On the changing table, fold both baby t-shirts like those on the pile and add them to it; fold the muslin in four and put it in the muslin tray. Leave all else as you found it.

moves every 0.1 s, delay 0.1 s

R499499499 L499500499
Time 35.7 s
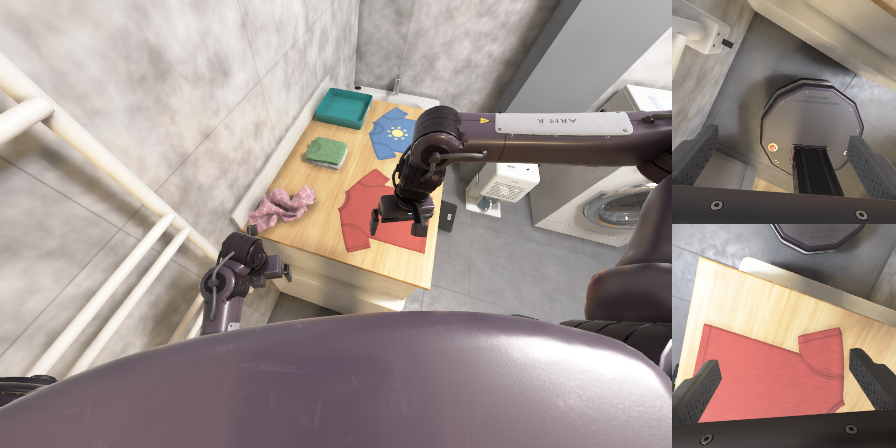C559 R539629328500600500401500489110e604538304 L451661302500600500599500511110e450617213 E494559

E492500
E471501
L500499499 E440502
E408504
E380505
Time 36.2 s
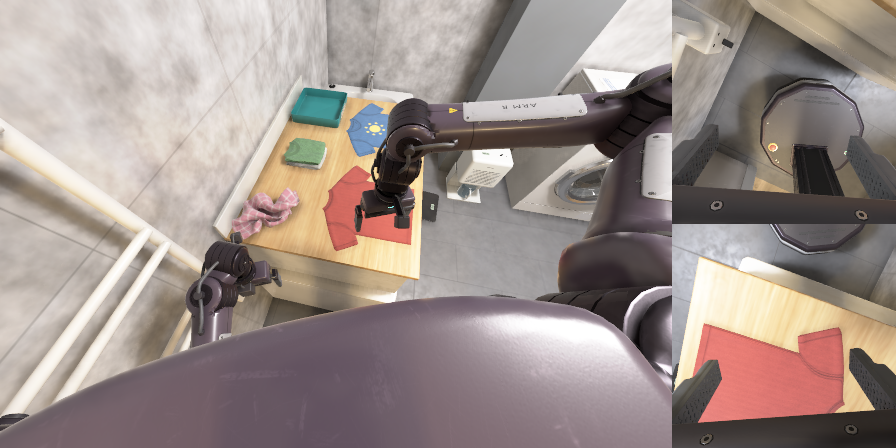C560 R524629333500600500404500474110e592538319 L442661294500600500596500526110e454617206 E485559

E360506
E350506
E351506
E363505
E385504
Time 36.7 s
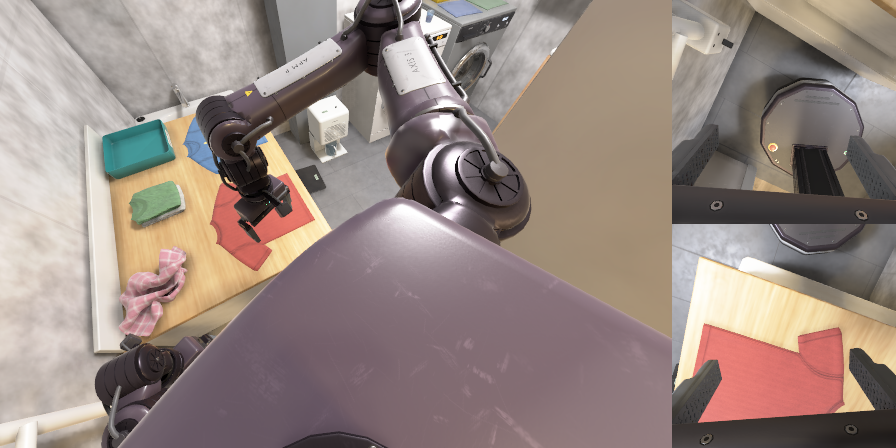C561 R451629323500600500448500414110e510537360 L418660238500600500552500586110e488616183 E442561

E415503
E449502
hold
hold
hold
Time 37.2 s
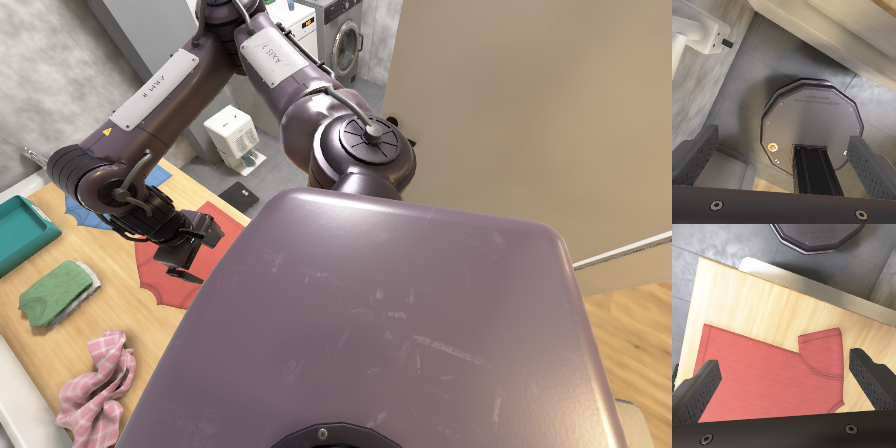C562 R423628300500600500483500401110e465537356 L424660209500600500517500599110e509616183 E420562

hold
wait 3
B498498504
B494495512
B490491522
B486487530
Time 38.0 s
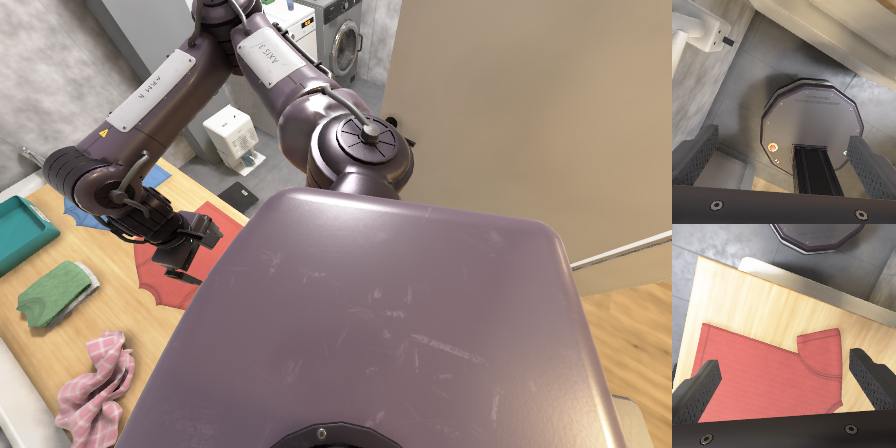C562 R423629299500600500484500401110e465537356 L424660208500600500516500599110e510616183 E420562

B483483538
B479479545
B476476552
B474473559
B472471565
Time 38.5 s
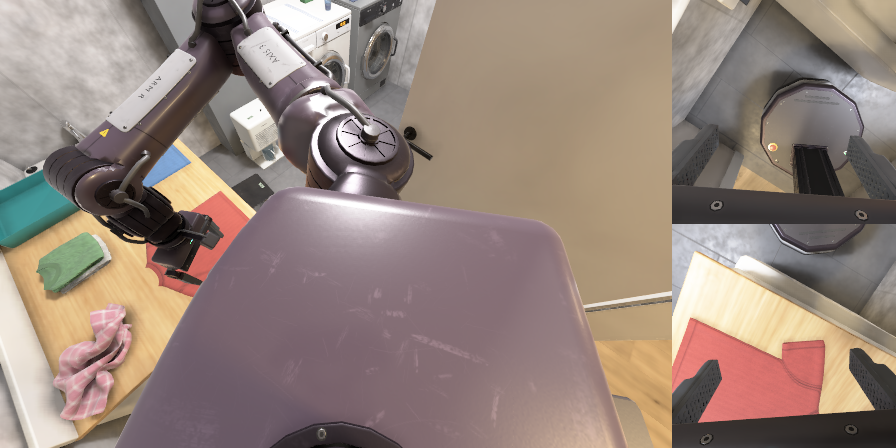C562 R423628300500600500484500401110e464537356 L424660208500600500516500599110e510616183 E420562

R501500500 B469468569
B467466573
B466464577
B465463580
B465463581
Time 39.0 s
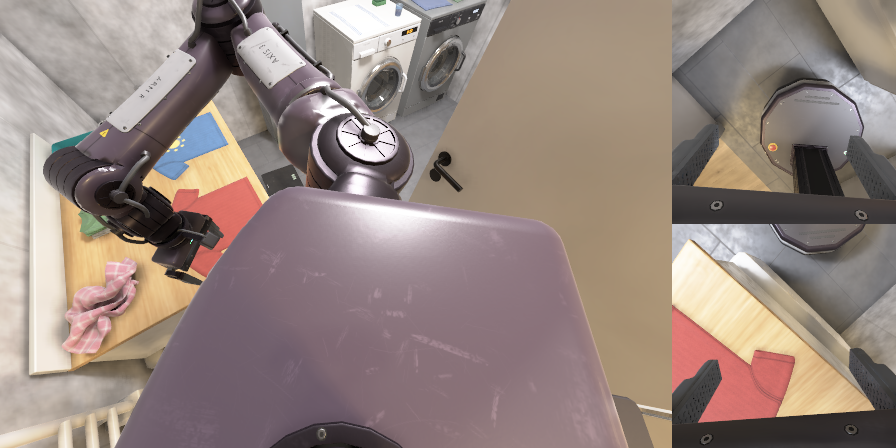C562 R423629300500600500484500401110e464537356 L424660208500600500516500599110e509616184 E420562

B465463581
B465463580
B465463579
B466464577
B468466574
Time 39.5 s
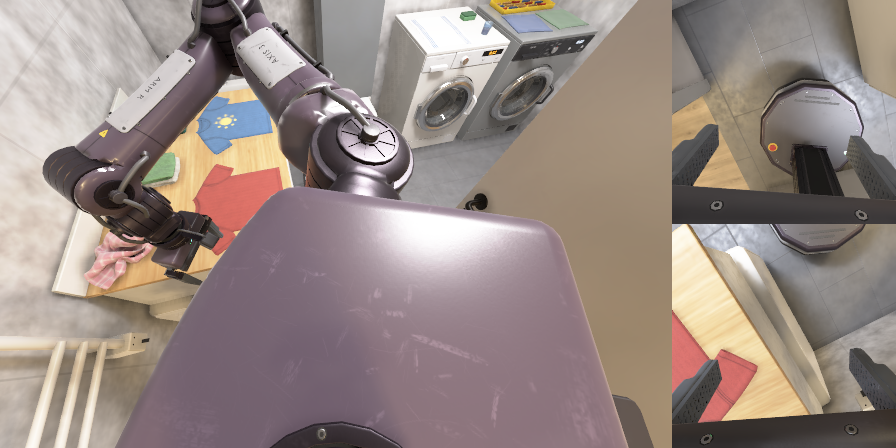C562 R423629300500600500484500401110e464537356 L424660208500600500516500599110e509616184 E420562

B470468569
B472471564
B474474559
B477477552
B480480545
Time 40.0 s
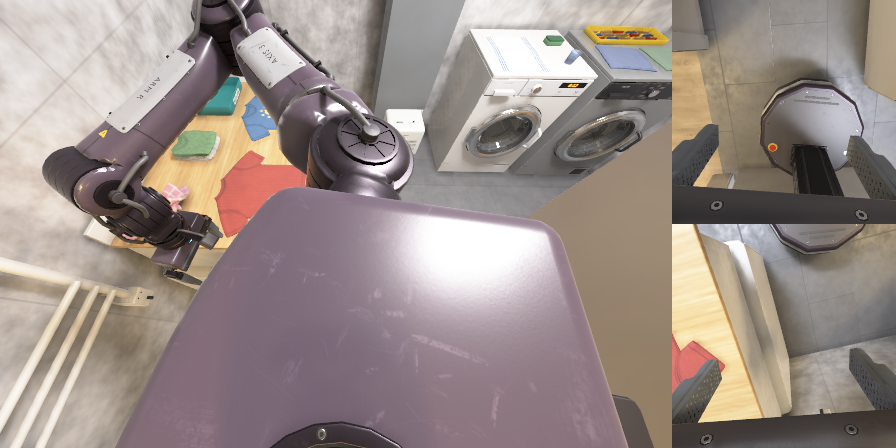C562 R423629299500600500484500401110e463537355 L423660208500600500516500599110e508616183 E420562

B483483537
B486487529
B490491521
B494495512
hold
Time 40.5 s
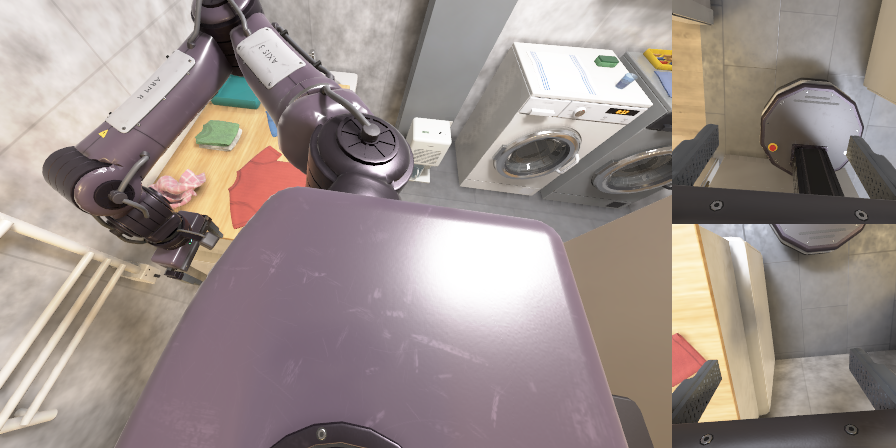C562 R423629299500600500484500401110e463537355 L423660208500600500516500599110e508616183 E420562

hold
hold
hold
hold
hold
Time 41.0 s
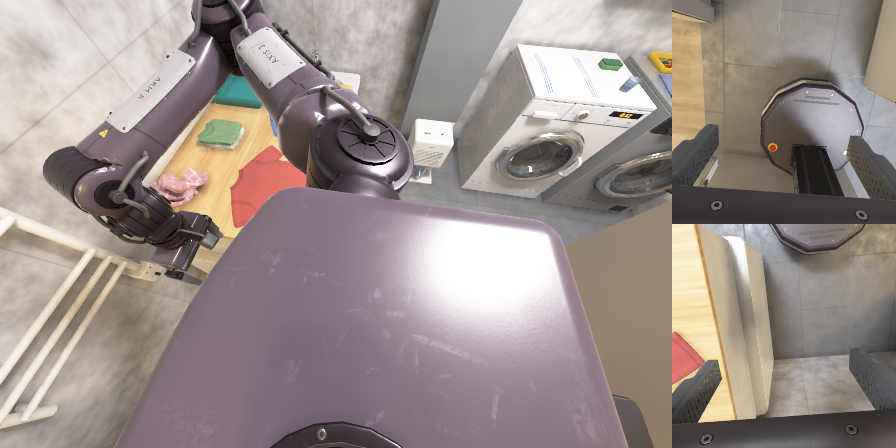C562 R423629300500600500484500401110e464537356 L424660208500600500516500599110e510616183 E420562

B498495500
B495485500
B491472499
B487460499
B485453499
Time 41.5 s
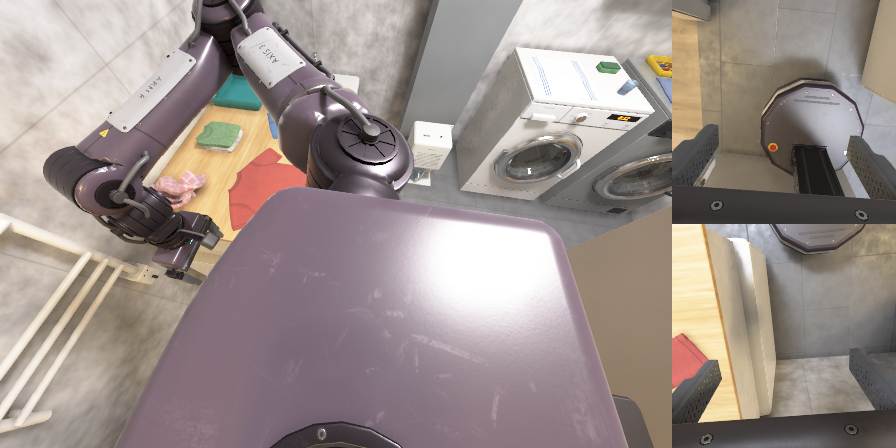C562 R424628300500600501484501401110e465537358 L425661209501600501516499599110e511616186 E420562

B484450499
B484452498
B486458499
B489468499
B493480500
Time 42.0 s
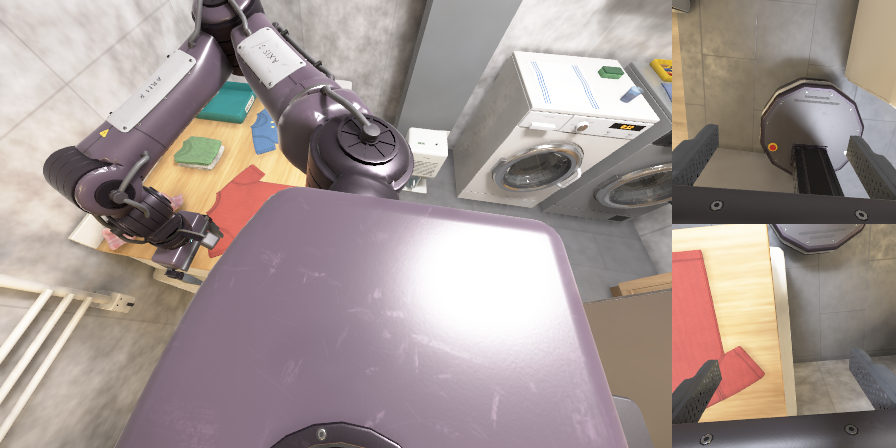C562 R423629299500600499483499401110e463537354 L424660207500600499517501599110e508616181 E420562

hold
hold
hold
hold
hold
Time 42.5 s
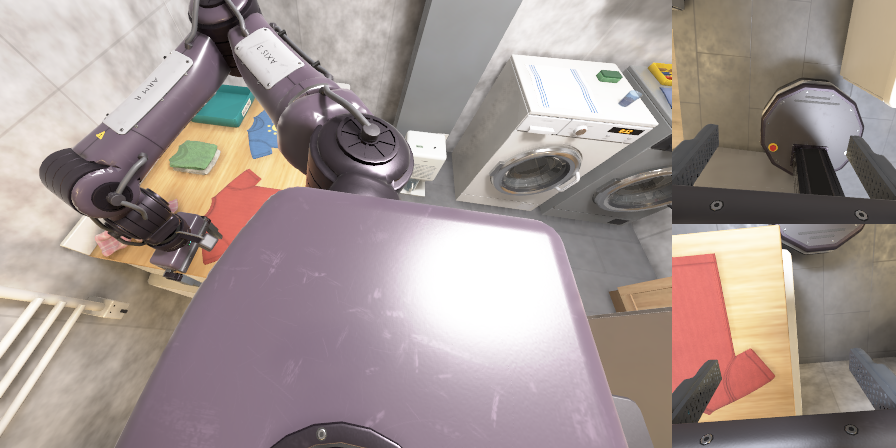C562 R423629299500600500484500401110e463537355 L423660208500600500516500599110e509616183 E420562

hold
hold
hold
hold
hold
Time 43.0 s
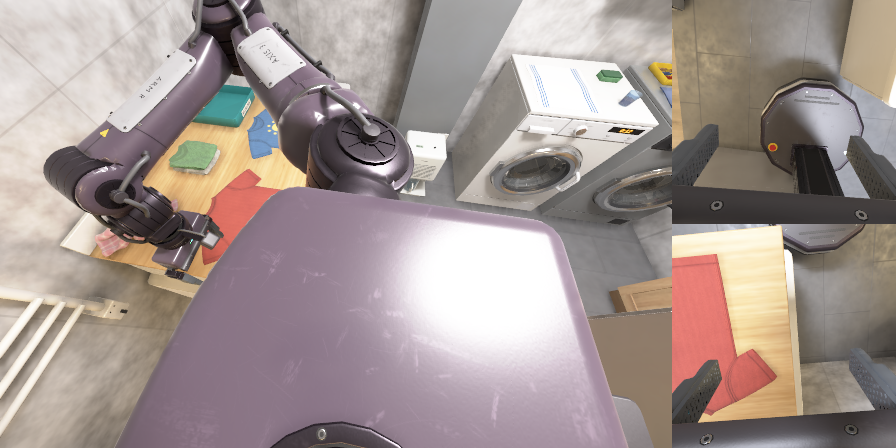C562 R423629299500600500484500401110e464537355 L424660208500600500517500599110e509616183 E420562

hold
B500496500
B500489500
B499481500
B499474500
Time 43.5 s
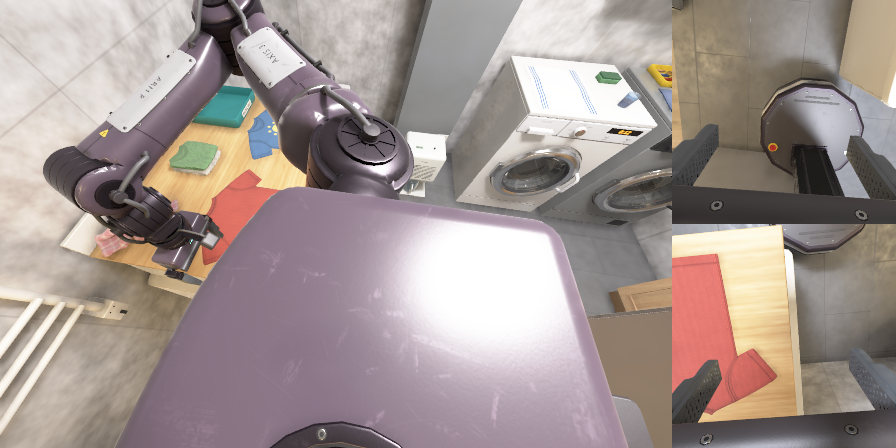C562 R423628300500600500484500401110e464537358 L424660209500600500516500599110e510616185 E420562

R502500504 B499467499
B499462499
B499456500
B499452500
B499448500
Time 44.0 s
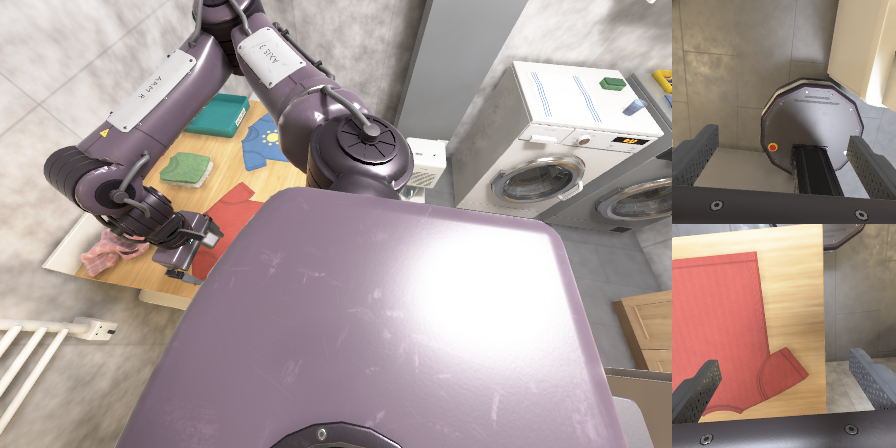C562 R423629300500600500484500401110e464537356 L424660208500600500516500599110e509616184 E420562

B499444500
B499441500
B498440500
B498440499
B498440499
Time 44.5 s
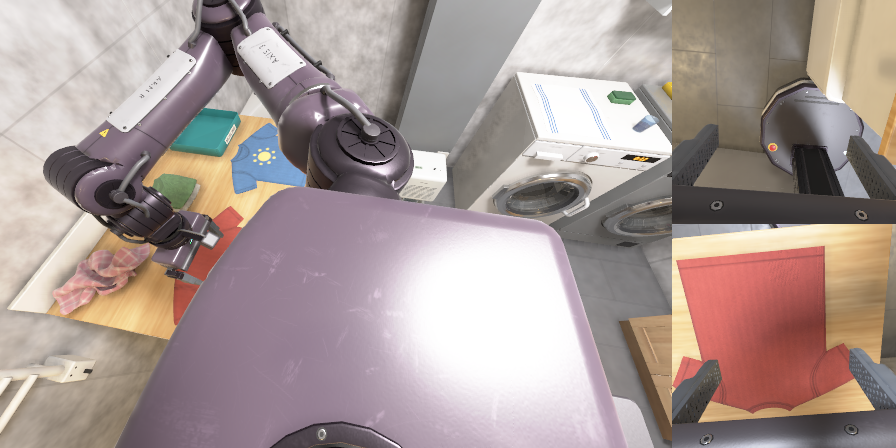C562 R423629300500600500484500401110e464537356 L424660208500600500516500599110e509616183 E420562

B499441500
B499443500
B499446500
B498450500
B498454500
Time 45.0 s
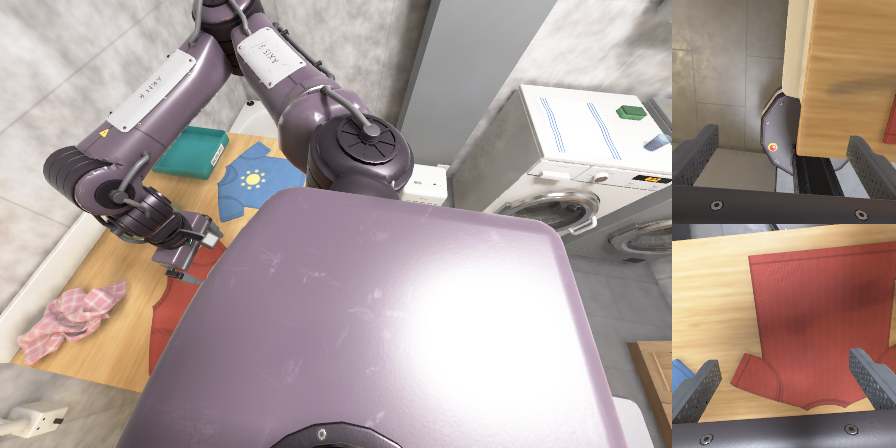C562 R423629299500600500484500401110e464537355 L424660208500600500516500599110e509616183 E420562

B499459500
B499465500
B499471500
B500478499
B500485500
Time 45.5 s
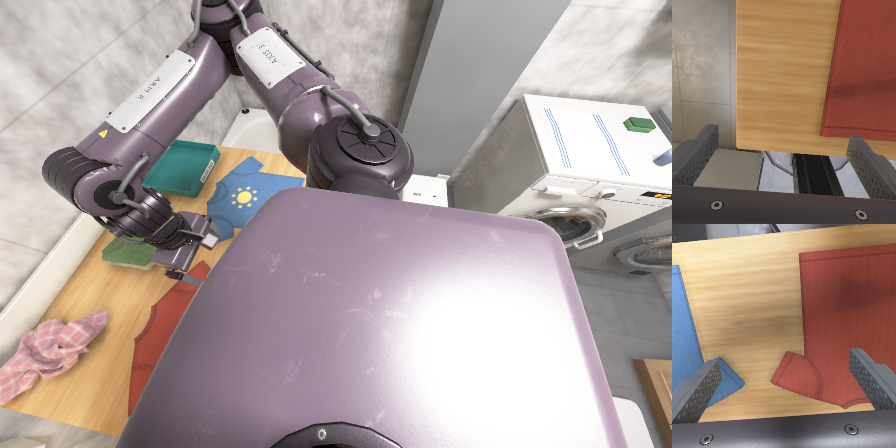C562 R423629299500600500484500401110e464537356 L424660208500600500516500599110e509616184 E420562

B500492500
hold
hold
hold
hold
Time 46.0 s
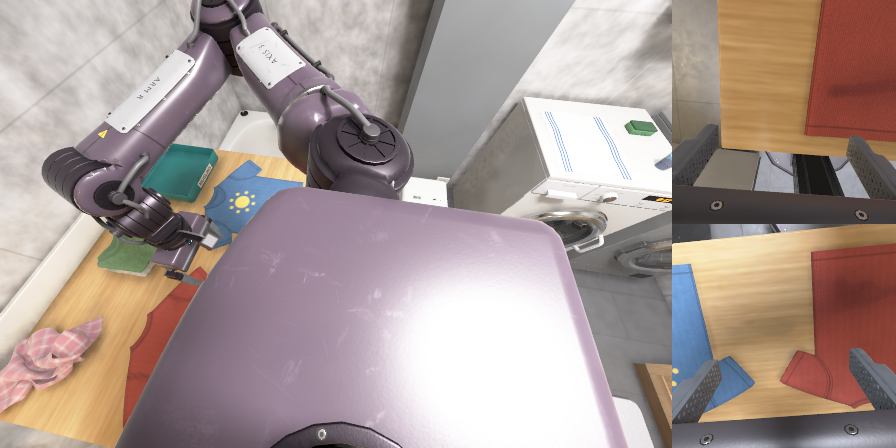C562 R423629299500600500484500401110e464537355 L424660208500600500516500599110e509616183 E420562

hold
E502500
E515499
E539498
E571496
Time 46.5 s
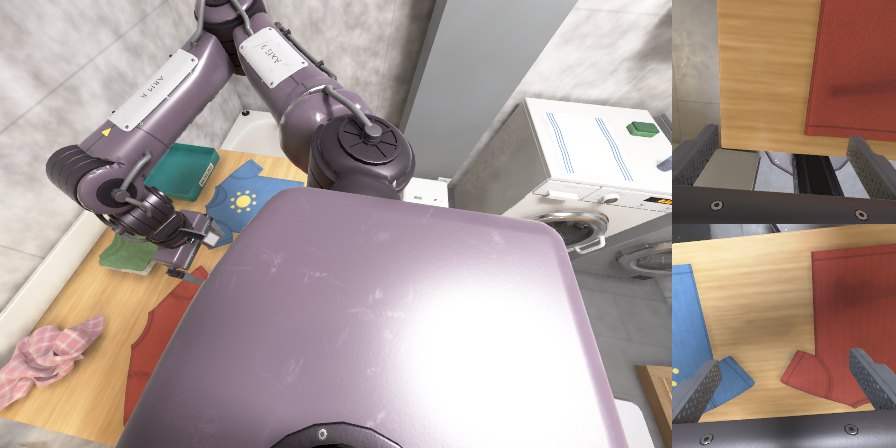C562 R424629301500600500482500402110e466537356 L423660209500600500518500598110e508616183 E421562

E602495
E627494
E645493
E654492
E653492
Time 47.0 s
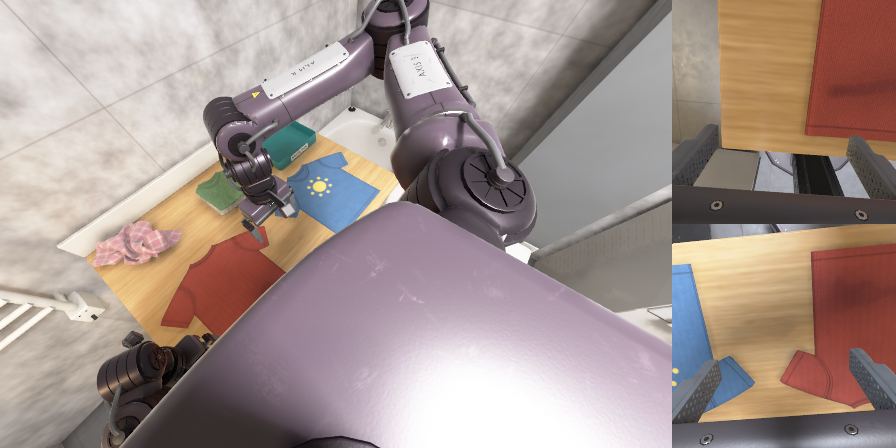C561 R468629331500600500434500425110e532537356 L420660253500600500566500575110e479617186 E452560

E641493
E621494
E593495
E559497
hold
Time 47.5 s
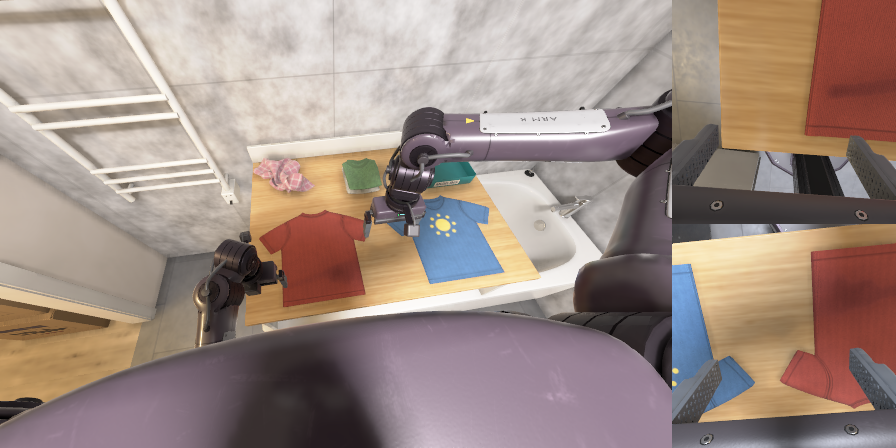C559 R534629329500600500401500484110e601538308 L448661299500600500599500516110e451617211 E491558

hold
hold
hold
hold
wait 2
B500499504
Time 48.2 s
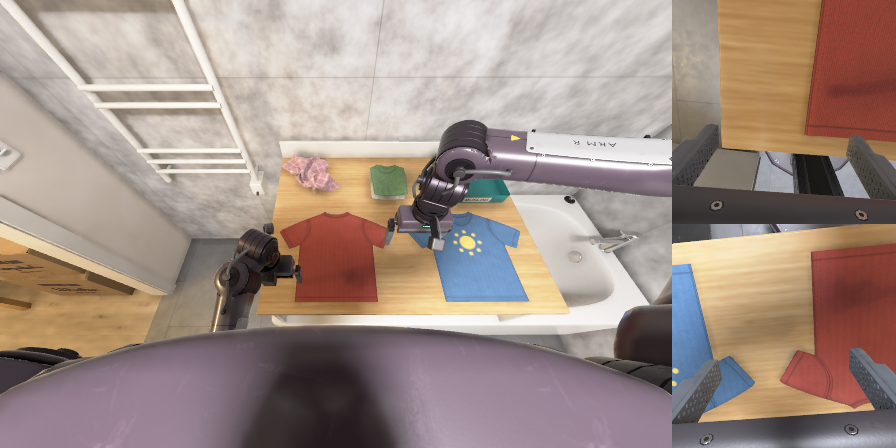C558 R548629323500600500400500499110e610538292 L458661306500600500600500501110e448617218 E500558

B498495515
B497489528
B496483541
B495479552
B494475561
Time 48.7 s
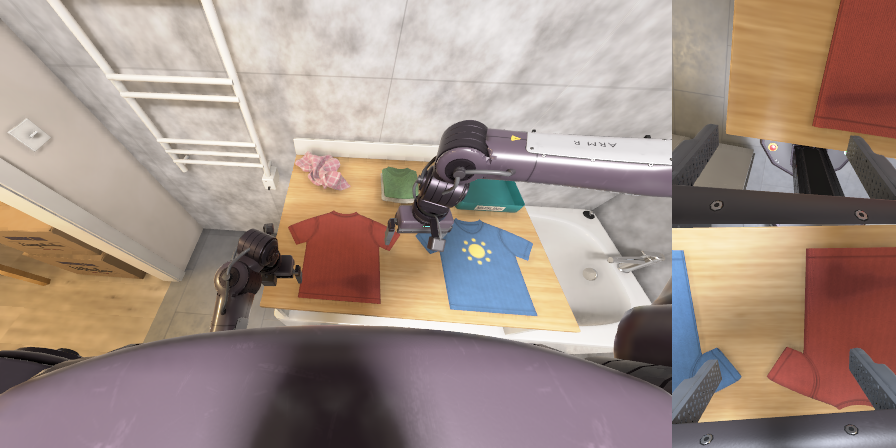C558 R548629323500600500400500499110e611538292 L458661306500600500600500501110e449617218 E500558

B494472567
B494471572
B494470574
B494470574
B494472571
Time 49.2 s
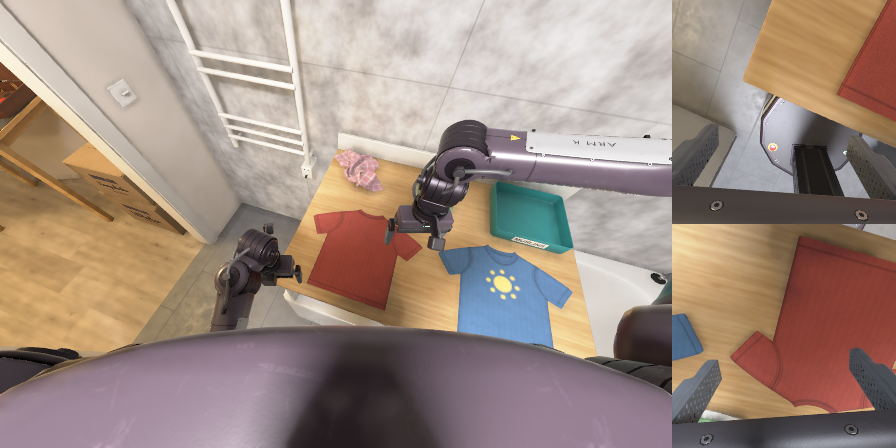C558 R548629323500600500400500499110e611538290 L458661307500600500600500501110e446617220 E500558

B494474565
B495477558
B495480549
B496485538
B497490525
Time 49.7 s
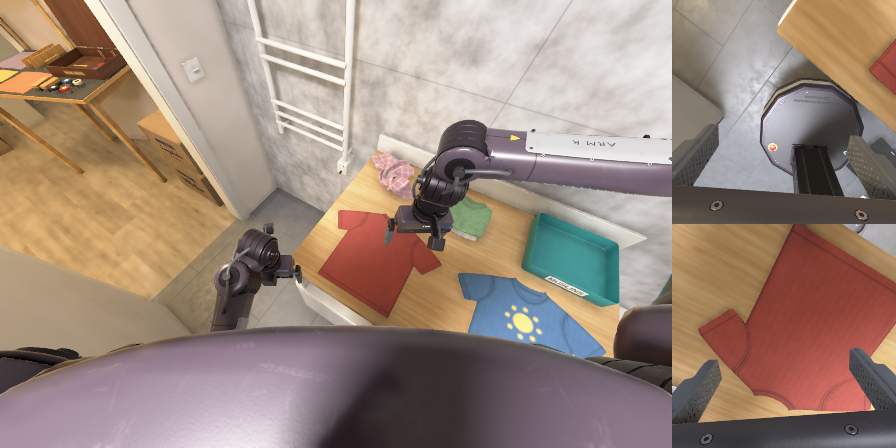C558 R548630323500600500400500499110e610538291 L458661307500600500600500501110e447617219 E500558

B499496512
hold
hold
hold
hold
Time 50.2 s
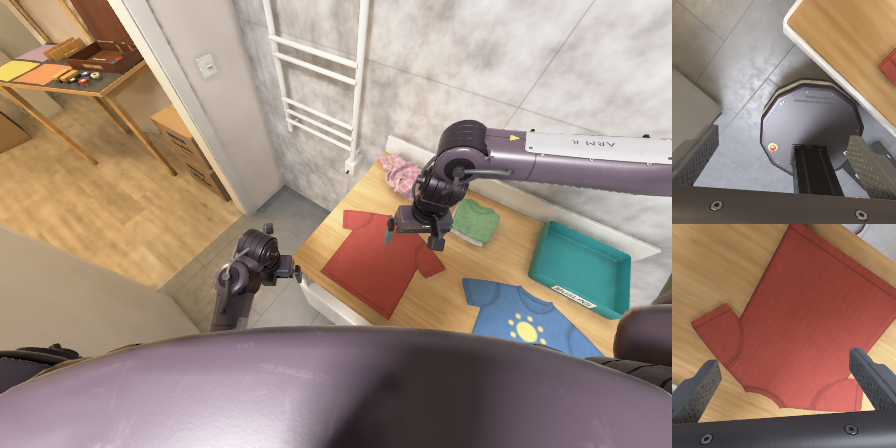C558 R548629323500600500400500499110e610538292 L458661306500600500600500501110e448617218 E500558

hold
R500500499 L500501499
R499506499e499507501 L499506499e500507502
R499514499e499516501 L499514499e501516502
R499520499e499521501 L499521499e501521502
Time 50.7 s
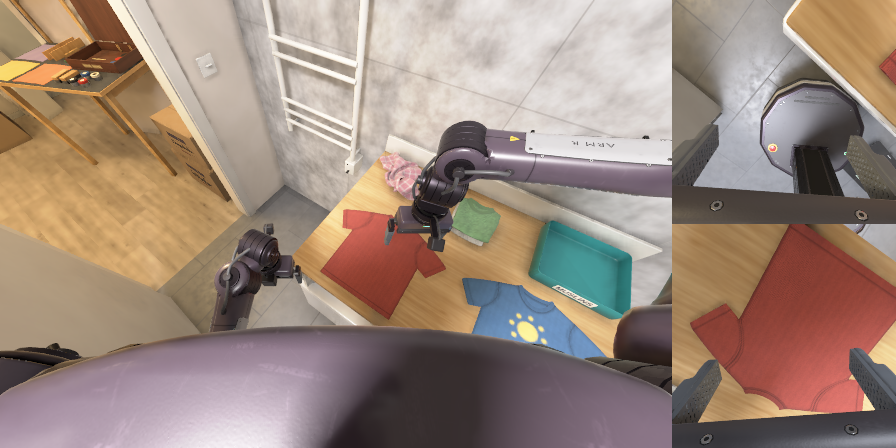C558 R548630323500600500400500499110e610537293 L458661307500600500600500501110e448616218 E500558

R499522499e499522501 L499523499e500521502
R499521499e499520501 L500520499e500521502
R499514499e499517500 L500514499e501519502
R499505498 L499506499e502511502
hold
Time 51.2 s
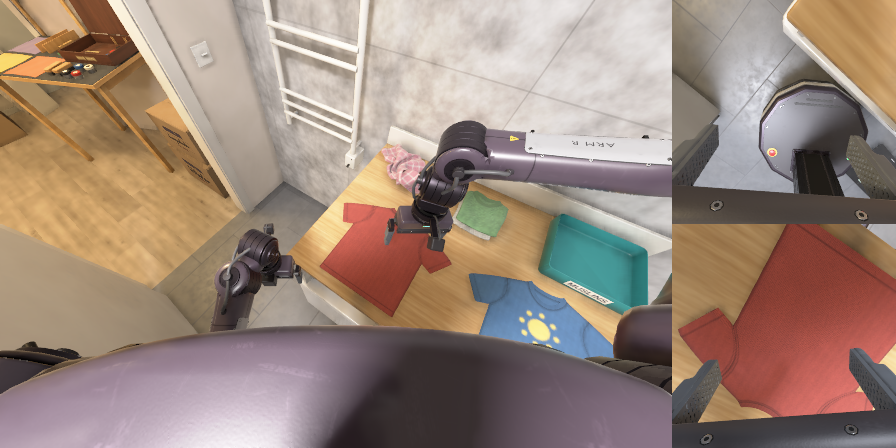C558 R548629323500600500400500499110e610537292 L458661306500600500600500501110e448617218 E500558

R500499499
hold
hold
R503504499500492499492e499494501 L508499497501502499492
R507507499500484499484e499491500 L517498495502504499484
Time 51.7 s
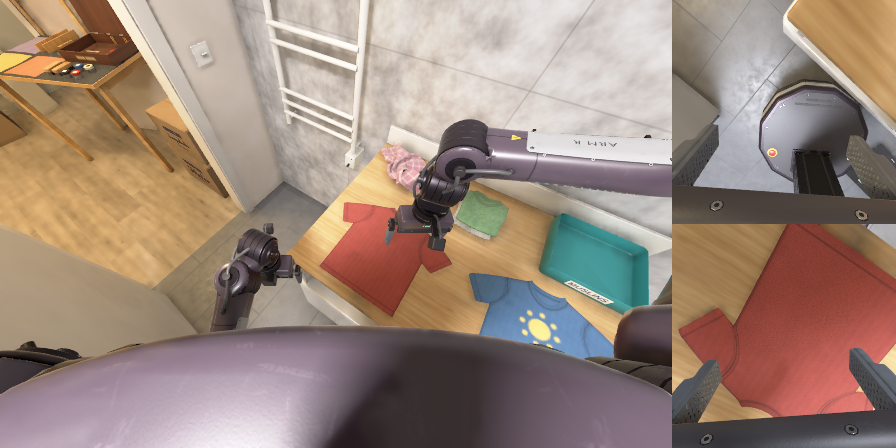C558 R548630323500600500400500498110e610538292 L458661306500600500600500500110e448617218 E500558

R509507500500481499500e502496498 L520498494502504499500
R509506500501481499477e501499498 L520498493502504499477
R509507500501481499500 L520498494502505499500
R509507500500482499492 L520498494502505499492
R509507500500482499500 L520498495502504499500
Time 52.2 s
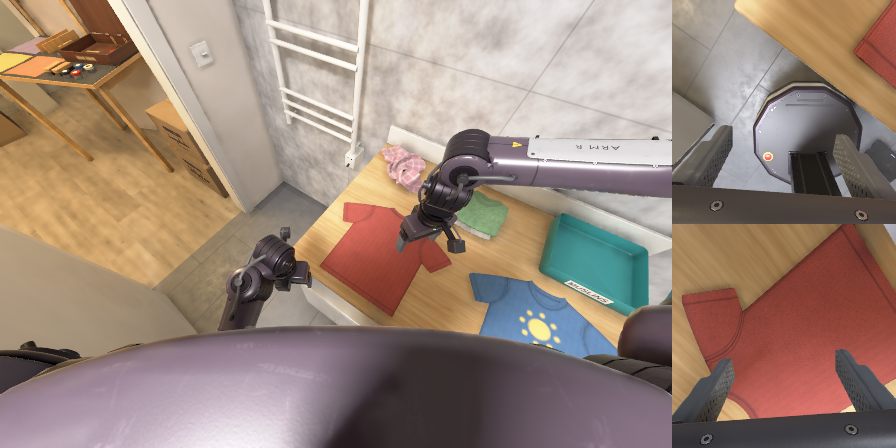C558 R553634324502600501407502463080e611536291 L470660304502600504600499492080e445617216 E500558

R508507500501481499493 L520498495502504499493
R509507499501481499500 L519498494502505499500
R509507500500482499492 L519498493502505499492
R508507500500482499500 L520498494502504498500
R508507500500481499492e502498498 L520498495502504498492
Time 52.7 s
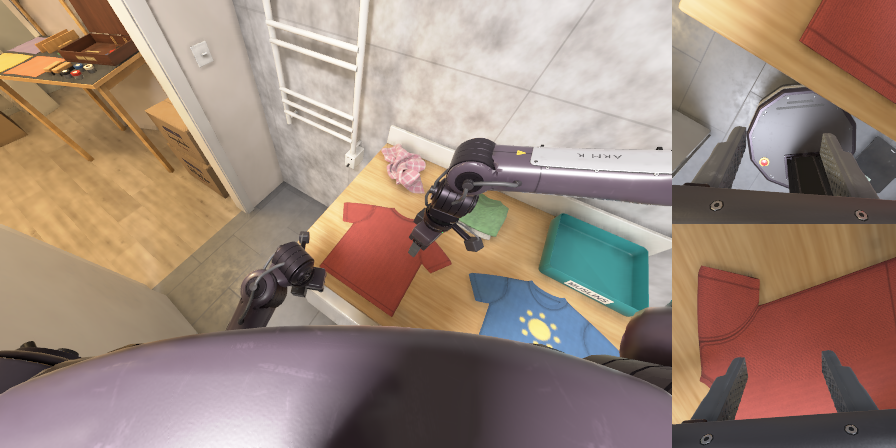C558 R558638324503600502426503433063e613537289 L481659301503600507599498483063e440617218 E500558

R509507500501481499500 L519498495502505499500
R509506500501482499492 L519498494501505499492
R508507500500482499500 L520499494501504499500
R508507500500481498493e503508497 L520498494502504499493
R508507500501481498500e505509495 L519498494502504498500
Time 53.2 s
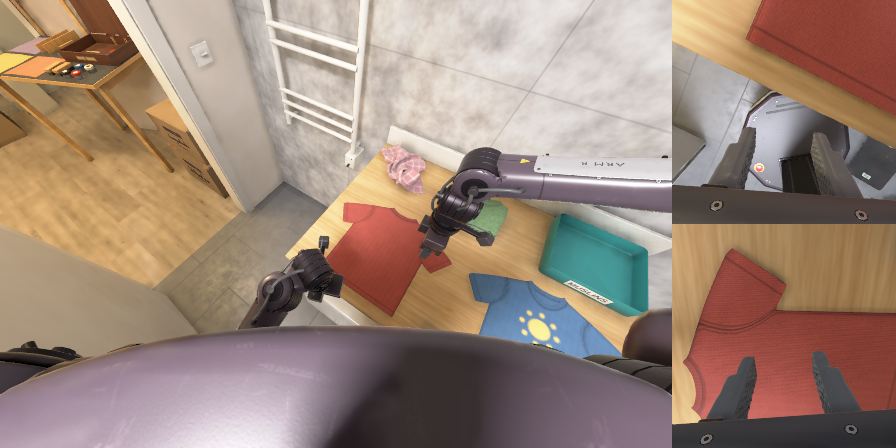C558 R564643325504600503454505411041e615537287 L492658299506599510597497475041e437618222 E500558

R508507500501481499492e505506494 L519497494502505498492
R508506500501481499500e505508494 L520497494502505499500
R508507499500482499500e505510494 L519499494502504499500
R508508500500482499500 L520501495502504499500
R509510500500482498500 L520504496502505499500
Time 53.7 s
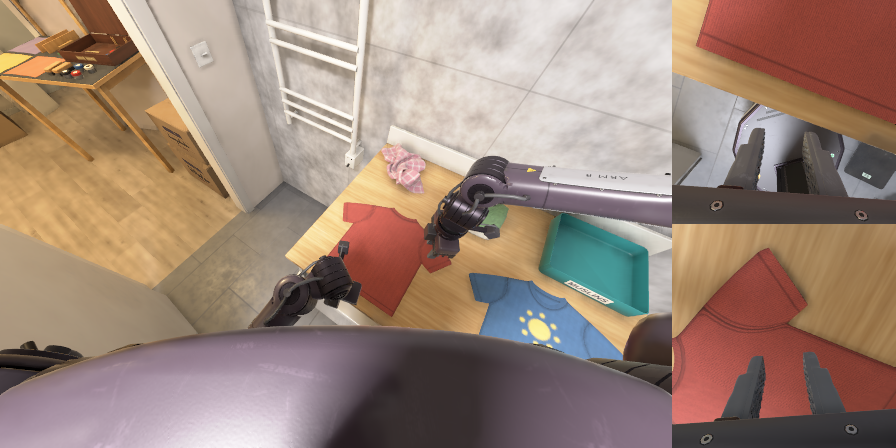C558 R568647325504600506488506401032e618542284 L503657296509599513594496467032e435619228 E500558

R509511500500483498500 L519505496502505499500
R508511500499483499500 L519505496502504499500
R508511500499482499500 L520505496502504499500
R509511499500482498500e503508496 L520505496502505499500
R509511499500483498500 L519505496503505499500
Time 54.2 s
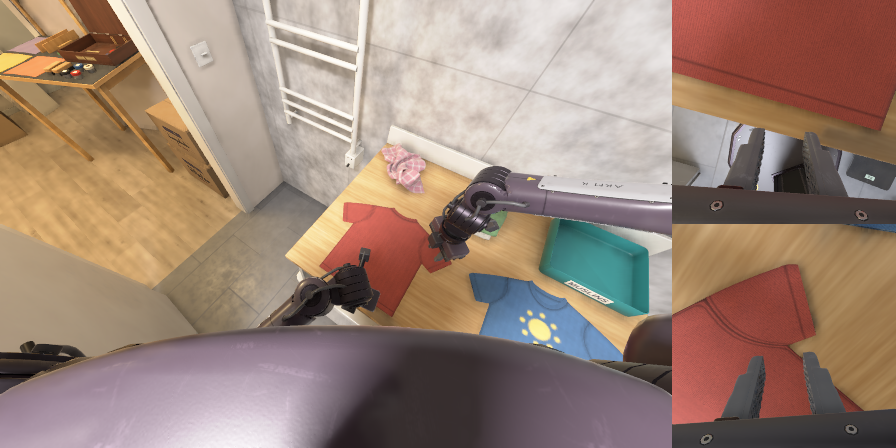C558 R574653326505600506523505403032e619544282 L515660294511598516591497459032e435620236 E500558

R509510499500483498500 L519505496503504499500
R508510500500482499500e502506497 L519505496502504500500e503499510
R508511500500482499500e503509495 L520505496502505499500e509498516
R509511500500483498500 L520505495503504499500
R509511500500483498500 L519505496502504500500
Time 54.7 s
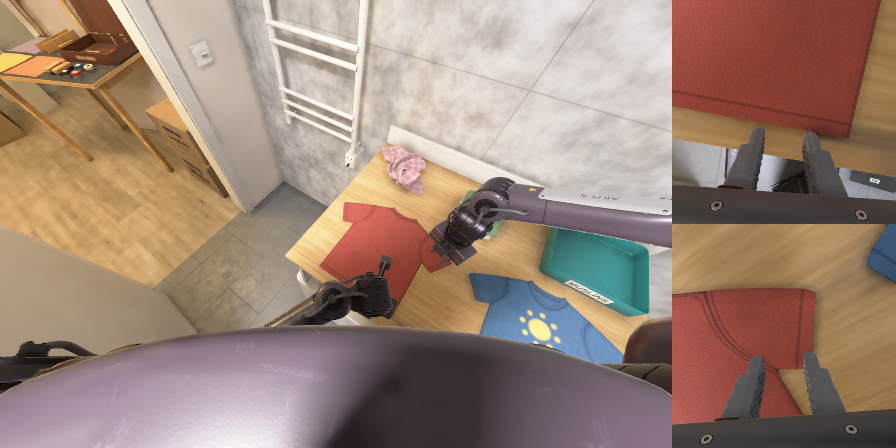C558 R579659326505600507551503414032e620548280 L525663293513597519587498451032e437620246 E500558

R508511499500482498500 L519505496502505500500
R508510499500482499500 L520504495502505499500
R509510499499483499500e502507496 L519505495502504499500
R508509500499484498500e502507497 L518505496502504499500
R504506500500490499500 L511503498
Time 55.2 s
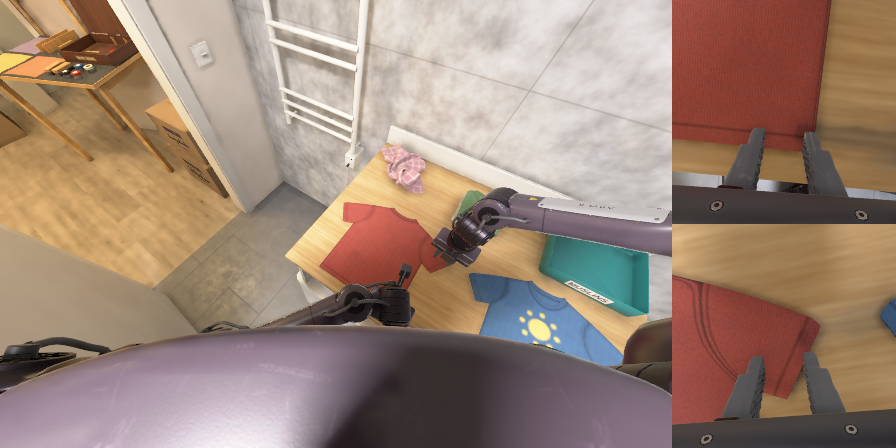C558 R584666326506600508578501438032e621550279 L537667291515596522583500444032e442619255 E500558

hold
hold
R499498498
hold
hold
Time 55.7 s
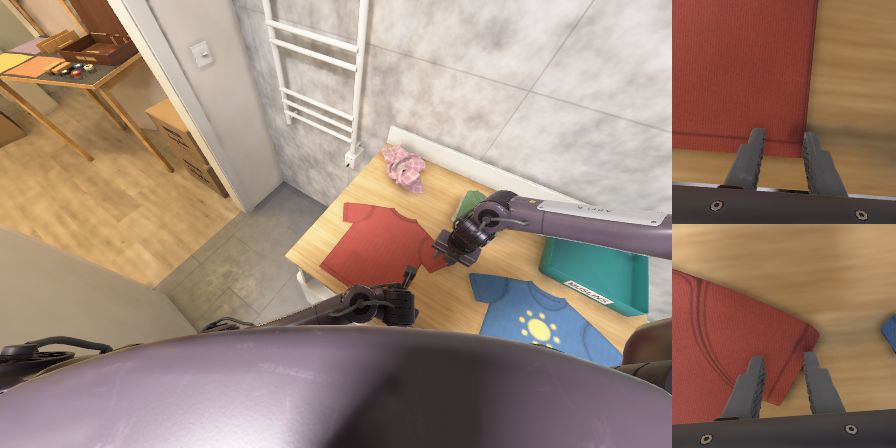C558 R585667327506599508582500442032e621551278 L539667291516596522582500443032e444619257 E500558

R499499499 L499499498
R498498498
R498498498
hold
L499499499
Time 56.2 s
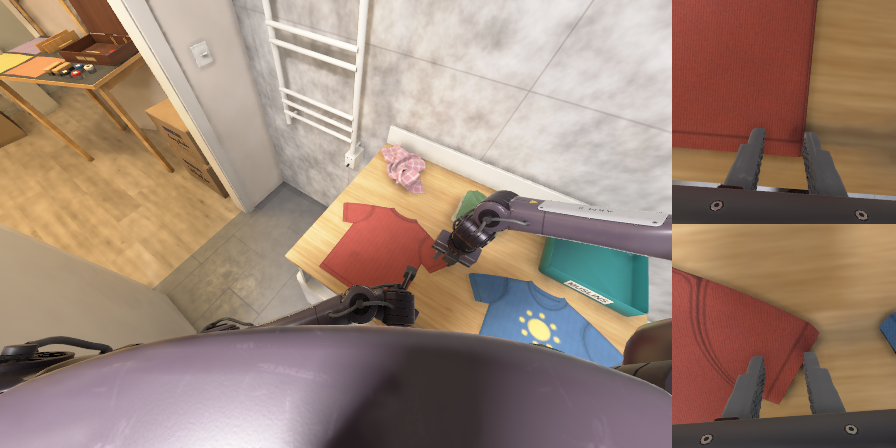C558 R585667326506599508582500442032e621551278 L539667290516596522582500443032e443619257 E500558

hold
R499505499 L499504499
R500515499500500499500 L499513500
R500516499 L498515500
R499507500 L498508500
R499500500 L499501499500501500500
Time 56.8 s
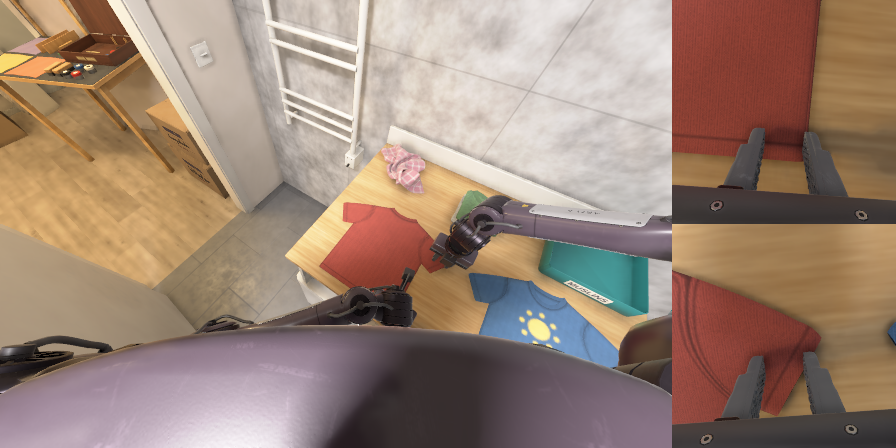C558 R585672326506599508582500442032e619554280 L539672291516596522582500443032e443618258 E500558

hold
hold
hold
hold
hold
hold
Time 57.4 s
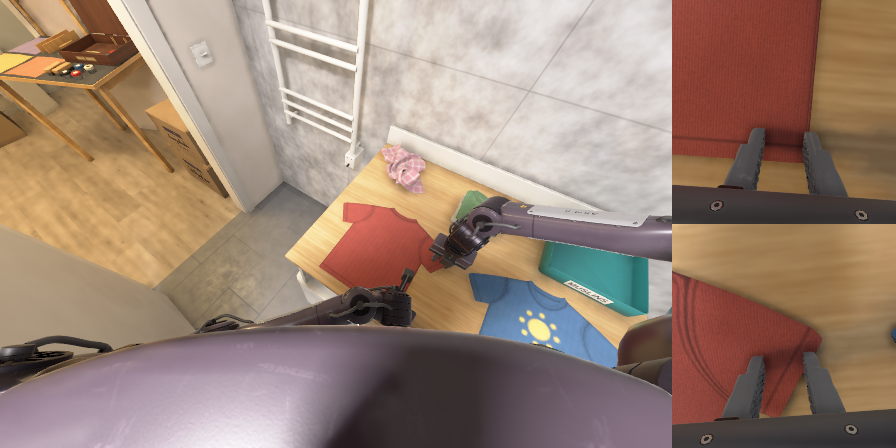C558 R585673326506599508582500442032e619554280 L539672291516596522581500442032e443618258 E500558

L499500499
R499500499 L500501499
R499501500 L500503500
L500503500
L499503500
R499500499
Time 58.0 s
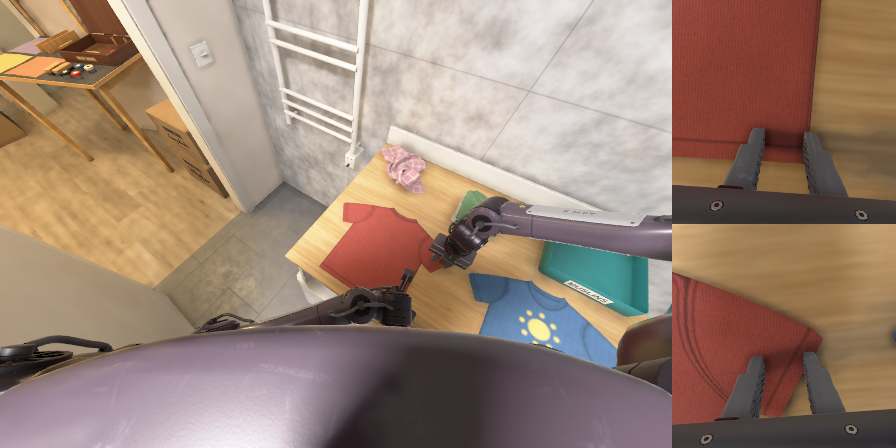C558 R585673327506599508582500442032e619554281 L539673291516596522581500442032e443618259 E500558

R499501499 L499502500
hold
R499501499
hold
R499501499500499500494 L499503499500500500494
hold
R499501499500500500494 L499503500500500500493
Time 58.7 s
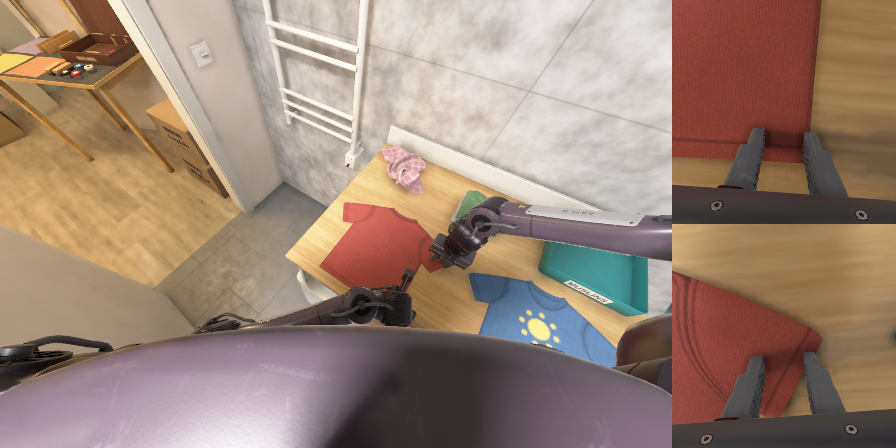C558 R585673327506599508582500443032e619554281 L539673291516596523582500442032e443618259 E500558

L499502499500500500504
hold
L499503499
R500501499500500500495 L498503499500500500496
L498502499
L498502499500500500496
hold
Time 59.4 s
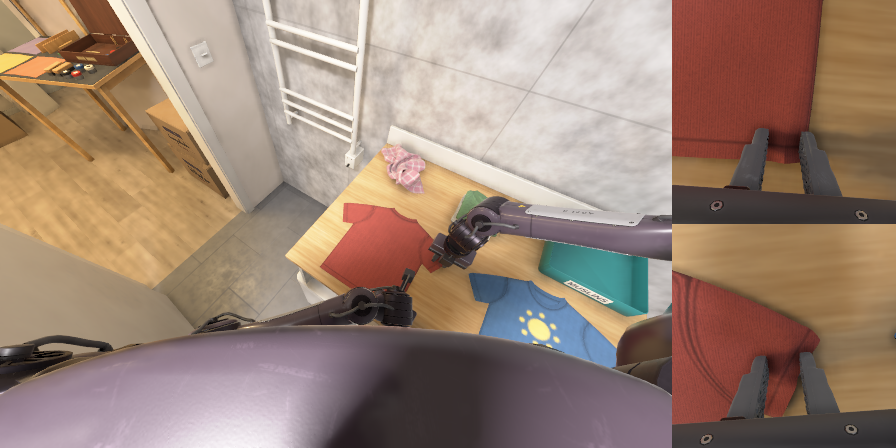C558 R585673327506599508582500443026e619554281 L539673291516596523582500442026e443618259 E500558

L499502499
R500500499
R500500499501500500495 L499502499500500500494
R500501499
hold
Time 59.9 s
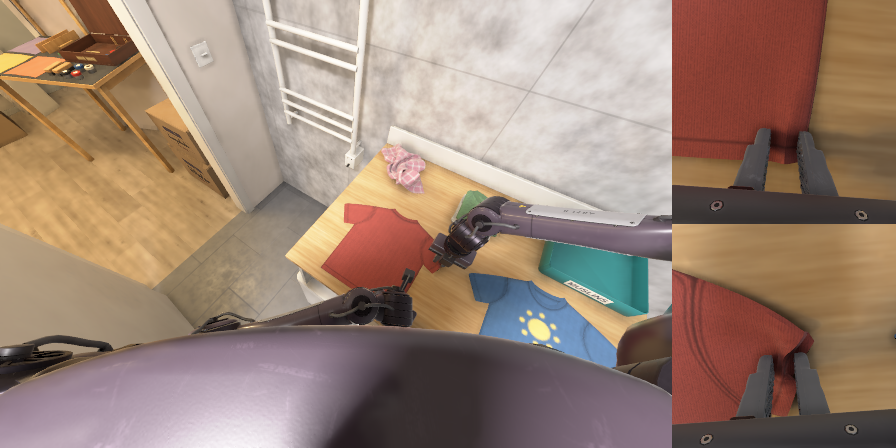C558 R585673327506599508582500443017e619554281 L539673291516596523582500442022e443618259 E500558

hold
hold
hold
R499501498500500500496 L499502499500500500496
hold
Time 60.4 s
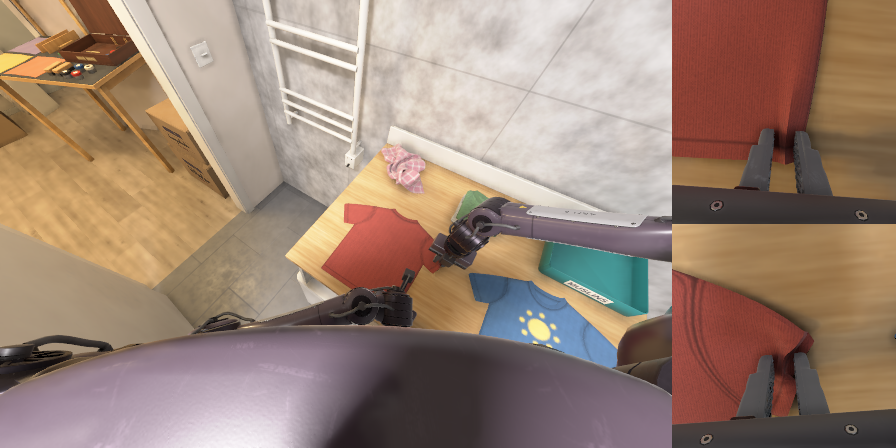C558 R585673327506599509582500443017e619554280 L539673291516596523582501442017e443618259 E500558

hold
hold
hold
L498502500
R500502499500500500496 L498502500500500500496
hold
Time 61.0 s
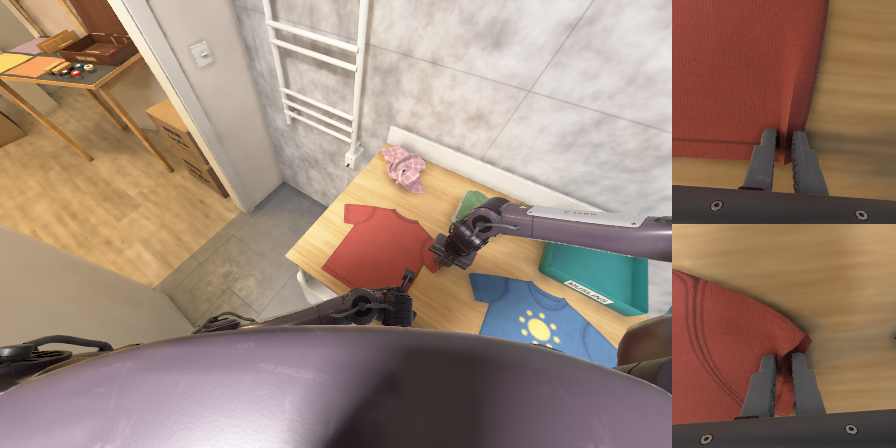C558 R585673327506599509582500443013e619554280 L539673291516596523582501442013e443618259 E500558

R499501499 L499502500500500500496
hold
hold
L498503499
R500501499500500499497 L498502499500500500497
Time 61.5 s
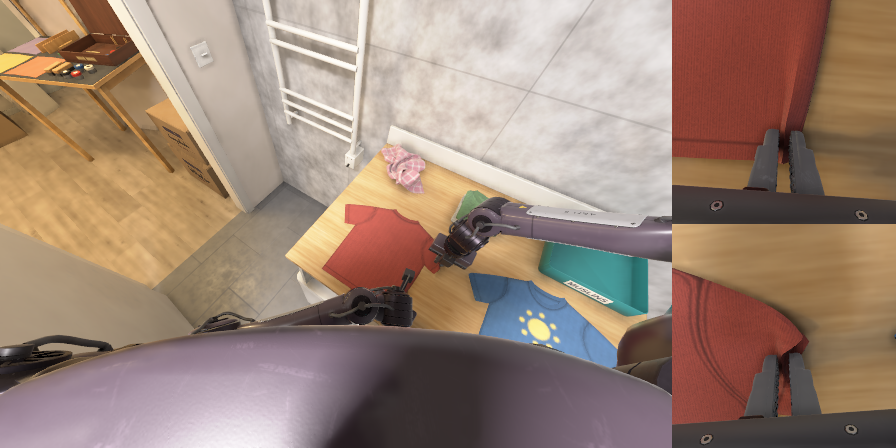C558 R585673327506599509582500442009e619554280 L539673291516596523582501442009e443618259 E500558

hold
R499502499500500500500 L499503500499500500503
hold
R499501498 L498502499500500500495
hold
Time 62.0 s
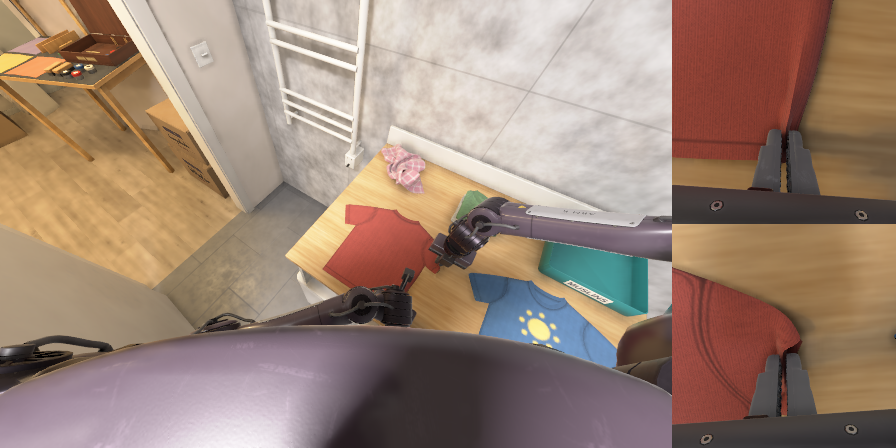C558 R585673327506599509582500442004e619554281 L539673291516596522582500442005e443618259 E500558

L499503499
hold
L498504500
hold
L498503499
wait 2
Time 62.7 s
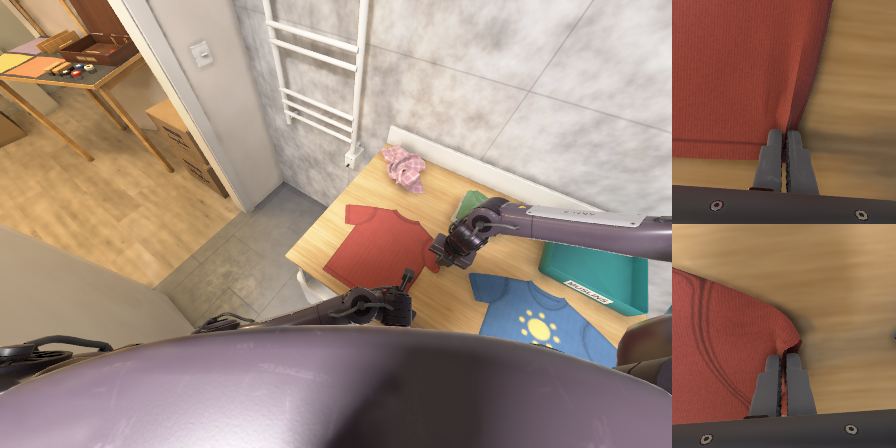C558 R585673327506599509582500442004e619554281 L539673291516596523582500442003e443618259 E500558

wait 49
Le502499507
R498496500499500499500 L498502500
R495488502498500498500 L497499501498501499500
R492481504498500497500 L496495501497501497500
R491478505498500497500 L496493500498500497500
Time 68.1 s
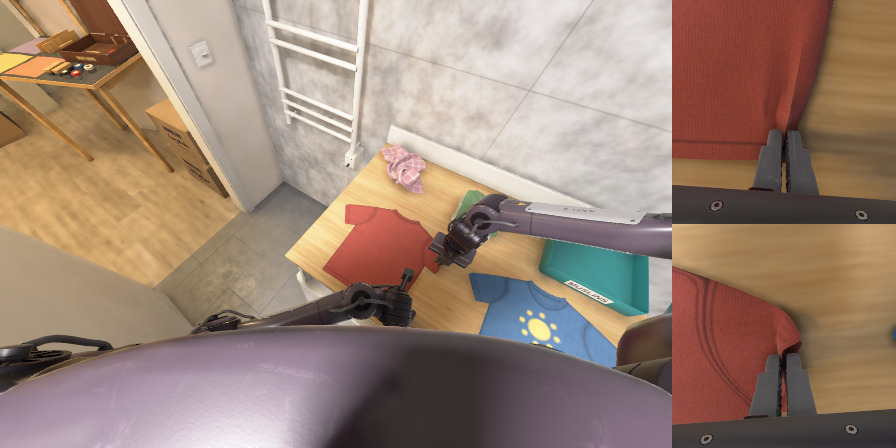C558 R584671327508599507582498442004e618553281 L539672291517596522581499442003e443618259 E500558

R490478505498500497500 L496491500498500497500
R491478505497500497500 L497491501498500497500
R490481506497501497500 L497493501498501497500
R487486508498501496500 L495494502498501496500
R485490509497500496500 L494496503497500496500
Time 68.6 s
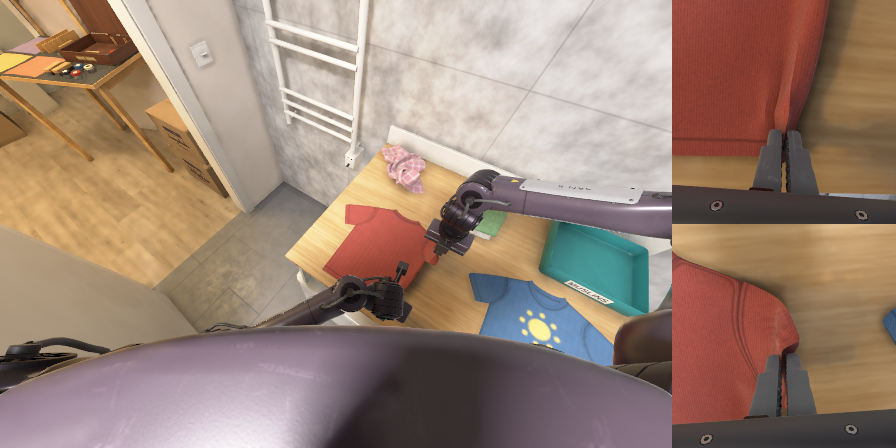C558 R579660331513599503581491442004e615550287 L538668292523596517580492441003e442619254 E500558

R484491510497500496500 L494496503497500496500
R484491510497500496500 L494496503498501496500
R484491509498500496500 L494496502498501497500
R484491509498500496500 L494496502497501497500
R485491509497500496500e474494521 L495496503497501496500
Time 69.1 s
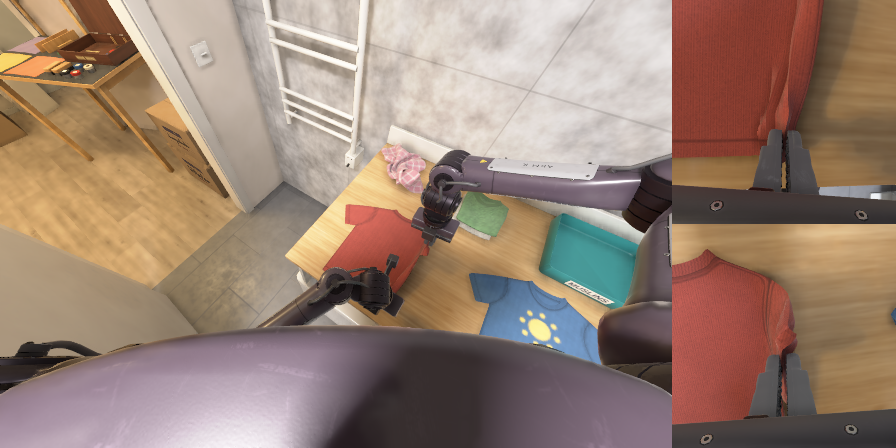C558 R571655336520598498580482443004e605549297 L535666294530595512579483441003e442620246 E500558

R485494510497500496500e472491521 L495497503498500496500
R485500510498500496500e471496520 L494500503498500496500
R485505509499500495500e471503517 L494502502498501496500e505502494
R486505509499500495500 L495501502497501496500e504498496
R486506509498501496500 L494502502497500497500e506498495
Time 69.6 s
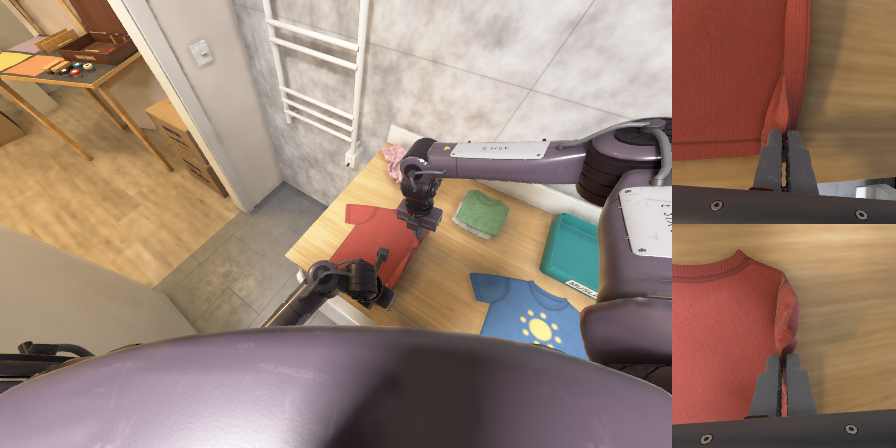C558 R564653341527596494579474444004e591547307 L532665296536593508577475441003e445620240 E500558

R486507508498500496500 L495503502497500497500
R485506508499500496500 L495503502498501496500
R485506508499500495500e464505511 L495502502498501496500
R486508508499500495500e462506510 L494502502497501496500
R487512508499500495500e463511506 L495504502497501496500
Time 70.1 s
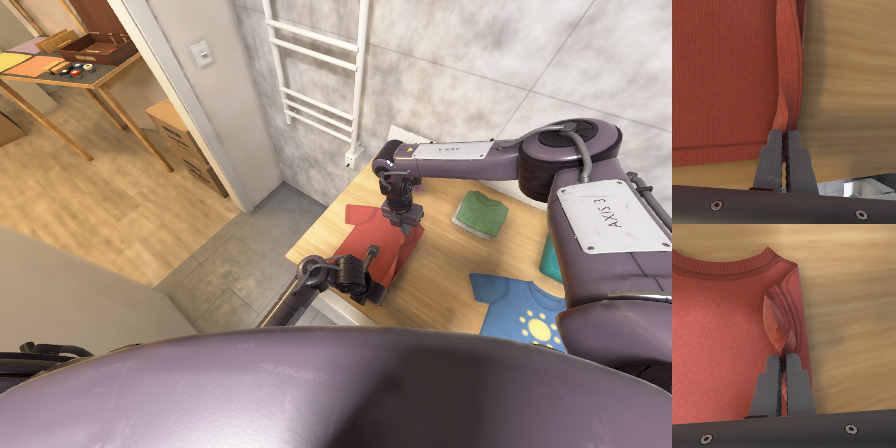C558 R556658347536593490575465444004e575551313 L530667298543590502574467442003e447620237 E500558

R489516507498500495500 L496505502497500496500
R489516507498500495500 L496505502497500496500
R489516506499500495500 L496505501497501495500
R489516506499500494500 L496505501497501495500
R491512505499500495500 L497503501498501497500
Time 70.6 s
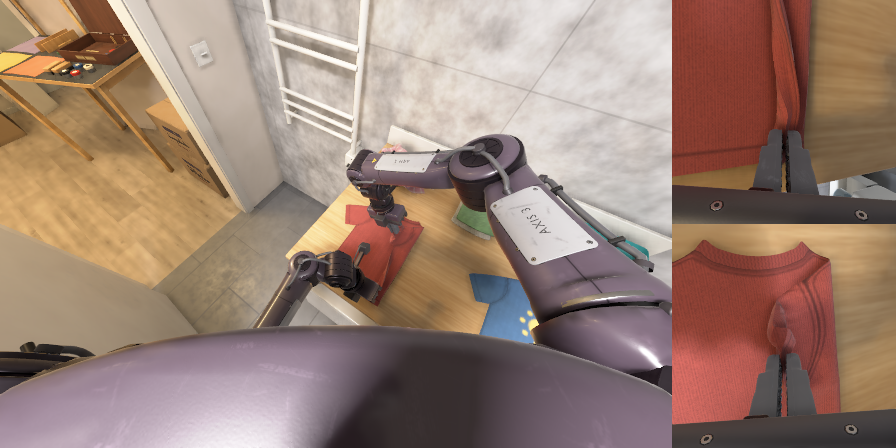C558 R550666352544589487572457445004e555560314 L528670299550586497570457443003e450620236 E500558

R494505502 L499501500
hold
L501500499500500500500
L500500499
hold
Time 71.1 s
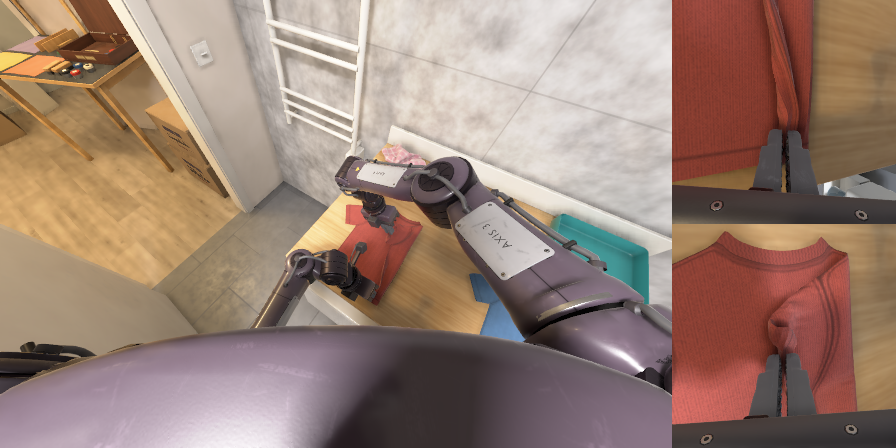C558 R547670353548587486570453446004e545567311 L527671300553585495568454443003e451620237 E500558

hold
hold
R501498497
hold
hold
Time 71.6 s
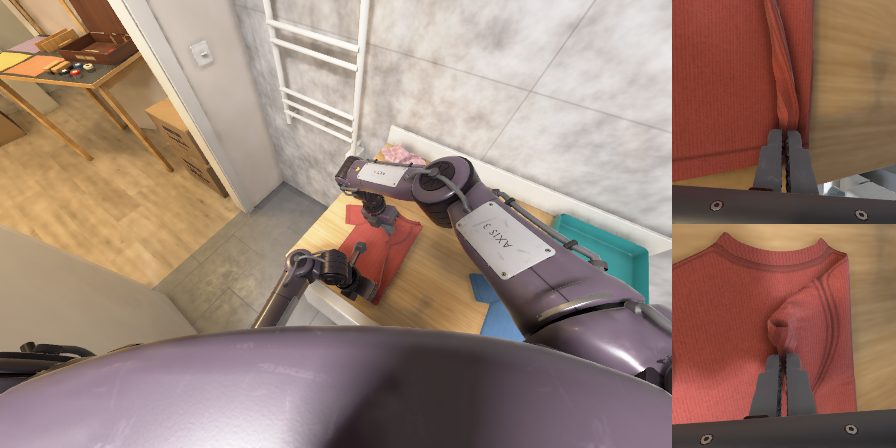C558 R547670353548587486570453446004e545567312 L527671300553585495568454443003e451620237 E500558

hold
R501498498500500500509 L500497500500499499510
R500498499500500500520 L499495500500499499521
R499497500 L498494501
R497497500 L497495501
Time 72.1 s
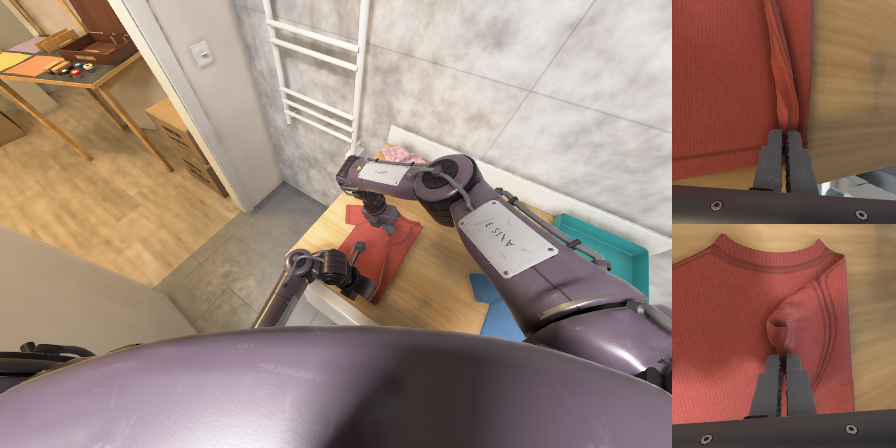C558 R547669353548587486570453446004e545566312 L527670300553584495568454444007e452620236 E500558

R497497500 L497497501
hold
hold
R501499498
hold
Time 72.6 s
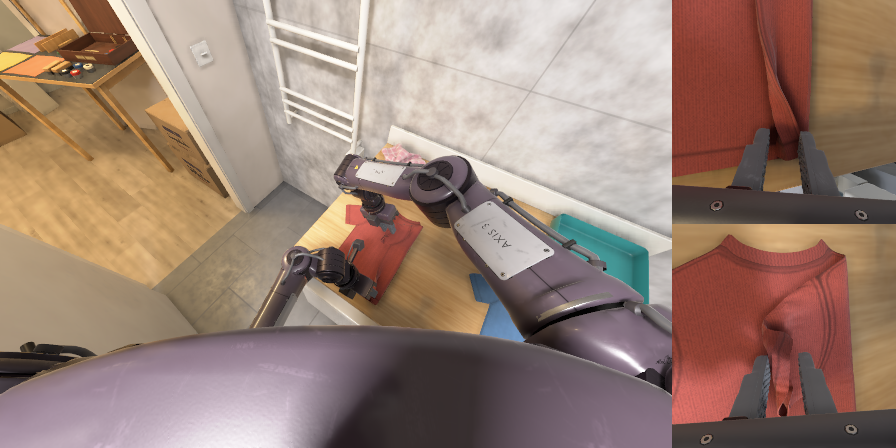C558 R546669354548587486570453446024e544567311 L526669300553584495568453444024e452620237 E500558

hold
hold
R501501498503499505504 L501500499504499505504
R501501498507499510508 L501501499507498509508
R502500498508499512500 L501502498508498511500
R501501498508499512512 L502501499508499511508
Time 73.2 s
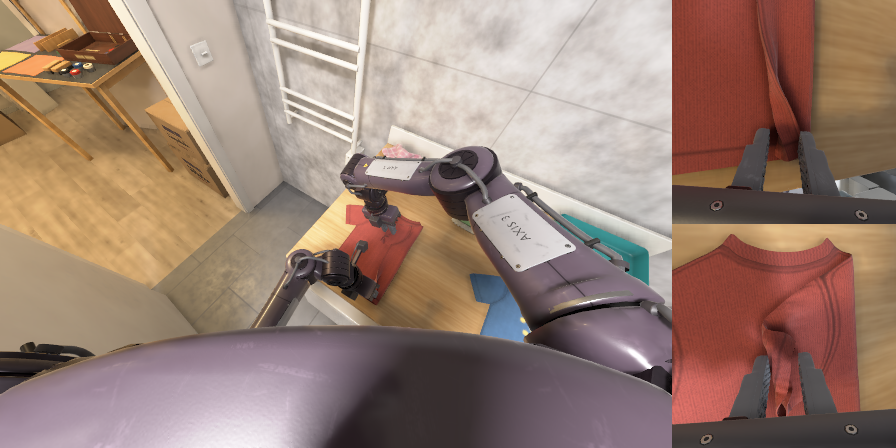C558 R547669354542590491573461444024e555562313 L527669300547588500572461443028e450620236 E500558

R499500499508499511500 L501500499508499511500
R497500500508499511500 L499501499507498511500
R495500502506499509500 L495501501506498509500
R492500504505499507500 L491501504505499506500
R490500506504499506500 L490500505504499505500
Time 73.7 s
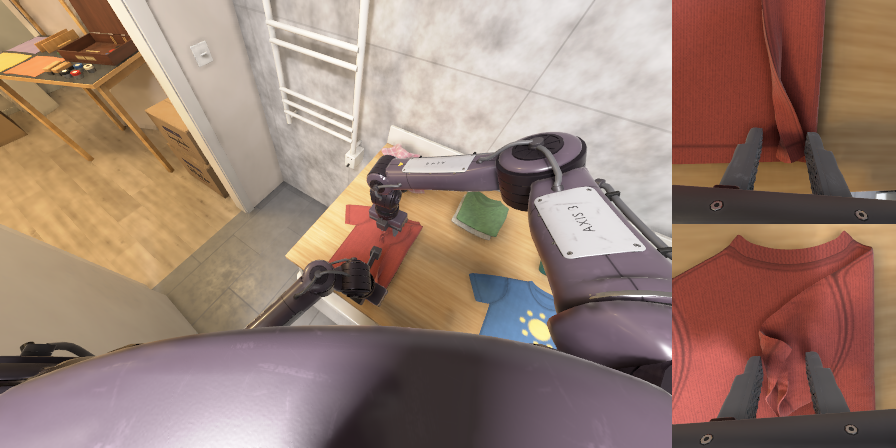C558 R546670354523597505580484442036e574557313 L526670301528595513579485441036e439620244 E500558

R490501506504499505500 L490500506504499505500
R490501505503500504500 L490500506
R489500506 L490500506501500502500
R488499507501500501500 L490500506501500502500
R488499506501500501500 L489500506
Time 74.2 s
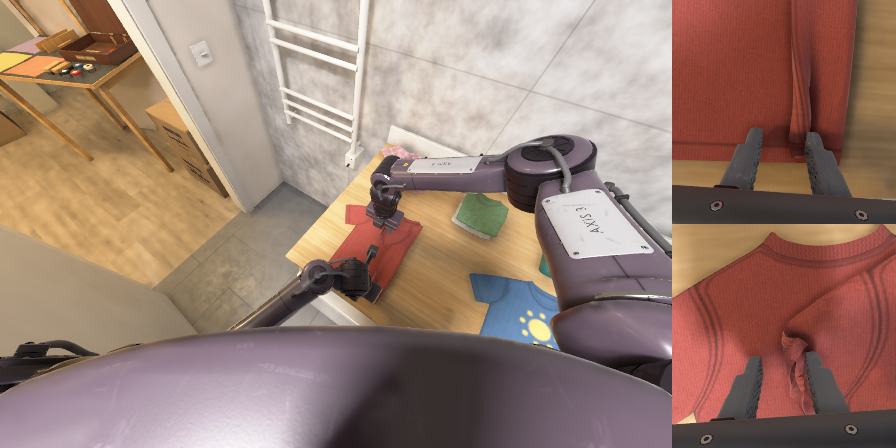C558 R540670358514598511581494442036e575557312 L521670304521596519581494442036e435619248 E500558

R488499506501500501500 L489500506501500501500
R490498507501500501500 L490499506
R491494505 L492494505500500501500
R493490504 L494490503
R494487504 L495488503499500501500
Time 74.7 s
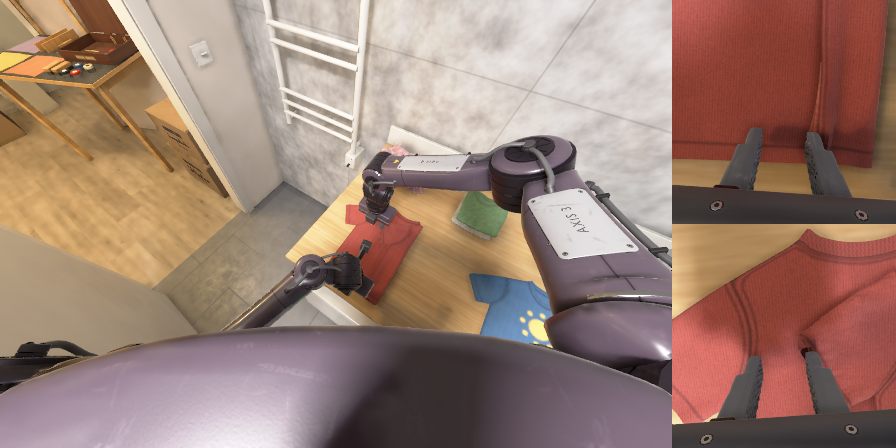C558 R535670362513598512581496442036e571558313 L516669308519596520581496442036e434619247 E500558

R494486503 L495488502
R494487503 L495488503499500501500
R494488503 L495489503
R496492501 L497493501499499501500
L498498499
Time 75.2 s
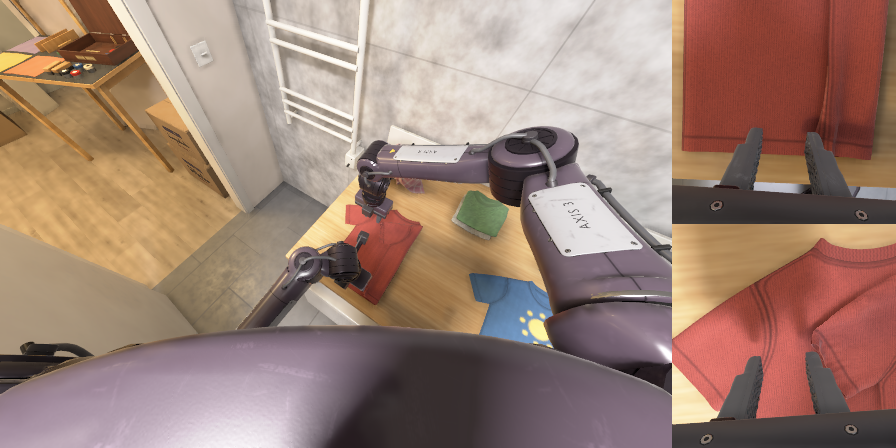C558 R531663365513598512581497442036e569555314 L513663310518597518581496441036e442620241 E500558

hold
hold
R489502507501500500495 L489502507499501502495
R478504514502499500500 L478504515497501504500
R473505516502499500500 L474505517496500505500
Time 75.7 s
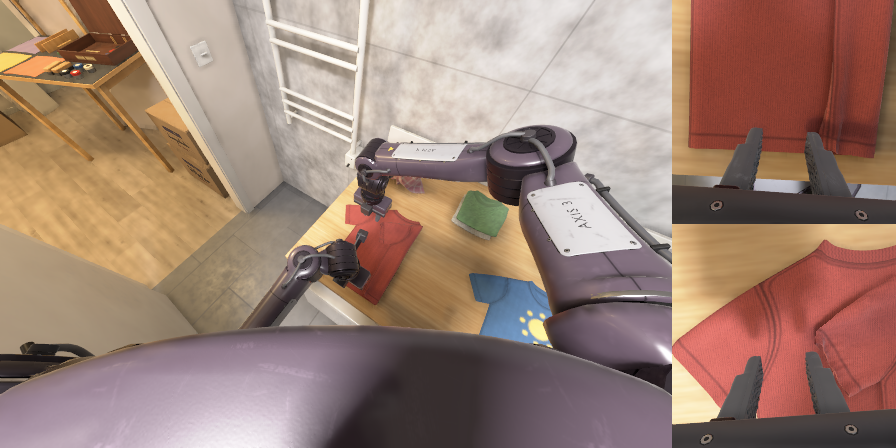C558 R529663366513598513581497442036e566555314 L510663312516597517581497442036e444620240 E500558

R474505516503500500500 L473506517496500505500
R474505516503500501500 L473505517497500505500
R477506515 L476506515497500505500
R484513510502500500500 L486513509
R492519504 L495519503
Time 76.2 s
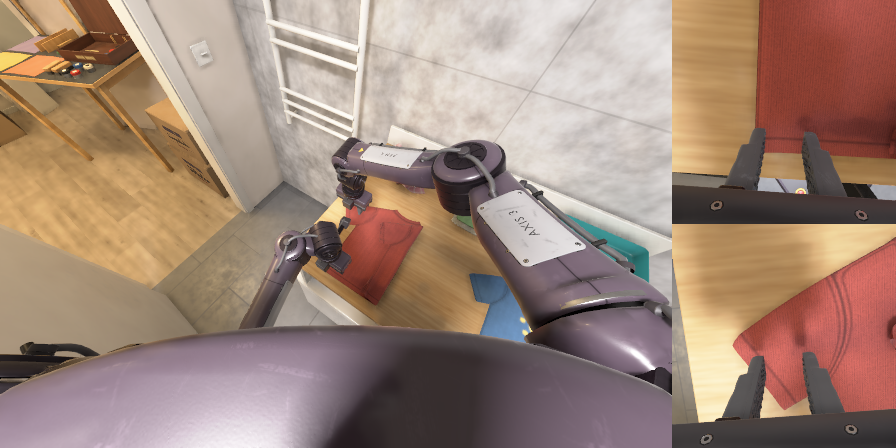C558 R516666375512598516582500442031e548562313 L497666321507599509581500442031e451620242 E500558

R498513500 L498514499
L500504499
hold
hold
L500500499
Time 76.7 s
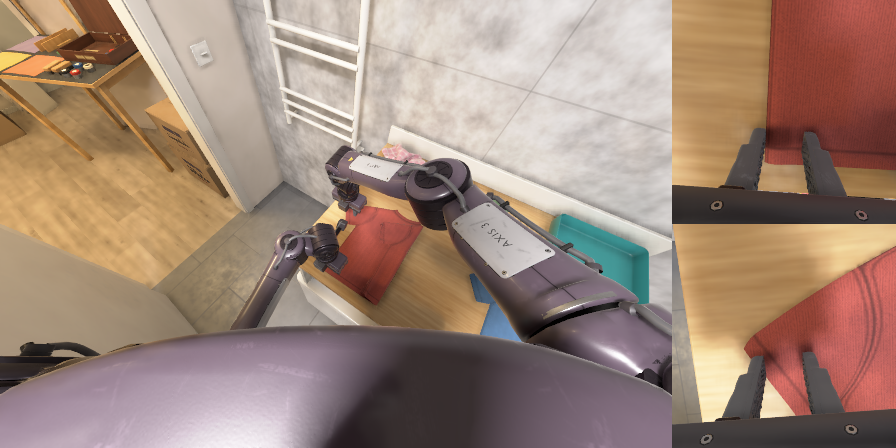C558 R514672377512598517582500442031e542567311 L496672322506599509581500442031e447620245 E500558

hold
L500500499
R501500498 L500501499
L500502499
R501500498 L501502499
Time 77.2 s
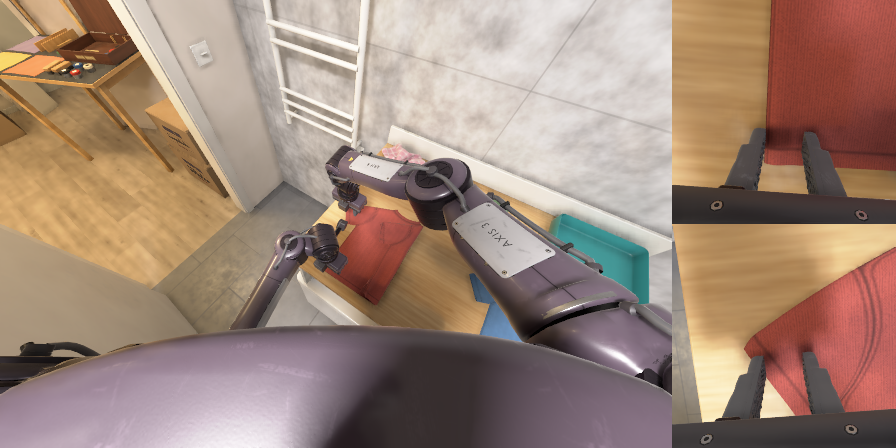C558 R514672377512598517582500442031e542567311 L495672322506599509581500442031e446620245 E500558

R501500498500500500491 L501501499500500500491
L500501499
R501500498
R501501498
L501501499
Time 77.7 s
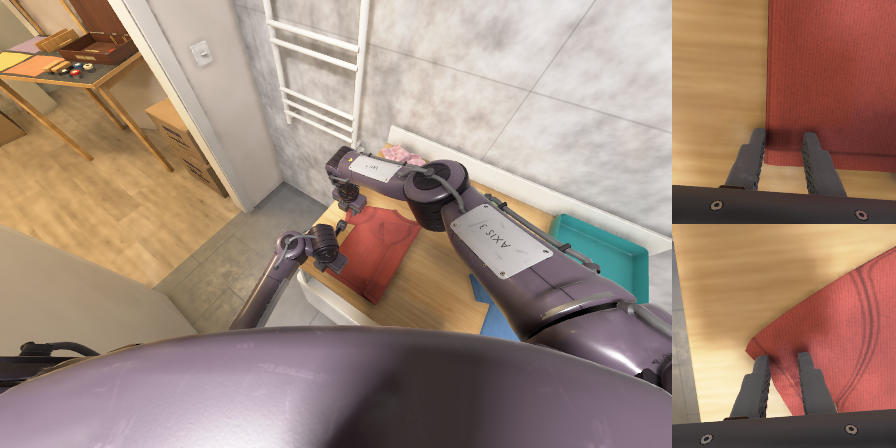C558 R514673377512598517582500442022e541568310 L495673322506599509581500442031e446620245 E500558

hold
R501501498 L500502500500500500503
hold
R501501498500500500495 L500501499500500501495
hold
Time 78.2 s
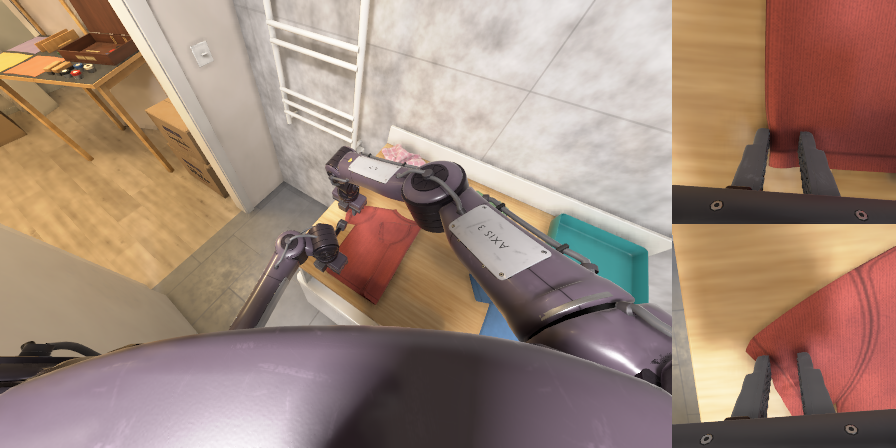C558 R514673377512598517582500442022e540568311 L496673322507599509581500442025e446620246 E500558

L500502499
hold
hold
hold
R501501498500500500493 L500501500500500500493
hold
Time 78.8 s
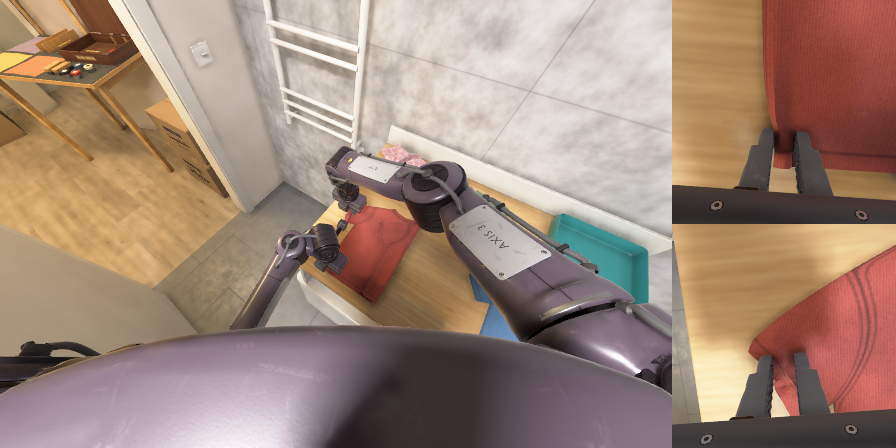C558 R514673377512598517582501442012e540568310 L496673322506599509581500442012e446620246 E500558

L499502499
hold
R502501497500500500497 L499502499500500500497
R502501497500500500504 L499502499500500500497
hold
R501501498
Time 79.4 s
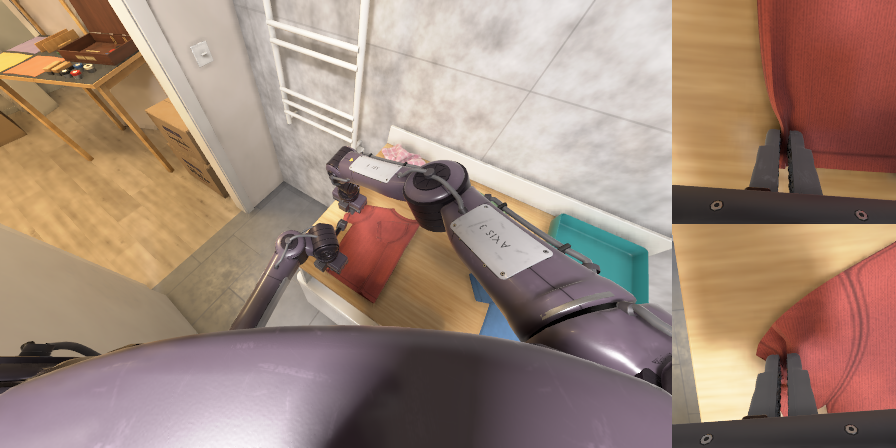C558 R514673377511598517582501442005e541568311 L496673322507599509581499442007e447620246 E500558

R501501498500500499490
hold
hold
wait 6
R501502498
hold
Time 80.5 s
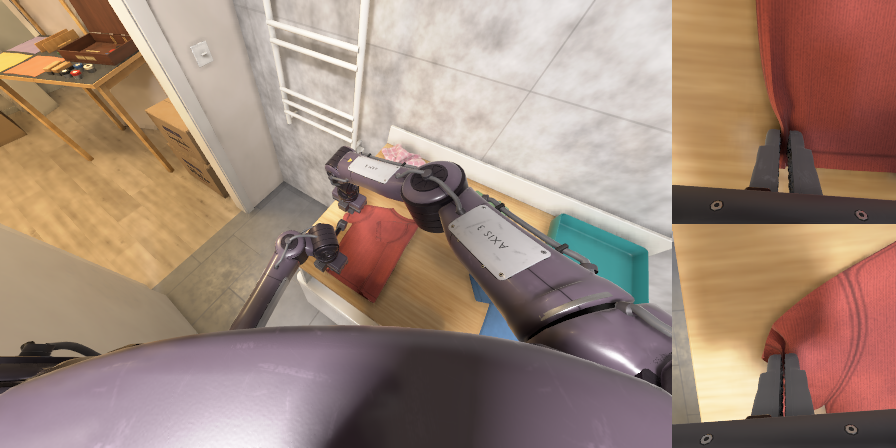C558 R514673377512598517582500442002e540568310 L496673322507599509581499442007e447620246 E500558

R501501497
hold
hold
hold
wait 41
R505493495500500502500 L500499499502500502500
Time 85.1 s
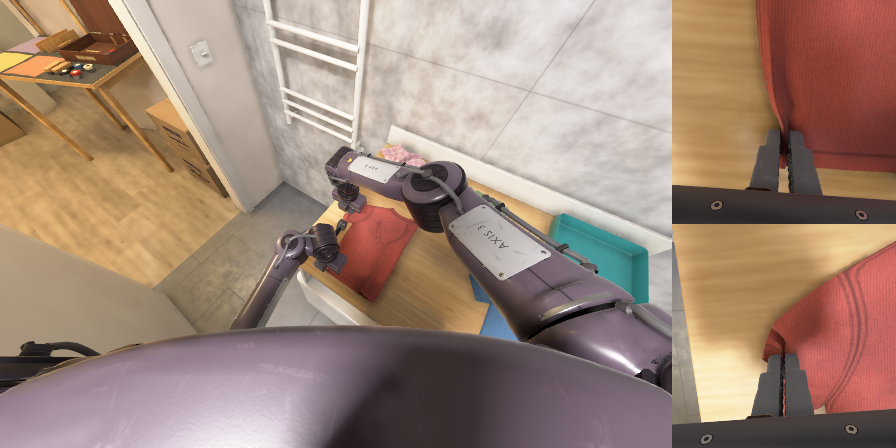C558 R514673377512598518582500442002e540568310 L496673322507599509581499442007e447620246 E500558

R508484493500499504500 L501496498503499503500
R510479494501499504500 L502494497503499503495
R509479493501500504500 L503493497503500503500
R508479493500500504500 L502493497503500503500
R508480493500500504500 L501493498503499503500
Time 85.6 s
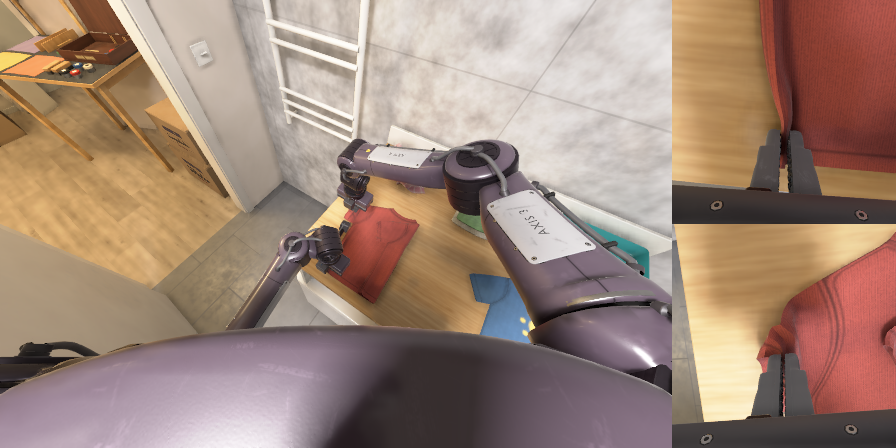C558 R517665375506598519582506443002e556560314 L496671321502599513582505442006e443620246 E500558

R510484491501500504500 L502495498503499503500
R513489489501499504500 L504496497503500503500
R515492488501499504500 L504496496503500503500
R515491489502500504500 L504496496503500503500
R514491488501500504500 L504496496502500503500
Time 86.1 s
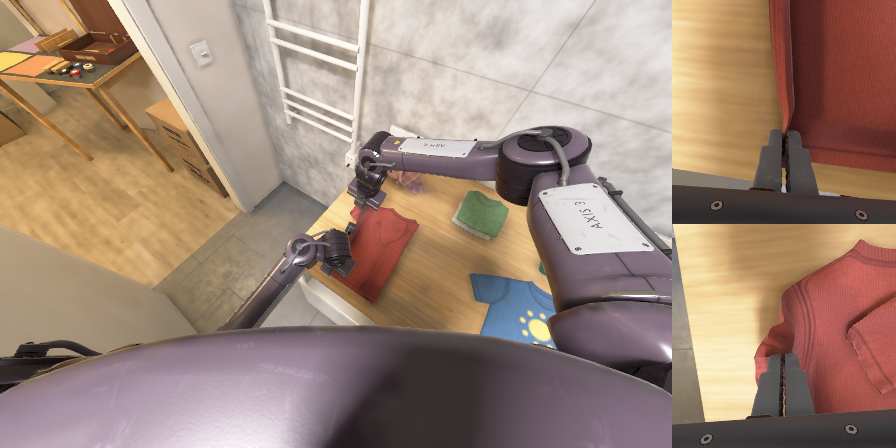C558 R523658370499598520582513444002e574554313 L498668320496598518581514444003e439620249 E500558

R514492488501499504500 L503496496502500503500
R514492488502499504500 L503497497503499503500
R514492488502500504500 L503498496503499503500
R515498488501500504500 L504499496503500503500
R515505488501500505500 L505500496503500503500
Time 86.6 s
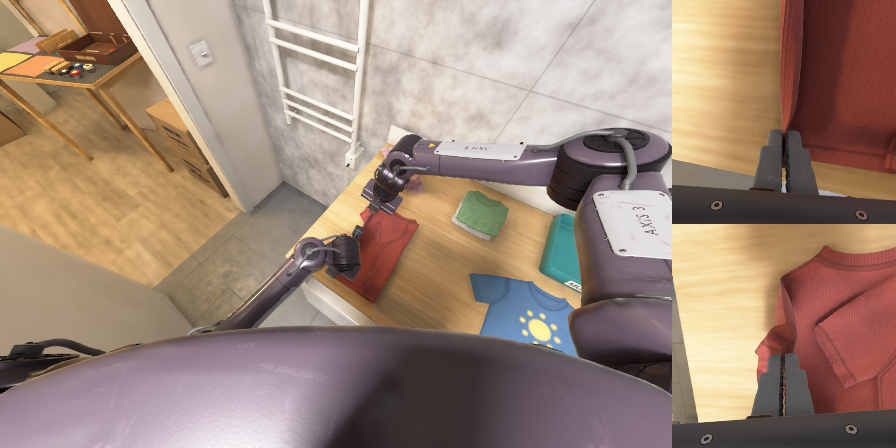C558 R531653364491597523581520445002e589551307 L500667319490597523581521445003e437619253 E500558

R515509487501499505500 L504502496503500503500
R516508487501499505500e519503487 L504502495504500503500
R516508488502500505500e518500487 L504502495504500503500
R514508488502500504500e518502486 L504502496503500503500
R512510489502499503500 L503502496503500502500
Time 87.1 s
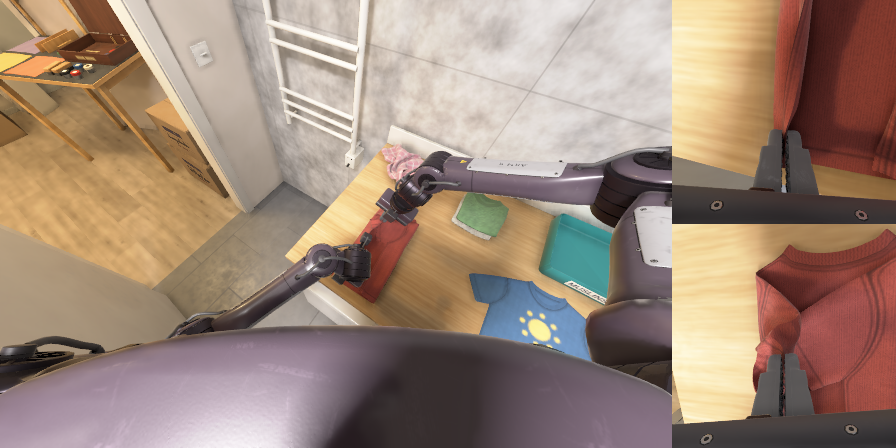C558 R540657358482595525579529446002e602552300 L503668317484594529579530447003e435617259 E500558

R510513492502499503500 L503503496503500502500
R508515493502500503500 L502504497502500502500
R508515493502500502500 L502504497502499502500
R508514492502500502500 L503503497502499502500
R507513493502500502500 L503503496502500502500
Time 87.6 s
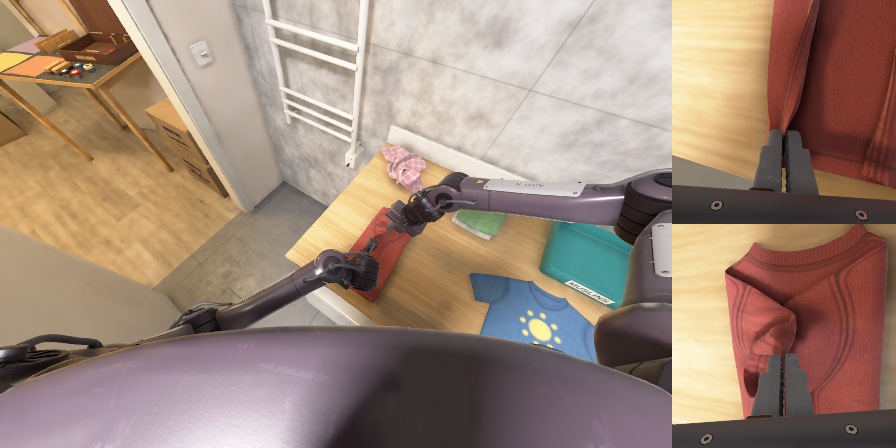C558 R546664354477593528578535448002e608555294 L505669316480592534578536449003e435616263 E500558

R504508495
L499500499501500500500
R499499499
hold
hold
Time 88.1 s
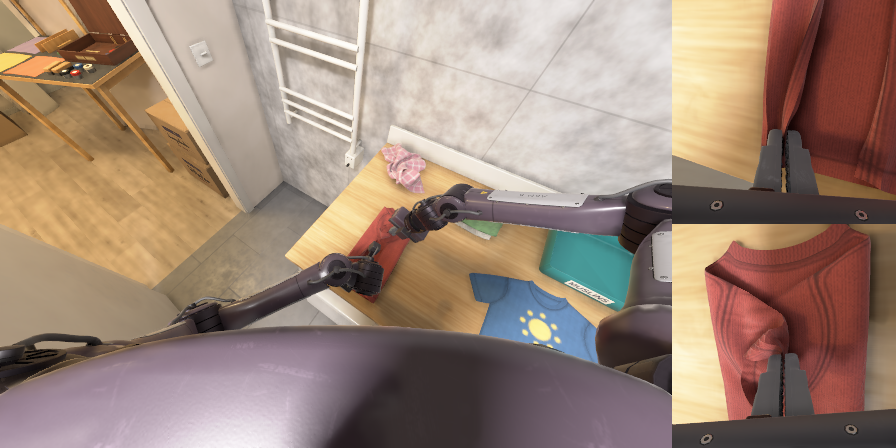C558 R548668353475592530577537448002e609557292 L505670315478591536578538450003e435615265 E500558

hold
hold
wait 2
R498498500499500499511 L499497499499501498510
R498496500498501497518 L499495499497501496516
R497495500496501494500 L499495499495501493500
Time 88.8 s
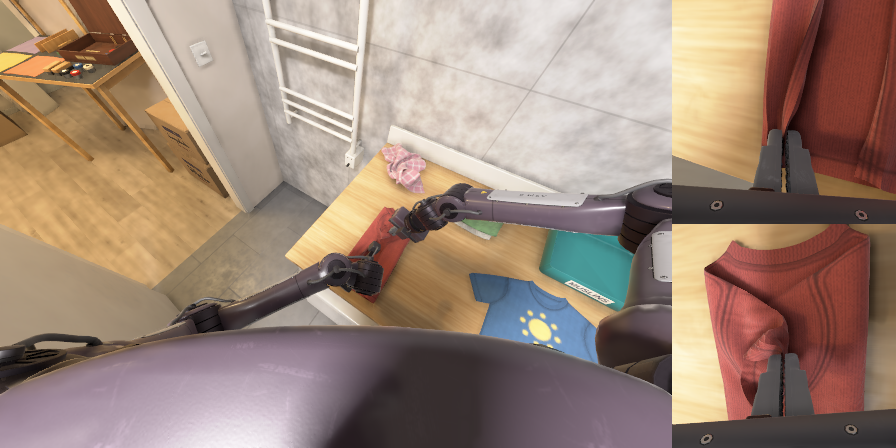C558 R548668353476592529577537448002e609557292 L505670315479591535578538449003e435616265 E500558

R495495501494501492524 L498495499494501491523
R494494503493501490500 L497496500494501491500
R494494503493500490505 L498496500494501491527
R494497504493500490500 L499498500494501491500
R492500504493501491505 L499500499494501491513
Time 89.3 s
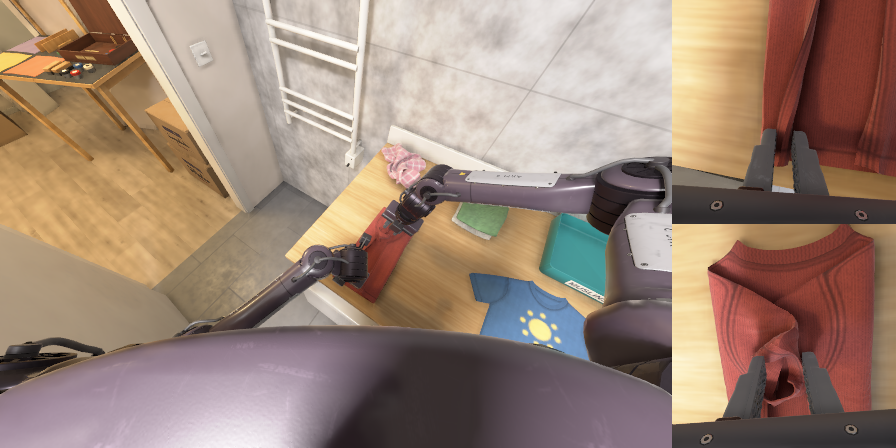C558 R546666354490598519581519444031e600555301 L505668315495597525581518444020e435619253 E500558

R490501505494501491500 L499501500494501491500
R491501505494500491500 L498500500494501491500
R494500502496500494500 L498500499496500495500
R497499500
L500499499500500500500
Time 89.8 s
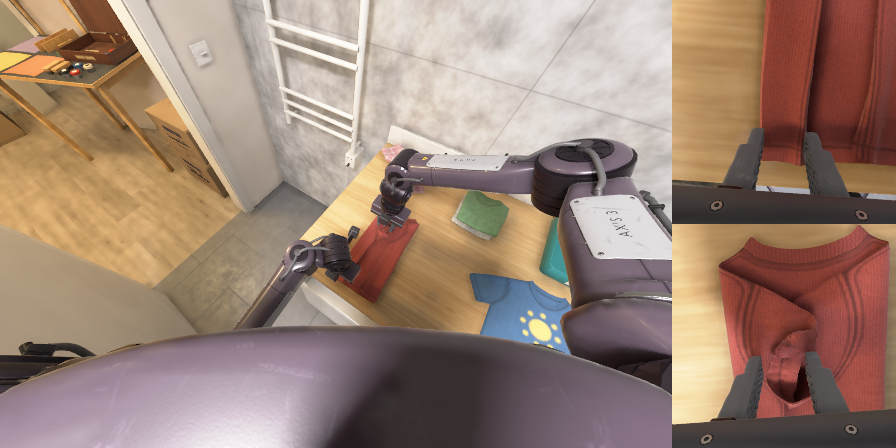C558 R542666357506600508582500442036e585556309 L505668315510598514582500442033e444620242 E500558

hold
hold
L499500499
hold
hold
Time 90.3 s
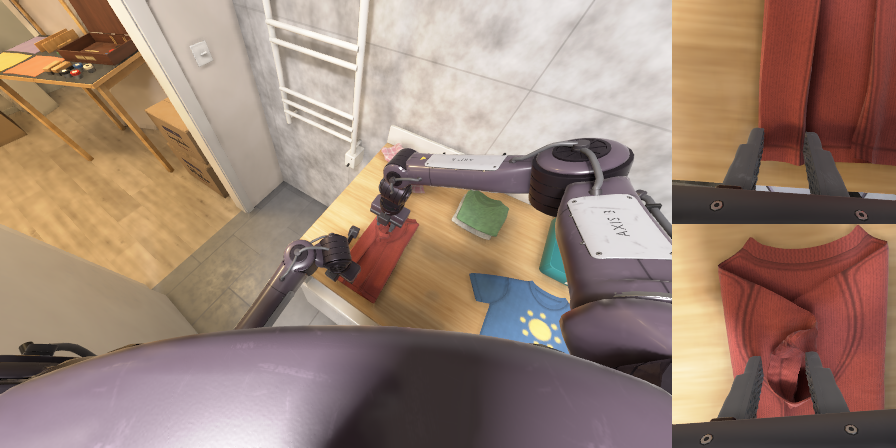C558 R542666357506599508582500442036e584556309 L505668315510598514581500442033e443620242 E500558

Le498498498
hold
Le497500494
hold
Le498500495
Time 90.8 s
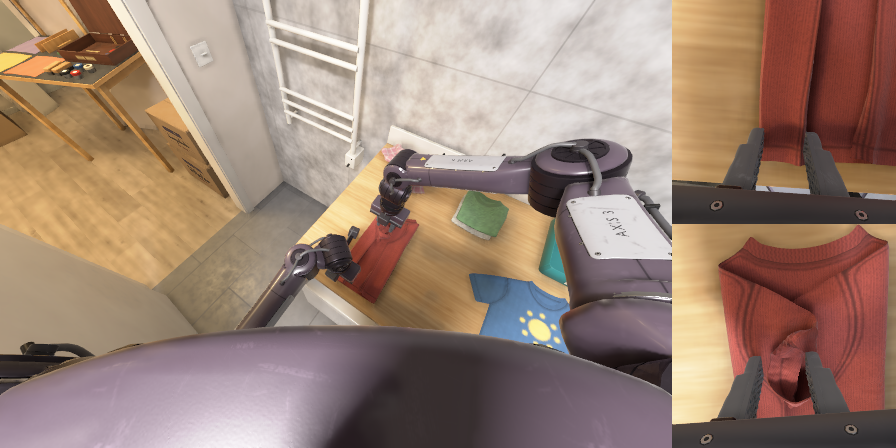C558 R542667357506599508582500442036e584556309 L505669315510598514582500442033e442620240 E500558

hold
hold
Le499500498
hold
hold
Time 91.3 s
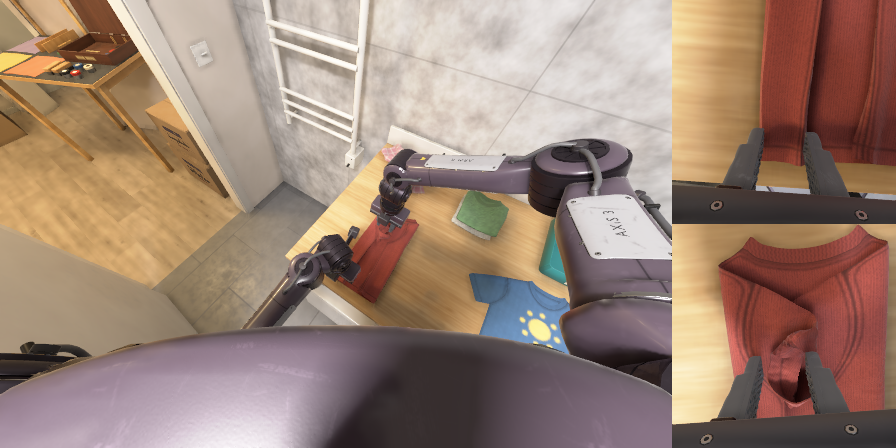C558 R542667357506599508582500442036e584556309 L505668315510598514581500442033e441620238 E500558

R500499499500500499500 L499499500501500500503
R499501499497500496500 L499497500500500499500
R497503498495500492500 L499494499
R496503498494500491500 L498494499499500498500
R497502497494501491500 L498494499498500498500
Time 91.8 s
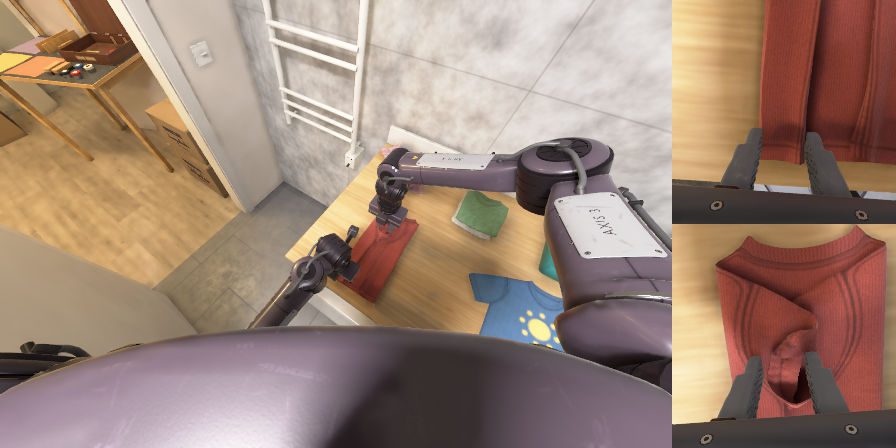C558 R542668357512599504581493442036e578557311 L504667315511598514581499442036e441620237 E500558

R503501494496501493500 L498493498499503499500
R510500491498500496500 L498492499500506499500e505500499
R514499490499500498500 L497492499500506499500
R514499489499500499500 L497492498500507499500
R513499489 L497494499500507499500
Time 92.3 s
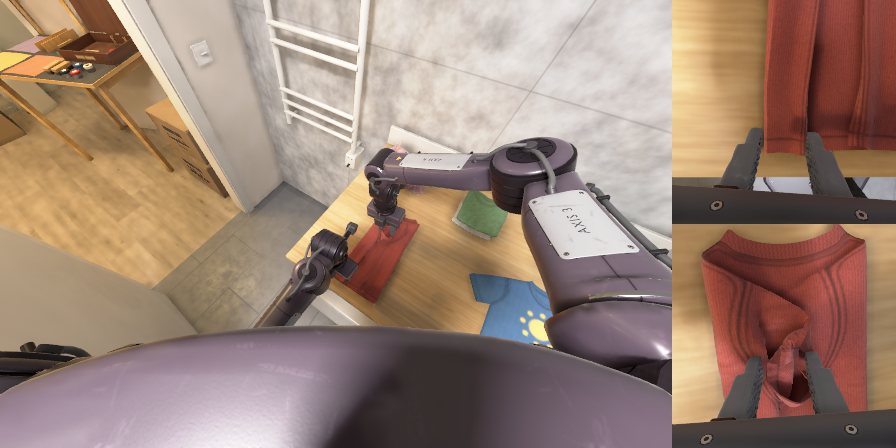C558 R545668354522597498580481443036e572559313 L504664315515598511577496437036e445620235 E500558

R513499490 L496496499500507499500
R513499490 L496496498500506499500
R513499490501500501500 L497496498500506499500
R513499490 L497496498500506499500
R514499490 L497496499500506499500
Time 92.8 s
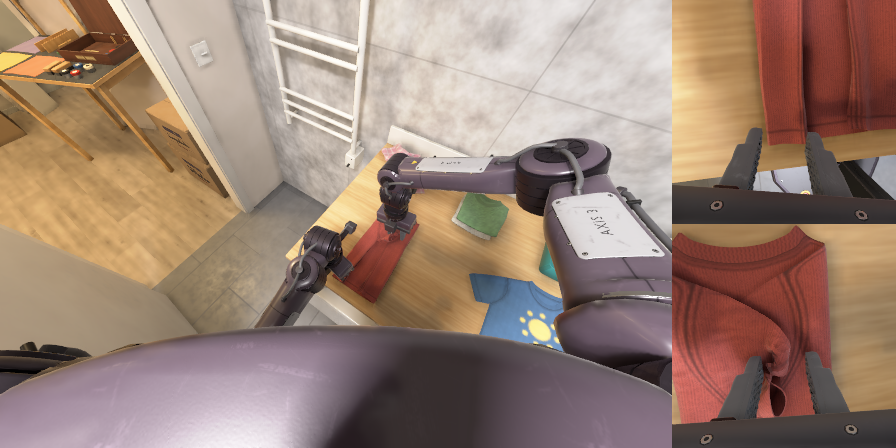C558 R552668349522598497580481443036e581557310 L502661315518598509569494428036e448620231 E500558

R513499490e512495495 L497496499501506499500
R512499490501500501500e513495495 L497496498501507499500
R512499490 L496496498500507499500
R513498489 L496496499500506499500
R509492491502502502500 L497496499500506499500
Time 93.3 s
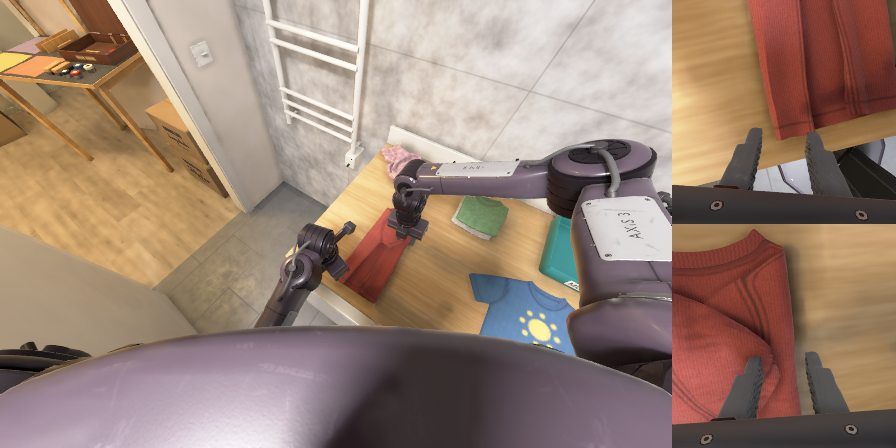C558 R560668344521598499580482443036e590555307 L500660315521598507559493419036e452619229 E500558

R506487491503505503500 L497496498501506499500
R505485491503506503500 L497496498501506499500
R504485491503506503500 L496496498500506500500
R504485492503506503500 L496495499500506499500
R504486493503505503500 L496495500501505499500
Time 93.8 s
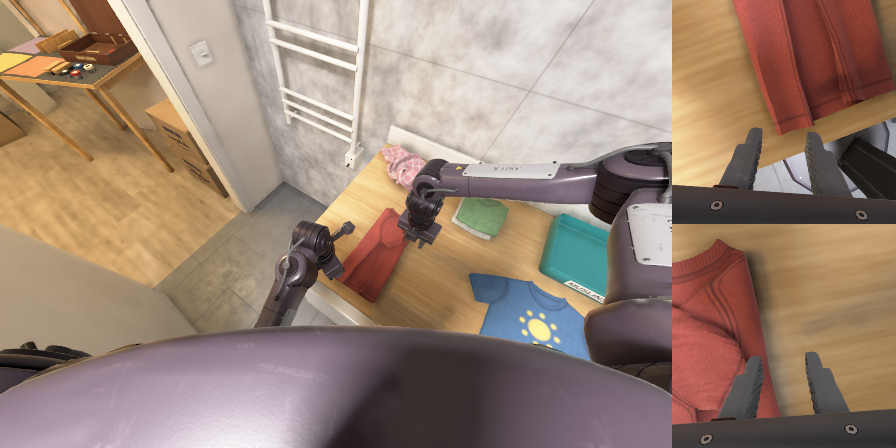C558 R564662340516599502576489436036e600551301 L499658314523597505549493413036e455619228 E500558

R502491495502503502500
L499499499500501500500
L499500499
hold
hold
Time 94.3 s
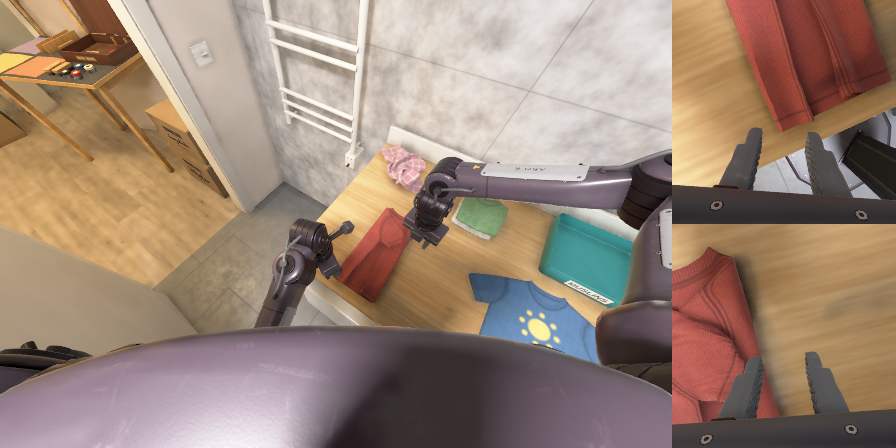C558 R565659338513599504573493432036e605549298 L498656315524597504544493411036e456618227 E500558

hold
hold
Le495502504
hold
Le493502506
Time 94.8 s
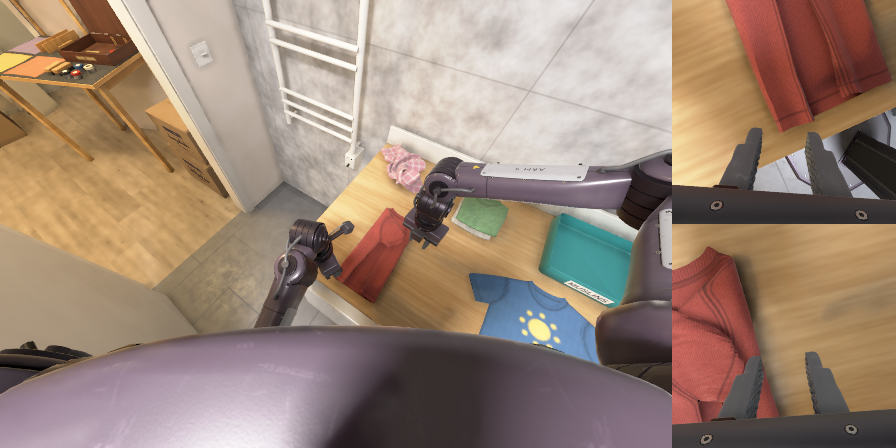C558 R565659338513599504573493432036e605549298 L498656315524597504545493411036e455618228 E500558

hold
hold
hold
hold
B501503493
B504508479
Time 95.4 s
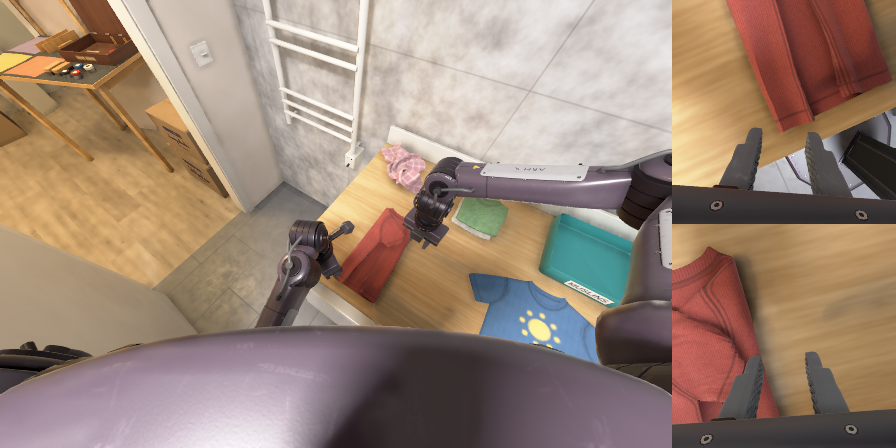C558 R565659338513599504573493432036e605549298 L498656315524597504545493411036e453619229 E500558

B508514463
B510519450
B512522441
B514524434
B515526431
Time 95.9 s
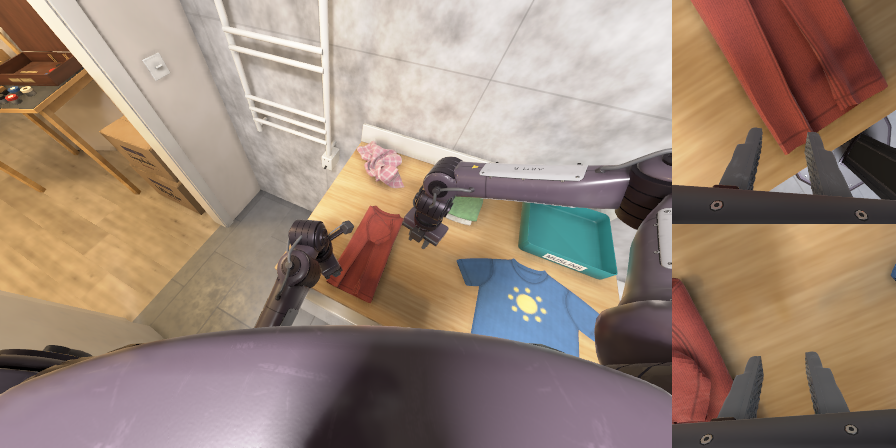C558 R565659338513599504573493432036e604549300 L498656315524597504545493411036e455619227 E500558

B514525432
B513523437
B511520445
B508516457
B505510472
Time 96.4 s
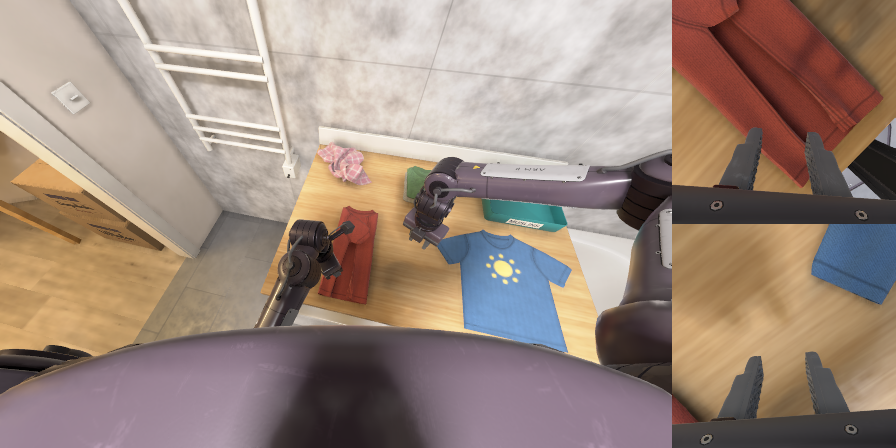C558 R565659338513599504573493432036e605549299 L498656315524597504545493411036e455619227 E500558

B503504487
hold
hold
R500499499
hold
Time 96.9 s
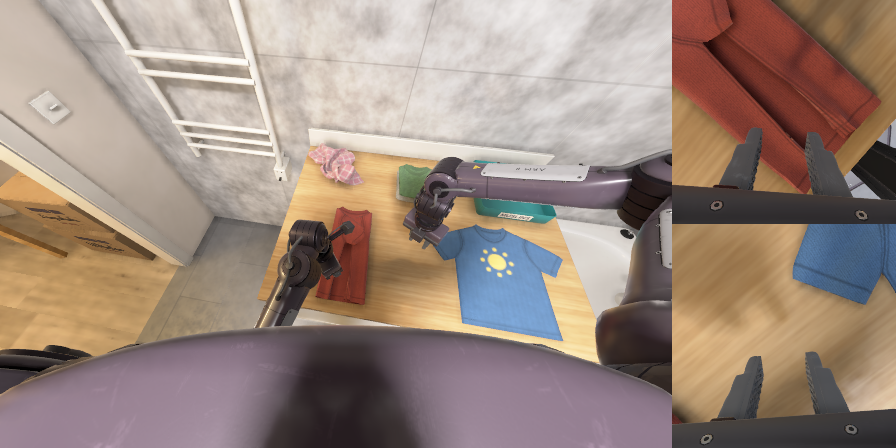C558 R565659338513599504573493432036e605549297 L498656314524597504545493411036e453619229 E500558

hold
hold
hold
hold
hold
L500498502501500500500
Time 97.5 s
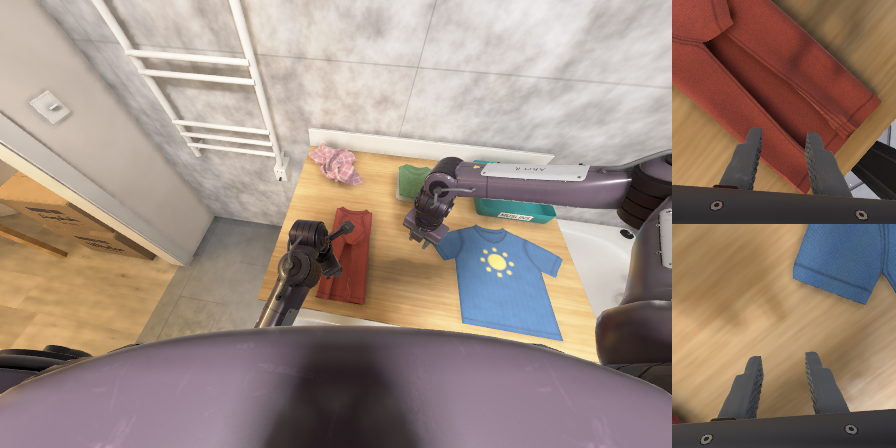C558 R565659338513599504573493432036e605549297 L498656315524597504545493411036e453619229 E500558

L501495507504500500500
L504491513507501501500
L507486519510501501500
L509481523512501501500
L513476527515502500500
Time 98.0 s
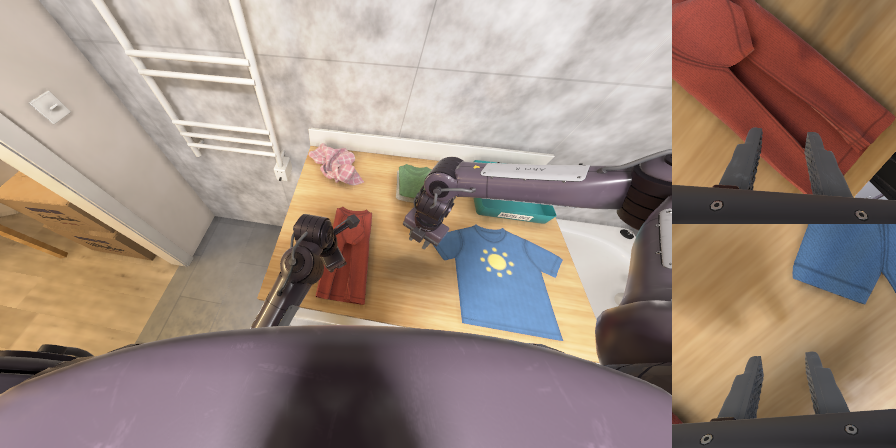C558 R565659338513599504573493432036e605549297 L501652322523596515544504410036e451620233 E500558

L517472529518503499500
L522468528520504498500
L526464525520505497500e485499527
L530462521520507495500e483497531
L533462515520510494500e481494534
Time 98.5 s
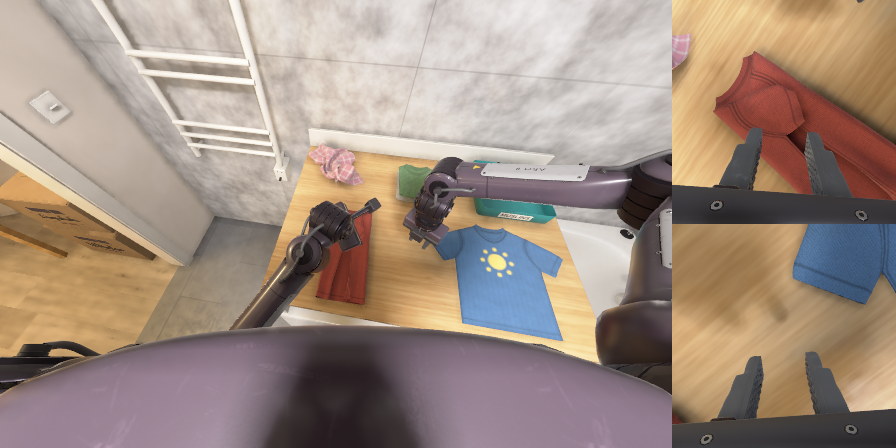C558 R565659338513599504573493432036e605549297 L513635337527585546538534414036e442620247 E500558

L534464507518512493500e479491535
L535469497516514492500e477487537
L533478487512516493500e474483537
L527488478507517494500e474479537
L520499468501517495500e475476535
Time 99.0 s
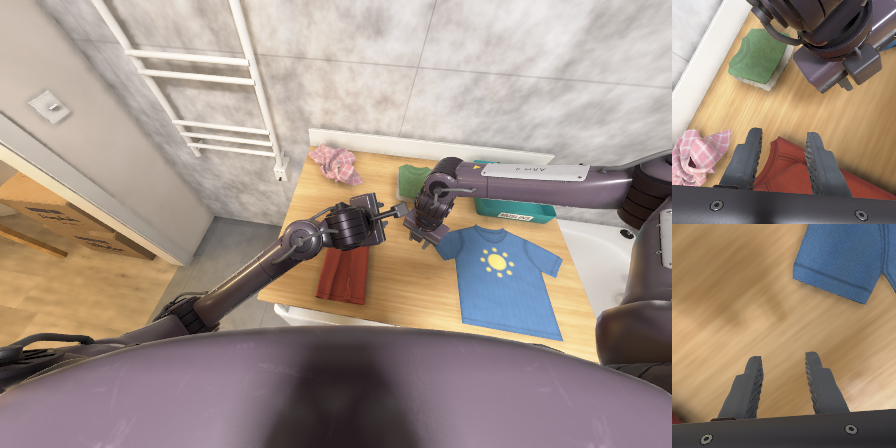C558 R565659338513599504573493432036e605549297 L531620337550564558522555420036e429614267 E500558

L514511459495514497500e479476531
L507520453489510498500e484476527
L498526451485507500500e486476525
L487532452482505504500e486474524
L475537455481502507500e487472522
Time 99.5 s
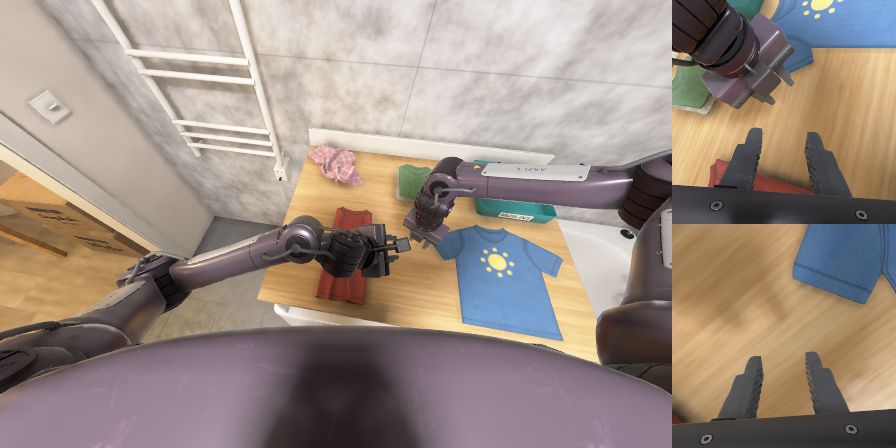C558 R565659337513599504573493432036e605549297 L536628314562570536507541409036e417600283 E500558

L462539459480498511500e486471520
L451539463480495514500e486470518
L443537468481491516500e486470516
L435534472482488518500e487470513
L430527477483486520500e487469512
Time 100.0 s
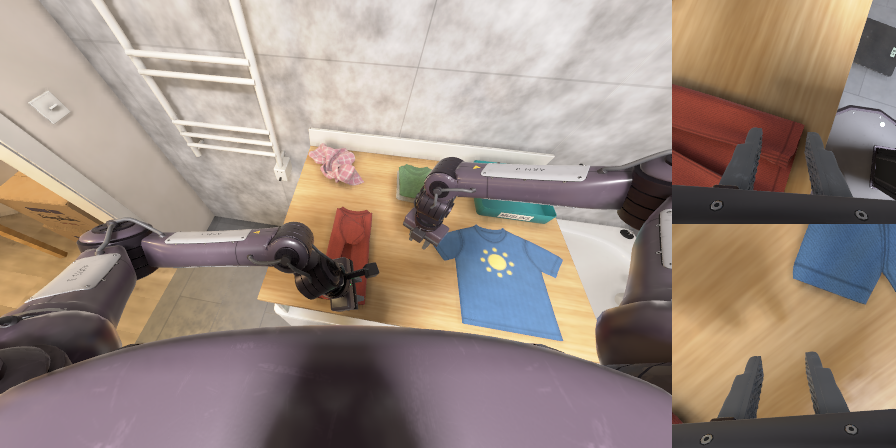C558 R565659337513599504573493432036e605549297 L512649295541590512511508401036e409585293 E500558

L438514487488489518500e491467513
L462497501496499511500e497465515
L487483510502509504500e502465516
L499478513505513501500e505468514
L501478512505513501500e506469512
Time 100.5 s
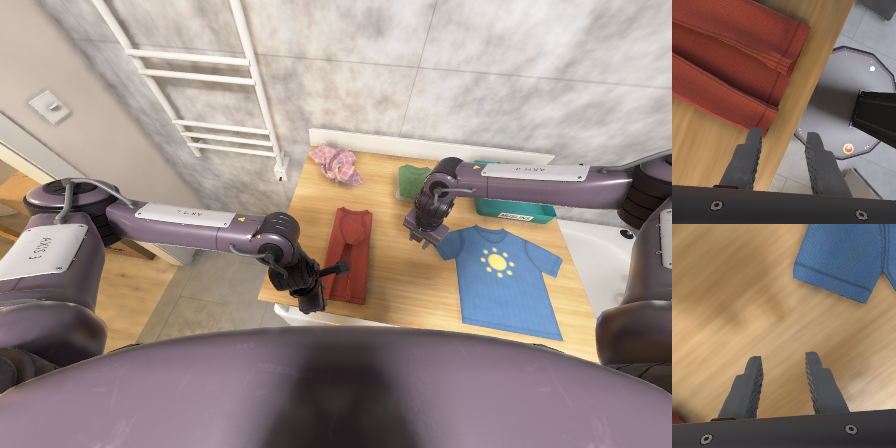C558 R565659337513599504573493432036e606549297 L491650293521598504514501401036e405567300 E500558

L500480510504512501500e505469510
L499482509504510501500e504473507
L498485507504509501500e502476505
L497487506503508501500e501478503
L497488505503507501500e501480502
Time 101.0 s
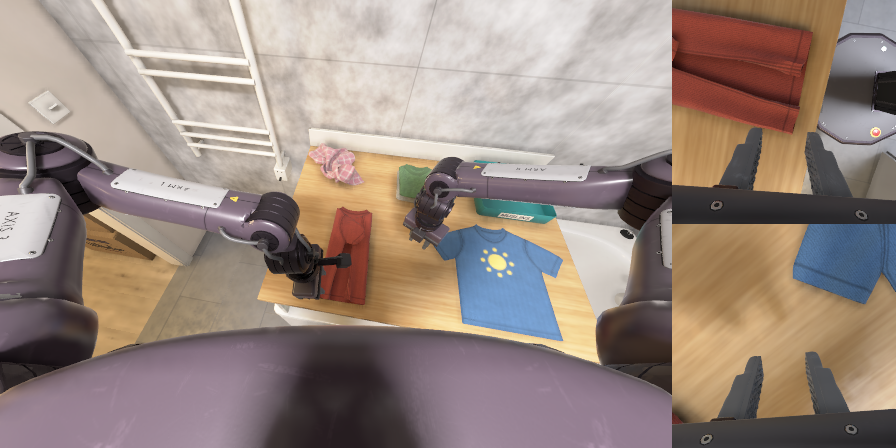C558 R565659337513599504573493432036e605549297 L490641299520598508494509401036e407551304 E500558

L498490503502506501500e501485503
L498492502502504501500e501490501
L498494501501503501500e501493501
L498497500e501495501
L499499500
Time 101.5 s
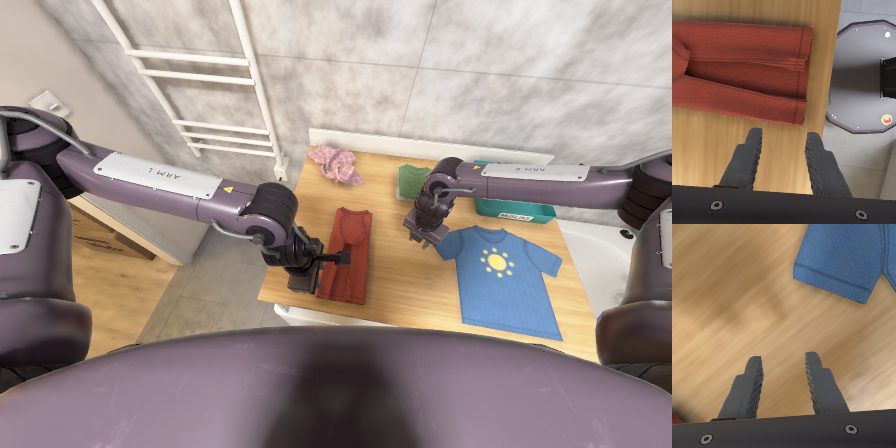C558 R565659337513599504573493432036e605549297 L489637301519598509485512402036e407544305 E500558

L499499499501500500500
L499499499
hold
hold
R491495492501505502500
R479490482501511504500
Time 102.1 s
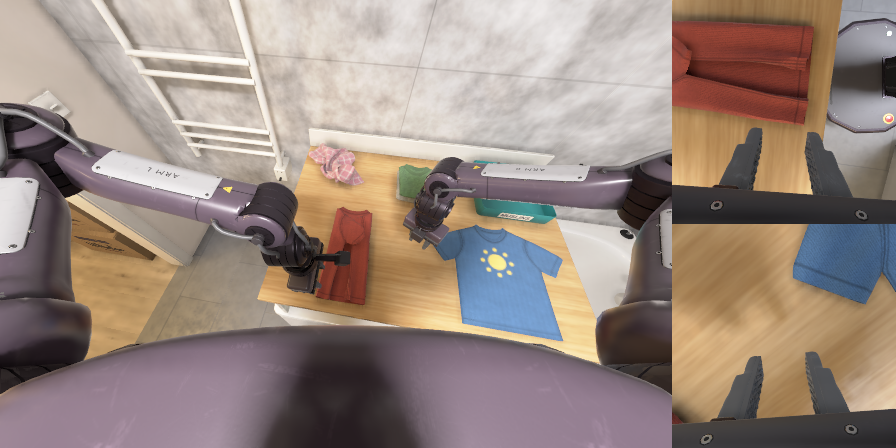C558 R565659337513599504573493432036e605549297 L489636301519598509485512402036e408543305 E500558

R473487476501515505500
R472486475502516505500
R472487476502516506500
R472487476501516506500
R472487476501516506500
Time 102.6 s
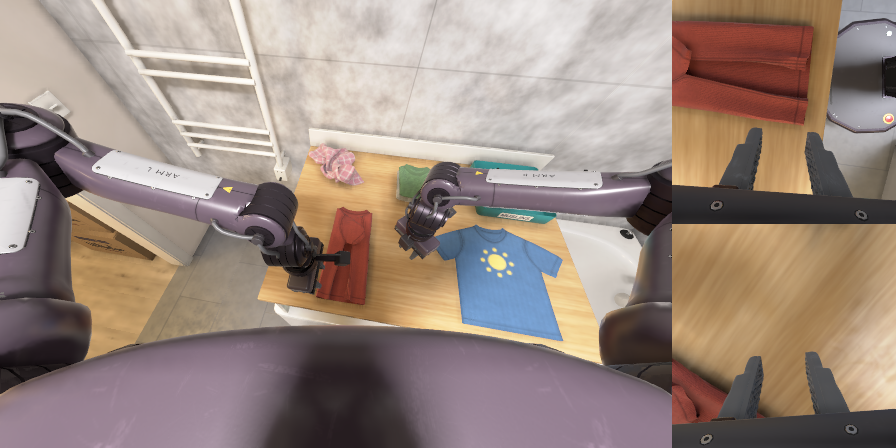C558 R552653326504600505553502415036e608550295 L489636301519598509485512402036e408543305 E500558

R472487476501516506500
R472487476501516506500e497499503
R472487476502516505500
R472487476502516505500
R471486476501516506500
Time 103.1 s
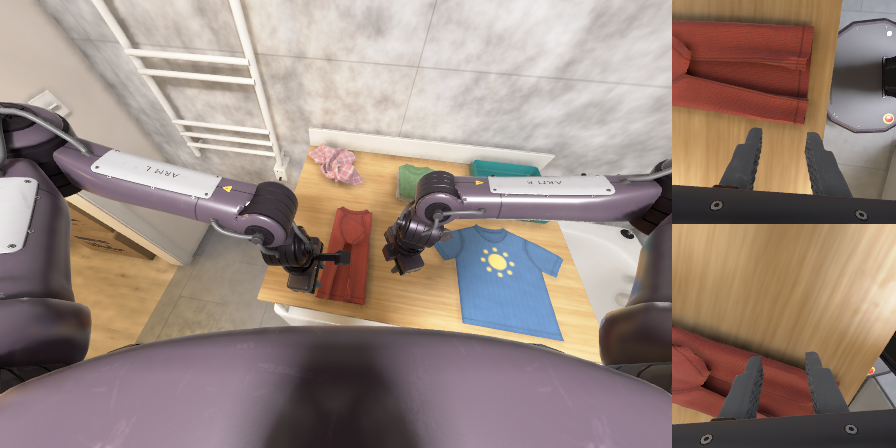C558 R537645313495600507524508403036e607550295 L489636301519598509485512402036e408543305 E500558

R472487476501516506500
R473487476501516506500
R472487477501516506500
R472487477501516506500
R480490483501511504500
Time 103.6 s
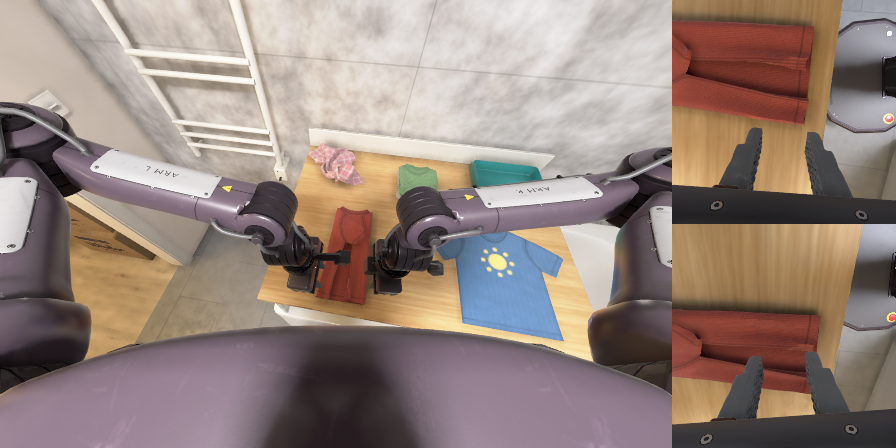C558 R522638301487598512493512401036e601552301 L489636301519598509485512402036e408543305 E500558

hold
R499499498
hold
hold
hold
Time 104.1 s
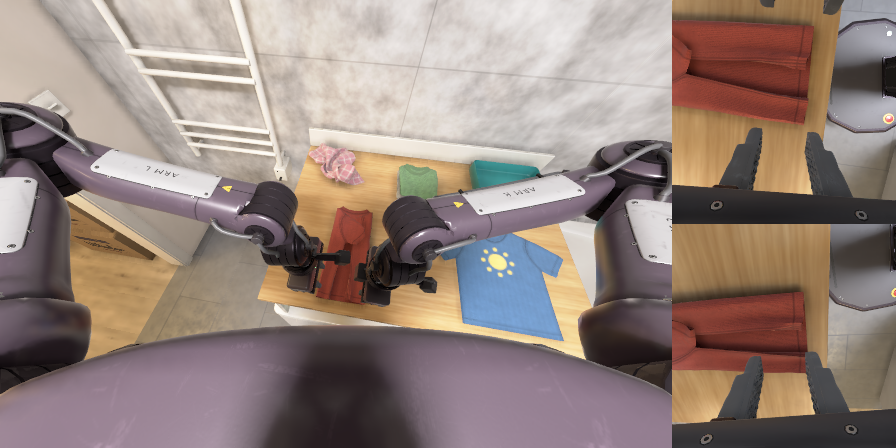C558 R517636296485598515483512402036e596552304 L489636301519598509485512402036e408543305 E500558

R500500499 L500500499
R499505499e501503500 L500505499e500505500
R500512499e500510500 L500512499e500512500
R500519499e501518500 L500519499e499519500
R500524499e501523499 L500524499e500523500
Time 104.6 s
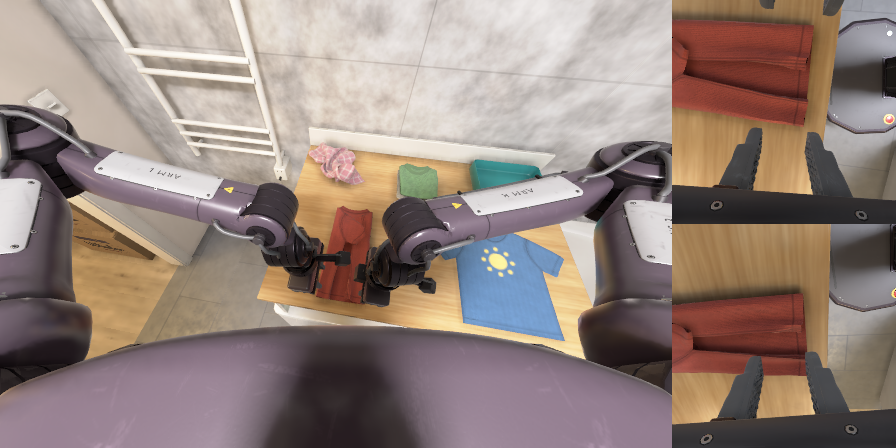C558 R517637297485598515483512402036e596553304 L489637301519598509485512402036e408543306 E500558

R500522499e501521499 L500522500e500521500
R500519499e501519499 L499519499e499519500
R500515499e501516500 L500515498e499516499
R500516499e501517500 L500516498e500518500
R500519499e501520500 L500519499e500520500
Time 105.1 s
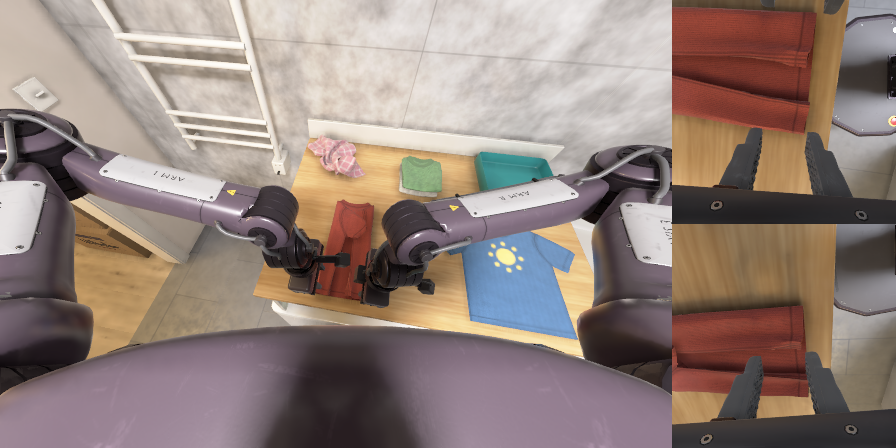C558 R517638297485598514483512402036e596554304 L489638301519598509485512402036e408544305 E500558

R500522499e501523499 L500522499e499522500
R500519499e501519499 L500519499e500520500
R500515499e500515500 L500515499e499516500
R500513499e500515500 L500513499e499515499
R499510499e500513501 L500510499e499513499
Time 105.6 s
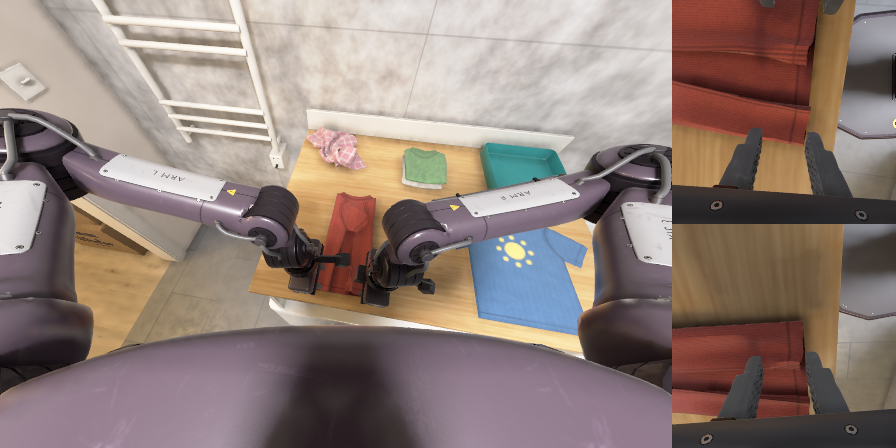C558 R517638297485598514483512402036e596553304 L489638301519598509485512402036e408544305 E500558

hold
hold
hold
hold
hold
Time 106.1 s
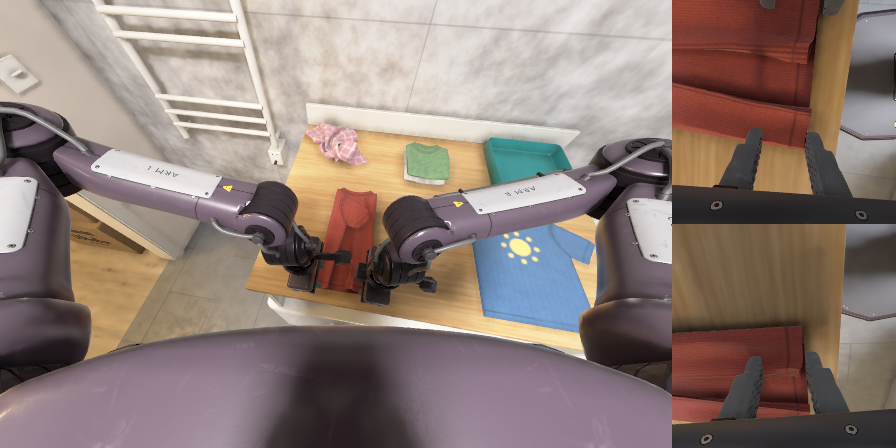C558 R517636297485598515483512402036e596552304 L489636301519598509485512402036e408543306 E500558

R499507498500501499500 L501507498500500501500
R498515497500501498500 L503515496500500502500
R498518498500500498500 L504518496500500502500
R498516499500500498500 L504516497500500502500
R498510498 L502509498
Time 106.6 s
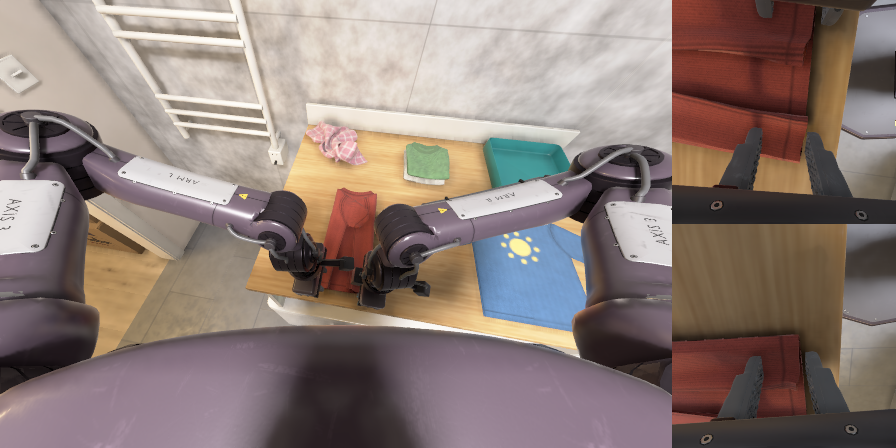C558 R516642296488598514483512402036e593555305 L491642300517598509485512402036e412546307 E500558

hold
L499500498500500500497
hold
L500499499
L501499500500500500509
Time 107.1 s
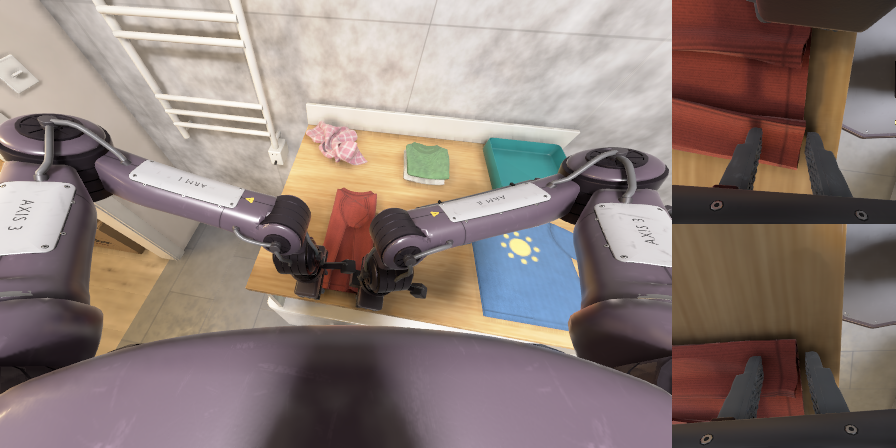C558 R516644296488598514482512402036e592557306 L491644300516598509484511402036e413548308 E500558

hold
hold
hold
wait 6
L500500499
R500500499 L500501499
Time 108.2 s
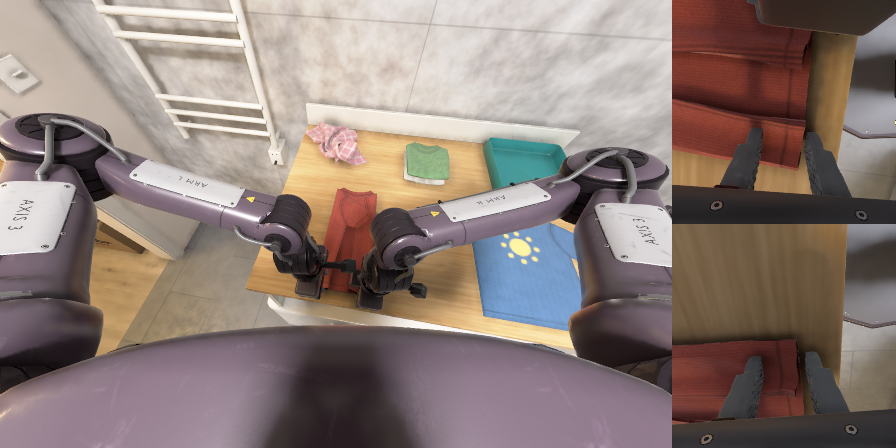C558 R516644296488598514482512402036e592557306 L491644300516598509484511402035e413547308 E500558

R500501499
L500501499
hold
R500500499 L501501499
R500501499 L501501499
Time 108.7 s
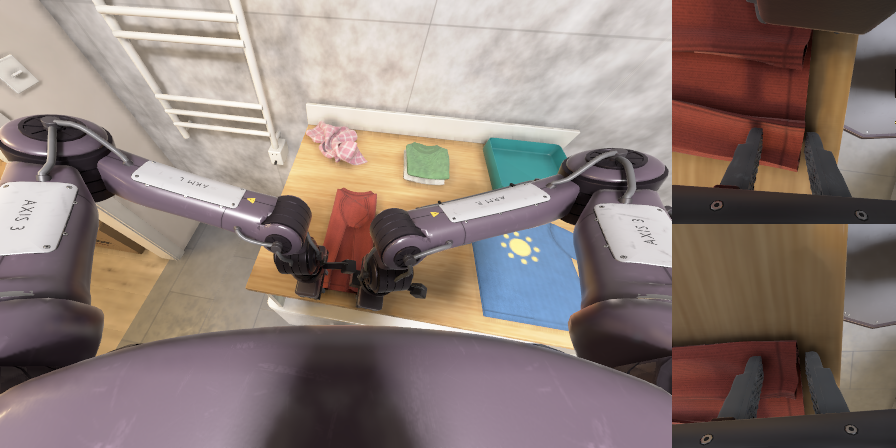C558 R516644296488598514482512402036e592557306 L491645300516598509484511402035e413548308 E500558

L500501499
R499500500500500500496 L500501500501500500495
R499500501 L500501501
R500500501500500500492 L501502501500500500490
L501502502500500500490
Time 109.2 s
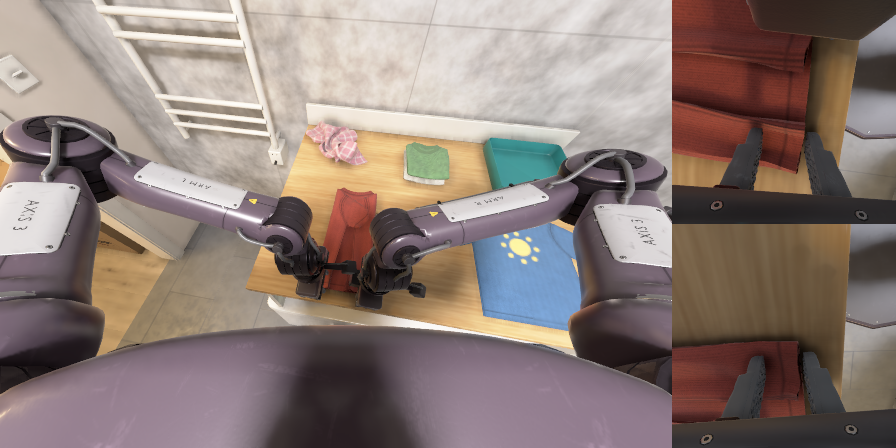C558 R516645297488598514483512402028e592557306 L491645300516598509484512402036e414548309 E500558

R500500501500500500495 L501501502500500500490
R500500502 L501501502500500500497
R500500502500500500496 L501501503501500500492
R501500501 L501501502501500500490
R501501501500500500496 L501501502
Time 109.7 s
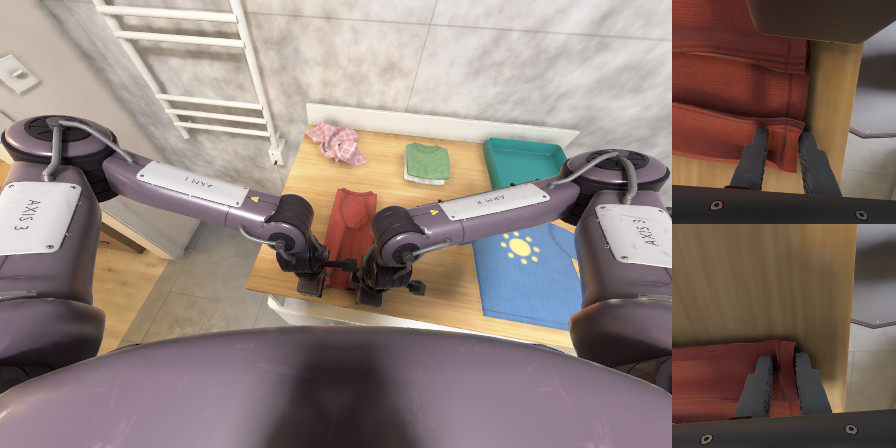C558 R516645298488598514483512402019e592557306 L492645301515598509484511402024e414548309 E500558

R501501502 L500501502500500500497
R500500501500500500496 L500501501500500500494
R500500501 L500501501
R500501501500500500497 L500502500500500500497
R500501501 L500502501
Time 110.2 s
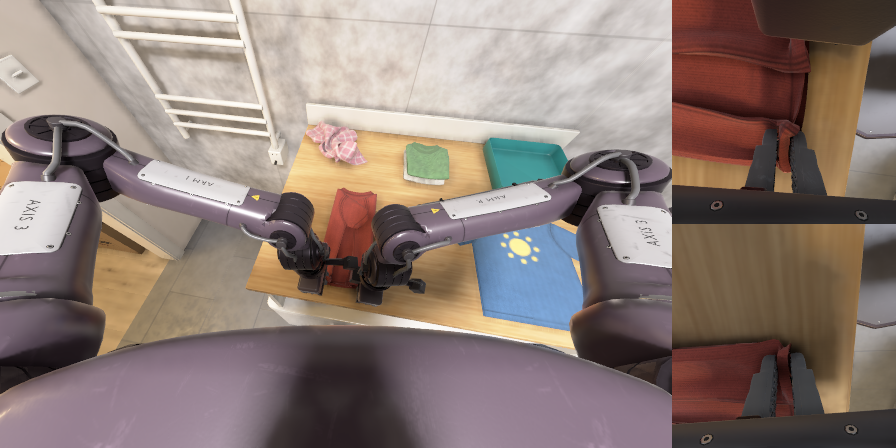C558 R516645299488598514483512402009e593557305 L492645303515598509484512402008e415548309 E500558

R501501501500500500497 L500501500500500500497
R501501502 L500501501
L500502501
R500501501 L500502501
R500501501 L499502501
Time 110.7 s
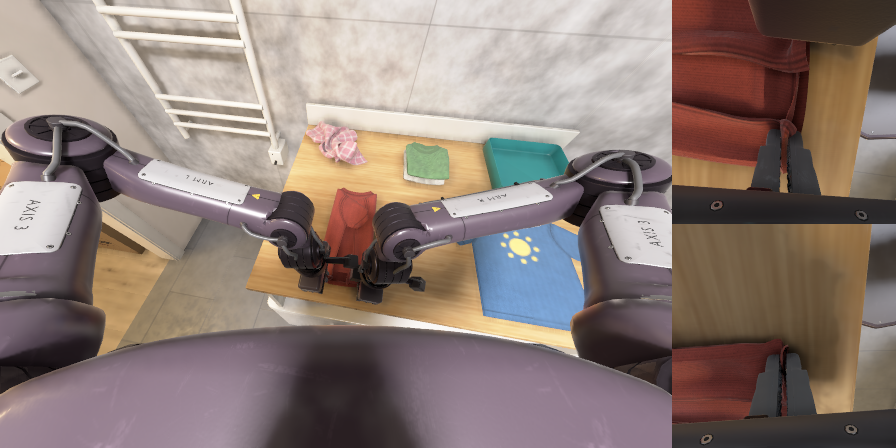C558 R516645300488598514483512402004e593557305 L492645304515598510484512402005e415548309 E500558

L499501501500500500490
hold
hold
L499502499
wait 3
R502492507 L500492506499500500500
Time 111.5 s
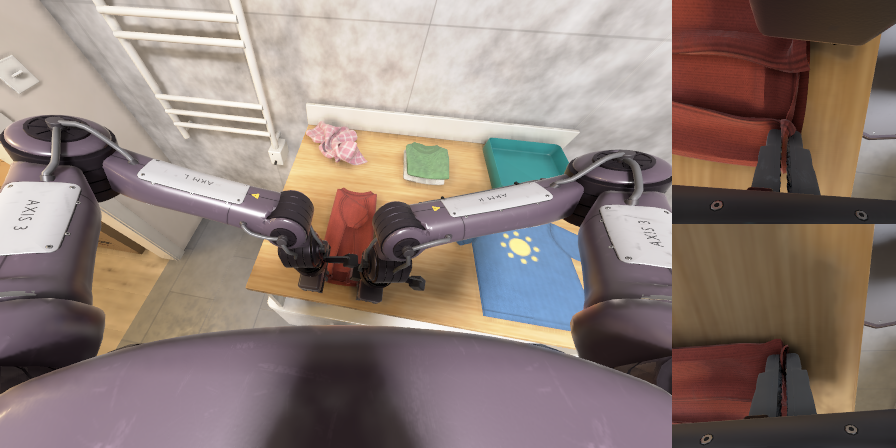C558 R516645300488598514483512402004e593557305 L492645304516598510484512402005e414548309 E500558

R504482514499500500500 L501482513498500500500
R504477516e508481498 L502477516498500500500
R503476515499500500500e503473500 L503476515498500501500
R503476515498500500500e505474500 L502476515
R503477515e505482497 L502477515499500500500
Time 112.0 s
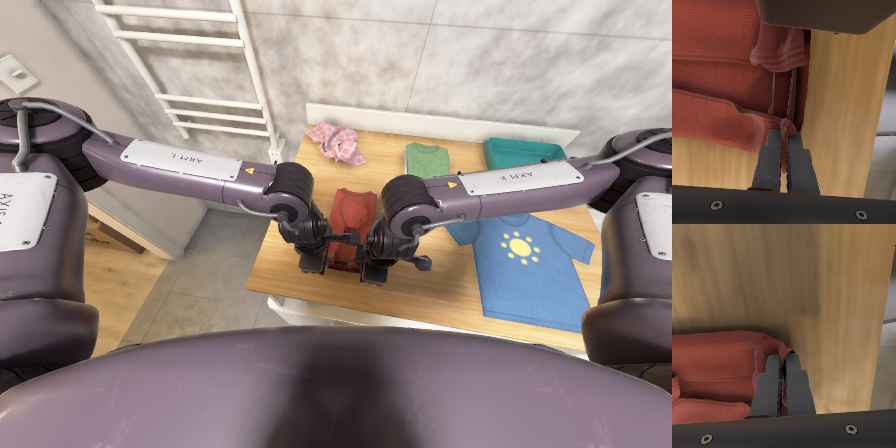C558 R518635307488599512483510402004e596549304 L493635312515599507484509402005e413543308 E500558

R503481516499500500500 L502480515498500500500
R503484516499500500500e504484497 L503483516498500500500
R503486515498500500500e501480498 L503486516498500501500
R503485516498500500500e501484498 L503485516
R503485516e502490498 L503485515499500500500
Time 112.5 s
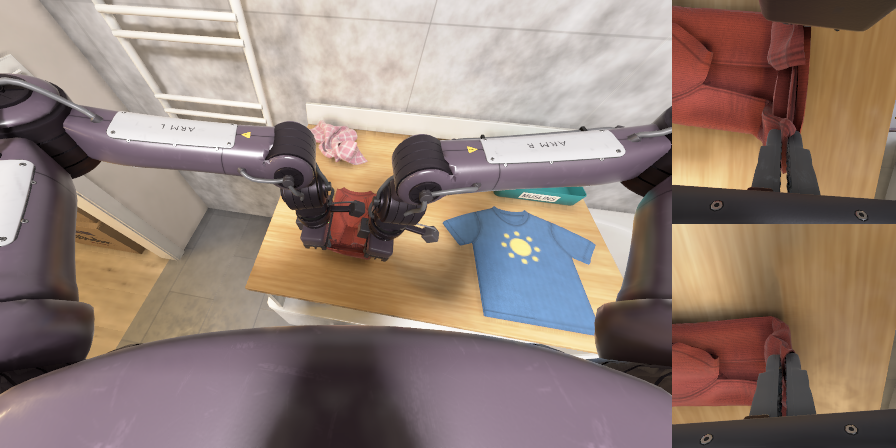C558 R519625317488599509483507402004e598539302 L495625321515599504484506401005e414537308 E500558

R503486516499500500500e502491498 L502486515498501500500
R502486515498500501500e500488498 L502486516
R502486516e499484498 L503486516499500501500
R503489517499500500500e496488500 L503489517498500501500
R503492517498500500500 L502493517
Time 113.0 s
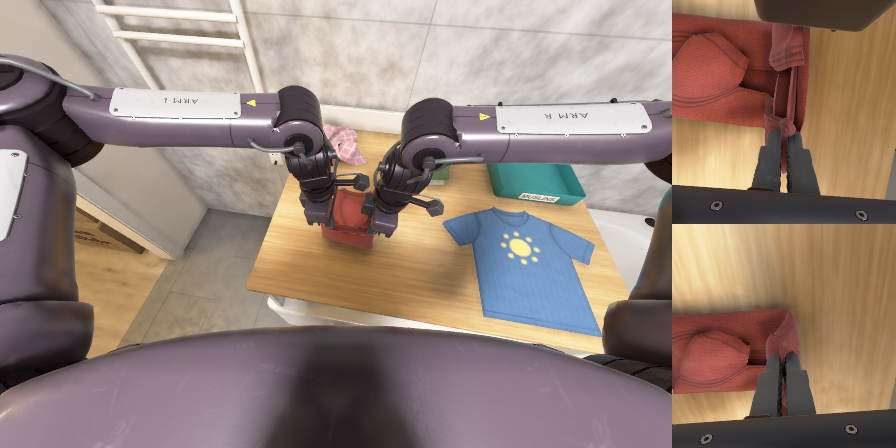C558 R521618326487599506483504402004e599532301 L496618330514599501484503401005e417533309 E500558

R503494517 L503494517499500500500
R503494518499500500500 L503494517499500500500e512490502
R503494517499500500500 L503494517499500500500e515485501
R503495517499500500500 L503494518499500500500e515490502
R503499517499500500500 L503499517499500500500
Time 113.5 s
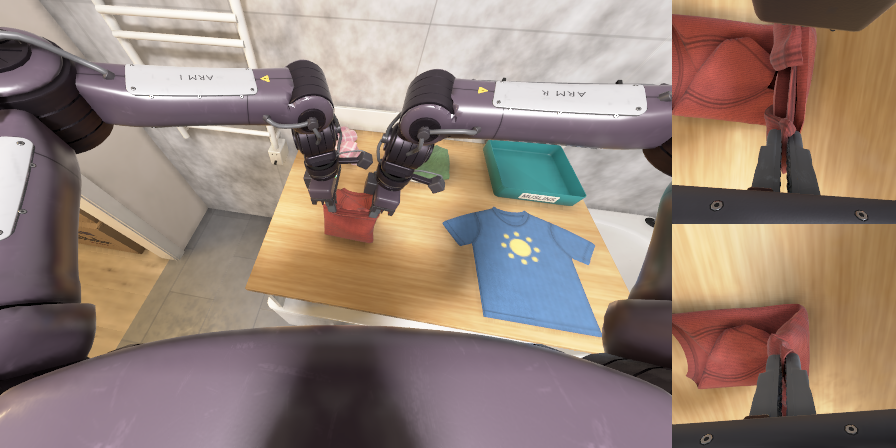C558 R523615336486599503483501401004e597530302 L498615340514599498484500401005e423528309 E500558

R503504518499500500500 L502504517499500500500
R503508517499500500500 L502507517499500500500
R503507518499500500500 L502507518499500500500
R503507517499500500500 L503507517499500501500
R503507517499500500500 L503507517
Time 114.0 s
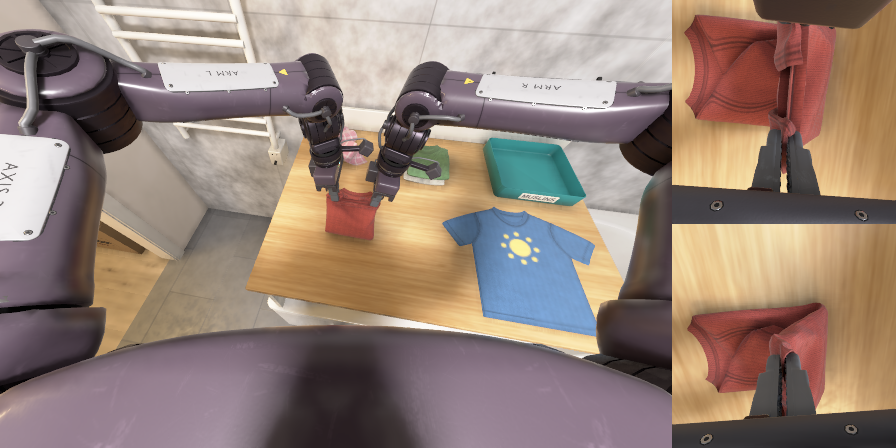C558 R525618346486599501483498401004e593531304 L499618350513599495484497401005e430529311 E500558

R503510516499500500500 L503510516499500500500
R502513515 L502513515
R502514515499500500500 L502515516499500500500
R502514516 L502515515
R503514516499500501500 L502514515499501500500
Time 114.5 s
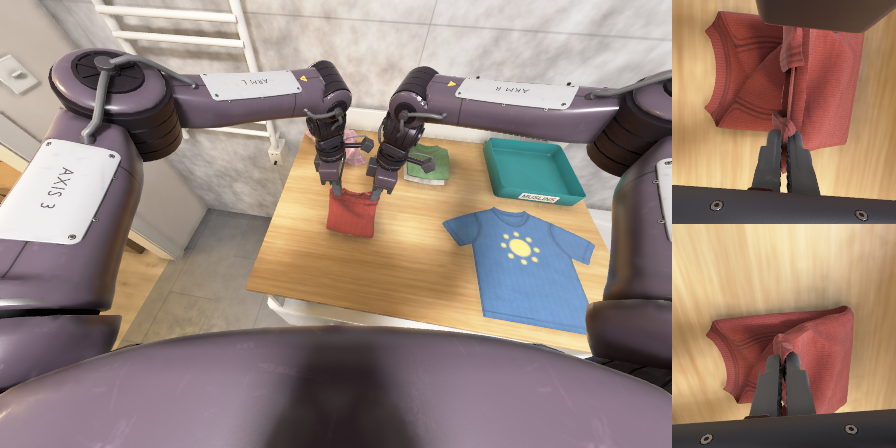C558 R526625356486599498483496402004e588534307 L501625360513599493484495401005e440534313 E500558

R503514515 L502515515
R502517514499500500500 L502517514499500500500
R502519513498500500500 L501519512498500501500
R502520512 L500520512498500501500
R501518511499500500500 L501518511
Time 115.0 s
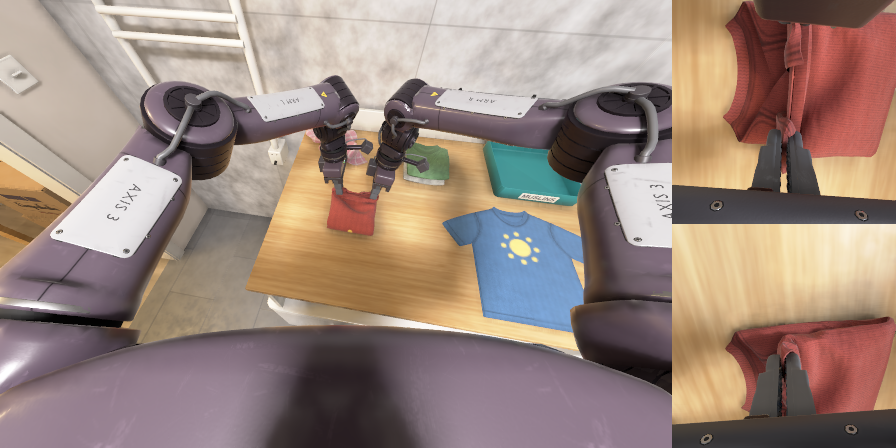C558 R528635364485599495483493402004e581540311 L502635368512599489483491402005e454542313 E500558

R501511506 L501510506500500500500
hold
hold
hold
hold
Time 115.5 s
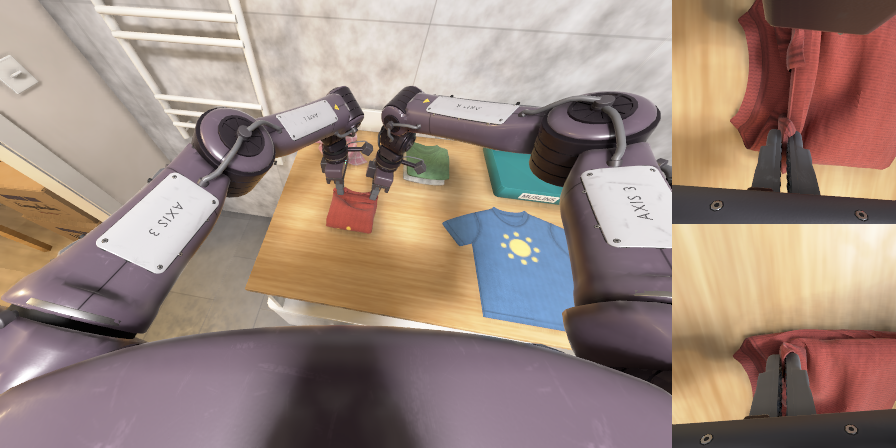C558 R528639367485599494483492402004e577543312 L503639372512599489483491402005e464548311 E500558

hold
L497500496
L496499494
hold
hold
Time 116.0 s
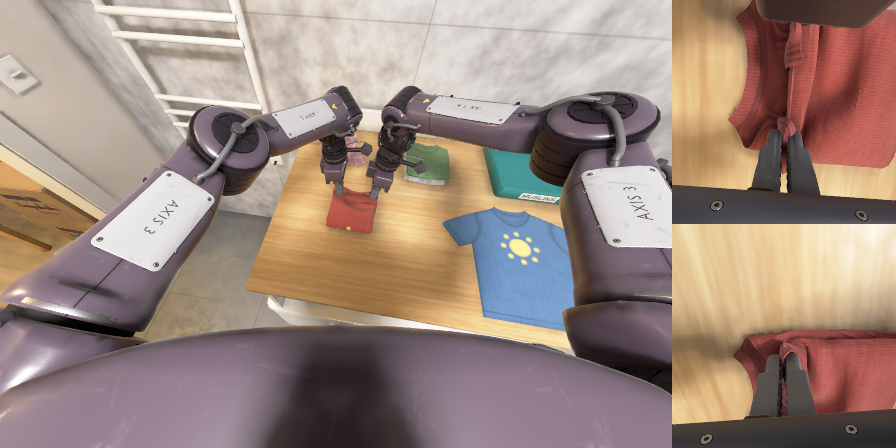C558 R528639367485599494483492402004e577543312 L503639371512599489483491402005e463548311 E500558

hold
hold
R499500499501499500510 L498501496502500500510
R498500498504499499528 L498502496504500499527
R498499496509500498500 L497500494509500498500
R499498495513501498500 L497498494514499498500
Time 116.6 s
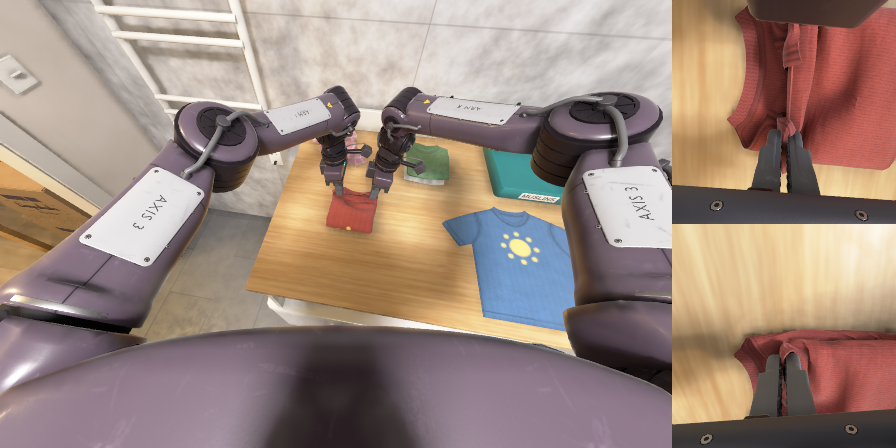C558 R528639367485599497484494401004e578543312 L503639371512599492483494402005e458547312 E500558

R499500497514501498500 L499497498515499497500
R499501502513501498500 L501500501513500497500
R501501509509500498500 L502501508508500498500
R503501514504500499500 L503501514504500499500
R503501517502500500500 L503500516
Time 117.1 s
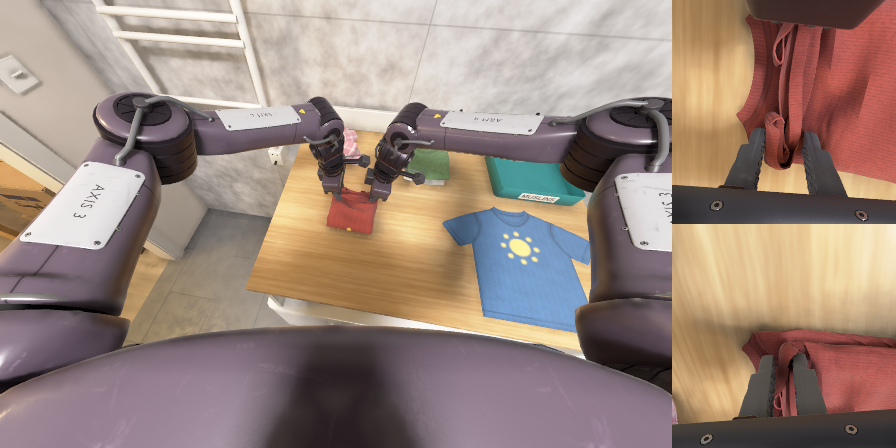C558 R528639369489598519483517403022e587543309 L503639372516598514485517403032e440545315 E500558

R502500516 L503500516501500500500
R502499515501500500500 L502499515502500500500
R503497514502500500500 L502498513502500499500
R501492509503500499500 L501493509503499499500
R500487505503501499500 L500488504503499499500
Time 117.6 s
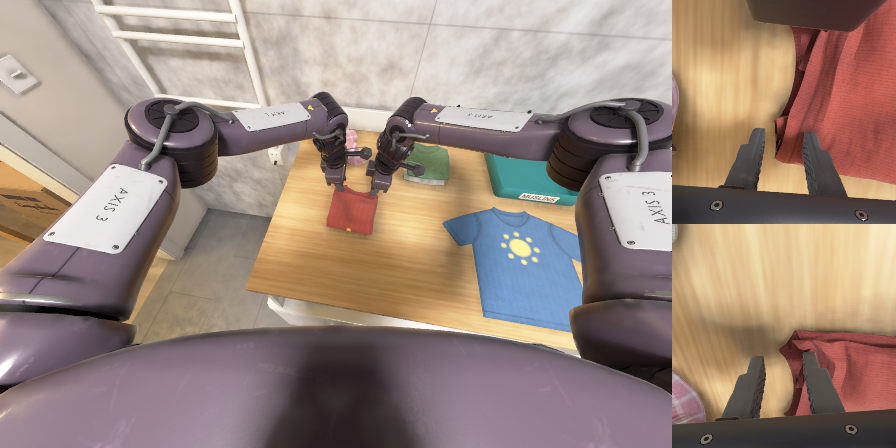C558 R530640377489597522483520403032e583544310 L505640381517597517485520403032e447547314 E500558

R500485502503501499500 L499484502503500499500
R500485501503500499500 L498484502503500500500
R500484502503500500500e499492500 L500485501503500500500
R500486502503500500500e499493500 L500486501503500499500
R500491501e499497500 L499491501
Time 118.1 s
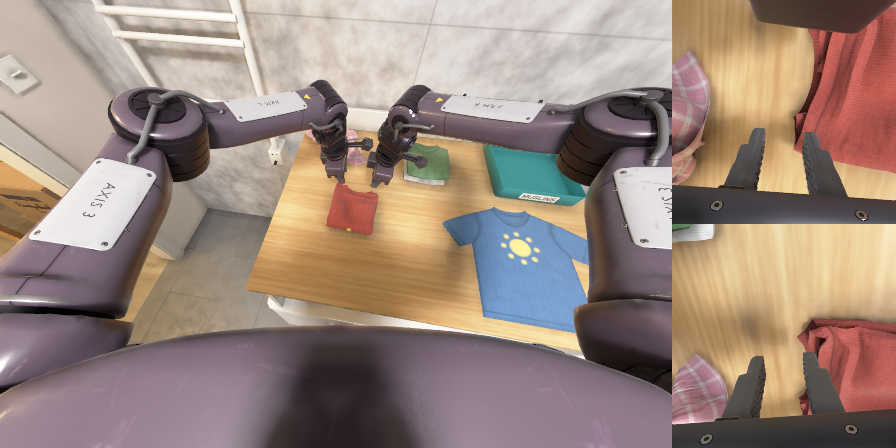C558 R530632380491596527483525405032e584540309 L505632384518596523485525404032e444543314 E500558

Re497499501
hold
hold
hold
hold
L500498498
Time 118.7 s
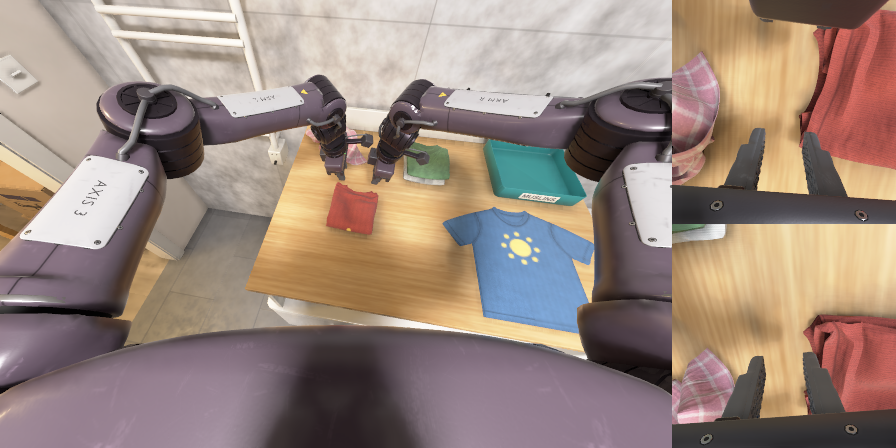C558 R530630380491595529483527405032e585538309 L505630384518595524486527405032e443542314 E500558

R500499498 L501498499
hold
hold
hold
R494499486499500499510 L490495490499500501500e492495500
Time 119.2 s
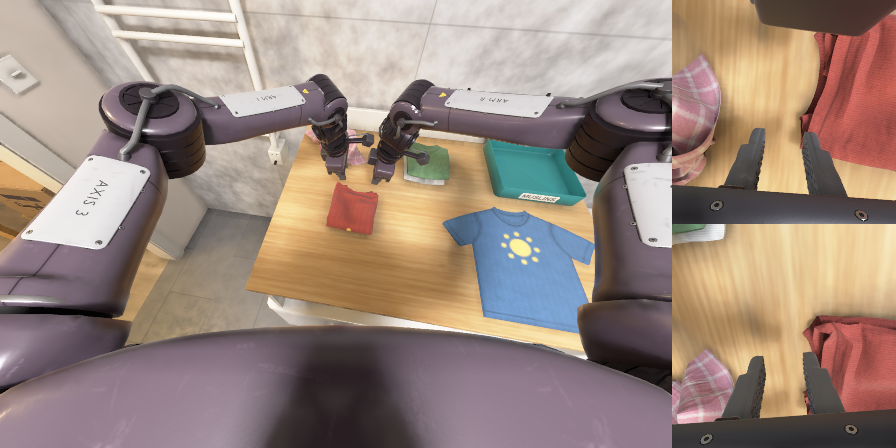C558 R530630380491595529483527405032e585538309 L505630384518595524486527405032e444542314 E500558

R489498472498500498500 L482491481498500501500e481490499
R486497467498501498500 L479489477497500500500e477490498
R486497467498501498500 L479489477497500500500e478491497
R487497468498500498500 L480489478497500501500
R488498469498500498500 L480490478496500501500
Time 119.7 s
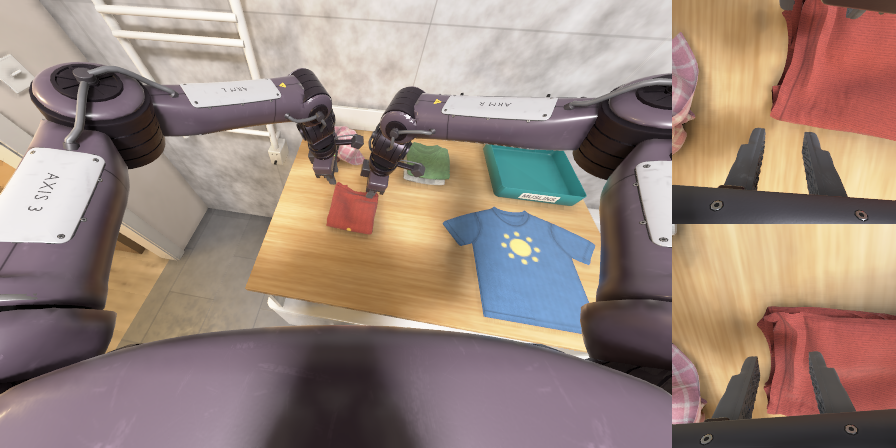C558 R525629368493596526483524405042e586536309 L498626376517596521485523404032e433537313 E500558

R488499469497501498500 L481490479496500501500
R487499470497501498500 L480490478497500501500
R488502476498500498500 L478490474497498500500
R489505484498500498500 L477492472497496500500
R490506488498500498500 L477493471497496500500
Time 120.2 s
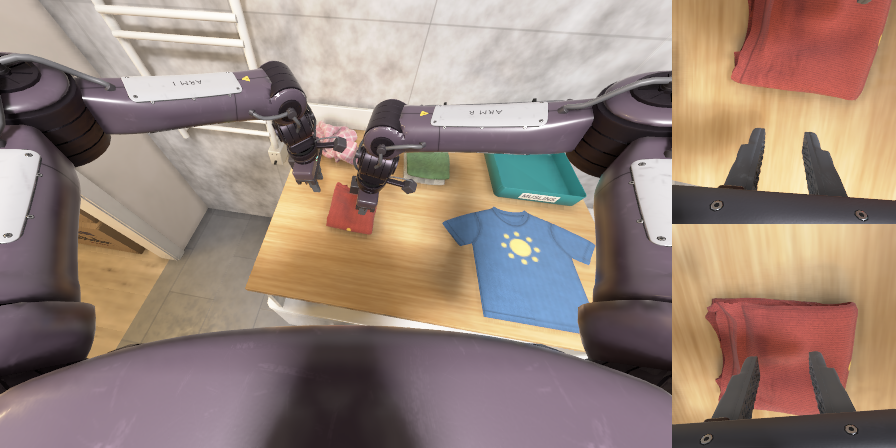C558 R518630352498598522483521404042e584536309 L485620362516598515487517402032e419533309 E500558

R490506489498500499500 L477493471496496500500
R491506489498500499500 L476493471496496500500
R491506488499500498500 L477492471497496500500e476495485
R491506488499500498500 L477492470497496500500
R491506488498500499500e487502504 L477493471497496500500
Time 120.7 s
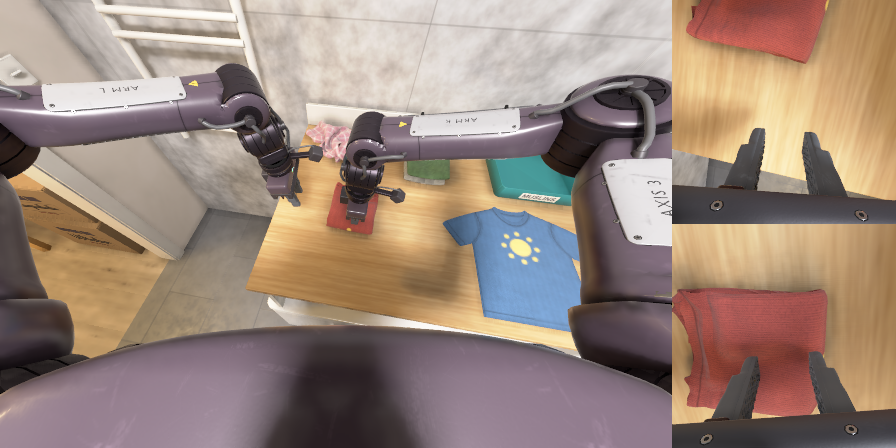C558 R513633346501598519484518403042e578538312 L473616347515598510495511401032e404531301 E500558

R491506488498500499500 L477493471496495500500
R492505489499500499500 L479493473497496500500
R495503493499500499500 L488496483498498500500
R499501497
L501499499
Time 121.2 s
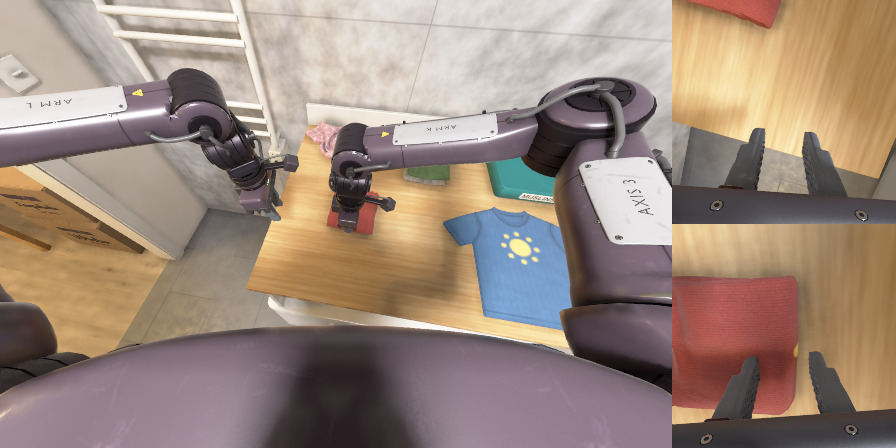C558 R509636342503599516484516403042e573540314 L463614335515599507501507400032e392531291 E500558

hold
hold
hold
L501499499
R501499499 L502499500
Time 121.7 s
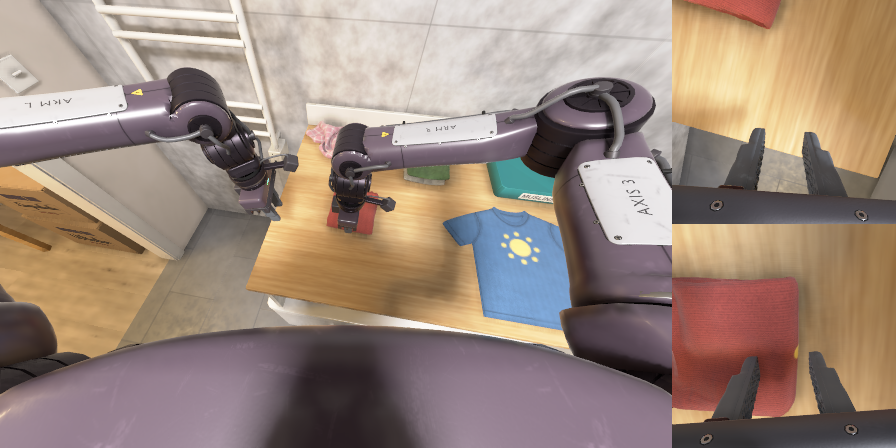C558 R509636341503599516484516403042e573540313 L463614335515599506501506400032e392531291 E500558

hold
hold
R501499499
R501499499
R501503499500501500500
R501510500500502501500
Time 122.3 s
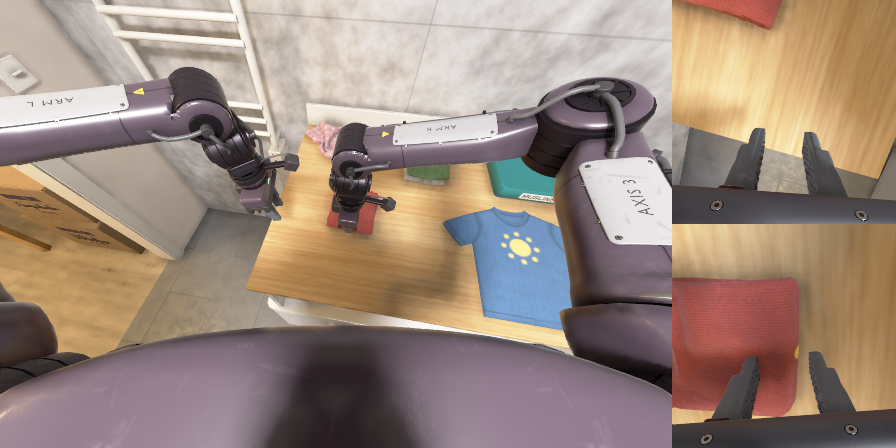C558 R509636342503599516484516403042e573540313 L463614335515599506501506400032e392531292 E500558

R502515501499503501500
R502515501499504501500
R501512500499503501500
hold
hold
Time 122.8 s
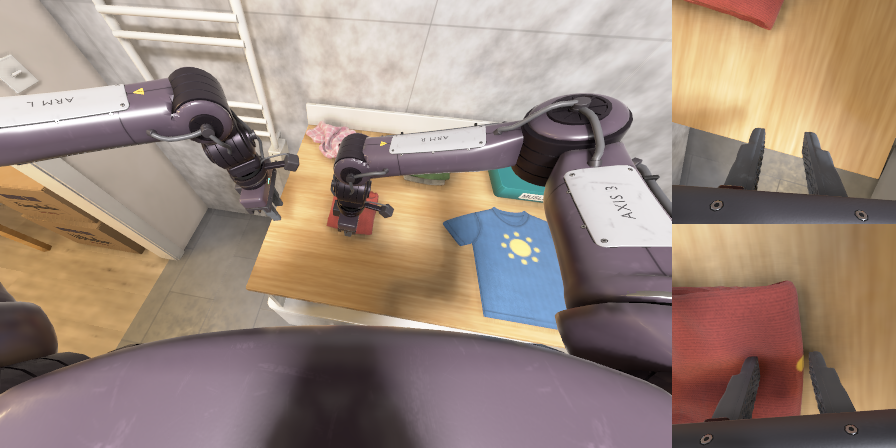C558 R510644342502599514478514403042e573544314 L463614335515599506501506400032e392531291 E500558

hold
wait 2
R501500499
R501501499
hold
hold
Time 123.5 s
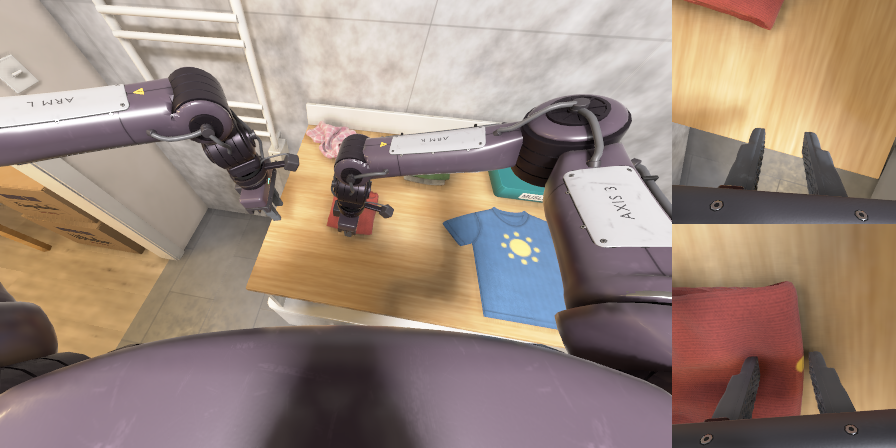C558 R510644342502599514478514403042e573545314 L463614335515599506501506400032e392531292 E500558

R500501499
hold
hold
R501500499
R501501500500500500496
hold
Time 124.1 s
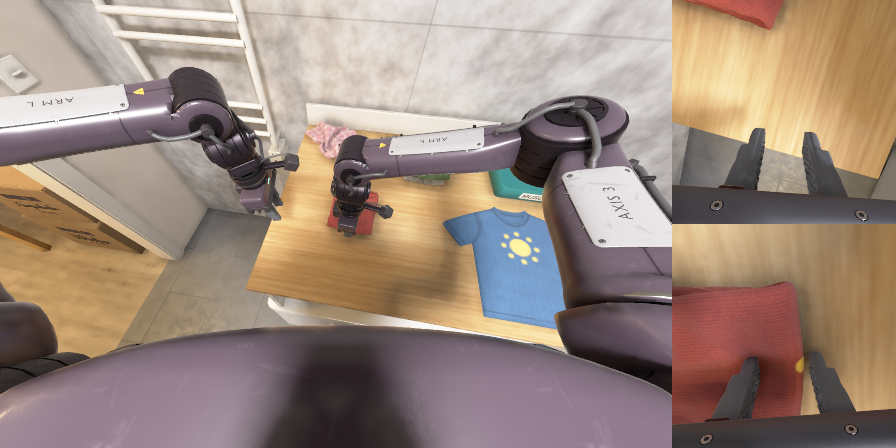C558 R510644342502599514478514403042e572545314 L463614335515599506501506400032e392531292 E500558

R501500500500500500493
R502500501
R502500501500500500492
R501500500
R501501500500500500495
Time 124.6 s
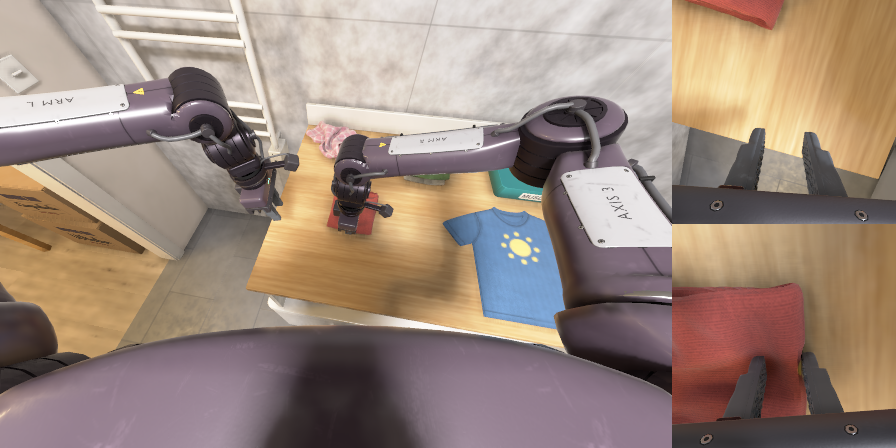C558 R510645343503599514478514403030e572545314 L463614335515599506501506400032e392531292 E500558

R501501501
R501501500500500501496
R501501500
R501501500500500500496
R502501501
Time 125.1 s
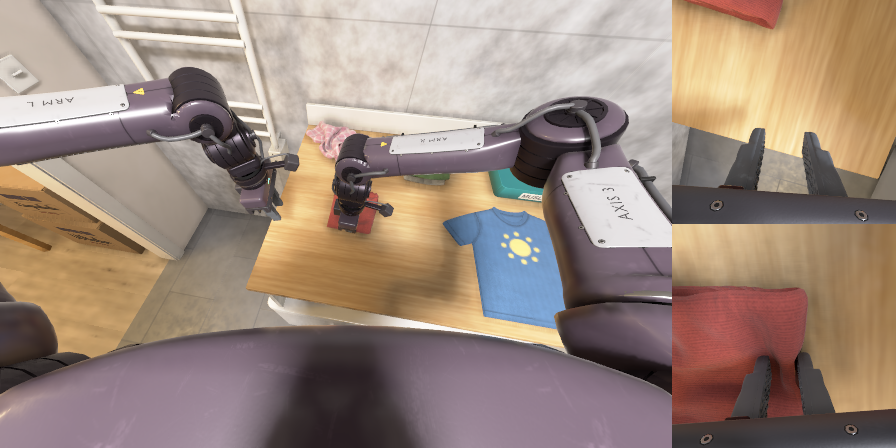C558 R510645344502599514478514403019e573545314 L463614335515599506501506400032e392531292 E500558

R502501500500500500495
R501501500
R501501500499500500495
R502501500
R502502500500500500495
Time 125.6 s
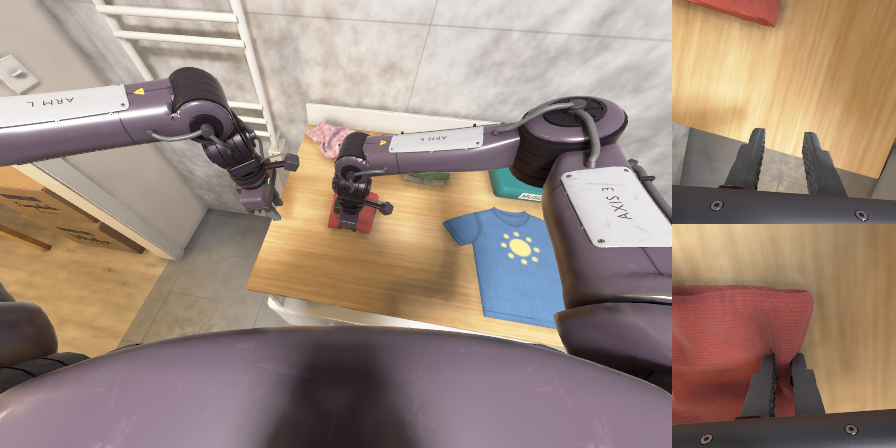C558 R510644345502599514478514403012e572545314 L463614335515599506501506400032e392531292 E500558

R502501500
R502501500500500500496
hold
R502502501
hold
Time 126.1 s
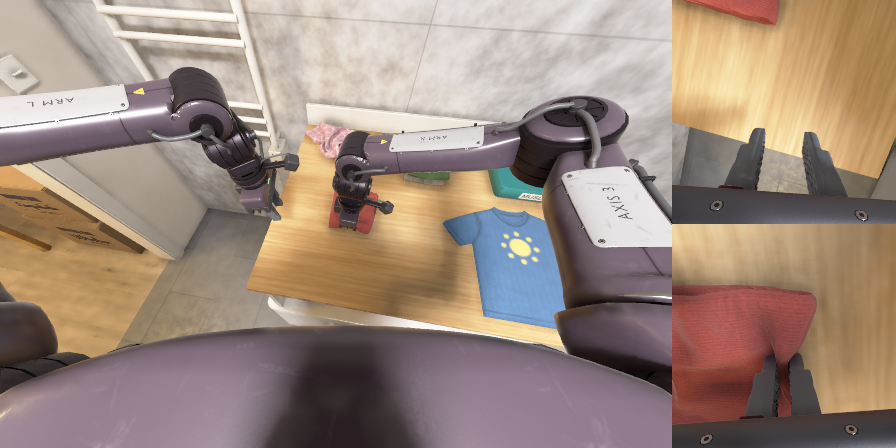C558 R510644346502599514478514404009e573545314 L463614335515599506501506400032e392531292 E500558

R502501500
hold
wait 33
R502493502
R503485505
R502481506
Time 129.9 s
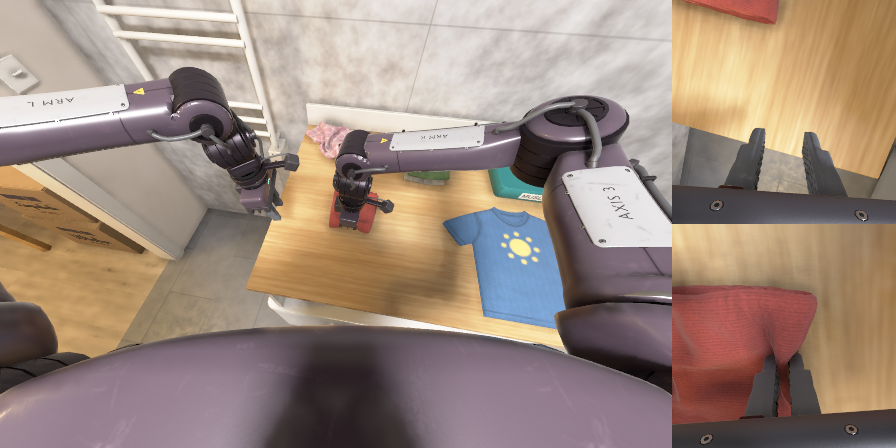C558 R511643347502599514478514403008e573544314 L463614335515599506501506400032e392531292 E500558

R502479505
R502479504501499499500
R502480505
R503478509
R504477512e496483499
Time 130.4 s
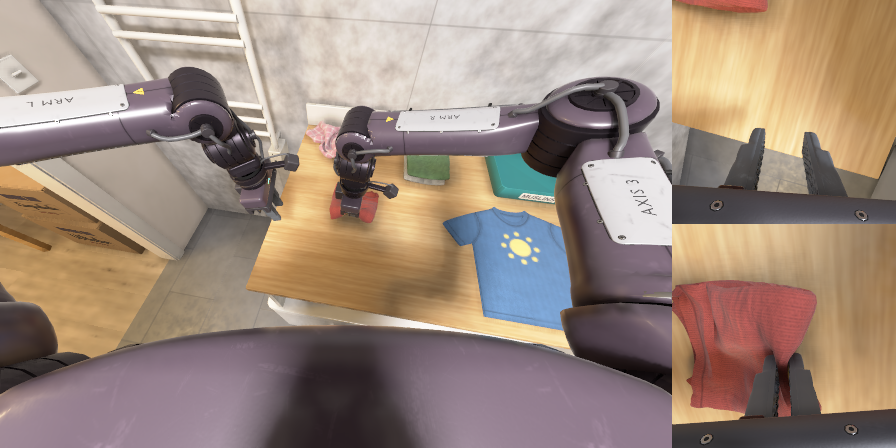C558 R511633350503599515479515403008e574539313 L463614335515599506501506400032e392531292 E500558

R504477513e494476498
R503477514500499500500e492475497
R503476514e492478497
R504476513e494484497
R507478512501501500500e498488497
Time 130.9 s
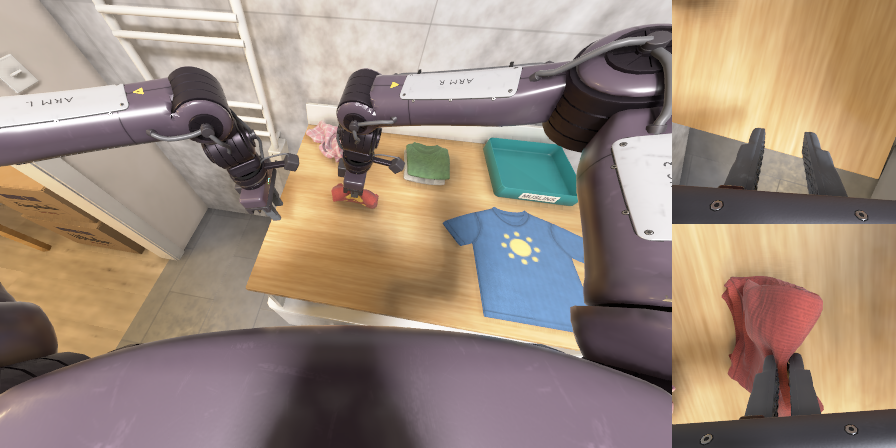C558 R513620358503599515480515403008e571527312 L463614335515599506501506400032e392531291 E500558

R509480510501502500500
R510479509501504501500
R510479508501504501500e500488496
R510478509501504500500e496484495
R509478509501504500500e496487496
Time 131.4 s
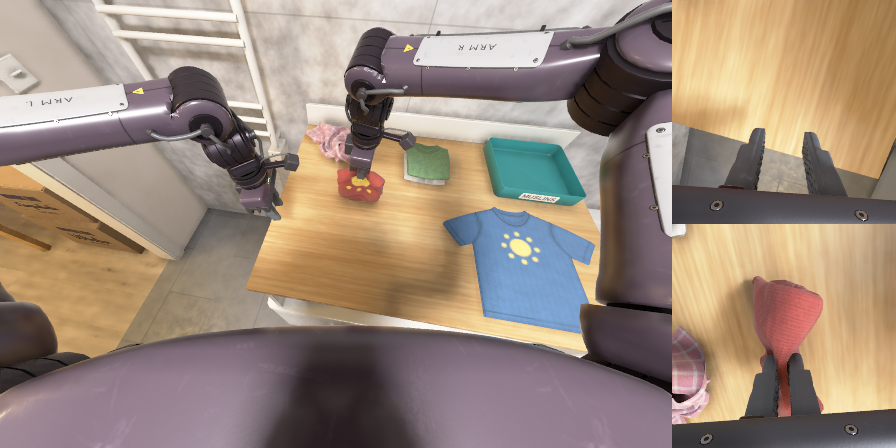C558 R517609364503599516475516404008e572520309 L463614335515599506501506400032e392531291 E500558

R508479508500503501500e498491497
R509480508500503501500e498492497
R510479509501504500500e496490496
R509481508501504500500e494489496
R506488504e495492497
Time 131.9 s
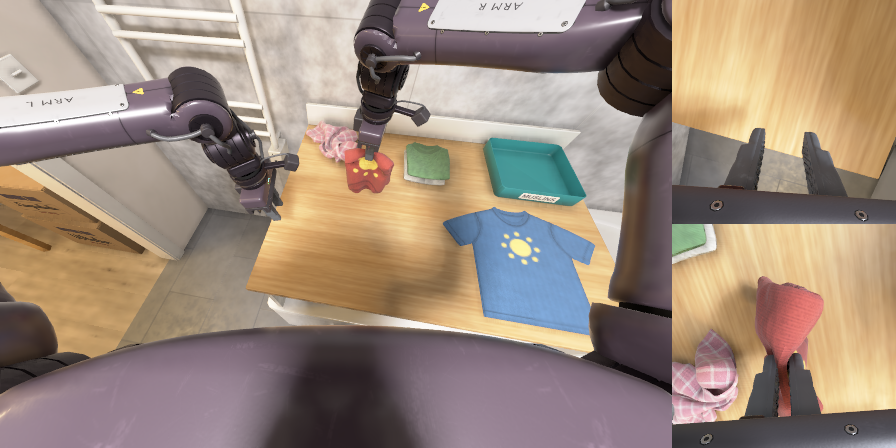C558 R522597369503599517469517406008e572513306 L463614335515599506501506400032e392531291 E500558

hold
R501499499
hold
hold
hold
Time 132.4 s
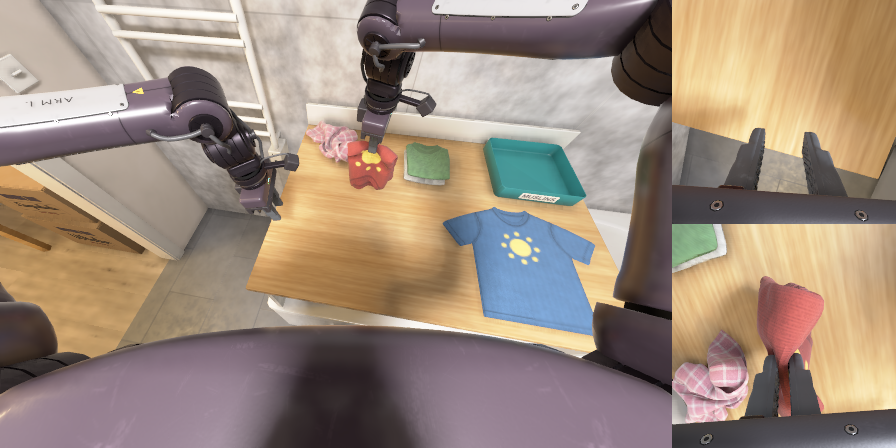C558 R523594371503599517467517407008e571511305 L463614335515599506501506400032e392531291 E500558

hold
hold
hold
hold
hold
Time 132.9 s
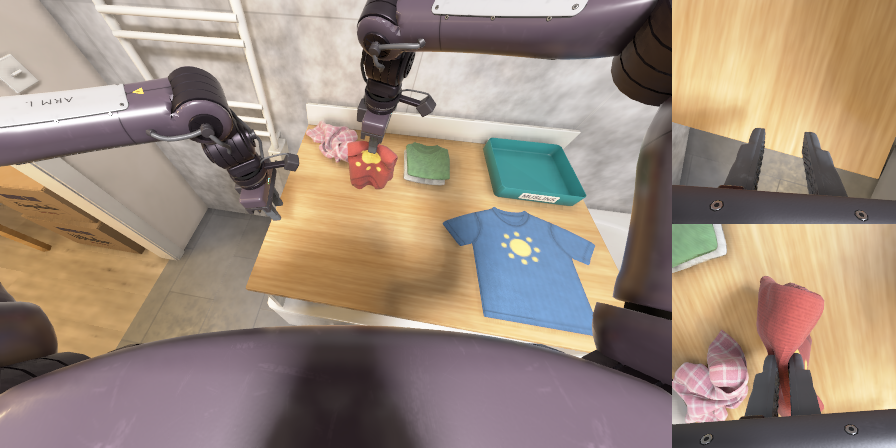C558 R523594371503599517467517407008e571511305 L463614335515599506501506400032e392531291 E500558

hold
hold
hold
hold
hold
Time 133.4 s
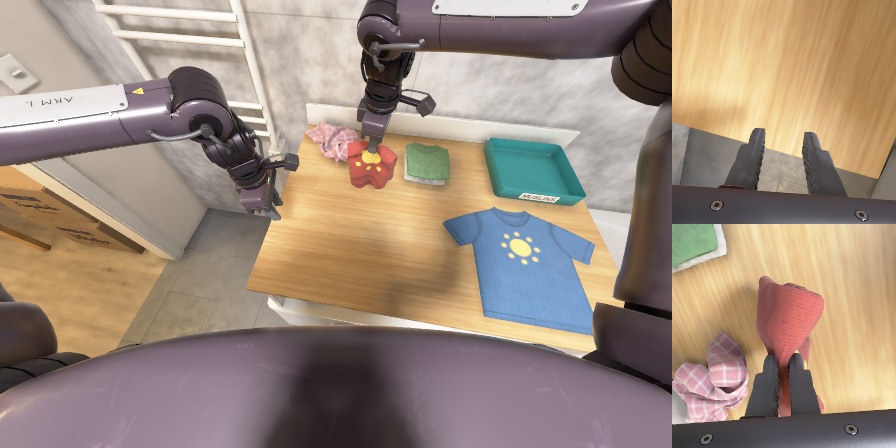C558 R523594371503599517467517407008e571511305 L463614335515599506501506400032e392531291 E500558

R509497505502501500500
R518495512503502500500
R522495514503503501500
R521495513503503501500
R520495514503503500500
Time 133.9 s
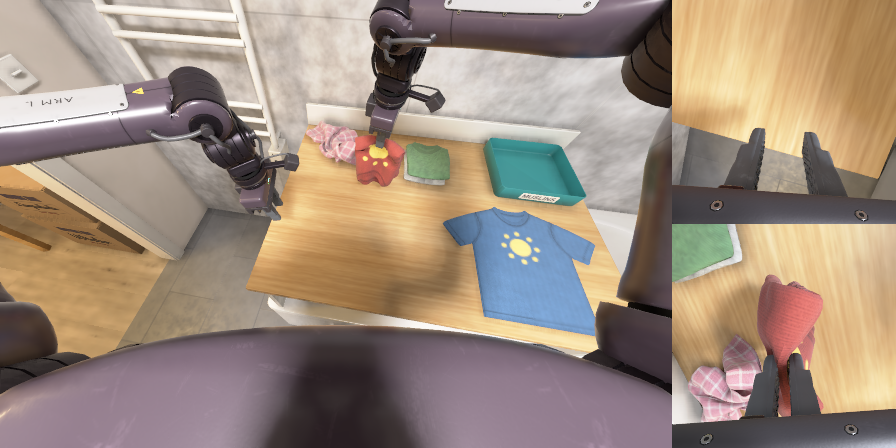C558 R529593375503598520465520409008e574511305 L463614335515599506501506400032e392531291 E500558

R520494514503503500500
R520495513503503500500
R521495513504503500500
R521495514504503500500
R520494514503503500500
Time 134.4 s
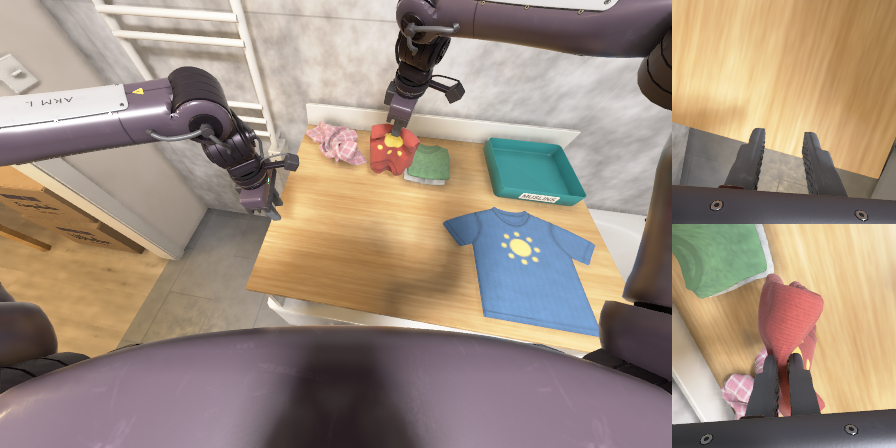C558 R540591384504597525459525412008e578512304 L463614335515599506501506400032e392531291 E500558

R520495513503503500500e499501501
R520495513503503501500e500500500
R520494514504503501500
R520494513504503500500
R520495513503503500500
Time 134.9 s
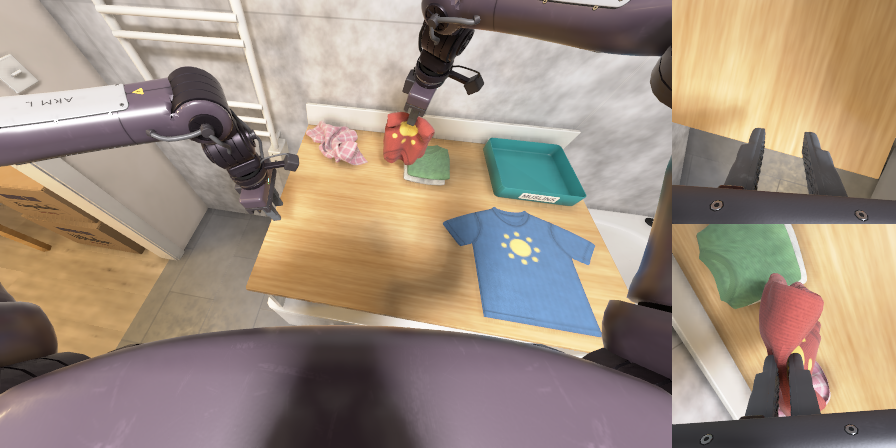C558 R550588392504595530454529416008e580512303 L463614335515599506501506400032e392531291 E500558

R519495513503503500500
R514496508503508502500
R508498503502513505500
R506499500502515506500
R506500500502516506500
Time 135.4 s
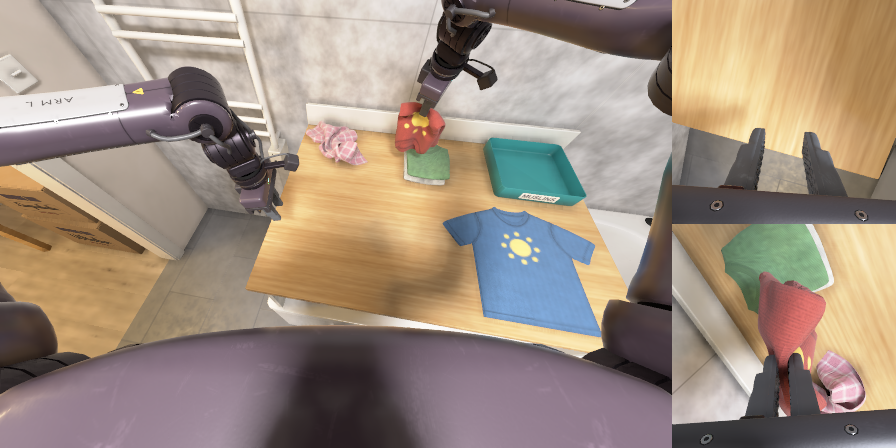C558 R559586398505594534443531424008e581514304 L463614335515599506501506400032e392531291 E500558

R505499500501516506500
R505499500501515505500
R505499501502515505500
R506500501502515506500
R506499500501516506500
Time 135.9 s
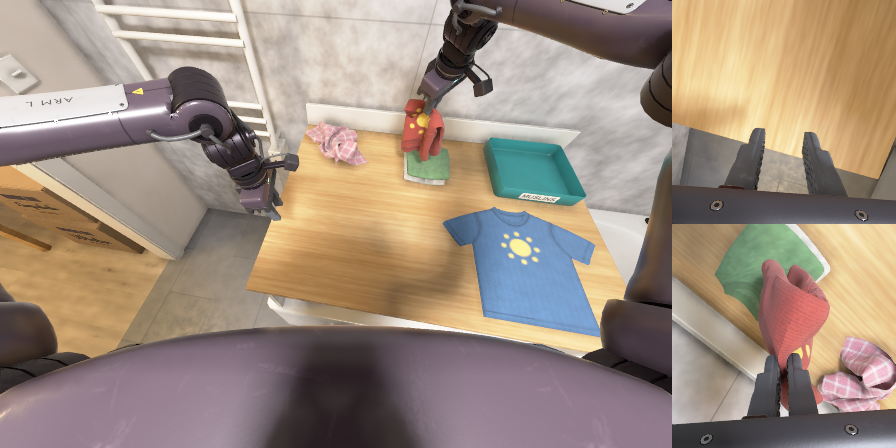C558 R562586399506593535420525445006e583516304 L463614335515599506501506400032e392531291 E500558

R506499500501516506500
R505499500502515506490
R506499500502515506500
R506499501501515506500
R506500501501515505500e494503504
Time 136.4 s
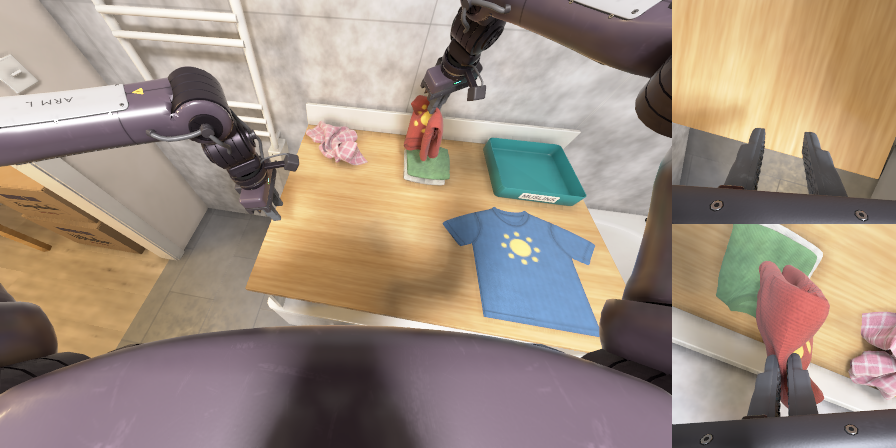C558 R565586401505593536405516472006e585519304 L463614335515599506501506400032e392531291 E500558

R505500500501516505500
R505499500502516506500
R506499500502515506500
R507499500502515506500
R506499500501516506500
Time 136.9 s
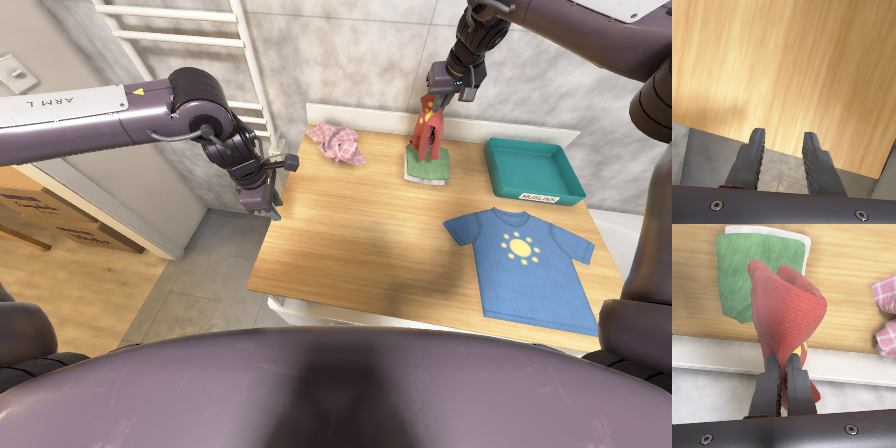C558 R568586402505593537400505501005e586521305 L463614335515599506501506400032e392531291 E500558

R505499500501516505500
R505499501502515505500
R505499500502515506500
R505499500502515506500
R504500500502515506500
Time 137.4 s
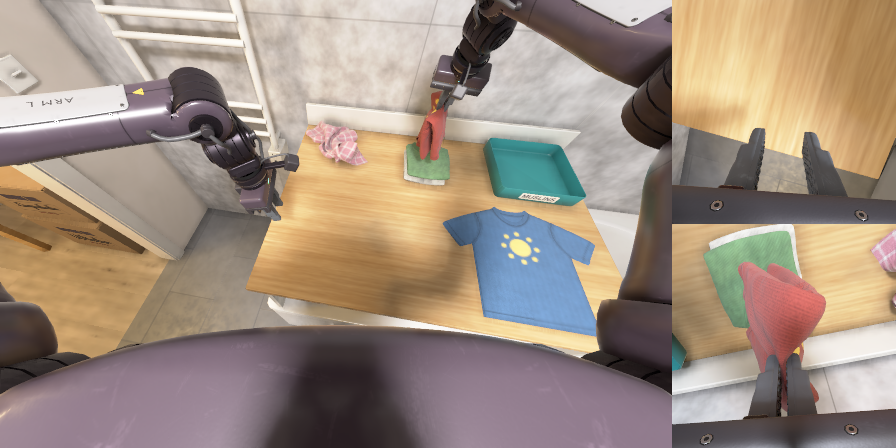C558 R571586403506593537405494530005e586523305 L463614335515599506501506400032e392531291 E500558

R503501501502515507500
R503501501502515507500
R503500501502515507500
R504500500502515506500
R504500500502515506500e496501502
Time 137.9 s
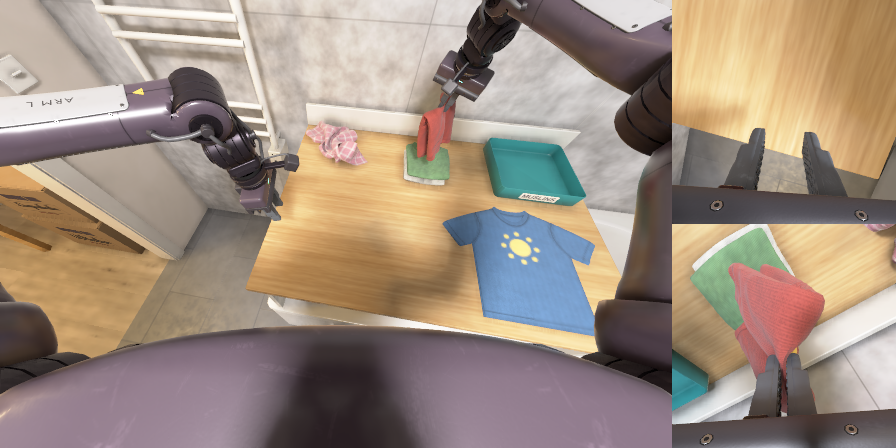C558 R573587405505592539419481556004e587525306 L463614335515599506501506400032e392531291 E500558

R503500500503515507500
R503499501503515507500
R503500501502515506500
R503501501502515506500
R503500501502515507500
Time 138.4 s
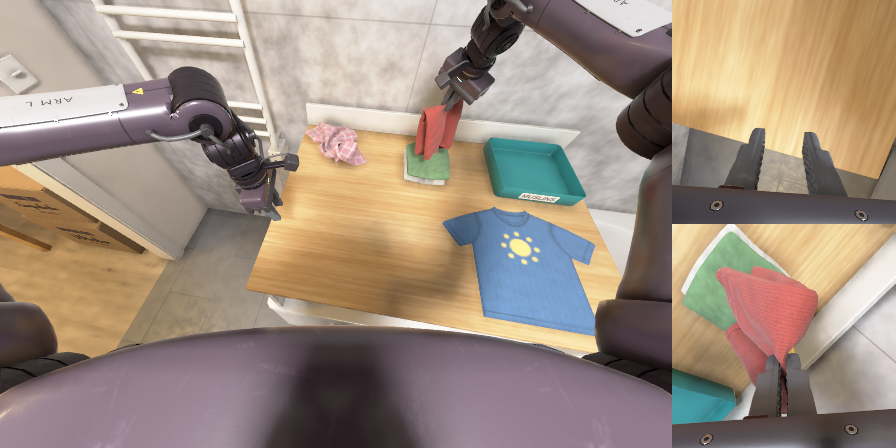C558 R575587406505591541441470575004e588527306 L463614335515599506501506400032e392531291 E500558

R503500501502515507500e498518504
R503500500503515506500
R504501500502515506500e495532508
R504500501502515507500e492531507
R503502500502515507500e491531507
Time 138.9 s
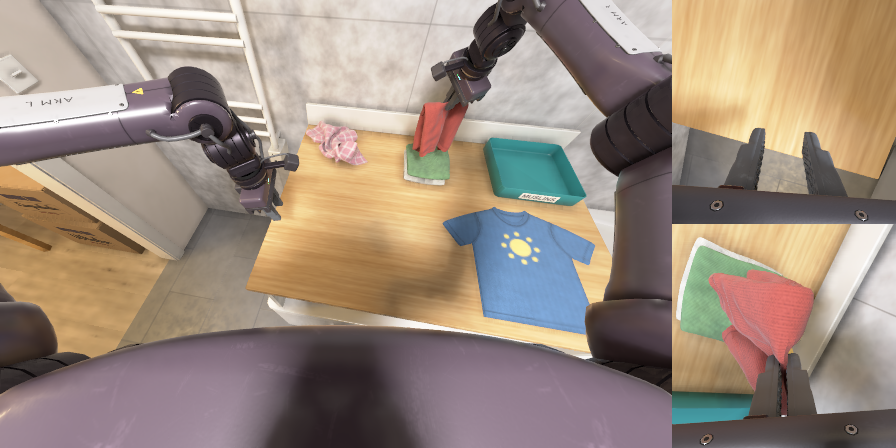C558 R577587408506590543469461586004e589537307 L463614335515599506501506400032e392531291 E500558

R502499501503515507500e490529505
R502499500502515507500e488527506
R503499501502516506500
R503499501503516506500
R504498501503514506500
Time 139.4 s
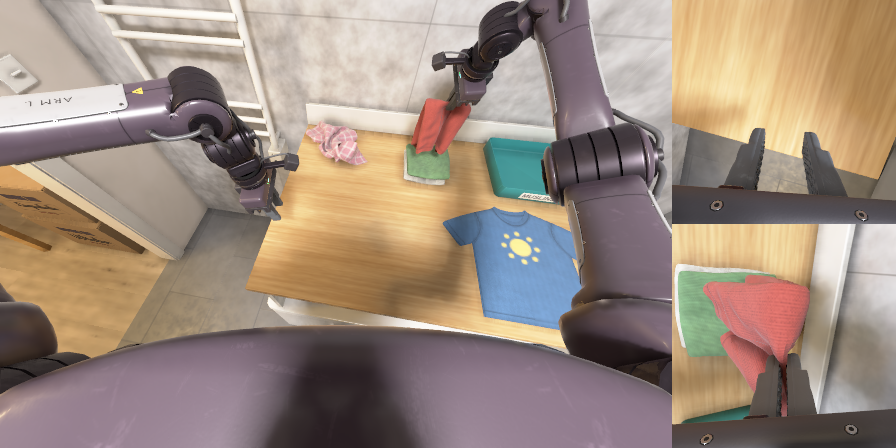C558 R579589409507590544500456590004e585552309 L463613335515599506501506400032e392531291 E500558

R504499499501509504500
hold
hold
hold
hold
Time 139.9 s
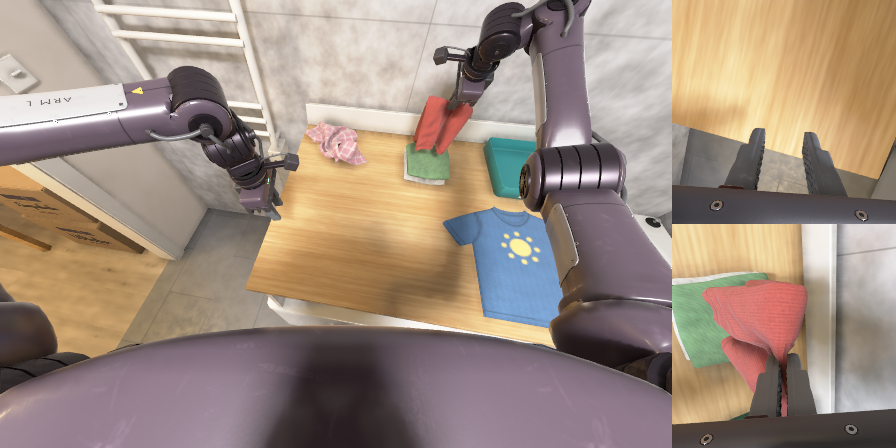C558 R580589409508589544514455588004e582557310 L463613335515599506501506400032e392531291 E500558

hold
R499498498
hold
R498499497
hold
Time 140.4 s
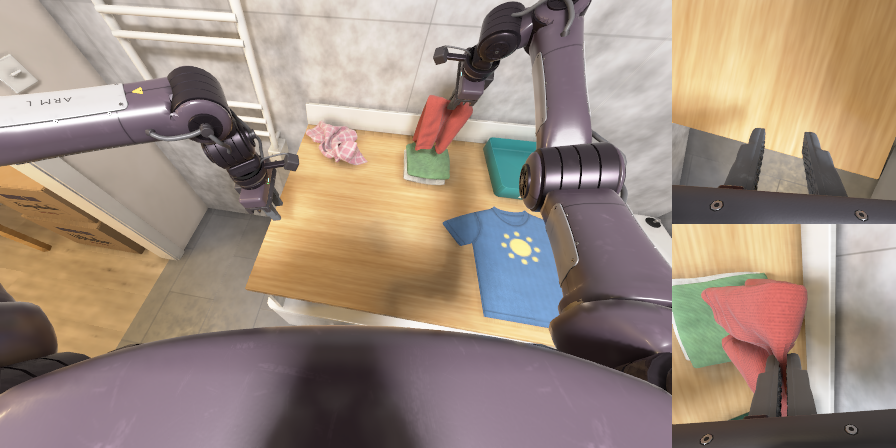C558 R580588409508589544514455588004e582557310 L463613335515599506501506400032e392531291 E500558

R499499498
hold
hold
R501502504503501500500e498508499
R503507515506501500500e499516497
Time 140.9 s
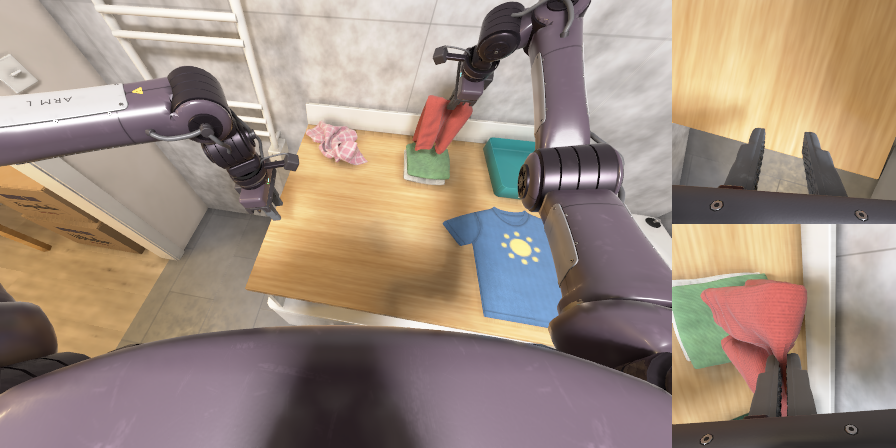C558 R580589409508589544514455588004e582557310 L463613335515599506501506400032e392531291 E500558

R504510521508500499500e500517496
R505510524509500498500e501513496
R505510524510500498500e501509497
R505510524510500498500
R504507517507500499500
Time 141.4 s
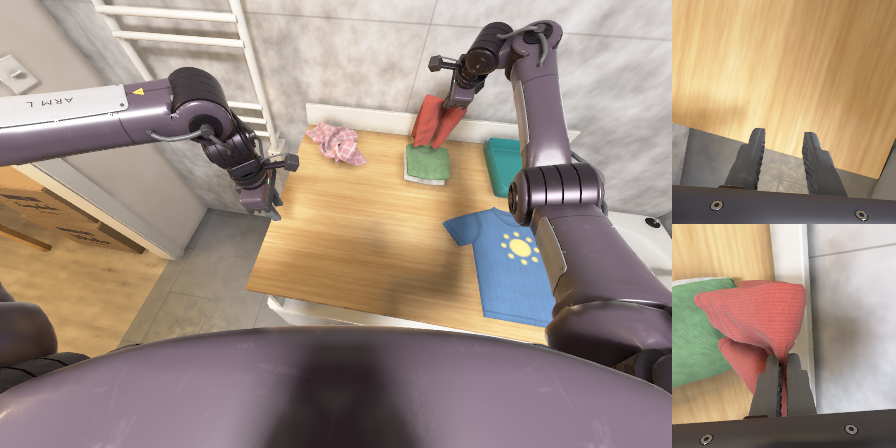C558 R582594421509583556515444581004e582565308 L463614335515599506501506400032e392531291 E500558

R503501507
hold
R500498498501500499500
hold
hold
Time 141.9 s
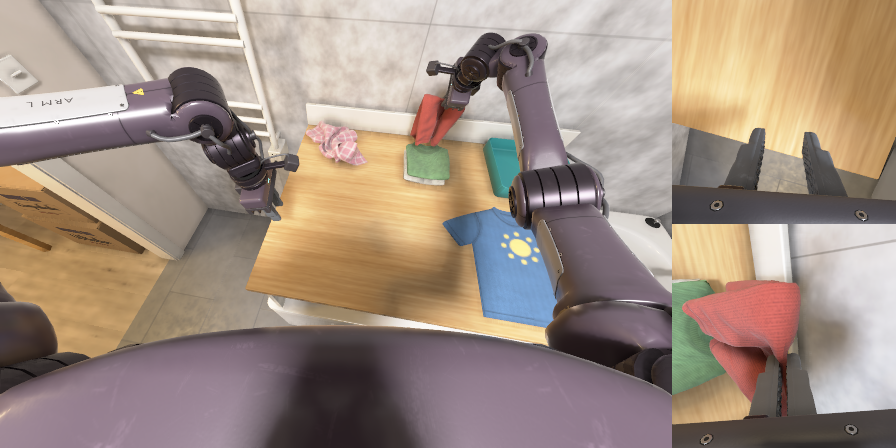C558 R583596426510579561514438577004e583565307 L463614335515599506501506400032e392531291 E500558

hold
hold
hold
R499499497
hold
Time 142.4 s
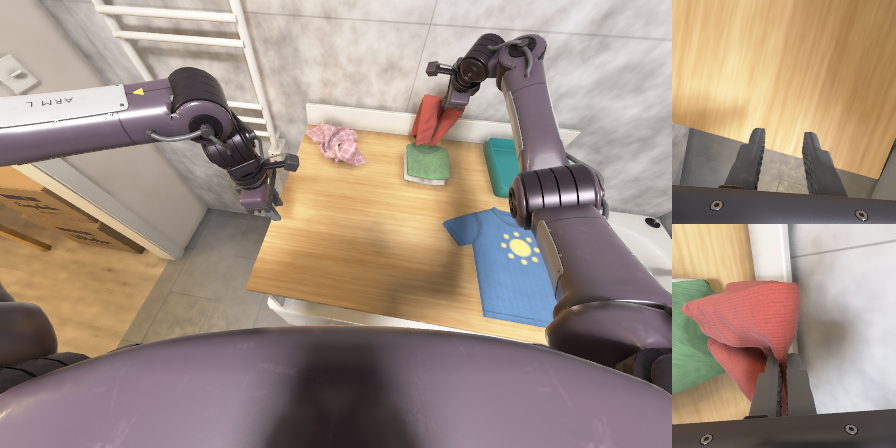C558 R583596426511579561514438577004e583566307 L463614335515599506501506400032e392531291 E500558

hold
hold
hold
hold
hold
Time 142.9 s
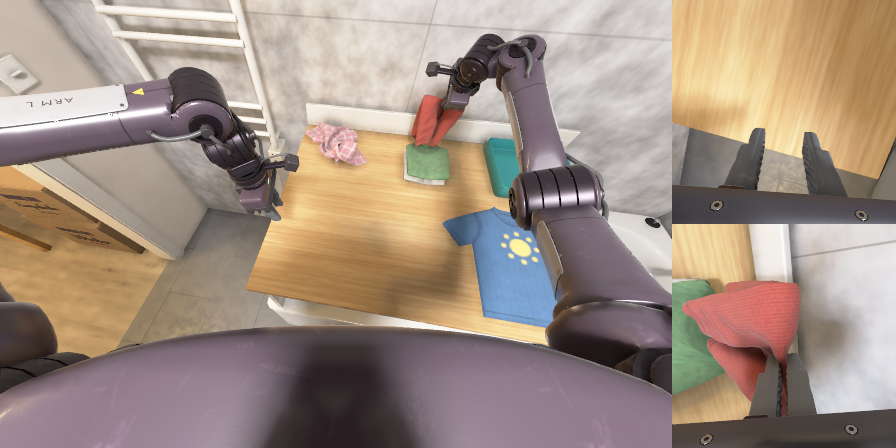C558 R583596426511579561514438577004e583566307 L463614335515599506501506400032e392531291 E500558

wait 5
R500498498 L500498499
R500493498e497491502 L500494499e502494502
R499486498e497484502 L500487499e502487502
R499479498e497478502 L500480498e502481502
R499474497e497474503 L499475498e502478501
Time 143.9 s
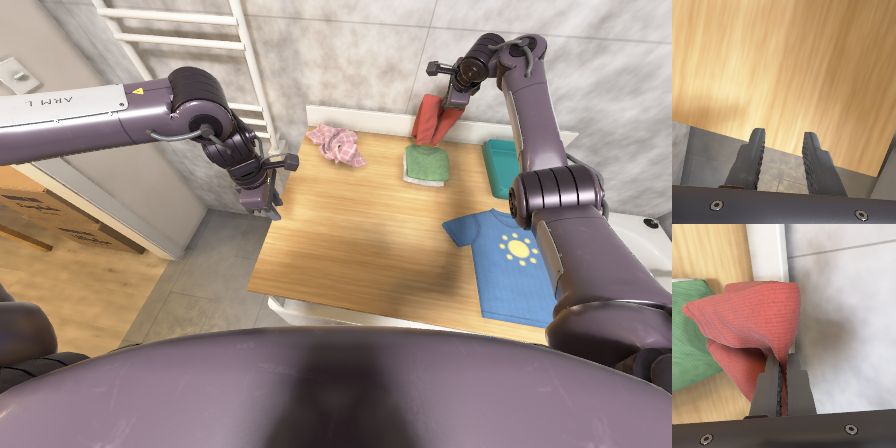C558 R583596426511579561514438577004e583566307 L463614335515599506501506400032e392531291 E500558

R500473497e497474503 L499473499e502478501
R500477498e497476502 L500477499e502480502
R499478498e497476502 L500479499e502480502
R499479498e497477502 L500480499e502480502
R500480498e497478502 L500480498e502481502
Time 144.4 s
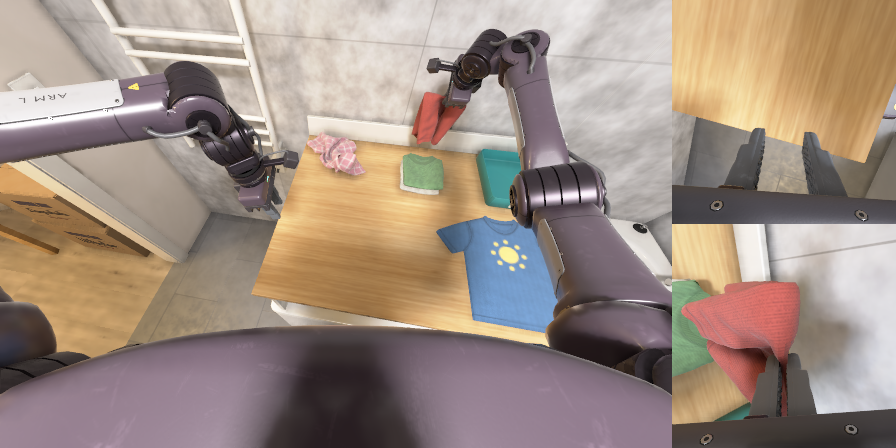C558 R583594426511579561514438577004e583565308 L463612335515599506501506400032e392530291 E500558

R500480498e497478502 L500480498e502481502
R499480498e497478502 L499480499e502481502
R499480497e497478502 L499481499e502482503
R499482497e498478501 L500483499e502481503
R500486498e498480501 L500487499e503483503
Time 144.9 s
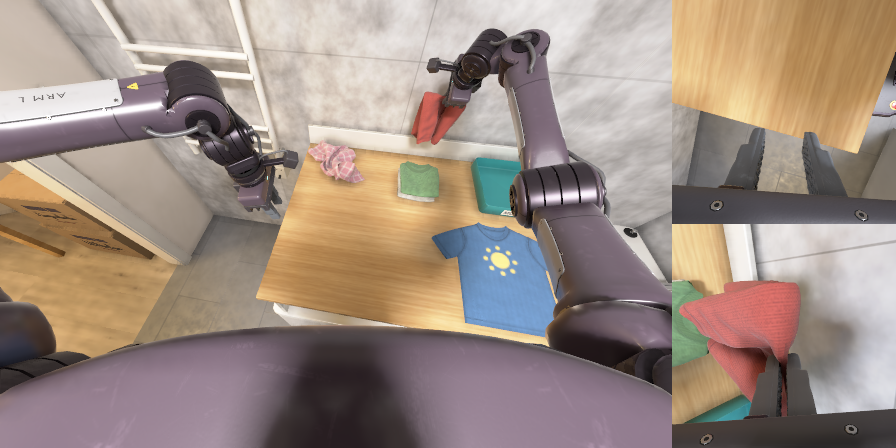C558 R583595426511579561514438577004e583565308 L463612335515599506501506400032e392530291 E500558

R500492498 L500493498
hold
hold
hold
hold
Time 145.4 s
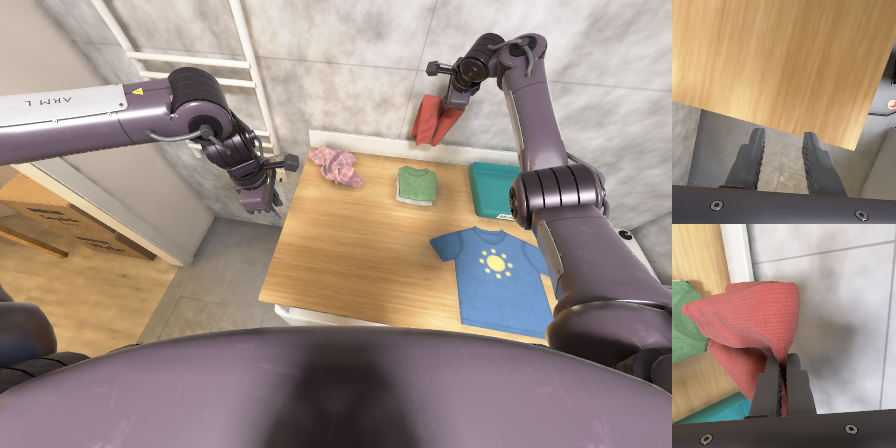C558 R583596426511579561514438577004e583565307 L463614335515599506501506400032e392530291 E500558

hold
hold
hold
R495505489497500501500
R491511480494499501500
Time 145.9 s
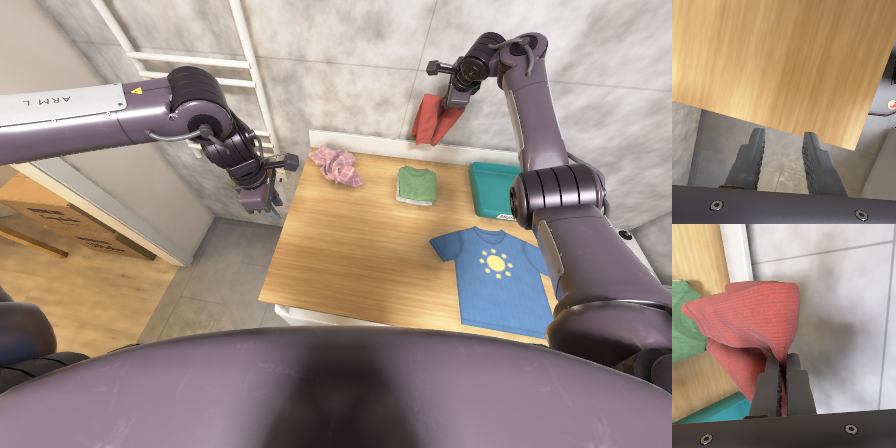C558 R583596426511579561514438577004e583565307 L463613335515599506501506400032e392530291 E500558

R489513476494499501500e493516497
R489512476494500502500e489518497
R489512476493500502500e487516498
R489512476493500501500e486515498
R489512477493500501500e485515498
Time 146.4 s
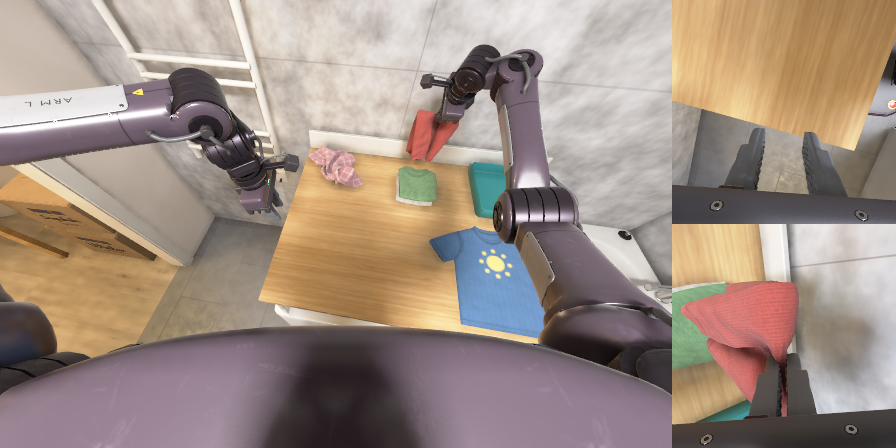C558 R578603415508585551515448584004e580575305 L463614335515599506501506400032e392530291 E500558

R489512477493500501500e484514498
R489512477493500501500e482514497
R490511477493500501500e481514496
R490512477493500501500e481513496 L500499499
R489512477493500501500
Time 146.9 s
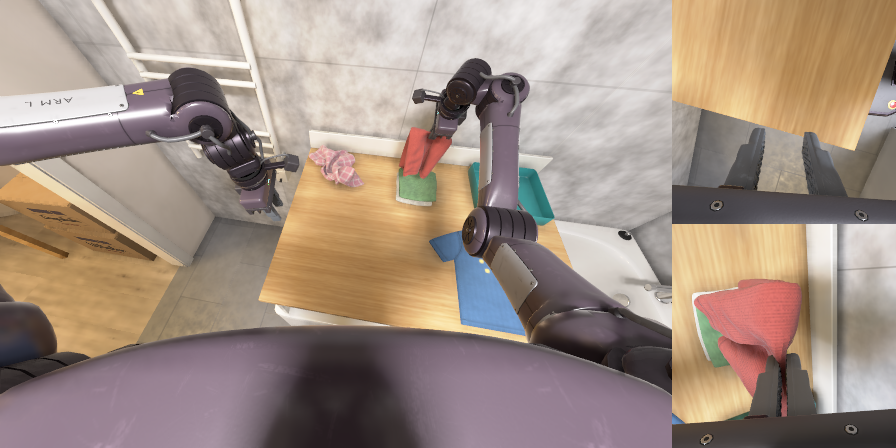C558 R573610403506591540515460590004e570585302 L463614335515599506501506400032e392530291 E500558

R488512477493500501500
R488511479492500501500
R487511480492500501500
R487511480492500501500
R487511479492500502500
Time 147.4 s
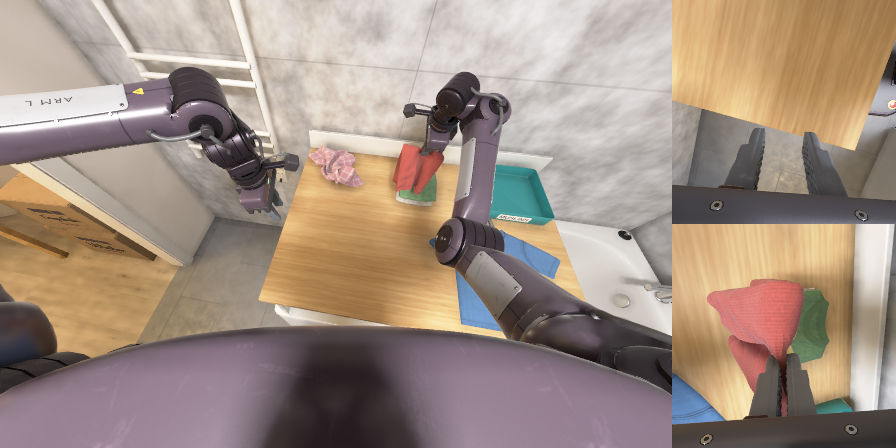C558 R566617392504596527516473595004e559591299 L463614335515599506501506400032e392530291 E500558

R487510479493500502500e486508493
R487511480493500501500e489509492
R487511480492500501500e490507494
R488511480492500501500e491506494
R488511480492500501500e492506493
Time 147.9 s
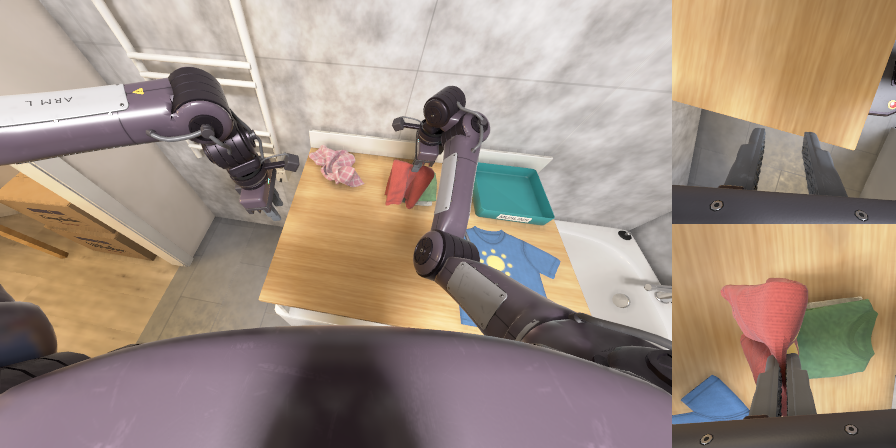C558 R559624382502599513516487598004e550596295 L463614335515599506501506400032e392530291 E500558

R488511479492500501500e494506492
R488510481493500502500e496507491
R493506488496500501500
hold
hold
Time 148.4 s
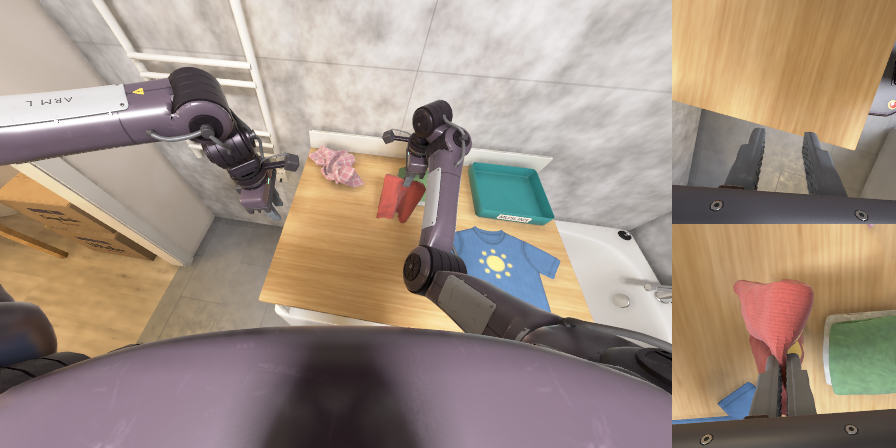C558 R553630373500600500517500599004e546601290 L463614335515599506501506400032e392530291 E500558

hold
hold
hold
R501499499
R502499499
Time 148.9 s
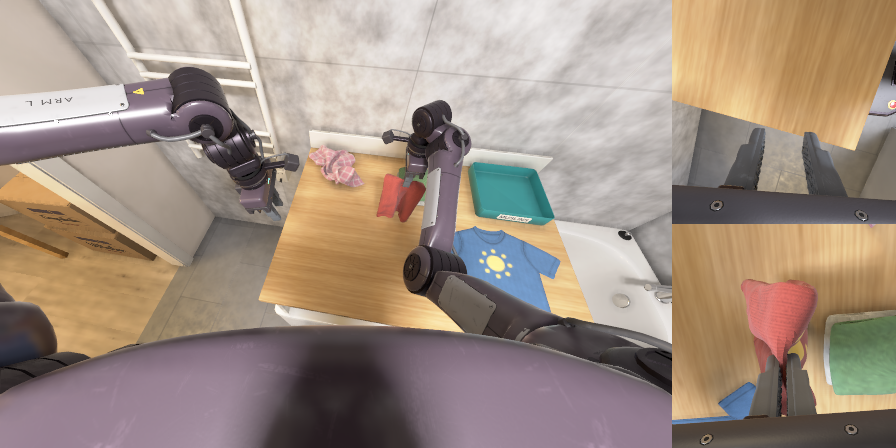C558 R553630373500600500517500599004e546601290 L463614335515599506501506400032e392530291 E500558

hold
hold
hold
hold
hold
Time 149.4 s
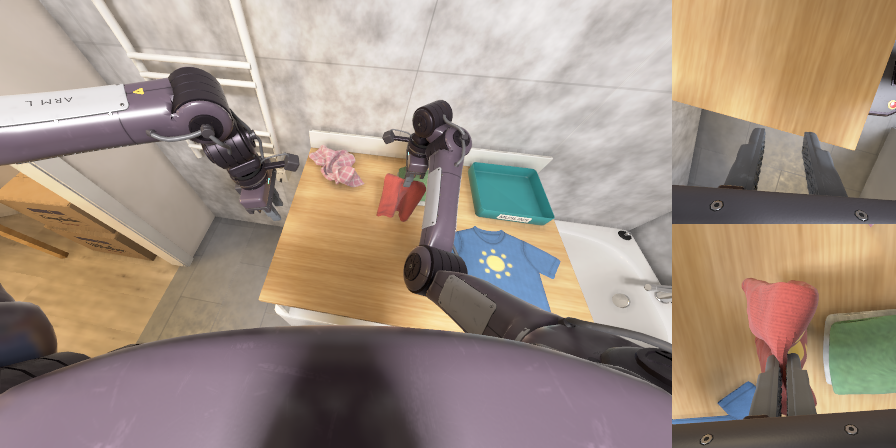C558 R554630373500600500517500599004e547601290 L463614335515599506501506400032e392530291 E500558

hold
hold
hold
hold
hold
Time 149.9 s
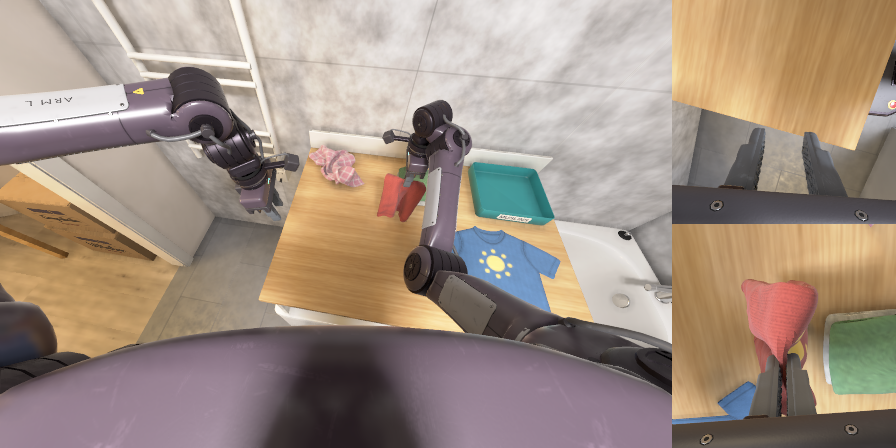C558 R554630373500600500517500599004e547601290 L463614335515599506501506400032e392530291 E500558

hold
hold
hold
hold
hold
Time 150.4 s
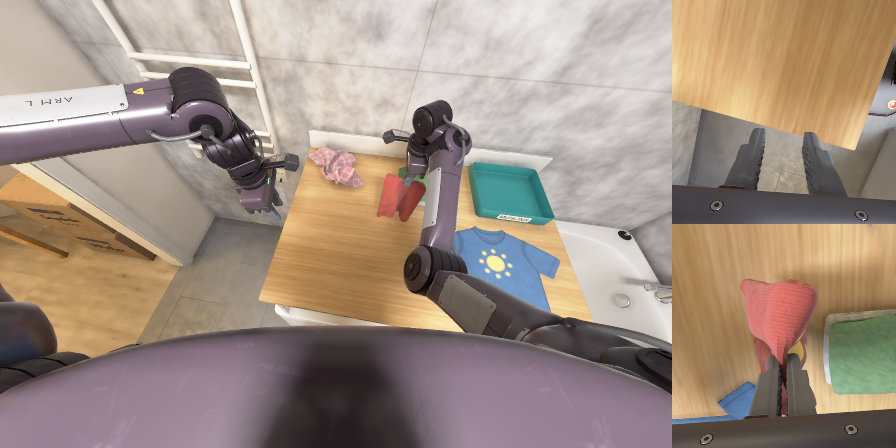C558 R554630373500600500517500599004e547601290 L463614335515599506501506400032e392530291 E500558

hold
hold
hold
hold
hold
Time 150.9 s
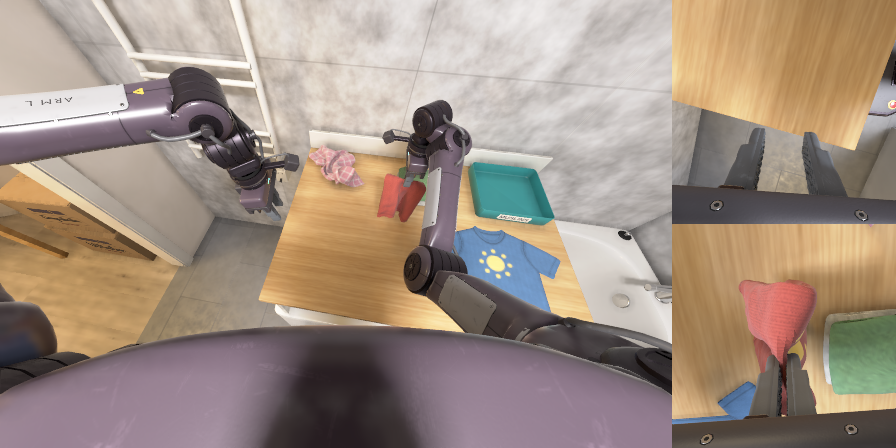C558 R554630373500600500517500599004e547601290 L463614335515599506501506400032e392530291 E500558

hold
hold
hold
hold
hold
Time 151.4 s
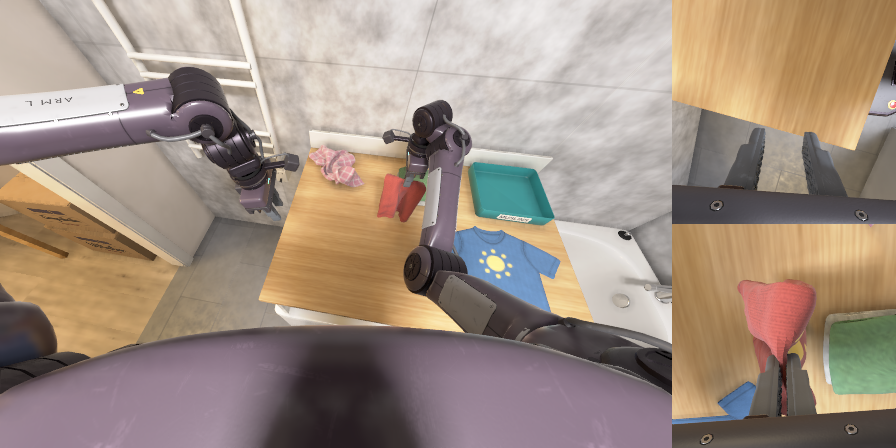C558 R554630373500600500517500599004e547601290 L463614335515599506501506400032e392530291 E500558

hold
hold
hold
hold
hold
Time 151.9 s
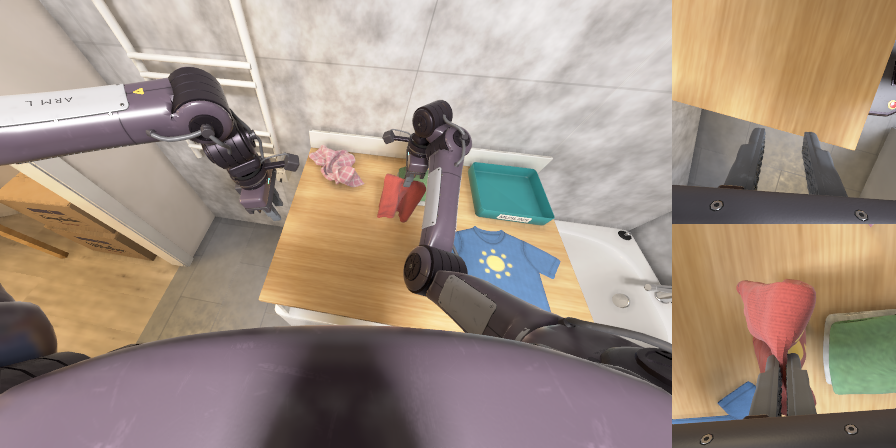C558 R554630373500600500517500599004e547601290 L463614335515599506501506400032e392530291 E500558

hold
hold
hold
hold
hold
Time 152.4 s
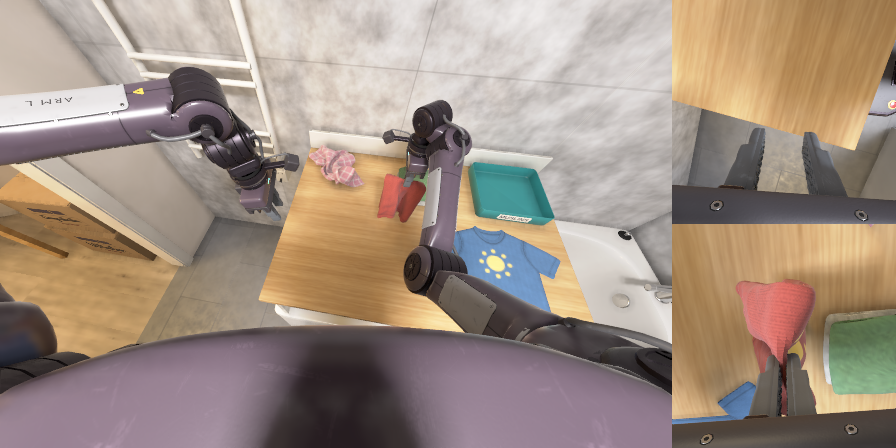C558 R554630373500600500517500599004e547601290 L463614335515599506501506400032e392530291 E500558

hold
hold
hold
R500506495
R499513492
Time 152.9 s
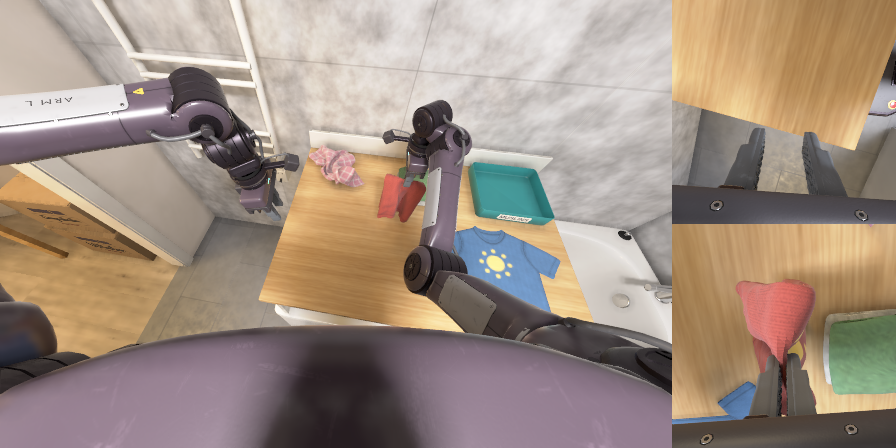C558 R554630373500600500517500599004e547601290 L463614335515599506501506400032e392530291 E500558

R499515491
R499514491
R499515491
R499514491
R499512489501500500500
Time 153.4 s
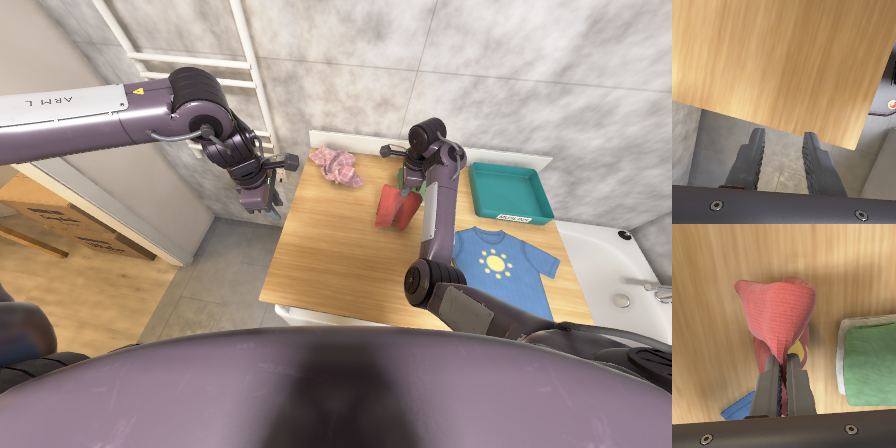C558 R553639369500600500517500599004e547605285 L463614335515599506501506400032e392530291 E500558

R498511486502500500500
R497511485502500500500
R498511485502500499500
R498511486502500499500
R499511486502500500500
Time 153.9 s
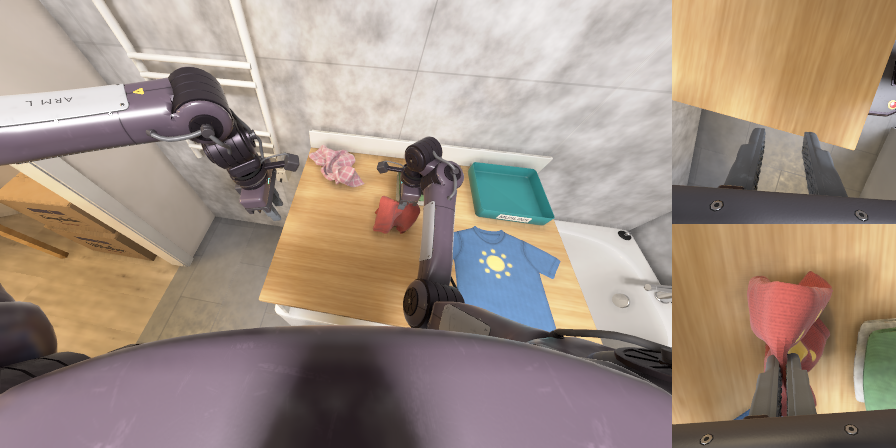C558 R552645362501600504517496599004e547610277 L463614335515599506501506400032e392530291 E500558

R498510486502500500500
R498510485502500500500
R498511485502500500500
R498511485502500500500
R498511485503500499500
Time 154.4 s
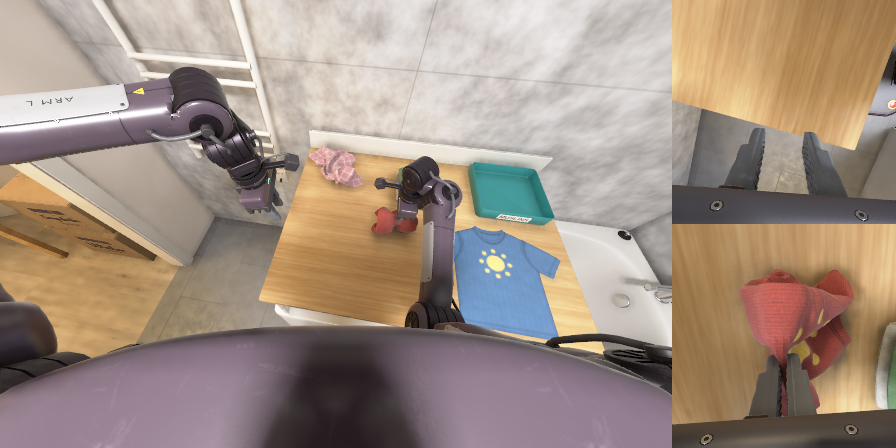C558 R550652354501600508516492598004e547615267 L463614335515599506501506400032e392530291 E500558

R498511484505500499500
R498511483505500500500
R499510483505500500500
R498510484505500499500
R498511484505500499500
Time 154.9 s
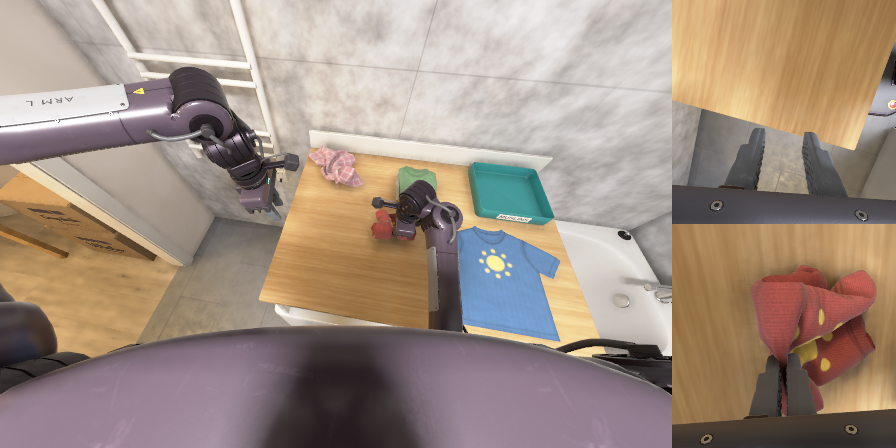C558 R549658346503599517516483597004e552619254 L463614335515599506501506400032e392530292 E500558

R498511484505500500500
R498511483505500500500
R498511483505500499500
R498510483505500499500
R497509483505500499500
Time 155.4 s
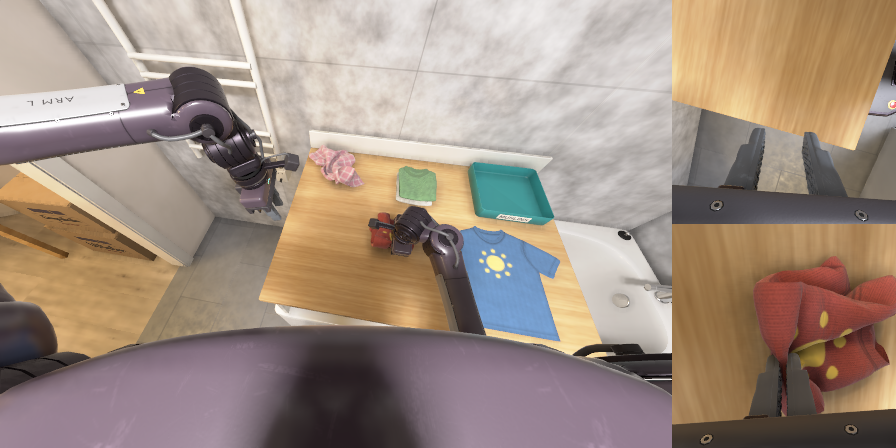C558 R548664338505596526516474595004e566620241 L463614335515599506501506400032e392530292 E500558

R497508483506500499500e539490482
R497507483507500499500e541486483
R497506482507499500500e542483488
R497506482507499499500e542480496
R497507483507500499500e538479501
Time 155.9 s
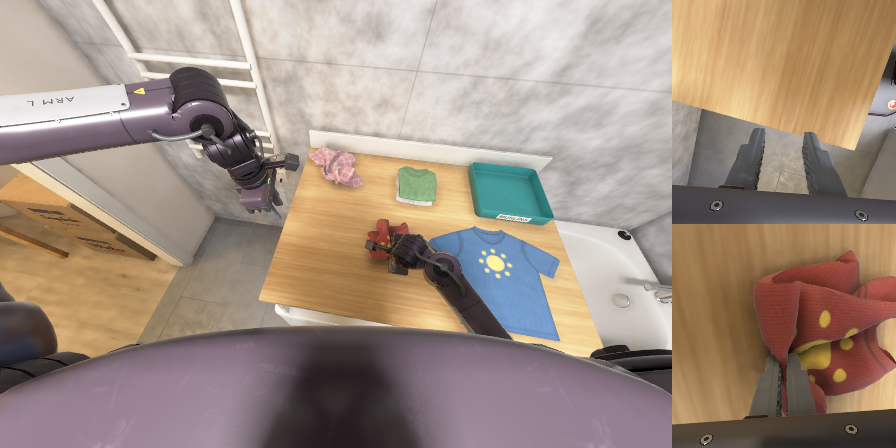C558 R546668329506593537515462591004e588613233 L463614335515599506501506400032e392530292 E500558

R497507483507500499500e534479506
R498506484507500499500e528482509
R499503489
hold
hold
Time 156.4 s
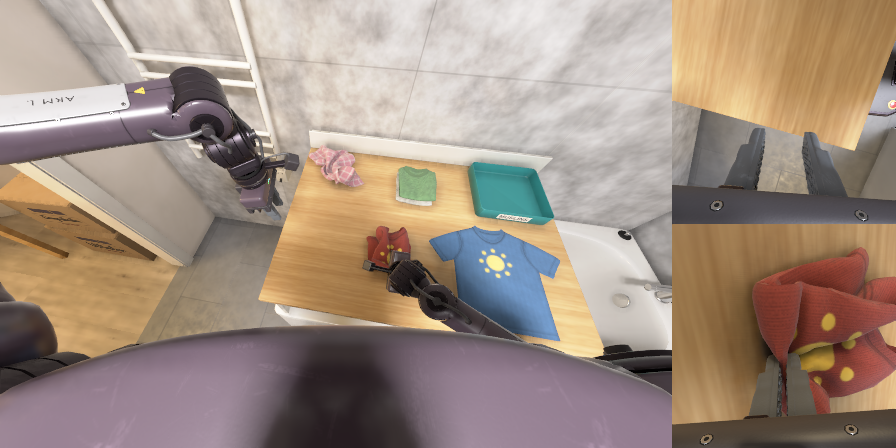C558 R545671322507588546514453587004e604603235 L463614336515599506501506400032e392530292 E500558

hold
hold
hold
R499500499
hold
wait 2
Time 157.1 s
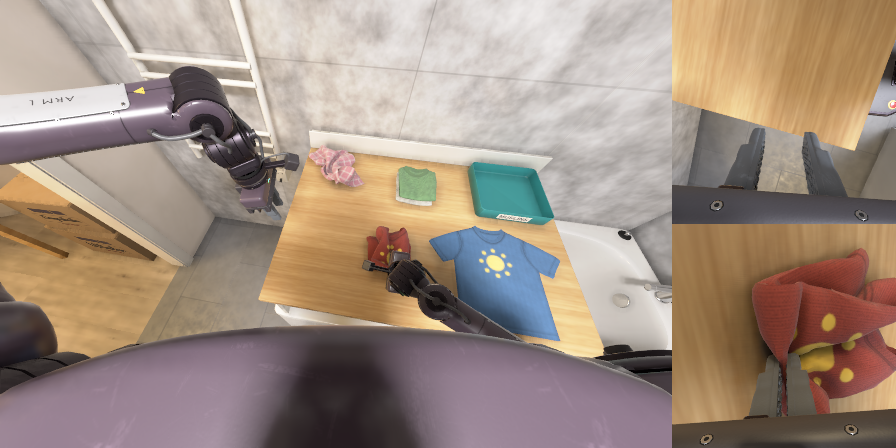C558 R545671322508588546514453587004e604603235 L463614336515599506501506400032e392530292 E500558

R498497500497500501511
R499496500493501501520
R500497498489501502500
R501498498487500502530
R501498497487500502500
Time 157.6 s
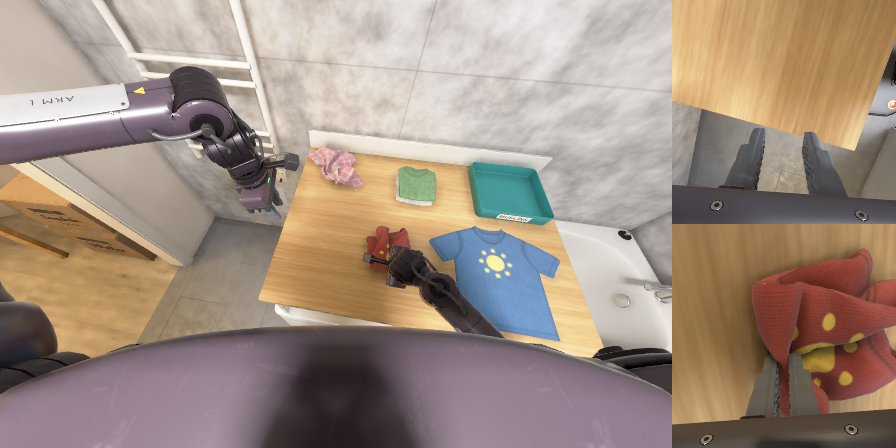C558 R544670322506594535516465592014e593610228 L463614336515599506501506400032e392530292 E500558

R500498498487500502500
R500500497486500502500
R500502495486500502500
R499503494487500502500
R499503493488500502500
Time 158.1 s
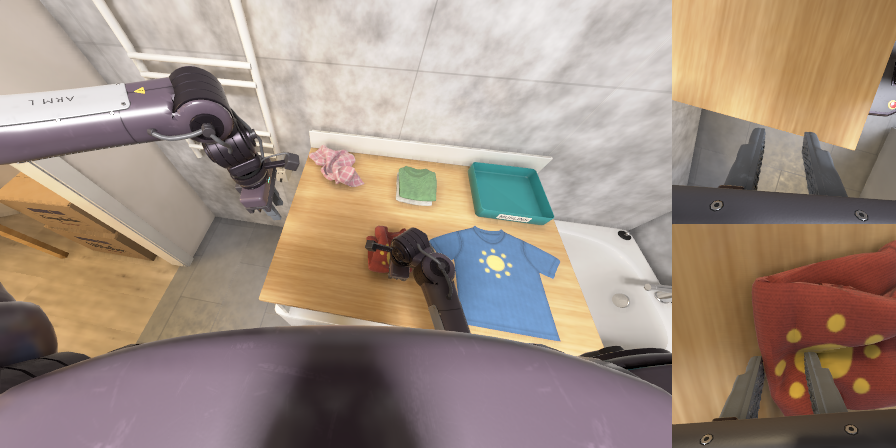C558 R545671320502600509516490598034e562619226 L463614336515599506501506400032e392530292 E500558

R498502489492500501500
R498500486
R498500483
R498500483
R498500483
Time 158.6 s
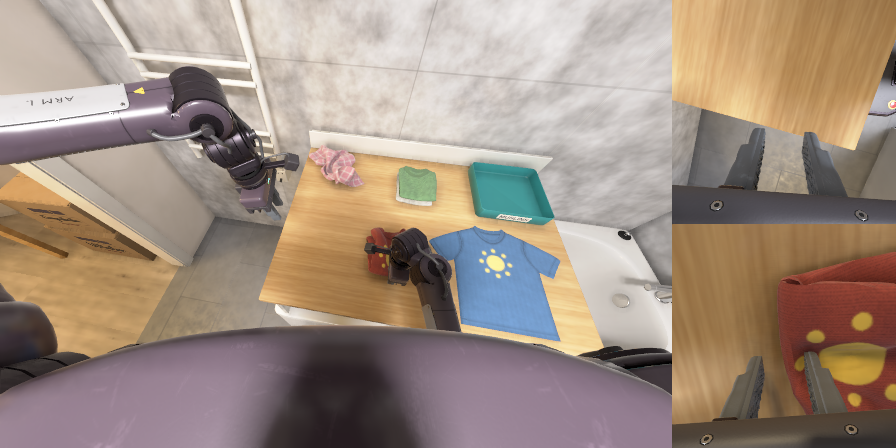C558 R543672313501600500516500599034e554619225 L463614335515599506501506400032e392530292 E500558

R498499484
R500493488502500500500
R503486491503500500500
R504484492504500500500
R504484492504501500500
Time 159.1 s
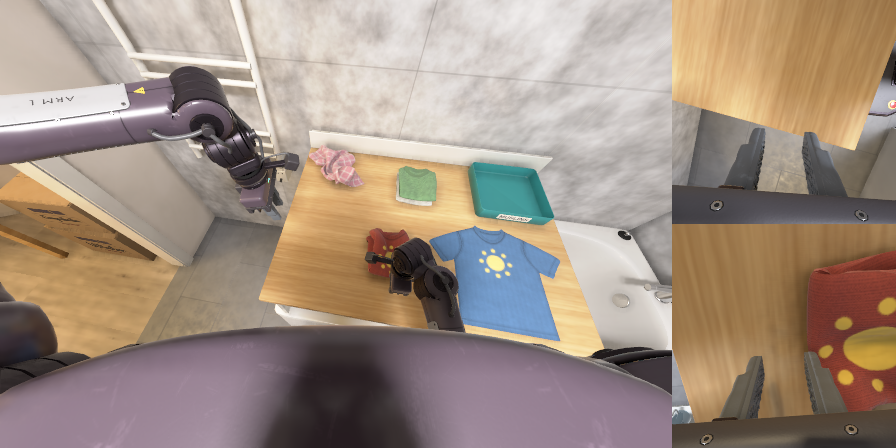C558 R543668307501600503516497599034e556617217 L463614336515599506501506400032e392530292 E500558

R504483493503500499500
R504483493503500499500
R504484493504500499500
R504484493504500499500e498496491
R504483493503500500500e496496491
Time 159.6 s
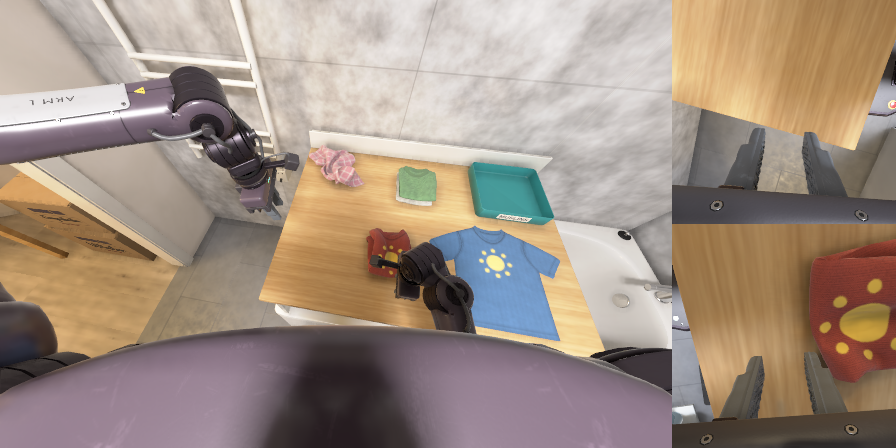C558 R545659303502599510516489598034e558614211 L463614336515599506501506400032e392530292 E500558

R504484493503500500500e499496491
R502491495e500497495
R501497498
hold
hold
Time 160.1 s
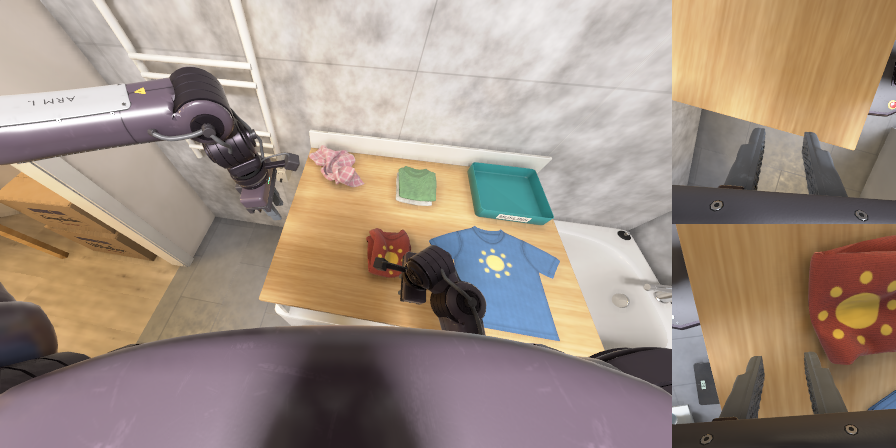C558 R546654302502599514516486598034e557612207 L463614336515599506501506400032e392530292 E500558

hold
B500499500
B500497499
B500496498
B499494497
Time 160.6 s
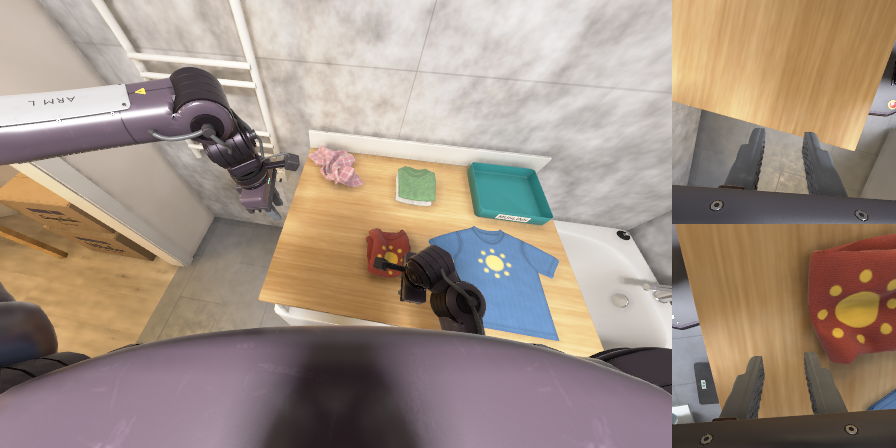C558 R547654302502599514516486598034e558612207 L463614336515599506501506400032e393530292 E500558

B499493496
B499492495
B500491494
B500490494
B499490495
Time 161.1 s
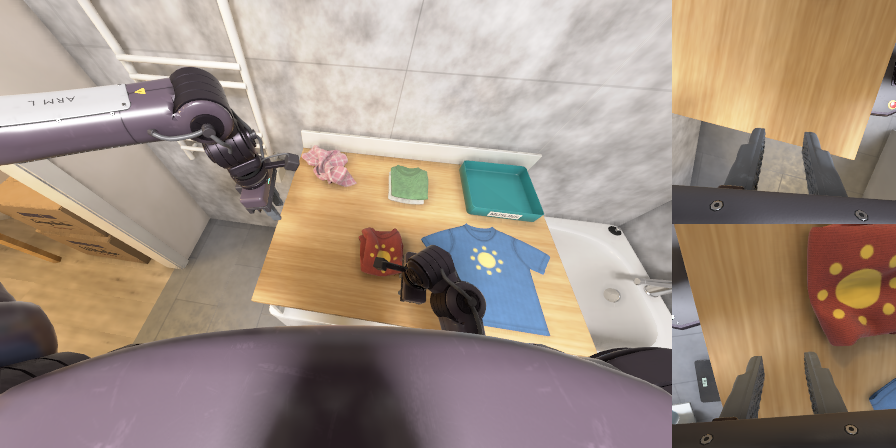C558 R546654302502599514516486598034e557612207 L463614336515599506501506400032e392530292 E500558

B499490495
B499490495
L500499498 B499491495
B499492495
B500493495
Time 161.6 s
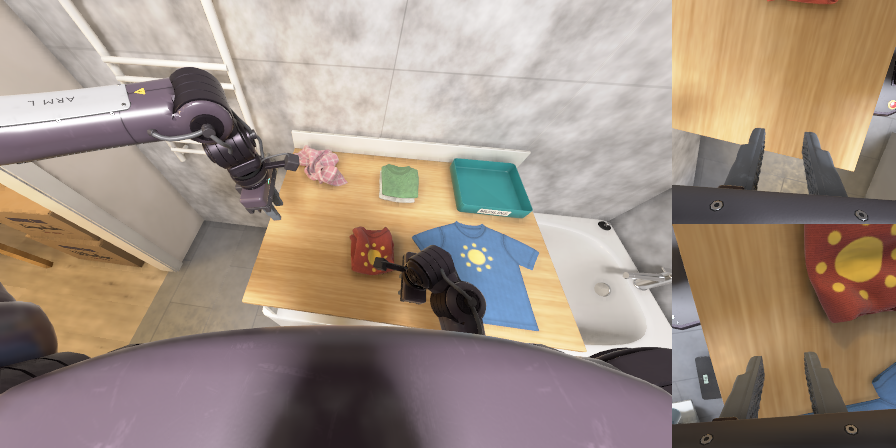C558 R546654301502599514516486598034e557612207 L463614336515599506501506400032e392530292 E500558

B500494496
B500495498
hold
B500499499
hold
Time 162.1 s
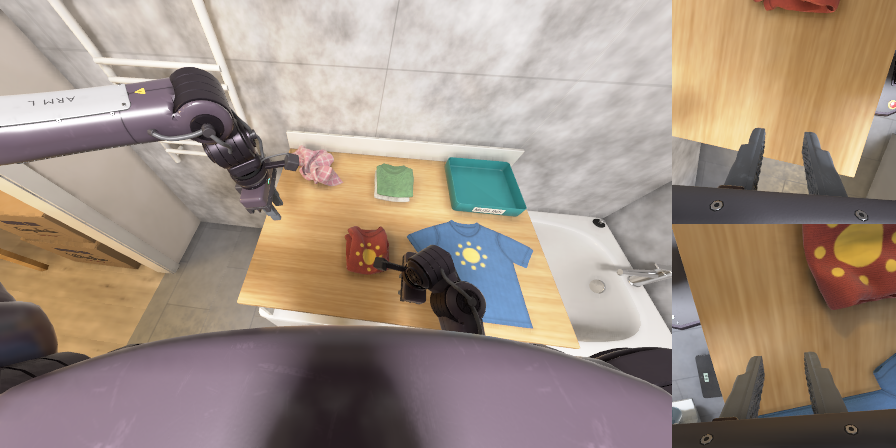C558 R546654302502599514516486598034e557612207 L463614336515599506501506400032e392530292 E500558

hold
hold
hold
B500505503
B501511506
B500509505
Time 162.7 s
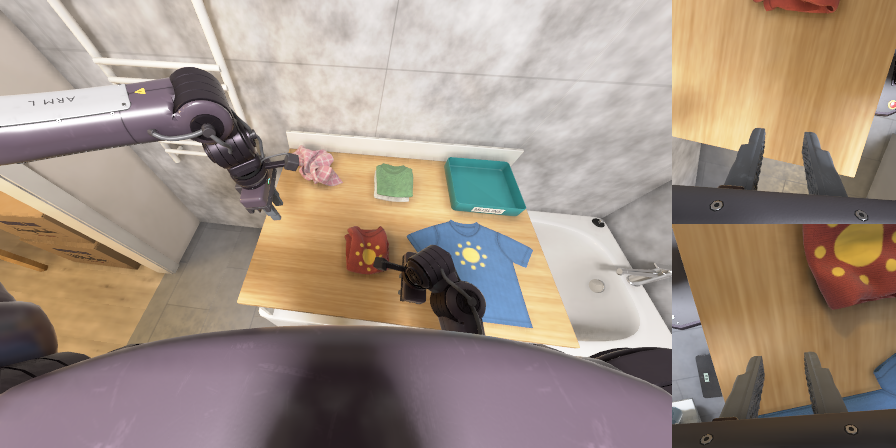C558 R546654302502599514516486598034e557612207 L463614336515599506501506400032e392530292 E500558

hold
hold
hold
hold
hold
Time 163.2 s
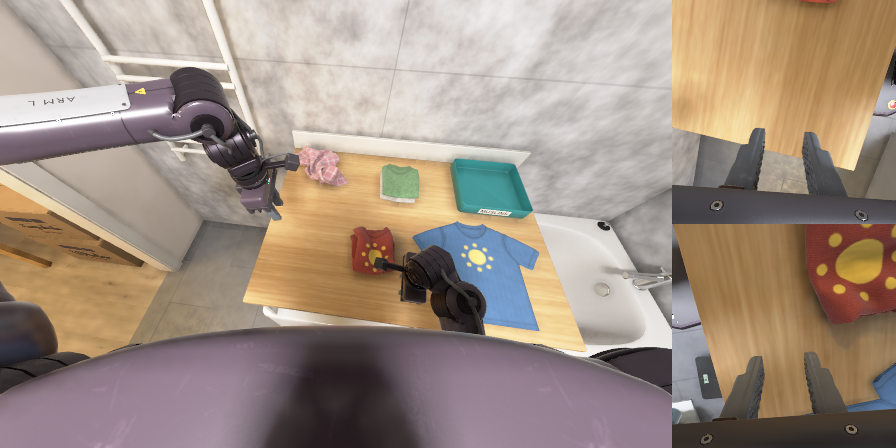C558 R547654301502599514516486598034e558612207 L464614336515599506501506400032e393530292 E500558

hold
hold
hold
hold
hold
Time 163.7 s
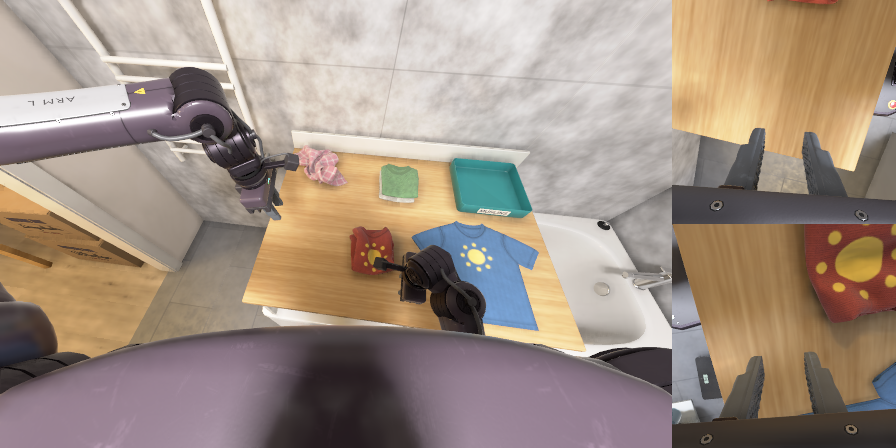C558 R546654302502599514516486598034e558612207 L463614336515599506501506400032e393530292 E500558

hold
hold
hold
hold
hold
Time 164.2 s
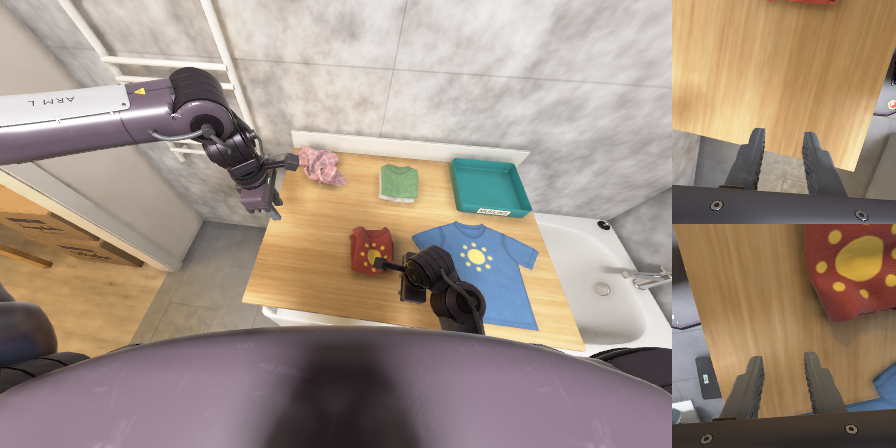C558 R546654301502599514516486598034e557612207 L463614336515599506501506400032e392530292 E500558

R499499502501498500500
R497497507503496500500
R494495513505493500500
R491492518507490500500
R488490523508486499500
R484487528510483499500
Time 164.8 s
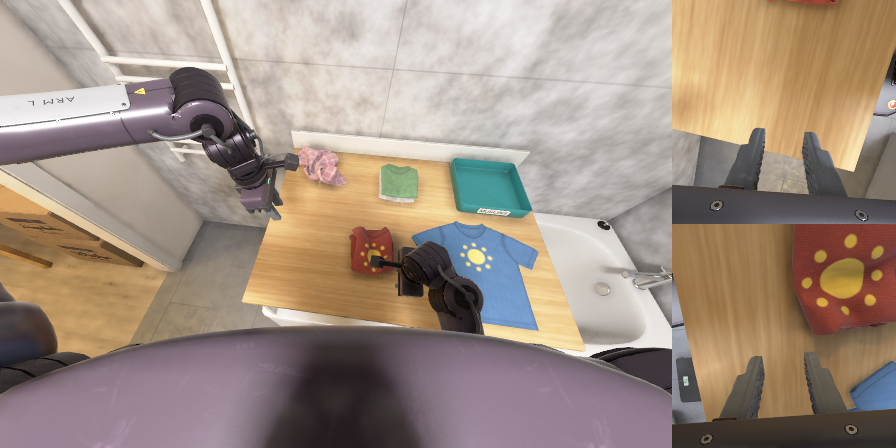C558 R544652307501598521506479598034e559614210 L463614336515599506501506400032e392530292 E500558

R481484531512481498500
R479481533514478497500
R476479534515475496500
R473477535516473495500
R471475534517471493500
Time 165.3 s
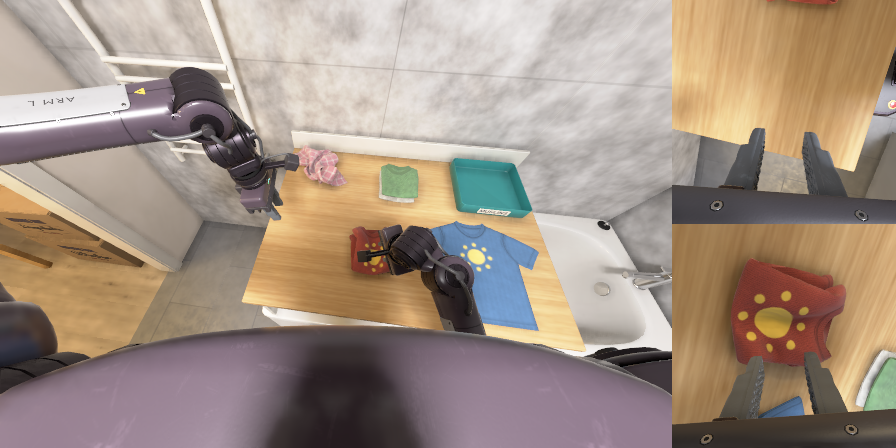C558 R532643325493591541468459585034e567618223 L463614336515599506501506400032e392530292 E500558

R470474531518469491500e524499536
R470473528519467490500e523496536
R470474524519466488500e523493540
R472476521519466485500e525489542
R476480519518465483500e526484542
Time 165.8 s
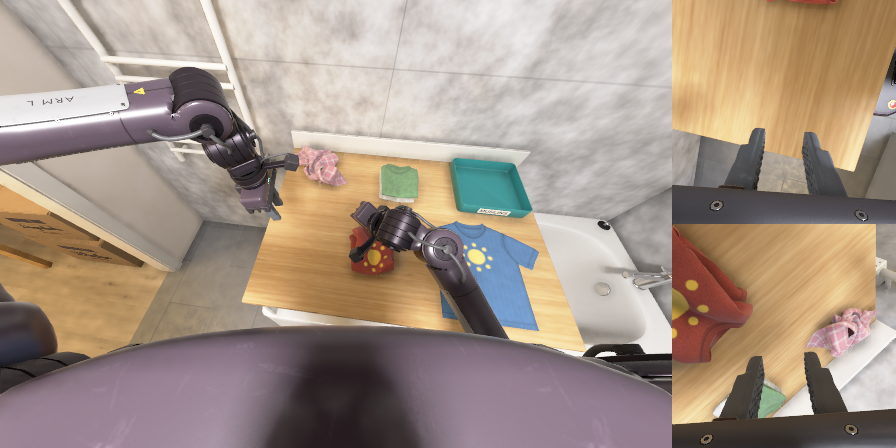C558 R517630340479577560425448541034e581616244 L463614335515599506501506400032e392530292 E500558

R481484516517465481500e526479542
R486487512517466480500e527475540
R491490509516468480500e527472537
R495492506514469480500e525468535
R497494502512471481500e522465532
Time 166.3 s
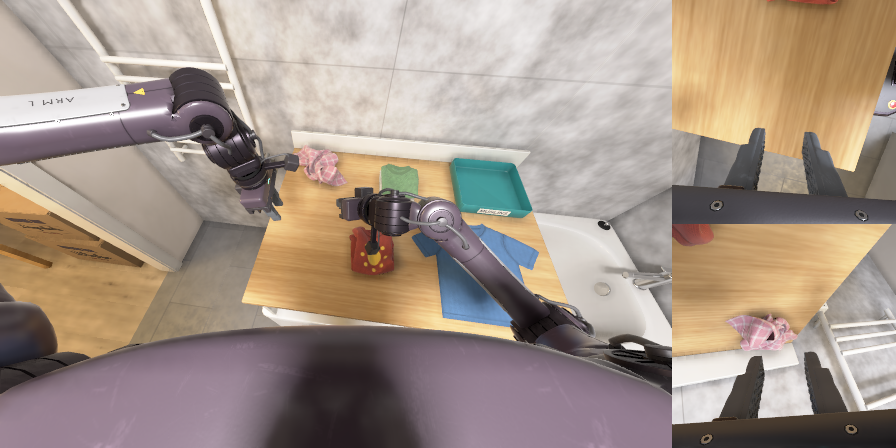C558 R506621350461566564409482464034e596604266 L463614335515599506501506400032e392530292 E500558

R499497497509473482500e520464529
R499499492507476484500e517464526
R500500487505478486500e514465522
R501503482503480487500e512465519
R504506478500482488500e510466516
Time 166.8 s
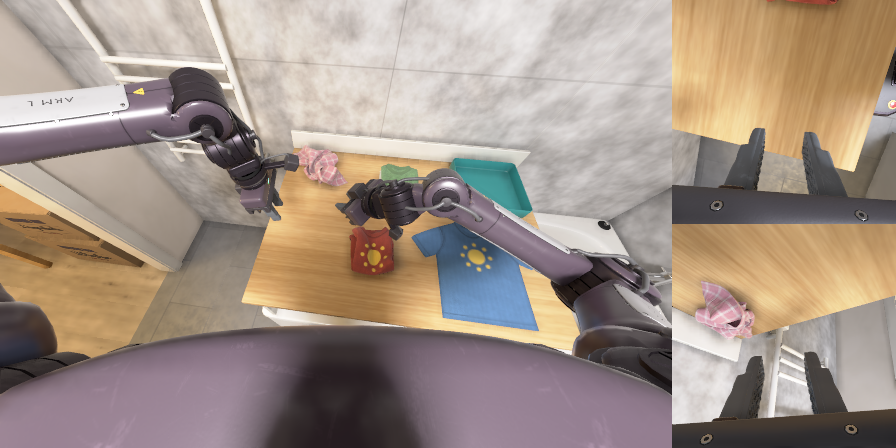C558 R505620348454570554437518424034e606585280 L463614335515599506501506400032e392530291 E500558

R508508477498485488500e507467515
R513509477498487489500e508468510
R517510478497488489500e508469507
R522510480496490489500e507471505
R525509481495492489500e506472504
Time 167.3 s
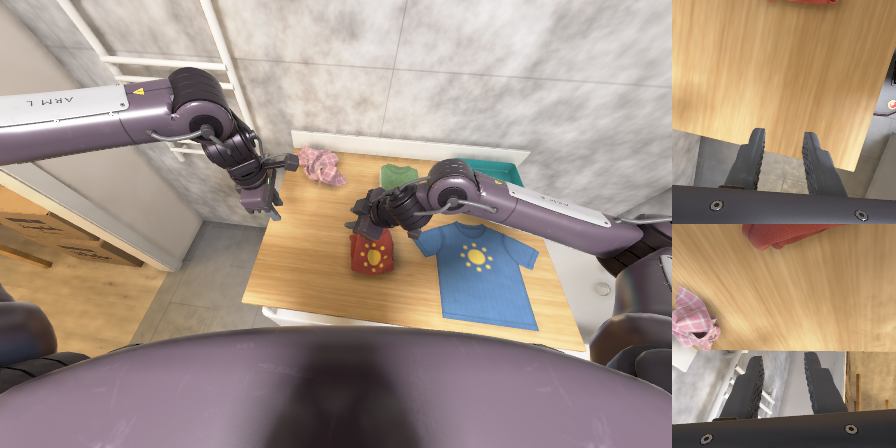C558 R510625337457581540466527410034e612567286 L463614335515599506501506400032e392530291 E500558

R526509482495494490500e507475501
R527507483495495491500e505476499
R527506484495496492500e506478497
R527505485495498492500e505481497
R525504486495498493500e505481497
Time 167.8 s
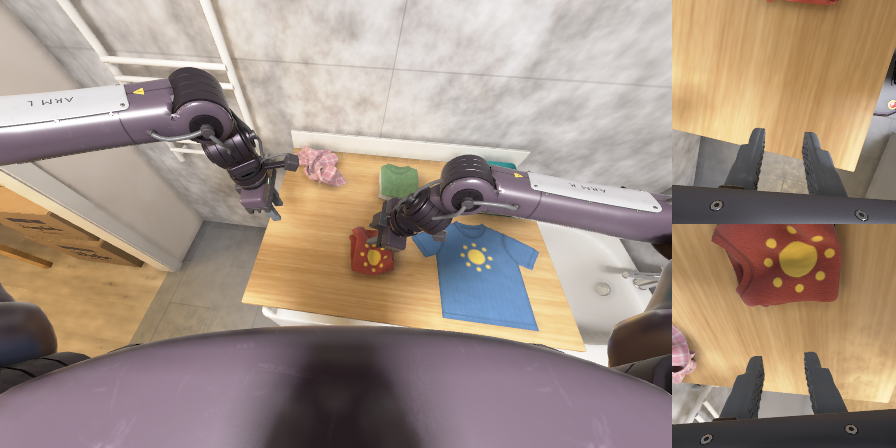C558 R525629328469591528482523404034e616553285 L463614335515599506501506400032e392530292 E500558

R522503488495499494500e503484498
R520502489495500495500e503489497
R517501489496500496500e503490497
R514501491497499497500e502491496
R511500493498500497500e501494497
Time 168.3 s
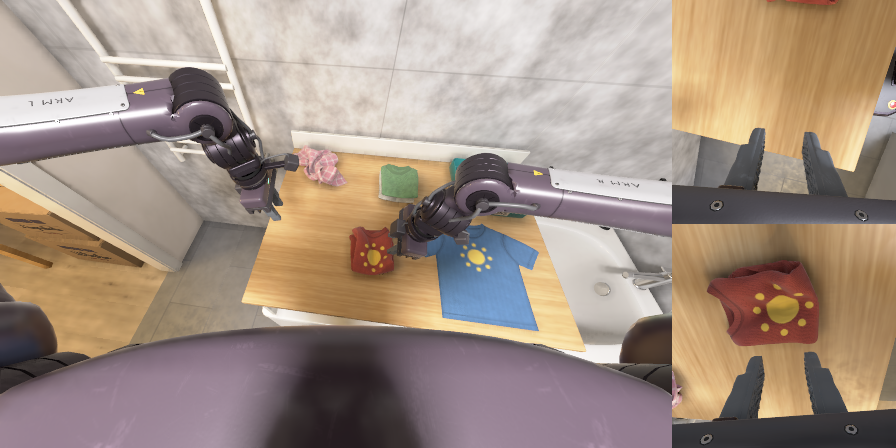C558 R537631321478596519485516402034e619545283 L463614335515599506501506400032e392530292 E500558

R508500494498500498500e499494501
R505500495
R503500498499500499500
hold
hold
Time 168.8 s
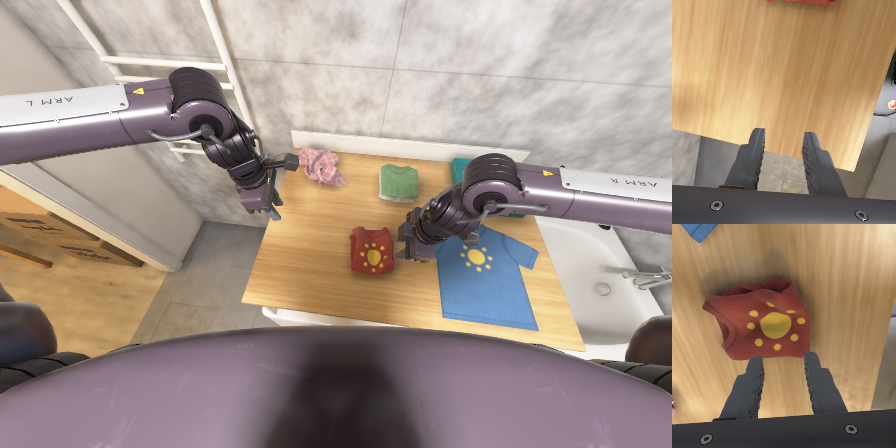C558 R541632319481597516486514402034e619542281 L463614335515599506501506400032e392530292 E500558

hold
R499499499
R497499499 B500499499
R495499499 B500497498
R494499500 B499495497
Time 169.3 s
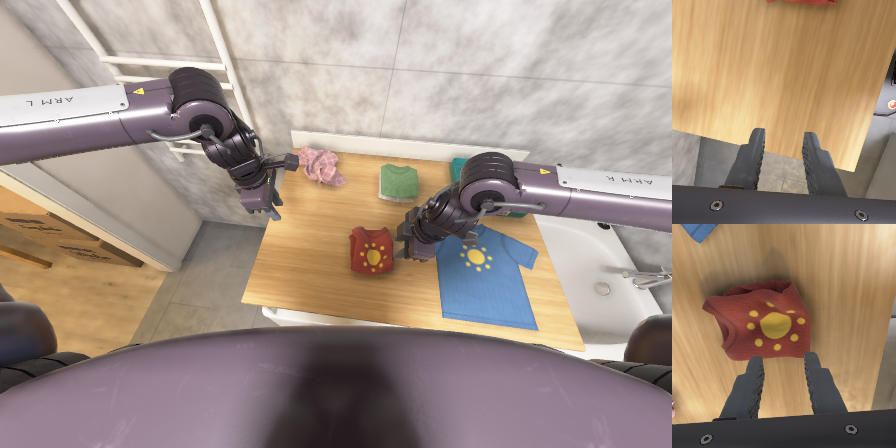C558 R540631319481597516486513402034e619542282 L463614335515599506501506400032e392530292 E500558

R492500501501499500500 B499493497
R490500501 B499492496
R488499501500499500500 B499491495
R486499502 B498490493
R483500502500499500500 B498488493
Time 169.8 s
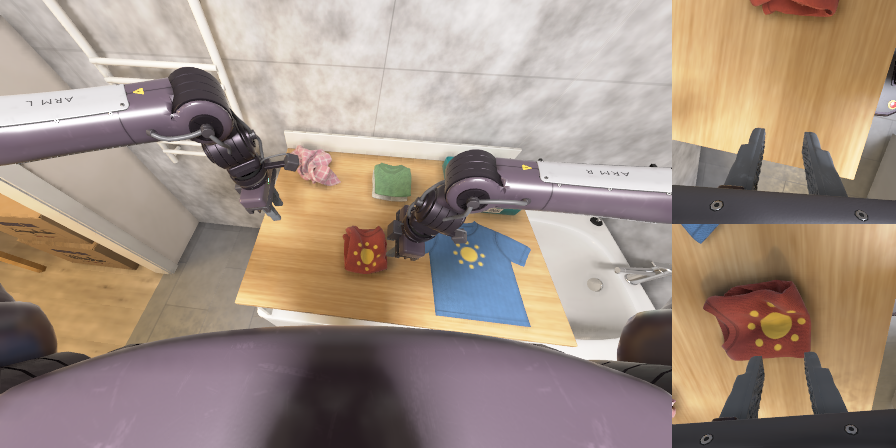C558 R534631320481597516488514402034e614542287 L463614335515599506501506400032e391530291 E500558

R482500502500498501500 B498487492
R481499502500498501500 B498486492
R481499503500498500500e481496518 B498486491
R479499503 B498485491
R478499503500498500500 B498484491
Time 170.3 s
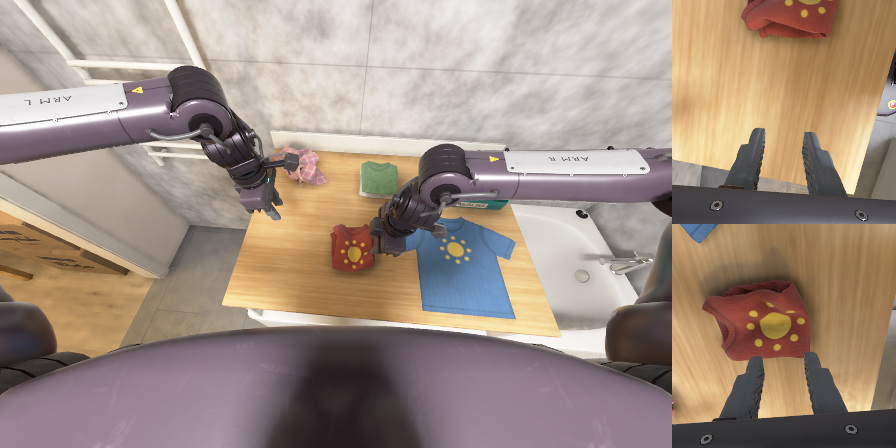C558 R524631322481597515491514401034e606541296 L463613335515599506501506400032e391530291 E500558

R477499502 B498484491
R478500502501498500500 B498484490
R478499502501498500500 B497484490
R478499502500498500500 B497484491
R479499501500498500500 B498485491
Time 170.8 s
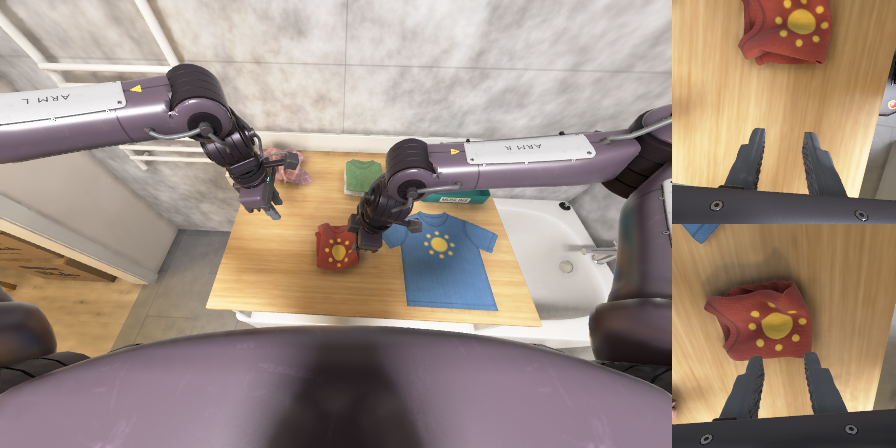C558 R511630324480597515494514401034e595541304 L463613335515599506501506400032e391530291 E500558

R480499501 B498486491
R480500501500499500500 B498486491
R481500501500498500500 B498486492
R483499501500498501500 B498488493
R485499500e485498506 B498489493
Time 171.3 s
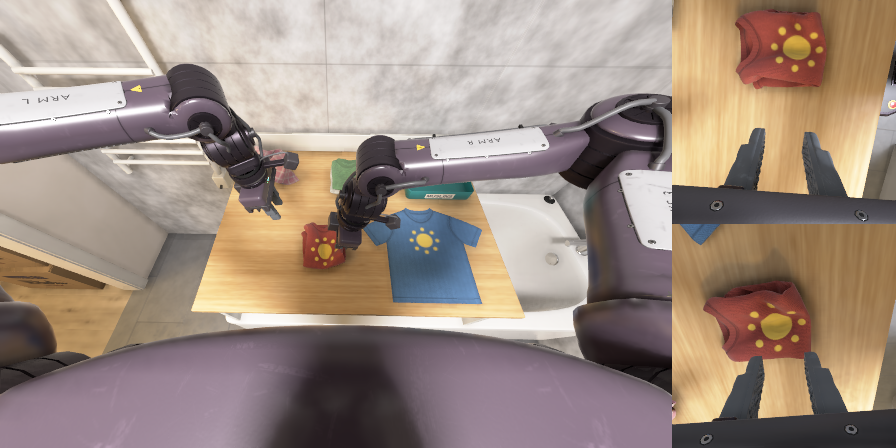C558 R500630325480597514498514401034e585542310 L463613335515599506501506400032e391530291 E500558

R486499499500499500500 B499490494
R488499500 B499491495
R491500500500499500500 B499493496
R493499500 B499495497
R495499499 B500497498
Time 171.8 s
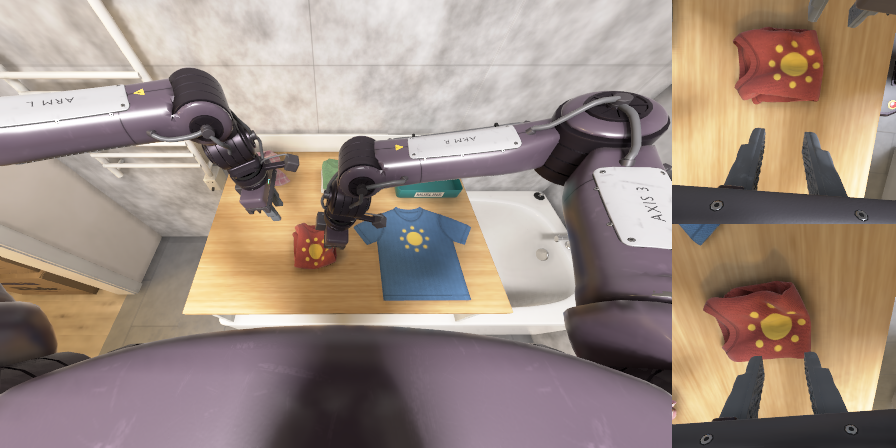C558 R494632326479597513499513401034e578543312 L463614335515599506501506400032e392530291 E500558

B500498499
hold
R500500499
hold
hold
R501499499500500500509 L505510491502500499504
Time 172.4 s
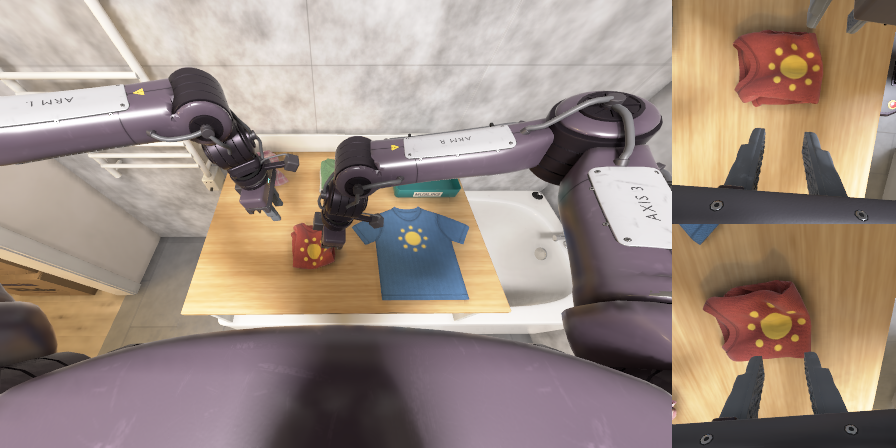C558 R493632326479597513499513401034e577543312 L463614335515599506501506400032e392530291 E500558

L510522484503500498508
R501499498 L511527481503499498500
L511526482503499497511
L511525482504500497500
R501499499 L510523483504500498500
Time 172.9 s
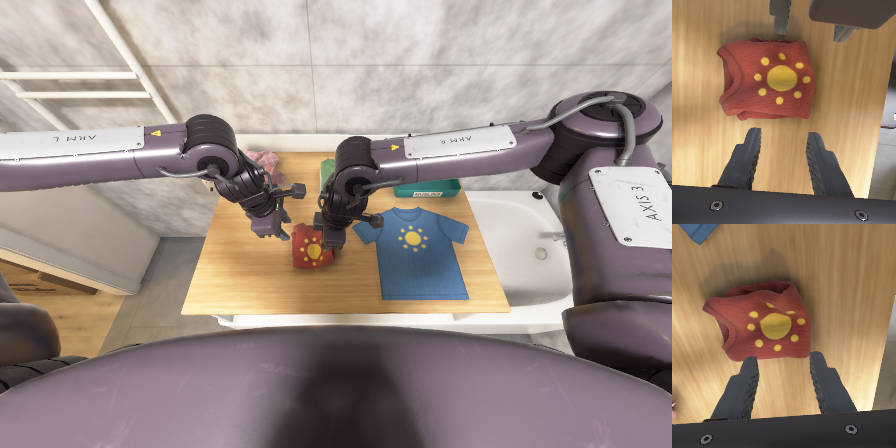C558 R493632326479597513499513401043e577543312 L468626327519598512503511401042e391536291 E500558

R501499499501499500500 L507514489
L503504495
R501499499500500500500
hold
hold
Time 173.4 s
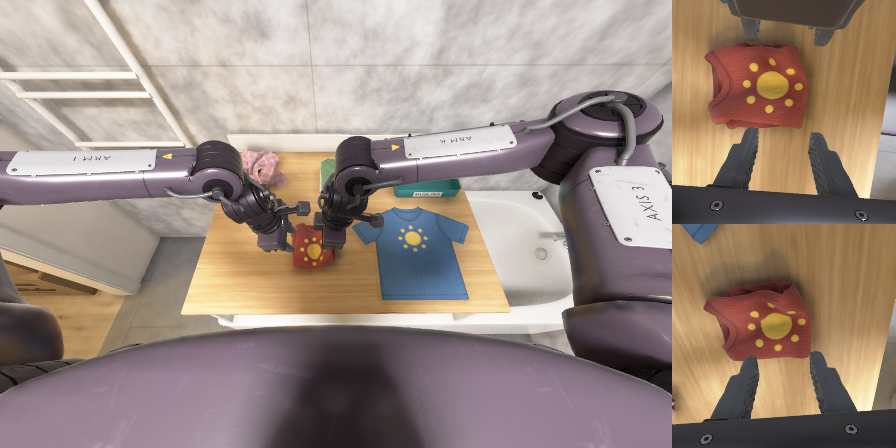C558 R493631326479597514500514401043e577543312 L470631324520597514503514401043e390540291 E500558

hold
L501499500
R502499498
hold
L501500499
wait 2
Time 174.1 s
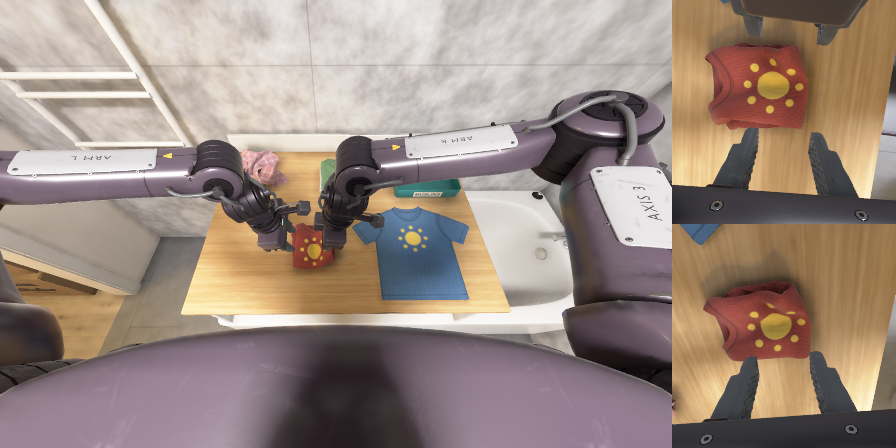C558 R493631326479597513500514401043e578542312 L470632324520597514503514401043e390540291 E500558

R501501499 L501501499
R501507499e500508500 L501506499e501504501
R501514499e500515500 L501513499e501512501
R501519499e500521500 L501519499500500500500e500520500
R500523499e500524500 L500524499e500523500
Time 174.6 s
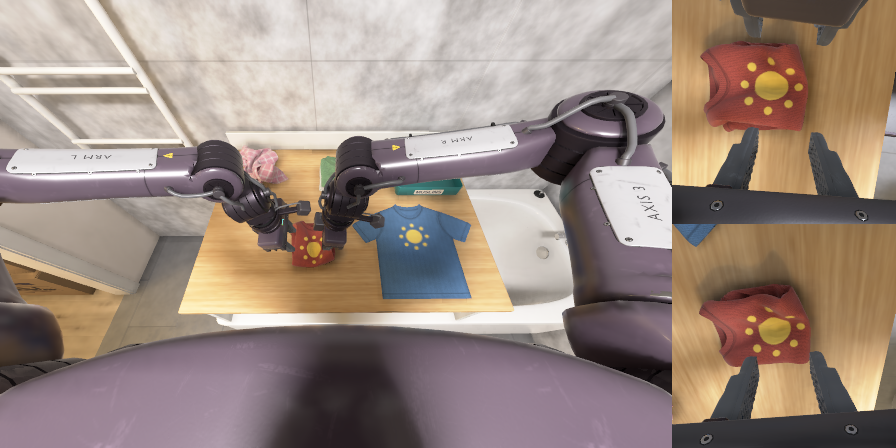C558 R493631326479597513500514401043e578541312 L470632324520597514503514401043e390539292 E500558

R501527499e500526500 L500527498e501525501
R501525499e500525500 L501525499e501525501
R501523499e500524500 L501523499e501524501
R501522499e500523500 L501521499e501522501
R501521499e500522500 L501520499e501522501
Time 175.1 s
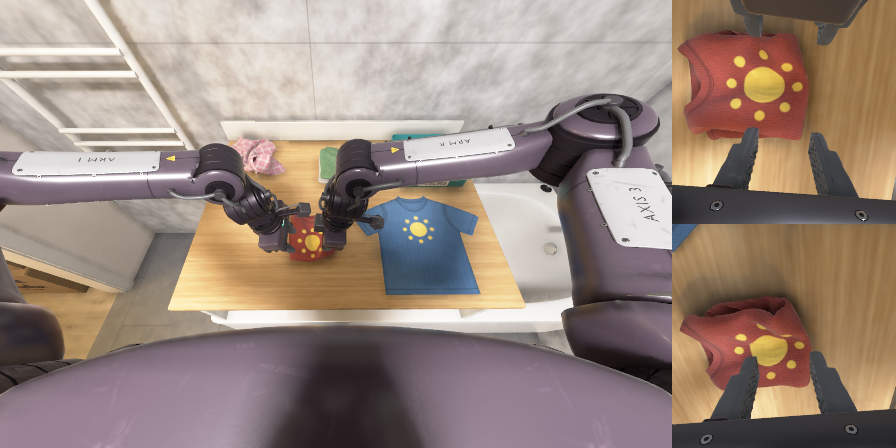C558 R493633326479597513500514401043e578542312 L470633324520597514503514401043e391539292 E500558

R500520499e500522500 L501520499e501523501
R500520499e500522500 L501521498e500521500
R501520499e501521500 L500520499e500521500
R501515499e501518500 L501515499e500519500
R501507499e501511500 L501507499e500511500
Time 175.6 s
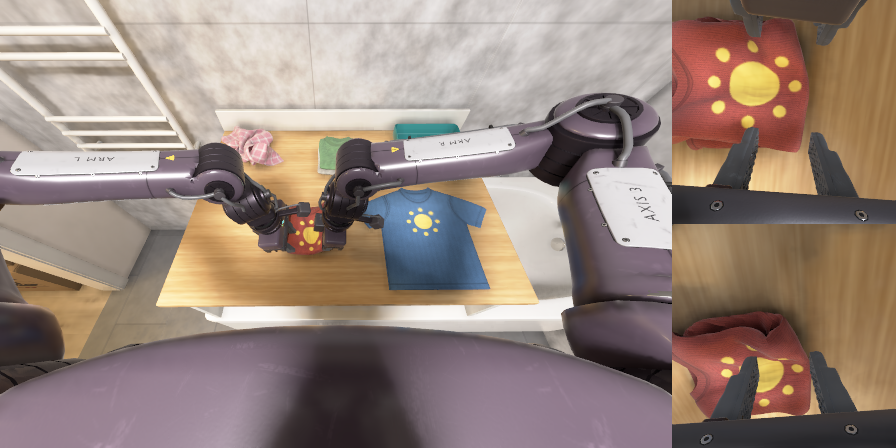C558 R493633326479597513500514401043e578542313 L470633324520597514503514401043e390539292 E500558

hold
hold
hold
hold
hold
R500504500501500500504 L501504500501500500504
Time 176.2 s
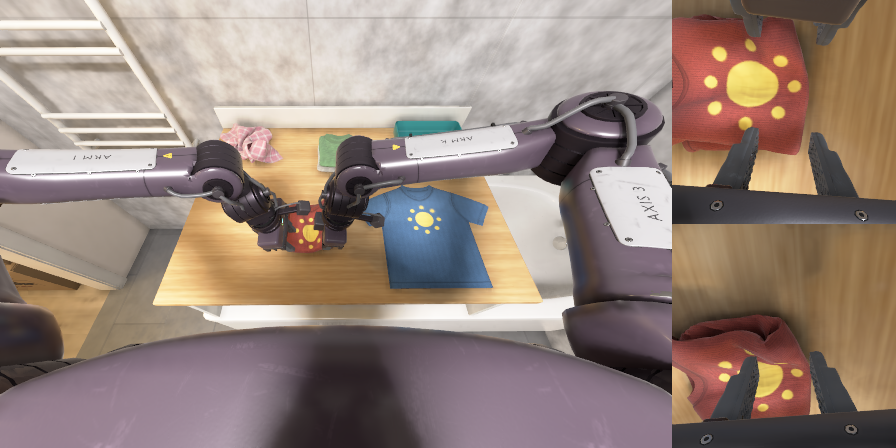C558 R493631326479597514500514401043e578543313 L470632324520597514503514401043e390540291 E500558

R500507501501500501508 L501507501501500500508
R500508502501500501500 L501508501
R501508502501500500500 L501507502501500500500
R500509501 L501508501
R500509500 L501509499
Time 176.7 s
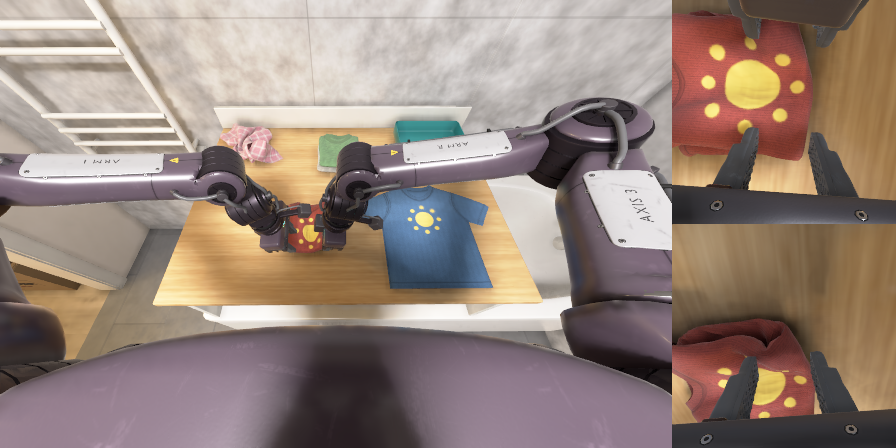C558 R493635327479597515500515401051e577545313 L470635325520597515503515401043e391542292 E500558

R501509499 L501510499
R501510498 L501509500
R501510498 L500509499
R501509499 L500509498
L500506499
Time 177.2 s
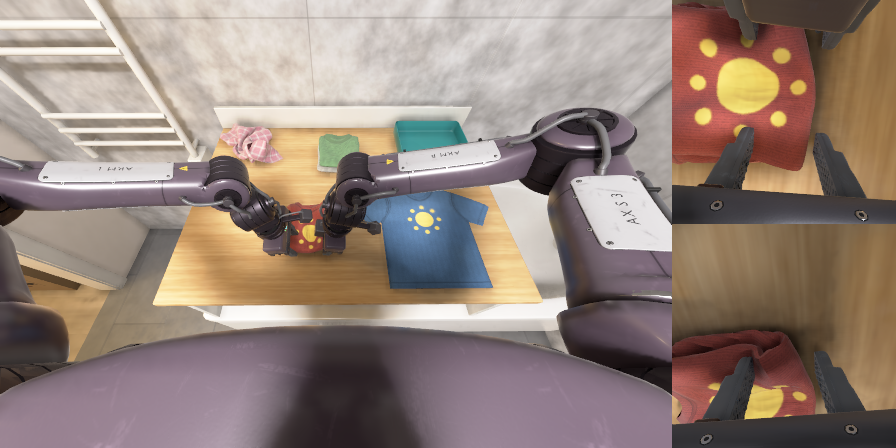C558 R493641327479597515500515401051e577548313 L470640325520597515503515401051e391544293 E500558

R500501499
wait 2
L501499499
hold
R501500499 L501500499
L501501499
R501501499 L501502499
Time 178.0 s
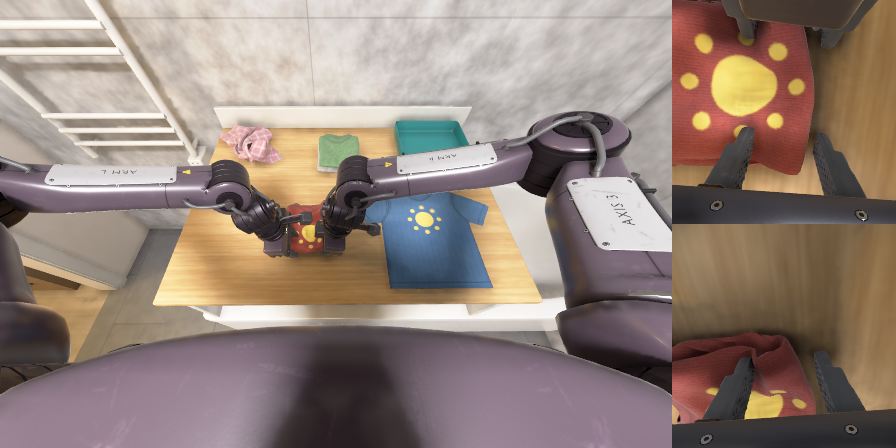C558 R493642327479597515500515401051e577549313 L470642325520597516503515401051e392545293 E500558

L501502499
L501502499
hold
R500500499 L501500499
R500500499500500500496 L502501500500500500496
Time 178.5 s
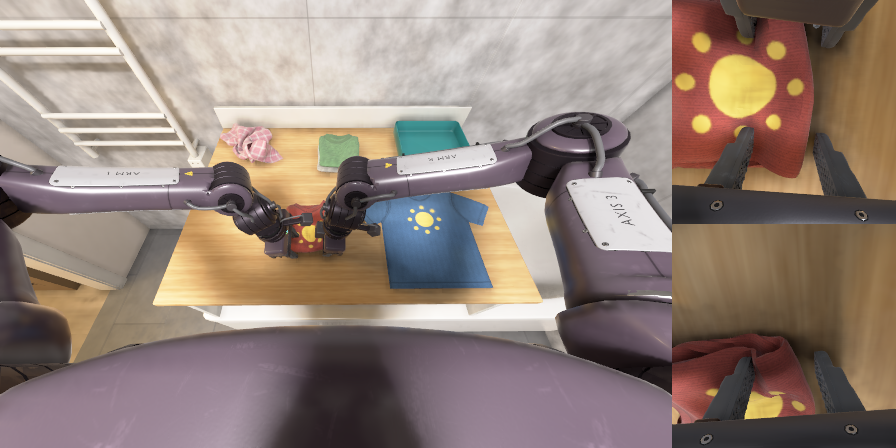C558 R493642327479597515500515401051e577549313 L471643325520597516503515401051e392546293 E500558

R500500500
R501500501500500500492 L501502500500500500493
R501500501 L501501501
R501500501500500500496 L501501501500500500494
R500501501
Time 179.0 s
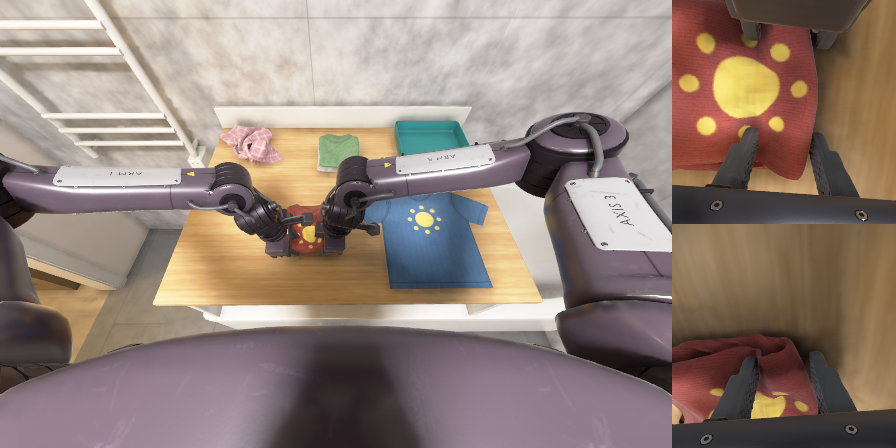C558 R493643328479597515500515401043e576549313 L471644326520597516503516401044e392546294 E500558

R500501500500500500496 L501501500500500500497
R501500500
R501500501500500501496 L501501500499500500495
L501501501
R500500501500500500496 L500501501499500500497
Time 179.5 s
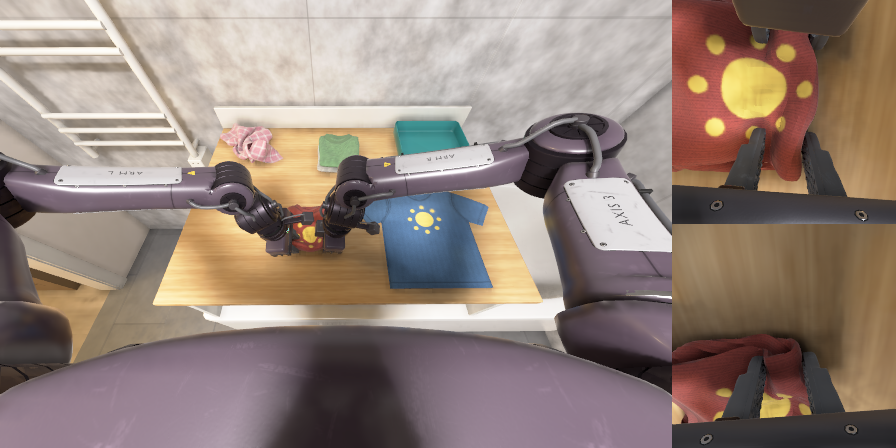C558 R492643329479597515500515401031e577550313 L471644327521596516503516401031e392546294 E500558

R500500501
R500500501500500500494 L500502500500500500494
R501500501 L501502501
R501501501 L500501500500500500496
R501501502500500500497 L500501501
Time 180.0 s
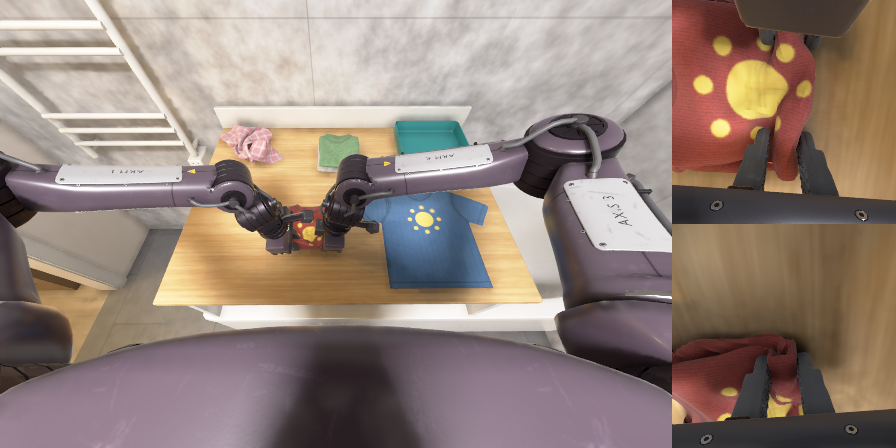C558 R492643330479597515500515401022e576550313 L471644328521596516503516401023e393546294 E500558

R501500502500500500492 L500502501499500500495
hold
R501501501500500500497 L500501500500499500494
L500501501
R501501501500500500495 L500502501500500501496
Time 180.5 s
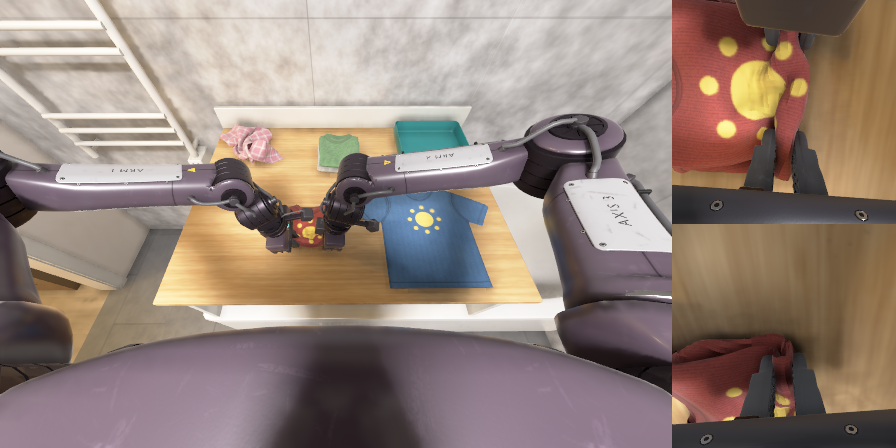C558 R492643331478597515500515401013e576550313 L471643329521596516503516401012e392546294 E500558

L500502501
R501501501500500500496 L500501501499500500496
R501501501 L500502502
R501501501
R501500502 L500502501
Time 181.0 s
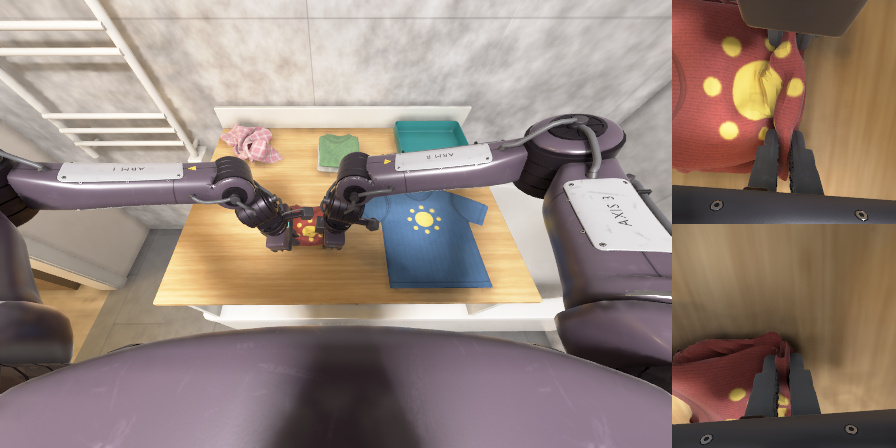C558 R492643332478596515500515401008e576550313 L471643330521597516503515401008e393546295 E500558

R501501502 L500502502
R501501501
L500501500
hold
R501501500 L500502500
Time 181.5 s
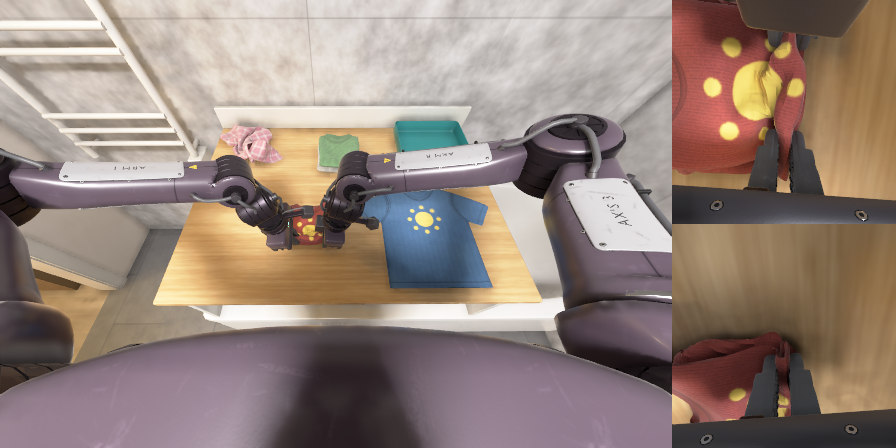C558 R492643332478596515500515401008e576550313 L471643331521597515503515401008e393546295 E500558

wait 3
R501500500 L500501500
R501493502500501499500 L500494502
R501485505 L499486505
R501481505 L499481506
R502480504 L500479505
R502479504501500500500 L500479505501500501500
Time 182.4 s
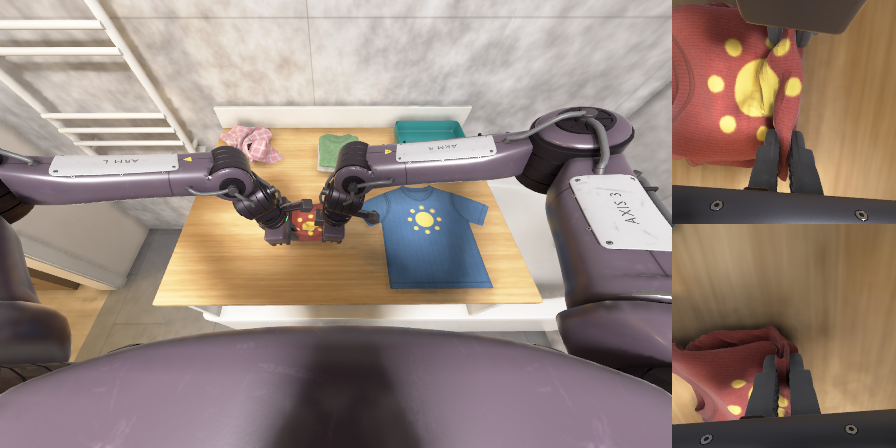C558 R492638334479597515499515401008e576547313 L471638332521597515503515401008e393544294 E500558

R502480505 L500479505
R502481508 L501480508
R502482510501500499500 L502481511501500500500
R502482511 L502482512
R502481511502500500500 L501482512501499501500
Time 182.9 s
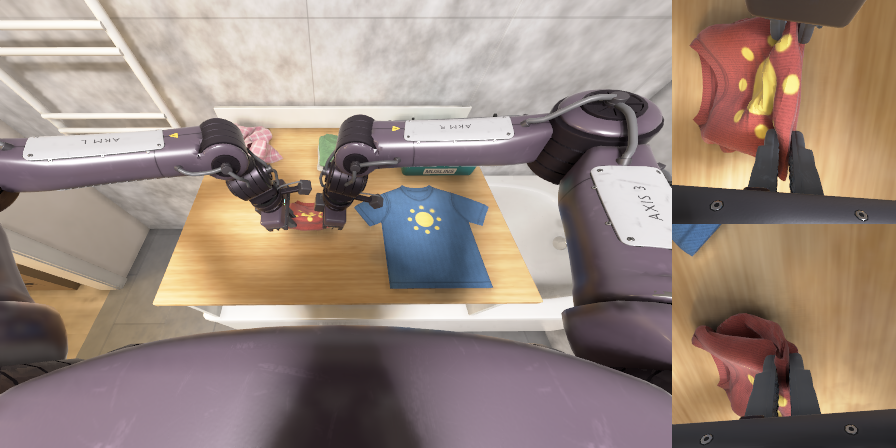C558 R493628338480597516499516401008e577542313 L471628337521596517503517401008e393540294 E500558

R503481511 L502481512502499500500
R503481511501500500500e500488499 L502481511502500500500e505489502
R503481511502500500500 L501481511
R503481511 L502481512501500500500
R503482511501501500500 L502482512502500500500
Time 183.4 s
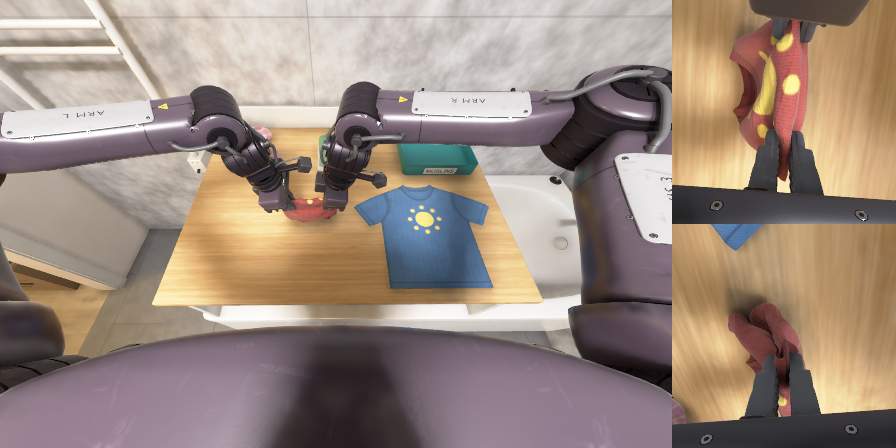C558 R494617345480596519499519402008e577535312 L471617344520596519504519402008e395534295 E500558

R503482512502501500500 L502482512
R504484514 L503483515502500500500
R506486517502500500500 L505486517503499500500
R507487518503500500500 L506488518503499501500
R507487518503500500500 L506487519503500501500
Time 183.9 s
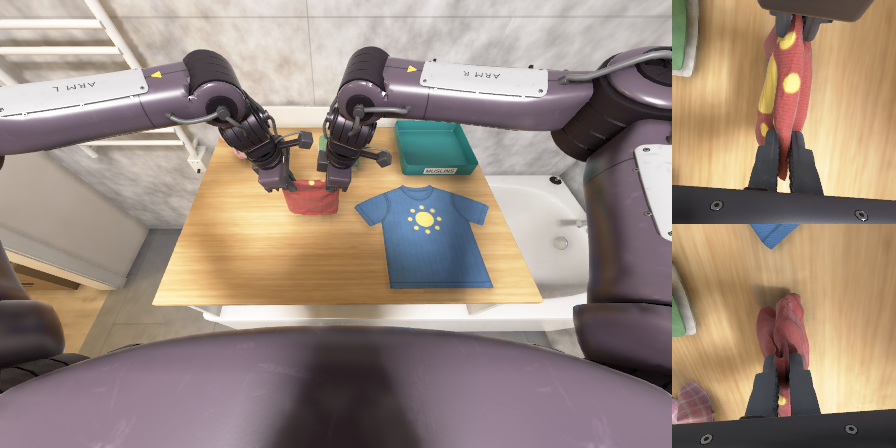C558 R496608353480595522499522402008e578532311 L472608352520595523504522403008e397531296 E500558

R507487518503500500500 L506487519503500500500
R506487518503500500500 L506487518503500500500
R506487518503501500500 L506487518503500500500
R506487518503501500500e497493499 L506487518503499500500e513493507
R506487518503500500500e497493499 L505487518503499500500e513492506
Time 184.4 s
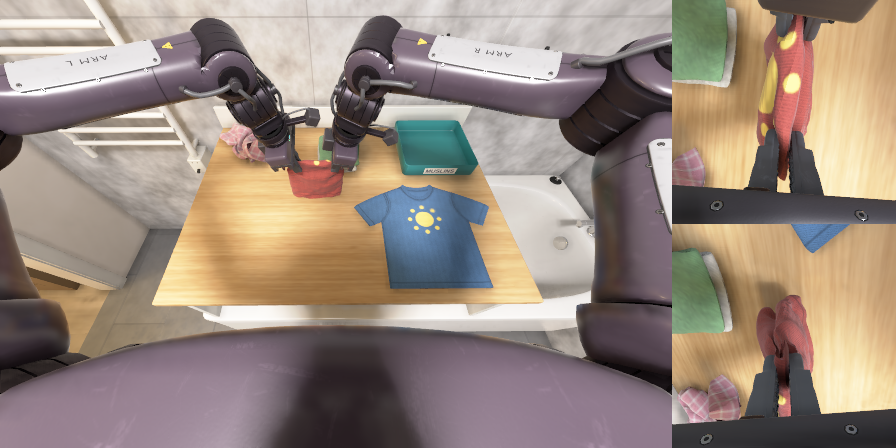C558 R498602363480594526498526404008e578529310 L475602362520594527504527404008e403528300 E500558

R506487518503500500500e496495500 L505487518503500500500
R507488518503500500500e496496500 L506487518503500500500
R507488518503500500500 L506487518503499500500
R506487518503501500500 L506487518503500500500
R506487516503501500500 L505487517503500500500
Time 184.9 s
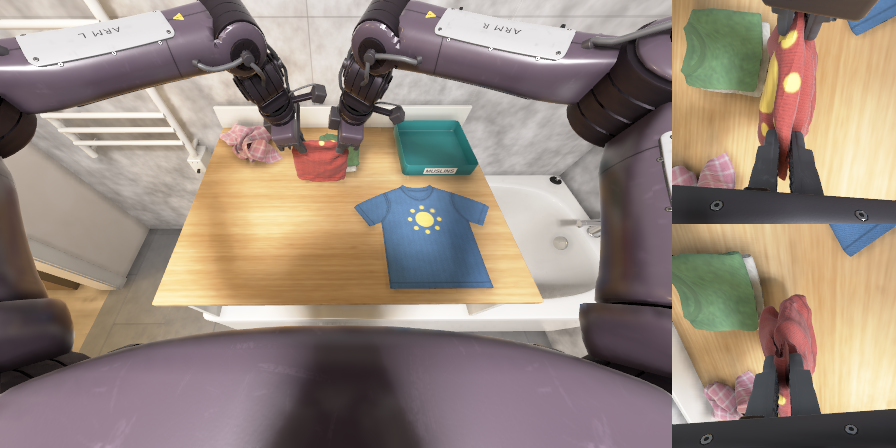C558 R502595374480593531498532405008e576525310 L478595374520593532505532405008e409525302 E500558

R504492509 L503492510
hold
hold
hold
L500499499
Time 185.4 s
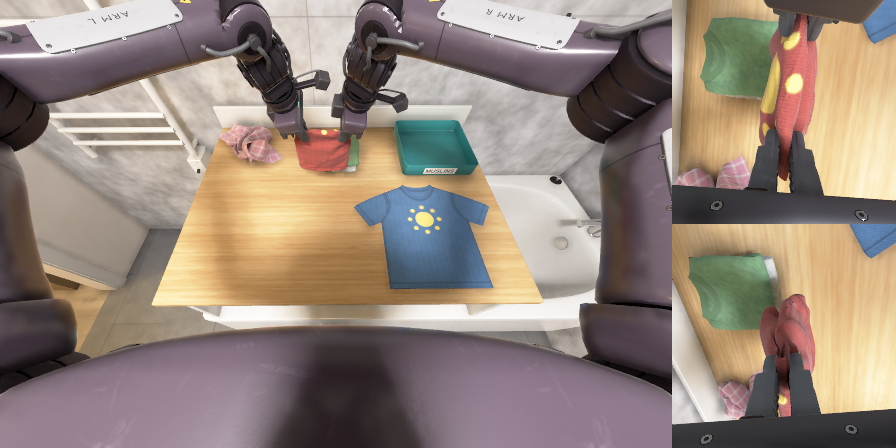C558 R503592379480592534497534406008e575524310 L480592379520592534505534406008e412524303 E500558

hold
hold
hold
hold
hold
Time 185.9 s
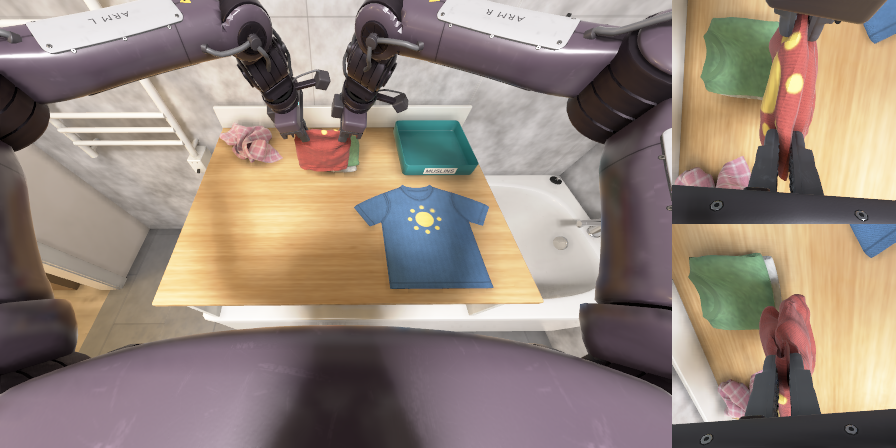C558 R503592379480592534497534406008e575524310 L480592379520592534505534406008e412524303 E500558

hold
hold
hold
hold
hold
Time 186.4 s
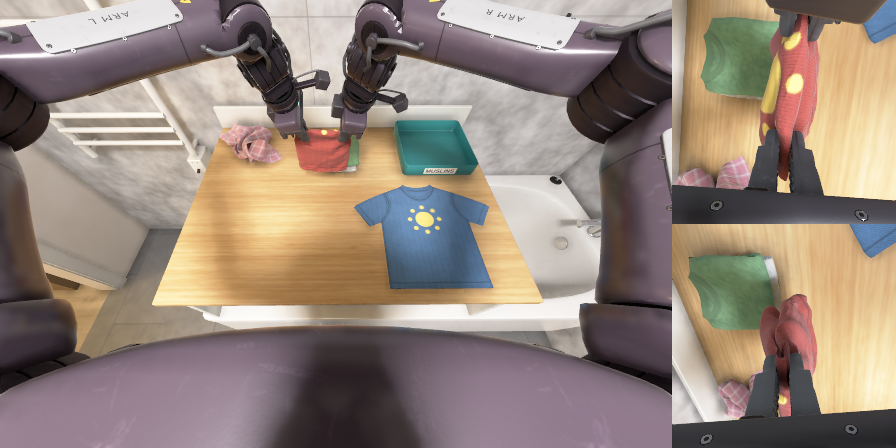C558 R503592379480592534497534406008e575524310 L480592379520592534505534406008e412524304 E500558

hold
hold
hold
hold
hold
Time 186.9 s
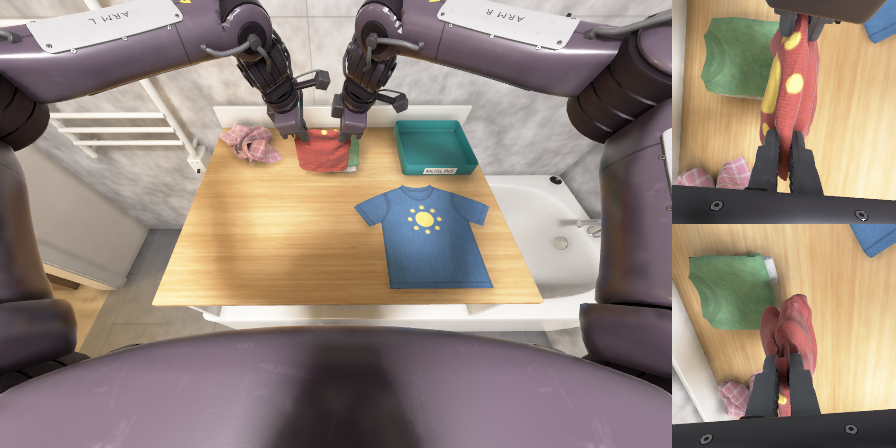C558 R503592379480592534497534406008e575524310 L480592379520592534505534406008e412524304 E500558

hold
hold
hold
hold
hold
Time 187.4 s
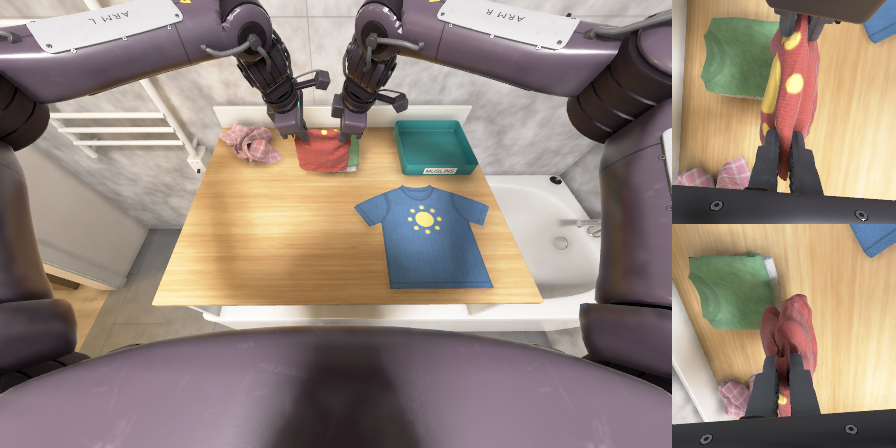C558 R503592379480592534497534406008e575524310 L480592379520592534505534406008e412524304 E500558

hold
hold
hold
hold
hold
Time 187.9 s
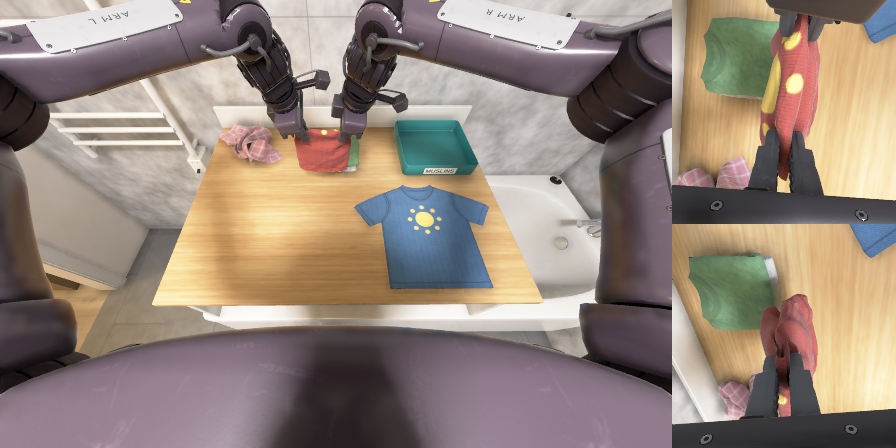C558 R503592379480592534497534406008e575524310 L480592379520592534505534406008e412524304 E500558

hold
hold
hold
hold
hold
hold
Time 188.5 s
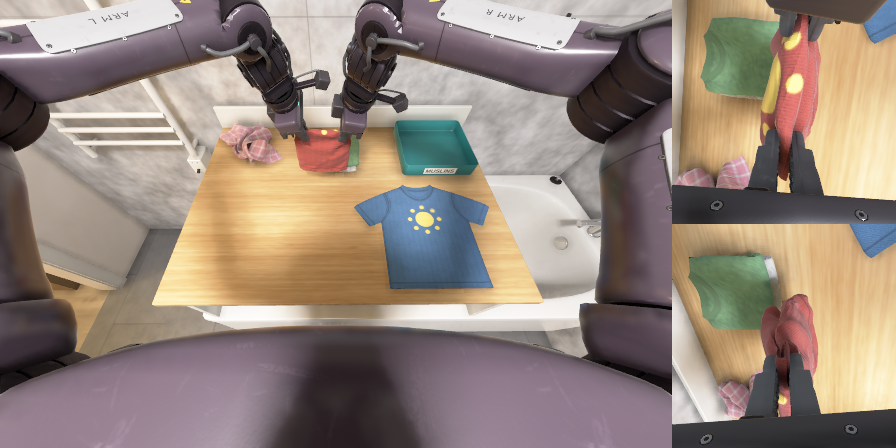C558 R503592379480592534497534406008e575524310 L480592379520592534505534406008e412524304 E500558

hold
R503499508502500500500 L502499508502500500500
R505498517504500500500 L504498517504499500500
R505498520505500500500 L505498520504499501500
R505499520505500500500 L505498520504500501500
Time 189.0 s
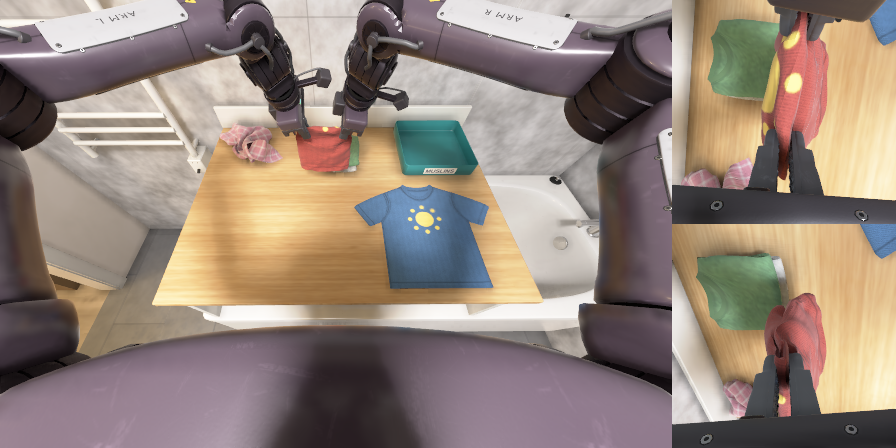C558 R504592383480591536497536407008e575525310 L481592383520591537506537407008e414524305 E500558

R506498520505500500500 L505498519505500500500
R506498519505501500500 L505498519505499500500
R505498519505501500500 L504498519505499500500
R505498519504500500500 L504497519505500500500
R505497519504500500500 L505497519504500500500
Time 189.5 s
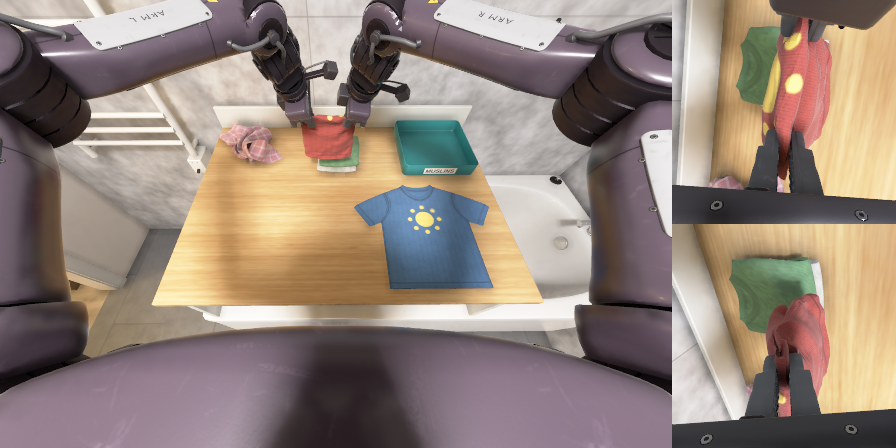C558 R506591395480588544496544410008e573526311 L483591394519588544506544410008e421525307 E500558

R505498519505500500500 L505498519504499500500
R505498519505500500500 L505498519505499500500
R505498519505501500500 L505498519505500500500
R505497519505501501500 L504497519505500500500e518504505
R505498519505500500500 L504498519505499500500e519503504
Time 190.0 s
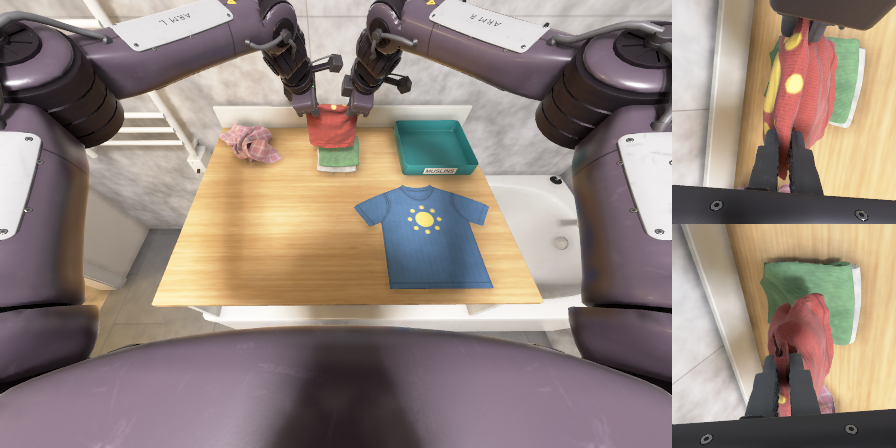C558 R509590406480584551496551414008e569528312 L485591406519584551506550414008e428527310 E500558

R504500520505500500500 L504500519505499500500
R503503520505501500500 L503502520505499500500
R503504520505501500500 L502504521506500500500
R503503520506500500500 L502504520506500500500
R503502520506500500500 L502503519505499500500
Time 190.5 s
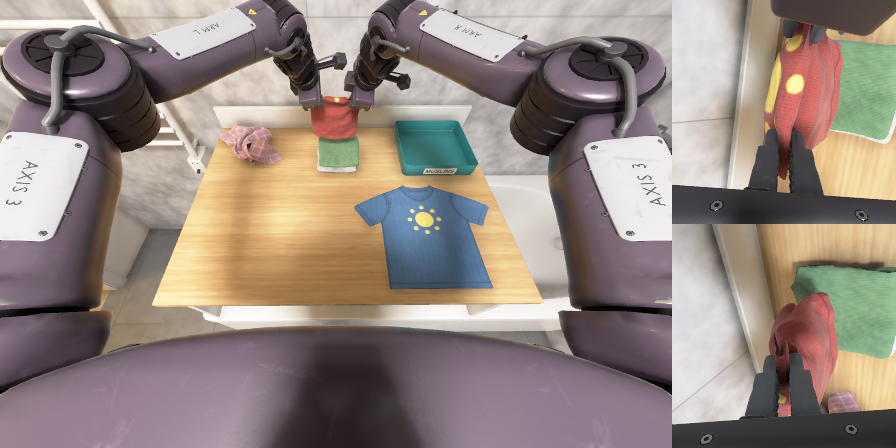C558 R511592418480579558495558419008e564531313 L487592418518579558507558419008e436530312 E500558

R503503519506501500500 L502502519505499500500
R503504519506501500500 L502504520506499499500
R503504519505501501500 L501504519506499499500
R502503516505501500500 L501503516505499500500
R502503513504501500500 L499504513504499500500e541523496
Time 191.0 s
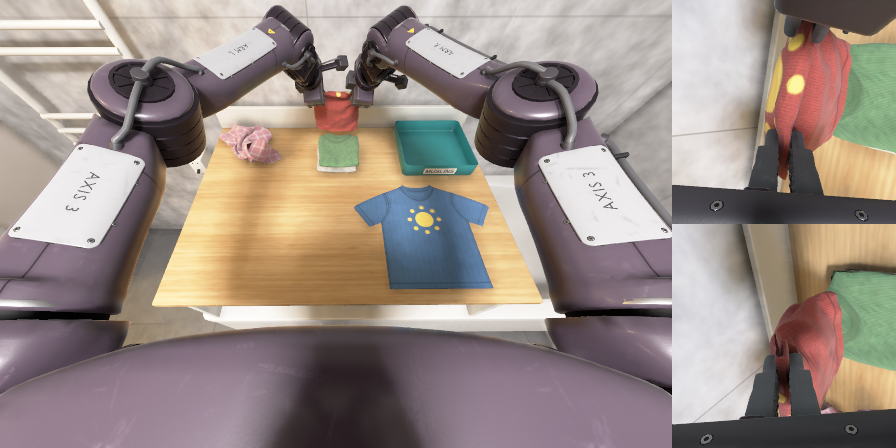C558 R512594430480573565494565425008e555537314 L489594430518573566509565425008e448537313 E500558

R502501510504500500500e466517497 L501502509504500500500e536524494
R501499503e479512498 L502497503e523517496
Le508508498
R501498494
hold
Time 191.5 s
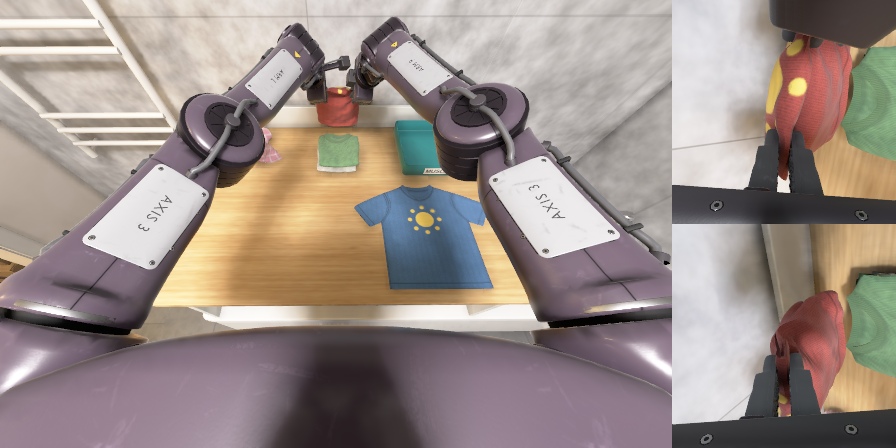C558 R512595437480570569494569428008e544542313 L490595436518570569509569428008e462545311 E500558

hold
hold
hold
hold
L498498493
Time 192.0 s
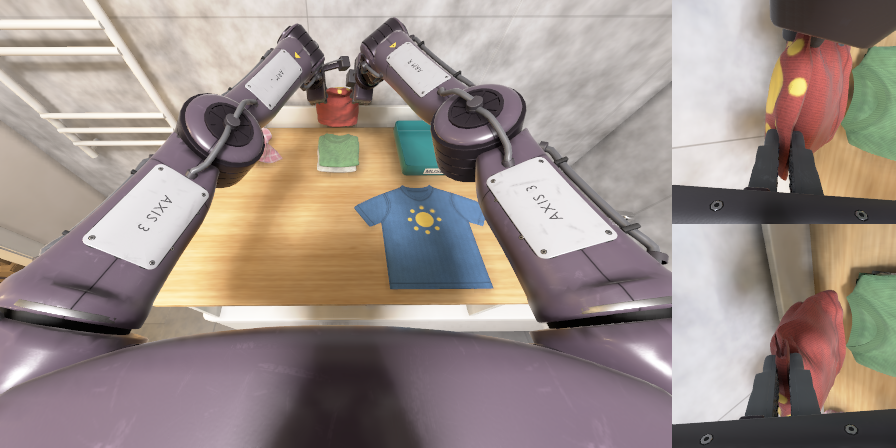C558 R512595437480570569494569428008e543542313 L490595436518570569509569428008e462545312 E500558

hold
hold
hold
hold
hold
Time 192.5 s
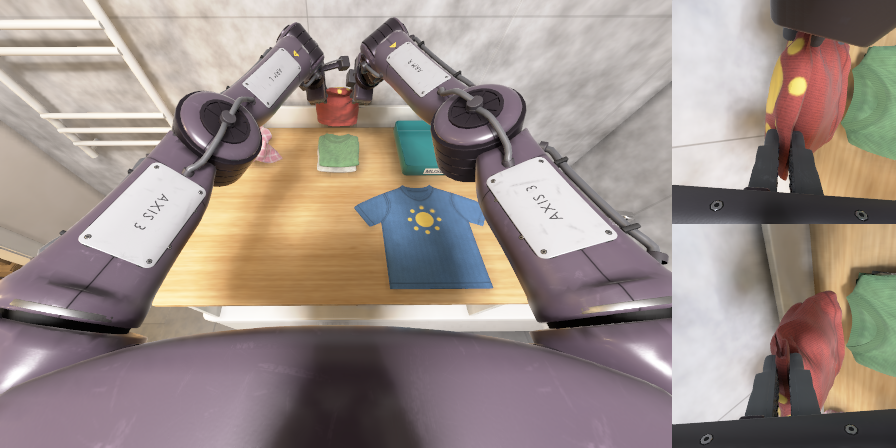C558 R512595437480570569494569428008e543542314 L490595436518570569509569428008e461544312 E500558

hold
hold
hold
hold
hold
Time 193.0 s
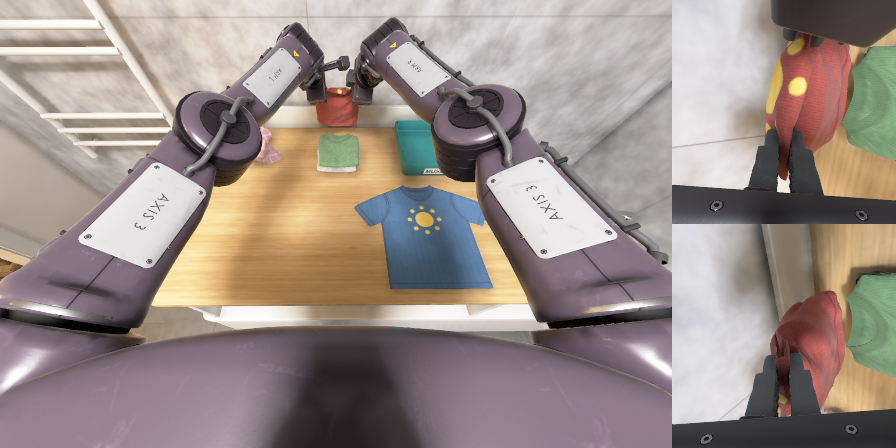C558 R512595437480570569494569428008e543542314 L490595436518570569509569428008e461544312 E500558

R502504491e505505501 L498501492501500499500e502506500
R502506488500500501500e513506502 L497506489500500500500e498504501
R502507487e516506502 L496512486e484503503
R502506488500500500500 L498508485
R501507488499500500500 L497505485499500500500
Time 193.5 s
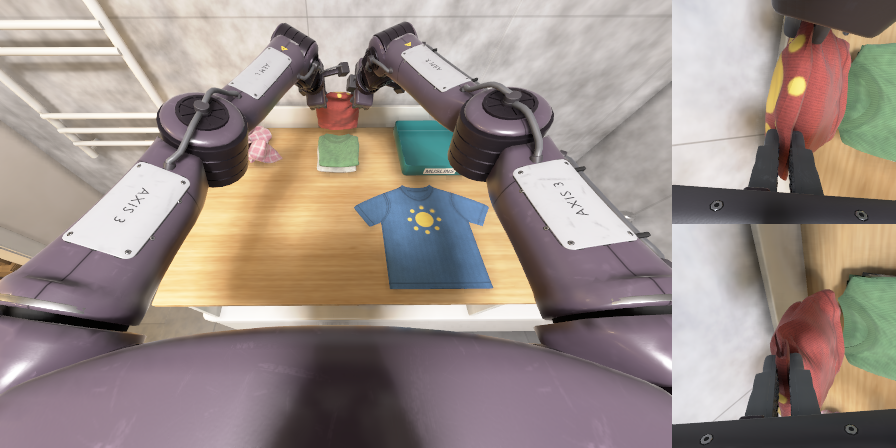C558 R512598434480570568493569428008e550543314 L489599434517570569509569428008e458545312 E500558

R500507488 L496503488
R501508489 L499507489
R502510490499500500500 L500511489499500500500
R502512490 L500512489
R501512490499500500500 L499512489499500500500
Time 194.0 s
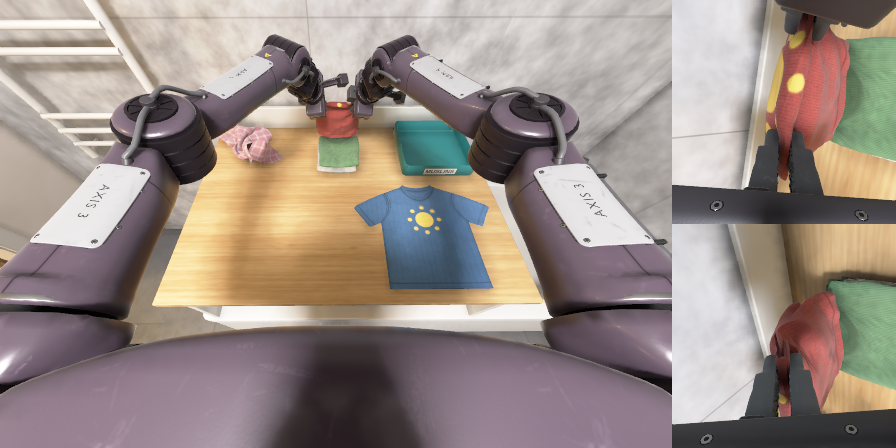C558 R513603430480572567493567426008e559545315 L489603430518572568509567427008e445545314 E500558

R501511489499500500500 L498511489498500500500
R500510488498500500500 L499510488
R501510488 L499510488499500500500
R500510488499500499500 L499511488498500500500
R501511488498500499500 L499510488498500500500
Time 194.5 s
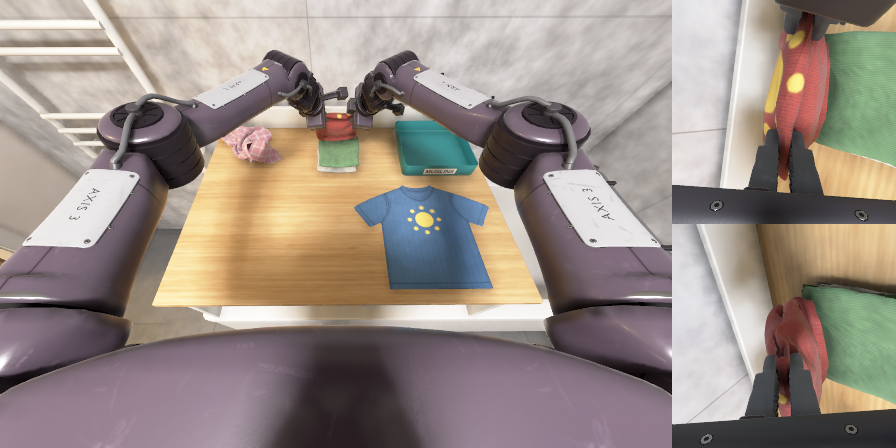C558 R513610425480573565493565424008e564547314 L489610425518573566509565425008e439547314 E500558

R501511488 L499510488498501500500
R501511489498500500500 L499511488
R501510489 L499510488498500500500
R500510488498499500500 L499510488
R500510488 L499510489498500500500
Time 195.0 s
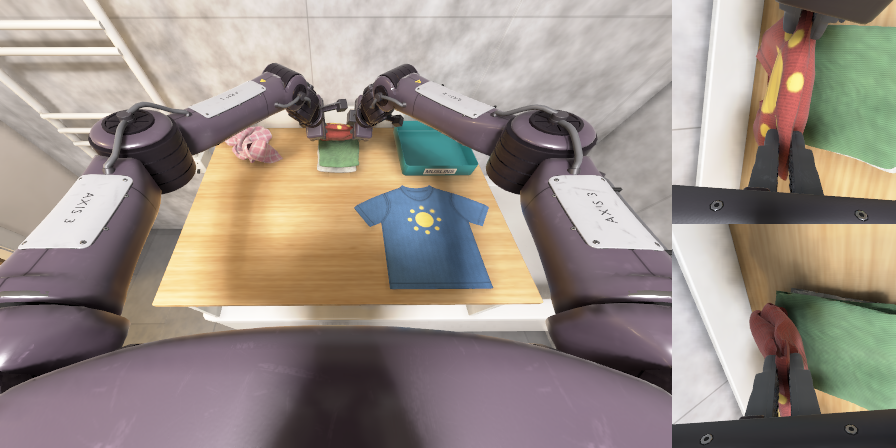C558 R513616420480576562494562422008e568549314 L489616419519576563508562422008e435550313 E500558

R501510489499500500500 L500510489
R501510489 L500509489499500500500
R500509489499500500500e500502500 L499509489
R500509489 L499509489499500500500
R501508490499500500500 L499510489
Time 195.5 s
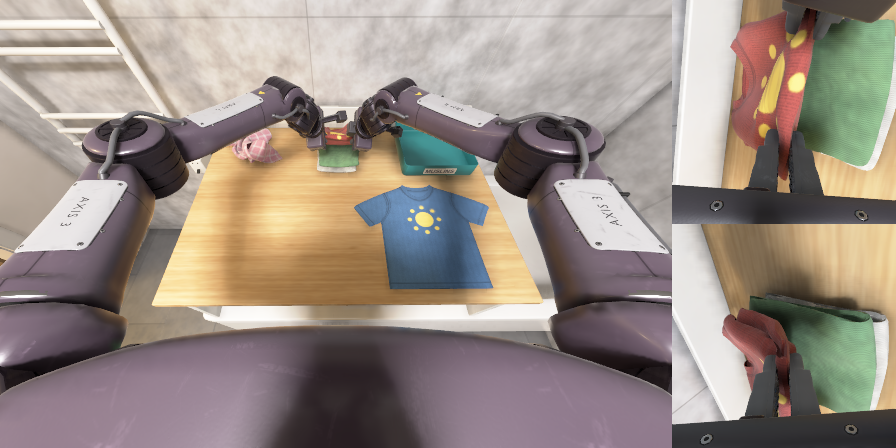C558 R513622415479577560494560421008e571551313 L489622414519577561508560421008e431552313 E500558

R501510490498500500500 L499509490499500500500
R500509490 L500509490
R501509489499500499500 L500509490499500500500
R501510489 L500510489498500501500
R500510489499500500500 L499509489
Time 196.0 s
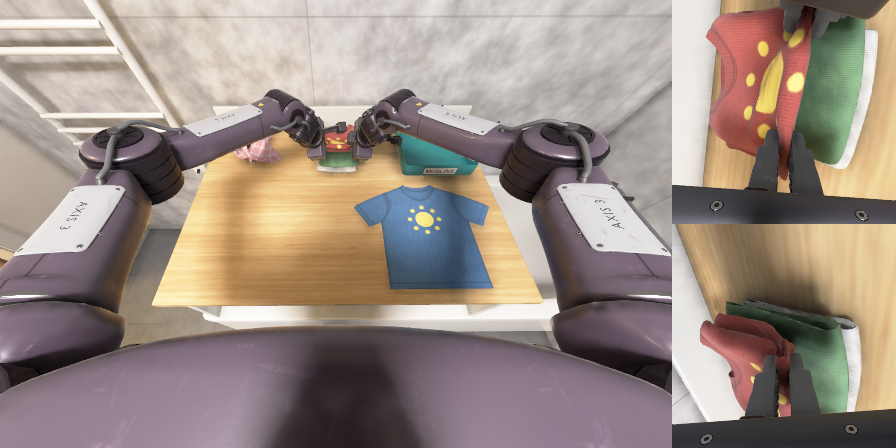C558 R513627410480579558495559419008e574553312 L489627409519579559508559419008e428554312 E500558

R500509490 L499509489499500500500
R500508491499500500500 L499509490
R501505493
L500501497
hold
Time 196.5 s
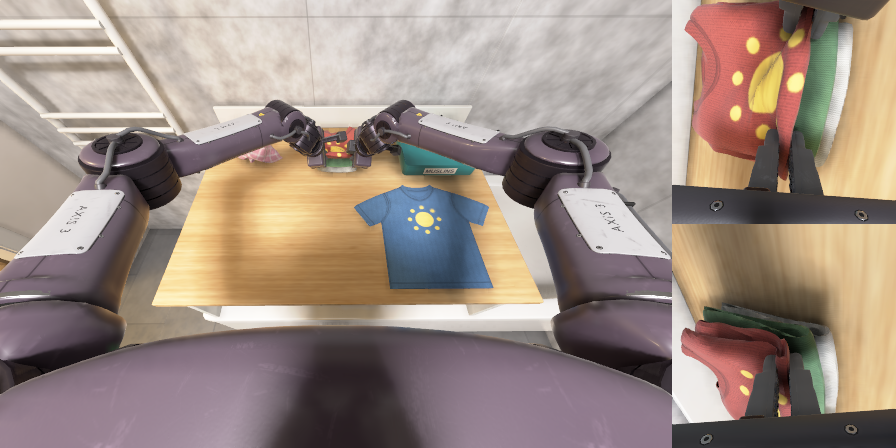C558 R513632406479579557494557418008e576555312 L489632406519579558508558419008e427557311 E500558

hold
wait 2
R500498498498500499510 L499498498498500500510
R500497497496499499530 L499497496496501500530
R501497494493499499500 L500497493492501500500
R501498490489499499500 L500498490488501500500
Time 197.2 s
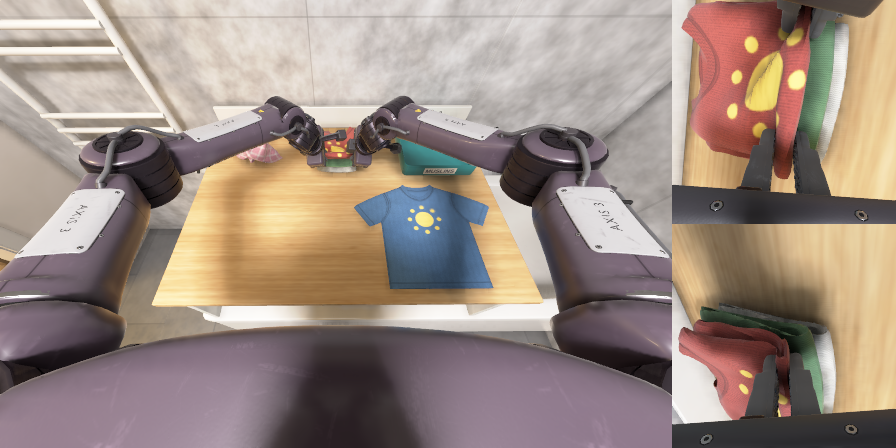C558 R513632405480582553496554416008e575554312 L489632405519582554507554416022e427556311 E500558

R499500486487499500500 L501500486487502500500
R500502483487499500500 L500502484487502500500
R500502483491499500500 L500502484491501500500
R500500485496499500500 L500500485
R500500486498500500500 L500500485499500501500
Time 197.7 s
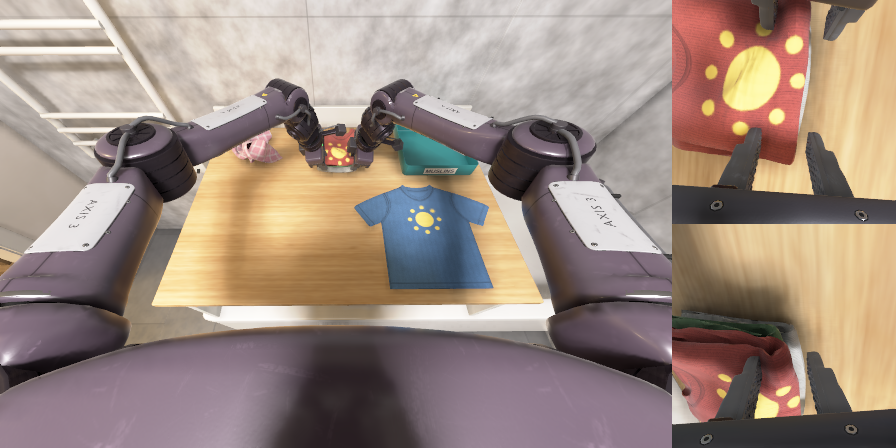C558 R513632398479591536498536407038e570552313 L489632398520591536505536407038e433554312 E500558

R500500486 L500500485498500500500
R500500486498500500500 L500500486498500500500
R501500487 L499500487
R502495489 L499495489
R503490491 L497490491
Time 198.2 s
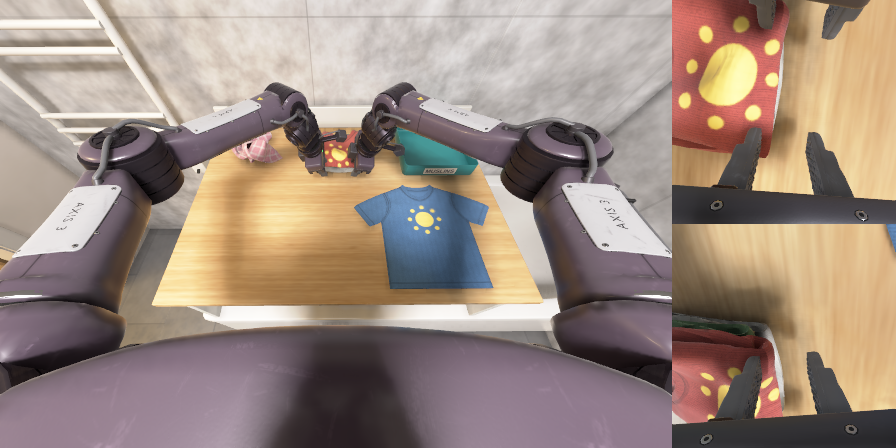C558 R514633392479592534498534406038e575552312 L489632391520592534505534406038e428554312 E500558

R503487492e504492500 L496487492
R503488492 L496488492499500500500e497493500
R504488493 L496488493
R504488493 L496488493
R503488493 L497489492
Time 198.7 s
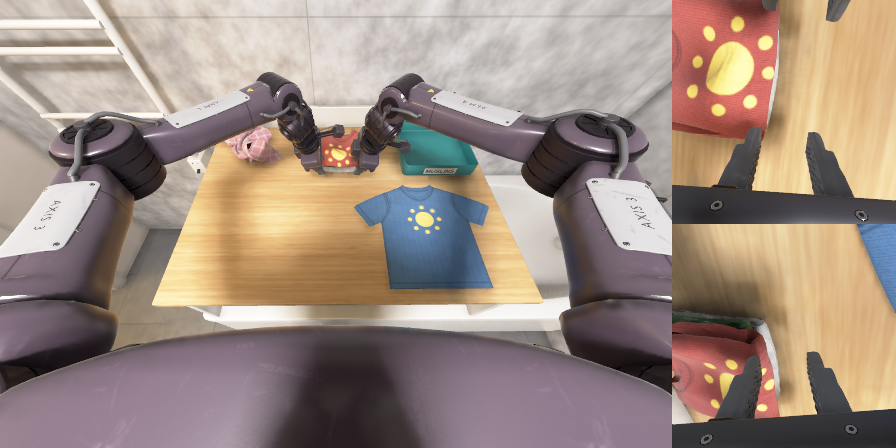C558 R516626388479592534498534406038e580549311 L487626388520592533505533406038e423551311 E500558

R503488493 L497488493
R502493494 L498492495
hold
hold
hold
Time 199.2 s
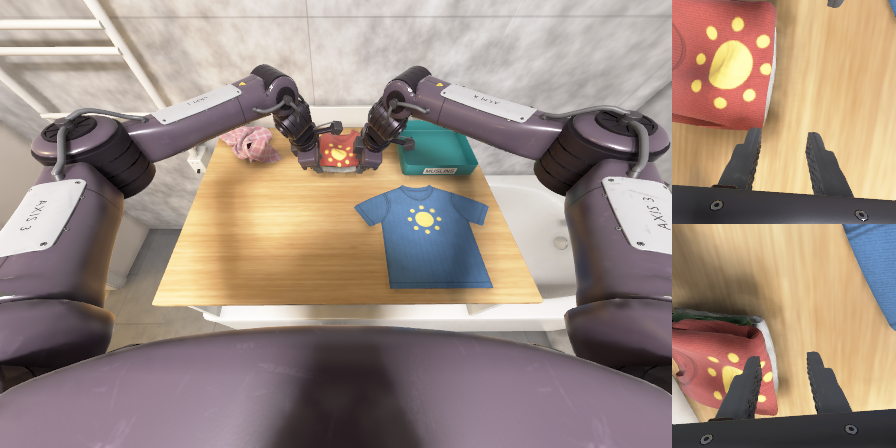C558 R517623386479592534498534406038e583547310 L486623386520592533505533406038e420550310 E500558

hold
hold
R499498498 L499499498
L499499498
R499499499
hold
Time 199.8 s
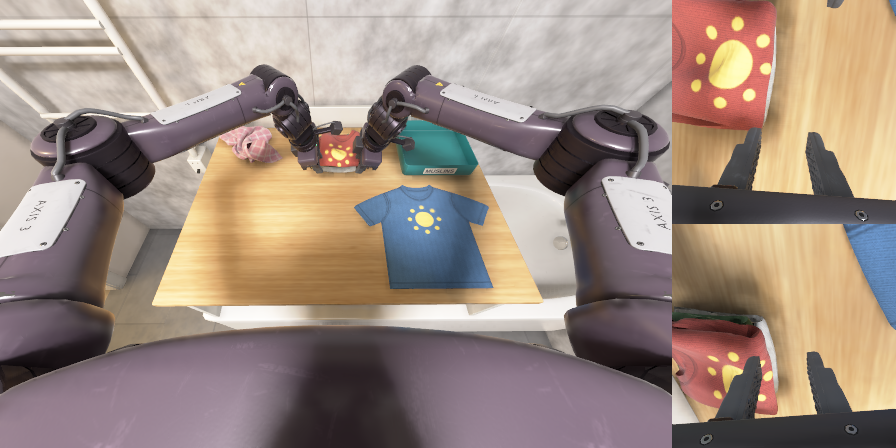C558 R516623386479592534498534406038e583547310 L486623386520592533505533406038e420550310 E500558

hold
hold
B500500496
B500499484
B499498466
B499497451
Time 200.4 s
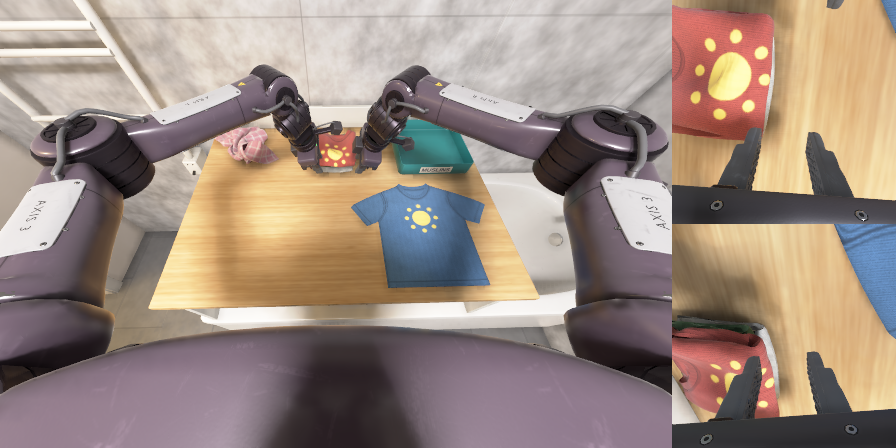C558 R517623386480592533498534406038e582547311 L487623386520592533505533406038e420550309 E500558

B499496441
B499495436
B499495437
B499496443
B499498454
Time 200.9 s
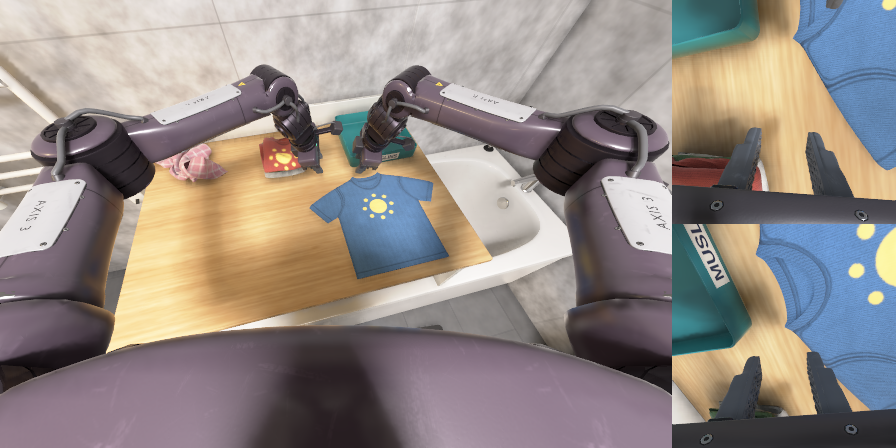C558 R516623386479592533498534406038e580547312 L486623386520592533505533406038e418550308 E500558

B500499470
B500499487
hold
hold
hold
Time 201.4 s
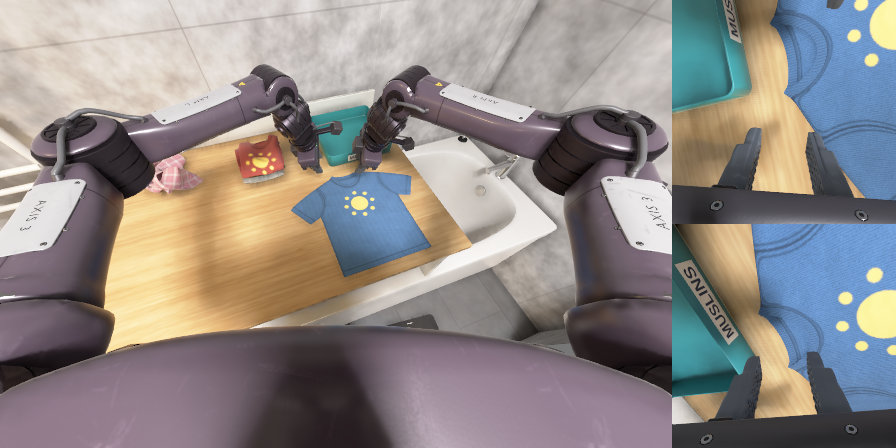C558 R516623386479592533498534406038e582547310 L486623386520592533505533406038e420550310 E500558

hold
hold
Re497505501
Re496514501
R499499498e496522500
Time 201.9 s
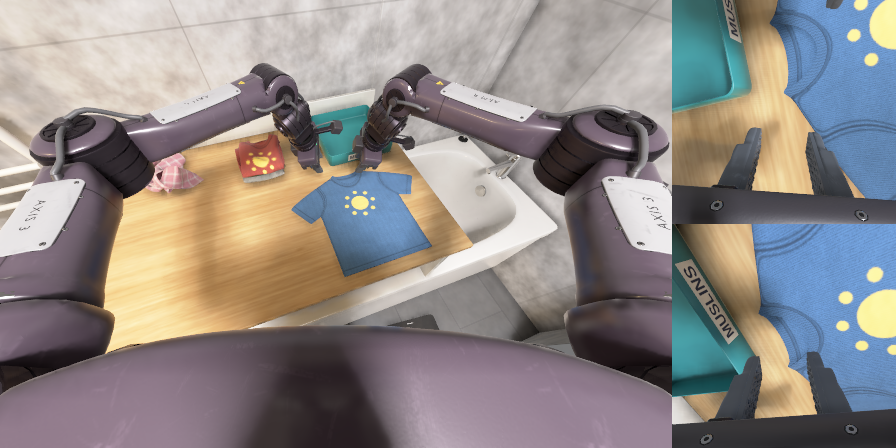C558 R516622386479592534498534406038e582546310 L486622386520592533505533406038e420549310 E500558

Re496523499
Re494524499
Re494523498
Re491522499
Re491521498
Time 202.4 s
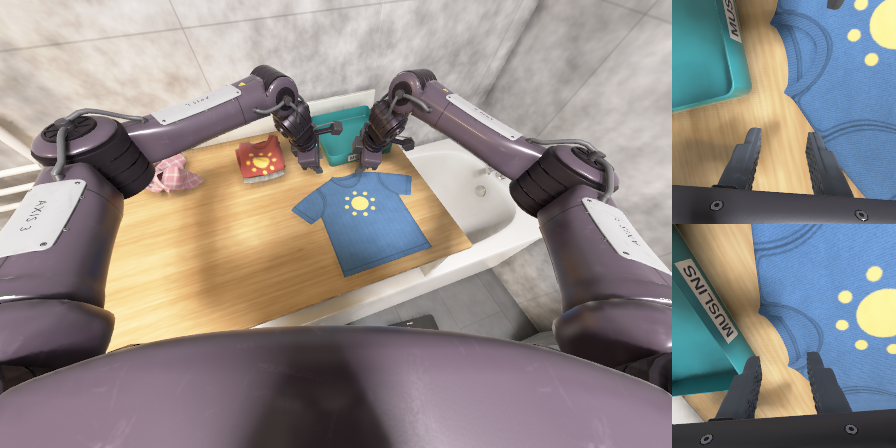C558 R516623386479592533498534406038e582559309 L486623386520592533505533406038e420550310 E500558

R499499499e489521498
Re489521497
R502500499500499500497e488518498 L499500498499499500497
R510504502497497497500e489501503 L497503494496497501497
R518508504494494495500 L495508489493495503500
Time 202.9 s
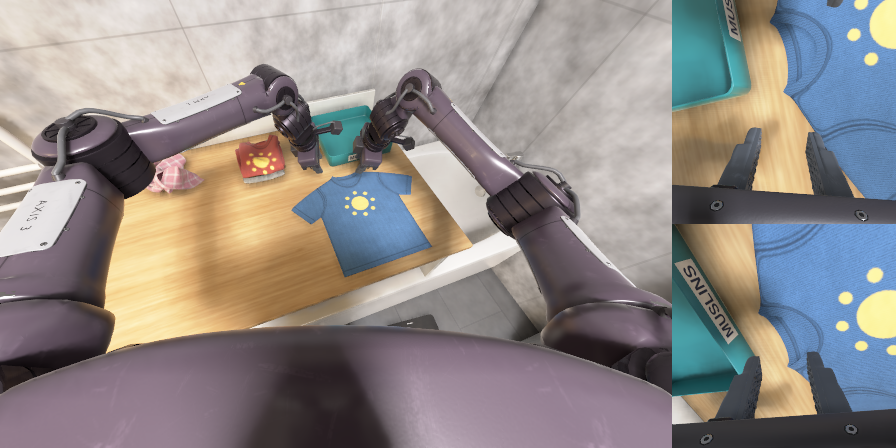C558 R517623387479592532499533406038e578571307 L486623385519593532506532405038e420550310 E500558

R522509506493493494500 L494510487491493504500
R523510505492493494500 L494510487491493503500
R523509505492493494500 L494510487491493503500
R522508505493493494500 L493509487491493503500
R518506503494494495500 L494507489492494503500
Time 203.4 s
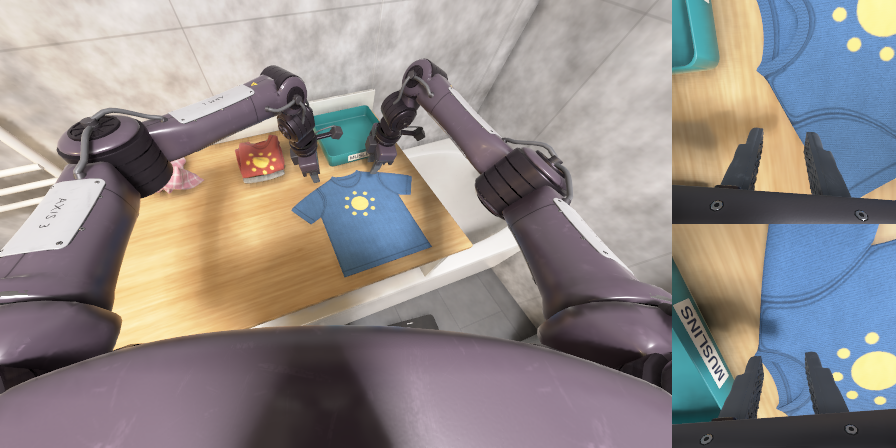C558 R529629390487598516515518403035e570563311 L483629379511598518517516403035e426551312 E500558

R515502505497496496500 L496505491494496502500
R516497509500498496500e468483504 L497505492495497502500
R512503501498496496500e473488502 L497505492495496502500e511498503
R508511493495495496500e488500501 L497504492496496501500e511496503
R510510493494496497500e502508499 L497503493496497501500e512497502
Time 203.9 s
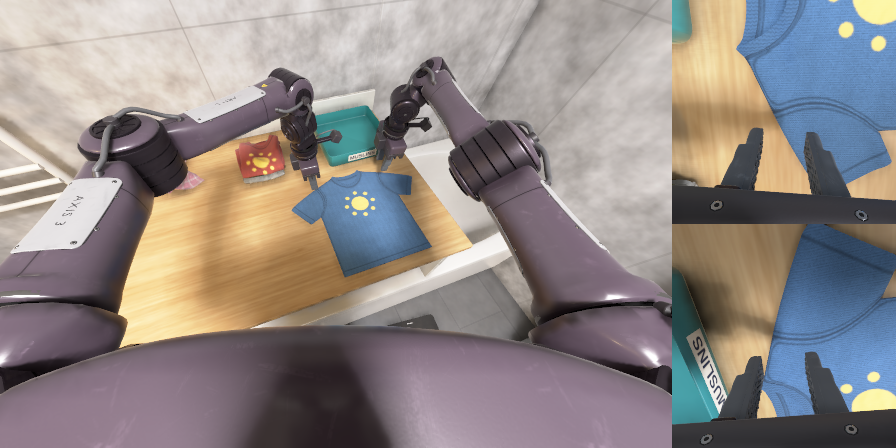C558 R537632394493599509524510404035e556554314 L481632375506599508525506403035e431551313 E500558

R514505496495497497500e506508499 L497504492495497502500e514499501
R515504499495496496500e502506499 L497505491495496502500e515499503
R519506502495495495500e500507499 L496507489493494502500e519499502
R519507500494495495500e499511498 L495507489493494502500e520499503
R512503498496497497500 L496503493496497502500
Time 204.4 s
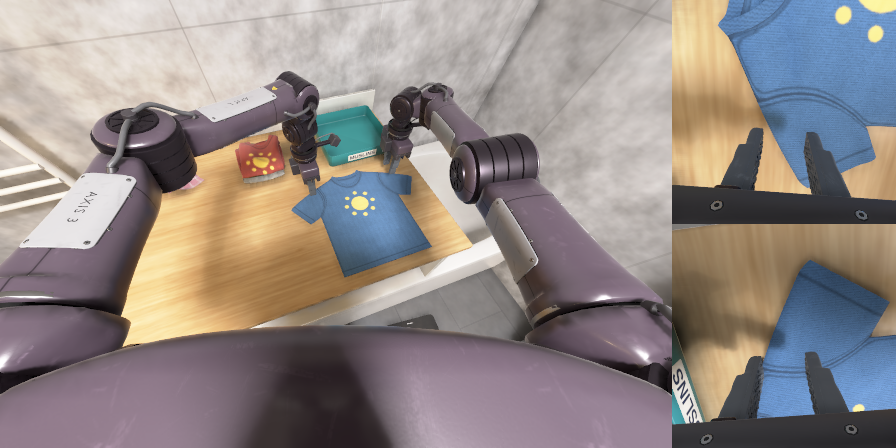C558 R545636395500600497532497405035e557557314 L479636371503600497533497406035e436549313 E500558

hold
hold
hold
hold
hold
L499500498
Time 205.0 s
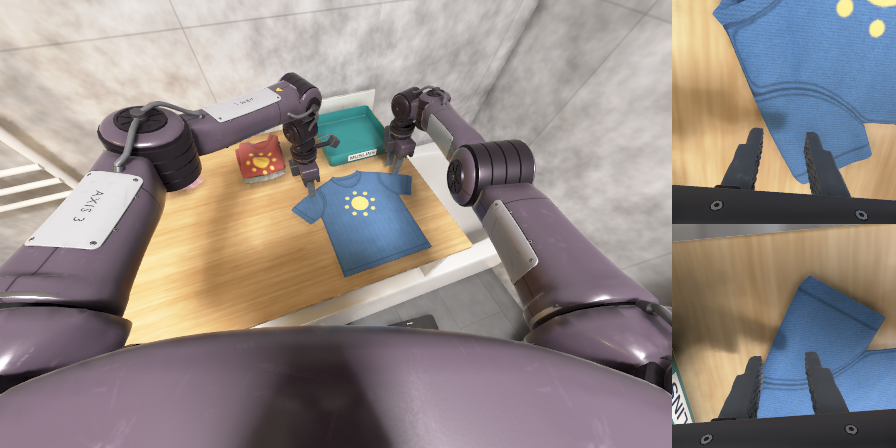C558 R547637396501600495534495406035e557559314 L479636370501600495534495406035e438549314 E500558

hold
hold
L499500498
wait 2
R500505494502500500500e503513497 L499506497
R500512493503499501500e504524495 L498512496502499500500e501502501
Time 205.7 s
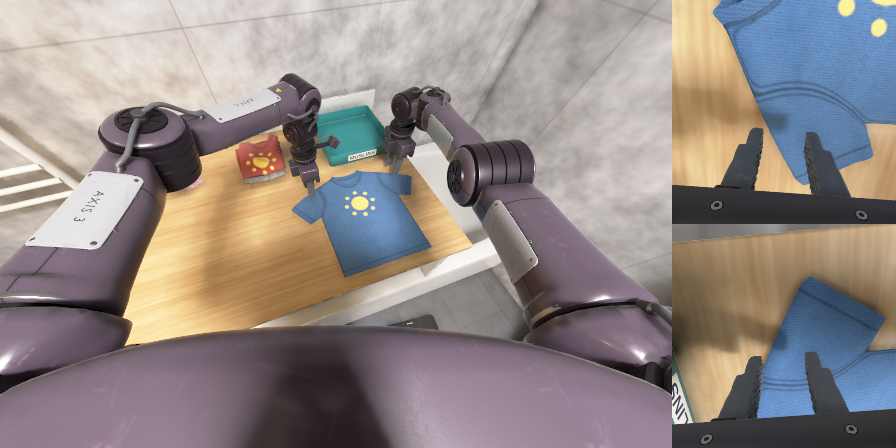C558 R547637396501600495534495406035e557559314 L479637371502600495534495406035e438549314 E500558

R500515493503499501500e504529492 L497515497e501499500
R499512493503500501500e503527491 L497513498502500501500e503500500
R499507494 L499508497e505502499
R499502496501500500500 L500502497501500500500
L499499498
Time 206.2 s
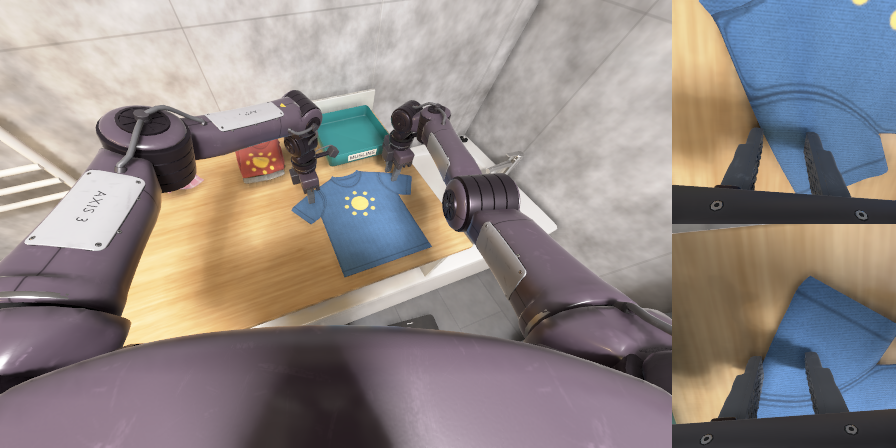C558 R547643395500600500534500406035e559572310 L478643370500600498534498406035e437549314 E500558

hold
R500498496
hold
R500499496 L500500498
R500500496 L499501498
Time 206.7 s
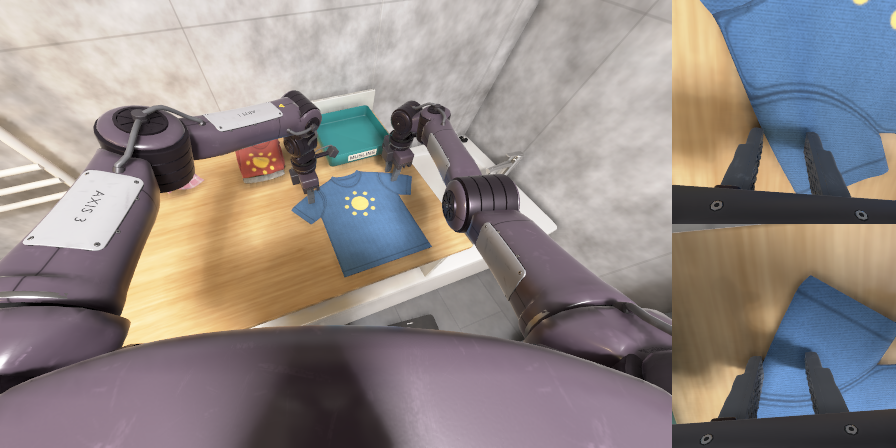C558 R547643395500600500535500406035e559572310 L478643370501600498535498406035e436549314 E500558

L499502498
R499500497 L499502498
R499500497 L500502498
L500502499
R500500496
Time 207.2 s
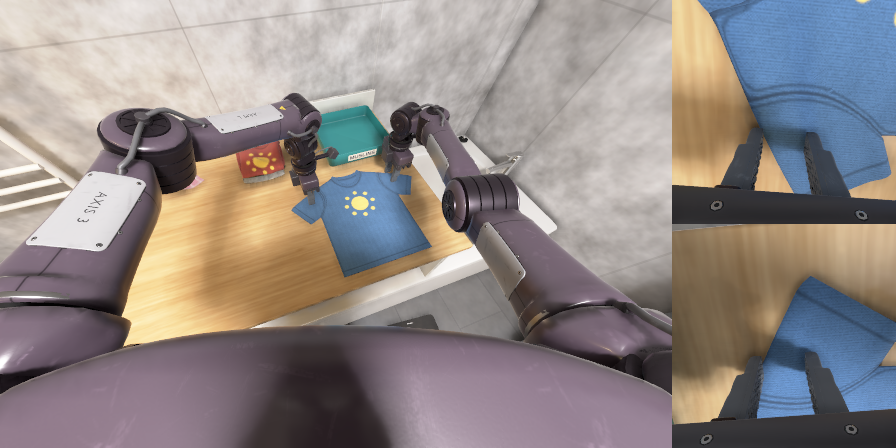C558 R547644395500600500535500406035e559572310 L478645370501600498535498406035e437550314 E500558

L499501498
R500500496500500500496 L499501498500500500496
R500500496 L500502497
R501501495500500500490 L500502497500500500490
R501501495500500500490 L500501496500500500490
R500501495 L500501497500500500497
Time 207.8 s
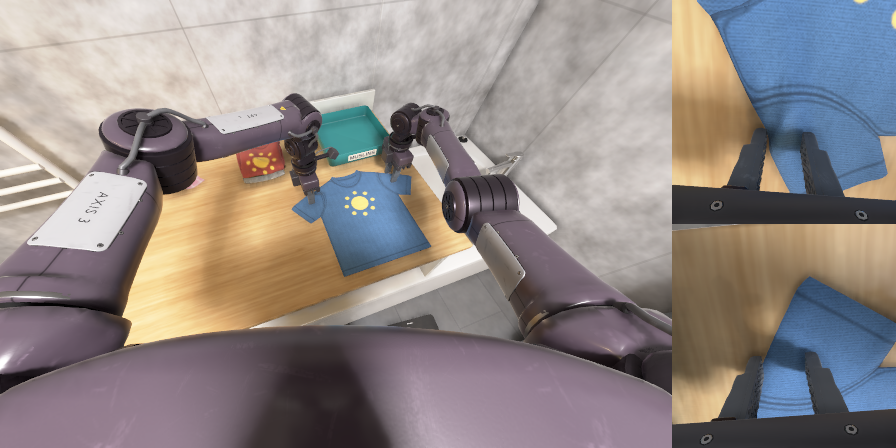C558 R547645395500600500535500406035e559573310 L478645370501600498534498406025e437550314 E500558

R500501495500500500496 L500502497
R500501495500500500493 L500502497500500500497
R500501495 L500502496
R500501495501500500497 L500502497500500500496
L500502496
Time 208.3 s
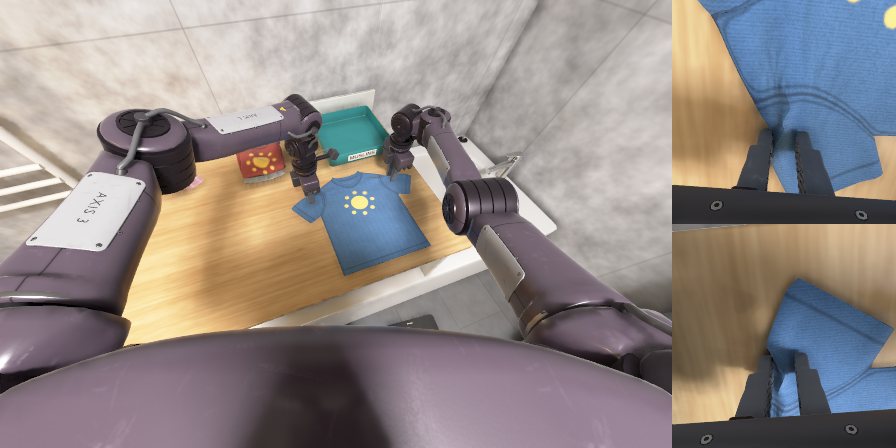C558 R547645394501600500535500406018e559574310 L478645369501600498535498406019e436550314 E500558

R500501495500500501496 L500502496500500500495
R500502495 L500502496
R500502496500500500497 L500502497500500500497
R500501495 L500501496
R500501495500500500497 L500501497500500500497
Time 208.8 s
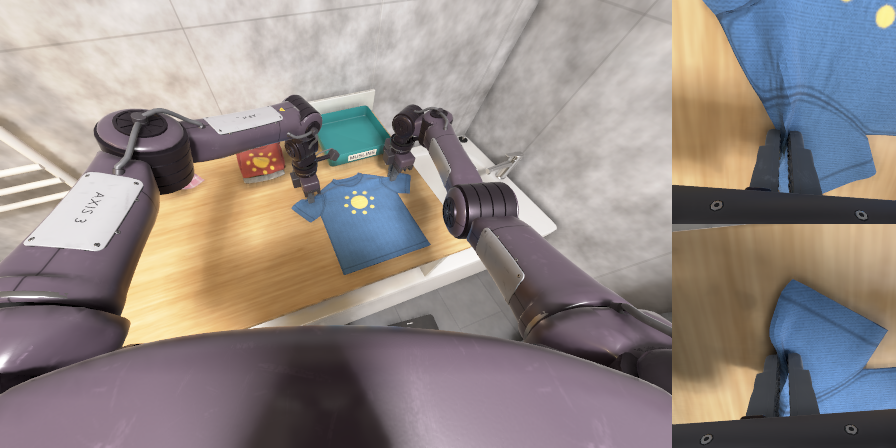C558 R548645393500600501535501406007e560576309 L479645368501600498534498406006e436550314 E500558

R500502495 L500502496
R500502495
R500501495 L500501496
R500501495
R500502495499500500490
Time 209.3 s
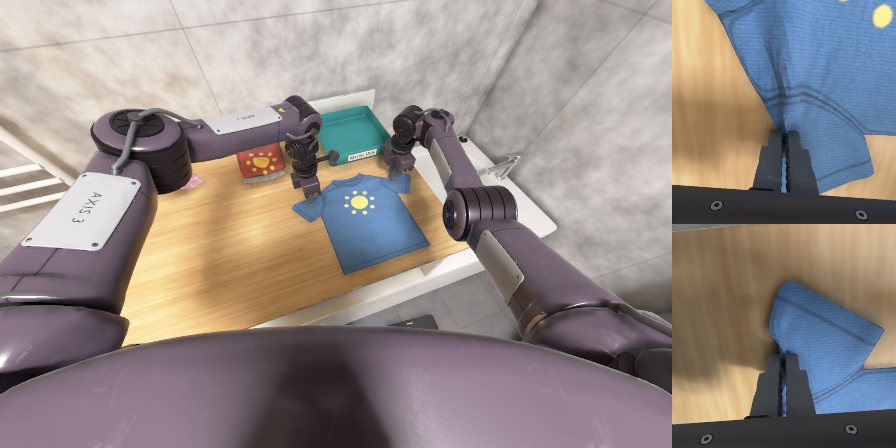C558 R548645392500600501534501406003e561577308 L479645367501600498534498406003e435550314 E500558

hold
hold
L500502498
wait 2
R500500497 L500500497
R500496497e499493501 L500496497e504497500
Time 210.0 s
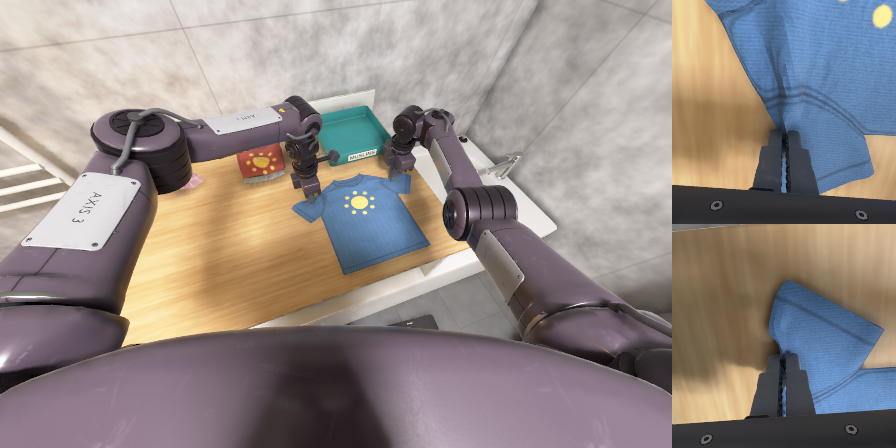C558 R548645392500600500534500406003e561577308 L479645367501600498535498406003e435550314 E500558

R499489496e499487500 L499489498e505490500
R499481496e499479501 L499482498e505484500
R499475497e500475502 L499477498e505480500
R499471497e500474502 L499472498e504478501
R499472497e500474502 L500473498e505478501
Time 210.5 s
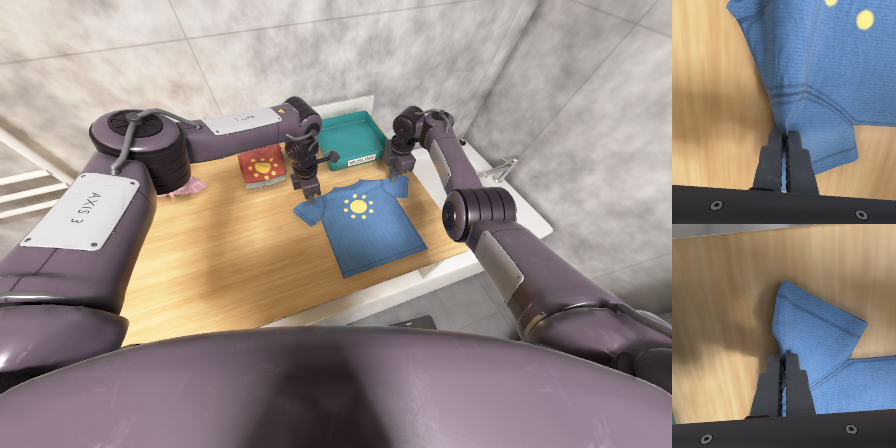C558 R548645391500600500534500406003e560577307 L479645367501600498535498406003e434549313 E500558

R499476497e500475502 L500477498e506481501
R499480497e500476502 L500481498e506483501
R499480497e500477502 L499481498e506483500
R500480497e500478501 L499481498e506483500
R500478497e500476501 L499479498e505482500
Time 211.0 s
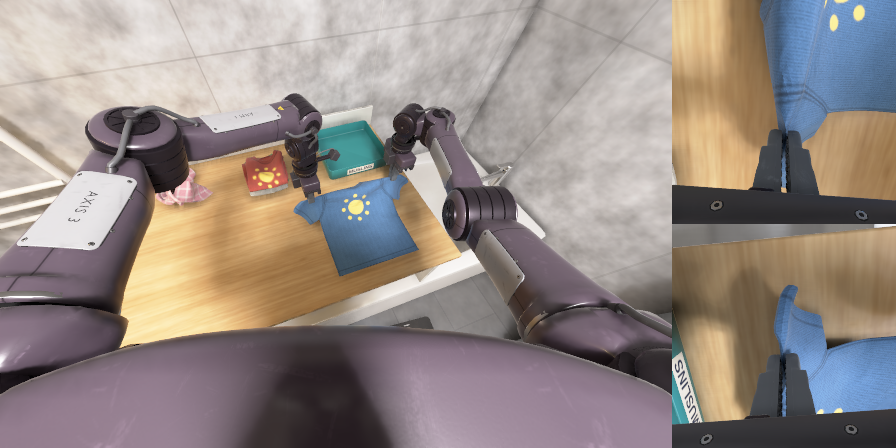C558 R548643391500600500534500406003e560577308 L479643367501600498534498406003e434549313 E500558

R499478496e500475502 L499479498e506481501
R499478497e500476502 L499479498e506482501
R500480497e500477502 L500480498e506483501
R499480497e500477502 L500481498e506483501
R499480496e500477502 L499481498e506484501
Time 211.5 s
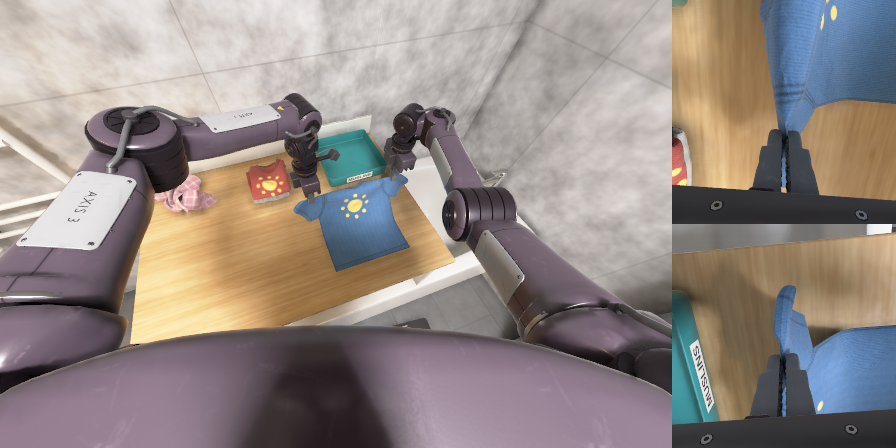C558 R548643391500600500534500406003e560577308 L479643367501600498535498406003e434549313 E500558

R499480496e500477501 L499481498e506483500
R500481497e500476501 L499482498e507483501
R500485497e500476502 L499485498e508485501
R500491496e500484502 L499491498e507492501
Re500492502
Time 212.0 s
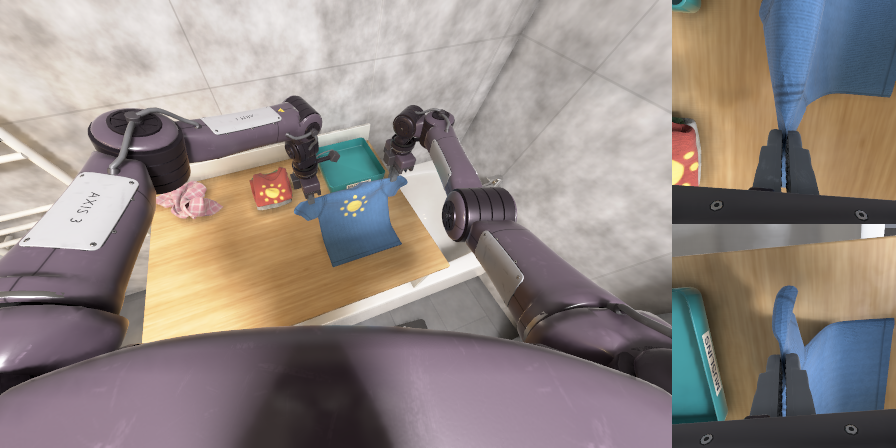C558 R548645391500600500534500406003e560577307 L479645367501600498535498406003e434550313 E500558

R499498497
hold
hold
hold
hold
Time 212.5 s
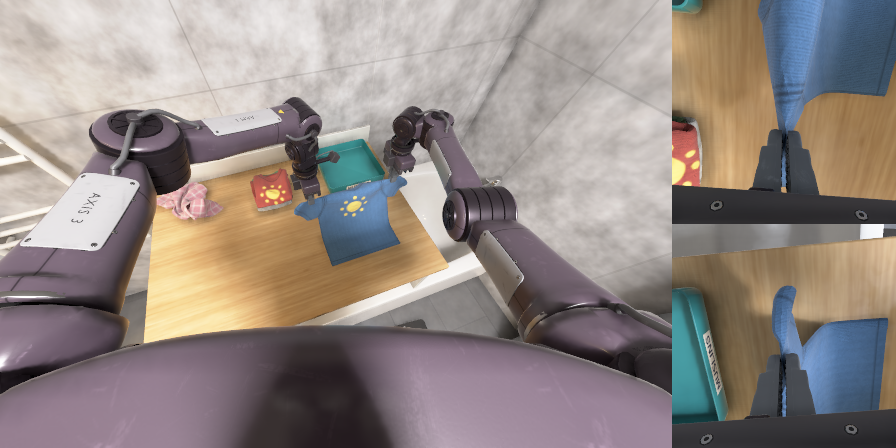C558 R548645391500600500534500406003e560577307 L479645366501600498535498406003e434550313 E500558

hold
hold
Re497504498
R499498497501500500500e495512494
Re494514493
Re493512494
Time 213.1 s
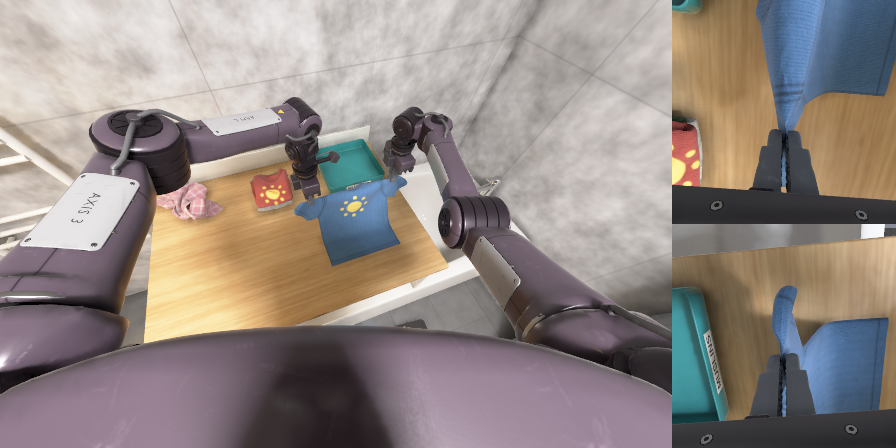C558 R548645391500600500534500406003e559581305 L479645366501600498535498406003e434550313 E500558

Re493510494
Re493507496
Re494504497
Re494503498
hold
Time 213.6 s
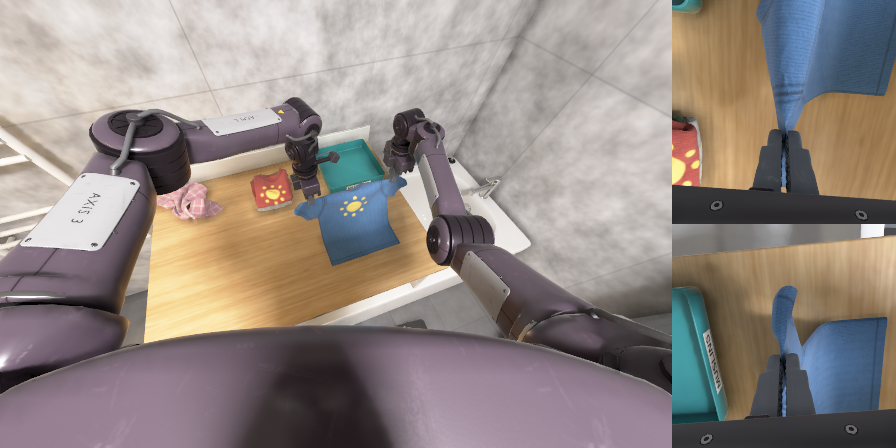C558 R548645391500600500534500406003e556589301 L479645367501600498535498406003e434550313 E500558

R499493495501500500500e496505497 L499493497501501501500
R498483492503502500500 L497484496504502501500
R497478488504503501500 L495478495505502501500e488482499
R496476488505502501500 L494477494505502502500e490479499
R496477488505502501500 L495477494505503502500e493482498
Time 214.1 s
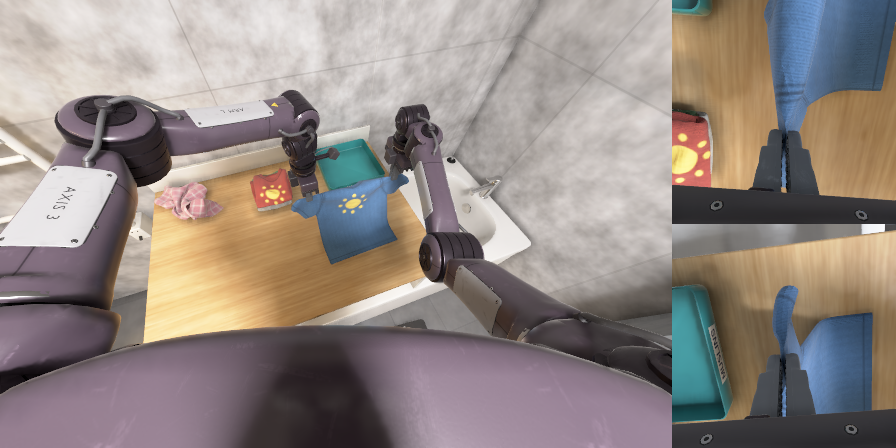C558 R547638388499600505532505405003e553595295 L478638365499600504532504405003e430545312 E500558

R497478489504503502500 L495478495504503502500
R498478489504503502500 L495478496504503502500
R497478490504503501500 L496477496505503501500e493481496
R497478489504503501500 L495477495505503501500e493478495
R497477488504503501500 L495477495505503502500
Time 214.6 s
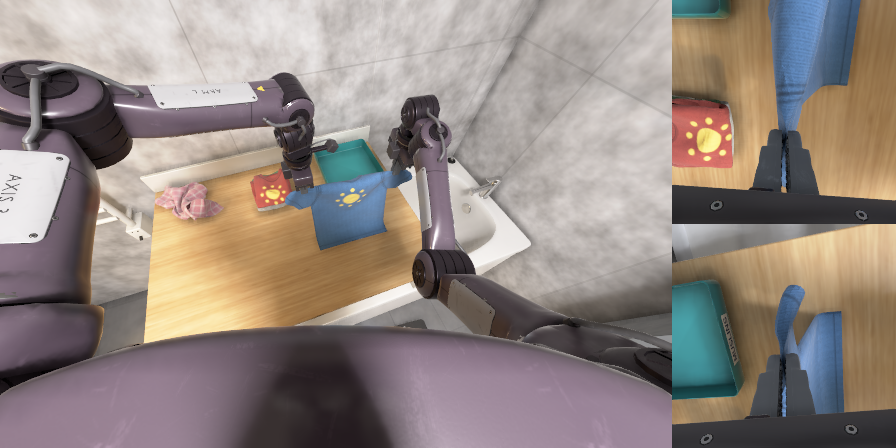C558 R545626383497599514527514405003e551601289 L475626364497599513526513404003e424535310 E500558

R496479488505503501500 L494480495504503502500
R493484487504504501500 L492484496504504501500
R492486485503505501500 L491486497504505500500
R492486485504505501500 L491486498504505500500
R492486485504505500500 L491486498504505501500
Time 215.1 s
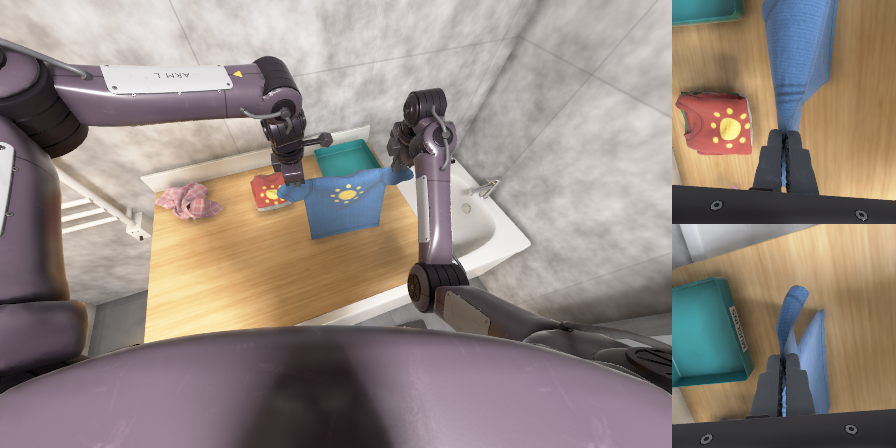C558 R542617376496598522519522404003e548605284 L471617362496598521519521404003e417528307 E500558

R493486484504505500500 L491486496504505501500
R494487484504504501500 L491486496504505500500
R493486485503504501500 L491486497504505500500
R492486485503505501500 L491486497503505501500
R493486485504505500500 L491486497504505501500
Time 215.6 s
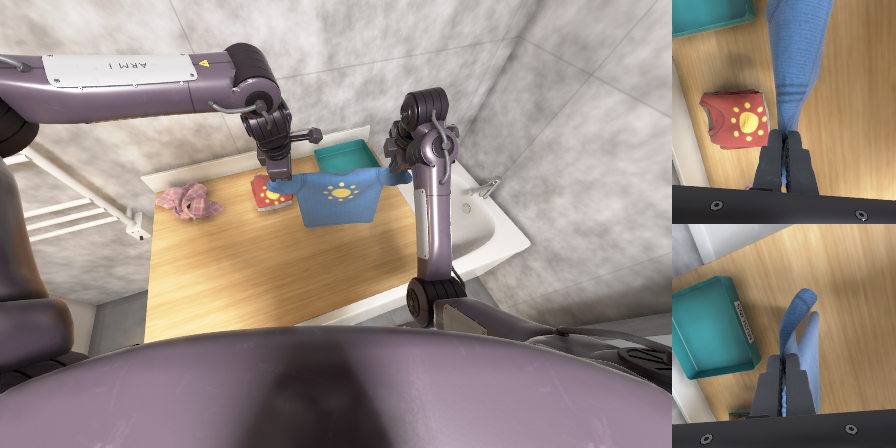C558 R539610369498596528511528405003e548609279 L467611362498596528511528405003e409525302 E500558

R494487485504505500500 L492486497504504501500
R494486485504505501500 L492486497504505501500e490493491
R495490488503504501500 L494490497503504500500e493494493
L498495498
hold
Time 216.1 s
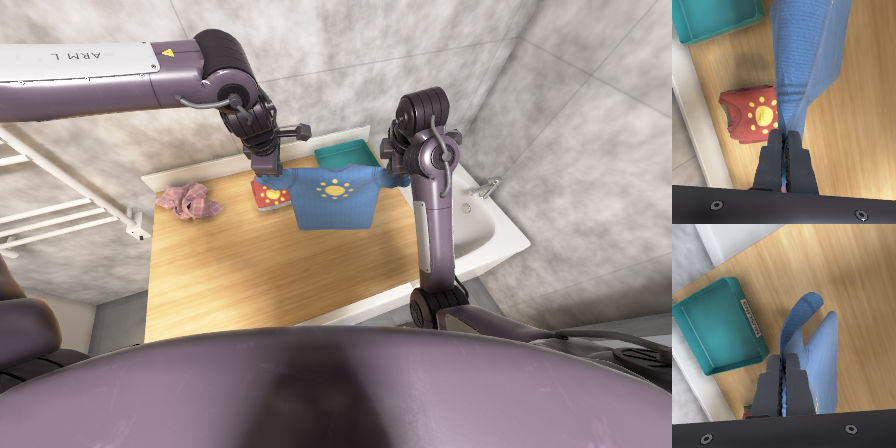C558 R535604362500594535502535406003e550611276 L462604361499594535502535406003e403521297 E500558

hold
hold
hold
R501498498
R501498498 L501498498
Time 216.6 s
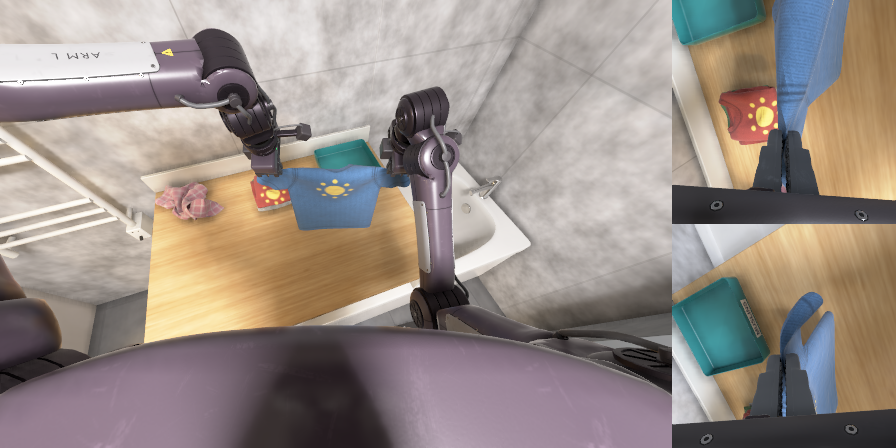C558 R535604362500594535502535406003e550611275 L462604361499594534502534406003e403521297 E500558

L502498498
hold
L501499499
hold
R501499498
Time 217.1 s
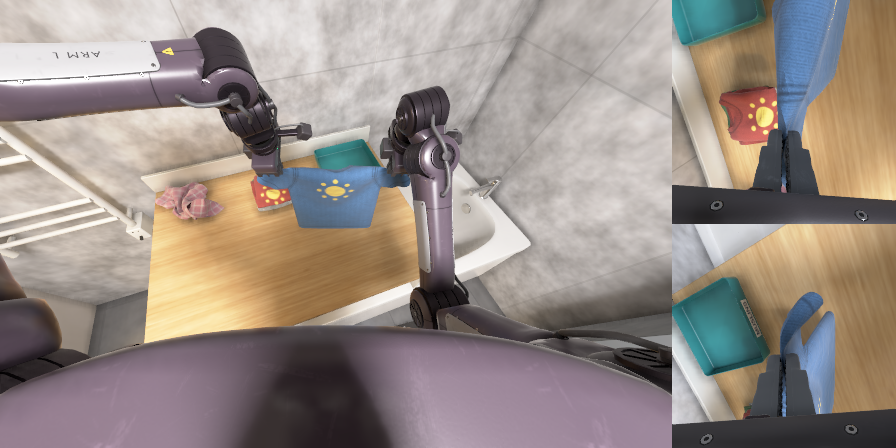C558 R535604362500594535502535406003e550611275 L462604361499594534502534406003e403521297 E500558

hold
hold
hold
hold
hold
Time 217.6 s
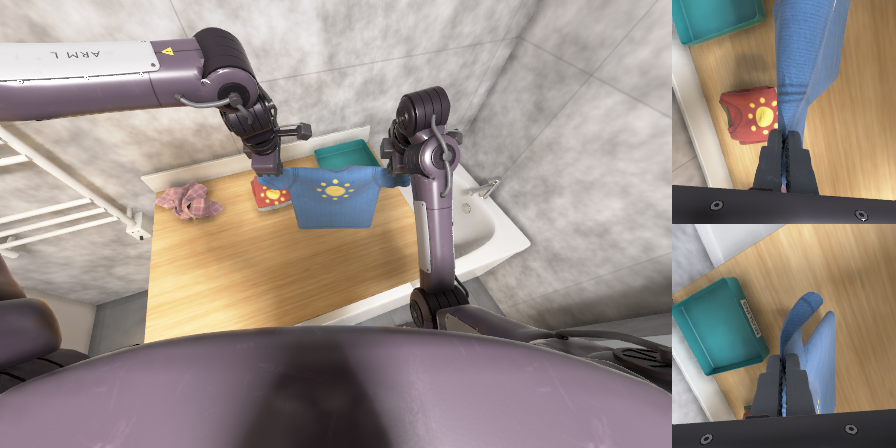C558 R535603362500594535502535406003e550611275 L462604361499594534502534406003e403521297 E500558

hold
hold
hold
hold
hold
hold
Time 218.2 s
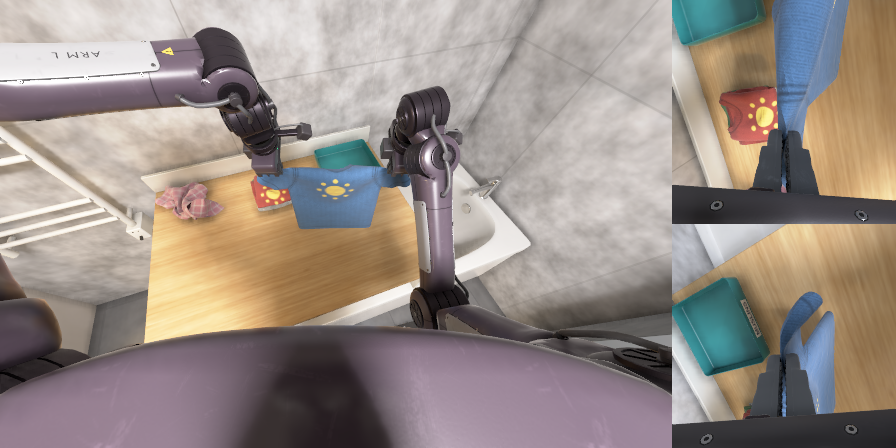C558 R535603362500594535502535406003e550611275 L462604361499594534502534406003e403521297 E500558

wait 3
B500500502
B500501510
B500502524
B499503540
B498504554
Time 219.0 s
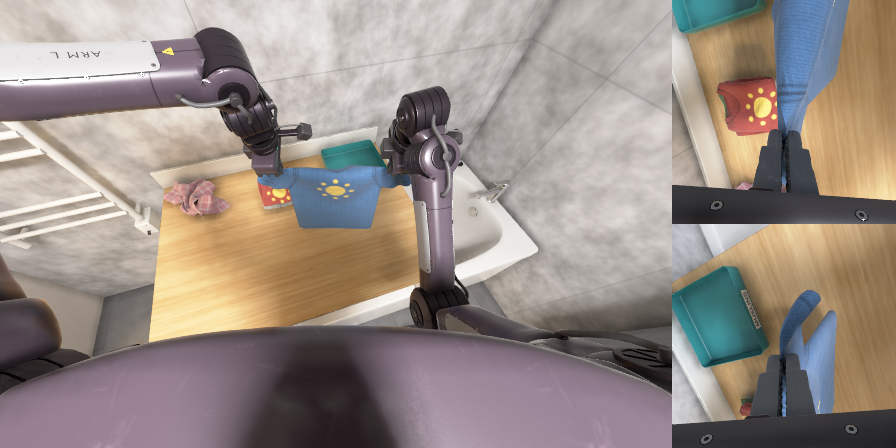C558 R535604362499594535502535406003e550611274 L462604361499594534502534406003e404521299 E500558

B498505563
B499506567
B499505567
B499505564
B499504556
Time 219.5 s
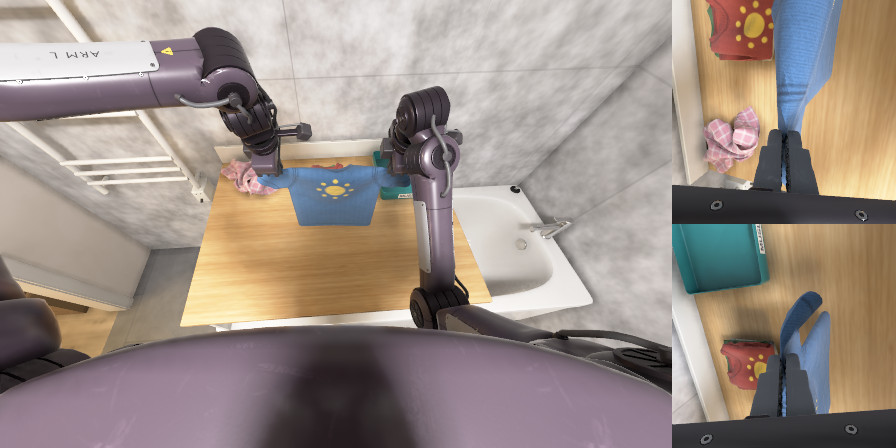C558 R535603362500594535502535406003e552611274 L463604361500594534502534406003e406521300 E500558

B499503544
B499502530
B499501514
hold
hold
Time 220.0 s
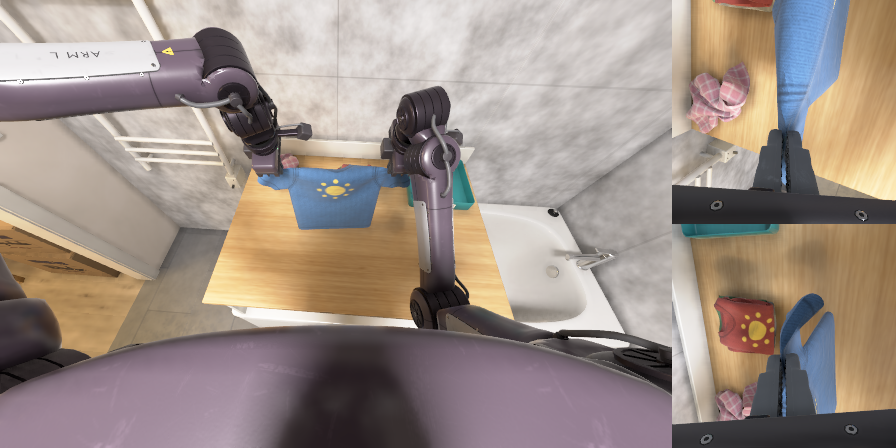C558 R535603362500594535502535406003e551611276 L463604361500594535502535406003e404521297 E500558

hold
hold
hold
hold
hold
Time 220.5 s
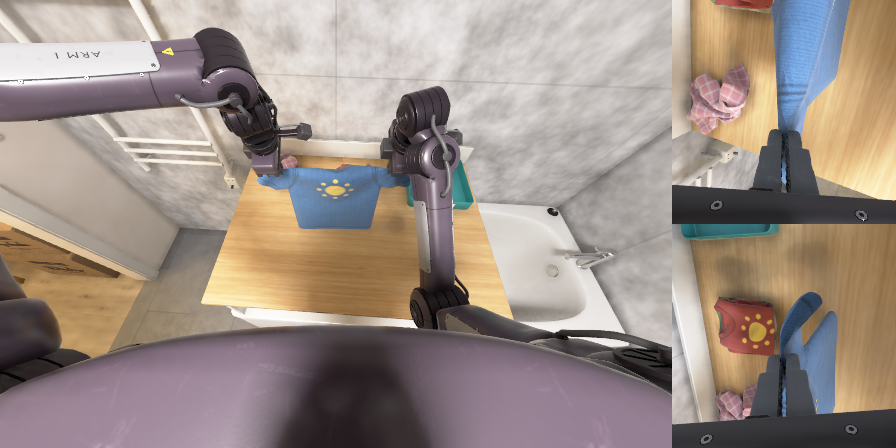C558 R535603362500594535502535406003e550611275 L462604361499594534502534406003e403521297 E500558

hold
hold
hold
hold
hold
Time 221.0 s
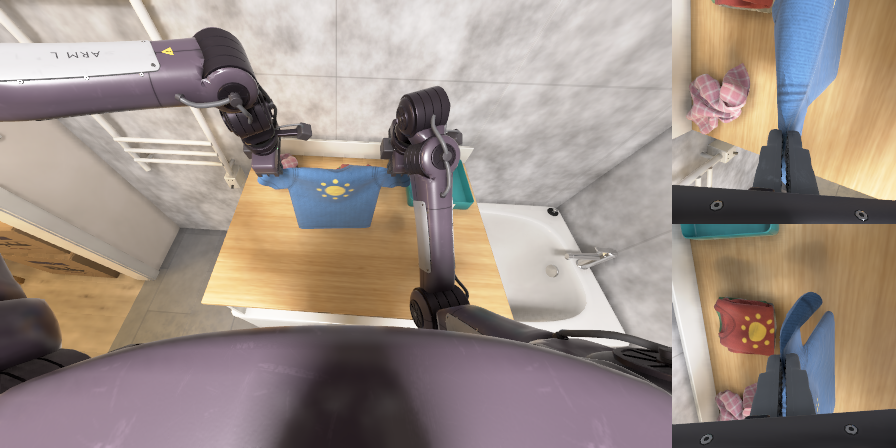C558 R535604362500594535502535406003e550611275 L462604361499594534502534406003e403521297 E500558

hold
hold
R501500500 L501500500
R500502505500501500500 L500501507500501500500
R499503511 L498503515501501500500
R498504515501501500500 L497505518501502500500
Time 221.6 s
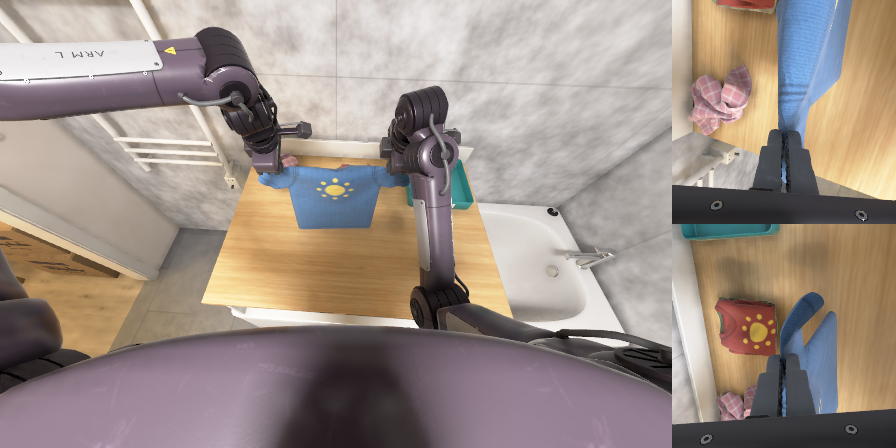C558 R535604364500594535501535406003e550611276 L462604363500594534501534406003e404521298 E500558

R497505515501502500500 L497505519501502500500
R497504514501502500500 L498504518501502500500
R498504513501502500500 L498504517
R499504513 L498503517501502500500
R499504514502501500500 L498503518502502500500
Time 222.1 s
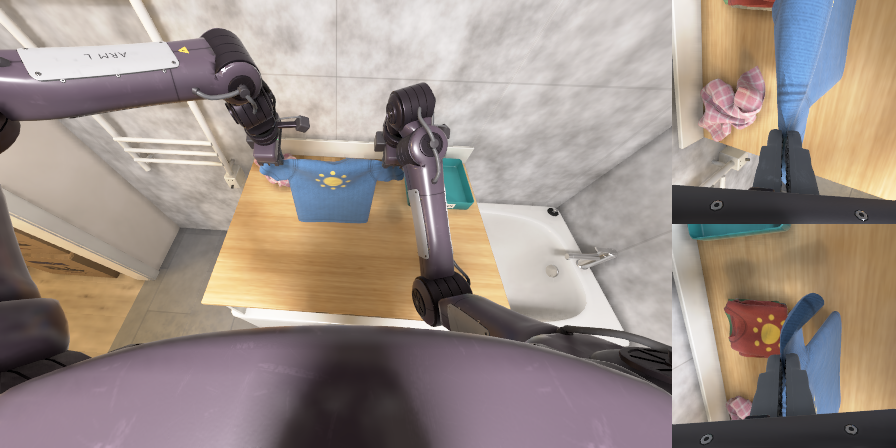C558 R533607372501593536498536407003e551608280 L461607374501594535498535406003e407524300 E500558

R498504514502502500500 L498504518
R498504514 L498504518501501500500
R498504514501501501500 L497504518501502500500e512502507
R498505512501502501500 L498505516501502500500
R499510503500501500500 L499510506500501500500
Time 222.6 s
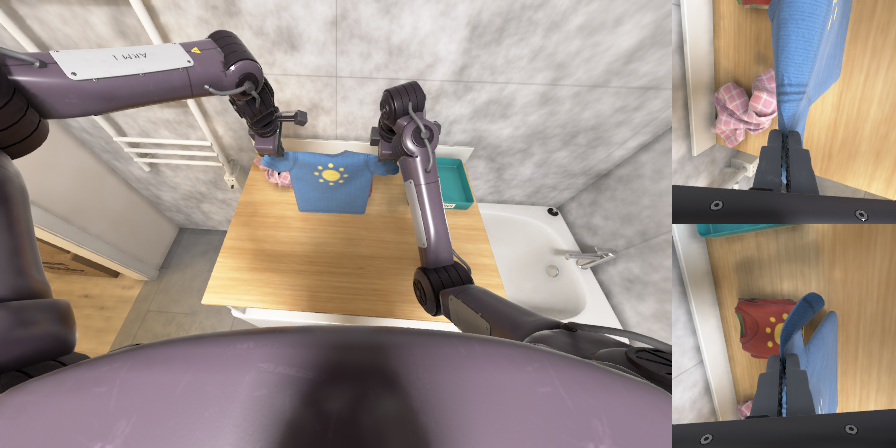C558 R532610381502593537495537407003e552606284 L459610385502593537495537407003e411526303 E500558

R500516495498500500500 L500516496499500500500
R500519491498500500500 L500518491499500500500
R500518490498500500500 L500518490498500500500
R500516490498500500500 L499516489498500500500
R500515490 L500514489498500500500
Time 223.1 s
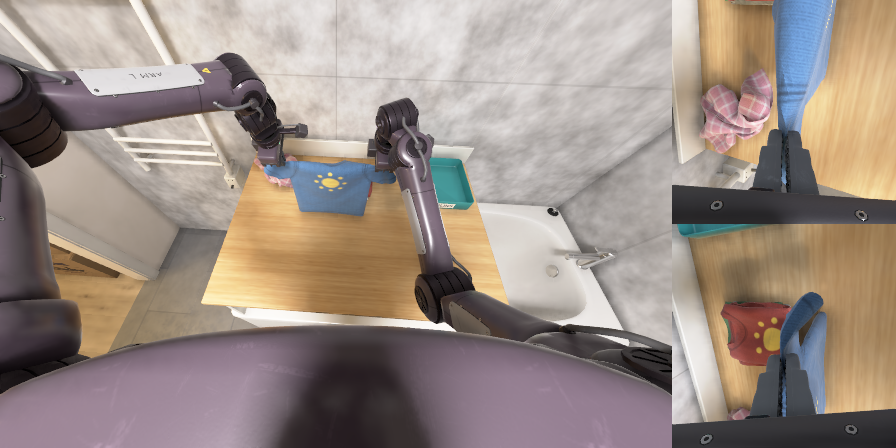C558 R531619378502594534494534406003e553608282 L459619383502594534494534406003e411530305 E500558

R500514489499500500500 L500514489
R500513488498500500500 L500513488499500501500
R500513488 L499512488499500501500
R500513488499500500500 L499513488498500500500
R499514486499500500500 L499514486
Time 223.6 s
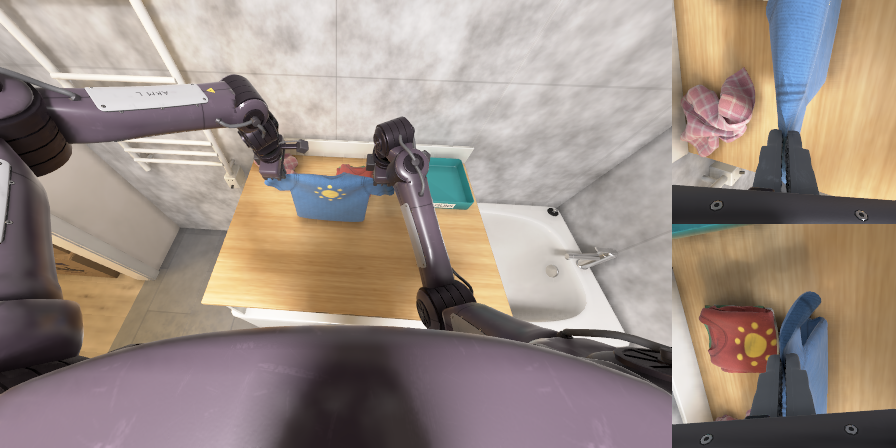C558 R531627373502595532494532405003e553611276 L458627377502595532494532405003e410533305 E500558

R499514484499500501500 L500514484
R500515482 L500515483
R500515482499500500500 L499515482499500500500e497505499
R500515483 L499514482e499503500
R499514483 L500514483e497506499
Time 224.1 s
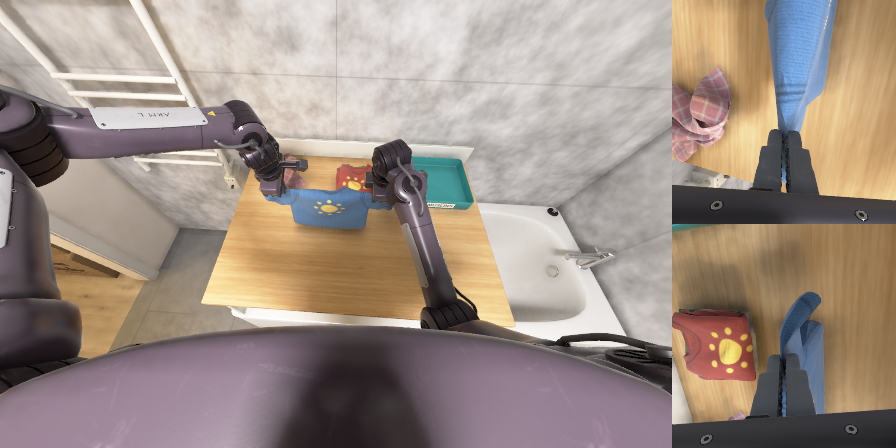C558 R530635365502595530494530405003e555615268 L458636369502595530494530405003e406536303 E500558

R499515483 L500515483e498508500
R500515483499500500500 L499515483499500500500
R500515483 L499514483
R499515483 L499514483
R499515483 L499515483
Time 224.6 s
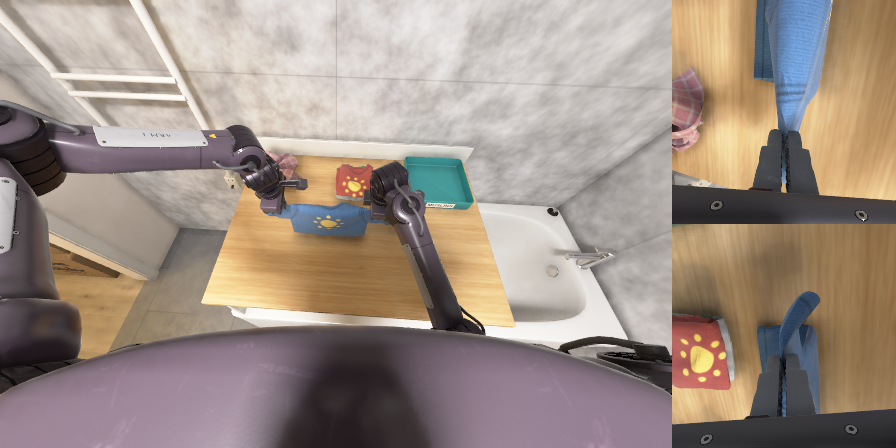C558 R530644356502596529494529404003e558618259 L457644360502596529494529405003e404539302 E500558

R500515483499500500500 L500515483499500500500
R499514483 L500514483
R500515483 L499515483
R500515483 L499515483
R499515483 L499514483
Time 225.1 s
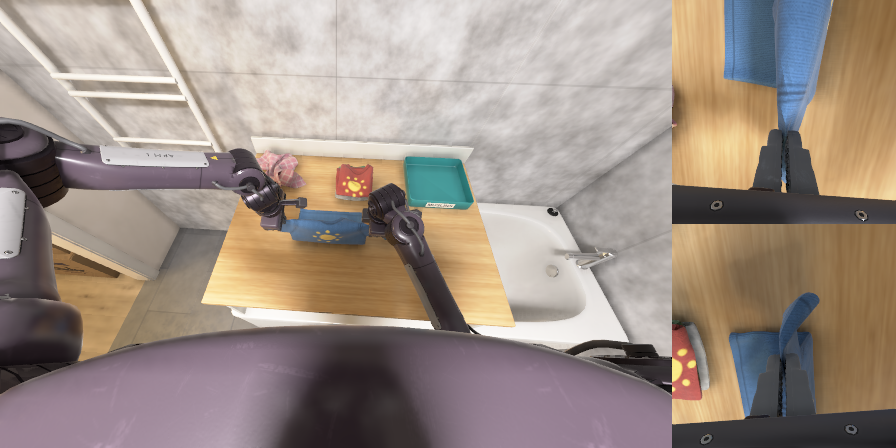C558 R529653347502596528494528404003e562620251 L456653352502596528494528404003e401544301 E500558

R499514483 L499514483
R500513484501500500500 L500513484501500500500
R500513484502500500500 L500513484502500500500
R500514484502500500500 L499513484502500500500e492514494
R499513484502499500500 L499513483502500500500
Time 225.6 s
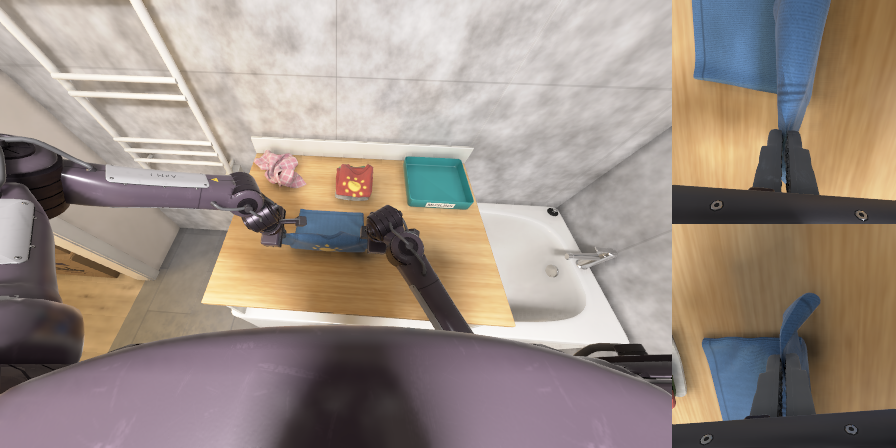C558 R529661339502595530494530405003e568619243 L456661343502595530494530405003e399548300 E500558

R499513484502500500500 L499513484502500500500
R499513484502500500500 L500513484502500500500
R500513485 L500513484502500500500
R500514484502500500500 L500513484502500500500e495513494
R500513484502500500500 L499513485502500499500e492516490
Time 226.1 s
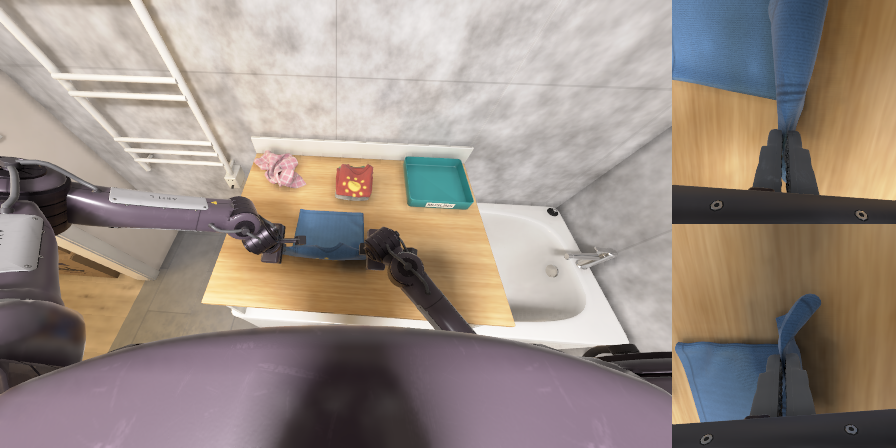C558 R528668331502594533494533406003e577618238 L455668335502594533494533406003e397554297 E500558

R499513484502500500500 L499513484502500499500e494513492
R499513484502500500500 L499512484503500500500e497510495
R500513484502500500500 L499513484e496514492
R500513484502500500500e512494498 L499513484502500500500e494516489
R499512485503500500500e513494502 L499511485504500500500e495513490
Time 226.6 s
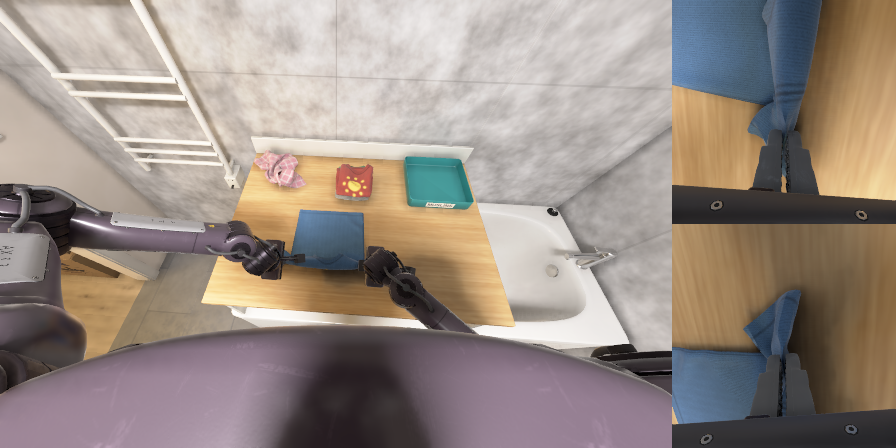C558 R528676323503593537494537407003e587614236 L455676327502593536494537407003e393562292 E500558

R498510485504500500500e515493506 L499509485505500500500e494511490
R499509486505499500500e515492509 L499509486505500499500e494513488
R499509486505499500500e513493509 L500510487505500499500e494513487
R500509486505500499500e509495509 L500509486505500499500e495514487
R500509487504500499500e506496508 L500508487504500500500e496512488
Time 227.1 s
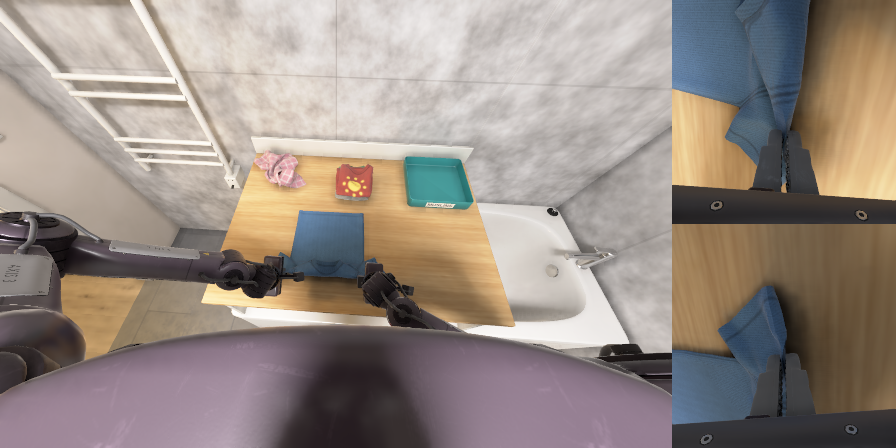C558 R527681315503590544495544410003e595610239 L454682320503590544494544410003e390569286 E500558

R500505492503500500500 L499505492503500500500e498507493
R500501497 L500501497
hold
hold
hold
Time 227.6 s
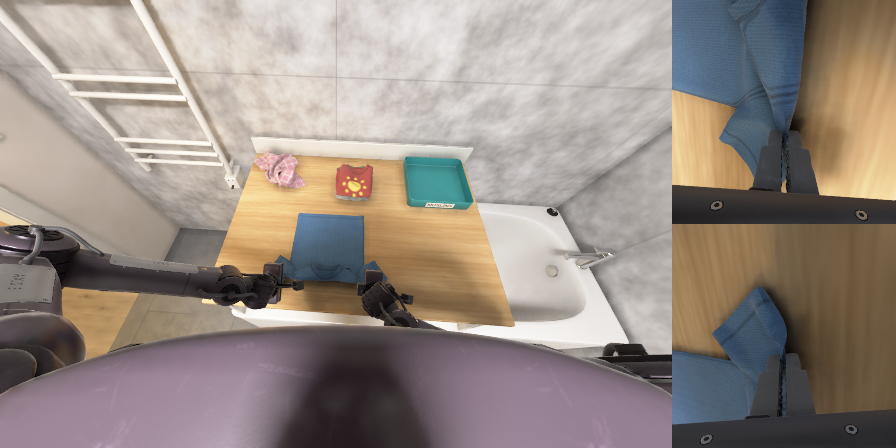C558 R527684313503588547495547412003e597609242 L454684317503588547494547412003e389572283 E500558

hold
hold
L500500500
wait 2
L501499499
hold
R500499499498500500513 L501498498498500500512
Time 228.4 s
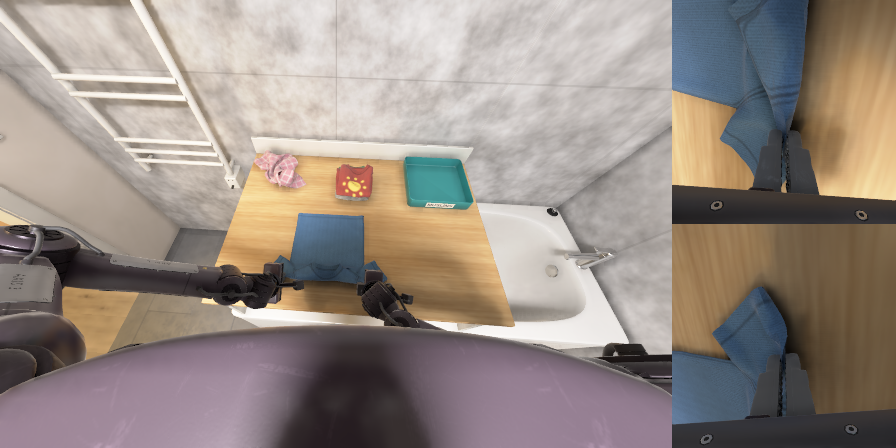C558 R527684313503588547495547412003e597609242 L454684317503588547494547412003e389572283 E500558

R501497499494501500500 L501496498494500500500
R501496499490501500522 L501496498490500501521
R500497499488500501500 L501498498488500501500
R500498498487500501521 L500499498487500501518
R501499497487500501500 L500499498486500501500
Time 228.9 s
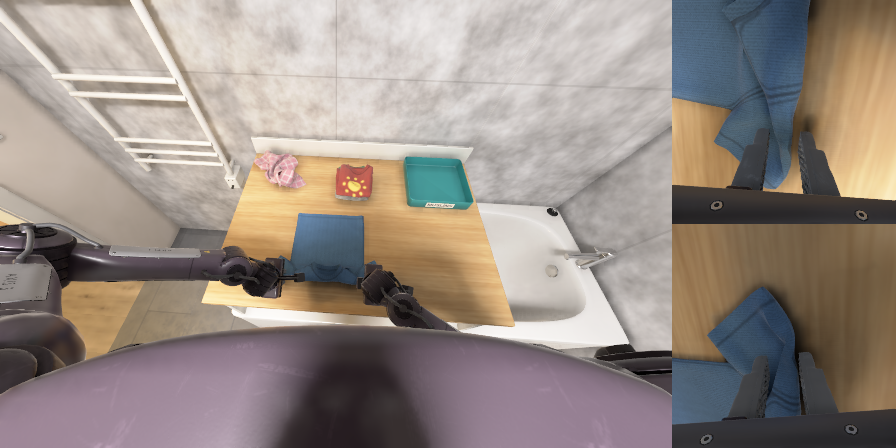C558 R527683313502595532494532406032e592612235 L455683317503594533494533406031e389572283 E500558

R501500496487500501500 L500499496487500502500
R501502495488500501500 L499501494488499502500
R500503494490500501500 L499502494489500501500
R500503493490500500500 L500502493490500501500
R500502491492500500500 L500502491492500501500
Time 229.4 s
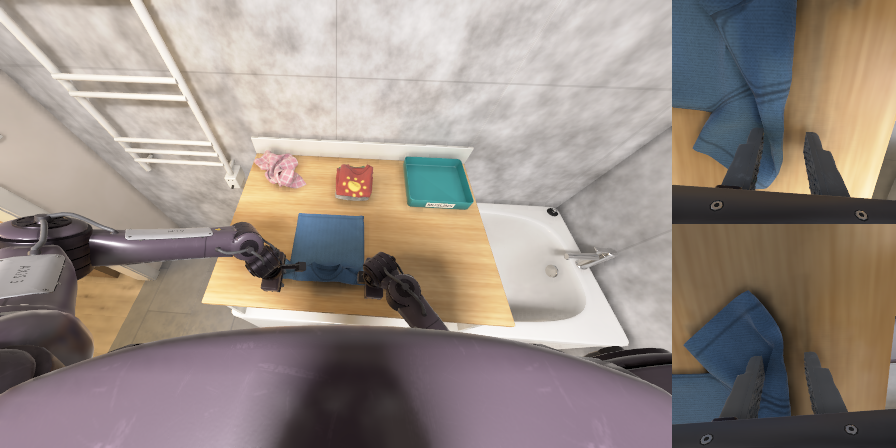C558 R527684310501599510494510401034e572617226 L454683315501599510494510401034e393573288 E500558

R499500487 L500501487
R499500483 L500500483
R500500482 L499500481
R500500482 L499500481
R499500483 L499500483e496499497
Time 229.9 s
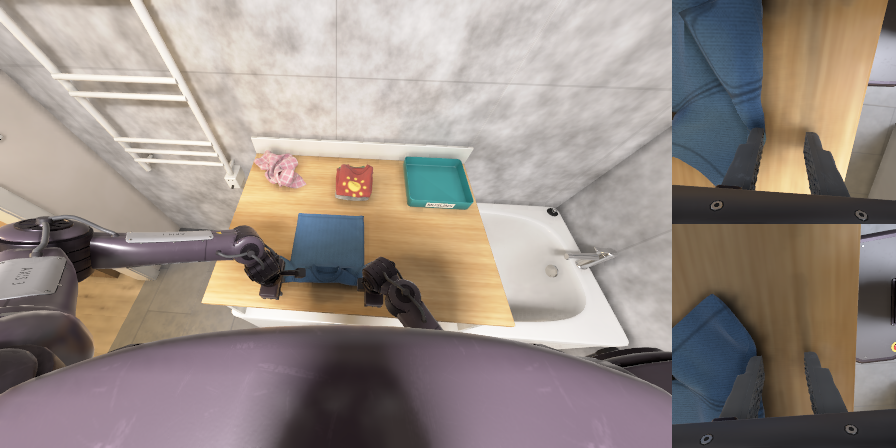C558 R527684303501600505493505400034e571617223 L454684307500600505494505400034e393574287 E500558

R498496487 L501496488e497497499
R496490494 L504490494e498496501
R495486499 L507486498
R495484501 L507485499
R494484500 L507484499
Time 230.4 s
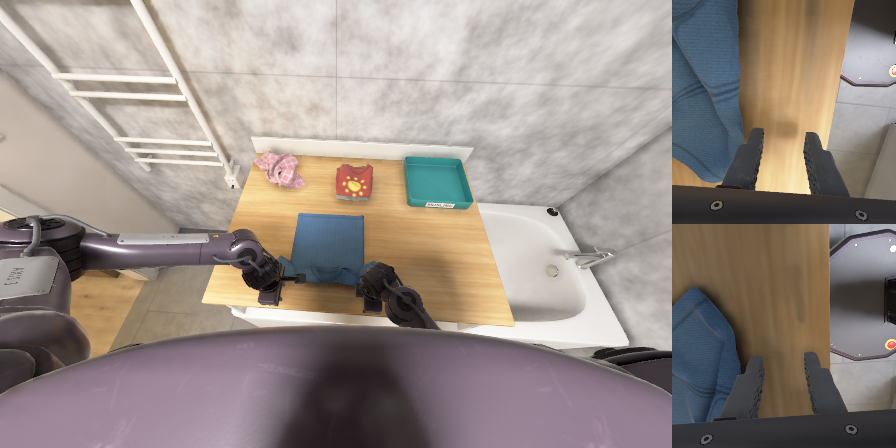C558 R525680299501600505494505400034e573616220 L456680303500600505494505400034e392572287 E500558

R494485500 L506484499
R496488500 L505488499
R498494499 L503494499
hold
hold
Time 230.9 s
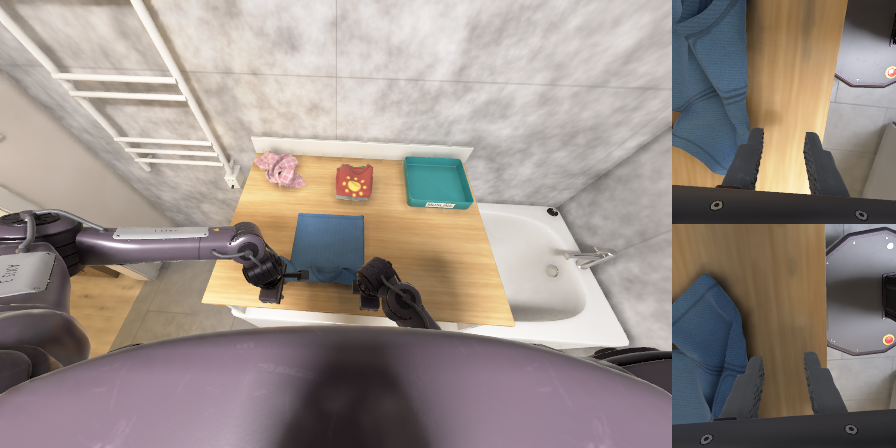C558 R522674299501600505493505400034e573616221 L458674303500600505494505400034e392570288 E500558

hold
hold
hold
R501501499
R501501500
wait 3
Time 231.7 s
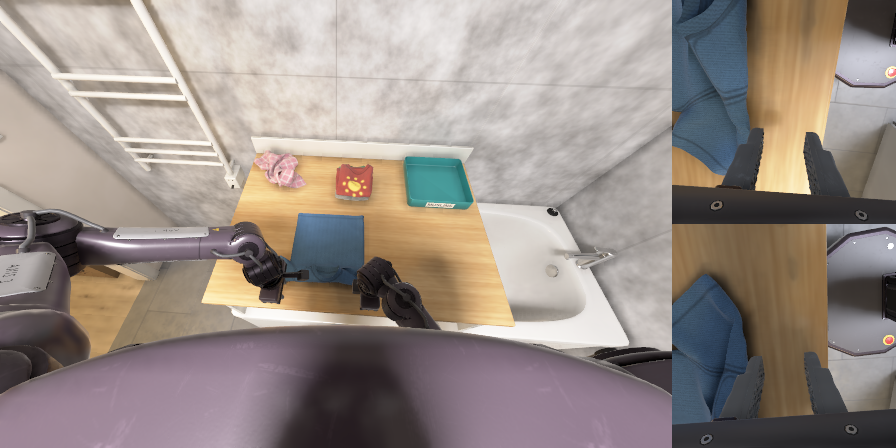C558 R523674299501600505493505400034e572616221 L458674303500600505494505400034e392570288 E500558

R494498509501500502493 L508499509500500498493
R488498520501500504485 L515498519500500496485
R486498525501500505500 L517498523501500495500
R486498525501499505483 L516498523501500495479
R486497524501499505500 L517498522500500495500
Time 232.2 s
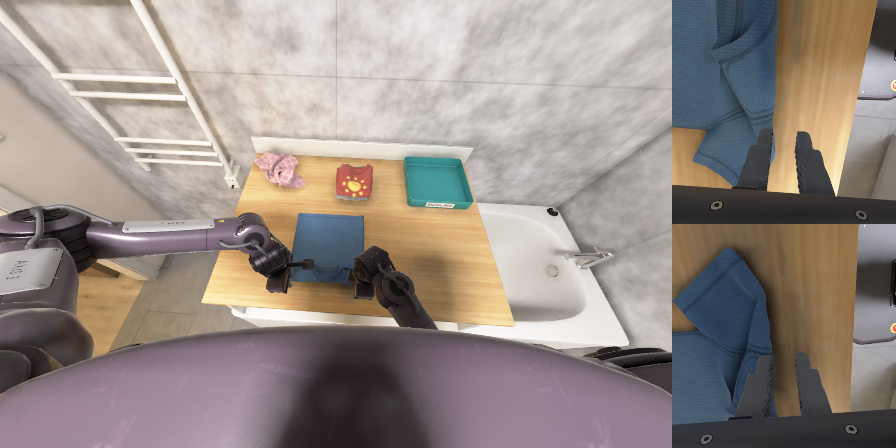C558 R517674308495600506493506400013e565618224 L463674311506600505494506400013e394571290 E500558

R486497523502500505496 L517497521500500495495
R487497523502500505500 L518497521501500495500e510499509
R487499524502500505494 L518499522501500495495e510499509
R488506524503500505500 L516506522502500495500
R489513524504500504500 L515513522504500495500
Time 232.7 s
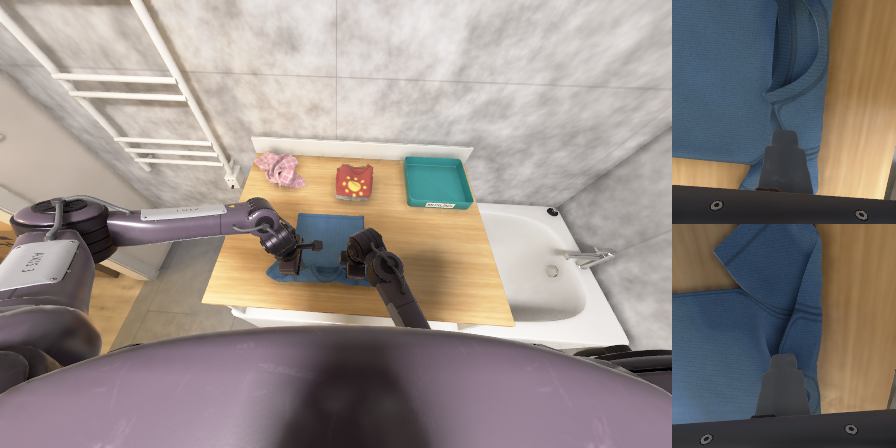C558 R510673320487599508494507400000e553620232 L472673322514599506494507400000e399571294 E500558

R490516524505500504500 L515516521505500496500
R491515521505501504500 L513516519505500496500
R495512511 L508512511
R499509502502500501500 L503509501
R501508497 L501508497
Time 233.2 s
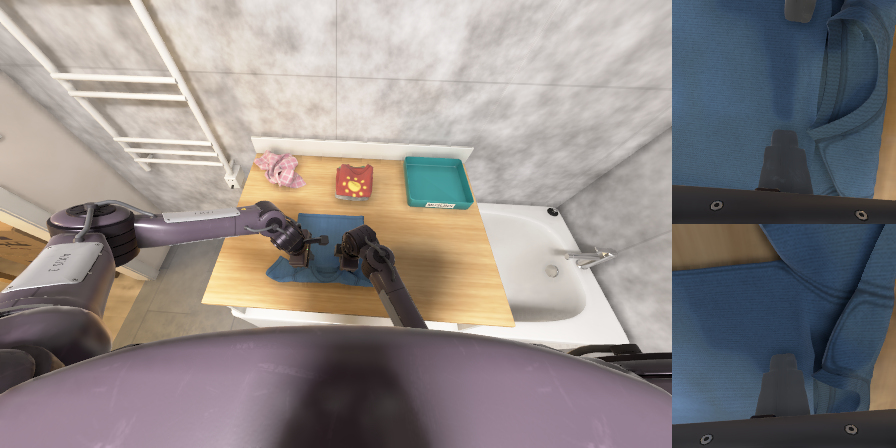C558 R505682331480597515492513401000e550620239 L479682333522597512495514401000e405576295 E500558

R501507495 L500508495
R500504492 L500504492
R499501488 L500500489
R499499486 L500499487
R500499486 L499499486
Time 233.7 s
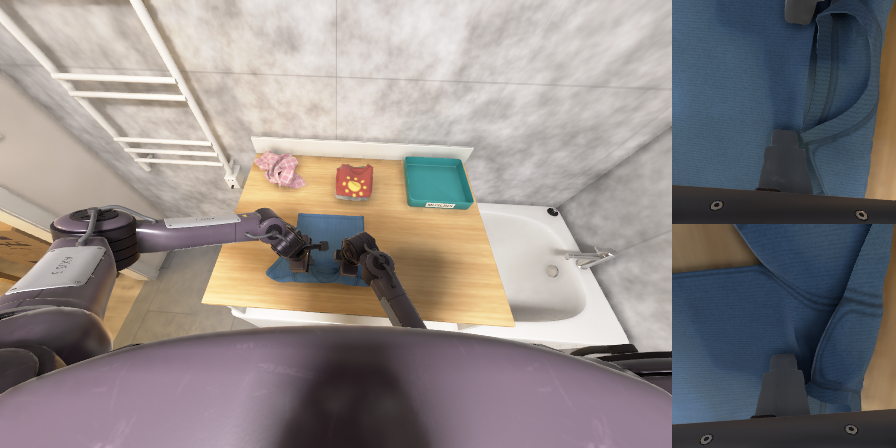C558 R504684327480597516492514401000e552620237 L478684329522597513495514401000e405578294 E500558

R500499486 L499499486
R500499487 L500499486
R500497486 L500497486e496497499
R500495485 L499495484
R499494484 L499493484
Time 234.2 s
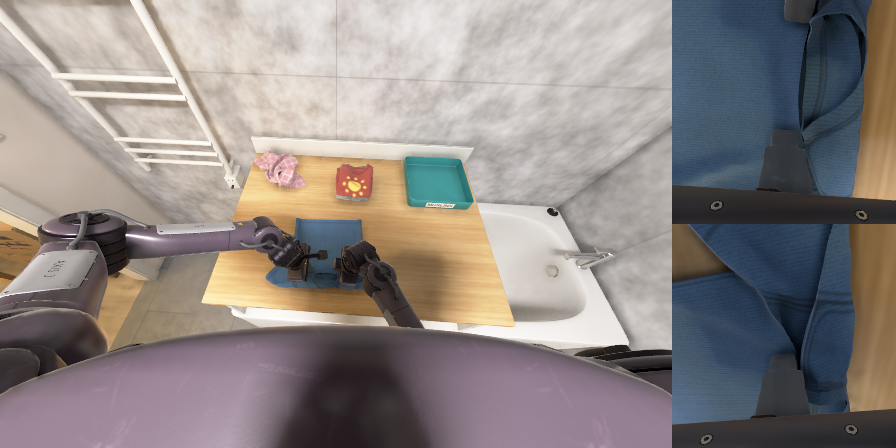C558 R504683320480597516492514401000e555620231 L478683322522597513495514401000e402578292 E500558

R499494483 L500494484
R500495483 L500495484
R499495484 L499495483
R500495484 L499495483
R500496484 L500495484
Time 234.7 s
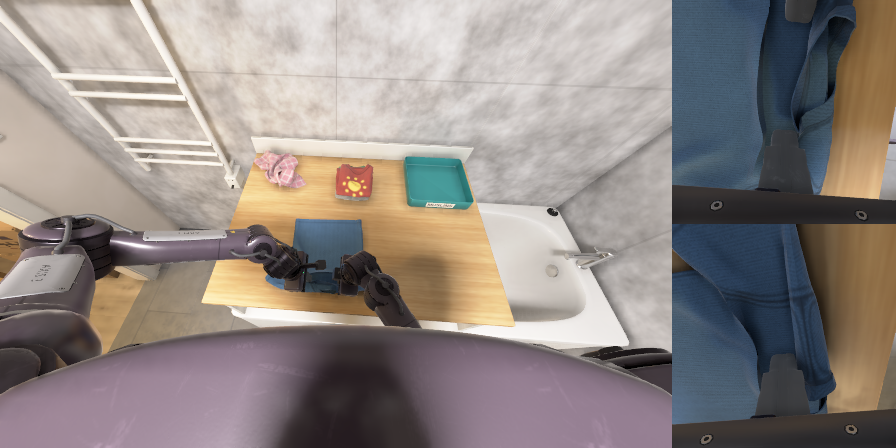C558 R504680312480597516492514401000e559619225 L477680314522597513495514401000e398577290 E500558

R499499485 L500498485
R500502487 L499502487
R500503488 L500504488
R500503488e501498494 L500503488
R499503488 L500503488
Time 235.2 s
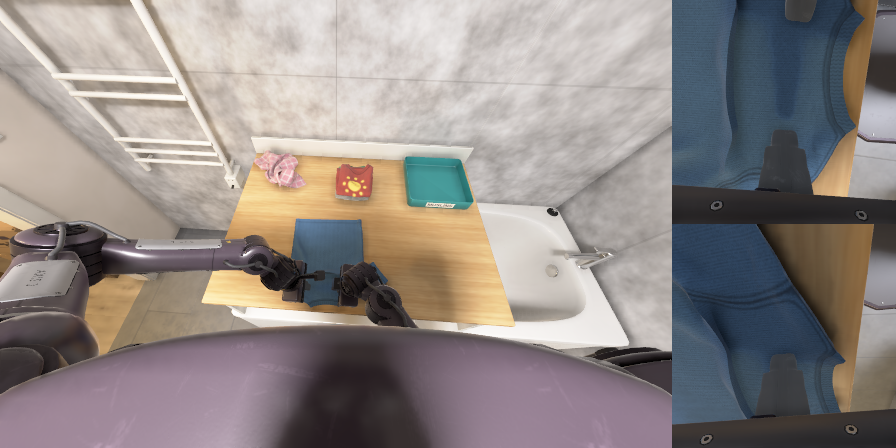C558 R503681305480597516492514401000e564618221 L477681306521597513495514401000e395577287 E500558

R499503487 L500503488
R500503487 L499503487
R500503486 L499503485
R500503485 L500502485e498500498
R500501485 L500501486e498499499
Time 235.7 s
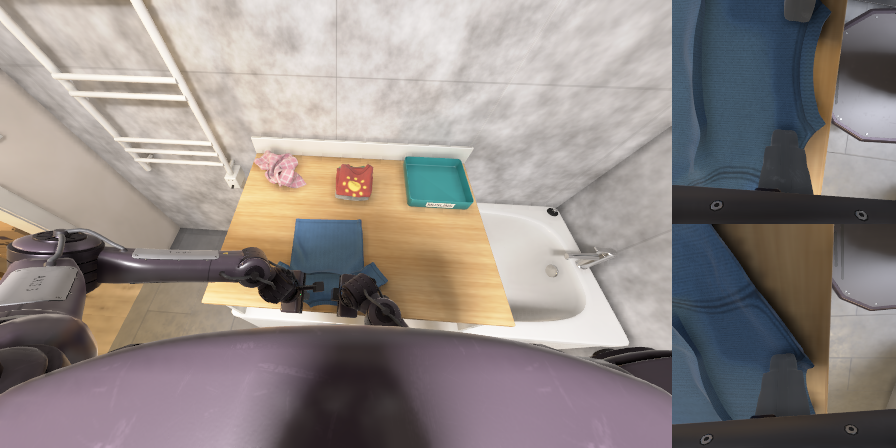C558 R503683298480597516492514401000e567616218 L476683299522597512495514401000e394579285 E500558

R502495489 L497495490
R505489493 L495489493
R507486495 L494486496
R507486495 L494485496
R507486495 L494485497
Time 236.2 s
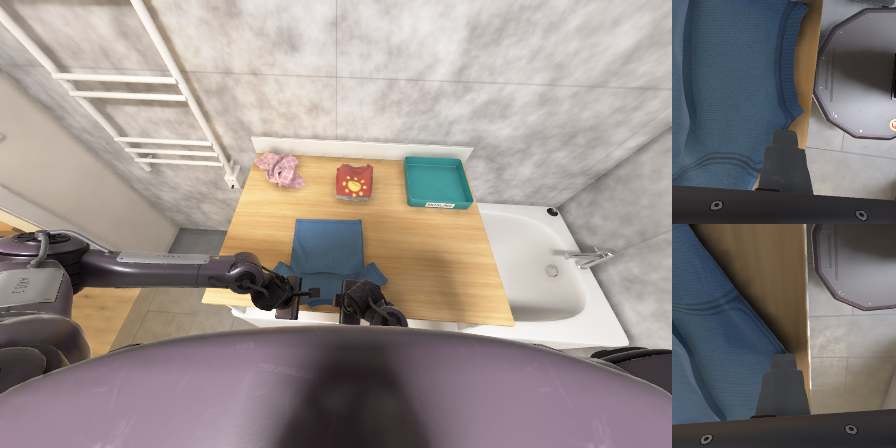C558 R505678294480597516492514401000e571614215 L474678296522597513495514401000e391576283 E500558

R506487496 L494487497
R504492497 L497492497
hold
R501499499
hold
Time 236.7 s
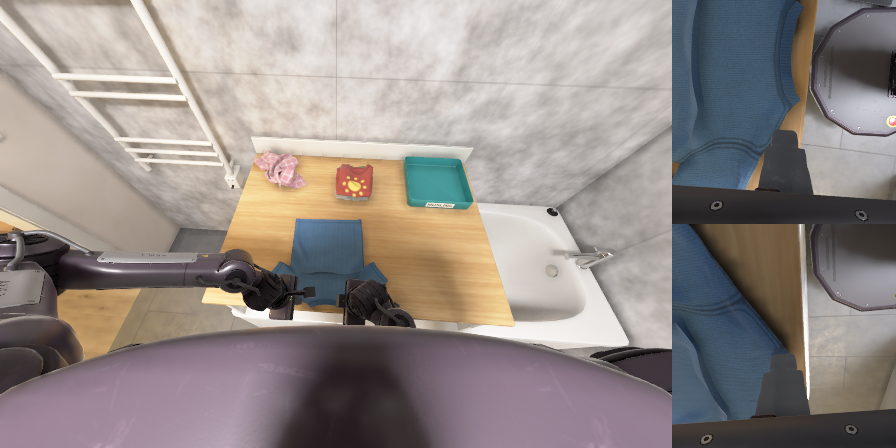C558 R507674292480597516492514401000e573613212 L472674295522597513495514401000e388573281 E500558

hold
hold
B500502495
B500509482
B500519464
B500528449
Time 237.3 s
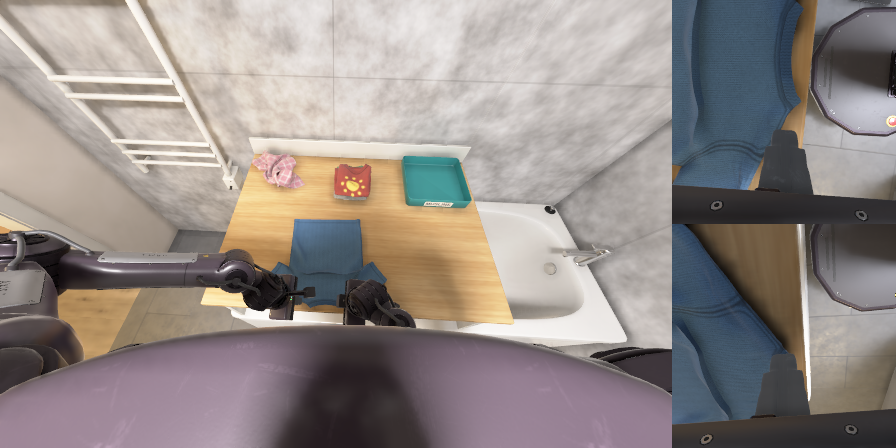C558 R506674292480597516492514401000e572613212 L471674295521597513495514401000e387573281 E500558

B500532441
B501533440
B501529446
B500522458
R503500500 B500512476
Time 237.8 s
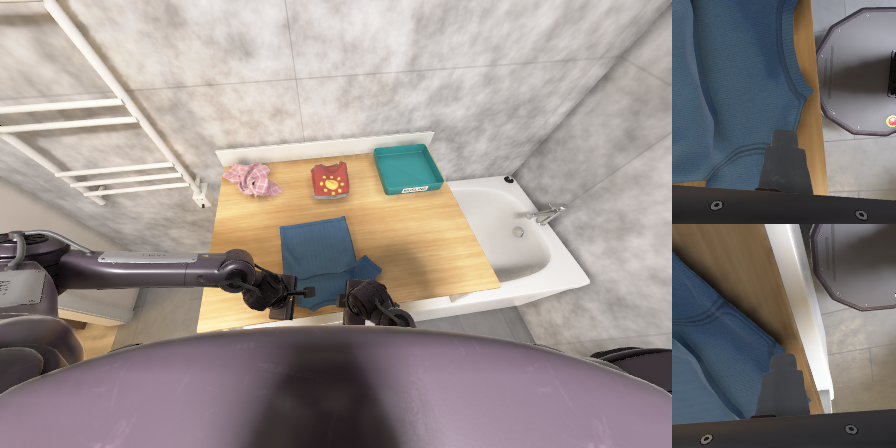C558 R507674293480597516493514401000e574613213 L472674295522597513495514401000e389573281 E500558

hold
hold
hold
hold
hold
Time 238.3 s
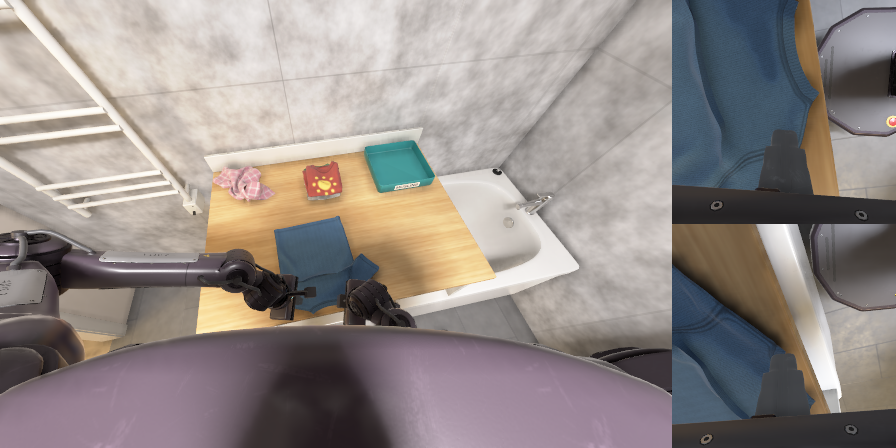C558 R507674292480597516492514401000e572613212 L472674295521597513495514401000e387573281 E500558

hold
hold
hold
hold
R503495503500496499510 L503491514502506503510
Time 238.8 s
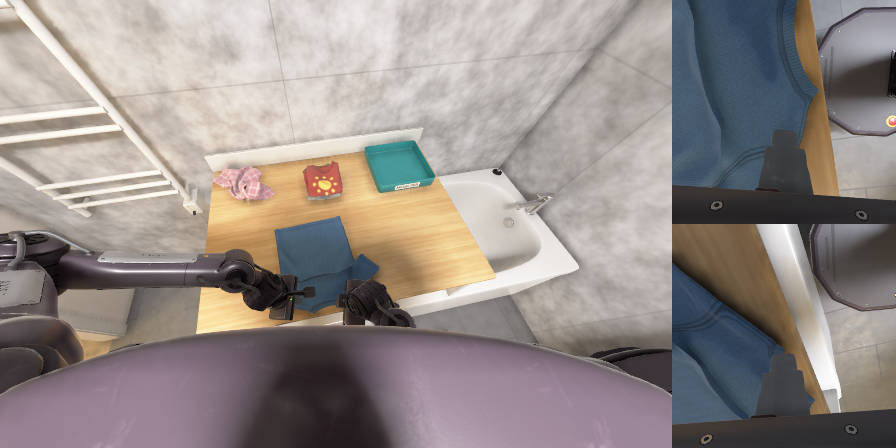C558 R507674292480597516492514401000e573613212 L472674295522597513495514401000e388573281 E500558

R505490507500492497515 L505482529504513507513
R506488509501491497500 L507478536504515508500
R507489509501491497523 L507479535504515508520
R506488507500491497500 L507479534505514508500
R506487507500491497517 L507478533505514508513e520486524
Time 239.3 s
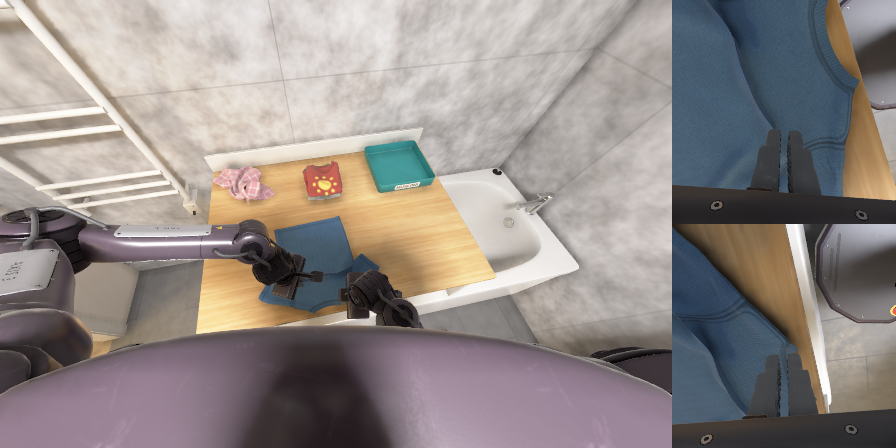C558 R509670296482597514506515401013e570614214 L474666309514598514473518405013e394570290 E500558

R505488507501491497500 L506479533504515508500e521482524
R505489508501491497508 L506479534504515508507e520485520
R506489509500491497500 L506479535504515508500e518486517
R506488508500492497500 L507480535504514507500e520485516
R506490506501494497500 L513485535503515507500
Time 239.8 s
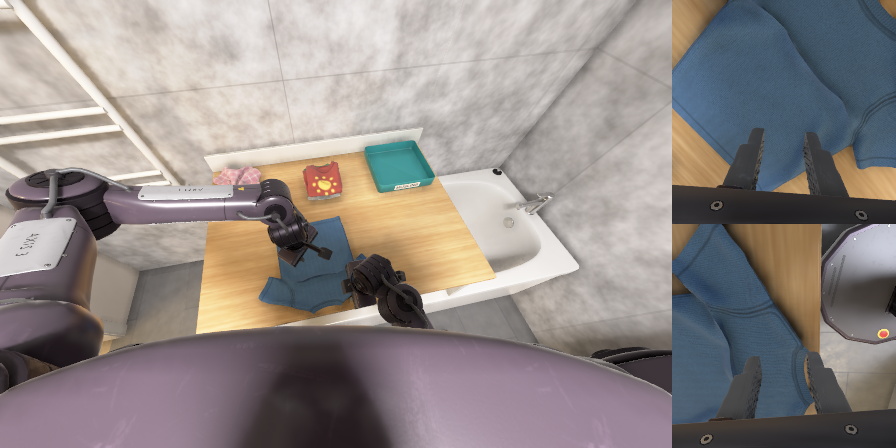C558 R512663301486598511524515404038e564616216 L477655328505598520445519419033e405562302 E500558

R506492506501496497500 L519491535501516506500
R507493505501498497500 L522493535501516506500
R506493505501498497500 L522494535501516506500
R506493504501498497500 L522493535501516506500
R506493504501498497500 L521493536500516506500
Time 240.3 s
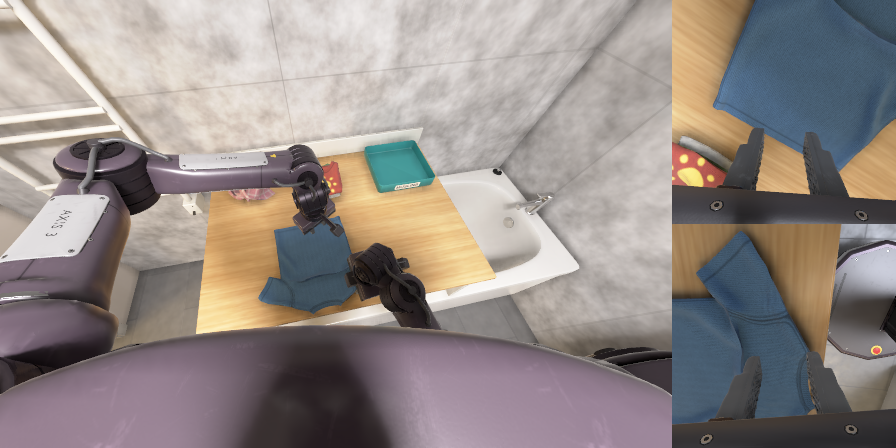C558 R515659305491599512532515406038e564617220 L486649348499598522422513439033e421557310 E500558

R506493504501498497500 L520493536500516506500
R505492505501498497500 L521494535501516506500
R505492505500498497500 L521494535501516505500
R505493504500498497500 L519493533501515505500
R503496502 L511494520501510503500
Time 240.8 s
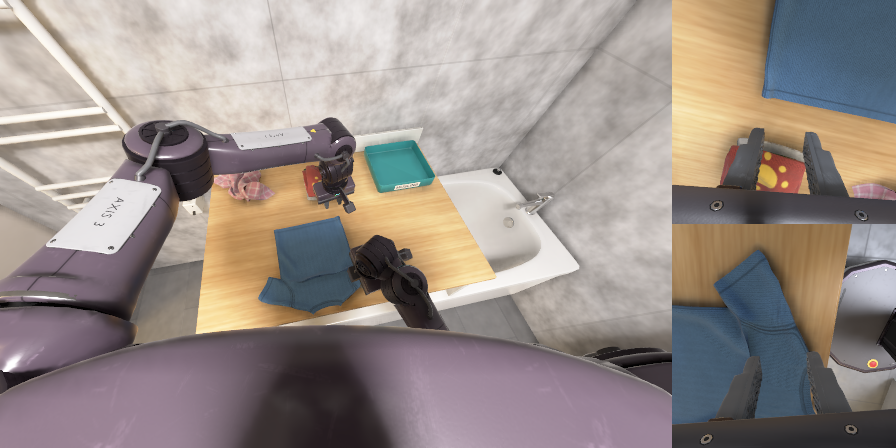C558 R517655307495599513536514408038e564618224 L496647366495597522407503463033e444553314 E500558

L503497506
L499499499
hold
hold
hold
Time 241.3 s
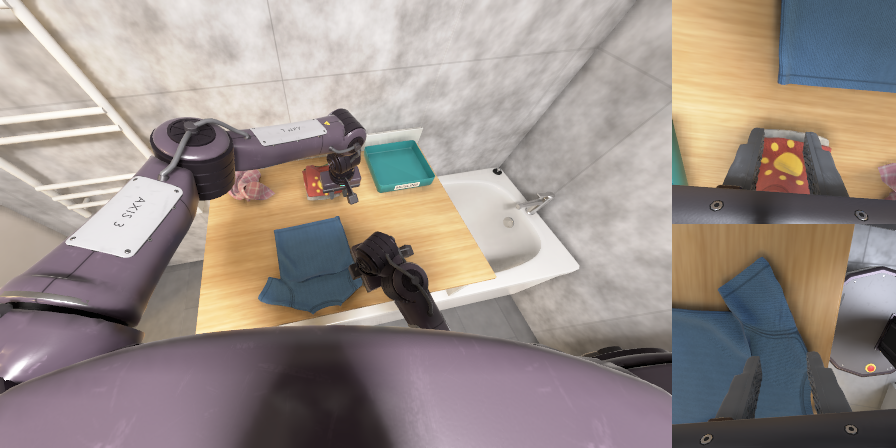C558 R518654308497599513537513408038e564618225 L501645374494597524403500475033e450553314 E500558

L499500499
R499500500 L498501499
R498499499501500500500 L498500498
hold
hold
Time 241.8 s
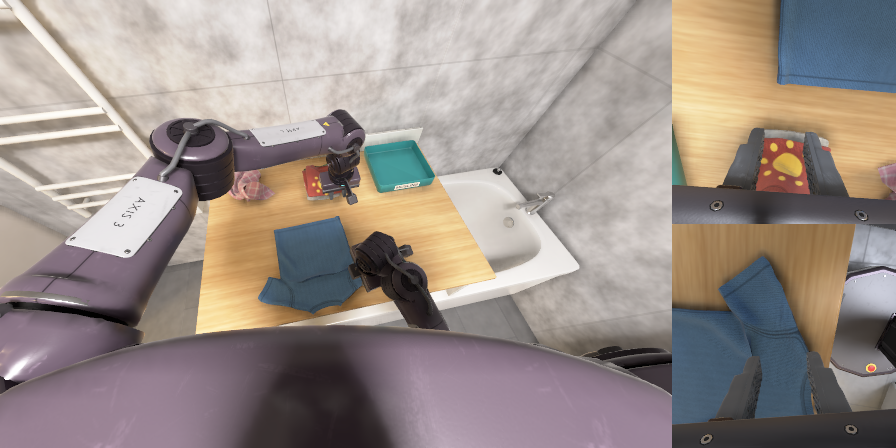C558 R518654308497599513537514408038e564618225 L500646374494597524403500475033e450553314 E500558

R500500499
R500500500
R498498502501499500500
R495495506503498500500
R492491511506497501500
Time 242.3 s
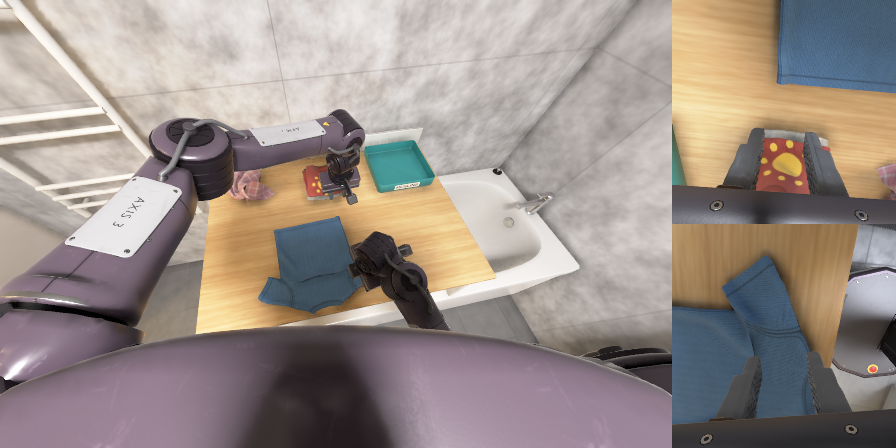C558 R517654309497599515538515409038e565618225 L500646374494597524403500475033e450553314 E500558

R489488515508495501500
R485485518510493501500
R482481521512492501500
R479478523514491502500
R476475523515489502500
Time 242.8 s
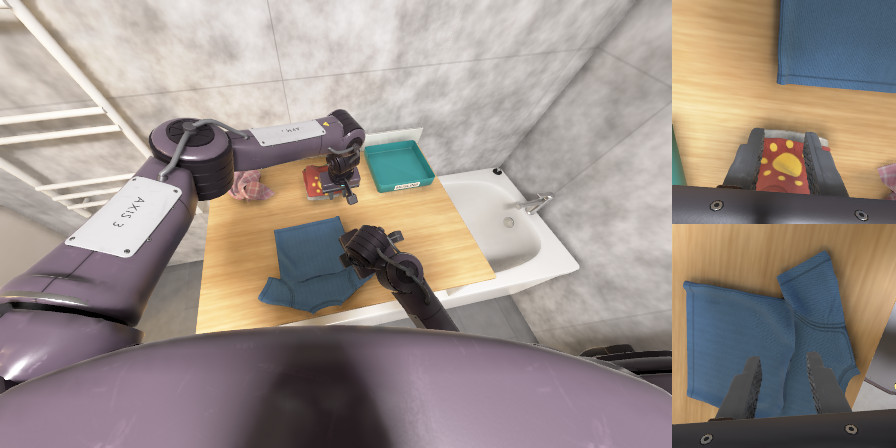C558 R510646319492594532548532418038e569619234 L500646374494597524403500475033e450553314 E500558

R473473522516487502500
R471472520516485502500
R471472517516484502500
R471472513516483501500
R471474509516482500500e517485540
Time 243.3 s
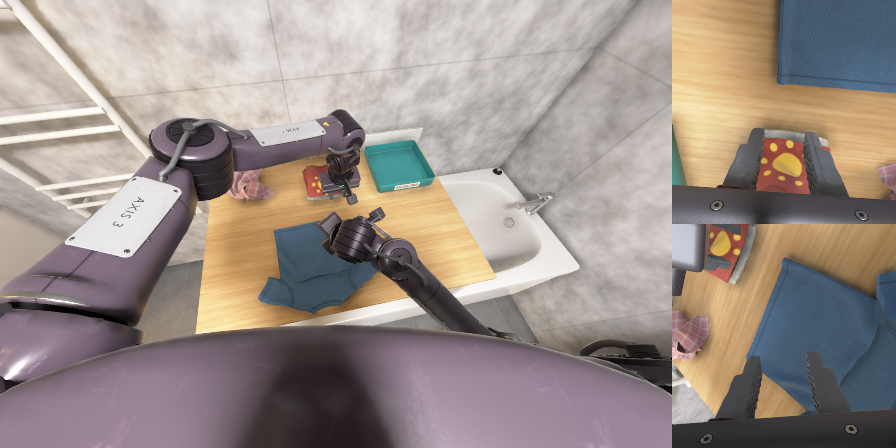C558 R495631331477581554565554447038e576617251 L500646374494597524403500475033e450553314 E500558

R473478505515481500500e519481542
R476483500513481499500e518479538
R478488496511480498500e516477535
R480493492508480497500e514474534
R483500489506480496500e512471533
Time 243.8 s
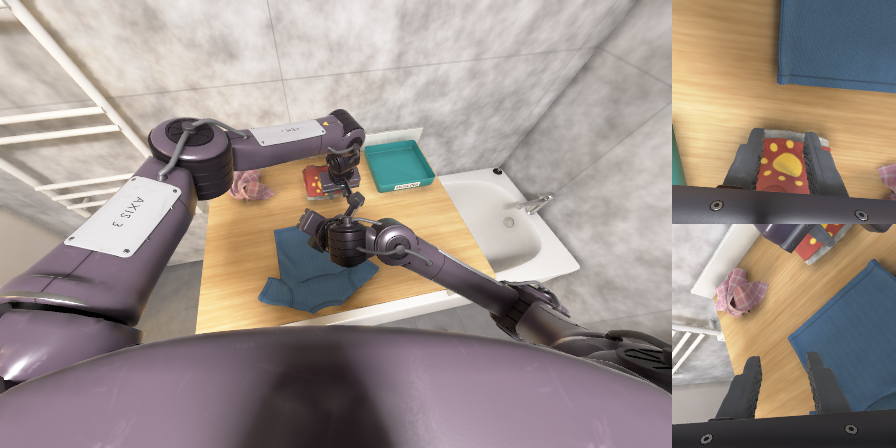C558 R482621332457567561579561488038e587606273 L500645373494597524403500475033e450553314 E500558

R486506487504480495500e510469532
R490512485501480493500e507468531
R494517483499481492500e504467529
R500521483497483491500e503465527
R507523485495484489500e501464526
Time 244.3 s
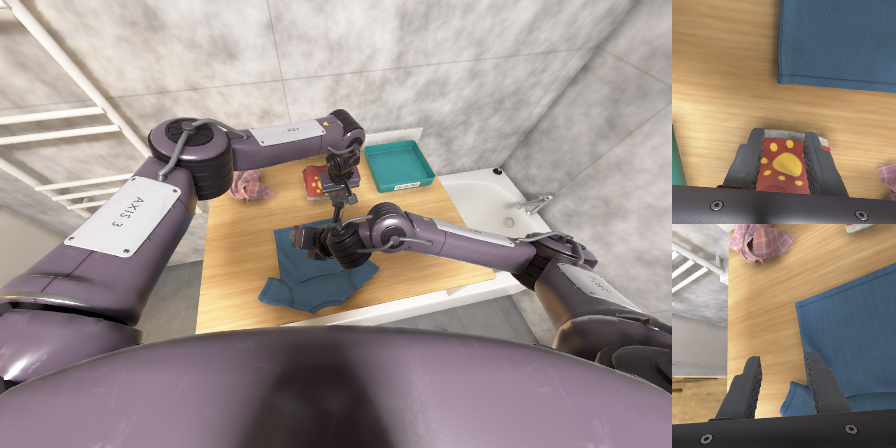C558 R476627324446571545584551520038e592589290 L500645373494597524403500474033e450553314 E500558

R515524489494486488500e500464523
R523525492494489487500e500464519
R530523496494491486500e500464516
R535520499494494485500e499466514
R540517502493496485500e499467511
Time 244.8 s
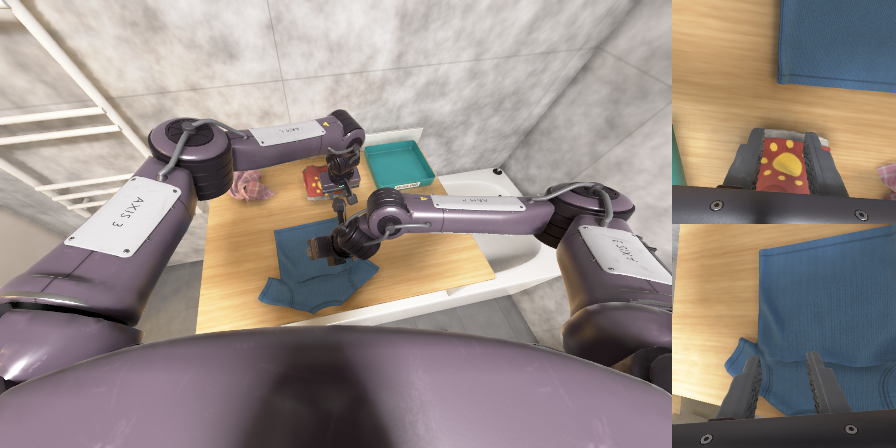C558 R488641321457587526588533535038e592569301 L500646373494597524403500475033e450553314 E500558

R541513504493498486500e500466509
R542509506494500486500e500469507
R541505507495502487500e499472505
R539503506496503488500e501474504
R537500506496503490500e501477501
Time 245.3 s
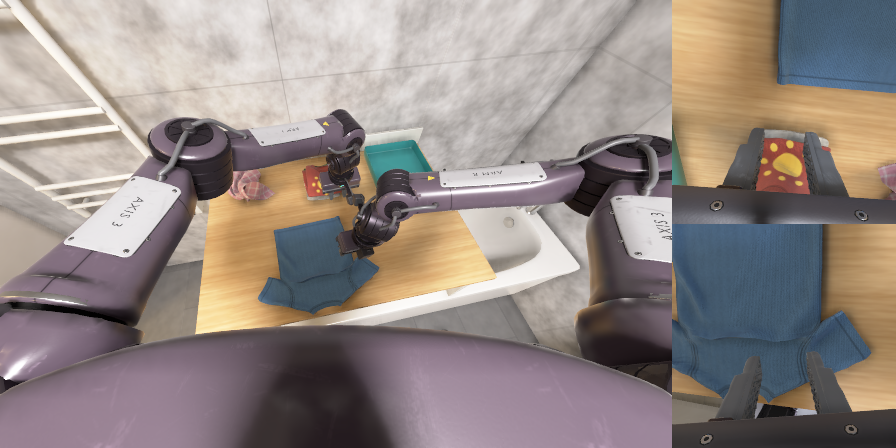C558 R509646324478596516593516533038e593552305 L500645373494597524403500475033e449553314 E500558

R532498506497503491500e499480501
R527498505497503492500e498485501
R522497503498503494500e498489501
R516497502499502495500e497491501
R510498501499501497500e497493501
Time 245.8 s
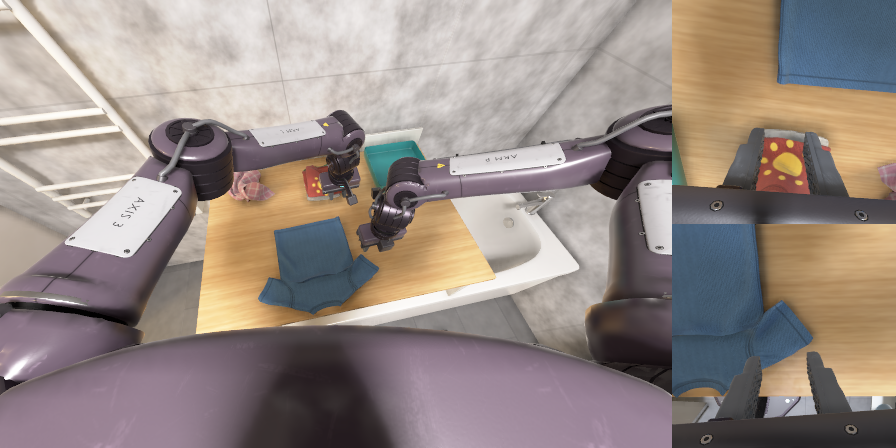C558 R527646327495599511596502527038e593542305 L500646373494597524403500474033e450553313 E500558

R504498500499501499500e498499501
Re498500501
hold
hold
hold
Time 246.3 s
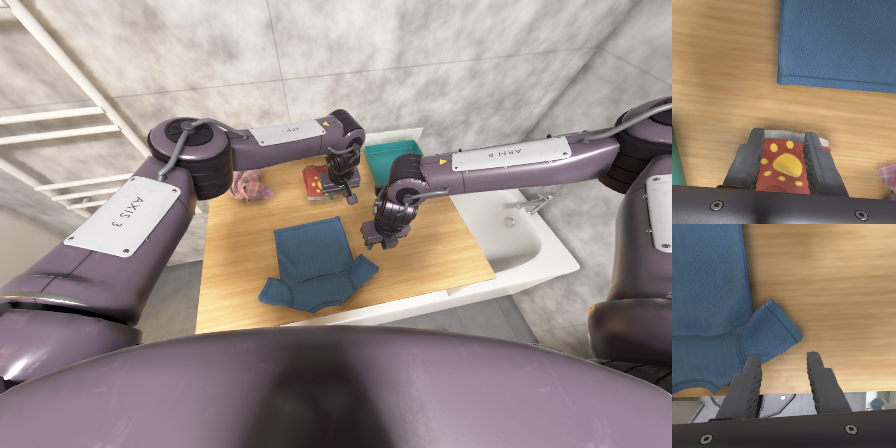C558 R529645328497599510597500526038e593539305 L500645373494597524403500475033e449553314 E500558

hold
hold
R498499498
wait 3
R499501499 L499501498
R499505499e498507501 L499505498e506505500
R500512499e498514501 L499512499e505512500
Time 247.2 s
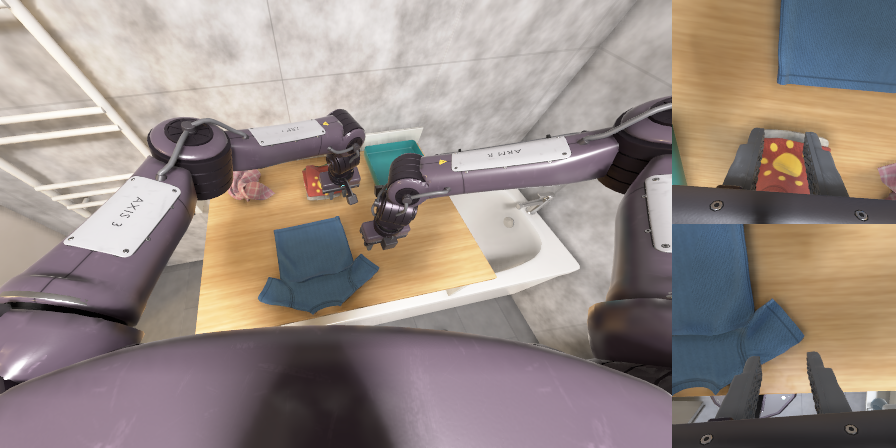C558 R529645328497599510597501526038e593540305 L500646373494597524403500474033e449553314 E500558

R500519499e499521501 L499518499e504520500
R499523499e498524502 L499523499e505525500
R499524499e497524502 L498525499e506524500
R499522499e498523501 L498522498e504523500
R499520499e498522501 L499520498e504523500
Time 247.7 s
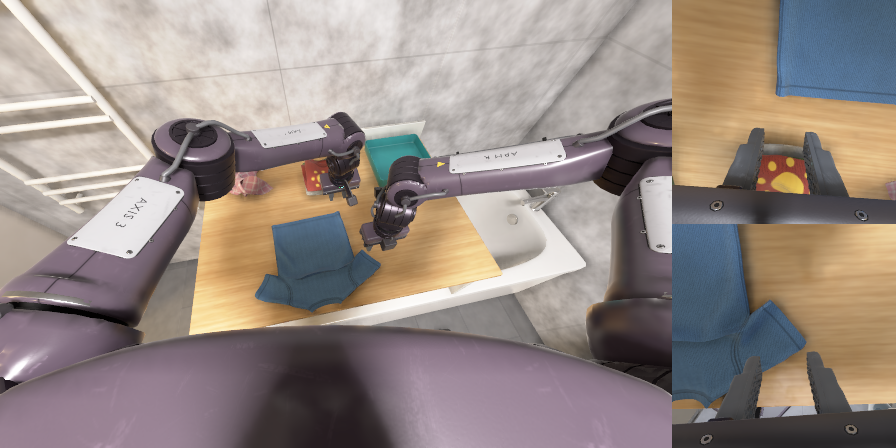C558 R529647328497599510597501525038e593541305 L500648373494597523403500474033e450553313 E500558

R499520499e498521501 L499519498e504523500
R499519499e498521501 L499519498e504522500
R499519499e499522501 L498519498e503522500
R500517499e499519501 L498517498e503519500
R500514498e499516501 L499514499e504517500
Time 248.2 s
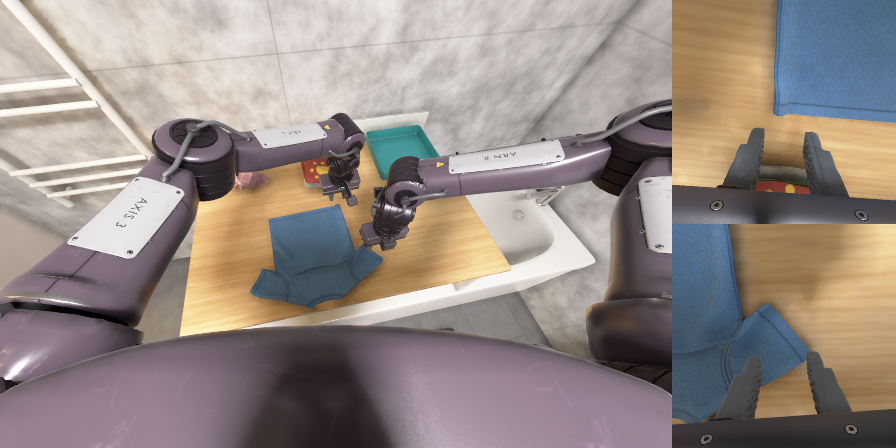C558 R529647328497599510597501526038e593541306 L500648373494597524403500475033e450553313 E500558

R499514498e498516501 L499514499e504518500
R499516499e498518501 L499516498e504519500
R499515499e498517501 L499514498e503518500
R499510499e499514500 L499509499e502515500
Re499507500 Le502508500
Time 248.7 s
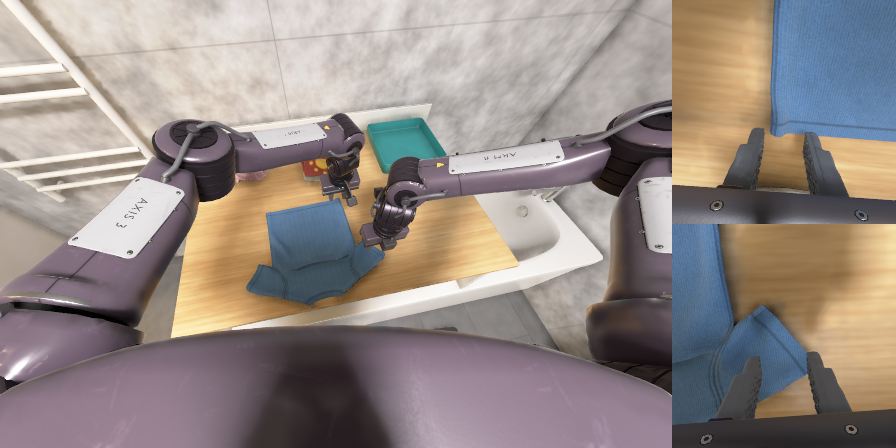C558 R529647328497599510597501525038e593541306 L500647373494597523403500475033e450553314 E500558

L499500498
hold
hold
hold
R500506499500500499500 L499506499
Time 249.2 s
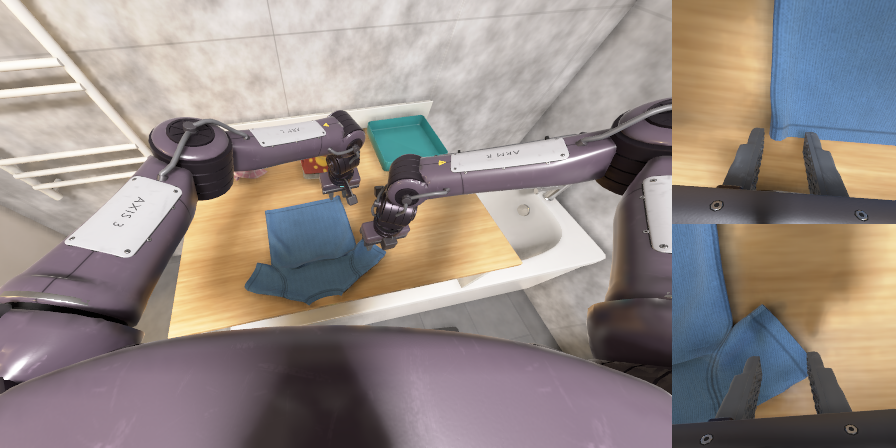C558 R529646328497599510597501526038e593540305 L500646373494597524403500474033e450553314 E500558

R501513500 L500512499
R502516500 L500515499500500501500
R502514500 L500513500
R501508499 L500507499500500500500
R500503498
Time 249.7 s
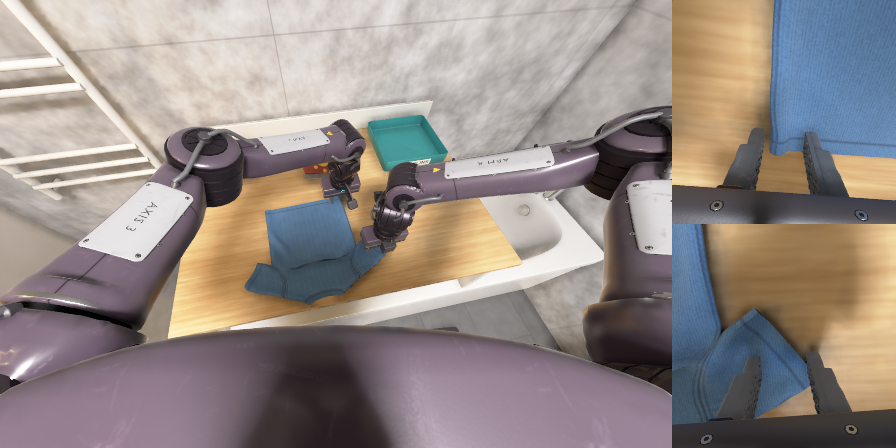C558 R530652328498599510597500525038e592544306 L501652374493597523403499474033e453556313 E500558

hold
hold
hold
hold
R499499500
hold
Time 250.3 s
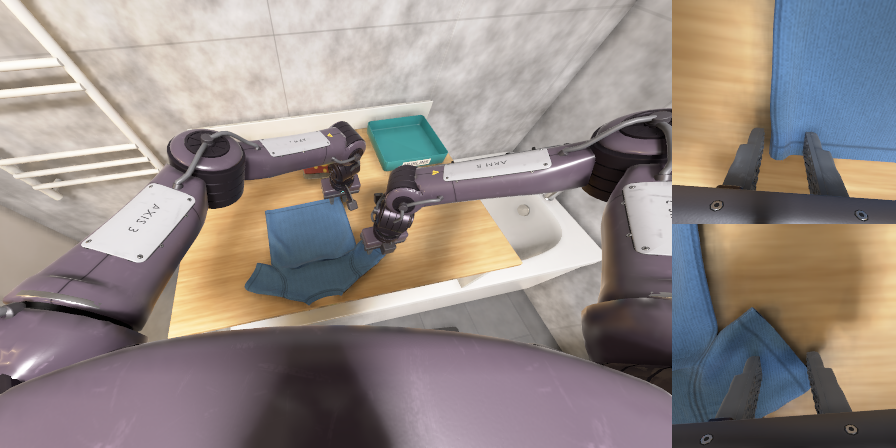C558 R530653328498599510597500526038e592544306 L501653374493597523403499475033e453557313 E500558

L498498499
R500499499
hold
L499500498
R499500499
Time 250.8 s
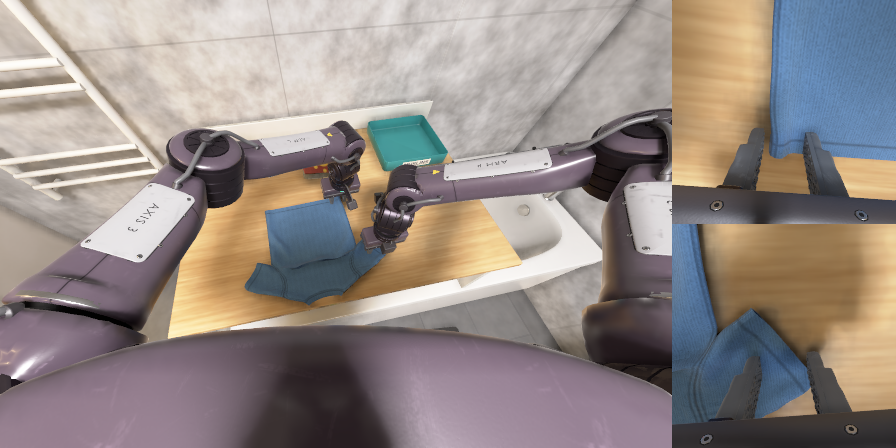C558 R530653328498599510597500526038e592544306 L500652374493597523403499475033e453556313 E500558

R499501499 L499501499
L499501499
R499500499 L499501499
R499500500
R499501500 L498501498
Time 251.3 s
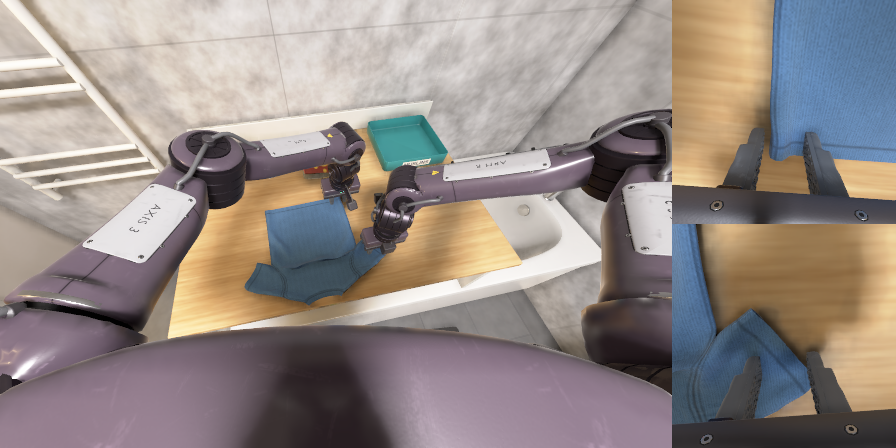C558 R530653328498599510597500526038e592544306 L500653374493597523403499475033e453557313 E500558

L498501499
L499501499
R499500499501500500495 L499501499500500500497
R498501499 L498501498
R498500498500500500490 L497501498500500500493
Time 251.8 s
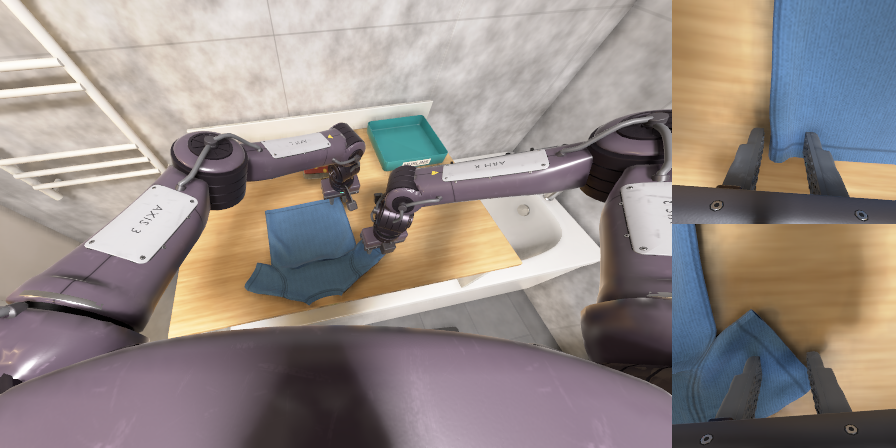C558 R530654329498599510597500526038e592545306 L500654374493597523403499475033e454557313 E500558

R497500498499500500490
R497501499500500500497 L497501499500500499497
R497501499 L497501499
R498501499500500500497 L497502499500500500495
R497501498 L497502498
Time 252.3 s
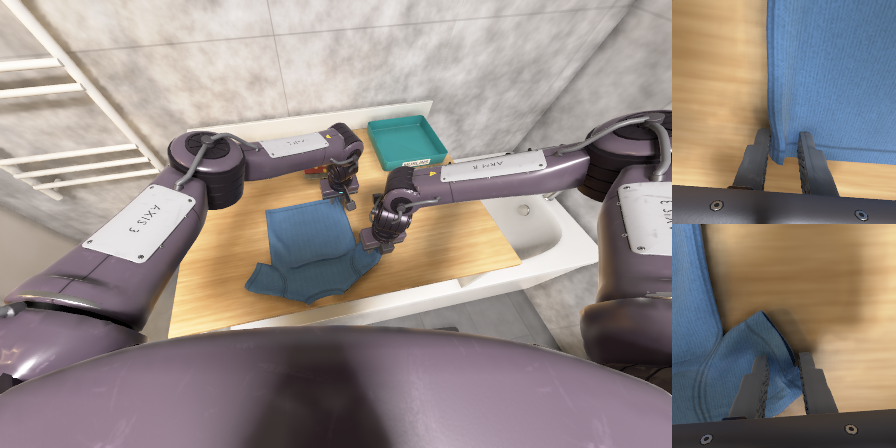C558 R529654329497599511597500526025e591545307 L500654374493597523403500475023e453557313 E500558

R497501498500500500496 L498501498500500500497
L497502498
R498502499500500500496 L497502498500500499497
R497502498
R497501498500500500496 L498502498500500500497
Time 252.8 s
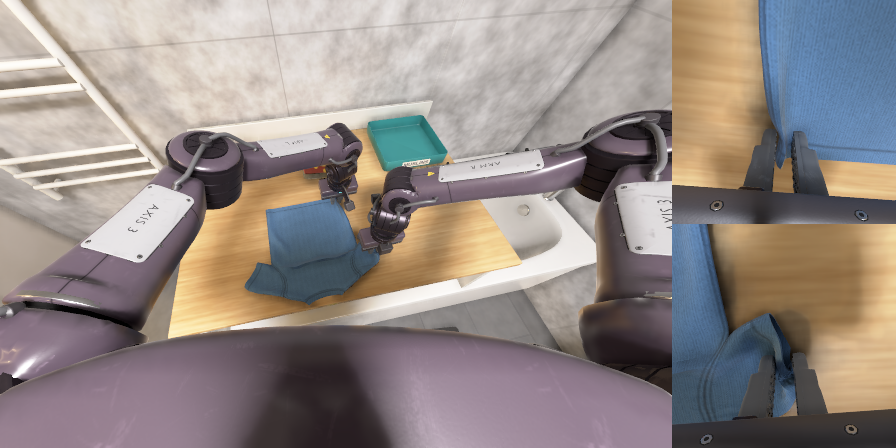C558 R528654329497599510597500526015e591545307 L499654374493597523403499475012e452557313 E500558

L497502498
R498501498500500500497 L497502498500500500497
R497501498
R497502498500500500497 L497502498
R497501498
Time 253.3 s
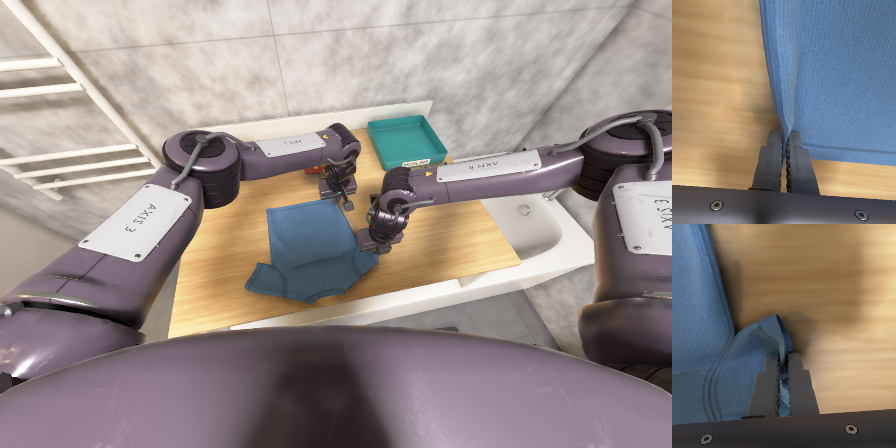C558 R527654328497599511597500526007e590545308 L498654374493597523403499475004e451557313 E500558

L496502498
R498502498
R498501498
R498501498499500500490 L497502498
hold
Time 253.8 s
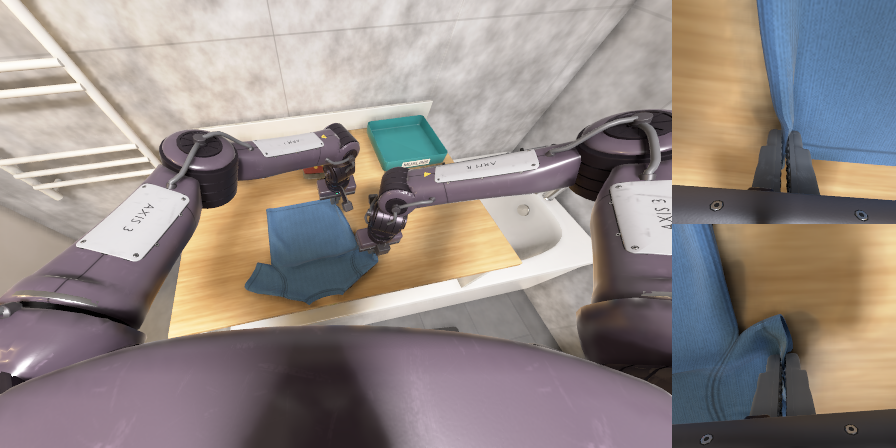C558 R526654328497599511597500526003e589545308 L497654374493597523403499475004e450557313 E500558

hold
R499502499
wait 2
R495493498502500499500 L497500499500500499500
R492485497503501499500 L496497499500501497500
R490480497503501500500 L496494499501501497500
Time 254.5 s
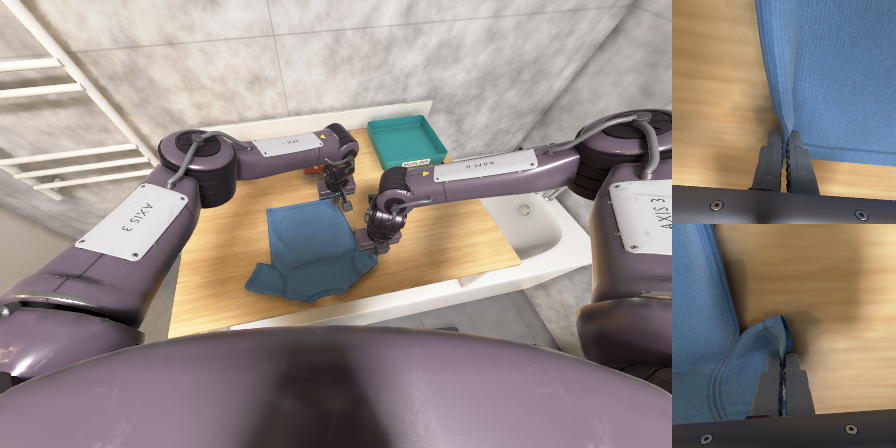C558 R525653328498599511597499526003e588545308 L497654374494597523403500475004e449557313 E500558

R490479496503501500500 L496492498501501497500
R491479496504501500500 L497492498501501497500
R490480497504501500500 L497493498501501497500
R487485496502501499500 L496494498500501497500
R484490496 L495496498500501497500
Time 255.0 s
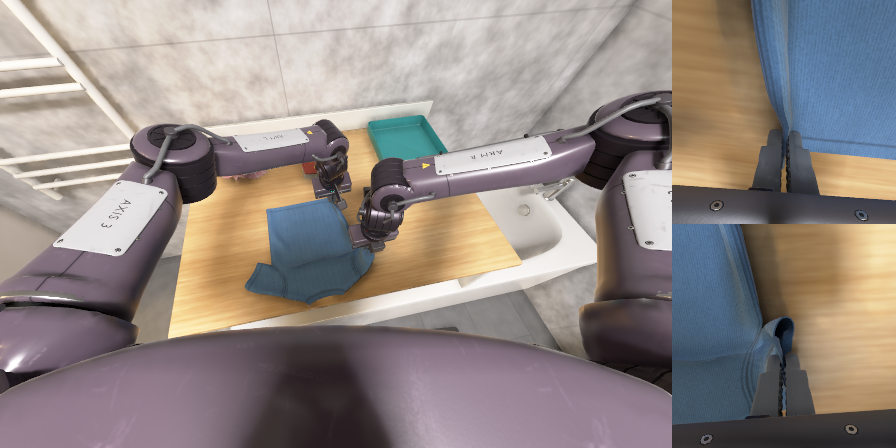C558 R520642326498598517597498524003e587540308 L496650373500597525403506477004e441555314 E500558

R483492495500500499500 L494497498
R483491495500500499500 L493496498501500498500
R483491495 L495495498501500497500
R482492495500500499500 L494496498501500497500
R483492495501500498500 L494497497501501497500
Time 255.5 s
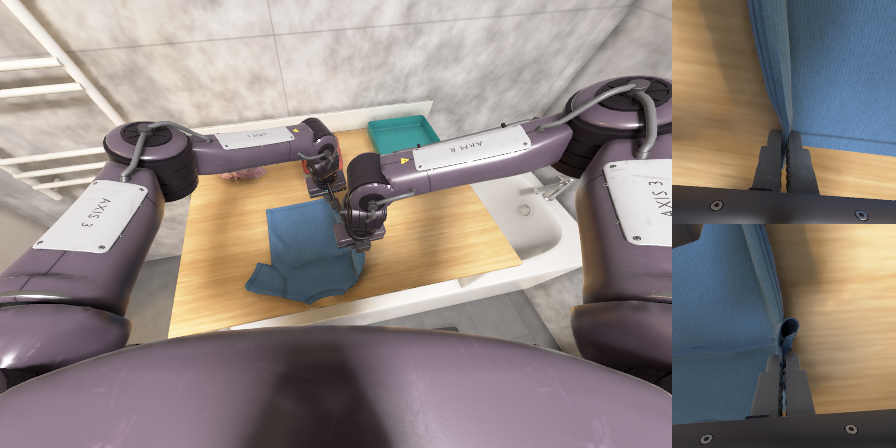C558 R512637324499598518597496523003e579538311 L493648373504597526403510478004e435554313 E500558

R483493495 L495497497501501497500
R481498495500500499500 L494498497501500497500
R480505494500500499500e474500504 L494500498501500497500
R480508494e470497503 L494502498500500497500
R480508494501501499500e469495502 L494502497500501496500
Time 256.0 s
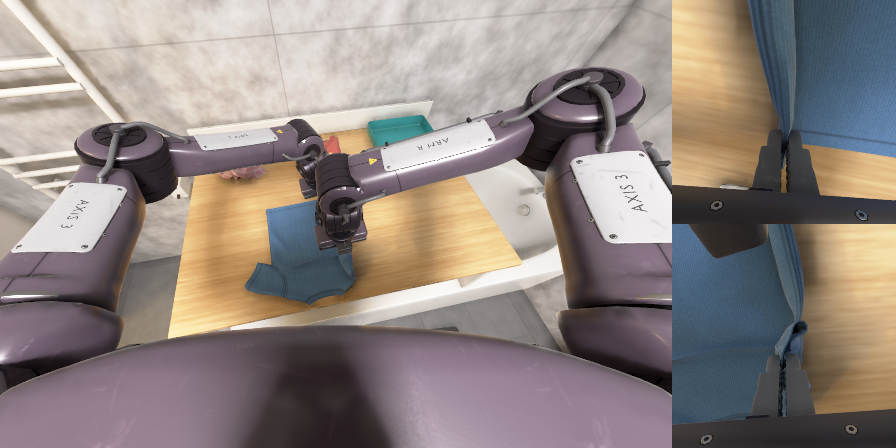C558 R503635322502598518597494523003e566537314 L490647372510596527404516478004e427554312 E500558

R480508494501501498500 L495501497501501496500
R480509494 L495502497501500497500
R484511495 L496502499501500497500
R489514497500500500500 L497503498501501497500
R491515497500500499500 L498503498
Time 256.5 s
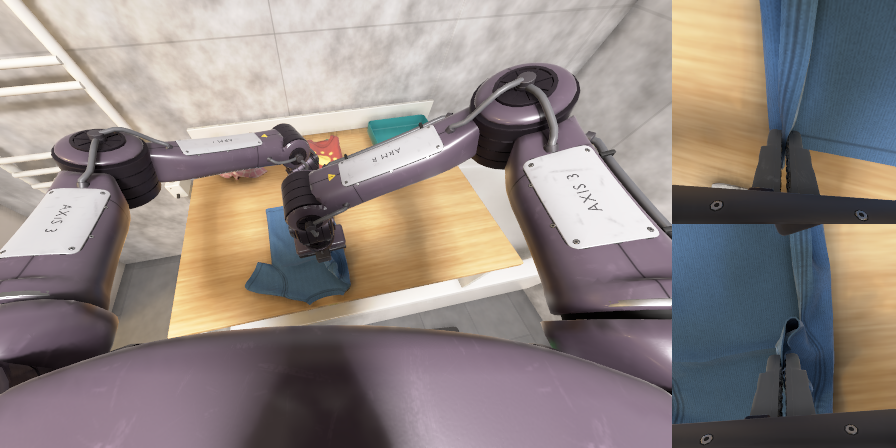C558 R491640319505598519597491522003e552538315 L487648371516595528405523479004e421554310 E500558

R491515496 L497503498501500498500
R490515496501500499500 L497503498501500497500
R491513497 L497503498
R495508498 L499501499500500499500
R499502499 L500500499
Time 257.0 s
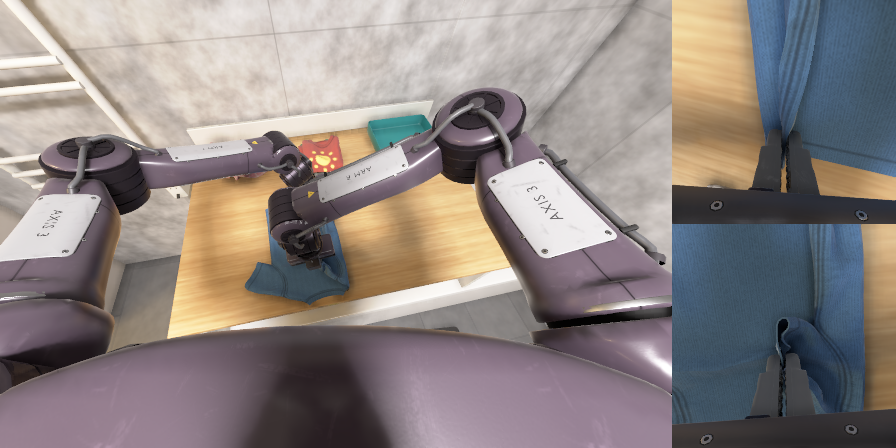C558 R486649318506598520597489522003e544544314 L486650371521593529406527480004e417556308 E500558

hold
hold
hold
hold
R502499499 L502499499
hold
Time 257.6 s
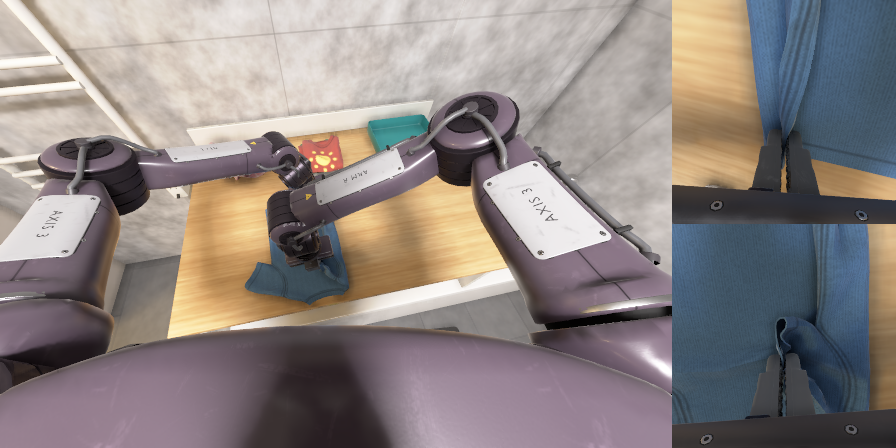C558 R485649318506598520597489522003e543544314 L485651371521593529406527480004e416556308 E500558

hold
hold
hold
hold
R501499499499500502512 L501497498500500502511
R502499499498499504523 L502495498500500504521
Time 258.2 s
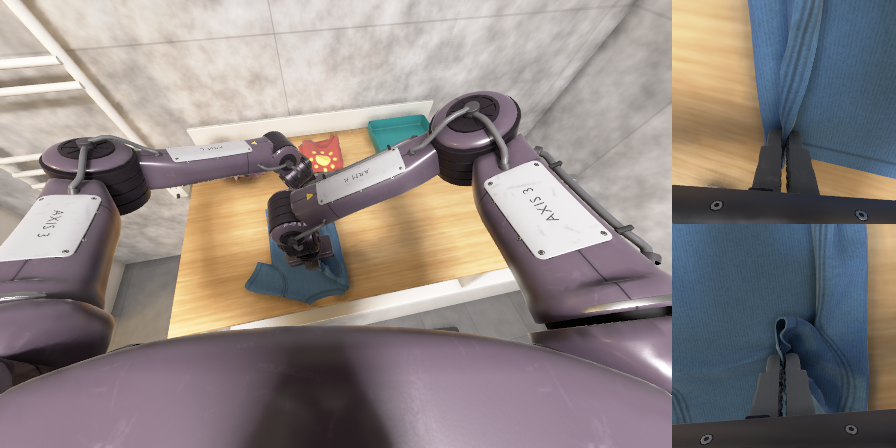C558 R485649318506598520597489522003e544544314 L486651371521593529406527480004e417556308 E500558

R504498499498499507500 L503495499499499507500
R505497498498499510526 L503496500498498510530
R505497498498499512500 L503496499497499512500
R505498498497499512500 L502497499497499512500
R503502496497499513500 L499500498497498513500
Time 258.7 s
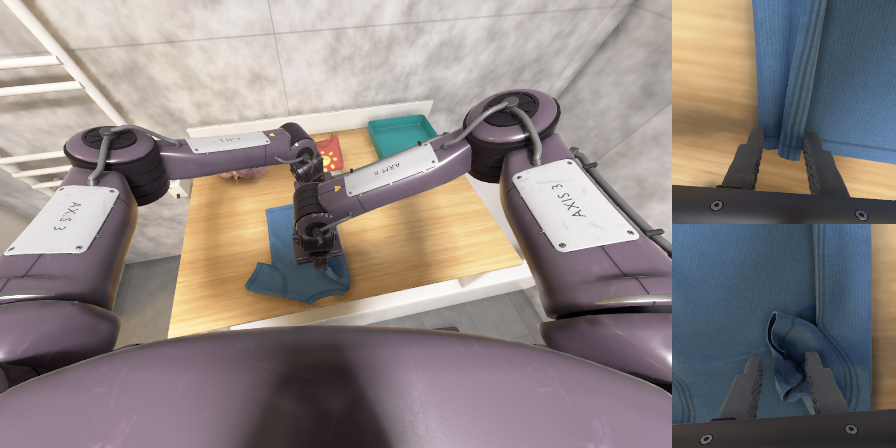C558 R487649317492598516597504524036e557544315 L486649371507596527403513478034e426554312 E500558

R500504494497499514500 L495503497497498514500
R494503492497499510500 L492502497498499510500
R487500492498499506500e503504500 L490500497
R482499492499500504500e494504501 L488499496500500502500
R481499493500500504500e493503501 L487499496
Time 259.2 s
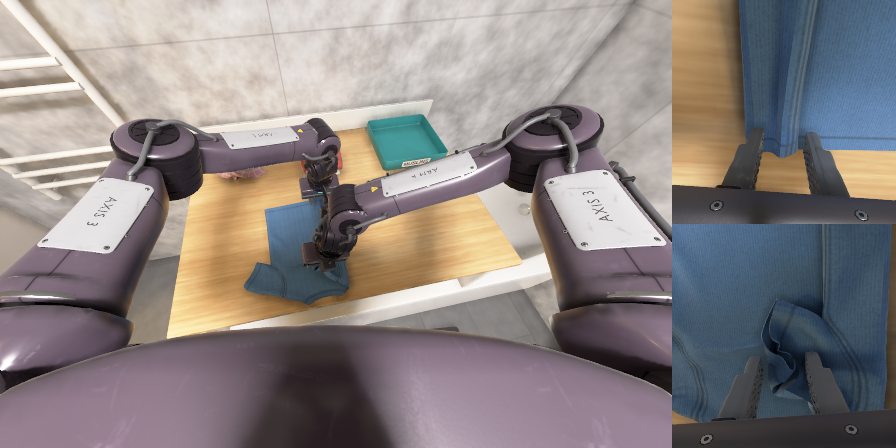C558 R484650315472595510594525525036e568548314 L483650370488597522403494476034e436553313 E500558

R483499493500500504500e495505501 L489500496500500502500
R485499492499499504500 L490499497499499502500
R485500492499499504500 L491500496499499502500
R484499493499500504500 L490499497500500502500
R484499493499500504500 L489499496500500502500
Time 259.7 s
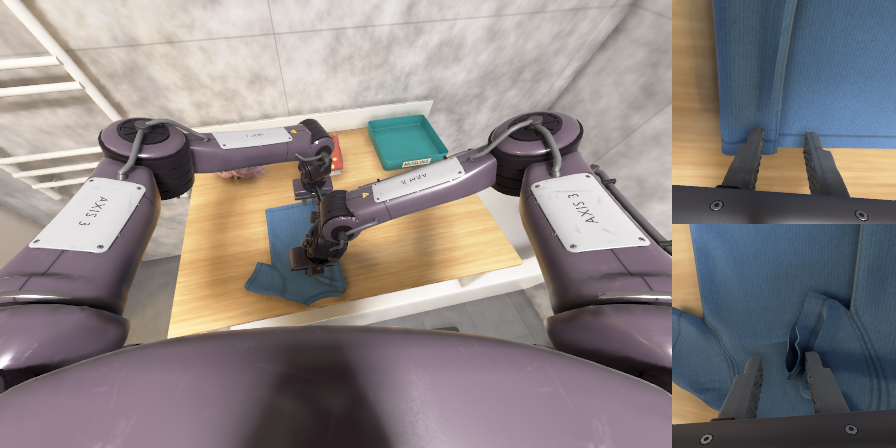C558 R476650311465593509591532525036e566551314 L478650369485597521404490475034e434552313 E500558

R485498492499500504500 L490498496
R490492494 L492494497
R495486498 L495489498500500499500
R498484499 L497486498
R500484498 L497487497500500499500
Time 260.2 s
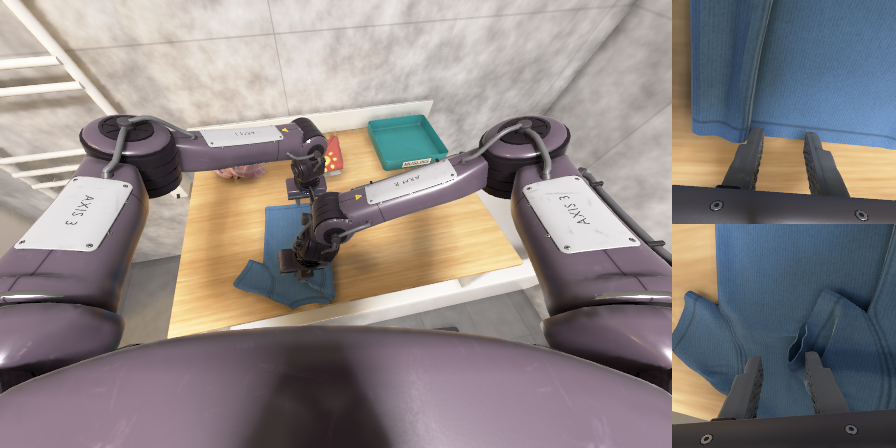C558 R469646309460591507590537525036e564552315 L473647368484596521404489475034e430551313 E500558

R499483499 L497487498501500498500
R499485499 L497487498
R499491499 L498492498
R500496499 L499497499
hold
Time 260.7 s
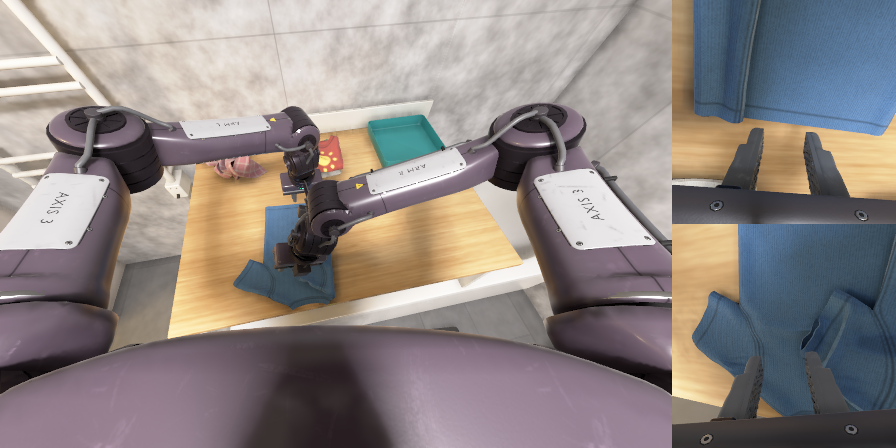C558 R469639308460592507590537525036e564548315 L472641367486597522403492475034e426548312 E500558

L501499499
B500500501
B500499508
B500496522
B500494538
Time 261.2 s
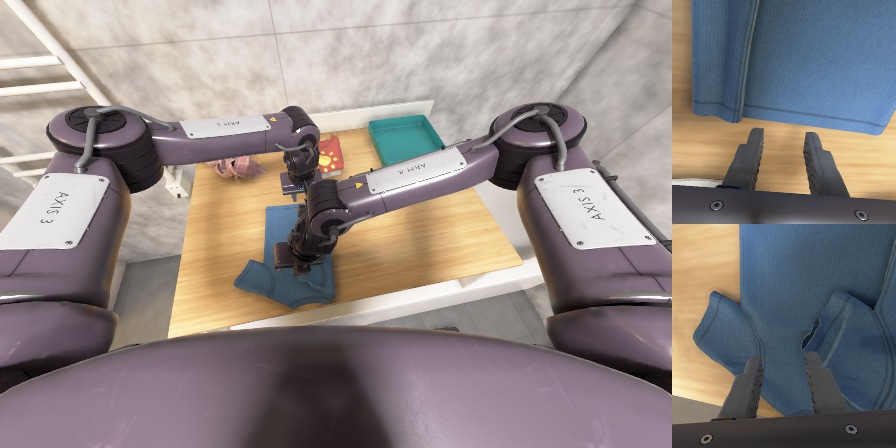C558 R468639308460592507590537525036e564548315 L471641367486597522403491475034e426548312 E500558

B501492551
B501490560
B501489567
B501489570
B501489569
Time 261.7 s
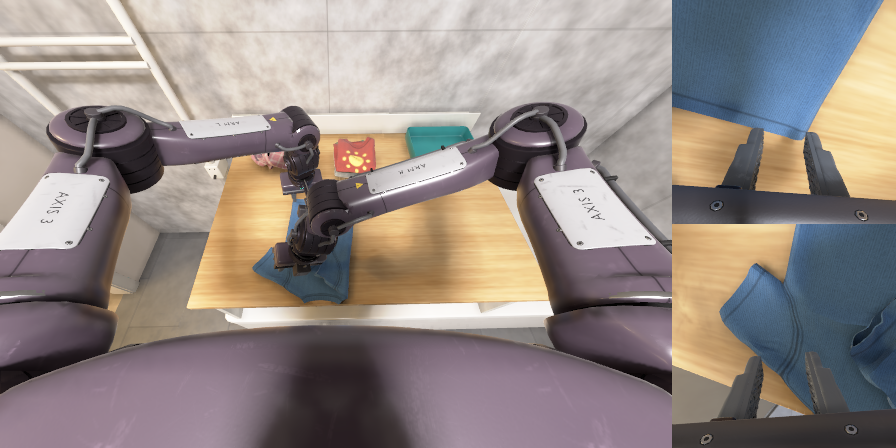C558 R468639308460592507590537525036e564548315 L471641367486597522403491475034e426548312 E500558

B501490564
B501491555
B500493544
B500495530
B500498515
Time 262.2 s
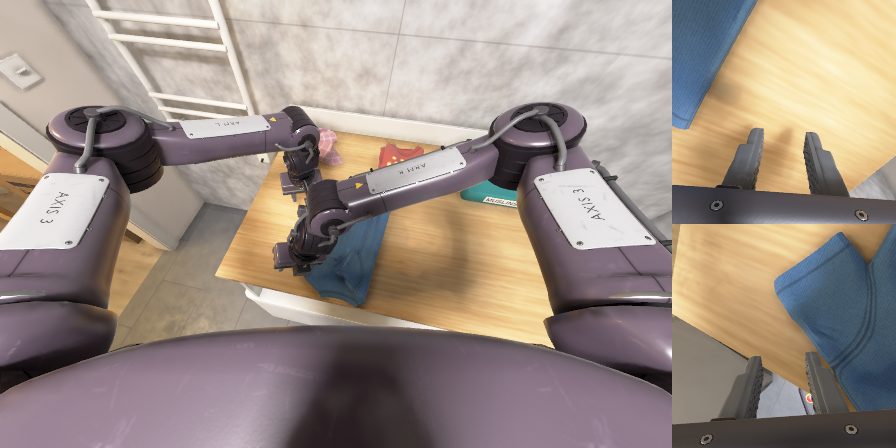C558 R469639308461592507590537525036e564548315 L472641367486597522403491475034e426548312 E500558

hold
hold
hold
hold
R517498505501505498497 L490497495500505498504
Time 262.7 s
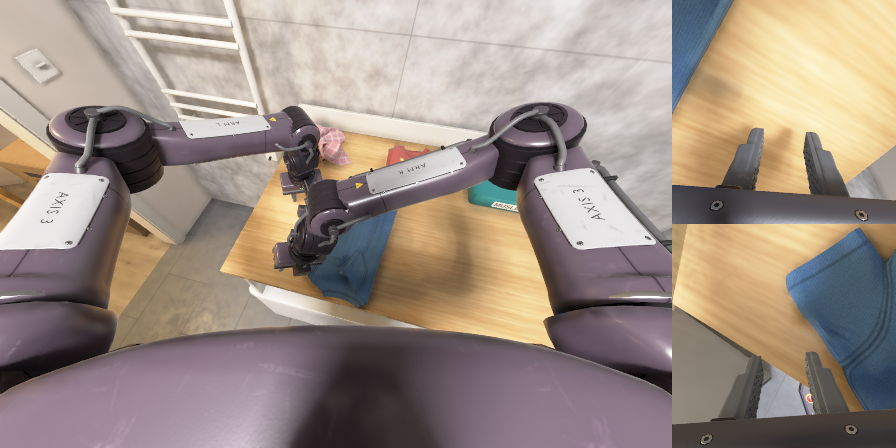C558 R468639308460592507590537525036e564548315 L472641367486597522403491475034e426548312 E500558

R534497512503509495500 L480496491499510495500
R539497514503511494500 L475495489499512494500
R539497513503511494500 L475495489499512494500
R539496514503511495500 L476495489498512494500
R539497515503511495500e519491495 L477495489498512495500
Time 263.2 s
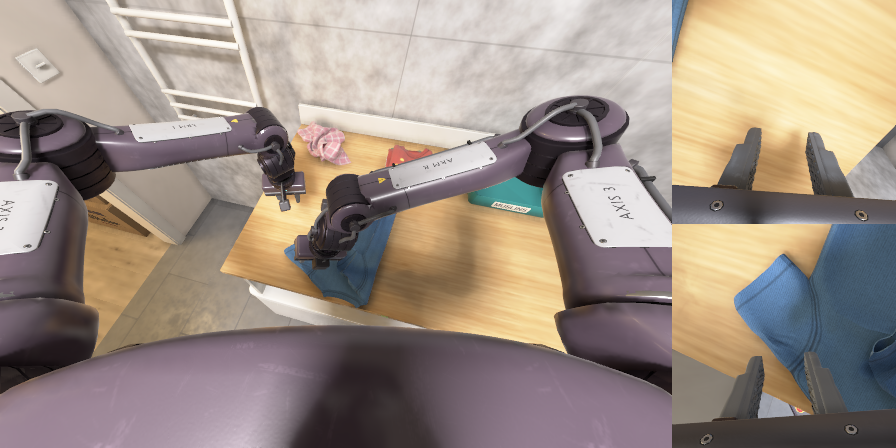C558 R484638315469594517595529512033e574544313 L462640363497598522400499492038e409546306 E500558

R540497515503511494500e517488494 L477495489499512495500
R538497515503511494500 L479495488499512495500
R527498521501509495500 L488497485499509498500
R515500528499507496500 L499499482499505501500
R510501532499506497500 L504501482499504503500
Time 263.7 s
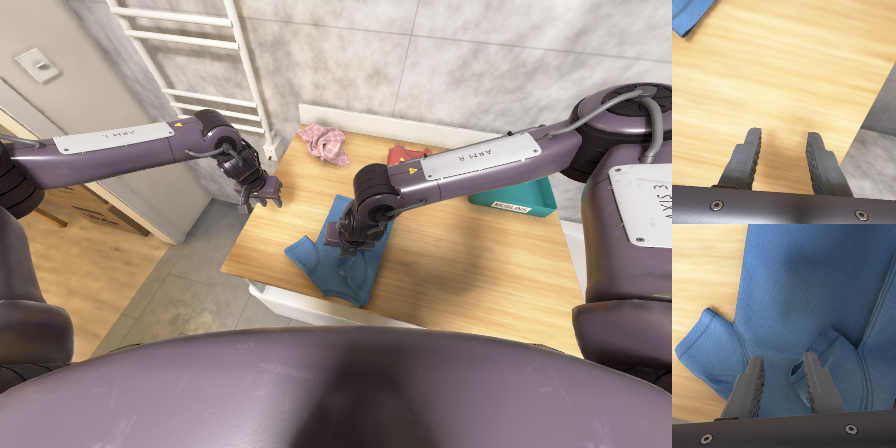C558 R503636325483595526598519494033e583539311 L451637357510598519401507513038e394544295 E500558

R509501533499506497500 L505501482499504503500
R509501532499506497500 L505501480499504503500
R509500531499506497500 L504500480499504503500
R509500531499506497500 L504500480499504503500e502497502
R508501531499506497500 L505501481499504503500e503496502
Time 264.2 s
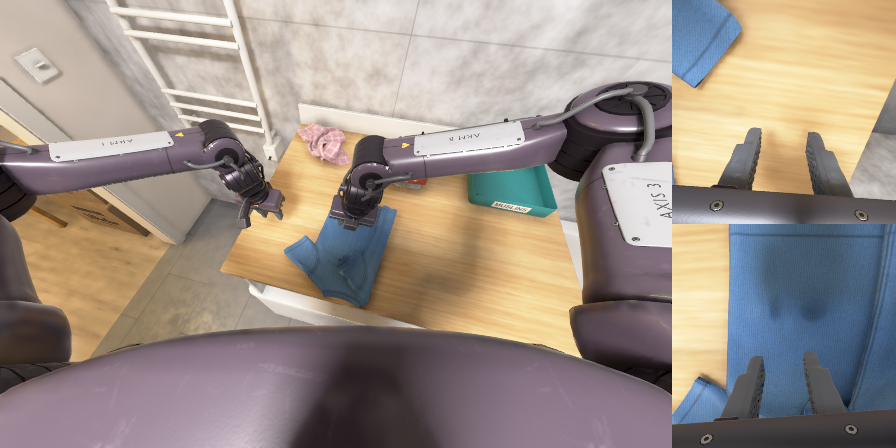C558 R508637343491597525597513482033e580540311 L453638347506598516402502521038e393544294 E500558

R501504529500505497500 L511504483499504502500
R495507527500504497500 L516506486498504501500
R491507526500503497500e468503507 L518506487498503500500
R492508525500503496500e466506506 L518507487498503500500
R492507526500503496500e467508504 L519506487498503501500
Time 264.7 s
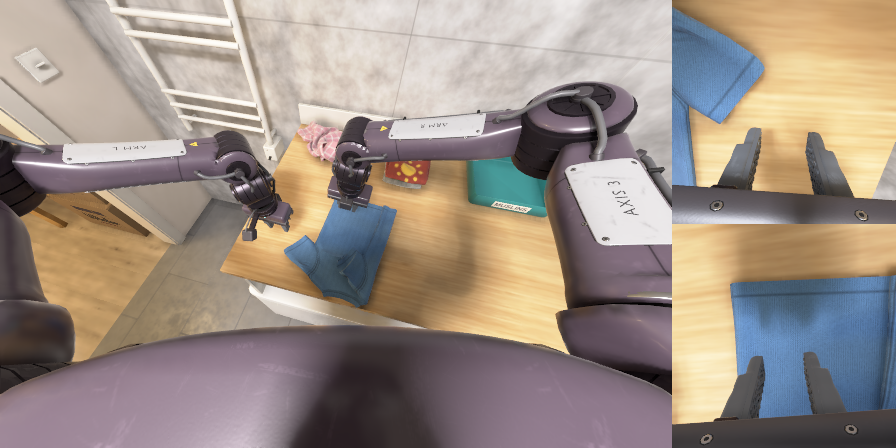C558 R507640359499597523596507473033e569541314 L459641339504599513404500528038e396544297 E500558

R492507525500504497500 L519506487498503501500
R492507525500504497500 L519506487499503501500
R493507524500503497500 L517506488499503500500
R495504514501502498500 L511503492
R499500504
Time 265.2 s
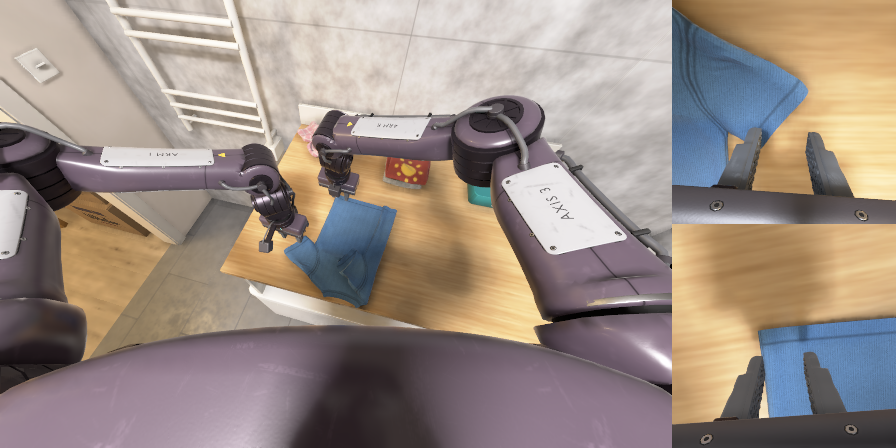C558 R503645373507597522594500467033e550547315 L469645332504599510406500533038e403546302 E500558

hold
hold
hold
hold
hold
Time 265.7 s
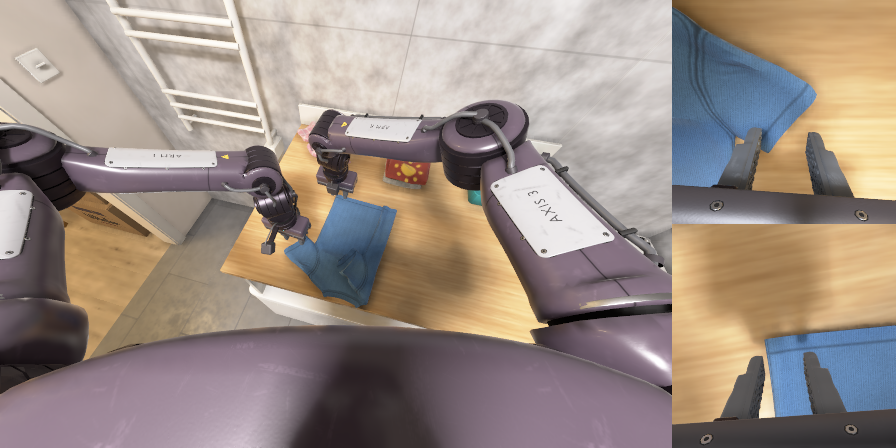C558 R502645375508597523594500466033e548547315 L470645332504599510406500534038e403547302 E500558

hold
L501499500
hold
L501499499
hold
R501501499 L500502498
R500505499 L499506496500500501500
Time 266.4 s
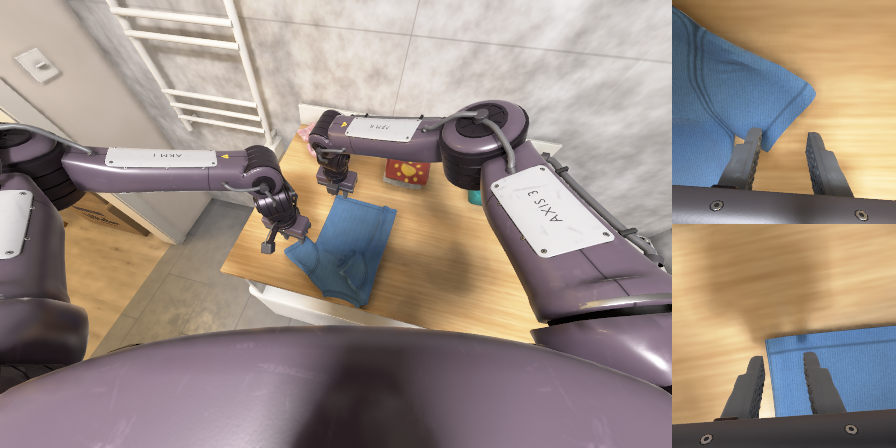C558 R502645375508597523594500466033e548547315 L470645332504599510406500534038e403547302 E500558

R500509499 L499509494
R501509499 L499510494
R501509499 L498510494
R501509499 L498510494
R500507499 L499507495
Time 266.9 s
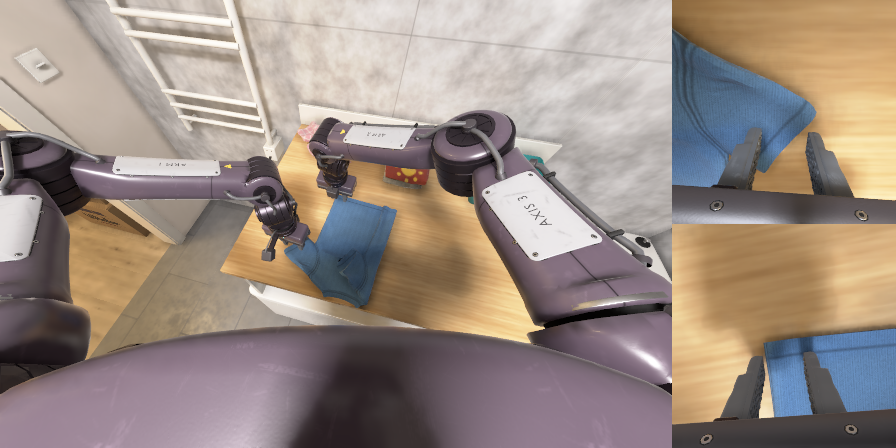C558 R502650375508597523594500466033e547550314 L468651330503599510406500534038e403549302 E500558

hold
hold
hold
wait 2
R502499498
hold
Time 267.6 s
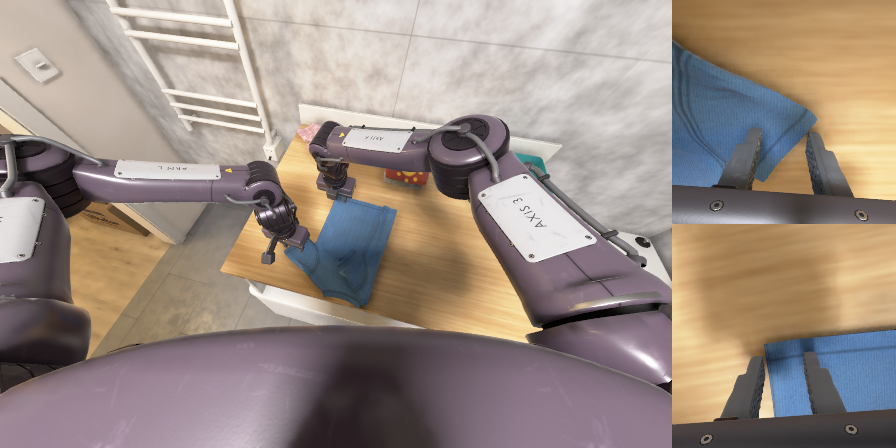C558 R502652375508597523594500466033e546552314 L468652329503599510406500534038e403550302 E500558

hold
R502499499
hold
L501500499
R501500498
L501501499
R501501499 L501501499
L501501499
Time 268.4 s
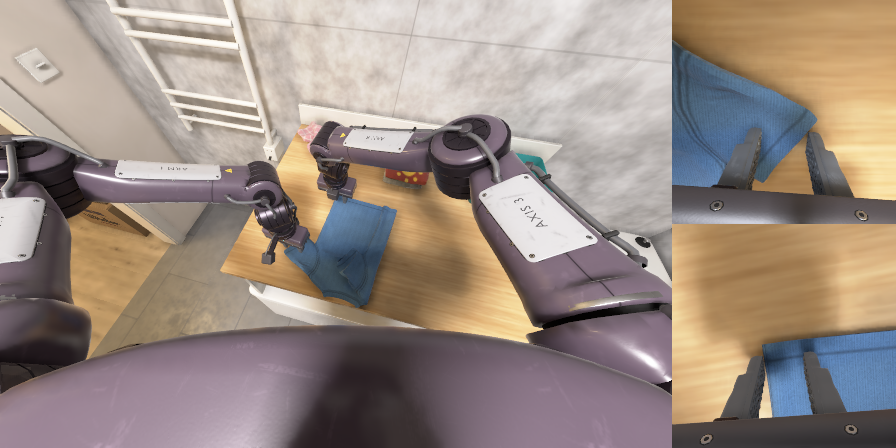C558 R502652375508597523594500466033e546552314 L468652329503599510406500534038e403550302 E500558

L501501499
R501500498 L501501499
L501501499
R502500499500500500496 L501501499500500500495
R502501499
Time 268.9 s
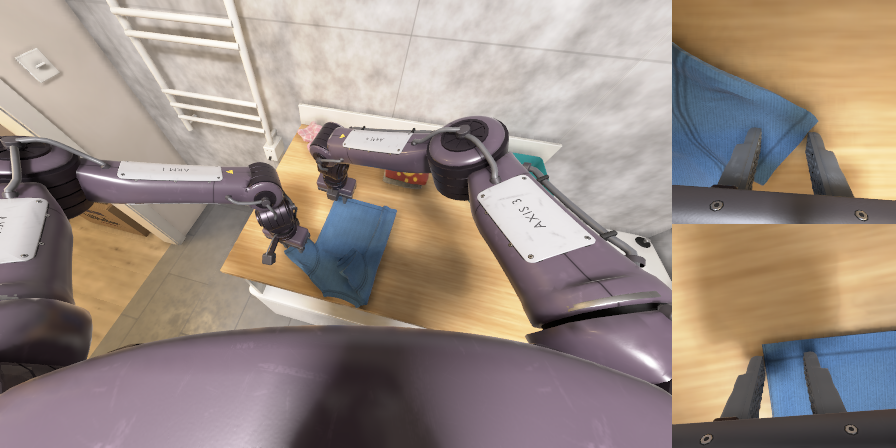C558 R502653375508597523594500466033e546552314 L468653329503599510406500534038e403551302 E500558

R503501498500500500491 L502501499500500500490
L503502499
R503501499500500500494 L503502498500500500497
R503501499 L503501498
R503500498500500500497 L503502498500500500497
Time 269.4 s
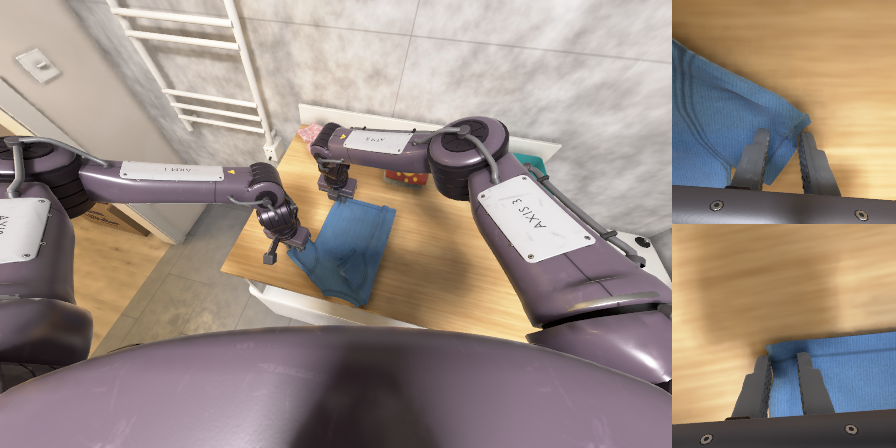C558 R503653375509597523594500466022e546552314 L469653329503599510406500534025e404551302 E500558

R503501498 L503502498
R503501499500500501497 L503501498500500500496
R503501498
R503501498500500500497 L503501498500500500496
hold
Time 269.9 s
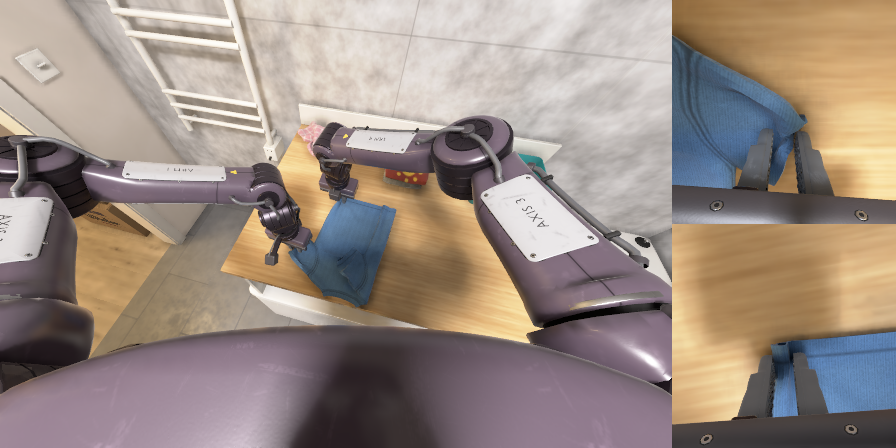C558 R504653375508597523594500466015e548552315 L470653329503599510406500534018e404551303 E500558

R503501498500500500497 L502502498500500500496
L503501498
R503501498500500500497 L503501498500500500497
hold
R503501498 L502502498500500500497
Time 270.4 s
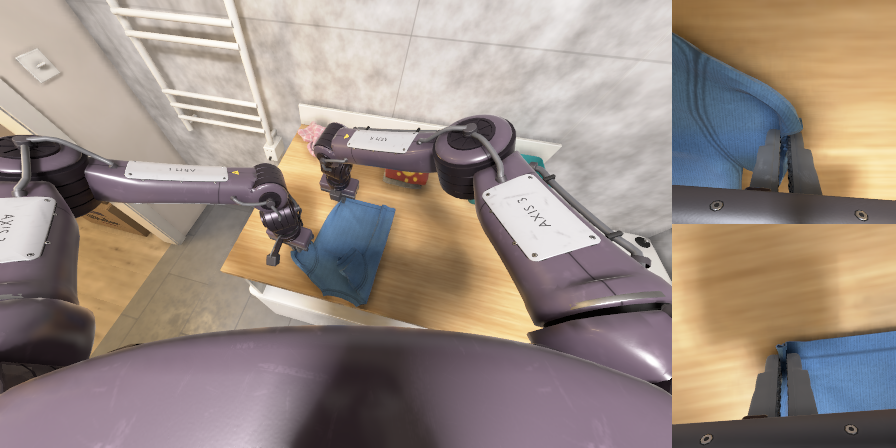C558 R504653375508597523594500466005e548552315 L471653328503599510406500534006e405551303 E500558

R503502498 L503502498
R504501498
R504501498 L503501498
R504502498
L503502499
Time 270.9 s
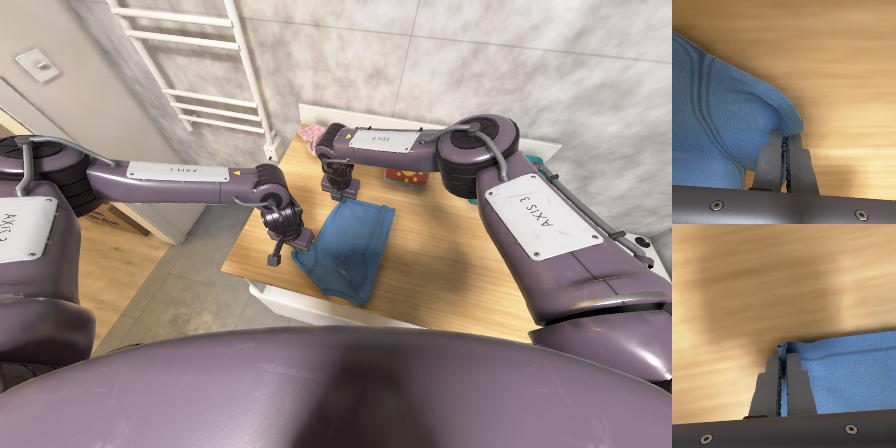C558 R505653375508597523594500466005e549552315 L472653328503599510406500534004e406552304 E500558

L502502499
hold
R501501498
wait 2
R503499498500499501500 L504493497501499500500
R504496497500499502500 L508484496503499500500
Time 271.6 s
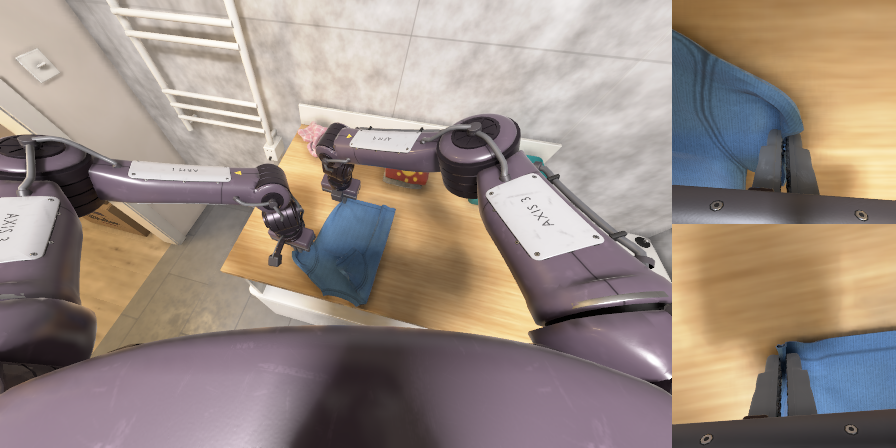C558 R505653375508597523594500466005e550552315 L472653328503599510406500534004e406552304 E500558

R504493497501500503500 L510479497504500500500
R503492498501500503500 L510478495503500500500
R503492498501499503495 L509478495503500500500
R503493497 L509480495503500500500
R505495497501500502500 L513484495
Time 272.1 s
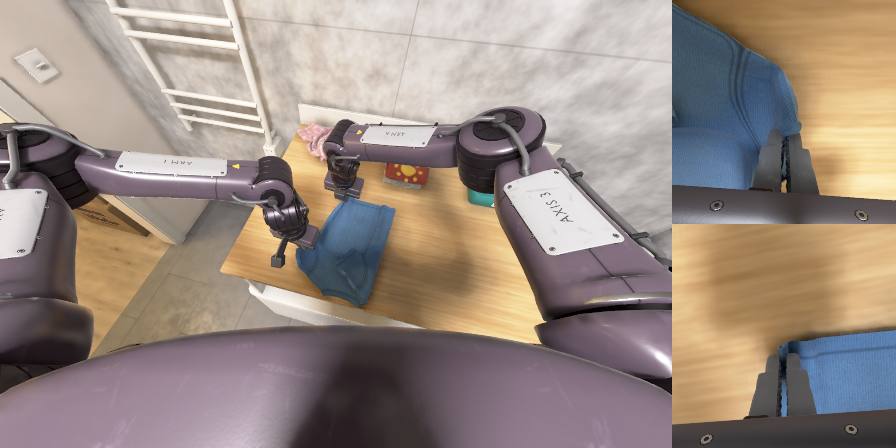C558 R506650374504597524594505467004e556549315 L476643326504599515406498533004e406547304 E500558

R506496497501500503500 L516489494501500501500
R508496497501500503500 L518492493
R508496497501500503500 L518491493500500501500e522488510
R507496496501500503500 L517491493500500501500e523480509
R506496496501499503500 L517491493500500501500e525481508
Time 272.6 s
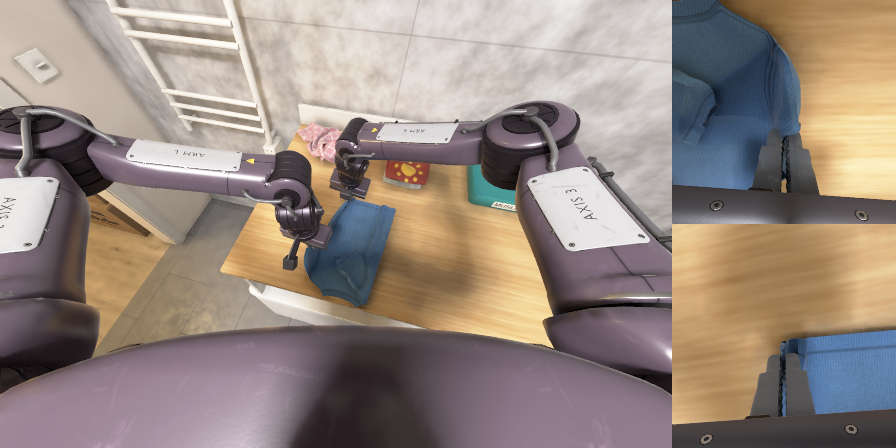C558 R509648373500597525594509468003e564547315 L483637324503598517406497533004e414543308 E500558

R506496496501499503500 L517491492500500501500e523483506
R507497497501500502500 L516492493501499501500e521489505
R507499497501500503500 L518499492501499501500
R507500497501500503500 L520505492500500501500
R507502496501500503500 L520509492500500502500
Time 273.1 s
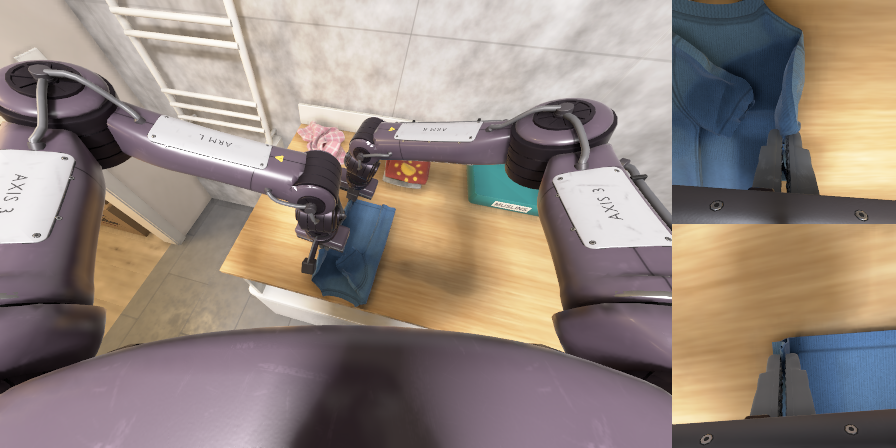C558 R513646372494596527594515469003e572546314 L494633320500598518406494532004e427536312 E500558

R507502496501499504500 L520509492
R507502496502499504500 L520509491501500501500e529500503
R507502496502500503500 L519509491501500501500e531493501
R505502497501500503500 L516510493501500501500
R503503497501499503500 L512512494
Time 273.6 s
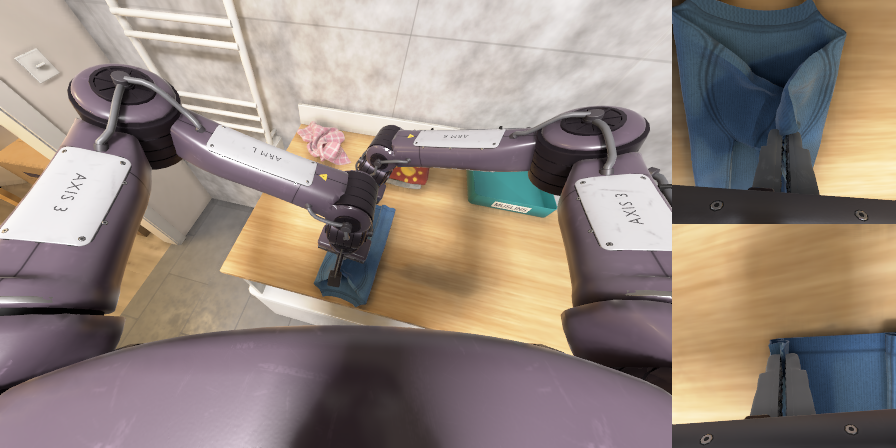C558 R517648370488595530593521470003e580547311 L505639316498598519406491532004e442537314 E500558

R503503498501499502500 L509513496
R503503497501500502500 L509513496500500501500
R503503497501500502500 L509513495
R503502498501500502500 L509512495501500501500
R503501498 L505507497
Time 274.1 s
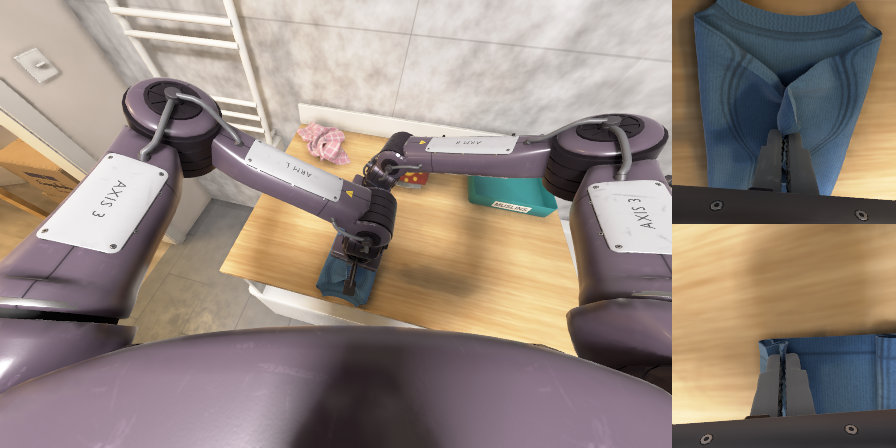C558 R519649369483594531592526471003e585548310 L511646314496598519406490532004e451542314 E500558

L501502498
R498499499
hold
L499499499
hold
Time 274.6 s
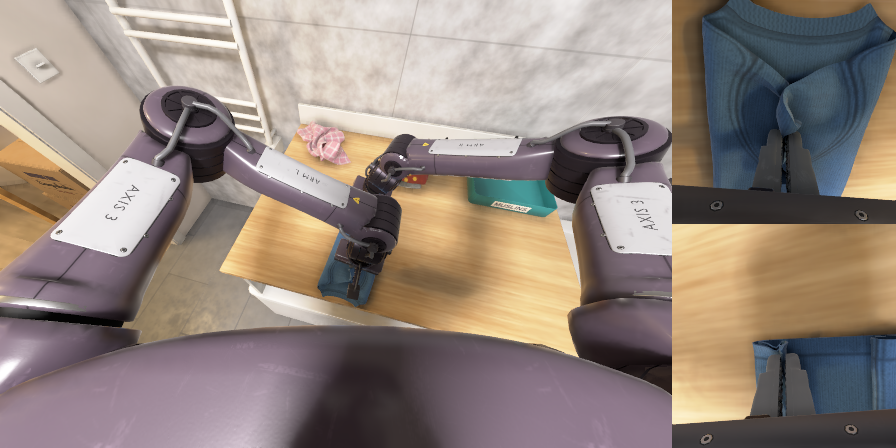C558 R520650369482593531592527471003e585549309 L512648313495598520406489532004e454543314 E500558

R499499499 L499499499
R497499499 L498499498
hold
hold
hold
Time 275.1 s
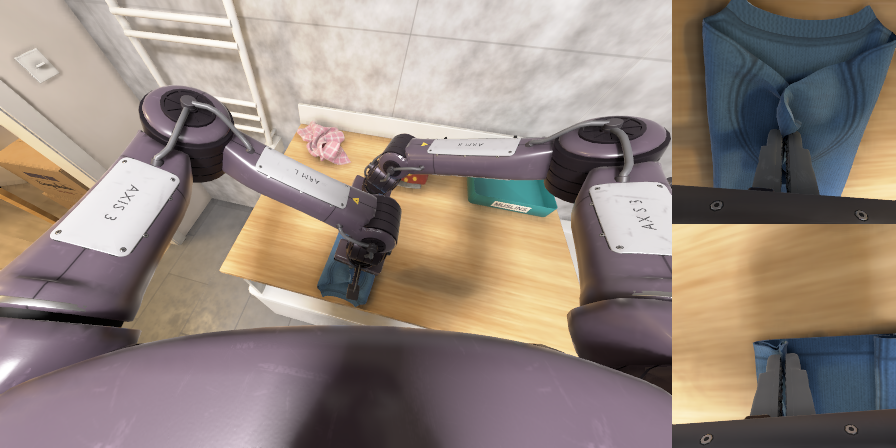C558 R519650369482593531592527471003e585549309 L512647313495598520406489532004e453543314 E500558

R500500499
R500499499500500499512 L499499500500500499511
R500498500499500498500 L499498500499500497500
R499497500498501495521 L498496500498501494522
R498497500497501492500 L496495499497501491500
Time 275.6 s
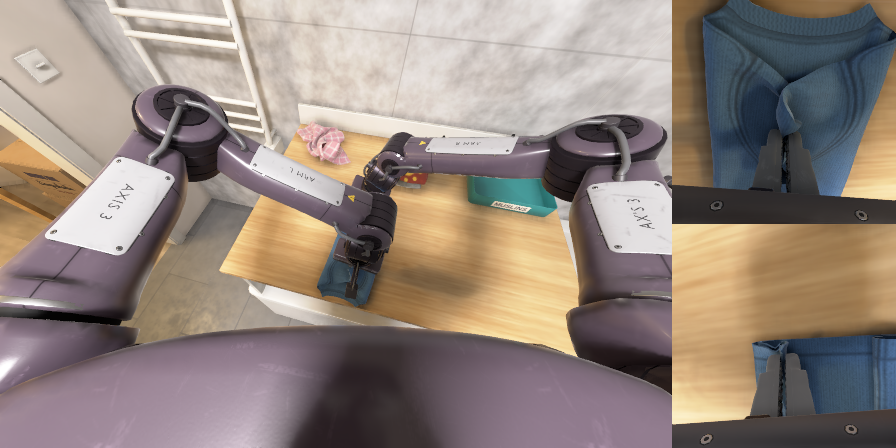C558 R519650370485594530592525470003e584548310 L512647313498598519406492532004e451543314 E500558

R497496499497501490531 L494494499497501490527
R498496499497501489500 L494494499496501489500
R500498499496502488500 L496496498496501488500
R503501498495502487500 L498502495495502487500
R505502497495502488500 L502504493495502488500
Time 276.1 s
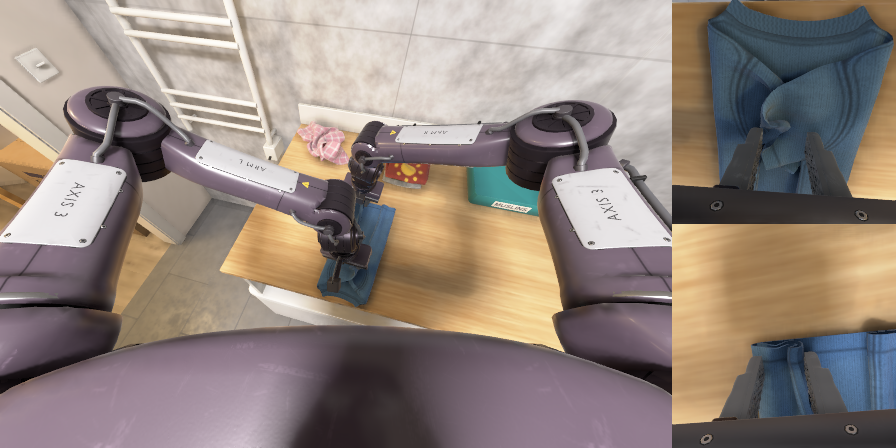C558 R519649370505597524594504467034e571547314 L510645313519597512407514534036e434543314 E500558

R508501495497501491500 L510502493497501491500
R511500494499500495500 L517500493498500494500
R513499494499500496500e496496500 L521499493498500495500
R514499495499501496500 L520499493498500495500
R511499495499501496500 L519499493499501495500
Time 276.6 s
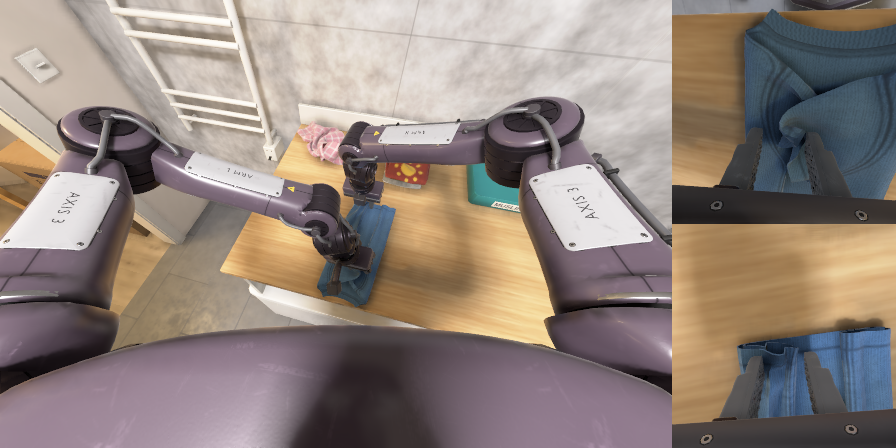C558 R524650368518596519593489466034e563547315 L517646310533594506411529534036e427548312 E500558

R510500495498501497500 L517499493499501495500
R511499495498500497500 L518498493498500495500
R510497496499500497500 L514496494499500496500
R506492497501500500500 L507492496e502495501
R503488497501500502500 L500488498
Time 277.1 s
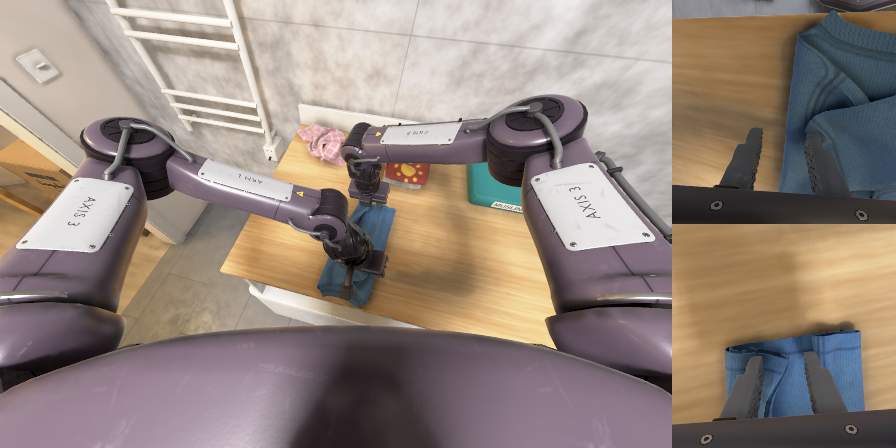C558 R530649366523596517592484465034e564546315 L526645307541591504414537534036e430552313 E500558

R502486497501500503500 L498487498
R502486498501500503500 L498487499
R502487498501499503500 L498487499
R501490498 L498489499
R500494499
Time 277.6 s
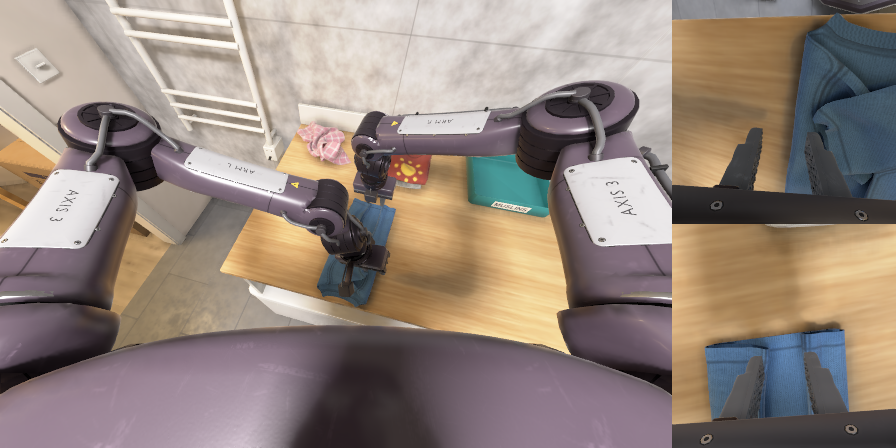C558 R531642365518597519593489466034e571541314 L525638307541591504414537534036e429547313 E500558

R500498499 L500498499
hold
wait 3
R500500498
hold
hold
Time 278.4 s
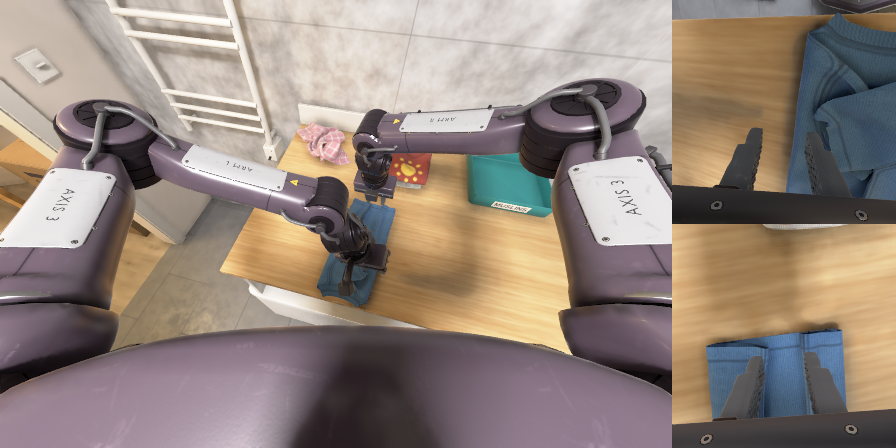C558 R531642365518597519593489466034e572540314 L525637307541591504414537534036e428546313 E500558

hold
B500499496
B499496483
R501499499 B499491466
B498486451
B498484443
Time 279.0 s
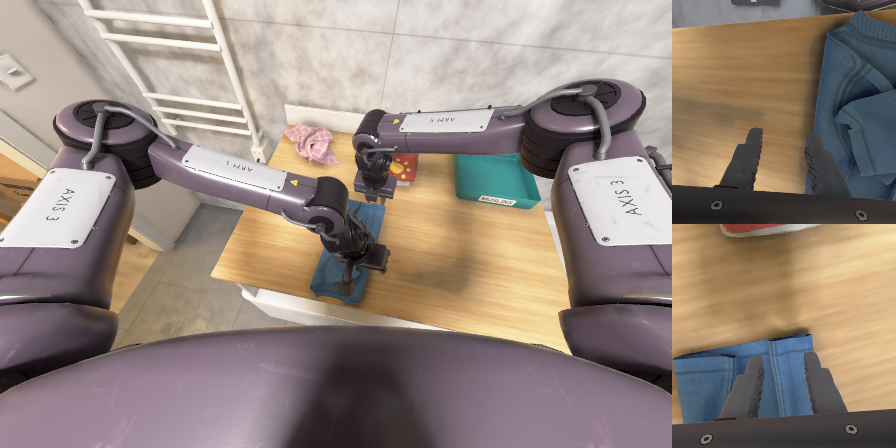C558 R532641365518596519593489466034e571540315 L526637307541591504414538534036e427546311 E500558

B497484442
R500499498 B498486450
B498490465
B499496484
hold
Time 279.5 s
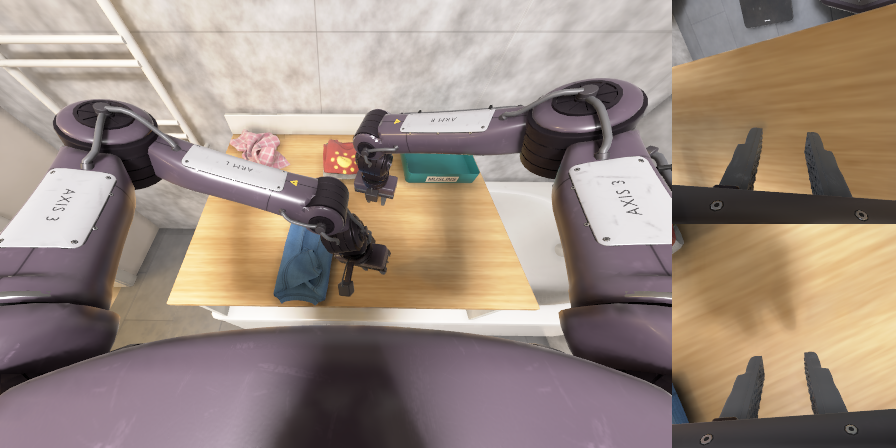C558 R531642365517597519593490466034e570540314 L524637307540591504414537534036e426546312 E500558

hold
hold
hold
hold
hold
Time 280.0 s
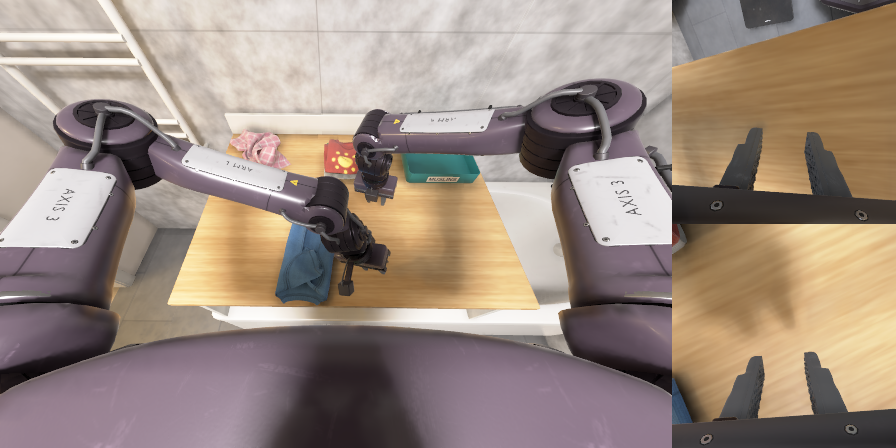C558 R531642365518597519593489466034e572540313 L525637307541591504414537534036e429546313 E500558

hold
hold
R498498499500501502503 L488499501498493501500
R497496498500503504500 L478498504496486501500
R496495498499503504500 L474498505496483502500
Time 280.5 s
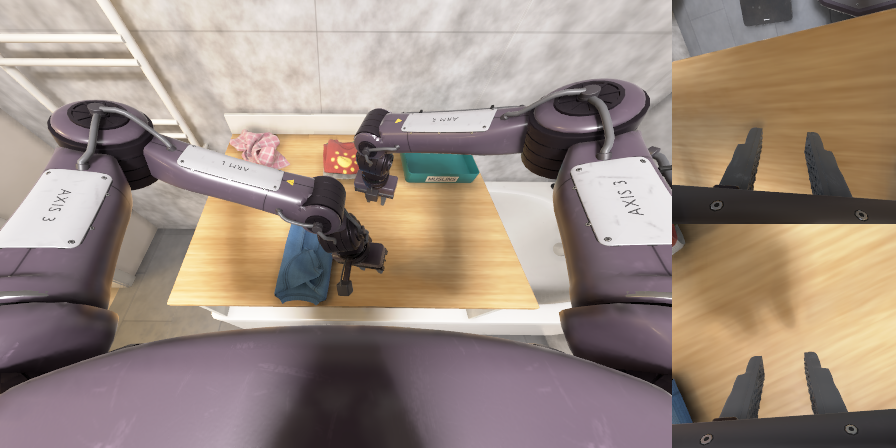C558 R531641365516597519593491465034e573540313 L522637307540592505411537527036e427546312 E500558

R495496498499503504500 L473498504495483502500
R496496498500503505503 L473498504495483502500
R496496498500503505500 L474498504496483502500
R496496498499503505500 L475498504496483502500
R497496498499504505500 L475498504495483502500
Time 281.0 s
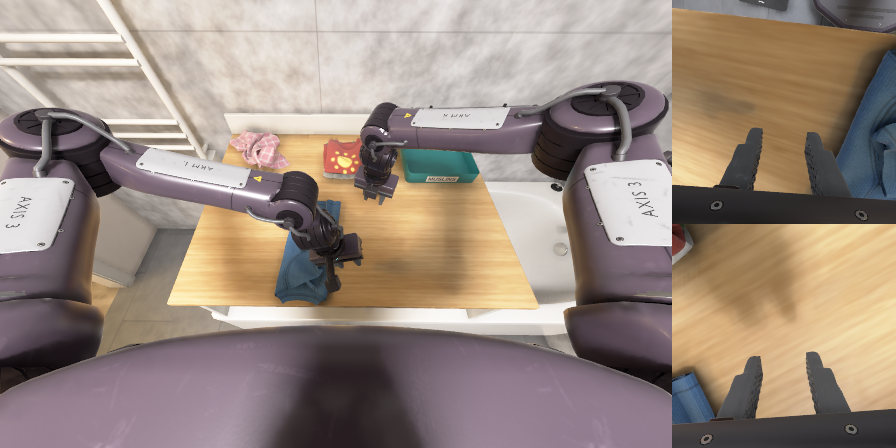C558 R529639365509598517591499459037e576540312 L508636310535593509407535494036e415546309 E500558

R496496498499504504500 L474498504495483502500e483495492
R496496499499503504500 L474498504496483502500
R496496499500503505500 L474498504496483502500
R497496498500503505500 L474498504495483502500
R496495498499503504500 L474498504495483502500
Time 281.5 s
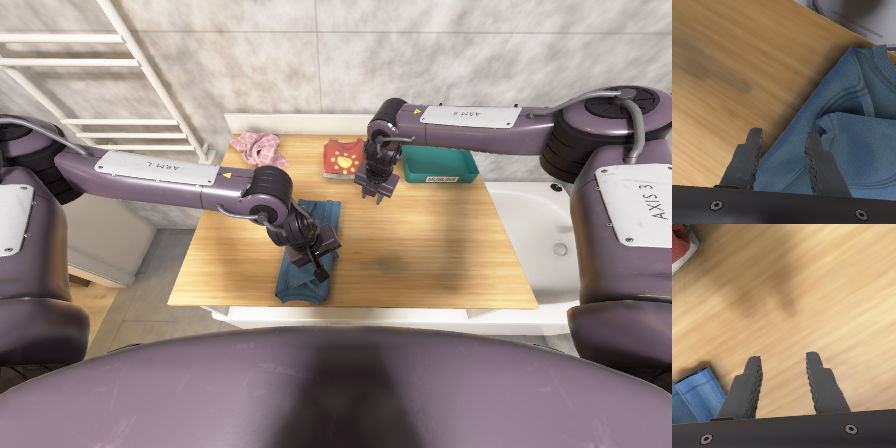C558 R527638364501599515588506453037e580541312 L494636313528595511413530461036e405545303 E500558

R496496498499504504500 L475498505495484502500
R493498499498508504500 L479499513495485502500
R490499500497512504500 L484500521495486501500
R489500501497514503500 L485501524495487501500
R490501501496515503500 L485501524495488501500
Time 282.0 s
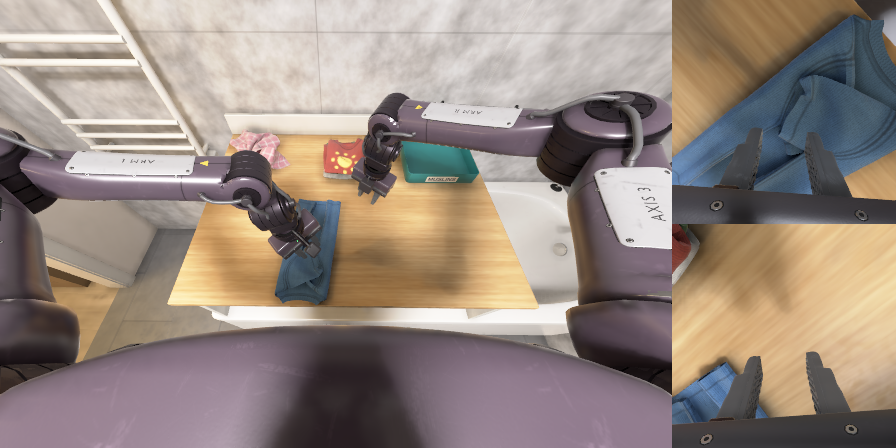C558 R523637365495599511580510440037e580542312 L482635321523597509428523435036e398545299 E500558

R489500501496515503500 L486500523496488501500
R489500501497515503500 L486500523496487501500
R489500500497515503500 L485500523495487501500e504497502
R490500500496515503500 L485500523495487501500
R489500501496515503500 L486500524496488501500
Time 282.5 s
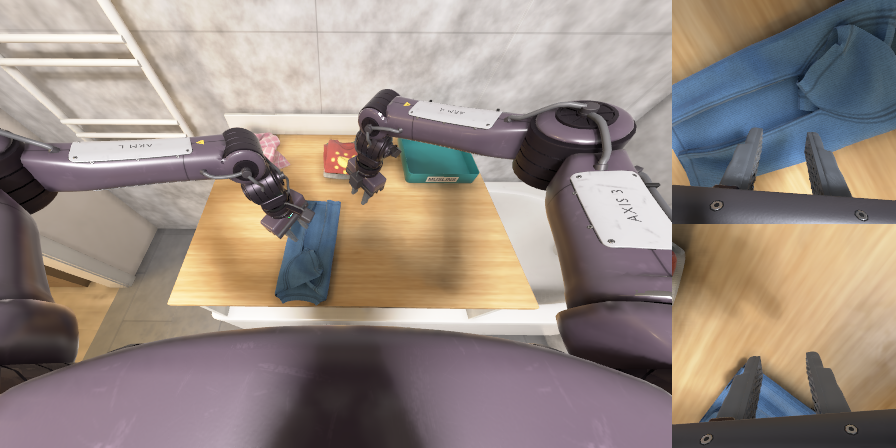C558 R517637366493600506558509419037e575546313 L473636334520598504446515417036e398544298 E500558

R489501501497515503500 L486500524496488501500
R489500501497515503500 L486500524495487501500
R489500501496515503500 L488501523495487501500
R488503500496514503500 L496504523496489501500
R486505499496514502500 L504506524496492501500
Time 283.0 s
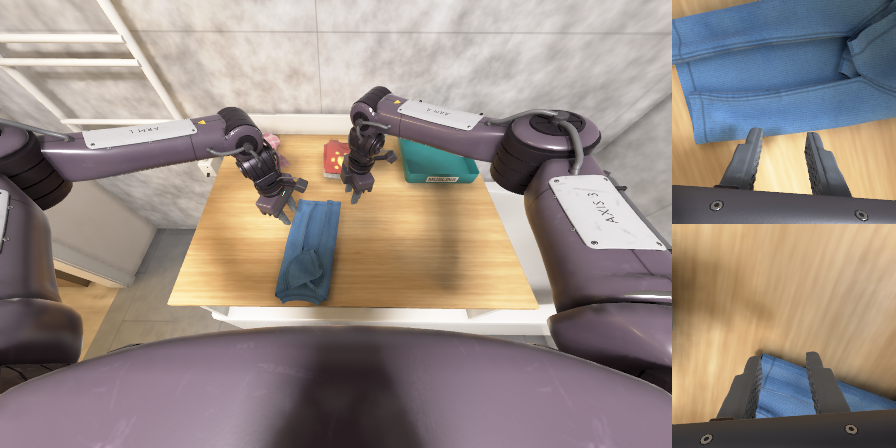C558 R510638367488599501533505406037e569549314 L466637347518598500467506406036e400545300 E500558

R485506499496514501500 L508507525496492501500
R485506500496514502500 L509507525496492501500
R485506500496514502500 L508508525496492501500
R485507499496514502500 L508507525497492501500
R485506499496514502500 L509507524497492501500
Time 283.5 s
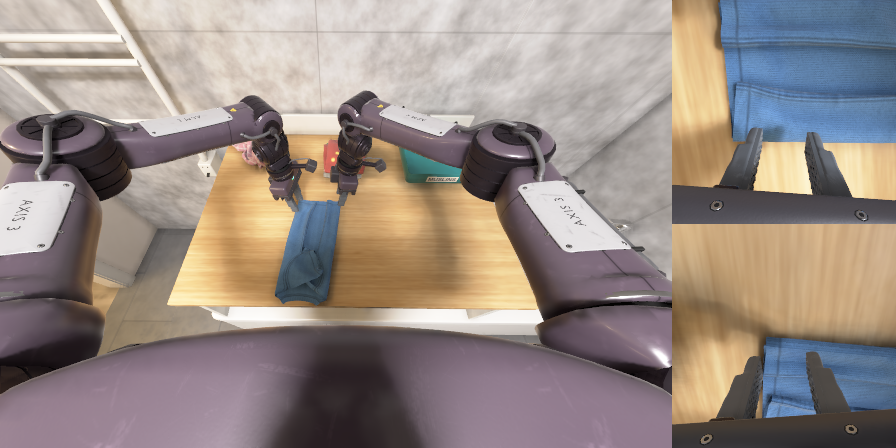C558 R502642367485599497506498400037e560554314 L470641362517598494481497402036e415548308 E500558

R486505499496513501500 L508507522496493501500
R492503498498508501500 L505504513498496500500
R498500498 L502500503500498500500
R501499498500500500500 L499499498
hold
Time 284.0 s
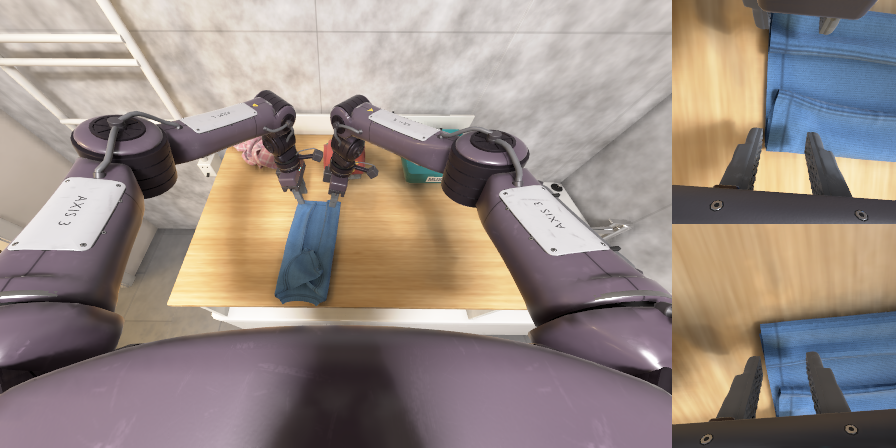C558 R497644367482598495491493401037e553557314 L472644370517598491490493401036e429551312 E500558

hold
hold
hold
R502499498 L502499498
L502499497
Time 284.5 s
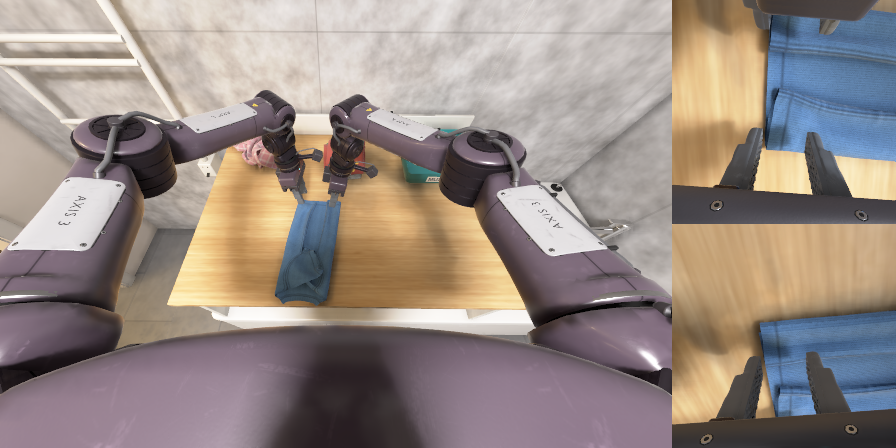C558 R497644367482598494491493401037e552557314 L472644370517598491490493401036e429551312 E500558

hold
hold
hold
R502504498 L500504498
R502508498499500500500 L501509499499500501500
R501511498498500499500 L501511499
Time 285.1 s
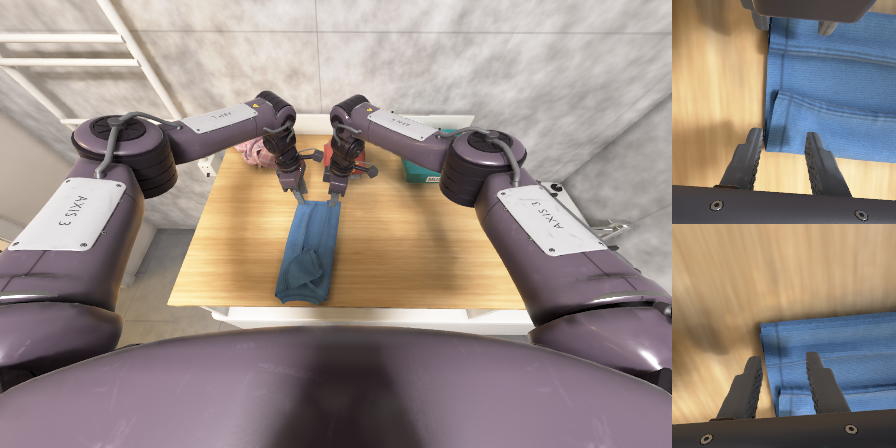C558 R497645368482598495491493401037e552557314 L473645370517598491490493401036e429551312 E500558

R501511499 L501510499499501501500
R501510498499500500500 L500511499498501501500
R502509498499500500500 L501510499
R502505498
hold
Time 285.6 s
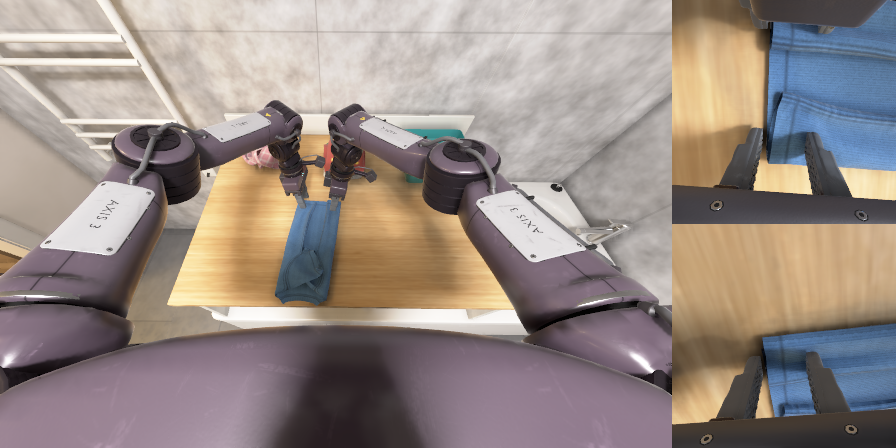C558 R497651368483598492491490401037e545560312 L473651370515598488489490401036e437555313 E500558

L499499497
hold
hold
hold
R502499495
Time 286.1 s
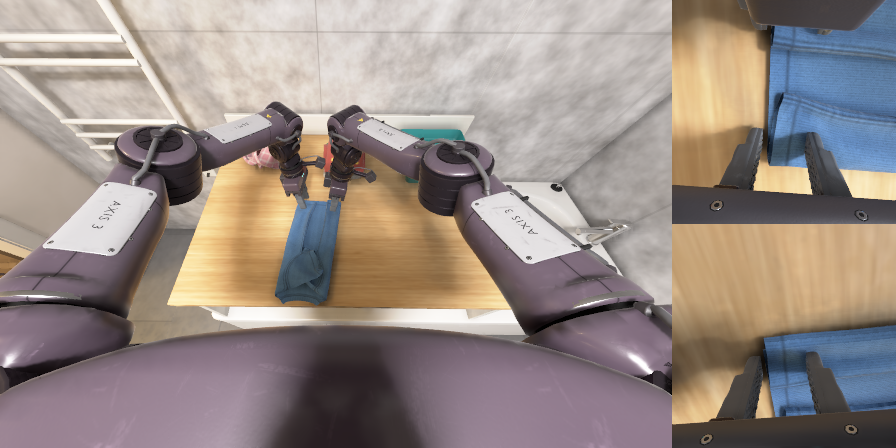C558 R497651368483598492491490401037e544560312 L473652371515598488489490401036e437556313 E500558

hold
hold
R501498496500500500497
R501498496500500500509
hold
hold
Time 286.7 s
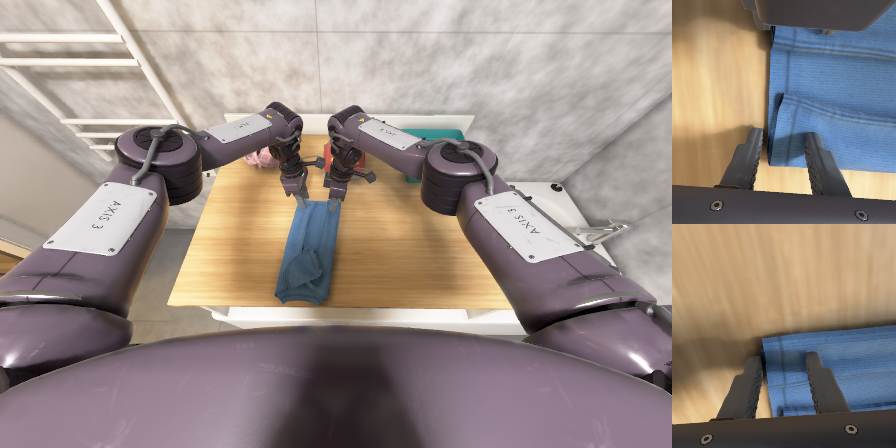C558 R497651368483598492491490401037e545560313 L473652370515598488489490401036e437556313 E500558

hold
hold
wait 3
R501500497
R501501497 L500501496
R501502496 L500503496
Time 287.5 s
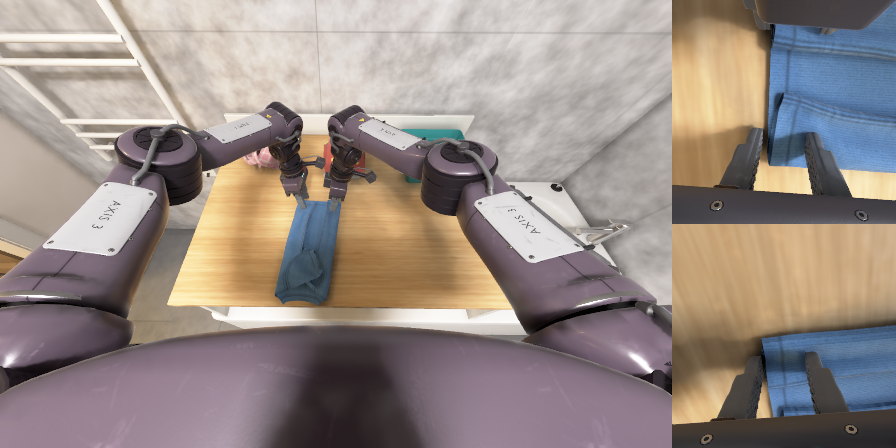C558 R497651368483598492491490401036e545560312 L473652370515598488489490401036e437556313 E500558

L501503497
R501500497 L501502497
R501500497
L500501497
R501500496
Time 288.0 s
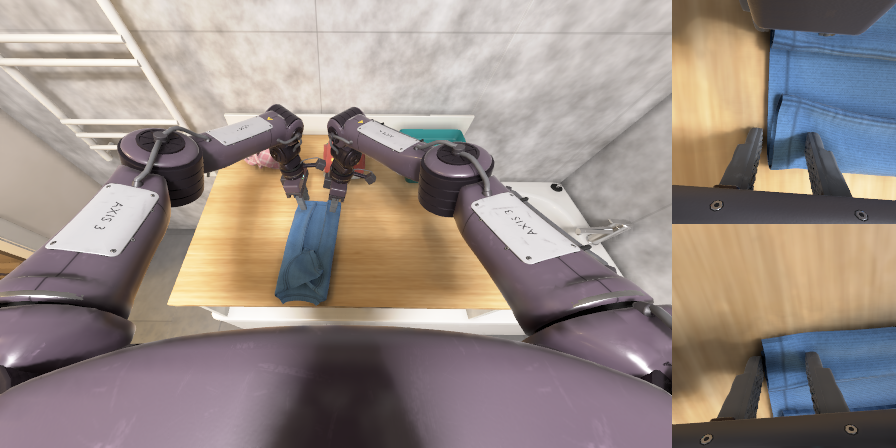C558 R497652368483598492491490401036e544561312 L473653370515598489489490401036e437556313 E500558

R501500496500500500495 L500502496500500501496
R501500496
R501500495500500500490 L500501495499500500492
R501500495500500500490 L500501494
R501500495500500500497 L500501494499500500491
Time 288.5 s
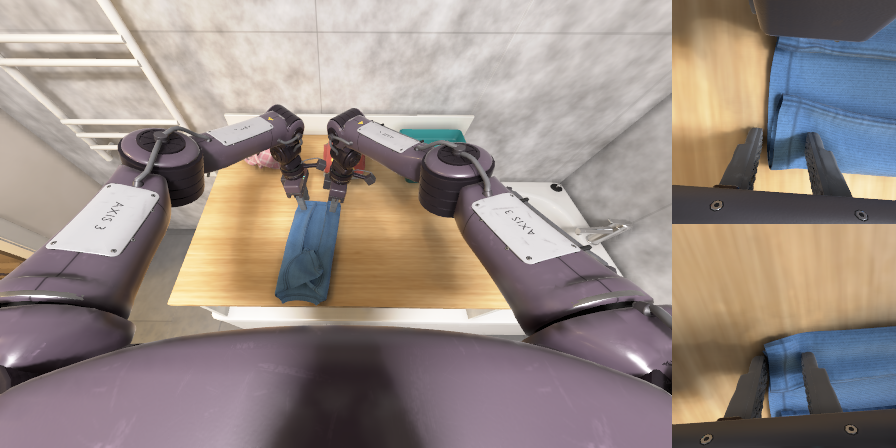C558 R497653367483598492491490401026e545561313 L473653370514598489489490401033e437556313 E500558

R501500495 L499501494
R501501495500500500492 L500501495500500500495
R501501495 L500501495
R501500495500500500490 L500501495500500500496
R501500495500500500497
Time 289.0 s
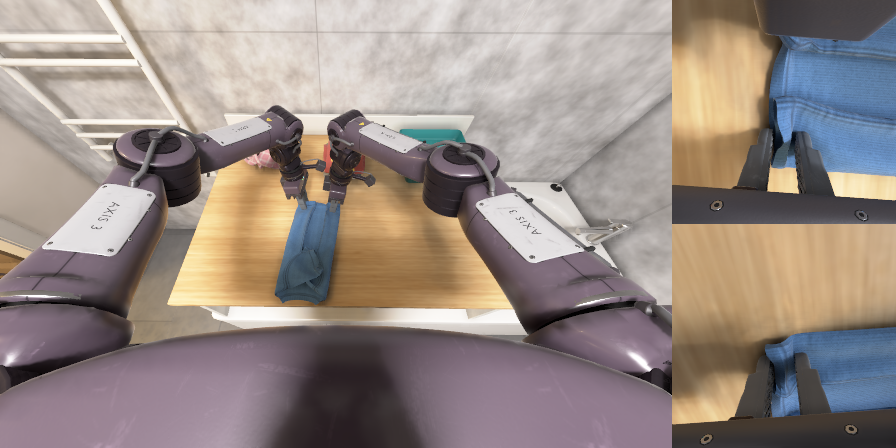C558 R497653366483598492491490401018e546561313 L473653369514598488490490401019e436556313 E500558

R501501496500500500497 L500502496500500500496
R501501496 L500502495
R501501495500500500496 L500502495501500500497
R501501495 L500502495
R501502496500500500495 L500501495500500500496
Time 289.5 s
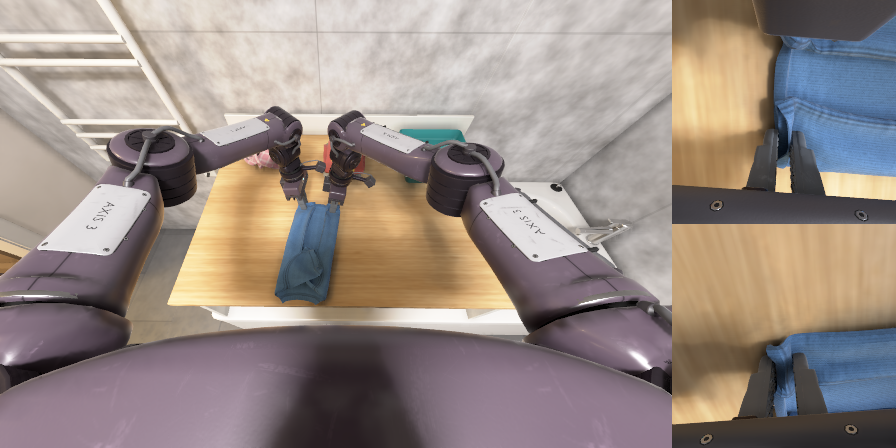C558 R497653366484598492491490401015e548561313 L473653368514598488490490401010e434556313 E500558

R501502496
R501501495 L499502496
L499502496
R500502496 L499502496
hold
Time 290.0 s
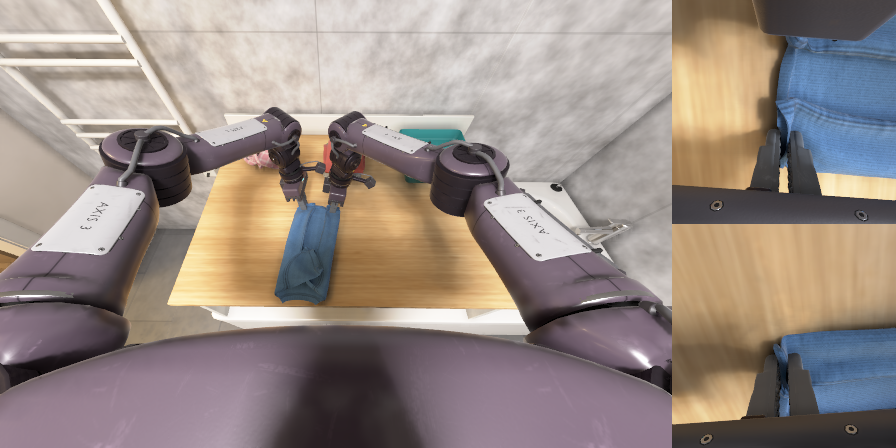C558 R496653364484598492491490401007e550561313 L473653367514598489490490401006e432556313 E500558

hold
hold
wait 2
R500492490 L499492490500500500500
R499482483501500500500 L498482483501500499500
R499476482503500501500e527487504 L498476481502500499490
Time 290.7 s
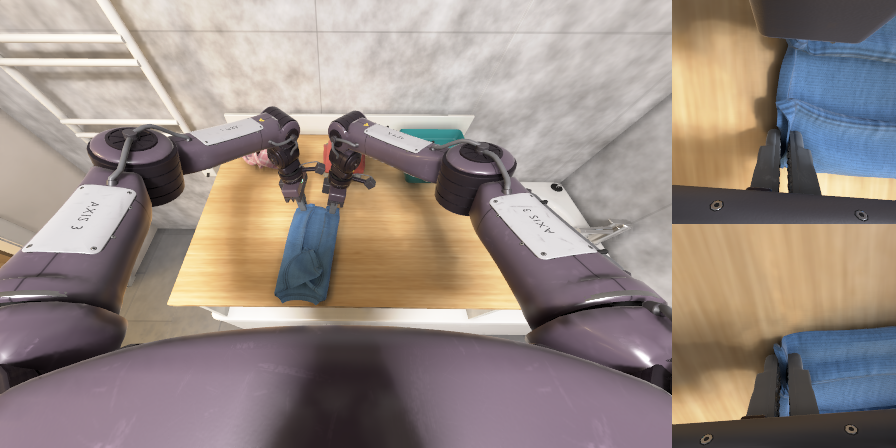C558 R496651362484598492491490401007e552561313 L473651364515598489490490401006e430555312 E500558

R499474481e522480503 L498475481502500499500
R500475481502500501500e518480502 L499476481502500499500
R500477483e513482501 L499477483502499499500
R499481483502500500500e510484500 L498480483502499499500e482487494
R499484482e509488499 L498483483502500499500e484486493
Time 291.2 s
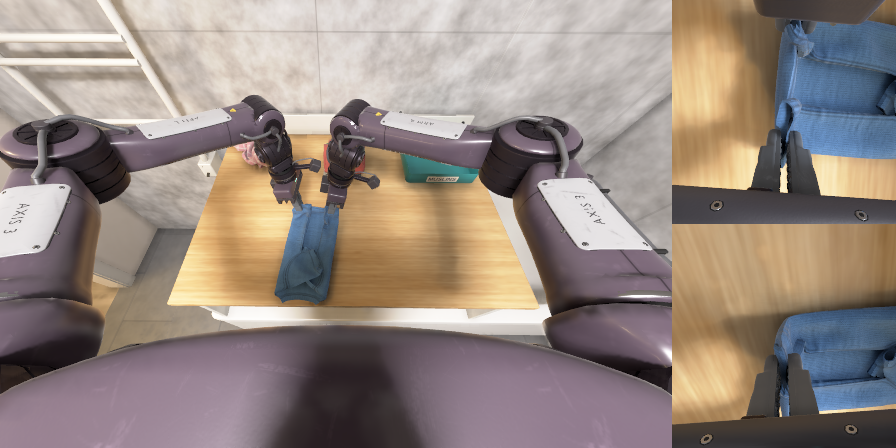C558 R496638353482598496491495401007e566552314 L472638355517598493490495401005e413549308 E500558

R499485482502501500500e509492499 L498485482502500500500e487488493
R498484483502501500500e506489500 L499485482502500500500
R499485482502500500500e506485499 L499485482502500500500
R499485482502500500500 L498485482502500500500
R499486481502500500500 L498485482502500500500
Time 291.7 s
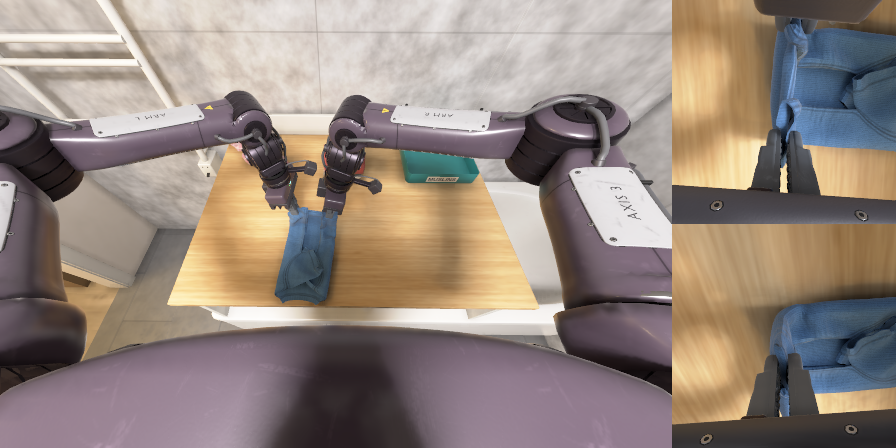C558 R495629344483598501491499400006e572544314 L471630346517598497491499400005e404543303 E500558

R498485482502500499500 L498485482502500500500
R498488482503500499500e503487499 L499488481502500499500
R498491480503500500500e502485498 L498491481503500499500
R499493480503500500500e502488498 L498493480503500500500
R499493480503500500500e502494499 L498493480503499500500
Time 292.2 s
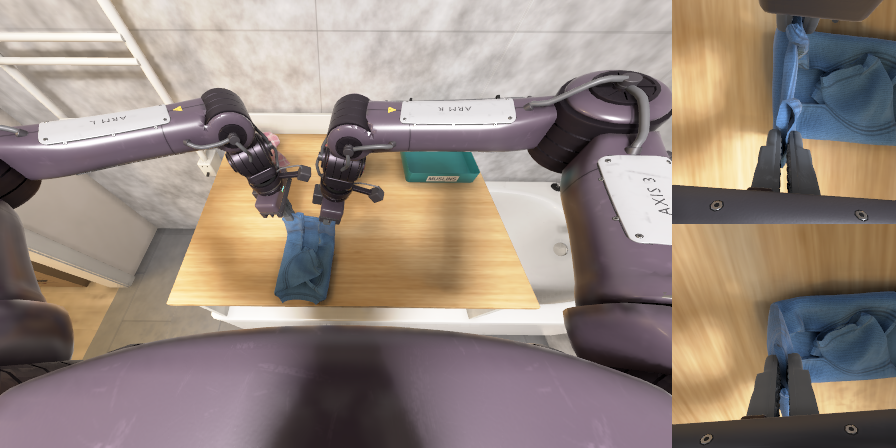C558 R493622334483598506490504401006e575537313 L469623336518598502491504401005e396540297 E500558

R498492481503500500500 L498492481503499500500
R498494480502501499500 L499494480503500500500
R498499479502501500500 L499499479503500500500
R498504479503500501500 L498504479503500499500
R498507479503500500500 L498507478503500499500
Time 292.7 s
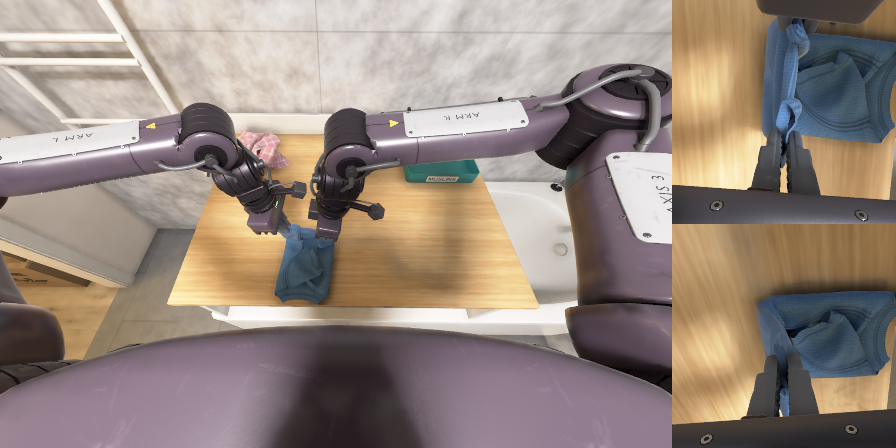C558 R492621323483598511489509401006e575536313 L468621326518598508491510401005e390541291 E500558

R498508478503500500500 L498507478503500499500
R498508478503500501500 L498507479503500499500
R499508479503500501500 L498508479503500499500
R499510480503500500500 L499510479503500499500
R498513480504500500500 L498513480503499499500
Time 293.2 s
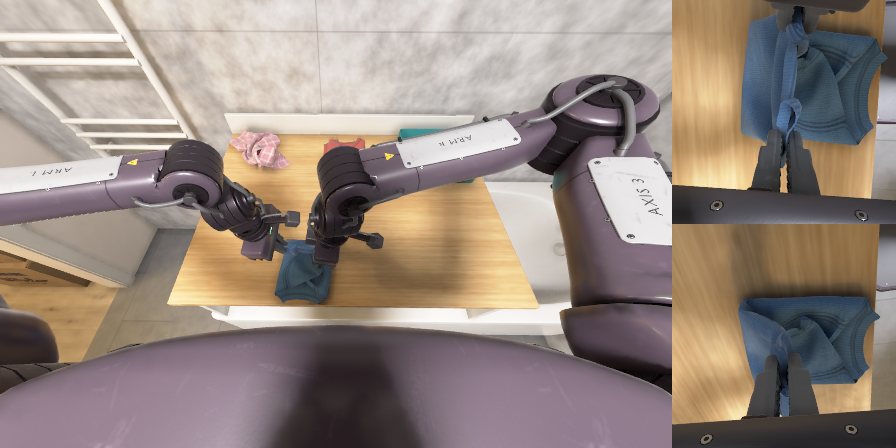C558 R491626312483597516489515402006e573539314 L467626315521597514492516402005e384544285 E500558

R498515480504500501500 L498515480503499499500
R499515480503500501500e490506502 L498515481503500499500
R499515480503500500500e486507502 L499515481503500499500
R499514481503500500500e485509503 L499515481503500499500
R499515483503501500500 L499515483503500499500
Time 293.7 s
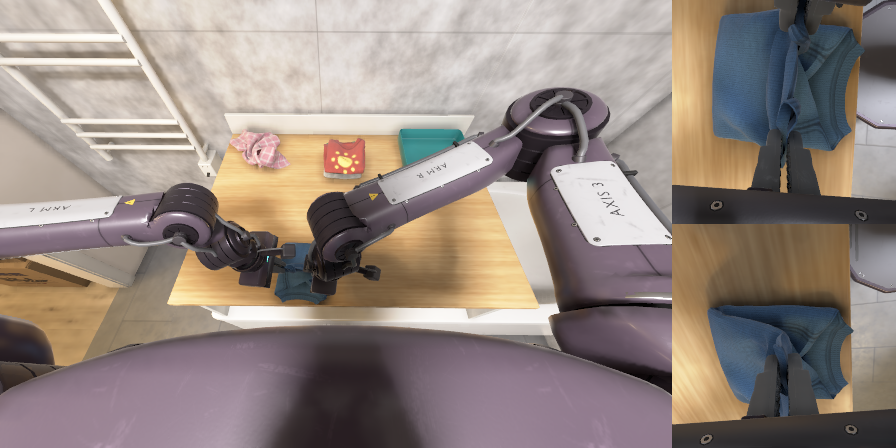C558 R490634302482596523489521403006e566543315 L466635304522596519493521402005e380549278 E500558

R499515485 L499514485
R499515487502500500500 L499514487502500500500
R499515487503500500500 L499515487503500500500
R500515487503500500500 L499515487
R499513487502500500500 L499514487502499499500
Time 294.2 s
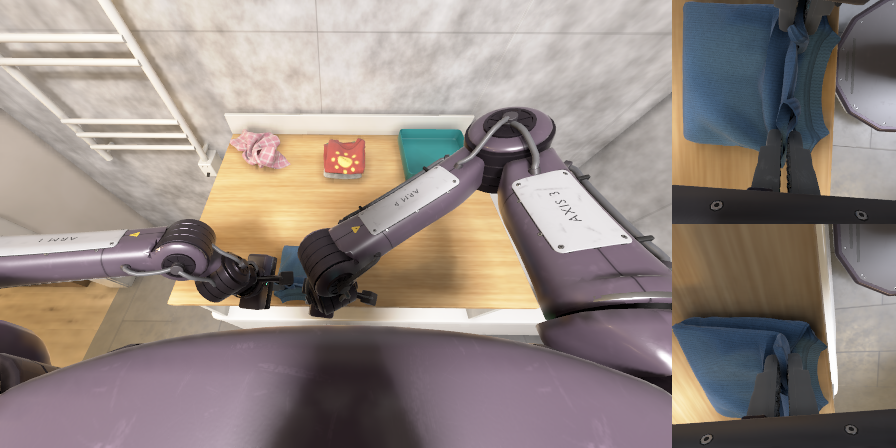C558 R489643295482595527488525404006e557550316 L465643297523595523493525403005e377554273 E500558

R500507492 L500508492
L501502497501500500500
hold
hold
R501500499
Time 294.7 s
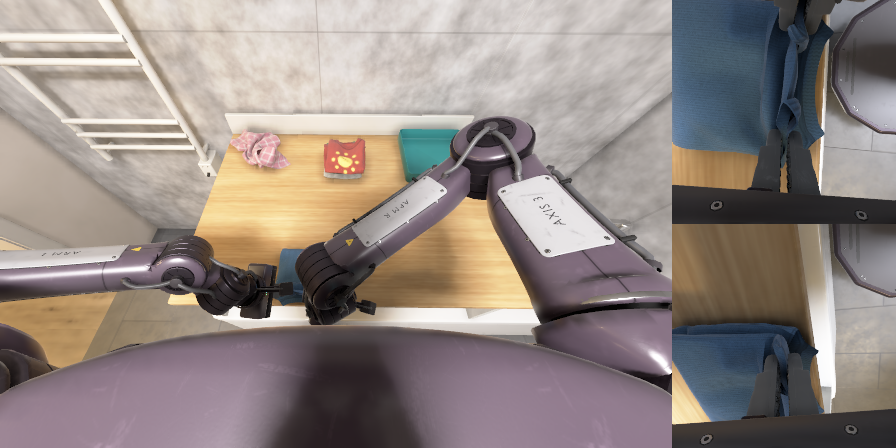C558 R489646292482594528488527404006e554553315 L464646295523594525494527404005e376556270 E500558

hold
hold
L501499500
hold
hold
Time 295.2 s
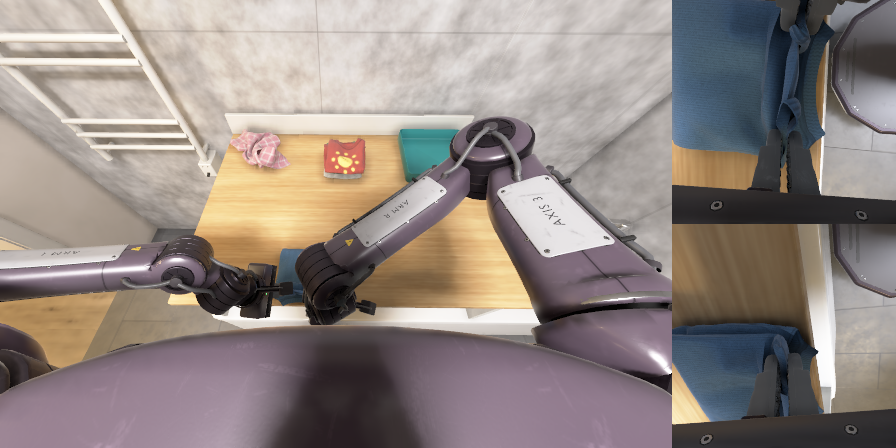C558 R489646292482594528488527404006e554553315 L464646295523594525494527404005e376556270 E500558

hold
R500498500499500501509 L501498500499500501510
R500496502497500501530 L502496501497501501531
R502495506493500501500 L503495505492501501500
R503495508489499501500 L502495507488501502500
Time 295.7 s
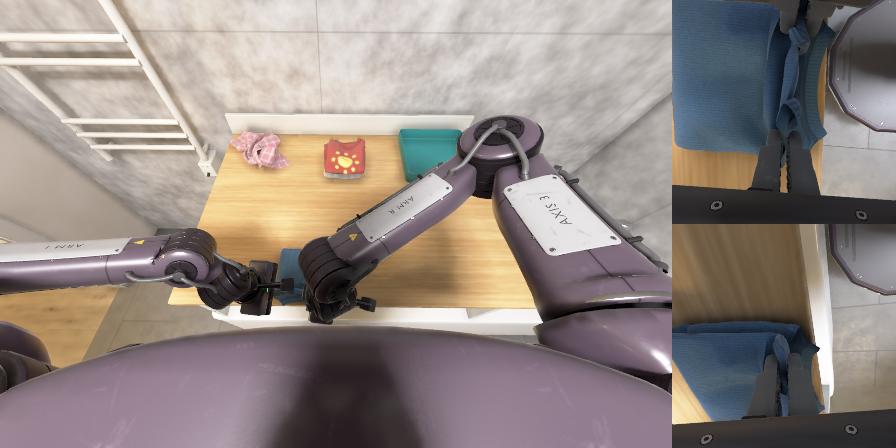C558 R489645293482595525488523403011e557552316 L465645296523595521493523403005e377555272 E500558

R502498504488499501500 L501498504489501502500
R501502498490499501500 L501502499490501501500
R499504495491499501500 L500504496491501501500
R499503494492499501500 L499503494492501501500
R500502491494499501500e505501499 L500502490494501501500
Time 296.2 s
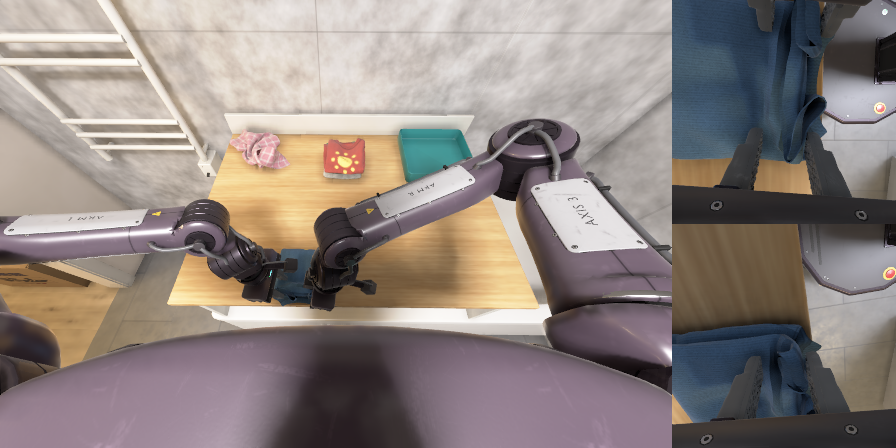C558 R488646294480598505490503401036e567553315 L465646296521598501491503400036e382554280 E500558

R500501486496499501500 L500501486496500501500
R500500483 L499500483498500500500
R499500482498500500500 L499500482498500500500
R498500482498500500500 L499500482498500500500
R499500483498500500500 L499500483498500501500
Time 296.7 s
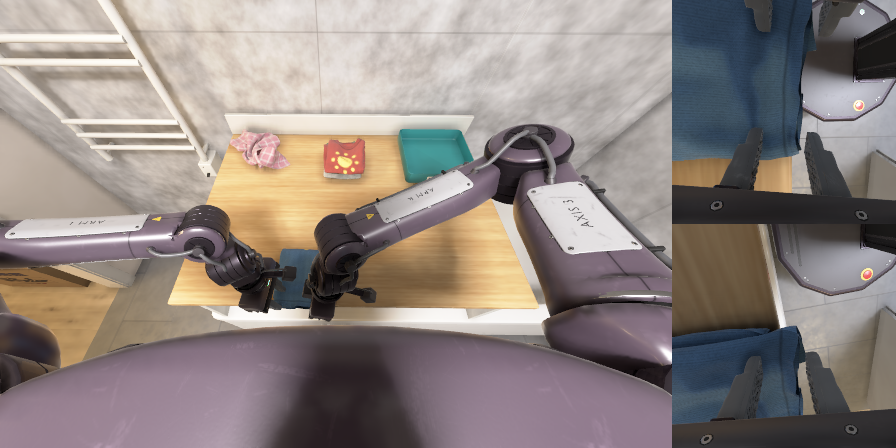C558 R488646286479598499491497400036e567555315 L464647289520598495490497401036e381555280 E500558

R500500484498500501500 L499500484498501501500
R500499485498500501500 L500499485498501500500
R501494491 L500493491
R502487499501500500500 L501487499501500500500
R502484503 L501485503e499490502
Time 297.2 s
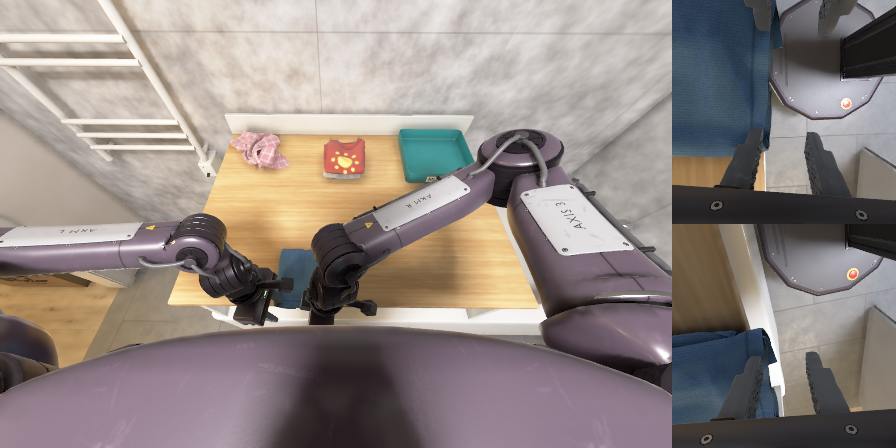C558 R487645280478598496491494401036e565556315 L463645283520598492489494401036e380555277 E500558

R502484504501500500500 L501484504501500500500
R503485503502500499500e499486502 L501484504501500500500
R502485503 L501485503502500500500
R501491501501500500500 L501491501
hold
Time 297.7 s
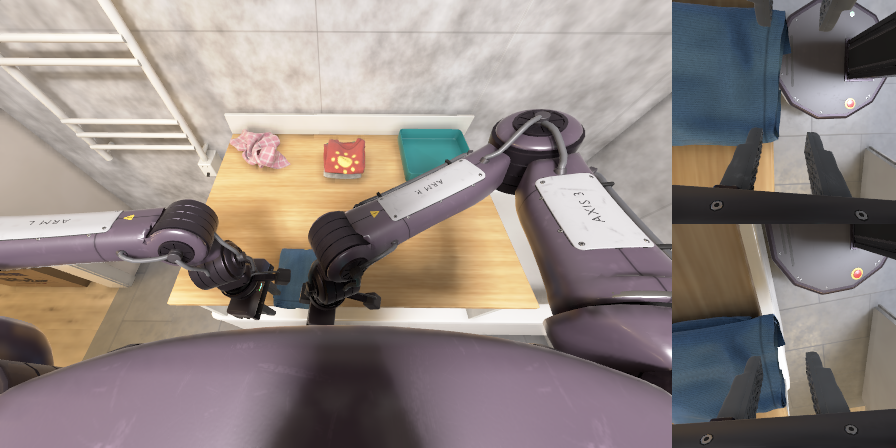C558 R488636282479598499491497400036e565550315 L463636285520598495490497401036e379551277 E500558

L501499499
hold
R501499499
hold
R501498506500500500506 L502499506500500500506
R502498518499500500500 L503498518499500500500
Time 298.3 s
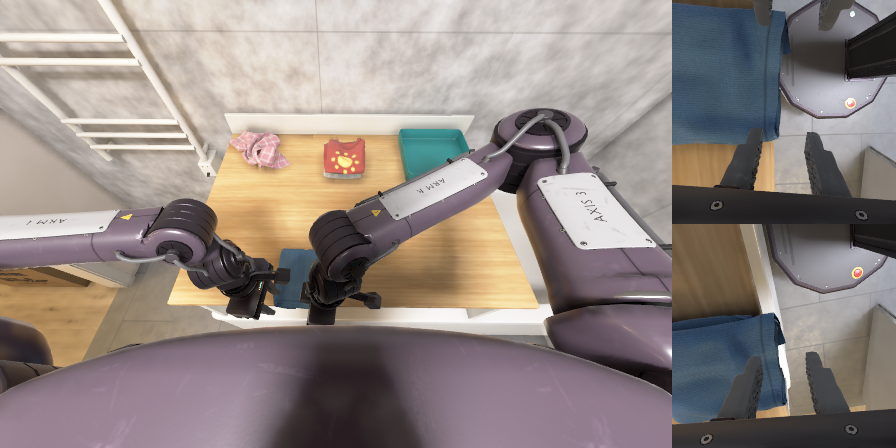C558 R488636282479598499491497400036e566549315 L463636285520598495490497401036e379550277 E500558

R503497527498500500500 L504497527498500500500
R503497530498500500500 L505496530
R503497529498500501500 L504496529498500501500
R502496528 L503496528
R502496528499499500500e505492499 L504497527499499500500
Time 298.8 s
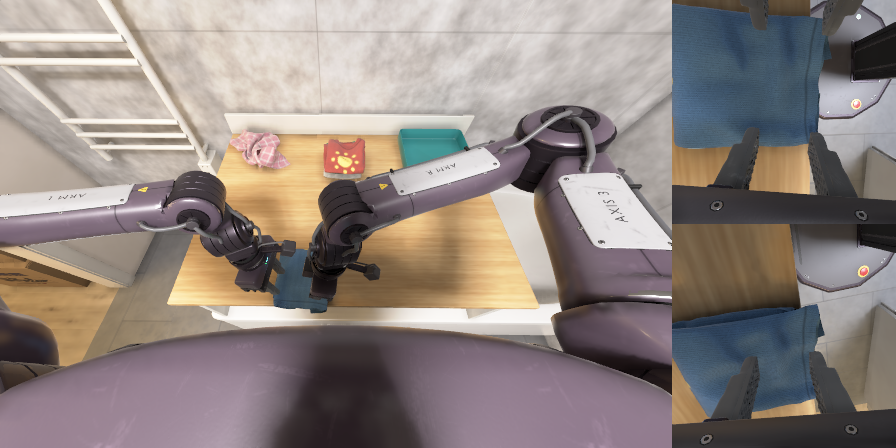C558 R489635296479598496491494401042e573548314 L465635298520598492490494401042e383549283 E500558

R503496528498499500500 L503497528499499500500
R503500526498500500500 L503500526498500500500e513496516
R502506522498500500500 L503505522
R502510519498500501500 L502509520498500501500
R502511518498500501500 L502511518498500501500
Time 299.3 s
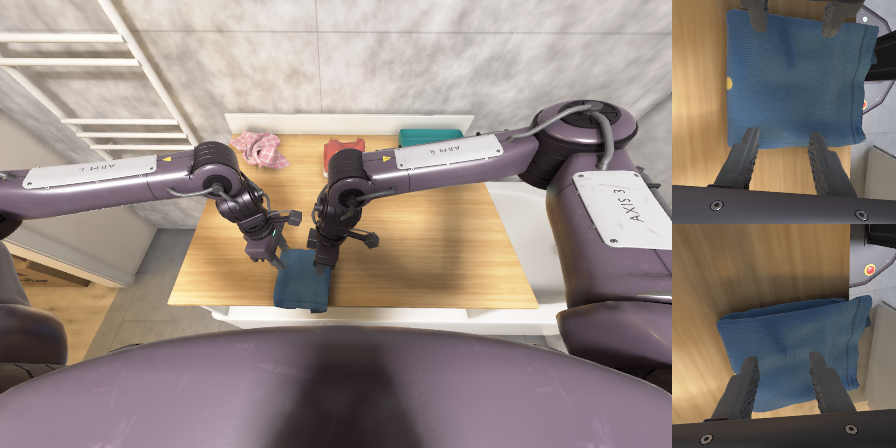C558 R490635311479597492492490401042e575546313 L466635313520597489490490401042e389548290 E500558

R503511518498500500500 L502511518498501500500
R502510518 L502511518498501500500
R501508514499500500500 L501508514
hold
R501500500 L501499500
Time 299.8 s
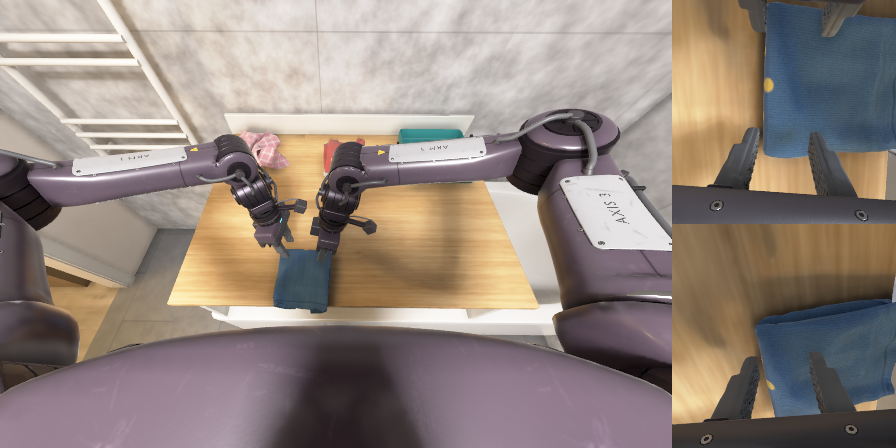C558 R490641321478597488492486401042e573549313 L466641323519597484489486402042e395550295 E500558

hold
L501499499
hold
hold
R501500501
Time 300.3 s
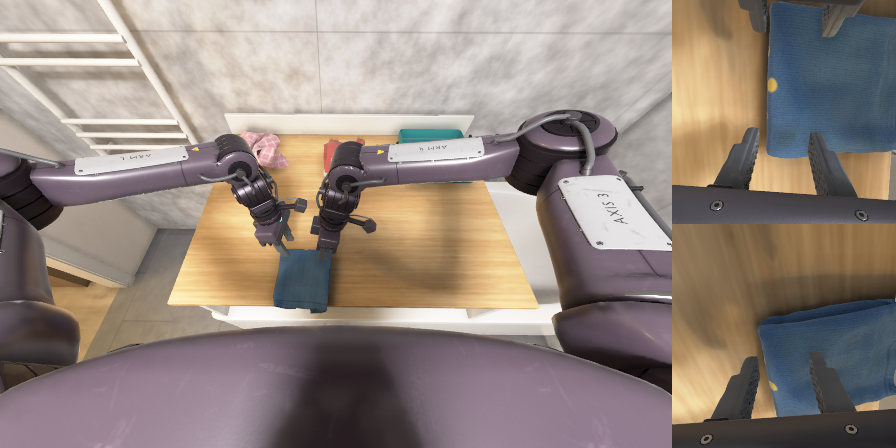C558 R490641321478597488492486401042e573549314 L466641324519597485489487401042e395550296 E500558

R500500501 L501500499
hold
hold
hold
R501505498 L501505499499500500500
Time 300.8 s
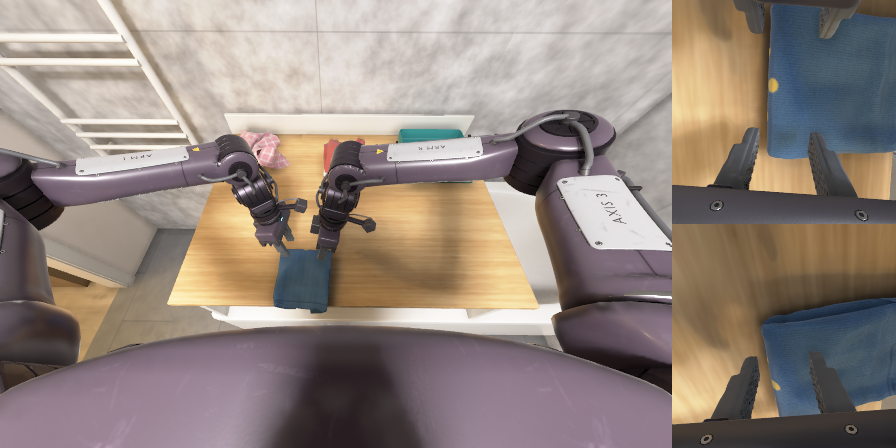C558 R490641322478597488492486401042e573549314 L466642324519597485489487401042e395551296 E500558

R501511498499500500500 L500510498499500501500
R501513498 L500512498
R501512497 L500512498499500501500
R500512496499499499500 L500512498
R500511497 L500511498
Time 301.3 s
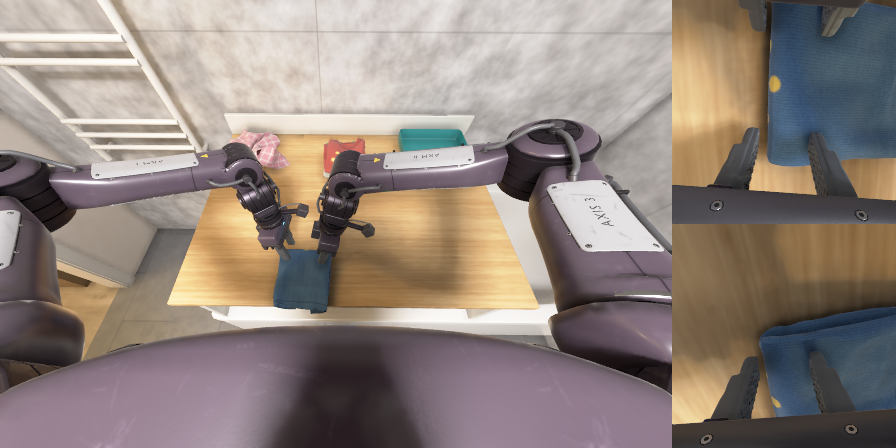C558 R490648321479597487492485401042e572552313 L466647323518597483489484402042e396553297 E500558

R501507498 L500507498500500501500
hold
hold
hold
hold
hold
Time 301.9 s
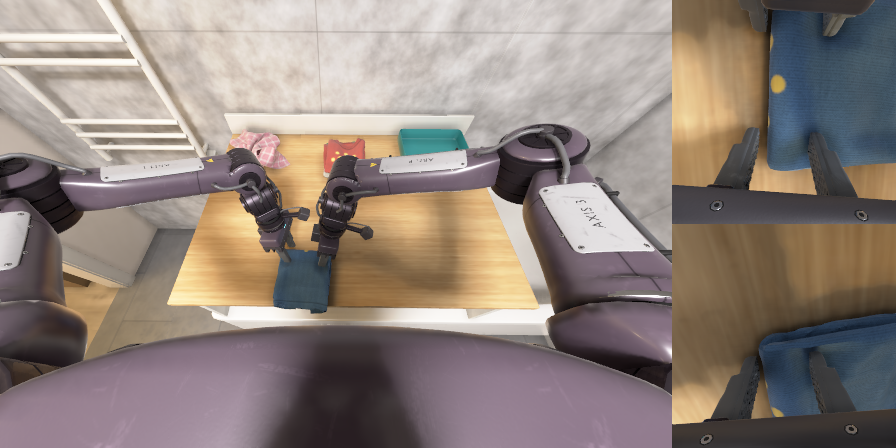C558 R490650321480597486493484402042e571554314 L466650323517597483490484402042e397554297 E500558

L500499499
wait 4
R500500499
R500501499 L501501498
hold
R501501499
L501500499
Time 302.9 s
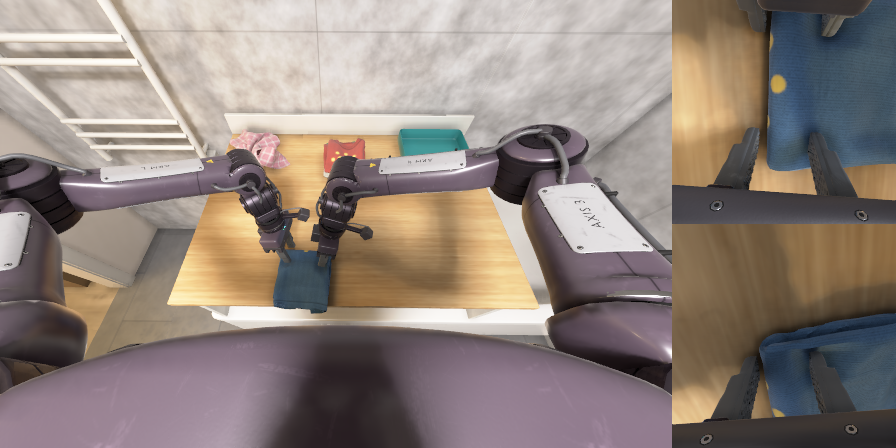C558 R490651321480597486493484402042e570554314 L466650323517597483490484402042e397555297 E500558

L501501499
R500501499 L501501498
R500501499500500500495 L501501498500500500496
R501500498 L501501498
R501500497500500500491 L501501498500500500492
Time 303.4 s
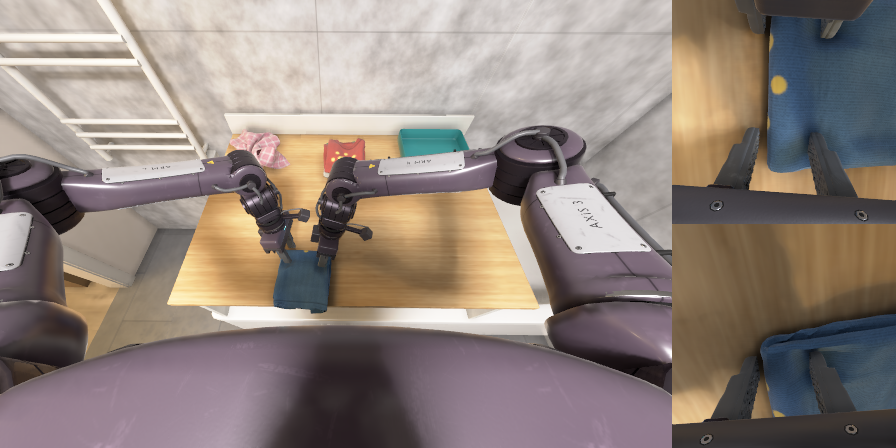C558 R490651321480597486493484402042e570555314 L466651323517597483490484402042e397555297 E500558

L501500497
R500500498500500500496 L501500497500500500494
R500500497 L500501497
R500500497501500500494 L500501497500500500497
R500500497 L501501497
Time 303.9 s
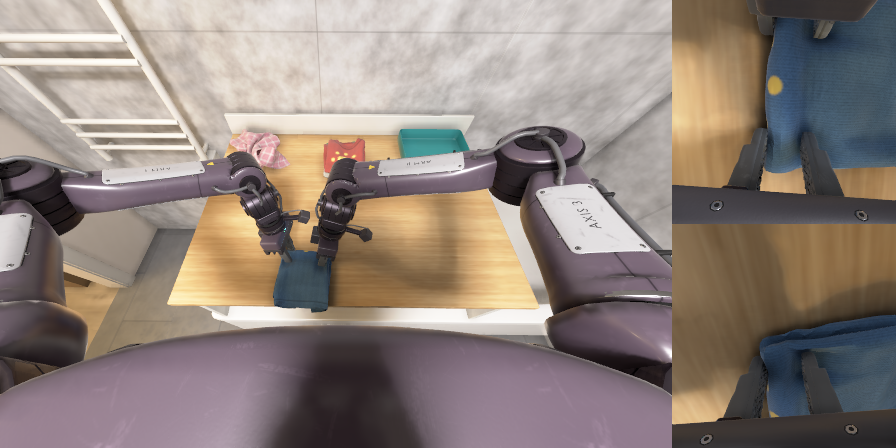C558 R490651320480597486493484402024e570555314 L466652322517597482490484402026e397555297 E500558

R501501497500500500497 L501501497500500500494
R501501497 L501501496
R501500497500500500494 L500501497500500500497
R500500497 L500501497
R500501497500500500496 L500501497500500500493
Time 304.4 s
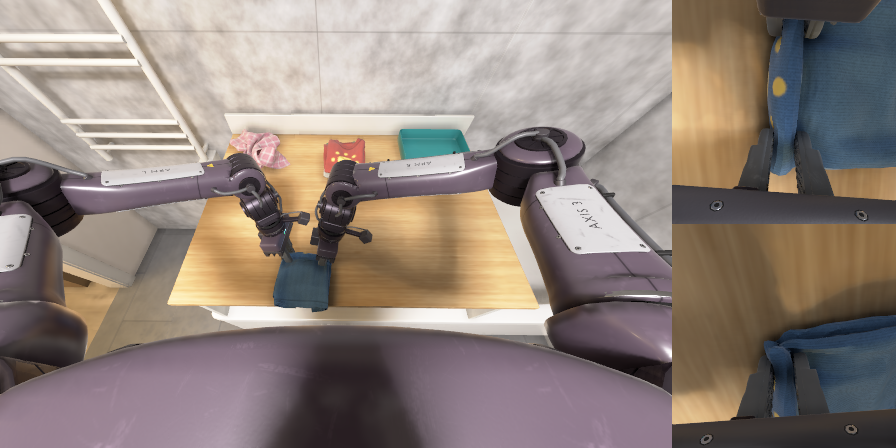C558 R489651319480597486492484402016e570555314 L466652321518597482489484402018e397556297 E500558

L500502497
R501501497500500500495 L500502497501500500496
R501501497 L500502496
R501501497500500500496 L500502496500500501495
R501501496 L500501496
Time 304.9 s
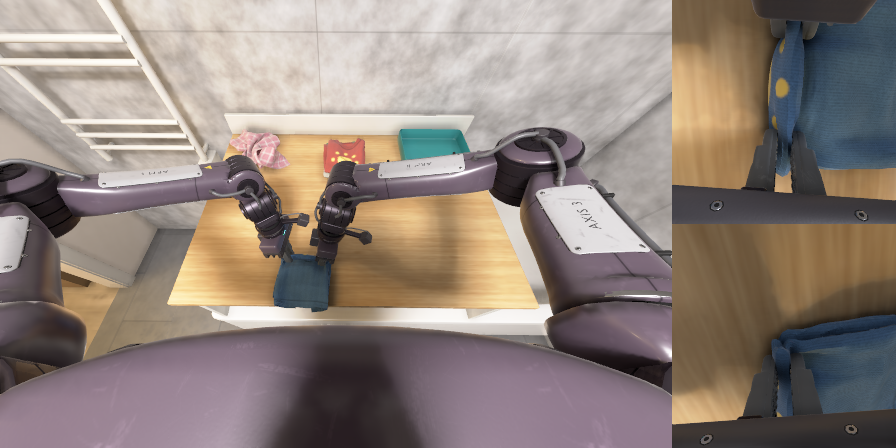C558 R489651318480597486492484402008e570555314 L466652320518597483489485402008e396556296 E500558

R501502496 L500502496
hold
R501501496 L499501496
hold
R501502497 L500502497
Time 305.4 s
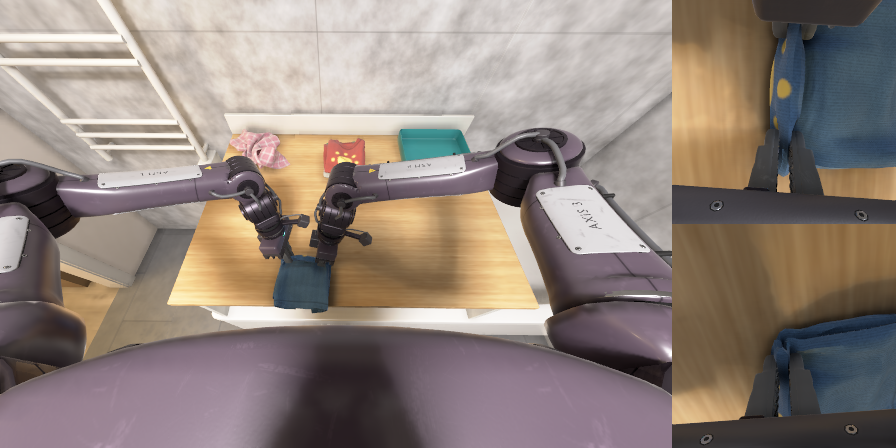C558 R489651317479597486492484402008e570555314 L466652319517597483489484402008e396556296 E500558

hold
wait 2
R501492498501499500500 L500492498501498500500
R502482499503497500500 L500482499502496499500
R502477500503496501500 L500477499503496499500
R501476500503496501500 L501475499503496499500
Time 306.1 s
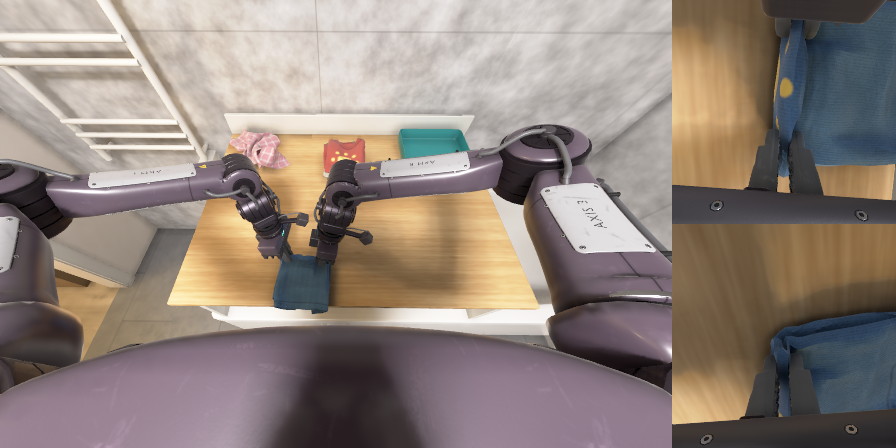C558 R489648317480597488494486401008e571553313 L466648319518597485492486401008e394554294 E500558

R502477500503497500500 L501475500503496499500
R502477501503497500500 L501476501503496499500
R502478505503498500500 L502477504503497500500
R504479508504499500500 L503479507503499500500
R504479509504500500500 L504479509504500500500
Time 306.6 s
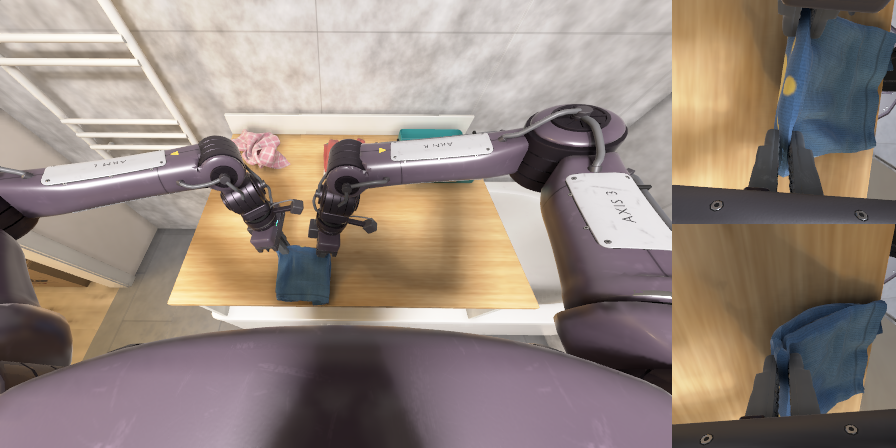C558 R490635318480598492500492400008e574546314 L466635320521597492499492400008e390550291 E500558

R505479509504501500500e505485499 L504479509504499500500e501488503
R504479509503500500500e504485498 L503479508504499500500e503484503
R504479509503500500500e503488498 L503479508504500500500e504482503
R504479509504501500500e504489498 L504479508503500500500e504486503
R505479509504501500500e504488498 L504479508503500500500e504488502
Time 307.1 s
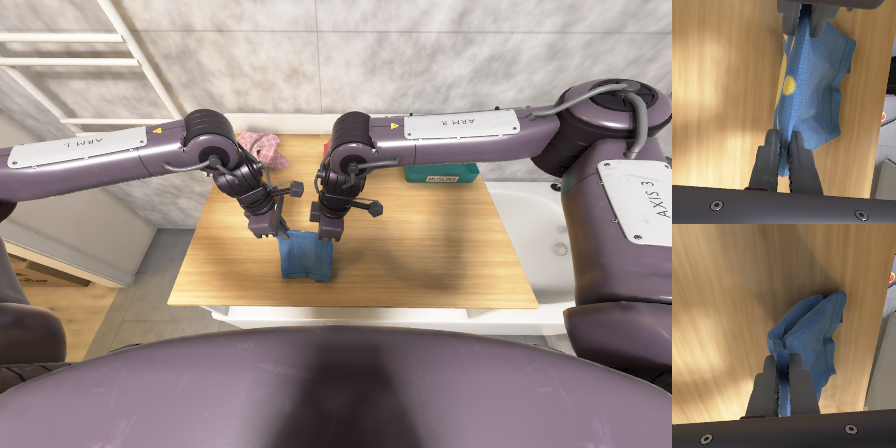C558 R491625323479598498500498400008e577539313 L467625325521598498500498400008e390542291 E500558

R504480509504500500500e503488498 L504479508504499500500e504486501
R504480510504500500500 L504480509504499500500e503483501
R506483513504500500500 L505484513504500500500e506488504
R508487517504500500500 L507487517504500500500e509492507
R509489519503501500500 L508488519504500500500
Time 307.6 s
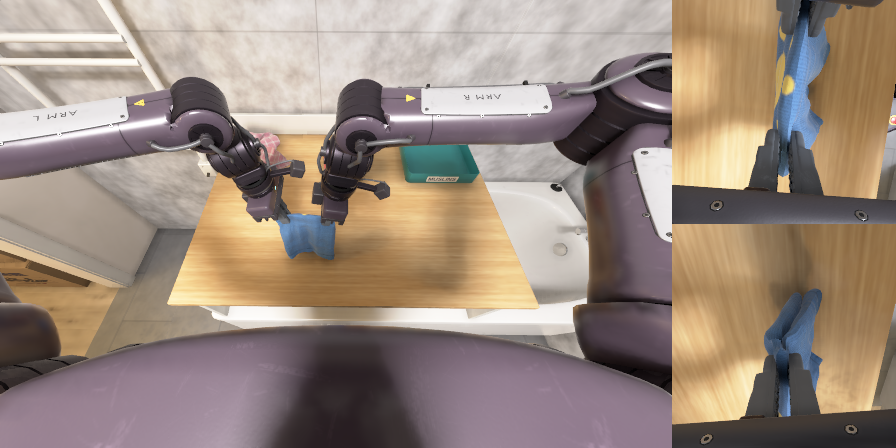C558 R494614330479598506499506400008e579533311 L470614331521598506500506400008e392535292 E500558

R509490519503501500500 L508489519504499500500
R508489519504500500500 L508489518504499500500
R508489518504500500500 L508489517504500500500
R508488518504501500500 L507488518504500500500
R508488519504501500500 L508488518504499500500
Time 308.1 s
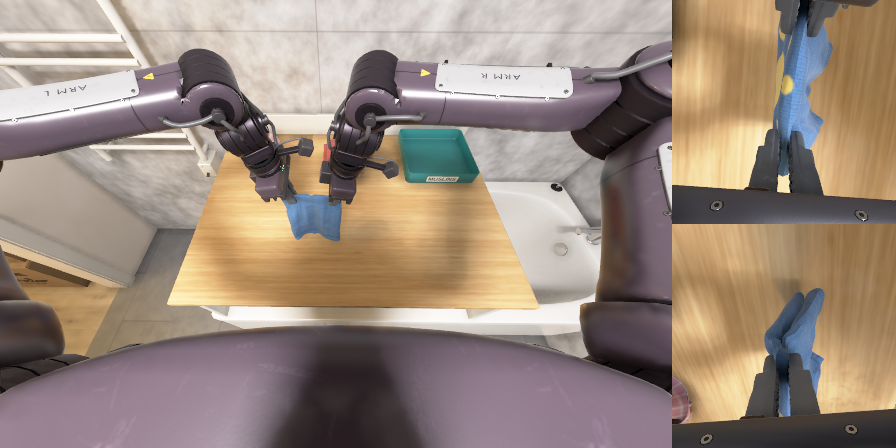C558 R497608341479597513498513401008e581530309 L474608342521597512501512401008e396532295 E500558

R508489520504500500500 L508489518504499500500
R508489519504500499500 L508489518504500500500
R508489519504501499500 L507489519504500500500
R508489518505501500500 L507489518504499500500
R508489518505500500500 L507488518504499500500
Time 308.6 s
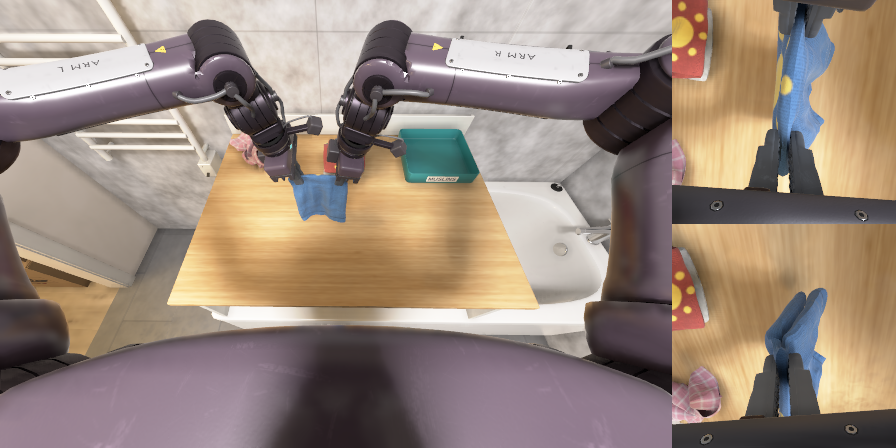C558 R501602352480596520497519402008e582527308 L477602353521596519502519402008e401530299 E500558

R508488518504500500500e500493498 L508488518504500500500
R508488519504500500500 L508488518505500500500
R508489519504501500500 L507489519505499500500e513493506
R507492521504501500500 L507492521505499500500
R507496524505500500500 L507496523505499500500
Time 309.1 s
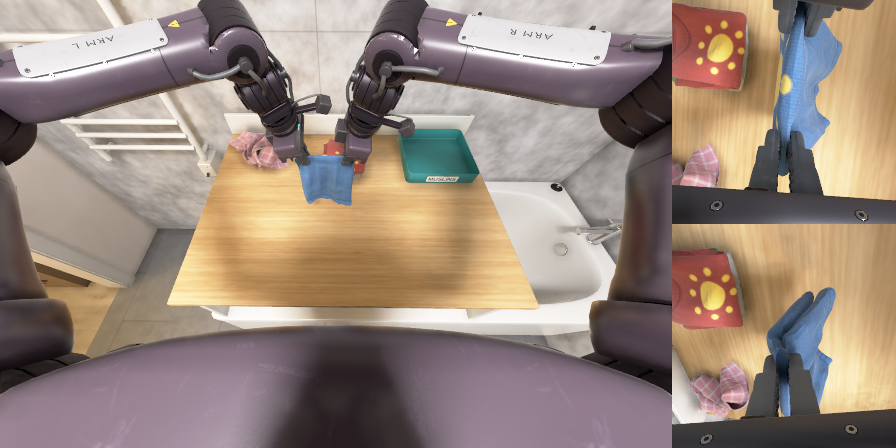C558 R505596363480594527497527404008e583524307 L481596363521594526503527404008e407527302 E500558

R507498524506500500500 L507497524505499500500
R507497524506501500500 L507497524506500500500
R508497524505501500500 L506497524506500500500
R507497524505501500500 L506497524506499500500
R507496524506501500500 L506496524506499500500
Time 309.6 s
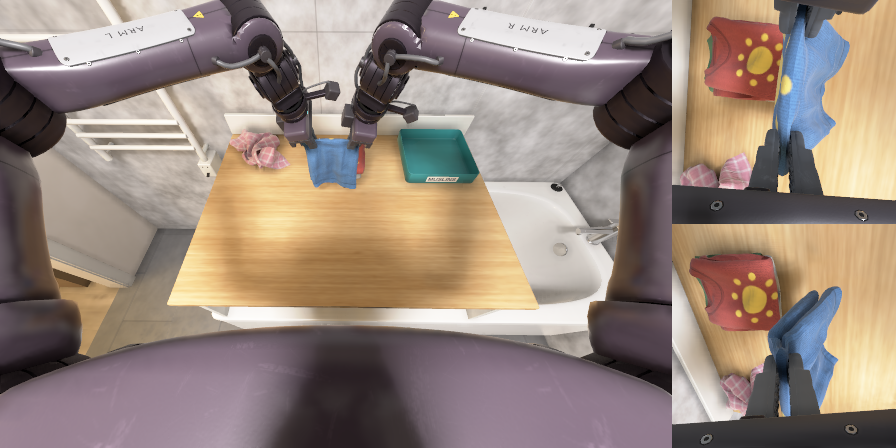C558 R509595377480591536496536407008e582525308 L485595377521591535503535407008e414527305 E500558

R507496525506500500500 L507496524505499500500
R507497525506500500500 L507497524505499500500
R507497524506501500500e493501503 L507497525506499500500e518500505
R507496524506501500500e492501503 L506496524506500500500
R507495524506501500500e491503504 L506495524506500500500
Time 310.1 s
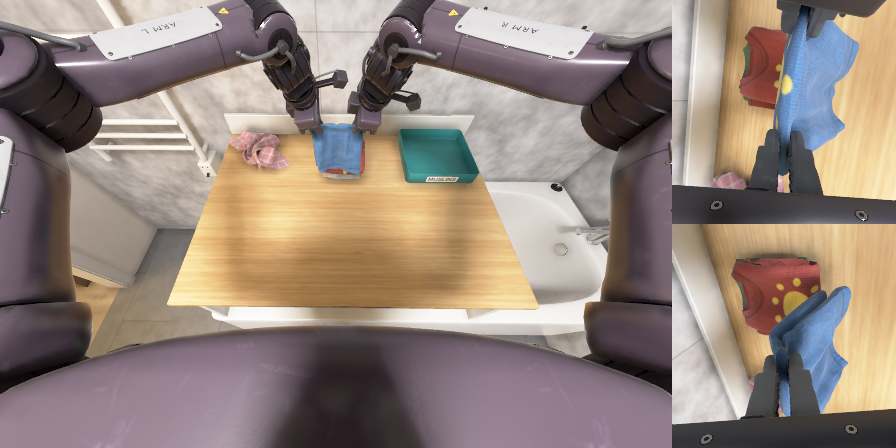C558 R512594391480587545495545411008e580526308 L489594391520587544505544410008e422527308 E500558

R507496523505501500500e491505504 L506496524506499500500
R506497524505500500500e490505504 L506497524506499499500
R505499524506500500500e489506505 L505499524506499499500
R504502523506501500500e488508505 L503502523506499500500
R503503523506501500500 L502503523506500500500
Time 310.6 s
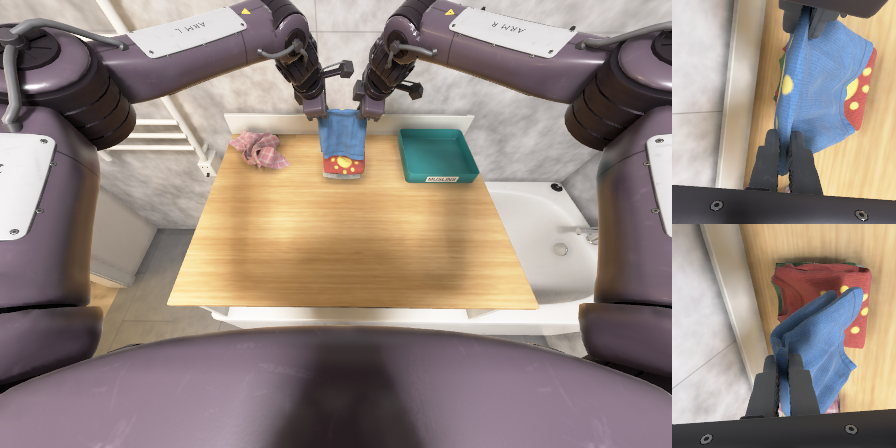C558 R516592406481582554494554416008e576527310 L492592406520582553506553415007e430528311 E500558

R503502523506501500500 L502502523506500500500
R503502523506501500500 L502502523506499500500
R503502523506500500500 L503502522506499500500
R503502523506500500500 L503502522506499500500
R503502522506501500500 L502503522506499499500
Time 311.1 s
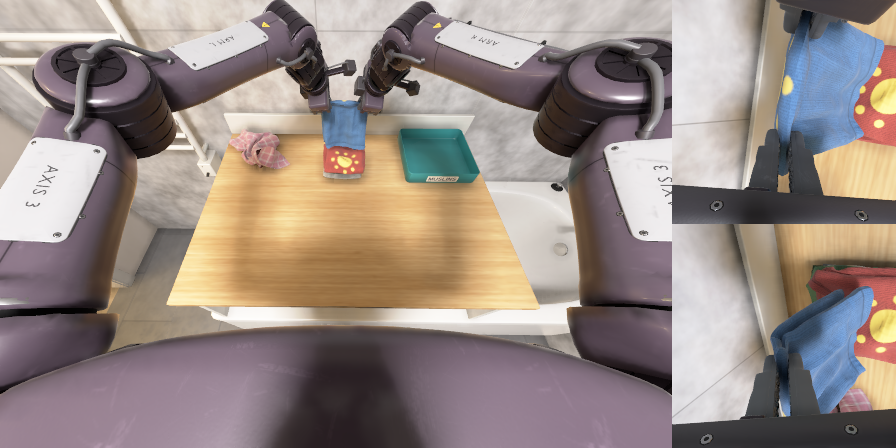C558 R517594419481576562493562422008e570531312 L493594419519577561506562421007e440533313 E500558

R503502522506501500500 L502503523506499499500
R502502521506501500500 L502502521506500500500
R502501512 L501500511
hold
hold
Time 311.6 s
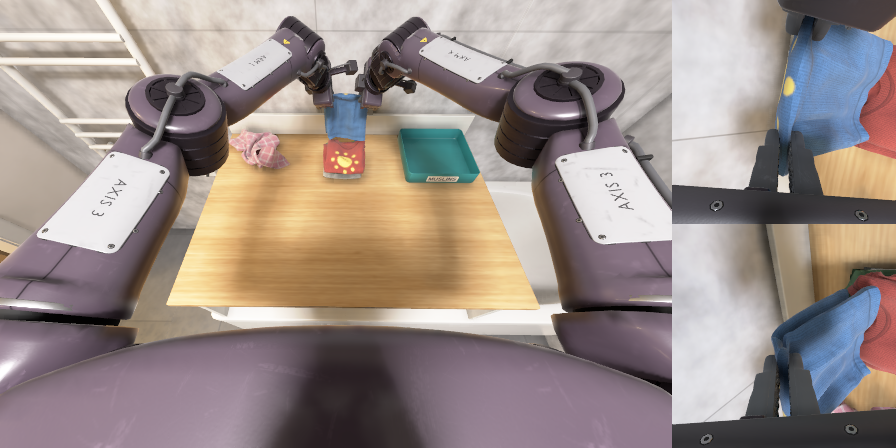C558 R519596431482570569492569428008e562537314 L495596432519571568507568427007e454540313 E500558

hold
hold
hold
hold
R500499496 L499499495
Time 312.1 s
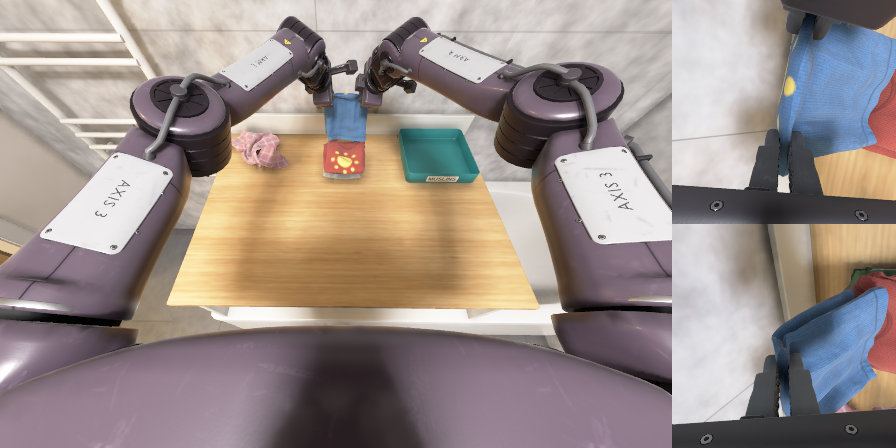C558 R519595431482570569492569428008e562537314 L495595432519570568507568427007e454540313 E500558

hold
R499498496
hold
hold
hold
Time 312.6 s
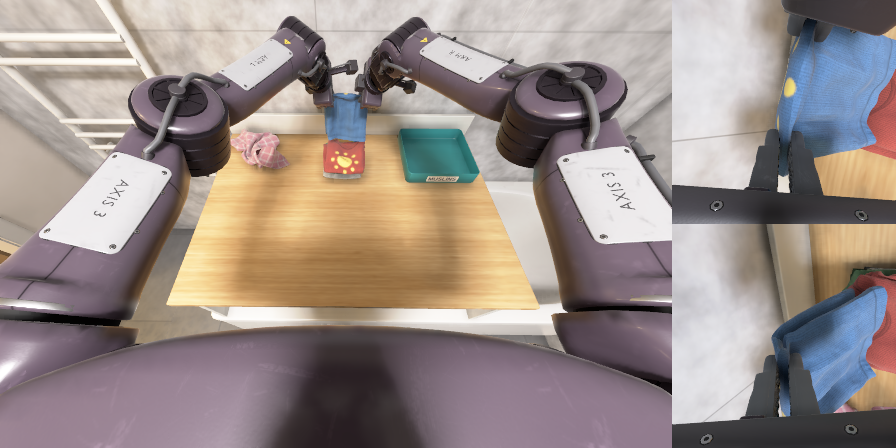C558 R518595431482570569492569428008e563537314 L495595432519570568507568427007e454540313 E500558

hold
hold
hold
hold
hold
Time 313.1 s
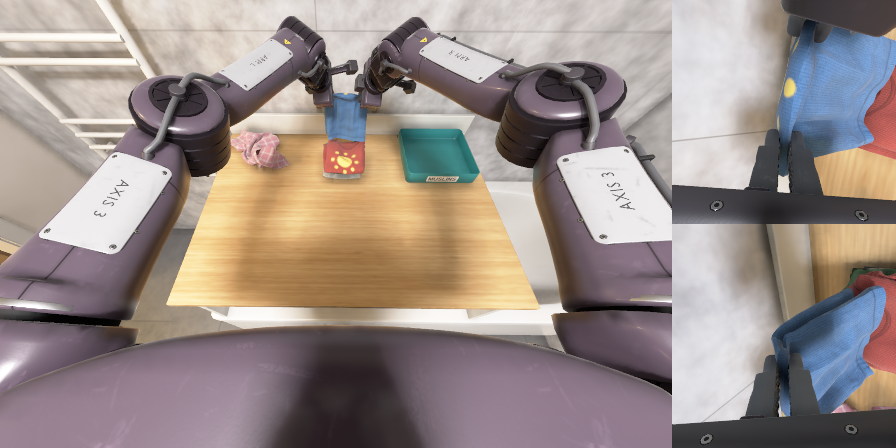C558 R518595431482570569492569428008e563537314 L495595432519571568507568427007e454540313 E500558

hold
hold
hold
hold
hold
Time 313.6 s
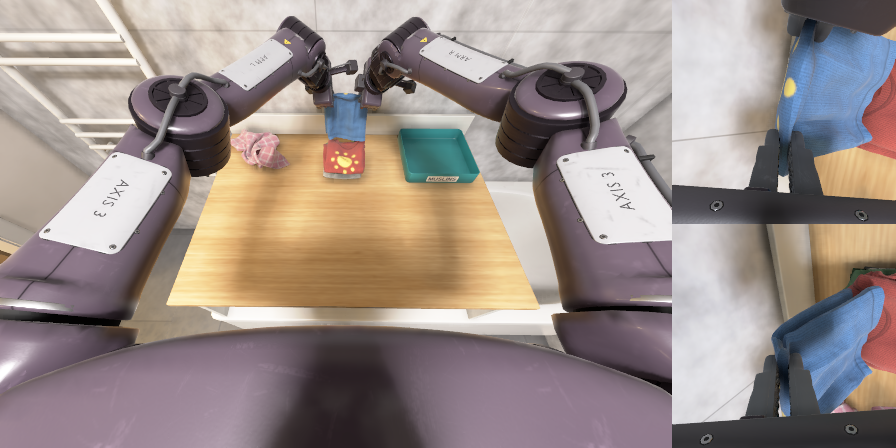C558 R518595431482570569492569428008e563537314 L495595432519571568507568427007e454540313 E500558

hold
hold
hold
hold
hold
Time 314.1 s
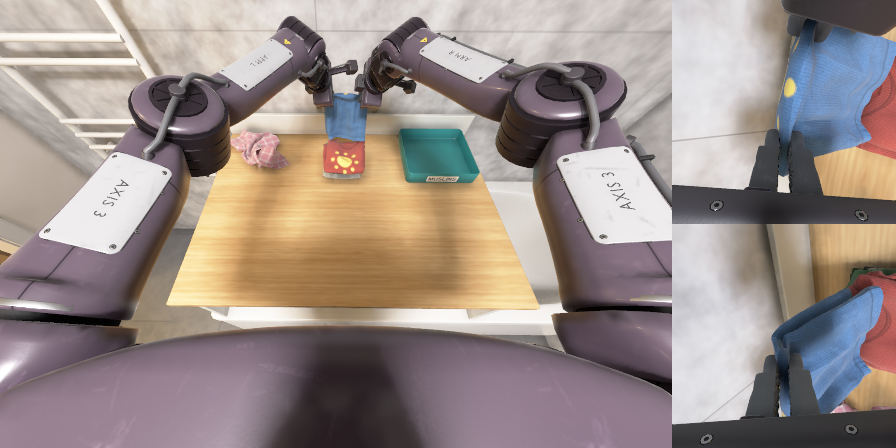C558 R518595431482570569492569428008e563537314 L495595432519570568507568427007e454540313 E500558

hold
hold
hold
hold
hold
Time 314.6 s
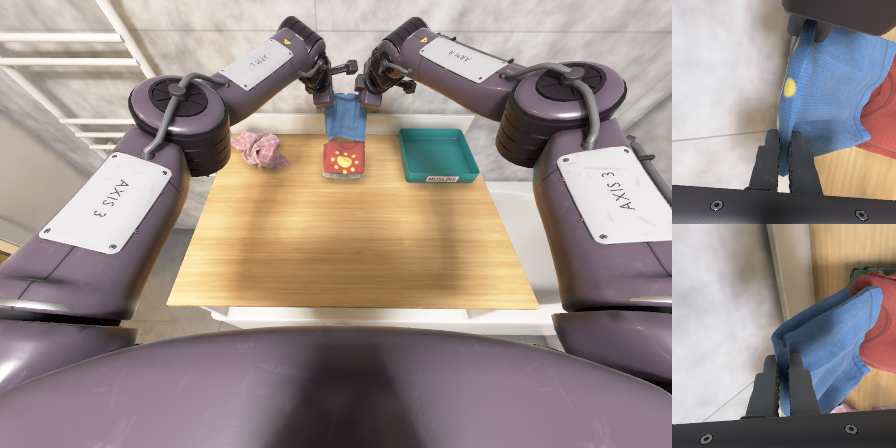C558 R518595431482570569492569428008e563537314 L495595432519570568507568427007e454540313 E500558

hold
hold
hold
hold
hold
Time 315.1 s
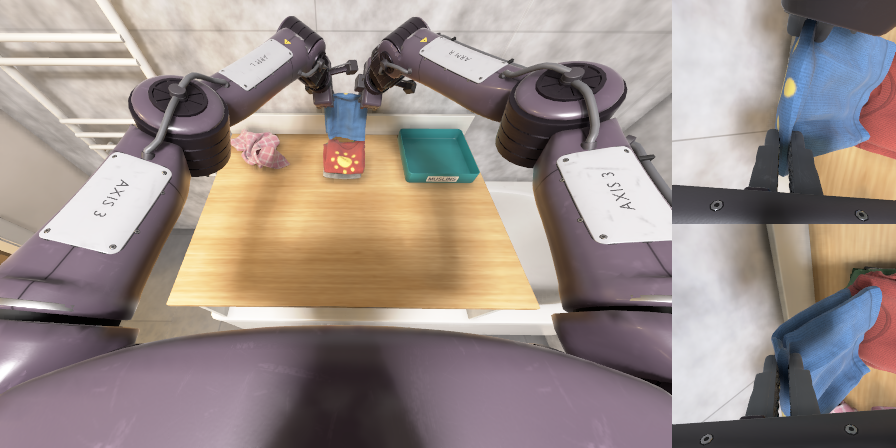C558 R518595431482570569492569428008e563537314 L495595432519570568507568427007e454540313 E500558

hold
hold
hold
R500500503503500500500 L498500501503499500500
R500500508506500501500 L498501505506499499500
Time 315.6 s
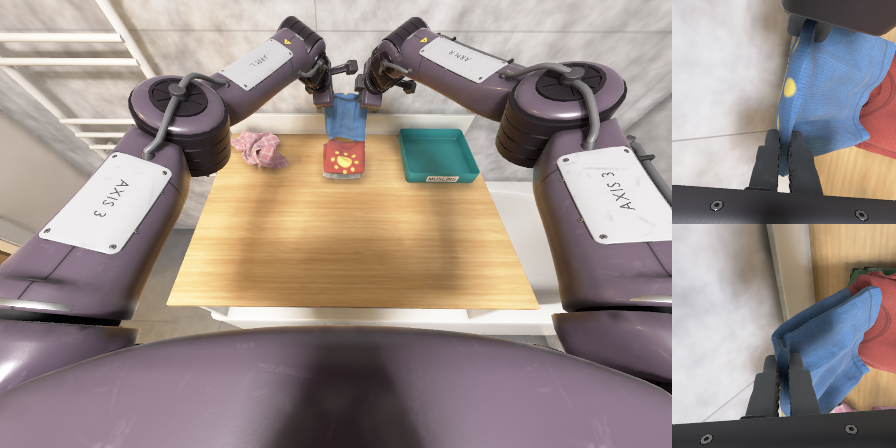C558 R518595431482570569492569428008e563537314 L495595432519570568507568427007e454540313 E500558

R500501510507500501500 L499501507507499499500
R500501510507501500500 L498501508507499500500
R499501510506501500500 L498501507507500500500
R501500510506500500500 L497501506507500500500
R500500509507500500500 L495503506507499500500e520519495
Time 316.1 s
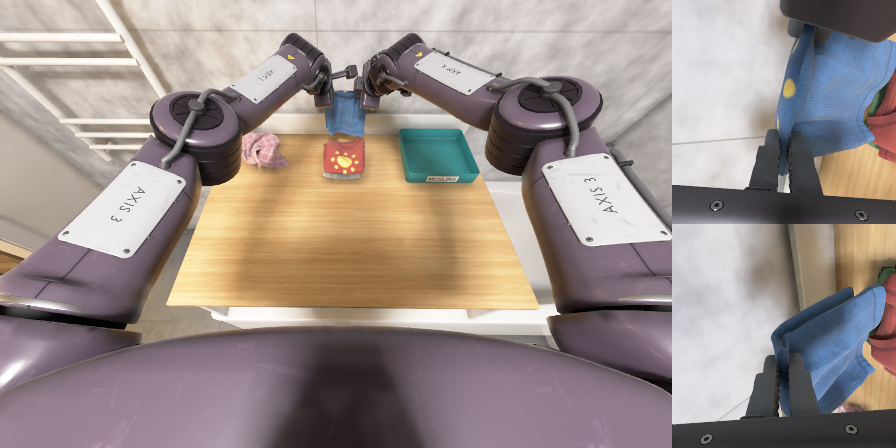C558 R518597437482562576491576436008e560541314 L495596438518562576509576436007e456545313 E500558

R500501508507501500500 L498500505507499499500e524520494
R501504503 L500501500e517517494
R501506498501500500500 L500505495
R500508496 L497507493
R499508496 L496508492499500500500
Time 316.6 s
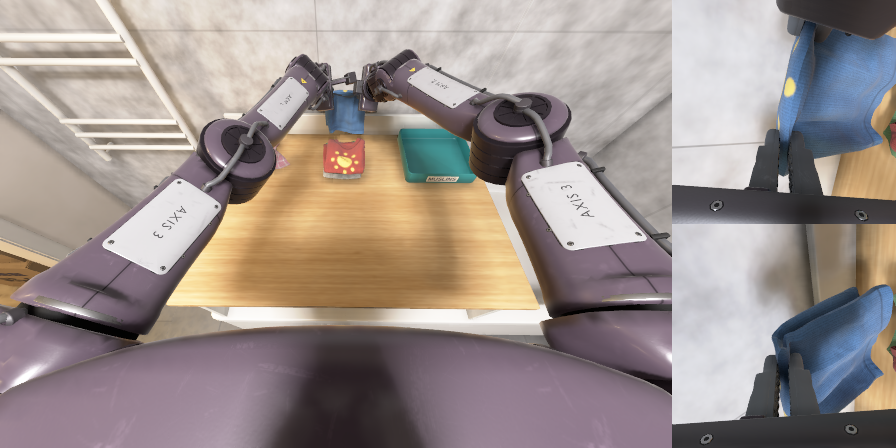C558 R518599442482556581491581442007e557545315 L495599442518555581509581442007e464552310 E500558

R499508496499500500500e485510500 L496508492
R500508495e485505500 L496508492499500500500e496502501
R500504492499500500500e494502500 L495508489499499500500e488492503
R500508486497500500500 L497507485497500500500e483486505
R501504486497500500500 L500501484497501500500e482485504
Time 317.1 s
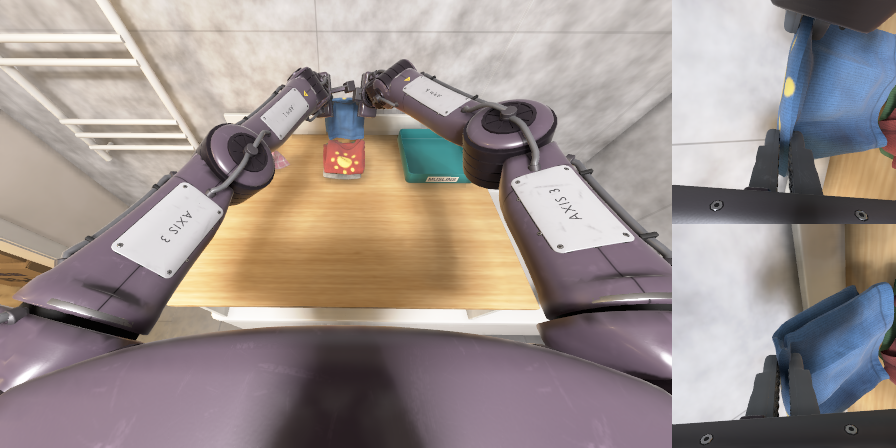C558 R518604441482557580491580441008e556547315 L494605441518557580510580441007e462553311 E500558

R501503486497499500500 L499502483497501501500e485491503
R501504486497499500500 L499504483497500500500
R500504486498500500500 L499505484497500500500
R500505487498500500500 L499505486
R500507489497500500500 L499506488498501500500
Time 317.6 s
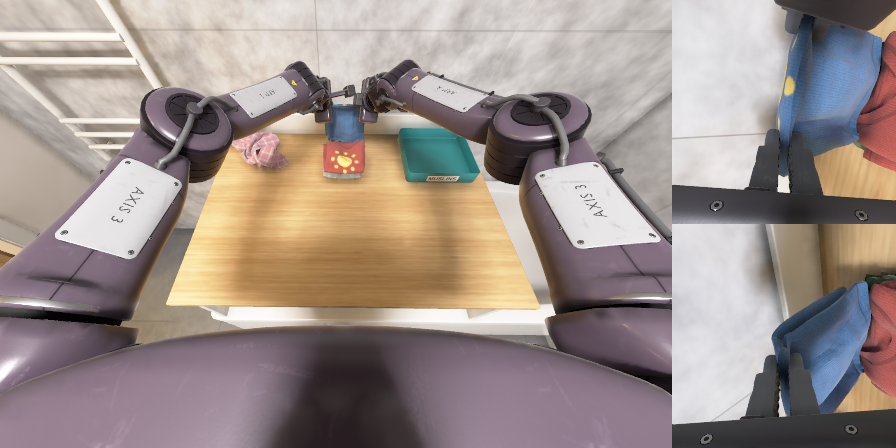C558 R518606435481561577491577436008e564545314 L494606435518562577509576436007e451543313 E500558

R501507490497500500500 L499507489497501500500
R499507489 L499507489497500500500
R500506489498500499500 L499506489498500500500
R500507489497500499500 L499506489498500500500
R500506489498500500500 L499507489498500500500
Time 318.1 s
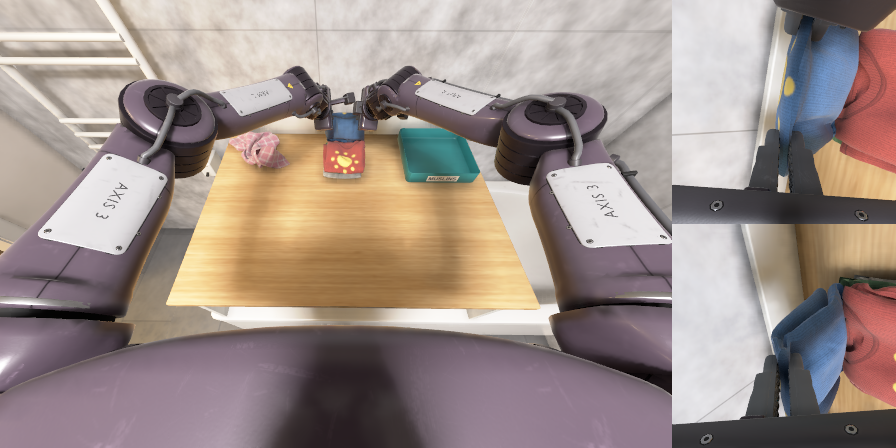C558 R518611430481565574492574433008e567544314 L494611430519565574508574433007e447542314 E500558

R500506490498499500500 L499506489498500500500
R501503493 L499503492
R500501496
hold
hold
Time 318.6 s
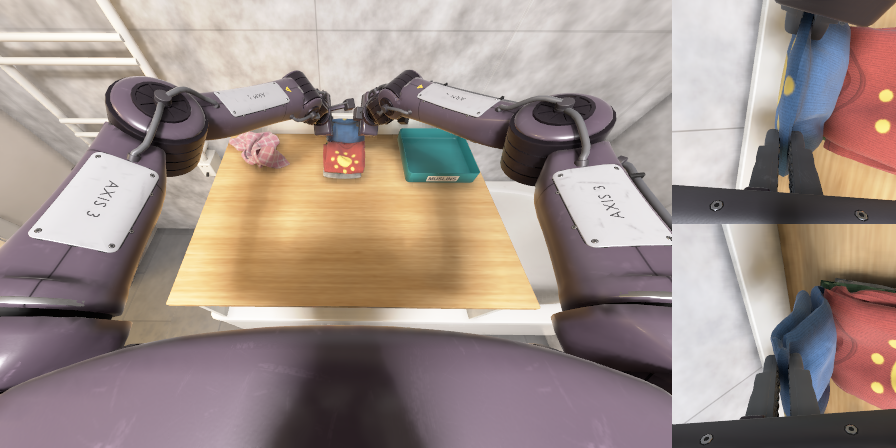C558 R518613427481567571492571430008e569545314 L494613426519567572508572431007e445541314 E500558

hold
hold
R501498498 L498499497
hold
R500498499
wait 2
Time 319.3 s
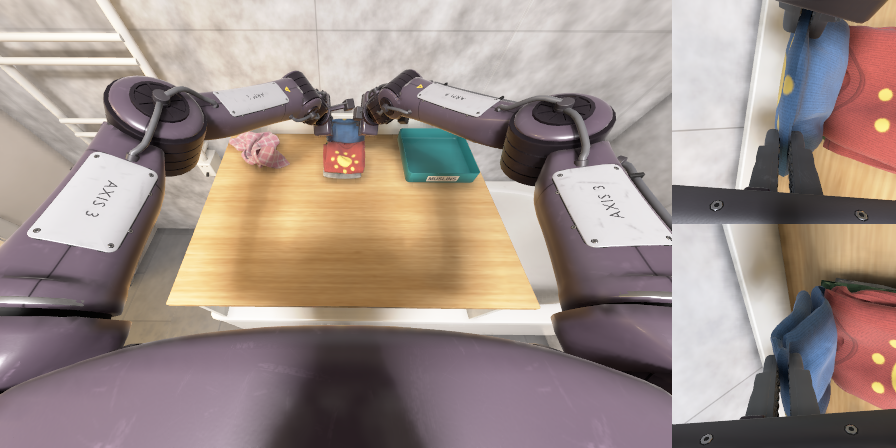C558 R518613427481567571492572431008e569545314 L494613426519567572508572431007e444541314 E500558

L499499497
R500501495 L499501495499500500500
R500504491499500500500 L499503492498500500500
R501505489498501500500 L499505489498500500500
R500506488497500500500 L499506488498500500500
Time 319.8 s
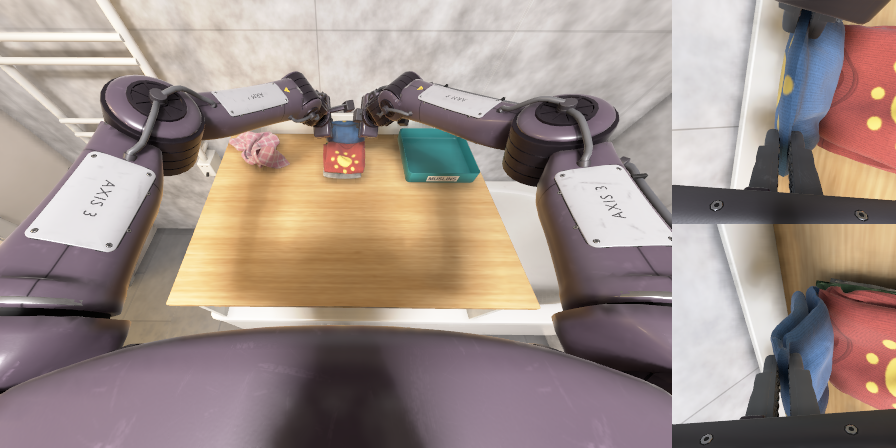C558 R518614425481568571492571430008e570545314 L494615424519568570508570429007e444541314 E500558

R500506488497500500500 L499506489498500500500
R500507488498500500500e499500501 L499506489498500500500
R500507488498500500500 L500506489497501501500e500507500
R500506489498500500500 L499506489497501501500e499508500
R500506489498500500500 L499507489497500500500e501505500
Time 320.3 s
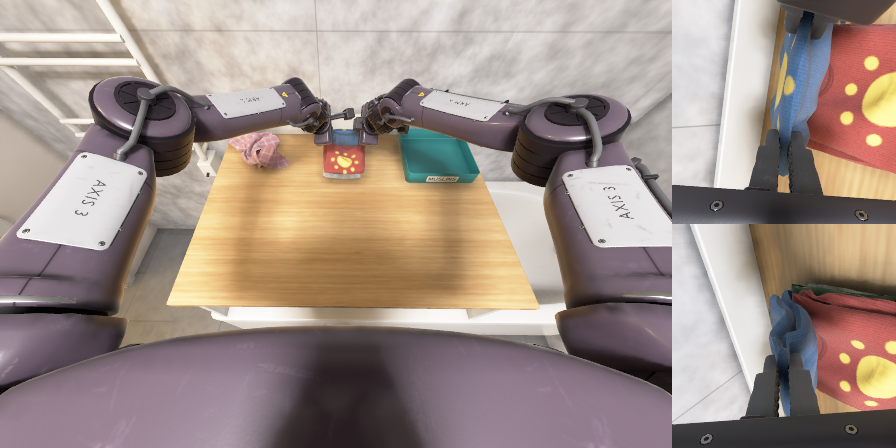C558 R518619420481571567492567427008e572544313 L494619419519572567507567426007e441541314 E500558

R500506489498500500500 L500506489498500500500
R500507488497500499500 L499507489498500500500
R500508488497500499500 L499508489497500500500
R499508489497500500500 L499508490497500500500
R500509489497500500500 L499509489497500500500
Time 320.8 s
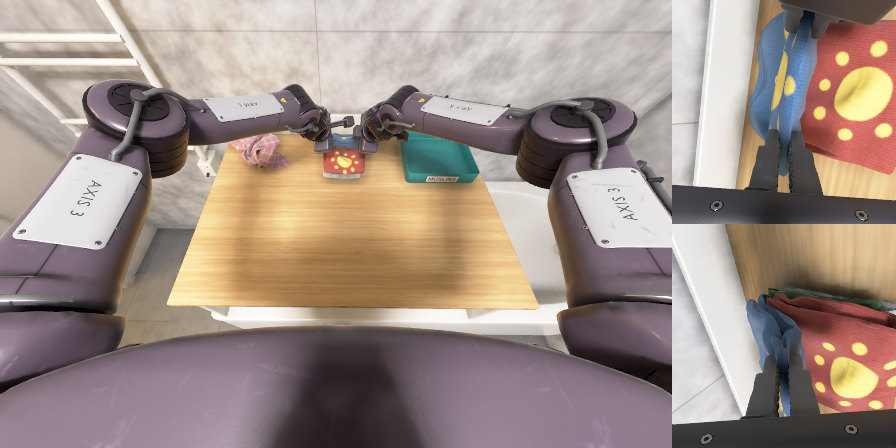C558 R518623415481574564493564424007e574545313 L494623415519575564507564423007e439542314 E500558

R500508490497500500500 L499508489497500500500
R500508490497500500500 L499508489497501500500
R500508489497499500500 L500509489497501500500
R500508489497499500500 L500509489497500500500
R500509489498500500500 L499508489498500500500
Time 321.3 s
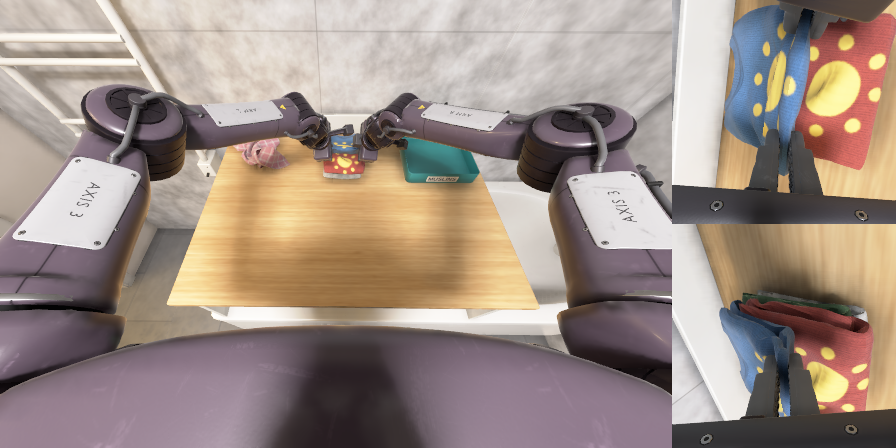C558 R518629409481578559493559420007e576546312 L494629409520578559506559420007e437543314 E500558

R500509489498500500500 L499508489498500500500
R500506491498500500500 L499506491498500500500
hold
R500500498
hold
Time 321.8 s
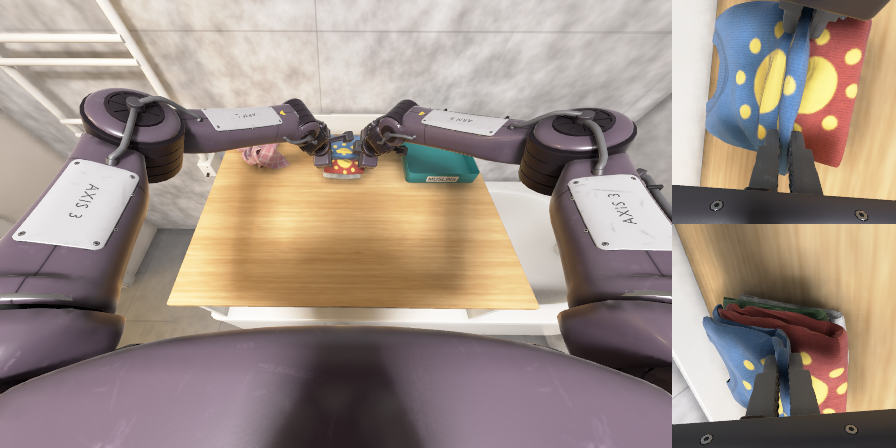C558 R518632406481580557493557418008e577548312 L494632406520580557506557418007e436544314 E500558

hold
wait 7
R500498496499499499510 L499499497499500501511
R500498495497499499520 L499499495497501501521
R500498495495499500500 L499499494495501500500
R499498495492499500526 L499499495492501500527
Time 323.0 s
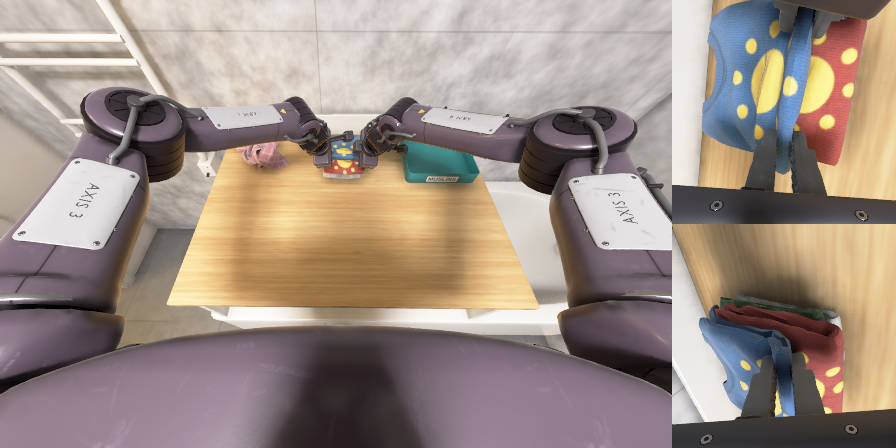C558 R518632405481582555494555416019e576547312 L494632405520582554505554416018e436543314 E500558

R499499495491499500500 L500499495491501500500
R500500495491499500500 L500499494491501500500
R500500493490499500500 L500501492490501500500
R500500491490499500500 L499501492490501501500
R500502490490499500500 L499502491490501501500
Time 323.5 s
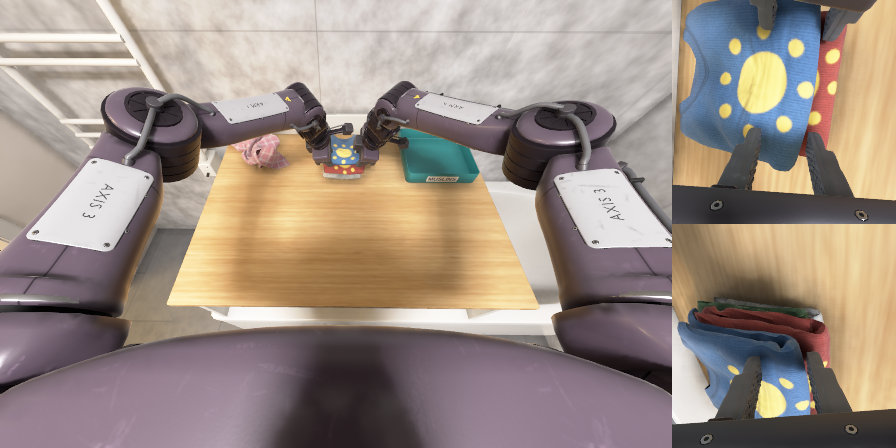C558 R518632403480590539496539408038e571546313 L494632403521590539503539408038e442544314 E500558

R500502490491499500500 L500502490491501500500
R500501488493500500500 L499502488494500500500
R500501486 L499501486497500500500
R499501485498500499500 L499500484498500500500
R500500485 L498500484498500500500
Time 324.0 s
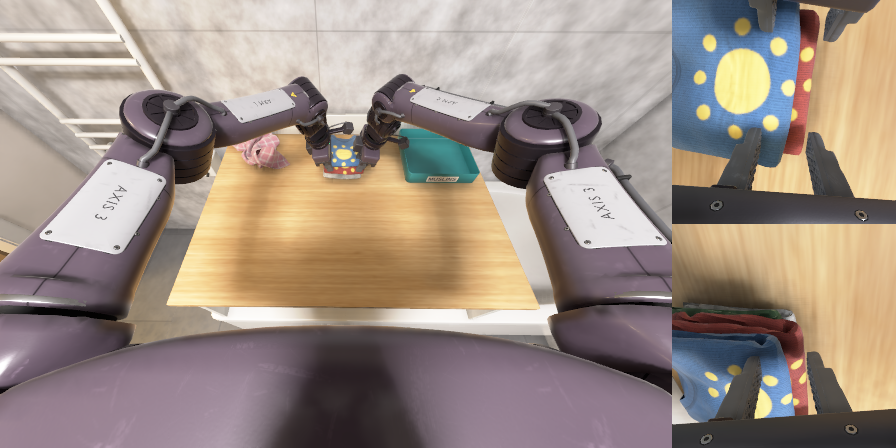C558 R518634397479594528497528404038e567546314 L494634397521594528502528404038e446545314 E500558

R500500486499499500500 L499500485
R501500487 L499500487499500500500
R501496489 L498496489
R502492492e505493499 L497492492501500500500e496492500
R502489493501500500500 L497490493e496490499
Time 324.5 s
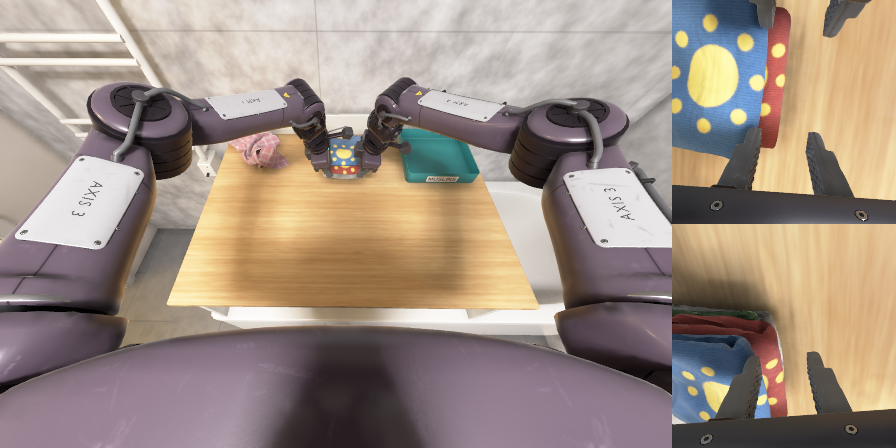C558 R518633391480594526498526404038e572545313 L494633391521594526502526403038e440542314 E500558

R503489493 L496489492501500500500e493493499
R503489493501500500500 L496489493501500500500e492496499
R502490493502501500500 L497490494502500500500
R502491493 L497491493
R503490494501500500500 L497489493501500500500
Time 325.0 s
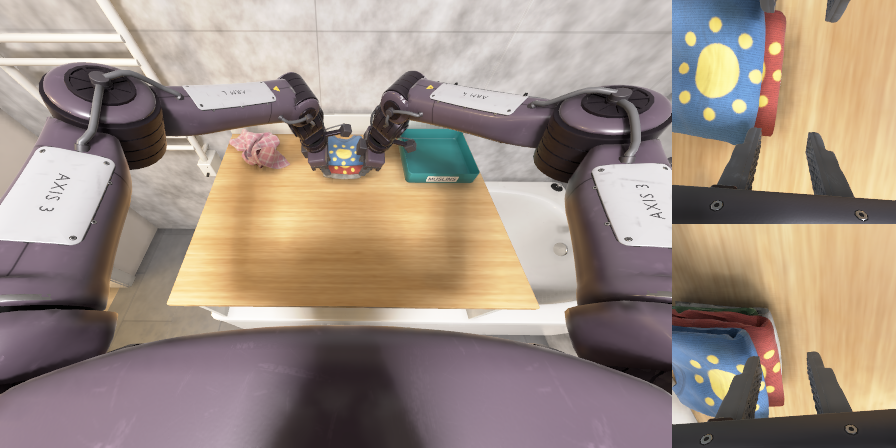C558 R520628389480594528497528404038e578541312 L492628389521594528502529404038e434537313 E500558

R503489494501500500500 L497489494501500500500
R502490493501500500500 L497491494501500500500
R501494495501500500500 L498494495
hold
hold
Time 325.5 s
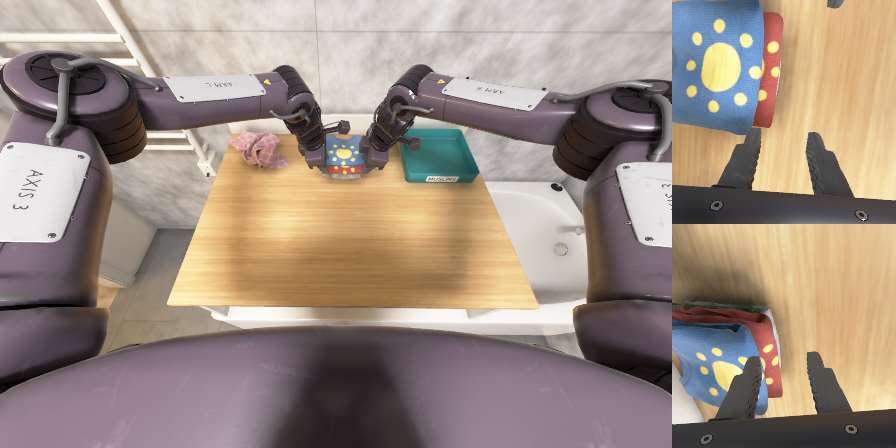C558 R521623386480593530497530405038e582539310 L491624386520593530502530405038e429534312 E500558

hold
hold
hold
L492499501500493498504
L485499505500487496500
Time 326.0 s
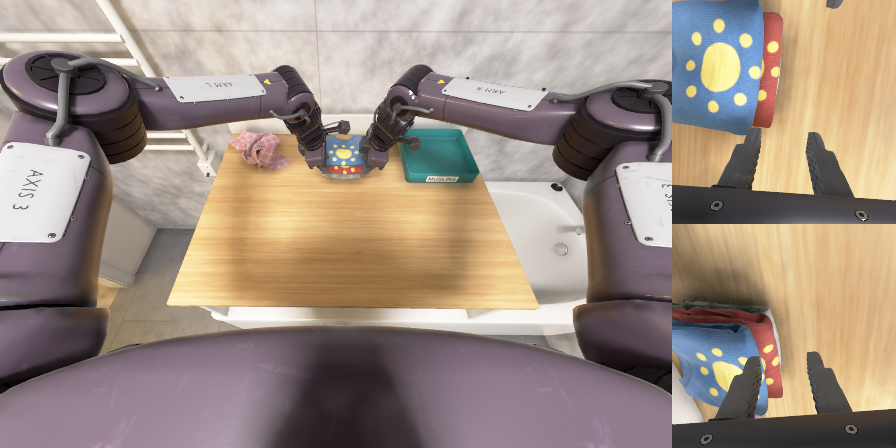C558 R521624386480593530497530405038e582539310 L491624386520593530504530405038e429534312 E500558

L482499506499485495500
L481499506499484495500
L482499506499484496500
L483499506499485496500
L483499506500485496500
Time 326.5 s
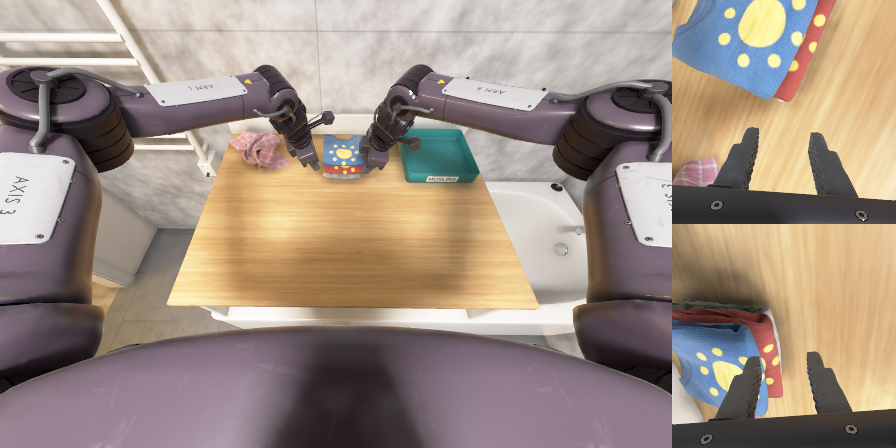C558 R521624386480593530497530405038e583539310 L482624390519592534531527409042e423536311 E500558

L482500506500485495500
L481504508500485494500
L480509512500485493500
L480512514500485493500e498511500
L480512514500484493500
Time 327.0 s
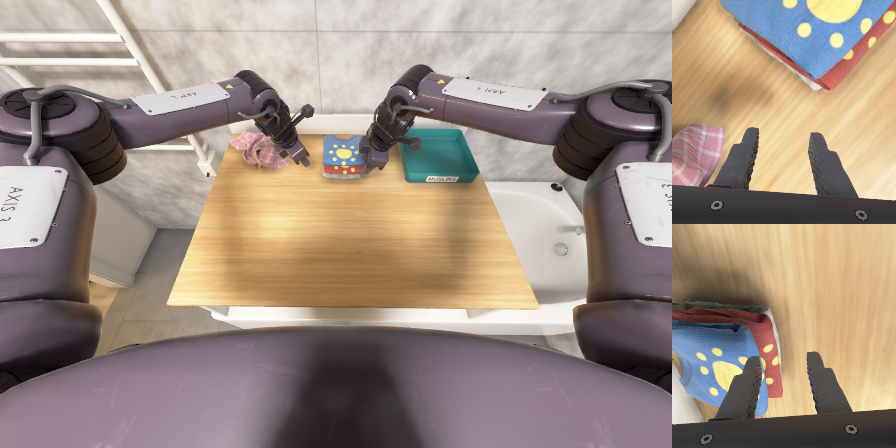C558 R521623386480593530497530405038e583539310 L471627396518590539561521424042e418541309 E500558

L480511513501484493500
L480511513501485493500
L479511513500485493500
L480511513500485493500
L480511513501485493500
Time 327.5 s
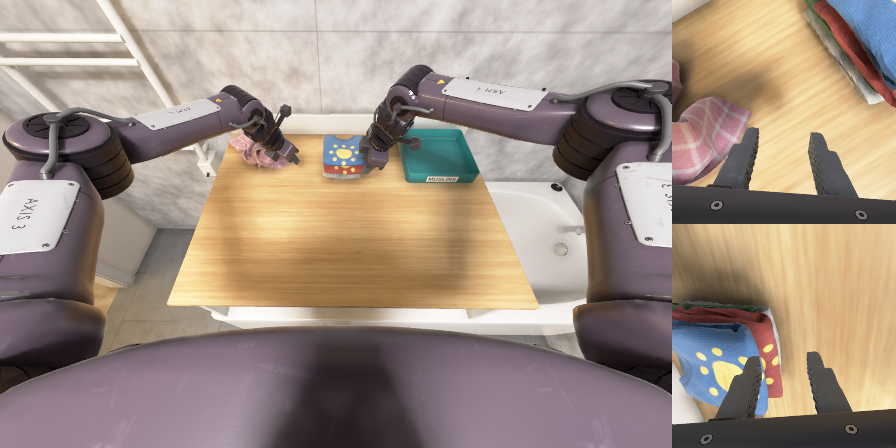C558 R521624386480593530497530405038e583539310 L461633404518588544581513443042e416548308 E500558

L480511514501484493500
L480511513501484493500
L482510512501486493500
L488506506500492496500
L497501501500497499500
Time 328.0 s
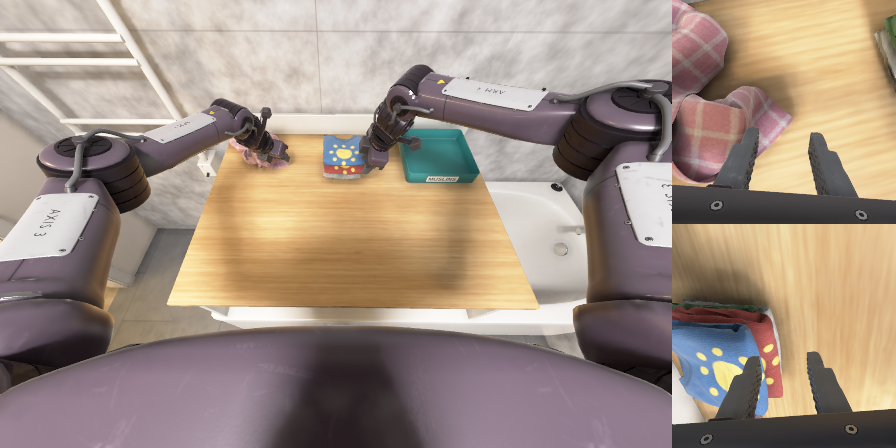C558 R521624386480593530497530405038e583539310 L449640412515585550595500470042e417555308 E500558

hold
hold
hold
hold
L501505505
L503511512
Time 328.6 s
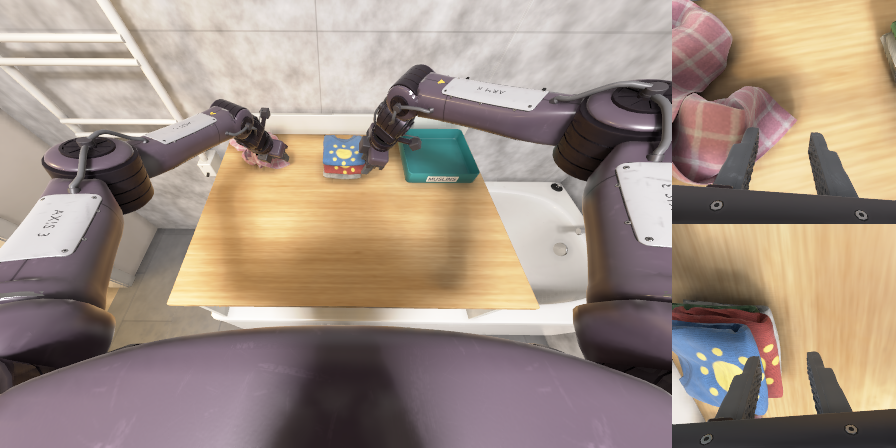C558 R521624386480593530497530405038e583539310 L449640412515585550596500471042e417556308 E500558

L505513513500501500500
L503513512e555517506
L501514507501500500500e556522501
L501510504e543525496
L501510498e522522494
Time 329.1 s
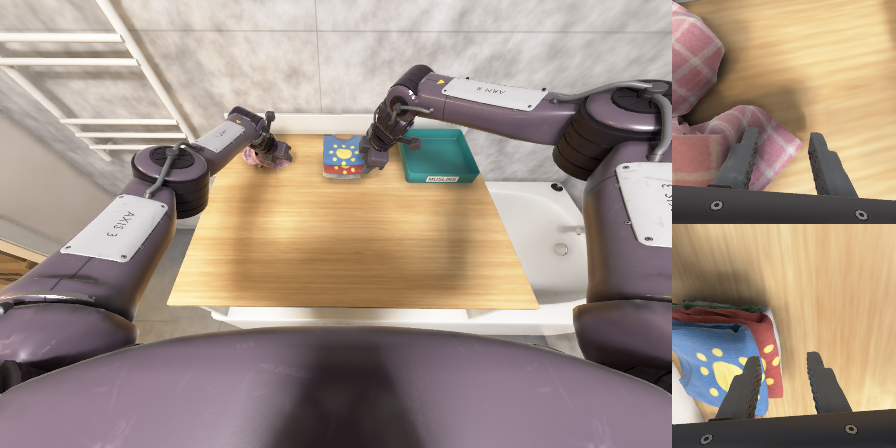C558 R521624386480593530497530405038e582539310 L450648420516585550595500470042e439564311 E500558

L500505495e506512496
L498501494
hold
hold
hold
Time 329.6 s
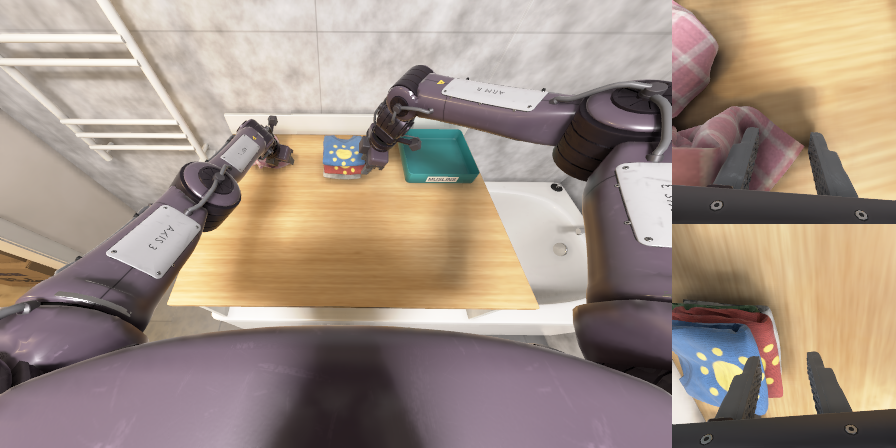C558 R521624386480593530497530405038e583539310 L451652421516585551596500470042e445570310 E500558

hold
hold
L500499495
L500500496
L500500495
L500499494
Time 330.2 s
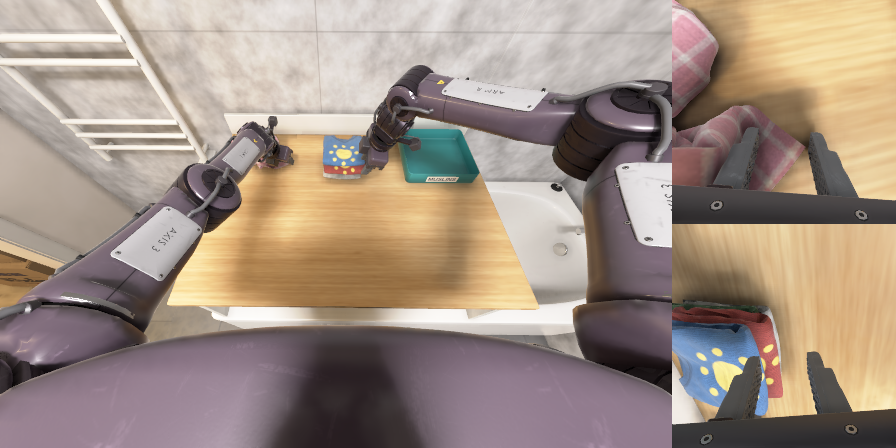C558 R521624386480593530497530405038e582539310 L451652422515585551596500471042e445571310 E500558

hold
hold
L500499494500500499495
L499499494500500499489e495497501
L498499494
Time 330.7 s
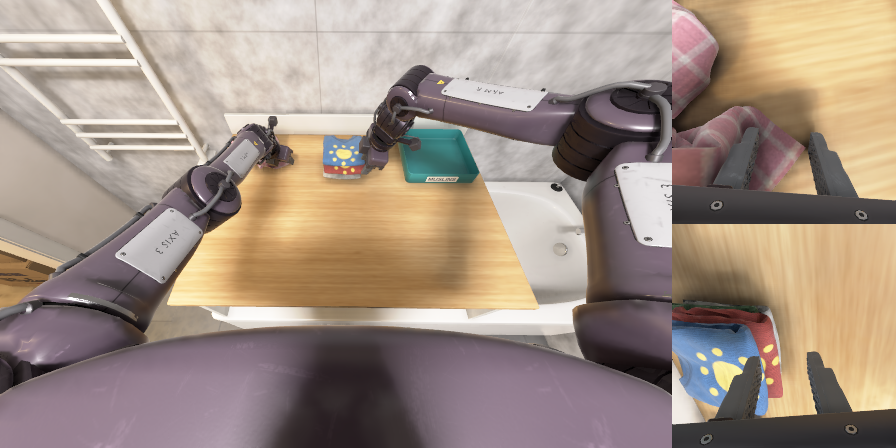C558 R521624386480593530497530405038e582539310 L450652422516584551596500471042e445571310 E500558

L498499494500500500484
L498499494
L499499493500501500493
L498499493
L498499493499500500495
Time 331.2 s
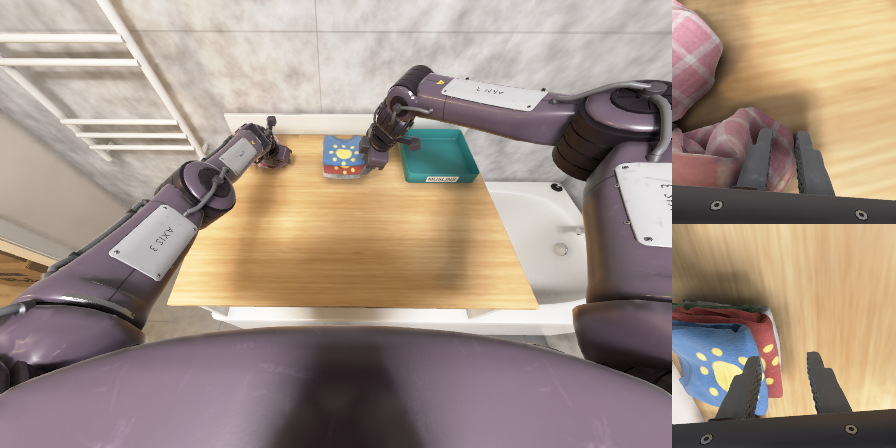C558 R521624386480593530497530405038e582539310 L450652422516584551595500470019e443569310 E500558

hold
L499499494500500500495
L498499494
L498499493500500500497
hold
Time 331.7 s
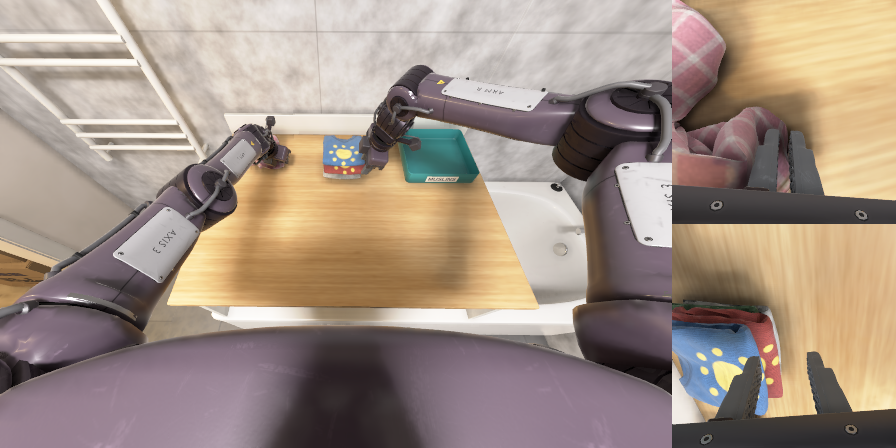C558 R521624386480593530497530405038e582539310 L448652422516585551595500470003e443570310 E500558

L498499494
hold
L498499493
hold
hold
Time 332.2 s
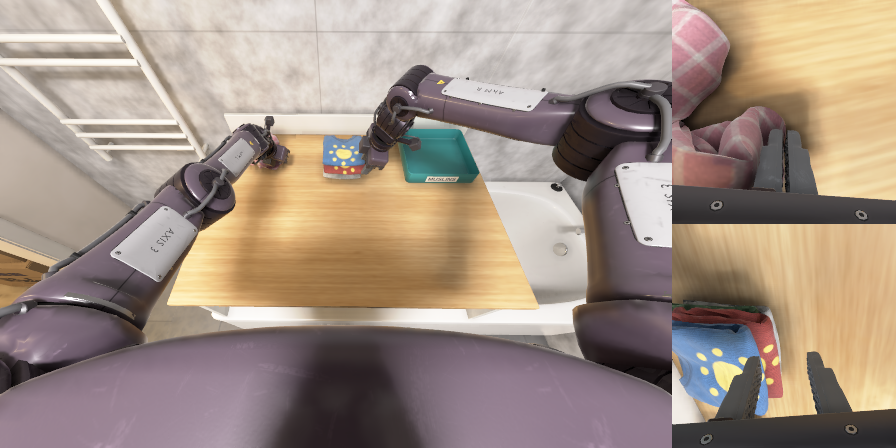C558 R521624386480593530497530405038e582539310 L448652422516585551595500470002e442570310 E500558

hold
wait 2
L497492492499499500500
L498482488
L501472486501501501500e463459505
L503470483501503502500e468469499
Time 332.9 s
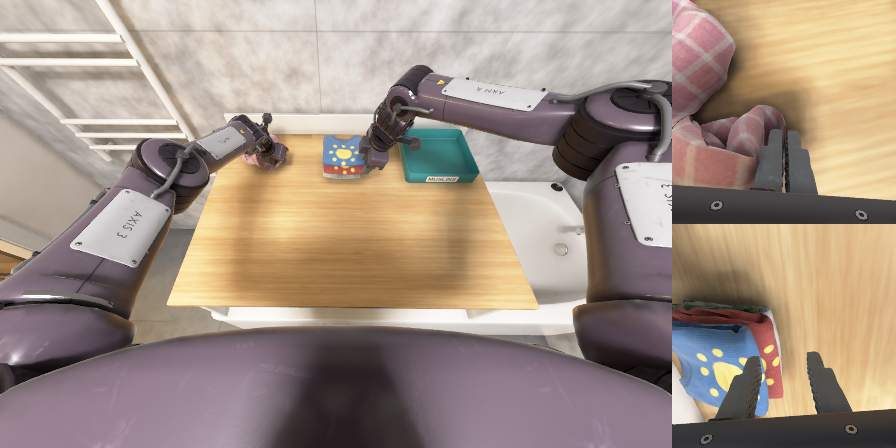C558 R521624386480593530497530405038e582539310 L447648420515585551596500471002e435560312 E500558

L505470481501504502500e472476497
L506470482501504503500
L505471484501503503500
L504472484501504503500
L505472480502507505500
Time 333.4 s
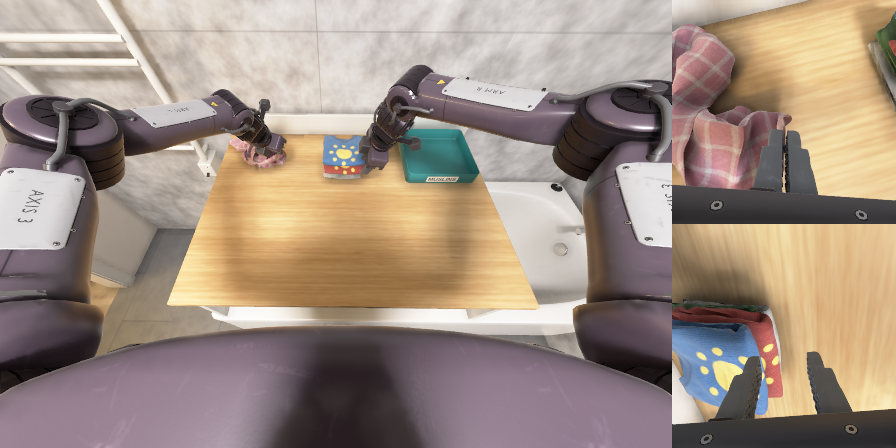C558 R521624386480593530497530405038e583539310 L449631412514584553594506466002e417543309 E500558

L506472475504511508500
L507471473505513510500e481483488
L507471473505512510500e482488488
L507471473505512510500e483490488
L507471474505513510500e486487488
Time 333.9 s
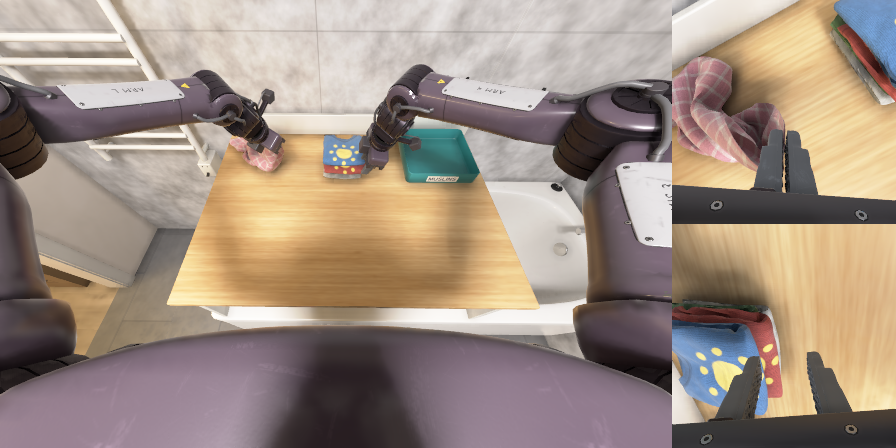C558 R521623386480593530497530405038e583539310 L453616399512581557582524448002e406532302 E500558

L507472474505513510500e490482488
L508473473505512510500e493482489
L509476474505511510500
L509481476504510510500
L509484477504509510500
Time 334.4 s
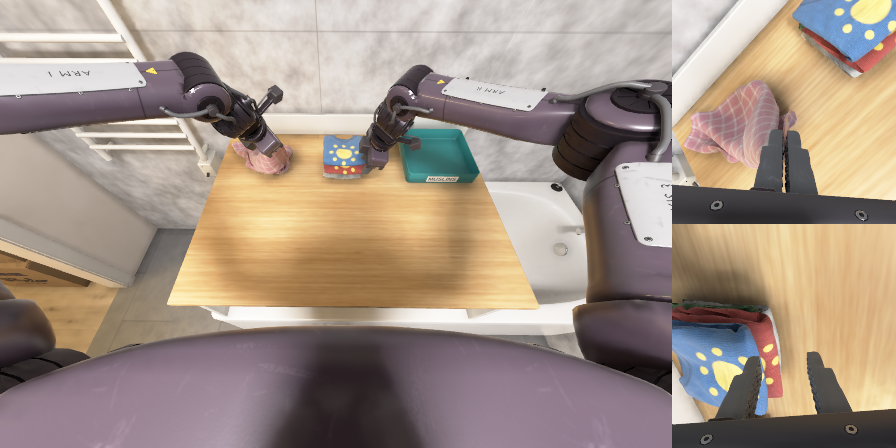C558 R521624386480593530497530405038e583539310 L457602385510578562562544435002e398523294 E500558

L509484477505509510500
L509484476505510510500
L509483476505510510500
L509483476505509510500e503486495
L510484476505509510500e504485495
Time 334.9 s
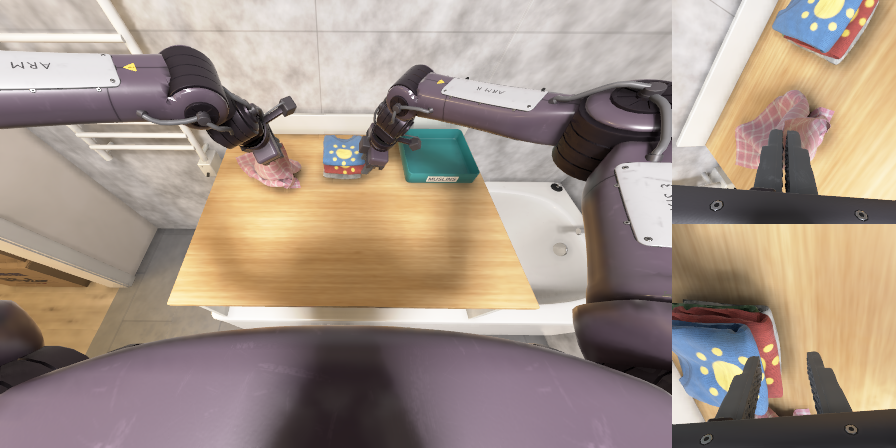C558 R521624387480593530497530405038e583539310 L462593373507573568539560430002e396517289 E500558

L510484476505510510500
L509484478504509509500
L505490486503505506500
L502497495
hold
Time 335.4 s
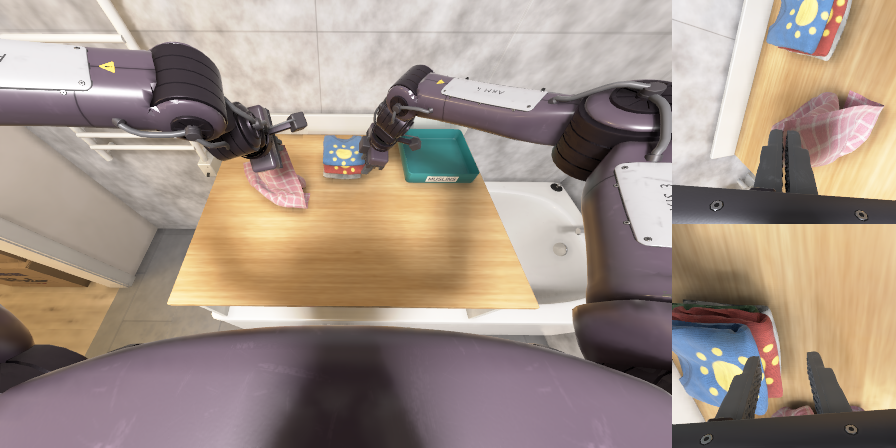C558 R521624387480593530497530405038e582539311 L466586363506569572520570431002e397510286 E500558

hold
hold
hold
L501499498
L502499499
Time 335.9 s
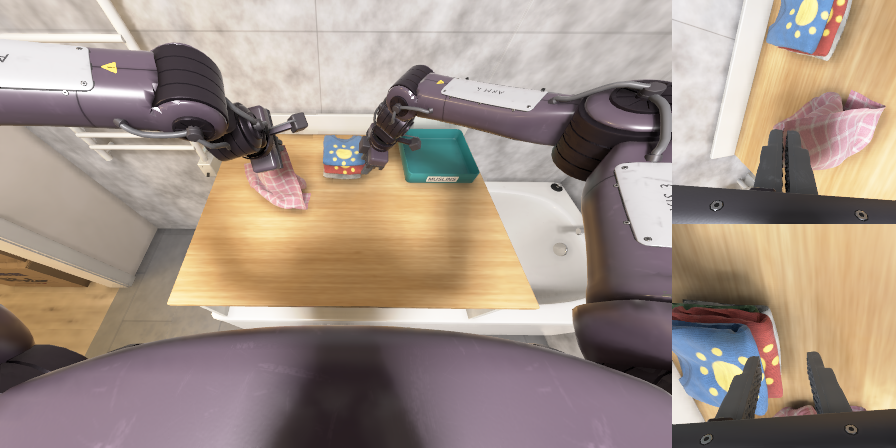C558 R521624387480593530497530405038e582539310 L466587363506569572520570431002e397510286 E500558

hold
hold
hold
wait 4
R501498499 L500498499
R501494499e497496501 L500493499e501494501
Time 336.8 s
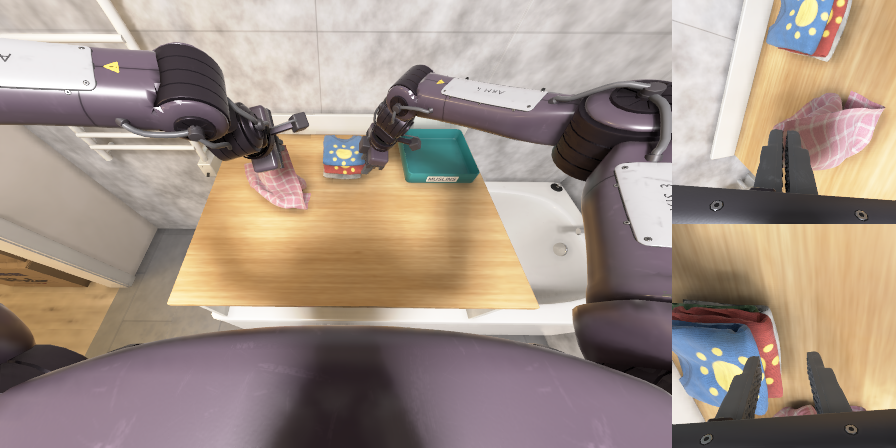C558 R521624387480593530497530405038e582539310 L466587363506569572520570431002e398510287 E500558

R500487498e497489501 L500487499e501488501
R500481498e497484501 L501481498e501483501
R501477498e497481501 L501477498e501481501
R500475499e497480501 L501475498e500480501
R500476499e497480501 L500476499e500480501
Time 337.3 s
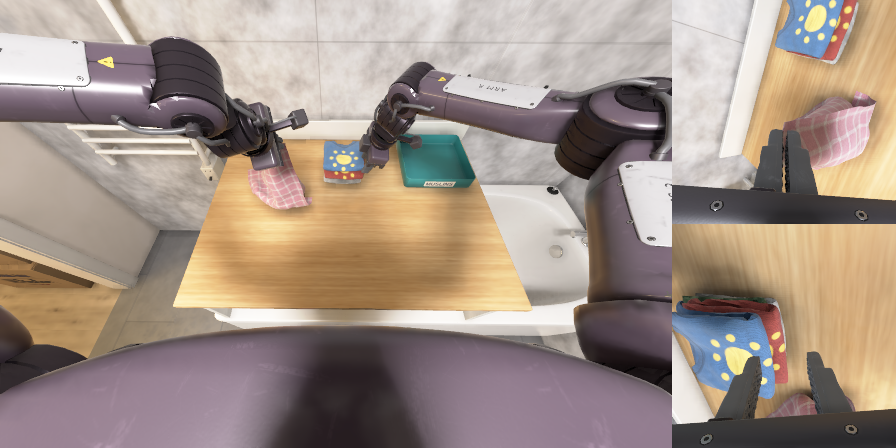C558 R521622387480593530497530405038e583539310 L466585363506569572520570431002e398510286 E500558

R501479499e497481501 L500479499e501480501
R501481498e497483501 L500481499e501482502
R500481498e497483501 L500481498e501482502
R500481498e496482502 L500481498e501482502
R500480499e496482502 L501480498e501482502
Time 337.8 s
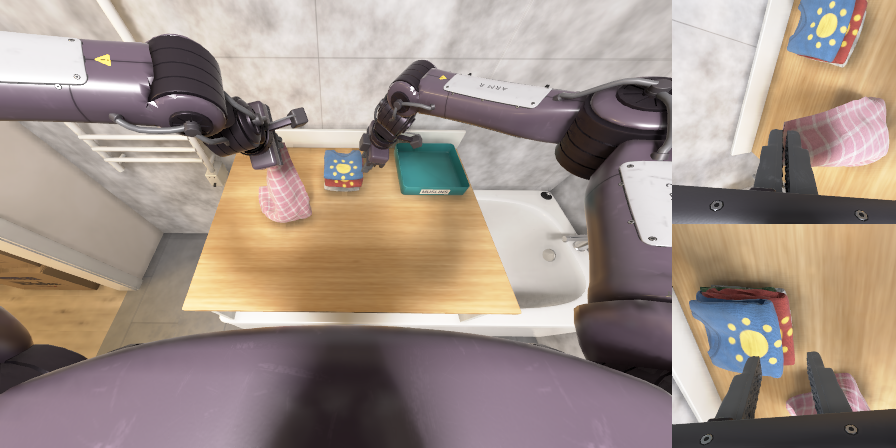C558 R521622386480593530497530405038e583539310 L466585363506569572520570431002e397510286 E500558

R500480499e497482501 L501480498e501482502
R501480498e497482501 L500480499e501482502
R501480498e497482501 L500480499e501482502
R501481499e497483501 L500480499e501482502
R500481499e496483502 L501481498e501482502
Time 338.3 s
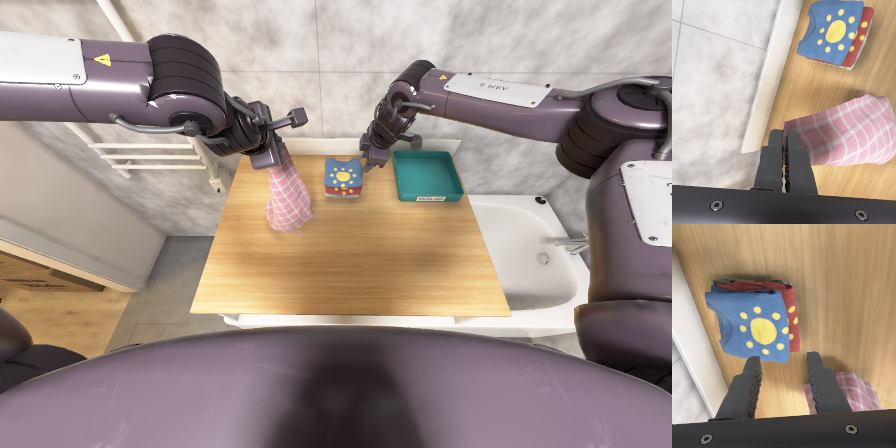C558 R521622386480593530497530405038e583539310 L466584363506569572520570431002e397510286 E500558

R500482498e496483502 L501482498e501482503
R500484498e496484502 L501485498e502482504
R501490499e496489502 L500490499e502488504
R501497499 L500496499
hold
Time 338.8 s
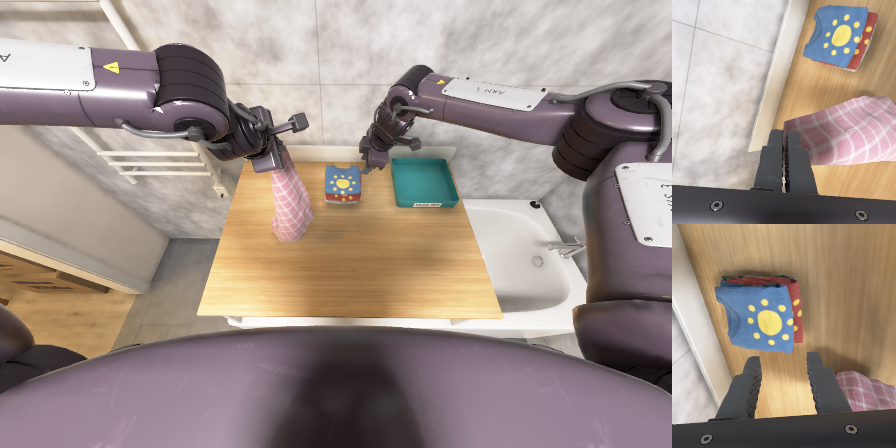C558 R521624387480593530497530405038e583539310 L466587363506569572520570431002e398510286 E500558

hold
hold
hold
hold
hold
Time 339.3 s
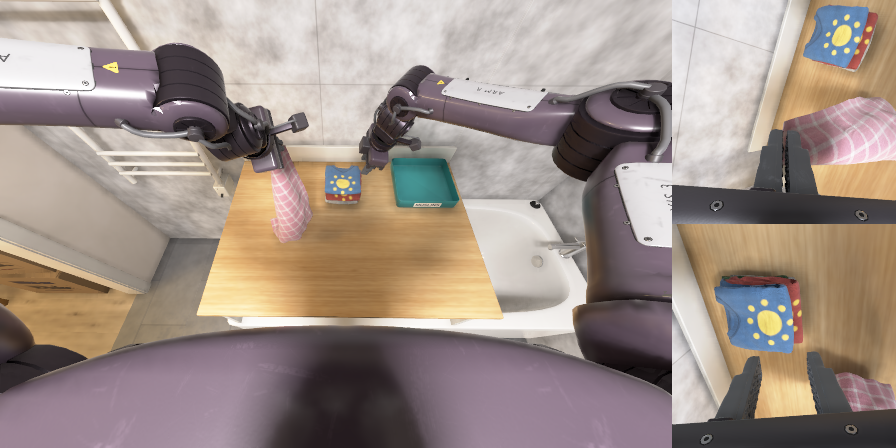C558 R521624386480593530497530405038e583539310 L466587363506569572520570431002e398510286 E500558

hold
R506499488501500502507 L503492494501501501500
R511499477501499504500 L506486489503502501500
R515499472501499505500 L509483487504502502500
R515499472501500505500 L509482486504501502500
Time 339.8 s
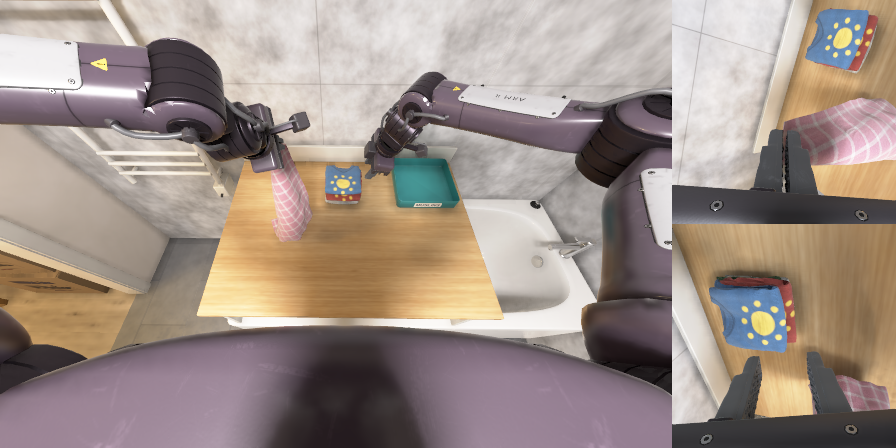C558 R525624380476592531496531405038e590539307 L467583360507567573518572433002e398509285 E500558

R514500473501500505500 L508483487504501502500
R513500474501499505500 L507484489504502501500
R512500474501499504500 L506484490504502501500e505491496
R512500474501499504500 L505484489504501501500e506489496
R513500473501499505500 L507484487503502501500
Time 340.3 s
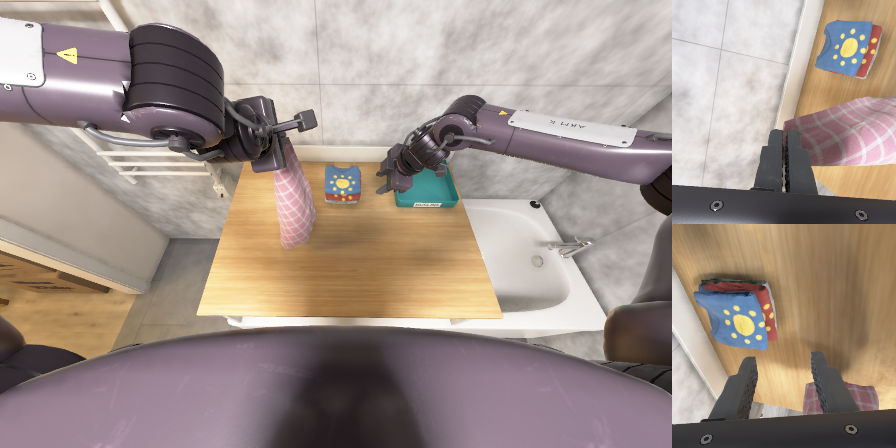C558 R532624367468589533494533406045e606541296 L471574355507562578514577438002e399504283 E500558

R514501473501500505505 L507484487503502502500
R512503472501499506500e521503474 L507484487504501502500
R510506471500498507500 L508484488504501502500
R510507471500499507500 L508485488504502502500
R511508471500499507500 L508486488504502502500
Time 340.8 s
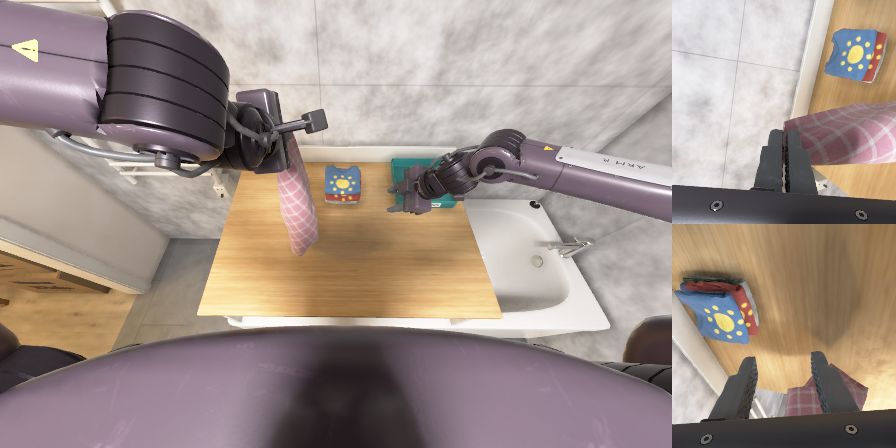C558 R538626352458584534492533406046e619544282 L475566349507557582510581443002e403498281 E500558

R510508471500499507500 L508486487504501502500
R510508470500499507500 L507485487504501502500
R510507470501498508500 L507485487503502502500
R509507473501498507500 L507486488503502502500e509490493
R505504483500499504500 L503491492
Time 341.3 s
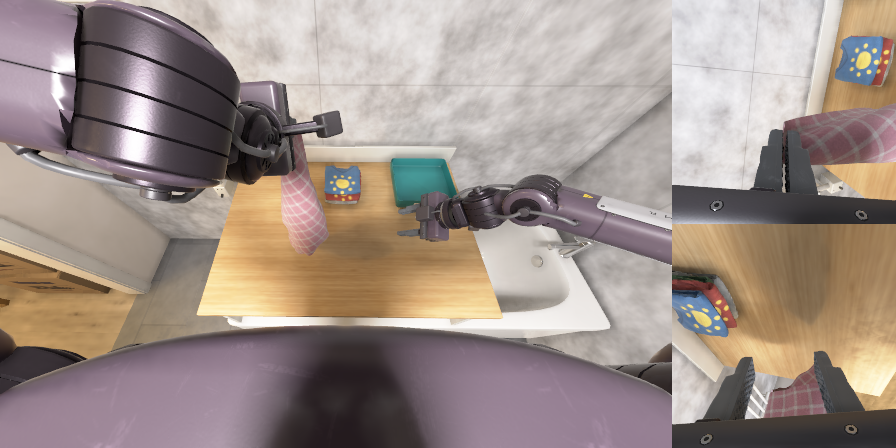C558 R545631337446577533490533406050e628548263 L480558343508552585505585448002e407493279 E500558

L500497497501500500500
hold
R498500501
hold
hold
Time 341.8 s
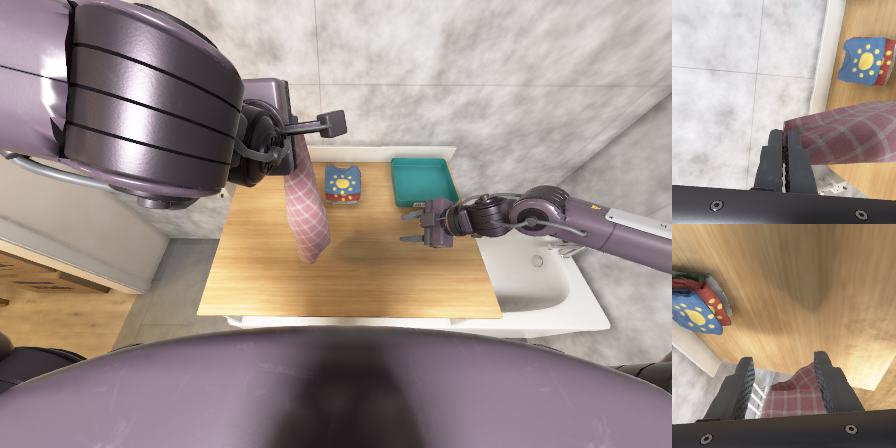C558 R546632335444576532490532406050e629548258 L481557342508551586504586449002e409490277 E500558

L500498496
L499498496
hold
hold
hold
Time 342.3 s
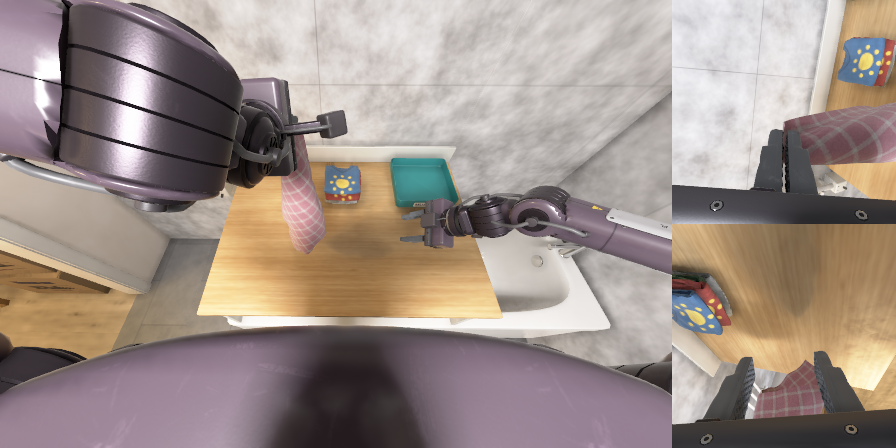C558 R546632335444576532490532406050e629548259 L481557342508550586504586449002e409490278 E500558

hold
hold
hold
hold
hold
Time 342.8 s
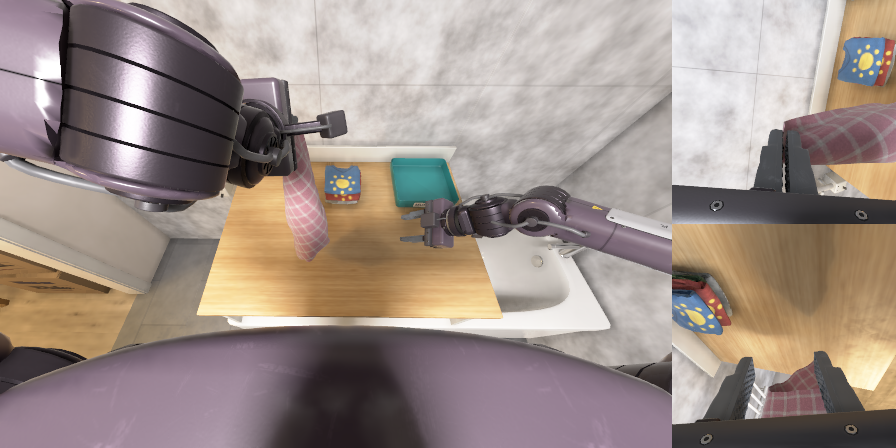C558 R546632334444576532490532406050e629548259 L481557342508550586504586449002e409490277 E500558

hold
hold
hold
hold
hold
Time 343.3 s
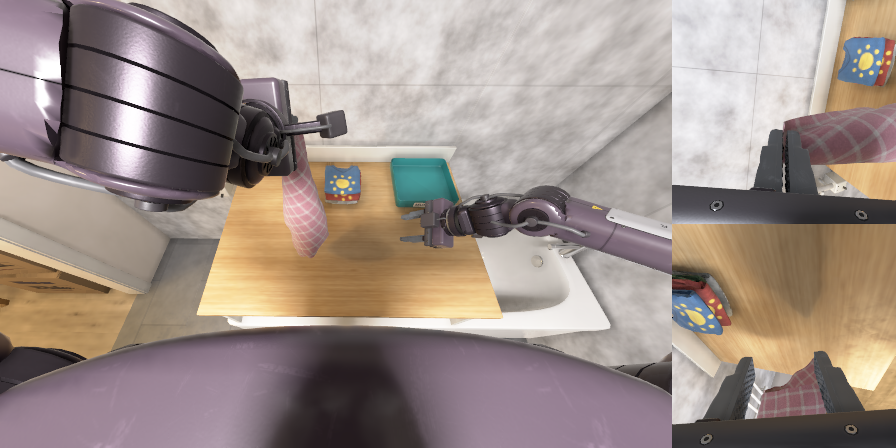C558 R546632334444576532490532406050e629548259 L481557342508550586504586449002e409490277 E500558

hold
hold
hold
hold
hold
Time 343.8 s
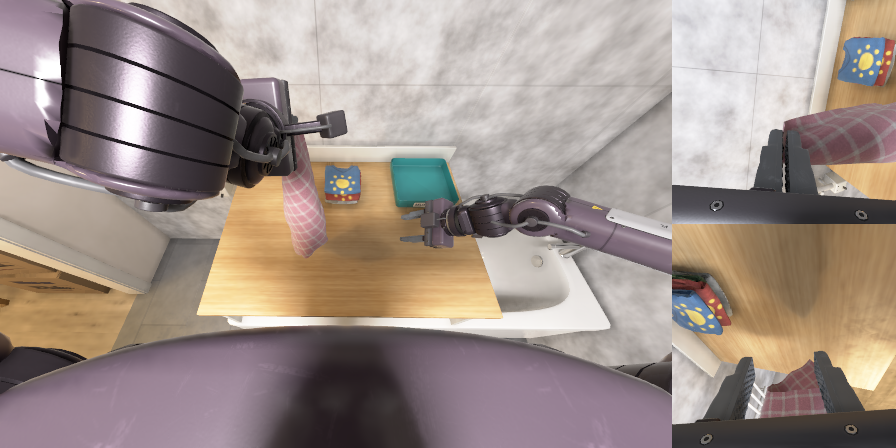C558 R546632334444576532490532406050e629548259 L481557342508550586504586449002e409490277 E500558

hold
hold
hold
hold
hold
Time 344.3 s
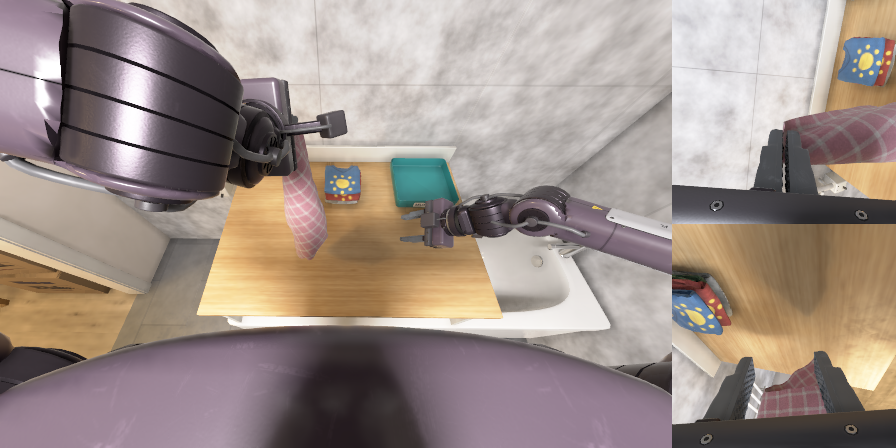C558 R546632334444576532490532406050e629548259 L481557342508550586504586449002e409490277 E500558

hold
hold
hold
hold
hold
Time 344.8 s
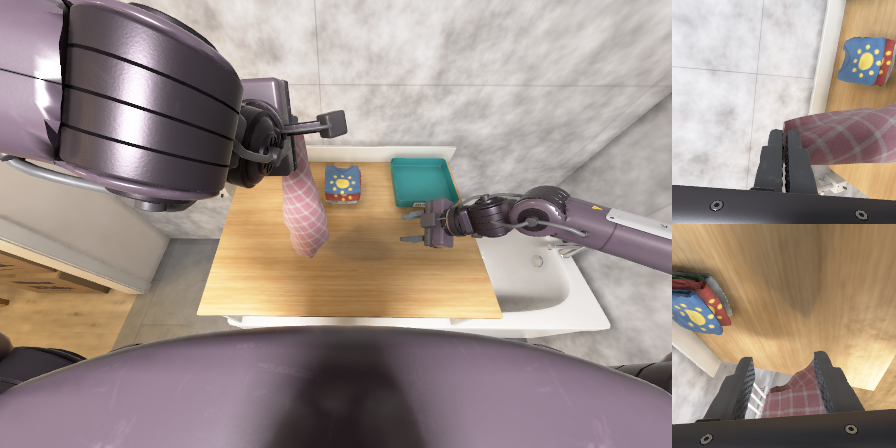C558 R546632334444576532490532406050e629548259 L481557342508550586504586449002e409490277 E500558

hold
hold
hold
hold
hold
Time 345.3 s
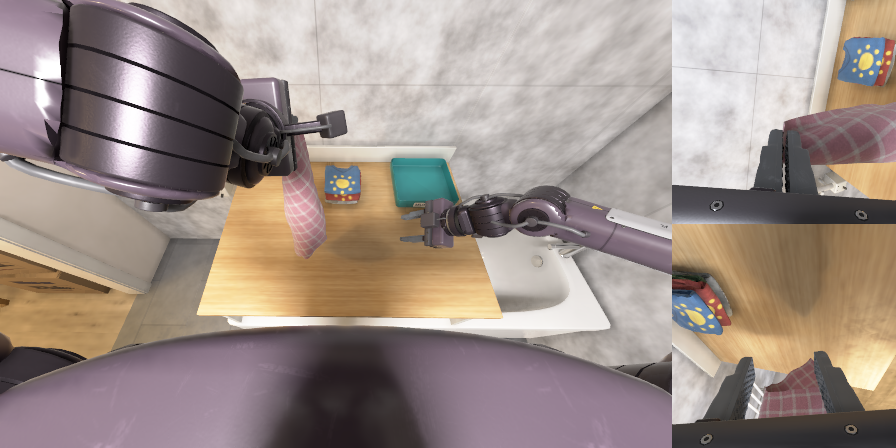C558 R546632334444576532490532406050e629548259 L481557342508550586504586449002e409490277 E500558

R498500497500501501495
R490501491499506503500
R482502485498511505500
R478502482498513507500
R478502482498513508500
R479503483497513507500
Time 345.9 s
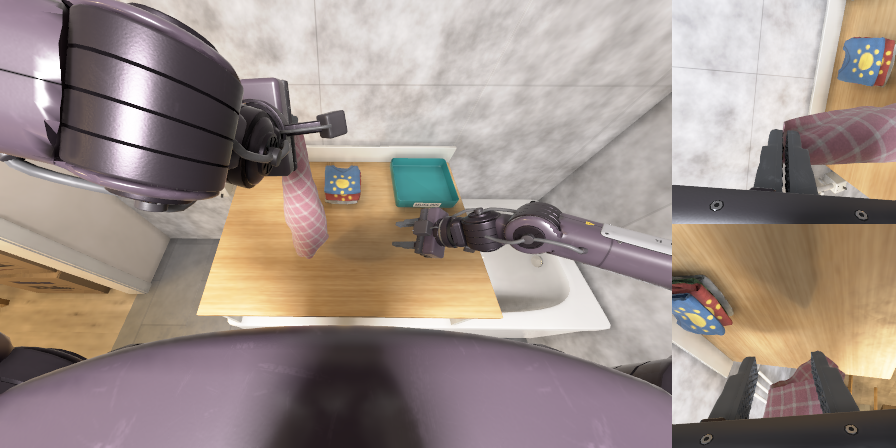C558 R540633329443573538474529408045e629549256 L481557342508550586504586449002e409490277 E500558

R479503483497513507500
R478503482498513508500
R478502483498513508495
R478501487499514508500e495510515
R478501492501514509500e493513520
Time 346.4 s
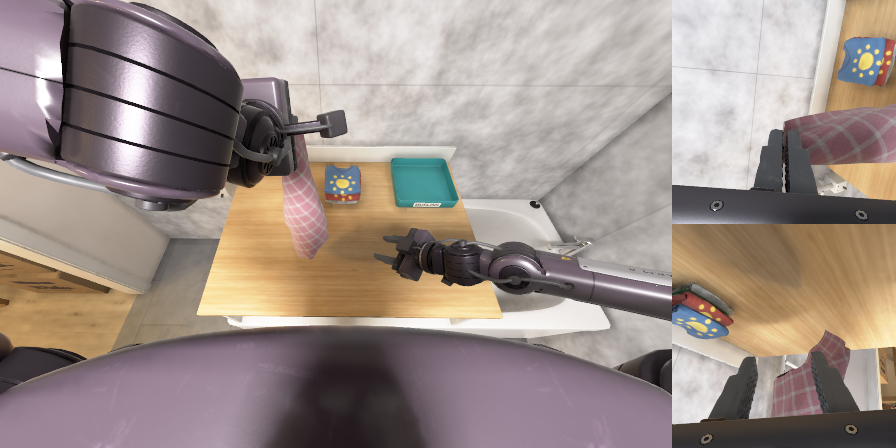C558 R528635320444567549449518416045e629553258 L481557342508550586504586449002e409490277 E500558

R477501494502513509500
R477501494502513509500
R478500494501514509500
R479500494501514510500
R479500494502514510500
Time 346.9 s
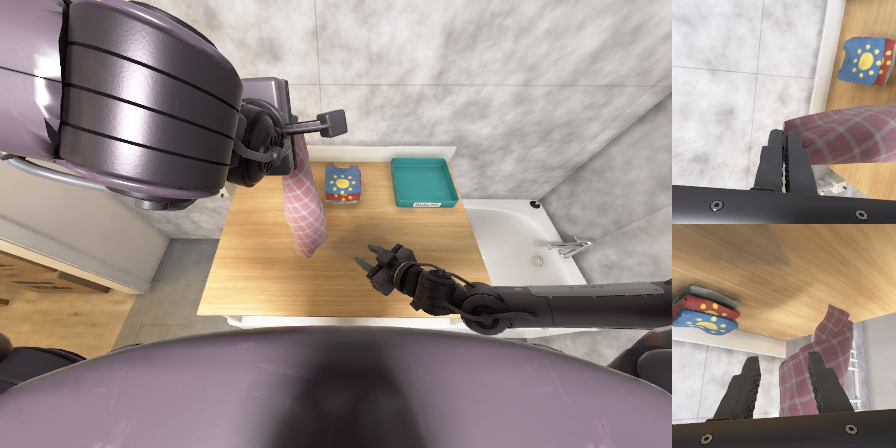C558 R517635317448557564426508433040e623564270 L481557342508550586504586449002e409490277 E500558

R480500493502513509500
R488500495501509505500
hold
R500499500
hold
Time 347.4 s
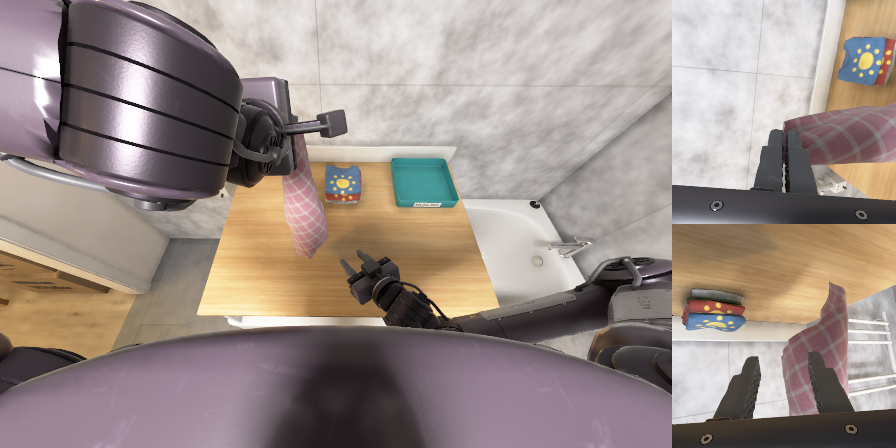C558 R509636315454551573415500447040e613580276 L481557342508550586504586449002e410490277 E500558

hold
hold
R499499499
hold
R499500499
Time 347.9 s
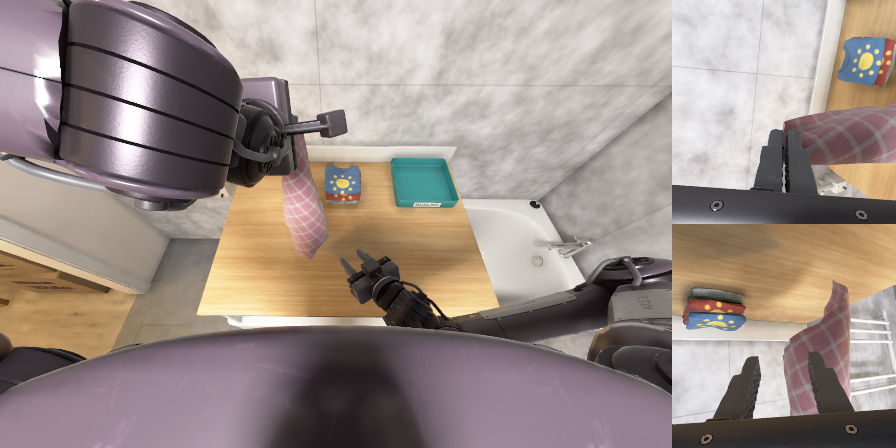C558 R509636315454550573415500447040e613580276 L481557342508550586504586449002e409490277 E500558

R499500499
hold
hold
hold
hold
hold
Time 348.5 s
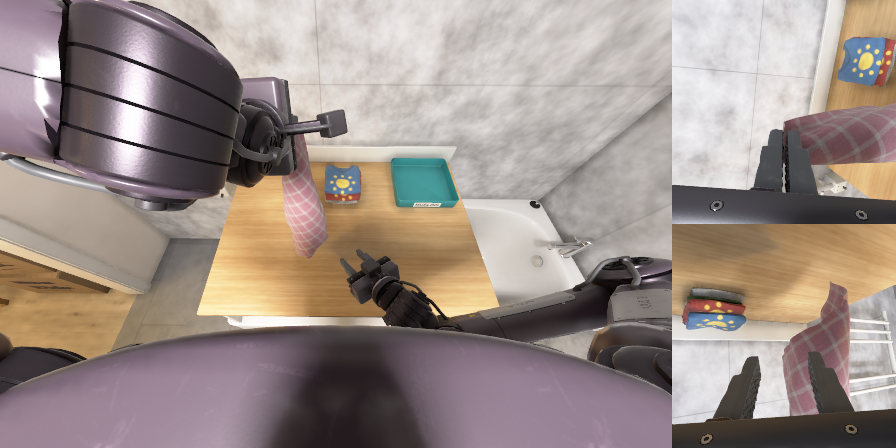C558 R509636315454550573415500447040e613580276 L481557342508550586504586449002e409490277 E500558

hold
R503500500500498499500 L491499506
R506500501498496498500e510481500 L484498514
R507500501498496497500 L480497518
R507500501498496497500 L480497518
R507501500497495497500 L481497517
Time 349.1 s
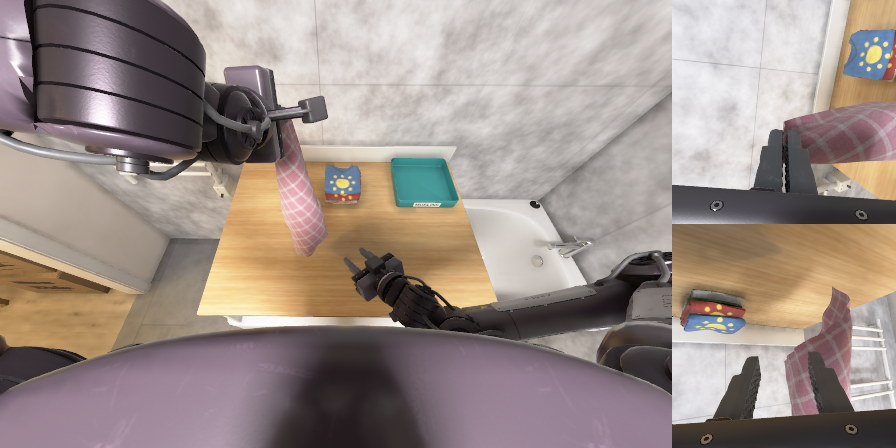C558 R511636316453553571417501444040e616575275 L475556347508551586504586449002e402495277 E500558

R508500500497496497500 L482497516501500500500
R509500500498496497500 L482497516
R508500500498496498500 L482497517e486512494
R508500501497496498500 L482497517
R508501501497496497500 L482497517
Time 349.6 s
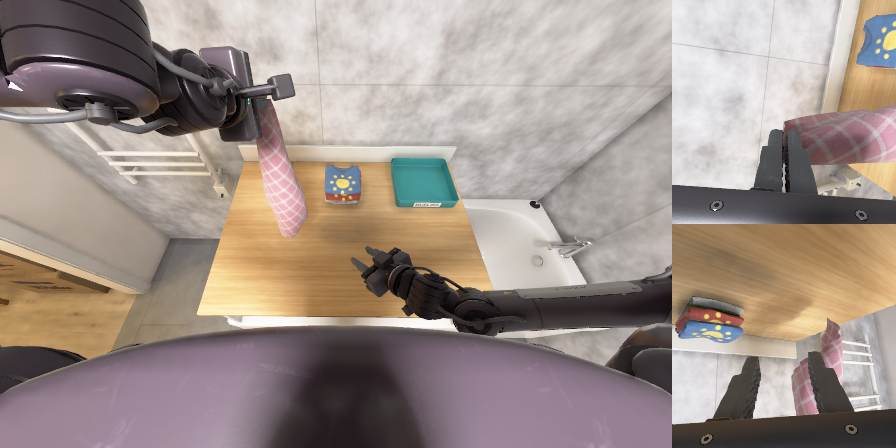C558 R516637317450559563423502437040e622566271 L464555359508550586504586449002e392503274 E500558

R507501501498496497500 L483500514
R506501502498496498500 L484503511
R505502502498497498500 L485503510500500500500
R505502503498497498500 L485502509499500500500
R506501503498497498500 L485503509
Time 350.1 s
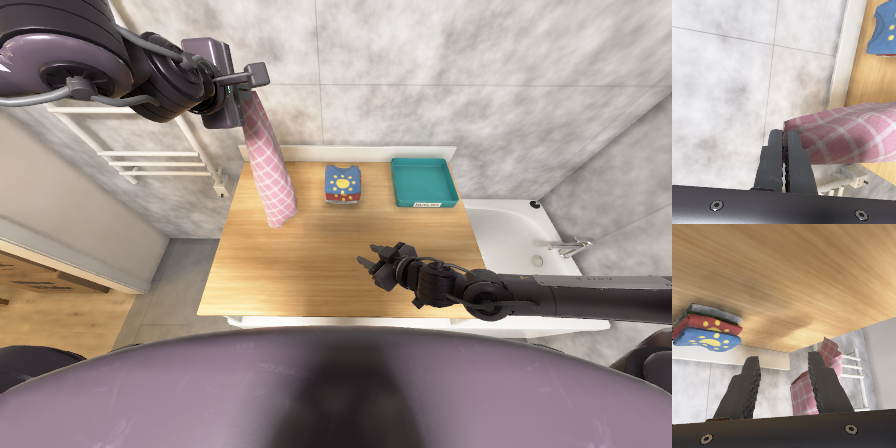C558 R520638318449564557427503432040e625560268 L455556366508551586504586449002e385510271 E500558

R506501502498497498500 L485503510
R506502502498497498500 L485503510500500500500
R506502503498497499500 L485503510499500500500
R506501503499497499500 L485503510e498503498
R505501502499497498500 L485503510
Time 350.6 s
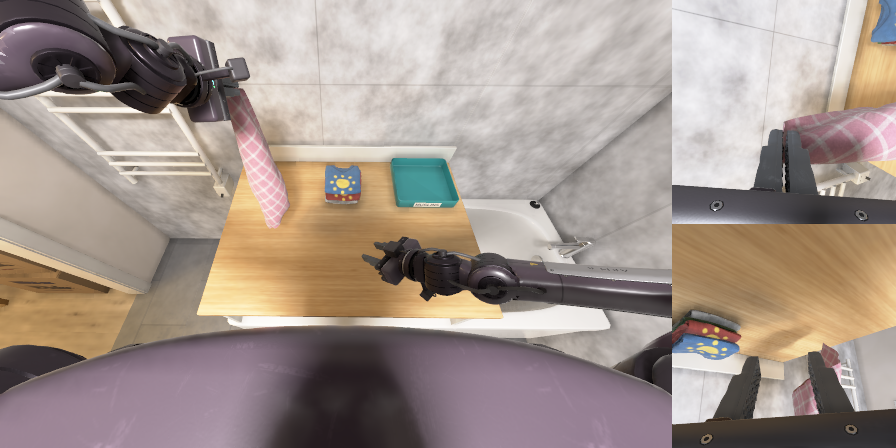C558 R523639321448568552431502427040e626557266 L447558373508552585504585448002e382516269 E500558

R505501502498497498500 L486502509500500500500
R506501503498497498500 L487503508499500500500
R505502503498497498500 L493507503499499500500
R505503502498498498500 L502512496499499500500
R504503502 L506514493499499499500
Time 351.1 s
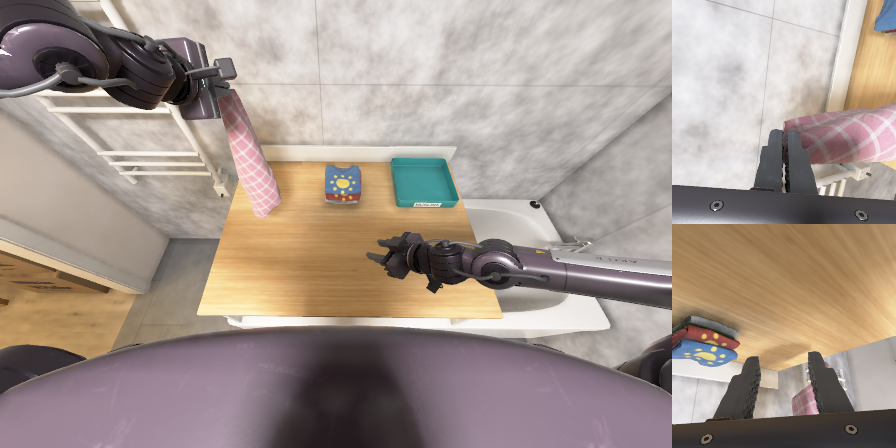C558 R526640323447571547436502424040e627555266 L441562377507553584504584446002e380518268 E500558

R504504502499499498500 L507514492498499499500
R504504502498498498500 L506514492498499499500
R504503503498498498500 L506514492499499499500e500508507
R503502504499498498500 L507515491499500499500
R502502505499499498500 L508514490498500499500
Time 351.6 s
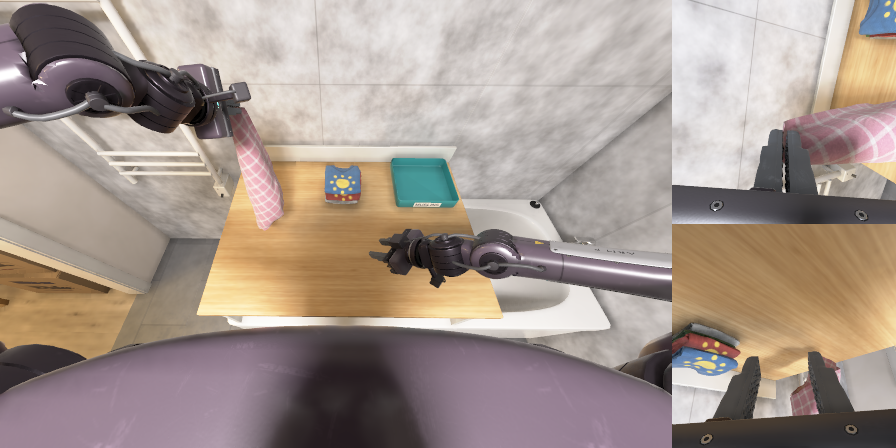C558 R528642325449574543438502422040e626555267 L445570373507556583507583444002e380520270 E500558

R503502504499499498500 L510513489
R503502504499498499500 L511513488499499499500
R504503504498498499500 L510513488499499499500
R503502504498498498500 L510513488499499499500
R502502504499498498500e495496511 L510513488
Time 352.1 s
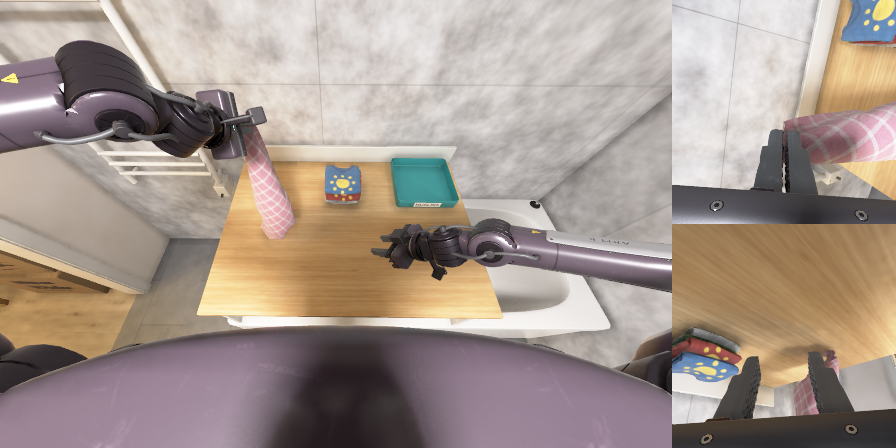C558 R530644328450577539440502420040e625554270 L450578368507558581509581442002e381521273 E500558

R502502505499499498500e495498510 L510513489499500499500
R502503505499499498500e495500509 L510515487498499499500
R501504505499498498500 L512516485498499499500
R500504506499498499500 L514518485498499499500
R500504506499499499500 L514518485498499499500
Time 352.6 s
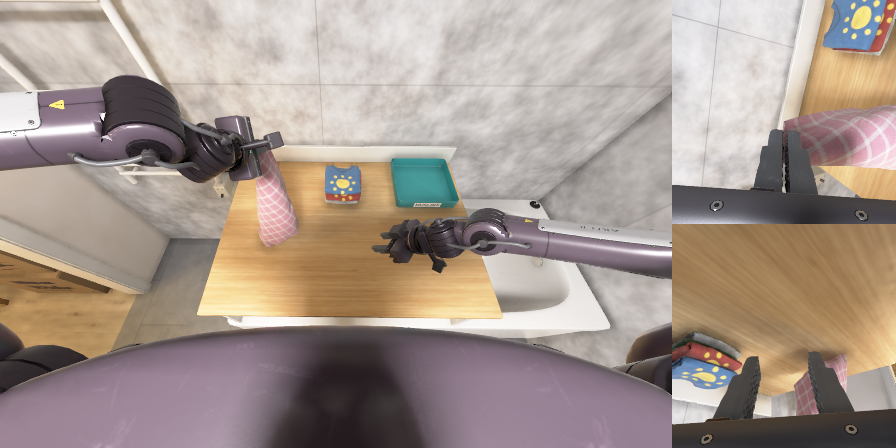C558 R531646331451580536443502418040e623553274 L456587361507560580511579440002e384521278 E500558

R500504506499499499500 L514517485498500499500e513497515
R500504505499498499500 L513517485498500499500
R500503505498498498500 L513517485498499499500
R500503506 L513517484498499500500
R500504506499499499500 L513517485498499500500
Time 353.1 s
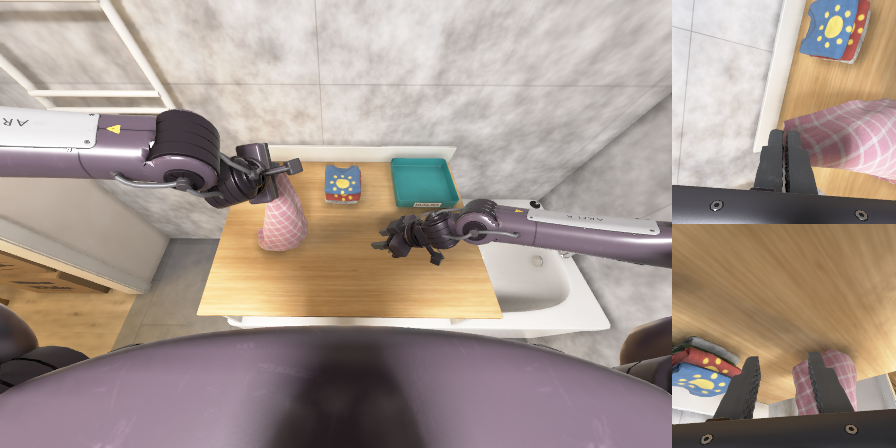C558 R531648335452582532445501416040e621554278 L464596354507563578514576437002e390520286 E500558

R500505505499499498500 L513518485498499499500
R499504505499499498500 L514518485498499499500
R497505506499499499500 L513519485498499499500e521504519
R497506506499499499500 L513519485e521505518
R498506505499499498500 L513520484498499499500e522508518
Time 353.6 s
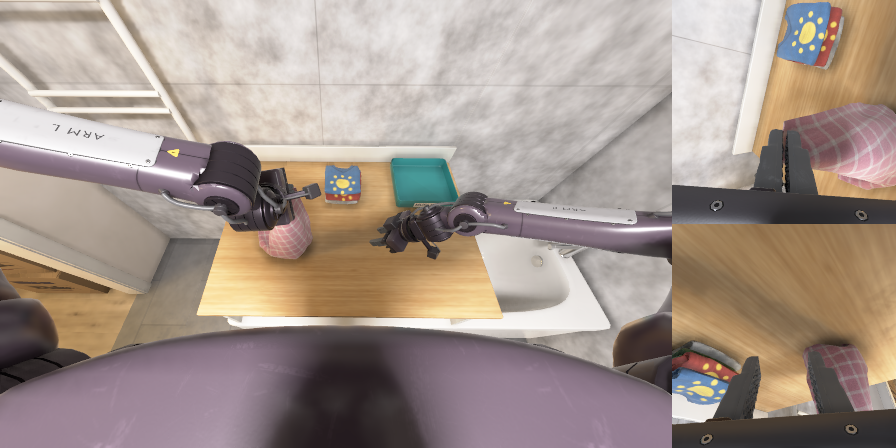C558 R530651339453583530447501415040e618555282 L471607346507565575516574434002e400522296 E500558

R498506505499499498500 L513520484498499499500e523510518
R497506506499499499500 L513519485498499499500
R497506506499499499500 L513520485498499499500
R497506506499499498500 L513520485498499499500
R498506506499499498500 L513519484498499499500e525514513
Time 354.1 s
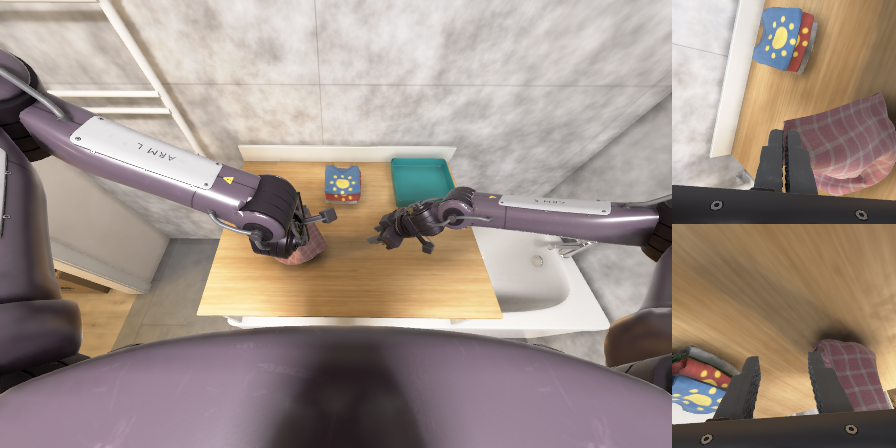C558 R529655342455585527449500414040e614556287 L479619339507568573518571432002e413528306 E500558

R497505504499499499500 L512517485e528507511
R498503502 L508511490499500500500e520503507
hold
hold
hold
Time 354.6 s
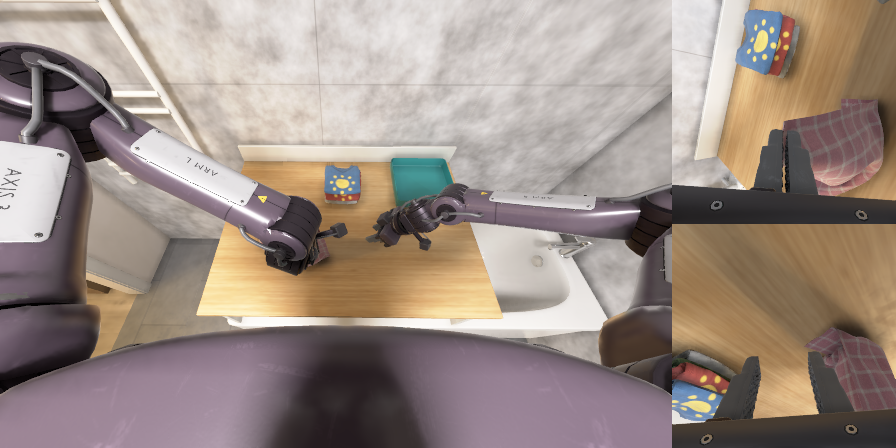C558 R528657344456586525450500413040e611557290 L483625334506569572519570431002e424532310 E500558

hold
hold
L499500499
L499500500
hold
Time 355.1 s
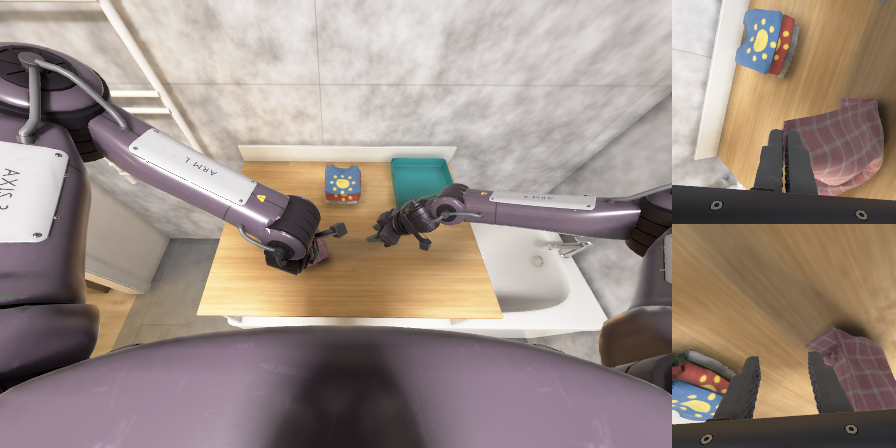C558 R528657344456586525450500414040e611557290 L483625335507570572519569431002e424532310 E500558

hold
L499499498
hold
hold
R489506503500499500500 L492503493499499499500
R478514506 L485506488498498499500
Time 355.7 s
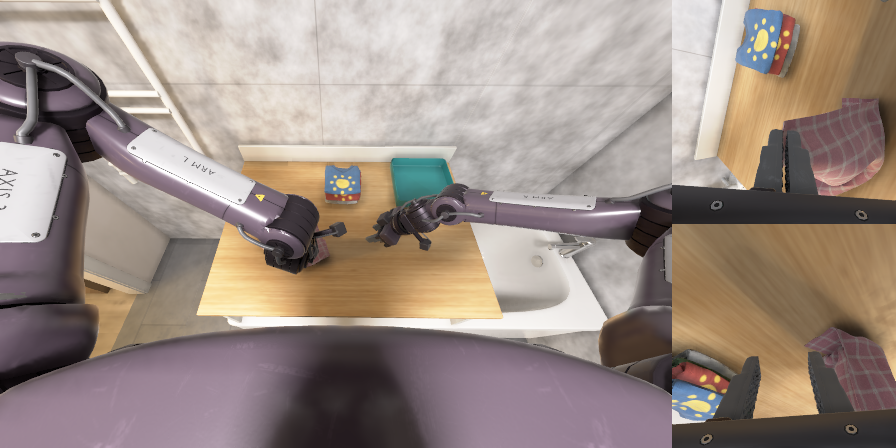C558 R528657345456586525450500413040e611557290 L482625335507570572519569431002e423531310 E500558

R472516507501498500500 L481508487498498499500
R472516508501498500500e475511519 L481508487498498498500
R473516508501498501500e474511518 L482507487498498498500
R474516507 L483507486498498499500
R475516507500499501500 L484507486497498499500e476504489
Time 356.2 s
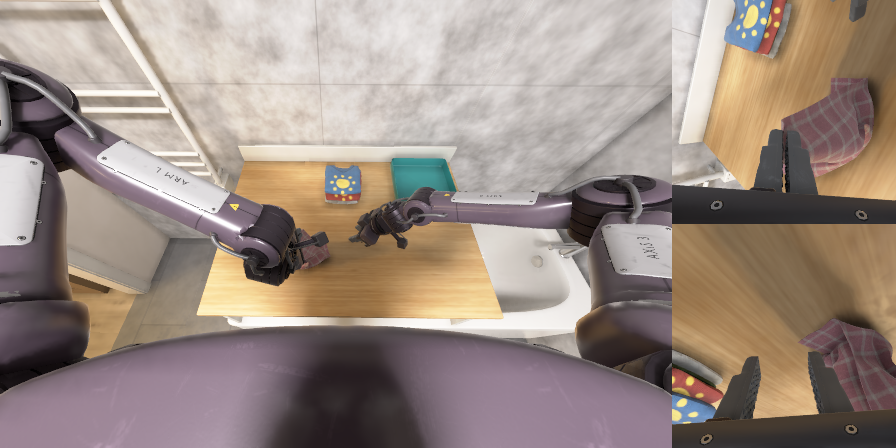C558 R514667349454586524453500412040e600563299 L473629328506572569524566429002e415533307 E500558

R475515507501498501500 L484508486497498498500e468507485
R475516505 L484510487497498498500e467508482
R475516502 L484513487497498499500e471510482
R475515502 L485515487497498499500e475507482
R475516501 L486514487497498498500e477500482
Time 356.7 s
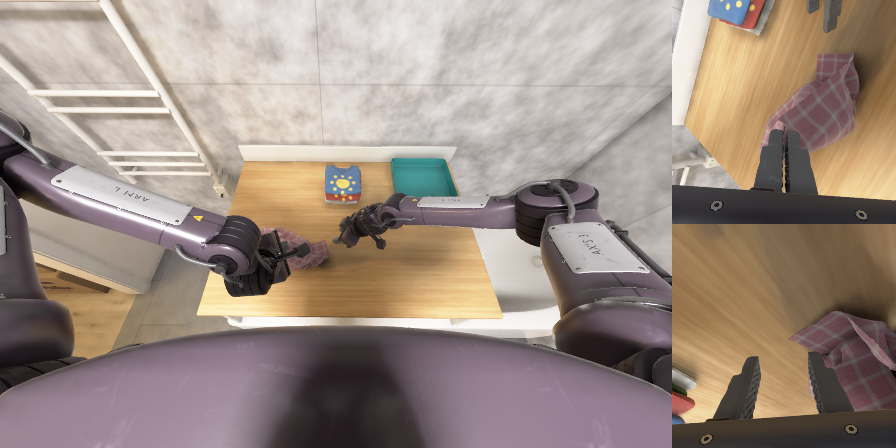C558 R500676352453585524455500411040e586571304 L464636321505576565529561426002e400538299 E500558

R475516501 L487513488497498498500e481498483
R478515501 L488512489497498498500e480503481
R487508501 L493508493e485505486
L498502497
hold
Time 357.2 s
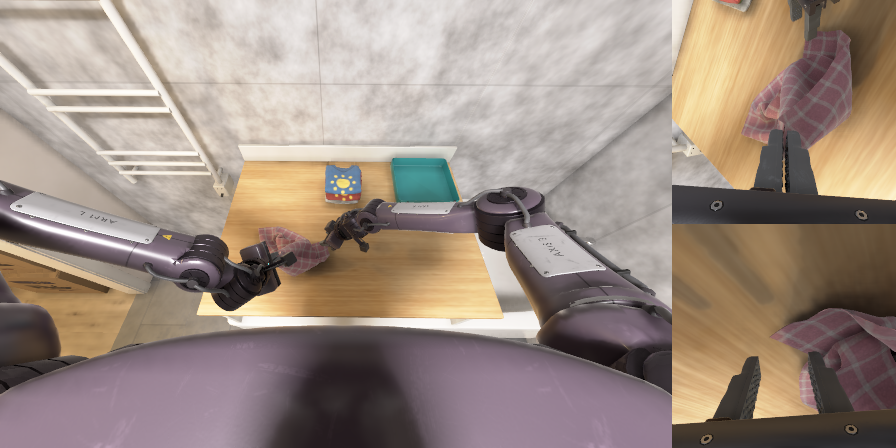C558 R489683353453585524455500411040e574577306 L458642317505579561533557424002e390539290 E500558

hold
hold
hold
hold
R501499498 L501500498
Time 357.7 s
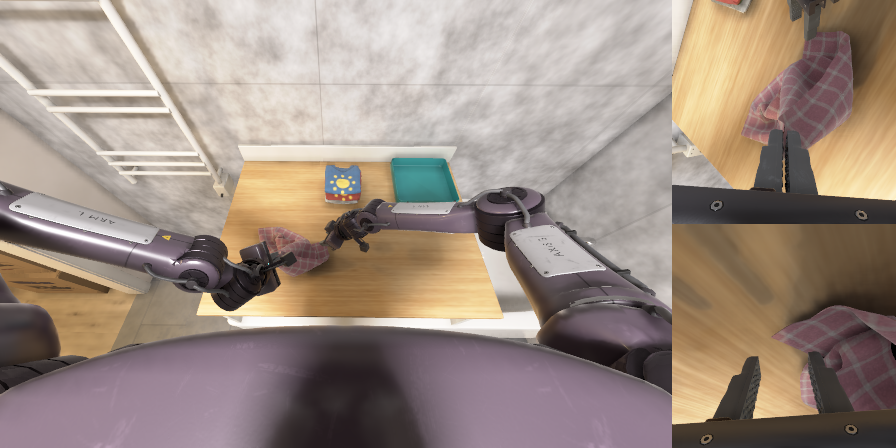C558 R489683353453585524455500411040e574577306 L458642317505579561533557424002e389539290 E500558

hold
L502499499
hold
hold
hold
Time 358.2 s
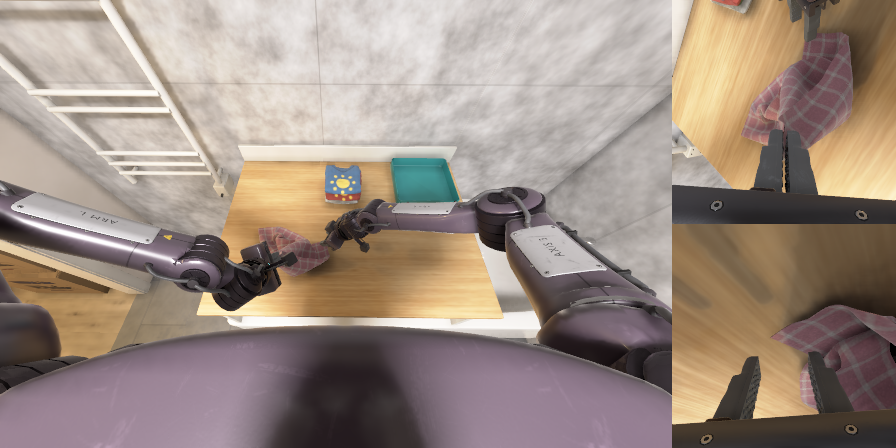C558 R489683353453585524455500411040e574577306 L459641317506579561533557424002e389539290 E500558

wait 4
R501500499
R499505499
R496511498
R495514497
R495513497
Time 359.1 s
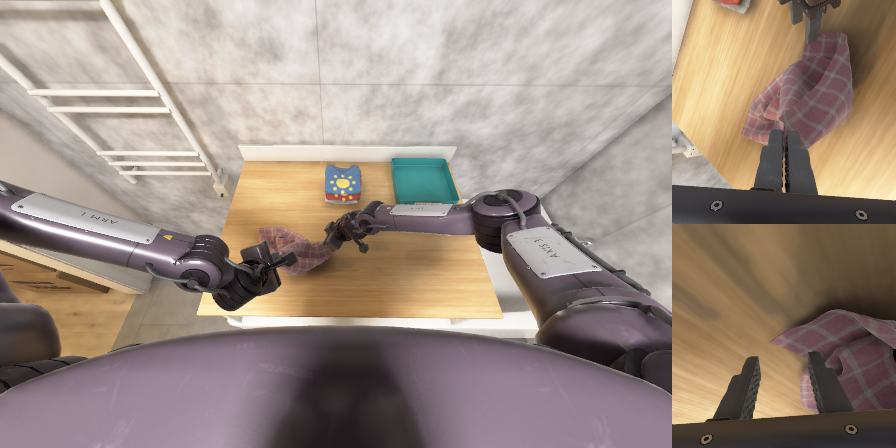C558 R488686353453585524455500411040e572579306 L459642317505579561533557424002e389539290 E500558

R498507498
hold
hold
hold
hold
R501500499
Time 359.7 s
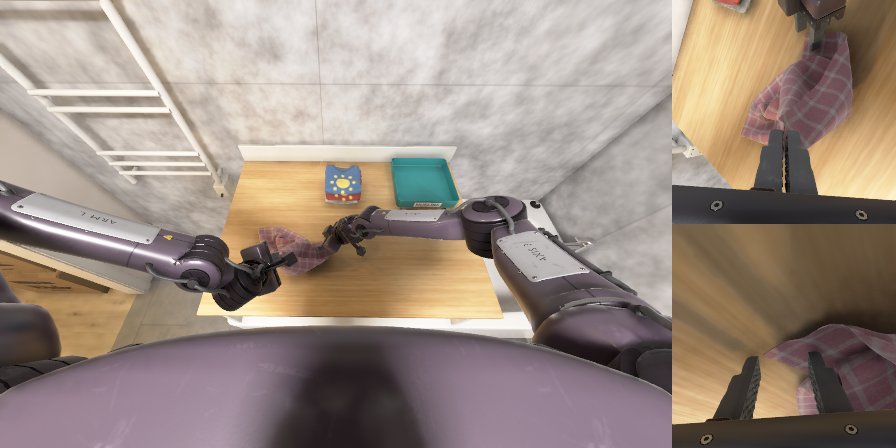C558 R487689353453585524455500411040e570582305 L459642317505579561533557424002e389539290 E500558

hold
R500500499
hold
hold
R500500499
hold
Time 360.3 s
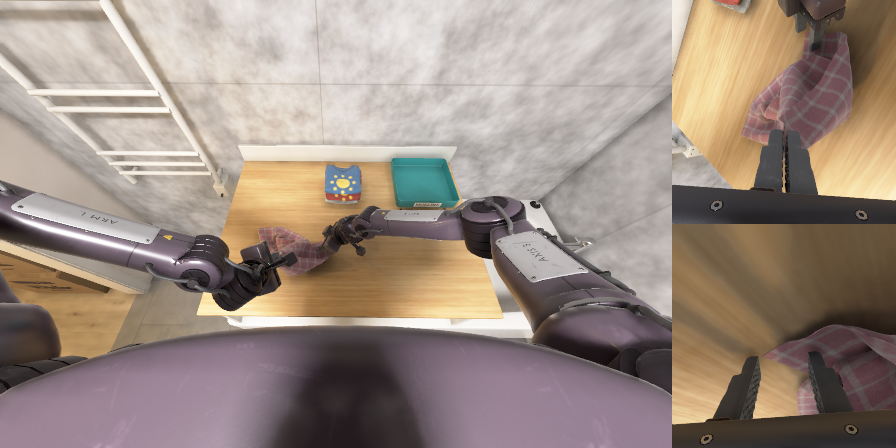C558 R487690353453585524455500411040e569582305 L459642317505579561533557424002e389539290 E500558

hold
R501499499500500500497
R501500498
R500500498
hold
R500499498500500500490
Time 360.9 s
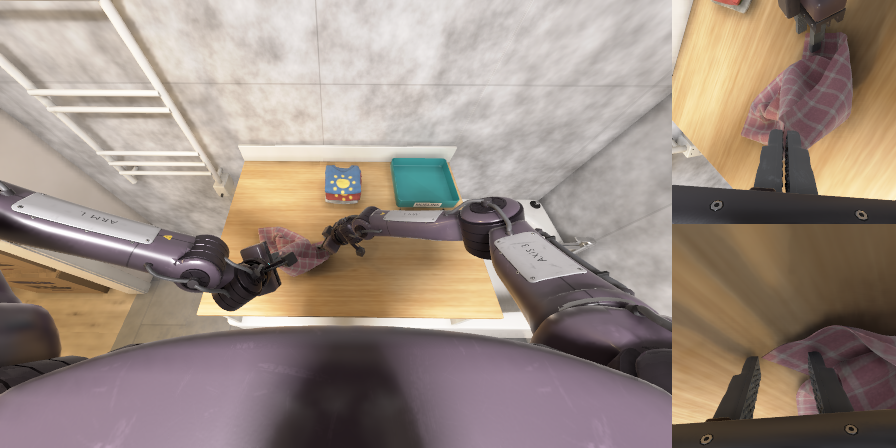C558 R486690353453585524455500411039e569582305 L459642317505579561533557424002e389539290 E500558

R500499497
R500499497500500500495
R500500498
R500500498500500500497
R499500497
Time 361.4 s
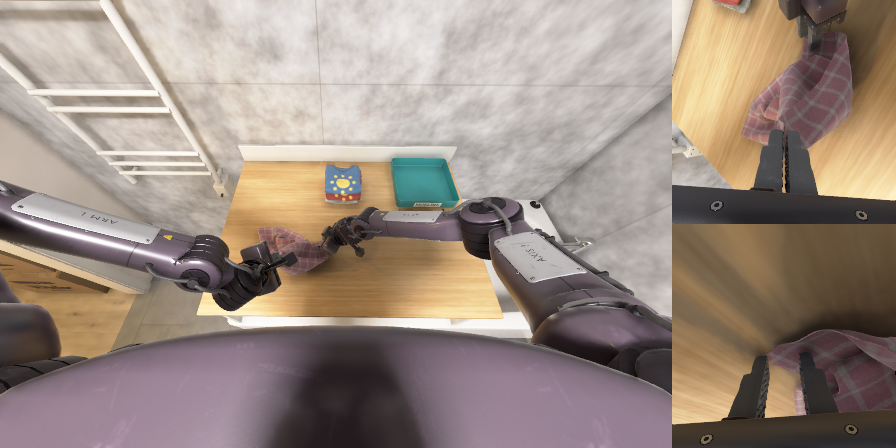C558 R486690352453585524455500411022e569582305 L459642317505579561533557424002e389539290 E500558

R500500497500500500496
R500500497
R500501498500500500496
R500501497
R500501497500500500496
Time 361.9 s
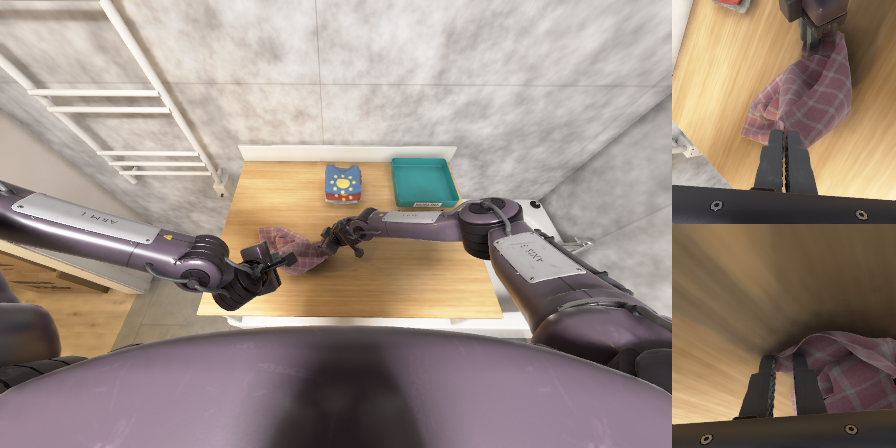C558 R486690352453585524455500411014e569583305 L459642317505579561533557424002e389539290 E500558

hold
R500501498500500500497
R500501497
R500501497500500500497
R500501497
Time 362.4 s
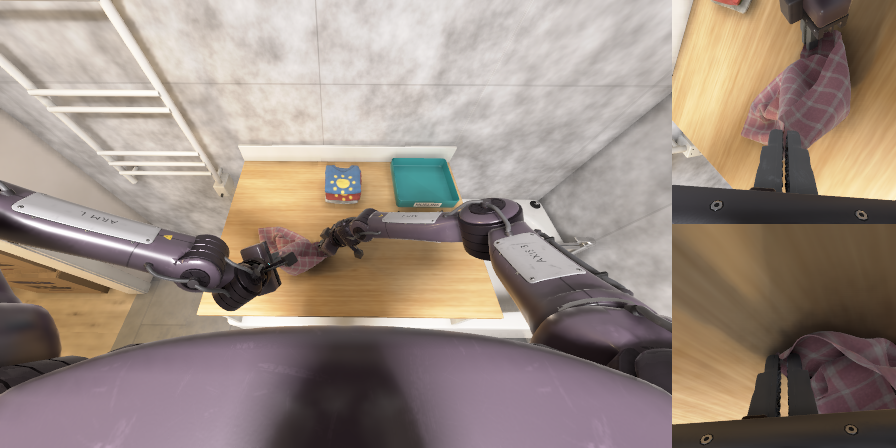C558 R485690351453585524455500411002e569583304 L459642317505579561533557424002e389539290 E500558

R500501497
hold
R500501497
hold
hold
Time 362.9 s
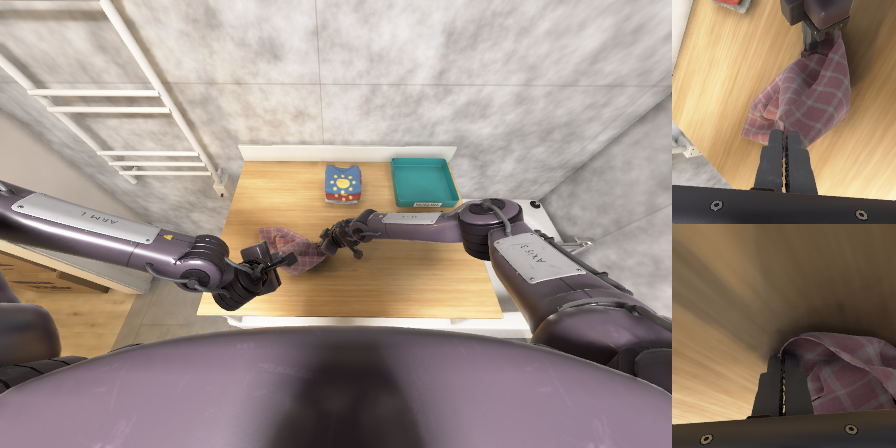C558 R485690350453585524454500411002e569583304 L459642317505579561533557424002e389539290 E500558

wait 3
R505496499 L501498500500498499500e496505495
R509490499 L500495502500497498500e489508490
R510486501 L500494502500497497500e488507488
R511485500 L501494502500497497500e490508488
R518479501500502500500 L502491503499495497500e492511491
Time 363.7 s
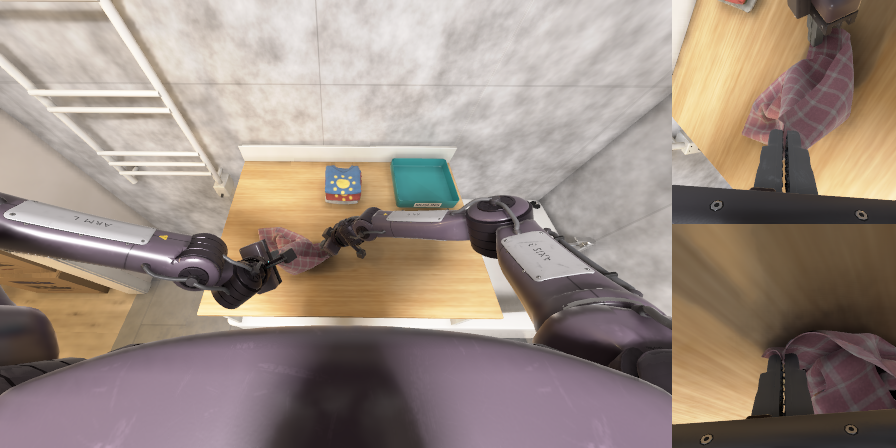C558 R487687350453585524455500411002e572581305 L459640318506579561537555425002e386542286 E500558

R524474500500504499500 L501489505499494496500e493511490
R526471501500505499500 L501489506499494496500e495510493
R526471500500505499500 L501489506499494496500e498508496
R526470501501505498500 L501487506499494496500
R526472500501505498500 L500488506498494496500
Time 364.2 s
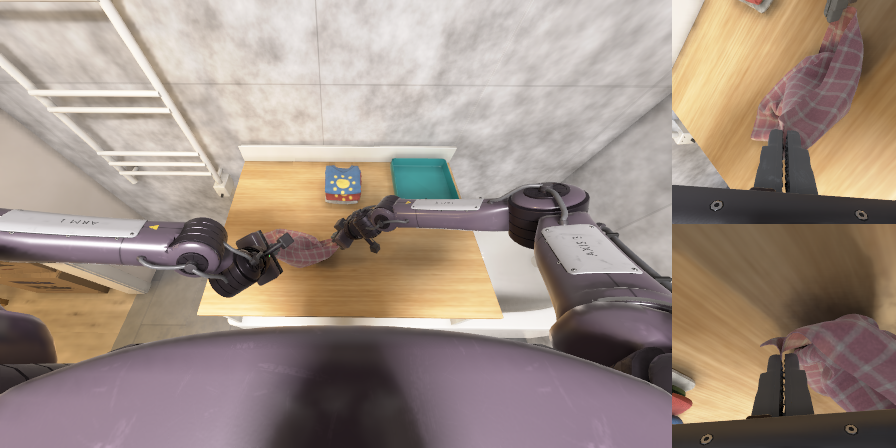C558 R499673351456586528448501414002e586572304 L459635321505580560548551429002e382547282 E500558

R526471500501505498500 L500488506498494496500
R525471500500505498500 L501488506499494496500
R523470500500507499500e519481493 L502486507499494495500
R520469499501508500500 L503484508499493495500
R518468499502509499500 L502483508500492495500
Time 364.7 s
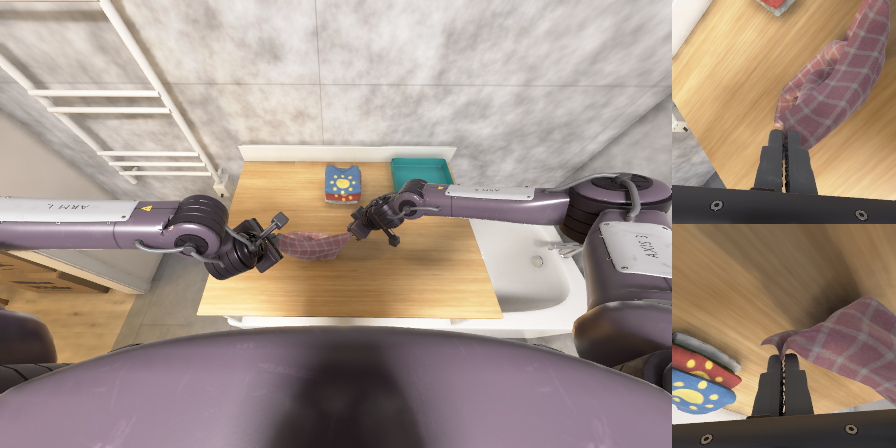C558 R512657352462587533439504421002e599562300 L459628325505581559560544434002e383546283 E500558

R518468499502510499500 L503483508500492495500
R518468499501510500500 L503484507500493495500
R518468499501509500500 L503484507500493495500
R517470499501508499500e510485493 L503484507499493495500e505487505
R510483499501505499500 L502490504e504489503
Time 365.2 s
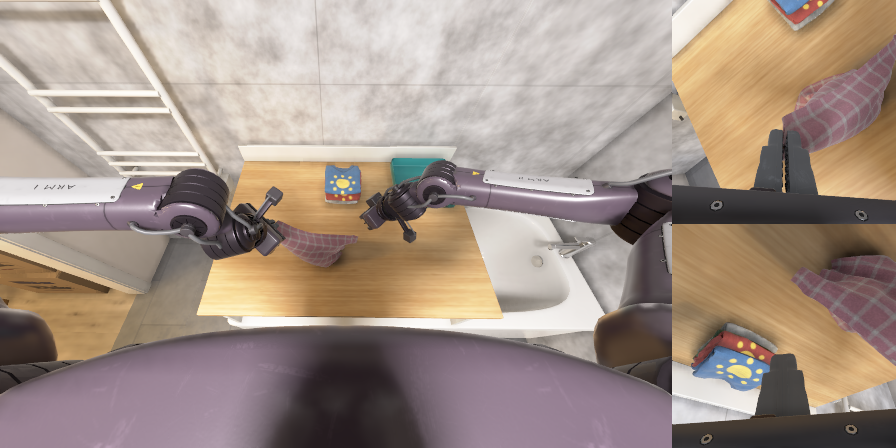C558 R522640352470586542426507433000e609554294 L460620330505581559573537443002e385542285 E500558

R503495499 L500497501e501497501
hold
hold
R500499499
hold
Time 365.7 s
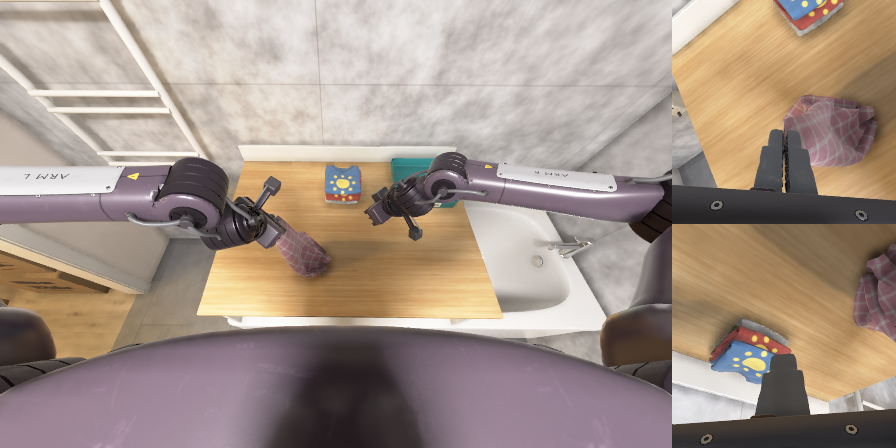C558 R525636352472586544423508436000e610552292 L460618332505581558576535445002e385539286 E500558

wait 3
L500499499
hold
hold
R498512495499495500511
R496524491497491499522
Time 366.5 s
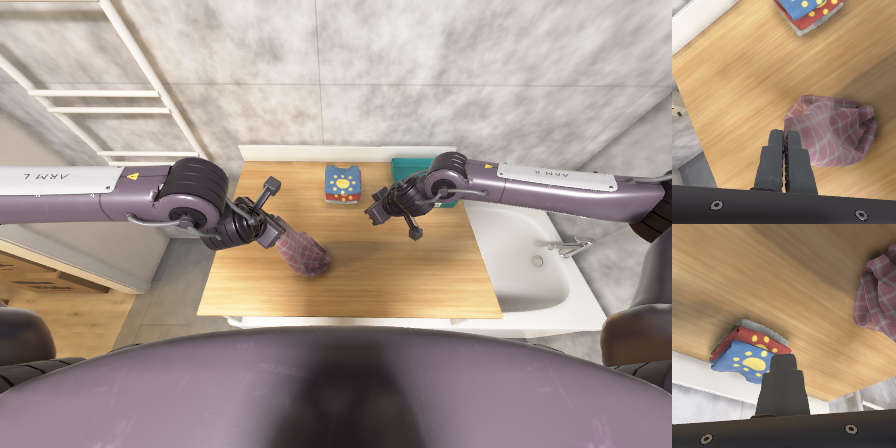C558 R525636352472586543424508435000e610552292 L460617332505581558576535445002e385539286 E500558

R496528489496489499500
R496527490497488499533
R496528490497488499500
R496528490497489499532e490507508
R496527489496489499500
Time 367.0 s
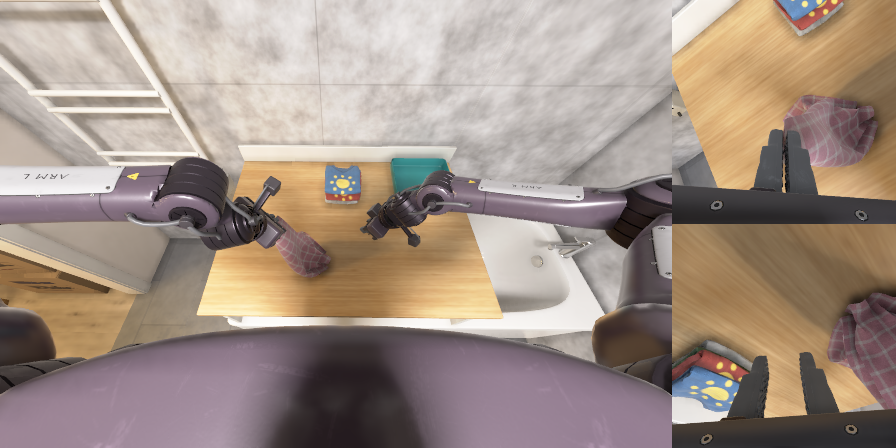C558 R523652347466589531440504420033e608557294 L460617332505581558576535445002e385539286 E500558

R496527490497489499514
R496528490497489498500
R497525490497490498500
R498515493498494499500
R500505496499498500500
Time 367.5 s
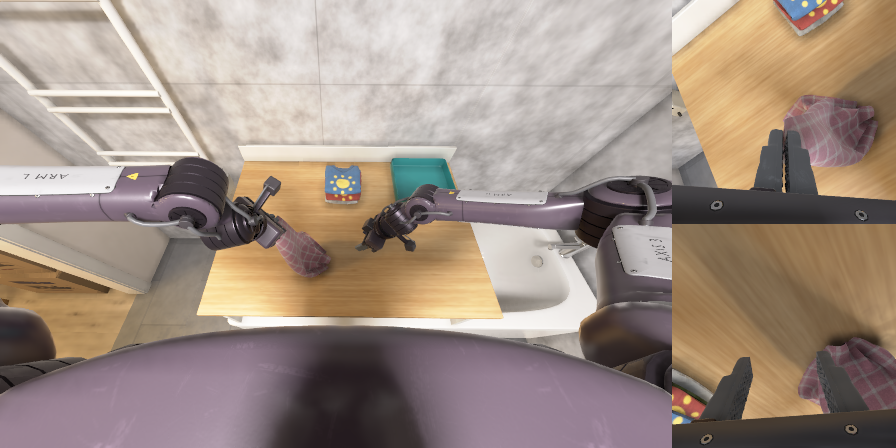C558 R521667342464591518457501410054e602562298 L460617332505581558576535445002e385539286 E500558

R501499499
hold
R499499499
R491505495500502500500
R483511492500503500500
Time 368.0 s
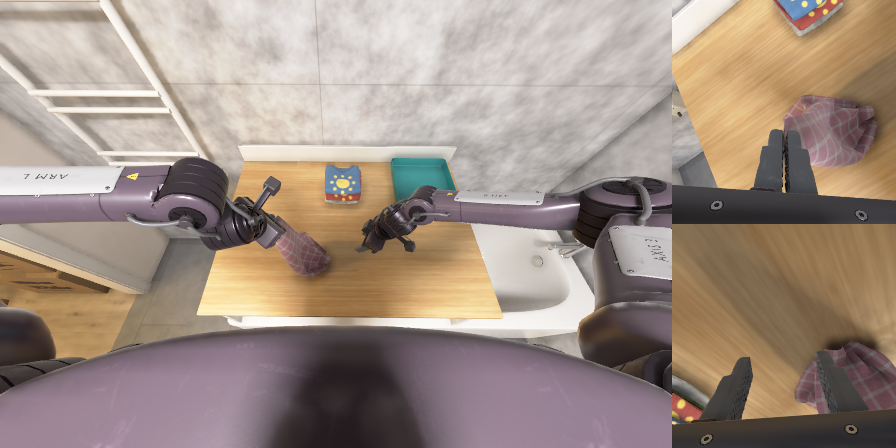C558 R520667342463591518457500410054e601563298 L460617332505581558576535445002e385539286 E500558

R479514490500504500500
R479514490501504500500e483512507
R479514489501504500500
R481513491500503500500
R489508493500502500500
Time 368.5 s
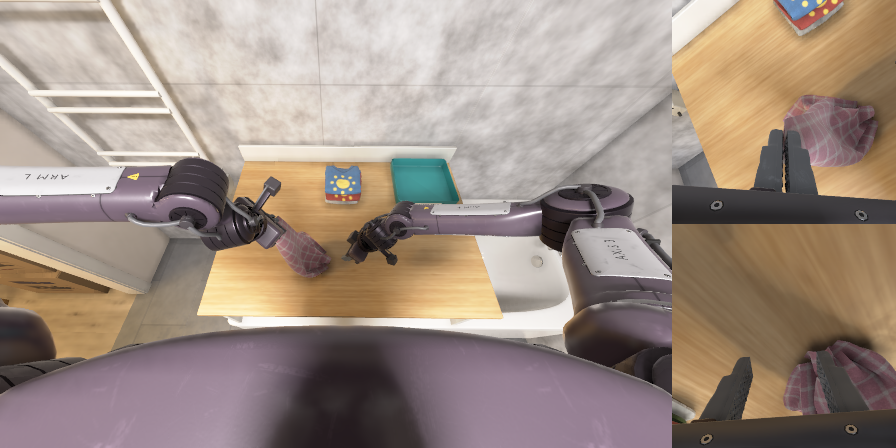C558 R509676336465591520451500413054e594569301 L460618331505581558576535445002e386539286 E500558

hold
hold
hold
hold
R492503499502498504495
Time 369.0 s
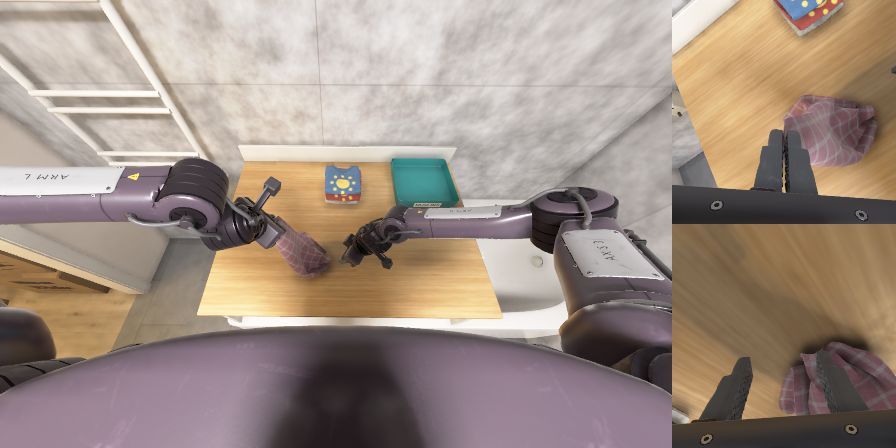C558 R507677336465591521450501414054e592572301 L460618332505581558576535445002e385539286 E500558

R483507498504496508490
R480509496504496509500
R481508496504496509485
R481508496505496509500
R482508497505496509500e492512498
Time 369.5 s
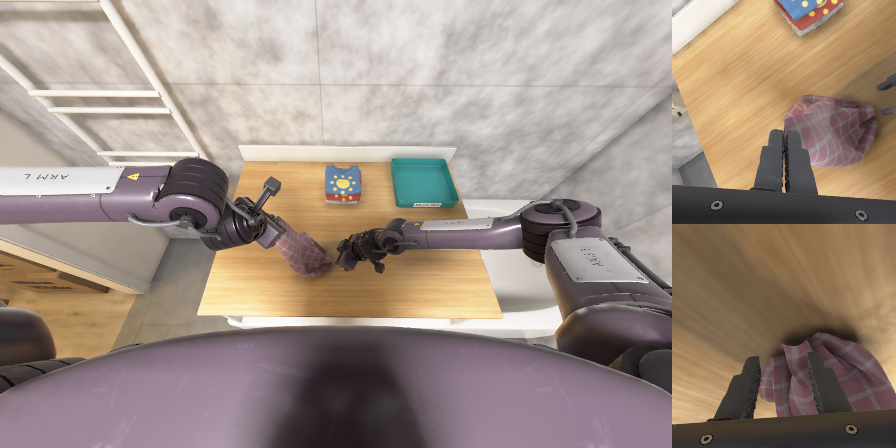C558 R498681335451584524455499410039e591577299 L460618332505581558576535445002e386539286 E500558

R486509499503498506500e490509501
R491509501
R493510502
R494510503
R493510502
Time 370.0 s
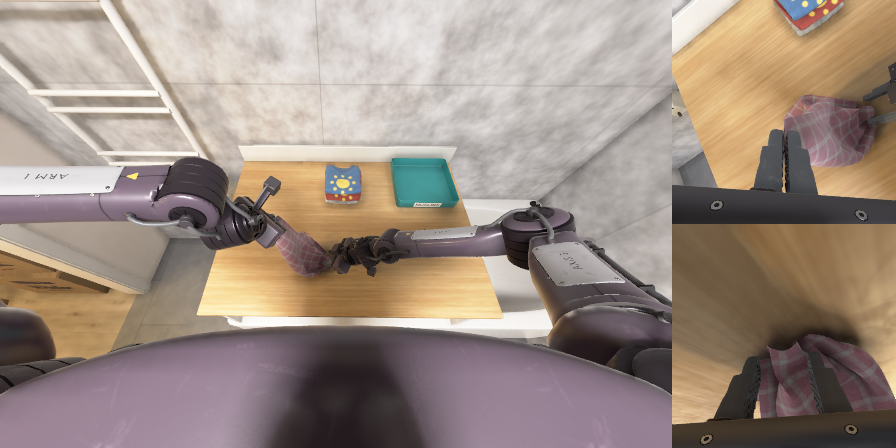C558 R492686336445580525458500409039e586582299 L460617332505581558576535445002e386539286 E500558

R494509501
R497504501
R500501500
hold
hold
hold
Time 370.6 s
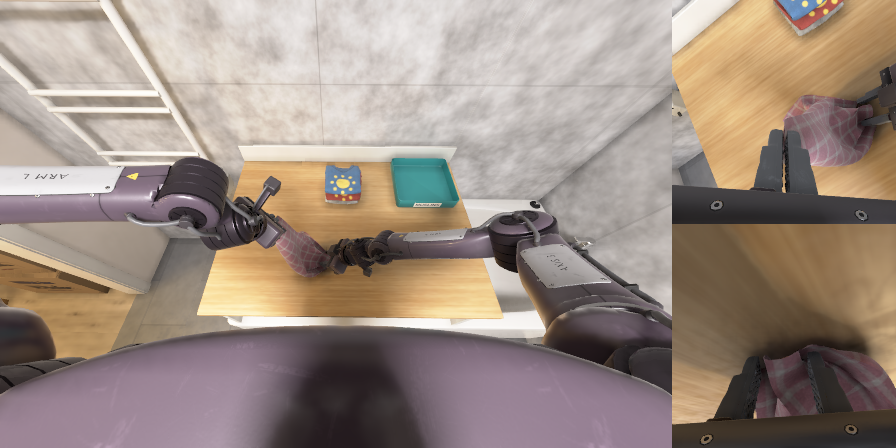C558 R489690336445580525458500409039e582585299 L460617332505581558576535445002e386539286 E500558

R501499499500500500495
R501499498500500499490
hold
R500499498
hold
R500499498500500500494
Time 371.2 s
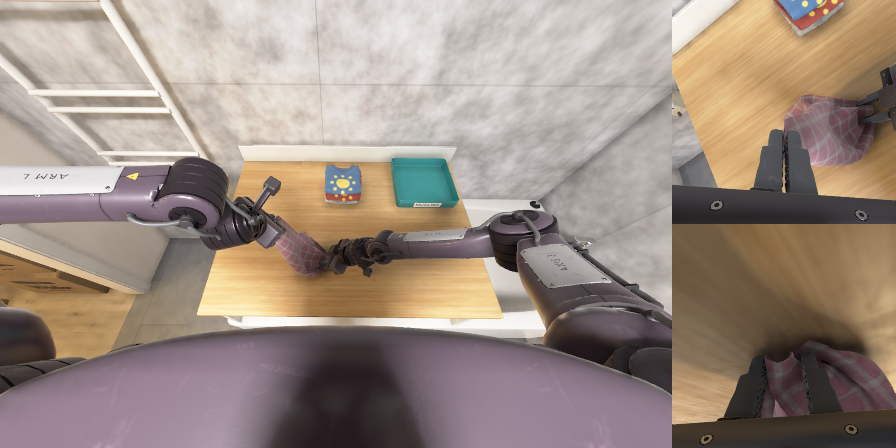C558 R490690336446580525458500409029e582584299 L460617332505581558576535445002e386539286 E500558

hold
hold
hold
R500499499500500500495
R500499498
hold
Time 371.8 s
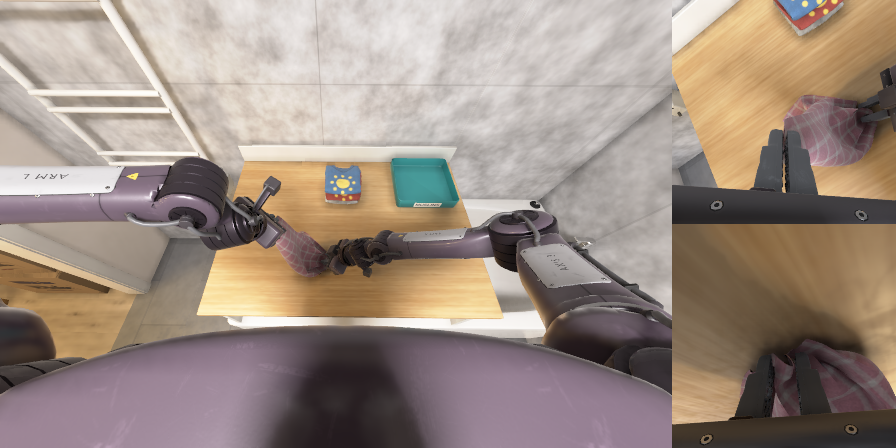C558 R489689336446580525458500409018e582584299 L460617332505581558576535445002e386539286 E500558

hold
R501500499500500500495
R500500498
hold
hold
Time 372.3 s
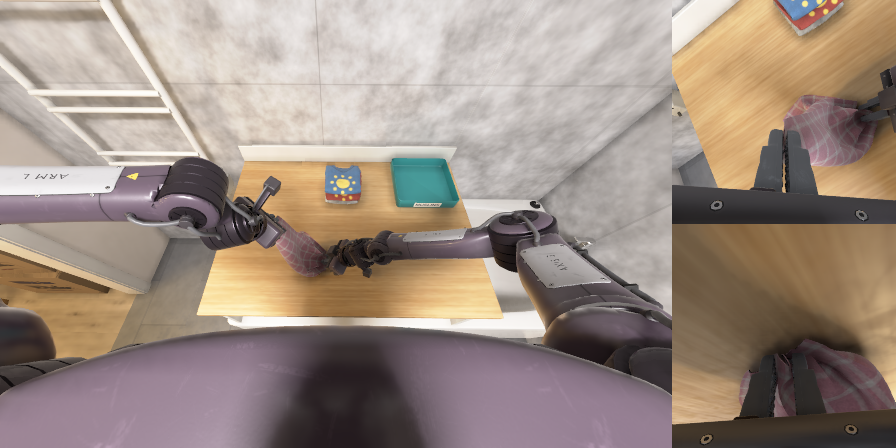C558 R489690335446580525458500409014e582585299 L460617332505581558576535445002e386539286 E500558

R501499499501500501496
hold
R501499498500500500500
R500499498
R500499499500500500495
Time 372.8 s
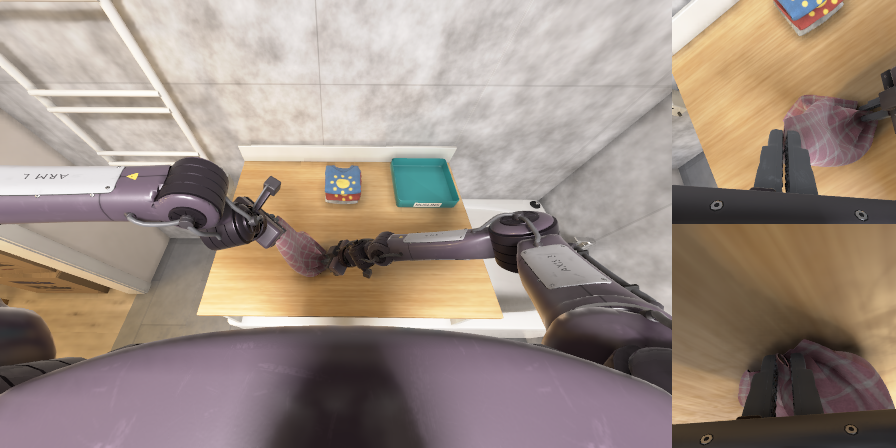C558 R489690335445580525458500409011e582585299 L460617332505581558576535445002e386539286 E500558

hold
R500500499500500500504
hold
R501499498500500500495
R501499498
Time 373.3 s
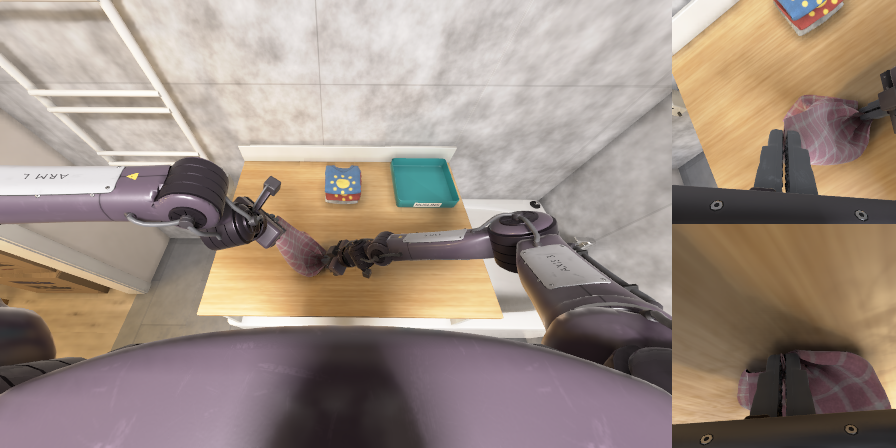C558 R489690335445580525458500409005e582585299 L460617332505581558576535445002e386539286 E500558

hold
R500500499
hold
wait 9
R505492499
R510485499
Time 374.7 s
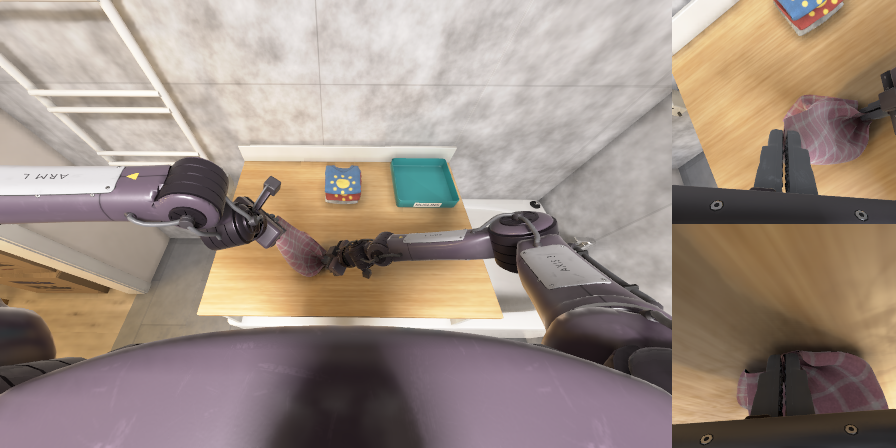C558 R489690335445580525458500409003e582585299 L460617332505581558576535445002e386539286 E500558

R512482500
R511481500
R512482500500498498500e510484504
R514482501501497496500e508482505
R514483502501497496500e508483504
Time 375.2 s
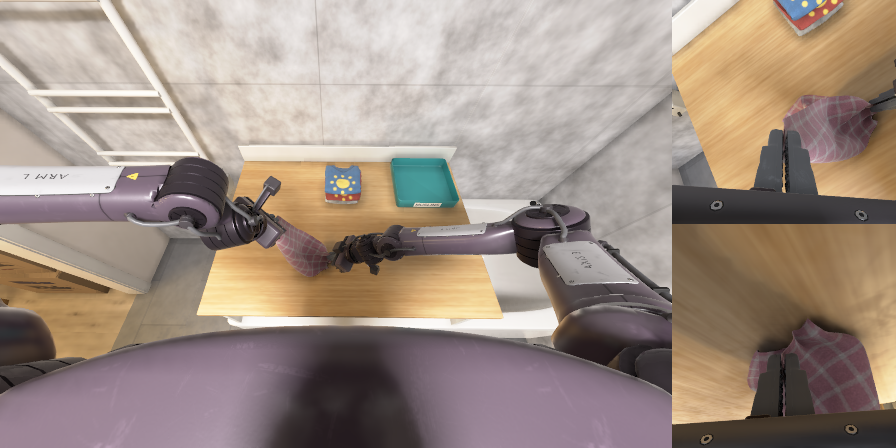C558 R494681335446581525459501409002e590578299 L460617332505581558576535445002e385539286 E500558

R514483501500497496500
R515483500500496495500
R515482501500496495500
R515483501500497495500
R513484501500497496500
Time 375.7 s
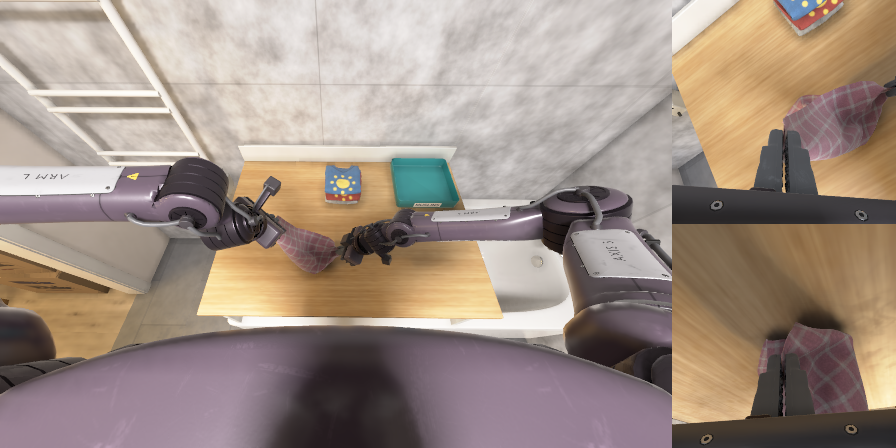C558 R503671336452585522465505407002e595569300 L460617332505581558576535445002e386539286 E500558

R508490500
R503496499500499499500
hold
hold
hold
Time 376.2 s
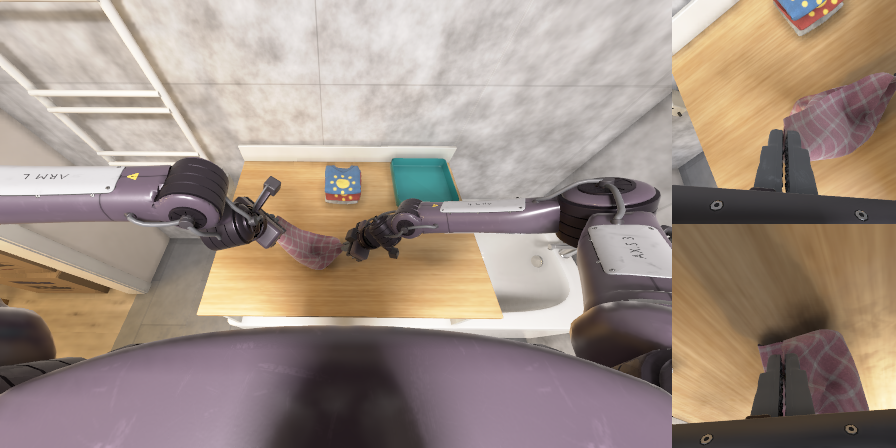C558 R506667337455587521468506406002e597565300 L460617332505581558576535445002e385539286 E500558

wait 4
R505491500501499499500 L501497500500499500500
R510483501503498498500 L501496500500498499500
R512480502503498497500 L502495500500498499500
R512481502503498497500 L501495500500498499500
R511481502503498497500e506485499 L501495501500498499500
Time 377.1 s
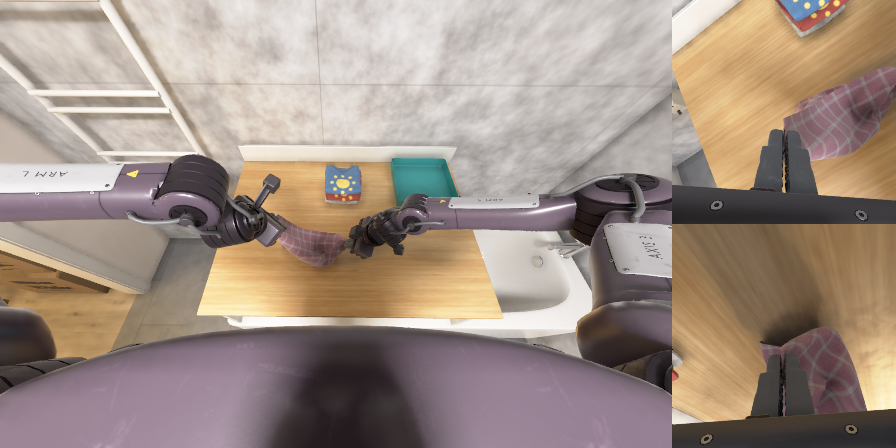C558 R509661338457587523470510405002e601562299 L460616332505581558577534447002e386539287 E500558

R511481502503498497500 L501495502500498500500
R511480502504498497500 L501495502501498500500
R512481502504498497500 L501495501501497499500
R511481502503498497500 L502495500
R511480501503499497500 L501495500500498499500
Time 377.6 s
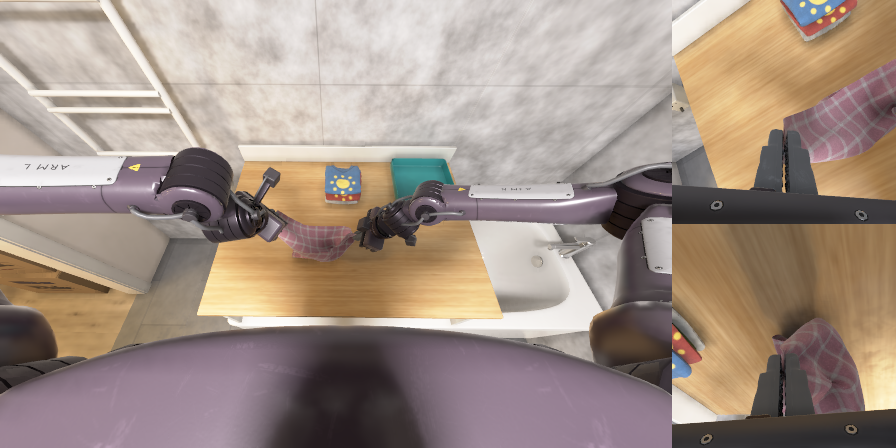C558 R516651339461588527474518405002e606554296 L461614333503581559580533450002e388537288 E500558

R511480501503498497500 L500495501500498499500
R511481502503498497500 L501495501500498499500
R510480502503499497500 L502494501500497499500
R508480502503499496500e502487499 L502492502500497499500
R508479502503499496500e501485500 L502491503500497498500
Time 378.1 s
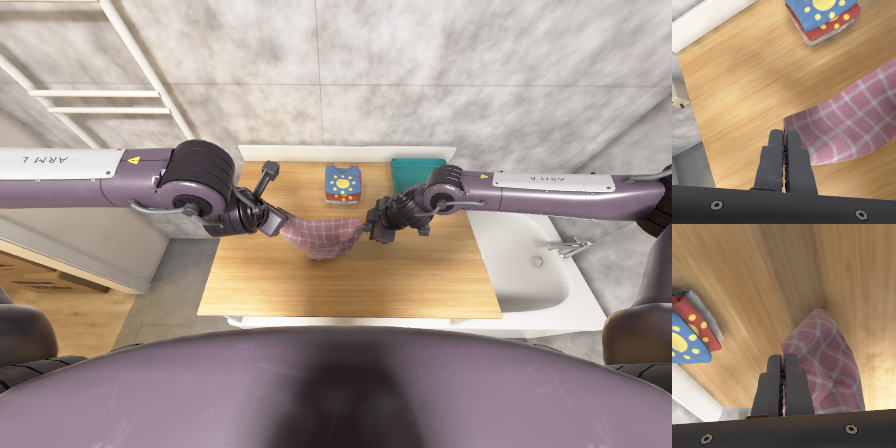C558 R521641341465588531478524406002e610549293 L461612335502581559583532454002e389536290 E500558

R507479502503499496500 L502492503500497497500e501491499
R508479501503498496500 L501492502500497498500e504488501
R507478502503498497500 L502491502500497498500e505489502
R507479501503499497500 L502492502500497498500
R508479502503499496500 L503492502500497498500
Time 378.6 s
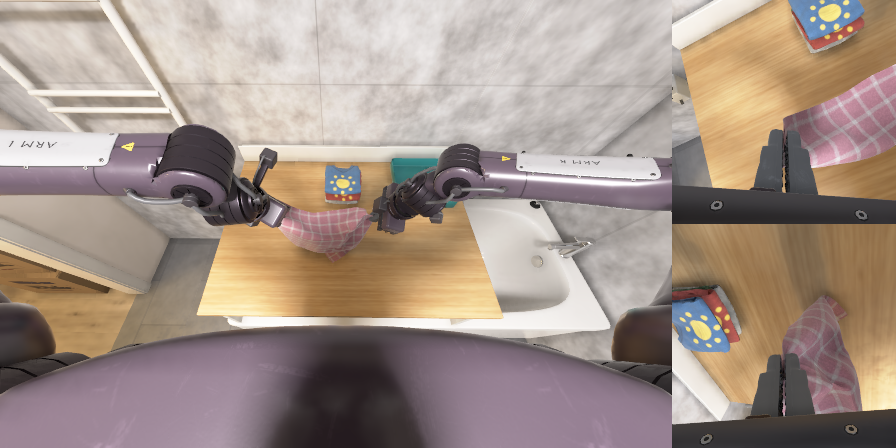C558 R526629342470589535483531407002e612541291 L462607337502581559587528458002e390531290 E500558

R508479502503499496500 L502492502500497498500e502495501
R507478502503499496500 L502492503500497498500e503492501
R507478501503499496500 L502492502500497497500e504491500
R507479501503499496500 L502491502500497497500e503490499
R506478502503499497500 L502490502500497498500e503492500
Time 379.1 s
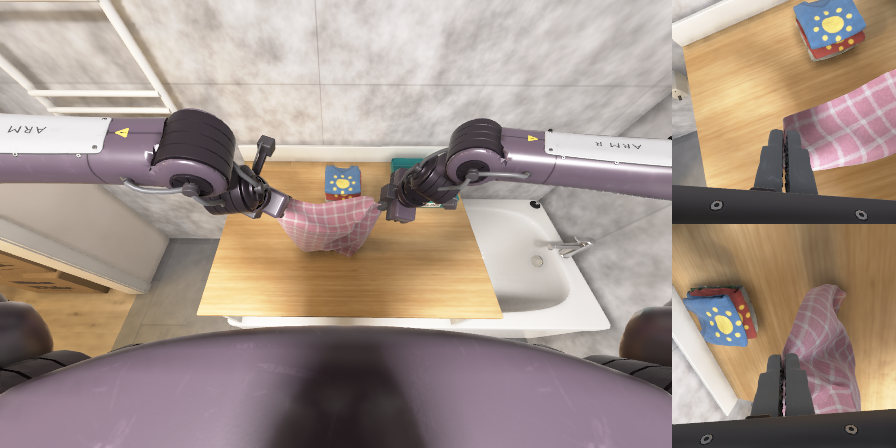C558 R530618344475588540487537408002e613536289 L463603339502581559590524464002e392527290 E500558

R505477503503499497500 L502489503501496498500e503493501
R504477504503499497500 L502488504501496497500e503493500
R504477504504499496500 L502487504501496497500e502491499
R504477503504500496500 L502488503501497497500e503490498
R504477503503500497500 L502489502501497497500e502490497
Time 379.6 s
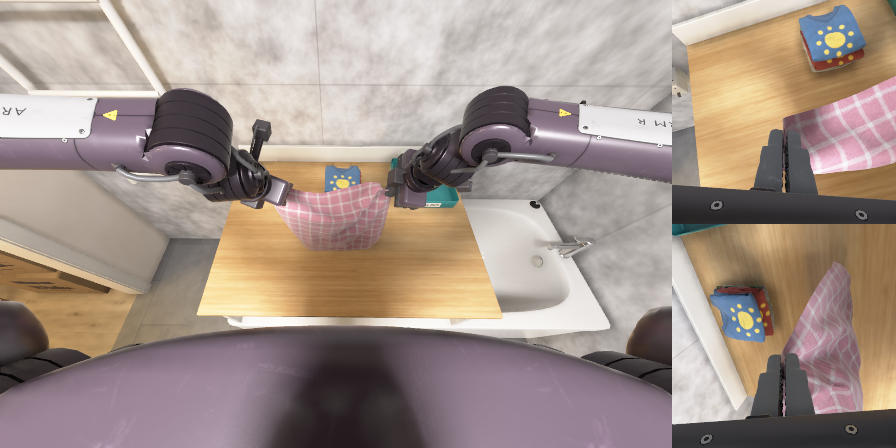C558 R532607346479587544490543410002e613531287 L464598341502580560593520470002e393522290 E500558

R504477503503499497500 L502488503501496497500
R505477503503499496500 L503487503501496497500
R505476504504499496500 L503488503501496498500
R504478504504500497500 L501489503501497498500e504490498
R502487501502500498500 L501492502500498498500e502493498
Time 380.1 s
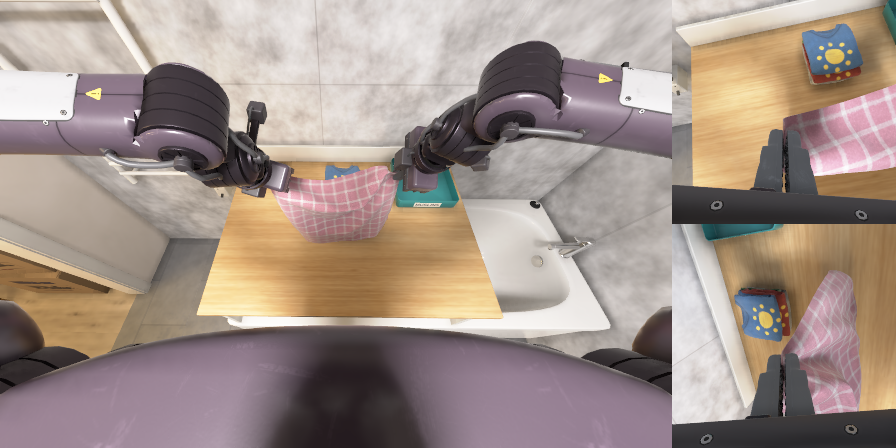C558 R535593349485585550495550413002e613525286 L466591344502579561596515477002e395518289 E500558

R500495499 L500497499e501499500
L500500498500500500500
hold
hold
hold
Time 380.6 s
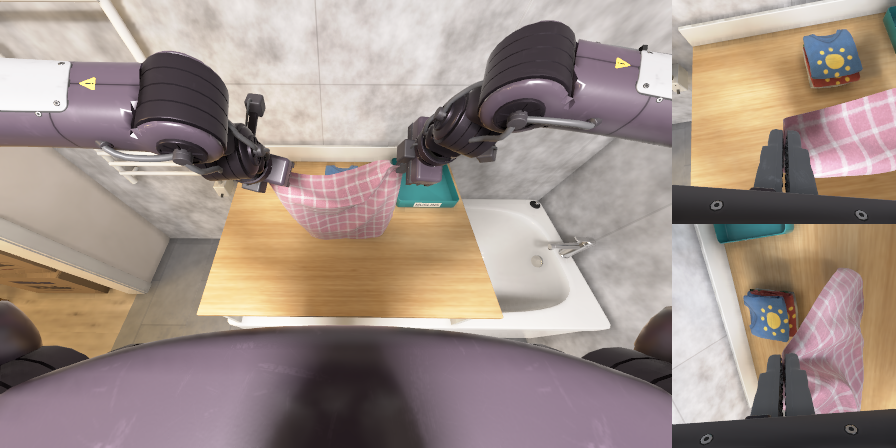C558 R536590349487585551496551414002e613524286 L466589345502579561597514479002e395516288 E500558

hold
R499499498 L499499498
hold
hold
hold
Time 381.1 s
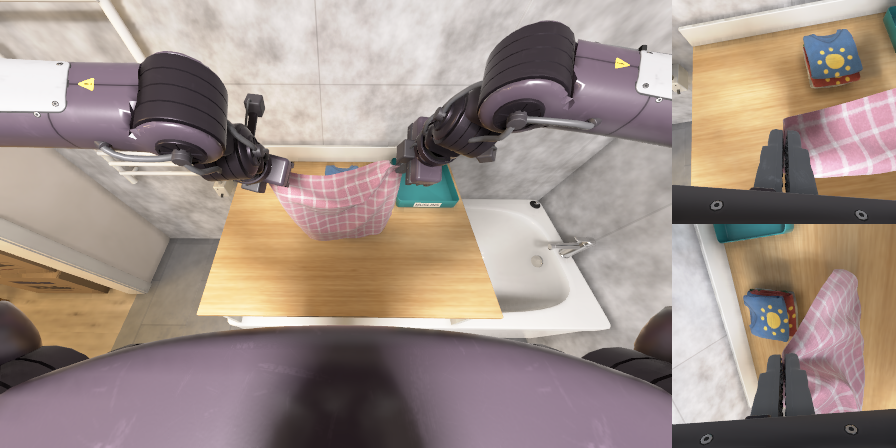C558 R536590349487585551496551414002e612524286 L466589344502579561597514479002e395516288 E500558

hold
hold
hold
hold
hold
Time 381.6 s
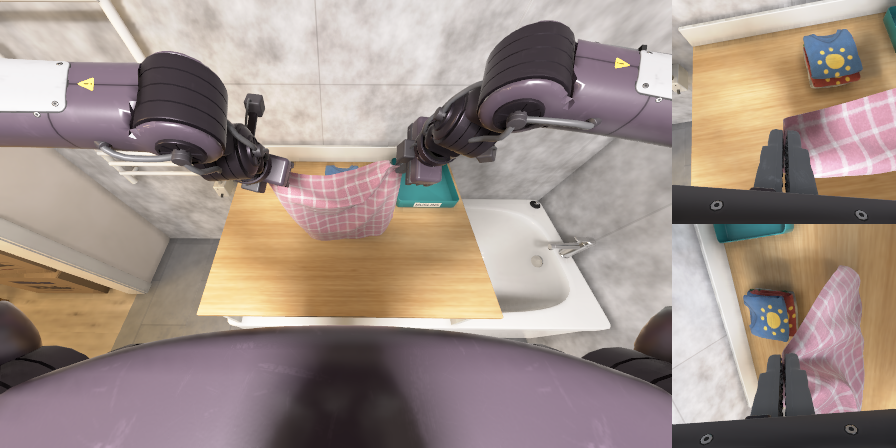C558 R536590349487585551496551414002e612524286 L466589344502579561597514479002e395516288 E500558

hold
hold
hold
hold
hold
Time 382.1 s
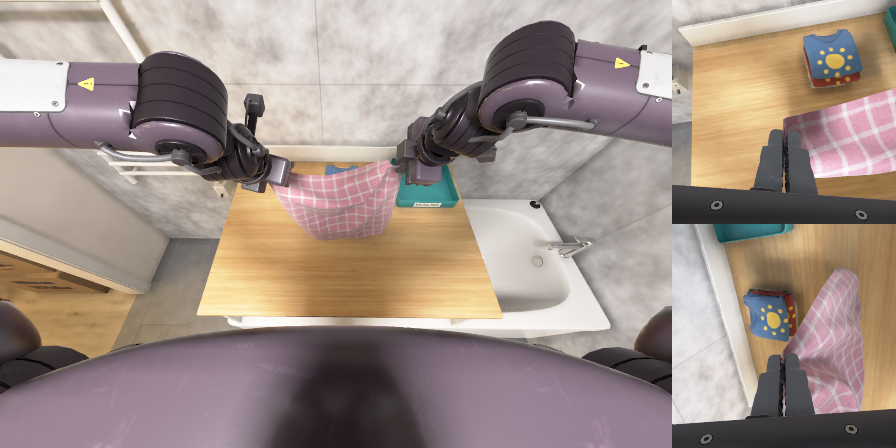C558 R536590349487585551496551414002e612524286 L466589344502579561597514479002e395516288 E500558

hold
hold
hold
hold
hold
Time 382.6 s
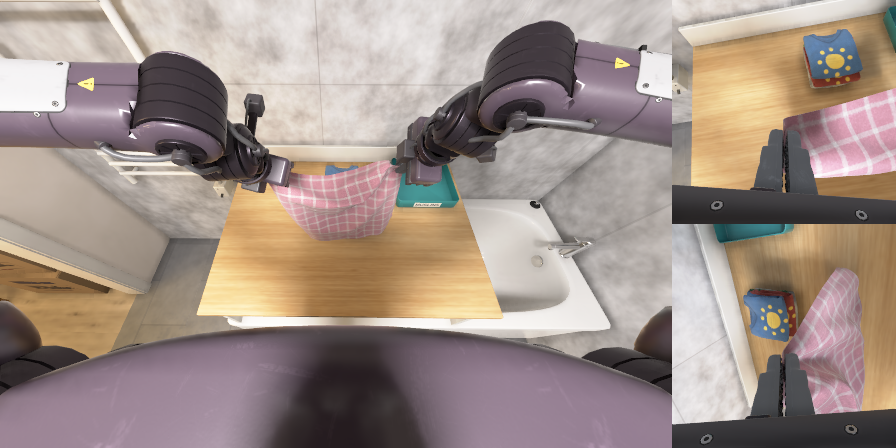C558 R536590349487585551496551414002e612524286 L466589344502579561597514479002e395516288 E500558

hold
hold
B500497495
B501490482
B502480464
B503472449
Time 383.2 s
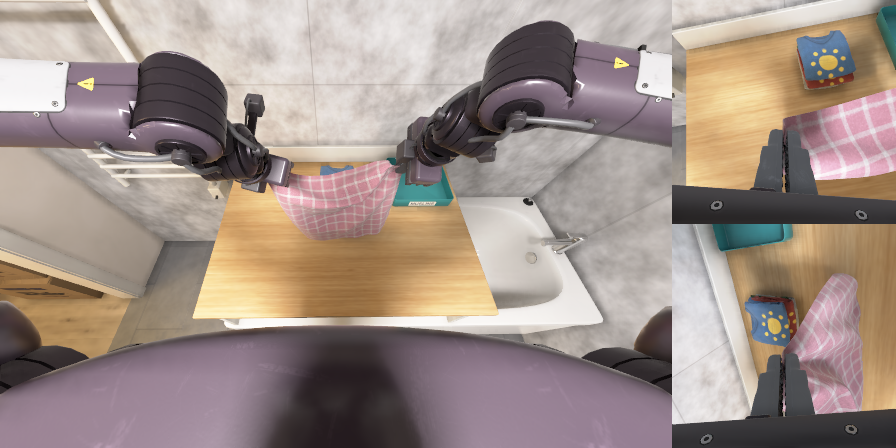C558 R536589349487585551496551414002e613524287 L466590345503579561597513479002e396516287 E500558

B503467441
B503467442
L501499497 B503472451
B502481465
B501491484
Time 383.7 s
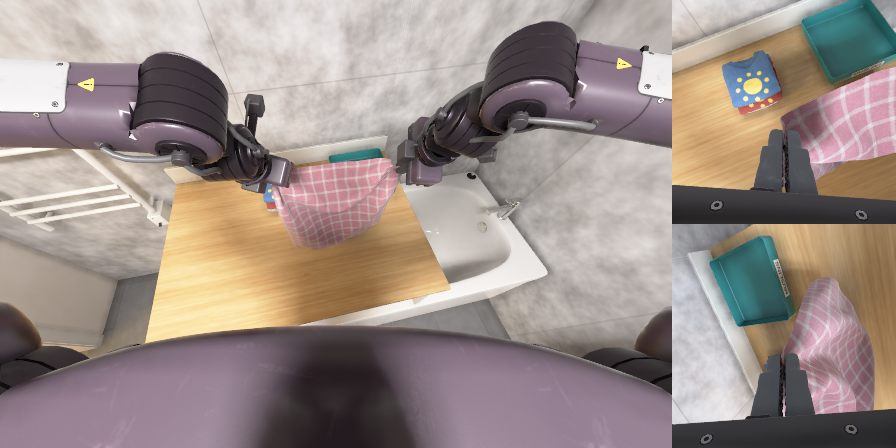C558 R535590349486585551495551414002e607524286 L465589344501579561597515479002e389516285 E500558

hold
hold
hold
hold
hold
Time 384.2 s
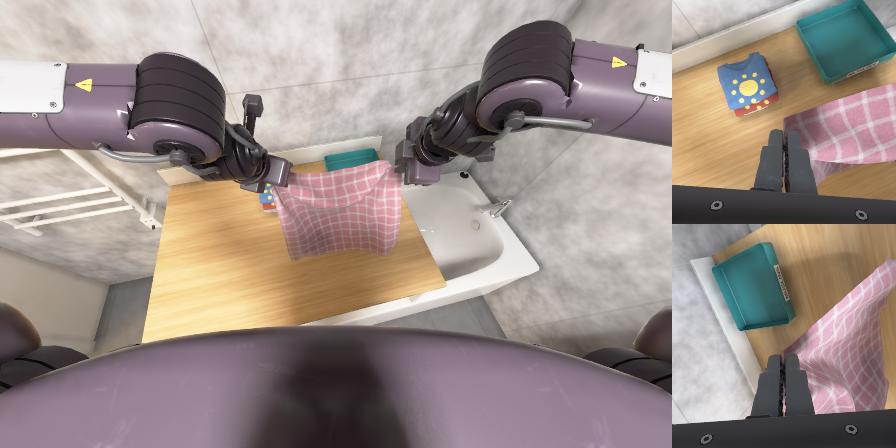C558 R536589349487585551496551414002e614523286 L466590345502579561597513479002e397516288 E500558

R506500498
hold
hold
hold
hold
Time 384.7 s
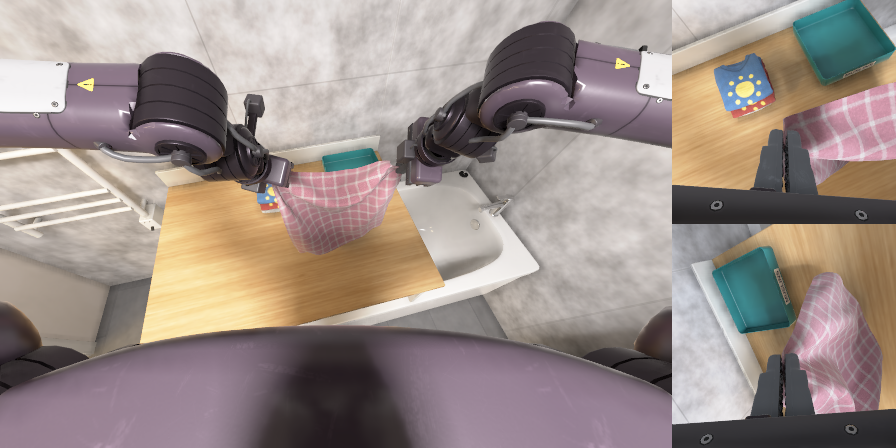C558 R535590349486585551496551414002e612524286 L466589344502579561597514479002e394516288 E500558

hold
hold
hold
R497500506500497500500 L499500497499500499500
R492501513501494500500 L496501496498501498500
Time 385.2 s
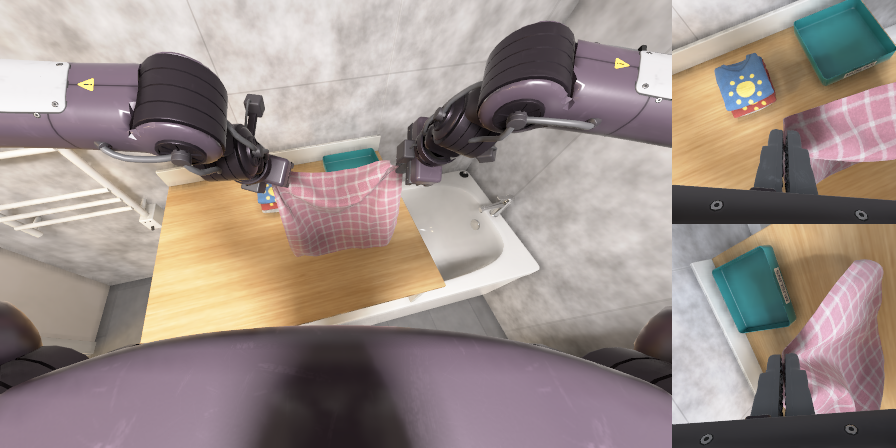C558 R535590350486585551497551414002e612524286 L466590344502579561597514479002e395516288 E500558

R489502516501493501500 L494502496497501497500
R489502517501493501500 L493502496497500497500
R490501517501492501500 L494502496497500497500
R491501516501492500500 L495502496498501497500
R491501515501493500500 L496502496498501498500
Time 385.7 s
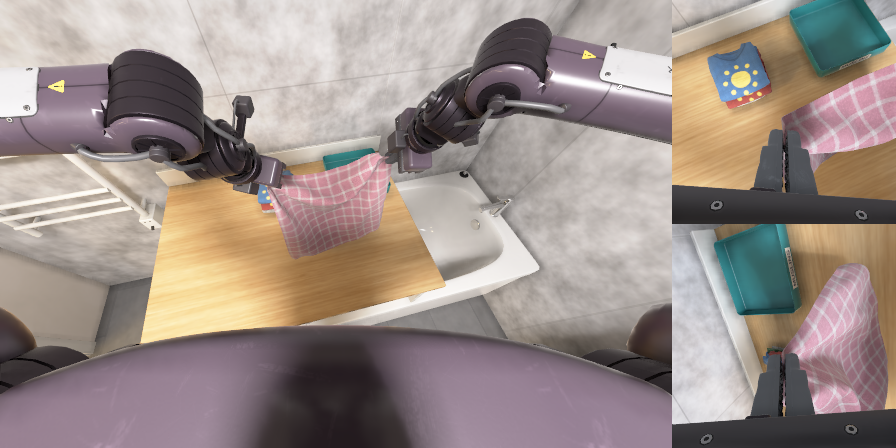C558 R530591359478584549508552415002e610526289 L463591343507582557597507477002e390519284 E500558

R490501515501493501500 L495502496497500498500
R490502516501493501500 L495502496497500497500
R491502516500493501500 L495502496497501497500
R491501516500493500500e489499510 L495502496497501498500
R491501516501493500500e488498510 L494502496497500498500
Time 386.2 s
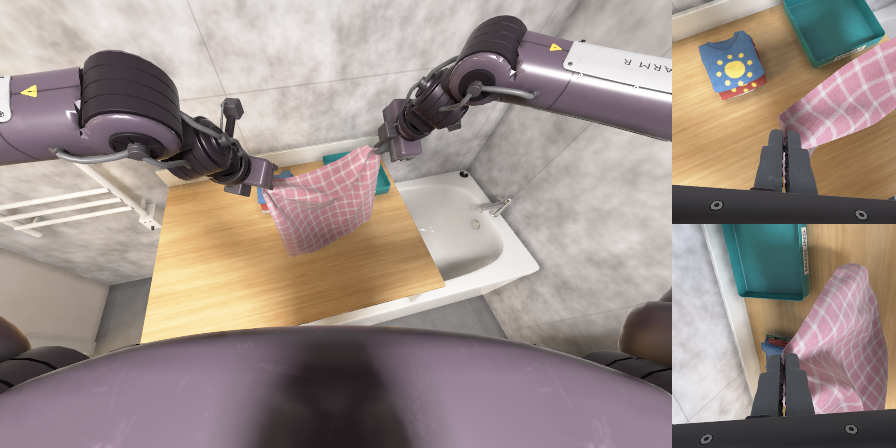C558 R525592369471584546519552417002e606527293 L460592341512584552597502476002e385523279 E500558

R490501516501493501500 L495502496497500497500
R491502515501492501500 L495501496498501497500
R491501515501492501500 L496501496498501497500
R491501516501493501500 L496502495497501498500
R491501516501493500500 L495502496497500498500
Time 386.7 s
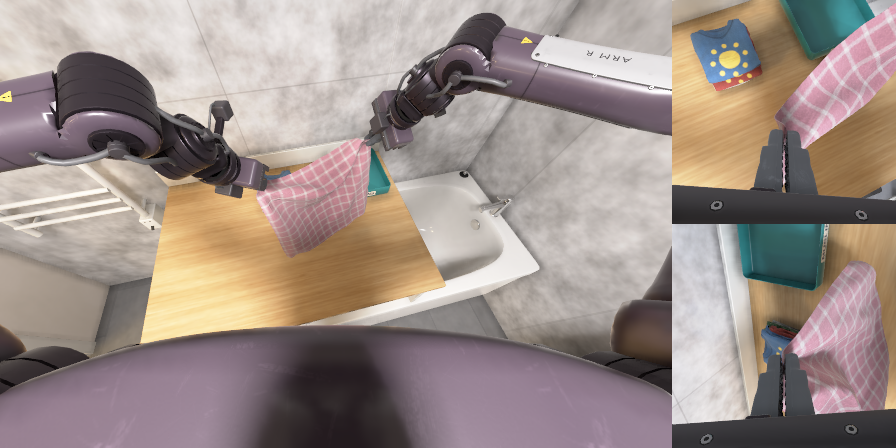C558 R520594378464583543530554421002e601527298 L458594340517586548597495475002e381526274 E500558

R492502514501493500500 L495502496497500498500
R495500508
R499499502
hold
hold
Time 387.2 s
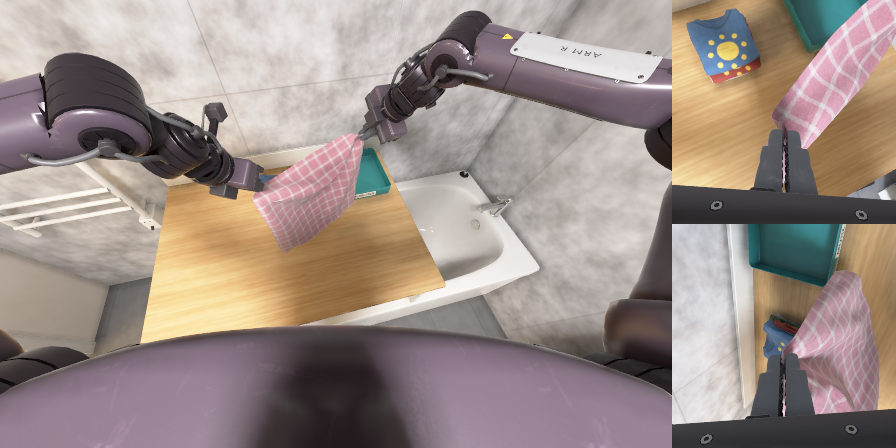C558 R517594384461583540536554424002e597528301 L456595339519587545596492475002e379528272 E500558

hold
hold
hold
R501499499 L501499500
R502499498
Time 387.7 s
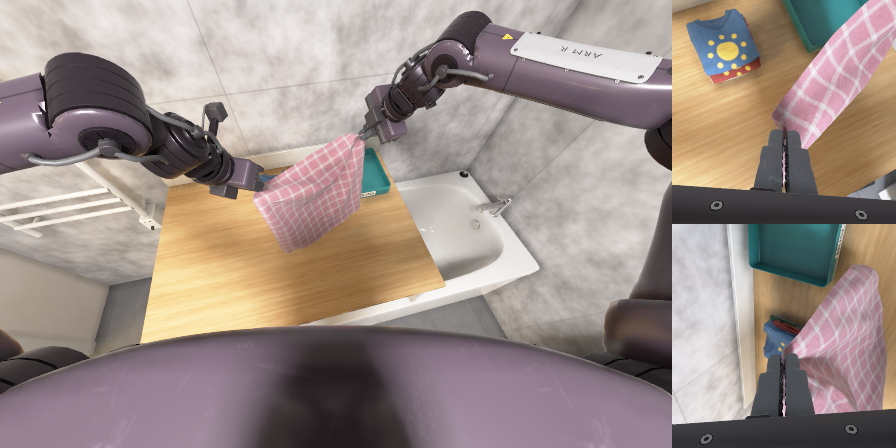C558 R517594384461582541536554424002e596528302 L456595339519587545596493475002e379528272 E500558

R502499498
hold
hold
hold
hold
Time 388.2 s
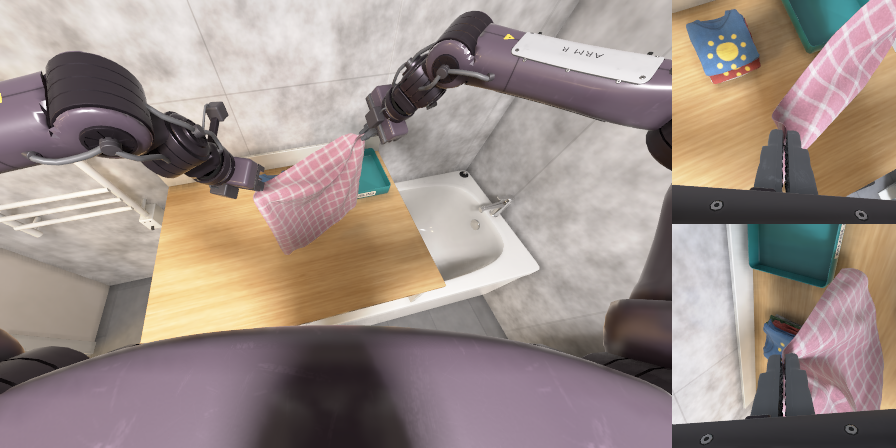C558 R517594384461582541536554424002e597528301 L456594339519587545596493475002e379528272 E500558

hold
hold
hold
hold
hold
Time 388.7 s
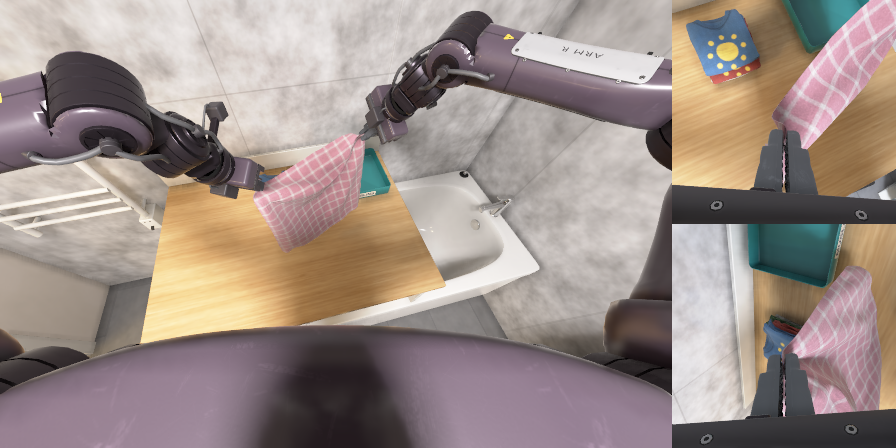C558 R517594384461582541536554424002e597528301 L456594339519587545596493475002e379528272 E500558

hold
hold
hold
hold
hold
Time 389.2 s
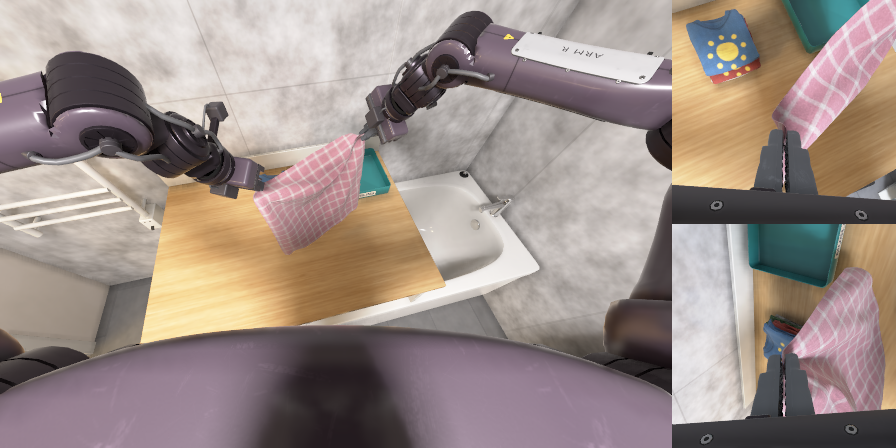C558 R517594384461582541536554424002e597528301 L456594339519587545596493475002e379528272 E500558

hold
hold
hold
hold
hold
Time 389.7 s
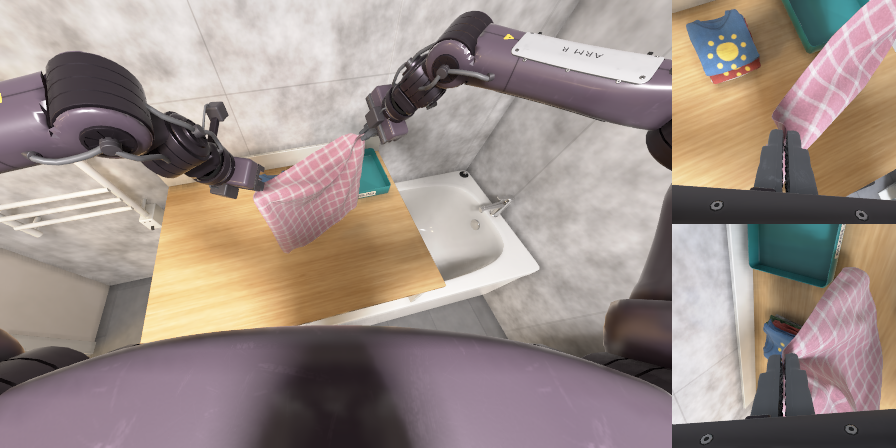C558 R517594384461582541536554424002e597528301 L456594339519587545596493475002e379528272 E500558

hold
hold
hold
hold
hold
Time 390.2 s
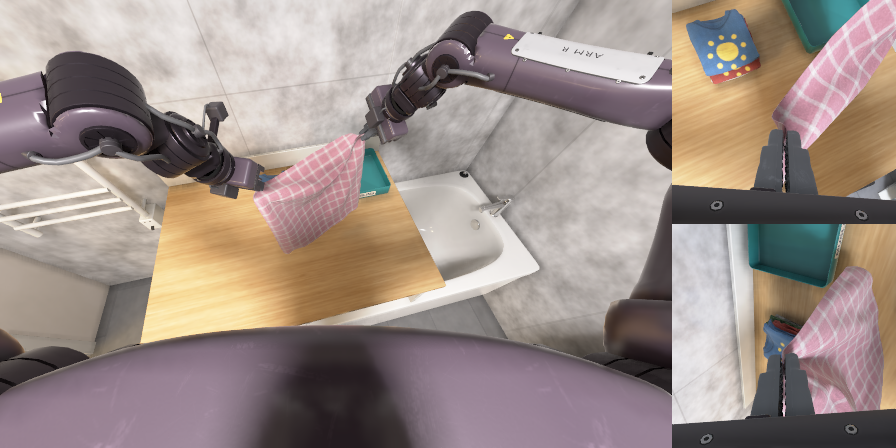C558 R517594384461582541536554424002e597528301 L456594339519587545596493475002e379528272 E500558

hold
R505504493499499500500 L505504493501502501500
R509509488498499499500 L509509487501505502500
R511511487498500499500 L511510485501505502500
R511511486498500499500 L512510486501505502500
R511513486498499499500 L511512487500504501500
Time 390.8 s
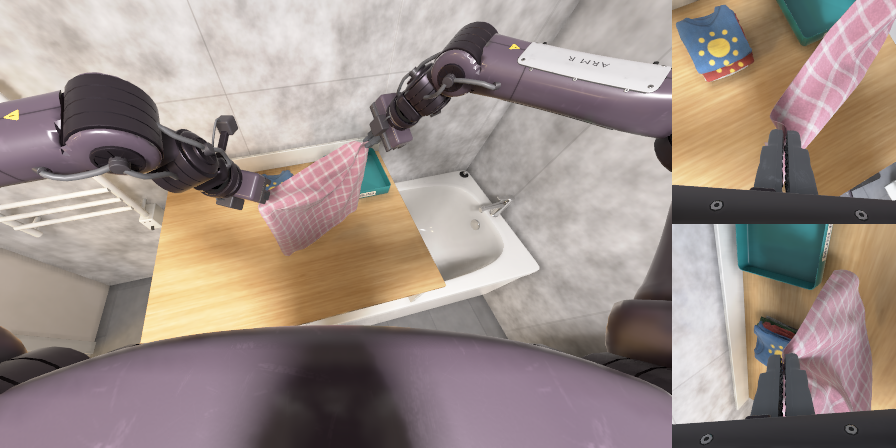C558 R520598380461584538537552423002e599529300 L460598335519587545595495469002e379528273 E500558

R510513486497499498500 L510513486499504501500
R510513487497500498500 L509514486e503499507
R509513486497500499500 L509513486500503500500
R509514486498500499500e504501497 L509513486499503500500
R510513486498500499500e504501497 L509513486499503500500
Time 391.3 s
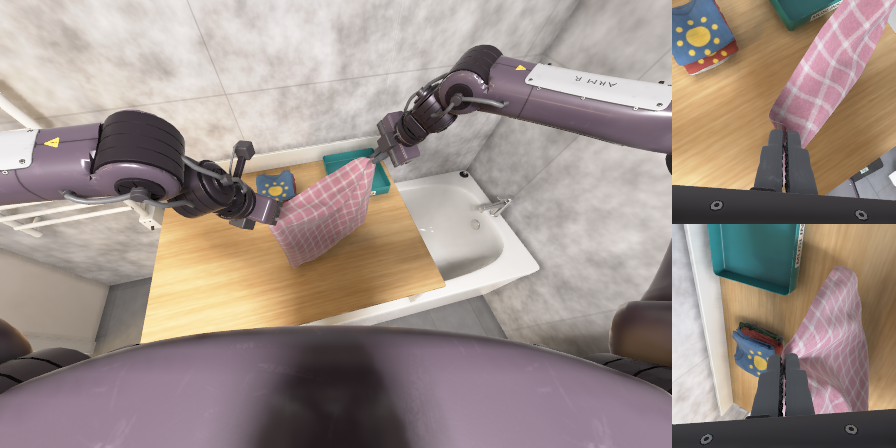C558 R526606373463587533538547420002e603532297 L465606328521588543593496463002e381529277 E500558

R510513486497499499500 L510513486499503500500
R509514486497499498500 L510514486499503500500
R509515486497500498500 L509515486499503500500
R509515486496500498500 L509515486499504500500
R509515486496499498500 L509515486499504500500
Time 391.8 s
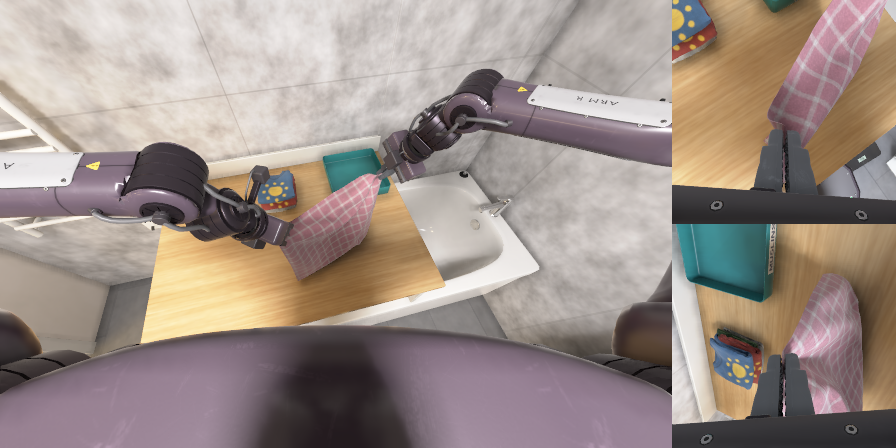C558 R531614366466589529540541418002e606533295 L470614321523589540590496457002e383531281 E500558

R510514486496499499500 L509515486499504500500
R510515485496500499500 L509515486499504500500
R510515485496500498500 L510515486499504499500
R509515486497499498500 L510515486499504500500
R508515486497499498500 L509515486499504500500e509504511
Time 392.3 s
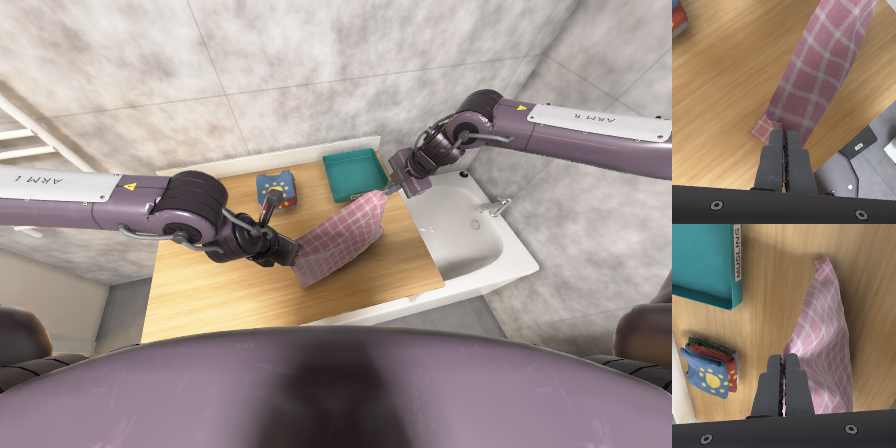C558 R536623359468592521542534416002e609536293 L475623314527589536587494451002e386535286 E500558

R509515486496500498500 L509515486499504500500
R510515486496500498500 L509514486499503499500
R509515486496499498500e501502500 L509515486499503499500
R508515487496499498500e497501503 L508515486499504499500
R508514487496500498500 L508515487499504499500
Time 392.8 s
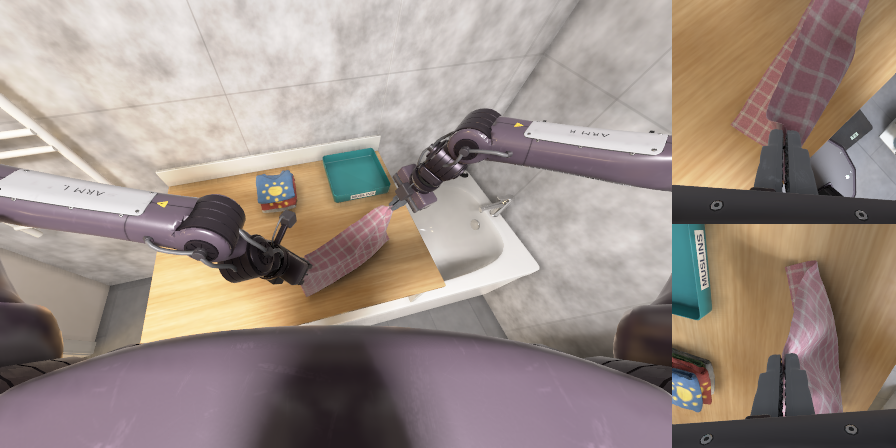C558 R541632352471595514544526414002e610538292 L480631307529590533583493445002e390539291 E500558

R508515487496500498500 L508515487499503498500
R509515487496500498500 L509515487500503498500
R509515487496499498500 L508515487500504499500
R509515487496499498500 L508515487499504499500
R508515487495500498500 L509515487499503498500
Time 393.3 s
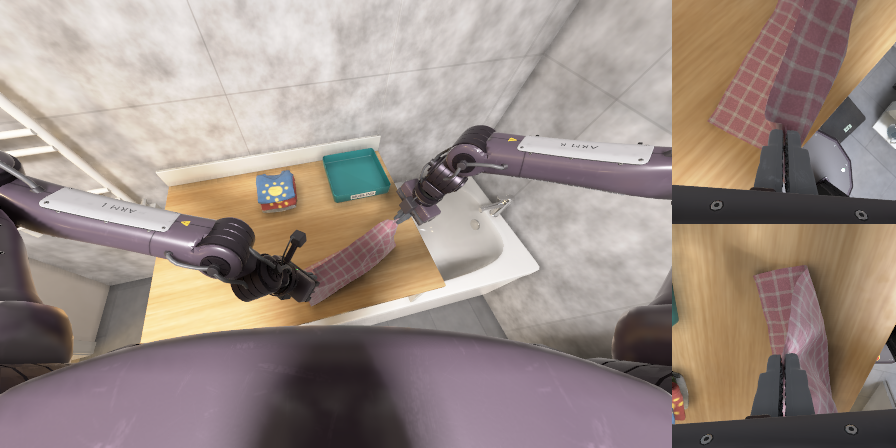C558 R546640345475596507546518413002e611541292 L485640300533590529579490440002e392546294 E500558

R508515486495500498500 L508515486500503498500
R507514487496499498500 L507514487500504498500e499519496
R504508492 L504508492e498514495
Le499505497
L500499499500500500500
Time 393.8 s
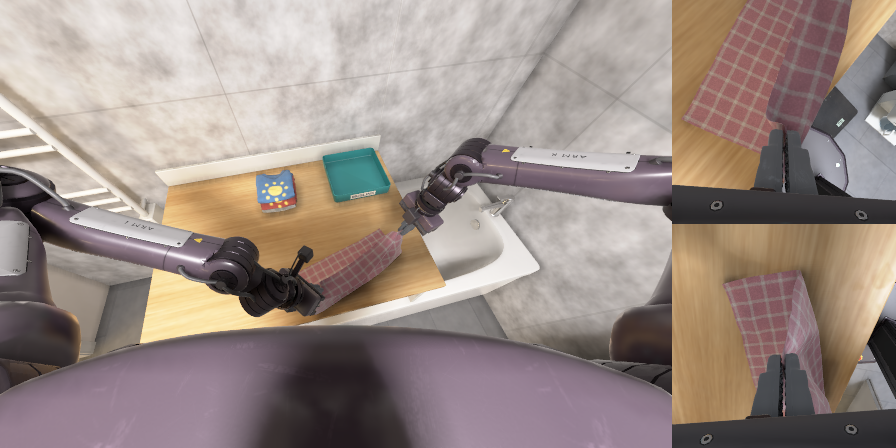C558 R549647340477597500547511412002e611543292 L489647295537589527576488436002e393555294 E500558

hold
R500499499
hold
hold
hold
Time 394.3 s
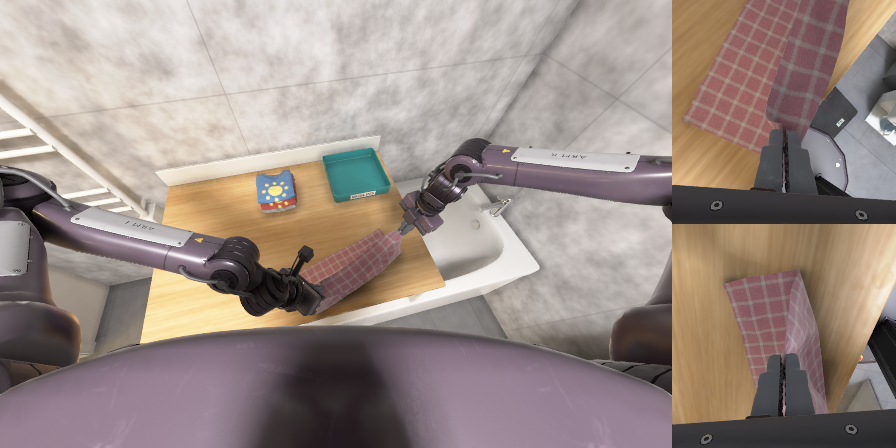C558 R549647340477597500547511412002e611543292 L489647295537589527576488436002e393555294 E500558

R499499499 L499500498
hold
R499499499
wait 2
R497503501500502499500 L496503504498499500500
R494507504500504499500 L492507509496499501500
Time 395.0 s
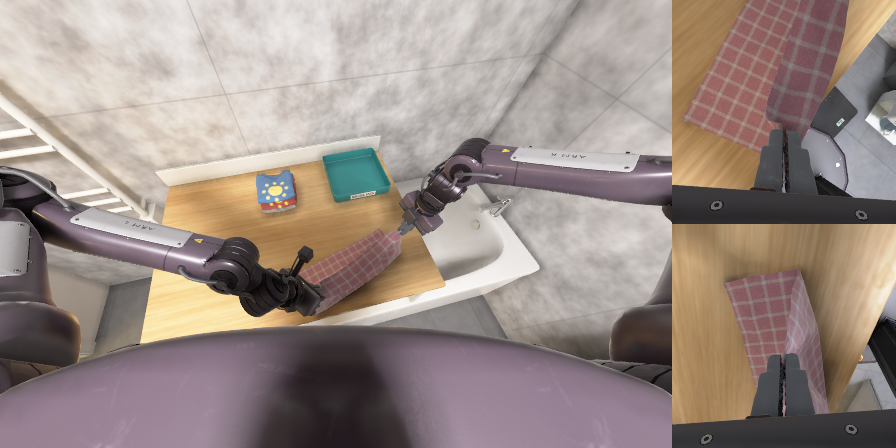C558 R549647340477597501547511412002e611543292 L489647295537589527576488436002e393555294 E500558

R493508506500505499500 L489508512496499501500
R494508506500504499500 L489508512496499501500
R495508505499504499500 L491509510497499502500
R495508505499503499500 L493509508498499502500
R496508505499503500500 L494509508498499502500
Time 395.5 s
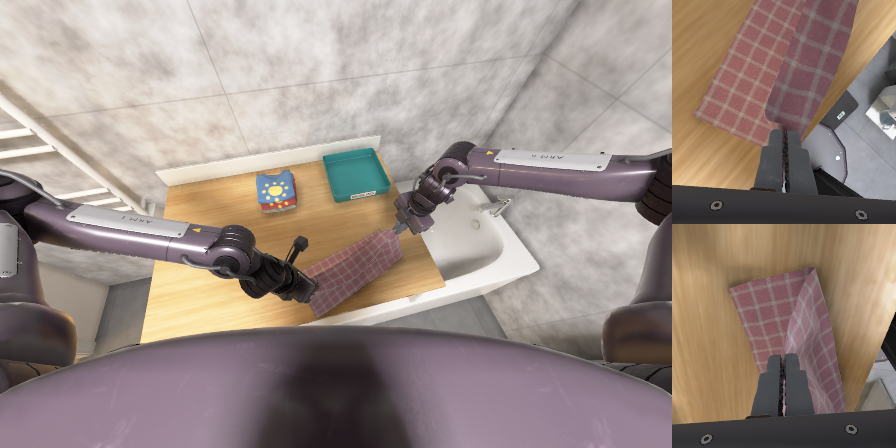C558 R546651344479598501540510409002e607546296 L484651301535591521577485438002e391554292 E500558

R496509505499503500500 L494509508498499502500
R496509505499503500500e488503510 L494509508499498502500
R495509505499503499500e487503509 L494509508499498501500
R495510506499503499500 L493511509498498501500
R494513506499503500500 L493513508498498502500
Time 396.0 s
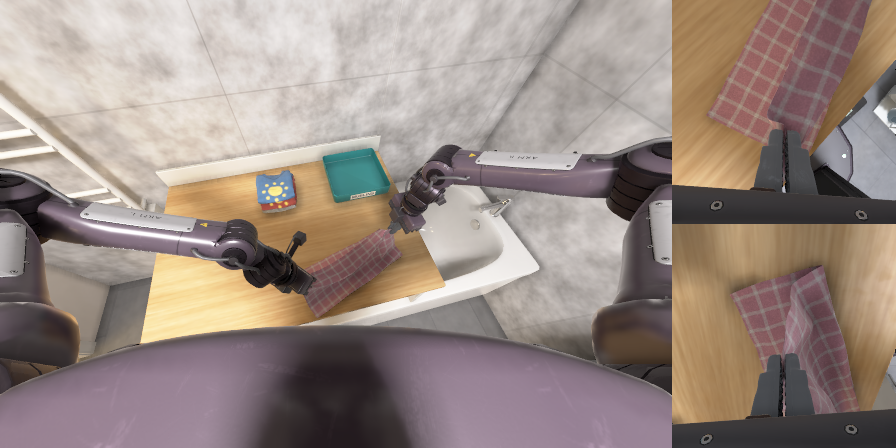C558 R544657347480598500535507407002e601548300 L481657306531593519579485441002e392555293 E500558

R494514506499503500500 L493514508498498502500
R495514506499503499500 L494514509499498501500
R495514507499503499500 L494514508499498501500
R495514506499503500500 L493515507498498502500e507503506
R495516505499503500500 L494516507498498502500
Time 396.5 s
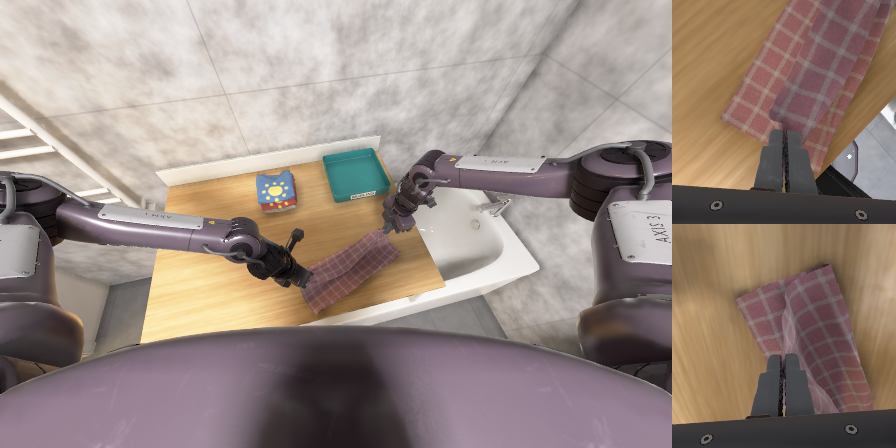C558 R541665351481598499529505405002e594554304 L477665311528595517582486445002e394558294 E500558

R497517504499503499500 L496517506499498502500
R497518503499503499500 L496518505499498502500
R497518503499503500500 L495518505498498502500
R497518503499503500500 L496518505498498501500
R497516503 L496517505499498501500
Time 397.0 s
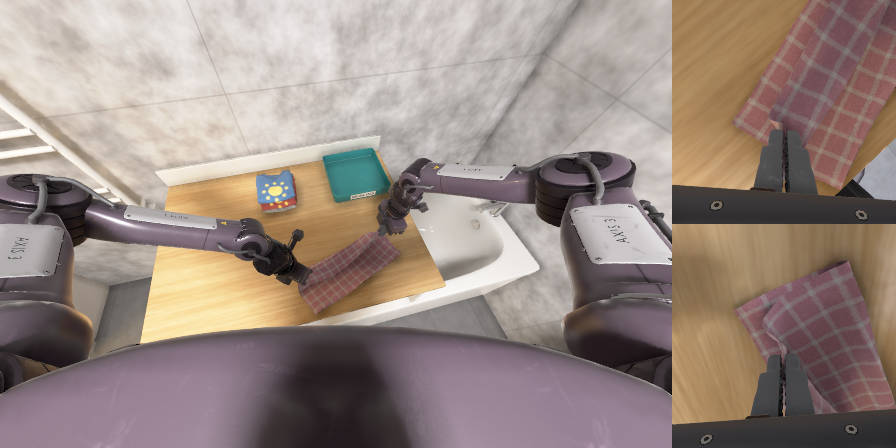C558 R539675354481598498524502403002e587561307 L474675315524596514585487448002e398562296 E500558

R498509502500501499500 L497510502
hold
R500499498500501500500
hold
hold
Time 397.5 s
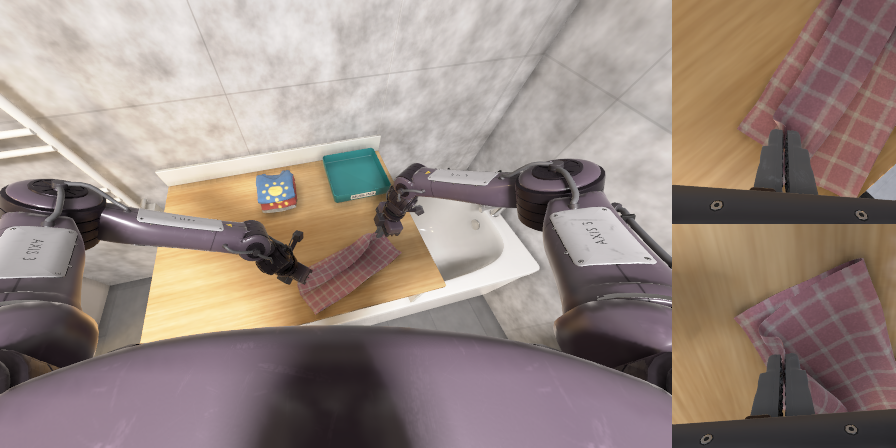C558 R538679355482598497522501402002e584564307 L473679317523596514585487450002e399564296 E500558

hold
L501500500
hold
L500499500
L500499499e503497503
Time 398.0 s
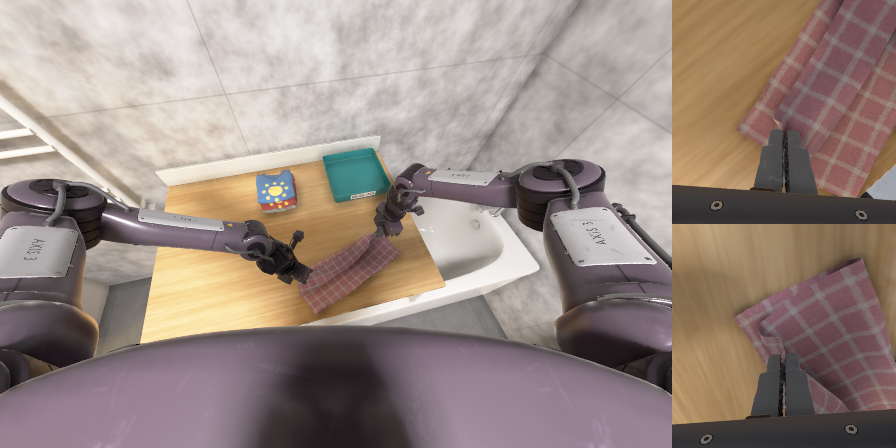C558 R538679355482598497521501402002e584564307 L473679317523596514586487450002e400564297 E500558

hold
hold
hold
hold
hold
R499485501502497501500 L500481499502498500500
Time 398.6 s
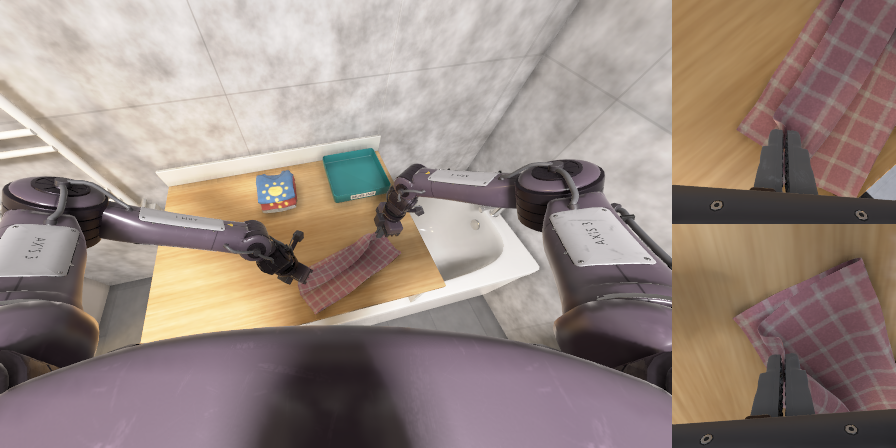C558 R538680355482598497521501402002e584564307 L473680317523596514586487450002e400564297 E500558

R498470502503494502500 L500464498504497500500
R498463502503494503500e512477500 L499457497505497499500e484479492
R497465501503494503500 L499458496505498499500e485480492
R497465502504493503500 L499458497505498499500e488480492
R497466503504494503500 L499459498505497499500
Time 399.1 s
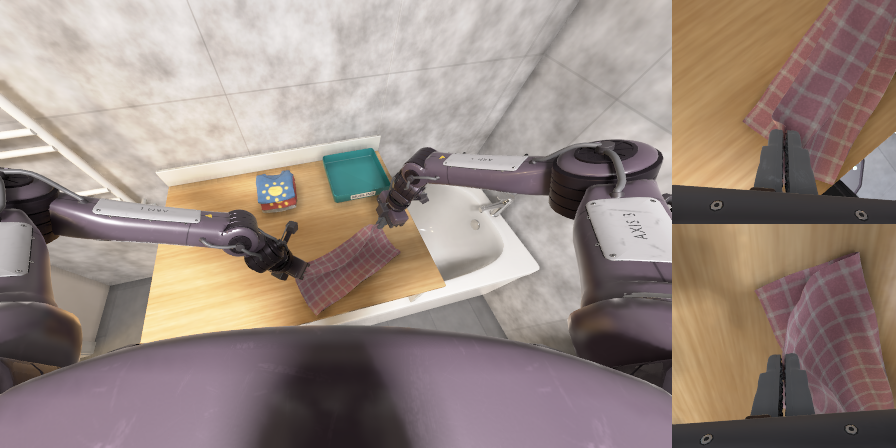C558 R537664357478597501531508405002e590555307 L473660316523595522587490453002e393556294 E500558

R496468505504495503500 L498462500504497500500
R494469507505496502500 L496465501504497500500
R493468508506498502500 L495466502504497500500
R492468507506498502500 L495466502504497500500e494483494
R492468507506497503500 L495466502504497500500
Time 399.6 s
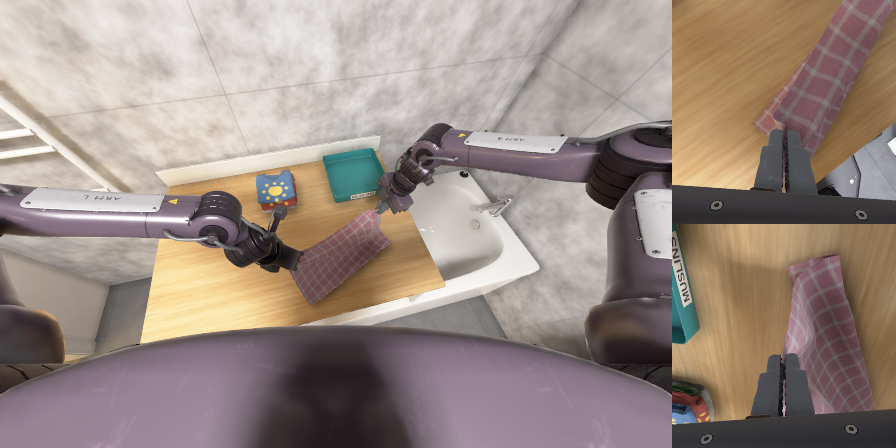C558 R534646361473596508538518409002e596546304 L471640317522592531590493457002e387547288 E500558

R493468507506497503500 L495466502504498500500
R493468508506497502500e504485497 L495466502504498501500
R493469508506497502500e502487498 L495466503504497501500
R491470510506498502500e502488498 L493468505503497500500
R490471511506500502500 L491471507502497500500
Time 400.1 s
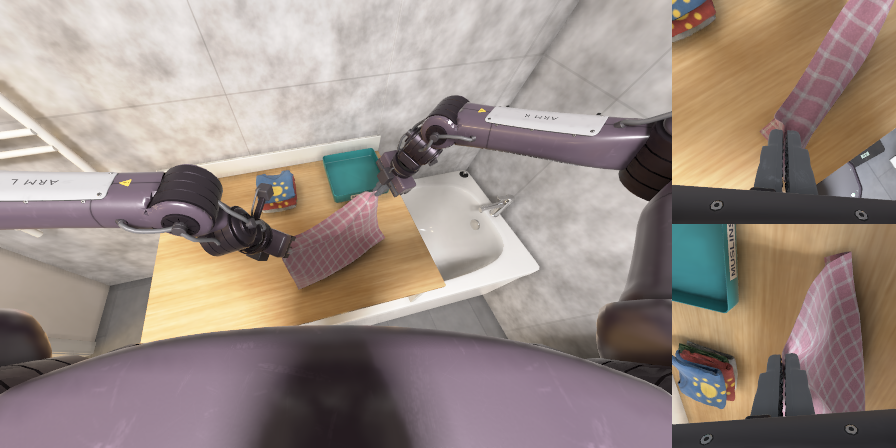C558 R529629366468593517541530414002e600539301 L468622319520590539592496461002e384538284 E500558

R489471511506500502500 L490472508502497500500
R489471512506500502500 L490471509502498501500
R489471512506500502500 L490472509502498501500
R489471512506499503500 L490472509502497500500
R490471512507499503500 L490471509502497500500e497489490
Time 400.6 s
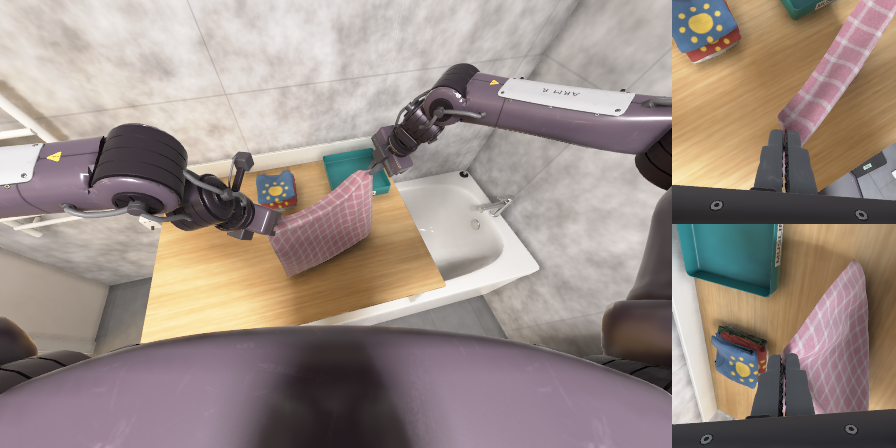C558 R523613373464589528540541418002e599534301 L463606324518588543594498466002e380533277 E500558

R490473512506500502500 L490472509502498501500
R490481511504500502500 L491482510502498501500
R489491512503500502500 L490492512
R489496513 L490495513
R489496513502500501500 L489496513501500500500
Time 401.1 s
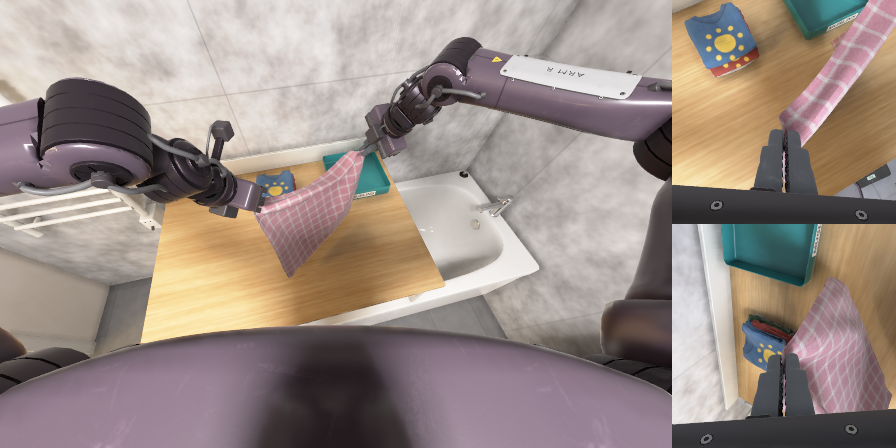C558 R517604380461585534539549422002e597531302 L457596331516587546595499469002e378530272 E500558

R489495512503500501500 L489496512
R491496510502500501500e488497506 L490496510501500501500
R494498506501500501500e490498505 L494497506
R497500503 L497500503
R499502502 L499502502
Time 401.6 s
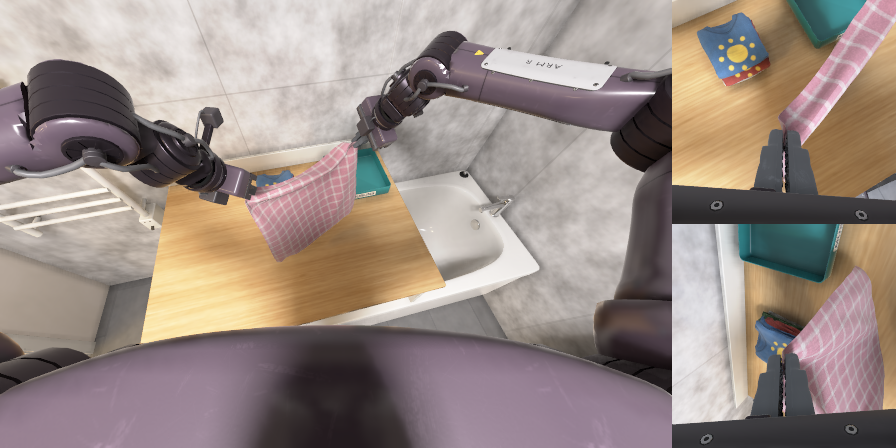C558 R512602386459584536538552424002e592531305 L452595336515587547595500469002e377531269 E500558

R500503501 L500503501
R502509497 L502508497
R505515493499500499500 L505514493499500499500
R507518491498500499500 L507517491
R508517490498500499500 L507516490
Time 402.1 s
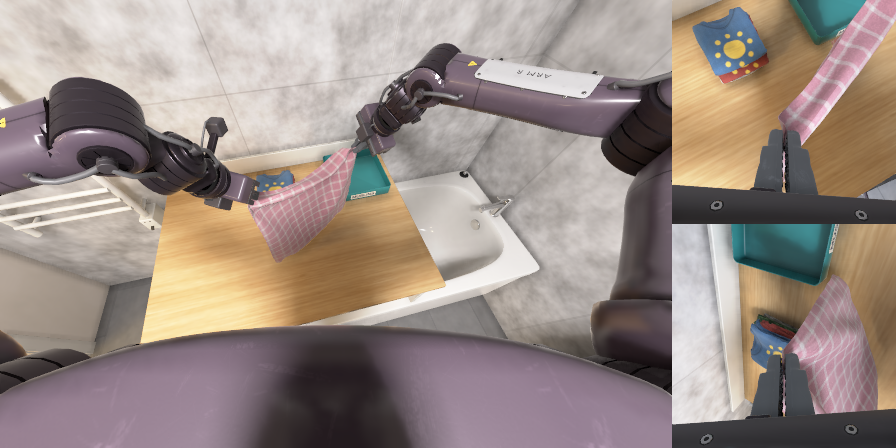C558 R513608385460584535539551423002e591533306 L453600336516587546595499469002e377533270 E500558

R510518487498500498500 L510517487499502500500
R512520485497500498500 L512519485499503500500
R513520484497500498500 L513520484499503500500e504502509
R513520484497499498500 L513520484499503500500e504502509
R513520484496499498500 L513520484499503500500e505505511
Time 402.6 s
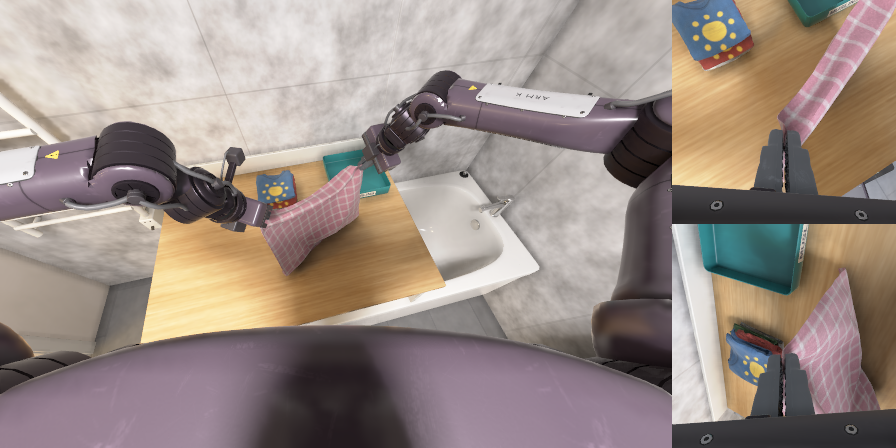C558 R519619379463587531540545421002e595537304 L458611329518588544594499465002e378535273 E500558

R512520484496500498500 L512520484498504500500e505505510
R512519484496500498500 L512519484499504499500
R513519483496499498500 L513519483499504499500
R513519483496499498500 L513519483499505499500
R513519483496500498500e502505499 L513519483499505499500
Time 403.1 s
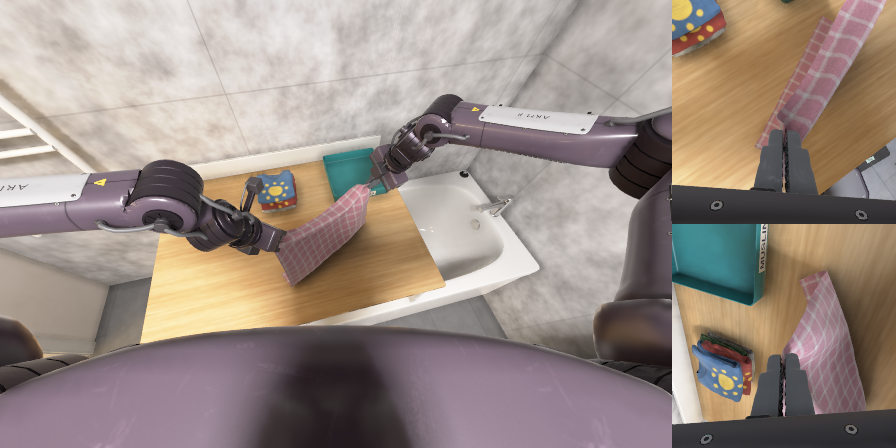C558 R525630370466591524543538418002e598540303 L465622321522589541591497458002e380538277 E500558

R513519483496500498500e502503499 L513519483499505499500
R513519483496499498500 L512519484499505500500
R512519483496499498500 L512519484499505500500
R513519484496500498500 L513519483499505499500
R512518485496500498500 L512518484499504499500
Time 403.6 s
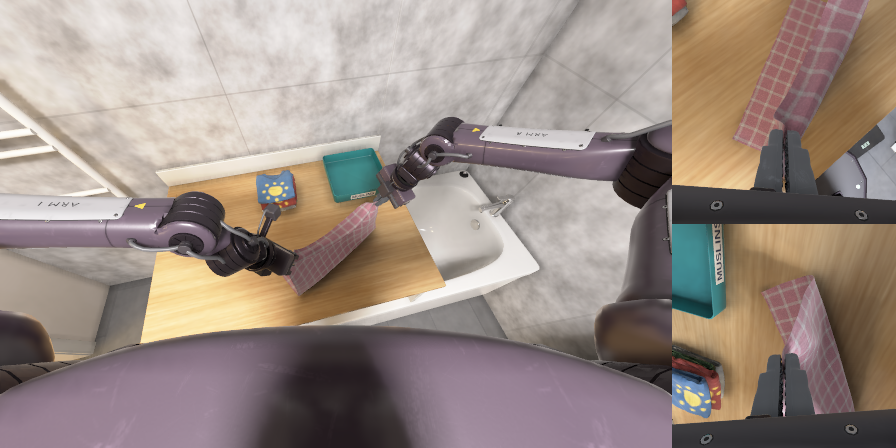C558 R532641362469594516545529416002e600542301 L472633312526589536586495450002e382544282 E500558

R511517485496499498500 L511517485499504498500
R511518485495499498500 L510518486499504498500
R511518486495500498500 L510518486499504499500e507509508
R510517486496500498500 L511517486499504499500
R511517486496499498500 L511517486499504498500
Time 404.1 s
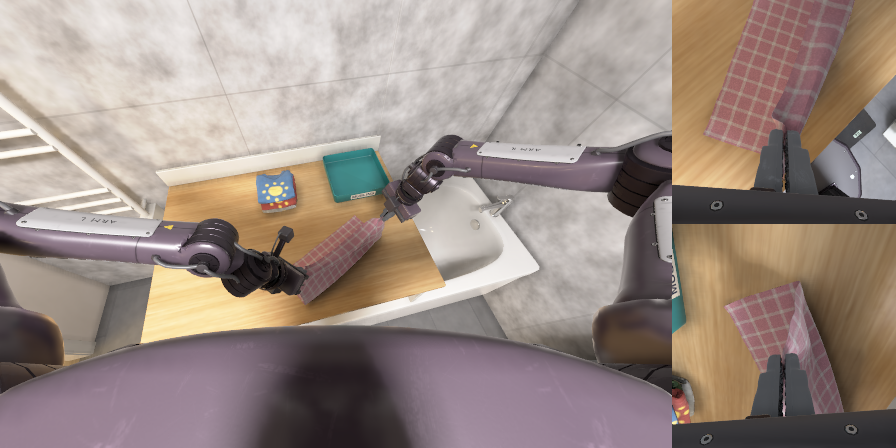C558 R538651354473596508546520414002e602546301 L478643305531589532582492443002e385550285 E500558

R511518486496499498500 L511518485498504498500
R510518485496500498500 L510518485499504498500
R510517485496500497500 L510518485499503499500
R510516486497499497500 L509516486499503499500e504518500
R506510491 L506510492e501515496
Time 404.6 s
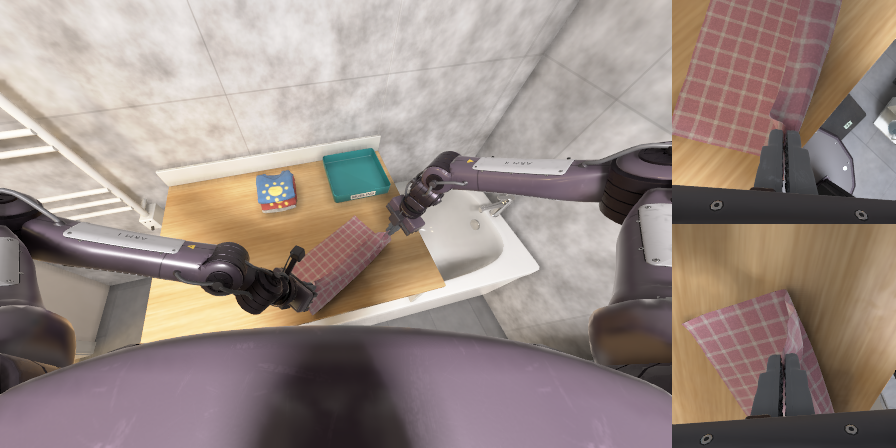C558 R544661347477597501548512413002e601550300 L484653298535589528578489438002e388558288 E500558

hold
R500499499 L500499499
hold
hold
hold
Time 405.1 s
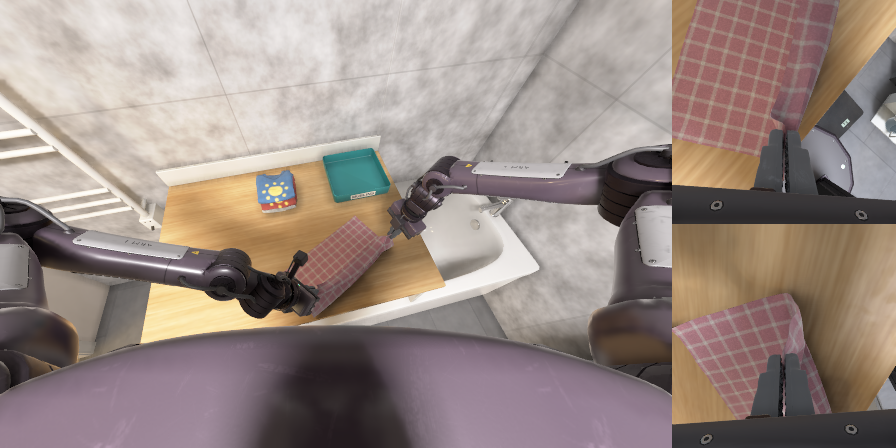C558 R545663346478597500548511413002e602551300 L485655297536589527577488437002e388562287 E500558

hold
R504507493498501499500 L504508493500501500500
R507513488496501498500e494504504 L508515488500502500500
R506510491 L506511490
hold
R500500498500500499500 L499500499
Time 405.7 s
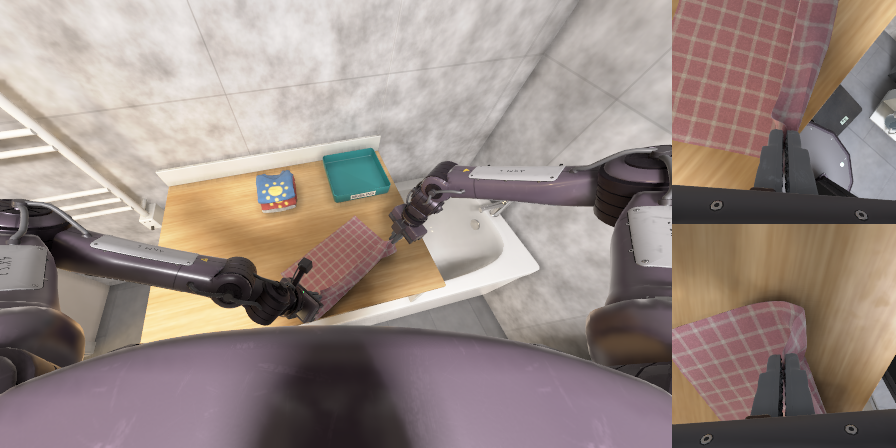C558 R547667343479598497548507412002e601552301 L487659294537589527576488436002e390565288 E500558

hold
hold
hold
hold
hold
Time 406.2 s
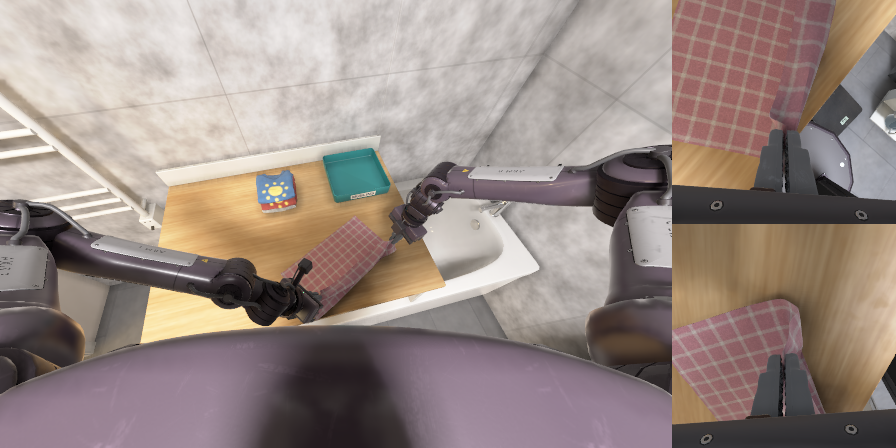C558 R547667343480598497548507412002e601552301 L487659294537589527576488436002e390565288 E500558

hold
hold
R495497504 L494499504499498501500
R490495509500499500500 L489499509498495502500
R487494511 L487500512498494502500
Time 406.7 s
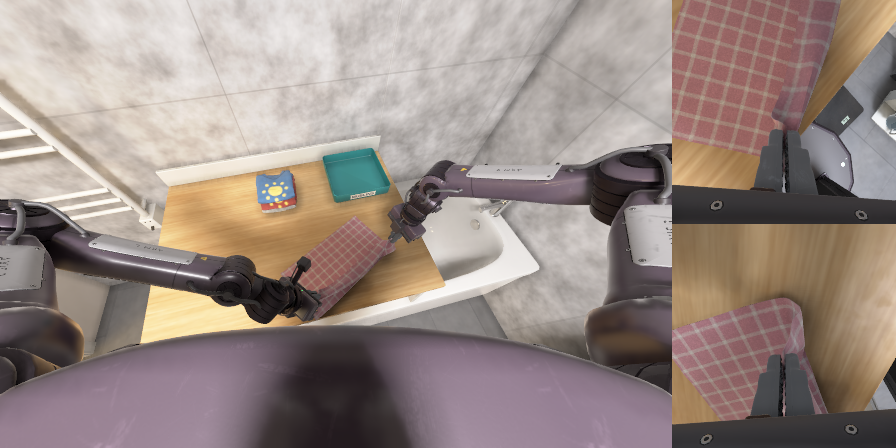C558 R546666345480598497548507413002e599552302 L485659295535590527578488438002e390565288 E500558

R487495511500499500500 L487501512498494502500
R489498510 L488503511498495502500
R490501508500501500500 L489507509498496501500
R491502508 L490508509498496501500e500497501
R491502508500502500500 L490508509498497501500e501497502
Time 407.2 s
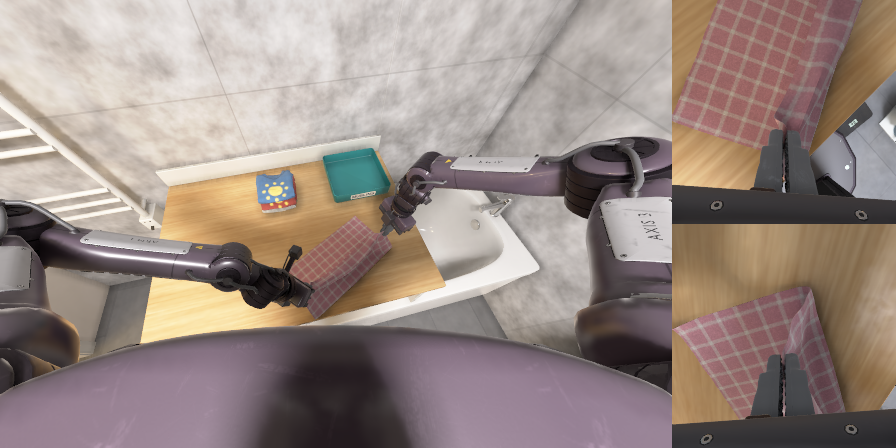C558 R540666350480598496548507413002e593553305 L479661301530592526584488446002e388563286 E500558

R491502508 L490509510498497501500e501499501
R492503508499501500500 L489509510497496501500e500500500
R492505508500501500500 L490509509498497501500e501500501
R492507507501502500500 L492510507498498501500
R492508507501502501500 L493510507498498501500
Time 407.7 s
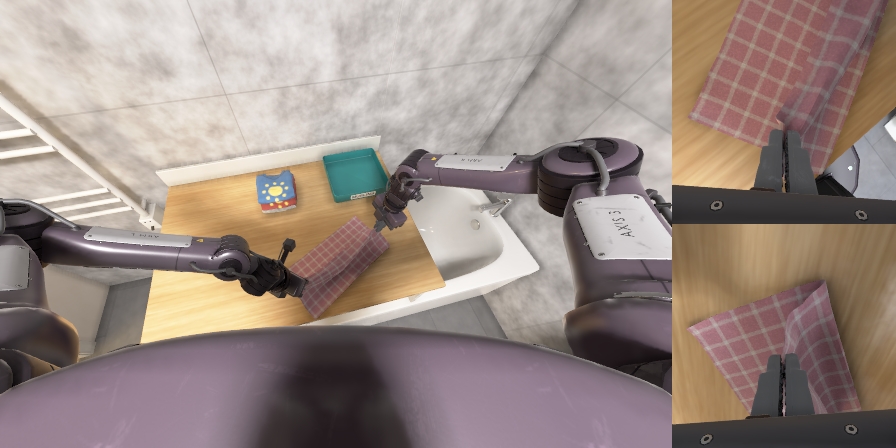C558 R535668355480598496546506411002e587555308 L473667307527593523587487452002e388562286 E500558

R493508507 L493510507499498501500
R493508507501501501500 L492510507499498501500
R492508506 L492510506498498500500
R492508506501501501500 L492510507498498500500
R492508507 L492510507499498501500
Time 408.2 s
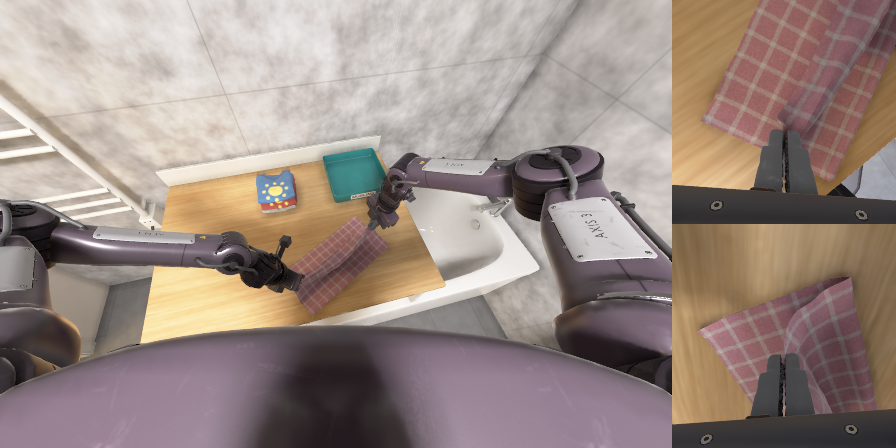C558 R530673360478598498544508411002e581560310 L469672311525595521589487456002e389564287 E500558

R493509507501502501500 L493510507499497501500
R493510507 L493510507498497501500
R493509507501502501500 L492511507498497502500
R493509506501502501500 L492511507498497502500
R493509507501502501500 L493510507498497501500e507501507
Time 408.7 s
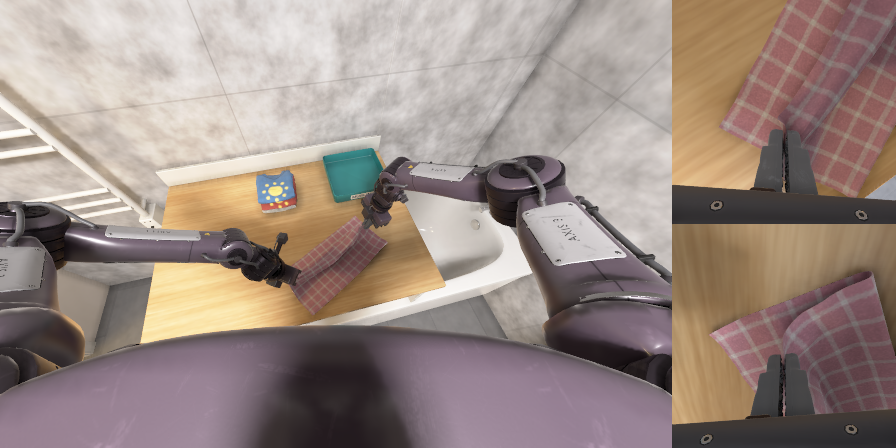C558 R526679364476597500541510409002e574565310 L465679316521596519591487461002e390565287 E500558

R493509506501501501500 L494509507498497501500e507501507
R496505503 L496505504
hold
hold
hold
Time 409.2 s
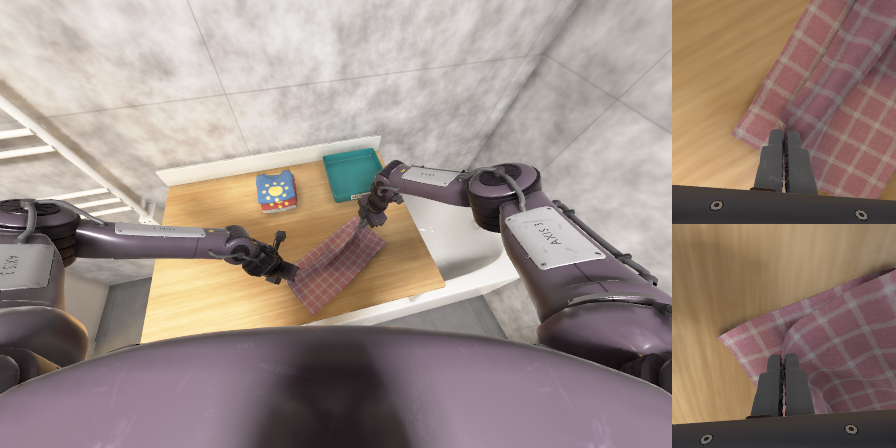C558 R524682367475597501540511409002e568569310 L462682318520596517593487464002e392566289 E500558

hold
L500500499
R501499499
R502499499
hold
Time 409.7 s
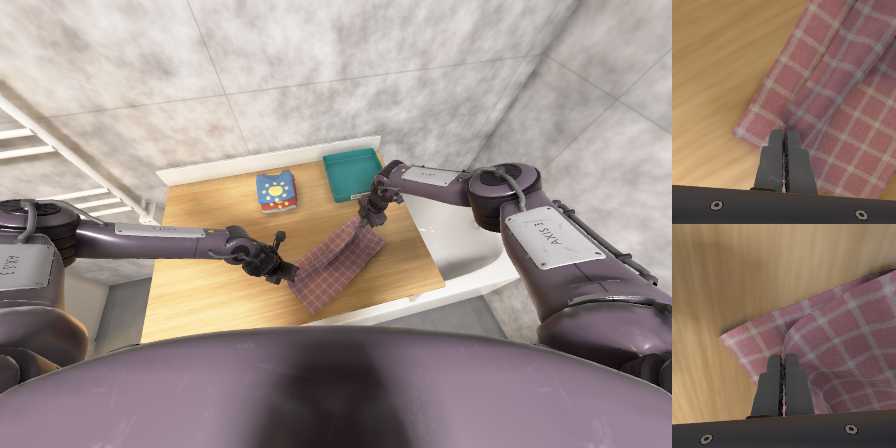C558 R524682367475597501539511409002e568569310 L462682318520596518593487464002e392566289 E500558

L501499499
hold
hold
R498501501 L498502502
R495503505500501500500 L495504504
R494504506 L494505504
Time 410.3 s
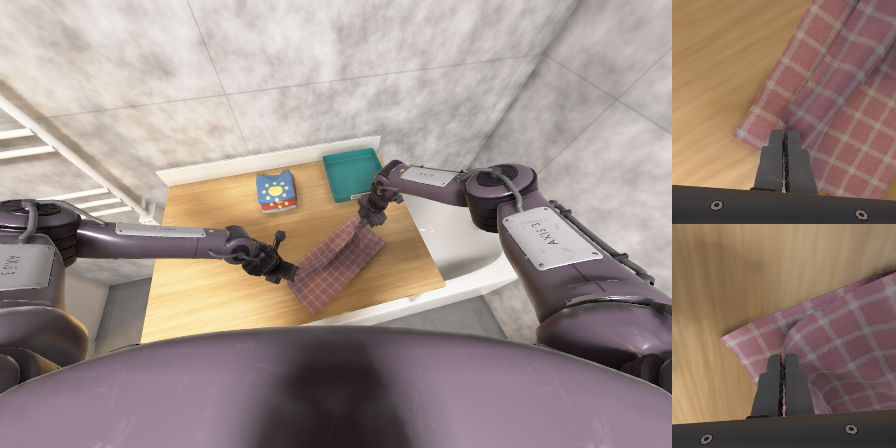C558 R523683368475597501539511409002e567569311 L462683319520596518593488464002e392566289 E500558

R495503506 L494505504
R495504504 L495505504
R497504503 L497504503
R498504502 L498504501
R498504502 L497505502
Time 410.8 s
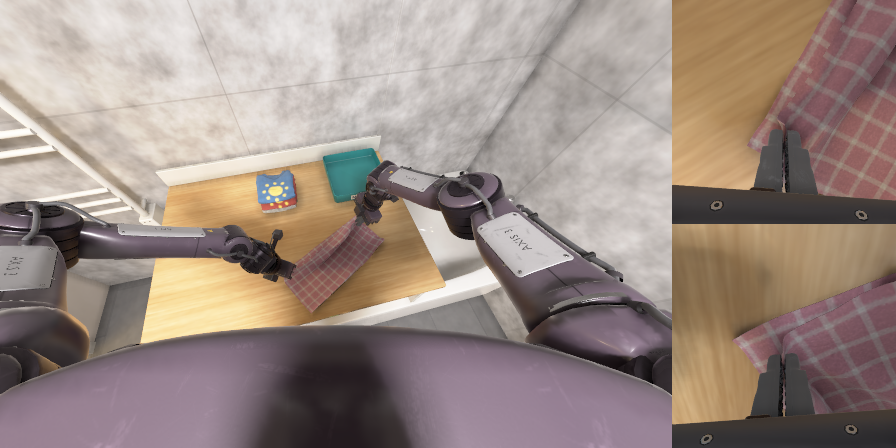C558 R521685372475597501539511408002e558574310 L459686322520596518593487464002e393567289 E500558

R497505502 L497505502
R497504502 L498504502
R498500501 L498502501
hold
L501499499
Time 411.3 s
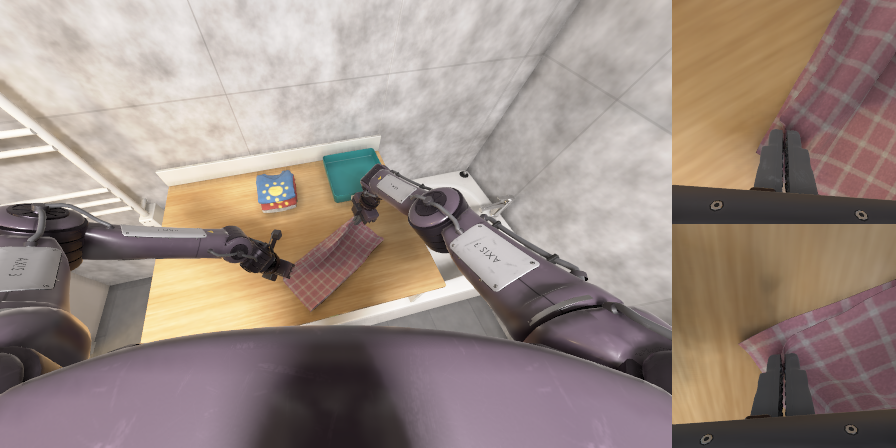C558 R519688374476597501539511409002e547579306 L458688323520596518593487464002e393568289 E500558

hold
hold
hold
R501498496
hold
hold
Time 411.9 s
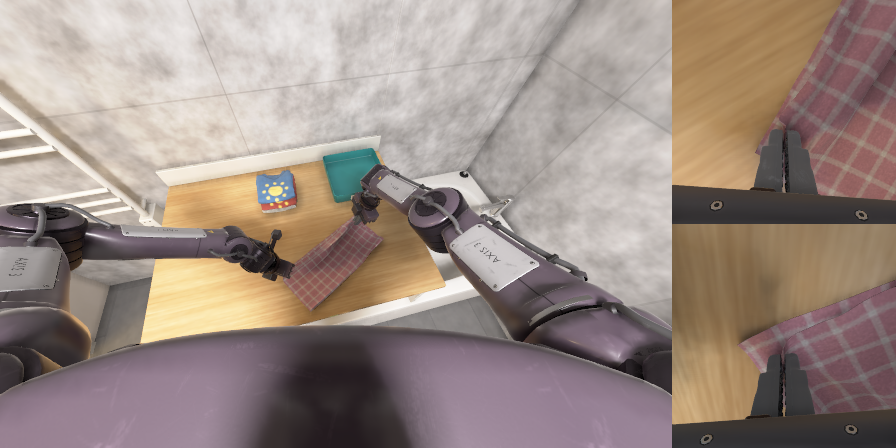C558 R519688374475597501539511408002e547579306 L458688323520596518593487464002e393568289 E500558

hold
Re502500501 L501498499
Re507499504 Le501501503
Re510499506 Le500503502
R502497497e512500506 L501499499499500500500e498506500
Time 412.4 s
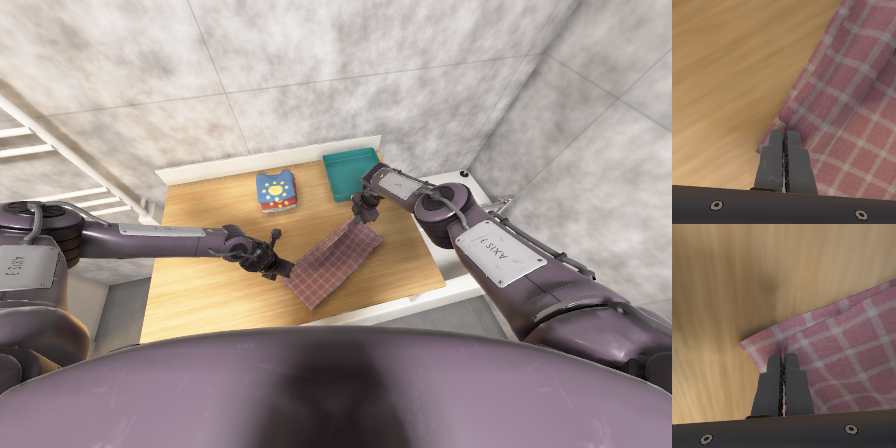C558 R519686374475597502539511409002e549577307 L458686323520596518593487464002e393567289 E500558

Re514502506 Le496508499
Re514504506 Le496509499
Re513505505 Le495509499
Re511506504 Le495510498
Re509507504 Le496511498
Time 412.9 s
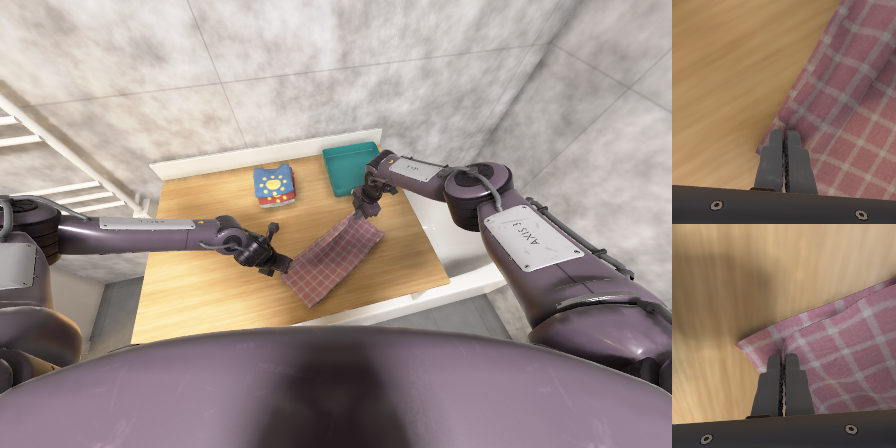C558 R519677374475597502539511408002e559568311 L458677323520597517593487465002e390562288 E500558

Re508507503 Le496511498
Re506508503 Le496511499
R501499498e505508502 Le497510499
R501500497500500500500e503508501 Le498509499
Re501507501 L501500499e499508500
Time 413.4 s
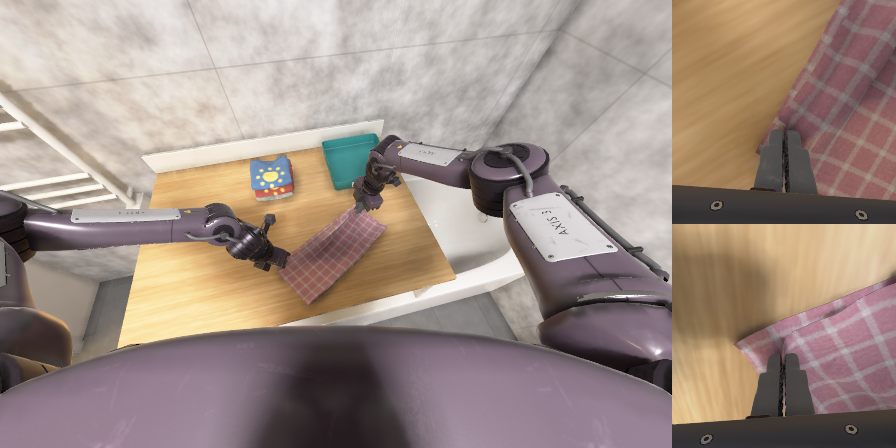C558 R519666374476597502539511408002e566561313 L458667323520597517593487465002e387557286 E500558

R501500498e499506501 Le500506501
Re498505501
L500500499
hold
hold
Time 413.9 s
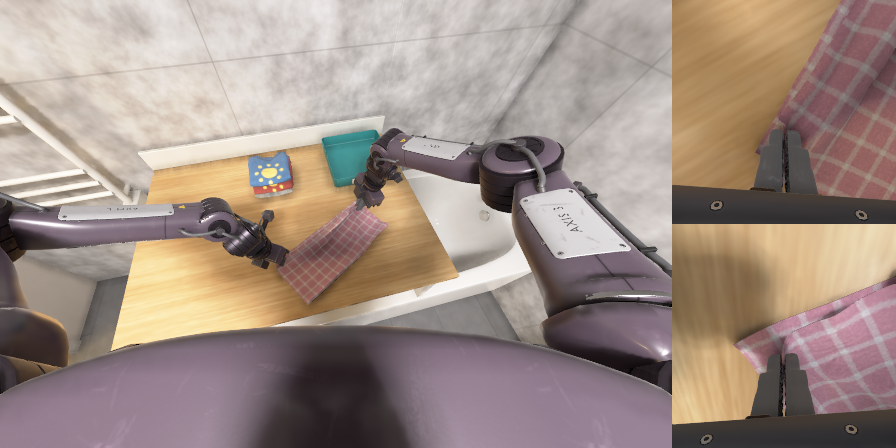C558 R519662374476597502539511408002e568559313 L457663323520597517593487465002e385556285 E500558

hold
hold
R497499502500499500500
R493498505501497500500
R491498506501496500500
R492498507501497500500
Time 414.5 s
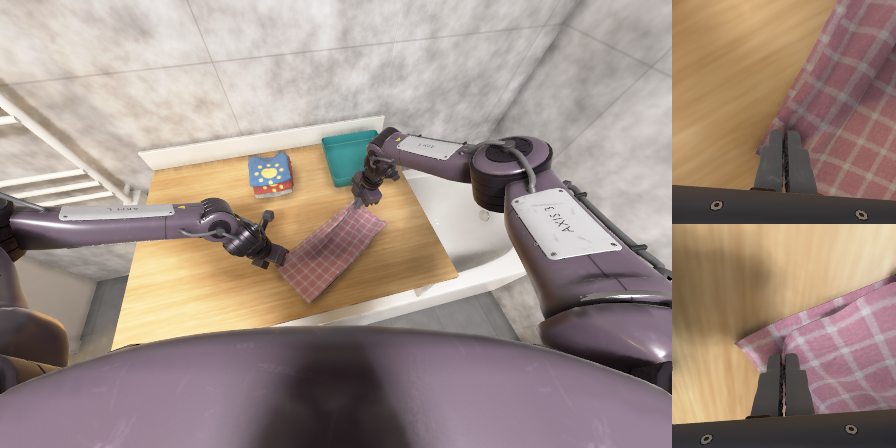C558 R517662375475597501542512410002e565559314 L457663323520597517593487465002e385556285 E500558

R493500506500497499500
R493503506500496498500
R494505505499497498500
R493503505499497499537
R494500503
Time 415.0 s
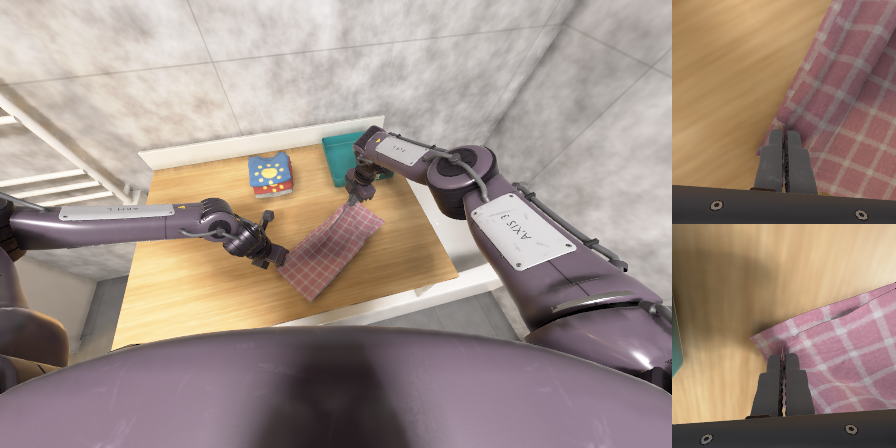C558 R512664380478597498547509412002e550563313 L457663323520597517593487465002e386556285 E500558

R498498499501499500500
hold
hold
hold
hold
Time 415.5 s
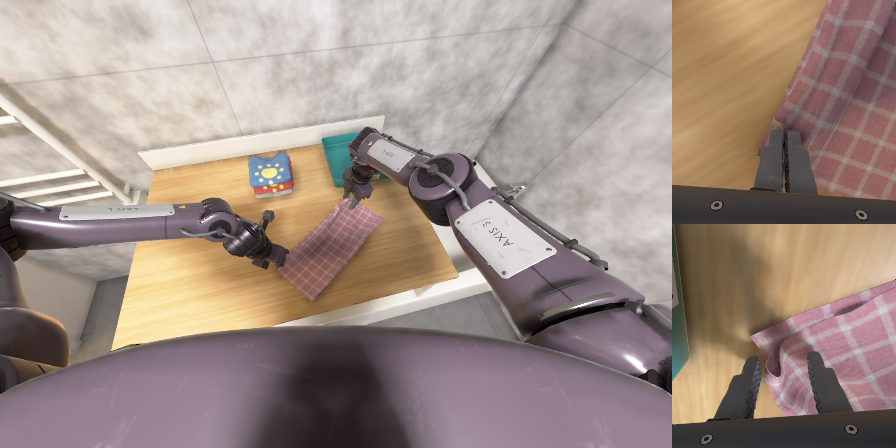C558 R511664381478597498549510413039e543565311 L458663323520597517593487465002e386556285 E500558

hold
hold
R502498497
R502497497500501500506
R502493498500502500500
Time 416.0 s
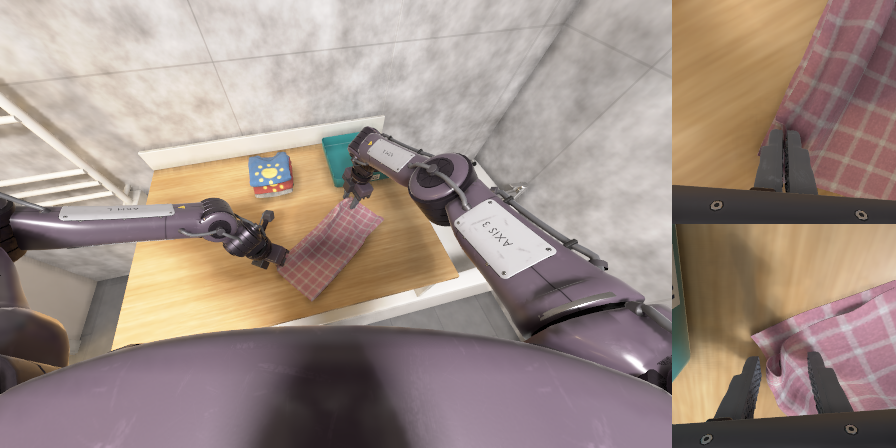C558 R511664381478598499549510413039e544565311 L458663323520597517593487465002e386556285 E500558

R502488500500503500500
R502486500499504500500
R502486499499505500500
R502485500499505500500
R502485501499505500500
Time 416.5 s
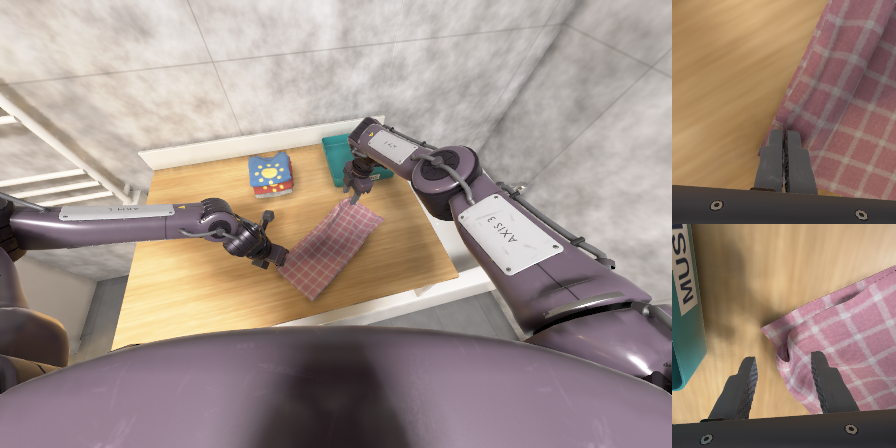C558 R511658383478598499542509410045e544563312 L458663323520597517593487465002e386556285 E500558

R501486500499504500500
R502487499499504500500
R502491498
hold
hold
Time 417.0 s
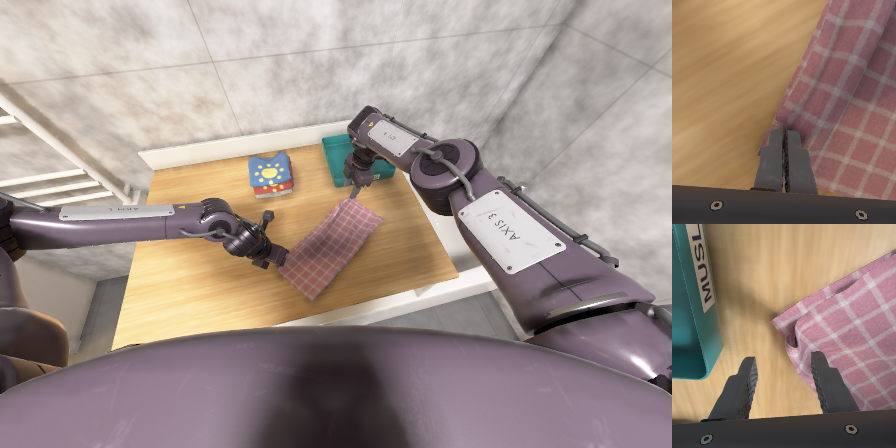C558 R511653384478598499536507407045e543560312 L458663323520597517593487465002e386556285 E500558

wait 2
R499504494502498500496
R496508492504495500492
R496510492505494500500
R496509493505494500488
R495509492505494500500
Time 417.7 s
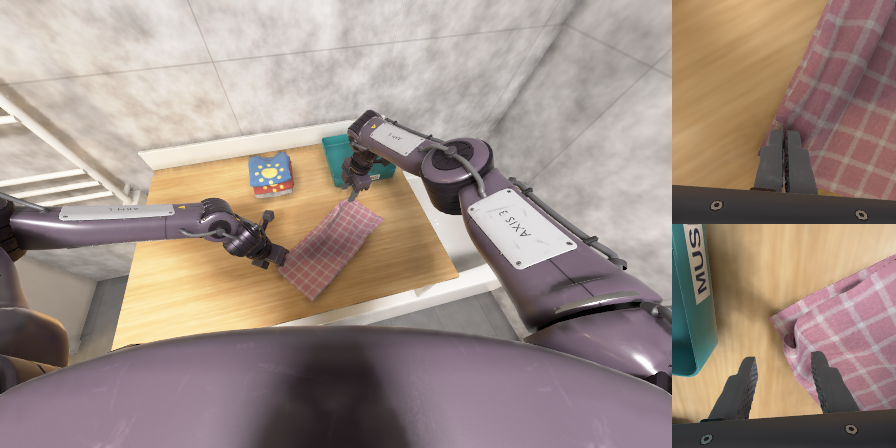C558 R509656383478598502542511410045e547560313 L458663323520597517593487465002e386556285 E500558

R495509493504494501500
R497510494503497501500
R500510495
R501510495500500500500
R501510496
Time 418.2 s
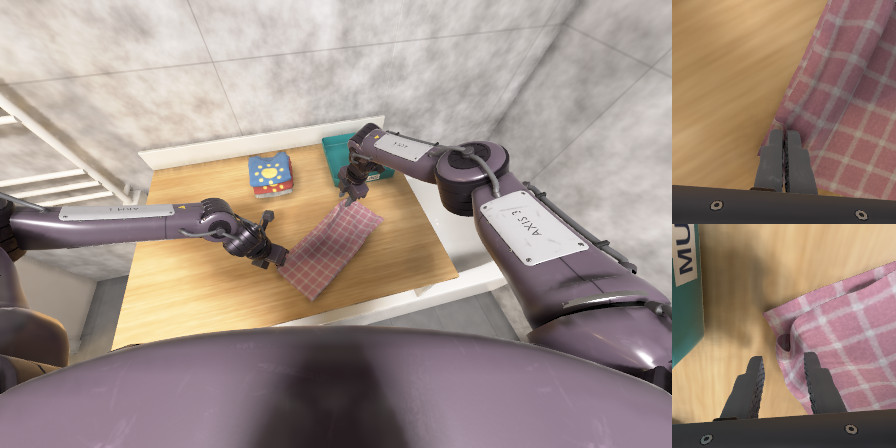C558 R507662381477597506548517414033e552562313 L458663323520597517593487465002e386556285 E500558

R501505496
hold
R502499497
hold
hold
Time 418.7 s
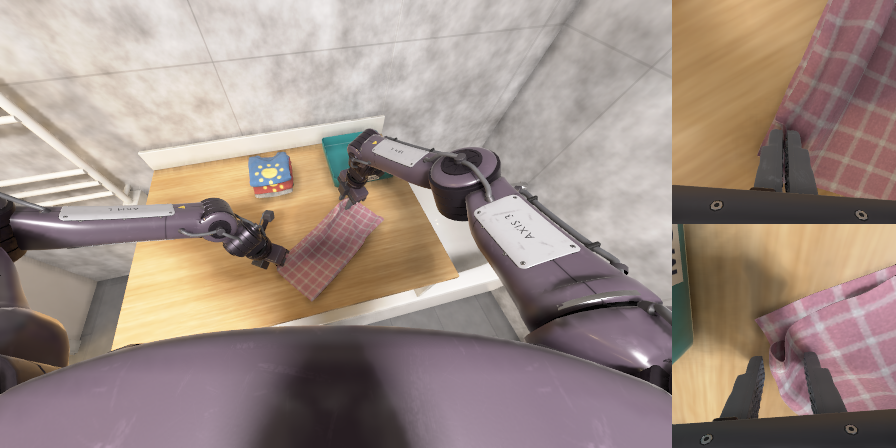C558 R507665380477597506548517414033e551564313 L458663323520597517593487465002e386556285 E500558

hold
hold
R501498496
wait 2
R502499498
hold
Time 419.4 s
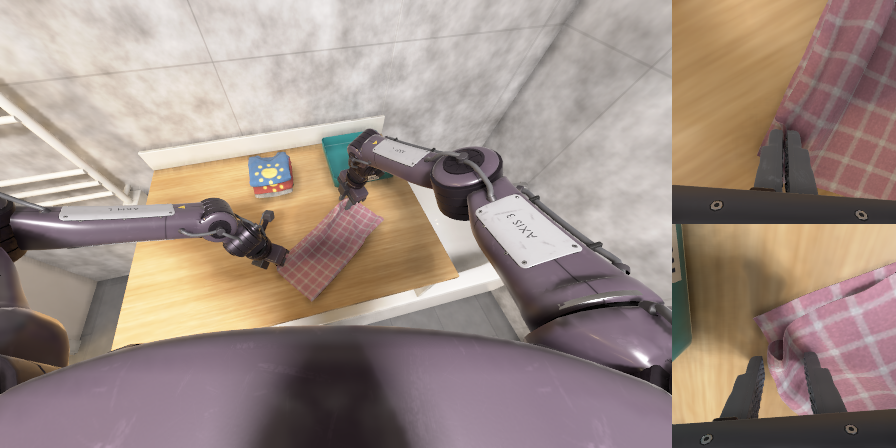C558 R507665380477597506548517414033e551563313 L458663323520597517593487465002e386556285 E500558

R502500498500500500495
R502500500
R501500501500500500490
hold
hold
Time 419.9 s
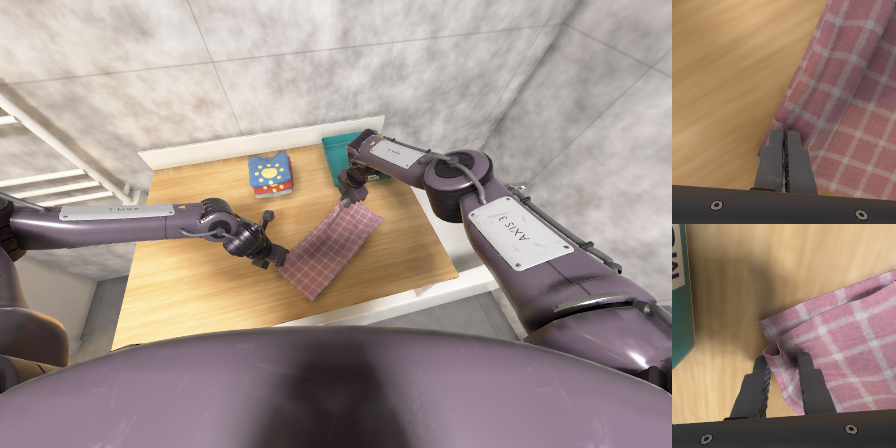C558 R507665381478597506549516414023e548564312 L457663323520597517593487465002e386556285 E500558

R502499497
R502499497500500500494
R501500497
hold
R501499497
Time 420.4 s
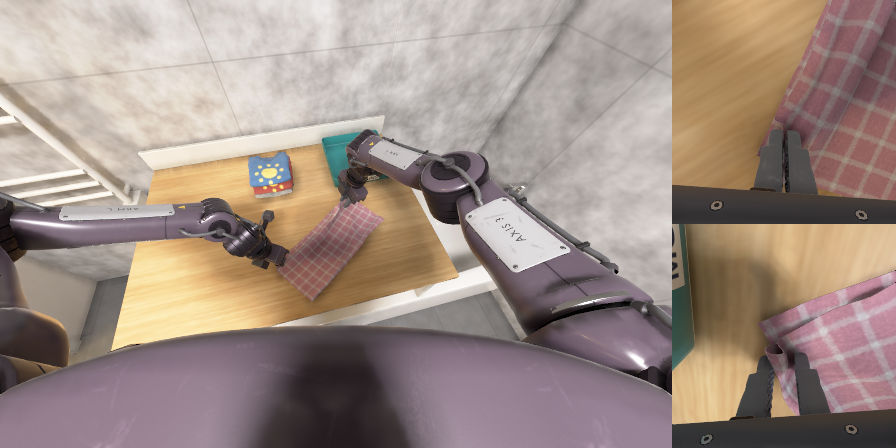C558 R507666381478597506549516414017e547565312 L457663323520597517593487465002e386556285 E500558

R502499497500500500495
hold
R501499497
hold
hold
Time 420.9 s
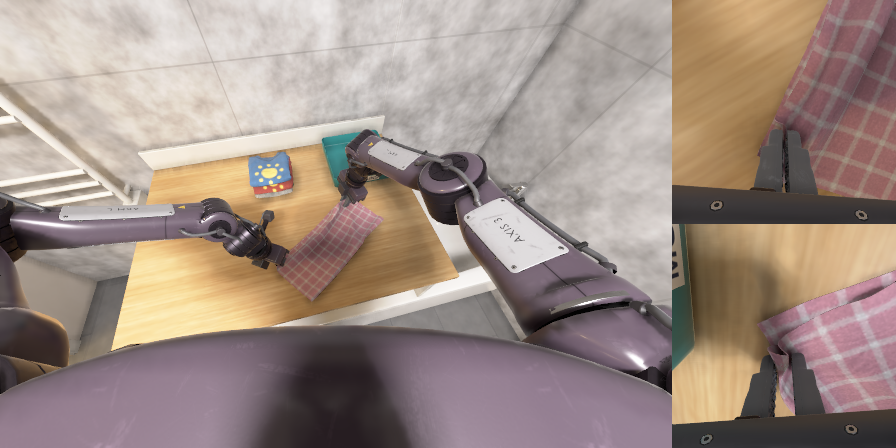C558 R507666381478597506549516414013e547565312 L458663323520597517593487465002e386556285 E500558

R502499497501500500497
R502499498501500500497
R501499498
hold
hold
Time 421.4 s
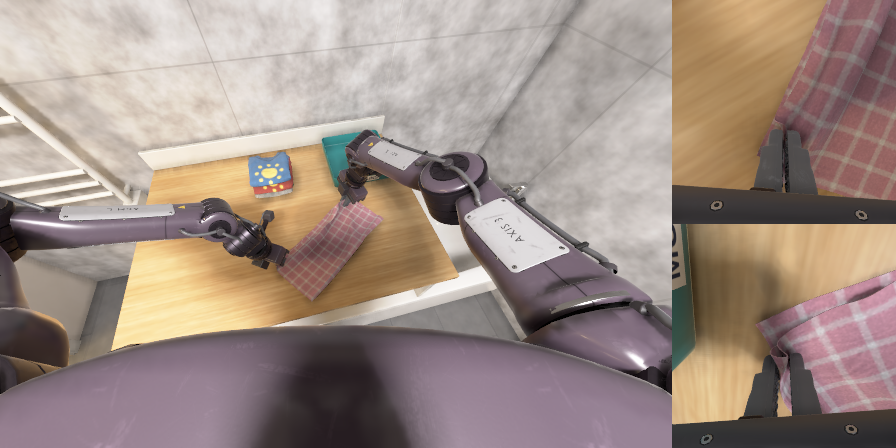C558 R507666381478597506549517414009e547565312 L458663323520597517593487465002e386556285 E500558

R502499497500500501497
hold
R502499497500500500505
R501499497
hold
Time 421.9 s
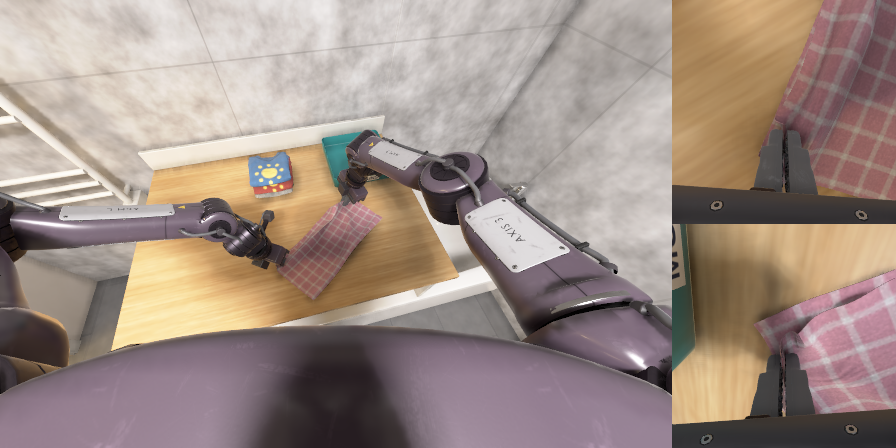C558 R507666381478597506549517414003e547565312 L458663323520597517593487465002e386556285 E500558

hold
R502499497500500500495
hold
R501499497
hold
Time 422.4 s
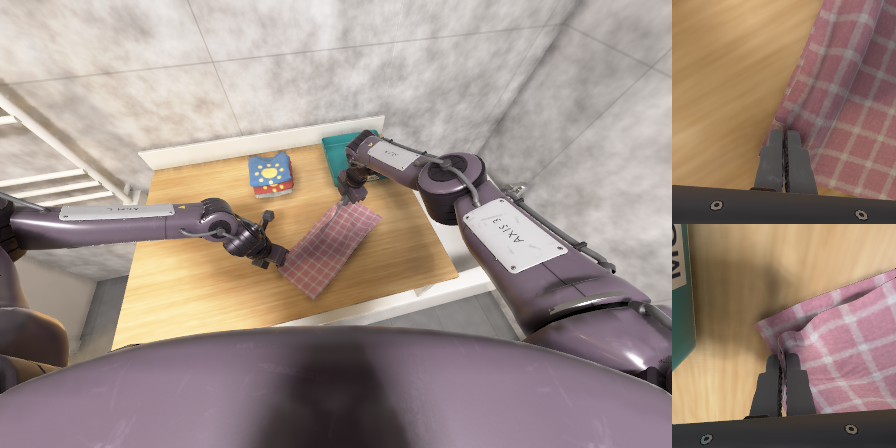C558 R507666381478597506549516414002e546565312 L458663323520597517593487465002e386556285 E500558

hold
hold
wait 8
R504493495499500500500 L503494498501500501500
R506487493498500500500 L504490496502499502500
R506484492498500499500 L505488496502499502500
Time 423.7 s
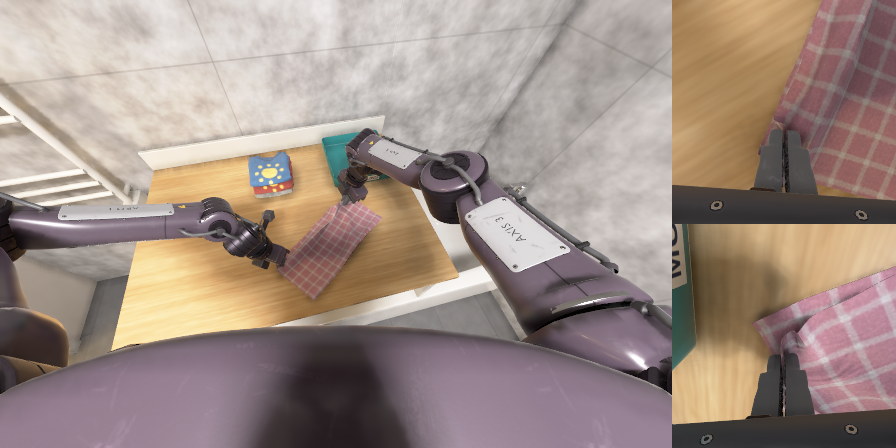C558 R507664381478597505549515414002e547565312 L458662323519597518593488465002e386555285 E500558

R506485491497500499500 L505488496502499502500
R507486492 L507489494502500501500
R509488491498500500500 L508490493501501500500
R510489491498500500500 L509489493501501499500
R510489491498500500500 L509489493502501499500
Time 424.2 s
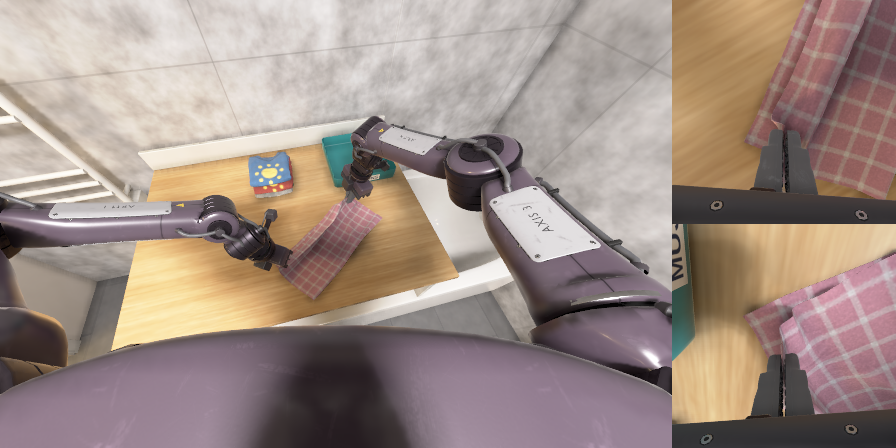C558 R510657378479598501549512414002e555559314 L461656320518596521593491465002e386554285 E500558

R509489491 L508490493502501499500
R509489491498499500500 L508490493501501499500
R509490490 L508489493501501499500
R509490492498500500500 L508490493502501499500
R506493494 L506494495501501500500
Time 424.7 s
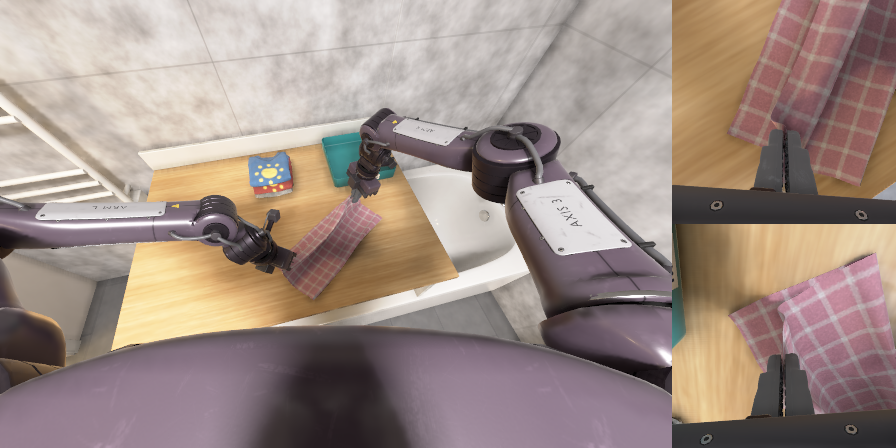C558 R515652374479598498550509414002e563554314 L465651317520595523592490462002e385553285 E500558

hold
hold
hold
hold
hold
L501499498
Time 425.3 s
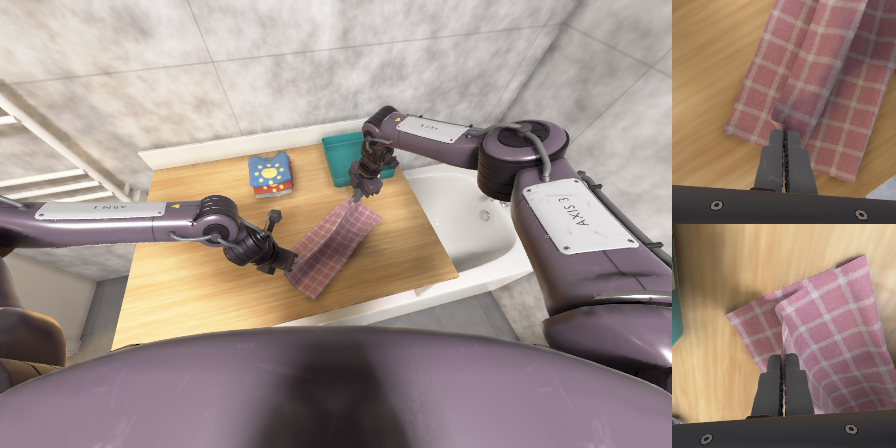C558 R516651373479598497549508413002e565553314 L466650316520595523592490462002e385553285 E500558

hold
hold
hold
R507493493 L506493494501501499500
R514486488 L512486490503503498500
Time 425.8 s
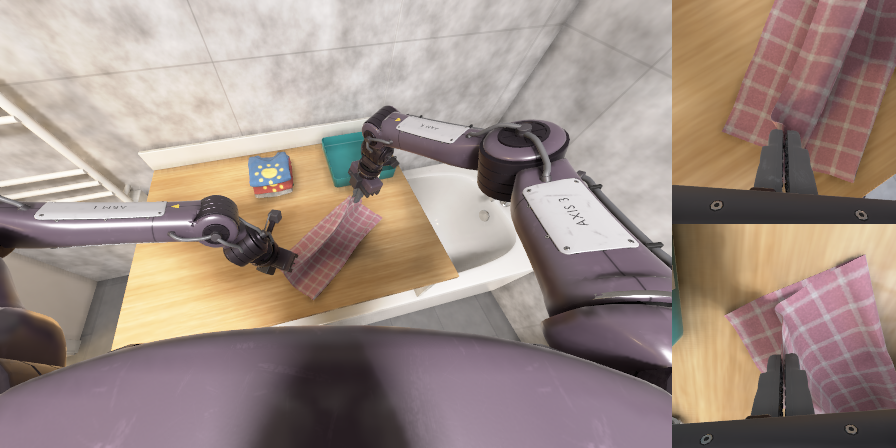C558 R516651373479598497549508413002e565553314 L467649316520595523592490462002e385553285 E500558

R517483486499500500500 L515483488503503498500
R517484485 L515484488503503498500e502494504
R516484486498499499500 L514484489503503497500
R516484487 L513484489502503497500
R515484487 L513484489502504498500
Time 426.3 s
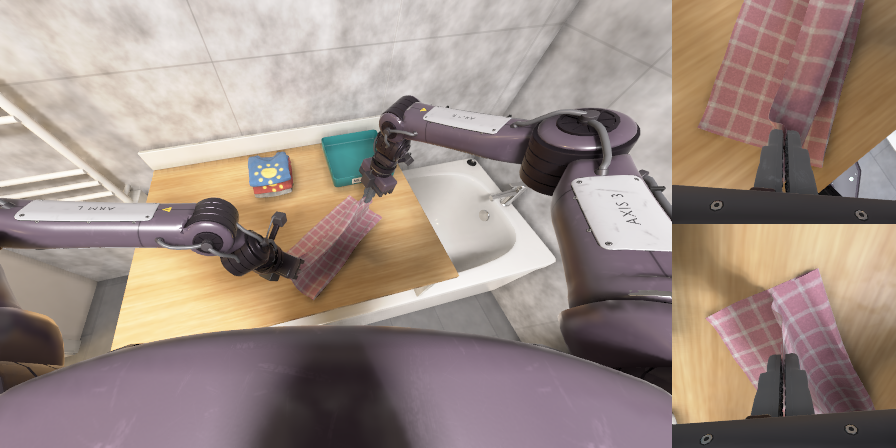C558 R524642367480598495550506414002e577548312 L474641310526593527589488456002e385550285 E500558

R515486486499500500500 L514485489503504498500
R517491485498499499500 L515489488503503498500
R517496485 L516494488502503498500
R517499486499498499500 L515497488501504498500
R517500486499498499500 L515497488501503498500
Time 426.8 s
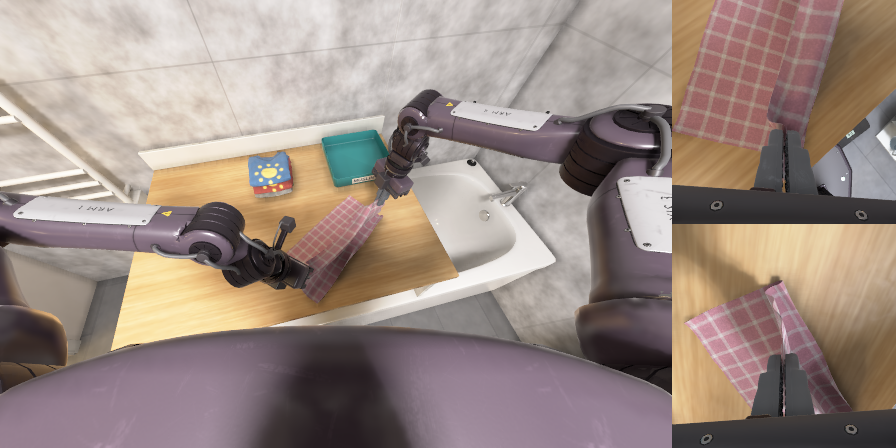C558 R533637360481598493551504414002e588544309 L482635305532590529585486449002e387550288 E500558

R516500485499498499500 L515497488502503498500
R516499485499498499500 L515497488502504498500
R517499485499498499500 L515497487502504498500e512501509
R517500486499498498500 L515497488502503498500
R516506487498498498500 L512499491502502499500
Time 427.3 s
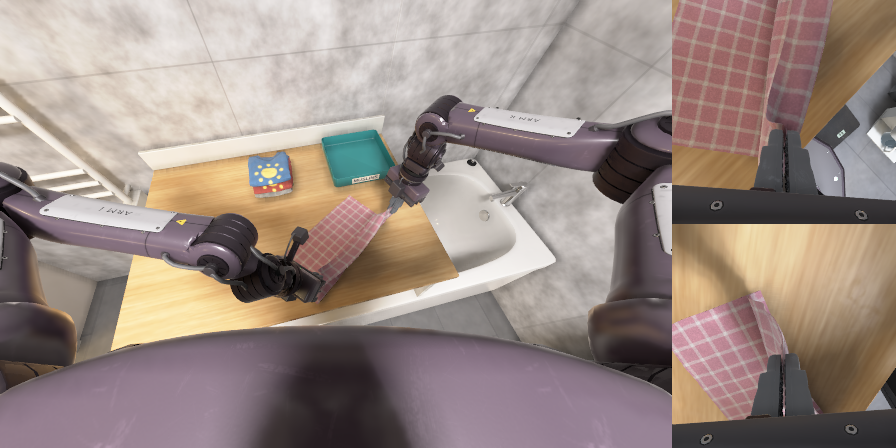C558 R542637352484598491555502416002e596543304 L490633299537588530581485443002e392552293 E500558

R514512488497498497500 L509502494501502499500
R512514488497498497500 L508503496501502499500
R512513488497498497500 L507503496501502499500
R513514488497498496500 L508503495
R514514488497498496500 L508503495501501499500
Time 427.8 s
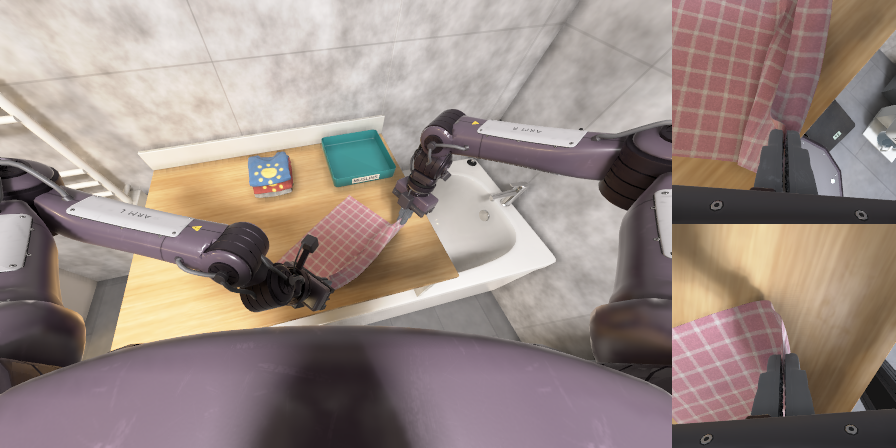C558 R550644346489598485558494418002e599545302 L495635296539587530579485440002e396554296 E500558

R513514488497498497500 L508502495502502499500
R513514489498498497500 L508502495
R511515490497498497500 L507503497
R509517491497498496500 L506502498
R507519492497498496500 L506502499
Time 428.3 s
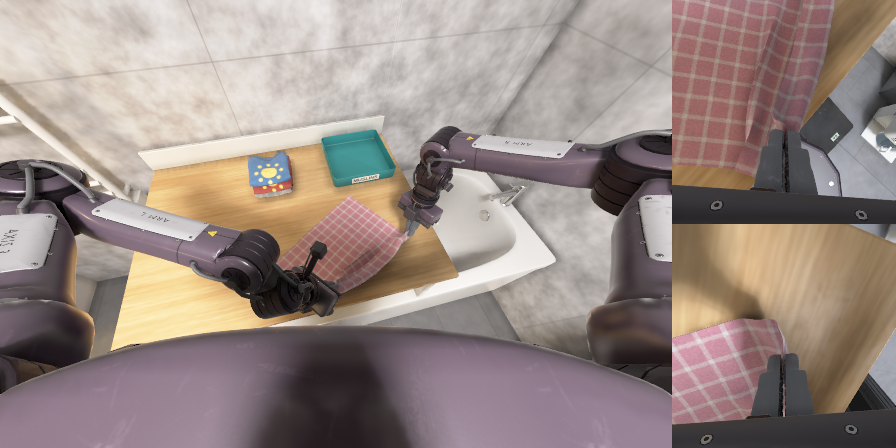C558 R557652341496598479560486421002e598548303 L499637295541586531577485438002e400558299 E500558

R507518493497498496500 L506503499
R507518492496498496500 L506503498
R507516492497498497500 L505502498
R504509494498499498500 L503501499
R502502498
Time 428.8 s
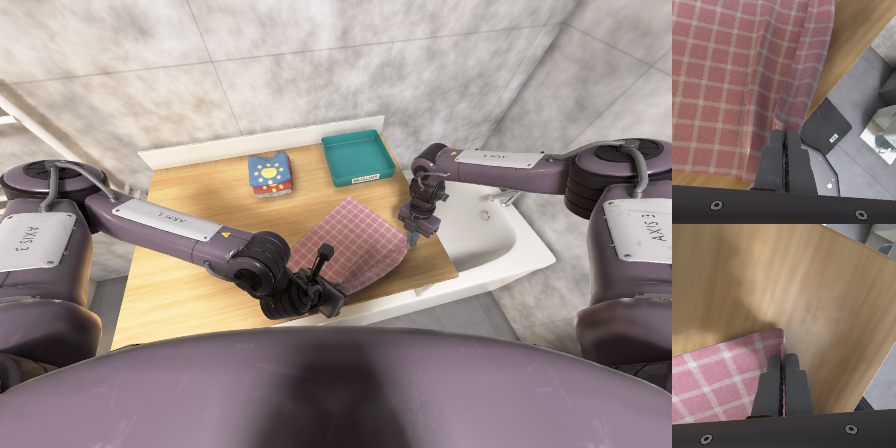C558 R561662337503596474562477425002e594553305 L502638294541586531577485438002e404560301 E500558

L500499498
hold
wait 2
R499499499 L499499499
R498499500 L498499500e498495500
hold
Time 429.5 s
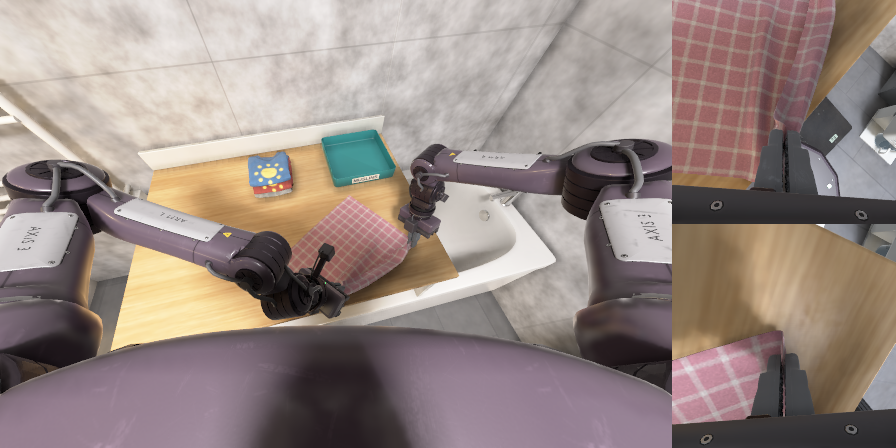C558 R561662338504596473561477425002e593553305 L502638294541586531577485438002e404560302 E500558

L499500499
hold
hold
hold
hold
R505501495 L503501499
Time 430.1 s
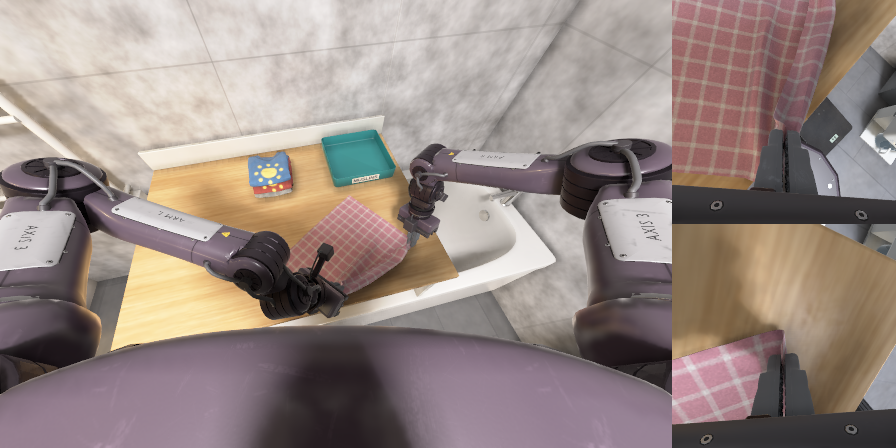C558 R561662338504596473561477425002e593554306 L502638294541586531577485438002e404559302 E500558

R510503491500499500500 L507504499501501500500
R511504490 L508505500
R509504491500500500514 L506505500
R508502492502500501500 L503503500
R506499493503500503530
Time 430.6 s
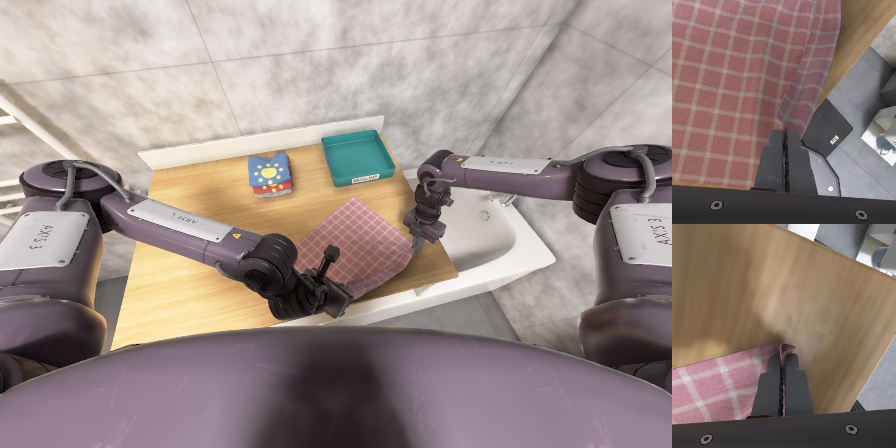C558 R565665334504596474562477425003e596554303 L505641295541586531577486438002e407561303 E500558

R505497494503501503500
R505498494503501503519
R505499494503500503500
R503499495503500503500
R501499497502500502500
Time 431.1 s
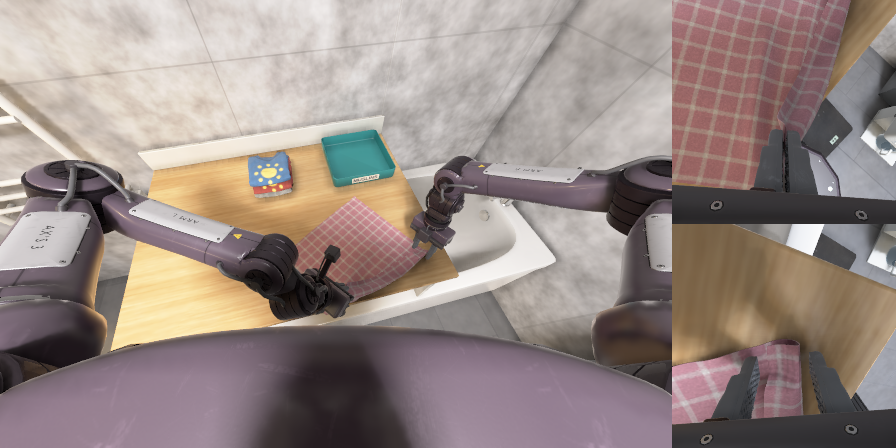C558 R568664331498598479563485424042e605553297 L505641295541586531577486438002e407561303 E500558

R500498499501500501504
R501492500500499501500
R503486500501497502500
R503483500501496502500e504488497
R503483500501497501500
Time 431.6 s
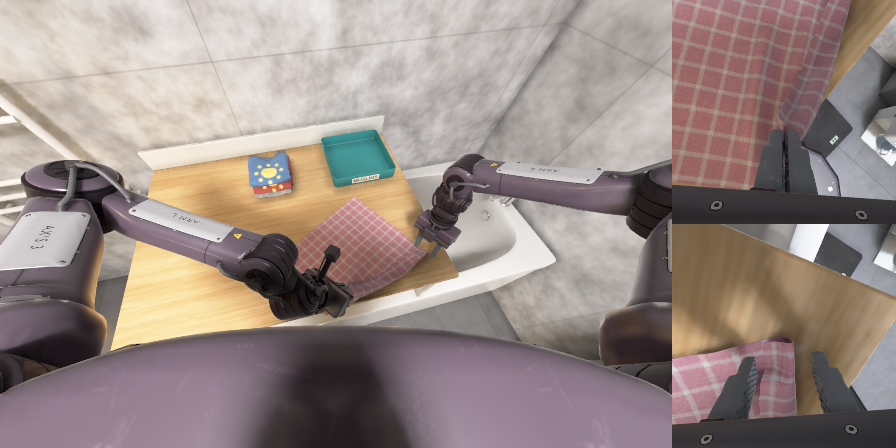C558 R570660331495598481565489425046e608551294 L505641295541586531577486438002e407561303 E500558

R503483501501497501500
R503484501501496502500
R502489500
hold
hold
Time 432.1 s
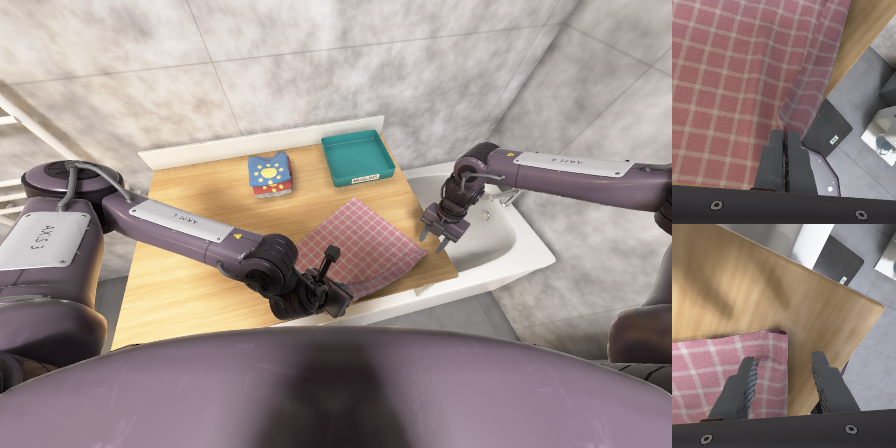C558 R571653332494598482569492428046e611546292 L505641295541586531577486438002e407561303 E500558

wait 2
R494507498501503497500
R490515497502506493500
R488518497503506491500
R489517498503506492500
R493513498
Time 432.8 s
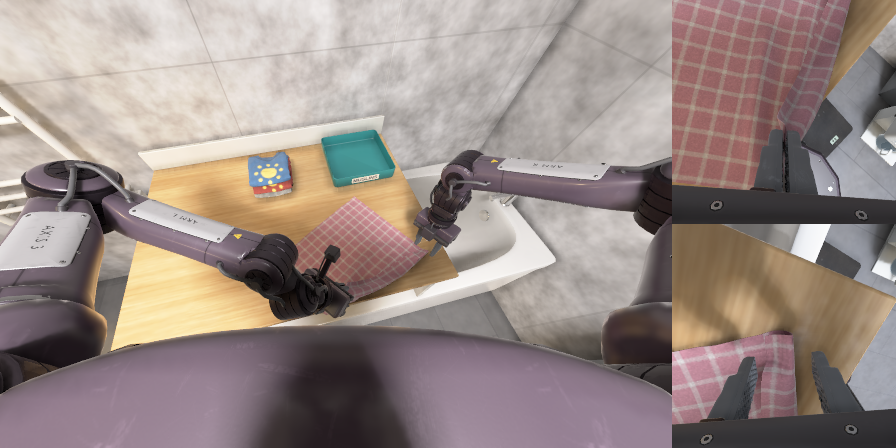C558 R568659332501599485563488424046e607549295 L505641295541586531577486438002e407561303 E500558

R498509499
R500507499500500499500
R500507498
R501504496
R503500494
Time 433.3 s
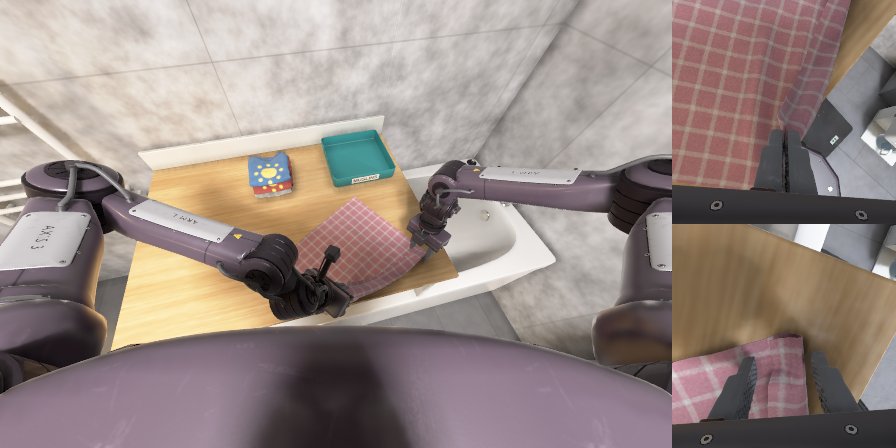C558 R567665331505599486560486422046e604552298 L505641295541586531577486438002e407561303 E500558

R504499493
R505499492
R505499492
R504499493
R504499493
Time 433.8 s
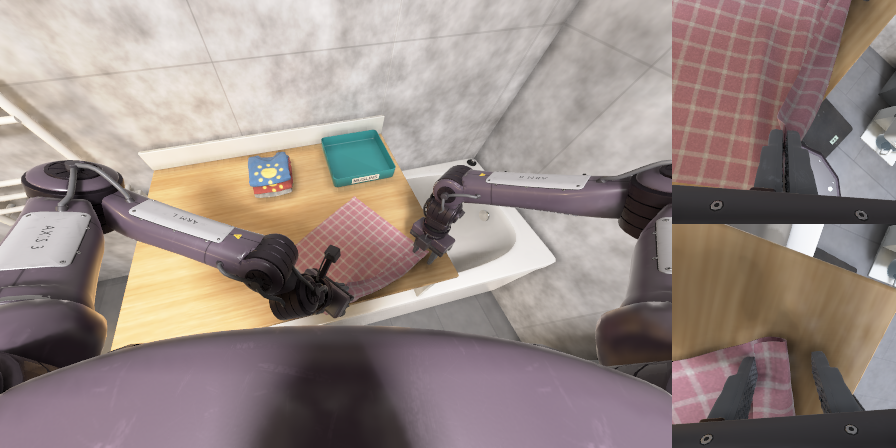C558 R569665328505599486560486422046e607552295 L505641295541586531577486438002e407561303 E500558

R504499493
R504499493
R504499493
R502499495
hold
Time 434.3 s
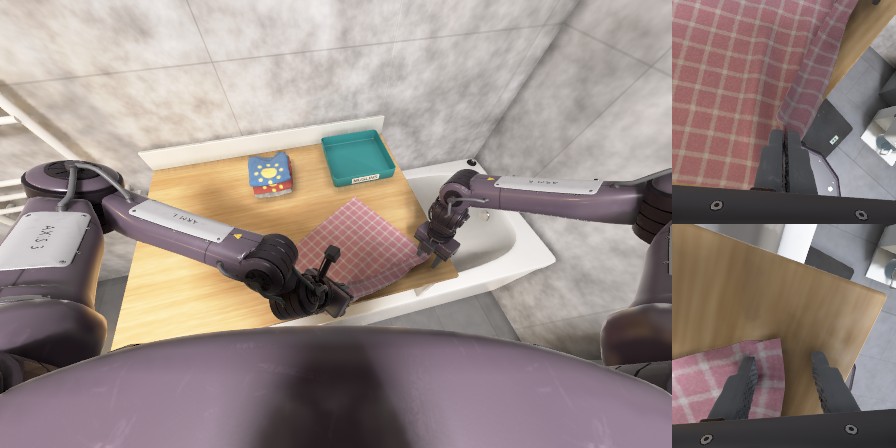C558 R572665325505599486560486422046e610552292 L505641295541586531577486438002e407561303 E500558

hold
hold
hold
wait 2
R500499499 L501493499501501500500
L502488498502501499500
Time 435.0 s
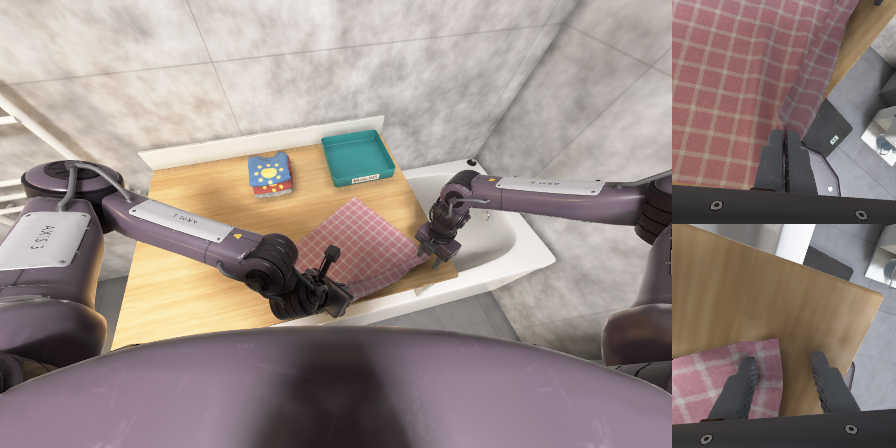C558 R572665325505599486560486422046e610552292 L505641295541586531577486438002e407561303 E500558

L503486498503501499500
L503486499503502499500
L502486499503502499500e501491503
L502486499503501499500e502492504
R499500499500500501500 L502487498502501499500e504493503
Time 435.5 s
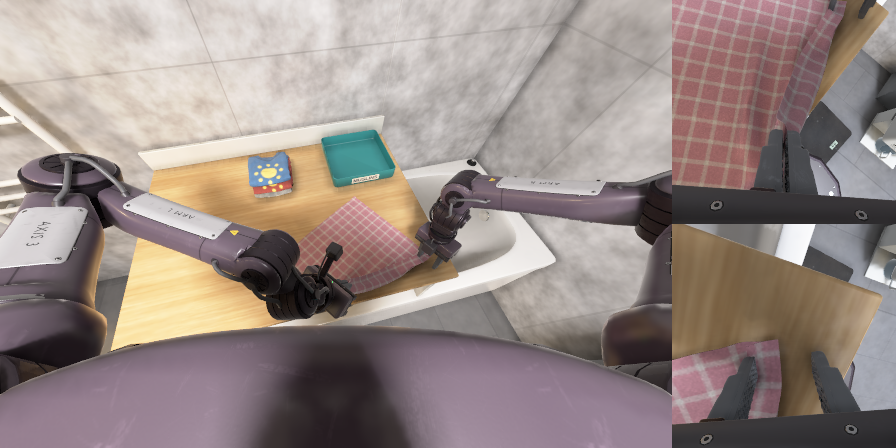C558 R572665325505599486560486422046e610552292 L507634295543583534575488435002e408559304 E500558

L503488498
R500499499 L502488499
L502488499
L502488499
L502488499
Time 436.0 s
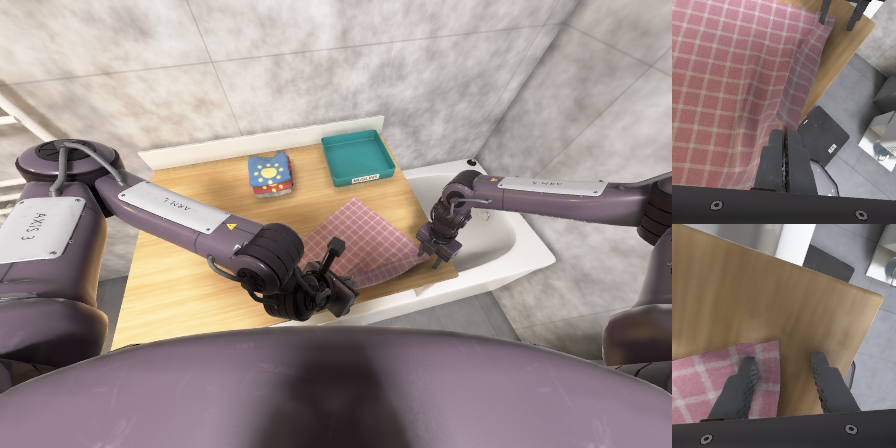C558 R572665325504599486561487422046e611552292 L508627295544583535574488434002e412555307 E500558

L501488499
R499498499 L501489498
R498494499 L502491499
R496491500 L502493499
R492492501
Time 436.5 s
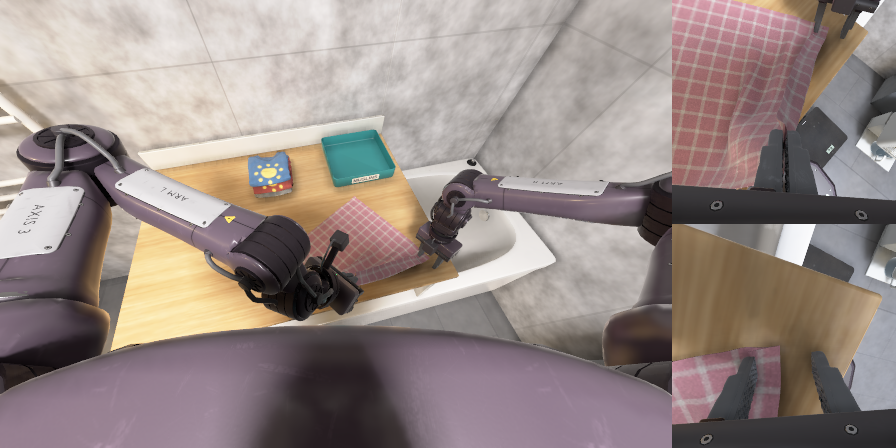C558 R572664325504599486561487422046e611551292 L509622295544583535574488434002e415551309 E500558

R488495503 L499498499
R486496504e489498512
R487496504
R492497502
hold
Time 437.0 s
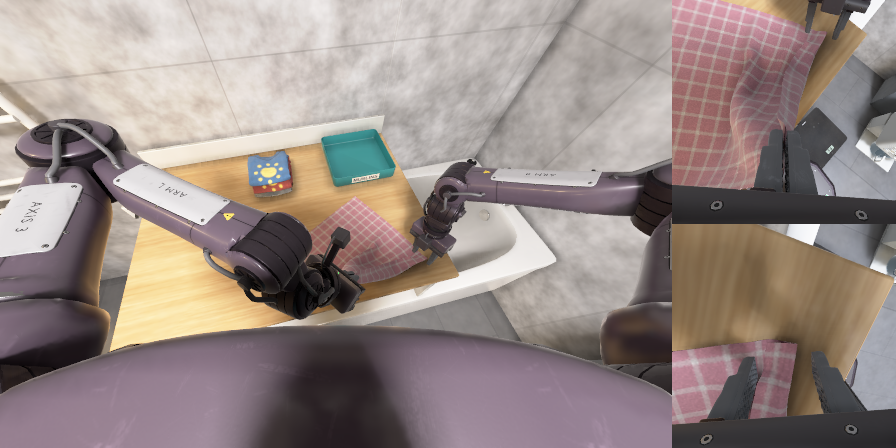C558 R566661327504599486561487422046e608549295 L510620295544583535574488434002e416550309 E500558

hold
hold
R494497498501503501503
R488494496502507502507
R485493495502508503500
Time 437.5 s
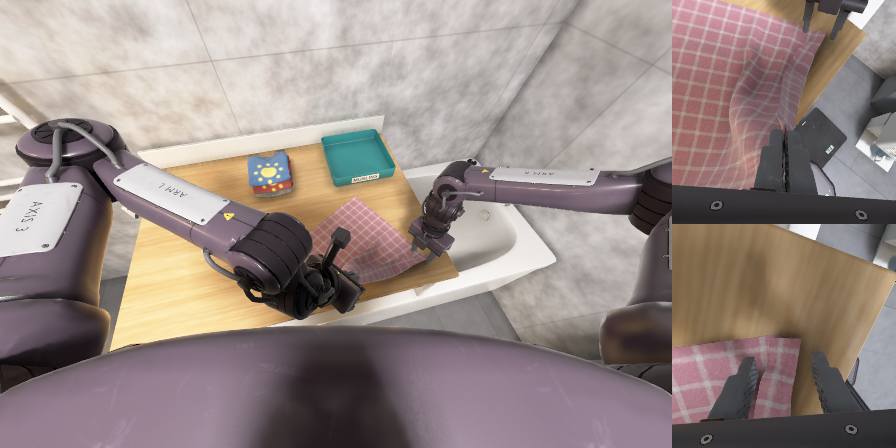C558 R565660327503599486559487420046e608549295 L510620295544583535574488434002e416550309 E500558

R486494495502508503511
R486494495502507503500
R486493495502507503504
R486493495502508503500
R486494494502507503500
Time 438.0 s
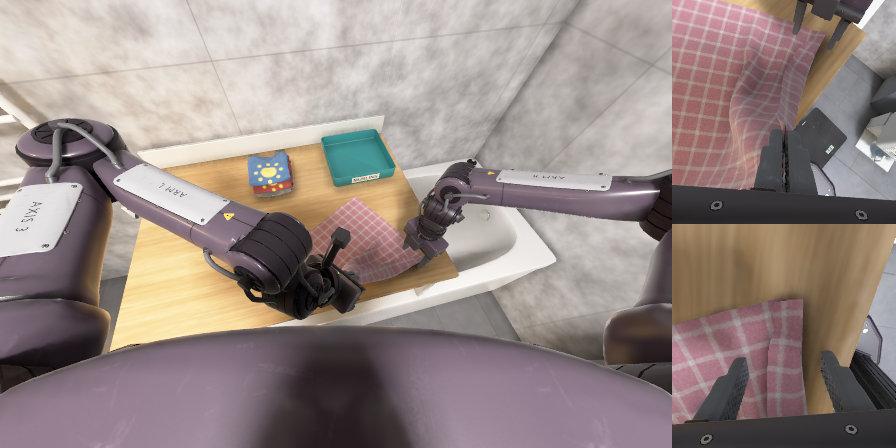C558 R558657324495599490547494412061e611550292 L510620295544583535574488434002e416550309 E500558

R486497493502504502500
R487500492502502501500
R487502491502500501500
R488503491502500501500
R492508494
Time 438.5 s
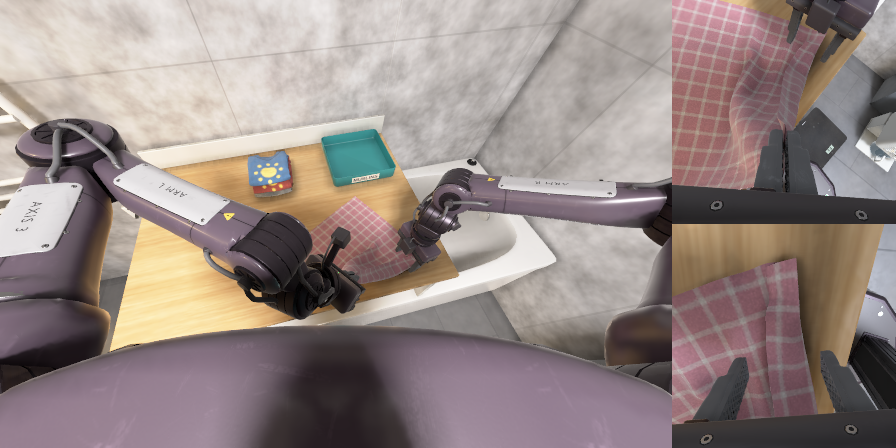C558 R551656321491599494541498409061e612551291 L510620295544583535574488434002e416550309 E500558

R497514498
R499518499
R500516499
R500509499
R499502499501500500494
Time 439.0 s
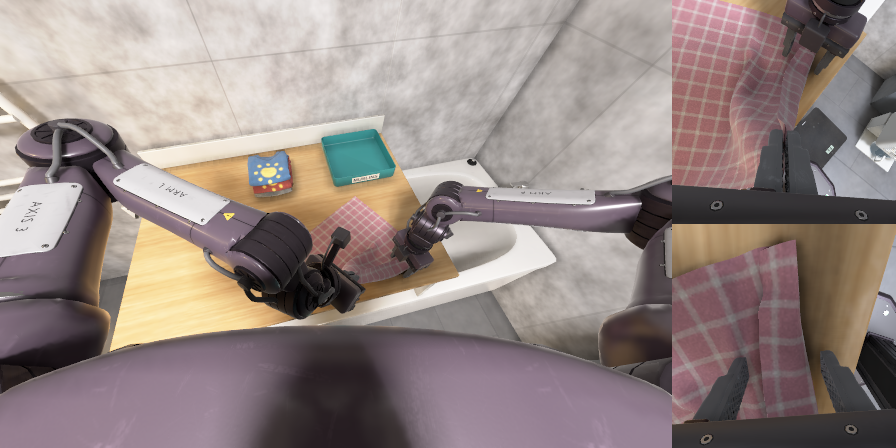C558 R549664319491599495541499409061e610555292 L510620295544583535574488434002e416550309 E500558

R500500497
R501499496500500500489
R500499497
R500499497500500500495
R500499496
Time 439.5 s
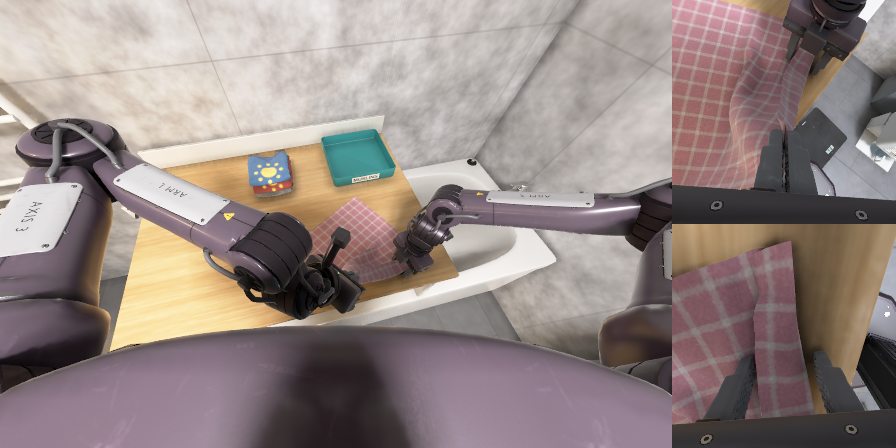C558 R549665319491599496541500409050e610555292 L510620295544583535574488434002e416550309 E500558

R501499496500500500495
R501500497
R500500497500500500494e498497502
R500499496
R500499497500500500495
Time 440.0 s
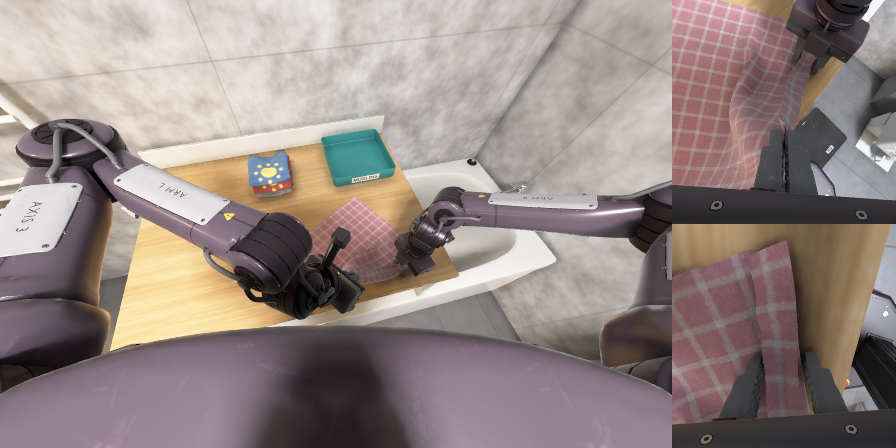C558 R550665317490599495541500409034e611555291 L510620295544583535574488434002e416550309 E500558

R501500496
R501499496500500500493
R501499496
R500499497
R500499498
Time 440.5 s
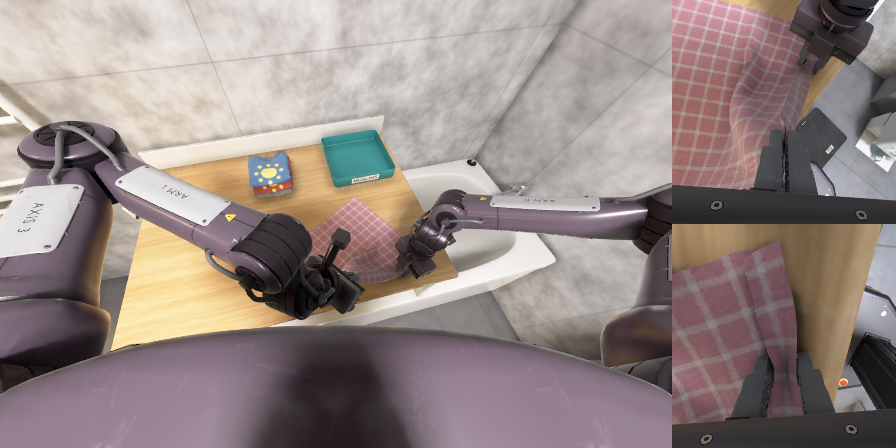C558 R550666316490599495541500409022e612555290 L510621295544583535574488434002e416551309 E500558

hold
hold
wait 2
R499499498501500499495
R499500497501500499490
R500500496
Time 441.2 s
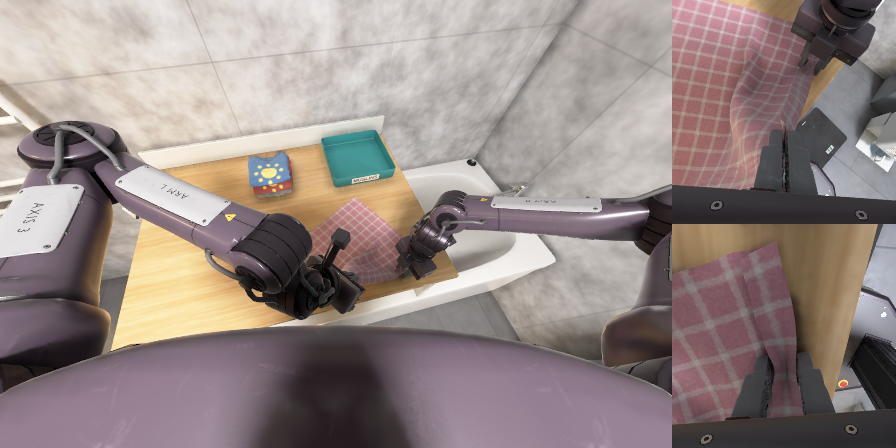C558 R551666315491600496541500409022e612555290 L510621295544583535574488434002e416551309 E500558

R500499496
hold
hold
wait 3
R499498500500499501520
R499497502500499501528
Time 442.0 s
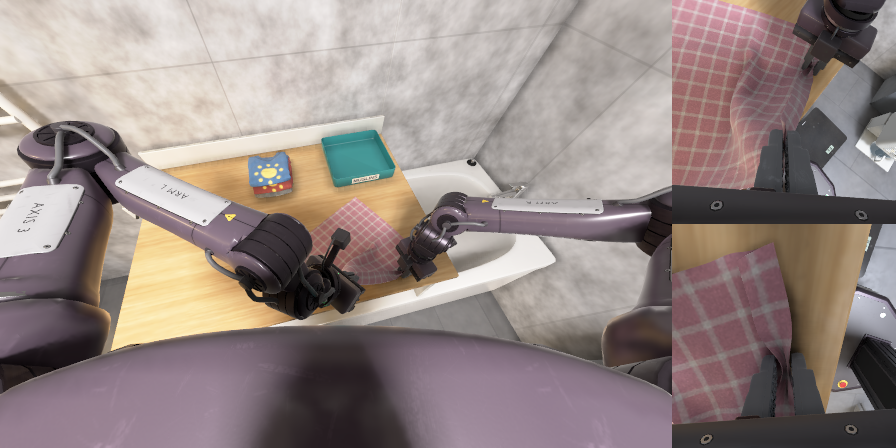C558 R551666315491600496541500409012e612555290 L510621295544583535574488434002e416551309 E500558

R499494502
R499491500
R502488501501499500500
R505486504501498499500
R507486505501498499500
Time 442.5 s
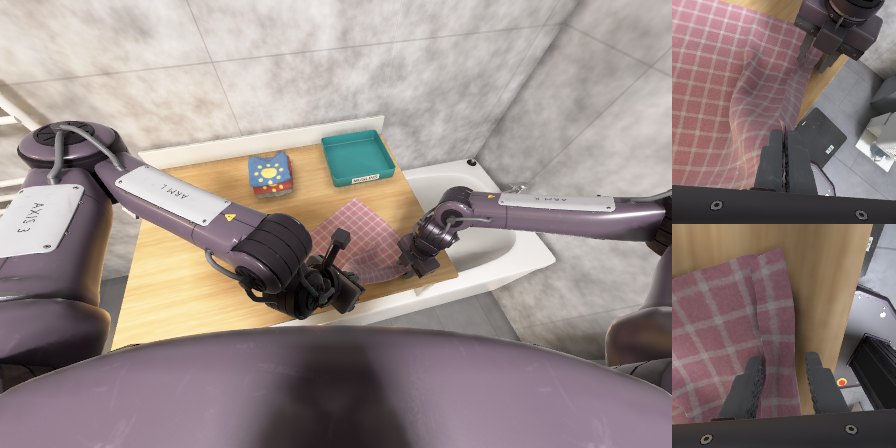C558 R552661316490599496543501410040e613554288 L510621295544583535574488434002e416551309 E500558

R507487505501498499495
R510493507501497498500
R513500510501496498490
R514503512501495498500
R514503512501495498496
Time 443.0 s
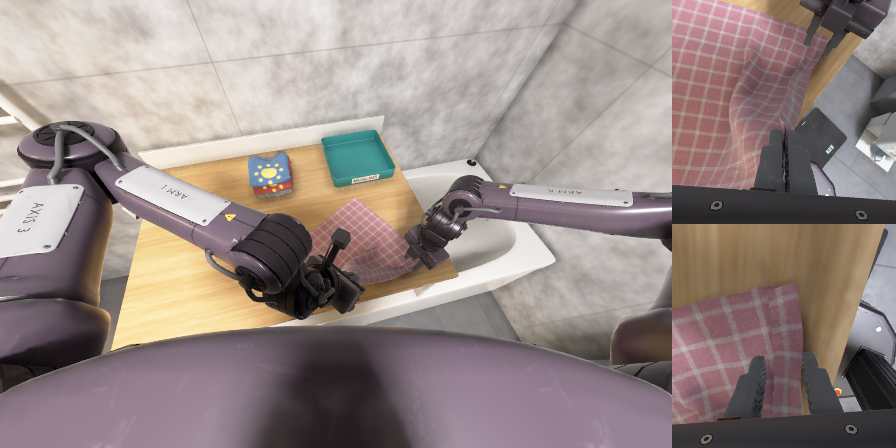C558 R558658321493600498548501412030e615551287 L510621295544583535574488434002e416551309 E500558

R514503511501496498500
R513503510501496498500
R508501506
R502500501501499499500
R499499499
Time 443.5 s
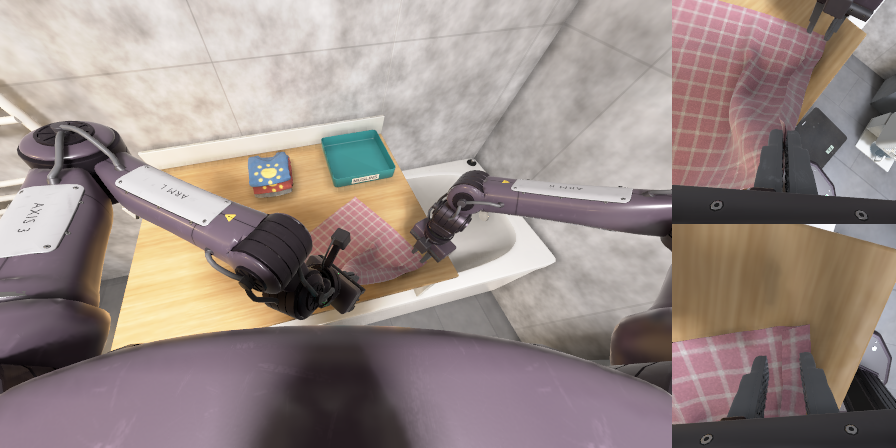C558 R564660326496600499554501416026e615551287 L510621295544583535574488434002e416551309 E500558

hold
hold
hold
R499503499500502499493
R499506500500504499487
R499507500500505499500
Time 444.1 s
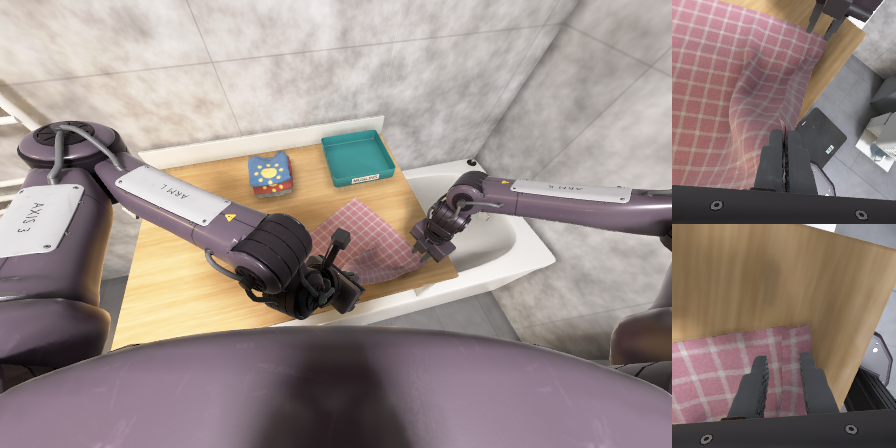C558 R564660326497600499553501415026e614551288 L510621295544583535574488434002e416551309 E500558

R498507500500505499500
R498509499501503498500
R499509499501501498500e494502507
hold
R499500499
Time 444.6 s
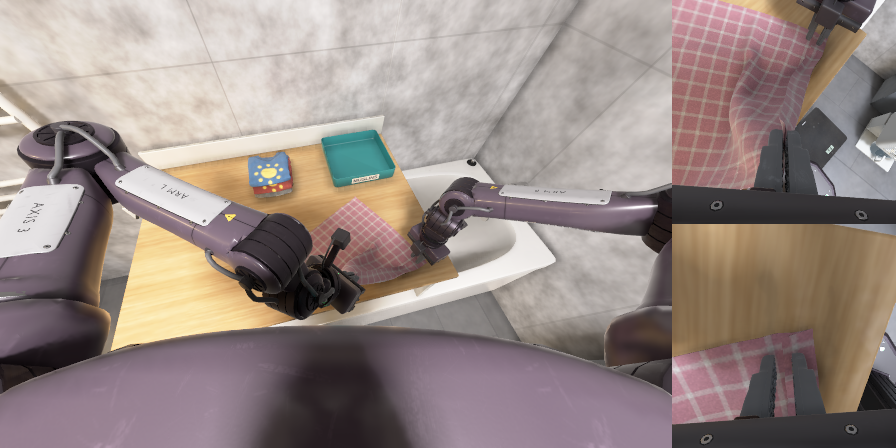C558 R563665326500600500547500412013e612553290 L510621295544583535574488434002e416551309 E500558

hold
hold
hold
hold
R500500500501500499500
R500501500
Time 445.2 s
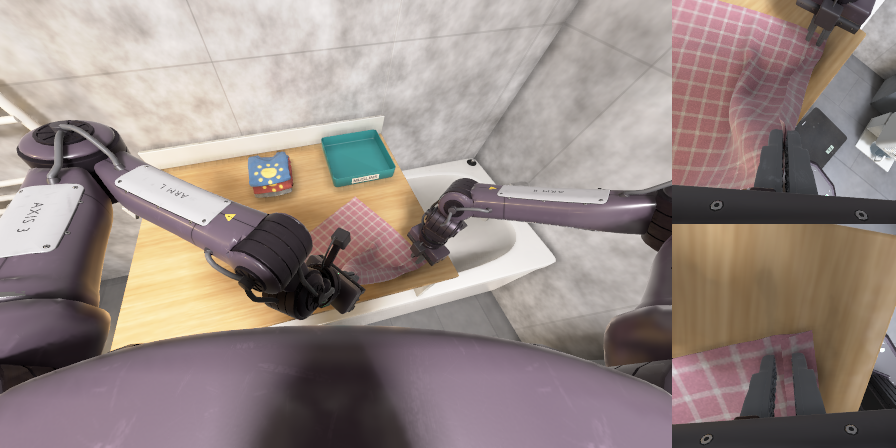C558 R563665326500600500547500412013e612553290 L510621295544583535574488434002e416550309 E500558

hold
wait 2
R499500499
R499500499500500500504
R500500498
R500500497500500500509
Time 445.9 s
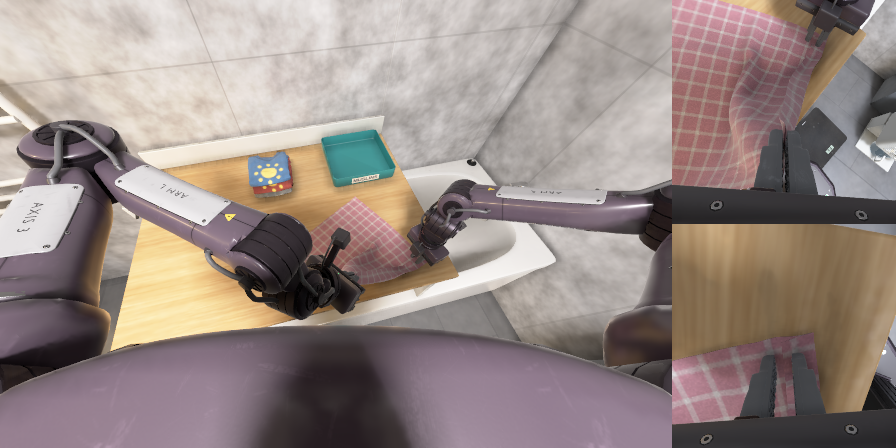C558 R563666327500600501547500412013e612553290 L510621295544583535574488434002e416550309 E500558

R500500496
R501499496500500500512
R501500497
R500500497500500500505
R500500497
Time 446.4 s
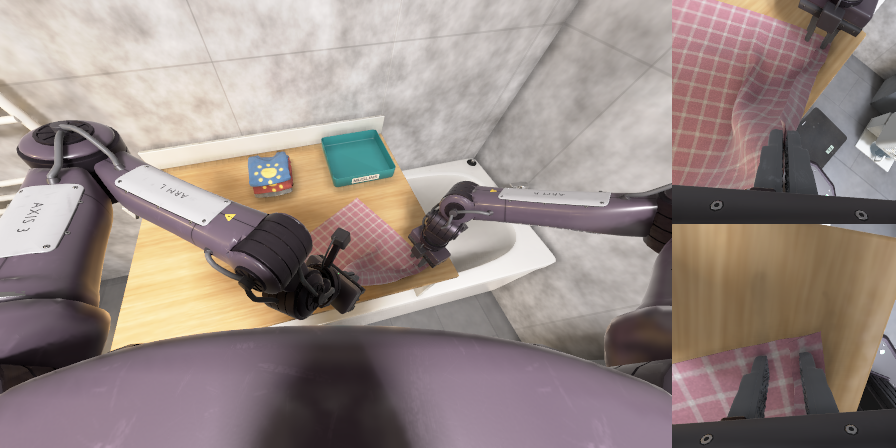C558 R564666325500600500547500412026e613553289 L510621295544583535574488434002e416550309 E500558

R501501496500500500504
R501500496
R501500496500500499505
R501501497
R501501497500500500505
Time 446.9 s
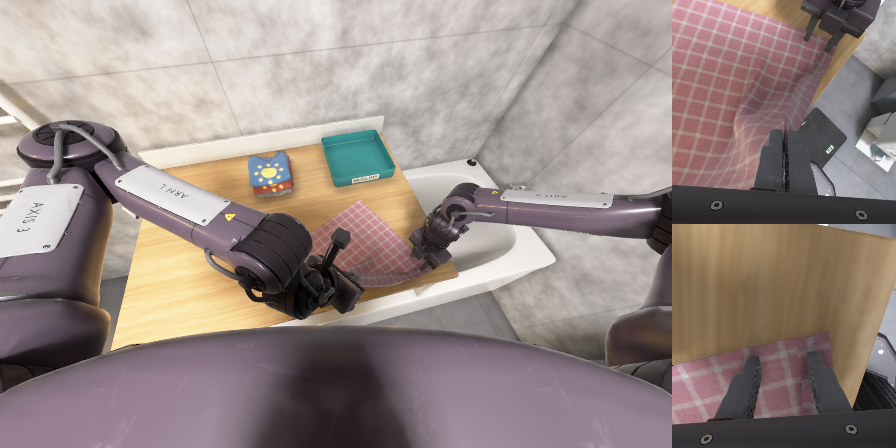C558 R565666324500600500547500412039e613553289 L510621295544583535574488434002e416550309 E500558

R501500496
R501500496500500500504
R501501496
R501501496500500500505
R501501496
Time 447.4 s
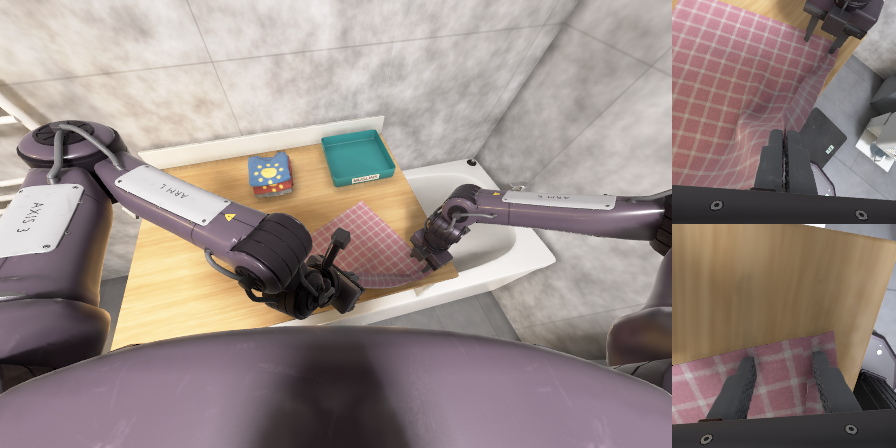C558 R565666323501600500547500412048e614553288 L510621295544583535574488434002e416550309 E500558

R501501496500500500505
R501501496
R501501496500500500504
R501501496
R501501496500500500505
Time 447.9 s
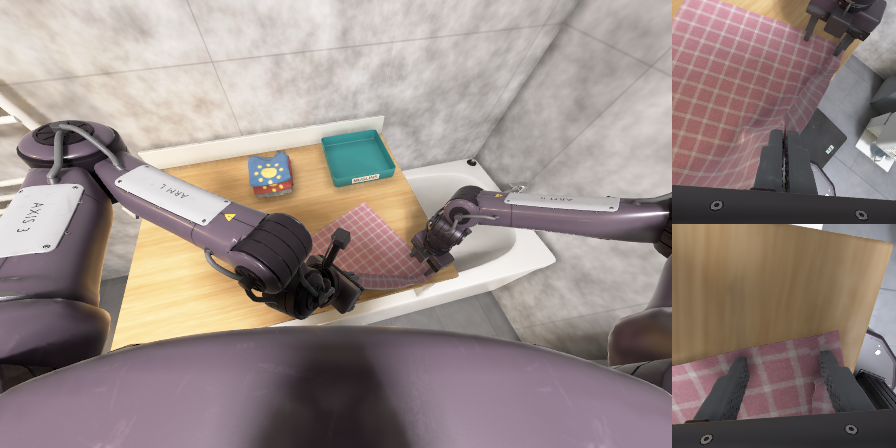C558 R566666322501600500547500412061e615553287 L510621295544583535574488434002e416550309 E500558

R501500496
R501500496
R500501497
hold
hold
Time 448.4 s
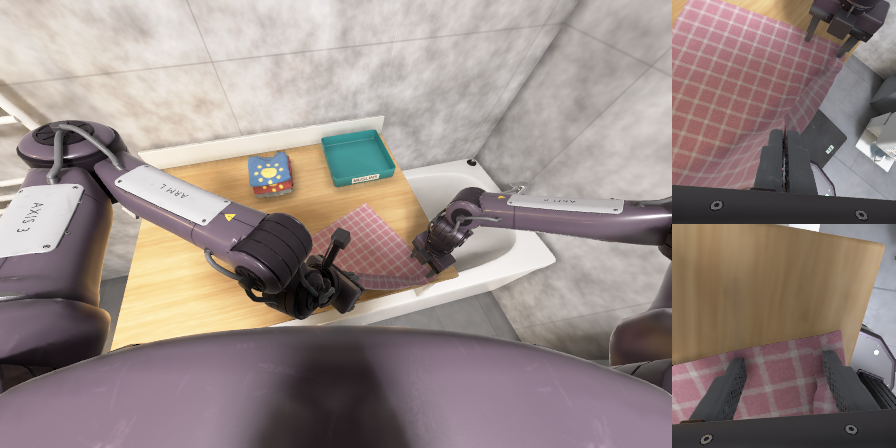C558 R567666321501600500547500412065e615553286 L510621295544583535574488434002e416550309 E500558

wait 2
R499492498500500502500
R499483497499500504494
R496480495497501506495
R492483491496502507490
R490484489496502507500
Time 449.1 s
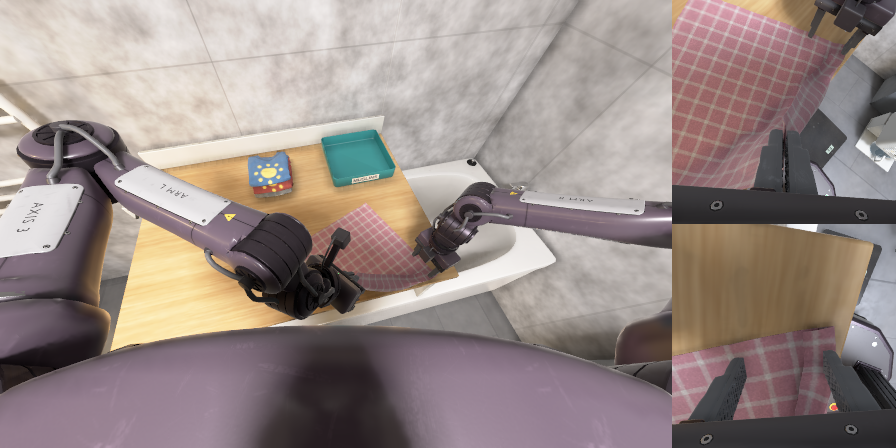C558 R566661320495600498547500412060e618551283 L510621295544583535574488434002e416550309 E500558

R490483490496502507491
R490484489496503507500
R490484489496503507495
R490484489496502507500
R491485490496502506500
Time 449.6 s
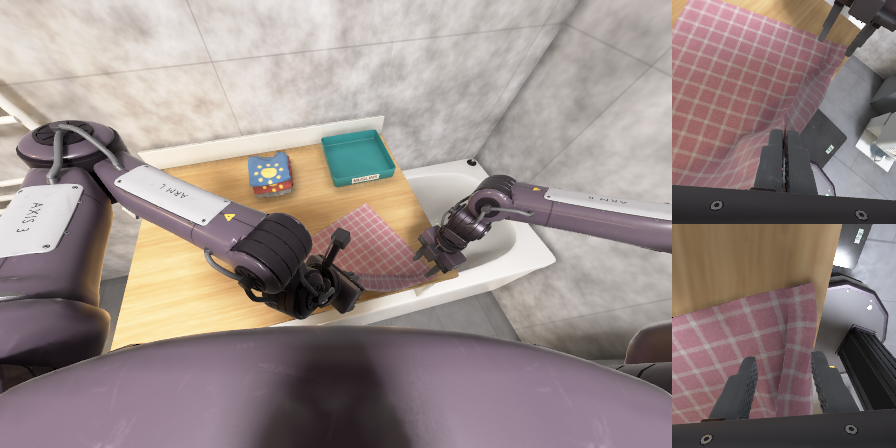C558 R561653314482598491543499410045e622549277 L510621295544583535574488434002e416550309 E500558

R494490493
R497496498499500501500
hold
hold
hold
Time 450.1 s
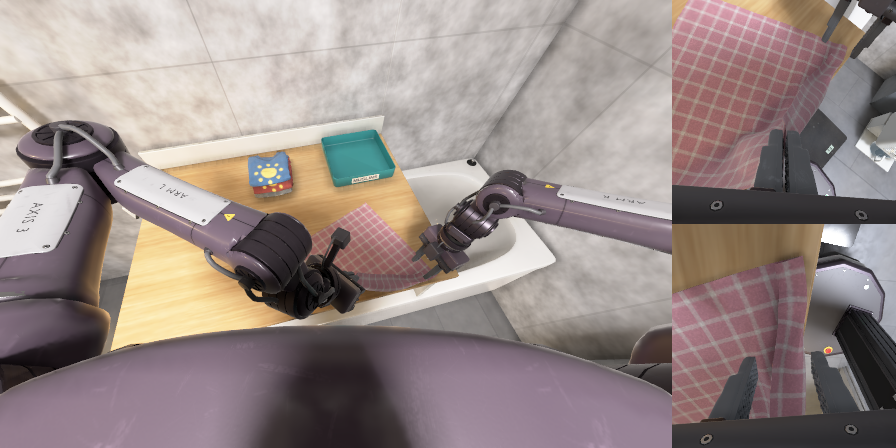C558 R559648312476596487541498409045e623548275 L510621295544583535574488434002e416550309 E500558

hold
R499497505500500499495 L494510501498503503500
R498494512500499499500 L488520503496506505500
R496493517500498498500 L485524505496507506500
R496493517500498498500e490494517 L485524505496507506500e484504491
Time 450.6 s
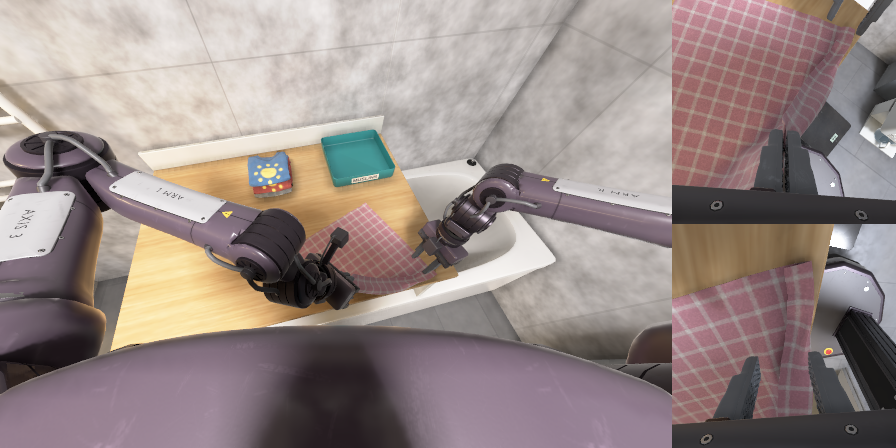C558 R558647316477596487542498409040e622548277 L506626297542586529571489430002e411553307 E500558

R497493516500499498500 L486524505496507506500
R498493515500499498494 L487524505496506506500
R494495516501498498500 L488524505497504504500
R490497518502497499500 L489525506
R487497518502497499500 L488526506
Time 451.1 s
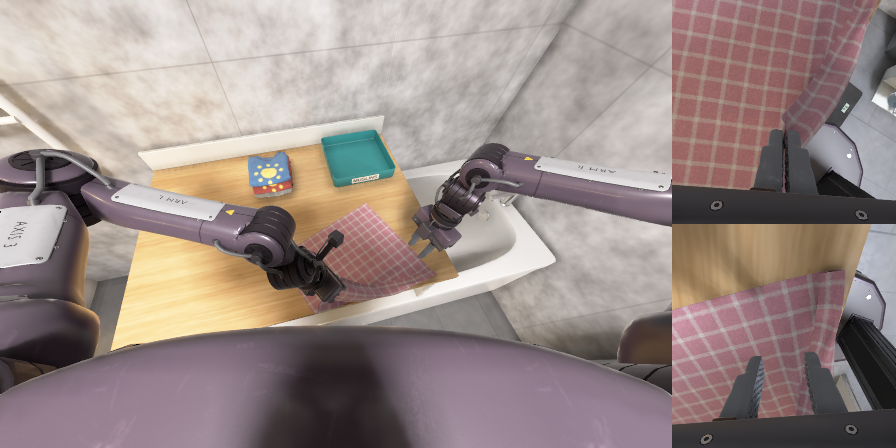C558 R557645324481597486545496411034e617546285 L500639299536591520564491424002e404556303 E500558

R487497518501497499500 L488526507e489508491
R487497518501497499500 L489525506
R488498519502497499500 L491524506
R488498519502497499500 L494517503
R488499518502498499500 L498508500
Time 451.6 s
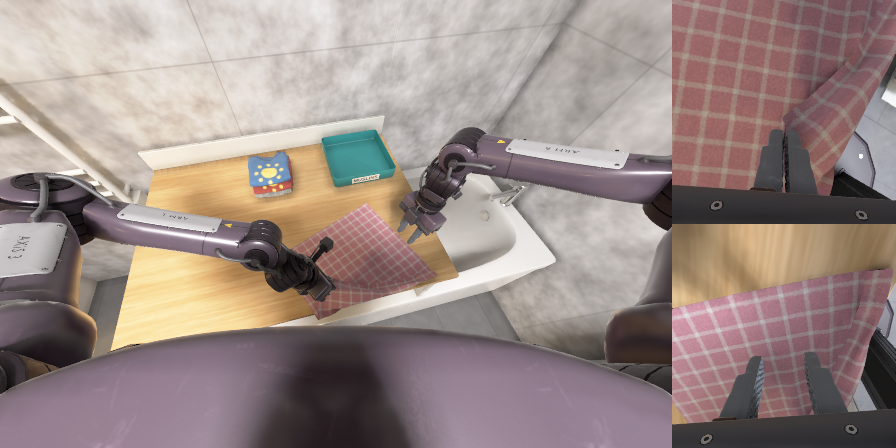C558 R550643335483598488550498413034e609546294 L495653303536591519564491424002e399562298 E500558

R488499518502498498500 L500505499
R488500519502498498500 L500505499500500500523
R485501522503498498500e476498518
R483504525503498497500 L500500499500500500532
R482504528504498497500
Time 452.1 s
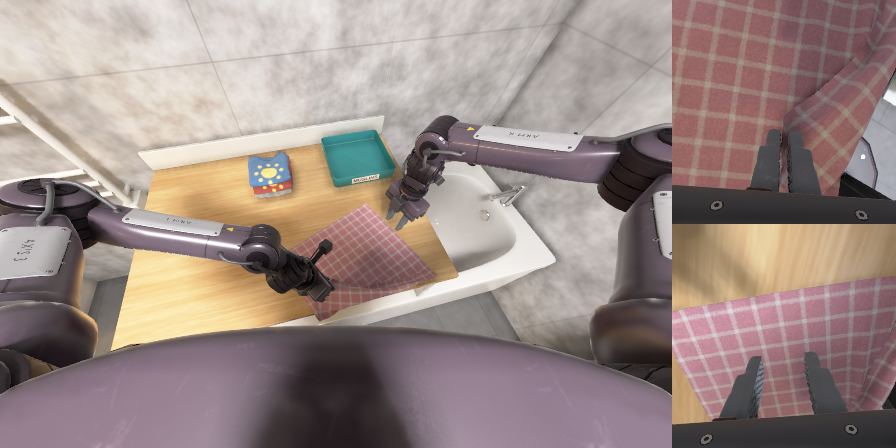C558 R542644348487599491554500416034e599546302 L495657304536591519564491424013e399564297 E500558

R482506528505498497500
R482507528505498497500 L500498498
R482509526505498498500 L499495499
R485509521504498499500 L492484503500501504500
R489508515504499499500 L484473507499503508500
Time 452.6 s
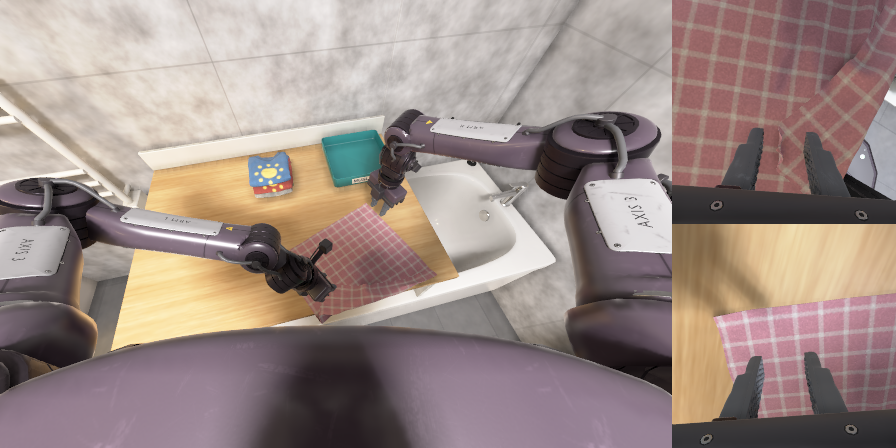C558 R533649363492600498557503418034e582548311 L494656304535592519564491424034e399563297 E500558

R491507513503499499500 L481467509499503510500e504471509
R493508512503499498500 L479470510498502511500
R494507509 L476487514498502509500
R495505506 L472506519497501506500
R496504504502500500500 L469516520497501505500
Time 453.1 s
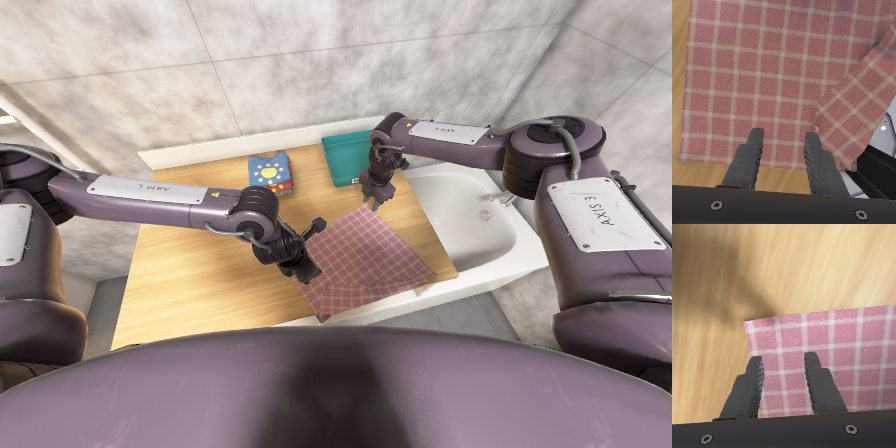C558 R528653370494600502558505419034e572551313 L482644310521597515561499421034e399551299 E500558

R496505504 L470517521497501505500
R497505504501500499500 L471516521497501505500
R497505504501500499500 L471516520497501505500e499497499
R497504504502500499500 L471516520497501505500e501497501
R497504504 L474514520497501505500
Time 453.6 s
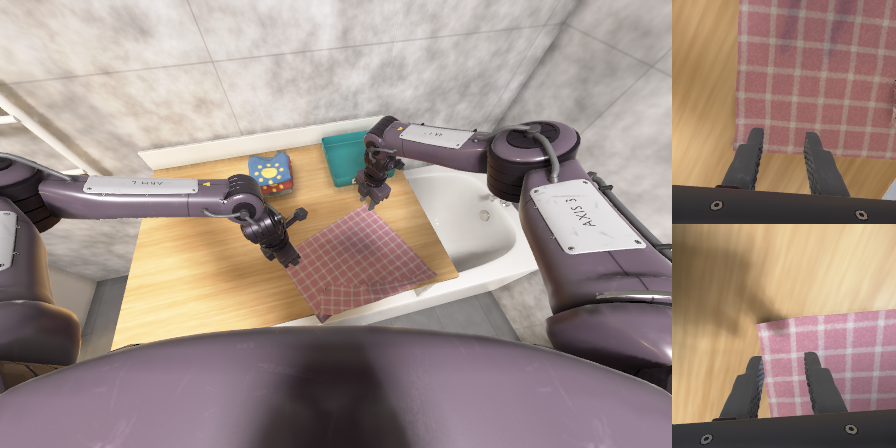C558 R526656373495600505559507419034e568553314 L466654322512599508560499420034e395551295 E500558

L484509511
L495502503
R501499498 L500499499
hold
hold
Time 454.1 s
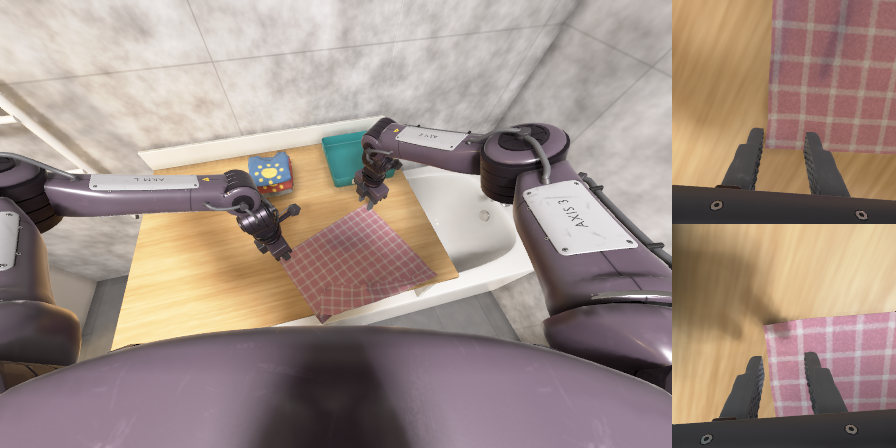C558 R525657374496600506559507419034e566554314 L460657326509599506559499420034e395552295 E500558

hold
R501500499 L502500499
R502500498
L502499499
hold
hold
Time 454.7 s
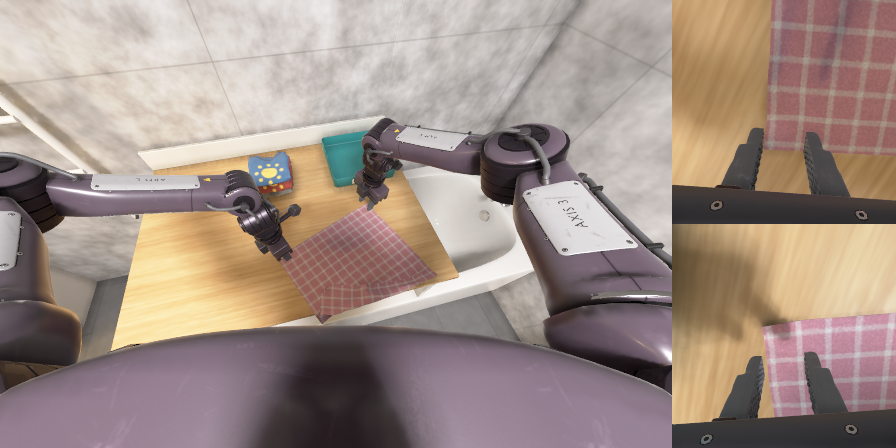C558 R525657374496600506559507419034e566555314 L460657326509599506559499420034e395552295 E500558

L500499499
R501503500499500499500 L499503500
R501511501497500498500 L498511500499501501500
R500517502496500497500 L497517501498501502500
R500518503495500497500 L497519501498500502500
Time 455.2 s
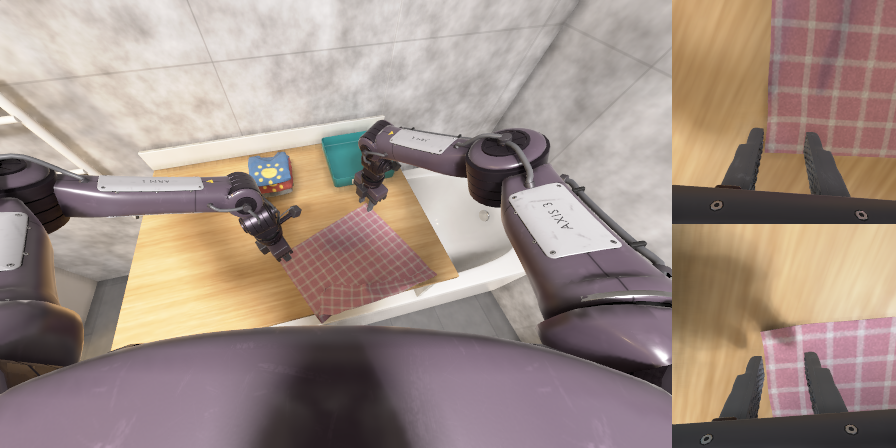C558 R525661375498600503559503419034e562557314 L460660327508600505559499419034e396553296 E500558

R499512502497500498500 L498514501
R499503500499500499500
L501499499500500500500
hold
L501499499
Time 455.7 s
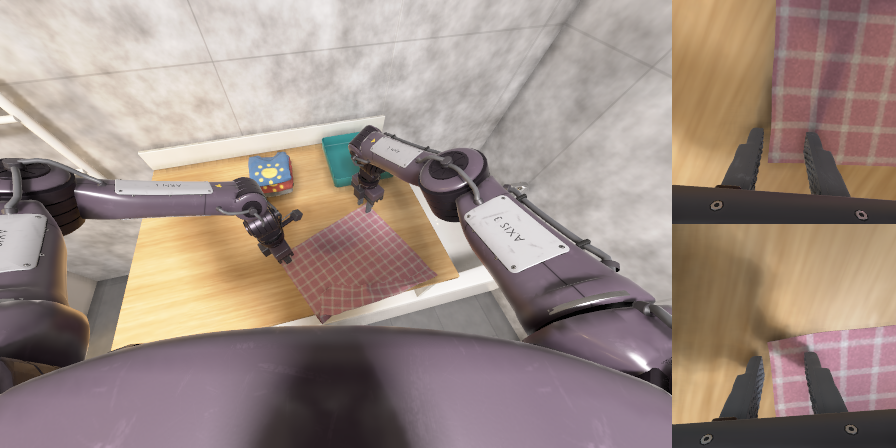C558 R525665376501600498559498419034e547564312 L459665327507600503559498419034e398556297 E500558

hold
hold
R502498495
R502498494 L500499499
hold
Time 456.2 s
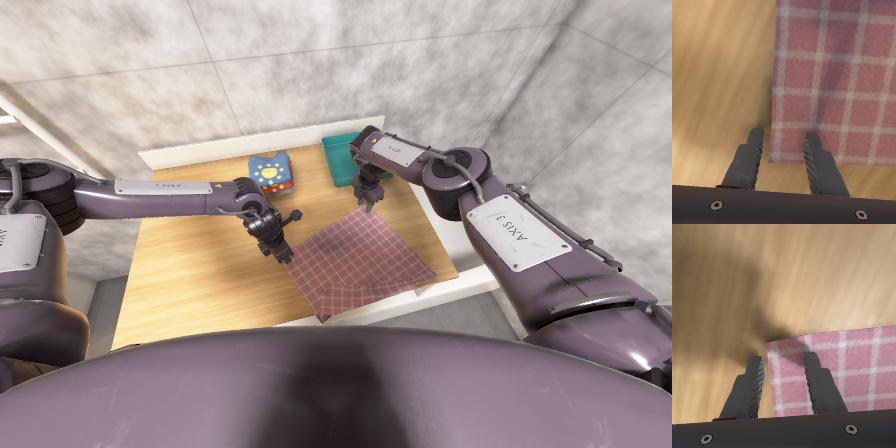C558 R525665376501600498559498419034e548563312 L459665327507600503559498419034e398556297 E500558

hold
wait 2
R502499497 L501500499
R502500497 L501501499
R501501496
L500500499
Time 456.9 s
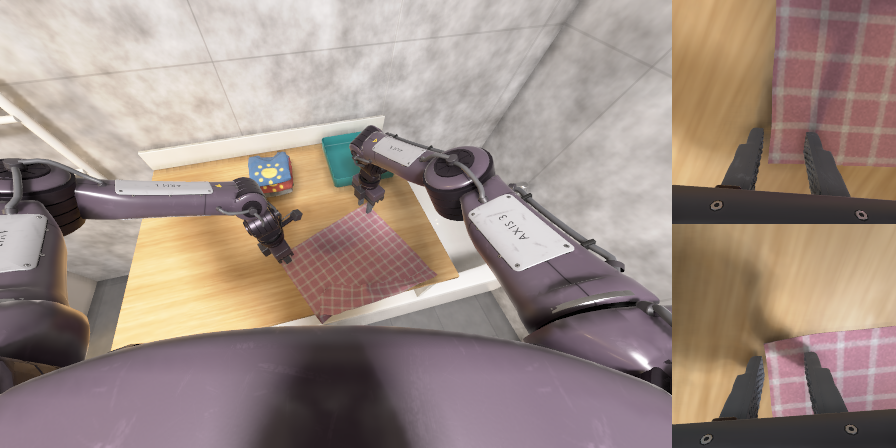C558 R525666376501600498559498419034e548563312 L459666327507600503559498419034e398556297 E500558

L501501499
R502500497 L501502499
R502501497 L501502499
R502500496500500500496 L501502499500500500496
L501502498
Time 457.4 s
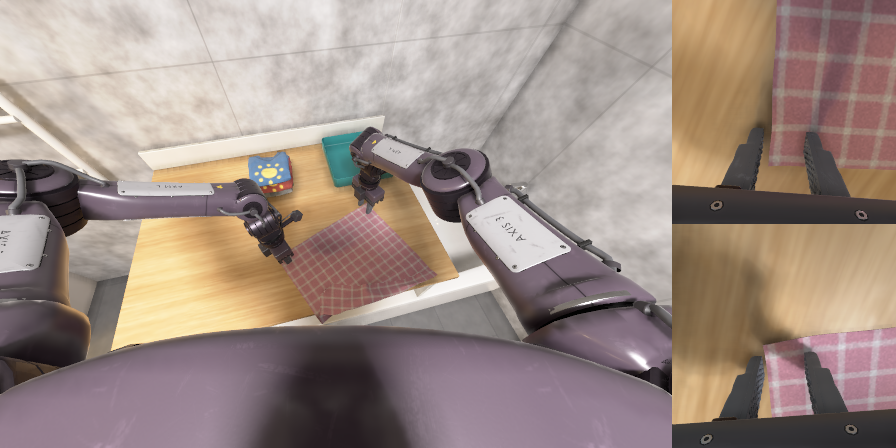C558 R525666376501600498559498419034e548564312 L459667327507600503559498419034e399557298 E500558

R502500496501500500492 L502503498500500500492
R502500496 L502502497
R503500496500500500495 L501501498501500501495
R503500496 L501501498
R502500495500500500496 L501501497500500500494
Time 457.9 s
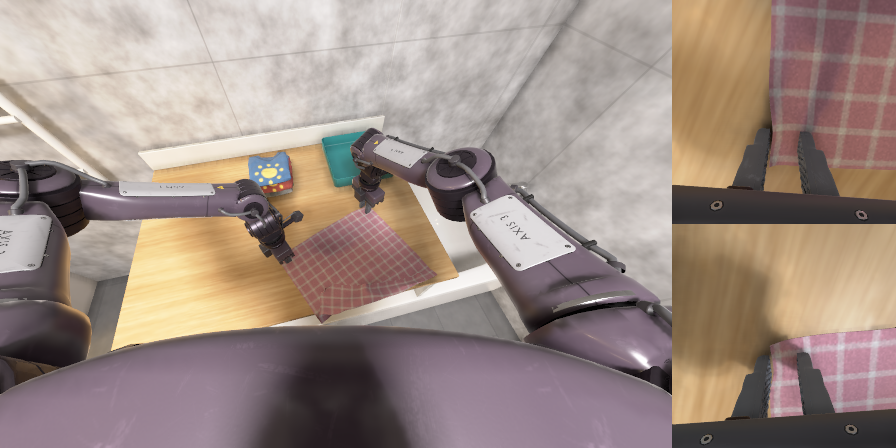C558 R526667376501600499559499419022e549564313 L459667327507600502559498419023e399557298 E500558

R502501495 L501502497
R503501495500500500496 L501502497500500500497
R503501495 L502502497
R503501495499500500495 L501502497500500500495
L502502496
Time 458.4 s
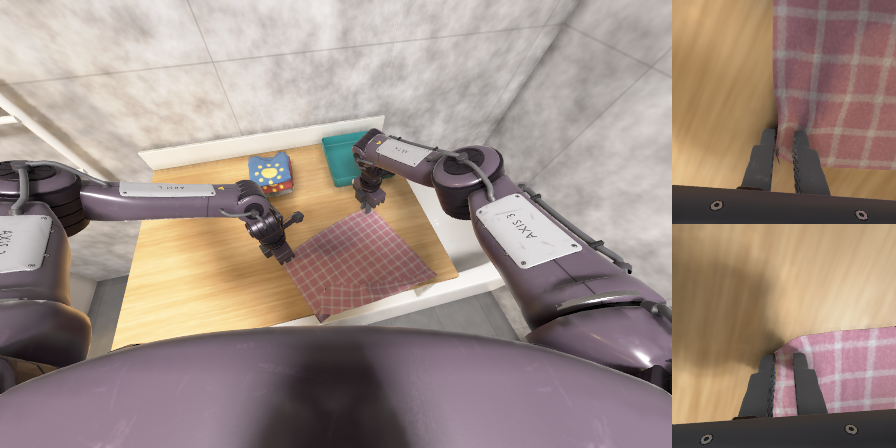C558 R526667375501600499559499419015e552563313 L460667327507600503559498419015e399557298 E500558

R502501495500500500497 L501502497500500501497
R503501495 L501502497
R503501495500500500497 L501502497500500500497
R503501495 L501501496
L501501496
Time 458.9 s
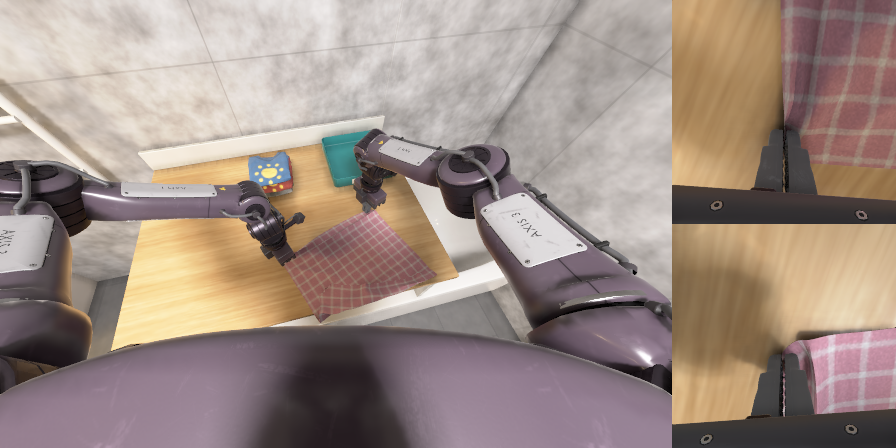C558 R527667374501600499559499419002e554563313 L460667326506600503559499419002e399557298 E500558

R502501496 L502502497
R503501495 L502502497
hold
hold
R502502497
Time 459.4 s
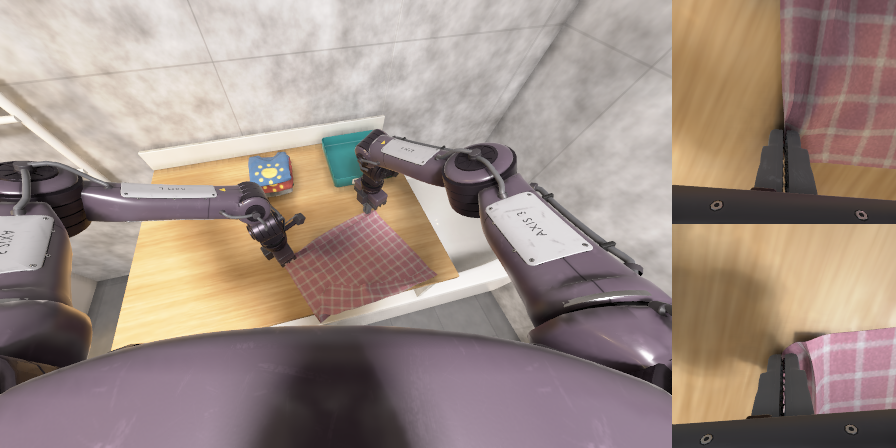C558 R527667373501600499559499419002e555562314 L461667325506600503559499419002e399557298 E500558

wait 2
R502500497500500500513
R502498497501500500528
R502494497502500501500
R502489496502500501538
R503487495502500501500
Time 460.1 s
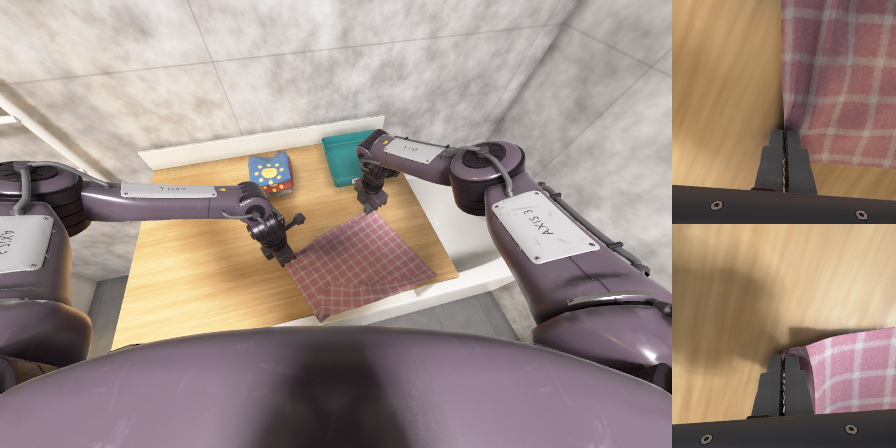C558 R528666373500600500559500419007e559561314 L461667325506600503559498419002e399557298 E500558

R504487495502500502500
R503492496
hold
hold
hold
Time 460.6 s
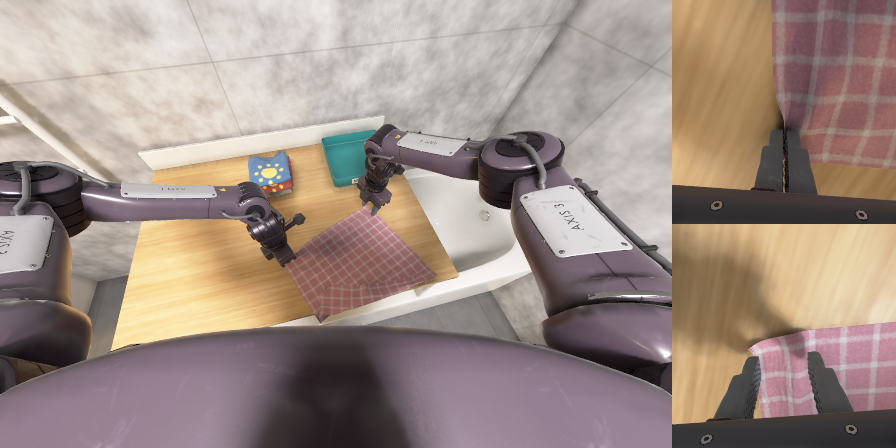C558 R528661371498600503559504419040e566557314 L461667325506600503559499419002e399557298 E500558

hold
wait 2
R500499500
hold
R500500499
hold
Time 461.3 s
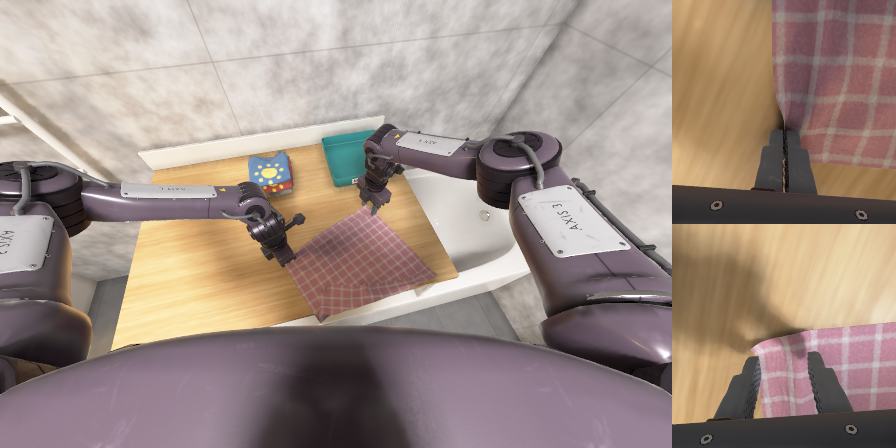C558 R528661372498600503559503419040e566557314 L461667325506600503559498419002e399557298 E500558

hold
R498500501500500500495
R496501503
R496502504499499499500
R497502504
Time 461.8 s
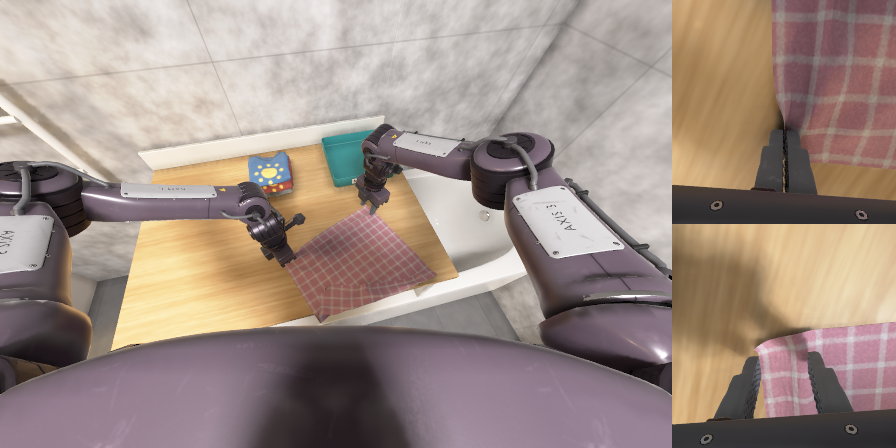C558 R527662372498600503559503419040e563558314 L461667325506600503559498419002e399557298 E500558

R498503501
R500505499
R501506498
R501505498
hold
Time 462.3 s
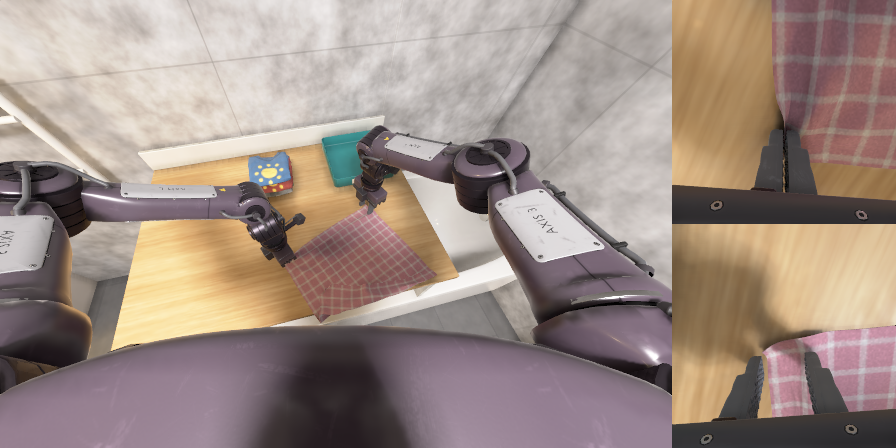C558 R526664374499600502560502420035e558560314 L461667325506600503559498419002e399557298 E500558

hold
R501500499
hold
hold
hold
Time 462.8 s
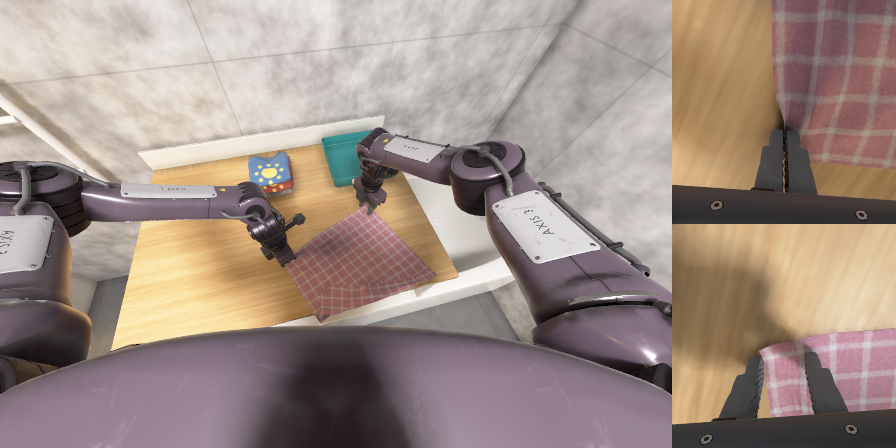C558 R526665374499600502560502420035e557561314 L461667325506600503559498419002e399557298 E500558

hold
R501501498
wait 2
R500500498
hold
R501501498
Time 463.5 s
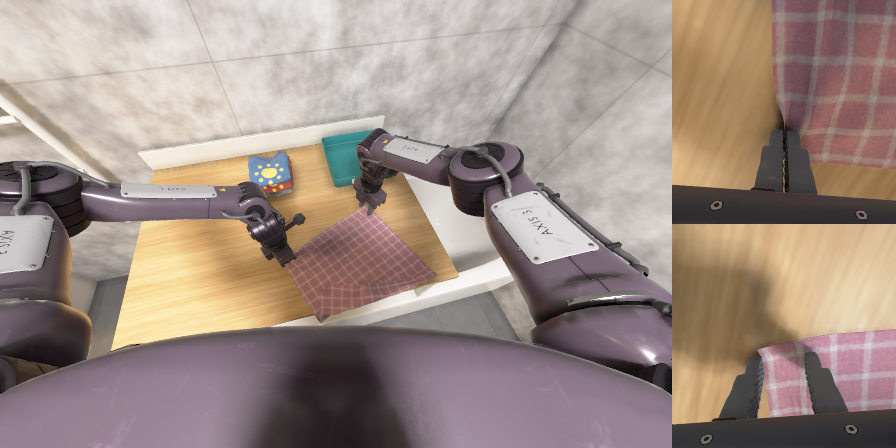C558 R526666374499600502560502420035e557562314 L461667325506600503559498419002e399557298 E500558

R501501498500500500495
R501500497
R501500496500500500490
R502501496500500500490
R502501497501500500494
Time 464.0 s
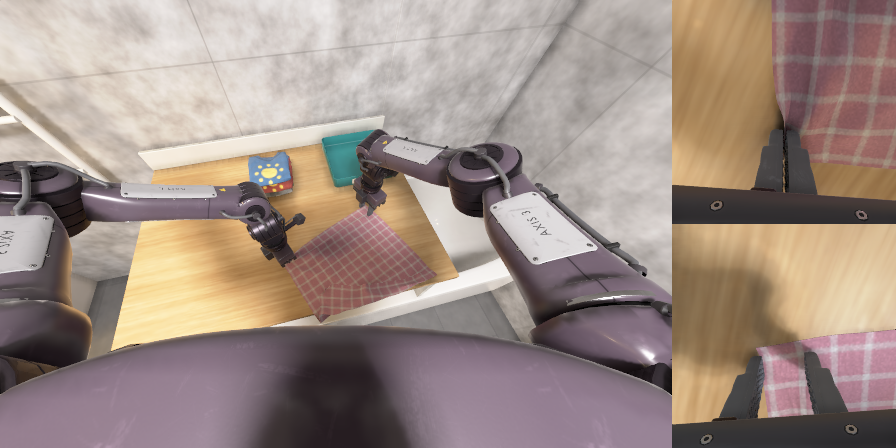C558 R526667374499600501560502420028e557562313 L461667325507600503559498419002e399557298 E500558

R502501497
R502501497500500501496
R503501496
R503502496500500500497
hold
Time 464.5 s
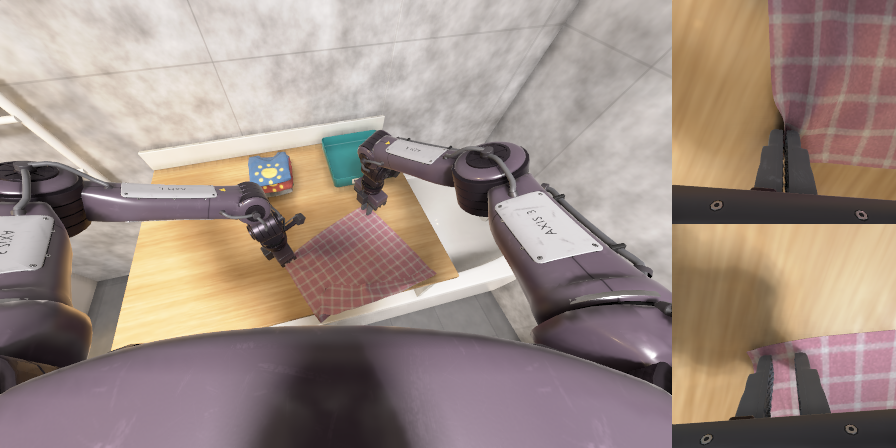C558 R527667373499600502560502420018e559562314 L461667325507600503559498419002e399557298 E500558

R502502496500500500496
R503502496
R503502496500500500497
R503503496
R503502496500501500497
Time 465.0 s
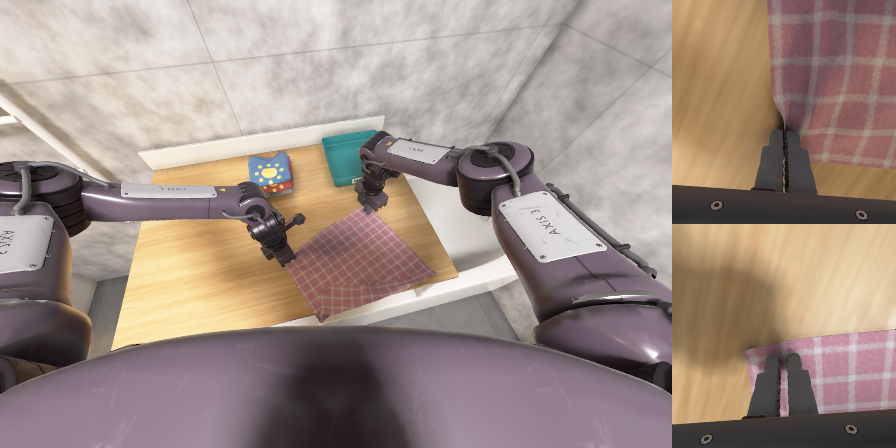C558 R528667372499600502560502420005e561561314 L461667325507600503559498419002e399557298 E500558

hold
R502503497
R503503496
R503502495
hold
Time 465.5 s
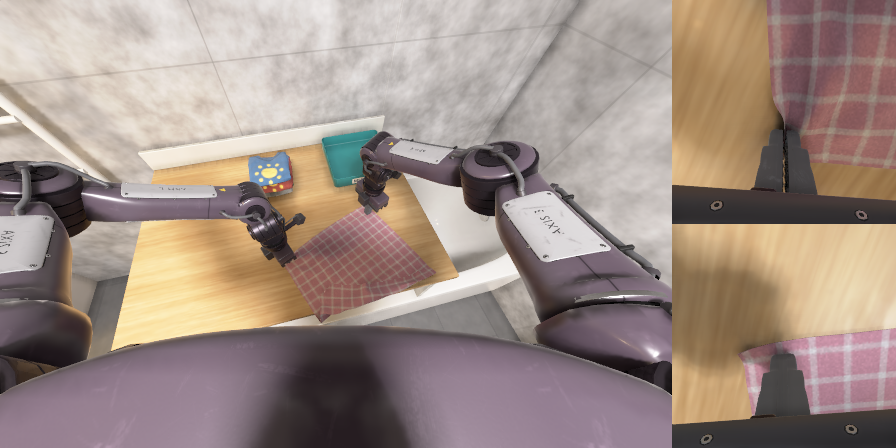C558 R528667372499600502559502419000e562561314 L461667325507600503559498419002e399557298 E500558

R502503497
hold
hold
hold
R502500497
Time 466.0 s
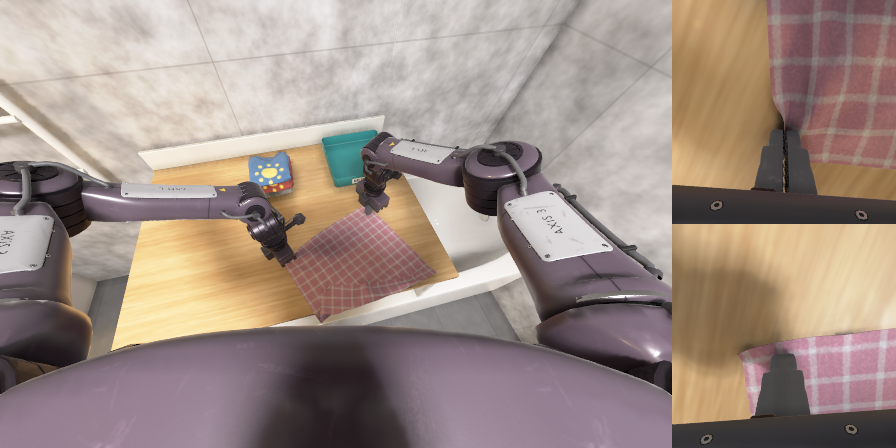C558 R528667372499600502559502419000e563561314 L461667325507600503559498419002e399557298 E500558

R502497497499501500500
R502495498499502501500
R501493499500503501510
R500494500500508500500
R499496503500513500519
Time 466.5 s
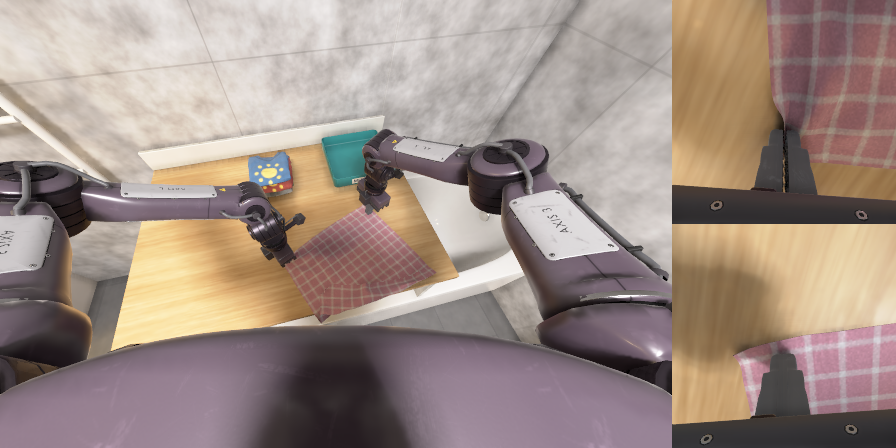C558 R529665371498600501556502417000e564560313 L461667325506600503559498419002e399557298 E500558

R498497504500515500500
R497496505500515500528
R498496504500515500500
R498497504500514500516
R499497504500514500500
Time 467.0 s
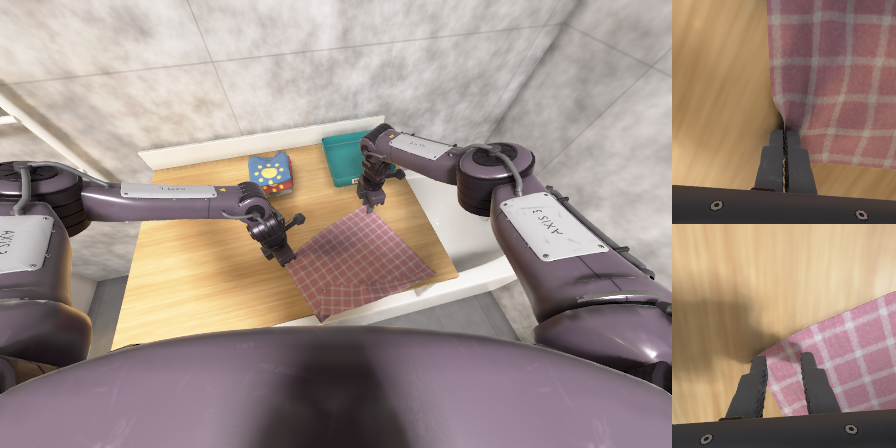C558 R527663374499600501530502405035e560562313 L461667325506600503559498419002e399557298 E500558

R499496504500514500500
R499498503500509500500
R500500501
R500500499
hold
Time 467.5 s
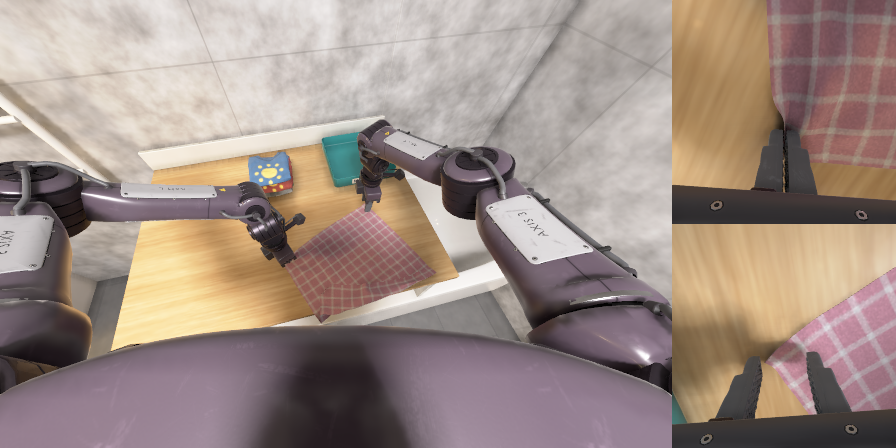C558 R526663377499600501514501401038e554563313 L461667325507600503559498419002e399557298 E500558

hold
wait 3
R502499497
hold
R501499497
hold
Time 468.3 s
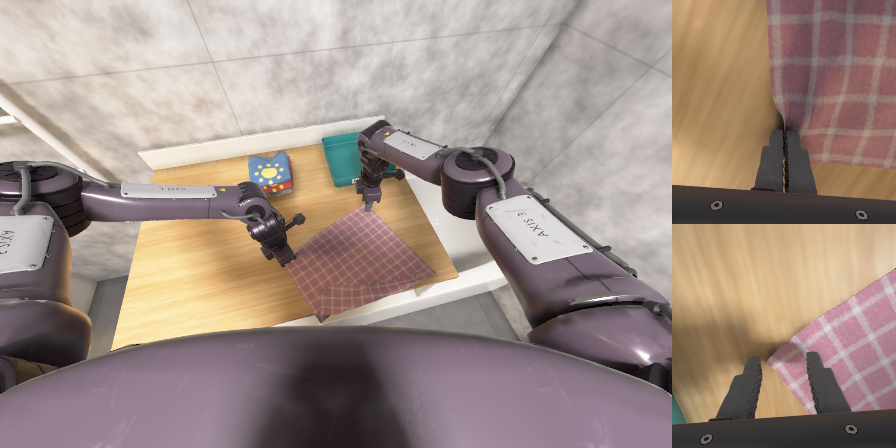C558 R526663377499600501515501401038e554563313 L461667325506600503559498419002e399557298 E500558

hold
R500502498501500499500
R500504499
R499505499
R499505500
hold
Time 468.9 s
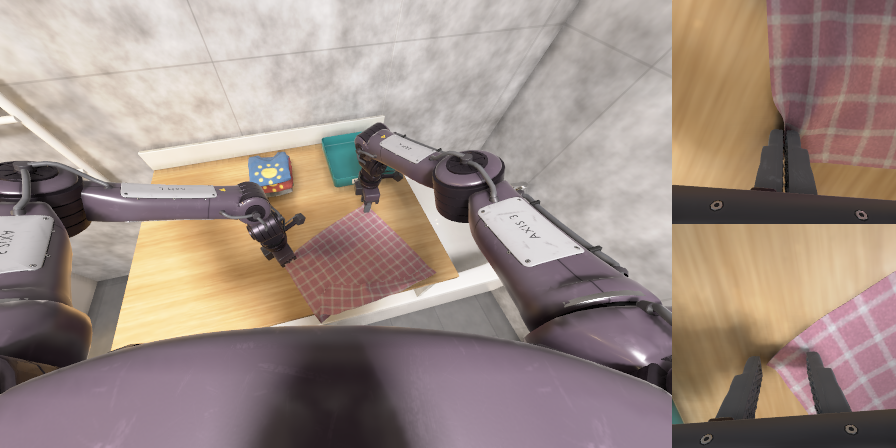C558 R526665378500600502515502401038e552565313 L461667325506600503559498419002e399557298 E500558

hold
hold
hold
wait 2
R501498496
hold
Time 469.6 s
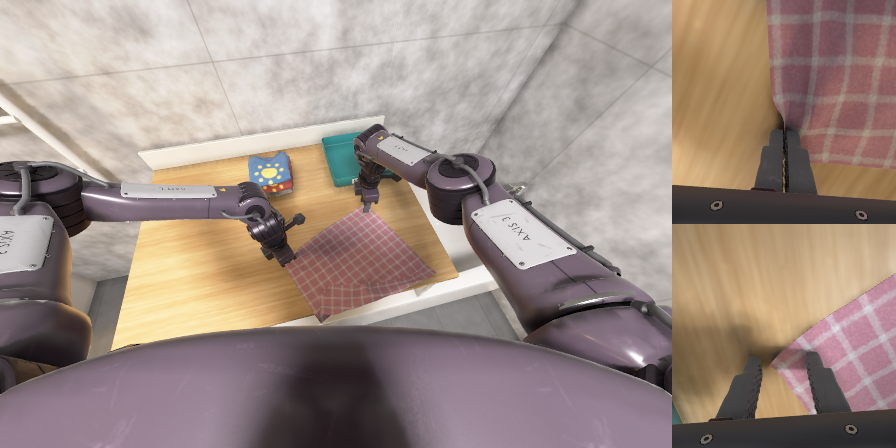C558 R525666378500600502515502401038e549566312 L461667325506600503559498419002e399557298 E500558

hold
hold
hold
R502500497
R501501497
hold
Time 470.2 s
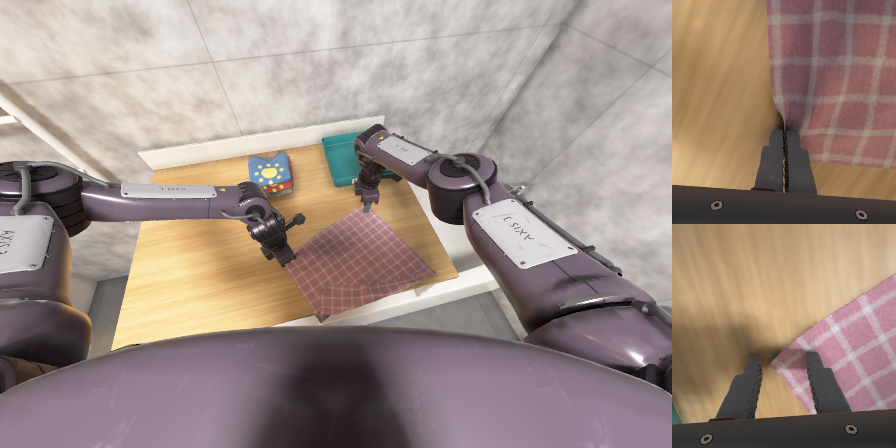C558 R526666378500600502515502401038e549566312 L461667325506600503559498419002e399557298 E500558

hold
R502499496
R502500496
R501500497
R501500497500500500496
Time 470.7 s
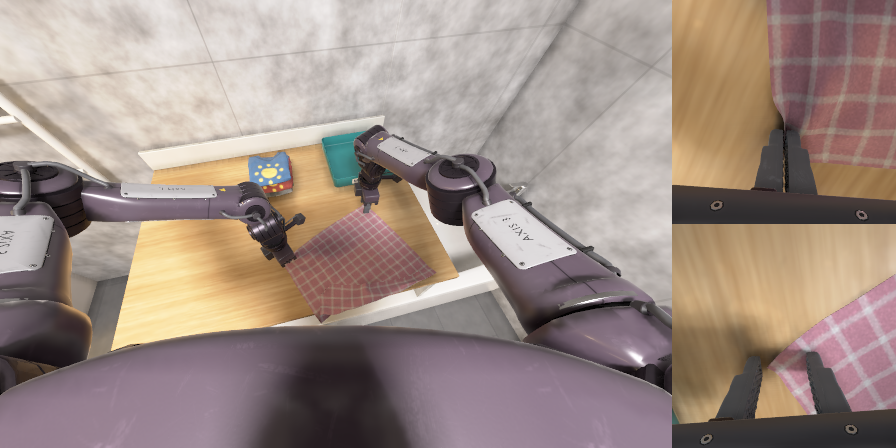C558 R526666378500600502515502401038e549566312 L461667325506600503559498419002e399557298 E500558

R501499496
R502499495500500500493
R502499495
R501499495
R502499495500500500494
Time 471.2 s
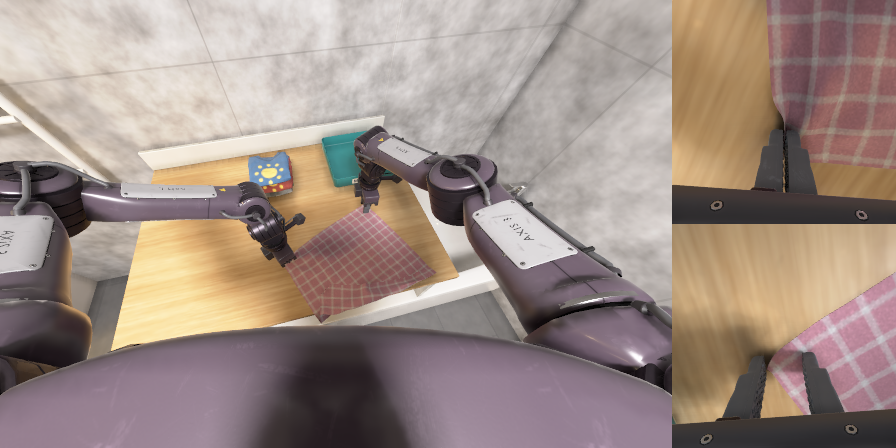C558 R525667377500600502515502401031e550566312 L461667325506600503559498419002e399557298 E500558

R502500495500500500490
hold
R501501495500500500497
R501501495
R501501495500500500497
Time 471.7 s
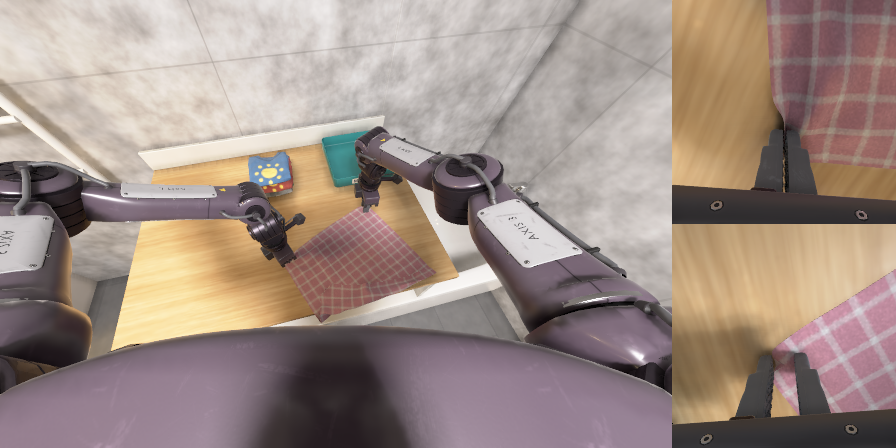C558 R526667376500600502515502401018e552566312 L461667325507600503559498419002e399557298 E500558

R501501495
R502501495500500500496
R502501495
R501501495500500500497
R501502495
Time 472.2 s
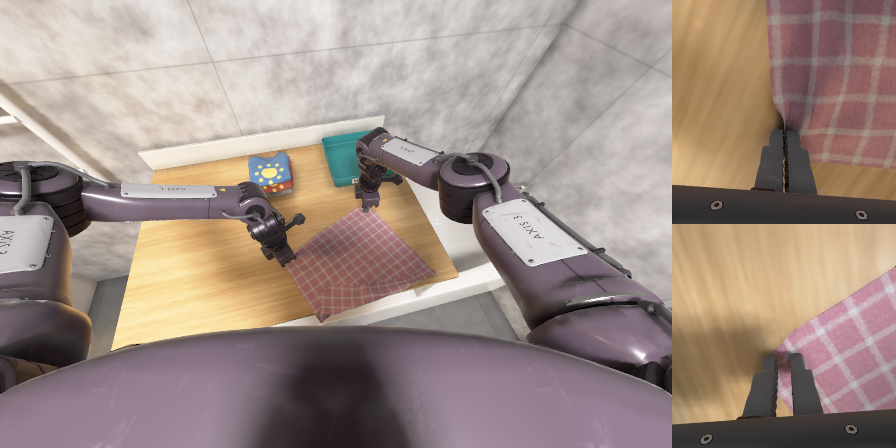C558 R526667375500600502515502401006e554565313 L461667325507600503559498419002e399557298 E500558

R501502495500500500497
R502501495
R502502496
R502502495
hold
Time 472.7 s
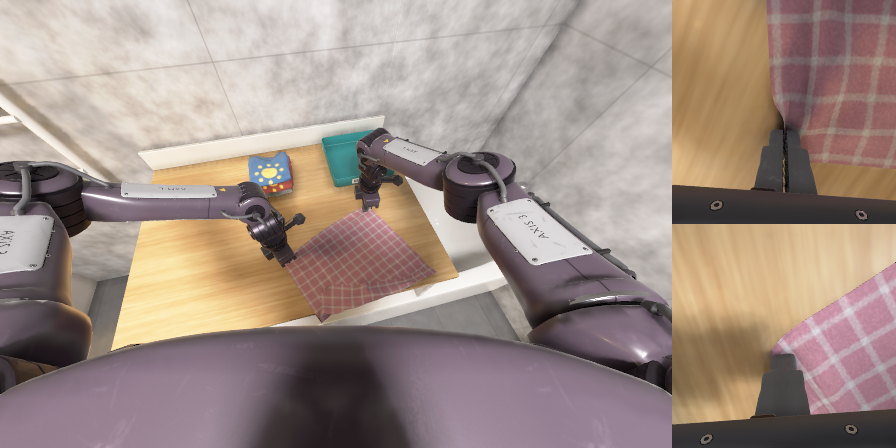C558 R526667375500600502515502401000e556565313 L461667325507600503559498419002e399557298 E500558

hold
R501501496
hold
hold
R501502497
hold
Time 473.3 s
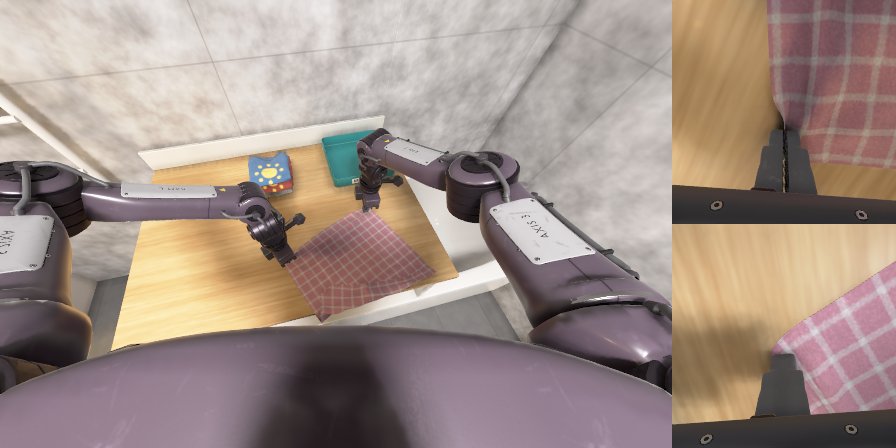C558 R526667374500600502515502401000e557565313 L461667325506600503559498419002e399557298 E500558

hold
R501499497
R501497497
R501495498
R501493498500500501512
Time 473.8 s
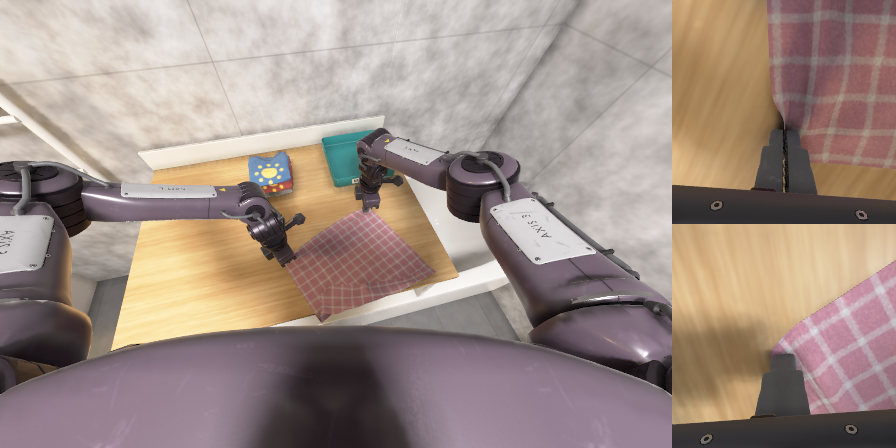C558 R526666374500600502515502401000e557565313 L461667325506600503559498419002e399557298 E500558

R501492499
R501492500500500500524
R501493500
R500494499500500500530
R500493499
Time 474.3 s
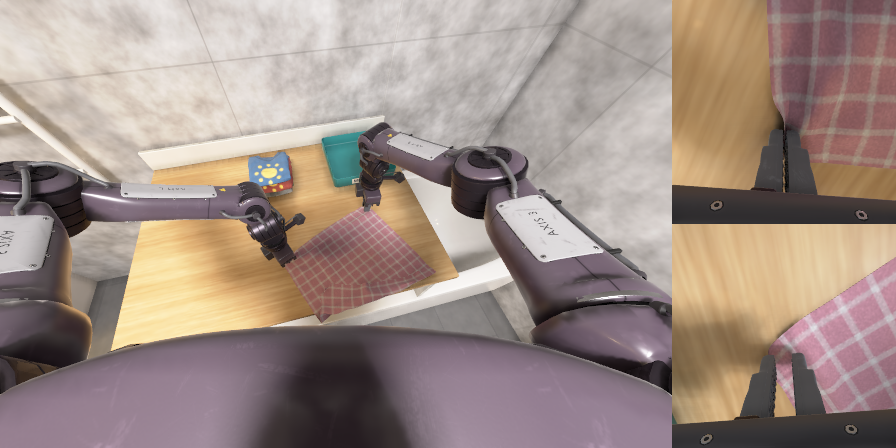C558 R526663375500600502515502401020e558563313 L461667325506600503559498419002e399557298 E500558

R501493499
hold
hold
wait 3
R500499499
R500500500
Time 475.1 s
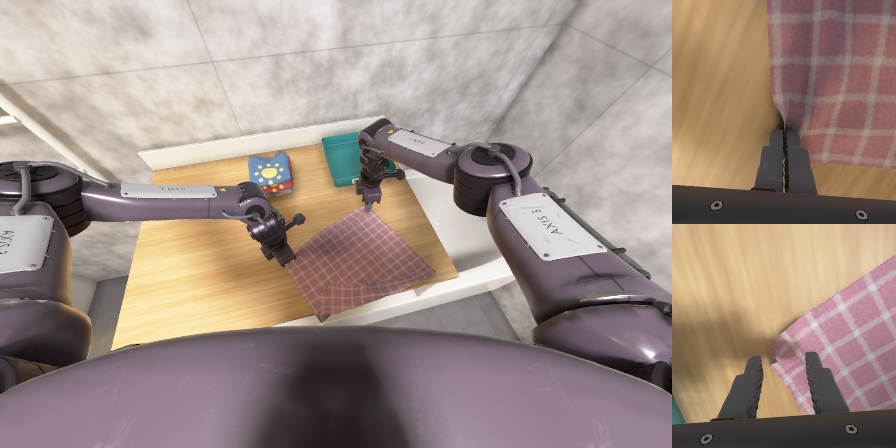C558 R526661375500600502515502401036e559562313 L461667325506600503559498419002e399557298 E500558

hold
R501499498
hold
R501500498500501500497
R501504498499501500500
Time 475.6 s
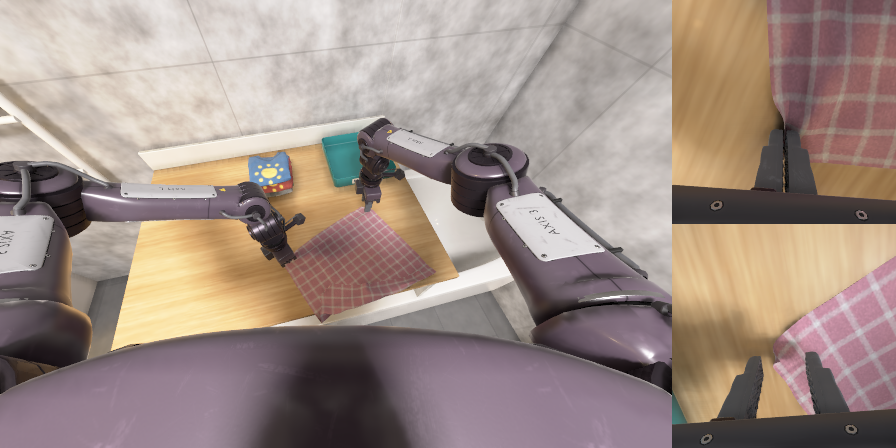C558 R526661375500600502515502401036e558562313 L461667325506600503559498419002e399557298 E500558

R501507497498500500500
R501509498498500500500
R501509498
hold
hold
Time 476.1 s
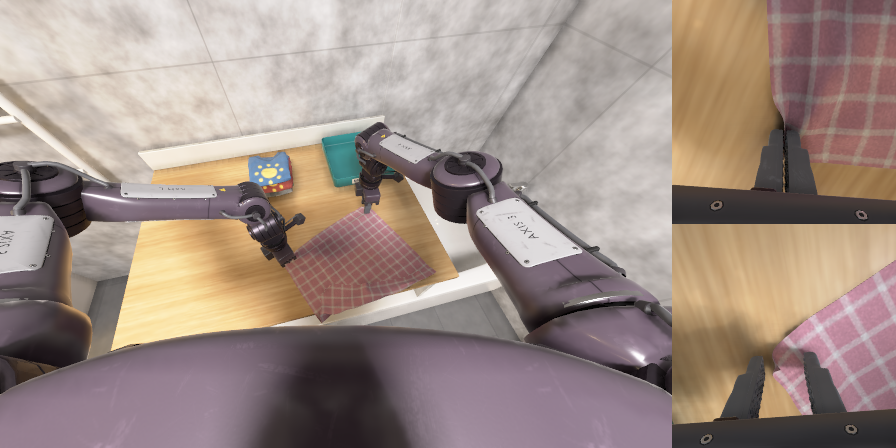C558 R526665376500600499514499401033e550565312 L461667325507600503559498419002e399557298 E500558

hold
hold
hold
R502499496
hold
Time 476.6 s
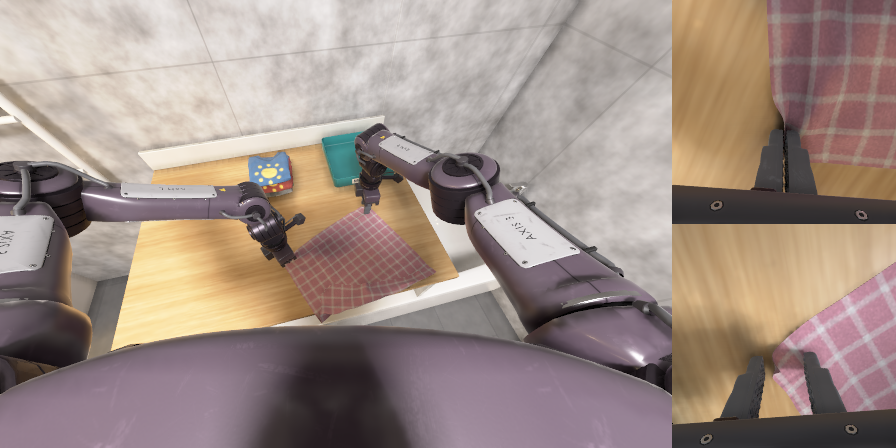C558 R526665376500600499514499401033e550566312 L461667325506600503559498419002e399557298 E500558

hold
R501499496
hold
R501499497
R501500497
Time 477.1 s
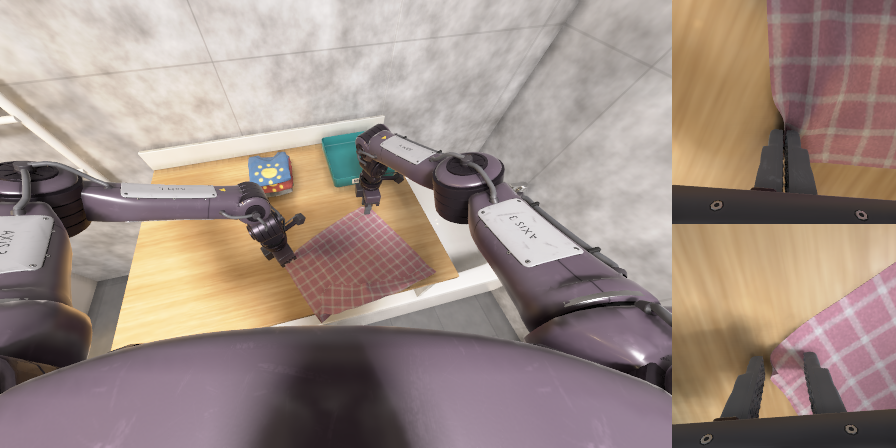C558 R526665375500600499514499401033e552565312 L461667325506600503559498419002e399557298 E500558

hold
R501501497
hold
hold
R501499497
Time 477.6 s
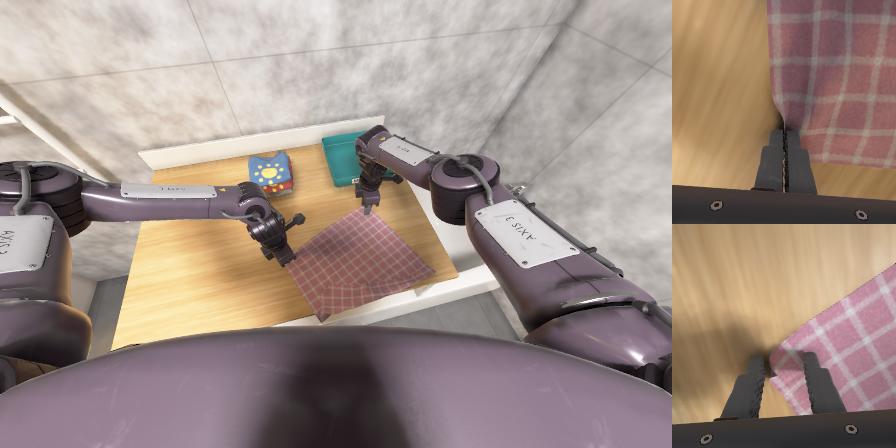C558 R526666375500600499514499401033e551566312 L461667325507600503559498419002e399557298 E500558

R501500497
R501501497500500500496
hold
R501499497500500500493
hold
R501499497500500500497
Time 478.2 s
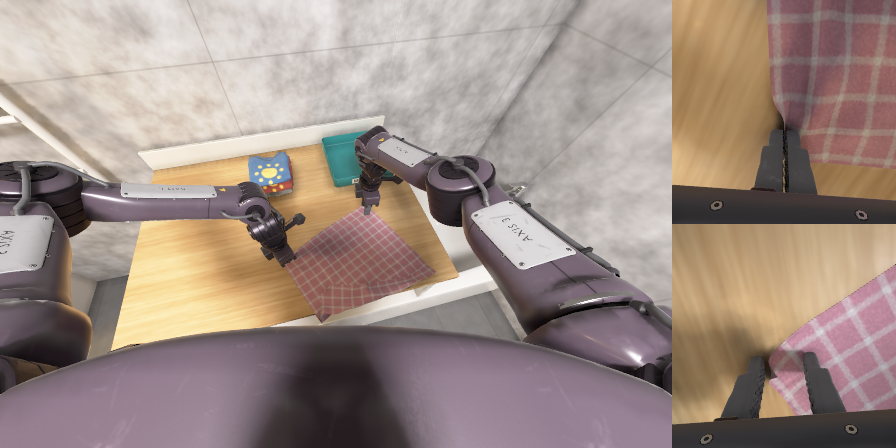C558 R526667376500600499514499401027e549567312 L461667325507600503559498419002e399557298 E500558

R501500497501500500490
R501500496501500500497
R502501497500500500506
hold
hold
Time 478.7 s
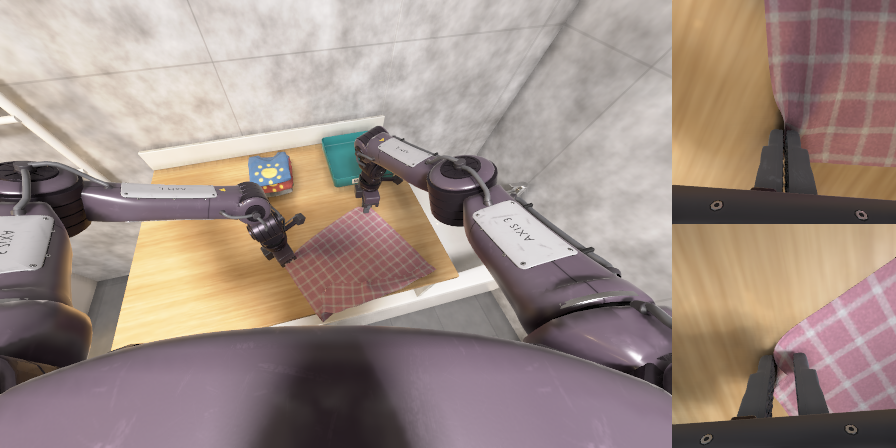C558 R526667376500600499514499401016e549567312 L461667325506600503559498419002e399557298 E500558

hold
hold
hold
R502500496
hold
hold
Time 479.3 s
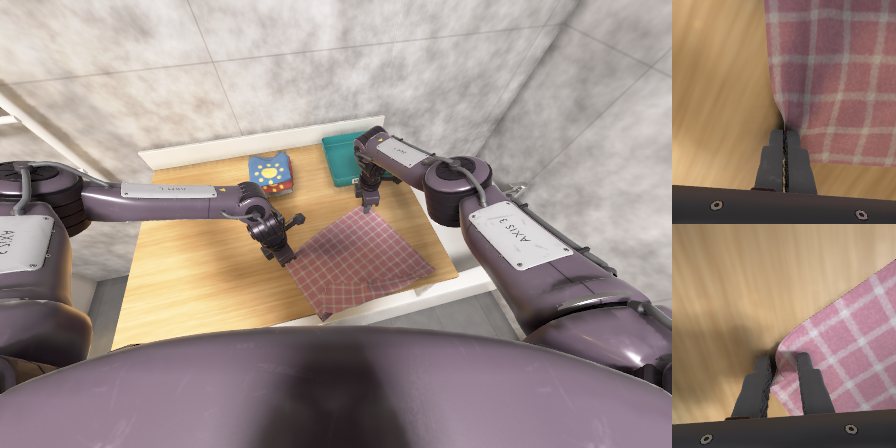C558 R526667376500600499514499401022e549567312 L461667325507600503559498419002e399557298 E500558

R501501496
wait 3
R501500496500500500495
hold
R501501497
hold
hold
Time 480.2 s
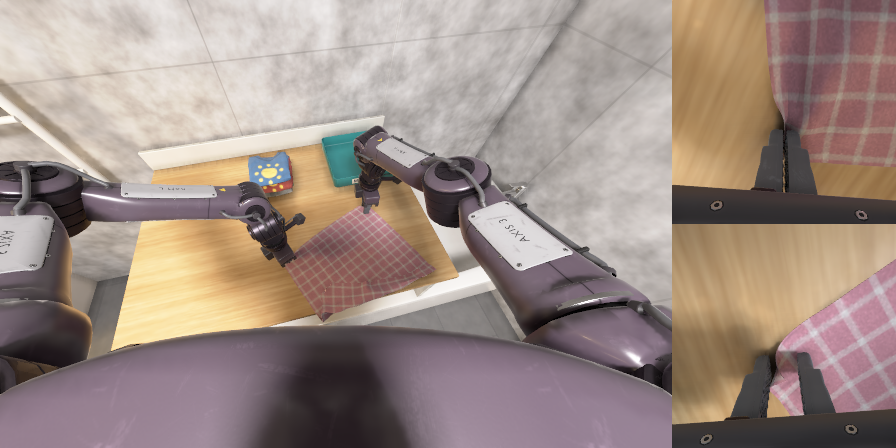C558 R526667376501600499514499401021e548567312 L461667325506600503559498419002e399557298 E500558

hold
R502500497500500501497
R502500497500500501497
R502501497501500500495
hold
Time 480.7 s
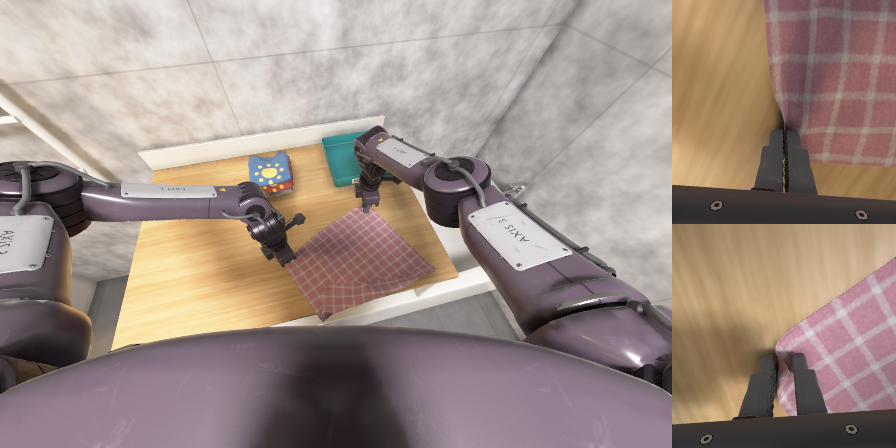C558 R526667376500600499514499401015e548567312 L461667325507600503559498419002e399557298 E500558

hold
R501500497
R501500497500500500497
R501501498
hold
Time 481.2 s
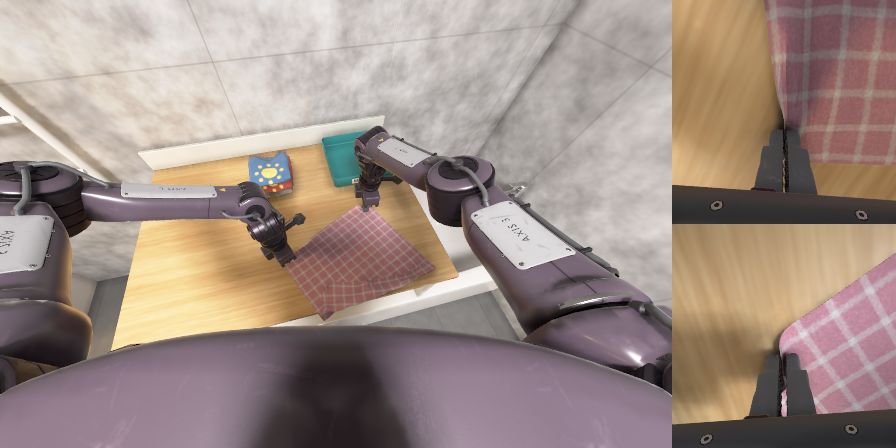C558 R526667376500600499514499401004e549567312 L461667325506600503559498419002e399557298 E500558

hold
R502501497500500500495
hold
hold
hold
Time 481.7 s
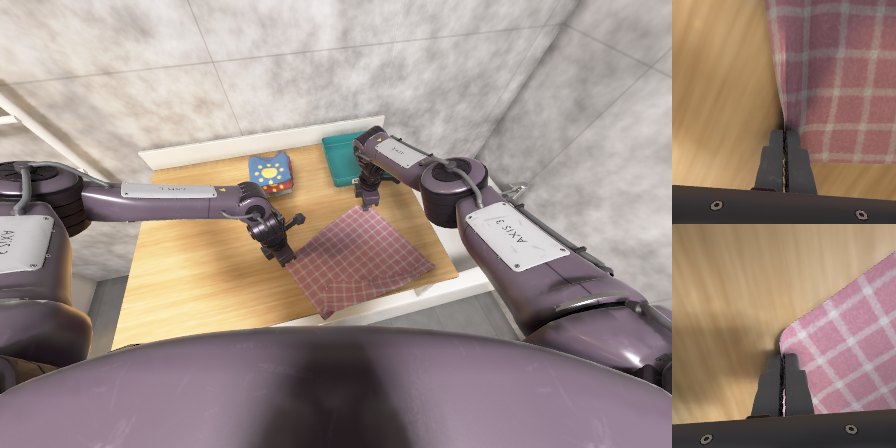C558 R526667376501600499514499401002e547567312 L461667325507600503559498419002e399557298 E500558

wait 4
R502496496501498501500 L501496498501499500500
R502489495501496502500 L501490497501498500500
R503485496501496503500 L501486498502498500500
R502484495501496503500 L501484498502498500500
R501479495502496503500 L501480497503498499500
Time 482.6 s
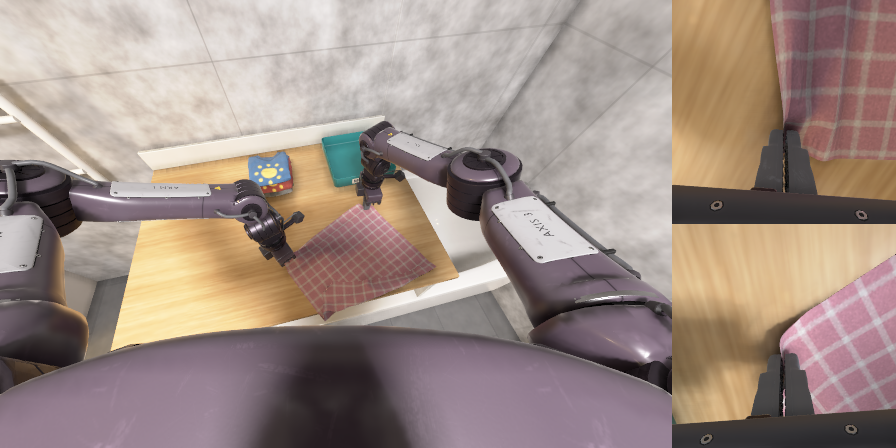C558 R526663375498600500519501402002e557564313 L461663324507600505561500421002e397556296 E500558

R501474495503496504500 L502475497504499497500
R502472496503497504500 L502473497504499497500
R502472496503497504500 L502473497504499497500
R502472497503497505500 L503473498504499497500e490488492
R502473496503496505500 L502473498504499497500e491489491
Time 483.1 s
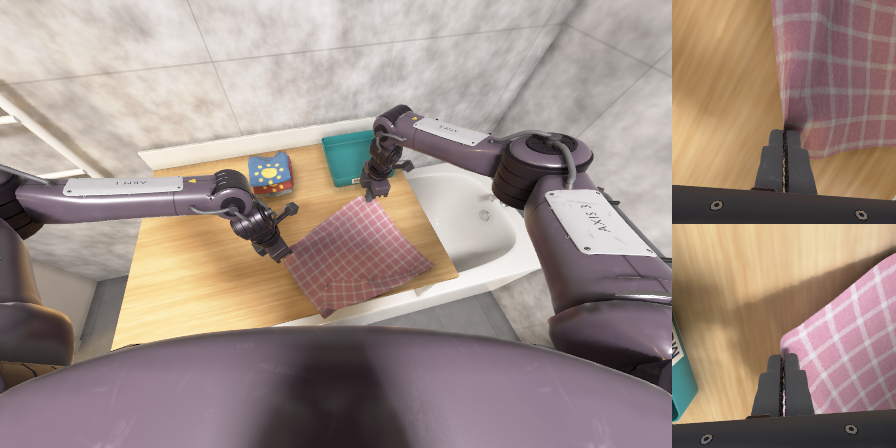C558 R527649374490599506525508404002e573557313 L462649323512599513563502422002e391551292 E500558

R502473496503496504500 L502473498504498497500e490489491
R501473497504497504500 L502473497504498497500
R501473498504497504500 L501472498505498497500
R501473498504497504500 L501472499505498498500
R500473498504497504500 L500472499504498498500
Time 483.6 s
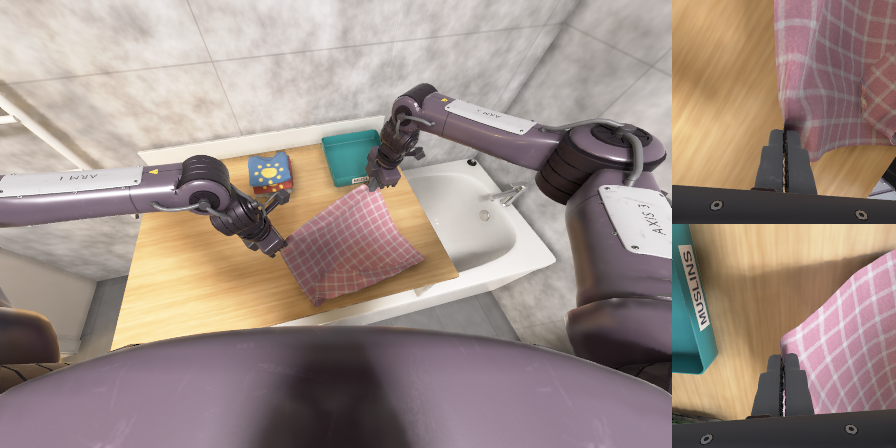C558 R527634373482598512530517406002e585550309 L462634323517596521566505425002e385545285 E500558

R500473499504497504500 L501471499504498497500
R501473499505496504500 L501471499505498497500
R500473499505496504500 L500472499505498498500
R501473498504497504500 L500472499505497498500
R500472499504497504500 L500472499504497498500e497489493
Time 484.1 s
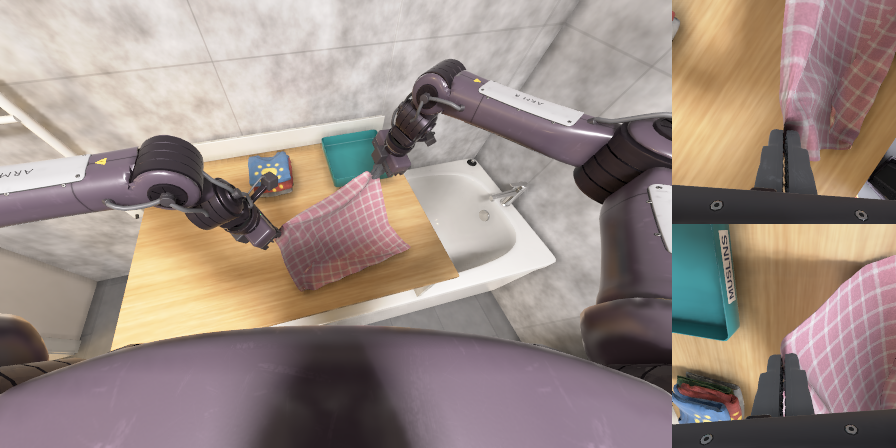C558 R527620373475595518534526410002e594546305 L463620323520594529568508428002e381541279 E500558

R499474500505497504500 L500472500504497498500
R498475501505497503500 L499473502504497499500
R499475502505498502500e506491496 L498473502503497499500
R498475502505498502500e505489496 L498473502503497499500
R498475502505497503500 L498473502503497499500
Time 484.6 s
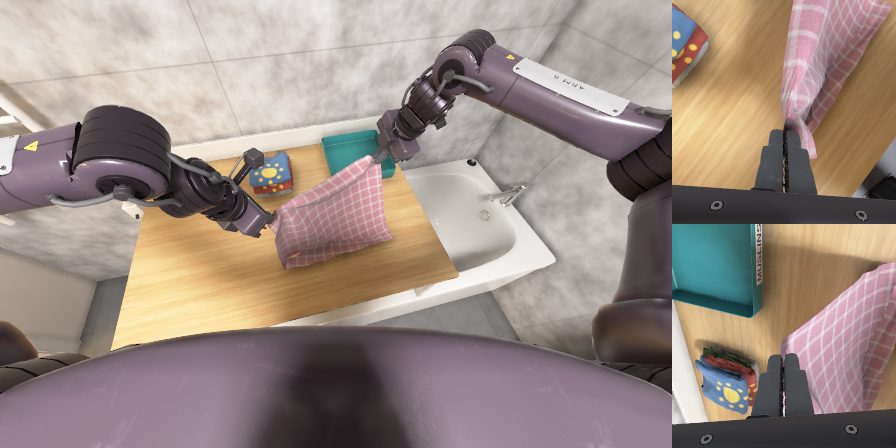C558 R527605374467591526537537415002e599542302 L462603324521590538573511433002e378536275 E500558

R498477501505497503500 L498475502503497499500
R499485500 L499485501
L500495499
hold
R500500500501500500500
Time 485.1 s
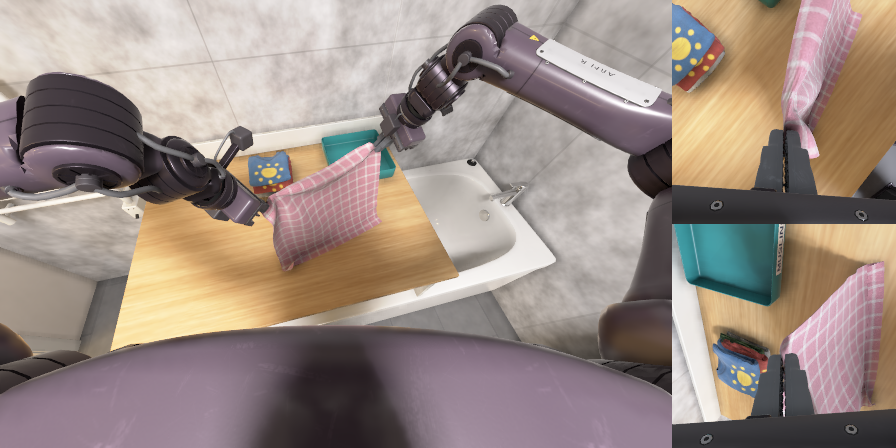C558 R526597375464588529538543418002e601539300 L461595325520589541575513436002e378533273 E500558

hold
hold
hold
hold
R500500499
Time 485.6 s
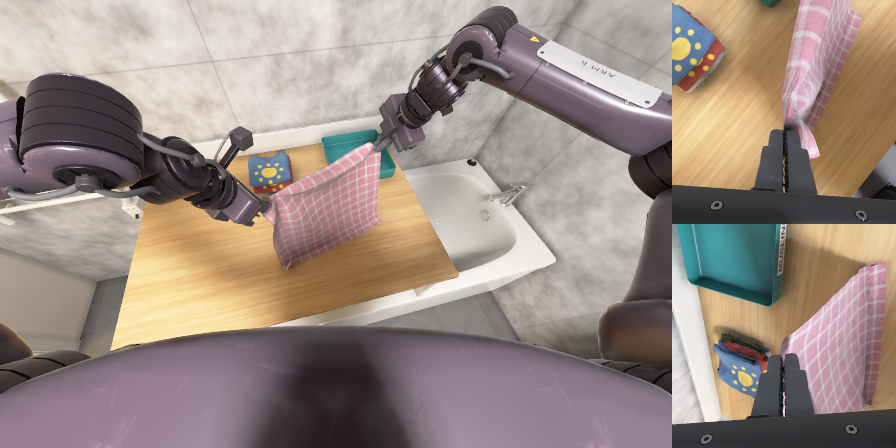C558 R526597375464588530538543419002e602539300 L461595325520589541575513436002e378533273 E500558

R499500500
hold
hold
hold
R501499499
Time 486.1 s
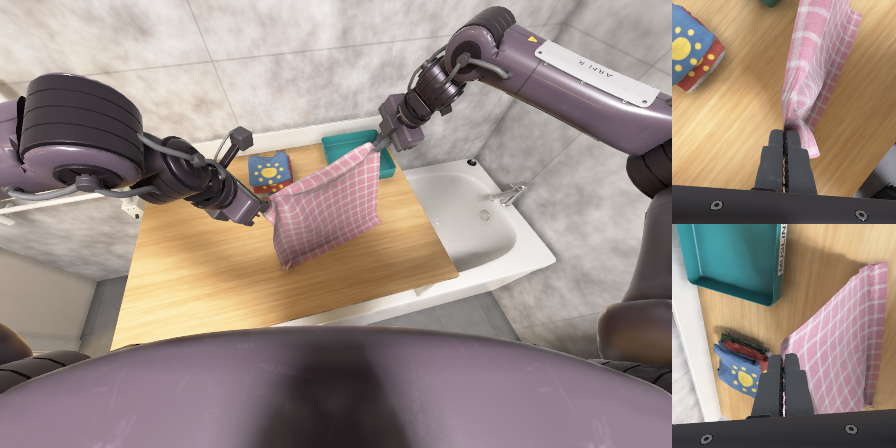C558 R525597375464588530538543418002e601539300 L461595325520589541575513436002e378533273 E500558

hold
R500495499e497496502 L501495499e500493501
R500488499e497488502 L501488499e501486501
R500480498e497483502 L500480499e501483501
R500477498e497482502 L500477498e500483501
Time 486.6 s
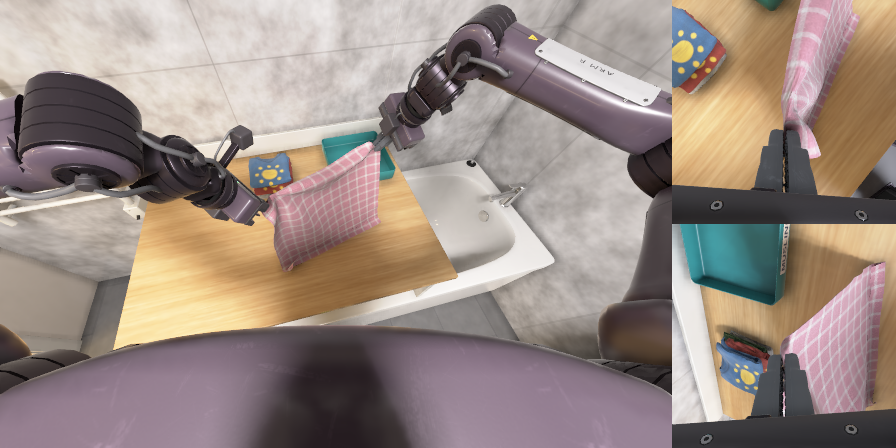C558 R525597375464588530538543418002e601539300 L461594325520589541575513436002e378533272 E500558

R501478498e497482502 L500479498e500482501
R501481499e497483502 L501481499e501482502
R500485499e497485502 L501484499e500484502
R500484499e497484502 L500484499e500484502
R500481499500500500500e498481502 L500481499e500482501
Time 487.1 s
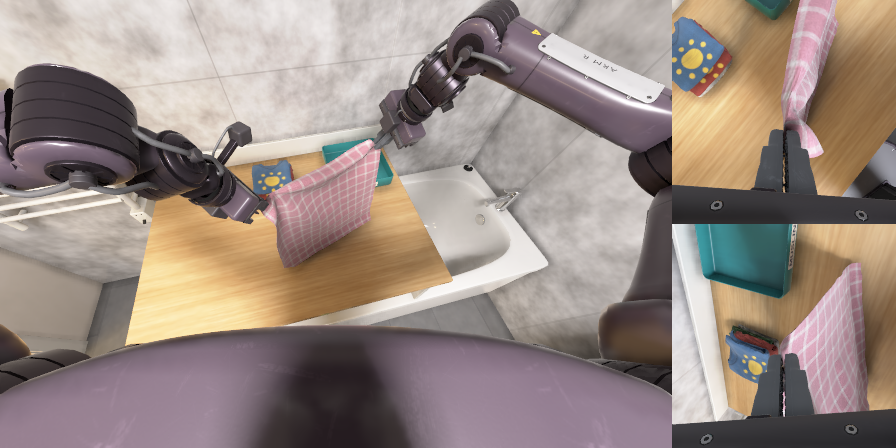C558 R525595375464588530538543418002e601539300 L461593325520589541575513436002e378533272 E500558

R501481498e498481502 L500481498e500482501
R501480498e498481502 L501480498e501481502
R500481498e498482502 L501480499e501481502
R500485498e498484502 L501485499e500484502
Re498490502 L500493499e500490501
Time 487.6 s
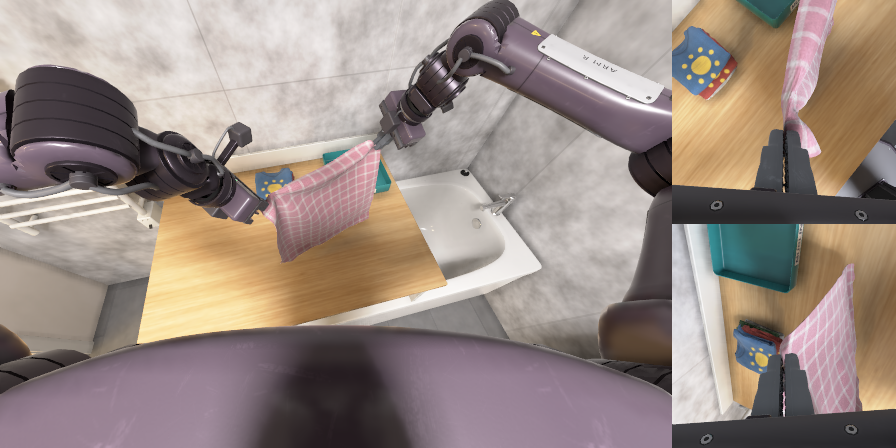C558 R525596375464588530538543418002e601539300 L461593325520589541575513436002e378533272 E500558

R501498499 Le500495501
hold
hold
hold
hold
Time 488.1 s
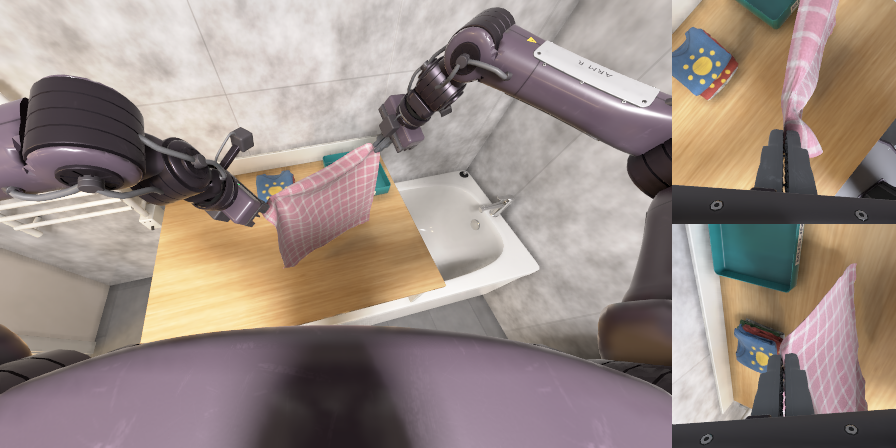C558 R525597375464588530538543418002e601538300 L461595325520589541575513436002e378532272 E500558

hold
hold
hold
hold
hold
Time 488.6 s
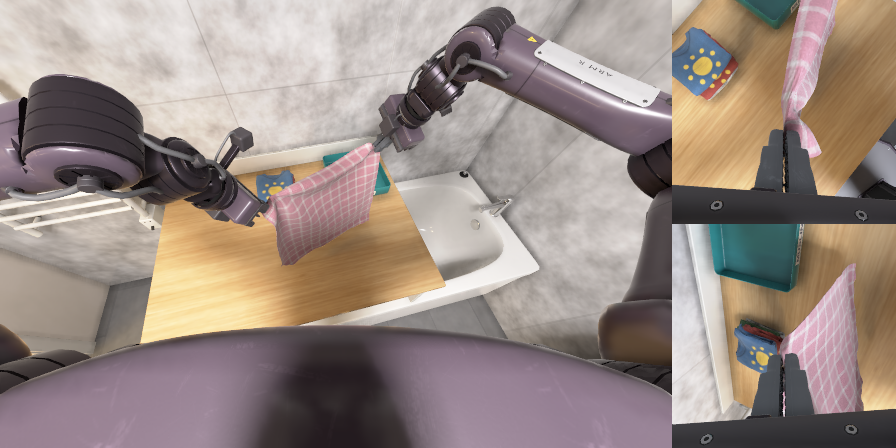C558 R525597375464588530538543418002e601538300 L461595325520589541575513436002e378532272 E500558

hold
hold
hold
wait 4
R504499494499500499500 L505499493496500500500
R509499489498500499500 L510498488492501500500
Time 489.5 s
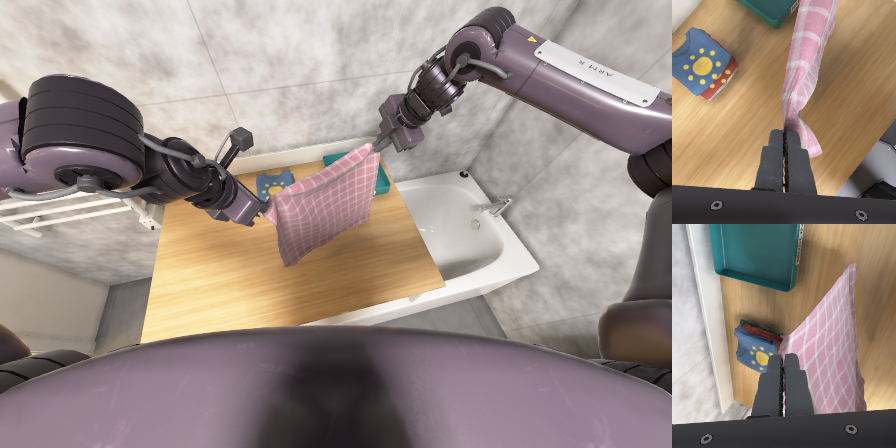C558 R525597375464588530538543418002e601538300 L461595325520589541575513436002e378532272 E500558

R511499487498499499500 L512498486491502500500
R511499486498499499500 L512498486491502500500e511487511
R511498487498500499500 L511498486490502501500e511486512
R510498487498499499500 L511498486490502501500e512486512
R510499487498499499500 L511499486490502500500e511486509
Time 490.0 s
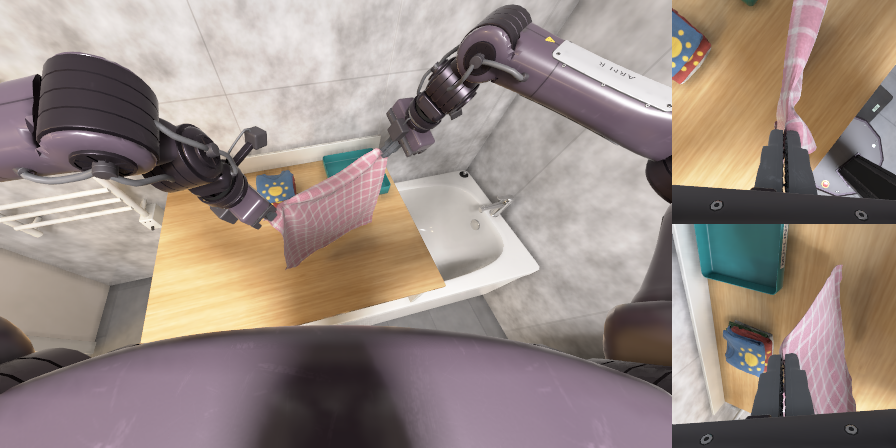C558 R530597369465590526540539417002e605538297 L466595319521594525573502432002e382527278 E500558

R509499487498499499500 L510499488491502500500e511488509
R509500488498500499500 L509499488492501501500
R507500489498500499500 L508500489493501501500
R507501490498500499500e504496496 L507501489493502501500
R507501490498500499500e503493496 L506500490493502501500e509493507
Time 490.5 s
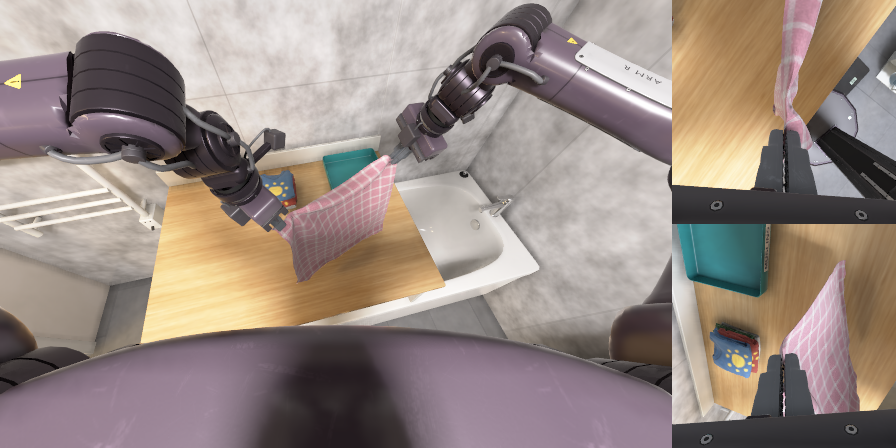C558 R535597364467592522541535416002e609538294 L472595313520598509571492431002e388521283 E500558

R506500489 L507500490493502501500e509489506
R507500489498499500500 L507500489494502501500e510491507
R507501489498499499500 L507500489494502501500e510495508
R506502491498500499500 L506501491494502501500
R504503495 L503504495
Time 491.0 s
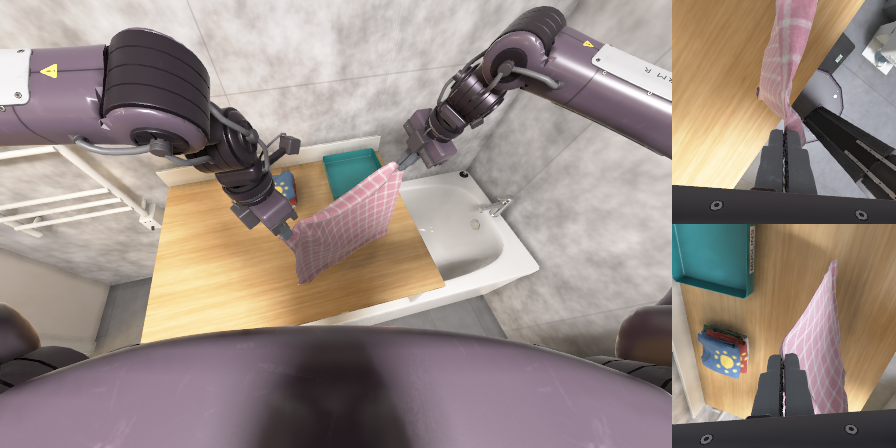C558 R539598359468593519542532415002e611536291 L476595308518598496569484429002e393517287 E500558

R501505498 L500506498499500500500
R498507499 L499507499
R498507499 L498507499
R499507499 L498507499
R499507499 L499507499
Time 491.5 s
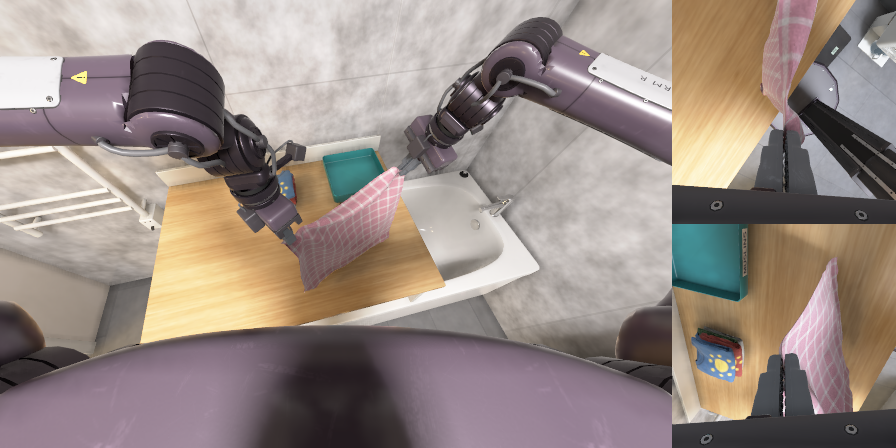C558 R540601358468593518542531415002e612537290 L476598307518598492569482429002e394518289 E500558

R497510502501500500500 L498510502501500500500
R495512505501500501500 L495513505503500501500
R494513506501500501500 L494514506504500501500
R493514506 L493514506504500501500
R491516508502500500500 L491516509505499502500
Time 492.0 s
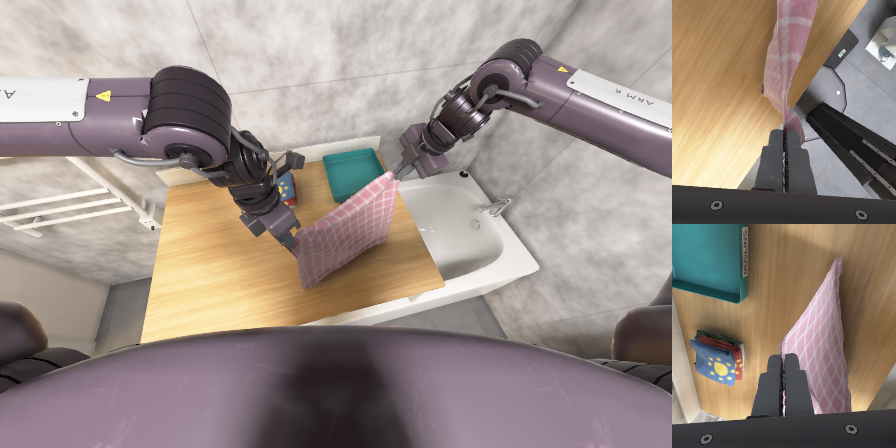C558 R539607360467593519542532415002e611540292 L475604309517598495569485429002e394521290 E500558

R489518511 L489518512506499502500
R489519513502500501500 L489519513506500502500e500505502
R489519514503501501500 L488519513506499502500
R489518513 L489518513507499502500
R489518512502500500500 L489518512507500502500
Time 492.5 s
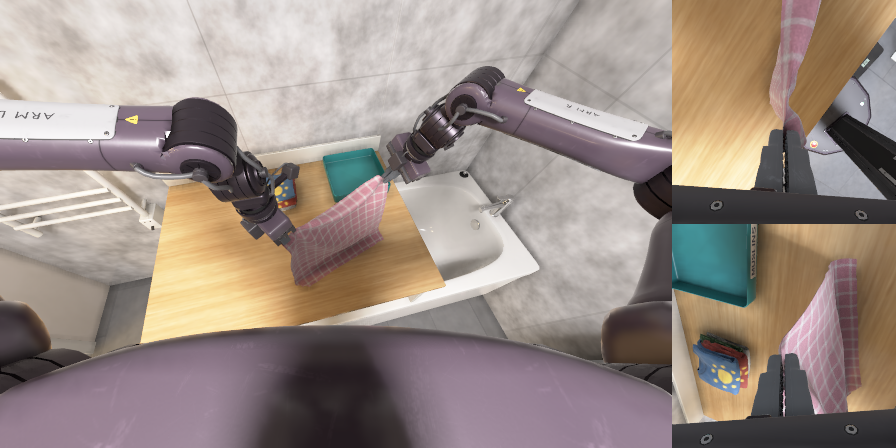C558 R533618367467592522541535416002e606544297 L469615316513599506570495429002e393525290 E500558

R488518512503500500500 L488519512506500502500
R488519512 L488519513505499501500
R489518513503501501500 L489518513506499501500
R489518513503500501500e485507510 L489518513506500502500
R489518513503500501500 L489518513505500502500
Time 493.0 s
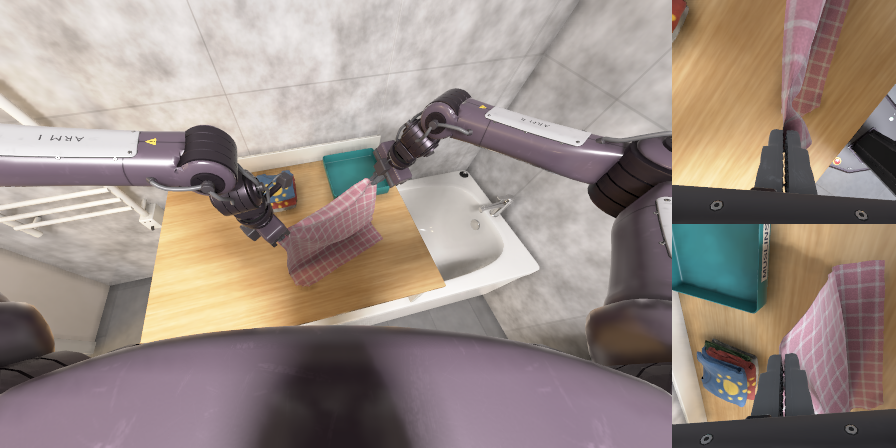C558 R527628374466591526540538417002e599550302 L463626323510598517571505429002e391530290 E500558

R489517513503501501500 L489518513505499502500
R490518512503501500500 L489518513506499502500
R490518512503500500500 L489518512506500502500
R490517512503500501500 L489517512505500502500
R490516511503501501500 L491516511504500501500
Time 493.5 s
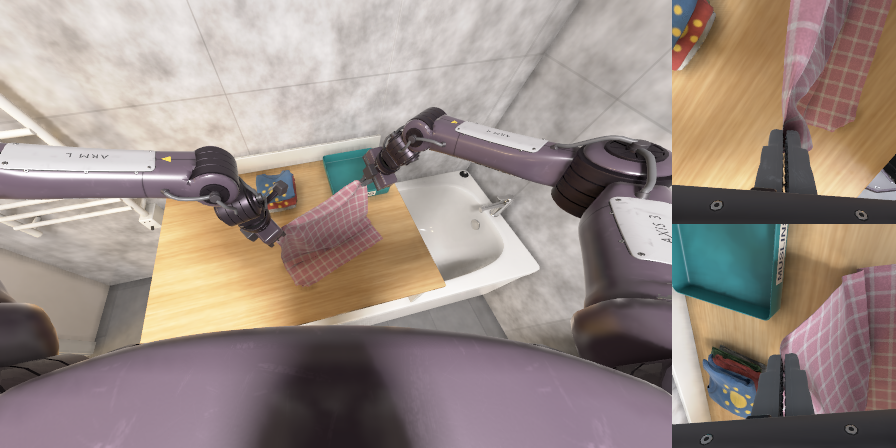C558 R521639382466589530540543419002e591554306 L457636331506596526571515431002e390536290 E500558

R491516511503501501500 L491516511504500501500
R491516510503500500500 L491516511504499502500
R491515510503500500500 L491516510504499502500
R491515510503500501500 L492516510504500501500
R492516511503501501500 L491516511504500501500e498515499
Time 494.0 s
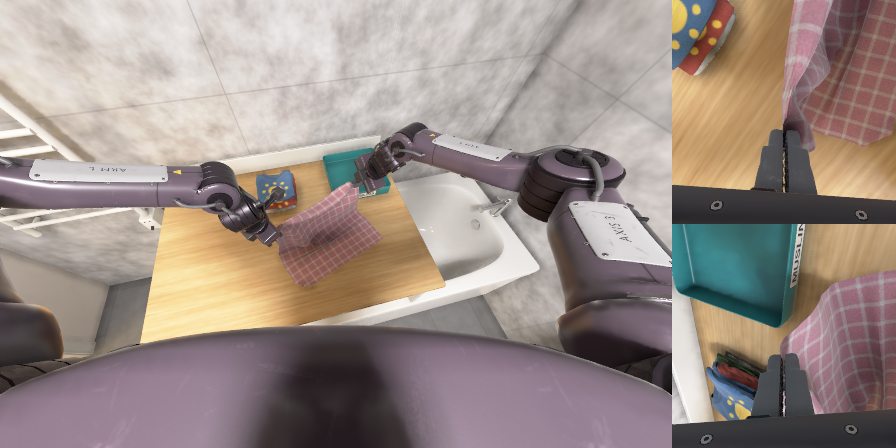C558 R515648389465587535539547421002e583560309 L452646338502594533571522433002e390541291 E500558

R492516510 L491516511504500502500e499518499
R491517510502500501500 L491517510505499502500e501512503
R492518508502500501500 L492517509504499502500e504509505
R497510504502500501500 L496510505502500502500
R500502500
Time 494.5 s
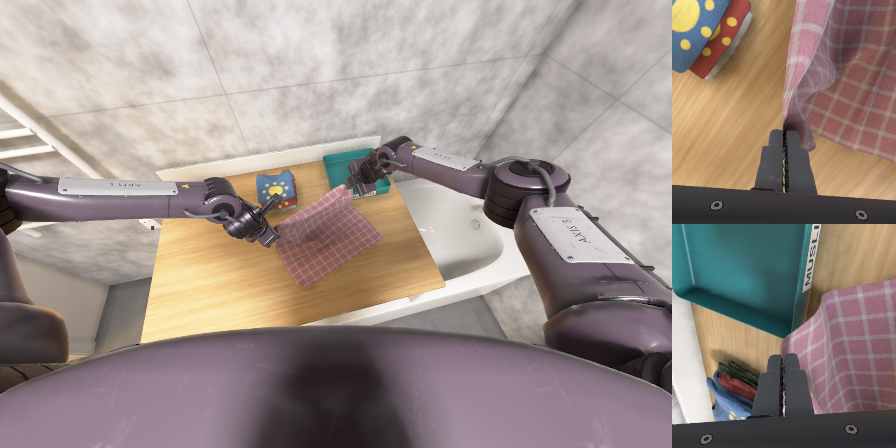C558 R510658395464585538538551422002e573567310 L447655344499592540570529435002e390547291 E500558

hold
hold
hold
hold
hold
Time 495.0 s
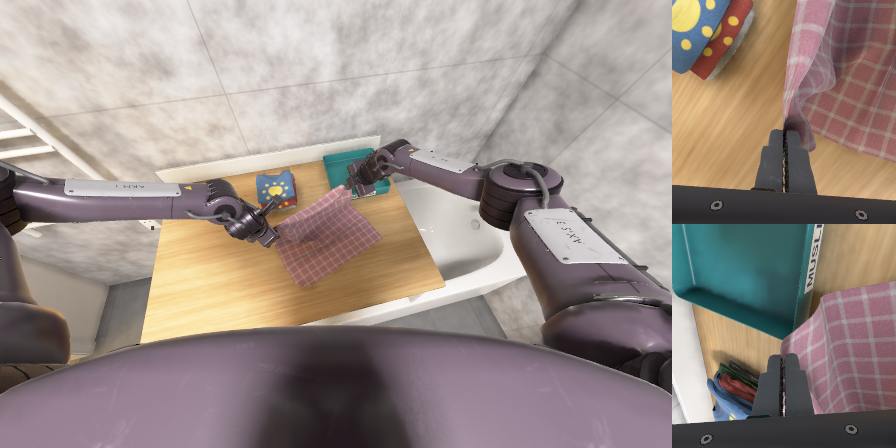C558 R510659395463585539537551423002e572568310 L446656345498592540570530435002e390548291 E500558

hold
hold
hold
R501506500501501499500 L500505501501503500500e499508498
R501512500501502499500 L500511502502505501500e498514497
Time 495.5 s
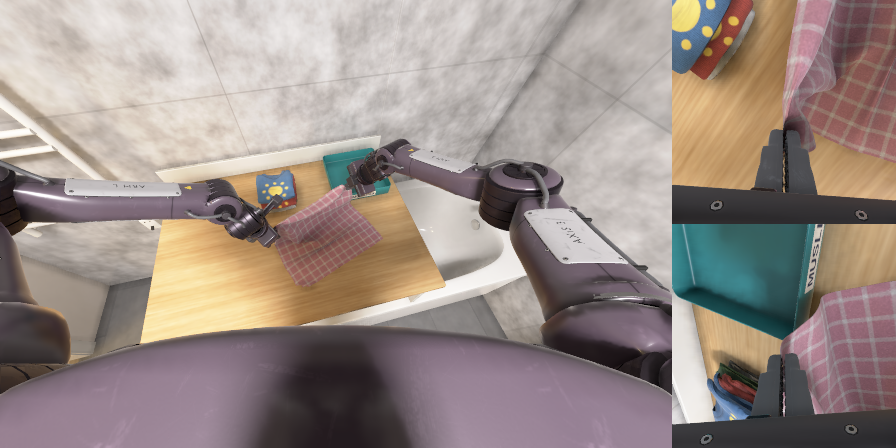C558 R510659396463585539537552423002e572568310 L446656345499591540569530434002e390548291 E500558

R503509495501501499500 L502509497502504502500
R508503490501498499500 L506503491
R511499488501497499500 L509500488501501501500
R511499487501497500500 L510500487502502502500
R510499487501497500500 L509500487
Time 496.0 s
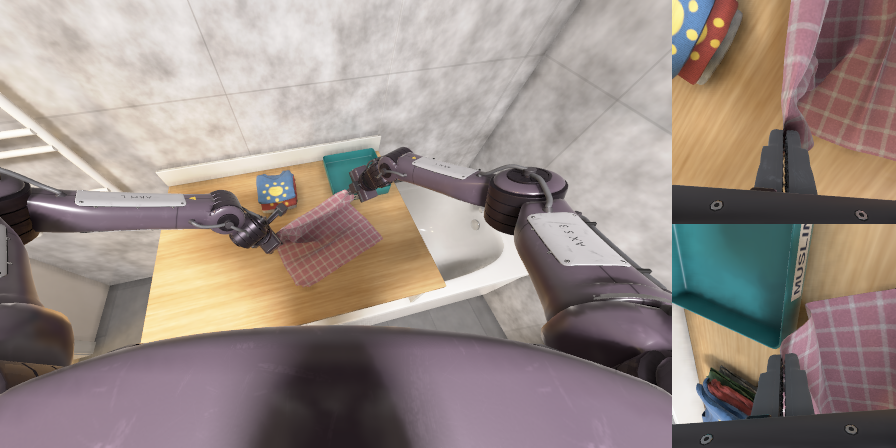C558 R513663393465585540539552424002e575569309 L448660342499591542565533432002e390552290 E500558

R510500487501497499500 L509501487501501502500
R509502487 L509504488501501502500
R509505487500497500500 L509508488502501502500
R509507486500497500500 L509509487502501503500
R510506486501497499500 L510508487501501503500
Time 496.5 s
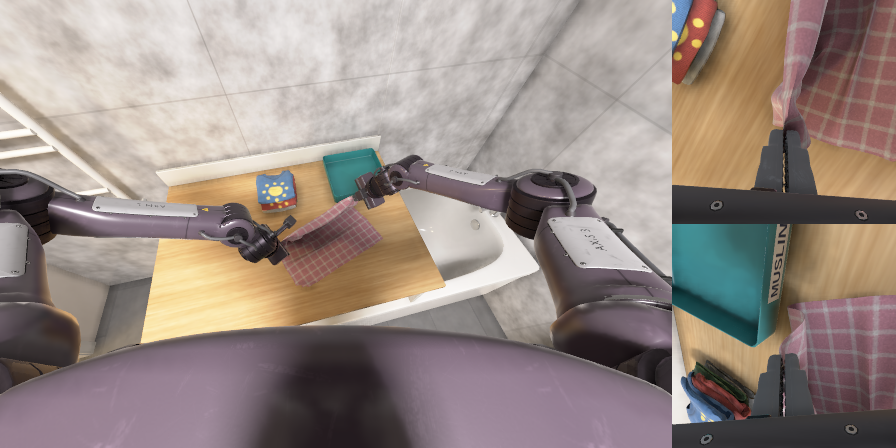C558 R518665386463585539544552427002e583569306 L453663336496589545562538431002e393555293 E500558

R510506486501497499500 L510508487501501502500
R510507486501497500500 L509508487502501502500e513508508
R509508487501498500500 L508509487502501503500
R507508489501498500500 L507509489
R507508491501498499500 L506510490501501502500
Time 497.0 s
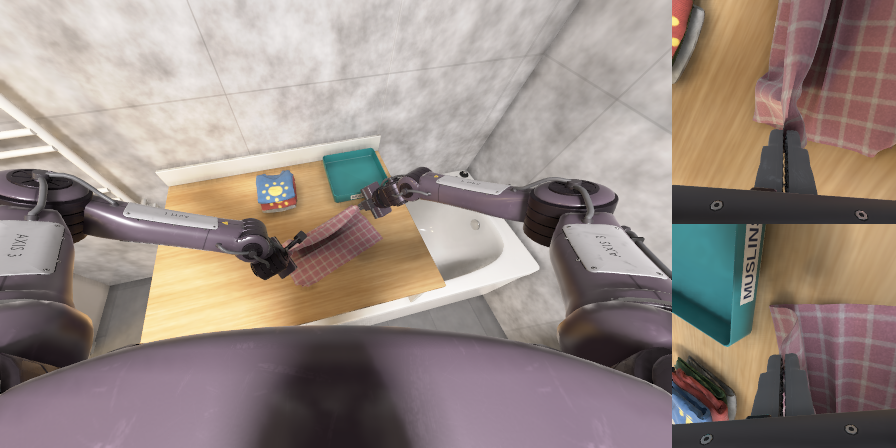C558 R522668380462584538547553430002e590570303 L458667330493588548559542431002e398560297 E500558

R506508490500498499500e501500499 L507510490501501502500
R507509489500498500500 L507509490501501502500
R507508490501498500500 L507509490501500502500
R507509489501498499500 L506509490501500502500
R507508490501498499500 L507510490501501502500
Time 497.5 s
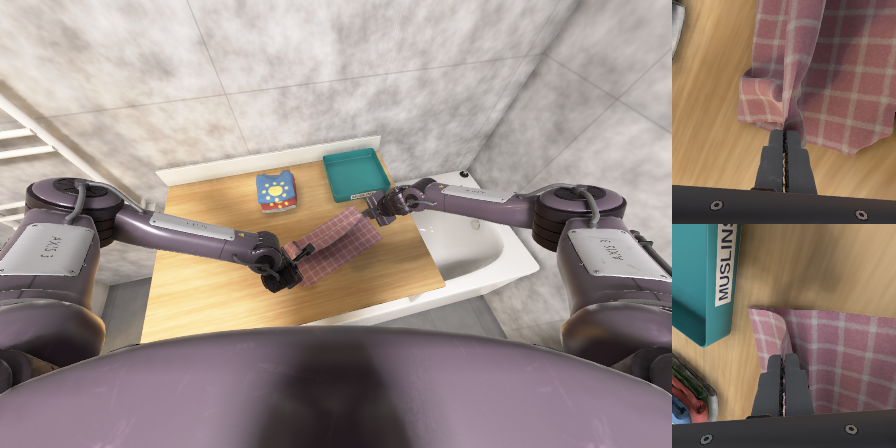C558 R526674375462584538551553433002e593570301 L462673324490587549557545431002e403566299 E500558

R507509490500498500500 L507510490
R507509490500498500500 L506510490501500501500
R506510490501499499500 L506511489502500501500
R506510489501499499500 L506511490e513509503
R507510489501498500500 L506510490501500501500
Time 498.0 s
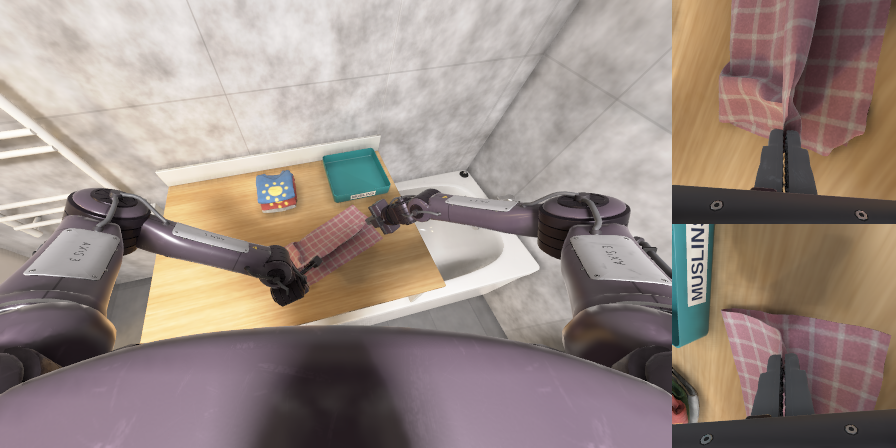C558 R530680370462584537554553435002e595572299 L465680319488585551555548432002e409573300 E500558

R507508491 L506509490501500501500
R504505494 L504506493
R500501497500500499500
hold
hold
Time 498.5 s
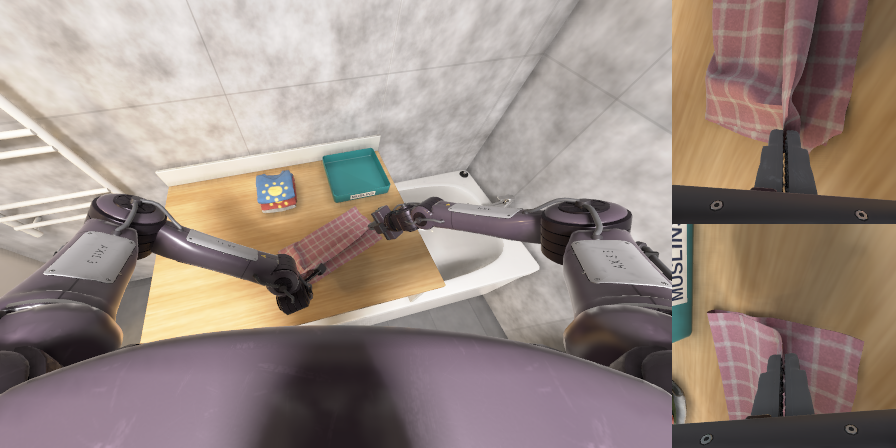C558 R532683367461584537555553436002e596574297 L467683317488585552555550432002e412577300 E500558

hold
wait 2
R501501497 L501502497
R501503496 L502504495501500501500
R502504495 L502504494
R502503496501500500500 L502503494501499500500
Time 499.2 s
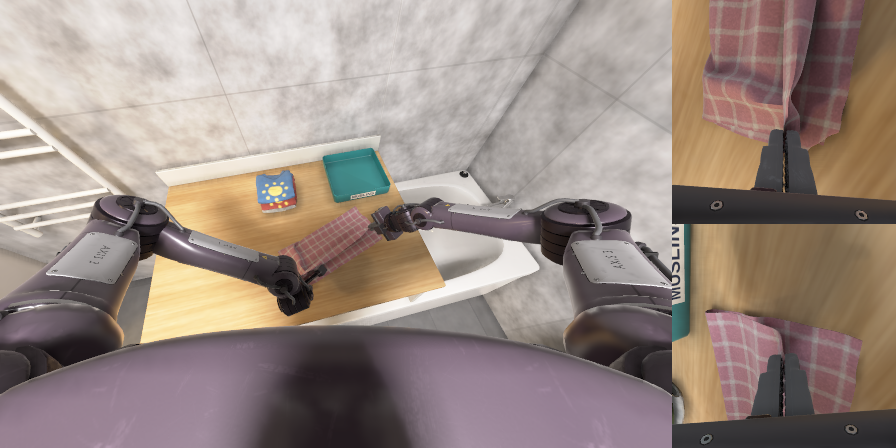C558 R533684366461585537555553436002e596574297 L468684316487584552554550432002e413578300 E500558

R502503496 L502504494501499500500
R502504495 L502505494
R503505495 L502505495501500501500
R503505494 L503505494
R503505494 L503505494501500501500
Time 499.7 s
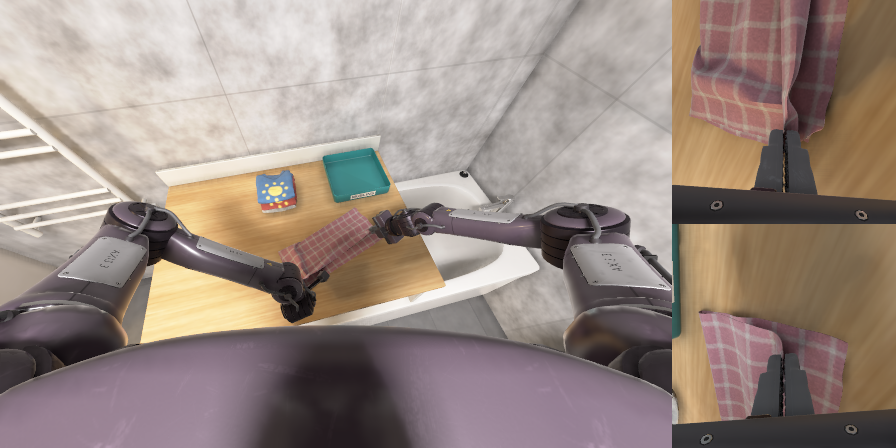C558 R534686364461584538555554436002e597576296 L469686313486583553554551434002e416581299 E500558

R503505495 L503505494
R502503497 L502503496501500500500
hold
hold
hold
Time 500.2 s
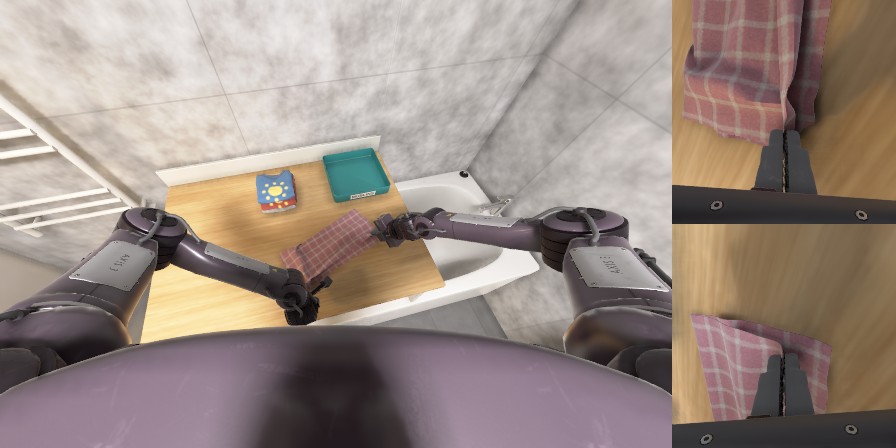C558 R535689363461584538555554436002e597577295 L471689311485583555554553434002e418584298 E500558

hold
hold
hold
R499498499
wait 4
R498498501500500500510 L498498501500500500510
R496496503500500500522 L496497502500500500522
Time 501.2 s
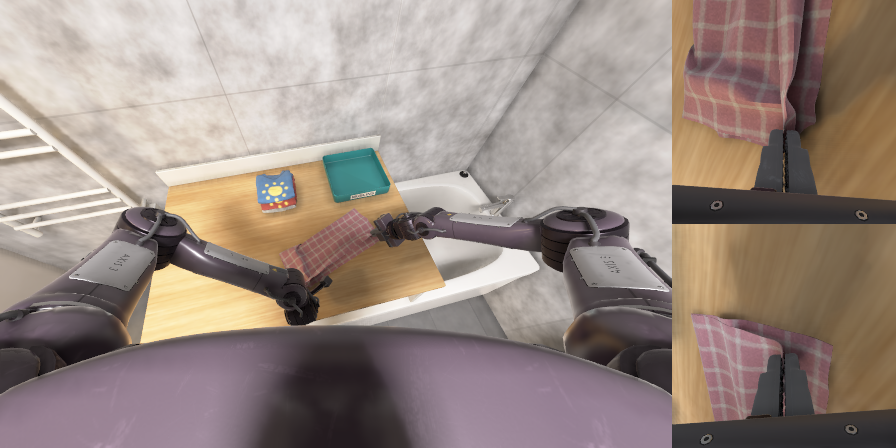C558 R535688363461584538555554436002e597577295 L471689311485583554554553434002e418584298 E500558

R495495504 L496496503
R496496503 L496496503
R497497501 L498497502
R499498499
R502498495 L502499496
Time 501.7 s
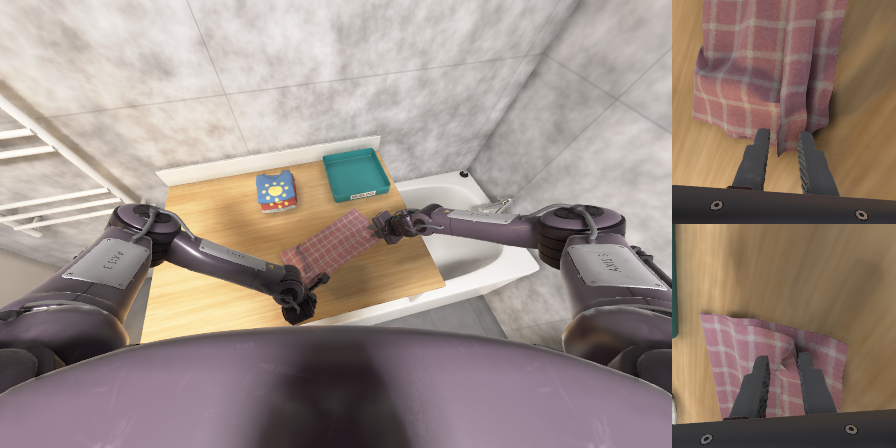C558 R533687365461584538555554436024e596576296 L469687313485583554554553434024e416582299 E500558

R505499492 L505499492
R506499490 L506499490
R506499490 L505500490
R505499491 L505499491
R505498491 L506498491e504506498
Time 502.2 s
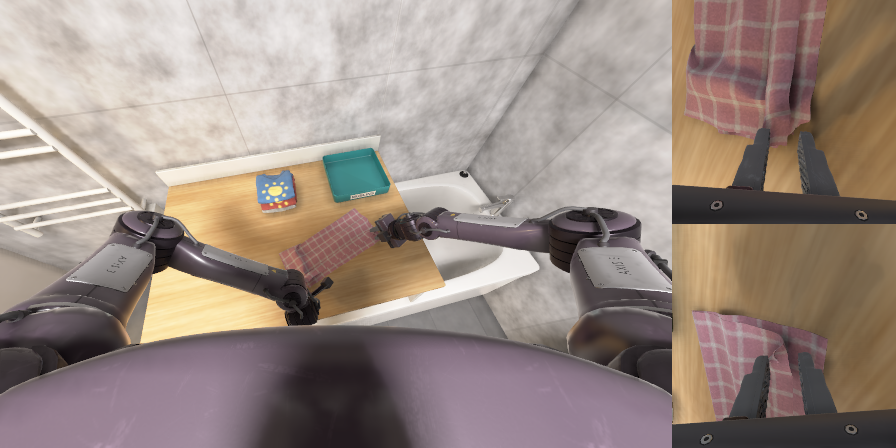C558 R536687361461584538555554436024e599575294 L472687310485583554554553434024e416585297 E500558

R505497491e505496498 L506498491e504506497
R505497491e505495498 L505497491e502506496
R506495491e506495497 L504495489
R506492490 L504493490
R506490491 L503492490
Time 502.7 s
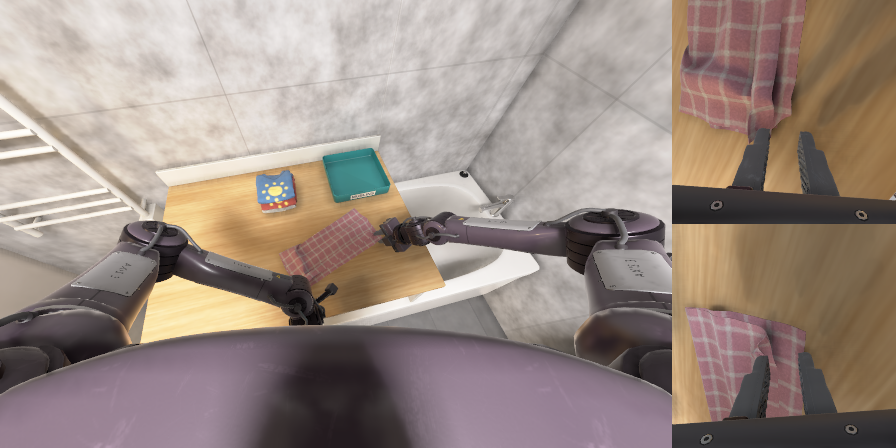C558 R539685356461584538555554436024e603573292 L475685305485583554554553434024e417589295 E500558

R505490492 L503491490
R506491492 L503491489
R506491492 L503491490
R506491491 L503491490
R506491492 L503491490
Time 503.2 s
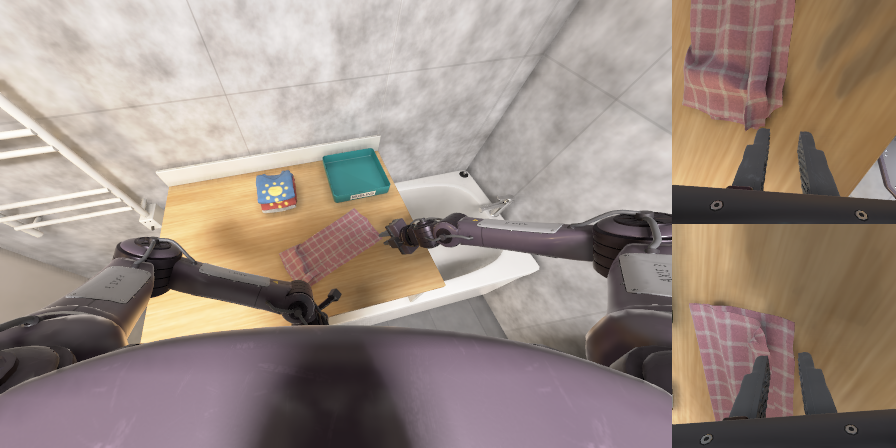C558 R543680353461584538555554436024e609570288 L477681300485583554554553434024e414593289 E500558

R503494494
L500498497
hold
hold
L499500500
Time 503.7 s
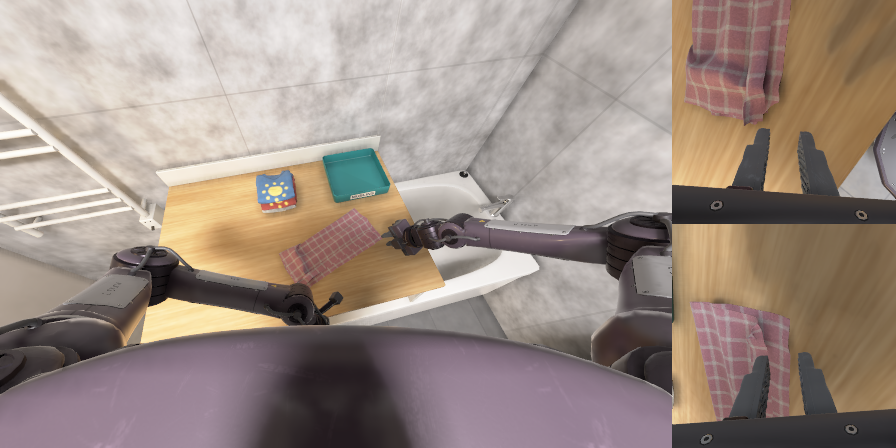C558 R544679351461584538555554436024e611568286 L478679298485583554554553434024e413596286 E500558

hold
B500500505
B500500519
B500500536
R498499500 B500500544
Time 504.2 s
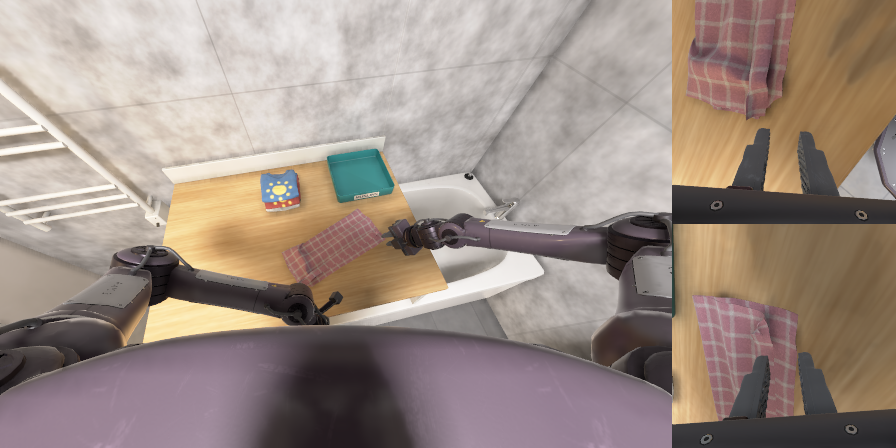C558 R544679351461584538555554436024e612568285 L477679298485583554554553434024e413596288 E500558

R498499500500500500500 B500500539
B500500523
hold
hold
hold
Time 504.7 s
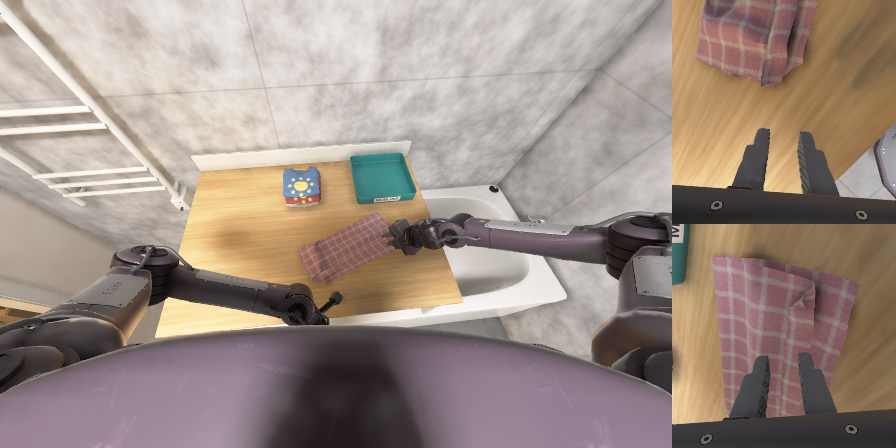C558 R545679351461584538555554436024e612568286 L478679298486583554554553434024e414595286 E500558

hold
hold
hold
hold
hold
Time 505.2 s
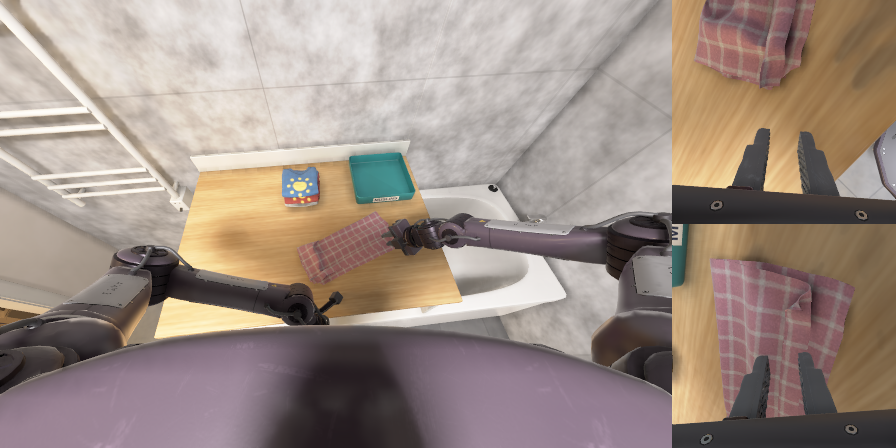C558 R544679351461584538555554436024e611568286 L478679298485583554554553434024e413595286 E500558

hold
R498488508497501497509 L497488513496502498509
R495477518493503494500 L495477526492505497500
R492471523492504493500 L493473532490506496500
R492472522492503493500 L492473532490505496500
R494472521492503493500 L493472532490505497500e488485504
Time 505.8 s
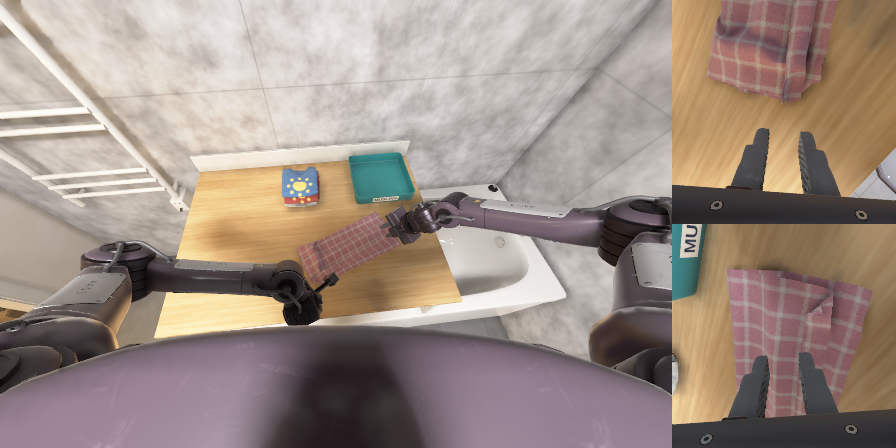C558 R543671358468589532555545430032e608564292 L476671307492588546552544426032e404590286 E500558

R496472520491503493500 L495472530490505497500e491480510
R496472521492503492500 L495472530491505496500e493478510
R495472521492503492500 L495472530490505496500e493474514
R494473520492504493500 L494472530490505496500e495466518
R494472521492504493500 L494472530490506496500e500458521
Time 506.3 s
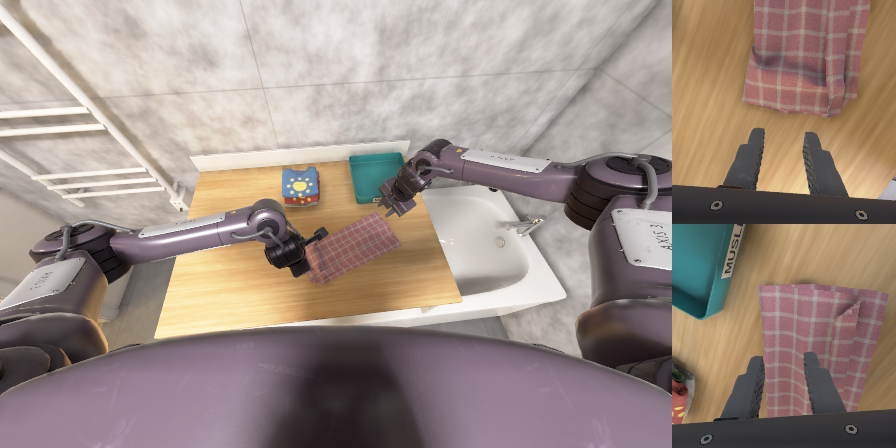C558 R540656369483597519556526421033e595556304 L473656324502596529546525415033e399579289 E500558

R495472520492503493500 L495473529490506497500e501457520
R495472520492503493500 L495472529491505497500e505459518
R496474518492503493500 L495473527491505496500e507467514
R496476515493503494500e432492513 L496475525491505496500e508476513
R496481511496502496500e444496507 L497482517494503498500e509484510
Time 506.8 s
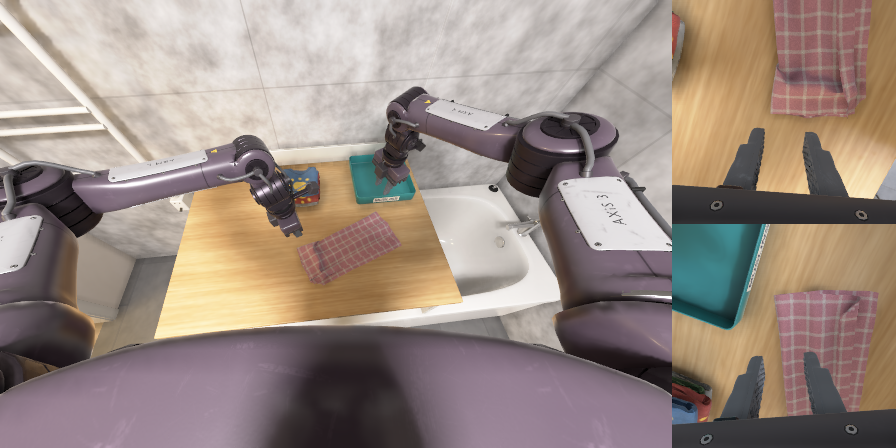C558 R538642381496600504553506415033e571549313 L470642341511599511538506408033e399558298 E500558

R498489505e469502502 L499491506498501499500
R502497497500500499500e487504501
Re493503500
L502500498
R502500497
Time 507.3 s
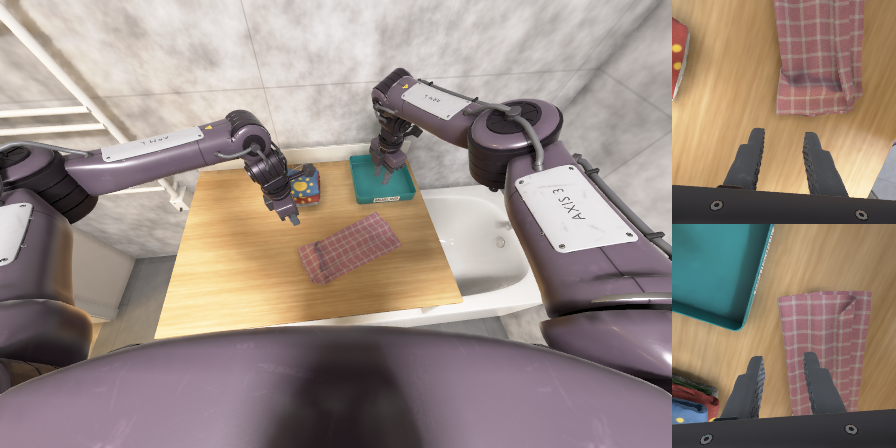C558 R536637384500600500552500414033e558547315 L469637345513599505535500406033e401553300 E500558

hold
hold
L499500499
hold
hold
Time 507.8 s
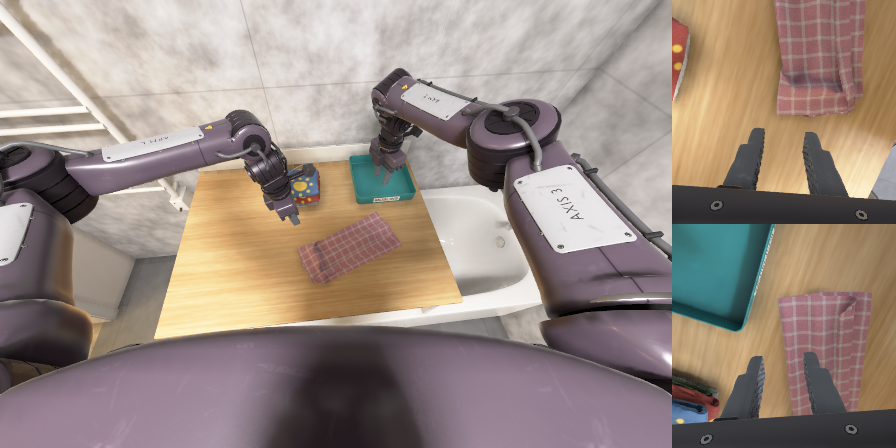C558 R537637385500600500552500414033e558547315 L469637346513599505536500407033e401553300 E500558

hold
L501500498
R501503496e493506500 L500503498e504503503
R501508496e493512500 L500508499e504509503
R501514496e493518500 L501513499e504515502
R501518496e493522500 L501518499e504519502
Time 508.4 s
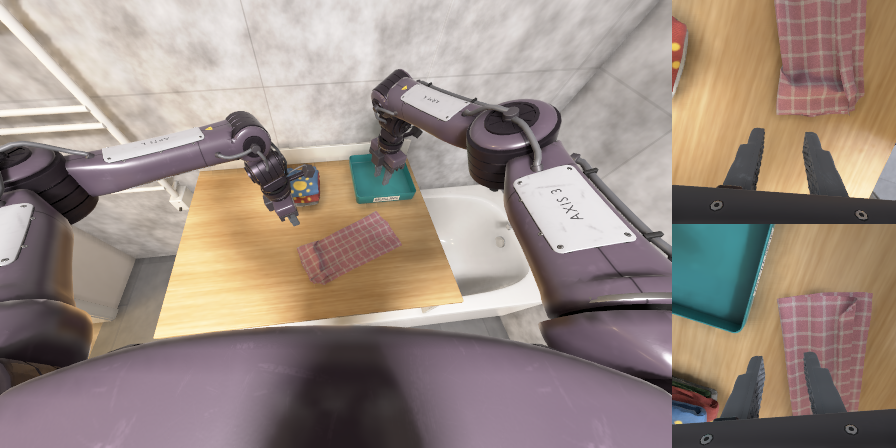C558 R537637385500600500552500414033e558547315 L469638346513599505536500407033e401553300 E500558

R501523496e491525500 L500523499e504521502
R501520497e492523500 L500520499e504519502
R501518497e493522500 L500518498e503519502
R501518496e494523500 L501518498500500500500e503520502
R501517496e494523500 L501518498e503520502
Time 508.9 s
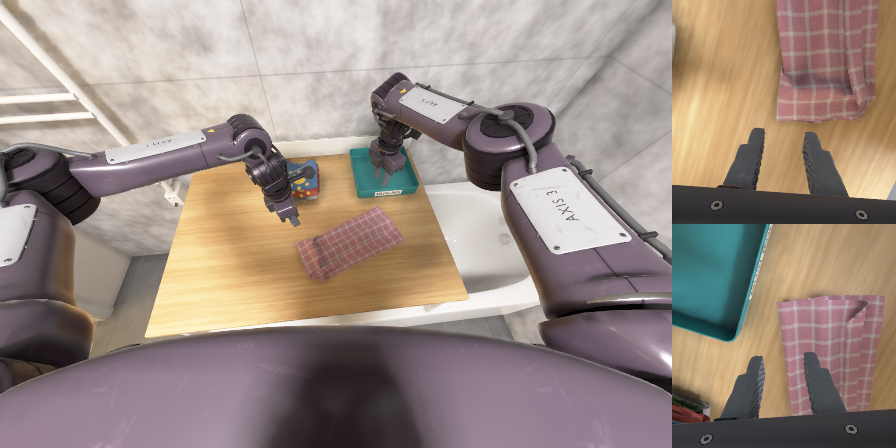C558 R536639385500600500552500414033e557548315 L469639346513599505536500407033e401554300 E500558

R501519496e493524500 L501519499e503521502
R501518496e494522500 L500517499e503520502
R501518496e494522500 L500518499e503520502
R502517497e493522500 L500518499e503520502
R501517497e493522500 L500517499e503519502
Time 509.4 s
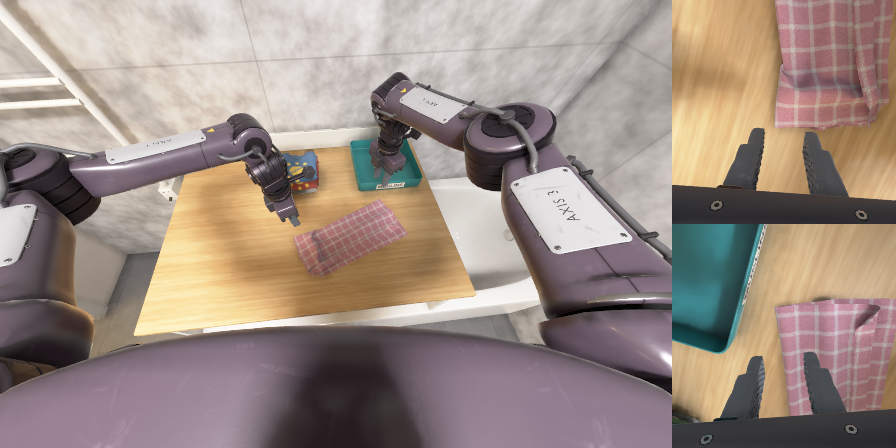C558 R536639385500600500552500414033e557548315 L469639346513599505536500407033e401554300 E500558

R501519496e493523500 L501519499e503520502
R501518496e494521500 L501518498e503519502
R501517496e494521500 L501517498e503518502
R501515497e494521500 L500516498e503518502
R501518497e494523500 L500518499e503520502
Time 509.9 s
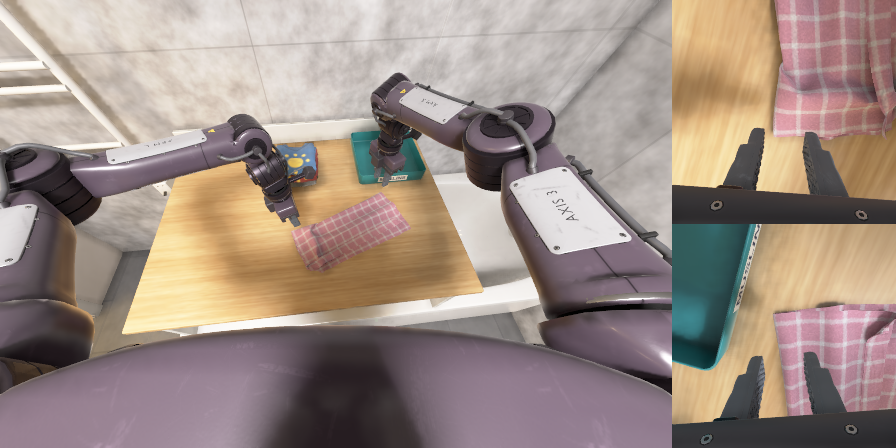C558 R536639385500600500552500414033e557548315 L469639346513599505536500407033e402554300 E500558

R501521496e494525500 L500521499e503523502
R501520496e494524500 L500519499e503521502
R501517497e494522500 L501517499e503519502
R501513497e496520500 L501514499e502519502
R501509496e496515500 L500509499e502513502
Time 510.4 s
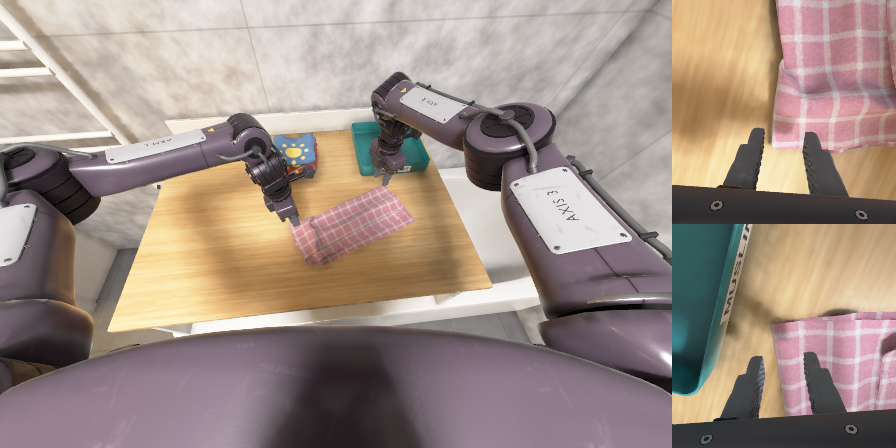C558 R537638385500600500552500414033e557548315 L469639346513599505536500407033e401554300 E500558

Le503505502
hold
L501500498
hold
hold
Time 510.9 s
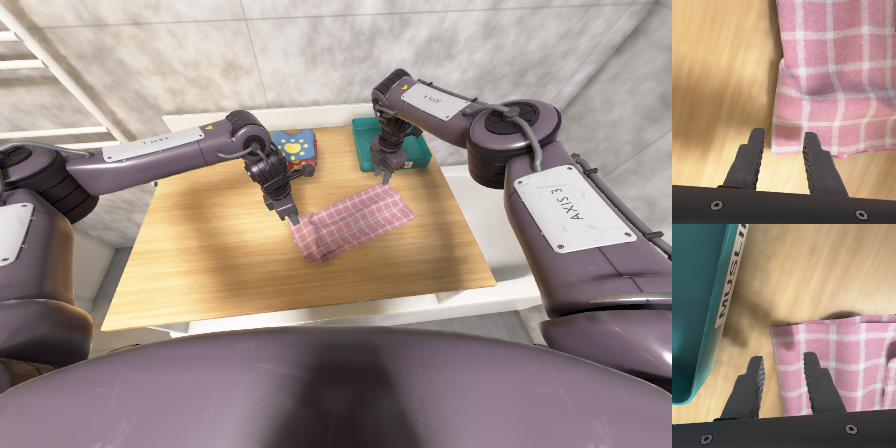C558 R537637385500600500552500414033e558547315 L469637346513599505536500407033e401553300 E500558

R501506497 L500506499499500500500
R502512496499500500500 L500512499
R502514496498501499500 L501514499499500500500
R502513497 L501512499
R501507496 L500507499
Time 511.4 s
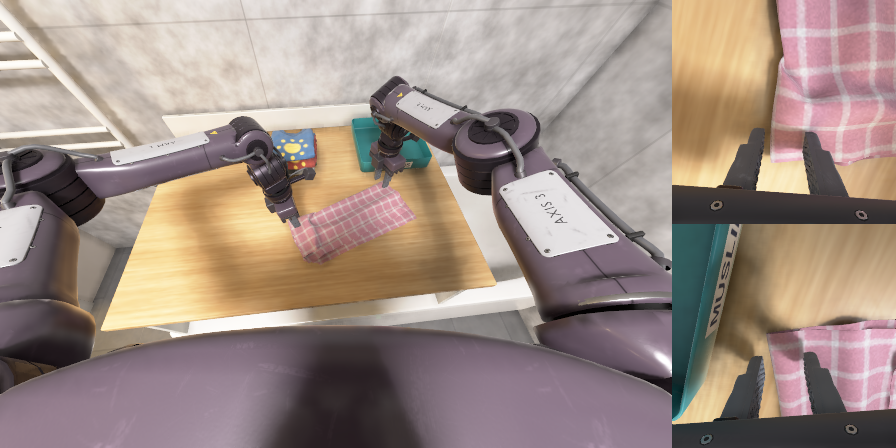C558 R537641385500600499551499414033e553551315 L469641346513599504536499407033e402555301 E500558

L500502499500500500500
R502499496
hold
hold
hold
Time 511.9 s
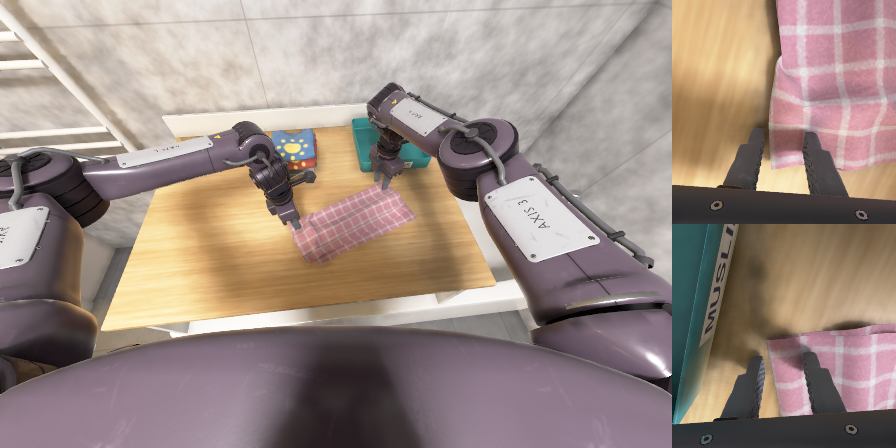C558 R537644385501600498551498414033e550553314 L469644346513599503536498407033e403556301 E500558

hold
hold
L501498499
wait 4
R501500495 L501501498
R501501495 L501502498
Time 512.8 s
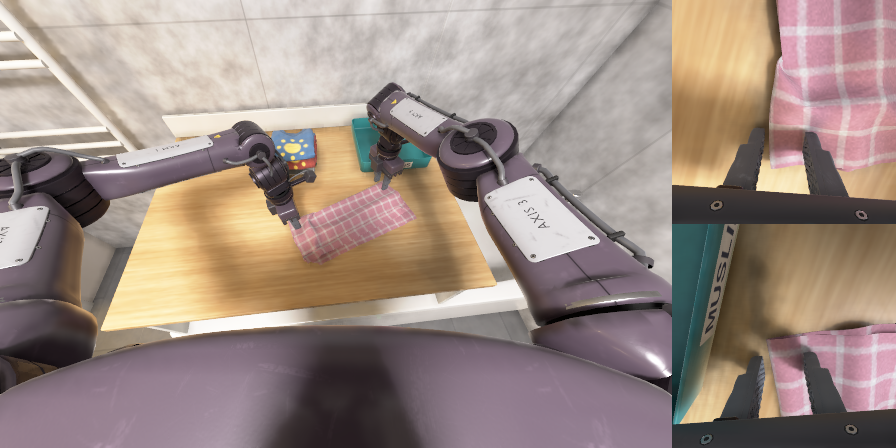C558 R537644385501600498551498414033e551553314 L469644346513599503535498407033e403556301 E500558

L501502499
R501500496 L501502499
R501501496 L501503499
hold
hold
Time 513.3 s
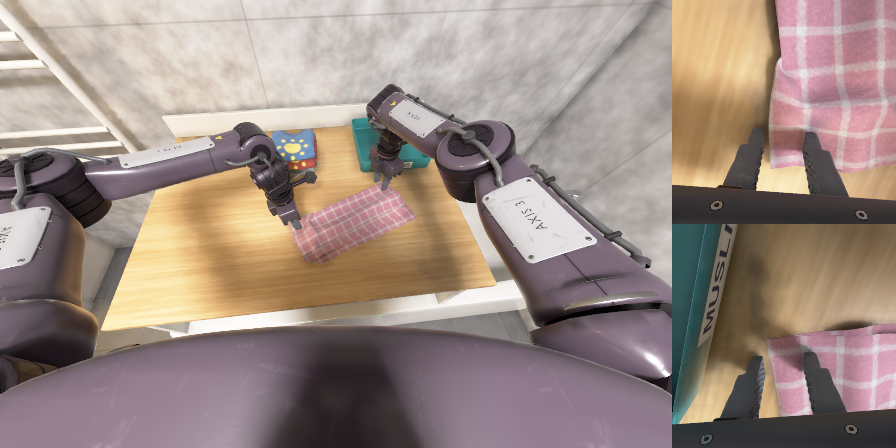C558 R537645385501600498551498414033e550554315 L469644346513599503536498407033e403557301 E500558

R501501496500500500496 L501502499500500500496
hold
R501501496500500500493 L501502499500500500493
hold
R501500496 L500502499
R501500496500500501497
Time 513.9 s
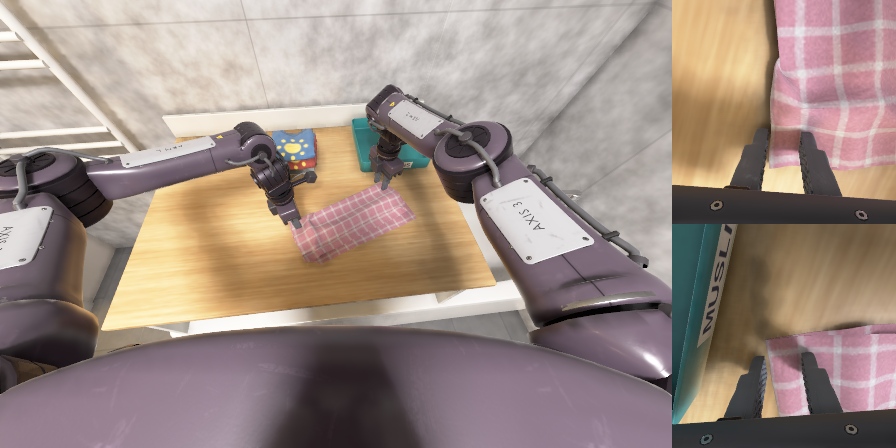C558 R537645385501600498551498414026e549554315 L470644346514599503535498407026e404557302 E500558

R501500496500500501490
hold
R501501496500500500509
hold
hold
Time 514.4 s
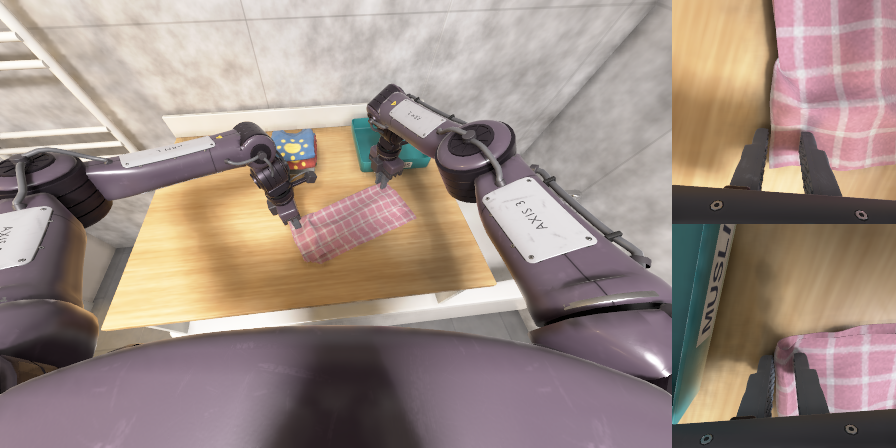C558 R537644385501600498551498414017e550554315 L469644346514599503535498407026e403557301 E500558

hold
hold
hold
R501501496500500500497 L500502499501500500494
hold
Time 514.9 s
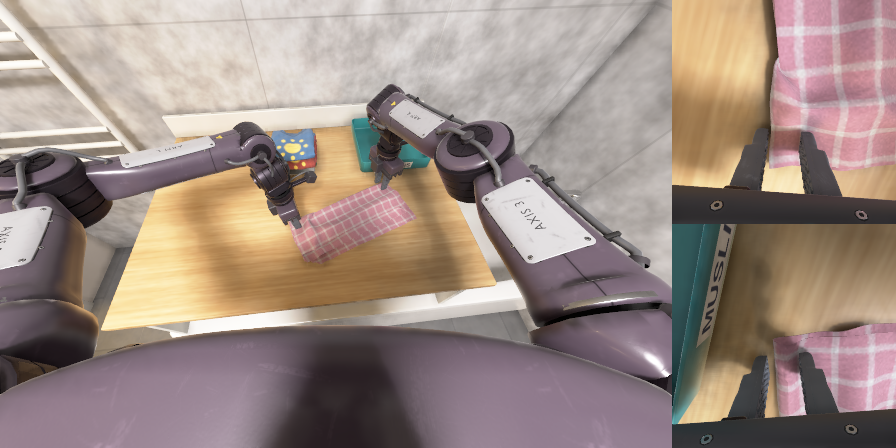C558 R537644385501600498551498414025e550554315 L469644346514599503535498407026e403557301 E500558

hold
hold
R501501496500500500493 L500502499500500501496
hold
R500500497500500500496 L500502498500500500495
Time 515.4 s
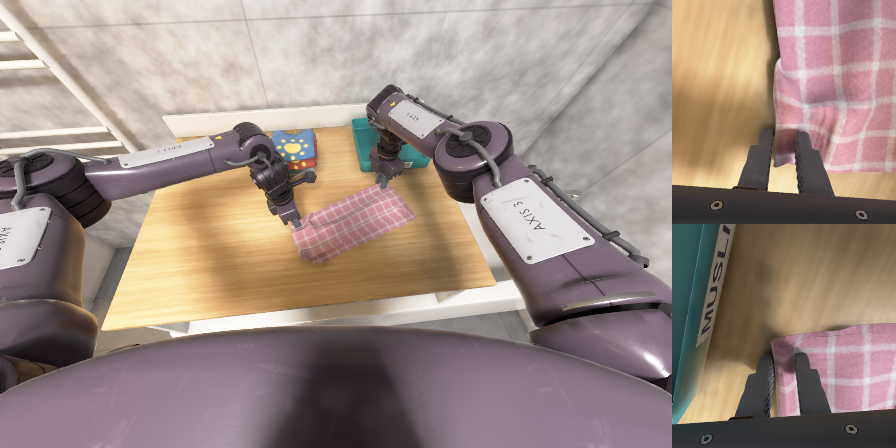C558 R537644385501600498551498414018e549554315 L469644347513599504536498407018e403557301 E500558

hold
R501501496
hold
R501499496 L501499499
hold
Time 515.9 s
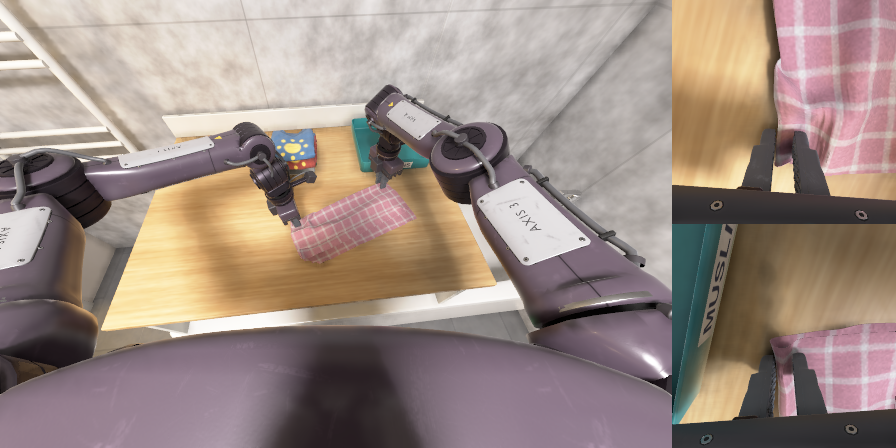C558 R537644385501600498551497414014e549555314 L469644346514599504536499407014e403557301 E500558

hold
hold
R501499496
L500500499
hold
R501500495
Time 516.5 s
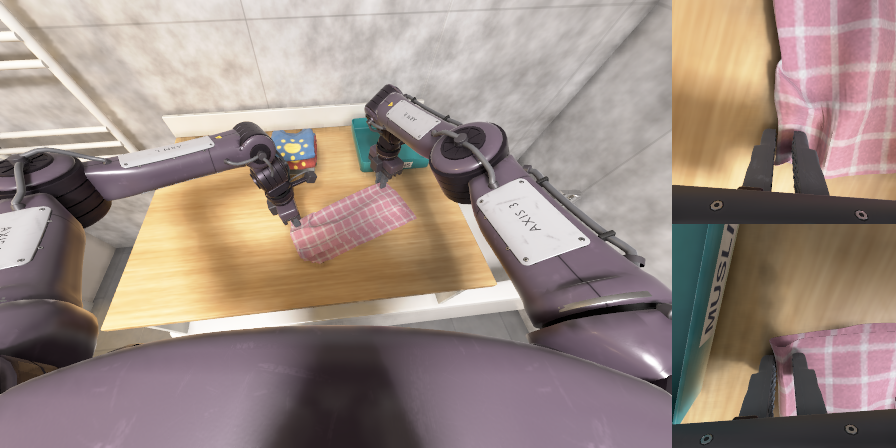C558 R537644385501600498551497414014e548555314 L469644346514599503536498407014e403557301 E500558

R501501495500500500496 L501501499500500500496
hold
R501501496500500500496 L500502499
hold
hold
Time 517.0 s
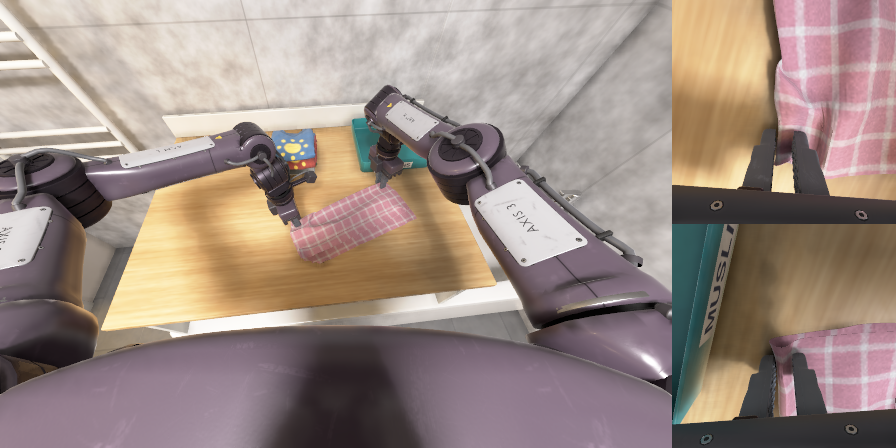C558 R537644385501600498551497414014e548555314 L470644347514599503536498407014e403557301 E500558

L500501499
R501501495500500500497 L500501499500500500497
R501501495500500500497
R501501495500500500497 L501502499501500500504
R501501495500500500504
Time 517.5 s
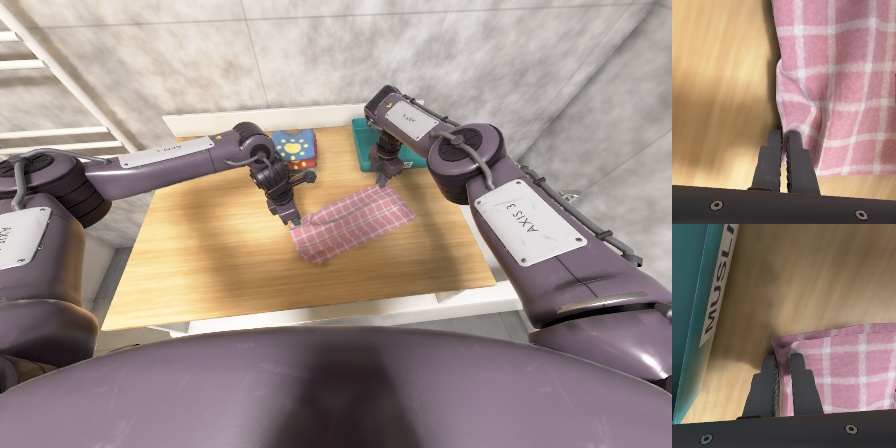C558 R537644385502600498551497414011e548555314 L469644346514599503536498407005e403557301 E500558

L500501499
R501501496500500501490
hold
R501502495500500500507 L501502499500500501497
hold
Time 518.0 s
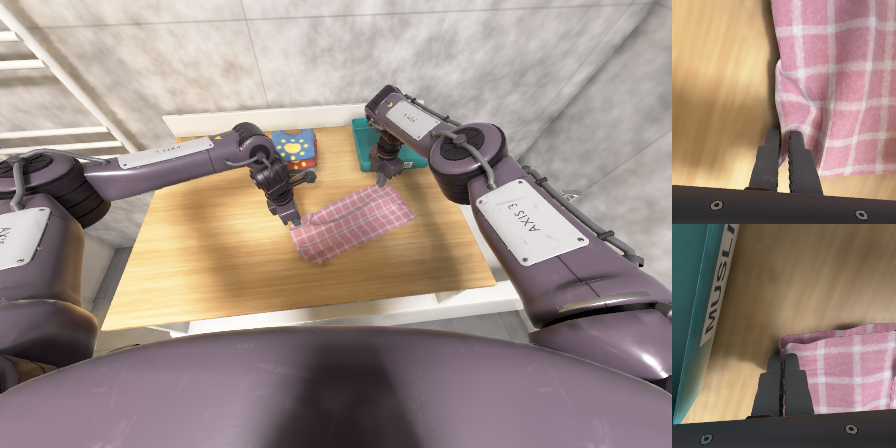C558 R537644385501600498551498414002e548555314 L469644347514599504536499407008e403557301 E500558

R501501495
L501502499500500500509
hold
R502502496500500500497
R502501496
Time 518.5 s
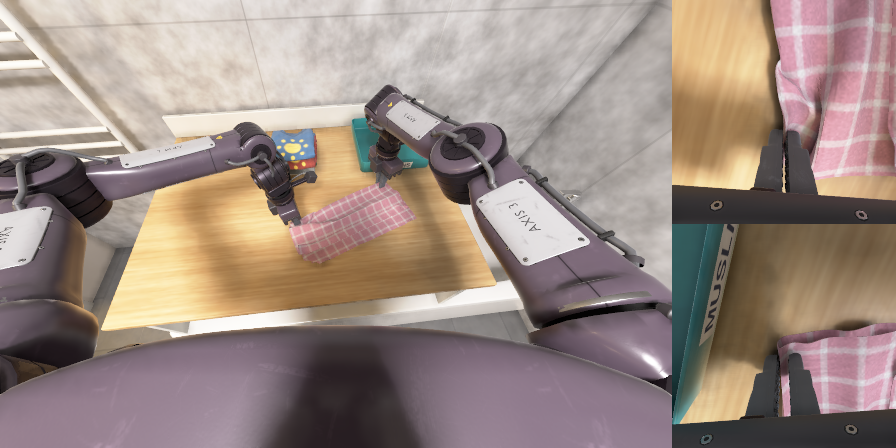C558 R537644385502600498551498414008e548555314 L470644347513599504536499407002e403557301 E500558

hold
R502501495500500500509
hold
R501501496
hold
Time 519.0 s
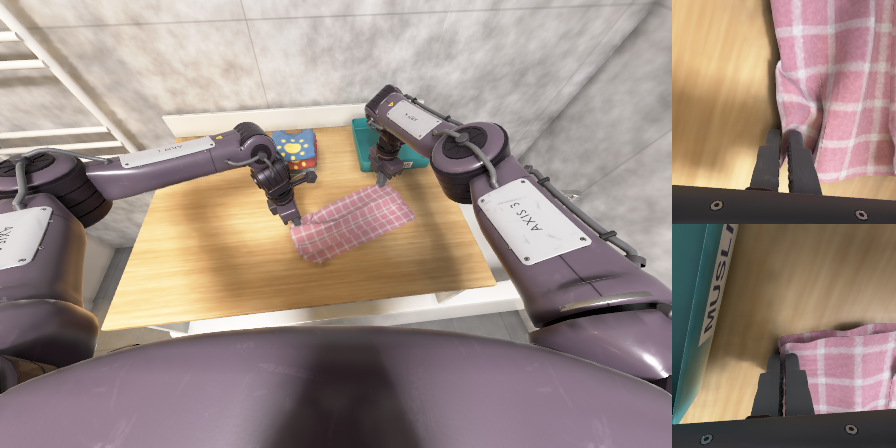C558 R537644385502600498551498414002e549555314 L470644347513599504536499407006e403557301 E500558

hold
hold
hold
R502501495500500500497 L500502498500500500497
hold
hold
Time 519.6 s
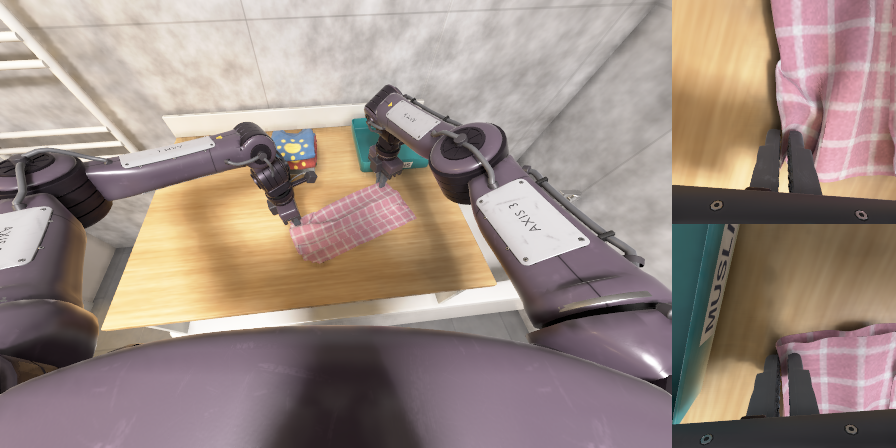C558 R537644385502600498551498414007e548555314 L469644347513599504536499407006e403557301 E500558

hold
hold
R501500496500500501505 L500502499500500500504
R501500496500500501495 L500502499500500500495
hold
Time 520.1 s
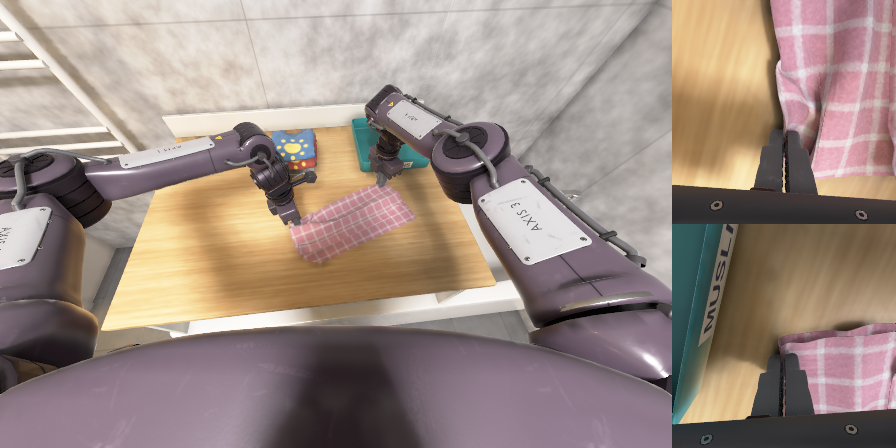C558 R537644385501600498551498414002e549555314 L469644347514599504536499407002e403557301 E500558

R501501496
L500501498
hold
L501502499
hold
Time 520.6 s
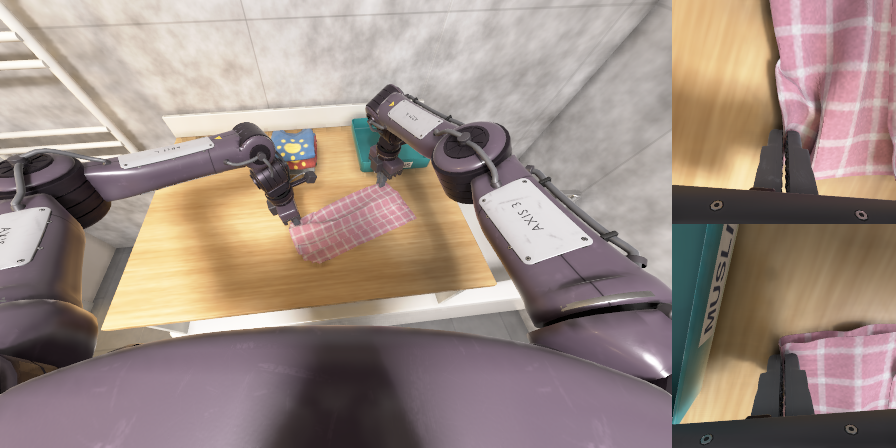C558 R537644385501600498551498414002e549555314 L469644347514599504536499407003e403557301 E500558

R501500496
hold
R501501496
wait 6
R502496494499501500500 L501496497499496500500
R503490492 L502491495499491500500
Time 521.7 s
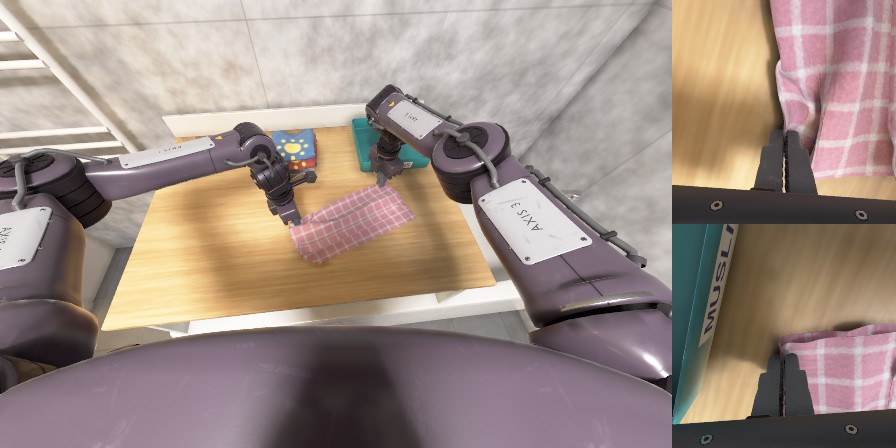C558 R537644385501600498551498414002e549555315 L470644347514599504536499407002e403557301 E500558

R503485492 L502487495500490500500
R504483491501501500500e522483503 L502485494500491500500
R505482487500501500500 L504483490499494499500e499490501
R507481483498500501500 L506481486498498499500e500485502
R507480482 L506480484498500498500e498481501
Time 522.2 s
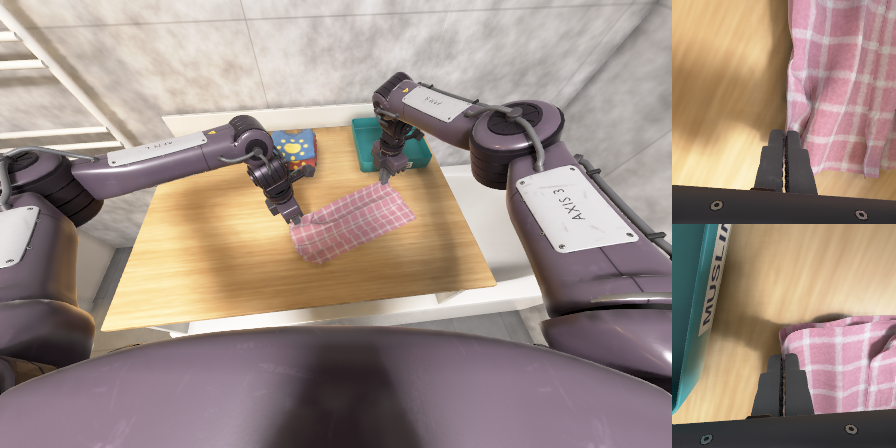C558 R539637382501600498549498413002e561546315 L471638343514599505549497413002e401554300 E500558

R508479483498500500500e517480497 L506480484498500498500e498480500
R508480483497500500500e510479497 L506480484497500498500e499482500
R507479484497500500500e508480496 L506479484497501498500e500481501
R507481483e508482496 L506480484498501498500e499481499
R507480483498500500500e508481495 L506480484498500498500e499481498
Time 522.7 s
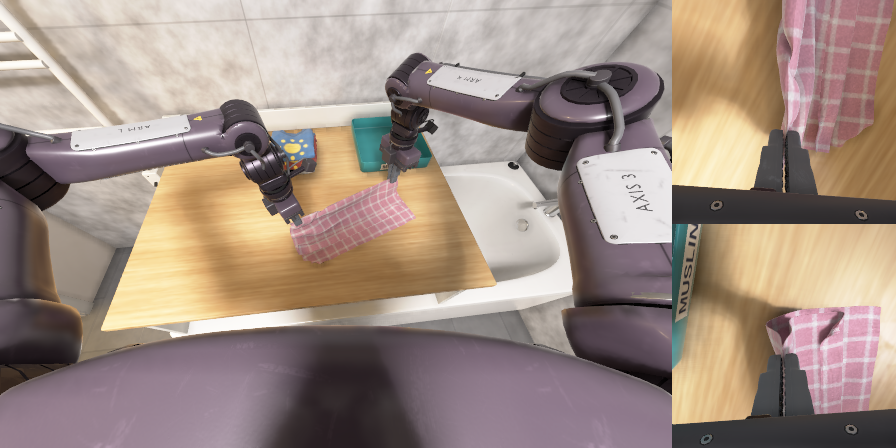C558 R542628375501600494550495413002e572535313 L473628336517599501549492413002e399544299 E500558

R506481483497500500500e507485495 L505481484498500498500e500481497
R505482483e506485495 L505482483498500499500e499483497
R505483483498500500500e505484494 L504482483498500499500e499488497
R505483482497500500500e505486494 L504483483498500499500e498492497
R505482482e506489495 L504483483
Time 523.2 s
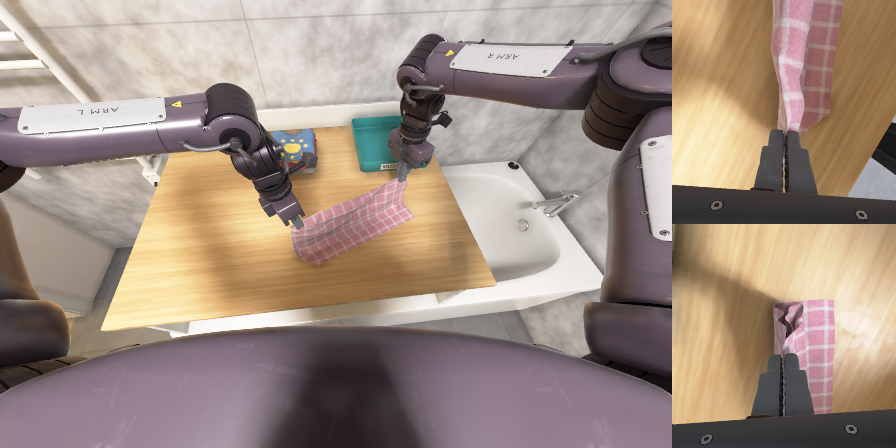C558 R545616366501600490550491414002e579524309 L477616327520598497549488413002e398534297 E500558

R504482483498500500500e505487494 L504483483499500499500
R504483483498500500500e502485493 L505482483498500498500e496490496
R504483483497500500500e502486493 L505482483498500498500e498485495
R504482483e502486493 L504483483e499487495
R504482483498500500500e501484491 L504483483499501499500
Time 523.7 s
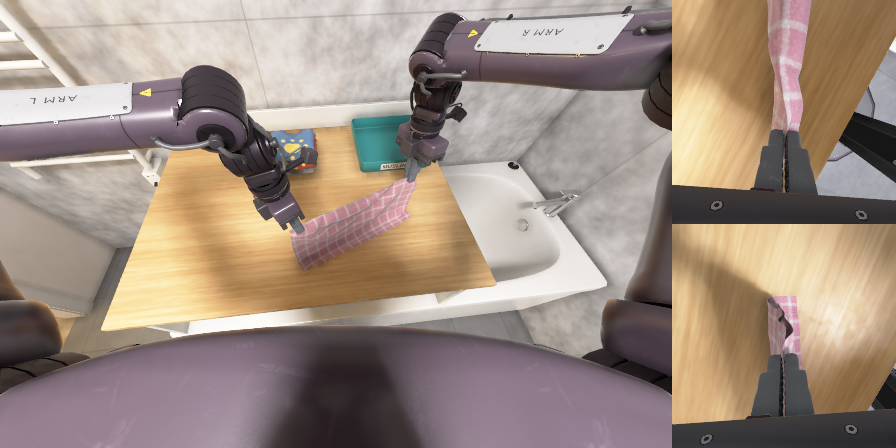C558 R548607357501599486550487414002e584516304 L479607318522597495548484414002e396529294 E500558

R503483483498500499500e500486492 L502483483498501499500
R500483483498500499500e499486493 L500483484498500499500
R499483483e498484492 L499482484
R499482483498500499500e499486491 L499482483499500499500e496490492
R499482483e499489492 L500483483498500499500e496486490
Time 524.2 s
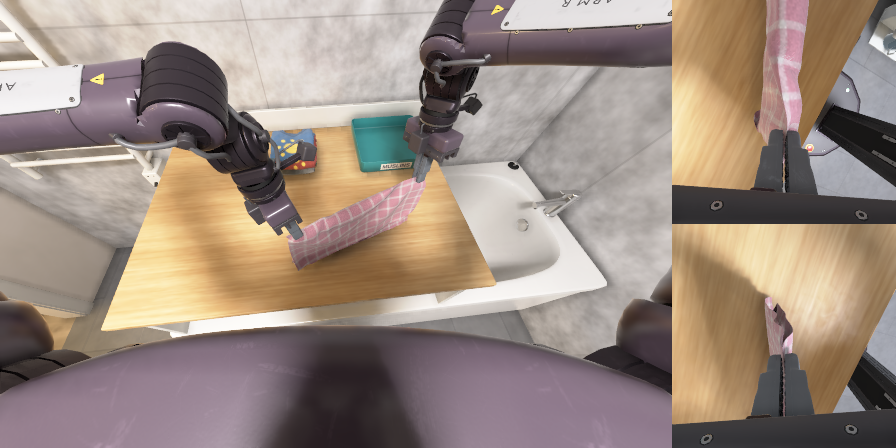C558 R549598348502599483550484415002e586507298 L480598310524597492548481414002e393525291 E500558

R499484484e498488492 L500484485e497489491
R500490490499500499500 L500490490
hold
R500500499
hold
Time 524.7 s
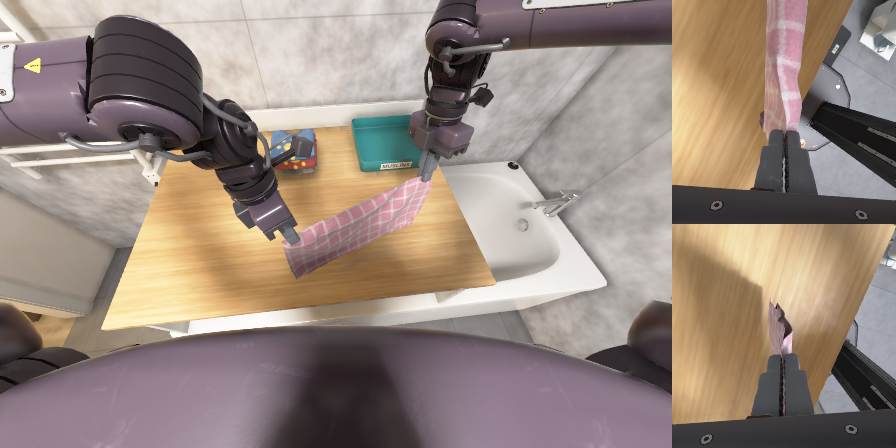C558 R548591343503598481549482415002e586502295 L480592304525596491547480414002e392520287 E500558

hold
L500499498
hold
R500499498 L500499498
L500499498
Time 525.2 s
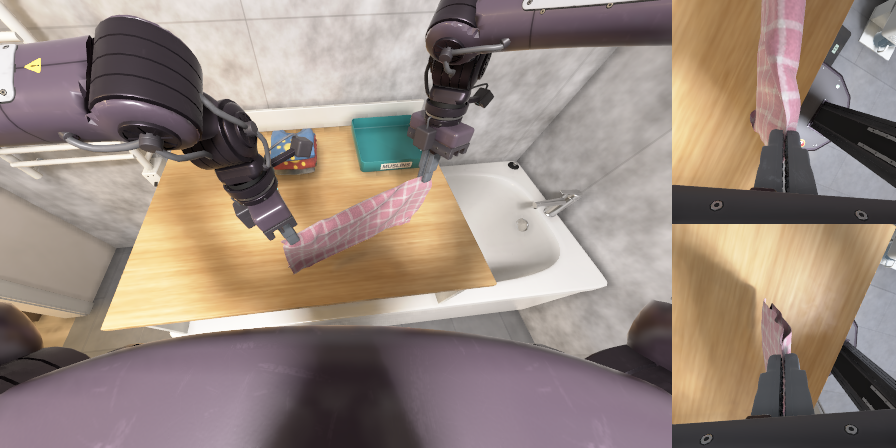C558 R549591342503598481549482415002e586502294 L480592304525596491547479414002e392520287 E500558

hold
hold
hold
hold
hold
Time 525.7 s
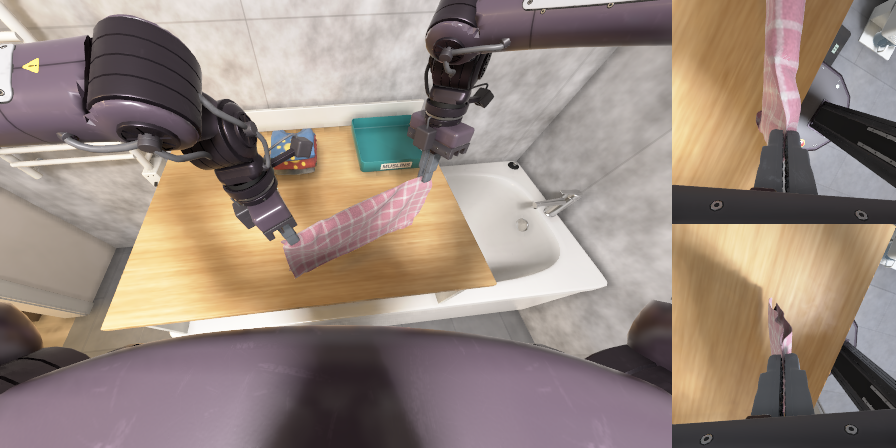C558 R549591342503598481549482415002e586502294 L480592304525596491547479414002e392520287 E500558

hold
hold
hold
hold
hold
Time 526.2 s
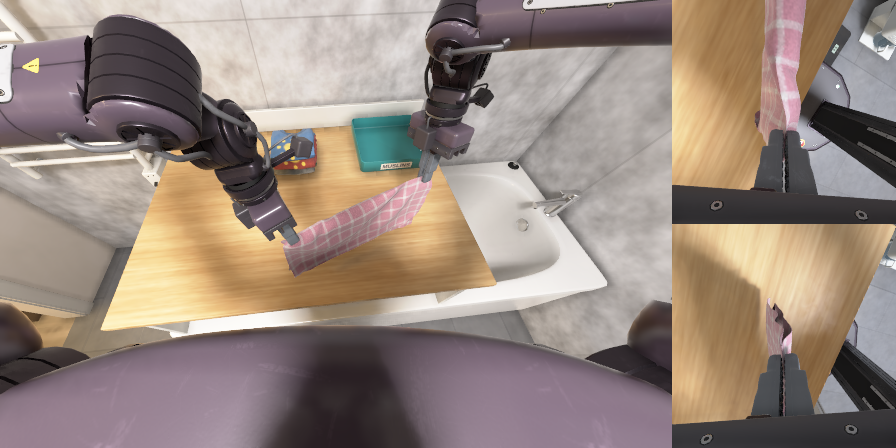C558 R549591342503598481549482415002e586502294 L480592304525596491547479414002e392520287 E500558

hold
R500500494 L500500494499500499500
R501500490500500501500 L499500489
R501500488 L499500487
R501501488 L500500487
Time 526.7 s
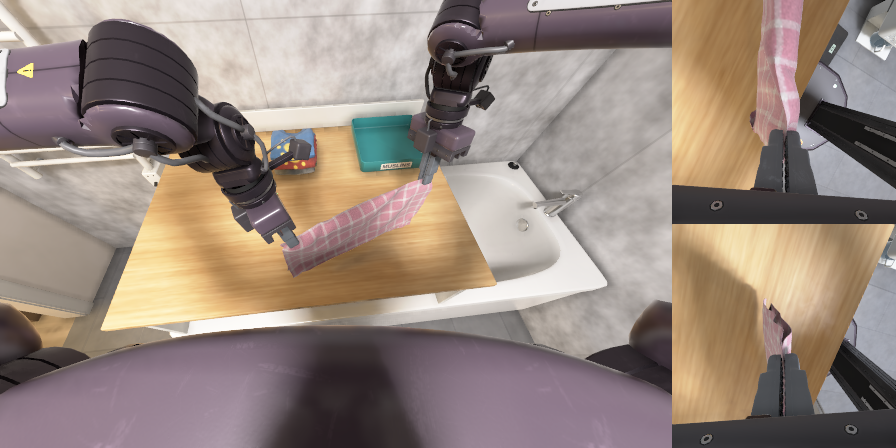C558 R549592340503598481550482415002e588502293 L480592302526596490547478415002e390521286 E500558

R501501489 L500501487499501499500
R500502491 L499502489
R498506496501500500500 L498506495499500500500
R497511502 L497511502499500500500
R495515508501500500500 L496514507499500500500
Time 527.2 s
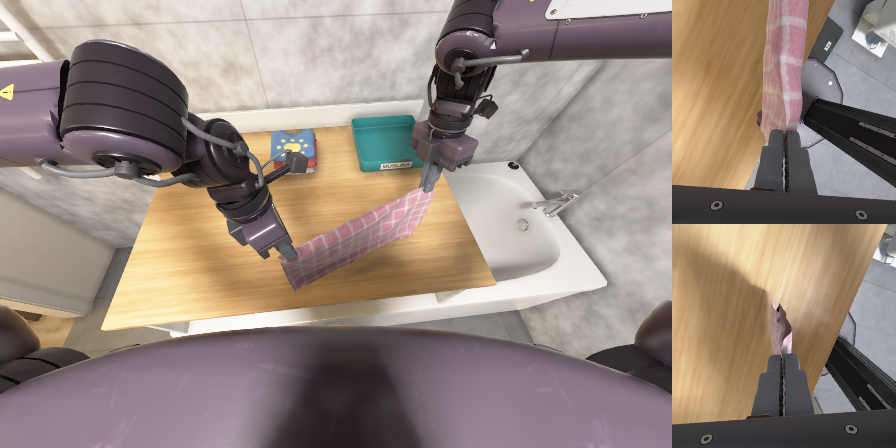C558 R549593336502598482550483415002e592503292 L479593297526596489547477414002e389522285 E500558

R494516511 L494516511499500500500
R493516512501500500500 L492517512499500501500
R492516512502500500500 L492516512e501504503
R492515511 L493515511e501502502
R493514511 L493514511500500500500e502506503
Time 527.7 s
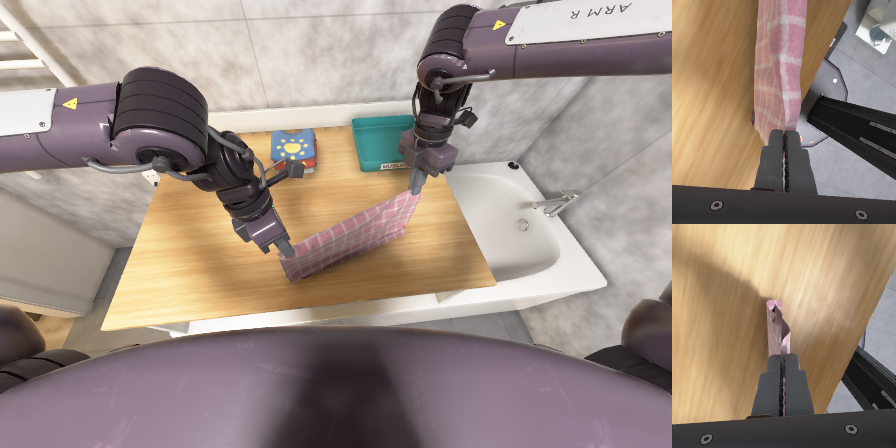C558 R545602342502599483550484415002e588507297 L476602302526596486547475415002e389526286 E500558

R494515511501500500500 L493515511499500500500e502507504
R493515512 L493515512
R493515512501500500500 L493514512
R493515511 L493514512500500501500
R493514511502500500500 L493515511499500501500
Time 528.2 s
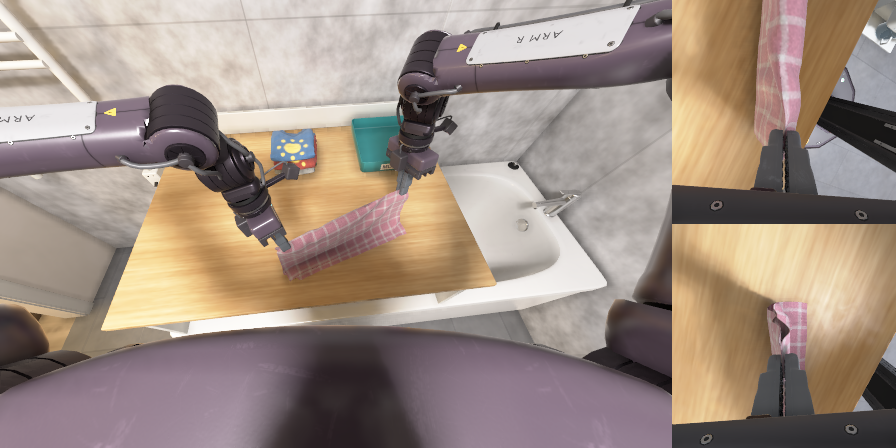C558 R541611349502599485549485414002e581513303 L472611309526596485546475415002e388529287 E500558

R494514512 L493515511
R494515512e487517511 L494514512
R493514510e488518511 L494513511
R496508505501500500500 L496508506
L499502501500500500500
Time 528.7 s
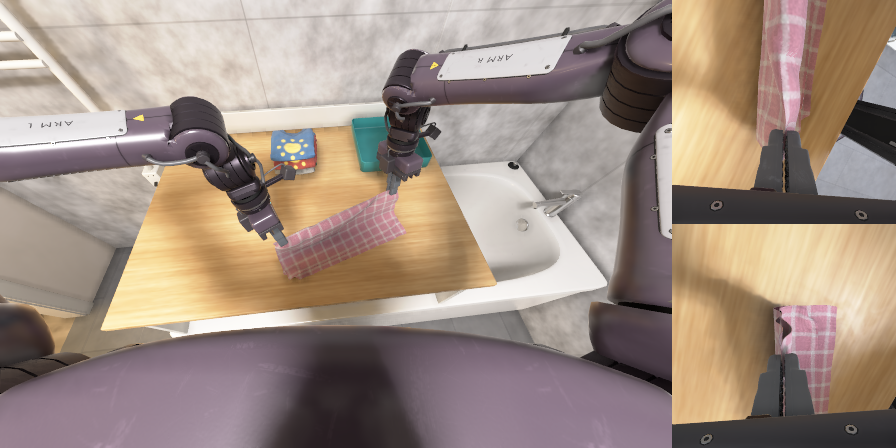C558 R537619356502599486549487414002e576520308 L468619316525596484546474415002e390532289 E500558

R501499498
hold
hold
hold
R501500500 L501500500
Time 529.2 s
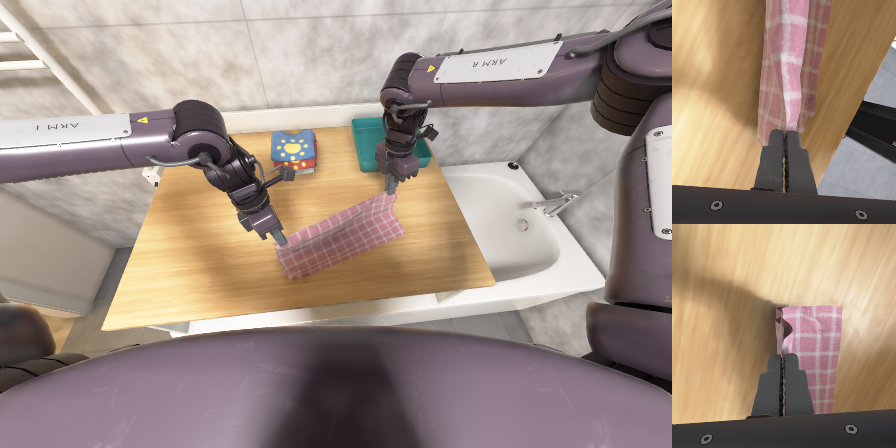C558 R537620357503599487549487414002e575520309 L467620317525596484546474415002e390533290 E500558

R501500500 L501500500
hold
hold
hold
R497505504 L497505506500500501500
R494511510500500499500 L493511513
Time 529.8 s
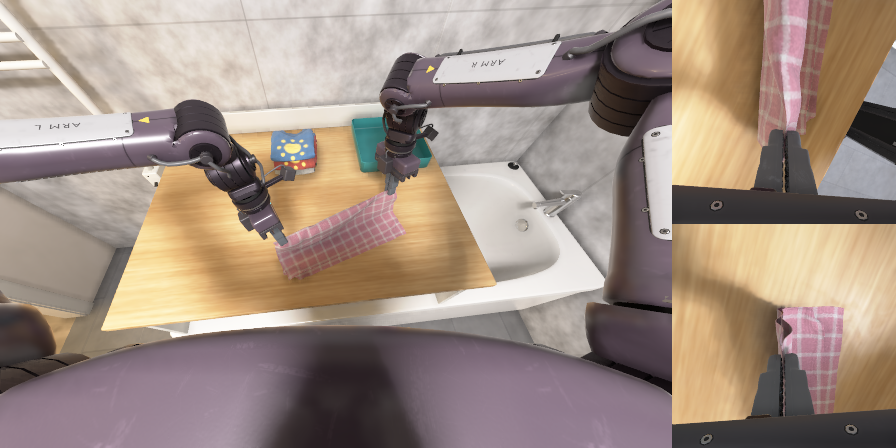C558 R537620357503599487550487414002e575521309 L467620317525596484546474415002e390533290 E500558

R493514513 L491513515499500501500
R492513513501500499500 L491513515
R492512512 L491513514
R493512511e482521507 L492512514500500501500
R493512511501500500500 L492512514
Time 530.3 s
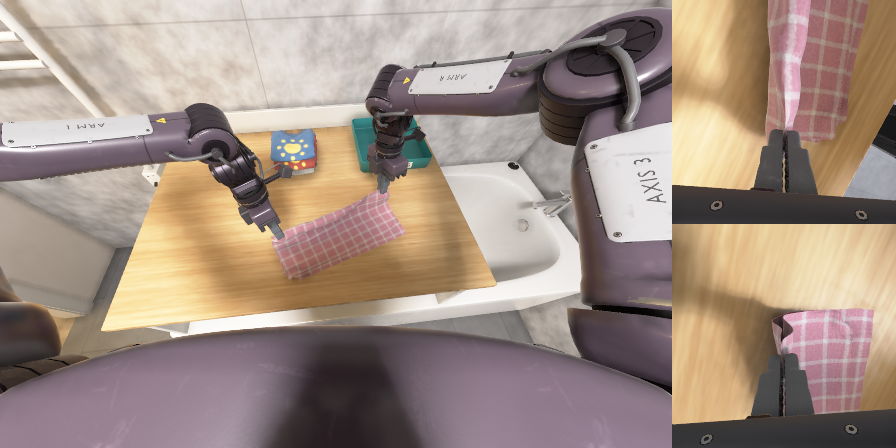C558 R533627364504599487549487414002e566527312 L463627325524596483547474416002e392535292 E500558

R494513512 L492512515500500501500
R493513512501500499500 L491513515500500501500
R493513511 L491513514500500501500e510502509
R493512511502500500500 L493512512
R495511510503500501500e484523500 L494511511500500500500
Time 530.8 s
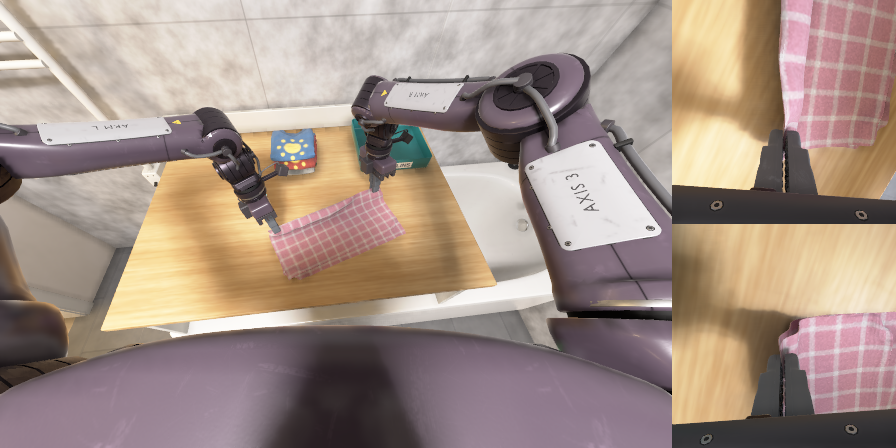C558 R529635371505599488549487414002e555536315 L458635334522596482547474416002e396537296 E500558

R495511509e483524500 L494511510499500500500
R496511508502500501514e481521500 L495510510499500499514e510506507
R496506508502500501500e484513499 L496506508e508502508
R497502506503500502524e491509499 L496501508500500500524
R498502503503500502500e497507501 L497501504
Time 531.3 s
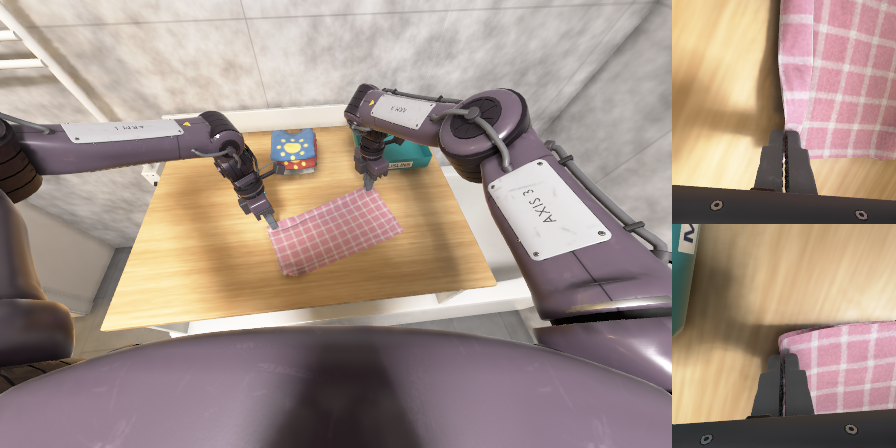C558 R525640377503600492549491413002e548544314 L454640340523595481546472416002e399539298 E500558

R500499503503500502500 L498499504
R500499501502500501500 L499500502
L499499502
R500499498501500500500
R500498498 L500498500
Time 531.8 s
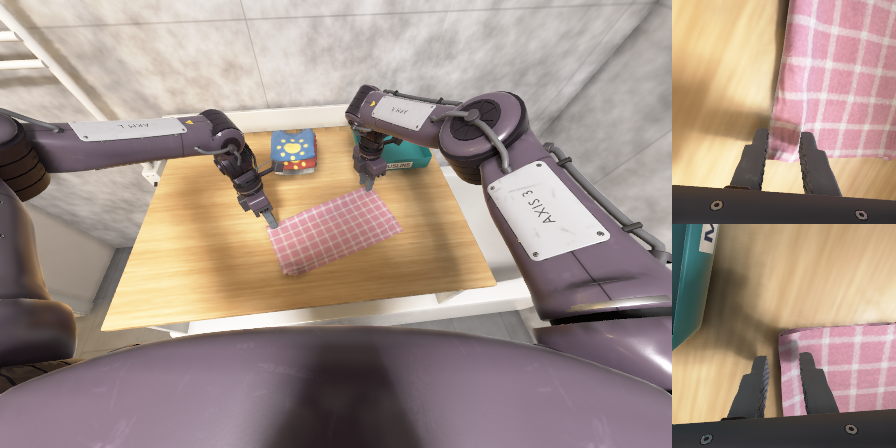C558 R524641380501600495549496413026e549545315 L453641343523595481546472416026e400539299 E500558

R500492500502500501500 L499492501502500501500
R499486503503500502500 L498486504504500502500
R498483504504500503500 L498483505504500503500
R498485503504500503500 L498484504504500502500
R500490501 L499490503
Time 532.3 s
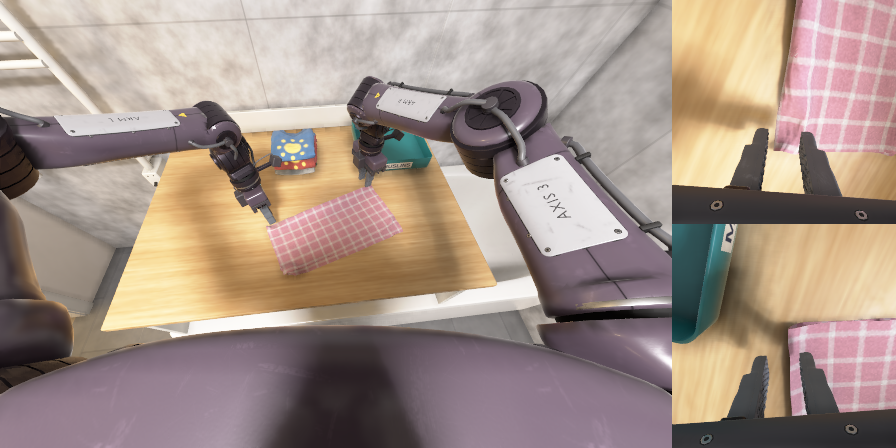C558 R522636382498600500550501413026e552541315 L452636345520597485547477415026e399537298 E500558

hold
hold
hold
hold
hold
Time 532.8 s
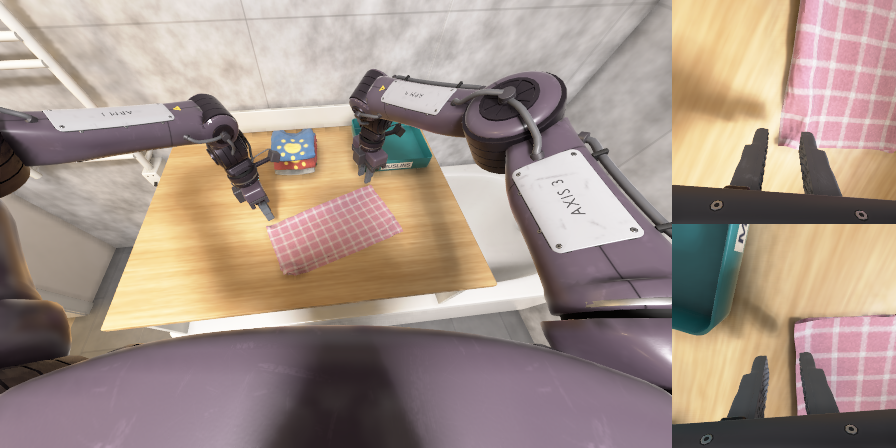C558 R522634383497600502550503413026e554540315 L451634346520597487547479414026e398535298 E500558

R502499497 L501498498
R503499496 L501498498
L501499498
hold
hold
R498500489500507501522 L507499500501506500522
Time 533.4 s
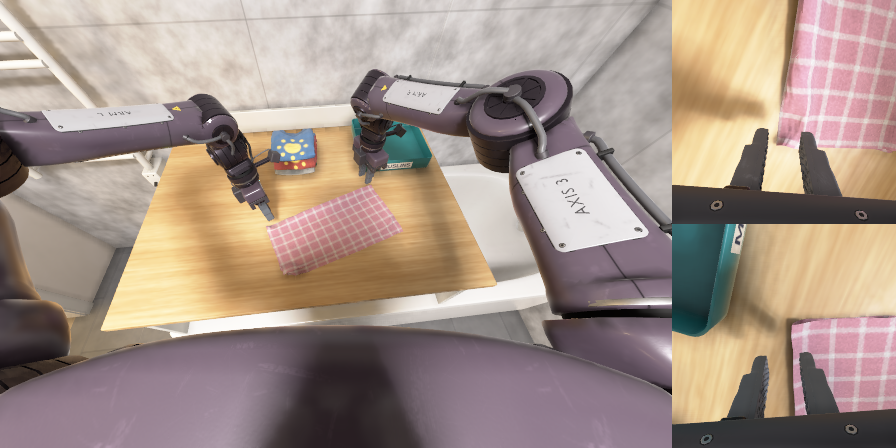C558 R522634382497600502550503413026e555539315 L451634345520597487547479414026e398535298 E500558

R495501480500514502500 L513500502502513499500
R496500478501517502500 L515500503502517499500
R496500478501517502500 L515500503502517499500
R494500478500516503500 L514500503502516499500
R493501478500516503500 L513501503502516499500
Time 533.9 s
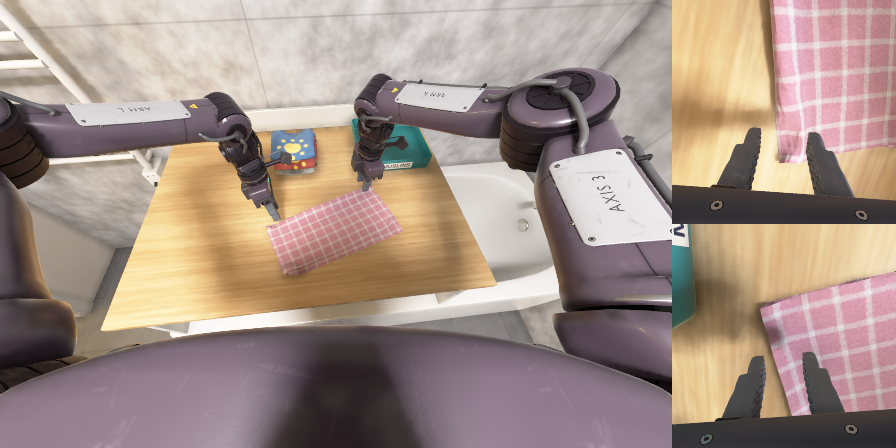C558 R520634374495600504528505404038e565538314 L457634347518597485526481406046e404535301 E500558

R494501479500517502500 L513501503503516498500
R494501479500517502500 L514500503503516498500
R494500479500516503500 L514500502502516499500e519496509
R494500478501516503500 L514500503502516499500e521495509
R495500479501516502500 L514500503502516499500
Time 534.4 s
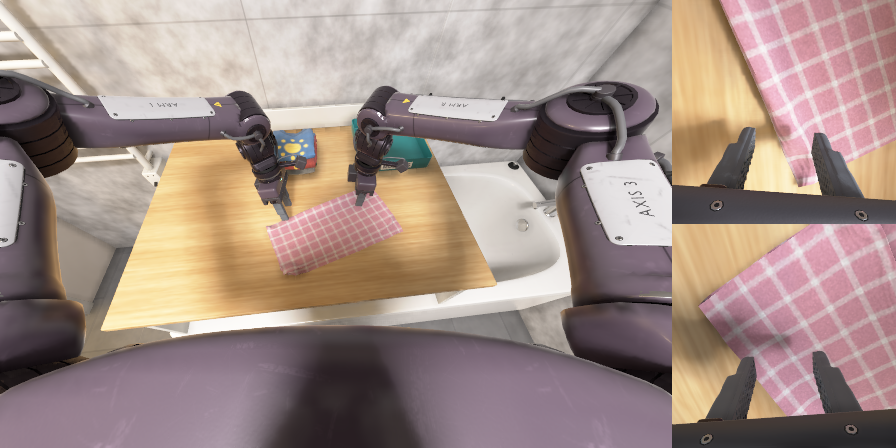C558 R516635363492599506497506400048e576541313 L464635349516597484496484401048e412533306 E500558

R494501479500516502500 L514500503502516498500
R494501479500517503500 L513501503502516498500
R493501479500517503500 L513501503502516499500
R494500479500516502500e505504499 L513500503503516499500
R494500479500516502500e504503500 L513500503503516498500
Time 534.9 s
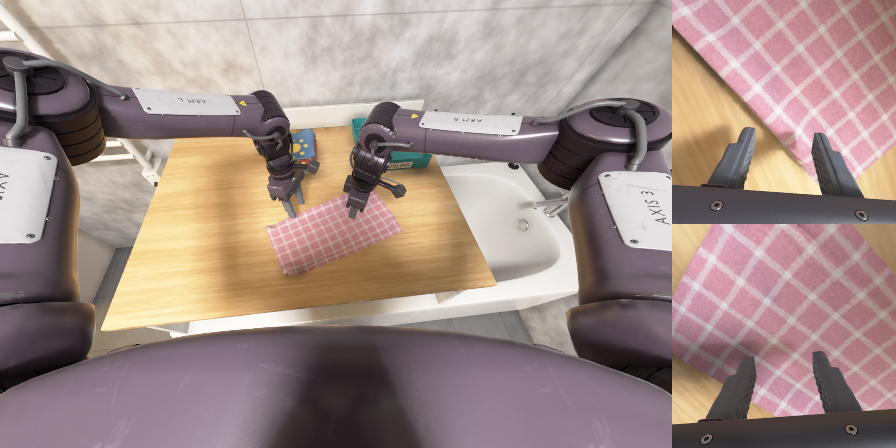C558 R513635353490599510468506405048e582544311 L471635351514598483468488406048e421532309 E500558

R494501479500516502500 L513500503502516498500
R494501479500516502500 L513501503502516499500
R494500480501516503500 L513500504502516499500e518506505
R494501479501517503500 L513500503502516498500
R494501479500517502500 L513501502502516498500
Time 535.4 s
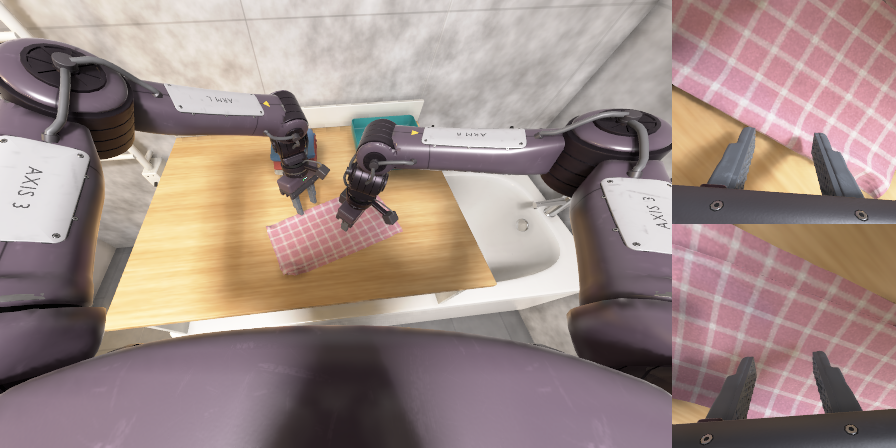C558 R509636341489598514438505421048e584547310 L478636354511598483438493422048e430532312 E500558

R494500479500516502500 L513501503503516499500
R494500479500516503500 L513500504503516499500
R494501480500516502500 L513500504502516498500e517508503
R494501480500517502500 L514500503502516498500
R493500481501515502500 L512501502502515499500
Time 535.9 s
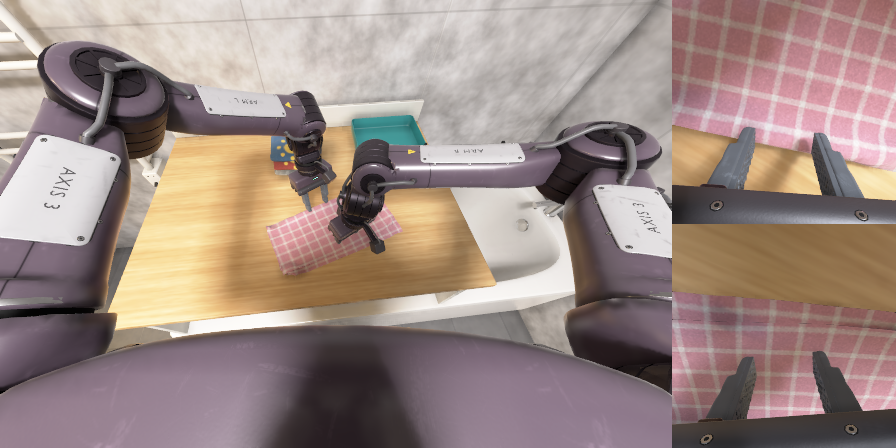C558 R507637331489598518419502442048e584551310 L485637357509598484419498442048e438533313 E500558

R496500487501509501500 L507500501501509499500
R499500495500503501500 L502499500501503500500
hold
R500499499 L499500498500500500500
R500500499 L499501498
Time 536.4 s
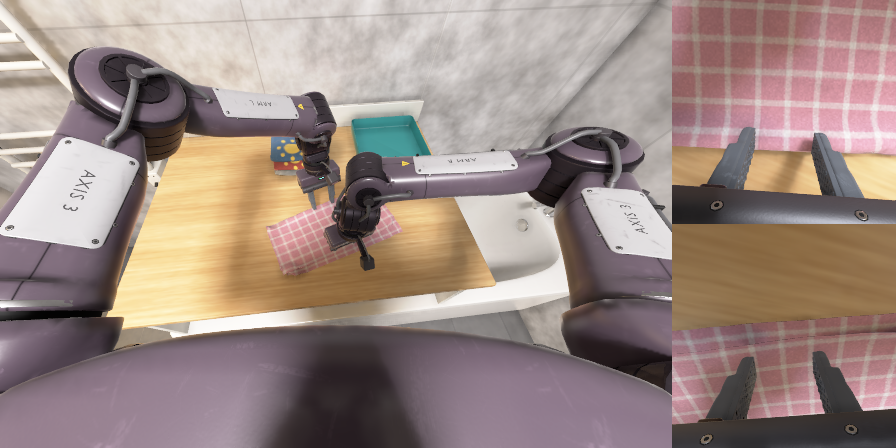C558 R505637325490597520410500457048e582553310 L489637358507599485410500457048e443534313 E500558

R500505499 L500506497
R500511499 L500511496
R499514498e497504501 L500514496
R499513498500500499500e496504501 L500513497e501517501
R500507499e496505500 L500507497
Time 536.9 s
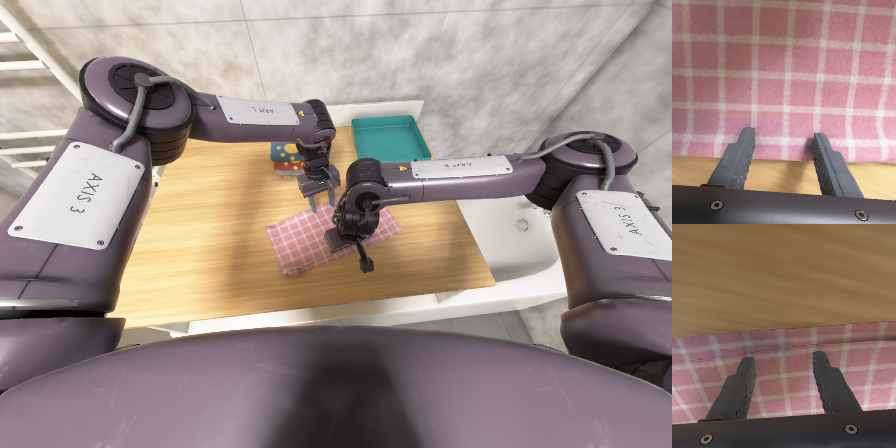C558 R505641325490597520410500457048e582554310 L489641357507599485410500457048e443536314 E500558

Re500501500 L499501498
hold
hold
hold
hold
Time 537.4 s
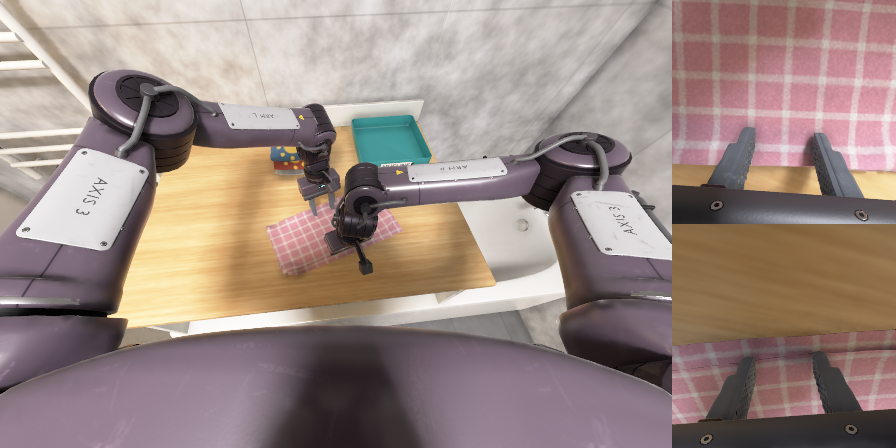C558 R505643325491598520410500457048e581555310 L489643357507599485410500457048e442539314 E500558

R499500500 L499500499
R498500501 L498500500499500500500
hold
R499499499
hold
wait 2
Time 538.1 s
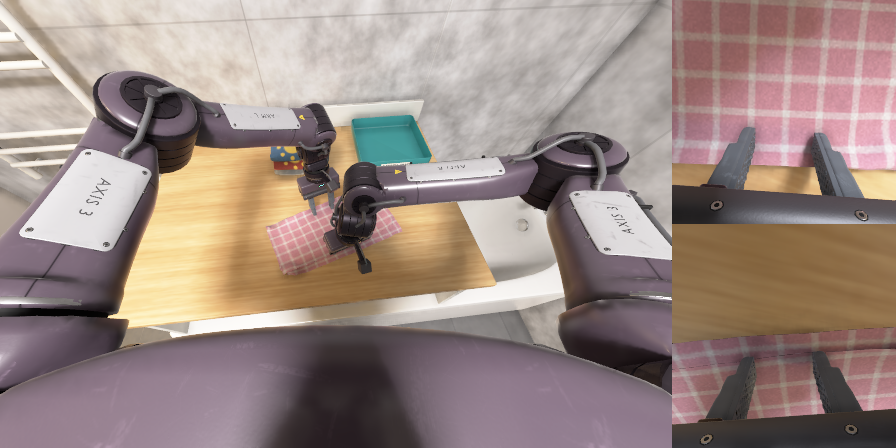C558 R504643325491598520410500457048e581555311 L489644357507598484410500457048e443539314 E500558

R499500499 L500500498
R499501500 L500502498
L500503498
R500500499 L499503498
R500500499 L499504498
R500501499
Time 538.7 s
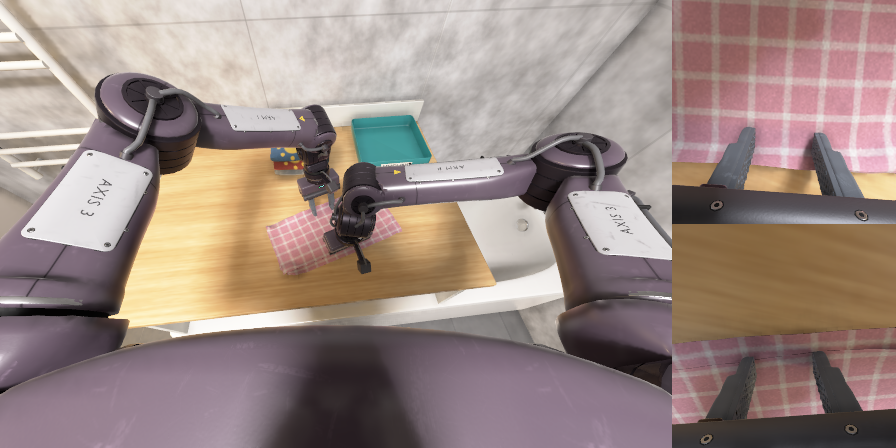C558 R504644326491598520410500457048e580555311 L489644357507598484410500457048e443540314 E500558

R500501500 L499503498500500500500
R500500500500500500495 L499503498500500500495
R500501500 L499502498
hold
hold
hold
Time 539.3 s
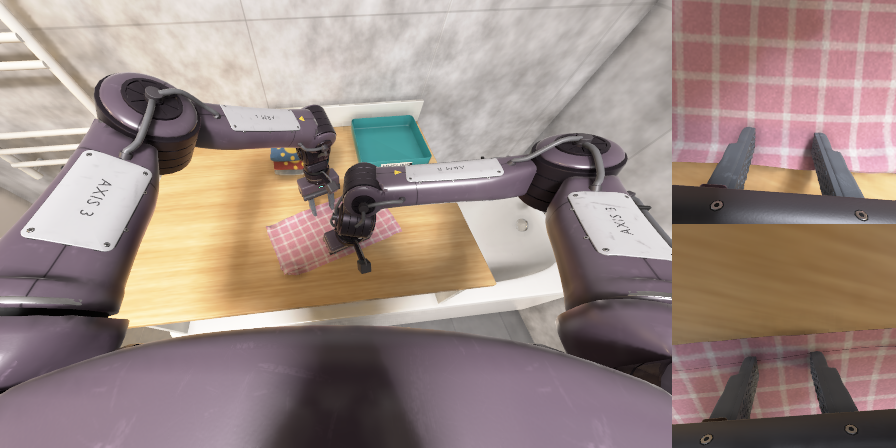C558 R504644326491598520410500457043e581555311 L489644357507598484410500457048e442540314 E500558

hold
R500501500500500500496 L500502498500500500496
hold
R500500499
R500501499
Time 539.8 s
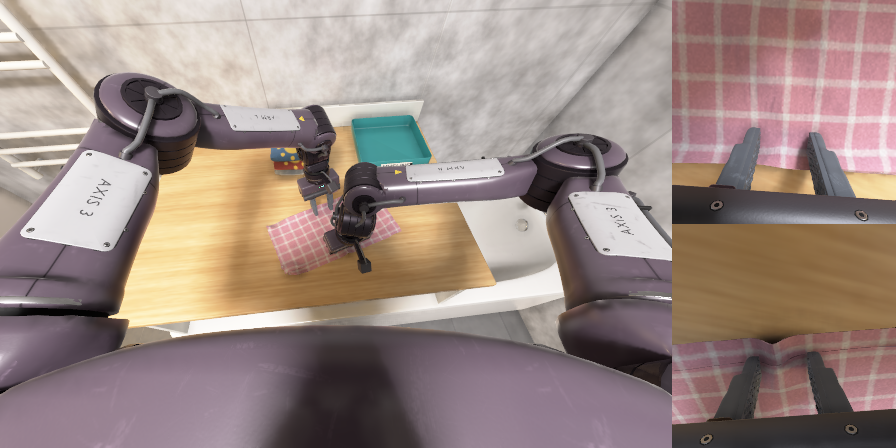C558 R504644326490598520410500457039e581555311 L489644357507598484410500457040e443540314 E500558

R500501499501500500496 L499502498500500500495
hold
hold
hold
R500501499500500499495 L500502499500500500496
hold
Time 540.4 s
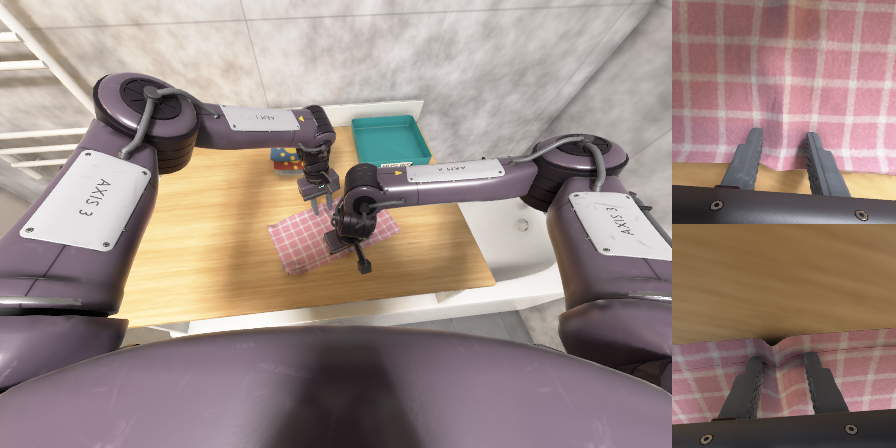C558 R504644326490597521410500457035e581555311 L489644357507598484410500457035e442540314 E500558

hold
hold
R500501499500500500497 L499502498500500500496
hold
R501500499500500500495 L500503498500500500495
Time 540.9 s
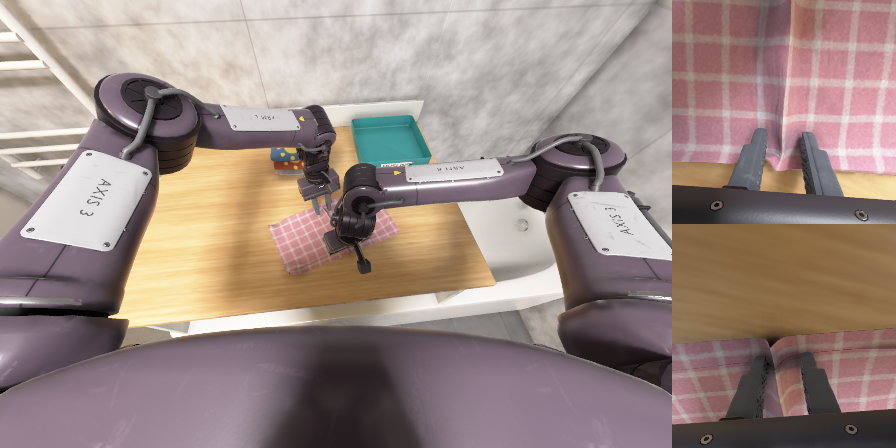C558 R504644326490597520410500457028e581555311 L489644357507598484410500457028e442540315 E500558

hold
R500501500 L500502498
hold
R500501499500500500496 L499502498500500499496
hold
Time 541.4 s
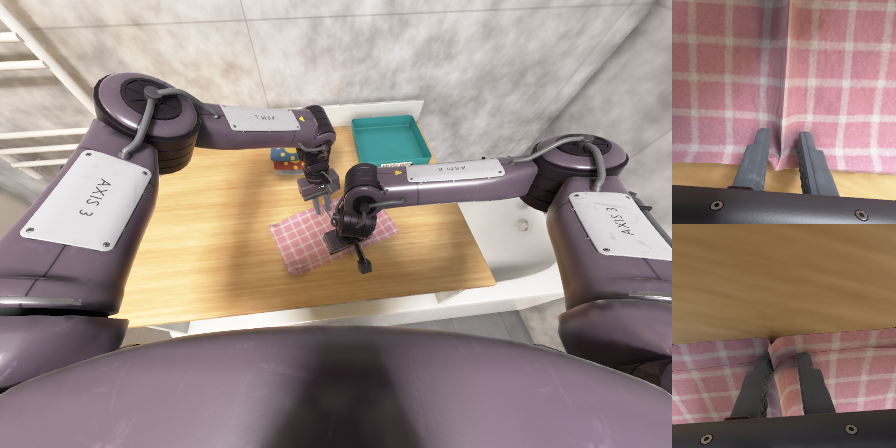C558 R504644326490597520410500457019e581555311 L489644357507599485410500457020e442540315 E500558

hold
hold
R500501499500500499496 L500502499499500500495
hold
R500501500500500500495 L500502498500500500496
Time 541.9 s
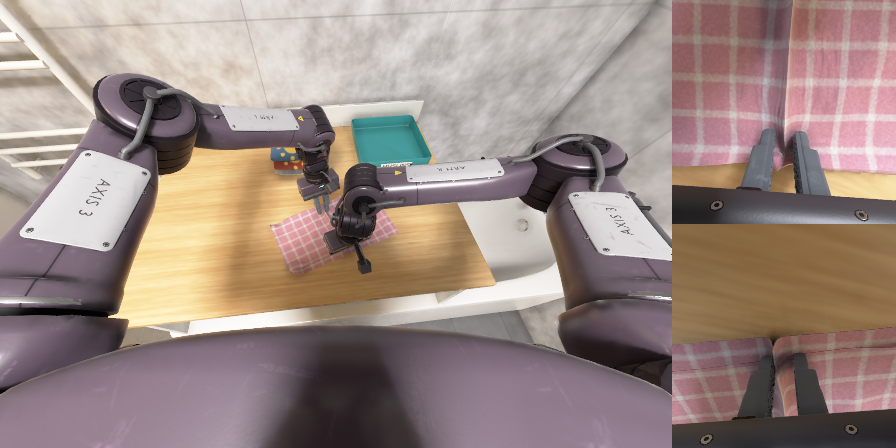C558 R504644326490597520410500457016e581555311 L489644357508598484410500456015e442540315 E500558

hold
R500501499500501500496 L500502499500500500497
hold
R500502499500500500496 L500502498500500500497
L500503498
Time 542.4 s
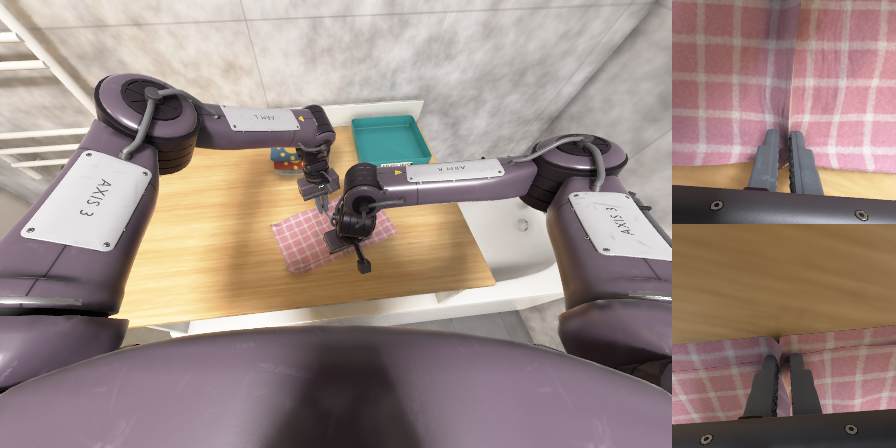C558 R504644326490597520409500458008e581555311 L489644357508598484410500456003e442540315 E500558

hold
L499502498
hold
hold
hold
R499500499
R499501499
hold
L499501498
hold
L499502498
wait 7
L499503498
hold
L499502498
hold
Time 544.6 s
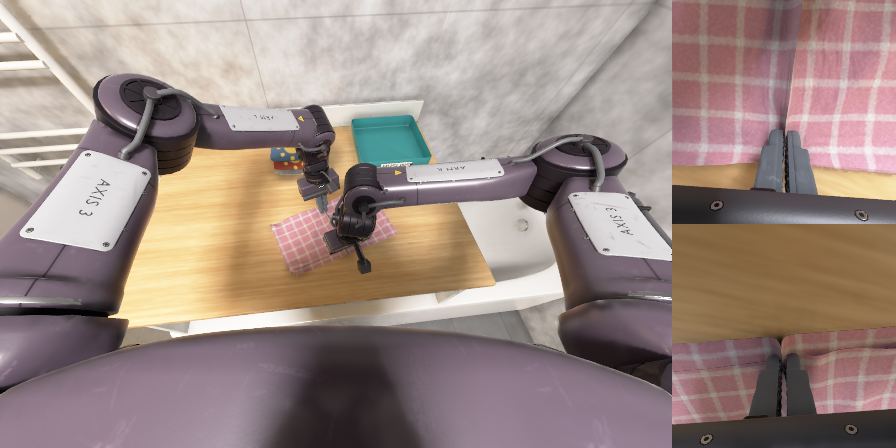C558 R504644326490597520409500458004e581556311 L489644357508598484410500456002e442540314 E500558

hold
hold
hold
hold
hold
hold
hold
hold
hold
hold
hold
hold
hold
hold
L499503498
hold
L499502498
hold
hold
hold
hold
hold
hold
hold
hold
hold
hold
hold
hold
hold
hold
L499503498
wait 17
R500500499 L499499499
hold
L500500499
hold
hold
R499500499500500500505 L500500499500500500506
hold
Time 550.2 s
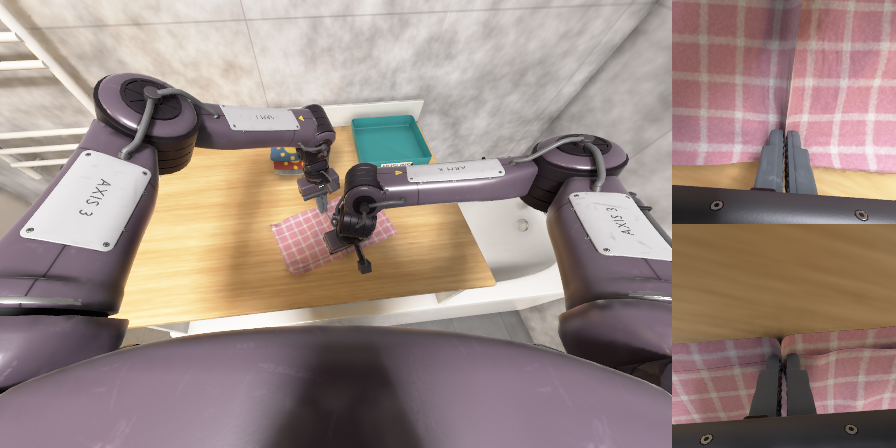C558 R504644326490597520409500458004e581555310 L489644357508598484410500456002e442540314 E500558

hold
hold
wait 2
R500500499500500500495 L499500498500500500495
hold
hold
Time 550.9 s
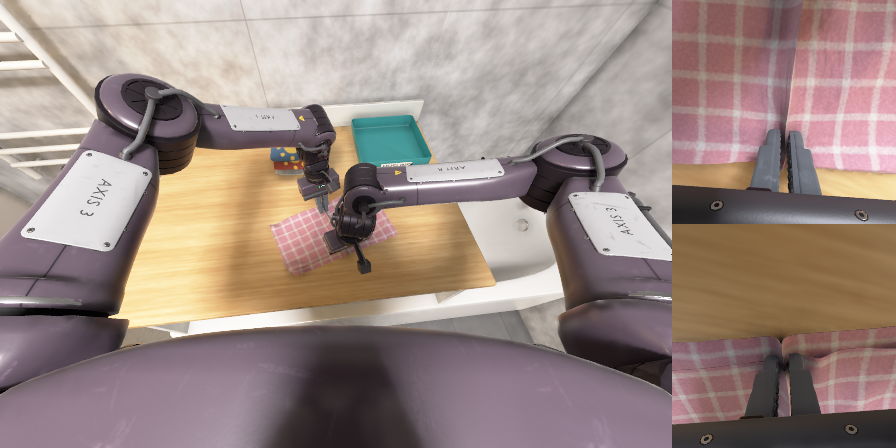C558 R504644326490597520409500458008e581556311 L489644357508598484410500456006e442540314 E500558

hold
hold
hold
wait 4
R500494499 L500495498
R500488499 L499489498501501500500
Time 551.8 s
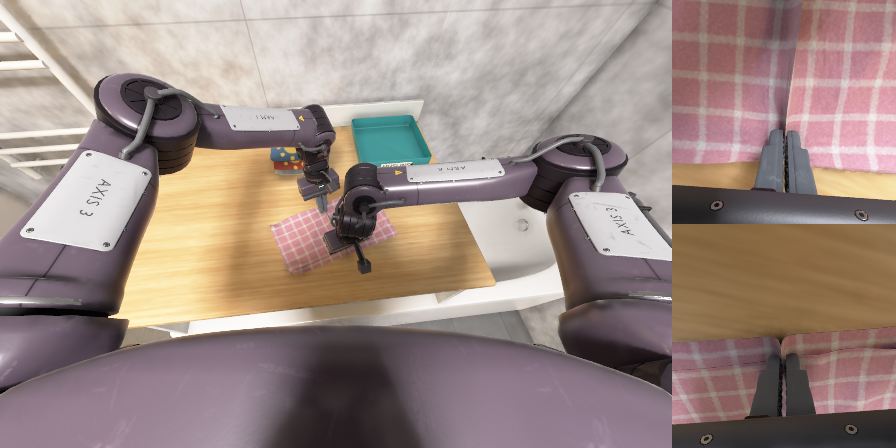C558 R504644326490597520409500458003e581556310 L489644357508598484410500456002e442540314 E500558

R500485499501499499500 L499485498
R500484499 L499484498
R500482500e499483502 L499481499
R500479500e498476502 L500478500
R500477500e497472502 L500478500
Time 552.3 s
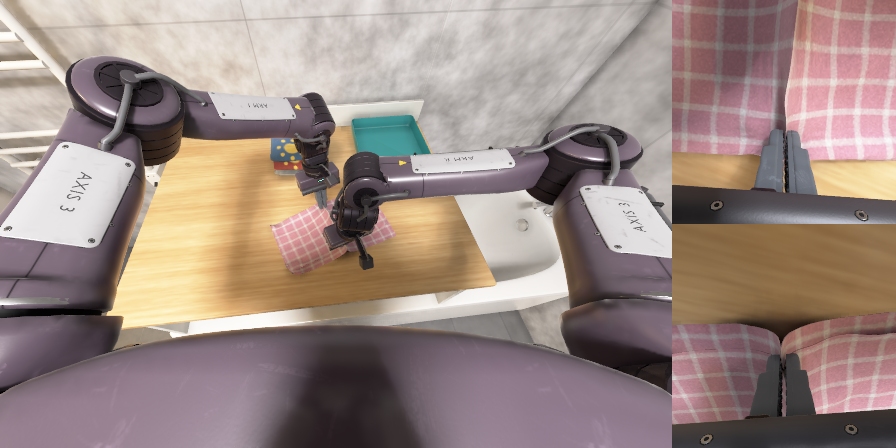C558 R504636326491597521410501457003e581550311 L489637357508599485410500457002e440535314 E500558

R500477500e498472500 L500477500
R500478500e500480499 L500477500
R500478500e503485498 L500478499
R501478500e500483498 L500478500
R500477500e500478497 L500478500
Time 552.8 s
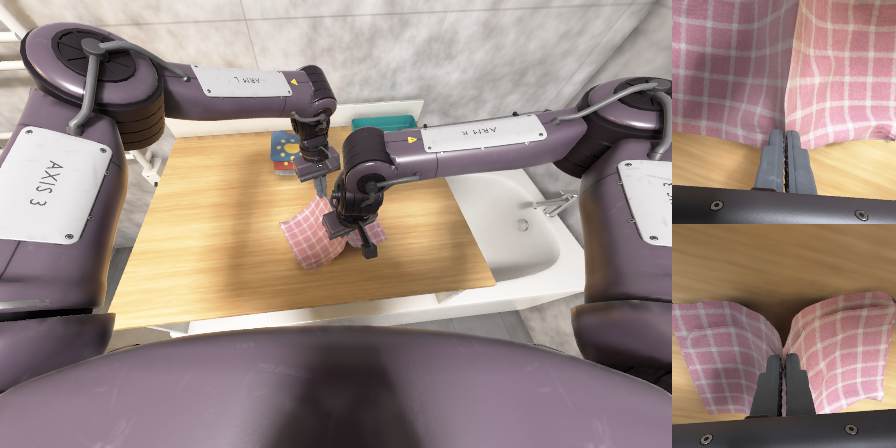C558 R504624326491597521410501457003e581537311 L489624358508599485410500457002e439528312 E500558

R500477501e500479496 L500477500
R500478500e500479495 L500477500
R500478500e500477494 L500477500
R500478500e500480494 L500478500
R500477500e500482494 L500478500
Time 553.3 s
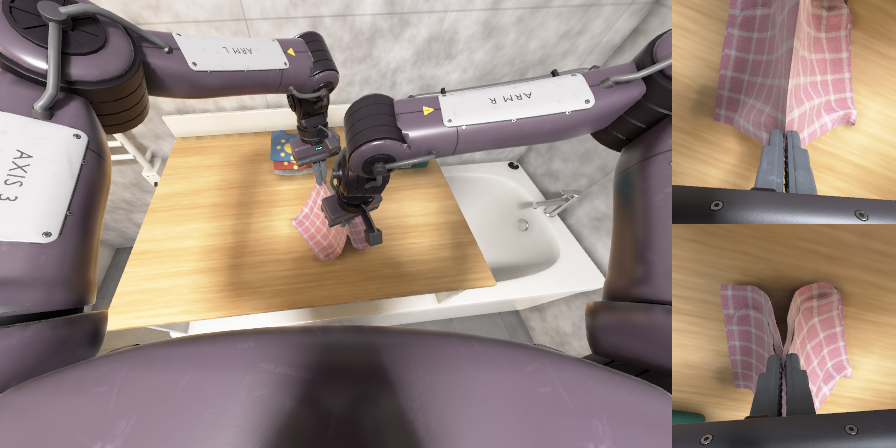C558 R505612327491597521410501457003e581525308 L489612359508599485410500457002e440521310 E500558

R500477500e500478492 L500477500
R501478500e500481492 L500478499
R500478500e501487494 L500478499500501500500
R500477500e500485492 L500478500e511487495
R500479501e499481490 L500479500e511486494
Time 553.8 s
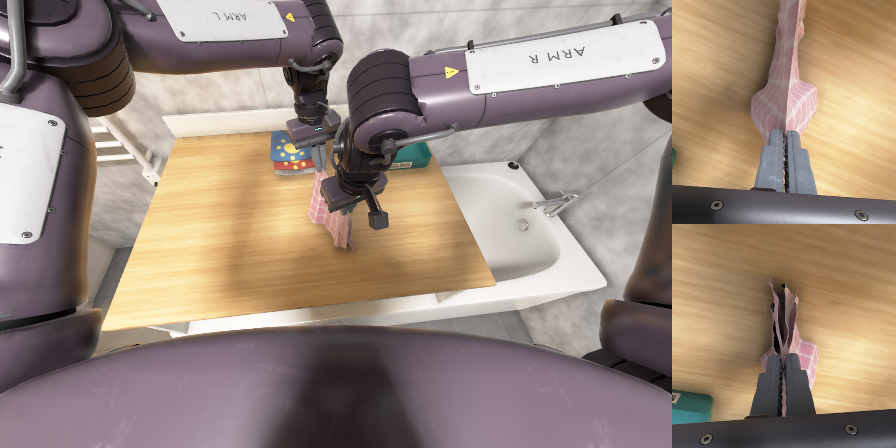C558 R505600328491597521410501457003e582515304 L490600359508599485409500458002e442515308 E500558

R500487500e499488494 L500487499e509492496
Re499496498 L499495499
L499500499
hold
hold
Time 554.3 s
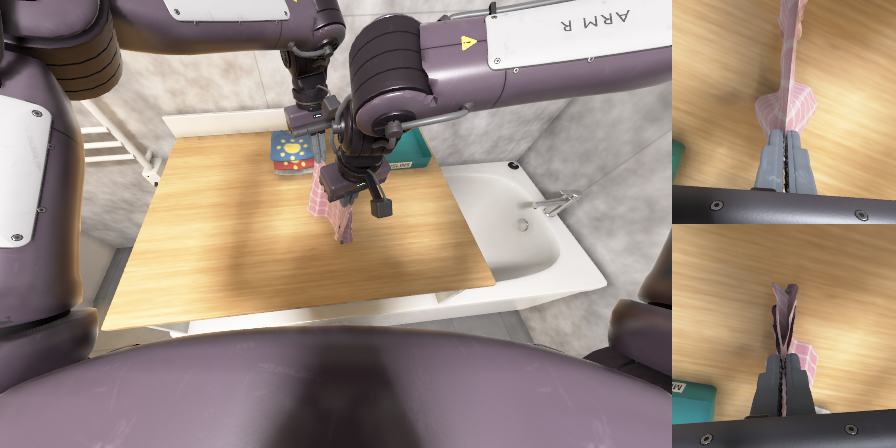C558 R505594328491597521410501457003e581509301 L490594360507599484409500458002e444511306 E500558

hold
L500499497
hold
hold
L499500498
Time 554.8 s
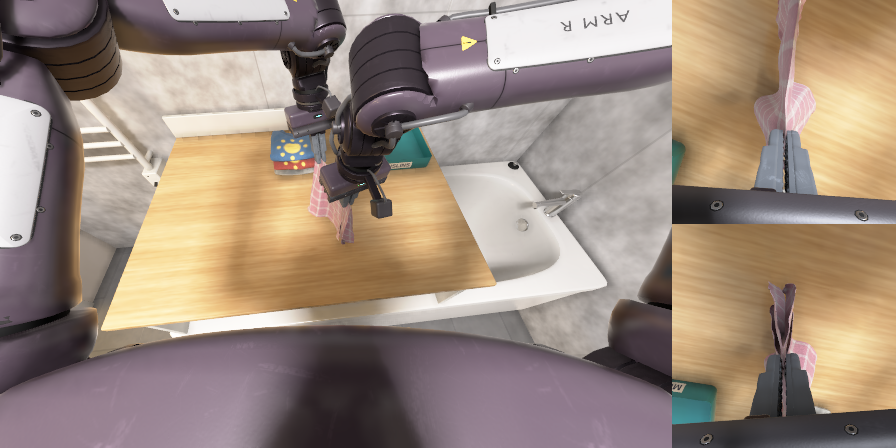C558 R505594328491597521410501457003e581509301 L490594360507599484409500458002e444511306 E500558

hold
hold
hold
hold
hold
R505496504501496498500 L501496500502495498500
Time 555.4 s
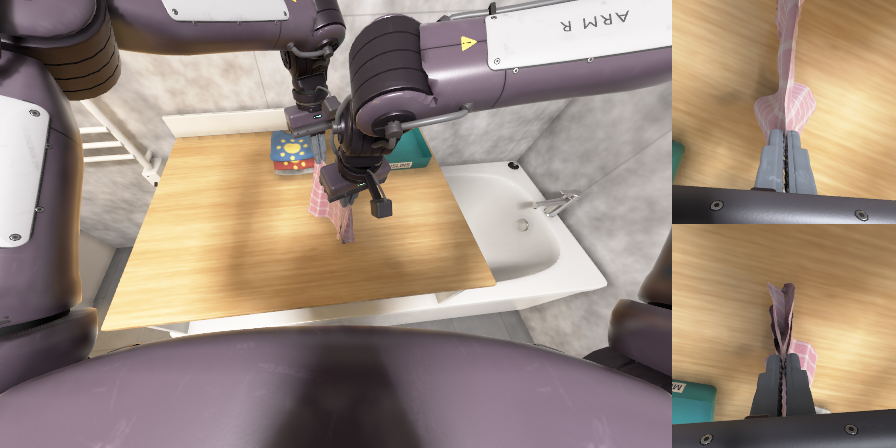C558 R505594328491597521410501457003e581509301 L490595359507598484409500458002e443511306 E500558

R511493509503491496500 L502493501503490496500
R513491510504490495500 L502492501503489495500
R513492510504490495500 L503492501503490495500
R512492511504489496500 L503491502503489494500
R512492511504489496500 L503491502503489494500
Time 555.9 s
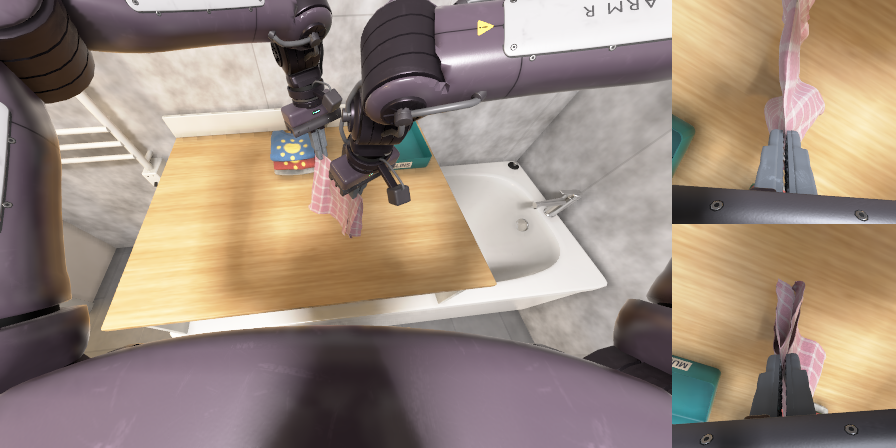C558 R510591333494597524417509445003e584507299 L491591361516598491417508445002e435511306 E500558

R513491511504490495500e502489491 L503492502503489495500
R513491510504490495500e500485489 L503492502503489495500
R512491510503489495500e502489491 L502491502504490495500
R512492510503489495500e504495494 L502491502504490495500
R513492511504490495500e505497494 L502492502503489495500
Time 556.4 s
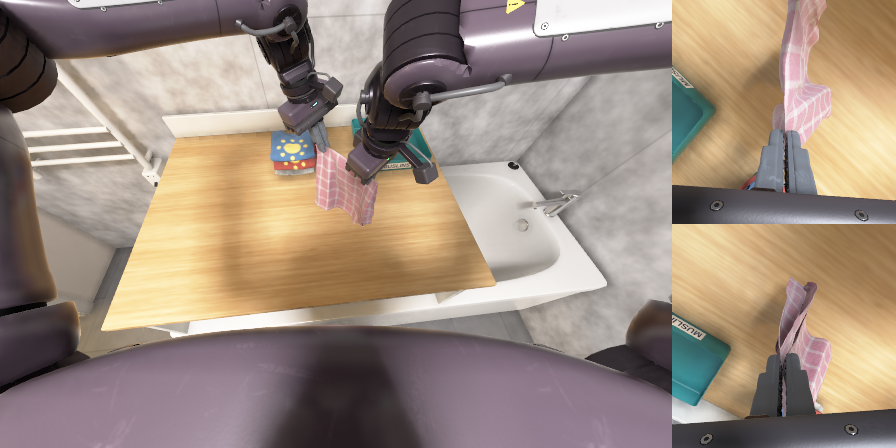C558 R517587340496595530432519430003e586502294 L493587363527596501432520430002e424513304 E500558

R513492511504490496500e506498495 L503492502503489494500
R513491511504489496500e506498495 L503491502503489494500
R512491511504489495500 L503491503503489495500
R511492515506490496500 L505491506505490496500
R511492520508491498500 L507491508508491498500
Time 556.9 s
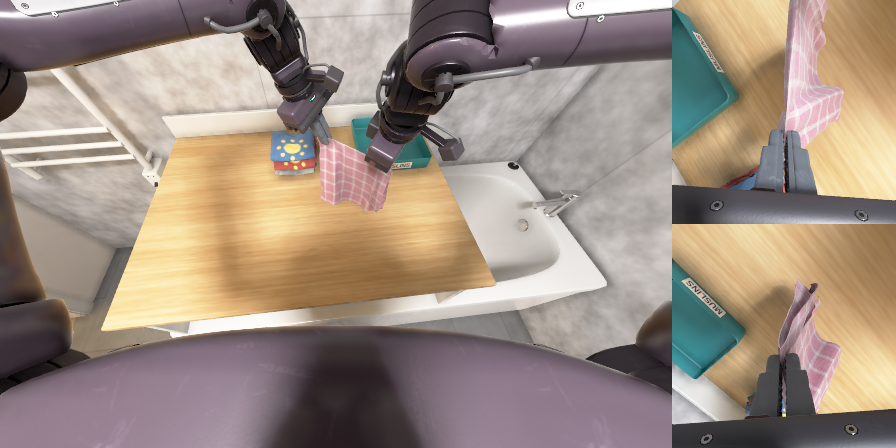C558 R524583346498593536449530419003e590500290 L494583365535593513450530419002e416515302 E500558

R512491522509491498500 L510491510509491498500
R512491523509491498500 L510492511509491498500
R511491522509491498500 L509492510508491498500
R510491522509491498500 L509491510509491498500
R510491522508491498500 L509491510509491497500
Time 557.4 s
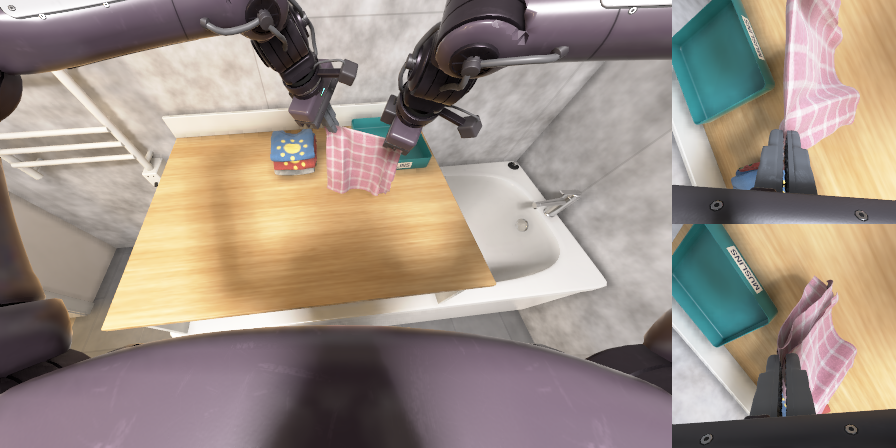C558 R530578359494587549465545417003e596502287 L499579371534588533466544417002e415515302 E500558

R510491522508490498500 L508491509509491497500
R510491522509490499500 L508491510508491498500
R511491521509491499500 L508490510508491498500
R511490521509491498500 L509490510509491498500
R510490522509491498500 L508490510509491498500
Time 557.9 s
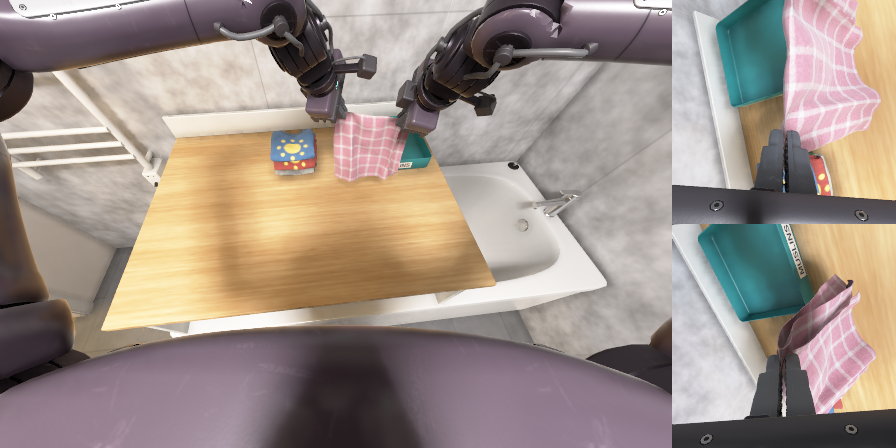C558 R536574372487578561482558421003e603506284 L503574377530580552482558421002e418515303 E500558

R509490521509491498500 L507490510509491498500e514495502
R509490521509490498500 L507491509509491498500
R509490521509490498500 L507491509508491498500
R509491521508491499500 L507491509508491497500
R509491521508491499500e508515502 L507490509509491497500
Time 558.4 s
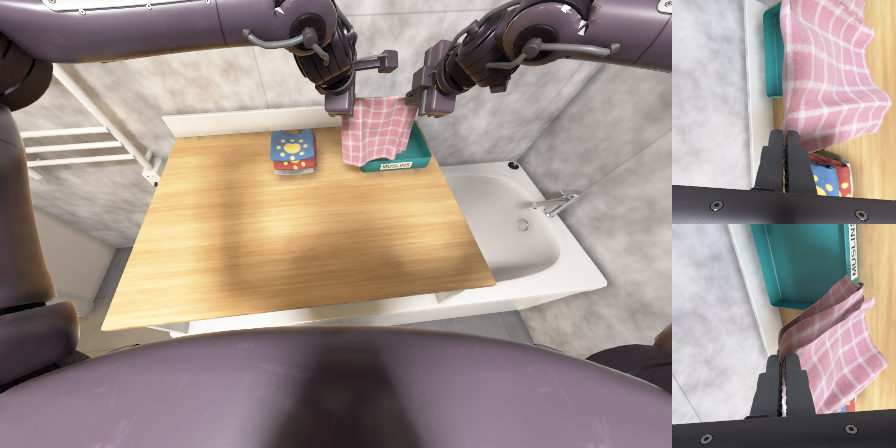C558 R541569384478568570498571430003e608511282 L508569383522569569498571430002e425512304 E500558

R509490521509490498500e508518503 L506491509509491498500
R509490520509490498500e506515503 L506490509509491498500
R508491519509491498500e502509503 L506490508508491498500
R505493511e500504503 L503494504505494499500
hold
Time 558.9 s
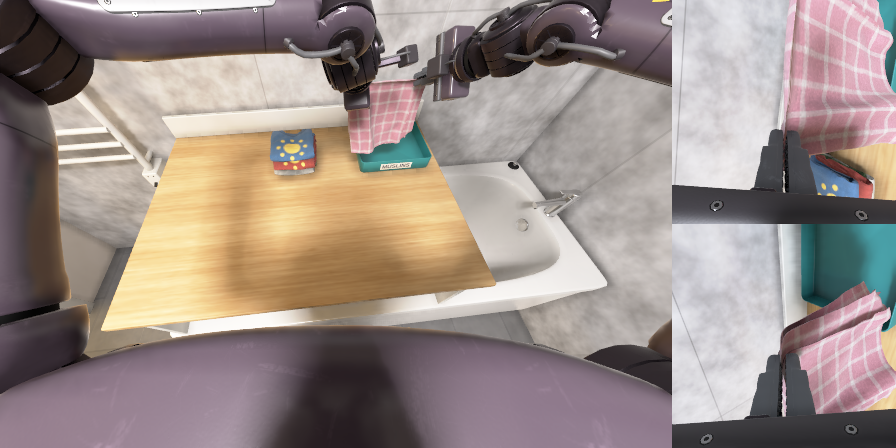C558 R547564396466558574512581443003e612518282 L512564389512556582512581443002e435512306 E500558

L497499499
hold
hold
R500500499
hold
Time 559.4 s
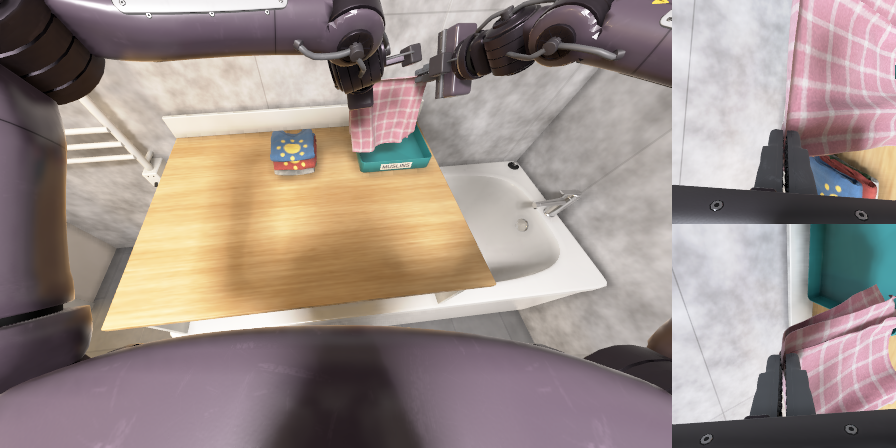C558 R547564397466557575512582444003e613518282 L513564389511555583513582444002e436512306 E500558

hold
hold
hold
hold
hold
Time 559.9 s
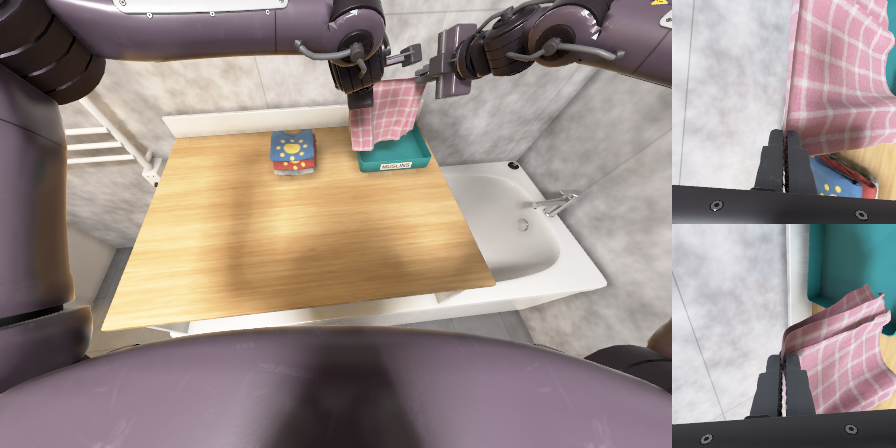C558 R547564397466557575512582444003e612518282 L513564389511555583513582444002e436512306 E500558

hold
hold
hold
hold
hold
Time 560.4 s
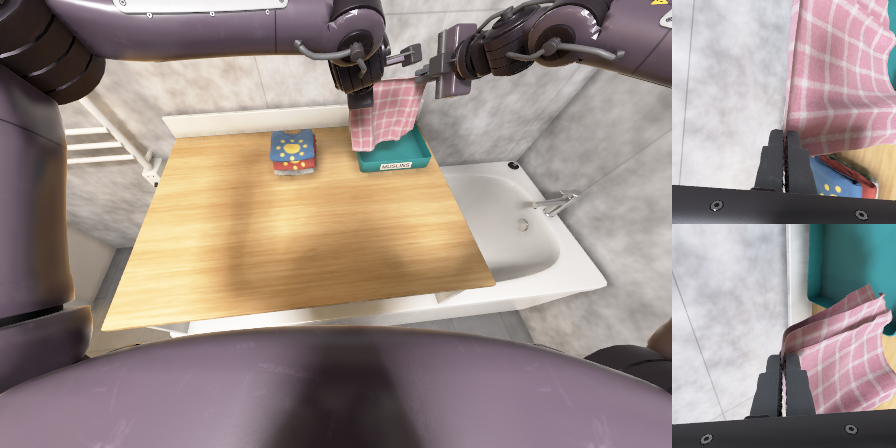C558 R547564397466557575512582444003e612518282 L513564389511555583513582444002e436512306 E500558

hold
hold
hold
hold
hold
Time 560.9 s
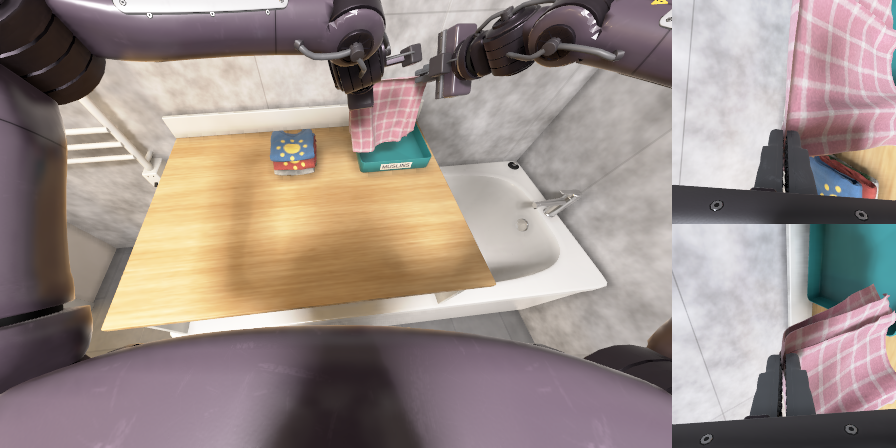C558 R547564397466557575512582444003e612518282 L513564389511555583513582444002e436512306 E500558

hold
hold
hold
hold
hold
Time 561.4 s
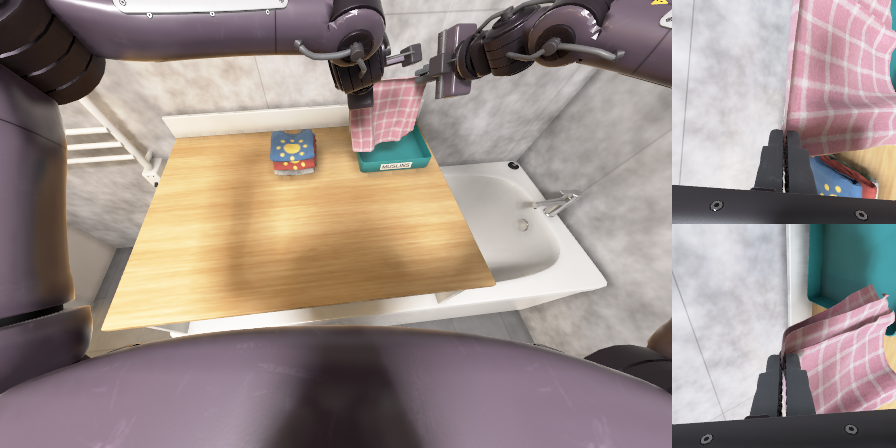C558 R547564397466557575512582444003e612518282 L513564389511555583513582444002e436512306 E500558

hold
hold
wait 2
B500500499
B500500489
B500500473
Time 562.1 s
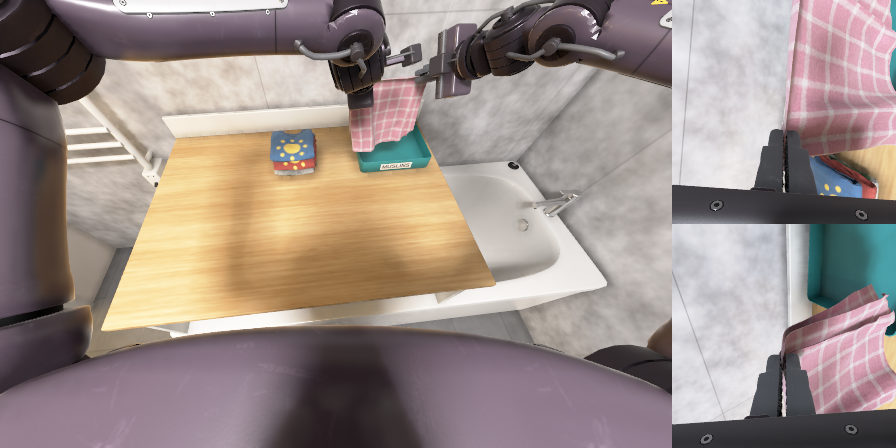C558 R547564397466557575512582444003e612518282 L513564389511555583513582444002e436512306 E500558

B500500461
B500500461
B500500472
hold
hold
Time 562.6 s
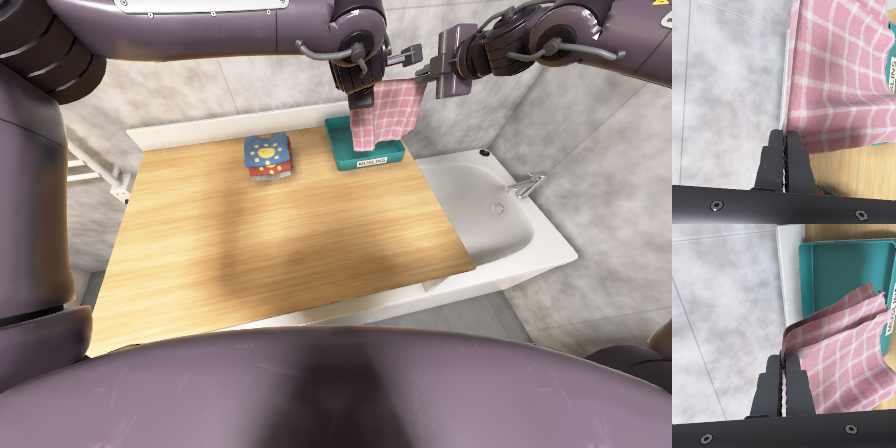C558 R547564397466557575512582444003e612519282 L513564389511555583513582444002e435512306 E500558

hold
hold
hold
hold
hold
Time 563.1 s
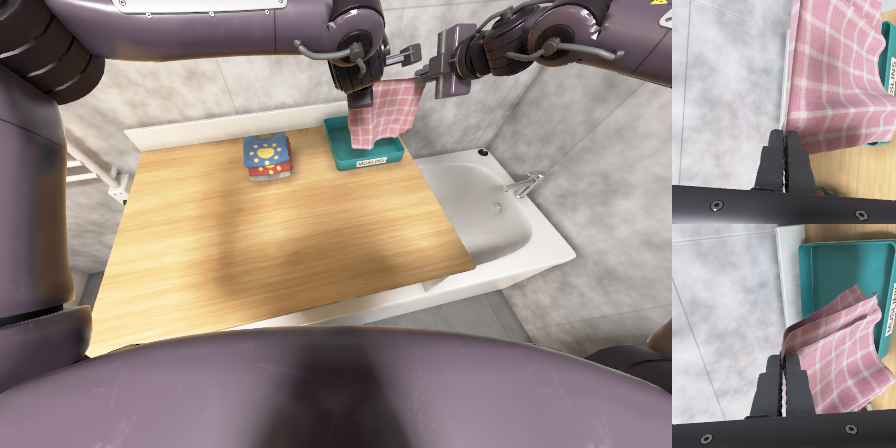C558 R547564397466557575512582444003e613518282 L513564389511555583513582444002e436512306 E500558

hold
hold
hold
hold
L500499498
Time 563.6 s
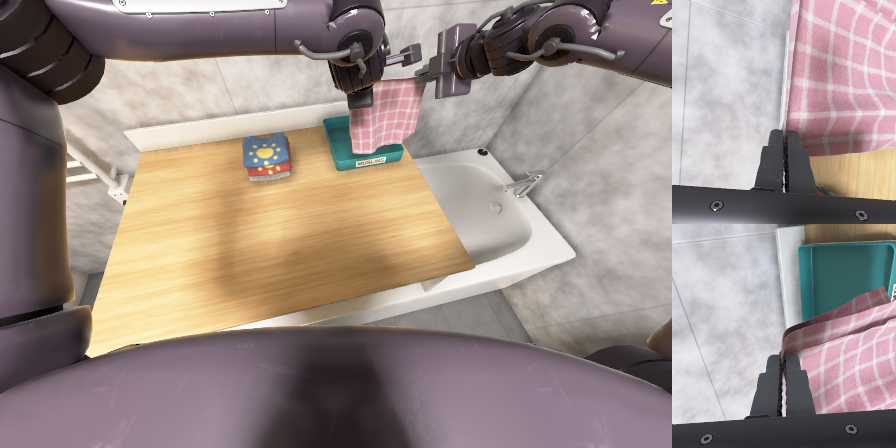C558 R547564397466557575512582444003e613518282 L513564389511555583513582444002e436512306 E500558

hold
hold
hold
hold
hold
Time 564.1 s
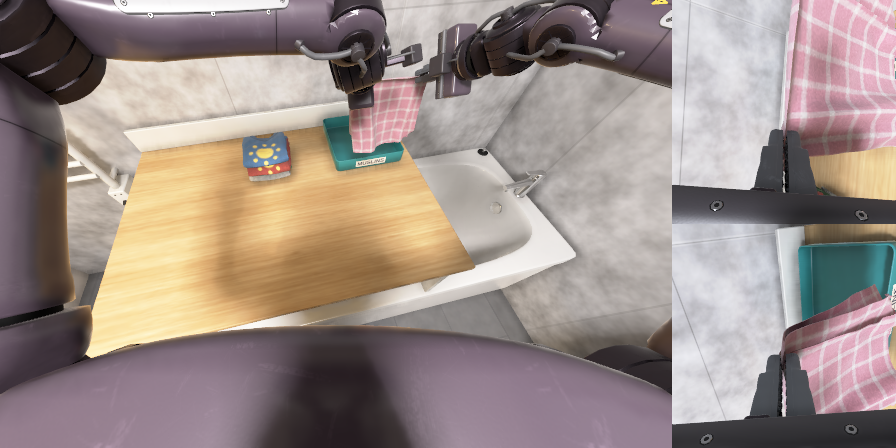C558 R547564397466557575512582444003e612518282 L513564389511555583513582444002e436512306 E500558

hold
hold
hold
hold
hold
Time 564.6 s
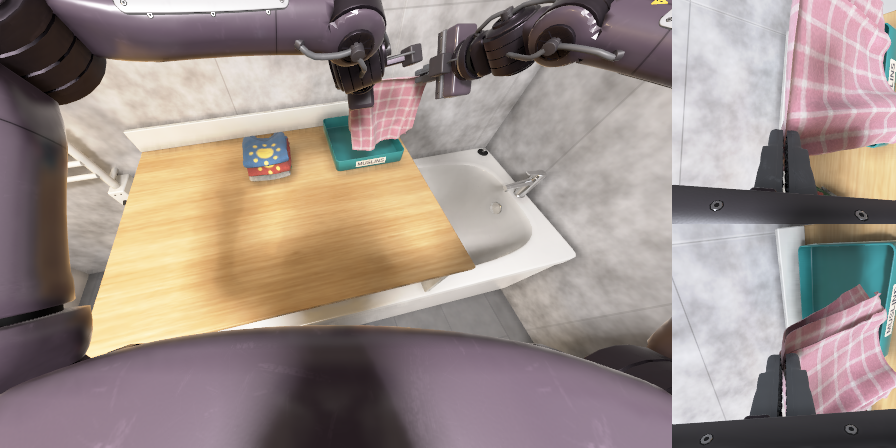C558 R547564397466557575512582444003e612518282 L513564389511555583513582444002e436512306 E500558

hold
hold
hold
hold
hold
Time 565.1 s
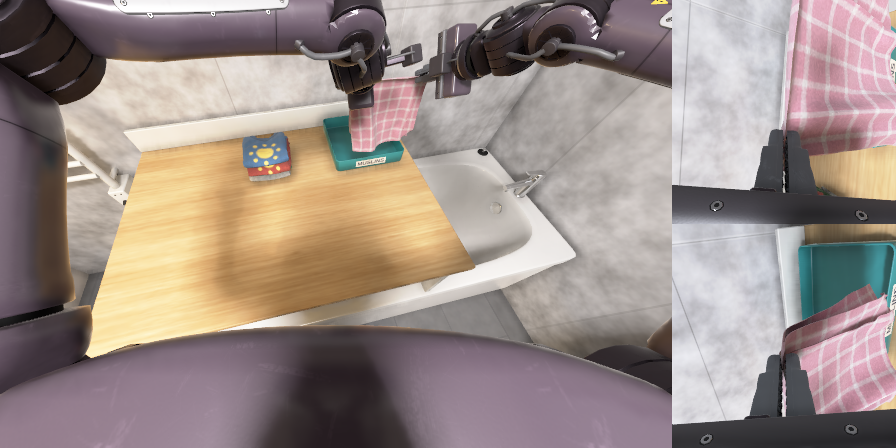C558 R547564397466557575512582444003e612518282 L513564389511555583513582444002e436512306 E500558

hold
hold
hold
hold
hold
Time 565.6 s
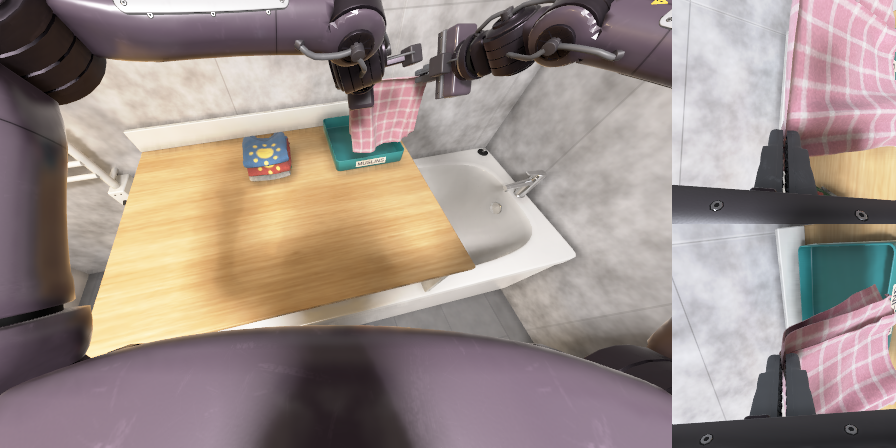C558 R547564397466557575512582444003e612518282 L513564389511555583513582444002e436512306 E500558

hold
hold
hold
hold
hold
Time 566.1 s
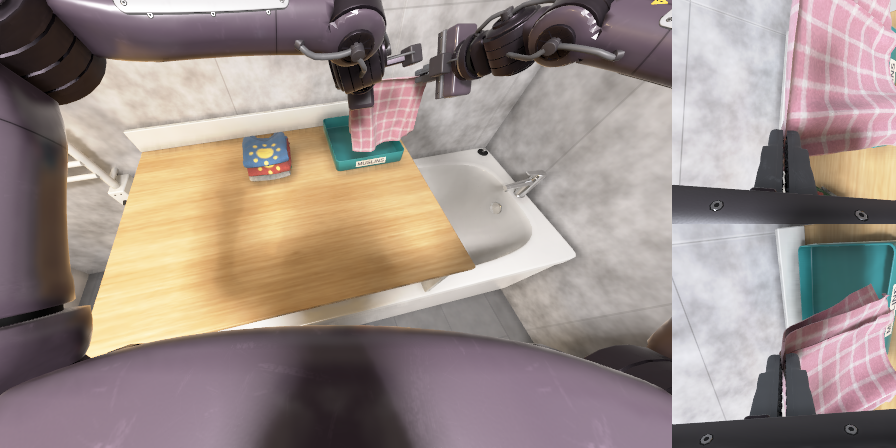C558 R547564397466557575512582444003e612518282 L513564389511555583513582444002e436512306 E500558

hold
hold
hold
hold
hold
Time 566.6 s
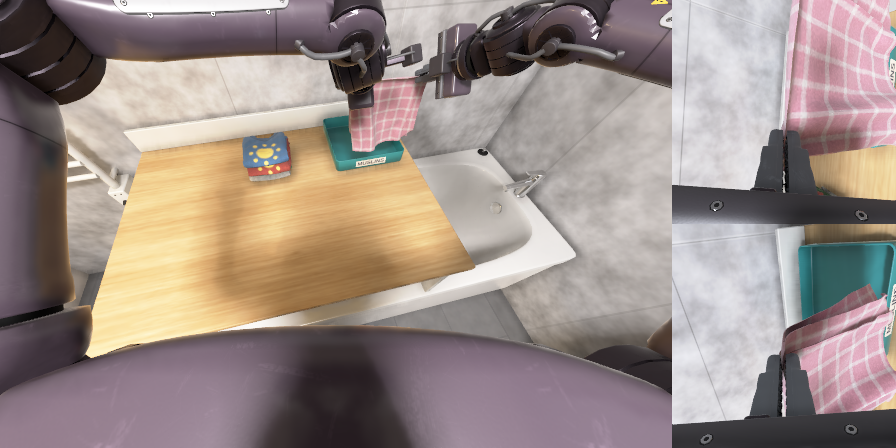C558 R547564397466557575512582444003e612518282 L513564389511555583513582444002e436512306 E500558

R497499507502500500500 L496499507502500500500
R495499516504501500500 L494500516504501500500
R493500521505501500500 L493500520505501500500
R494501521505501501500 L493500520505501501500
R495499519506501501500 L494499519505501501500
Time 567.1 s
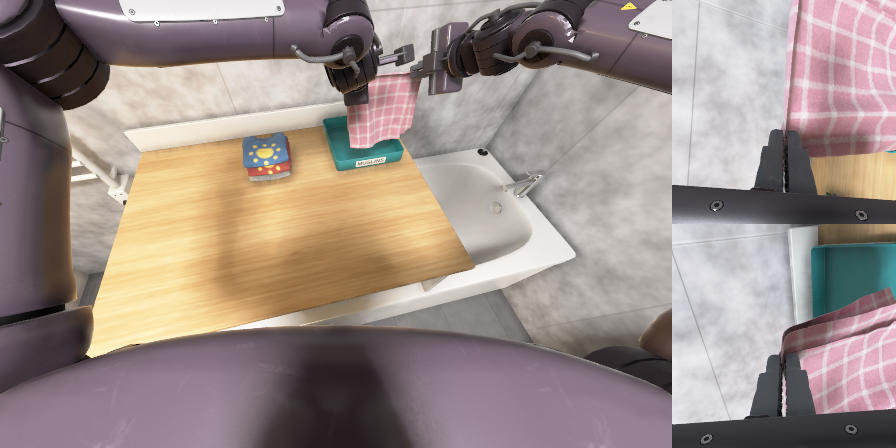C558 R545564405466553578511585448003e610519286 L511564397511550586512585448002e435513307 E500558

R495498518506501500500 L495499517506501500500
R495499518505501500500 L494499517506501500500
R493499519505501501500e486503515 L493499518505501500500e504504502
R494500520505501501500e485504516 L493499519505501500500
R495499520505501500500e486506515 L494499519505501501500
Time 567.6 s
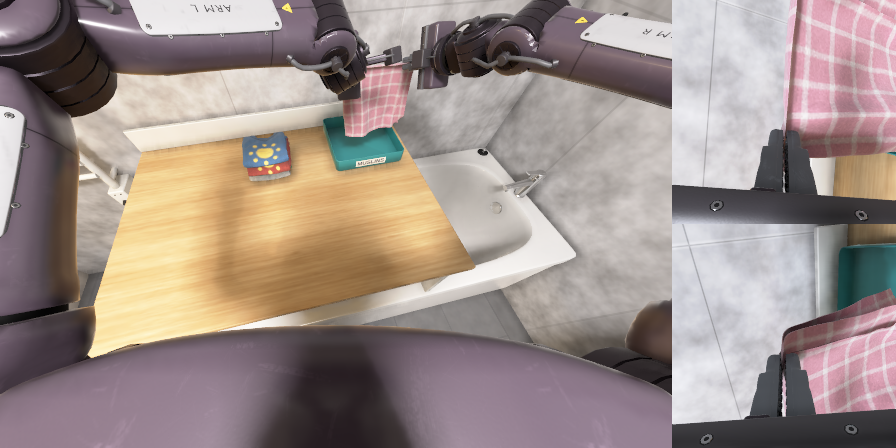C558 R542564416467544583509589456003e604521292 L508565407512542590510589456002e435515308 E500558

R495500519505501500500e486508515 L494499518505501501500
R495500519506501501500e485508515 L494499518505501500500
R494499519506501501500 L494499518505501500500
R494499518505501500500 L494500518505501501500
R494499518505501500500 L494499518506501501500
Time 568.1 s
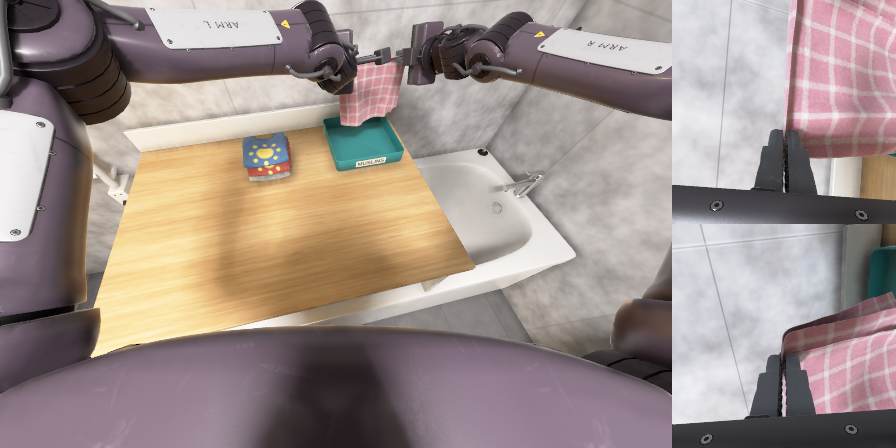C558 R540565427467536587508593464003e598524299 L506565418513535593508593464002e437518309 E500558

R494499519505501501500 L494500518505501500500
R495499519505501501500 L494500518505500500500
R494499519505501500500 L494499518505501500500
R494499518505501500500 L494499518505501500500
R494499518505501500500 L493499518505501501500
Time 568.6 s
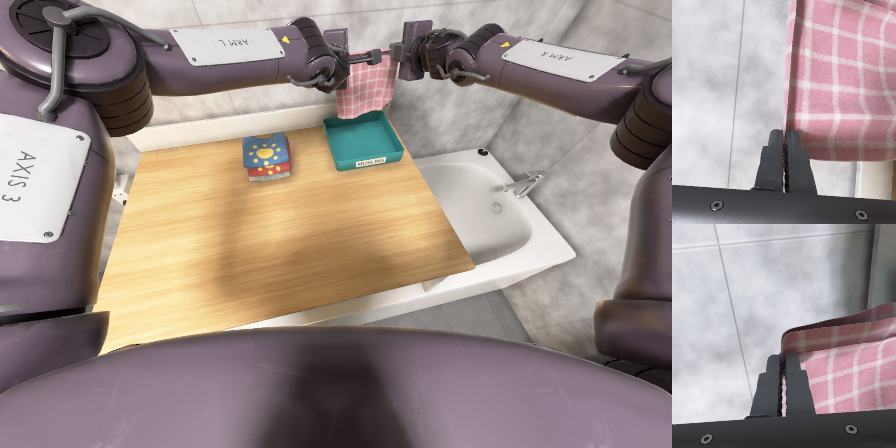C558 R537566439468528591506596473003e589530305 L503566429514526595506596473002e439523310 E500558

R495499518505501500500 L494499517505501501500
R495499518506501501500 L494499517505501500500
R495499519506501501500 L494500518505501500500
R495499517505501500500 L494500516505501500500
R496499509 L496499509503500500500
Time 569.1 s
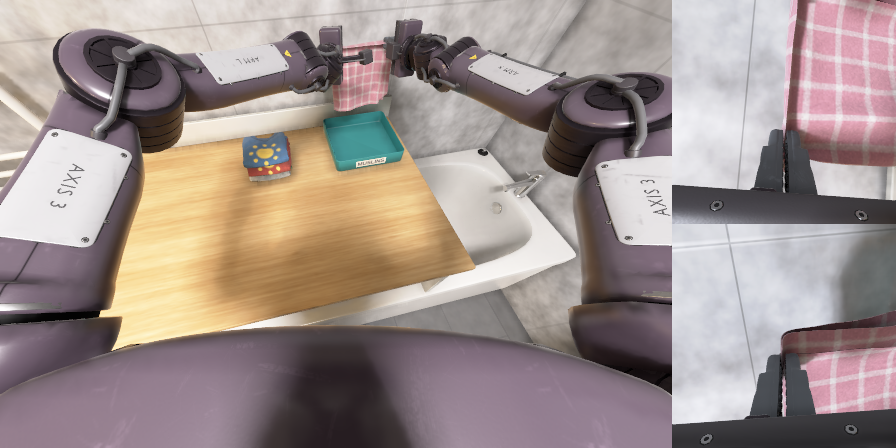C558 R534566450469519593505598482003e578538311 L500566440516518597505598481002e444530312 E500558

L498498501
L498497496501500500500
L499498496
hold
hold
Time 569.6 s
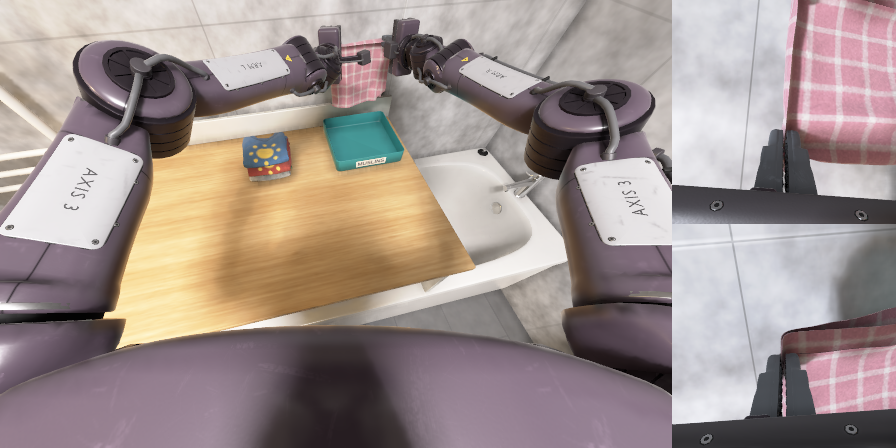C558 R534566452469517594505598483003e573540313 L500566442516516598504599484002e446532313 E500558

hold
hold
R500500497 L498500497
R500504497e492510502 L498505497e503514501
R500512497e492518502 L498513497e503522501
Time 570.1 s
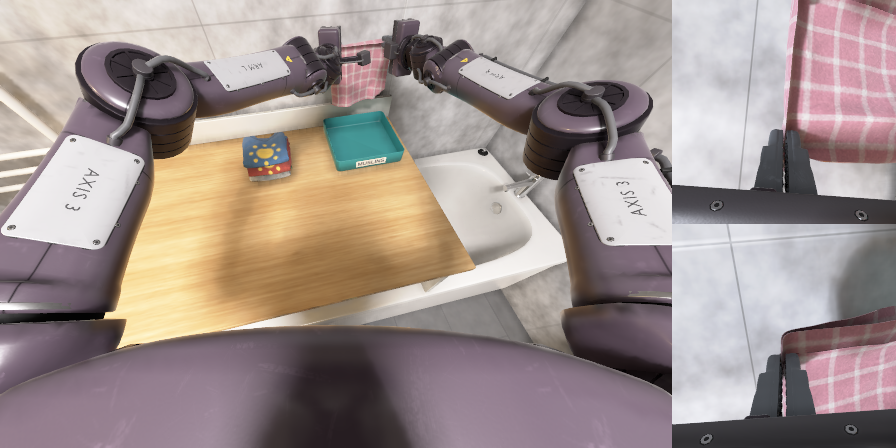C558 R534566452469518594505598483003e573540313 L500566442516516597505599483002e446532313 E500558

R500520497e492525502 L498520498e504527501
R499524498e492529502 L499524499e505530501
R500522498e492528502 L499523498e505528501
R500521497e492527502 L499521497e505526501
R499516496e493524502 L498516497e504524500
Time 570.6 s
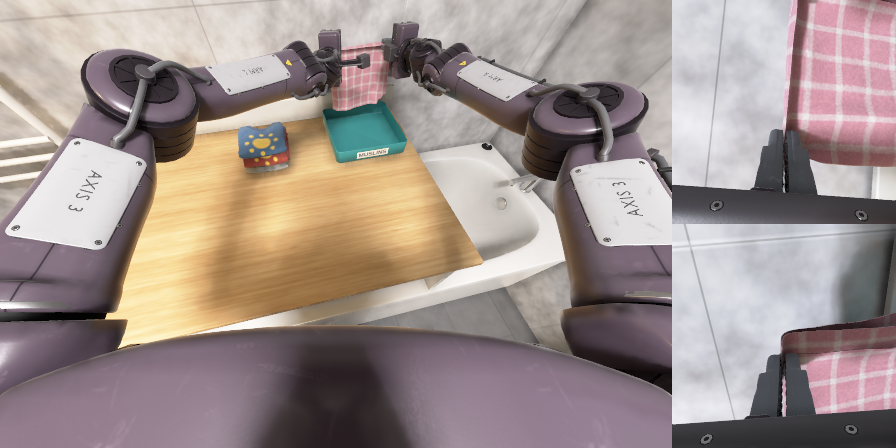C558 R534568452469518594505598483003e573540313 L500568442516516597505598483002e446533313 E500558

R500517497e492525502 L498517497e504525500
R500519497e492527502 L498520497e505527501
R500521498e492528502 L499522498e505528501
R500519498e492525502 L499519498e505525501
R500515497e493522502 L499514498e504522500
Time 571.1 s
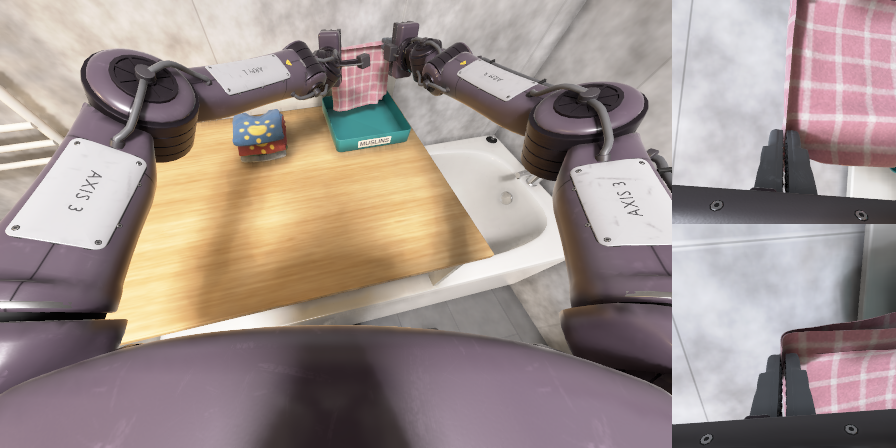C558 R534568452469518594505598483003e573540313 L500568442516516597505598483002e446533313 E500558

R499507497e494517501 L498507497e504517500
Re493510502 Le504510500
hold
R500498497
hold
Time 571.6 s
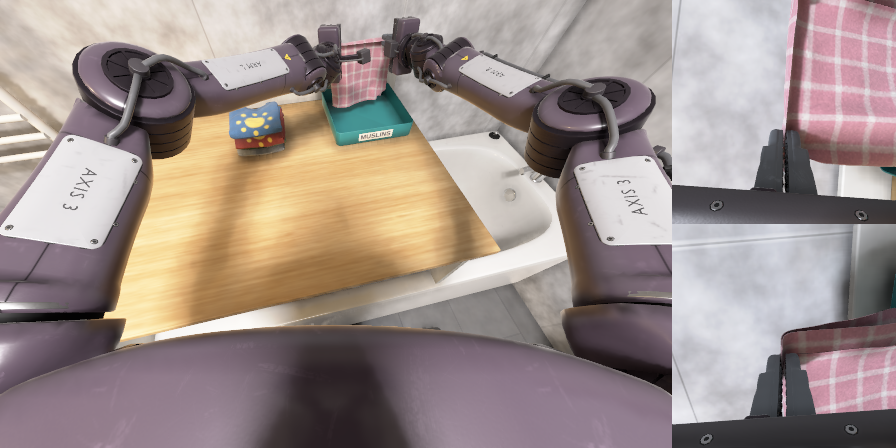C558 R533565452469517594505598483003e573540313 L500565442516516598505599483002e445533313 E500558

hold
hold
hold
hold
hold
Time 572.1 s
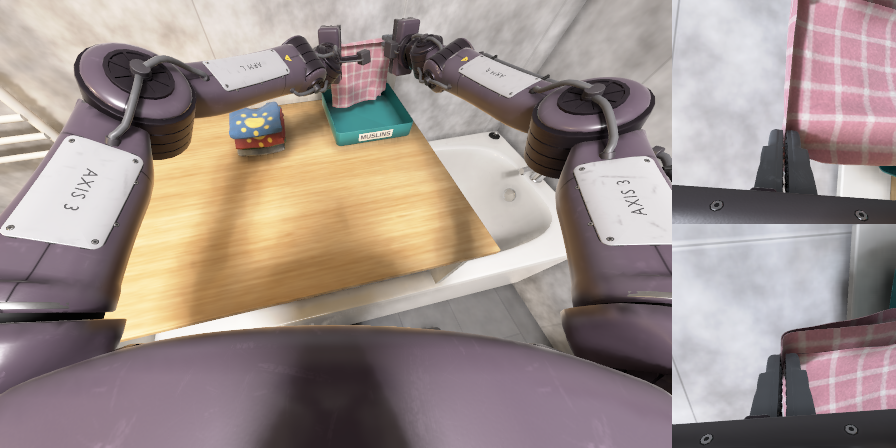C558 R534566452469518594505598483003e573540313 L500566442516516597505599483002e445533313 E500558

hold
hold
hold
hold
hold
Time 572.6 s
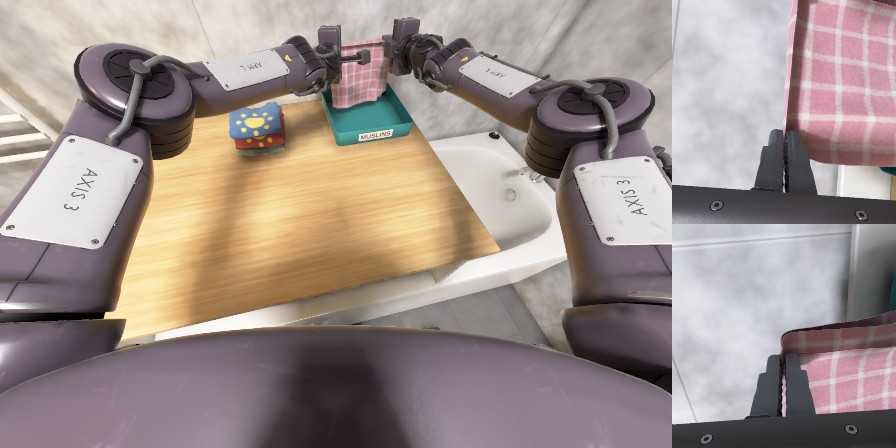C558 R534566452469518594505598483003e573540313 L500566442516516597505599483002e445533313 E500558

hold
hold
hold
hold
hold
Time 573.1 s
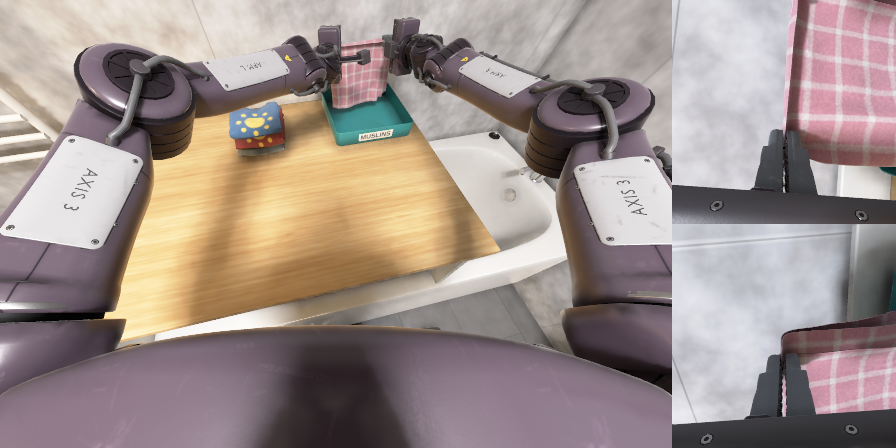C558 R534566452469518594505598483003e573540313 L500566442516516597505599483002e445533313 E500558

hold
hold
hold
R500503498 L499504498
R500507498 L499508498
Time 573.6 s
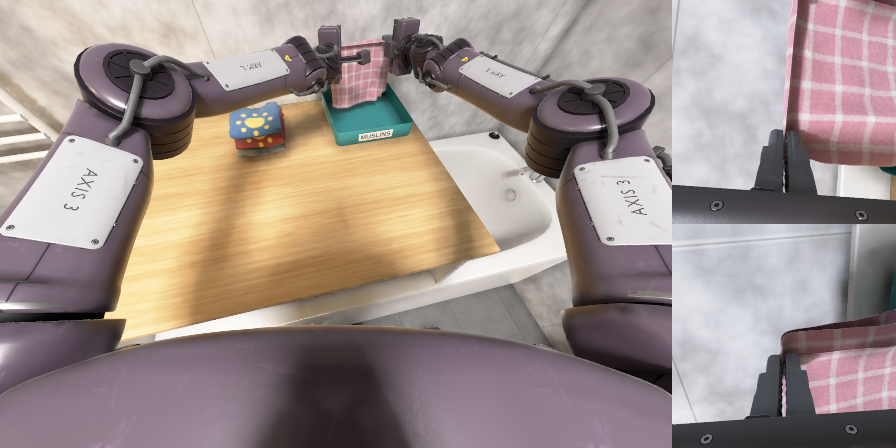C558 R534566452469518594505598483003e573540313 L500566442516516597505599483002e445533313 E500558

R501510499500500501500 L499510498
R501508499 L499509499
R500505500501501500500 L498506503500501500500
R499502501501502499500 L497502506500502500500
R498501501500503500500 L496501508500503500500
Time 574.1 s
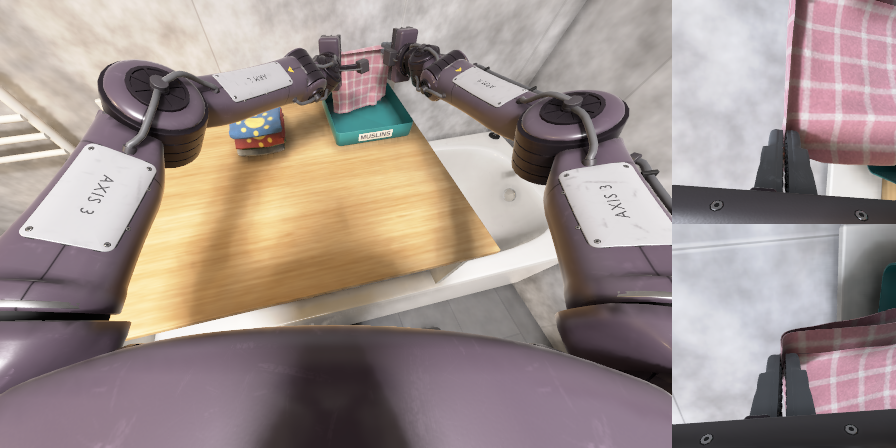C558 R534571453470517594504599483003e571543313 L500571444517516597504598483002e447537313 E500558

R499500501500504500500 L496501508500503500500
R499501500500504499500 L496501508500503500500
R499502500500503499500 L496501506500503500500
R499505498 L497505500
R500508495499500500500 L499508493499500499500
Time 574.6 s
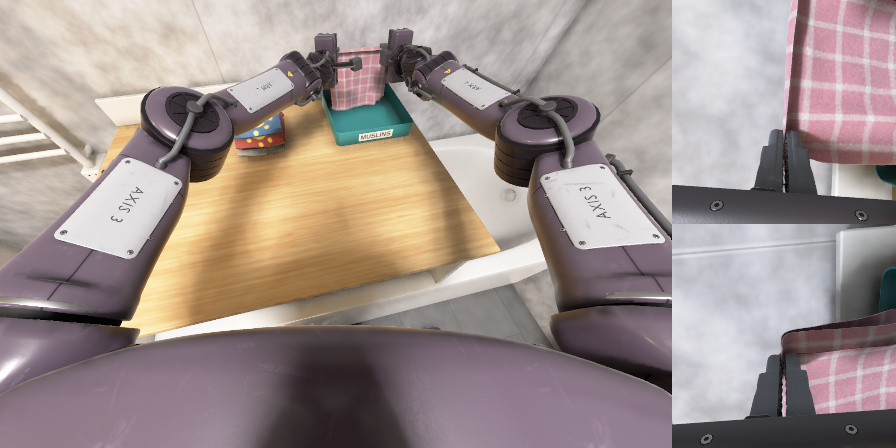C558 R533572455475518595504598483003e566545314 L499572449522516596503598483002e452543313 E500558

R501507492498499500500 L500508488498498499500
R502507490498499499500 L501505486498498500500
R502506490498499499500 L501505486498498500500
R501507491497498500500 L501505487497498499500
R502507491497498500500 L501506488497498499500
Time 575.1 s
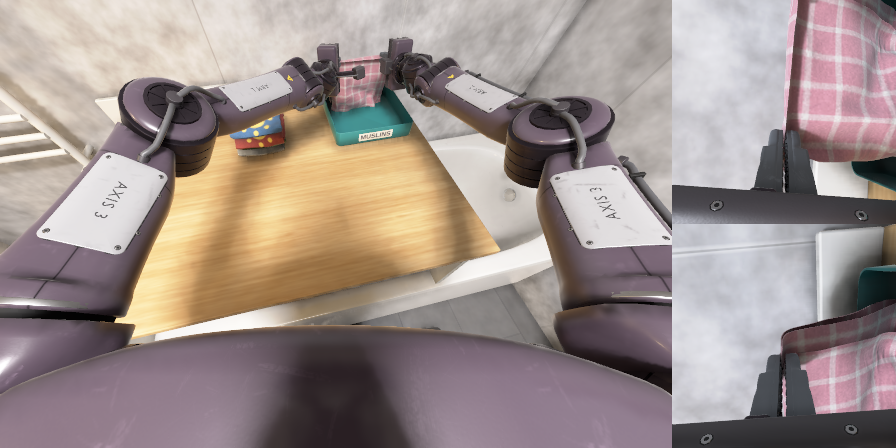C558 R534577452473521594505598479003e570545314 L500577444519520596505598479002e448541314 E500558

R502508491498498499500 L501507487
R502508490498499499500 L501506488498499500500
R502508489498500499500 L500506490497499500500
R503507489498500499500 L500506490497500499500
R502507489497500499500 L500507489498500499500
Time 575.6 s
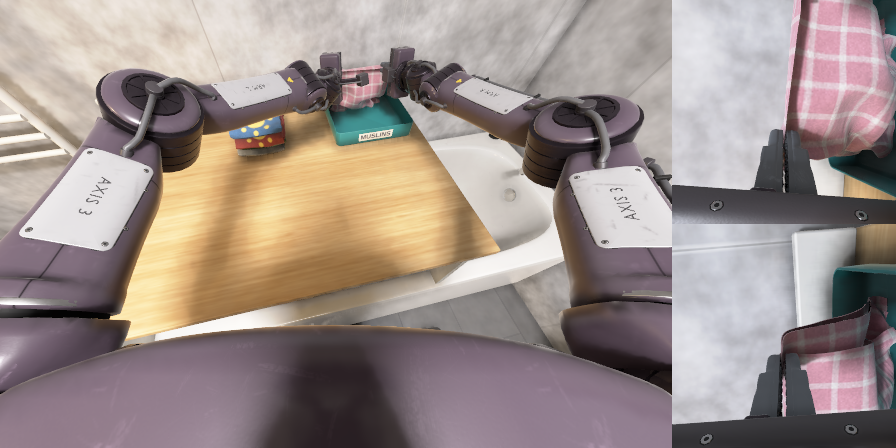C558 R535581449471525592506597475003e575544312 L501581440517524596506597475002e445539314 E500558

R502507489497500499500 L500507490498500500500
R502508489497500500500e502499499 L500507490497500500500
R502508490498500500500e501499499 L501507490497500499500
R502507490498500499500 L500507490497499499500e499506501
R502508489497500499500 L500507490
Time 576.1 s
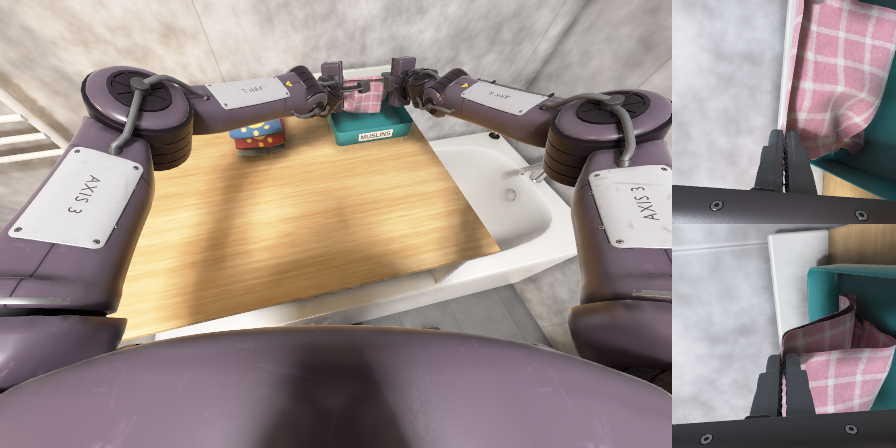C558 R536587443471531591507595470003e580542311 L502586435518529594507595469002e442538314 E500558

R502508490497500499500 L500507491498500499500
R502503494 L500503494
R501500497 L499500497499500500500
L499499498
hold
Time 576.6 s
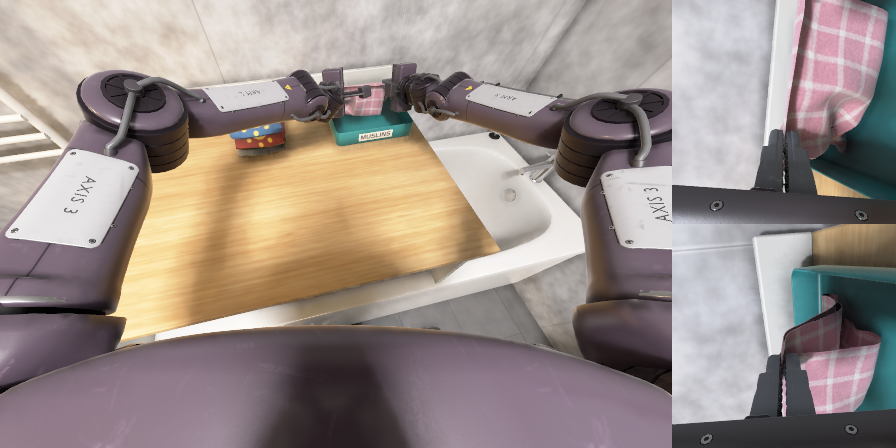C558 R537589440471534589508594467003e583541310 L502588432518532593508594467002e440539314 E500558

hold
hold
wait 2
R501499494499500499500 L500499494499500500500
R502499489497500499500 L501500489497499500500
R502499487497500499500 L501499487497499499500
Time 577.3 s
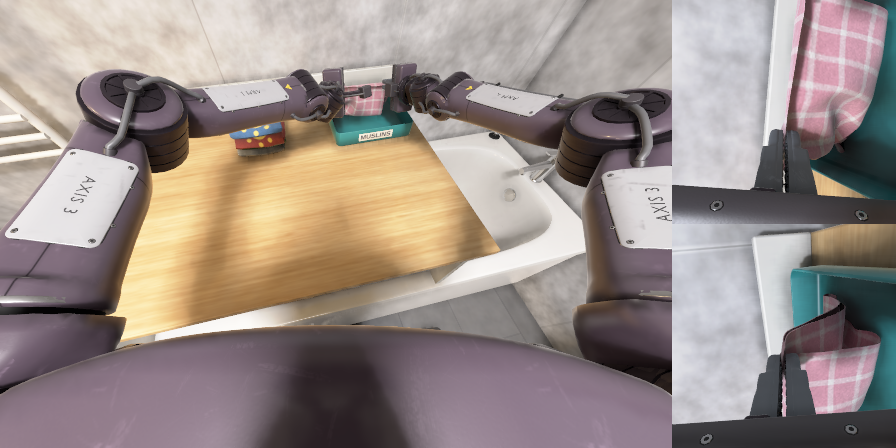C558 R537590440471535589508594466003e584541309 L503588432518532593508594466002e440539314 E500558

R502498487497500499500 L501499487497499499500
R502499488496500499500 L500500487497499500500
R502499488496500499500 L501499487497499500500
R502499488497500499500 L501499488496498499500
R503500488497500499500 L501500488496498499500
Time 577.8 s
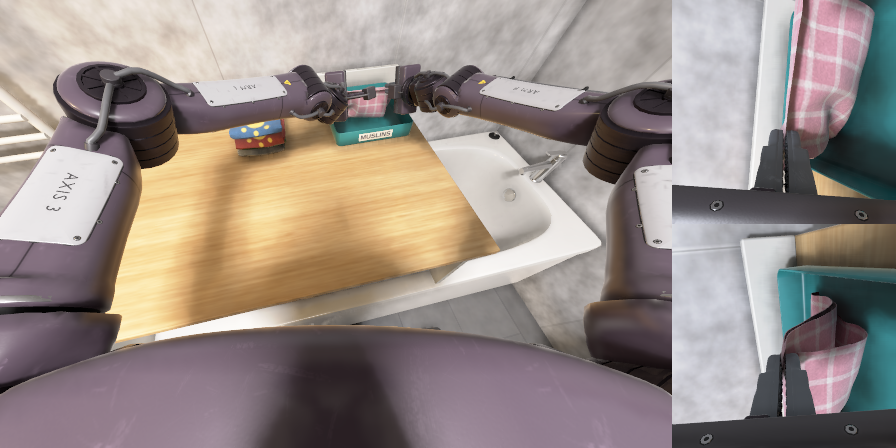C558 R538590434471540587510591461003e589537307 L504589426516537591509592461002e437537313 E500558

R503502488496499500500 L501503487496499500500
R502506487495499499500 L501506486496500500500
R502507486495500499500 L502507486496499499500
R502508486496500499500e501497499 L501508486495499499500
R503507486496499499500 L502508486495499499500e502501499
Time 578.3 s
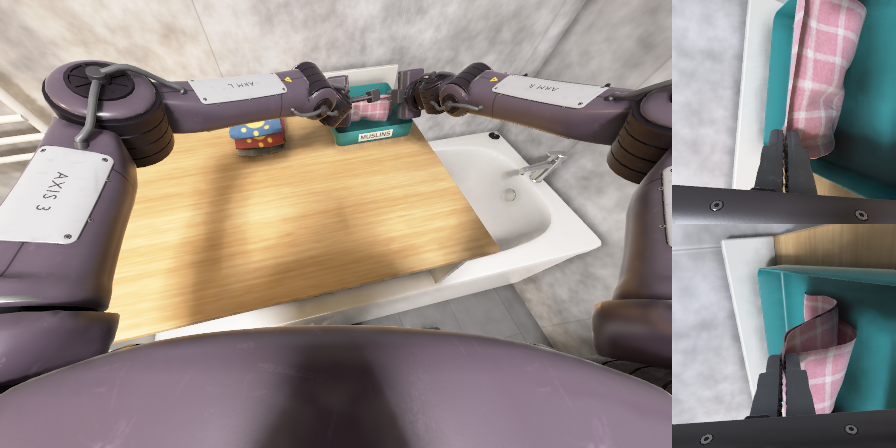C558 R540592427471548583511588453003e593535305 L506591419515545588511588454002e436536313 E500558

R503507487495499499500 L502507486496499499500
R502507488 L502507487497500500500
R501506490497500500500 L500507489497500500500
R501506490 L500507491497499500500
R502505490498499500500 L500507491
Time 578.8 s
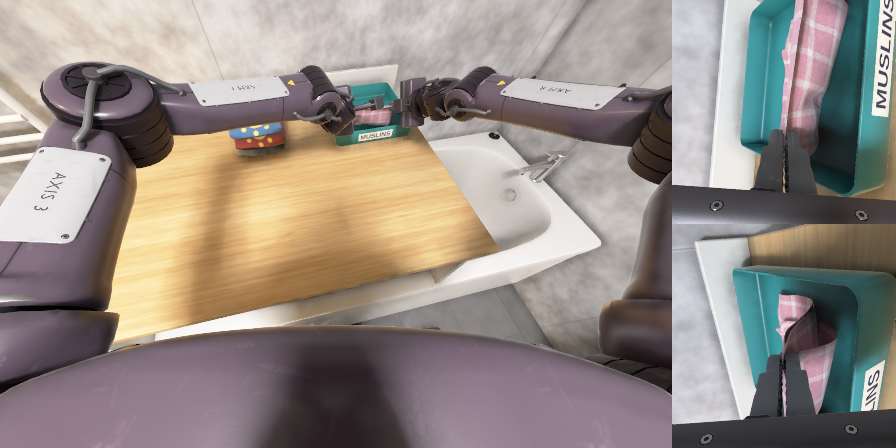C558 R541597421470554579512584447003e596533303 L507596413515551585512584448002e435537313 E500558

R502506490497499499500 L501507490498499499500
R502505491 L501506490497499499500
R500502494499500500500 L499503494
L499501497
hold
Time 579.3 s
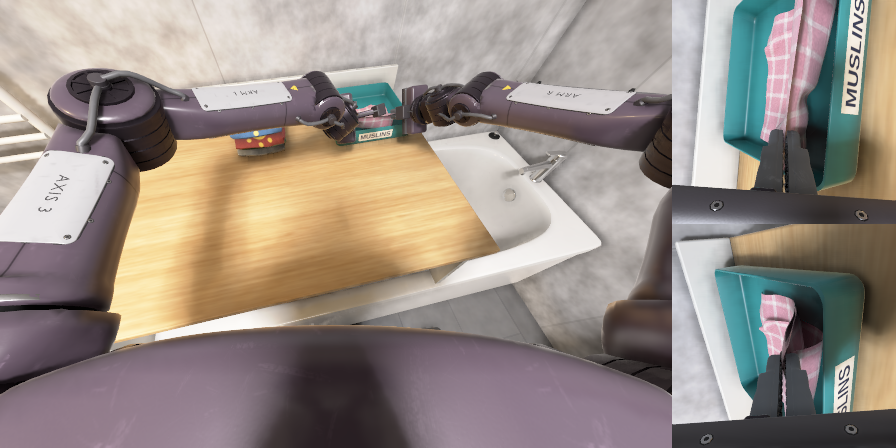C558 R543600417470557577513582444003e598533301 L508599409513554583514582444002e435538313 E500558

hold
hold
R498492505502500500500 L497491505503501500500
R497485511505501500500 L496483511505501501500
R495482513506501500500 L495480513505501501500
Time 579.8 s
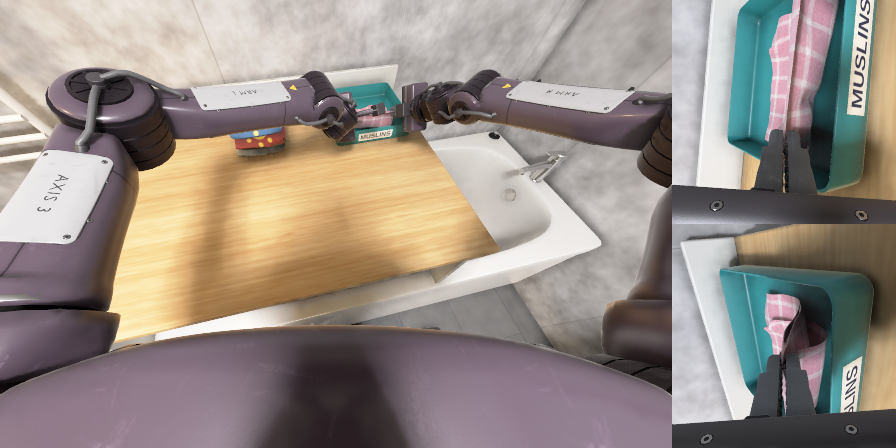C558 R542598419469555578513583446003e598533301 L508597411514552584513583446002e435538313 E500558

R496482512505501500500 L496481512505502500500
R496482512505501500500 L495481512506502500500e501493499
R496482513506502500500 L495481513506501500500
R496483513506501500500 L495482513506501501500
R496485514506501501500 L495484513506501501500
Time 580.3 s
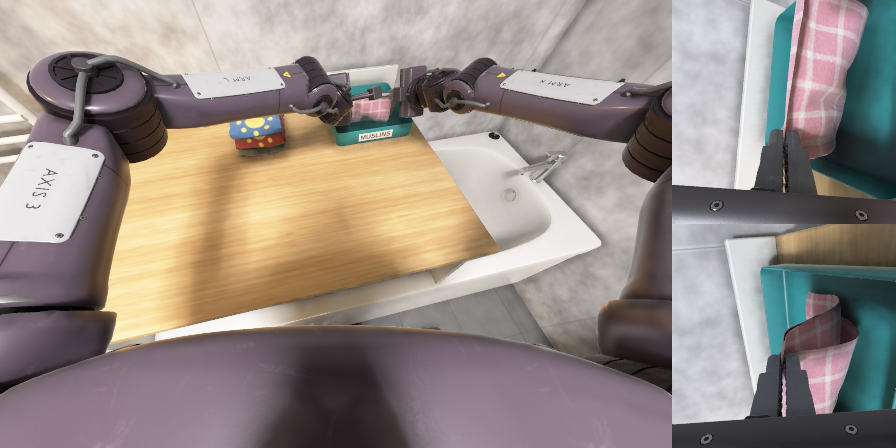C558 R540589427471547584511588455003e595533303 L506588418515543589511589455002e435534313 E500558

R496486514506501501500 L495484514506501501500
R496485513506501501500e486501508 L495485513506501501500
R496484513506501501500e486502508 L495485513506501501500
R496484514506501501500 L495484513506501500500
R496486514506501501500 L496484513506501500500
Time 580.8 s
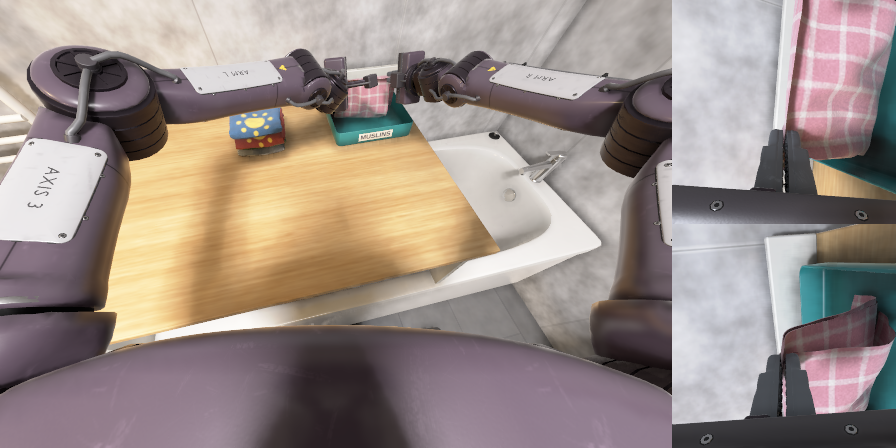C558 R538581435471537588509593464003e590533306 L504580427516534593508593464002e436533313 E500558

R497486514506501501500 L495486513506501501500
R496487514505500501500 L495488514505501501500
R496488514505500501500 L495490515505500501500
R496489514506500501500 L495490515506500501500
R496490514506500501500 L495491514506500501500
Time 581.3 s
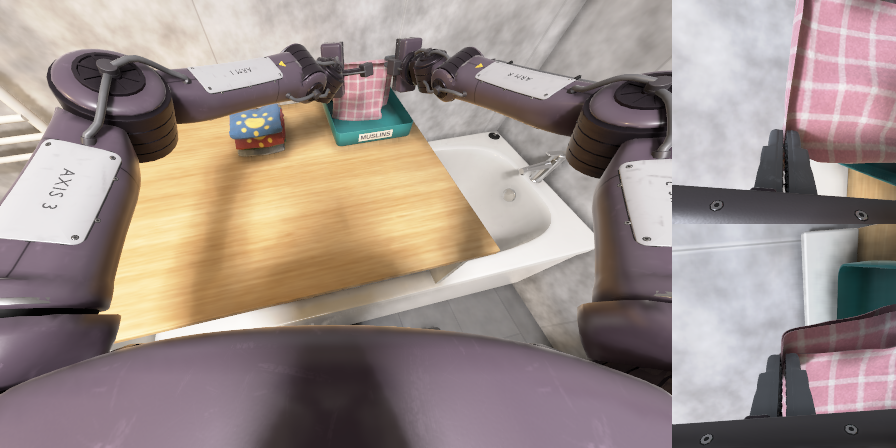C558 R536574444470527592506596474003e583537309 L502573436517525595506596474002e439534313 E500558

R496489515505501501500 L494491514505500501500
R496490514505501501500 L495492513505500501500
R496493510504501500500 L495495511
R498498505502502500500 L496499508502501500500
R498500502501502500500 L497501506501502500500
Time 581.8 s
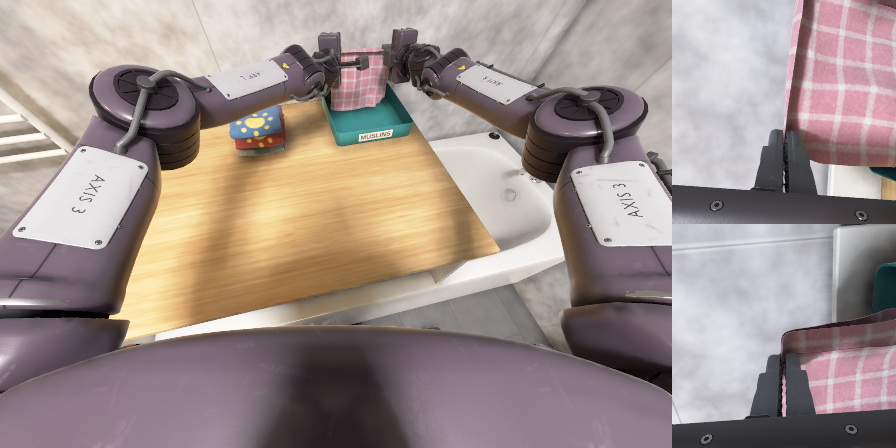C558 R534571451471519594505598481003e574542313 L500570443517518597504598481002e445538314 E500558

R499501502501502500500 L497501505501502500500
R498500503501502500500 L497501505501502500500
R498500503 L497501505501502500500
R498500502501502499500 L496500505501502500500
R498500501501502499500 L496501504
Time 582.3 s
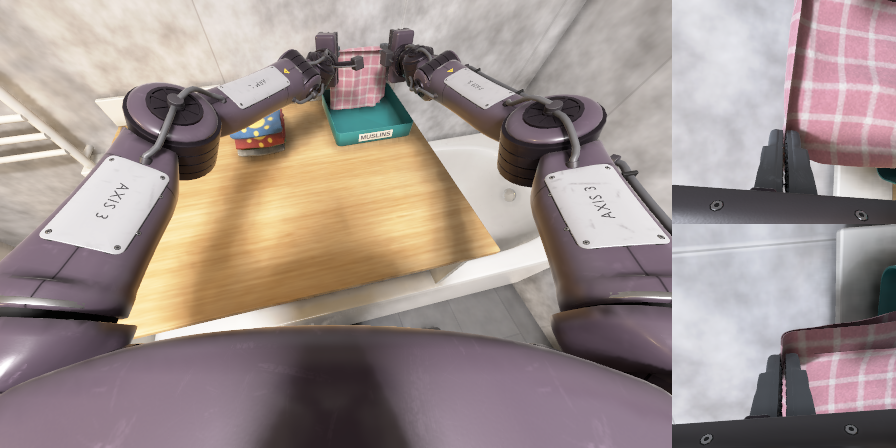C558 R533572455474518595504598483003e567545314 L499571448521516596503598483002e449542314 E500558

L498500501
R500499497500501500500
hold
hold
hold
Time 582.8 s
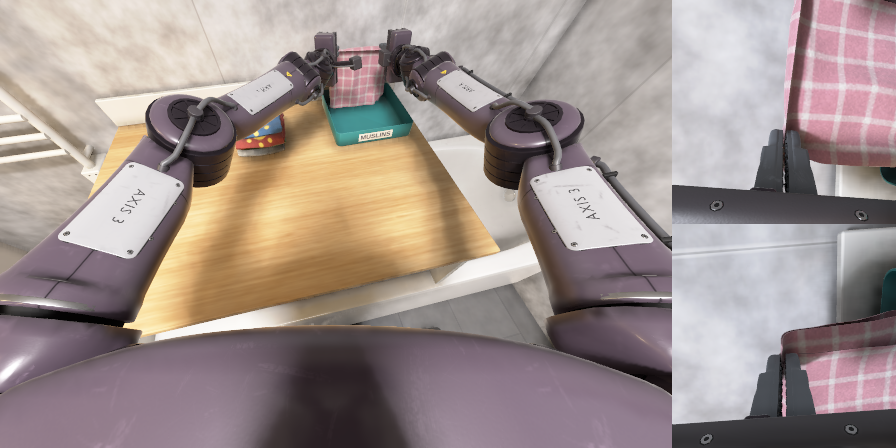C558 R533572456476518595504598483003e563547315 L499572450522516596503599483002e453546313 E500558

hold
L497498495
hold
L497497495
L497498495
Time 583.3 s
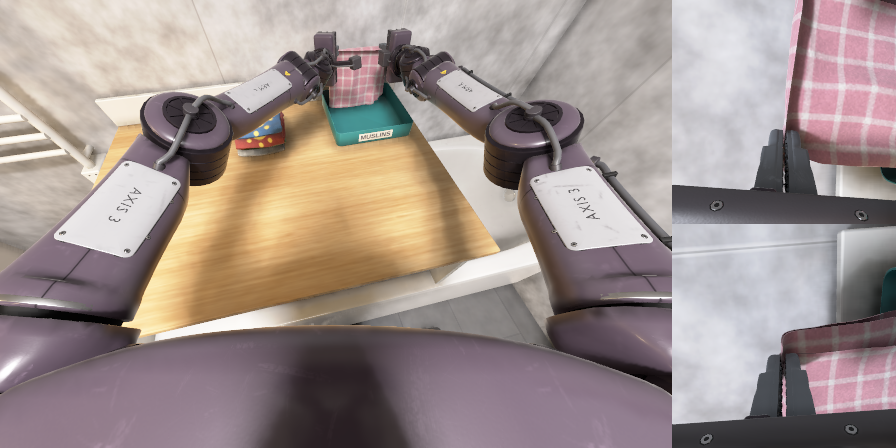C558 R533572456476518595504598483003e563547315 L498571450522516596503599483002e452545314 E500558

hold
hold
hold
hold
hold
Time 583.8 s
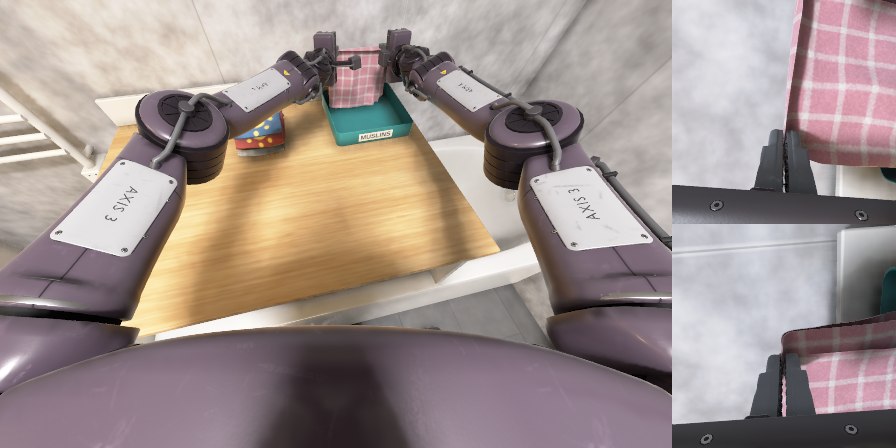C558 R533572456476518595504598483003e563547315 L498571449522516596503599483002e451544314 E500558

hold
hold
hold
hold
R501499495 L498500496
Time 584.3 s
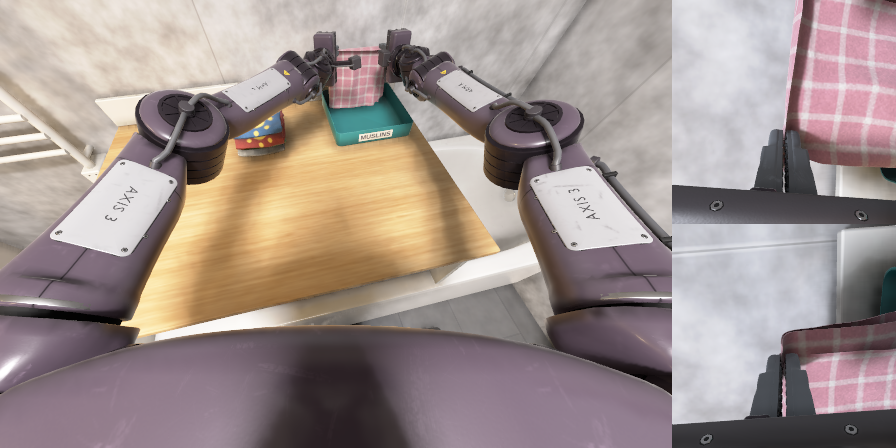C558 R533572456476518595504598483003e563547315 L498571449522516596503599483002e451544314 E500558

R502503493499500500500 L499504493499500499500
R503506490 L500508490498500499500
R503505488499499500500 L501506488498499499500
R504502488498499500500 L501503487
R503500488498499500500 L501501486499499500500e497493501
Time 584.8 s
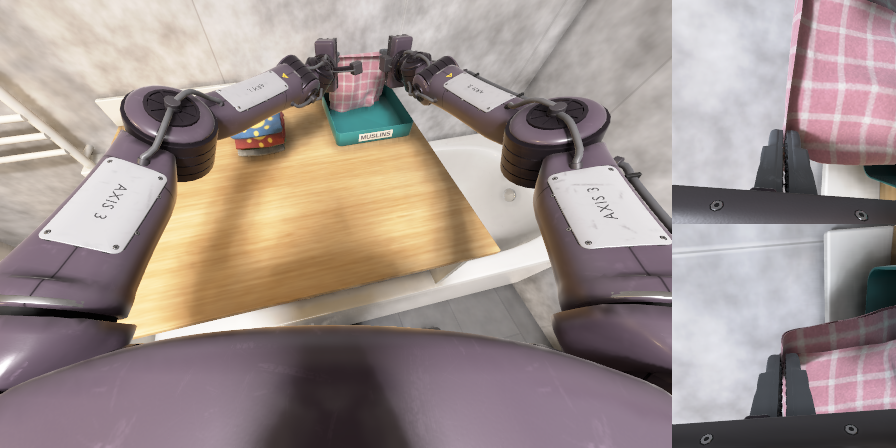C558 R534575453474519595504598481003e569546314 L499574446521518596505598481002e448543314 E500558

R502501488499499500500 L501502486498499500500e498493500
R503502488499499500500 L501502487498498500500
R503501489498499499500e506496498 L501502487
R503503488498499499500e506494497 L501503487498499500500
R503504487498499499500 L501503486497499499500
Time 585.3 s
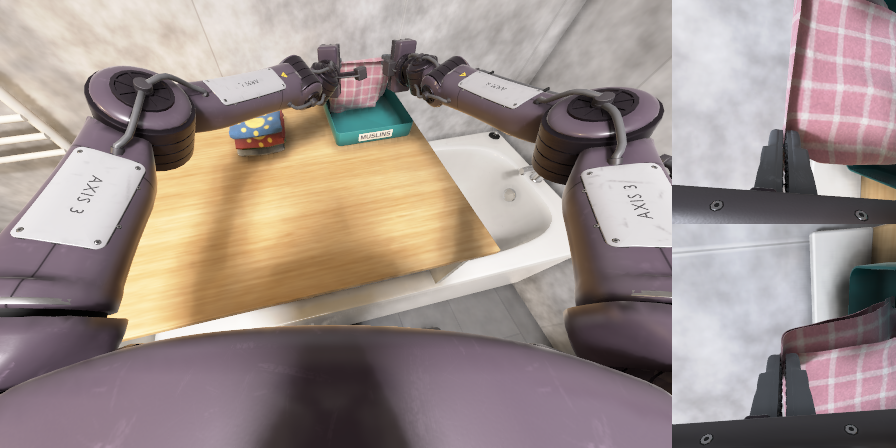C558 R535576448472523593505597478003e577542312 L500576440519521596505597478002e443538314 E500558

R504504486497500500500 L502504485497499499500
R504504486497500500500 L502503485497499500500
R504504486497499499500 L501503485497499500500
R504505486497499499500 L501503485497499499500
R503505487497500499500 L501505487497499499500
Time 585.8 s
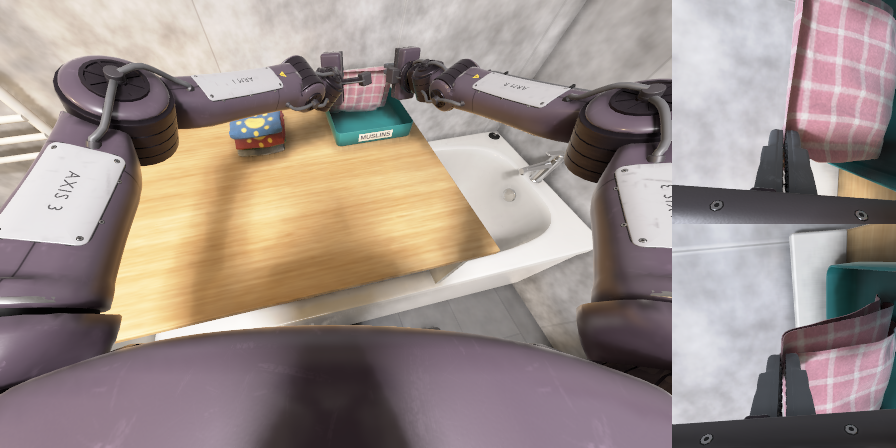C558 R536580441471528591506596473003e584538309 L502579433518526595506596472002e438536313 E500558

R503506488496500499500 L501506487497499499500
R503507488496500499500 L501507487496499500500
R503506487496500499500 L501507488496499500500
R504507487496500499500 L501506488496499499500
R504507488496499499500 L501507487496499499500
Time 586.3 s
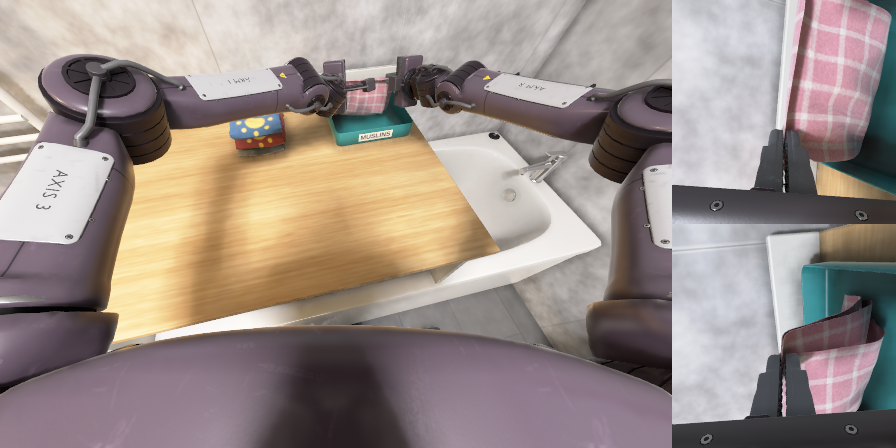C558 R538583435470535589508594466003e589536307 L503582427517532593508594466002e436535313 E500558

R503507488496499499500 L501507487496498500500
R503506488496500499500 L501507487496498500500
R503506488496500499500 L501507488496499499500
R503507489496500499500e500497499 L501507489496500499500
R502508490497500499500 L500508490497499499500e503503501
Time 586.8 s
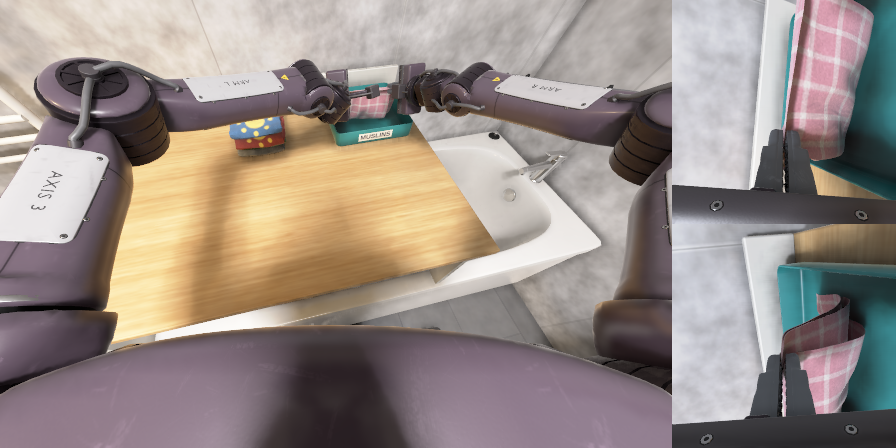C558 R539588429470542586510591459003e593535304 L505587421515539591510591459002e435536313 E500558

R502507490497500499500 L500508490497499499500e504501501
R503507490496500499500 L501507490497500500500
R503507490496500499500 L501507490497500500500
R502507490497500499500 L500508490496499499500
R502508490497500499500 L500508490496499499500
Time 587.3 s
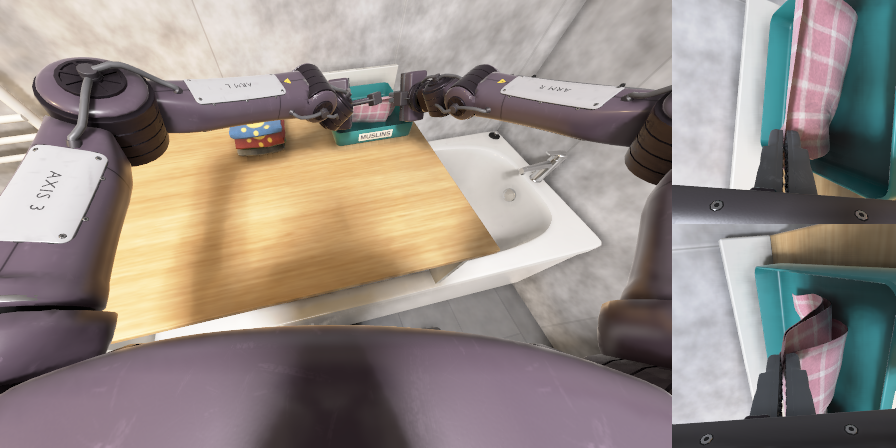C558 R541592424470548583511588453003e595533303 L506591416515545588511588454002e434536313 E500558

R502508491496500499500 L500508491496499500500
R502507492496499500500 L500509491496499500500
R502507492496499499500 L500509492496499499500
R502508492496500499500 L500508492497499499500
R502508493497500499500 L500508492497500500500
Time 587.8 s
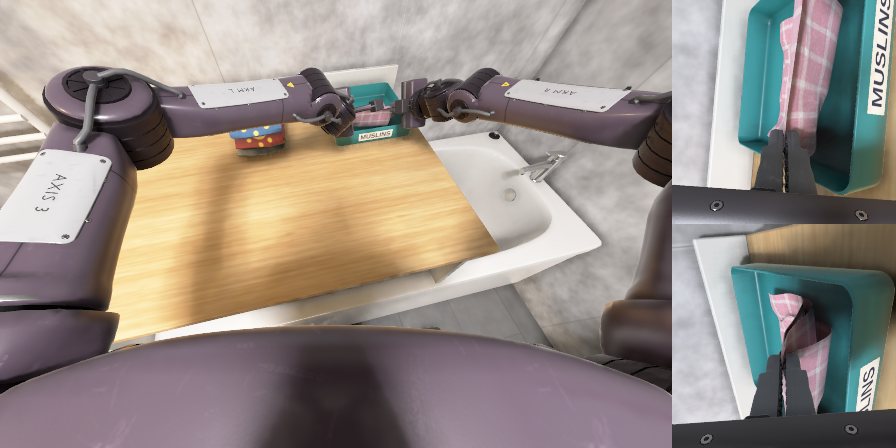C558 R542597420469554579513584448003e597533302 L507596412514551585513584448002e434538313 E500558

R502507493497500499500 L500508492496500500500
R501504495
R500501497499500500500 L499501497
hold
hold
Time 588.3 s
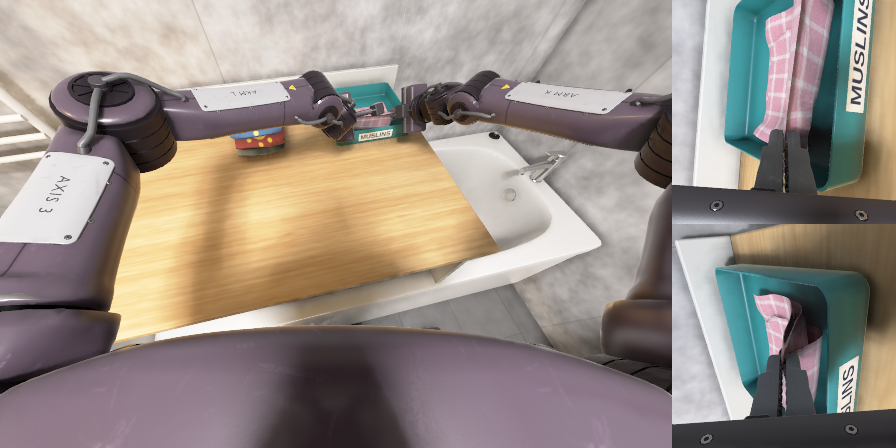C558 R542600418469557576513582444003e598534301 L507599410514554583513582444002e435539313 E500558

hold
R500501501 L498501501
R499503503499500499500 L498503503499499499500
R499504504 L498505503
R499504504499500499500 L498505503499500500500
R498504504499500499500 L498504503499500500500
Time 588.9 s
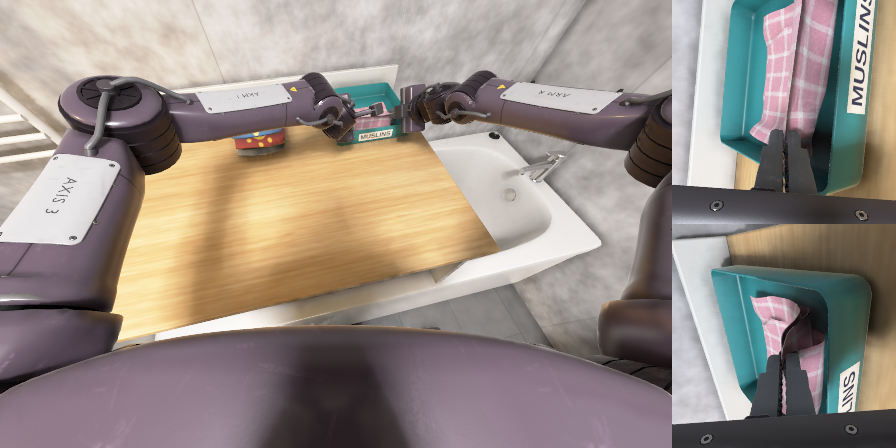C558 R542601420469558575514581443003e596534303 L507601412514555582514581443002e436540314 E500558

R498503503499500499500 L498504503
R499504503499501499500 L498504502499500500500
R498504503498500499500 L498504502
R498504504498500500500 L498504503498500499500
R498504504498500500500 L497505503497500499500
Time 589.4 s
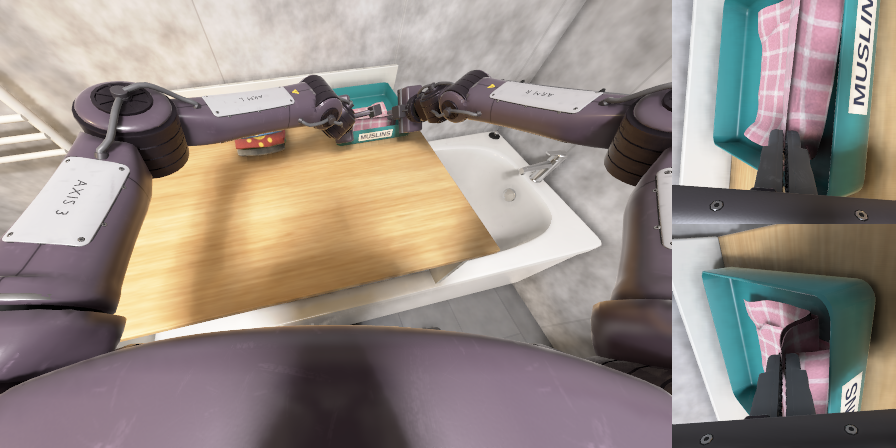C558 R541604422470560574515579441003e593536305 L507604414514557581514580442002e437542314 E500558

R498505503497500499500 L497504503497500499500
R499504503497500499500 L498503503497500499500
R499504503497501499500 L498504503497500499500
R499504503497501499500 L498504503497500499500
hold
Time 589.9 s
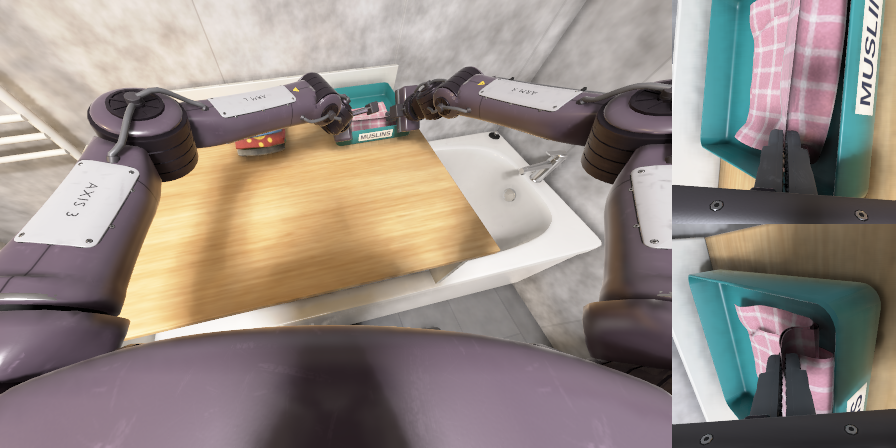C558 R541607425470565570515576437003e588537308 L506607417515561578516576437002e439544314 E500558

R499500499 L498500499
hold
hold
hold
R500497496501500500500 L499497496
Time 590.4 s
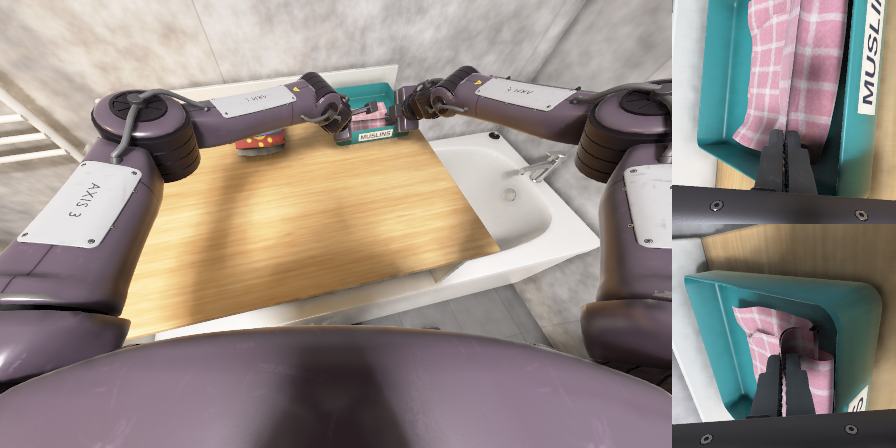C558 R540608425471565570515575436003e586538308 L506608417515562577516575436002e440544314 E500558

R501495493 L500495493501499501500
R501494491502499500500 L500494491
R501494491e503497499 L501495490501500501500
R501496492501500500500e503496497 L501496492501500500500
R501496493 L500497493502500500500
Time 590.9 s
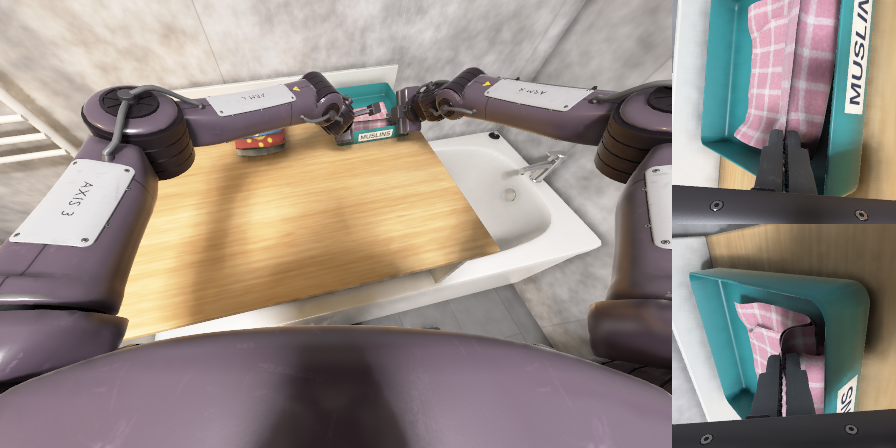C558 R541606422470564571515577438003e590536306 L507606414514561578515577438002e439543314 E500558

R501498493501500499500 L500497493e501497501
R501497494 L500496494501500500500
R500497496501500500500
hold
L498499498
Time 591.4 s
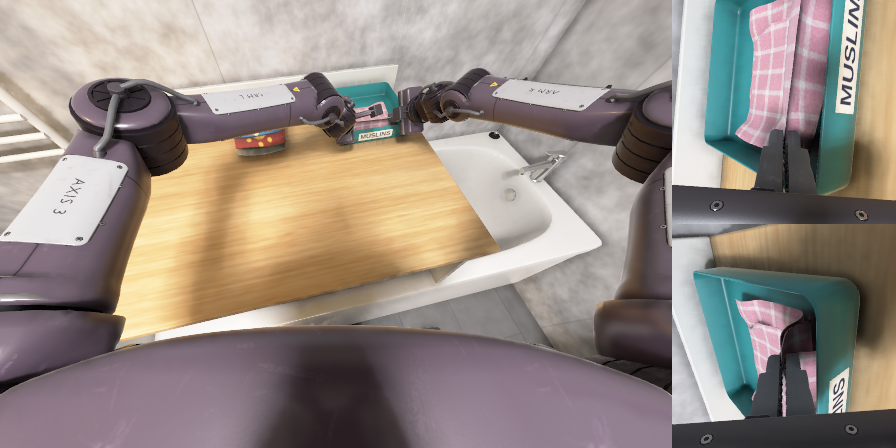C558 R542604420470562572516578439003e593534305 L507604412514559579515578439002e437541314 E500558

hold
R500499498
L499499499
hold
hold
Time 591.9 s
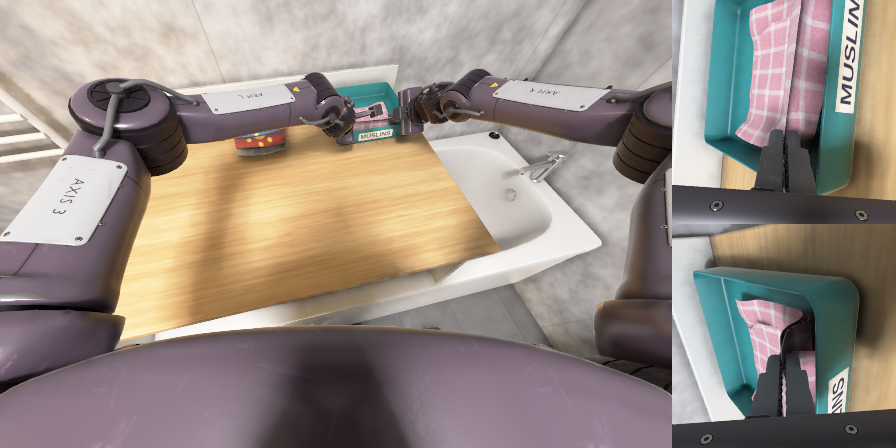C558 R542605420470562572516578439003e593534304 L507604411514559579515578439002e437541314 E500558

hold
hold
R499493502502501500500 L498493501502500501500
R498487504505501501500 L498486504505501501500
R498484505506501501500 L497483505506501501500
R498485505505501501500 L497484505505501500500
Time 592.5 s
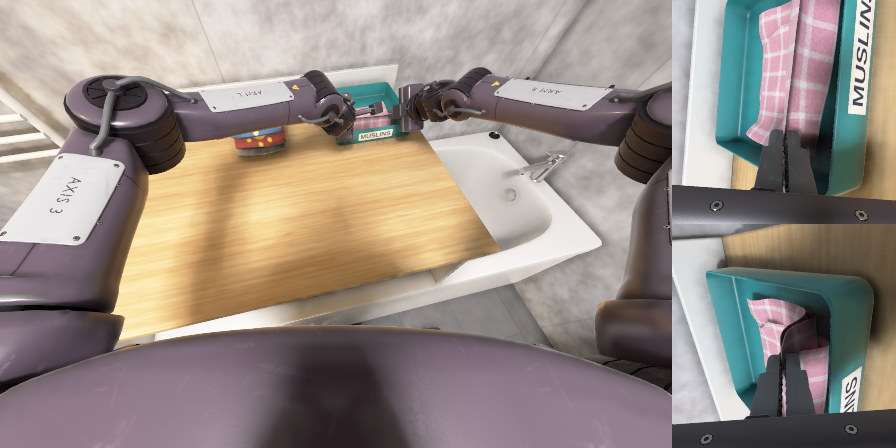C558 R542601421470559575514581442003e594534304 L507601413514556582514581442002e437540314 E500558

R497485505505501501500 L497485505505501500500
R498485505505501501500 L497485505505501501500
R497486507505501501500 L497486506505500501500
R497488509506500500500 L497487508506500501500
R497490510506500500500 L496489510506501501500
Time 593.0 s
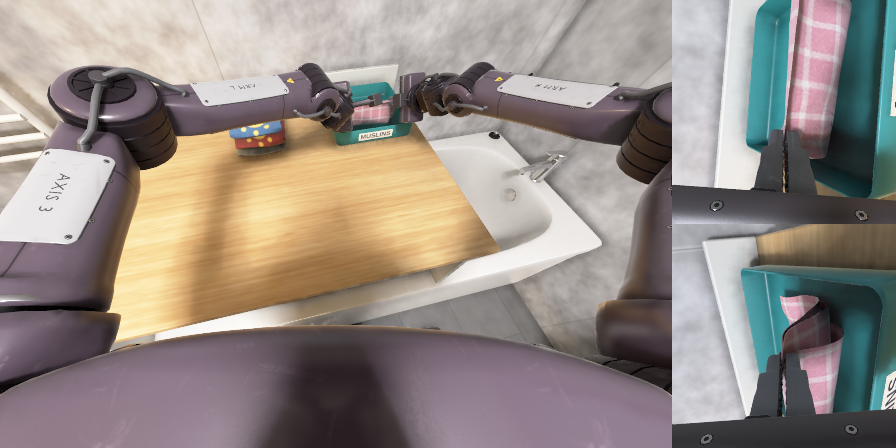C558 R540594425470551581511586450003e594534304 L506594417514548586512586450002e436537313 E500558

R497490510505501501500 L496489510505501500500
R497489509505501501500e490501506 L496489510505500500500
R497489509505501501500 L496488509505500501500
R497489509505501501500 L496488509505500501500
R497490509505500501500 L496490509505501501500
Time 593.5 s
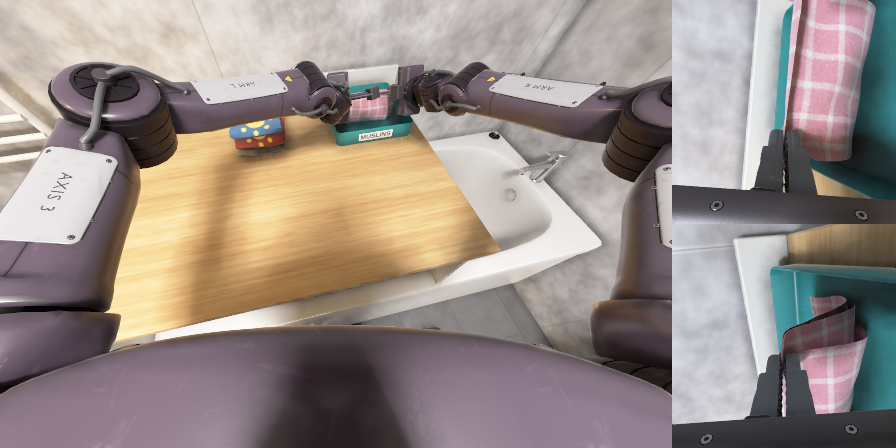C558 R539589431470542585510590458003e591535306 L505588423514540591510590458002e437537313 E500558

R497493509505500500500 L496494508505501501500
R497498508503501500500 L496497507
R497499508502501500500 L497499507502500500500
R498499507503500500500 L497499507503500500500
R498500507503500500500 L497500506503500500500e510503501
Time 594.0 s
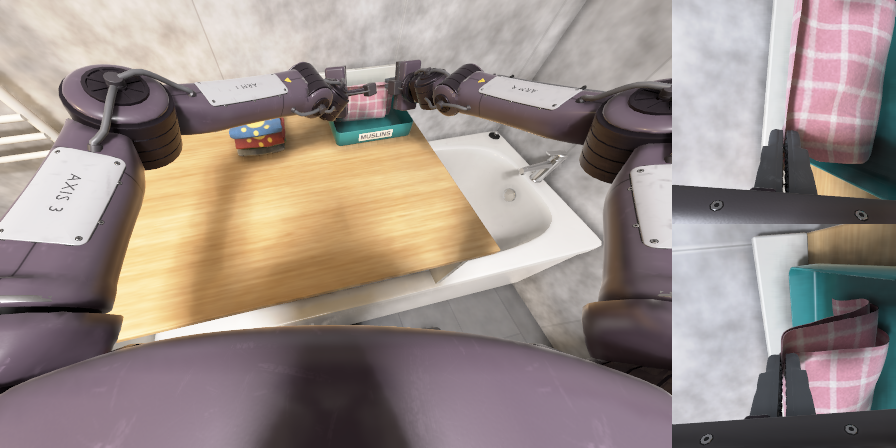C558 R538587437470537588509593464003e588537308 L504586428515534593508593464002e438538313 E500558

R497499507503501500500 L497500506502500500500e509504500
R497499507 L497498506502500500500
R497499507502500500500 L496500506503500501500
R498499507503500501500 L497499507503501501500
R498499506 L497499506502501500500
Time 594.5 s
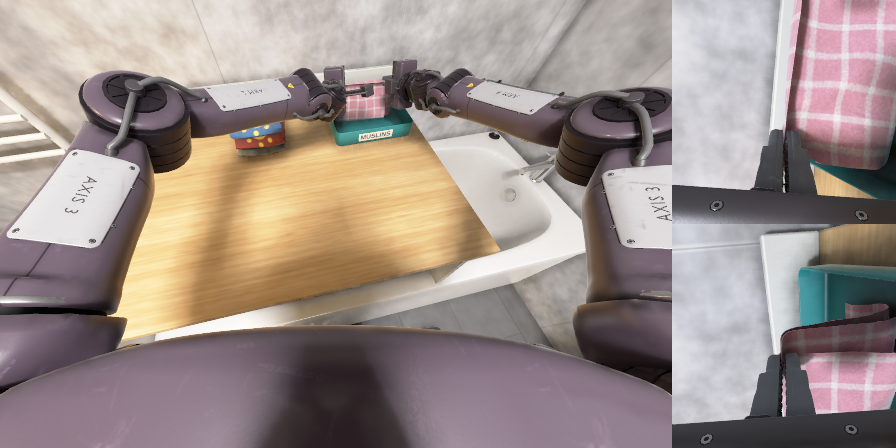C558 R537587442470533590508595468003e583541310 L502587433515530594507595469002e441539314 E500558

R498499503502501500500 L497499503
hold
R500499498
hold
hold
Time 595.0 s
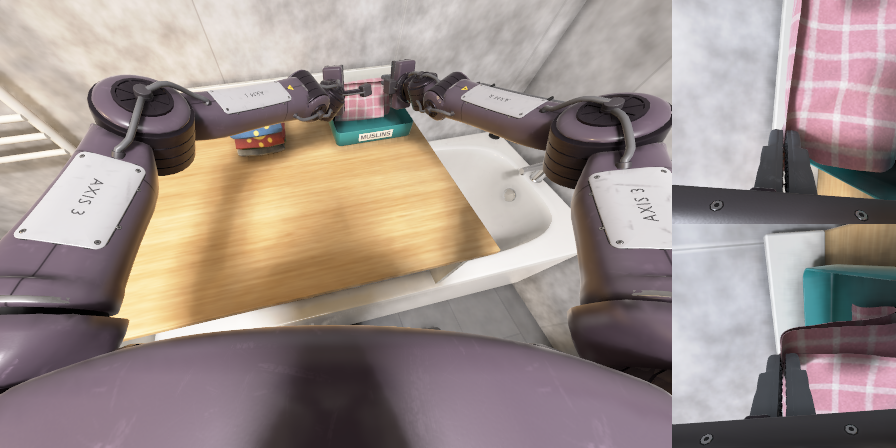C558 R536588443471530591507595470003e581543311 L502587434515529594507595470002e442540314 E500558

hold
hold
R499496502 L498496502502500500500
R498493505501501500500 L497493505503501500500
R497492506502501500500 L496493507
R497492506503501500500 L496493507502501501500
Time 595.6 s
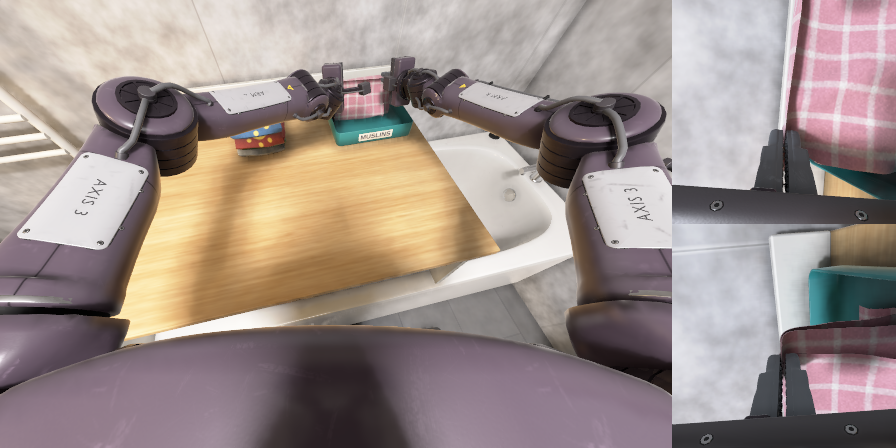C558 R536586445471530591507595471003e579543311 L501585437516527595507596472002e442541314 E500558

R498492507 L497492506503501501500
R498492506502501501500 L497492506503501500500
R498492506503501501500 L496492507503501500500
R498493505 L496492506503501500500
R498494504502501500500 L497495505502502500500
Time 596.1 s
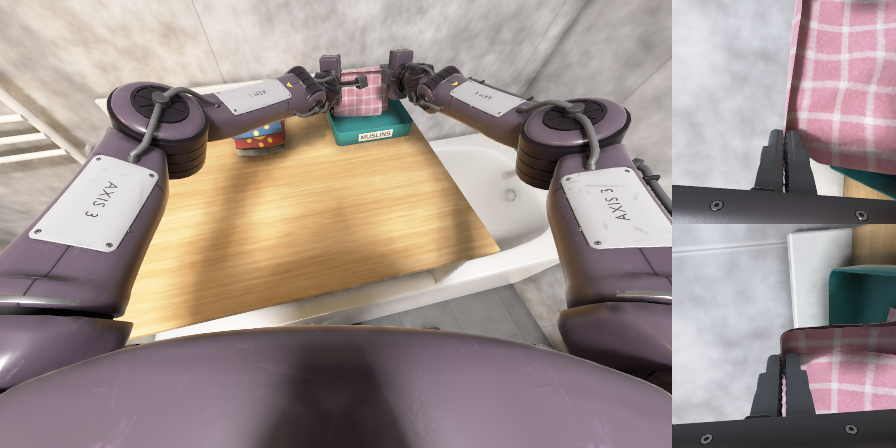C558 R534583450472525592506597475003e574545313 L500582442518522596506597476002e445542314 E500558

R499495503502502500500 L497497505
R499497502 L497497505501501500500
R499497502501502500500 L497497504501501500500
R499497502501502499500 L497497504501502500500
R499497501501502499500 L497498504501502500500
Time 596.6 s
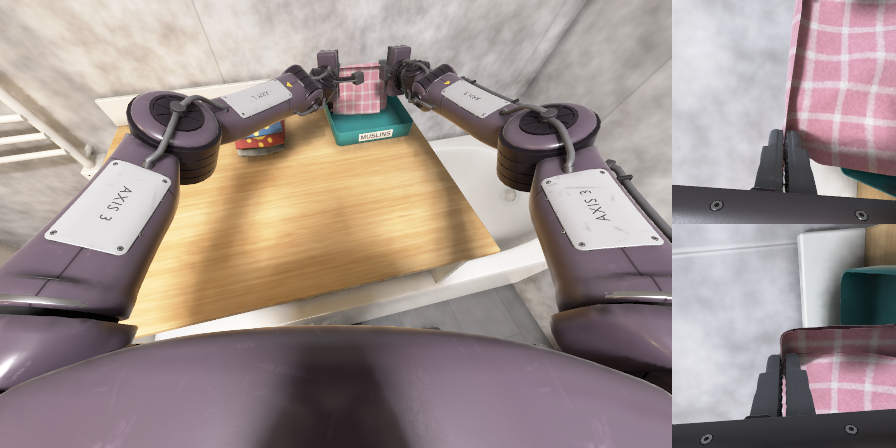C558 R534581453474523594505597477003e568548314 L499580445520521596505597478002e448545314 E500558

R498497501501502500500 L496498504501501500500
R498497501501502500500 L497497504502501500500
R498497501501502500500 L497497504
R499497500502501500500 L497497502501502500500
L497497499
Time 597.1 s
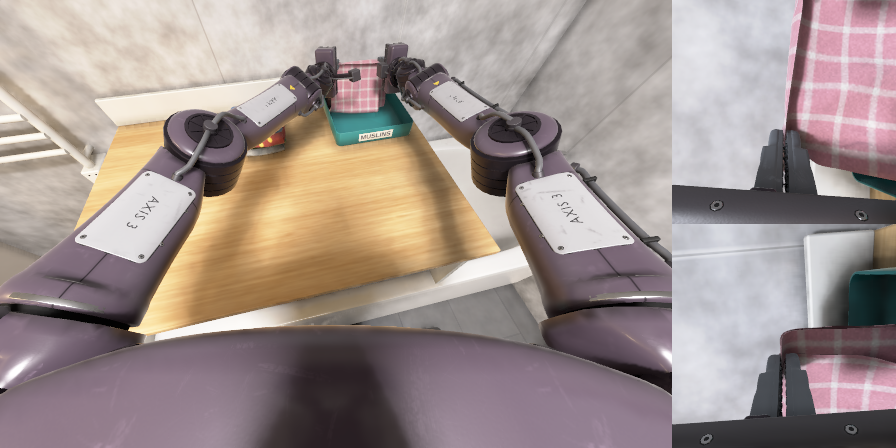C558 R533581456477522595504598478003e560551315 L499580450523519595504598480002e455550313 E500558

hold
R500497494500501500500
hold
hold
hold
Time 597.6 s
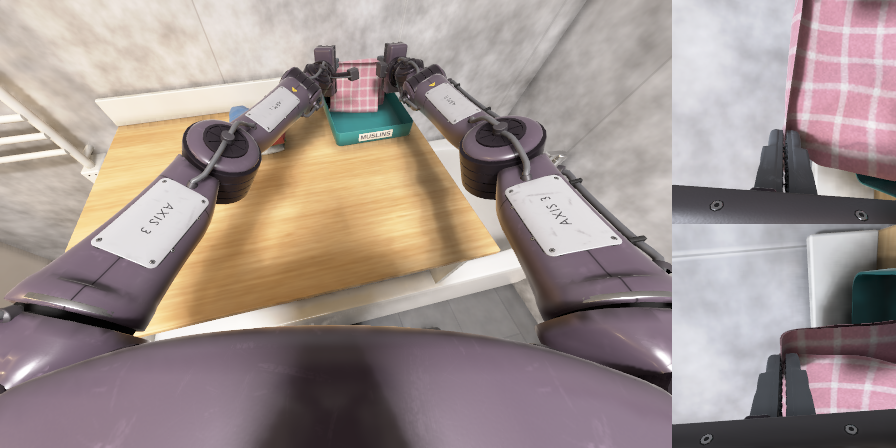C558 R533580457478521595504598479003e557552315 L498580451524519595504598480002e459553312 E500558

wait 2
R501497490500499500500 L499497488500499500500
R502495485500498500500 L500495482500498499500
R503493482500497500500 L500493479499498499500
R504494482499498500500 L502495480499498500500
R504496485499498500500 L503495481499498500500
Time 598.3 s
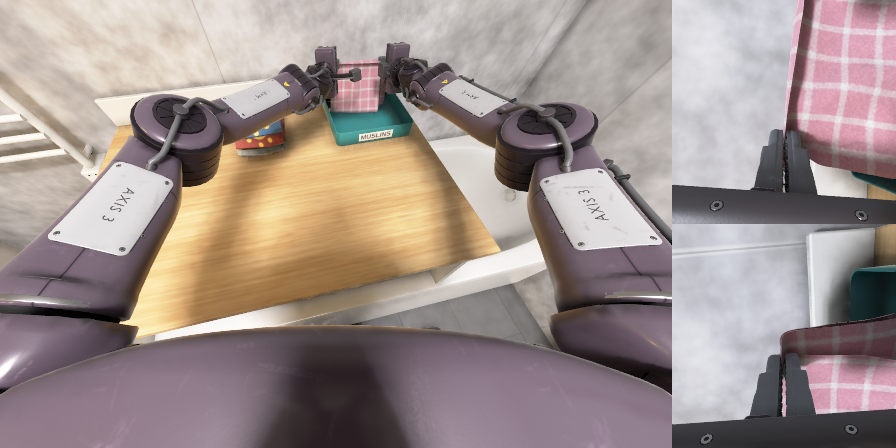C558 R534579452475521594505598479003e569547314 L499578446522519596505598479002e447545314 E500558

R504496486499498499500 L502496483499498500500e494490500
R503499486499498499500e510492497 L501498484498498500500
R504501486498499499500 L502500485498498500500
R504502487497499499500 L502501486497499499500
R503502487497499499500 L502502485497499499500
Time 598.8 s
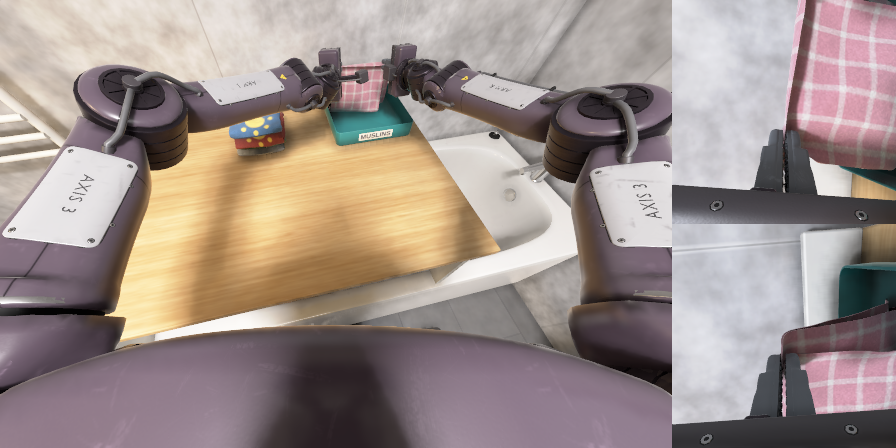C558 R535578445472524593506597477003e580540311 L501577438518522596506597477002e440538314 E500558

R503502487497499499500 L501502485497499500500
R504503486497499499500 L501502486497499500500
R503505487496500499500 L502503486497499499500
R503506488496500499500 L502505487496499499500
R503507488496500499500 L501506488496499499500
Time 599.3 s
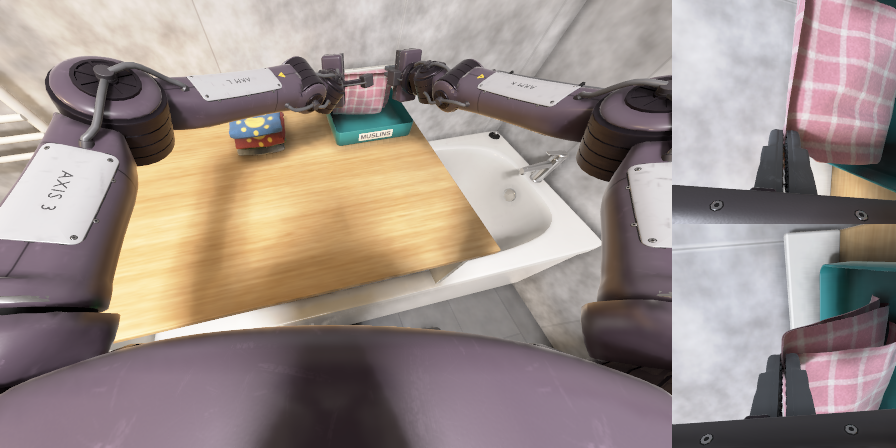C558 R537580439470530591507595471003e587537308 L503579431517527595508595471002e436535313 E500558

R503507488496499499500 L501507488496499500500
R503507488496499499500 L501507487496499500500
R503506488496500499500 L501506487496499499500e502498500
R503506488496500499500 L501506487496499499500e502499500
R503507488496500499500 L501506487496499500500
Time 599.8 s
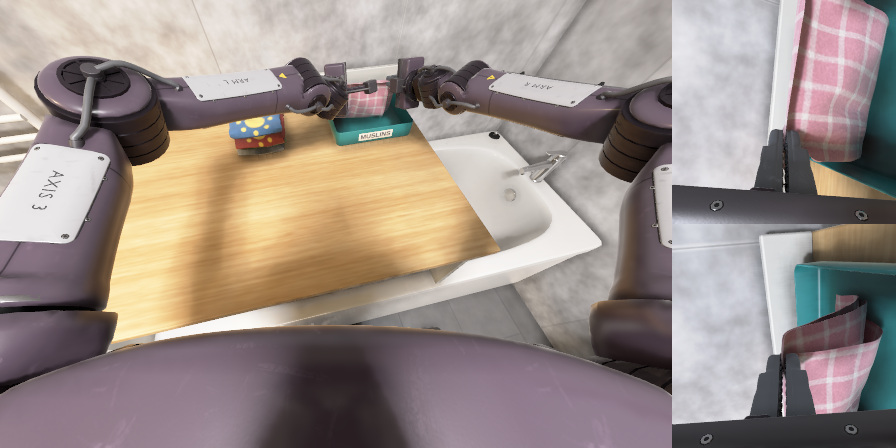C558 R538584433470537588509593464003e591535306 L504583425516534593509593464002e435535313 E500558

R503509488496500499500 L501509487496499500500
R503510488496500499500 L501510488496499499500
R503511487495499499500 L501512487496499499500
R503511487495499499500 L501512487495499499500
R503511487495500499500 L502511487495499499500
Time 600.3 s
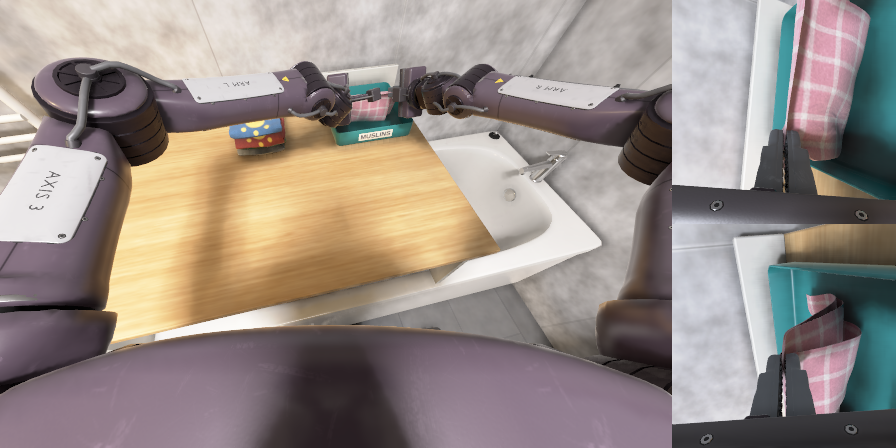C558 R540589426469544584510590457003e595534303 L505589418514541590511590457002e434536313 E500558

R503511488495500499500e500498499 L502511487495499499500
R502511489495499499500 L501511488495499499500
R501510491495499499500 L500510490495499499500
R502510492495500498500 L500511491495500500500
R502510492495500498500 L501511492495500499500
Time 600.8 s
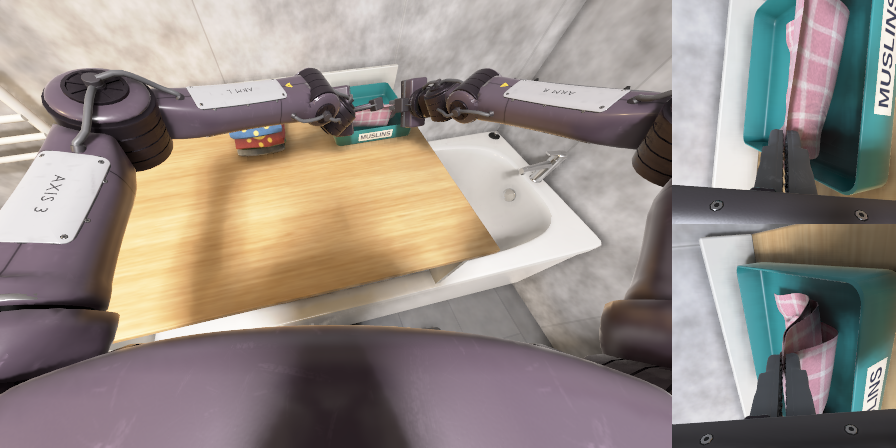C558 R541596421469552579512585449003e597533302 L507595413514549586513585449002e434538313 E500558

R501510492495499499500 L500510492495499499500
R501509492495499499500 L500509492495499499500
R501505495497500499500 L500506494
L499501497499500500500
hold
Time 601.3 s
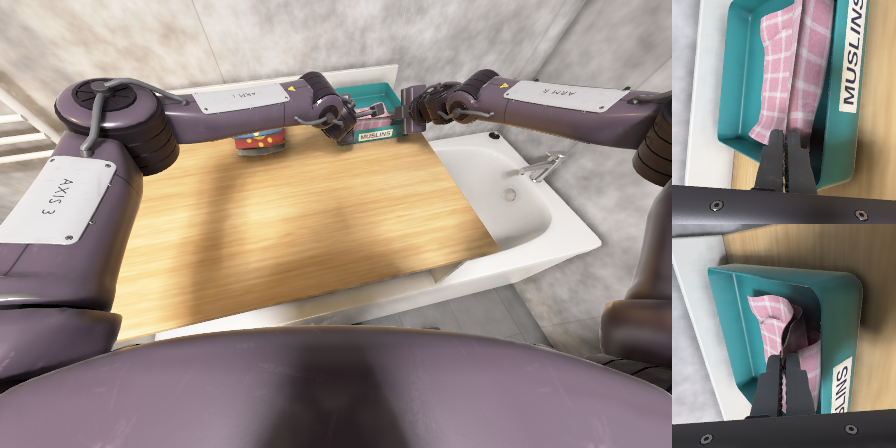C558 R542601418469559574514580442003e597533302 L508601409514556582515580442002e434541313 E500558

hold
R500497500500500500517 L498497500500500500518
R499496501 L498496501
R499496501 L498496501
R499496500 L498496501
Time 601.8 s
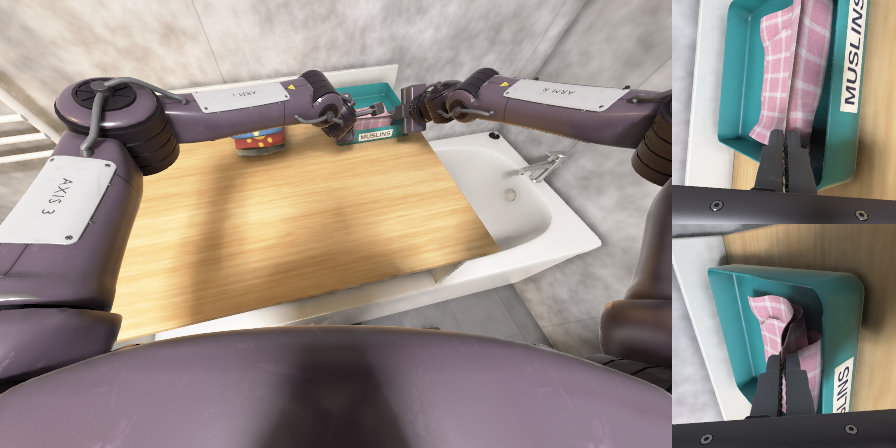C558 R542601418469559574514580442003e597533302 L508600410514556581514580442002e434540314 E500558

R499497500
R499497498 L499497497
R500495493 L498495492
R503490488 L497491488e496493499
R504488485 L497488484
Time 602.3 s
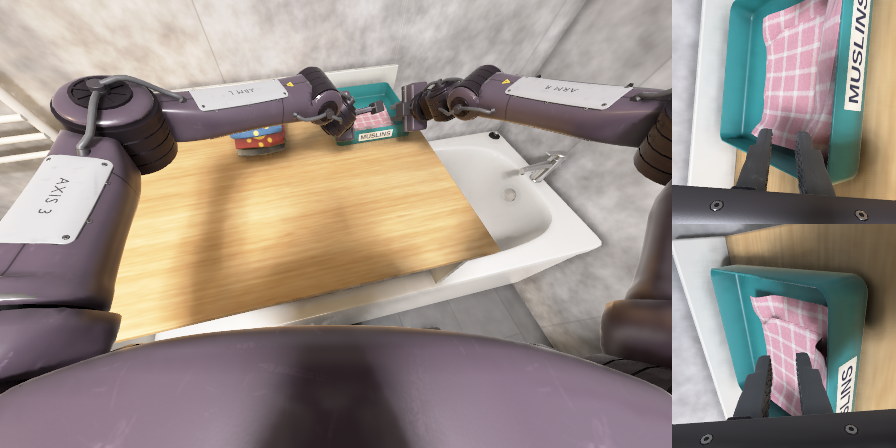C558 R542599417469559574514580442020e597532301 L507599409514556581514580442020e433540313 E500558

R505487483 L497488482
R507484481e511490489 L496485479
R507483479 L495485477
R504489485 L496489484
L498496494
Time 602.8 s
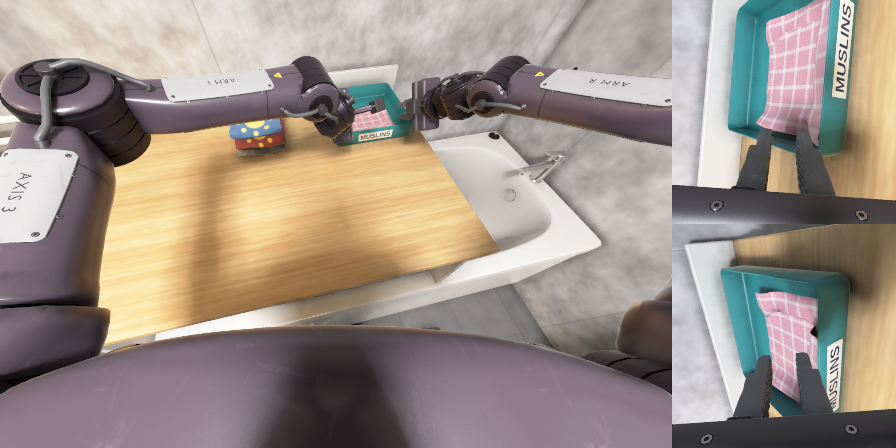C558 R546592408469559574514580442020e605528294 L505592399514556581514580442020e427535312 E500558

R499500500
hold
hold
hold
R499497498 L500498499
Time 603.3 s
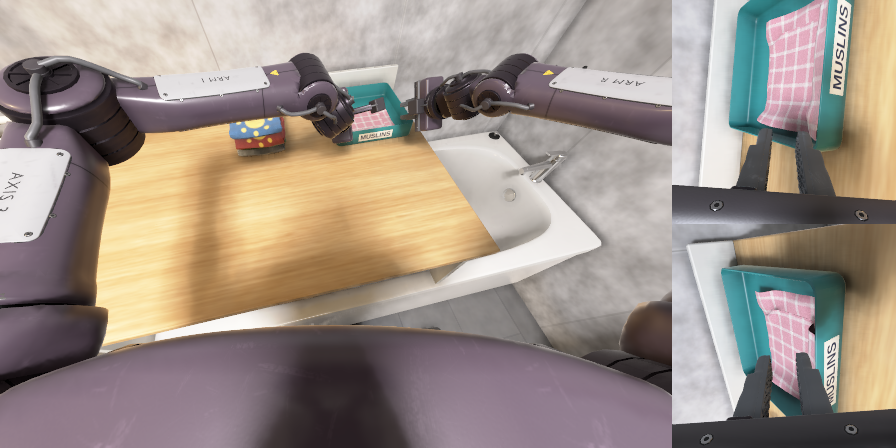C558 R547592407469559574514580442020e606527293 L505591398514557581514580442020e427534311 E500558

R499497498 L500499500
R499498498 L500500500
hold
hold
R499497500500497494520e495501505 L496493489498500500520
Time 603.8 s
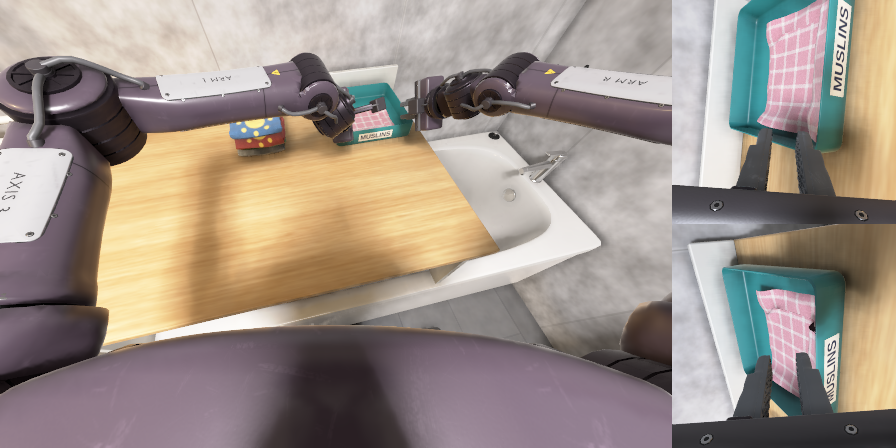C558 R546591407469559574514580442020e606527293 L506591398514556581514580442020e427535312 E500558

R500496502501494489500 L493488480497499500500
R499496502502492487500 L492486477497499499500
R500496501502492486500 L492488478496499499500
R501495502502492486500 L493487478496500500500
R500495503502492487500e491500507 L494487478496500500500
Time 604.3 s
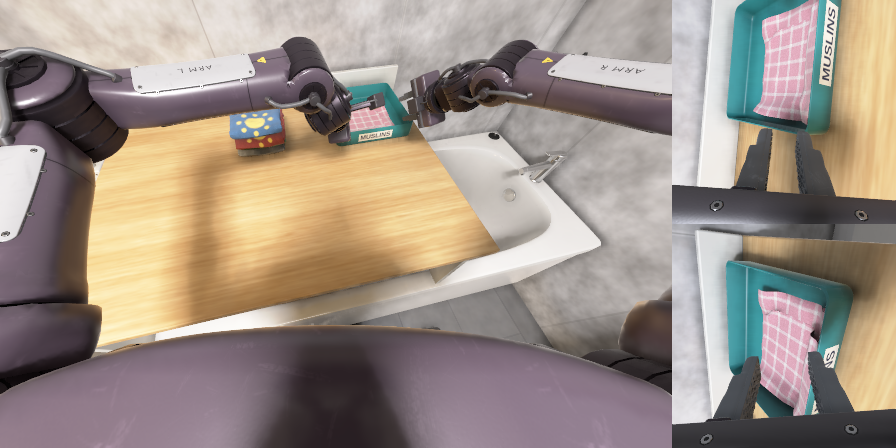C558 R547590408473563573535577446040e604525295 L503586390513561578516577438020e423532310 E500558

R500496502502493487500e493504507 L493487477496499500500e495491496
R500496502501493487500 L493487477497499500500
R500496502501492487500 L493487477497499500500
R501495502502492487500 L493488477496499500500
R501495502502492487500e491497506 L493487478496499500500e495486494
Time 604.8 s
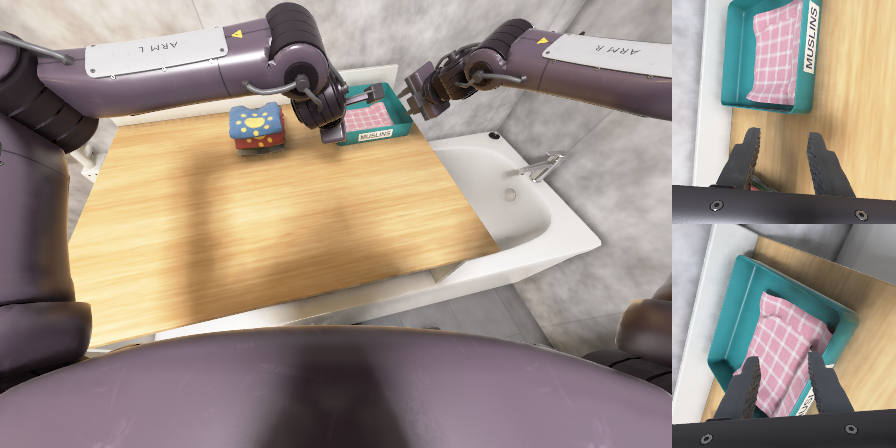C558 R547588410478567571560566456040e600523297 L500579378513565575516573433040e419527308 E500558

R501496502502493487505e491501507 L493488478496500499520e495479492
R500500503502492487500e489501508 L493489478497500500500e495479491
R499503505501491488511 L494490479497499500500e497480491
R499503506500491489500 L494491480497499500500e498480490
R499503506500491489517 L494492480497500500500e497480489
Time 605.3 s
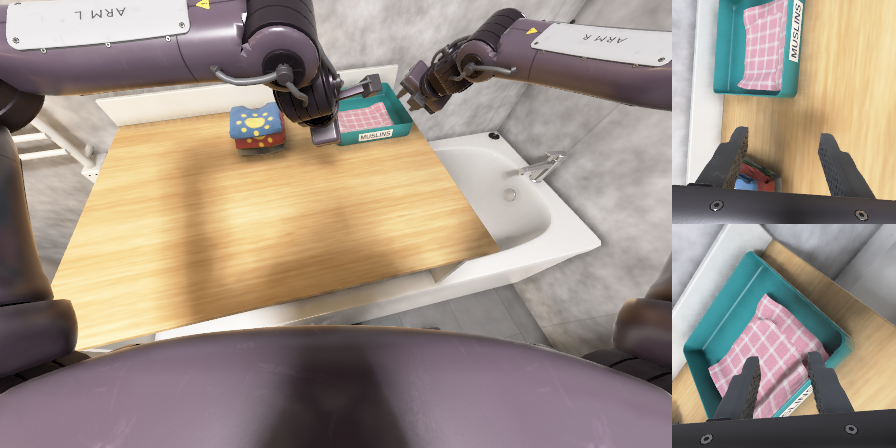C558 R548587413484569570581550469040e595521300 L497573366513570570518568429060e416517303 E500558

R500504506501491488500 L494492479497500500500e496481488
R500503506501491488506e487504509 L494491479497499500500e497482488
R500504505500491489500 L494491479496499500500e497482487
R499504506500491489505e488506509 L494491480496500500500e496482486
R500504506501491489500e489509509 L494491480497500500500e496483485
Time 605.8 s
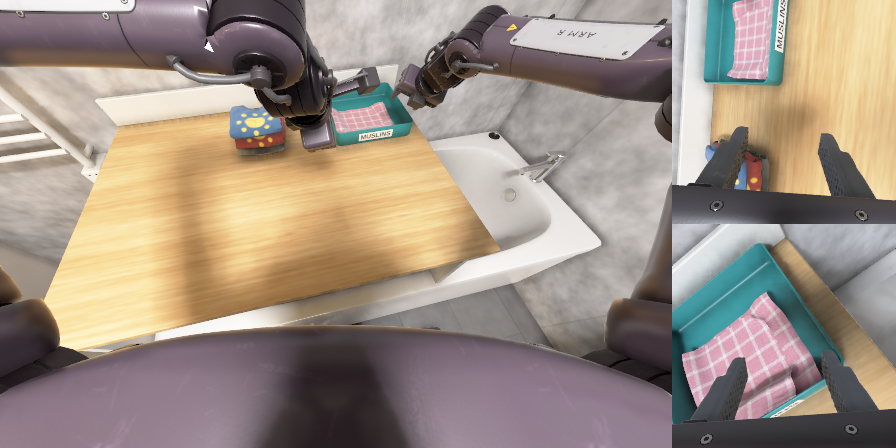C558 R548590417487572568594531485063e589521303 L494569355512574566518564425060e414506296 E500558

R499504506501491489506e489509508 L494492479497500500500e496484485
R500503506501491488500e487506508 L495492479497500500500e496488487
R500503506501490488506 L495491479497499499500e495489487
R500504506500490489500 L494491480497499499500e496487484
R499503505500492490500e488508508 L494492481497500500500e496487483
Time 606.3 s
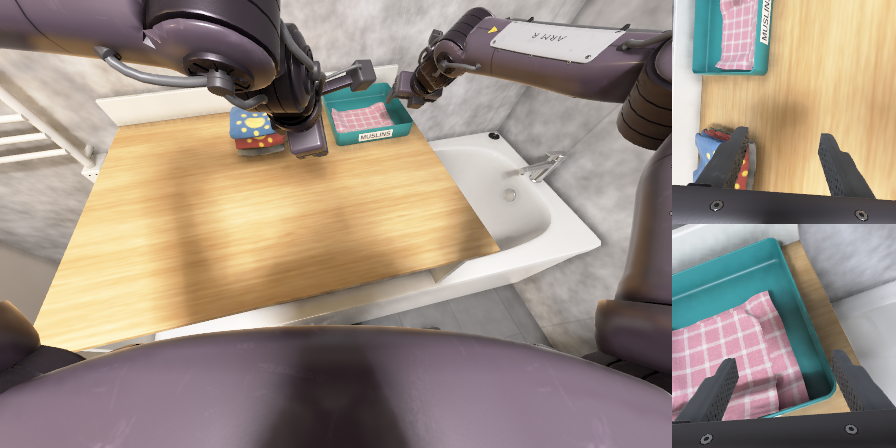C558 R548593421491574567599510503080e584523307 L491565344512578562519559422060e412497287 E500558

R499501502501495494500 L496495488e498493491
L499498495
R501499499500500499500
hold
hold
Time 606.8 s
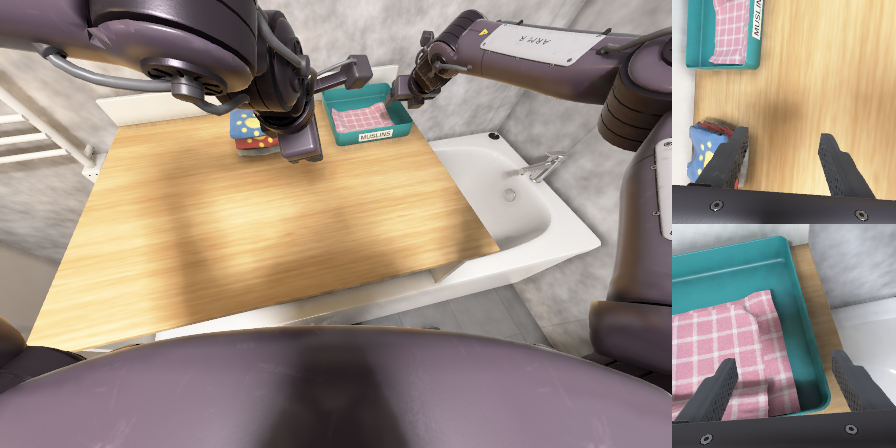C558 R548594423493574566599500511080e581525308 L489563340512579560519557420060e410494283 E500558

hold
hold
R501500499
L500500500
hold
hold
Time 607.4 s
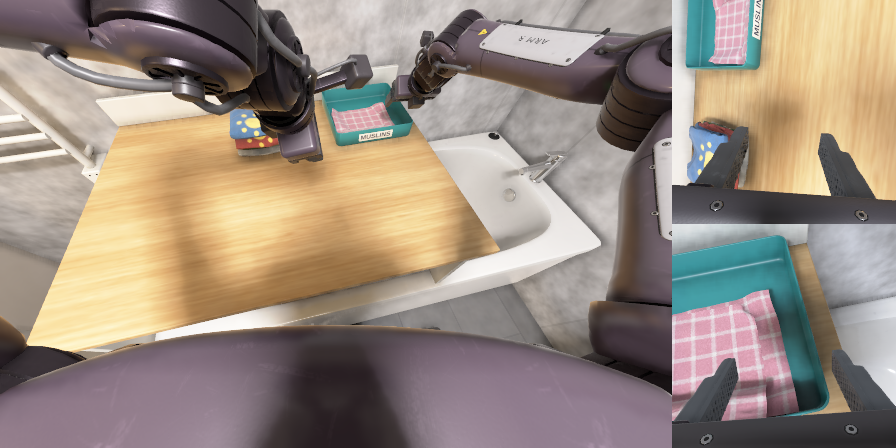C558 R548594423493574566599499511080e581525308 L489563340512579560519557420060e411494283 E500558

hold
B500500501
B500500511
L500499499 B500500527
R498499499 B500500540
R497499499500500500500 B500500541
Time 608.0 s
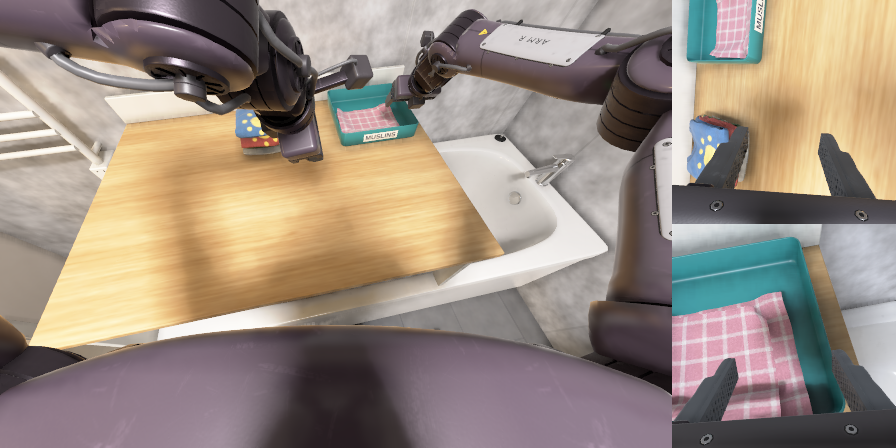C558 R548594423493574566599500511080e581525308 L489563340512579560519557420060e410494283 E500558

B500500530
hold
hold
hold
hold
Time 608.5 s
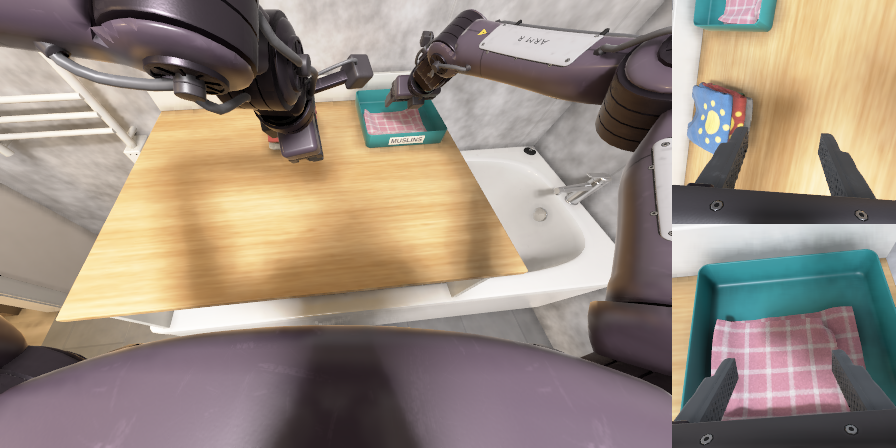C558 R548594423493575566599499511080e582525308 L490563340512579560519557420060e411494283 E500558

hold
hold
R497507503
R496515507501500500500
R495519508
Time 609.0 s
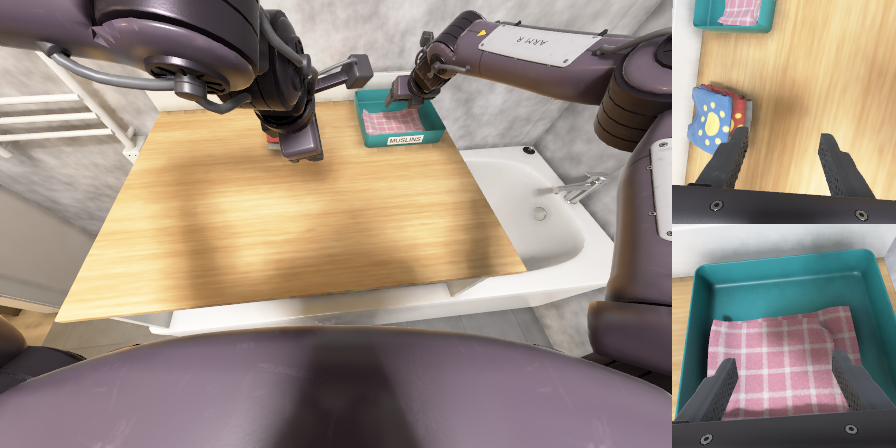C558 R548595424493574566599500511080e580526309 L490563340512579560519557420060e411494283 E500558

R494517508501499500500
R495517508501499500500
R495516507502500500500
R497513504
R499509501
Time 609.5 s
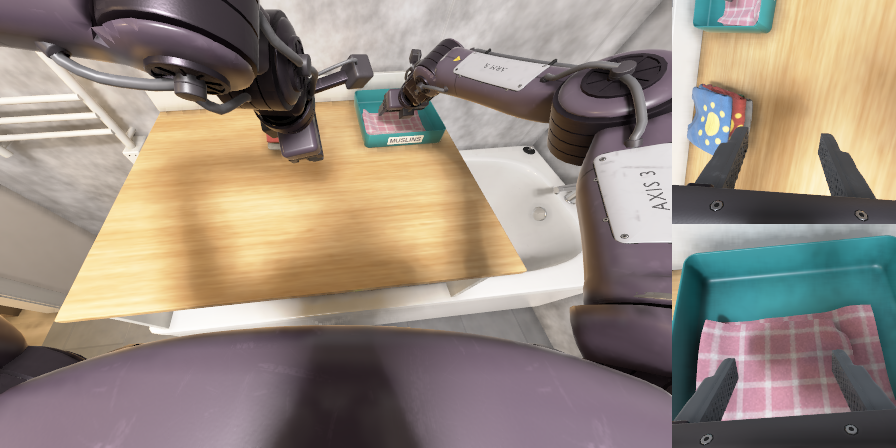C558 R545605428492574567599500512080e575534312 L490563340512579560519557420060e411494283 E500558

R500508499
R500508499
R500508499
R500507499
R500504499
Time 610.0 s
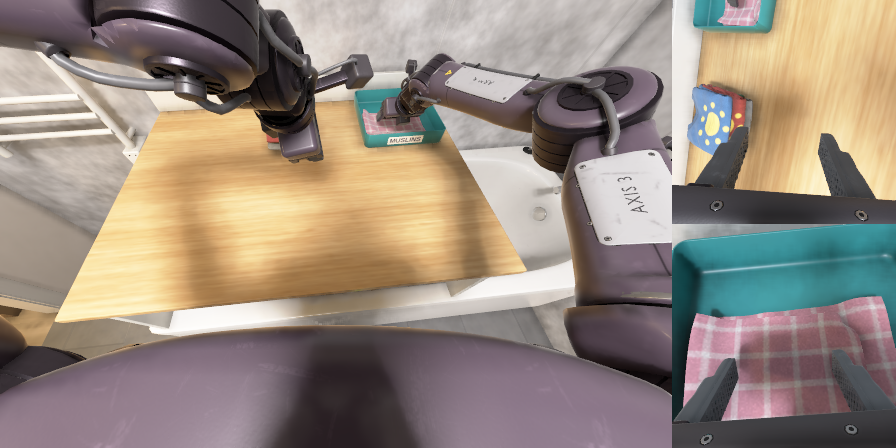C558 R545611430493573568599500511080e573538313 L490563340512579560519557420060e411494283 E500558

hold
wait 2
R500499498
R500500498
R500501499
hold
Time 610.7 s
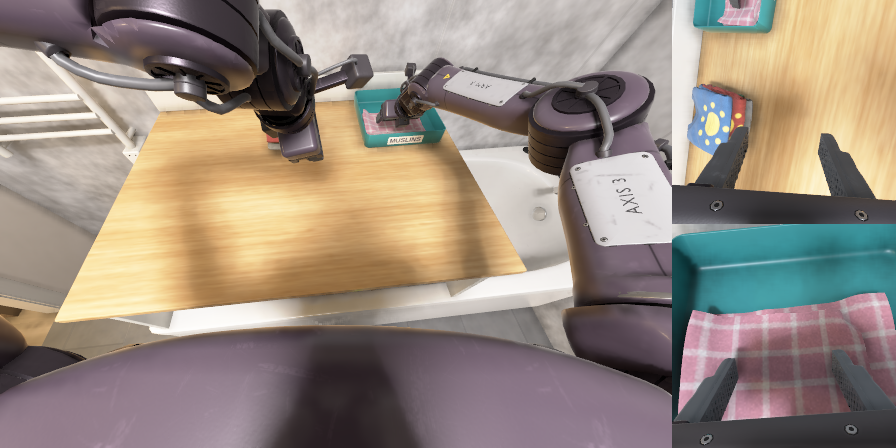C558 R545613430493573568599500511080e573539313 L490563340512579560519557420060e411494283 E500558

R499501498e498509501
hold
R501501498
hold
R500501498
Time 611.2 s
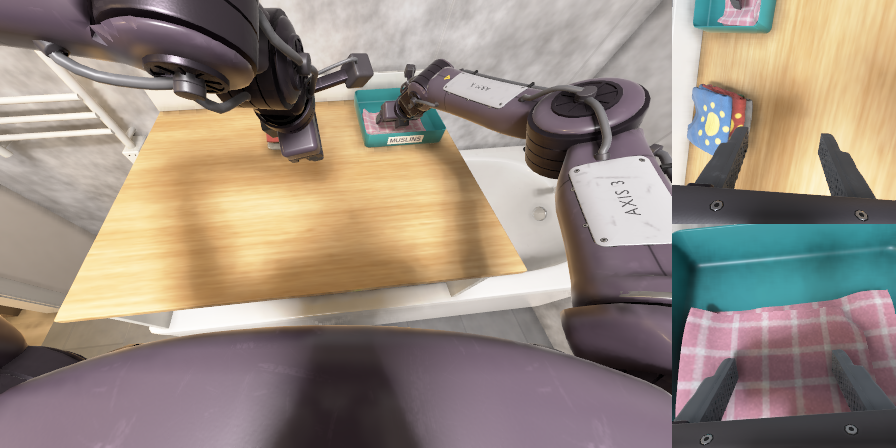C558 R545613430493573568599500511080e573540313 L490563340512579560519557420060e411494283 E500558

hold
R500501498
hold
R500501498
R499502499
hold
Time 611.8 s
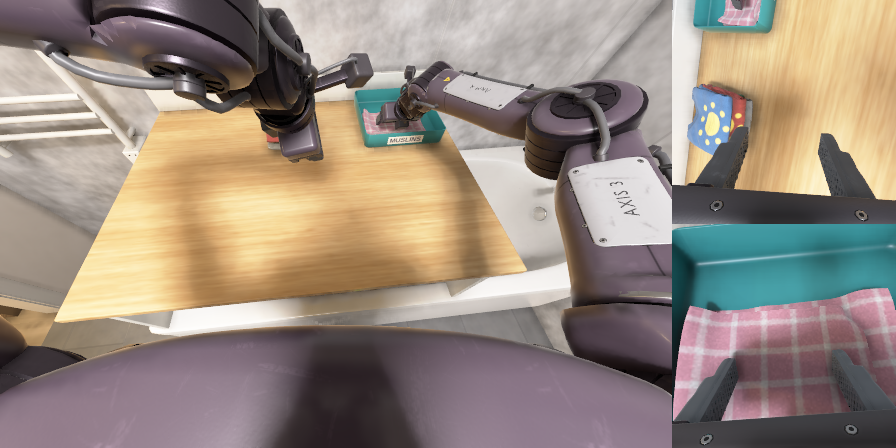C558 R545614430492573568599500511080e573541313 L490563340512579560519557420060e411494283 E500558

R500503498
hold
R500499499500500500500
hold
R500500498
hold
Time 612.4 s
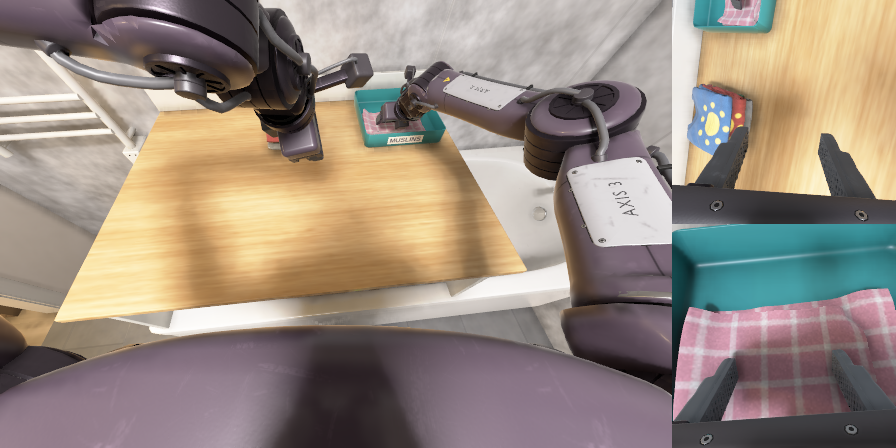C558 R545614430492573568599500511080e573541314 L490563340512579560519557420060e411494283 E500558

hold
hold
R500500500499500500500
R500500501
R499500502
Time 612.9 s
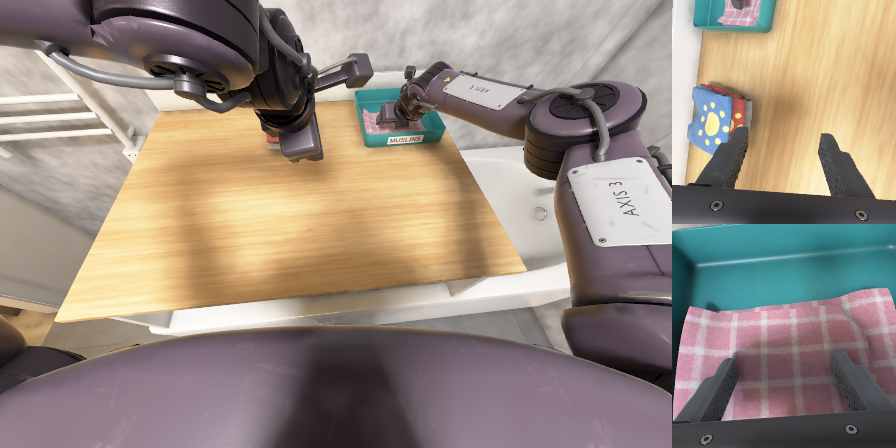C558 R545614430492573568599500511080e573541314 L490563340512579560519557420060e411494283 E500558

R499500503
R499500503
R499500503
R500500503
R500500503
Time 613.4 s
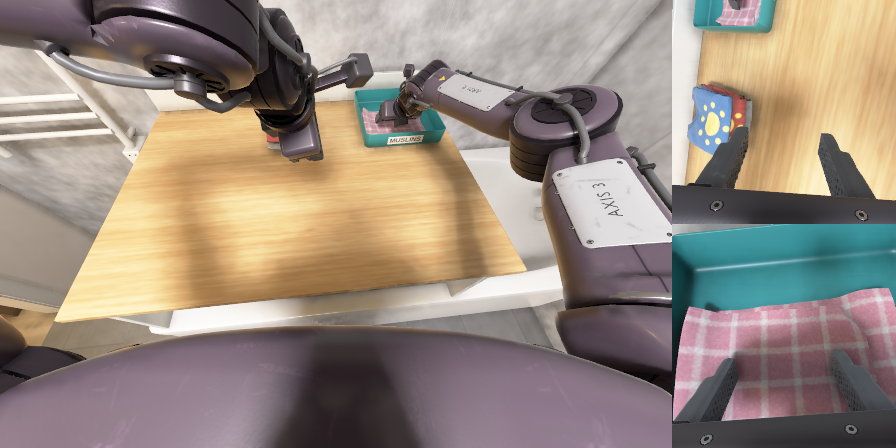C558 R545614433492573568599500511080e569543315 L490563340512579560519557420060e411494283 E500558

R499500504
R499500504
R499500504
R499500504
R500500504
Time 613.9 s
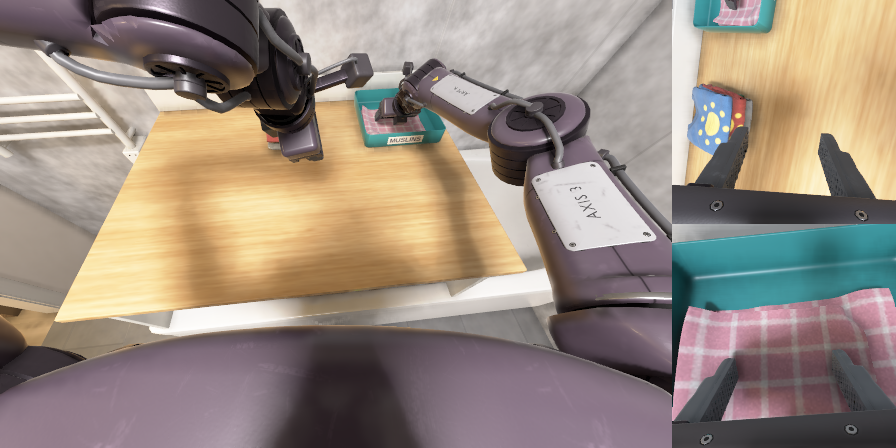C558 R544614435492573568599500511080e564546315 L490563340512579560519557420060e411494283 E500558

R500500503
R499500500
hold
hold
R500495496
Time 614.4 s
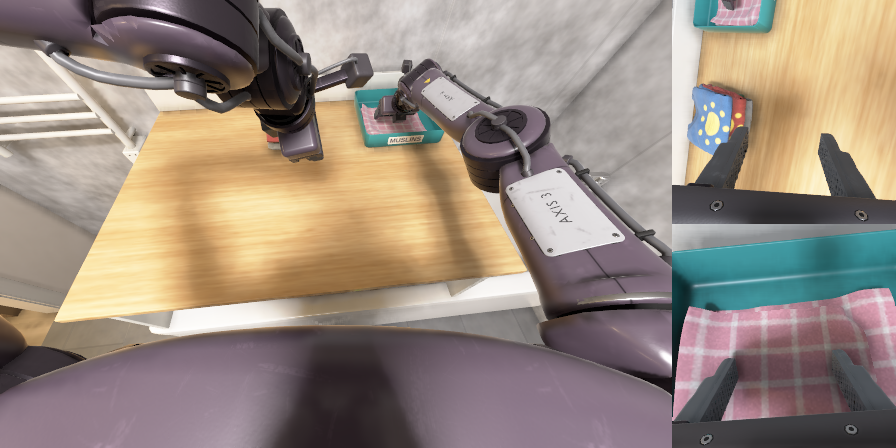C558 R544614438492573568599500511080e557549315 L490563340512579560519557420060e411494283 E500558

R500491496
R501487496
R501487494500499500510
R503483487
R503479478
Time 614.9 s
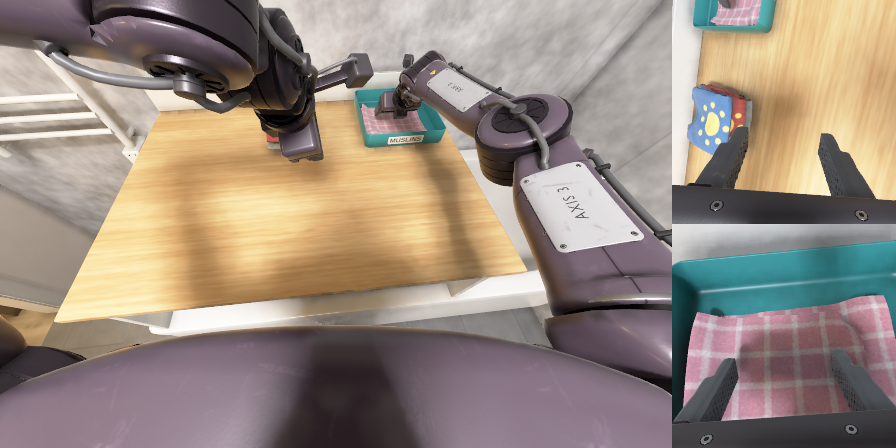C558 R544610437492573568599500512080e561545315 L490563340512579560519557420060e411494282 E500558

R503475475
R503476475
R502477476499500500500
R502478477
R502478477499500500500
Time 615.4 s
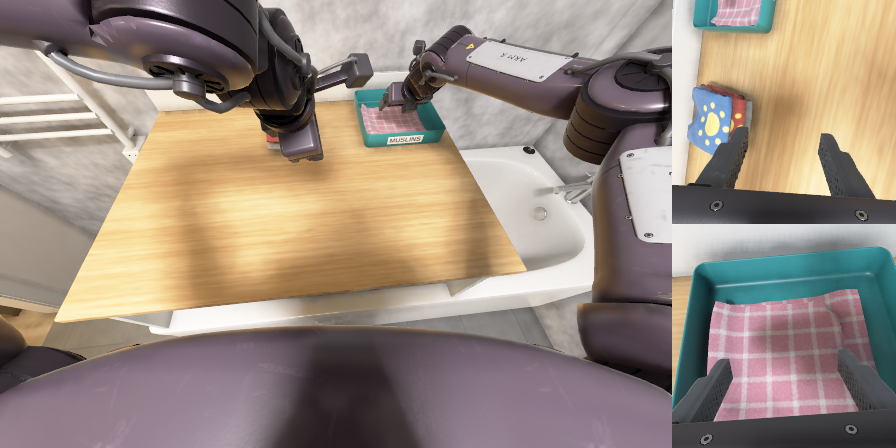C558 R546598425492573568599500512090e580531310 L490563340512579560519557420060e411494283 E500558

R502478477
R502477477499500500500
R502479478
R501487486
hold
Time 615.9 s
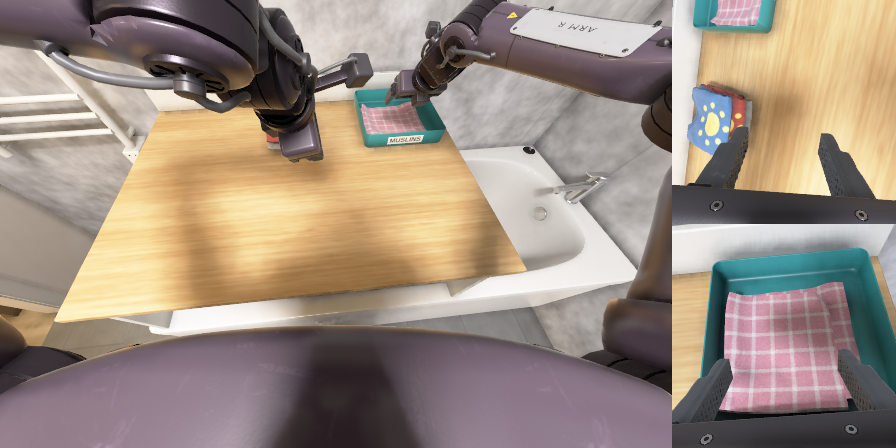C558 R547586414492574567599500512090e591522303 L490563340512579560519557420060e411494283 E500558

R500499499
hold
R501498496
R505492483499500500500
R510486468498500500500e519489483
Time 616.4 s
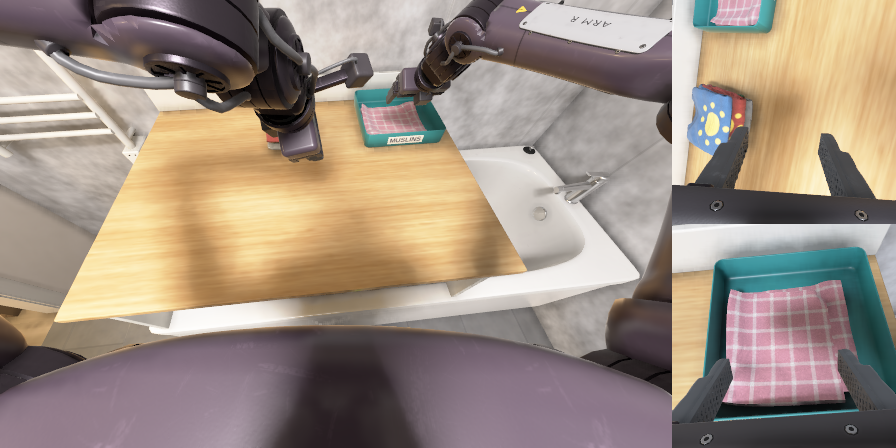C558 R548585412492574567599500512090e592522302 L490563340512579560519557420060e411494283 E500558

R513483461498500500500
R513484460498500500500
R512485461497500500500
R511485461497500499500
R511484461497500499500
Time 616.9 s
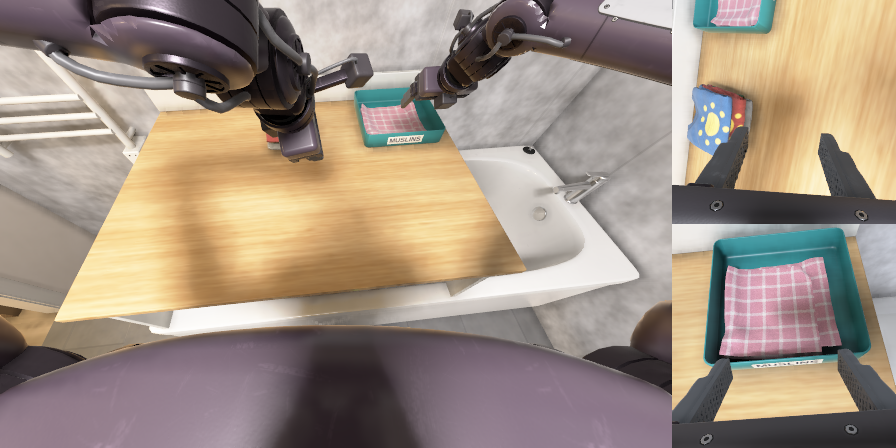C558 R554577393492576564599500512090e605517290 L490563340512579560519557420060e410494283 E500558

R512484461497500500500
R512484461497500500500e516497476
R512484460497500499500
R512484460497500499500
R511485464497500500500
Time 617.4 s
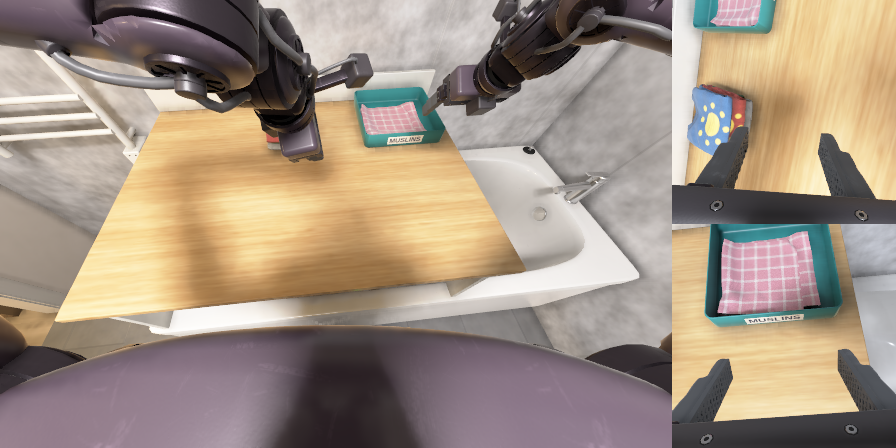C558 R561569372493579560599500512090e616516276 L490563340512579560519557420060e410494283 E500558

R507491478
R501497492
hold
hold
hold
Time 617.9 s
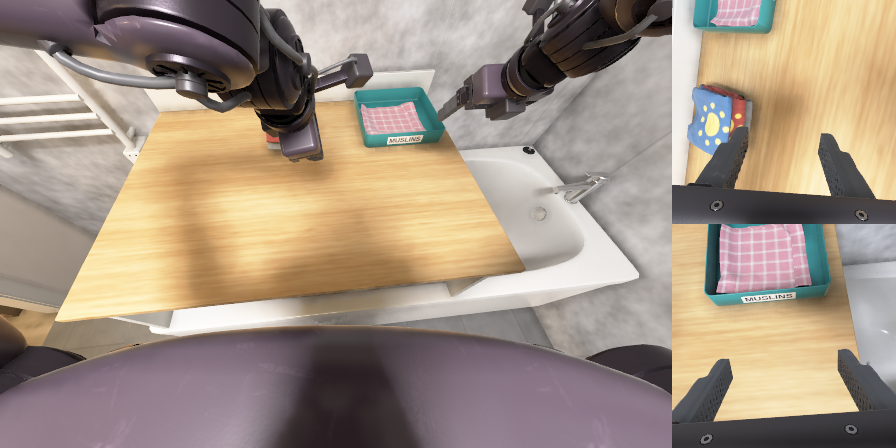C558 R564565363493581559599500512090e620518270 L490563340512579560519557420060e410494283 E500558

hold
hold
hold
R498499499
hold
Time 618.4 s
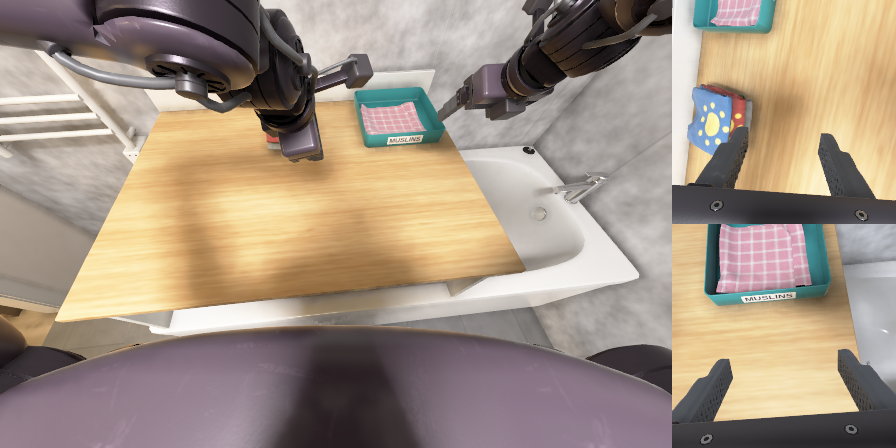C558 R564565363493581558599500512090e620518270 L490563340512579560519557420060e410494283 E500558

hold
hold
hold
hold
hold
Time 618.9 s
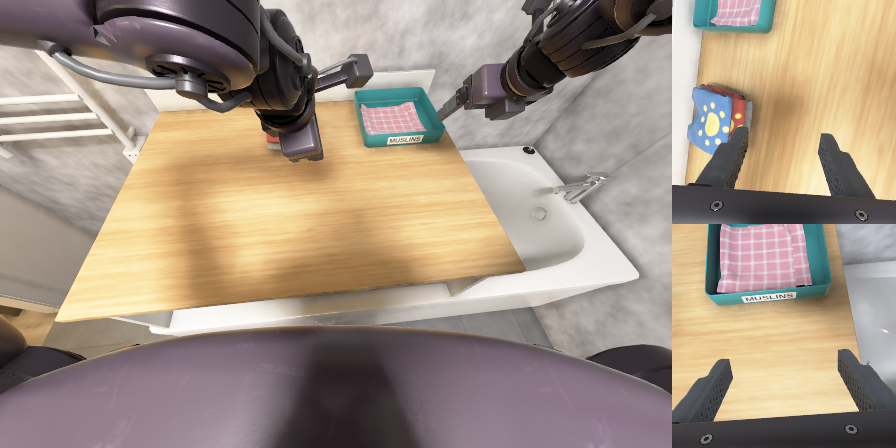C558 R564565363493581558599500512090e620518270 L490563340512579560519557420060e410494283 E500558

hold
hold
hold
hold
hold
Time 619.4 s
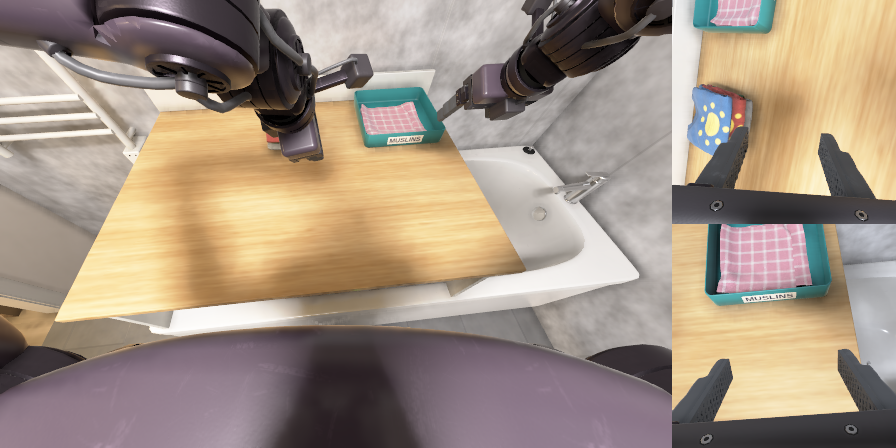C558 R564565363493581558599500512090e620518270 L490563340512579560519557420060e411494283 E500558

done
